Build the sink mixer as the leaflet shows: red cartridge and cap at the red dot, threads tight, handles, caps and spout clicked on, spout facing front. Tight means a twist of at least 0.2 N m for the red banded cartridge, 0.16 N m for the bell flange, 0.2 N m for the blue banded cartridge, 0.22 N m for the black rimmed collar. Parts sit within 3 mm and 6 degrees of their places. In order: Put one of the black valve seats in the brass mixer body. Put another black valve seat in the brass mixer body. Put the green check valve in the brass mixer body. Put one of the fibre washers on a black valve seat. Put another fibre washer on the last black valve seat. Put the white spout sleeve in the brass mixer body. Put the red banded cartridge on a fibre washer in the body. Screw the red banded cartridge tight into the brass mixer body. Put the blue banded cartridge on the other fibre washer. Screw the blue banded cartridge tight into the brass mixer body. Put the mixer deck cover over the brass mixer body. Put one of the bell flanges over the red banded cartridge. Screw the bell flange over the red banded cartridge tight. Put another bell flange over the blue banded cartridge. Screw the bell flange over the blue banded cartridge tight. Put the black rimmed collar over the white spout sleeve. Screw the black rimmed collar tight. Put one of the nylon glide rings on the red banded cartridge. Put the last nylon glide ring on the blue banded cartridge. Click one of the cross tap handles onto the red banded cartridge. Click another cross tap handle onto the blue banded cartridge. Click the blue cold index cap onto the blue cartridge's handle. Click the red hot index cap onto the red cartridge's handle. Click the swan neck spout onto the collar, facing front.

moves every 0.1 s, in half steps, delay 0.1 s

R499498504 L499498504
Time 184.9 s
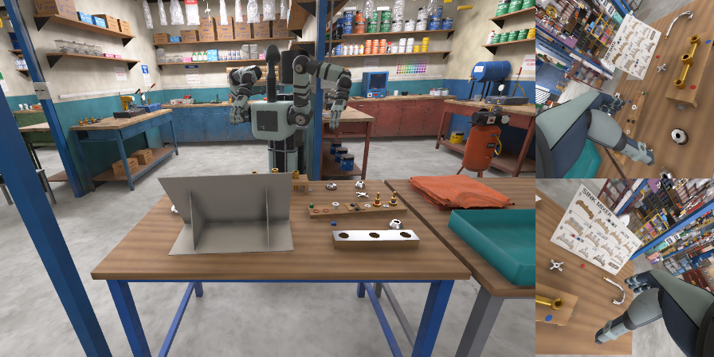C523 R470550546500600501455500411080t513490603i518589604m503590605r489590602e458502631 L578559546500600501546499589080t513510603i518411604m503410605r489410602e546491602

R499494504 L499494504
R499482504e500484498 L500480502e500484498
R499466504e500466498 L500464502e501466496
R499452504e502458498 L499452504e500456498
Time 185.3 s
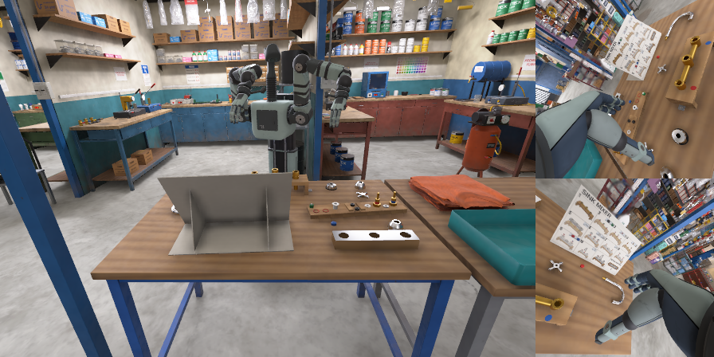C523 R470546546500600501455501411080t513490603i518589604m503590605r489590602e458498632 L578555546500600501546499589080t513510603i518411604m503410605r489410602e546487603

R499446504e507460497 L499448506e502456502
R499450504e505460497 L499448504e500458502
R499456504e502460498 L500454502e500458498
R498458502e502460498 L498456502e500460498
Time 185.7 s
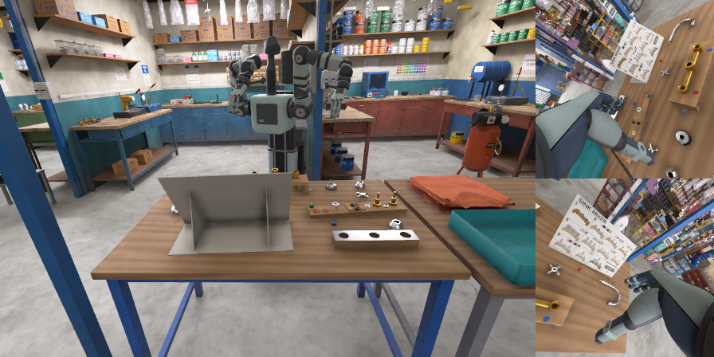C523 R470536546500600501455501411080t513490603i518589604m503590605r489590602e459489632 L578545546500600501546499589080t513510603i518411604m503410605r489410602e546478603

R498458502e500460498 L497460504e500460498
R499462504e499460496 L499462504e501460494
R499472506e495464495 L499472504e500464490
hold
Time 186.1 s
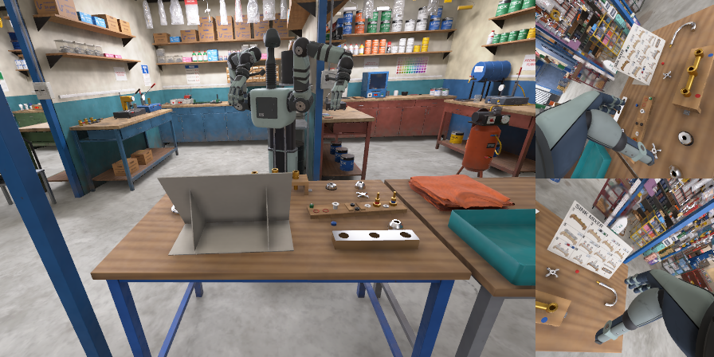C523 R470528546500600501455500411080t513490603i518589604m503590605r489590602e458480631 L578537546500600501546499589080t513510603i518411604m503410605r489410602e546469602

hold
hold
hold
hold
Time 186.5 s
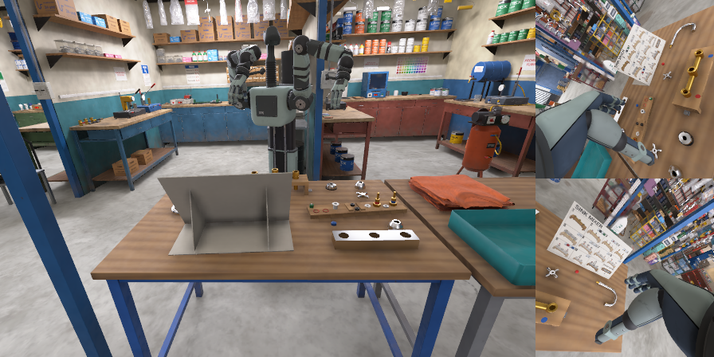C523 R470528546500600501455501411080t513490603i518589604m503590605r489590602e458480631 L578537546500600501546499589080t513510603i518411604m503410605r489410602e546469602

E500502
E500514
E500528
E500534
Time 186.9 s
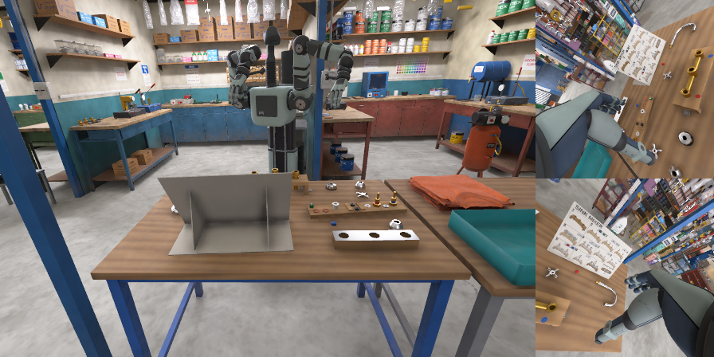C523 R470528546500600501455501411080t513490603i518589604m503590605r489590602e458480631 L578537546500600501546499589080t513510603i518411604m503410605r489410602e546469602

hold
hold
hold
hold
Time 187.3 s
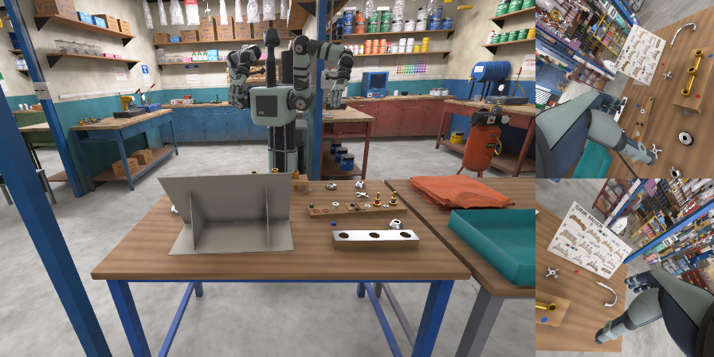C523 R470528546500600501455501411080t513490603i518589604m503590605r489590602e458480631 L578537546500600501546499589080t513510603i518411604m503410605r489410602e546469602

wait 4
Ri499500500m500492500r500497501
Ri497500500m500471494r500480499
Ri496500500m501453476r501451484
Ri496500500m502457463r502448462
Rm502475466r502465457
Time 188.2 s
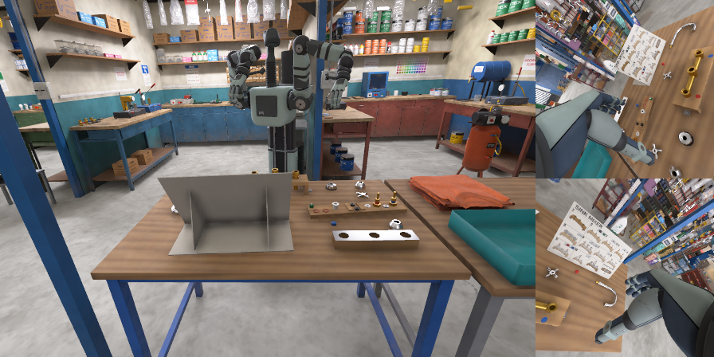C523 R470528546500600501455501411068t513490603i515589604m503552593r490556597e458480631 L578537546500600501546499589080t513510603i518411604m503410605r489410602e546469602

hold
Rm500498493r500500486
Rm500499495r500500494
R493504505t500502501i500497501 L494500499
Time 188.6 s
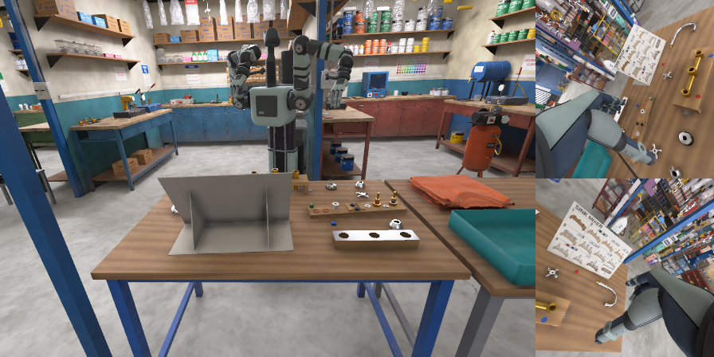C523 R470528546500600501455501411060t513489603i513588604m505537566r491534558e458480631 L578537546500600501546499589080t513510603i518411604m503410605r489410602e546469602

R478522510500504500500t500505501i500494501 L481506482500496500500e493500505
R458542517498508500500t500508500i500491497 L462514465498492500500e482504499
R439558524498510500500t500510496i500490492 L444522447498490500500
R428568526500510500500t500510493i500492489 L434526437498490500500
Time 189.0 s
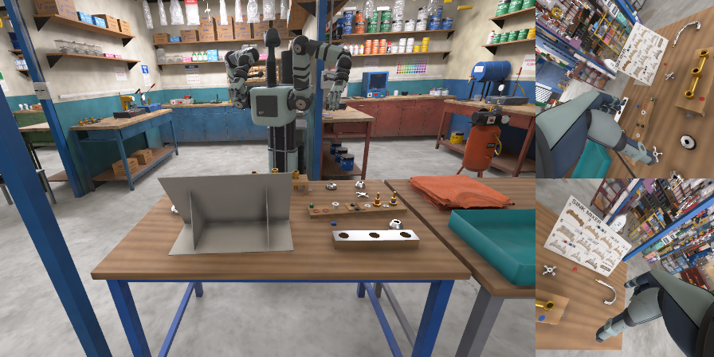C523 R464534548500600500451500413051t513494604i513579606m505537562r491533556e449480632 L573539541500600501542500591080t513510603i518411604m503410605r489410602e542470601

R426574527500512500500t500507494i500493487 L431530433500488500500
R430572528500512500500i500493492 L435530433498488500500
R436566527500510500500i500491496 L437530434498488500500
R445558525500510500500t498495491i501490499 L436528438498488502500
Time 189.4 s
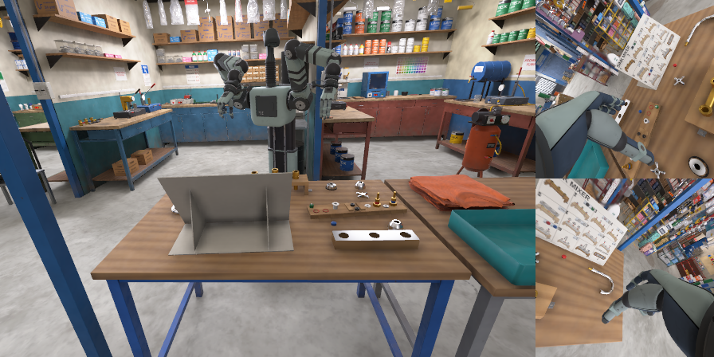C523 R448550553500600500444500417031t513509607i513568592m505536562r491533556e436483633 L559546526500600501534499594080t513510603i518411604m503410605r489410602e532476595

R458542519498508500500t499499488i501495500 L439526442498490502500
R471528513t500505491i501495500 L448522450498490500500
R486512508500502500500t500508494i500498500 L462516463498492500500e473528479
Rt501510496 L476510477
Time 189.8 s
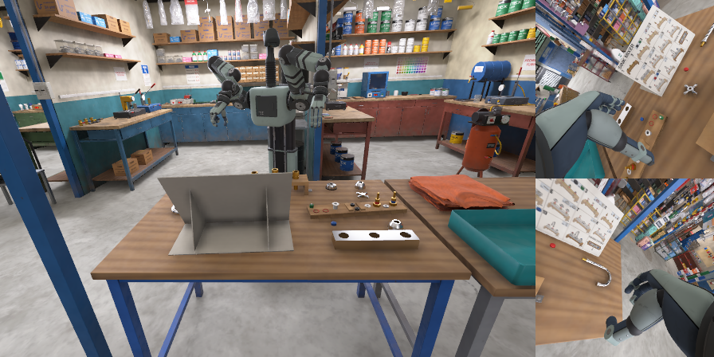C523 R440559556500600500441500420027t513508593i514561591m505536562r491533556e431485633 L547552513500600500526500596080t513510603i518411604m503410605r489410602e525481590

Rt501507499 L491504492
Rt500507498i501492497m500500499r500500499
Rt500499500i500499500m500500501r500501500
Rt500501500i500501501m500500501
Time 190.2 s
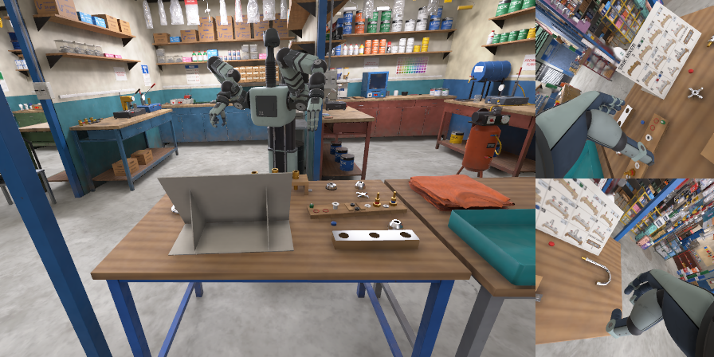C523 R441559556500600500440500420016t514518590i515556590m505536562r491533555e431485633 L545553511500600500526500597080t513510603i518411604m503410605r489410602e525482589

Rt500499501m500500501
Rt501503500 L498498502
R499500504i500501500r500499500 L499496504
R499498506t500502500
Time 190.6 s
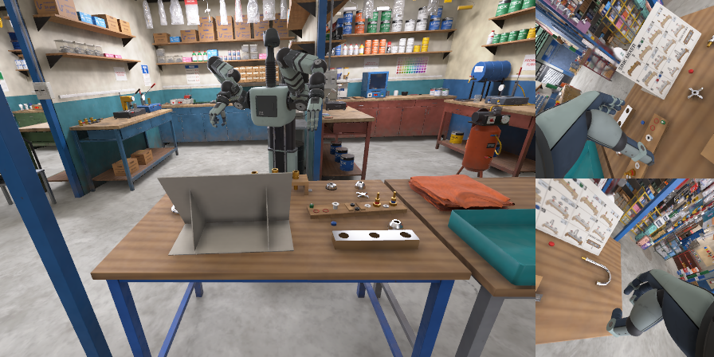C523 R440559556500600500440500420017t514519591i514559592m505536563r491534556e431485633 L545553511500600500526500597080t513510603i518411604m503410605r489410602e525482589

hold
hold
hold
hold
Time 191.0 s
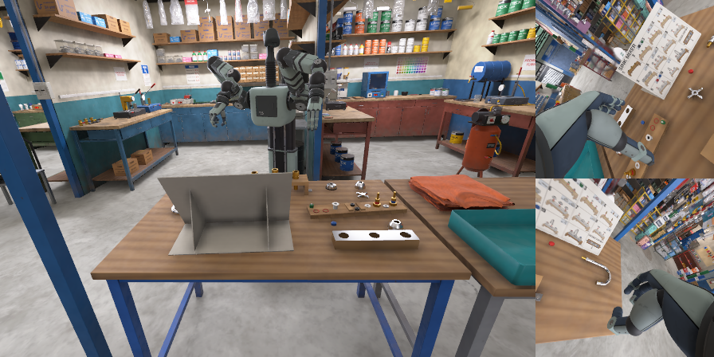C523 R440559557500600500440500420016t514519591i514560592m505536563r491533556e430485634 L545553511500600500526500597080t513510603i518411604m503410605r489410602e525482589

B500502502
L499498504 B501508508
B502516516
B504524524
B504532531
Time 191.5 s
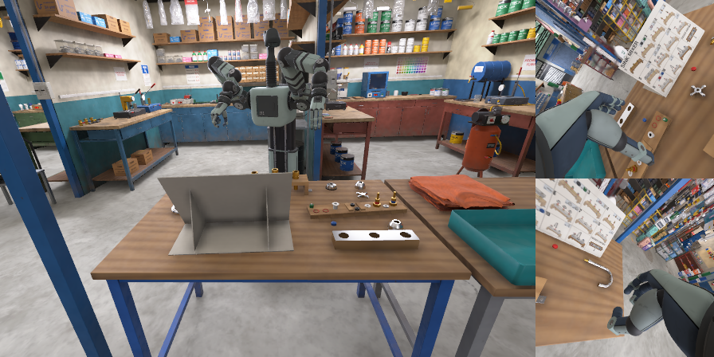C523 R446559552501600500443500418016t514519591i514560592m505536563r491533556e437485627 L552552510501600499523501597080t513510603i518411604m503410605r489410602e533482587

B505539538
B505545544
R503498503 B506550549
B506554554
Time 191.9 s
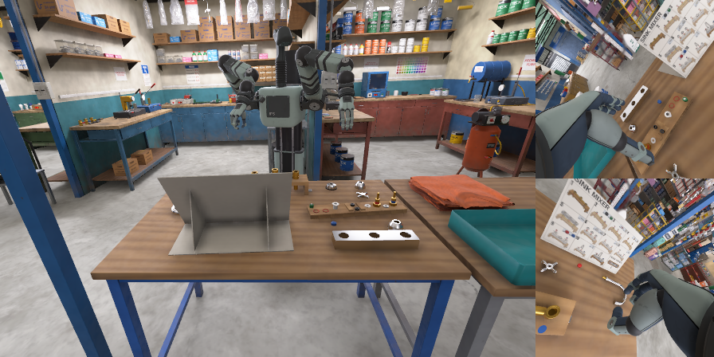C523 R477559535500600500453500412016t514519591i514560592m505536563r491533556e459485607 L587553506500600500511500599080t513510603i518411604m503410605r489410602e559482580

B506558558
B506561561
B506563562
B506564563
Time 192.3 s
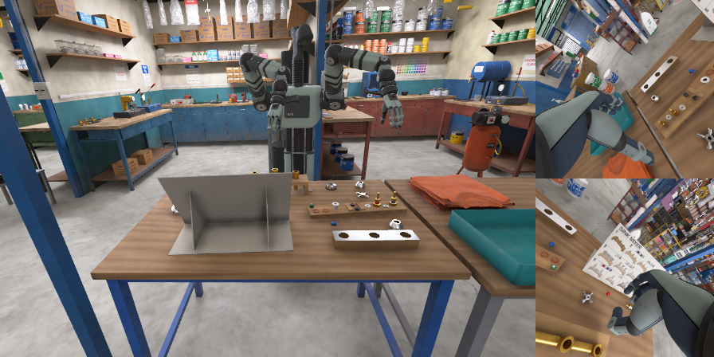C523 R522559518500600500469500405016t514519591i514560592m505536563r491533556e494485585 L636553508500600500493500600080t513510603i518411604m503410605r489410602e597482576

B506564564
B506563563
B506562561
B506559557
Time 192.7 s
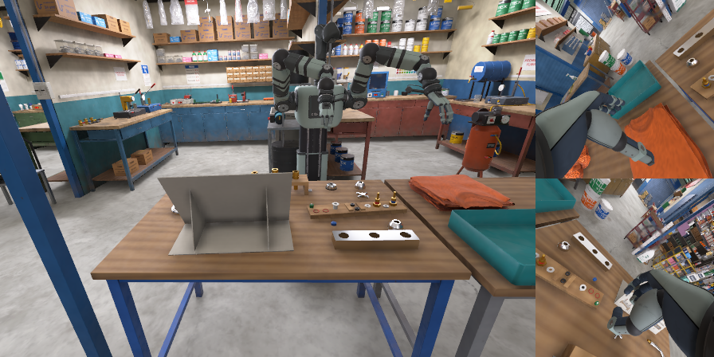C523 R575559508500600500487500401016t514519591i514560592m505536563r491533556e533485569 L689553521500600500475500597080t513510603i518411604m503410605r489410602e637482580

B506554554
B506549550
B505544544
B505538537
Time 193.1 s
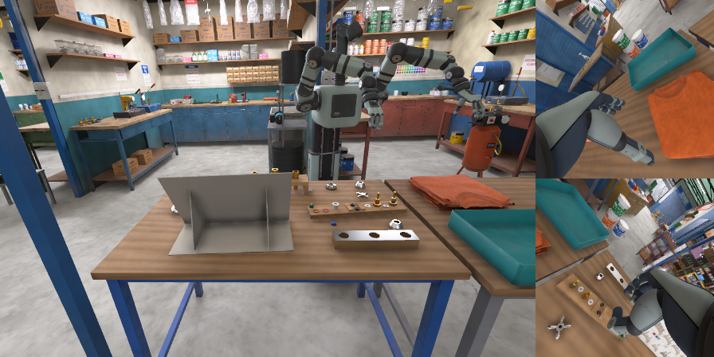C523 R624559508500600500505500400016t514519591i514560592m505536563r491533556e567485562 L734553540500600500458500591080t513510603i518411604m503410605r489410602e667482588

B504532531
B503525525
B502517517
B502508509
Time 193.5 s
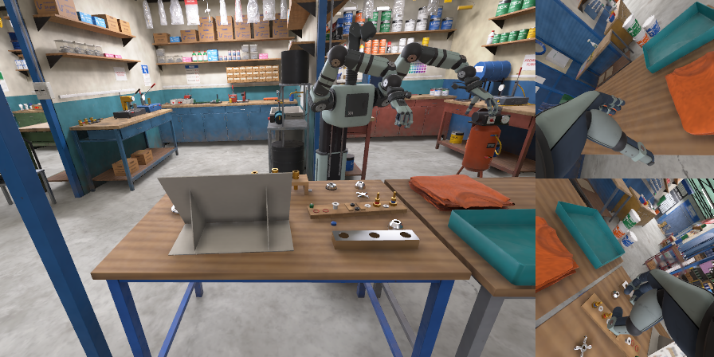C523 R646559512500600500512500401016t514519591i514560592m505536563r491533556e584485560 L753553551500600500452500588080t513510603i518411604m503410605r489410602e682482594

hold
hold
hold
hold
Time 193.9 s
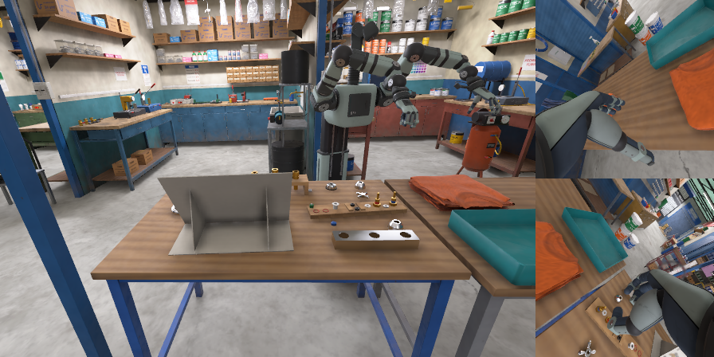C523 R645559511500600500513500401016t514519591i514560592m505536563r491533556e585485560 L752552551501600500451500587080t513510603i518411604m503410605r489410602e683482594

hold
hold
hold
hold
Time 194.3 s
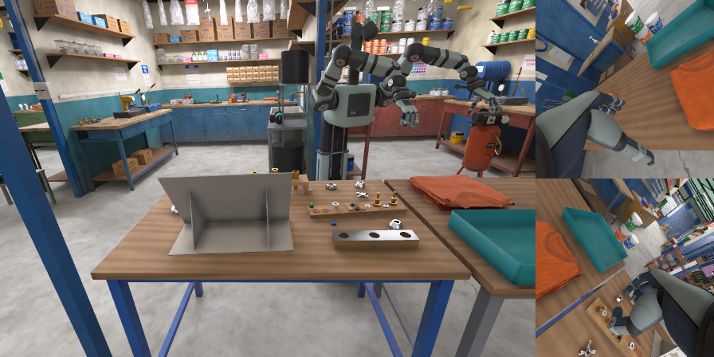C523 R646559511500600500513500401016t514519591i514560592m505536563r491533556e586485560 L753553552500600500451500587080t513510603i518411604m503410605r489410602e684482594

hold
R478518494500504500500
R461538486500506500500
R442556478500508500500
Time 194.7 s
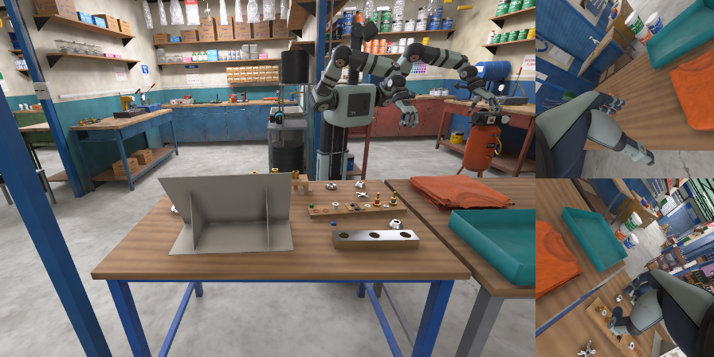C523 R643562510500600500511500401016t514519591i514560592m505536563r491533556e583487558 L753553552500600500451500587080t513510603i518411604m503410605r489410602e684482594

R430568471499512498500
R425574470499512498500
R426572472500512500500
R427572474500512500500
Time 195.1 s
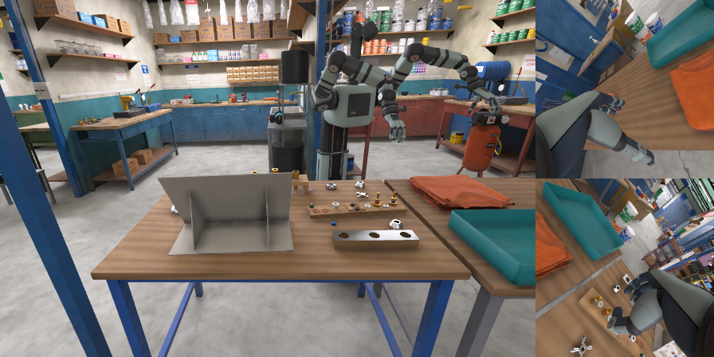C523 R629576504500600500503500400016t514519591i514560592m505536563r491533556e575493552 L753553551500600500451500587080t513510603i518411604m503410605r489410602e684482594

R427574474500512500500
R427572471500512500500e462550471
R427572471500512500500
R426574472500512500500
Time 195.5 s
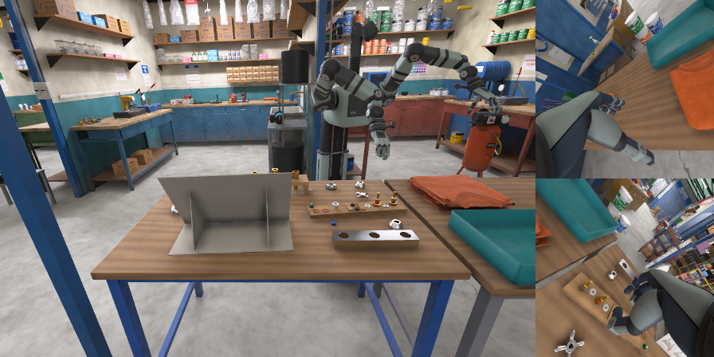C523 R614592498500600501494501400016t514519591i514560592m505536563r491533556e567503546 L753553552500600500451500587080t513510603i518411604m503410605r489410602e684482594

R426574472498512501500
R427572471498512501500
R429570473499512498500
R432568475499512498500
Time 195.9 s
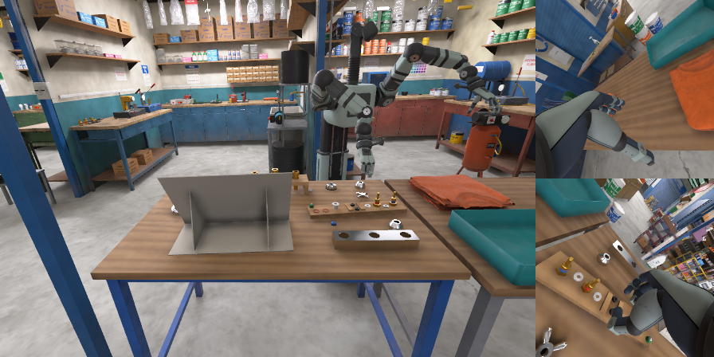C523 R598608491500600500485500401016t514519591i514560592m505536563r491533556e561513543 L753553552500600500451500587080t513510603i518411604m503410605r489410602e684482594

R436562477500510500500
R453546482500508500500
R469530488
R485514496
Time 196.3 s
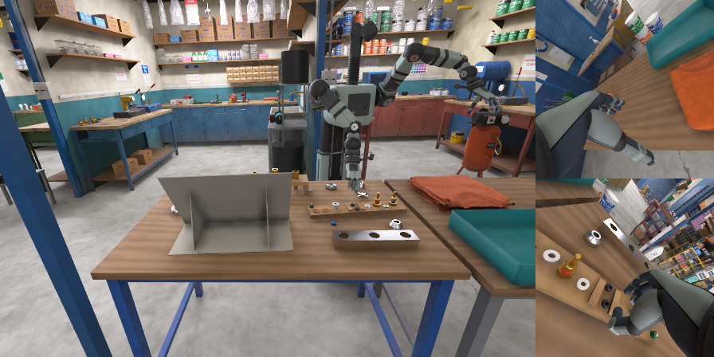C523 R587620487500600501478501402016t514519591i514560592m505536563r491533556e557520541 L752553551500600500451500587080t513510603i518411604m503410605r489410602e684482594

hold
hold
R500498503
hold
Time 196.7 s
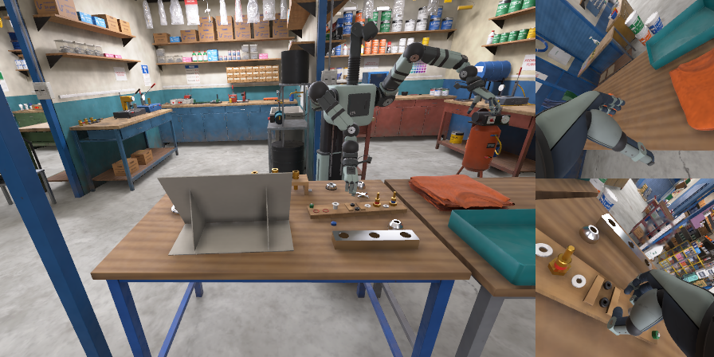C523 R585622486500600500478500402016t514519591i514560592m505536563r491533556e557521541 L753553551500600500451500587080t513510603i518411604m503410605r489410602e684482594

R501498502
R502498503
hold
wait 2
R500520497500502500500
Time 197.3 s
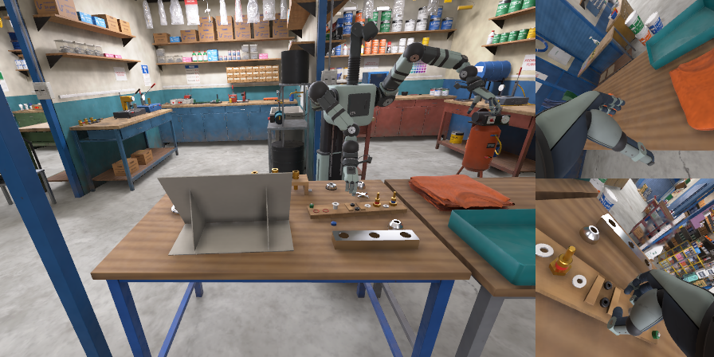C523 R586621486500600500478500402016t514519591i514560592m505536563r491533556e557521541 L753553552500600500451500587080t513510603i518411604m503410605r489410602e684482594

R503544493
R501554492
R500548493498500501500
R500536497
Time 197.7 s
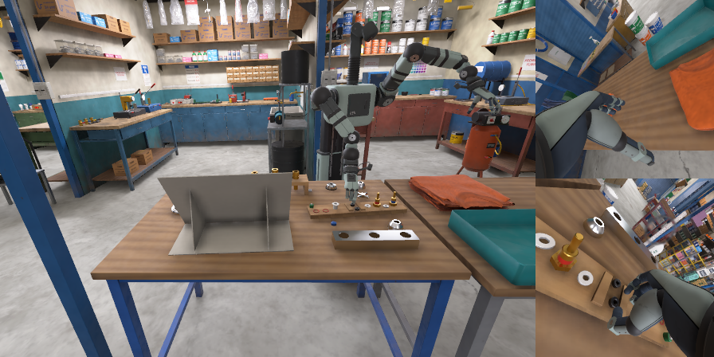C523 R586633484500600500478500403016t514519591i514560592m505536563r491533556e561528539 L753553551500600500451500587080t513510603i518411604m503410605r489410602e684482594

R500522503
R500510503
R500502503
hold
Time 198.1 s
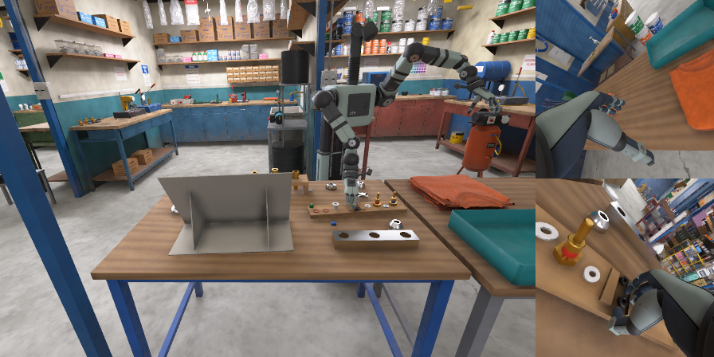C523 R586635484500600499478499403016t514519591i514560592m505536563r491533556e562531539 L753552552500600500451501587080t513510603i518411604m503410605r489410602e684482594

hold
R500498503t500501500i500498500
R500494503t500504500i500495500
R498494501t501505500
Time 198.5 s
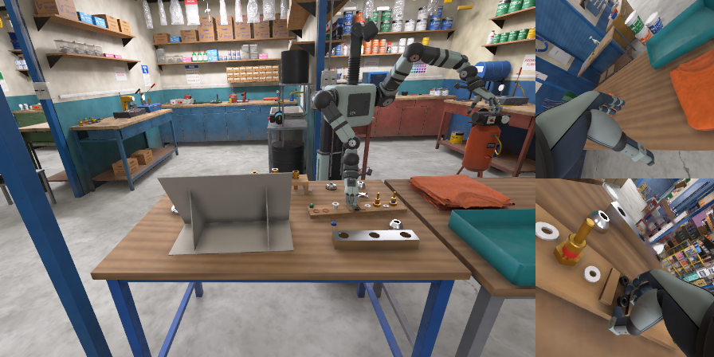C523 R586634484500600500478500403014t514520591i514558592m505536563r491533556e562530539 L753553551500600500451500587080t513510603i518411604m503410605r489410602e684482594

Ri501495500e494504502
Ri501495500
R500498503
Rt500502500i500497500
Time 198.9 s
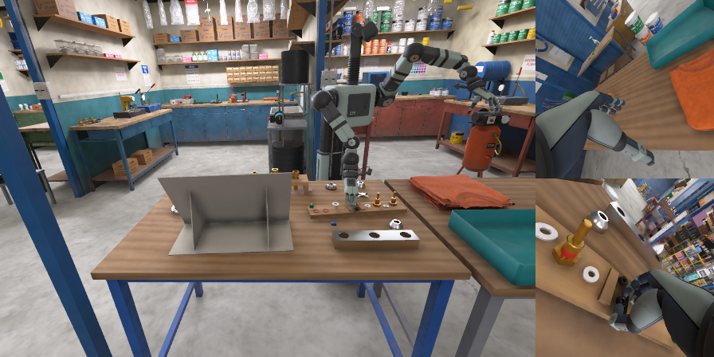C523 R586634484500600500478500403008t515524591i515552592m505536563r491533556e561531539 L753553552500600500451500587080t513510603i518411604m503410605r489410602e684482594

Rt500499499i500499499
Rt500500499i500498499m500500498r500501498
Rm500500497r500500498
Rt500502499i500497499r500500497
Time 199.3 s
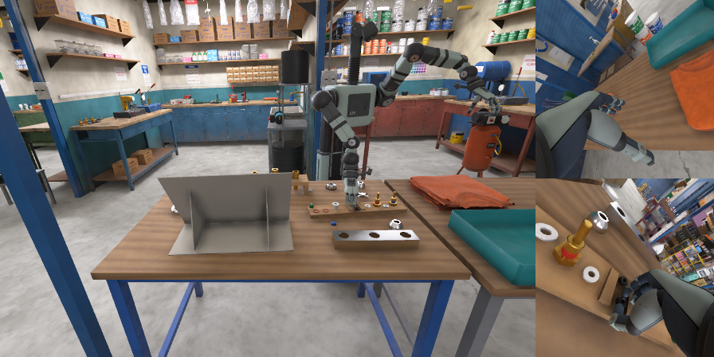C523 R586634484500600500478500403008t515523590i515551591m505536561r491534554e561531539 L753553551500600500451500587080t513510603i518411604m503410605r489410602e684482594

Rm500500497r500500498
hold
Rt500502500m500500498r500501498
hold
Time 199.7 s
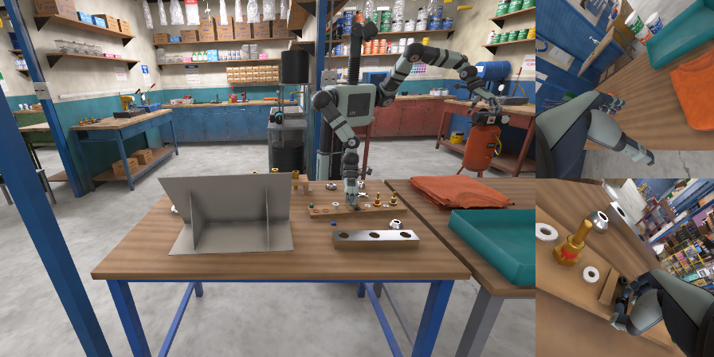C523 R586634484500600500478500403006t515525590i515551591m505536558r491534552e561531539 L753553552500600500451500587080t513510603i518411604m503410605r489410602e684482594

R500494503
R496476505t500502499
R490456510500504500500
R467450526500522500500
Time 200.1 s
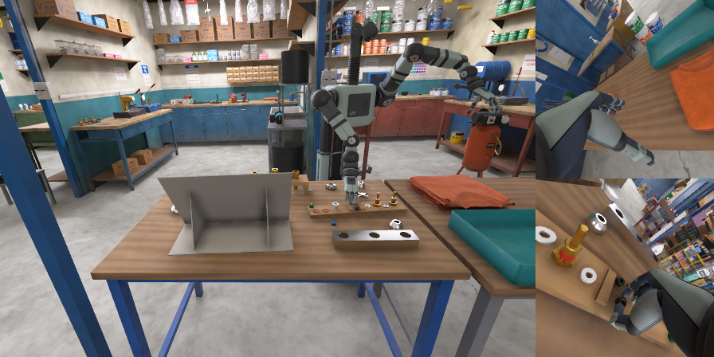C523 R585630485500600500477500403006t515525591i515551591m505536558r491535551e559527540 L753553551500600500451500587080t513510603i518411604m503410605r489410602e684482594

R446454544502540499500
R432456556500548500500
R427456563500550500500
R426458565500552500500t500503499i500497499m500500499
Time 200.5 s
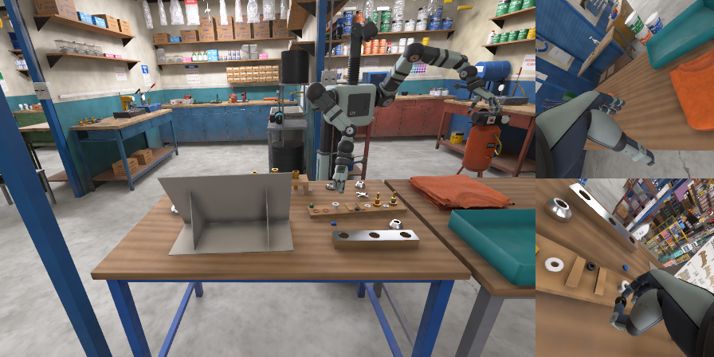C523 R570619498501600500443500418006t515525591i515551591m505536558r491535551e552520543 L753553552500600500451500587080t513510603i518411604m503410605r489410602e684482594

R425460567500552500500i500496499
R427464570501554502500i501496499m500501498r500500499
R427466573501556502500t501504498i501495498r500501498e492462516
R427468573500556500500m500501498e506446518
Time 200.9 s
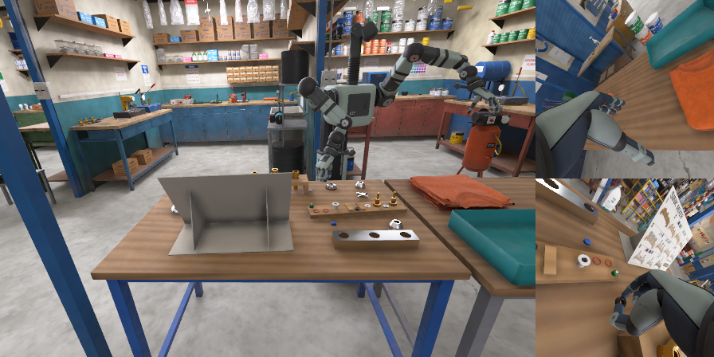C523 R556612510500600500418500442007t515525591i515551592m505537556r491535550e546514547 L752552552500600500451500587080t513510603i518411604m503410605r489410602e684482594

R428468574500554500500e508442521
R427470577503558500500t500505498r500500499e499452523
R429472576503560500500e495460524
R434478572501552502500e483470524
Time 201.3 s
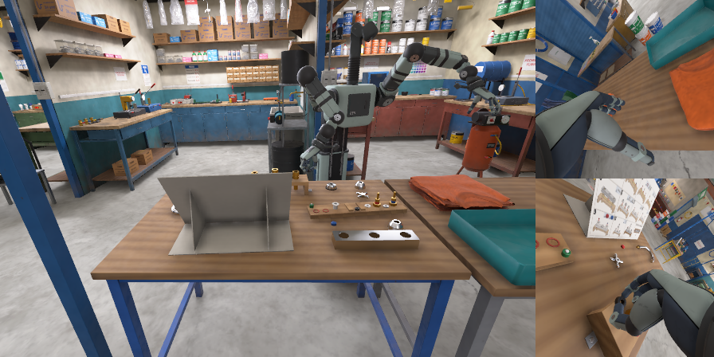C523 R541606526501600500402501481007t515525591i515551592m505538555r491535548e545503553 L753553552500600500451500587080t513510603i518411604m503410605r489410602e684482594

R442486566501538502500e478480524
R457496553500528500500t500504498e489486515
R472504537500520500500t500503499i500497499r500500501
R488502521501510502500m500499501
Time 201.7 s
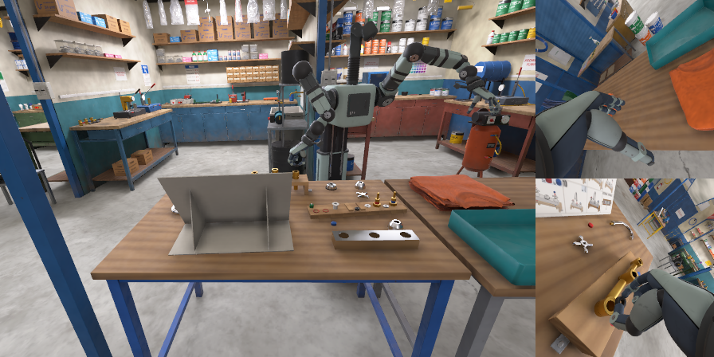C523 R531605538500600500400500504007t514525591i515551592m505538555r491535549e541499557 L752552552501600500451500587080t513510603i518411604m503410605r489410602e684482594

Rr500500502
Rm500499502
hold
R500502500
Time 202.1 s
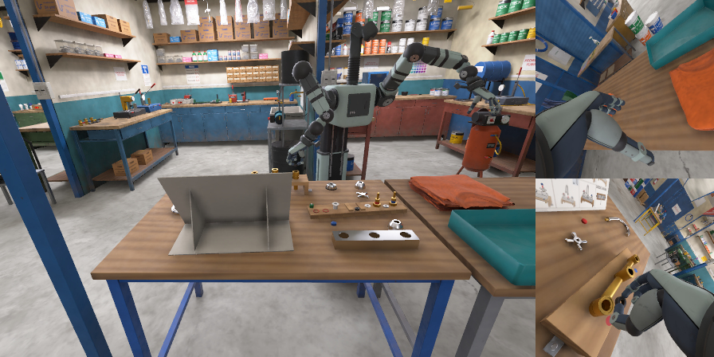C523 R531605538500600501400500505006t514525591i515551592m505536557r491535550e541499557 L753553551500600500451500587080t513510603i518411604m503410605r489410602e684482594

R500514497502500499500
R504524495504502499500
R504526495
R504520495502500499500
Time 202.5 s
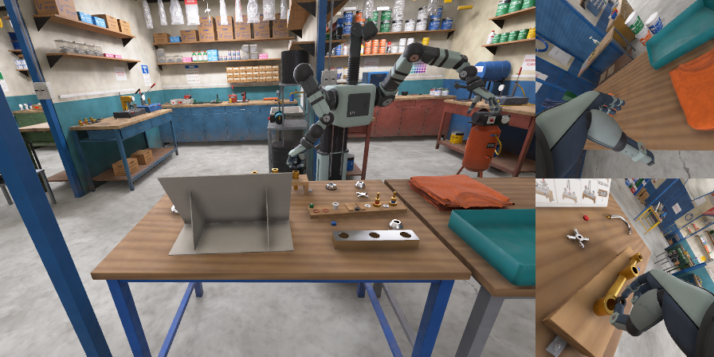C523 R532609537500600503400500506006t514525591i515551592m505536557r491535550e543503553 L752552551501600500451500587080t513510603i518411604m503410605r489410602e684482594

R502514499
R501510502
hold
hold
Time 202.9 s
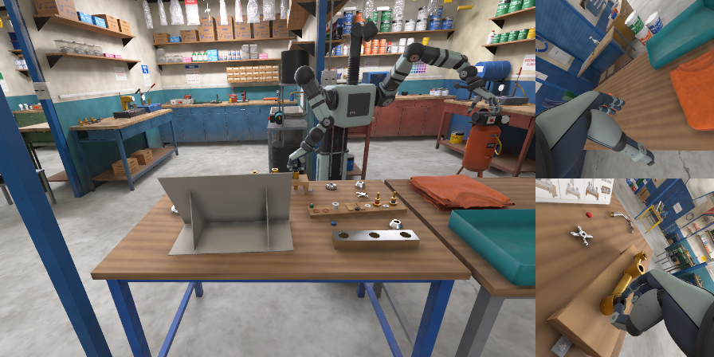C523 R532612536501600503400501505006t514525591i515551592m505536557r491535550e543505552 L752552552501600500451500587080t513510603i518411604m503410605r489410602e684482594

hold
Rt500501499i500498499
Rt499500500i500499500
Rt500499500i500501500
hold
Rt500498500i500502500
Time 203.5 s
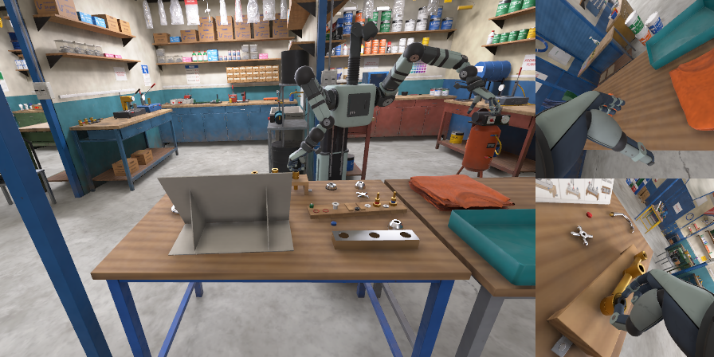C523 R532612536501600503400501505007t514524591i515551592m505536557r491535550e543505552 L753553551501600500451500587080t513510603i518411604m503410605r489410602e684482594

Rt500498500i500503500
Rt500495500i499507499m500500503r500499502
Rt500494500i499508499m500500504r500499504
Rt500496500m500500504
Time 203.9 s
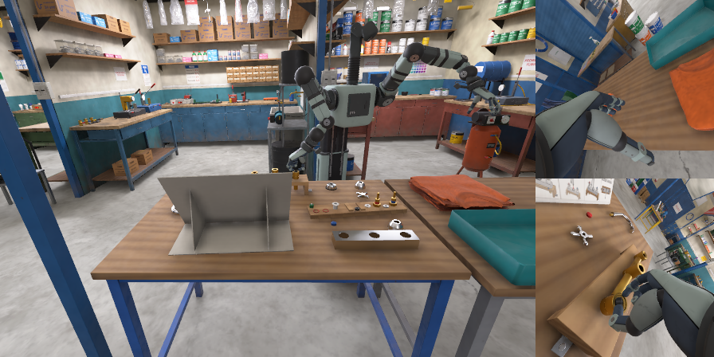C523 R532612536501600503400501505015t514519591i514557591m505536559r491535552e543505552 L753553551500600500451500587080t513510603i518411604m503410605r489410602e684482594

Rt500499500m500500503r500499503
hold
hold
R502492506497500502500r500500501
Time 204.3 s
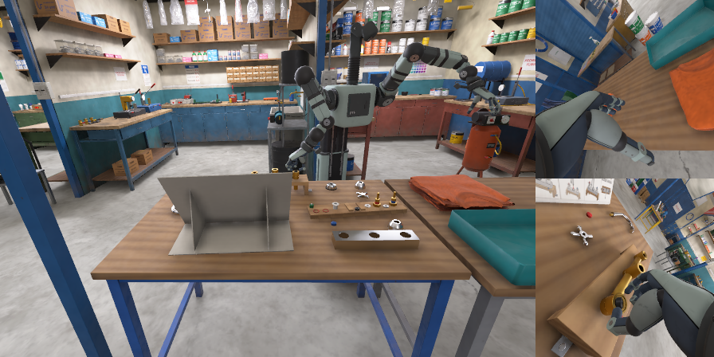C523 R532612536501600503400501505017t514518591i514560591m505536562r491534555e543505552 L753553551500600500451500587080t513510603i518411604m503410605r489410602e684482594

R502486506494500502500t500502499i500499500
R501488504t500505499i500495500
R501494504t500505500
Ri500495500
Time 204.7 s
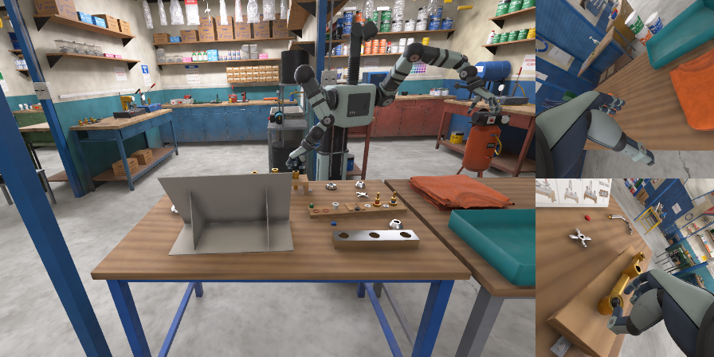C523 R532610537500600500400500505011t514522590i514556591m505536562r491534556e543503553 L753552552500600500451500587080t513510603i518411604m503410605r489410602e684482594

Ri500495500
Rt500501500i500495500
Rt500502500i500495500
Rt501503500i501495500
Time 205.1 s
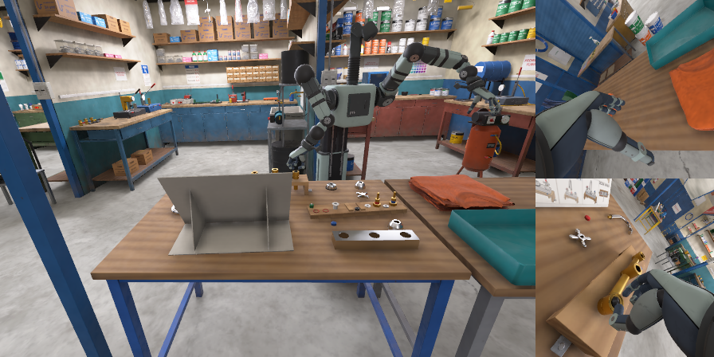C523 R532610537500600500400500505007t514524591i515552592m505536562r491534556e543503553 L753553551501600500451500587080t513510603i518411604m503410605r489410602e684482594

Rt500503500
Rt500503500i500497500
Rt500503500
Rt500503500i500499500
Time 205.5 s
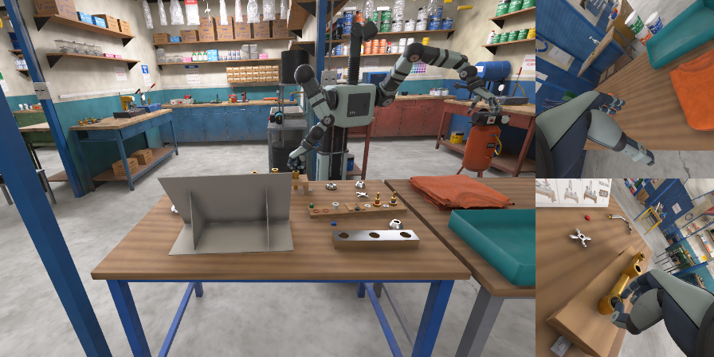C523 R532610537500600500400500505002t514527591i515548592m505536562r491534556e543503553 L753553552500600500451500587080t513510603i518411604m503410605r489410602e684482594

Rt500504500
Rt500501499i500497499r500500499
Ri500499500r501500500
Rt500500499
Rt500502500i500501500
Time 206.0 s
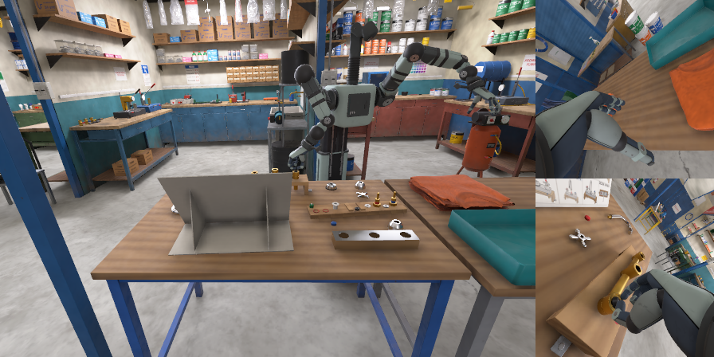C523 R532610537500600500400500505000t514530590i515547592m505536562r492534555e543503553 L753553552500600500451500587080t513510603i518411604m503410605r489410602e684482594

R500504503i500501500
R500508503r499500500
R501508502
R501508502
hold
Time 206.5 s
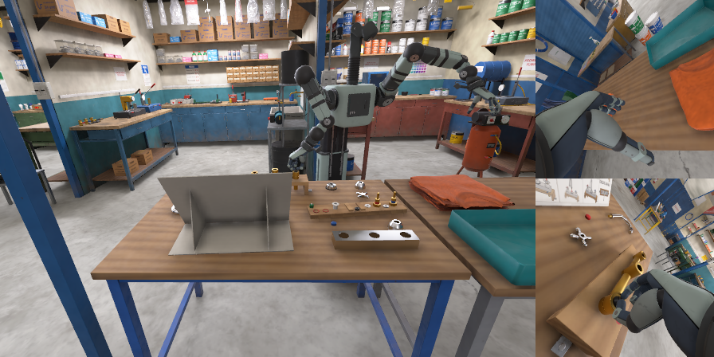C523 R532612537500600500400500505000t515532590i516547592m505536562r491534555e544505552 L753553551501600500451500587080t513510603i518411604m503410605r489410602e684482594

R500502503
hold
hold
R500492503t500495501i499505501
R498484504t500490501i498510501
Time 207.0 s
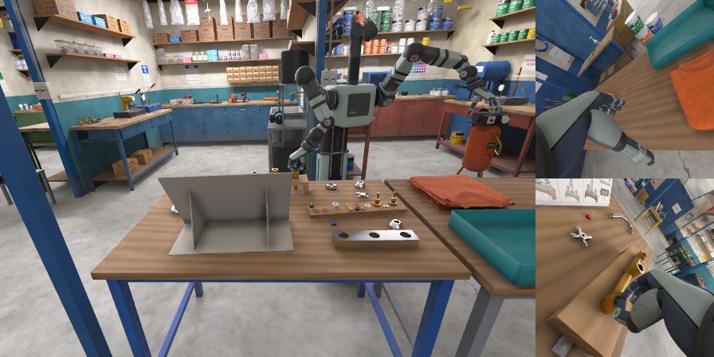C523 R532612537500600500400500505000t515532590i516548591m505536562r491534555e544504552 L753553552500600500451500587080t513510603i518411604m503410605r489410602e684482594

R498478504t499488501i498512500
R500480503t499491500
Ri500504500
R500494500i500501500
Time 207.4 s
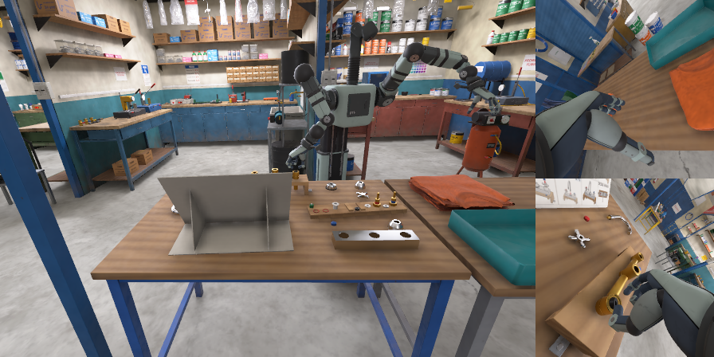C523 R532608537500600500400500505015t514520591i514559592m505536562r491534555e543502554 L752552552500600500451500587080t513510603i518411604m503410605r489410602e684482594

hold
hold
hold
hold
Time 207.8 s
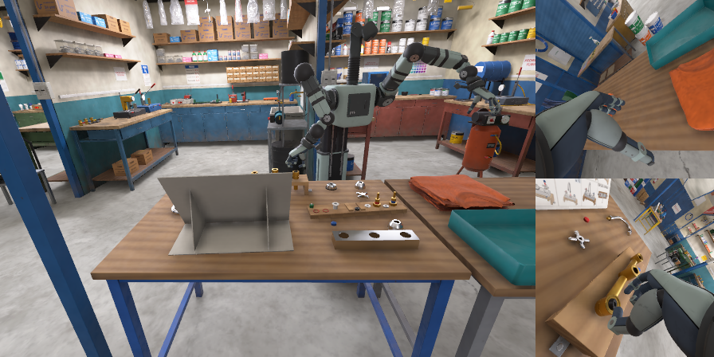C523 R532608537500600500400500505016t513519591i514560592m505536562r491534555e543502554 L753553551501600500451500587080t513510603i518411604m503410605r489410602e684482594

R501506504497500500500
R502512503t501502500i500498500
R501510502t501505500i501495500
hold
Ri501495500
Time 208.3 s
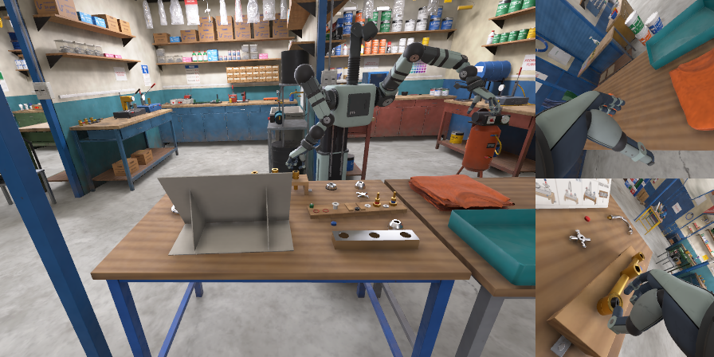C523 R532610537500600499400500505012t514522591i514557592m505536562r491534555e543503553 L753553551500600500451500587080t513510603i518411604m503410605r489410602e684482594

Ri500495500
Rt500501500i500495500
Rt500502500i500495500
Rt500503500i501496500
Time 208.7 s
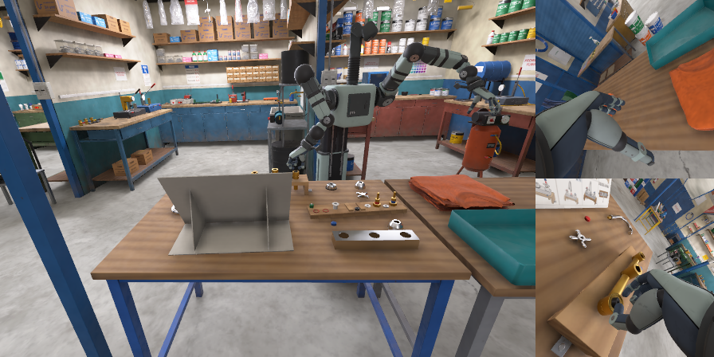C523 R532610537500600499400500505006t514525591i515551592m505536562r491534555e543503553 L753552552500600500451500587080t513510603i518411604m503410605r489410602e684482594

Rt500503500
Rt500503500i500498500
Rt500503500
Rt500504500
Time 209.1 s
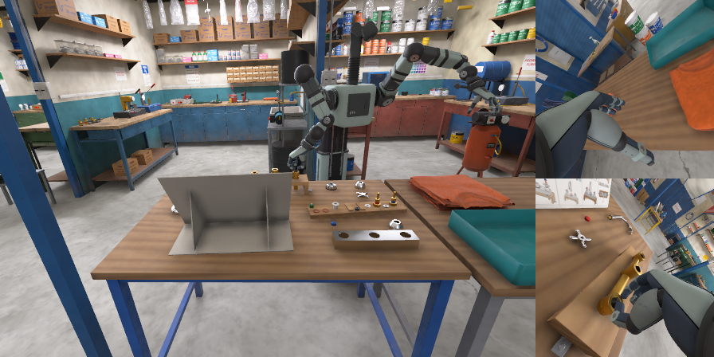C523 R532610537500600499400500505001t515528591i515548592m505536562r491534555e543503553 L753553551501600500451500587080t513510603i518411604m503410605r489410602e684482594

Rt500501499i500497499
Ri500500499
Rt500501500
Ri500501500
hold
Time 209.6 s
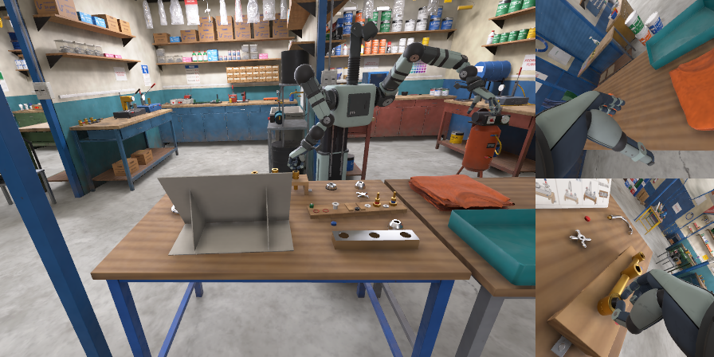C523 R532610537500600499400500505000t515531591i515547591m505536562r491534555e543503553 L753553551500600500451500587080t513510603i518411604m503410605r489410602e684482594

R500504503t500501500
R500508503
R501510502
R501508502
hold
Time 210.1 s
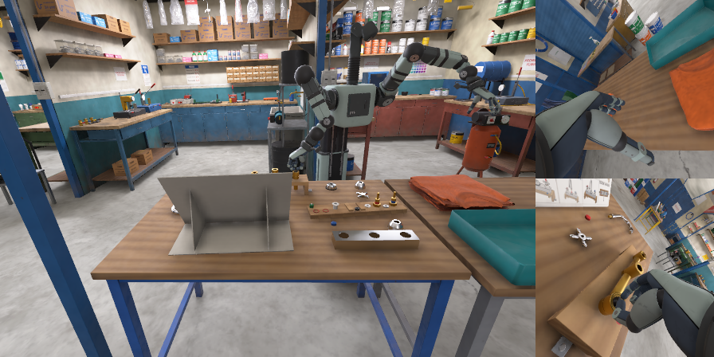C523 R532612537500600499400500505000t515531591i516548591m505536562r491534555e544504552 L753553551501600500451500587080t513510603i518411604m503410605r489410602e684482594

hold
hold
R500492503t500495500i499505500
R500484503t500490501i499509500
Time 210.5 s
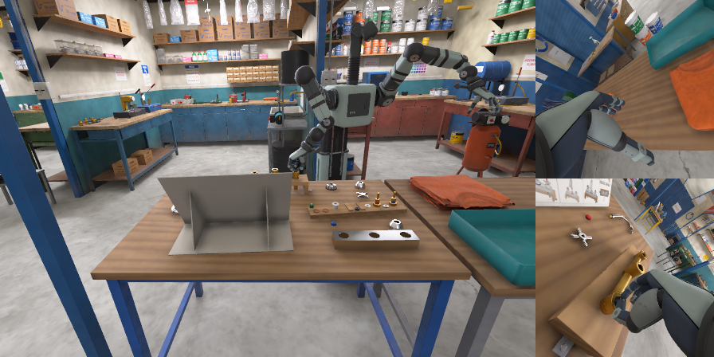C523 R532611537500600499400500505000t515531590i515548591m505536562r491534555e543504553 L753553551500600500451500587080t513510603i518411604m503410605r489410602e684482594

R500480503501500502500t499489500i498511500
R500480503t499491501i499508500
R501486502t499496499
Rt500498500
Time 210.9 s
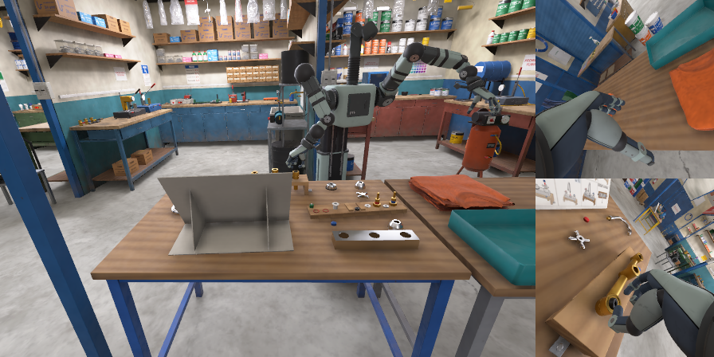C523 R532608537500600500400500505015t514520591i514559591m505536562r491534555e543501554 L753553552500600500451500587080t513510603i518411604m503410605r489410602e684482594

hold
hold
R500500503500490500500
R500500503500480500500
R500498503500472500500
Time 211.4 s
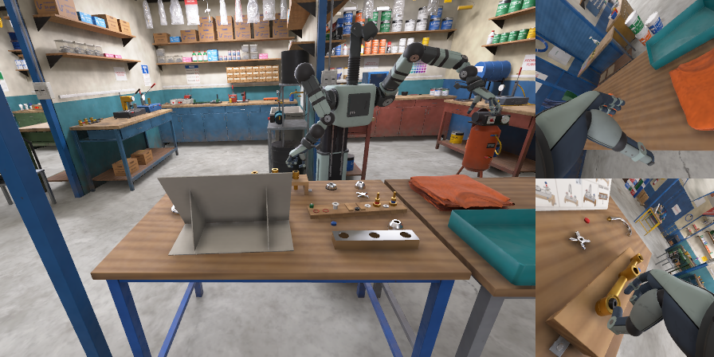C523 R532608537500600500400500500016t514519591i514559591m505536562r491534555e543501554 L753553551500600500451500587080t513510603i518411604m503410605r489410602e684482594

R500498503500466500500e485498511
R501498502500462500500
R498498501500464500500
R498498501500464500500
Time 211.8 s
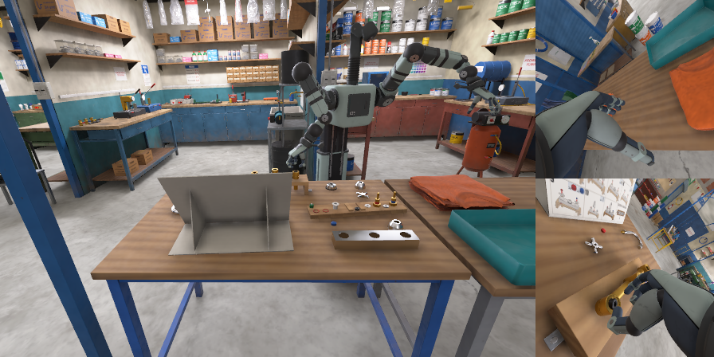C523 R532608537500600500403500475016t514519591i514559591m505536562r491534555e539500557 L753553552500600500451500587080t513510603i518411604m503410605r489410602e684482594

R498498501498464501500
R501498502498464501500
R501498502500462500500
R500500503500462500500
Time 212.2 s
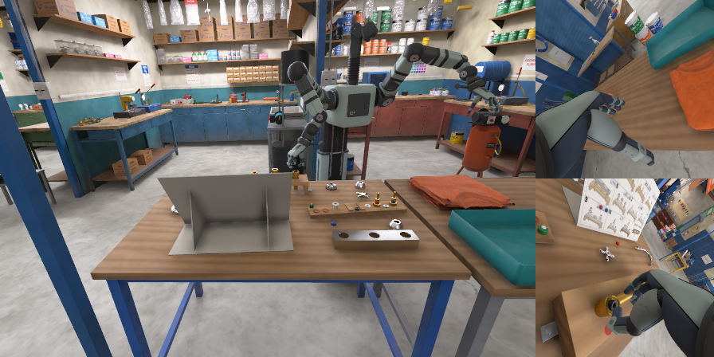C523 R532608536500600500415500447016t514519591i514559591m505536562r491534555e533500562 L753553551500600500451500587080t513510603i518411604m503410605r489410602e684482594

R497498502500464500500e446508544
R498498501500464500500
R498500501500464500500e459500549
R500500503500464500500e474490543
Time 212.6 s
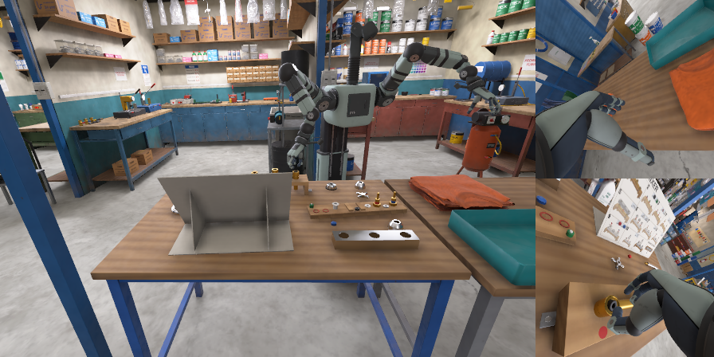C523 R532608536500600500430500429016t514519591i514559591m505536562r491534555e523500572 L752552552500600500451500587080t513510603i518411604m503410605r489410602e684482594

R501498502500462500500e482484543
R501498502501462502500e485484538
R500498503501462502500e491486531
R500498503500462500500e500484520
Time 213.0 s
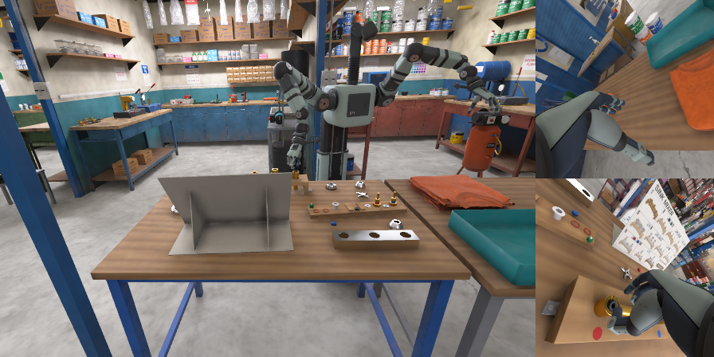C523 R532608536500600501452500412016t514519591i514559591m505536562r491534555e520497581 L752553552500600500451500587080t513510603i518411604m503410605r489410602e684482594

R498498501499464498500e505486511
R500498500500464500500e506490505
R503498500500462500500e506494501
R501498502498462501500e506496495
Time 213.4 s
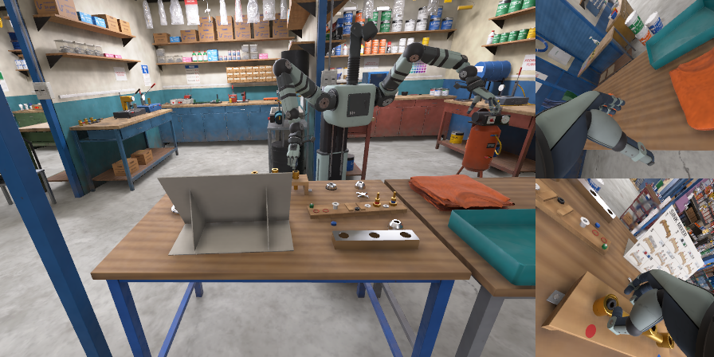C523 R532608536500600501477501403016t514519591i514559591m505536562r491534555e521494582 L752553551501600500451500587080t513510603i518411604m503410605r489410602e684482594

R501498502498462501500e507498490
R501498502500462500500e509500486
R501500502499464498500e510500480
R501500502499466498500e512502476
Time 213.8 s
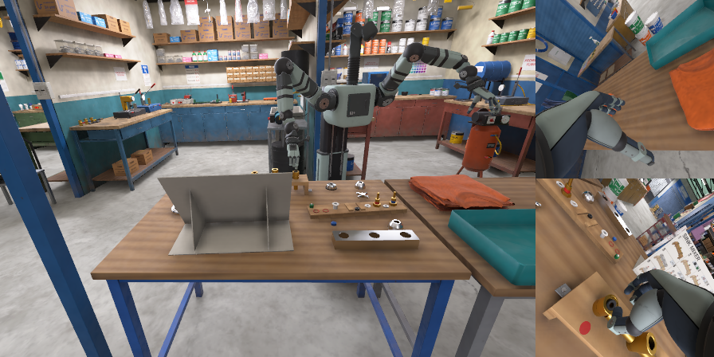C523 R532608536500600500508500400016t514519591i514559591m505536562r491534555e523494579 L752552552501600500451500587080t513510603i518411604m503410605r489410602e684482594

R501500502500470500500e514502475
R501498502500476500500e512502479
R501498502500484500500
R500498503500492500500
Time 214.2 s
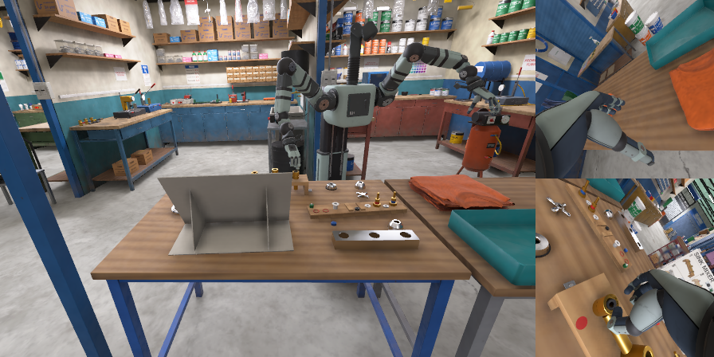C523 R532608536500600500525500403016t514519591i514559591m505536562r491534555e525494575 L752552551501600500451500587080t513510603i518411604m503410605r489410602e684482594

hold
hold
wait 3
R502498503
hold
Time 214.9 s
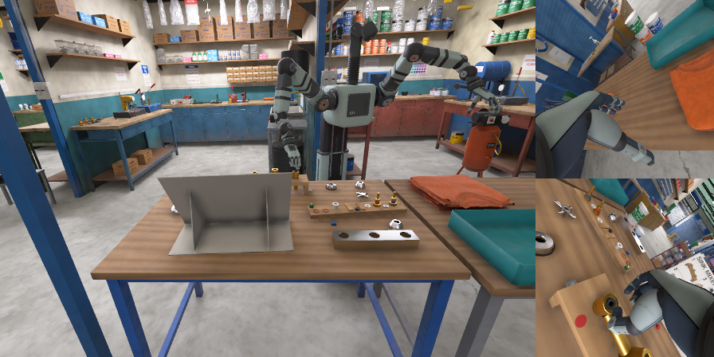C523 R532608536500600500527500404016t514519591i514559591m505536562r491534555e525494576 L752552551501600500451500587080t513510603i518411604m503410605r489410602e684482594

R502498503
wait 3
R503506508t500504500i500497500e507506485
R504512512t500505500i500495500e506510481
hold
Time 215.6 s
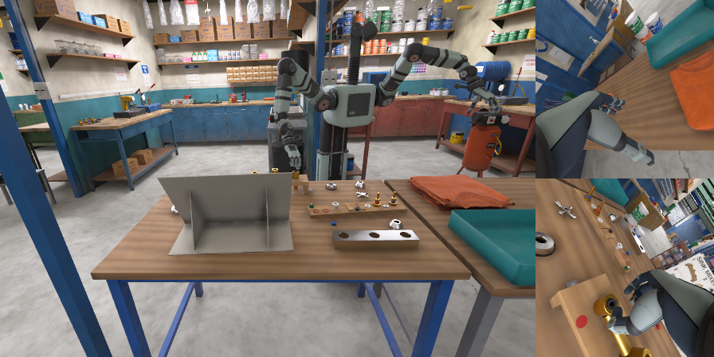C523 R532609537500600500527500404014t514521591i514558591m505536562r491534555e526495573 L752553552501600500451500587080t513510603i518411604m503410605r489410602e684482594

Ri501495500
Ri501495500
Rt500501500i500495500
R501502502t500502500i500495500
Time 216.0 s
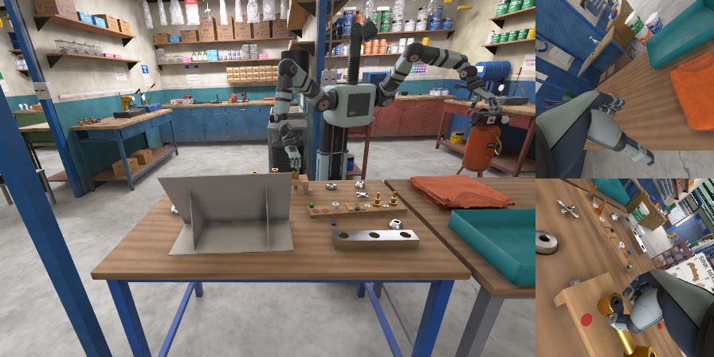C523 R532610537500600500527500404007t514524591i515552592m505536562r491534555e526496573 L752552551501600500451500587080t513510603i518411604m503410605r489410602e684482594

R501506502t500503500i500496500e507508483
R503506500t500503500e507510483
R503504498t500503500e503504493
R502502499t500504500
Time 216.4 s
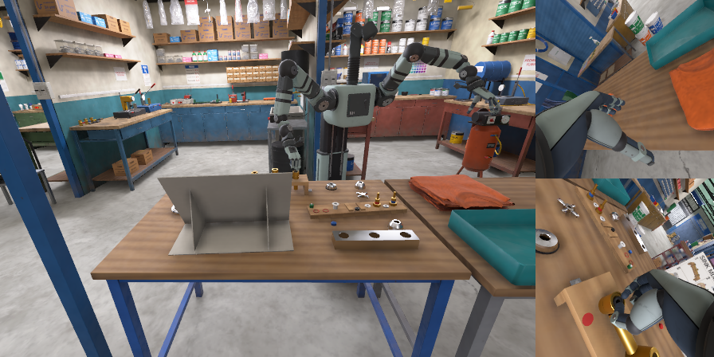C523 R532611537500600500527500404002t514527591i515548592m505536562r491534555e526497571 L752552551501600500451500587080t513510603i518411604m503410605r489410602e684482594

R501500502t500500499
R501502504t501502498i501497498m500500499r500500499
Rt500501500i500499500m500500501r501500500
R500502503t500501500i500499500
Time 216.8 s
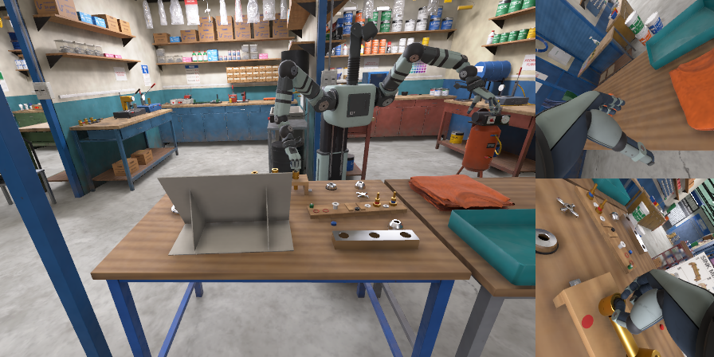C523 R533612537500600500527500404000t515529590i516546591m505536562r491534555e526498571 L752552552501600500451500587080t513510603i518411604m503410605r489410602e684482594

R500504500t500503499i500498499m500500499r500500499
Rt500501500i500502501m500501500r500500501
hold
Rt500500501i499503502m500500501r500500501
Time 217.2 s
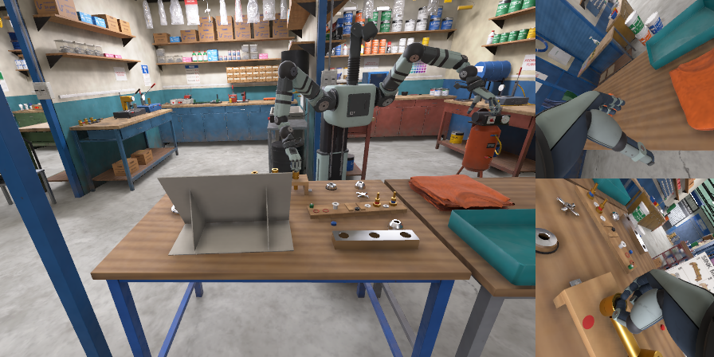C523 R533612536500600500527500404000t515531590i516545590m505536562r492534555e526498571 L753553552500600500451500587080t513510603i518411604m503410605r489410602e684482594

Ri499503503
R500500503t500498501i498506503
R498492504t500494500i498511503
R498484504t500491500i498516502e519486492
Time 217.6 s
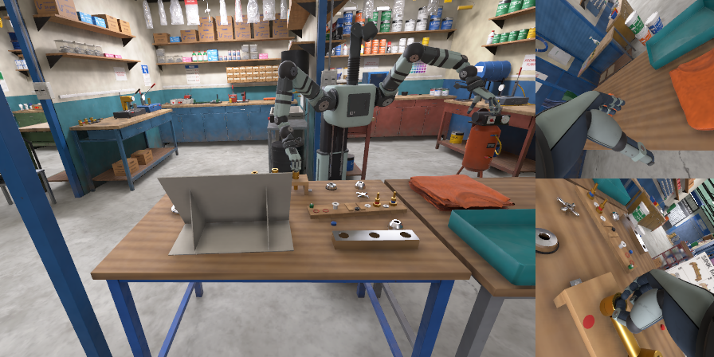C523 R533612536500600500527500404000t515531591i516547591m505536562r492534556e526498571 L753553552500600500451500587080t513510603i518411604m503410605r489410602e684482594

R500480503t500490500i498515500e527484483
R501480502i499505499e524488485
R502488503i500500499e513490493
Ri500497499e504496499
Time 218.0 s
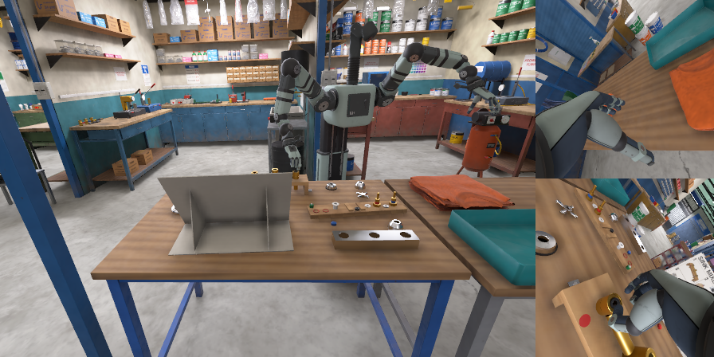C523 R532608536500600500527500404016t514521591i514562592m505536562r492534556e530495569 L752553551501600500451500587080t513510603i518411604m503410605r489410602e684482594

R500498503500500500500
Ri500499500
hold
hold
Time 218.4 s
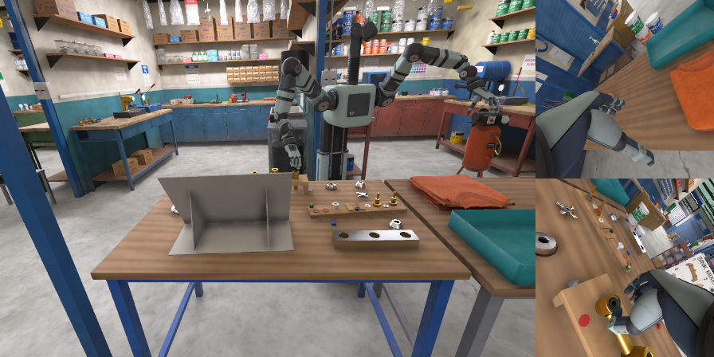C523 R532608537500600500527500404016t514520591i514560592m505536562r492534556e530495569 L752552551501600500451500587080t513510603i518411604m503410605r489410602e684482594

R505484504
R508474504
R505478504
hold
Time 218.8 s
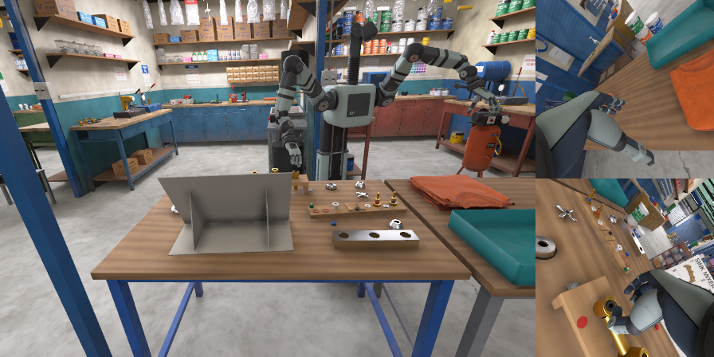C523 R533605537500600500527500404016t514520591i514560592m505536562r492534556e533492570 L752552552501600500451500587080t513510603i518411604m503410605r489410602e684482594

hold
hold
hold
hold
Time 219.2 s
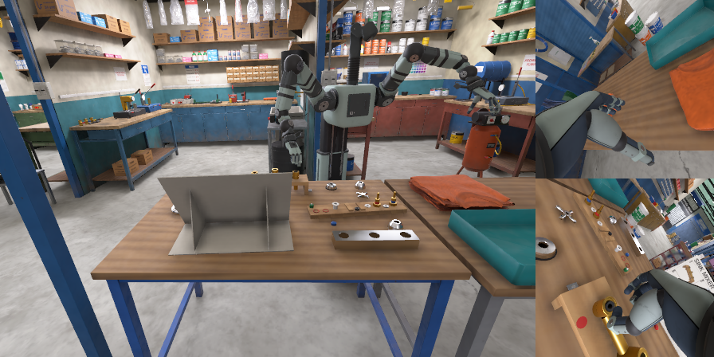C523 R533605537500600500527500404016t514520591i514560592m505536562r492534556e533492570 L752552551501600500451500587080t513510603i518411604m503410605r489410602e684482594

Rt511504502i500506502m500500505r500500501
Rt530520500i500526507m498509526r500499513
R501498502t540537491i502545501m497545543r497521540
Rt532550478i505552488m498582526r494565540
Rt508552470i507537484m500584498r494583517
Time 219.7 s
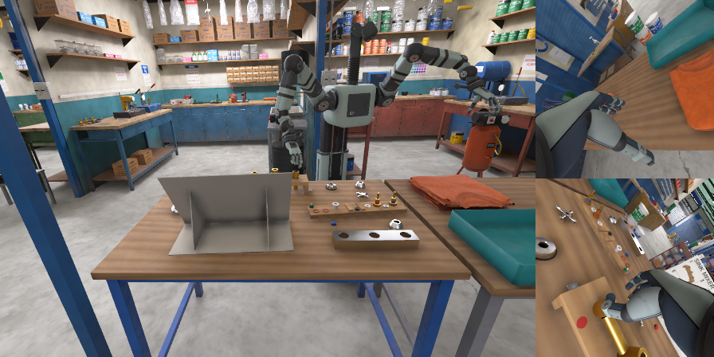C523 R533605537500600500527500404020t549541590i514592598m502556599r491538582e533492570 L752552552501600500451500587080t513510603i518411604m503410605r489410602e684482594

Rt492538476i507518487m502555480r496568492
Rt491520486i504502498m501513492
Rt494504499i499490509m500495504r500510492
Rt497488508i493467522m499462517r501486508
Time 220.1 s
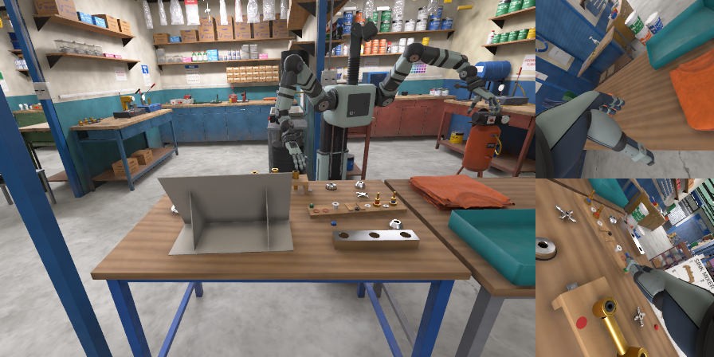C523 R533605537500600500527500404022t550586562i521618584m504624590r485616587e533492570 L752552551501600500451500587080t513510603i518411604m503410605r489410602e684482594

Rt490475512i493441522m500427500r503441510
Rt480465507i496434513m502423470r506419483
Rt472461497i499449502m502448461r505434462
Rr504470459
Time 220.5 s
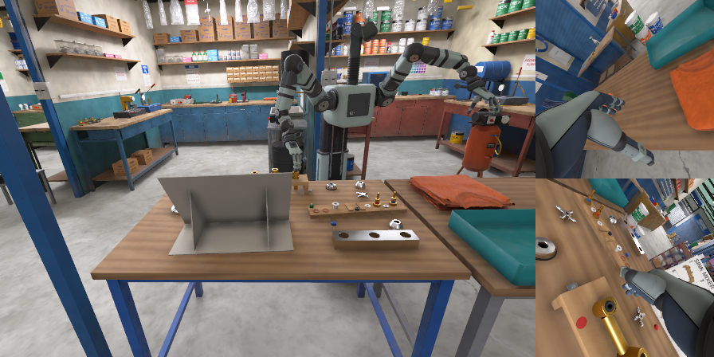C523 R533605537500600500527500404000t536560574i514556608m504544585r489548589e533492570 L752552551501600500451500587080t513510603i518411604m503410605r489410602e684482594

Rt488484496
Rt496496498i501496499m500499495
Rt498498499i500499500m500500496r500500497
R500504503i500499500
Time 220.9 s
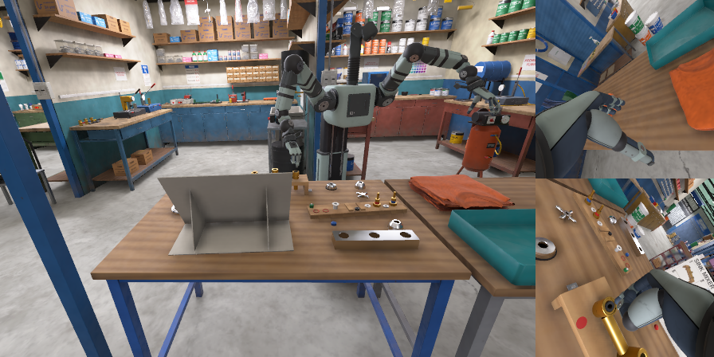C523 R533605537500600500527500404000t520539569i514541605m505537565r492534557e533492570 L752552551501600500451500587080t513510603i518411604m503410605r489410602e684482594

R498508504
R498510504
R498508504
R500508503
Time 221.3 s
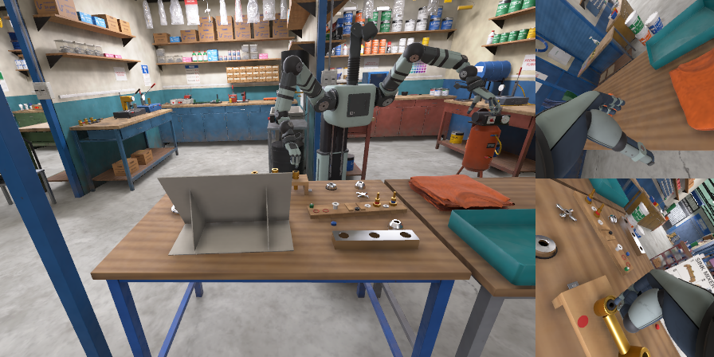C523 R532607537500600500527500404000t518537568i514540605m505537563r492534556e531494569 L752552551501600500451500587080t513510603i518411604m503410605r489410602e684482594

R500504500
R502502499
R503502498
R503502498
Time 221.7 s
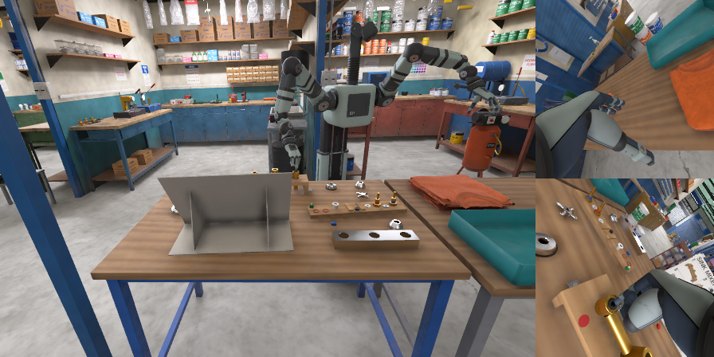C523 R532608536500600500527500404000t518537568i514540605m505537563r492534556e531495569 L752552551501600500451500587080t513510603i518411604m503410605r489410602e684482594

R502502499
hold
R499502506
R499502508
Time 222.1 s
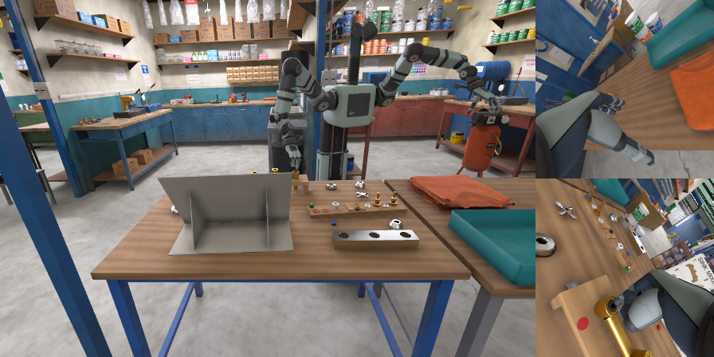C523 R533608536500600500527500404000t518537568i514540605m505537563r492534556e530495569 L753553552501600500451500587080t513510603i518411604m503410605r489410602e684482594

hold
hold
hold
R500502503
R500502500
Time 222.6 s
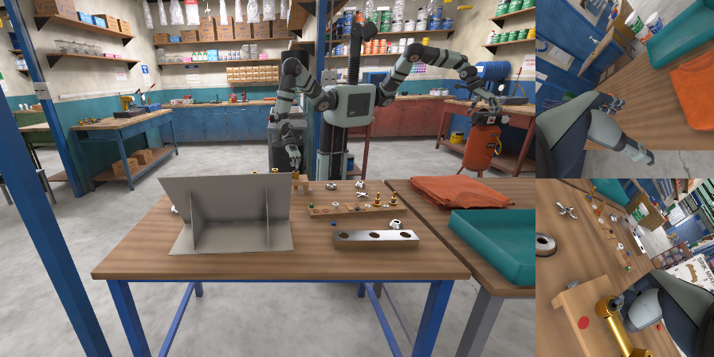C523 R533608536500600500527500404000t518537568i514541605m505537563r492534556e530495569 L753553552500600500451500587080t513510603i518411604m503410605r489410602e684482594

R500504497
R500504497
hold
hold
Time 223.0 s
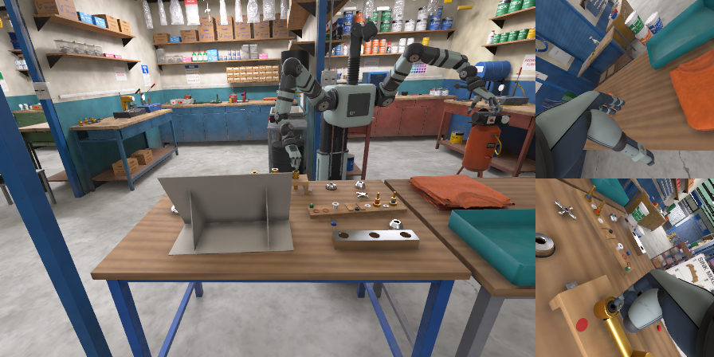C523 R533609535500600500527500404000t518537568i515538604m505537563r492534556e531495568 L753553552501600500451500587080t513510603i518411604m503410605r489410602e684482594

Ri500502501
hold
R497498507i500503501
R497492510i499503501
R497484510
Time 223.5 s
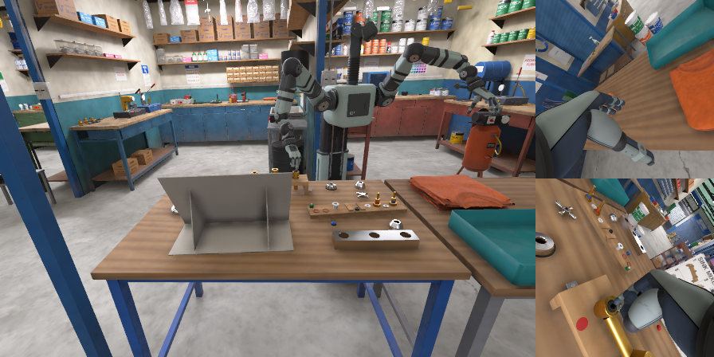C523 R532608536500600500527500404000t518537568i515540605m505537563r492534556e531495569 L752553551501600500451500587080t513510603i518411604m503410605r489410602e684482594

R499480508
R500482507i500499500
R501488504i500499500
hold
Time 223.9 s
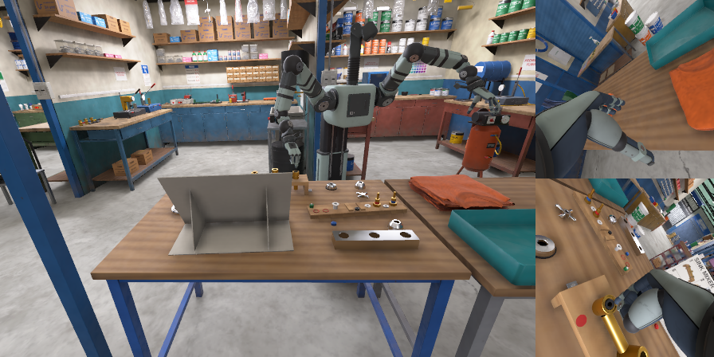C523 R532605537500600500527500404000t518537568i514540605m505537563r492534556e532492570 L752552552501600500451500587080t513510603i518411604m503410605r489410602e684482594

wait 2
Ri500502500
Rt499500511i499512503
Rt497488529i497529504
Rt495465536i497541501
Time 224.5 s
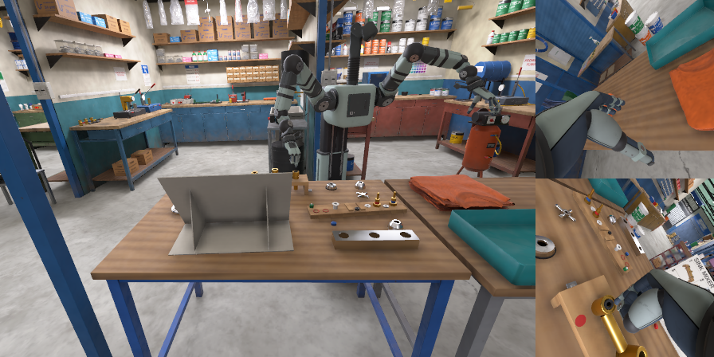C523 R532605537500600500527500404000t518537573i514544606m505537563r492534556e532492570 L752552551501600500451500587080t513510603i518411604m503410605r489410602e684482594

Rt495455526i499539497
hold
Rt499480499i501512497
Rt500492498
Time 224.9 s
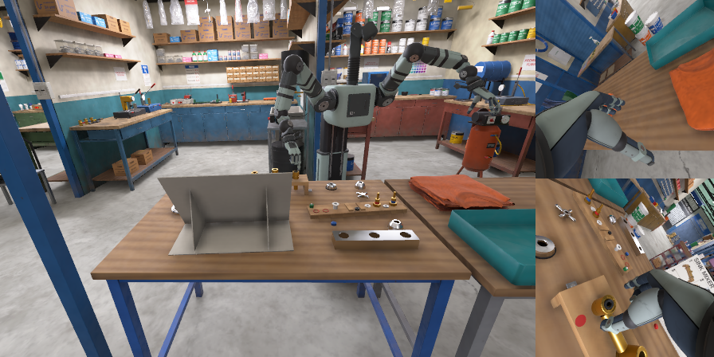C523 R532605537500600500527500404056t512494604i512587604m505537563r492534556e532492570 L752552551501600500451500587080t513510603i518411604m503410605r489410602e684482594

hold
R501498502500502500500t500504501i500498501
R501498502499510498500t500508499i500495501
R501500504496518495500t500511495i500492499
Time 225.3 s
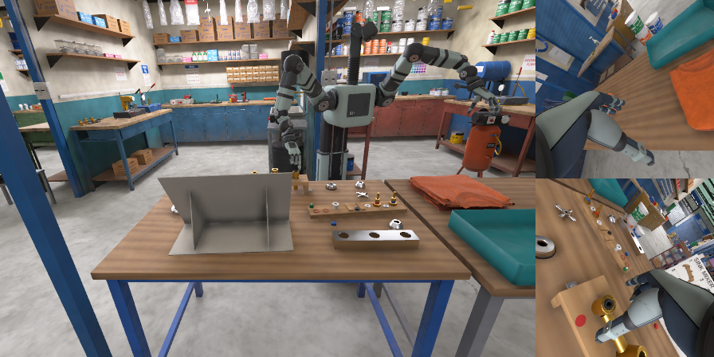C523 R532605536500600500526500403057t513492604i513587604m505537563r492534556e532492570 L752552551501600500451500587080t513510603i518411604m503410605r489410602e684482594

R501502504495526494500t500512489i500490494
R500502503494532492500t500511487i500490490e496508495
R500500503495534489500t500511491i500490488e504510485
R501502504495536489500t500510495i500491492
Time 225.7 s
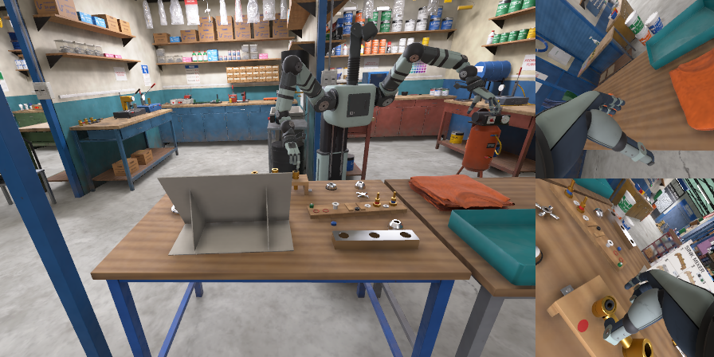C523 R532605537505600496506496400035t513507594i513574598m505537563r492534556e532493569 L752552552501600500451500587080t513510603i518411604m503410605r489410602e684482594

R501502504493536490500t501511498i501490495
R501502504494536492500t501506499i501490499
R500500503494534492500i501495500
R501502504493534490500i500495500
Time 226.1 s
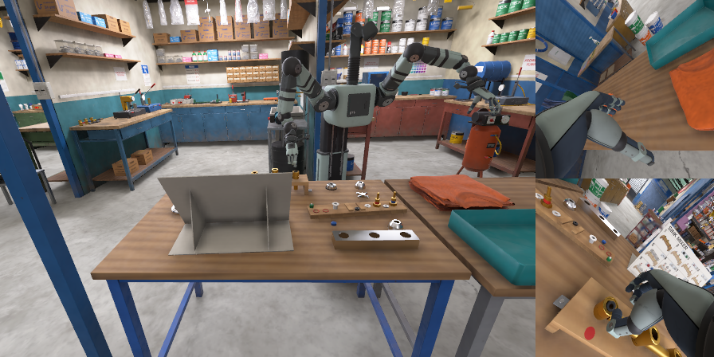C523 R532606537510599490478493403019t514518591i514562592m505537563r492534556e530495569 L752553551501600500451500587080t513510603i518411604m503410605r489410602e684482594

R501502504493536490500i500497500
R501502504496536491500
R501502502496534491500t500501500i500499500
R502502503493534490500t500502500i501497499m500500499r500500499
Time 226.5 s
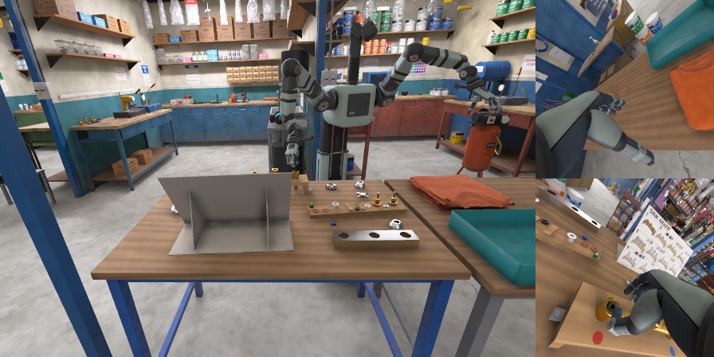C523 R532607537514598483453491412017t514518590i514559592m505537563r492534556e531496567 L752552552501600500451500587080t513510603i518411604m503410605r489410602e684482594

R502502503493534490500t500501500i500500499r500501500
R501502504494536492500t500502500r500501500
R501502504496536491500t500501500i499501500r500500501
R502502503495536489500i500500501
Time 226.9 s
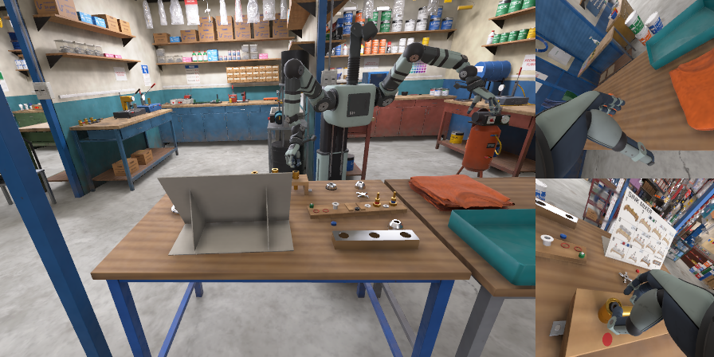C523 R532608537515596475431492428015t514520591i514558591m505537562r492534555e537496562 L752552552501600500451501587080t513510603i518411604m503410605r489410602e684482594

R504502505493536490500
R502502506493536490500
R501502504495536489500
R501502504495536489500
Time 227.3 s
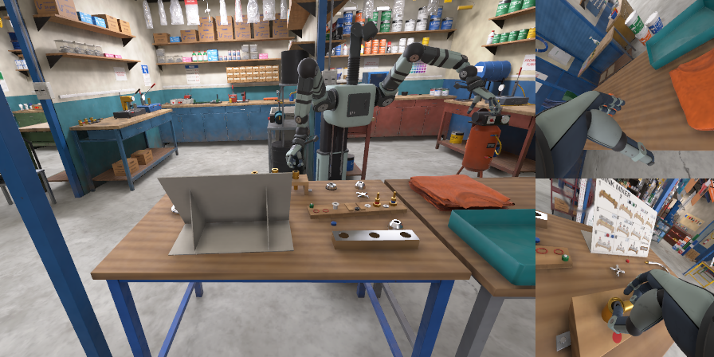C523 R533608537514593467415495448014t514521591i514558592m505537562r492534556e556498551 L753553551501600500451500587080t513510603i518411604m503410605r489410602e684482594

R501500504494534492500
R500500503494530492500
R498500501495524494500
R497502502496518495500
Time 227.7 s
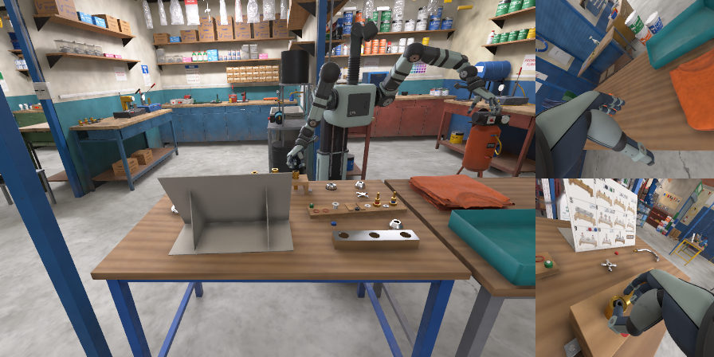C523 R533609537511591461405499469014t514521591i514558592m505537562r492534556e573503546 L753553551500600500451500587080t513510603i518411604m503410605r489410602e684482594

hold
hold
R500498503
hold
hold
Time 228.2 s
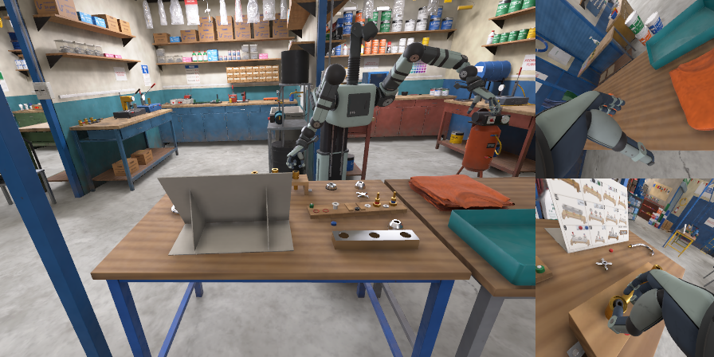C523 R533609537510591459403500474014t514521591i514558592m505537562r492534556e575504545 L753553552500600500451500587080t513510603i518411604m503410605r489410602e684482594

hold
R496506498t500501500i500499500r500500499
R494512495t500503499i500496498m500500499r500500498
R495512496t500501500i500499500m500500501r500500499
R497510500t500501499i500498499m501500500
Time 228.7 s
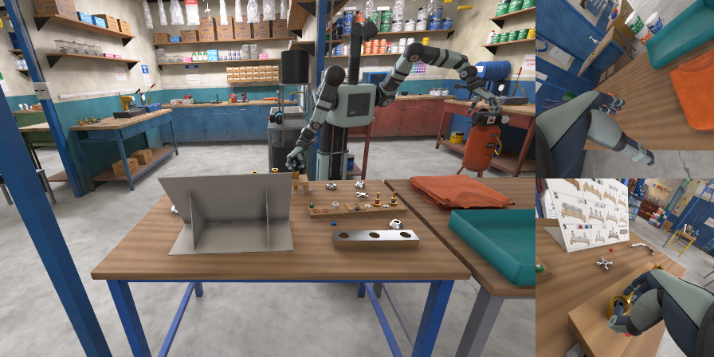C523 R532611536510591459403500474011t514522590i514556591m505537561r492534555e575506544 L753553552500600500451500587080t513510603i518411604m503410605r489410602e684482594

R500510503t500500501i500501500m500500501r500500501
R500508503
hold
hold
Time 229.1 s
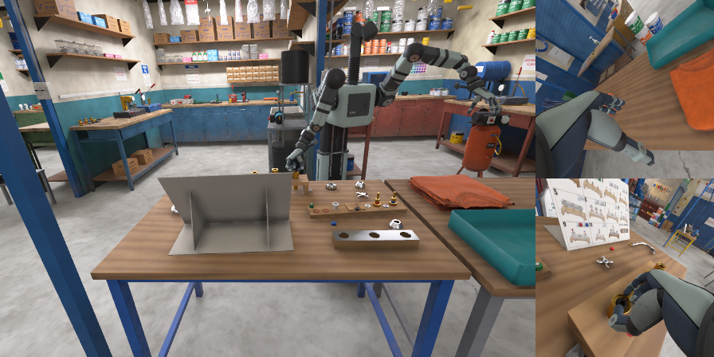C523 R532612536510591459403499474011t514523591i514557591m505537562r492534556e575508543 L753553552500600500451500587080t513510603i518411604m503410605r489410602e684482594

hold
hold
R498502501502502496500
R498502501503500493500t500501500i500499501
R498502501501500494500t500505500i500496501
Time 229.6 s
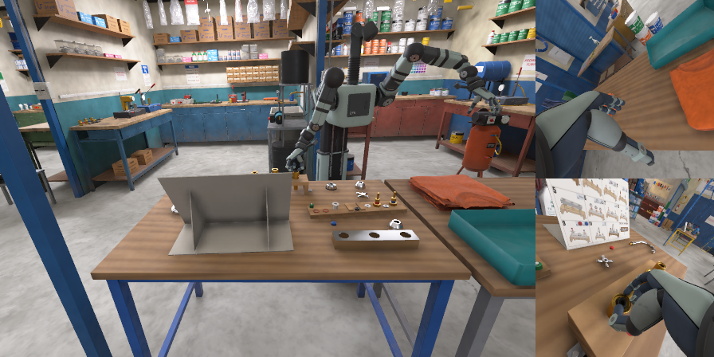C523 R532613536512591460403502475011t514523591i514557591m505537562r492534556e572506544 L753553552500600500451500587080t513510603i518411604m503410605r489410602e684482594

hold
Ri500496501
Rt500499499i499500500
Rt500501499i500498499m500500499r500500499
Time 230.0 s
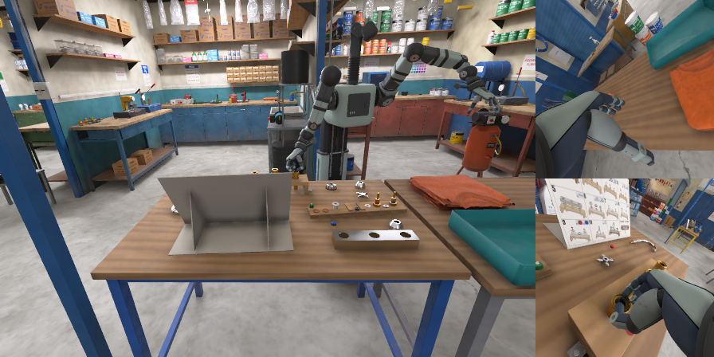C523 R532612536513591460403503475006t514526591i515553592m505536562r492534556e571505545 L753553552500600500451500587080t513510603i518411604m503410605r489410602e684482594

R500502500t500501498m500500497r500500497
Rt500503499i500497499
Rm500500497
Ri500497499m500500497r500500498
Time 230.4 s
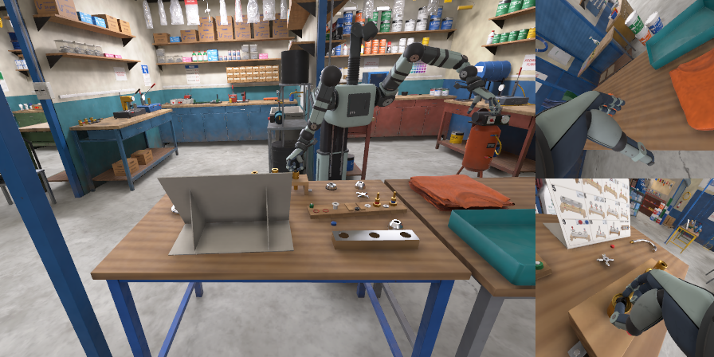C523 R532613536513591460403503475006t514526590i515552590m505537559r492534553e571505545 L753553552500600500451500587080t513510603i518411604m503410605r489410602e684482594

Rr500500498
Rm500500497r500500498
Rr500500498
Rt501503499m500500498r500501498
R498498501
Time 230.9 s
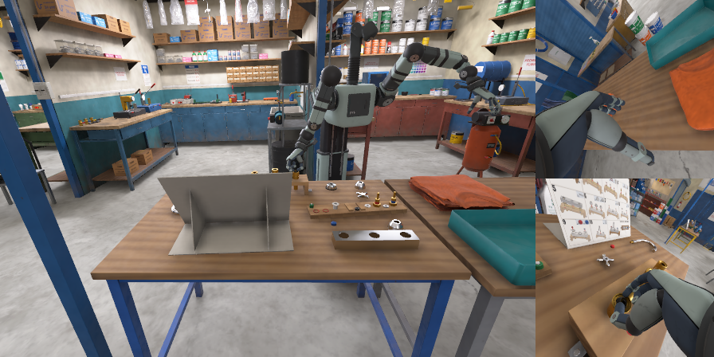C523 R532613536513591460403503475006t514526590i515552590m505537555r492534550e571505545 L753553552500600500451500587080t513510603i518411604m503410605r489410602e684482594

R498496501497498500500
R500494503t500503499i500497500m500501499r500501499
R500492503t500502499i500499500m500501500
R500492503m500500501r500500501
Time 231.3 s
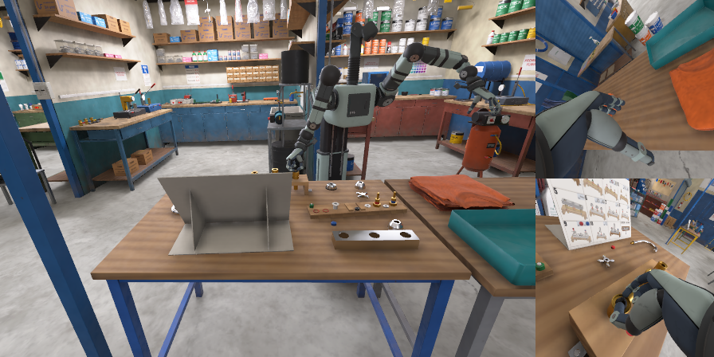C523 R532612536514590459403503474006t515526590i515552591m505537554r492535549e570504545 L753553551500600500451500587080t513510603i518411604m503410605r489410602e684482594

R500492503i500498499m500500502
R500488503
R500486503
hold
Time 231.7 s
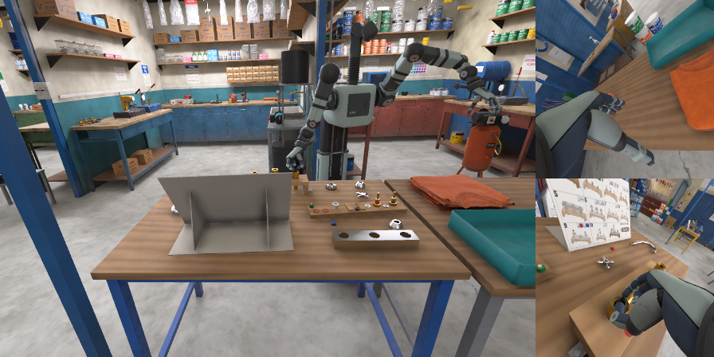C523 R532610536514590459403503474006t515526590i515552591m505537556r492535550e569502547 L753553552500600500451500587080t513510603i518411604m503410605r489410602e684482594

R500496503
hold
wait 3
R498498501
R497498502
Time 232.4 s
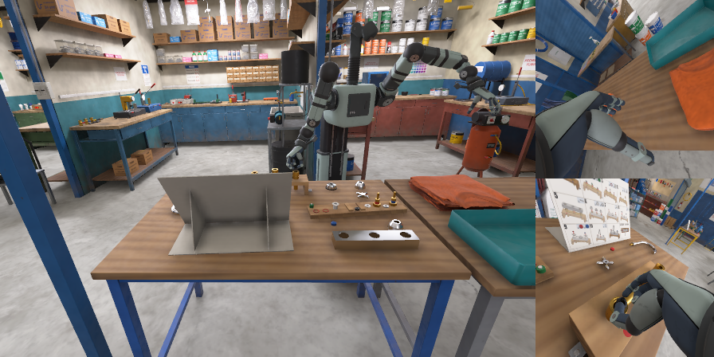C523 R532609536514590459403503474006t515526590i515552591m505537556r492535550e569501547 L753553552500600500451500587080t513510603i518411604m503410605r489410602e684482594

hold
hold
hold
R500498500508500501500
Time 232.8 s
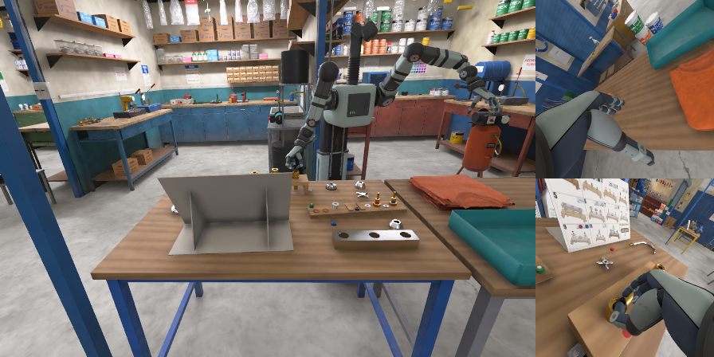C523 R531609536514591460403503474006t515526590i515552591m505537556r492535550e568501547 L753553552500600500451500587080t513510603i518411604m503410605r489410602e684482594

R502496499516500506500
R502494499523500508500
R502492499527500510500
R500492497530500511500
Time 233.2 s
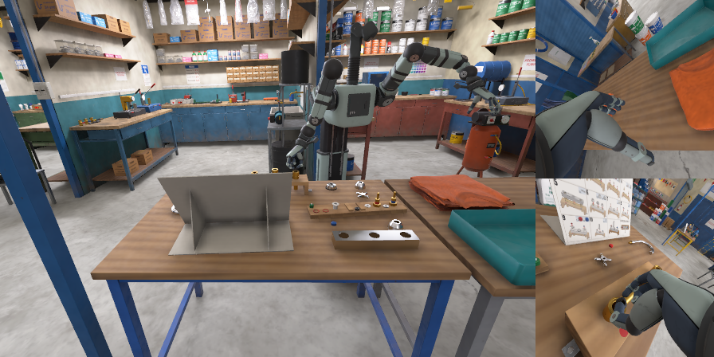C523 R532609536509596474403502474006t515526590i515552591m505537556r492535550e575498549 L753553551500600500451500587080t513510603i518411604m503410605r489410602e684482594

R500492497531500512500
R502492499529502509500
R500494500524502510500
R500496500517500507500
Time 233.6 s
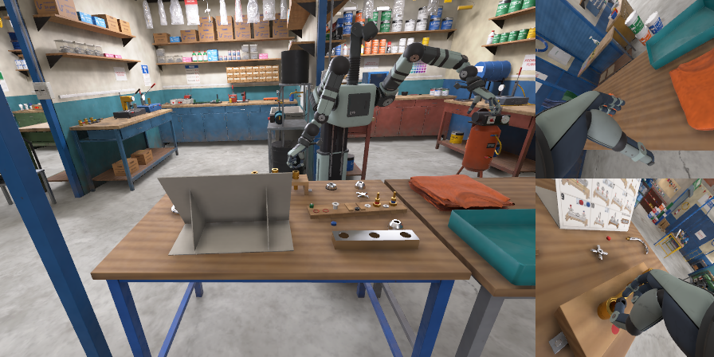C523 R531607536501600496403500475006t515526590i515552591m505537556r492535550e582496551 L753553552500600500451500587080t513510603i518411604m503410605r489410602e684482594

R500498500512500503500
hold
R500498503503500500500
hold
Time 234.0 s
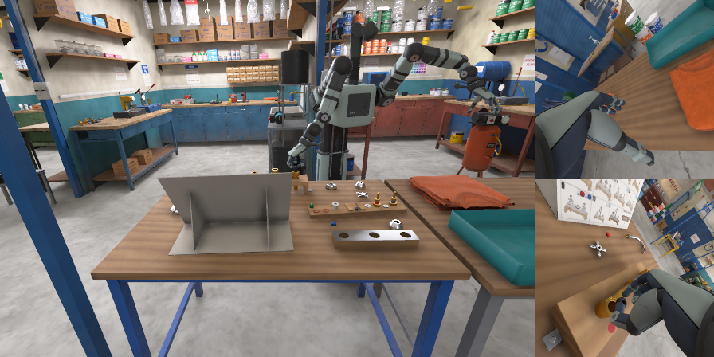C523 R532607536500600501403500475006t515526590i515552591m505537556r492535550e584496551 L753553552500600500451500587080t513510603i518411604m503410605r489410602e684482594

hold
R500504500
R500510500
R498514501
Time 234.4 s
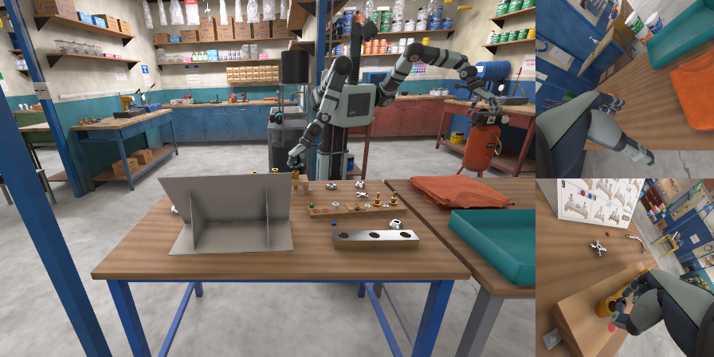C523 R532608536500600501403500475006t515526590i515552591m505537556r492535550e584497550 L753553552500600500451500587080t513510603i518411604m503410605r489410602e684482594

R500512503
R500512503
R501512502503500500500
R501512502
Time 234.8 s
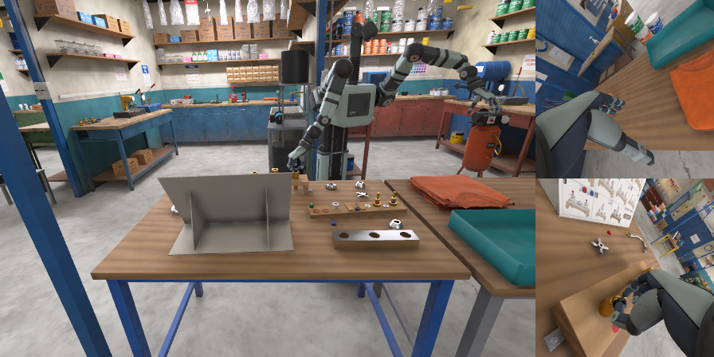C523 R532611536500600502403500475006t515526590i515552591m505537556r492535550e584500548 L753553552500600500451500587080t513510603i518411604m503410605r489410602e684482594

R501510502
R500506503
hold
hold
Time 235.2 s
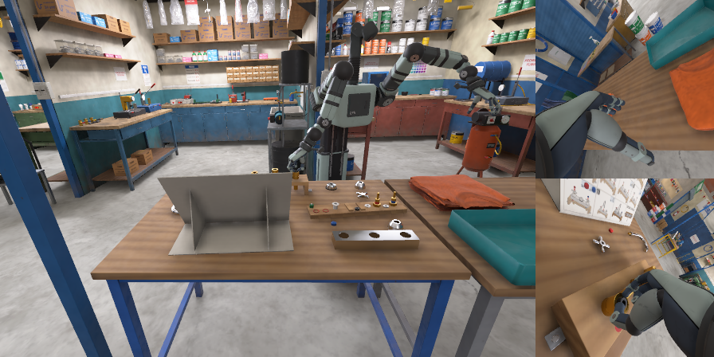C523 R532612536500600502403500475006t515526590i515552591m505537556r492535550e584501548 L753553552500600500451500587080t513510603i518411604m503410605r489410602e684482594

hold
R500498503
R500500503502500499500
hold
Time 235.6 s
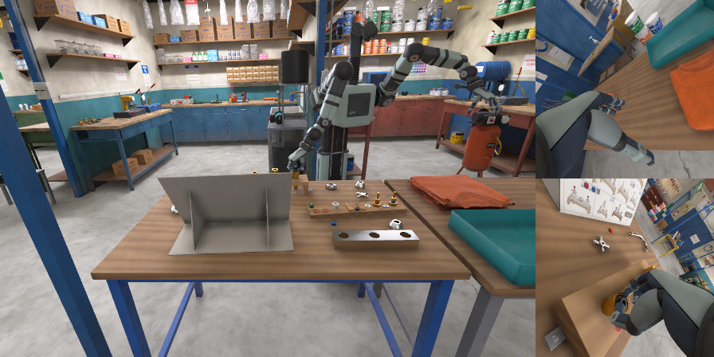C523 R532613536500600503403501475006t515526590i515552591m505537556r492535550e584501548 L753553552500600500451500587080t513510603i518411604m503410605r489410602e684482594

hold
R501498504
R502498503500500503500
hold
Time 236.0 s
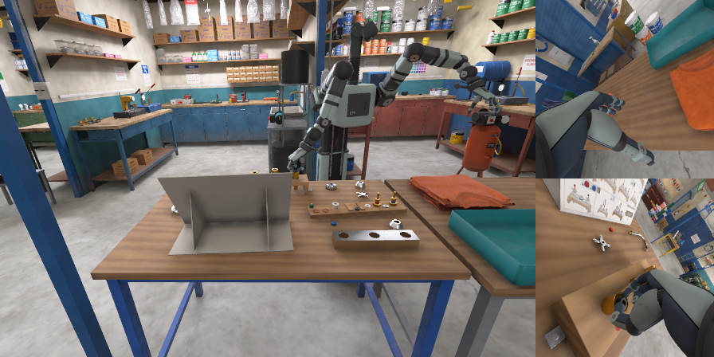C523 R532612536499600503403500475006t515526590i515552591m505537556r492535550e584501548 L753553552500600500451500587080t513510603i518411604m503410605r489410602e684482594

hold
R500500503
Rt499502500i500497499m500500501r500500501
hold
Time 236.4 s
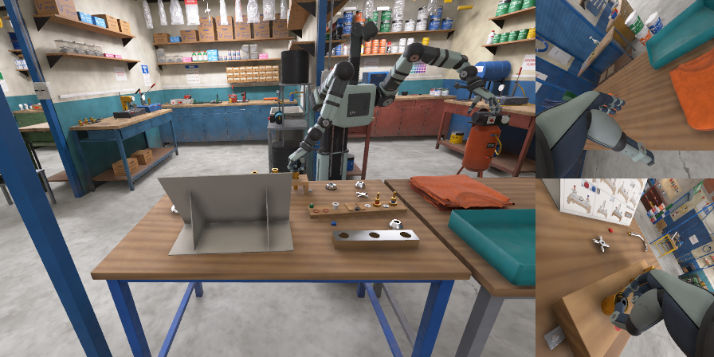C523 R532613536499600503403500475006t515526590i515552591m505537556r492535550e585501548 L753553552500600500451500587080t513510603i518411604m503410605r489410602e684482594

hold
Rt500501499i500499499
Rt501500500i500500499m500500499r500500499
Rt501499500i500501500
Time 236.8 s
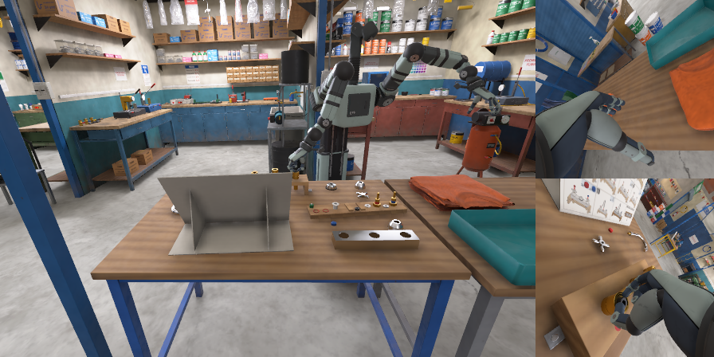C523 R532613536499600503403500475006t514526590i515552591m505537557r492535551e585501548 L753553552500600500451500587080t513510603i518411604m503410605r489410602e684482594

hold
Rt500498500i500502501
Rt500498500i500502500
Rt499494501i499506500m500500501r500500501
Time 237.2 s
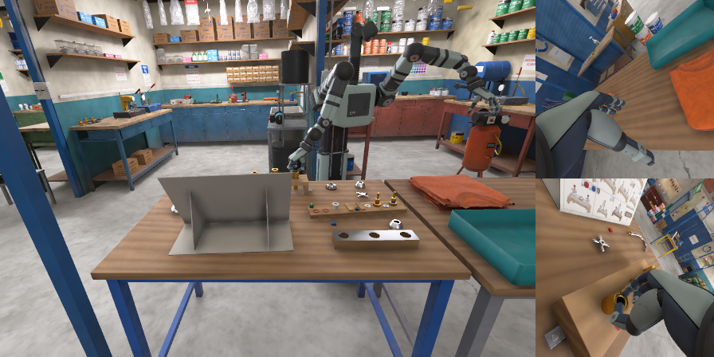C523 R532613536499600503403500475009t515524590i515554591m505537556r492535550e585501548 L753553552500600500451500587080t513510603i518411604m503410605r489410602e684482594

Rt499494500i499508500m500500503r500499503
Rt499495500i499506500m500500504r500499504
Rt499497500m500500504r500499504
Rt500499500m500500503
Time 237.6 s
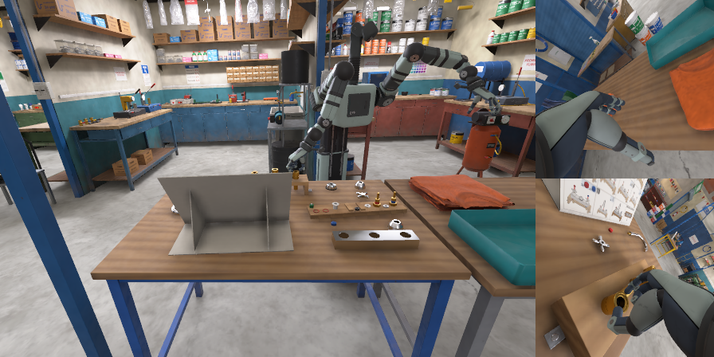C523 R532613536499600503403500475017t514519591i514561591m505537560r492534554e585501548 L753553552500600500451500587080t513510603i518411604m503410605r489410602e684482594

Rm500500502r500500502
hold
Rm500500501
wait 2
R508484494500494500500t500501500i500499500
R519470482500486500500t500504499i500497499m500500499r500500499
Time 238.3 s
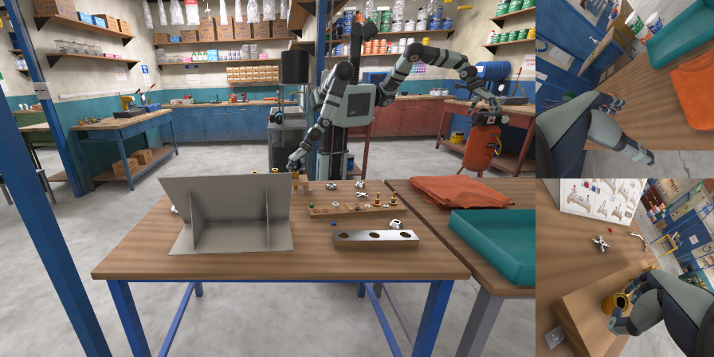C523 R533612535499600503403500474017t514519591i514561591m505537562r492534555e585500548 L753553551500600500451500587080t513510603i518411604m503410605r489410602e684482594

R541470458499470498500t500501500i500499500m500499500r500499500
R562480438499458498500t500503499i500498499m500500499r500500499e537486518
R571490427500454500500t500499501i500500501m500500501r500500501
R571500424500456500500
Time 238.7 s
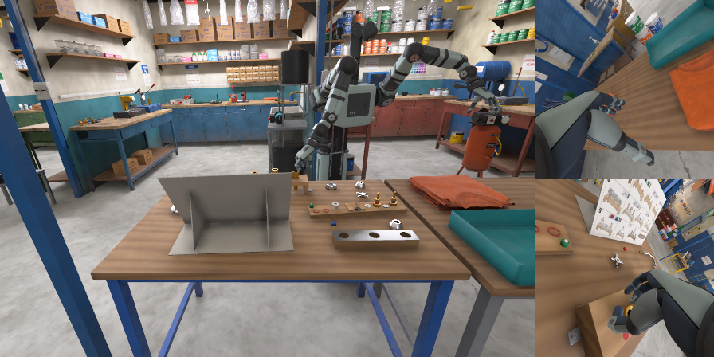C523 R544607523499600502414500449014t514521590i514559591m505537562r492534555e592496552 L753552552500600500451500587080t513510603i518411604m503410605r489410602e684482594

R571508424499450498500
R571516427499442498500t500499500
R569520428499440498500
R569524428499444498500
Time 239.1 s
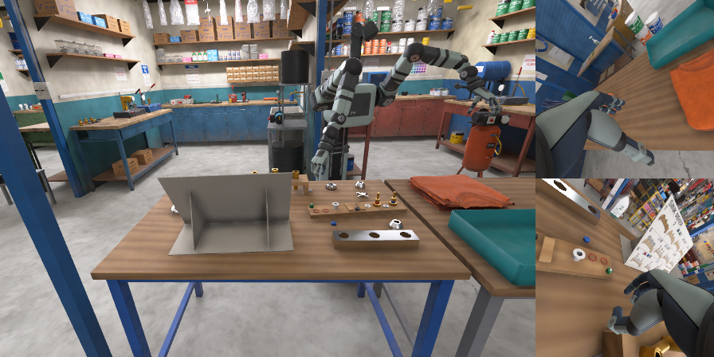C523 R559610507499600502441501419015t514520591i514559592m505537563r492534556e595500551 L753553552500600500451500587080t513510603i518411604m503410605r489410602e684482594

R569526428499448498500
R569528428499448498500
R568528427498448497500
R566526428498450497500
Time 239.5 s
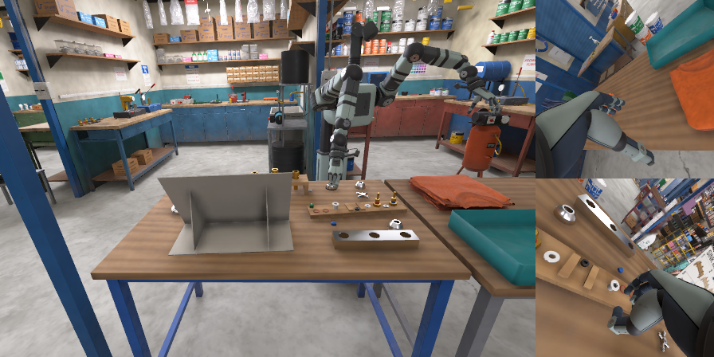C523 R575617491499600501477501403015t514520591i514559592m505537563r492534556e594507547 L753553552500600500451500587080t513510603i518411604m503410605r489410602e684482594

R561524434499452498500
R557520442497456500500
R543516457497468500500
R529510472499478498500
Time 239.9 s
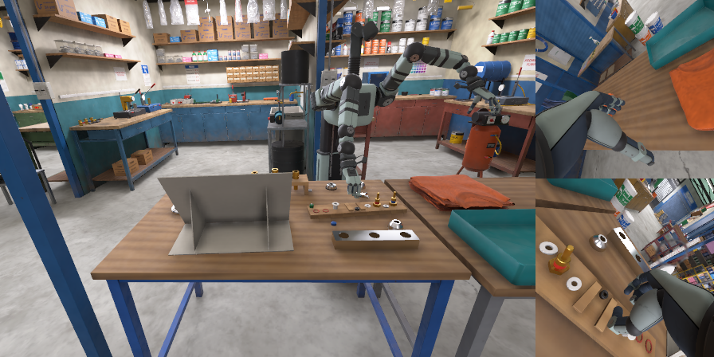C523 R586621478499600500508500400015t514520591i514559592m505537563r492534556e593516543 L753553551500600500451500587080t513510603i518411604m503410605r489410602e684482594

R515504487
hold
hold
hold
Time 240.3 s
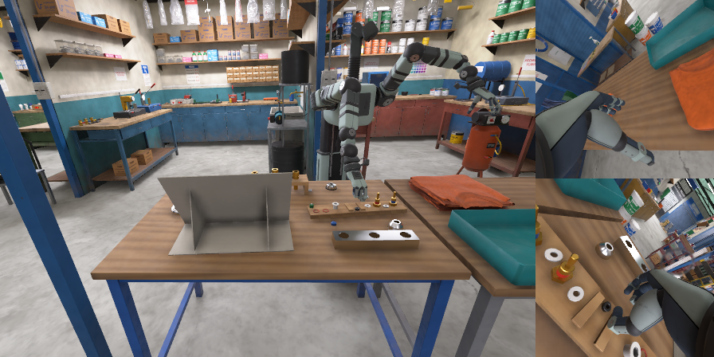C523 R589622476500600500512500401015t514520591i514559592m505537563r492534556e592518542 L753553552500600500451500587080t513510603i518411604m503410605r489410602e684482594

R497520500
R494542499
R494548499
R494542499
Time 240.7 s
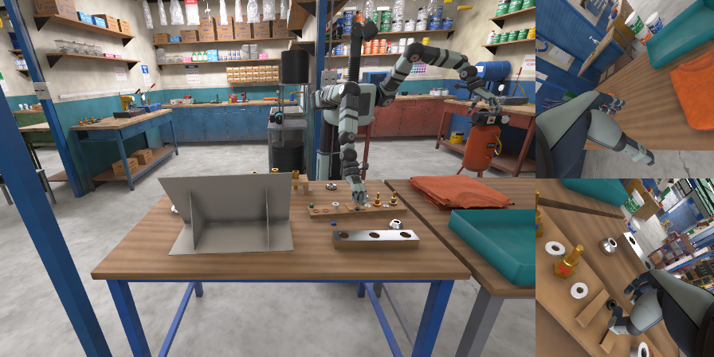C523 R588629475500600500512500401015t514520591i514559592m505537563r492534556e591524541 L753553551500600500451500587080t513510603i518411604m503410605r489410602e684482594

R498530501
R500518503
R500508503
hold
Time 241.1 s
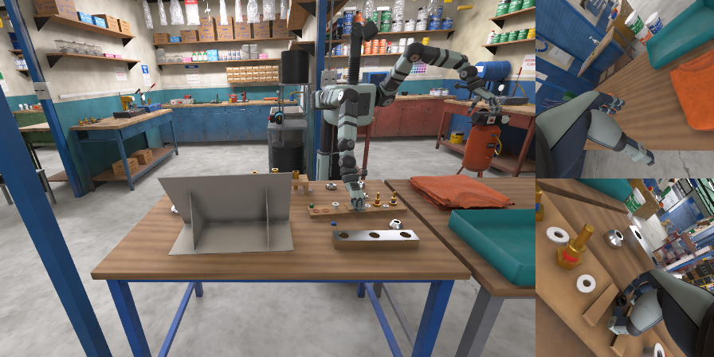C523 R588634475500600500512500401015t514520591i514559592m505537563r492534556e590529540 L753553552500600500451500587080t513510603i518411604m503410605r489410602e684482594

hold
R500502503
R500504503
hold
hold
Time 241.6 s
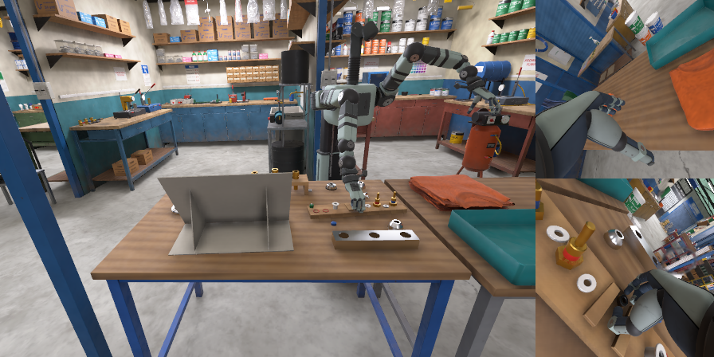C523 R588635475500600500512500401015t514520591i514559591m505537563r492534556e590529540 L753553552500600500451500587080t513510603i518411604m503410605r489410602e684482594

R500498503t500504500i500497500
R500494503t501505500i501495500
hold
Ri501495500
Ri500495500
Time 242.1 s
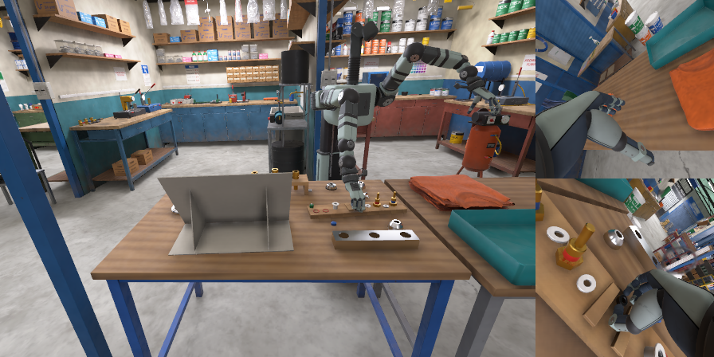C523 R588634475500600500512500401008t515524591i515554591m505537563r492534556e590529540 L753553551500600500451500587080t513510603i518411604m503410605r489410602e684482594

Rt500501500
Rt500498500i500499500
Rt500501498i501498498m500500498r500500498
R498494501t500503498i501497498m500500497
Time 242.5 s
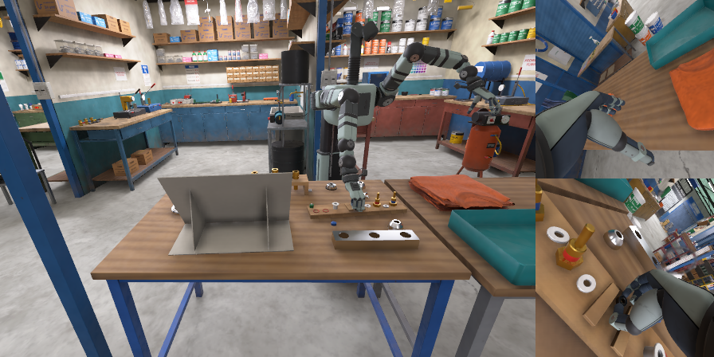C523 R588634475500600500512500401008t515524591i515552592m505537562r492534556e590529540 L753553552500600500451500587080t513510603i518411604m503410605r489410602e684482594

R496476505t500505498i500496498r500500497e508486504
R488454511500498500500i500497499m500500497
R468446528500492500500m500500497r500500498
R445450547500486500500i500496499r500500498
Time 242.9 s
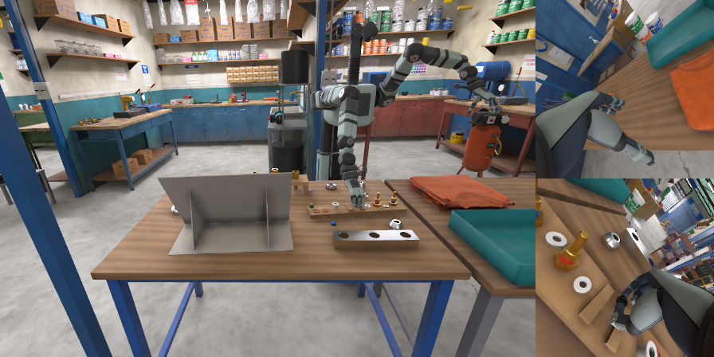C523 R586628476500600500514500401006t514525590i515551591m505537559r492534553e590521541 L753553551500600500451500587080t513510603i518411604m503410605r489410602e684482594

R430452560500484500500i501496499m500500497r500500498
R424452562500484500500r500500498
R420454560500484500500
R416458558500484500500m500501498r500501498
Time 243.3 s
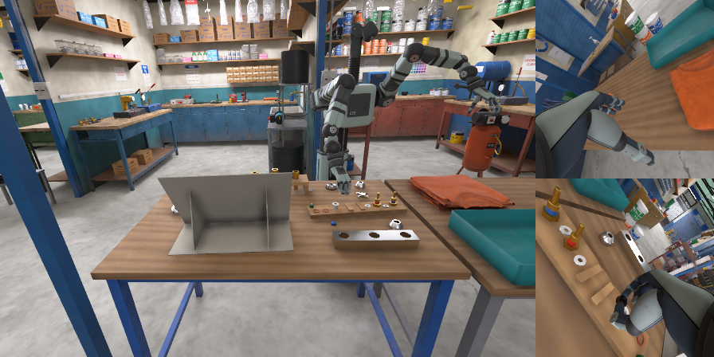C523 R571618489500600500525500403006t515525590i515551592m505537556r492534551e581510543 L753552552500600500451500587080t513510603i518411604m503410605r489410602e684482594

R413464553502482499500
R407470549503482500500
R401476544501482502500
R399480541500484500500
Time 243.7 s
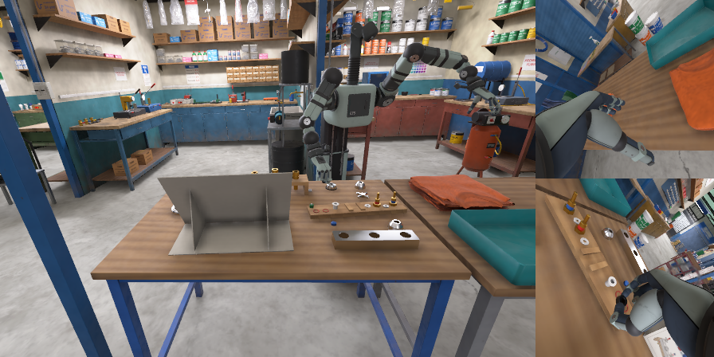C523 R552610500500600500537500407007t515525590i515551592m505538554r492535549e565507545 L753553552500600500451500587080t513510603i518411604m503410605r489410602e684482594

R399484538500484500500
R399484538500484500500
R398484536500484500500
R399484538500484500500
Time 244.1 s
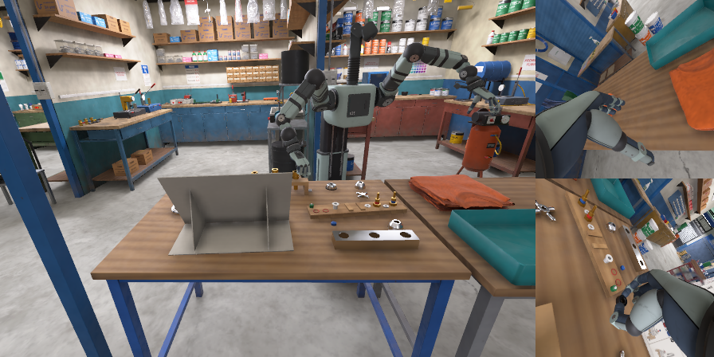C523 R528606508500600500549500413007t515525590i515551592m505538554r492535549e547509549 L752552551500600500451500587080t513510603i518411604m503410605r489410602e684482594

R399486541500482500500
R401486544500480500500e409524545
R404488552500482500500e409520558
R409492558500486500500e415520566
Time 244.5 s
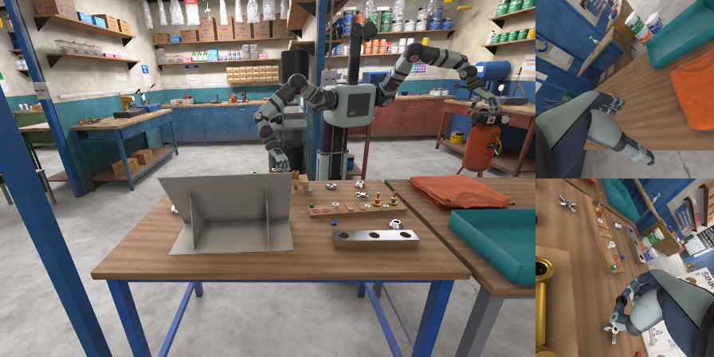C523 R506604518500600500561500421007t515525590i515551592m505538554r492535549e528514558 L752552551501600500451500587080t513510603i518411604m503410605r489410602e684482594

R415496566498486501500e422520573
R420498570498484501500e427528577
R426504568500486500500e437542573
R431508562501488502500e446548569
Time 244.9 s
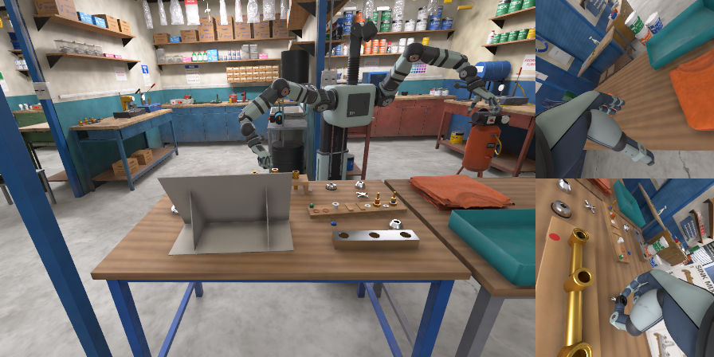C523 R491604530500600500568500427007t515525590i515551592m505538554r492535549e512520574 L752552552500600500451500587080t513510603i518411604m503410605r489410602e684482594

R448510547501490502500
R468508531500494500500
R484502516500496500500
hold
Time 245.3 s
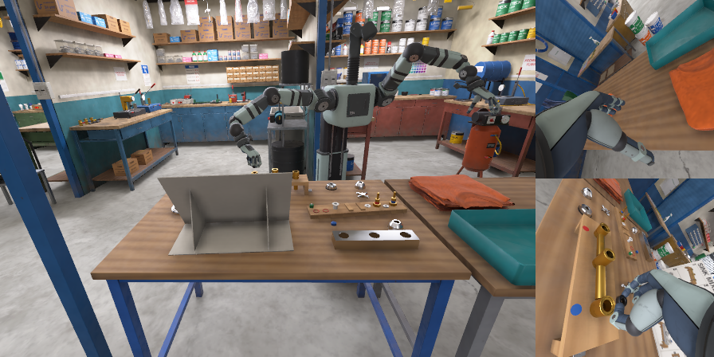C523 R481606539500600500573500432007t515525590i515551592m505538554r492535549e506529583 L752552552501600500451500587080t513510603i518411604m503410605r489410602e684482594

hold
hold
hold
hold
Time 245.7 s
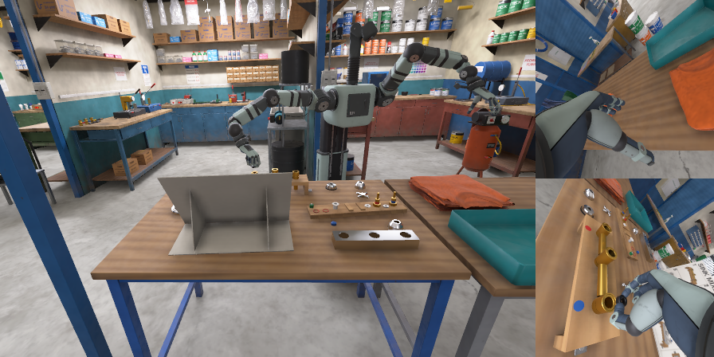C523 R481606539500600500574500432007t515525590i515551592m505538554r492535549e506529583 L753553551500600500451500587080t513510603i518411604m503410605r489410602e684482594

hold
R502498503t501503500i500496498r500501499
hold
hold
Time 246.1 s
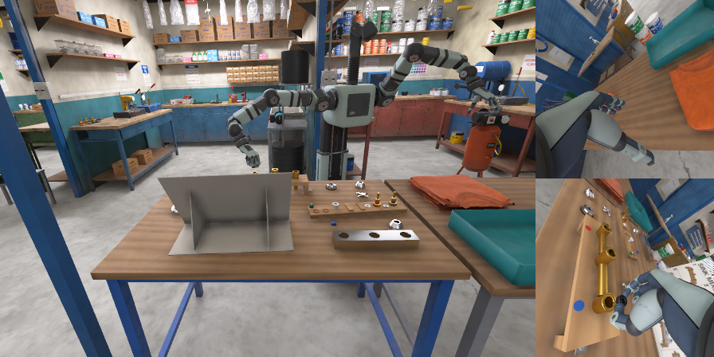C523 R481606539500600500573500432007t515525591i515551591m505538554r492536548e506529583 L752552551501600500451500587080t513510603i518411604m503410605r489410602e684482594

R504512502502500496500
R508526501507500493500t501505498i501495498
R507528500507500493500
R504520499505500494500
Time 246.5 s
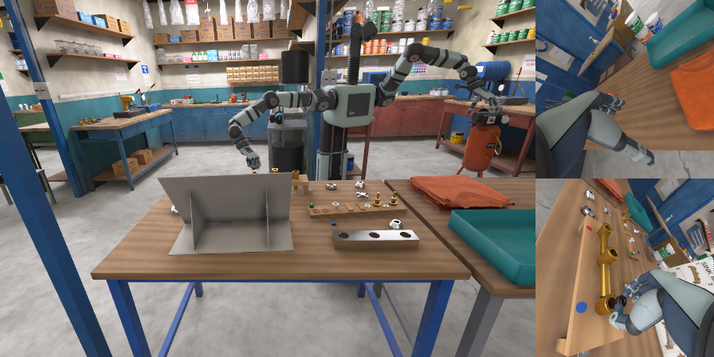C523 R482611539504600504574500432007t515525591i515551591m505538554r492536548e505534585 L752552551501600500451500587080t513510603i518411604m503410605r489410602e684482594

R504514502
R502508503
R502502503
hold
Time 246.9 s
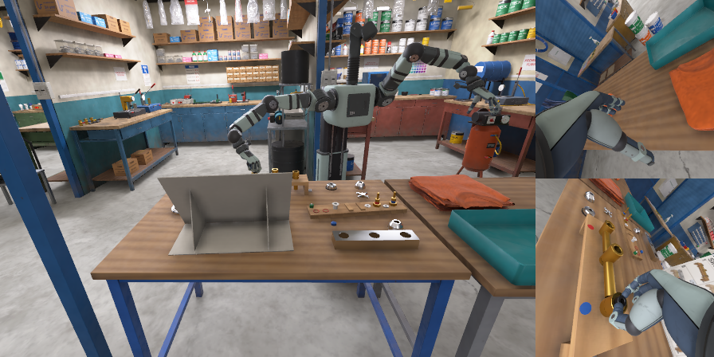C523 R482613538506600505574499432007t516525591i515551591m505538554r492536548e504536585 L752552552501600500451500587080t513510603i518411604m503410605r489410602e684482594

hold
hold
R500502503
R497502502499502498500t500504499
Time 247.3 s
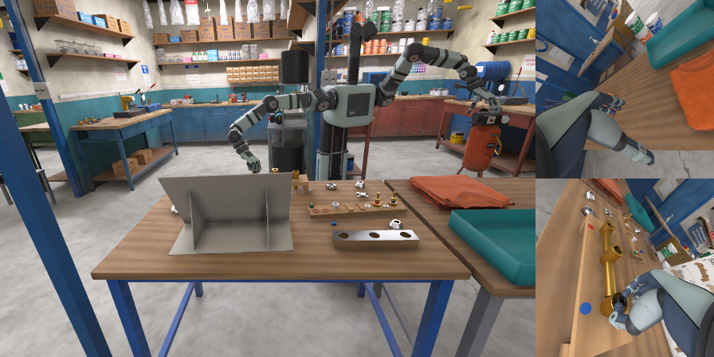C523 R482613538506600505574499432007t516525591i515551591m505538554r492536548e504536585 L752552552501600500451500587080t513510603i518411604m503410605r489410602e684482594

R497504502
hold
hold
hold
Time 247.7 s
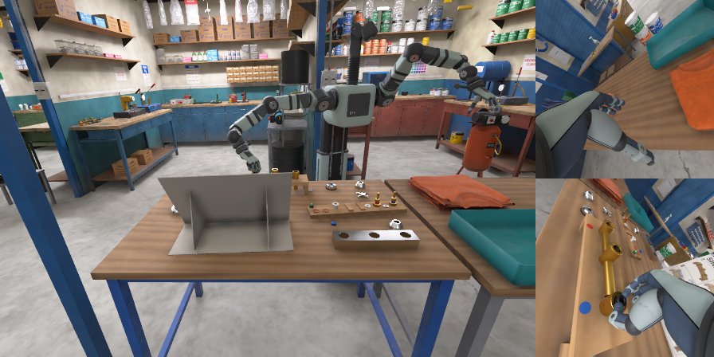C523 R482613538506600505573499432007t516525590i515551592m505538554r492536548e504537586 L753553552500600500451500587080t513510603i518411604m503410605r489410602e684482594

R501504504
R501506504500498500500
hold
R501506504502500499500
hold
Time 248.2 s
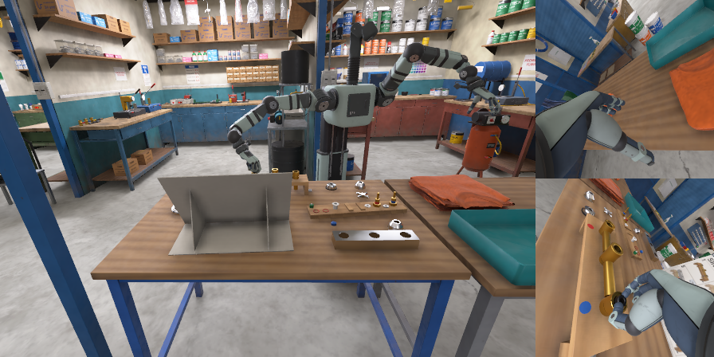C523 R482613538506600506573499432007t516525590i515551591m505538554r492536548e504537586 L753553552500600500451500587080t513510603i518411604m503410605r489410602e684482594

hold
R500508507
R501508509
R501508509499500498500t499504499
R501510509
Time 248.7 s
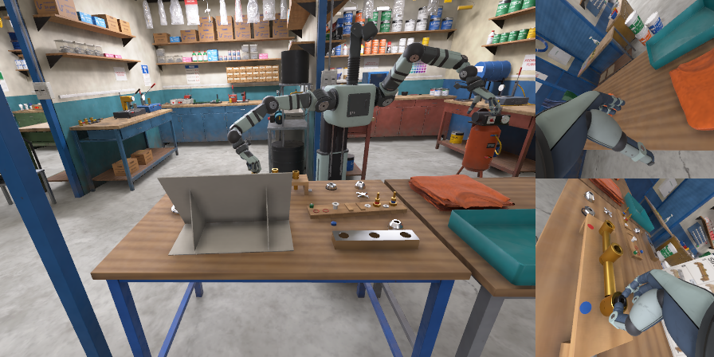C523 R482613538506600505573499432007t515525590i515551591m505538554r492536548e504537586 L753553552500600500451500587080t513510603i518411604m503410605r489410602e684482594

hold
hold
hold
hold
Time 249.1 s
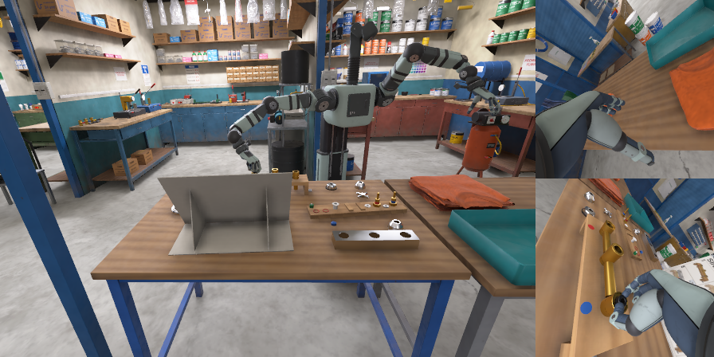C523 R482613539506600505574498432007t515525590i515551591m505538554r492536548e504538586 L753553552500600500451500587080t513510603i518411604m503410605r489410602e684482594

R500510507502502499500
hold
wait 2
R498500501500500500500
hold
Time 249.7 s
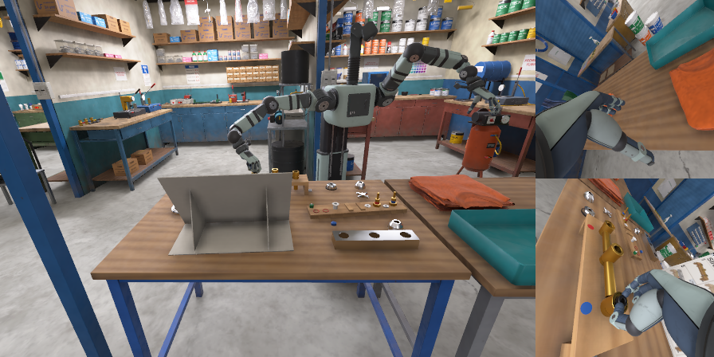C523 R482613538506600505573499432007t515525590i515551591m505538554r492536548e504538586 L753553552500600500451500587080t513510603i518411604m503410605r489410602e684482594

hold
hold
R502498503
hold
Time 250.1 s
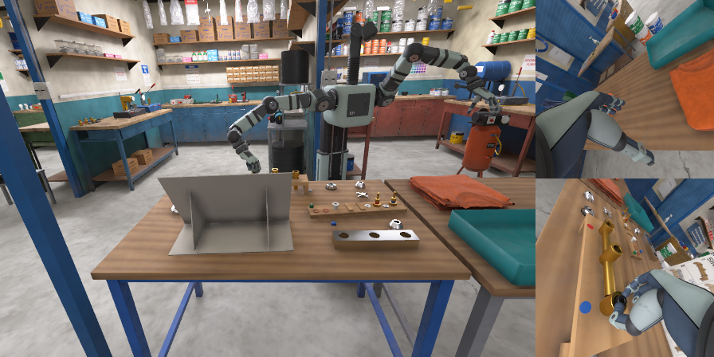C523 R482613538506600505573499432007t515525590i515551591m505538554r492536548e504537586 L752552552501600500451500587080t513510603i518411604m503410605r489410602e684482594

hold
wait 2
Rt500502500i501497499
Rt501500500i500499500
Rt500499500i500501500
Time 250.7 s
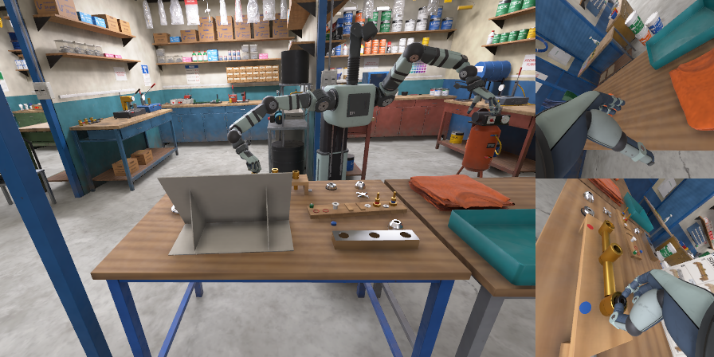C523 R482613538506600505573499432007t515525591i515551592m505538554r492536548e504537586 L752552551501600500451500587080t513510603i518411604m503410605r489410602e684482594

hold
Rt500498500i500502500
Rt500498500
Rt499494500i499506500
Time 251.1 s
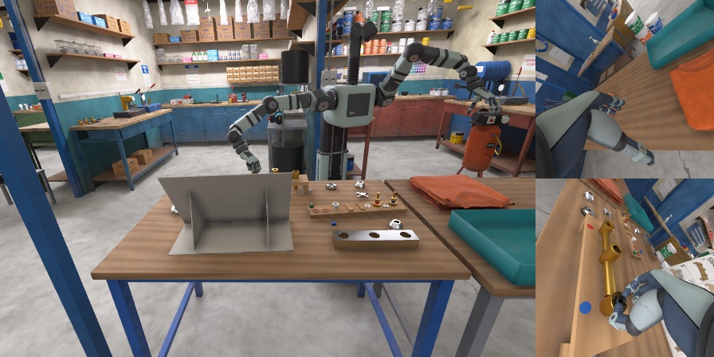C523 R482613538507600505573499432008t515524590i515552592m505538554r492536548e504537586 L752552551501600500451500587080t513510603i518411604m503410605r489410602e684482594

Rt498491502i498509500m500499504r500499503
Rt498491501i498510499m500500505r500499504
Rt499493500i499508499m500500505r500499505
Rt499496500i500502500m500500505r500499504
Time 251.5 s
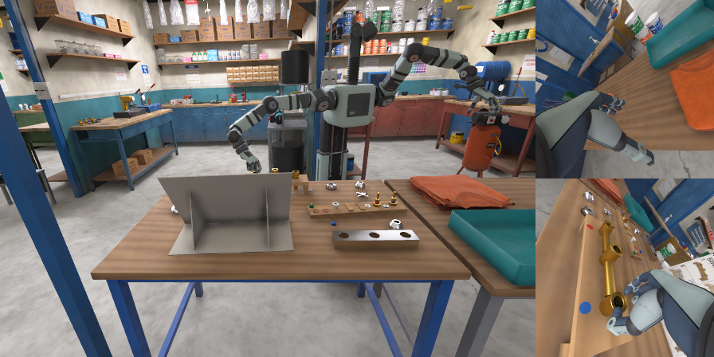C523 R482613538506600505573499432021t514516591i514561591m505537558r492535551e504537586 L752552552501600500451500587080t513510603i518411604m503410605r489410602e684482594

R500498503t500502500i500498501r500499503
Rt500505500r500499502
Ri500498500
Rr500500501
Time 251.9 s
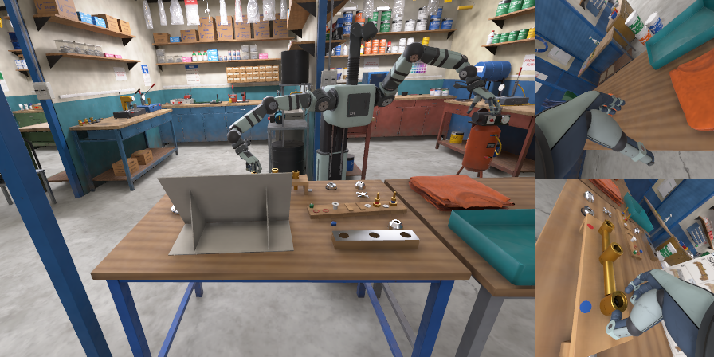C523 R482613538507600505573499432020t513517591i514561592m505537562r492534555e504538586 L752552551501600500451500587080t513510603i518411604m503410605r489410602e684482594

hold
hold
Rt501501500
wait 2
R511486495501506502500t500501499i500499500
R521474485502514503500t500504499i500496499m500500498r500500498
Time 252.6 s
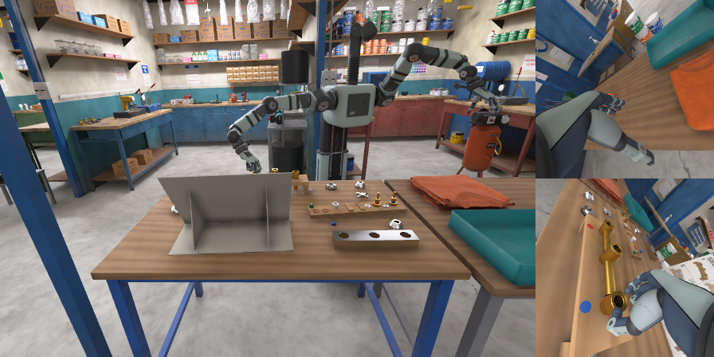C523 R482613538506600505572499431018t514518591i514560591m505537562r492534555e505535585 L752552552501600500451500587080t513510603i518411604m503410605r489410602e684482594

R542466460501526502500m500500497
R559468438498540501500t500501500i500500501m500500501r500500501
R571480427500548503500i500502501
R576494428500550503500r500500502
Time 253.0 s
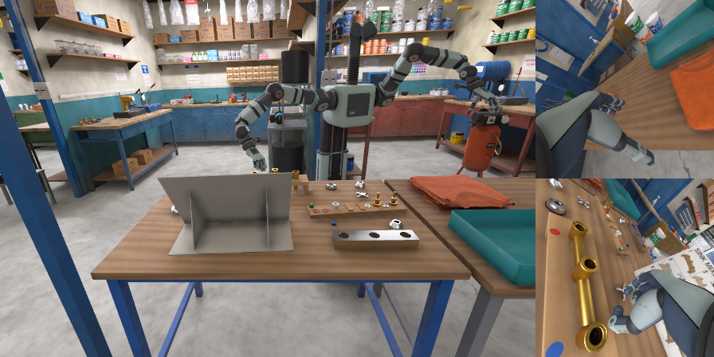C523 R493607526506600504551501414014t514521590i514558592m505537561r492534555e515516572 L753553551501600500451500587080t513510603i518411604m503410605r489410602e684482594

R580508433500550503500m500500501
R579518436498550504500t500499500
R582524436498550504500
R583524438500550503500
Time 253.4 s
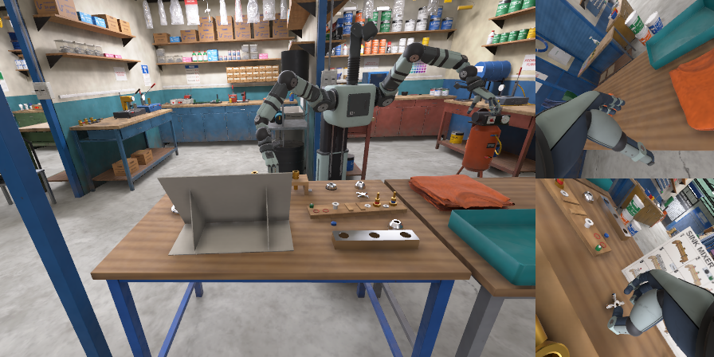C523 R510611511504600502516501401016t514520590i514559592m505537562r492534556e528507561 L752552551501600500451501587080t513510603i518411604m503410605r489410602e684482594

R584524439500552503500e561490458
R584526439498552504500
R584526439498548504500
R584528442500546503500
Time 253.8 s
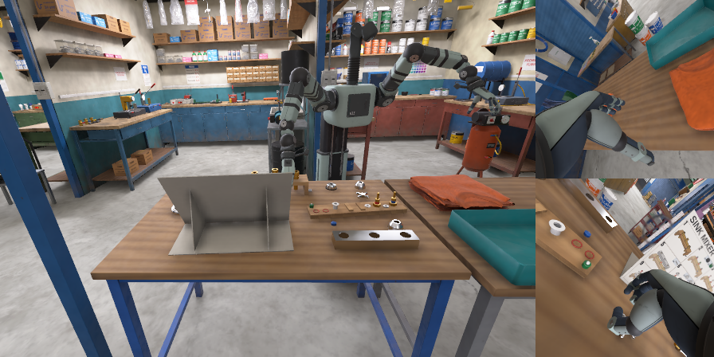C523 R527617497502600500479501402016t514519590i514559592m505537562r492534556e543507552 L752552551501600500451501587080t513510603i518411604m503410605r489410602e684482594

R579528446500546503500
R572526453500544503500
R554518466501534502500
R536512479501522502500
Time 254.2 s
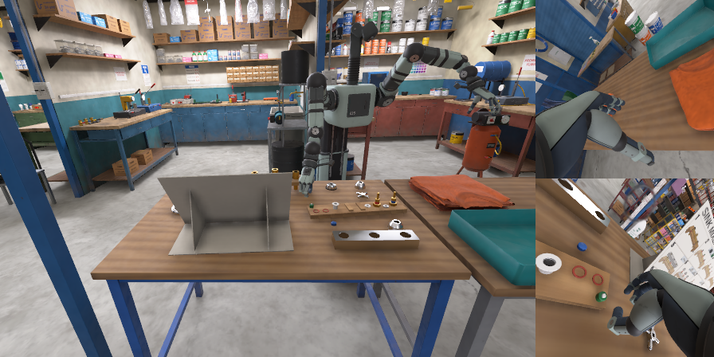C523 R542623486501600501450501413016t514519590i514559592m505537562r492534556e558513543 L753553551500600500451500587080t513510603i518411604m503410605r489410602e684482594

R519504492500512500500
hold
hold
R498498501
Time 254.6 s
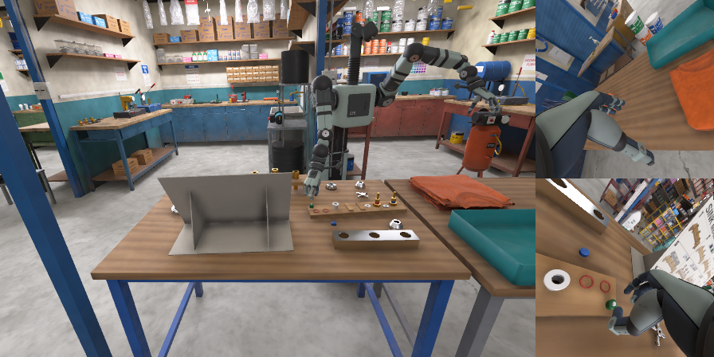C523 R545623485501600501446501416016t514519590i514559592m505537562r492534556e561515542 L752552552501600500451501587080t513510603i518411604m503410605r489410602e684482594

R498502501
R492518499500498503500
R486534498
R487540499
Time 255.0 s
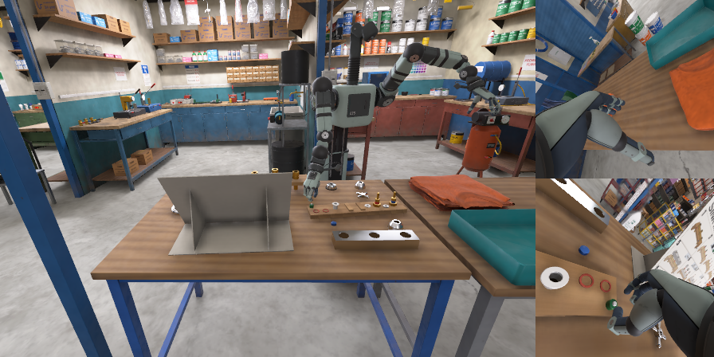C523 R543628484499600501447500415016t514519590i514559592m505537562r492534556e561518541 L753553552500600500451500587080t513510603i518411604m503410605r489410602e684482594

R493538500
R498530501
R501520504
R502508503
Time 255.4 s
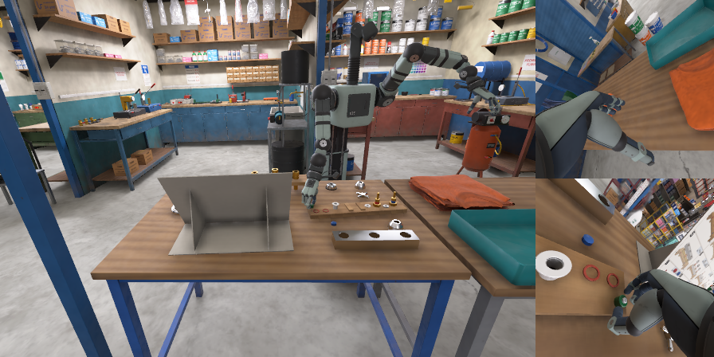C523 R542634484499600501447500415016t514519590i514559592m505537562r492534556e561525540 L752553551501600500451500587080t513510603i518411604m503410605r489410602e684482594

R501502502
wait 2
R500498503
hold
R500494503t501503500i500497500
R500486503t501505500i500495500
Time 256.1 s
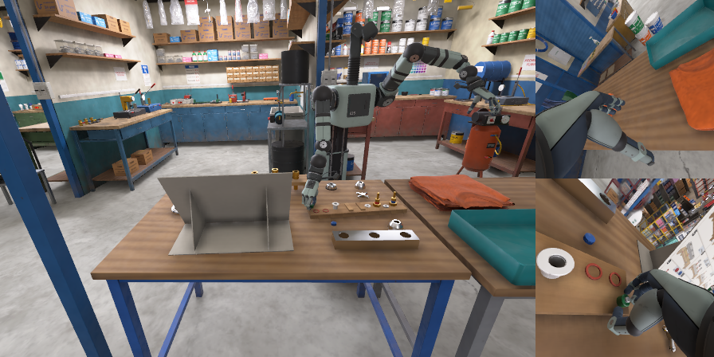C523 R542634484499600500447500415016t514520590i514559592m505537562r492534556e561525540 L753553551500600500451500587080t513510603i518411604m503410605r489410602e684482594

R500484503
Ri500495500
Rt500502500i501495500
hold
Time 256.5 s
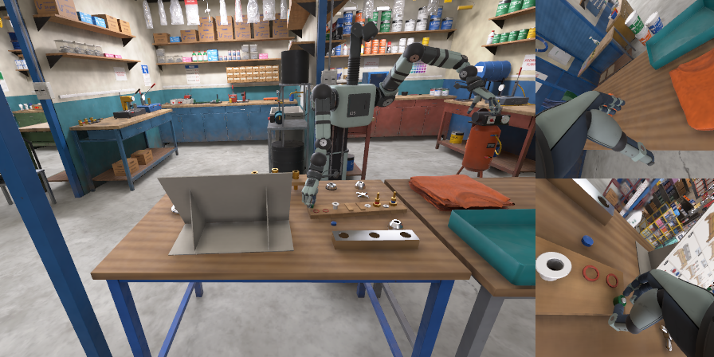C523 R542633484499600500447500415008t515524590i515554592m505537562r492534556e561523540 L753553552500600500451500587080t513510603i518411604m503410605r489410602e684482594

Rt500502500
Rt500500499i500498499r500500499
Rt500502499i500497498m500500497r500500497
R498486504
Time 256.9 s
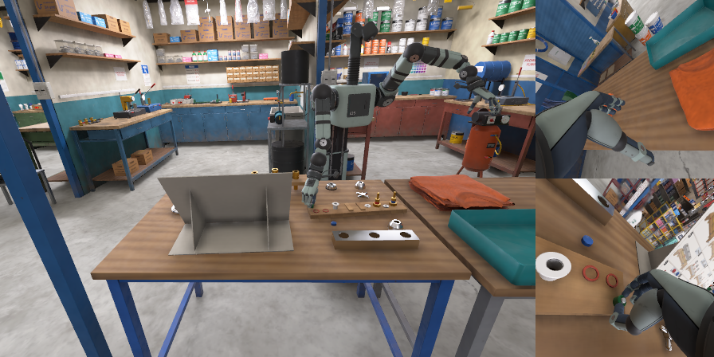C523 R542633484499600500447500415007t514524590i515552592m505537562r492534555e561523540 L753553552500600500451500587080t513510603i518411604m503410605r489410602e684482594

R496464508t501504499i501496499
R486448522497506500500m500500497r500500498
R473444544497518500500r500500498
R457444563500526500500t500505498i500496498m500500497r500500498
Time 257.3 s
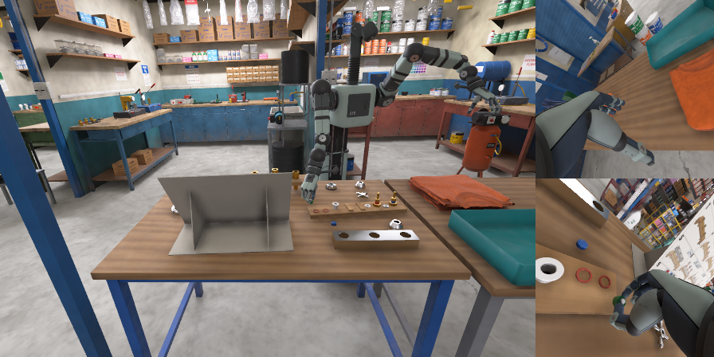C523 R540625487500600500444499417006t515525591i516551592m505537558r492534552e558514543 L753553551500600500451500587080t513510603i518411604m503410605r489410602e684482594

R449442573500530500500m500500497r500500498
R446442579500530500500r500500498
R446442579500530500500
R446442579500532500500
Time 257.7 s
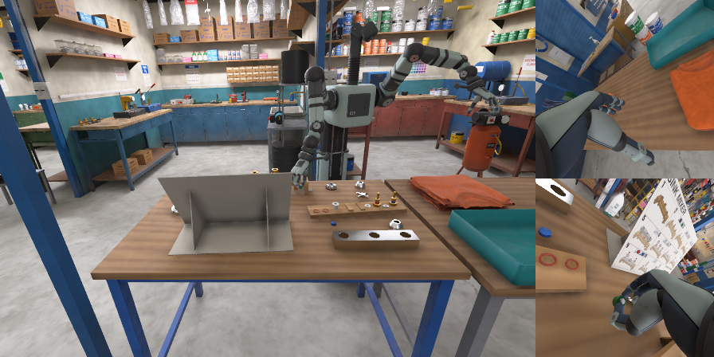C523 R529613503500600499427499431006t515525591i515551592m505537555r492534550e551500551 L752552552500600500451500587080t513510603i518411604m503410605r489410602e684482594

R447442580500534500500m500500499r500501499
R447450580502532499500
R448460582502530499500
R451478582500528500500
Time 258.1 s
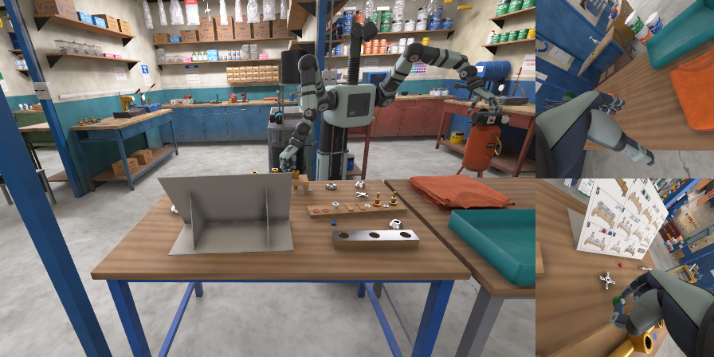C523 R518602519500600499413500451006t515525591i515551592m505537554r492535549e546490562 L753553552500600500451500587080t513510603i518411604m503410605r489410602e684482594

R452498581501526502500
R461510572501522502500
R471510553500516500500
R485506533500510500500
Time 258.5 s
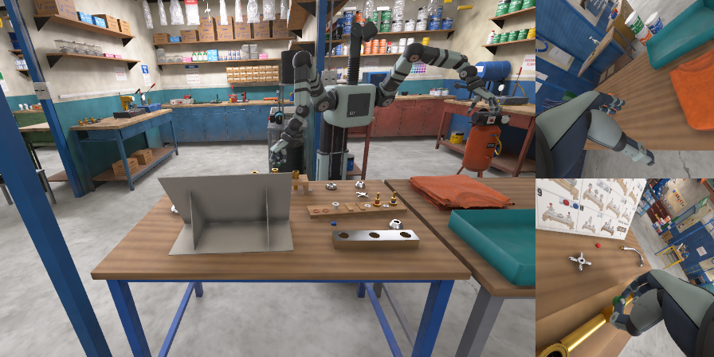C523 R509602535500600499406500467006t515525591i515551592m505537554r492535549e541489566 L752552552501600500451500587080t513510603i518411604m503410605r489410602e684482594

hold
R499500506
hold
R501498502
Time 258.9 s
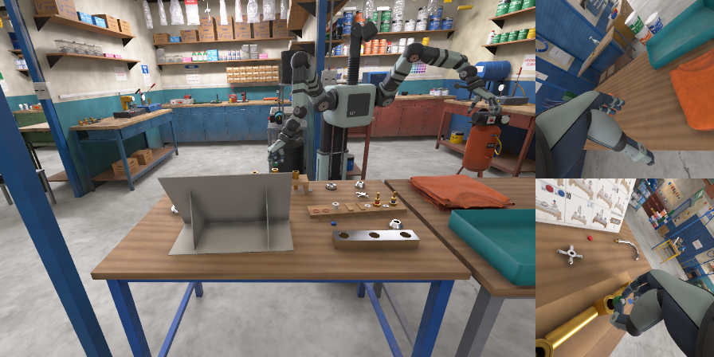C523 R507602538500600499405500470006t515525591i515551592m505537554r492535549e541489566 L753553551500600500451500587080t513510603i518411604m503410605r489410602e684482594

R498506501
R492520503503500500500
R490526503506500501500
R494524502
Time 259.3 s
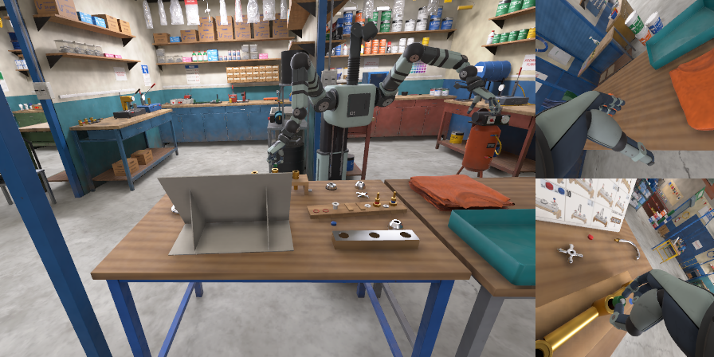C523 R506605538500600501405500470006t515525591i515551592m505537554r492535549e540492564 L753552552500600500451500587080t513510603i518411604m503410605r489410602e684482594

R498516501
R501512502
R500512503
hold
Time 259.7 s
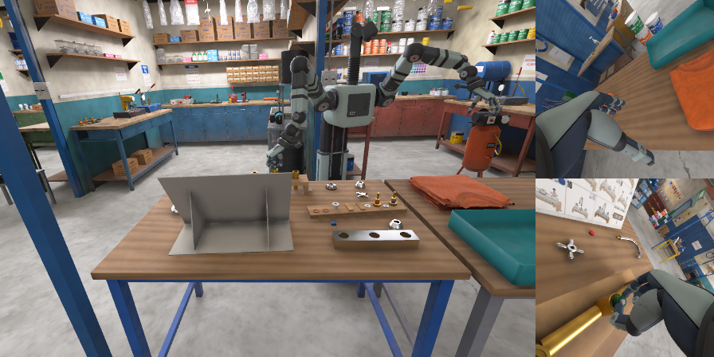C523 R506608538499600502405500470007t515525591i515551591m505537554r492535549e539495562 L753553552500600500451500587080t513510603i518411604m503410605r489410602e684482594

hold
hold
hold
R497502500t501506497i500496500r500501499
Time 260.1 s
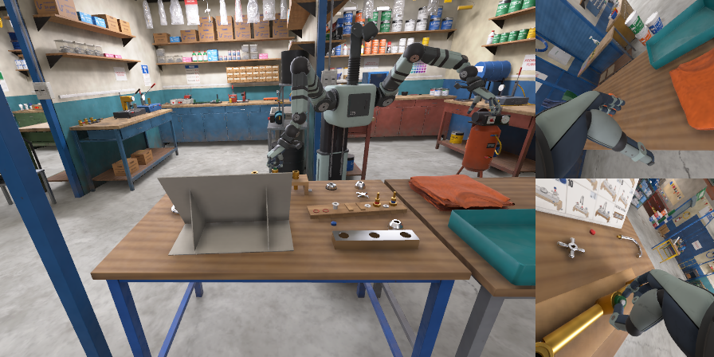C523 R506609538499600502405500470007t515524591i515551591m505537554r492535549e539495562 L753553552500600500451500587080t513510603i518411604m503410605r489410602e684482594

R498502501
hold
hold
hold
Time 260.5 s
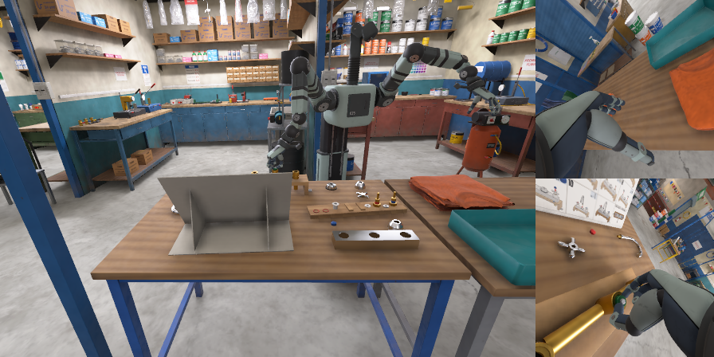C523 R506609538499600502405500470006t515525590i515551592m505537554r492536548e539495561 L753553551500600500451500587080t513510603i518411604m503410605r489410602e684482594

hold
R498500504
hold
hold
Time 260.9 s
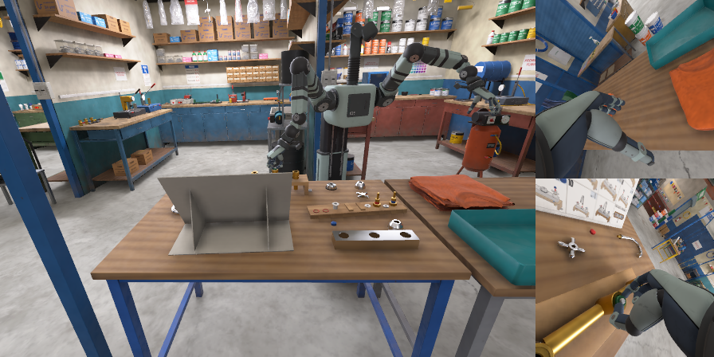C523 R506609538499600502405500470006t515525590i515551592m505537554r492536548e539495562 L753553552500600500451500587080t513510603i518411604m503410605r489410602e684482594

R498502504
hold
hold
R501500504499500498500
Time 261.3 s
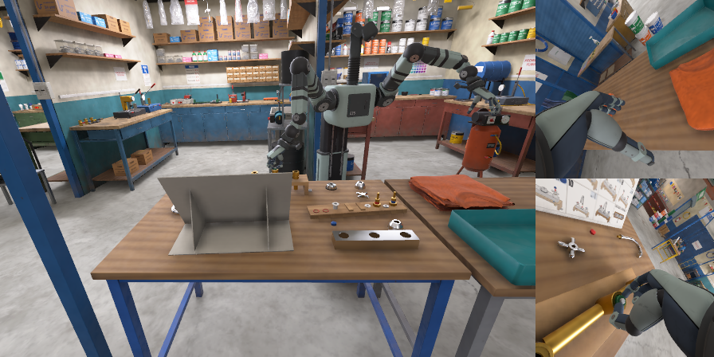C523 R506609538499600502405500470006t515525590i515551592m505537554r492536548e539495562 L753553552500600500451500587080t513510603i518411604m503410605r489410602e684482594

R502502506
hold
hold
hold
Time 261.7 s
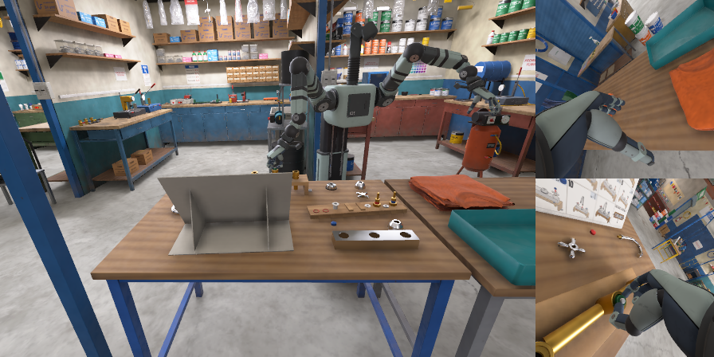C523 R506609539500600501405500470006t515525590i515551592m505537554r492536548e539495562 L752553551501600500451500587080t513510603i518411604m503410605r489410602e684482594

R501502504501500502500
R502502503
hold
hold
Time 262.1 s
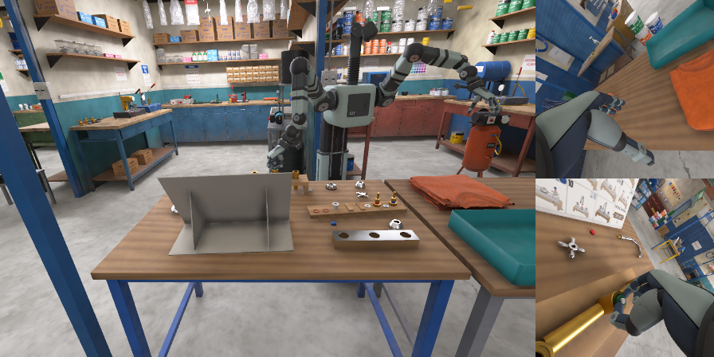C523 R506609539499600501405499470006t515525590i515551592m505537554r492536548e539495561 L752553552501600500451500587080t513510603i518411604m503410605r489410602e684482594

hold
R500498503500500500500
hold
hold
hold
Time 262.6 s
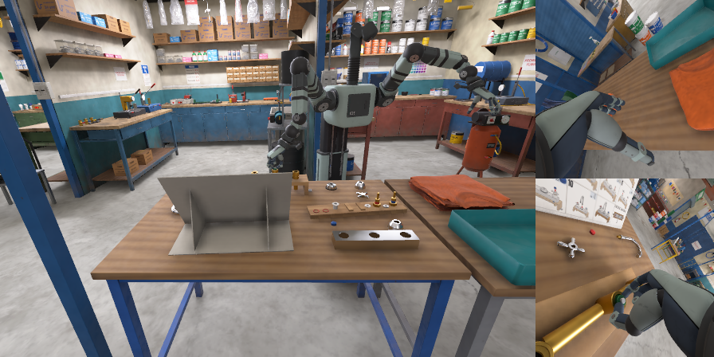C523 R506609539499600501405499470006t515525590i515551592m505537554r492536548e539495561 L753553551501600500451500587080t513510603i518411604m503410605r489410602e684482594

Rt500502499i501497499
Rt500501500i500499500
Rt500499500i500501500
hold
R501500502t500498500i500502500
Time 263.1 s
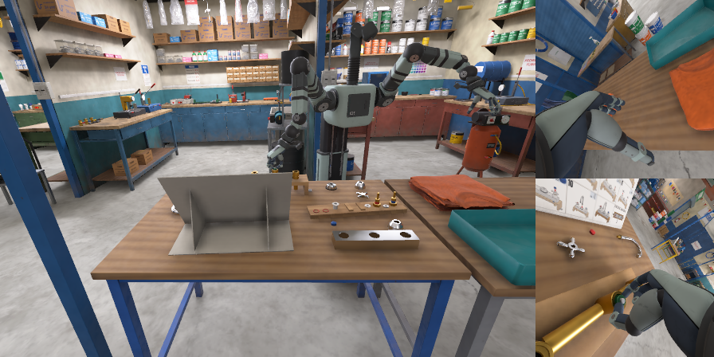C523 R506609539499600502405499470007t515524590i515552592m505537554r492536548e539495561 L752552551501600500451500587080t513510603i518411604m503410605r489410602e684482594

Rt500498500
Rt499495500i499505500
Rt499493500i499511499m500500503r500499503
Rt499495500i498511499m500500505r500499504
Rt499499500i499509499m500500505r500499505
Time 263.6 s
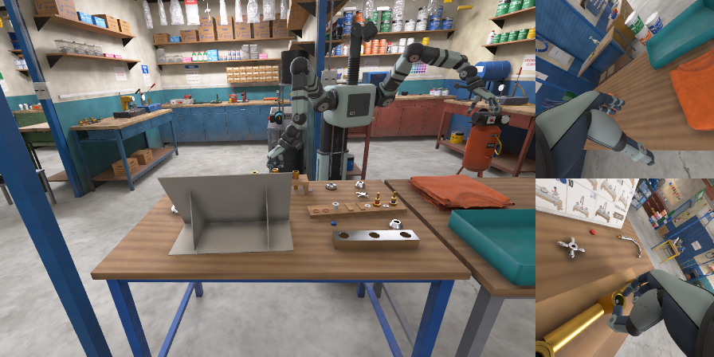C523 R507609539499600501405499470016t515519590i514558592m505537556r492535549e539495561 L753552551501600500451500587080t513510603i518411604m503410605r489410602e684482594

Ri500501500m500500505r500499504
Ri500498500r500499504
Rm500500503
Ri500498500
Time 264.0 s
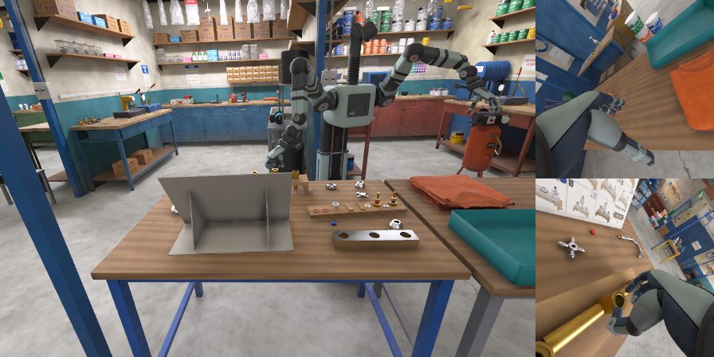C523 R506609539499600501405499470018t514519590i514561591m505537562r492534555e539495561 L752552551501600500451500587080t513510603i518411604m503410605r489410602e684482594

hold
R503492498500498500500t500498500i500501500
R510480490502496499500
R523474474500488497500
R541476444499476498500
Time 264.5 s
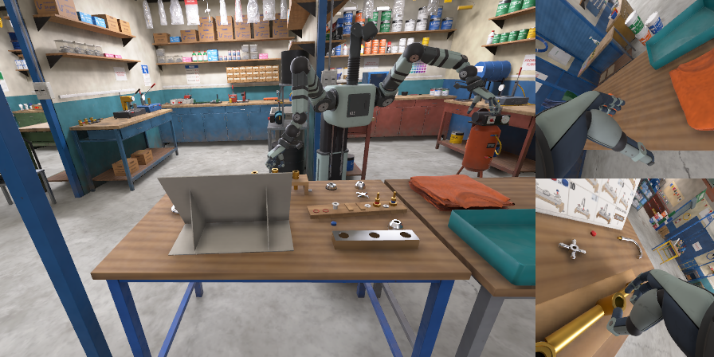C523 R508607537499600502405500467019t514517590i514562591m505537562r492534555e541493562 L752552551501600500451500587080t513510603i518411604m503410605r489410602e684482594

R554484421500468500500
R561498417500466500500
R562508421500468500500
R556514430499466498500
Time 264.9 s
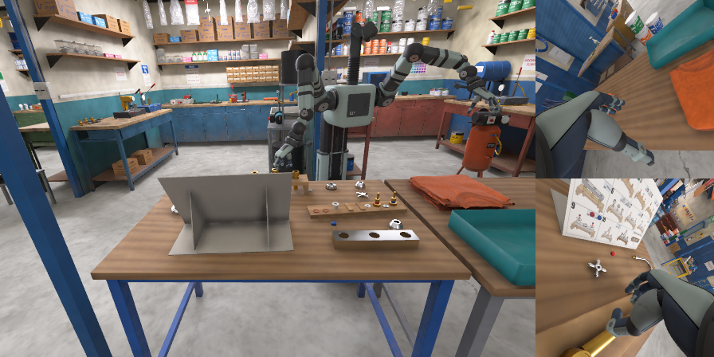C523 R519605520500600502415501447020t514517590i514562591m505537562r492534555e548493558 L753553551501600500451500587080t513510603i518411604m503410605r489410602e684482594

R555518436499462498500
R559526435497462500500
R564532432497462500500
R566534428499462498500
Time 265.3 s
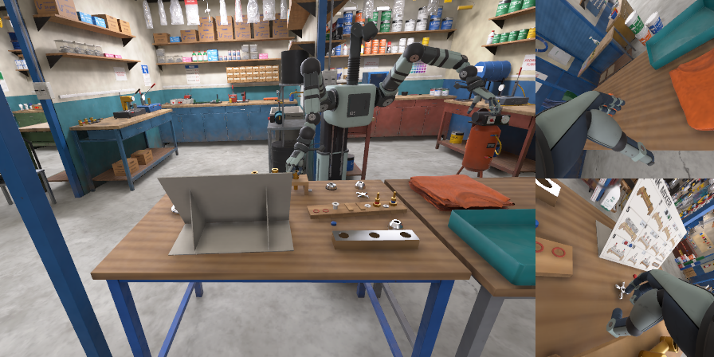C523 R532610505500600501433501426020t514517590i514562591m505537562r492534555e552500551 L752552552501600500451501587080t513510603i518411604m503410605r489410602e684482594

R567534425499462498500
R569534425499462498500
R566532428499462498500
R563530433499464498500
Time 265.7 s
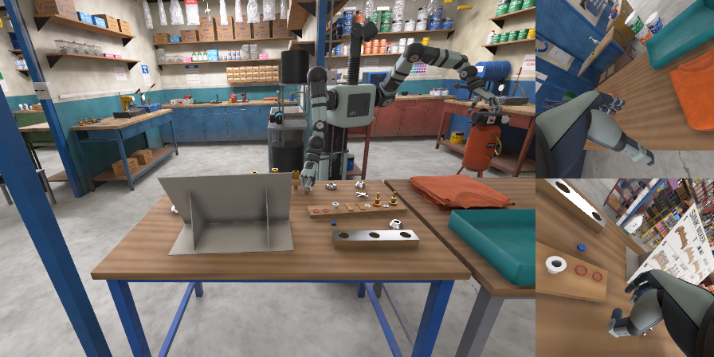C523 R548619487500600501460501409020t514517590i514562591m505537562r492534555e558509545 L753553551500600500451500587080t513510603i518411604m503410605r489410602e684482594

R554526441497468500500
R541520458497478500500
R526512474499486498500
hold
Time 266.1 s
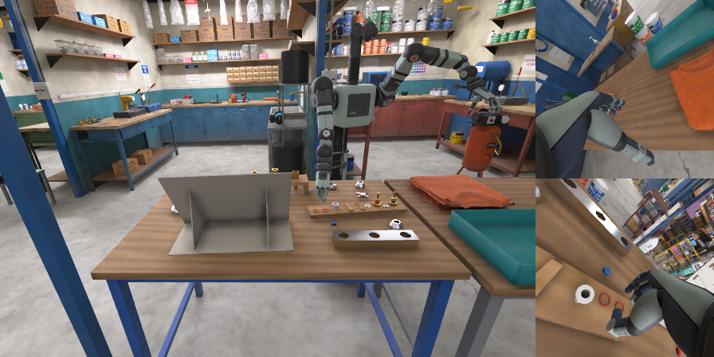C523 R556624477500600501476501403020t514517590i514562591m505537562r492534555e563517541 L753553551500600500451500587080t513510603i518411604m503410605r489410602e684482594

hold
hold
R500498503
hold
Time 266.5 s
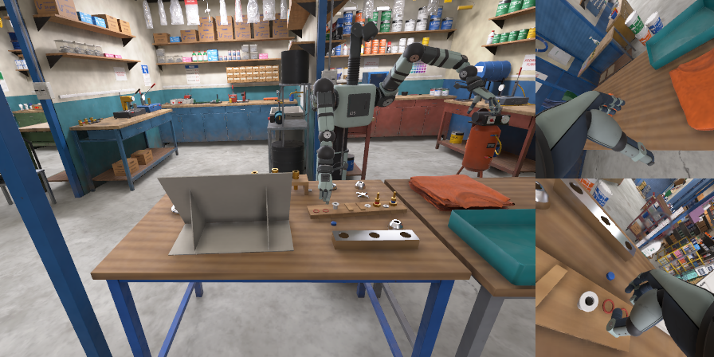C523 R557624476501600500477501403020t514517590i514562591m505537562r492534555e562518541 L753552552501600500451500587080t513510603i518411604m503410605r489410602e684482594

hold
R498498501
R498498501
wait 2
R498518501500500503500
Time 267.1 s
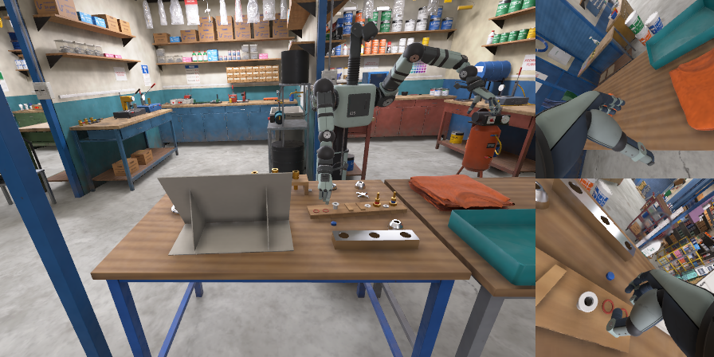C523 R557624476501600500477501403020t514517590i514562591m505537562r492534555e562518541 L753553552500600500451500587080t513510603i518411604m503410605r489410602e684482594

R496536501
R496540501498498501500
R496534501
R498526501
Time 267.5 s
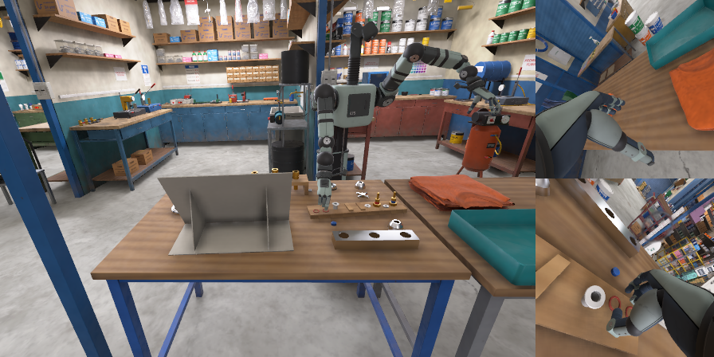C523 R556632476499600500478500402020t514517590i514562591m505537562r492534555e563525539 L753553551500600500451500587080t513510603i518411604m503410605r489410602e684482594

R500516503
R501506502
R501502502
hold
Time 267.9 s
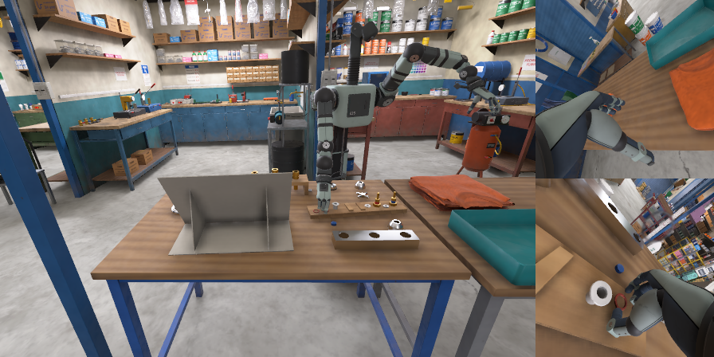C523 R556635476500600500478500402020t514517590i514562591m505537562r492534555e563527539 L753553552500600500451500587080t513510603i518411604m503410605r489410602e684482594

R500498503
hold
R500498503
R500500503t500501500i500499500
Rt500505500i500495500
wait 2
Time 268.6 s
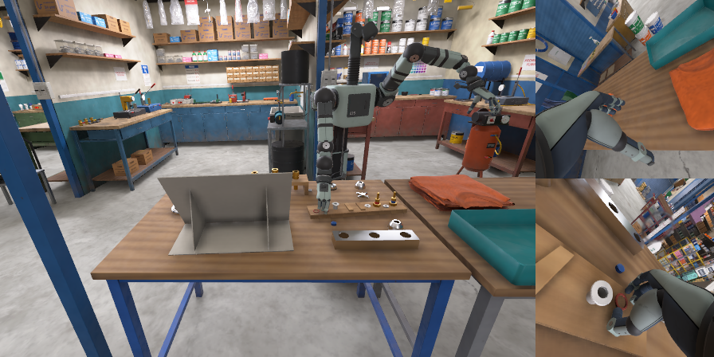C523 R556635476500600500478500402014t514521590i514558591m505537562r492534555e563527539 L753553552500600500451500587080t513510603i518411604m503410605r489410602e684482594

Ri501496500
R501500502
Rt500502500
Rt501499500i499500500
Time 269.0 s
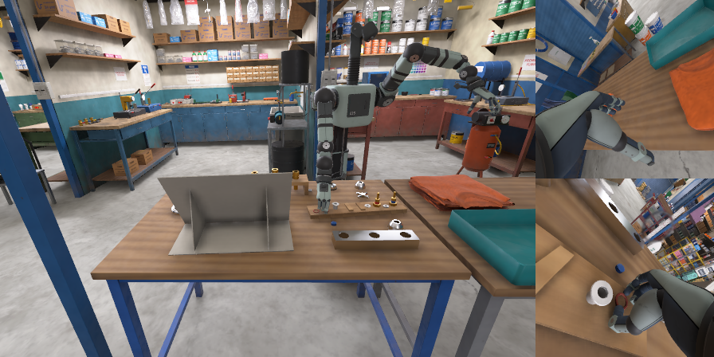C523 R556635476500600500478500402012t514522590i515556591m505537562r492534555e563528539 L753552552500600500451500587080t513510603i518411604m503410605r489410602e684482594

R500502503t501501499i500498499m500500498r500500499
Rt501502499i500497499m500500497r500500497
R500500503t500503499i500496499
Rm500500497
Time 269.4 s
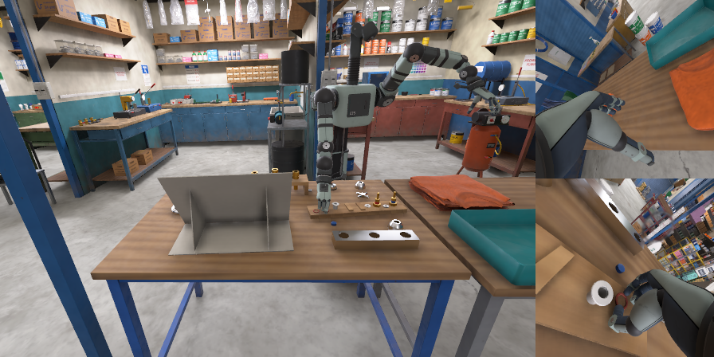C523 R556635476500600500478500402012t514522590i514556591m505537560r492534553e563528539 L753553552500600500451500587080t513510603i518411604m503410605r489410602e684482594

Ri501496499m500500497r500500498
Rr500500498
Rm500500497r500500498
R500496503
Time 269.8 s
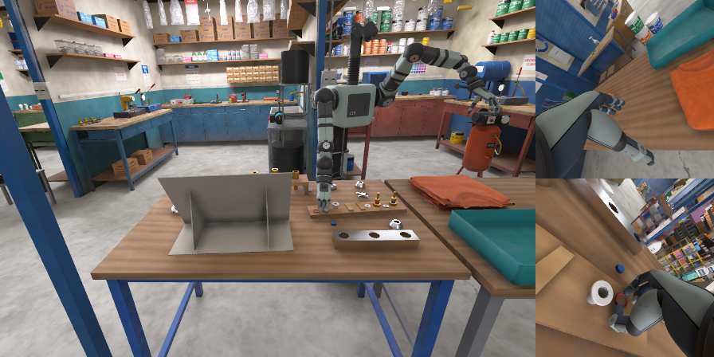C523 R556635476500600500478500402011t514522590i515556591m505537556r492534551e563528539 L753553552500600500451500587080t513510603i518411604m503410605r489410602e684482594

R497478507m500500498r500501498
R496458515502504499500
R488450541502524499500
R477454568500546500500
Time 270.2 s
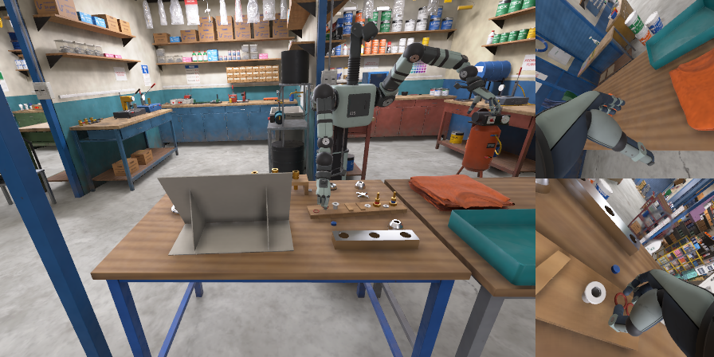C523 R554628480500600501471501404011t514522590i515556591m505537555r492535549e562520541 L752553551500600500451500587080t513510603i518411604m503410605r489410602e684482594

R472456584498556501500m500501499r500501499
R469456594500560500500
R466456596501562502500
R466456596501564502500
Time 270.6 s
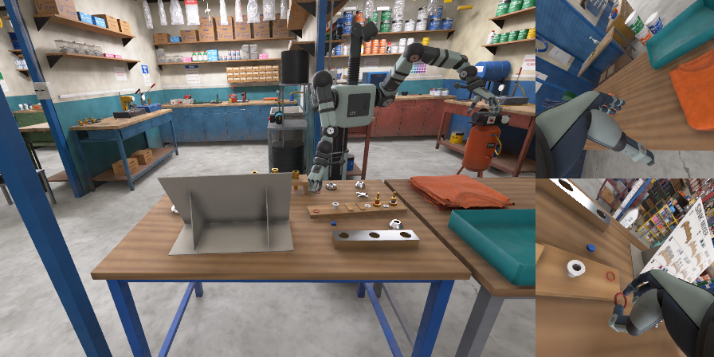C523 R548619498500600500434500425012t514523590i515556591m505538554r492536548e561508545 L753552552500600500451500587080t513510603i518411604m503410605r489410602e684482594

R468454597500564500500
R467454598500564500500
R466458593500568500500
R467464591501572502500
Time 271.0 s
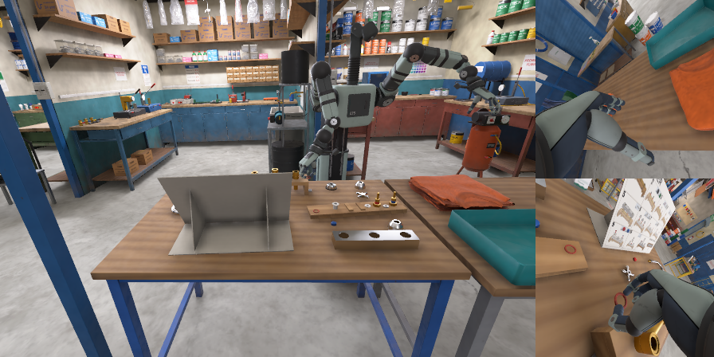C523 R541610518500600500407500464012t514523590i515556591m505538554r492536548e560499550 L753553552500600500451500587080t513510603i518411604m503410605r489410602e684482594

R463472586503560500500
R462482577500544500500
R464496560500532500500
R474508539501524502500
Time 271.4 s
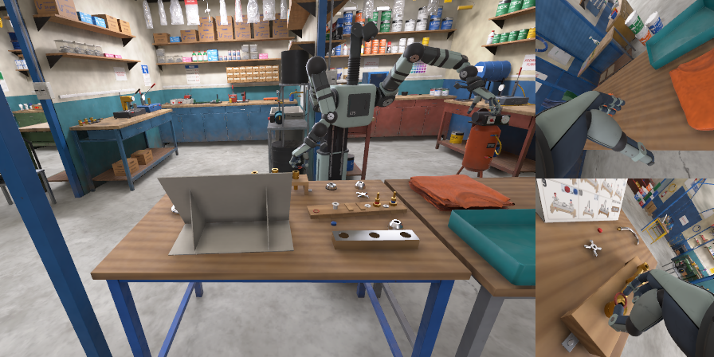C523 R534606534500600500400500499012t514523590i515556591m505538554r492536548e555495554 L753553552500600500451500587080t513510603i518411604m503410605r489410602e684482594

R485508521501514502500
hold
hold
hold
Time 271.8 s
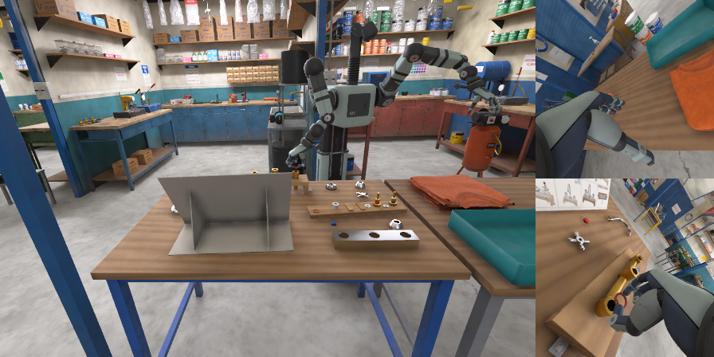C523 R532607536500600500400500505012t514523590i515556591m505538554r492536548e554496553 L753553551500600500451500587080t513510603i518411604m503410605r489410602e684482594

R501512504499500498500
R502526506496500498500
R502528506
R501520504
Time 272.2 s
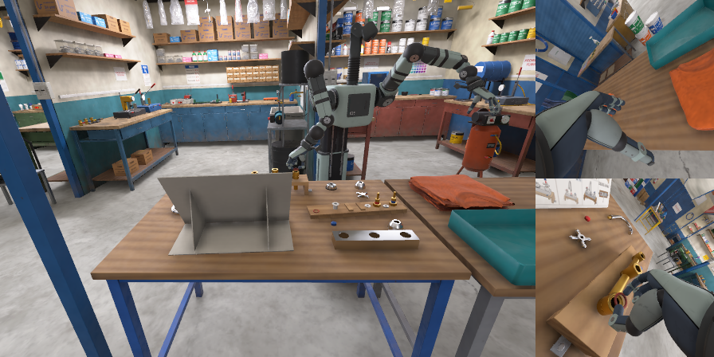C523 R532612537500600499400500505012t514523590i515556591m505538554r492536548e554500551 L753552552501600500451500587080t513510603i518411604m503410605r489410602e684482594

R500510503
Rt499501500
Rt500501500i500499500
Rt500499500i500501500
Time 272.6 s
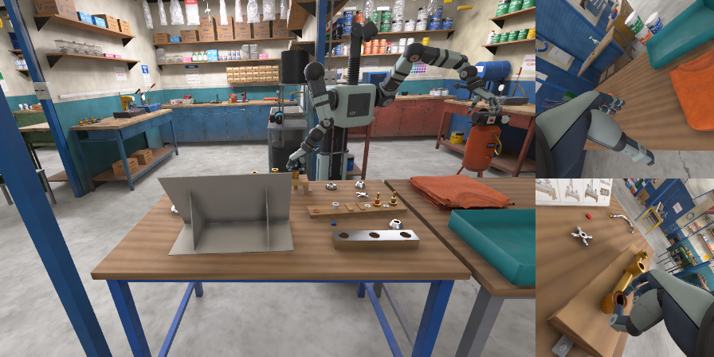C523 R532613537500600499400500505012t514522591i515556591m505538554r492536548e554501550 L753553552500600500451500587080t513510603i518411604m503410605r489410602e684482594

hold
Rt500498500i500502500
Ri500502500
Rt500497500i500504500
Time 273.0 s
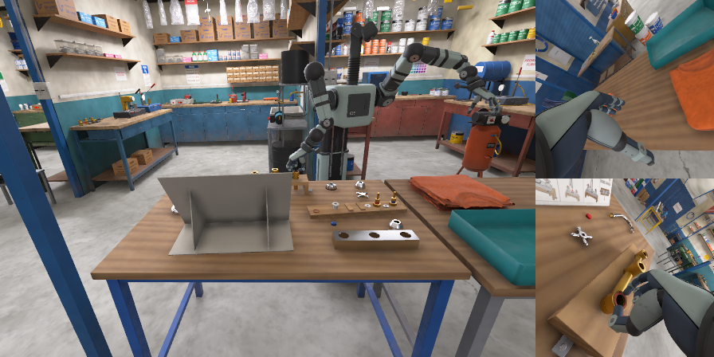C523 R532613537500600499400500505014t514521590i515557591m505538554r492536548e554501550 L753553551500600500451500587080t513510603i518411604m503410605r489410602e684482594

Ri499504501
Ri499504501
R501498502m500499502r500499502
Ri500501500m500499504r500499504
Ri500499500m500499506r500498505
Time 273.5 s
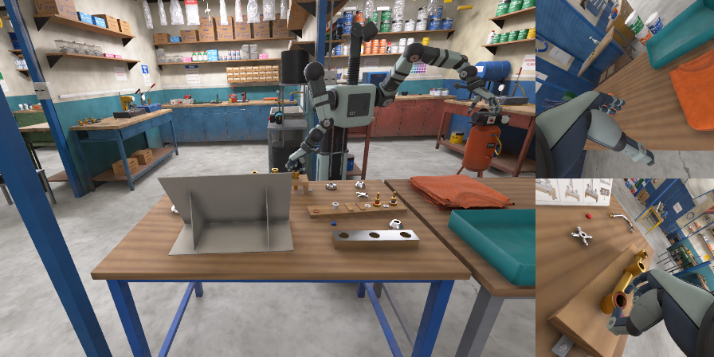C523 R532613537500600499400500505018t514519590i514561592m505537556r492535550e554501550 L753553551500600500451500587080t513510603i518411604m503410605r489410602e684482594

Ri500499500m500500505r500499505
Rm500500504
hold
R500496500t500499500i500501500m500500502r500500501
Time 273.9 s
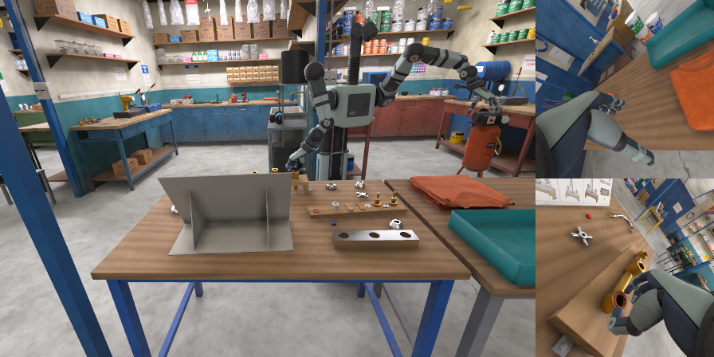C523 R532613537500600499400500505017t514518590i514561592m505537561r492534555e554501550 L753553552500600500451500587080t513510603i518411604m503410605r489410602e684482594

R502484489498494501500
R503470470500486503500
R506472439501470502500
R508480408501458502500
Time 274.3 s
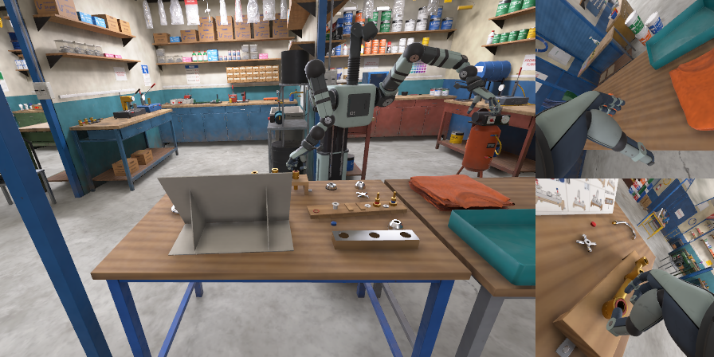C523 R533608527500600499401500489019t514518590i514561592m505537562r492534555e555498552 L753552552500600500451500587080t513510603i518411604m503410605r489410602e684482594

R513492395500452500500
R516500392500450500500
R520512394500448500500
R525524398500446500500
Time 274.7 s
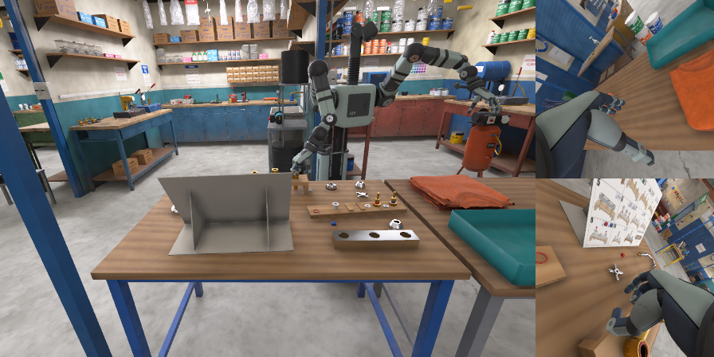C523 R536609507500600500409500458019t514518590i514562592m505537562r492534555e558500549 L753553551500600500451500587080t513510603i518411604m503410605r489410602e684482594

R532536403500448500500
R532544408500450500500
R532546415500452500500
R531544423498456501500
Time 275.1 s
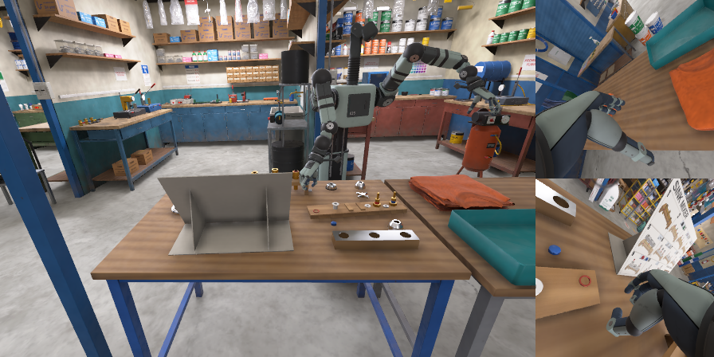C523 R542618486500600501431500428019t514518590i514562592m505537562r492534555e561511543 L753553551500600500451500587080t513510603i518411604m503410605r489410602e684482594

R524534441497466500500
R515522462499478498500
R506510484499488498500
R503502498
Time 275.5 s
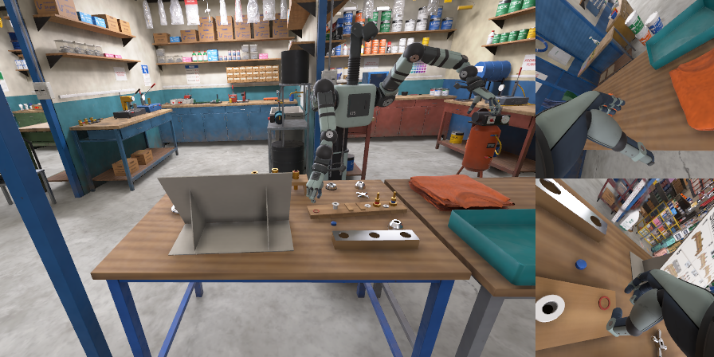C523 R546623476500600500446500416019t514518590i514562592m505537562r492534555e563519541 L753553551500600500451500587080t513510603i518411604m503410605r489410602e684482594

hold
hold
R510498503500482500500
R519498506500460500500
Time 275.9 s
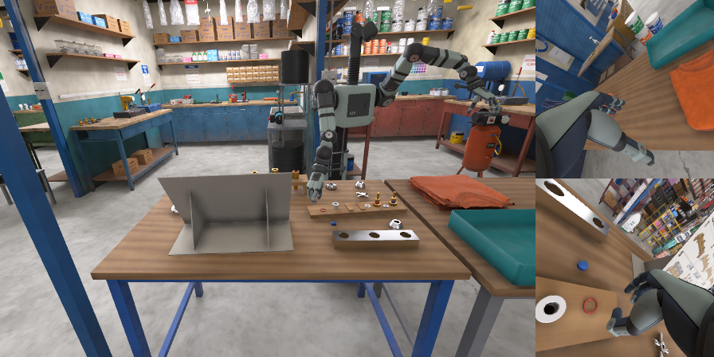C523 R547623476500600500450500413019t514518590i514562592m505537562r492534555e562518541 L753553551500600500451500587080t513510603i518411604m503410605r489410602e684482594

R525498507500446500500
R529498506500442500500
R525500507500452500500
R516498506500466500500
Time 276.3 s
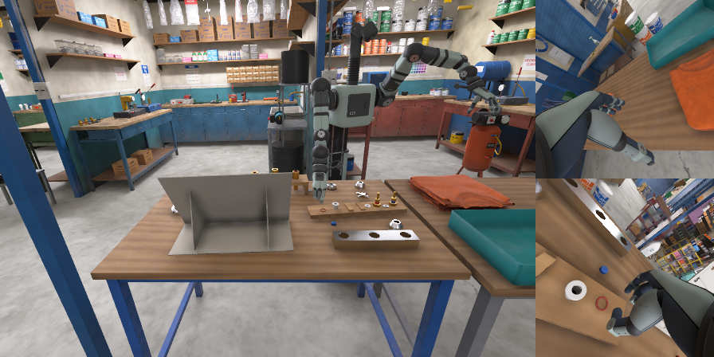C523 R552623477500600500486500401019t514518590i514562592m505537562r492534555e559517542 L752552552501600500451500587080t513510603i518411604m503410605r489410602e684482594

R510498503500482500500
hold
R500498503
hold
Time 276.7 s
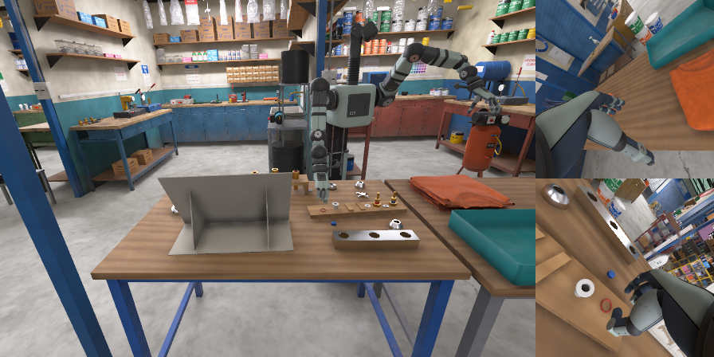C523 R554623478500600500495500400019t514518590i514562592m505537562r492534555e558517542 L753553551500600500451500587080t513510603i518411604m503410605r489410602e684482594

hold
hold
R499518498
R498540497
R499548498
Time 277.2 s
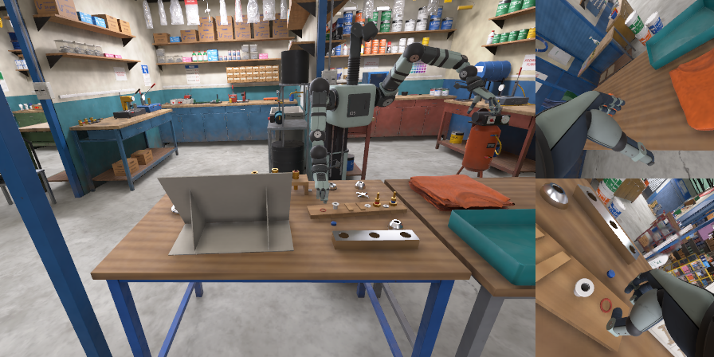C523 R553626477500600500494500400019t514518590i514562592m505537562r492534555e559521541 L753552552500600500451500587080t513510603i518411604m503410605r489410602e684482594

R499540498
R498528501497500500500
R500518503
hold
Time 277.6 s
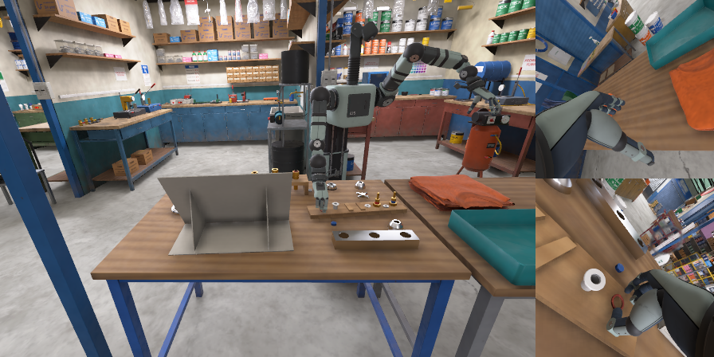C523 R553634477500600500494500400019t514518590i514562592m505537562r492534555e559527540 L752553551500600500451500587080t513510603i518411604m503410605r489410602e684482594

R501500502
hold
Ri499501500
hold
hold
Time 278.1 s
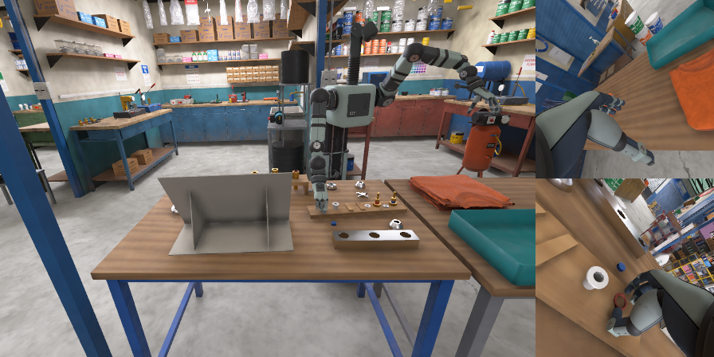C523 R553635477500600499494499400019t514518590i514561591m505537562r492534555e559528540 L753553552500600500451500587080t513510603i518411604m503410605r489410602e684482594

R500500503t500502500i500499500
Rt500505500i500496500
R500502503
Ri500496500
Ri500496501
R500500503
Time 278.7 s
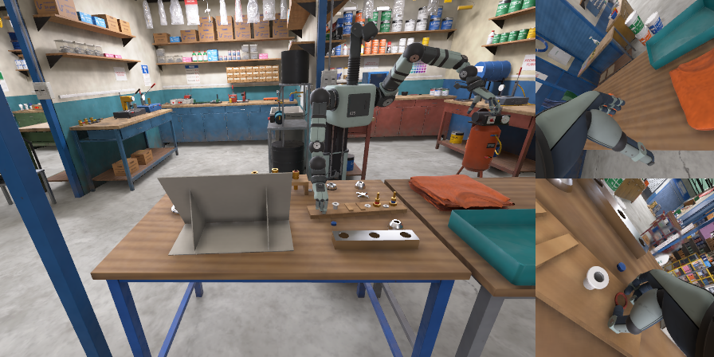C523 R553635477500600499494499400013t514522590i514558591m505537562r492534555e559528540 L753553552500600500451500587080t513510603i518411604m503410605r489410602e684482594

Rt500502500i500499500
R500502503t500500499i500499499
Rt500502499i500497499m500500497r500500498
hold
Ri501496499r500500497
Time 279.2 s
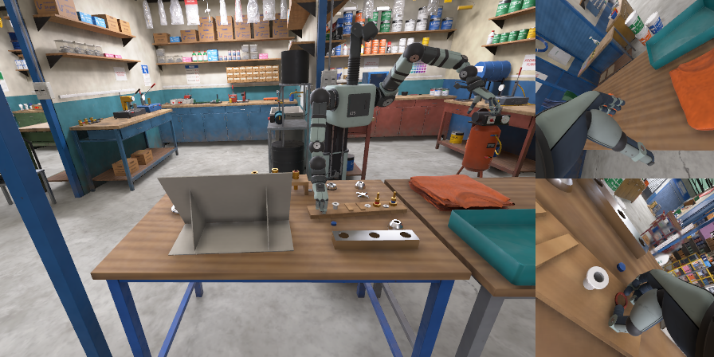C523 R553635476500600499494499400012t514522590i514556591m505537561r492534554e559528540 L753553552500600500451500587080t513510603i518411604m503410605r489410602e684482594

Rt501503499m500500497
Ri501495499r500500498
Rm500500497r500500498
Rm500500497r500500498
R500496503
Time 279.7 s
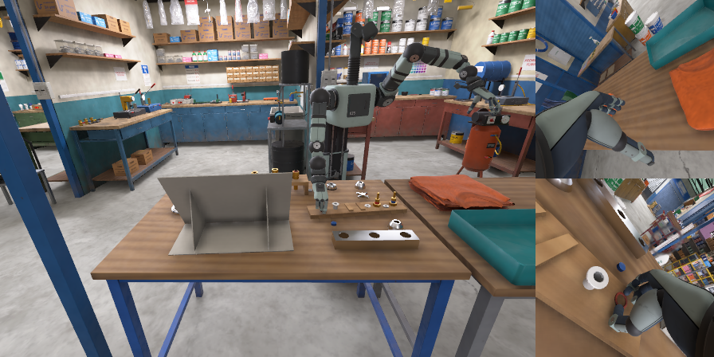C523 R553635476500600499494499400011t514522590i515556591m505537557r492534551e559528540 L753552552500600500451500587080t513510603i518411604m503410605r489410602e684482594

R499480506t500503499m500500498r500501498
R491460509503498500500
R470454524502492499500t500502500i500497499
R447458543500484500500i500498499m500500501r500501500
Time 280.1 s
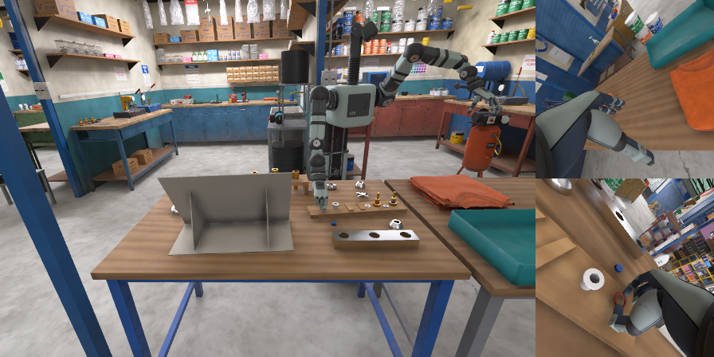C523 R552630477500600500496500400011t514522590i515555592m505537555r492535549e556521541 L753553551500600500451500587080t513510603i518411604m503410605r489410602e684482594

R431462555500480500500t500501499m500500502r500500501
R426462558500480500500
R424464559500480500500t500503499i500497499r500500501
R426464561500478500500
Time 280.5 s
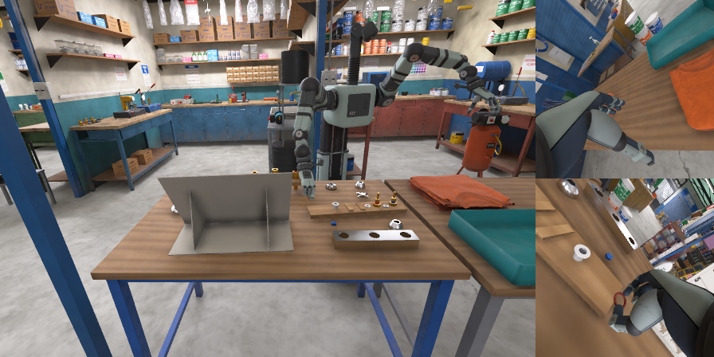C523 R537622489500600500510500400011t514522590i514555591m505537556r492535550e544513548 L752552552501600500451501587080t513510603i518411604m503410605r489410602e684482594

R424462562500478500500
R424462562500480500500i501496499
R424462562500480500500t501504498m500500499r500500499
R426464561500478500500i501495498
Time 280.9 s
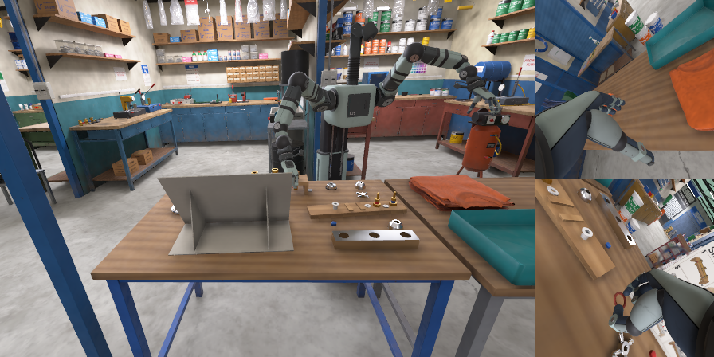C523 R521614502500600500525500403011t514522591i515555592m505537556r492535550e533509556 L752552551500600500451500587080t513510603i518411604m503410605r489410602e684482594

R426466561500478500500m500500498
R425468564500478500500r500501499
R426472568500480500500t500504499
R427478570501482502500
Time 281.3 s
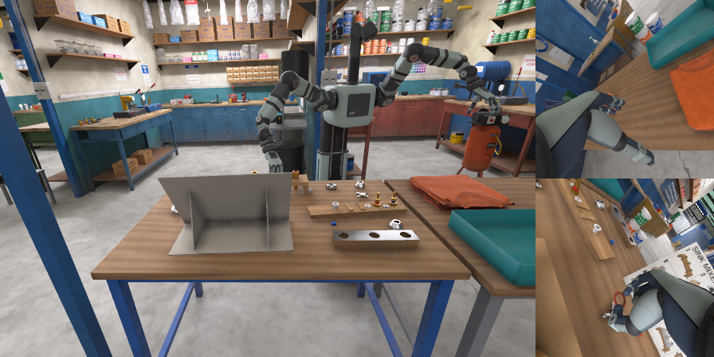C523 R504607515500600500541500409011t515523590i515555592m505537555r492535549e524509565 L752552551501600500451500587080t513510603i518411604m503410605r489410602e684482594

R428484571501482502500
R429490573500480500500
R435500571500482500500
R443508565500484500500
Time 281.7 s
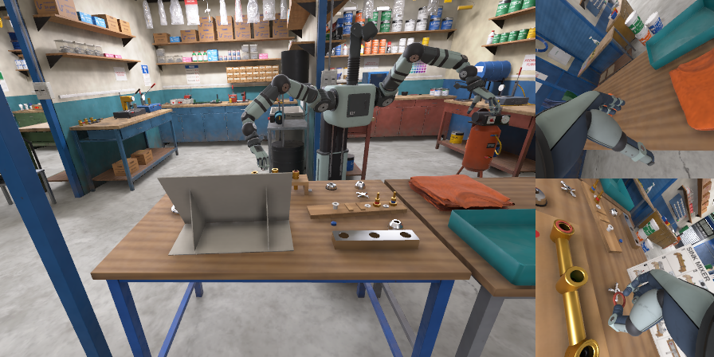C523 R489605530500600500553500415011t515522591i515555592m505537554r492536548e514516574 L752552551500600500451500587080t513510603i518411604m503410605r489410602e684482594

R459510549500488500500
R475508533500492500500
R490504517500496500500
hold
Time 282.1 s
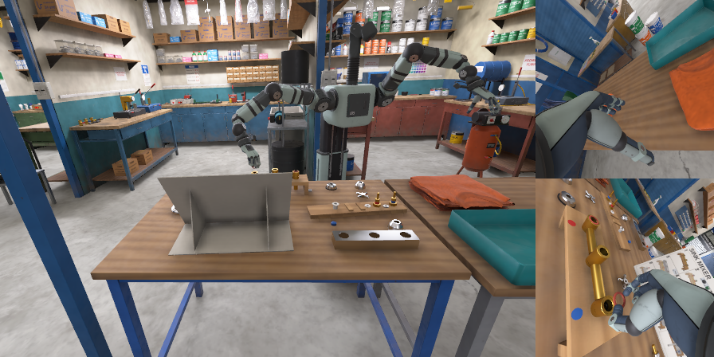C523 R481607539500600500560500420011t515522591i515555592m505537554r492536548e509522580 L752552552501600500451500587080t513510603i518411604m503410605r489410602e684483594

R501498502
hold
hold
R500508500496500505500
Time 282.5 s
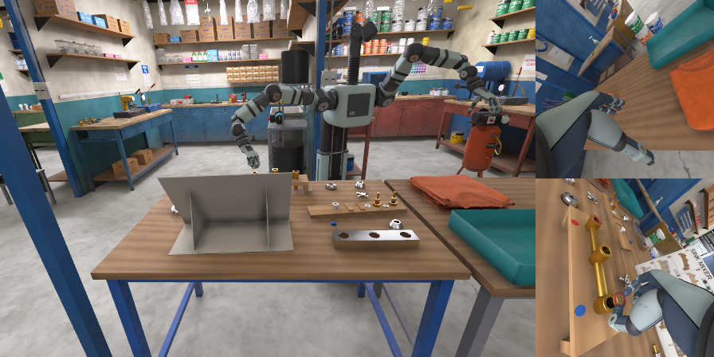C523 R481607539500600500560500420011t515522591i515555592m505537554r492536548e508523580 L752553551500600500451500587080t513510603i518411604m503410605r489410602e684483594

R502518499491500509500
R503520498491500509500
R503516500493500507500
R503512500
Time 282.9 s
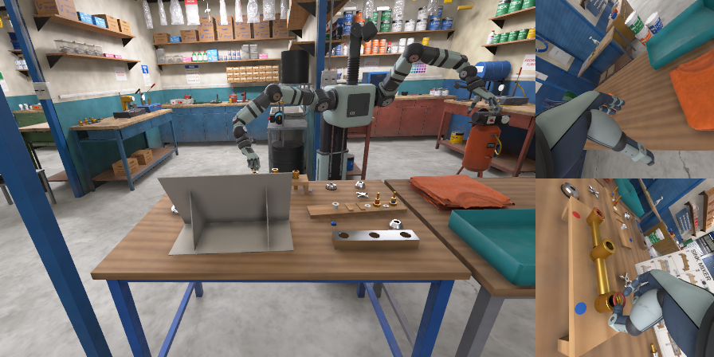C523 R481611538494600495560499420011t515522591i515555592m505537554r492536548e509523578 L752552551501600500451500587080t513510603i518411604m503410605r489410602e684483594

R501512502
hold
Ri501497499
Rt500501500i500499500
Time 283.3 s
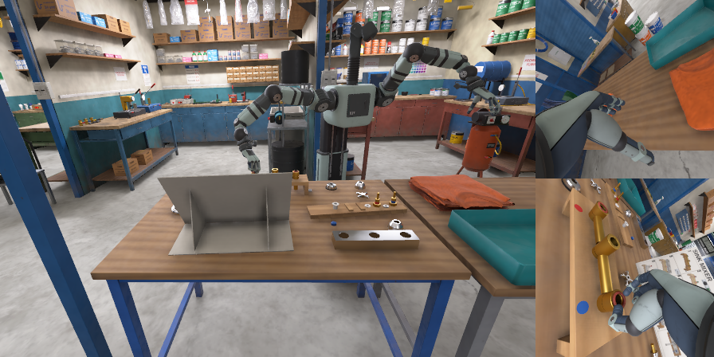C523 R481613538494600494560499420011t515522591i515555591m505537554r492536548e509524578 L752552552501600500451500587080t513510603i518411604m503410605r489410602e684483594

Rt500499500i500501500
hold
Rt500498500i500502500
hold
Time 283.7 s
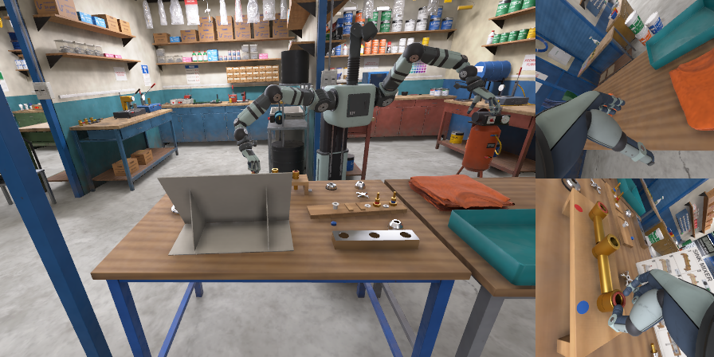C523 R481613538494600494560499420012t515521591i515555591m505537554r492536548e509524578 L752552551501600500451500587080t513510603i518411604m503410605r489410602e684483594

Rt499496500i499504500
Rt499495500i499505500
Rt499495500i499506500
Rt500499500i500503500m500500502r500499501
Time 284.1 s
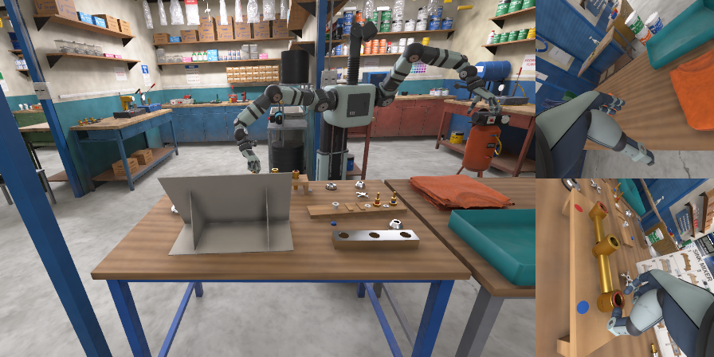C523 R481613538494600494560499420020t514516591i514561591m505537554r492536549e509524578 L752552551501600500451500587080t513510603i518411604m503410605r489410602e684483594

Rt500501500i500501500m500500504r500499504
Ri500499500m500500505r500498505
Rm500500505
Rt500501500m500500504r500499503
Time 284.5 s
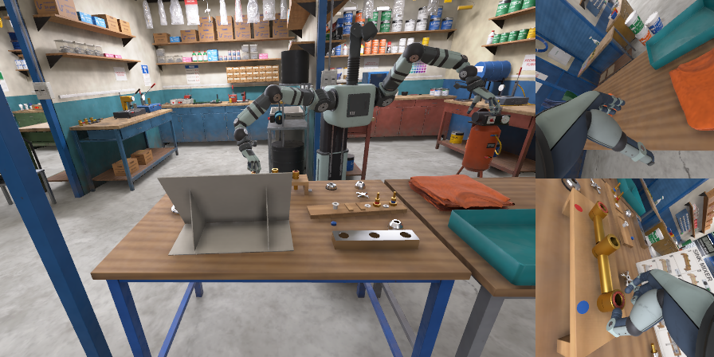C523 R481613538494600494560499420019t514517591i514561591m505537559r492534553e509524578 L752552551501600500451500587080t513510603i518411604m503410605r489410602e684483594

Rr500500502
hold
Rm500500501r500500501
R502498503
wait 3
R502474503
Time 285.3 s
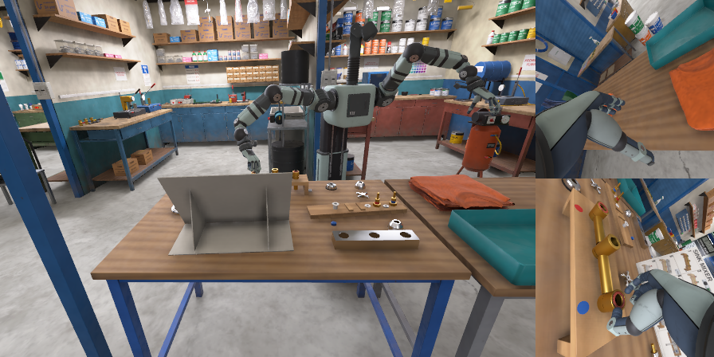C523 R481613538494600494560499420018t514518591i514561591m505537562r492534555e509523578 L752552551501600500451500587080t513510603i518411604m503410605r489410602e684483594

R502452503501500502500
R503450500
R502460503
R502476503
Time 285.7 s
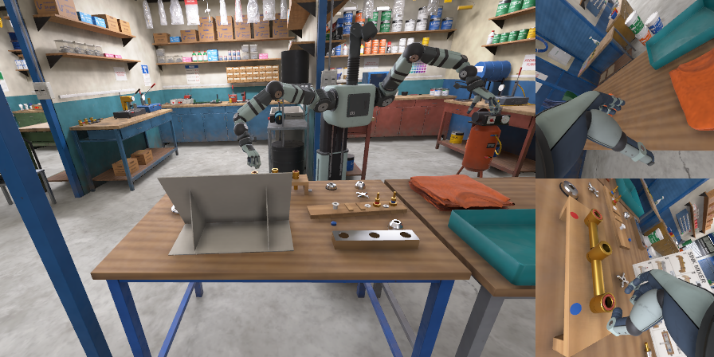C523 R481604538493600495560500420018t514518591i514561591m505537562r492534555e512517576 L753553551500600500451500587080t513510603i518411604m503410605r489410602e684483594

hold
hold
hold
hold
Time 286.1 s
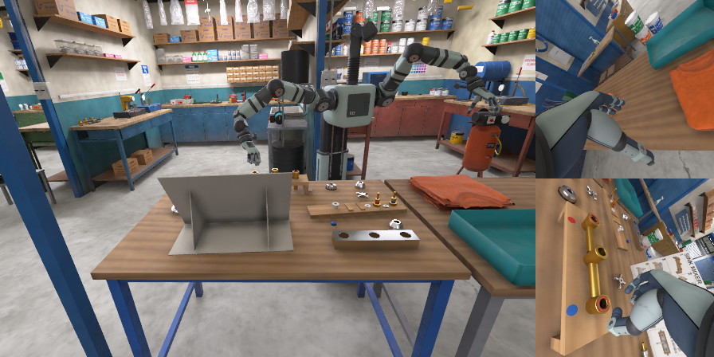C523 R481603538493600495560500420018t514518591i514561591m505537562r492534555e512517576 L752552551501600500451500587080t513510603i518411604m503410605r489410602e684483594

Rt500498503i500503505m500500504
Rt500491510i501512512m499503519
Rt501480513i503522513m499523536
Rt501476510i504523508m500544538
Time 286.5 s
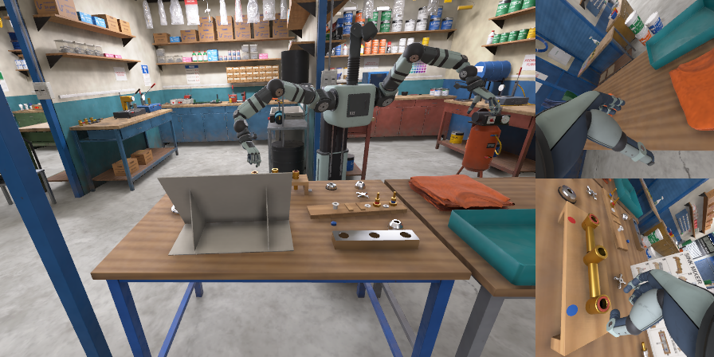C523 R481603538493600495560500420033t514510600i514573603m504539581r492534555e512517576 L752552551501600500451500587080t513510603i518411604m503410605r489410602e684483594

Rt500480504i505516502m501548525
Rt498489500i504507499m501533508
Rt498495499m501517500
hold
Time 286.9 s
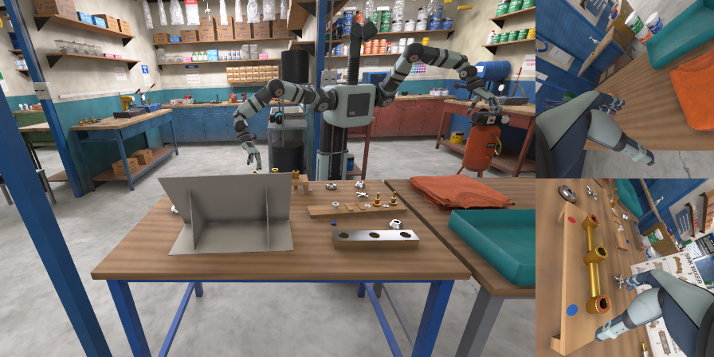C523 R481603538493600495560500420080t513490604i519587605m505586605r492534555e512517576 L752552551501600500451500587080t513510603i518411604m503410605r489410602e684483594

R503498500t500502501i501499501m500498500
R516492484500504500500t500506501i500495500m500492500
R532486462502508499500t500509501i500492500m500489500
R554486444502512499500t500511501i500490500m500489500
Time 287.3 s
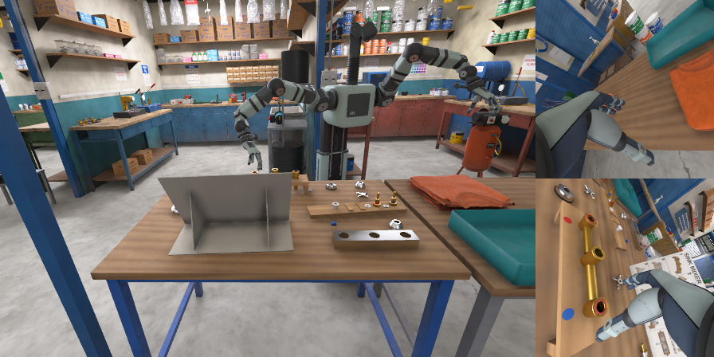C523 R484602534494600496558500418075t513494604i520582605m505581605r492534555e514514574 L752552552501600500451501587080t513510603i518411604m503410605r489410602e684483594

R567492435500516497500t500509500i500490500m500489500
R579500438500518497500i500489500m500488500
R585508444500518497500t500503499i500489500m500489500
R587512450500520497500t500503498i500495500m500495500e555472463
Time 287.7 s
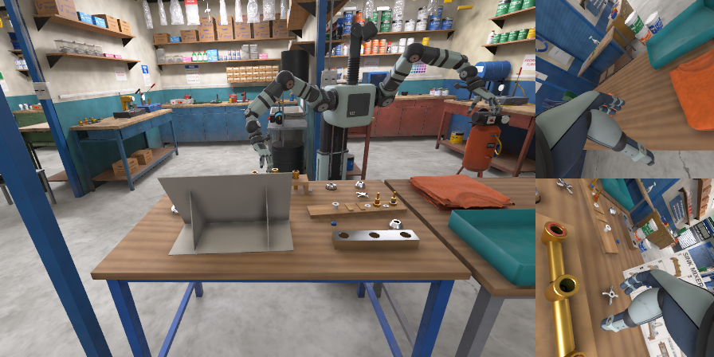C523 R500602520495600497547500412052t513504605i520569605m505568605r492534555e526507564 L753553551501600500451500587080t513510603i518411604m503410605r489410602e684483594

R588514454499520498500t500506499i500495500m500496500e553476467
R591516455499520498500t500509500i500497500e555480467
R591516455502520499500t500501500i500499500
R589516453502518499500t500505500i500496499m500496499r500500499
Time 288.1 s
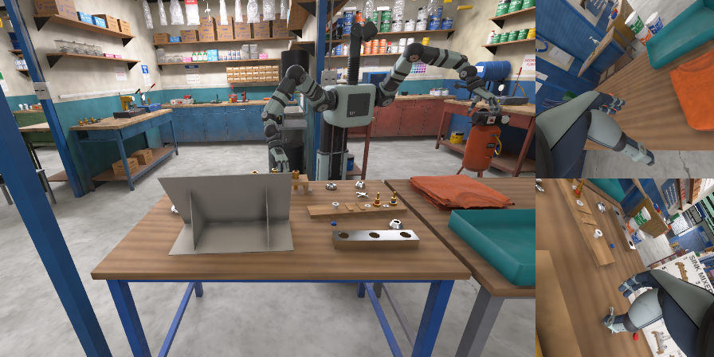C523 R519606510496600498533500406041t513511605i520565605m505564605r492534555e537502557 L752552552501600500451500587080t513510603i518411604m503410605r489410602e684482594

R589516453500518497500t500502500i500499500m500499500r500500501
R589516453500520497500t500505500
R589516453500520497500t500504500i500499500m500499500r499500500
R591518455500520497500t500501500i500501500m500501500
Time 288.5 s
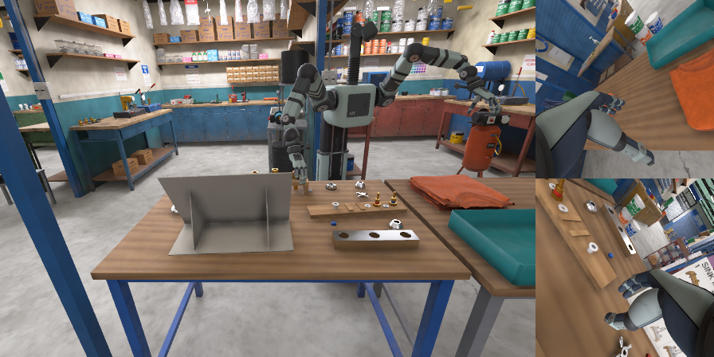C523 R537610499497600500519500402036t513514605i520563605m505563605r492534556e550502551 L752552551501600500451500587080t513510603i518411604m503410605r489410602e684482594

R588518454499520498500t499501500i500501500
R587520453499518498500i500501500
R587522453499516498500r501500501
R580522457500516497500
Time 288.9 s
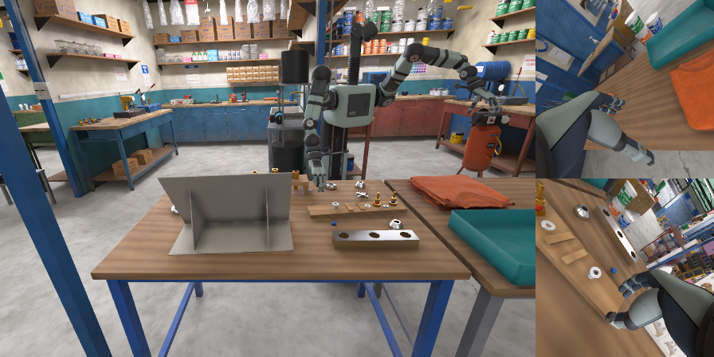C523 R556615488499600500506500400036t512515605i520564605m505563605r491534555e564506545 L753553551501600500451500587080t513510603i518411604m503410605r489410602e684482594

R571520461500516497500
R553516471499512498500
R536510482499508498500
R517504493
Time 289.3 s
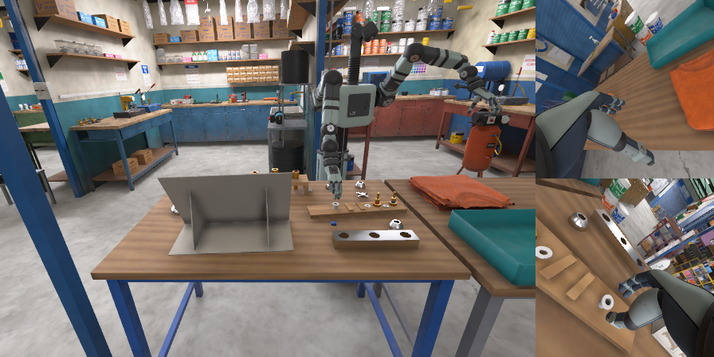C523 R569619481500600500496500400036t512515605i520564605m505563605r492534556e573510543 L753553551500600500451500587080t513510603i518411604m503410605r489410602e684482594

hold
hold
hold
hold
hold
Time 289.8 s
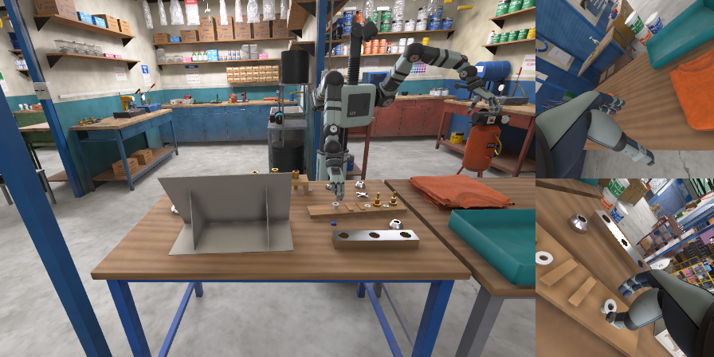C523 R569619481500600500496500400036t512515605i520564605m505563605r492534556e573511542 L753553551500600500451500587080t513510603i518411604m503410605r489410602e684482594

R497500502
hold
hold
hold
R496514498498502501500
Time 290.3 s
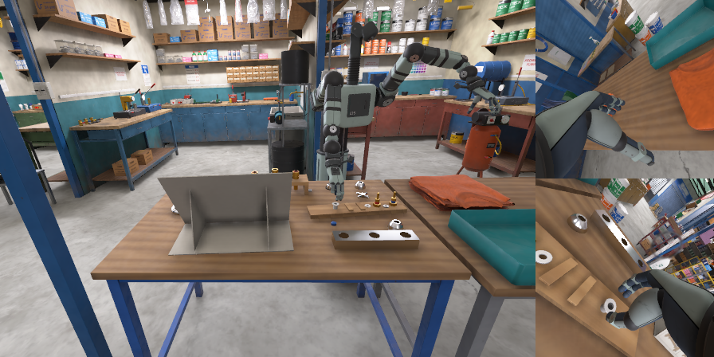C523 R568619481500600500496500400036t512515605i520564605m505563605r492534556e573511542 L753553552500600500451500587080t513510603i518411604m503410605r489410602e684482594

R491528494
R492538496
R497538500t500502500i500499500m500499500
R498532501t500505500i500495500m500495500
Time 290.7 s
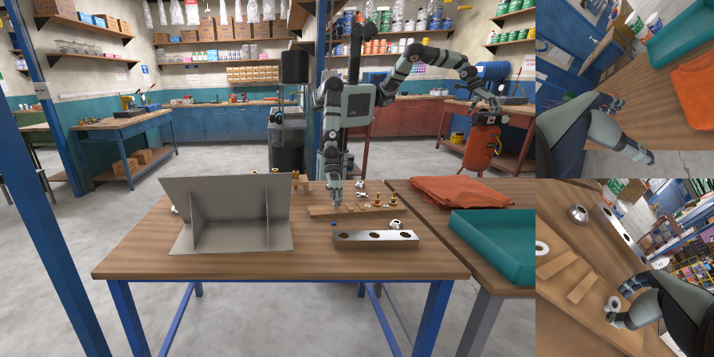C523 R567627480500600500495500400036t512515605i520564605m505563605r492534556e573518540 L753553551500600500451500587080t513510603i518411604m503410605r489410602e684482594

R500524503t500509500i500492500m500492500
R500512503t500511500i500489500m500489500
Rt500511500i500489500m500489500
Rt501503499i500499499m500498499r500500499
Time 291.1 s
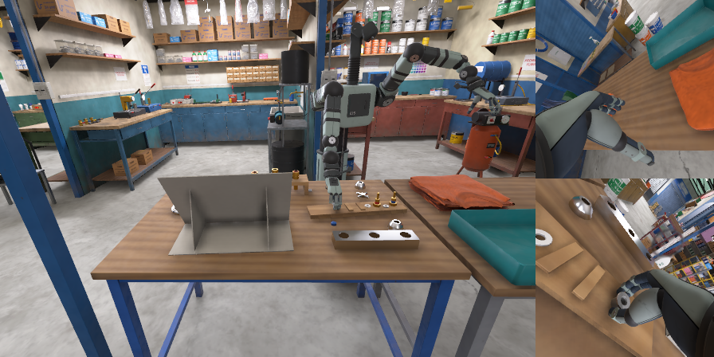C523 R567630480500600500495500400014t512526605i520552605m505552606r492534556e572521539 L753553552500600500451500587080t513510603i518411604m503410605r489410602e684482594

Rt500499500i500499500m500499500
Rt501503499i500498500m500498499
R501498502t501508498i499495499m500495499r500500498
Rr500500497
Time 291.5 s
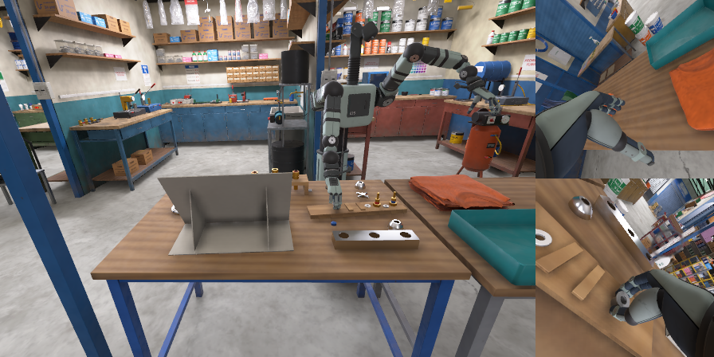C523 R567630480500600500495500400013t513526604i520552605m505551605r492534555e572521539 L753553551500600500451500587080t513510603i518411604m503410605r489410602e684482594

Rt500507498
Rr500500498
Rr500500498
R498486504r500500498
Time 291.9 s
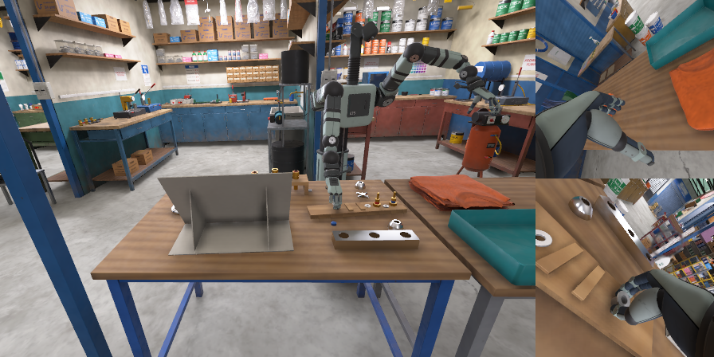C523 R567630480500600500495500400012t513527604i519552605m505551605r492534552e573521539 L753553552500600500451500587080t513510603i518411604m503410605r489410602e684482594

R495464506
R484454519500508500500r500501498
R467460536500520500500
R453466548500530500500
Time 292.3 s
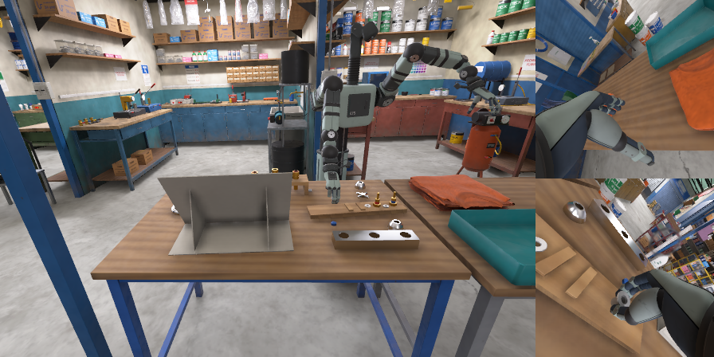C523 R563623484500600500488500401012t513527604i519552605m505551605r492535549e571513542 L753553552500600500451500587080t513510603i518411604m503410605r489410602e684482594

R443464558502534499500
R438462562502536499500r499501499
R437462563500538500500
R437462563500538500500
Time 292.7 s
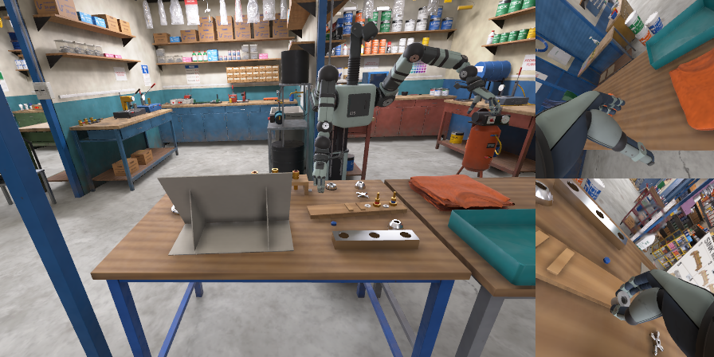C523 R551615496500600500463500407012t513527604i519552605m505551605r491535548e567502547 L752552552500600500451500587080t513510603i518411604m503410605r489410602e684482594

R438462564500536500500
R438462564501536502500
R438462564501536502500
R438462564500538500500
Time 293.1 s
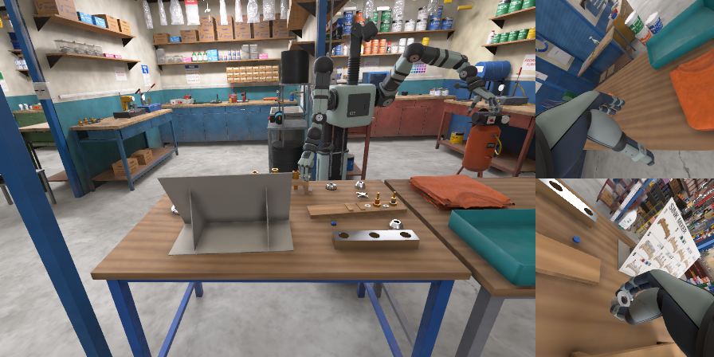C523 R538607510500600500439500421012t513527604i519552605m505551605r491536548e563494553 L753553552500600500451500587080t513510603i518411604m503410605r489410602e684482594

R438464562500538500500
R442466559500538500500
R447470553500536500500
R450476551500534500500
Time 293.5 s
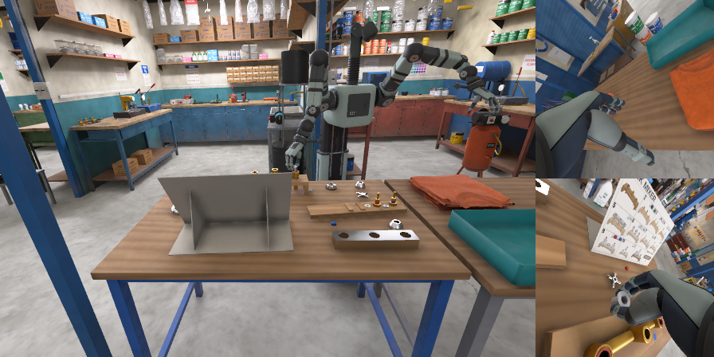C523 R525600522500600499419500441012t513527604i519552605m505551605r491536548e559487559 L753552552500600500451500587080t513510603i518411604m503410605r489410602e684482594

R447480553501532502500
R443488554501530502500
R438500554500530500500
R443508548500526500500
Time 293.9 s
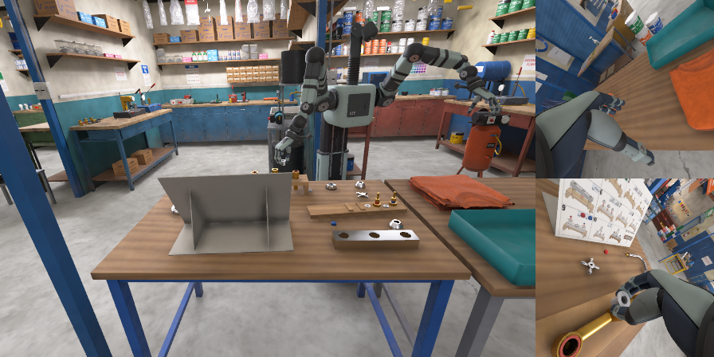C523 R512598534500600500407500464012t513527604i519552605m505551605r491536548e555485562 L753553552500600500451500587080t513510603i518411604m503410605r489410602e684482594

R458510535500518500500
R477508519500510500500
R491504509
hold
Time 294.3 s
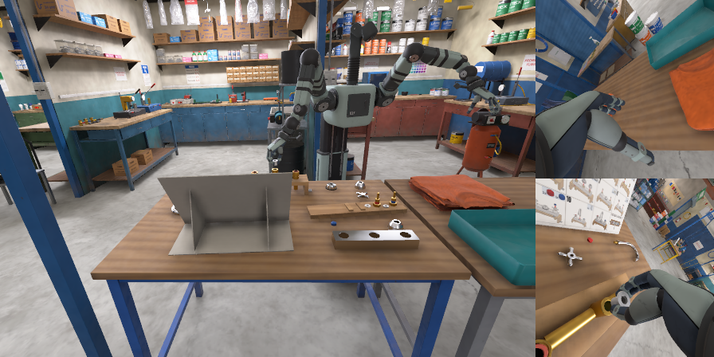C523 R507600538500600500405500470012t513527604i519552605m505551605r491536548e551487562 L752552551501600500451500587080t513510603i518411604m503410605r489410602e684482594

hold
hold
hold
R500510503501502502500
R498522504501502504500
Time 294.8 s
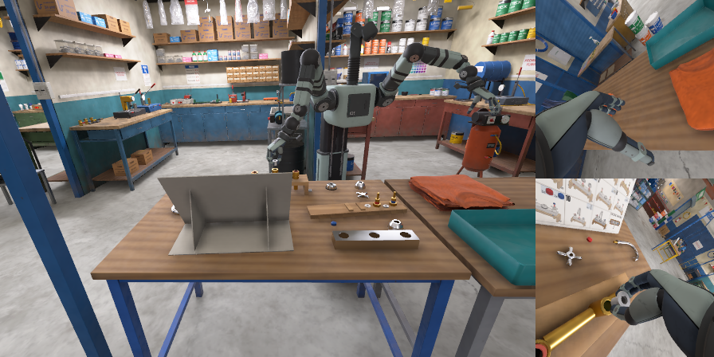C523 R507600538500600500405500470012t513527604i519552605m505551605r491536548e551488561 L752552552500600500451500587080t513510603i518411604m503410605r489410602e684482594

R500522503
R500516503
R500512503
R500510503i500497500
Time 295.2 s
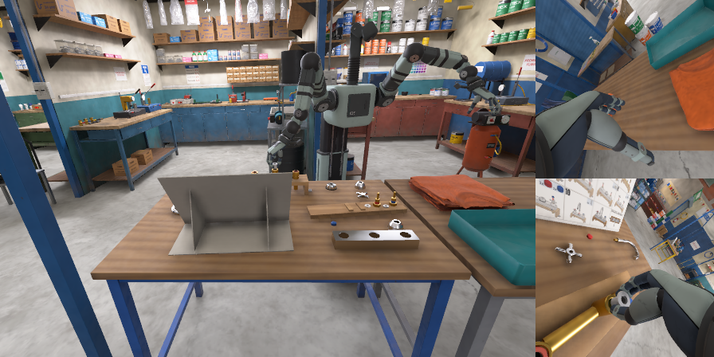C523 R507605538498600500405498470012t513527604i519552605m505551605r491536548e550492558 L752553551501600500451500587080t513510603i518411604m503410605r489410602e684482594

hold
Rt500504499i500498500
R501500502t500501500i500499500m500499500
Rt500499500i500500499m500501500
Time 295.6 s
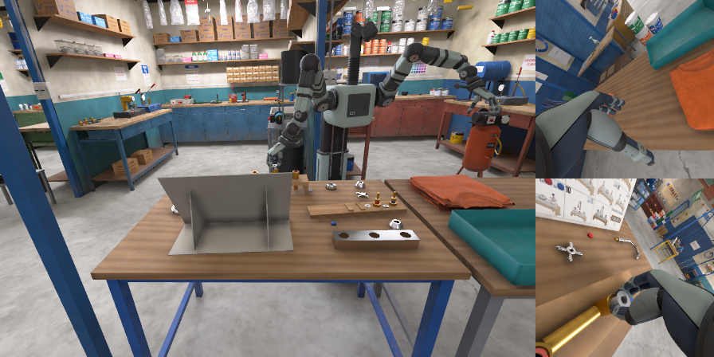C523 R507606538498600500405498470012t512527604i520552606m505551605r491536548e550492557 L753552552501600500451500587080t513510603i518411604m503410605r489410602e684482594

Ri500501499
Rt500499500i500502500m500501500
Rm500502500
Rt500497500i500504500m500504500
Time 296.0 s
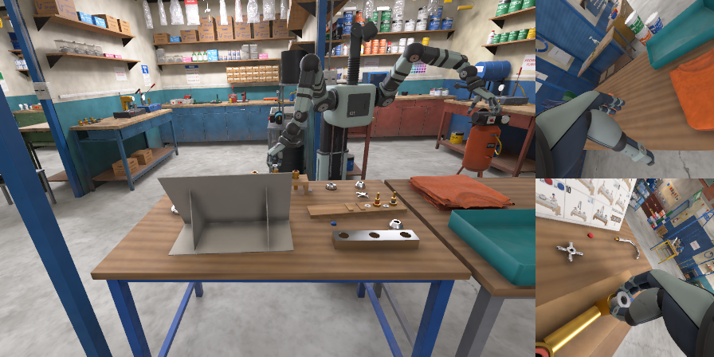C523 R507606538498600500405498470015t512525604i520553605m505552605r491536548e550493557 L752553551501600500451500587080t513510603i518411604m503410605r489410602e684482594

Rt500493500i500507500m500510500r500499502
Rt500492500i500507500m500511500r500499504
Ri500506500m500507500r501498505
Rr500499504
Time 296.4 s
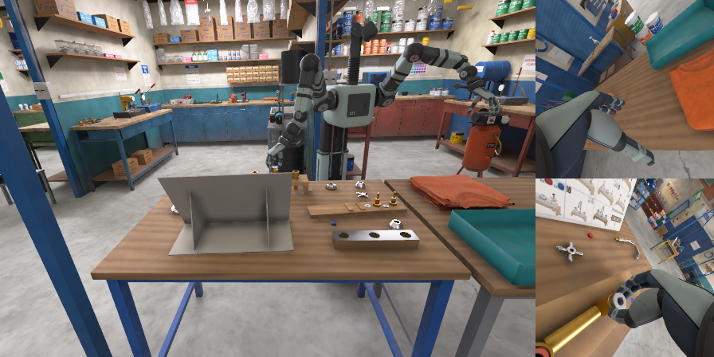C523 R507606538498600500405498470030t512518604i520560605m505562605r491535551e550493557 L752553551501600500451500587080t513510603i518411604m503410605r489410602e684482594

Rr500499503
Rr500500502
hold
Rr500500501
hold
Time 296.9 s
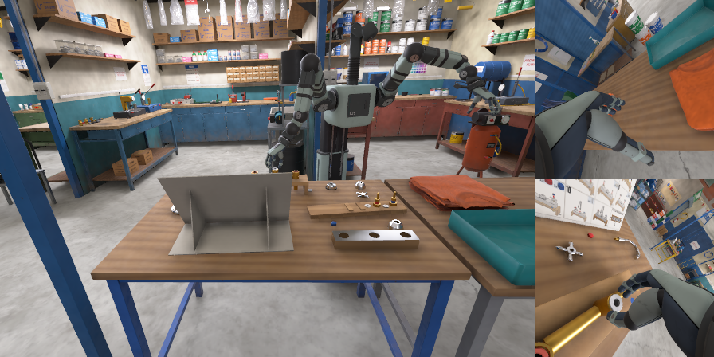C523 R507606538498600500405498470033t512516604i520562605m505563605r491534555e550493557 L752552551501600500451500587080t513510603i518411604m503410605r489410602e684482594

hold
hold
hold
R502498503
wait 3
R510480493499496498500t500498500i500503500m500502500
R520464480500494497500
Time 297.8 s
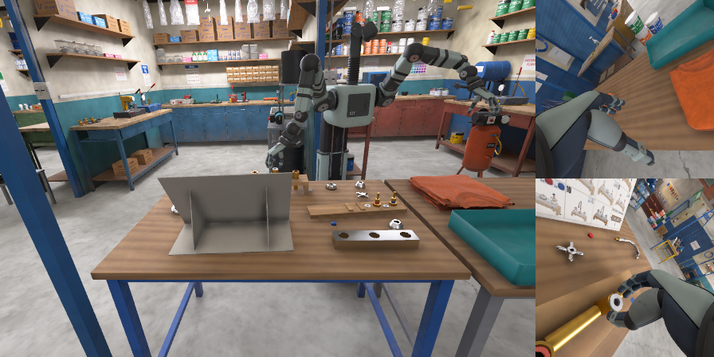C523 R507606538498600500405498470033t512516604i520562605m505563605r491534555e551491558 L752553551501600500451500587080t513510603i518411604m503410605r489410602e684482594

R546468465500492497500i500502500
R573484450500488500500
R589496446500482500500
R593502448500476500500
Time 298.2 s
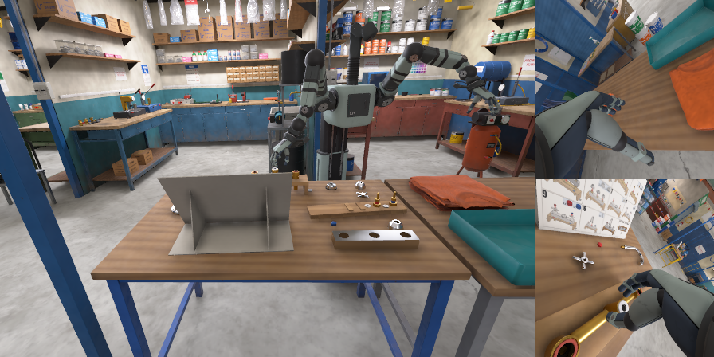C523 R519601529499600500407499463037t512515604i520565605m506565605r491534555e561488557 L752552552501600500451501587080t513510603i518411604m503410605r489410602e684482594

R593504451500474500500
R594506452500476500500
R594506452499480498500
R594506452499480498500
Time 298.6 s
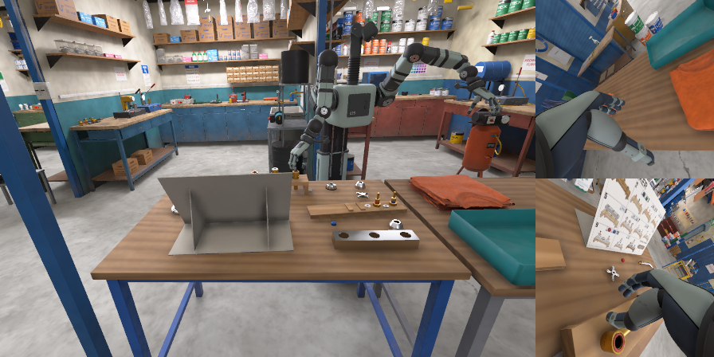C523 R539602518499600500415500447037t512515604i520565605m506565605r491534555e574490555 L753553552501600500451500587080t513510603i518411604m503410605r489410602e684482594

R593506451500480500500
R594506449500480500500
R594506449499480498500
R593506451499480498500
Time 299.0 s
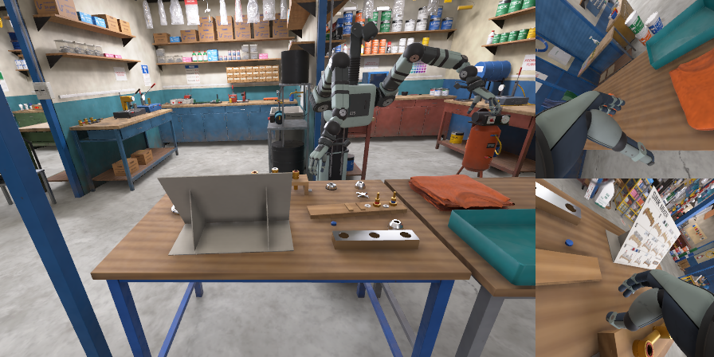C523 R559603506499600500424500435037t512515604i520565605m506565605r491534555e586493553 L753553551500600500451500587080t513510603i518411604m503410605r489410602e684482594

R591506452500478500500
R592506453500478500500
R595508454499478498500
R595510454499476498500
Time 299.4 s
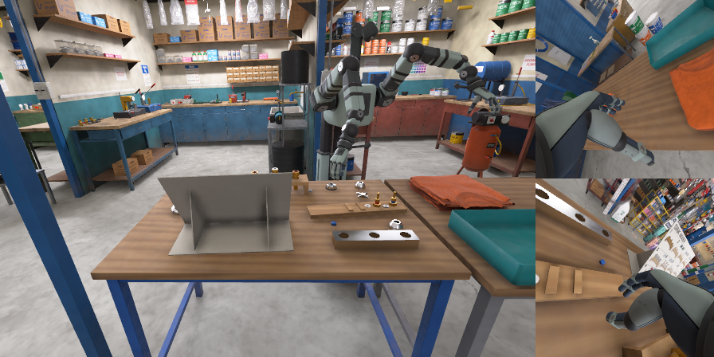C523 R579605495499600500435500424037t512515604i520565605m506565605r491534555e595498552 L753553552500600500451500587080t513510603i518411604m503410605r489410602e684482594

R594514459500478500500
R595518464500482500500
R589520470499484498500
R582520478499484498500
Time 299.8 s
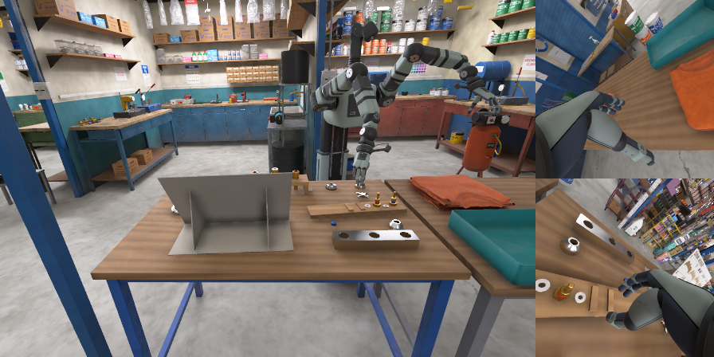C523 R600609486500600500448500415037t512515604i520565605m506565605r491534555e604507551 L753553552500600500451500587080t513510603i518411604m503410605r489410602e684482594

R561516486499488498500
R540512491500492500500
R518504494
hold
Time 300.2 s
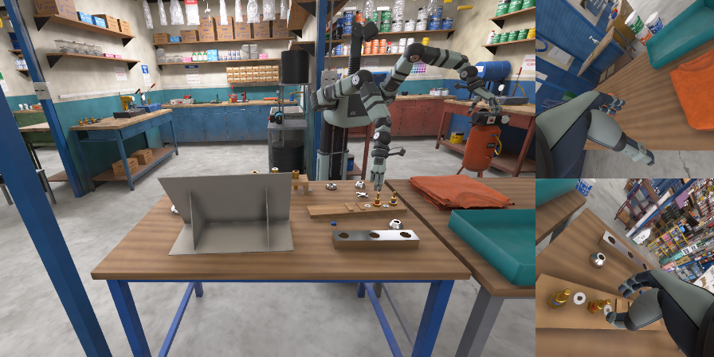C523 R612612483500600500455500411037t512515604i520565605m506565605r491534555e609512551 L753553552500600500451500587080t513510603i518411604m503410605r489410602e684482594

hold
hold
hold
hold
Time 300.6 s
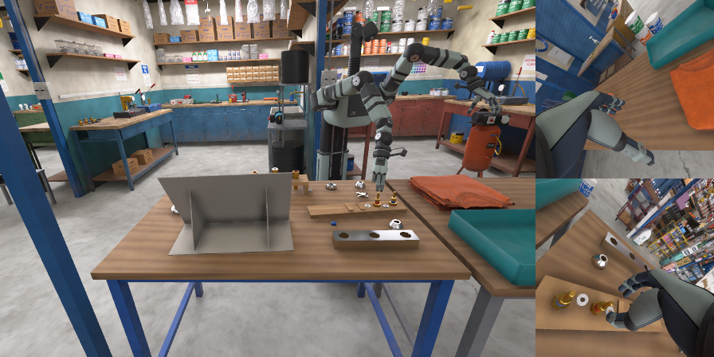C523 R612612483500600500455500411037t512515604i520565605m506565605r491534555e609512551 L753553552500600500451500587080t513510603i518411604m503410605r489410602e684482594

R496500501
hold
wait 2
R496516498
R496534495499498498500
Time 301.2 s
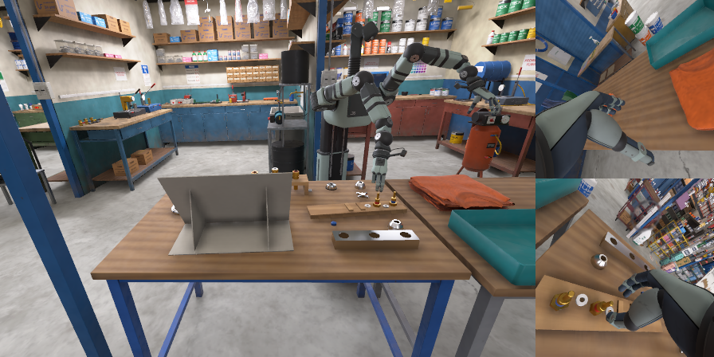C523 R611612483500600500455500411037t512515604i520565605m506565605r491534555e608513551 L753553552500600500451500587080t513510603i518411604m503410605r489410602e684482594

R496546495
R496546498
R497548502
R498546504t501502500i500499500m500499500
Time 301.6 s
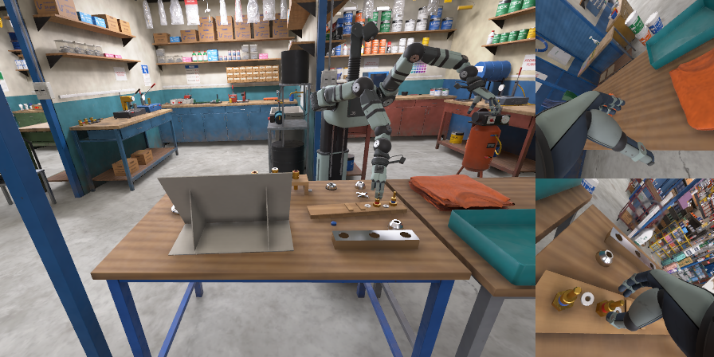C523 R611622481500600500455500410037t512515604i520565605m506565605r491534555e608521548 L753553551500600500451500587080t513510603i518411604m503410605r489410602e684482594

R500540503t501505500i500496500m500495500
R500532500
R498518501t500504500i500496500m500495500
Rt500504500i500496500m500495500
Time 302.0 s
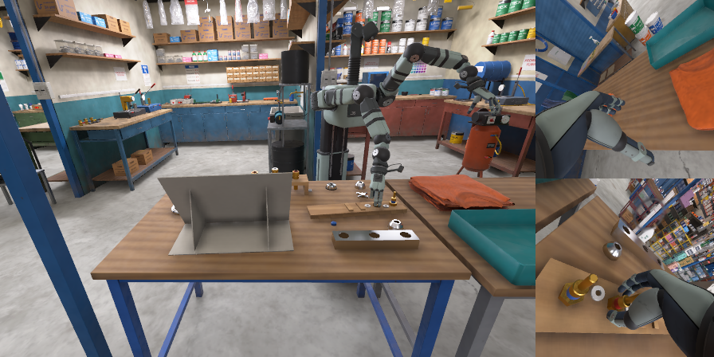C523 R611631482500600500455500410029t513519604i520561605m506560605r491534555e609528547 L753553552500600500451500587080t513510603i518411604m503410605r489410602e684482594

Ri500496500m500495500
Rt500503500i500496500m500495500
Rt500499500i500496500m499500500
Ri500496500m500501500
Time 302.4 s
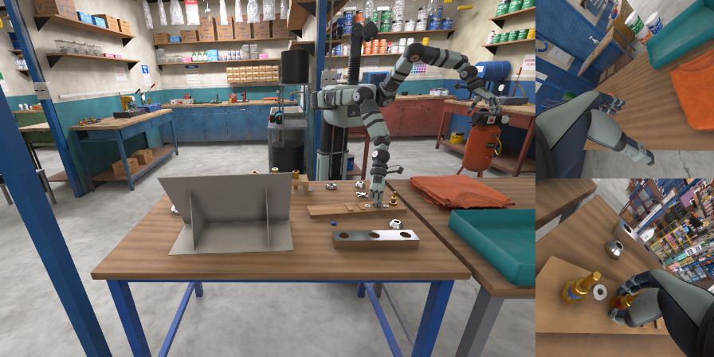C523 R611631482500600500455500410023t513521605i520557605m506557606r491534555e609528547 L753553552500600500451500587080t513510603i518411604m503410605r489410602e684482594

Rt500501500i500499500m500499500
Rt500507499i499499500m500496499
R497496502t500510498i499498499m500495498r500500498
R497476502t500508498
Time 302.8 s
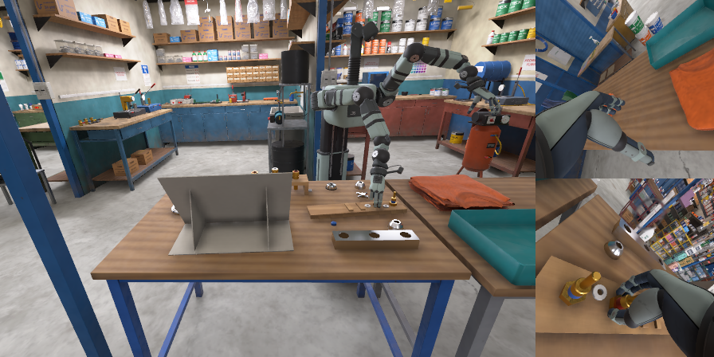C523 R611631482500600500455500410022t513521605i520556605m505556605r491534555e609528547 L753553552500600500451500587080t513510603i518411604m503410605r489410602e684482594

R492456506500498500500t500508498i500496498m500495498r500500497
R474450519500484500500t500509498i500495499
R453456534500466500500t500510498r500500498
R432460546500450500500t501511497i499495499m500494498r500500498
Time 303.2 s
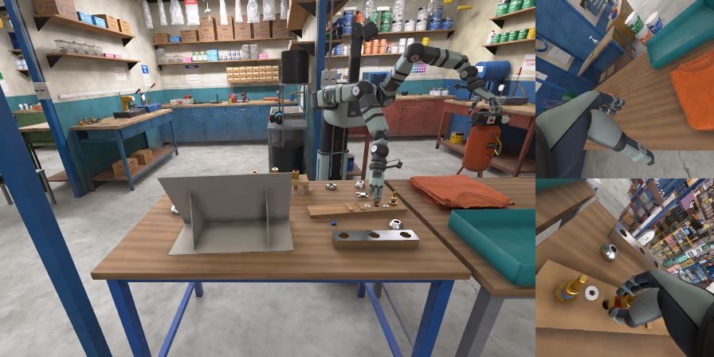C523 R608623484500600500463500407021t513522604i520555605m505556605r491534552e605515548 L753553552500600500451500587080t513510603i518411604m503410605r489410602e684482594

R419462556501442502500t501513497i499494499m500493498r500500498
R413462560501440502500r500500498e431438503
R413462560500440500500t500513496i499494498m499492497r500501498
R414462559500440500500r500501498
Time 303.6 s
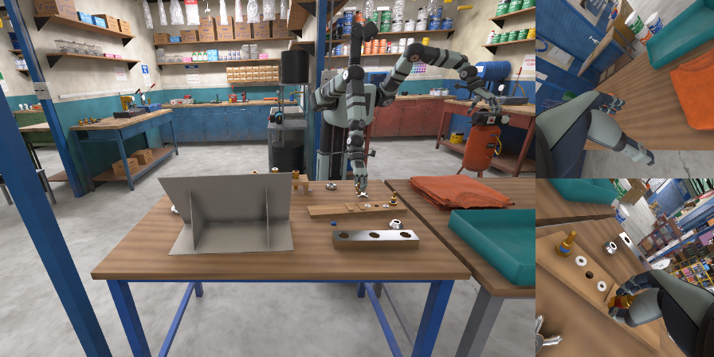C523 R591615496499600500504500400020t513523604i520555605m506556605r491534550e590501549 L753553552500600500451500587080t513510603i518411604m503410605r489410602e684482594

R414462559500440500500
R413462560502440499500
R413462560502438499500i499495499r500501499
R416464561500436500500
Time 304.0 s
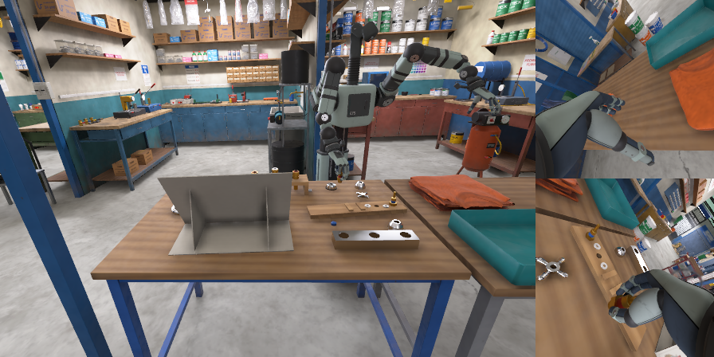C523 R573607508500600500546500411019t513523604i520554605m505556605r491535548e567495551 L753553551500600500451500587080t513510603i518411604m503410605r489410602e684482594

R416464561501436502500
R416464561501434502500
R417466560501430502500
R419472558501436502500
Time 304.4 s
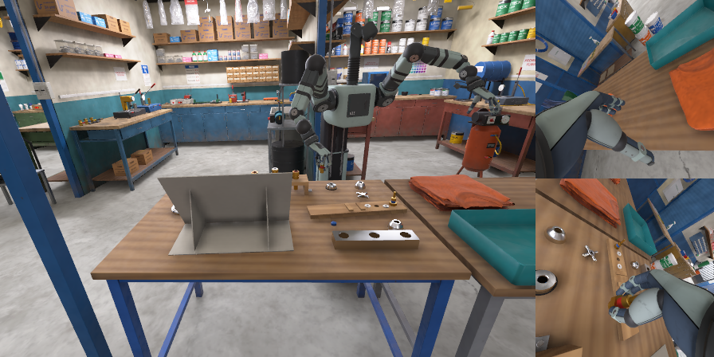C523 R554598522500600499585499447019t513523604i520554605m504556605r491536548e551494556 L752552552500600500451500587080t513510603i518411604m503410605r489410602e684482594

R419480556503444500500
R420494553503450500500
R423506550501454502500
R440510540501464502500
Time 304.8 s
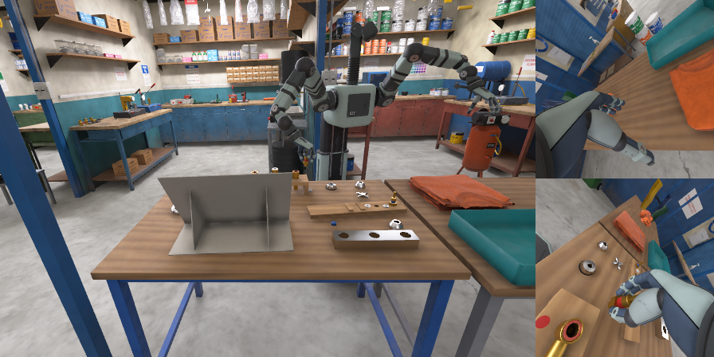C523 R539597532500600500598500479019t513523604i520554605m504556605r491536548e541498558 L752552551500600500451500587080t513510603i518411604m503410605r489410602e684482594

R461508528501474502500
R482504516
hold
hold
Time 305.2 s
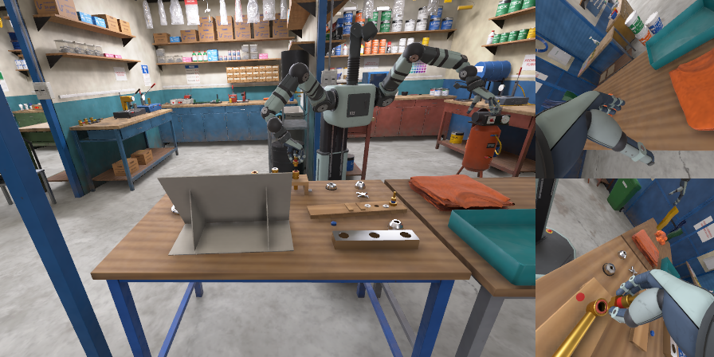C523 R532598537500600500600500494019t513523604i520554605m504556605r491536548e538501558 L752552551501600500451500587080t513510603i518411604m503410605r489410602e684482594

hold
Rt499513497r500501499
hold
hold
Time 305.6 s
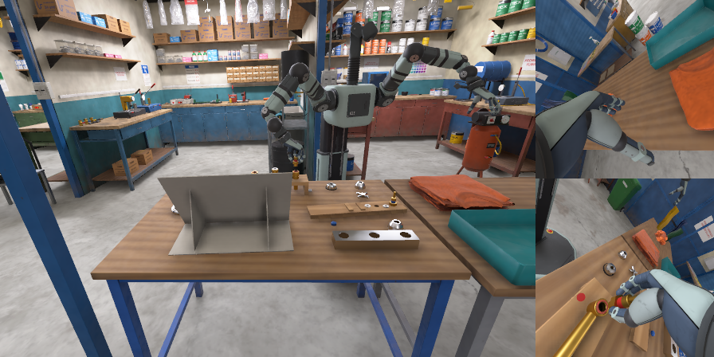C523 R532598537500600500600500494019t513523604i520554605m504556605r491536547e538501558 L752552551501600500451500587080t513510603i518411604m503410605r489410602e684482594

R504496502
hold
hold
R502498503
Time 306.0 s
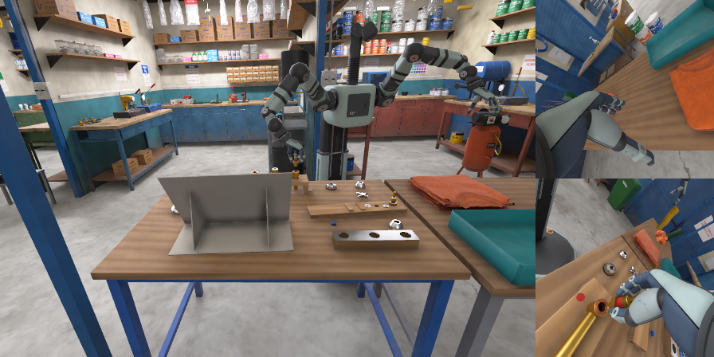C523 R532598537500600500600500494019t512523604i520554605m504556605r491536547e538501558 L752552551501600500451500587080t513510603i518411604m503410605r489410602e684482594

hold
R502508503
R504526502
R504536502
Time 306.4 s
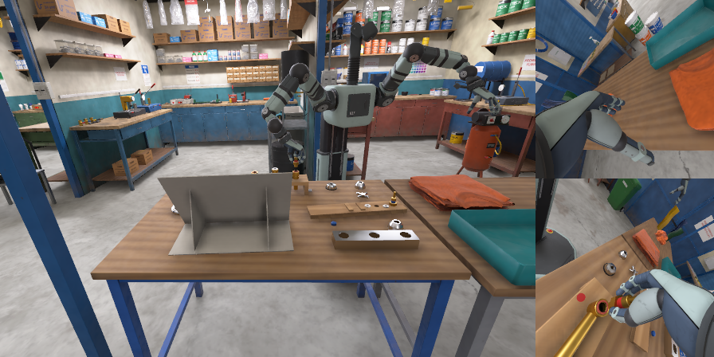C523 R532601537500600500600500494019t512523604i520554605m504556605r491536547e538503557 L752552552501600500451500587080t513510603i518411604m503410605r489410602e684482594

R504532502
R501524502
R501518502
R501516502
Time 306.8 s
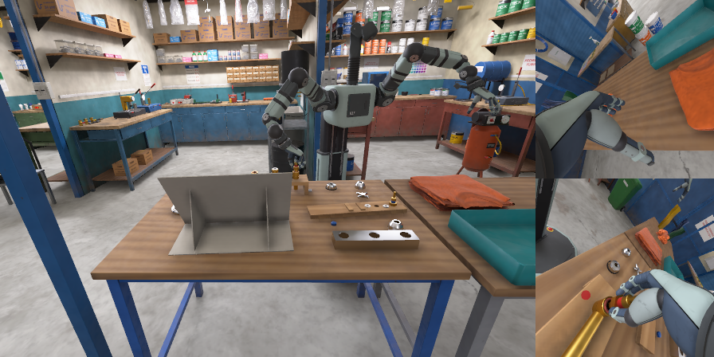C523 R533606537500600500600500494019t512522604i520553605m504555604r491536547e537506555 L752552552501600500451501587080t513510603i518411604m503410605r489410602e684482594

hold
hold
Ri500498499m501494499
hold
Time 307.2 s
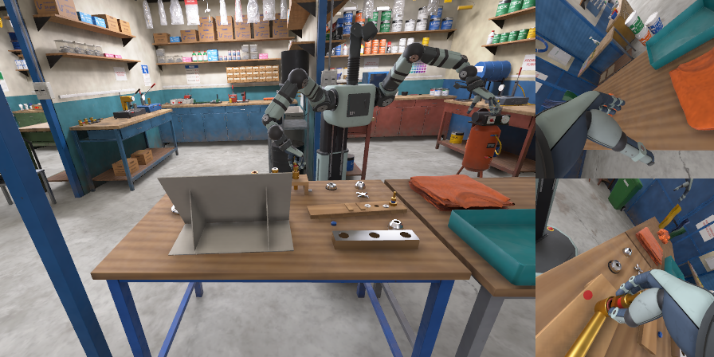C523 R533607537500600500600500494019t513522605i520552604m505554604r491536547e536507555 L753553552501600500451500587080t513510603i518411604m503410605r489410602e684483594

R502504499t499515496
R501502502
hold
R501504502
hold
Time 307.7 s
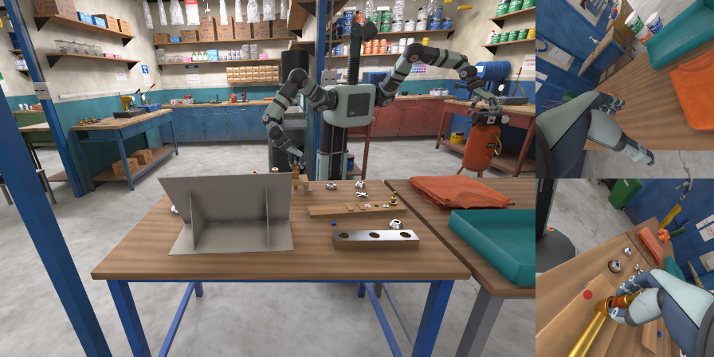C523 R533607537500600500600500494019t513522605i520552604m506555604r491536547e537507555 L752553552500600500451500587080t513510603i518411604m503410605r489410602e684483594

hold
hold
R501502502
hold
R500504500
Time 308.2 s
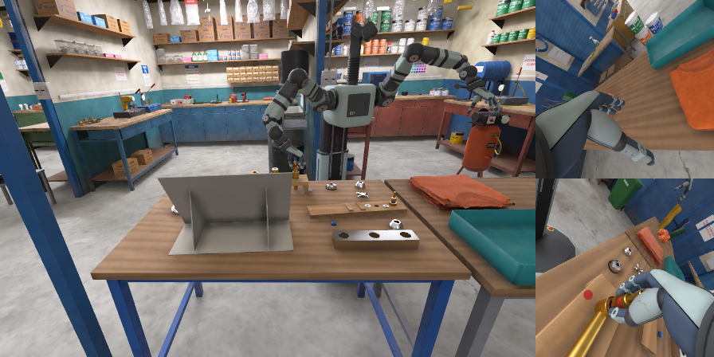C523 R532607537500600500600500494019t512522605i520553604m506555605r491536547e536507555 L752552552501600500451500587080t513510603i518411604m503410605r489410602e684483594

hold
R501504502
hold
hold
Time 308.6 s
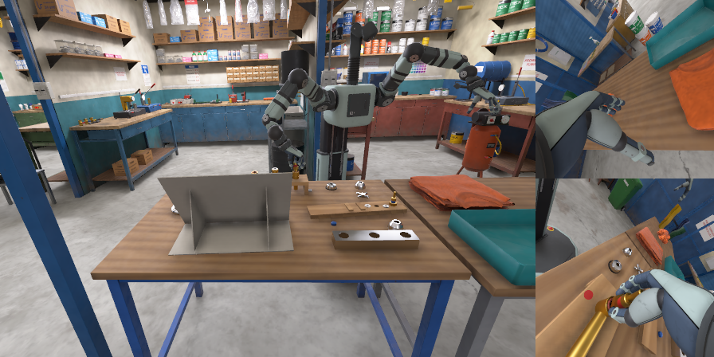C523 R532607537500600500600500494019t513522604i520553604m506555605r491536547e536507555 L752552552501600500451501587080t513510603i518411604m503410605r489410602e684482594

R500502500500516500500t500518494i499496499m499492498
R500500500500538500500t501527489i498491498m499487496r500500501
R500500500499570498500t502530487i498490497m499485494
R500502500499594498500i498488496m499484493
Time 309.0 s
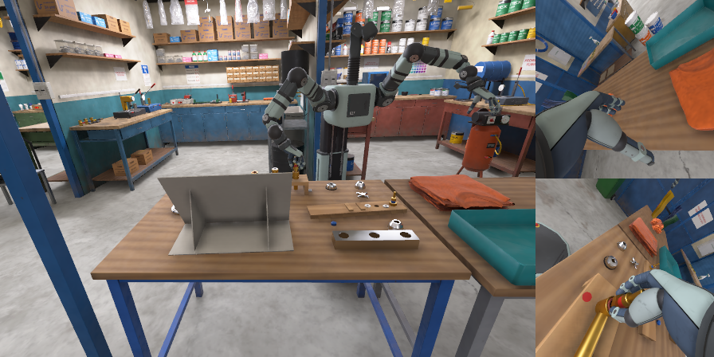C523 R532607537500600500594500467018t513524604i520553605m505556605r491536547e535504558 L753553552500600500451500587080t513510603i518411604m503410605r489410602e684483594

R500502500500606500500t501527489i498488496m499483493
R498500501500608500500t501526489i498489496r500500499
R500498503498608501500t501523491i498491497m500485494
R498498504500608500500t500517494i499494498m500490496
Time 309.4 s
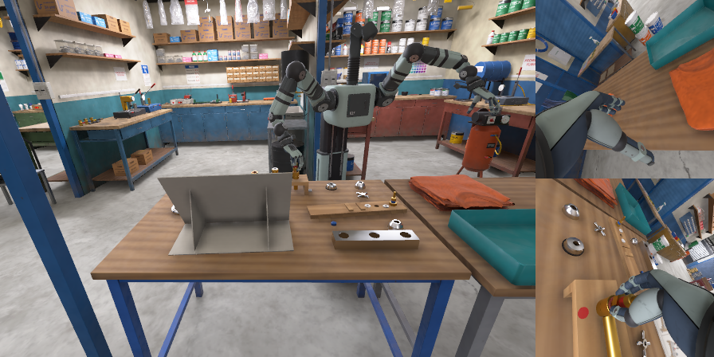C523 R533608537500600500543500410017t512525604i520553605m505556606r491536547e535498562 L753553551501600500451500587080t513510603i518411604m503410605r489410602e684483594

R498498504500604500500t500506499i500498500m500496499r500500501
R498500504498600501500t500499500i500499500m499500500r500500501e561480478
R498500504498580501500i499500500e559482480
R498500504498552501500t500499500i499500500m499500500
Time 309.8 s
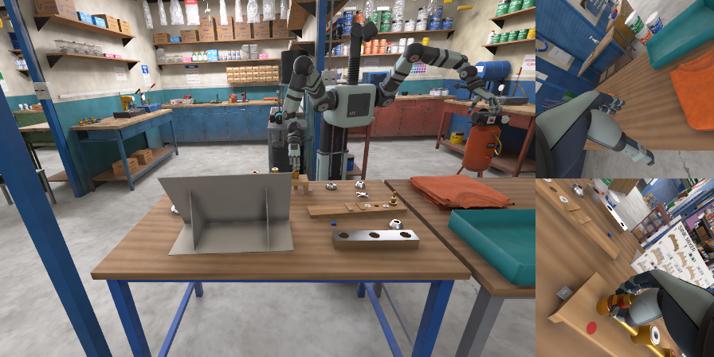C523 R533608537500600500475500403021t512523604i521555605m505559606r491536548e545493559 L753553551500600500451500587080t513510603i518411604m503410605r489410602e684483594

R498500504500514500500t500499500i499501499m500500499
R498502504502478499500t500497500i500502500m500502499
R497502502502444499500t500493500i500507500m500506499r500499502
R497500502500420500500t500491500i500512500m500509499r500499504
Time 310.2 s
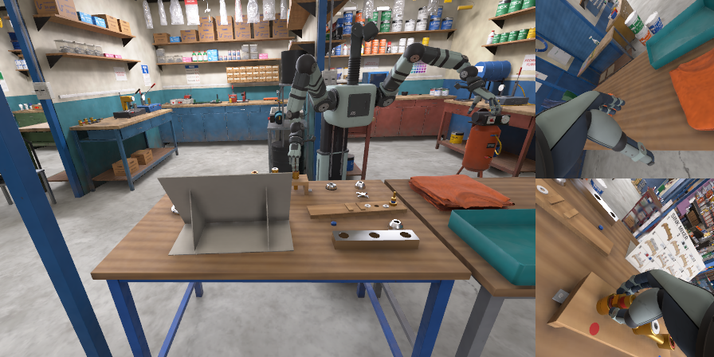C523 R533608537500600500485501401026t512520604i520558605m505561606r491536548e541493562 L753553551500600500451500587080t513510603i518411604m503410605r489410602e684482594

R498500501498404501500i499512499m500507499r500499504
R502498499498396501500i500506500m500502500r500499504
R503498500500394500500i500500501r500499504
R503498500500394500500t500501500i500500501m501500500r500499504
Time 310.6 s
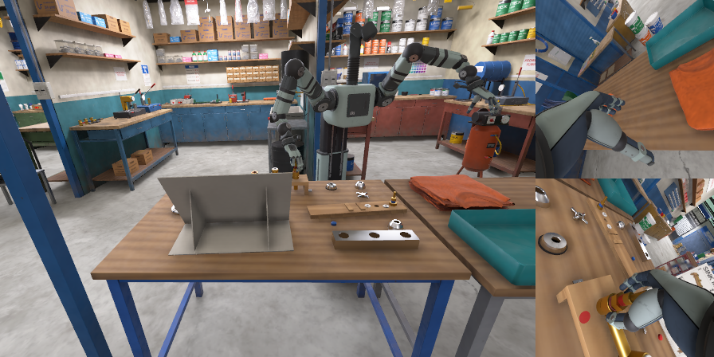C523 R532608537500600500555500417041t512514604i520568605m505567605r491535553e533498564 L752552552501600500451500587080t513510603i518411604m503410605r489410602e684483594

R502498503500396500500t500505500i500496500m500497500
R502498503500396500500t500509501i500493500m500494500
R501498504500396500500t500510501i500490500m500491500
R502500503501396502500t500503500i500489500m500489500
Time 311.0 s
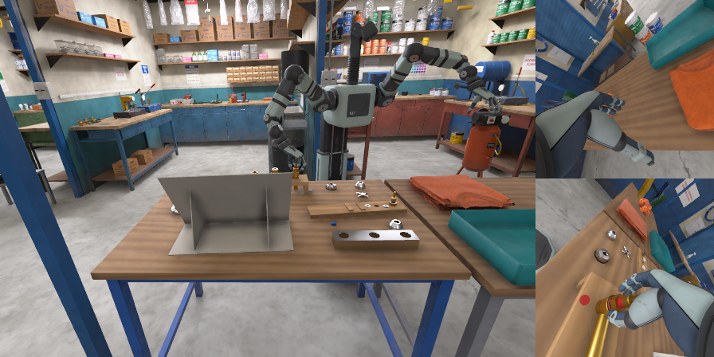C523 R532608537500600499598500480029t512520605i520561606m505561605r491534556e533505559 L752552551501600500451500587080t513510603i518411604m503410605r489410602e684482594

R502500503501412502500t500499500i500494500m500495500
R504498502500436500500t500501500m500498500
R504498505500474500500t501514496i499495498m500497498r500500499
R501498504500514500500t502525492i498490497m500492496r500500497
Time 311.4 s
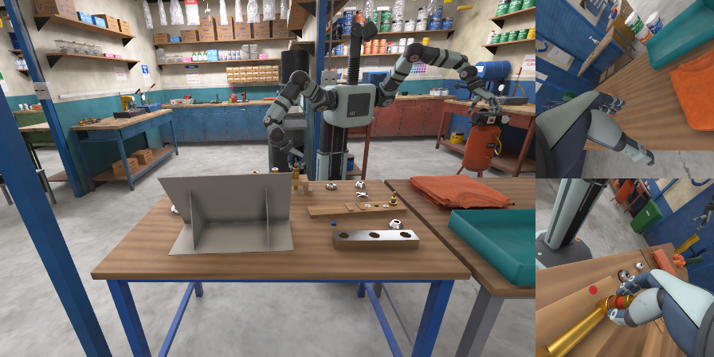C523 R532608537500600500597501525021t513521605i520554605m505555605r491534555e538509553 L752553551500600500451500587080t513510603i518411604m503410605r489410602e684482594

R502496503500554500500t503531487i498487495m499488494
R504496502499586498500t503530488
R504496502499602498500i498487495m499487494r500500498
R504496502500606500500t503529488r500500498
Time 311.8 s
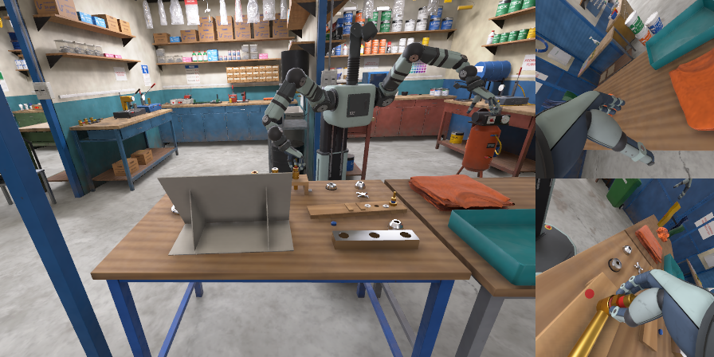C523 R532608537500600500596500473018t513524604i519553605m504555604r491534553e533504559 L752552552501600500451501587080t513510603i518411604m503410605r489410602e684482594

R501496502500606500500r500500498
R501496502499604498500t503527489i499488496m501488495r500500498
R500496503499604498500t502525490i499489496r500500498
R500496503500606500500t502522492i499490497m500490496
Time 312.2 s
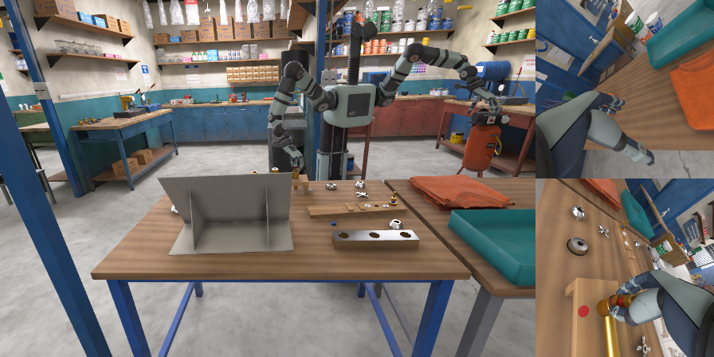C523 R533608537501600500549500413018t513524604i520553605m505556605r491534550e532498565 L753553551501600500451500587080t513510603i518411604m503410605r489410602e684482594

R500496503500604500500t501511497i499495499m499494498
R498496504498602501500t501500500i499500500m499499500r500500501
R498496504498588501500t500499500m500499500e560480477
R498496504498564501500t500499500i499500499m500500499
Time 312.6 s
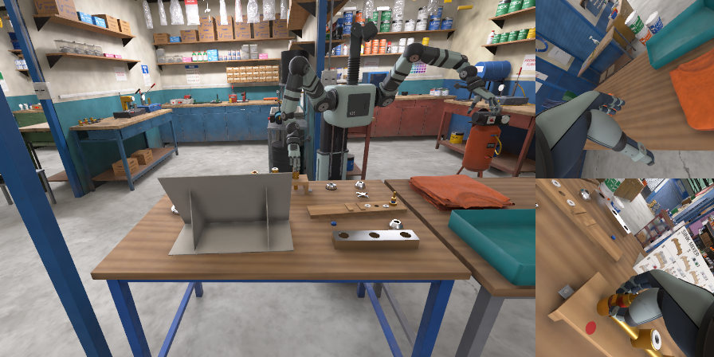C523 R533608537500600500479500402021t513523604i520556605m504558605r491534550e541493562 L753553551501600500451500587080t513510603i518411604m503410605r489410602e684482594

R498498504500528500500t500499500
R498498504501490502500t500498500i500500499m500500499
R497500507501454502500t500494500i500504500m500504500r500500501e454510518
R496500505500426500500t499491500i500509500m500510500r500500503
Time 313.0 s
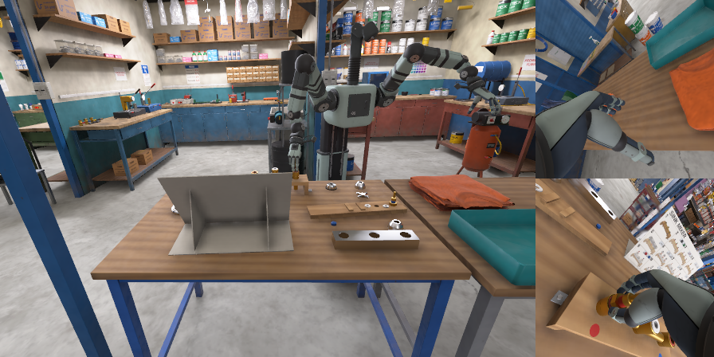C523 R533608537500600500480500402025t513521604i520558605m504559605r491534551e541493562 L753553551500600500451500587080t513510603i518411604m503410605r489410602e684482594

R500498503500406500500i500510500m500512500r500500504
R500498500500398500500m501506500
R503498500500394500500i500502500m501500500r500500502
R503500500500394500500i500499500m501497500
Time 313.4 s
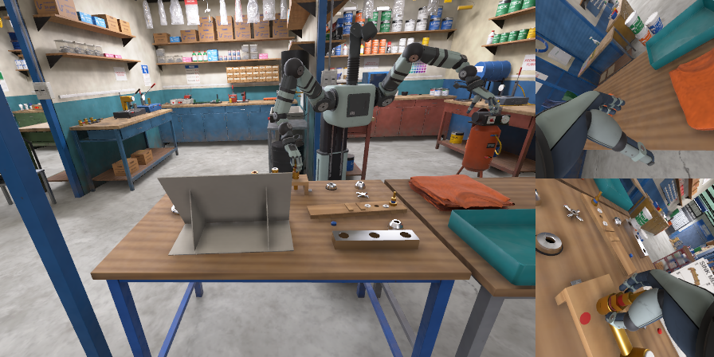C523 R532608537500600500559500419041t512513604i520567605m505568605r491534555e532497565 L752552551501600500451500587080t513510603i518411604m503410605r489410602e684483594

R501500502500394500500t500505500i500497500m500499500r500500501
R502498503500396500500t500508500i500494500m500496500
R502498506500396500500t500511500i500492500m500493500
R502498503501396502500t500504500i500490500m500490500
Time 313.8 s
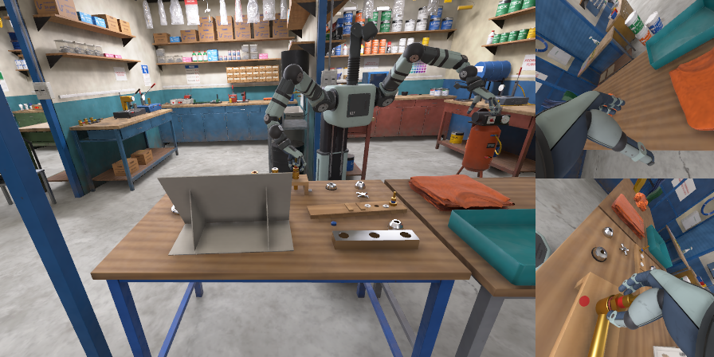C523 R532608537500600499597500474031t512520605i520562605m505564605r491534555e532504560 L752552551501600500451500587080t513510603i518411604m503410605r489410602e684482594

R502498503501404502500t500499500i500496500m500490500
R504498502500428500500t500497500i500496500m500496500
R504498502500462500500t500500499i500499500m500498500
R502498503500504500500t501511498i500496499m500498499r500500499
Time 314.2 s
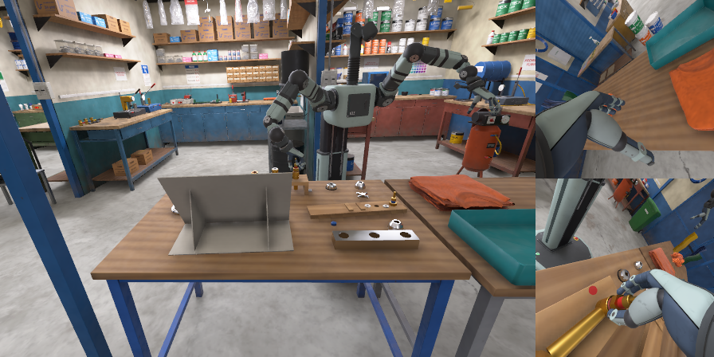C523 R532608537500600500596500527025t513518605i520556605m505556605r491534555e537509554 L753553551501600500451500587080t513510603i518411604m503410605r489410602e684482594

R501498504500542500500t501522494i499492498m500493497r500500497
R501498504500576500500t503531489i498487496m499489495
R501496504500598500500t504530488i498488496m499489495
R502496503499606498500t504529488i498487495m499486494r500500498
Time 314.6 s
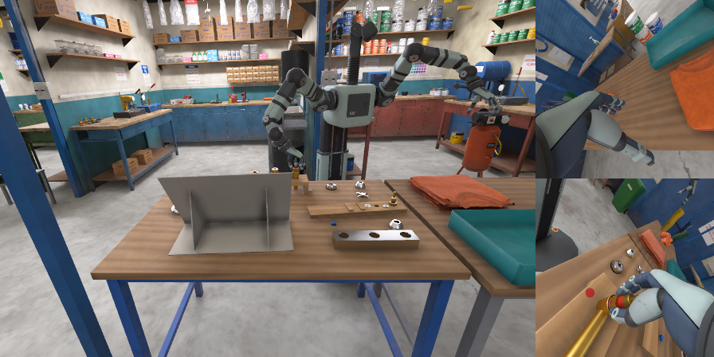C523 R532608537500600500598500479018t512524604i519554605m505555604r491534553e533504559 L752552551501600500451501587080t513510603i518411604m503410605r489410602e684482594

R502496503499606498500i498486495r500500498
R502496503500606500500r500500498
R501496502500606500500r500500498
R500496503500606500500t504527489r500501498
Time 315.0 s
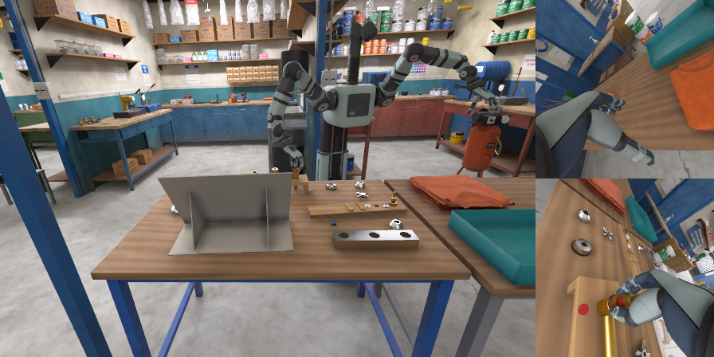C523 R533608537500600500554500416018t512524604i519554605m504555604r491534550e532498565 L752552551501600500451500587080t513510603i518411604m503410605r489410602e684482594

R500496503500604500500t504525490i499487496r500501498
R498498504500598500500t503524491m500487495r500501498
R499498506498590501500t502518494i499491497m500490496
R499496506498570501500t500506499i499497499m500496499r500499500
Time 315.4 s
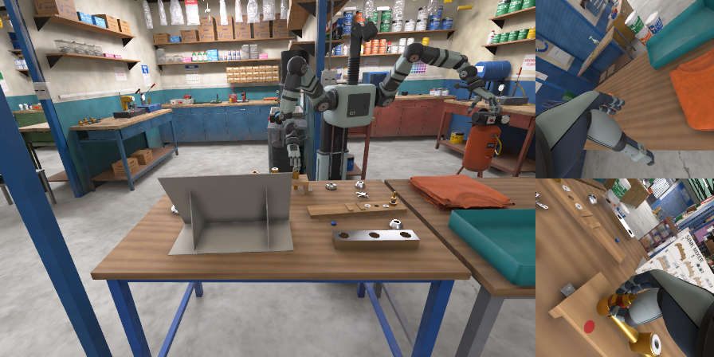C523 R533608537500600500484500401018t513524604i521554605m505556605r491535548e540493563 L752553551501600500451500587080t513510603i518411604m503410605r489410602e684482594

R499496506498548501500t499500500i499500500m499500500r500499501
R499498506500526500500t500499500i499500500m500500499
R499498506i499500500m500500499r500500501
Rt500499499i499500499m500500499
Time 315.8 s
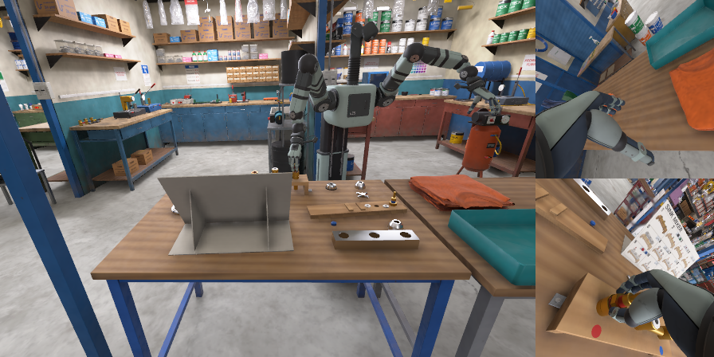C523 R533608537500600499462499407022t513523604i520557605m504558605r491534549e548492559 L753553551500600500451500587080t513510603i518411604m503410605r489410602e684482594

Rt500497500i499502500m500502500
Rt500492500i499506499m500506500r500500502
R500498503501494502500t500491500i499510499m501510500r500499504
R500498503501478502500t500493500i500511499m501507500r500499505
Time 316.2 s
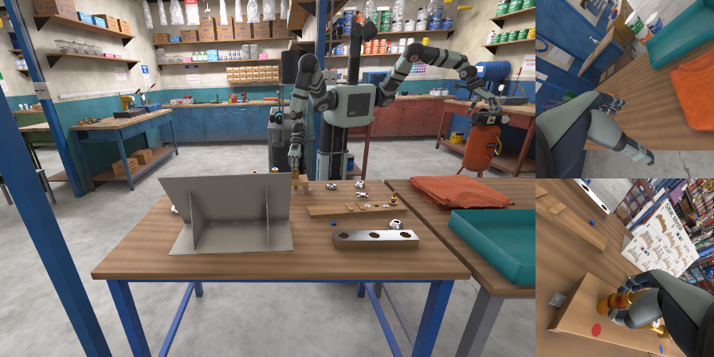C523 R532608537500600500464500407034t513517604i519562605m504563605r491534551e548492559 L753552551501600500451500587080t513510603i518411604m503410605r489410602e684482594

R500500503500456500500i500506500m501503500e446512521
R500500503500430500500i501500501
R497500502500410500500i501497501m500499500r500500501
R498498501500400500500r500500501
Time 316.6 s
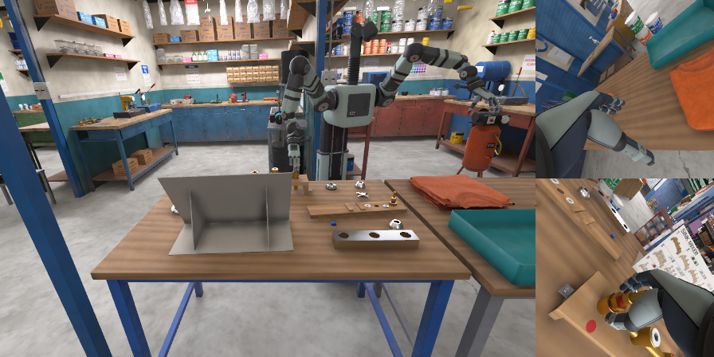C523 R532608537500600500510500400041t513513604i520567605m505567605r491534555e536495564 L752552552500600500451500587080t513510603i518411604m503410605r489410602e684482594

R501498502500396500500
R504498502500394500500
R502500503500394500500t500502500i500498500m500498500
R502500503500394500500t500505500i500494500m500495500
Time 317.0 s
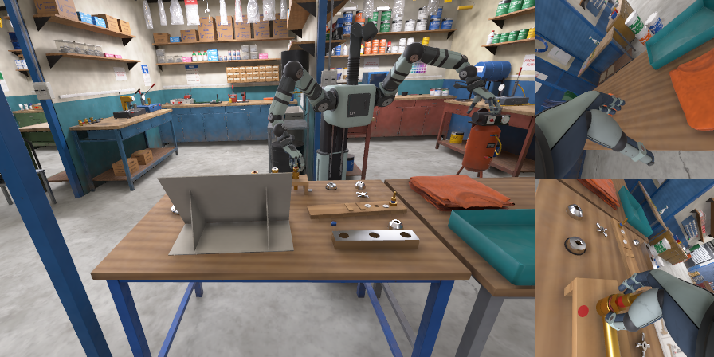C523 R532608537500600500577500436040t513513604i520566605m505566605r491534555e532500563 L752553551500600500451500587080t513510603i518411604m503410605r489410602e684482594

R502500503500396500500t500509500i500491500m500492500
R502498503501396502500t500511500i500489500m500490500
R502498503501402502500t500506500i500494500m500496500
R504498505500424500500i500496500m500496500
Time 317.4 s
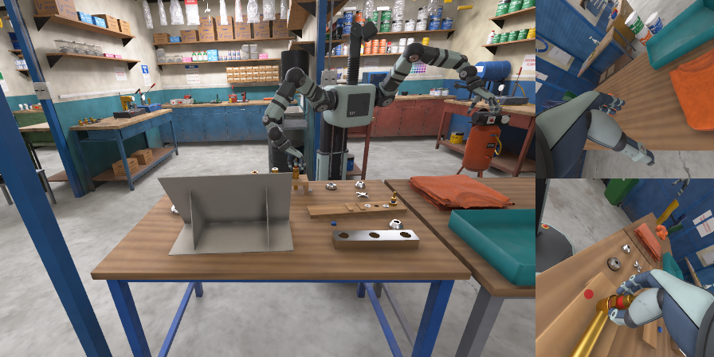C523 R532608537500600500600500508022t513522604i520555606m505557605r491534555e535507556 L752552551501600500451500587080t513510603i518411604m503410605r489410602e684482594

R504498502500454500500t500504499i499497499m500498499
R504498502500494500500t500516495i498492497m500493497r500501498
R504498502500534500500t501527490i498487495m499488495r500500497
R504496502500572500500t501528489m499488495
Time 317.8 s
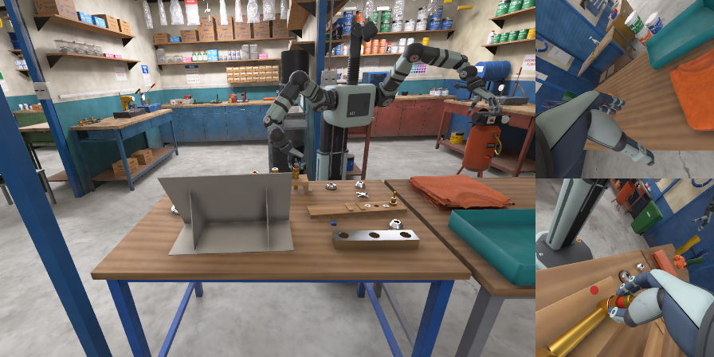C523 R532608537500600500598500517018t514523604i519552604m505555604r491534554e536508555 L752552551501600500451500587080t513510603i518411604m503410605r489410602e684482594

R504496502499596498500t502528489i498487496m499487495r500500498
R503496500499606498500m500486495r500500498
R501496502500608500500i498487495r500500498
R500498500500606500500t501526489i498487495r500500498
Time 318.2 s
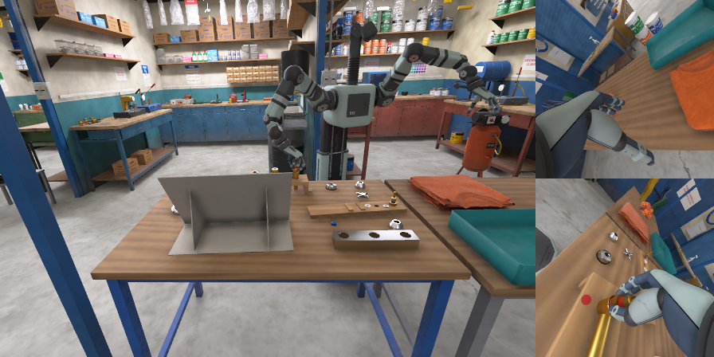C523 R533608537500600500584500446017t515524604i519552605m505555605r491534551e532501562 L752552552501600500451501587080t513510603i518411604m503410605r489410602e684482594

R498498501500604500500t500522491i499489496m500489495r500500498
R498498501500606500500t500518494i499492497m500491496r500501498
R497498502498606501500t499511497i499495499m500494498r500500499
R498496504498602501500t500503499i499498499m500498499r500500501
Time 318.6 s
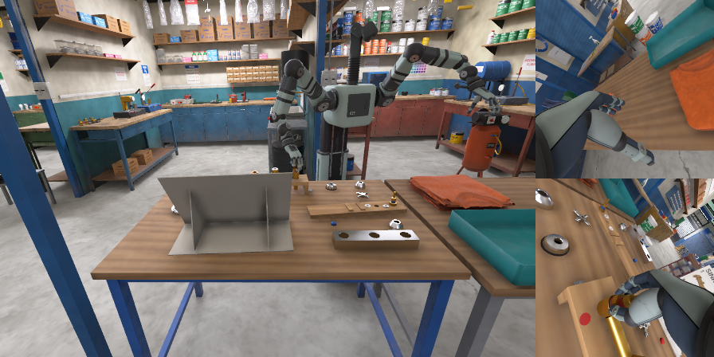C523 R533609537500600500522500402017t514524604i520552605m505556605r491534549e534496565 L753553552500600500451500587080t513510603i518411604m503410605r489410602e684482594

R496498505500596500500t501500500i499500500m500499500
R496498505500576500500t501499500m500499500e565484471
R498498504498548501500t500499500i499499500m500499500
R496498505498510501500t499499500i499500499m500500499
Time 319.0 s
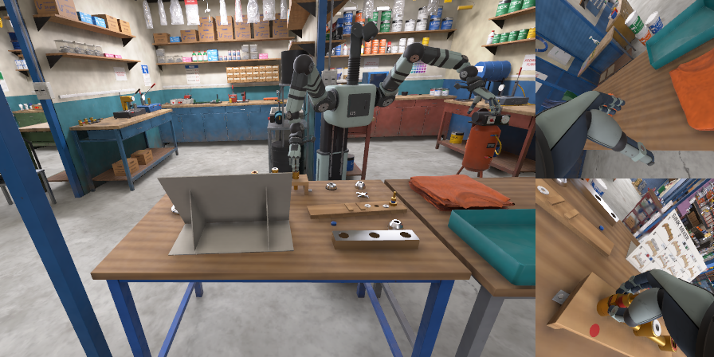C523 R533608537500600499467499406021t515523604i520555606m505558606r491534550e545492560 L753553551500600500451500587080t513510603i518411604m503410605r489410602e684482594

R497500507501474502500t499496500i500502499m500502499
R496500505503438500500t499493500i500507499m500506499r500500502e449512522
R498500504503414500500t499491500i499510499m500510499r500500503
R500498503500400500500t499493500i499511500m500508500r500500504
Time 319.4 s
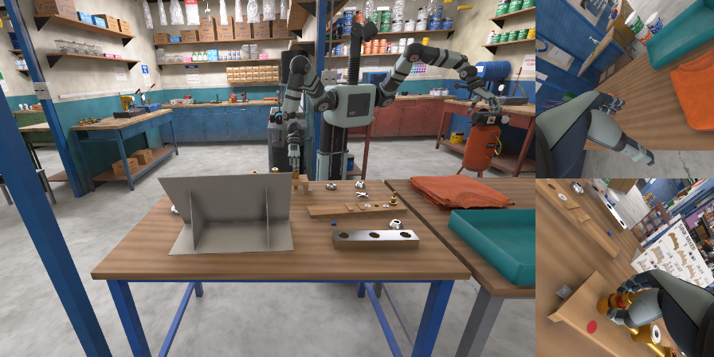C523 R532608537500600501504501400033t514517604i520562605m505563605r491534552e536494564 L752552552501600500451501587080t513510603i518411604m503410605r489410602e684482594

R502498499498394501500i500506500m500503500
R503498500498392501500t499498500i500501500r500500502
R502500503500394500500t499502500i500499500m500499500
R502498503500396500500t499506500i500495500m500497500r500500501
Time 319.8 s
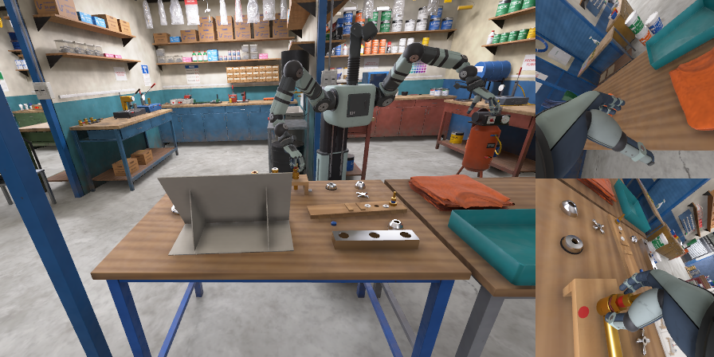C523 R532608537500600500580500439040t513514604i520567605m505567605r491534555e532500564 L752553551501600500451500587080t513510603i518411604m503410605r489410602e684483594

R502498503500396500500t500510500i500493500m500493500
R502498503500394500500t500510500i500490500m500490500
R502498503503396500500t500503500i500490500m500489500
R504498502503416500500t500497500i500497500m500496500
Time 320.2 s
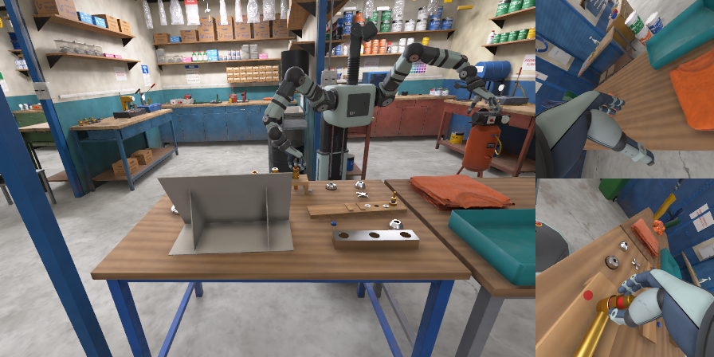C523 R532608537500600500600500503023t513521605i520558605m505558605r491534555e535507556 L752552551501600500451500587080t513510603i518411604m503410605r489410602e684482594

R504498502500444500500i500497500m500496500
R502498503500484500500t500508498m500498499
R502498503500522500500t501519496i499494499m500494498r500500497
R501498504500560500500t501519495i499494498m500494497
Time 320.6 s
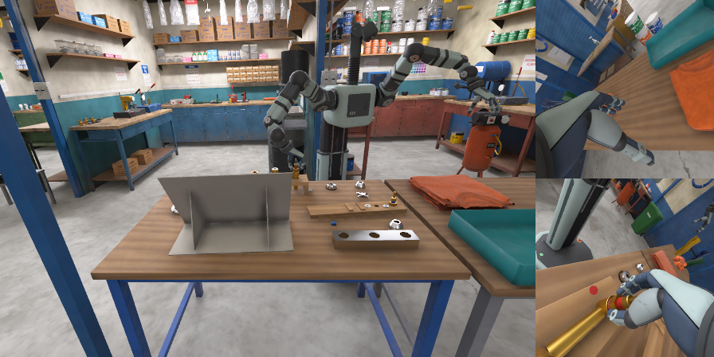C523 R532608537500600500598500520021t513520604i520554605m505554605r491534555e536508554 L752553551500600500451500587080t513510603i518411604m503410605r489410602e684482594

R501498504499588498500
R502498503499604498500t502519494i499494498m500492497r500500498
R502498503500608500500t503521493i499492498m499489496r500500498
R502498503500608500500t503523492i499490497m499488495r500500498
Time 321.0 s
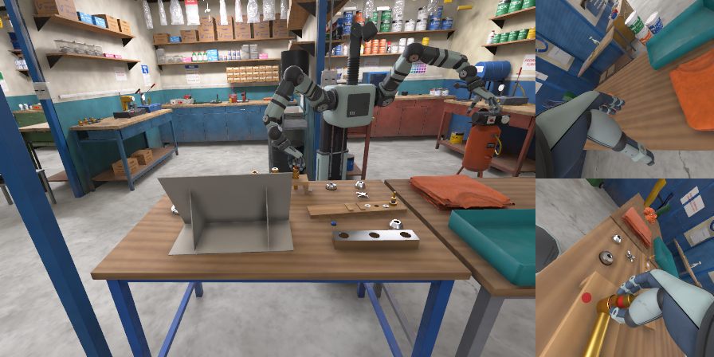C523 R532609537500600500588500452019t512523604i519554604m505555605r491534552e532502562 L752552552501600500451501587080t513510603i518411604m503410605r489410602e684482594

R501498502500606500500t504526490i499489496m499486494r500500498
R500498503500606500500t504527489i499488496r500501498
R500498503500606500500t503523492i499490497m500488495
R498496504500604500500t501510497i499496499m500495498r501500500
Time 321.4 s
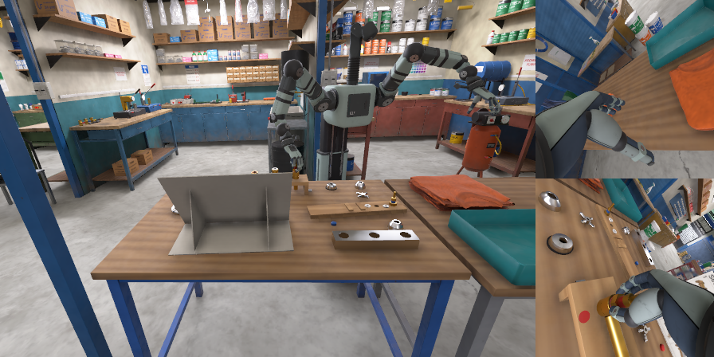C523 R533609537500600500528500404018t513524604i520554605m504555605r491535549e533496565 L753553552501600500451500587080t513510603i518411604m503410605r489410602e684482594

R499498506500602500500t499499500i499500500m501500500r500499501
R499498506498584501500i499500500m500501500e559482475
R499496506498558501500t499498500i499500500
R498496504500520500500
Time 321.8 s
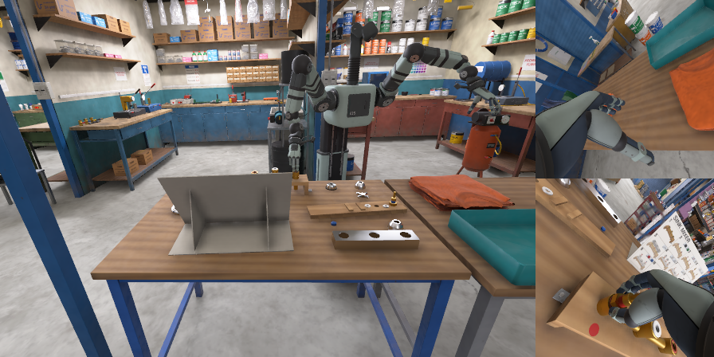C523 R533608537500600500468500405022t513522604i520556605m505558605r491534550e544492561 L753553551500600500451500587080t513510603i518411604m503410605r489410602e684483594

R498498504500484500500t500497500i500501499m500501499
R496500505500448500500t500494500i500505499m500505499r500500501e451512521
R498500504500420500500t500492500i500510499m500509499r500500503
R500498503500404500500i500510500m500508500r500500504
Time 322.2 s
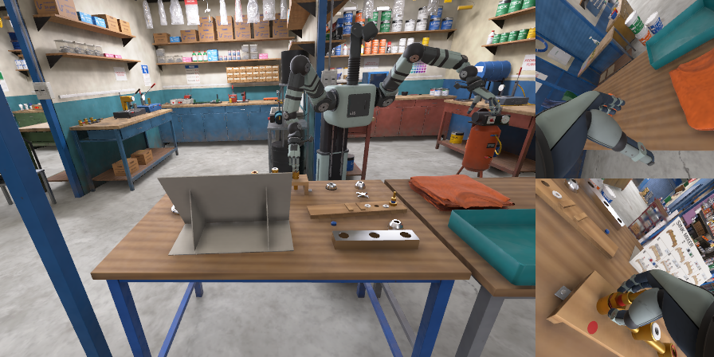C523 R532609537500600500499500400032t513518604i520562604m505562604r491534551e536494565 L752552552501600500451501587080t513510603i518411604m503410605r489410602e684482594

R503498500500398500500i500506501m501504501r500500504
R503498500500394500500i500501501m501500501
R503500500500394500500
R502498503500394500500i500498500
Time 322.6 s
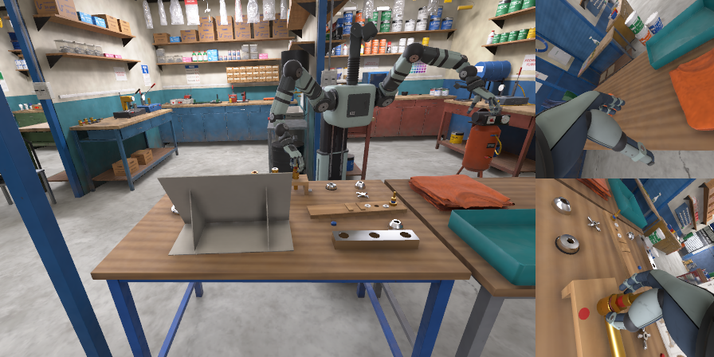C523 R532609537500600500569500428040t513514604i520567605m505566605r491534555e531499565 L752553551501600500451500587080t513510603i518411604m503410605r489410602e684483594

R502498503500396500500t500499501
R502498503500396500500
R502500503500396500500
R502498503501408502500t500504500i500497500m500496500
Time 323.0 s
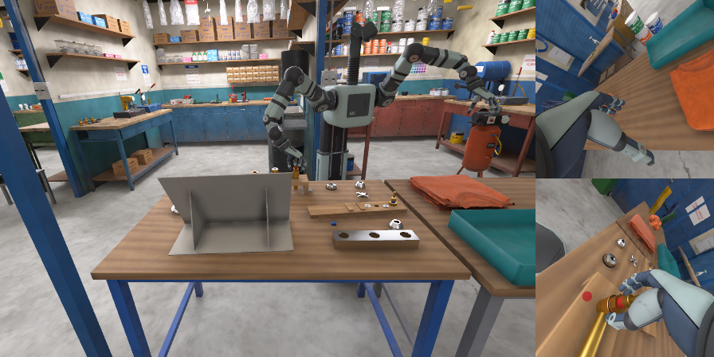C523 R532609537500600500600500497040t513513605i520566605m506566605r491534555e534506558 L752552551501600500451500587080t513510603i518411604m503410605r489410602e684483594

R502498503501434502500t500507500i500493500m500493500
R504498505500462500500t500510500i500490500m500490500
R504498505500484500500t500503500i500499500m500499500
R501498504t501512497i499496499m500496498r500500499
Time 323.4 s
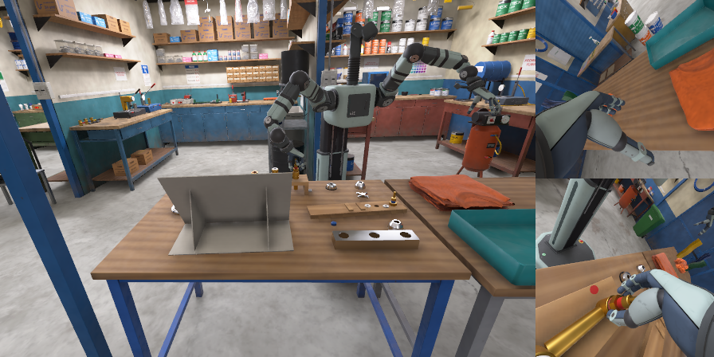C523 R532609537500600500595500531027t513518605i520558605m506558605r491534555e538509553 L752553551500600500451500587080t513510603i518411604m503410605r489410602e684483594

Rt502522493i499493498m499492497r500500497
Rt503530488i499487496m499487495
R504498502500506500500t503527489
R507496503499520498500t502528489i499490497m500487495r500500498
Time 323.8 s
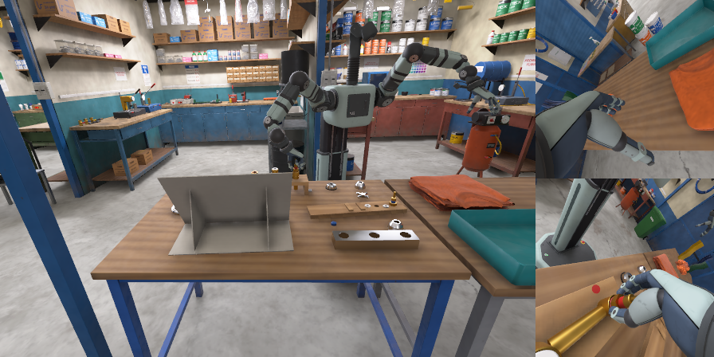C523 R532609537500600500596500528018t514524604i520553604m505556604r491534552e537509553 L752552551501600500451500587080t513510603i518411604m503410605r489410602e684483594

R507496503499540498500r500500498
R505496504500570500500r500500498
R504496502500594500500t502528488r500500498
R504496502499606498500r500501498
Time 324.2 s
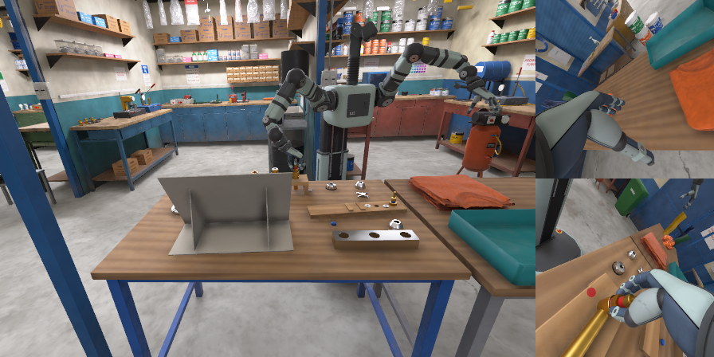C523 R532609537500600500599500484018t513524604i520553604m506556604r491534550e533505559 L752552552501600500451500587080t513510603i518411604m503410605r489410602e684483594

R503496500499608498500
R501496502500606500500
R501496502500606500500m499486494r500501498
R501496502498606501500
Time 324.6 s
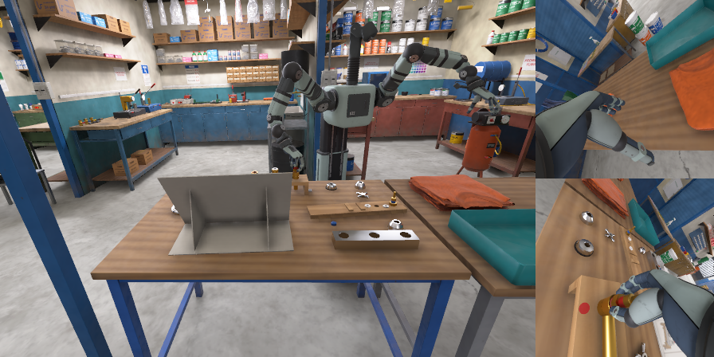C523 R533609537500600500557500418018t513524604i520553604m505556605r491535548e531498565 L752552552501600500451500587080t513510603i518411604m503410605r489410602e684483594

R500496503498604501500t502519493i499493498m499490496r500500499
R498496504500598500500t501506498i500498499m500497499r500500501
R498496504500592500500t500499500i500501500m501500500
R498496504498576501500m501500500r500500501
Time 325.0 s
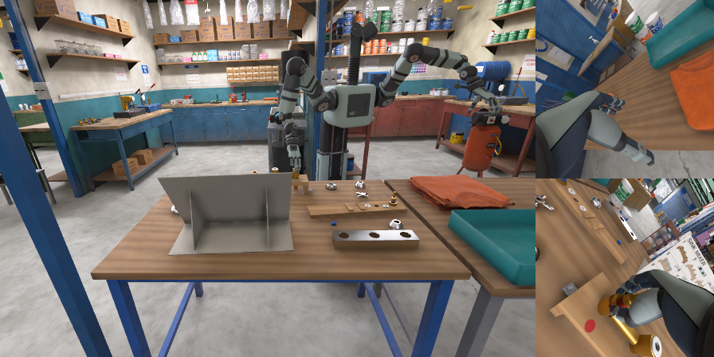C523 R533609537501600500488500401020t513524604i521555605m505558605r491535548e538494563 L752553551501600500451500587080t513510603i518411604m503410605r489410602e684483594

R498496504498554501500t499499500m500500499
R498498504500516500500t500499500i499500500
R498500504500480500500t500496500i499502500m500502500
R496500505500446500500t500491500i499507500m500507500r500499503e445512523
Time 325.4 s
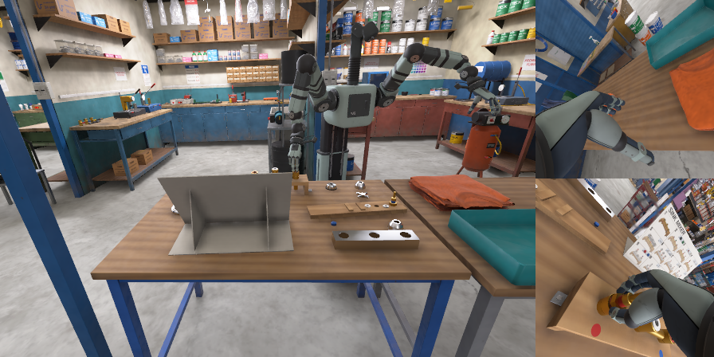C523 R533609537500600500477500403025t513521604i520558605m506560605r491535548e543493561 L753553551500600500451500587080t513510603i518411604m503410605r489410602e684483594

R498500504500418500500t500491500i499511500m500510500r500499504
R500498500500402500500t500493501i500511500m500507500r500499505
R502498499500396500500i500506500m500502500r500499504
R503498500500396500500i501500500m500498500r500500503
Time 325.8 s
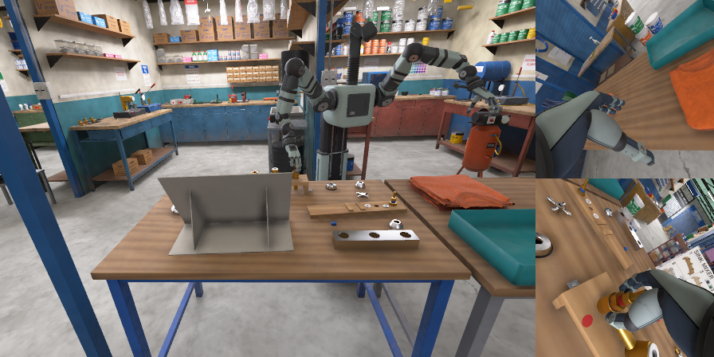C523 R532609537500600500538500408043t513513604i520569605m506568605r491534553e533497565 L752552552501600500451501587080t513510603i518411604m503410605r489410602e684482594

R504498502500396500500t500502500i500500501m500500501r500500502
R502498503500394500500t500506500i500496501m500498501
R501498504500394500500t500509500i500494500m500495500
R501500504500396500500t500511500i500490500m500491500
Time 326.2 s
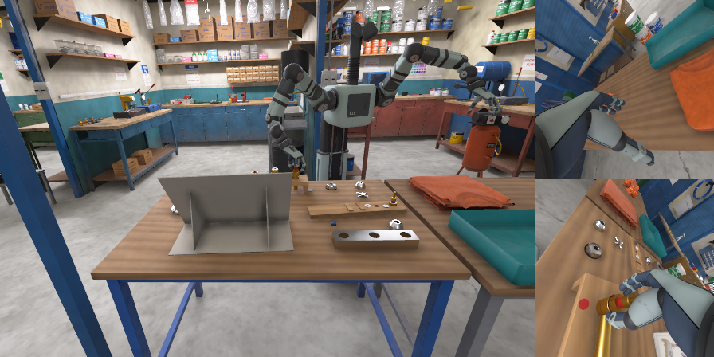C523 R532609537500600499596500471032t513519605i520564606m506564605r491534555e532503561 L752552551501600500451500587080t513510603i518411604m503410605r489410602e684482594

R502500503500396500500t500504500i500489500m500489500
R504498502501412502500t500504500i500495500m500495500
R504498502501436502500t499498500i500495500m500495500
R505498504500474500500t500508498i500497499m500497499
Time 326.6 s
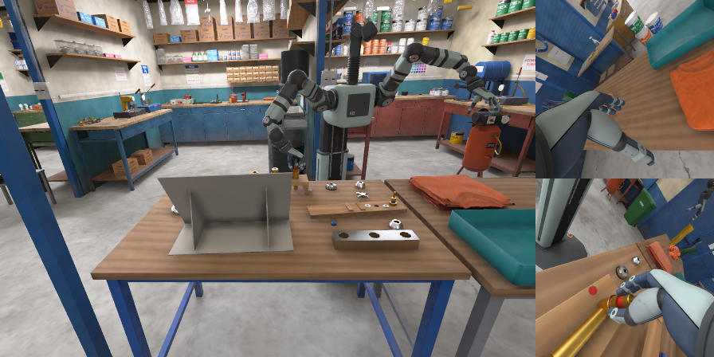C523 R532609537499600500597501525023t514521605i520556606m506557606r491534555e537509554 L752552551501600500451500587080t513510603i518411604m503410605r489410602e684482594

R504498505499514498500t501520493i499491497m499492496r500500498
R502496503500554500500t502531488i498487495m499488494
R502496503500586500500t502531487m499488494r500500497
R504496502499602498500i498488496m499486494
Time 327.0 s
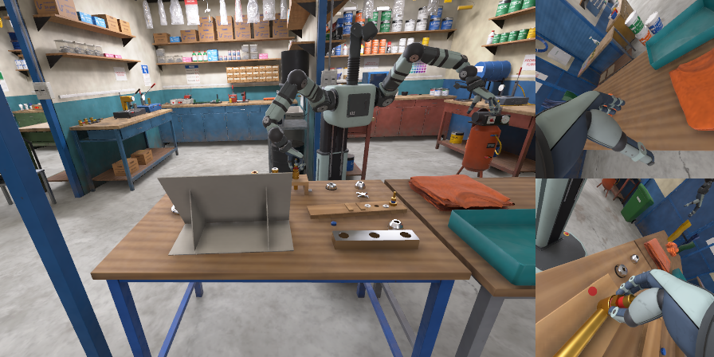C523 R532609537500600500599500483017t514524604i520553604m505555605r491534553e534506557 L752552551501600500451501587080t513510603i518411604m503410605r489410602e684482594

R504496502499606498500r500500498
R501496502500606500500r500500498
R500496500500606500500t502527489m501486494r500500498
R498496501500606500500t502524491i499489496m501487495r500500498
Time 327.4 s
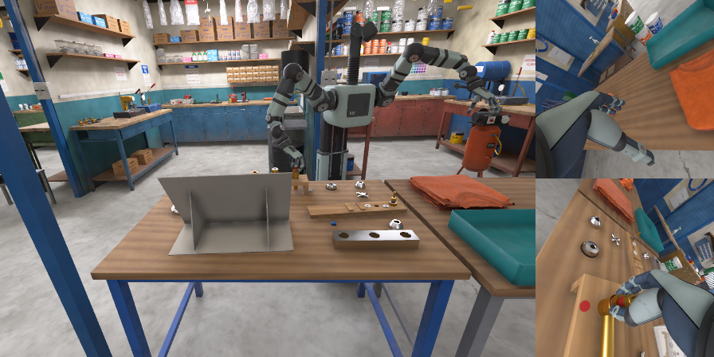C523 R533609537500600500565500424017t514524604i519553605m504555605r491534551e532499564 L753552552501600500451500587080t513510603i518411604m503410605r489410602e684483594

R498496501500604500500t501520493i499491497m500490496r500500498
R498496504498602501500t500510497i499496499m499495498r500500499
R498496504498602501500t500500499i499500500m499499500r500500501
R498496504498588501500t500499500i499500500m500500499e557480476
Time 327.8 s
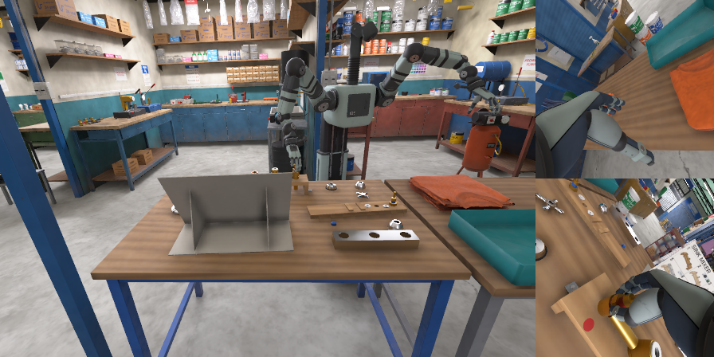C523 R533609537501600500494500400019t514524604i520555605m504557605r491534549e537494563 L753553551501600500451500587080t513510603i518411604m503410605r489410602e684482594

R498496504498564501500t500499500i500500499m500500499
Rt500499500m500500499
R496498505500490500500t500499500i500500499m500501500
R496500505502454499500t500494500i499504500m500504500r500500501e455510520
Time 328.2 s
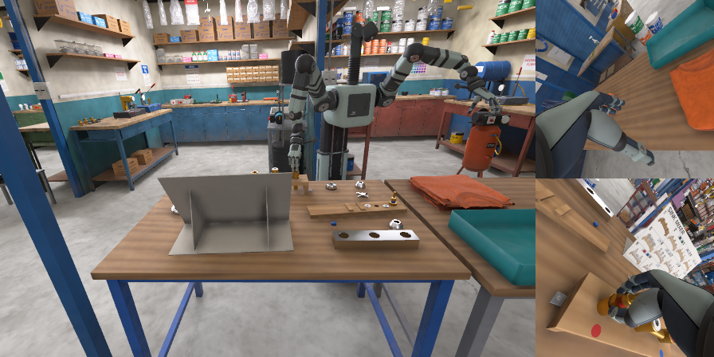C523 R533609537500600500470500405023t514522604i520557605m504559605r491534550e542493561 L753553551500600500451500587080t513510603i518411604m503410605r489410602e684482594

R498500504500426500500t499491500i499509500m500509500r500500503
R500500503501408502500i499511500m501509500r500500504
R503498500500398500500m501505500
R503498500500394500500i500502500m501500500r500500502
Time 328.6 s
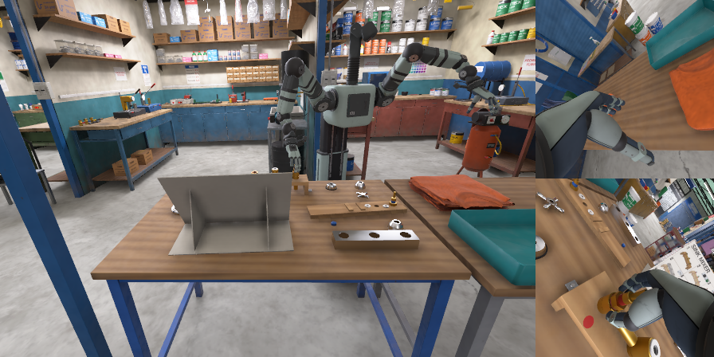C523 R532609537500600500532500405041t513514604i519567605m505567605r491534554e533496566 L752552552501600500451501587080t513510603i518411604m503410605r489410602e684482594

R501498502500394500500
R501498502500394500500i501498500r500500501
R502498503500394500500
R502498503500396500500
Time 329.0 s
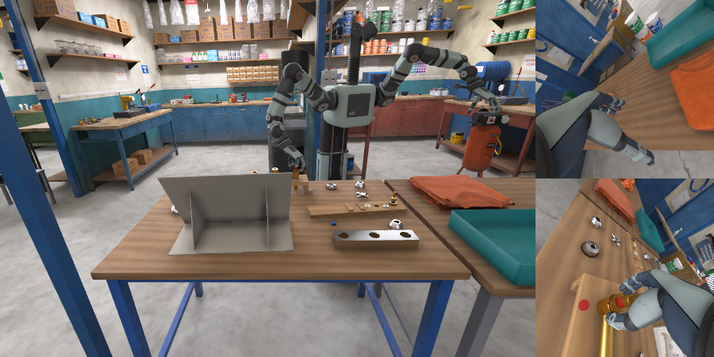C523 R532609537500600500590500456040t513513604i520566605m505566605r491534555e531502562 L752553551501600500451500587080t513510603i518411604m503410605r489410602e684483594

R502498503500396500500
R502498503500404500500t500503500i500498500m500497500
R502498503500428500500t500506500i500494500m500494500
R504498505500456500500t500509500i500491500m500491500
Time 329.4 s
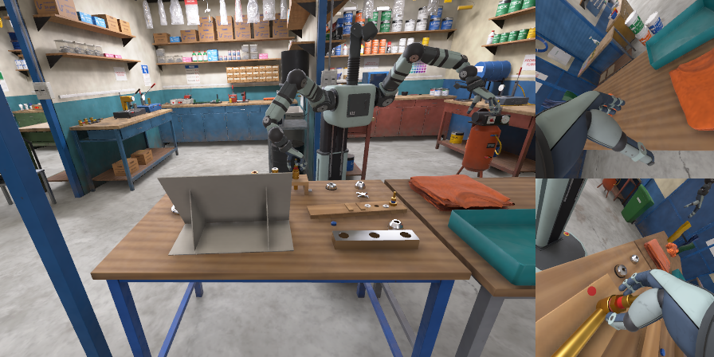C523 R532609537500600499597500522036t513515604i520565605m505563605r491534555e536509554 L752553551501600500451500587080t513510603i518411604m503410605r489410602e684482594

Rt500510500i500489500
R501498504500496500500t500498500i500496500m500495500
Rt500497500i500496500m500496500
Rt500504499i499500500m500498499
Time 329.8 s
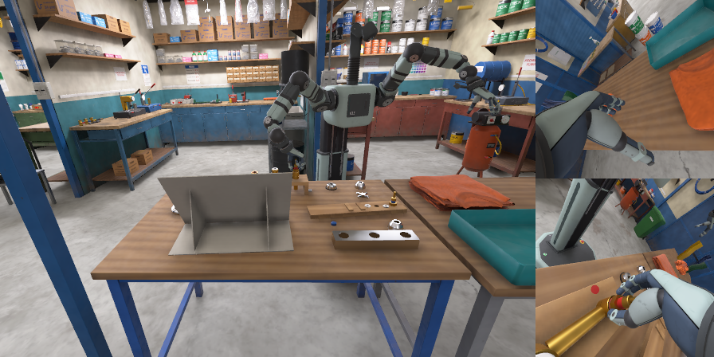C523 R532609537501600499595500531026t513517604i520556605m505555605r491534555e537509553 L752552552501600500451501587080t513510603i518411604m503410605r489410602e684482594

Rt501516497i499495499m500495498r500500498
Rt502524493i499491497m500491496
R501498502500508500500r500500497
R504498502500524500500t501522493i499492498m499490496
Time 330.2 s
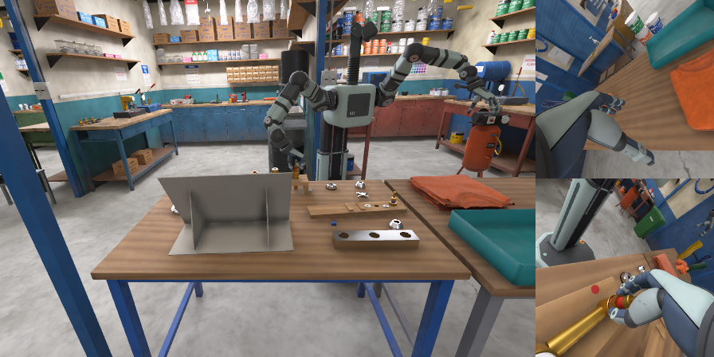C523 R532609537500600500596500529019t514522604i520553604m506555604r491534553e537509554 L752552551501600500451500587080t513510603i518411604m503410605r489410602e684482594

R504498502500550500500t502524491i498492497m499488495r500500498
R502498503500578500500t502527489i498490496m499487494r500500498
R502498503500598500500r500500498
R501498502500604500500t502529489i499487496m499484494r500500498
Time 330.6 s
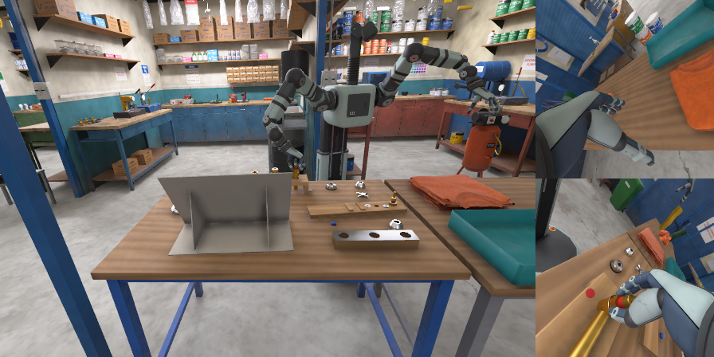C523 R532609537500600500595500467018t513523604i519552604m505555604r491534551e532505560 L752552552501600500451500587080t513510603i518411604m503410605r489410602e684482594

R501496502500606500500r500501498
R500496503500606500500
R498498501498604501500t503525490i498490496m501486494r500501498
R498498501498604501500t502520493i498492497m501488495r500501498
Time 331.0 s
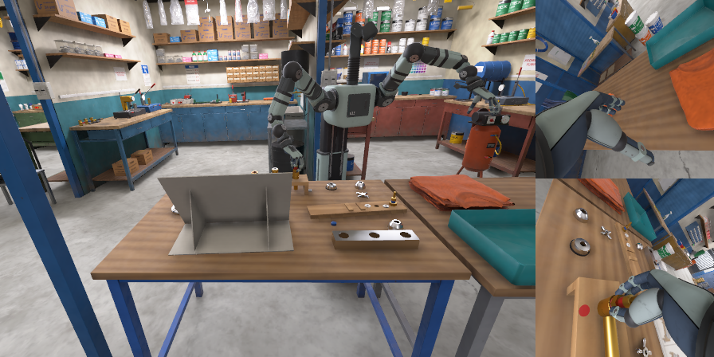C523 R533609537500600500552500415017t513524604i521552605m504555605r491535549e531498565 L753553552501600500451500587080t513510603i518411604m503410605r489410602e684483594

R497498502500604500500t501511497i498496499m500493498r500500499
R498498504500602500500t500501500i500499500m498499500r500500501
R496498505498592501500t500499500i500499500m499500500e552480477
R496498505498568501500i500499500
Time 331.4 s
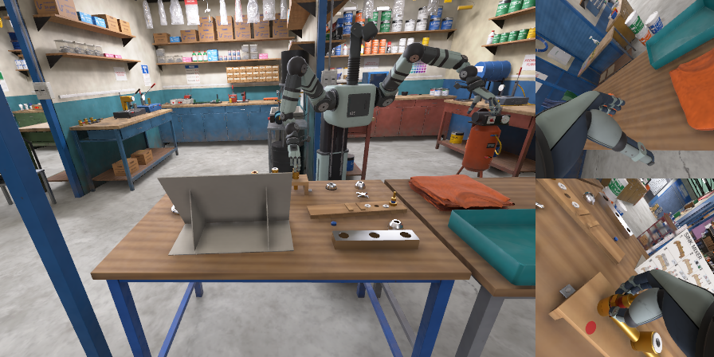C523 R533609537501600500481500402020t513523604i521554605m504557606r491535549e539493563 L753553551501600500451500587080t513510603i518411604m503410605r489410602e684483594

R498498504500536500500t500499499i500500499m500500499
R498500504501498502500t500499500
R496500505501462502500t500496500i499503499m499503499
R496500505501430502500t500493500i499508499m500507499r500499503e444516525
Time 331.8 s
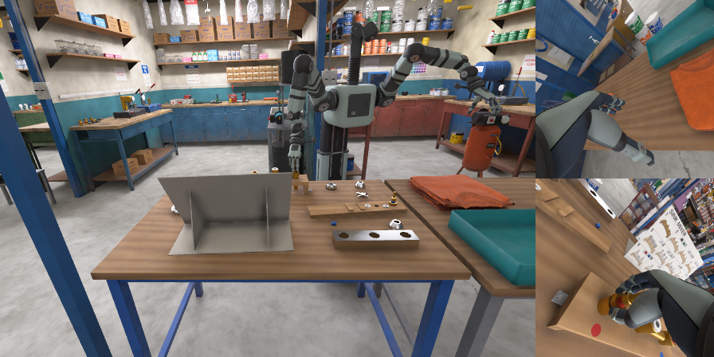C523 R533609537500600500477500403024t513521604i522556605m504559606r491535549e539493563 L753553551500600500451500587080t513510603i518411604m503410605r489410602e684482594

R498500504500410500500t500491500i498512500m501510499r500499504
R500500500500398500500i498511500m502506500r500499505
R502498499500392500500i499505500m501502500
R503498500498392501500i500500501r500500503
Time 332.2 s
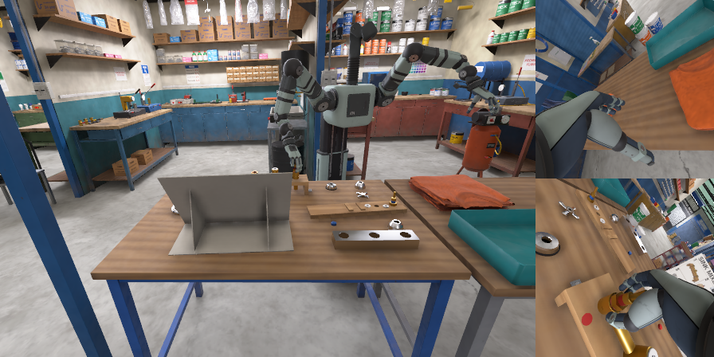C523 R532609537500600500547500412042t513513604i520568605m505567605r491534554e531497566 L752552552501600500451501587080t513510603i518411604m503410605r489410602e684482594

R503498500498394501500t500504500i500497500m500499500
R502498503500396500500t500508500i500494500m501495500
R501498504501396502500t500511500i500492500m501492500
R501500504501396502500t500509500i500490500m500490500
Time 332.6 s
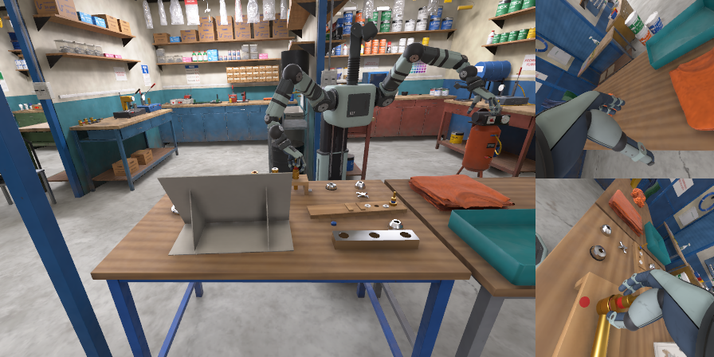C523 R532609537500600499596500471031t513519604i520563605m506563605r491534556e532504561 L752552551501600500451500587080t513510603i518411604m503410605r489410602e684482594

R502500503501400502500t500502500i500493500m500495500
R504498502502424499500t500496500m500495500
R504498502502454499500t500499500i500501500m500499500
R502498503500496500500t500513497i499496499m500495498r500500499
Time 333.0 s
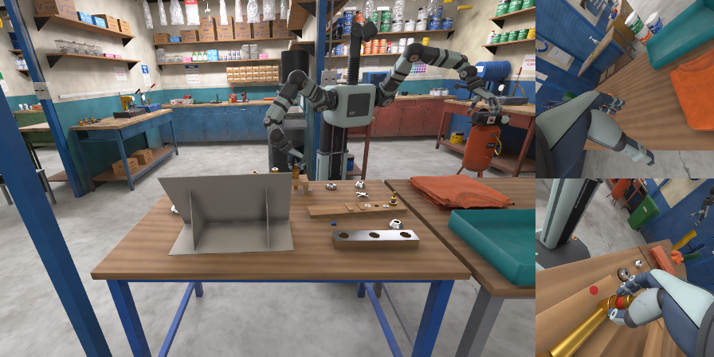C523 R532609537500600500596500526025t513519604i520556605m505556605r491534556e536509554 L752553551501600500451500587080t513510603i518411604m503410605r489410602e684482594

R502498503500534500500t502525492i499490497m499490496r500500497
R501496504500570500500t501523493i499491497m499492496
R502496503500594500500t502523492i499492497m499491496
R502496503499604498500t503524491i499491497m500489495r500500498
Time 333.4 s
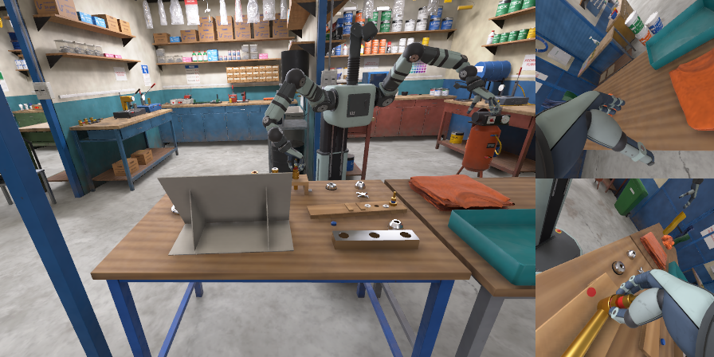C523 R532609537500600500599500483019t512523604i520554604m505555604r491534553e532505559 L752552551501600500451501587080t513510603i518411604m503410605r489410602e684482594

R504496502497606500500m500488495r500500498
R501496502500606500500t504526489i498489496m500487494r500500498
R501496502500606500500r500500498
R500496503500606500500t503528489i498487496m500484494r500500498
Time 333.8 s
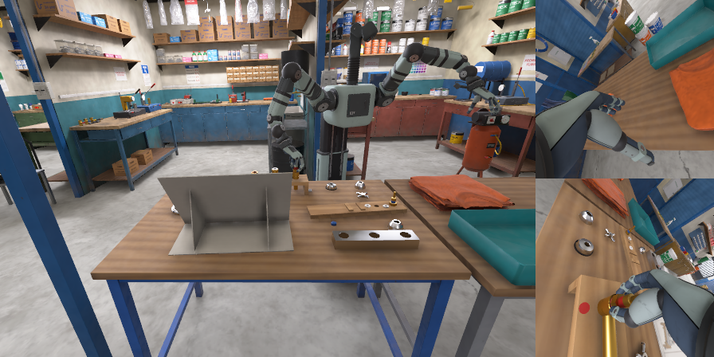C523 R533609537500600500557500418018t513524604i520554604m505556604r491534551e531498566 L752552552501600500451500587080t513510603i518411604m503410605r489410602e684482594

R500496503500604500500t502520493i499491497m500489496
R500496503498598501500t500506499i500497499m500496499r500500501
R498496504498592501500t500499500i499500500m499500500
R499496506500574500500i499501500
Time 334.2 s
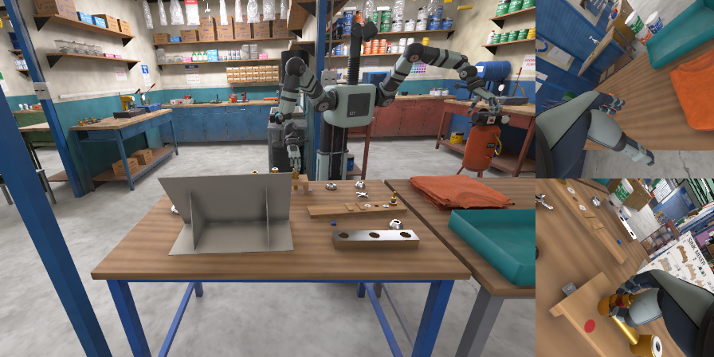C523 R533609537500600500487500401020t513523604i520555605m505557605r491534550e537494564 L752553551501600500451500587080t513510603i518411604m503410605r489410602e684482594

R499498506500552500500t500499499m500500499
R498498504500516500500i500500499m500500499
R498498504500480500500t500496500i500502499m500502499
R496500505500446500500t500492501i500507500m500507500r500500502e449514522
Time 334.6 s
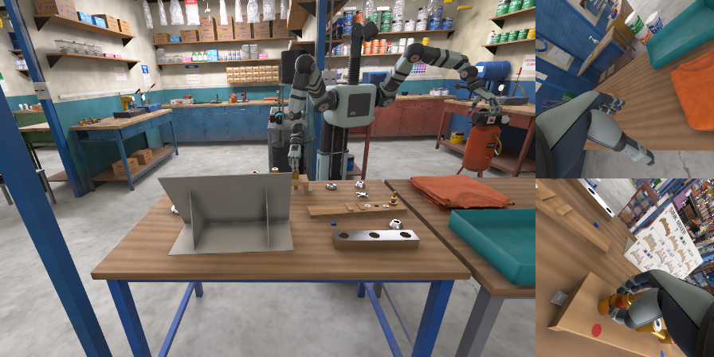C523 R533609537500600500473500404024t513522603i520558604m505559605r491534551e542493562 L753553551500600500451500587080t513510603i518411604m503410605r489410602e684482594

R498500504501420502500t500491501i500510501m500509500r500500503
R501498502500404503500i499510501m500506501r500500503
R502498499498396501500i500504500m500502500r500500503
R503498500500394500500i500499500
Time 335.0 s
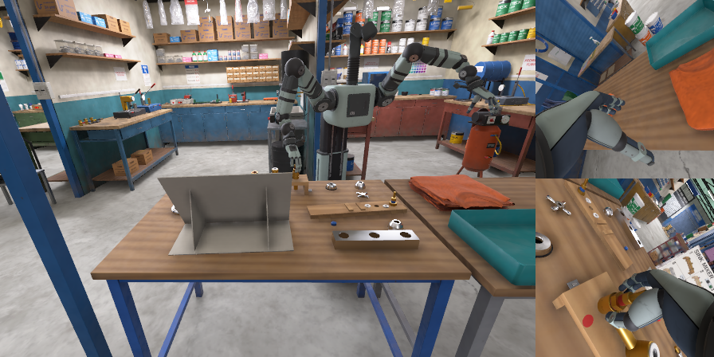C523 R532609537500600500538500407041t513513604i520568605m505567605r491534554e532497565 L752552552501600500451501587080t513510603i518411604m503410605r489410602e684482594

R502500503500394500500m500499500
R502500503500394500500
R501498504500396500500
R502498503501396502500
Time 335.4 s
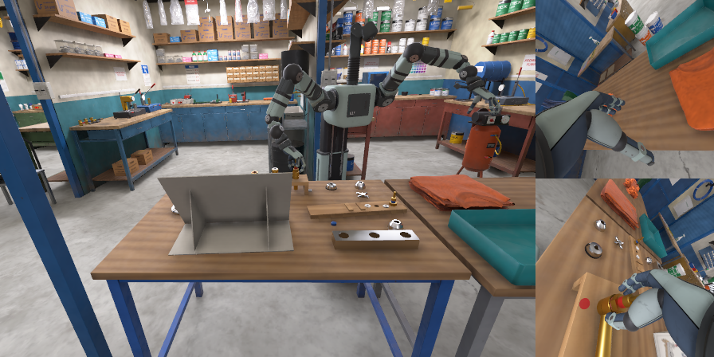C523 R532609537500600499592500461040t513513604i520565605m505566605r491534555e532503561 L752552551501600500451500587080t513510603i518411604m503410605r489410602e684482594

R502498503501396502500
R504498502503412500500t500504500i500496500m500496500
R502498503502436499500t500507500i500493500m500493500
R502498503500464500500t499510500i500490500m500490500
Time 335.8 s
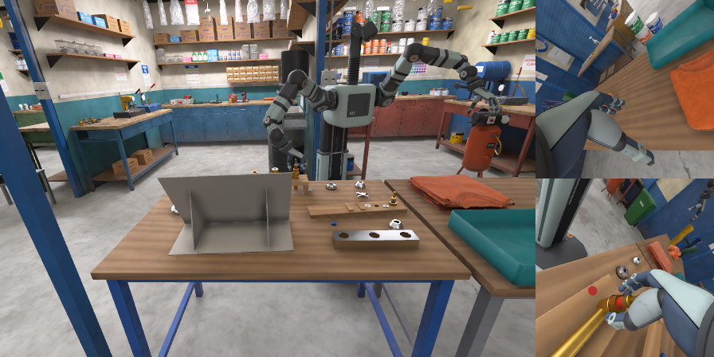C523 R532609537500600500597500525034t513516604i520562605m505563605r491534555e537509554 L753553551501600500451500587080t513510603i518411604m503410605r489410602e684482594

R501498504t500503500i500499500m500498500
R502498506500498500500t500512498i499495499m500495498r500500499
Rt502522493i499492497m500492496r500500497
Rt503529489i498487496m500488495
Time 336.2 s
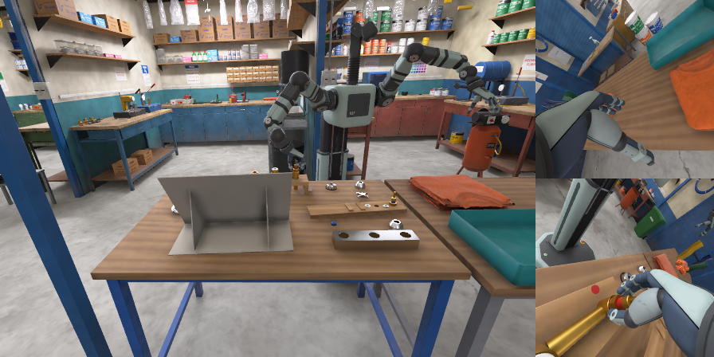C523 R532609537500600500595500531022t513521604i519555604m505556604r491534554e538510553 L752552552501600500451501587080t513510603i518411604m503410605r489410602e684482594

R504498502500508500500
R507498503500524500500t502528489i499489497m499487496r500500498
R505496504500546500500m499487495r500500498
R504496502499576498500r500500498
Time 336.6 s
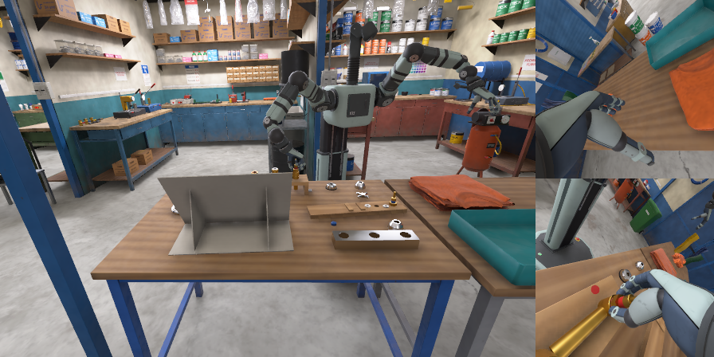C523 R532609537500600500599500514018t513523604i520552604m505555604r491534551e536508555 L752552551501600500451500587080t513510603i518411604m503410605r489410602e684482594

R504498502499598498500r500500498
R503498500500606500500
R501498502500606500500r500501498
R501498502500606500500
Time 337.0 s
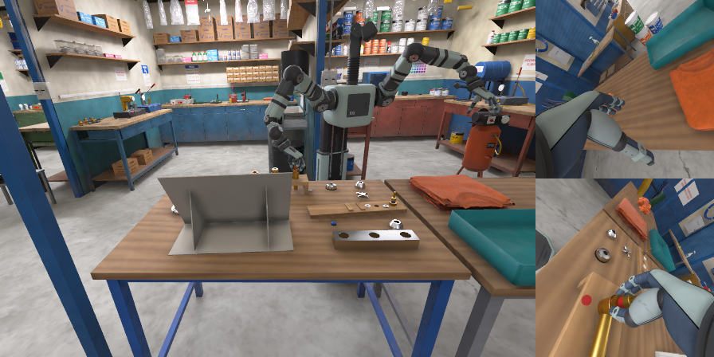C523 R533609537500600500576500435018t512524604i520552604m505556604r491535549e531501563 L752552552501600500451500587080t513510603i518411604m503410605r489410602e684482594

R498498501500606500500
R498498501498604501500t503525490m500487495r500501498
R498498504498604501500t502516495i499494498m500492497r500500499
R498498504500602500500t500502500i500499500m500498500r500500501
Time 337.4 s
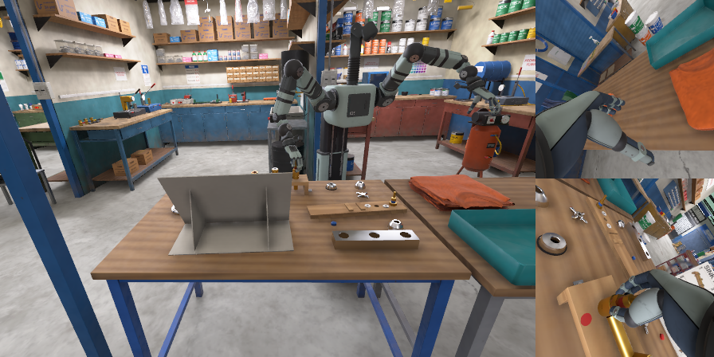C523 R533609537500600500518500402018t513524604i520553604m505556605r491536547e533496565 L753553552500600500451500587080t513510603i518411604m503410605r489410602e684482594

R498498504500594500500t500499500i499500500m499500500e552476480
R498498504498572501500t500499500i499500500r500500501
R498498504498540501500t500499499m500500499
R496498505500500500500t500498500i500500499m500500499
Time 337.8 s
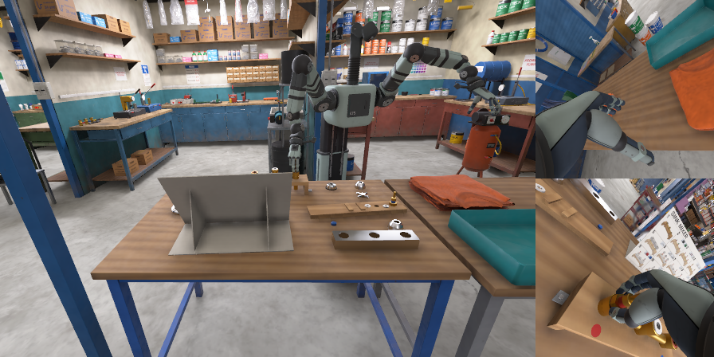C523 R533609537500600499466499406022t512522604i520555605m504558605r491535549e543493561 L753553551500600500451500587080t513510603i518411604m503410605r489410602e684482594

R496500505501466502500t500496500i500503499m500503499e466508515
R496500505501434502500t500492501i500508500m500508500r500499503
R497500502501410502500t500492500i499511500m501510500r500499504
R498500501500398500500t500494500i499510500m501506500r500499505
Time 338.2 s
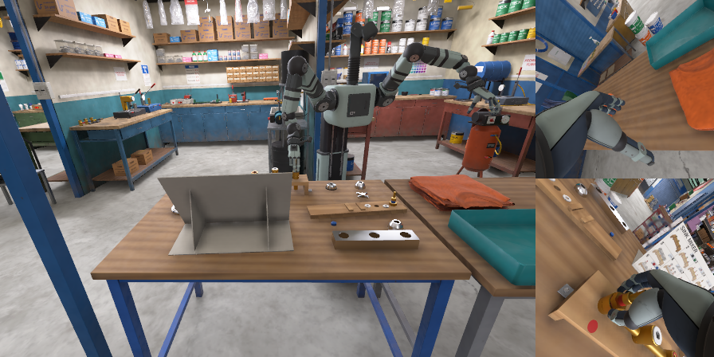C523 R532609537500600500507500400035t512516604i520563605m505565605r491534551e534495566 L752552552501600500451501587080t513510603i518411604m503410605r489410602e684482594

R502498499500394500500i500504500m501501500r500499504
R503498500500394500500i500500501m500498501
R501498502500394500500t500503501m500499501r500500502
R502498503500394500500t500507500i500495500m500497500
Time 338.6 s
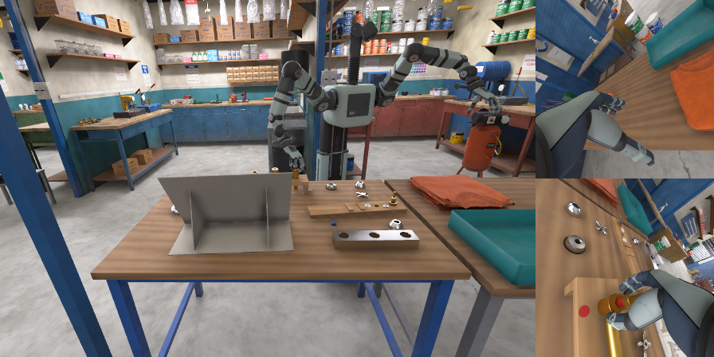C523 R532609537500600500576500435040t512514604i520567605m505566605r491533555e530500564 L752553551501600500451500587080t513510603i518411604m503410605r489410602e684482594

R502498503500396500500t500510500i500492500m500494500
R502498503500396500500t500507500i500490500m500490500
R502500503500400500500t500503500i500495500m500490500
R502500503500420500500t500497500i500495500m500495500
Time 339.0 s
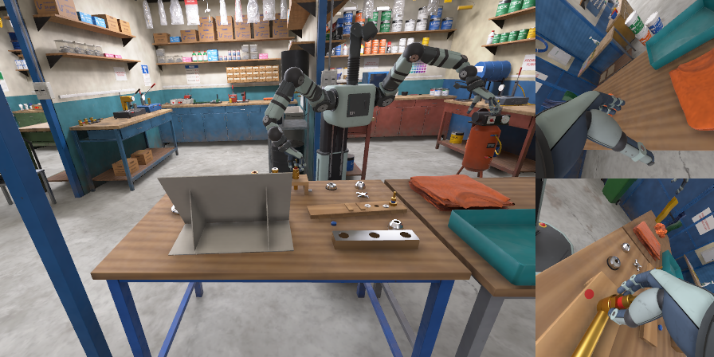C523 R532609537500600499599500514024t513521605i520557605m505557605r491534555e534507557 L752552551501600500451500587080t513510603i518411604m503410605r489410602e684482594

R504498502501450502500t500500499i500499500m500500499
R502498503501492502500t501512497i499494499m500496498r500500499
R501498504500530500500t502525493i499489497m500491496r500500497
R501496504499566498500t503532488i498486495m499487495
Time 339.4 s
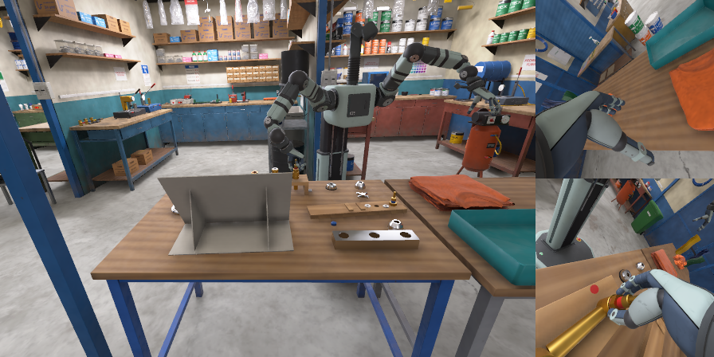C523 R532609537500600500598500518021t512521604i520554605m505556604r491534555e535508555 L752553551500600500451500587080t513510603i518411604m503410605r489410602e684482594

R501496504499592498500t503527490i499489496m499488495
R502496503500604500500t505527489i498489495m499488495r500500498
R503498500500606500500t506523491i498490496m500489496r500500498
R502498499500606500500t509526490i498489496m500486495r500500498
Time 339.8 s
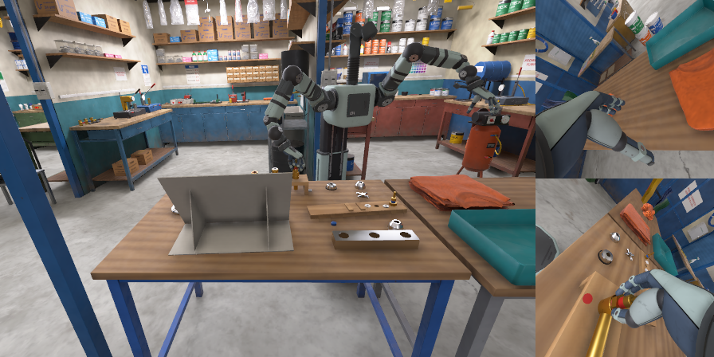C523 R533609538500600500580500440018t506524603i520552604m506556604r491534551e530502563 L753552552500600500451501587080t513510603i518411604m503410605r489410602e684482594

R499498498500602500500t511527489m499486494r500500498
R496498498498578501500t514526490i498492497m498487495r500500498
R498500501500484500500t517525490i498494498r500501498
Rt519525490r500501498
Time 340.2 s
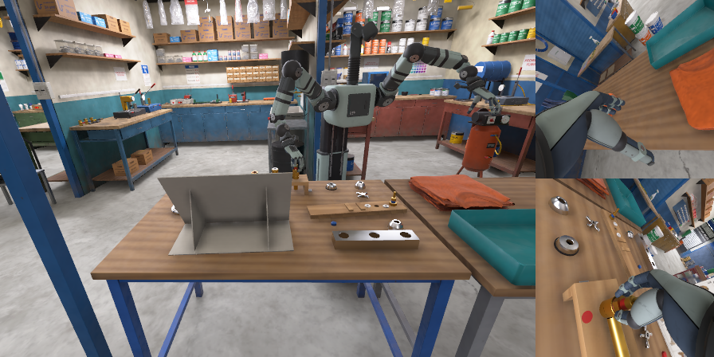C523 R534609538500600500560500420017t504524603i520550604m506557604r491534549e530499566 L753553552500600500451500587080t513510603i518411604m503410605r489410602e684482594

Rt518525490
Rt516525490i498493497r500501498
hold
R500500500t513519494i498494498m499490497
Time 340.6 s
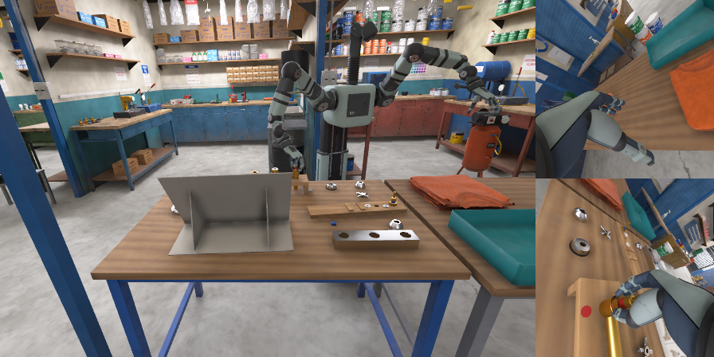C523 R533609538501600500566500425018t507524603i520551604m506558604r491535547e530499565 L752553552500600500451500587080t513510603i518411604m503410605r489410602e684482594

Rt504507499i499498500m500496499r500500501
Rt499500500i500501500m500501500r500499501
Rt500499500
Ri500501500m500501500
Rt501500500i500502500m500501500
Rt501498500i500504500m500503500
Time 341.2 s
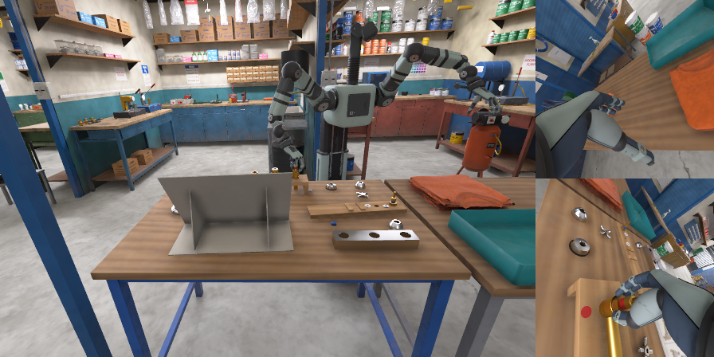C523 R533609538501600500566500425022t506522604i521552604m506559605r491535548e530499565 L753553552500600500451500587080t513510603i518411604m503410605r489410602e684482594

Rt503493500i500509500m500507500r500500502
Rt506489500i500513500m500509500r500499505
Rt505492501i499511501m500506501
Rt504496501i499505501m500502501r500499505
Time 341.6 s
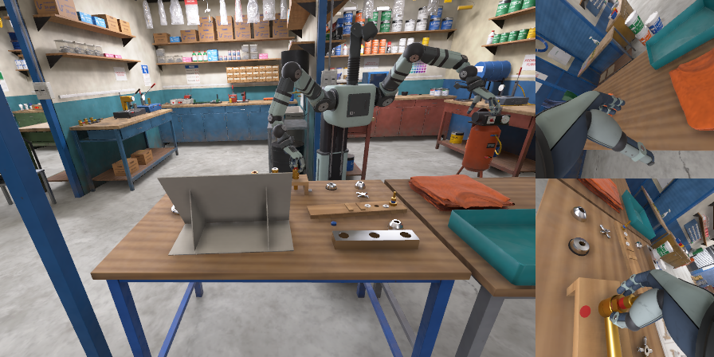C523 R533609537501600500566500425038t510514604i521563605m506567605r491534551e530499565 L752552551501600500451500587080t513510603i518411604m503410605r489410602e684482594

Rt502500500m499499500
R501494502t501501500i500499500m499498500r500500502
R501474502r500500501
R505454504t500501500i500499500m500498500r500500501
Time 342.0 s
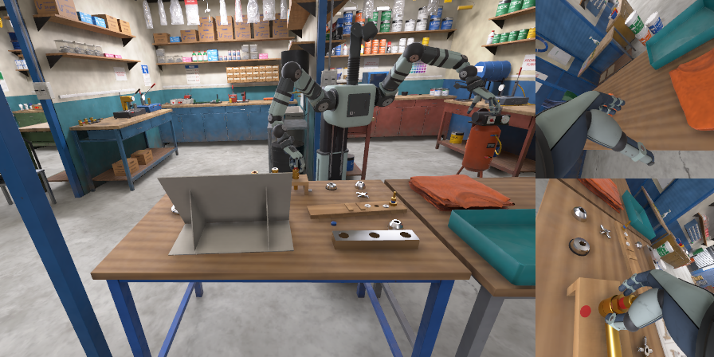C523 R533609537501600501566500425041t512513604i520566605m505567605r491533555e531498566 L752552551501600500451500587080t513510603i518411604m503410605r489410602e684482594

R523450508t501504500i500498500
R546460509501502502500t501510499i500495500m500496499r500501499
R573482499t500501500i500499500m500499500r500501500
R596500483500502500500t500498500i500501500
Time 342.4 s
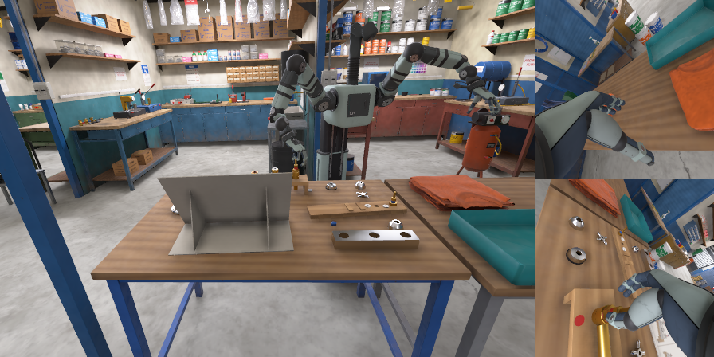C523 R539600538500600501565501424033t513518604i520563605m505564605r491534555e540490566 L752552552501600500451501587080t513510603i518411604m503410605r489410602e684482594

R601506466500504500500r500500501
R599506453
R596506446499504498500
R595506444497504500500
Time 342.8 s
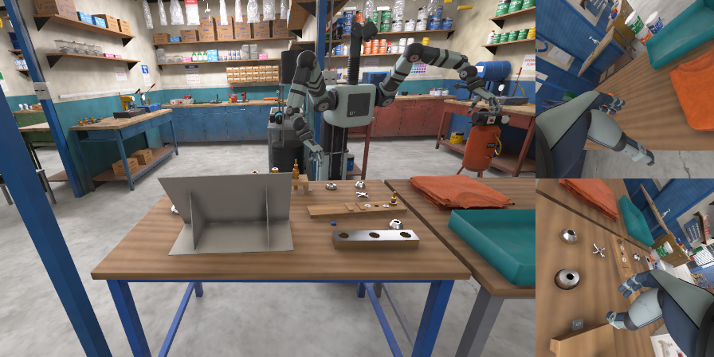C523 R561601530500600501564501423037t513514604i520565605m505564605r491534555e552489559 L753553551501600500451500587080t513510603i518411604m503410605r489410602e684482594

R592504443498504501500
R592504443500504500500
R594506442499504498500
R594506442497504500500
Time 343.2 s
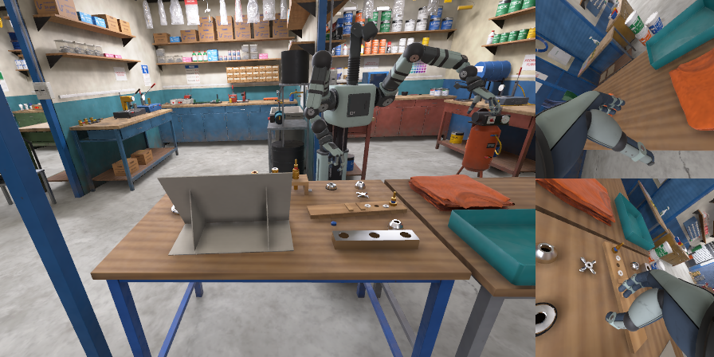C523 R580603517500600501561501421038t513514604i520565605m505564605r491534555e569491554 L753553552501600500451500587080t513510603i518411604m503410605r489410602e684482594

R594506442497504500500
R591506442500504500500
R591506442500504500500
R591504442499506498500
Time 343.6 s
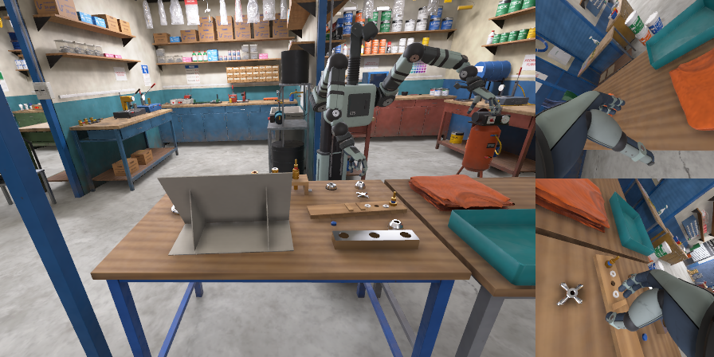C523 R600605504499600501559501419038t513514604i520565605m505564605r491534555e584495552 L753553552500600500451500587080t513510603i518411604m503410605r489410602e684482594

R592506443499506498500
R590510443498506501500
R582518446498504501500
R572524453
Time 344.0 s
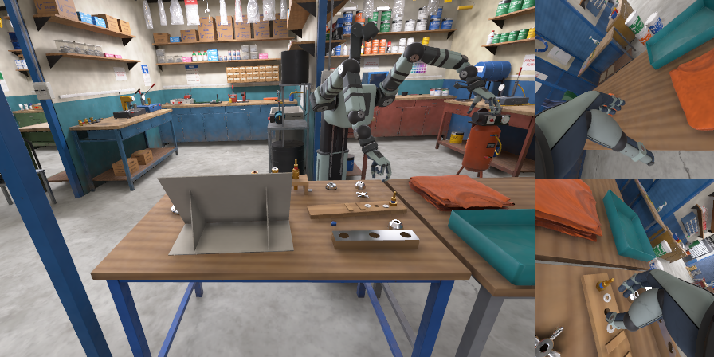C523 R620607491499600501556501417038t513514604i520565605m505564605r491534555e596503549 L753553552500600500451500587080t513510603i518411604m503410605r489410602e684482594

R550528467499502498500
R529524479
R511514492
hold
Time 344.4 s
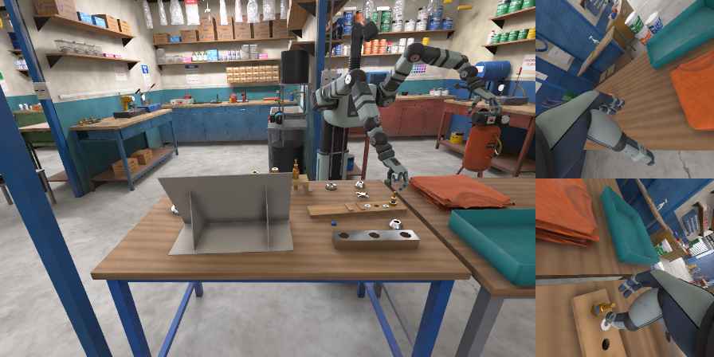C523 R630613484499600501555501416038t513514604i520565605m505564605r491534555e600511547 L753553551500600500451500587080t513510603i518411604m503410605r489410602e684482594

hold
hold
hold
R497498500
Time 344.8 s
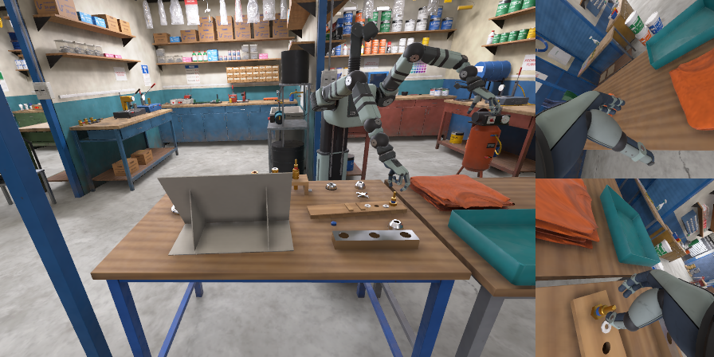C523 R630613484499600500555500416038t513514604i520565605m505564605r491534555e600511547 L753553552500600500451500587080t513510603i518411604m503410605r489410602e684482594

hold
R496498501
hold
hold
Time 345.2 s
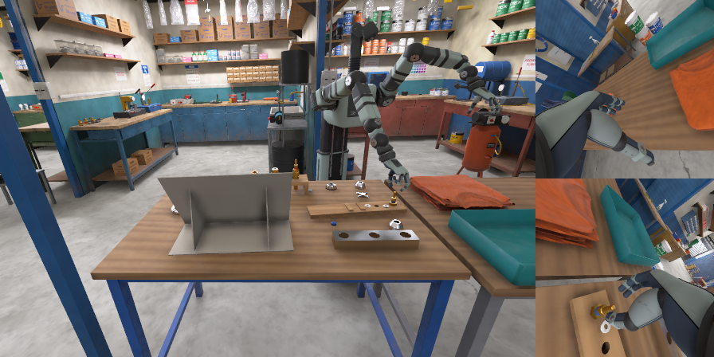C523 R630613484499600500555500416038t513514604i520565605m505564605r491534555e599511547 L753553552500600500451500587080t513510603i518411604m503410605r489410602e684482594

hold
R496516501
R492532499
R493542500
R496544501499502498500
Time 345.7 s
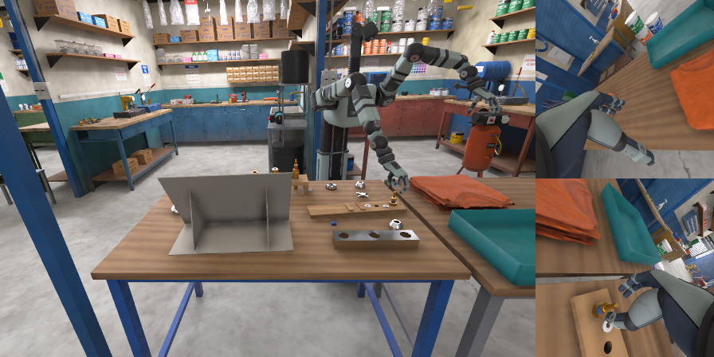C523 R629618483499600500555500416038t513514604i520565605m505564605r491534555e599516545 L753553552500600500451500587080t513510603i518411604m503410605r489410602e684482594

R497546502
R498546504t500502500i500498500m500498500
R500540503t500505500i500495500m500495500
R498532501i500495500
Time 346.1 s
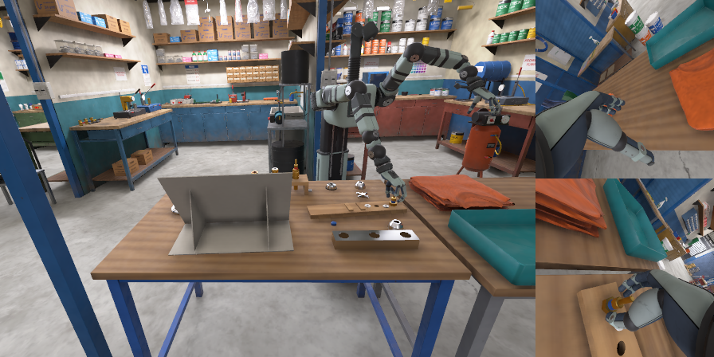C523 R629629483500600500554500416034t513516604i520563605m505562605r491534555e599524543 L753553552500600500451500587080t513510603i518411604m503410605r489410602e684482594

R498516501t500504500i500495500m500495500
Rt500504500i500495500m500495500
R500498503i500495500m500495500
Rt500504500i500495500m500495500
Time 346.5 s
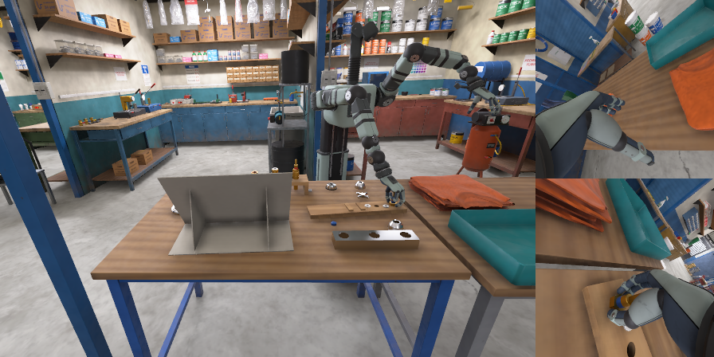C523 R629631483500600500554500416024t513520604i520557605m505557606r491534555e599526543 L753553552500600500451500587080t513510603i518411604m503410605r489410602e684482594

Rt500499500i500494500m500500499
Rt500503499i500498499m500498499
Rt501509498i499496498m500495498r500500498
Rt501513497i499495498m500494498
Rt501510498i499496499m500495499r500500497
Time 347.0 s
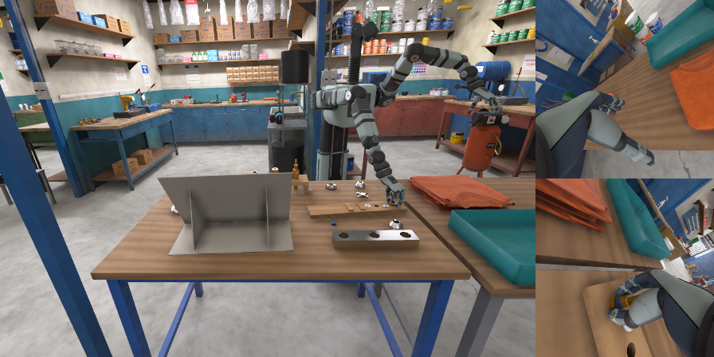C523 R629631483500600500554500416022t513521604i520555605m505556605r491534555e599526543 L753553551500600500451500587080t513510603i518411604m503410605r489410602e684482594

Ri499495499
Rm500495498r500500498
R500498503m500494498r500500498
Rt501510498r500500498
Rr500500498
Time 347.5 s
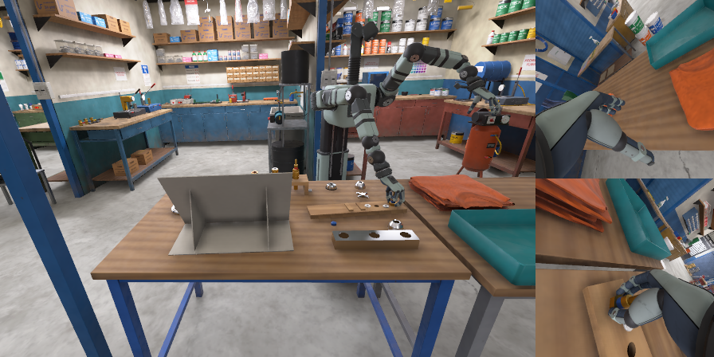C523 R629631483500600500554500416021t513522604i520555605m505555605r491534550e599526543 L753553551500600500451500587080t513510603i518411604m503410605r489410602e684482594

Rr500500498
Rt501511497i500494498r500501498
R498486504r500501498
R496464505m500494498r500501498
R481446511500498500500t501512497m500493498
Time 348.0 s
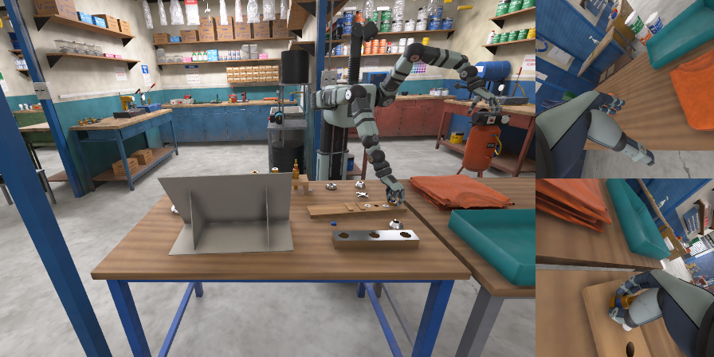C523 R628626484500600500555500416021t513522604i521555605m505556605r491535548e599523543 L753553551500600500451500587080t513510603i518411604m503410605r489410602e684482594

R456446524500496500500r500501499
R431450535500496500500t501513496i498494498
R414454542500496500500m499493497
R408458544500496500500
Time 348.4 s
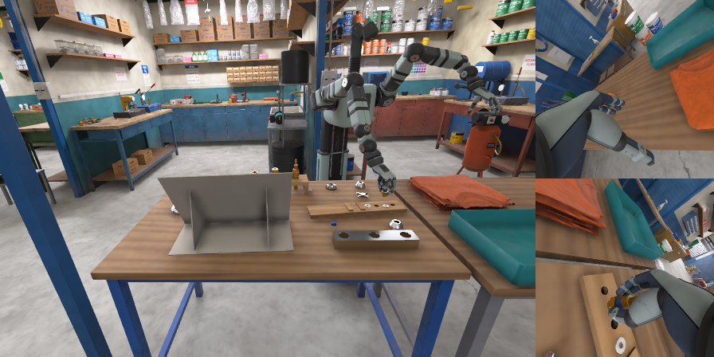C523 R613616491500600500557500418020t513522604i520555605m505555605r491536547e593510545 L753553552500600500451500587080t513510603i518411604m503410605r489410602e684482594

R406462543500496500500
R403464540501494502500
R402468538501494502500
R400474535502494499500
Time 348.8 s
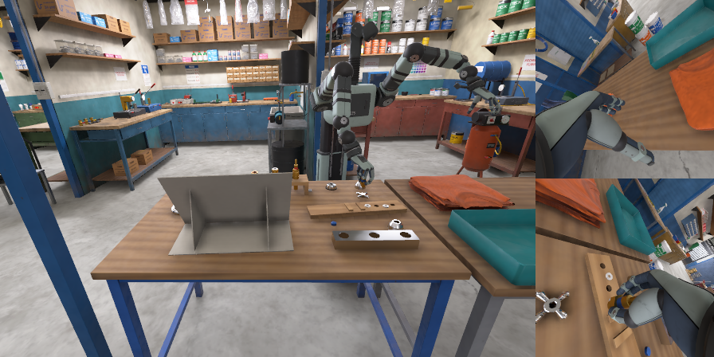C523 R595610499499600499560500420020t513522604i519555605m504555605r491536547e580500548 L753553552500600500451500587080t513510603i518411604m503410605r489410602e684482594

R397478532502494499500
R395478529
R395480529500496500500
R396480530500494500500
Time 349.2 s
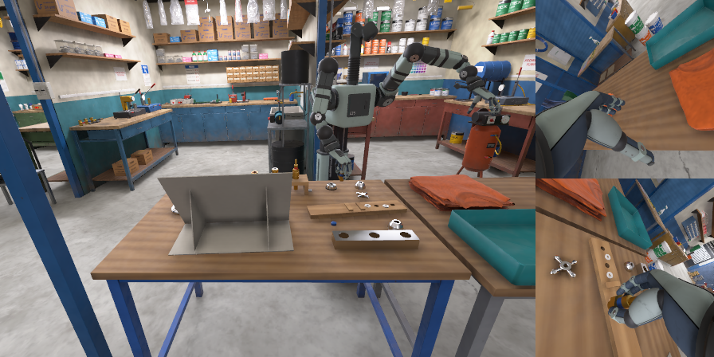C523 R573606505500600500562500422020t514522604i519555605m504555605r491536547e564497550 L753553551500600500451500587080t513510603i518411604m503410605r489410602e684482594

R398478529
R398478529501496502500t499513497i500494499
R397480532501494502500
R397480532
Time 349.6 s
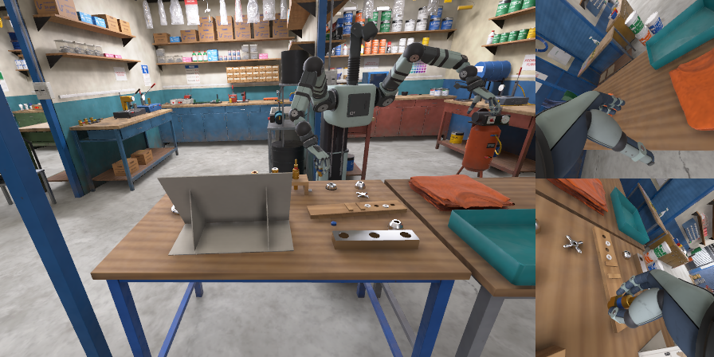C523 R549601512500600500566500425020t513522604i520554605m504555605r491536547e550495555 L752553551500600500451500587080t513510603i518411604m503410605r489410602e684482594

R398478529500496500500
R398478529500496500500
R398480529500494500500
R399480531
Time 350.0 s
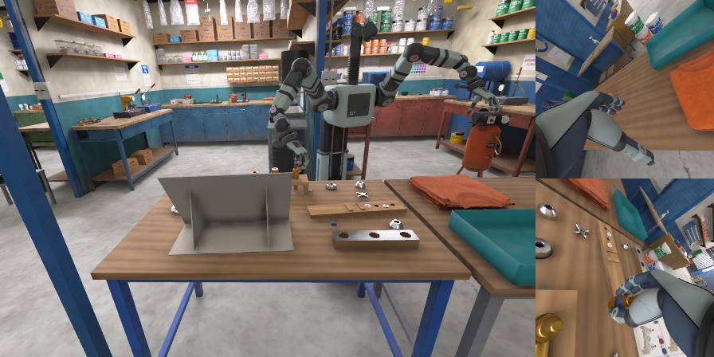C523 R529597517500600500568500427020t513522604i520554605m504555605r491536547e537497561 L752552551500600500451500587080t513510603i518411604m503410605r489410602e684482594

R397480532500496500500
R400480535500494500500
R402480541
R406488548500496503500
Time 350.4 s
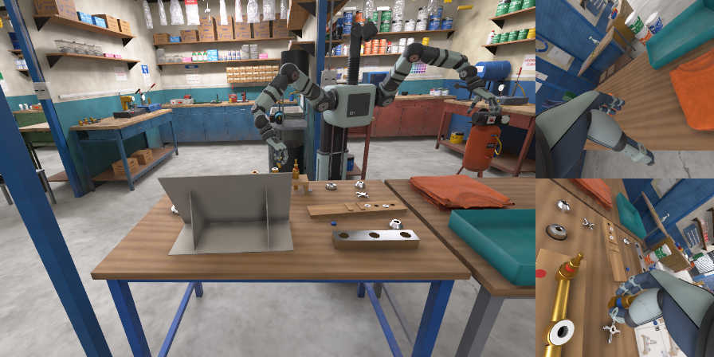C523 R505593526501600500571500429020t513522604i520554605m504555605r491536547e524502569 L752552551501600500451500587080t513510603i518411604m503410605r489410602e684482594

R412498559500496503500
R416510558500496500500
R419518548500496500500
R430522536
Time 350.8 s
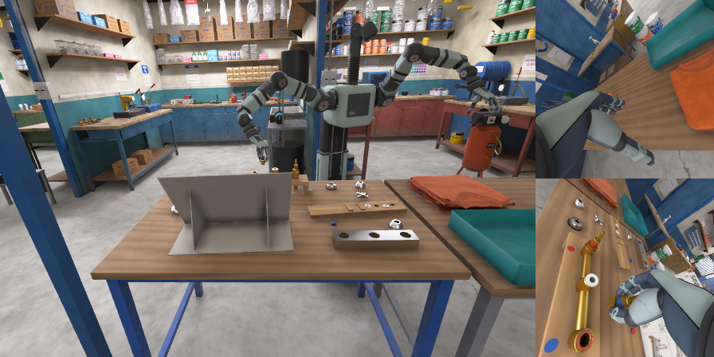C523 R489596536500600500573500432020t513522604i520554605m504555605r491536547e512512579 L752552552500600500451500587080t513510603i518411604m503410605r489410602e684482594

R450516523500498500500
R472508513
R490500507
hold
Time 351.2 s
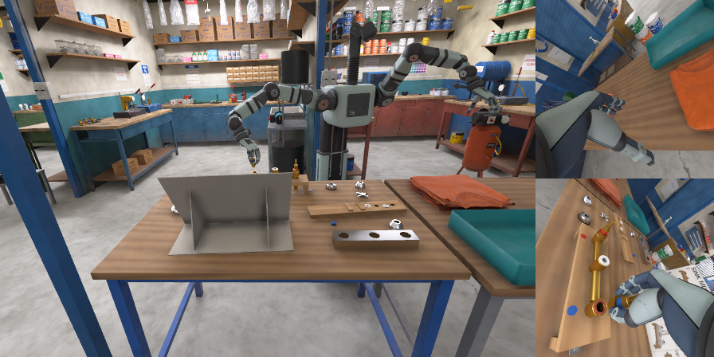C523 R481599539501600500574500433020t513522604i520554605m504555605r491536547e507521584 L752552551501600500451500587080t513510603i518411604m503410605r489410602e684483594

hold
hold
R500498503
R500502503
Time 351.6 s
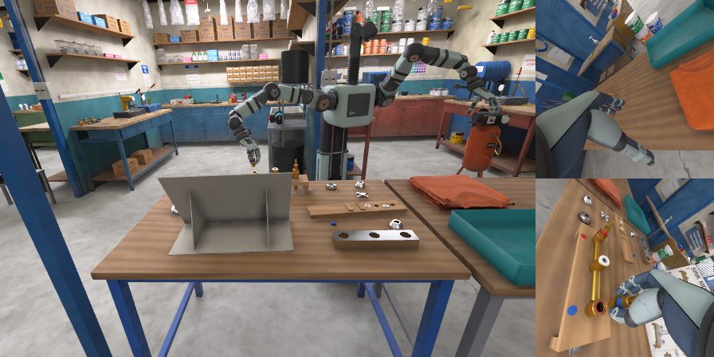C523 R481598539500600500574500433020t513522604i520554605m504555605r491536547e507521584 L752553551501600500451500587080t513510603i518411604m503410605r489410602e684482594

R502518503498500501500
R505534506
R505536506
R502528503
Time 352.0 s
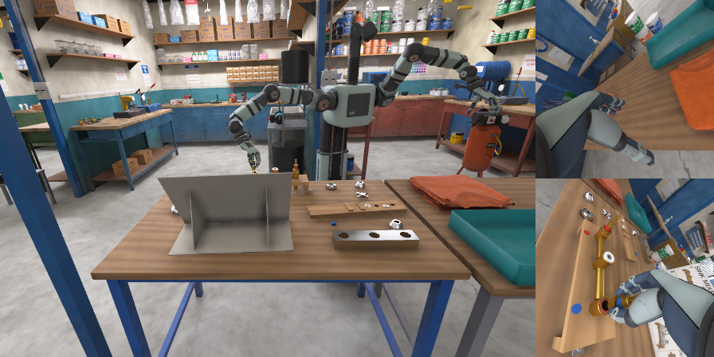C523 R482605539500600500574500433020t513522604i520554605m504555605r491536547e506524584 L752552551501600500451500587080t513510603i518411604m503410605r489410602e684482594

R502520503
R502514503
R500514503
hold
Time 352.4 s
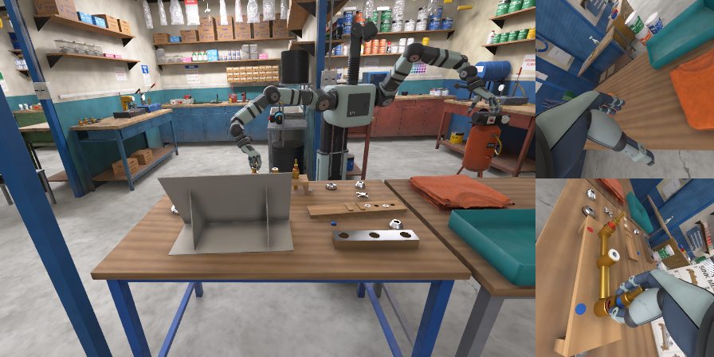C523 R482607540500600500574500433019t514522604i521554605m504555605r491536547e506526583 L753553552500600500451500587080t513510603i518411604m503410605r489410602e684482594

hold
hold
R496504501
R498502501
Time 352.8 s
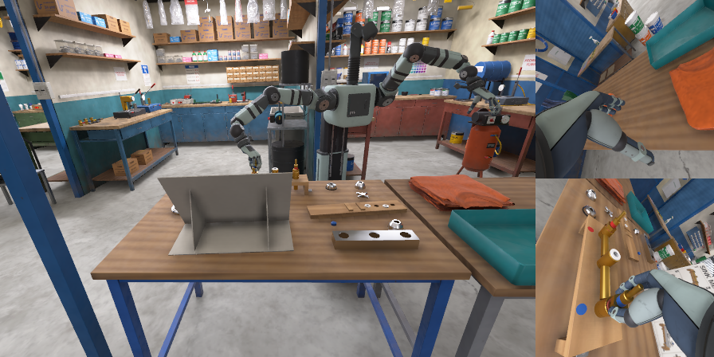C523 R482607539500600500574500433019t514522604i521554605m505555605r491536547e506526583 L753553552500600500451500587080t513510603i518411604m503410605r489410602e684483594

R498504501
R497506502
R497506502
hold
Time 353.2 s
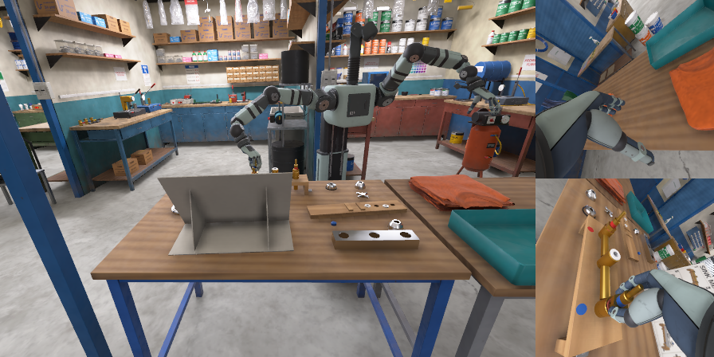C523 R482607540500600499574500433019t514523604i521554605m505555605r491536547e506526583 L753553552500600500451500587080t513510603i518411604m503410605r489410602e684483594

hold
R498504501t497512496i498494498m501494498
R500502503
R500504503
R498506501
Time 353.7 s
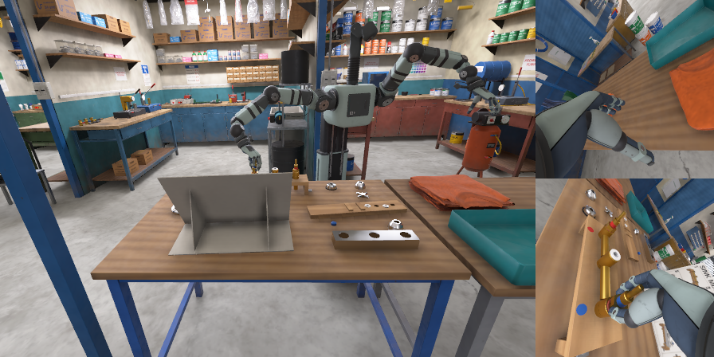C523 R483607540500600500574500433019t513522604i520554605m506555605r491536547e506525583 L753553552500600500451500587080t513510603i518411604m503410605r489410602e684483594

hold
hold
hold
R500502503
hold
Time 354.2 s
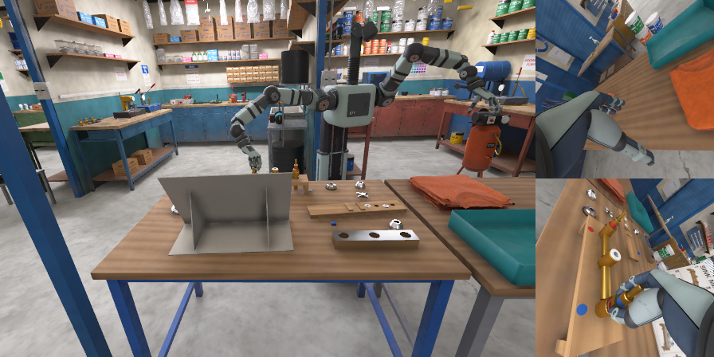C523 R483607540500600500574500433019t513522604i520554605m506555604r491536547e506525583 L753553552500600500451500587080t513510603i518411604m503410605r489410602e684483594

hold
R500504503
hold
hold
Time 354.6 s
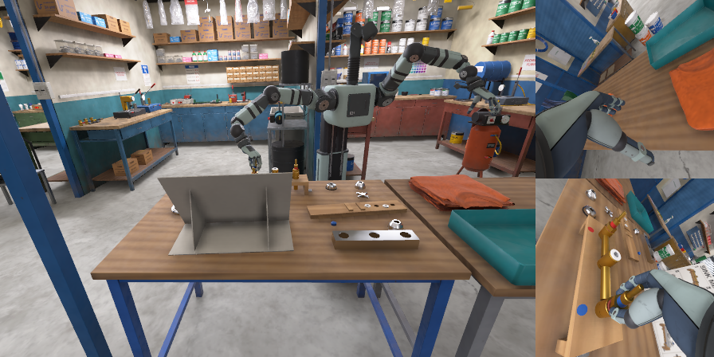C523 R483608540500600500574500433019t512522604i520554605m506555604r491536547e506525583 L753553552500600500451500587080t513510603i518411604m503410605r489410602e684482594

hold
R498502501500518500500t500520494i499491497m499491497
R498502501500542500500t502527489i498487495m499487495
R501502502500572500500t502528489
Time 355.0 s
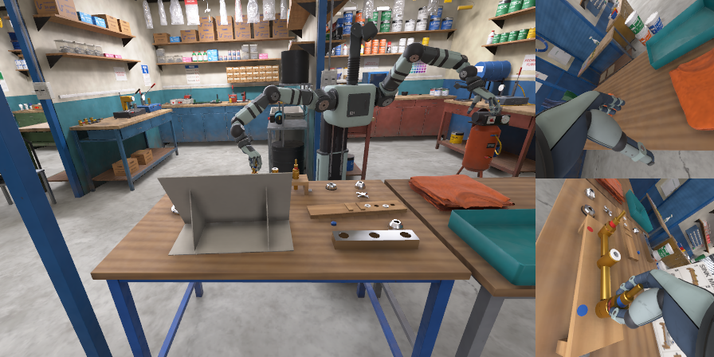C523 R483607540500600500568500426019t512523604i520553605m505555605r491536547e508521581 L752552552501600500451500587080t513510603i518411604m503410605r489410602e684482594

R500502503500598500500i498487496m500486495e544428461
R500498503499610498500t502526490i498490497e552434455
R500494503500612500500t502522492i498491498m500488496
R501496504500612500500t501518494i498493498m499489496
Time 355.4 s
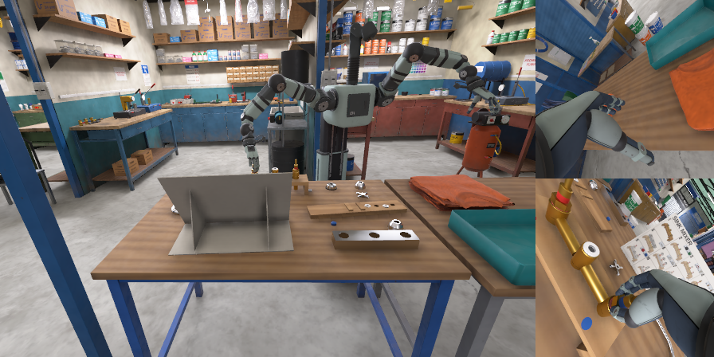C523 R483608539500600500502500400017t512524604i520552605m506556606r491536547e518507573 L752553551501600500451500587080t513510603i518411604m503410605r489410602e684483594

R499496506498612501500t501512496i499495498m499492497
R500496507500610500500t501507498i499497499m499493498
R500496507500608500500t501503499i500498499m500495498
R500498507500606500500t500502500e551488461
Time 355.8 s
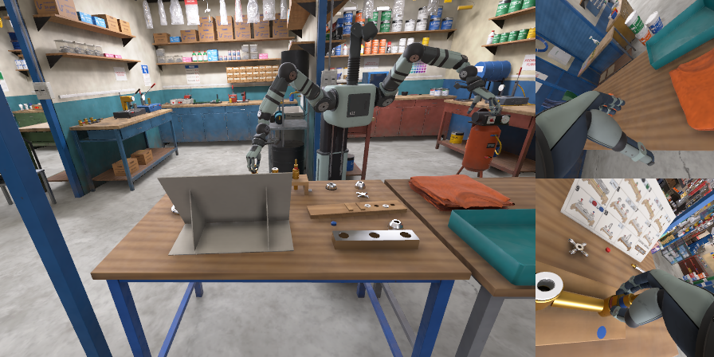C523 R483608539500600499428500430019t512525603i520554605m505558606r491536547e530498566 L752552551501600500451500587080t513510603i518411604m503410605r489410602e684482594

R501498509502608499500t500505499i499495499m500491497
R501498509502610499500t500508498i498493498m499488496
R501498509500614500500t500513496i498490497m499486495
R503498510499616498500
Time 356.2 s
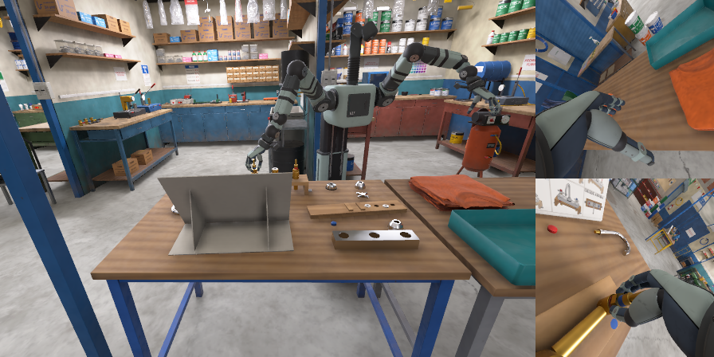C523 R482608539499600499401499512019t514525604i521555605m506557606r491536547e538500558 L752552551501600500451500587080t513510603i518411604m503410605r489410602e684482594

R505500511500616497500t499510497i498492498m500490496
R505500511500616497500t499504499i499497500m500496499
R508500511500614497500t499500500i500501500m500501500
R508500511499592496500m500502500
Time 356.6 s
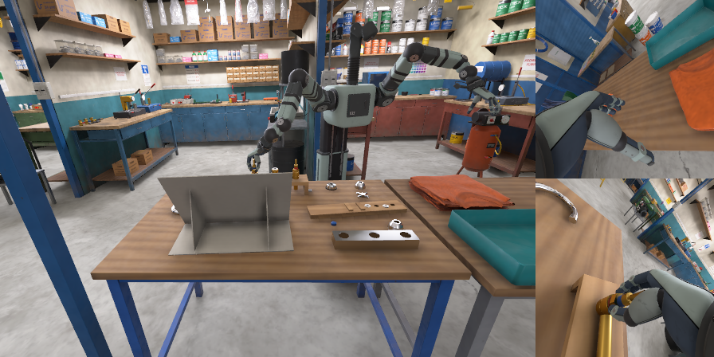C523 R481608539498600499434499575020t516523604i521555606m506556606r491536547e536512553 L752552551501600500451500587080t513510603i518411604m503410605r489410602e684482594

R507500507499564496500t498501499i500501499m500503500
R506500505499520496500t498501499i499501499
R504498505500478497500t498500499i499502500m500503500
R501498504500434500500t498496500i499507500m500506500r500499502
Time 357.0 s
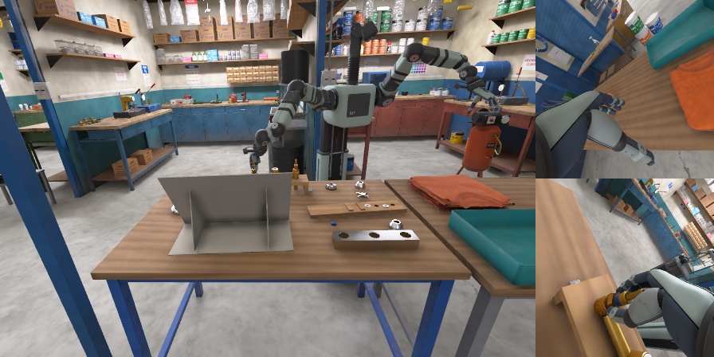C523 R482608540499600500458500591026t516520604i521558605m506559606r491536547e535516552 L752552551501600500451500587080t513510603i518411604m503410605r489410602e684482594

R500498503500402500500t497491500i500509500m499508499r500499504
R501496502500386500500t496490500r500498505
R502496499500382500500t498494500i500504500r500498505
R502498499500382500500t499499500m500501500r500499504e504454526
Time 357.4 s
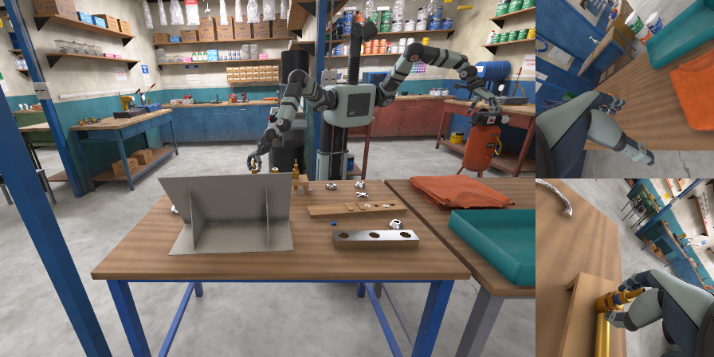C523 R482608540500600500411500545042t513511604i520566605m505566605r491534551e537503557 L753552552501600500451500587080t513510603i518411604m503410605r489410602e684482594

R500498500500384500500r500500503
R500498500498388501500
R500498500498392501500
R500498503498394501500r500500501
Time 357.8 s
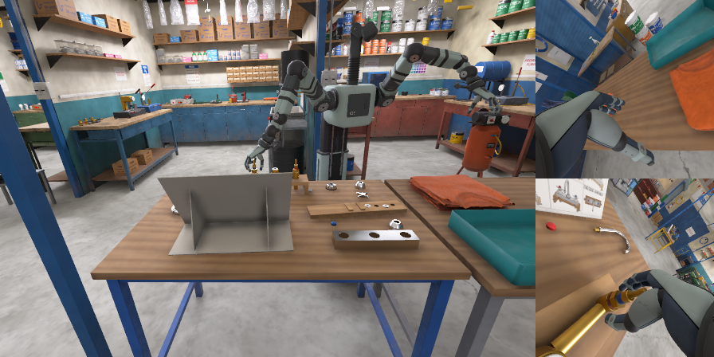C523 R483608540500600500411500454042t512512604i520567605m505567605r491534555e532497565 L752552551500600500451500587080t513510603i518411604m503410605r489410602e684482594

R498498501500392500500
R497498500500388500500
R498498501498384501500
R501500502498382501500t500504500i500497500m500497500
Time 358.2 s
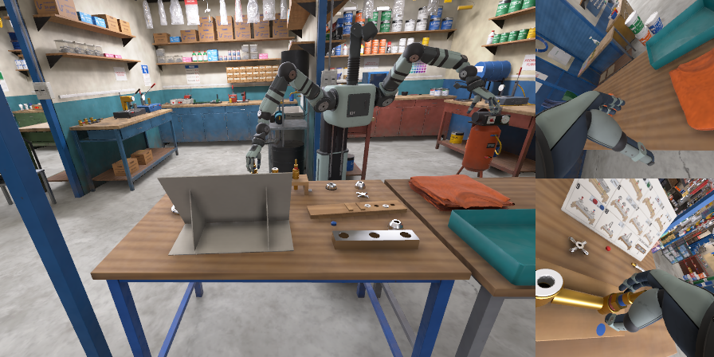C523 R482608540500600501462500407042t512512604i520567605m505567605r491534555e521503572 L752552552501600500451500587080t513510603i518411604m503410605r489410602e684483594

R501500502500380500500t500507500i500493500m500493500
R502498503500384500500t500510500i500490500m500490500
R502498503500388500500t500502500i500499500m500499500
R502498503500402500500t500498500i499500500m500499500
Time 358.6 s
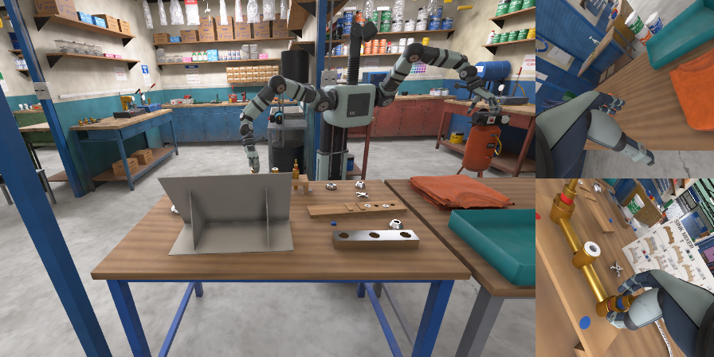C523 R483608539500600499546500411028t512519604i520559605m505559605r491534555e510519578 L752552551501600500451500587080t513510603i518411604m503410605r489410602e684483594

R501498504501426502500t500498500i500499500m500498500
R499498506501460502500t500499500i500495500m500495500
R501498504500504500500m500495500
R504498502499544498500t500503500i500499500m500499500
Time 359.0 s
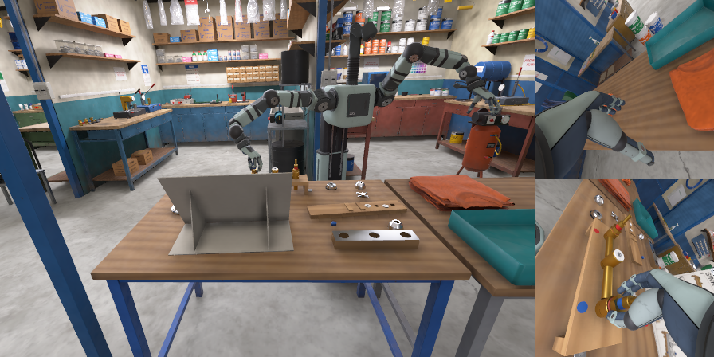C523 R482608540500600500580500440028t512517604i520558605m505558605r491534555e506529582 L752552551501600500451500587080t513510603i518411604m503410605r489410602e684483594

R504498502499578498500t501515497i499495499m500494498r500500498e533420467
R500498503500598500500t502526492i498490497m499490495
R498496504500610500500t503530489i498486495m499486494r500500497
R500496503500614500500t503526490i499489496m499486494
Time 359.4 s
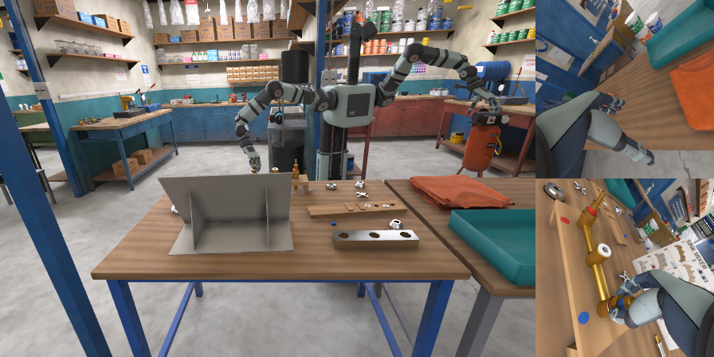C523 R483608539500600500532500405018t513524603i519553604m505556605r491534554e514512575 L752553552501600500451500587080t513510603i518411604m503410605r489410602e684483594

R500496503500616500500t502525490i499488496m500483493r500500498
R498496504500616500500r500500498
R499498506500614500500t501522491i498489496m500484493r500500498e556452472
R500498507500610500500t501517494i498492498m499488496r500500498
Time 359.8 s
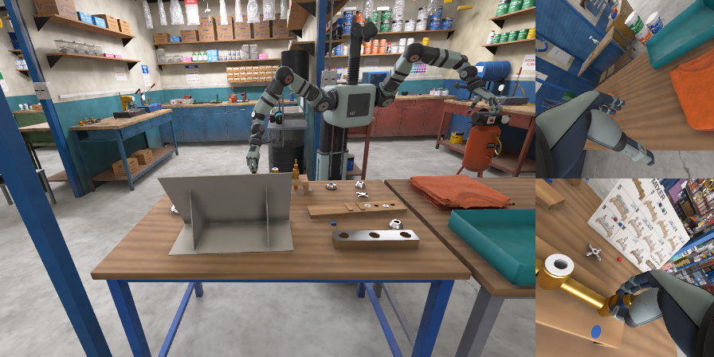C523 R482608539500600500440500420017t513525603i520553604m506556605r491534551e526500569 L752553551501600500451500587080t513510603i518411604m503410605r489410602e684482594

R501498509500608500500t500513496i498494498m499489496r500500498
R501498509502608499500t500511497i499495499m499490497r500501498
R503498510502612499500t499508498i499495499m499491497r500501498
R501498512502616499500t499507498r500501498
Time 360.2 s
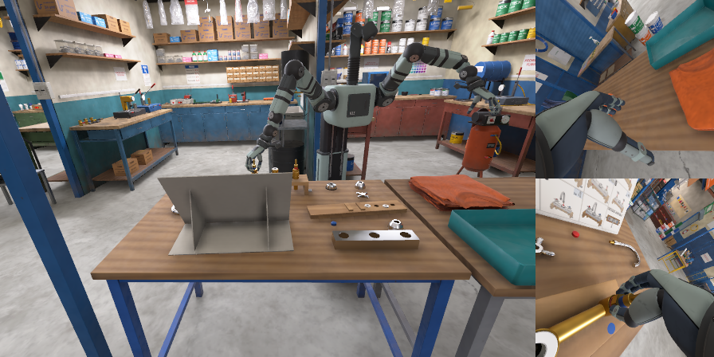C523 R482608539500600499403500476018t514525604i520554605m506557606r491534549e536499561 L752553551501600500451500587080t513510603i518411604m503410605r489410602e684482594

R504498512500618497500t498506498i499495498m499491497
R505500514500620497500t498505499r500501499
R505500514500620497500t499503499i499498499m500497499
R507500513500618497500t499501500i500500501m500501500r500500501
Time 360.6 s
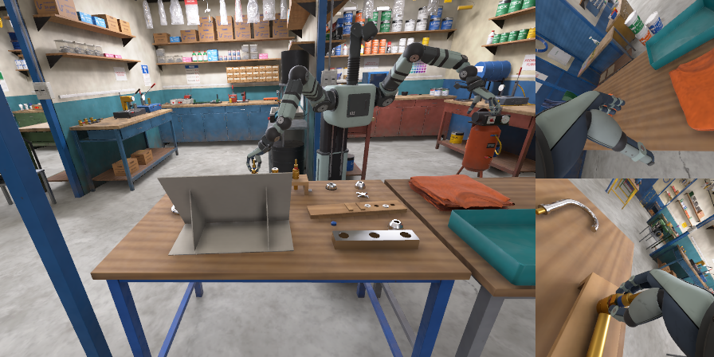C523 R481608539499600499418500558019t515523604i521554605m505556605r491536547e537508554 L752552551501600500451500587080t513510603i518411604m503410605r489410602e684482594

R510500510500598497500t499501500i500501501m500503501
R509500509499568496500i500501500r500499501
R506500505499522496500t498501499i499500499m500503500
R501500504500478497500t498500499i499502499m500503499
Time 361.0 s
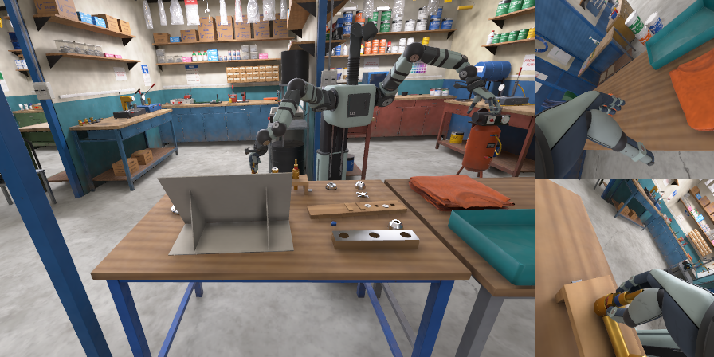C523 R482608540499600500466500594024t516520605i521556606m505558606r491535548e535518552 L752553551500600500451500587080t513510603i518411604m503410605r489410602e684482594

R500498503500434500500t498497499i500507500m500506500r500500501
R500498503500402500500t497492500i500510500m500508500r500499504
R503496500500386500500t497491500r500499505
R503498500500382500500t498494500r500499505e514442522
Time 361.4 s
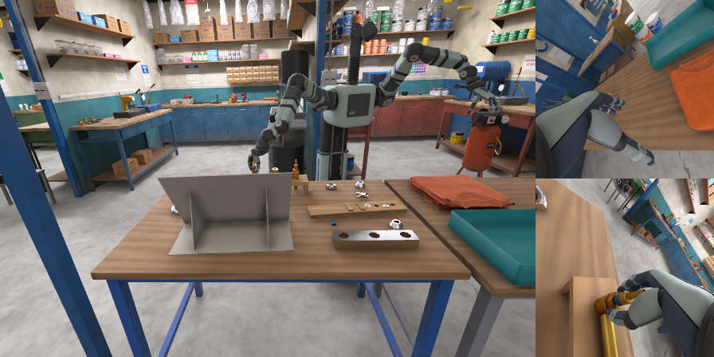C523 R482609540500600500423500563036t514516604i520564605m505565606r492534550e537506555 L752553551501600500451500587080t513510603i518411604m503410605r489410602e684482594

R501498502498384501500r500500504
R500498500498384501500
R500498500498388501500
R498498501500392503500t500501500
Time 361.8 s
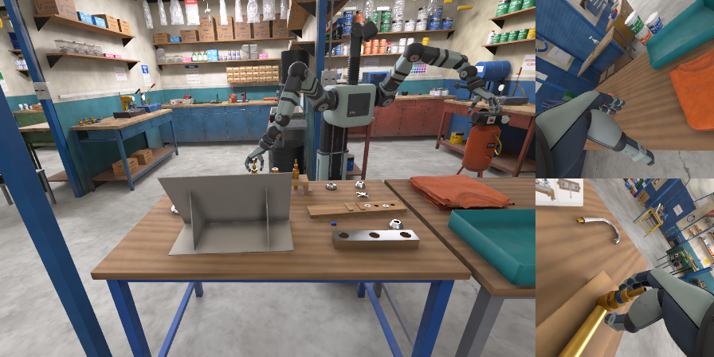C523 R483608540500600500402500482043t512511604i520567605m505567606r491534555e534498562 L753553551500600500451500587080t513510603i518411604m503410605r489410602e684482594

R498498501500394503500
R498498501500394500500
R498498501500392500500
R500498500500386500500
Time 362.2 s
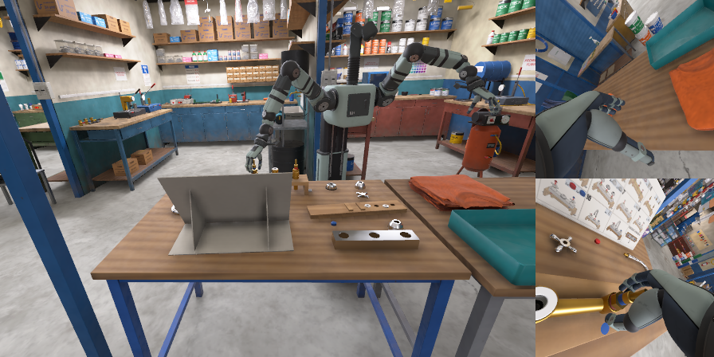C523 R482608540500600501443500418042t512512604i520567605m505567606r491534555e524501570 L752552552500600500451500587080t513510603i518411604m503410605r489410602e684482594

R500498500500382500500
R501500502500382500500
R502500503500384500500
R504498505500388500500
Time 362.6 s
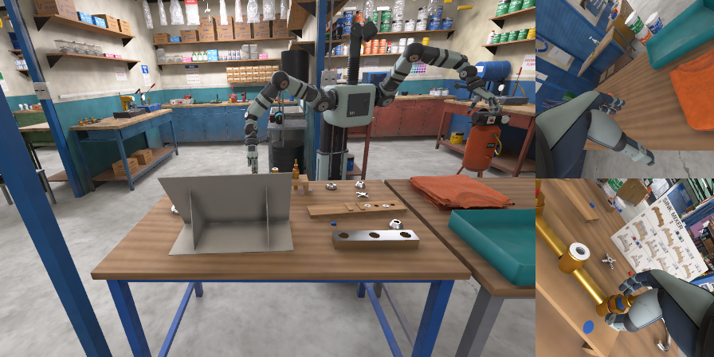C523 R482608539499600500524500403042t512512604i520567605m505567606r491534555e513515575 L752552551501600500451500587080t513510603i518411604m503410605r489410602e684482594

R502498506500400500500t500502500i500498500m500497499
R499498506500424500500t500506500i500494500m500494499
R499498506500450500500t500509501i500491500m500490500
R501496504500476500500i500492500
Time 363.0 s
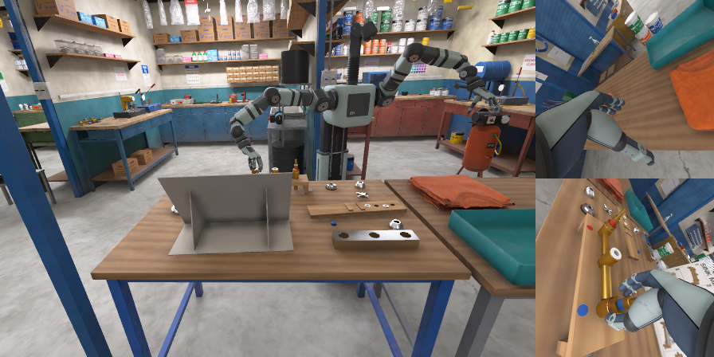C523 R482609540500600500579500439036t512515604i520564605m505563605r491534555e505531583 L752552551501600500451500587080t513510603i518411604m503410605r489410602e684482594

Rt501508499i499496499m500497499r500500499
Rt502519494i499492498m500492497r500500497
Rt503529488i498488496m499487494
R503498500498506501500t502525491i499490498m500488496
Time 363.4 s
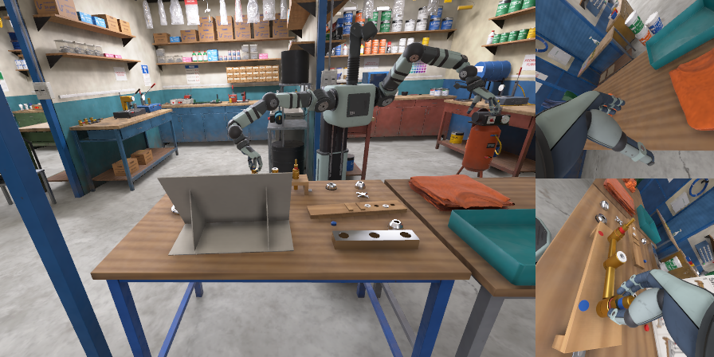C523 R482609540500600500583500444020t514524604i519554604m505558604r491534553e505533584 L752552551501600500451500587080t513510603i518411604m503410605r489410602e684482594

R504498499498524501500t501524491i499492498m500487495r500500498
R504496499500546500500m500487495r500500498e518440474
R503498498500576497500t501527489i499489497m499484494r500500498
R502498499499598498500t501528489r500500498
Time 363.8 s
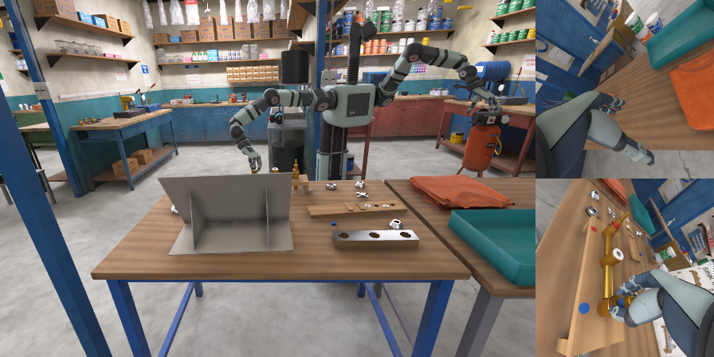C523 R483609540500600500567500426018t514524604i519552604m505557604r492534551e509522579 L752552552501600500451501587080t513510603i518411604m503410605r489410602e684483594

R498498501498610501500i499491497r500500498
R498498501501614502500t501526490i498493497m500486495r500501498
R497498502500616500500t501521493i499494498m500489497r500501498
R498500504500616500500t500516495i499496499m500491497e554438476
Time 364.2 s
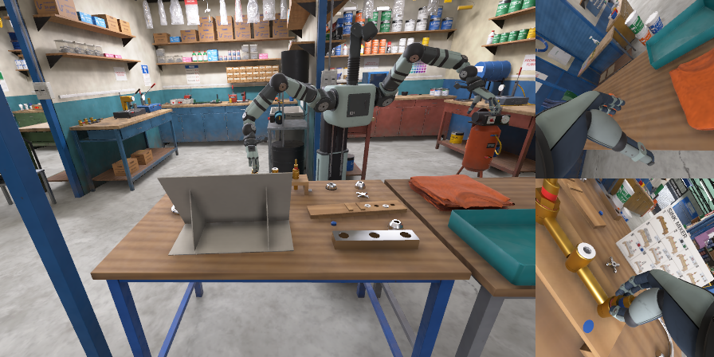C523 R483608539500600500492500400017t513524604i520552604m505557605r491535549e520506572 L753553552500600500451500587080t513510603i518411604m503410605r489410602e684483594

R497500507500614500500t500512496i499497499m500492497r500501498
R499500508500612500500t500508498i499499500m500494498
R499500508502610499500t500506498r500501499
R499500508502608499500t500509498i499495499m499489497
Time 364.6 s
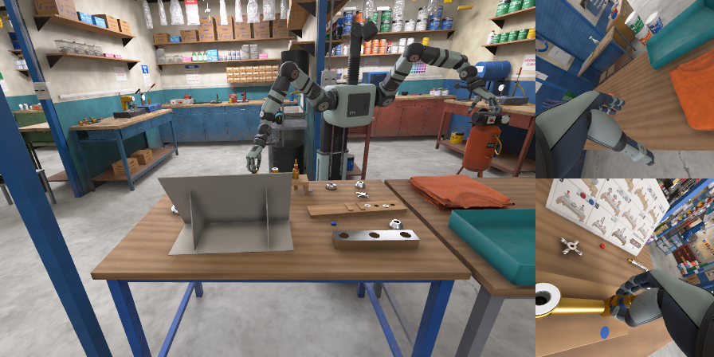C523 R483608539500600499420499439019t512525604i520554605m506559606r491536547e532498565 L752553551501600500451500587080t513510603i518411604m503410605r489410602e684482594

R500500510502610499500t501516495i499491497m499486495
R499500513502616499500t501518494i498490496m499485494
R502500513502620499500t501517495i498490497m500486495
R503500515502620499500t500514496i498492498m500488496
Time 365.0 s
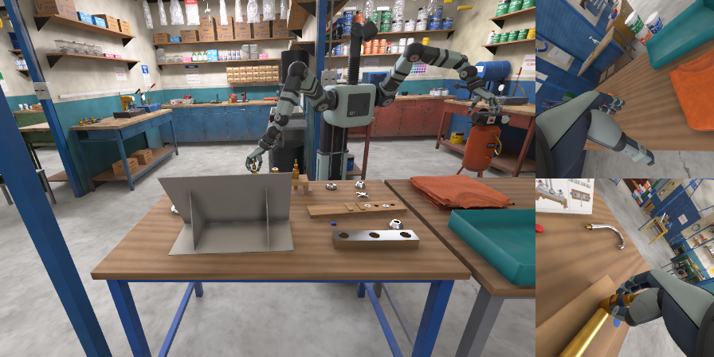C523 R482609538500600499401500516018t514525604i520554605m505558605r491536547e538502557 L752552551501600500451500587080t513510603i518411604m503410605r489410602e684482594

R506500515500620497500t499507498i499496499m500495498
R506500515500620497500t499500500i501500500m500501500
R508500514499600496500
R508500511499570496500t498501500i500501500m500503501
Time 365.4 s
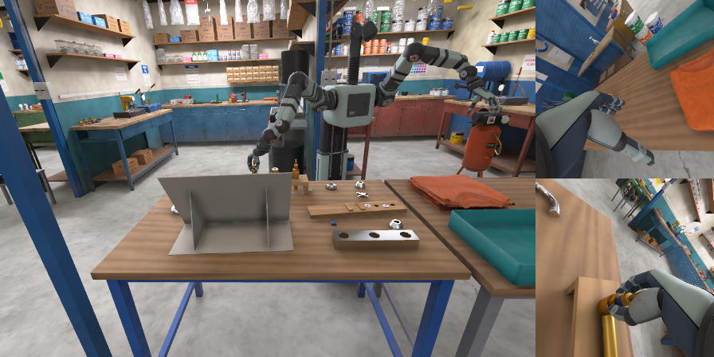C523 R482608539498600499447500585021t516522605i521555605m505557605r491536547e535515552 L752552551501600500451500587080t513510603i518411604m503410605r489410602e684482594

R506500508500526497500t498502499m500503500
R504500505500482497500t498501499i499501499m500503500
R502500503502438499500t497497499i499505500m500506500r500499501
R500500503502404499500t497492499i499510500m500508500r500499504
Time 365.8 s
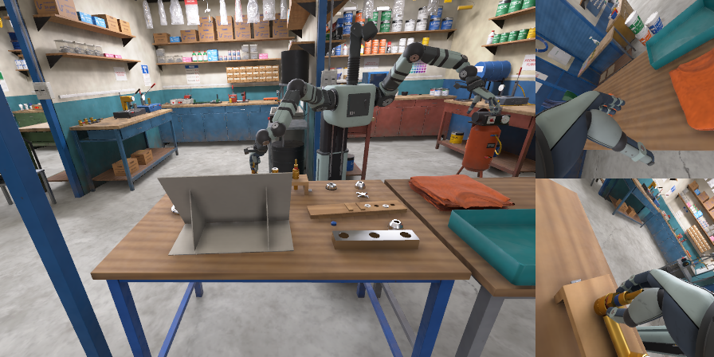C523 R482609540499600499454500589026t515520605i521558605m505560605r491536547e536514552 L752552551501600500451500587080t513510603i518411604m503410605r489410602e684482594

R500498503502388499500t497491499i499512500r500498505
R501496502500384500500t499493500i499507500m500503500r500498506e514442522
R501498502500382500500t500497500i500502500r500499505
R500498500498382501500t500500501i500498500
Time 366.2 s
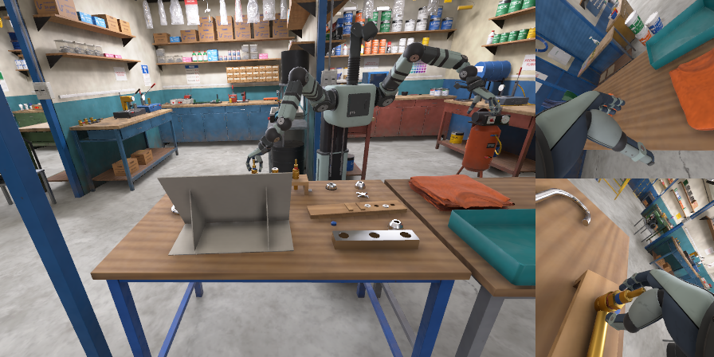C523 R482609540500600501401500516044t512511604i520568605m505567605r492533553e537501558 L753553552500600500451500587080t513510603i518411604m503410605r489410602e684482594

R500498500498386501500r500500502
R500498503498392501500i500499500
R500498503498394501500r500500501
R498498501500394500500
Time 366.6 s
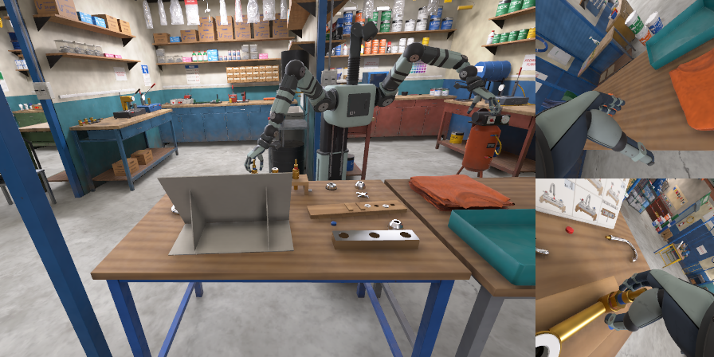C523 R483609540500600500415500447042t512512605i520567605m505567605r492533555e530498567 L752552551500600500451500587080t513510603i518411604m503410605r489410602e684482594

R497498500500392500500
R500500500498388501500
R501500502498384501500t500503500i500497500m500497500
R501500502500382500500t500506500i500494500m500493500
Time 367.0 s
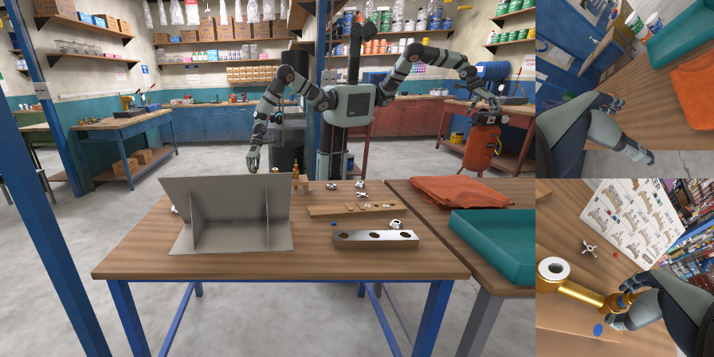C523 R483609539499600500479500402042t512512605i520567605m505567605r492534555e519506573 L752552551501600500451500587080t513510603i518411604m503410605r489410602e684482594

R501498504500384500500t500509500i500491500m500490500
R501498504500390500500t500505500i500495500m500497500
R502498503500400500500t501511498i500495500m500495499r500500499
R501498504501422502500t500501500i500499500m500498500r500501500
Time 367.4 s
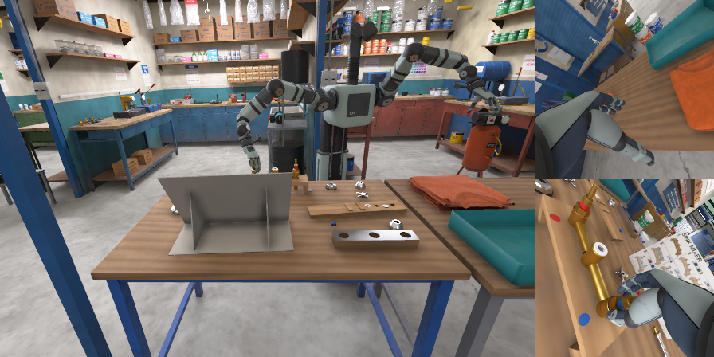C523 R483609539500600500559500419028t513519605i520559605m505559605r492534555e508524579 L752552551501600500451500587080t513510603i518411604m503410605r489410602e684482594

R499498506500450503500t500499500i500496500m500495500r501500500
R501498502500490500500t500508498i500496499m500496499
R503498500499530498500t501520493i499491497m500491496r500500497
R503498500499568498500t501519494i499494498m500493497e530426466
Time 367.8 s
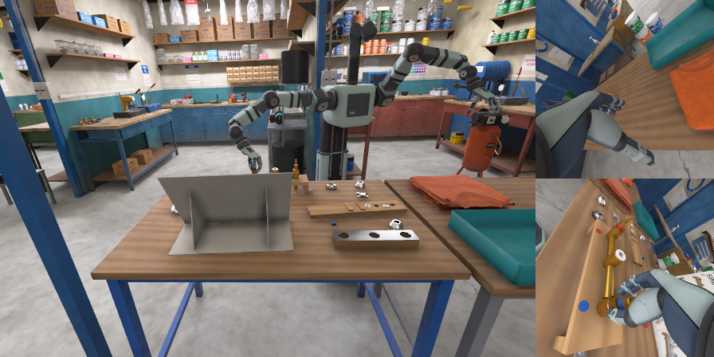C523 R482609540500600500574500433020t514522604i520554604m505556605r492534555e507528581 L752552551501600500451500587080t513510603i518411604m503410605r489410602e684482594

R503498500500594500500t500515496i499497499m500495498
R501496502500610500500t501517495i499496499m499493497r500500498
R501496502500616500500t501520493i499494498m499491496r500500498
R500498503500616500500t502522492i499492498m499488495r500500498
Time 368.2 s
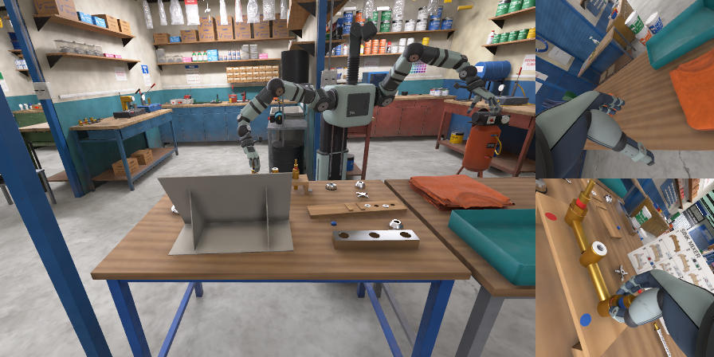C523 R483609539500600500517500401019t513524604i519554604m505557605r492534552e517510573 L753553552501600500451500587080t513510603i518411604m503410605r489410602e684482594

R498498504500614500500t502524491i499491497m500487495r500500498
R499496506500612500500t503524490i499490497m500486495r500500498e556448475
R499498506500608500500t501519493i499492497m500489495r500500498
R500498507500606500500t501516494i499493498m500489496r500501498
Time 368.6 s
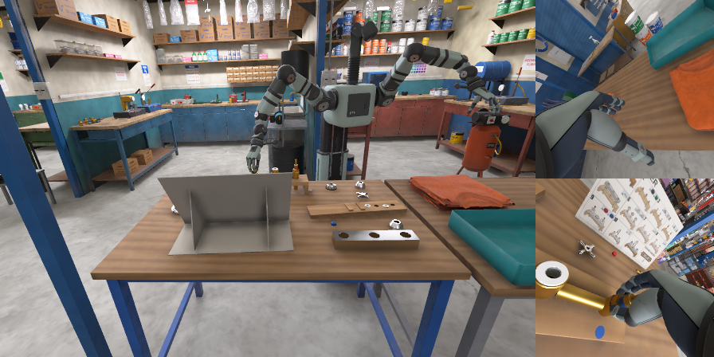C523 R483609539500600500438500422017t514526603i520554604m505558605r492534549e528499567 L753553551501600500451500587080t513510603i518411604m503410605r489410602e684482594

R500498507500606500500t501517493i498492497m499488495
R500498510502610499500t501518493i498491497m499487495r500501499
R500498510502614499500r500501499
R501498512502618499500t501519492i499489496m500486494
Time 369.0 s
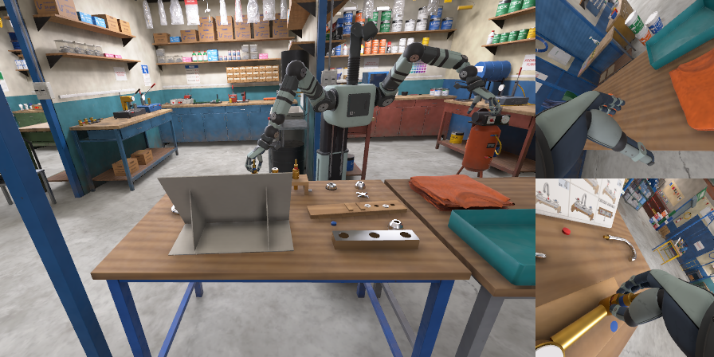C523 R482609538500600499400500499018t515526603i520555604m505558605r492535548e537500559 L752553551501600500451500587080t513510603i518411604m503410605r489410602e684482594

R502498513502620499500t500520492i498488496
R503498515500620497500t499512496i499493498m500492497
R505498514500620497500t499501500i499500500m499500500
R508498514500608497500t498500500i500501500m499501500
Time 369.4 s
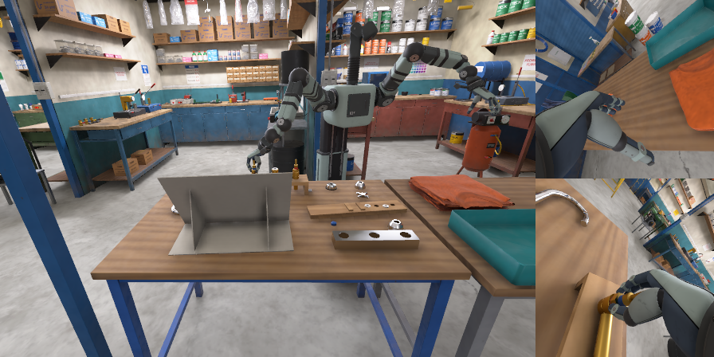C523 R481609539499600499426500568018t517525604i520555604m505557604r492536547e537511553 L752552551501600500451500587080t513510603i518411604m503410605r489410602e684482594

R508498511500580497500i499501500m500502500
R506500508500540497500t498502499i499501500m500503501
R504500505499496498500t498502499m500503501
R501500504499452498500t498500499i500504500m500505501
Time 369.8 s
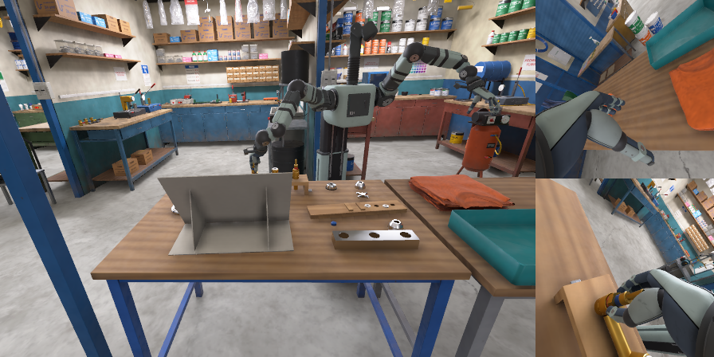C523 R482609540498600500461499592025t517521604i519557605m505559605r492536547e535518551 L752552551501600500451500587080t513510603i518411604m503410605r489410602e684482594

R501498504500414497500t497493499i500508500m500508500r500499504
R500496503502390499500t496490500i500509501
R501498502500382500500t495490500r500499504e515440521
R503498500500382500500t498495501i500503500m501501500r500499505
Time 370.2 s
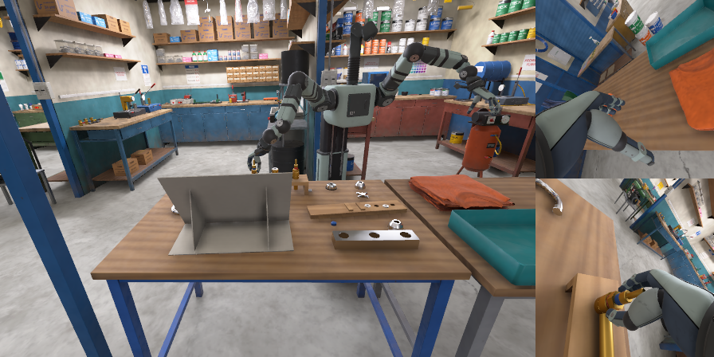C523 R482609540500600500415500552039t514514604i519565605m505566605r492535550e538505556 L752552552501600500451500587080t513510603i518411604m503410605r489410602e684482594

R501498502500384500500t500499501
R500498500500386500500
R498500501498390501500r500500502
R498498501498394501500t500501500
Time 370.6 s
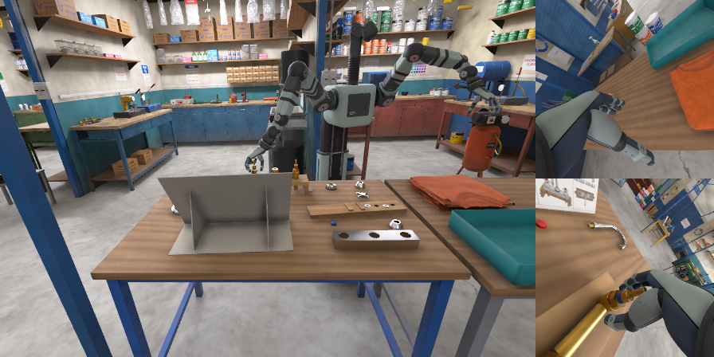C523 R483609540500600501404500470043t513511605i519567605m506567605r492534555e534498563 L752553551500600500451500587080t513510603i518411604m503410605r489410602e684482594

R500498503498394501500
R500498500498392501500
R500500500500388500500
R500498500500384500500
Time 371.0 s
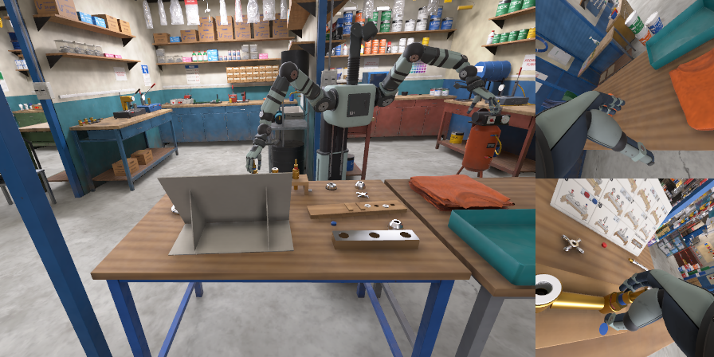C523 R482609540499600500453500412043t513512605i519567605m506567605r492534556e523503570 L752552552501600500451500587080t513510603i518411604m503410605r489410602e684482594

R500498503500382500500
R501500504500384500500
R502500503500388500500
R502498503500396500500t500501500
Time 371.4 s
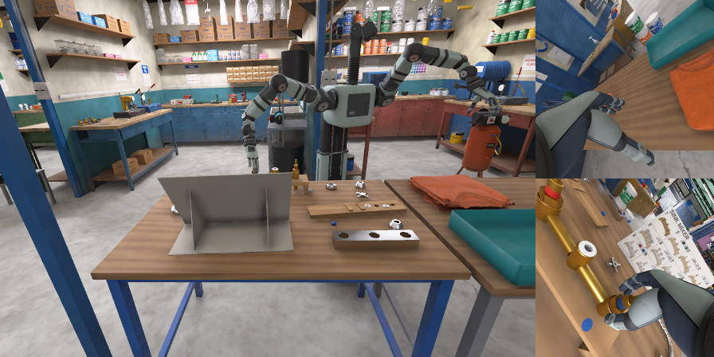C523 R482609539499600500536500407043t513512605i519567605m506567605r492534556e511518576 L752552551501600500451500587080t513510603i518411604m503410605r489410602e684482594

R501498504500414500500t500504500i500496500m500496500
R499498506500438500500t500508500i500493500m500492500
R501496504500466500500t500510500i500490500m500490500
R501496504501488502500t500502499i501500500m500499500
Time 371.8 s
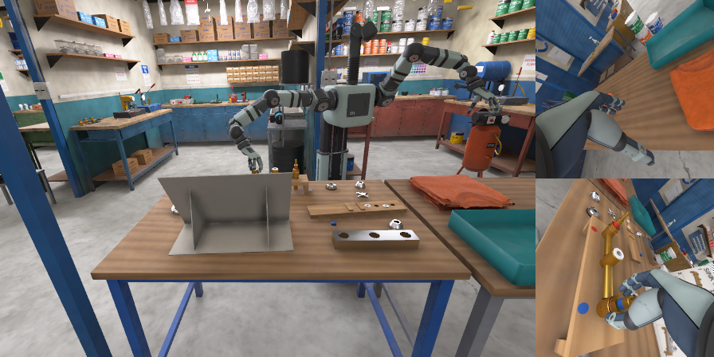C523 R482609539500600499581500441033t513516605i519562605m506562605r492534556e505533584 L752552551501600500451500587080t513510603i518411604m503410605r489410602e684482594

Rt501510498i500496500m500496499r500500499
R504498502500500500500t502520494i499492498m499492497r500500497
Rt503531489i498484496m499485495
Rm499487495
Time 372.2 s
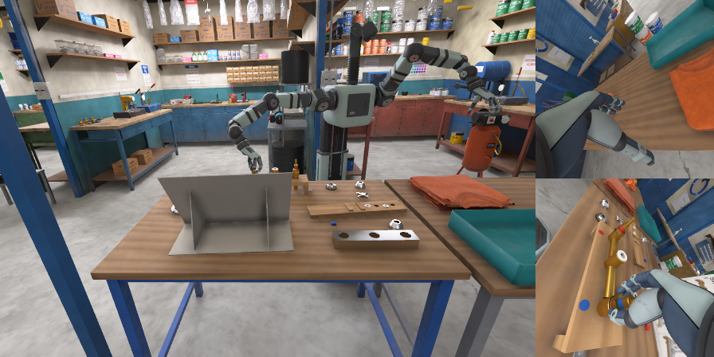C523 R482609540500600500583500444020t515523604i519554604m505558605r492534553e505533584 L752552551501600500451500587080t513510603i518411604m503410605r489410602e684482594

R503496500498514501500t501527489i499490497m500485494r500500498
R504496499500534500500i499490497m500484494r500500498
R505498496499560498500t500526489i499489497m500483494r500500498e524434468
R502498499499584498500i499490497r500500498
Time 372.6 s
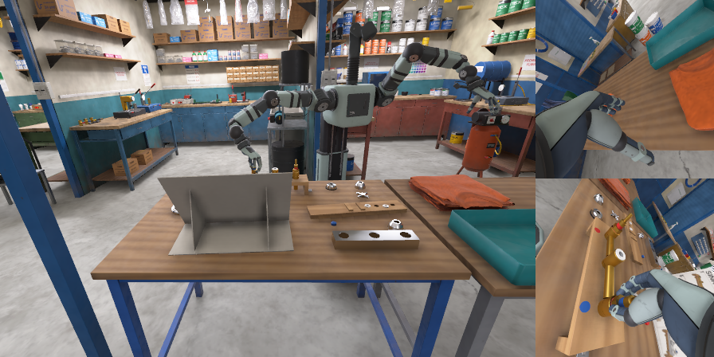C523 R483609540500600500572500431017t515525604i519552604m505557604r492534551e508525579 L752552552501600500451501587080t513510603i518411604m503410605r489410602e684483594

R500498500498600501500i499492497m499486494r500500498
R498498501500610500500t499523491i499495498m499488495r500500498
R498498501500616500500t499518494i499497499m499490497r500501498
R497498502500618500500t499515495i500498499m500491497e554432476
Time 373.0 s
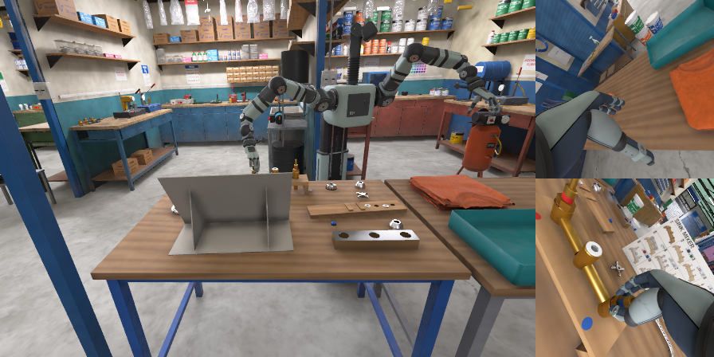C523 R483609539500600500505500400018t514525604i519552604m505558605r492534549e518508571 L753553552501600500451500587080t513510603i518411604m503410605r489410602e684483594

R496498505500614500500t499513496r500501498
R497500507500610500500t499512496i500497499
R499500508500606500500t499511497r500501499
R499498508500606500500t500517495i498493499m499486495
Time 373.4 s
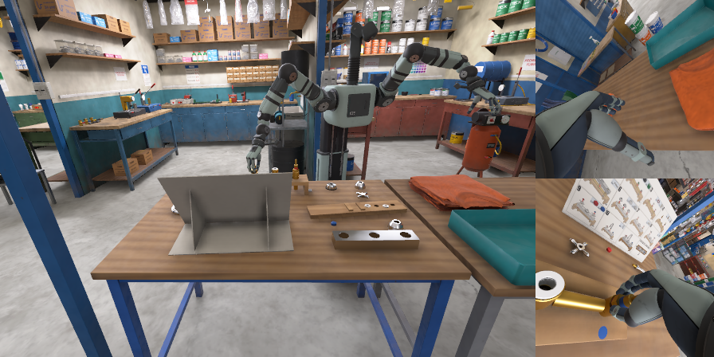C523 R483609539500600499429500430018t513525604i520554604m506559605r492535547e530499566 L753553551501600500451500587080t513510603i518411604m503410605r489410602e684482594

R500498510502608499500t501522492i498491497m499483493
R500498510502612499500i498490497
R499500513502616499500t500520492
R501500514502620499500t500518493i498491497m500484494
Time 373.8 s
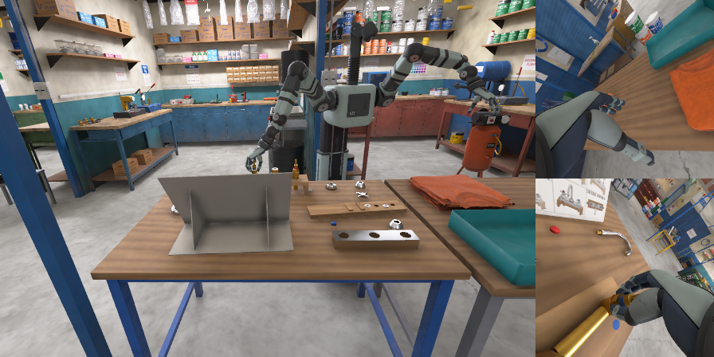C523 R482609538500600499400500501017t514526604i520554605m505559605r492536547e538501557 L752553551501600500451500587080t513510603i518411604m503410605r489410602e684482594

R504500516500620497500t499513496i499494498m500489496
R504500516500620497500t499505499i500498500m500496499
R507500517502616496500t499500500i500501500m499501500
R509500513501592494500
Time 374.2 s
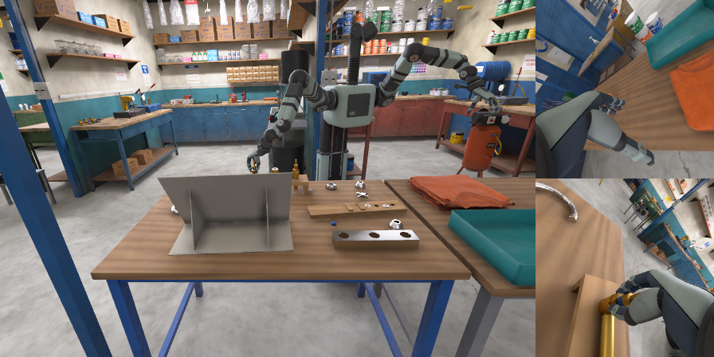C523 R481609539498600499436500577019t515524605i521555605m506557605r492536547e536513552 L752552551501600500451500587080t513510603i518411604m503410605r489410602e684482594

R507500510499558496500t498502499m500503500
R506500508500512497500t498502499i499499499m500503500
R502500506502470499500t498501499i499501499m500504500
R501500504502428499500t497496499i499507500m500507500r500499502
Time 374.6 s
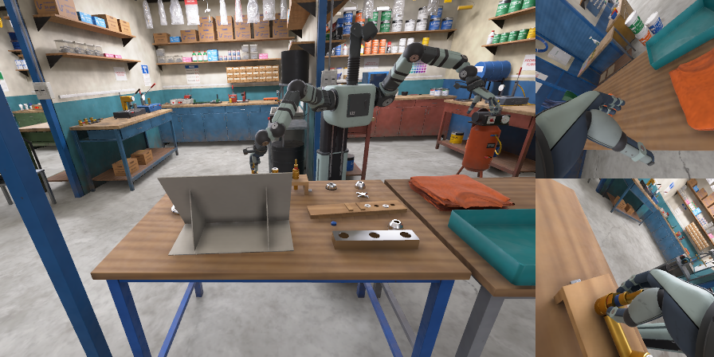C523 R482609540499600500460500592025t515520605i520557605m505560605r492536547e536516552 L752552551501600500451500587080t513510603i518411604m503410605r489410602e684482594

R501498504500398500500t496491499i499511500m500508500r500498505
R502498503500384500500t496490500i500509501m500505500r500498506
R501498502500382500500t498493500i500504500m500502500r500499505
R500498500500382500500t500498500r500500504e500458524
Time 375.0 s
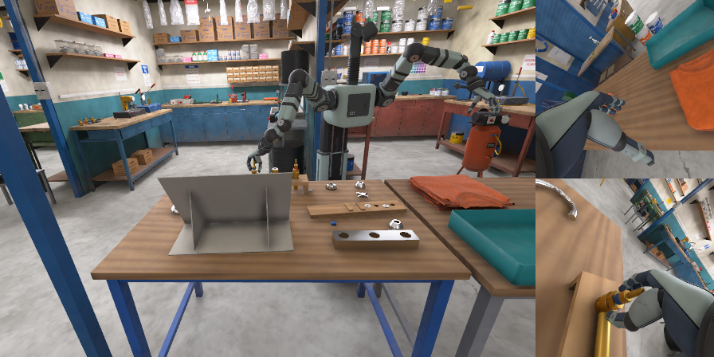C523 R482609540499600500409499541042t512512604i520567605m505568605r492534552e538503557 L753553552500600500451500587080t513510603i518411604m503410605r489410602e684482594

R500500500500384500500m500499500
R500498500500388500500t501501500
R500498500500392500500r500500501
R498498501498394501500
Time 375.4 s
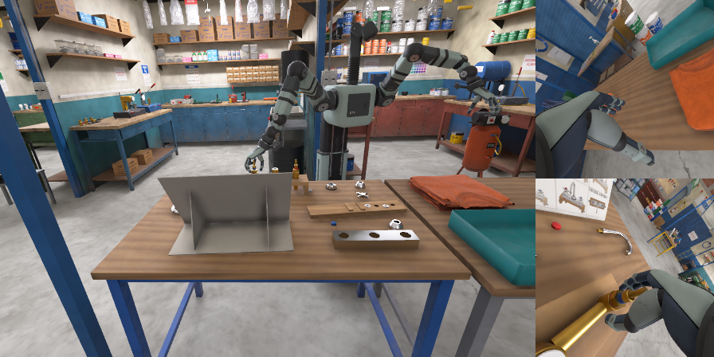C523 R483609540500600501409500459042t512512604i520566605m505567605r492534555e532498564 L752553551500600500451500587080t513510603i518411604m503410605r489410602e684482594

R498498501498394501500
R498498501498392501500
R500498500500386500500
R501500502500382500500t500504501i500497501m500496500
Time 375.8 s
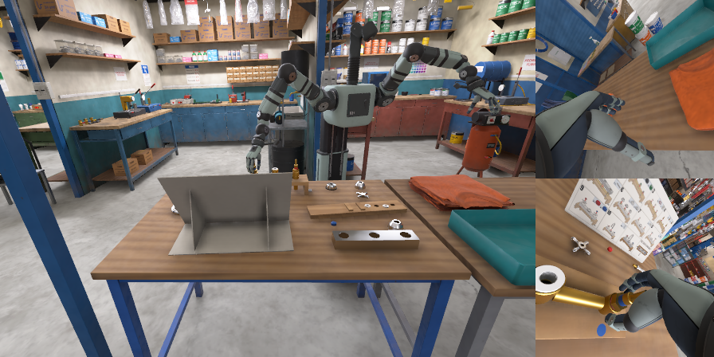C523 R482609540499600500464500407042t512512604i520566605m505567605r492534555e521505571 L752552552501600500451500587080t513510603i518411604m503410605r489410602e684482594

R502500503500382500500t500507501i500493501m500493500
R501498504500386500500t500510500i500490500m500490500
R501498504500392500500t500508500i500491500m500492500
R502498506500404500500t501510498i500495499m500495499r500500499
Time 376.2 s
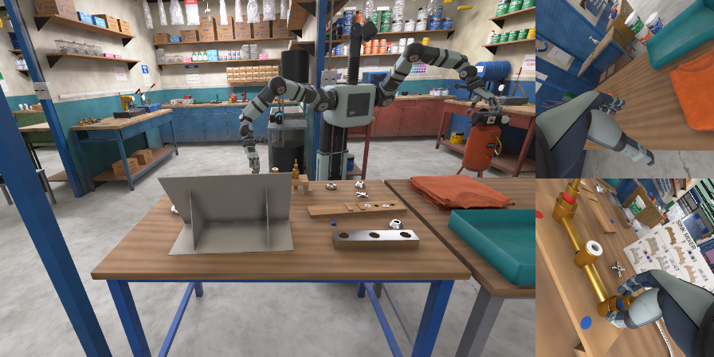C523 R483609539500600500547500412027t512519605i520559605m505559605r492534555e510521577 L752552551501600500451500587080t513510603i518411604m503410605r489410602e684482594

R501498504500428500500t500499500i500499500m500499500r499500500
R500498503500462500500i500497500m500499500
R501496502500504500500t499510497i500495499m500494498r500500499
R506498501500542500500t501523493i499489497m500489496r500500497
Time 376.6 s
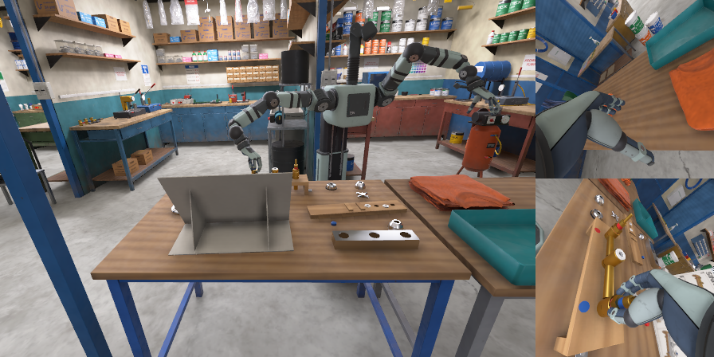C523 R482609540500600500580500440024t513520605i520555605m505557605r491534555e506531582 L752552551501600500451500587080t513510603i518411604m503410605r489410602e684482594

R504498502500574500500t501521494i499492497e535418460
R501496502499596498500
R500496503499608498500t503522493i499493498m499490496r500500498
R500498503500614500500t504524491i499492497m499488495r500500498
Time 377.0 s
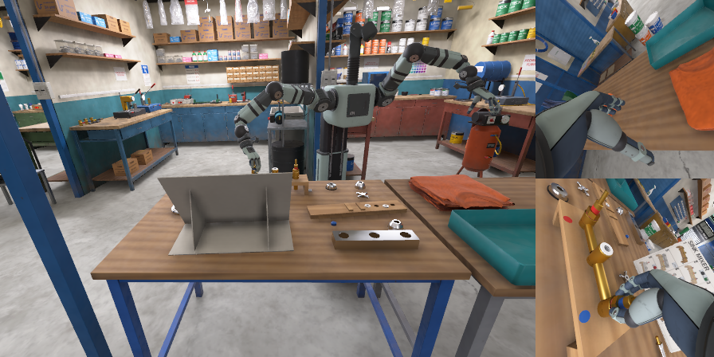C523 R483609539501600500534499406018t512523604i520552604m506556605r491534552e514514574 L752553551501600500451500587080t513510603i518411604m503410605r489410602e684483594

R500498503500616500500t504526489i498490496m499486494r500500498
R501498504500616500500t504527488i498488495m499485493r500500498
R499498506500612500500t504526489m499484493r500501498
R500498507500608500500r500501498
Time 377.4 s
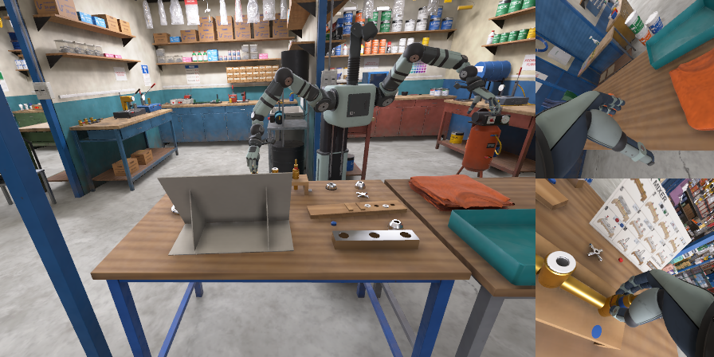C523 R483609539500600499451500413017t513525604i520553605m505557605r491534550e527501567 L753553551501600500451500587080t513510603i518411604m503410605r489410602e684482594

R500498507502606499500
R501498509502606499500t502523491i497488496m499484494r500501498
R503498510502610499500
R503498510500614497500t501521492i497488496m500485494r500501499
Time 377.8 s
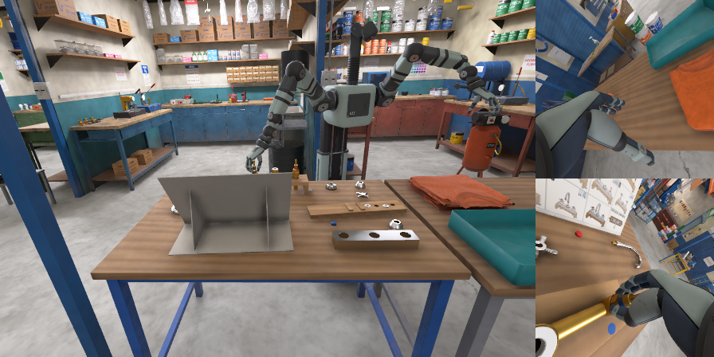C523 R482609539500600499404500473017t514525604i520554605m505557605r491535548e538499559 L752553551501600500451500587080t513510603i518411604m503410605r489410602e684482594

R504500512499618498500t501520492m500486494
R504500512500620497500t500518494i498489496m500487495
R507500513500620497500t499509497i499495498m499494498
R507500513500620497500t499501500i500501500m499500500
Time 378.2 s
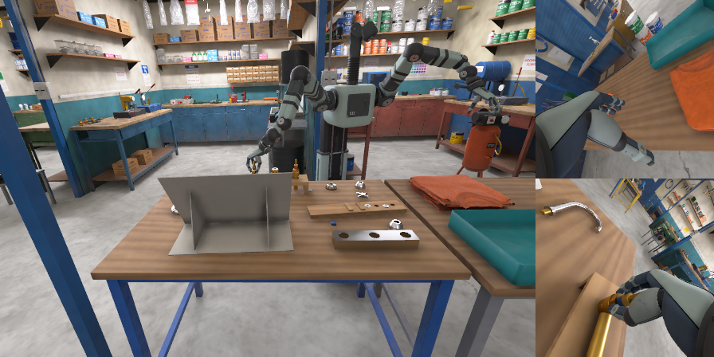C523 R481609539499600499416500554018t517524604i520554605m505555605r491536547e538508553 L752552551501600500451500587080t513510603i518411604m503410605r489410602e684482594

R508500511499602496500t498501499m500502500
R509500509499574496500t498501499i500501500
R507500507499532496500t499502499m500503501
R504498505500490497500t499502500i499500500m500503501
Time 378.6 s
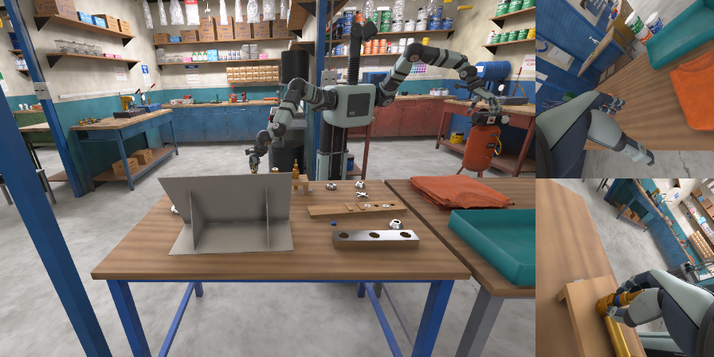C523 R482609540499600500465500594024t516520604i520557605m505557605r491536547e536518551 L752552552501600500451500587080t513510603i518411604m503410605r489410602e684482594

R502498503500450500500t498498500i500505500m500506501r500499501
R501498502500418500500t496494500i500510500m500508500r500499504
R501498502500400500500t495490500i500513500m501509500
R501496502500396500500i500508500m501505500r500499505
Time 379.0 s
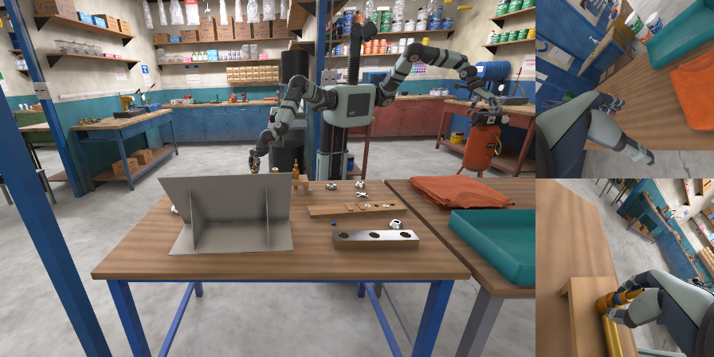C523 R482609540499600500430499571034t514517604i520563605m504564606r491535549e538509553 L752553551501600500451500587080t513510603i518411604m503410605r489410602e684482594

R500498500500396500500t499496500i500502500r500499504
R500498500500396500500r500499504
R500498500500396500500t501501500
R500498500500396500500
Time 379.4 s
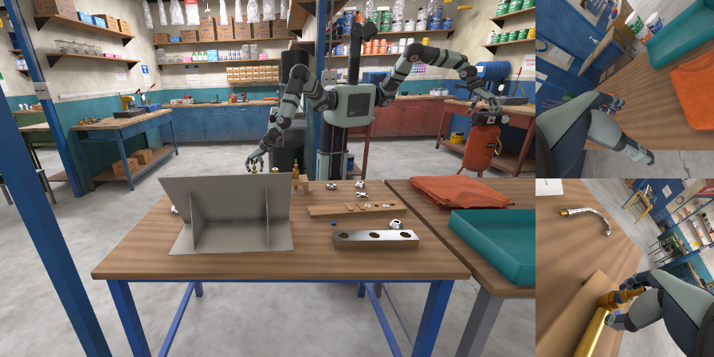C523 R482609540500600500400500502044t512511604i520567605m505567606r491534554e537500559 L752552551501600500451500587080t513510603i518411604m503410605r489410602e684482594

R500498503498396501500t500501500
R500498503498396501500
R500498503498396501500
R498498501498396501500m500499500
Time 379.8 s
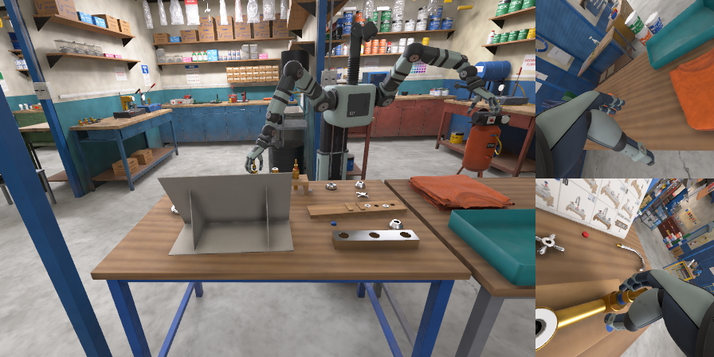C523 R483609540500600500434500425043t513511604i520567605m505567606r491534555e528500567 L752552552500600500451500587080t513510603i518411604m503410605r489410602e684482594

R500498500498412501500t500504500i500496500m500495500
R501498502500436500500t500507500i500493500m500492500
R501498502500462500500t500510500i500490500m500490500
R502500503500484500500t500511500i500489500m500494500
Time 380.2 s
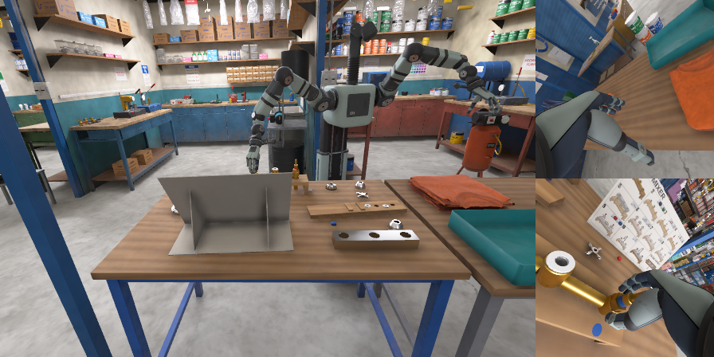C523 R482609540500600500477500403031t513517605i520561605m505560606r491534555e520505571 L752552551501600500451500587080t513510603i518411604m503410605r489410602e684482594

Rt500504500i500495500m500499499
Rt500503500i500495500
R501498504t500505498i500496499m500494498
R500498503500512500500t501517495i499490497m500488497r500500498
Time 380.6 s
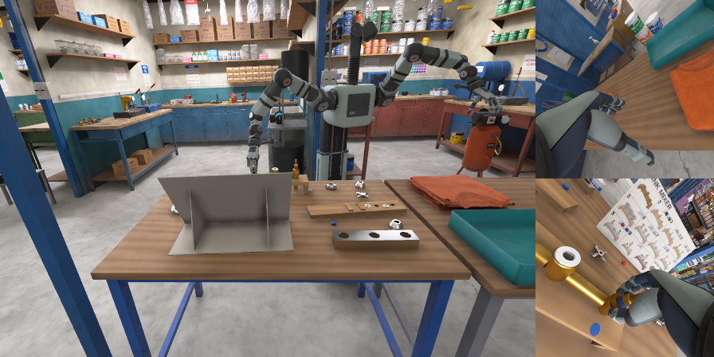C523 R482609540500600500479500402023t513522605i520556606m505560605r491534555e520506571 L752553551501600500451500587080t513510603i518411604m503410605r489410602e684482594

R501498504500528500500t503527489i498485495m499483494
R501498504500554500500t503528488i498485494m499483493r500500497
R501498504500582500500t502524490i498488495m499485494
R499498506500598500500t503525489i497487495m500484493r500500498
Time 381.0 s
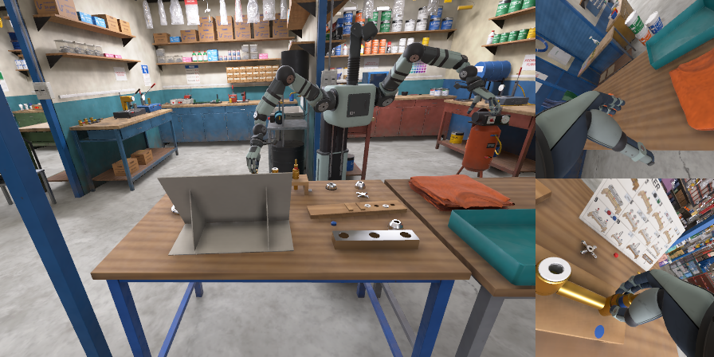C523 R483609539500600499444500417017t512526603i521553605m505558605r491534552e526501568 L753553552501600500451500587080t513510603i518411604m503410605r489410602e684482594

R499498506500604500500r500500498
R499498508502606499500i497488496r500500498
R498498511502606499500t508524489m498482493r500501498
R498498514500606500500
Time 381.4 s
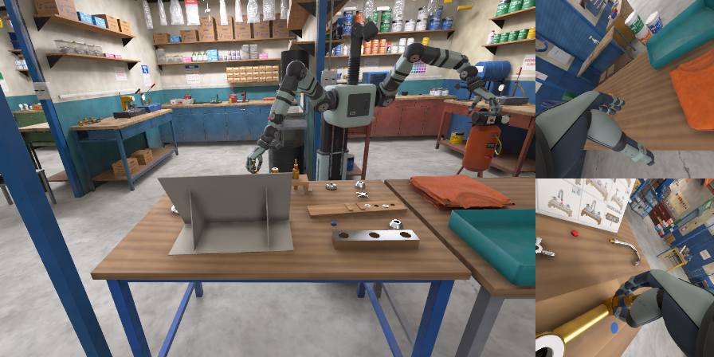C523 R483609538500600499402500478015t506527603i520550604m508559605r491534550e537499560 L753553551500600500451500587080t513510603i518411604m503410605r489410602e684482594

R500498507500488500500t512523491i498492497m496483494r500501498
R501498509t514523490i498493497r500501498
Rt514524490i499494498m497482493
Rt511526489i498489496m498479492
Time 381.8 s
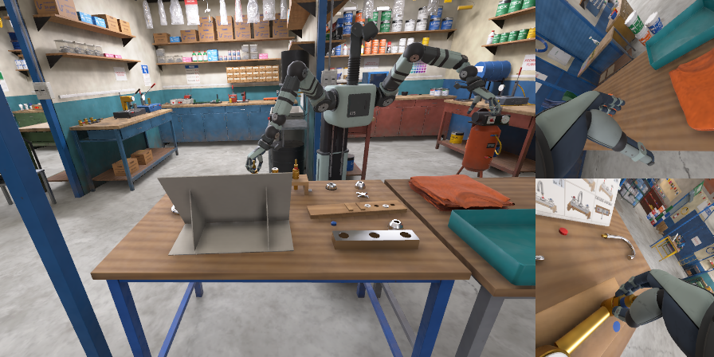C523 R483609538500600498404500472016t510527603i520551604m506559605r491535548e536499561 L752552552501600500451501587080t513510603i518411604m503410605r489410602e684482594

hold
hold
R500498507t511525489i498490496m498481493r500501499 Lr500501500
Li501500500r500515501
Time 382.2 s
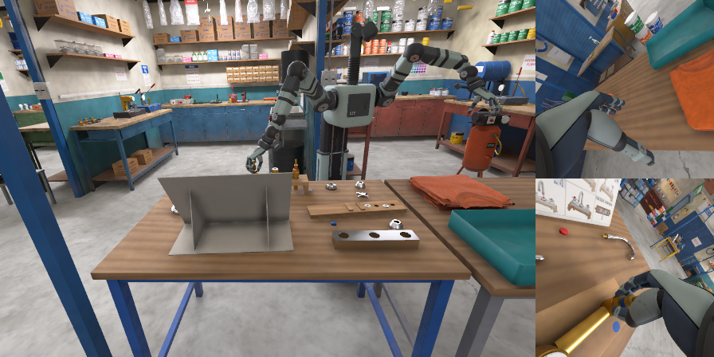C523 R483609538500600499404500472015t510526603i520550604m506558605r491536547e536499561 L752553551500600500451500587080t513510603i518411604m503410605r489410602e684482594

Li502500500m501500500r500540492
Lm502500500r502554468
Lr502541454
hold
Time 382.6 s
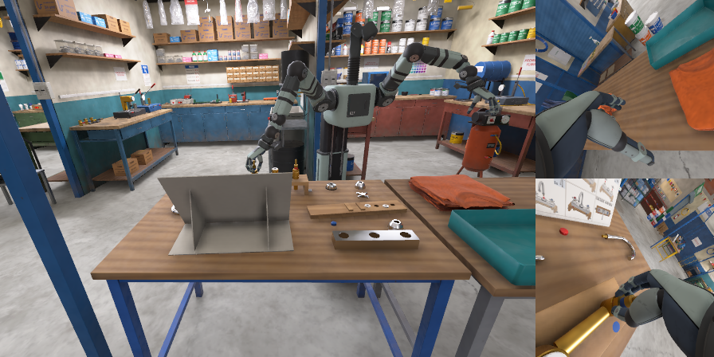C523 R483609538500600499404500472015t511526603i520550604m504558606r491537547e536499561 L752552551501600500451500587080t513510603i520411604m505411605r491464576e684482594

hold
Lr500500494
R501498504500500500500
hold
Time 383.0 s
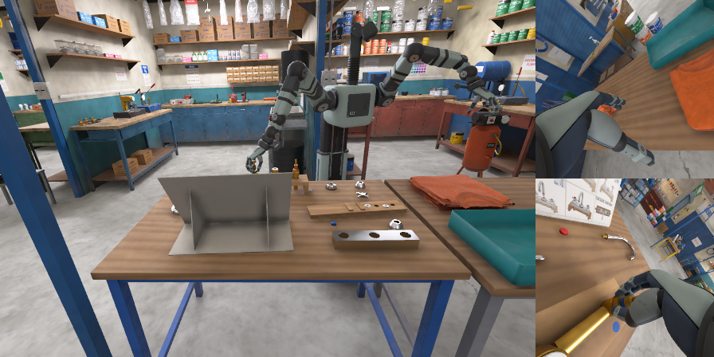C523 R483609538500600499404499472015t511526603i520550604m504558606r491537547e536499561 L752552551501600500451500587080t513511603i520411604m505411605r491467556e684482594

Rt511526489m500480492
hold
R502498503500500500500
hold
hold
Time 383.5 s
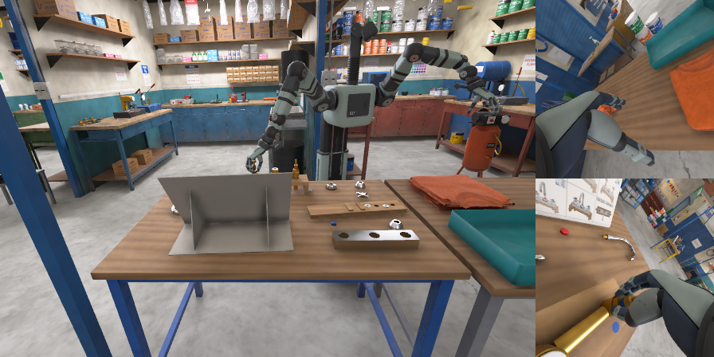C523 R483609538499600499404499471015t512526603i520550604m505558606r491537547e536499561 L752552551501600500451500587080t513511603i520411604m505411605r491467556e684482594

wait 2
Rt506514496i499495499m499490497 L512526503500498500500t500497501i500506501m500503500
R501494502t499500500i500499500m500499500 L522556504500496500500t500495501i500507501m500505500
R502474503499504498500t500499500i500501500m500501500 L531582505500496500500m500505500
R502452503 L538596505500494500500t500496501m500505500
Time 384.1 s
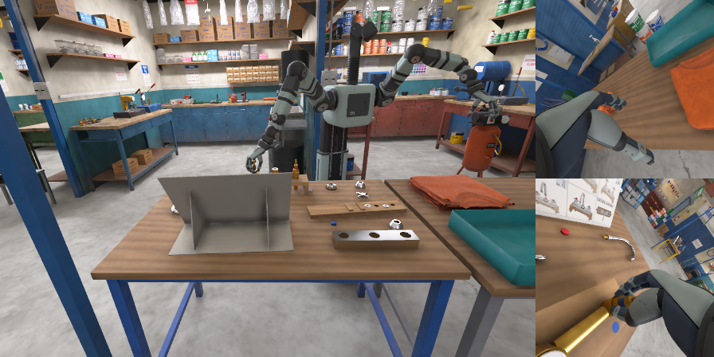C523 R483609538500600499404500471018t511525604i521550605m505559606r491537547e537498561 L755560551501600500450500586079t513507604i520417605m505414605r491467556e689487590

R513440491500496500500t500500499i500501499m500500499 L539604506498494501500t500495501i500502500m500502500
R527444473500486500500t501496500i500506500m500503500r500499503 L539602506498494501500t500483502i500508501m500507500r500499498
R548450458500476500500t501492501i500510501m500506500r500499504 L535596504500494500500t500498500i500501500m500501500r500499500e543564471
R570454450500466500500t501489501i500513501m500509500r500499504 L531588502500494500500t500490501i500505501m500507500r500499499
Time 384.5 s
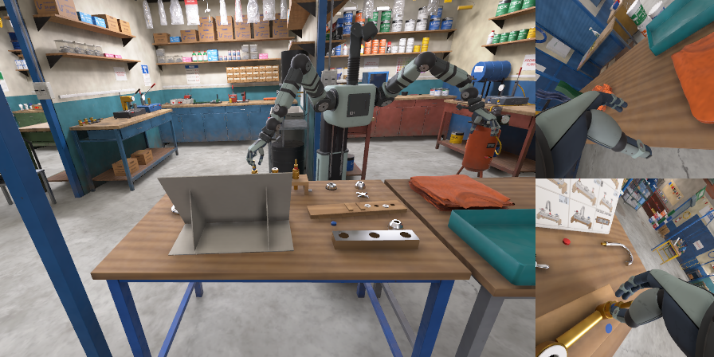C523 R487597534500600499406500466021t512523603i520553604m505561606r491536548e543489564 L763582552500600500446500584064t513497606i520422606m505419605r491466555e699498585

R583454450500458500500t501490501i500511501r500499505 L523568501t500507498i500496499m500498500r500500501
R587450453500452500500 L517544503499496498500
R587448457500452500500m500500499r500499504 L506520505
R586448458500456500500m500499500
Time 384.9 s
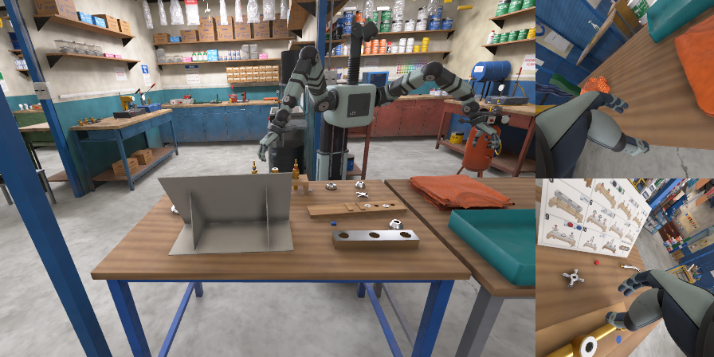C523 R504587522500600499422500438042t513513605i520566606m505568606r491535553e553481569 L768595552500600500443500582068t513501605i520420605m505419605r491466555e704506583

R584448456500458500500 L500498503
R586450455500458500500m500499500
R588450454500458500500
R588448454500458500500
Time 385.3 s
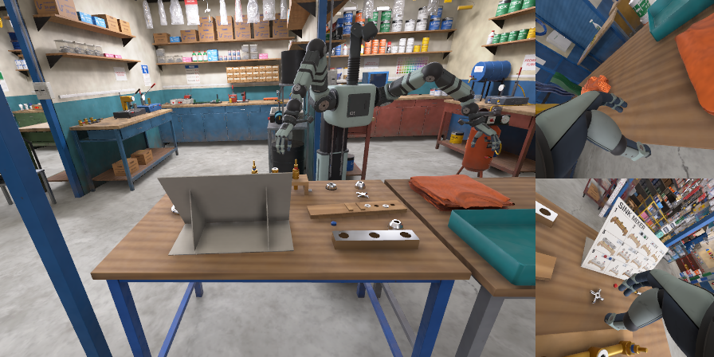C523 R525575511500600499449500414042t513512605i520566606m505567605r491534555e562475574 L768595552500600500443500582071t513503604i520419605m505418605r491466556e704506583

R586448455500458500500
R584448456500458500500
R584448456500456500500
R584450456500458500500
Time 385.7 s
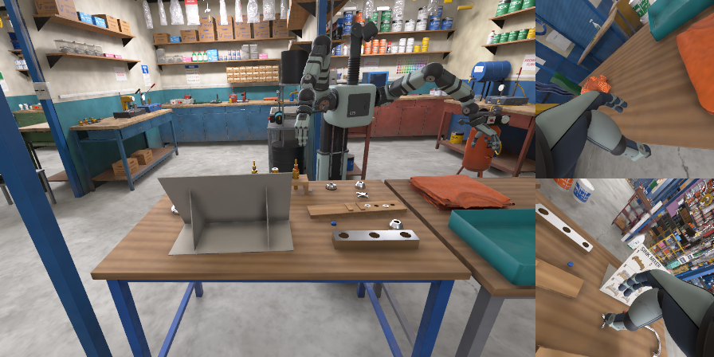C523 R541566502500600500474500403042t513512605i520566606m505567605r491534555e567472578 L768595552500600500443500582071t513503604i520419605m505418605r491466556e704506583

R581452459500460500500
R574456462500464500500
R556466472499472498500
R536476482499482498500
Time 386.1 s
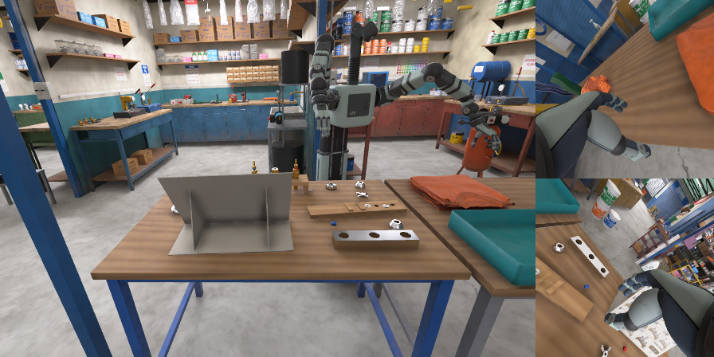C523 R559555493500600500504500400042t513512605i520566606m505567605r491534555e570471578 L768595552500600500443500582071t513503604i520419605m505418605r491466556e704506583

R517488493500490500500
R504496499
hold
hold
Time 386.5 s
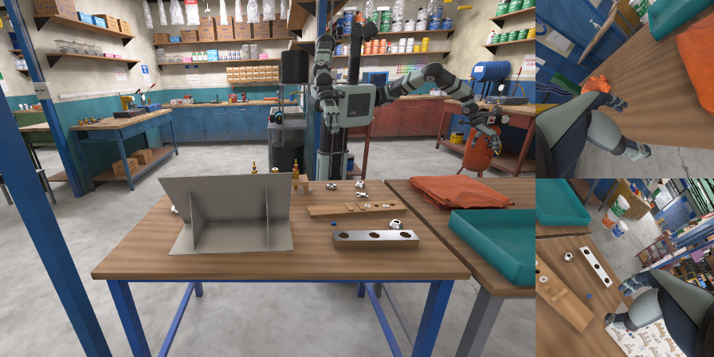C523 R562554491500600500509500400042t513512605i520566606m505567605r491534555e570472577 L768595552500600500443500582071t513503604i520419605m505418605r491466556e704506583

hold
hold
R498500501 L500500503
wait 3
B501498498
B504492492
B509484483
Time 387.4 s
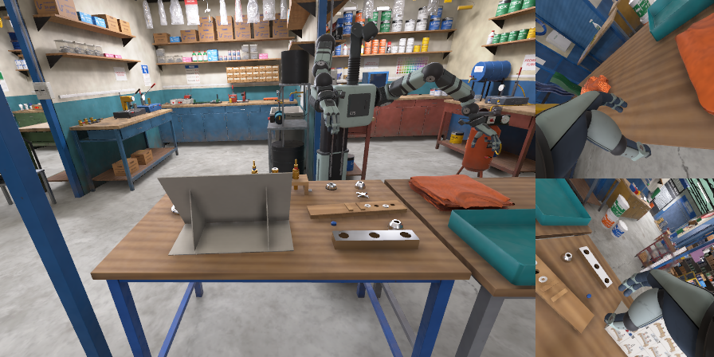C523 R561554491500600500508500400042t513512605i520566606m505567605r491534555e568472577 L767596551500600500444500583071t513503604i520419605m505418605r491466556e703506581

B514475474
B518467466
B521460458
B524453452
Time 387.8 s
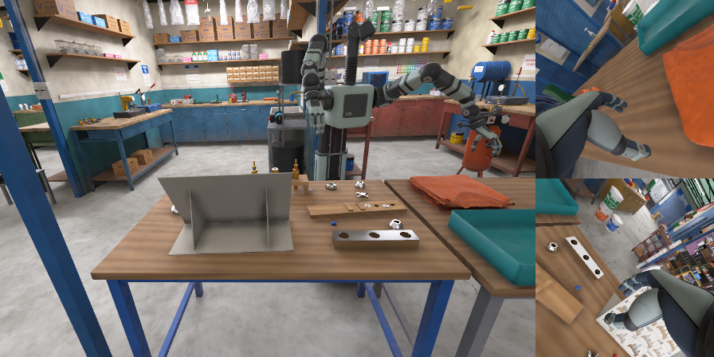C523 R534554487500600500498500400042t513512605i520566606m505567605r491534555e551472571 L746596525500600500452500588071t513503604i520419605m505418605r491466556e685506562

R497498505 B526448446
B528443442
B529440438
B530438436
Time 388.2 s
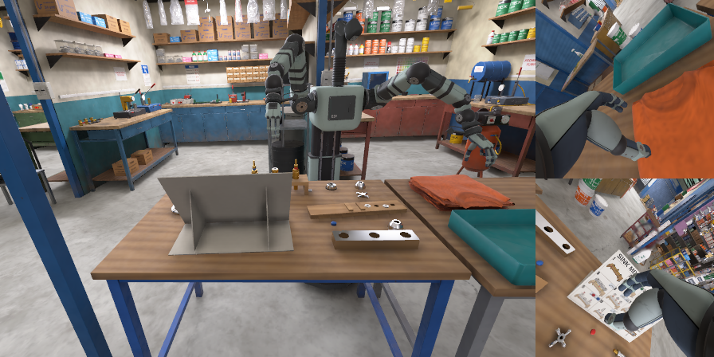C523 R489554486500600500481500402042t513512605i520566606m505567605r491534555e520472566 L704596488500600500468500595071t513503604i520419605m505418605r491466556e651506535

B531437435
B531437436
B530439438
B528443441
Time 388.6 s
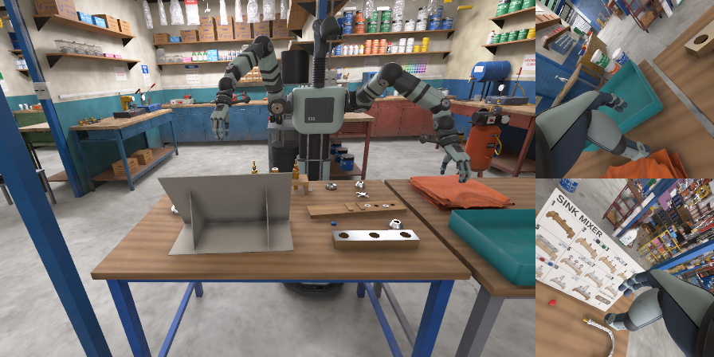C523 R444554492500600500465500406042t513512605i520566606m505567605r491534555e485472567 L656596458500600500484500599071t513503604i520419605m505418605r491466556e607506511

B526447445
B524452450
B521459457
B518467465
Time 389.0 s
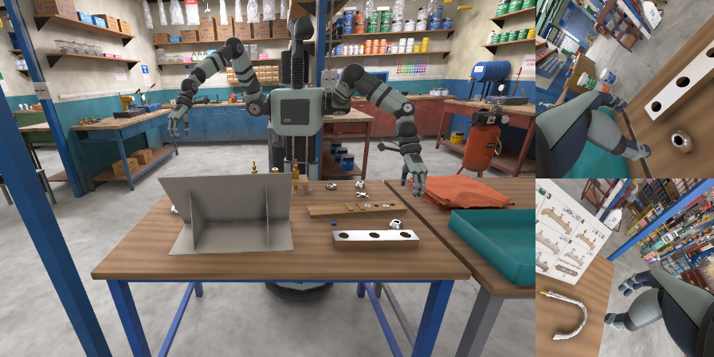C523 R403554506500600500450500413042t513512605i520566606m505567605r491534555e458471573 L608595439500600500500500600071t513503604i520419605m505418605r491466556e570505499

B514474473
B510482482
B505491491
hold
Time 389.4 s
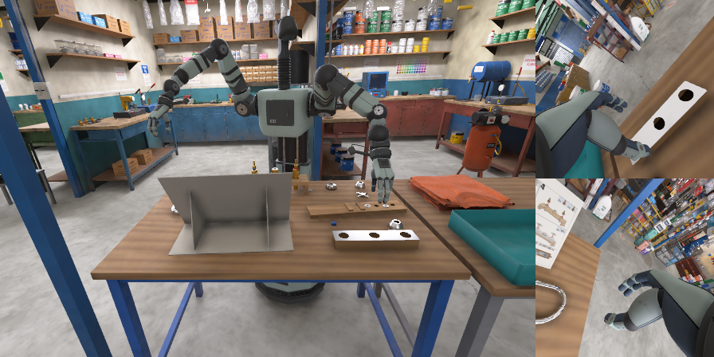C523 R386555514500600500444500417042t513512605i520566606m505567605r491534555e447471576 L585595432500600500507500600071t513503604i520419605m505418605r491466556e555506495

hold
hold
hold
hold
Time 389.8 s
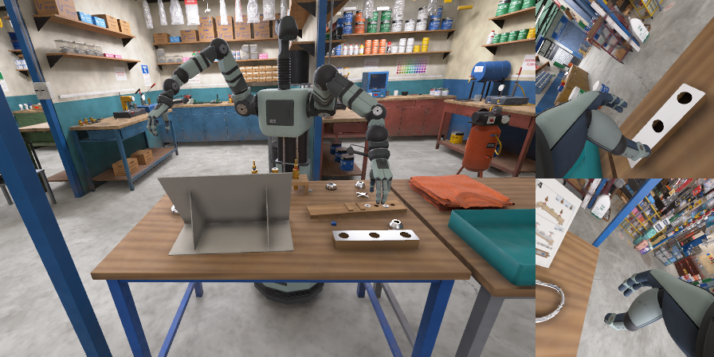C523 R387554514500600500444500417042t513512605i520566606m505567605r491534555e447472576 L586596432500600500508500600071t513503604i520419605m505418605r491466556e555506495

hold
hold
hold
hold
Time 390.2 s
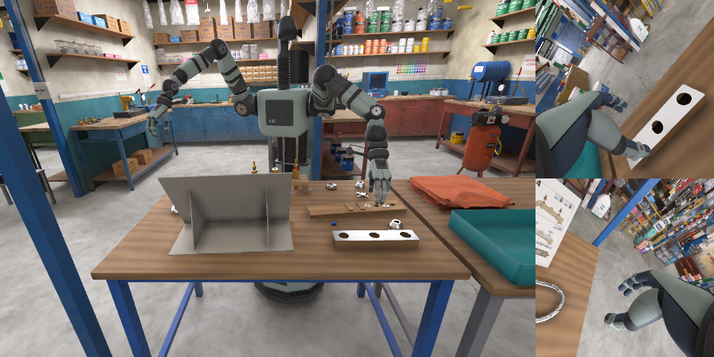C523 R386554514500600500444500417042t513512605i520566606m505567605r491534555e447472576 L585595432500600500508500600071t513503604i520419605m505418605r491466556e555506495

L502504501
L501528496
L505554489500498500500
L509576484500496500500
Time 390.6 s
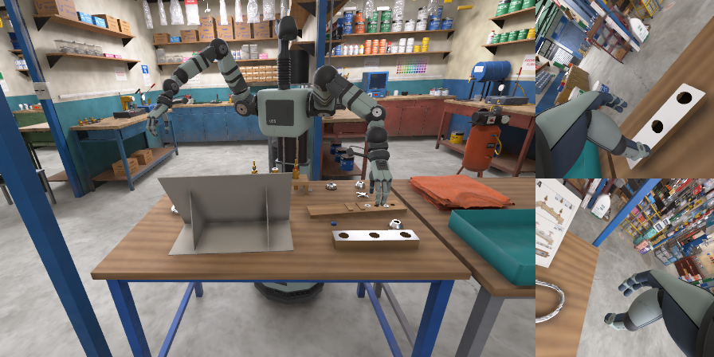C523 R386554514500600500444500417042t513512605i520566606m505567605r491534555e447472576 L585600431500600500508500600071t513503604i520419605m505418605r491466556e556510493

L509586482500496500500
L508572488
L506546493500498500500
L502520499
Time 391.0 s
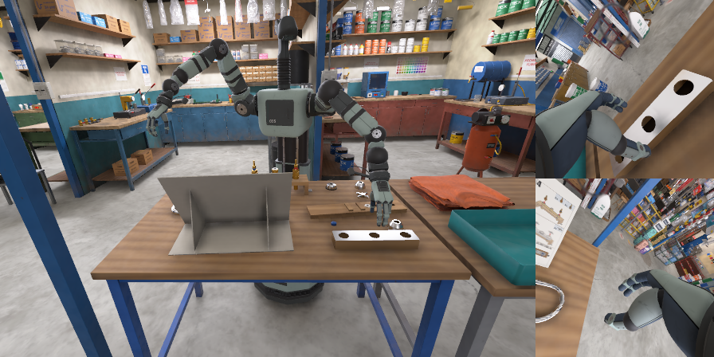C523 R386554514500600500444500417042t513512605i520566606m505567605r491534555e447472576 L587616427500600500505500600071t513503604i520419605m505418605r491466556e559521489

L499504502
hold
hold
L495518495
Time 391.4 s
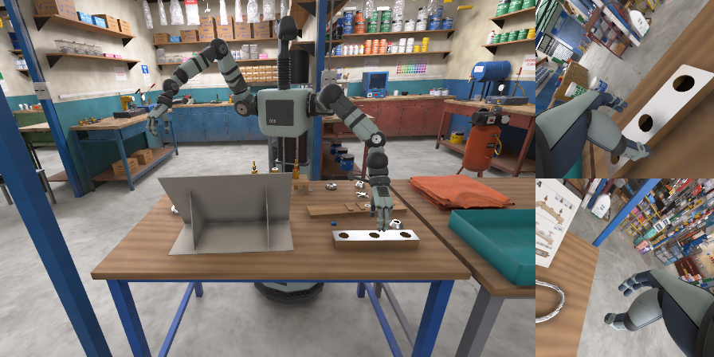C523 R386554514500600500444500417042t513512605i520566606m505567605r491534555e447472576 L587617427500600500505500600071t513503604i520419605m505418605r491466556e559522489

L491536489
L492546492
L495544495498500499500t500496500i500503500m500502500
L498538499t500493500i500506500m500505500
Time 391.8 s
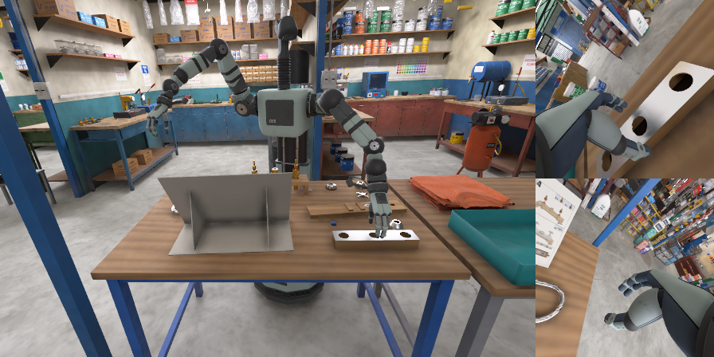C523 R386554514500600500444500417042t513512605i520566606m505567605r491534555e447472576 L585625425500600500505500600071t513503604i520419605m505418605r491466556e560529488

L499530502t500493500i500506500
L499516502t500493500i500506500m500505500
Lt500493500i500506500m500505500
Lt500494500i500506500m500505500
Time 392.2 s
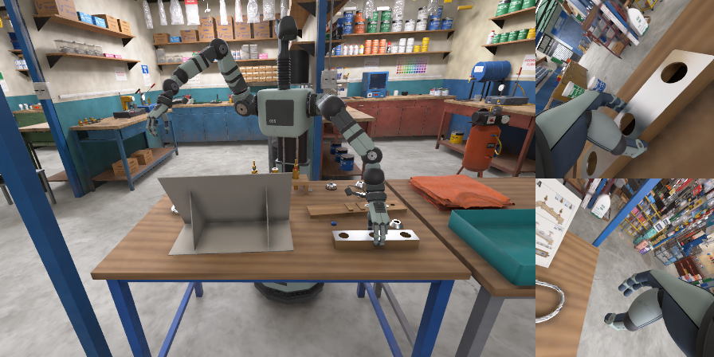C523 R386554514500600500444500417042t513512605i520566606m505567605r491534555e447472576 L585631425500600500505500600057t513495604i520426605m505424605r491466556e561532487

Lt500499500i500506500m500505500
Li500501500m500505500
Lm500505500
Lt500498500i500501500m501500500
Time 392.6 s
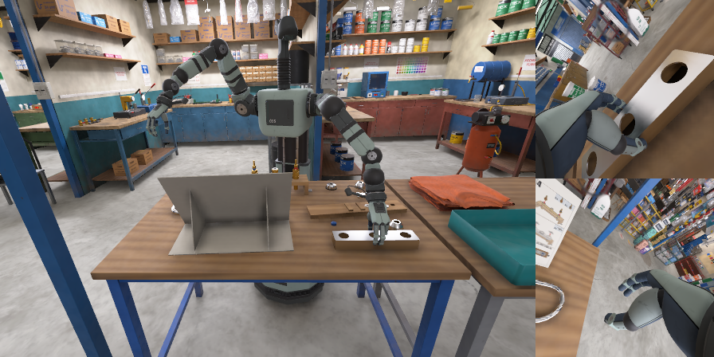C523 R386554514500600500444500417042t513512605i520566606m505567605r491534555e447472576 L585631425500600500505500600053t513494604i520429605m505429605r491466556e561532487

Lt500490500i500505500m500503499r500500499
Lt501481499i500509500m500507499r500500497
Lt501475497i499512499m499511498
L499494504t501477497
L498476506t501477497i499513499m500511498r500500498e489486503
L492454512500504500500r500500498e484470504
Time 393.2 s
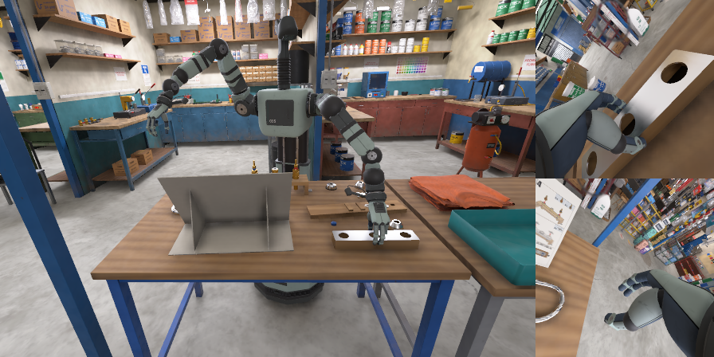C523 R386554514500600500444500417042t513512605i520566606m505567605r491534555e447472576 L585630425500600500505500600049t513492604i520430605m505430605r491466553e560531488

L476448533500524500500r500500498e483460508
L460450555500548500500e485464508
L447450571500560500500i499512499r500499498
L441450577500564500500
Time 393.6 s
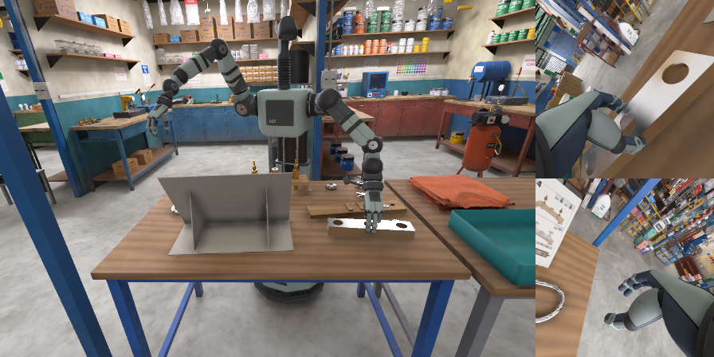C523 R386554514500600500444500417042t513512605i520566606m505567605r491534555e447472576 L577618435500600500533500594049t512492605i520430605m506430605r491466550e556523489

L440450581500566500500
L440448581500566500500t502477496m499511498r500499498e495462511
L440448581500566500500e506444516
L438450582502566501500e517430521
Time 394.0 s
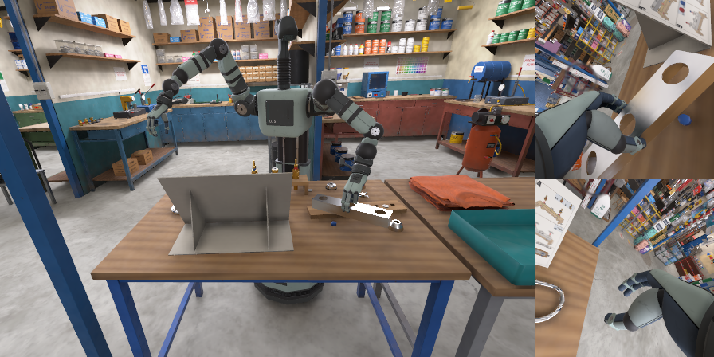C523 R386554514500600500444500417042t513512605i520566606m505567605r491534555e447472576 L566609450500600499569500573049t512492605i520430605m505430605r491465548e554513492

L438450583502566501500e519426528
L438448583502566501500e516428533
L438448583500566500500e503436536
L438448581500568500500e493442540
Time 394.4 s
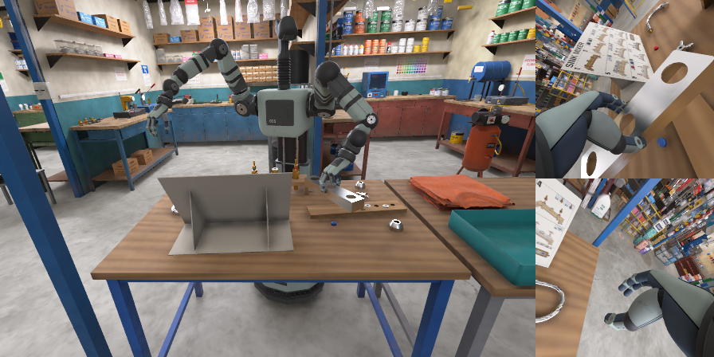C523 R386554514500600500444500417042t513512605i520566606m505567605r491534555e447472576 L553599467500600499595501533049t513492604i520430605m505430605r491464548e557498500

L438450582502570499500e478452542
L438450582502570499500e475454545
L440454583500570500500e467462545
L442460584500570500500e457472544
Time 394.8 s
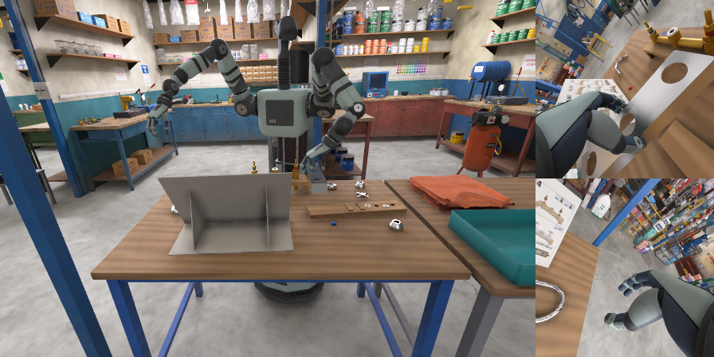C523 R386554514500600500444500417042t513512605i520566606m505567605r491534555e447472576 L540588483500600499599500483049t513492604i520430605m505430605r491464548e551487509

L441466587502564501500e460470549
L440468589502556501500e473466555
L442472592500556500500e476468556
L443478594500558500500e481472553
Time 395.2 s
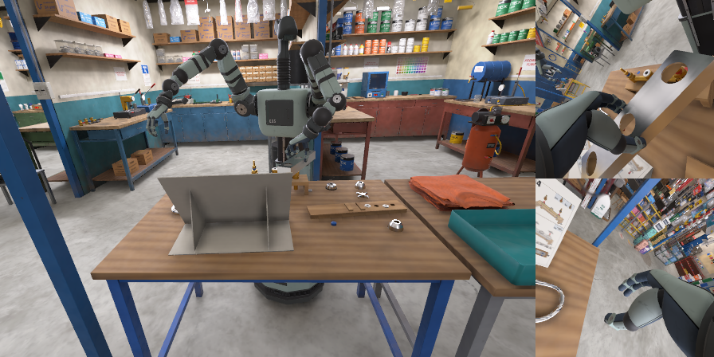C523 R386554514500600500444500417042t513512605i520566606m505567605r491534555e447472576 L527581502499600500581500441049t513492604i520430605m505430605r491464548e543480521

L444484597500564500500e487476546
L446490597500568500500e491482539
L450498598500564500500e492488529
L454508599500560500500e488496520
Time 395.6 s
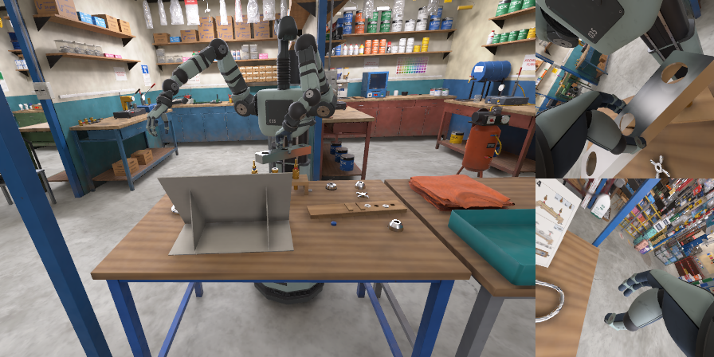C523 R386554514500600500444500417042t513512605i520566606m505567605r491534555e447472576 L514579525500600500539500408049t513492604i520430605m505430605r491464548e541476531

L461518597500558500500e485504508
L469522589500554500500e482510499
L479518569499542502500e483512493
L487512546501528502500e488510492
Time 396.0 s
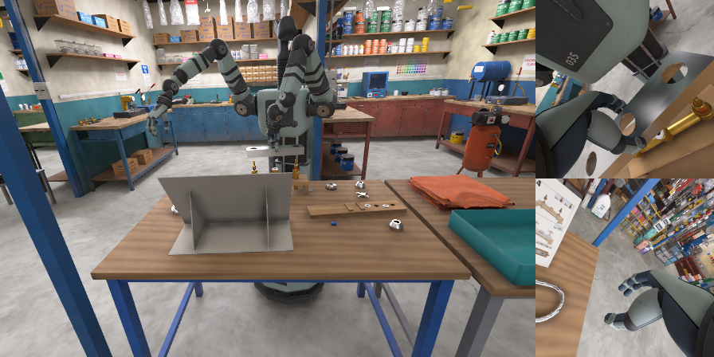C523 R386554514500600500444500417042t513512605i520566606m505567605r491534555e447472575 L508583542500600499504499400049t513492604i520430605m505430605r491464548e537477532

L496504524502514501500e493508494
Le499504496
hold
hold
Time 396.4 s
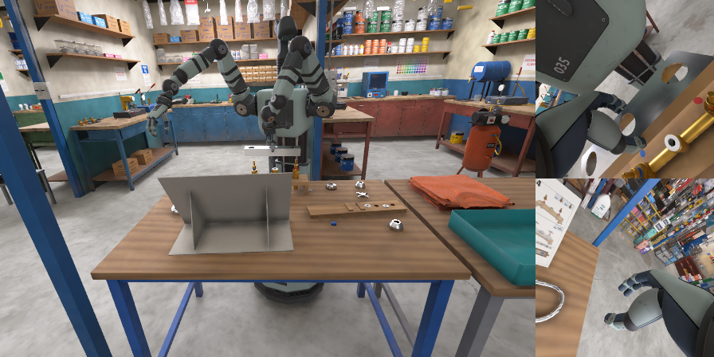C523 R386554514500600500444500417042t513512605i520566606m505567605r491534555e447472576 L506584546500600500495500400049t513492604i520430605m505430605r491464548e536478532

hold
hold
L509504482499500502500e510504480
L514510462e517510461
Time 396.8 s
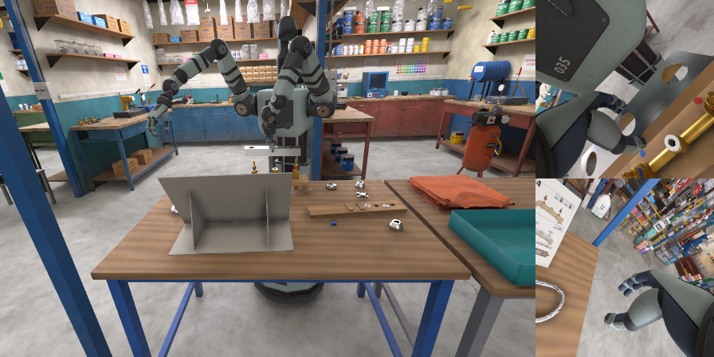C523 R386554515500600500444500417042t513512605i520566606m505567605r491534555e447472576 L507585544500600500495500400049t513492604i520430605m505430605r491464548e537478530

L515524461500502500500e511520453
L512540470498502499500e498530456
L509554484e481538464
L503562497e477544463
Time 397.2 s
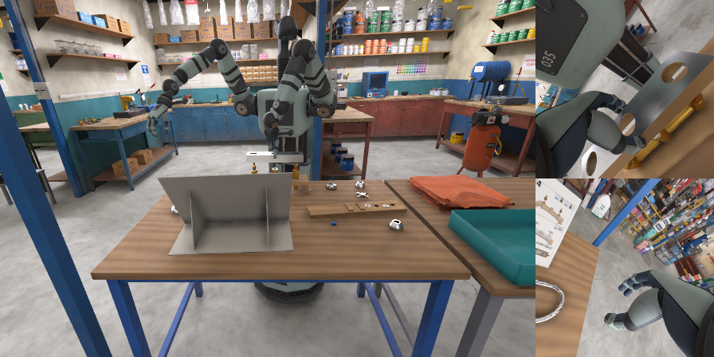C523 R386554514500600500444500417042t513512605i520566606m505567605r491534555e447472575 L509593538500600500494500400049t513492604i520430605m505430605r491464548e537484521

L501564502e478550459
L501560502e479548463
L504548499e486542469
L504534499e497534472
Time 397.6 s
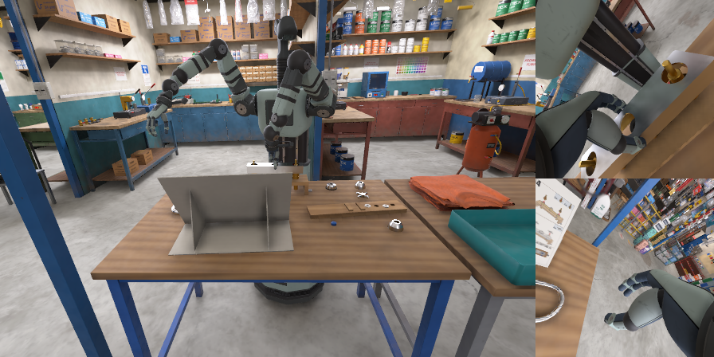C523 R386554514500600500444500417042t513512605i520566606m505567605r491534555e447472576 L509606538500600500494500400049t513492604i520430605m505430605r491464548e533494514

L502524501e500526479
L501520502
hold
L503502503
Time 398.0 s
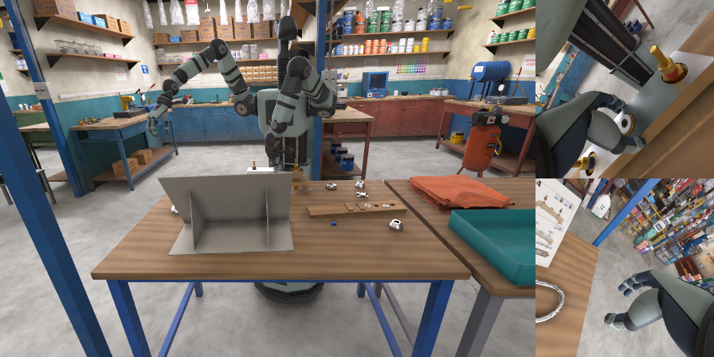C523 R386554514500600500444500417042t513512605i520566606m505567605r491534555e447472576 L509610538500600500494500400049t513492604i520430605m505430605r491464548e532498511

hold
hold
hold
L502498501
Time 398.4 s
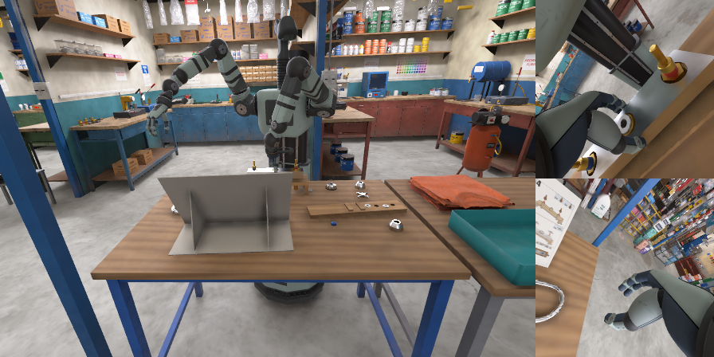C523 R386554514500600500444500417042t513512605i520566606m505567605r491534555e447472576 L509610538499600500494500400049t513492604i520430605m505430605r491464548e532498511

L502502501
L502506501
L504510501
L504510501501500498500
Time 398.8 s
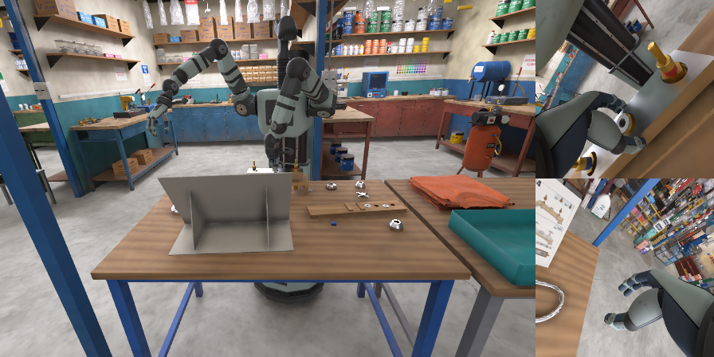C523 R386554514500600500444500417042t513512605i520566606m505567605r491534555e447472576 L509611538499600500494500400049t513492604i520430605m505430605r491464548e531499511

L504508501t501488499i499506499m500505499
Lt501500500i501500500m500501500
Lt500501500i500499500m500499500
hold
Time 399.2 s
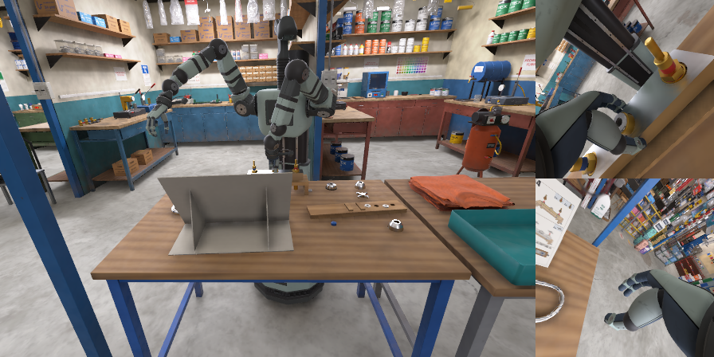C523 R386554514500600500444500417042t513512605i520566606m505567605r491534555e447472576 L509613538501600500494500400053t512494604i520428605m505429605r491464548e531500510

Lt501500500i500499500m500499500
Lt500501500i500499500m500499500
Lt501505500i500495500m500495500
Lt500506500i500494500m500494500r500501504
Lt500504500i500496500m500496500
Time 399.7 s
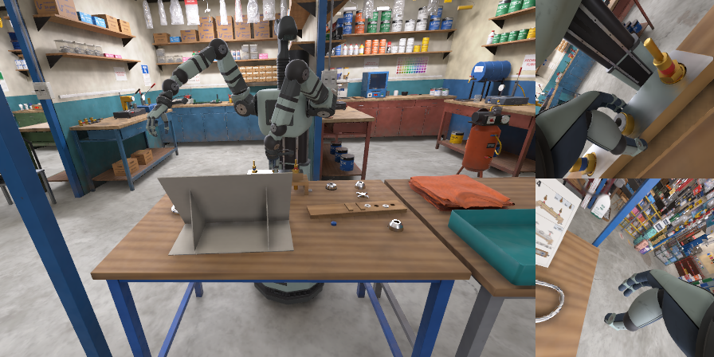C523 R386554514500600500444500417042t513512605i520566606m505567605r491534555e447472576 L509613538501600500494500400058t513496604i520425605m505426605r491464548e531500510

Lt500501500i500499500r500501505
L502486501t500499500r500501504
L502464501r500501504
L503444497501494502500t500501500i500499500m500499500
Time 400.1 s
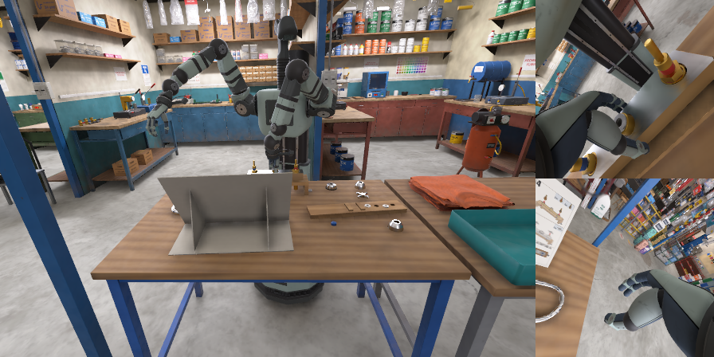C523 R386554514500600500444500417042t513512605i520566606m505567605r491534555e447472576 L509611538501600500494500400063t513499604i520423605m505423605r491466553e532497511

L509432490501482502500
L523430475500470500500
L541436457500460500500i500499500
L554454446500450500500
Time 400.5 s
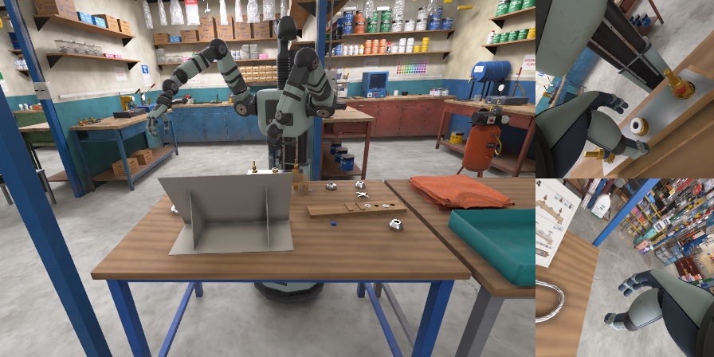C523 R386554514500600500444500417042t513512605i520566606m505567605r491534555e447472576 L512597534500600500510500400065t513500604i520422605m505422605r491466555e548486512

L562480442500442500500
L566502439500436500500
L573516437500436500500
L578522434500440500500
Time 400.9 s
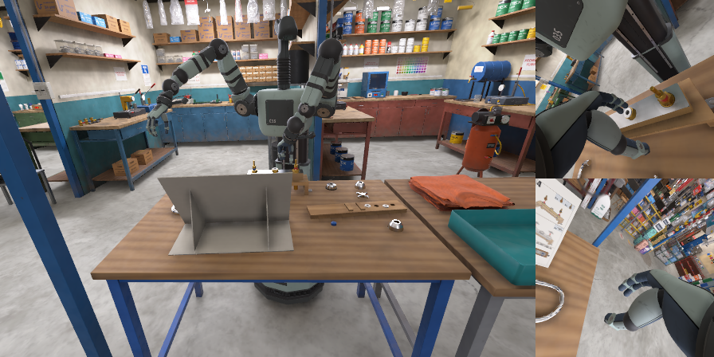C523 R386554514500600500444500417042t513512605i520566606m505567605r491534555e447472576 L526594519499600500556500417065t513500604i520422605m505422605r491466555e569485509

L581522433501442498500
L581522431501444498500
L579522432500444500500
L578522434500444500500
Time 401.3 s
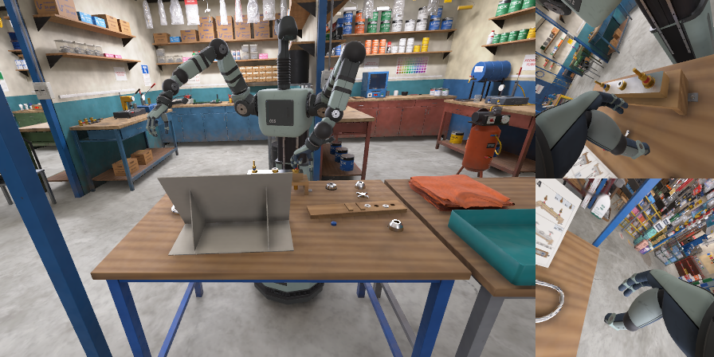C523 R386554514500600500444500417042t513512605i520566606m505567605r491534555e447472576 L541598506500600500583500444065t513500604i520422605m505422605r491466555e589489508

L579522432498444499500
L579522432498444499500
L578522434501442498500
L578522434501442498500
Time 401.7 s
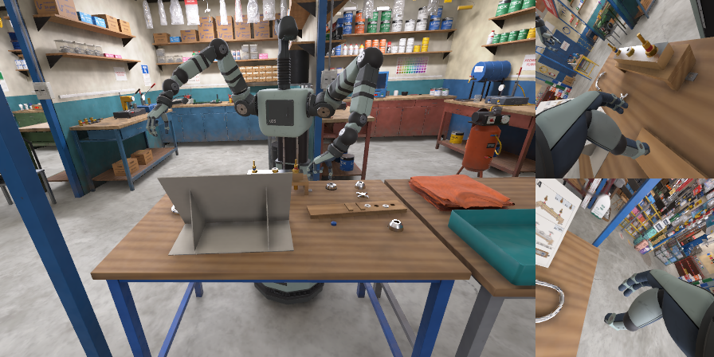C523 R386554514500600500444500417042t513512605i520566606m505567605r491534555e447472576 L557603491499600500599501483065t513500604i520422605m505422605r491466555e604495510

L578522434498444499500
L576522434498444499500
L576520434500442500500e548534515
L576520436500438500500
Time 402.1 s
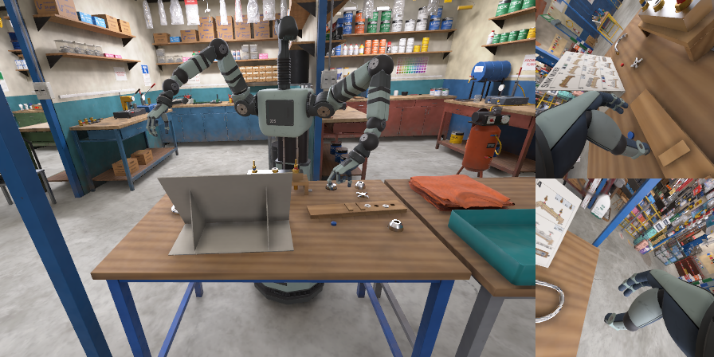C523 R386554514500600500444500417042t513512605i520566606m505567605r491534555e447472576 L574608476500600500597500525065t513500604i520422605m505422605r491466555e615502513

L574520442498432499500
L576520444499436498500
L577522445498446499500
L583524446500450500500
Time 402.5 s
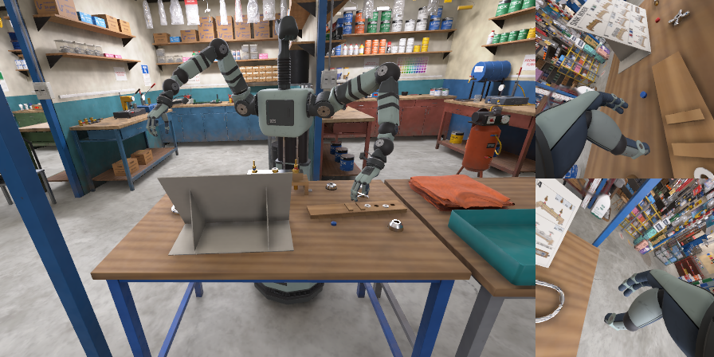C523 R386554514500600500444500417042t513512605i520566606m505567605r491534555e447472576 L592614461500600500572500570065t513500604i520422605m505422605r491466555e621508515

L587524449500448500500e524540504
L586522453498446499500e523540506
L580522460498446499500e518538503
L565516468499454498500e511530499
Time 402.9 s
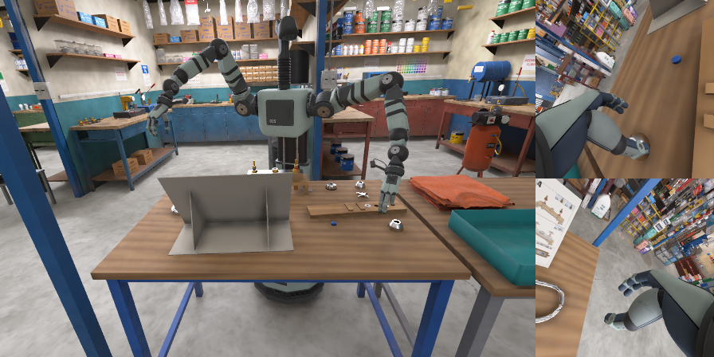C523 R386554514500600500444500417042t513512605i520566606m505567605r491534555e447472576 L609619451499600500544500590065t513500604i520422605m505422605r491466555e626517516

L548510478501466498500
L527504487500480500500
L511502497498492499500
hold
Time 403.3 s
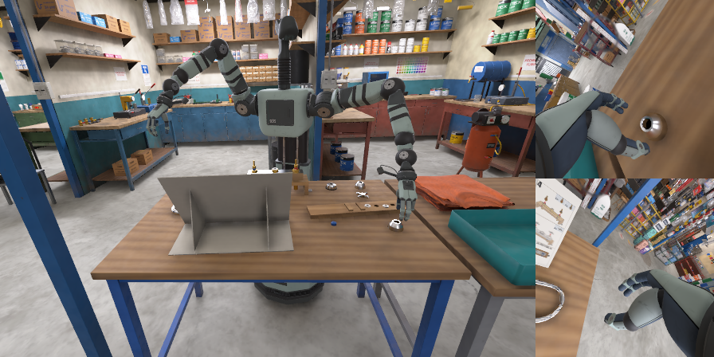C523 R386554514500600500444500417042t513512605i520566606m505567605r491534555e447472575 L617621446500600501523499597065t513500604i520422605m505422605r491466555e627520516

hold
hold
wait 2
L495496503
hold
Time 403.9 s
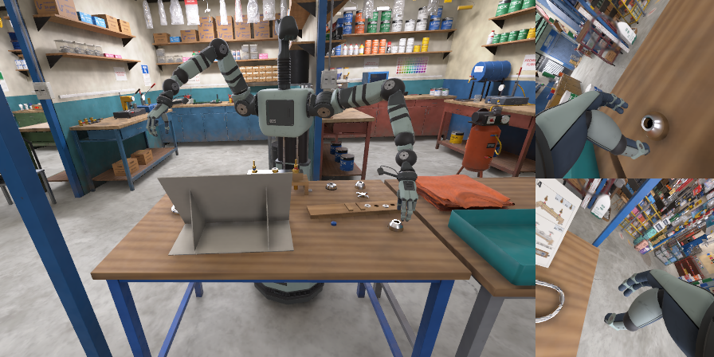C523 R386554514500600500444500417042t513512605i520566606m505567605r491534555e447472575 L617621446500600500523500597065t513500604i520422605m505422605r491466555e627520516

hold
hold
L488512505
L481526507
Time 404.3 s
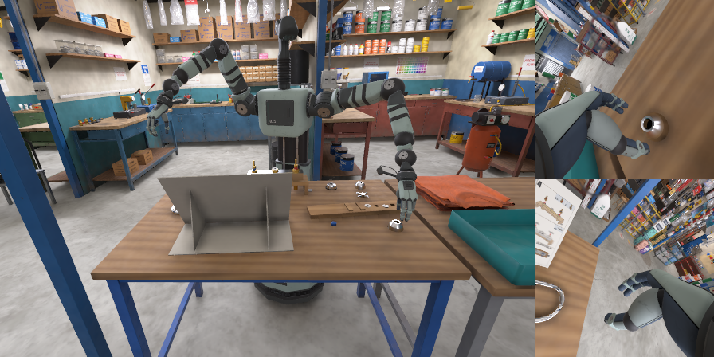C523 R386554514500600500444500417042t513512605i520566606m505567605r491534555e447472575 L617621446500600500523500597065t513500604i520422605m505422605r491466555e627520516

L485538508
L492538506
L497536503
L499530502
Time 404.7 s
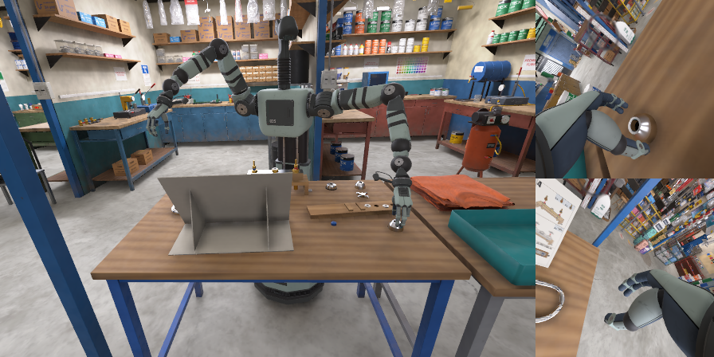C523 R386554514500600500444500417042t513512605i520566606m505567605r491534555e447472575 L614630447500600500523500597065t513500604i520422605m505422605r491466555e627527514

L499522504
L499514504
L499506504
hold
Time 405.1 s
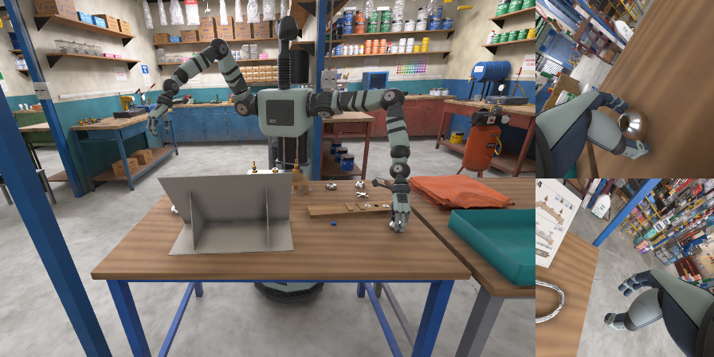C523 R386554514500600500444500417042t513512605i520566606m505567605r491534555e447472575 L614635447500600500523500597065t513500604i520422605m505422605r491466555e626530513

hold
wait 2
L499500502
L499502502
hold
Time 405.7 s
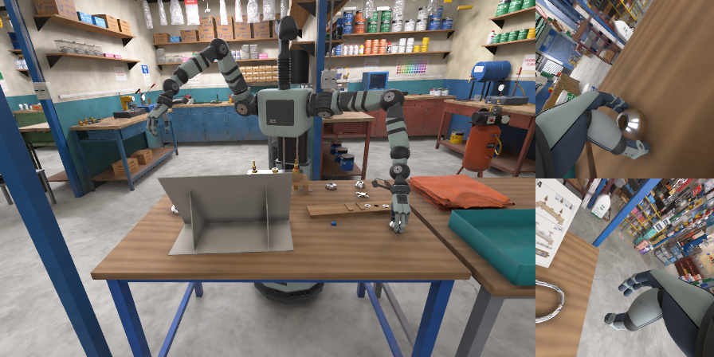C523 R386554514500600500444500417042t513512605i520566606m505567605r491534555e447472576 L614635447500600500523500597065t513500604i520422605m505422605r491466555e626530513

hold
Lm500499500
hold
Lt500497500i500501500m500502500
Lt500494500i500505500m500505500
hold
Lt500494500i500505500m500505500
Lt500495500i500505500m500505500
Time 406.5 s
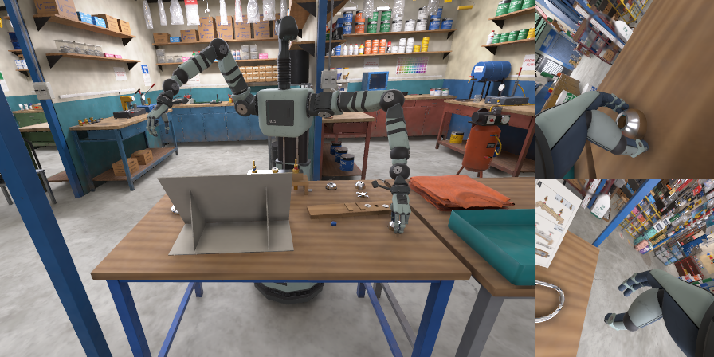C523 R386554514500600500444500417042t513512605i520566606m505567605r491534555e447472575 L614635447500600500523500597055t513494604i520426605m505426605r491466555e626530513

Lt500495500i500505500m500505500
L499500504t500495500i500505500m500505500
Lt499500500i500505500m500505500
Li500501500m501500500
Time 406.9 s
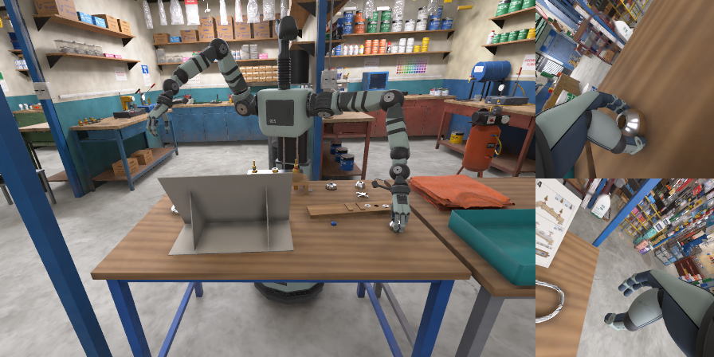C523 R386554514500600500444500417042t513512605i520566606m505567605r491534555e447472575 L614635447500600500523500597048t512492604i520432605m505431605r491466555e626530513

Lt500494500i500502500m500502500
Lt501488499i500503499m500504499r500500498
Lt501483498i499506499m500506499
Lr500500497
Lt502484498i499508500m500508499
Lr500500498
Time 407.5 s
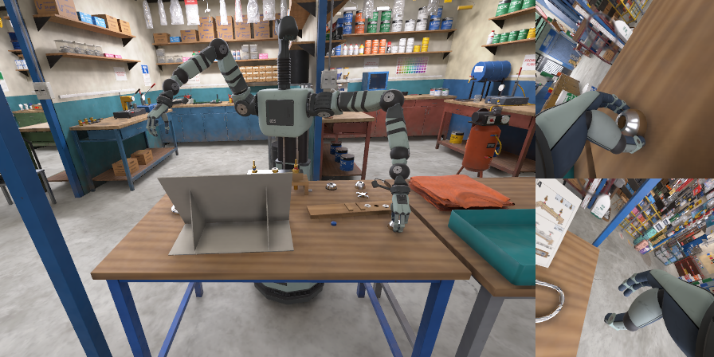C523 R386554514500600500444500417042t513512605i520566606m505567605r491534555e447472575 L614635447500600500523500597045t513490604i520432605m505431605r491466552e626530513

Lr500500498
Lr500500498
L499498502
L498480501r500499498
L491460504500496500500
L470450510500482500500
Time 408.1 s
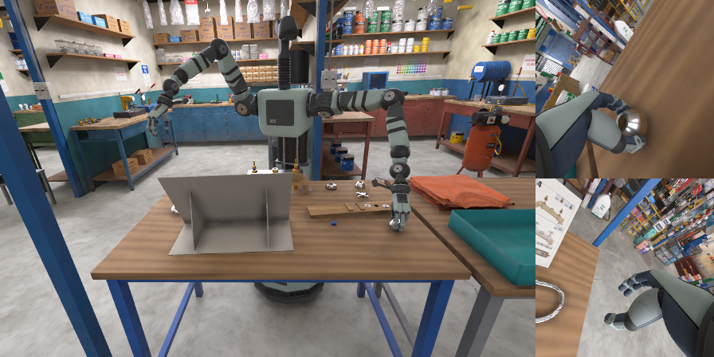C523 R387554514500600500444500417042t513512605i520566606m505567605r491534555e447472575 L613630448500600500520500598045t513490604i520432606m505431605r491465549e627527514

L447452519500466500500t500484498r500499498
L430450522500456500500
L423446524500452500500
L420444526500450500500
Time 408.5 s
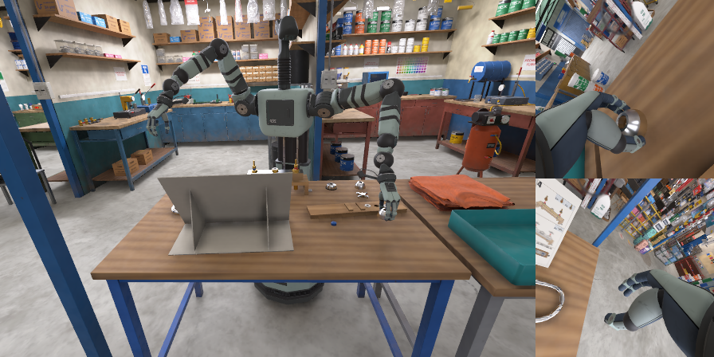C523 R386554514500600500444500417042t513512605i520566606m505567605r491534555e447472576 L600621452500600500492500600045t513490604i520432606m505431605r491465548e623517513

L418446525500450500500
L418446525500450500500
L418448525500450500500
L423452524500452500500
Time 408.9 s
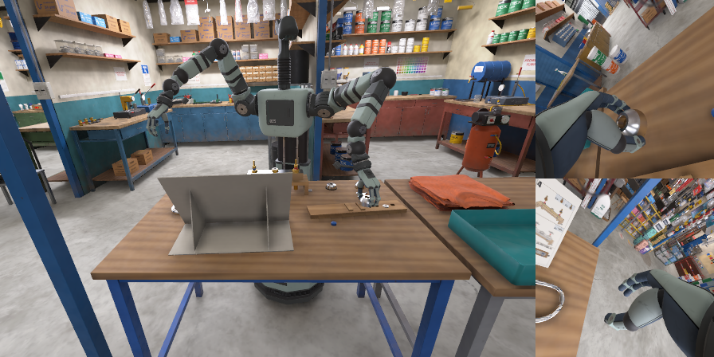C523 R386554514500600500444500417042t513512605i520566606m505567605r491534555e447472575 L582609457500600500453500588045t513490604i520432606m505431605r491465547e605507503

L432458523500458500500
L450468517502468501500
L467478514502478501500
L485490508500488500500
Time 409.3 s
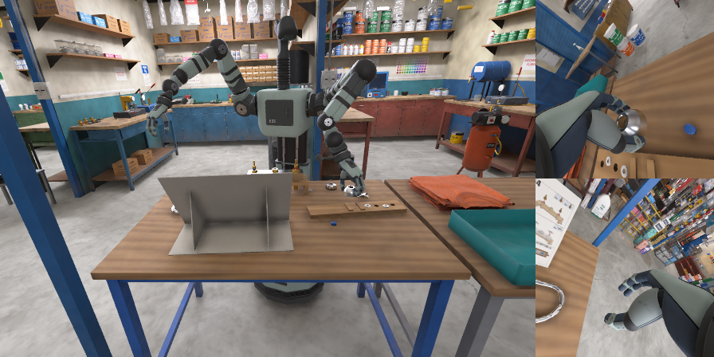C523 R386554514500600500444500417042t513512605i520566606m505567605r491534555e447472576 L572603460501600500436500577045t513490604i520432606m505431605r491465547e588502498

L497498503
hold
hold
hold
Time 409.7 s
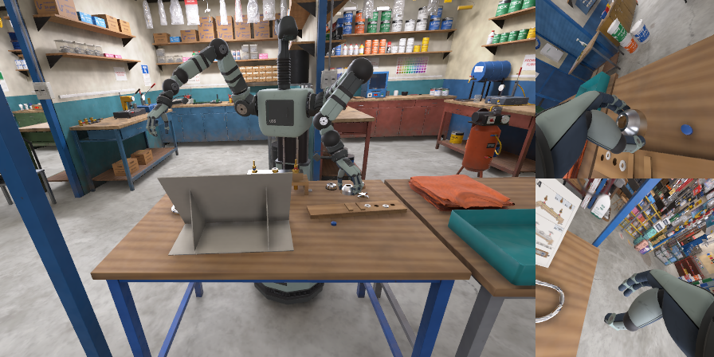C523 R386554514500600500444500417042t513512605i520566606m505567605r491534555e447472576 L572603460501600500435501576045t513490604i520432606m505431605r491465547e586502498

hold
hold
L503500503
hold
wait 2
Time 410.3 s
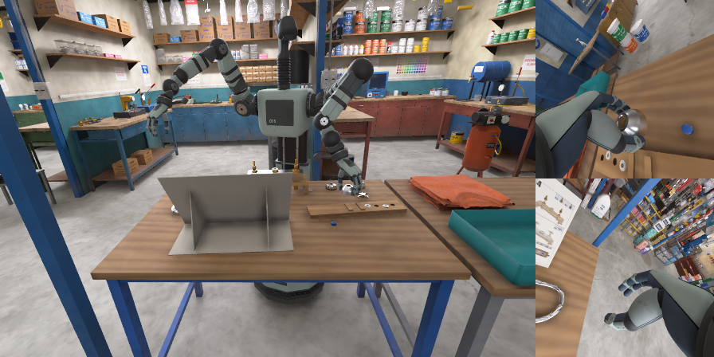C523 R386554514500600500444500417042t513512605i520566606m505567605r491534555e447472576 L572603460501600500435501576045t513490604i520432606m505431605r491465547e587502498

B499498502
B495491506
B488481513
B482471520
B478462526
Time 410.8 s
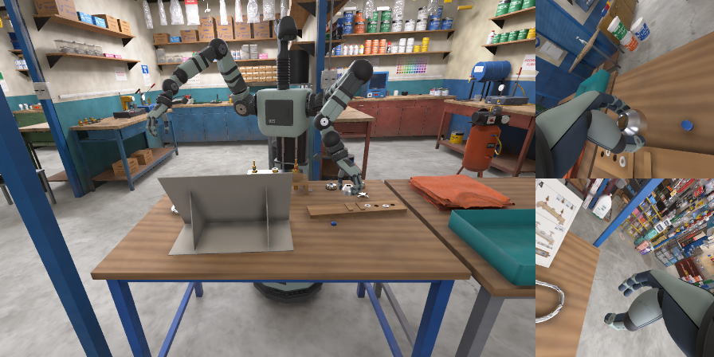C523 R386554514499600501447500416042t513512605i520566606m505567605r491534555e443472580 L573604466501600501433500574045t513490604i520432606m505431605r491465547e585502507

L493492508500500500500 B474455530
B470449535
B468445538
L502500501 B467442539
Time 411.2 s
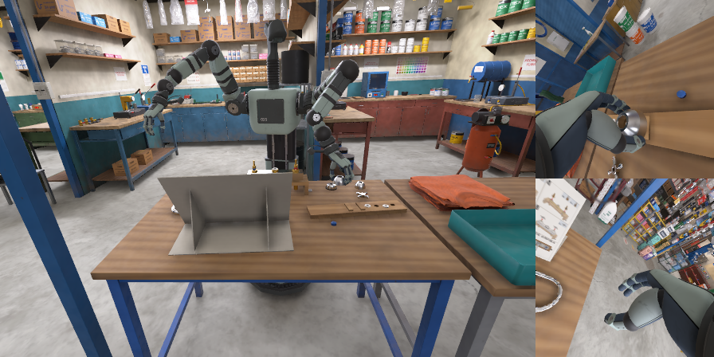C523 R379554520500600500455500411042t513512605i520566606m505567605r491534555e429472590 L569603490500600501426500568045t513490604i520432606m505431605r491465547e578502532

B467442539
B468444539
B470448536
B473453532
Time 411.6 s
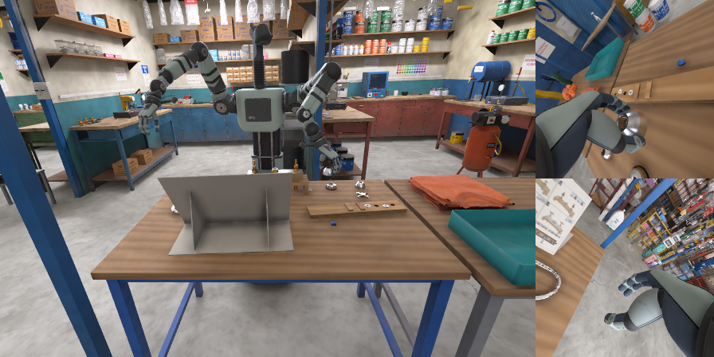C523 R370554525500600500465500406042t513512605i520566606m505567605r491534555e413472600 L564603517500600501419500559045t513490604i520432606m505431605r491465547e568502559

B477459528
B481468522
B487478516
B493488509
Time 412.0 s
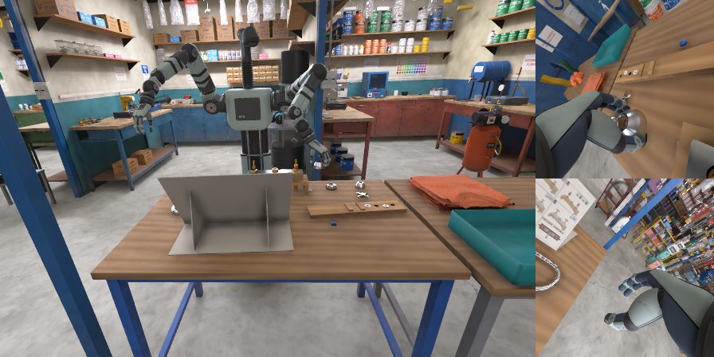C523 R363555528500600500473500404042t513512605i520566606m505567605r491534555e403472605 L557603535501600501414500552045t513490604i520432606m505431605r491465547e560502575

hold
hold
hold
hold
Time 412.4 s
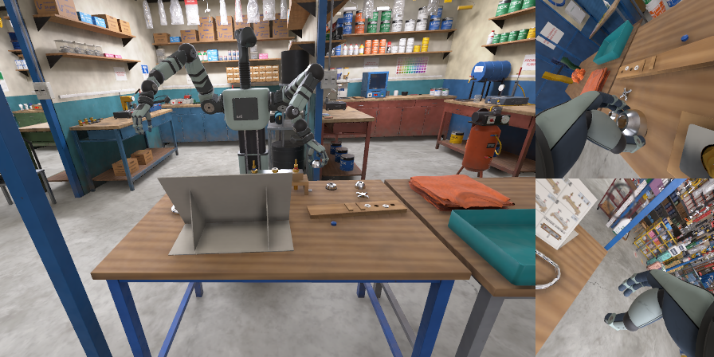C523 R365554527500600500474500404042t513512605i520566606m505567605r491534555e402472605 L558603536500600501414500551045t513490604i520432606m505431605r491465547e559502576

hold
hold
hold
hold
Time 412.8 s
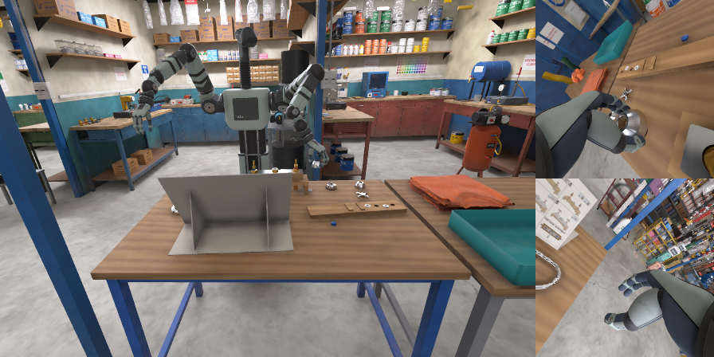C523 R364554528500600500474500404042t513512605i520566606m505567605r491534555e402472605 L557603536500600501414500551045t513490604i520432606m505431605r491465547e559502576

hold
hold
L492480509500492500500
L482460512500482500500
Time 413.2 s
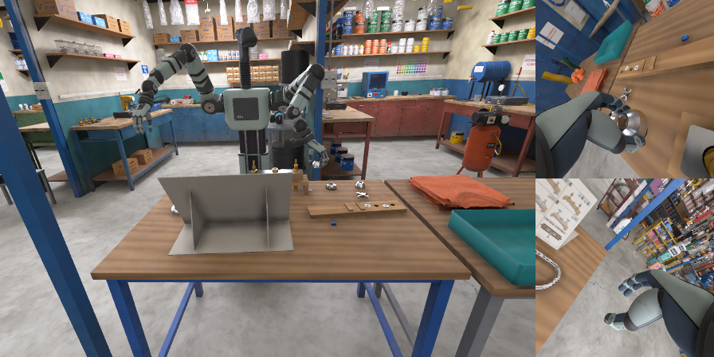C523 R364554528500600500474500404042t513512605i520566606m505567605r491534555e402472605 L558603536500600501414500551045t513490604i520432606m505431605r491465547e559501577

L471442514500472500500
L461436515500468500500e437450504
L442438511499466502500e406440504
L428448507500466500500e403456497
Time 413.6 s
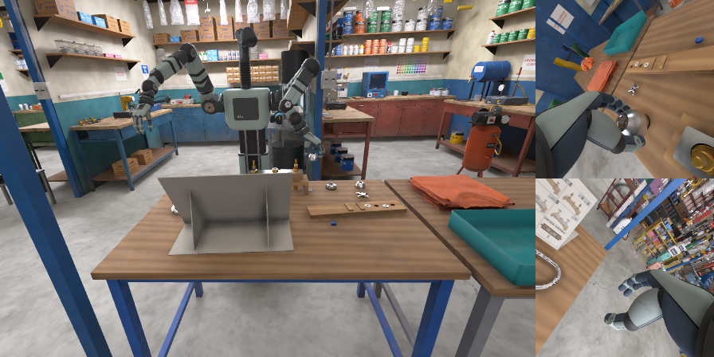C523 R364554528500600500474500404042t513512605i520566606m505567605r491534555e402472605 L549590539500600500404500529045t513490604i520432606m505431605r491465547e546490578

L423474499500468500500e412486484
L430500494500470500500e416506477
L450512493500478500500t502484498r500499499e434514480
L470512494500486500500e462514484
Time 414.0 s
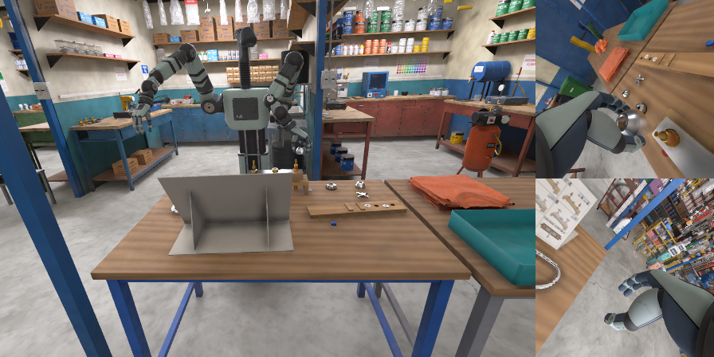C523 R364555528500600500474500404042t513512605i520566606m505567605r491534555e402472605 L534587538501600500400501508045t513490604i520432606m505431605r491464547e529489574

L488506499e485508490
L498500503499498502500
hold
hold
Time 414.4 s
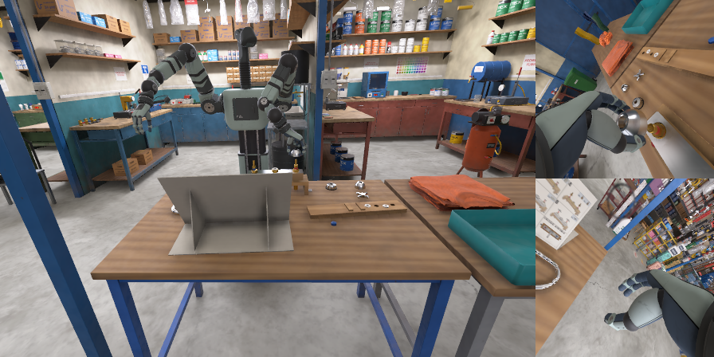C523 R364554528500600500474500404042t513512605i520566606m505567605r491534555e402472605 L532588538500600500400500505045t514489604i520432606m505431605r491464547e527490573

L502500501
hold
hold
L504500501
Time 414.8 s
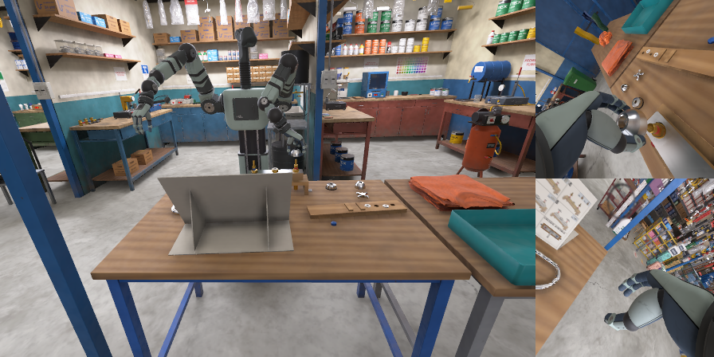C523 R364554528500600500474500404042t513512605i520566606m505567605r491534555e402472605 L532588538500600500400500505045t514489604i520432606m505431605r491464547e527490573

Lt500485498
hold
hold
L498520499
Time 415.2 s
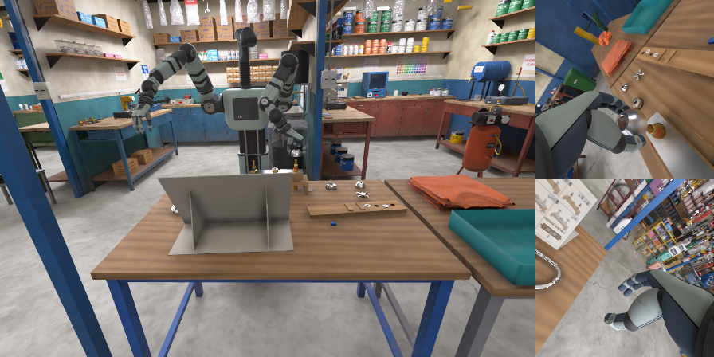C523 R364554528500600500474500404042t513512605i520566606m505567605r491534555e402472605 L533589537500600500400500505045t513490604i520432606m505431605r491464547e527490573

L496542492
L497546493
L499540497500500500500
L501530503
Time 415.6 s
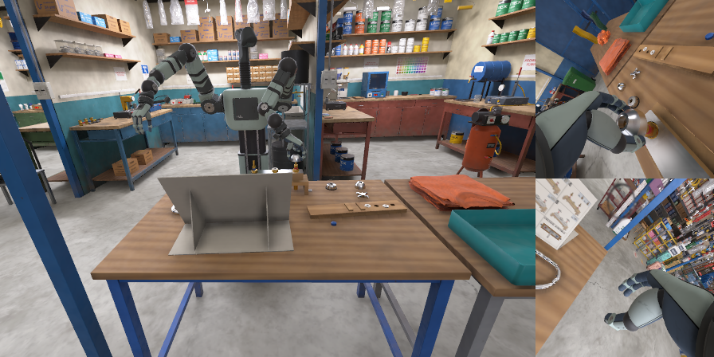C523 R364554528500600500474500404042t513512605i520566606m505567605r491534555e402472605 L532596536500600500400500505045t513490604i520432606m505431605r491464547e525497569

L501522506500500500500
L502512504
hold
hold
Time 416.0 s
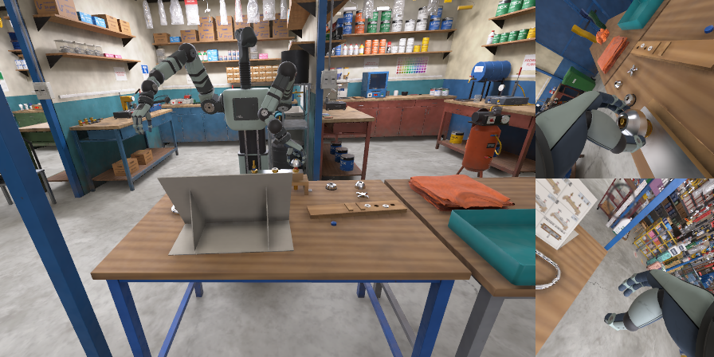C523 R364554528500600500474500404042t513512605i520566606m505567605r491534555e402472605 L532601536500600500400500505045t513490604i520432606m505431605r491464547e525499567

L501498503
L501500503
L501514503
L502528501
L502528501
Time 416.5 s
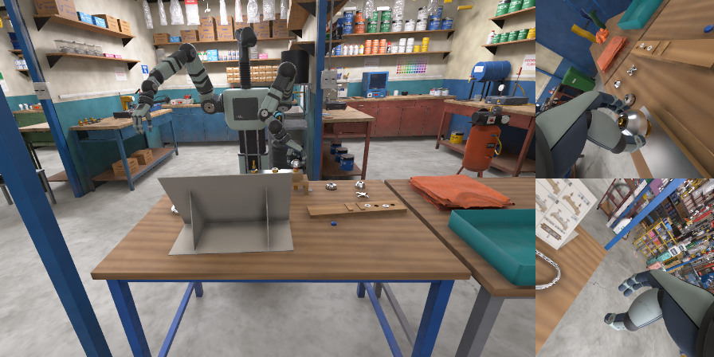C523 R364554528500600500474500404042t513512605i520566606m505567605r491534555e402472605 L532603536500600500400500505045t513490604i520432606m505431605r491464547e525501566

L502520501
L501510503
hold
hold
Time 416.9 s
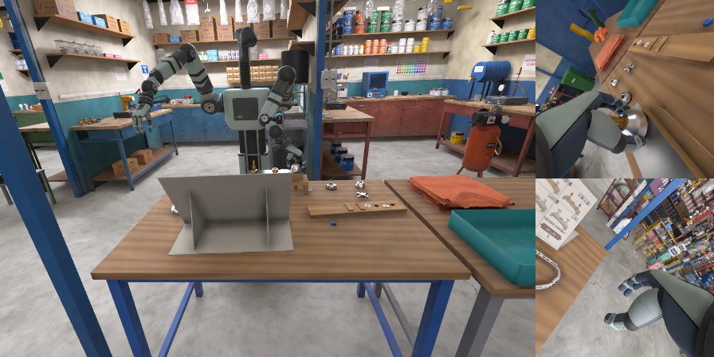C523 R364554528500600500474500404042t513512605i520566606m505567605r491534555e402472605 L532607536500600500400500505045t513490604i520432606m505431605r491464547e524504565

hold
hold
Lt499485498i500507499
hold
hold
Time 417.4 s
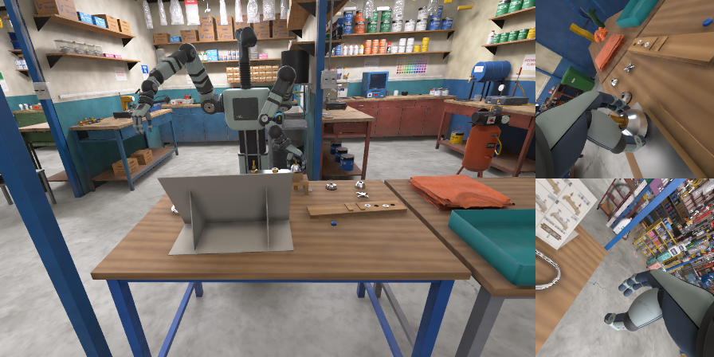C523 R364554528500600500474500404042t513512605i520566606m505567605r491534555e402472605 L532607536500600500400500505045t513489604i520432606m505431605r491464547e524503565

hold
L502500501
L502504501
hold
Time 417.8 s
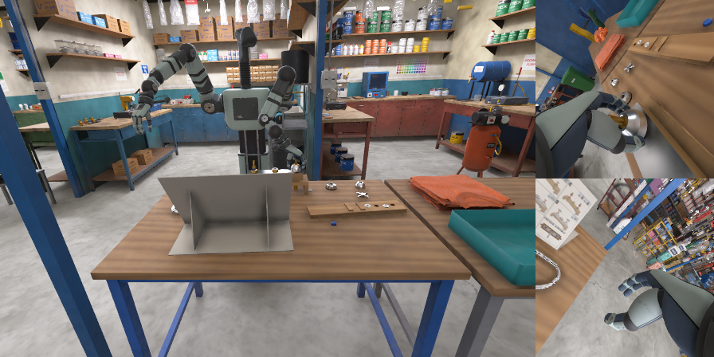C523 R364554528500600500474500404042t513512605i520566606m505567605r491534555e402472605 L532607536500600500400500505045t512489604i521432605m505431605r491464547e524504564

hold
Lt502485498m500508498
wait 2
L502504501
L502506501
L501506503499500502500
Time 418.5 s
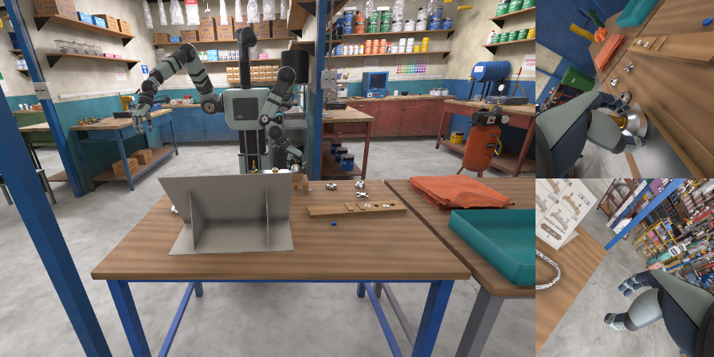C523 R364554528500600500474500404042t513512605i520566606m505567605r491534555e402472605 L532608536500600500400500505045t512490604i521433605m505431605r491464547e524504564

hold
hold
L502504501500516500500t503481497i499509499m499509498
L501504503500538500500t504472494i498513498m499514497r500500501
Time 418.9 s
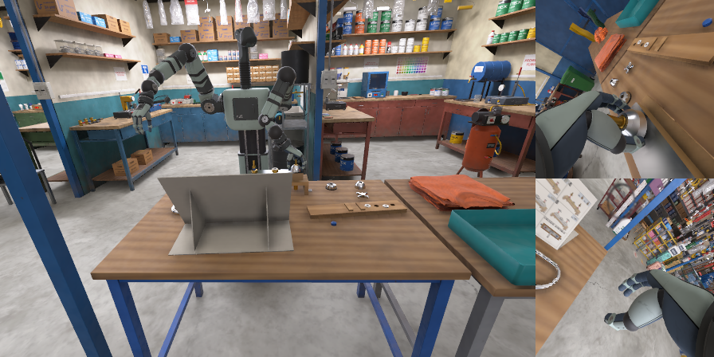C523 R364554528500600500474500404042t513512605i520566606m505567605r491534555e402472605 L532608536500600500400500509045t512490604i520433605m505431605r491464547e524504565

L502502501500568500500t503470493i499514498
L502504501500594500500t503470493i499515498m500515497
L503504502500604500500
L503502502500604500500
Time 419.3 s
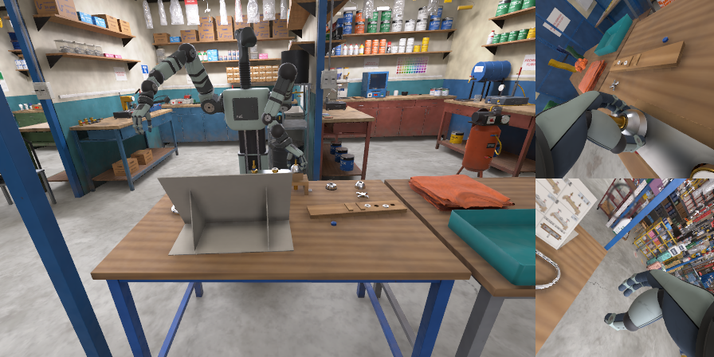C523 R364554528500600500474500404042t513512605i520566606m505567605r491534555e402472605 L532608536500600500424500565044t514489604i520433605m504432605r491464547e529498568

L504504501498594499500t501472494i499512498m501512497r500500499e570480525
L504504501498582499500t500475495i499511498m501511498e554480527
L506502502498574499500t500478496i499509499m501509498e565486529
L507504500498572499500t499481497i499507499m500507499
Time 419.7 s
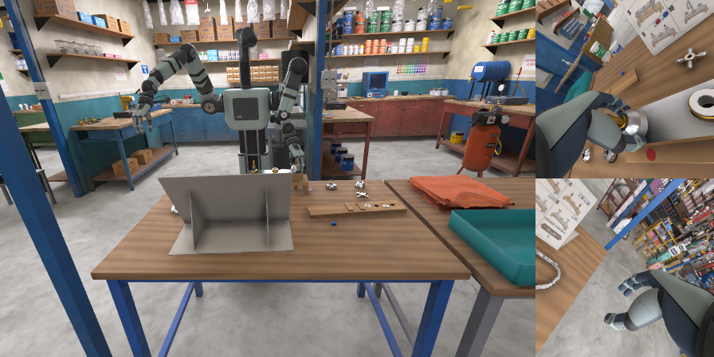C523 R364554528500600500474500404042t513512605i520566606m505567605r491534555e402472605 L532608536500600500470500595044t514490605i521433605m505432605r491464547e543493574

L507504500498572499500t499483498
L509504501498574499500t499484498i499506499m500506499
L508504498498584499500t499481497i499507499m500507499
L508504498499596497500t499474495i499511499m500510498
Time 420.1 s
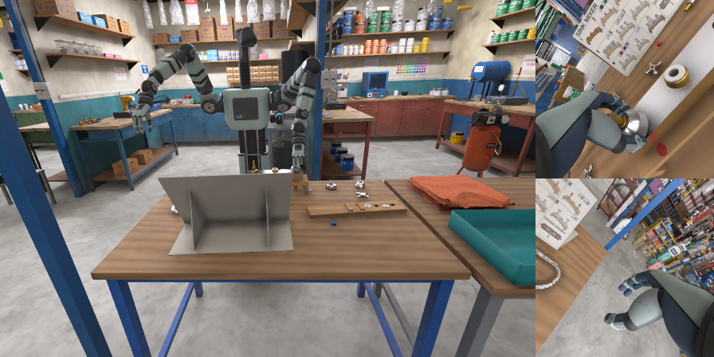C523 R364554528500600500474500404042t513512605i520566606m505567605r491534555e402472605 L532608536499600500532500595045t515491604i521433605m505432605r491464546e562497582

L508504498498604499500t498469493i498514498m500513497
L507504497498606499500e516528491
L507504497498606499500
L507504497498608499500
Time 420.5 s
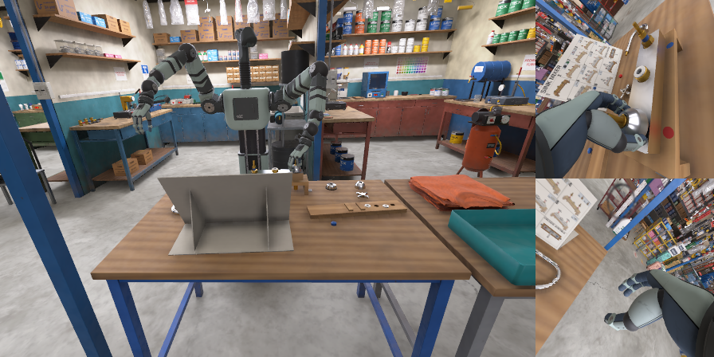C523 R364554528500600500474500404042t513512605i520566606m505567605r491534555e402472605 L532608536500600500584500555044t516489605i521433605m505432605r491464546e565501581

L505506496498608499500t497473493i498514498
L505506496498608499500t497480496i499510499m500509498
L505506496498608499500t499493500i500504500m500503500
L502506497499602497500t500501500i500501500m500501500
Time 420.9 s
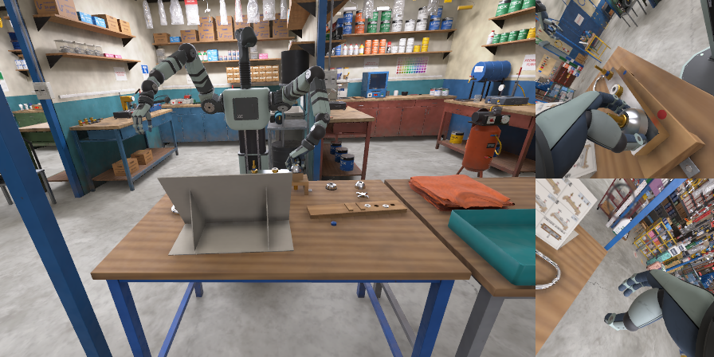C523 R364554528500600500474500404042t513512605i520566606m505567605r491534555e402472605 L532608536499600500598501479044t516488604i521431605m505431605r491464546e555507571

L502504497499580497500t500502500i499501500m500501500
L503504499498552499500i499500500m500501500
L503500502500510500500t499501500m500499500
L504496505500470500500t499503500i500499500m500498500
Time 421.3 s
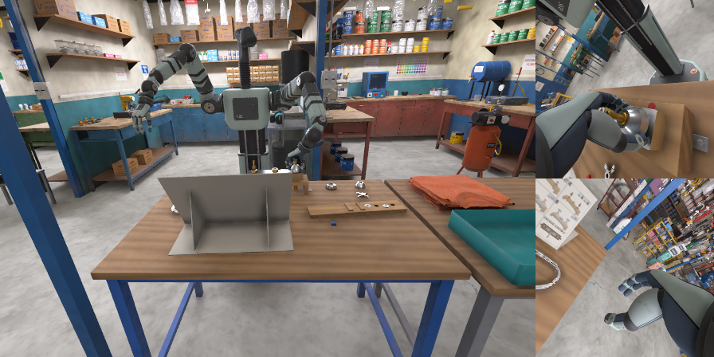C523 R364555528500600500474500404042t513512605i520566606m505567605r491534555e402472605 L532608536500600500577500437049t516491605i521428605m505429605r491464546e548510566

L506496506500428500500t499508500i500496500m500494500r500501502
L505498503500400500500t498506500i499495500m500494500r500502505
L502498501499386502500t498503500m500497500r500502506
L499498502499384502500t498500500i499500500m500501500r500502506e560472555
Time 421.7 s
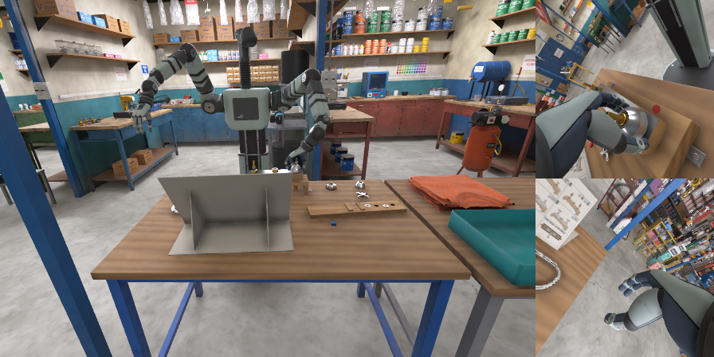C523 R364554528500600500474500404042t513512605i520566606m505567605r491534555e402471605 L532608536500600500599500487060t515497605i520424605m505424605r491465549e559504574

L499498502499386502500m500502500r500501504
L499498502500386500500r500500503
L500498500500386500500
L500496500499388502500
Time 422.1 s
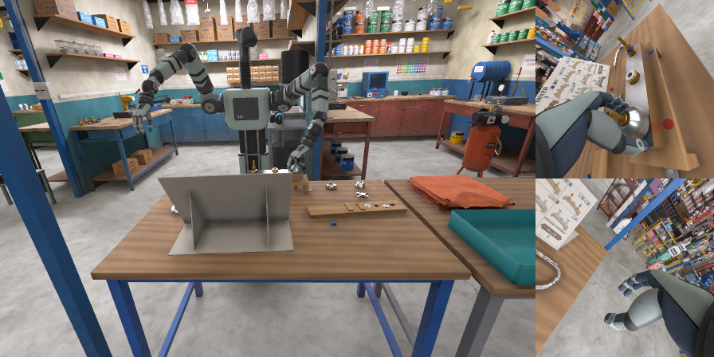C523 R364554528500600500474500404042t513512605i520566606m505567605r491534555e402472605 L532608536500600501575500566058t513496605i520425605m505425605r491466555e566499583

L500496500497400501500
L500496500498412499500e457486478
L498498499499418502500
L498498499499422502500
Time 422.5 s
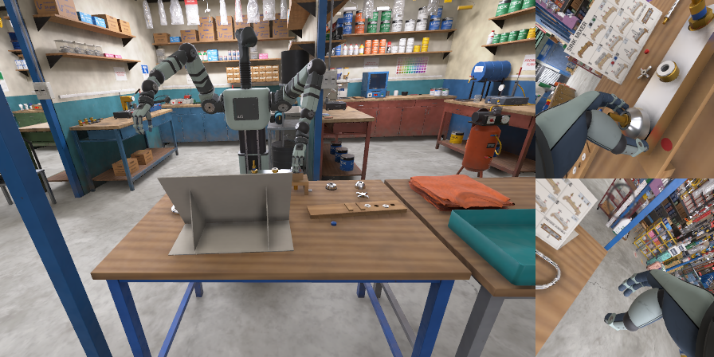C523 R364554528500600500474500404042t513512605i520566606m505567605r491534555e402472605 L532607536500600500505500600058t513496605i520425605m505426605r491466555e557495580

L497498501499426502500
L497498501500426500500t500499500i500501500m500502500
L498500503502418501500t500496500i500505500m500505500e392510463
L499500502502410501500
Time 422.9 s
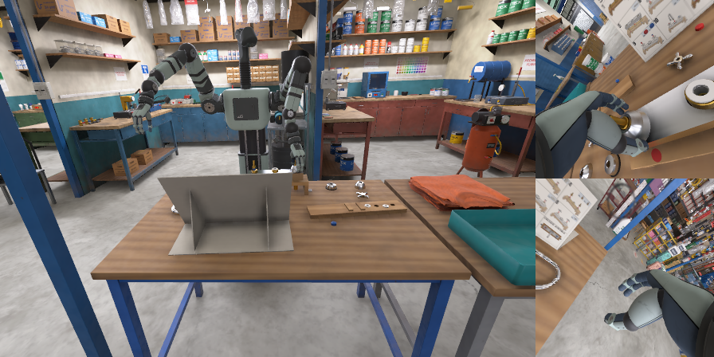C523 R364554528500600500474500404042t513512605i520566606m505567605r491534555e402472605 L532607536499600500451499587056t513496605i520426605m505427605r491466555e534494571

L502500501500400500500t499496500i500505500m500505500
L502500501500390500500t499496500i500505500m500505500
L502500501500402500500t500501500i500501500m500501500
L501502503500428500500t501493500i500503500m500503499
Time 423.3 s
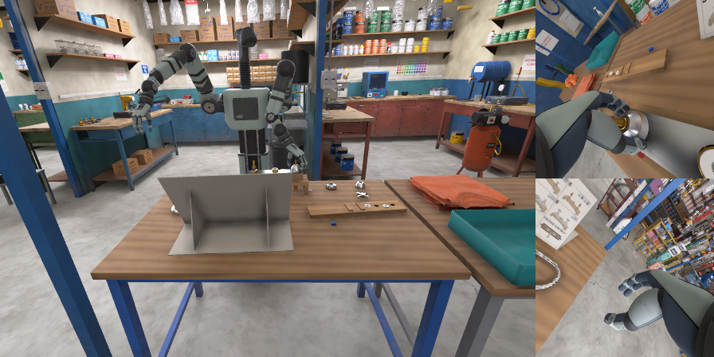C523 R364554528500600500474500404042t513512605i520566606m505567605r491534555e402472605 L532607536500600499408500539048t512493605i520432605m505432605r491466555e521499567

L502502504502470501500t502482498i500507499m500508498r500500498
L502500504500514500500t502471494i499512498m500514496
L502500504500556500500i499512498r500500498
L503500502500590500500t501471493i499514498m500517496r500500498
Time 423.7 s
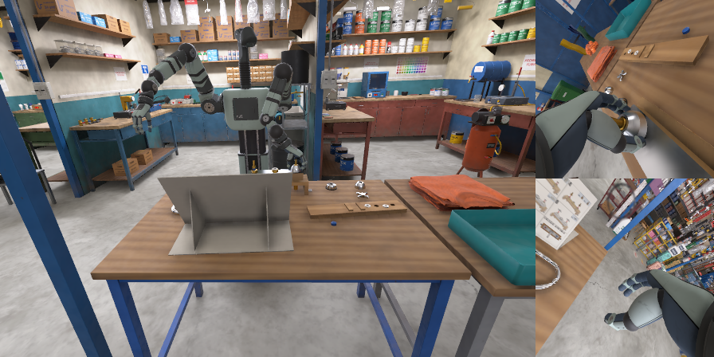C523 R364554528500600500474500404042t513512605i520566606m505567605r491534555e402471605 L532607536500600500404500529044t514490605i520434605m505432605r491466554e521499567

L503500502500602500500r500500498e554478517
L503500502498598499500t500472494r500500498e565480518
L504500501498592499500t500478496i499510499m500512498r500500498e568480521
L506498502498584499500t499483497i499507499m500509498r500500498
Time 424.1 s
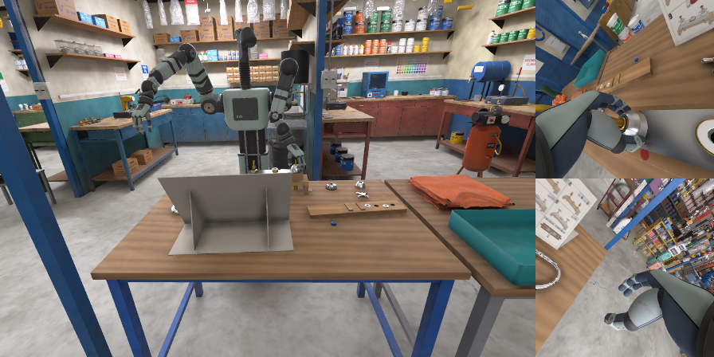C523 R364554528500600500474500404042t513512605i520566606m505567605r491534555e402472605 L532607536500600500446500584043t514490605i521435605m506433605r491466551e532493572

L506498502498576499500t498487499i499504500m500507499r500500498
L507500500498572499500t498491499i499502499m500505499r500499498
L509500501498574499500t497492499r500499498
L509500501498578499500t498488499m499506499
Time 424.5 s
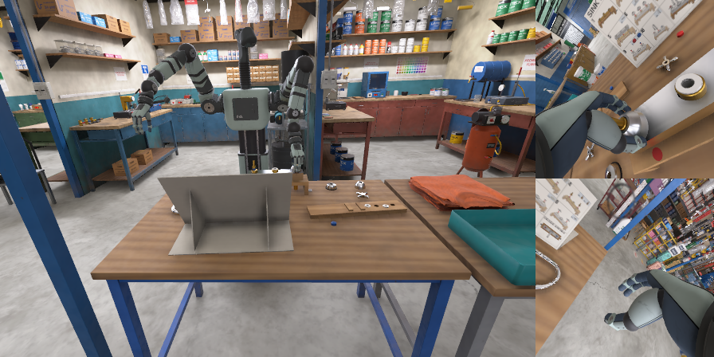C523 R364554528500600500474500404042t513512605i520566606m505567605r491534555e402472605 L531608536499600501499499600045t514492605i521435605m506433605r491465549e555494579

L508500498498582499500t497482497i499507499m499509498r500499499
L506500499498594499500t498473495i498512499m499514497
L506502499498608499500t499470493i498514498m500515496
L507502497498616499500t498471493i498514498m500515496
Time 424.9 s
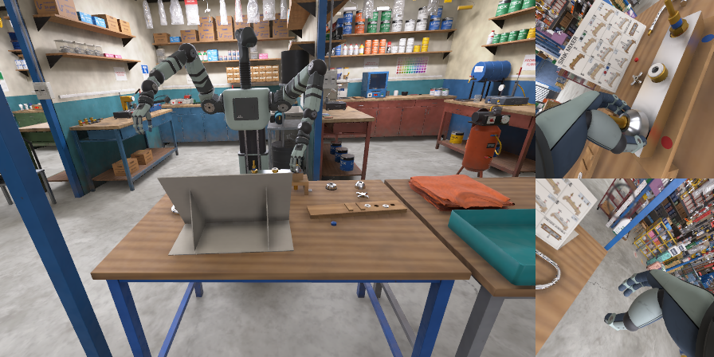C523 R364554528500600500474500404042t513512605i520566606m505567605r491534555e402472605 L531607536500600501560499580044t514490604i520434605m505434605r491464548e565499583

L507502497498618499500t498473494i499513498m500514496r500500499
L507502497498616499500t497476495i499512498m500513497
L507502497498616499500t496480497i499510499m500511498
L506502499498618499500t496485498i498507499m500509498
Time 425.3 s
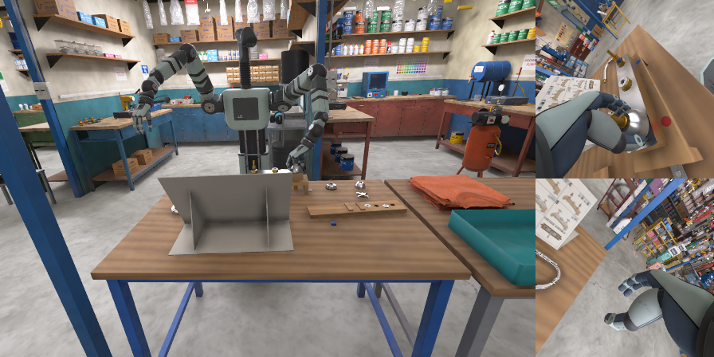C523 R364554528500600500474500404042t513512605i520566606m505567605r491534555e402472605 L531607537500600501600500508043t514489604i521434605m506433606r491464547e559504574

L504502498497614501500t496490499i499505500m500507499
L504502498497592501500t499496500i500502500m500503500
L502502497498564499500t501500500i500501500m500501500
L502502497498534499500t501501500i500501500m500501500
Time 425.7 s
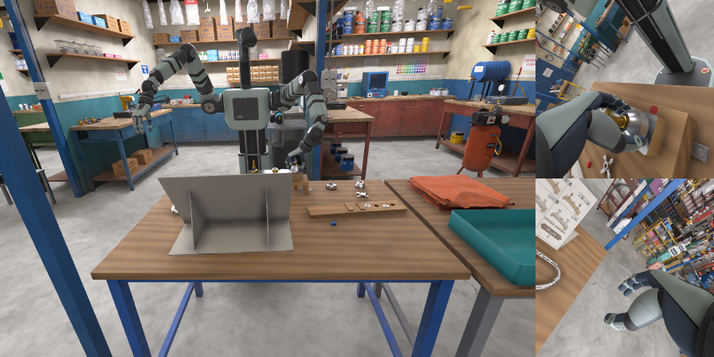C523 R364554528500600500474500404042t513512605i520566606m505567605r491534555e402472605 L532607537499600500580501439045t513490605i521432606m506431606r491464547e547510566

L503502499t501501500i500501500m500501500
Lt500501500i500500499m500500499
Lt500503500i500498500m500498500
Lt499506500i499495500m500494500r500501502
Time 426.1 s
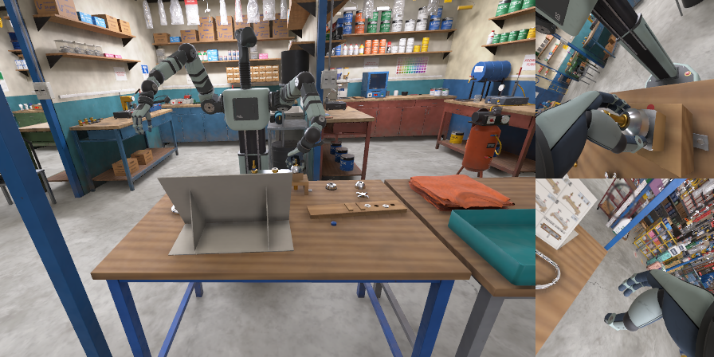C523 R364554528500600500474500404042t513512605i520566606m505567605r491534555e402472605 L532607536500600500574500432049t514491605i522430605m506430606r491464547e546510565

L502500501498490499500i499493500m500493500r500501504
L502500501500472500500i498494500m500494499r500501504
L502498501499444502500t499501500i499498500m500499499r500501505
L501498503499412502500i499501500r500501505e565478539
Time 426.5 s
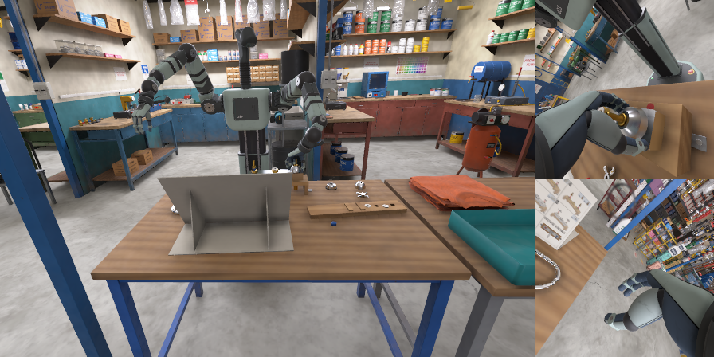C523 R364554528500600500474500404042t513512605i520566606m505567605r491534555e402472605 L532608536500600500587500450061t513497605i520423605m506423605r491466551e550509568

L501498503499392502500i500502500m500502500
L502498504499386502500
L502498501500386500500
L500498500502386501500r500500501
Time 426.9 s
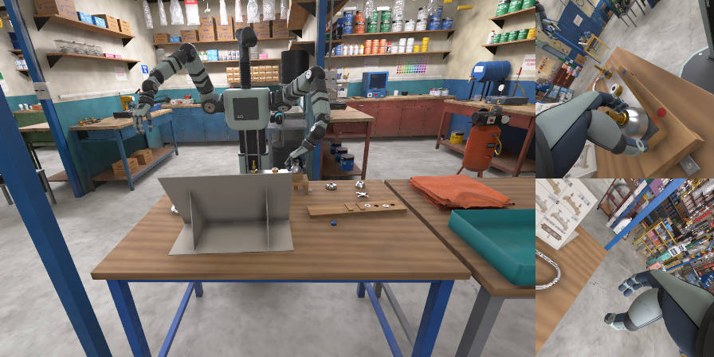C523 R364554528500600500474500404042t513512605i520566606m505567605r491534555e402472605 L532608536500600500598500519059t513497605i520425605m506425605r491466555e563502579

L498498499499386502500
L500498500499384502500
L499496502499392502500
L499496502497408501500e468484486
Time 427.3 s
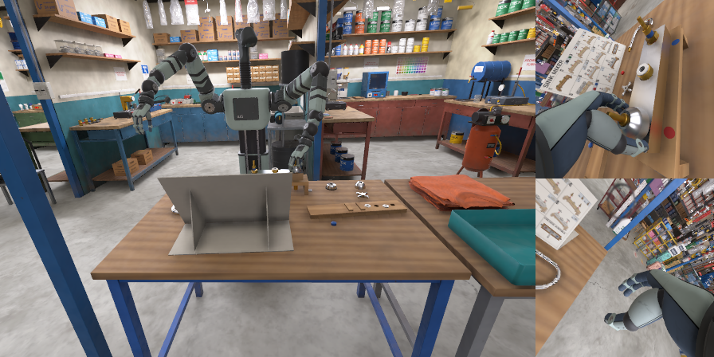C523 R364554528500600500474500404042t513512605i520566606m505567605r491534555e402472605 L532608536499600501551500586059t513497605i520425605m506425605r491466556e564498583

L500496500498418499500
L500498500500424500500
L497498501499426502500
L496498499499428502500
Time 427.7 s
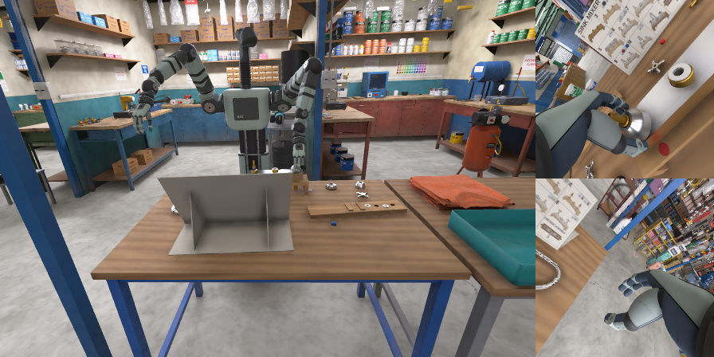C523 R364554528500600500474500404042t513512605i520566606m505567605r491534555e402472605 L533608536500600500486500599059t513497605i520425605m506425605r491466556e549494576

L497500501500424500500t500497500i500503500m500503500e396506461
L499500502502414501500t500494500i500505500m500505500
L502500501501404503500t500495500i500505500
L502500501500394500500t500499500i500505500m500505500
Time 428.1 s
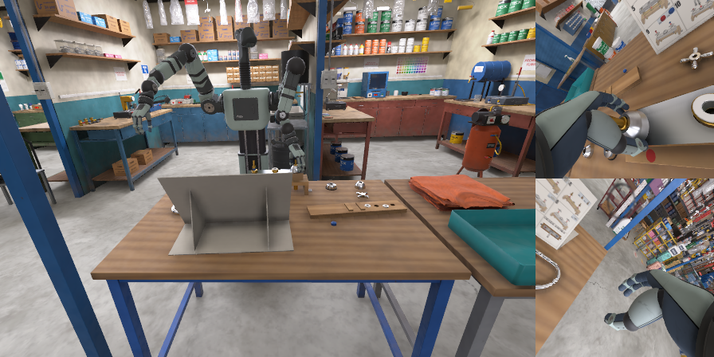C523 R364554528500600500474500404042t513512605i520566606m505567605r491534555e402472605 L532608536499600500438499579053t513494605i520428605m506428605r491466556e528496570

L502500501500392500500t500501500i500505500m500505500
L501500503500412500500t500497500i500501500m500501500
L501500503502444501500t501487499i500505499m500505499r500500498
L502500504502488501500t501477497i499509499m499509498
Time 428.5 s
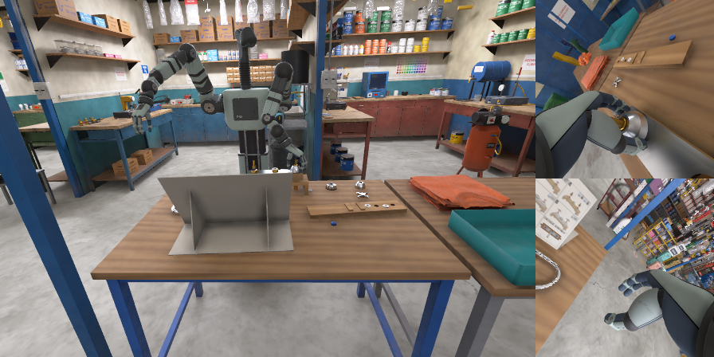C523 R364554528500600500474500404042t513512605i520566606m505567605r491534555e402472605 L532607536500600499403500522048t512493605i520432605m506431605r491466556e521500566

L502500504500530500500t502471494i499513498m499514497r500500497
L502500504500572500500m499514497
L503500502500600500500t501470493i499514498m500516496r500500498e539478514
L503500502498606499500r500500498
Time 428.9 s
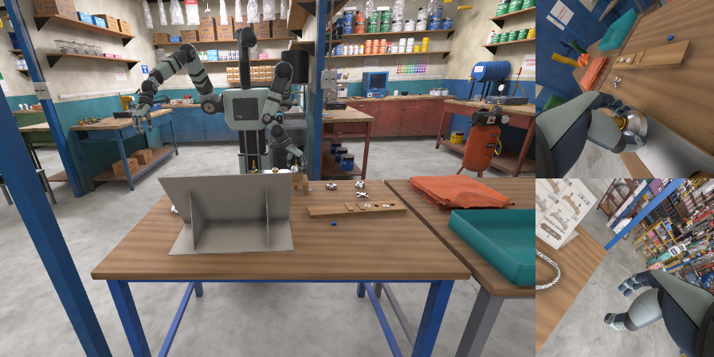C523 R364554528500600500474500404042t513512605i520566606m505567605r491534555e402472606 L532607536500600500414500551043t514489604i520434605m505432605r491466553e524497569

L503500502498600499500t500473494i499513498m500514497r500500498e561478520
L506500502498590499500t499477495i499510498m500511497r500500498e556478524
L507500500498580499500t499481497i499507499m500509498r500500498
L507500500499574497500t498485498i499505499m500507499r500499498
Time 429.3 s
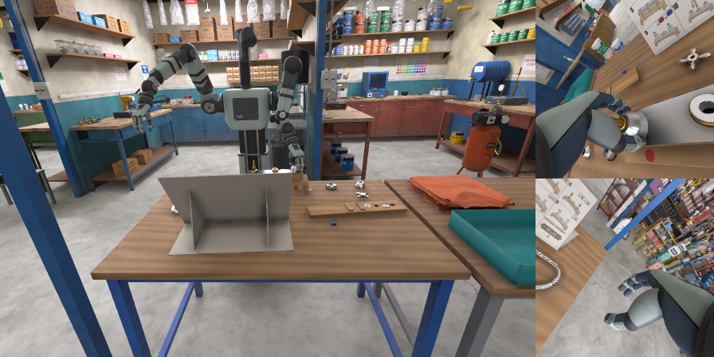C523 R364554528500600500474500404042t513512605i520566606m505567605r491534555e402472605 L532608536499600500467499595043t514490605i520435605m506433605r491466550e538492574

L509500501498574499500t497489499i499503500m500505500r500499498
L510500499498578499500t497490499r500499498
L510500499497580498500t496488499m500506499
L508502498498588499500t496482497i499507499m499508498r500499499
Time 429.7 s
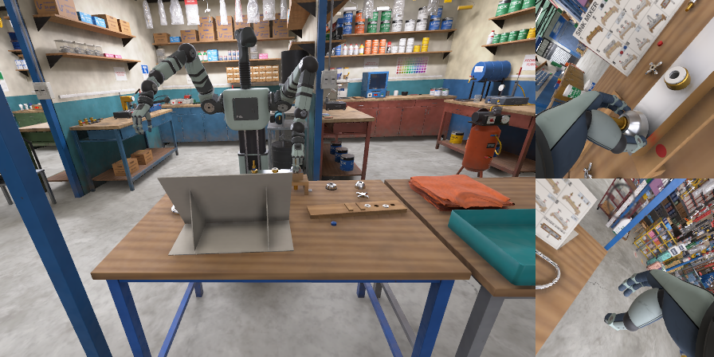C523 R364554528500600500474500404042t513512605i520566606m505567605r491534555e402472605 L531607536500600501522499597045t515491605i520434605m506433606r491465548e558495580

L507502497498602499500t496479496i499509498m499510497
L507502497498614499500i499510498r500499499
L507502497498618499500
L508502496498616499500i499509499
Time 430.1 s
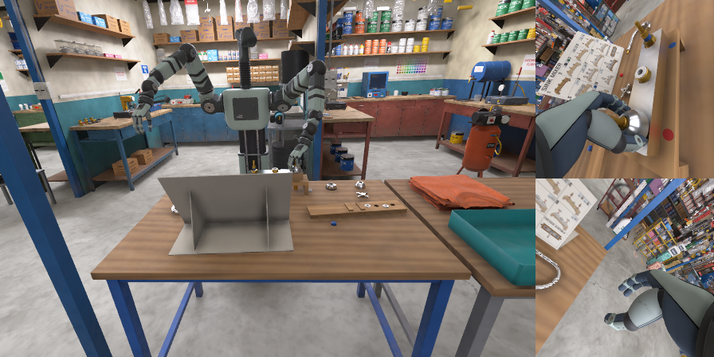C523 R364554528500600500474500404042t513512605i520566606m505567605r491534555e402472605 L531607537500600501583500555043t514490604i520434605m505433605r491464547e562500579

L507502497497616498500
L505502496496618499500t497490499i499505500m500505499
L505502496498618499500t500501500i500501500m500501500
L503502495498602499500i500501500m500501500
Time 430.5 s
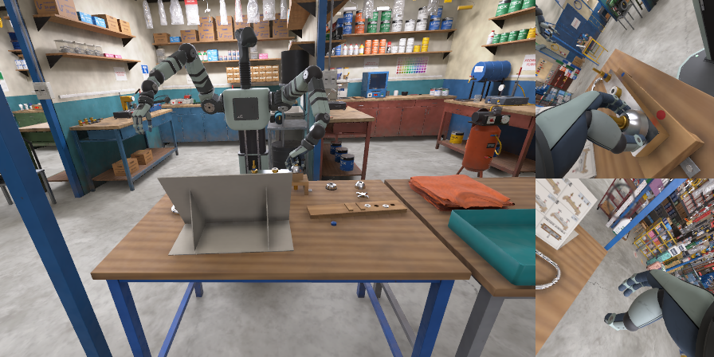C523 R364554528500600500474500404042t513512605i520566606m505567605r491534555e402472605 L532607537500600500593500464045t515489604i521432605m506431605r491464547e552507569

L502502497498574499500t500502500i500501500m500501500
L504502501500534500500t500502500i500501500m499500500
L505502503500492500500i500501500m500499500
L505500503500448500500t500505500i500497500m500496500r500500501
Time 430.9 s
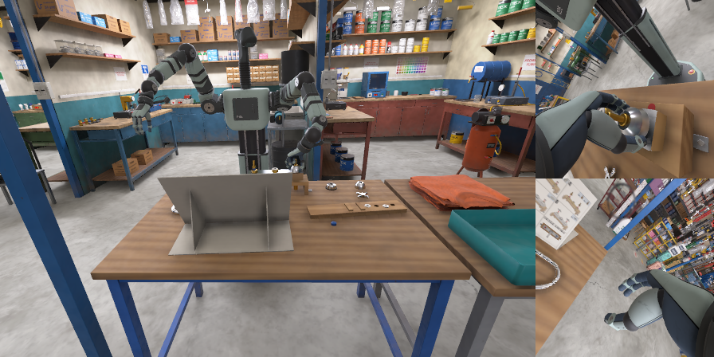C523 R363555528500600500474500404042t513512605i520566606m505567605r491534555e402472605 L532608536500600500578500437048t515492604i521430605m505431605r491464547e547510566

L504500501499412502500t499505500i499494500m500493500r500501504
L503500499499392502500t498504500i499494499r500502505
L502498501499386502500i499496500m500497500r500502506e557466551
L499496502500386500500i500499500m500501500r500501505
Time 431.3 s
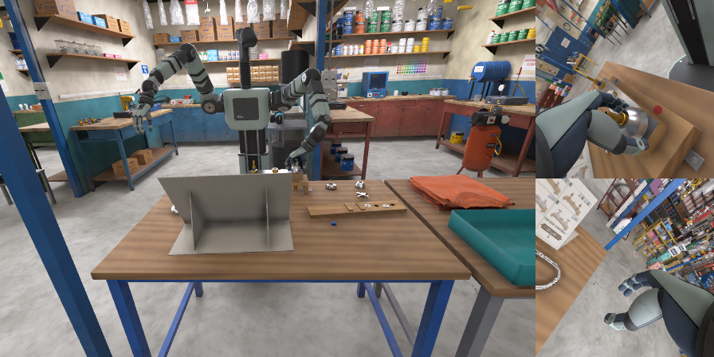C523 R364554528500600500474500404042t513512605i520566606m505567605r491534555e402472605 L532608536500600500600500498059t514496604i520425605m505424605r491466551e559504575

L499496502500386500500t499500500i500501500m500501500
L500498500499386502500r500500502
L500498500497386501500
L500498500498392499500
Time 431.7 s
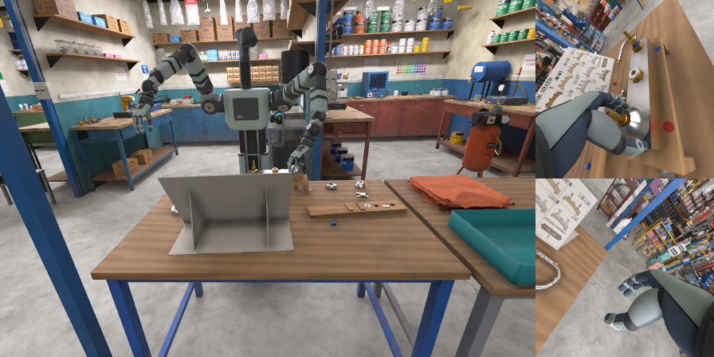C523 R364554528500600500474500404042t513512605i520566606m505567605r491534555e402472605 L532608536499600500559500580058t513496604i520425605m505425605r491466555e563498582

L500496500500406500500e465482488
L498498499499416502500
L498498499497420501500
L499498502499426502500
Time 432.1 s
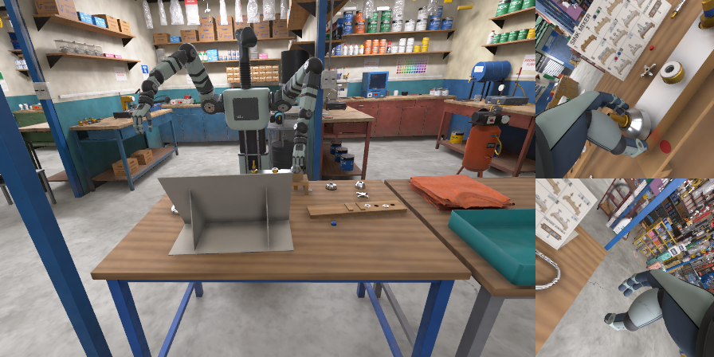C523 R364554528500600500474500404042t513512605i520566606m505567605r491534555e402472605 L532608536500600500505500600058t513496604i520425605m505425605r491466555e551494577

L497496501499428502500
L497498501500424500500
L499500502500418500500
L499500502502412501500
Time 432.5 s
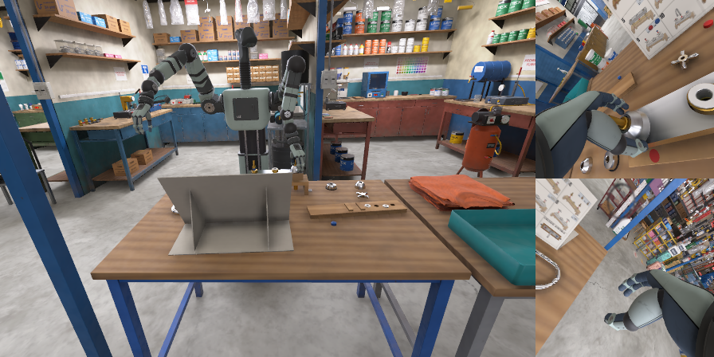C523 R364554528500600500474500404042t513512605i520566606m505567605r491534555e402472605 L532608536500600500445500584058t513496604i520425605m505425605r491466555e527494571

L502500501502400501500
L503500502500392500500t500498500i500502500m500501500
L502502504500410500500t500494500i500506500m500505500
L501500503500438500500
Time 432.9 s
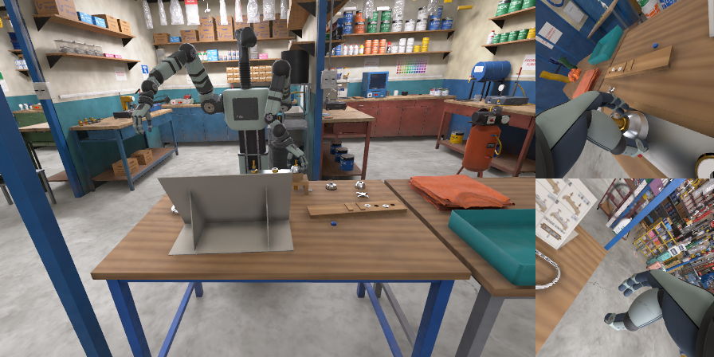C523 R364554528500600500474500404042t513512605i520566606m505567605r491534555e402472605 L532608536500600500406500534057t513496604i520426605m505425605r491466555e517499568

L502500501500468500500t500495500i500506500m500505500
Lt500495500i500505500m500505500
Lt500498500i500501500m500501499
Lt501488499i499505500m500505499r500500499
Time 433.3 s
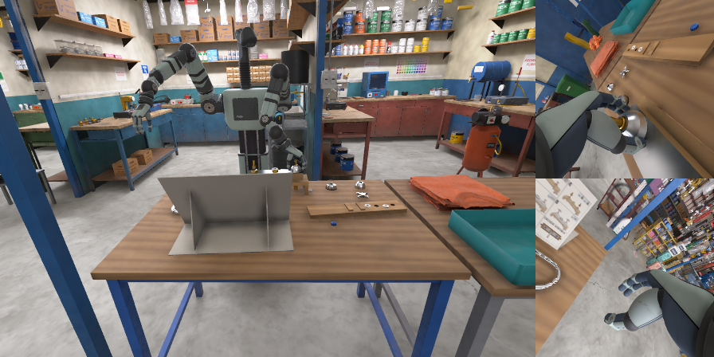C523 R364554528500600500474500404042t513512605i520566606m505567605r491534555e402472605 L532608536500600500401500513047t512491604i520433605m505431606r491466555e516500567

L501498503499502502500t502477496i499510499m500510498r500500497
L502498501500516500500t502470493i499513498m500513497
L503500502500538500500t502472494i499513498
L503500502500570500500t502471492i499515497m500515496r500500498
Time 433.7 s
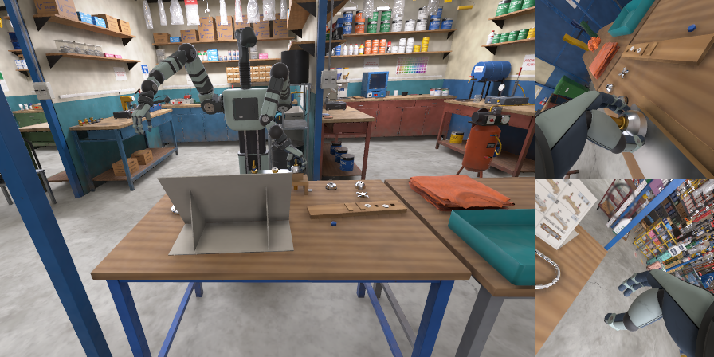C523 R364554528500600500474500404042t513512605i520566606m505567605r491534555e402472605 L532608536500600500402500522043t513489604i520434605m505432605r491466552e517499568

L503500502500598500500t502472494i499514498m500514497r500500498
L504500501498602499500t501476495i499512498m500512497r500500498
L504500501498596499500t500480497i499509499m500509499r500500498
L504500501498588499500t500486498i499505499m500505499r500499498
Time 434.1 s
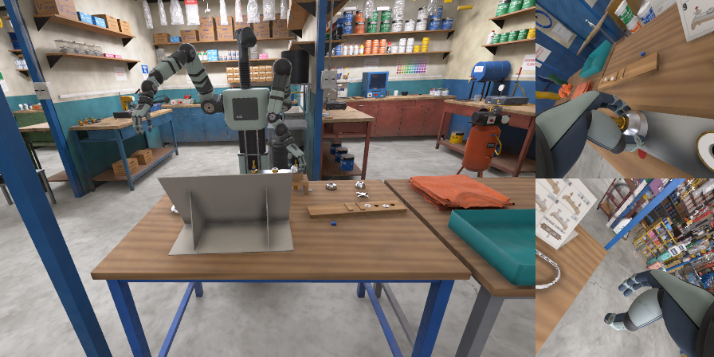C523 R364554528500600500474500404042t513512605i520566606m505567605r491534555e402472605 L532608536500600501444499583043t513490605i520435605m505433605r491466550e526494571

L507498500498580499500t499490499i499504500m500504500r500499498
L507498500498574499500t499491499i499502500m500502500
L507500500498574499500t498488499i500504500m500504500r500499499
L507500500498576499500t498482497i499507499m500506498
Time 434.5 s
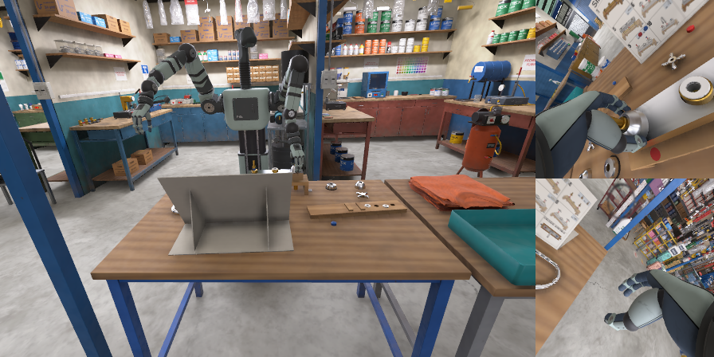C523 R364554528500600500474500404042t513512605i520566606m505567605r491534555e402472605 L531608536500600501497499600045t515491605i520434605m505433606r491465548e548493577

L508500498498578499500t498475495i499511498m500510497r500499499
L508500498498584499500t498475495
L507502497498598499500t497476495
L507502497497610501500t497478496m499509498
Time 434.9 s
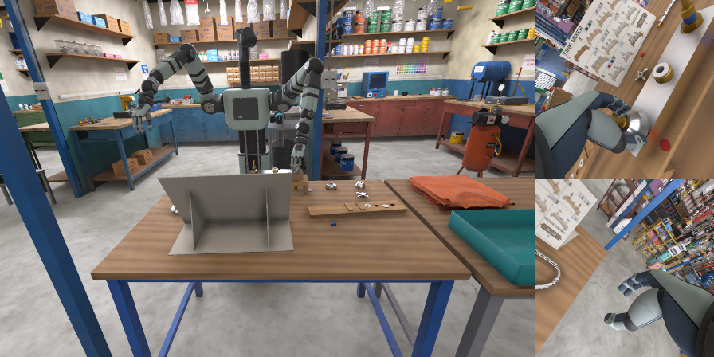C523 R364554528500600500474500404042t513512605i520566606m505567605r491534555e402472605 L531608536500600501548499588043t515490604i521434605m506433605r491464547e562497582

L507502497497616501500t496479497i499509499m499508499
L507502497498618499500t496481497m499507499
L505502496498616499500t495482497i499508499m500507499
L505502496498616499500t497489499i499506500m500505499
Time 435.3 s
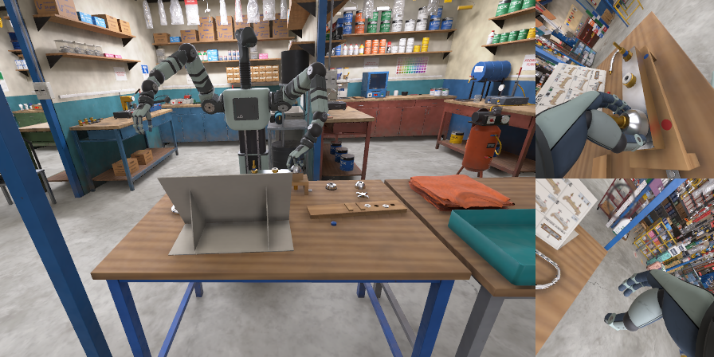C523 R364554528500600500474500404042t513512605i520566606m505567605r491534555e402472605 L532608537500600501599500512043t515489605i521433605m505432606r491464547e559503575

L505502496498618499500t499498500i500502500m500502500
L502502497498610499500t501501500i500501500m500501500
L499502497498582499500t500502500i500501500m500501500
L501502498498548499500t500502500i499501500m500501500
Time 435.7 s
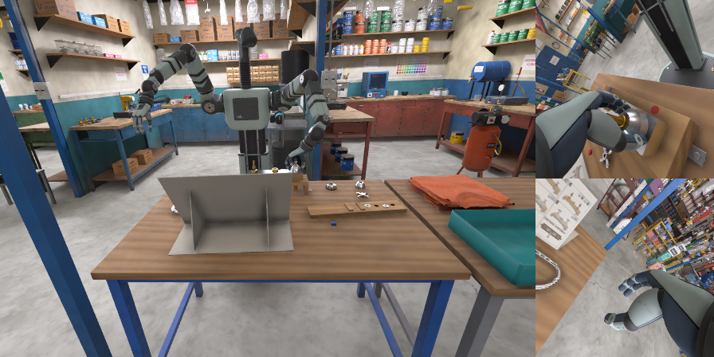C523 R364554528500600500474500404042t513512605i520566606m505567605r491534555e402472605 L532608536500600500584500445046t516490605i521431606m506430606r491464547e547510566

L503500502500504500500t499502500i499501500m500500499
L505500503500462500500t500504500i500499500m500497500
L504500501499422502500t499506500i500495500m500493500r500501503
L503500499499396502500t498505500i499494500m499493500r500501504
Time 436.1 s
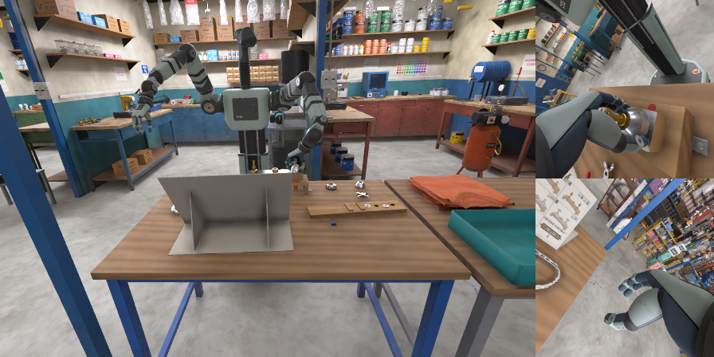C523 R364554528500600500474500404042t513512605i520566606m505567605r491534555e402472605 L532608536500600500588500452051t515493605i521429606m506429605r491464547e551508569

L502500501499386502500t498503500m499496500r500501504
L501498503500384500500i499499500m500500499r500501505e553468550
L499498502500384500500t499500500m500502500r500501504
L499496502499386502500i500501500r500501504
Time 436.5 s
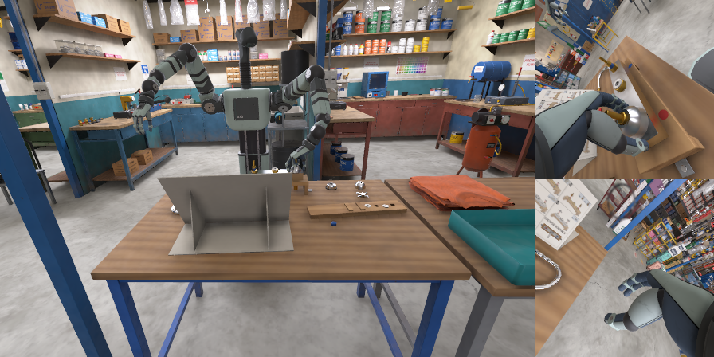C523 R364554528500600500474500404042t513512605i520566606m505567605r491534555e402472605 L532608536500600500594500534060t513497605i520424606m505424605r491466553e563501579

L500498500499386502500
L500498500499390502500
L500498500498404499500
L500496500498416499500e451484479
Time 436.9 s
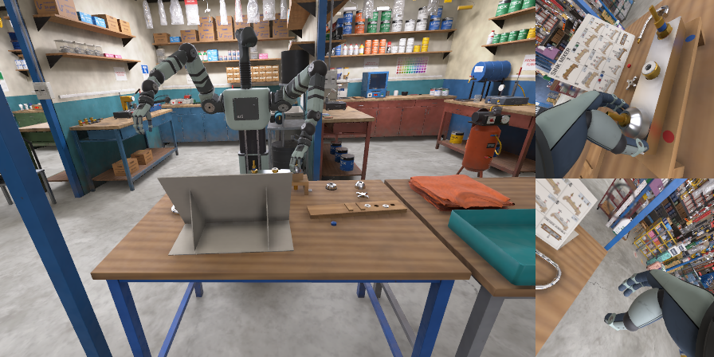C523 R364554528500600500474500404042t513512605i520566606m505567605r491534555e402472605 L532608536500600500532500595059t513497605i520425606m505425605r491466556e560496581

L497496501499422502500
L497498501499424502500
L497498501499428502500
L497500501499426502500t500499500m500502500
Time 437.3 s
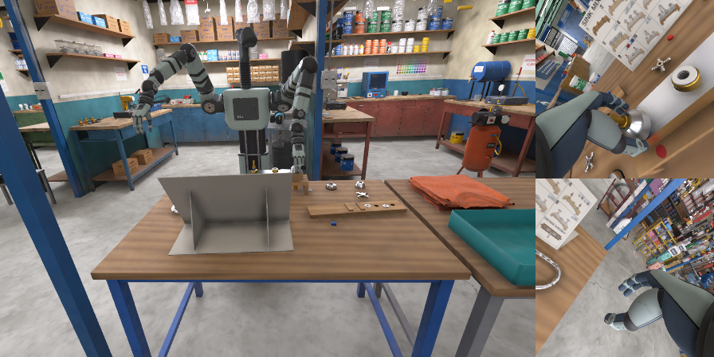C523 R364554528500600500474500404042t513512605i520566606m505567605r491534555e402472605 L532608536500600500483500599058t513497605i520425606m505425605r491466556e542493574

L499500502502416501500t500495500i500504500m500505500e396512468
L499500502502408501500t500492500i500508500
L502500501500398500500t500496500i500509500m500505500
L503500502500390500500t500501500i500503500m500505500
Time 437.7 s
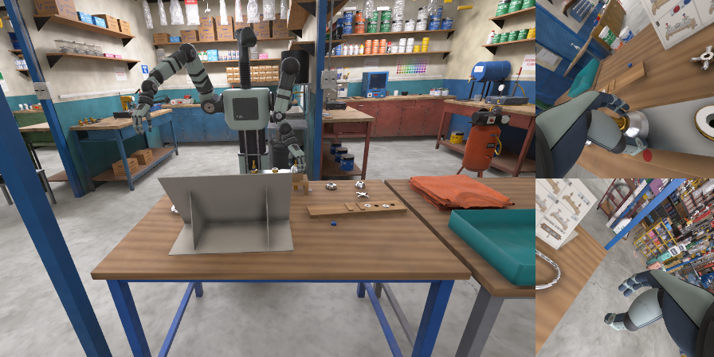C523 R364554528500600500474500404042t513512605i520566606m505567605r491534555e402472605 L532608536499600500429499570050t513493605i520430606m505430605r491466556e523496569

L502500501500404500500t500501500m500502500
L502500501502432501500t501490499i500504499m500504499r500500499
L502500504502474501500t501479498i499510499m500509498r500500497
L502500504500518500500t502470494i499514497m500514496
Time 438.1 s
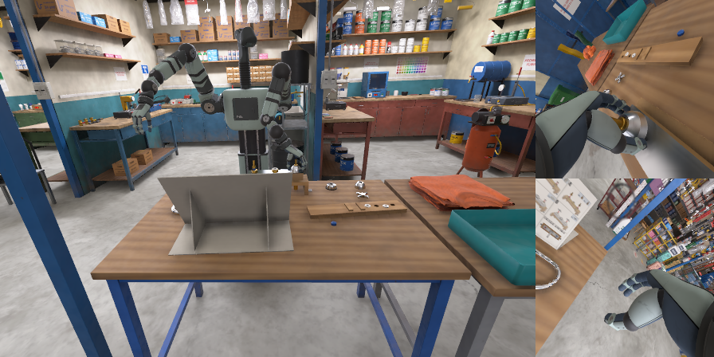C523 R364554528500600500474500404042t513512605i520566606m505567605r491534555e402472605 L532608536500600500402500518046t512491605i520433605m505432605r491466555e519500567

L502500504500560500500t502473494i499512498
L502500501500594500500t501470493i499515497m500516496r500500498
L503500502498604499500t501472493i499514497r500500498
L503500502498598499500t500474494i499513498m499514497r500500498
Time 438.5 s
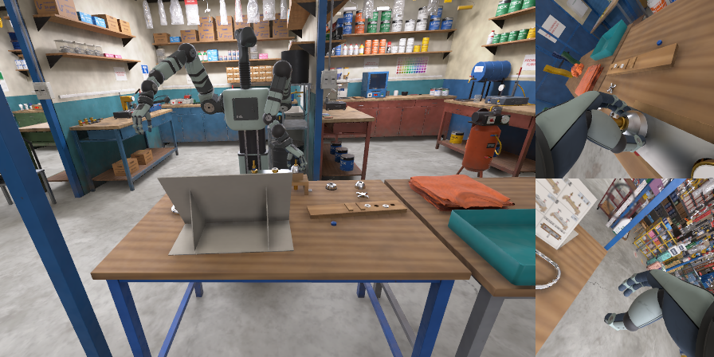C523 R363554528500600500474500404042t513512605i520566606m505567605r491534555e402472605 L532608536500600500422500563043t514490605i520435605m505433605r491466552e523495569

L504500501498590499500t500479496i499510499m499511498r500500498e570482518
L506498502498582499500t499483497i499507499m500508498r500500498
L506498502498574499500t499487499i499504500m500506499r500499498
L507500500498572499500t497491499i499503499m500504499r500499498
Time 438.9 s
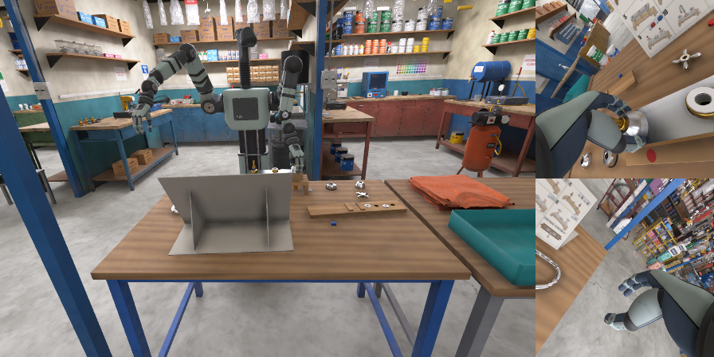C523 R364554528500600500474500404042t513512605i520566606m505567605r491534555e402472605 L531608536500600501474499597043t514491604i520435605m505434605r491466550e541493574

L509500501498576499500t497493500i499502500m500503500
L509500501498578499500t497491499m500504499r500499499
L510500499497582498500t497485498i499506499m500507498
L508502498498596499500t497477496i499511498m500511497
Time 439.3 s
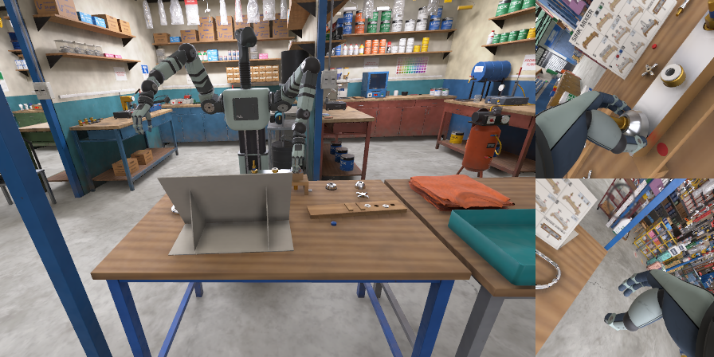C523 R364554528500600500474500404042t513512605i520566606m505567605r491534555e402472605 L531608536500600501529499596045t514491605i520434606m505433605r491465548e560496581

L507502497498610499500t498472494i499514497m500513496r500499500
L507502497498616499500
L507502497498616499500t497474495i498513498m499512497r500499499
L507502497498616499500t497476495i498512498
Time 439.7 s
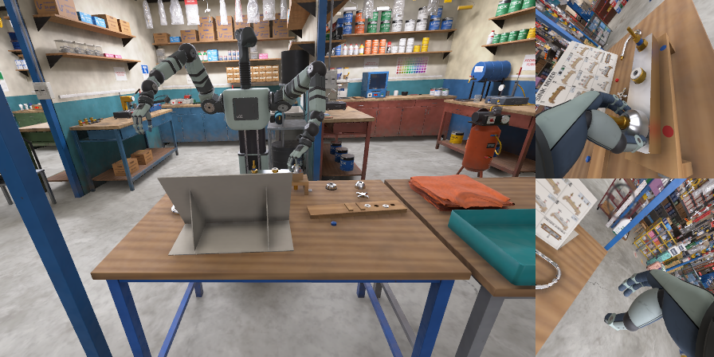C523 R364554528500600500474500404042t513512605i520566606m505567605r491534555e402472605 L531608537500600501593500537043t515490604i521435605m506434605r491464548e561501578

L507502497497616498500t497483498i499509499m499509499
L507502497496618499500t499494500i500503500m500503500r500500501
L505502496498614499500t500501500i500501500m501500500
L504502498500588500500i500501500
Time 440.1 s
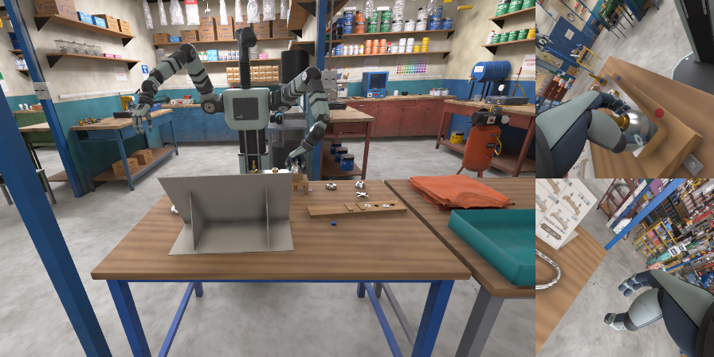C523 R364554528500600500474500404042t513512605i520566606m505567605r491534555e402472605 L532608537500600500589500455045t515490605i521432606m506431606r491464548e550509568

L502502497500556500500t500502500i500501500m500501500
L504502501498512499500i500501500m500500499
L504500501498470499500t499504500i500499500m500498500
L506500502499430502500t499506500i499494500m500494500r500501502
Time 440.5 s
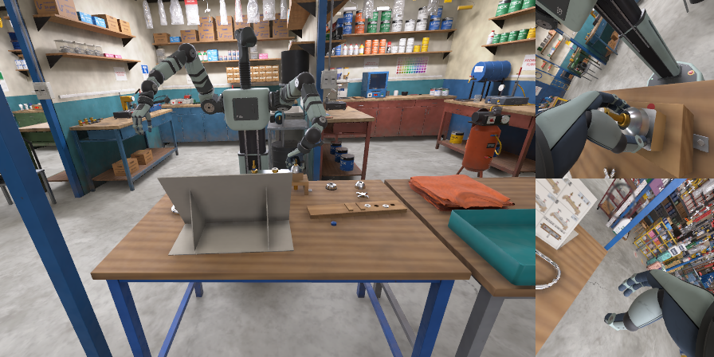C523 R364554528500600500474500404042t513512605i520566606m505567605r491534555e402472605 L532608536500600500580500440048t515492605i521431606m506430605r491464548e548510566

L504500501499400502500t498505500i498493500m499494500r500502504e566472545
L503500499499386502500t498502500r500502505
L499498502499386502500i499498500m499499500r500501505
L501496503500386500500i500501500
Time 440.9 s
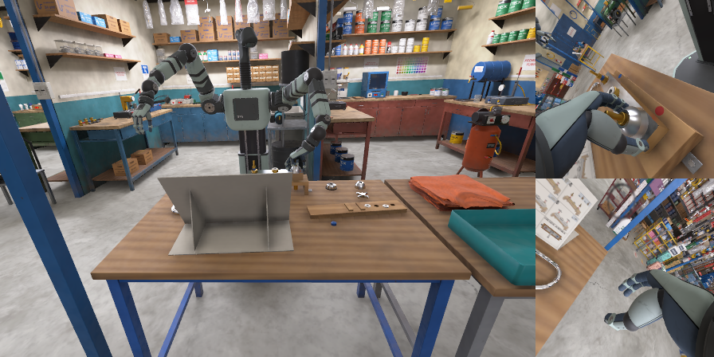C523 R364554528500600500474500404042t513512605i520566606m505567605r491534555e402472606 L532608536500600500600500509059t513496605i520424606m505424605r491466552e561503576

L499496502500386500500r500500502
L500498500499386502500
L500498500499388502500
L500498500498400499500
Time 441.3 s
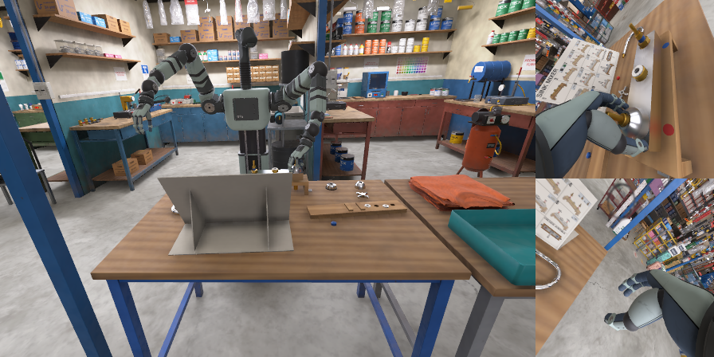C523 R364554528500600500474500404042t513512605i520566606m505567605r491534555e402472605 L532608536499600501560500580058t513496605i520425606m505425605r491466555e563498582

L500498500498414499500r500500501e456484480
L498498499499420502500
L497496501499424502500
L497496501499428502500
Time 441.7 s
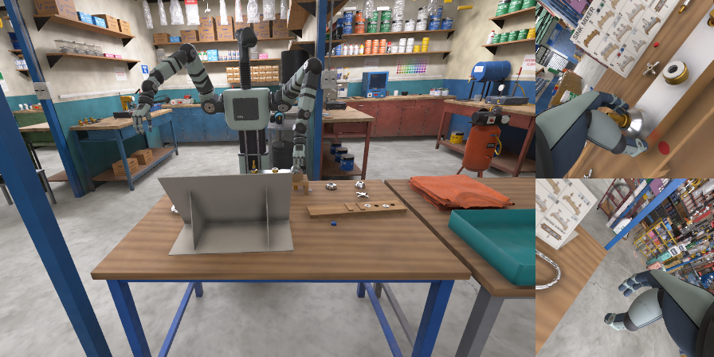C523 R364554528500600500474500404042t513512605i520566606m505567605r491534555e402472605 L532608536499600500499500600058t513496605i520425606m505425605r491466556e549494577

L497498501500428500500
L499500502500422500500
L499500502500414500500
L502500501502406501500
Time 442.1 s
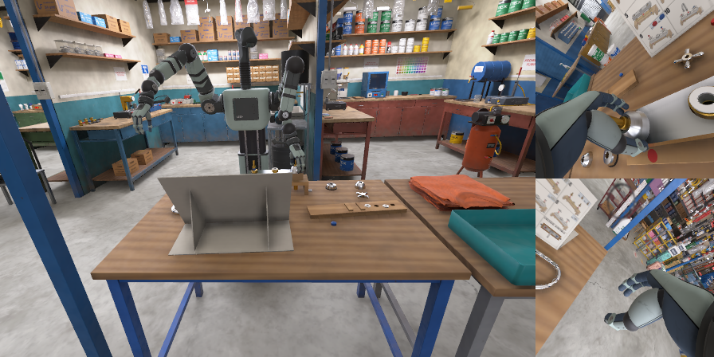C523 R364554528500600500474500404042t513512605i520566606m505567605r491534555e402472605 L532608536500600500440500580058t513496605i520425606m505425605r491466556e526495570

L502500501502396501500
L502500504500398500500t500498500i500502500m500503500
L501500503500420500500t500494500i500505500m500506500
L501500503499450502500t500491500i500508500m500509500
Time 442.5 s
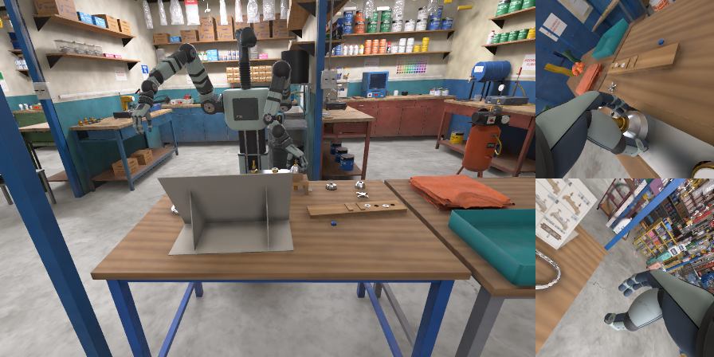C523 R364554528500600500474500404042t513512605i520566606m505567605r491534555e402472605 L532608536500600500403500523055t513495605i520427606m505427605r491466556e517499567

L503500502500478500500t500495500i500509500m500505500
L503500502500494500500t500496500i500504500m500505500
Lt500498500m500502500
Lt501486498i499504499m500507498r500500498
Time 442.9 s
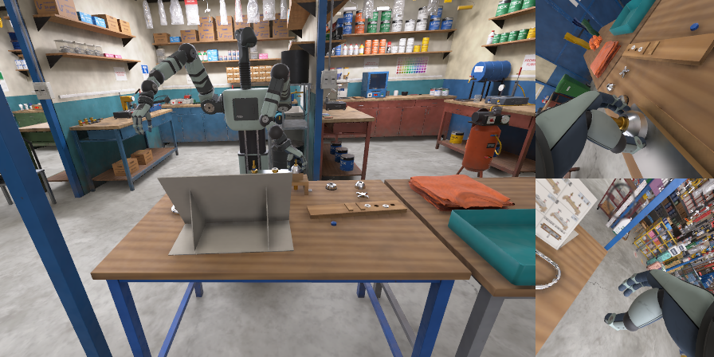C523 R364554528500600500474500404042t513512605i520566606m505567605r491534555e402472606 L532608536500600499401500513046t512492605i520433606m505432606r491466556e517500567

Lt502475496i499510499m500511497
Lt502470493i499513498m500514496r500500497
hold
Lt502470493i499515497m500516496r500500498
Lr500500498
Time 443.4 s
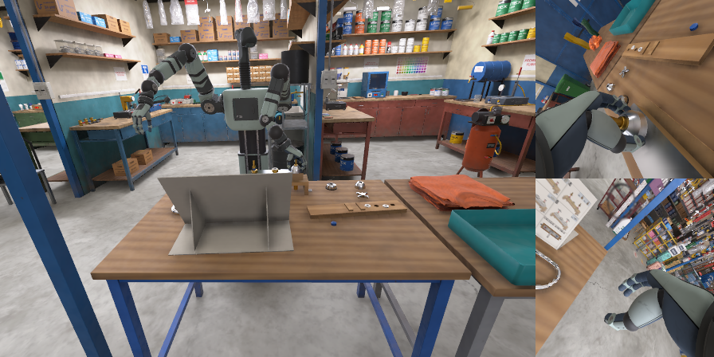C523 R364554528500600500474500404042t513512605i520566606m505567605r491534555e402472605 L532608536500600500401500514043t513489605i520435605m506433605r491466552e517500567

Lm499516496r500500498
Lt502471493i498513498m499515496r500500498
Lt502474494i498512498m499514497r500500498
L502502501500514500500t501475495i499511498m500513497r500499498
L502502501500536500500t501476495i499511498r500499498
L502502501500568500500r500499498
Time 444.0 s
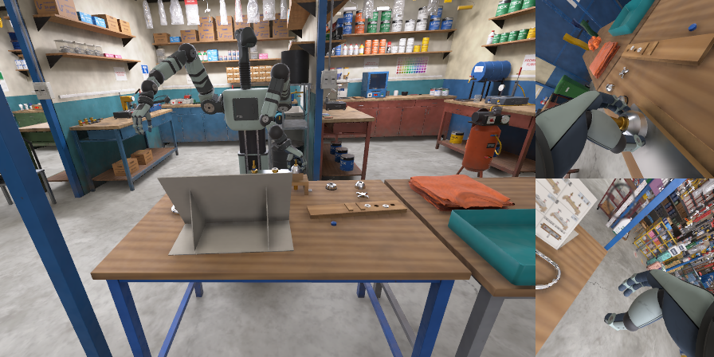C523 R364554528500600500474500404042t513512605i520566606m505567605r491534555e402472605 L532608536500600500402500521043t513489605i520434605m505433605r491465549e517499567

L503502502498596499500r500499498
L503500502498602499500e553478511
L503500502498596499500e564482512
L504500501498588499500
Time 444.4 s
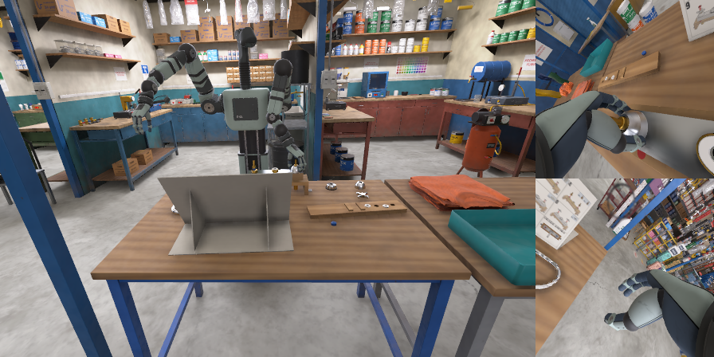C523 R364554528500600500474500404042t513512605i520566606m505567605r491534555e402472605 L532608536499600500436499576043t513490605i520435605m505433605r491464547e526494570

L506500502498580499500
L507500500497576498500
L507500500497574498500
L507500500499576497500t499473494
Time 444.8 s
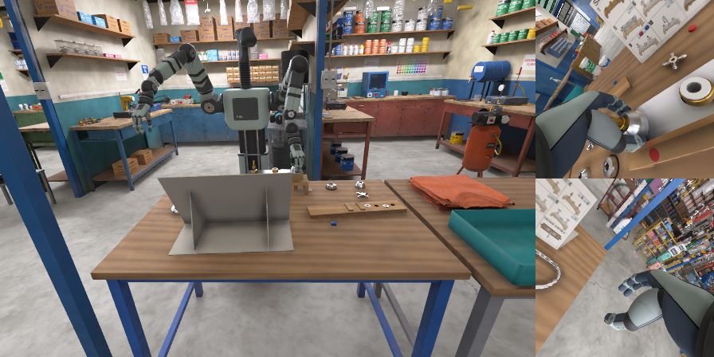C523 R364554528500600500474500404042t513512605i520566606m505567605r491534555e402472605 L531608536499600500489500599043t515490605i520435605m505434605r491464547e549494576

L508502498499578497500
L508502498498584499500
L508502498498596499500i499512498
L508502498498608499500t497473494
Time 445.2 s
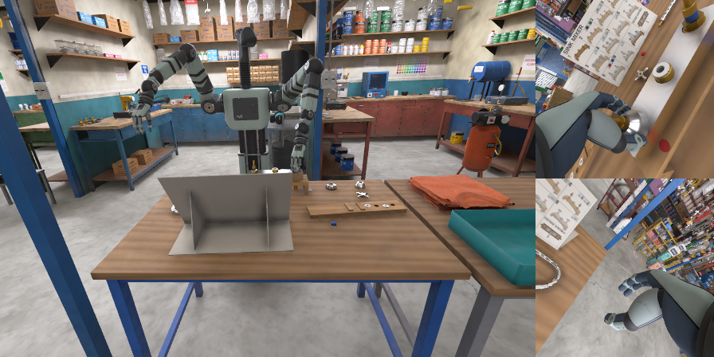C523 R364554528500600500474500404042t513512605i520566606m505567605r491534555e402472605 L531608536500600501547499588043t515490605i520435605m506434605r491464547e562497581

L508502498498616499500i499511498
L507502497498618499500t496474494
L507502497498616499500t495475495
L507502497498616499500t495483497i499509499m500508498
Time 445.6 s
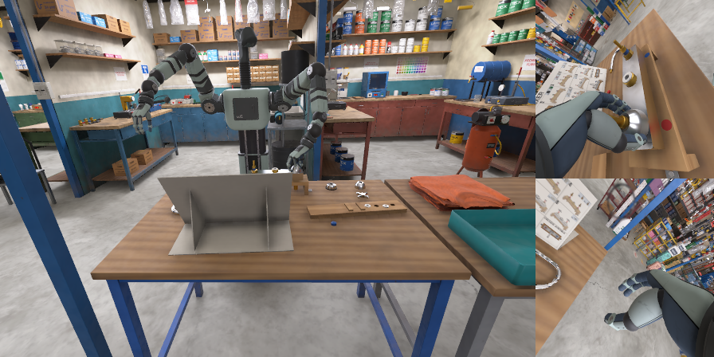C523 R364554528500600500474500404042t513512605i520566606m505567605r491534555e402472605 L531608536500600500597500525043t518489604i520433605m505433605r491464547e559503575

L506502499498618499500t496496500i500503500m501502500
L501500503500490500500t495502500i501502500m501500500
Li501502500m501499500
Lt498501500i500501500
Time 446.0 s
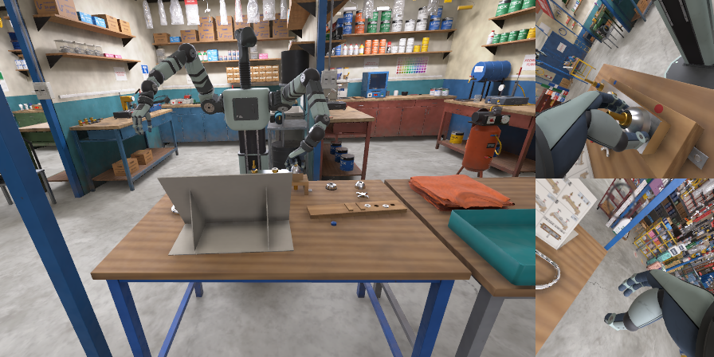C523 R364555527500600500474500404042t513512605i520566606m505567605r491534555e402472605 L531608536500600500600500497046t517491605i521431605m505433606r491464547e557504573

Lt500501500m500499500
L500500500t500503500i500498500m501497500
Lt499506500i500495500m501493500r500501503
Lt498505500i499493500m501492500r500501504
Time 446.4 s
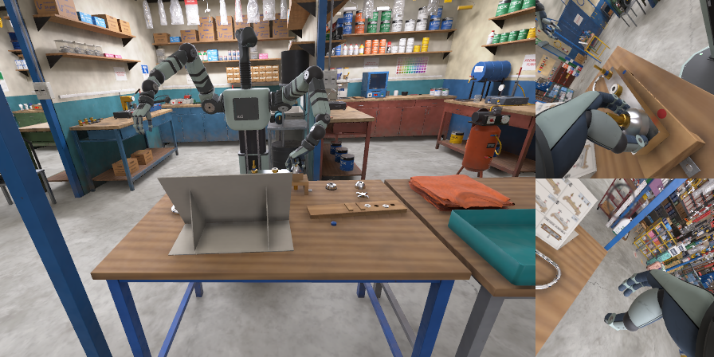C523 R364554528500600500474500404042t513512605i520566606m505567605r491534555e402472605 L532608536500600500600500498050t516493604i521430605m505430606r491464547e557504573

Lt497503500i499495500m500496500r500501504
L501498503500498500500i499499500r500501505
L501498503500490500500r500501504
L499498502500482500500r500501504
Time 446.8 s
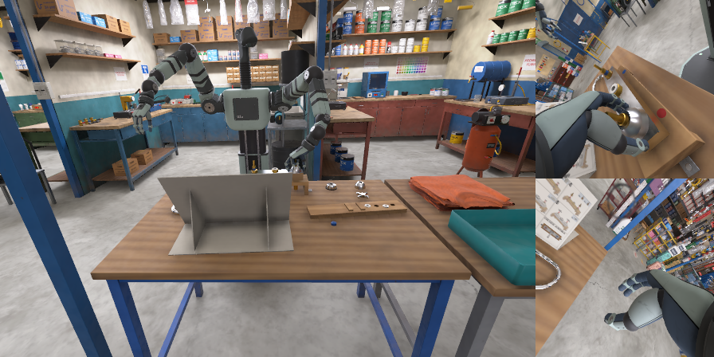C523 R364554528500600500474500404042t513512605i520566606m505567605r491534555e402472605 L532608536500600500600500500059t513497604i520424605m506424606r491466552e558504574

L500498500500474500500
L500498500500470500500
L502498501500472500500
L501498503500478500500
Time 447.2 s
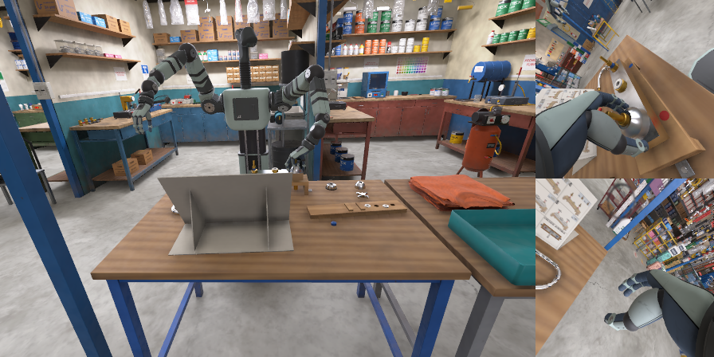C523 R364554528500600500474500404042t513512605i520566606m505567605r491534555e402472605 L532608536500600501598500519059t513497604i520425605m506425606r491466555e560502576

L501498503500484500500
L501500503500490500500
hold
L499498502
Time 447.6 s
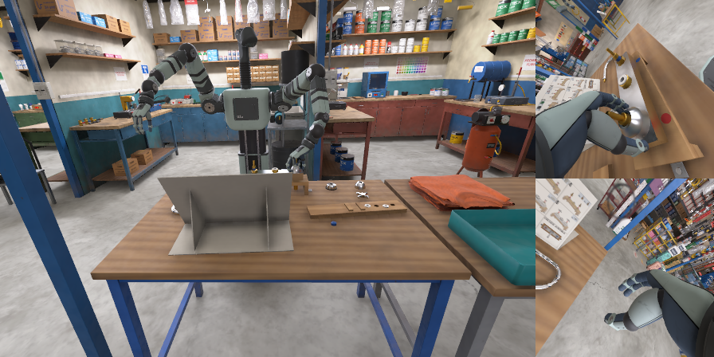C523 R364554528500600500474500404042t513512605i520566606m505567605r491534555e402472605 L532608536500600501596500529059t513497604i520425605m506425606r491466555e560502577

Lt499498500i500501500m500501500
Lt499495500i500504500m500505500
Lt500491500i500508500m500508500
Lt500489500i500510500m500511500
Lt500494500i500503500m500503499
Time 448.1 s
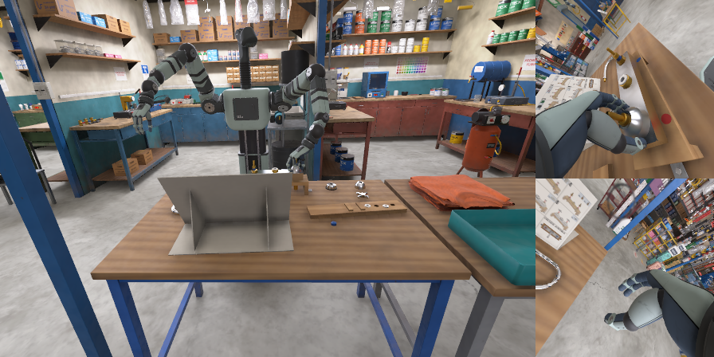C523 R364554528500600500474500404042t513512605i520566606m505567605r491534555e402472605 L532608536500600501596500529047t513490605i520430606m506432606r491466555e560502577

Lt501485498i499507499m500506498r500500498
Lt502473494i499512498m499510496
Lt502470493i499515498m499512497r500500497
Lt502468491i499518497m499515496
Li499519497m500516496r500500498
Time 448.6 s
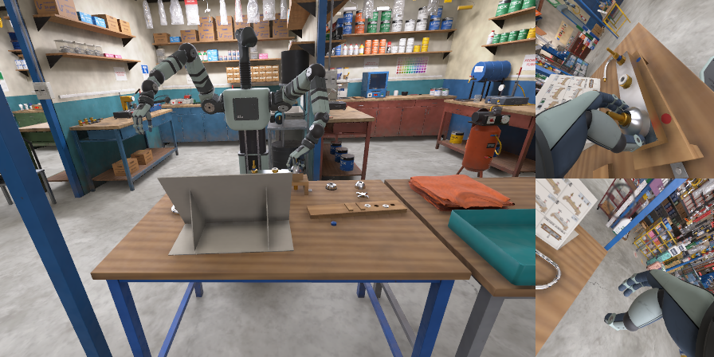C523 R364554528500600500474500404042t513512605i520566606m505567605r491534555e402472605 L532608536500600501596500529043t513488604i520431605m505433605r491466552e560502577

Lr500500498
Lr500500498
hold
Li498518497m500515496r500499498
hold
L501500503500502500500
L501500503498514499500r500499498
L499502504498528499500
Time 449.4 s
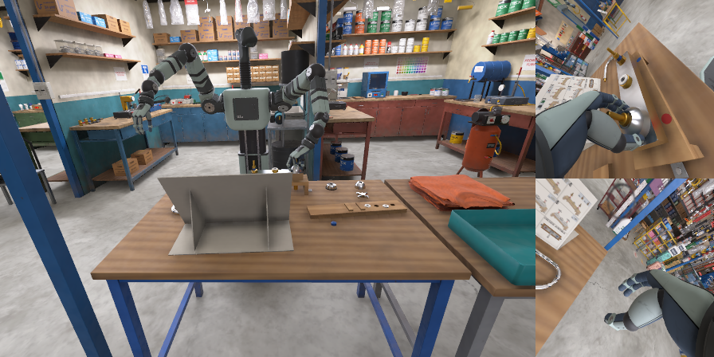C523 R364554528500600500474500404042t513512605i520566606m505567605r491534555e402472605 L532608536500600500596500528043t513488605i520431605m505433605r491465549e560502577

L498502506500538500500
L498502506500540500500
L499502509500540500500t497469491m502513496r500499499
L499502512503538499500
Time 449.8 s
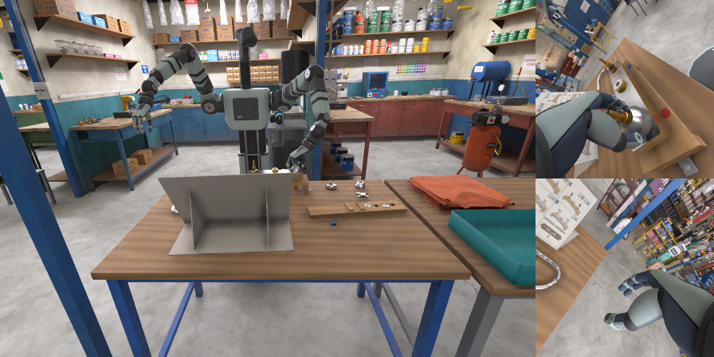C523 R364554527500600500474500404042t513512605i520566606m505567605r491534555e402472605 L532608535500600498600500503041t518487604i519431605m503435605r491465547e557504574

L499498504500496500500t494471492m502511497
hold
Lt493471491
hold
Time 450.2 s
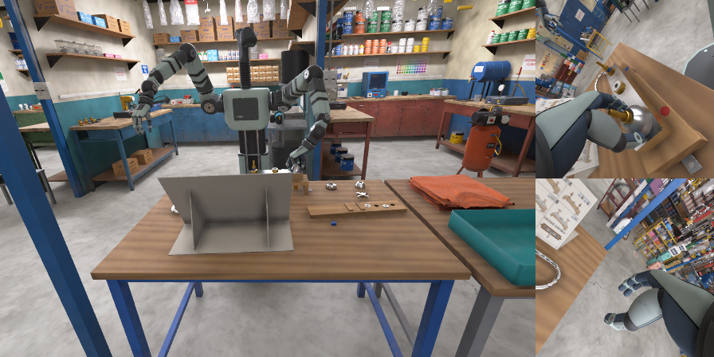C523 R364554528500600500474500404042t513512605i520566606m505567605r491534555e402472606 L532608535500600498600500503040t514486604i519431605m504435605r491464547e557504574

hold
L499498502500500500500t495473492i500518497
hold
hold
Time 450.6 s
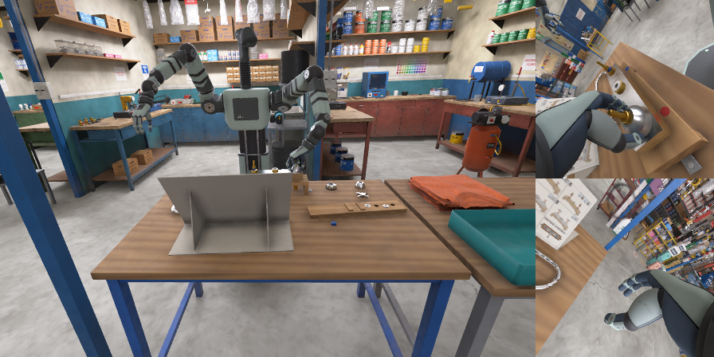C523 R364554528500600500474500404042t513512605i520566606m505567605r491534555e402472605 L532608535500600498600500504040t514486604i519431605m504435605r491464547e558504574

hold
Lt496476494i499516498m501510497
Lt498489498i500507499m501505499
Lt500501500i500499500m500499500
hold
Li500499500
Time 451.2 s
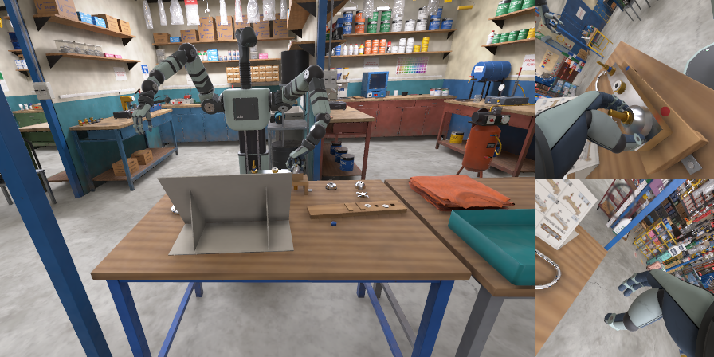C523 R364554528500600500474500404042t513512605i520566606m505567605r491534555e402472605 L532607535500600498600500503044t514488604i520429605m504434605r491464547e557504574

Lt499500500m500498500
Lt500501500i500498500m500497500
Lt500506500i500495500m500494500r500501501
Lt499510500i500492500m500492500r500501504
Lt499508500i500494500m501494500
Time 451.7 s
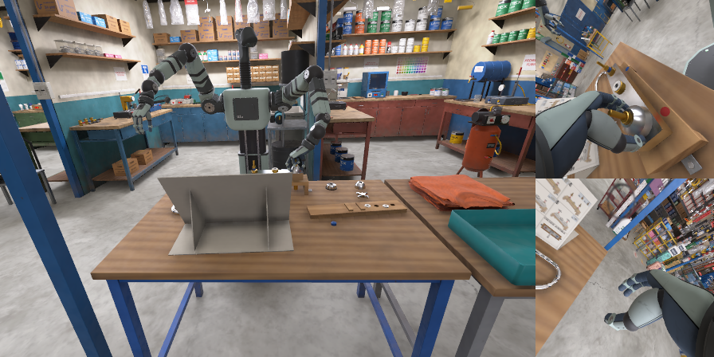C523 R364554528500600500474500404042t513512605i520566606m505567605r491534555e402472605 L532608535500600498600500503051t514491604i520426605m504430605r491464547e557504574

Lt499503500i500498500r500501505
Li500501500r500501505
Li500502500
L501482503500502500500i500503500r500501503
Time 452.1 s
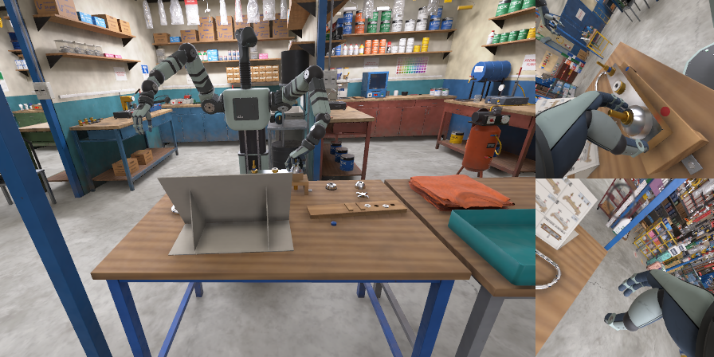C523 R364554528500600500474500404042t513512605i520566606m505567605r491534555e402472605 L532608535500600498600500503060t513497605i520422605m505425605r491466553e557504574

L501460503t500501500i500501500m500498500
L507440497500492500500t500504500i500498500m500496500
L516430487500476500500
L538430480502462501500
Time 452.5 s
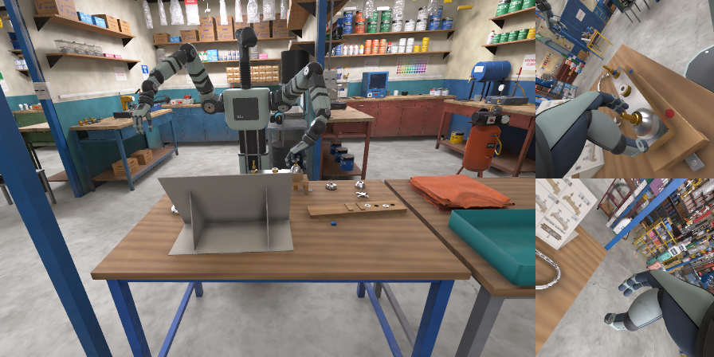C523 R364554528500600500474500404042t513512605i520566606m505567605r491534555e402472605 L533598534500600498600500507062t513498605i520423605m505423605r491466555e558496579

L564436476502452501500t500501500
L588454484502450501500
L600476495500456500500
L600502505500452500500
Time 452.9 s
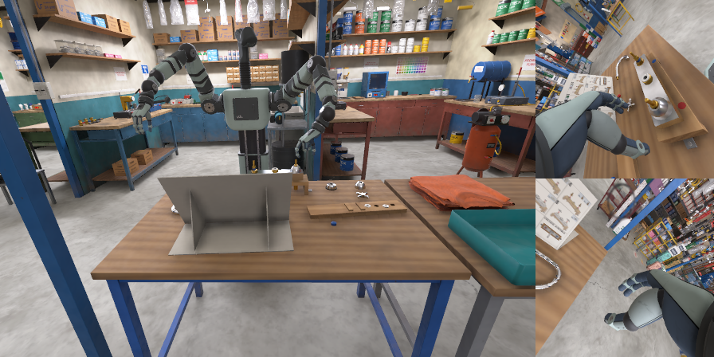C523 R364554528500600500474500404042t513512605i520566606m505567605r491534555e402472605 L548587529500600499592500540066t513500605i520422605m505422605r491466555e566493590

L594524510500440500500
L589540514500436500500
L590548517500438500500
L590552517500442500500
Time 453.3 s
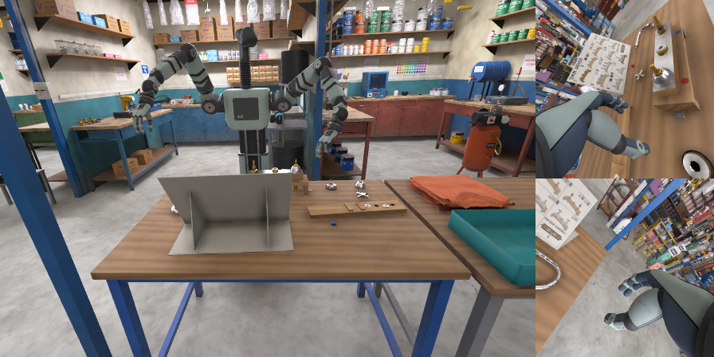C523 R364554528500600500474500404042t513512605i520566606m505567605r491534555e402472605 L568593531500600500567500574066t513500605i520422605m505422605r491466555e575496596

L591552518500444500500
L590554520500444500500
L590554517500442500500e535542516
L588552516498444499500e533546515
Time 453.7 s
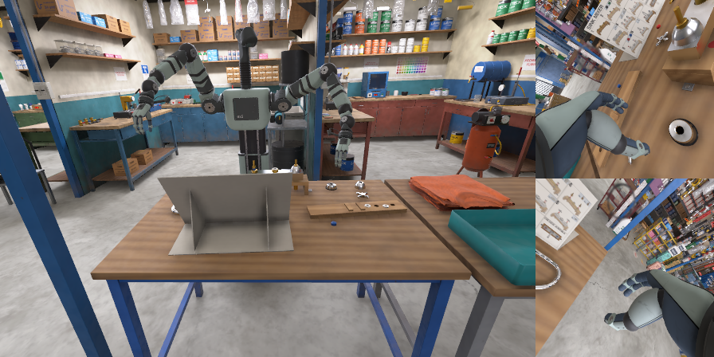C523 R364554528500600500474500404042t513512605i520566606m505567605r491534555e402472605 L588605534500600500530500595066t513500605i520422605m505422605r491466555e582505600

L589552519499444497500e528546512
L584550518501446498500
L578546517500450500500
L562536513498460499500
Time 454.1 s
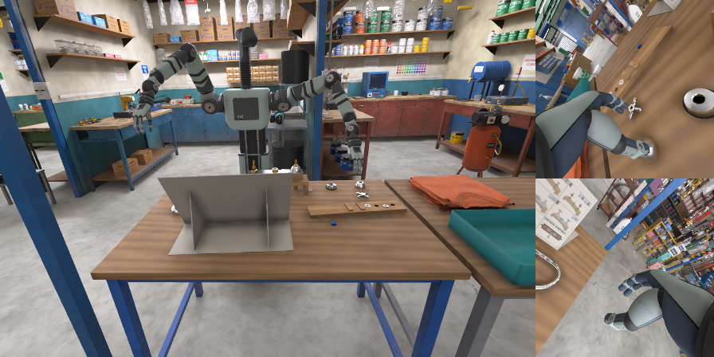C523 R364554528500600500474500404042t513512605i520566606m505567605r491534555e402472605 L607616537500600501490499599066t513500605i520422605m505422605r491466555e588514602

L544524510498472499500
L523510506500484500500
hold
hold
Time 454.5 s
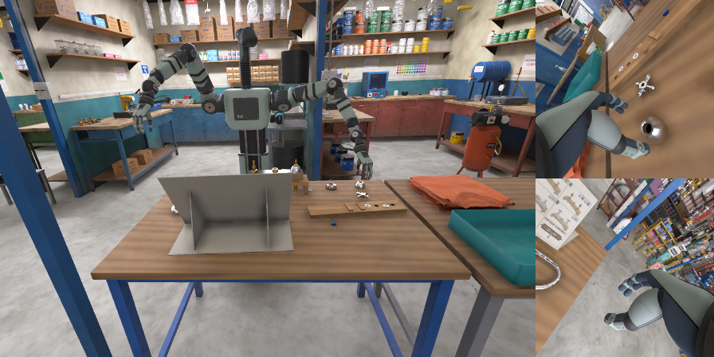C523 R364554528500600500474500404042t513512605i520566606m505567605r491534555e402472605 L615621539499600500471499596066t513500605i520422605m505422605r491466555e589518602

hold
L499498502
hold
L496502502
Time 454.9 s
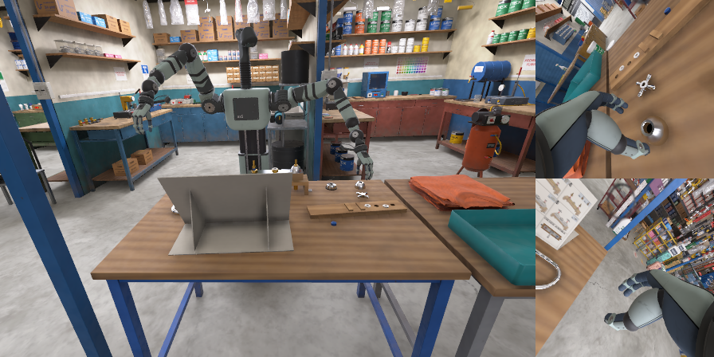C523 R364554528500600500474500404042t513512605i520566606m505567605r491534555e402472605 L615621539500600501471499596066t513500605i520422605m505422605r491466555e589518602

L489518505498500499500
L487532505498498499500
L489540505
L493540503
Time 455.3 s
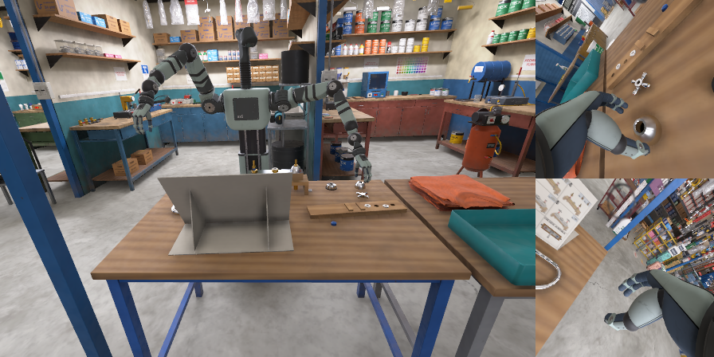C523 R364554528500600500474500404042t513512605i520566606m505567605r491534555e402472605 L613627539500600500471500596066t513500605i520422605m505422605r491466555e590523601

L498534503
L501528503
L499520502
L499512502
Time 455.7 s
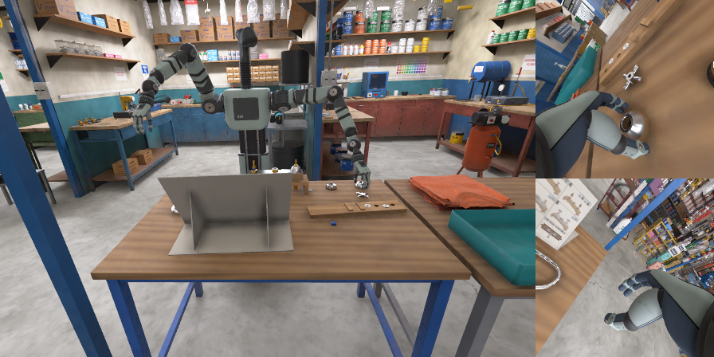C523 R364554528500600500474500404042t513512605i520566606m505567605r491534555e402472605 L613634539500600500471500596066t513500605i520422605m505422605r491466555e590529600

L496504502
hold
hold
hold
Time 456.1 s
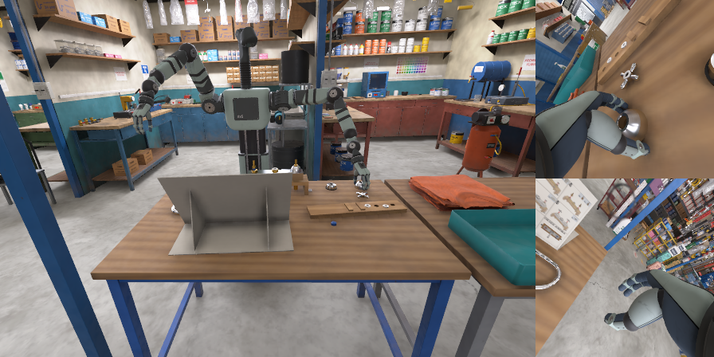C523 R364554528500600500474500404042t513512605i520566606m505567605r491534555e402472605 L613635539500600500471500596066t513500605i520422605m505422605r491466555e590530600

hold
hold
L497496501
L497494501
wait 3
L498500503
L498502503
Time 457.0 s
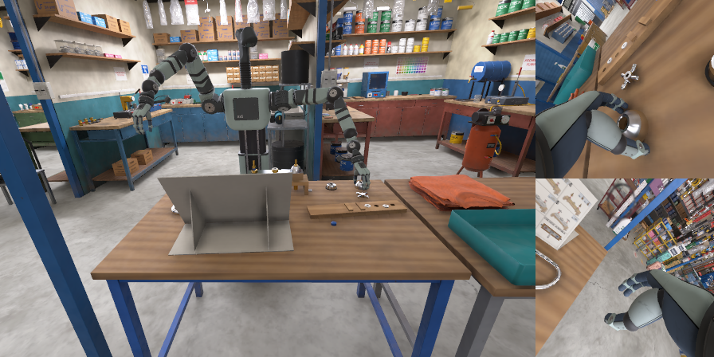C523 R364554528500600500474500404042t513512605i520566606m505567605r491534555e402472605 L613635539500600500471500596066t513500605i520422605m505422605r491466555e590529599

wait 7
L498500503m501499500
hold
L499500502501500498500t500497500i500503500m500503500
L499500502t500495500i500505500m500505500
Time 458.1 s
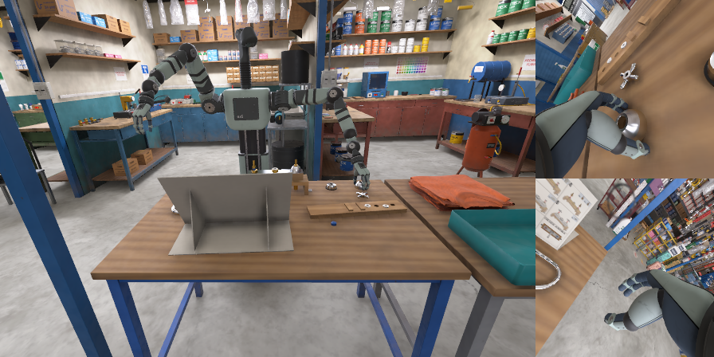C523 R364554528500600500474500404042t513512605i520566606m505567605r491534555e402472605 L613635539500600500471500596066t513500605i520422605m506421605r491466555e590530599

hold
Lt500495500i500505500m500505500
Lt500495500i500505500m500505500
Lt500495500i500505500m500505500
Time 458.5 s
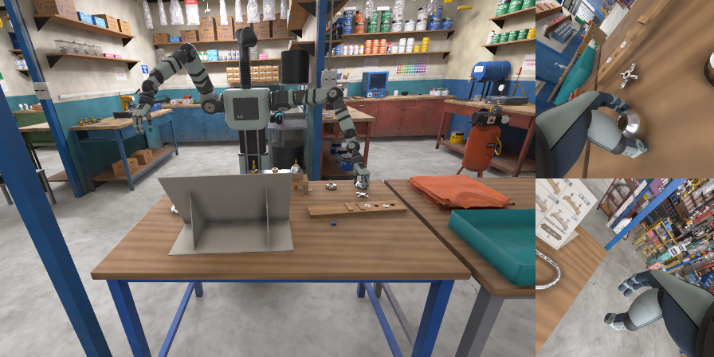C523 R364554528500600500474500404042t513512605i520566606m505567605r491534555e402472605 L613635539501600500471500596057t512497604i520428605m505426605r491466555e590530599

Lt500495500i500505500m500505500
Lt500495500i500505500m500505500
Lt500495500i500505500m500505500
Lt500495500i500505500m500505500
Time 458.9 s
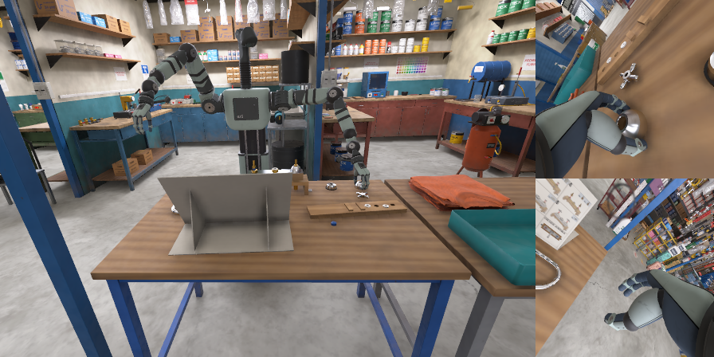C523 R364554528500600500474500404042t513512605i520566606m505567605r491534555e402472605 L613635539501600500471500596048t512494604i520434606m505433605r491466555e590530599

Lt500499500i500505500m500500501
Lt500495500i500501500m500501500
Lt501489499i500503499m500504499r500499498
L499500504t501483499i499506499m500506498r500500497
Lm500507498
L499498502t501484498i499508499m500508498r500500498
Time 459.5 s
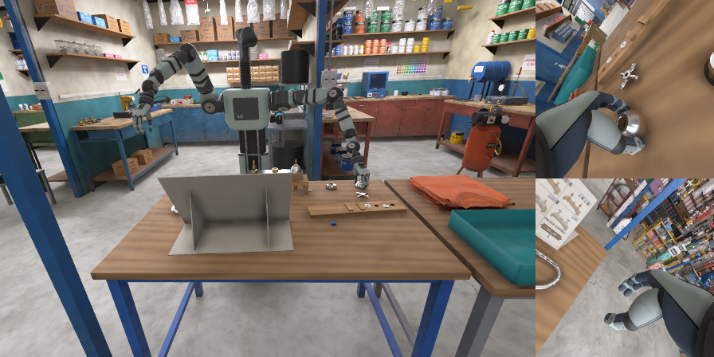C523 R364554528500600500474500404042t513512605i520566606m505567605r491534555e402472605 L613635539500600500471500596046t513491604i520433605m505433605r491466553e590529599

Lr500500498
Lr500500498
hold
L496486502r500500498
L492466502
L475448498497502501500
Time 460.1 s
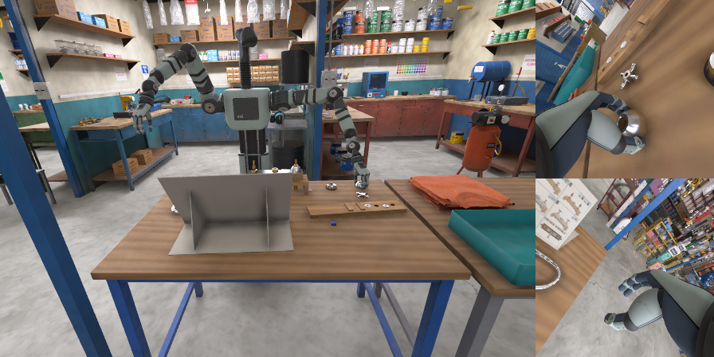C523 R364554528500600500474500404042t513512605i520566606m505567605r491534555e402472605 L612633539500600500471500596045t513491604i520434605m505433605r491466550e590527600

L450444495498506499500t500485499r500499498
L428442492500510500500
L417440490500510500500
L413438490500510500500
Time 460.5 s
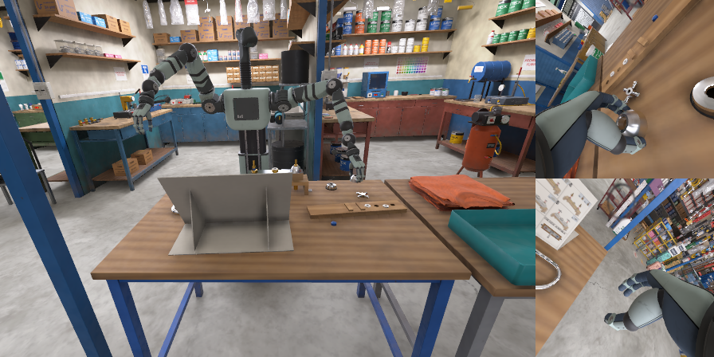C523 R364554528500600500474500404042t513512605i520566606m505567605r491534555e402472605 L601622537501600499476501597045t512491604i520434605m505433605r491465548e587514600

L412438491500512500500r500499499e472442495
L412438491500512500500e471446497
L413440490502510501500
L411438488501510503500
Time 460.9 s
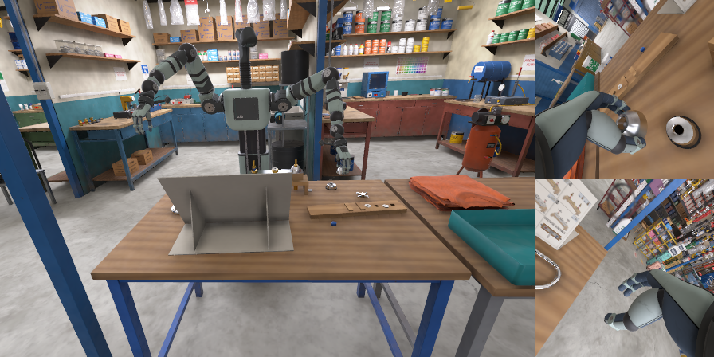C523 R364554528500600500474500404042t513512605i520566606m505567605r491534555e402472605 L583609535501600499483501599045t512491605i520434605m505433605r491464547e580501599

L411438488499512502500
L410438490500512500500
L412438491500510500500
L410440490500510500500
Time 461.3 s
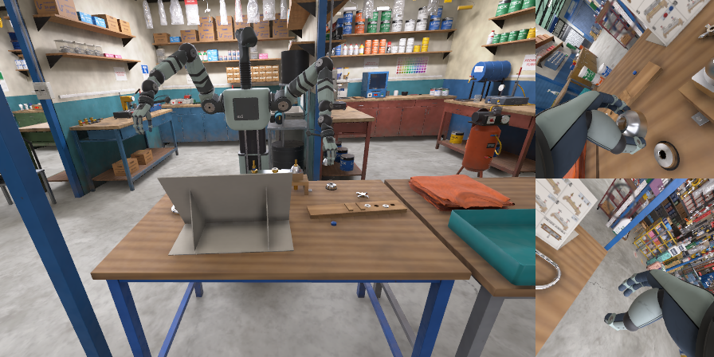C523 R364554528500600500474500404042t513512605i520566606m505567605r491534555e402472605 L564597533501600499491501600045t512491605i520434605m505433605r491464547e570490598

L407444491500512500500
L405450494501512503500
L403458497501512503500
L399468499500510500500e444476484
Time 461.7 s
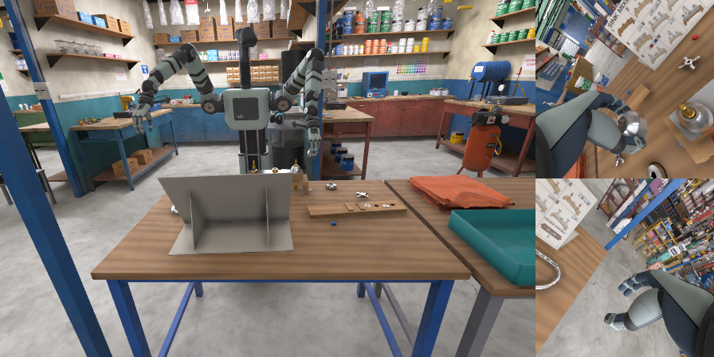C523 R364554528500600500474500404042t513512605i520566606m505567605r491534555e402472605 L545585531500600499500501600045t512491605i520434605m505433605r491464547e558481597

L396478500500510500500e438480477
L394486503499510502500
L393490505499510502500
L393494508500512500500
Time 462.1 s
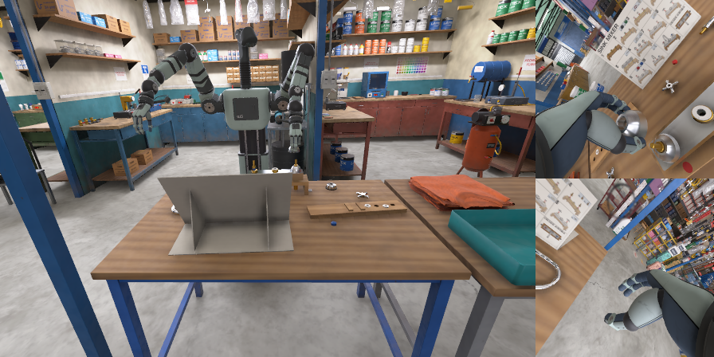C523 R364554528500600500474500404042t513512605i520566606m505567605r491534555e402472605 L520581531500600499508501600045t512491605i520434605m505433605r491464547e544477593

L395496509500512500500
L396500512499512502500
L398508516499510502500
L403516522502510501500
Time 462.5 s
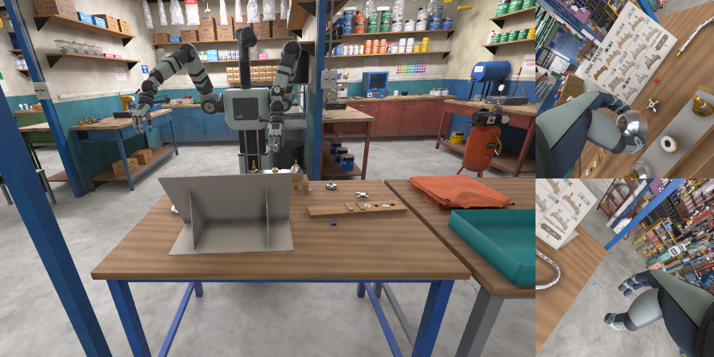C523 R364554528500600500474500404042t513512605i520566606m505567605r491534555e402472605 L500582533500600499515501599045t512491605i520434605m505433605r491464547e526476589

L414526527502510501500
L433526527499508502500
L455522523499506502500
L476512515
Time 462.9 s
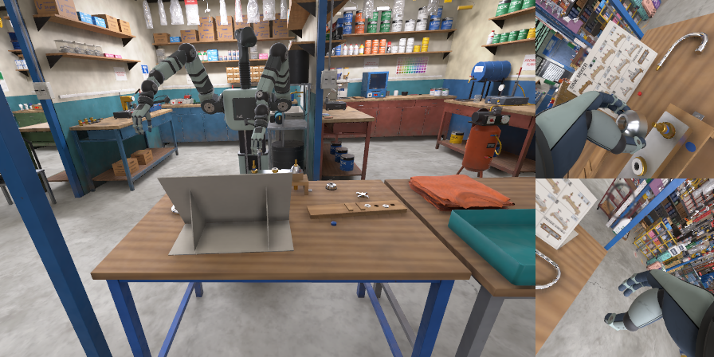C523 R364554528500600500474500404042t513512605i520566606m505567605r491534555e402472605 L483587538500600499521501598045t512491605i520434605m505433605r491464547e514478586

hold
L501500503
hold
hold
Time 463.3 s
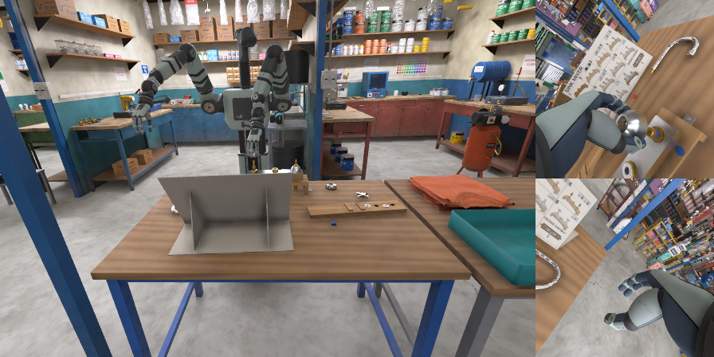C523 R364554528500600500474500404042t513512605i520566606m505567605r491534555e402472605 L481588539500600499522501598045t512491605i520434605m505433605r491464547e512479586

hold
hold
L506498502t502484498
hold
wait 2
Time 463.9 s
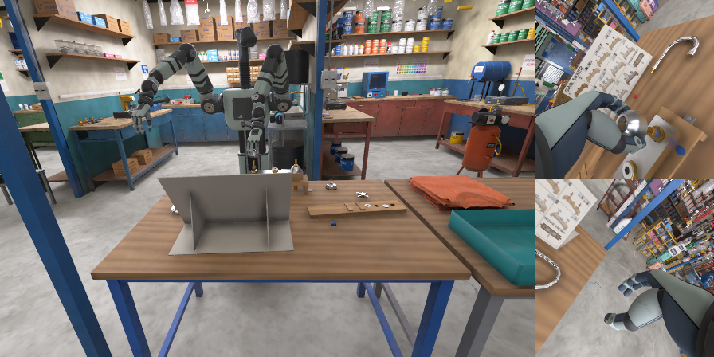C523 R364554528500600500474500404042t513512605i520566606m505567605r491534555e402472605 L481588539500600500522501598045t513491605i520434605m505433605r491464547e513479586

hold
L502522501
L503546499501500498500
L503554499
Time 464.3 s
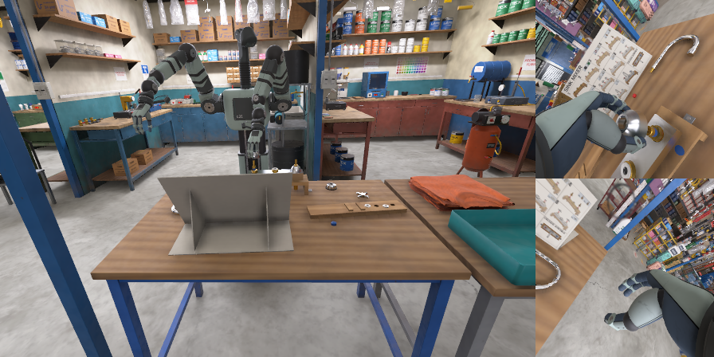C523 R364554528500600500474500404042t513512605i520566606m505567605r491534555e402472605 L482595539500600500522500598045t513491605i520434605m505433605r491464547e511482583

L503546499
L502534501
L502524504
L502512504
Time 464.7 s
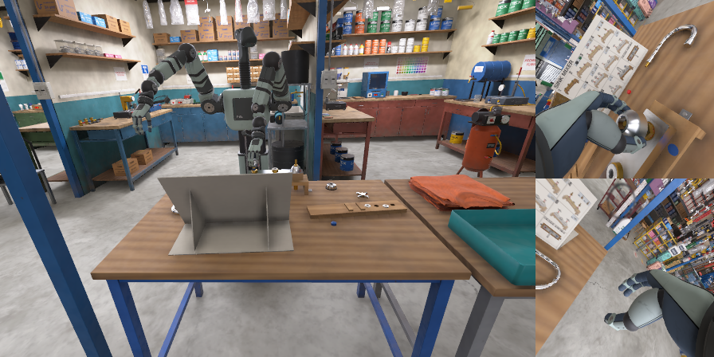C523 R364554528500600500474500404042t513512605i520566606m505567605r491534555e402472605 L482601538501600500522500598045t513491605i520434605m505433605r491464547e508488577

hold
hold
hold
L503516502t500485498m500508499
L502530504499500502500
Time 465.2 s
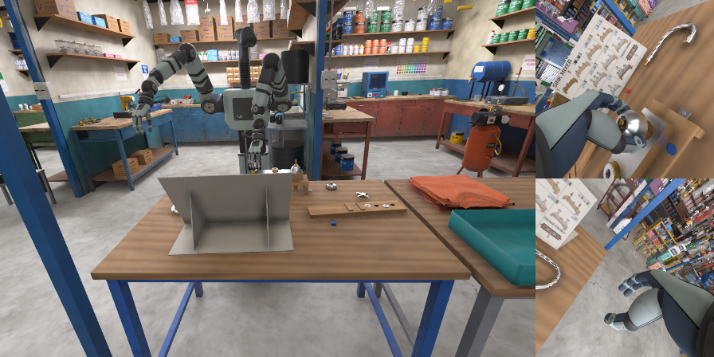C523 R364554528500600500474500404042t513512605i520566606m505567605r491534555e402472605 L482602538500600500522500598045t513491605i520434605m505433605r491464547e508489576

L501530503
L504522501
L504514501
hold
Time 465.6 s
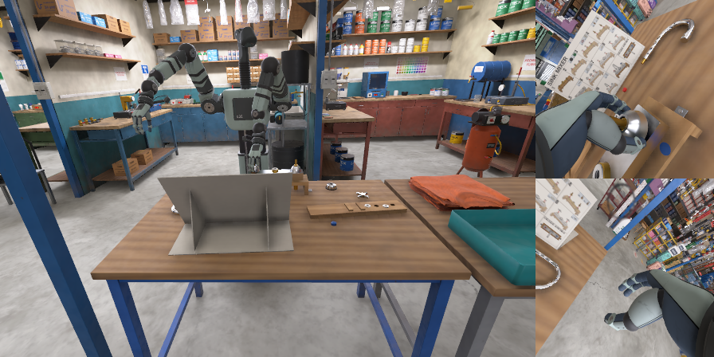C523 R364554528500600500474500404042t513512605i520566606m505567605r491534555e402472605 L481608539500600500522500597045t513492604i520435605m506434605r491464547e506493573

hold
L504502501498518499500t500475496i500510499m499510498
L507502500499538497500t501469493i499513498m499513496
L507502500501558498500e566506484
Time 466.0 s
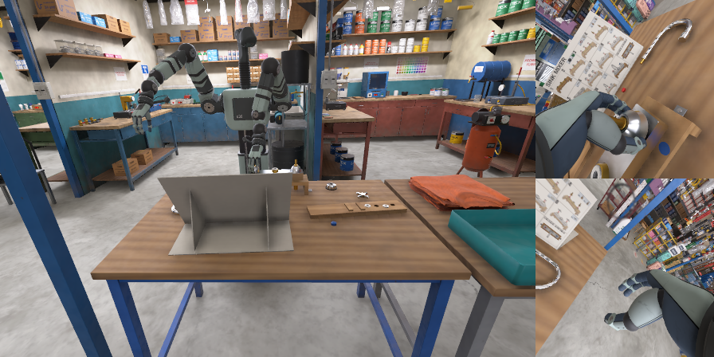C523 R363554528500600500474500404042t513512605i520566606m505567605r491534555e402472605 L481608539500600500531500595045t513492604i520435605m505434605r491464547e511493572

L507504500500574500500t501468493i498514498m500514496
L508504498498586499500t500469493
L508504498498596499500t500471494
L507504500498604499500t499474495i499513498m499512497
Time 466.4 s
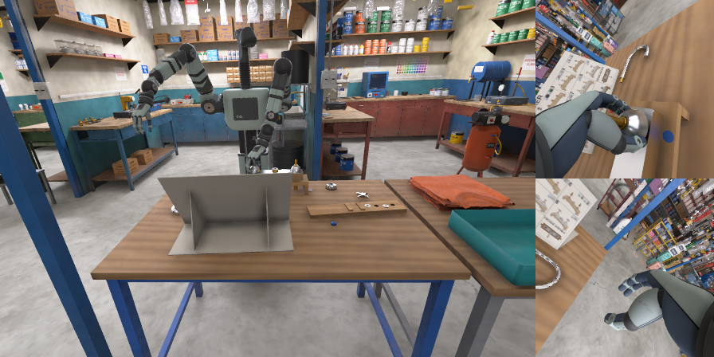C523 R364554528500600500474500404042t513512605i520566606m505567605r491534555e402472605 L481608539500600500577500564044t514491604i520434605m506434605r491464547e525496569

L507504500498606499500t498477496i499511498m499510498
L508506498498606499500t497480497i499510498m500509498
L508506498499606497500t497482498i499509499
L507504500499604497500t497483498m500509498
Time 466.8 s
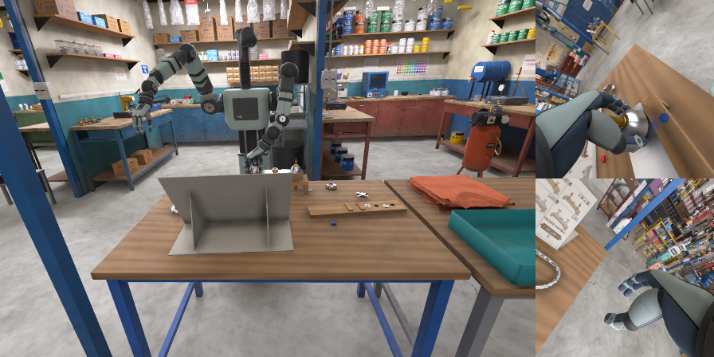C523 R364554528500600500474500404042t513512605i520566606m505567605r491534555e402472605 L481608539500600500600500493045t514491604i521433605m505433605r491464547e525503565

L506504499499604497500t498480497i499512499m499512498
L506506499501606498500t499490499i499506499m500506499
L506506499500606500500t501500500i500500499m500501500
L506506499498592499500t501501500i500499500m501500500
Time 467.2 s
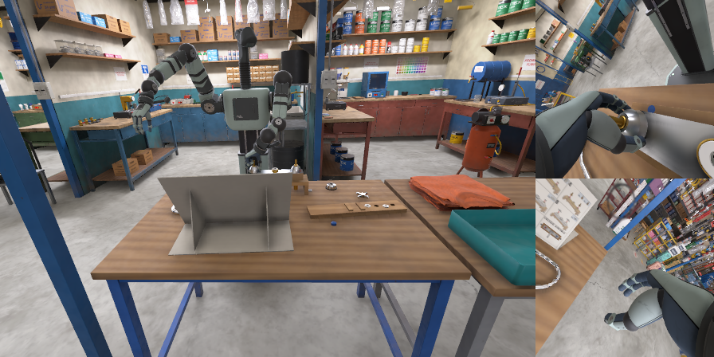C523 R364554528500600500474500404042t513512605i520566606m505567605r491534555e402472605 L482608539500600500566500425045t513491604i521433605m506432605r491464547e516512561

L504504501498568499500t501501500m500499500
L503502502499530497500t500501500i500500501
L504496501500488500500t500501500
L504494501500446500500t500505500i500496500m500496500
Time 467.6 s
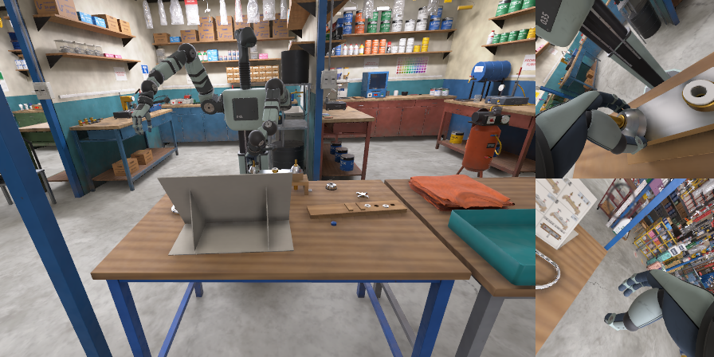C523 R364555528500600500474500404042t513512605i520566606m505567605r491534555e402472605 L482608539500600500535500406050t514492604i521430606m506430605r491464547e511515561

L503494499499410502500t499505500i499495500m500495500r500501504
L500496500499390502500t499503500i499495499m499495500r500502505
L500498500499384502500i499498500m499498500r500502506
L502498501500382500500t499499500m500501500r500501505e554456520
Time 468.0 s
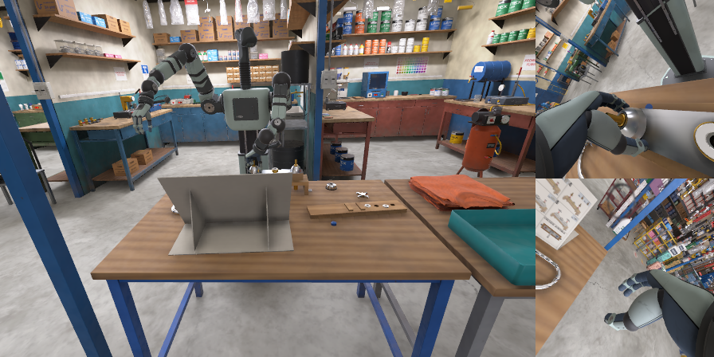C523 R364554528500600500474500404042t513512605i520566606m505567605r491534555e402472606 L482608539500600500586500449059t513497604i520425605m505424605r491466551e522506564

L502498501501382503500i500501500m500502500
L502496501499384502500r500500502
L502498501499384502500r500500501
L500498500499388502500r500500501
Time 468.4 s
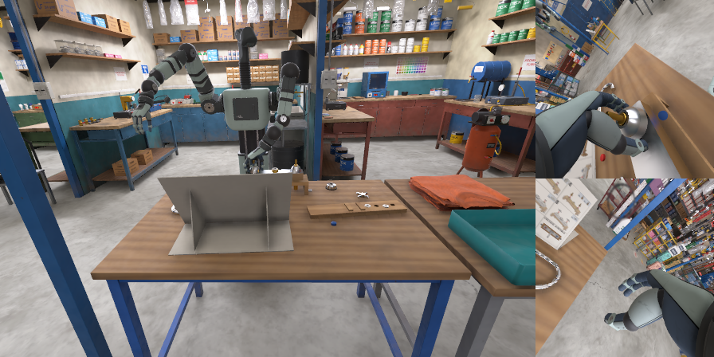C523 R364554528500600500474500404042t513512605i520566606m505567605r491534555e402472605 L482608539501600501595499533057t513496604i520426605m505426605r491466555e528497568

L498498499499400502500
L498498499499408502500t500498500i500502500m500501500e431484513
L499498502499412502500t500495500i500505500m500505500e442500504
L499498502499412502500t500495500i500505500e457518493
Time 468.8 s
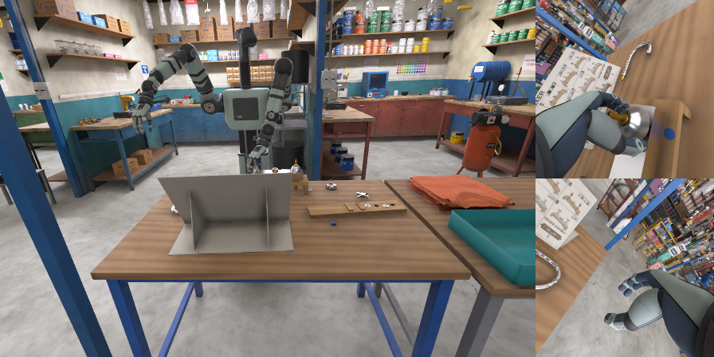C523 R364554528500600500474500404042t513512605i520566606m505567605r491534555e402472605 L482608539500600501541499591054t513494604i520428605m505427605r491466555e517494571

L499498502500410500500t500495500i500505500m500505500e442528490
L500500500500406500500t500495500i500505500m500505500
L500500500500404500500t501494500i499503500m500503499
L499500502500418500500t502482498i499507499m500507498r500500498e444534501
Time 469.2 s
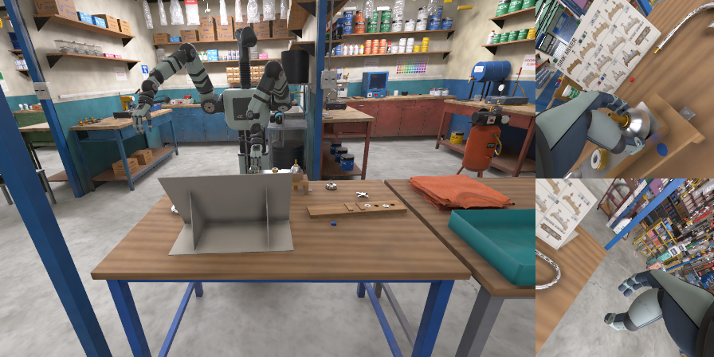C523 R364554528500600500474500404042t513512605i520566606m505567605r491534555e402471605 L483607539500600500475500597047t511492604i520433605m505433605r491466555e502499571

L499500502500440500500t504471494i499512498m500511497e476536489
L500502500500480500500t504471494i499513498m500511497r500500497
L501502498500520500500t505470493i499515498m500514497
L501502498500558500500r500500498
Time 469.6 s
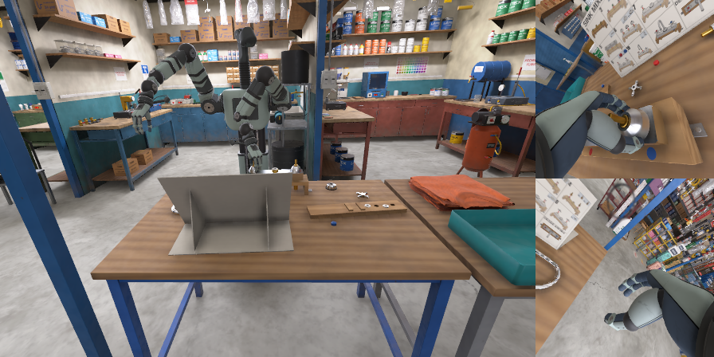C523 R364554528500600500474500404042t513512605i520566606m505567605r491534555e402472605 L482607539500600500455500589043t510489604i520433605m505434605r491466553e501502570

L501502498500584500500r500500498
L501502498500592500500t505473494i499513498m500511497r500500498e588480492
L500502500500588500500t504477496i499511499m500509498r500500498e570476504
L500502500498584499500t503481497i499509499m500507498r500500498e551476510
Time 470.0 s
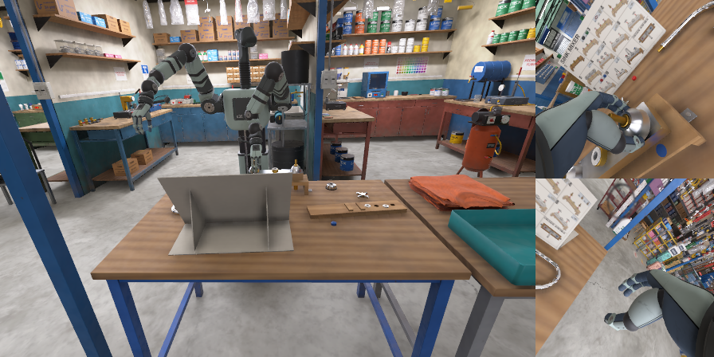C523 R364554528500600500474500404042t513512605i520566606m505567605r491534555e402472605 L482607539500600500512500599043t512490605i520434605m505434605r491466551e515496569

L500502500498582499500t502484498i499508499m500506499r500499498
L500502500500584500500t501485498i499507499m500505499r500499498
L502502501500586500500i499508499
L503502502500596500500t501481497i499510499m500508498r500499499
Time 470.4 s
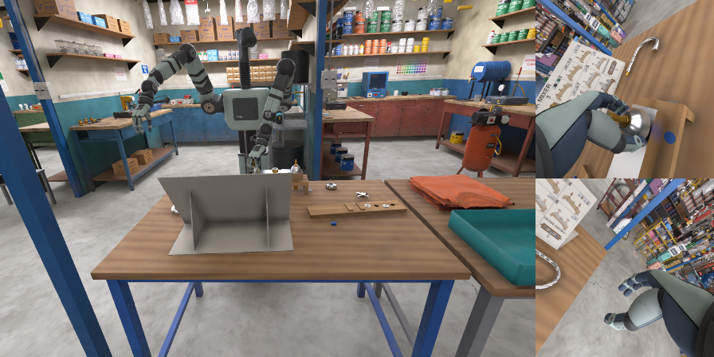C523 R364554528500600500474500404042t513512605i520566606m505567605r491534555e402472605 L482607539501600500567500574044t513490605i520433605m505434605r491465548e530497569

L503504502501608498500t501476495i499513498m500511497r500499499
L502504504501618498500t501471493i499516497m499513496
L502504504501620498500i499517497m499514496r500499499
L504504505501620498500t501472493i499516497
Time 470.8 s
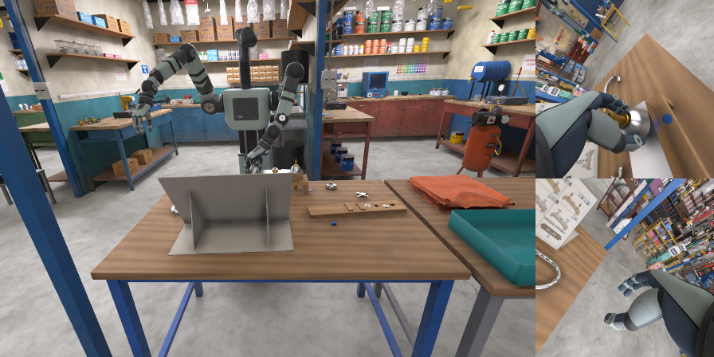C523 R364554528500600500474500404042t513512605i520566606m505567605r491534555e402472605 L481607539500600499600500505043t513488604i520432605m505434605r491464547e532502566

L507504504501620498500t501476495i499514498m500512497
L507504504499622497500t501489499i500506500m500505499
L507504504499620497500t501500500i499500500m501500500
L508504503499600497500t501501500i500499500
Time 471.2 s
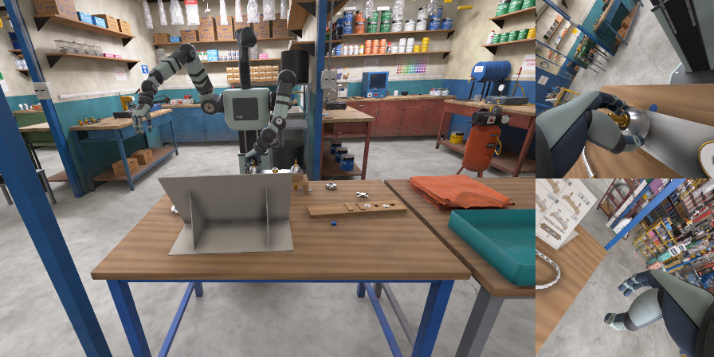C523 R364554528500600500474500404042t513512605i520566606m505567605r491534555e402472605 L481607539500600499568500426044t511489604i520432605m504433605r491464547e518511562

L508504503501570498500t501501500m501500500
L508502503501526498500t501501500i501500500m500499500
L506502502501484498500t501502500i500499500m500499500
L506500502500440500500t502506500i500495500m500495500r500501502
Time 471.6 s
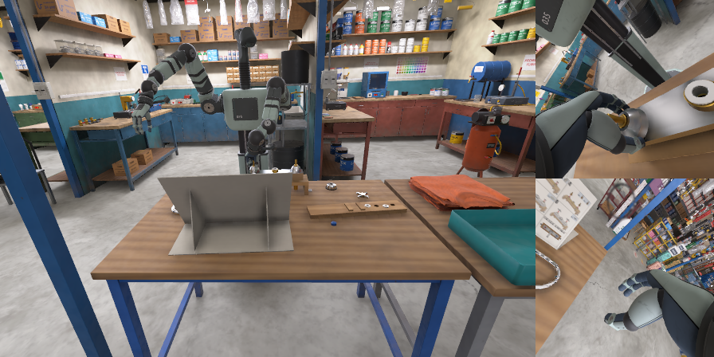C523 R364554528500600500474500404042t513512605i520566606m505567605r491534555e402472606 L482608539500600500540500408049t511491604i520430605m505430605r491464547e514514561

L504500501500404500500t502506500i500494500m500494500r500502505
L503498499499388502500t501504500m500495500r500502505
L502498501499384502500t500501500i500499500m500498500r500502505
L502496501499382502500i500501500m500501500r500500504
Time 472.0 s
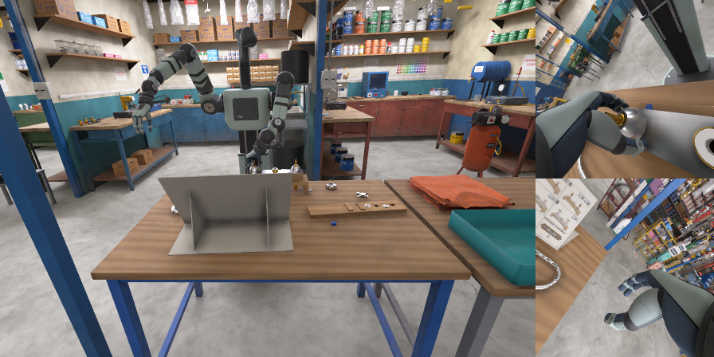C523 R364554528500600500474500404042t513512605i520566606m505567605r491534555e402472606 L482608539500600500593500462059t513496604i520424605m505424605r491466552e527506564

L500496500499382502500i500502500r500500503
L500498500499384502500t500499500r500500502e531474518
L500498500499384502500
L501498498499390502500r500500501
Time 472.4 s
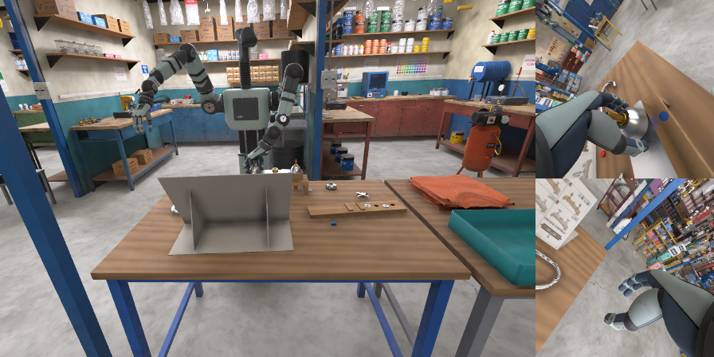C523 R364554528500600500474500404042t513512605i520566606m505567605r491534555e402472605 L482608539501600500593499537057t513496604i520426605m505426605r491466555e533499568

L500498500499402502500
L499498502499408502500e448494499
L497498501499412502500e457514488
L499500502499412502500e453532480
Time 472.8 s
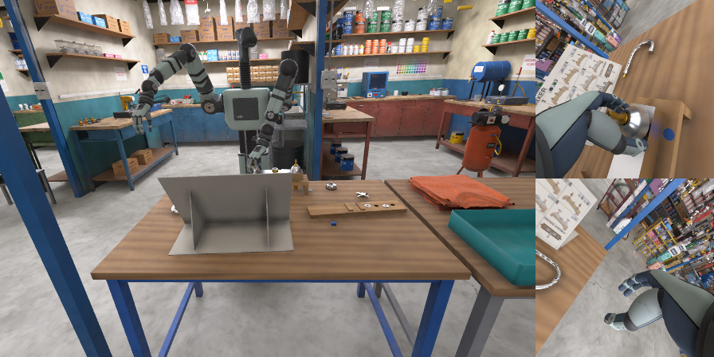C523 R364554528500600500474500404042t513512605i520566606m505567605r491534555e402471605 L482608539500600500545500589057t513496604i520426605m505426605r491466555e524497568

L500500500500410500500e425534486
L500500500500406500500
L499498502500406500500t500498500i500501500m500502500
L498500503500422500500t500495500i500505500m500505500
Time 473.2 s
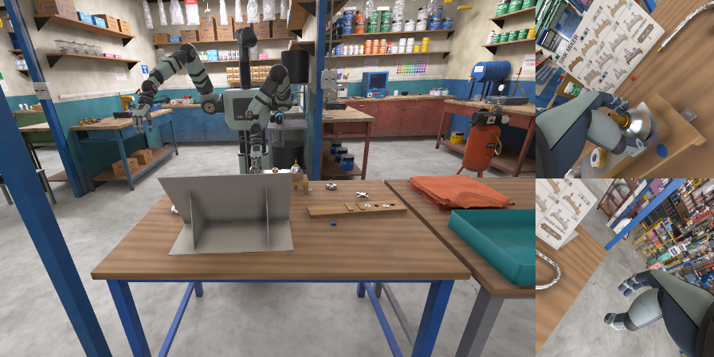C523 R364554528500600500474500404042t513512605i520566606m505567605r491534555e402472605 L482608538500600500472500596056t513495604i520426605m505426605r491466556e507503567

L501500503500444500500
L503500502500470500500t499495500i500505500m501505500
L505500503500488500500t499500500i500505500m501505500
Lt500497500i500501500m500501500
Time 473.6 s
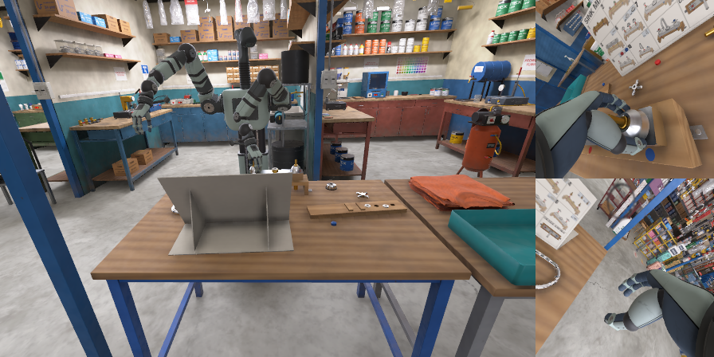C523 R364554528500600500474500404042t513512605i520566606m505567605r491534555e402472605 L482608539500600500447500585048t513493604i520432605m505432605r491466556e501505568

L502500501t501487499i499504499m500504499r500500499
L502500501501504498500t501475497i499509499m499508498r500500497
L502500501500520500500t502470494i499513498m500512497
L503500499500540500500
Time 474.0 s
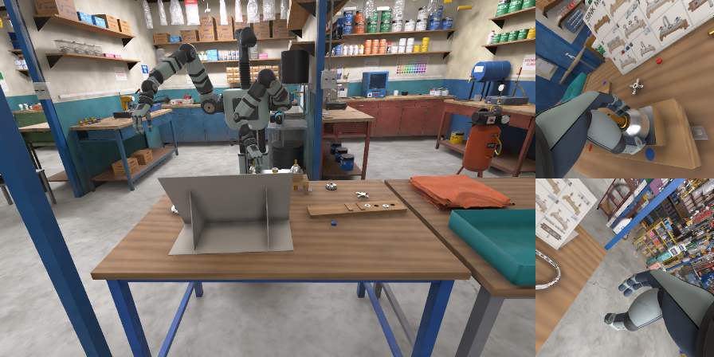C523 R363554528500600500474500404042t513512605i520566606m505567605r491534555e402472605 L482608539500600500452500588044t512490605i520433605m505433605r491466553e502505568

L503500499500566500500t502470493i499515498m500515497r500500498
L503500499498588499500r500500498
L503500499498594499500r500500498e593478495
L504502501498592499500t502472493m500513496r500500498e579472508
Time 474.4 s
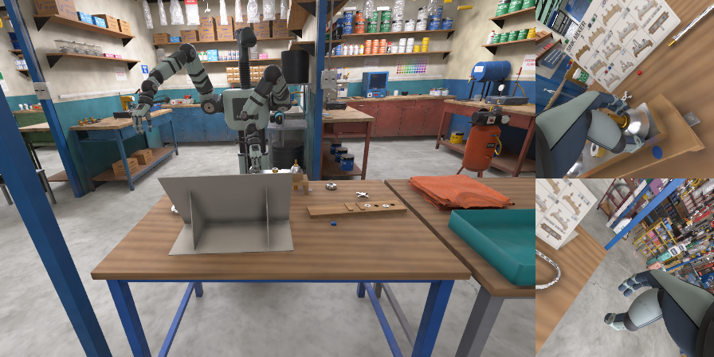C523 R364554528500600500474500404042t513512605i520566606m505567605r491534555e402472605 L482608539501600500499500600043t512490605i521434605m505434605r491466551e516500567

L504502501498588499500t502477495i498511498m500510497r500500498e556472514
L504500501500586500500t501481497i498509499m500508498r500499498e563490506
L506500499500586500500t500483498i498508499m500507499r500499498
L506502499500590500500t499485498i499508499
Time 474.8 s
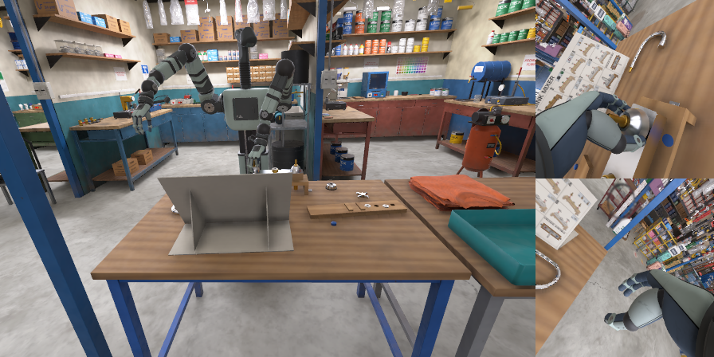C523 R363554528500600500474500404042t513512605i520566606m505567605r491534555e402472605 L482608539501600500559499580044t514490604i520433605m505433605r491466549e529497569

L504502501500600500500r500499498
L504502501500612500500t498482497i499510499m500509498
L506502502500618500500t499476495i498514498m500512497r500499499
L506502502498620499500t499473494i498516497m500514496
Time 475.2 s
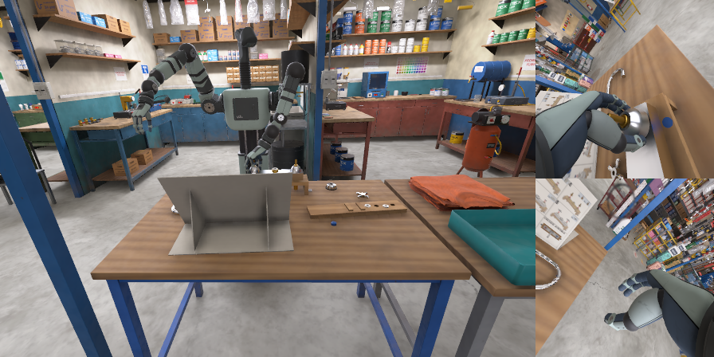C523 R364554528500600500474500404042t513512605i520566606m505567605r491534555e402472605 L481608539500600500598500518044t514489604i521432605m505433605r491464547e534502566

L506502502498620499500t500472493
L506502502499620497500t500480496i499512498m500511497
L506504502499620497500t500495500i500503500m500503500
L506504502499612497500t501501500i500499500m500500501
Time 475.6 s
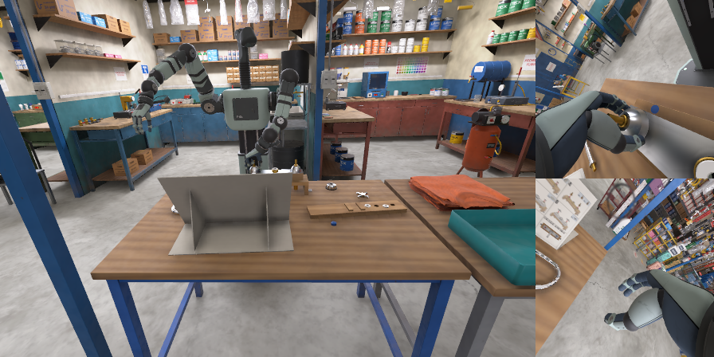C523 R364554528500600500474500404042t513512605i520566606m505567605r491534555e402472605 L481608539500600499577500436044t512488604i521432605m505432605r491464547e521510562

L506502502501588498500t501502500m500500501
L506502502501554498500i500499500m500500499
L506502502498508499500t501501500m500500499
L506502502498466499500t501504500i500497500m500498499
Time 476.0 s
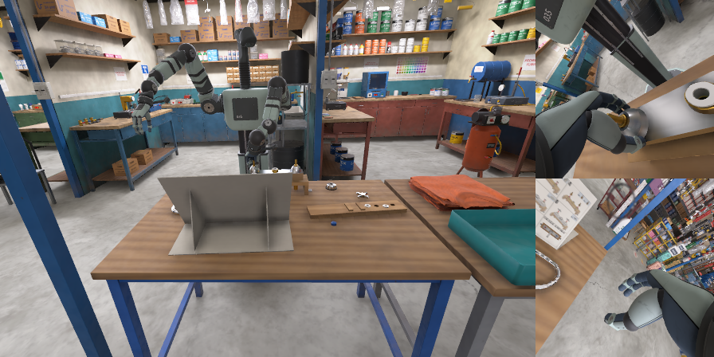C523 R364554528500600500474500404042t513512605i520566606m505567605r491534555e402472605 L482608539500600500533500406048t513491604i521430605m505430606r491464547e513514561

L504500501500424500500t500506500i499494500m501495500r500501503
L503500499500396500500t500505500r500501504
L502498501499384502500t499502500i499497500m501497500r500500505e582462514
L502496501499382502500i500501500r500501505
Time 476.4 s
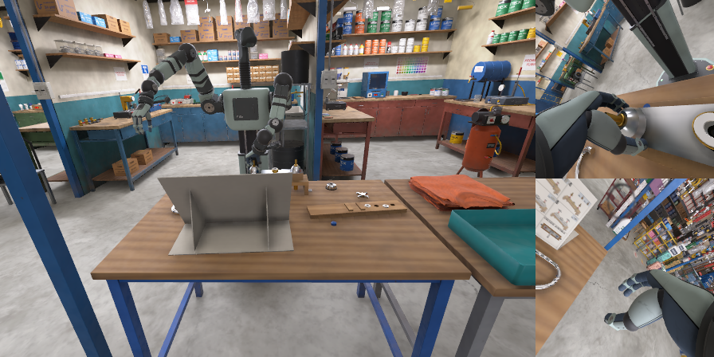C523 R364554528500600500474500404042t513512605i520566606m505567605r491534555e402472605 L482608539501600500581499441058t513496604i520424605m505425605r491465550e527507563

L502496501499382502500m500501500r500501504
L499498502499382502500r500501503
L500498500499384502500
L500496500499386502500r500500501
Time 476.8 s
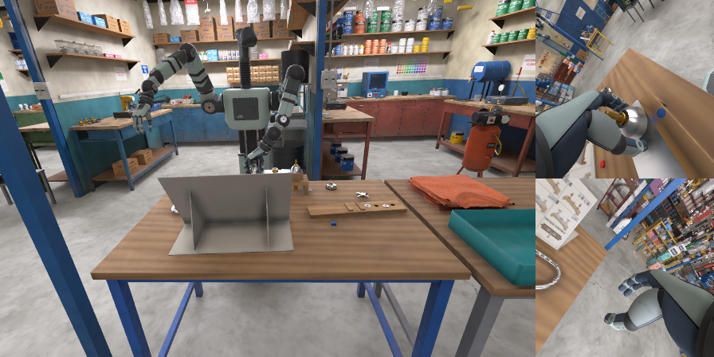C523 R364554528500600500474500404042t513512605i520566606m505567605r491534555e402471605 L482608539501600501597499525057t513496604i520426605m506426605r491466554e535500567

L500496500498398503500
L500498500498410503500e453488502
L500500500499416502500t500497500i500503500m500503500e441496499
L499500502500416500500t500494500i500505500m500505500e442512490
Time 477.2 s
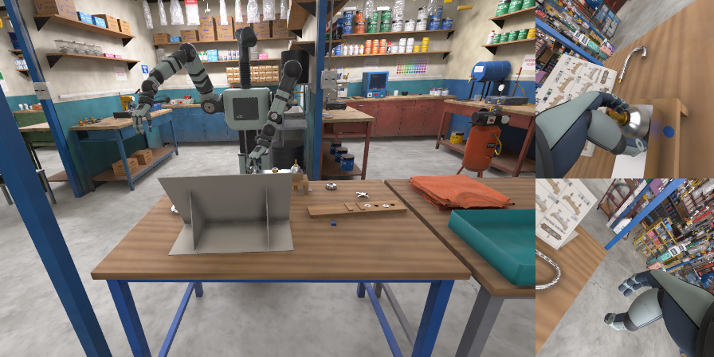C523 R364554528500600500474500404042t513512605i520566606m505567605r491534555e402472605 L482608539500600500556500583057t513496604i520426605m506426605r491466555e527497568

L499498502500414500500e442530482
L499498502500410500500t500495500i500505500m500505500e419532488
L499500502500404500500t500501500i500505500m500505500
L497500501499406502500t501493500i499503500m500503500
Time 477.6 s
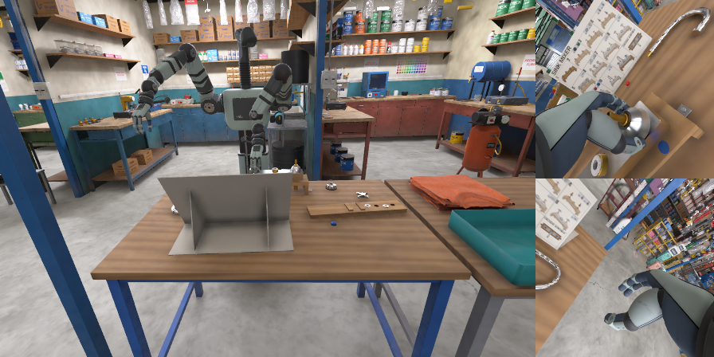C523 R364554528500600500474500404042t513512605i520566606m505567605r491534555e402472605 L482608539500600501495499600048t511492604i520431605m506431605r491466555e511502567

L499500502500424500500t502481498i499507499m499506498r500500498
L501500503500454500500t503470494i499511498m499511497
L503500502500496500500t504470493i499512498m500512496r500500498
L503500499500536500500t505469493i499514498m500514497r500500498
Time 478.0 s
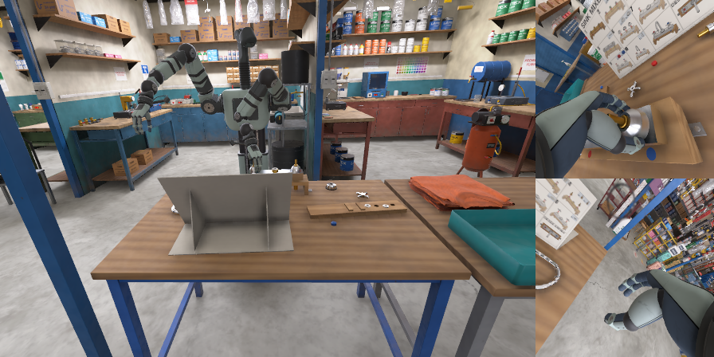C523 R363554528500600500474500404042t513512605i520566606m505567605r491534555e402472605 L482608539500600500452500588044t511490604i520433605m505433605r491466553e503505568

L504502498501570498500t504470493i499515498m500515496r500500498
L504502498499590497500m500514496r500500498
L503502499498594499500t503473494i499512498m500512497r500500498e590476498
L503502499500590500500t502476496i498510499m500510498r500500498e573470510
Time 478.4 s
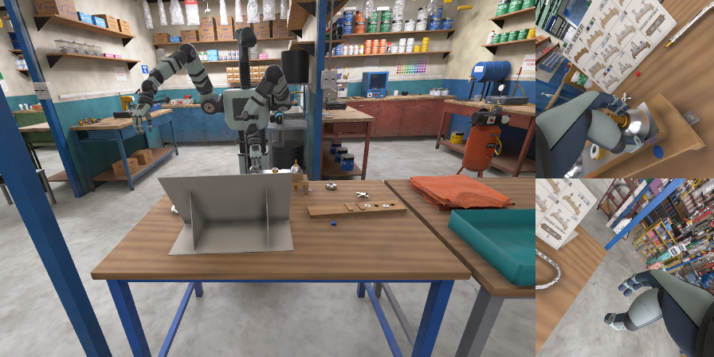C523 R364554528500600500474500404042t513512605i520566606m505567605r491534555e402472605 L482608539501600500503500600043t512490605i521433605m505434605r491466551e517500567

L503502499500588500500t501479497i498509499m500509498r500500498e557474512
L503500499498588499500t501481497i499508499m500508498r500499498
L504502501498586499500t500483497i499508499r500499498
L506502499500592500500m500508498
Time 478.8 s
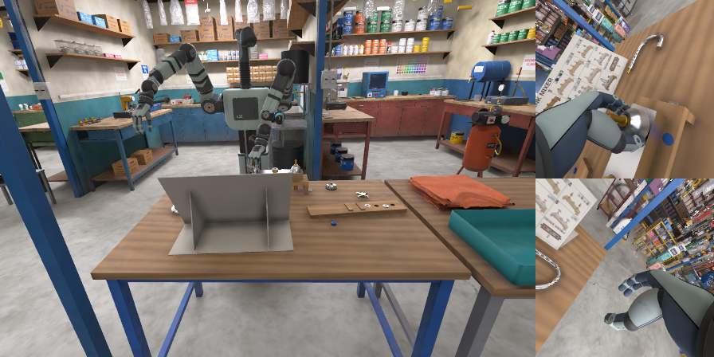C523 R364554528500600500474500404042t513512605i520566606m505567605r491534555e402472605 L482608539501600500562499579044t513490605i520432605m505433605r491465549e530497568

L504502501500604500500t500479496i499511498m500510497r500499499
L504502501500616500500t500472494i498515498m500514497r500499499
L504502501500620500500t500471493i498516497m500515496
L504502501500620500500
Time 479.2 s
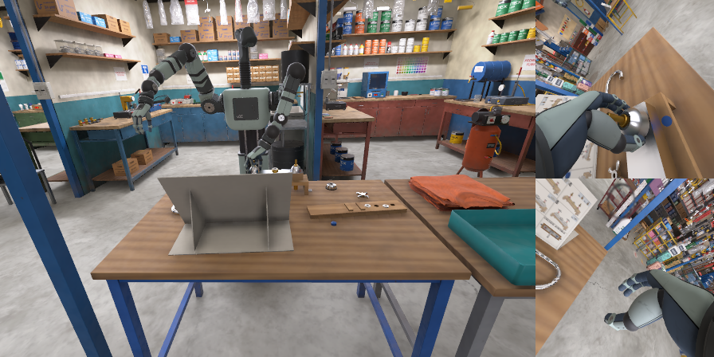C523 R364554528500600500474500404042t513512605i520566606m505567605r491534555e402472605 L481608539501600500599499514043t513488604i520432605m505432605r491464547e534502566

L503502502498622499500t501472493
L506504502498622499500t501483497i499510499m500510498
L506504502500620500500t501497500i500501500m500502500
L506502502501610498500t501500500i500499500m500499500
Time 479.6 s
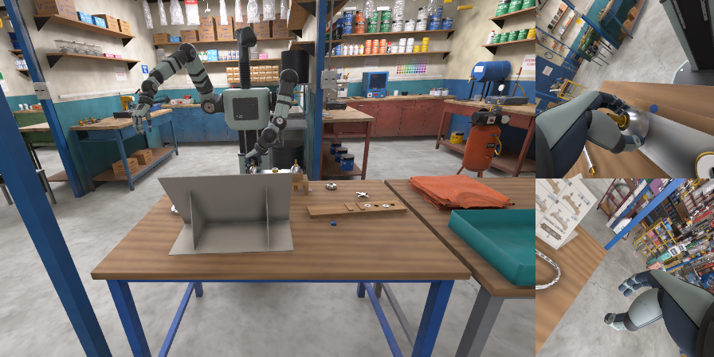C523 R364554528500600500474500404042t513512605i520566606m505567605r491534555e402472605 L481608539500600500574500433044t511488604i520432605m505432605r491464547e521510562

L506502502498584499500t501501500i500499500
L506502502500546500500t501501500m500499500
L505502503500502500500i500499500
L508502503500458500500t500504500i500496500m500496500
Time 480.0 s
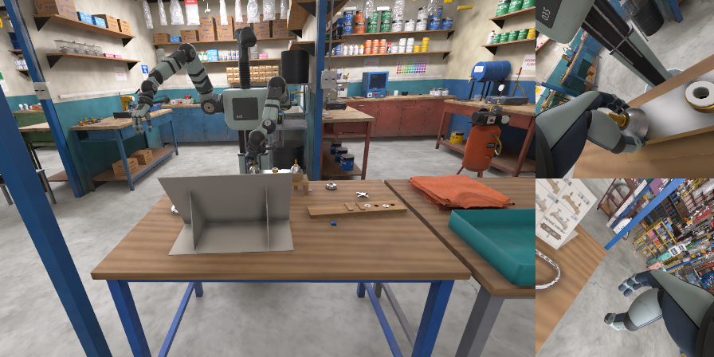C523 R363554528500600500474500404042t513512605i520566606m505567605r491534555e402471605 L481608539500600500535500406048t512490604i520429605m505430605r491464547e513514561

L506500502499418502500t501507500i500494500m501494500r500501503
L503498499499394502500t501506500r500501504
L502496501499384502500t500503500i500499500r500501504e581464516
L502496501499382502500i500502500m500501500r500501505
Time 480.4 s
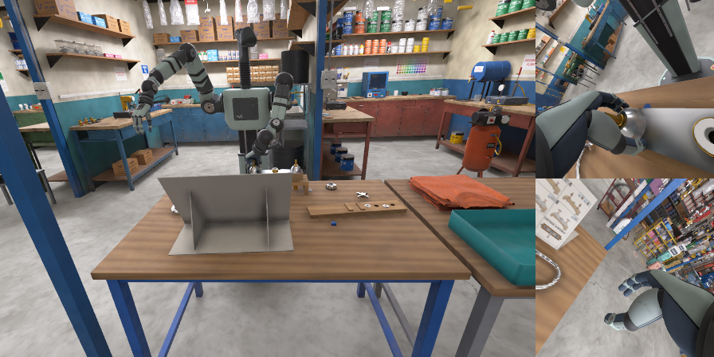C523 R364554528500600500474500404042t513512605i520566606m505567605r491534555e402472605 L482608539501600500584499445059t513496605i520424605m505424605r492465550e528507563

L502498501499384502500t500499500r500501504
L500498500499384502500r500501504
L500498500499382502500
L500496500499386502500
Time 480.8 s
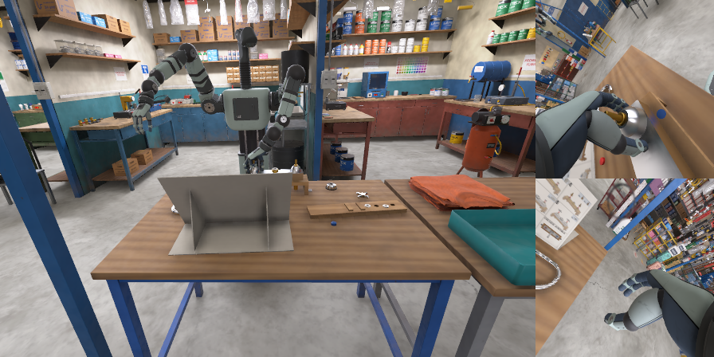C523 R364554528500600500474500404042t513512605i520566606m505567605r491534555e402472605 L482608539501600500596499529057t513496604i520426605m505425605r492466555e536500568

L500498500499396502500
L500500500499404502500e459498496
L498498499499408502500e467518485
L500498500499410502500e458536476
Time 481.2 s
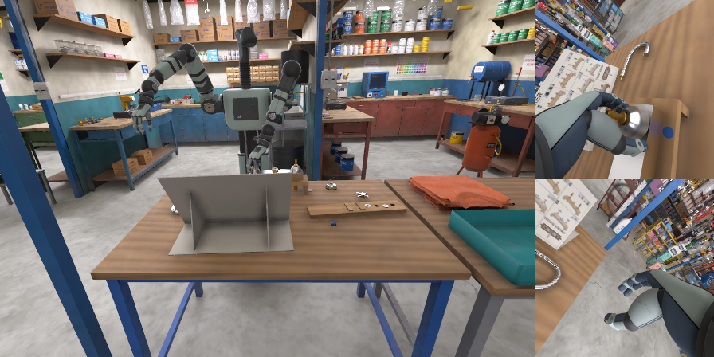C523 R364554528500600500474500404042t513512605i520566606m505567605r491534555e402472605 L482608539500600501542499591057t513496604i520426605m505425605r492466556e529499567

L500498500499412502500e430536479
L499500502500410500500
L499500502500406500500i499501500
L498500503498416499500t500496500i499504500m500504500
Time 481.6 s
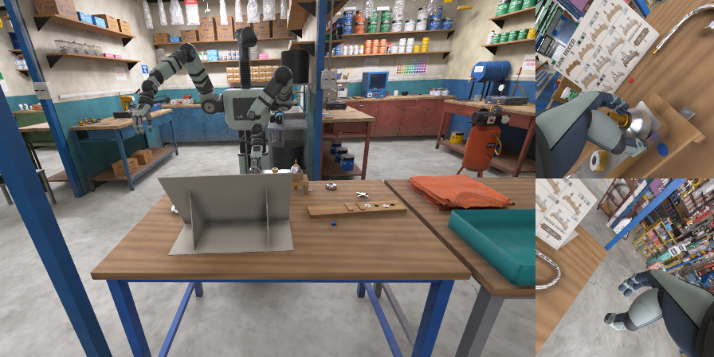C523 R364554528500600500474500404042t513512605i520566606m505567605r491534555e402471605 L482608539500600500486500599057t513496604i520426605m505425605r492466556e511505565

L501500503500434500500t500495500i500506500m500505500
L503500502500460500500t500495500m500505500
L503500502500484500500t500499500i500505500m500505500
Li500501500m500502500
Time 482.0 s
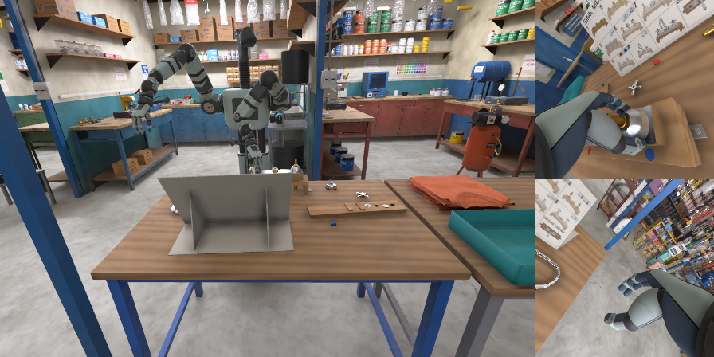C523 R364554528500600500474500404042t513512605i520566606m505567605r491534555e402471605 L482608539500600499448501585049t512493604i520432605m505430606r492466556e503507566

Lt501492500i499503500m500503499r500500499
Lt501480498i499508499m500507498r500500498
Lt502470494i499513498m500512496
L502500501500504500500i499514498r500500497
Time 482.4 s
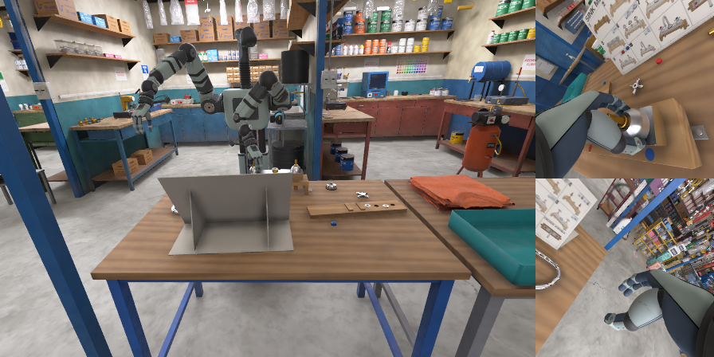C523 R364554528500600500474500404042t513512605i520566606m505567605r491534555e402471605 L482608539500600500448500585045t512491605i520433605m505433605r492466554e503507566

L503500499500520500500t503470493i499516497m500514497
L503500499500542500500r500500498e535494495
L503500499500568500500i499516497r500500498
L503500499500586500500t504472494m499513497r500500498
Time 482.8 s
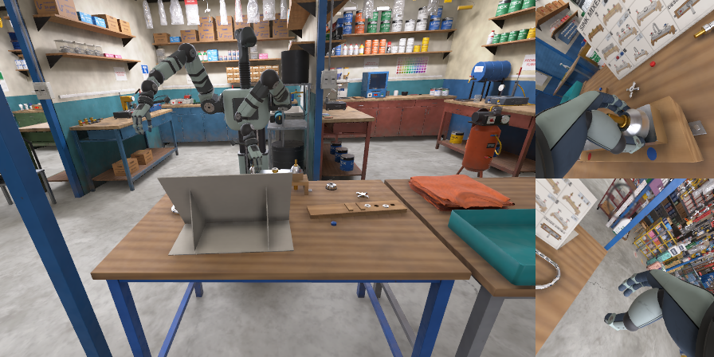C523 R364554528500600500474500404042t513512605i520566606m505567605r491534555e402472605 L482608539500600500467500595043t511490604i520434605m506434605r492466552e510505565

L503502499498590499500t503475495i499513498m499511497r500500498e592478499
L503502499498588499500t503479497i499511499m499509498r500500498e576468513
L503500502498588499500t501484498i499508499m500506499r500499498e557466519
L503500502500590500500t500485498i499507499m500505499e545476516
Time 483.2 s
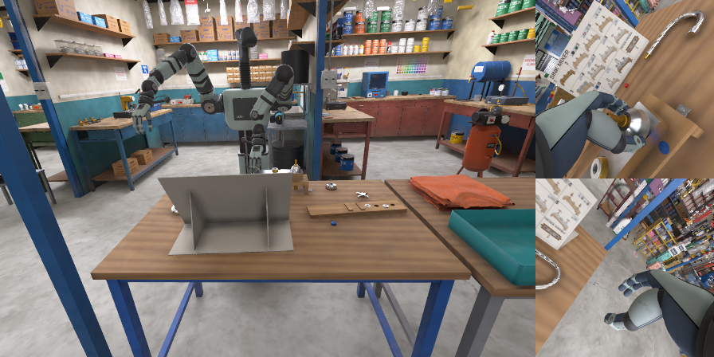C523 R364554528500600500474500404042t513512605i520566606m505567605r491534555e402472605 L482608539501600500531500595044t514491605i520434605m505435605r492466549e525499567

L504500501500592500500t499487498i499508499m500505499r500499498
L504500501500596500500t500482497i499511498m500508498r500499499
L504502501500606500500t500475495i499515498m500511497
L505502503500616500500t500471493i498517497m500513496r500499499
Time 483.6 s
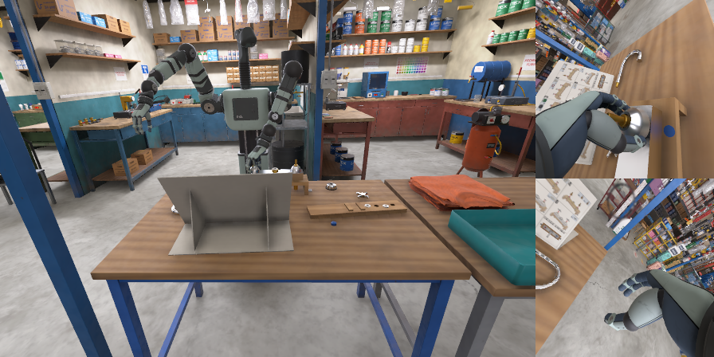C523 R364554528500600500474500404042t513512605i520566606m505567605r491534555e402472605 L481608539501600500585499553044t514490604i520433605m505434605r492465547e535500568

L505502503500620500500
L505502503498620499500t500473494
L505502503499620497500t501475494i499517497
L506502502499620497500t500485498i499510499m500508498
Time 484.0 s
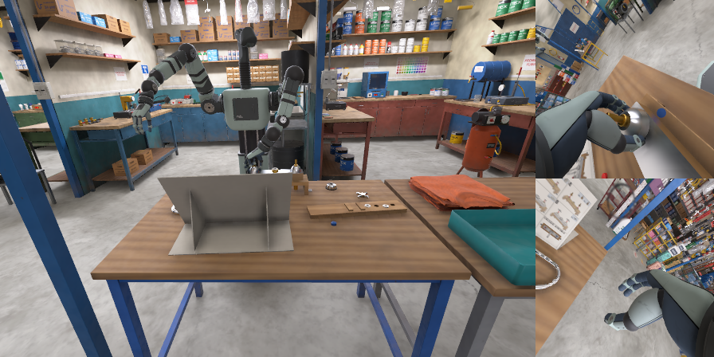C523 R364554528500600500474500404042t513512605i520566606m505567605r491534555e402472605 L481608539500600499595500470043t512489604i520433605m505433605r492464547e529506564

L508504503499618497500t501497500i500502500m500502500
L508502503499608497500t501500500i500499500m500499500
L508502503501582498500t501501500
L506502502501544498500t501501500i500499500
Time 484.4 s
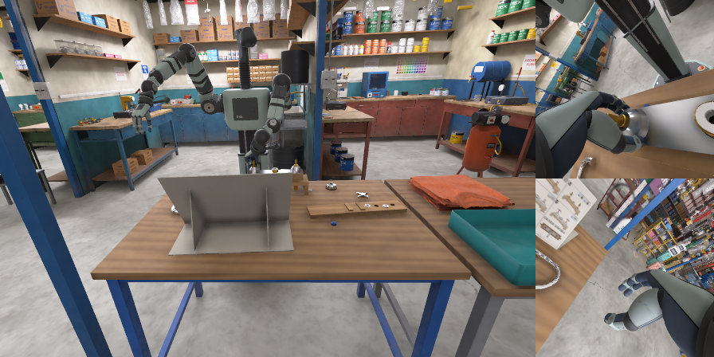C523 R363554528500600500474500404042t513512605i520566606m505567605r491534555e402472605 L481608539500600500544500410046t512490604i520430605m505431605r492464547e514514561

L506502502499500497500t501501500m501500500
L506502502498456499500t501504500i500497500m500497500
L506500502499416502500t501507500i500494500m500494500r500501504
L504500501501392503500t500505500i500494500m500495500r500502505
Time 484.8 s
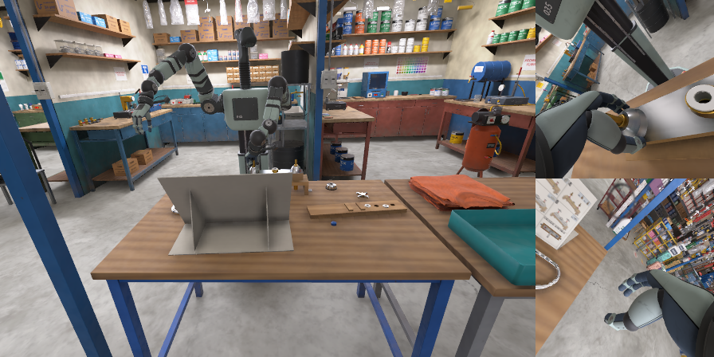C523 R364554528500600500474500404042t513512605i520566606m505567605r491534555e402472605 L482608539500600500554499416051t513492604i520428605m505428605r492464547e519511561

L502498501502384501500t500502500i500497500m500496500r500502507e582466514
L502496501500382500500i500501500m500499500
L502496501499382502500m500501500r500500504
L500498500499384502500m500502500
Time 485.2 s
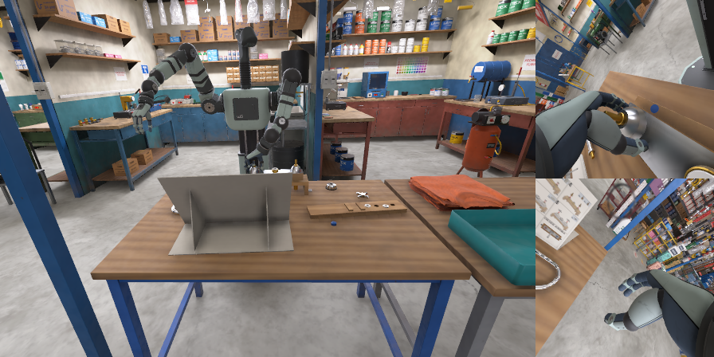C523 R364554528500600500474500404042t513512605i520566606m505567605r491534555e402471605 L482608539501600500599499486059t513496604i520425605m505424605r492466554e534503566

L500498500499384502500
L500498500499388502500
L500498500499400502500
L500498500499412502500e446488502
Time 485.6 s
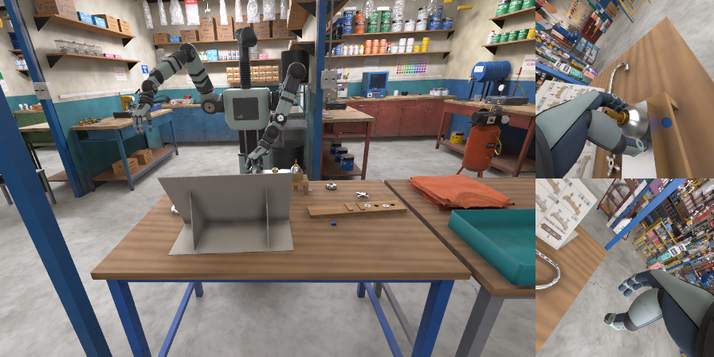C523 R364554528500600500474500404042t513512605i520566606m505567605r491534555e402472605 L482608539500600501577499564057t513496604i520425605m505426605r492466555e532498568

L499498502499416502500t500496500i500503500m500503500e442500497
L499498502499414502500t500495500i500505500m500505500e443518488
L499498502500412500500t500495500m500505500e437534482
L499500502500408500500t499495500i500505500m500505500
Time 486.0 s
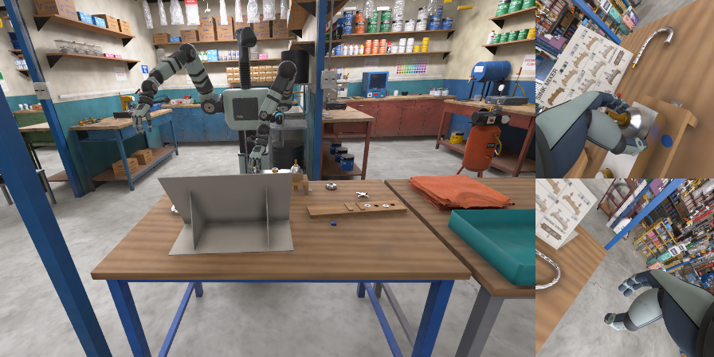C523 R364554528500600500474500404042t513512605i520566606m505567605r491534555e402472605 L482608539500600500524500597051t513493604i520429605m505429605r492466555e521501566

L500500500500404500500t500495500i500505500m500505500
L499500502500412500500t500496500i500502500m500502500
L499500502500430500500t502485499i499506500m500505499r500500499
L500500500500462500500t503474495i499510498m500510497r500500497
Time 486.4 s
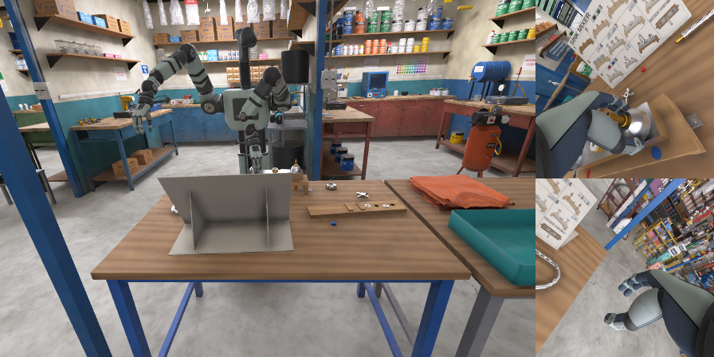C523 R364554528500600500474500404042t513512605i520566606m505567605r491534555e402472605 L482608539500600500461500592047t511492604i520432605m505433605r492466555e503505567

L500500500500504500500t505470493i499513498m500512496e503506495
L503500499500542500500t505469492i499514497m500514496
L501502498500572500500t505470493i499515498r500500498
L501502498500588500500r500500498
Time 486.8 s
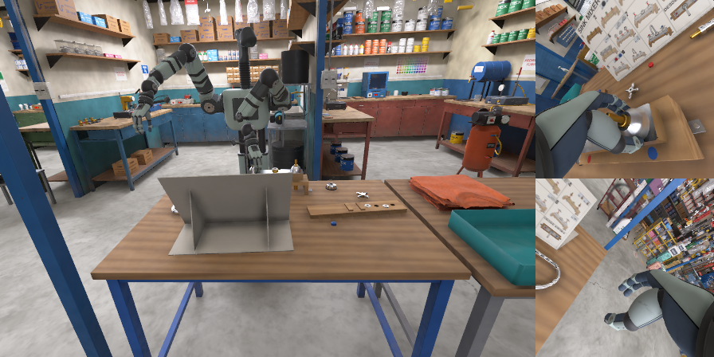C523 R364554528500600500474500404042t513512605i520566606m505567605r491534555e402472605 L482608539500600500472500596043t511489604i520433605m505434605r492466552e509503566

L501502498498592499500t504473494i498513498m499512497r500500498e585474502
L501502498498590499500t504478496i498510499m499510498r500500498e565466515
L502500501498586499500t503482498i499508499m499507499r500500498e553474514
L502500501500586500500t502485498i500507499m500506499r500499498
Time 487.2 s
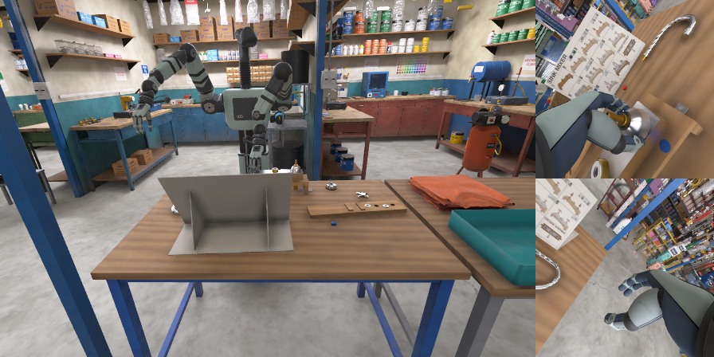C523 R364554528500600500474500404042t513512605i520566606m505567605r491534555e402472605 L482608539501600500536500593043t513490604i520433605m505434605r492466550e524497568

L503502499500586500500t500486498m501506499r500499498
L503502499500592500500
L503502502501606498500t500481497i499510499m500508498r500499499
L502502504501616498500t500474495i498514498m500513497r500499499
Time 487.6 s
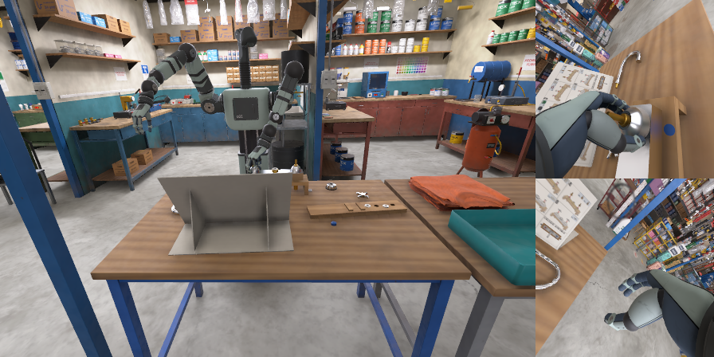C523 R364554528500600500474500404042t513512605i520566606m505567605r491534555e402472605 L482608539501600500586500552044t513489604i521432605m506433605r492465548e536500567

L502502504500620500500t501472493i498516497m499514496
L505502503500620500500t501472493m500515496
L505502503501620498500t502473494
L505504503499620497500t501485498i499509499m500508498
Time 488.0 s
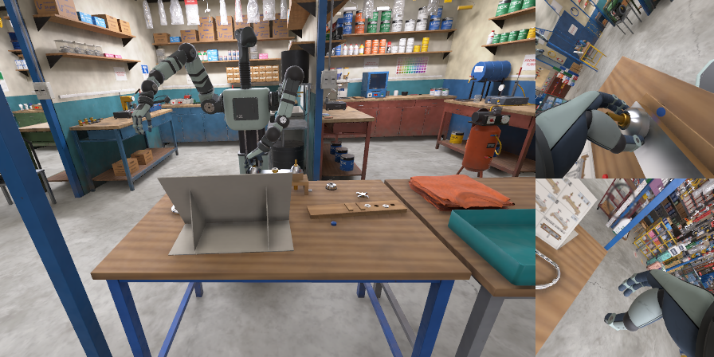C523 R364554528500600500474500404042t513512605i520566606m505567605r491534555e402471605 L481608539500600499595500468043t512488604i520432605m505433605r492464547e529507563

L507504504499620497500t501499500i500501500m500501500
L507502504499606497500t501501500i500499500m500499500
L508502503501580498500
L508502503501542498500t501500500i500499500m500499500
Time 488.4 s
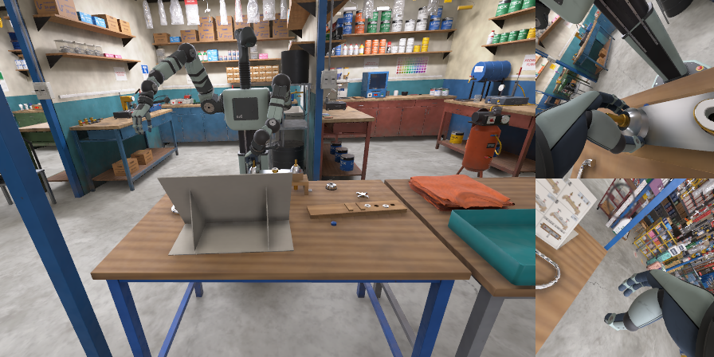C523 R363554528500600500474500404042t513512605i520566606m505567605r491534555e402471605 L481608539500600499544500410047t511490604i520430605m505431605r492464547e514514561

L506502502501496498500t501501500i500499500
L506500502500452500500t501504500i500496500m500496500
L504500501500414500500t501507500i500494500m501495500r500501504
L503498499500390500500t501506500m501495500r500502505
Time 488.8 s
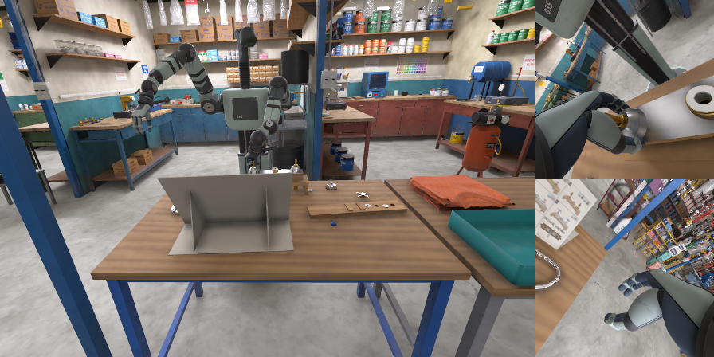C523 R364554528500600500474500404042t513512605i520566606m505567605r491534555e402471605 L482609539500600500563500423054t512493604i520426605m505427605r492464548e520511561

L502498501499382502500t500503500i500499500r500502506e581464516
L502498501499384502500t501500500i500502500r500501505
L502498501499384502500t500499500m500501500
L500498500499382502500r500500502
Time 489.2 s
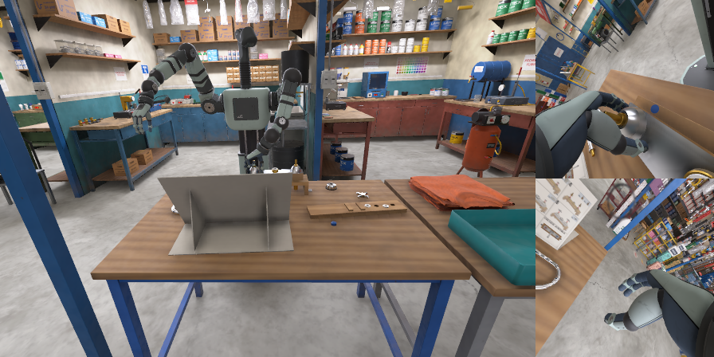C523 R364554528500600500474500404042t513512605i520566606m505567605r491534555e402471605 L482609539501600500599499487059t513496604i520425605m506424605r492466554e535504565

L500498500499382502500r500500501
L501498498499388502500m499501500
L500498500499396502500e459482504
L499498502499404502500m500501500e459498496
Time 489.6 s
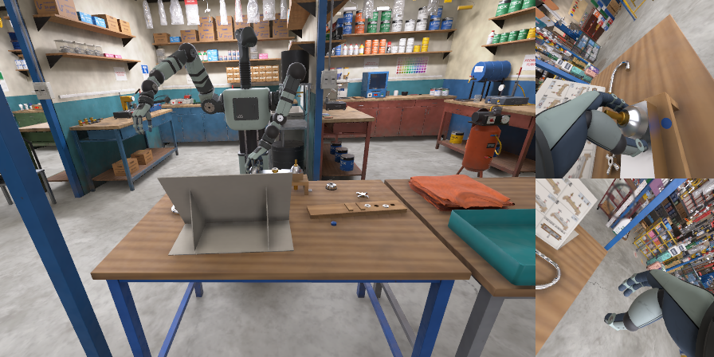C523 R364554528500600500474500404042t513512605i520566606m505567605r491534555e402472605 L482609539500600501575499566057t512496604i520426605m505425605r492466555e532499568

L499498502499410502500e461520486
L500498500500412500500e452536478
L500498500500412500500e424538480
L499500502500408500500
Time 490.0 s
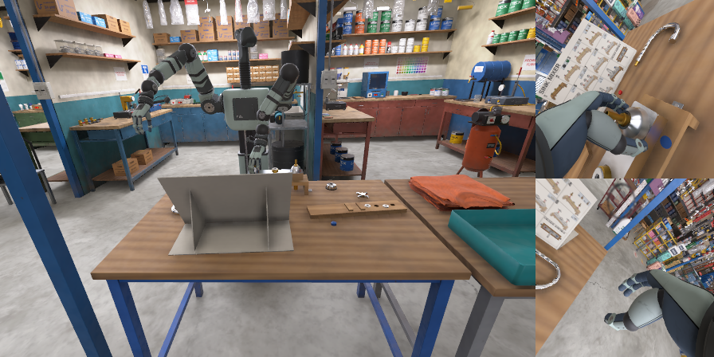C523 R364554528500600500474500404042t513512605i520566606m505567605r491534555e402472605 L482608539500600501518499598057t512496604i520426605m506426605r492466555e522504565

L497500501500406500500t500499500i500501500m500501500
L499498502498418499500t500496500i500505500m500504500
L501500503498438499500t500492500i500506500m500508500
L502502504500462500500t500494500i500506500m500505500
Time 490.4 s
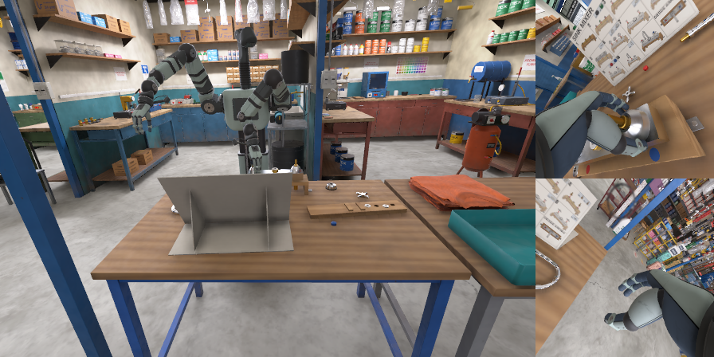C523 R363554528500600500474500404042t513512605i520566606m505567605r491534555e402472605 L482608539500600500458500591053t512494604i520429605m506428605r492466555e505507566

L503500502500484500500t501500500i500505500m500505500
Lt501501500i500505500m500501500
Lt501491500i500503500m500504499
Lt501478498i499507500m499509498r500500498
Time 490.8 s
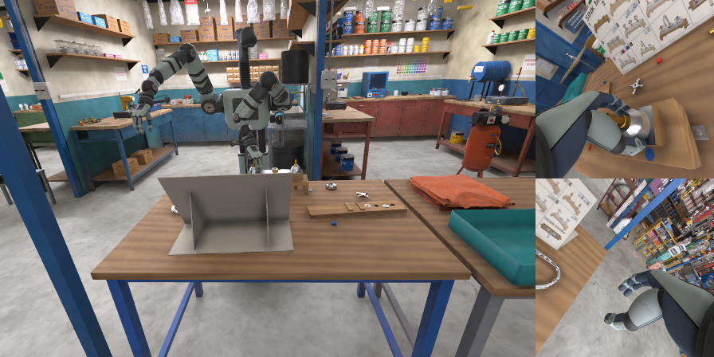C523 R364554528500600500474500404042t513512605i520566606m505567605r491534555e402472605 L482608539500600500447501585048t512494604i520434605m506433605r492466555e503508566

Lt502468493i499511498m499513496
L502500501500506500500i499513498r500500497
L503500499500522500500t503469493i499515497m500515496e521500495
L503500499500544500500t503470493r500500498
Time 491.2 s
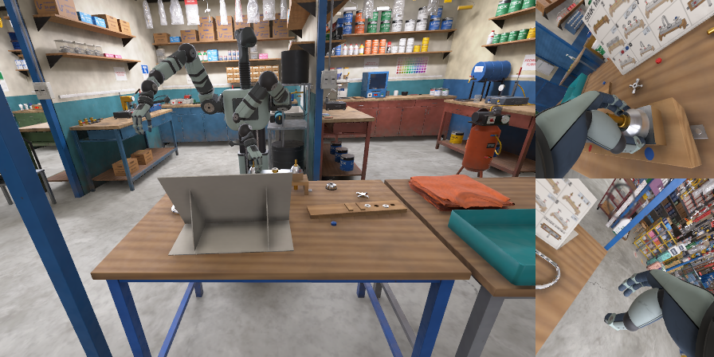C523 R364554528500600500474500404042t513512605i520566606m505567605r491534555e402472605 L482608539501600500451500587044t512490604i520434605m505434605r492466553e505508565

L503500499500570500500i498515497r500500498
L503500499500586500500r500500498
L504500501500590500500e595476502
L504500501498590499500r500500498e578466514
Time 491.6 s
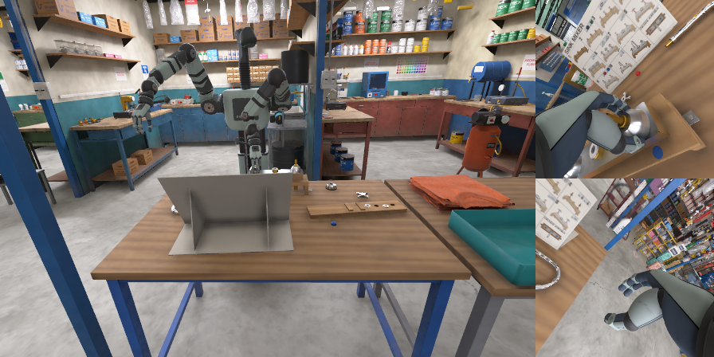C523 R364554528500600500474500404042t513512605i520566606m505567605r491534555e402472605 L482608539501600501501499600044t512491605i520434605m505434605r492466550e520503565

L503502502498590499500e555466518
L504500501500590500500e548478515
L504500501500590500500t500470492m500514496r500499498
L504500501500596500500
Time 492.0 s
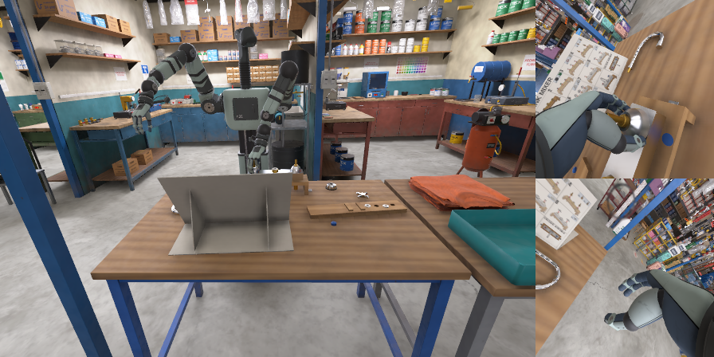C523 R364554528500600500474500404042t513512605i520566606m505567605r491534555e402472605 L482608539501600500562499578043t514490605i520434605m505434605r492466549e531498568

L506502502500608500500
L506502502500616500500
L506502502500620500500t499471493i498516497r500499499
L506502502498620499500
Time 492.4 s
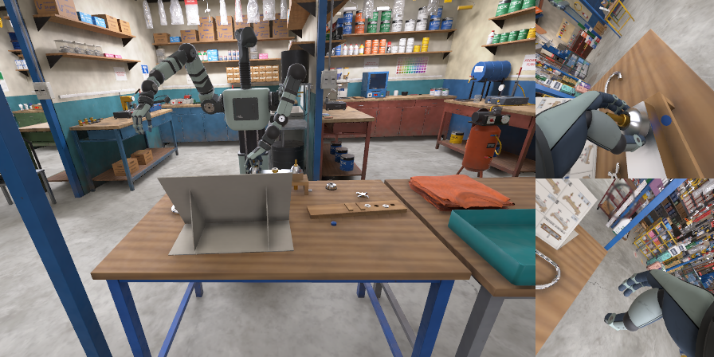C523 R364554528500600500474500404042t513512605i520566606m505567605r491534555e402472605 L481608539500600500599500511043t514489604i520432605m505433605r492465547e535504566

L505502503499620497500
L506502506502620497500t498485498i500510499m501509498
L504498505500490500500t498500500i501502500m501500500r500501501
L507500504t496502500i501501500m501498500
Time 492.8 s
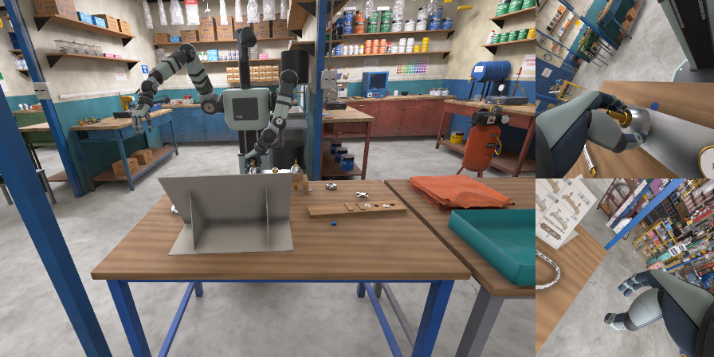C523 R363555527500600500474500404042t513512605i520566606m505567605r491534555e402472605 L480608538500600499579499439043t519488604i518431605m504435605r492464546e527507563

Li501499500
Lt501501500m500499500
Lt501502500i501500500m500499500
Lt501505500i500497500m500496500
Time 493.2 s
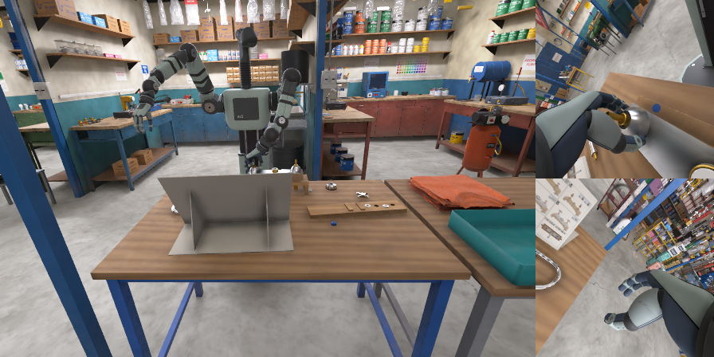C523 R364554528500600500474500404042t513512605i520566606m505567605r491534555e402472605 L481608538500600498593500463047t514490604i520429605m504431605r492465547e529506564

Lt500507500i500494500m501493500r500501503
Lt499505500i500493500m501494500r500501505
L502498504500498500500i500497500m501498500r500500506
L501500503500492500500i500501500r500500505
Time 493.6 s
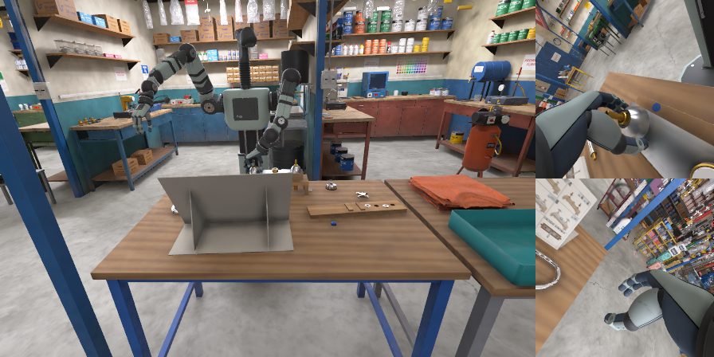C523 R364554528500600500474500404042t513512605i520566606m505567605r491534555e402472606 L482608538500600499593499463059t514496604i520423605m505425605r492466551e529506564

L499500504502486501500t499500500i500503500
L499502504502482501500i500503500m500501500r500500502
L501502503502484501500r500500501
L502500504500488500500
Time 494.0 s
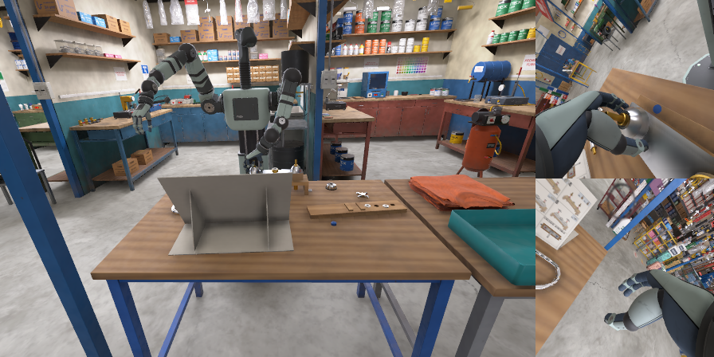C523 R364554528500600500474500404042t513512605i520566606m505567605r491534555e402472605 L481609539500600500596500473058t513496604i520425605m505426605r492466555e531506564

L502500504500492500500
hold
hold
Lt500498500i500502500m500502500
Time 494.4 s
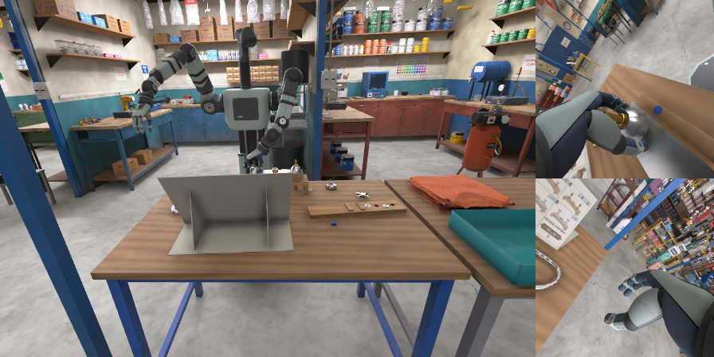C523 R364554528500600500474500404042t513512605i520566606m505567605r491534555e402472605 L481609539500600500597500477056t513495604i520427605m505427605r492466555e532506564

L502498501t500494500i500506500m500505500
Lt500491500i500509500m500508500
Lt500498500i500501500m500501500
Lt500494500i500502500m500503499r500500499
hold
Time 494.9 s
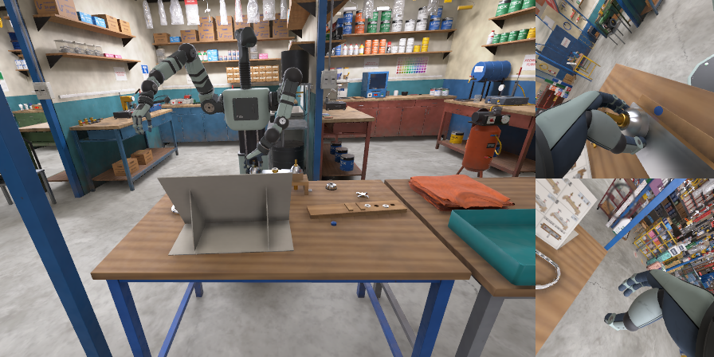C523 R364554528500600500474500404042t513512605i520566606m505567605r491534555e402472605 L481609539500600500597500477050t513492604i520430605m505428606r492466555e532506564

Lt500492500i499504500m500505499r500500498
Lt500492500i499506500m500505500
Lt500492500i499507500r500500498
Lt500490499i499508500m500506500
Lt500488498m500506499r500499498
Lt501487498i500508499m500506499
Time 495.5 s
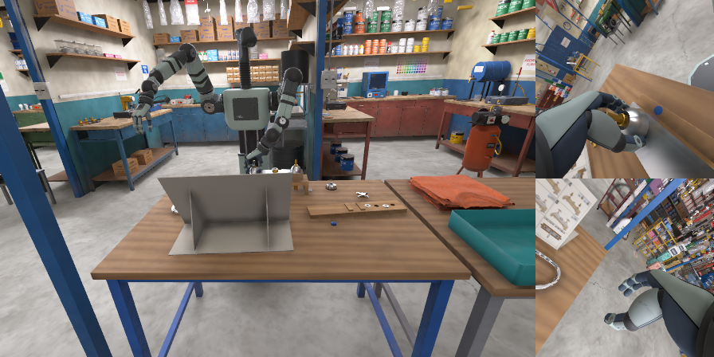C523 R364554528500600500474500404042t513512605i520566606m505567605r491534555e402472605 L481609539500600500597500477046t513490604i520431606m505431605r492465551e532505564

Lt501486498i500509499m500507499
Lt501485498i499510499r500500499
Lt501484498m500508498
L501500503500508500500t501482497i499510499r500500499
L502500504501522498500
L502500504501534498500t500480496i499512498m500509498r500500499
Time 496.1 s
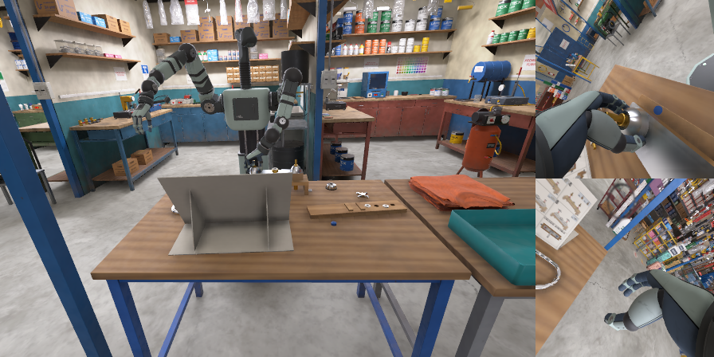C523 R364554528500600500474500404042t513512605i520566606m505567605r491534555e402472605 L481609539500600500595500470045t514489604i520431605m505432605r492465550e530506564

L502500504500538500500
L504500505500538500500t498478496i499513498m501509498
L503500507500540500500
L502498504500488500500t495477495i500515498m501510498r500499499
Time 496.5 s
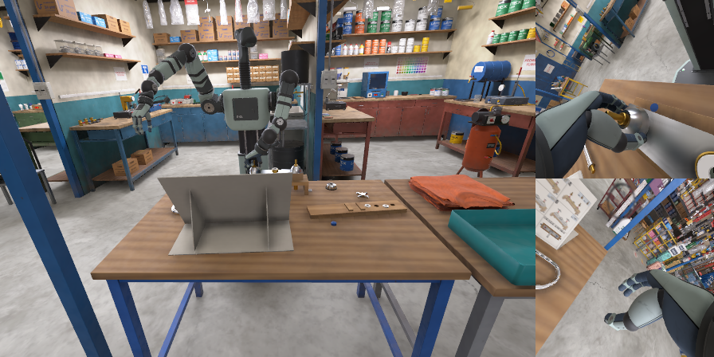C523 R364554528500600500474500404042t513512605i520566606m505567605r491534555e402472606 L481608538500600500584500446044t518488604i518431605m504433605r492465550e526508562

Lt493476495
Lt493474494i500515498r500499499
L502500501t497474494i499516498m500512497r500500499
Lt498473493m500513497
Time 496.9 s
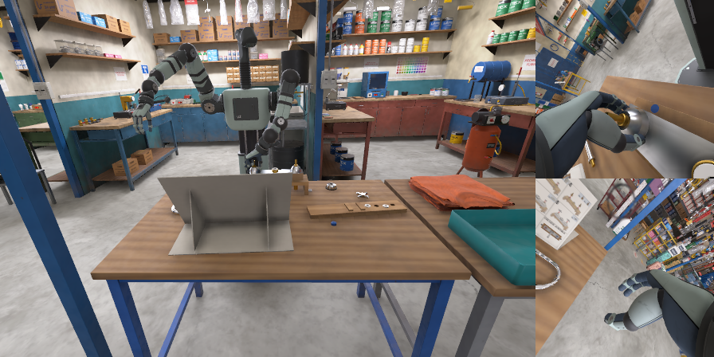C523 R364554528500600500474500404042t513512605i520566606m505567605r491534555e402472606 L481608539500600500590500457043t514488604i520431605m505432605r492464549e528507563

Lt498485497i500509499m500507498
Lt500498500i500501500m500501500
Lt500501500i500499500m500499500r500500501
Li500499500m500499500
Lt499500500i500499500m500499500
Lt499501500i500499500m500499500
Lt499504500i500496500m500495500
Lt499508500i500494500m500493500r500501503
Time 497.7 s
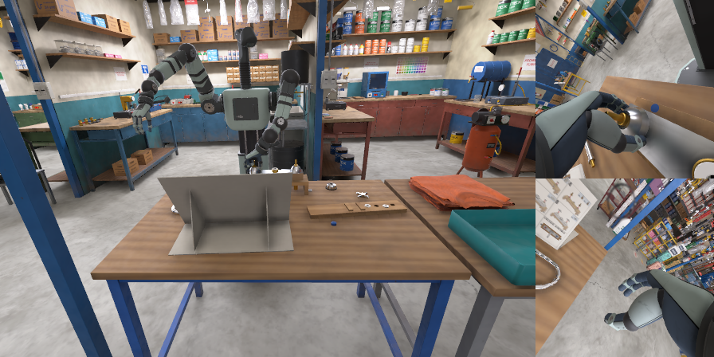C523 R364554528500600500474500404042t513512605i520566606m505567605r491534555e402472605 L481608538500600500590500457049t514490605i520428605m505430605r492464549e528507563

Lt499505500i500495500m500495500r500501504
Li500499500m501499500r500501504
L501488503i500502500r500501504
L501466503
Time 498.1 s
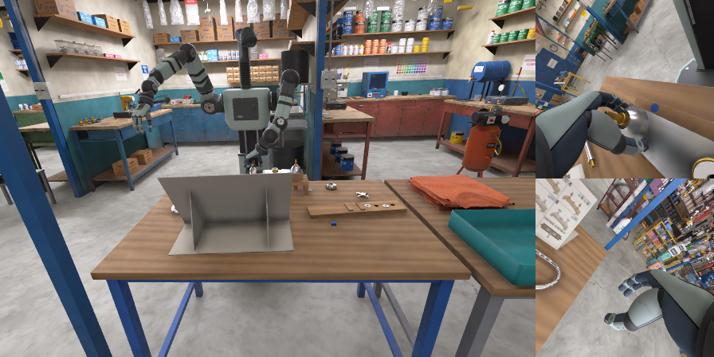C523 R364554528500600500474500404042t513512605i520566606m505567605r491534555e402472605 L481608538500600500590500457059t513496605i520424605m505425605r492466553e528507563

L503448509500496500500t500504500i500498500m500497500
L510440524500490500500t500506500i500494500m500494500
L526442537499484502500
L549450545499478502500
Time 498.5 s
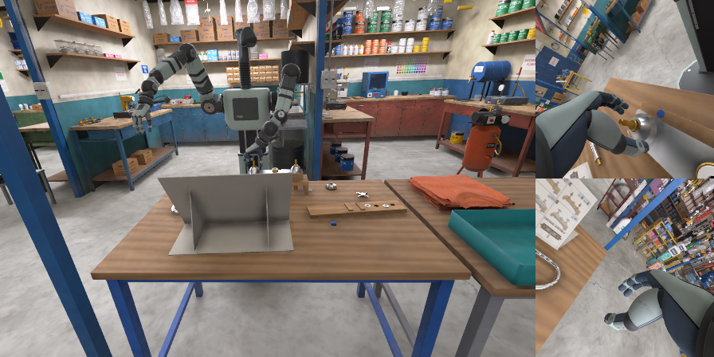C523 R364554528500600500474500404042t513512605i520566606m505567605r491534555e402472606 L483598541500600500592500461066t513500605i520421605m506422605r492466555e532496570

L573464542500472500500i500499500
L588480530502468501500
L598492520502466501500
L602498513501468498500
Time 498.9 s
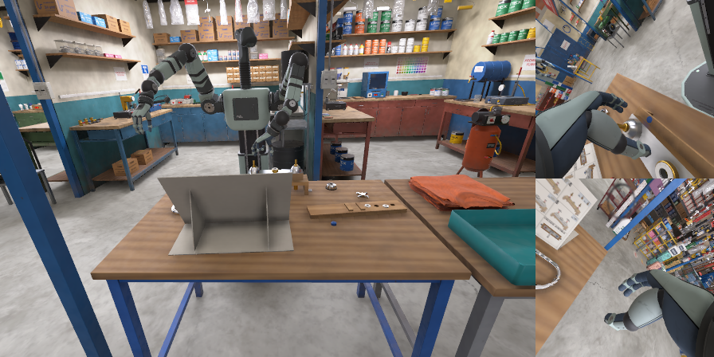C523 R364554528500600500474500404042t513512605i520566606m505567605r491534555e402472605 L498591549499600500598500482070t513502605i520419605m506420605r492466555e546488580

L605500513501470498500
L605500513500468500500
L606500511500468500500
L604500510500472500500
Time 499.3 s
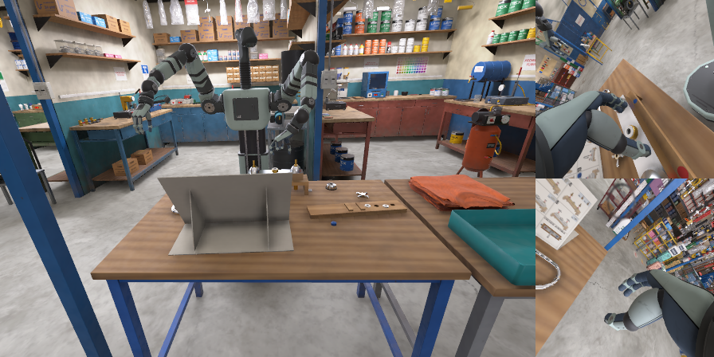C523 R364554528500600500474500404042t513512605i520566606m505567605r491534555e402472605 L521591551499600500600501506070t513502605i520419605m506420605r492466555e559487590

L604500507501474498500e551508542
L604504503501474498500
L602514496501472498500
L596530490500470500500
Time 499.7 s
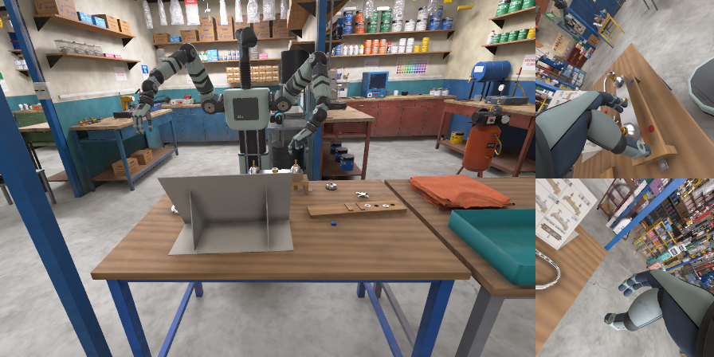C523 R364554528500600500474500404042t513512605i520566606m505567605r491534555e402472605 L543592552499600500597500526070t513502605i520419605m506420605r492466555e569489598

L589544483498468499500
L581558477499468497500
L574566475501468498500
L570570475500466500500
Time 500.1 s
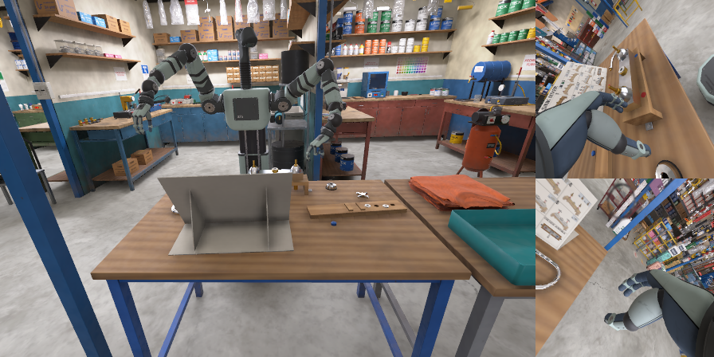C523 R364554528500600500474500404042t513512605i520566606m505567605r491534555e402472605 L561603547500600500588500547070t513502605i520419605m506420605r492466555e578501597

L566570474498466499500
L558568479498468499500
L546558482498474499500
L532542488498480499500
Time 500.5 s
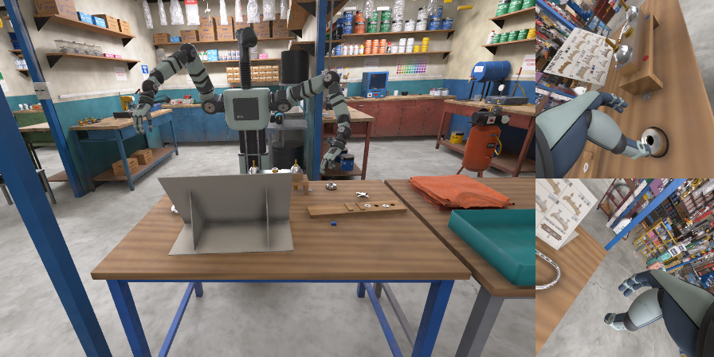C523 R364554528500600500474500404042t513512605i520566606m505567605r491534555e402472605 L575618541500600500574500567070t513502605i520419605m506420605r492466555e585515596

L519524493498488499500
L507508497
L500500500500498500500
hold
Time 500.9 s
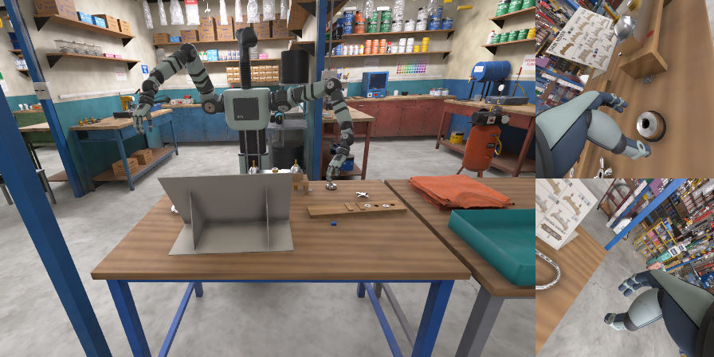C523 R364554528500600500474500404042t513512605i520566606m505567605r491534555e402472605 L579623539500600500569500572070t513502605i520419605m506420605r492466555e586519596

hold
hold
L496496502
L493496503
hold
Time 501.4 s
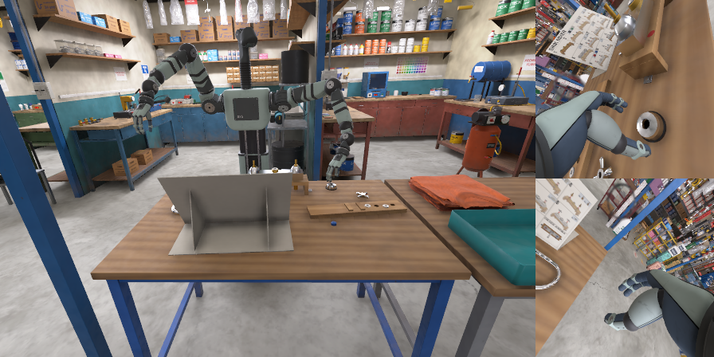C523 R364554528500600500474500404042t513512605i520566606m505567605r491534555e402472605 L578622539500600500569500573070t513502605i520419605m506420605r492466555e586518596

hold
hold
L494514506
L489530509
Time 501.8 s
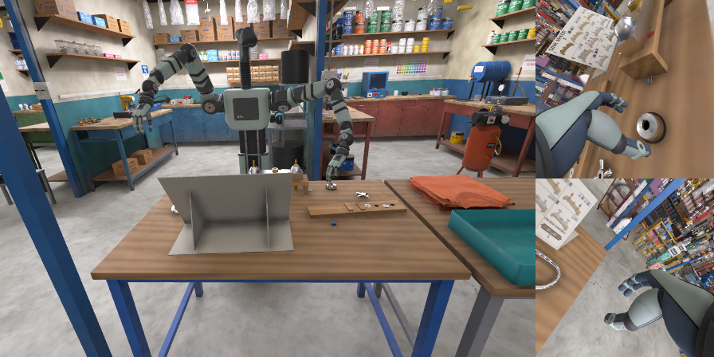C523 R364554528500600500474500404042t513512605i520566606m505567605r491534555e402472605 L578625540500600500569500573070t513502605i520419605m506420605r492466555e586519595

L492538509
L496536507t500498500i500502500m500502500
L498532503t500495500i500506500m500505500
L499524502
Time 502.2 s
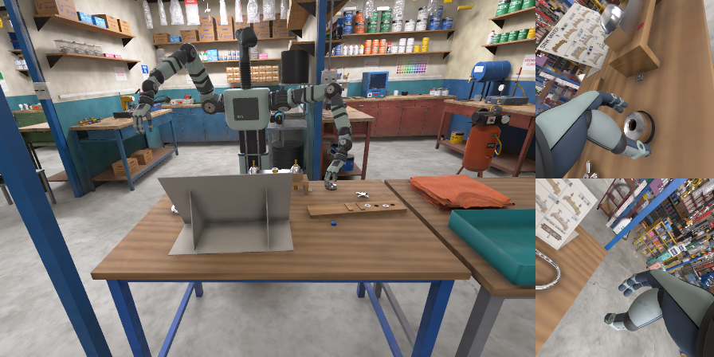C523 R364554528500600500474500404042t513512605i520566606m505567605r491534555e402472605 L577632541500600500569500573066t513500605i520421605m506421605r492466555e586525593

L499512502t500495500i500506500m500505500
L498502503t500495500i500506500m500505500
L498498503i500506500m500505500
Lt500496500i500505500m500505500
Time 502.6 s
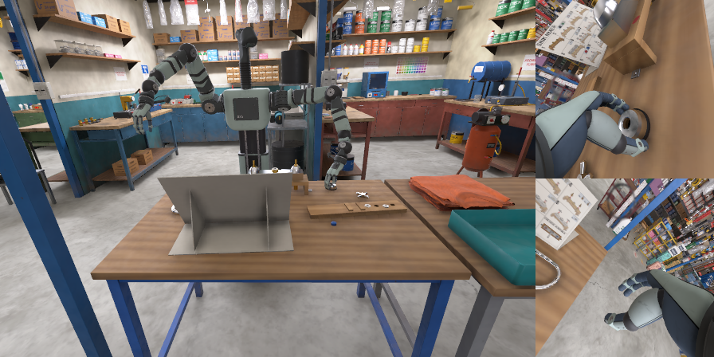C523 R364554528500600500474500404042t513512605i520566606m505567605r491534555e402472605 L577634541500600500569500573053t513494605i520429605m506427605r492466555e587527593

Lt500496500i500505500m500505500
Lt500496500i500505500m500505500
Lt500496500i500505500m500505500
Lt499500500i500505500m499500500
Lt500495500i500501500m500501500
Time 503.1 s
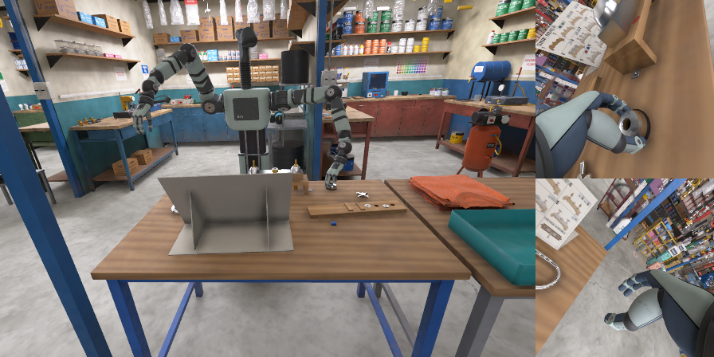C523 R364554528500600500474500404042t513512605i520566606m505567605r491534555e402472605 L577634541500600500569500573045t513492605i520434605m505433605r492466555e586527593

Lt500489499i500503500m500503499r500500498
Lt501484498i499505499m500507498
Li499506499r500500497
Lt501485498i499509499m500508499
Lr500500498
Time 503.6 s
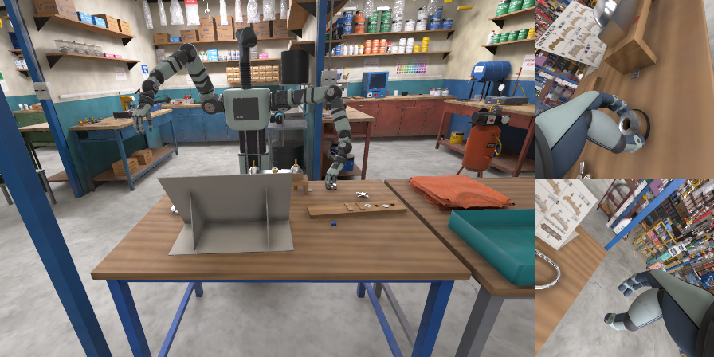C523 R364554528500600500474500404042t513512605i520566606m505567605r491534555e402472605 L577634541500600500569500573043t513489604i520435605m505433605r492466552e587527593

Lr500500498
L499494502t501485498r500500498
L496476499
L491452496501496498500r500500498e500460514
L476432482499476497500e496442517
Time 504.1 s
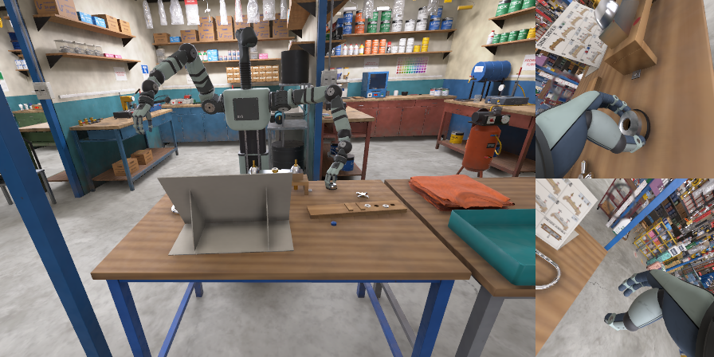C523 R364554528500600500474500404042t513512605i520566606m505567605r491534555e402472605 L576631540500600500568500573042t513489604i520435605m505434605r492466550e587523594

L462422470498456499500
L451416462500444500500r500499498
L445414460499440502500
L438414460499442502500
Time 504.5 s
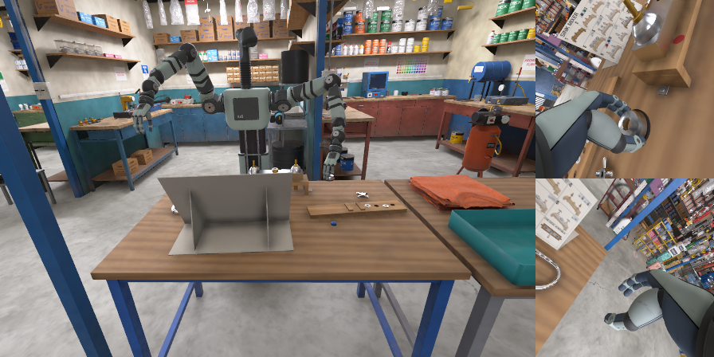C523 R364554528500600500474500404042t513512605i520566606m505567605r491534555e402472605 L568614534500600500541500591042t513489604i520435605m505434605r492466548e583508597

L433416464500444500500
L426420467500448500500t502485498r500499500
L418426471497452501500
L409434477499452502500
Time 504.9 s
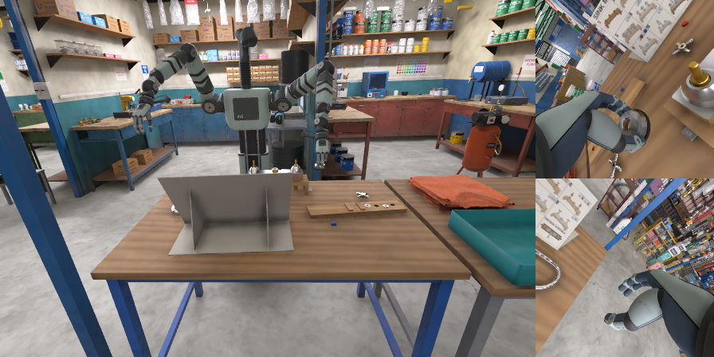C523 R364554528500600500474500404042t513512605i520566606m505567605r491534555e402472605 L554597526501600500502500600042t513490605i520435605m505434605r492465547e569493592

L404440481499450502500
L400454488499454502500
L396470497499460502500
L397494517502458501500
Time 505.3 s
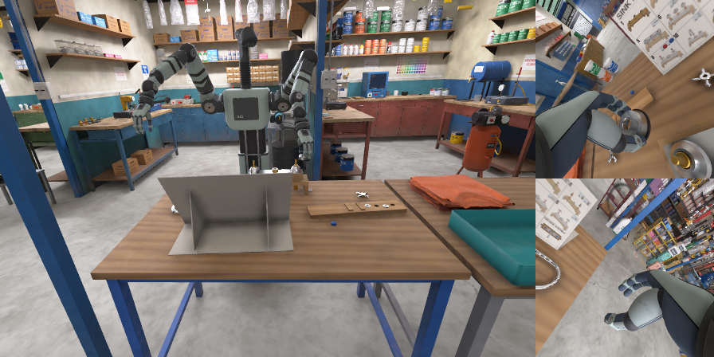C523 R364554528500600500474500404042t513512605i520566606m505567605r491534555e402472605 L534587522501600500468501595042t514490605i520435605m505434605r492464547e543483583

L403514536502454501500
L423532554499452502500
L444540561499454502500
L467536553499462502500
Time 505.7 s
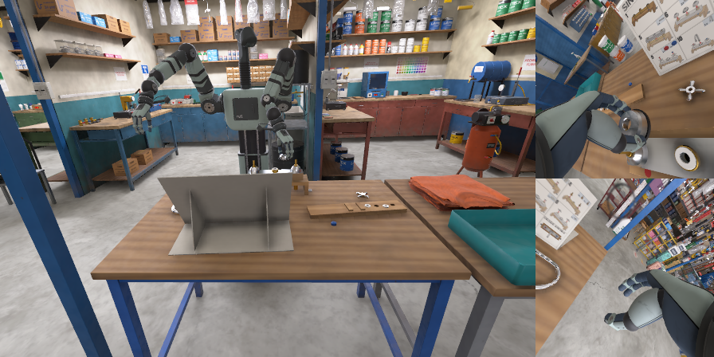C523 R364554528500600500474500404042t513512605i520566606m505567605r491534555e402472605 L515591531501600500439501579042t514490605i520435605m505434605r492464547e518486578

L481524538499474502500
L493512522499486502500
L499504509502496501500
Lt500485498
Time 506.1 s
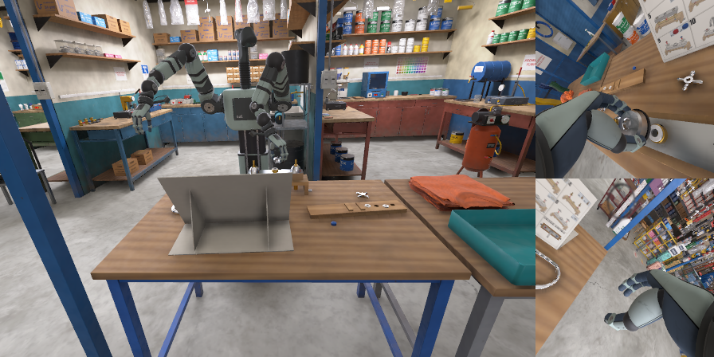C523 R364554528500600500474500404042t513512605i520566606m505567605r491534555e402472605 L511595537501600499427501568042t514490605i520435605m505434605r492464547e512488576

hold
hold
hold
L504498501
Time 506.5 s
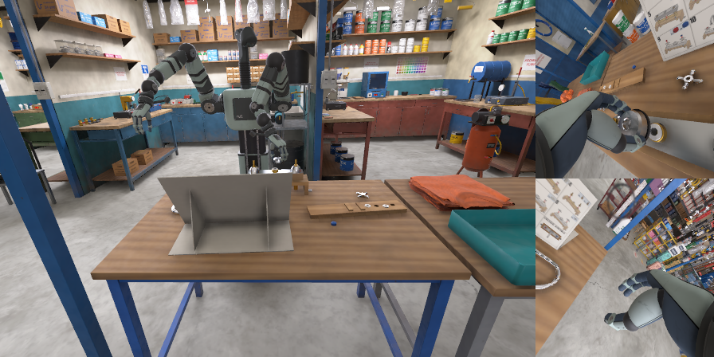C523 R364554528500600500474500404042t513512605i520566606m505567605r491534555e402472605 L511595537501600500427501568042t513490605i520435605m505434605r492464547e512488576

L506500502
hold
hold
hold
L491518503
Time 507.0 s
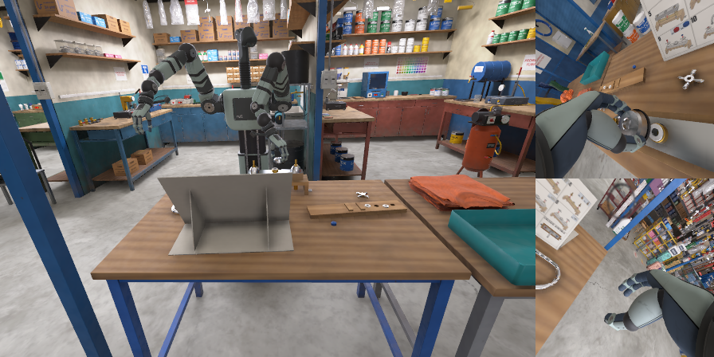C523 R364554528500600500474500404042t513512605i520566606m505567605r491534555e402472605 L512595537501600500427500568042t513490605i520435605m505434605r492464547e513488576

L481538504499500502500
L481542504
L487534501
L494526501
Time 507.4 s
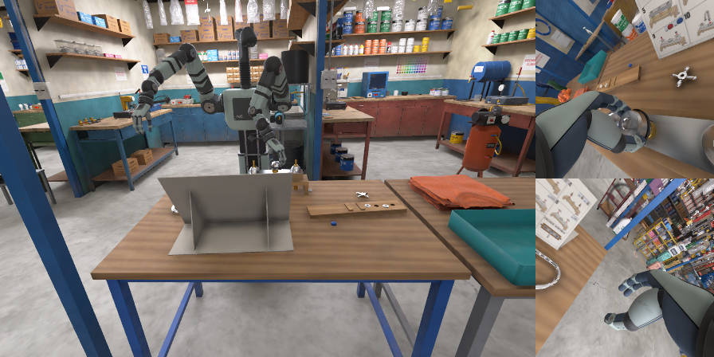C523 R364554528500600500474500404042t513512605i520566606m505567605r491534555e402472605 L508602537500600500427500569042t513490605i520435605m505434605r492464547e508495572

L501520503
L502512504
Lt500484498i500506499
hold
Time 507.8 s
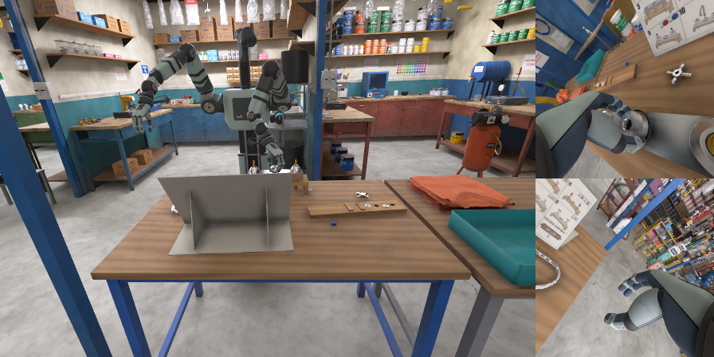C523 R364554528500600500474500404042t513512605i520566606m505567605r491534555e402472605 L507606537500600499427501569042t513490605i520436605m505435605r492464547e507497571

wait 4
L503500502
L505500503
L506498502
L504496501
L503498499
L503496499
hold
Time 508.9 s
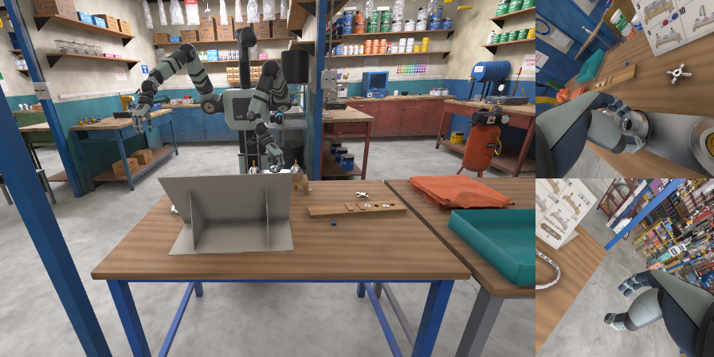C523 R364554528500600500474500404042t513512605i520566606m505567605r491534555e402472605 L507606537500600500427500569042t513490605i520436605m505435605r492464547e507497571

L503498502
L503500502
L503502502
L502504501
L502506501
hold
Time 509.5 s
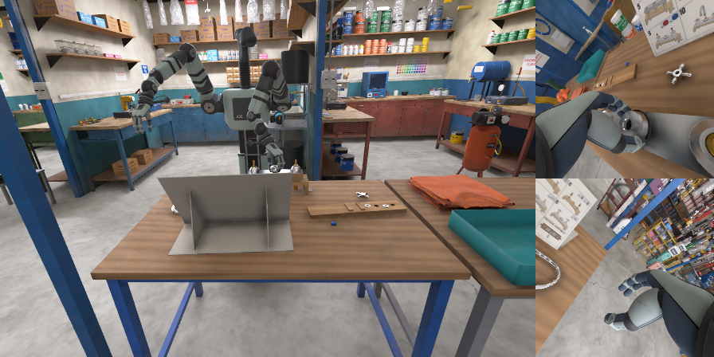C523 R364554528500600500474500404042t513512605i520566606m505567605r491534555e402472605 L507606537500600499427501568042t513490605i520436605m505435605r492464547e507497571

L501504503
L499502504
hold
L502500504
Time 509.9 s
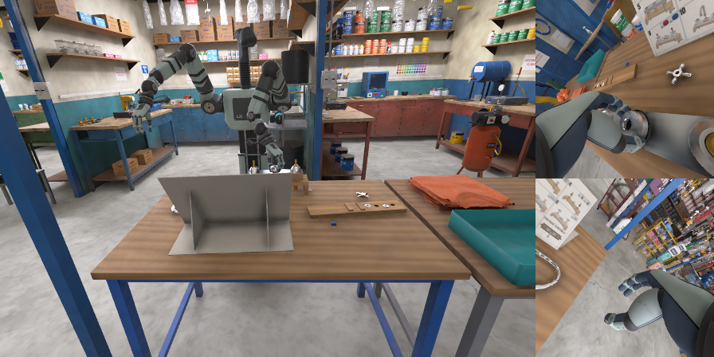C523 R364554528500600500474500404042t513512605i520566606m505567605r491534555e402472605 L507606537500600500427501568042t513490604i520436605m505435605r492464547e506497571

L503498507
hold
hold
L505496503
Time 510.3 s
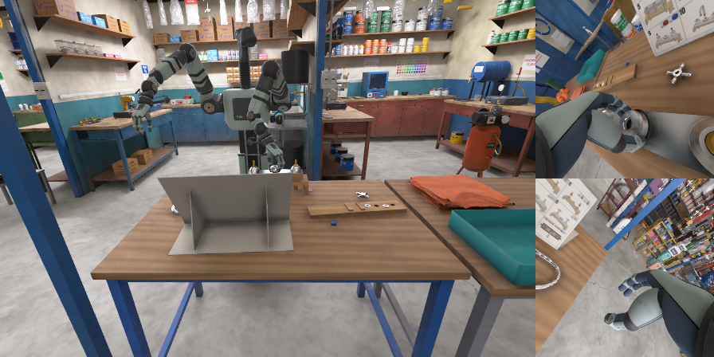C523 R364554528500600500474500404042t513512605i520566606m505567605r491534555e402472605 L507606537500600500427500568042t514490605i521435605m506434605r492464547e506496571

L507498504
L502502504
L501504503
L501506503
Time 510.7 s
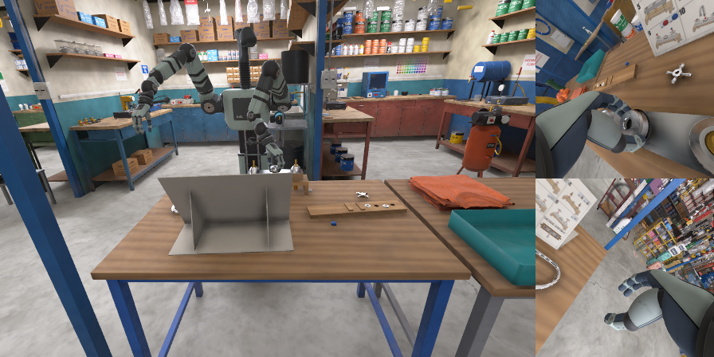C523 R364554528500600500474500404042t513512605i520566606m505567605r491534555e402471605 L507606537500600499427501568042t514490605i521435605m506434605r492464547e506497571

L502506504
L502508504
L503506502
L504504501
L505502503
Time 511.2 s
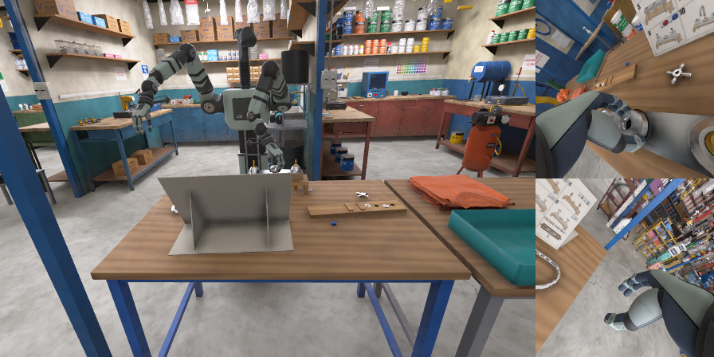C523 R364554528500600500474500404042t513512605i520566606m505567605r491534555e402472605 L507606537500600499427501569042t514490605i521435605m506434605r492464547e507497571

hold
L502504504
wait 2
L503502502
L504500501
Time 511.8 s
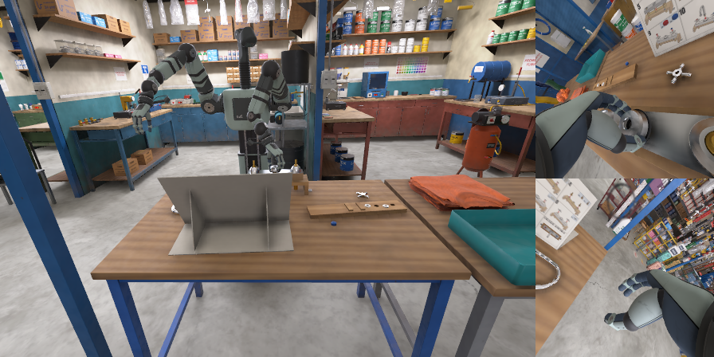C523 R364554528500600500474500404042t513512605i520566606m505567605r491534555e402472605 L507606537500600500427501569042t514490605i521435605m506434605r492464547e507497571

L504500498
L507500497
L504498498
L502498501
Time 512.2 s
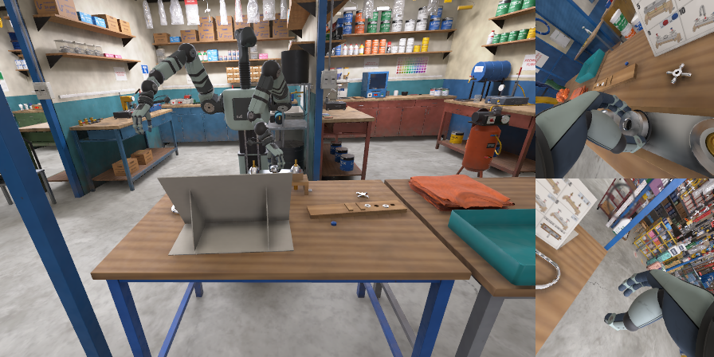C523 R364554528500600500474500404042t513512605i520566606m505567605r491534555e402472605 L507606537500600500427500568042t513490605i520436605m505435605r492464547e507497571

L502500501
L502502501
L502504501
L502506501
L501504498
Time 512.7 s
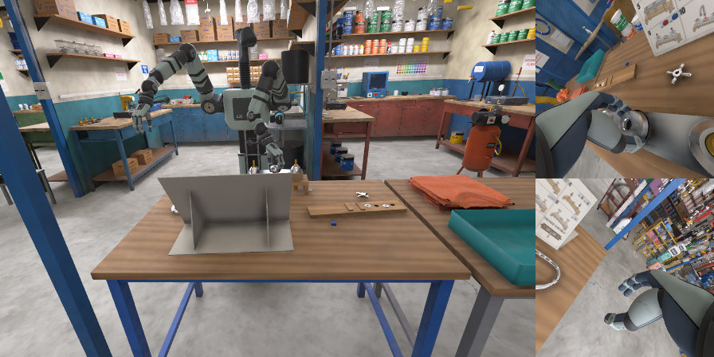C523 R364554528500600500474500404042t513512605i520566606m505567605r491534555e402472605 L507606537500600500427501568042t513490605i520436605m505435605r492464547e506497571

L501502498
L499500497t502484498i499506499
L502502501
hold
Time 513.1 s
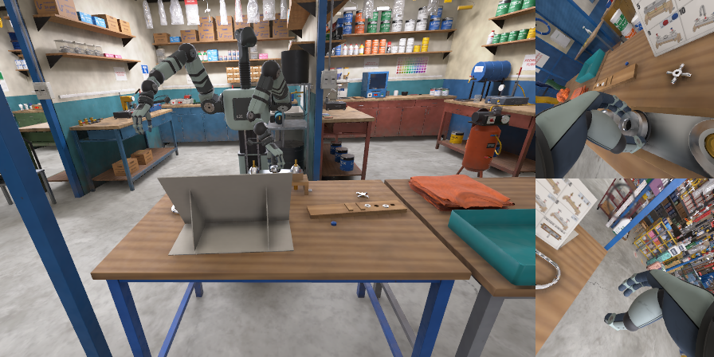C523 R364554528500600500474500404042t513512605i520566606m505567605r491534555e402472605 L507606537500600500427500568042t513490605i520436605m505435605r492464547e506497571

L502504501
hold
L501506503
L501504503
L499502502
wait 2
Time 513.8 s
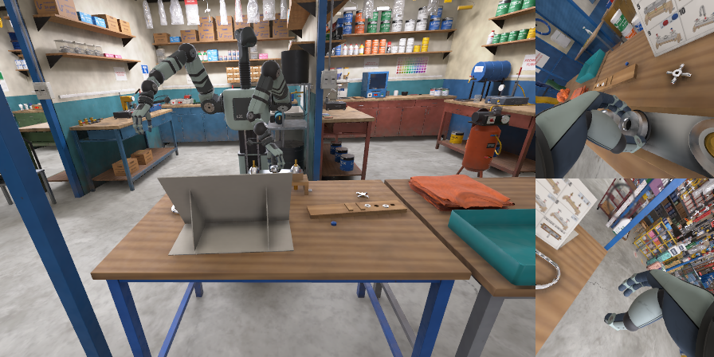C523 R364554528500600500474500404042t513512605i520566606m505567605r491534555e402472605 L507606537500600500427501568042t513490605i520436605m505435605r492464547e506497571

hold
L501504503
hold
hold
L497500505
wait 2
L498498506
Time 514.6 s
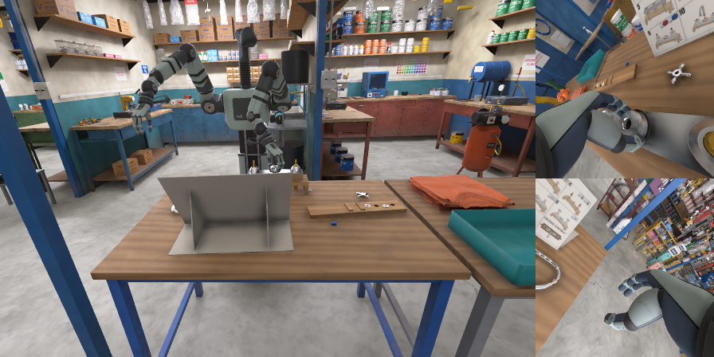C523 R364554528500600500474500404042t513512605i520566606m505567605r491534555e402472605 L507606537500600500427501568042t513489604i520435605m505434605r492464547e506497571

L498500506
hold
L499504504i499509499
L501504503
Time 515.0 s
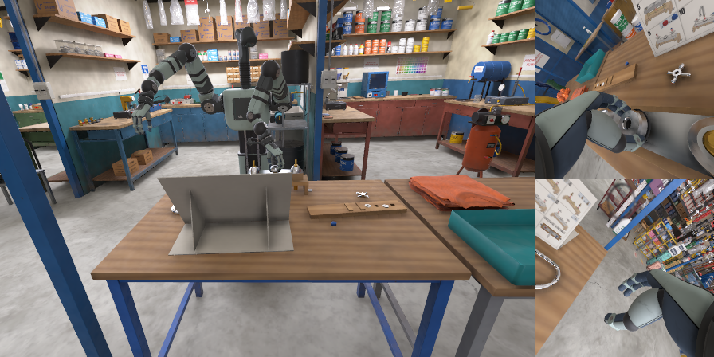C523 R364554528500600500474500404042t513512605i520566606m505567605r491534555e402472605 L507606538500600499427501568042t514489605i520434605m505433605r492464547e506497571

L501506503
hold
hold
L499504504
L503502507
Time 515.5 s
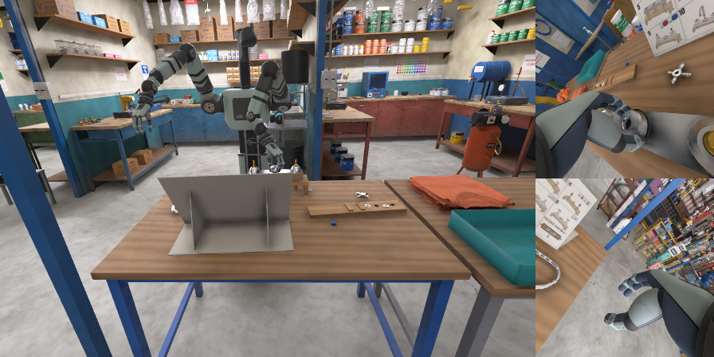C523 R364554528500600500474500404042t513512605i520566606m505567605r491534555e402472605 L507606537500600499427501568042t513489604i520435605m505433605r492464547e506497571

hold
L504500508
L504500505
L502502504
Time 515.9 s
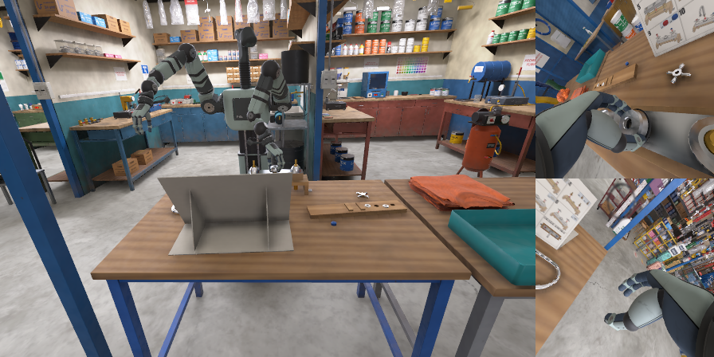C523 R364554528500600500474500404042t513512605i520566606m505567605r491534555e402472605 L507606538500600499427501569042t515489605i521434605m506433605r492464547e506496571

hold
L501504503
hold
L502504504
L504504505
L508502506
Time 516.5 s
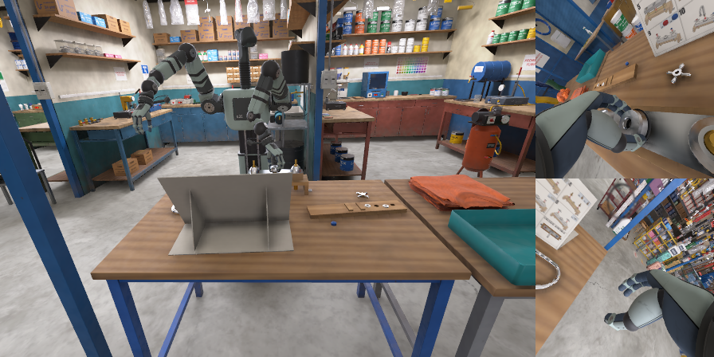C523 R364554528500600500474500404042t513512605i520566606m505567605r491534555e402472605 L507606538500600499427501569042t515489605i520435605m506433605r492464547e506497571

L509500504
hold
L508498503t498485498
hold
L506502502500498500500
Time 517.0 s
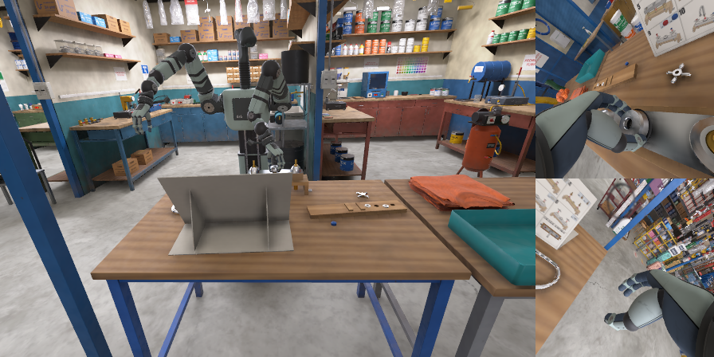C523 R364554528500600500474500404042t513512605i520566606m505567605r491534555e402472605 L507606538500600500427500569042t515490605i520435605m506434605r492464547e507496571

L503504502
L503504502
hold
L508504503
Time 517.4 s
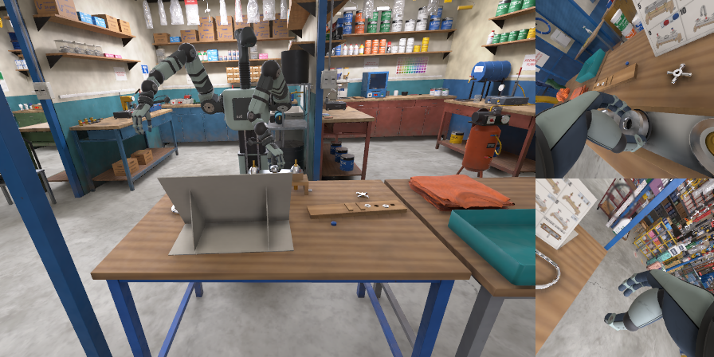C523 R364554528500600500474500404042t513512605i520566606m505567605r491534555e402472605 L507606537500600499427500568042t515490605i520435605m506435605r492464547e507497571

L507502500
L504502501
L503502499
hold
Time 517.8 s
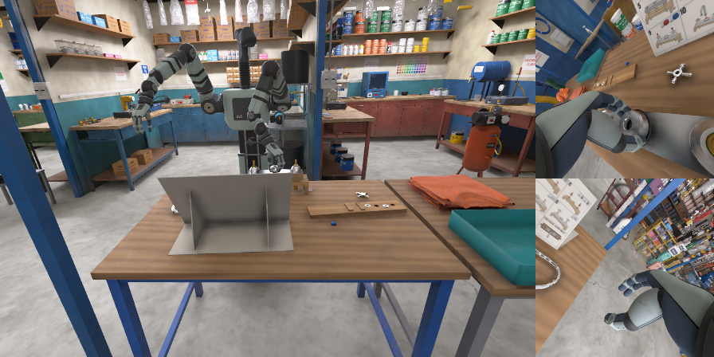C523 R364554528500600500474500404042t513512605i520566606m505567605r491534555e402472605 L507606537500600500427500568042t514490605i520436605m505435605r492464547e507497571

hold
L504504501
L506502499t498484498i499506499m500505499
L507500497
L506500499
L504502501
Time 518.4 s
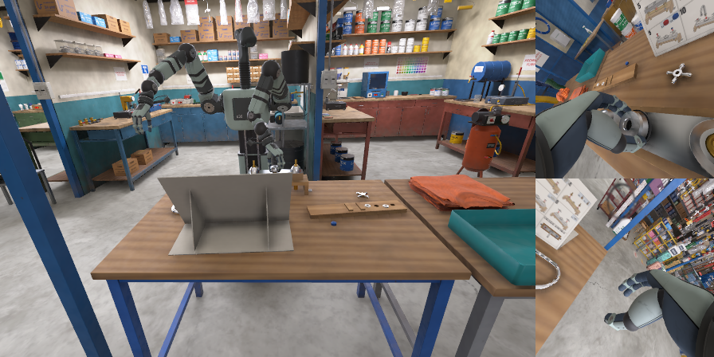C523 R364554528500600500474500404042t513512605i520566606m505567605r491534555e402472605 L507606537500600500427500568042t513491605i520436605m505435605r492464547e507497571

L503504502
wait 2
L504504501
L507500497
hold
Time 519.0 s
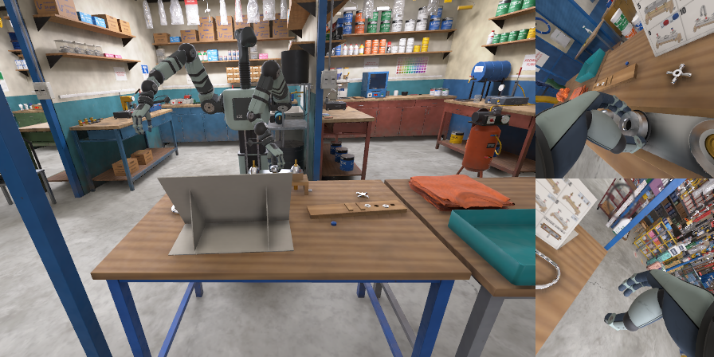C523 R364554528500600500474500404042t513512605i520566606m505567605r491534555e402472605 L507606537500600500427500568042t513491605i520436605m505435605r492464547e507497571

L508500496
L504498498
L503500499
hold
L503502499t502483498
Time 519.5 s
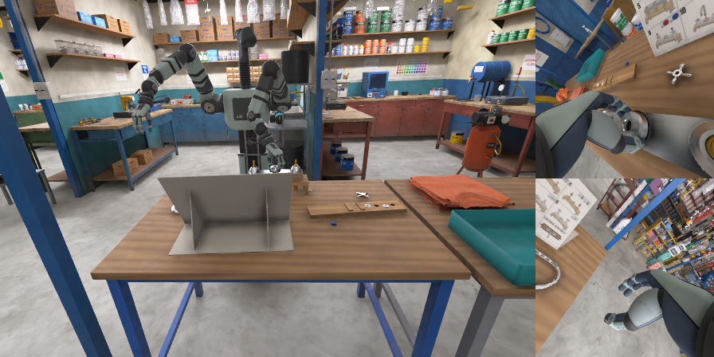C523 R364554528500600500474500404042t513512605i520566606m505567605r491534555e402472605 L507606537500600500427500568042t512491605i520437605m505435605r492464547e507497571

L502504501
hold
L503500499
L501500498
L500502500
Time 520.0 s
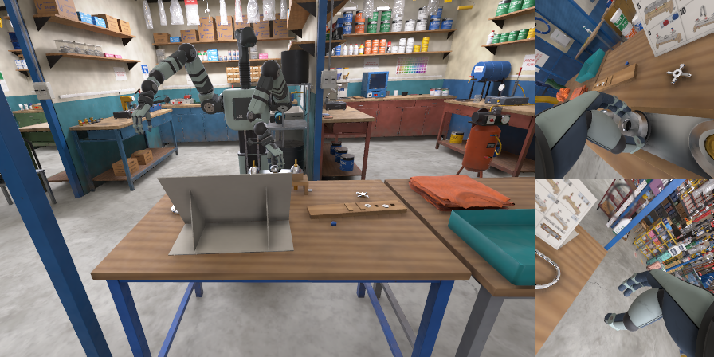C523 R364554528500600500474500404042t513512605i520566606m505567605r491534555e402472605 L507606537500600500427500568042t512491605i520436605m505435605r492464547e506497571

hold
L502504501
hold
L500504500
L498502499
Lt503484498m500506499
L497500498
L497498501
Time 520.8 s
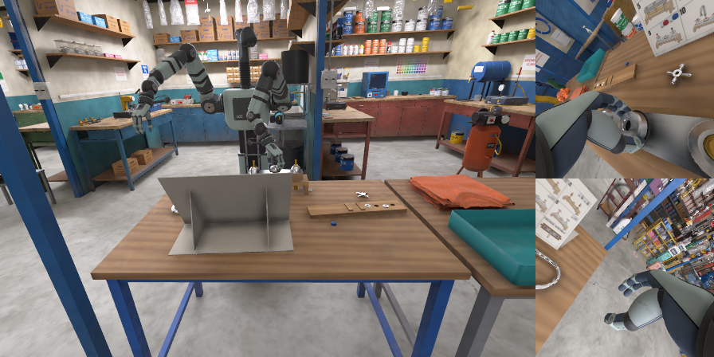C523 R364554528500600500474500404042t513512605i520566606m505567605r491534555e402472605 L507606537500600500427500568042t512490604i520436605m505434605r492464547e506497571

L499500502
hold
L499502502
L501504503t504484498i499507499
hold
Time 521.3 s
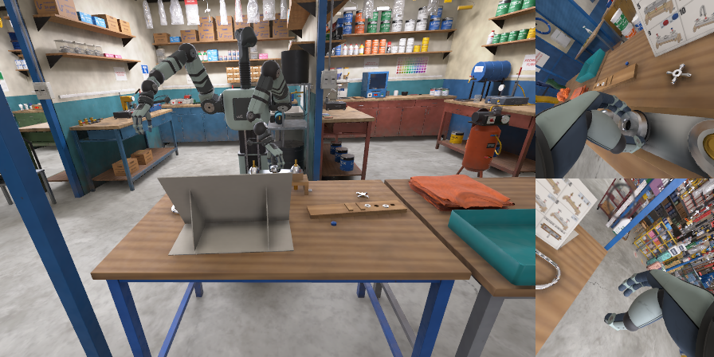C523 R364554528500600500474500404042t513512605i520566606m505567605r491534555e402472605 L507606537500600500427500568042t512490604i520436605m505434605r492464547e506497571

L497504501
L494502501
L496500502
L501502503
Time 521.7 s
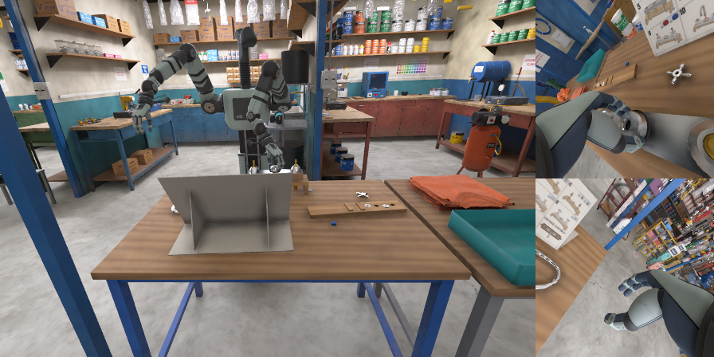C523 R364554528500600500474500404042t513512605i520566606m505567605r491534555e402472605 L507606537500600500427501568042t513489604i519435605m505434605r492464547e506497571

hold
L501504503
hold
L501506503
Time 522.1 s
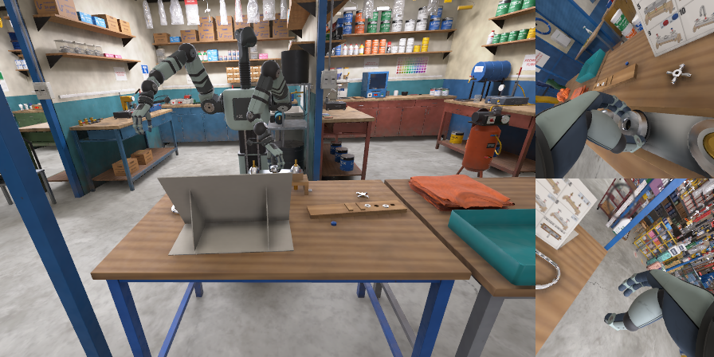C523 R364554528500600500474500404042t513512605i520566606m505567605r491534555e402472605 L507606537500600499427501568042t513489604i519435605m505434605r492464547e506497571

L498504503
L497502505
L499502504
L501502503
L501504503
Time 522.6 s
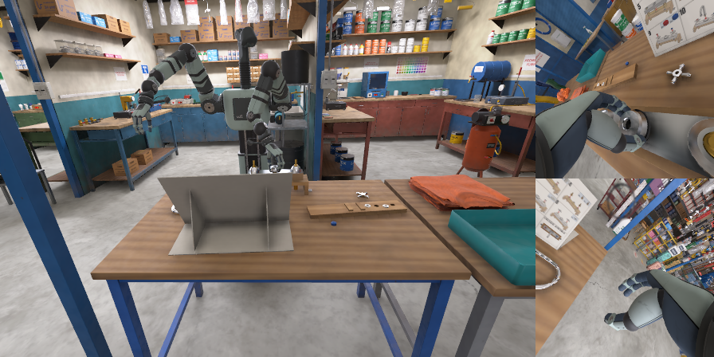C523 R364554528500600500474500404042t513512605i520566606m505567605r491534555e402472605 L507606537500600499427501568042t514489604i519435605m505434605r492464547e506497571

hold
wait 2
L498502506
L497502508
L497500508t501486498m500508498
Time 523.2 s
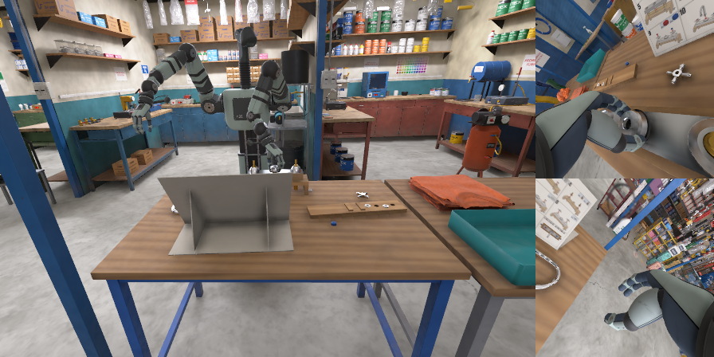C523 R364554528500600500474500404042t513512605i520566606m505567605r491534555e402472605 L507606537500600499427501568042t514488604i520434605m505433605r492464547e506497571

L500498507
L502500504
L502502504
hold
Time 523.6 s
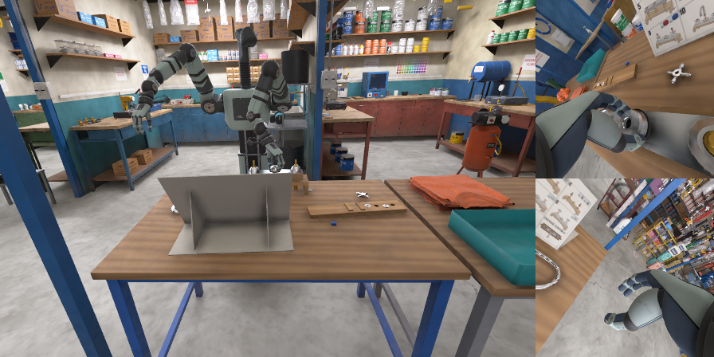C523 R364554528500600500474500404042t513512605i520566606m505567605r491534555e402472605 L507606538500600499427500568042t514488604i520434605m505433605r492464547e506496571

L502504504
L501506503t499487498
L501504506
L502502508
L502500508
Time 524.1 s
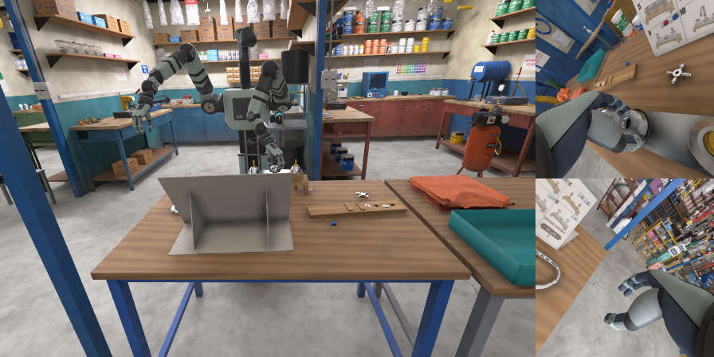C523 R364554528500600500474500404042t513512605i520566606m505567605r491534555e402472605 L507606538500600499427501568042t514488604i520434605m505433605r492464547e506497571

L503500507
hold
hold
L502502504502518501500t499478496i499513498m500512498
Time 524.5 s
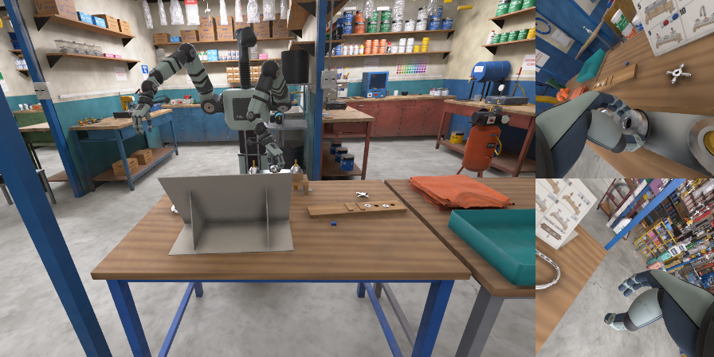C523 R364554528500600500474500404042t513512605i520566606m505567605r491534555e402472605 L507606538500600499428500569042t514488604i520434605m505433605r492464547e506496571

L503502502503540499500t500470493i499517497m499516496
L503502502501566498500t500470492i499517496
L503502502500588500500i498518496m500516495
L505502503500590500500t500472493i498516497m500514496e575482503
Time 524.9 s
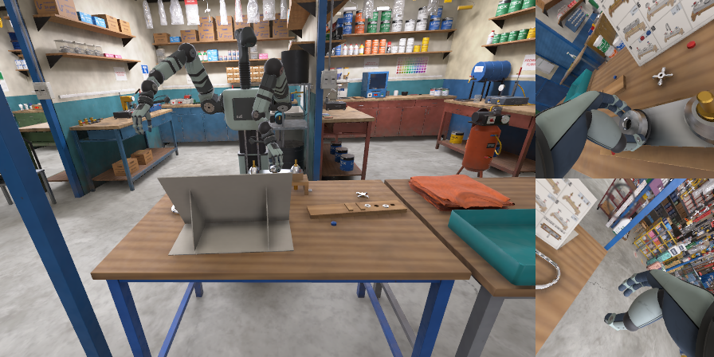C523 R363554528500600500474500404042t513512605i520566606m505567605r491534555e402472605 L507606538500600501464499593041t514488605i520435605m505434605r492464547e515493572

L505502503500582500500t500474494i499514497e575486507
L506502502500576500500t499477495i499512498m500511497
L506502502498574499500t498480496i499511498m500510498r500499499
L509502501498574499500t498483497i499509498m500508498
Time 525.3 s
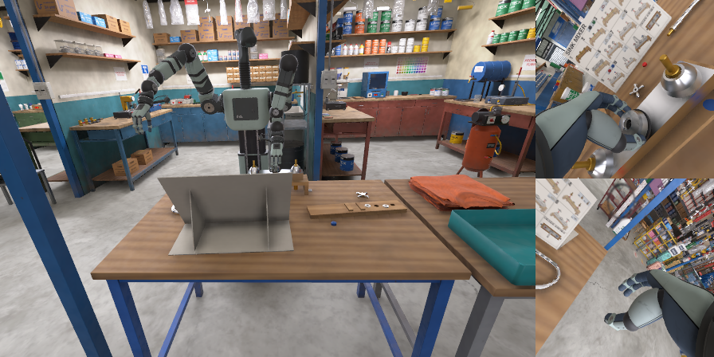C523 R364554528500600500474500404042t513512605i520566606m505567605r491534555e402472605 L506606538500600501520499598041t514489605i520435605m505434605r492464547e534492573

L509504501498578499500t498485498i499508499m500507499
L507504500500590500500
L507504500500602500500t498483497i499510498m500509498
L507504500498608499500t498477495i498512498m500511497
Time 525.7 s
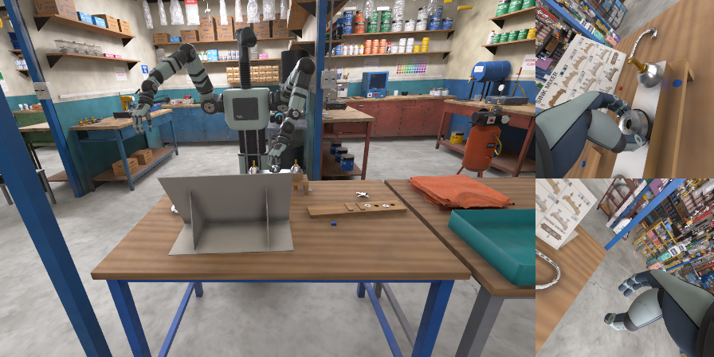C523 R364554528500600500474500404042t513512605i520566606m505567605r491534555e402472605 L506606538500600501582500558042t514489605i521435605m505434605r492463546e550496575

L506504499498608499500t499474494i498514497m500513496
L506504499498608499500t499472493i498515497m500514496
L506504499500608500500
L504504498500608500500
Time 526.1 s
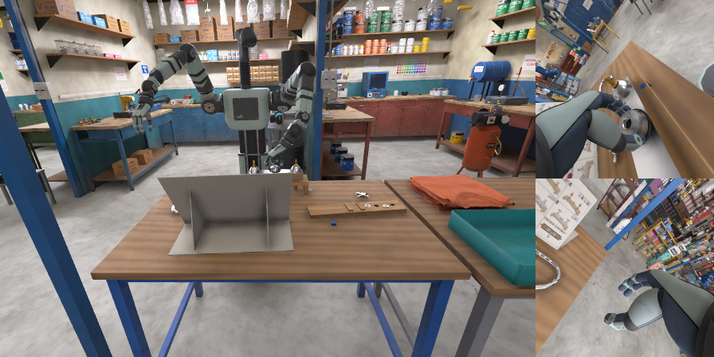C523 R364554528500600500474500404042t513512605i520566606m505567605r491534555e402472605 L506606538500600501600500493041t514488604i521435605m506434605r492463546e547501570

L503504499498608499500t499481497i499511499m499510498
L503504499498610499500t500494500i499503500m500503500
L502504501500604500500t500501500i500499500m500499500
L500504500500580500500
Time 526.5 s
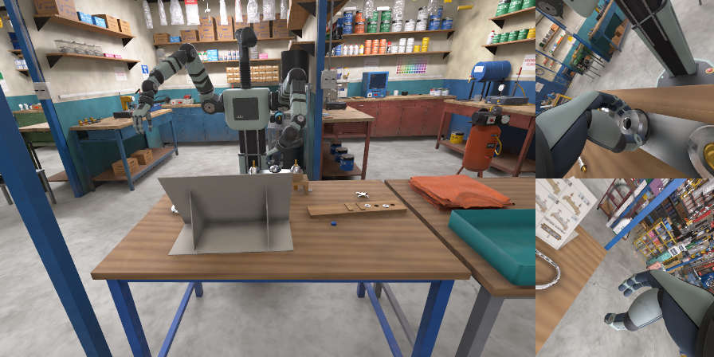C523 R364554528500600500474500404042t513512605i520566606m505567605r491534555e402472605 L507606538500600501566501425043t515490605i521434605m506433605r492463546e532508563

L502504501500548500500t499501500i500499500m500499500
L503502502498508499500m500499500
L505502503498468499500t499502500i500498500m500497500
L503502502500430500500t499505500i499494500m500493500r500501503
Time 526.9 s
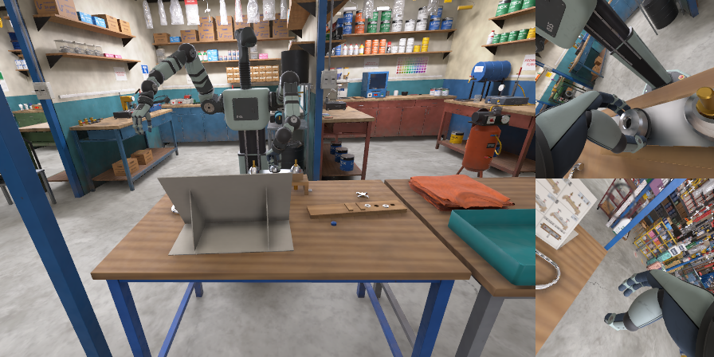C523 R364554528500600500474500404042t513512605i520566606m505567605r491534555e402472605 L507606538500600501558500419047t514492605i521432605m506432605r492463546e529508563

L503500499500406500500t499504500r500502505
L503500499500394500500t499502500i499496500r500502506e581474530
L502498501499394502500i500499500m499500500r500502506
L502498504499394502500m500501500
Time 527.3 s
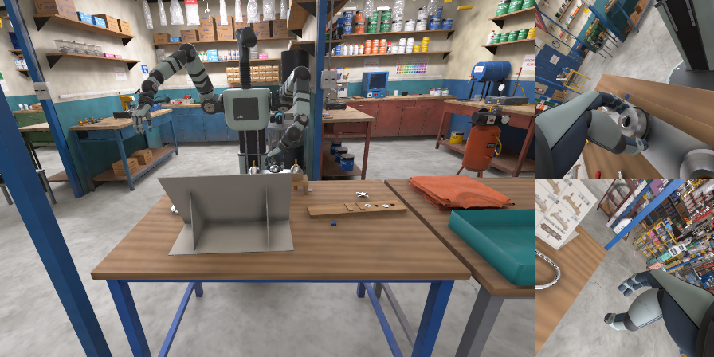C523 R364554528500600500474500404042t513512605i520566606m505567605r491534555e402472605 L507607538500600501598500479056t513495605i520427605m506426605r492466552e545503569

L501496503500394500500
L500498500500394500500m500501500r500500501
L501498498500394500500r500500501
L500498500500394500500
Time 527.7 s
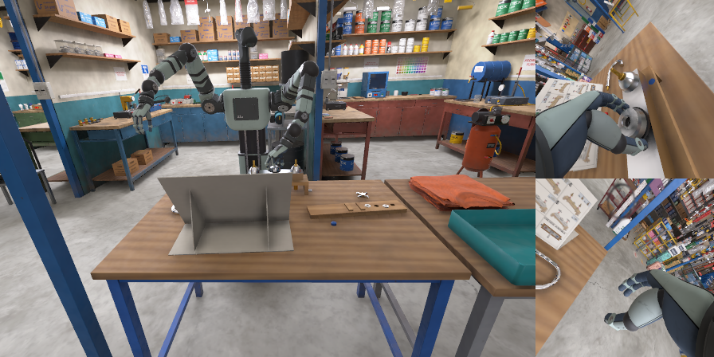C523 R364554528500600500474500404042t513512605i520566606m505567605r491534555e402472605 L507607538500600501584499554055t513495605i520427605m505427605r492466555e552498575

L500498500498398499500
L500498500497410501500e445484489
L497498501499422502500
L496498502500426500500
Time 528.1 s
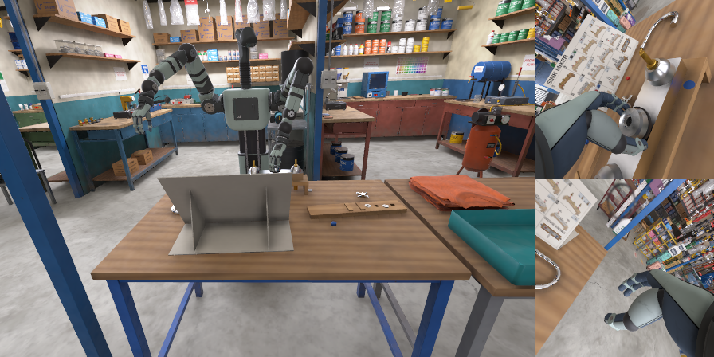C523 R364554528500600500474500404042t513512605i520566606m505567605r491534555e402472605 L507607538500600501531499595055t513495605i520427605m505427605r492466555e541494573

L497498501500426500500
L497498501499426502500
L499500502500422500500t500498500i500503500m500503500
L501500503500412500500t500496500i500505500m500505500
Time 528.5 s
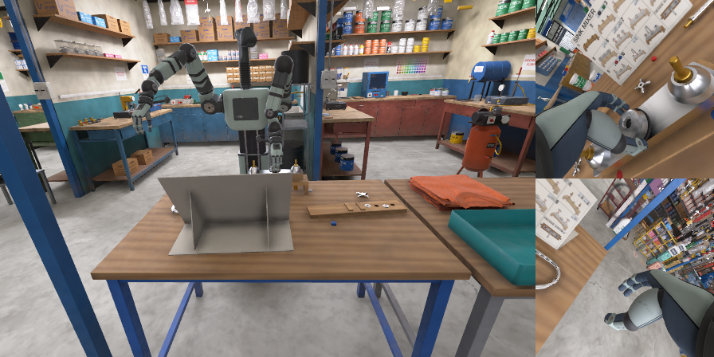C523 R364554528500600500474500404042t513512605i520566606m505567605r491534555e402472605 L507607538500600501477499597054t513495605i520427605m505428605r492466555e516492572

L502500501500402500500m500505500
L502500501500396500500t499496500i500505500m500505500
L503500502502400501500t499496500i500505500m500505500
L502500504502424501500t500496500m500499500
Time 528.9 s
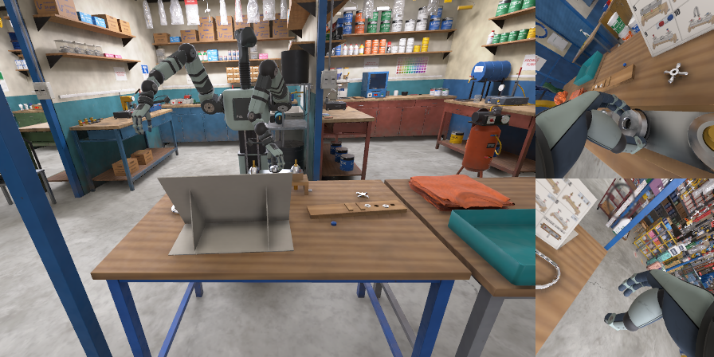C523 R364554528500600500474500404042t513512605i520566606m505567605r491534555e402472605 L507606537500600500418500557046t512491605i520433605m505432605r492466555e502497572

L502500504500456500500t501493500m500503500
L501502503500498500500t502481497i499509499m500508498r500500498
L501502503500536500500t503470493i498515497m499514496
L501500503500574500500t503469492i498516497m500515496r500500497
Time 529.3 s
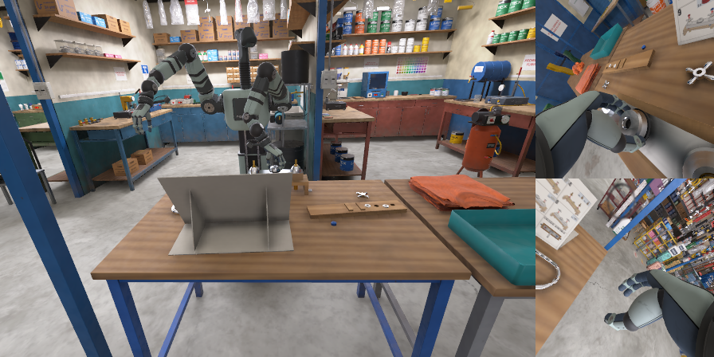C523 R364554528500600500474500404042t513512605i520566606m505567605r491534555e402472605 L507606538500600500418500557042t513488605i520433605m505433605r492466554e501498572

L502500501500596500500t503469491i498518496m500517495e538476504
L502500501500604500500t502469491r500500498
L502500501499600502500r500500498
L502500501497588501500t502471492i498517497m500516496r500500498e590484495
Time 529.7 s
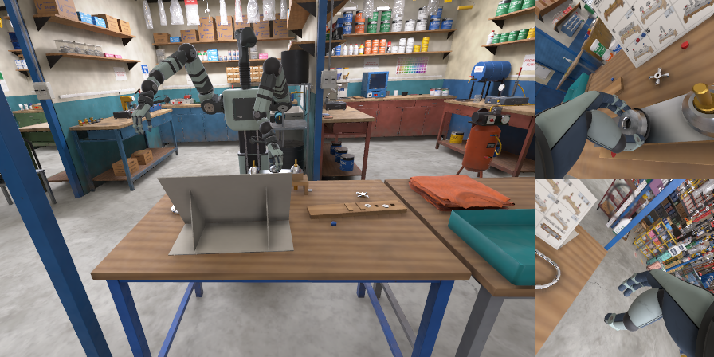C523 R364554528500600500474500404042t513512605i520566606m505567605r491534555e402472605 L507606538500600501469499595042t513488605i521434605m505433605r492466552e513493573

L504500501497578501500t502474494i498515498m500514497r500500498
L504500501500574500500t501478495i498512498m500512497r500500498
L504500501500572500500t501481497i498510499m500510498r500500498
L504500501498574499500t500484498i499509499m500508499r500499498
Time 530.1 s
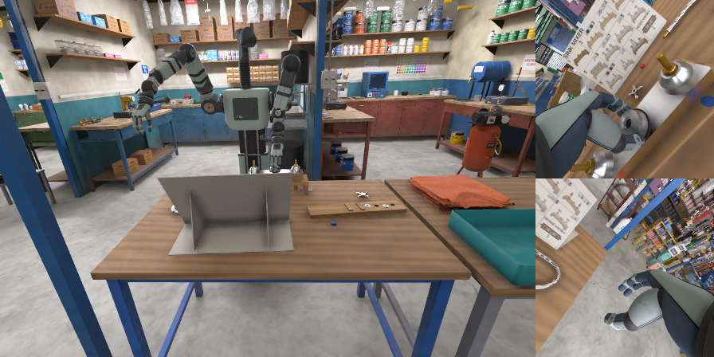C523 R364554528500600500474500404042t513512605i520566606m505567605r491534555e402472605 L506606538500600501525499597042t514489605i520434605m505434605r492466549e537492573

L504502501498578499500t499486498i499508499m501507499
L504502501500590500500m501506499
L504502501500602500500t498482497i499510498m500508498r500499499
L504502501500608500500t499475495i498513498m500511497
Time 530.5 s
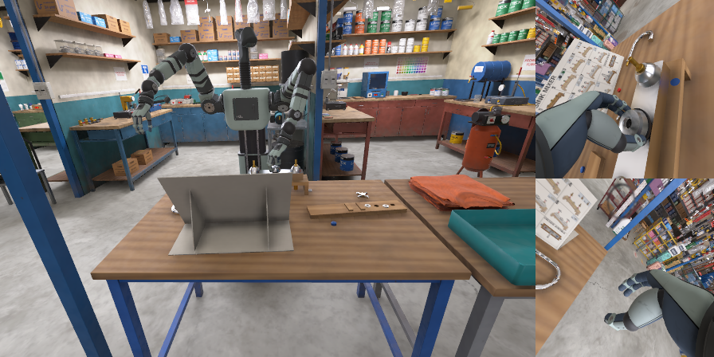C523 R364554528500600500474500404042t513512605i520566606m505567605r491534555e402472605 L506606538500600500578500562043t514489605i521434606m505434605r492465548e551497575

L504502501500608500500t499471493i498516497m500514496
L503502502499608497500t499470492r500499499
L503502502499608497500
L503502502501608498500t499472493
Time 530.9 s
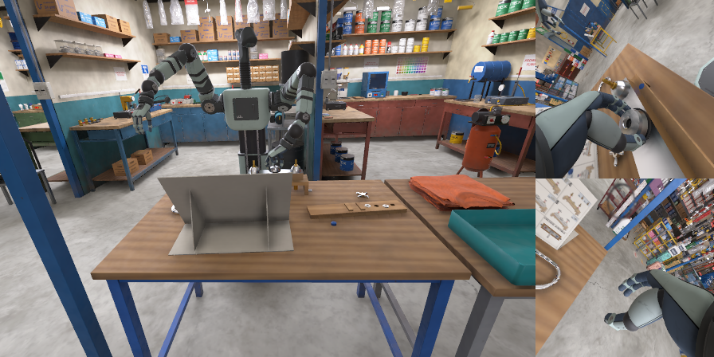C523 R364554528500600500474500404042t513512605i520566606m505567605r491534555e402472605 L506606538500600500599500488042t514488605i521434605m505434605r492464547e546502570

L503504502501608498500t499474494i498515497m500513496
L503504502501608498500t499478495i498513498m500512497
L502502501499598497500t499486498i499508499m500507498
L502502501499574497500t500498500i500501500m500501500
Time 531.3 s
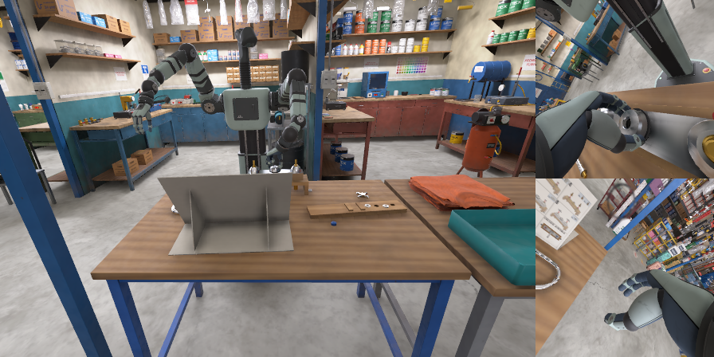C523 R364554528500600500474500404042t513512605i520566606m505567605r491534555e402472605 L507606538499600500563501422042t513488604i521434605m505433605r492464546e532508563

L502502501501546498500t501500500i500499500m500499500
L502502501501522498500t501500500
Lt499500500i500499500m500499500
L502502504t499501500m500499500
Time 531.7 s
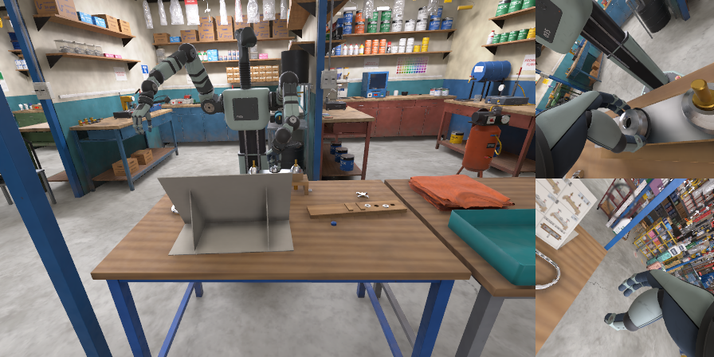C523 R364554528500600500474500404042t513512605i520566606m505567605r491534555e402472605 L507606538499600500545501411046t514490605i521431605m505432605r492464546e526510562

Lt499504500i500496500m500496500
L502502504501498498500t499507500i499494500m500492501r500501504
L503500502501484498500t499505500m501491501r500502505
L502500504501464498500t499502500i499498500m501493500r500502506
L503498502501434498500t500499500i500501500m500500499r500501505
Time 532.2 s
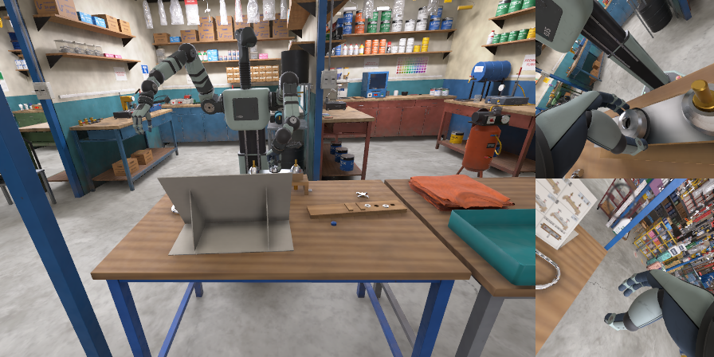C523 R364554528500600500474500404042t513512605i520566606m505567605r491534555e402472605 L507607538500600501556501417058t513496605i520426605m506424606r492466551e529509562

L503498502500408500500m500503500r500500504
L503498502500396500500i500501500m500503500r500500503e579474529
L501498503500394500500m500502500
L502498501500394500500
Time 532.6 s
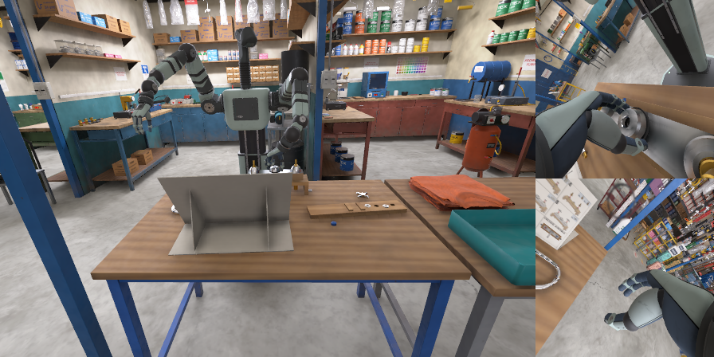C523 R364554528500600500474500404042t513512605i520566606m505567605r491534555e402472606 L507607538500600501597500475055t513495605i520427606m506427605r492466555e545503568

L500498500500394500500
L500498500499396502500
L500498500499396502500
L500498500500394500500
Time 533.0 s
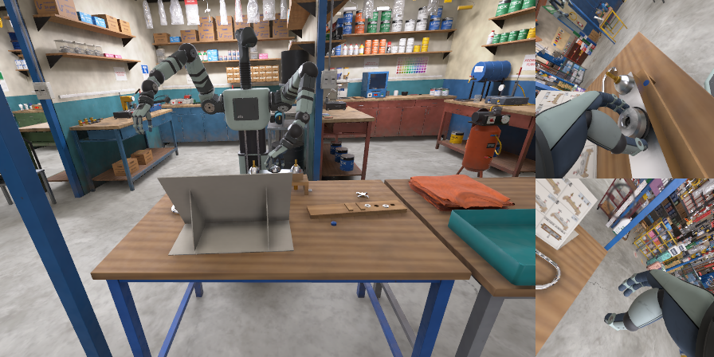C523 R364554528500600500474500404042t513512605i520566606m505567605r491534555e402472605 L507607538499600501591500542055t513495605i520427605m505427605r492466555e552498575

L500498500498396499500
L500498500498406499500e451482491
L497498501500418500500
L497498501500426500500
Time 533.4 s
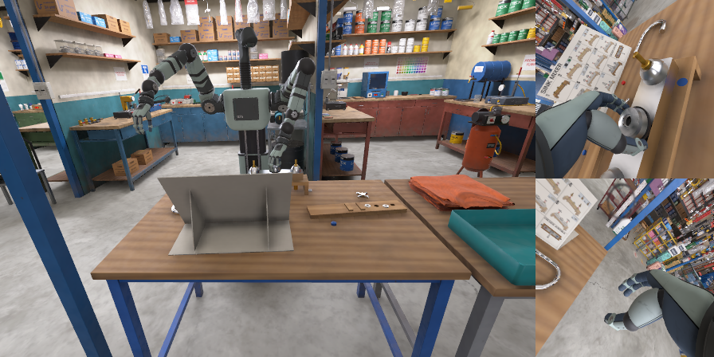C523 R364554528500600500474500404042t513512605i520566606m505567605r491534555e402472605 L507607538500600501540499592055t513495605i520427605m505427605r492466555e542494574

L499498502500428500500
L499498502499428502500
L497498501499424502500t500499500i500501500m500502500
L499500502500414500500t500495500i500504500m500505500
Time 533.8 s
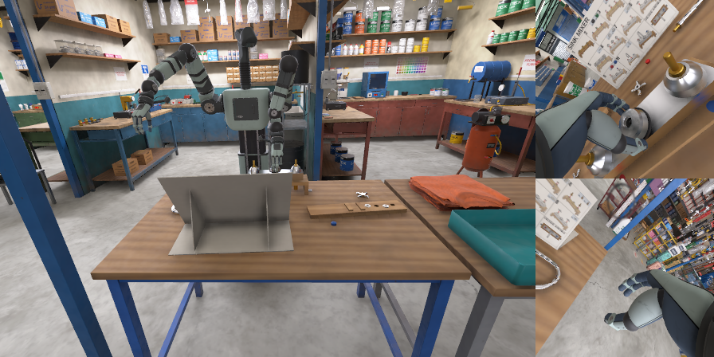C523 R364554528500600500474500404042t513512605i520566606m505567605r491534555e402472605 L507607538500600501488499599055t513495605i520427605m505427605r492466555e518492572

L501500503500402500500t500492500
L502500501500396500500t500496500i500504500m500505500
L502500501500398500500t500496500i500505500m500505500
L503502502502418501500t500502500i500505500m499500500
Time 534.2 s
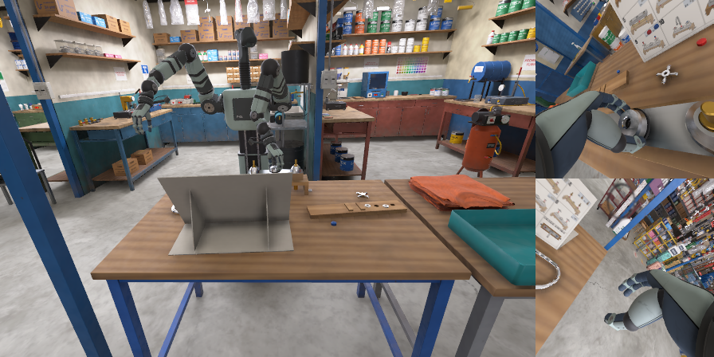C523 R364554528500600500474500404042t513512605i520566606m505567605r491534555e402472605 L507606538500600500426500567046t512490605i520431606m506431605r492466555e503497572

L503502502502448501500t501495500i499502500m500502500
L502502504500490500500t502482497i499507499m500508498r500500498
L501500503500528500500t503469493i498512498m500513497
L501500503500566500500t503468491i499514497m500514496r500500497
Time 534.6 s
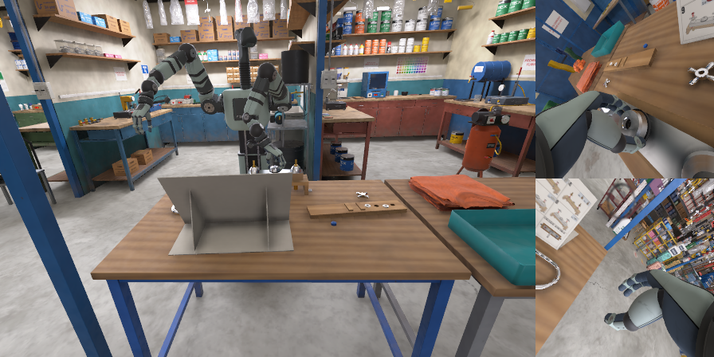C523 R364554528500600500474500404042t513512605i520566606m505567605r491534555e402472605 L507606538500600500411500545043t513489605i520433605m505433605r492466555e502498572

L502500501500594500500t502468491i499517497m500517496
L502500501500604500500r500500498e556478499
L502500501500600500500i498517497r500500498
L503500499499590502500t502471492i498515497m499516495r500500498e589484497
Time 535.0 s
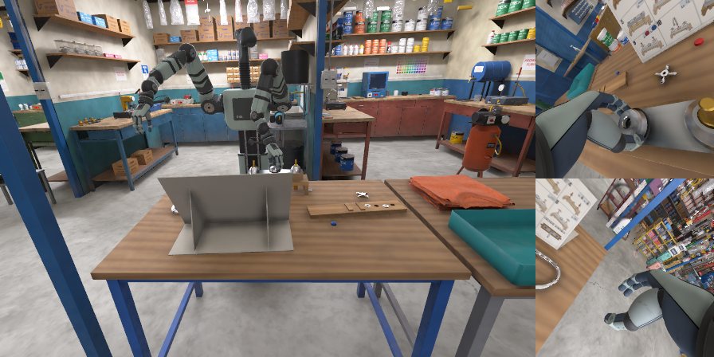C523 R364554528500600500474500404042t513512605i520566606m505567605r491534555e402472605 L507606538500600501458499591042t513488605i521434605m506433605r492466552e513493572

L504500501499580502500t502476495i498512498m499513497r500500498
L504500501498574499500t501480496i499510499m500510498r500500498
L504502501498572499500t500483497i499508499m500509498r500500498
L504500501498572499500t499485497i499507499m501507498r500499498
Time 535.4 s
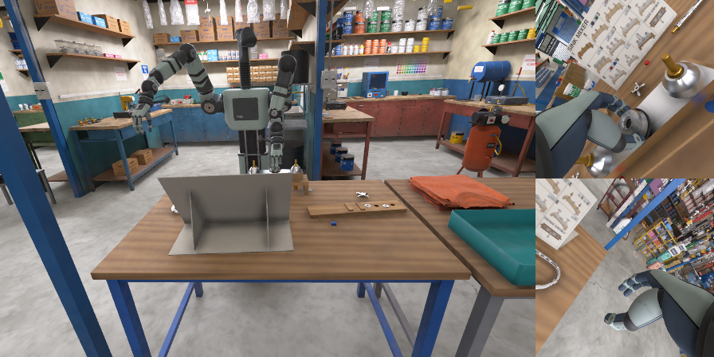C523 R364554528500600500474500404042t513512605i520566606m505567605r491534555e402472605 L507607538500600501522499598042t514489605i520433605m505434605r492466549e535492573

L504500501500576500500t499486498m500507499
L504502501500590500500t499480497i499510499m500510498
L504502501500602500500t499472493i499515497m500514496r500499499
L504502501500606500500t500468491i498516497m500515495
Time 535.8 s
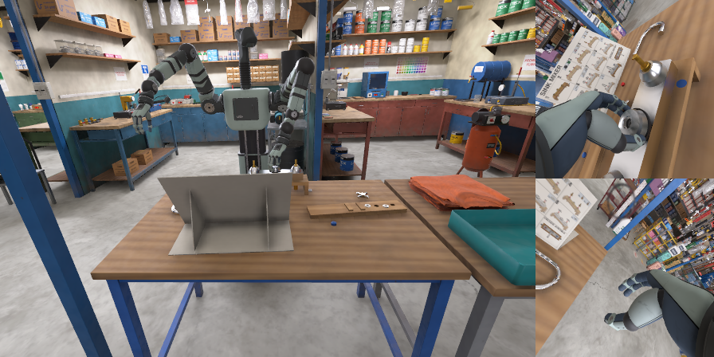C523 R364554528500600500474500404042t513512605i520566606m505567605r491534555e402472605 L506607538500600501569500572042t514489605i520433605m505433605r492465548e551497575

L503502499500608500500i498517497m500516496
L502502501498608499500m500516495
L502502501499608497500t499470492
L502502501501608498500t498473493i498515497m500515496
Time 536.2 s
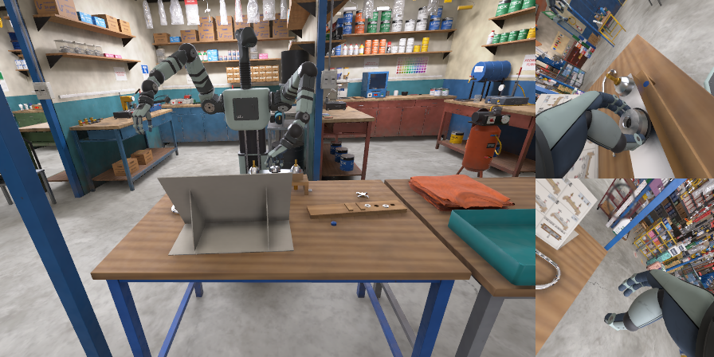C523 R364554528500600500474500404042t513512605i520566606m505567605r491534555e402472605 L507606538499600500600501502041t514488605i521433605m505433605r492464547e547502570

L503504502501608498500t498482497i499510499m500510498
L503504502501608498500t500495500i500503500m500503500
L501502503499602497500t501500500i500499500m500499500
L501502503499580497500t501500500
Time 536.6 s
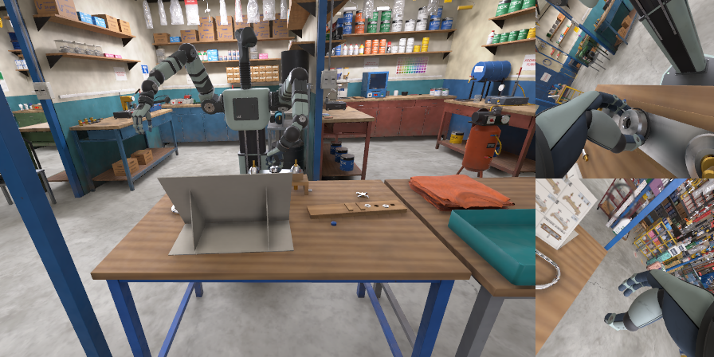C523 R364554528500600500474500404042t513512605i520566606m505567605r491534555e402472605 L507606538499600500572501431043t513489605i521433605m505433606r492464547e532508563

L502502504501548498500t501500500i500499500m500499500
L502502504501506498500i500499500m500499500
L503502502501468498500t500503500i500497500m500496500
L503502502501432498500t499507499i499493500m500492500r500501503e560490511
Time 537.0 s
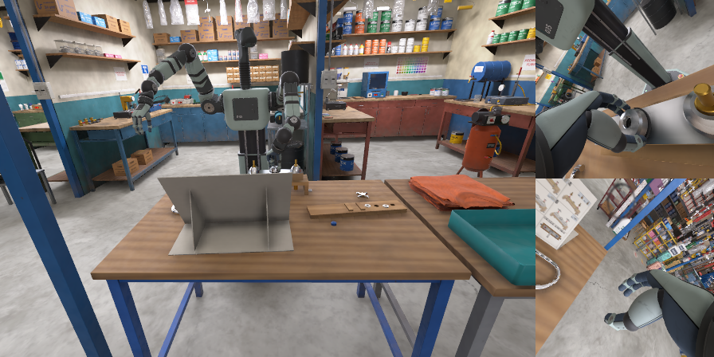C523 R364554528500600500474500404042t513512605i520566606m505567605r491534555e402472606 L507607538499600500554500416046t514490605i521431605m505432605r492464547e530509563

L503502502501406498500t498507499i499494500m500492500r500501504
L503500502503394499500t499503500i499498500m500493501r500501504
L502496501502392501500t499499500i500501500m500500501r500501505
L499496502500394500500i500502500m500503500r500501504
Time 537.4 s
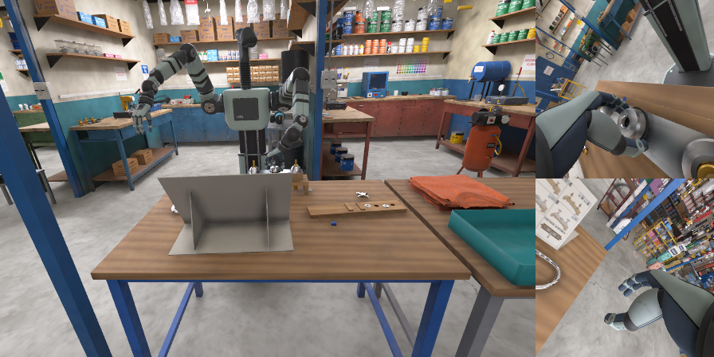C523 R364554528500600500474500404042t513512605i520566606m505567605r491534555e402472606 L507607538500600501595501469059t513496604i520425605m505423605r492465551e546503569

L499498502500394500500
L500498500500394500500r500500502
L502498501500394500500
L502498501500394500500
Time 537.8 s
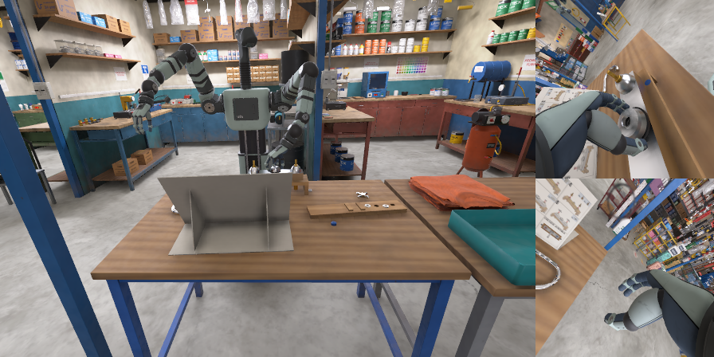C523 R364554528500600500474500404042t513512605i520566606m505567605r491534555e402472605 L507607538500600501589500546055t513494604i520427605m505427605r492466555e552498575

L500498500498398499500
L498498499497410501500e450486488
L497498501499420502500
L499498502500426500500
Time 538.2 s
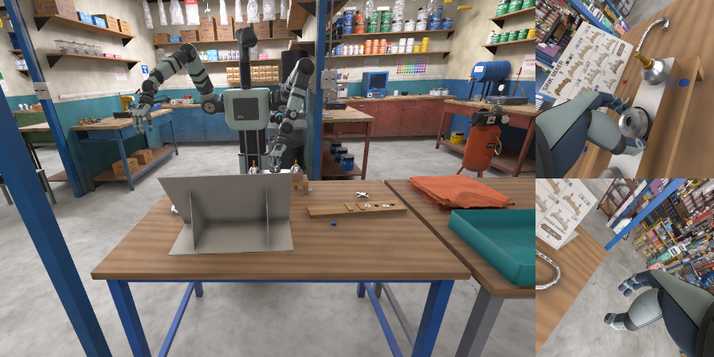C523 R364554528500600500474500404042t513512605i520566606m505567605r491534555e402472605 L507607538500600501537499593055t513494604i520427605m505427605r492466555e542494573

L497498501500428500500e390492484
L497498501500428500500e416510482
L499500502500422500500e427524480
L502500501500410500500
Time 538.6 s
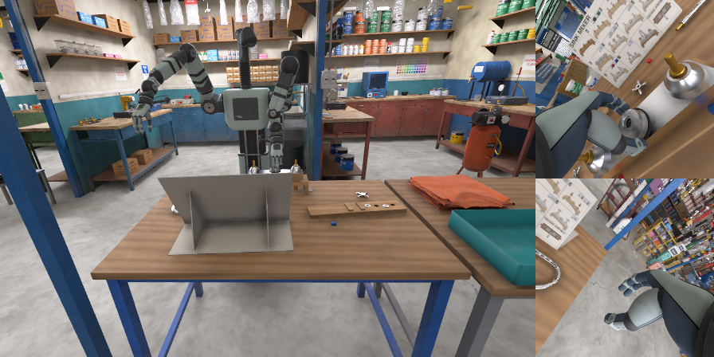C523 R364554528500600500474500404042t513512605i520566606m505567605r491534555e402472605 L507607538500600501485499599055t513494604i520427605m505427605r492466555e523495570

L502500501500400500500
L501500503500396500500
L501502503500402500500t500497500i500502500m500502500
L501500503500424500500t500494500i500505500m500505500
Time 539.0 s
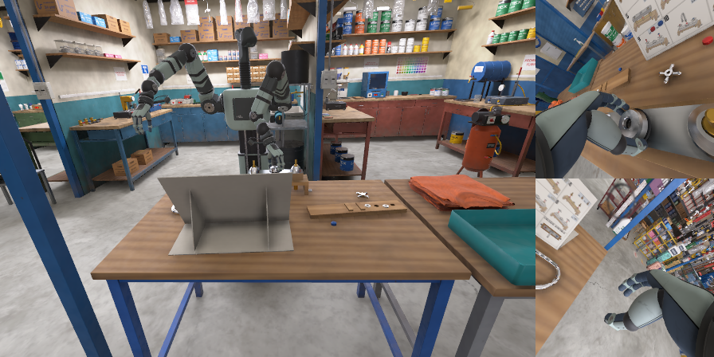C523 R364554528500600500474500404042t513512605i520566606m505567605r491534555e402472605 L507607538500600500418500557054t513494604i520427605m505427605r492466555e508500568

L503500502502450501500
L503500502502476501500t500495500i500505500m500505500
Lt500501500i500505500m500505500
Lt501493500i499503500m500503500
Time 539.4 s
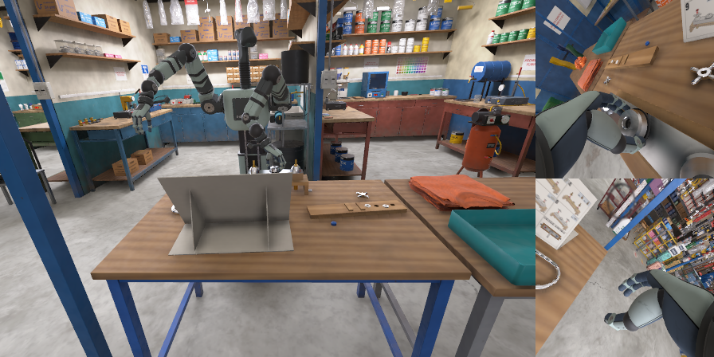C523 R364554528500600500474500404042t513512605i520566606m505567605r491534555e402472605 L507607538499600500407499537046t512490604i520432606m505431605r492466555e507502568

Lt502480497i499508499m500509498r500500498
L501500503500506500500t503468493i498513498m499514496
L501500503500522500500t503468491i499515497m499516495r500500497
L502500501500544500500t503468491i499516497m499518495
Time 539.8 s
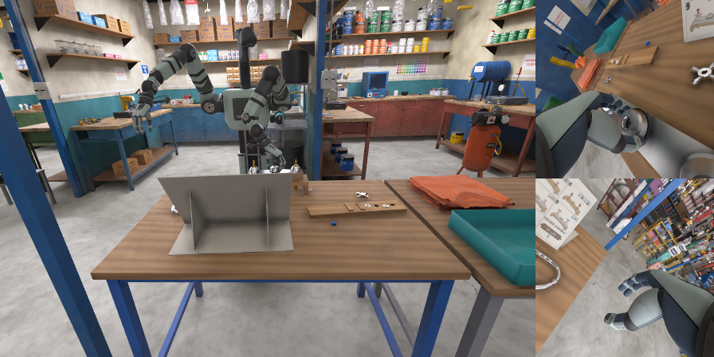C523 R364554528500600500474500404042t513512605i520566606m505567605r491534555e402472605 L507607538500600500408500540043t513488604i520433605m505431606r492466554e507501568

L502500501500572500500i499517497r500500498e525482505
L503500502500594500500r500500498
L503500502499604502500t502470492i498516497m501518495r500500498
L502500501497602501500t502472493i498514498m501517495r500500498e575476507
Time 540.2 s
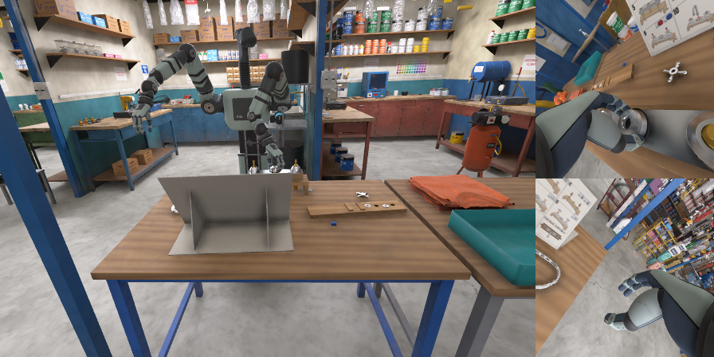C523 R364554528500600500474500404042t513512605i520566606m505567605r491534555e402472605 L507607538500600501445499583043t513488604i520433605m504431606r492466551e516496569

L502500501498590499500t501475494i499513498m501516496r500500498e563474514
L503500499498578499500t501477495i499512498m501514496r500500498e563480514
L504500501498574499500t500479496i499511499r500499498
L504500501498572499500t500480496i498510499m500513497
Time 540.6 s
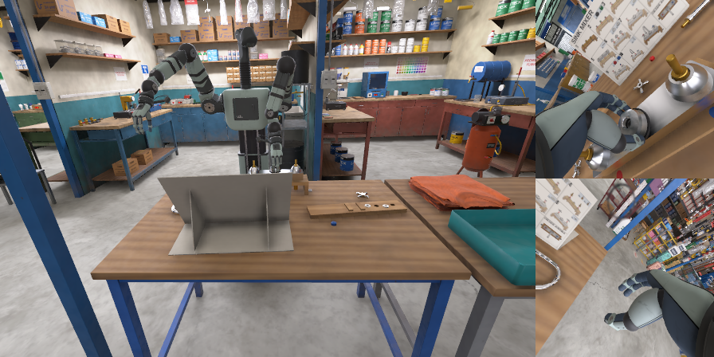C523 R364554528500600500474500404042t513512605i520566606m505567605r491534555e402472605 L507607538500600501513499599043t513488604i521433605m505431606r492466549e532492572

L506500499500572500500
L506500499500580500500t501478495i498511498r500499499
L504500501500594500500t501473493i499514497m500516495
L504502501500604500500t501469492i499516497m500517495
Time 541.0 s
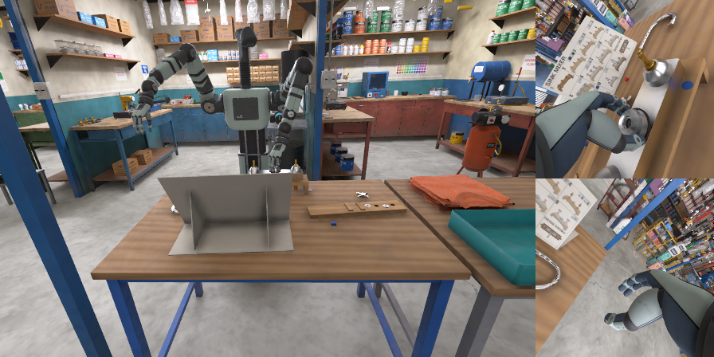C523 R364554528500600500474500404042t513512605i520566606m505567605r491534555e402472605 L506607538500600501560499580043t514488604i520433605m505431606r492465548e550496575

L503502499500606500500t500469491m500518494r499499499
L503502499500608500500
L503502502500608500500t500470492
L503502502500608500500
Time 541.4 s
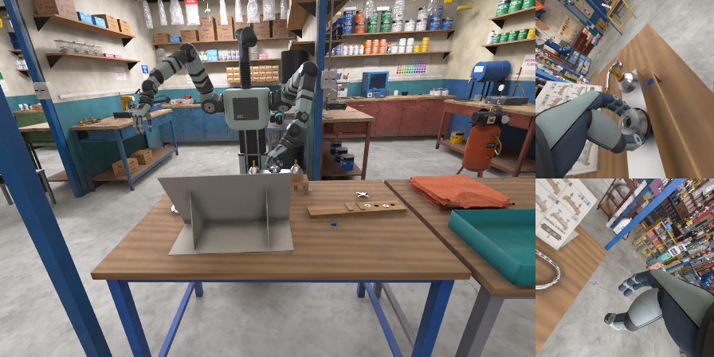C523 R364554528500600500474500404042t513512605i520566606m505567605r491534555e402472605 L506607538500600500599500515043t513488604i521433605m504431606r491464547e549501571

L502502501500608500500t500473493i498514498m501517495
L502502501501608498500t500485498i499508499m501510498
L502502501501608498500t500498500i500501500m500501500
L501502503501596498500t501500500i500499500m499500500
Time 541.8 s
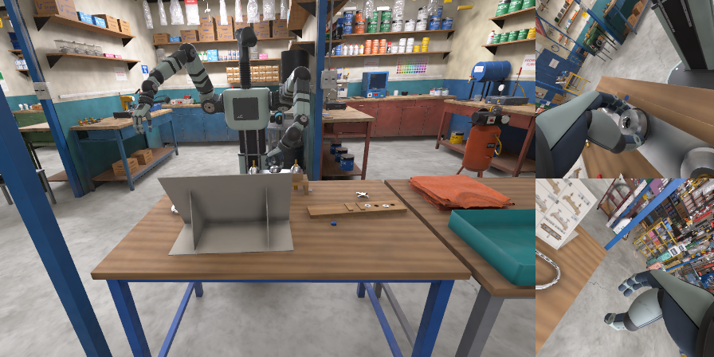C523 R364554528500600500474500404042t513512605i520566606m505567605r491534555e402472605 L507607538499600500580501440043t512488604i521433605m505431606r491464546e535507564

L501502503499570497500t500501500m499499500
L502500504501536498500m500498500
L502500504501496498500t499500500i500499500m500497500
L503500502500456500500t499504500i500496500m500495500
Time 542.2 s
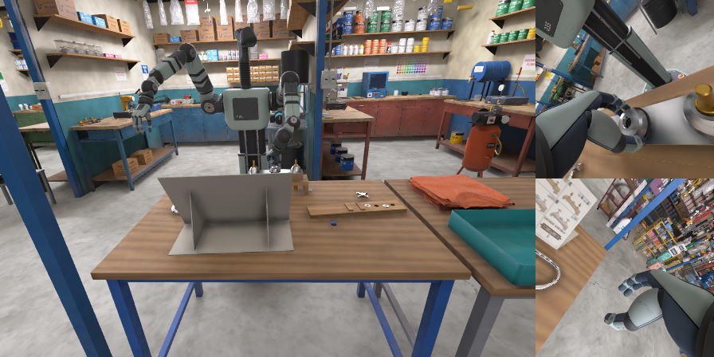C523 R364554528500600500474500404042t513512605i520566606m505567605r491534555e402472605 L507607538500600501550501413047t513490605i521431605m504430606r491464546e528509562

L503500502500422500500t500506500i499494500m500495500r500501504
L503498502500400500500t500506500m501497500r501503505
L502498501500394500500t500502500i499498500m501500500r501502506e580476532
L502498501502394501500i500501500m501502499r500501505
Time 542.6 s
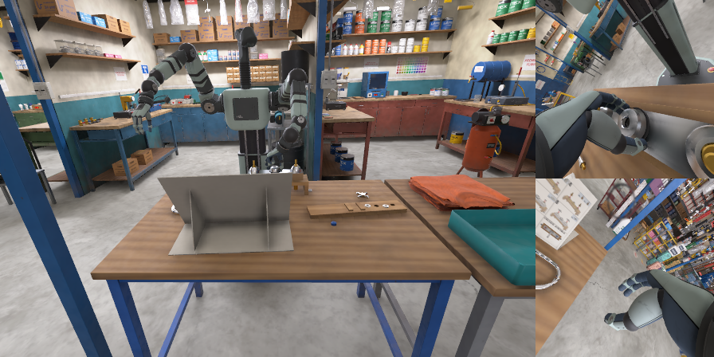C523 R364554528500600500474500404042t513512605i520566606m505567605r491534555e402472606 L507607538500600500594500466058t513496605i520426605m505425606r492466551e543504567

L502498501502394501500t500498500r500500504
L502498501500394500500
L500498500498394499500
L500498500498394499500r500500501
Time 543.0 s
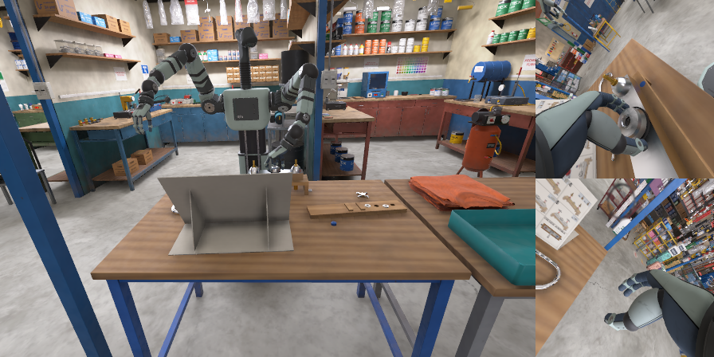C523 R364554528500600500474500404042t513512605i520566606m505567605r491534555e402472605 L507607538500600501594500533055t513495605i520427605m505427605r492466555e553499574

L500498500499396502500
L500498500499402502500
L499498502500414500500e440484486
L497498501500422500500
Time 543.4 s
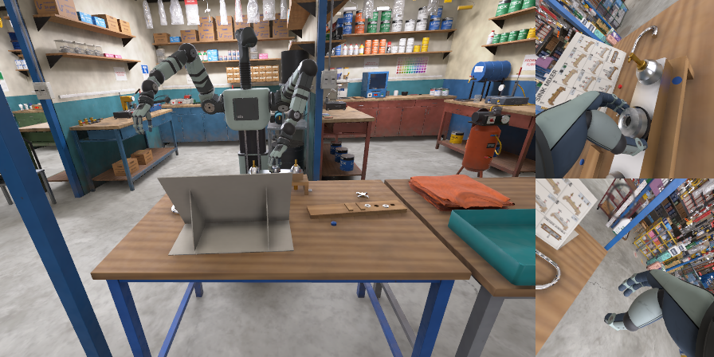C523 R364554528500600500474500404042t513512605i520566606m505567605r491534555e402472605 L507607538500600501547499588054t513494605i520427605m505427605r492466555e545495574

L497498501500426500500
L497498501498428499500e395496484
L499498502498426499500e421516481
L501500503500418500500e424524480
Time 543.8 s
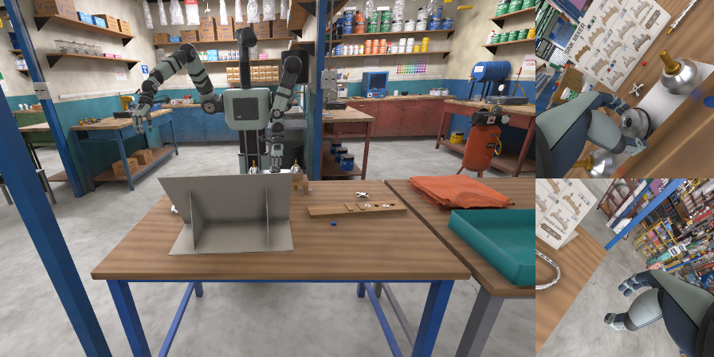C523 R364554528500600500474500404042t513512605i520566606m505567605r491534555e402472605 L507607538500600501487499599054t513494605i520427605m505427605r492466556e526495570

L502500501502408501500
L502500501500400500500
L501500503500394500500
L501500503500406500500t500497500i500503500m500503500
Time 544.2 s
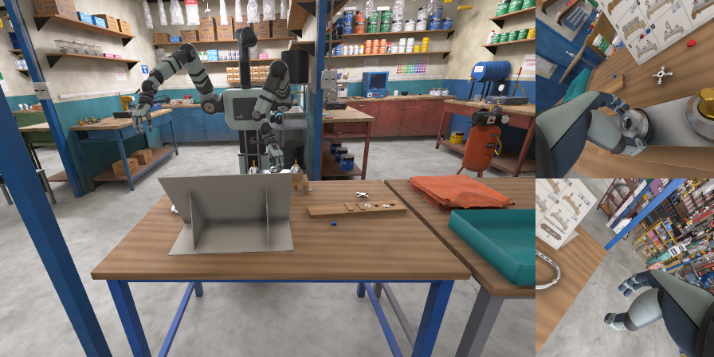C523 R364554528500600500474500404042t513512605i520566606m505567605r491534555e402472605 L507607538500600500432500574054t513494605i520427605m505427605r492466556e510499568

L501502503500432500500t500495500i500505500m500505500
L502502504500460500500
L503500502502482501500t500495500i500505500m500505500
Lt500501500i500505500m500500501
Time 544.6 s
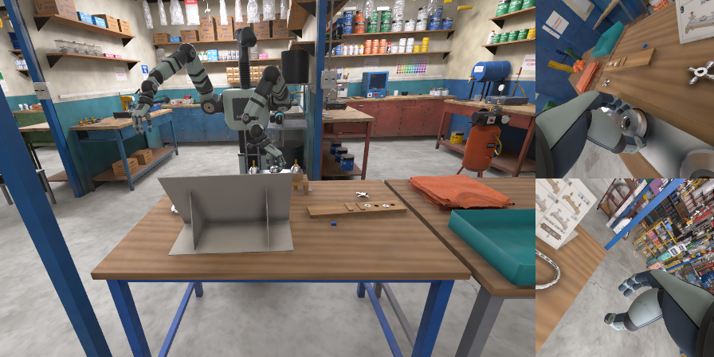C523 R364554528500600500474500404042t513512605i520566606m505567605r491534555e402472605 L507607538500600500407500537047t512491605i520432605m506431605r492466556e507503567

Lt501489499m500505499r500500499
Lt502477496i499510499m499511498r500500497
L501500503500510500500t503467492i498514498m499515496
L501500503500526500500t502469492i498514497m499516495
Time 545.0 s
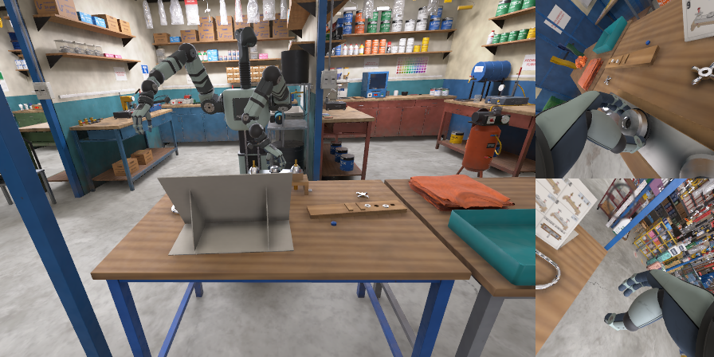C523 R364554528500600500474500404042t513512605i520566606m505567605r491534555e402472605 L507607538500600501407499538044t513489604i520433606m505431605r492466554e507502567

L503500502500552500500t502468492i498517497m500519495r500500498
L503500502499582502500t502469491r500500498
L503500502497600501500r500500498e553476504
L502500501498606499500i499516497r500500498
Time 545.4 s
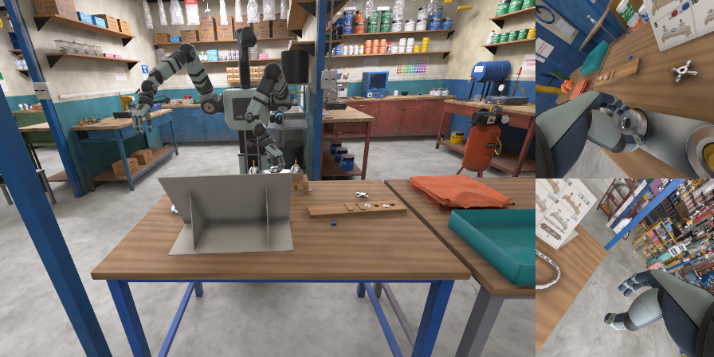C523 R364554528500600500474500404042t513512605i520566606m505567605r491534555e402472605 L507607538500600501434499575043t513488605i520434605m505431606r492466551e513498569

L502500501498600499500t501471492i499515497m500518495r500500498e575474510
L503500502500586500500t501473493i499514497m500517495r500500498e561472517
L504498501500576500500t501474494i499513498m500516496r500499498e572482515
L504500501500574500500t501476495i499512498m500515496
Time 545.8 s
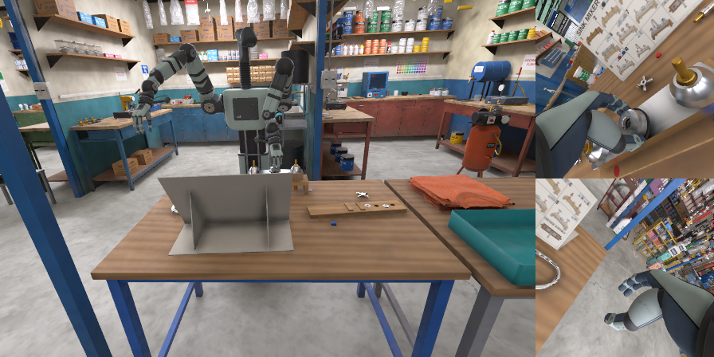C523 R364554528500600500474500404042t513512605i520566606m505567605r491534555e402472605 L507607538500600501497499600043t513488604i520434605m505431606r492466549e528493572

L504500501497574501500t500477495i499511498m500514496
L506498499497574501500t500479496i498510498r500499499
L506500499500582500500
L504500501500596500500t500478495i498511498r500499499
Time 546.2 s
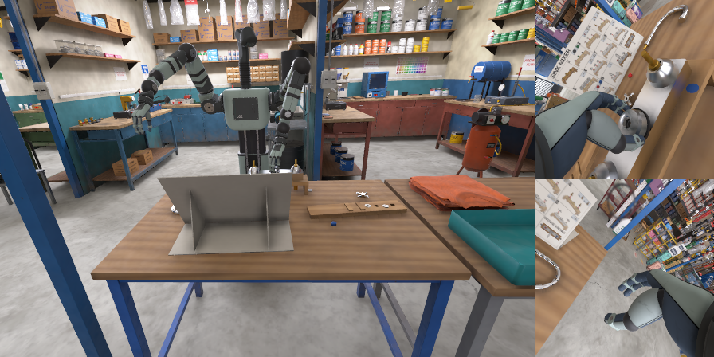C523 R364554528500600500474500404042t513512605i520566606m505567605r491534555e402472605 L506607538500600501549499587043t513489604i520434605m505431606r492465548e548496574

L504500501498606499500t500474494i499513498m500515495
L504500501497608501500t501471493i499515498m500517495
L504500501500608500500t501469491i499516497m500519494
L503500499500608500500i498516497
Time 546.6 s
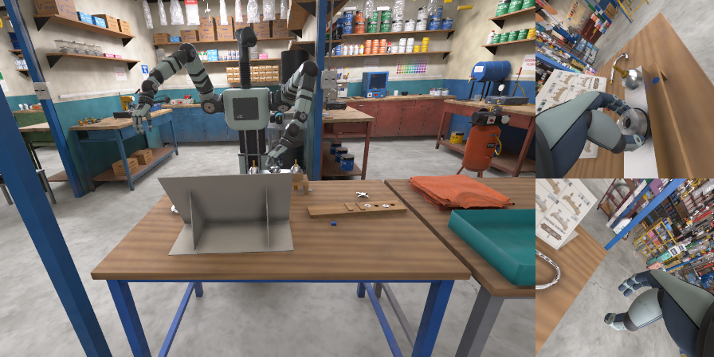C523 R364554528500600500474500404042t513512605i520566606m505567605r491534555e402472605 L506607538500600500596500529043t513488604i521433605m506431606r492464547e550500572

L503500499500608500500t501469492
L502500501500608500500t501473493i498514497m499517495
L502500501498608499500t500487498i499507499m500508498
L502500501498606499500t501500500i501500500m501500500
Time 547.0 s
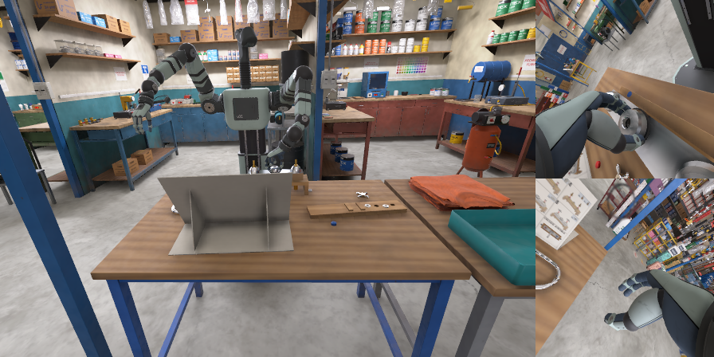C523 R364554528500600500474500404042t513512605i520566606m505567605r491534555e402472605 L507607538500600500583501444043t513488604i520433605m505431606r492464547e538506565

L502500501500588500500t500501500i500499500m501499500
L501500503501562498500m500499500
L502500504500524500500t500501500i500499500m500498500
L502500504500484500500t500501500i500499500m500497500
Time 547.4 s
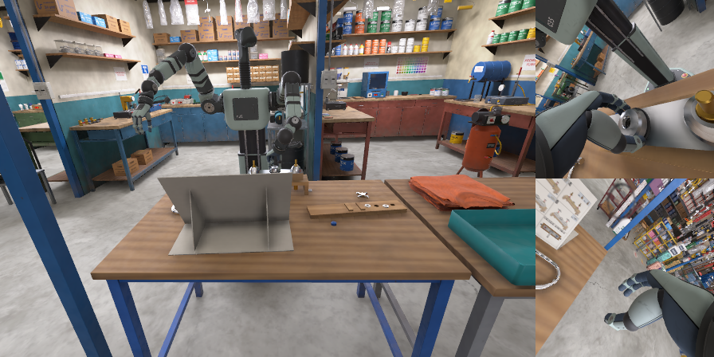C523 R364554528500600500474500404042t513512605i520566606m505567605r491534555e402471605 L507607538500600501549501413047t513490604i521431605m506430606r492464547e528510562

L503500502500444500500t500506500i500495500m500494500r500501501
L503500502500414500500t500506500m500497500r500501504
L502498501500398500500t500504500i499497500e582476529
L502498501500394500500t499500500m499502500r500501505
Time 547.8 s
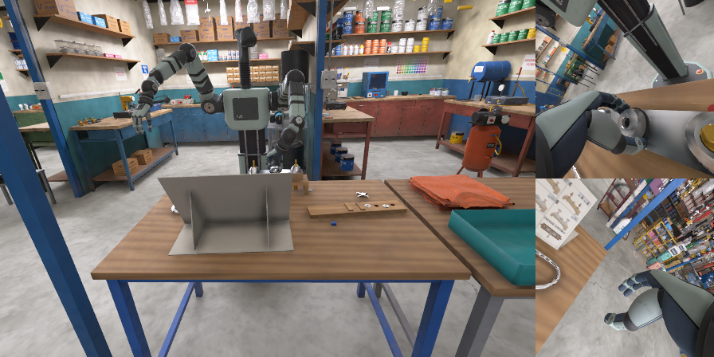C523 R364554528500600500474500404042t513512605i520566606m505567605r491534555e402472605 L507607538500600500583500444056t513495604i521427605m506425606r492465549e540506566

L502498501500394500500r500501504
L502498501500394500500r500501504
L500498500499394502500t500499500
L500498500499394502500r500500502
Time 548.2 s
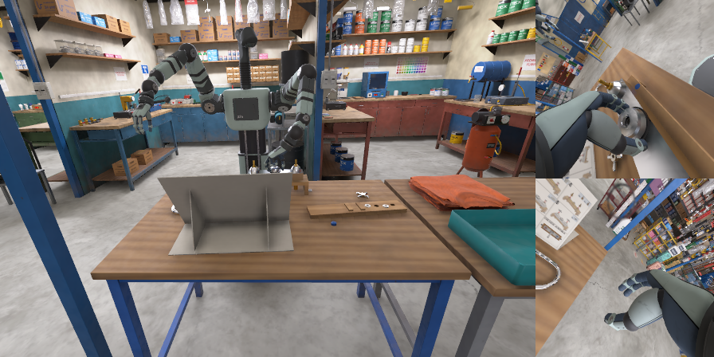C523 R364554528500600500474500404042t513512605i520566606m505567605r491534555e402472605 L507607538500600501598500520055t512495604i520427605m505427606r492466554e552500573

L500496500500394500500
L500496500500394500500
L499498502498404499500e453484490
L497498501498418499500
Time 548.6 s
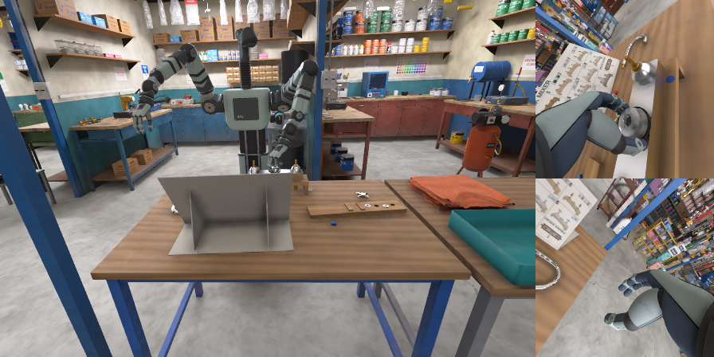C523 R364554528500600500474500404042t513512605i520566606m505567605r491534555e402472605 L507607538500600502556499583055t512494604i520427605m505427606r492466555e548496574

L497498501499426502500
L497498501499428502500
L499500502500426500500e403502483
L499500502500424500500e428520478
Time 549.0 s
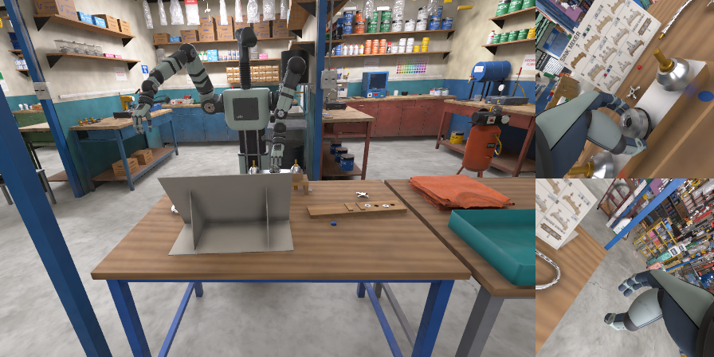C523 R364554528500600500474500404042t513512605i520566606m505567605r491534555e402472605 L507607538500600501497499600055t512494604i520427605m505427606r492466555e528494571

L499500502500416500500
L502500501500406500500e413524490
L502500501500396500500
L501500503500394500500t500499500i500501500m500501499
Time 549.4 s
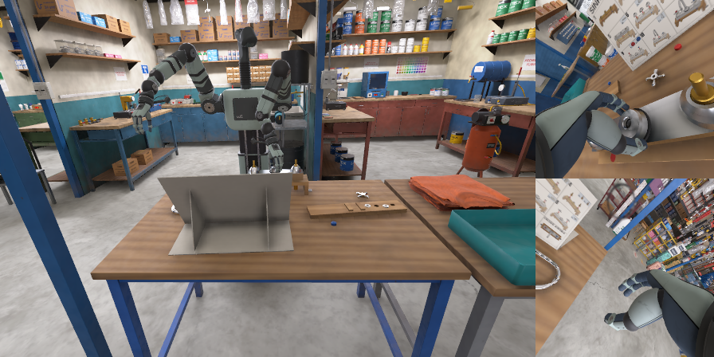C523 R364554528500600500474500404042t513512605i520566606m505567605r491534555e402472605 L507607538500600500443499582055t512494604i520427605m505427606r492466555e513499568

L501500503500414500500t500495500i500505500m500505499
L502500504502440501500t500492500i500508500m500508500
L505500503502468501500t500495500i500505500m500505500
L503500502500488500500t500496500i500505500m501500500
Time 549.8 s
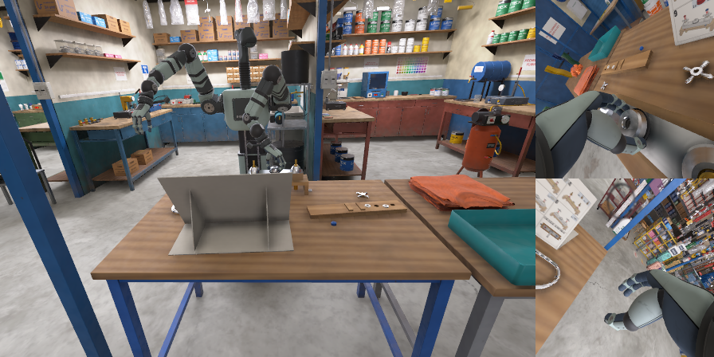C523 R364554528500600500474500404042t513512605i520566606m505567605r491534555e402472605 L507607538500600500408500539046t512490605i520432605m505431605r492466555e508503567

Lt501491499m500504499r500500499
Lt502478497i499509499m500509498r500500497
L501500503500502500500t503468492i498515498m499515496
L501500503500514500500m500516496
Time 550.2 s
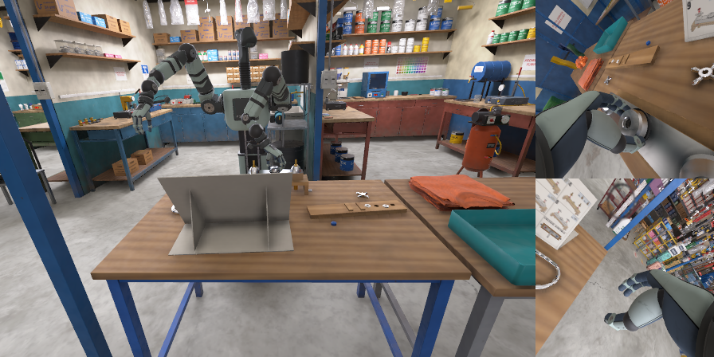C523 R364554528500600500474500404042t513512605i520566606m505567605r491534555e402472606 L507607538500600500407500537044t512489604i520433605m505431605r492466554e507503567

L502500501500532500500t503468491i498517497m500519495r500500498
L503500502500562500500r500500498
L502500501500590500500r500500498
L502500501500604500500r500500498e561476503
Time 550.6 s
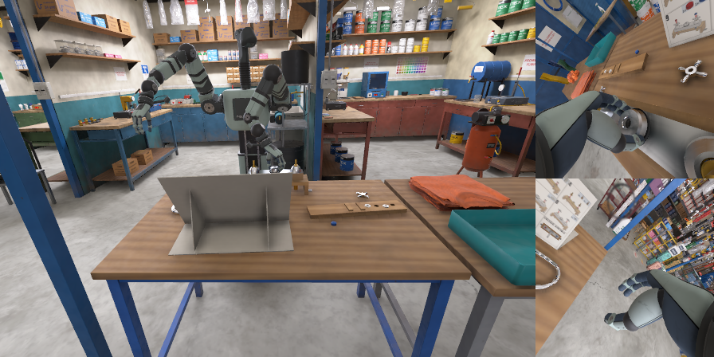C523 R364554528500600500474500404042t513512605i520566606m505567605r491534555e402472605 L507607538500600500425500566043t512488605i520433606m505431606r492466551e511499569

L502500501499604502500e583478503
L503500499499594502500m500519494r500500498e571474512
L504500501498582499500e558476518
L503500502498574499500
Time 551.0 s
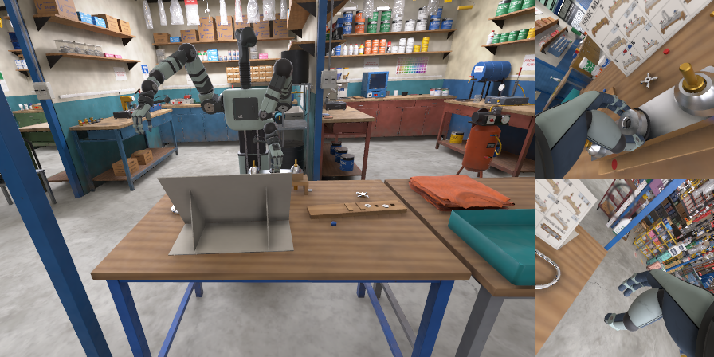C523 R364554528500600500474500404042t513512605i520566606m505567605r491534555e402472605 L507607538500600501494499600043t513488605i520434606m505431606r492466549e525493571

L504500501500572500500r500499498e607506509
L504500501500574500500m500515496
L504500501498576499500
L504502501500588500500
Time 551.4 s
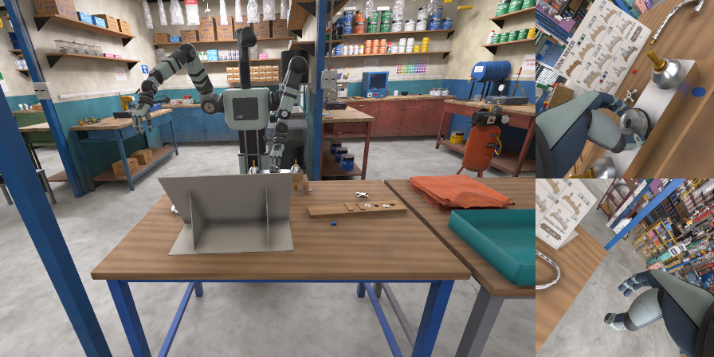C523 R364554528500600500474500404042t513512605i520566606m505567605r491534555e402472605 L507607538500600501540499592042t514488605i520433606m505434605r492465547e546495574

L503502499500600500500t501469491r500499500
L503502499500606500500
L502502501498608499500
L503502502498608499500t498470492m501514496
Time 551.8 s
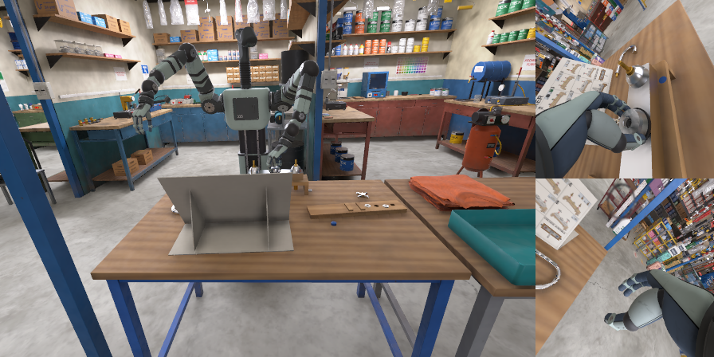C523 R364554528500600500474500404042t513512605i520566606m505567605r491534555e402472605 L507607538500600500591500542041t517488605i520433606m504434605r492464547e552500573

L502502504501610498500
L501498503500500500500t489471492
Lt485472491
Lt485470491i500516497m500512497
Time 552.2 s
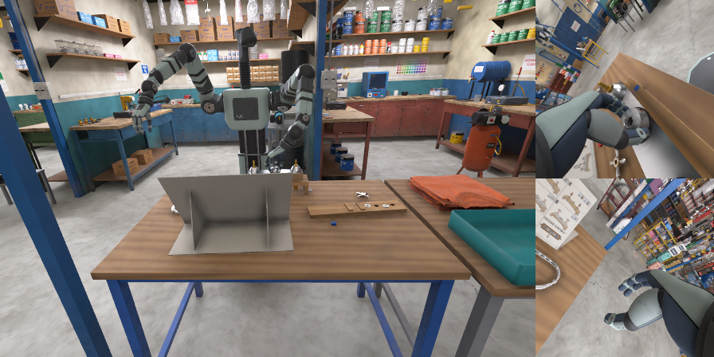C523 R364554528500600500474500404042t513512605i520566606m505567605r491534555e402472605 L506607538499600499599501515040t517487605i520434606m506434605r492464547e551501572

hold
hold
L500500500500500500500t492472492i499515497
L500500500
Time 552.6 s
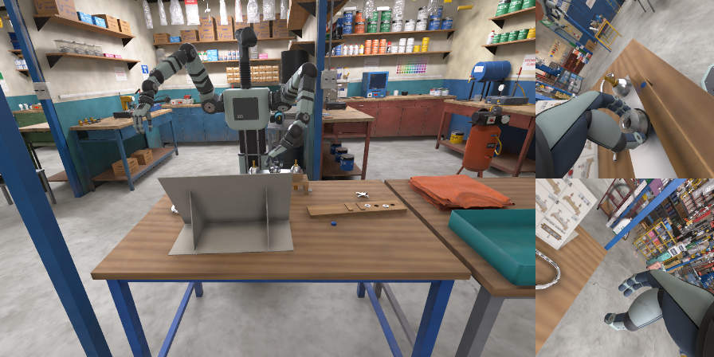C523 R364554528500600500474500404042t513512605i520566606m505567605r491534555e402472605 L506607538499600499599501515041t516487605i520434606m505434605r492464547e551501572

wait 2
Lt491472491m501514496
Lt494484497i500508499m501508498
Lt499498500i500501500m500501500
Lt501500500i500499500m499499500
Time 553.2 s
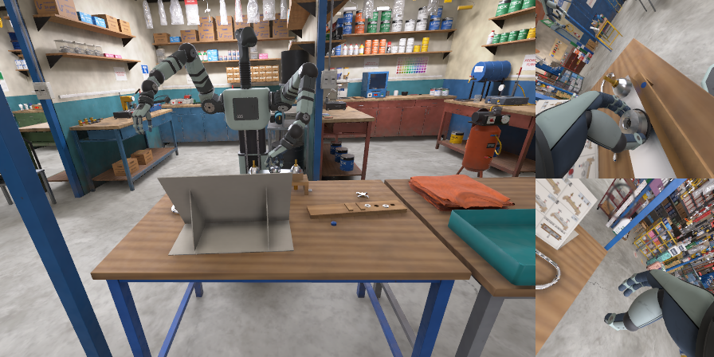C523 R364554528500600500474500404042t513512605i520566606m505567605r491534555e402472605 L506607538499600499599502516041t516488605i520434605m506434605r492464547e551501572

Lt499500500i500499500
Lt499500500i500499500m500499500
Li500499500m500499500
Lt498503500i500495500m500495500
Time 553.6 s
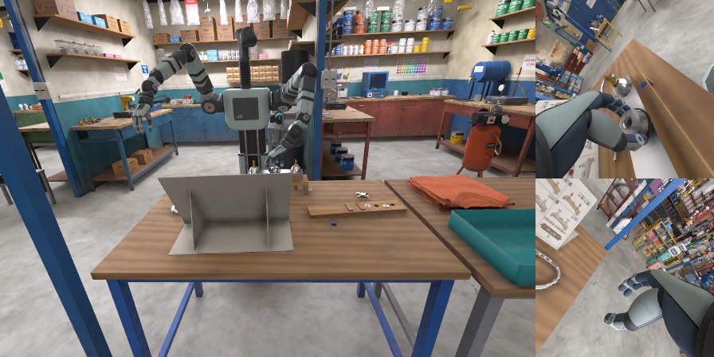C523 R364554528500600500474500404042t513512605i520566606m505567605r491534555e402472605 L506607538499600499599501515046t517490605i520432606m505432605r492464547e551501572

Lt497507500i500492500m500493500r500501504
Lt496507499i500494500
Lt497503500i500498500m500498500r500501504
L501490503t498499500i500502500m500501500r500501504
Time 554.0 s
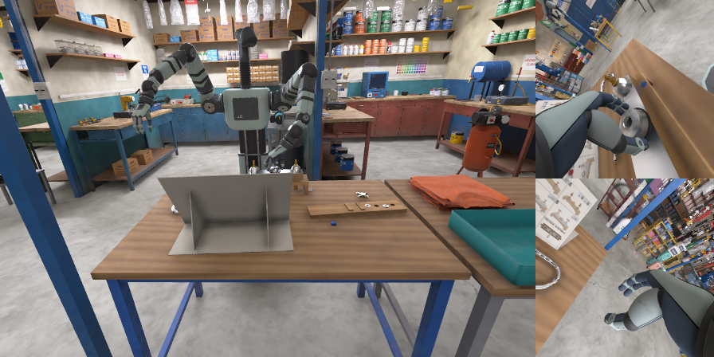C523 R364554528500600500474500404042t513512605i520566606m505567605r491534555e402472605 L506607538499600499599501515058t513496604i520425606m505426605r492465551e550501572

L500474500r500501504
L501460498499500497500
L500452500r500500502
L499454502r500500501
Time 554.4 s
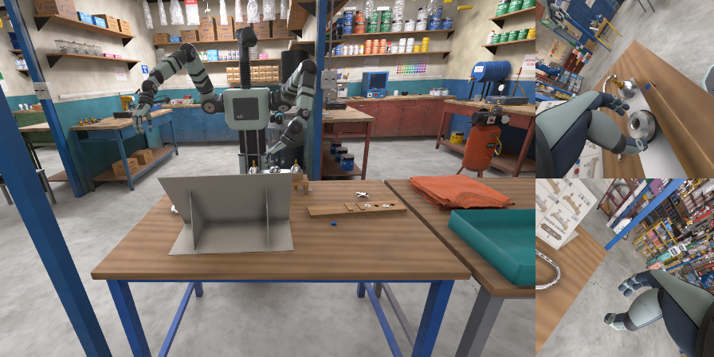C523 R364554528500600500474500404042t513512605i520566606m505567605r491534555e402472605 L506598537500600499599500515055t512495605i520427606m505427605r492466555e550495575

L499464502
L501476503
hold
hold
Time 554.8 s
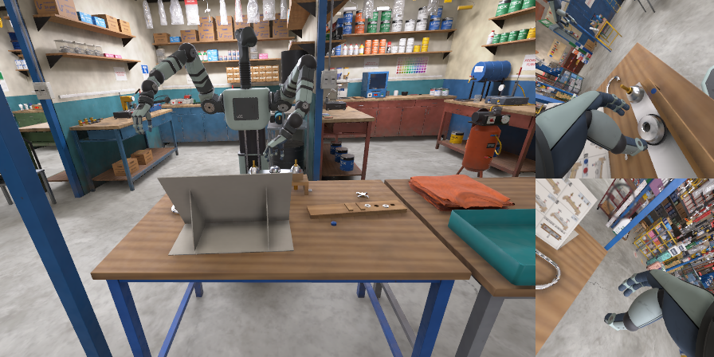C523 R364554528500600500474500404042t513512605i520566606m505567605r491534555e402472605 L506594537500600499599500515055t512495605i520427606m505427605r492466555e550492578

hold
Li499499500
Lt500503500i498496500m500508498
Lt500509500i496490500m499526486
Lt500514499i494486499m500533470
Lt500513498i494488498m501527461
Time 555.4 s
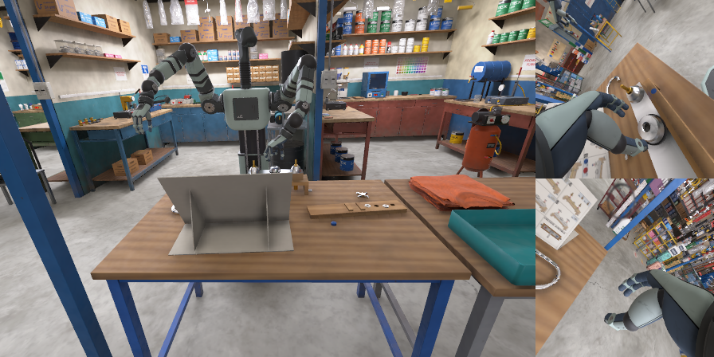C523 R364554528500600500474500404042t513512605i520566606m505567605r491534555e402472605 L506594537500600499599500515055t512500605i517420606m504444598r492466555e550492578

Li496493498
hold
Lt500502500m500501495
hold
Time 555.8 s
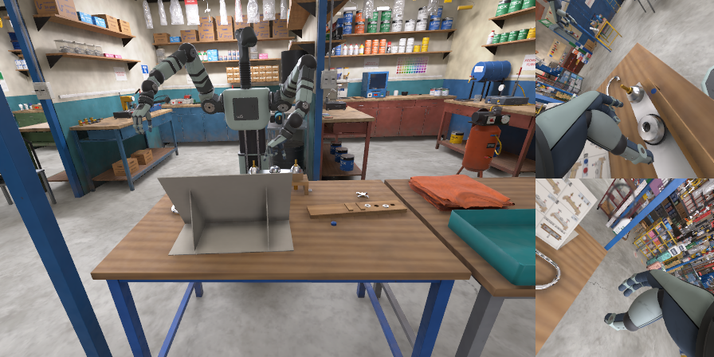C523 R364554528500600500474500404042t513512605i520566606m505567605r491534555e402472605 L506595537500600499599500515060t512510603i513411604m506463564r492466555e550492578

hold
L526498515500490500500t500491501i500503501
L554496531501478498500t500488497i500506502
L579494544500468500500t500489495i500509499
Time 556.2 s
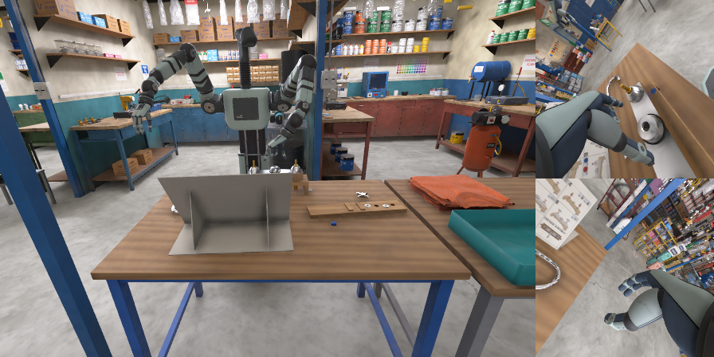C523 R364554528500600500474500404042t513512605i520566606m505567605r491534555e402472605 L510594539500600499598500520056t512507604i513412604m505464563r492466555e554490582

L593494551500462500500t500491490i500511494
L599500550500462500500t500492489i500511489
L600504545500462500500t500490491i500509487
L601512539500460500500t501489495i501509492
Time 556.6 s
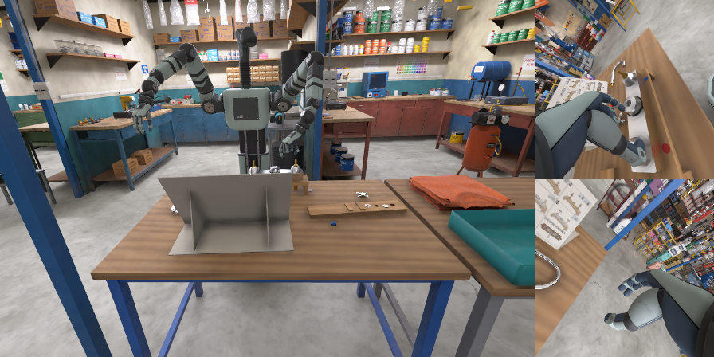C523 R364554528500600500474500404042t513512605i520566606m505567605r491534555e402472605 L530594549500600499589500545036t513494594i513427598m505464563r492466555e566487596

L604518532501456498500t501490498i501510496
L604524524501454498500t501497499i501504499e523508523
L605528520500454500500t500497500i500504500e509510497
L605530516500456500500t500499500i500503500e508518484
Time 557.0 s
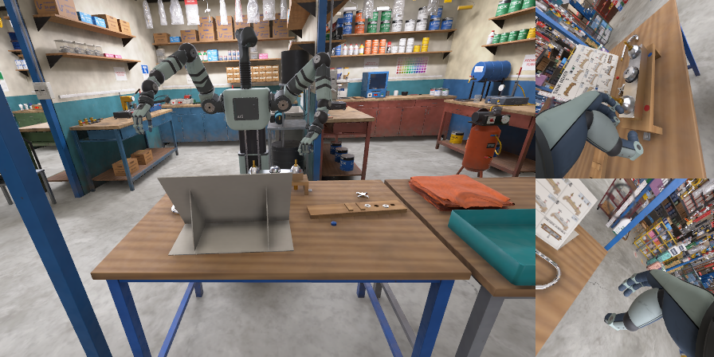C523 R364554528500600500474500404042t513512605i520566606m505567605r491534555e402472605 L552598555500600500570500572022t514484591i514436592m505464563r492466555e572489602

L605532513500458500500e517526490
L605532513501458498500t500499500
L605532513499458497500t500500499i500503499
L604532514498458499500t500494498i501508497m500500498r500500498
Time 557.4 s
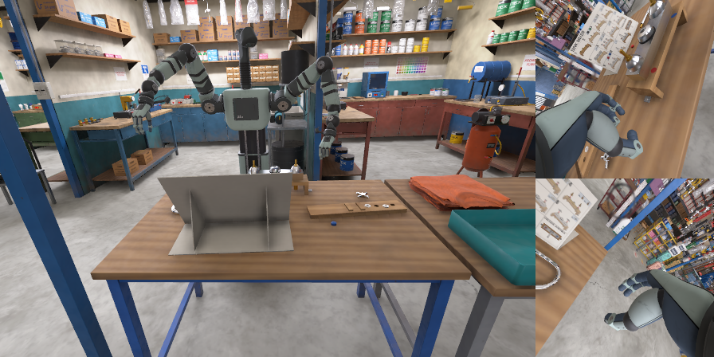C523 R364554528500600500474500404042t513512605i520566606m505567605r491534555e402472605 L575605557501600501543499590019t513483591i514439592m505464563r492466555e578495602

L602532513500458500500t501500500i500501500m500500499r500500501e533540508
L602532513500458500500i500498501m500500501r500500501e526540498
L603532512498458499500t500502501m500500501r500500501
L602532513498458499500
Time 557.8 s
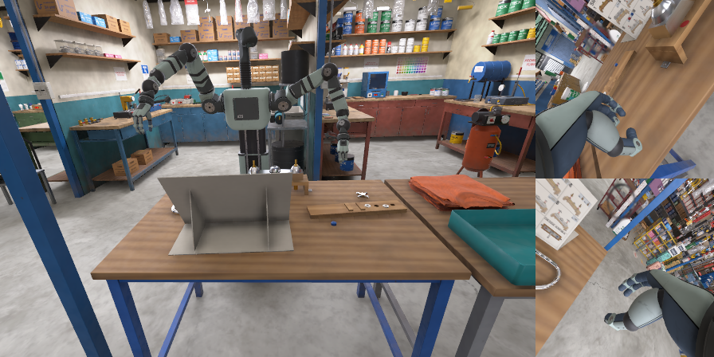C523 R364554528500600500474500404042t513512605i520566606m505567605r491534555e402472605 L597613559500600501513499599017t514482590i514441591m505464562r492466556e585504604

L600530512498458499500
L596528514500460500500
L586526512500464500500
L567520509499472497500
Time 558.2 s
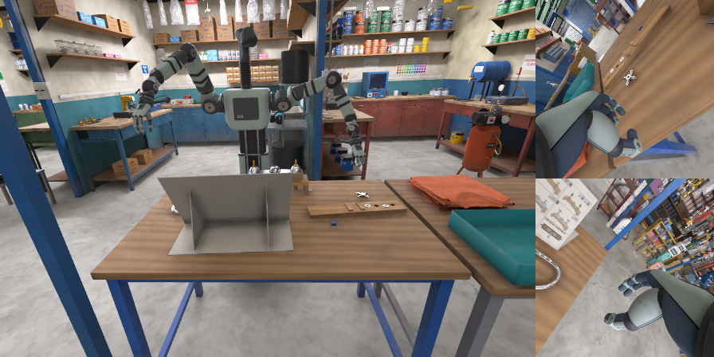C523 R364554528500600500474500404042t513512605i520566606m505567605r491534555e402472605 L621620561499600500480500598018t514482591i514439592m505464562r492466555e590514608

L544512506499482497500
L519504503
L505500503500496500500
hold
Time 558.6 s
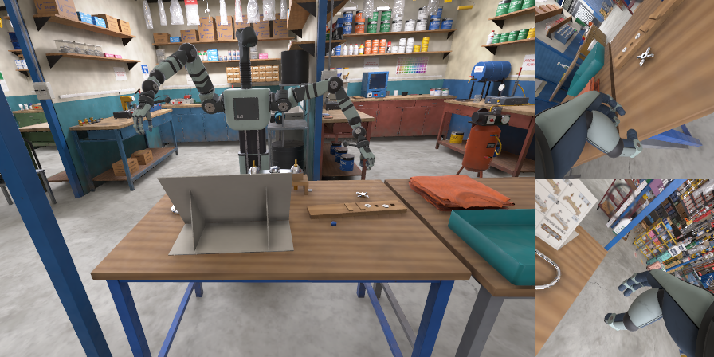C523 R364554528500600500474500404042t513512605i520566606m505567605r491534555e402472605 L627622562500600500472500596018t514482591i514439592m505464562r492466555e592517609

hold
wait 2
L496496502
L494496501
hold
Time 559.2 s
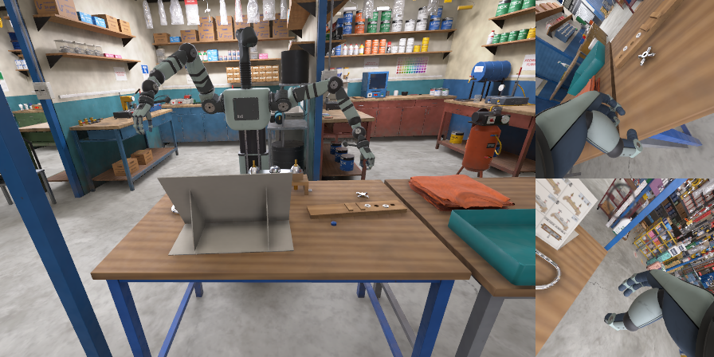C523 R364554528500600500474500404042t513512605i520566606m505567605r491534555e402472605 L627622562500600500471500596018t514482591i514439592m505464562r492466555e591517609

hold
L498498503
hold
B499502498
B497508490
B494517480
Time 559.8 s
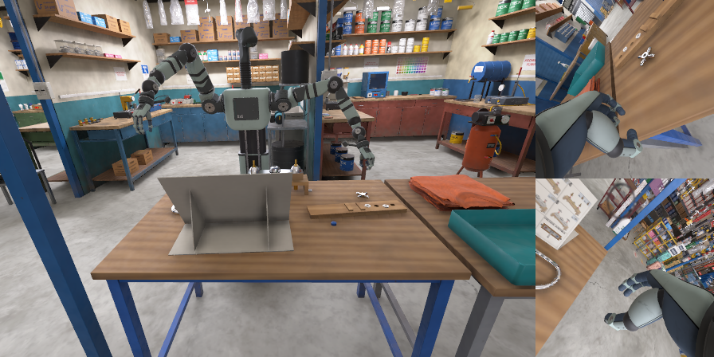C523 R363555530500600500472500404042t513512605i520566606m505567605r491534555e403472606 L626622560500600500473500596018t514482591i514439592m505464562r492466555e592517608

B491527469
B488536460
B486543451
B485549444
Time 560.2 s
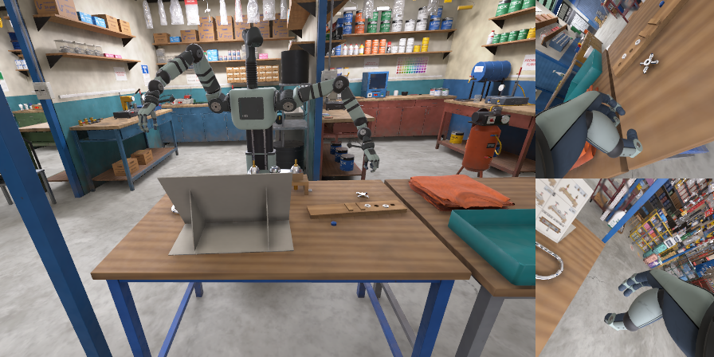C523 R365554546500600500462500408042t513512605i520566606m505567605r491534555e413472618 L630622547500600500483500599018t514482591i514439592m505464562r492466555e601517598

B484554437
B483558433
B482561430
B482562430
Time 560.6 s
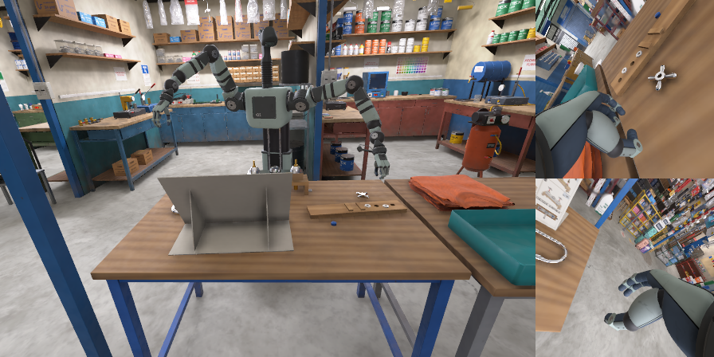C523 R372554574500600500444500417042t513512605i520566606m505567605r491534555e432472635 L632622523500600500503500600018t514482591i514439592m505464562r492466555e613517579

B482561430
B483558433
B484555437
B485550443
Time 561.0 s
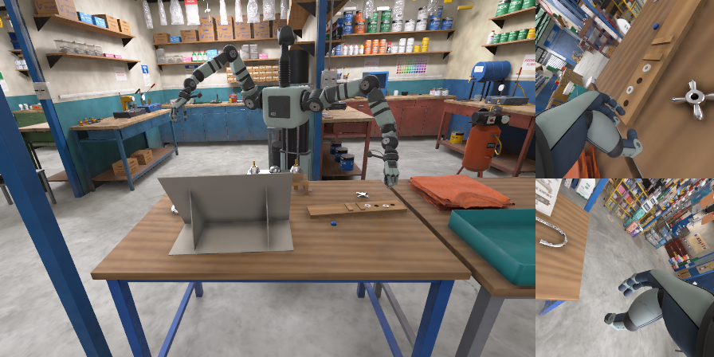C523 R385554600500600500429500430042t513512605i520566606m505567605r491534555e455472648 L629622499500600500523500597018t514482591i514439592m505464562r492466555e622517557

B486543449
B488536458
B491528468
B494519478
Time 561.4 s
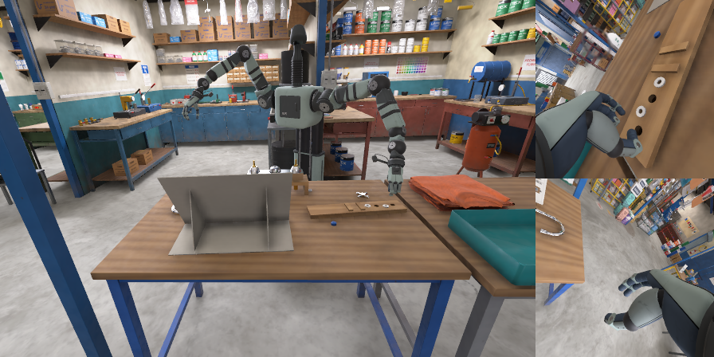C523 R396554617500600500420500440042t513512605i520566606m505567605r491534555e471472654 L624622482500600500536500593018t514482591i514439592m505464562r492466555e624516542

B497509488
hold
hold
hold
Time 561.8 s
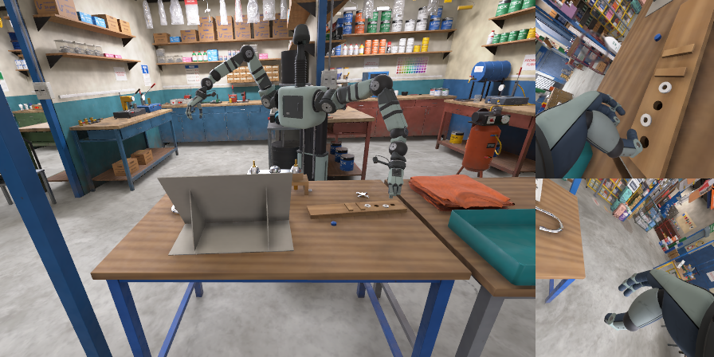C523 R396554618500600500419500441042t513512605i520566606m505567605r491534555e474472655 L622622481500600500537500593018t514482591i514439592m505464562r492466555e624516540

hold
hold
hold
hold
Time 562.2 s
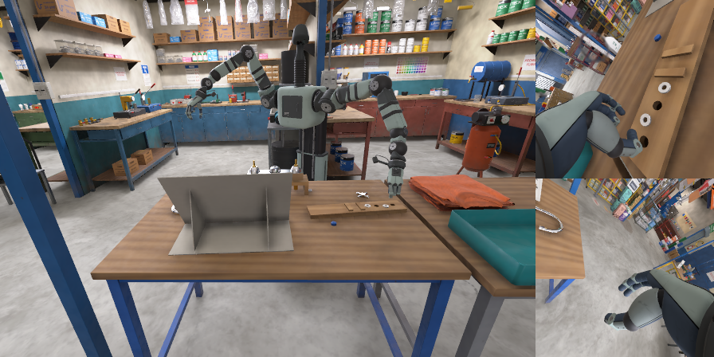C523 R397554618500600500419500441042t513512605i520566606m505567605r491534555e474472655 L623622481500600500537500593018t514482591i514439592m505464562r492466555e625517540

hold
hold
L498500502
L492518499
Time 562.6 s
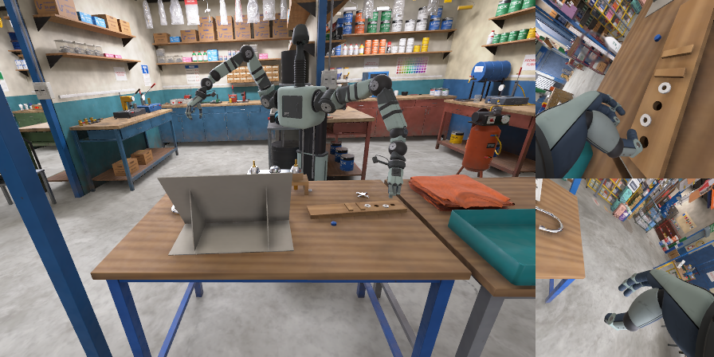C523 R397554618500600500419500441042t513512605i520566606m505567605r491534555e474472655 L622623481500600500537500593018t514482591i514439592m505464562r492466555e625517540

L486538497500502500500
L486544495
L488540497
L494530500
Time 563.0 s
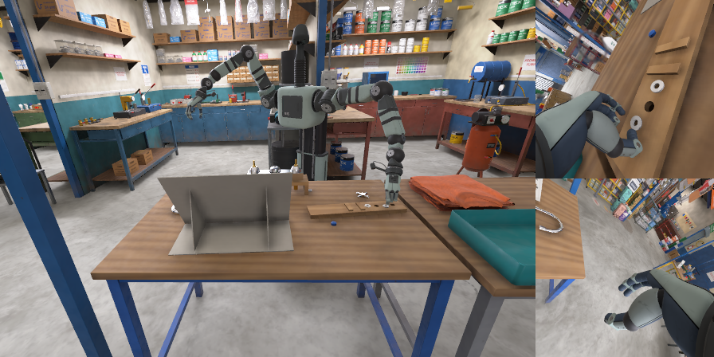C523 R397554618500600500419500441042t513512605i520566606m505567605r491534555e474472655 L620631480500600501538499592018t514482591i514439592m505464562r492466555e627525539

L498518502498500500500
L500508502
hold
hold
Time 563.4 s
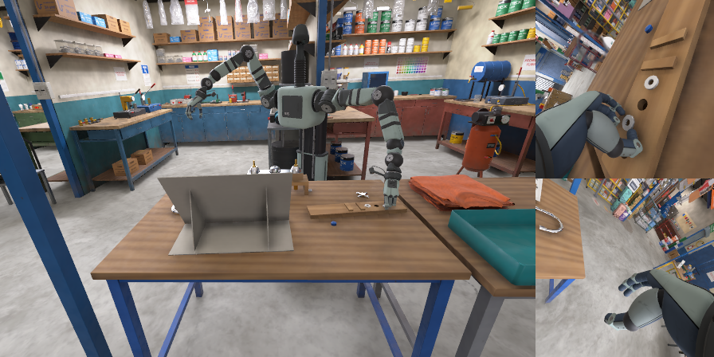C523 R397554618500600500419500441042t513512605i520566606m505567605r491534555e474472655 L620634480500600500538500592017t514482591i514439591m505464562r492466555e628528539

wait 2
L500498504t501498500i500502500
Lt501495500i500505500
hold
Li500505500
Lt500498500i500504500
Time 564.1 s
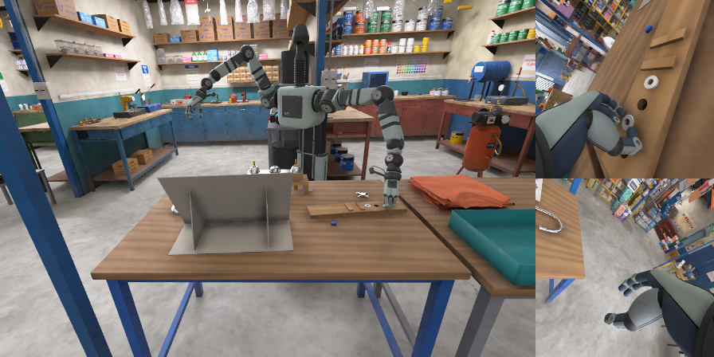C523 R397554618500600500419500441042t513512605i520566606m505567605r491534555e474472655 L620634480500600500538500592011t514478591i514444591m505464562r492466555e628528539

Li500501500
L500500502t499501499i500502499m500500499
Lt500499498i501503498m500500497r500500497
L500502504
L500500504t501496499i501504499m500500497
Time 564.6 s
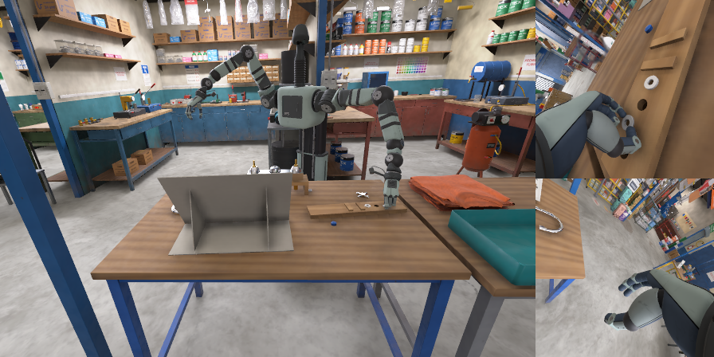C523 R397554618500600500419500441042t513512605i520566606m505567605r491534555e474472655 L620634480500600500538500592011t514478590i515445591m505464561r492466554e629528540

Lm500500497r500500498
Lt500497500r500500498
Lm500500497r500500498
Lr500500498
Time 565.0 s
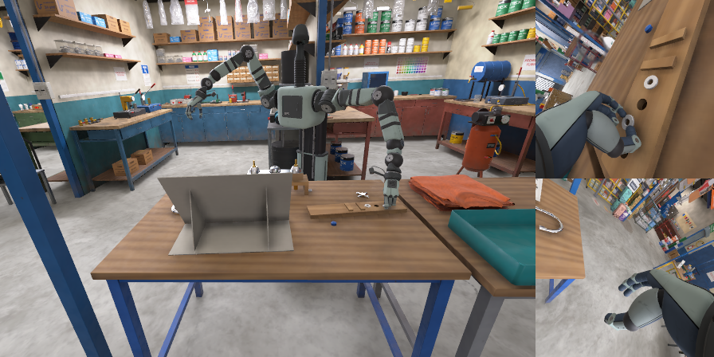C523 R397554618500600500419500441042t513512605i520566606m505567605r491534555e474472655 L620634480500600500538500592010t514477590i515445591m505463557r492466551e628528540

hold
Lm500499498r500499498
hold
L498498502
L494480504
L487460509500502500500
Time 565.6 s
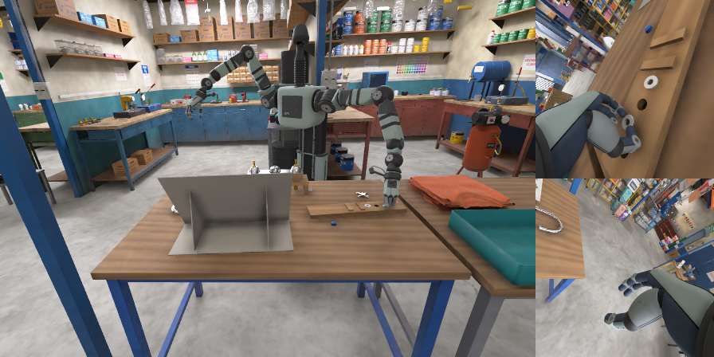C523 R397554618500600500419500441042t513512605i520566606m505567605r491534555e474472655 L619634480500600500538500592010t514477590i515445591m505462554r492465549e628526539

L466454521500512500500
L445460535500524500500i500504499r500499500
L427464544500530500500t501498499i500503499m500500501
L416464549500534500500m500501502r500500501
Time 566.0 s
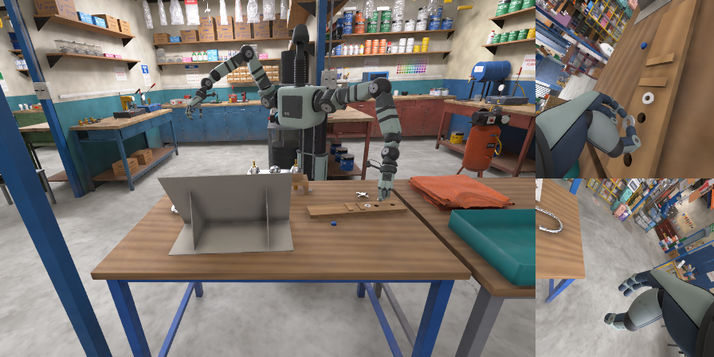C523 R397554618500600500419500441042t513512605i520566606m505567605r491534555e474472655 L609625486500600500551500586010t515477591i515446592m505462554r492464549e621516538

L412462551500534500500e468454501
L412462551502534500500t500498499r500501502
L412462551502534500500
L412462553500534500500
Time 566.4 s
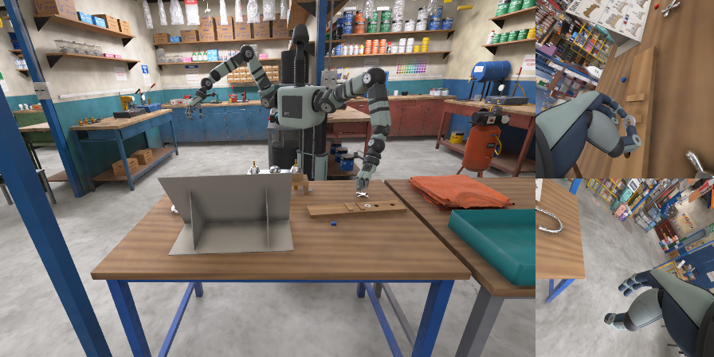C523 R397554618500600500419500441042t513512605i520566606m505567605r491534555e474472655 L590617497501600500571499570010t515477591i515446592m505463556r492465550e613506538

L412462553500534502500
L412462551500534502500
L412462551500534500500
L412462551500534500500e457464512
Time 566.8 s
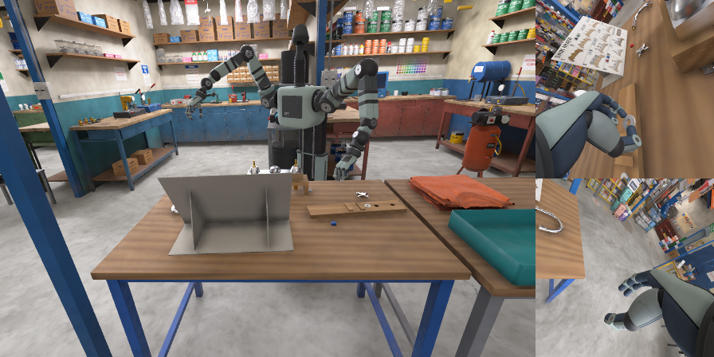C523 R397554618500600500419500441042t513512605i520566606m505567605r491534555e474472655 L571609508500600500587500550010t515477591i515446592m505463556r492465551e603497539

L412462551502536500500e459468511
L416462551502536500500e455470512
L427466546500536502500
L437472541500534502500
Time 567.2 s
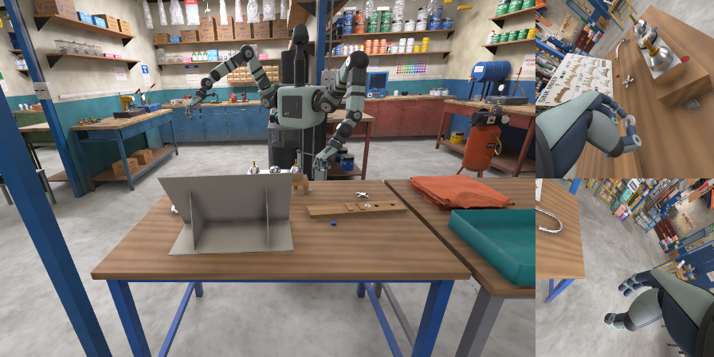C523 R397554618500600500419500441042t513512605i520566606m505567605r491534555e474472655 L555602517501600500596499529010t515477591i515446592m505463556r492465551e595490542

L435468545500528500500
L430462554500522500500
L433460562500522500500
L445466563500524502500
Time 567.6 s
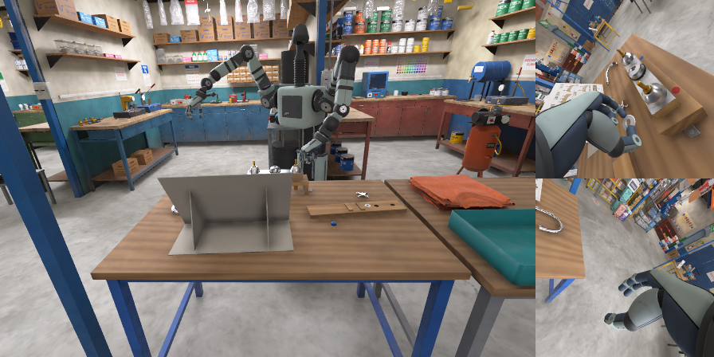C523 R397554618500600500419500441042t513512605i520566606m505567605r491534555e474472655 L541595527501600500600500509010t515477591i515446592m505463556r492465551e586484547

L464480553500520502500
L479494540502514500500
L492500521
L499502508500502502500
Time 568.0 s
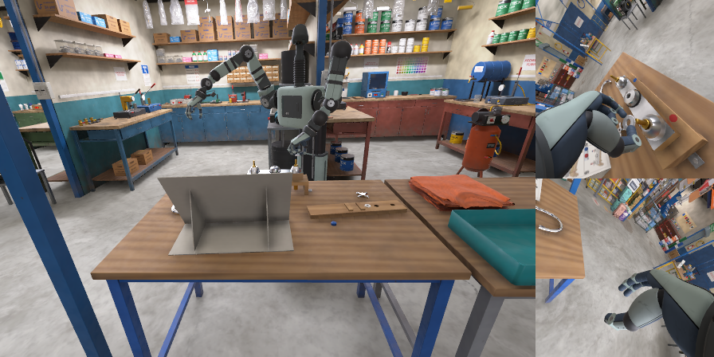C523 R396554619500600500419500441042t513512605i520566606m505567605r491534555e474472655 L534592537501600500600499496010t515477591i515446592m505463556r492465551e581482550

L502500502
hold
hold
hold
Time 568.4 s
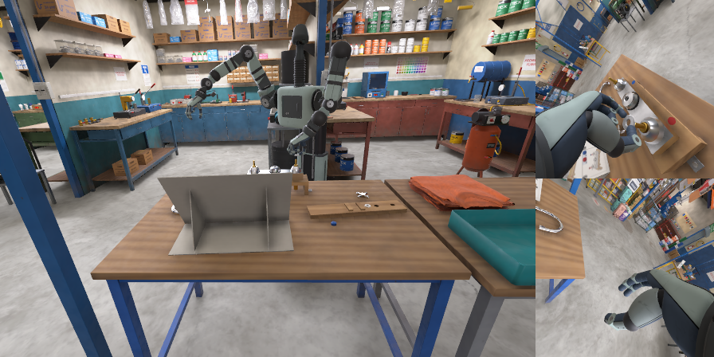C523 R396554618500600500419500441042t513512605i520566606m505567605r491534555e474472655 L534592538500600500600500495010t515477591i515446592m505463556r492465551e582482550

L502500500
hold
hold
hold
L496510498498500500500
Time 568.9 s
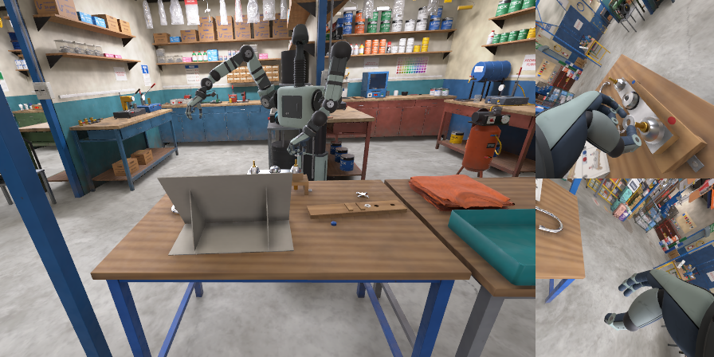C523 R396554618500600500419500441042t513512605i520566606m505567605r491534555e474472655 L534593537500600500600500495010t515477591i515446592m505463556r492465551e582482549

L492518499496500500500t499499499m500500501
L494518498496500500500
L498514498
L500510500
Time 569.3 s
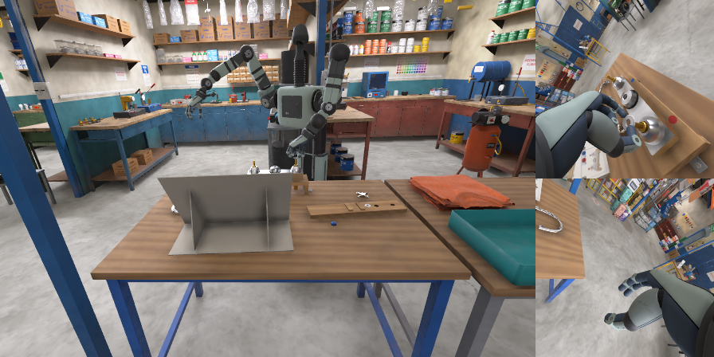C523 R396554618500600500419500441042t513512605i520566606m505567605r491534555e474472655 L532596536500600498600500495010t515477590i515446592m505463557r492465551e580485547

L502508502
L502506502
hold
hold
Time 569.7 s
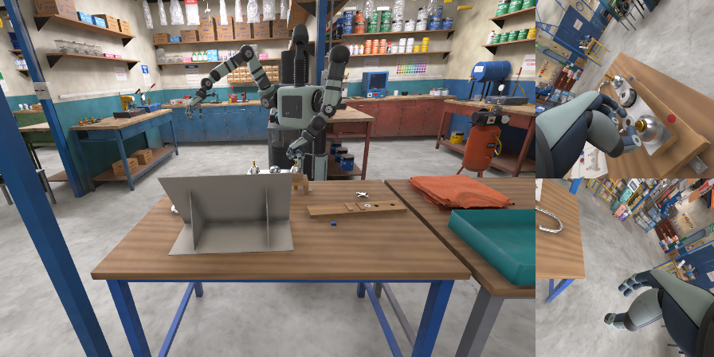C523 R396554618500600500419500441042t513512605i520566606m505567605r491534555e474472655 L532598536500600498600500495010t515477590i515446592m505463557r492465551e579486546

hold
L502500504
L500502504498500500500
hold
hold
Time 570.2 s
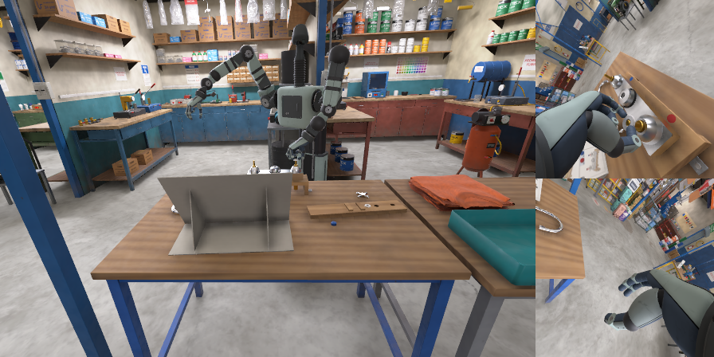C523 R397554618500600500419500441042t513512605i520566606m505567605r491534555e474472655 L532598537500600497600500495010t515477591i515446592m505463557r492465551e579486545

Li500501500
L502498502t500501500i500499500
hold
Lt500502500i500498500
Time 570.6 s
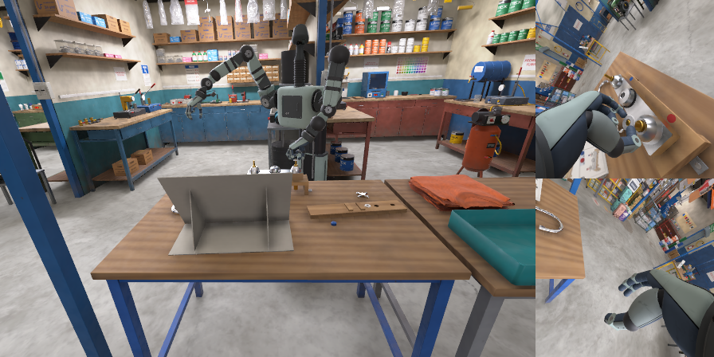C523 R396554618500600500419500441042t513512605i520566606m505567605r491534555e474472655 L532598537500600497600500495011t515478590i515445592m505463557r492465551e579486545

Lt499504500i499496500m500500502r500500502
Lt499504500i499494500m500500503r500501503
Lm500500504r500501504
Lm500500503
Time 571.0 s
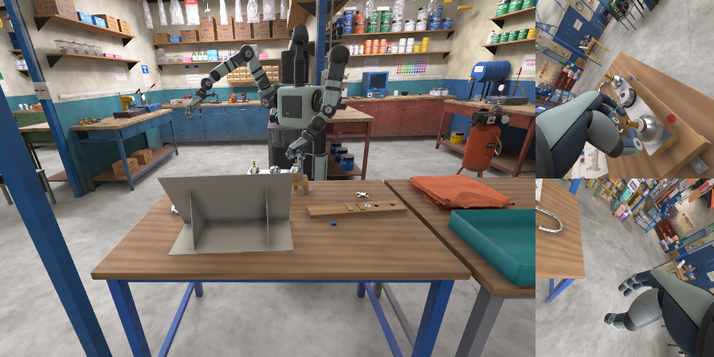C523 R396554618500600500419500441042t513512605i520566606m505567605r491534555e474472655 L532598537500600497600500495017t514482590i514440592m505464560r492466553e579486546

Lm500500502r500500502
hold
Lm500500501
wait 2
L504478496500496500500
L511462487500492498500
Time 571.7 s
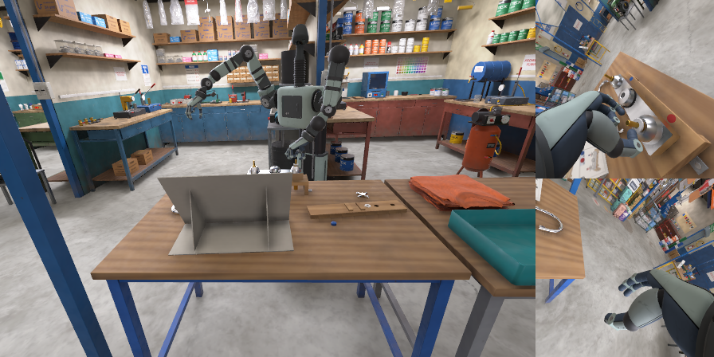C523 R396554618500600500419500441042t513512605i520566606m505567605r491534555e474472655 L532598537500600497600500496018t514482590i514439592m505464562r492466555e580485547

L533474465500484500500
L558500443500474500500
L573520434502456500500
L579530433502440500500
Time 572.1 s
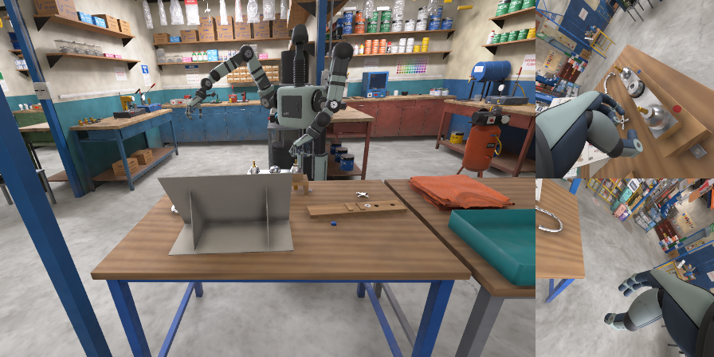C523 R396554619500600500419500441042t513512605i520566606m505567605r491534555e474472655 L540594527500600497599500511018t514482590i514439592m505464562r492466555e588484547

L579534437500440500500
L580534441500446500500
L580534441500450500500
L582536441500450500500
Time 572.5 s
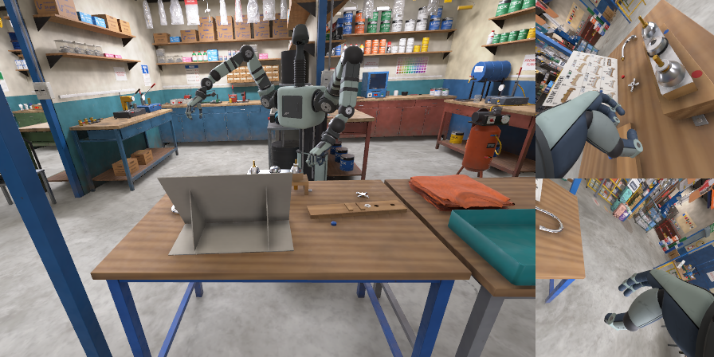C523 R397554618500600500419500441042t513512605i520566606m505567605r491534555e474472655 L557602514501600499586500552018t514482590i514439592m505464562r492466555e596490543

L582536441498450500500
L582534441498448500500
L580534441500442500500
L580534443500440502500
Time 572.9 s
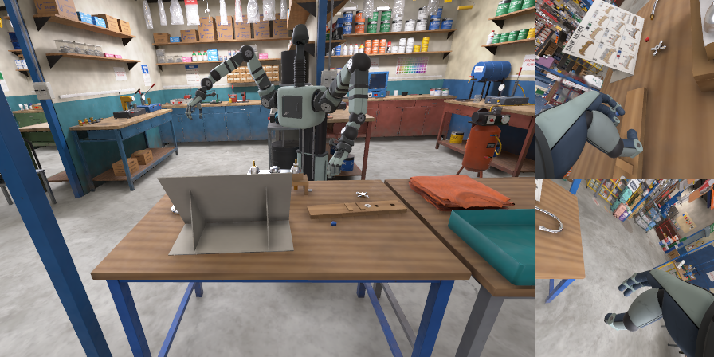C523 R397554618500600500419500441042t513512605i520566606m505567605r491534555e474472655 L574609500501600499560500580018t514482590i514439592m505464562r492466555e601497539

L582536445500448502500
L582536449500458500500
L581534455498460500500e525542486
L573532462498462500500e525538490
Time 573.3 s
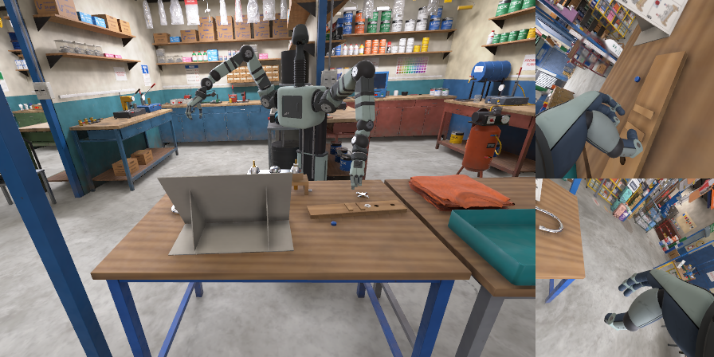C523 R397554618500600500419500441042t513512605i520566606m505567605r491534555e474472655 L591617488500600500527500596018t514482590i514439592m505464562r492466555e606505535

L556524473500468500500e517530493
L537514483500478498500
L517506493
L506500500498496500500
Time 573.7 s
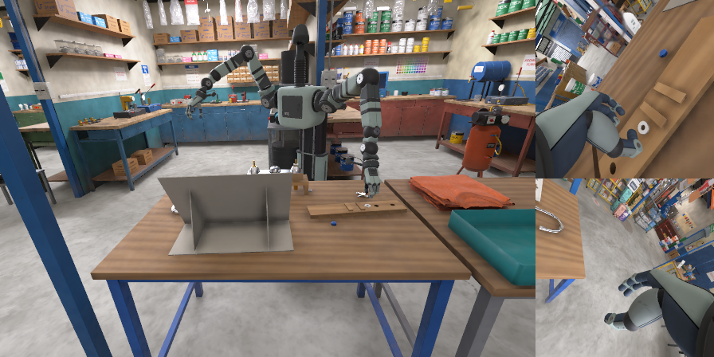C523 R397554618500600500419500441042t513512605i520566606m505567605r491534555e474472655 L602623482500600500506500600018t514482590i514439592m505464562r492466555e609510534

hold
L500498504500500500500
L500502504
L498518504
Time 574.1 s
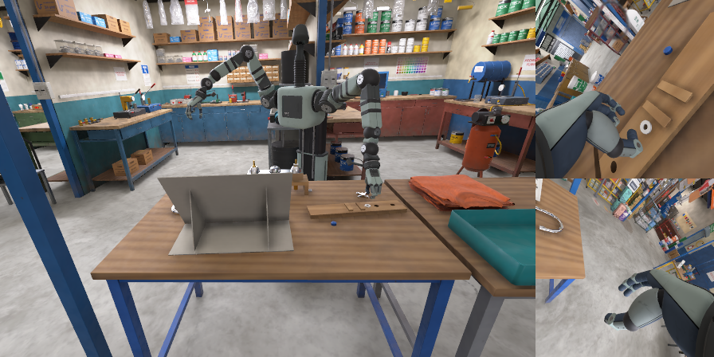C523 R397554618500600500419500441042t513512605i520566606m505567605r491534555e474472655 L602623482500600500505500600018t514482590i514439592m505464562r492466555e609510534

L496536502
L496542502
L498538502
L498528504500502500500
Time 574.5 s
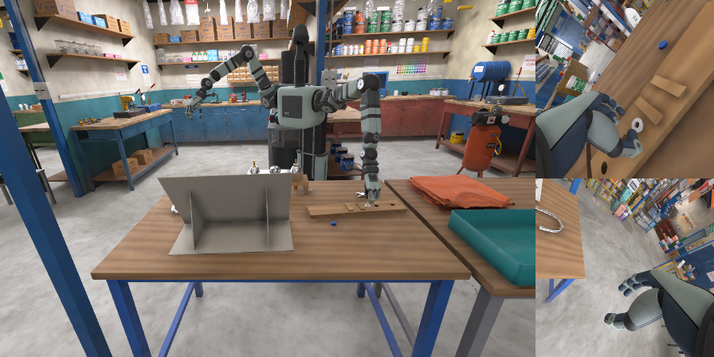C523 R397554618500600500419500441042t513512605i520566606m505567605r491534555e474472655 L602631482500600500506500600018t514482590i514439592m505464562r492466555e610518532

L500518504
L500508504
hold
hold
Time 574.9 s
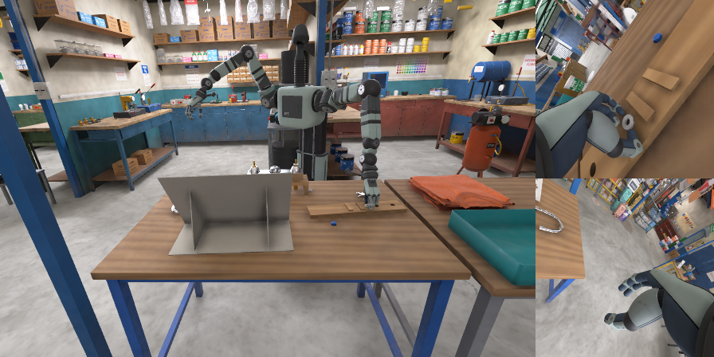C523 R397554618500600500419500441042t513512605i520566606m505567605r491534555e474472655 L602634483500600500506500600018t514482590i514439592m505464562r492466555e610520531

Li500501500
L498498502
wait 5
L500500502t501496500i501504500
Lt501495500i501505500
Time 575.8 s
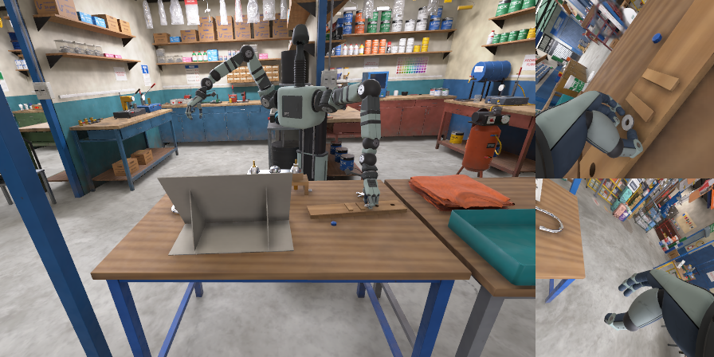C523 R397554618500600500419500441042t513512605i520566606m505567605r491534555e474472655 L601634483500600500506500600018t514482590i514440592m505464562r492466555e610521531

Li501505500
Lt500497500i500504500
Li500503500
Lt500502500i499500500
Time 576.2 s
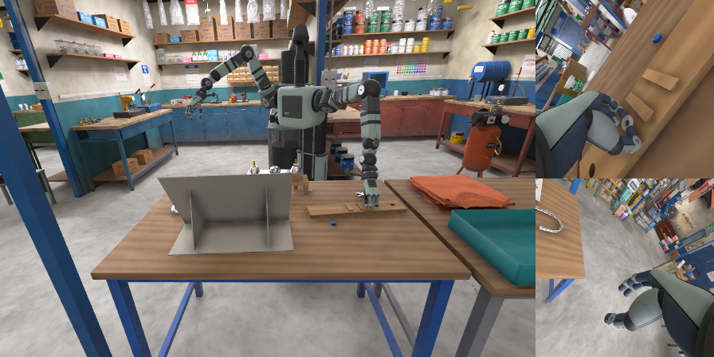C523 R397554618500600500419500441042t513512605i520566606m505567605r491534555e474472655 L601634482500600500506500600010t514477591i514445592m505464562r492466555e610521531

Lt500500499i501502499m500500499r500500499
L500500504t500499499i501504499m500500497r500500497
hold
Lt500497499i500504499m500500497
L500500502t500497499i500505499m500500497r500500498
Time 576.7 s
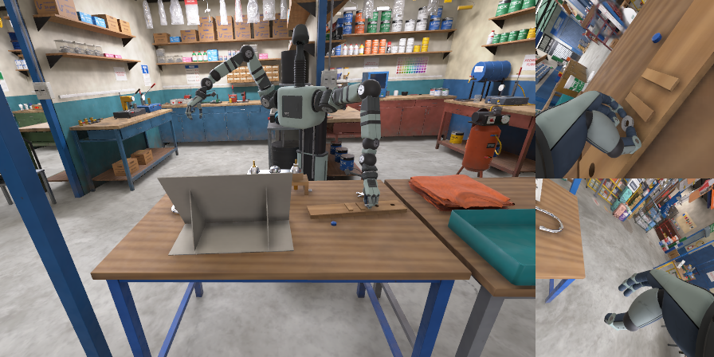C523 R397554618500600500419500441042t513512605i520566606m505567605r491534555e474472655 L601634483500600500506500600010t514478590i515446591m505464560r492466553e610521531

Lr500500498
Lm500500497r500500498
hold
Lm500500498r500499498
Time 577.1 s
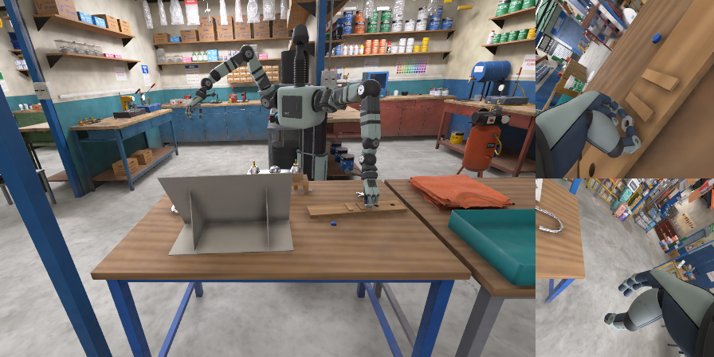C523 R397554618500600500419500441042t513512605i520566606m505567605r491534555e474472655 L601634483500600500506500600010t514478591i515446592m505463556r492466550e610521531

hold
hold
L496478504
L489456507
L463444515498506500500i501504498m500499499r500499499
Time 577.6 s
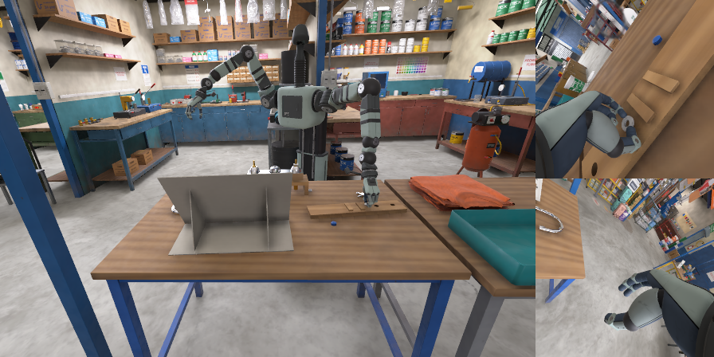C523 R397554618500600500419500441042t513512605i520566606m505567605r491534555e474472655 L600630483500600500507500600010t514478591i514446592m505464555r492465549e609516532

L440442529498512500500t500498499m500499500r500499500
L423442536500514500500r500500501
L415446539500512500500m500500501
L411454539500514500500m500500501
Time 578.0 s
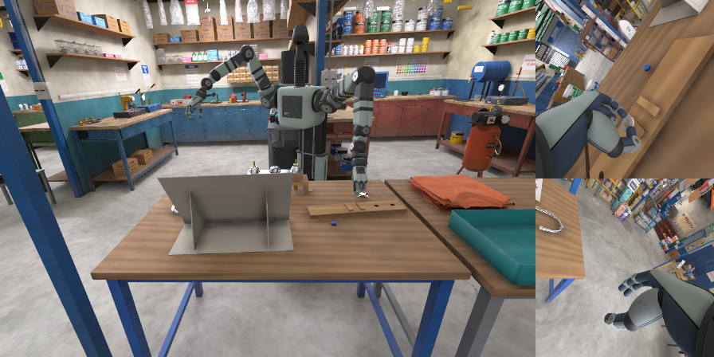C523 R397554618500600500419500441042t513512605i520566606m505567605r491534555e474472655 L585618490500600500515500599011t514478591i515446592m505463555r492465549e601504535

L409460541500516500500e457462512
L407464542500516500500e455466512
L405466542500516500500
L405470544502516500500i500503499m500500501r500500501
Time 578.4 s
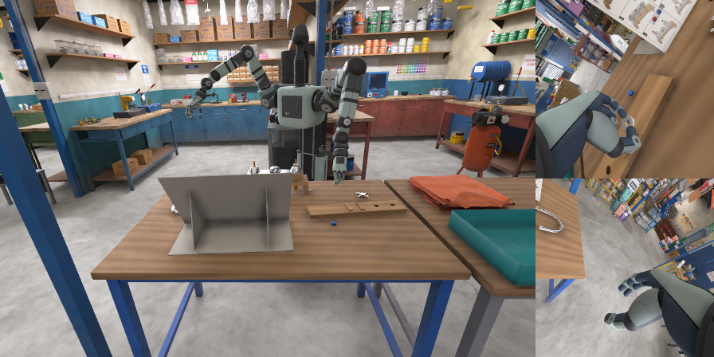C523 R397554618500600500419500441042t513512605i520566606m505567605r491534555e474472655 L563610499500600499528500596011t514478591i515446592m505463556r492465550e591496537

L405470544502516500500
L405470544500516500500
L405470544500516502500
L405470544500516502500
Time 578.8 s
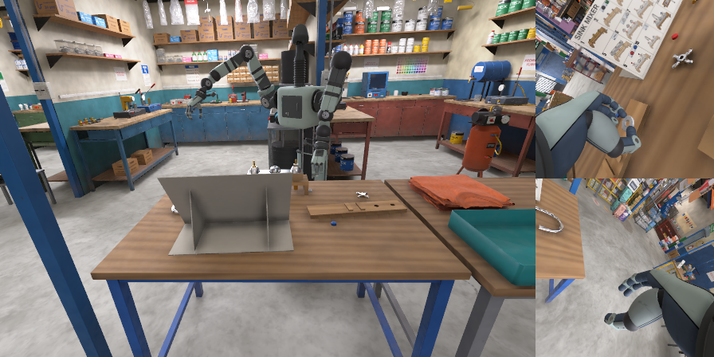C523 R396554618500600500419500441042t513512605i520566606m505567605r491534555e474472655 L545605507501600500538500592011t514477591i515446592m505463556r492465551e577491542

L405470546500516500500
L407472546500516500500
L407472546500516502500
L407472546500516502500
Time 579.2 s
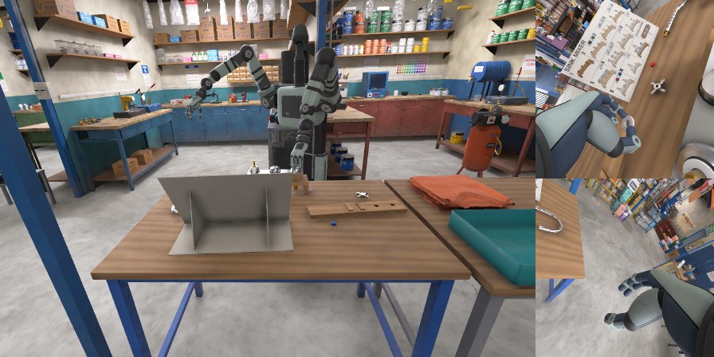C523 R396554618500600500419500441042t513512605i520566606m505567605r491534555e474472655 L525599517500600500549500587011t514477591i514446592m505463556r492465551e563486550

L408472548500514500500
L408474548500514500500
L408474550500516500500
L408478550500516500500
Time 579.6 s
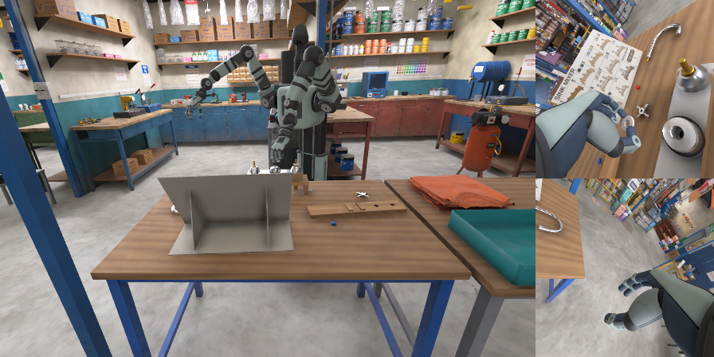C523 R396554618500600500419500441042t513512605i520566606m505567605r491534555e474472655 L502593528501600499559500580011t514477591i514446592m505463556r492465551e552484559

L410484549500516502500
L416494547502514502500
L425500542502512500500
L444504533500508500500
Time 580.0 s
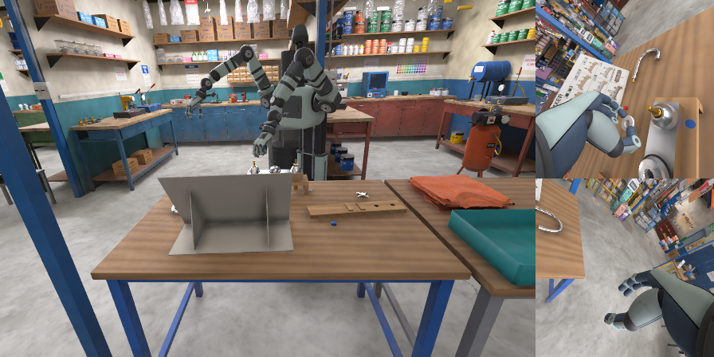C523 R396554619500600500419500441042t513512605i520566606m505567605r491534555e474472655 L486592537501600500566499575011t514477591i514446592m505463556r492465551e543486566

L464504523500506502500
L483500513500504502500
L498500504
hold
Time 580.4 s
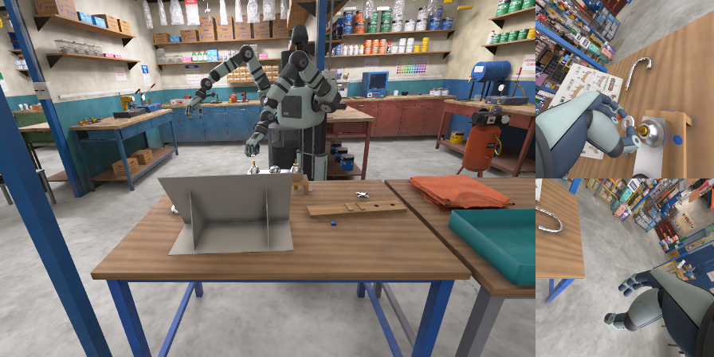C523 R396554619500600500419500441042t513512605i520566606m505567605r491534555e475472655 L481593540501600500568500573011t514477591i514446592m505463556r492465551e539488568

hold
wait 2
L504498500
L506498498
hold
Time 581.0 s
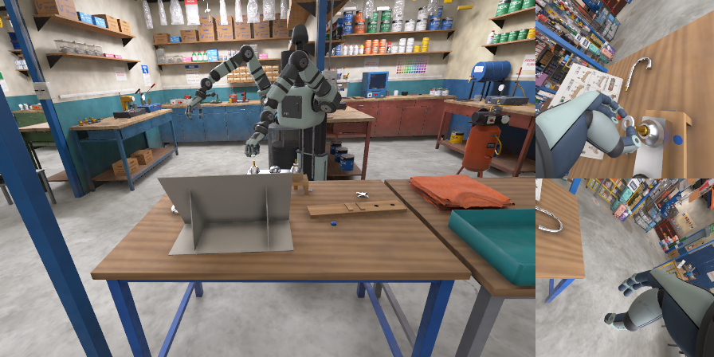C523 R396554619500600500419500441042t513512605i520566606m505567605r491534555e474472655 L481593540500600500568500573011t514477591i514446592m505463556r492465551e540488567

hold
hold
L504512496498500500500
L505524494
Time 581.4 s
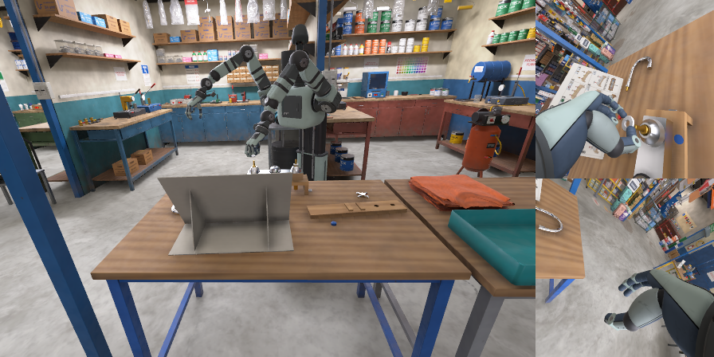C523 R396554619500600500419500441042t513512605i520566606m505567605r491534555e474472655 L482594539500600500568500573011t514477591i514446592m505463556r492465551e539489567

L505524494498500500500
L506516496
L504512500
L504510502
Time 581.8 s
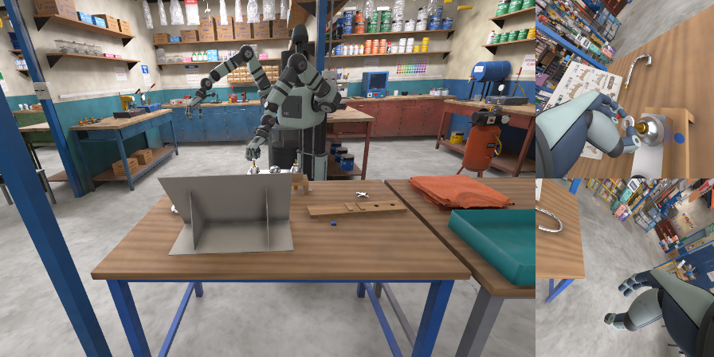C523 R396554618500600500419500441042t513512605i520566606m505567605r491534555e474472655 L482598538500600499568501573010t514477590i514446592m505463556r492465551e537491566

hold
hold
Li501504498
Lr500500499
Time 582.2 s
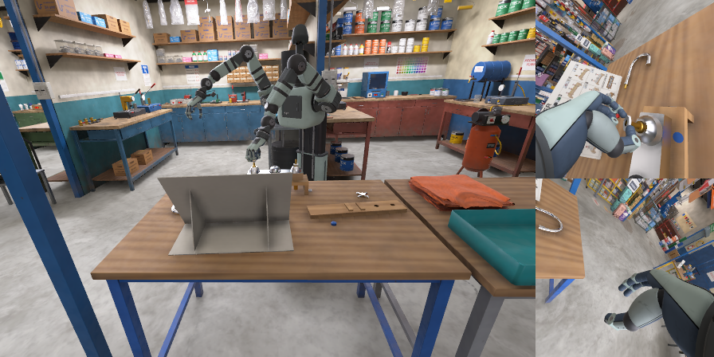C523 R396554619500600500419500441042t513512605i520566606m505567605r491534555e474472655 L482598538500600499568501573009t514477590i515446592m505463556r492465551e537492566

Li501505498m500500499
L502494500r500500498
L502486500m500500498
L502480500
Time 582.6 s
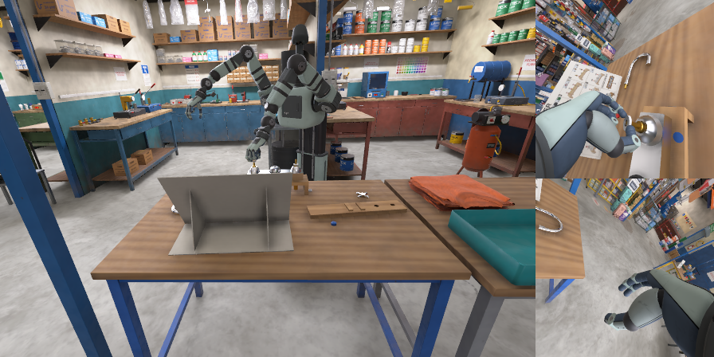C523 R396554619500600500419500441042t513512605i520566606m505567605r491534555e474472655 L482598538500600499568501573010t514477590i515446592m505463556r492465549e538491566

L504480500
hold
hold
L502498500
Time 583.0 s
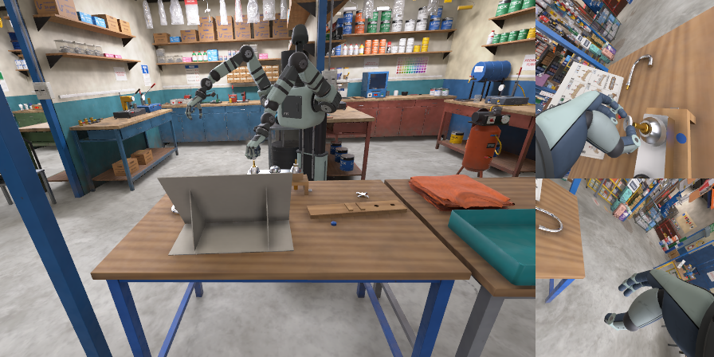C523 R396554619500600500419500441042t513512605i520566606m505567605r491534555e474472655 L482595538500600499568501573010t515477590i515446592m505463554r492465549e539489567

hold
hold
L502504502498500498500
L502510504496500496500
L502512504496500496500
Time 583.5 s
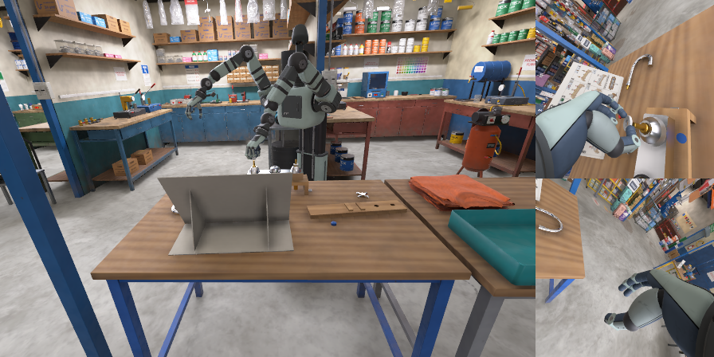C523 R396554619500600500419500441042t513512605i520566606m505567605r491534555e474472655 L482596538502600497568501573010t515477590i515446592m505463554r492465549e537490567

L504510502
L504508500
L504508500
hold
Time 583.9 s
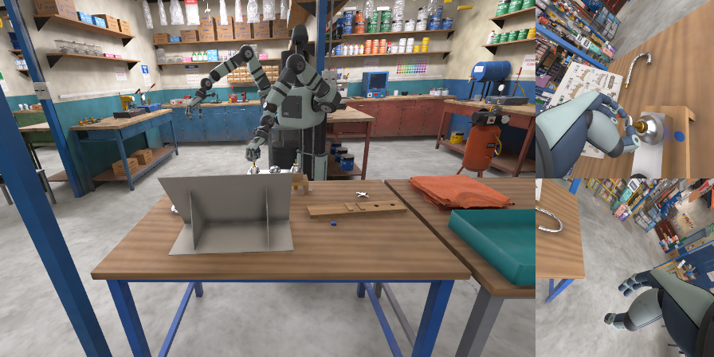C523 R396554619500600500419500441042t513512605i520566606m505567605r491534555e474472655 L482598538503600496568501573010t515477590i515446592m505463554r492465549e536492568

hold
hold
L504504500
L504506500498500502500
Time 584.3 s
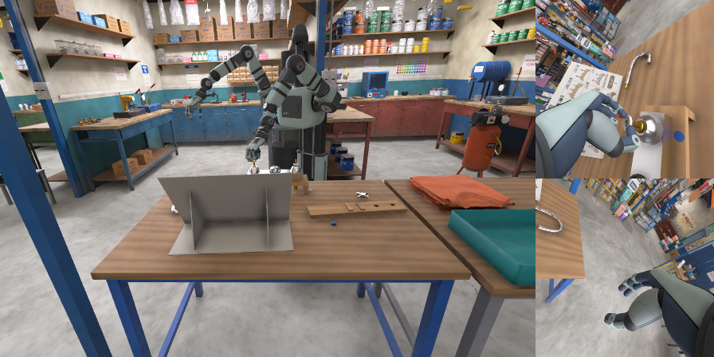C523 R396554619500600500419500441042t513512605i520566606m505567605r491534555e474472655 L482599539503600496568501573009t515477590i515446592m505463554r492465549e536492567

hold
L504502500i500504498
Lt500499500i500501499
Lt500501500i500499500
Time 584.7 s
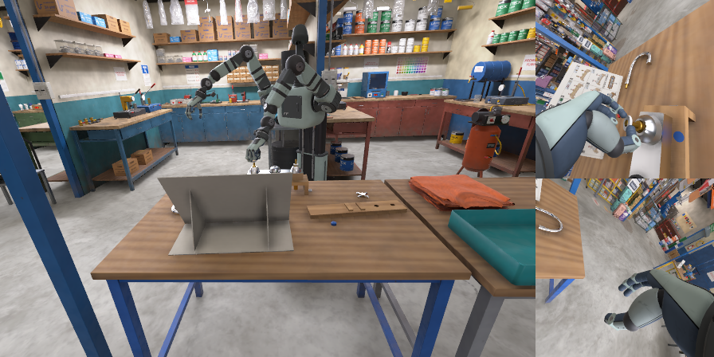C523 R396554619500600500419500441042t513512605i520566606m505567605r491534555e474472655 L482599539502600495568502573010t515477590i515446592m505463554r492465549e535492568

L504500500
Lt499502500i500499500
Li500498500
Lt499504500i499497500
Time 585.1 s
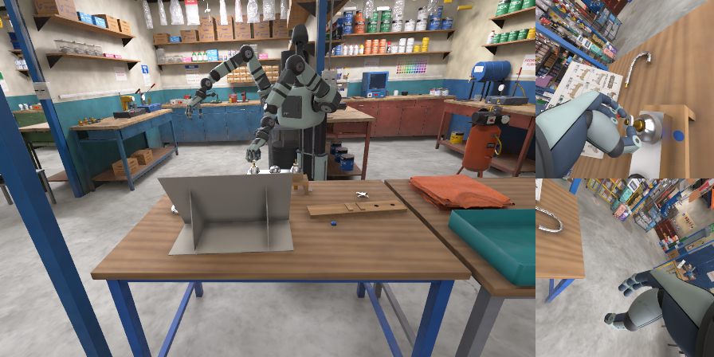C523 R396554618500600500419500441042t513512605i520566606m505567605r491534555e474472655 L482599538502600495568502573012t514479591i515445592m505463554r492465549e535492567

Lt499505500i499494500m500500502r500501502
Lt500503500m500501505r500501504
Lm500501506r500501505
Li500499500m500500505r500500505
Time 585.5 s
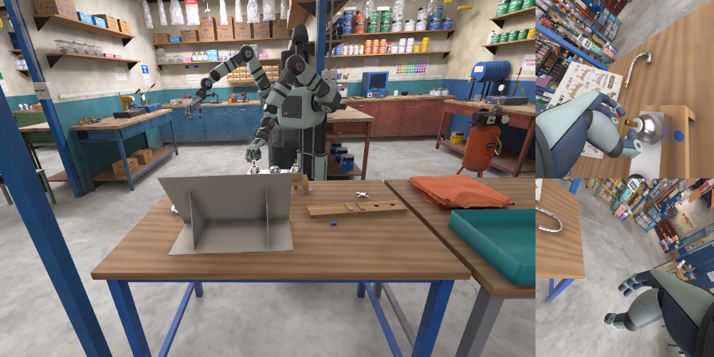C523 R396554619500600500419500441042t513512605i520566606m505567605r491534555e474472655 L482599538502600495568502573018t514482591i514439592m505464559r492466553e535492568

Lm500500503r500500503
Lm500500502r500500502
hold
hold
L502472500502500500500
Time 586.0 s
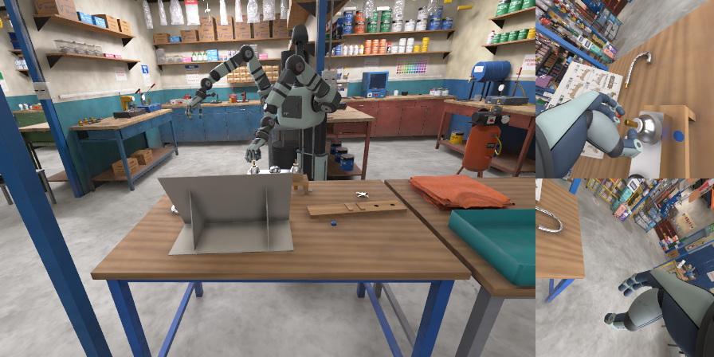C523 R396554619500600500419500441042t513512605i520566606m505567605r491534555e474472655 L482599539502600496568502573018t514482591i514439592m505464562r492466555e535492568

L502448500504500498500
L504442500
L504454502
L504474500
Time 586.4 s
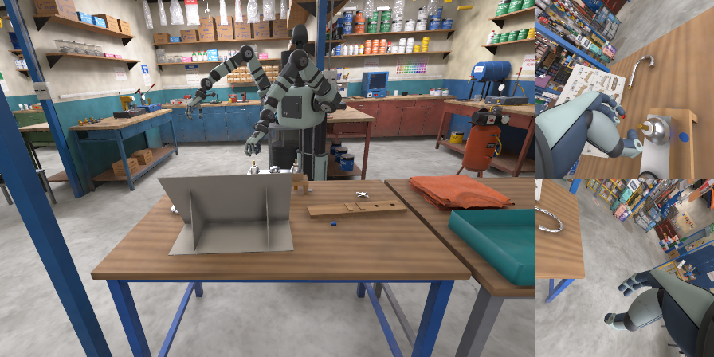C523 R396554619500600500419500441042t513512605i520566606m505567605r491534555e474472655 L482588539503600497568500573018t514482591i514439592m505464562r492466555e541486570

hold
L502500500
hold
hold
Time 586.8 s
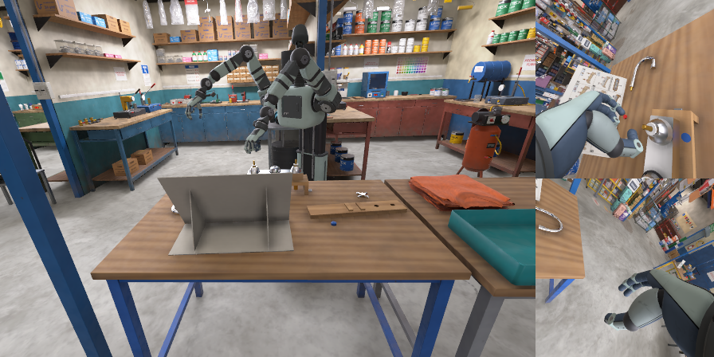C523 R396554618500600500419500441042t513512605i520566606m505567605r491534555e474472655 L482588539503600497568500573018t514482591i514439592m505464562r492466555e541485570

hold
hold
L504498500
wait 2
Lt500500501i500499501m500500501
Lt500504507i500493508m499499510
Lt500514513i501483513m499490528
Lt499524512i503476511m499465540
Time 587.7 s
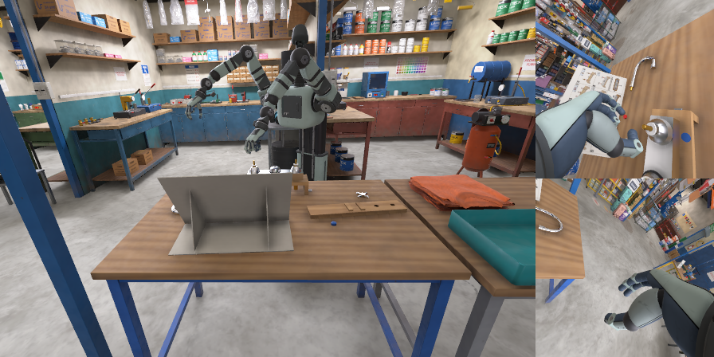C523 R396554619500600500419500441042t513512605i520566606m505567605r491534555e474472655 L482588538503600497568500573022t514484594i514435597m505464567r492466555e541485570

Lt500524507i505480505m501453534
Lt499515501i504492501m501457517
Lt499507498i504497499m501474502
Lt499502499m500488499
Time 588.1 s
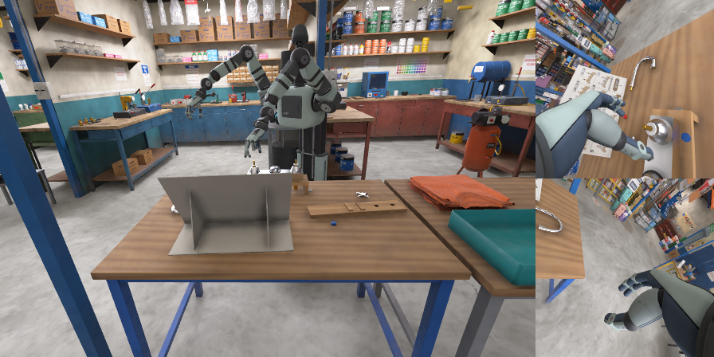C523 R396554619500600500419500441042t513512605i520566606m505567605r491534555e474472655 L482588538503600497568500573080t513509604i518413605m505418606r492466555e541485570

Lm500495499
hold
hold
L514502481500504500500t500492501i500501500m500503500
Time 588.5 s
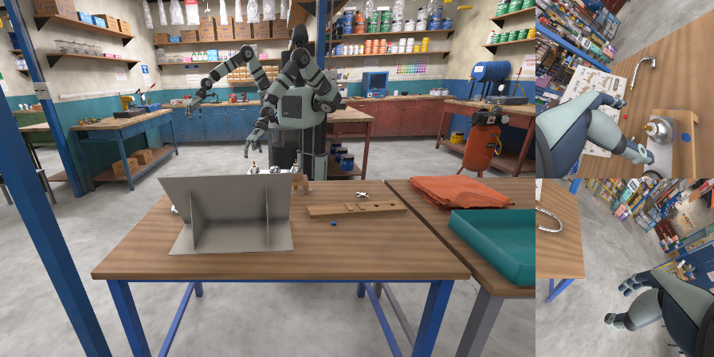C523 R396554619500600500419500441042t513512605i520566606m505567605r491534555e474472655 L482588538503600497568500573080t513510603i520415606m505410605r492466555e541485570

L525508458500510500500t500489501i500504500m500507500
L531522441502514500500t500486501i500507499m500510500
L533536433502518502500t500488501i500506499m500511500
L531550431502524502500t500488500m500511500
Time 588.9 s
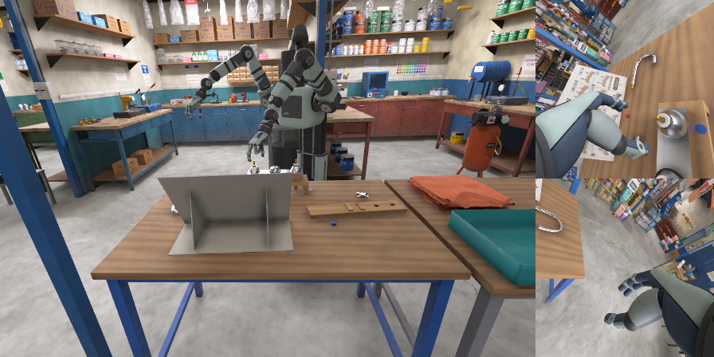C523 R396554618500600500419500441042t513512605i520566606m505567605r491534555e474472655 L488592527503600498575499566062t513497604i519423606m505420605r492466555e546488559

L529558433500528502500t500494500i500505499m500511500
L527562434500526502500t500495500i500507500m500510500
L525564434500524502500t500497500i500504500m500505500
L525566434502524500500i500504500m500504500
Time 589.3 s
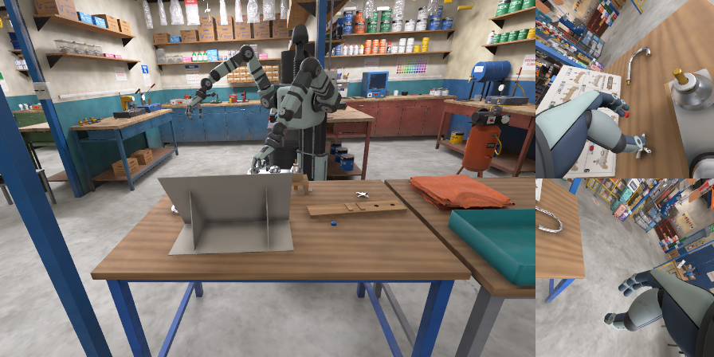C523 R396554618500600500419500441042t513512605i520566606m505567605r491534555e474472655 L492606513501600499587500550046t513489605i519429606m505432605r492466555e551500545

L527566436502524500500t500501500i500501500m501500500
L525562440500522502500t500497500i500502500m500502500r500500499
L522554448500520502500t500499500m500501500r500500501
L515538463500514502500t500499500i501500500r500500501
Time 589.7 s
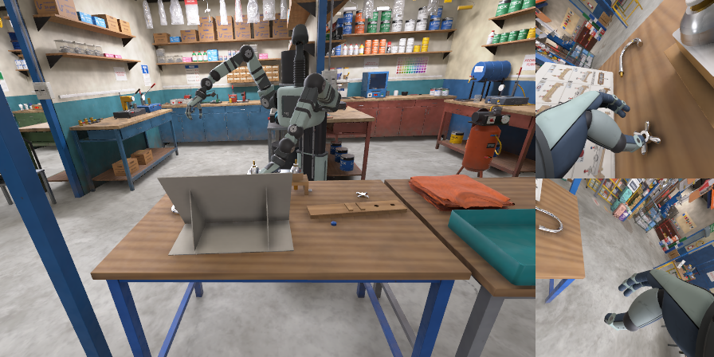C523 R396554618500600500419500441042t513512605i520566606m505567605r491534555e475472655 L497620499501600500594499534042t513487605i519431606m505433605r492466555e554516535

L510524475500508500500t500495500i500503500m500503500r500500499
L505510488500504500500t500501500i500502500m500500501r499500500
Lm500499500r499500500
Lm500499500r500500501
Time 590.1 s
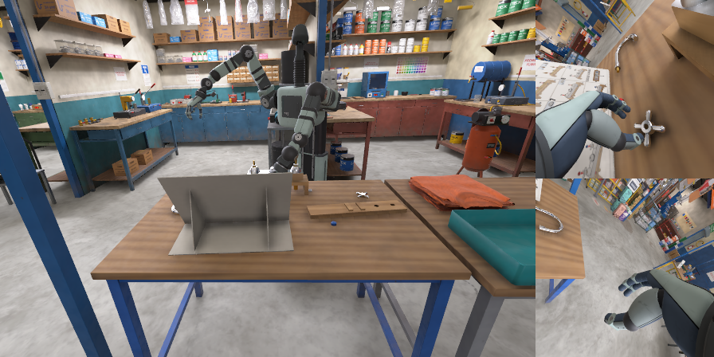C523 R396554618500600500419500441042t513512605i520566606m505567605r491534555e475471655 L498623496501600500595499531041t513487605i520433606m505433606r491466555e555521534

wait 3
L500498502
L498498502
hold
hold
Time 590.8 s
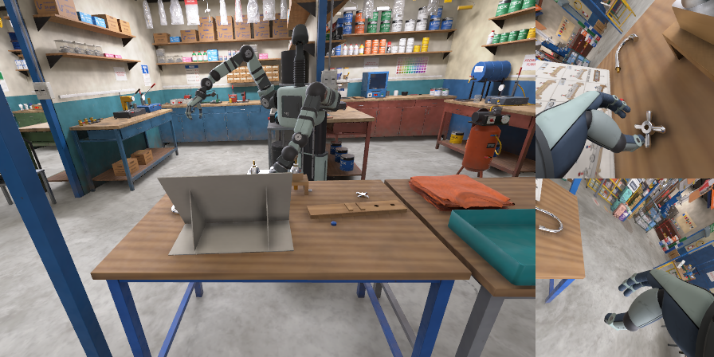C523 R396554618500600500419500441042t513512605i520566606m505567605r491534555e475472655 L498623496500600500595499531042t513488605i520433606m505433605r492466556e554521534

hold
L500522504
L500546506500502502500
L500554504
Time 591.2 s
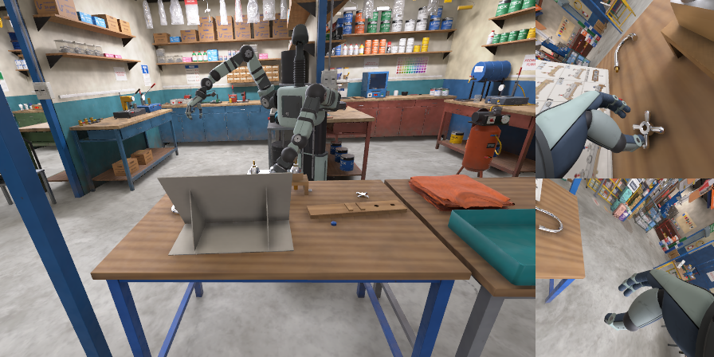C523 R396554619500600500419500441042t513512605i520566606m505567605r491534555e475472655 L497628497500600501595500531042t513488605i520433606m505433605r492466556e554525533

L502546500
L502534502498500500500
L502522504
L500510502
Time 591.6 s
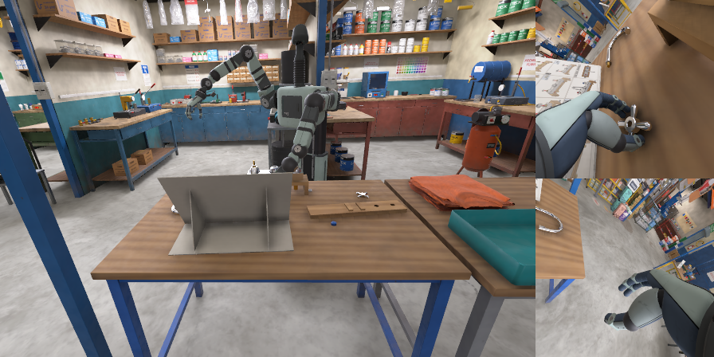C523 R396554618500600500419500441042t513512605i520566606m505567605r491534555e475472655 L497636497500600500595500530042t513488604i520433606m505433605r492466556e553533533

hold
Lt500499500
hold
L504502502
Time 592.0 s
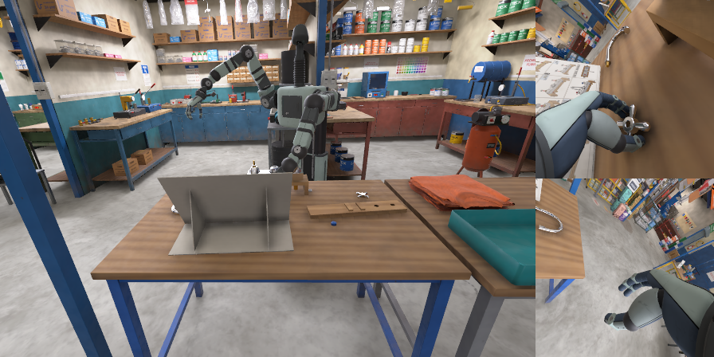C523 R396554618500600500419500441042t513512605i520566606m505567605r491534555e474472655 L497636497500600500595500530043t513489604i520433606m505433605r492466556e552533533

L504498502t500498500
L504494502
L502492502
hold
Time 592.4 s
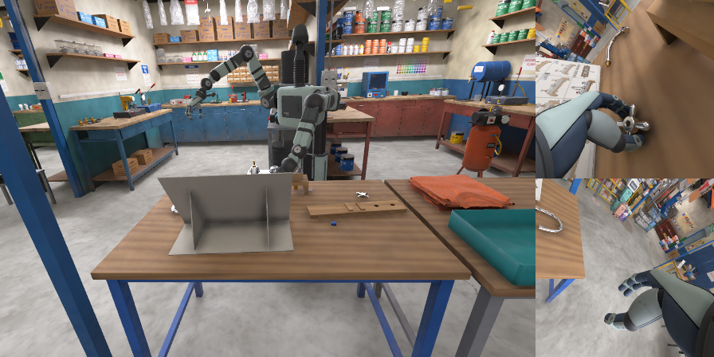C523 R396554618500600500419500441042t513512605i520566606m505567605r491534555e474472655 L497635497500600500595500530041t513488604i520433606m505433605r492466556e553532533

Lt500501500
Lt500498500i500502500m500502500
Lt500495500i500505500m500505500
Li500505500m500505500
Lt500495500i500506500m500505500
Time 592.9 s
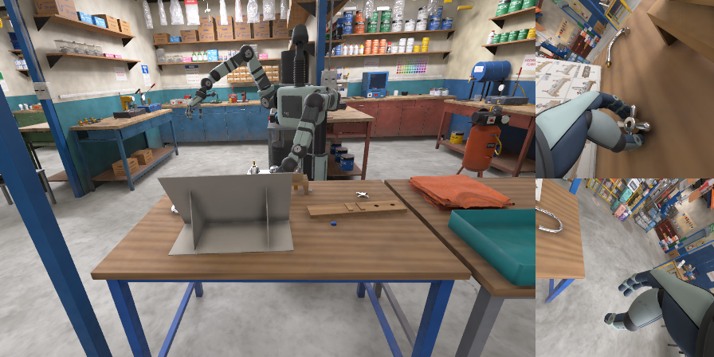C523 R396554618500600500419500441042t513512605i520566606m505567605r491534555e475472655 L497635497500600500595500530034t513484605i520437606m505437605r492466556e553532533

Lt500496500i500506500m500505500
Lt500496500i500506500m500505500
Lt500496500i500506500m500505500
Lt500501500m500503500
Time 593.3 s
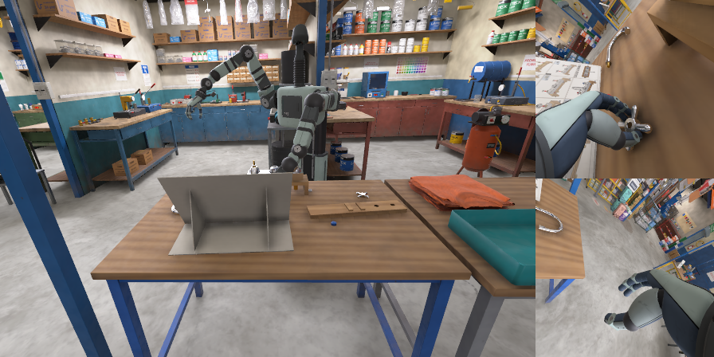C523 R396554618500600500419500441042t513512605i520566606m505567605r491534555e475472655 L497635497500600500595500530026t513481605i520442606m505442606r492466556e553532533

Lt500493499i500504499m500503499r500500499
Lt501484496i499507498m500506497r500500497
Lt502477493i499509497m500509496
hold
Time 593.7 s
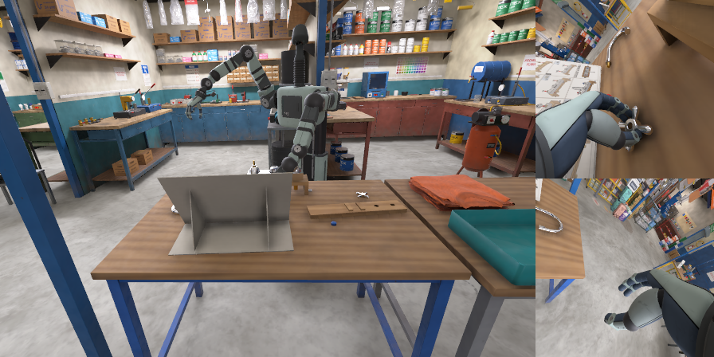C523 R396554618500600500419500441042t513512605i520566606m505567605r491534555e475472655 L497635497500600500595500530023t513479604i519444605m506444605r492466554e553532533

Lt502479493i499511496m499510496r500500498
Lm499510497r500500498
Li499512497r500500498
Lr500500498
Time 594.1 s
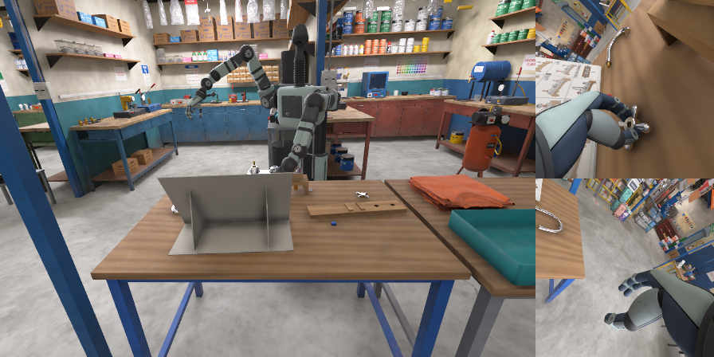C523 R396554618500600500419500441042t513512605i520566606m505567605r491534555e475472655 L497635497500600500595500530019t513477604i519446605m506445605r492466551e553532533

hold
L502498502i500510497r500500498
L504478502
L508454501500496500500
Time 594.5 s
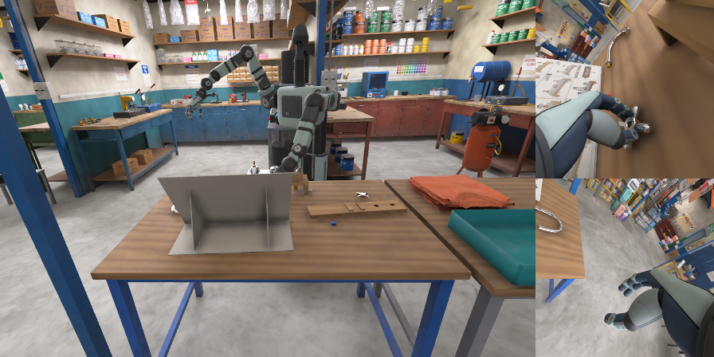C523 R396554618500600500419500441042t513512605i520566606m505567605r491534555e474472655 L497634497500600500595500530019t513477604i519446605m506444605r492466550e553530533

L520432500500470500500m498510496r500499498
L536420503500442500500e521408512
L549412512500428500500
L558412519502424500500
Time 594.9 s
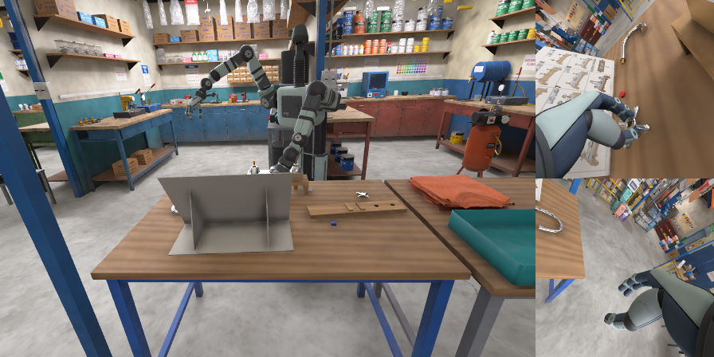C523 R396554618500600500419500441042t513512605i520566606m505567605r491534555e475472655 L504617498500600500579500561019t513477604i519446605m506444605r492465547e557511536

L563420529502422500500t503481494r500499499
L563430539500422500500
L566436549500424500500
L567438557502424500500
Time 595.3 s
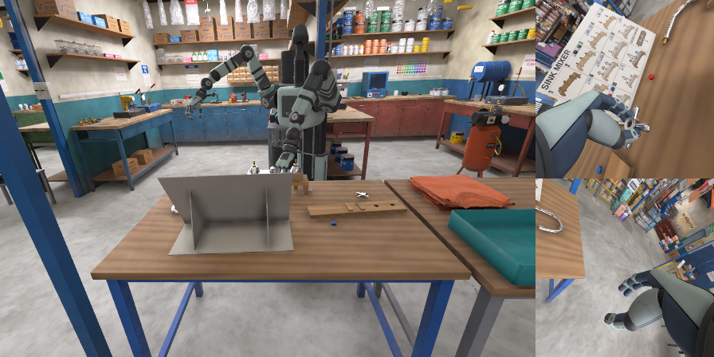C523 R396554618500600500419500441042t513512605i520566606m505567605r491534555e475472655 L516604504500600500540500592019t513477604i519446605m506444605r492464547e559494545

L569440561502422500500
L569442561500422500500
L563450559500426498500
L553460562502430498500
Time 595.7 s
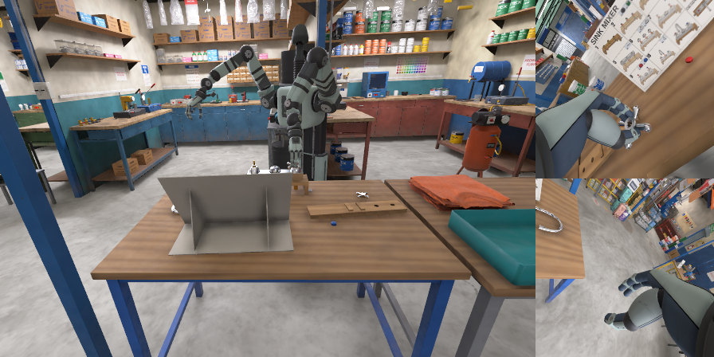C523 R396554619500600500419500441042t513512605i520566606m505567605r491534555e474472655 L532590518499600500479500598019t513477604i519446605m506445605r492464547e557483557

L534476571502434500500
L516490579502440500500
L504502568502452498500
L496506548502464498500
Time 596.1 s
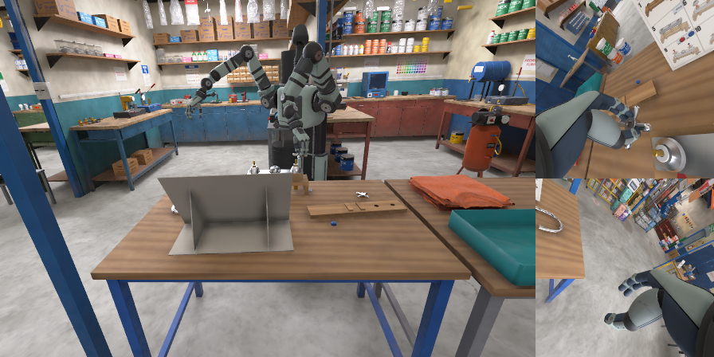C523 R396554618500600500419500441042t513512605i520566606m505567605r491534555e474472655 L537586531500600499443500582019t513477604i519446605m506445605r492464547e552481564

L494506527502480500500
hold
hold
L504500502
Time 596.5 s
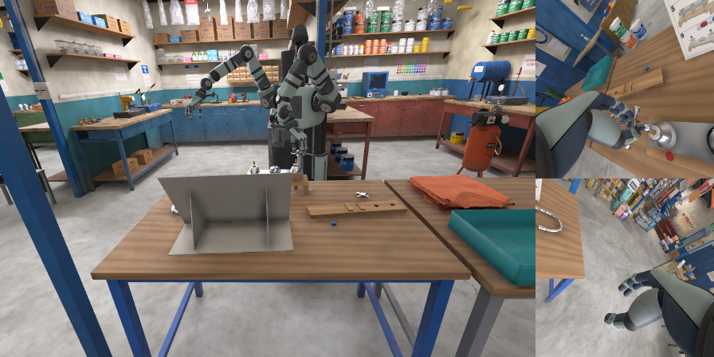C523 R396554618500600500419500441042t513512605i520566606m505567605r491534555e474472655 L536587535500600499433501574019t513477604i519446605m506445605r492464547e549482565

L502502502
L494514502502498500500
L488526503502494500500
L490528503
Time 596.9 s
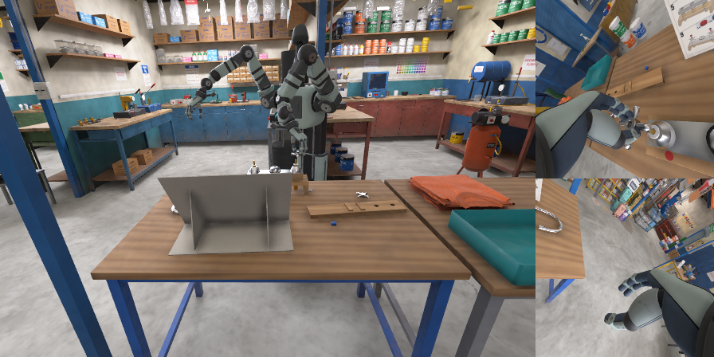C523 R396554619500600500419500441042t513512605i520566606m505567605r491534555e474472655 L535589536500600501432500574019t513477604i519446605m506445605r492464547e547484564

L496524502i499509497m498511495
L502520502
L504516502
L504510502
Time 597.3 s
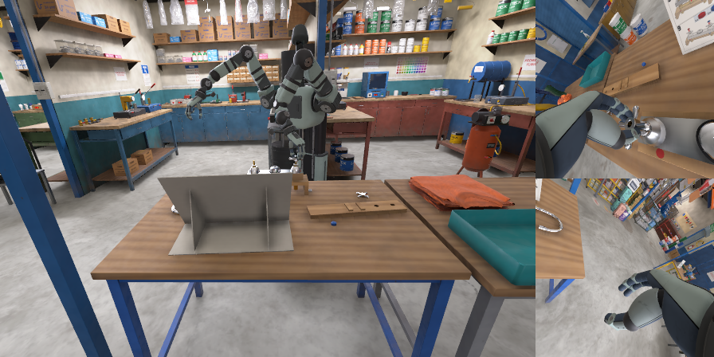C523 R396554618500600500419500441042t513512605i520566606m505567605r491534555e474472655 L533595536500600501431500573019t514477604i519446605m505445605r492464547e544488563

hold
hold
hold
L502506502500502502500t500481494m499509496
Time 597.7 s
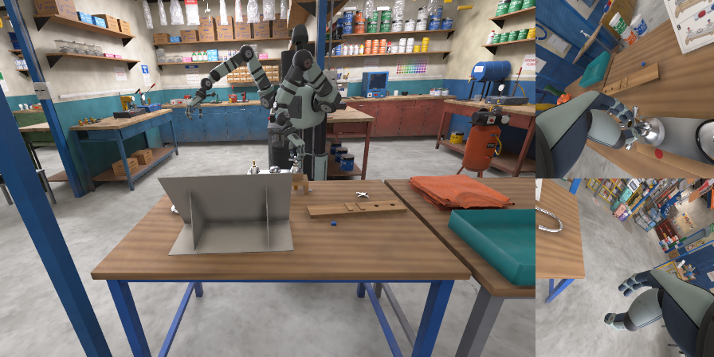C523 R396554619500600500419500441042t513512605i520566606m505567605r491534555e474472655 L533595536500600500431500573019t514477604i518446605m505445605r492464547e543488563

L502508502500506502500
L502514502502506500500
L502520500
L502520500
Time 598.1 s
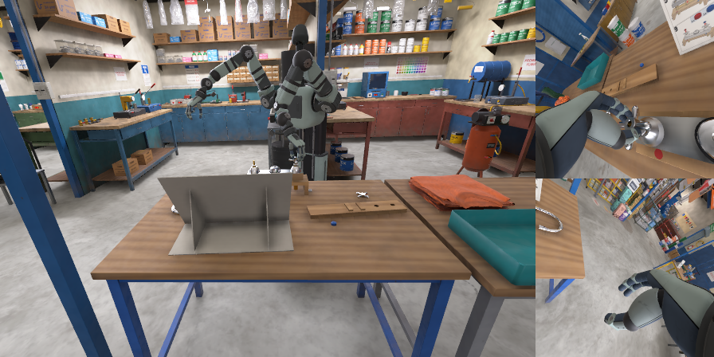C523 R396554619500600500419500441042t513512605i520566606m505567605r491534555e474472655 L533596536500600500433500574019t514478604i518446605m505446604r492464547e543489562

Lt499485496i500507498m500507498
Lt500495499i500502500m500502499
Lt501500500i500499500m500499500
Lt501500500
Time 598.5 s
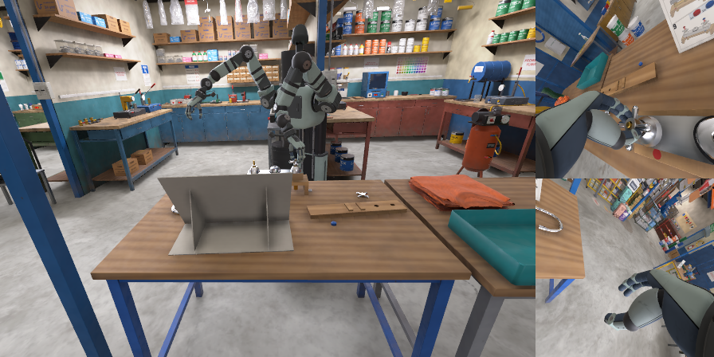C523 R396554619500600500419500441042t513512605i520566606m505567605r491534555e474472655 L533598536500600500433500575021t513480605i518446605m506445604r492464547e542490562

Li500498500
L502502502t500500499i500498500m500498500
Lt500502499i500496500m500496500
Lt500504499i501493500m499493500r500501503
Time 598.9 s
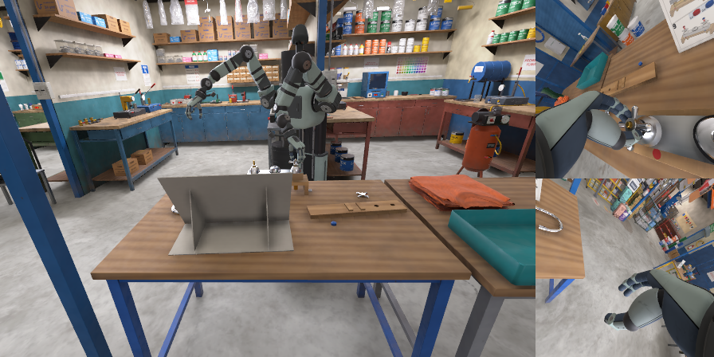C523 R396554618500600500419500441042t513512605i520566606m505567605r491534555e474472655 L533598536500600500433500575025t514481604i518444605m506443604r492464547e542490562

Lt499504500i502492501m499493501r500502505
Lt499502501i502495501r500502506
Lt499500501i501499501m500499501r500501505
Li500501500r500500504
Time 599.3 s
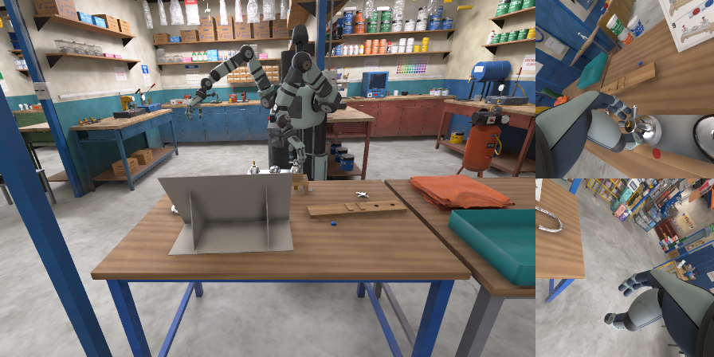C523 R396554619500600500419500441042t513512605i520566606m505567605r491534555e474472655 L533598536500600501433499575035t513484605i520437606m505437605r492466552e542490562

Lr500500503
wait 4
L504500500
hold
hold
L504500500
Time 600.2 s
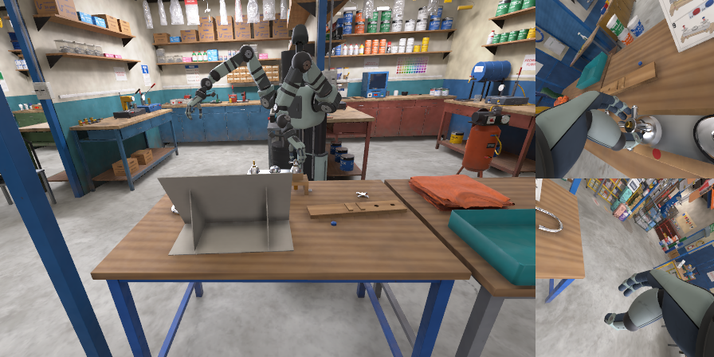C523 R396554618500600500419500441042t513512605i520566606m505567605r491534555e474472655 L534598536500600501433499575033t513484605i520438606m505438606r492466555e542490562

hold
L502498502
L500488502
L498476504498500500500
L498474504
L500476504
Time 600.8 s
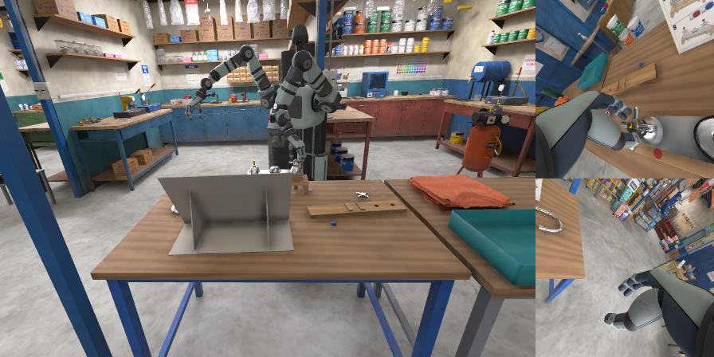C523 R396554618500600500419500441042t513512605i520566606m505567605r491534555e474472655 L533595536500600500433500575033t513484605i520438606m505438606r492466555e544487564

L502486502
hold
L502500500
Lt500498500i500503500m500502500
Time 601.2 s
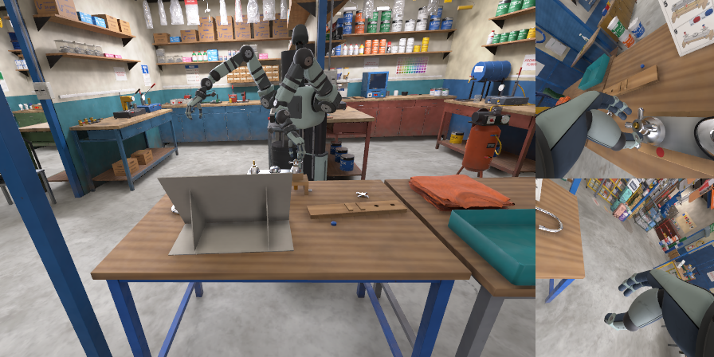C523 R396554618500600500419500441042t513512605i520566606m505567605r491534555e474472655 L533593536500600500433500575033t513484605i520438606m505438606r492466555e544486564

Lt500494500i500506500m500506500
Lt500491500m500509500
Lt500495500i500506500m500506500
Lt500495500i500506500m500506500
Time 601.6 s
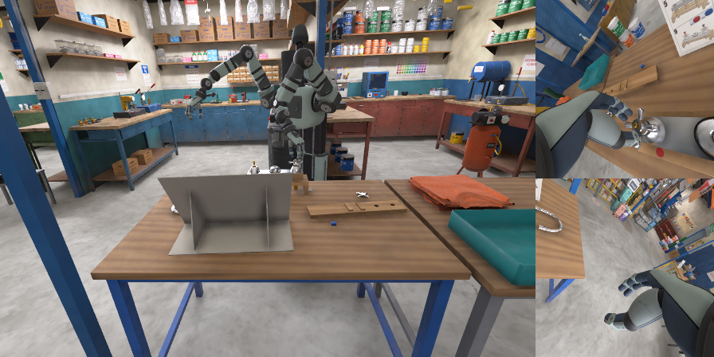C523 R396554619500600500419500441042t513512605i520566606m505567605r491534555e474472655 L533593536500600500433500575021t513478605i520443606m505444606r492466555e544486564

Lt500499499i500502499m500501499
Lt500494499i500503499m500504499r500500499
Lt500499500i500502500m500502500r500500501
Lt500499500i500501500m500501500r500500501
Lt500494498i500503499m500503499r500500499
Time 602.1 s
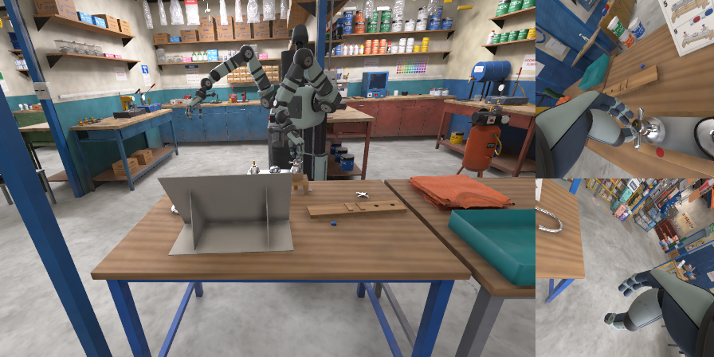C523 R396554619500600500419500441042t513512605i520566606m505567605r491534555e474472655 L533593536500600500433500575011t513473604i520449605m505449605r492466556e544486564

Lt500499500i501500500m501500500r500500499
L502508500r500500499
L502516500i500499501r500500501
L502518500m500499500
L502516502
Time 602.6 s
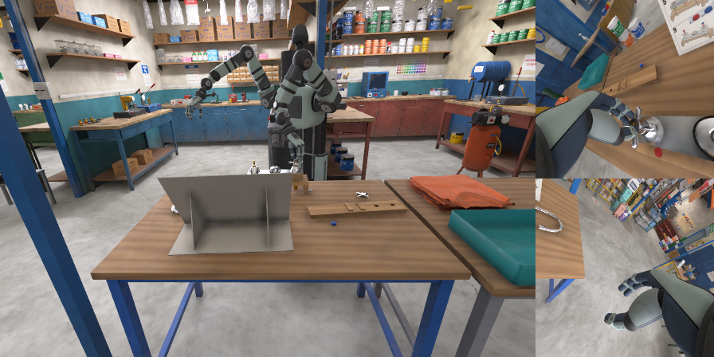C523 R396554619500600500419500441042t513512605i520566606m505567605r491534555e474472655 L533595536500600500433500575011t513472604i520448605m506450604r492466555e543488563

L502516502
L502522504m500498502
L502526504
L502530502m500498503
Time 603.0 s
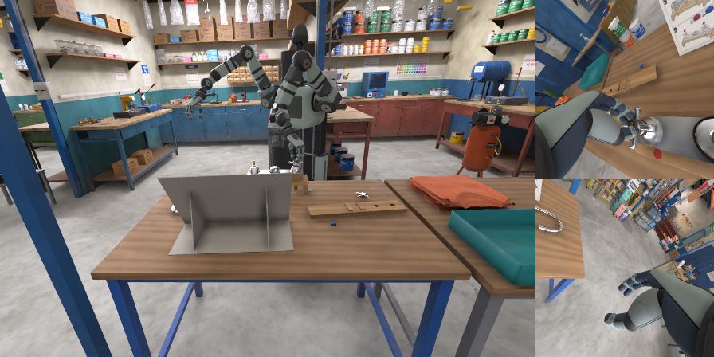C523 R396554619500600500419500441042t513512605i520566606m505567605r491534555e474472655 L533596536500600498433501574010t513472604i520449605m505450603r492466556e542489563

Lm500497503
L502530504t500499500i500502499m500497502
Lt501493498i499505498m500500501r500500498
Lt501488496i499507498m500502500
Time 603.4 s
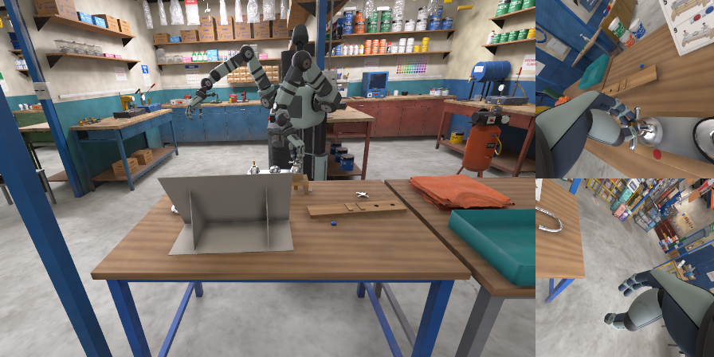C523 R396554619500600500419500441042t513512605i520566606m505567605r491534555e474472655 L533596536500600499433501574009t512472603i519451604m505449602r492466555e542489563

L502528502m500503500r500500498
L502516502t501492498i500502499m500501501
L506502500t501499500i500497500m500498502r500500501
L520490496502496500500t500508501i500491500m500491503r500500502
L537478491500492500500t500513501i501486501m500486503
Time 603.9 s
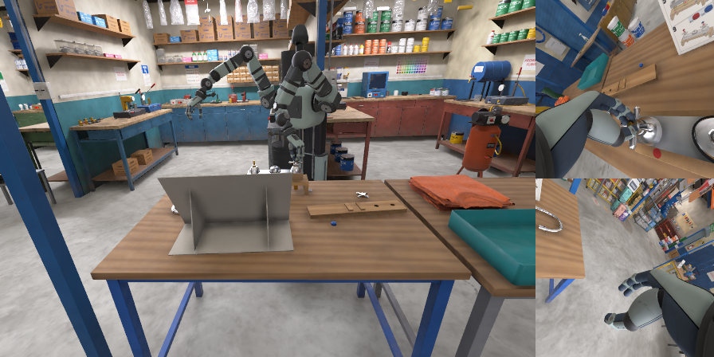C523 R396555618500600500419500441042t513512605i520566606m505567605r491534555e474472655 L533596536500600500433500574009t513472604i520450604m505450603r492466554e544488563

L567468481498486500500t499517501i500485501m500485502
L592470472498480500500t500514500
L602490468500478502500t500507500m500495500
L602512468500476500500t500501500i500498500
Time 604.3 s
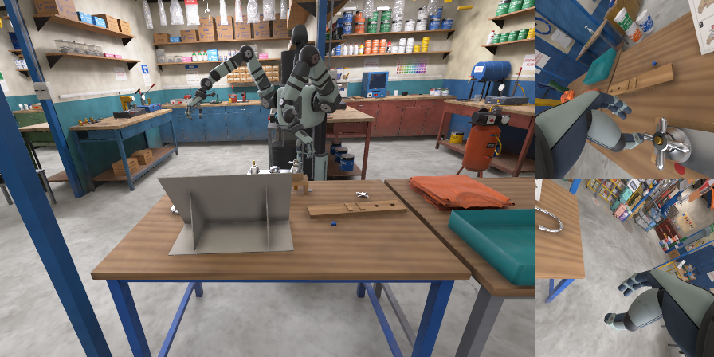C523 R397554619500600500419500441042t513512605i520566606m505567605r491534555e475472655 L551590530499600500424500564044t513490605i520434605m505433606r492466556e556483558

L598534470500474500500t500498500
L596546472500474500500
L594552474500474500500
L594552476500476498500
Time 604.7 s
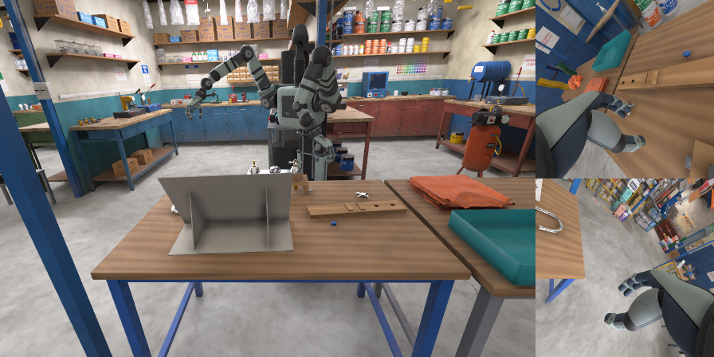C523 R396554618500600500419500441042t513512605i520566606m505567605r491534555e474472655 L568598524499600500414499551042t513489605i520434605m505433605r492466556e565489547

L595554478500476498500e544550444
L595554478498478500500
L594554476498478500500
L594554476500478500500
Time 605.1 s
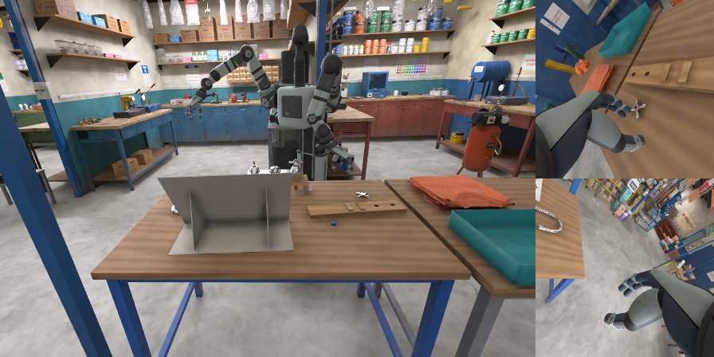C523 R396554618500600500419500441042t513512605i520566606m505567605r491534555e474472655 L588610519499600500406500535042t513488605i520434605m505433605r492466556e575499536

L589550479500478500500
L579544480498480500500
L561534485500484500500
L542522493500490500500
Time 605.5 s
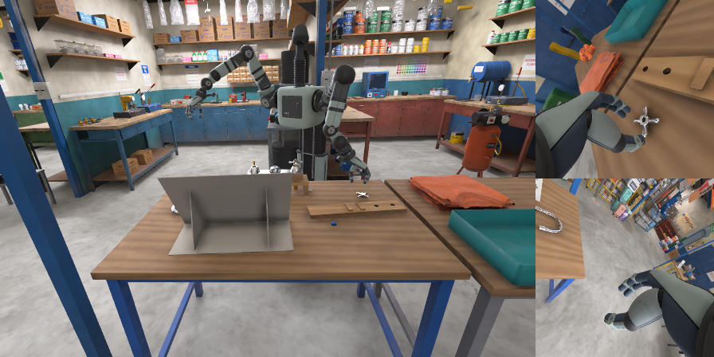C523 R397554618500600500419500441042t513512605i520566606m505567605r491534555e474472655 L606620514499600500402499520042t513488605i520434605m505433605r492466556e585508531

L520510498
L506502502498498498500
hold
L498498502500500500500
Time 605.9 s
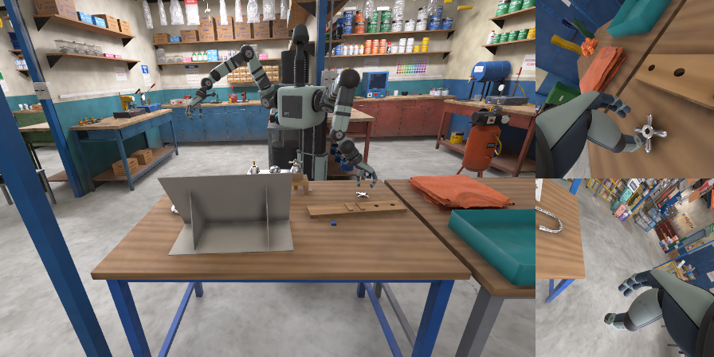C523 R397554618500600500419500441042t513512605i520566606m505567605r491534555e474472655 L610622514500600500401500517042t513488605i520434605m505433605r492466556e586510530

hold
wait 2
L500498502
L498498502
L498496502
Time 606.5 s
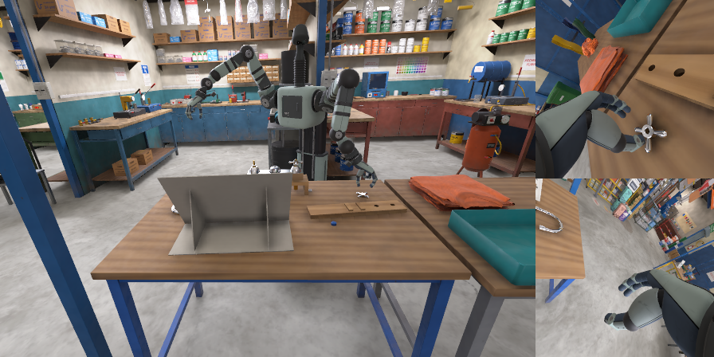C523 R397554618500600500419500441042t513512605i520566606m505567605r491534555e474472655 L609622514500600500401500517042t513488605i520434605m505433605r492466556e586509530

hold
L500498502
hold
hold
L498522502
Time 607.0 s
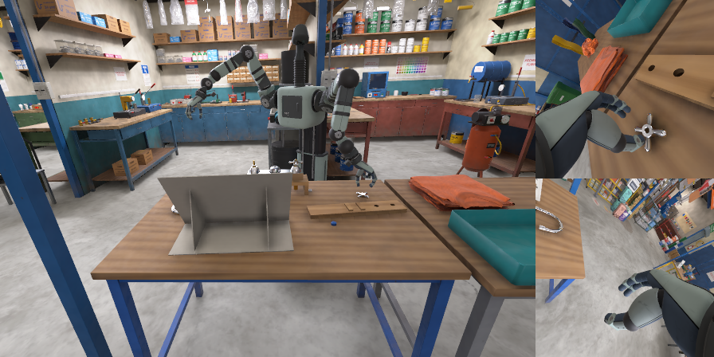C523 R397554618500600500419500441042t513512605i520566606m505567605r491534555e474472655 L609622514500600500401500517042t513488605i520434605m505433605r492466556e586509530

L494546502
L494554500
L498546500
L500534502
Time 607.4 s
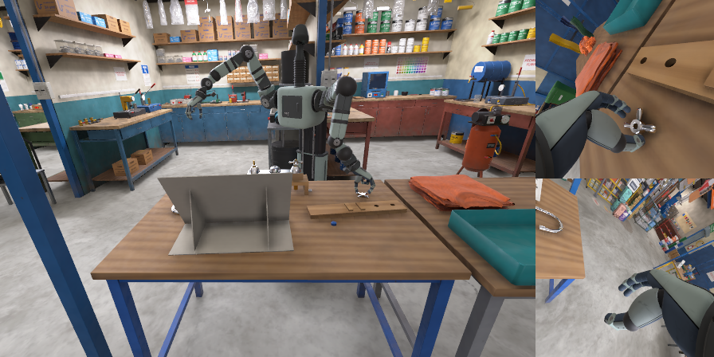C523 R396554618500600500419500441042t513512605i520566606m505567605r491534555e474472655 L608632513500600500401500517042t513488605i520434605m505433605r492466556e583519527

L500522502
L502510502
hold
L500500502
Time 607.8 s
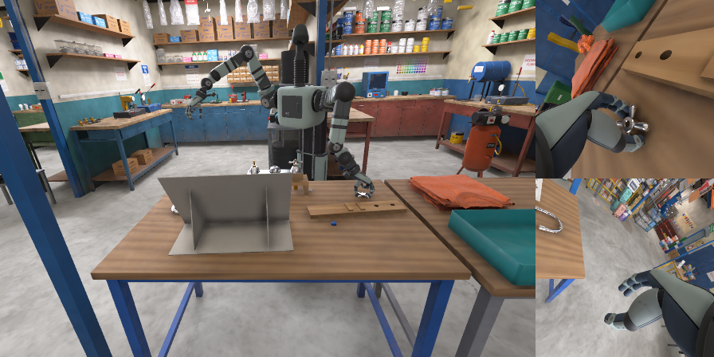C523 R396554618500600500419500441042t513512605i520566606m505567605r491534555e474472655 L608635513500600500401500517042t513488605i520434605m505433605r492466556e582522527

hold
Lt500498500i500502500m500501500
L500498502t500495500i500505500m500505500
L500494502
Lt500495500i500505500m500505500
Lt500496500i500505500m500505500
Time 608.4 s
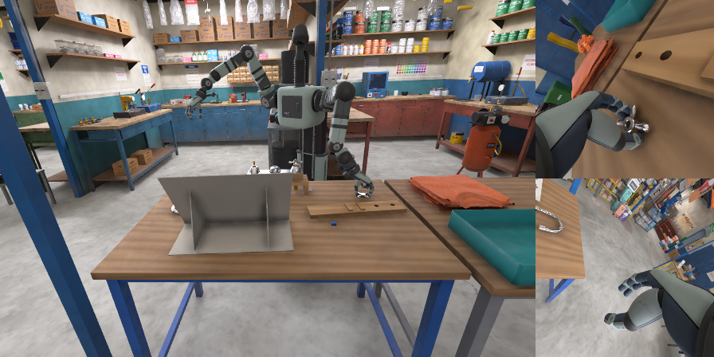C523 R397554618500600500419500441042t513512605i520566606m505567605r491534555e474472655 L608635513500600500401500517033t513484605i520438605m505438605r492466556e582521527

Lt500496500i500506500m500505500
Lt500496500i500506500m500505500
Lt500495500i500506500m500505500
Lt500496499i500502499m500501499
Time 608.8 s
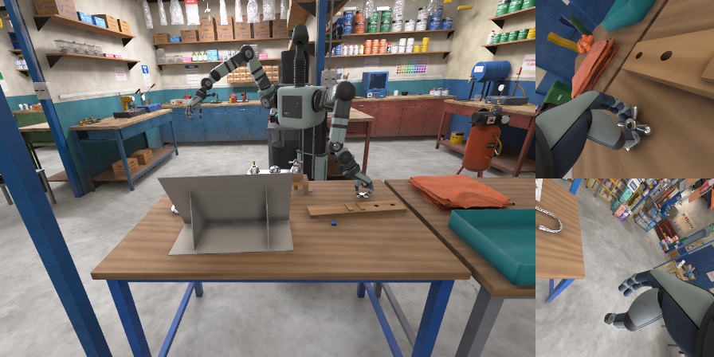C523 R397554618500600500419500441042t513512605i520566606m505567605r491534555e474472655 L608635513500600500401500517025t513482605i520444606m506443606r492466556e582521527

Lt501487497i499505498m500504498r500500498
Lt502480494i499509497m499508497
Lt502479493i499510497m499509496r500500497
Lt502479494i499511497m499511497
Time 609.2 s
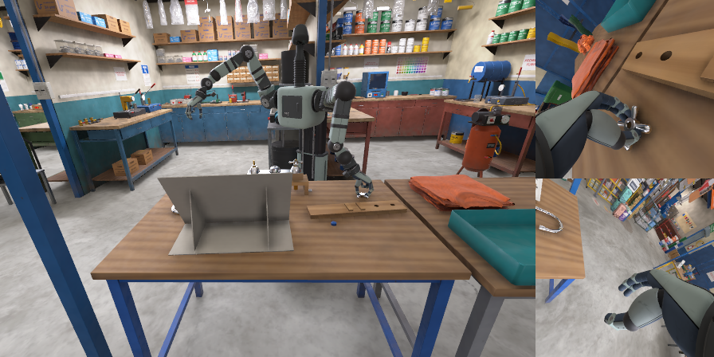C523 R397554618500600500419500441042t513512605i520566606m505567605r491534555e474472655 L608635513500600500401500517022t513478604i520444605m505443605r492466554e582521527

Lr500500498
Lt501484495i499510497m499509497r500500498
Lt501486496i500508498m499507497r500500498
L498496502r500500498
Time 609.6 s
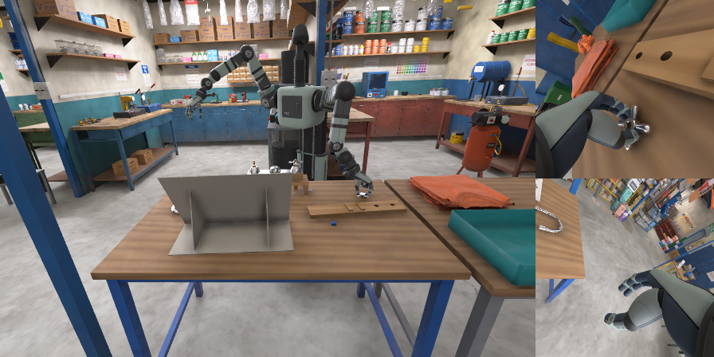C523 R397554618500600500419500441042t513512605i520566606m505567605r491534555e474472655 L608635513500600500401500517022t513479604i519444605m505444605r492466551e582521527

L496476502r500500498
L486454501500502498500i499507498r500500498
L460448501500518498500
L434448501500536500500t501484496i499508498r500499498
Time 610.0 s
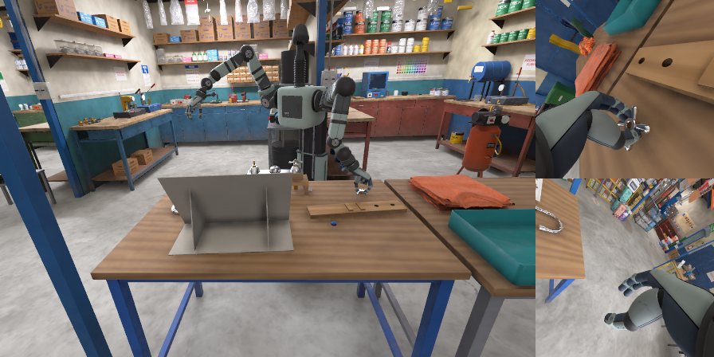C523 R397554618500600500419500441042t513512605i520566606m505567605r491534555e474472655 L604627513500600500402500522022t513479604i519444605m505444605r492466549e580514529

L414448501500546500500t501483495i500509498m500508497
L406446500500548500500t501480494i500510497m500509497
L404446500500550500500i499511497r500499499
L406446500500550500500e461454533
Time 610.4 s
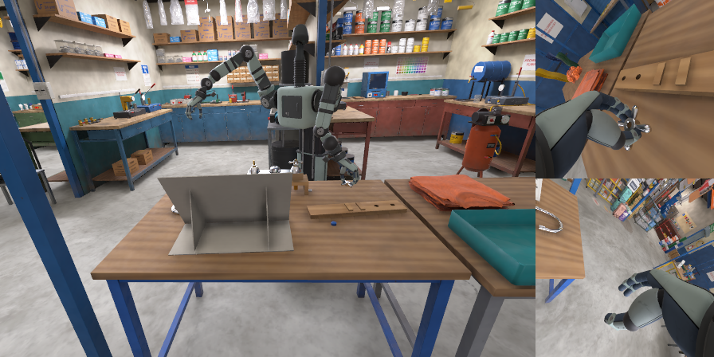C523 R396554618500600500419500441042t513512605i520566606m505567605r491534555e474472655 L585616513500600500416500555022t512479604i520445605m506444605r492465547e570503535

L406446500500548500500i499510497m499510496r500499499
L405444498500548500500
L405446498500548500500
L404446500500548500500
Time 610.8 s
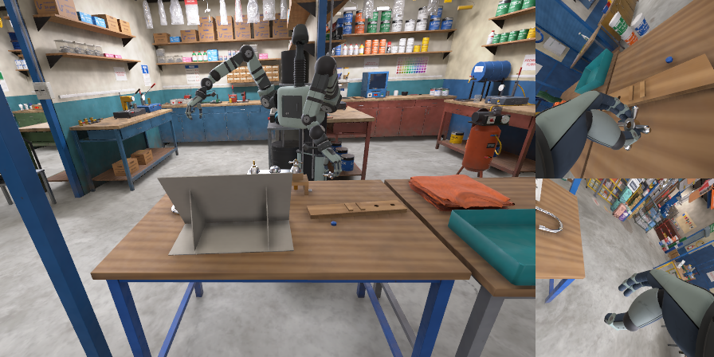C523 R396554618500600500419500441042t513512605i520566606m505567605r491534555e474471655 L564605512501600500441501581021t512479604i519445605m506444605r492464546e563493543

L406444500500550500500
L405444498500550502500
L406448500500552502500
L404450504500556500500t503480494
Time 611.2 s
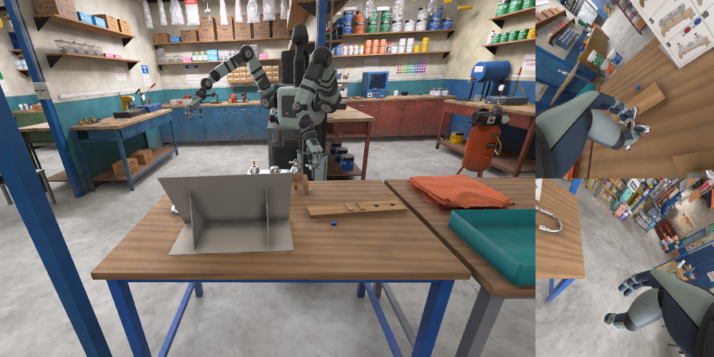C523 R396554618500600500419500441042t513512605i520566606m505567605r491534555e474471655 L541592512501600500480500598021t512479604i519445605m506444605r492464546e562485552

L403454512500554500500
L401460520500548502500
L400470528500546502500
L401478536500544500500
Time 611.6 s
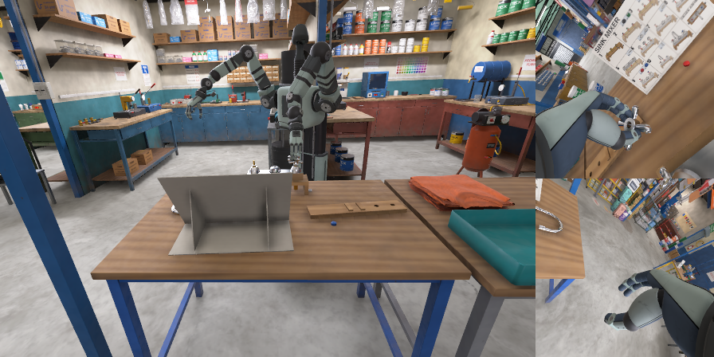C523 R396554618500600500419500441042t513512605i520566606m505567605r491534555e474471655 L522585516500600500513500599021t513479604i519445605m506444605r492464546e561481558

L403484542500546500500e477504510
L403488544500548500500e478508506
L403494546500550502500
L406502548500548502500
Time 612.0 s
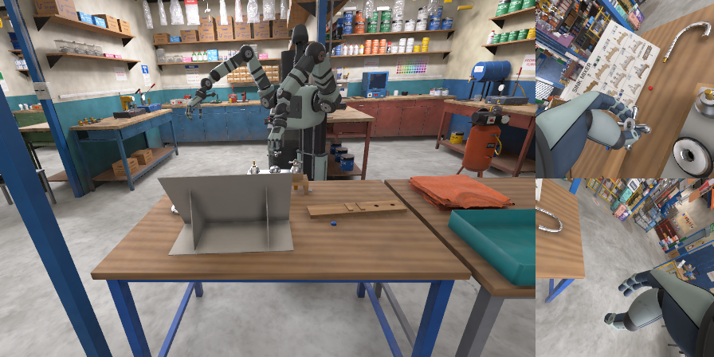C523 R396554618500600500419500441042t513512605i520566606m505567605r491534555e474472655 L501583525501600500546500589021t513479604i519445605m506444605r492464546e555482560

L412508547500544502500
L421514543500540500500
L440514533500532500500
L464510523500522502500
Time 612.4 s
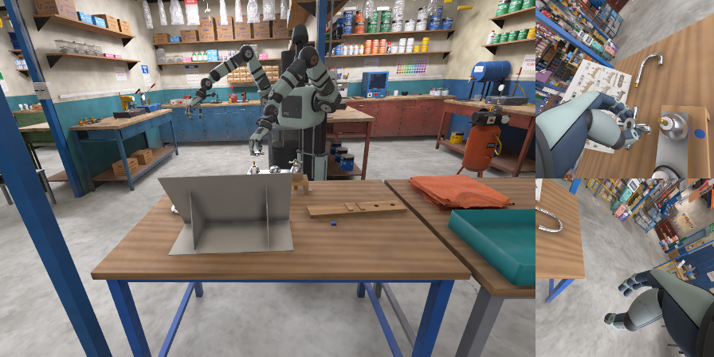C523 R396554619500600500419500441042t513512605i520566606m505567605r491534555e474472655 L484586534501600500570499571021t513479604i519445605m506444605r492464546e548486561

L485504511500512502500
hold
hold
hold
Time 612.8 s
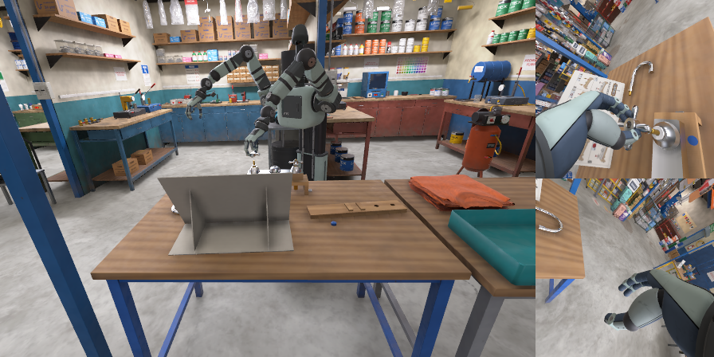C523 R396554619500600500419500441042t513512605i520566606m505567605r491534555e475472655 L481587535501600500574500567021t513479604i519445605m506444605r492464546e547487560

hold
hold
L504500500
hold
hold
L504498500
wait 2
L503514512500494500500
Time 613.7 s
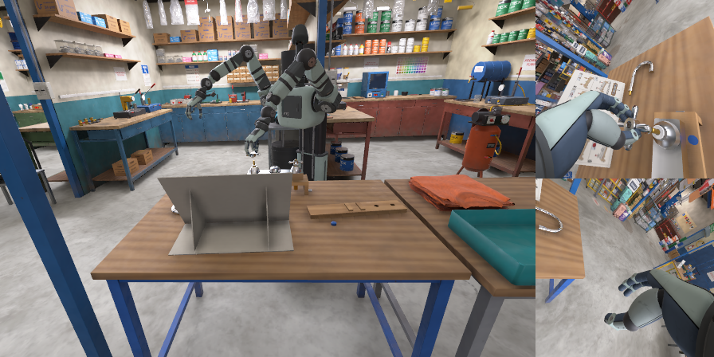C523 R396554619500600500419500441042t513512605i520566606m505567605r491534555e474472655 L481587535501600500574500567021t513479604i519445605m506444605r492464546e547487560

L504528522500490502500
L504530522500492502500
L503524514500494500500
L502522506
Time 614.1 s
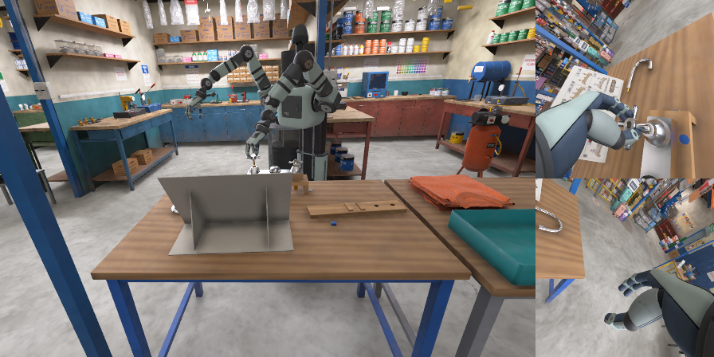C523 R396554619500600500419500441042t513512605i520566606m505567605r491534555e474472655 L482592538500600500570500571021t513479604i519445605m506444605r492464546e543490561

L504520500
L504512500
Lt503479493
L504498502
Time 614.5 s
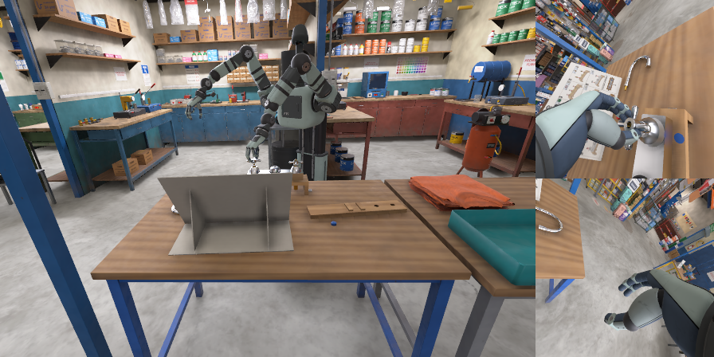C523 R396554618500600500419500441042t513512605i520566606m505567605r491534555e474472655 L482596539500600500569500572021t513479604i519445605m506445605r492464546e541491561

hold
hold
hold
L504502500500502502500
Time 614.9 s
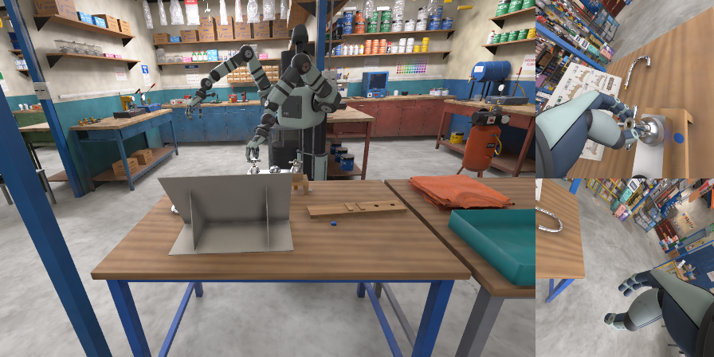C523 R396554618500600500419500441042t513512605i520566606m505567605r491534555e475472655 L482596539500600500570500572021t513478604i519445605m506444605r492464546e541491561

L502504500
L502508500500502500500
L502508500
L502506502
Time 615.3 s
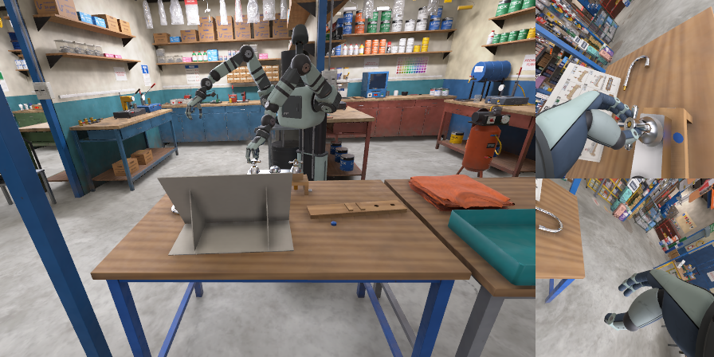C523 R396554619500600500419500441042t513512605i520566606m505567605r491534555e474472655 L482598539500600500570500571021t513478604i520445605m506444605r492464546e541493560

Lt502485496i500508498m499507498
Lt500495499i500503499m499502499
Lt500501500i500499500m500499500
hold
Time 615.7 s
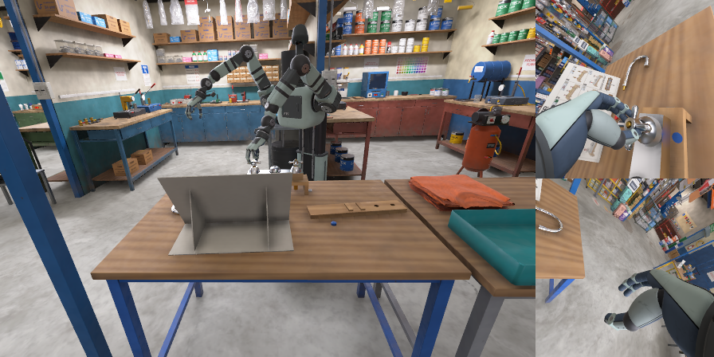C523 R396554619500600500419500441042t513512605i520566606m505567605r491534555e474472655 L482598539500600500570500571023t513480604i520444605m506443605r492464546e540493560

Li500499500
Lt500501500i500499500m500499500
Lt500503500i500497500m500497500
Lt500505500i500494500m500494500r500501503
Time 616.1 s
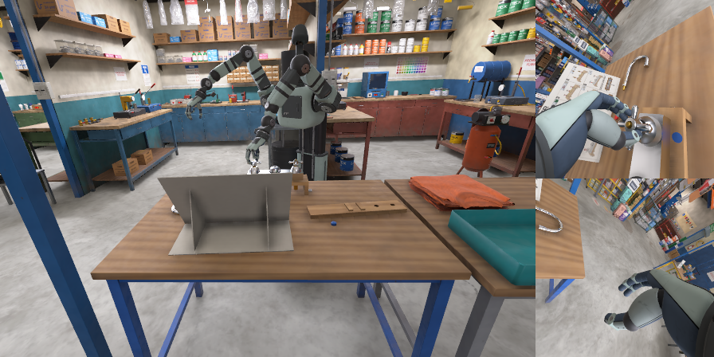C523 R396554619500600500419500441042t513512605i520566606m505567605r491534555e474472655 L482598539500600500571500571028t513482604i519441605m506441605r492464546e540493560

Lt500504500i500494500m499494500r500502505
Lt500502500i500497500m499497500r500502507
hold
Lr500500504
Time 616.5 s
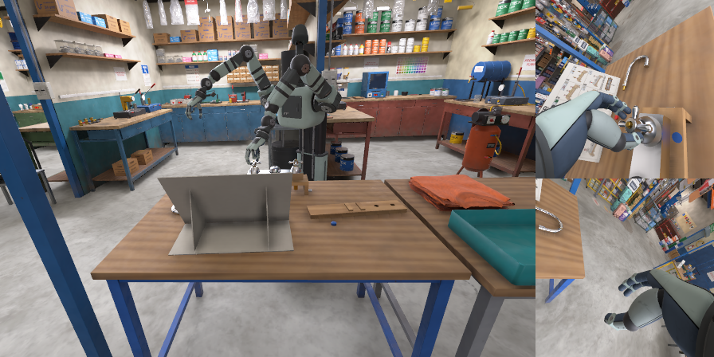C523 R396554619500600500419500441042t513512605i520566606m505567605r491534555e474472655 L482598539500600500571500571035t513485604i519437605m505437605r492466553e540493560

hold
hold
L504488502r500500501
L506476504
L506474504
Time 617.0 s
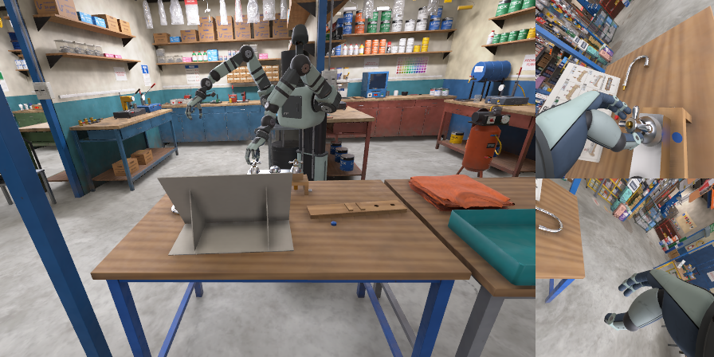C523 R396554618500600500419500441042t513512605i520566606m505567605r491534555e474472655 L482597539500600500571500571035t513485604i519437605m505437605r492466555e542491561

L506478504
L506488502
L504494500
hold
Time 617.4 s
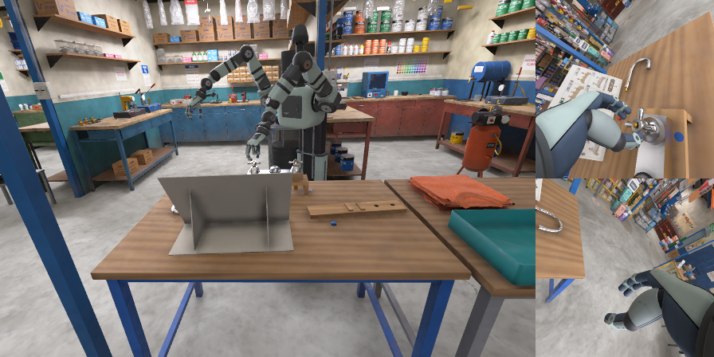C523 R396554619500600500419500441042t513512605i520566606m505567605r491534555e474472655 L483593539500600500571500571035t513485604i519437605m505437605r492466555e543489561

Lt500498500i500502500m500501500
Lt500495500i500506500m500505500
Lt500492500i500509500m500508500
Lt499490500i500506500m500510500
Lt499496500i500506500m500505500
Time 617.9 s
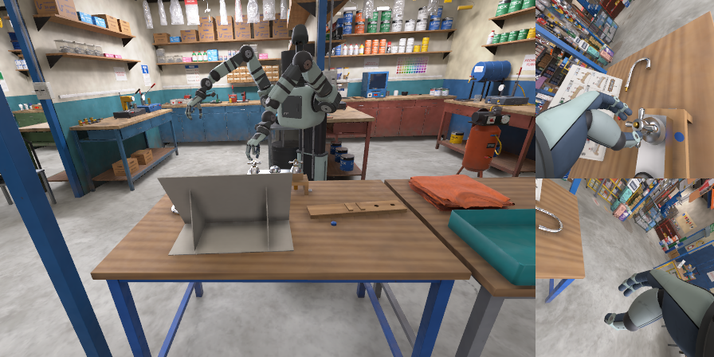C523 R396554619500600500419500441042t513512605i520566606m505567605r491534555e474472655 L482593539500600500570500571024t513479604i519443606m505442605r492466555e543489562

Lt500496500i500504500m500505500
Lt500501500i500501500m500501500
Lt501495499i500503499m500503499r500500499
Lt500499500i500501500m500501500r500500501
Lt500499500r500500501
L502500500t500495498i500503499m500503499r500500499
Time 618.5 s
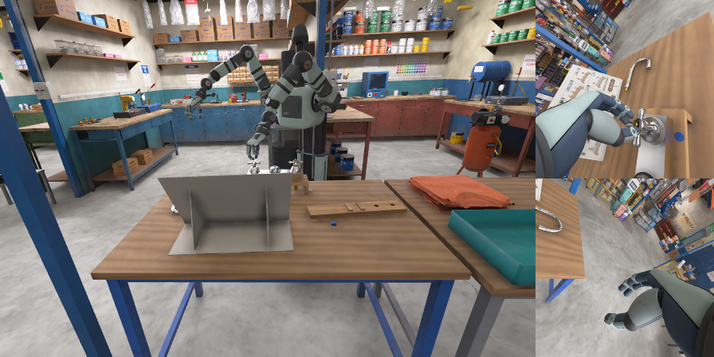C523 R396554619500600500419500441042t513512605i520566606m505567605r491534555e474472655 L482593539500600500570500571012t513474604i520448606m505449605r492466556e543489562

L502508500t500500501i501500500m500500501r500500499
L504516500t500500501m500499500r500500499
L504518500t500502501r500500501
L502514502i500499500m500499500
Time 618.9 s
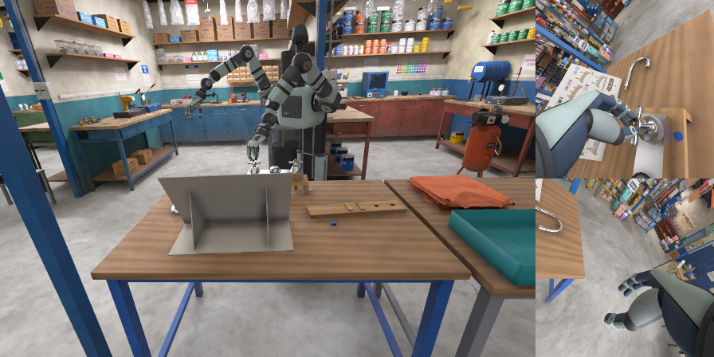C523 R396554619500600500419500441042t513512605i520566606m505567605r491534555e474472655 L482596539500600500570500571011t513473605i520449605m505449604r492466555e542491561

L504516502
L504520504500500500500
L504524504t500499500
L504530504m500497503
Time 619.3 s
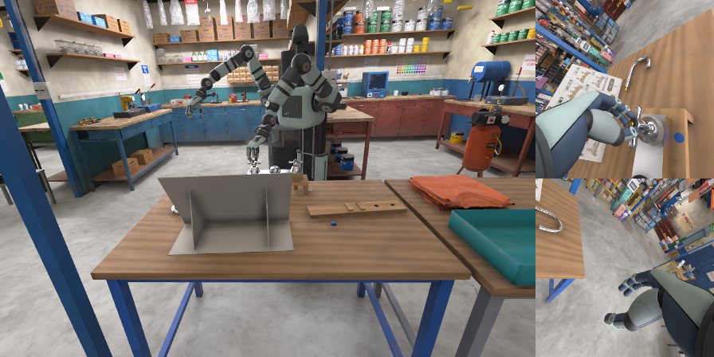C523 R397554619500600500419500441042t513512605i520566606m505567605r491534555e474472655 L482596539499600498570502571012t512475605i520448605m505450603r492466556e541492561

Lt501494499i499502500m500497502
Lt501490498i499503499m500499502r500500498
hold
L506526504r500500497
L506524504t501493499m500500502
L504514502t500498500i500501500m500500501r500500501
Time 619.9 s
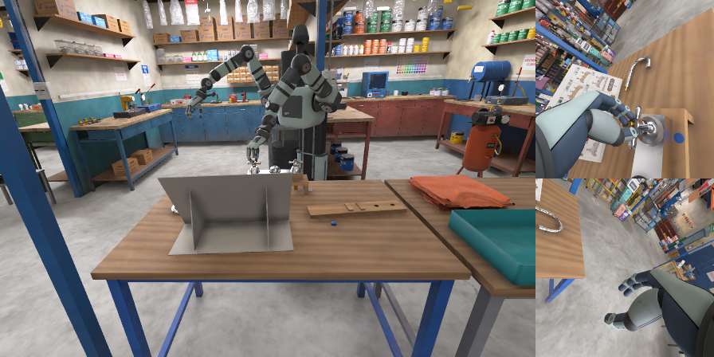C523 R397554619500600500419500441042t513512605i520566606m505567605r491534555e474472655 L482597539499600498570502571012t512475605i520449605m505450602r492466553e541492560

L506502498t500501500i500499500m500499500
L515490489502498498500
L530480473500494500500t500502500i500498500
L550480452500488502500i500498500m500498500
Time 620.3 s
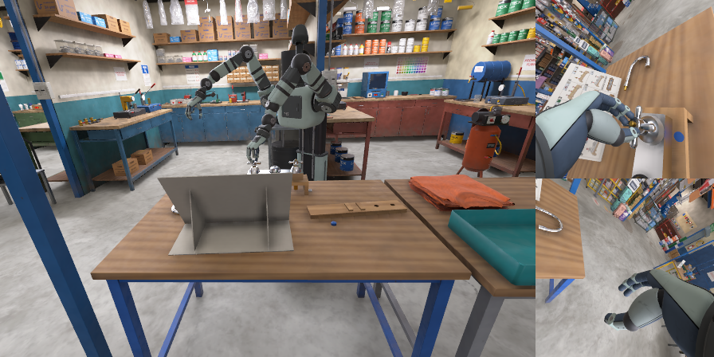C523 R396555618500600500419500441042t513512605i520566606m505567605r491534555e474472655 L483595537500600500570500572014t512476605i520449605m505449602r492466555e544490560

L567488434500484500500t500505500i500493501m500493502
L574500424500484500500t500506499i500492500m500489502r500500501
L572512422500484500500i500493500m500491502
L570522424500482500500m500495502
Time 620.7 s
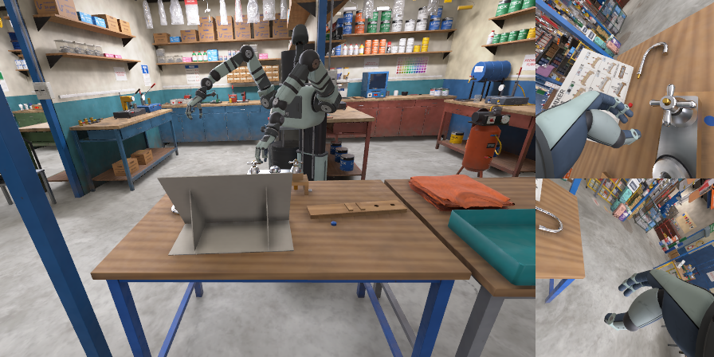C523 R397554619500600500419500441042t513512605i520566606m505567605r491534555e474472655 L497594523500600500561500579026t512480605i520442605m505442604r492466555e553489552

L570524424500478500500
L572524426500480500500e539524457
L572524426500482500500e541526459
L572524426500482500500e535528463
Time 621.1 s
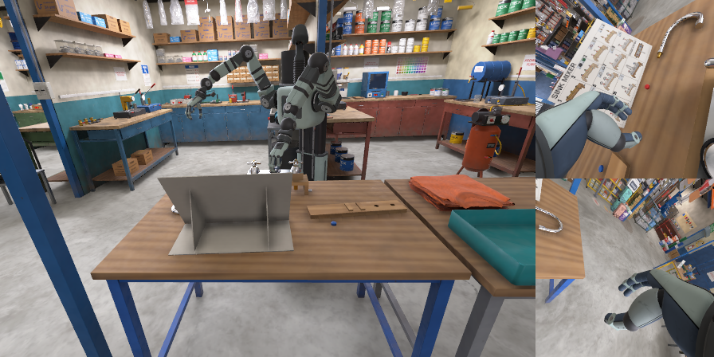C523 R396554618500600500419500441042t513512605i520566606m505567605r491534555e474471655 L511599507500600500549500587031t512482604i520439605m505439605r492466556e562494544

L572524426498480500500e533530467
L570524426498480500500
L570526426500482500500
L570526426500482500500
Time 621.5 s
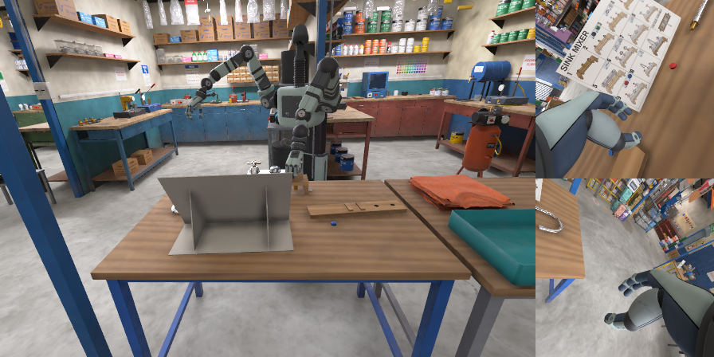C523 R396554618500600500419500441042t513512605i520566606m505567605r491534555e475472655 L526605490500600500536500593031t512482604i520439605m505439605r492466556e569500537

L572526428500480500500
L571528430500480500500
L571532432498480500500
L571538436498482500500
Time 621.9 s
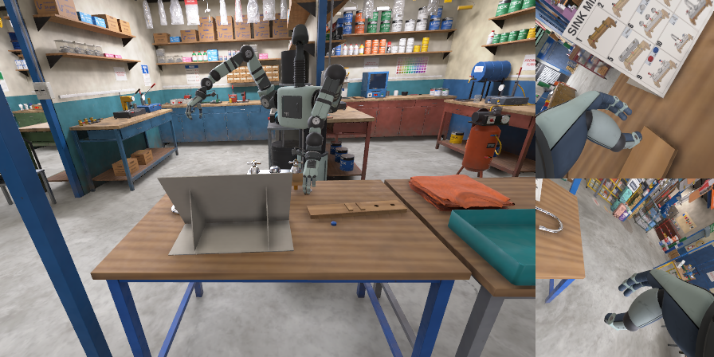C523 R397554618500600500419500441042t513512605i520566606m505567605r491534555e475472655 L541611474500600500523500597031t512482604i520439605m505439605r492466556e575508532

L571542438498484500500
L568542444500486500500
L560540453500486500500
L545530466498488500500
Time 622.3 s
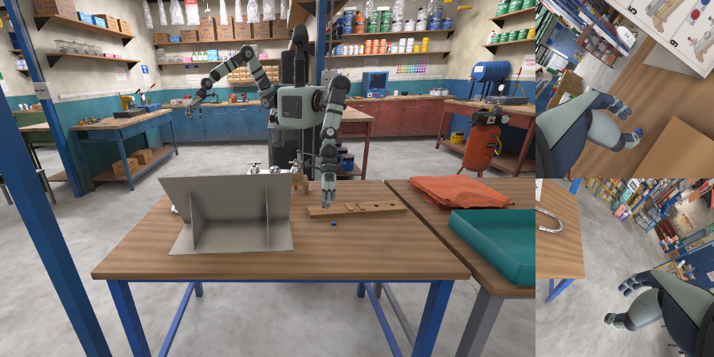C523 R397554618500600500419500441042t513512605i520566606m505567605r491534555e475472655 L557621460500600500510500600031t512482604i520439605m505439605r492466556e579520527

L528518478498492500500
L513508491
L504500500
hold
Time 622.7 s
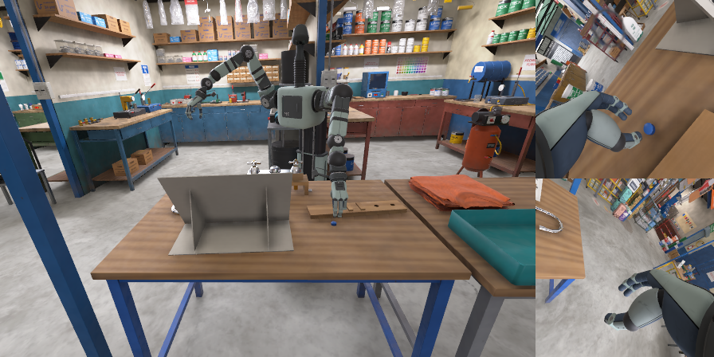C523 R397554618500600500419500441042t513512605i520566606m505567605r491534555e475472655 L561624457500600500506500600031t512482604i520439605m505439605r492466556e579524526

hold
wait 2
L498498504
hold
hold
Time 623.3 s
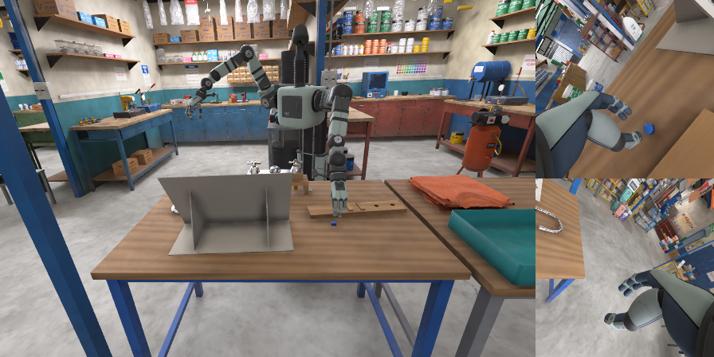C523 R397554618500600500419500441042t513512605i520566606m505567605r491534555e475472655 L560624457500600500506500600031t512482604i520439605m505439605r492466556e579523527

hold
L496518504500498500500
L495538506
L494544504
L498538502
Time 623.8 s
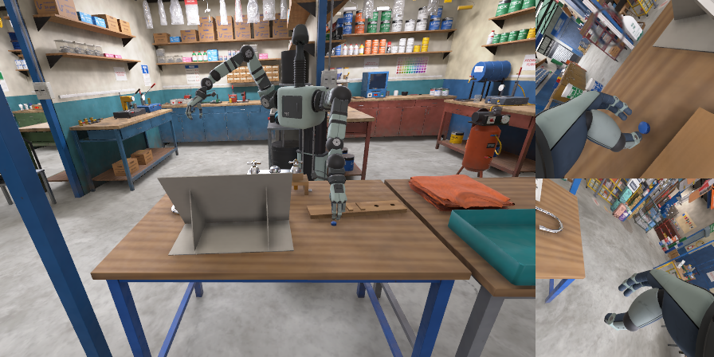C523 R397554618500600500419500441042t513512605i520566606m505567605r491534555e475472655 L559630457500600500505500600031t512482604i520439605m505439605r492466556e577529526

L500528504500500500500
L502518504
L500508502
hold
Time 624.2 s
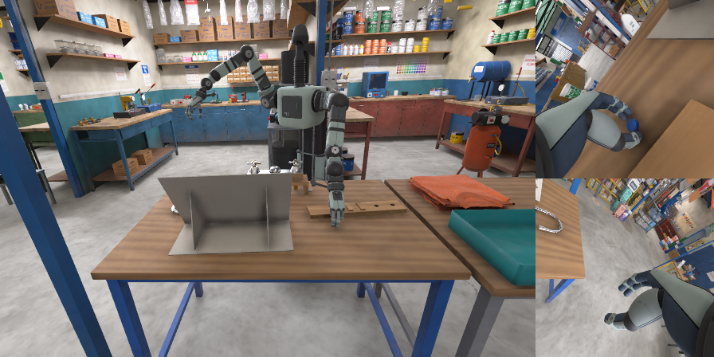C523 R397554618500600500419500441042t513512605i520566606m505567605r491534555e475472655 L559636457500600500505500600031t512482604i520439605m505439605r492466556e576533526

hold
Lt501500501
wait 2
Lt501498500i500501500m500502500
Lt501495500i500504500m500506500
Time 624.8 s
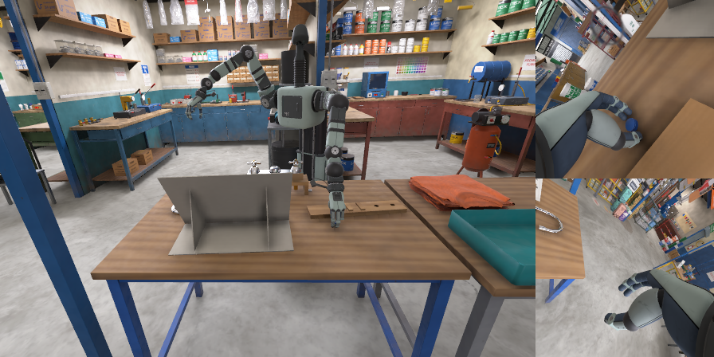C523 R397554618500600500419500441042t513512605i520566606m505567605r491534555e475472655 L559636458500600500505500600030t512482605i520439605m505439605r492466556e576533526

Lt501492500i500508500m500509500
Lt500489500i500510500m500511500
Lt500495500i500504500m500506500
Lt500499499i500505500m500501499
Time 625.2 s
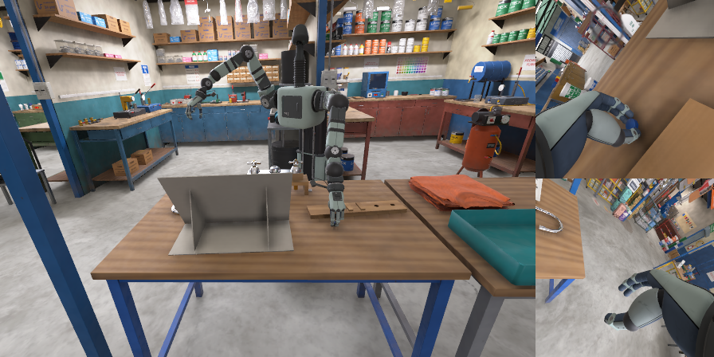C523 R397554618500600500419500441042t513512605i520566606m505567605r491534555e474472655 L559635458500600500505500600016t513476605i520448605m505447606r492466556e576533526

L502502502t500495498i500500499m500503498
Lt501490497i500503499m500505497r500500498
Lt501485496i499504498m500507497
Lt501485496m500507497r500500497
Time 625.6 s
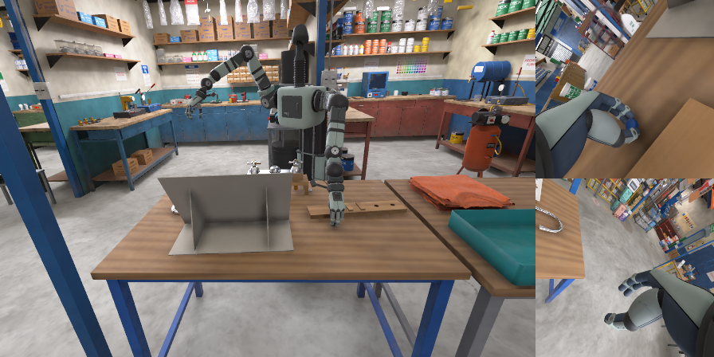C523 R397554618500600500419500441042t513512605i520566606m505567605r491534555e474472655 L559636458500600500505500600014t513475604i520449605m505448605r492466554e576533526

hold
Lm500508497r500500498
Lr500500498
Lr500500498
hold
L500496502r500500498
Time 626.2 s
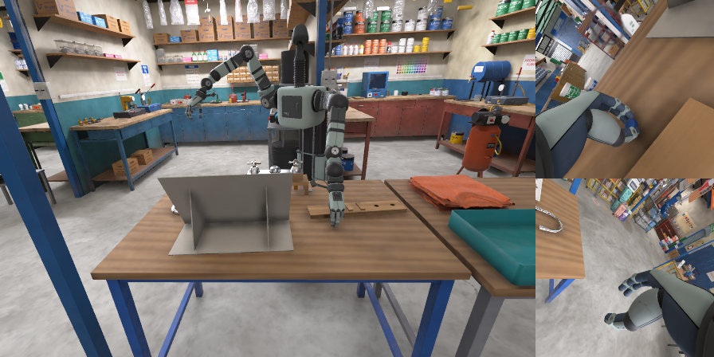C523 R396554618500600500419500441042t513512605i520566606m505567605r491534555e474472655 L559636458500600500505500600013t513475604i519449604m506448605r492466551e576533526

L498476504
L491452507500502500500t500489497m499507497r500500498
L468438521500508500500t500491498i500502500m499506498r500499498
L443434539500514500500
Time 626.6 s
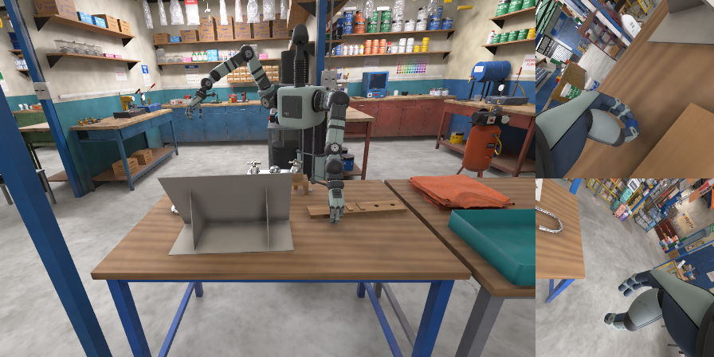C523 R397554618500600500419500441042t513512605i520566606m505567605r491534555e475472655 L556628459500600500508500600013t513475604i519449605m505447605r492466548e576525526

L430436554500514498500
L427440560500514500500r500499499
L427446568500518500500
L430452572500522500500
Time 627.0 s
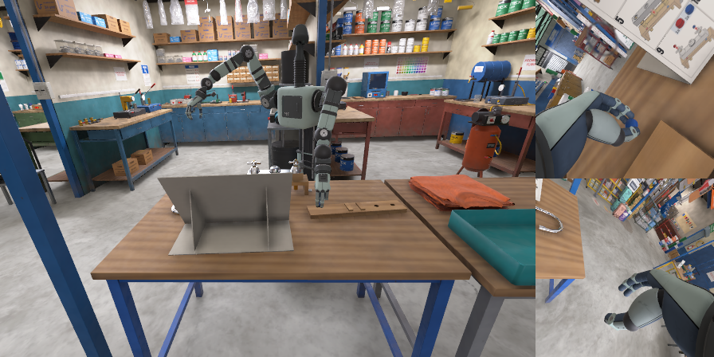C523 R396554618500600500419500441042t513512605i520566606m505567605r491534555e475472655 L543616470500600500518500598014t513474605i520449605m505447606r492465547e572511531

L430456576500522500500
L430456578500520500500
L432458580500518500500
L430458580502518500500
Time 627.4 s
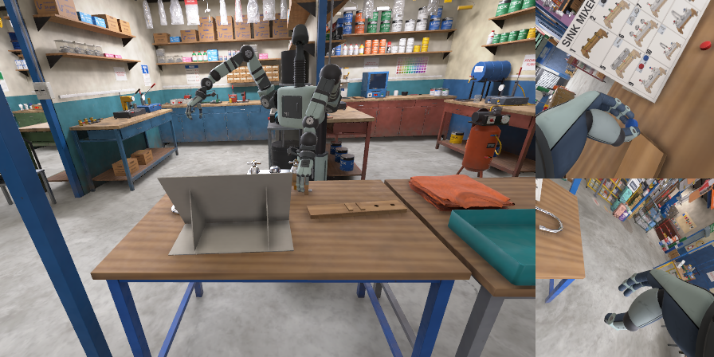C523 R397554618500600500419500441042t513512605i520566606m505567605r491534555e475472655 L526606488500600499534501594014t513474605i520449605m505447606r492464547e566500538

L430458578502518500500
L432458578500518500500
L432458580500518500500
L430458580500518500500
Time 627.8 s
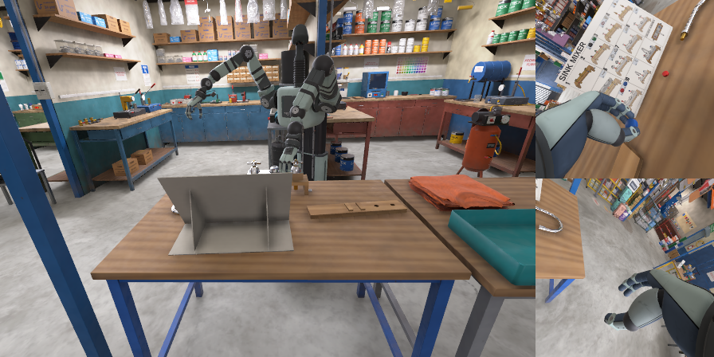C523 R396554618500600500419500441042t513512605i520566606m505567605r491534555e475472655 L513598502500600499545500589014t513474605i520449605m505447606r492464547e560492546

L432460580502520500500e473476536
L432462580502522500500e475480534
L432468580500520500500
L430476582500518502500
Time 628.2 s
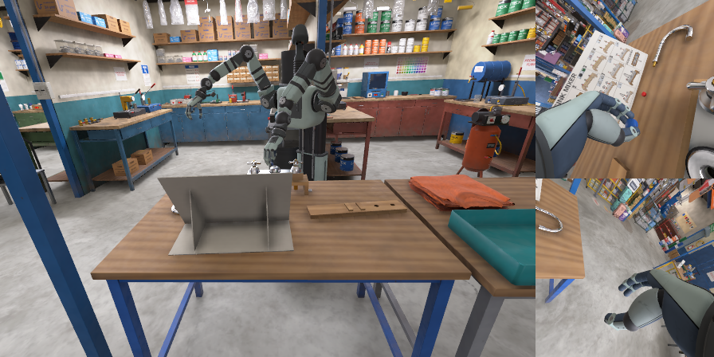C523 R396554618500600500419500441042t513512605i520566606m505567605r491534555e474471655 L498590519501600500558500582014t513474605i520449605m505447606r492464547e553487555

L434488580500516502500
L440500575500514500500t499491498
L457506558502512500500
L473506538502508502500
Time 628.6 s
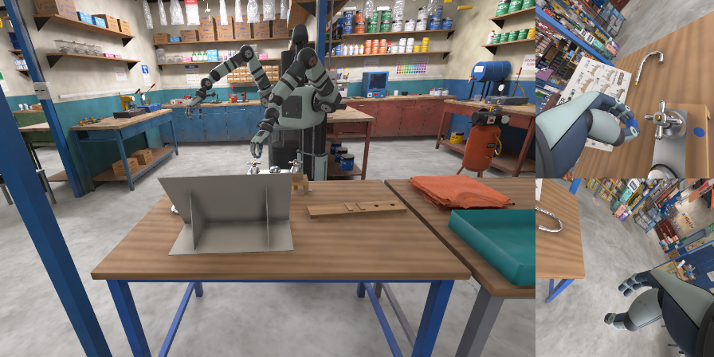C523 R396554619500600500419500441042t513512605i520566606m505567605r491534555e474472655 L484589537501600500567500574014t513474605i520449605m505447606r492464547e545487562

L488502519500504502500
hold
hold
hold
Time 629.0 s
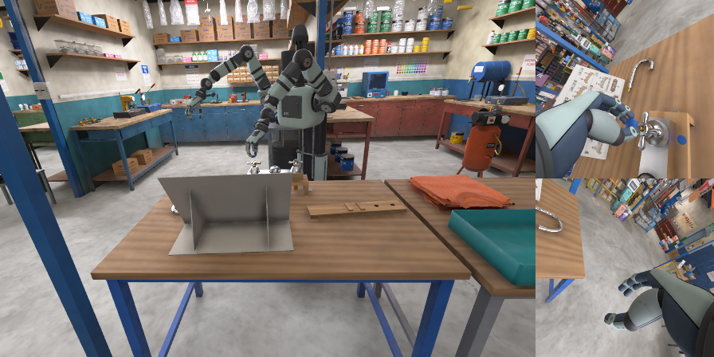C523 R396554618500600500419500441042t513512605i520566606m505567605r491534555e474472655 L482589539500600500569500573014t512474605i520449605m505447606r492464547e544487564

hold
hold
L506500500
L506500498
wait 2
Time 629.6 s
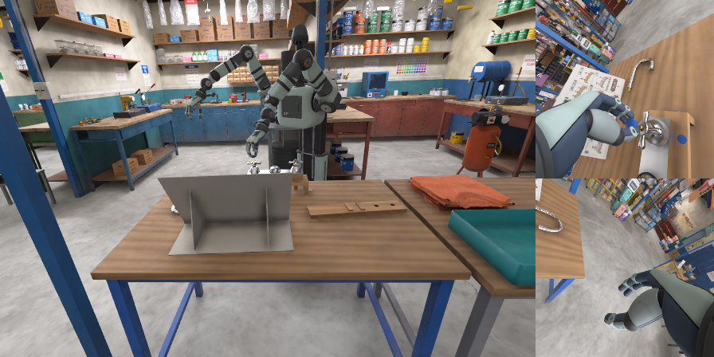C523 R396554619500600500419500441042t513512605i520566606m505567605r491534555e474472655 L482590539500600500569500573014t512474605i520449605m505447606r492464547e544487563

hold
L504510502
L502522504
L502522504
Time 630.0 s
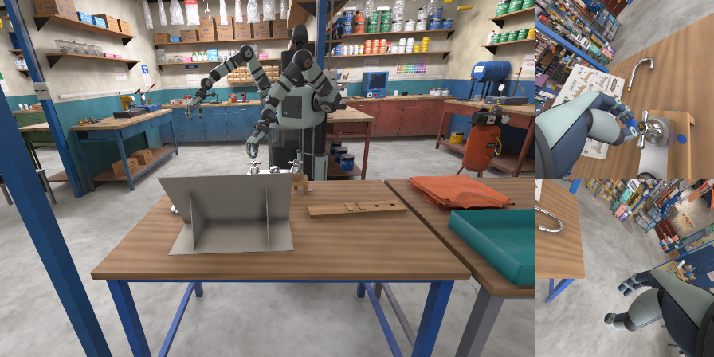C523 R396554619500600500419500441042t513512605i520566606m505567605r491534555e474472655 L482592539500600500569500573014t512474605i520449605m505447606r492464547e543489563

L502514502
L502510500
L502510500500500500500
hold
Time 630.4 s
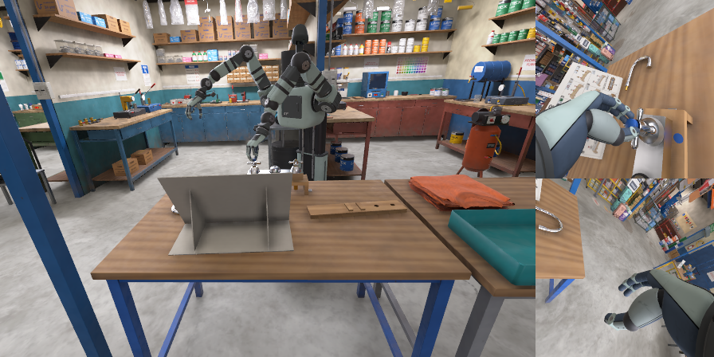C523 R396554619500600500419500441042t513512605i520566606m505567605r491534555e474472655 L482595539500600500569500573014t512475605i520449605m505447606r492464547e541490562

hold
hold
Lt500495499i500501500m500503499
Lt500501500i500501500m500501500
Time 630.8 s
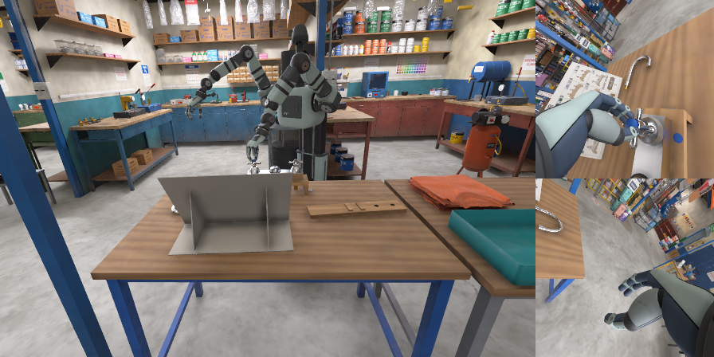C523 R396554619500600500419500441042t513512605i520566606m505567605r491534555e474472655 L482595539500600500569500573014t512475605i520449605m505447606r492464547e541491562

Li500499500m500499500
Lt500501500
Li500498500m500499500
Lt500501500i500498500m500498500
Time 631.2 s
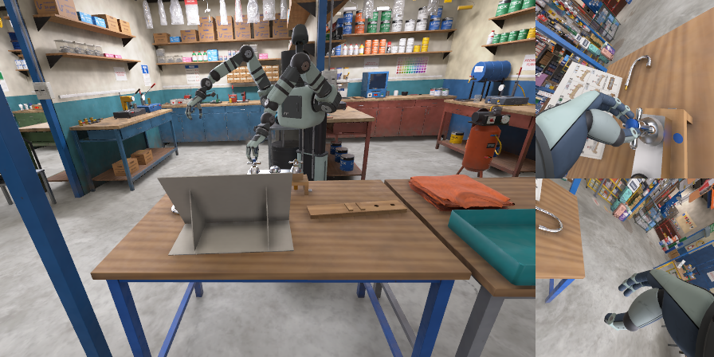C523 R396554619500600500419500441042t513512605i520566606m505567605r491534555e474472655 L482595539500600500569500573017t512476605i520448605m505445606r492464547e541491562

Lt500504500i500496500m500496500
Li500497500
Lt500502500m500499500r500501502
Li500499500r500501504
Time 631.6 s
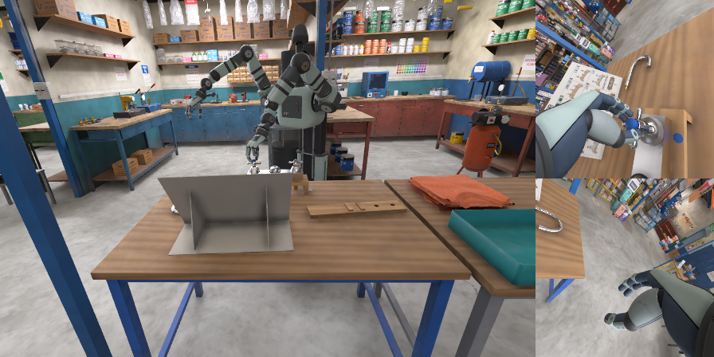C523 R396554619500600500419500441042t513512605i520566606m505567605r491534555e474472655 L482595539500600500569500573024t512480605i520444605m505442606r492464547e541491562

L504494500t500499499i500499500m500501499r500502505
L504486500r500501505
L506482500r500501505
L506482500t500499500m501500500
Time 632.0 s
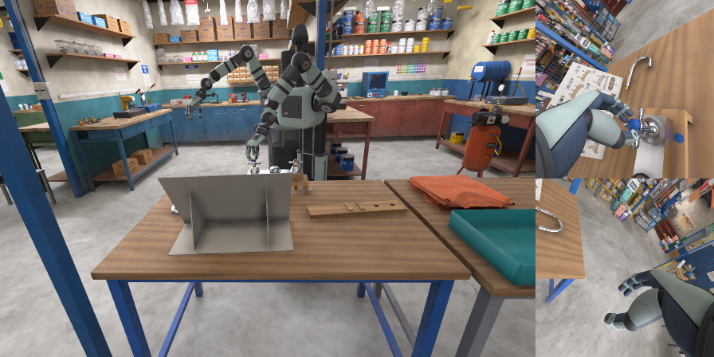C523 R396554619500600500419500441042t513512605i520566606m505567605r491534555e474472655 L482593539500600500569500573022t512479604i520444605m505443605r492466553e542489563

L504488500r500500502
hold
hold
Lt500498500i500501500m500502500
Lt500495500i500505500m500505500
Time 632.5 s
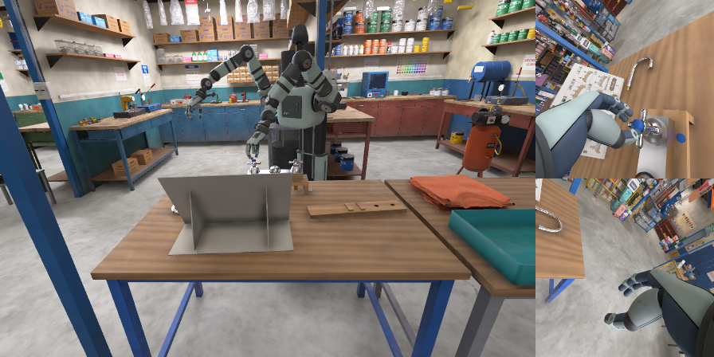C523 R396554618500600500419500441042t513512605i520566606m505567605r491534555e474472655 L482592539500600500569500573021t513478604i520444605m506443605r492466555e543488563

L504498502
Lt500495500i500505500m500505500
Lt500496500i500505500m500505500
Lt500496500i500505500m500505500
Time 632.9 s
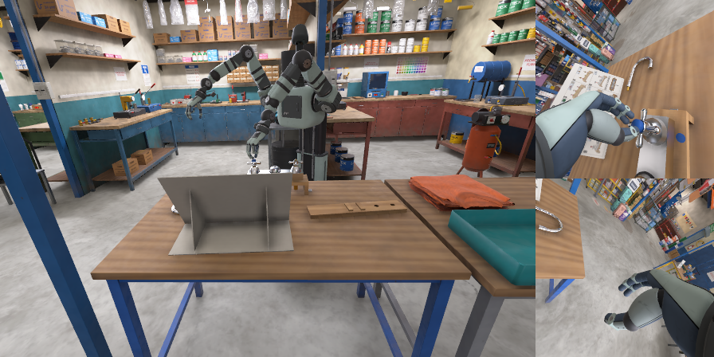C523 R396554619500600500419500441042t513512605i520566606m505567605r491534555e474472655 L482592539500600500569500573010t513472605i520449605m506449605r492466555e543488563

Lt500498499i500501499m500501499
Lt501493498i499503499m499503499r500500499
Lt500498500i500501500m500501500r500500501
L502506500t500497499i500502500m500502500r500499500
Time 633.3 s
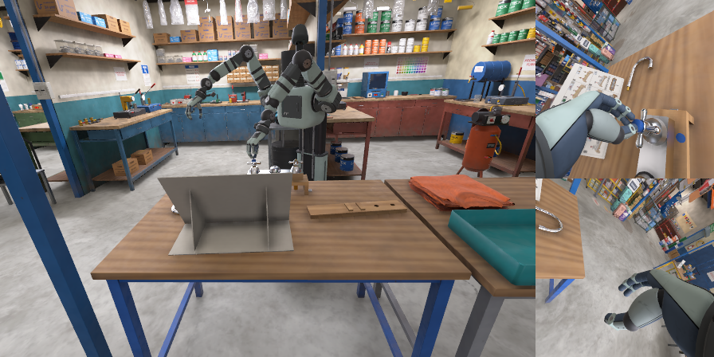C523 R396554619500600500419500441042t513512605i520566606m505567605r491534555e474472655 L482592539500600500569500573001t513467603i520453605m505453605r492466555e543488563

L502512500t500494498i499504499m500504499r500500498
L504514500t499501500i500500501m500500501r499500500
L504516502t500500501i499500500m499500500r500501500
L504520500t500497500i500501500m500501500r500500499
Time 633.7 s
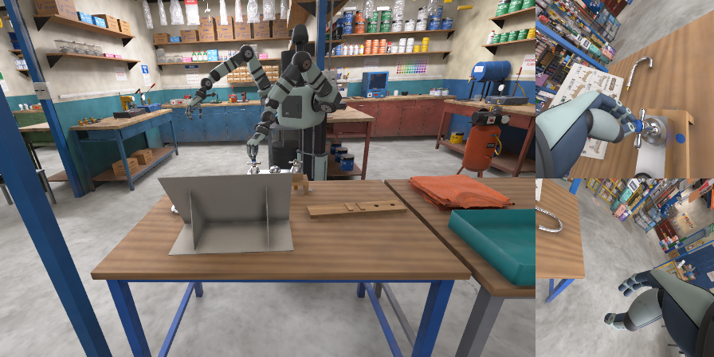C523 R396554619500600500419500441042t513512605i520566606m505567605r491534555e474471655 L482593539500600499569501573000t513466603i519454605m505456604r491466555e542489562

L504524500t500496499
Lr500500498
L504524500i500501499r500500498
Lr500500498
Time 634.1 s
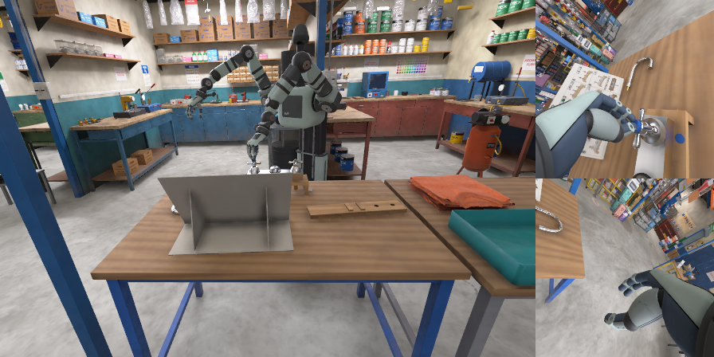C523 R397554619500600500419500441042t513512605i520566606m505567605r491534555e474472655 L482593539499600499569501573000t512467603i519455605m505456604r492466553e541490562

Lm500499500r500500498
L504522500t501497499r500500498
L504510500t501499500i500499500m500497501r500500499
L506498496t501502501i500498501m500496502r500500503
L518492478500496500500t500508501i500493501m500491502r500500505
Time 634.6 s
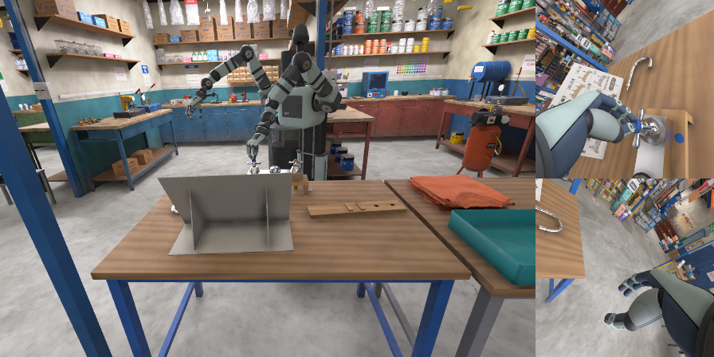C523 R396555619500600500419500441042t513512605i520566606m505567605r491534555e474472655 L482593539500600500569500573000t513467603i519454605m505455604r492466551e542489562

L537488457500490500500t500513501i500490501m500487502
L557488439500486500500t499515500i500488500m500487500
L570496426500484500500t500511500i500490500m500491500
L574510424500482502500t500506500
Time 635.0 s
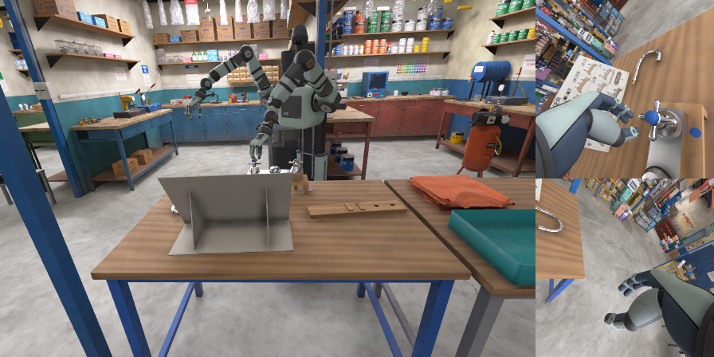C523 R396554618500600500419500441042t513512605i520566606m505567605r491534555e475471655 L490592529501600500563500578024t513479604i520443605m505442605r492466555e549488557

L576524426500480500500t500502500
L577534432500480500500
L577538436498480500500
L579540437498480500500
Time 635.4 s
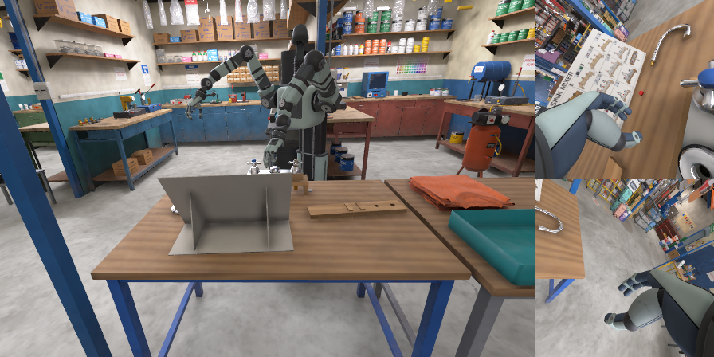C523 R396554618500600500419500441042t513512605i520566606m505567605r491534555e474472655 L506597513500600500551500586031t513483604i520439605m505439605r492466555e557491548

L579540437500480500500
L579542439500480500500
L577542440500482500500e535538459
L572538442500482500500e535538463
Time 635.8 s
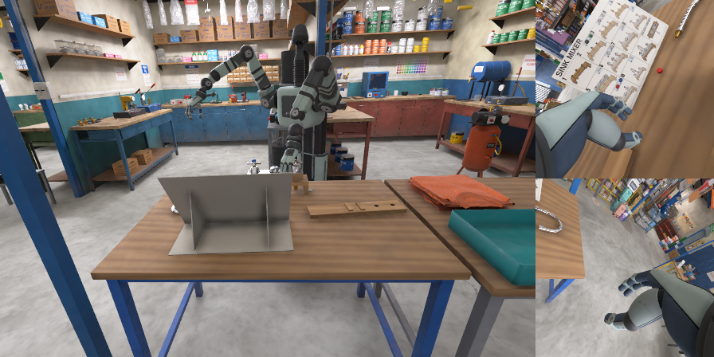C523 R396554618500600500419500441042t513512605i520566606m505567605r491534555e474471655 L522606500500600500538500593031t513483604i520439605m505439605r492466555e564498540

L566534447498484500500
L551526462498488500500
L534516475500492500500
L517506489
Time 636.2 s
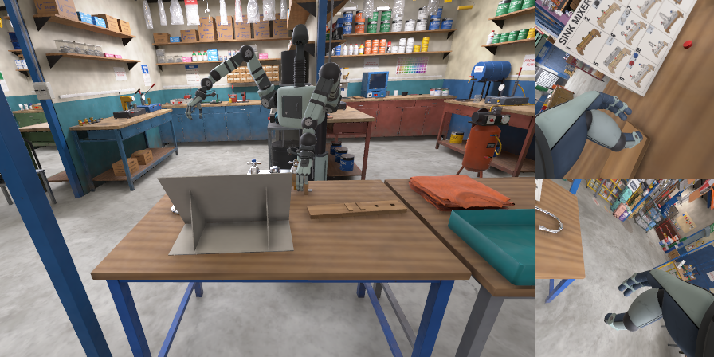C523 R397554618500600500419500441042t513512605i520566606m505567605r491534555e474472655 L534613490500600500528500596031t513483604i520439605m505439605r492466555e569504535

hold
hold
hold
hold
hold
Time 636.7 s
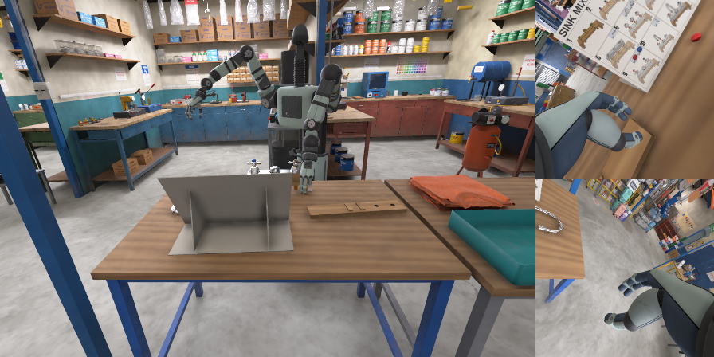C523 R396554618500600500419500441042t513512605i520566606m505567605r491534555e474472655 L536613489500600500527500596031t513483604i520439605m505439605r492466555e570504535

L498498502
hold
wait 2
B501499501
B503494502
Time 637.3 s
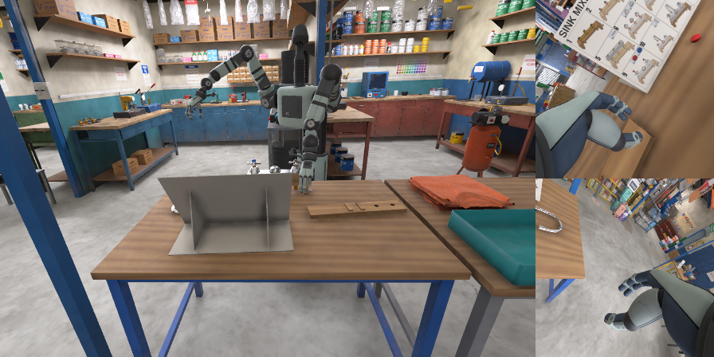C523 R396554618500600500419500441042t513512605i520566606m505567605r491534555e474472655 L535613489500600500527500596031t513483604i520439605m505439605r492466555e569504535

B507488504
B511481507
L494498504 B515474509
B519468511
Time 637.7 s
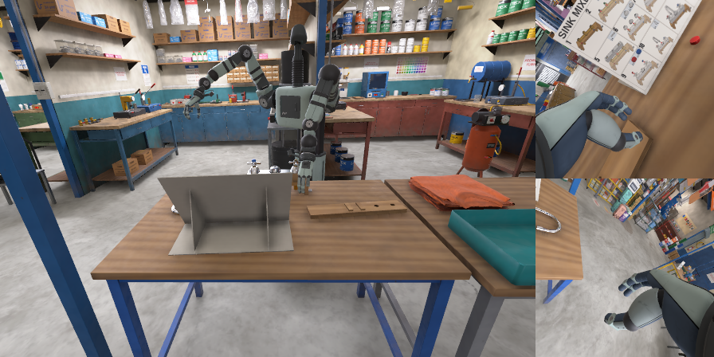C523 R391554617499600500420500440042t513512605i520566606m505567605r491534555e465472655 L531613490500600500526500597031t513483604i520439605m505439605r492466555e563504537

B522463513
B525458515
B528454517
B531450519
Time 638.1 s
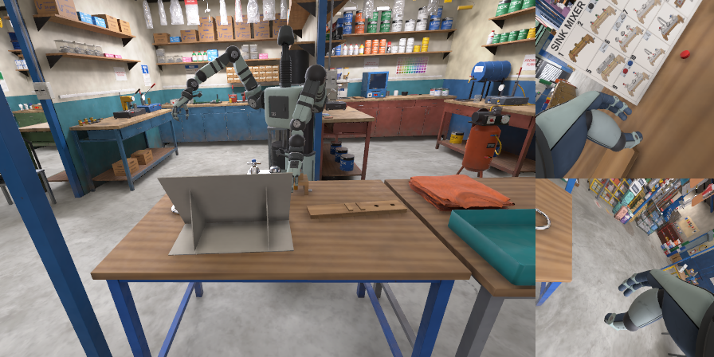C523 R373554614500600500423500437042t513512605i520566606m505567605r491534555e445472655 L519614492500600500522500598031t513483604i520439605m505439605r492466555e547504541

B533446520
B535442521
B536440522
B537439522
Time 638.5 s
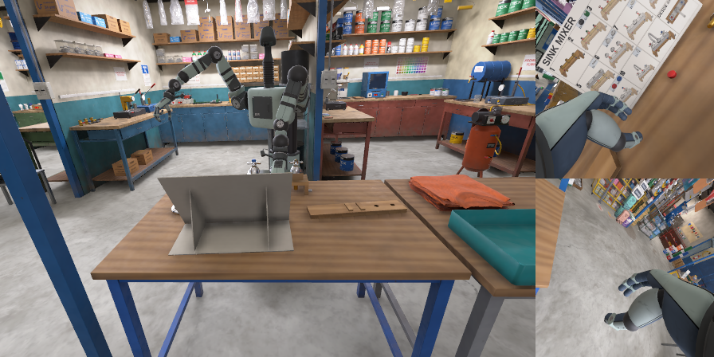C523 R348554607500600500427500432042t513512605i520566606m505567605r491534555e417472653 L501614495500600500516500599031t513483604i520439605m505439605r492466555e526504545

B538438522
B538438523
B538438523
B537439522
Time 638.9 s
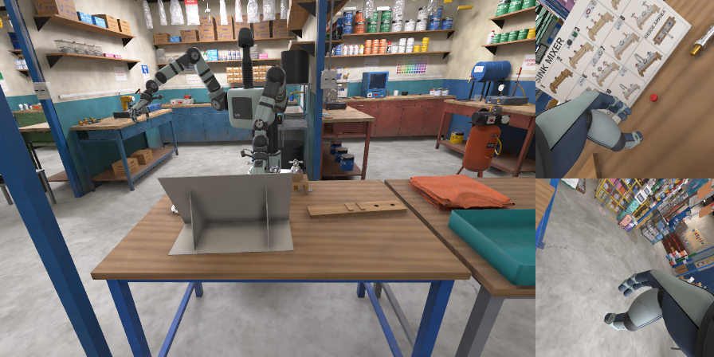C523 R317554597500600500432500427042t513512605i520566606m505567605r491534555e386472648 L478613497500600500508500600031t513483604i520439605m505439605r492466555e502504549

B536441521
B534444521
B532447520
B530450518
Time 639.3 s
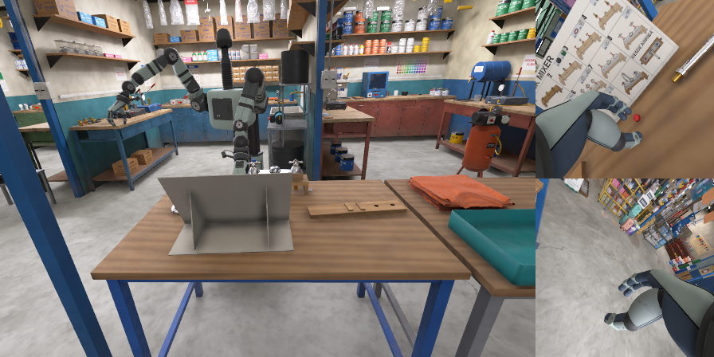C523 R294554588500600500436500423042t513512605i520566606m505567605r491534555e358472643 L461613497500600500503500600031t513483604i520439605m505439605r492466555e481504550

B527454516
B524459515
B521465513
B518471511
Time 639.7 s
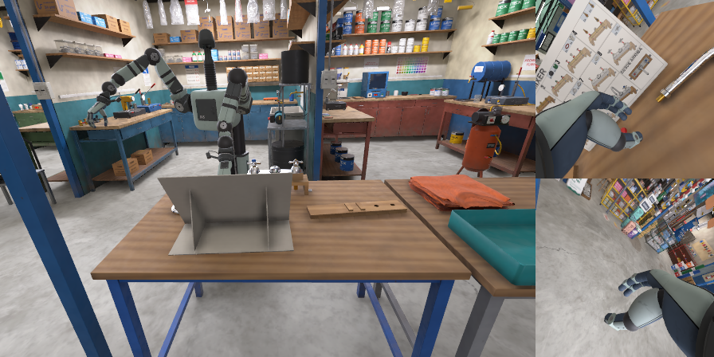C523 R276555580500600500440500420042t513512605i520566606m505567605r491534555e338471638 L446613497500600500498500600031t513483604i520439605m505439605r492466555e465504551

B514477508
B510483506
B506489504
hold
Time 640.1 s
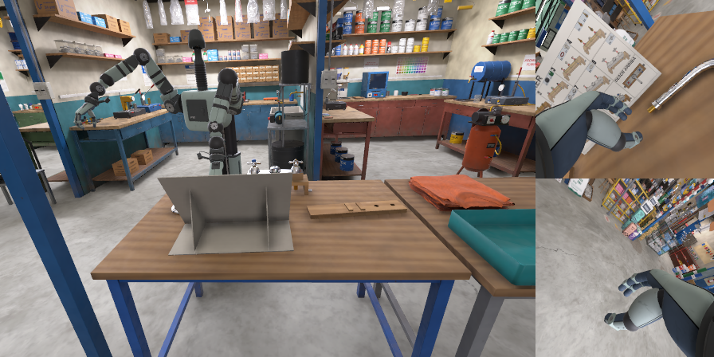C523 R267554575500600500442500419042t513512605i520566606m505567605r491534555e330471635 L439613496500600500495500600031t513483604i520439605m505439605r492466555e458504551

hold
hold
hold
hold
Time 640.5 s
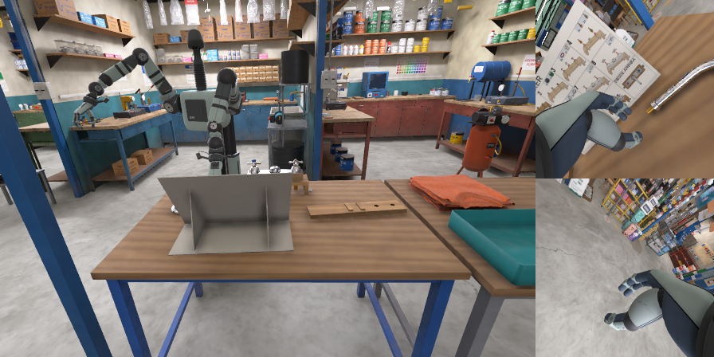C523 R267554575500600500442500419042t513512605i520566606m505567605r491534555e329471635 L440613496500600500495500600031t513483604i520439605m505439605r492466555e457504551

hold
hold
hold
hold
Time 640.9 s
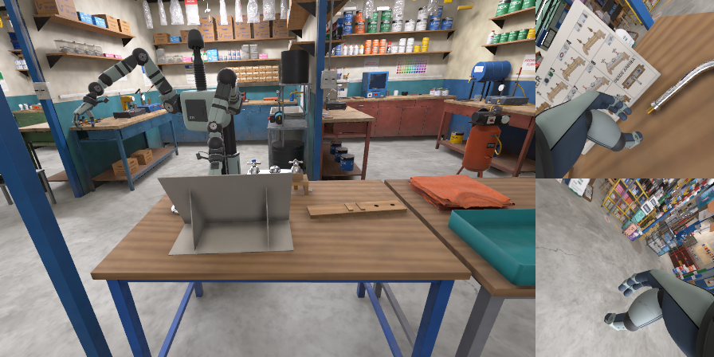C523 R267554575500600500442500419042t513512605i520566606m505567605r491534555e329472635 L439613496500600500495500600031t513483604i520439605m505439605r492466555e457504551

hold
L522506493500496500500
L543512484500490500500
L566520475500486500500
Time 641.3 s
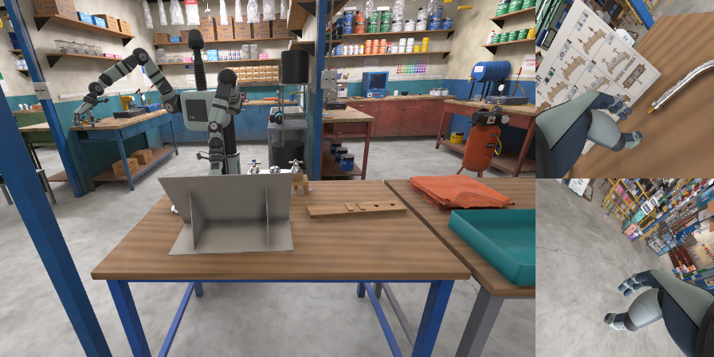C523 R267554575500600500442500419042t513512605i520566606m505567605r491534555e329472635 L442614495500600500493500600031t513483604i520439605m505439605r492466555e459505550

L579524470500482500500
L586526468498482500500
L586526468498482500500
L581524471500482500500
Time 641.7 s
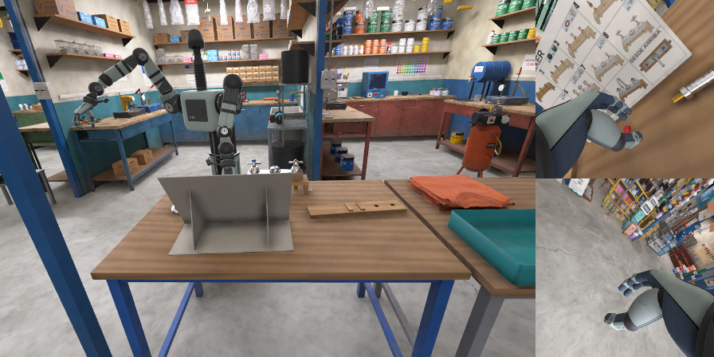C523 R267554575500600500442500419042t513512605i520566606m505567605r491534555e329472635 L459620488500600500481500598031t513483604i520439605m505439605r492466555e466513548

L568520474500484500500
L550514481498490500500
L534508488498494500500
L517502496500496500500
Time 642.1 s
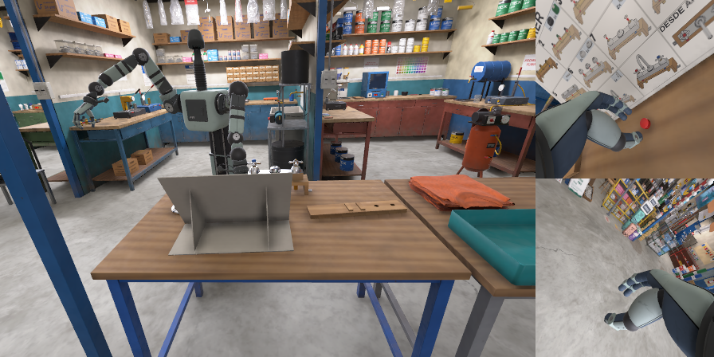C523 R267554575500600500442500419042t513512605i520566606m505567605r491534555e329472635 L472624482500600500471500596031t513483604i520439605m505439605r492466555e469518547

hold
hold
hold
L500498502
L498502501
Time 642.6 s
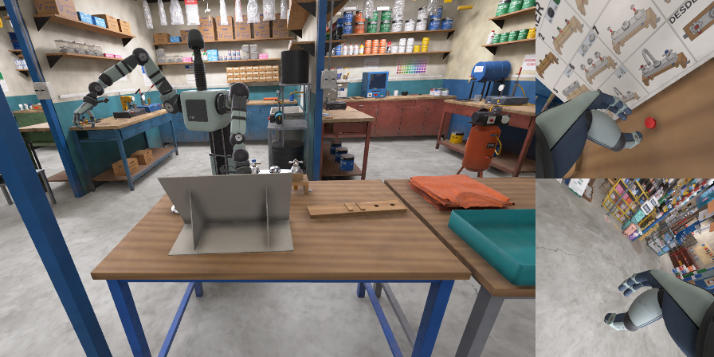C523 R267554575500600500442500419042t513512605i520566606m505567605r491534555e329472635 L473624482500600500470500595031t513483604i520439605m505439605r492466555e470519547

L490518498
L483534492499500498500
L485542492
L491540496
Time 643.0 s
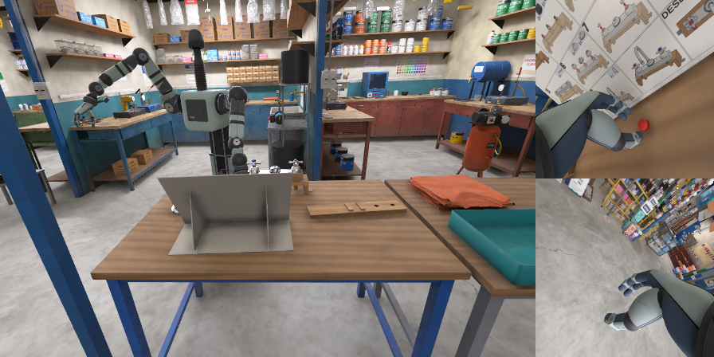C523 R267554575500600500442500419042t513512605i520566606m505567605r491534555e329472635 L471631480501600500470500595031t513483604i520439605m505439605r492466555e466525545

L496530501
L500520502
hold
hold
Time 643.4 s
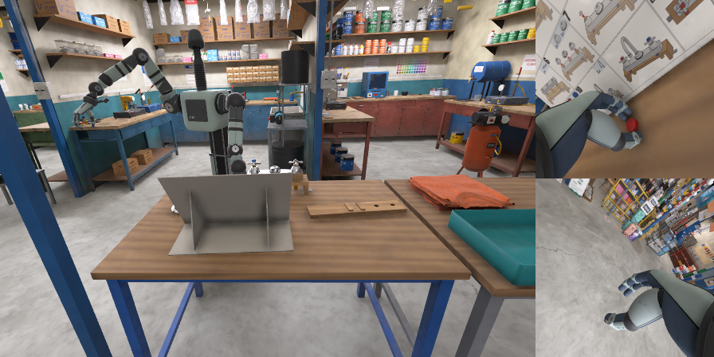C523 R267554575500600500442500419042t513512605i520566606m505567605r491534555e329471635 L470636480501600500470500595031t512483604i520439605m505439605r492466555e465529544

hold
hold
Lt500497500i500504500m500503500
Lt500493500i500507500m500507500
Lt500490500i500510500m500510500
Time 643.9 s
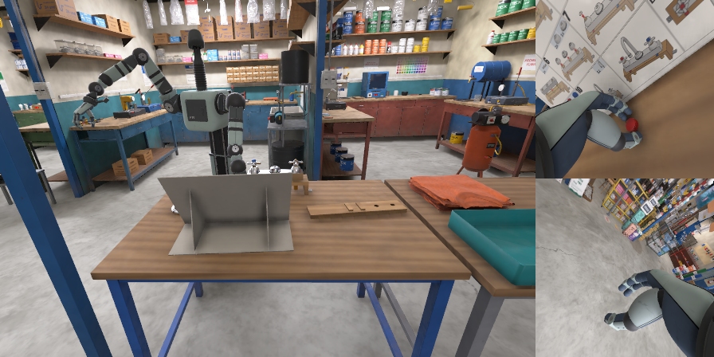C523 R267554575500600500442500419042t513512605i520566606m505567605r491534555e329472635 L470636480501600500470500595028t512482604i520442605m505442605r492466555e465529544

Lt500488500i500506500
Lt500495500i500506500m500505500
Lt501499499i500501499m500501499
Lt501494498i500503499m500503498r500500499
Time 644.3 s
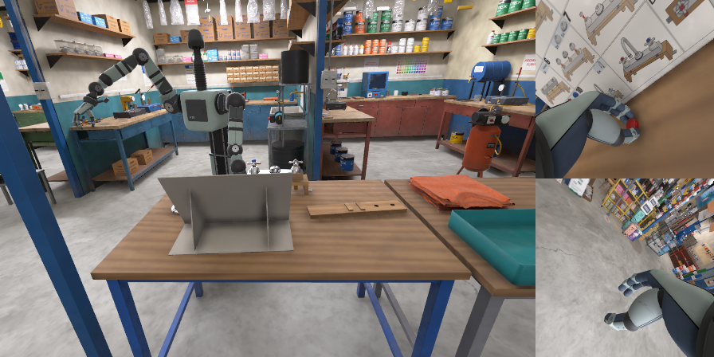C523 R267554575500600500442500419042t513512605i520566606m505567605r491534555e329472635 L470635480501600500470500595016t512477605i520448606m505447606r492466555e465529544

Lt501489496i499504498m500505497r500500497
Lt501487497m500506498
Lt501487497i499505499
Lt501488497r500500498
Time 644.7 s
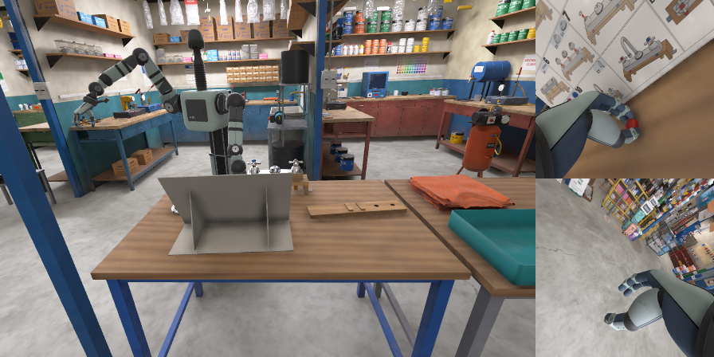C523 R267554575500600500442500419042t513512605i520566606m505567605r491534555e329472635 L470636480501600500470500595014t513475604i519449605m505448605r492466552e465529544

Lt501489497m499507498r500500498
Lm499507497r500500498
L501488504
L504466507r500500498
L520446519500490500500t500493498i500503499m501504498
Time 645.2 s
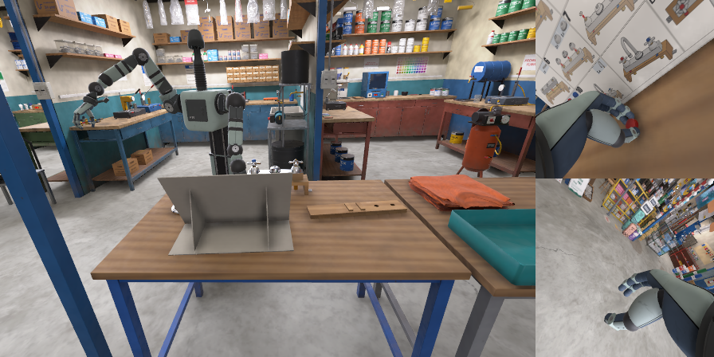C523 R267554575500600500442500419042t513512605i520566606m505567605r491534555e329472635 L470634480501600500470500595013t513475604i520449605m504448605r492466550e466526545

L540442539500472500500r500499498
L555442555500460502500r500499498
L565440561500456502500t500491498m500505498
L569438564502456500500t500490497m499506498r500499499
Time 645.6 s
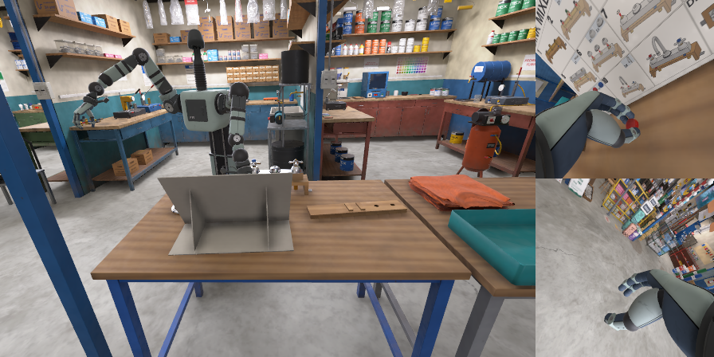C523 R267554575500600500442500419042t513512605i520566606m505567605r491534555e329472635 L479622489500600500450500587014t513476604i520449605m506448605r492465548e473513550

L568438566502454500500t500488497i499504499r500499499
L568438566500454500500
L568438566500454500500i499505498m500508497
L569438564502454500500i499506498r500499500
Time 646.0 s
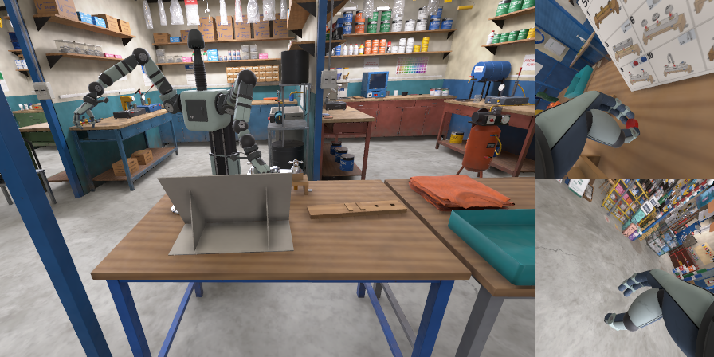C523 R267554575500600500442500419042t513512605i520566606m505567605r491534555e329472635 L494609502500600499425500566013t512475604i520449605m505448605r492464547e481502558

L569438564502454500500
L570440567500454498500
L570442567500450498500
L572446567500448500500
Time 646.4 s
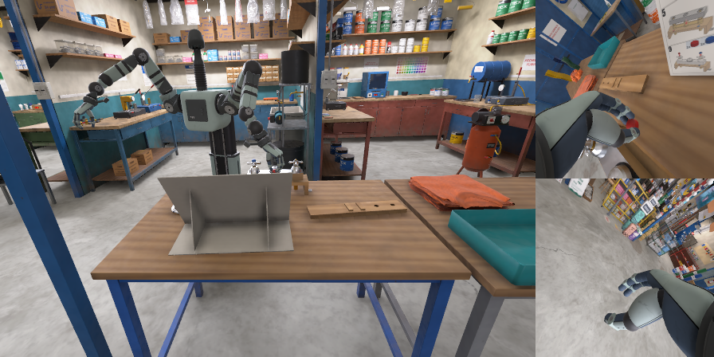C523 R267554575500600500442500419042t513512605i520566606m505567605r491534555e329472635 L509596516500600500407500536013t512475604i520450605m505448605r492464547e486493567

L574456570502452500500
L573472572502458500500e504480524
L574490570500462500500e484484506
L562502558500468500500t501487496i499504499e477490492
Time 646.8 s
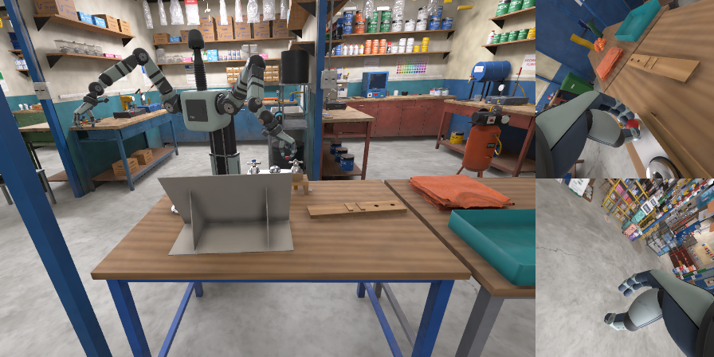C523 R267554575500600500442500419042t513512605i520566606m505567605r491534555e329472635 L525588530499600500400499502013t512475604i520450605m505448605r492463547e488489573

L543504543500476498500e481498487
L525502525500486498500e488502489
L511500513e495502495
Le497500497
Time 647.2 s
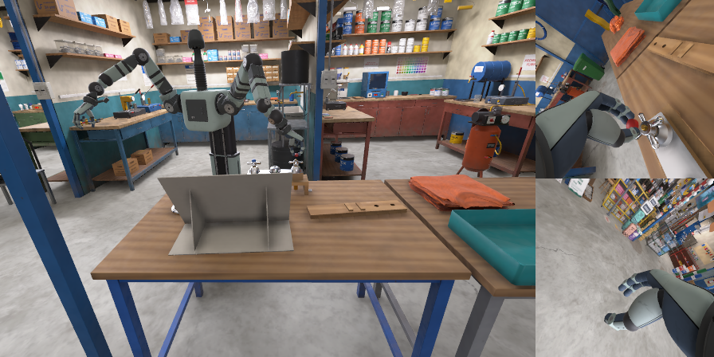C523 R267554575500600500442500419042t513512605i520566606m505567605r491534555e329472635 L533590538500600500401500487013t512475604i520450605m505448605r492463547e485488572

hold
hold
L493508496
L486516490
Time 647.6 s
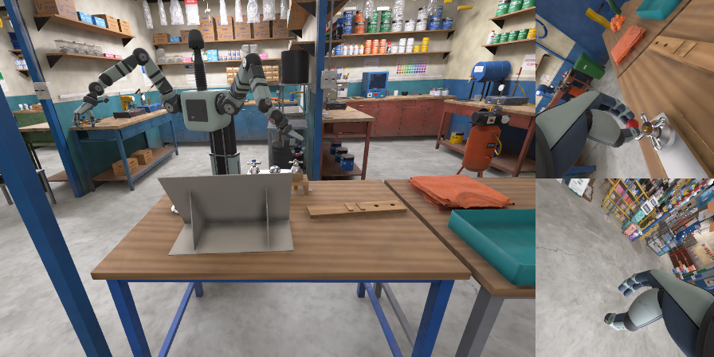C523 R267554575500600500442500419042t513512605i520566606m505567605r491534555e329472635 L534590538500600500401500487013t512475604i520450605m505448605r492463547e485489571

L490516491
L495512497
L498508501
L498508501
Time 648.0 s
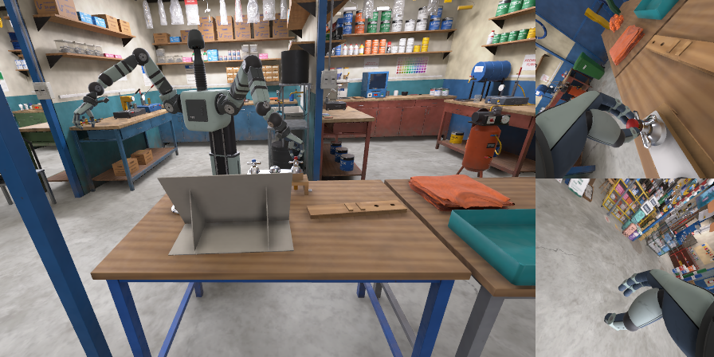C523 R267554575500600500442500419042t513512605i520566606m505567605r491534555e329472635 L532593536500600500401500487013t512475604i520450605m505448605r492463547e485491569

hold
hold
hold
L499498504
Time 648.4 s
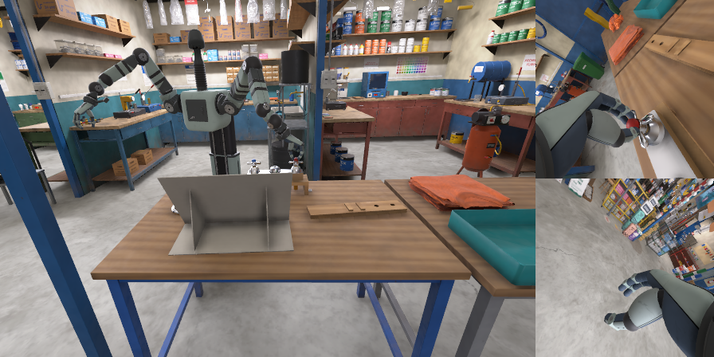C523 R267554575500600500442500419042t513512605i520566606m505567605r491534555e329472635 L532594536500600500401500487013t513475604i520449605m505448605r492463547e485492568

hold
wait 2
L499498506
hold
hold
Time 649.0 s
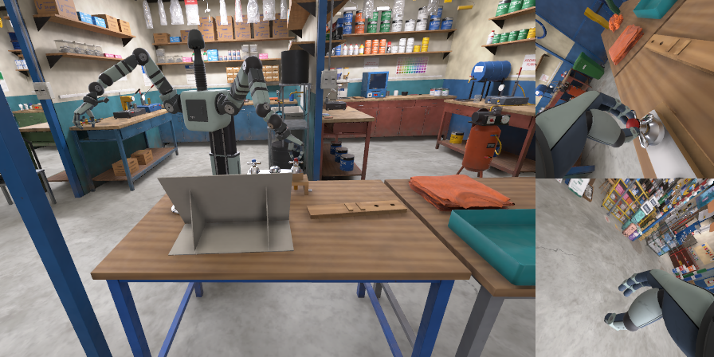C523 R267554575500600500442500419042t513512605i520566606m505567605r491534555e329472635 L532594536500600500401500487013t513475604i520449605m505448605r492463547e485491568

Lt499491498i499504499m500506498
Lt500497499i500501499m500502499
Lt500501500i500499500m500499500
L497498503
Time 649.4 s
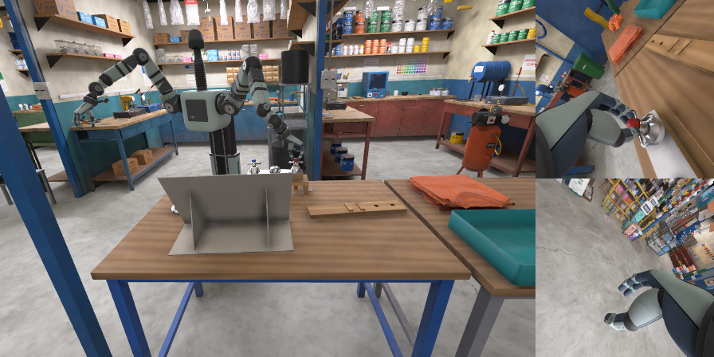C523 R267554575500600500442500419042t513512605i520566606m505567605r491534555e329472635 L532594536500600500401500487015t513476604i520448605m506447606r492463547e485491568

Lt500501500i500499500m500499500
Li500499500m500499500
Lt500503500i500497500m500497500
Li499497500
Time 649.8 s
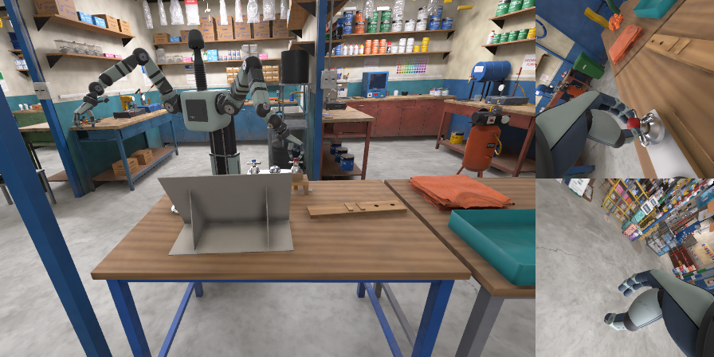C523 R267554575500600500442500419042t513512605i520566606m505567605r491534555e329472635 L531594536500600500401500487018t513477604i520446606m506446606r492463547e485491568

hold
Lt499500500i500497500m500498500r500501503
L500496502i500498500r500502505
L500488502r500502505
L500482502r500502505
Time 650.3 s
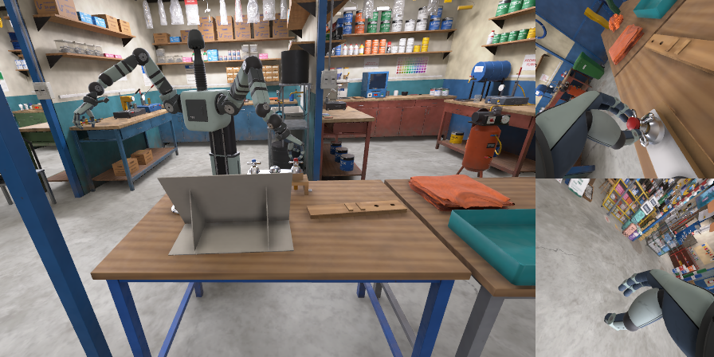C523 R267554575500600500442500419042t513512605i520566606m505567605r491534555e329472635 L531594536500600500401500487023t513479604i520442606m506443606r492465550e485491569

L499482504r500501504
L499484504
hold
L500496502
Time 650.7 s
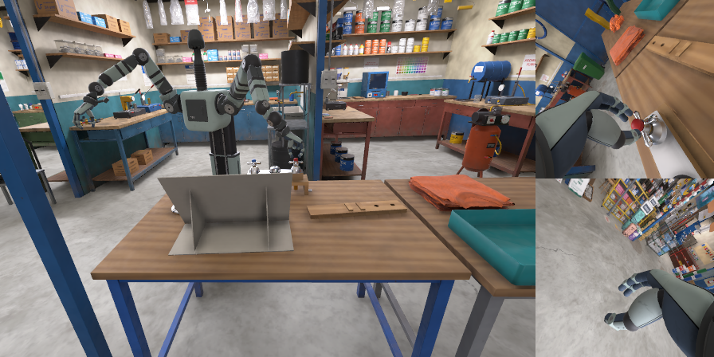C523 R267554575500600500442500419042t513512605i520566606m505567605r491534555e329472635 L531591536500600500401500487023t513479604i520442606m506442606r492466555e484489570

hold
Lt500497500i500505500m500504500
Lt500495500i500506500m500506500
Li500506500
Lt500496500i500506500m500506500
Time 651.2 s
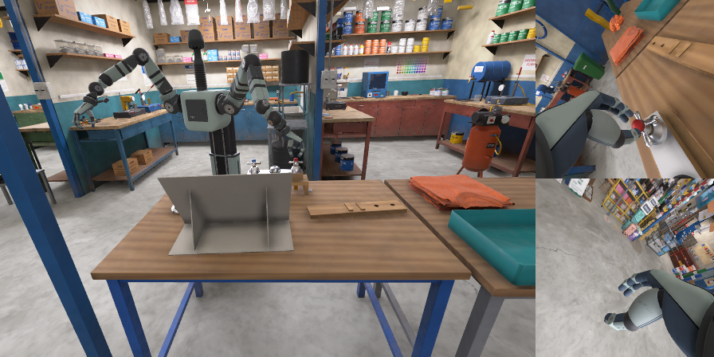C523 R267554575500600500442500419042t513512605i520566606m505567605r491534555e329472635 L531591536500600500401500487016t513476604i520447606m506446606r492466555e484489570

Lt500496500i500506500m500506500
Lt500496500
Lt500496500
Lt500496499i500503499m500503499
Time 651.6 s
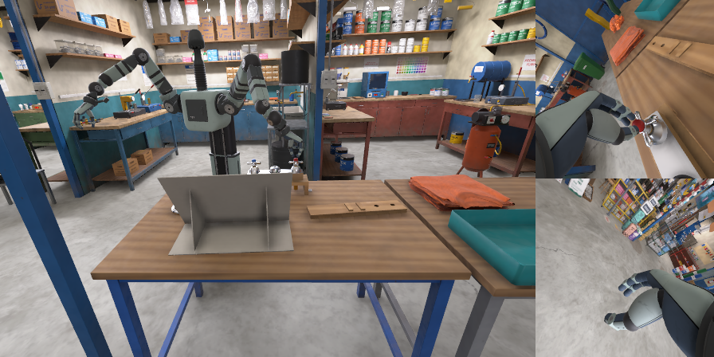C523 R267554575500600500442500419042t513512605i520566606m505567605r491534555e329472635 L531591536500600500401500487006t513471605i520453606m506453606r492466555e484489570

L499502504t500498500i500500499m500500499
L499508504
L500512502
L500514502
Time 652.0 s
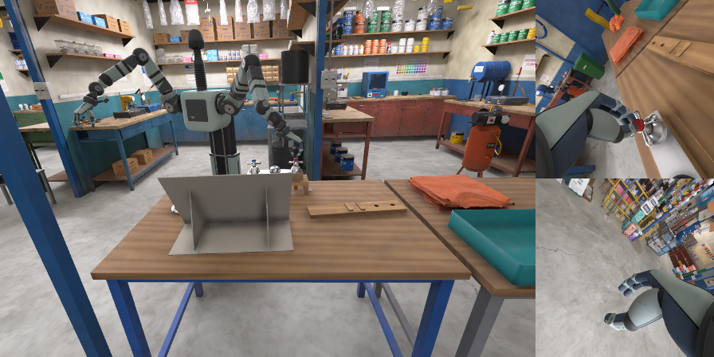C523 R267554575500600500442500419042t513512605i520566606m505567605r491534555e329472635 L531592536500600500401500487002t513469604i520453605m506453605r492466555e484490569

L500514502m500499501
L498518501
L498520501i500500501
Lm500497503
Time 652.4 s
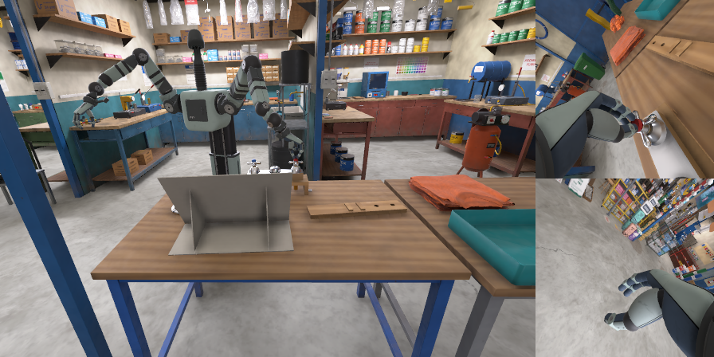C523 R267554576500600500442500419042t513512605i520566606m505567605r491534555e329472635 L532593536501600500401501487002t513469605i520453605m505454603r492466555e485491568

L498518501
hold
Lt500499500m500496504
L497512503t500503500i501496500m500491504
L497502503t500506500i501493500m500488505
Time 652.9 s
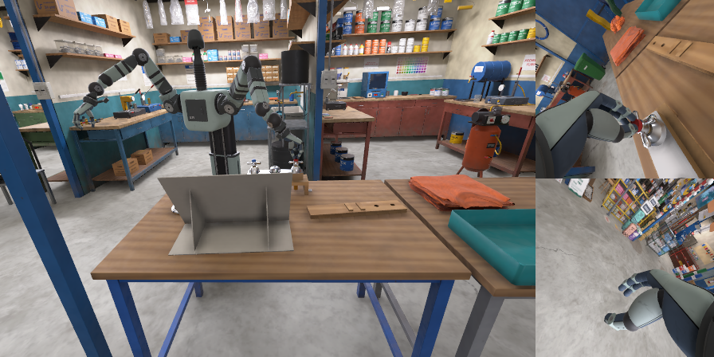C523 R267554575500600500442500419042t513512605i520566606m505567605r491534555e329472635 L532593536501600500401501487003t513469605i520453606m505454604r492466555e485491568

L499488504t500507500i500493499m500487504
L501472504t500504500i500496500m500487504
L501462502t500501500i500499500m500496500
L499462504i500501500m500503498
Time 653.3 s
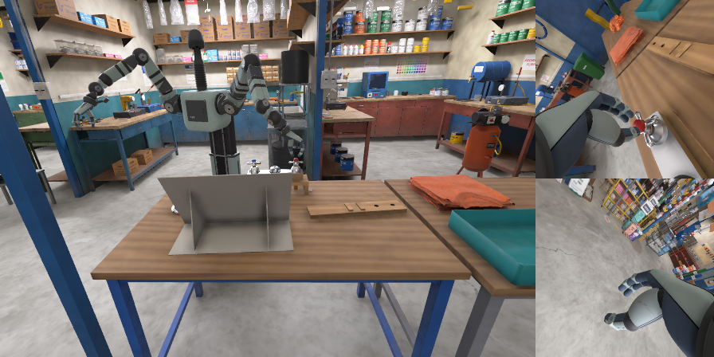C523 R267554575500600500442500419042t513512605i520566606m505567605r491534555e329472635 L532588536500600500401500487018t513475605i520446605m505441608r492466555e483488571

L497474503m500506498
L498488501
hold
Lm500501499
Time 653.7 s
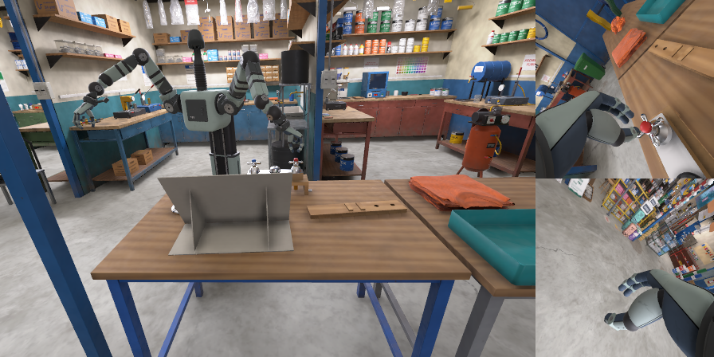C523 R267554575500600500442500419042t513512605i520566606m505567605r491534555e329472635 L531585536500600500401500487014t513474605i520447605m505447606r492466555e482486572

hold
hold
hold
Lt500503501i500495502m500498501r500500501
Lt500514502i500483503m500488503r500501511
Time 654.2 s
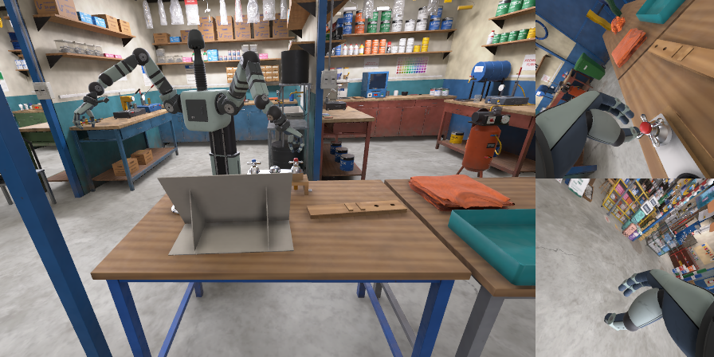C523 R267554575500600500442500419042t513512605i520566606m505567605r491534555e329472635 L531585536500600500401500487014t513474605i520447605m505447605r492466555e482486572

Lt500527501i499474501m499479503r499491533
Lt500532498i498472498m499469500r498461546
Lt500525497i498478496m498477499r498446536
Li498487497m499482497r499456517
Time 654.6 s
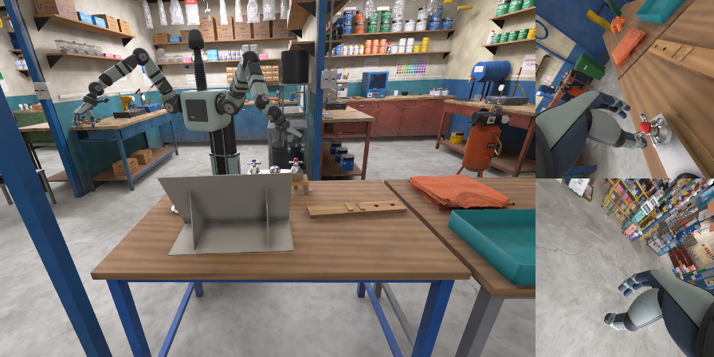C523 R267554575500600500442500419042t513512605i520566606m505567605r491534555e329472635 L531585536500600500401500487068t513502606i519419607m504423608r490450596e482486572

Lr500476501
Lr500489498
L496498501t500499500i500504501m500501499r500498498
L480490489500508500500t500495501i500508501m500505500r500504499
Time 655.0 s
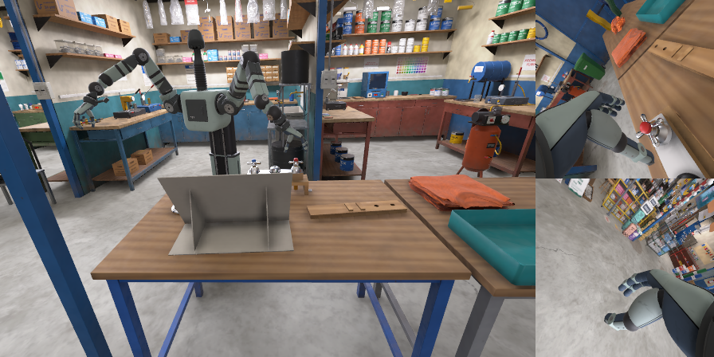C523 R267554575500600500442500419042t513512605i520566606m505567605r491534555e329472635 L531585536500600500401500487080t513510603i518411604m503411605r490413603e482486572

L461484476500518500500t500491501i500511501m500509500r500509500
L433486471498524500500t500489501i500511500m500510500r500510500
L415496475498524500500t500489500i500511500m500511500r500511500
L419508476500526500500t500489500i500511500m500511500r500511500
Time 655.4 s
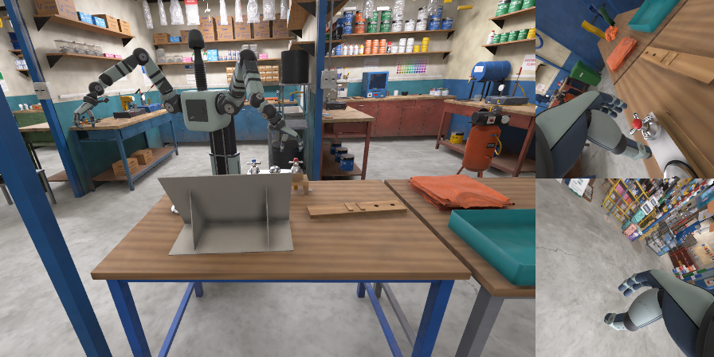C523 R267554575500600500442500419042t513512605i520566606m505567605r491534555e329472635 L521583531500600500400500500066t513501604i518423605m503420605r490422602e476483572

L430518475500526500500t500489500i500511500m500512500r500511500
L435526470500530500500t500494500i500505500m500511500r500505500
L434530465500534500500t500495500i500505500m500505500r500505500
L427534461500536500500t500496500i500502500m500504500
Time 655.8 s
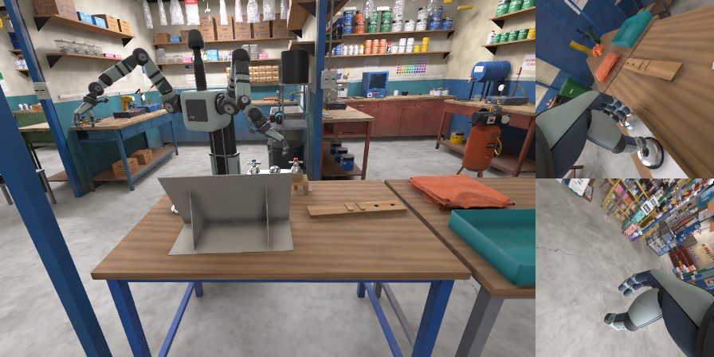C523 R267554575500600500442500419042t513512605i520566606m505567605r491534555e329472635 L506587525501600500402501521043t513490604i518434605m504434605r490433602e470484568

L420536458500536500500t500496500
L416536455500536502500t500499500i500501500m500501500
L416536455500536502500t500495500i500504500m500502500
L416538455498536500500t500498500i500501500m500501500
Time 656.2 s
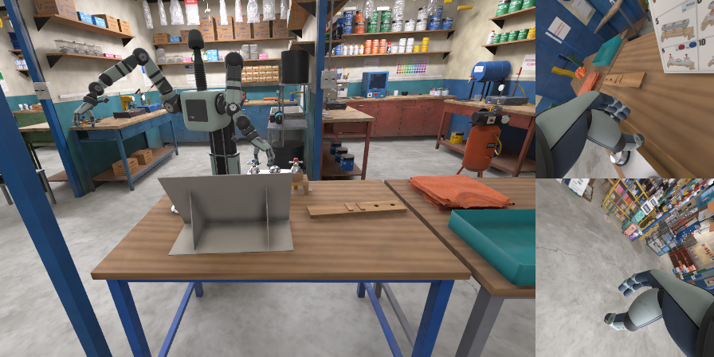C523 R267554575500600500442500419042t513512605i520566606m505567605r491534555e329472635 L489595515500600500411500546038t513487604i517436605m504436605r490435602e462489561

L418538455498536500500t500495500i500503500m500502500
L416538455500536500500t500501500i500498500m500499500
L418536455500536500500t500501500m500499500
L420536458500536500500
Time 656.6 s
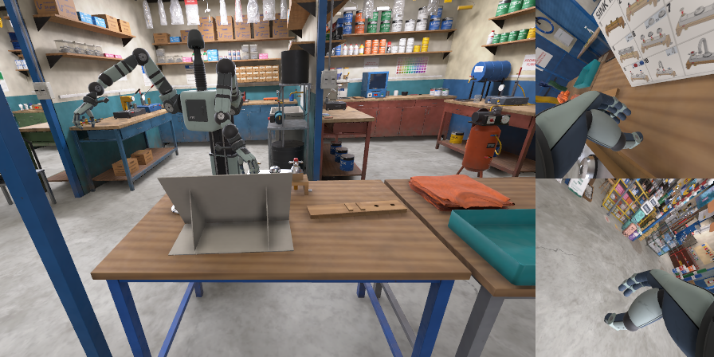C523 R267554575500600500442500419042t513512605i520566606m505567605r491534555e329472635 L471604505501600500427500568033t513484604i517438605m504437605r490435602e452496555

L421532460498534501500
L420528464498534501500
L419524470500534500500
L414522473500534500500
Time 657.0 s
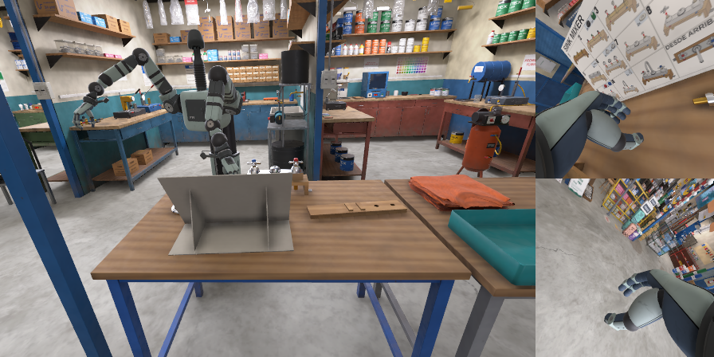C523 R267554575500600500442500419042t513512605i520566606m505567605r491534555e329472635 L453611496500600500447500585036t513485604i517436605m504436605r490435602e444503551

L408520473500534500500
L403516476500534500500
L402514480498536500500
L401512482498536501500
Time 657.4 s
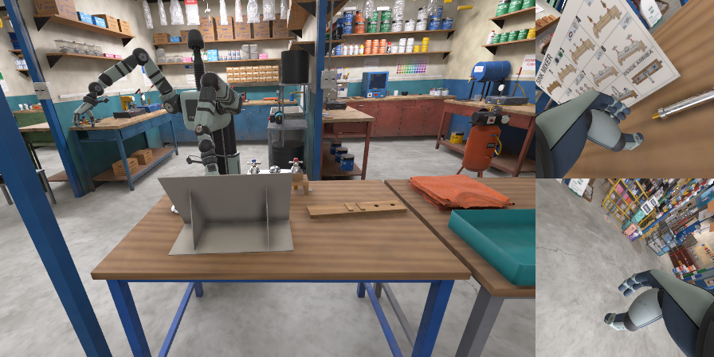C523 R267554575500600500442500419042t513512605i520566606m505567605r491534555e329472635 L433616491501600500470500595036t513485604i517436605m504436605r490435602e435509550

L405512483500536502500
L411510484500534500500
L421508487500530500500
L438506491500522500500
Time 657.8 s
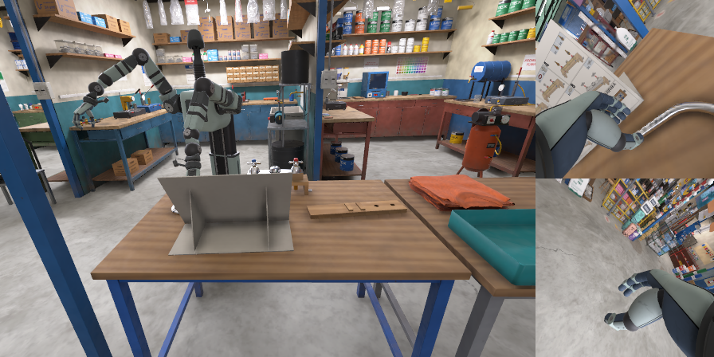C523 R267554575500600500442500419042t513512605i520566606m505567605r491534555e329472635 L413618487501600500496500600036t513485604i517436605m504436605r490435602e428514551

L460504494500514502500
L482502498500508502500
hold
L501498502
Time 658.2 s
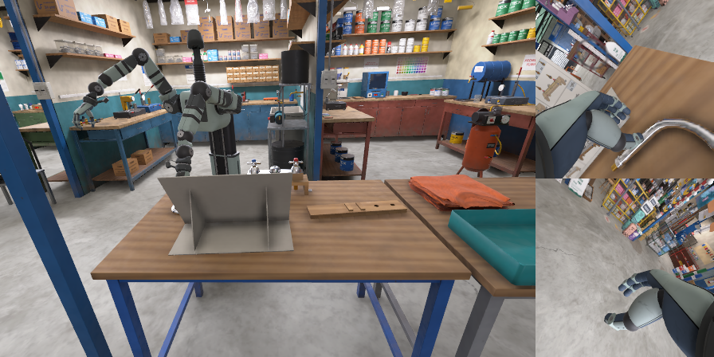C523 R267554575500600500442500419042t513512605i520566606m505567605r491534555e329472635 L405619485500600500505500600036t513485604i517436605m504436605r490435602e426516551

hold
hold
hold
L504500499
hold
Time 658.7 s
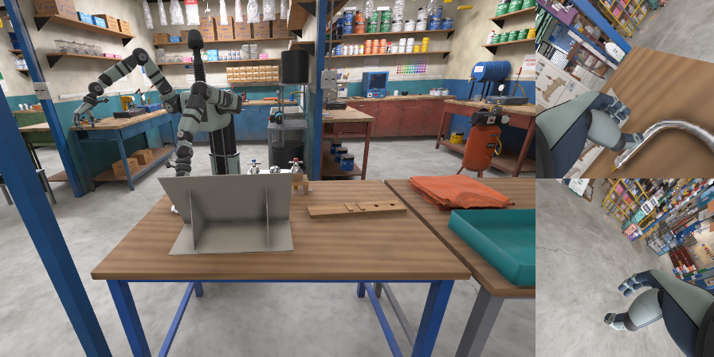C523 R267554575500600500442500419042t513512605i520566606m505567605r491534555e329472635 L405619485500600500505500600036t513485604i517436605m504436605r490435602e426516550

hold
hold
L502518500500496500500
L502538500500494500500
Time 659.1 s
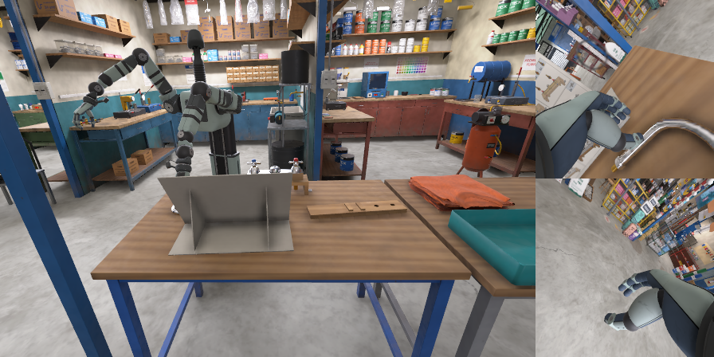C523 R267554575500600500442500419042t513512605i520566606m505567605r491534555e329472635 L405621485500600500504500600036t513485604i517436605m504436605r490435602e426518550

L502548500500494500500
L502546500498496500500
L501542502
L503536503
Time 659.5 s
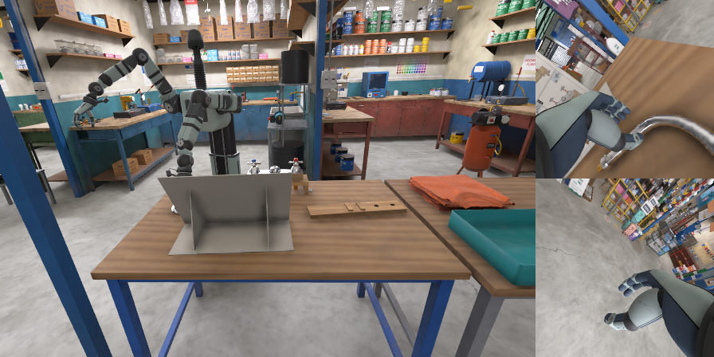C523 R267554575500600500442500419042t513512605i520566606m505567605r491534555e329472635 L405632485500600500501500600036t513485604i517436605m504436605r490435602e424527549

L504526501
L502518500
L501508502
hold
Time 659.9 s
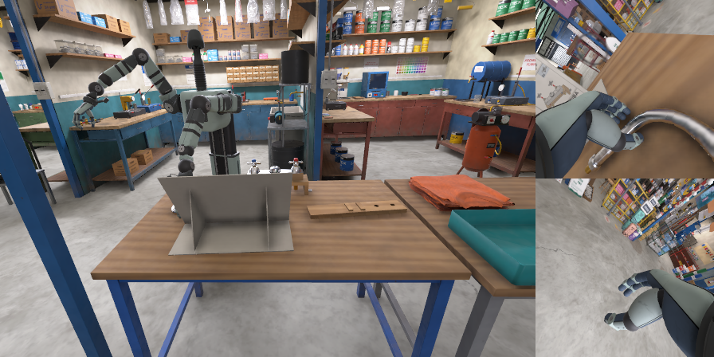C523 R267554575500600500442500419042t513512605i520566606m505567605r491534555e329472635 L406636485500600500501500600036t513485604i517436605m504436605r490435602e424531548

hold
hold
L502500500
L502502500
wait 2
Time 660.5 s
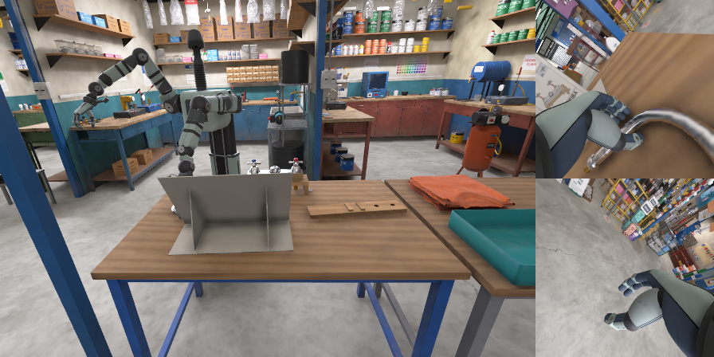C523 R267554575500600500442500419042t513512605i520566606m505567605r491534555e329472635 L406636485500600500501500600036t513485604i517436605m504436605r490435602e424531548

L501498502t500496500i500504500m500503500r500504500
L501494502t500495500i500505500m500505500r500505500
L502492500t500495500i500505500r500505500
Lt500496500i500505500m500505500r500505500
Lt500496500i500505500m500505500r500505500
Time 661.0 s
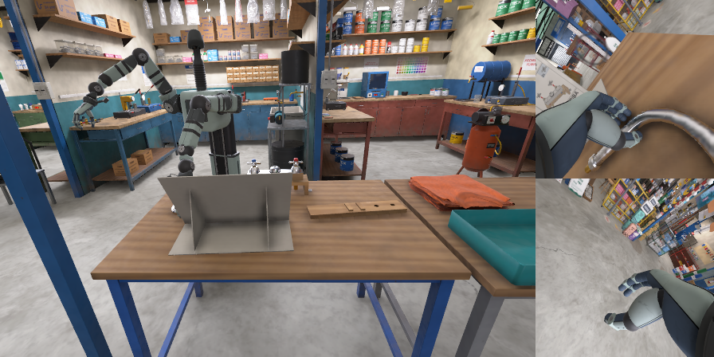C523 R267554575500600500442500419042t513512605i520566606m505567605r491534555e329472635 L405635485500600500501500600027t513481604i517441605m504441605r490440602e424530548

Lt500496500i500505500m500505500r500505500
Lt500501500i500506500m500505500r500505500
Li500506500m500505500r500505500
Li500506500m500505500r500505500
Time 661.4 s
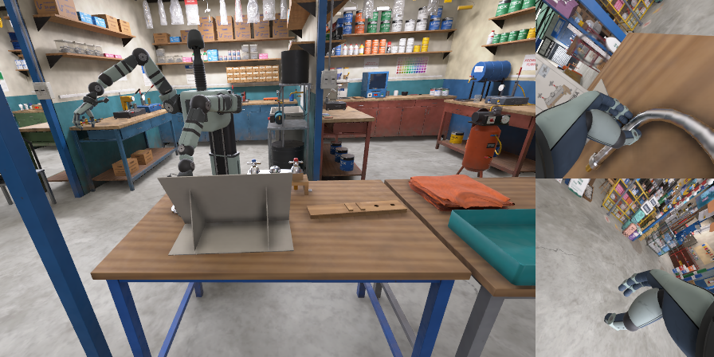C523 R267554575500600500442500419042t513512605i520566606m505567605r491534555e329472635 L406635485500600500501500600019t513479605i517447606m504446605r490446602e424530548

Li500506500m500505500r500505500
Li500506500m500505500r500505500
Li500500499m500505500r500505500
Li500499499m500505500r500506500
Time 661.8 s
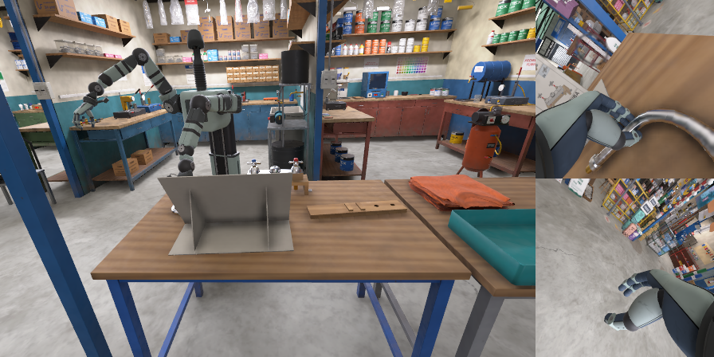C523 R267554575500600500442500419042t513512605i520566606m505567605r491534555e329472635 L406635485500600499501501600016t513481605i518453606m504452606r490452602e424530548

Lt500495499i500503499m500500499r500506500
Lt501482496i499511497m500503498r500503499
Lt502471490i499517494m500505496r500505498
Lt503466487i499518492m500508496r501506497
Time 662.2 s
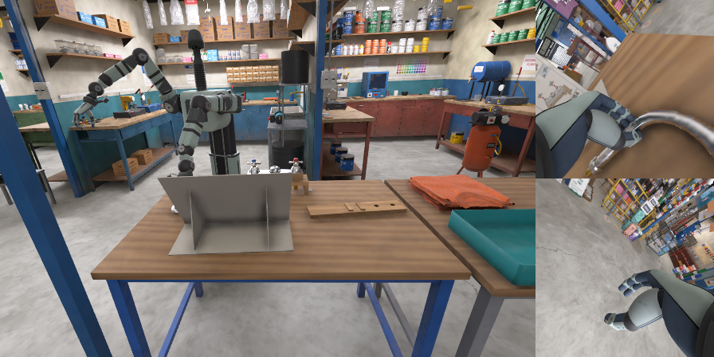C523 R267554575500600500442500419042t513512605i520566606m505567605r491534555e329472635 L406635485500600500501500600013t512480605i517455605m503454605r489454603e424530548

hold
Lt504467487i498518492
hold
Li499519491
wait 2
Le514508493
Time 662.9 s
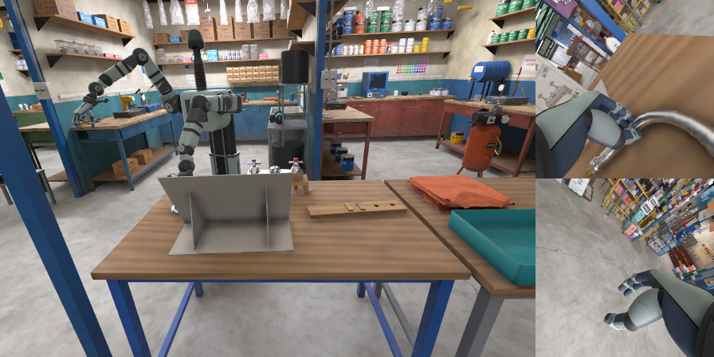C523 R267554575500600500442500419042t513512605i520566606m505567605r491534555e329472635 L406635485500600500501500600012t513480605i517456606m503455605r489455603e424530548

Le532510487
L504502501500498500500e543516484
Le543518486
Le543524486
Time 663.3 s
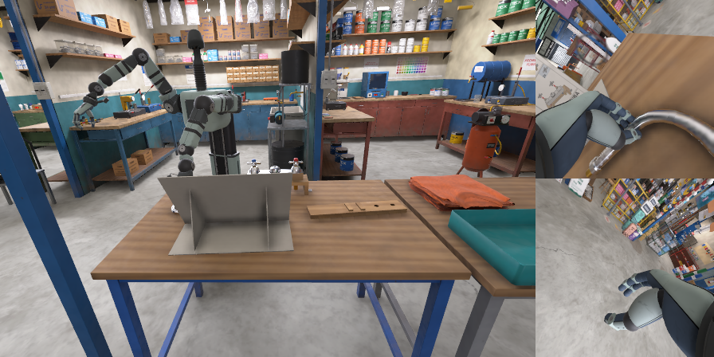C523 R267554575500600500442500419042t513512605i520566606m505567605r491534555e329471635 L405635485500600500501500600012t513480605i517456606m503454605r489455603e432532545

Le542524490
L506502501e542528490
Le537528491
Re498502493 Le536532495
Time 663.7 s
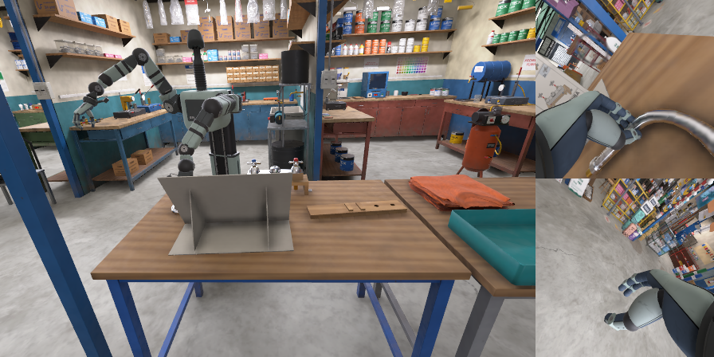C523 R267554575500600500442500419042t513512605i520566606m505567605r491534555e329472635 L405635485500600499501501600012t513480605i517456606m503455605r489455603e442536543

Le536534496
L505502503500498498500e529538499
Lt503467487m501506498r501507497e527538500
L505504503e526542502
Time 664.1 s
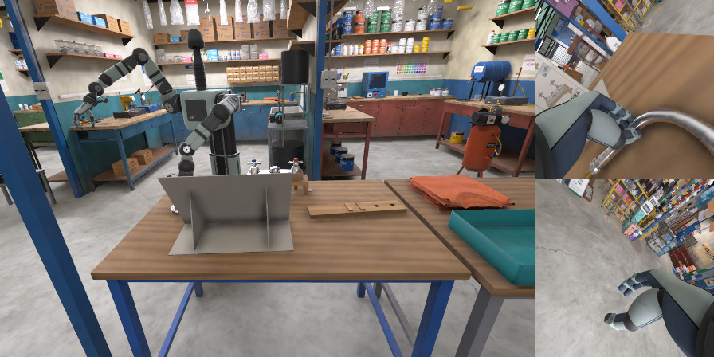C523 R267554575500600500442500419042t513512605i520566606m505567605r491534555e329471635 L405634485500600500501500600012t513480605i517455606m503455605r489455603e449542543

Le524542504
Le523540506
Le519542507
Le518542509
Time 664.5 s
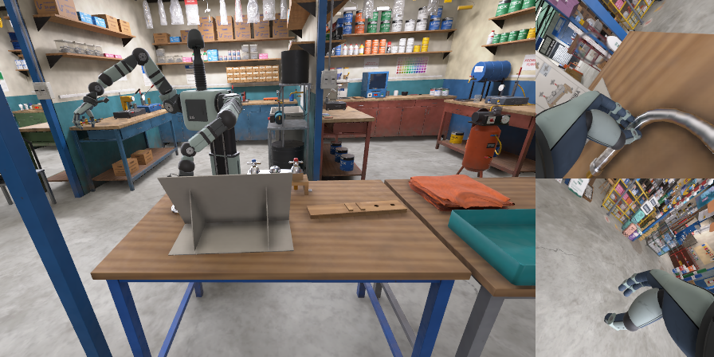C523 R267554575500600500442500419042t513512605i520566606m505567605r491534555e329471635 L405634485500600499501501600012t513480605i517455606m503455605r489455603e455550544

L507500504498500501500
L509492504492498508500
L511482505486498517500
L511470507480496524500
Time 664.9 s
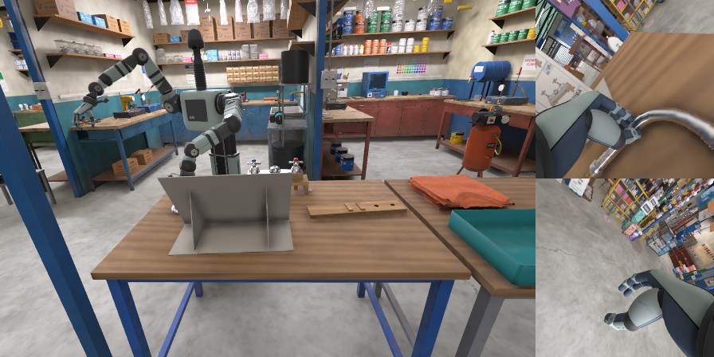C523 R267554575500600500442500419042t513512605i520566606m505567605r491534555e329471635 L406633485496600495500505600012t513479605i517455606m503455605r489456603e463552545

L514464510477496527500
L514464510476494529500e566504518
L518466511475492527500t501467486i499520489
L519468513475492527500
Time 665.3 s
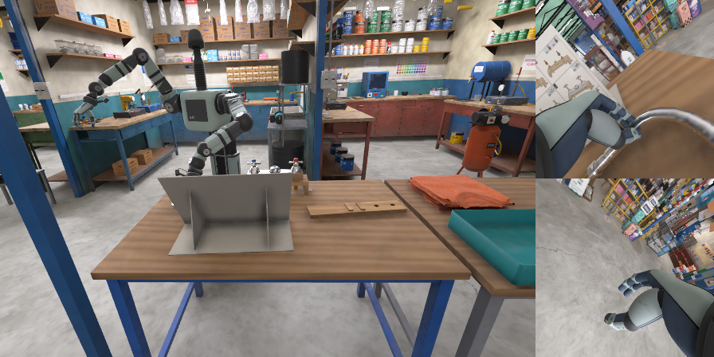C523 R267554575500600500442500419042t513512605i520566606m505567605r491534555e329471635 L408626486477595478494521598012t513480605i517455606m503455605r489456602e477552549

L519472515475492527500
L521474515473490526500
L522476518473490524500
L522476520473490524500
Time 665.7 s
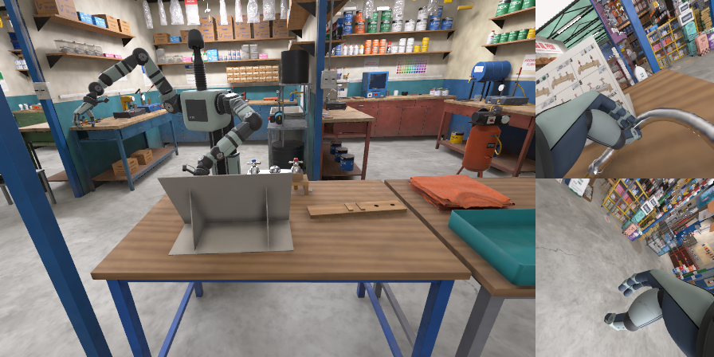C523 R267554575500600500442500419042t513512605i520566606m505567605r491534555e329471635 L412620488462583459482537591012t513480605i517456605m503455605r489456602e485552552

L522478520473490524500
L524480520471488524500e482532500
L523480522471488524500
L522482526470488523500e463554501
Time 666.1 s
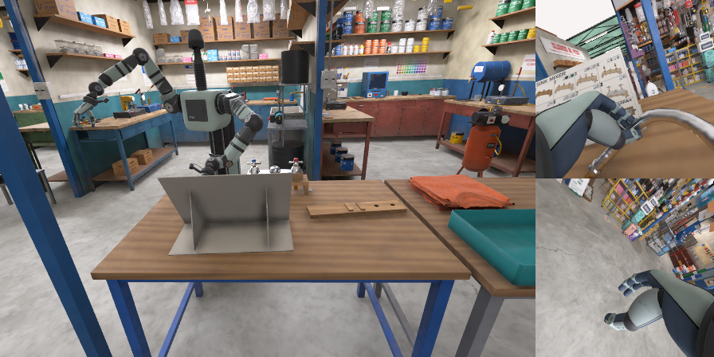C523 R267554575500600500442500419042t513512605i520566606m505567605r491534555e329472635 L417616491454567441468549581012t513480605i517456605m503455605r489456602e482557552

L518480527473490524500e483572520
L517476525479492526500e522578545
L521464515487496528500e546552548
L518456509499504531500t502467487i499519491m500505498e553506534
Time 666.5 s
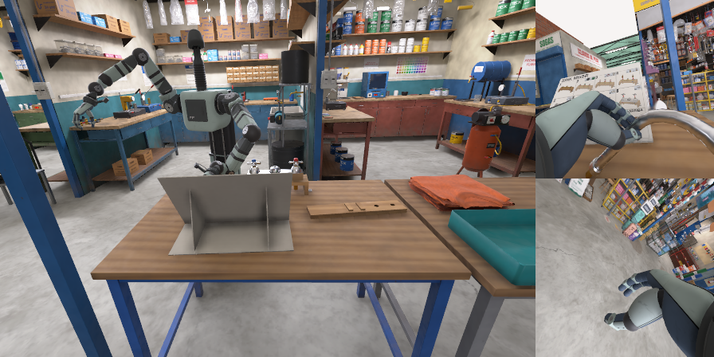C523 R267554575500600500442500419042t513512605i520566606m505567605r491534555e329472635 L421611495448547429453554570012t512480605i517456605m503455605r489456603e484571559

L512452503506512532500
L506452501510514533500
L506450501510514533500
L505448503510514533500
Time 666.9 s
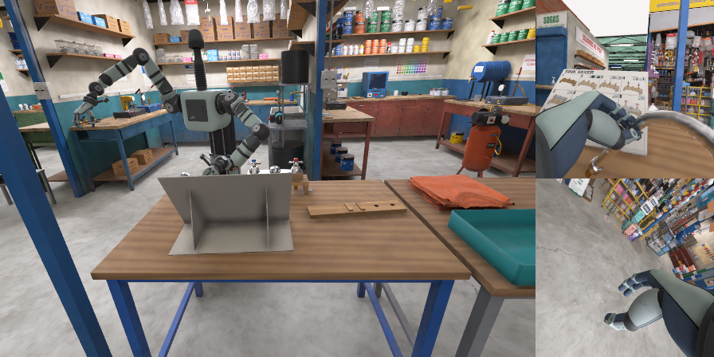C523 R267554575500600500442500419042t513512605i520566606m505567605r491534555e329472635 L423601496433537435448539576012t512480605i517456606m503455606r489455603e495563562

L507448504510516533500
L507450504508516533500
L507452504508514535500
L505452503508514535500
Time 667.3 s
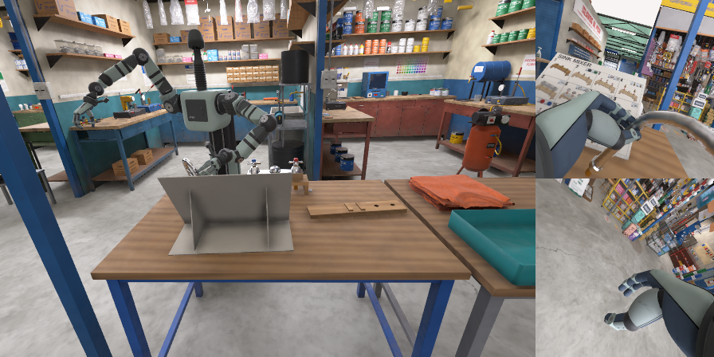C523 R267554575500600500442500419042t513512605i520566606m505567605r491534555e329472635 L424590497419523446450521584012t511480605i517456606m503455606r489455603e503555566

L506452501508514533500
L506454501507514531500
L503460503506512526500
L501472502505508520500
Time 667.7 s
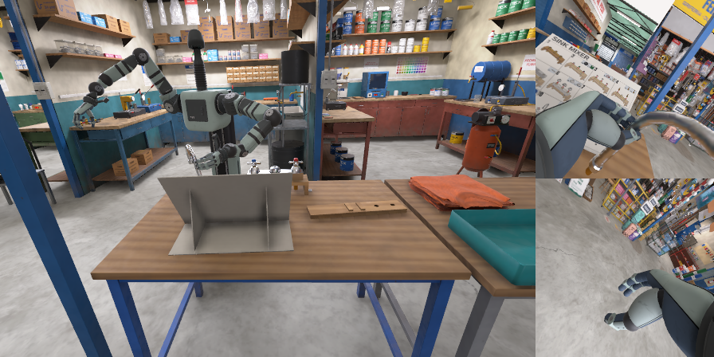C523 R267554575500600500442500419042t513512605i520566606m505567605r491534555e329472635 L425580497411506456456505590012t511480605i517456606m503455606r489455603e508550569

L501482502503506511500
hold
hold
Lt504467487i499519490
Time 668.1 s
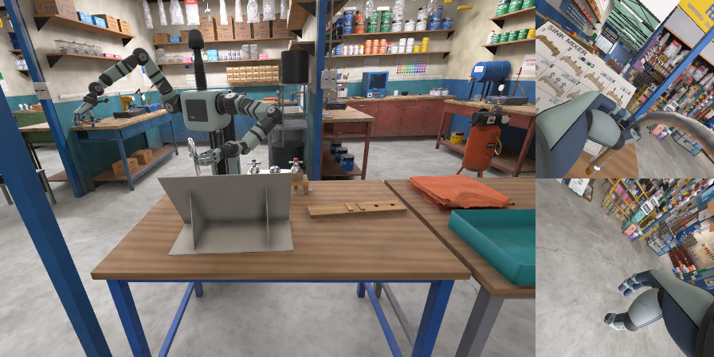C523 R267554575500600500442500419042t513512605i520566606m505567605r491534555e329472635 L425577497409500459459500591012t511480605i517456606m503455606r489455603e509549570

hold
hold
hold
L497496503
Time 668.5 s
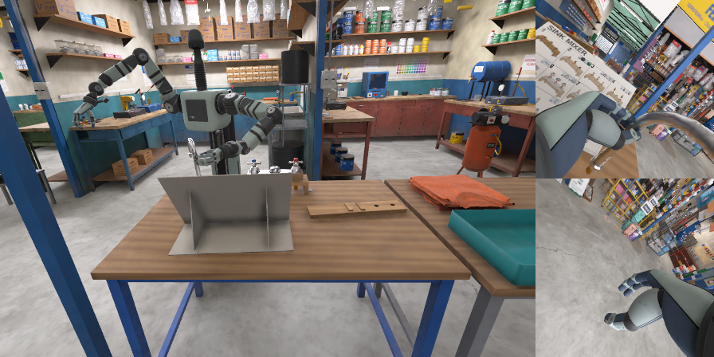C523 R267554575500600500442500419042t513512605i520566606m505567605r491534555e329472635 L425577497409500459459500591012t511480605i517456605m503455606r489455603e509549570

hold
hold
hold
L519486517501502502500t505468488i499518491m501505497
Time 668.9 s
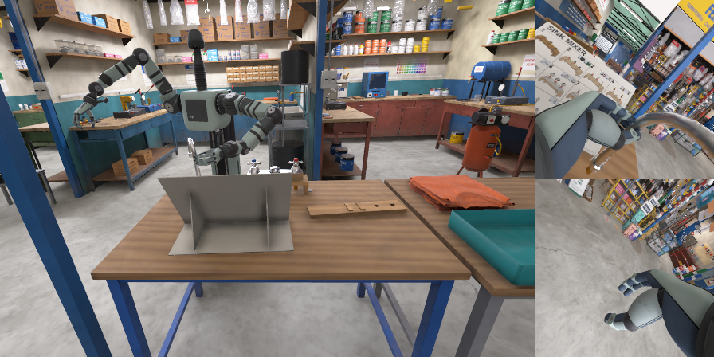C523 R267554575500600500442500419042t513512605i520566606m505567605r491534555e329472635 L425577497409500459459500591012t511480605i517456605m503455606r489455603e509549570

L542474531501506502500t505471489i499516492m501504498
L564464542500512500500t504472490i499515493m501503498
L577460548500514500500t504474491
L586462546500514500500t503475492i500515494
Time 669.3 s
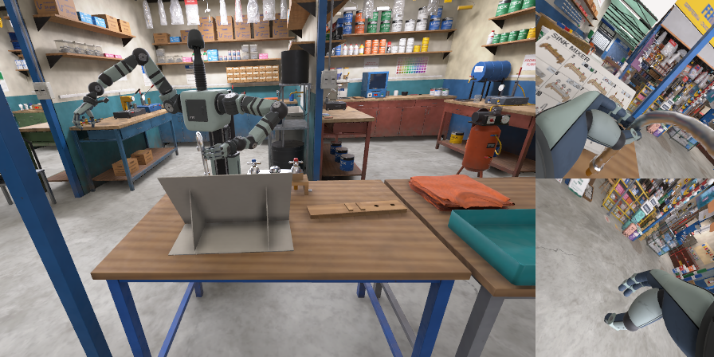C523 R267554575500600500442500419042t513512605i520566606m505567605r491534555e329472635 L439569506406500466466499594012t512480605i517456606m504454605r489455603e518541584

L589466540500514500500i499514493m500503499r501506497
L593474533500516500500t503476492
L596482528500516502500m500502499
L599490524500516502500t503476493i495512495
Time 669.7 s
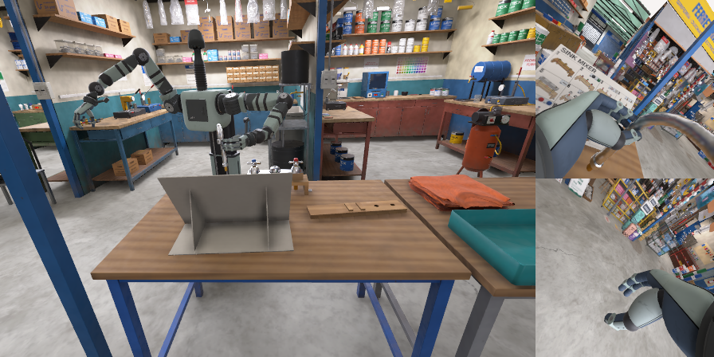C523 R267554575500600500442500419042t513512605i520566606m505567605r491534555e329472634 L457565512403500476476500597012t511482605i523459604m504454605r489454603e525534602

L602494521500516500500e504480532
L602494519500516500500t506475493e503490519
L600496520500516500500
L599498526500514500500
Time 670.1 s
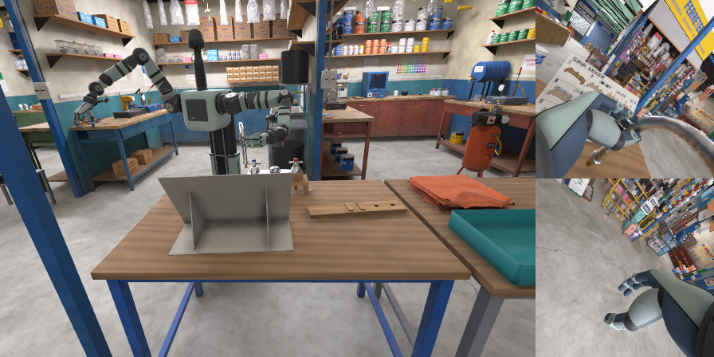C523 R267554575500600500442500419042t513512605i520566606m505567605r491534555e329472634 L479565516401500487487500599012t511482605i522459605m504454605r489454603e526532607

L594500536500512500500t507475493i494511494
L587502548500514500500
L578504558500514502500
L564508567500514502500
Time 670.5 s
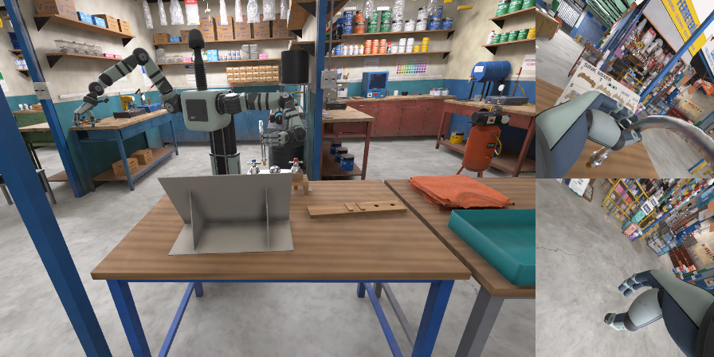C523 R267554575500600500442500419042t513512605i520566606m505567605r491534555e329472634 L499566525400499497497500600012t511482605i522459605m504455605r489454603e526537611

L547514569500512500500t508475493i495512494m500501500
L529512557502510500500
L517508539502506500500
L507504520500504500500t508475492i500511495
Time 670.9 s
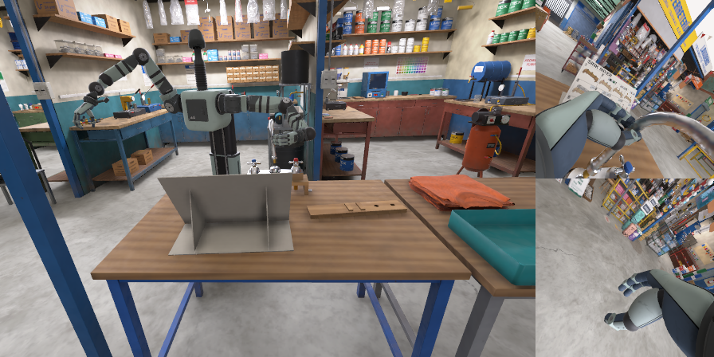C523 R267554575500600500442500419042t513512605i520566606m505567605r491534555e329472634 L507568537400499504504500600012t512481605i515456605m504455605r490458602e526543617

Lr501503499
Lr500502499
Lt505477493i501515494m500502499
Lt504478493i500516493
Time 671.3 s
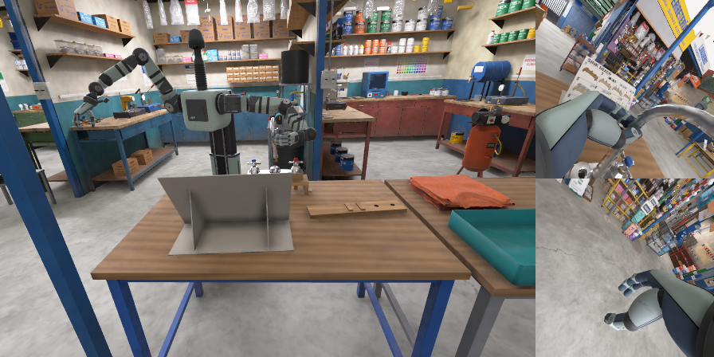C523 R267554575500600500442500419042t513512605i520566606m505567605r491534555e329472634 L507569538400499504504500600012t515479605i521455606m503454606r489457602e526544617

L498498500495500503500t503478493i498518492
L498504493490502506500i493518491
L499508489485502509500
L499508489484502508500t506478493i498516492m500503498
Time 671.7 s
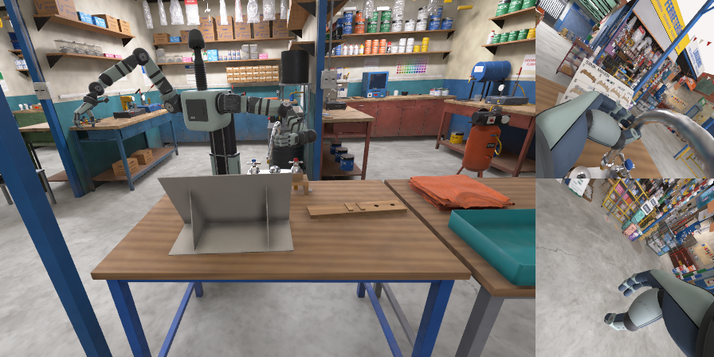C523 R267554575500600500442500419042t513512605i520566606m505567605r491534555e329472634 L507570536400496506505507600011t512479604i519456606m503454606r489457602e525551616

L498506491488502507500
L497502495493502504500
L498500500495500503500i500515493
hold
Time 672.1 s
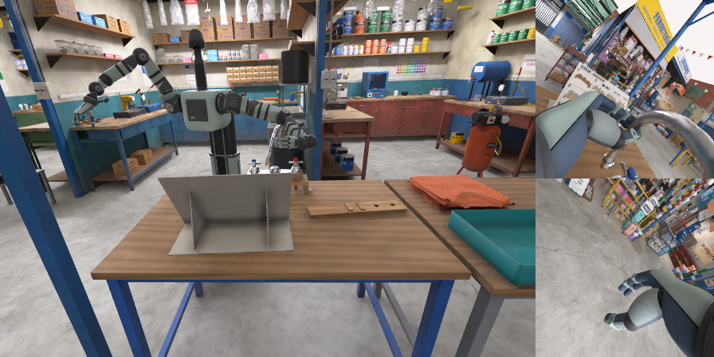C523 R267554575500600500442500419042t513512605i520566606m505567605r491534555e329472634 L507571534401492507506514599011t512479604i515456605m503454605r489458601e523558614

Li501514494
Lt500486495i502507498m500505498r500500501
Lm500505498
Lt496503502i502498501m500499501r500498502
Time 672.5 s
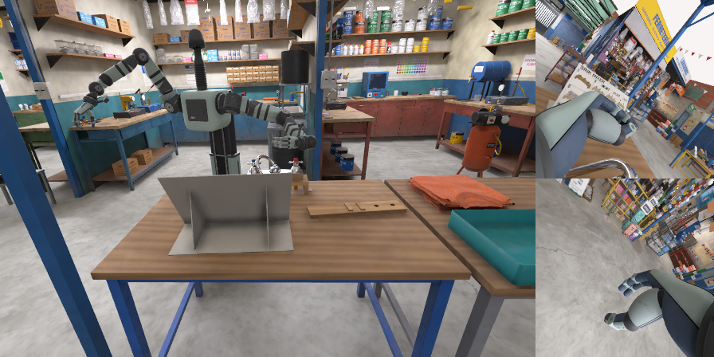C523 R267554575500600500442500419042t513512605i520566606m505567605r491534555e329472634 L507571534401492507506514599000t515467602i519460605m503459603r490460601e523558614

Lt498501502m500499502
Lt499500502
Lt500497501
Li500499501
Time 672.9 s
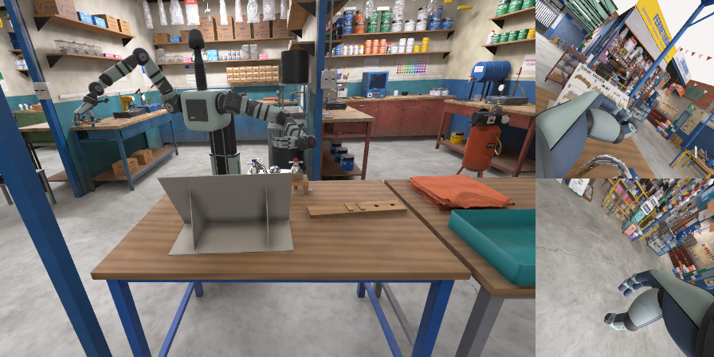C523 R267554575500600500442500419042t513512605i520566606m505567605r491534555e329472634 L507571534401492507506514599000t513468604i518458605m503458605r490458602e523558614

Lt499504502i501492503m500496502r500501499
Lt500517502i502477503m500487503r502509490
Lt500532501i502466501m501470504r503514472
Lt501536498i501465498m502462500r501509460
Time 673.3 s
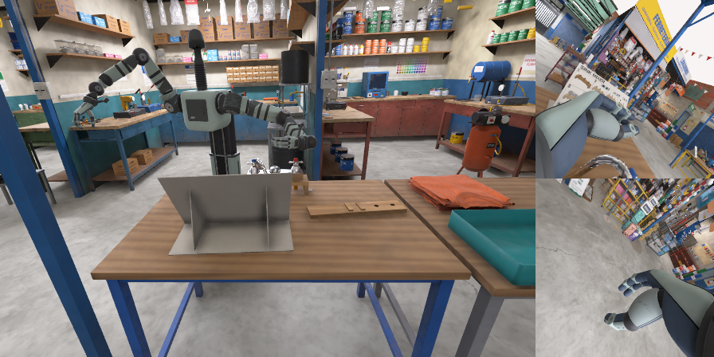C523 R267554575500600500442500419042t513512605i520566606m505567605r491534555e329472634 L507571534401492507506514599025t513481607i519441609m503446608r491467592e523558614

Lt500528497m502465497r500501466
Lt500517496r500495480
Lt500508498i500489497r500496492
Li501491497m500496499
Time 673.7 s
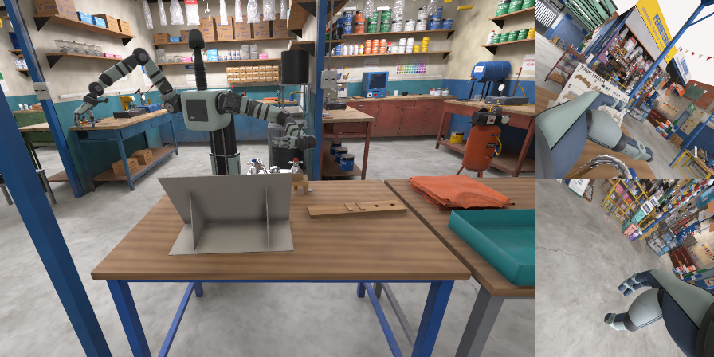C523 R267554575500600500442500419042t513512605i520566606m505567605r491534555e329472634 L507571534401492507506514599080t513509604i519419607m505412605r491467557e523558614

hold
hold
Le501498511
hold
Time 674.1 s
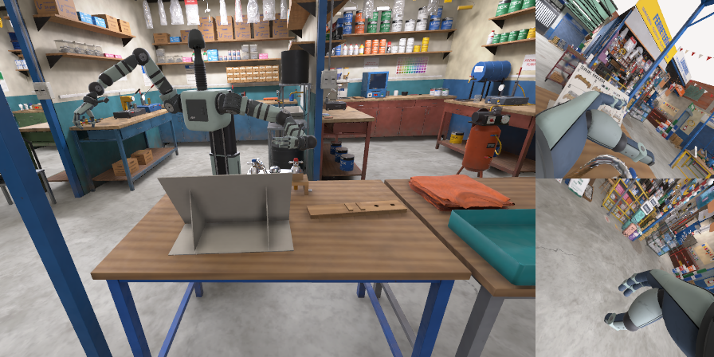C523 R267554575500600500442500419042t513512605i520566606m505567605r491534555e329472634 L507571534401492507506514599080t513511603i520415606m505410605r492467556e523558615

Le503496519
hold
Le500500516
L500500502
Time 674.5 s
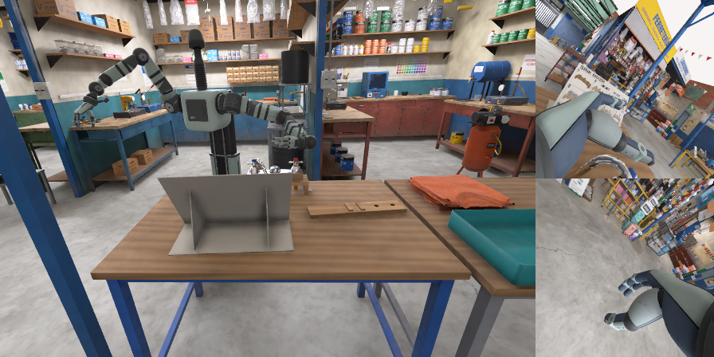C523 R267554575500600500442500419042t513512605i520566606m505567605r491534555e329472634 L507571534401492507506514599080t513511603i520415606m505410605r492467556e523558619

L499500504500500498500
L500500502e498502508
Le498506508
hold
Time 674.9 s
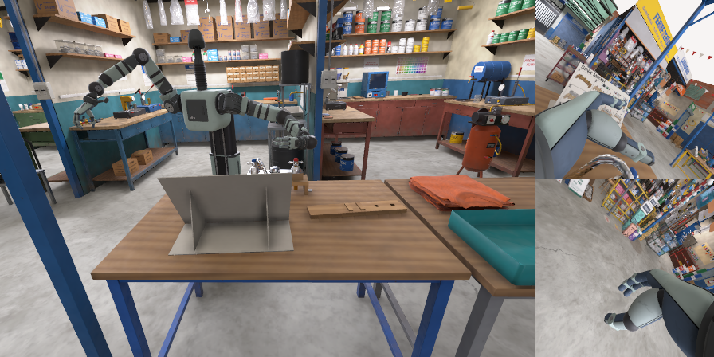C523 R267554575500600500442500419042t513512605i520566606m505567605r491534555e329472634 L507571534401492507506514599080t513511603i520415606m505410605r492467556e523559620

hold
Le498508491
hold
L497498503e498508483
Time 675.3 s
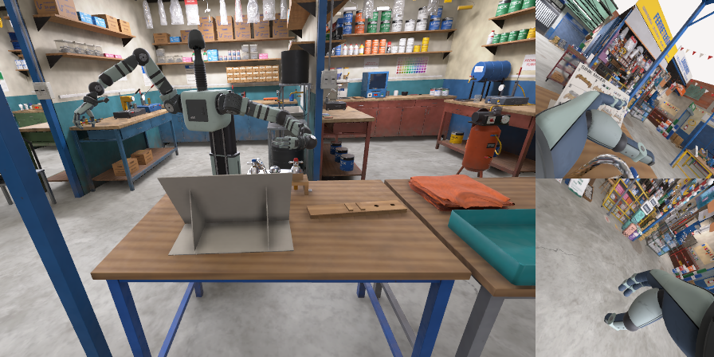C523 R267554575500600500442500419042t513512605i520566606m505567605r491534555e329472634 L507570534401492507506514599080t513511603i520415606m505410605r492467556e523560619

Le497506479
L497498503e497504477
Le500502475
Li500498499e498500473
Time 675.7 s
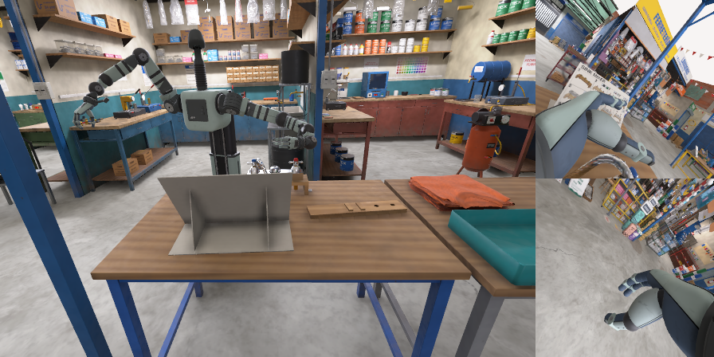C523 R267554575500600500442500419042t513512605i520566606m505567605r491534555e329472634 L507571534401492506505514599080t513511603i520415606m505410605r492467556e522561615

L490498498503498497500t500497501i500501500m500504500
L480498491506490491500t500493501i500505500m500507500
L467496484510484484500t500490501i500507499m500510500e482548524
L458494477513478479500t500493500i500505498m500511500
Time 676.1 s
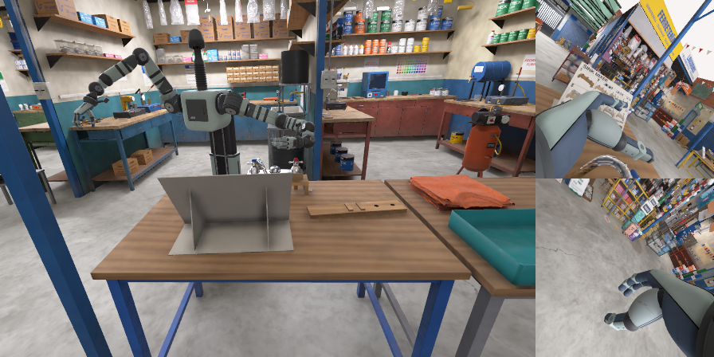C523 R267554575500600500442500419042t513512605i520566606m505567605r491534555e329472634 L503571532400498500499510599073t513504605i520421607m505417605r492467556e520567616

L453494472514474477500t500495500i500503498m500505500
L454496470514474477500t500495500i500498499m500504500
L454496470514474477500t500498500i501500500m500501500
L454496470516472477500t500495500i500503500m500503500r500500499
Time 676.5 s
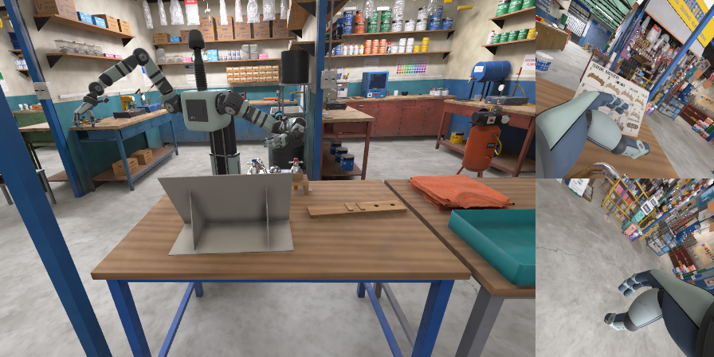C523 R267554575500600500442500419042t513512605i520566606m505567605r491534555e329472634 L493571524403517482482501598062t513498604i520423605m505423605r492467556e515576621

L454494470514472477500t500499500i500501500m500501500
L452494470514474477500
L452494470514474477500e500500482
L452496470514474477500
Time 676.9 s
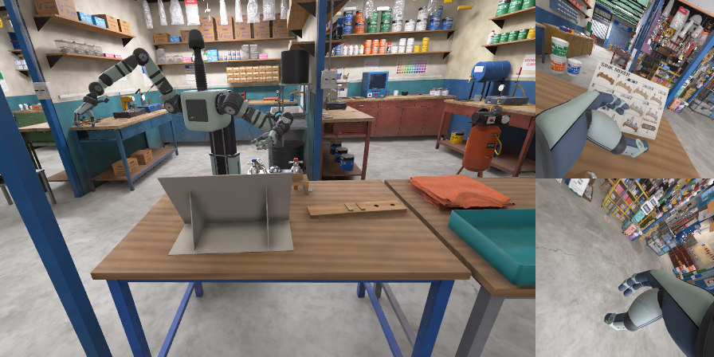C523 R267554575500600500442500419042t513512605i520566606m505567605r491534555e329472634 L483571517413535466463495593060t513497604i520424605m505424605r492467555e514578619

L452496470514474477500r500500501
L450496469514474477500
L450494469514474477500
L452494470514472477500
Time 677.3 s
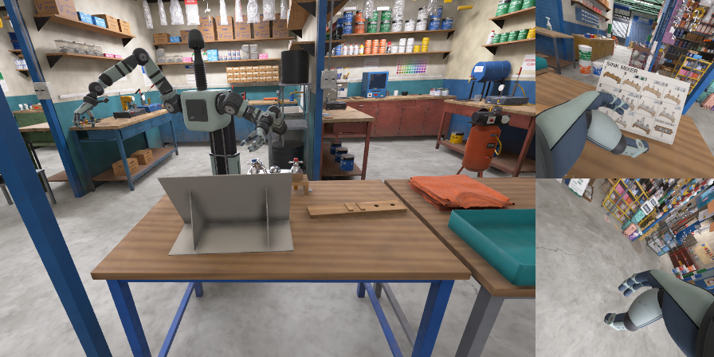C523 R267554575500600500442500419042t513512605i520566606m505567605r491534555e329472634 L473571509428553456445494583060t513497604i520424605m505424605r492467556e519569609

L451496472514472477500
L451496472514474477500
L457494475514474477500
L467496482514474477500
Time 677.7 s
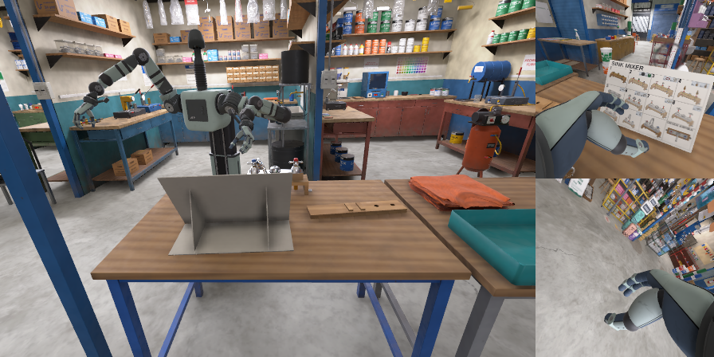C523 R267554575500600500442500419042t513512605i520566606m505567605r491534555e329472634 L464571503448569450429497570060t513497604i520424605m505424605r492467556e520543587

L478498490517474480500t500496500i500504500m500504500
L486498499520474484500t499492500i500507500m500507500e425374420
L496500507523474489500t499489500i500510500m500510500e425386444
L507498512525474490500t500498500i500503500m500504500e428398466
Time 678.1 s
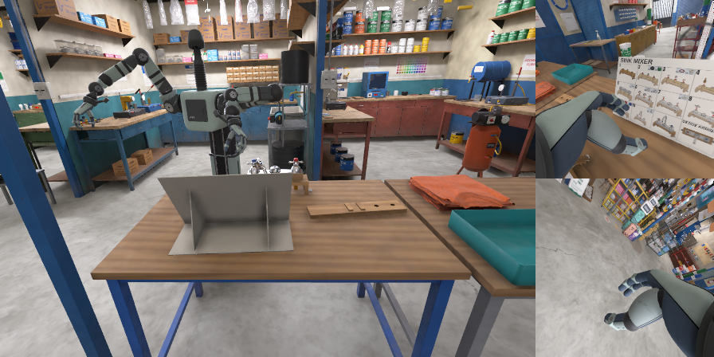C523 R267554575500600500442500419042t513512605i520566606m505567605r491534555e329472634 L462572502467582453417497555048t512491605i520431605m505430605r492467556e506516570

L514500518525474490500t500495500i500502500m500502500r500500499e432414477
L518504521527474492500t500501500i500501500m500501500e436430484
L519506523527474492500t500496500i500505500m500505500e441440488
L523506524527474492500t500496500e440448492
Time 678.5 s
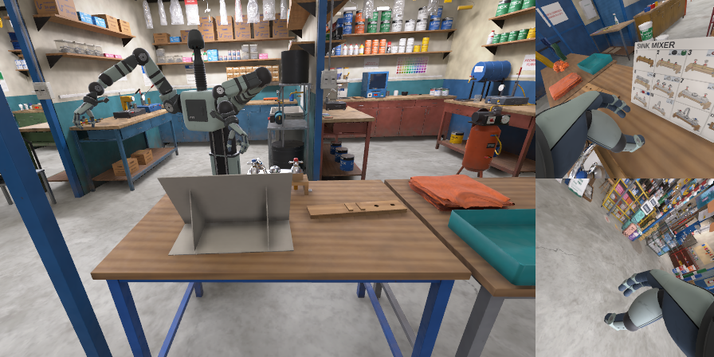C523 R267554575500600500442500419042t513512605i520566606m505567605r491534555e329472635 L466574506481592465407494537042t512488605i520433605m505434605r492467555e493501566

L524506527527474490500t500498500i500501500m500501500e440454492
L525504525527474490500t500492499i500503499m500503499e438460491
L523506524525476492500t500499500i500501500m500501500e436466491
L525508525525476492500t500498500i500502500e434474490
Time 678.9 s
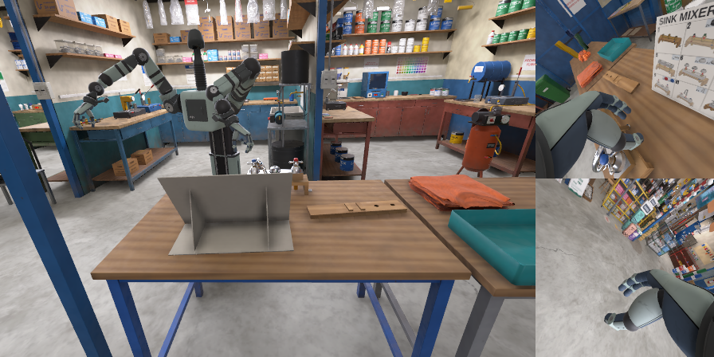C523 R267554575500600500442500419042t513512605i520566606m505567605r491534555e329472634 L472576512493598483401496515033t513483604i520437605m505437605r492467555e480492565

L525506525527474492500t500502500e433482486
L525506525527474490500t500501500e432490483
L527508525527476490500e431496481
L527508523527476492500e431504479
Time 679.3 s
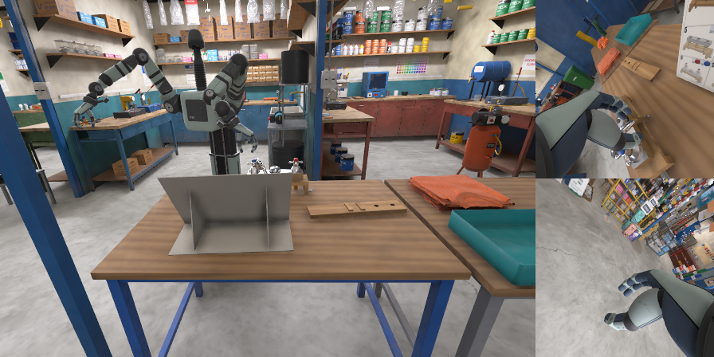C523 R267554575500600500442500419042t513512605i520566606m505567605r491534555e329472635 L477577517501600500400501498034t512484604i520438605m505437605r492467555e466489562

L527506523525474492500e432512477
L527508525525474492500e432522475
L527508525527474490500e433532471
L527508523527476490500e438542468
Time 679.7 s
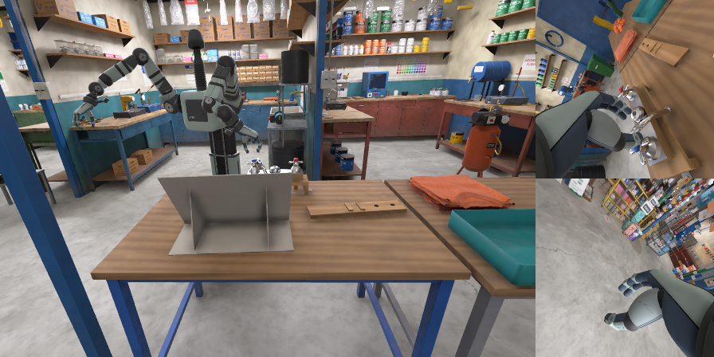C523 R267554575500600500442500419042t513512605i520566606m505567605r491534555e329472635 L483579522506598520403510479034t512484604i520438605m505437605r492467555e453492557

L524508520525476492500e446550468
L520508517522478493500e447556471
L515514514516484494500
L509524513
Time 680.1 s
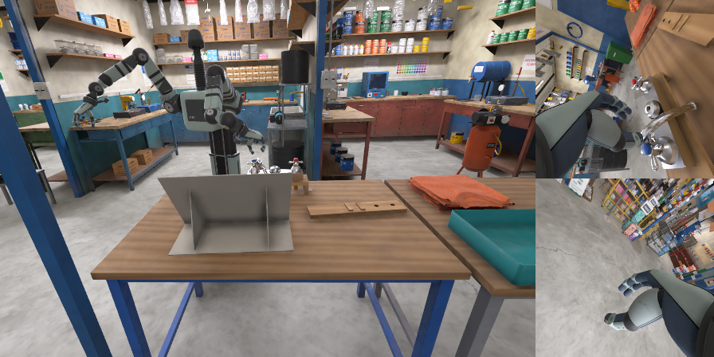C523 R267554575500600500442500419042t513512605i520566606m505567605r491534555e329472635 L487581526506593536408519467034t512484604i520438605m505437605r492467555e443502552

L508522510
hold
L501502504
hold
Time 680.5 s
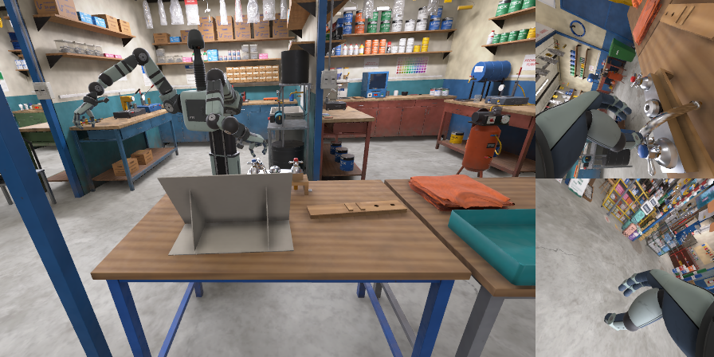C523 R267554575500600500442500419042t513512605i520566606m505567605r491534555e330472635 L488584527507593537408520466034t512484604i520438605m505437605r492467555e444504551

L500500502
L503508505502500500500t500497500i500503500m500503500
L504520509503498503500t500496500i500502500m500502500
L505528514503498503500t501491499i500504499m500504499r500499499
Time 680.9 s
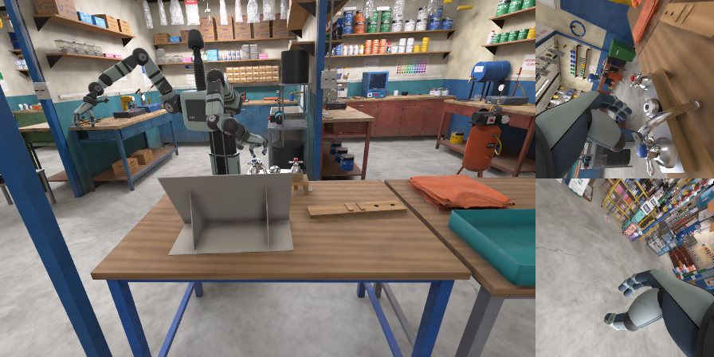C523 R267554575500600500442500419042t513512605i520566606m505567605r491534555e329472635 L488587528506592538408520466030t513482604i520440605m505439605r492467555e445505550

L507532514504500501500t500498500i500501500m500502500r500500501
L505528514502500500500t500497500i500502500m500502500r500499500
L503522511t500503501i500500501m500500501r500500501
L501516511
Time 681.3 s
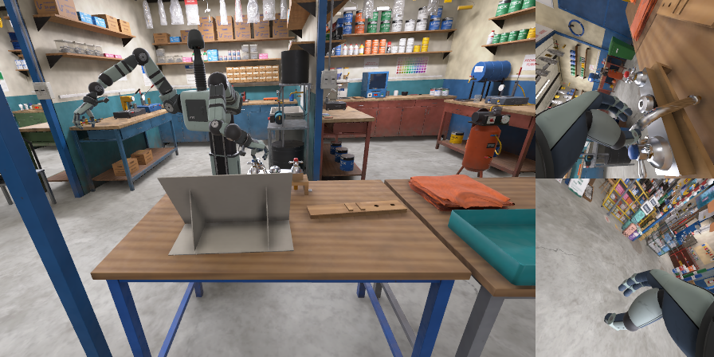C523 R267554575500600500442500419042t513512605i520566606m505567605r491534555e329472635 L489593530505592540408520466024t513478604i520441605m505441605r492466555e447508549

L502514509500500500500t500502500
L502514509
L502514509
L500512508
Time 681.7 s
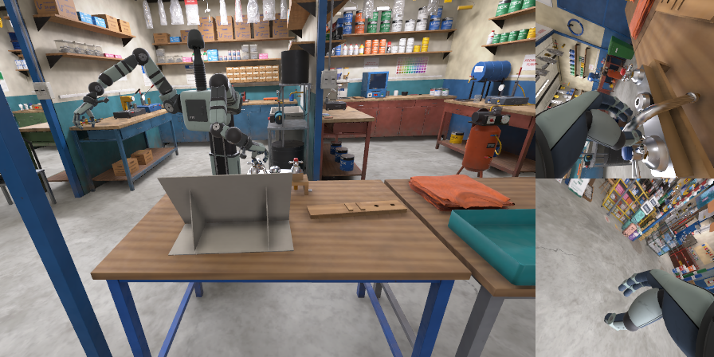C523 R267554575500600500442500419042t513512605i520566606m505567605r491534555e329472635 L489596531505592540408520466027t513480604i520441606m505441606r492466555e449509548

hold
hold
Li500502500m500501500
L501498502t500496500i500505500m500505500
L501498502500502500500t500495500i500507499m500506499
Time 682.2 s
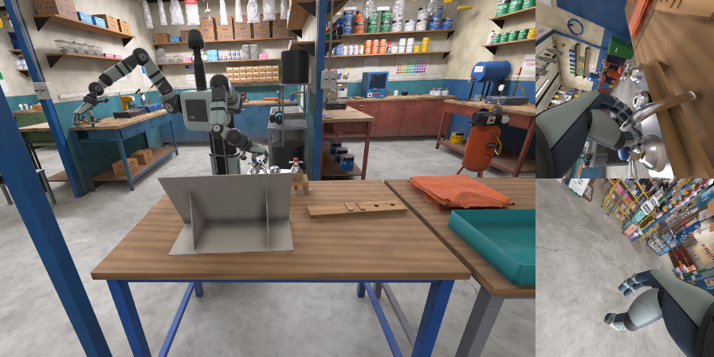C523 R267554575500600500442500419042t513512605i520566606m505567605r491534555e329472635 L489597532505592540408520466025t513480604i520443606m505442606r492466555e449509548

Li500507499m500506499
Lt500496500i500506500m500506500
Lt500496500i500503500
Lt500501500i500499500m500504500
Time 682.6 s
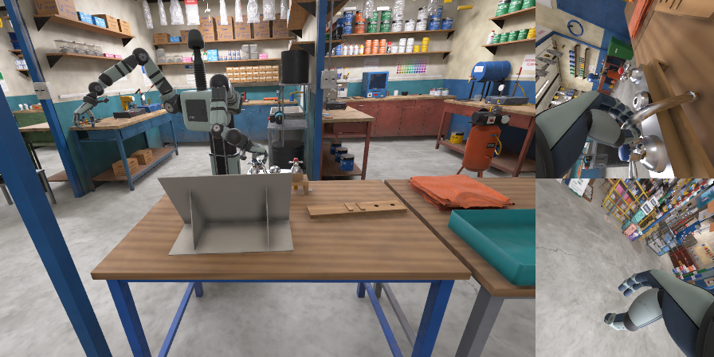C523 R267554575500600500442500419042t513512605i520566606m505567605r491534555e329472635 L489597532505591540408520467015t513476605i520449606m505449606r492466555e449509548

Lt500496499i500502499m500501499
Lt500491497i499505498m500503498r500500498
Lt501485496i499508498m500505497
Lt501485496m500506497r500500497
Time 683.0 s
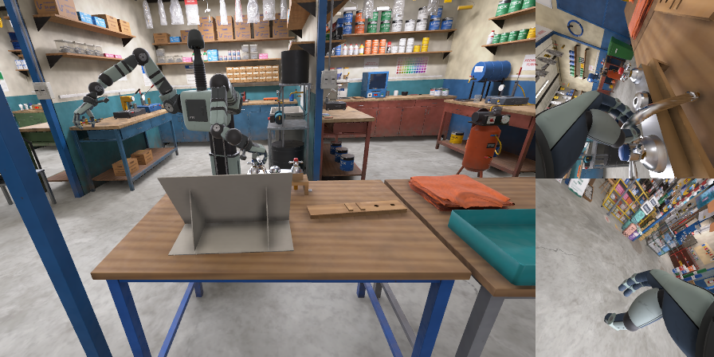C523 R267554575500600500442500419042t513512605i520566606m505567605r491534555e329472635 L489597532505591540408520467013t513475604i520449605m505449605r492466553e449509548

L501496502m500506497
L501488502t501486495i499508497r500500498
L502482500m500507497r500500498
L502478500i498508497r500500498
L502474500
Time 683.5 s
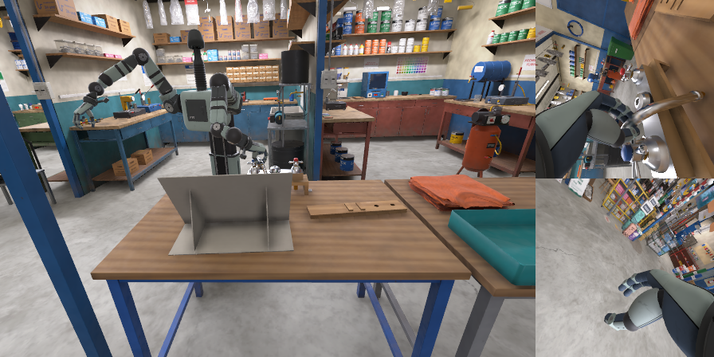C523 R267554575500600500442500419042t513512605i520566606m505567605r491534555e329472635 L490594531505592540408520467012t513475604i520450605m506449605r492466551e448507549

L504468501t502486496m499507497r500500498
L506462499
L507456498
L508452500r500499498
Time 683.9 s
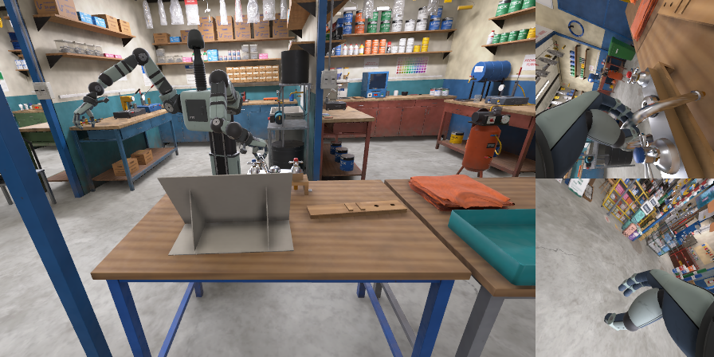C523 R267554575500600500442500419042t513512605i520566606m505567605r491534555e329472635 L491587531505592540408520467012t513475604i520450605m505449605r492466549e447503551

L511450505503504505500
L514450510506508510500
L518448513505512512500
L519446515505512512500r500499499
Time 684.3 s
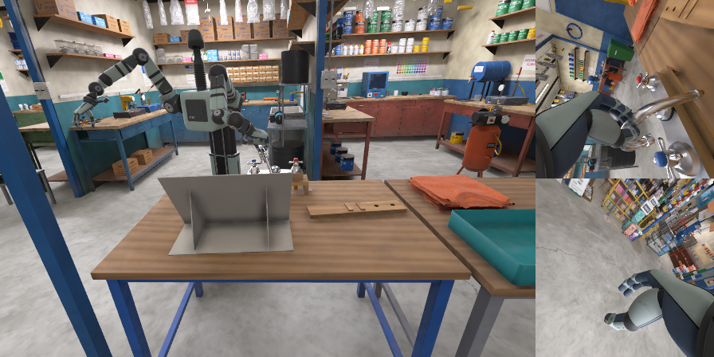C523 R267554575500600500442500419042t513512605i520566606m505567605r491534555e329472635 L493578531502591542406516471012t513475604i520450605m505449605r492465548e448496555

L521444515507512514500
L519444515507514514500
L520448517507514512500
L522454520507512512500
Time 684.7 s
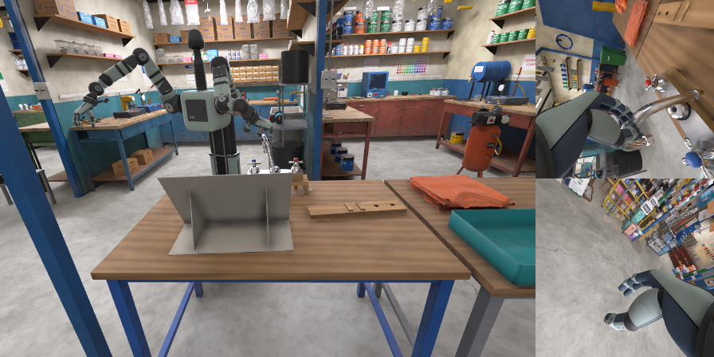C523 R267554575500600500442500419042t513512605i520566606m505567605r491534555e329472635 L497566534498589546402507481012t513475604i520450605m505449605r492464547e449488561

L524462520507512514500
L526468521507514514500
L529472524507514514500
L529474526507512514500
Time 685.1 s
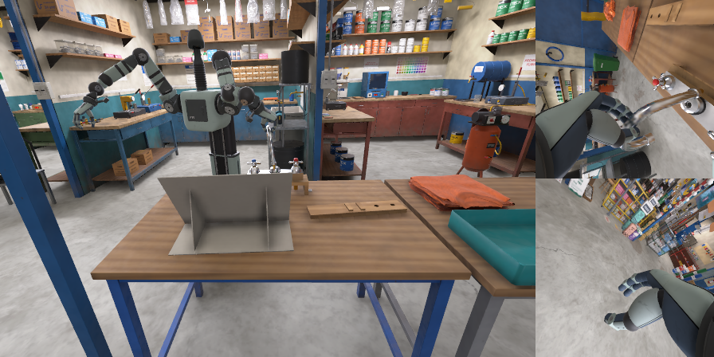C523 R267554575500600500442500419042t513512605i520566606m505567605r491534555e329472635 L502558538493586551400498491012t513475604i520450605m505449605r492464547e452483566

L523478522505512512500
L518482519504510509500
L510488511
L503496505
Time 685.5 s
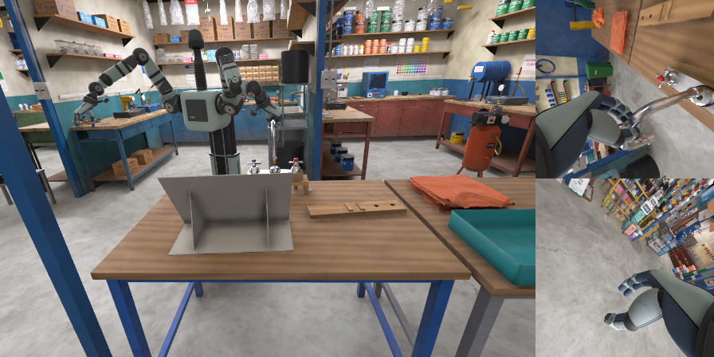C523 R267554575500600500442500419042t513512605i520566606m505567605r491534555e329472635 L507554543490583554401490498012t513475604i520450605m505449605r492464547e454480569

hold
hold
L499506504506500499500
L500514508511500499500
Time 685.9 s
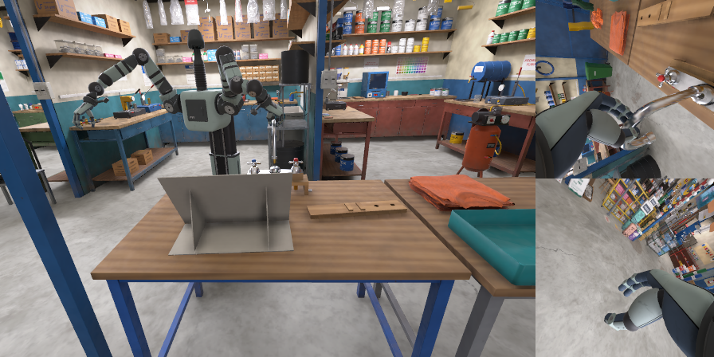C523 R267554575500600500442500419042t513512605i520566606m505567605r491534555e329472635 L507555542490583555401490498012t513475604i520450605m505449605r492464547e454481568

L498516508511500499500
L499514506508500500500
L499506504506500499500
hold
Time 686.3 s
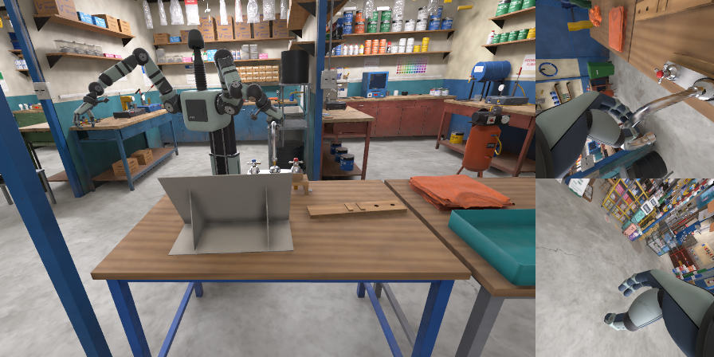C523 R267554575500600500442500419042t513512605i520566606m505567605r491534555e329472635 L507558543491579561400491497012t513475604i520450605m505449605r492464547e453484565

hold
L501498504
L501502506
L500504508
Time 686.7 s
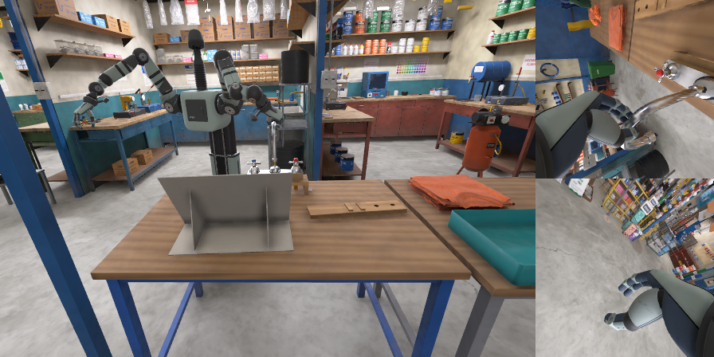C523 R267554575500600500442500419042t513512605i520566606m505567605r491534555e329472635 L507558544491578561400491497012t513475604i520450605m505449605r492464547e453484565

L498506510
L500506510
L500506508
L499506504
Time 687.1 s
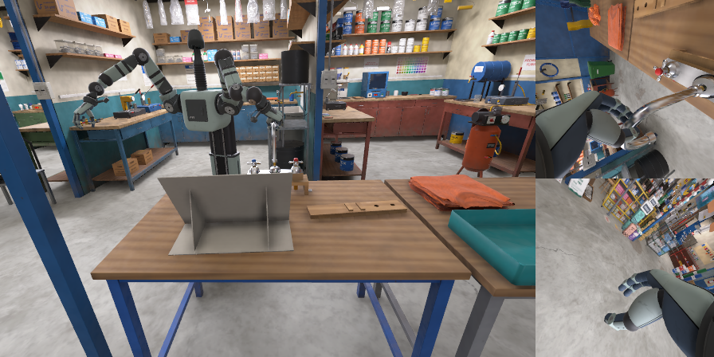C523 R267554575500600500442500419042t513512605i520566606m505567605r491534555e329472635 L507560545491578561400491497012t513475604i520450605m505449605r492464547e454484565

L500508502
L500510502
L499508504
L500508502
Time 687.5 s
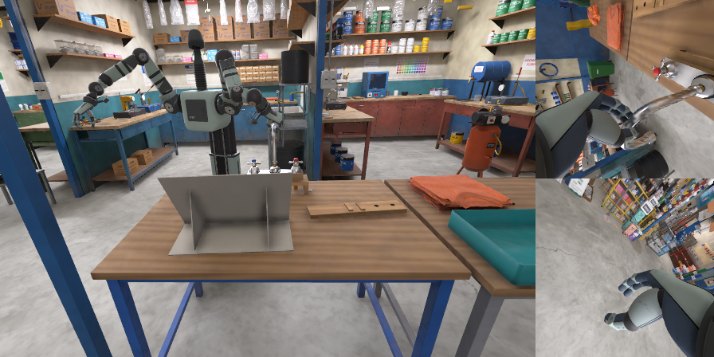C523 R267554575500600500442500419042t513512605i520566606m505567605r491534555e329472635 L507562545491578562400491497012t513475604i520450605m505449605r492464547e454484565

L500506502
L500506500
L500506500
L500506500
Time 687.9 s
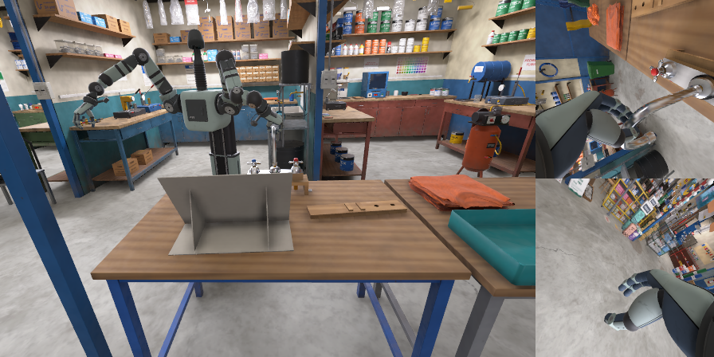C523 R267554575500600500442500419042t513512605i520566606m505567605r491534555e329472635 L507564545491578562400491497012t513475604i520450605m505449605r492464547e455485564

L500504502
hold
hold
hold
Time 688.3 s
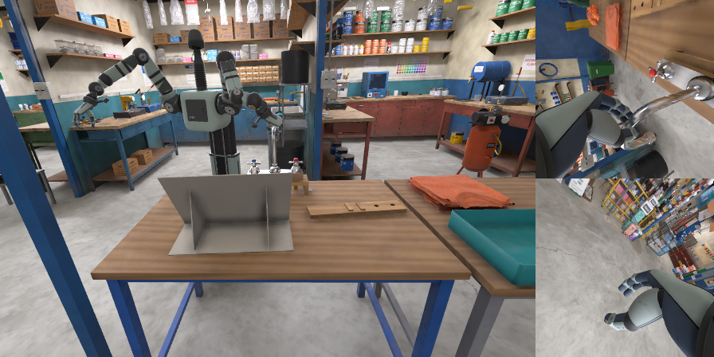C523 R267554575500600500442500419042t513512605i520566606m505567605r491534555e329472635 L507565545491578562400491497012t513475604i520450605m505449605r492464547e455486563

L502498499t503476491i499511496m499511494r500500501
L503498495t505466482i497517492m499517490
Lt505465482i497518492
Li497519492m500518491
Li499520491r500500499
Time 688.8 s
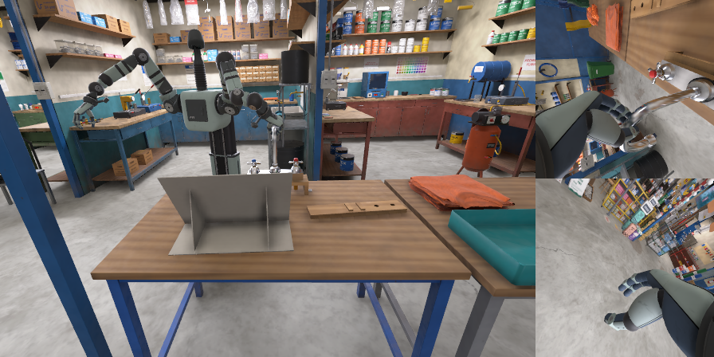C523 R267554575500600500442500419042t513512605i520566606m505567605r491534555e329472635 L507565544491578562400491497010t513473604i518449605m504450604r492464548e455486563

Lt504467482
L500502502
L500510500
L500514500t504467483i500522490
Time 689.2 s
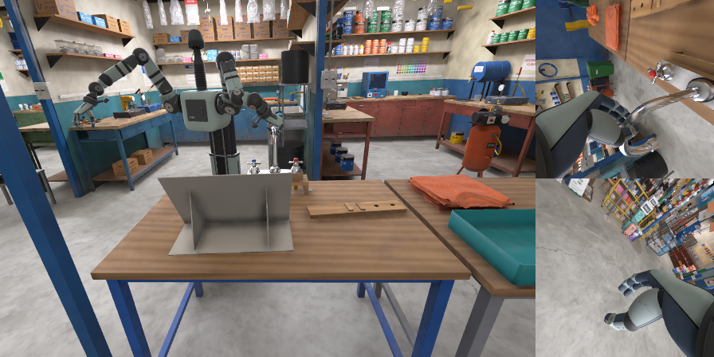C523 R267554575500600500442500419042t513512605i520566606m505567605r491534555e329472635 L507565544491578561400491497010t513472603i516449605m502450605r492464547e456487562

L500512500
hold
Lt502482491i496516493m501506497
L500498502i495515493
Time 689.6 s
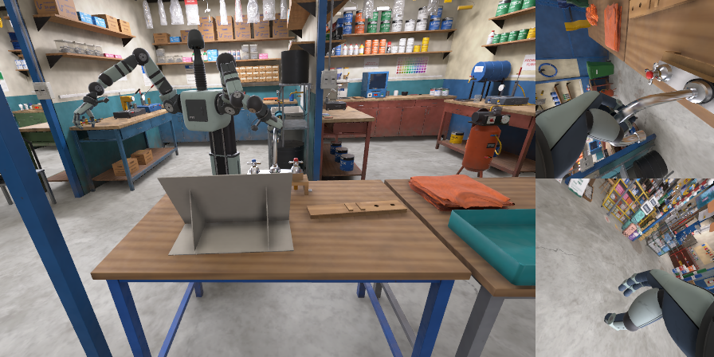C523 R267554575500600500442500419042t513512605i520566606m505567605r491534555e329472635 L507568543491578562400491497000t513459599i521457603m504462599r492464547e456488562

Lm500506497
L499498504498500500500t502483491i495515493
L497500505496500499500t501485493i495514494
L496502509492500498500m499506497
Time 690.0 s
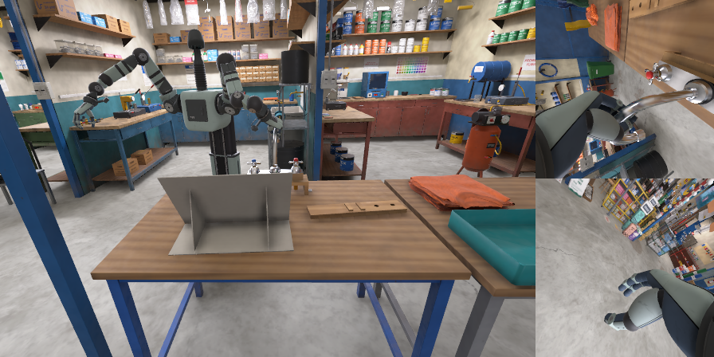C523 R267554575500600500442500419042t513512605i520566606m505567605r491534555e329472635 L507568543491579561400491497000t514460600i521457604m505463600r492464547e456487562

L495502513493500496500t500486494
L493500513493500496500t499487494
L493500511493500496500
L494502509495498497500t500487494
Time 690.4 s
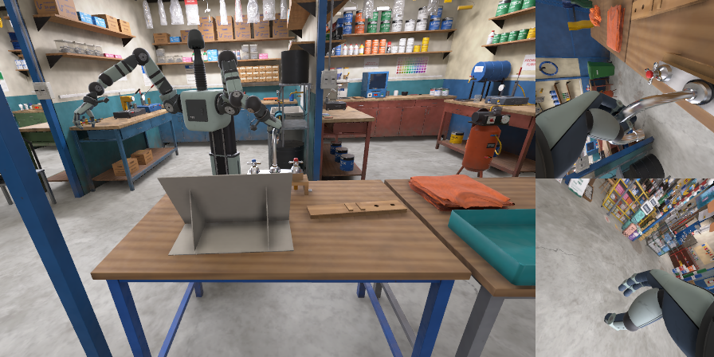C523 R267554575500600500442500419042t513512605i520566606m505567605r491534555e329472635 L506569545493582557400494498000t514460601i521457605m505463600r492464547e458484565

L496500507496498499500t500487495i495514494
Lt500488495
hold
hold
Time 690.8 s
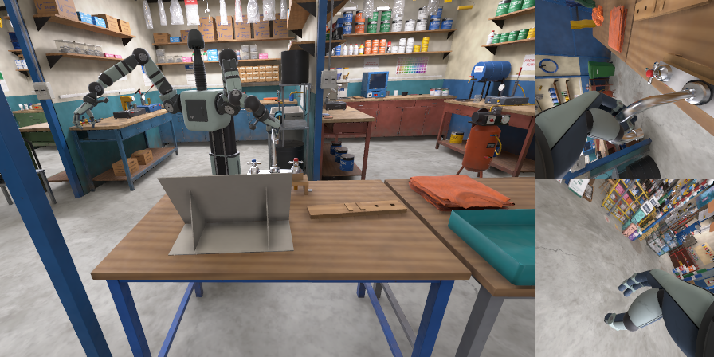C523 R267554575500600500442500419042t513512605i520566606m505567605r491534555e329472635 L505569546494583555400495497000t514461601i522457605m505464600r492464547e458483566

L500500502500498500500t501479488i493517491m499509493
L500500502500492502500t502477487i492518490m499510492
L500500502500488502500m499511492
L500500502500488500500i494520489
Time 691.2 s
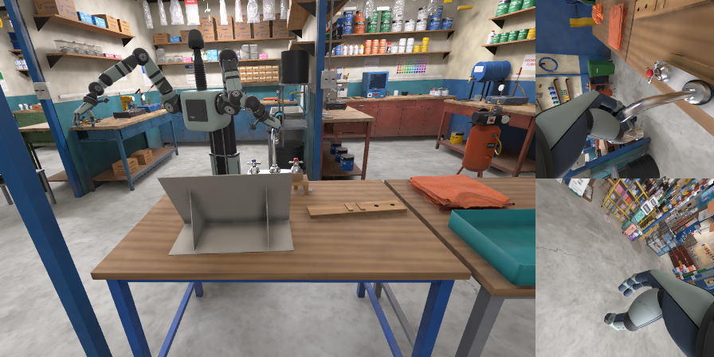C523 R267554575500600500442500419042t513512605i520566606m505567605r491534555e329472635 L505569546490583555401494492000t513460601i520457604m504465599r492464546e459484565

L500502502
L500506502
L500510502500500502500
L500514502
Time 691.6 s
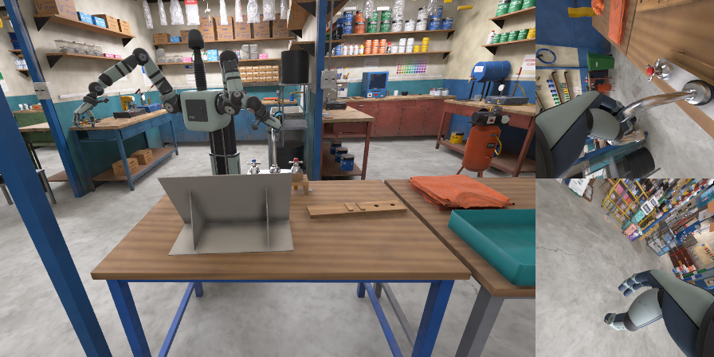C523 R267554575500600500442500419042t513512605i520566606m505567605r491534555e329472635 L505569546489583554401494489000t513461601i520457604m504465599r492464546e459485564

L500518500
L502500499500500500500
Lt505472481i495518490m499506496
hold
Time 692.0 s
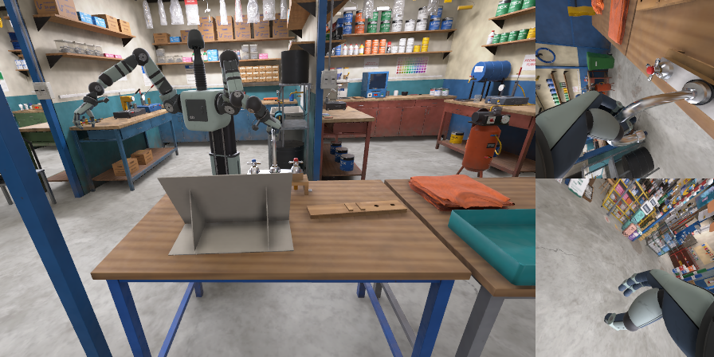C523 R267554575500600500442500419042t513512605i520566606m505567605r491534555e329472634 L505570547489583554401494488000t513460601i520457605m504466599r492464547e459485565

hold
hold
hold
Lt502483491i497512495m499504498
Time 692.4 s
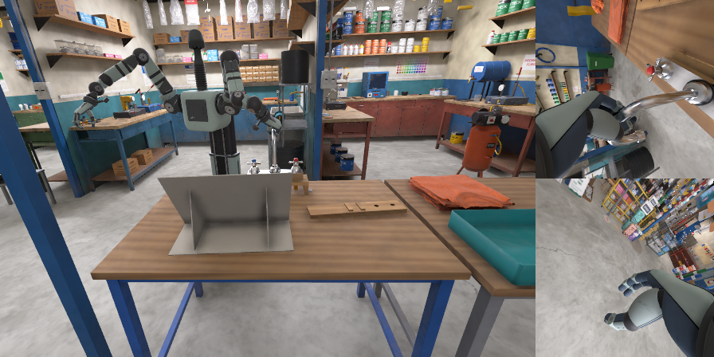C523 R267554575500600500442500419042t513512605i520566606m505567605r491534555e329472634 L505570547488583554401494488000t514460601i520457605m504465599r492464547e459485565

L498500500t500497499i499502500m500501500
Lt500501500i499500500m500499500
Li497500500
Lt499500500i498501499m500499499
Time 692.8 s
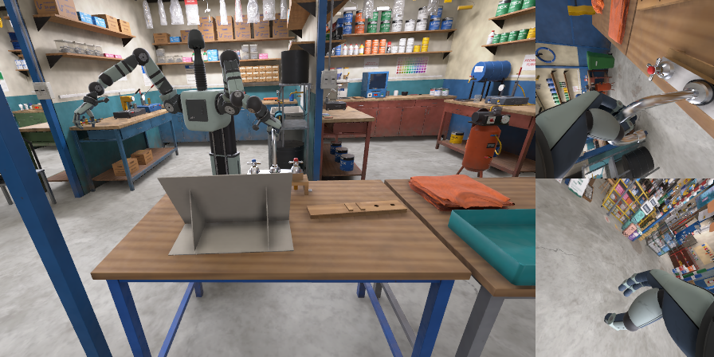C523 R267554575500600500442500419042t513512605i520566606m505567605r491534555e329472634 L505570547489583554401494488000t514462601i521454606m505464600r492464547e459485565

Lt499501500i499500499m500499500
Lt499504500i499497499m500496500
Lt498513502i500490499m501485503r500502503
L498500500t498522503i501487499m501476504r500503504
Lt498523503i500486500m500475505r500501506
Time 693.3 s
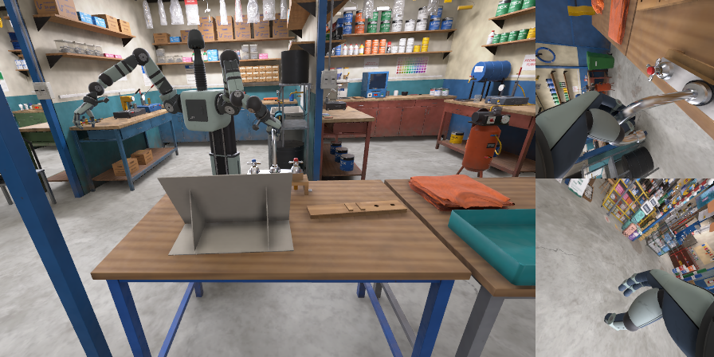C523 R267554575500600500442500419042t513512605i520566606m505567605r491534555e329472634 L505569546489584554401494488009t513471603i520447604m505452602r492466549e459485565

Lt499518502i500488501m500482503r500501506
Lt500512501i499489501m500489502r500501505
Lr500500506
Lt500502500r500500507
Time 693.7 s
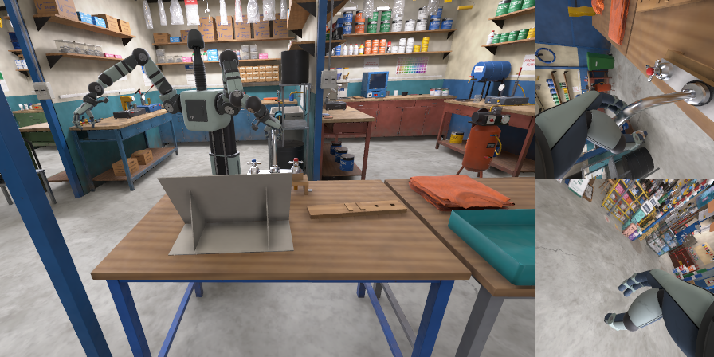C523 R267554575500600500442500419042t513512605i520566606m505567605r491534555e329472635 L505569546489583554401494488042t512489605i520434605m505434605r492467553e459485565

Lr500499506
L501500502m500499500r499498505
Lr499498505
hold
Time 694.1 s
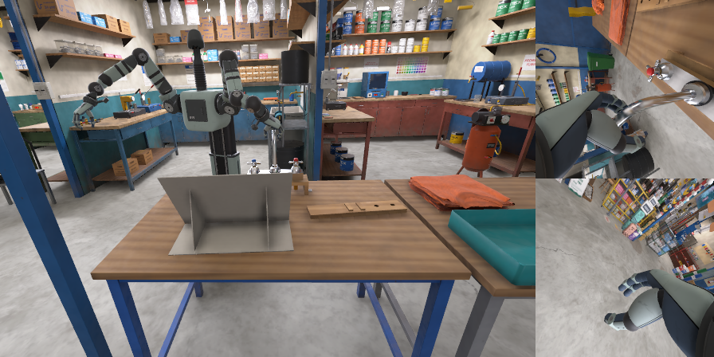C523 R267554575500600500442500419042t513512605i520566606m505567605r491534555e329472635 L505569546489583554401494488045t512490604i520432605m505432605r492467558e459485564

hold
Lr500499502
Lt500502500i500498500m500498500
hold
Lm500499500r500499501
Lr501499500
hold
Lr500499499
Lr500499499
L503494503r500499499
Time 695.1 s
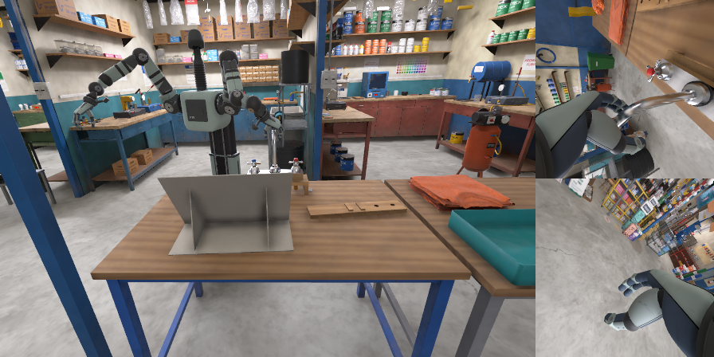C523 R267554575500600500442500419042t513512605i520566606m505567605r491534555e329472635 L505569546489583554401494488049t512492604i520430605m506430605r492465557e459485565

L505478495r500500499
L510464486500500502500
L509458482r500501499
L509454480r500501499
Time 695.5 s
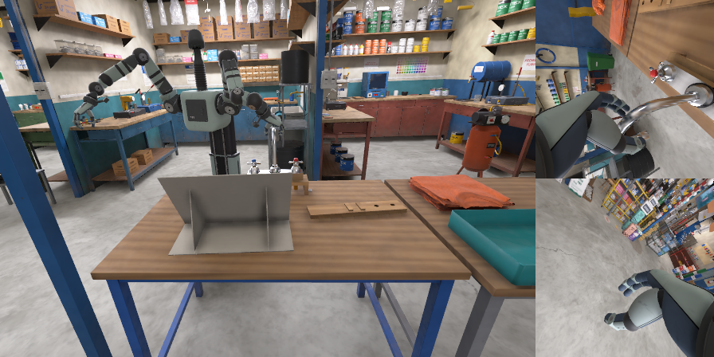C523 R267554575500600500442500419042t513512605i520566606m505567605r491534555e329472635 L506563543488583554401493488049t512492604i520430605m506430605r492465556e456485564

L508446475
L509438471
L510430467502500499500
L507434471
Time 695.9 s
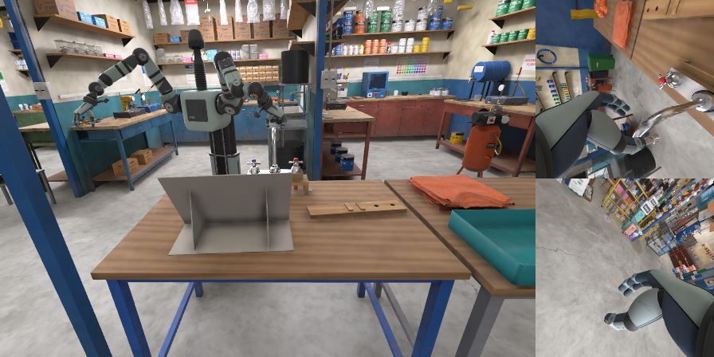C523 R267554575500600500442500419042t513512605i520566606m505567605r491534555e329472635 L508552537488583554401493488049t512492604i520430605m506430605r492466555e450488561

L504448476
L503466486
L503484497
hold
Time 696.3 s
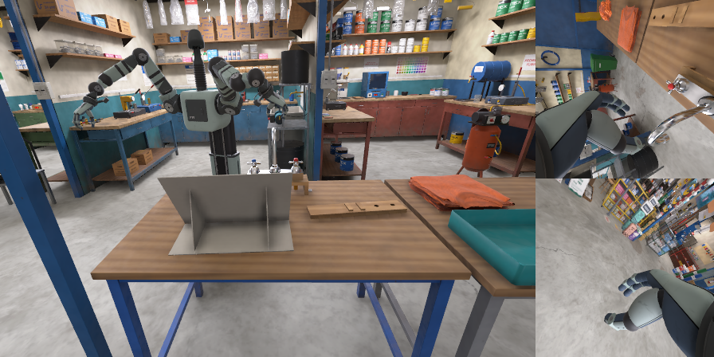C523 R267554575500600500442500419042t513512605i520566606m505567605r491534555e329472635 L509543532488583555401493488049t512492604i520430605m506430605r492466555e447492558

hold
hold
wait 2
L501500502
hold
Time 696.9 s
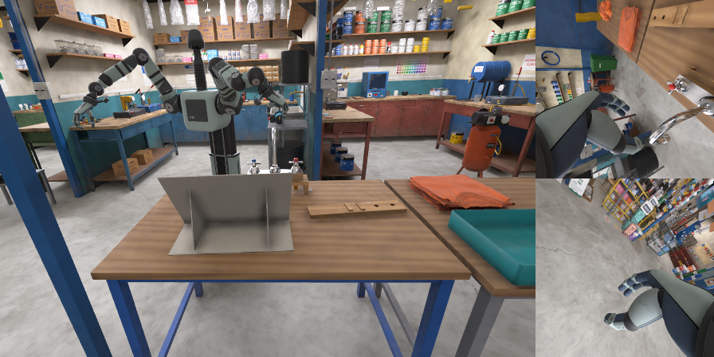C523 R267554575500600500442500419042t513512605i520566606m505567605r491534555e329472635 L509543532488583555401493488049t512492604i520430605m506430605r492466555e447492558

hold
L499500504
hold
L503500503t500501500i500499500m500499500
L523500497496502499500t500505500i500495500m500495500
L549502492492504498500t500508500i500492500m500492500
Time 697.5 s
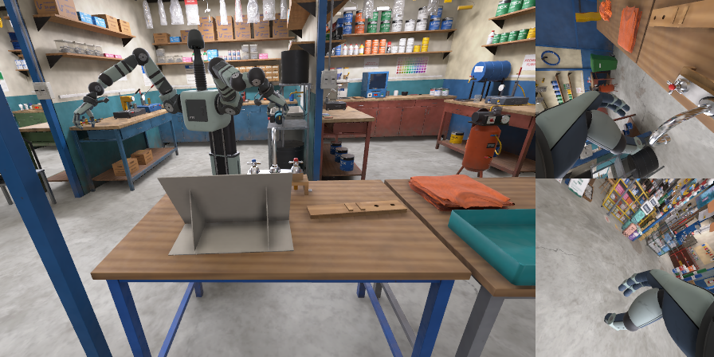C523 R267554575500600500442500419042t513512605i520566606m505567605r491534555e329472635 L511543532489583554401494489051t512493604i520429605m506429605r492466555e448492558

L578502486488506497500t500509500i500491500m500490500
L597504483488508497500
L604504480486508497500
L604504480487510495500m500499500
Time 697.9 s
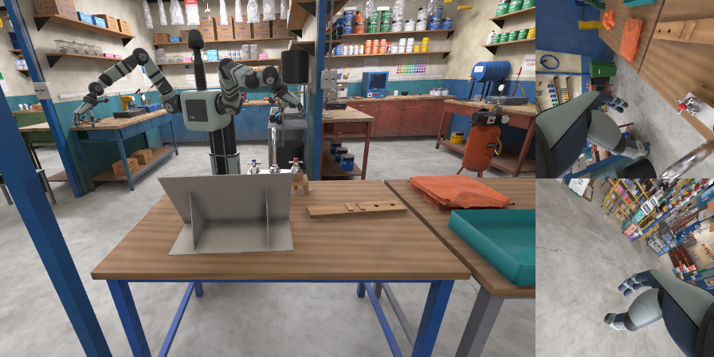C523 R267554575500600500442500419042t513512605i520566606m505567605r491534555e329472635 L530544527492588547400495494069t512501604i520420605m506419605r492466555e461495557

L602504480485510494500
L599504481485508494500
L595502482487508495500
L588502485489508495500
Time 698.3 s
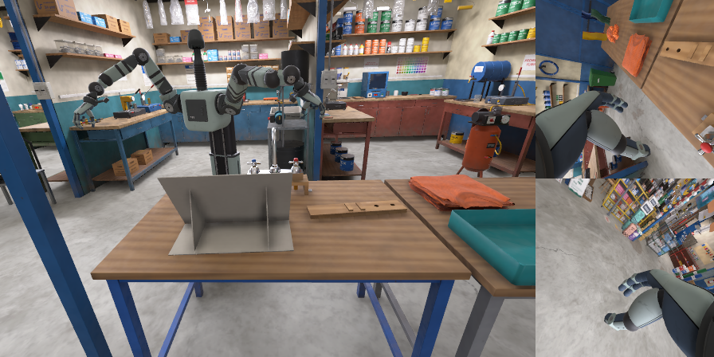C523 R267554575500600500442500419042t513512605i520566606m505567605r491534555e329472635 L552545522498592539400498501069t512502604i520420605m506419605r492466555e477502556

L567502488491506496500
L545500493493504496500
L521498499
L503496503498502500500
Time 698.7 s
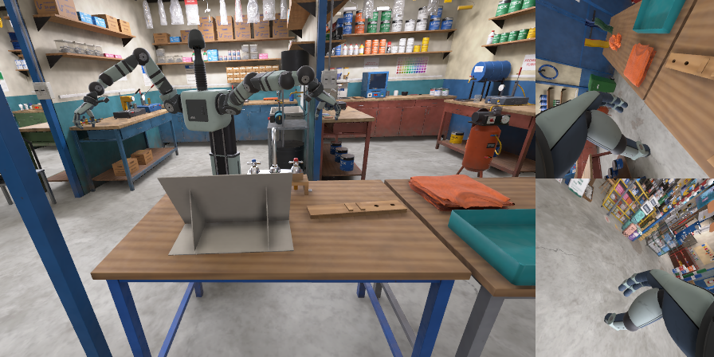C523 R267554575500600500442500419042t513512605i520566606m505567605r491534555e329472635 L563546520501594534400500504069t512502604i520420605m506419605r492466555e486509557

hold
L497498503
hold
hold
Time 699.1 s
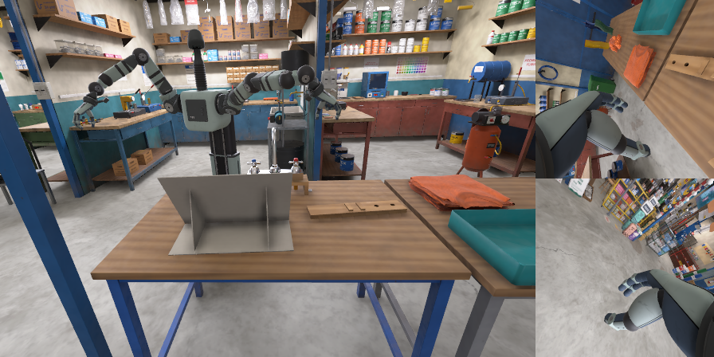C523 R267554575500600500442500419042t513512605i520566606m505567605r491534555e329472635 L563546519501594534400500505069t512502604i520420605m506419605r492466555e486509557

hold
hold
hold
hold
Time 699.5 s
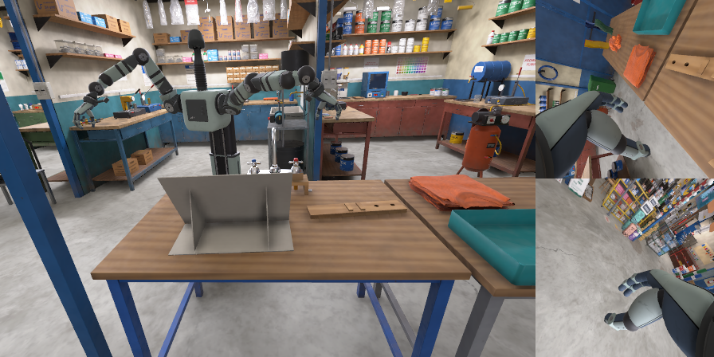C523 R267554575500600500442500419042t513512605i520566606m505567605r491534555e329472635 L563546519501594534400500505069t512502604i520420605m506419605r492466555e486509557

hold
hold
hold
hold
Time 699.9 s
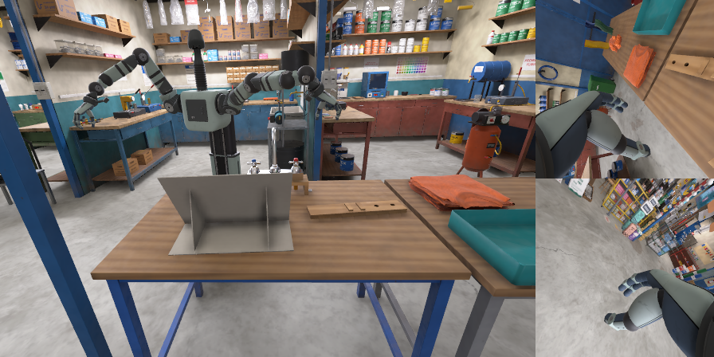C523 R267554575500600500442500419042t513512605i520566606m505567605r491534555e329472635 L563546519501594534400500505069t512502604i520420605m506419605r492466555e486509557

done
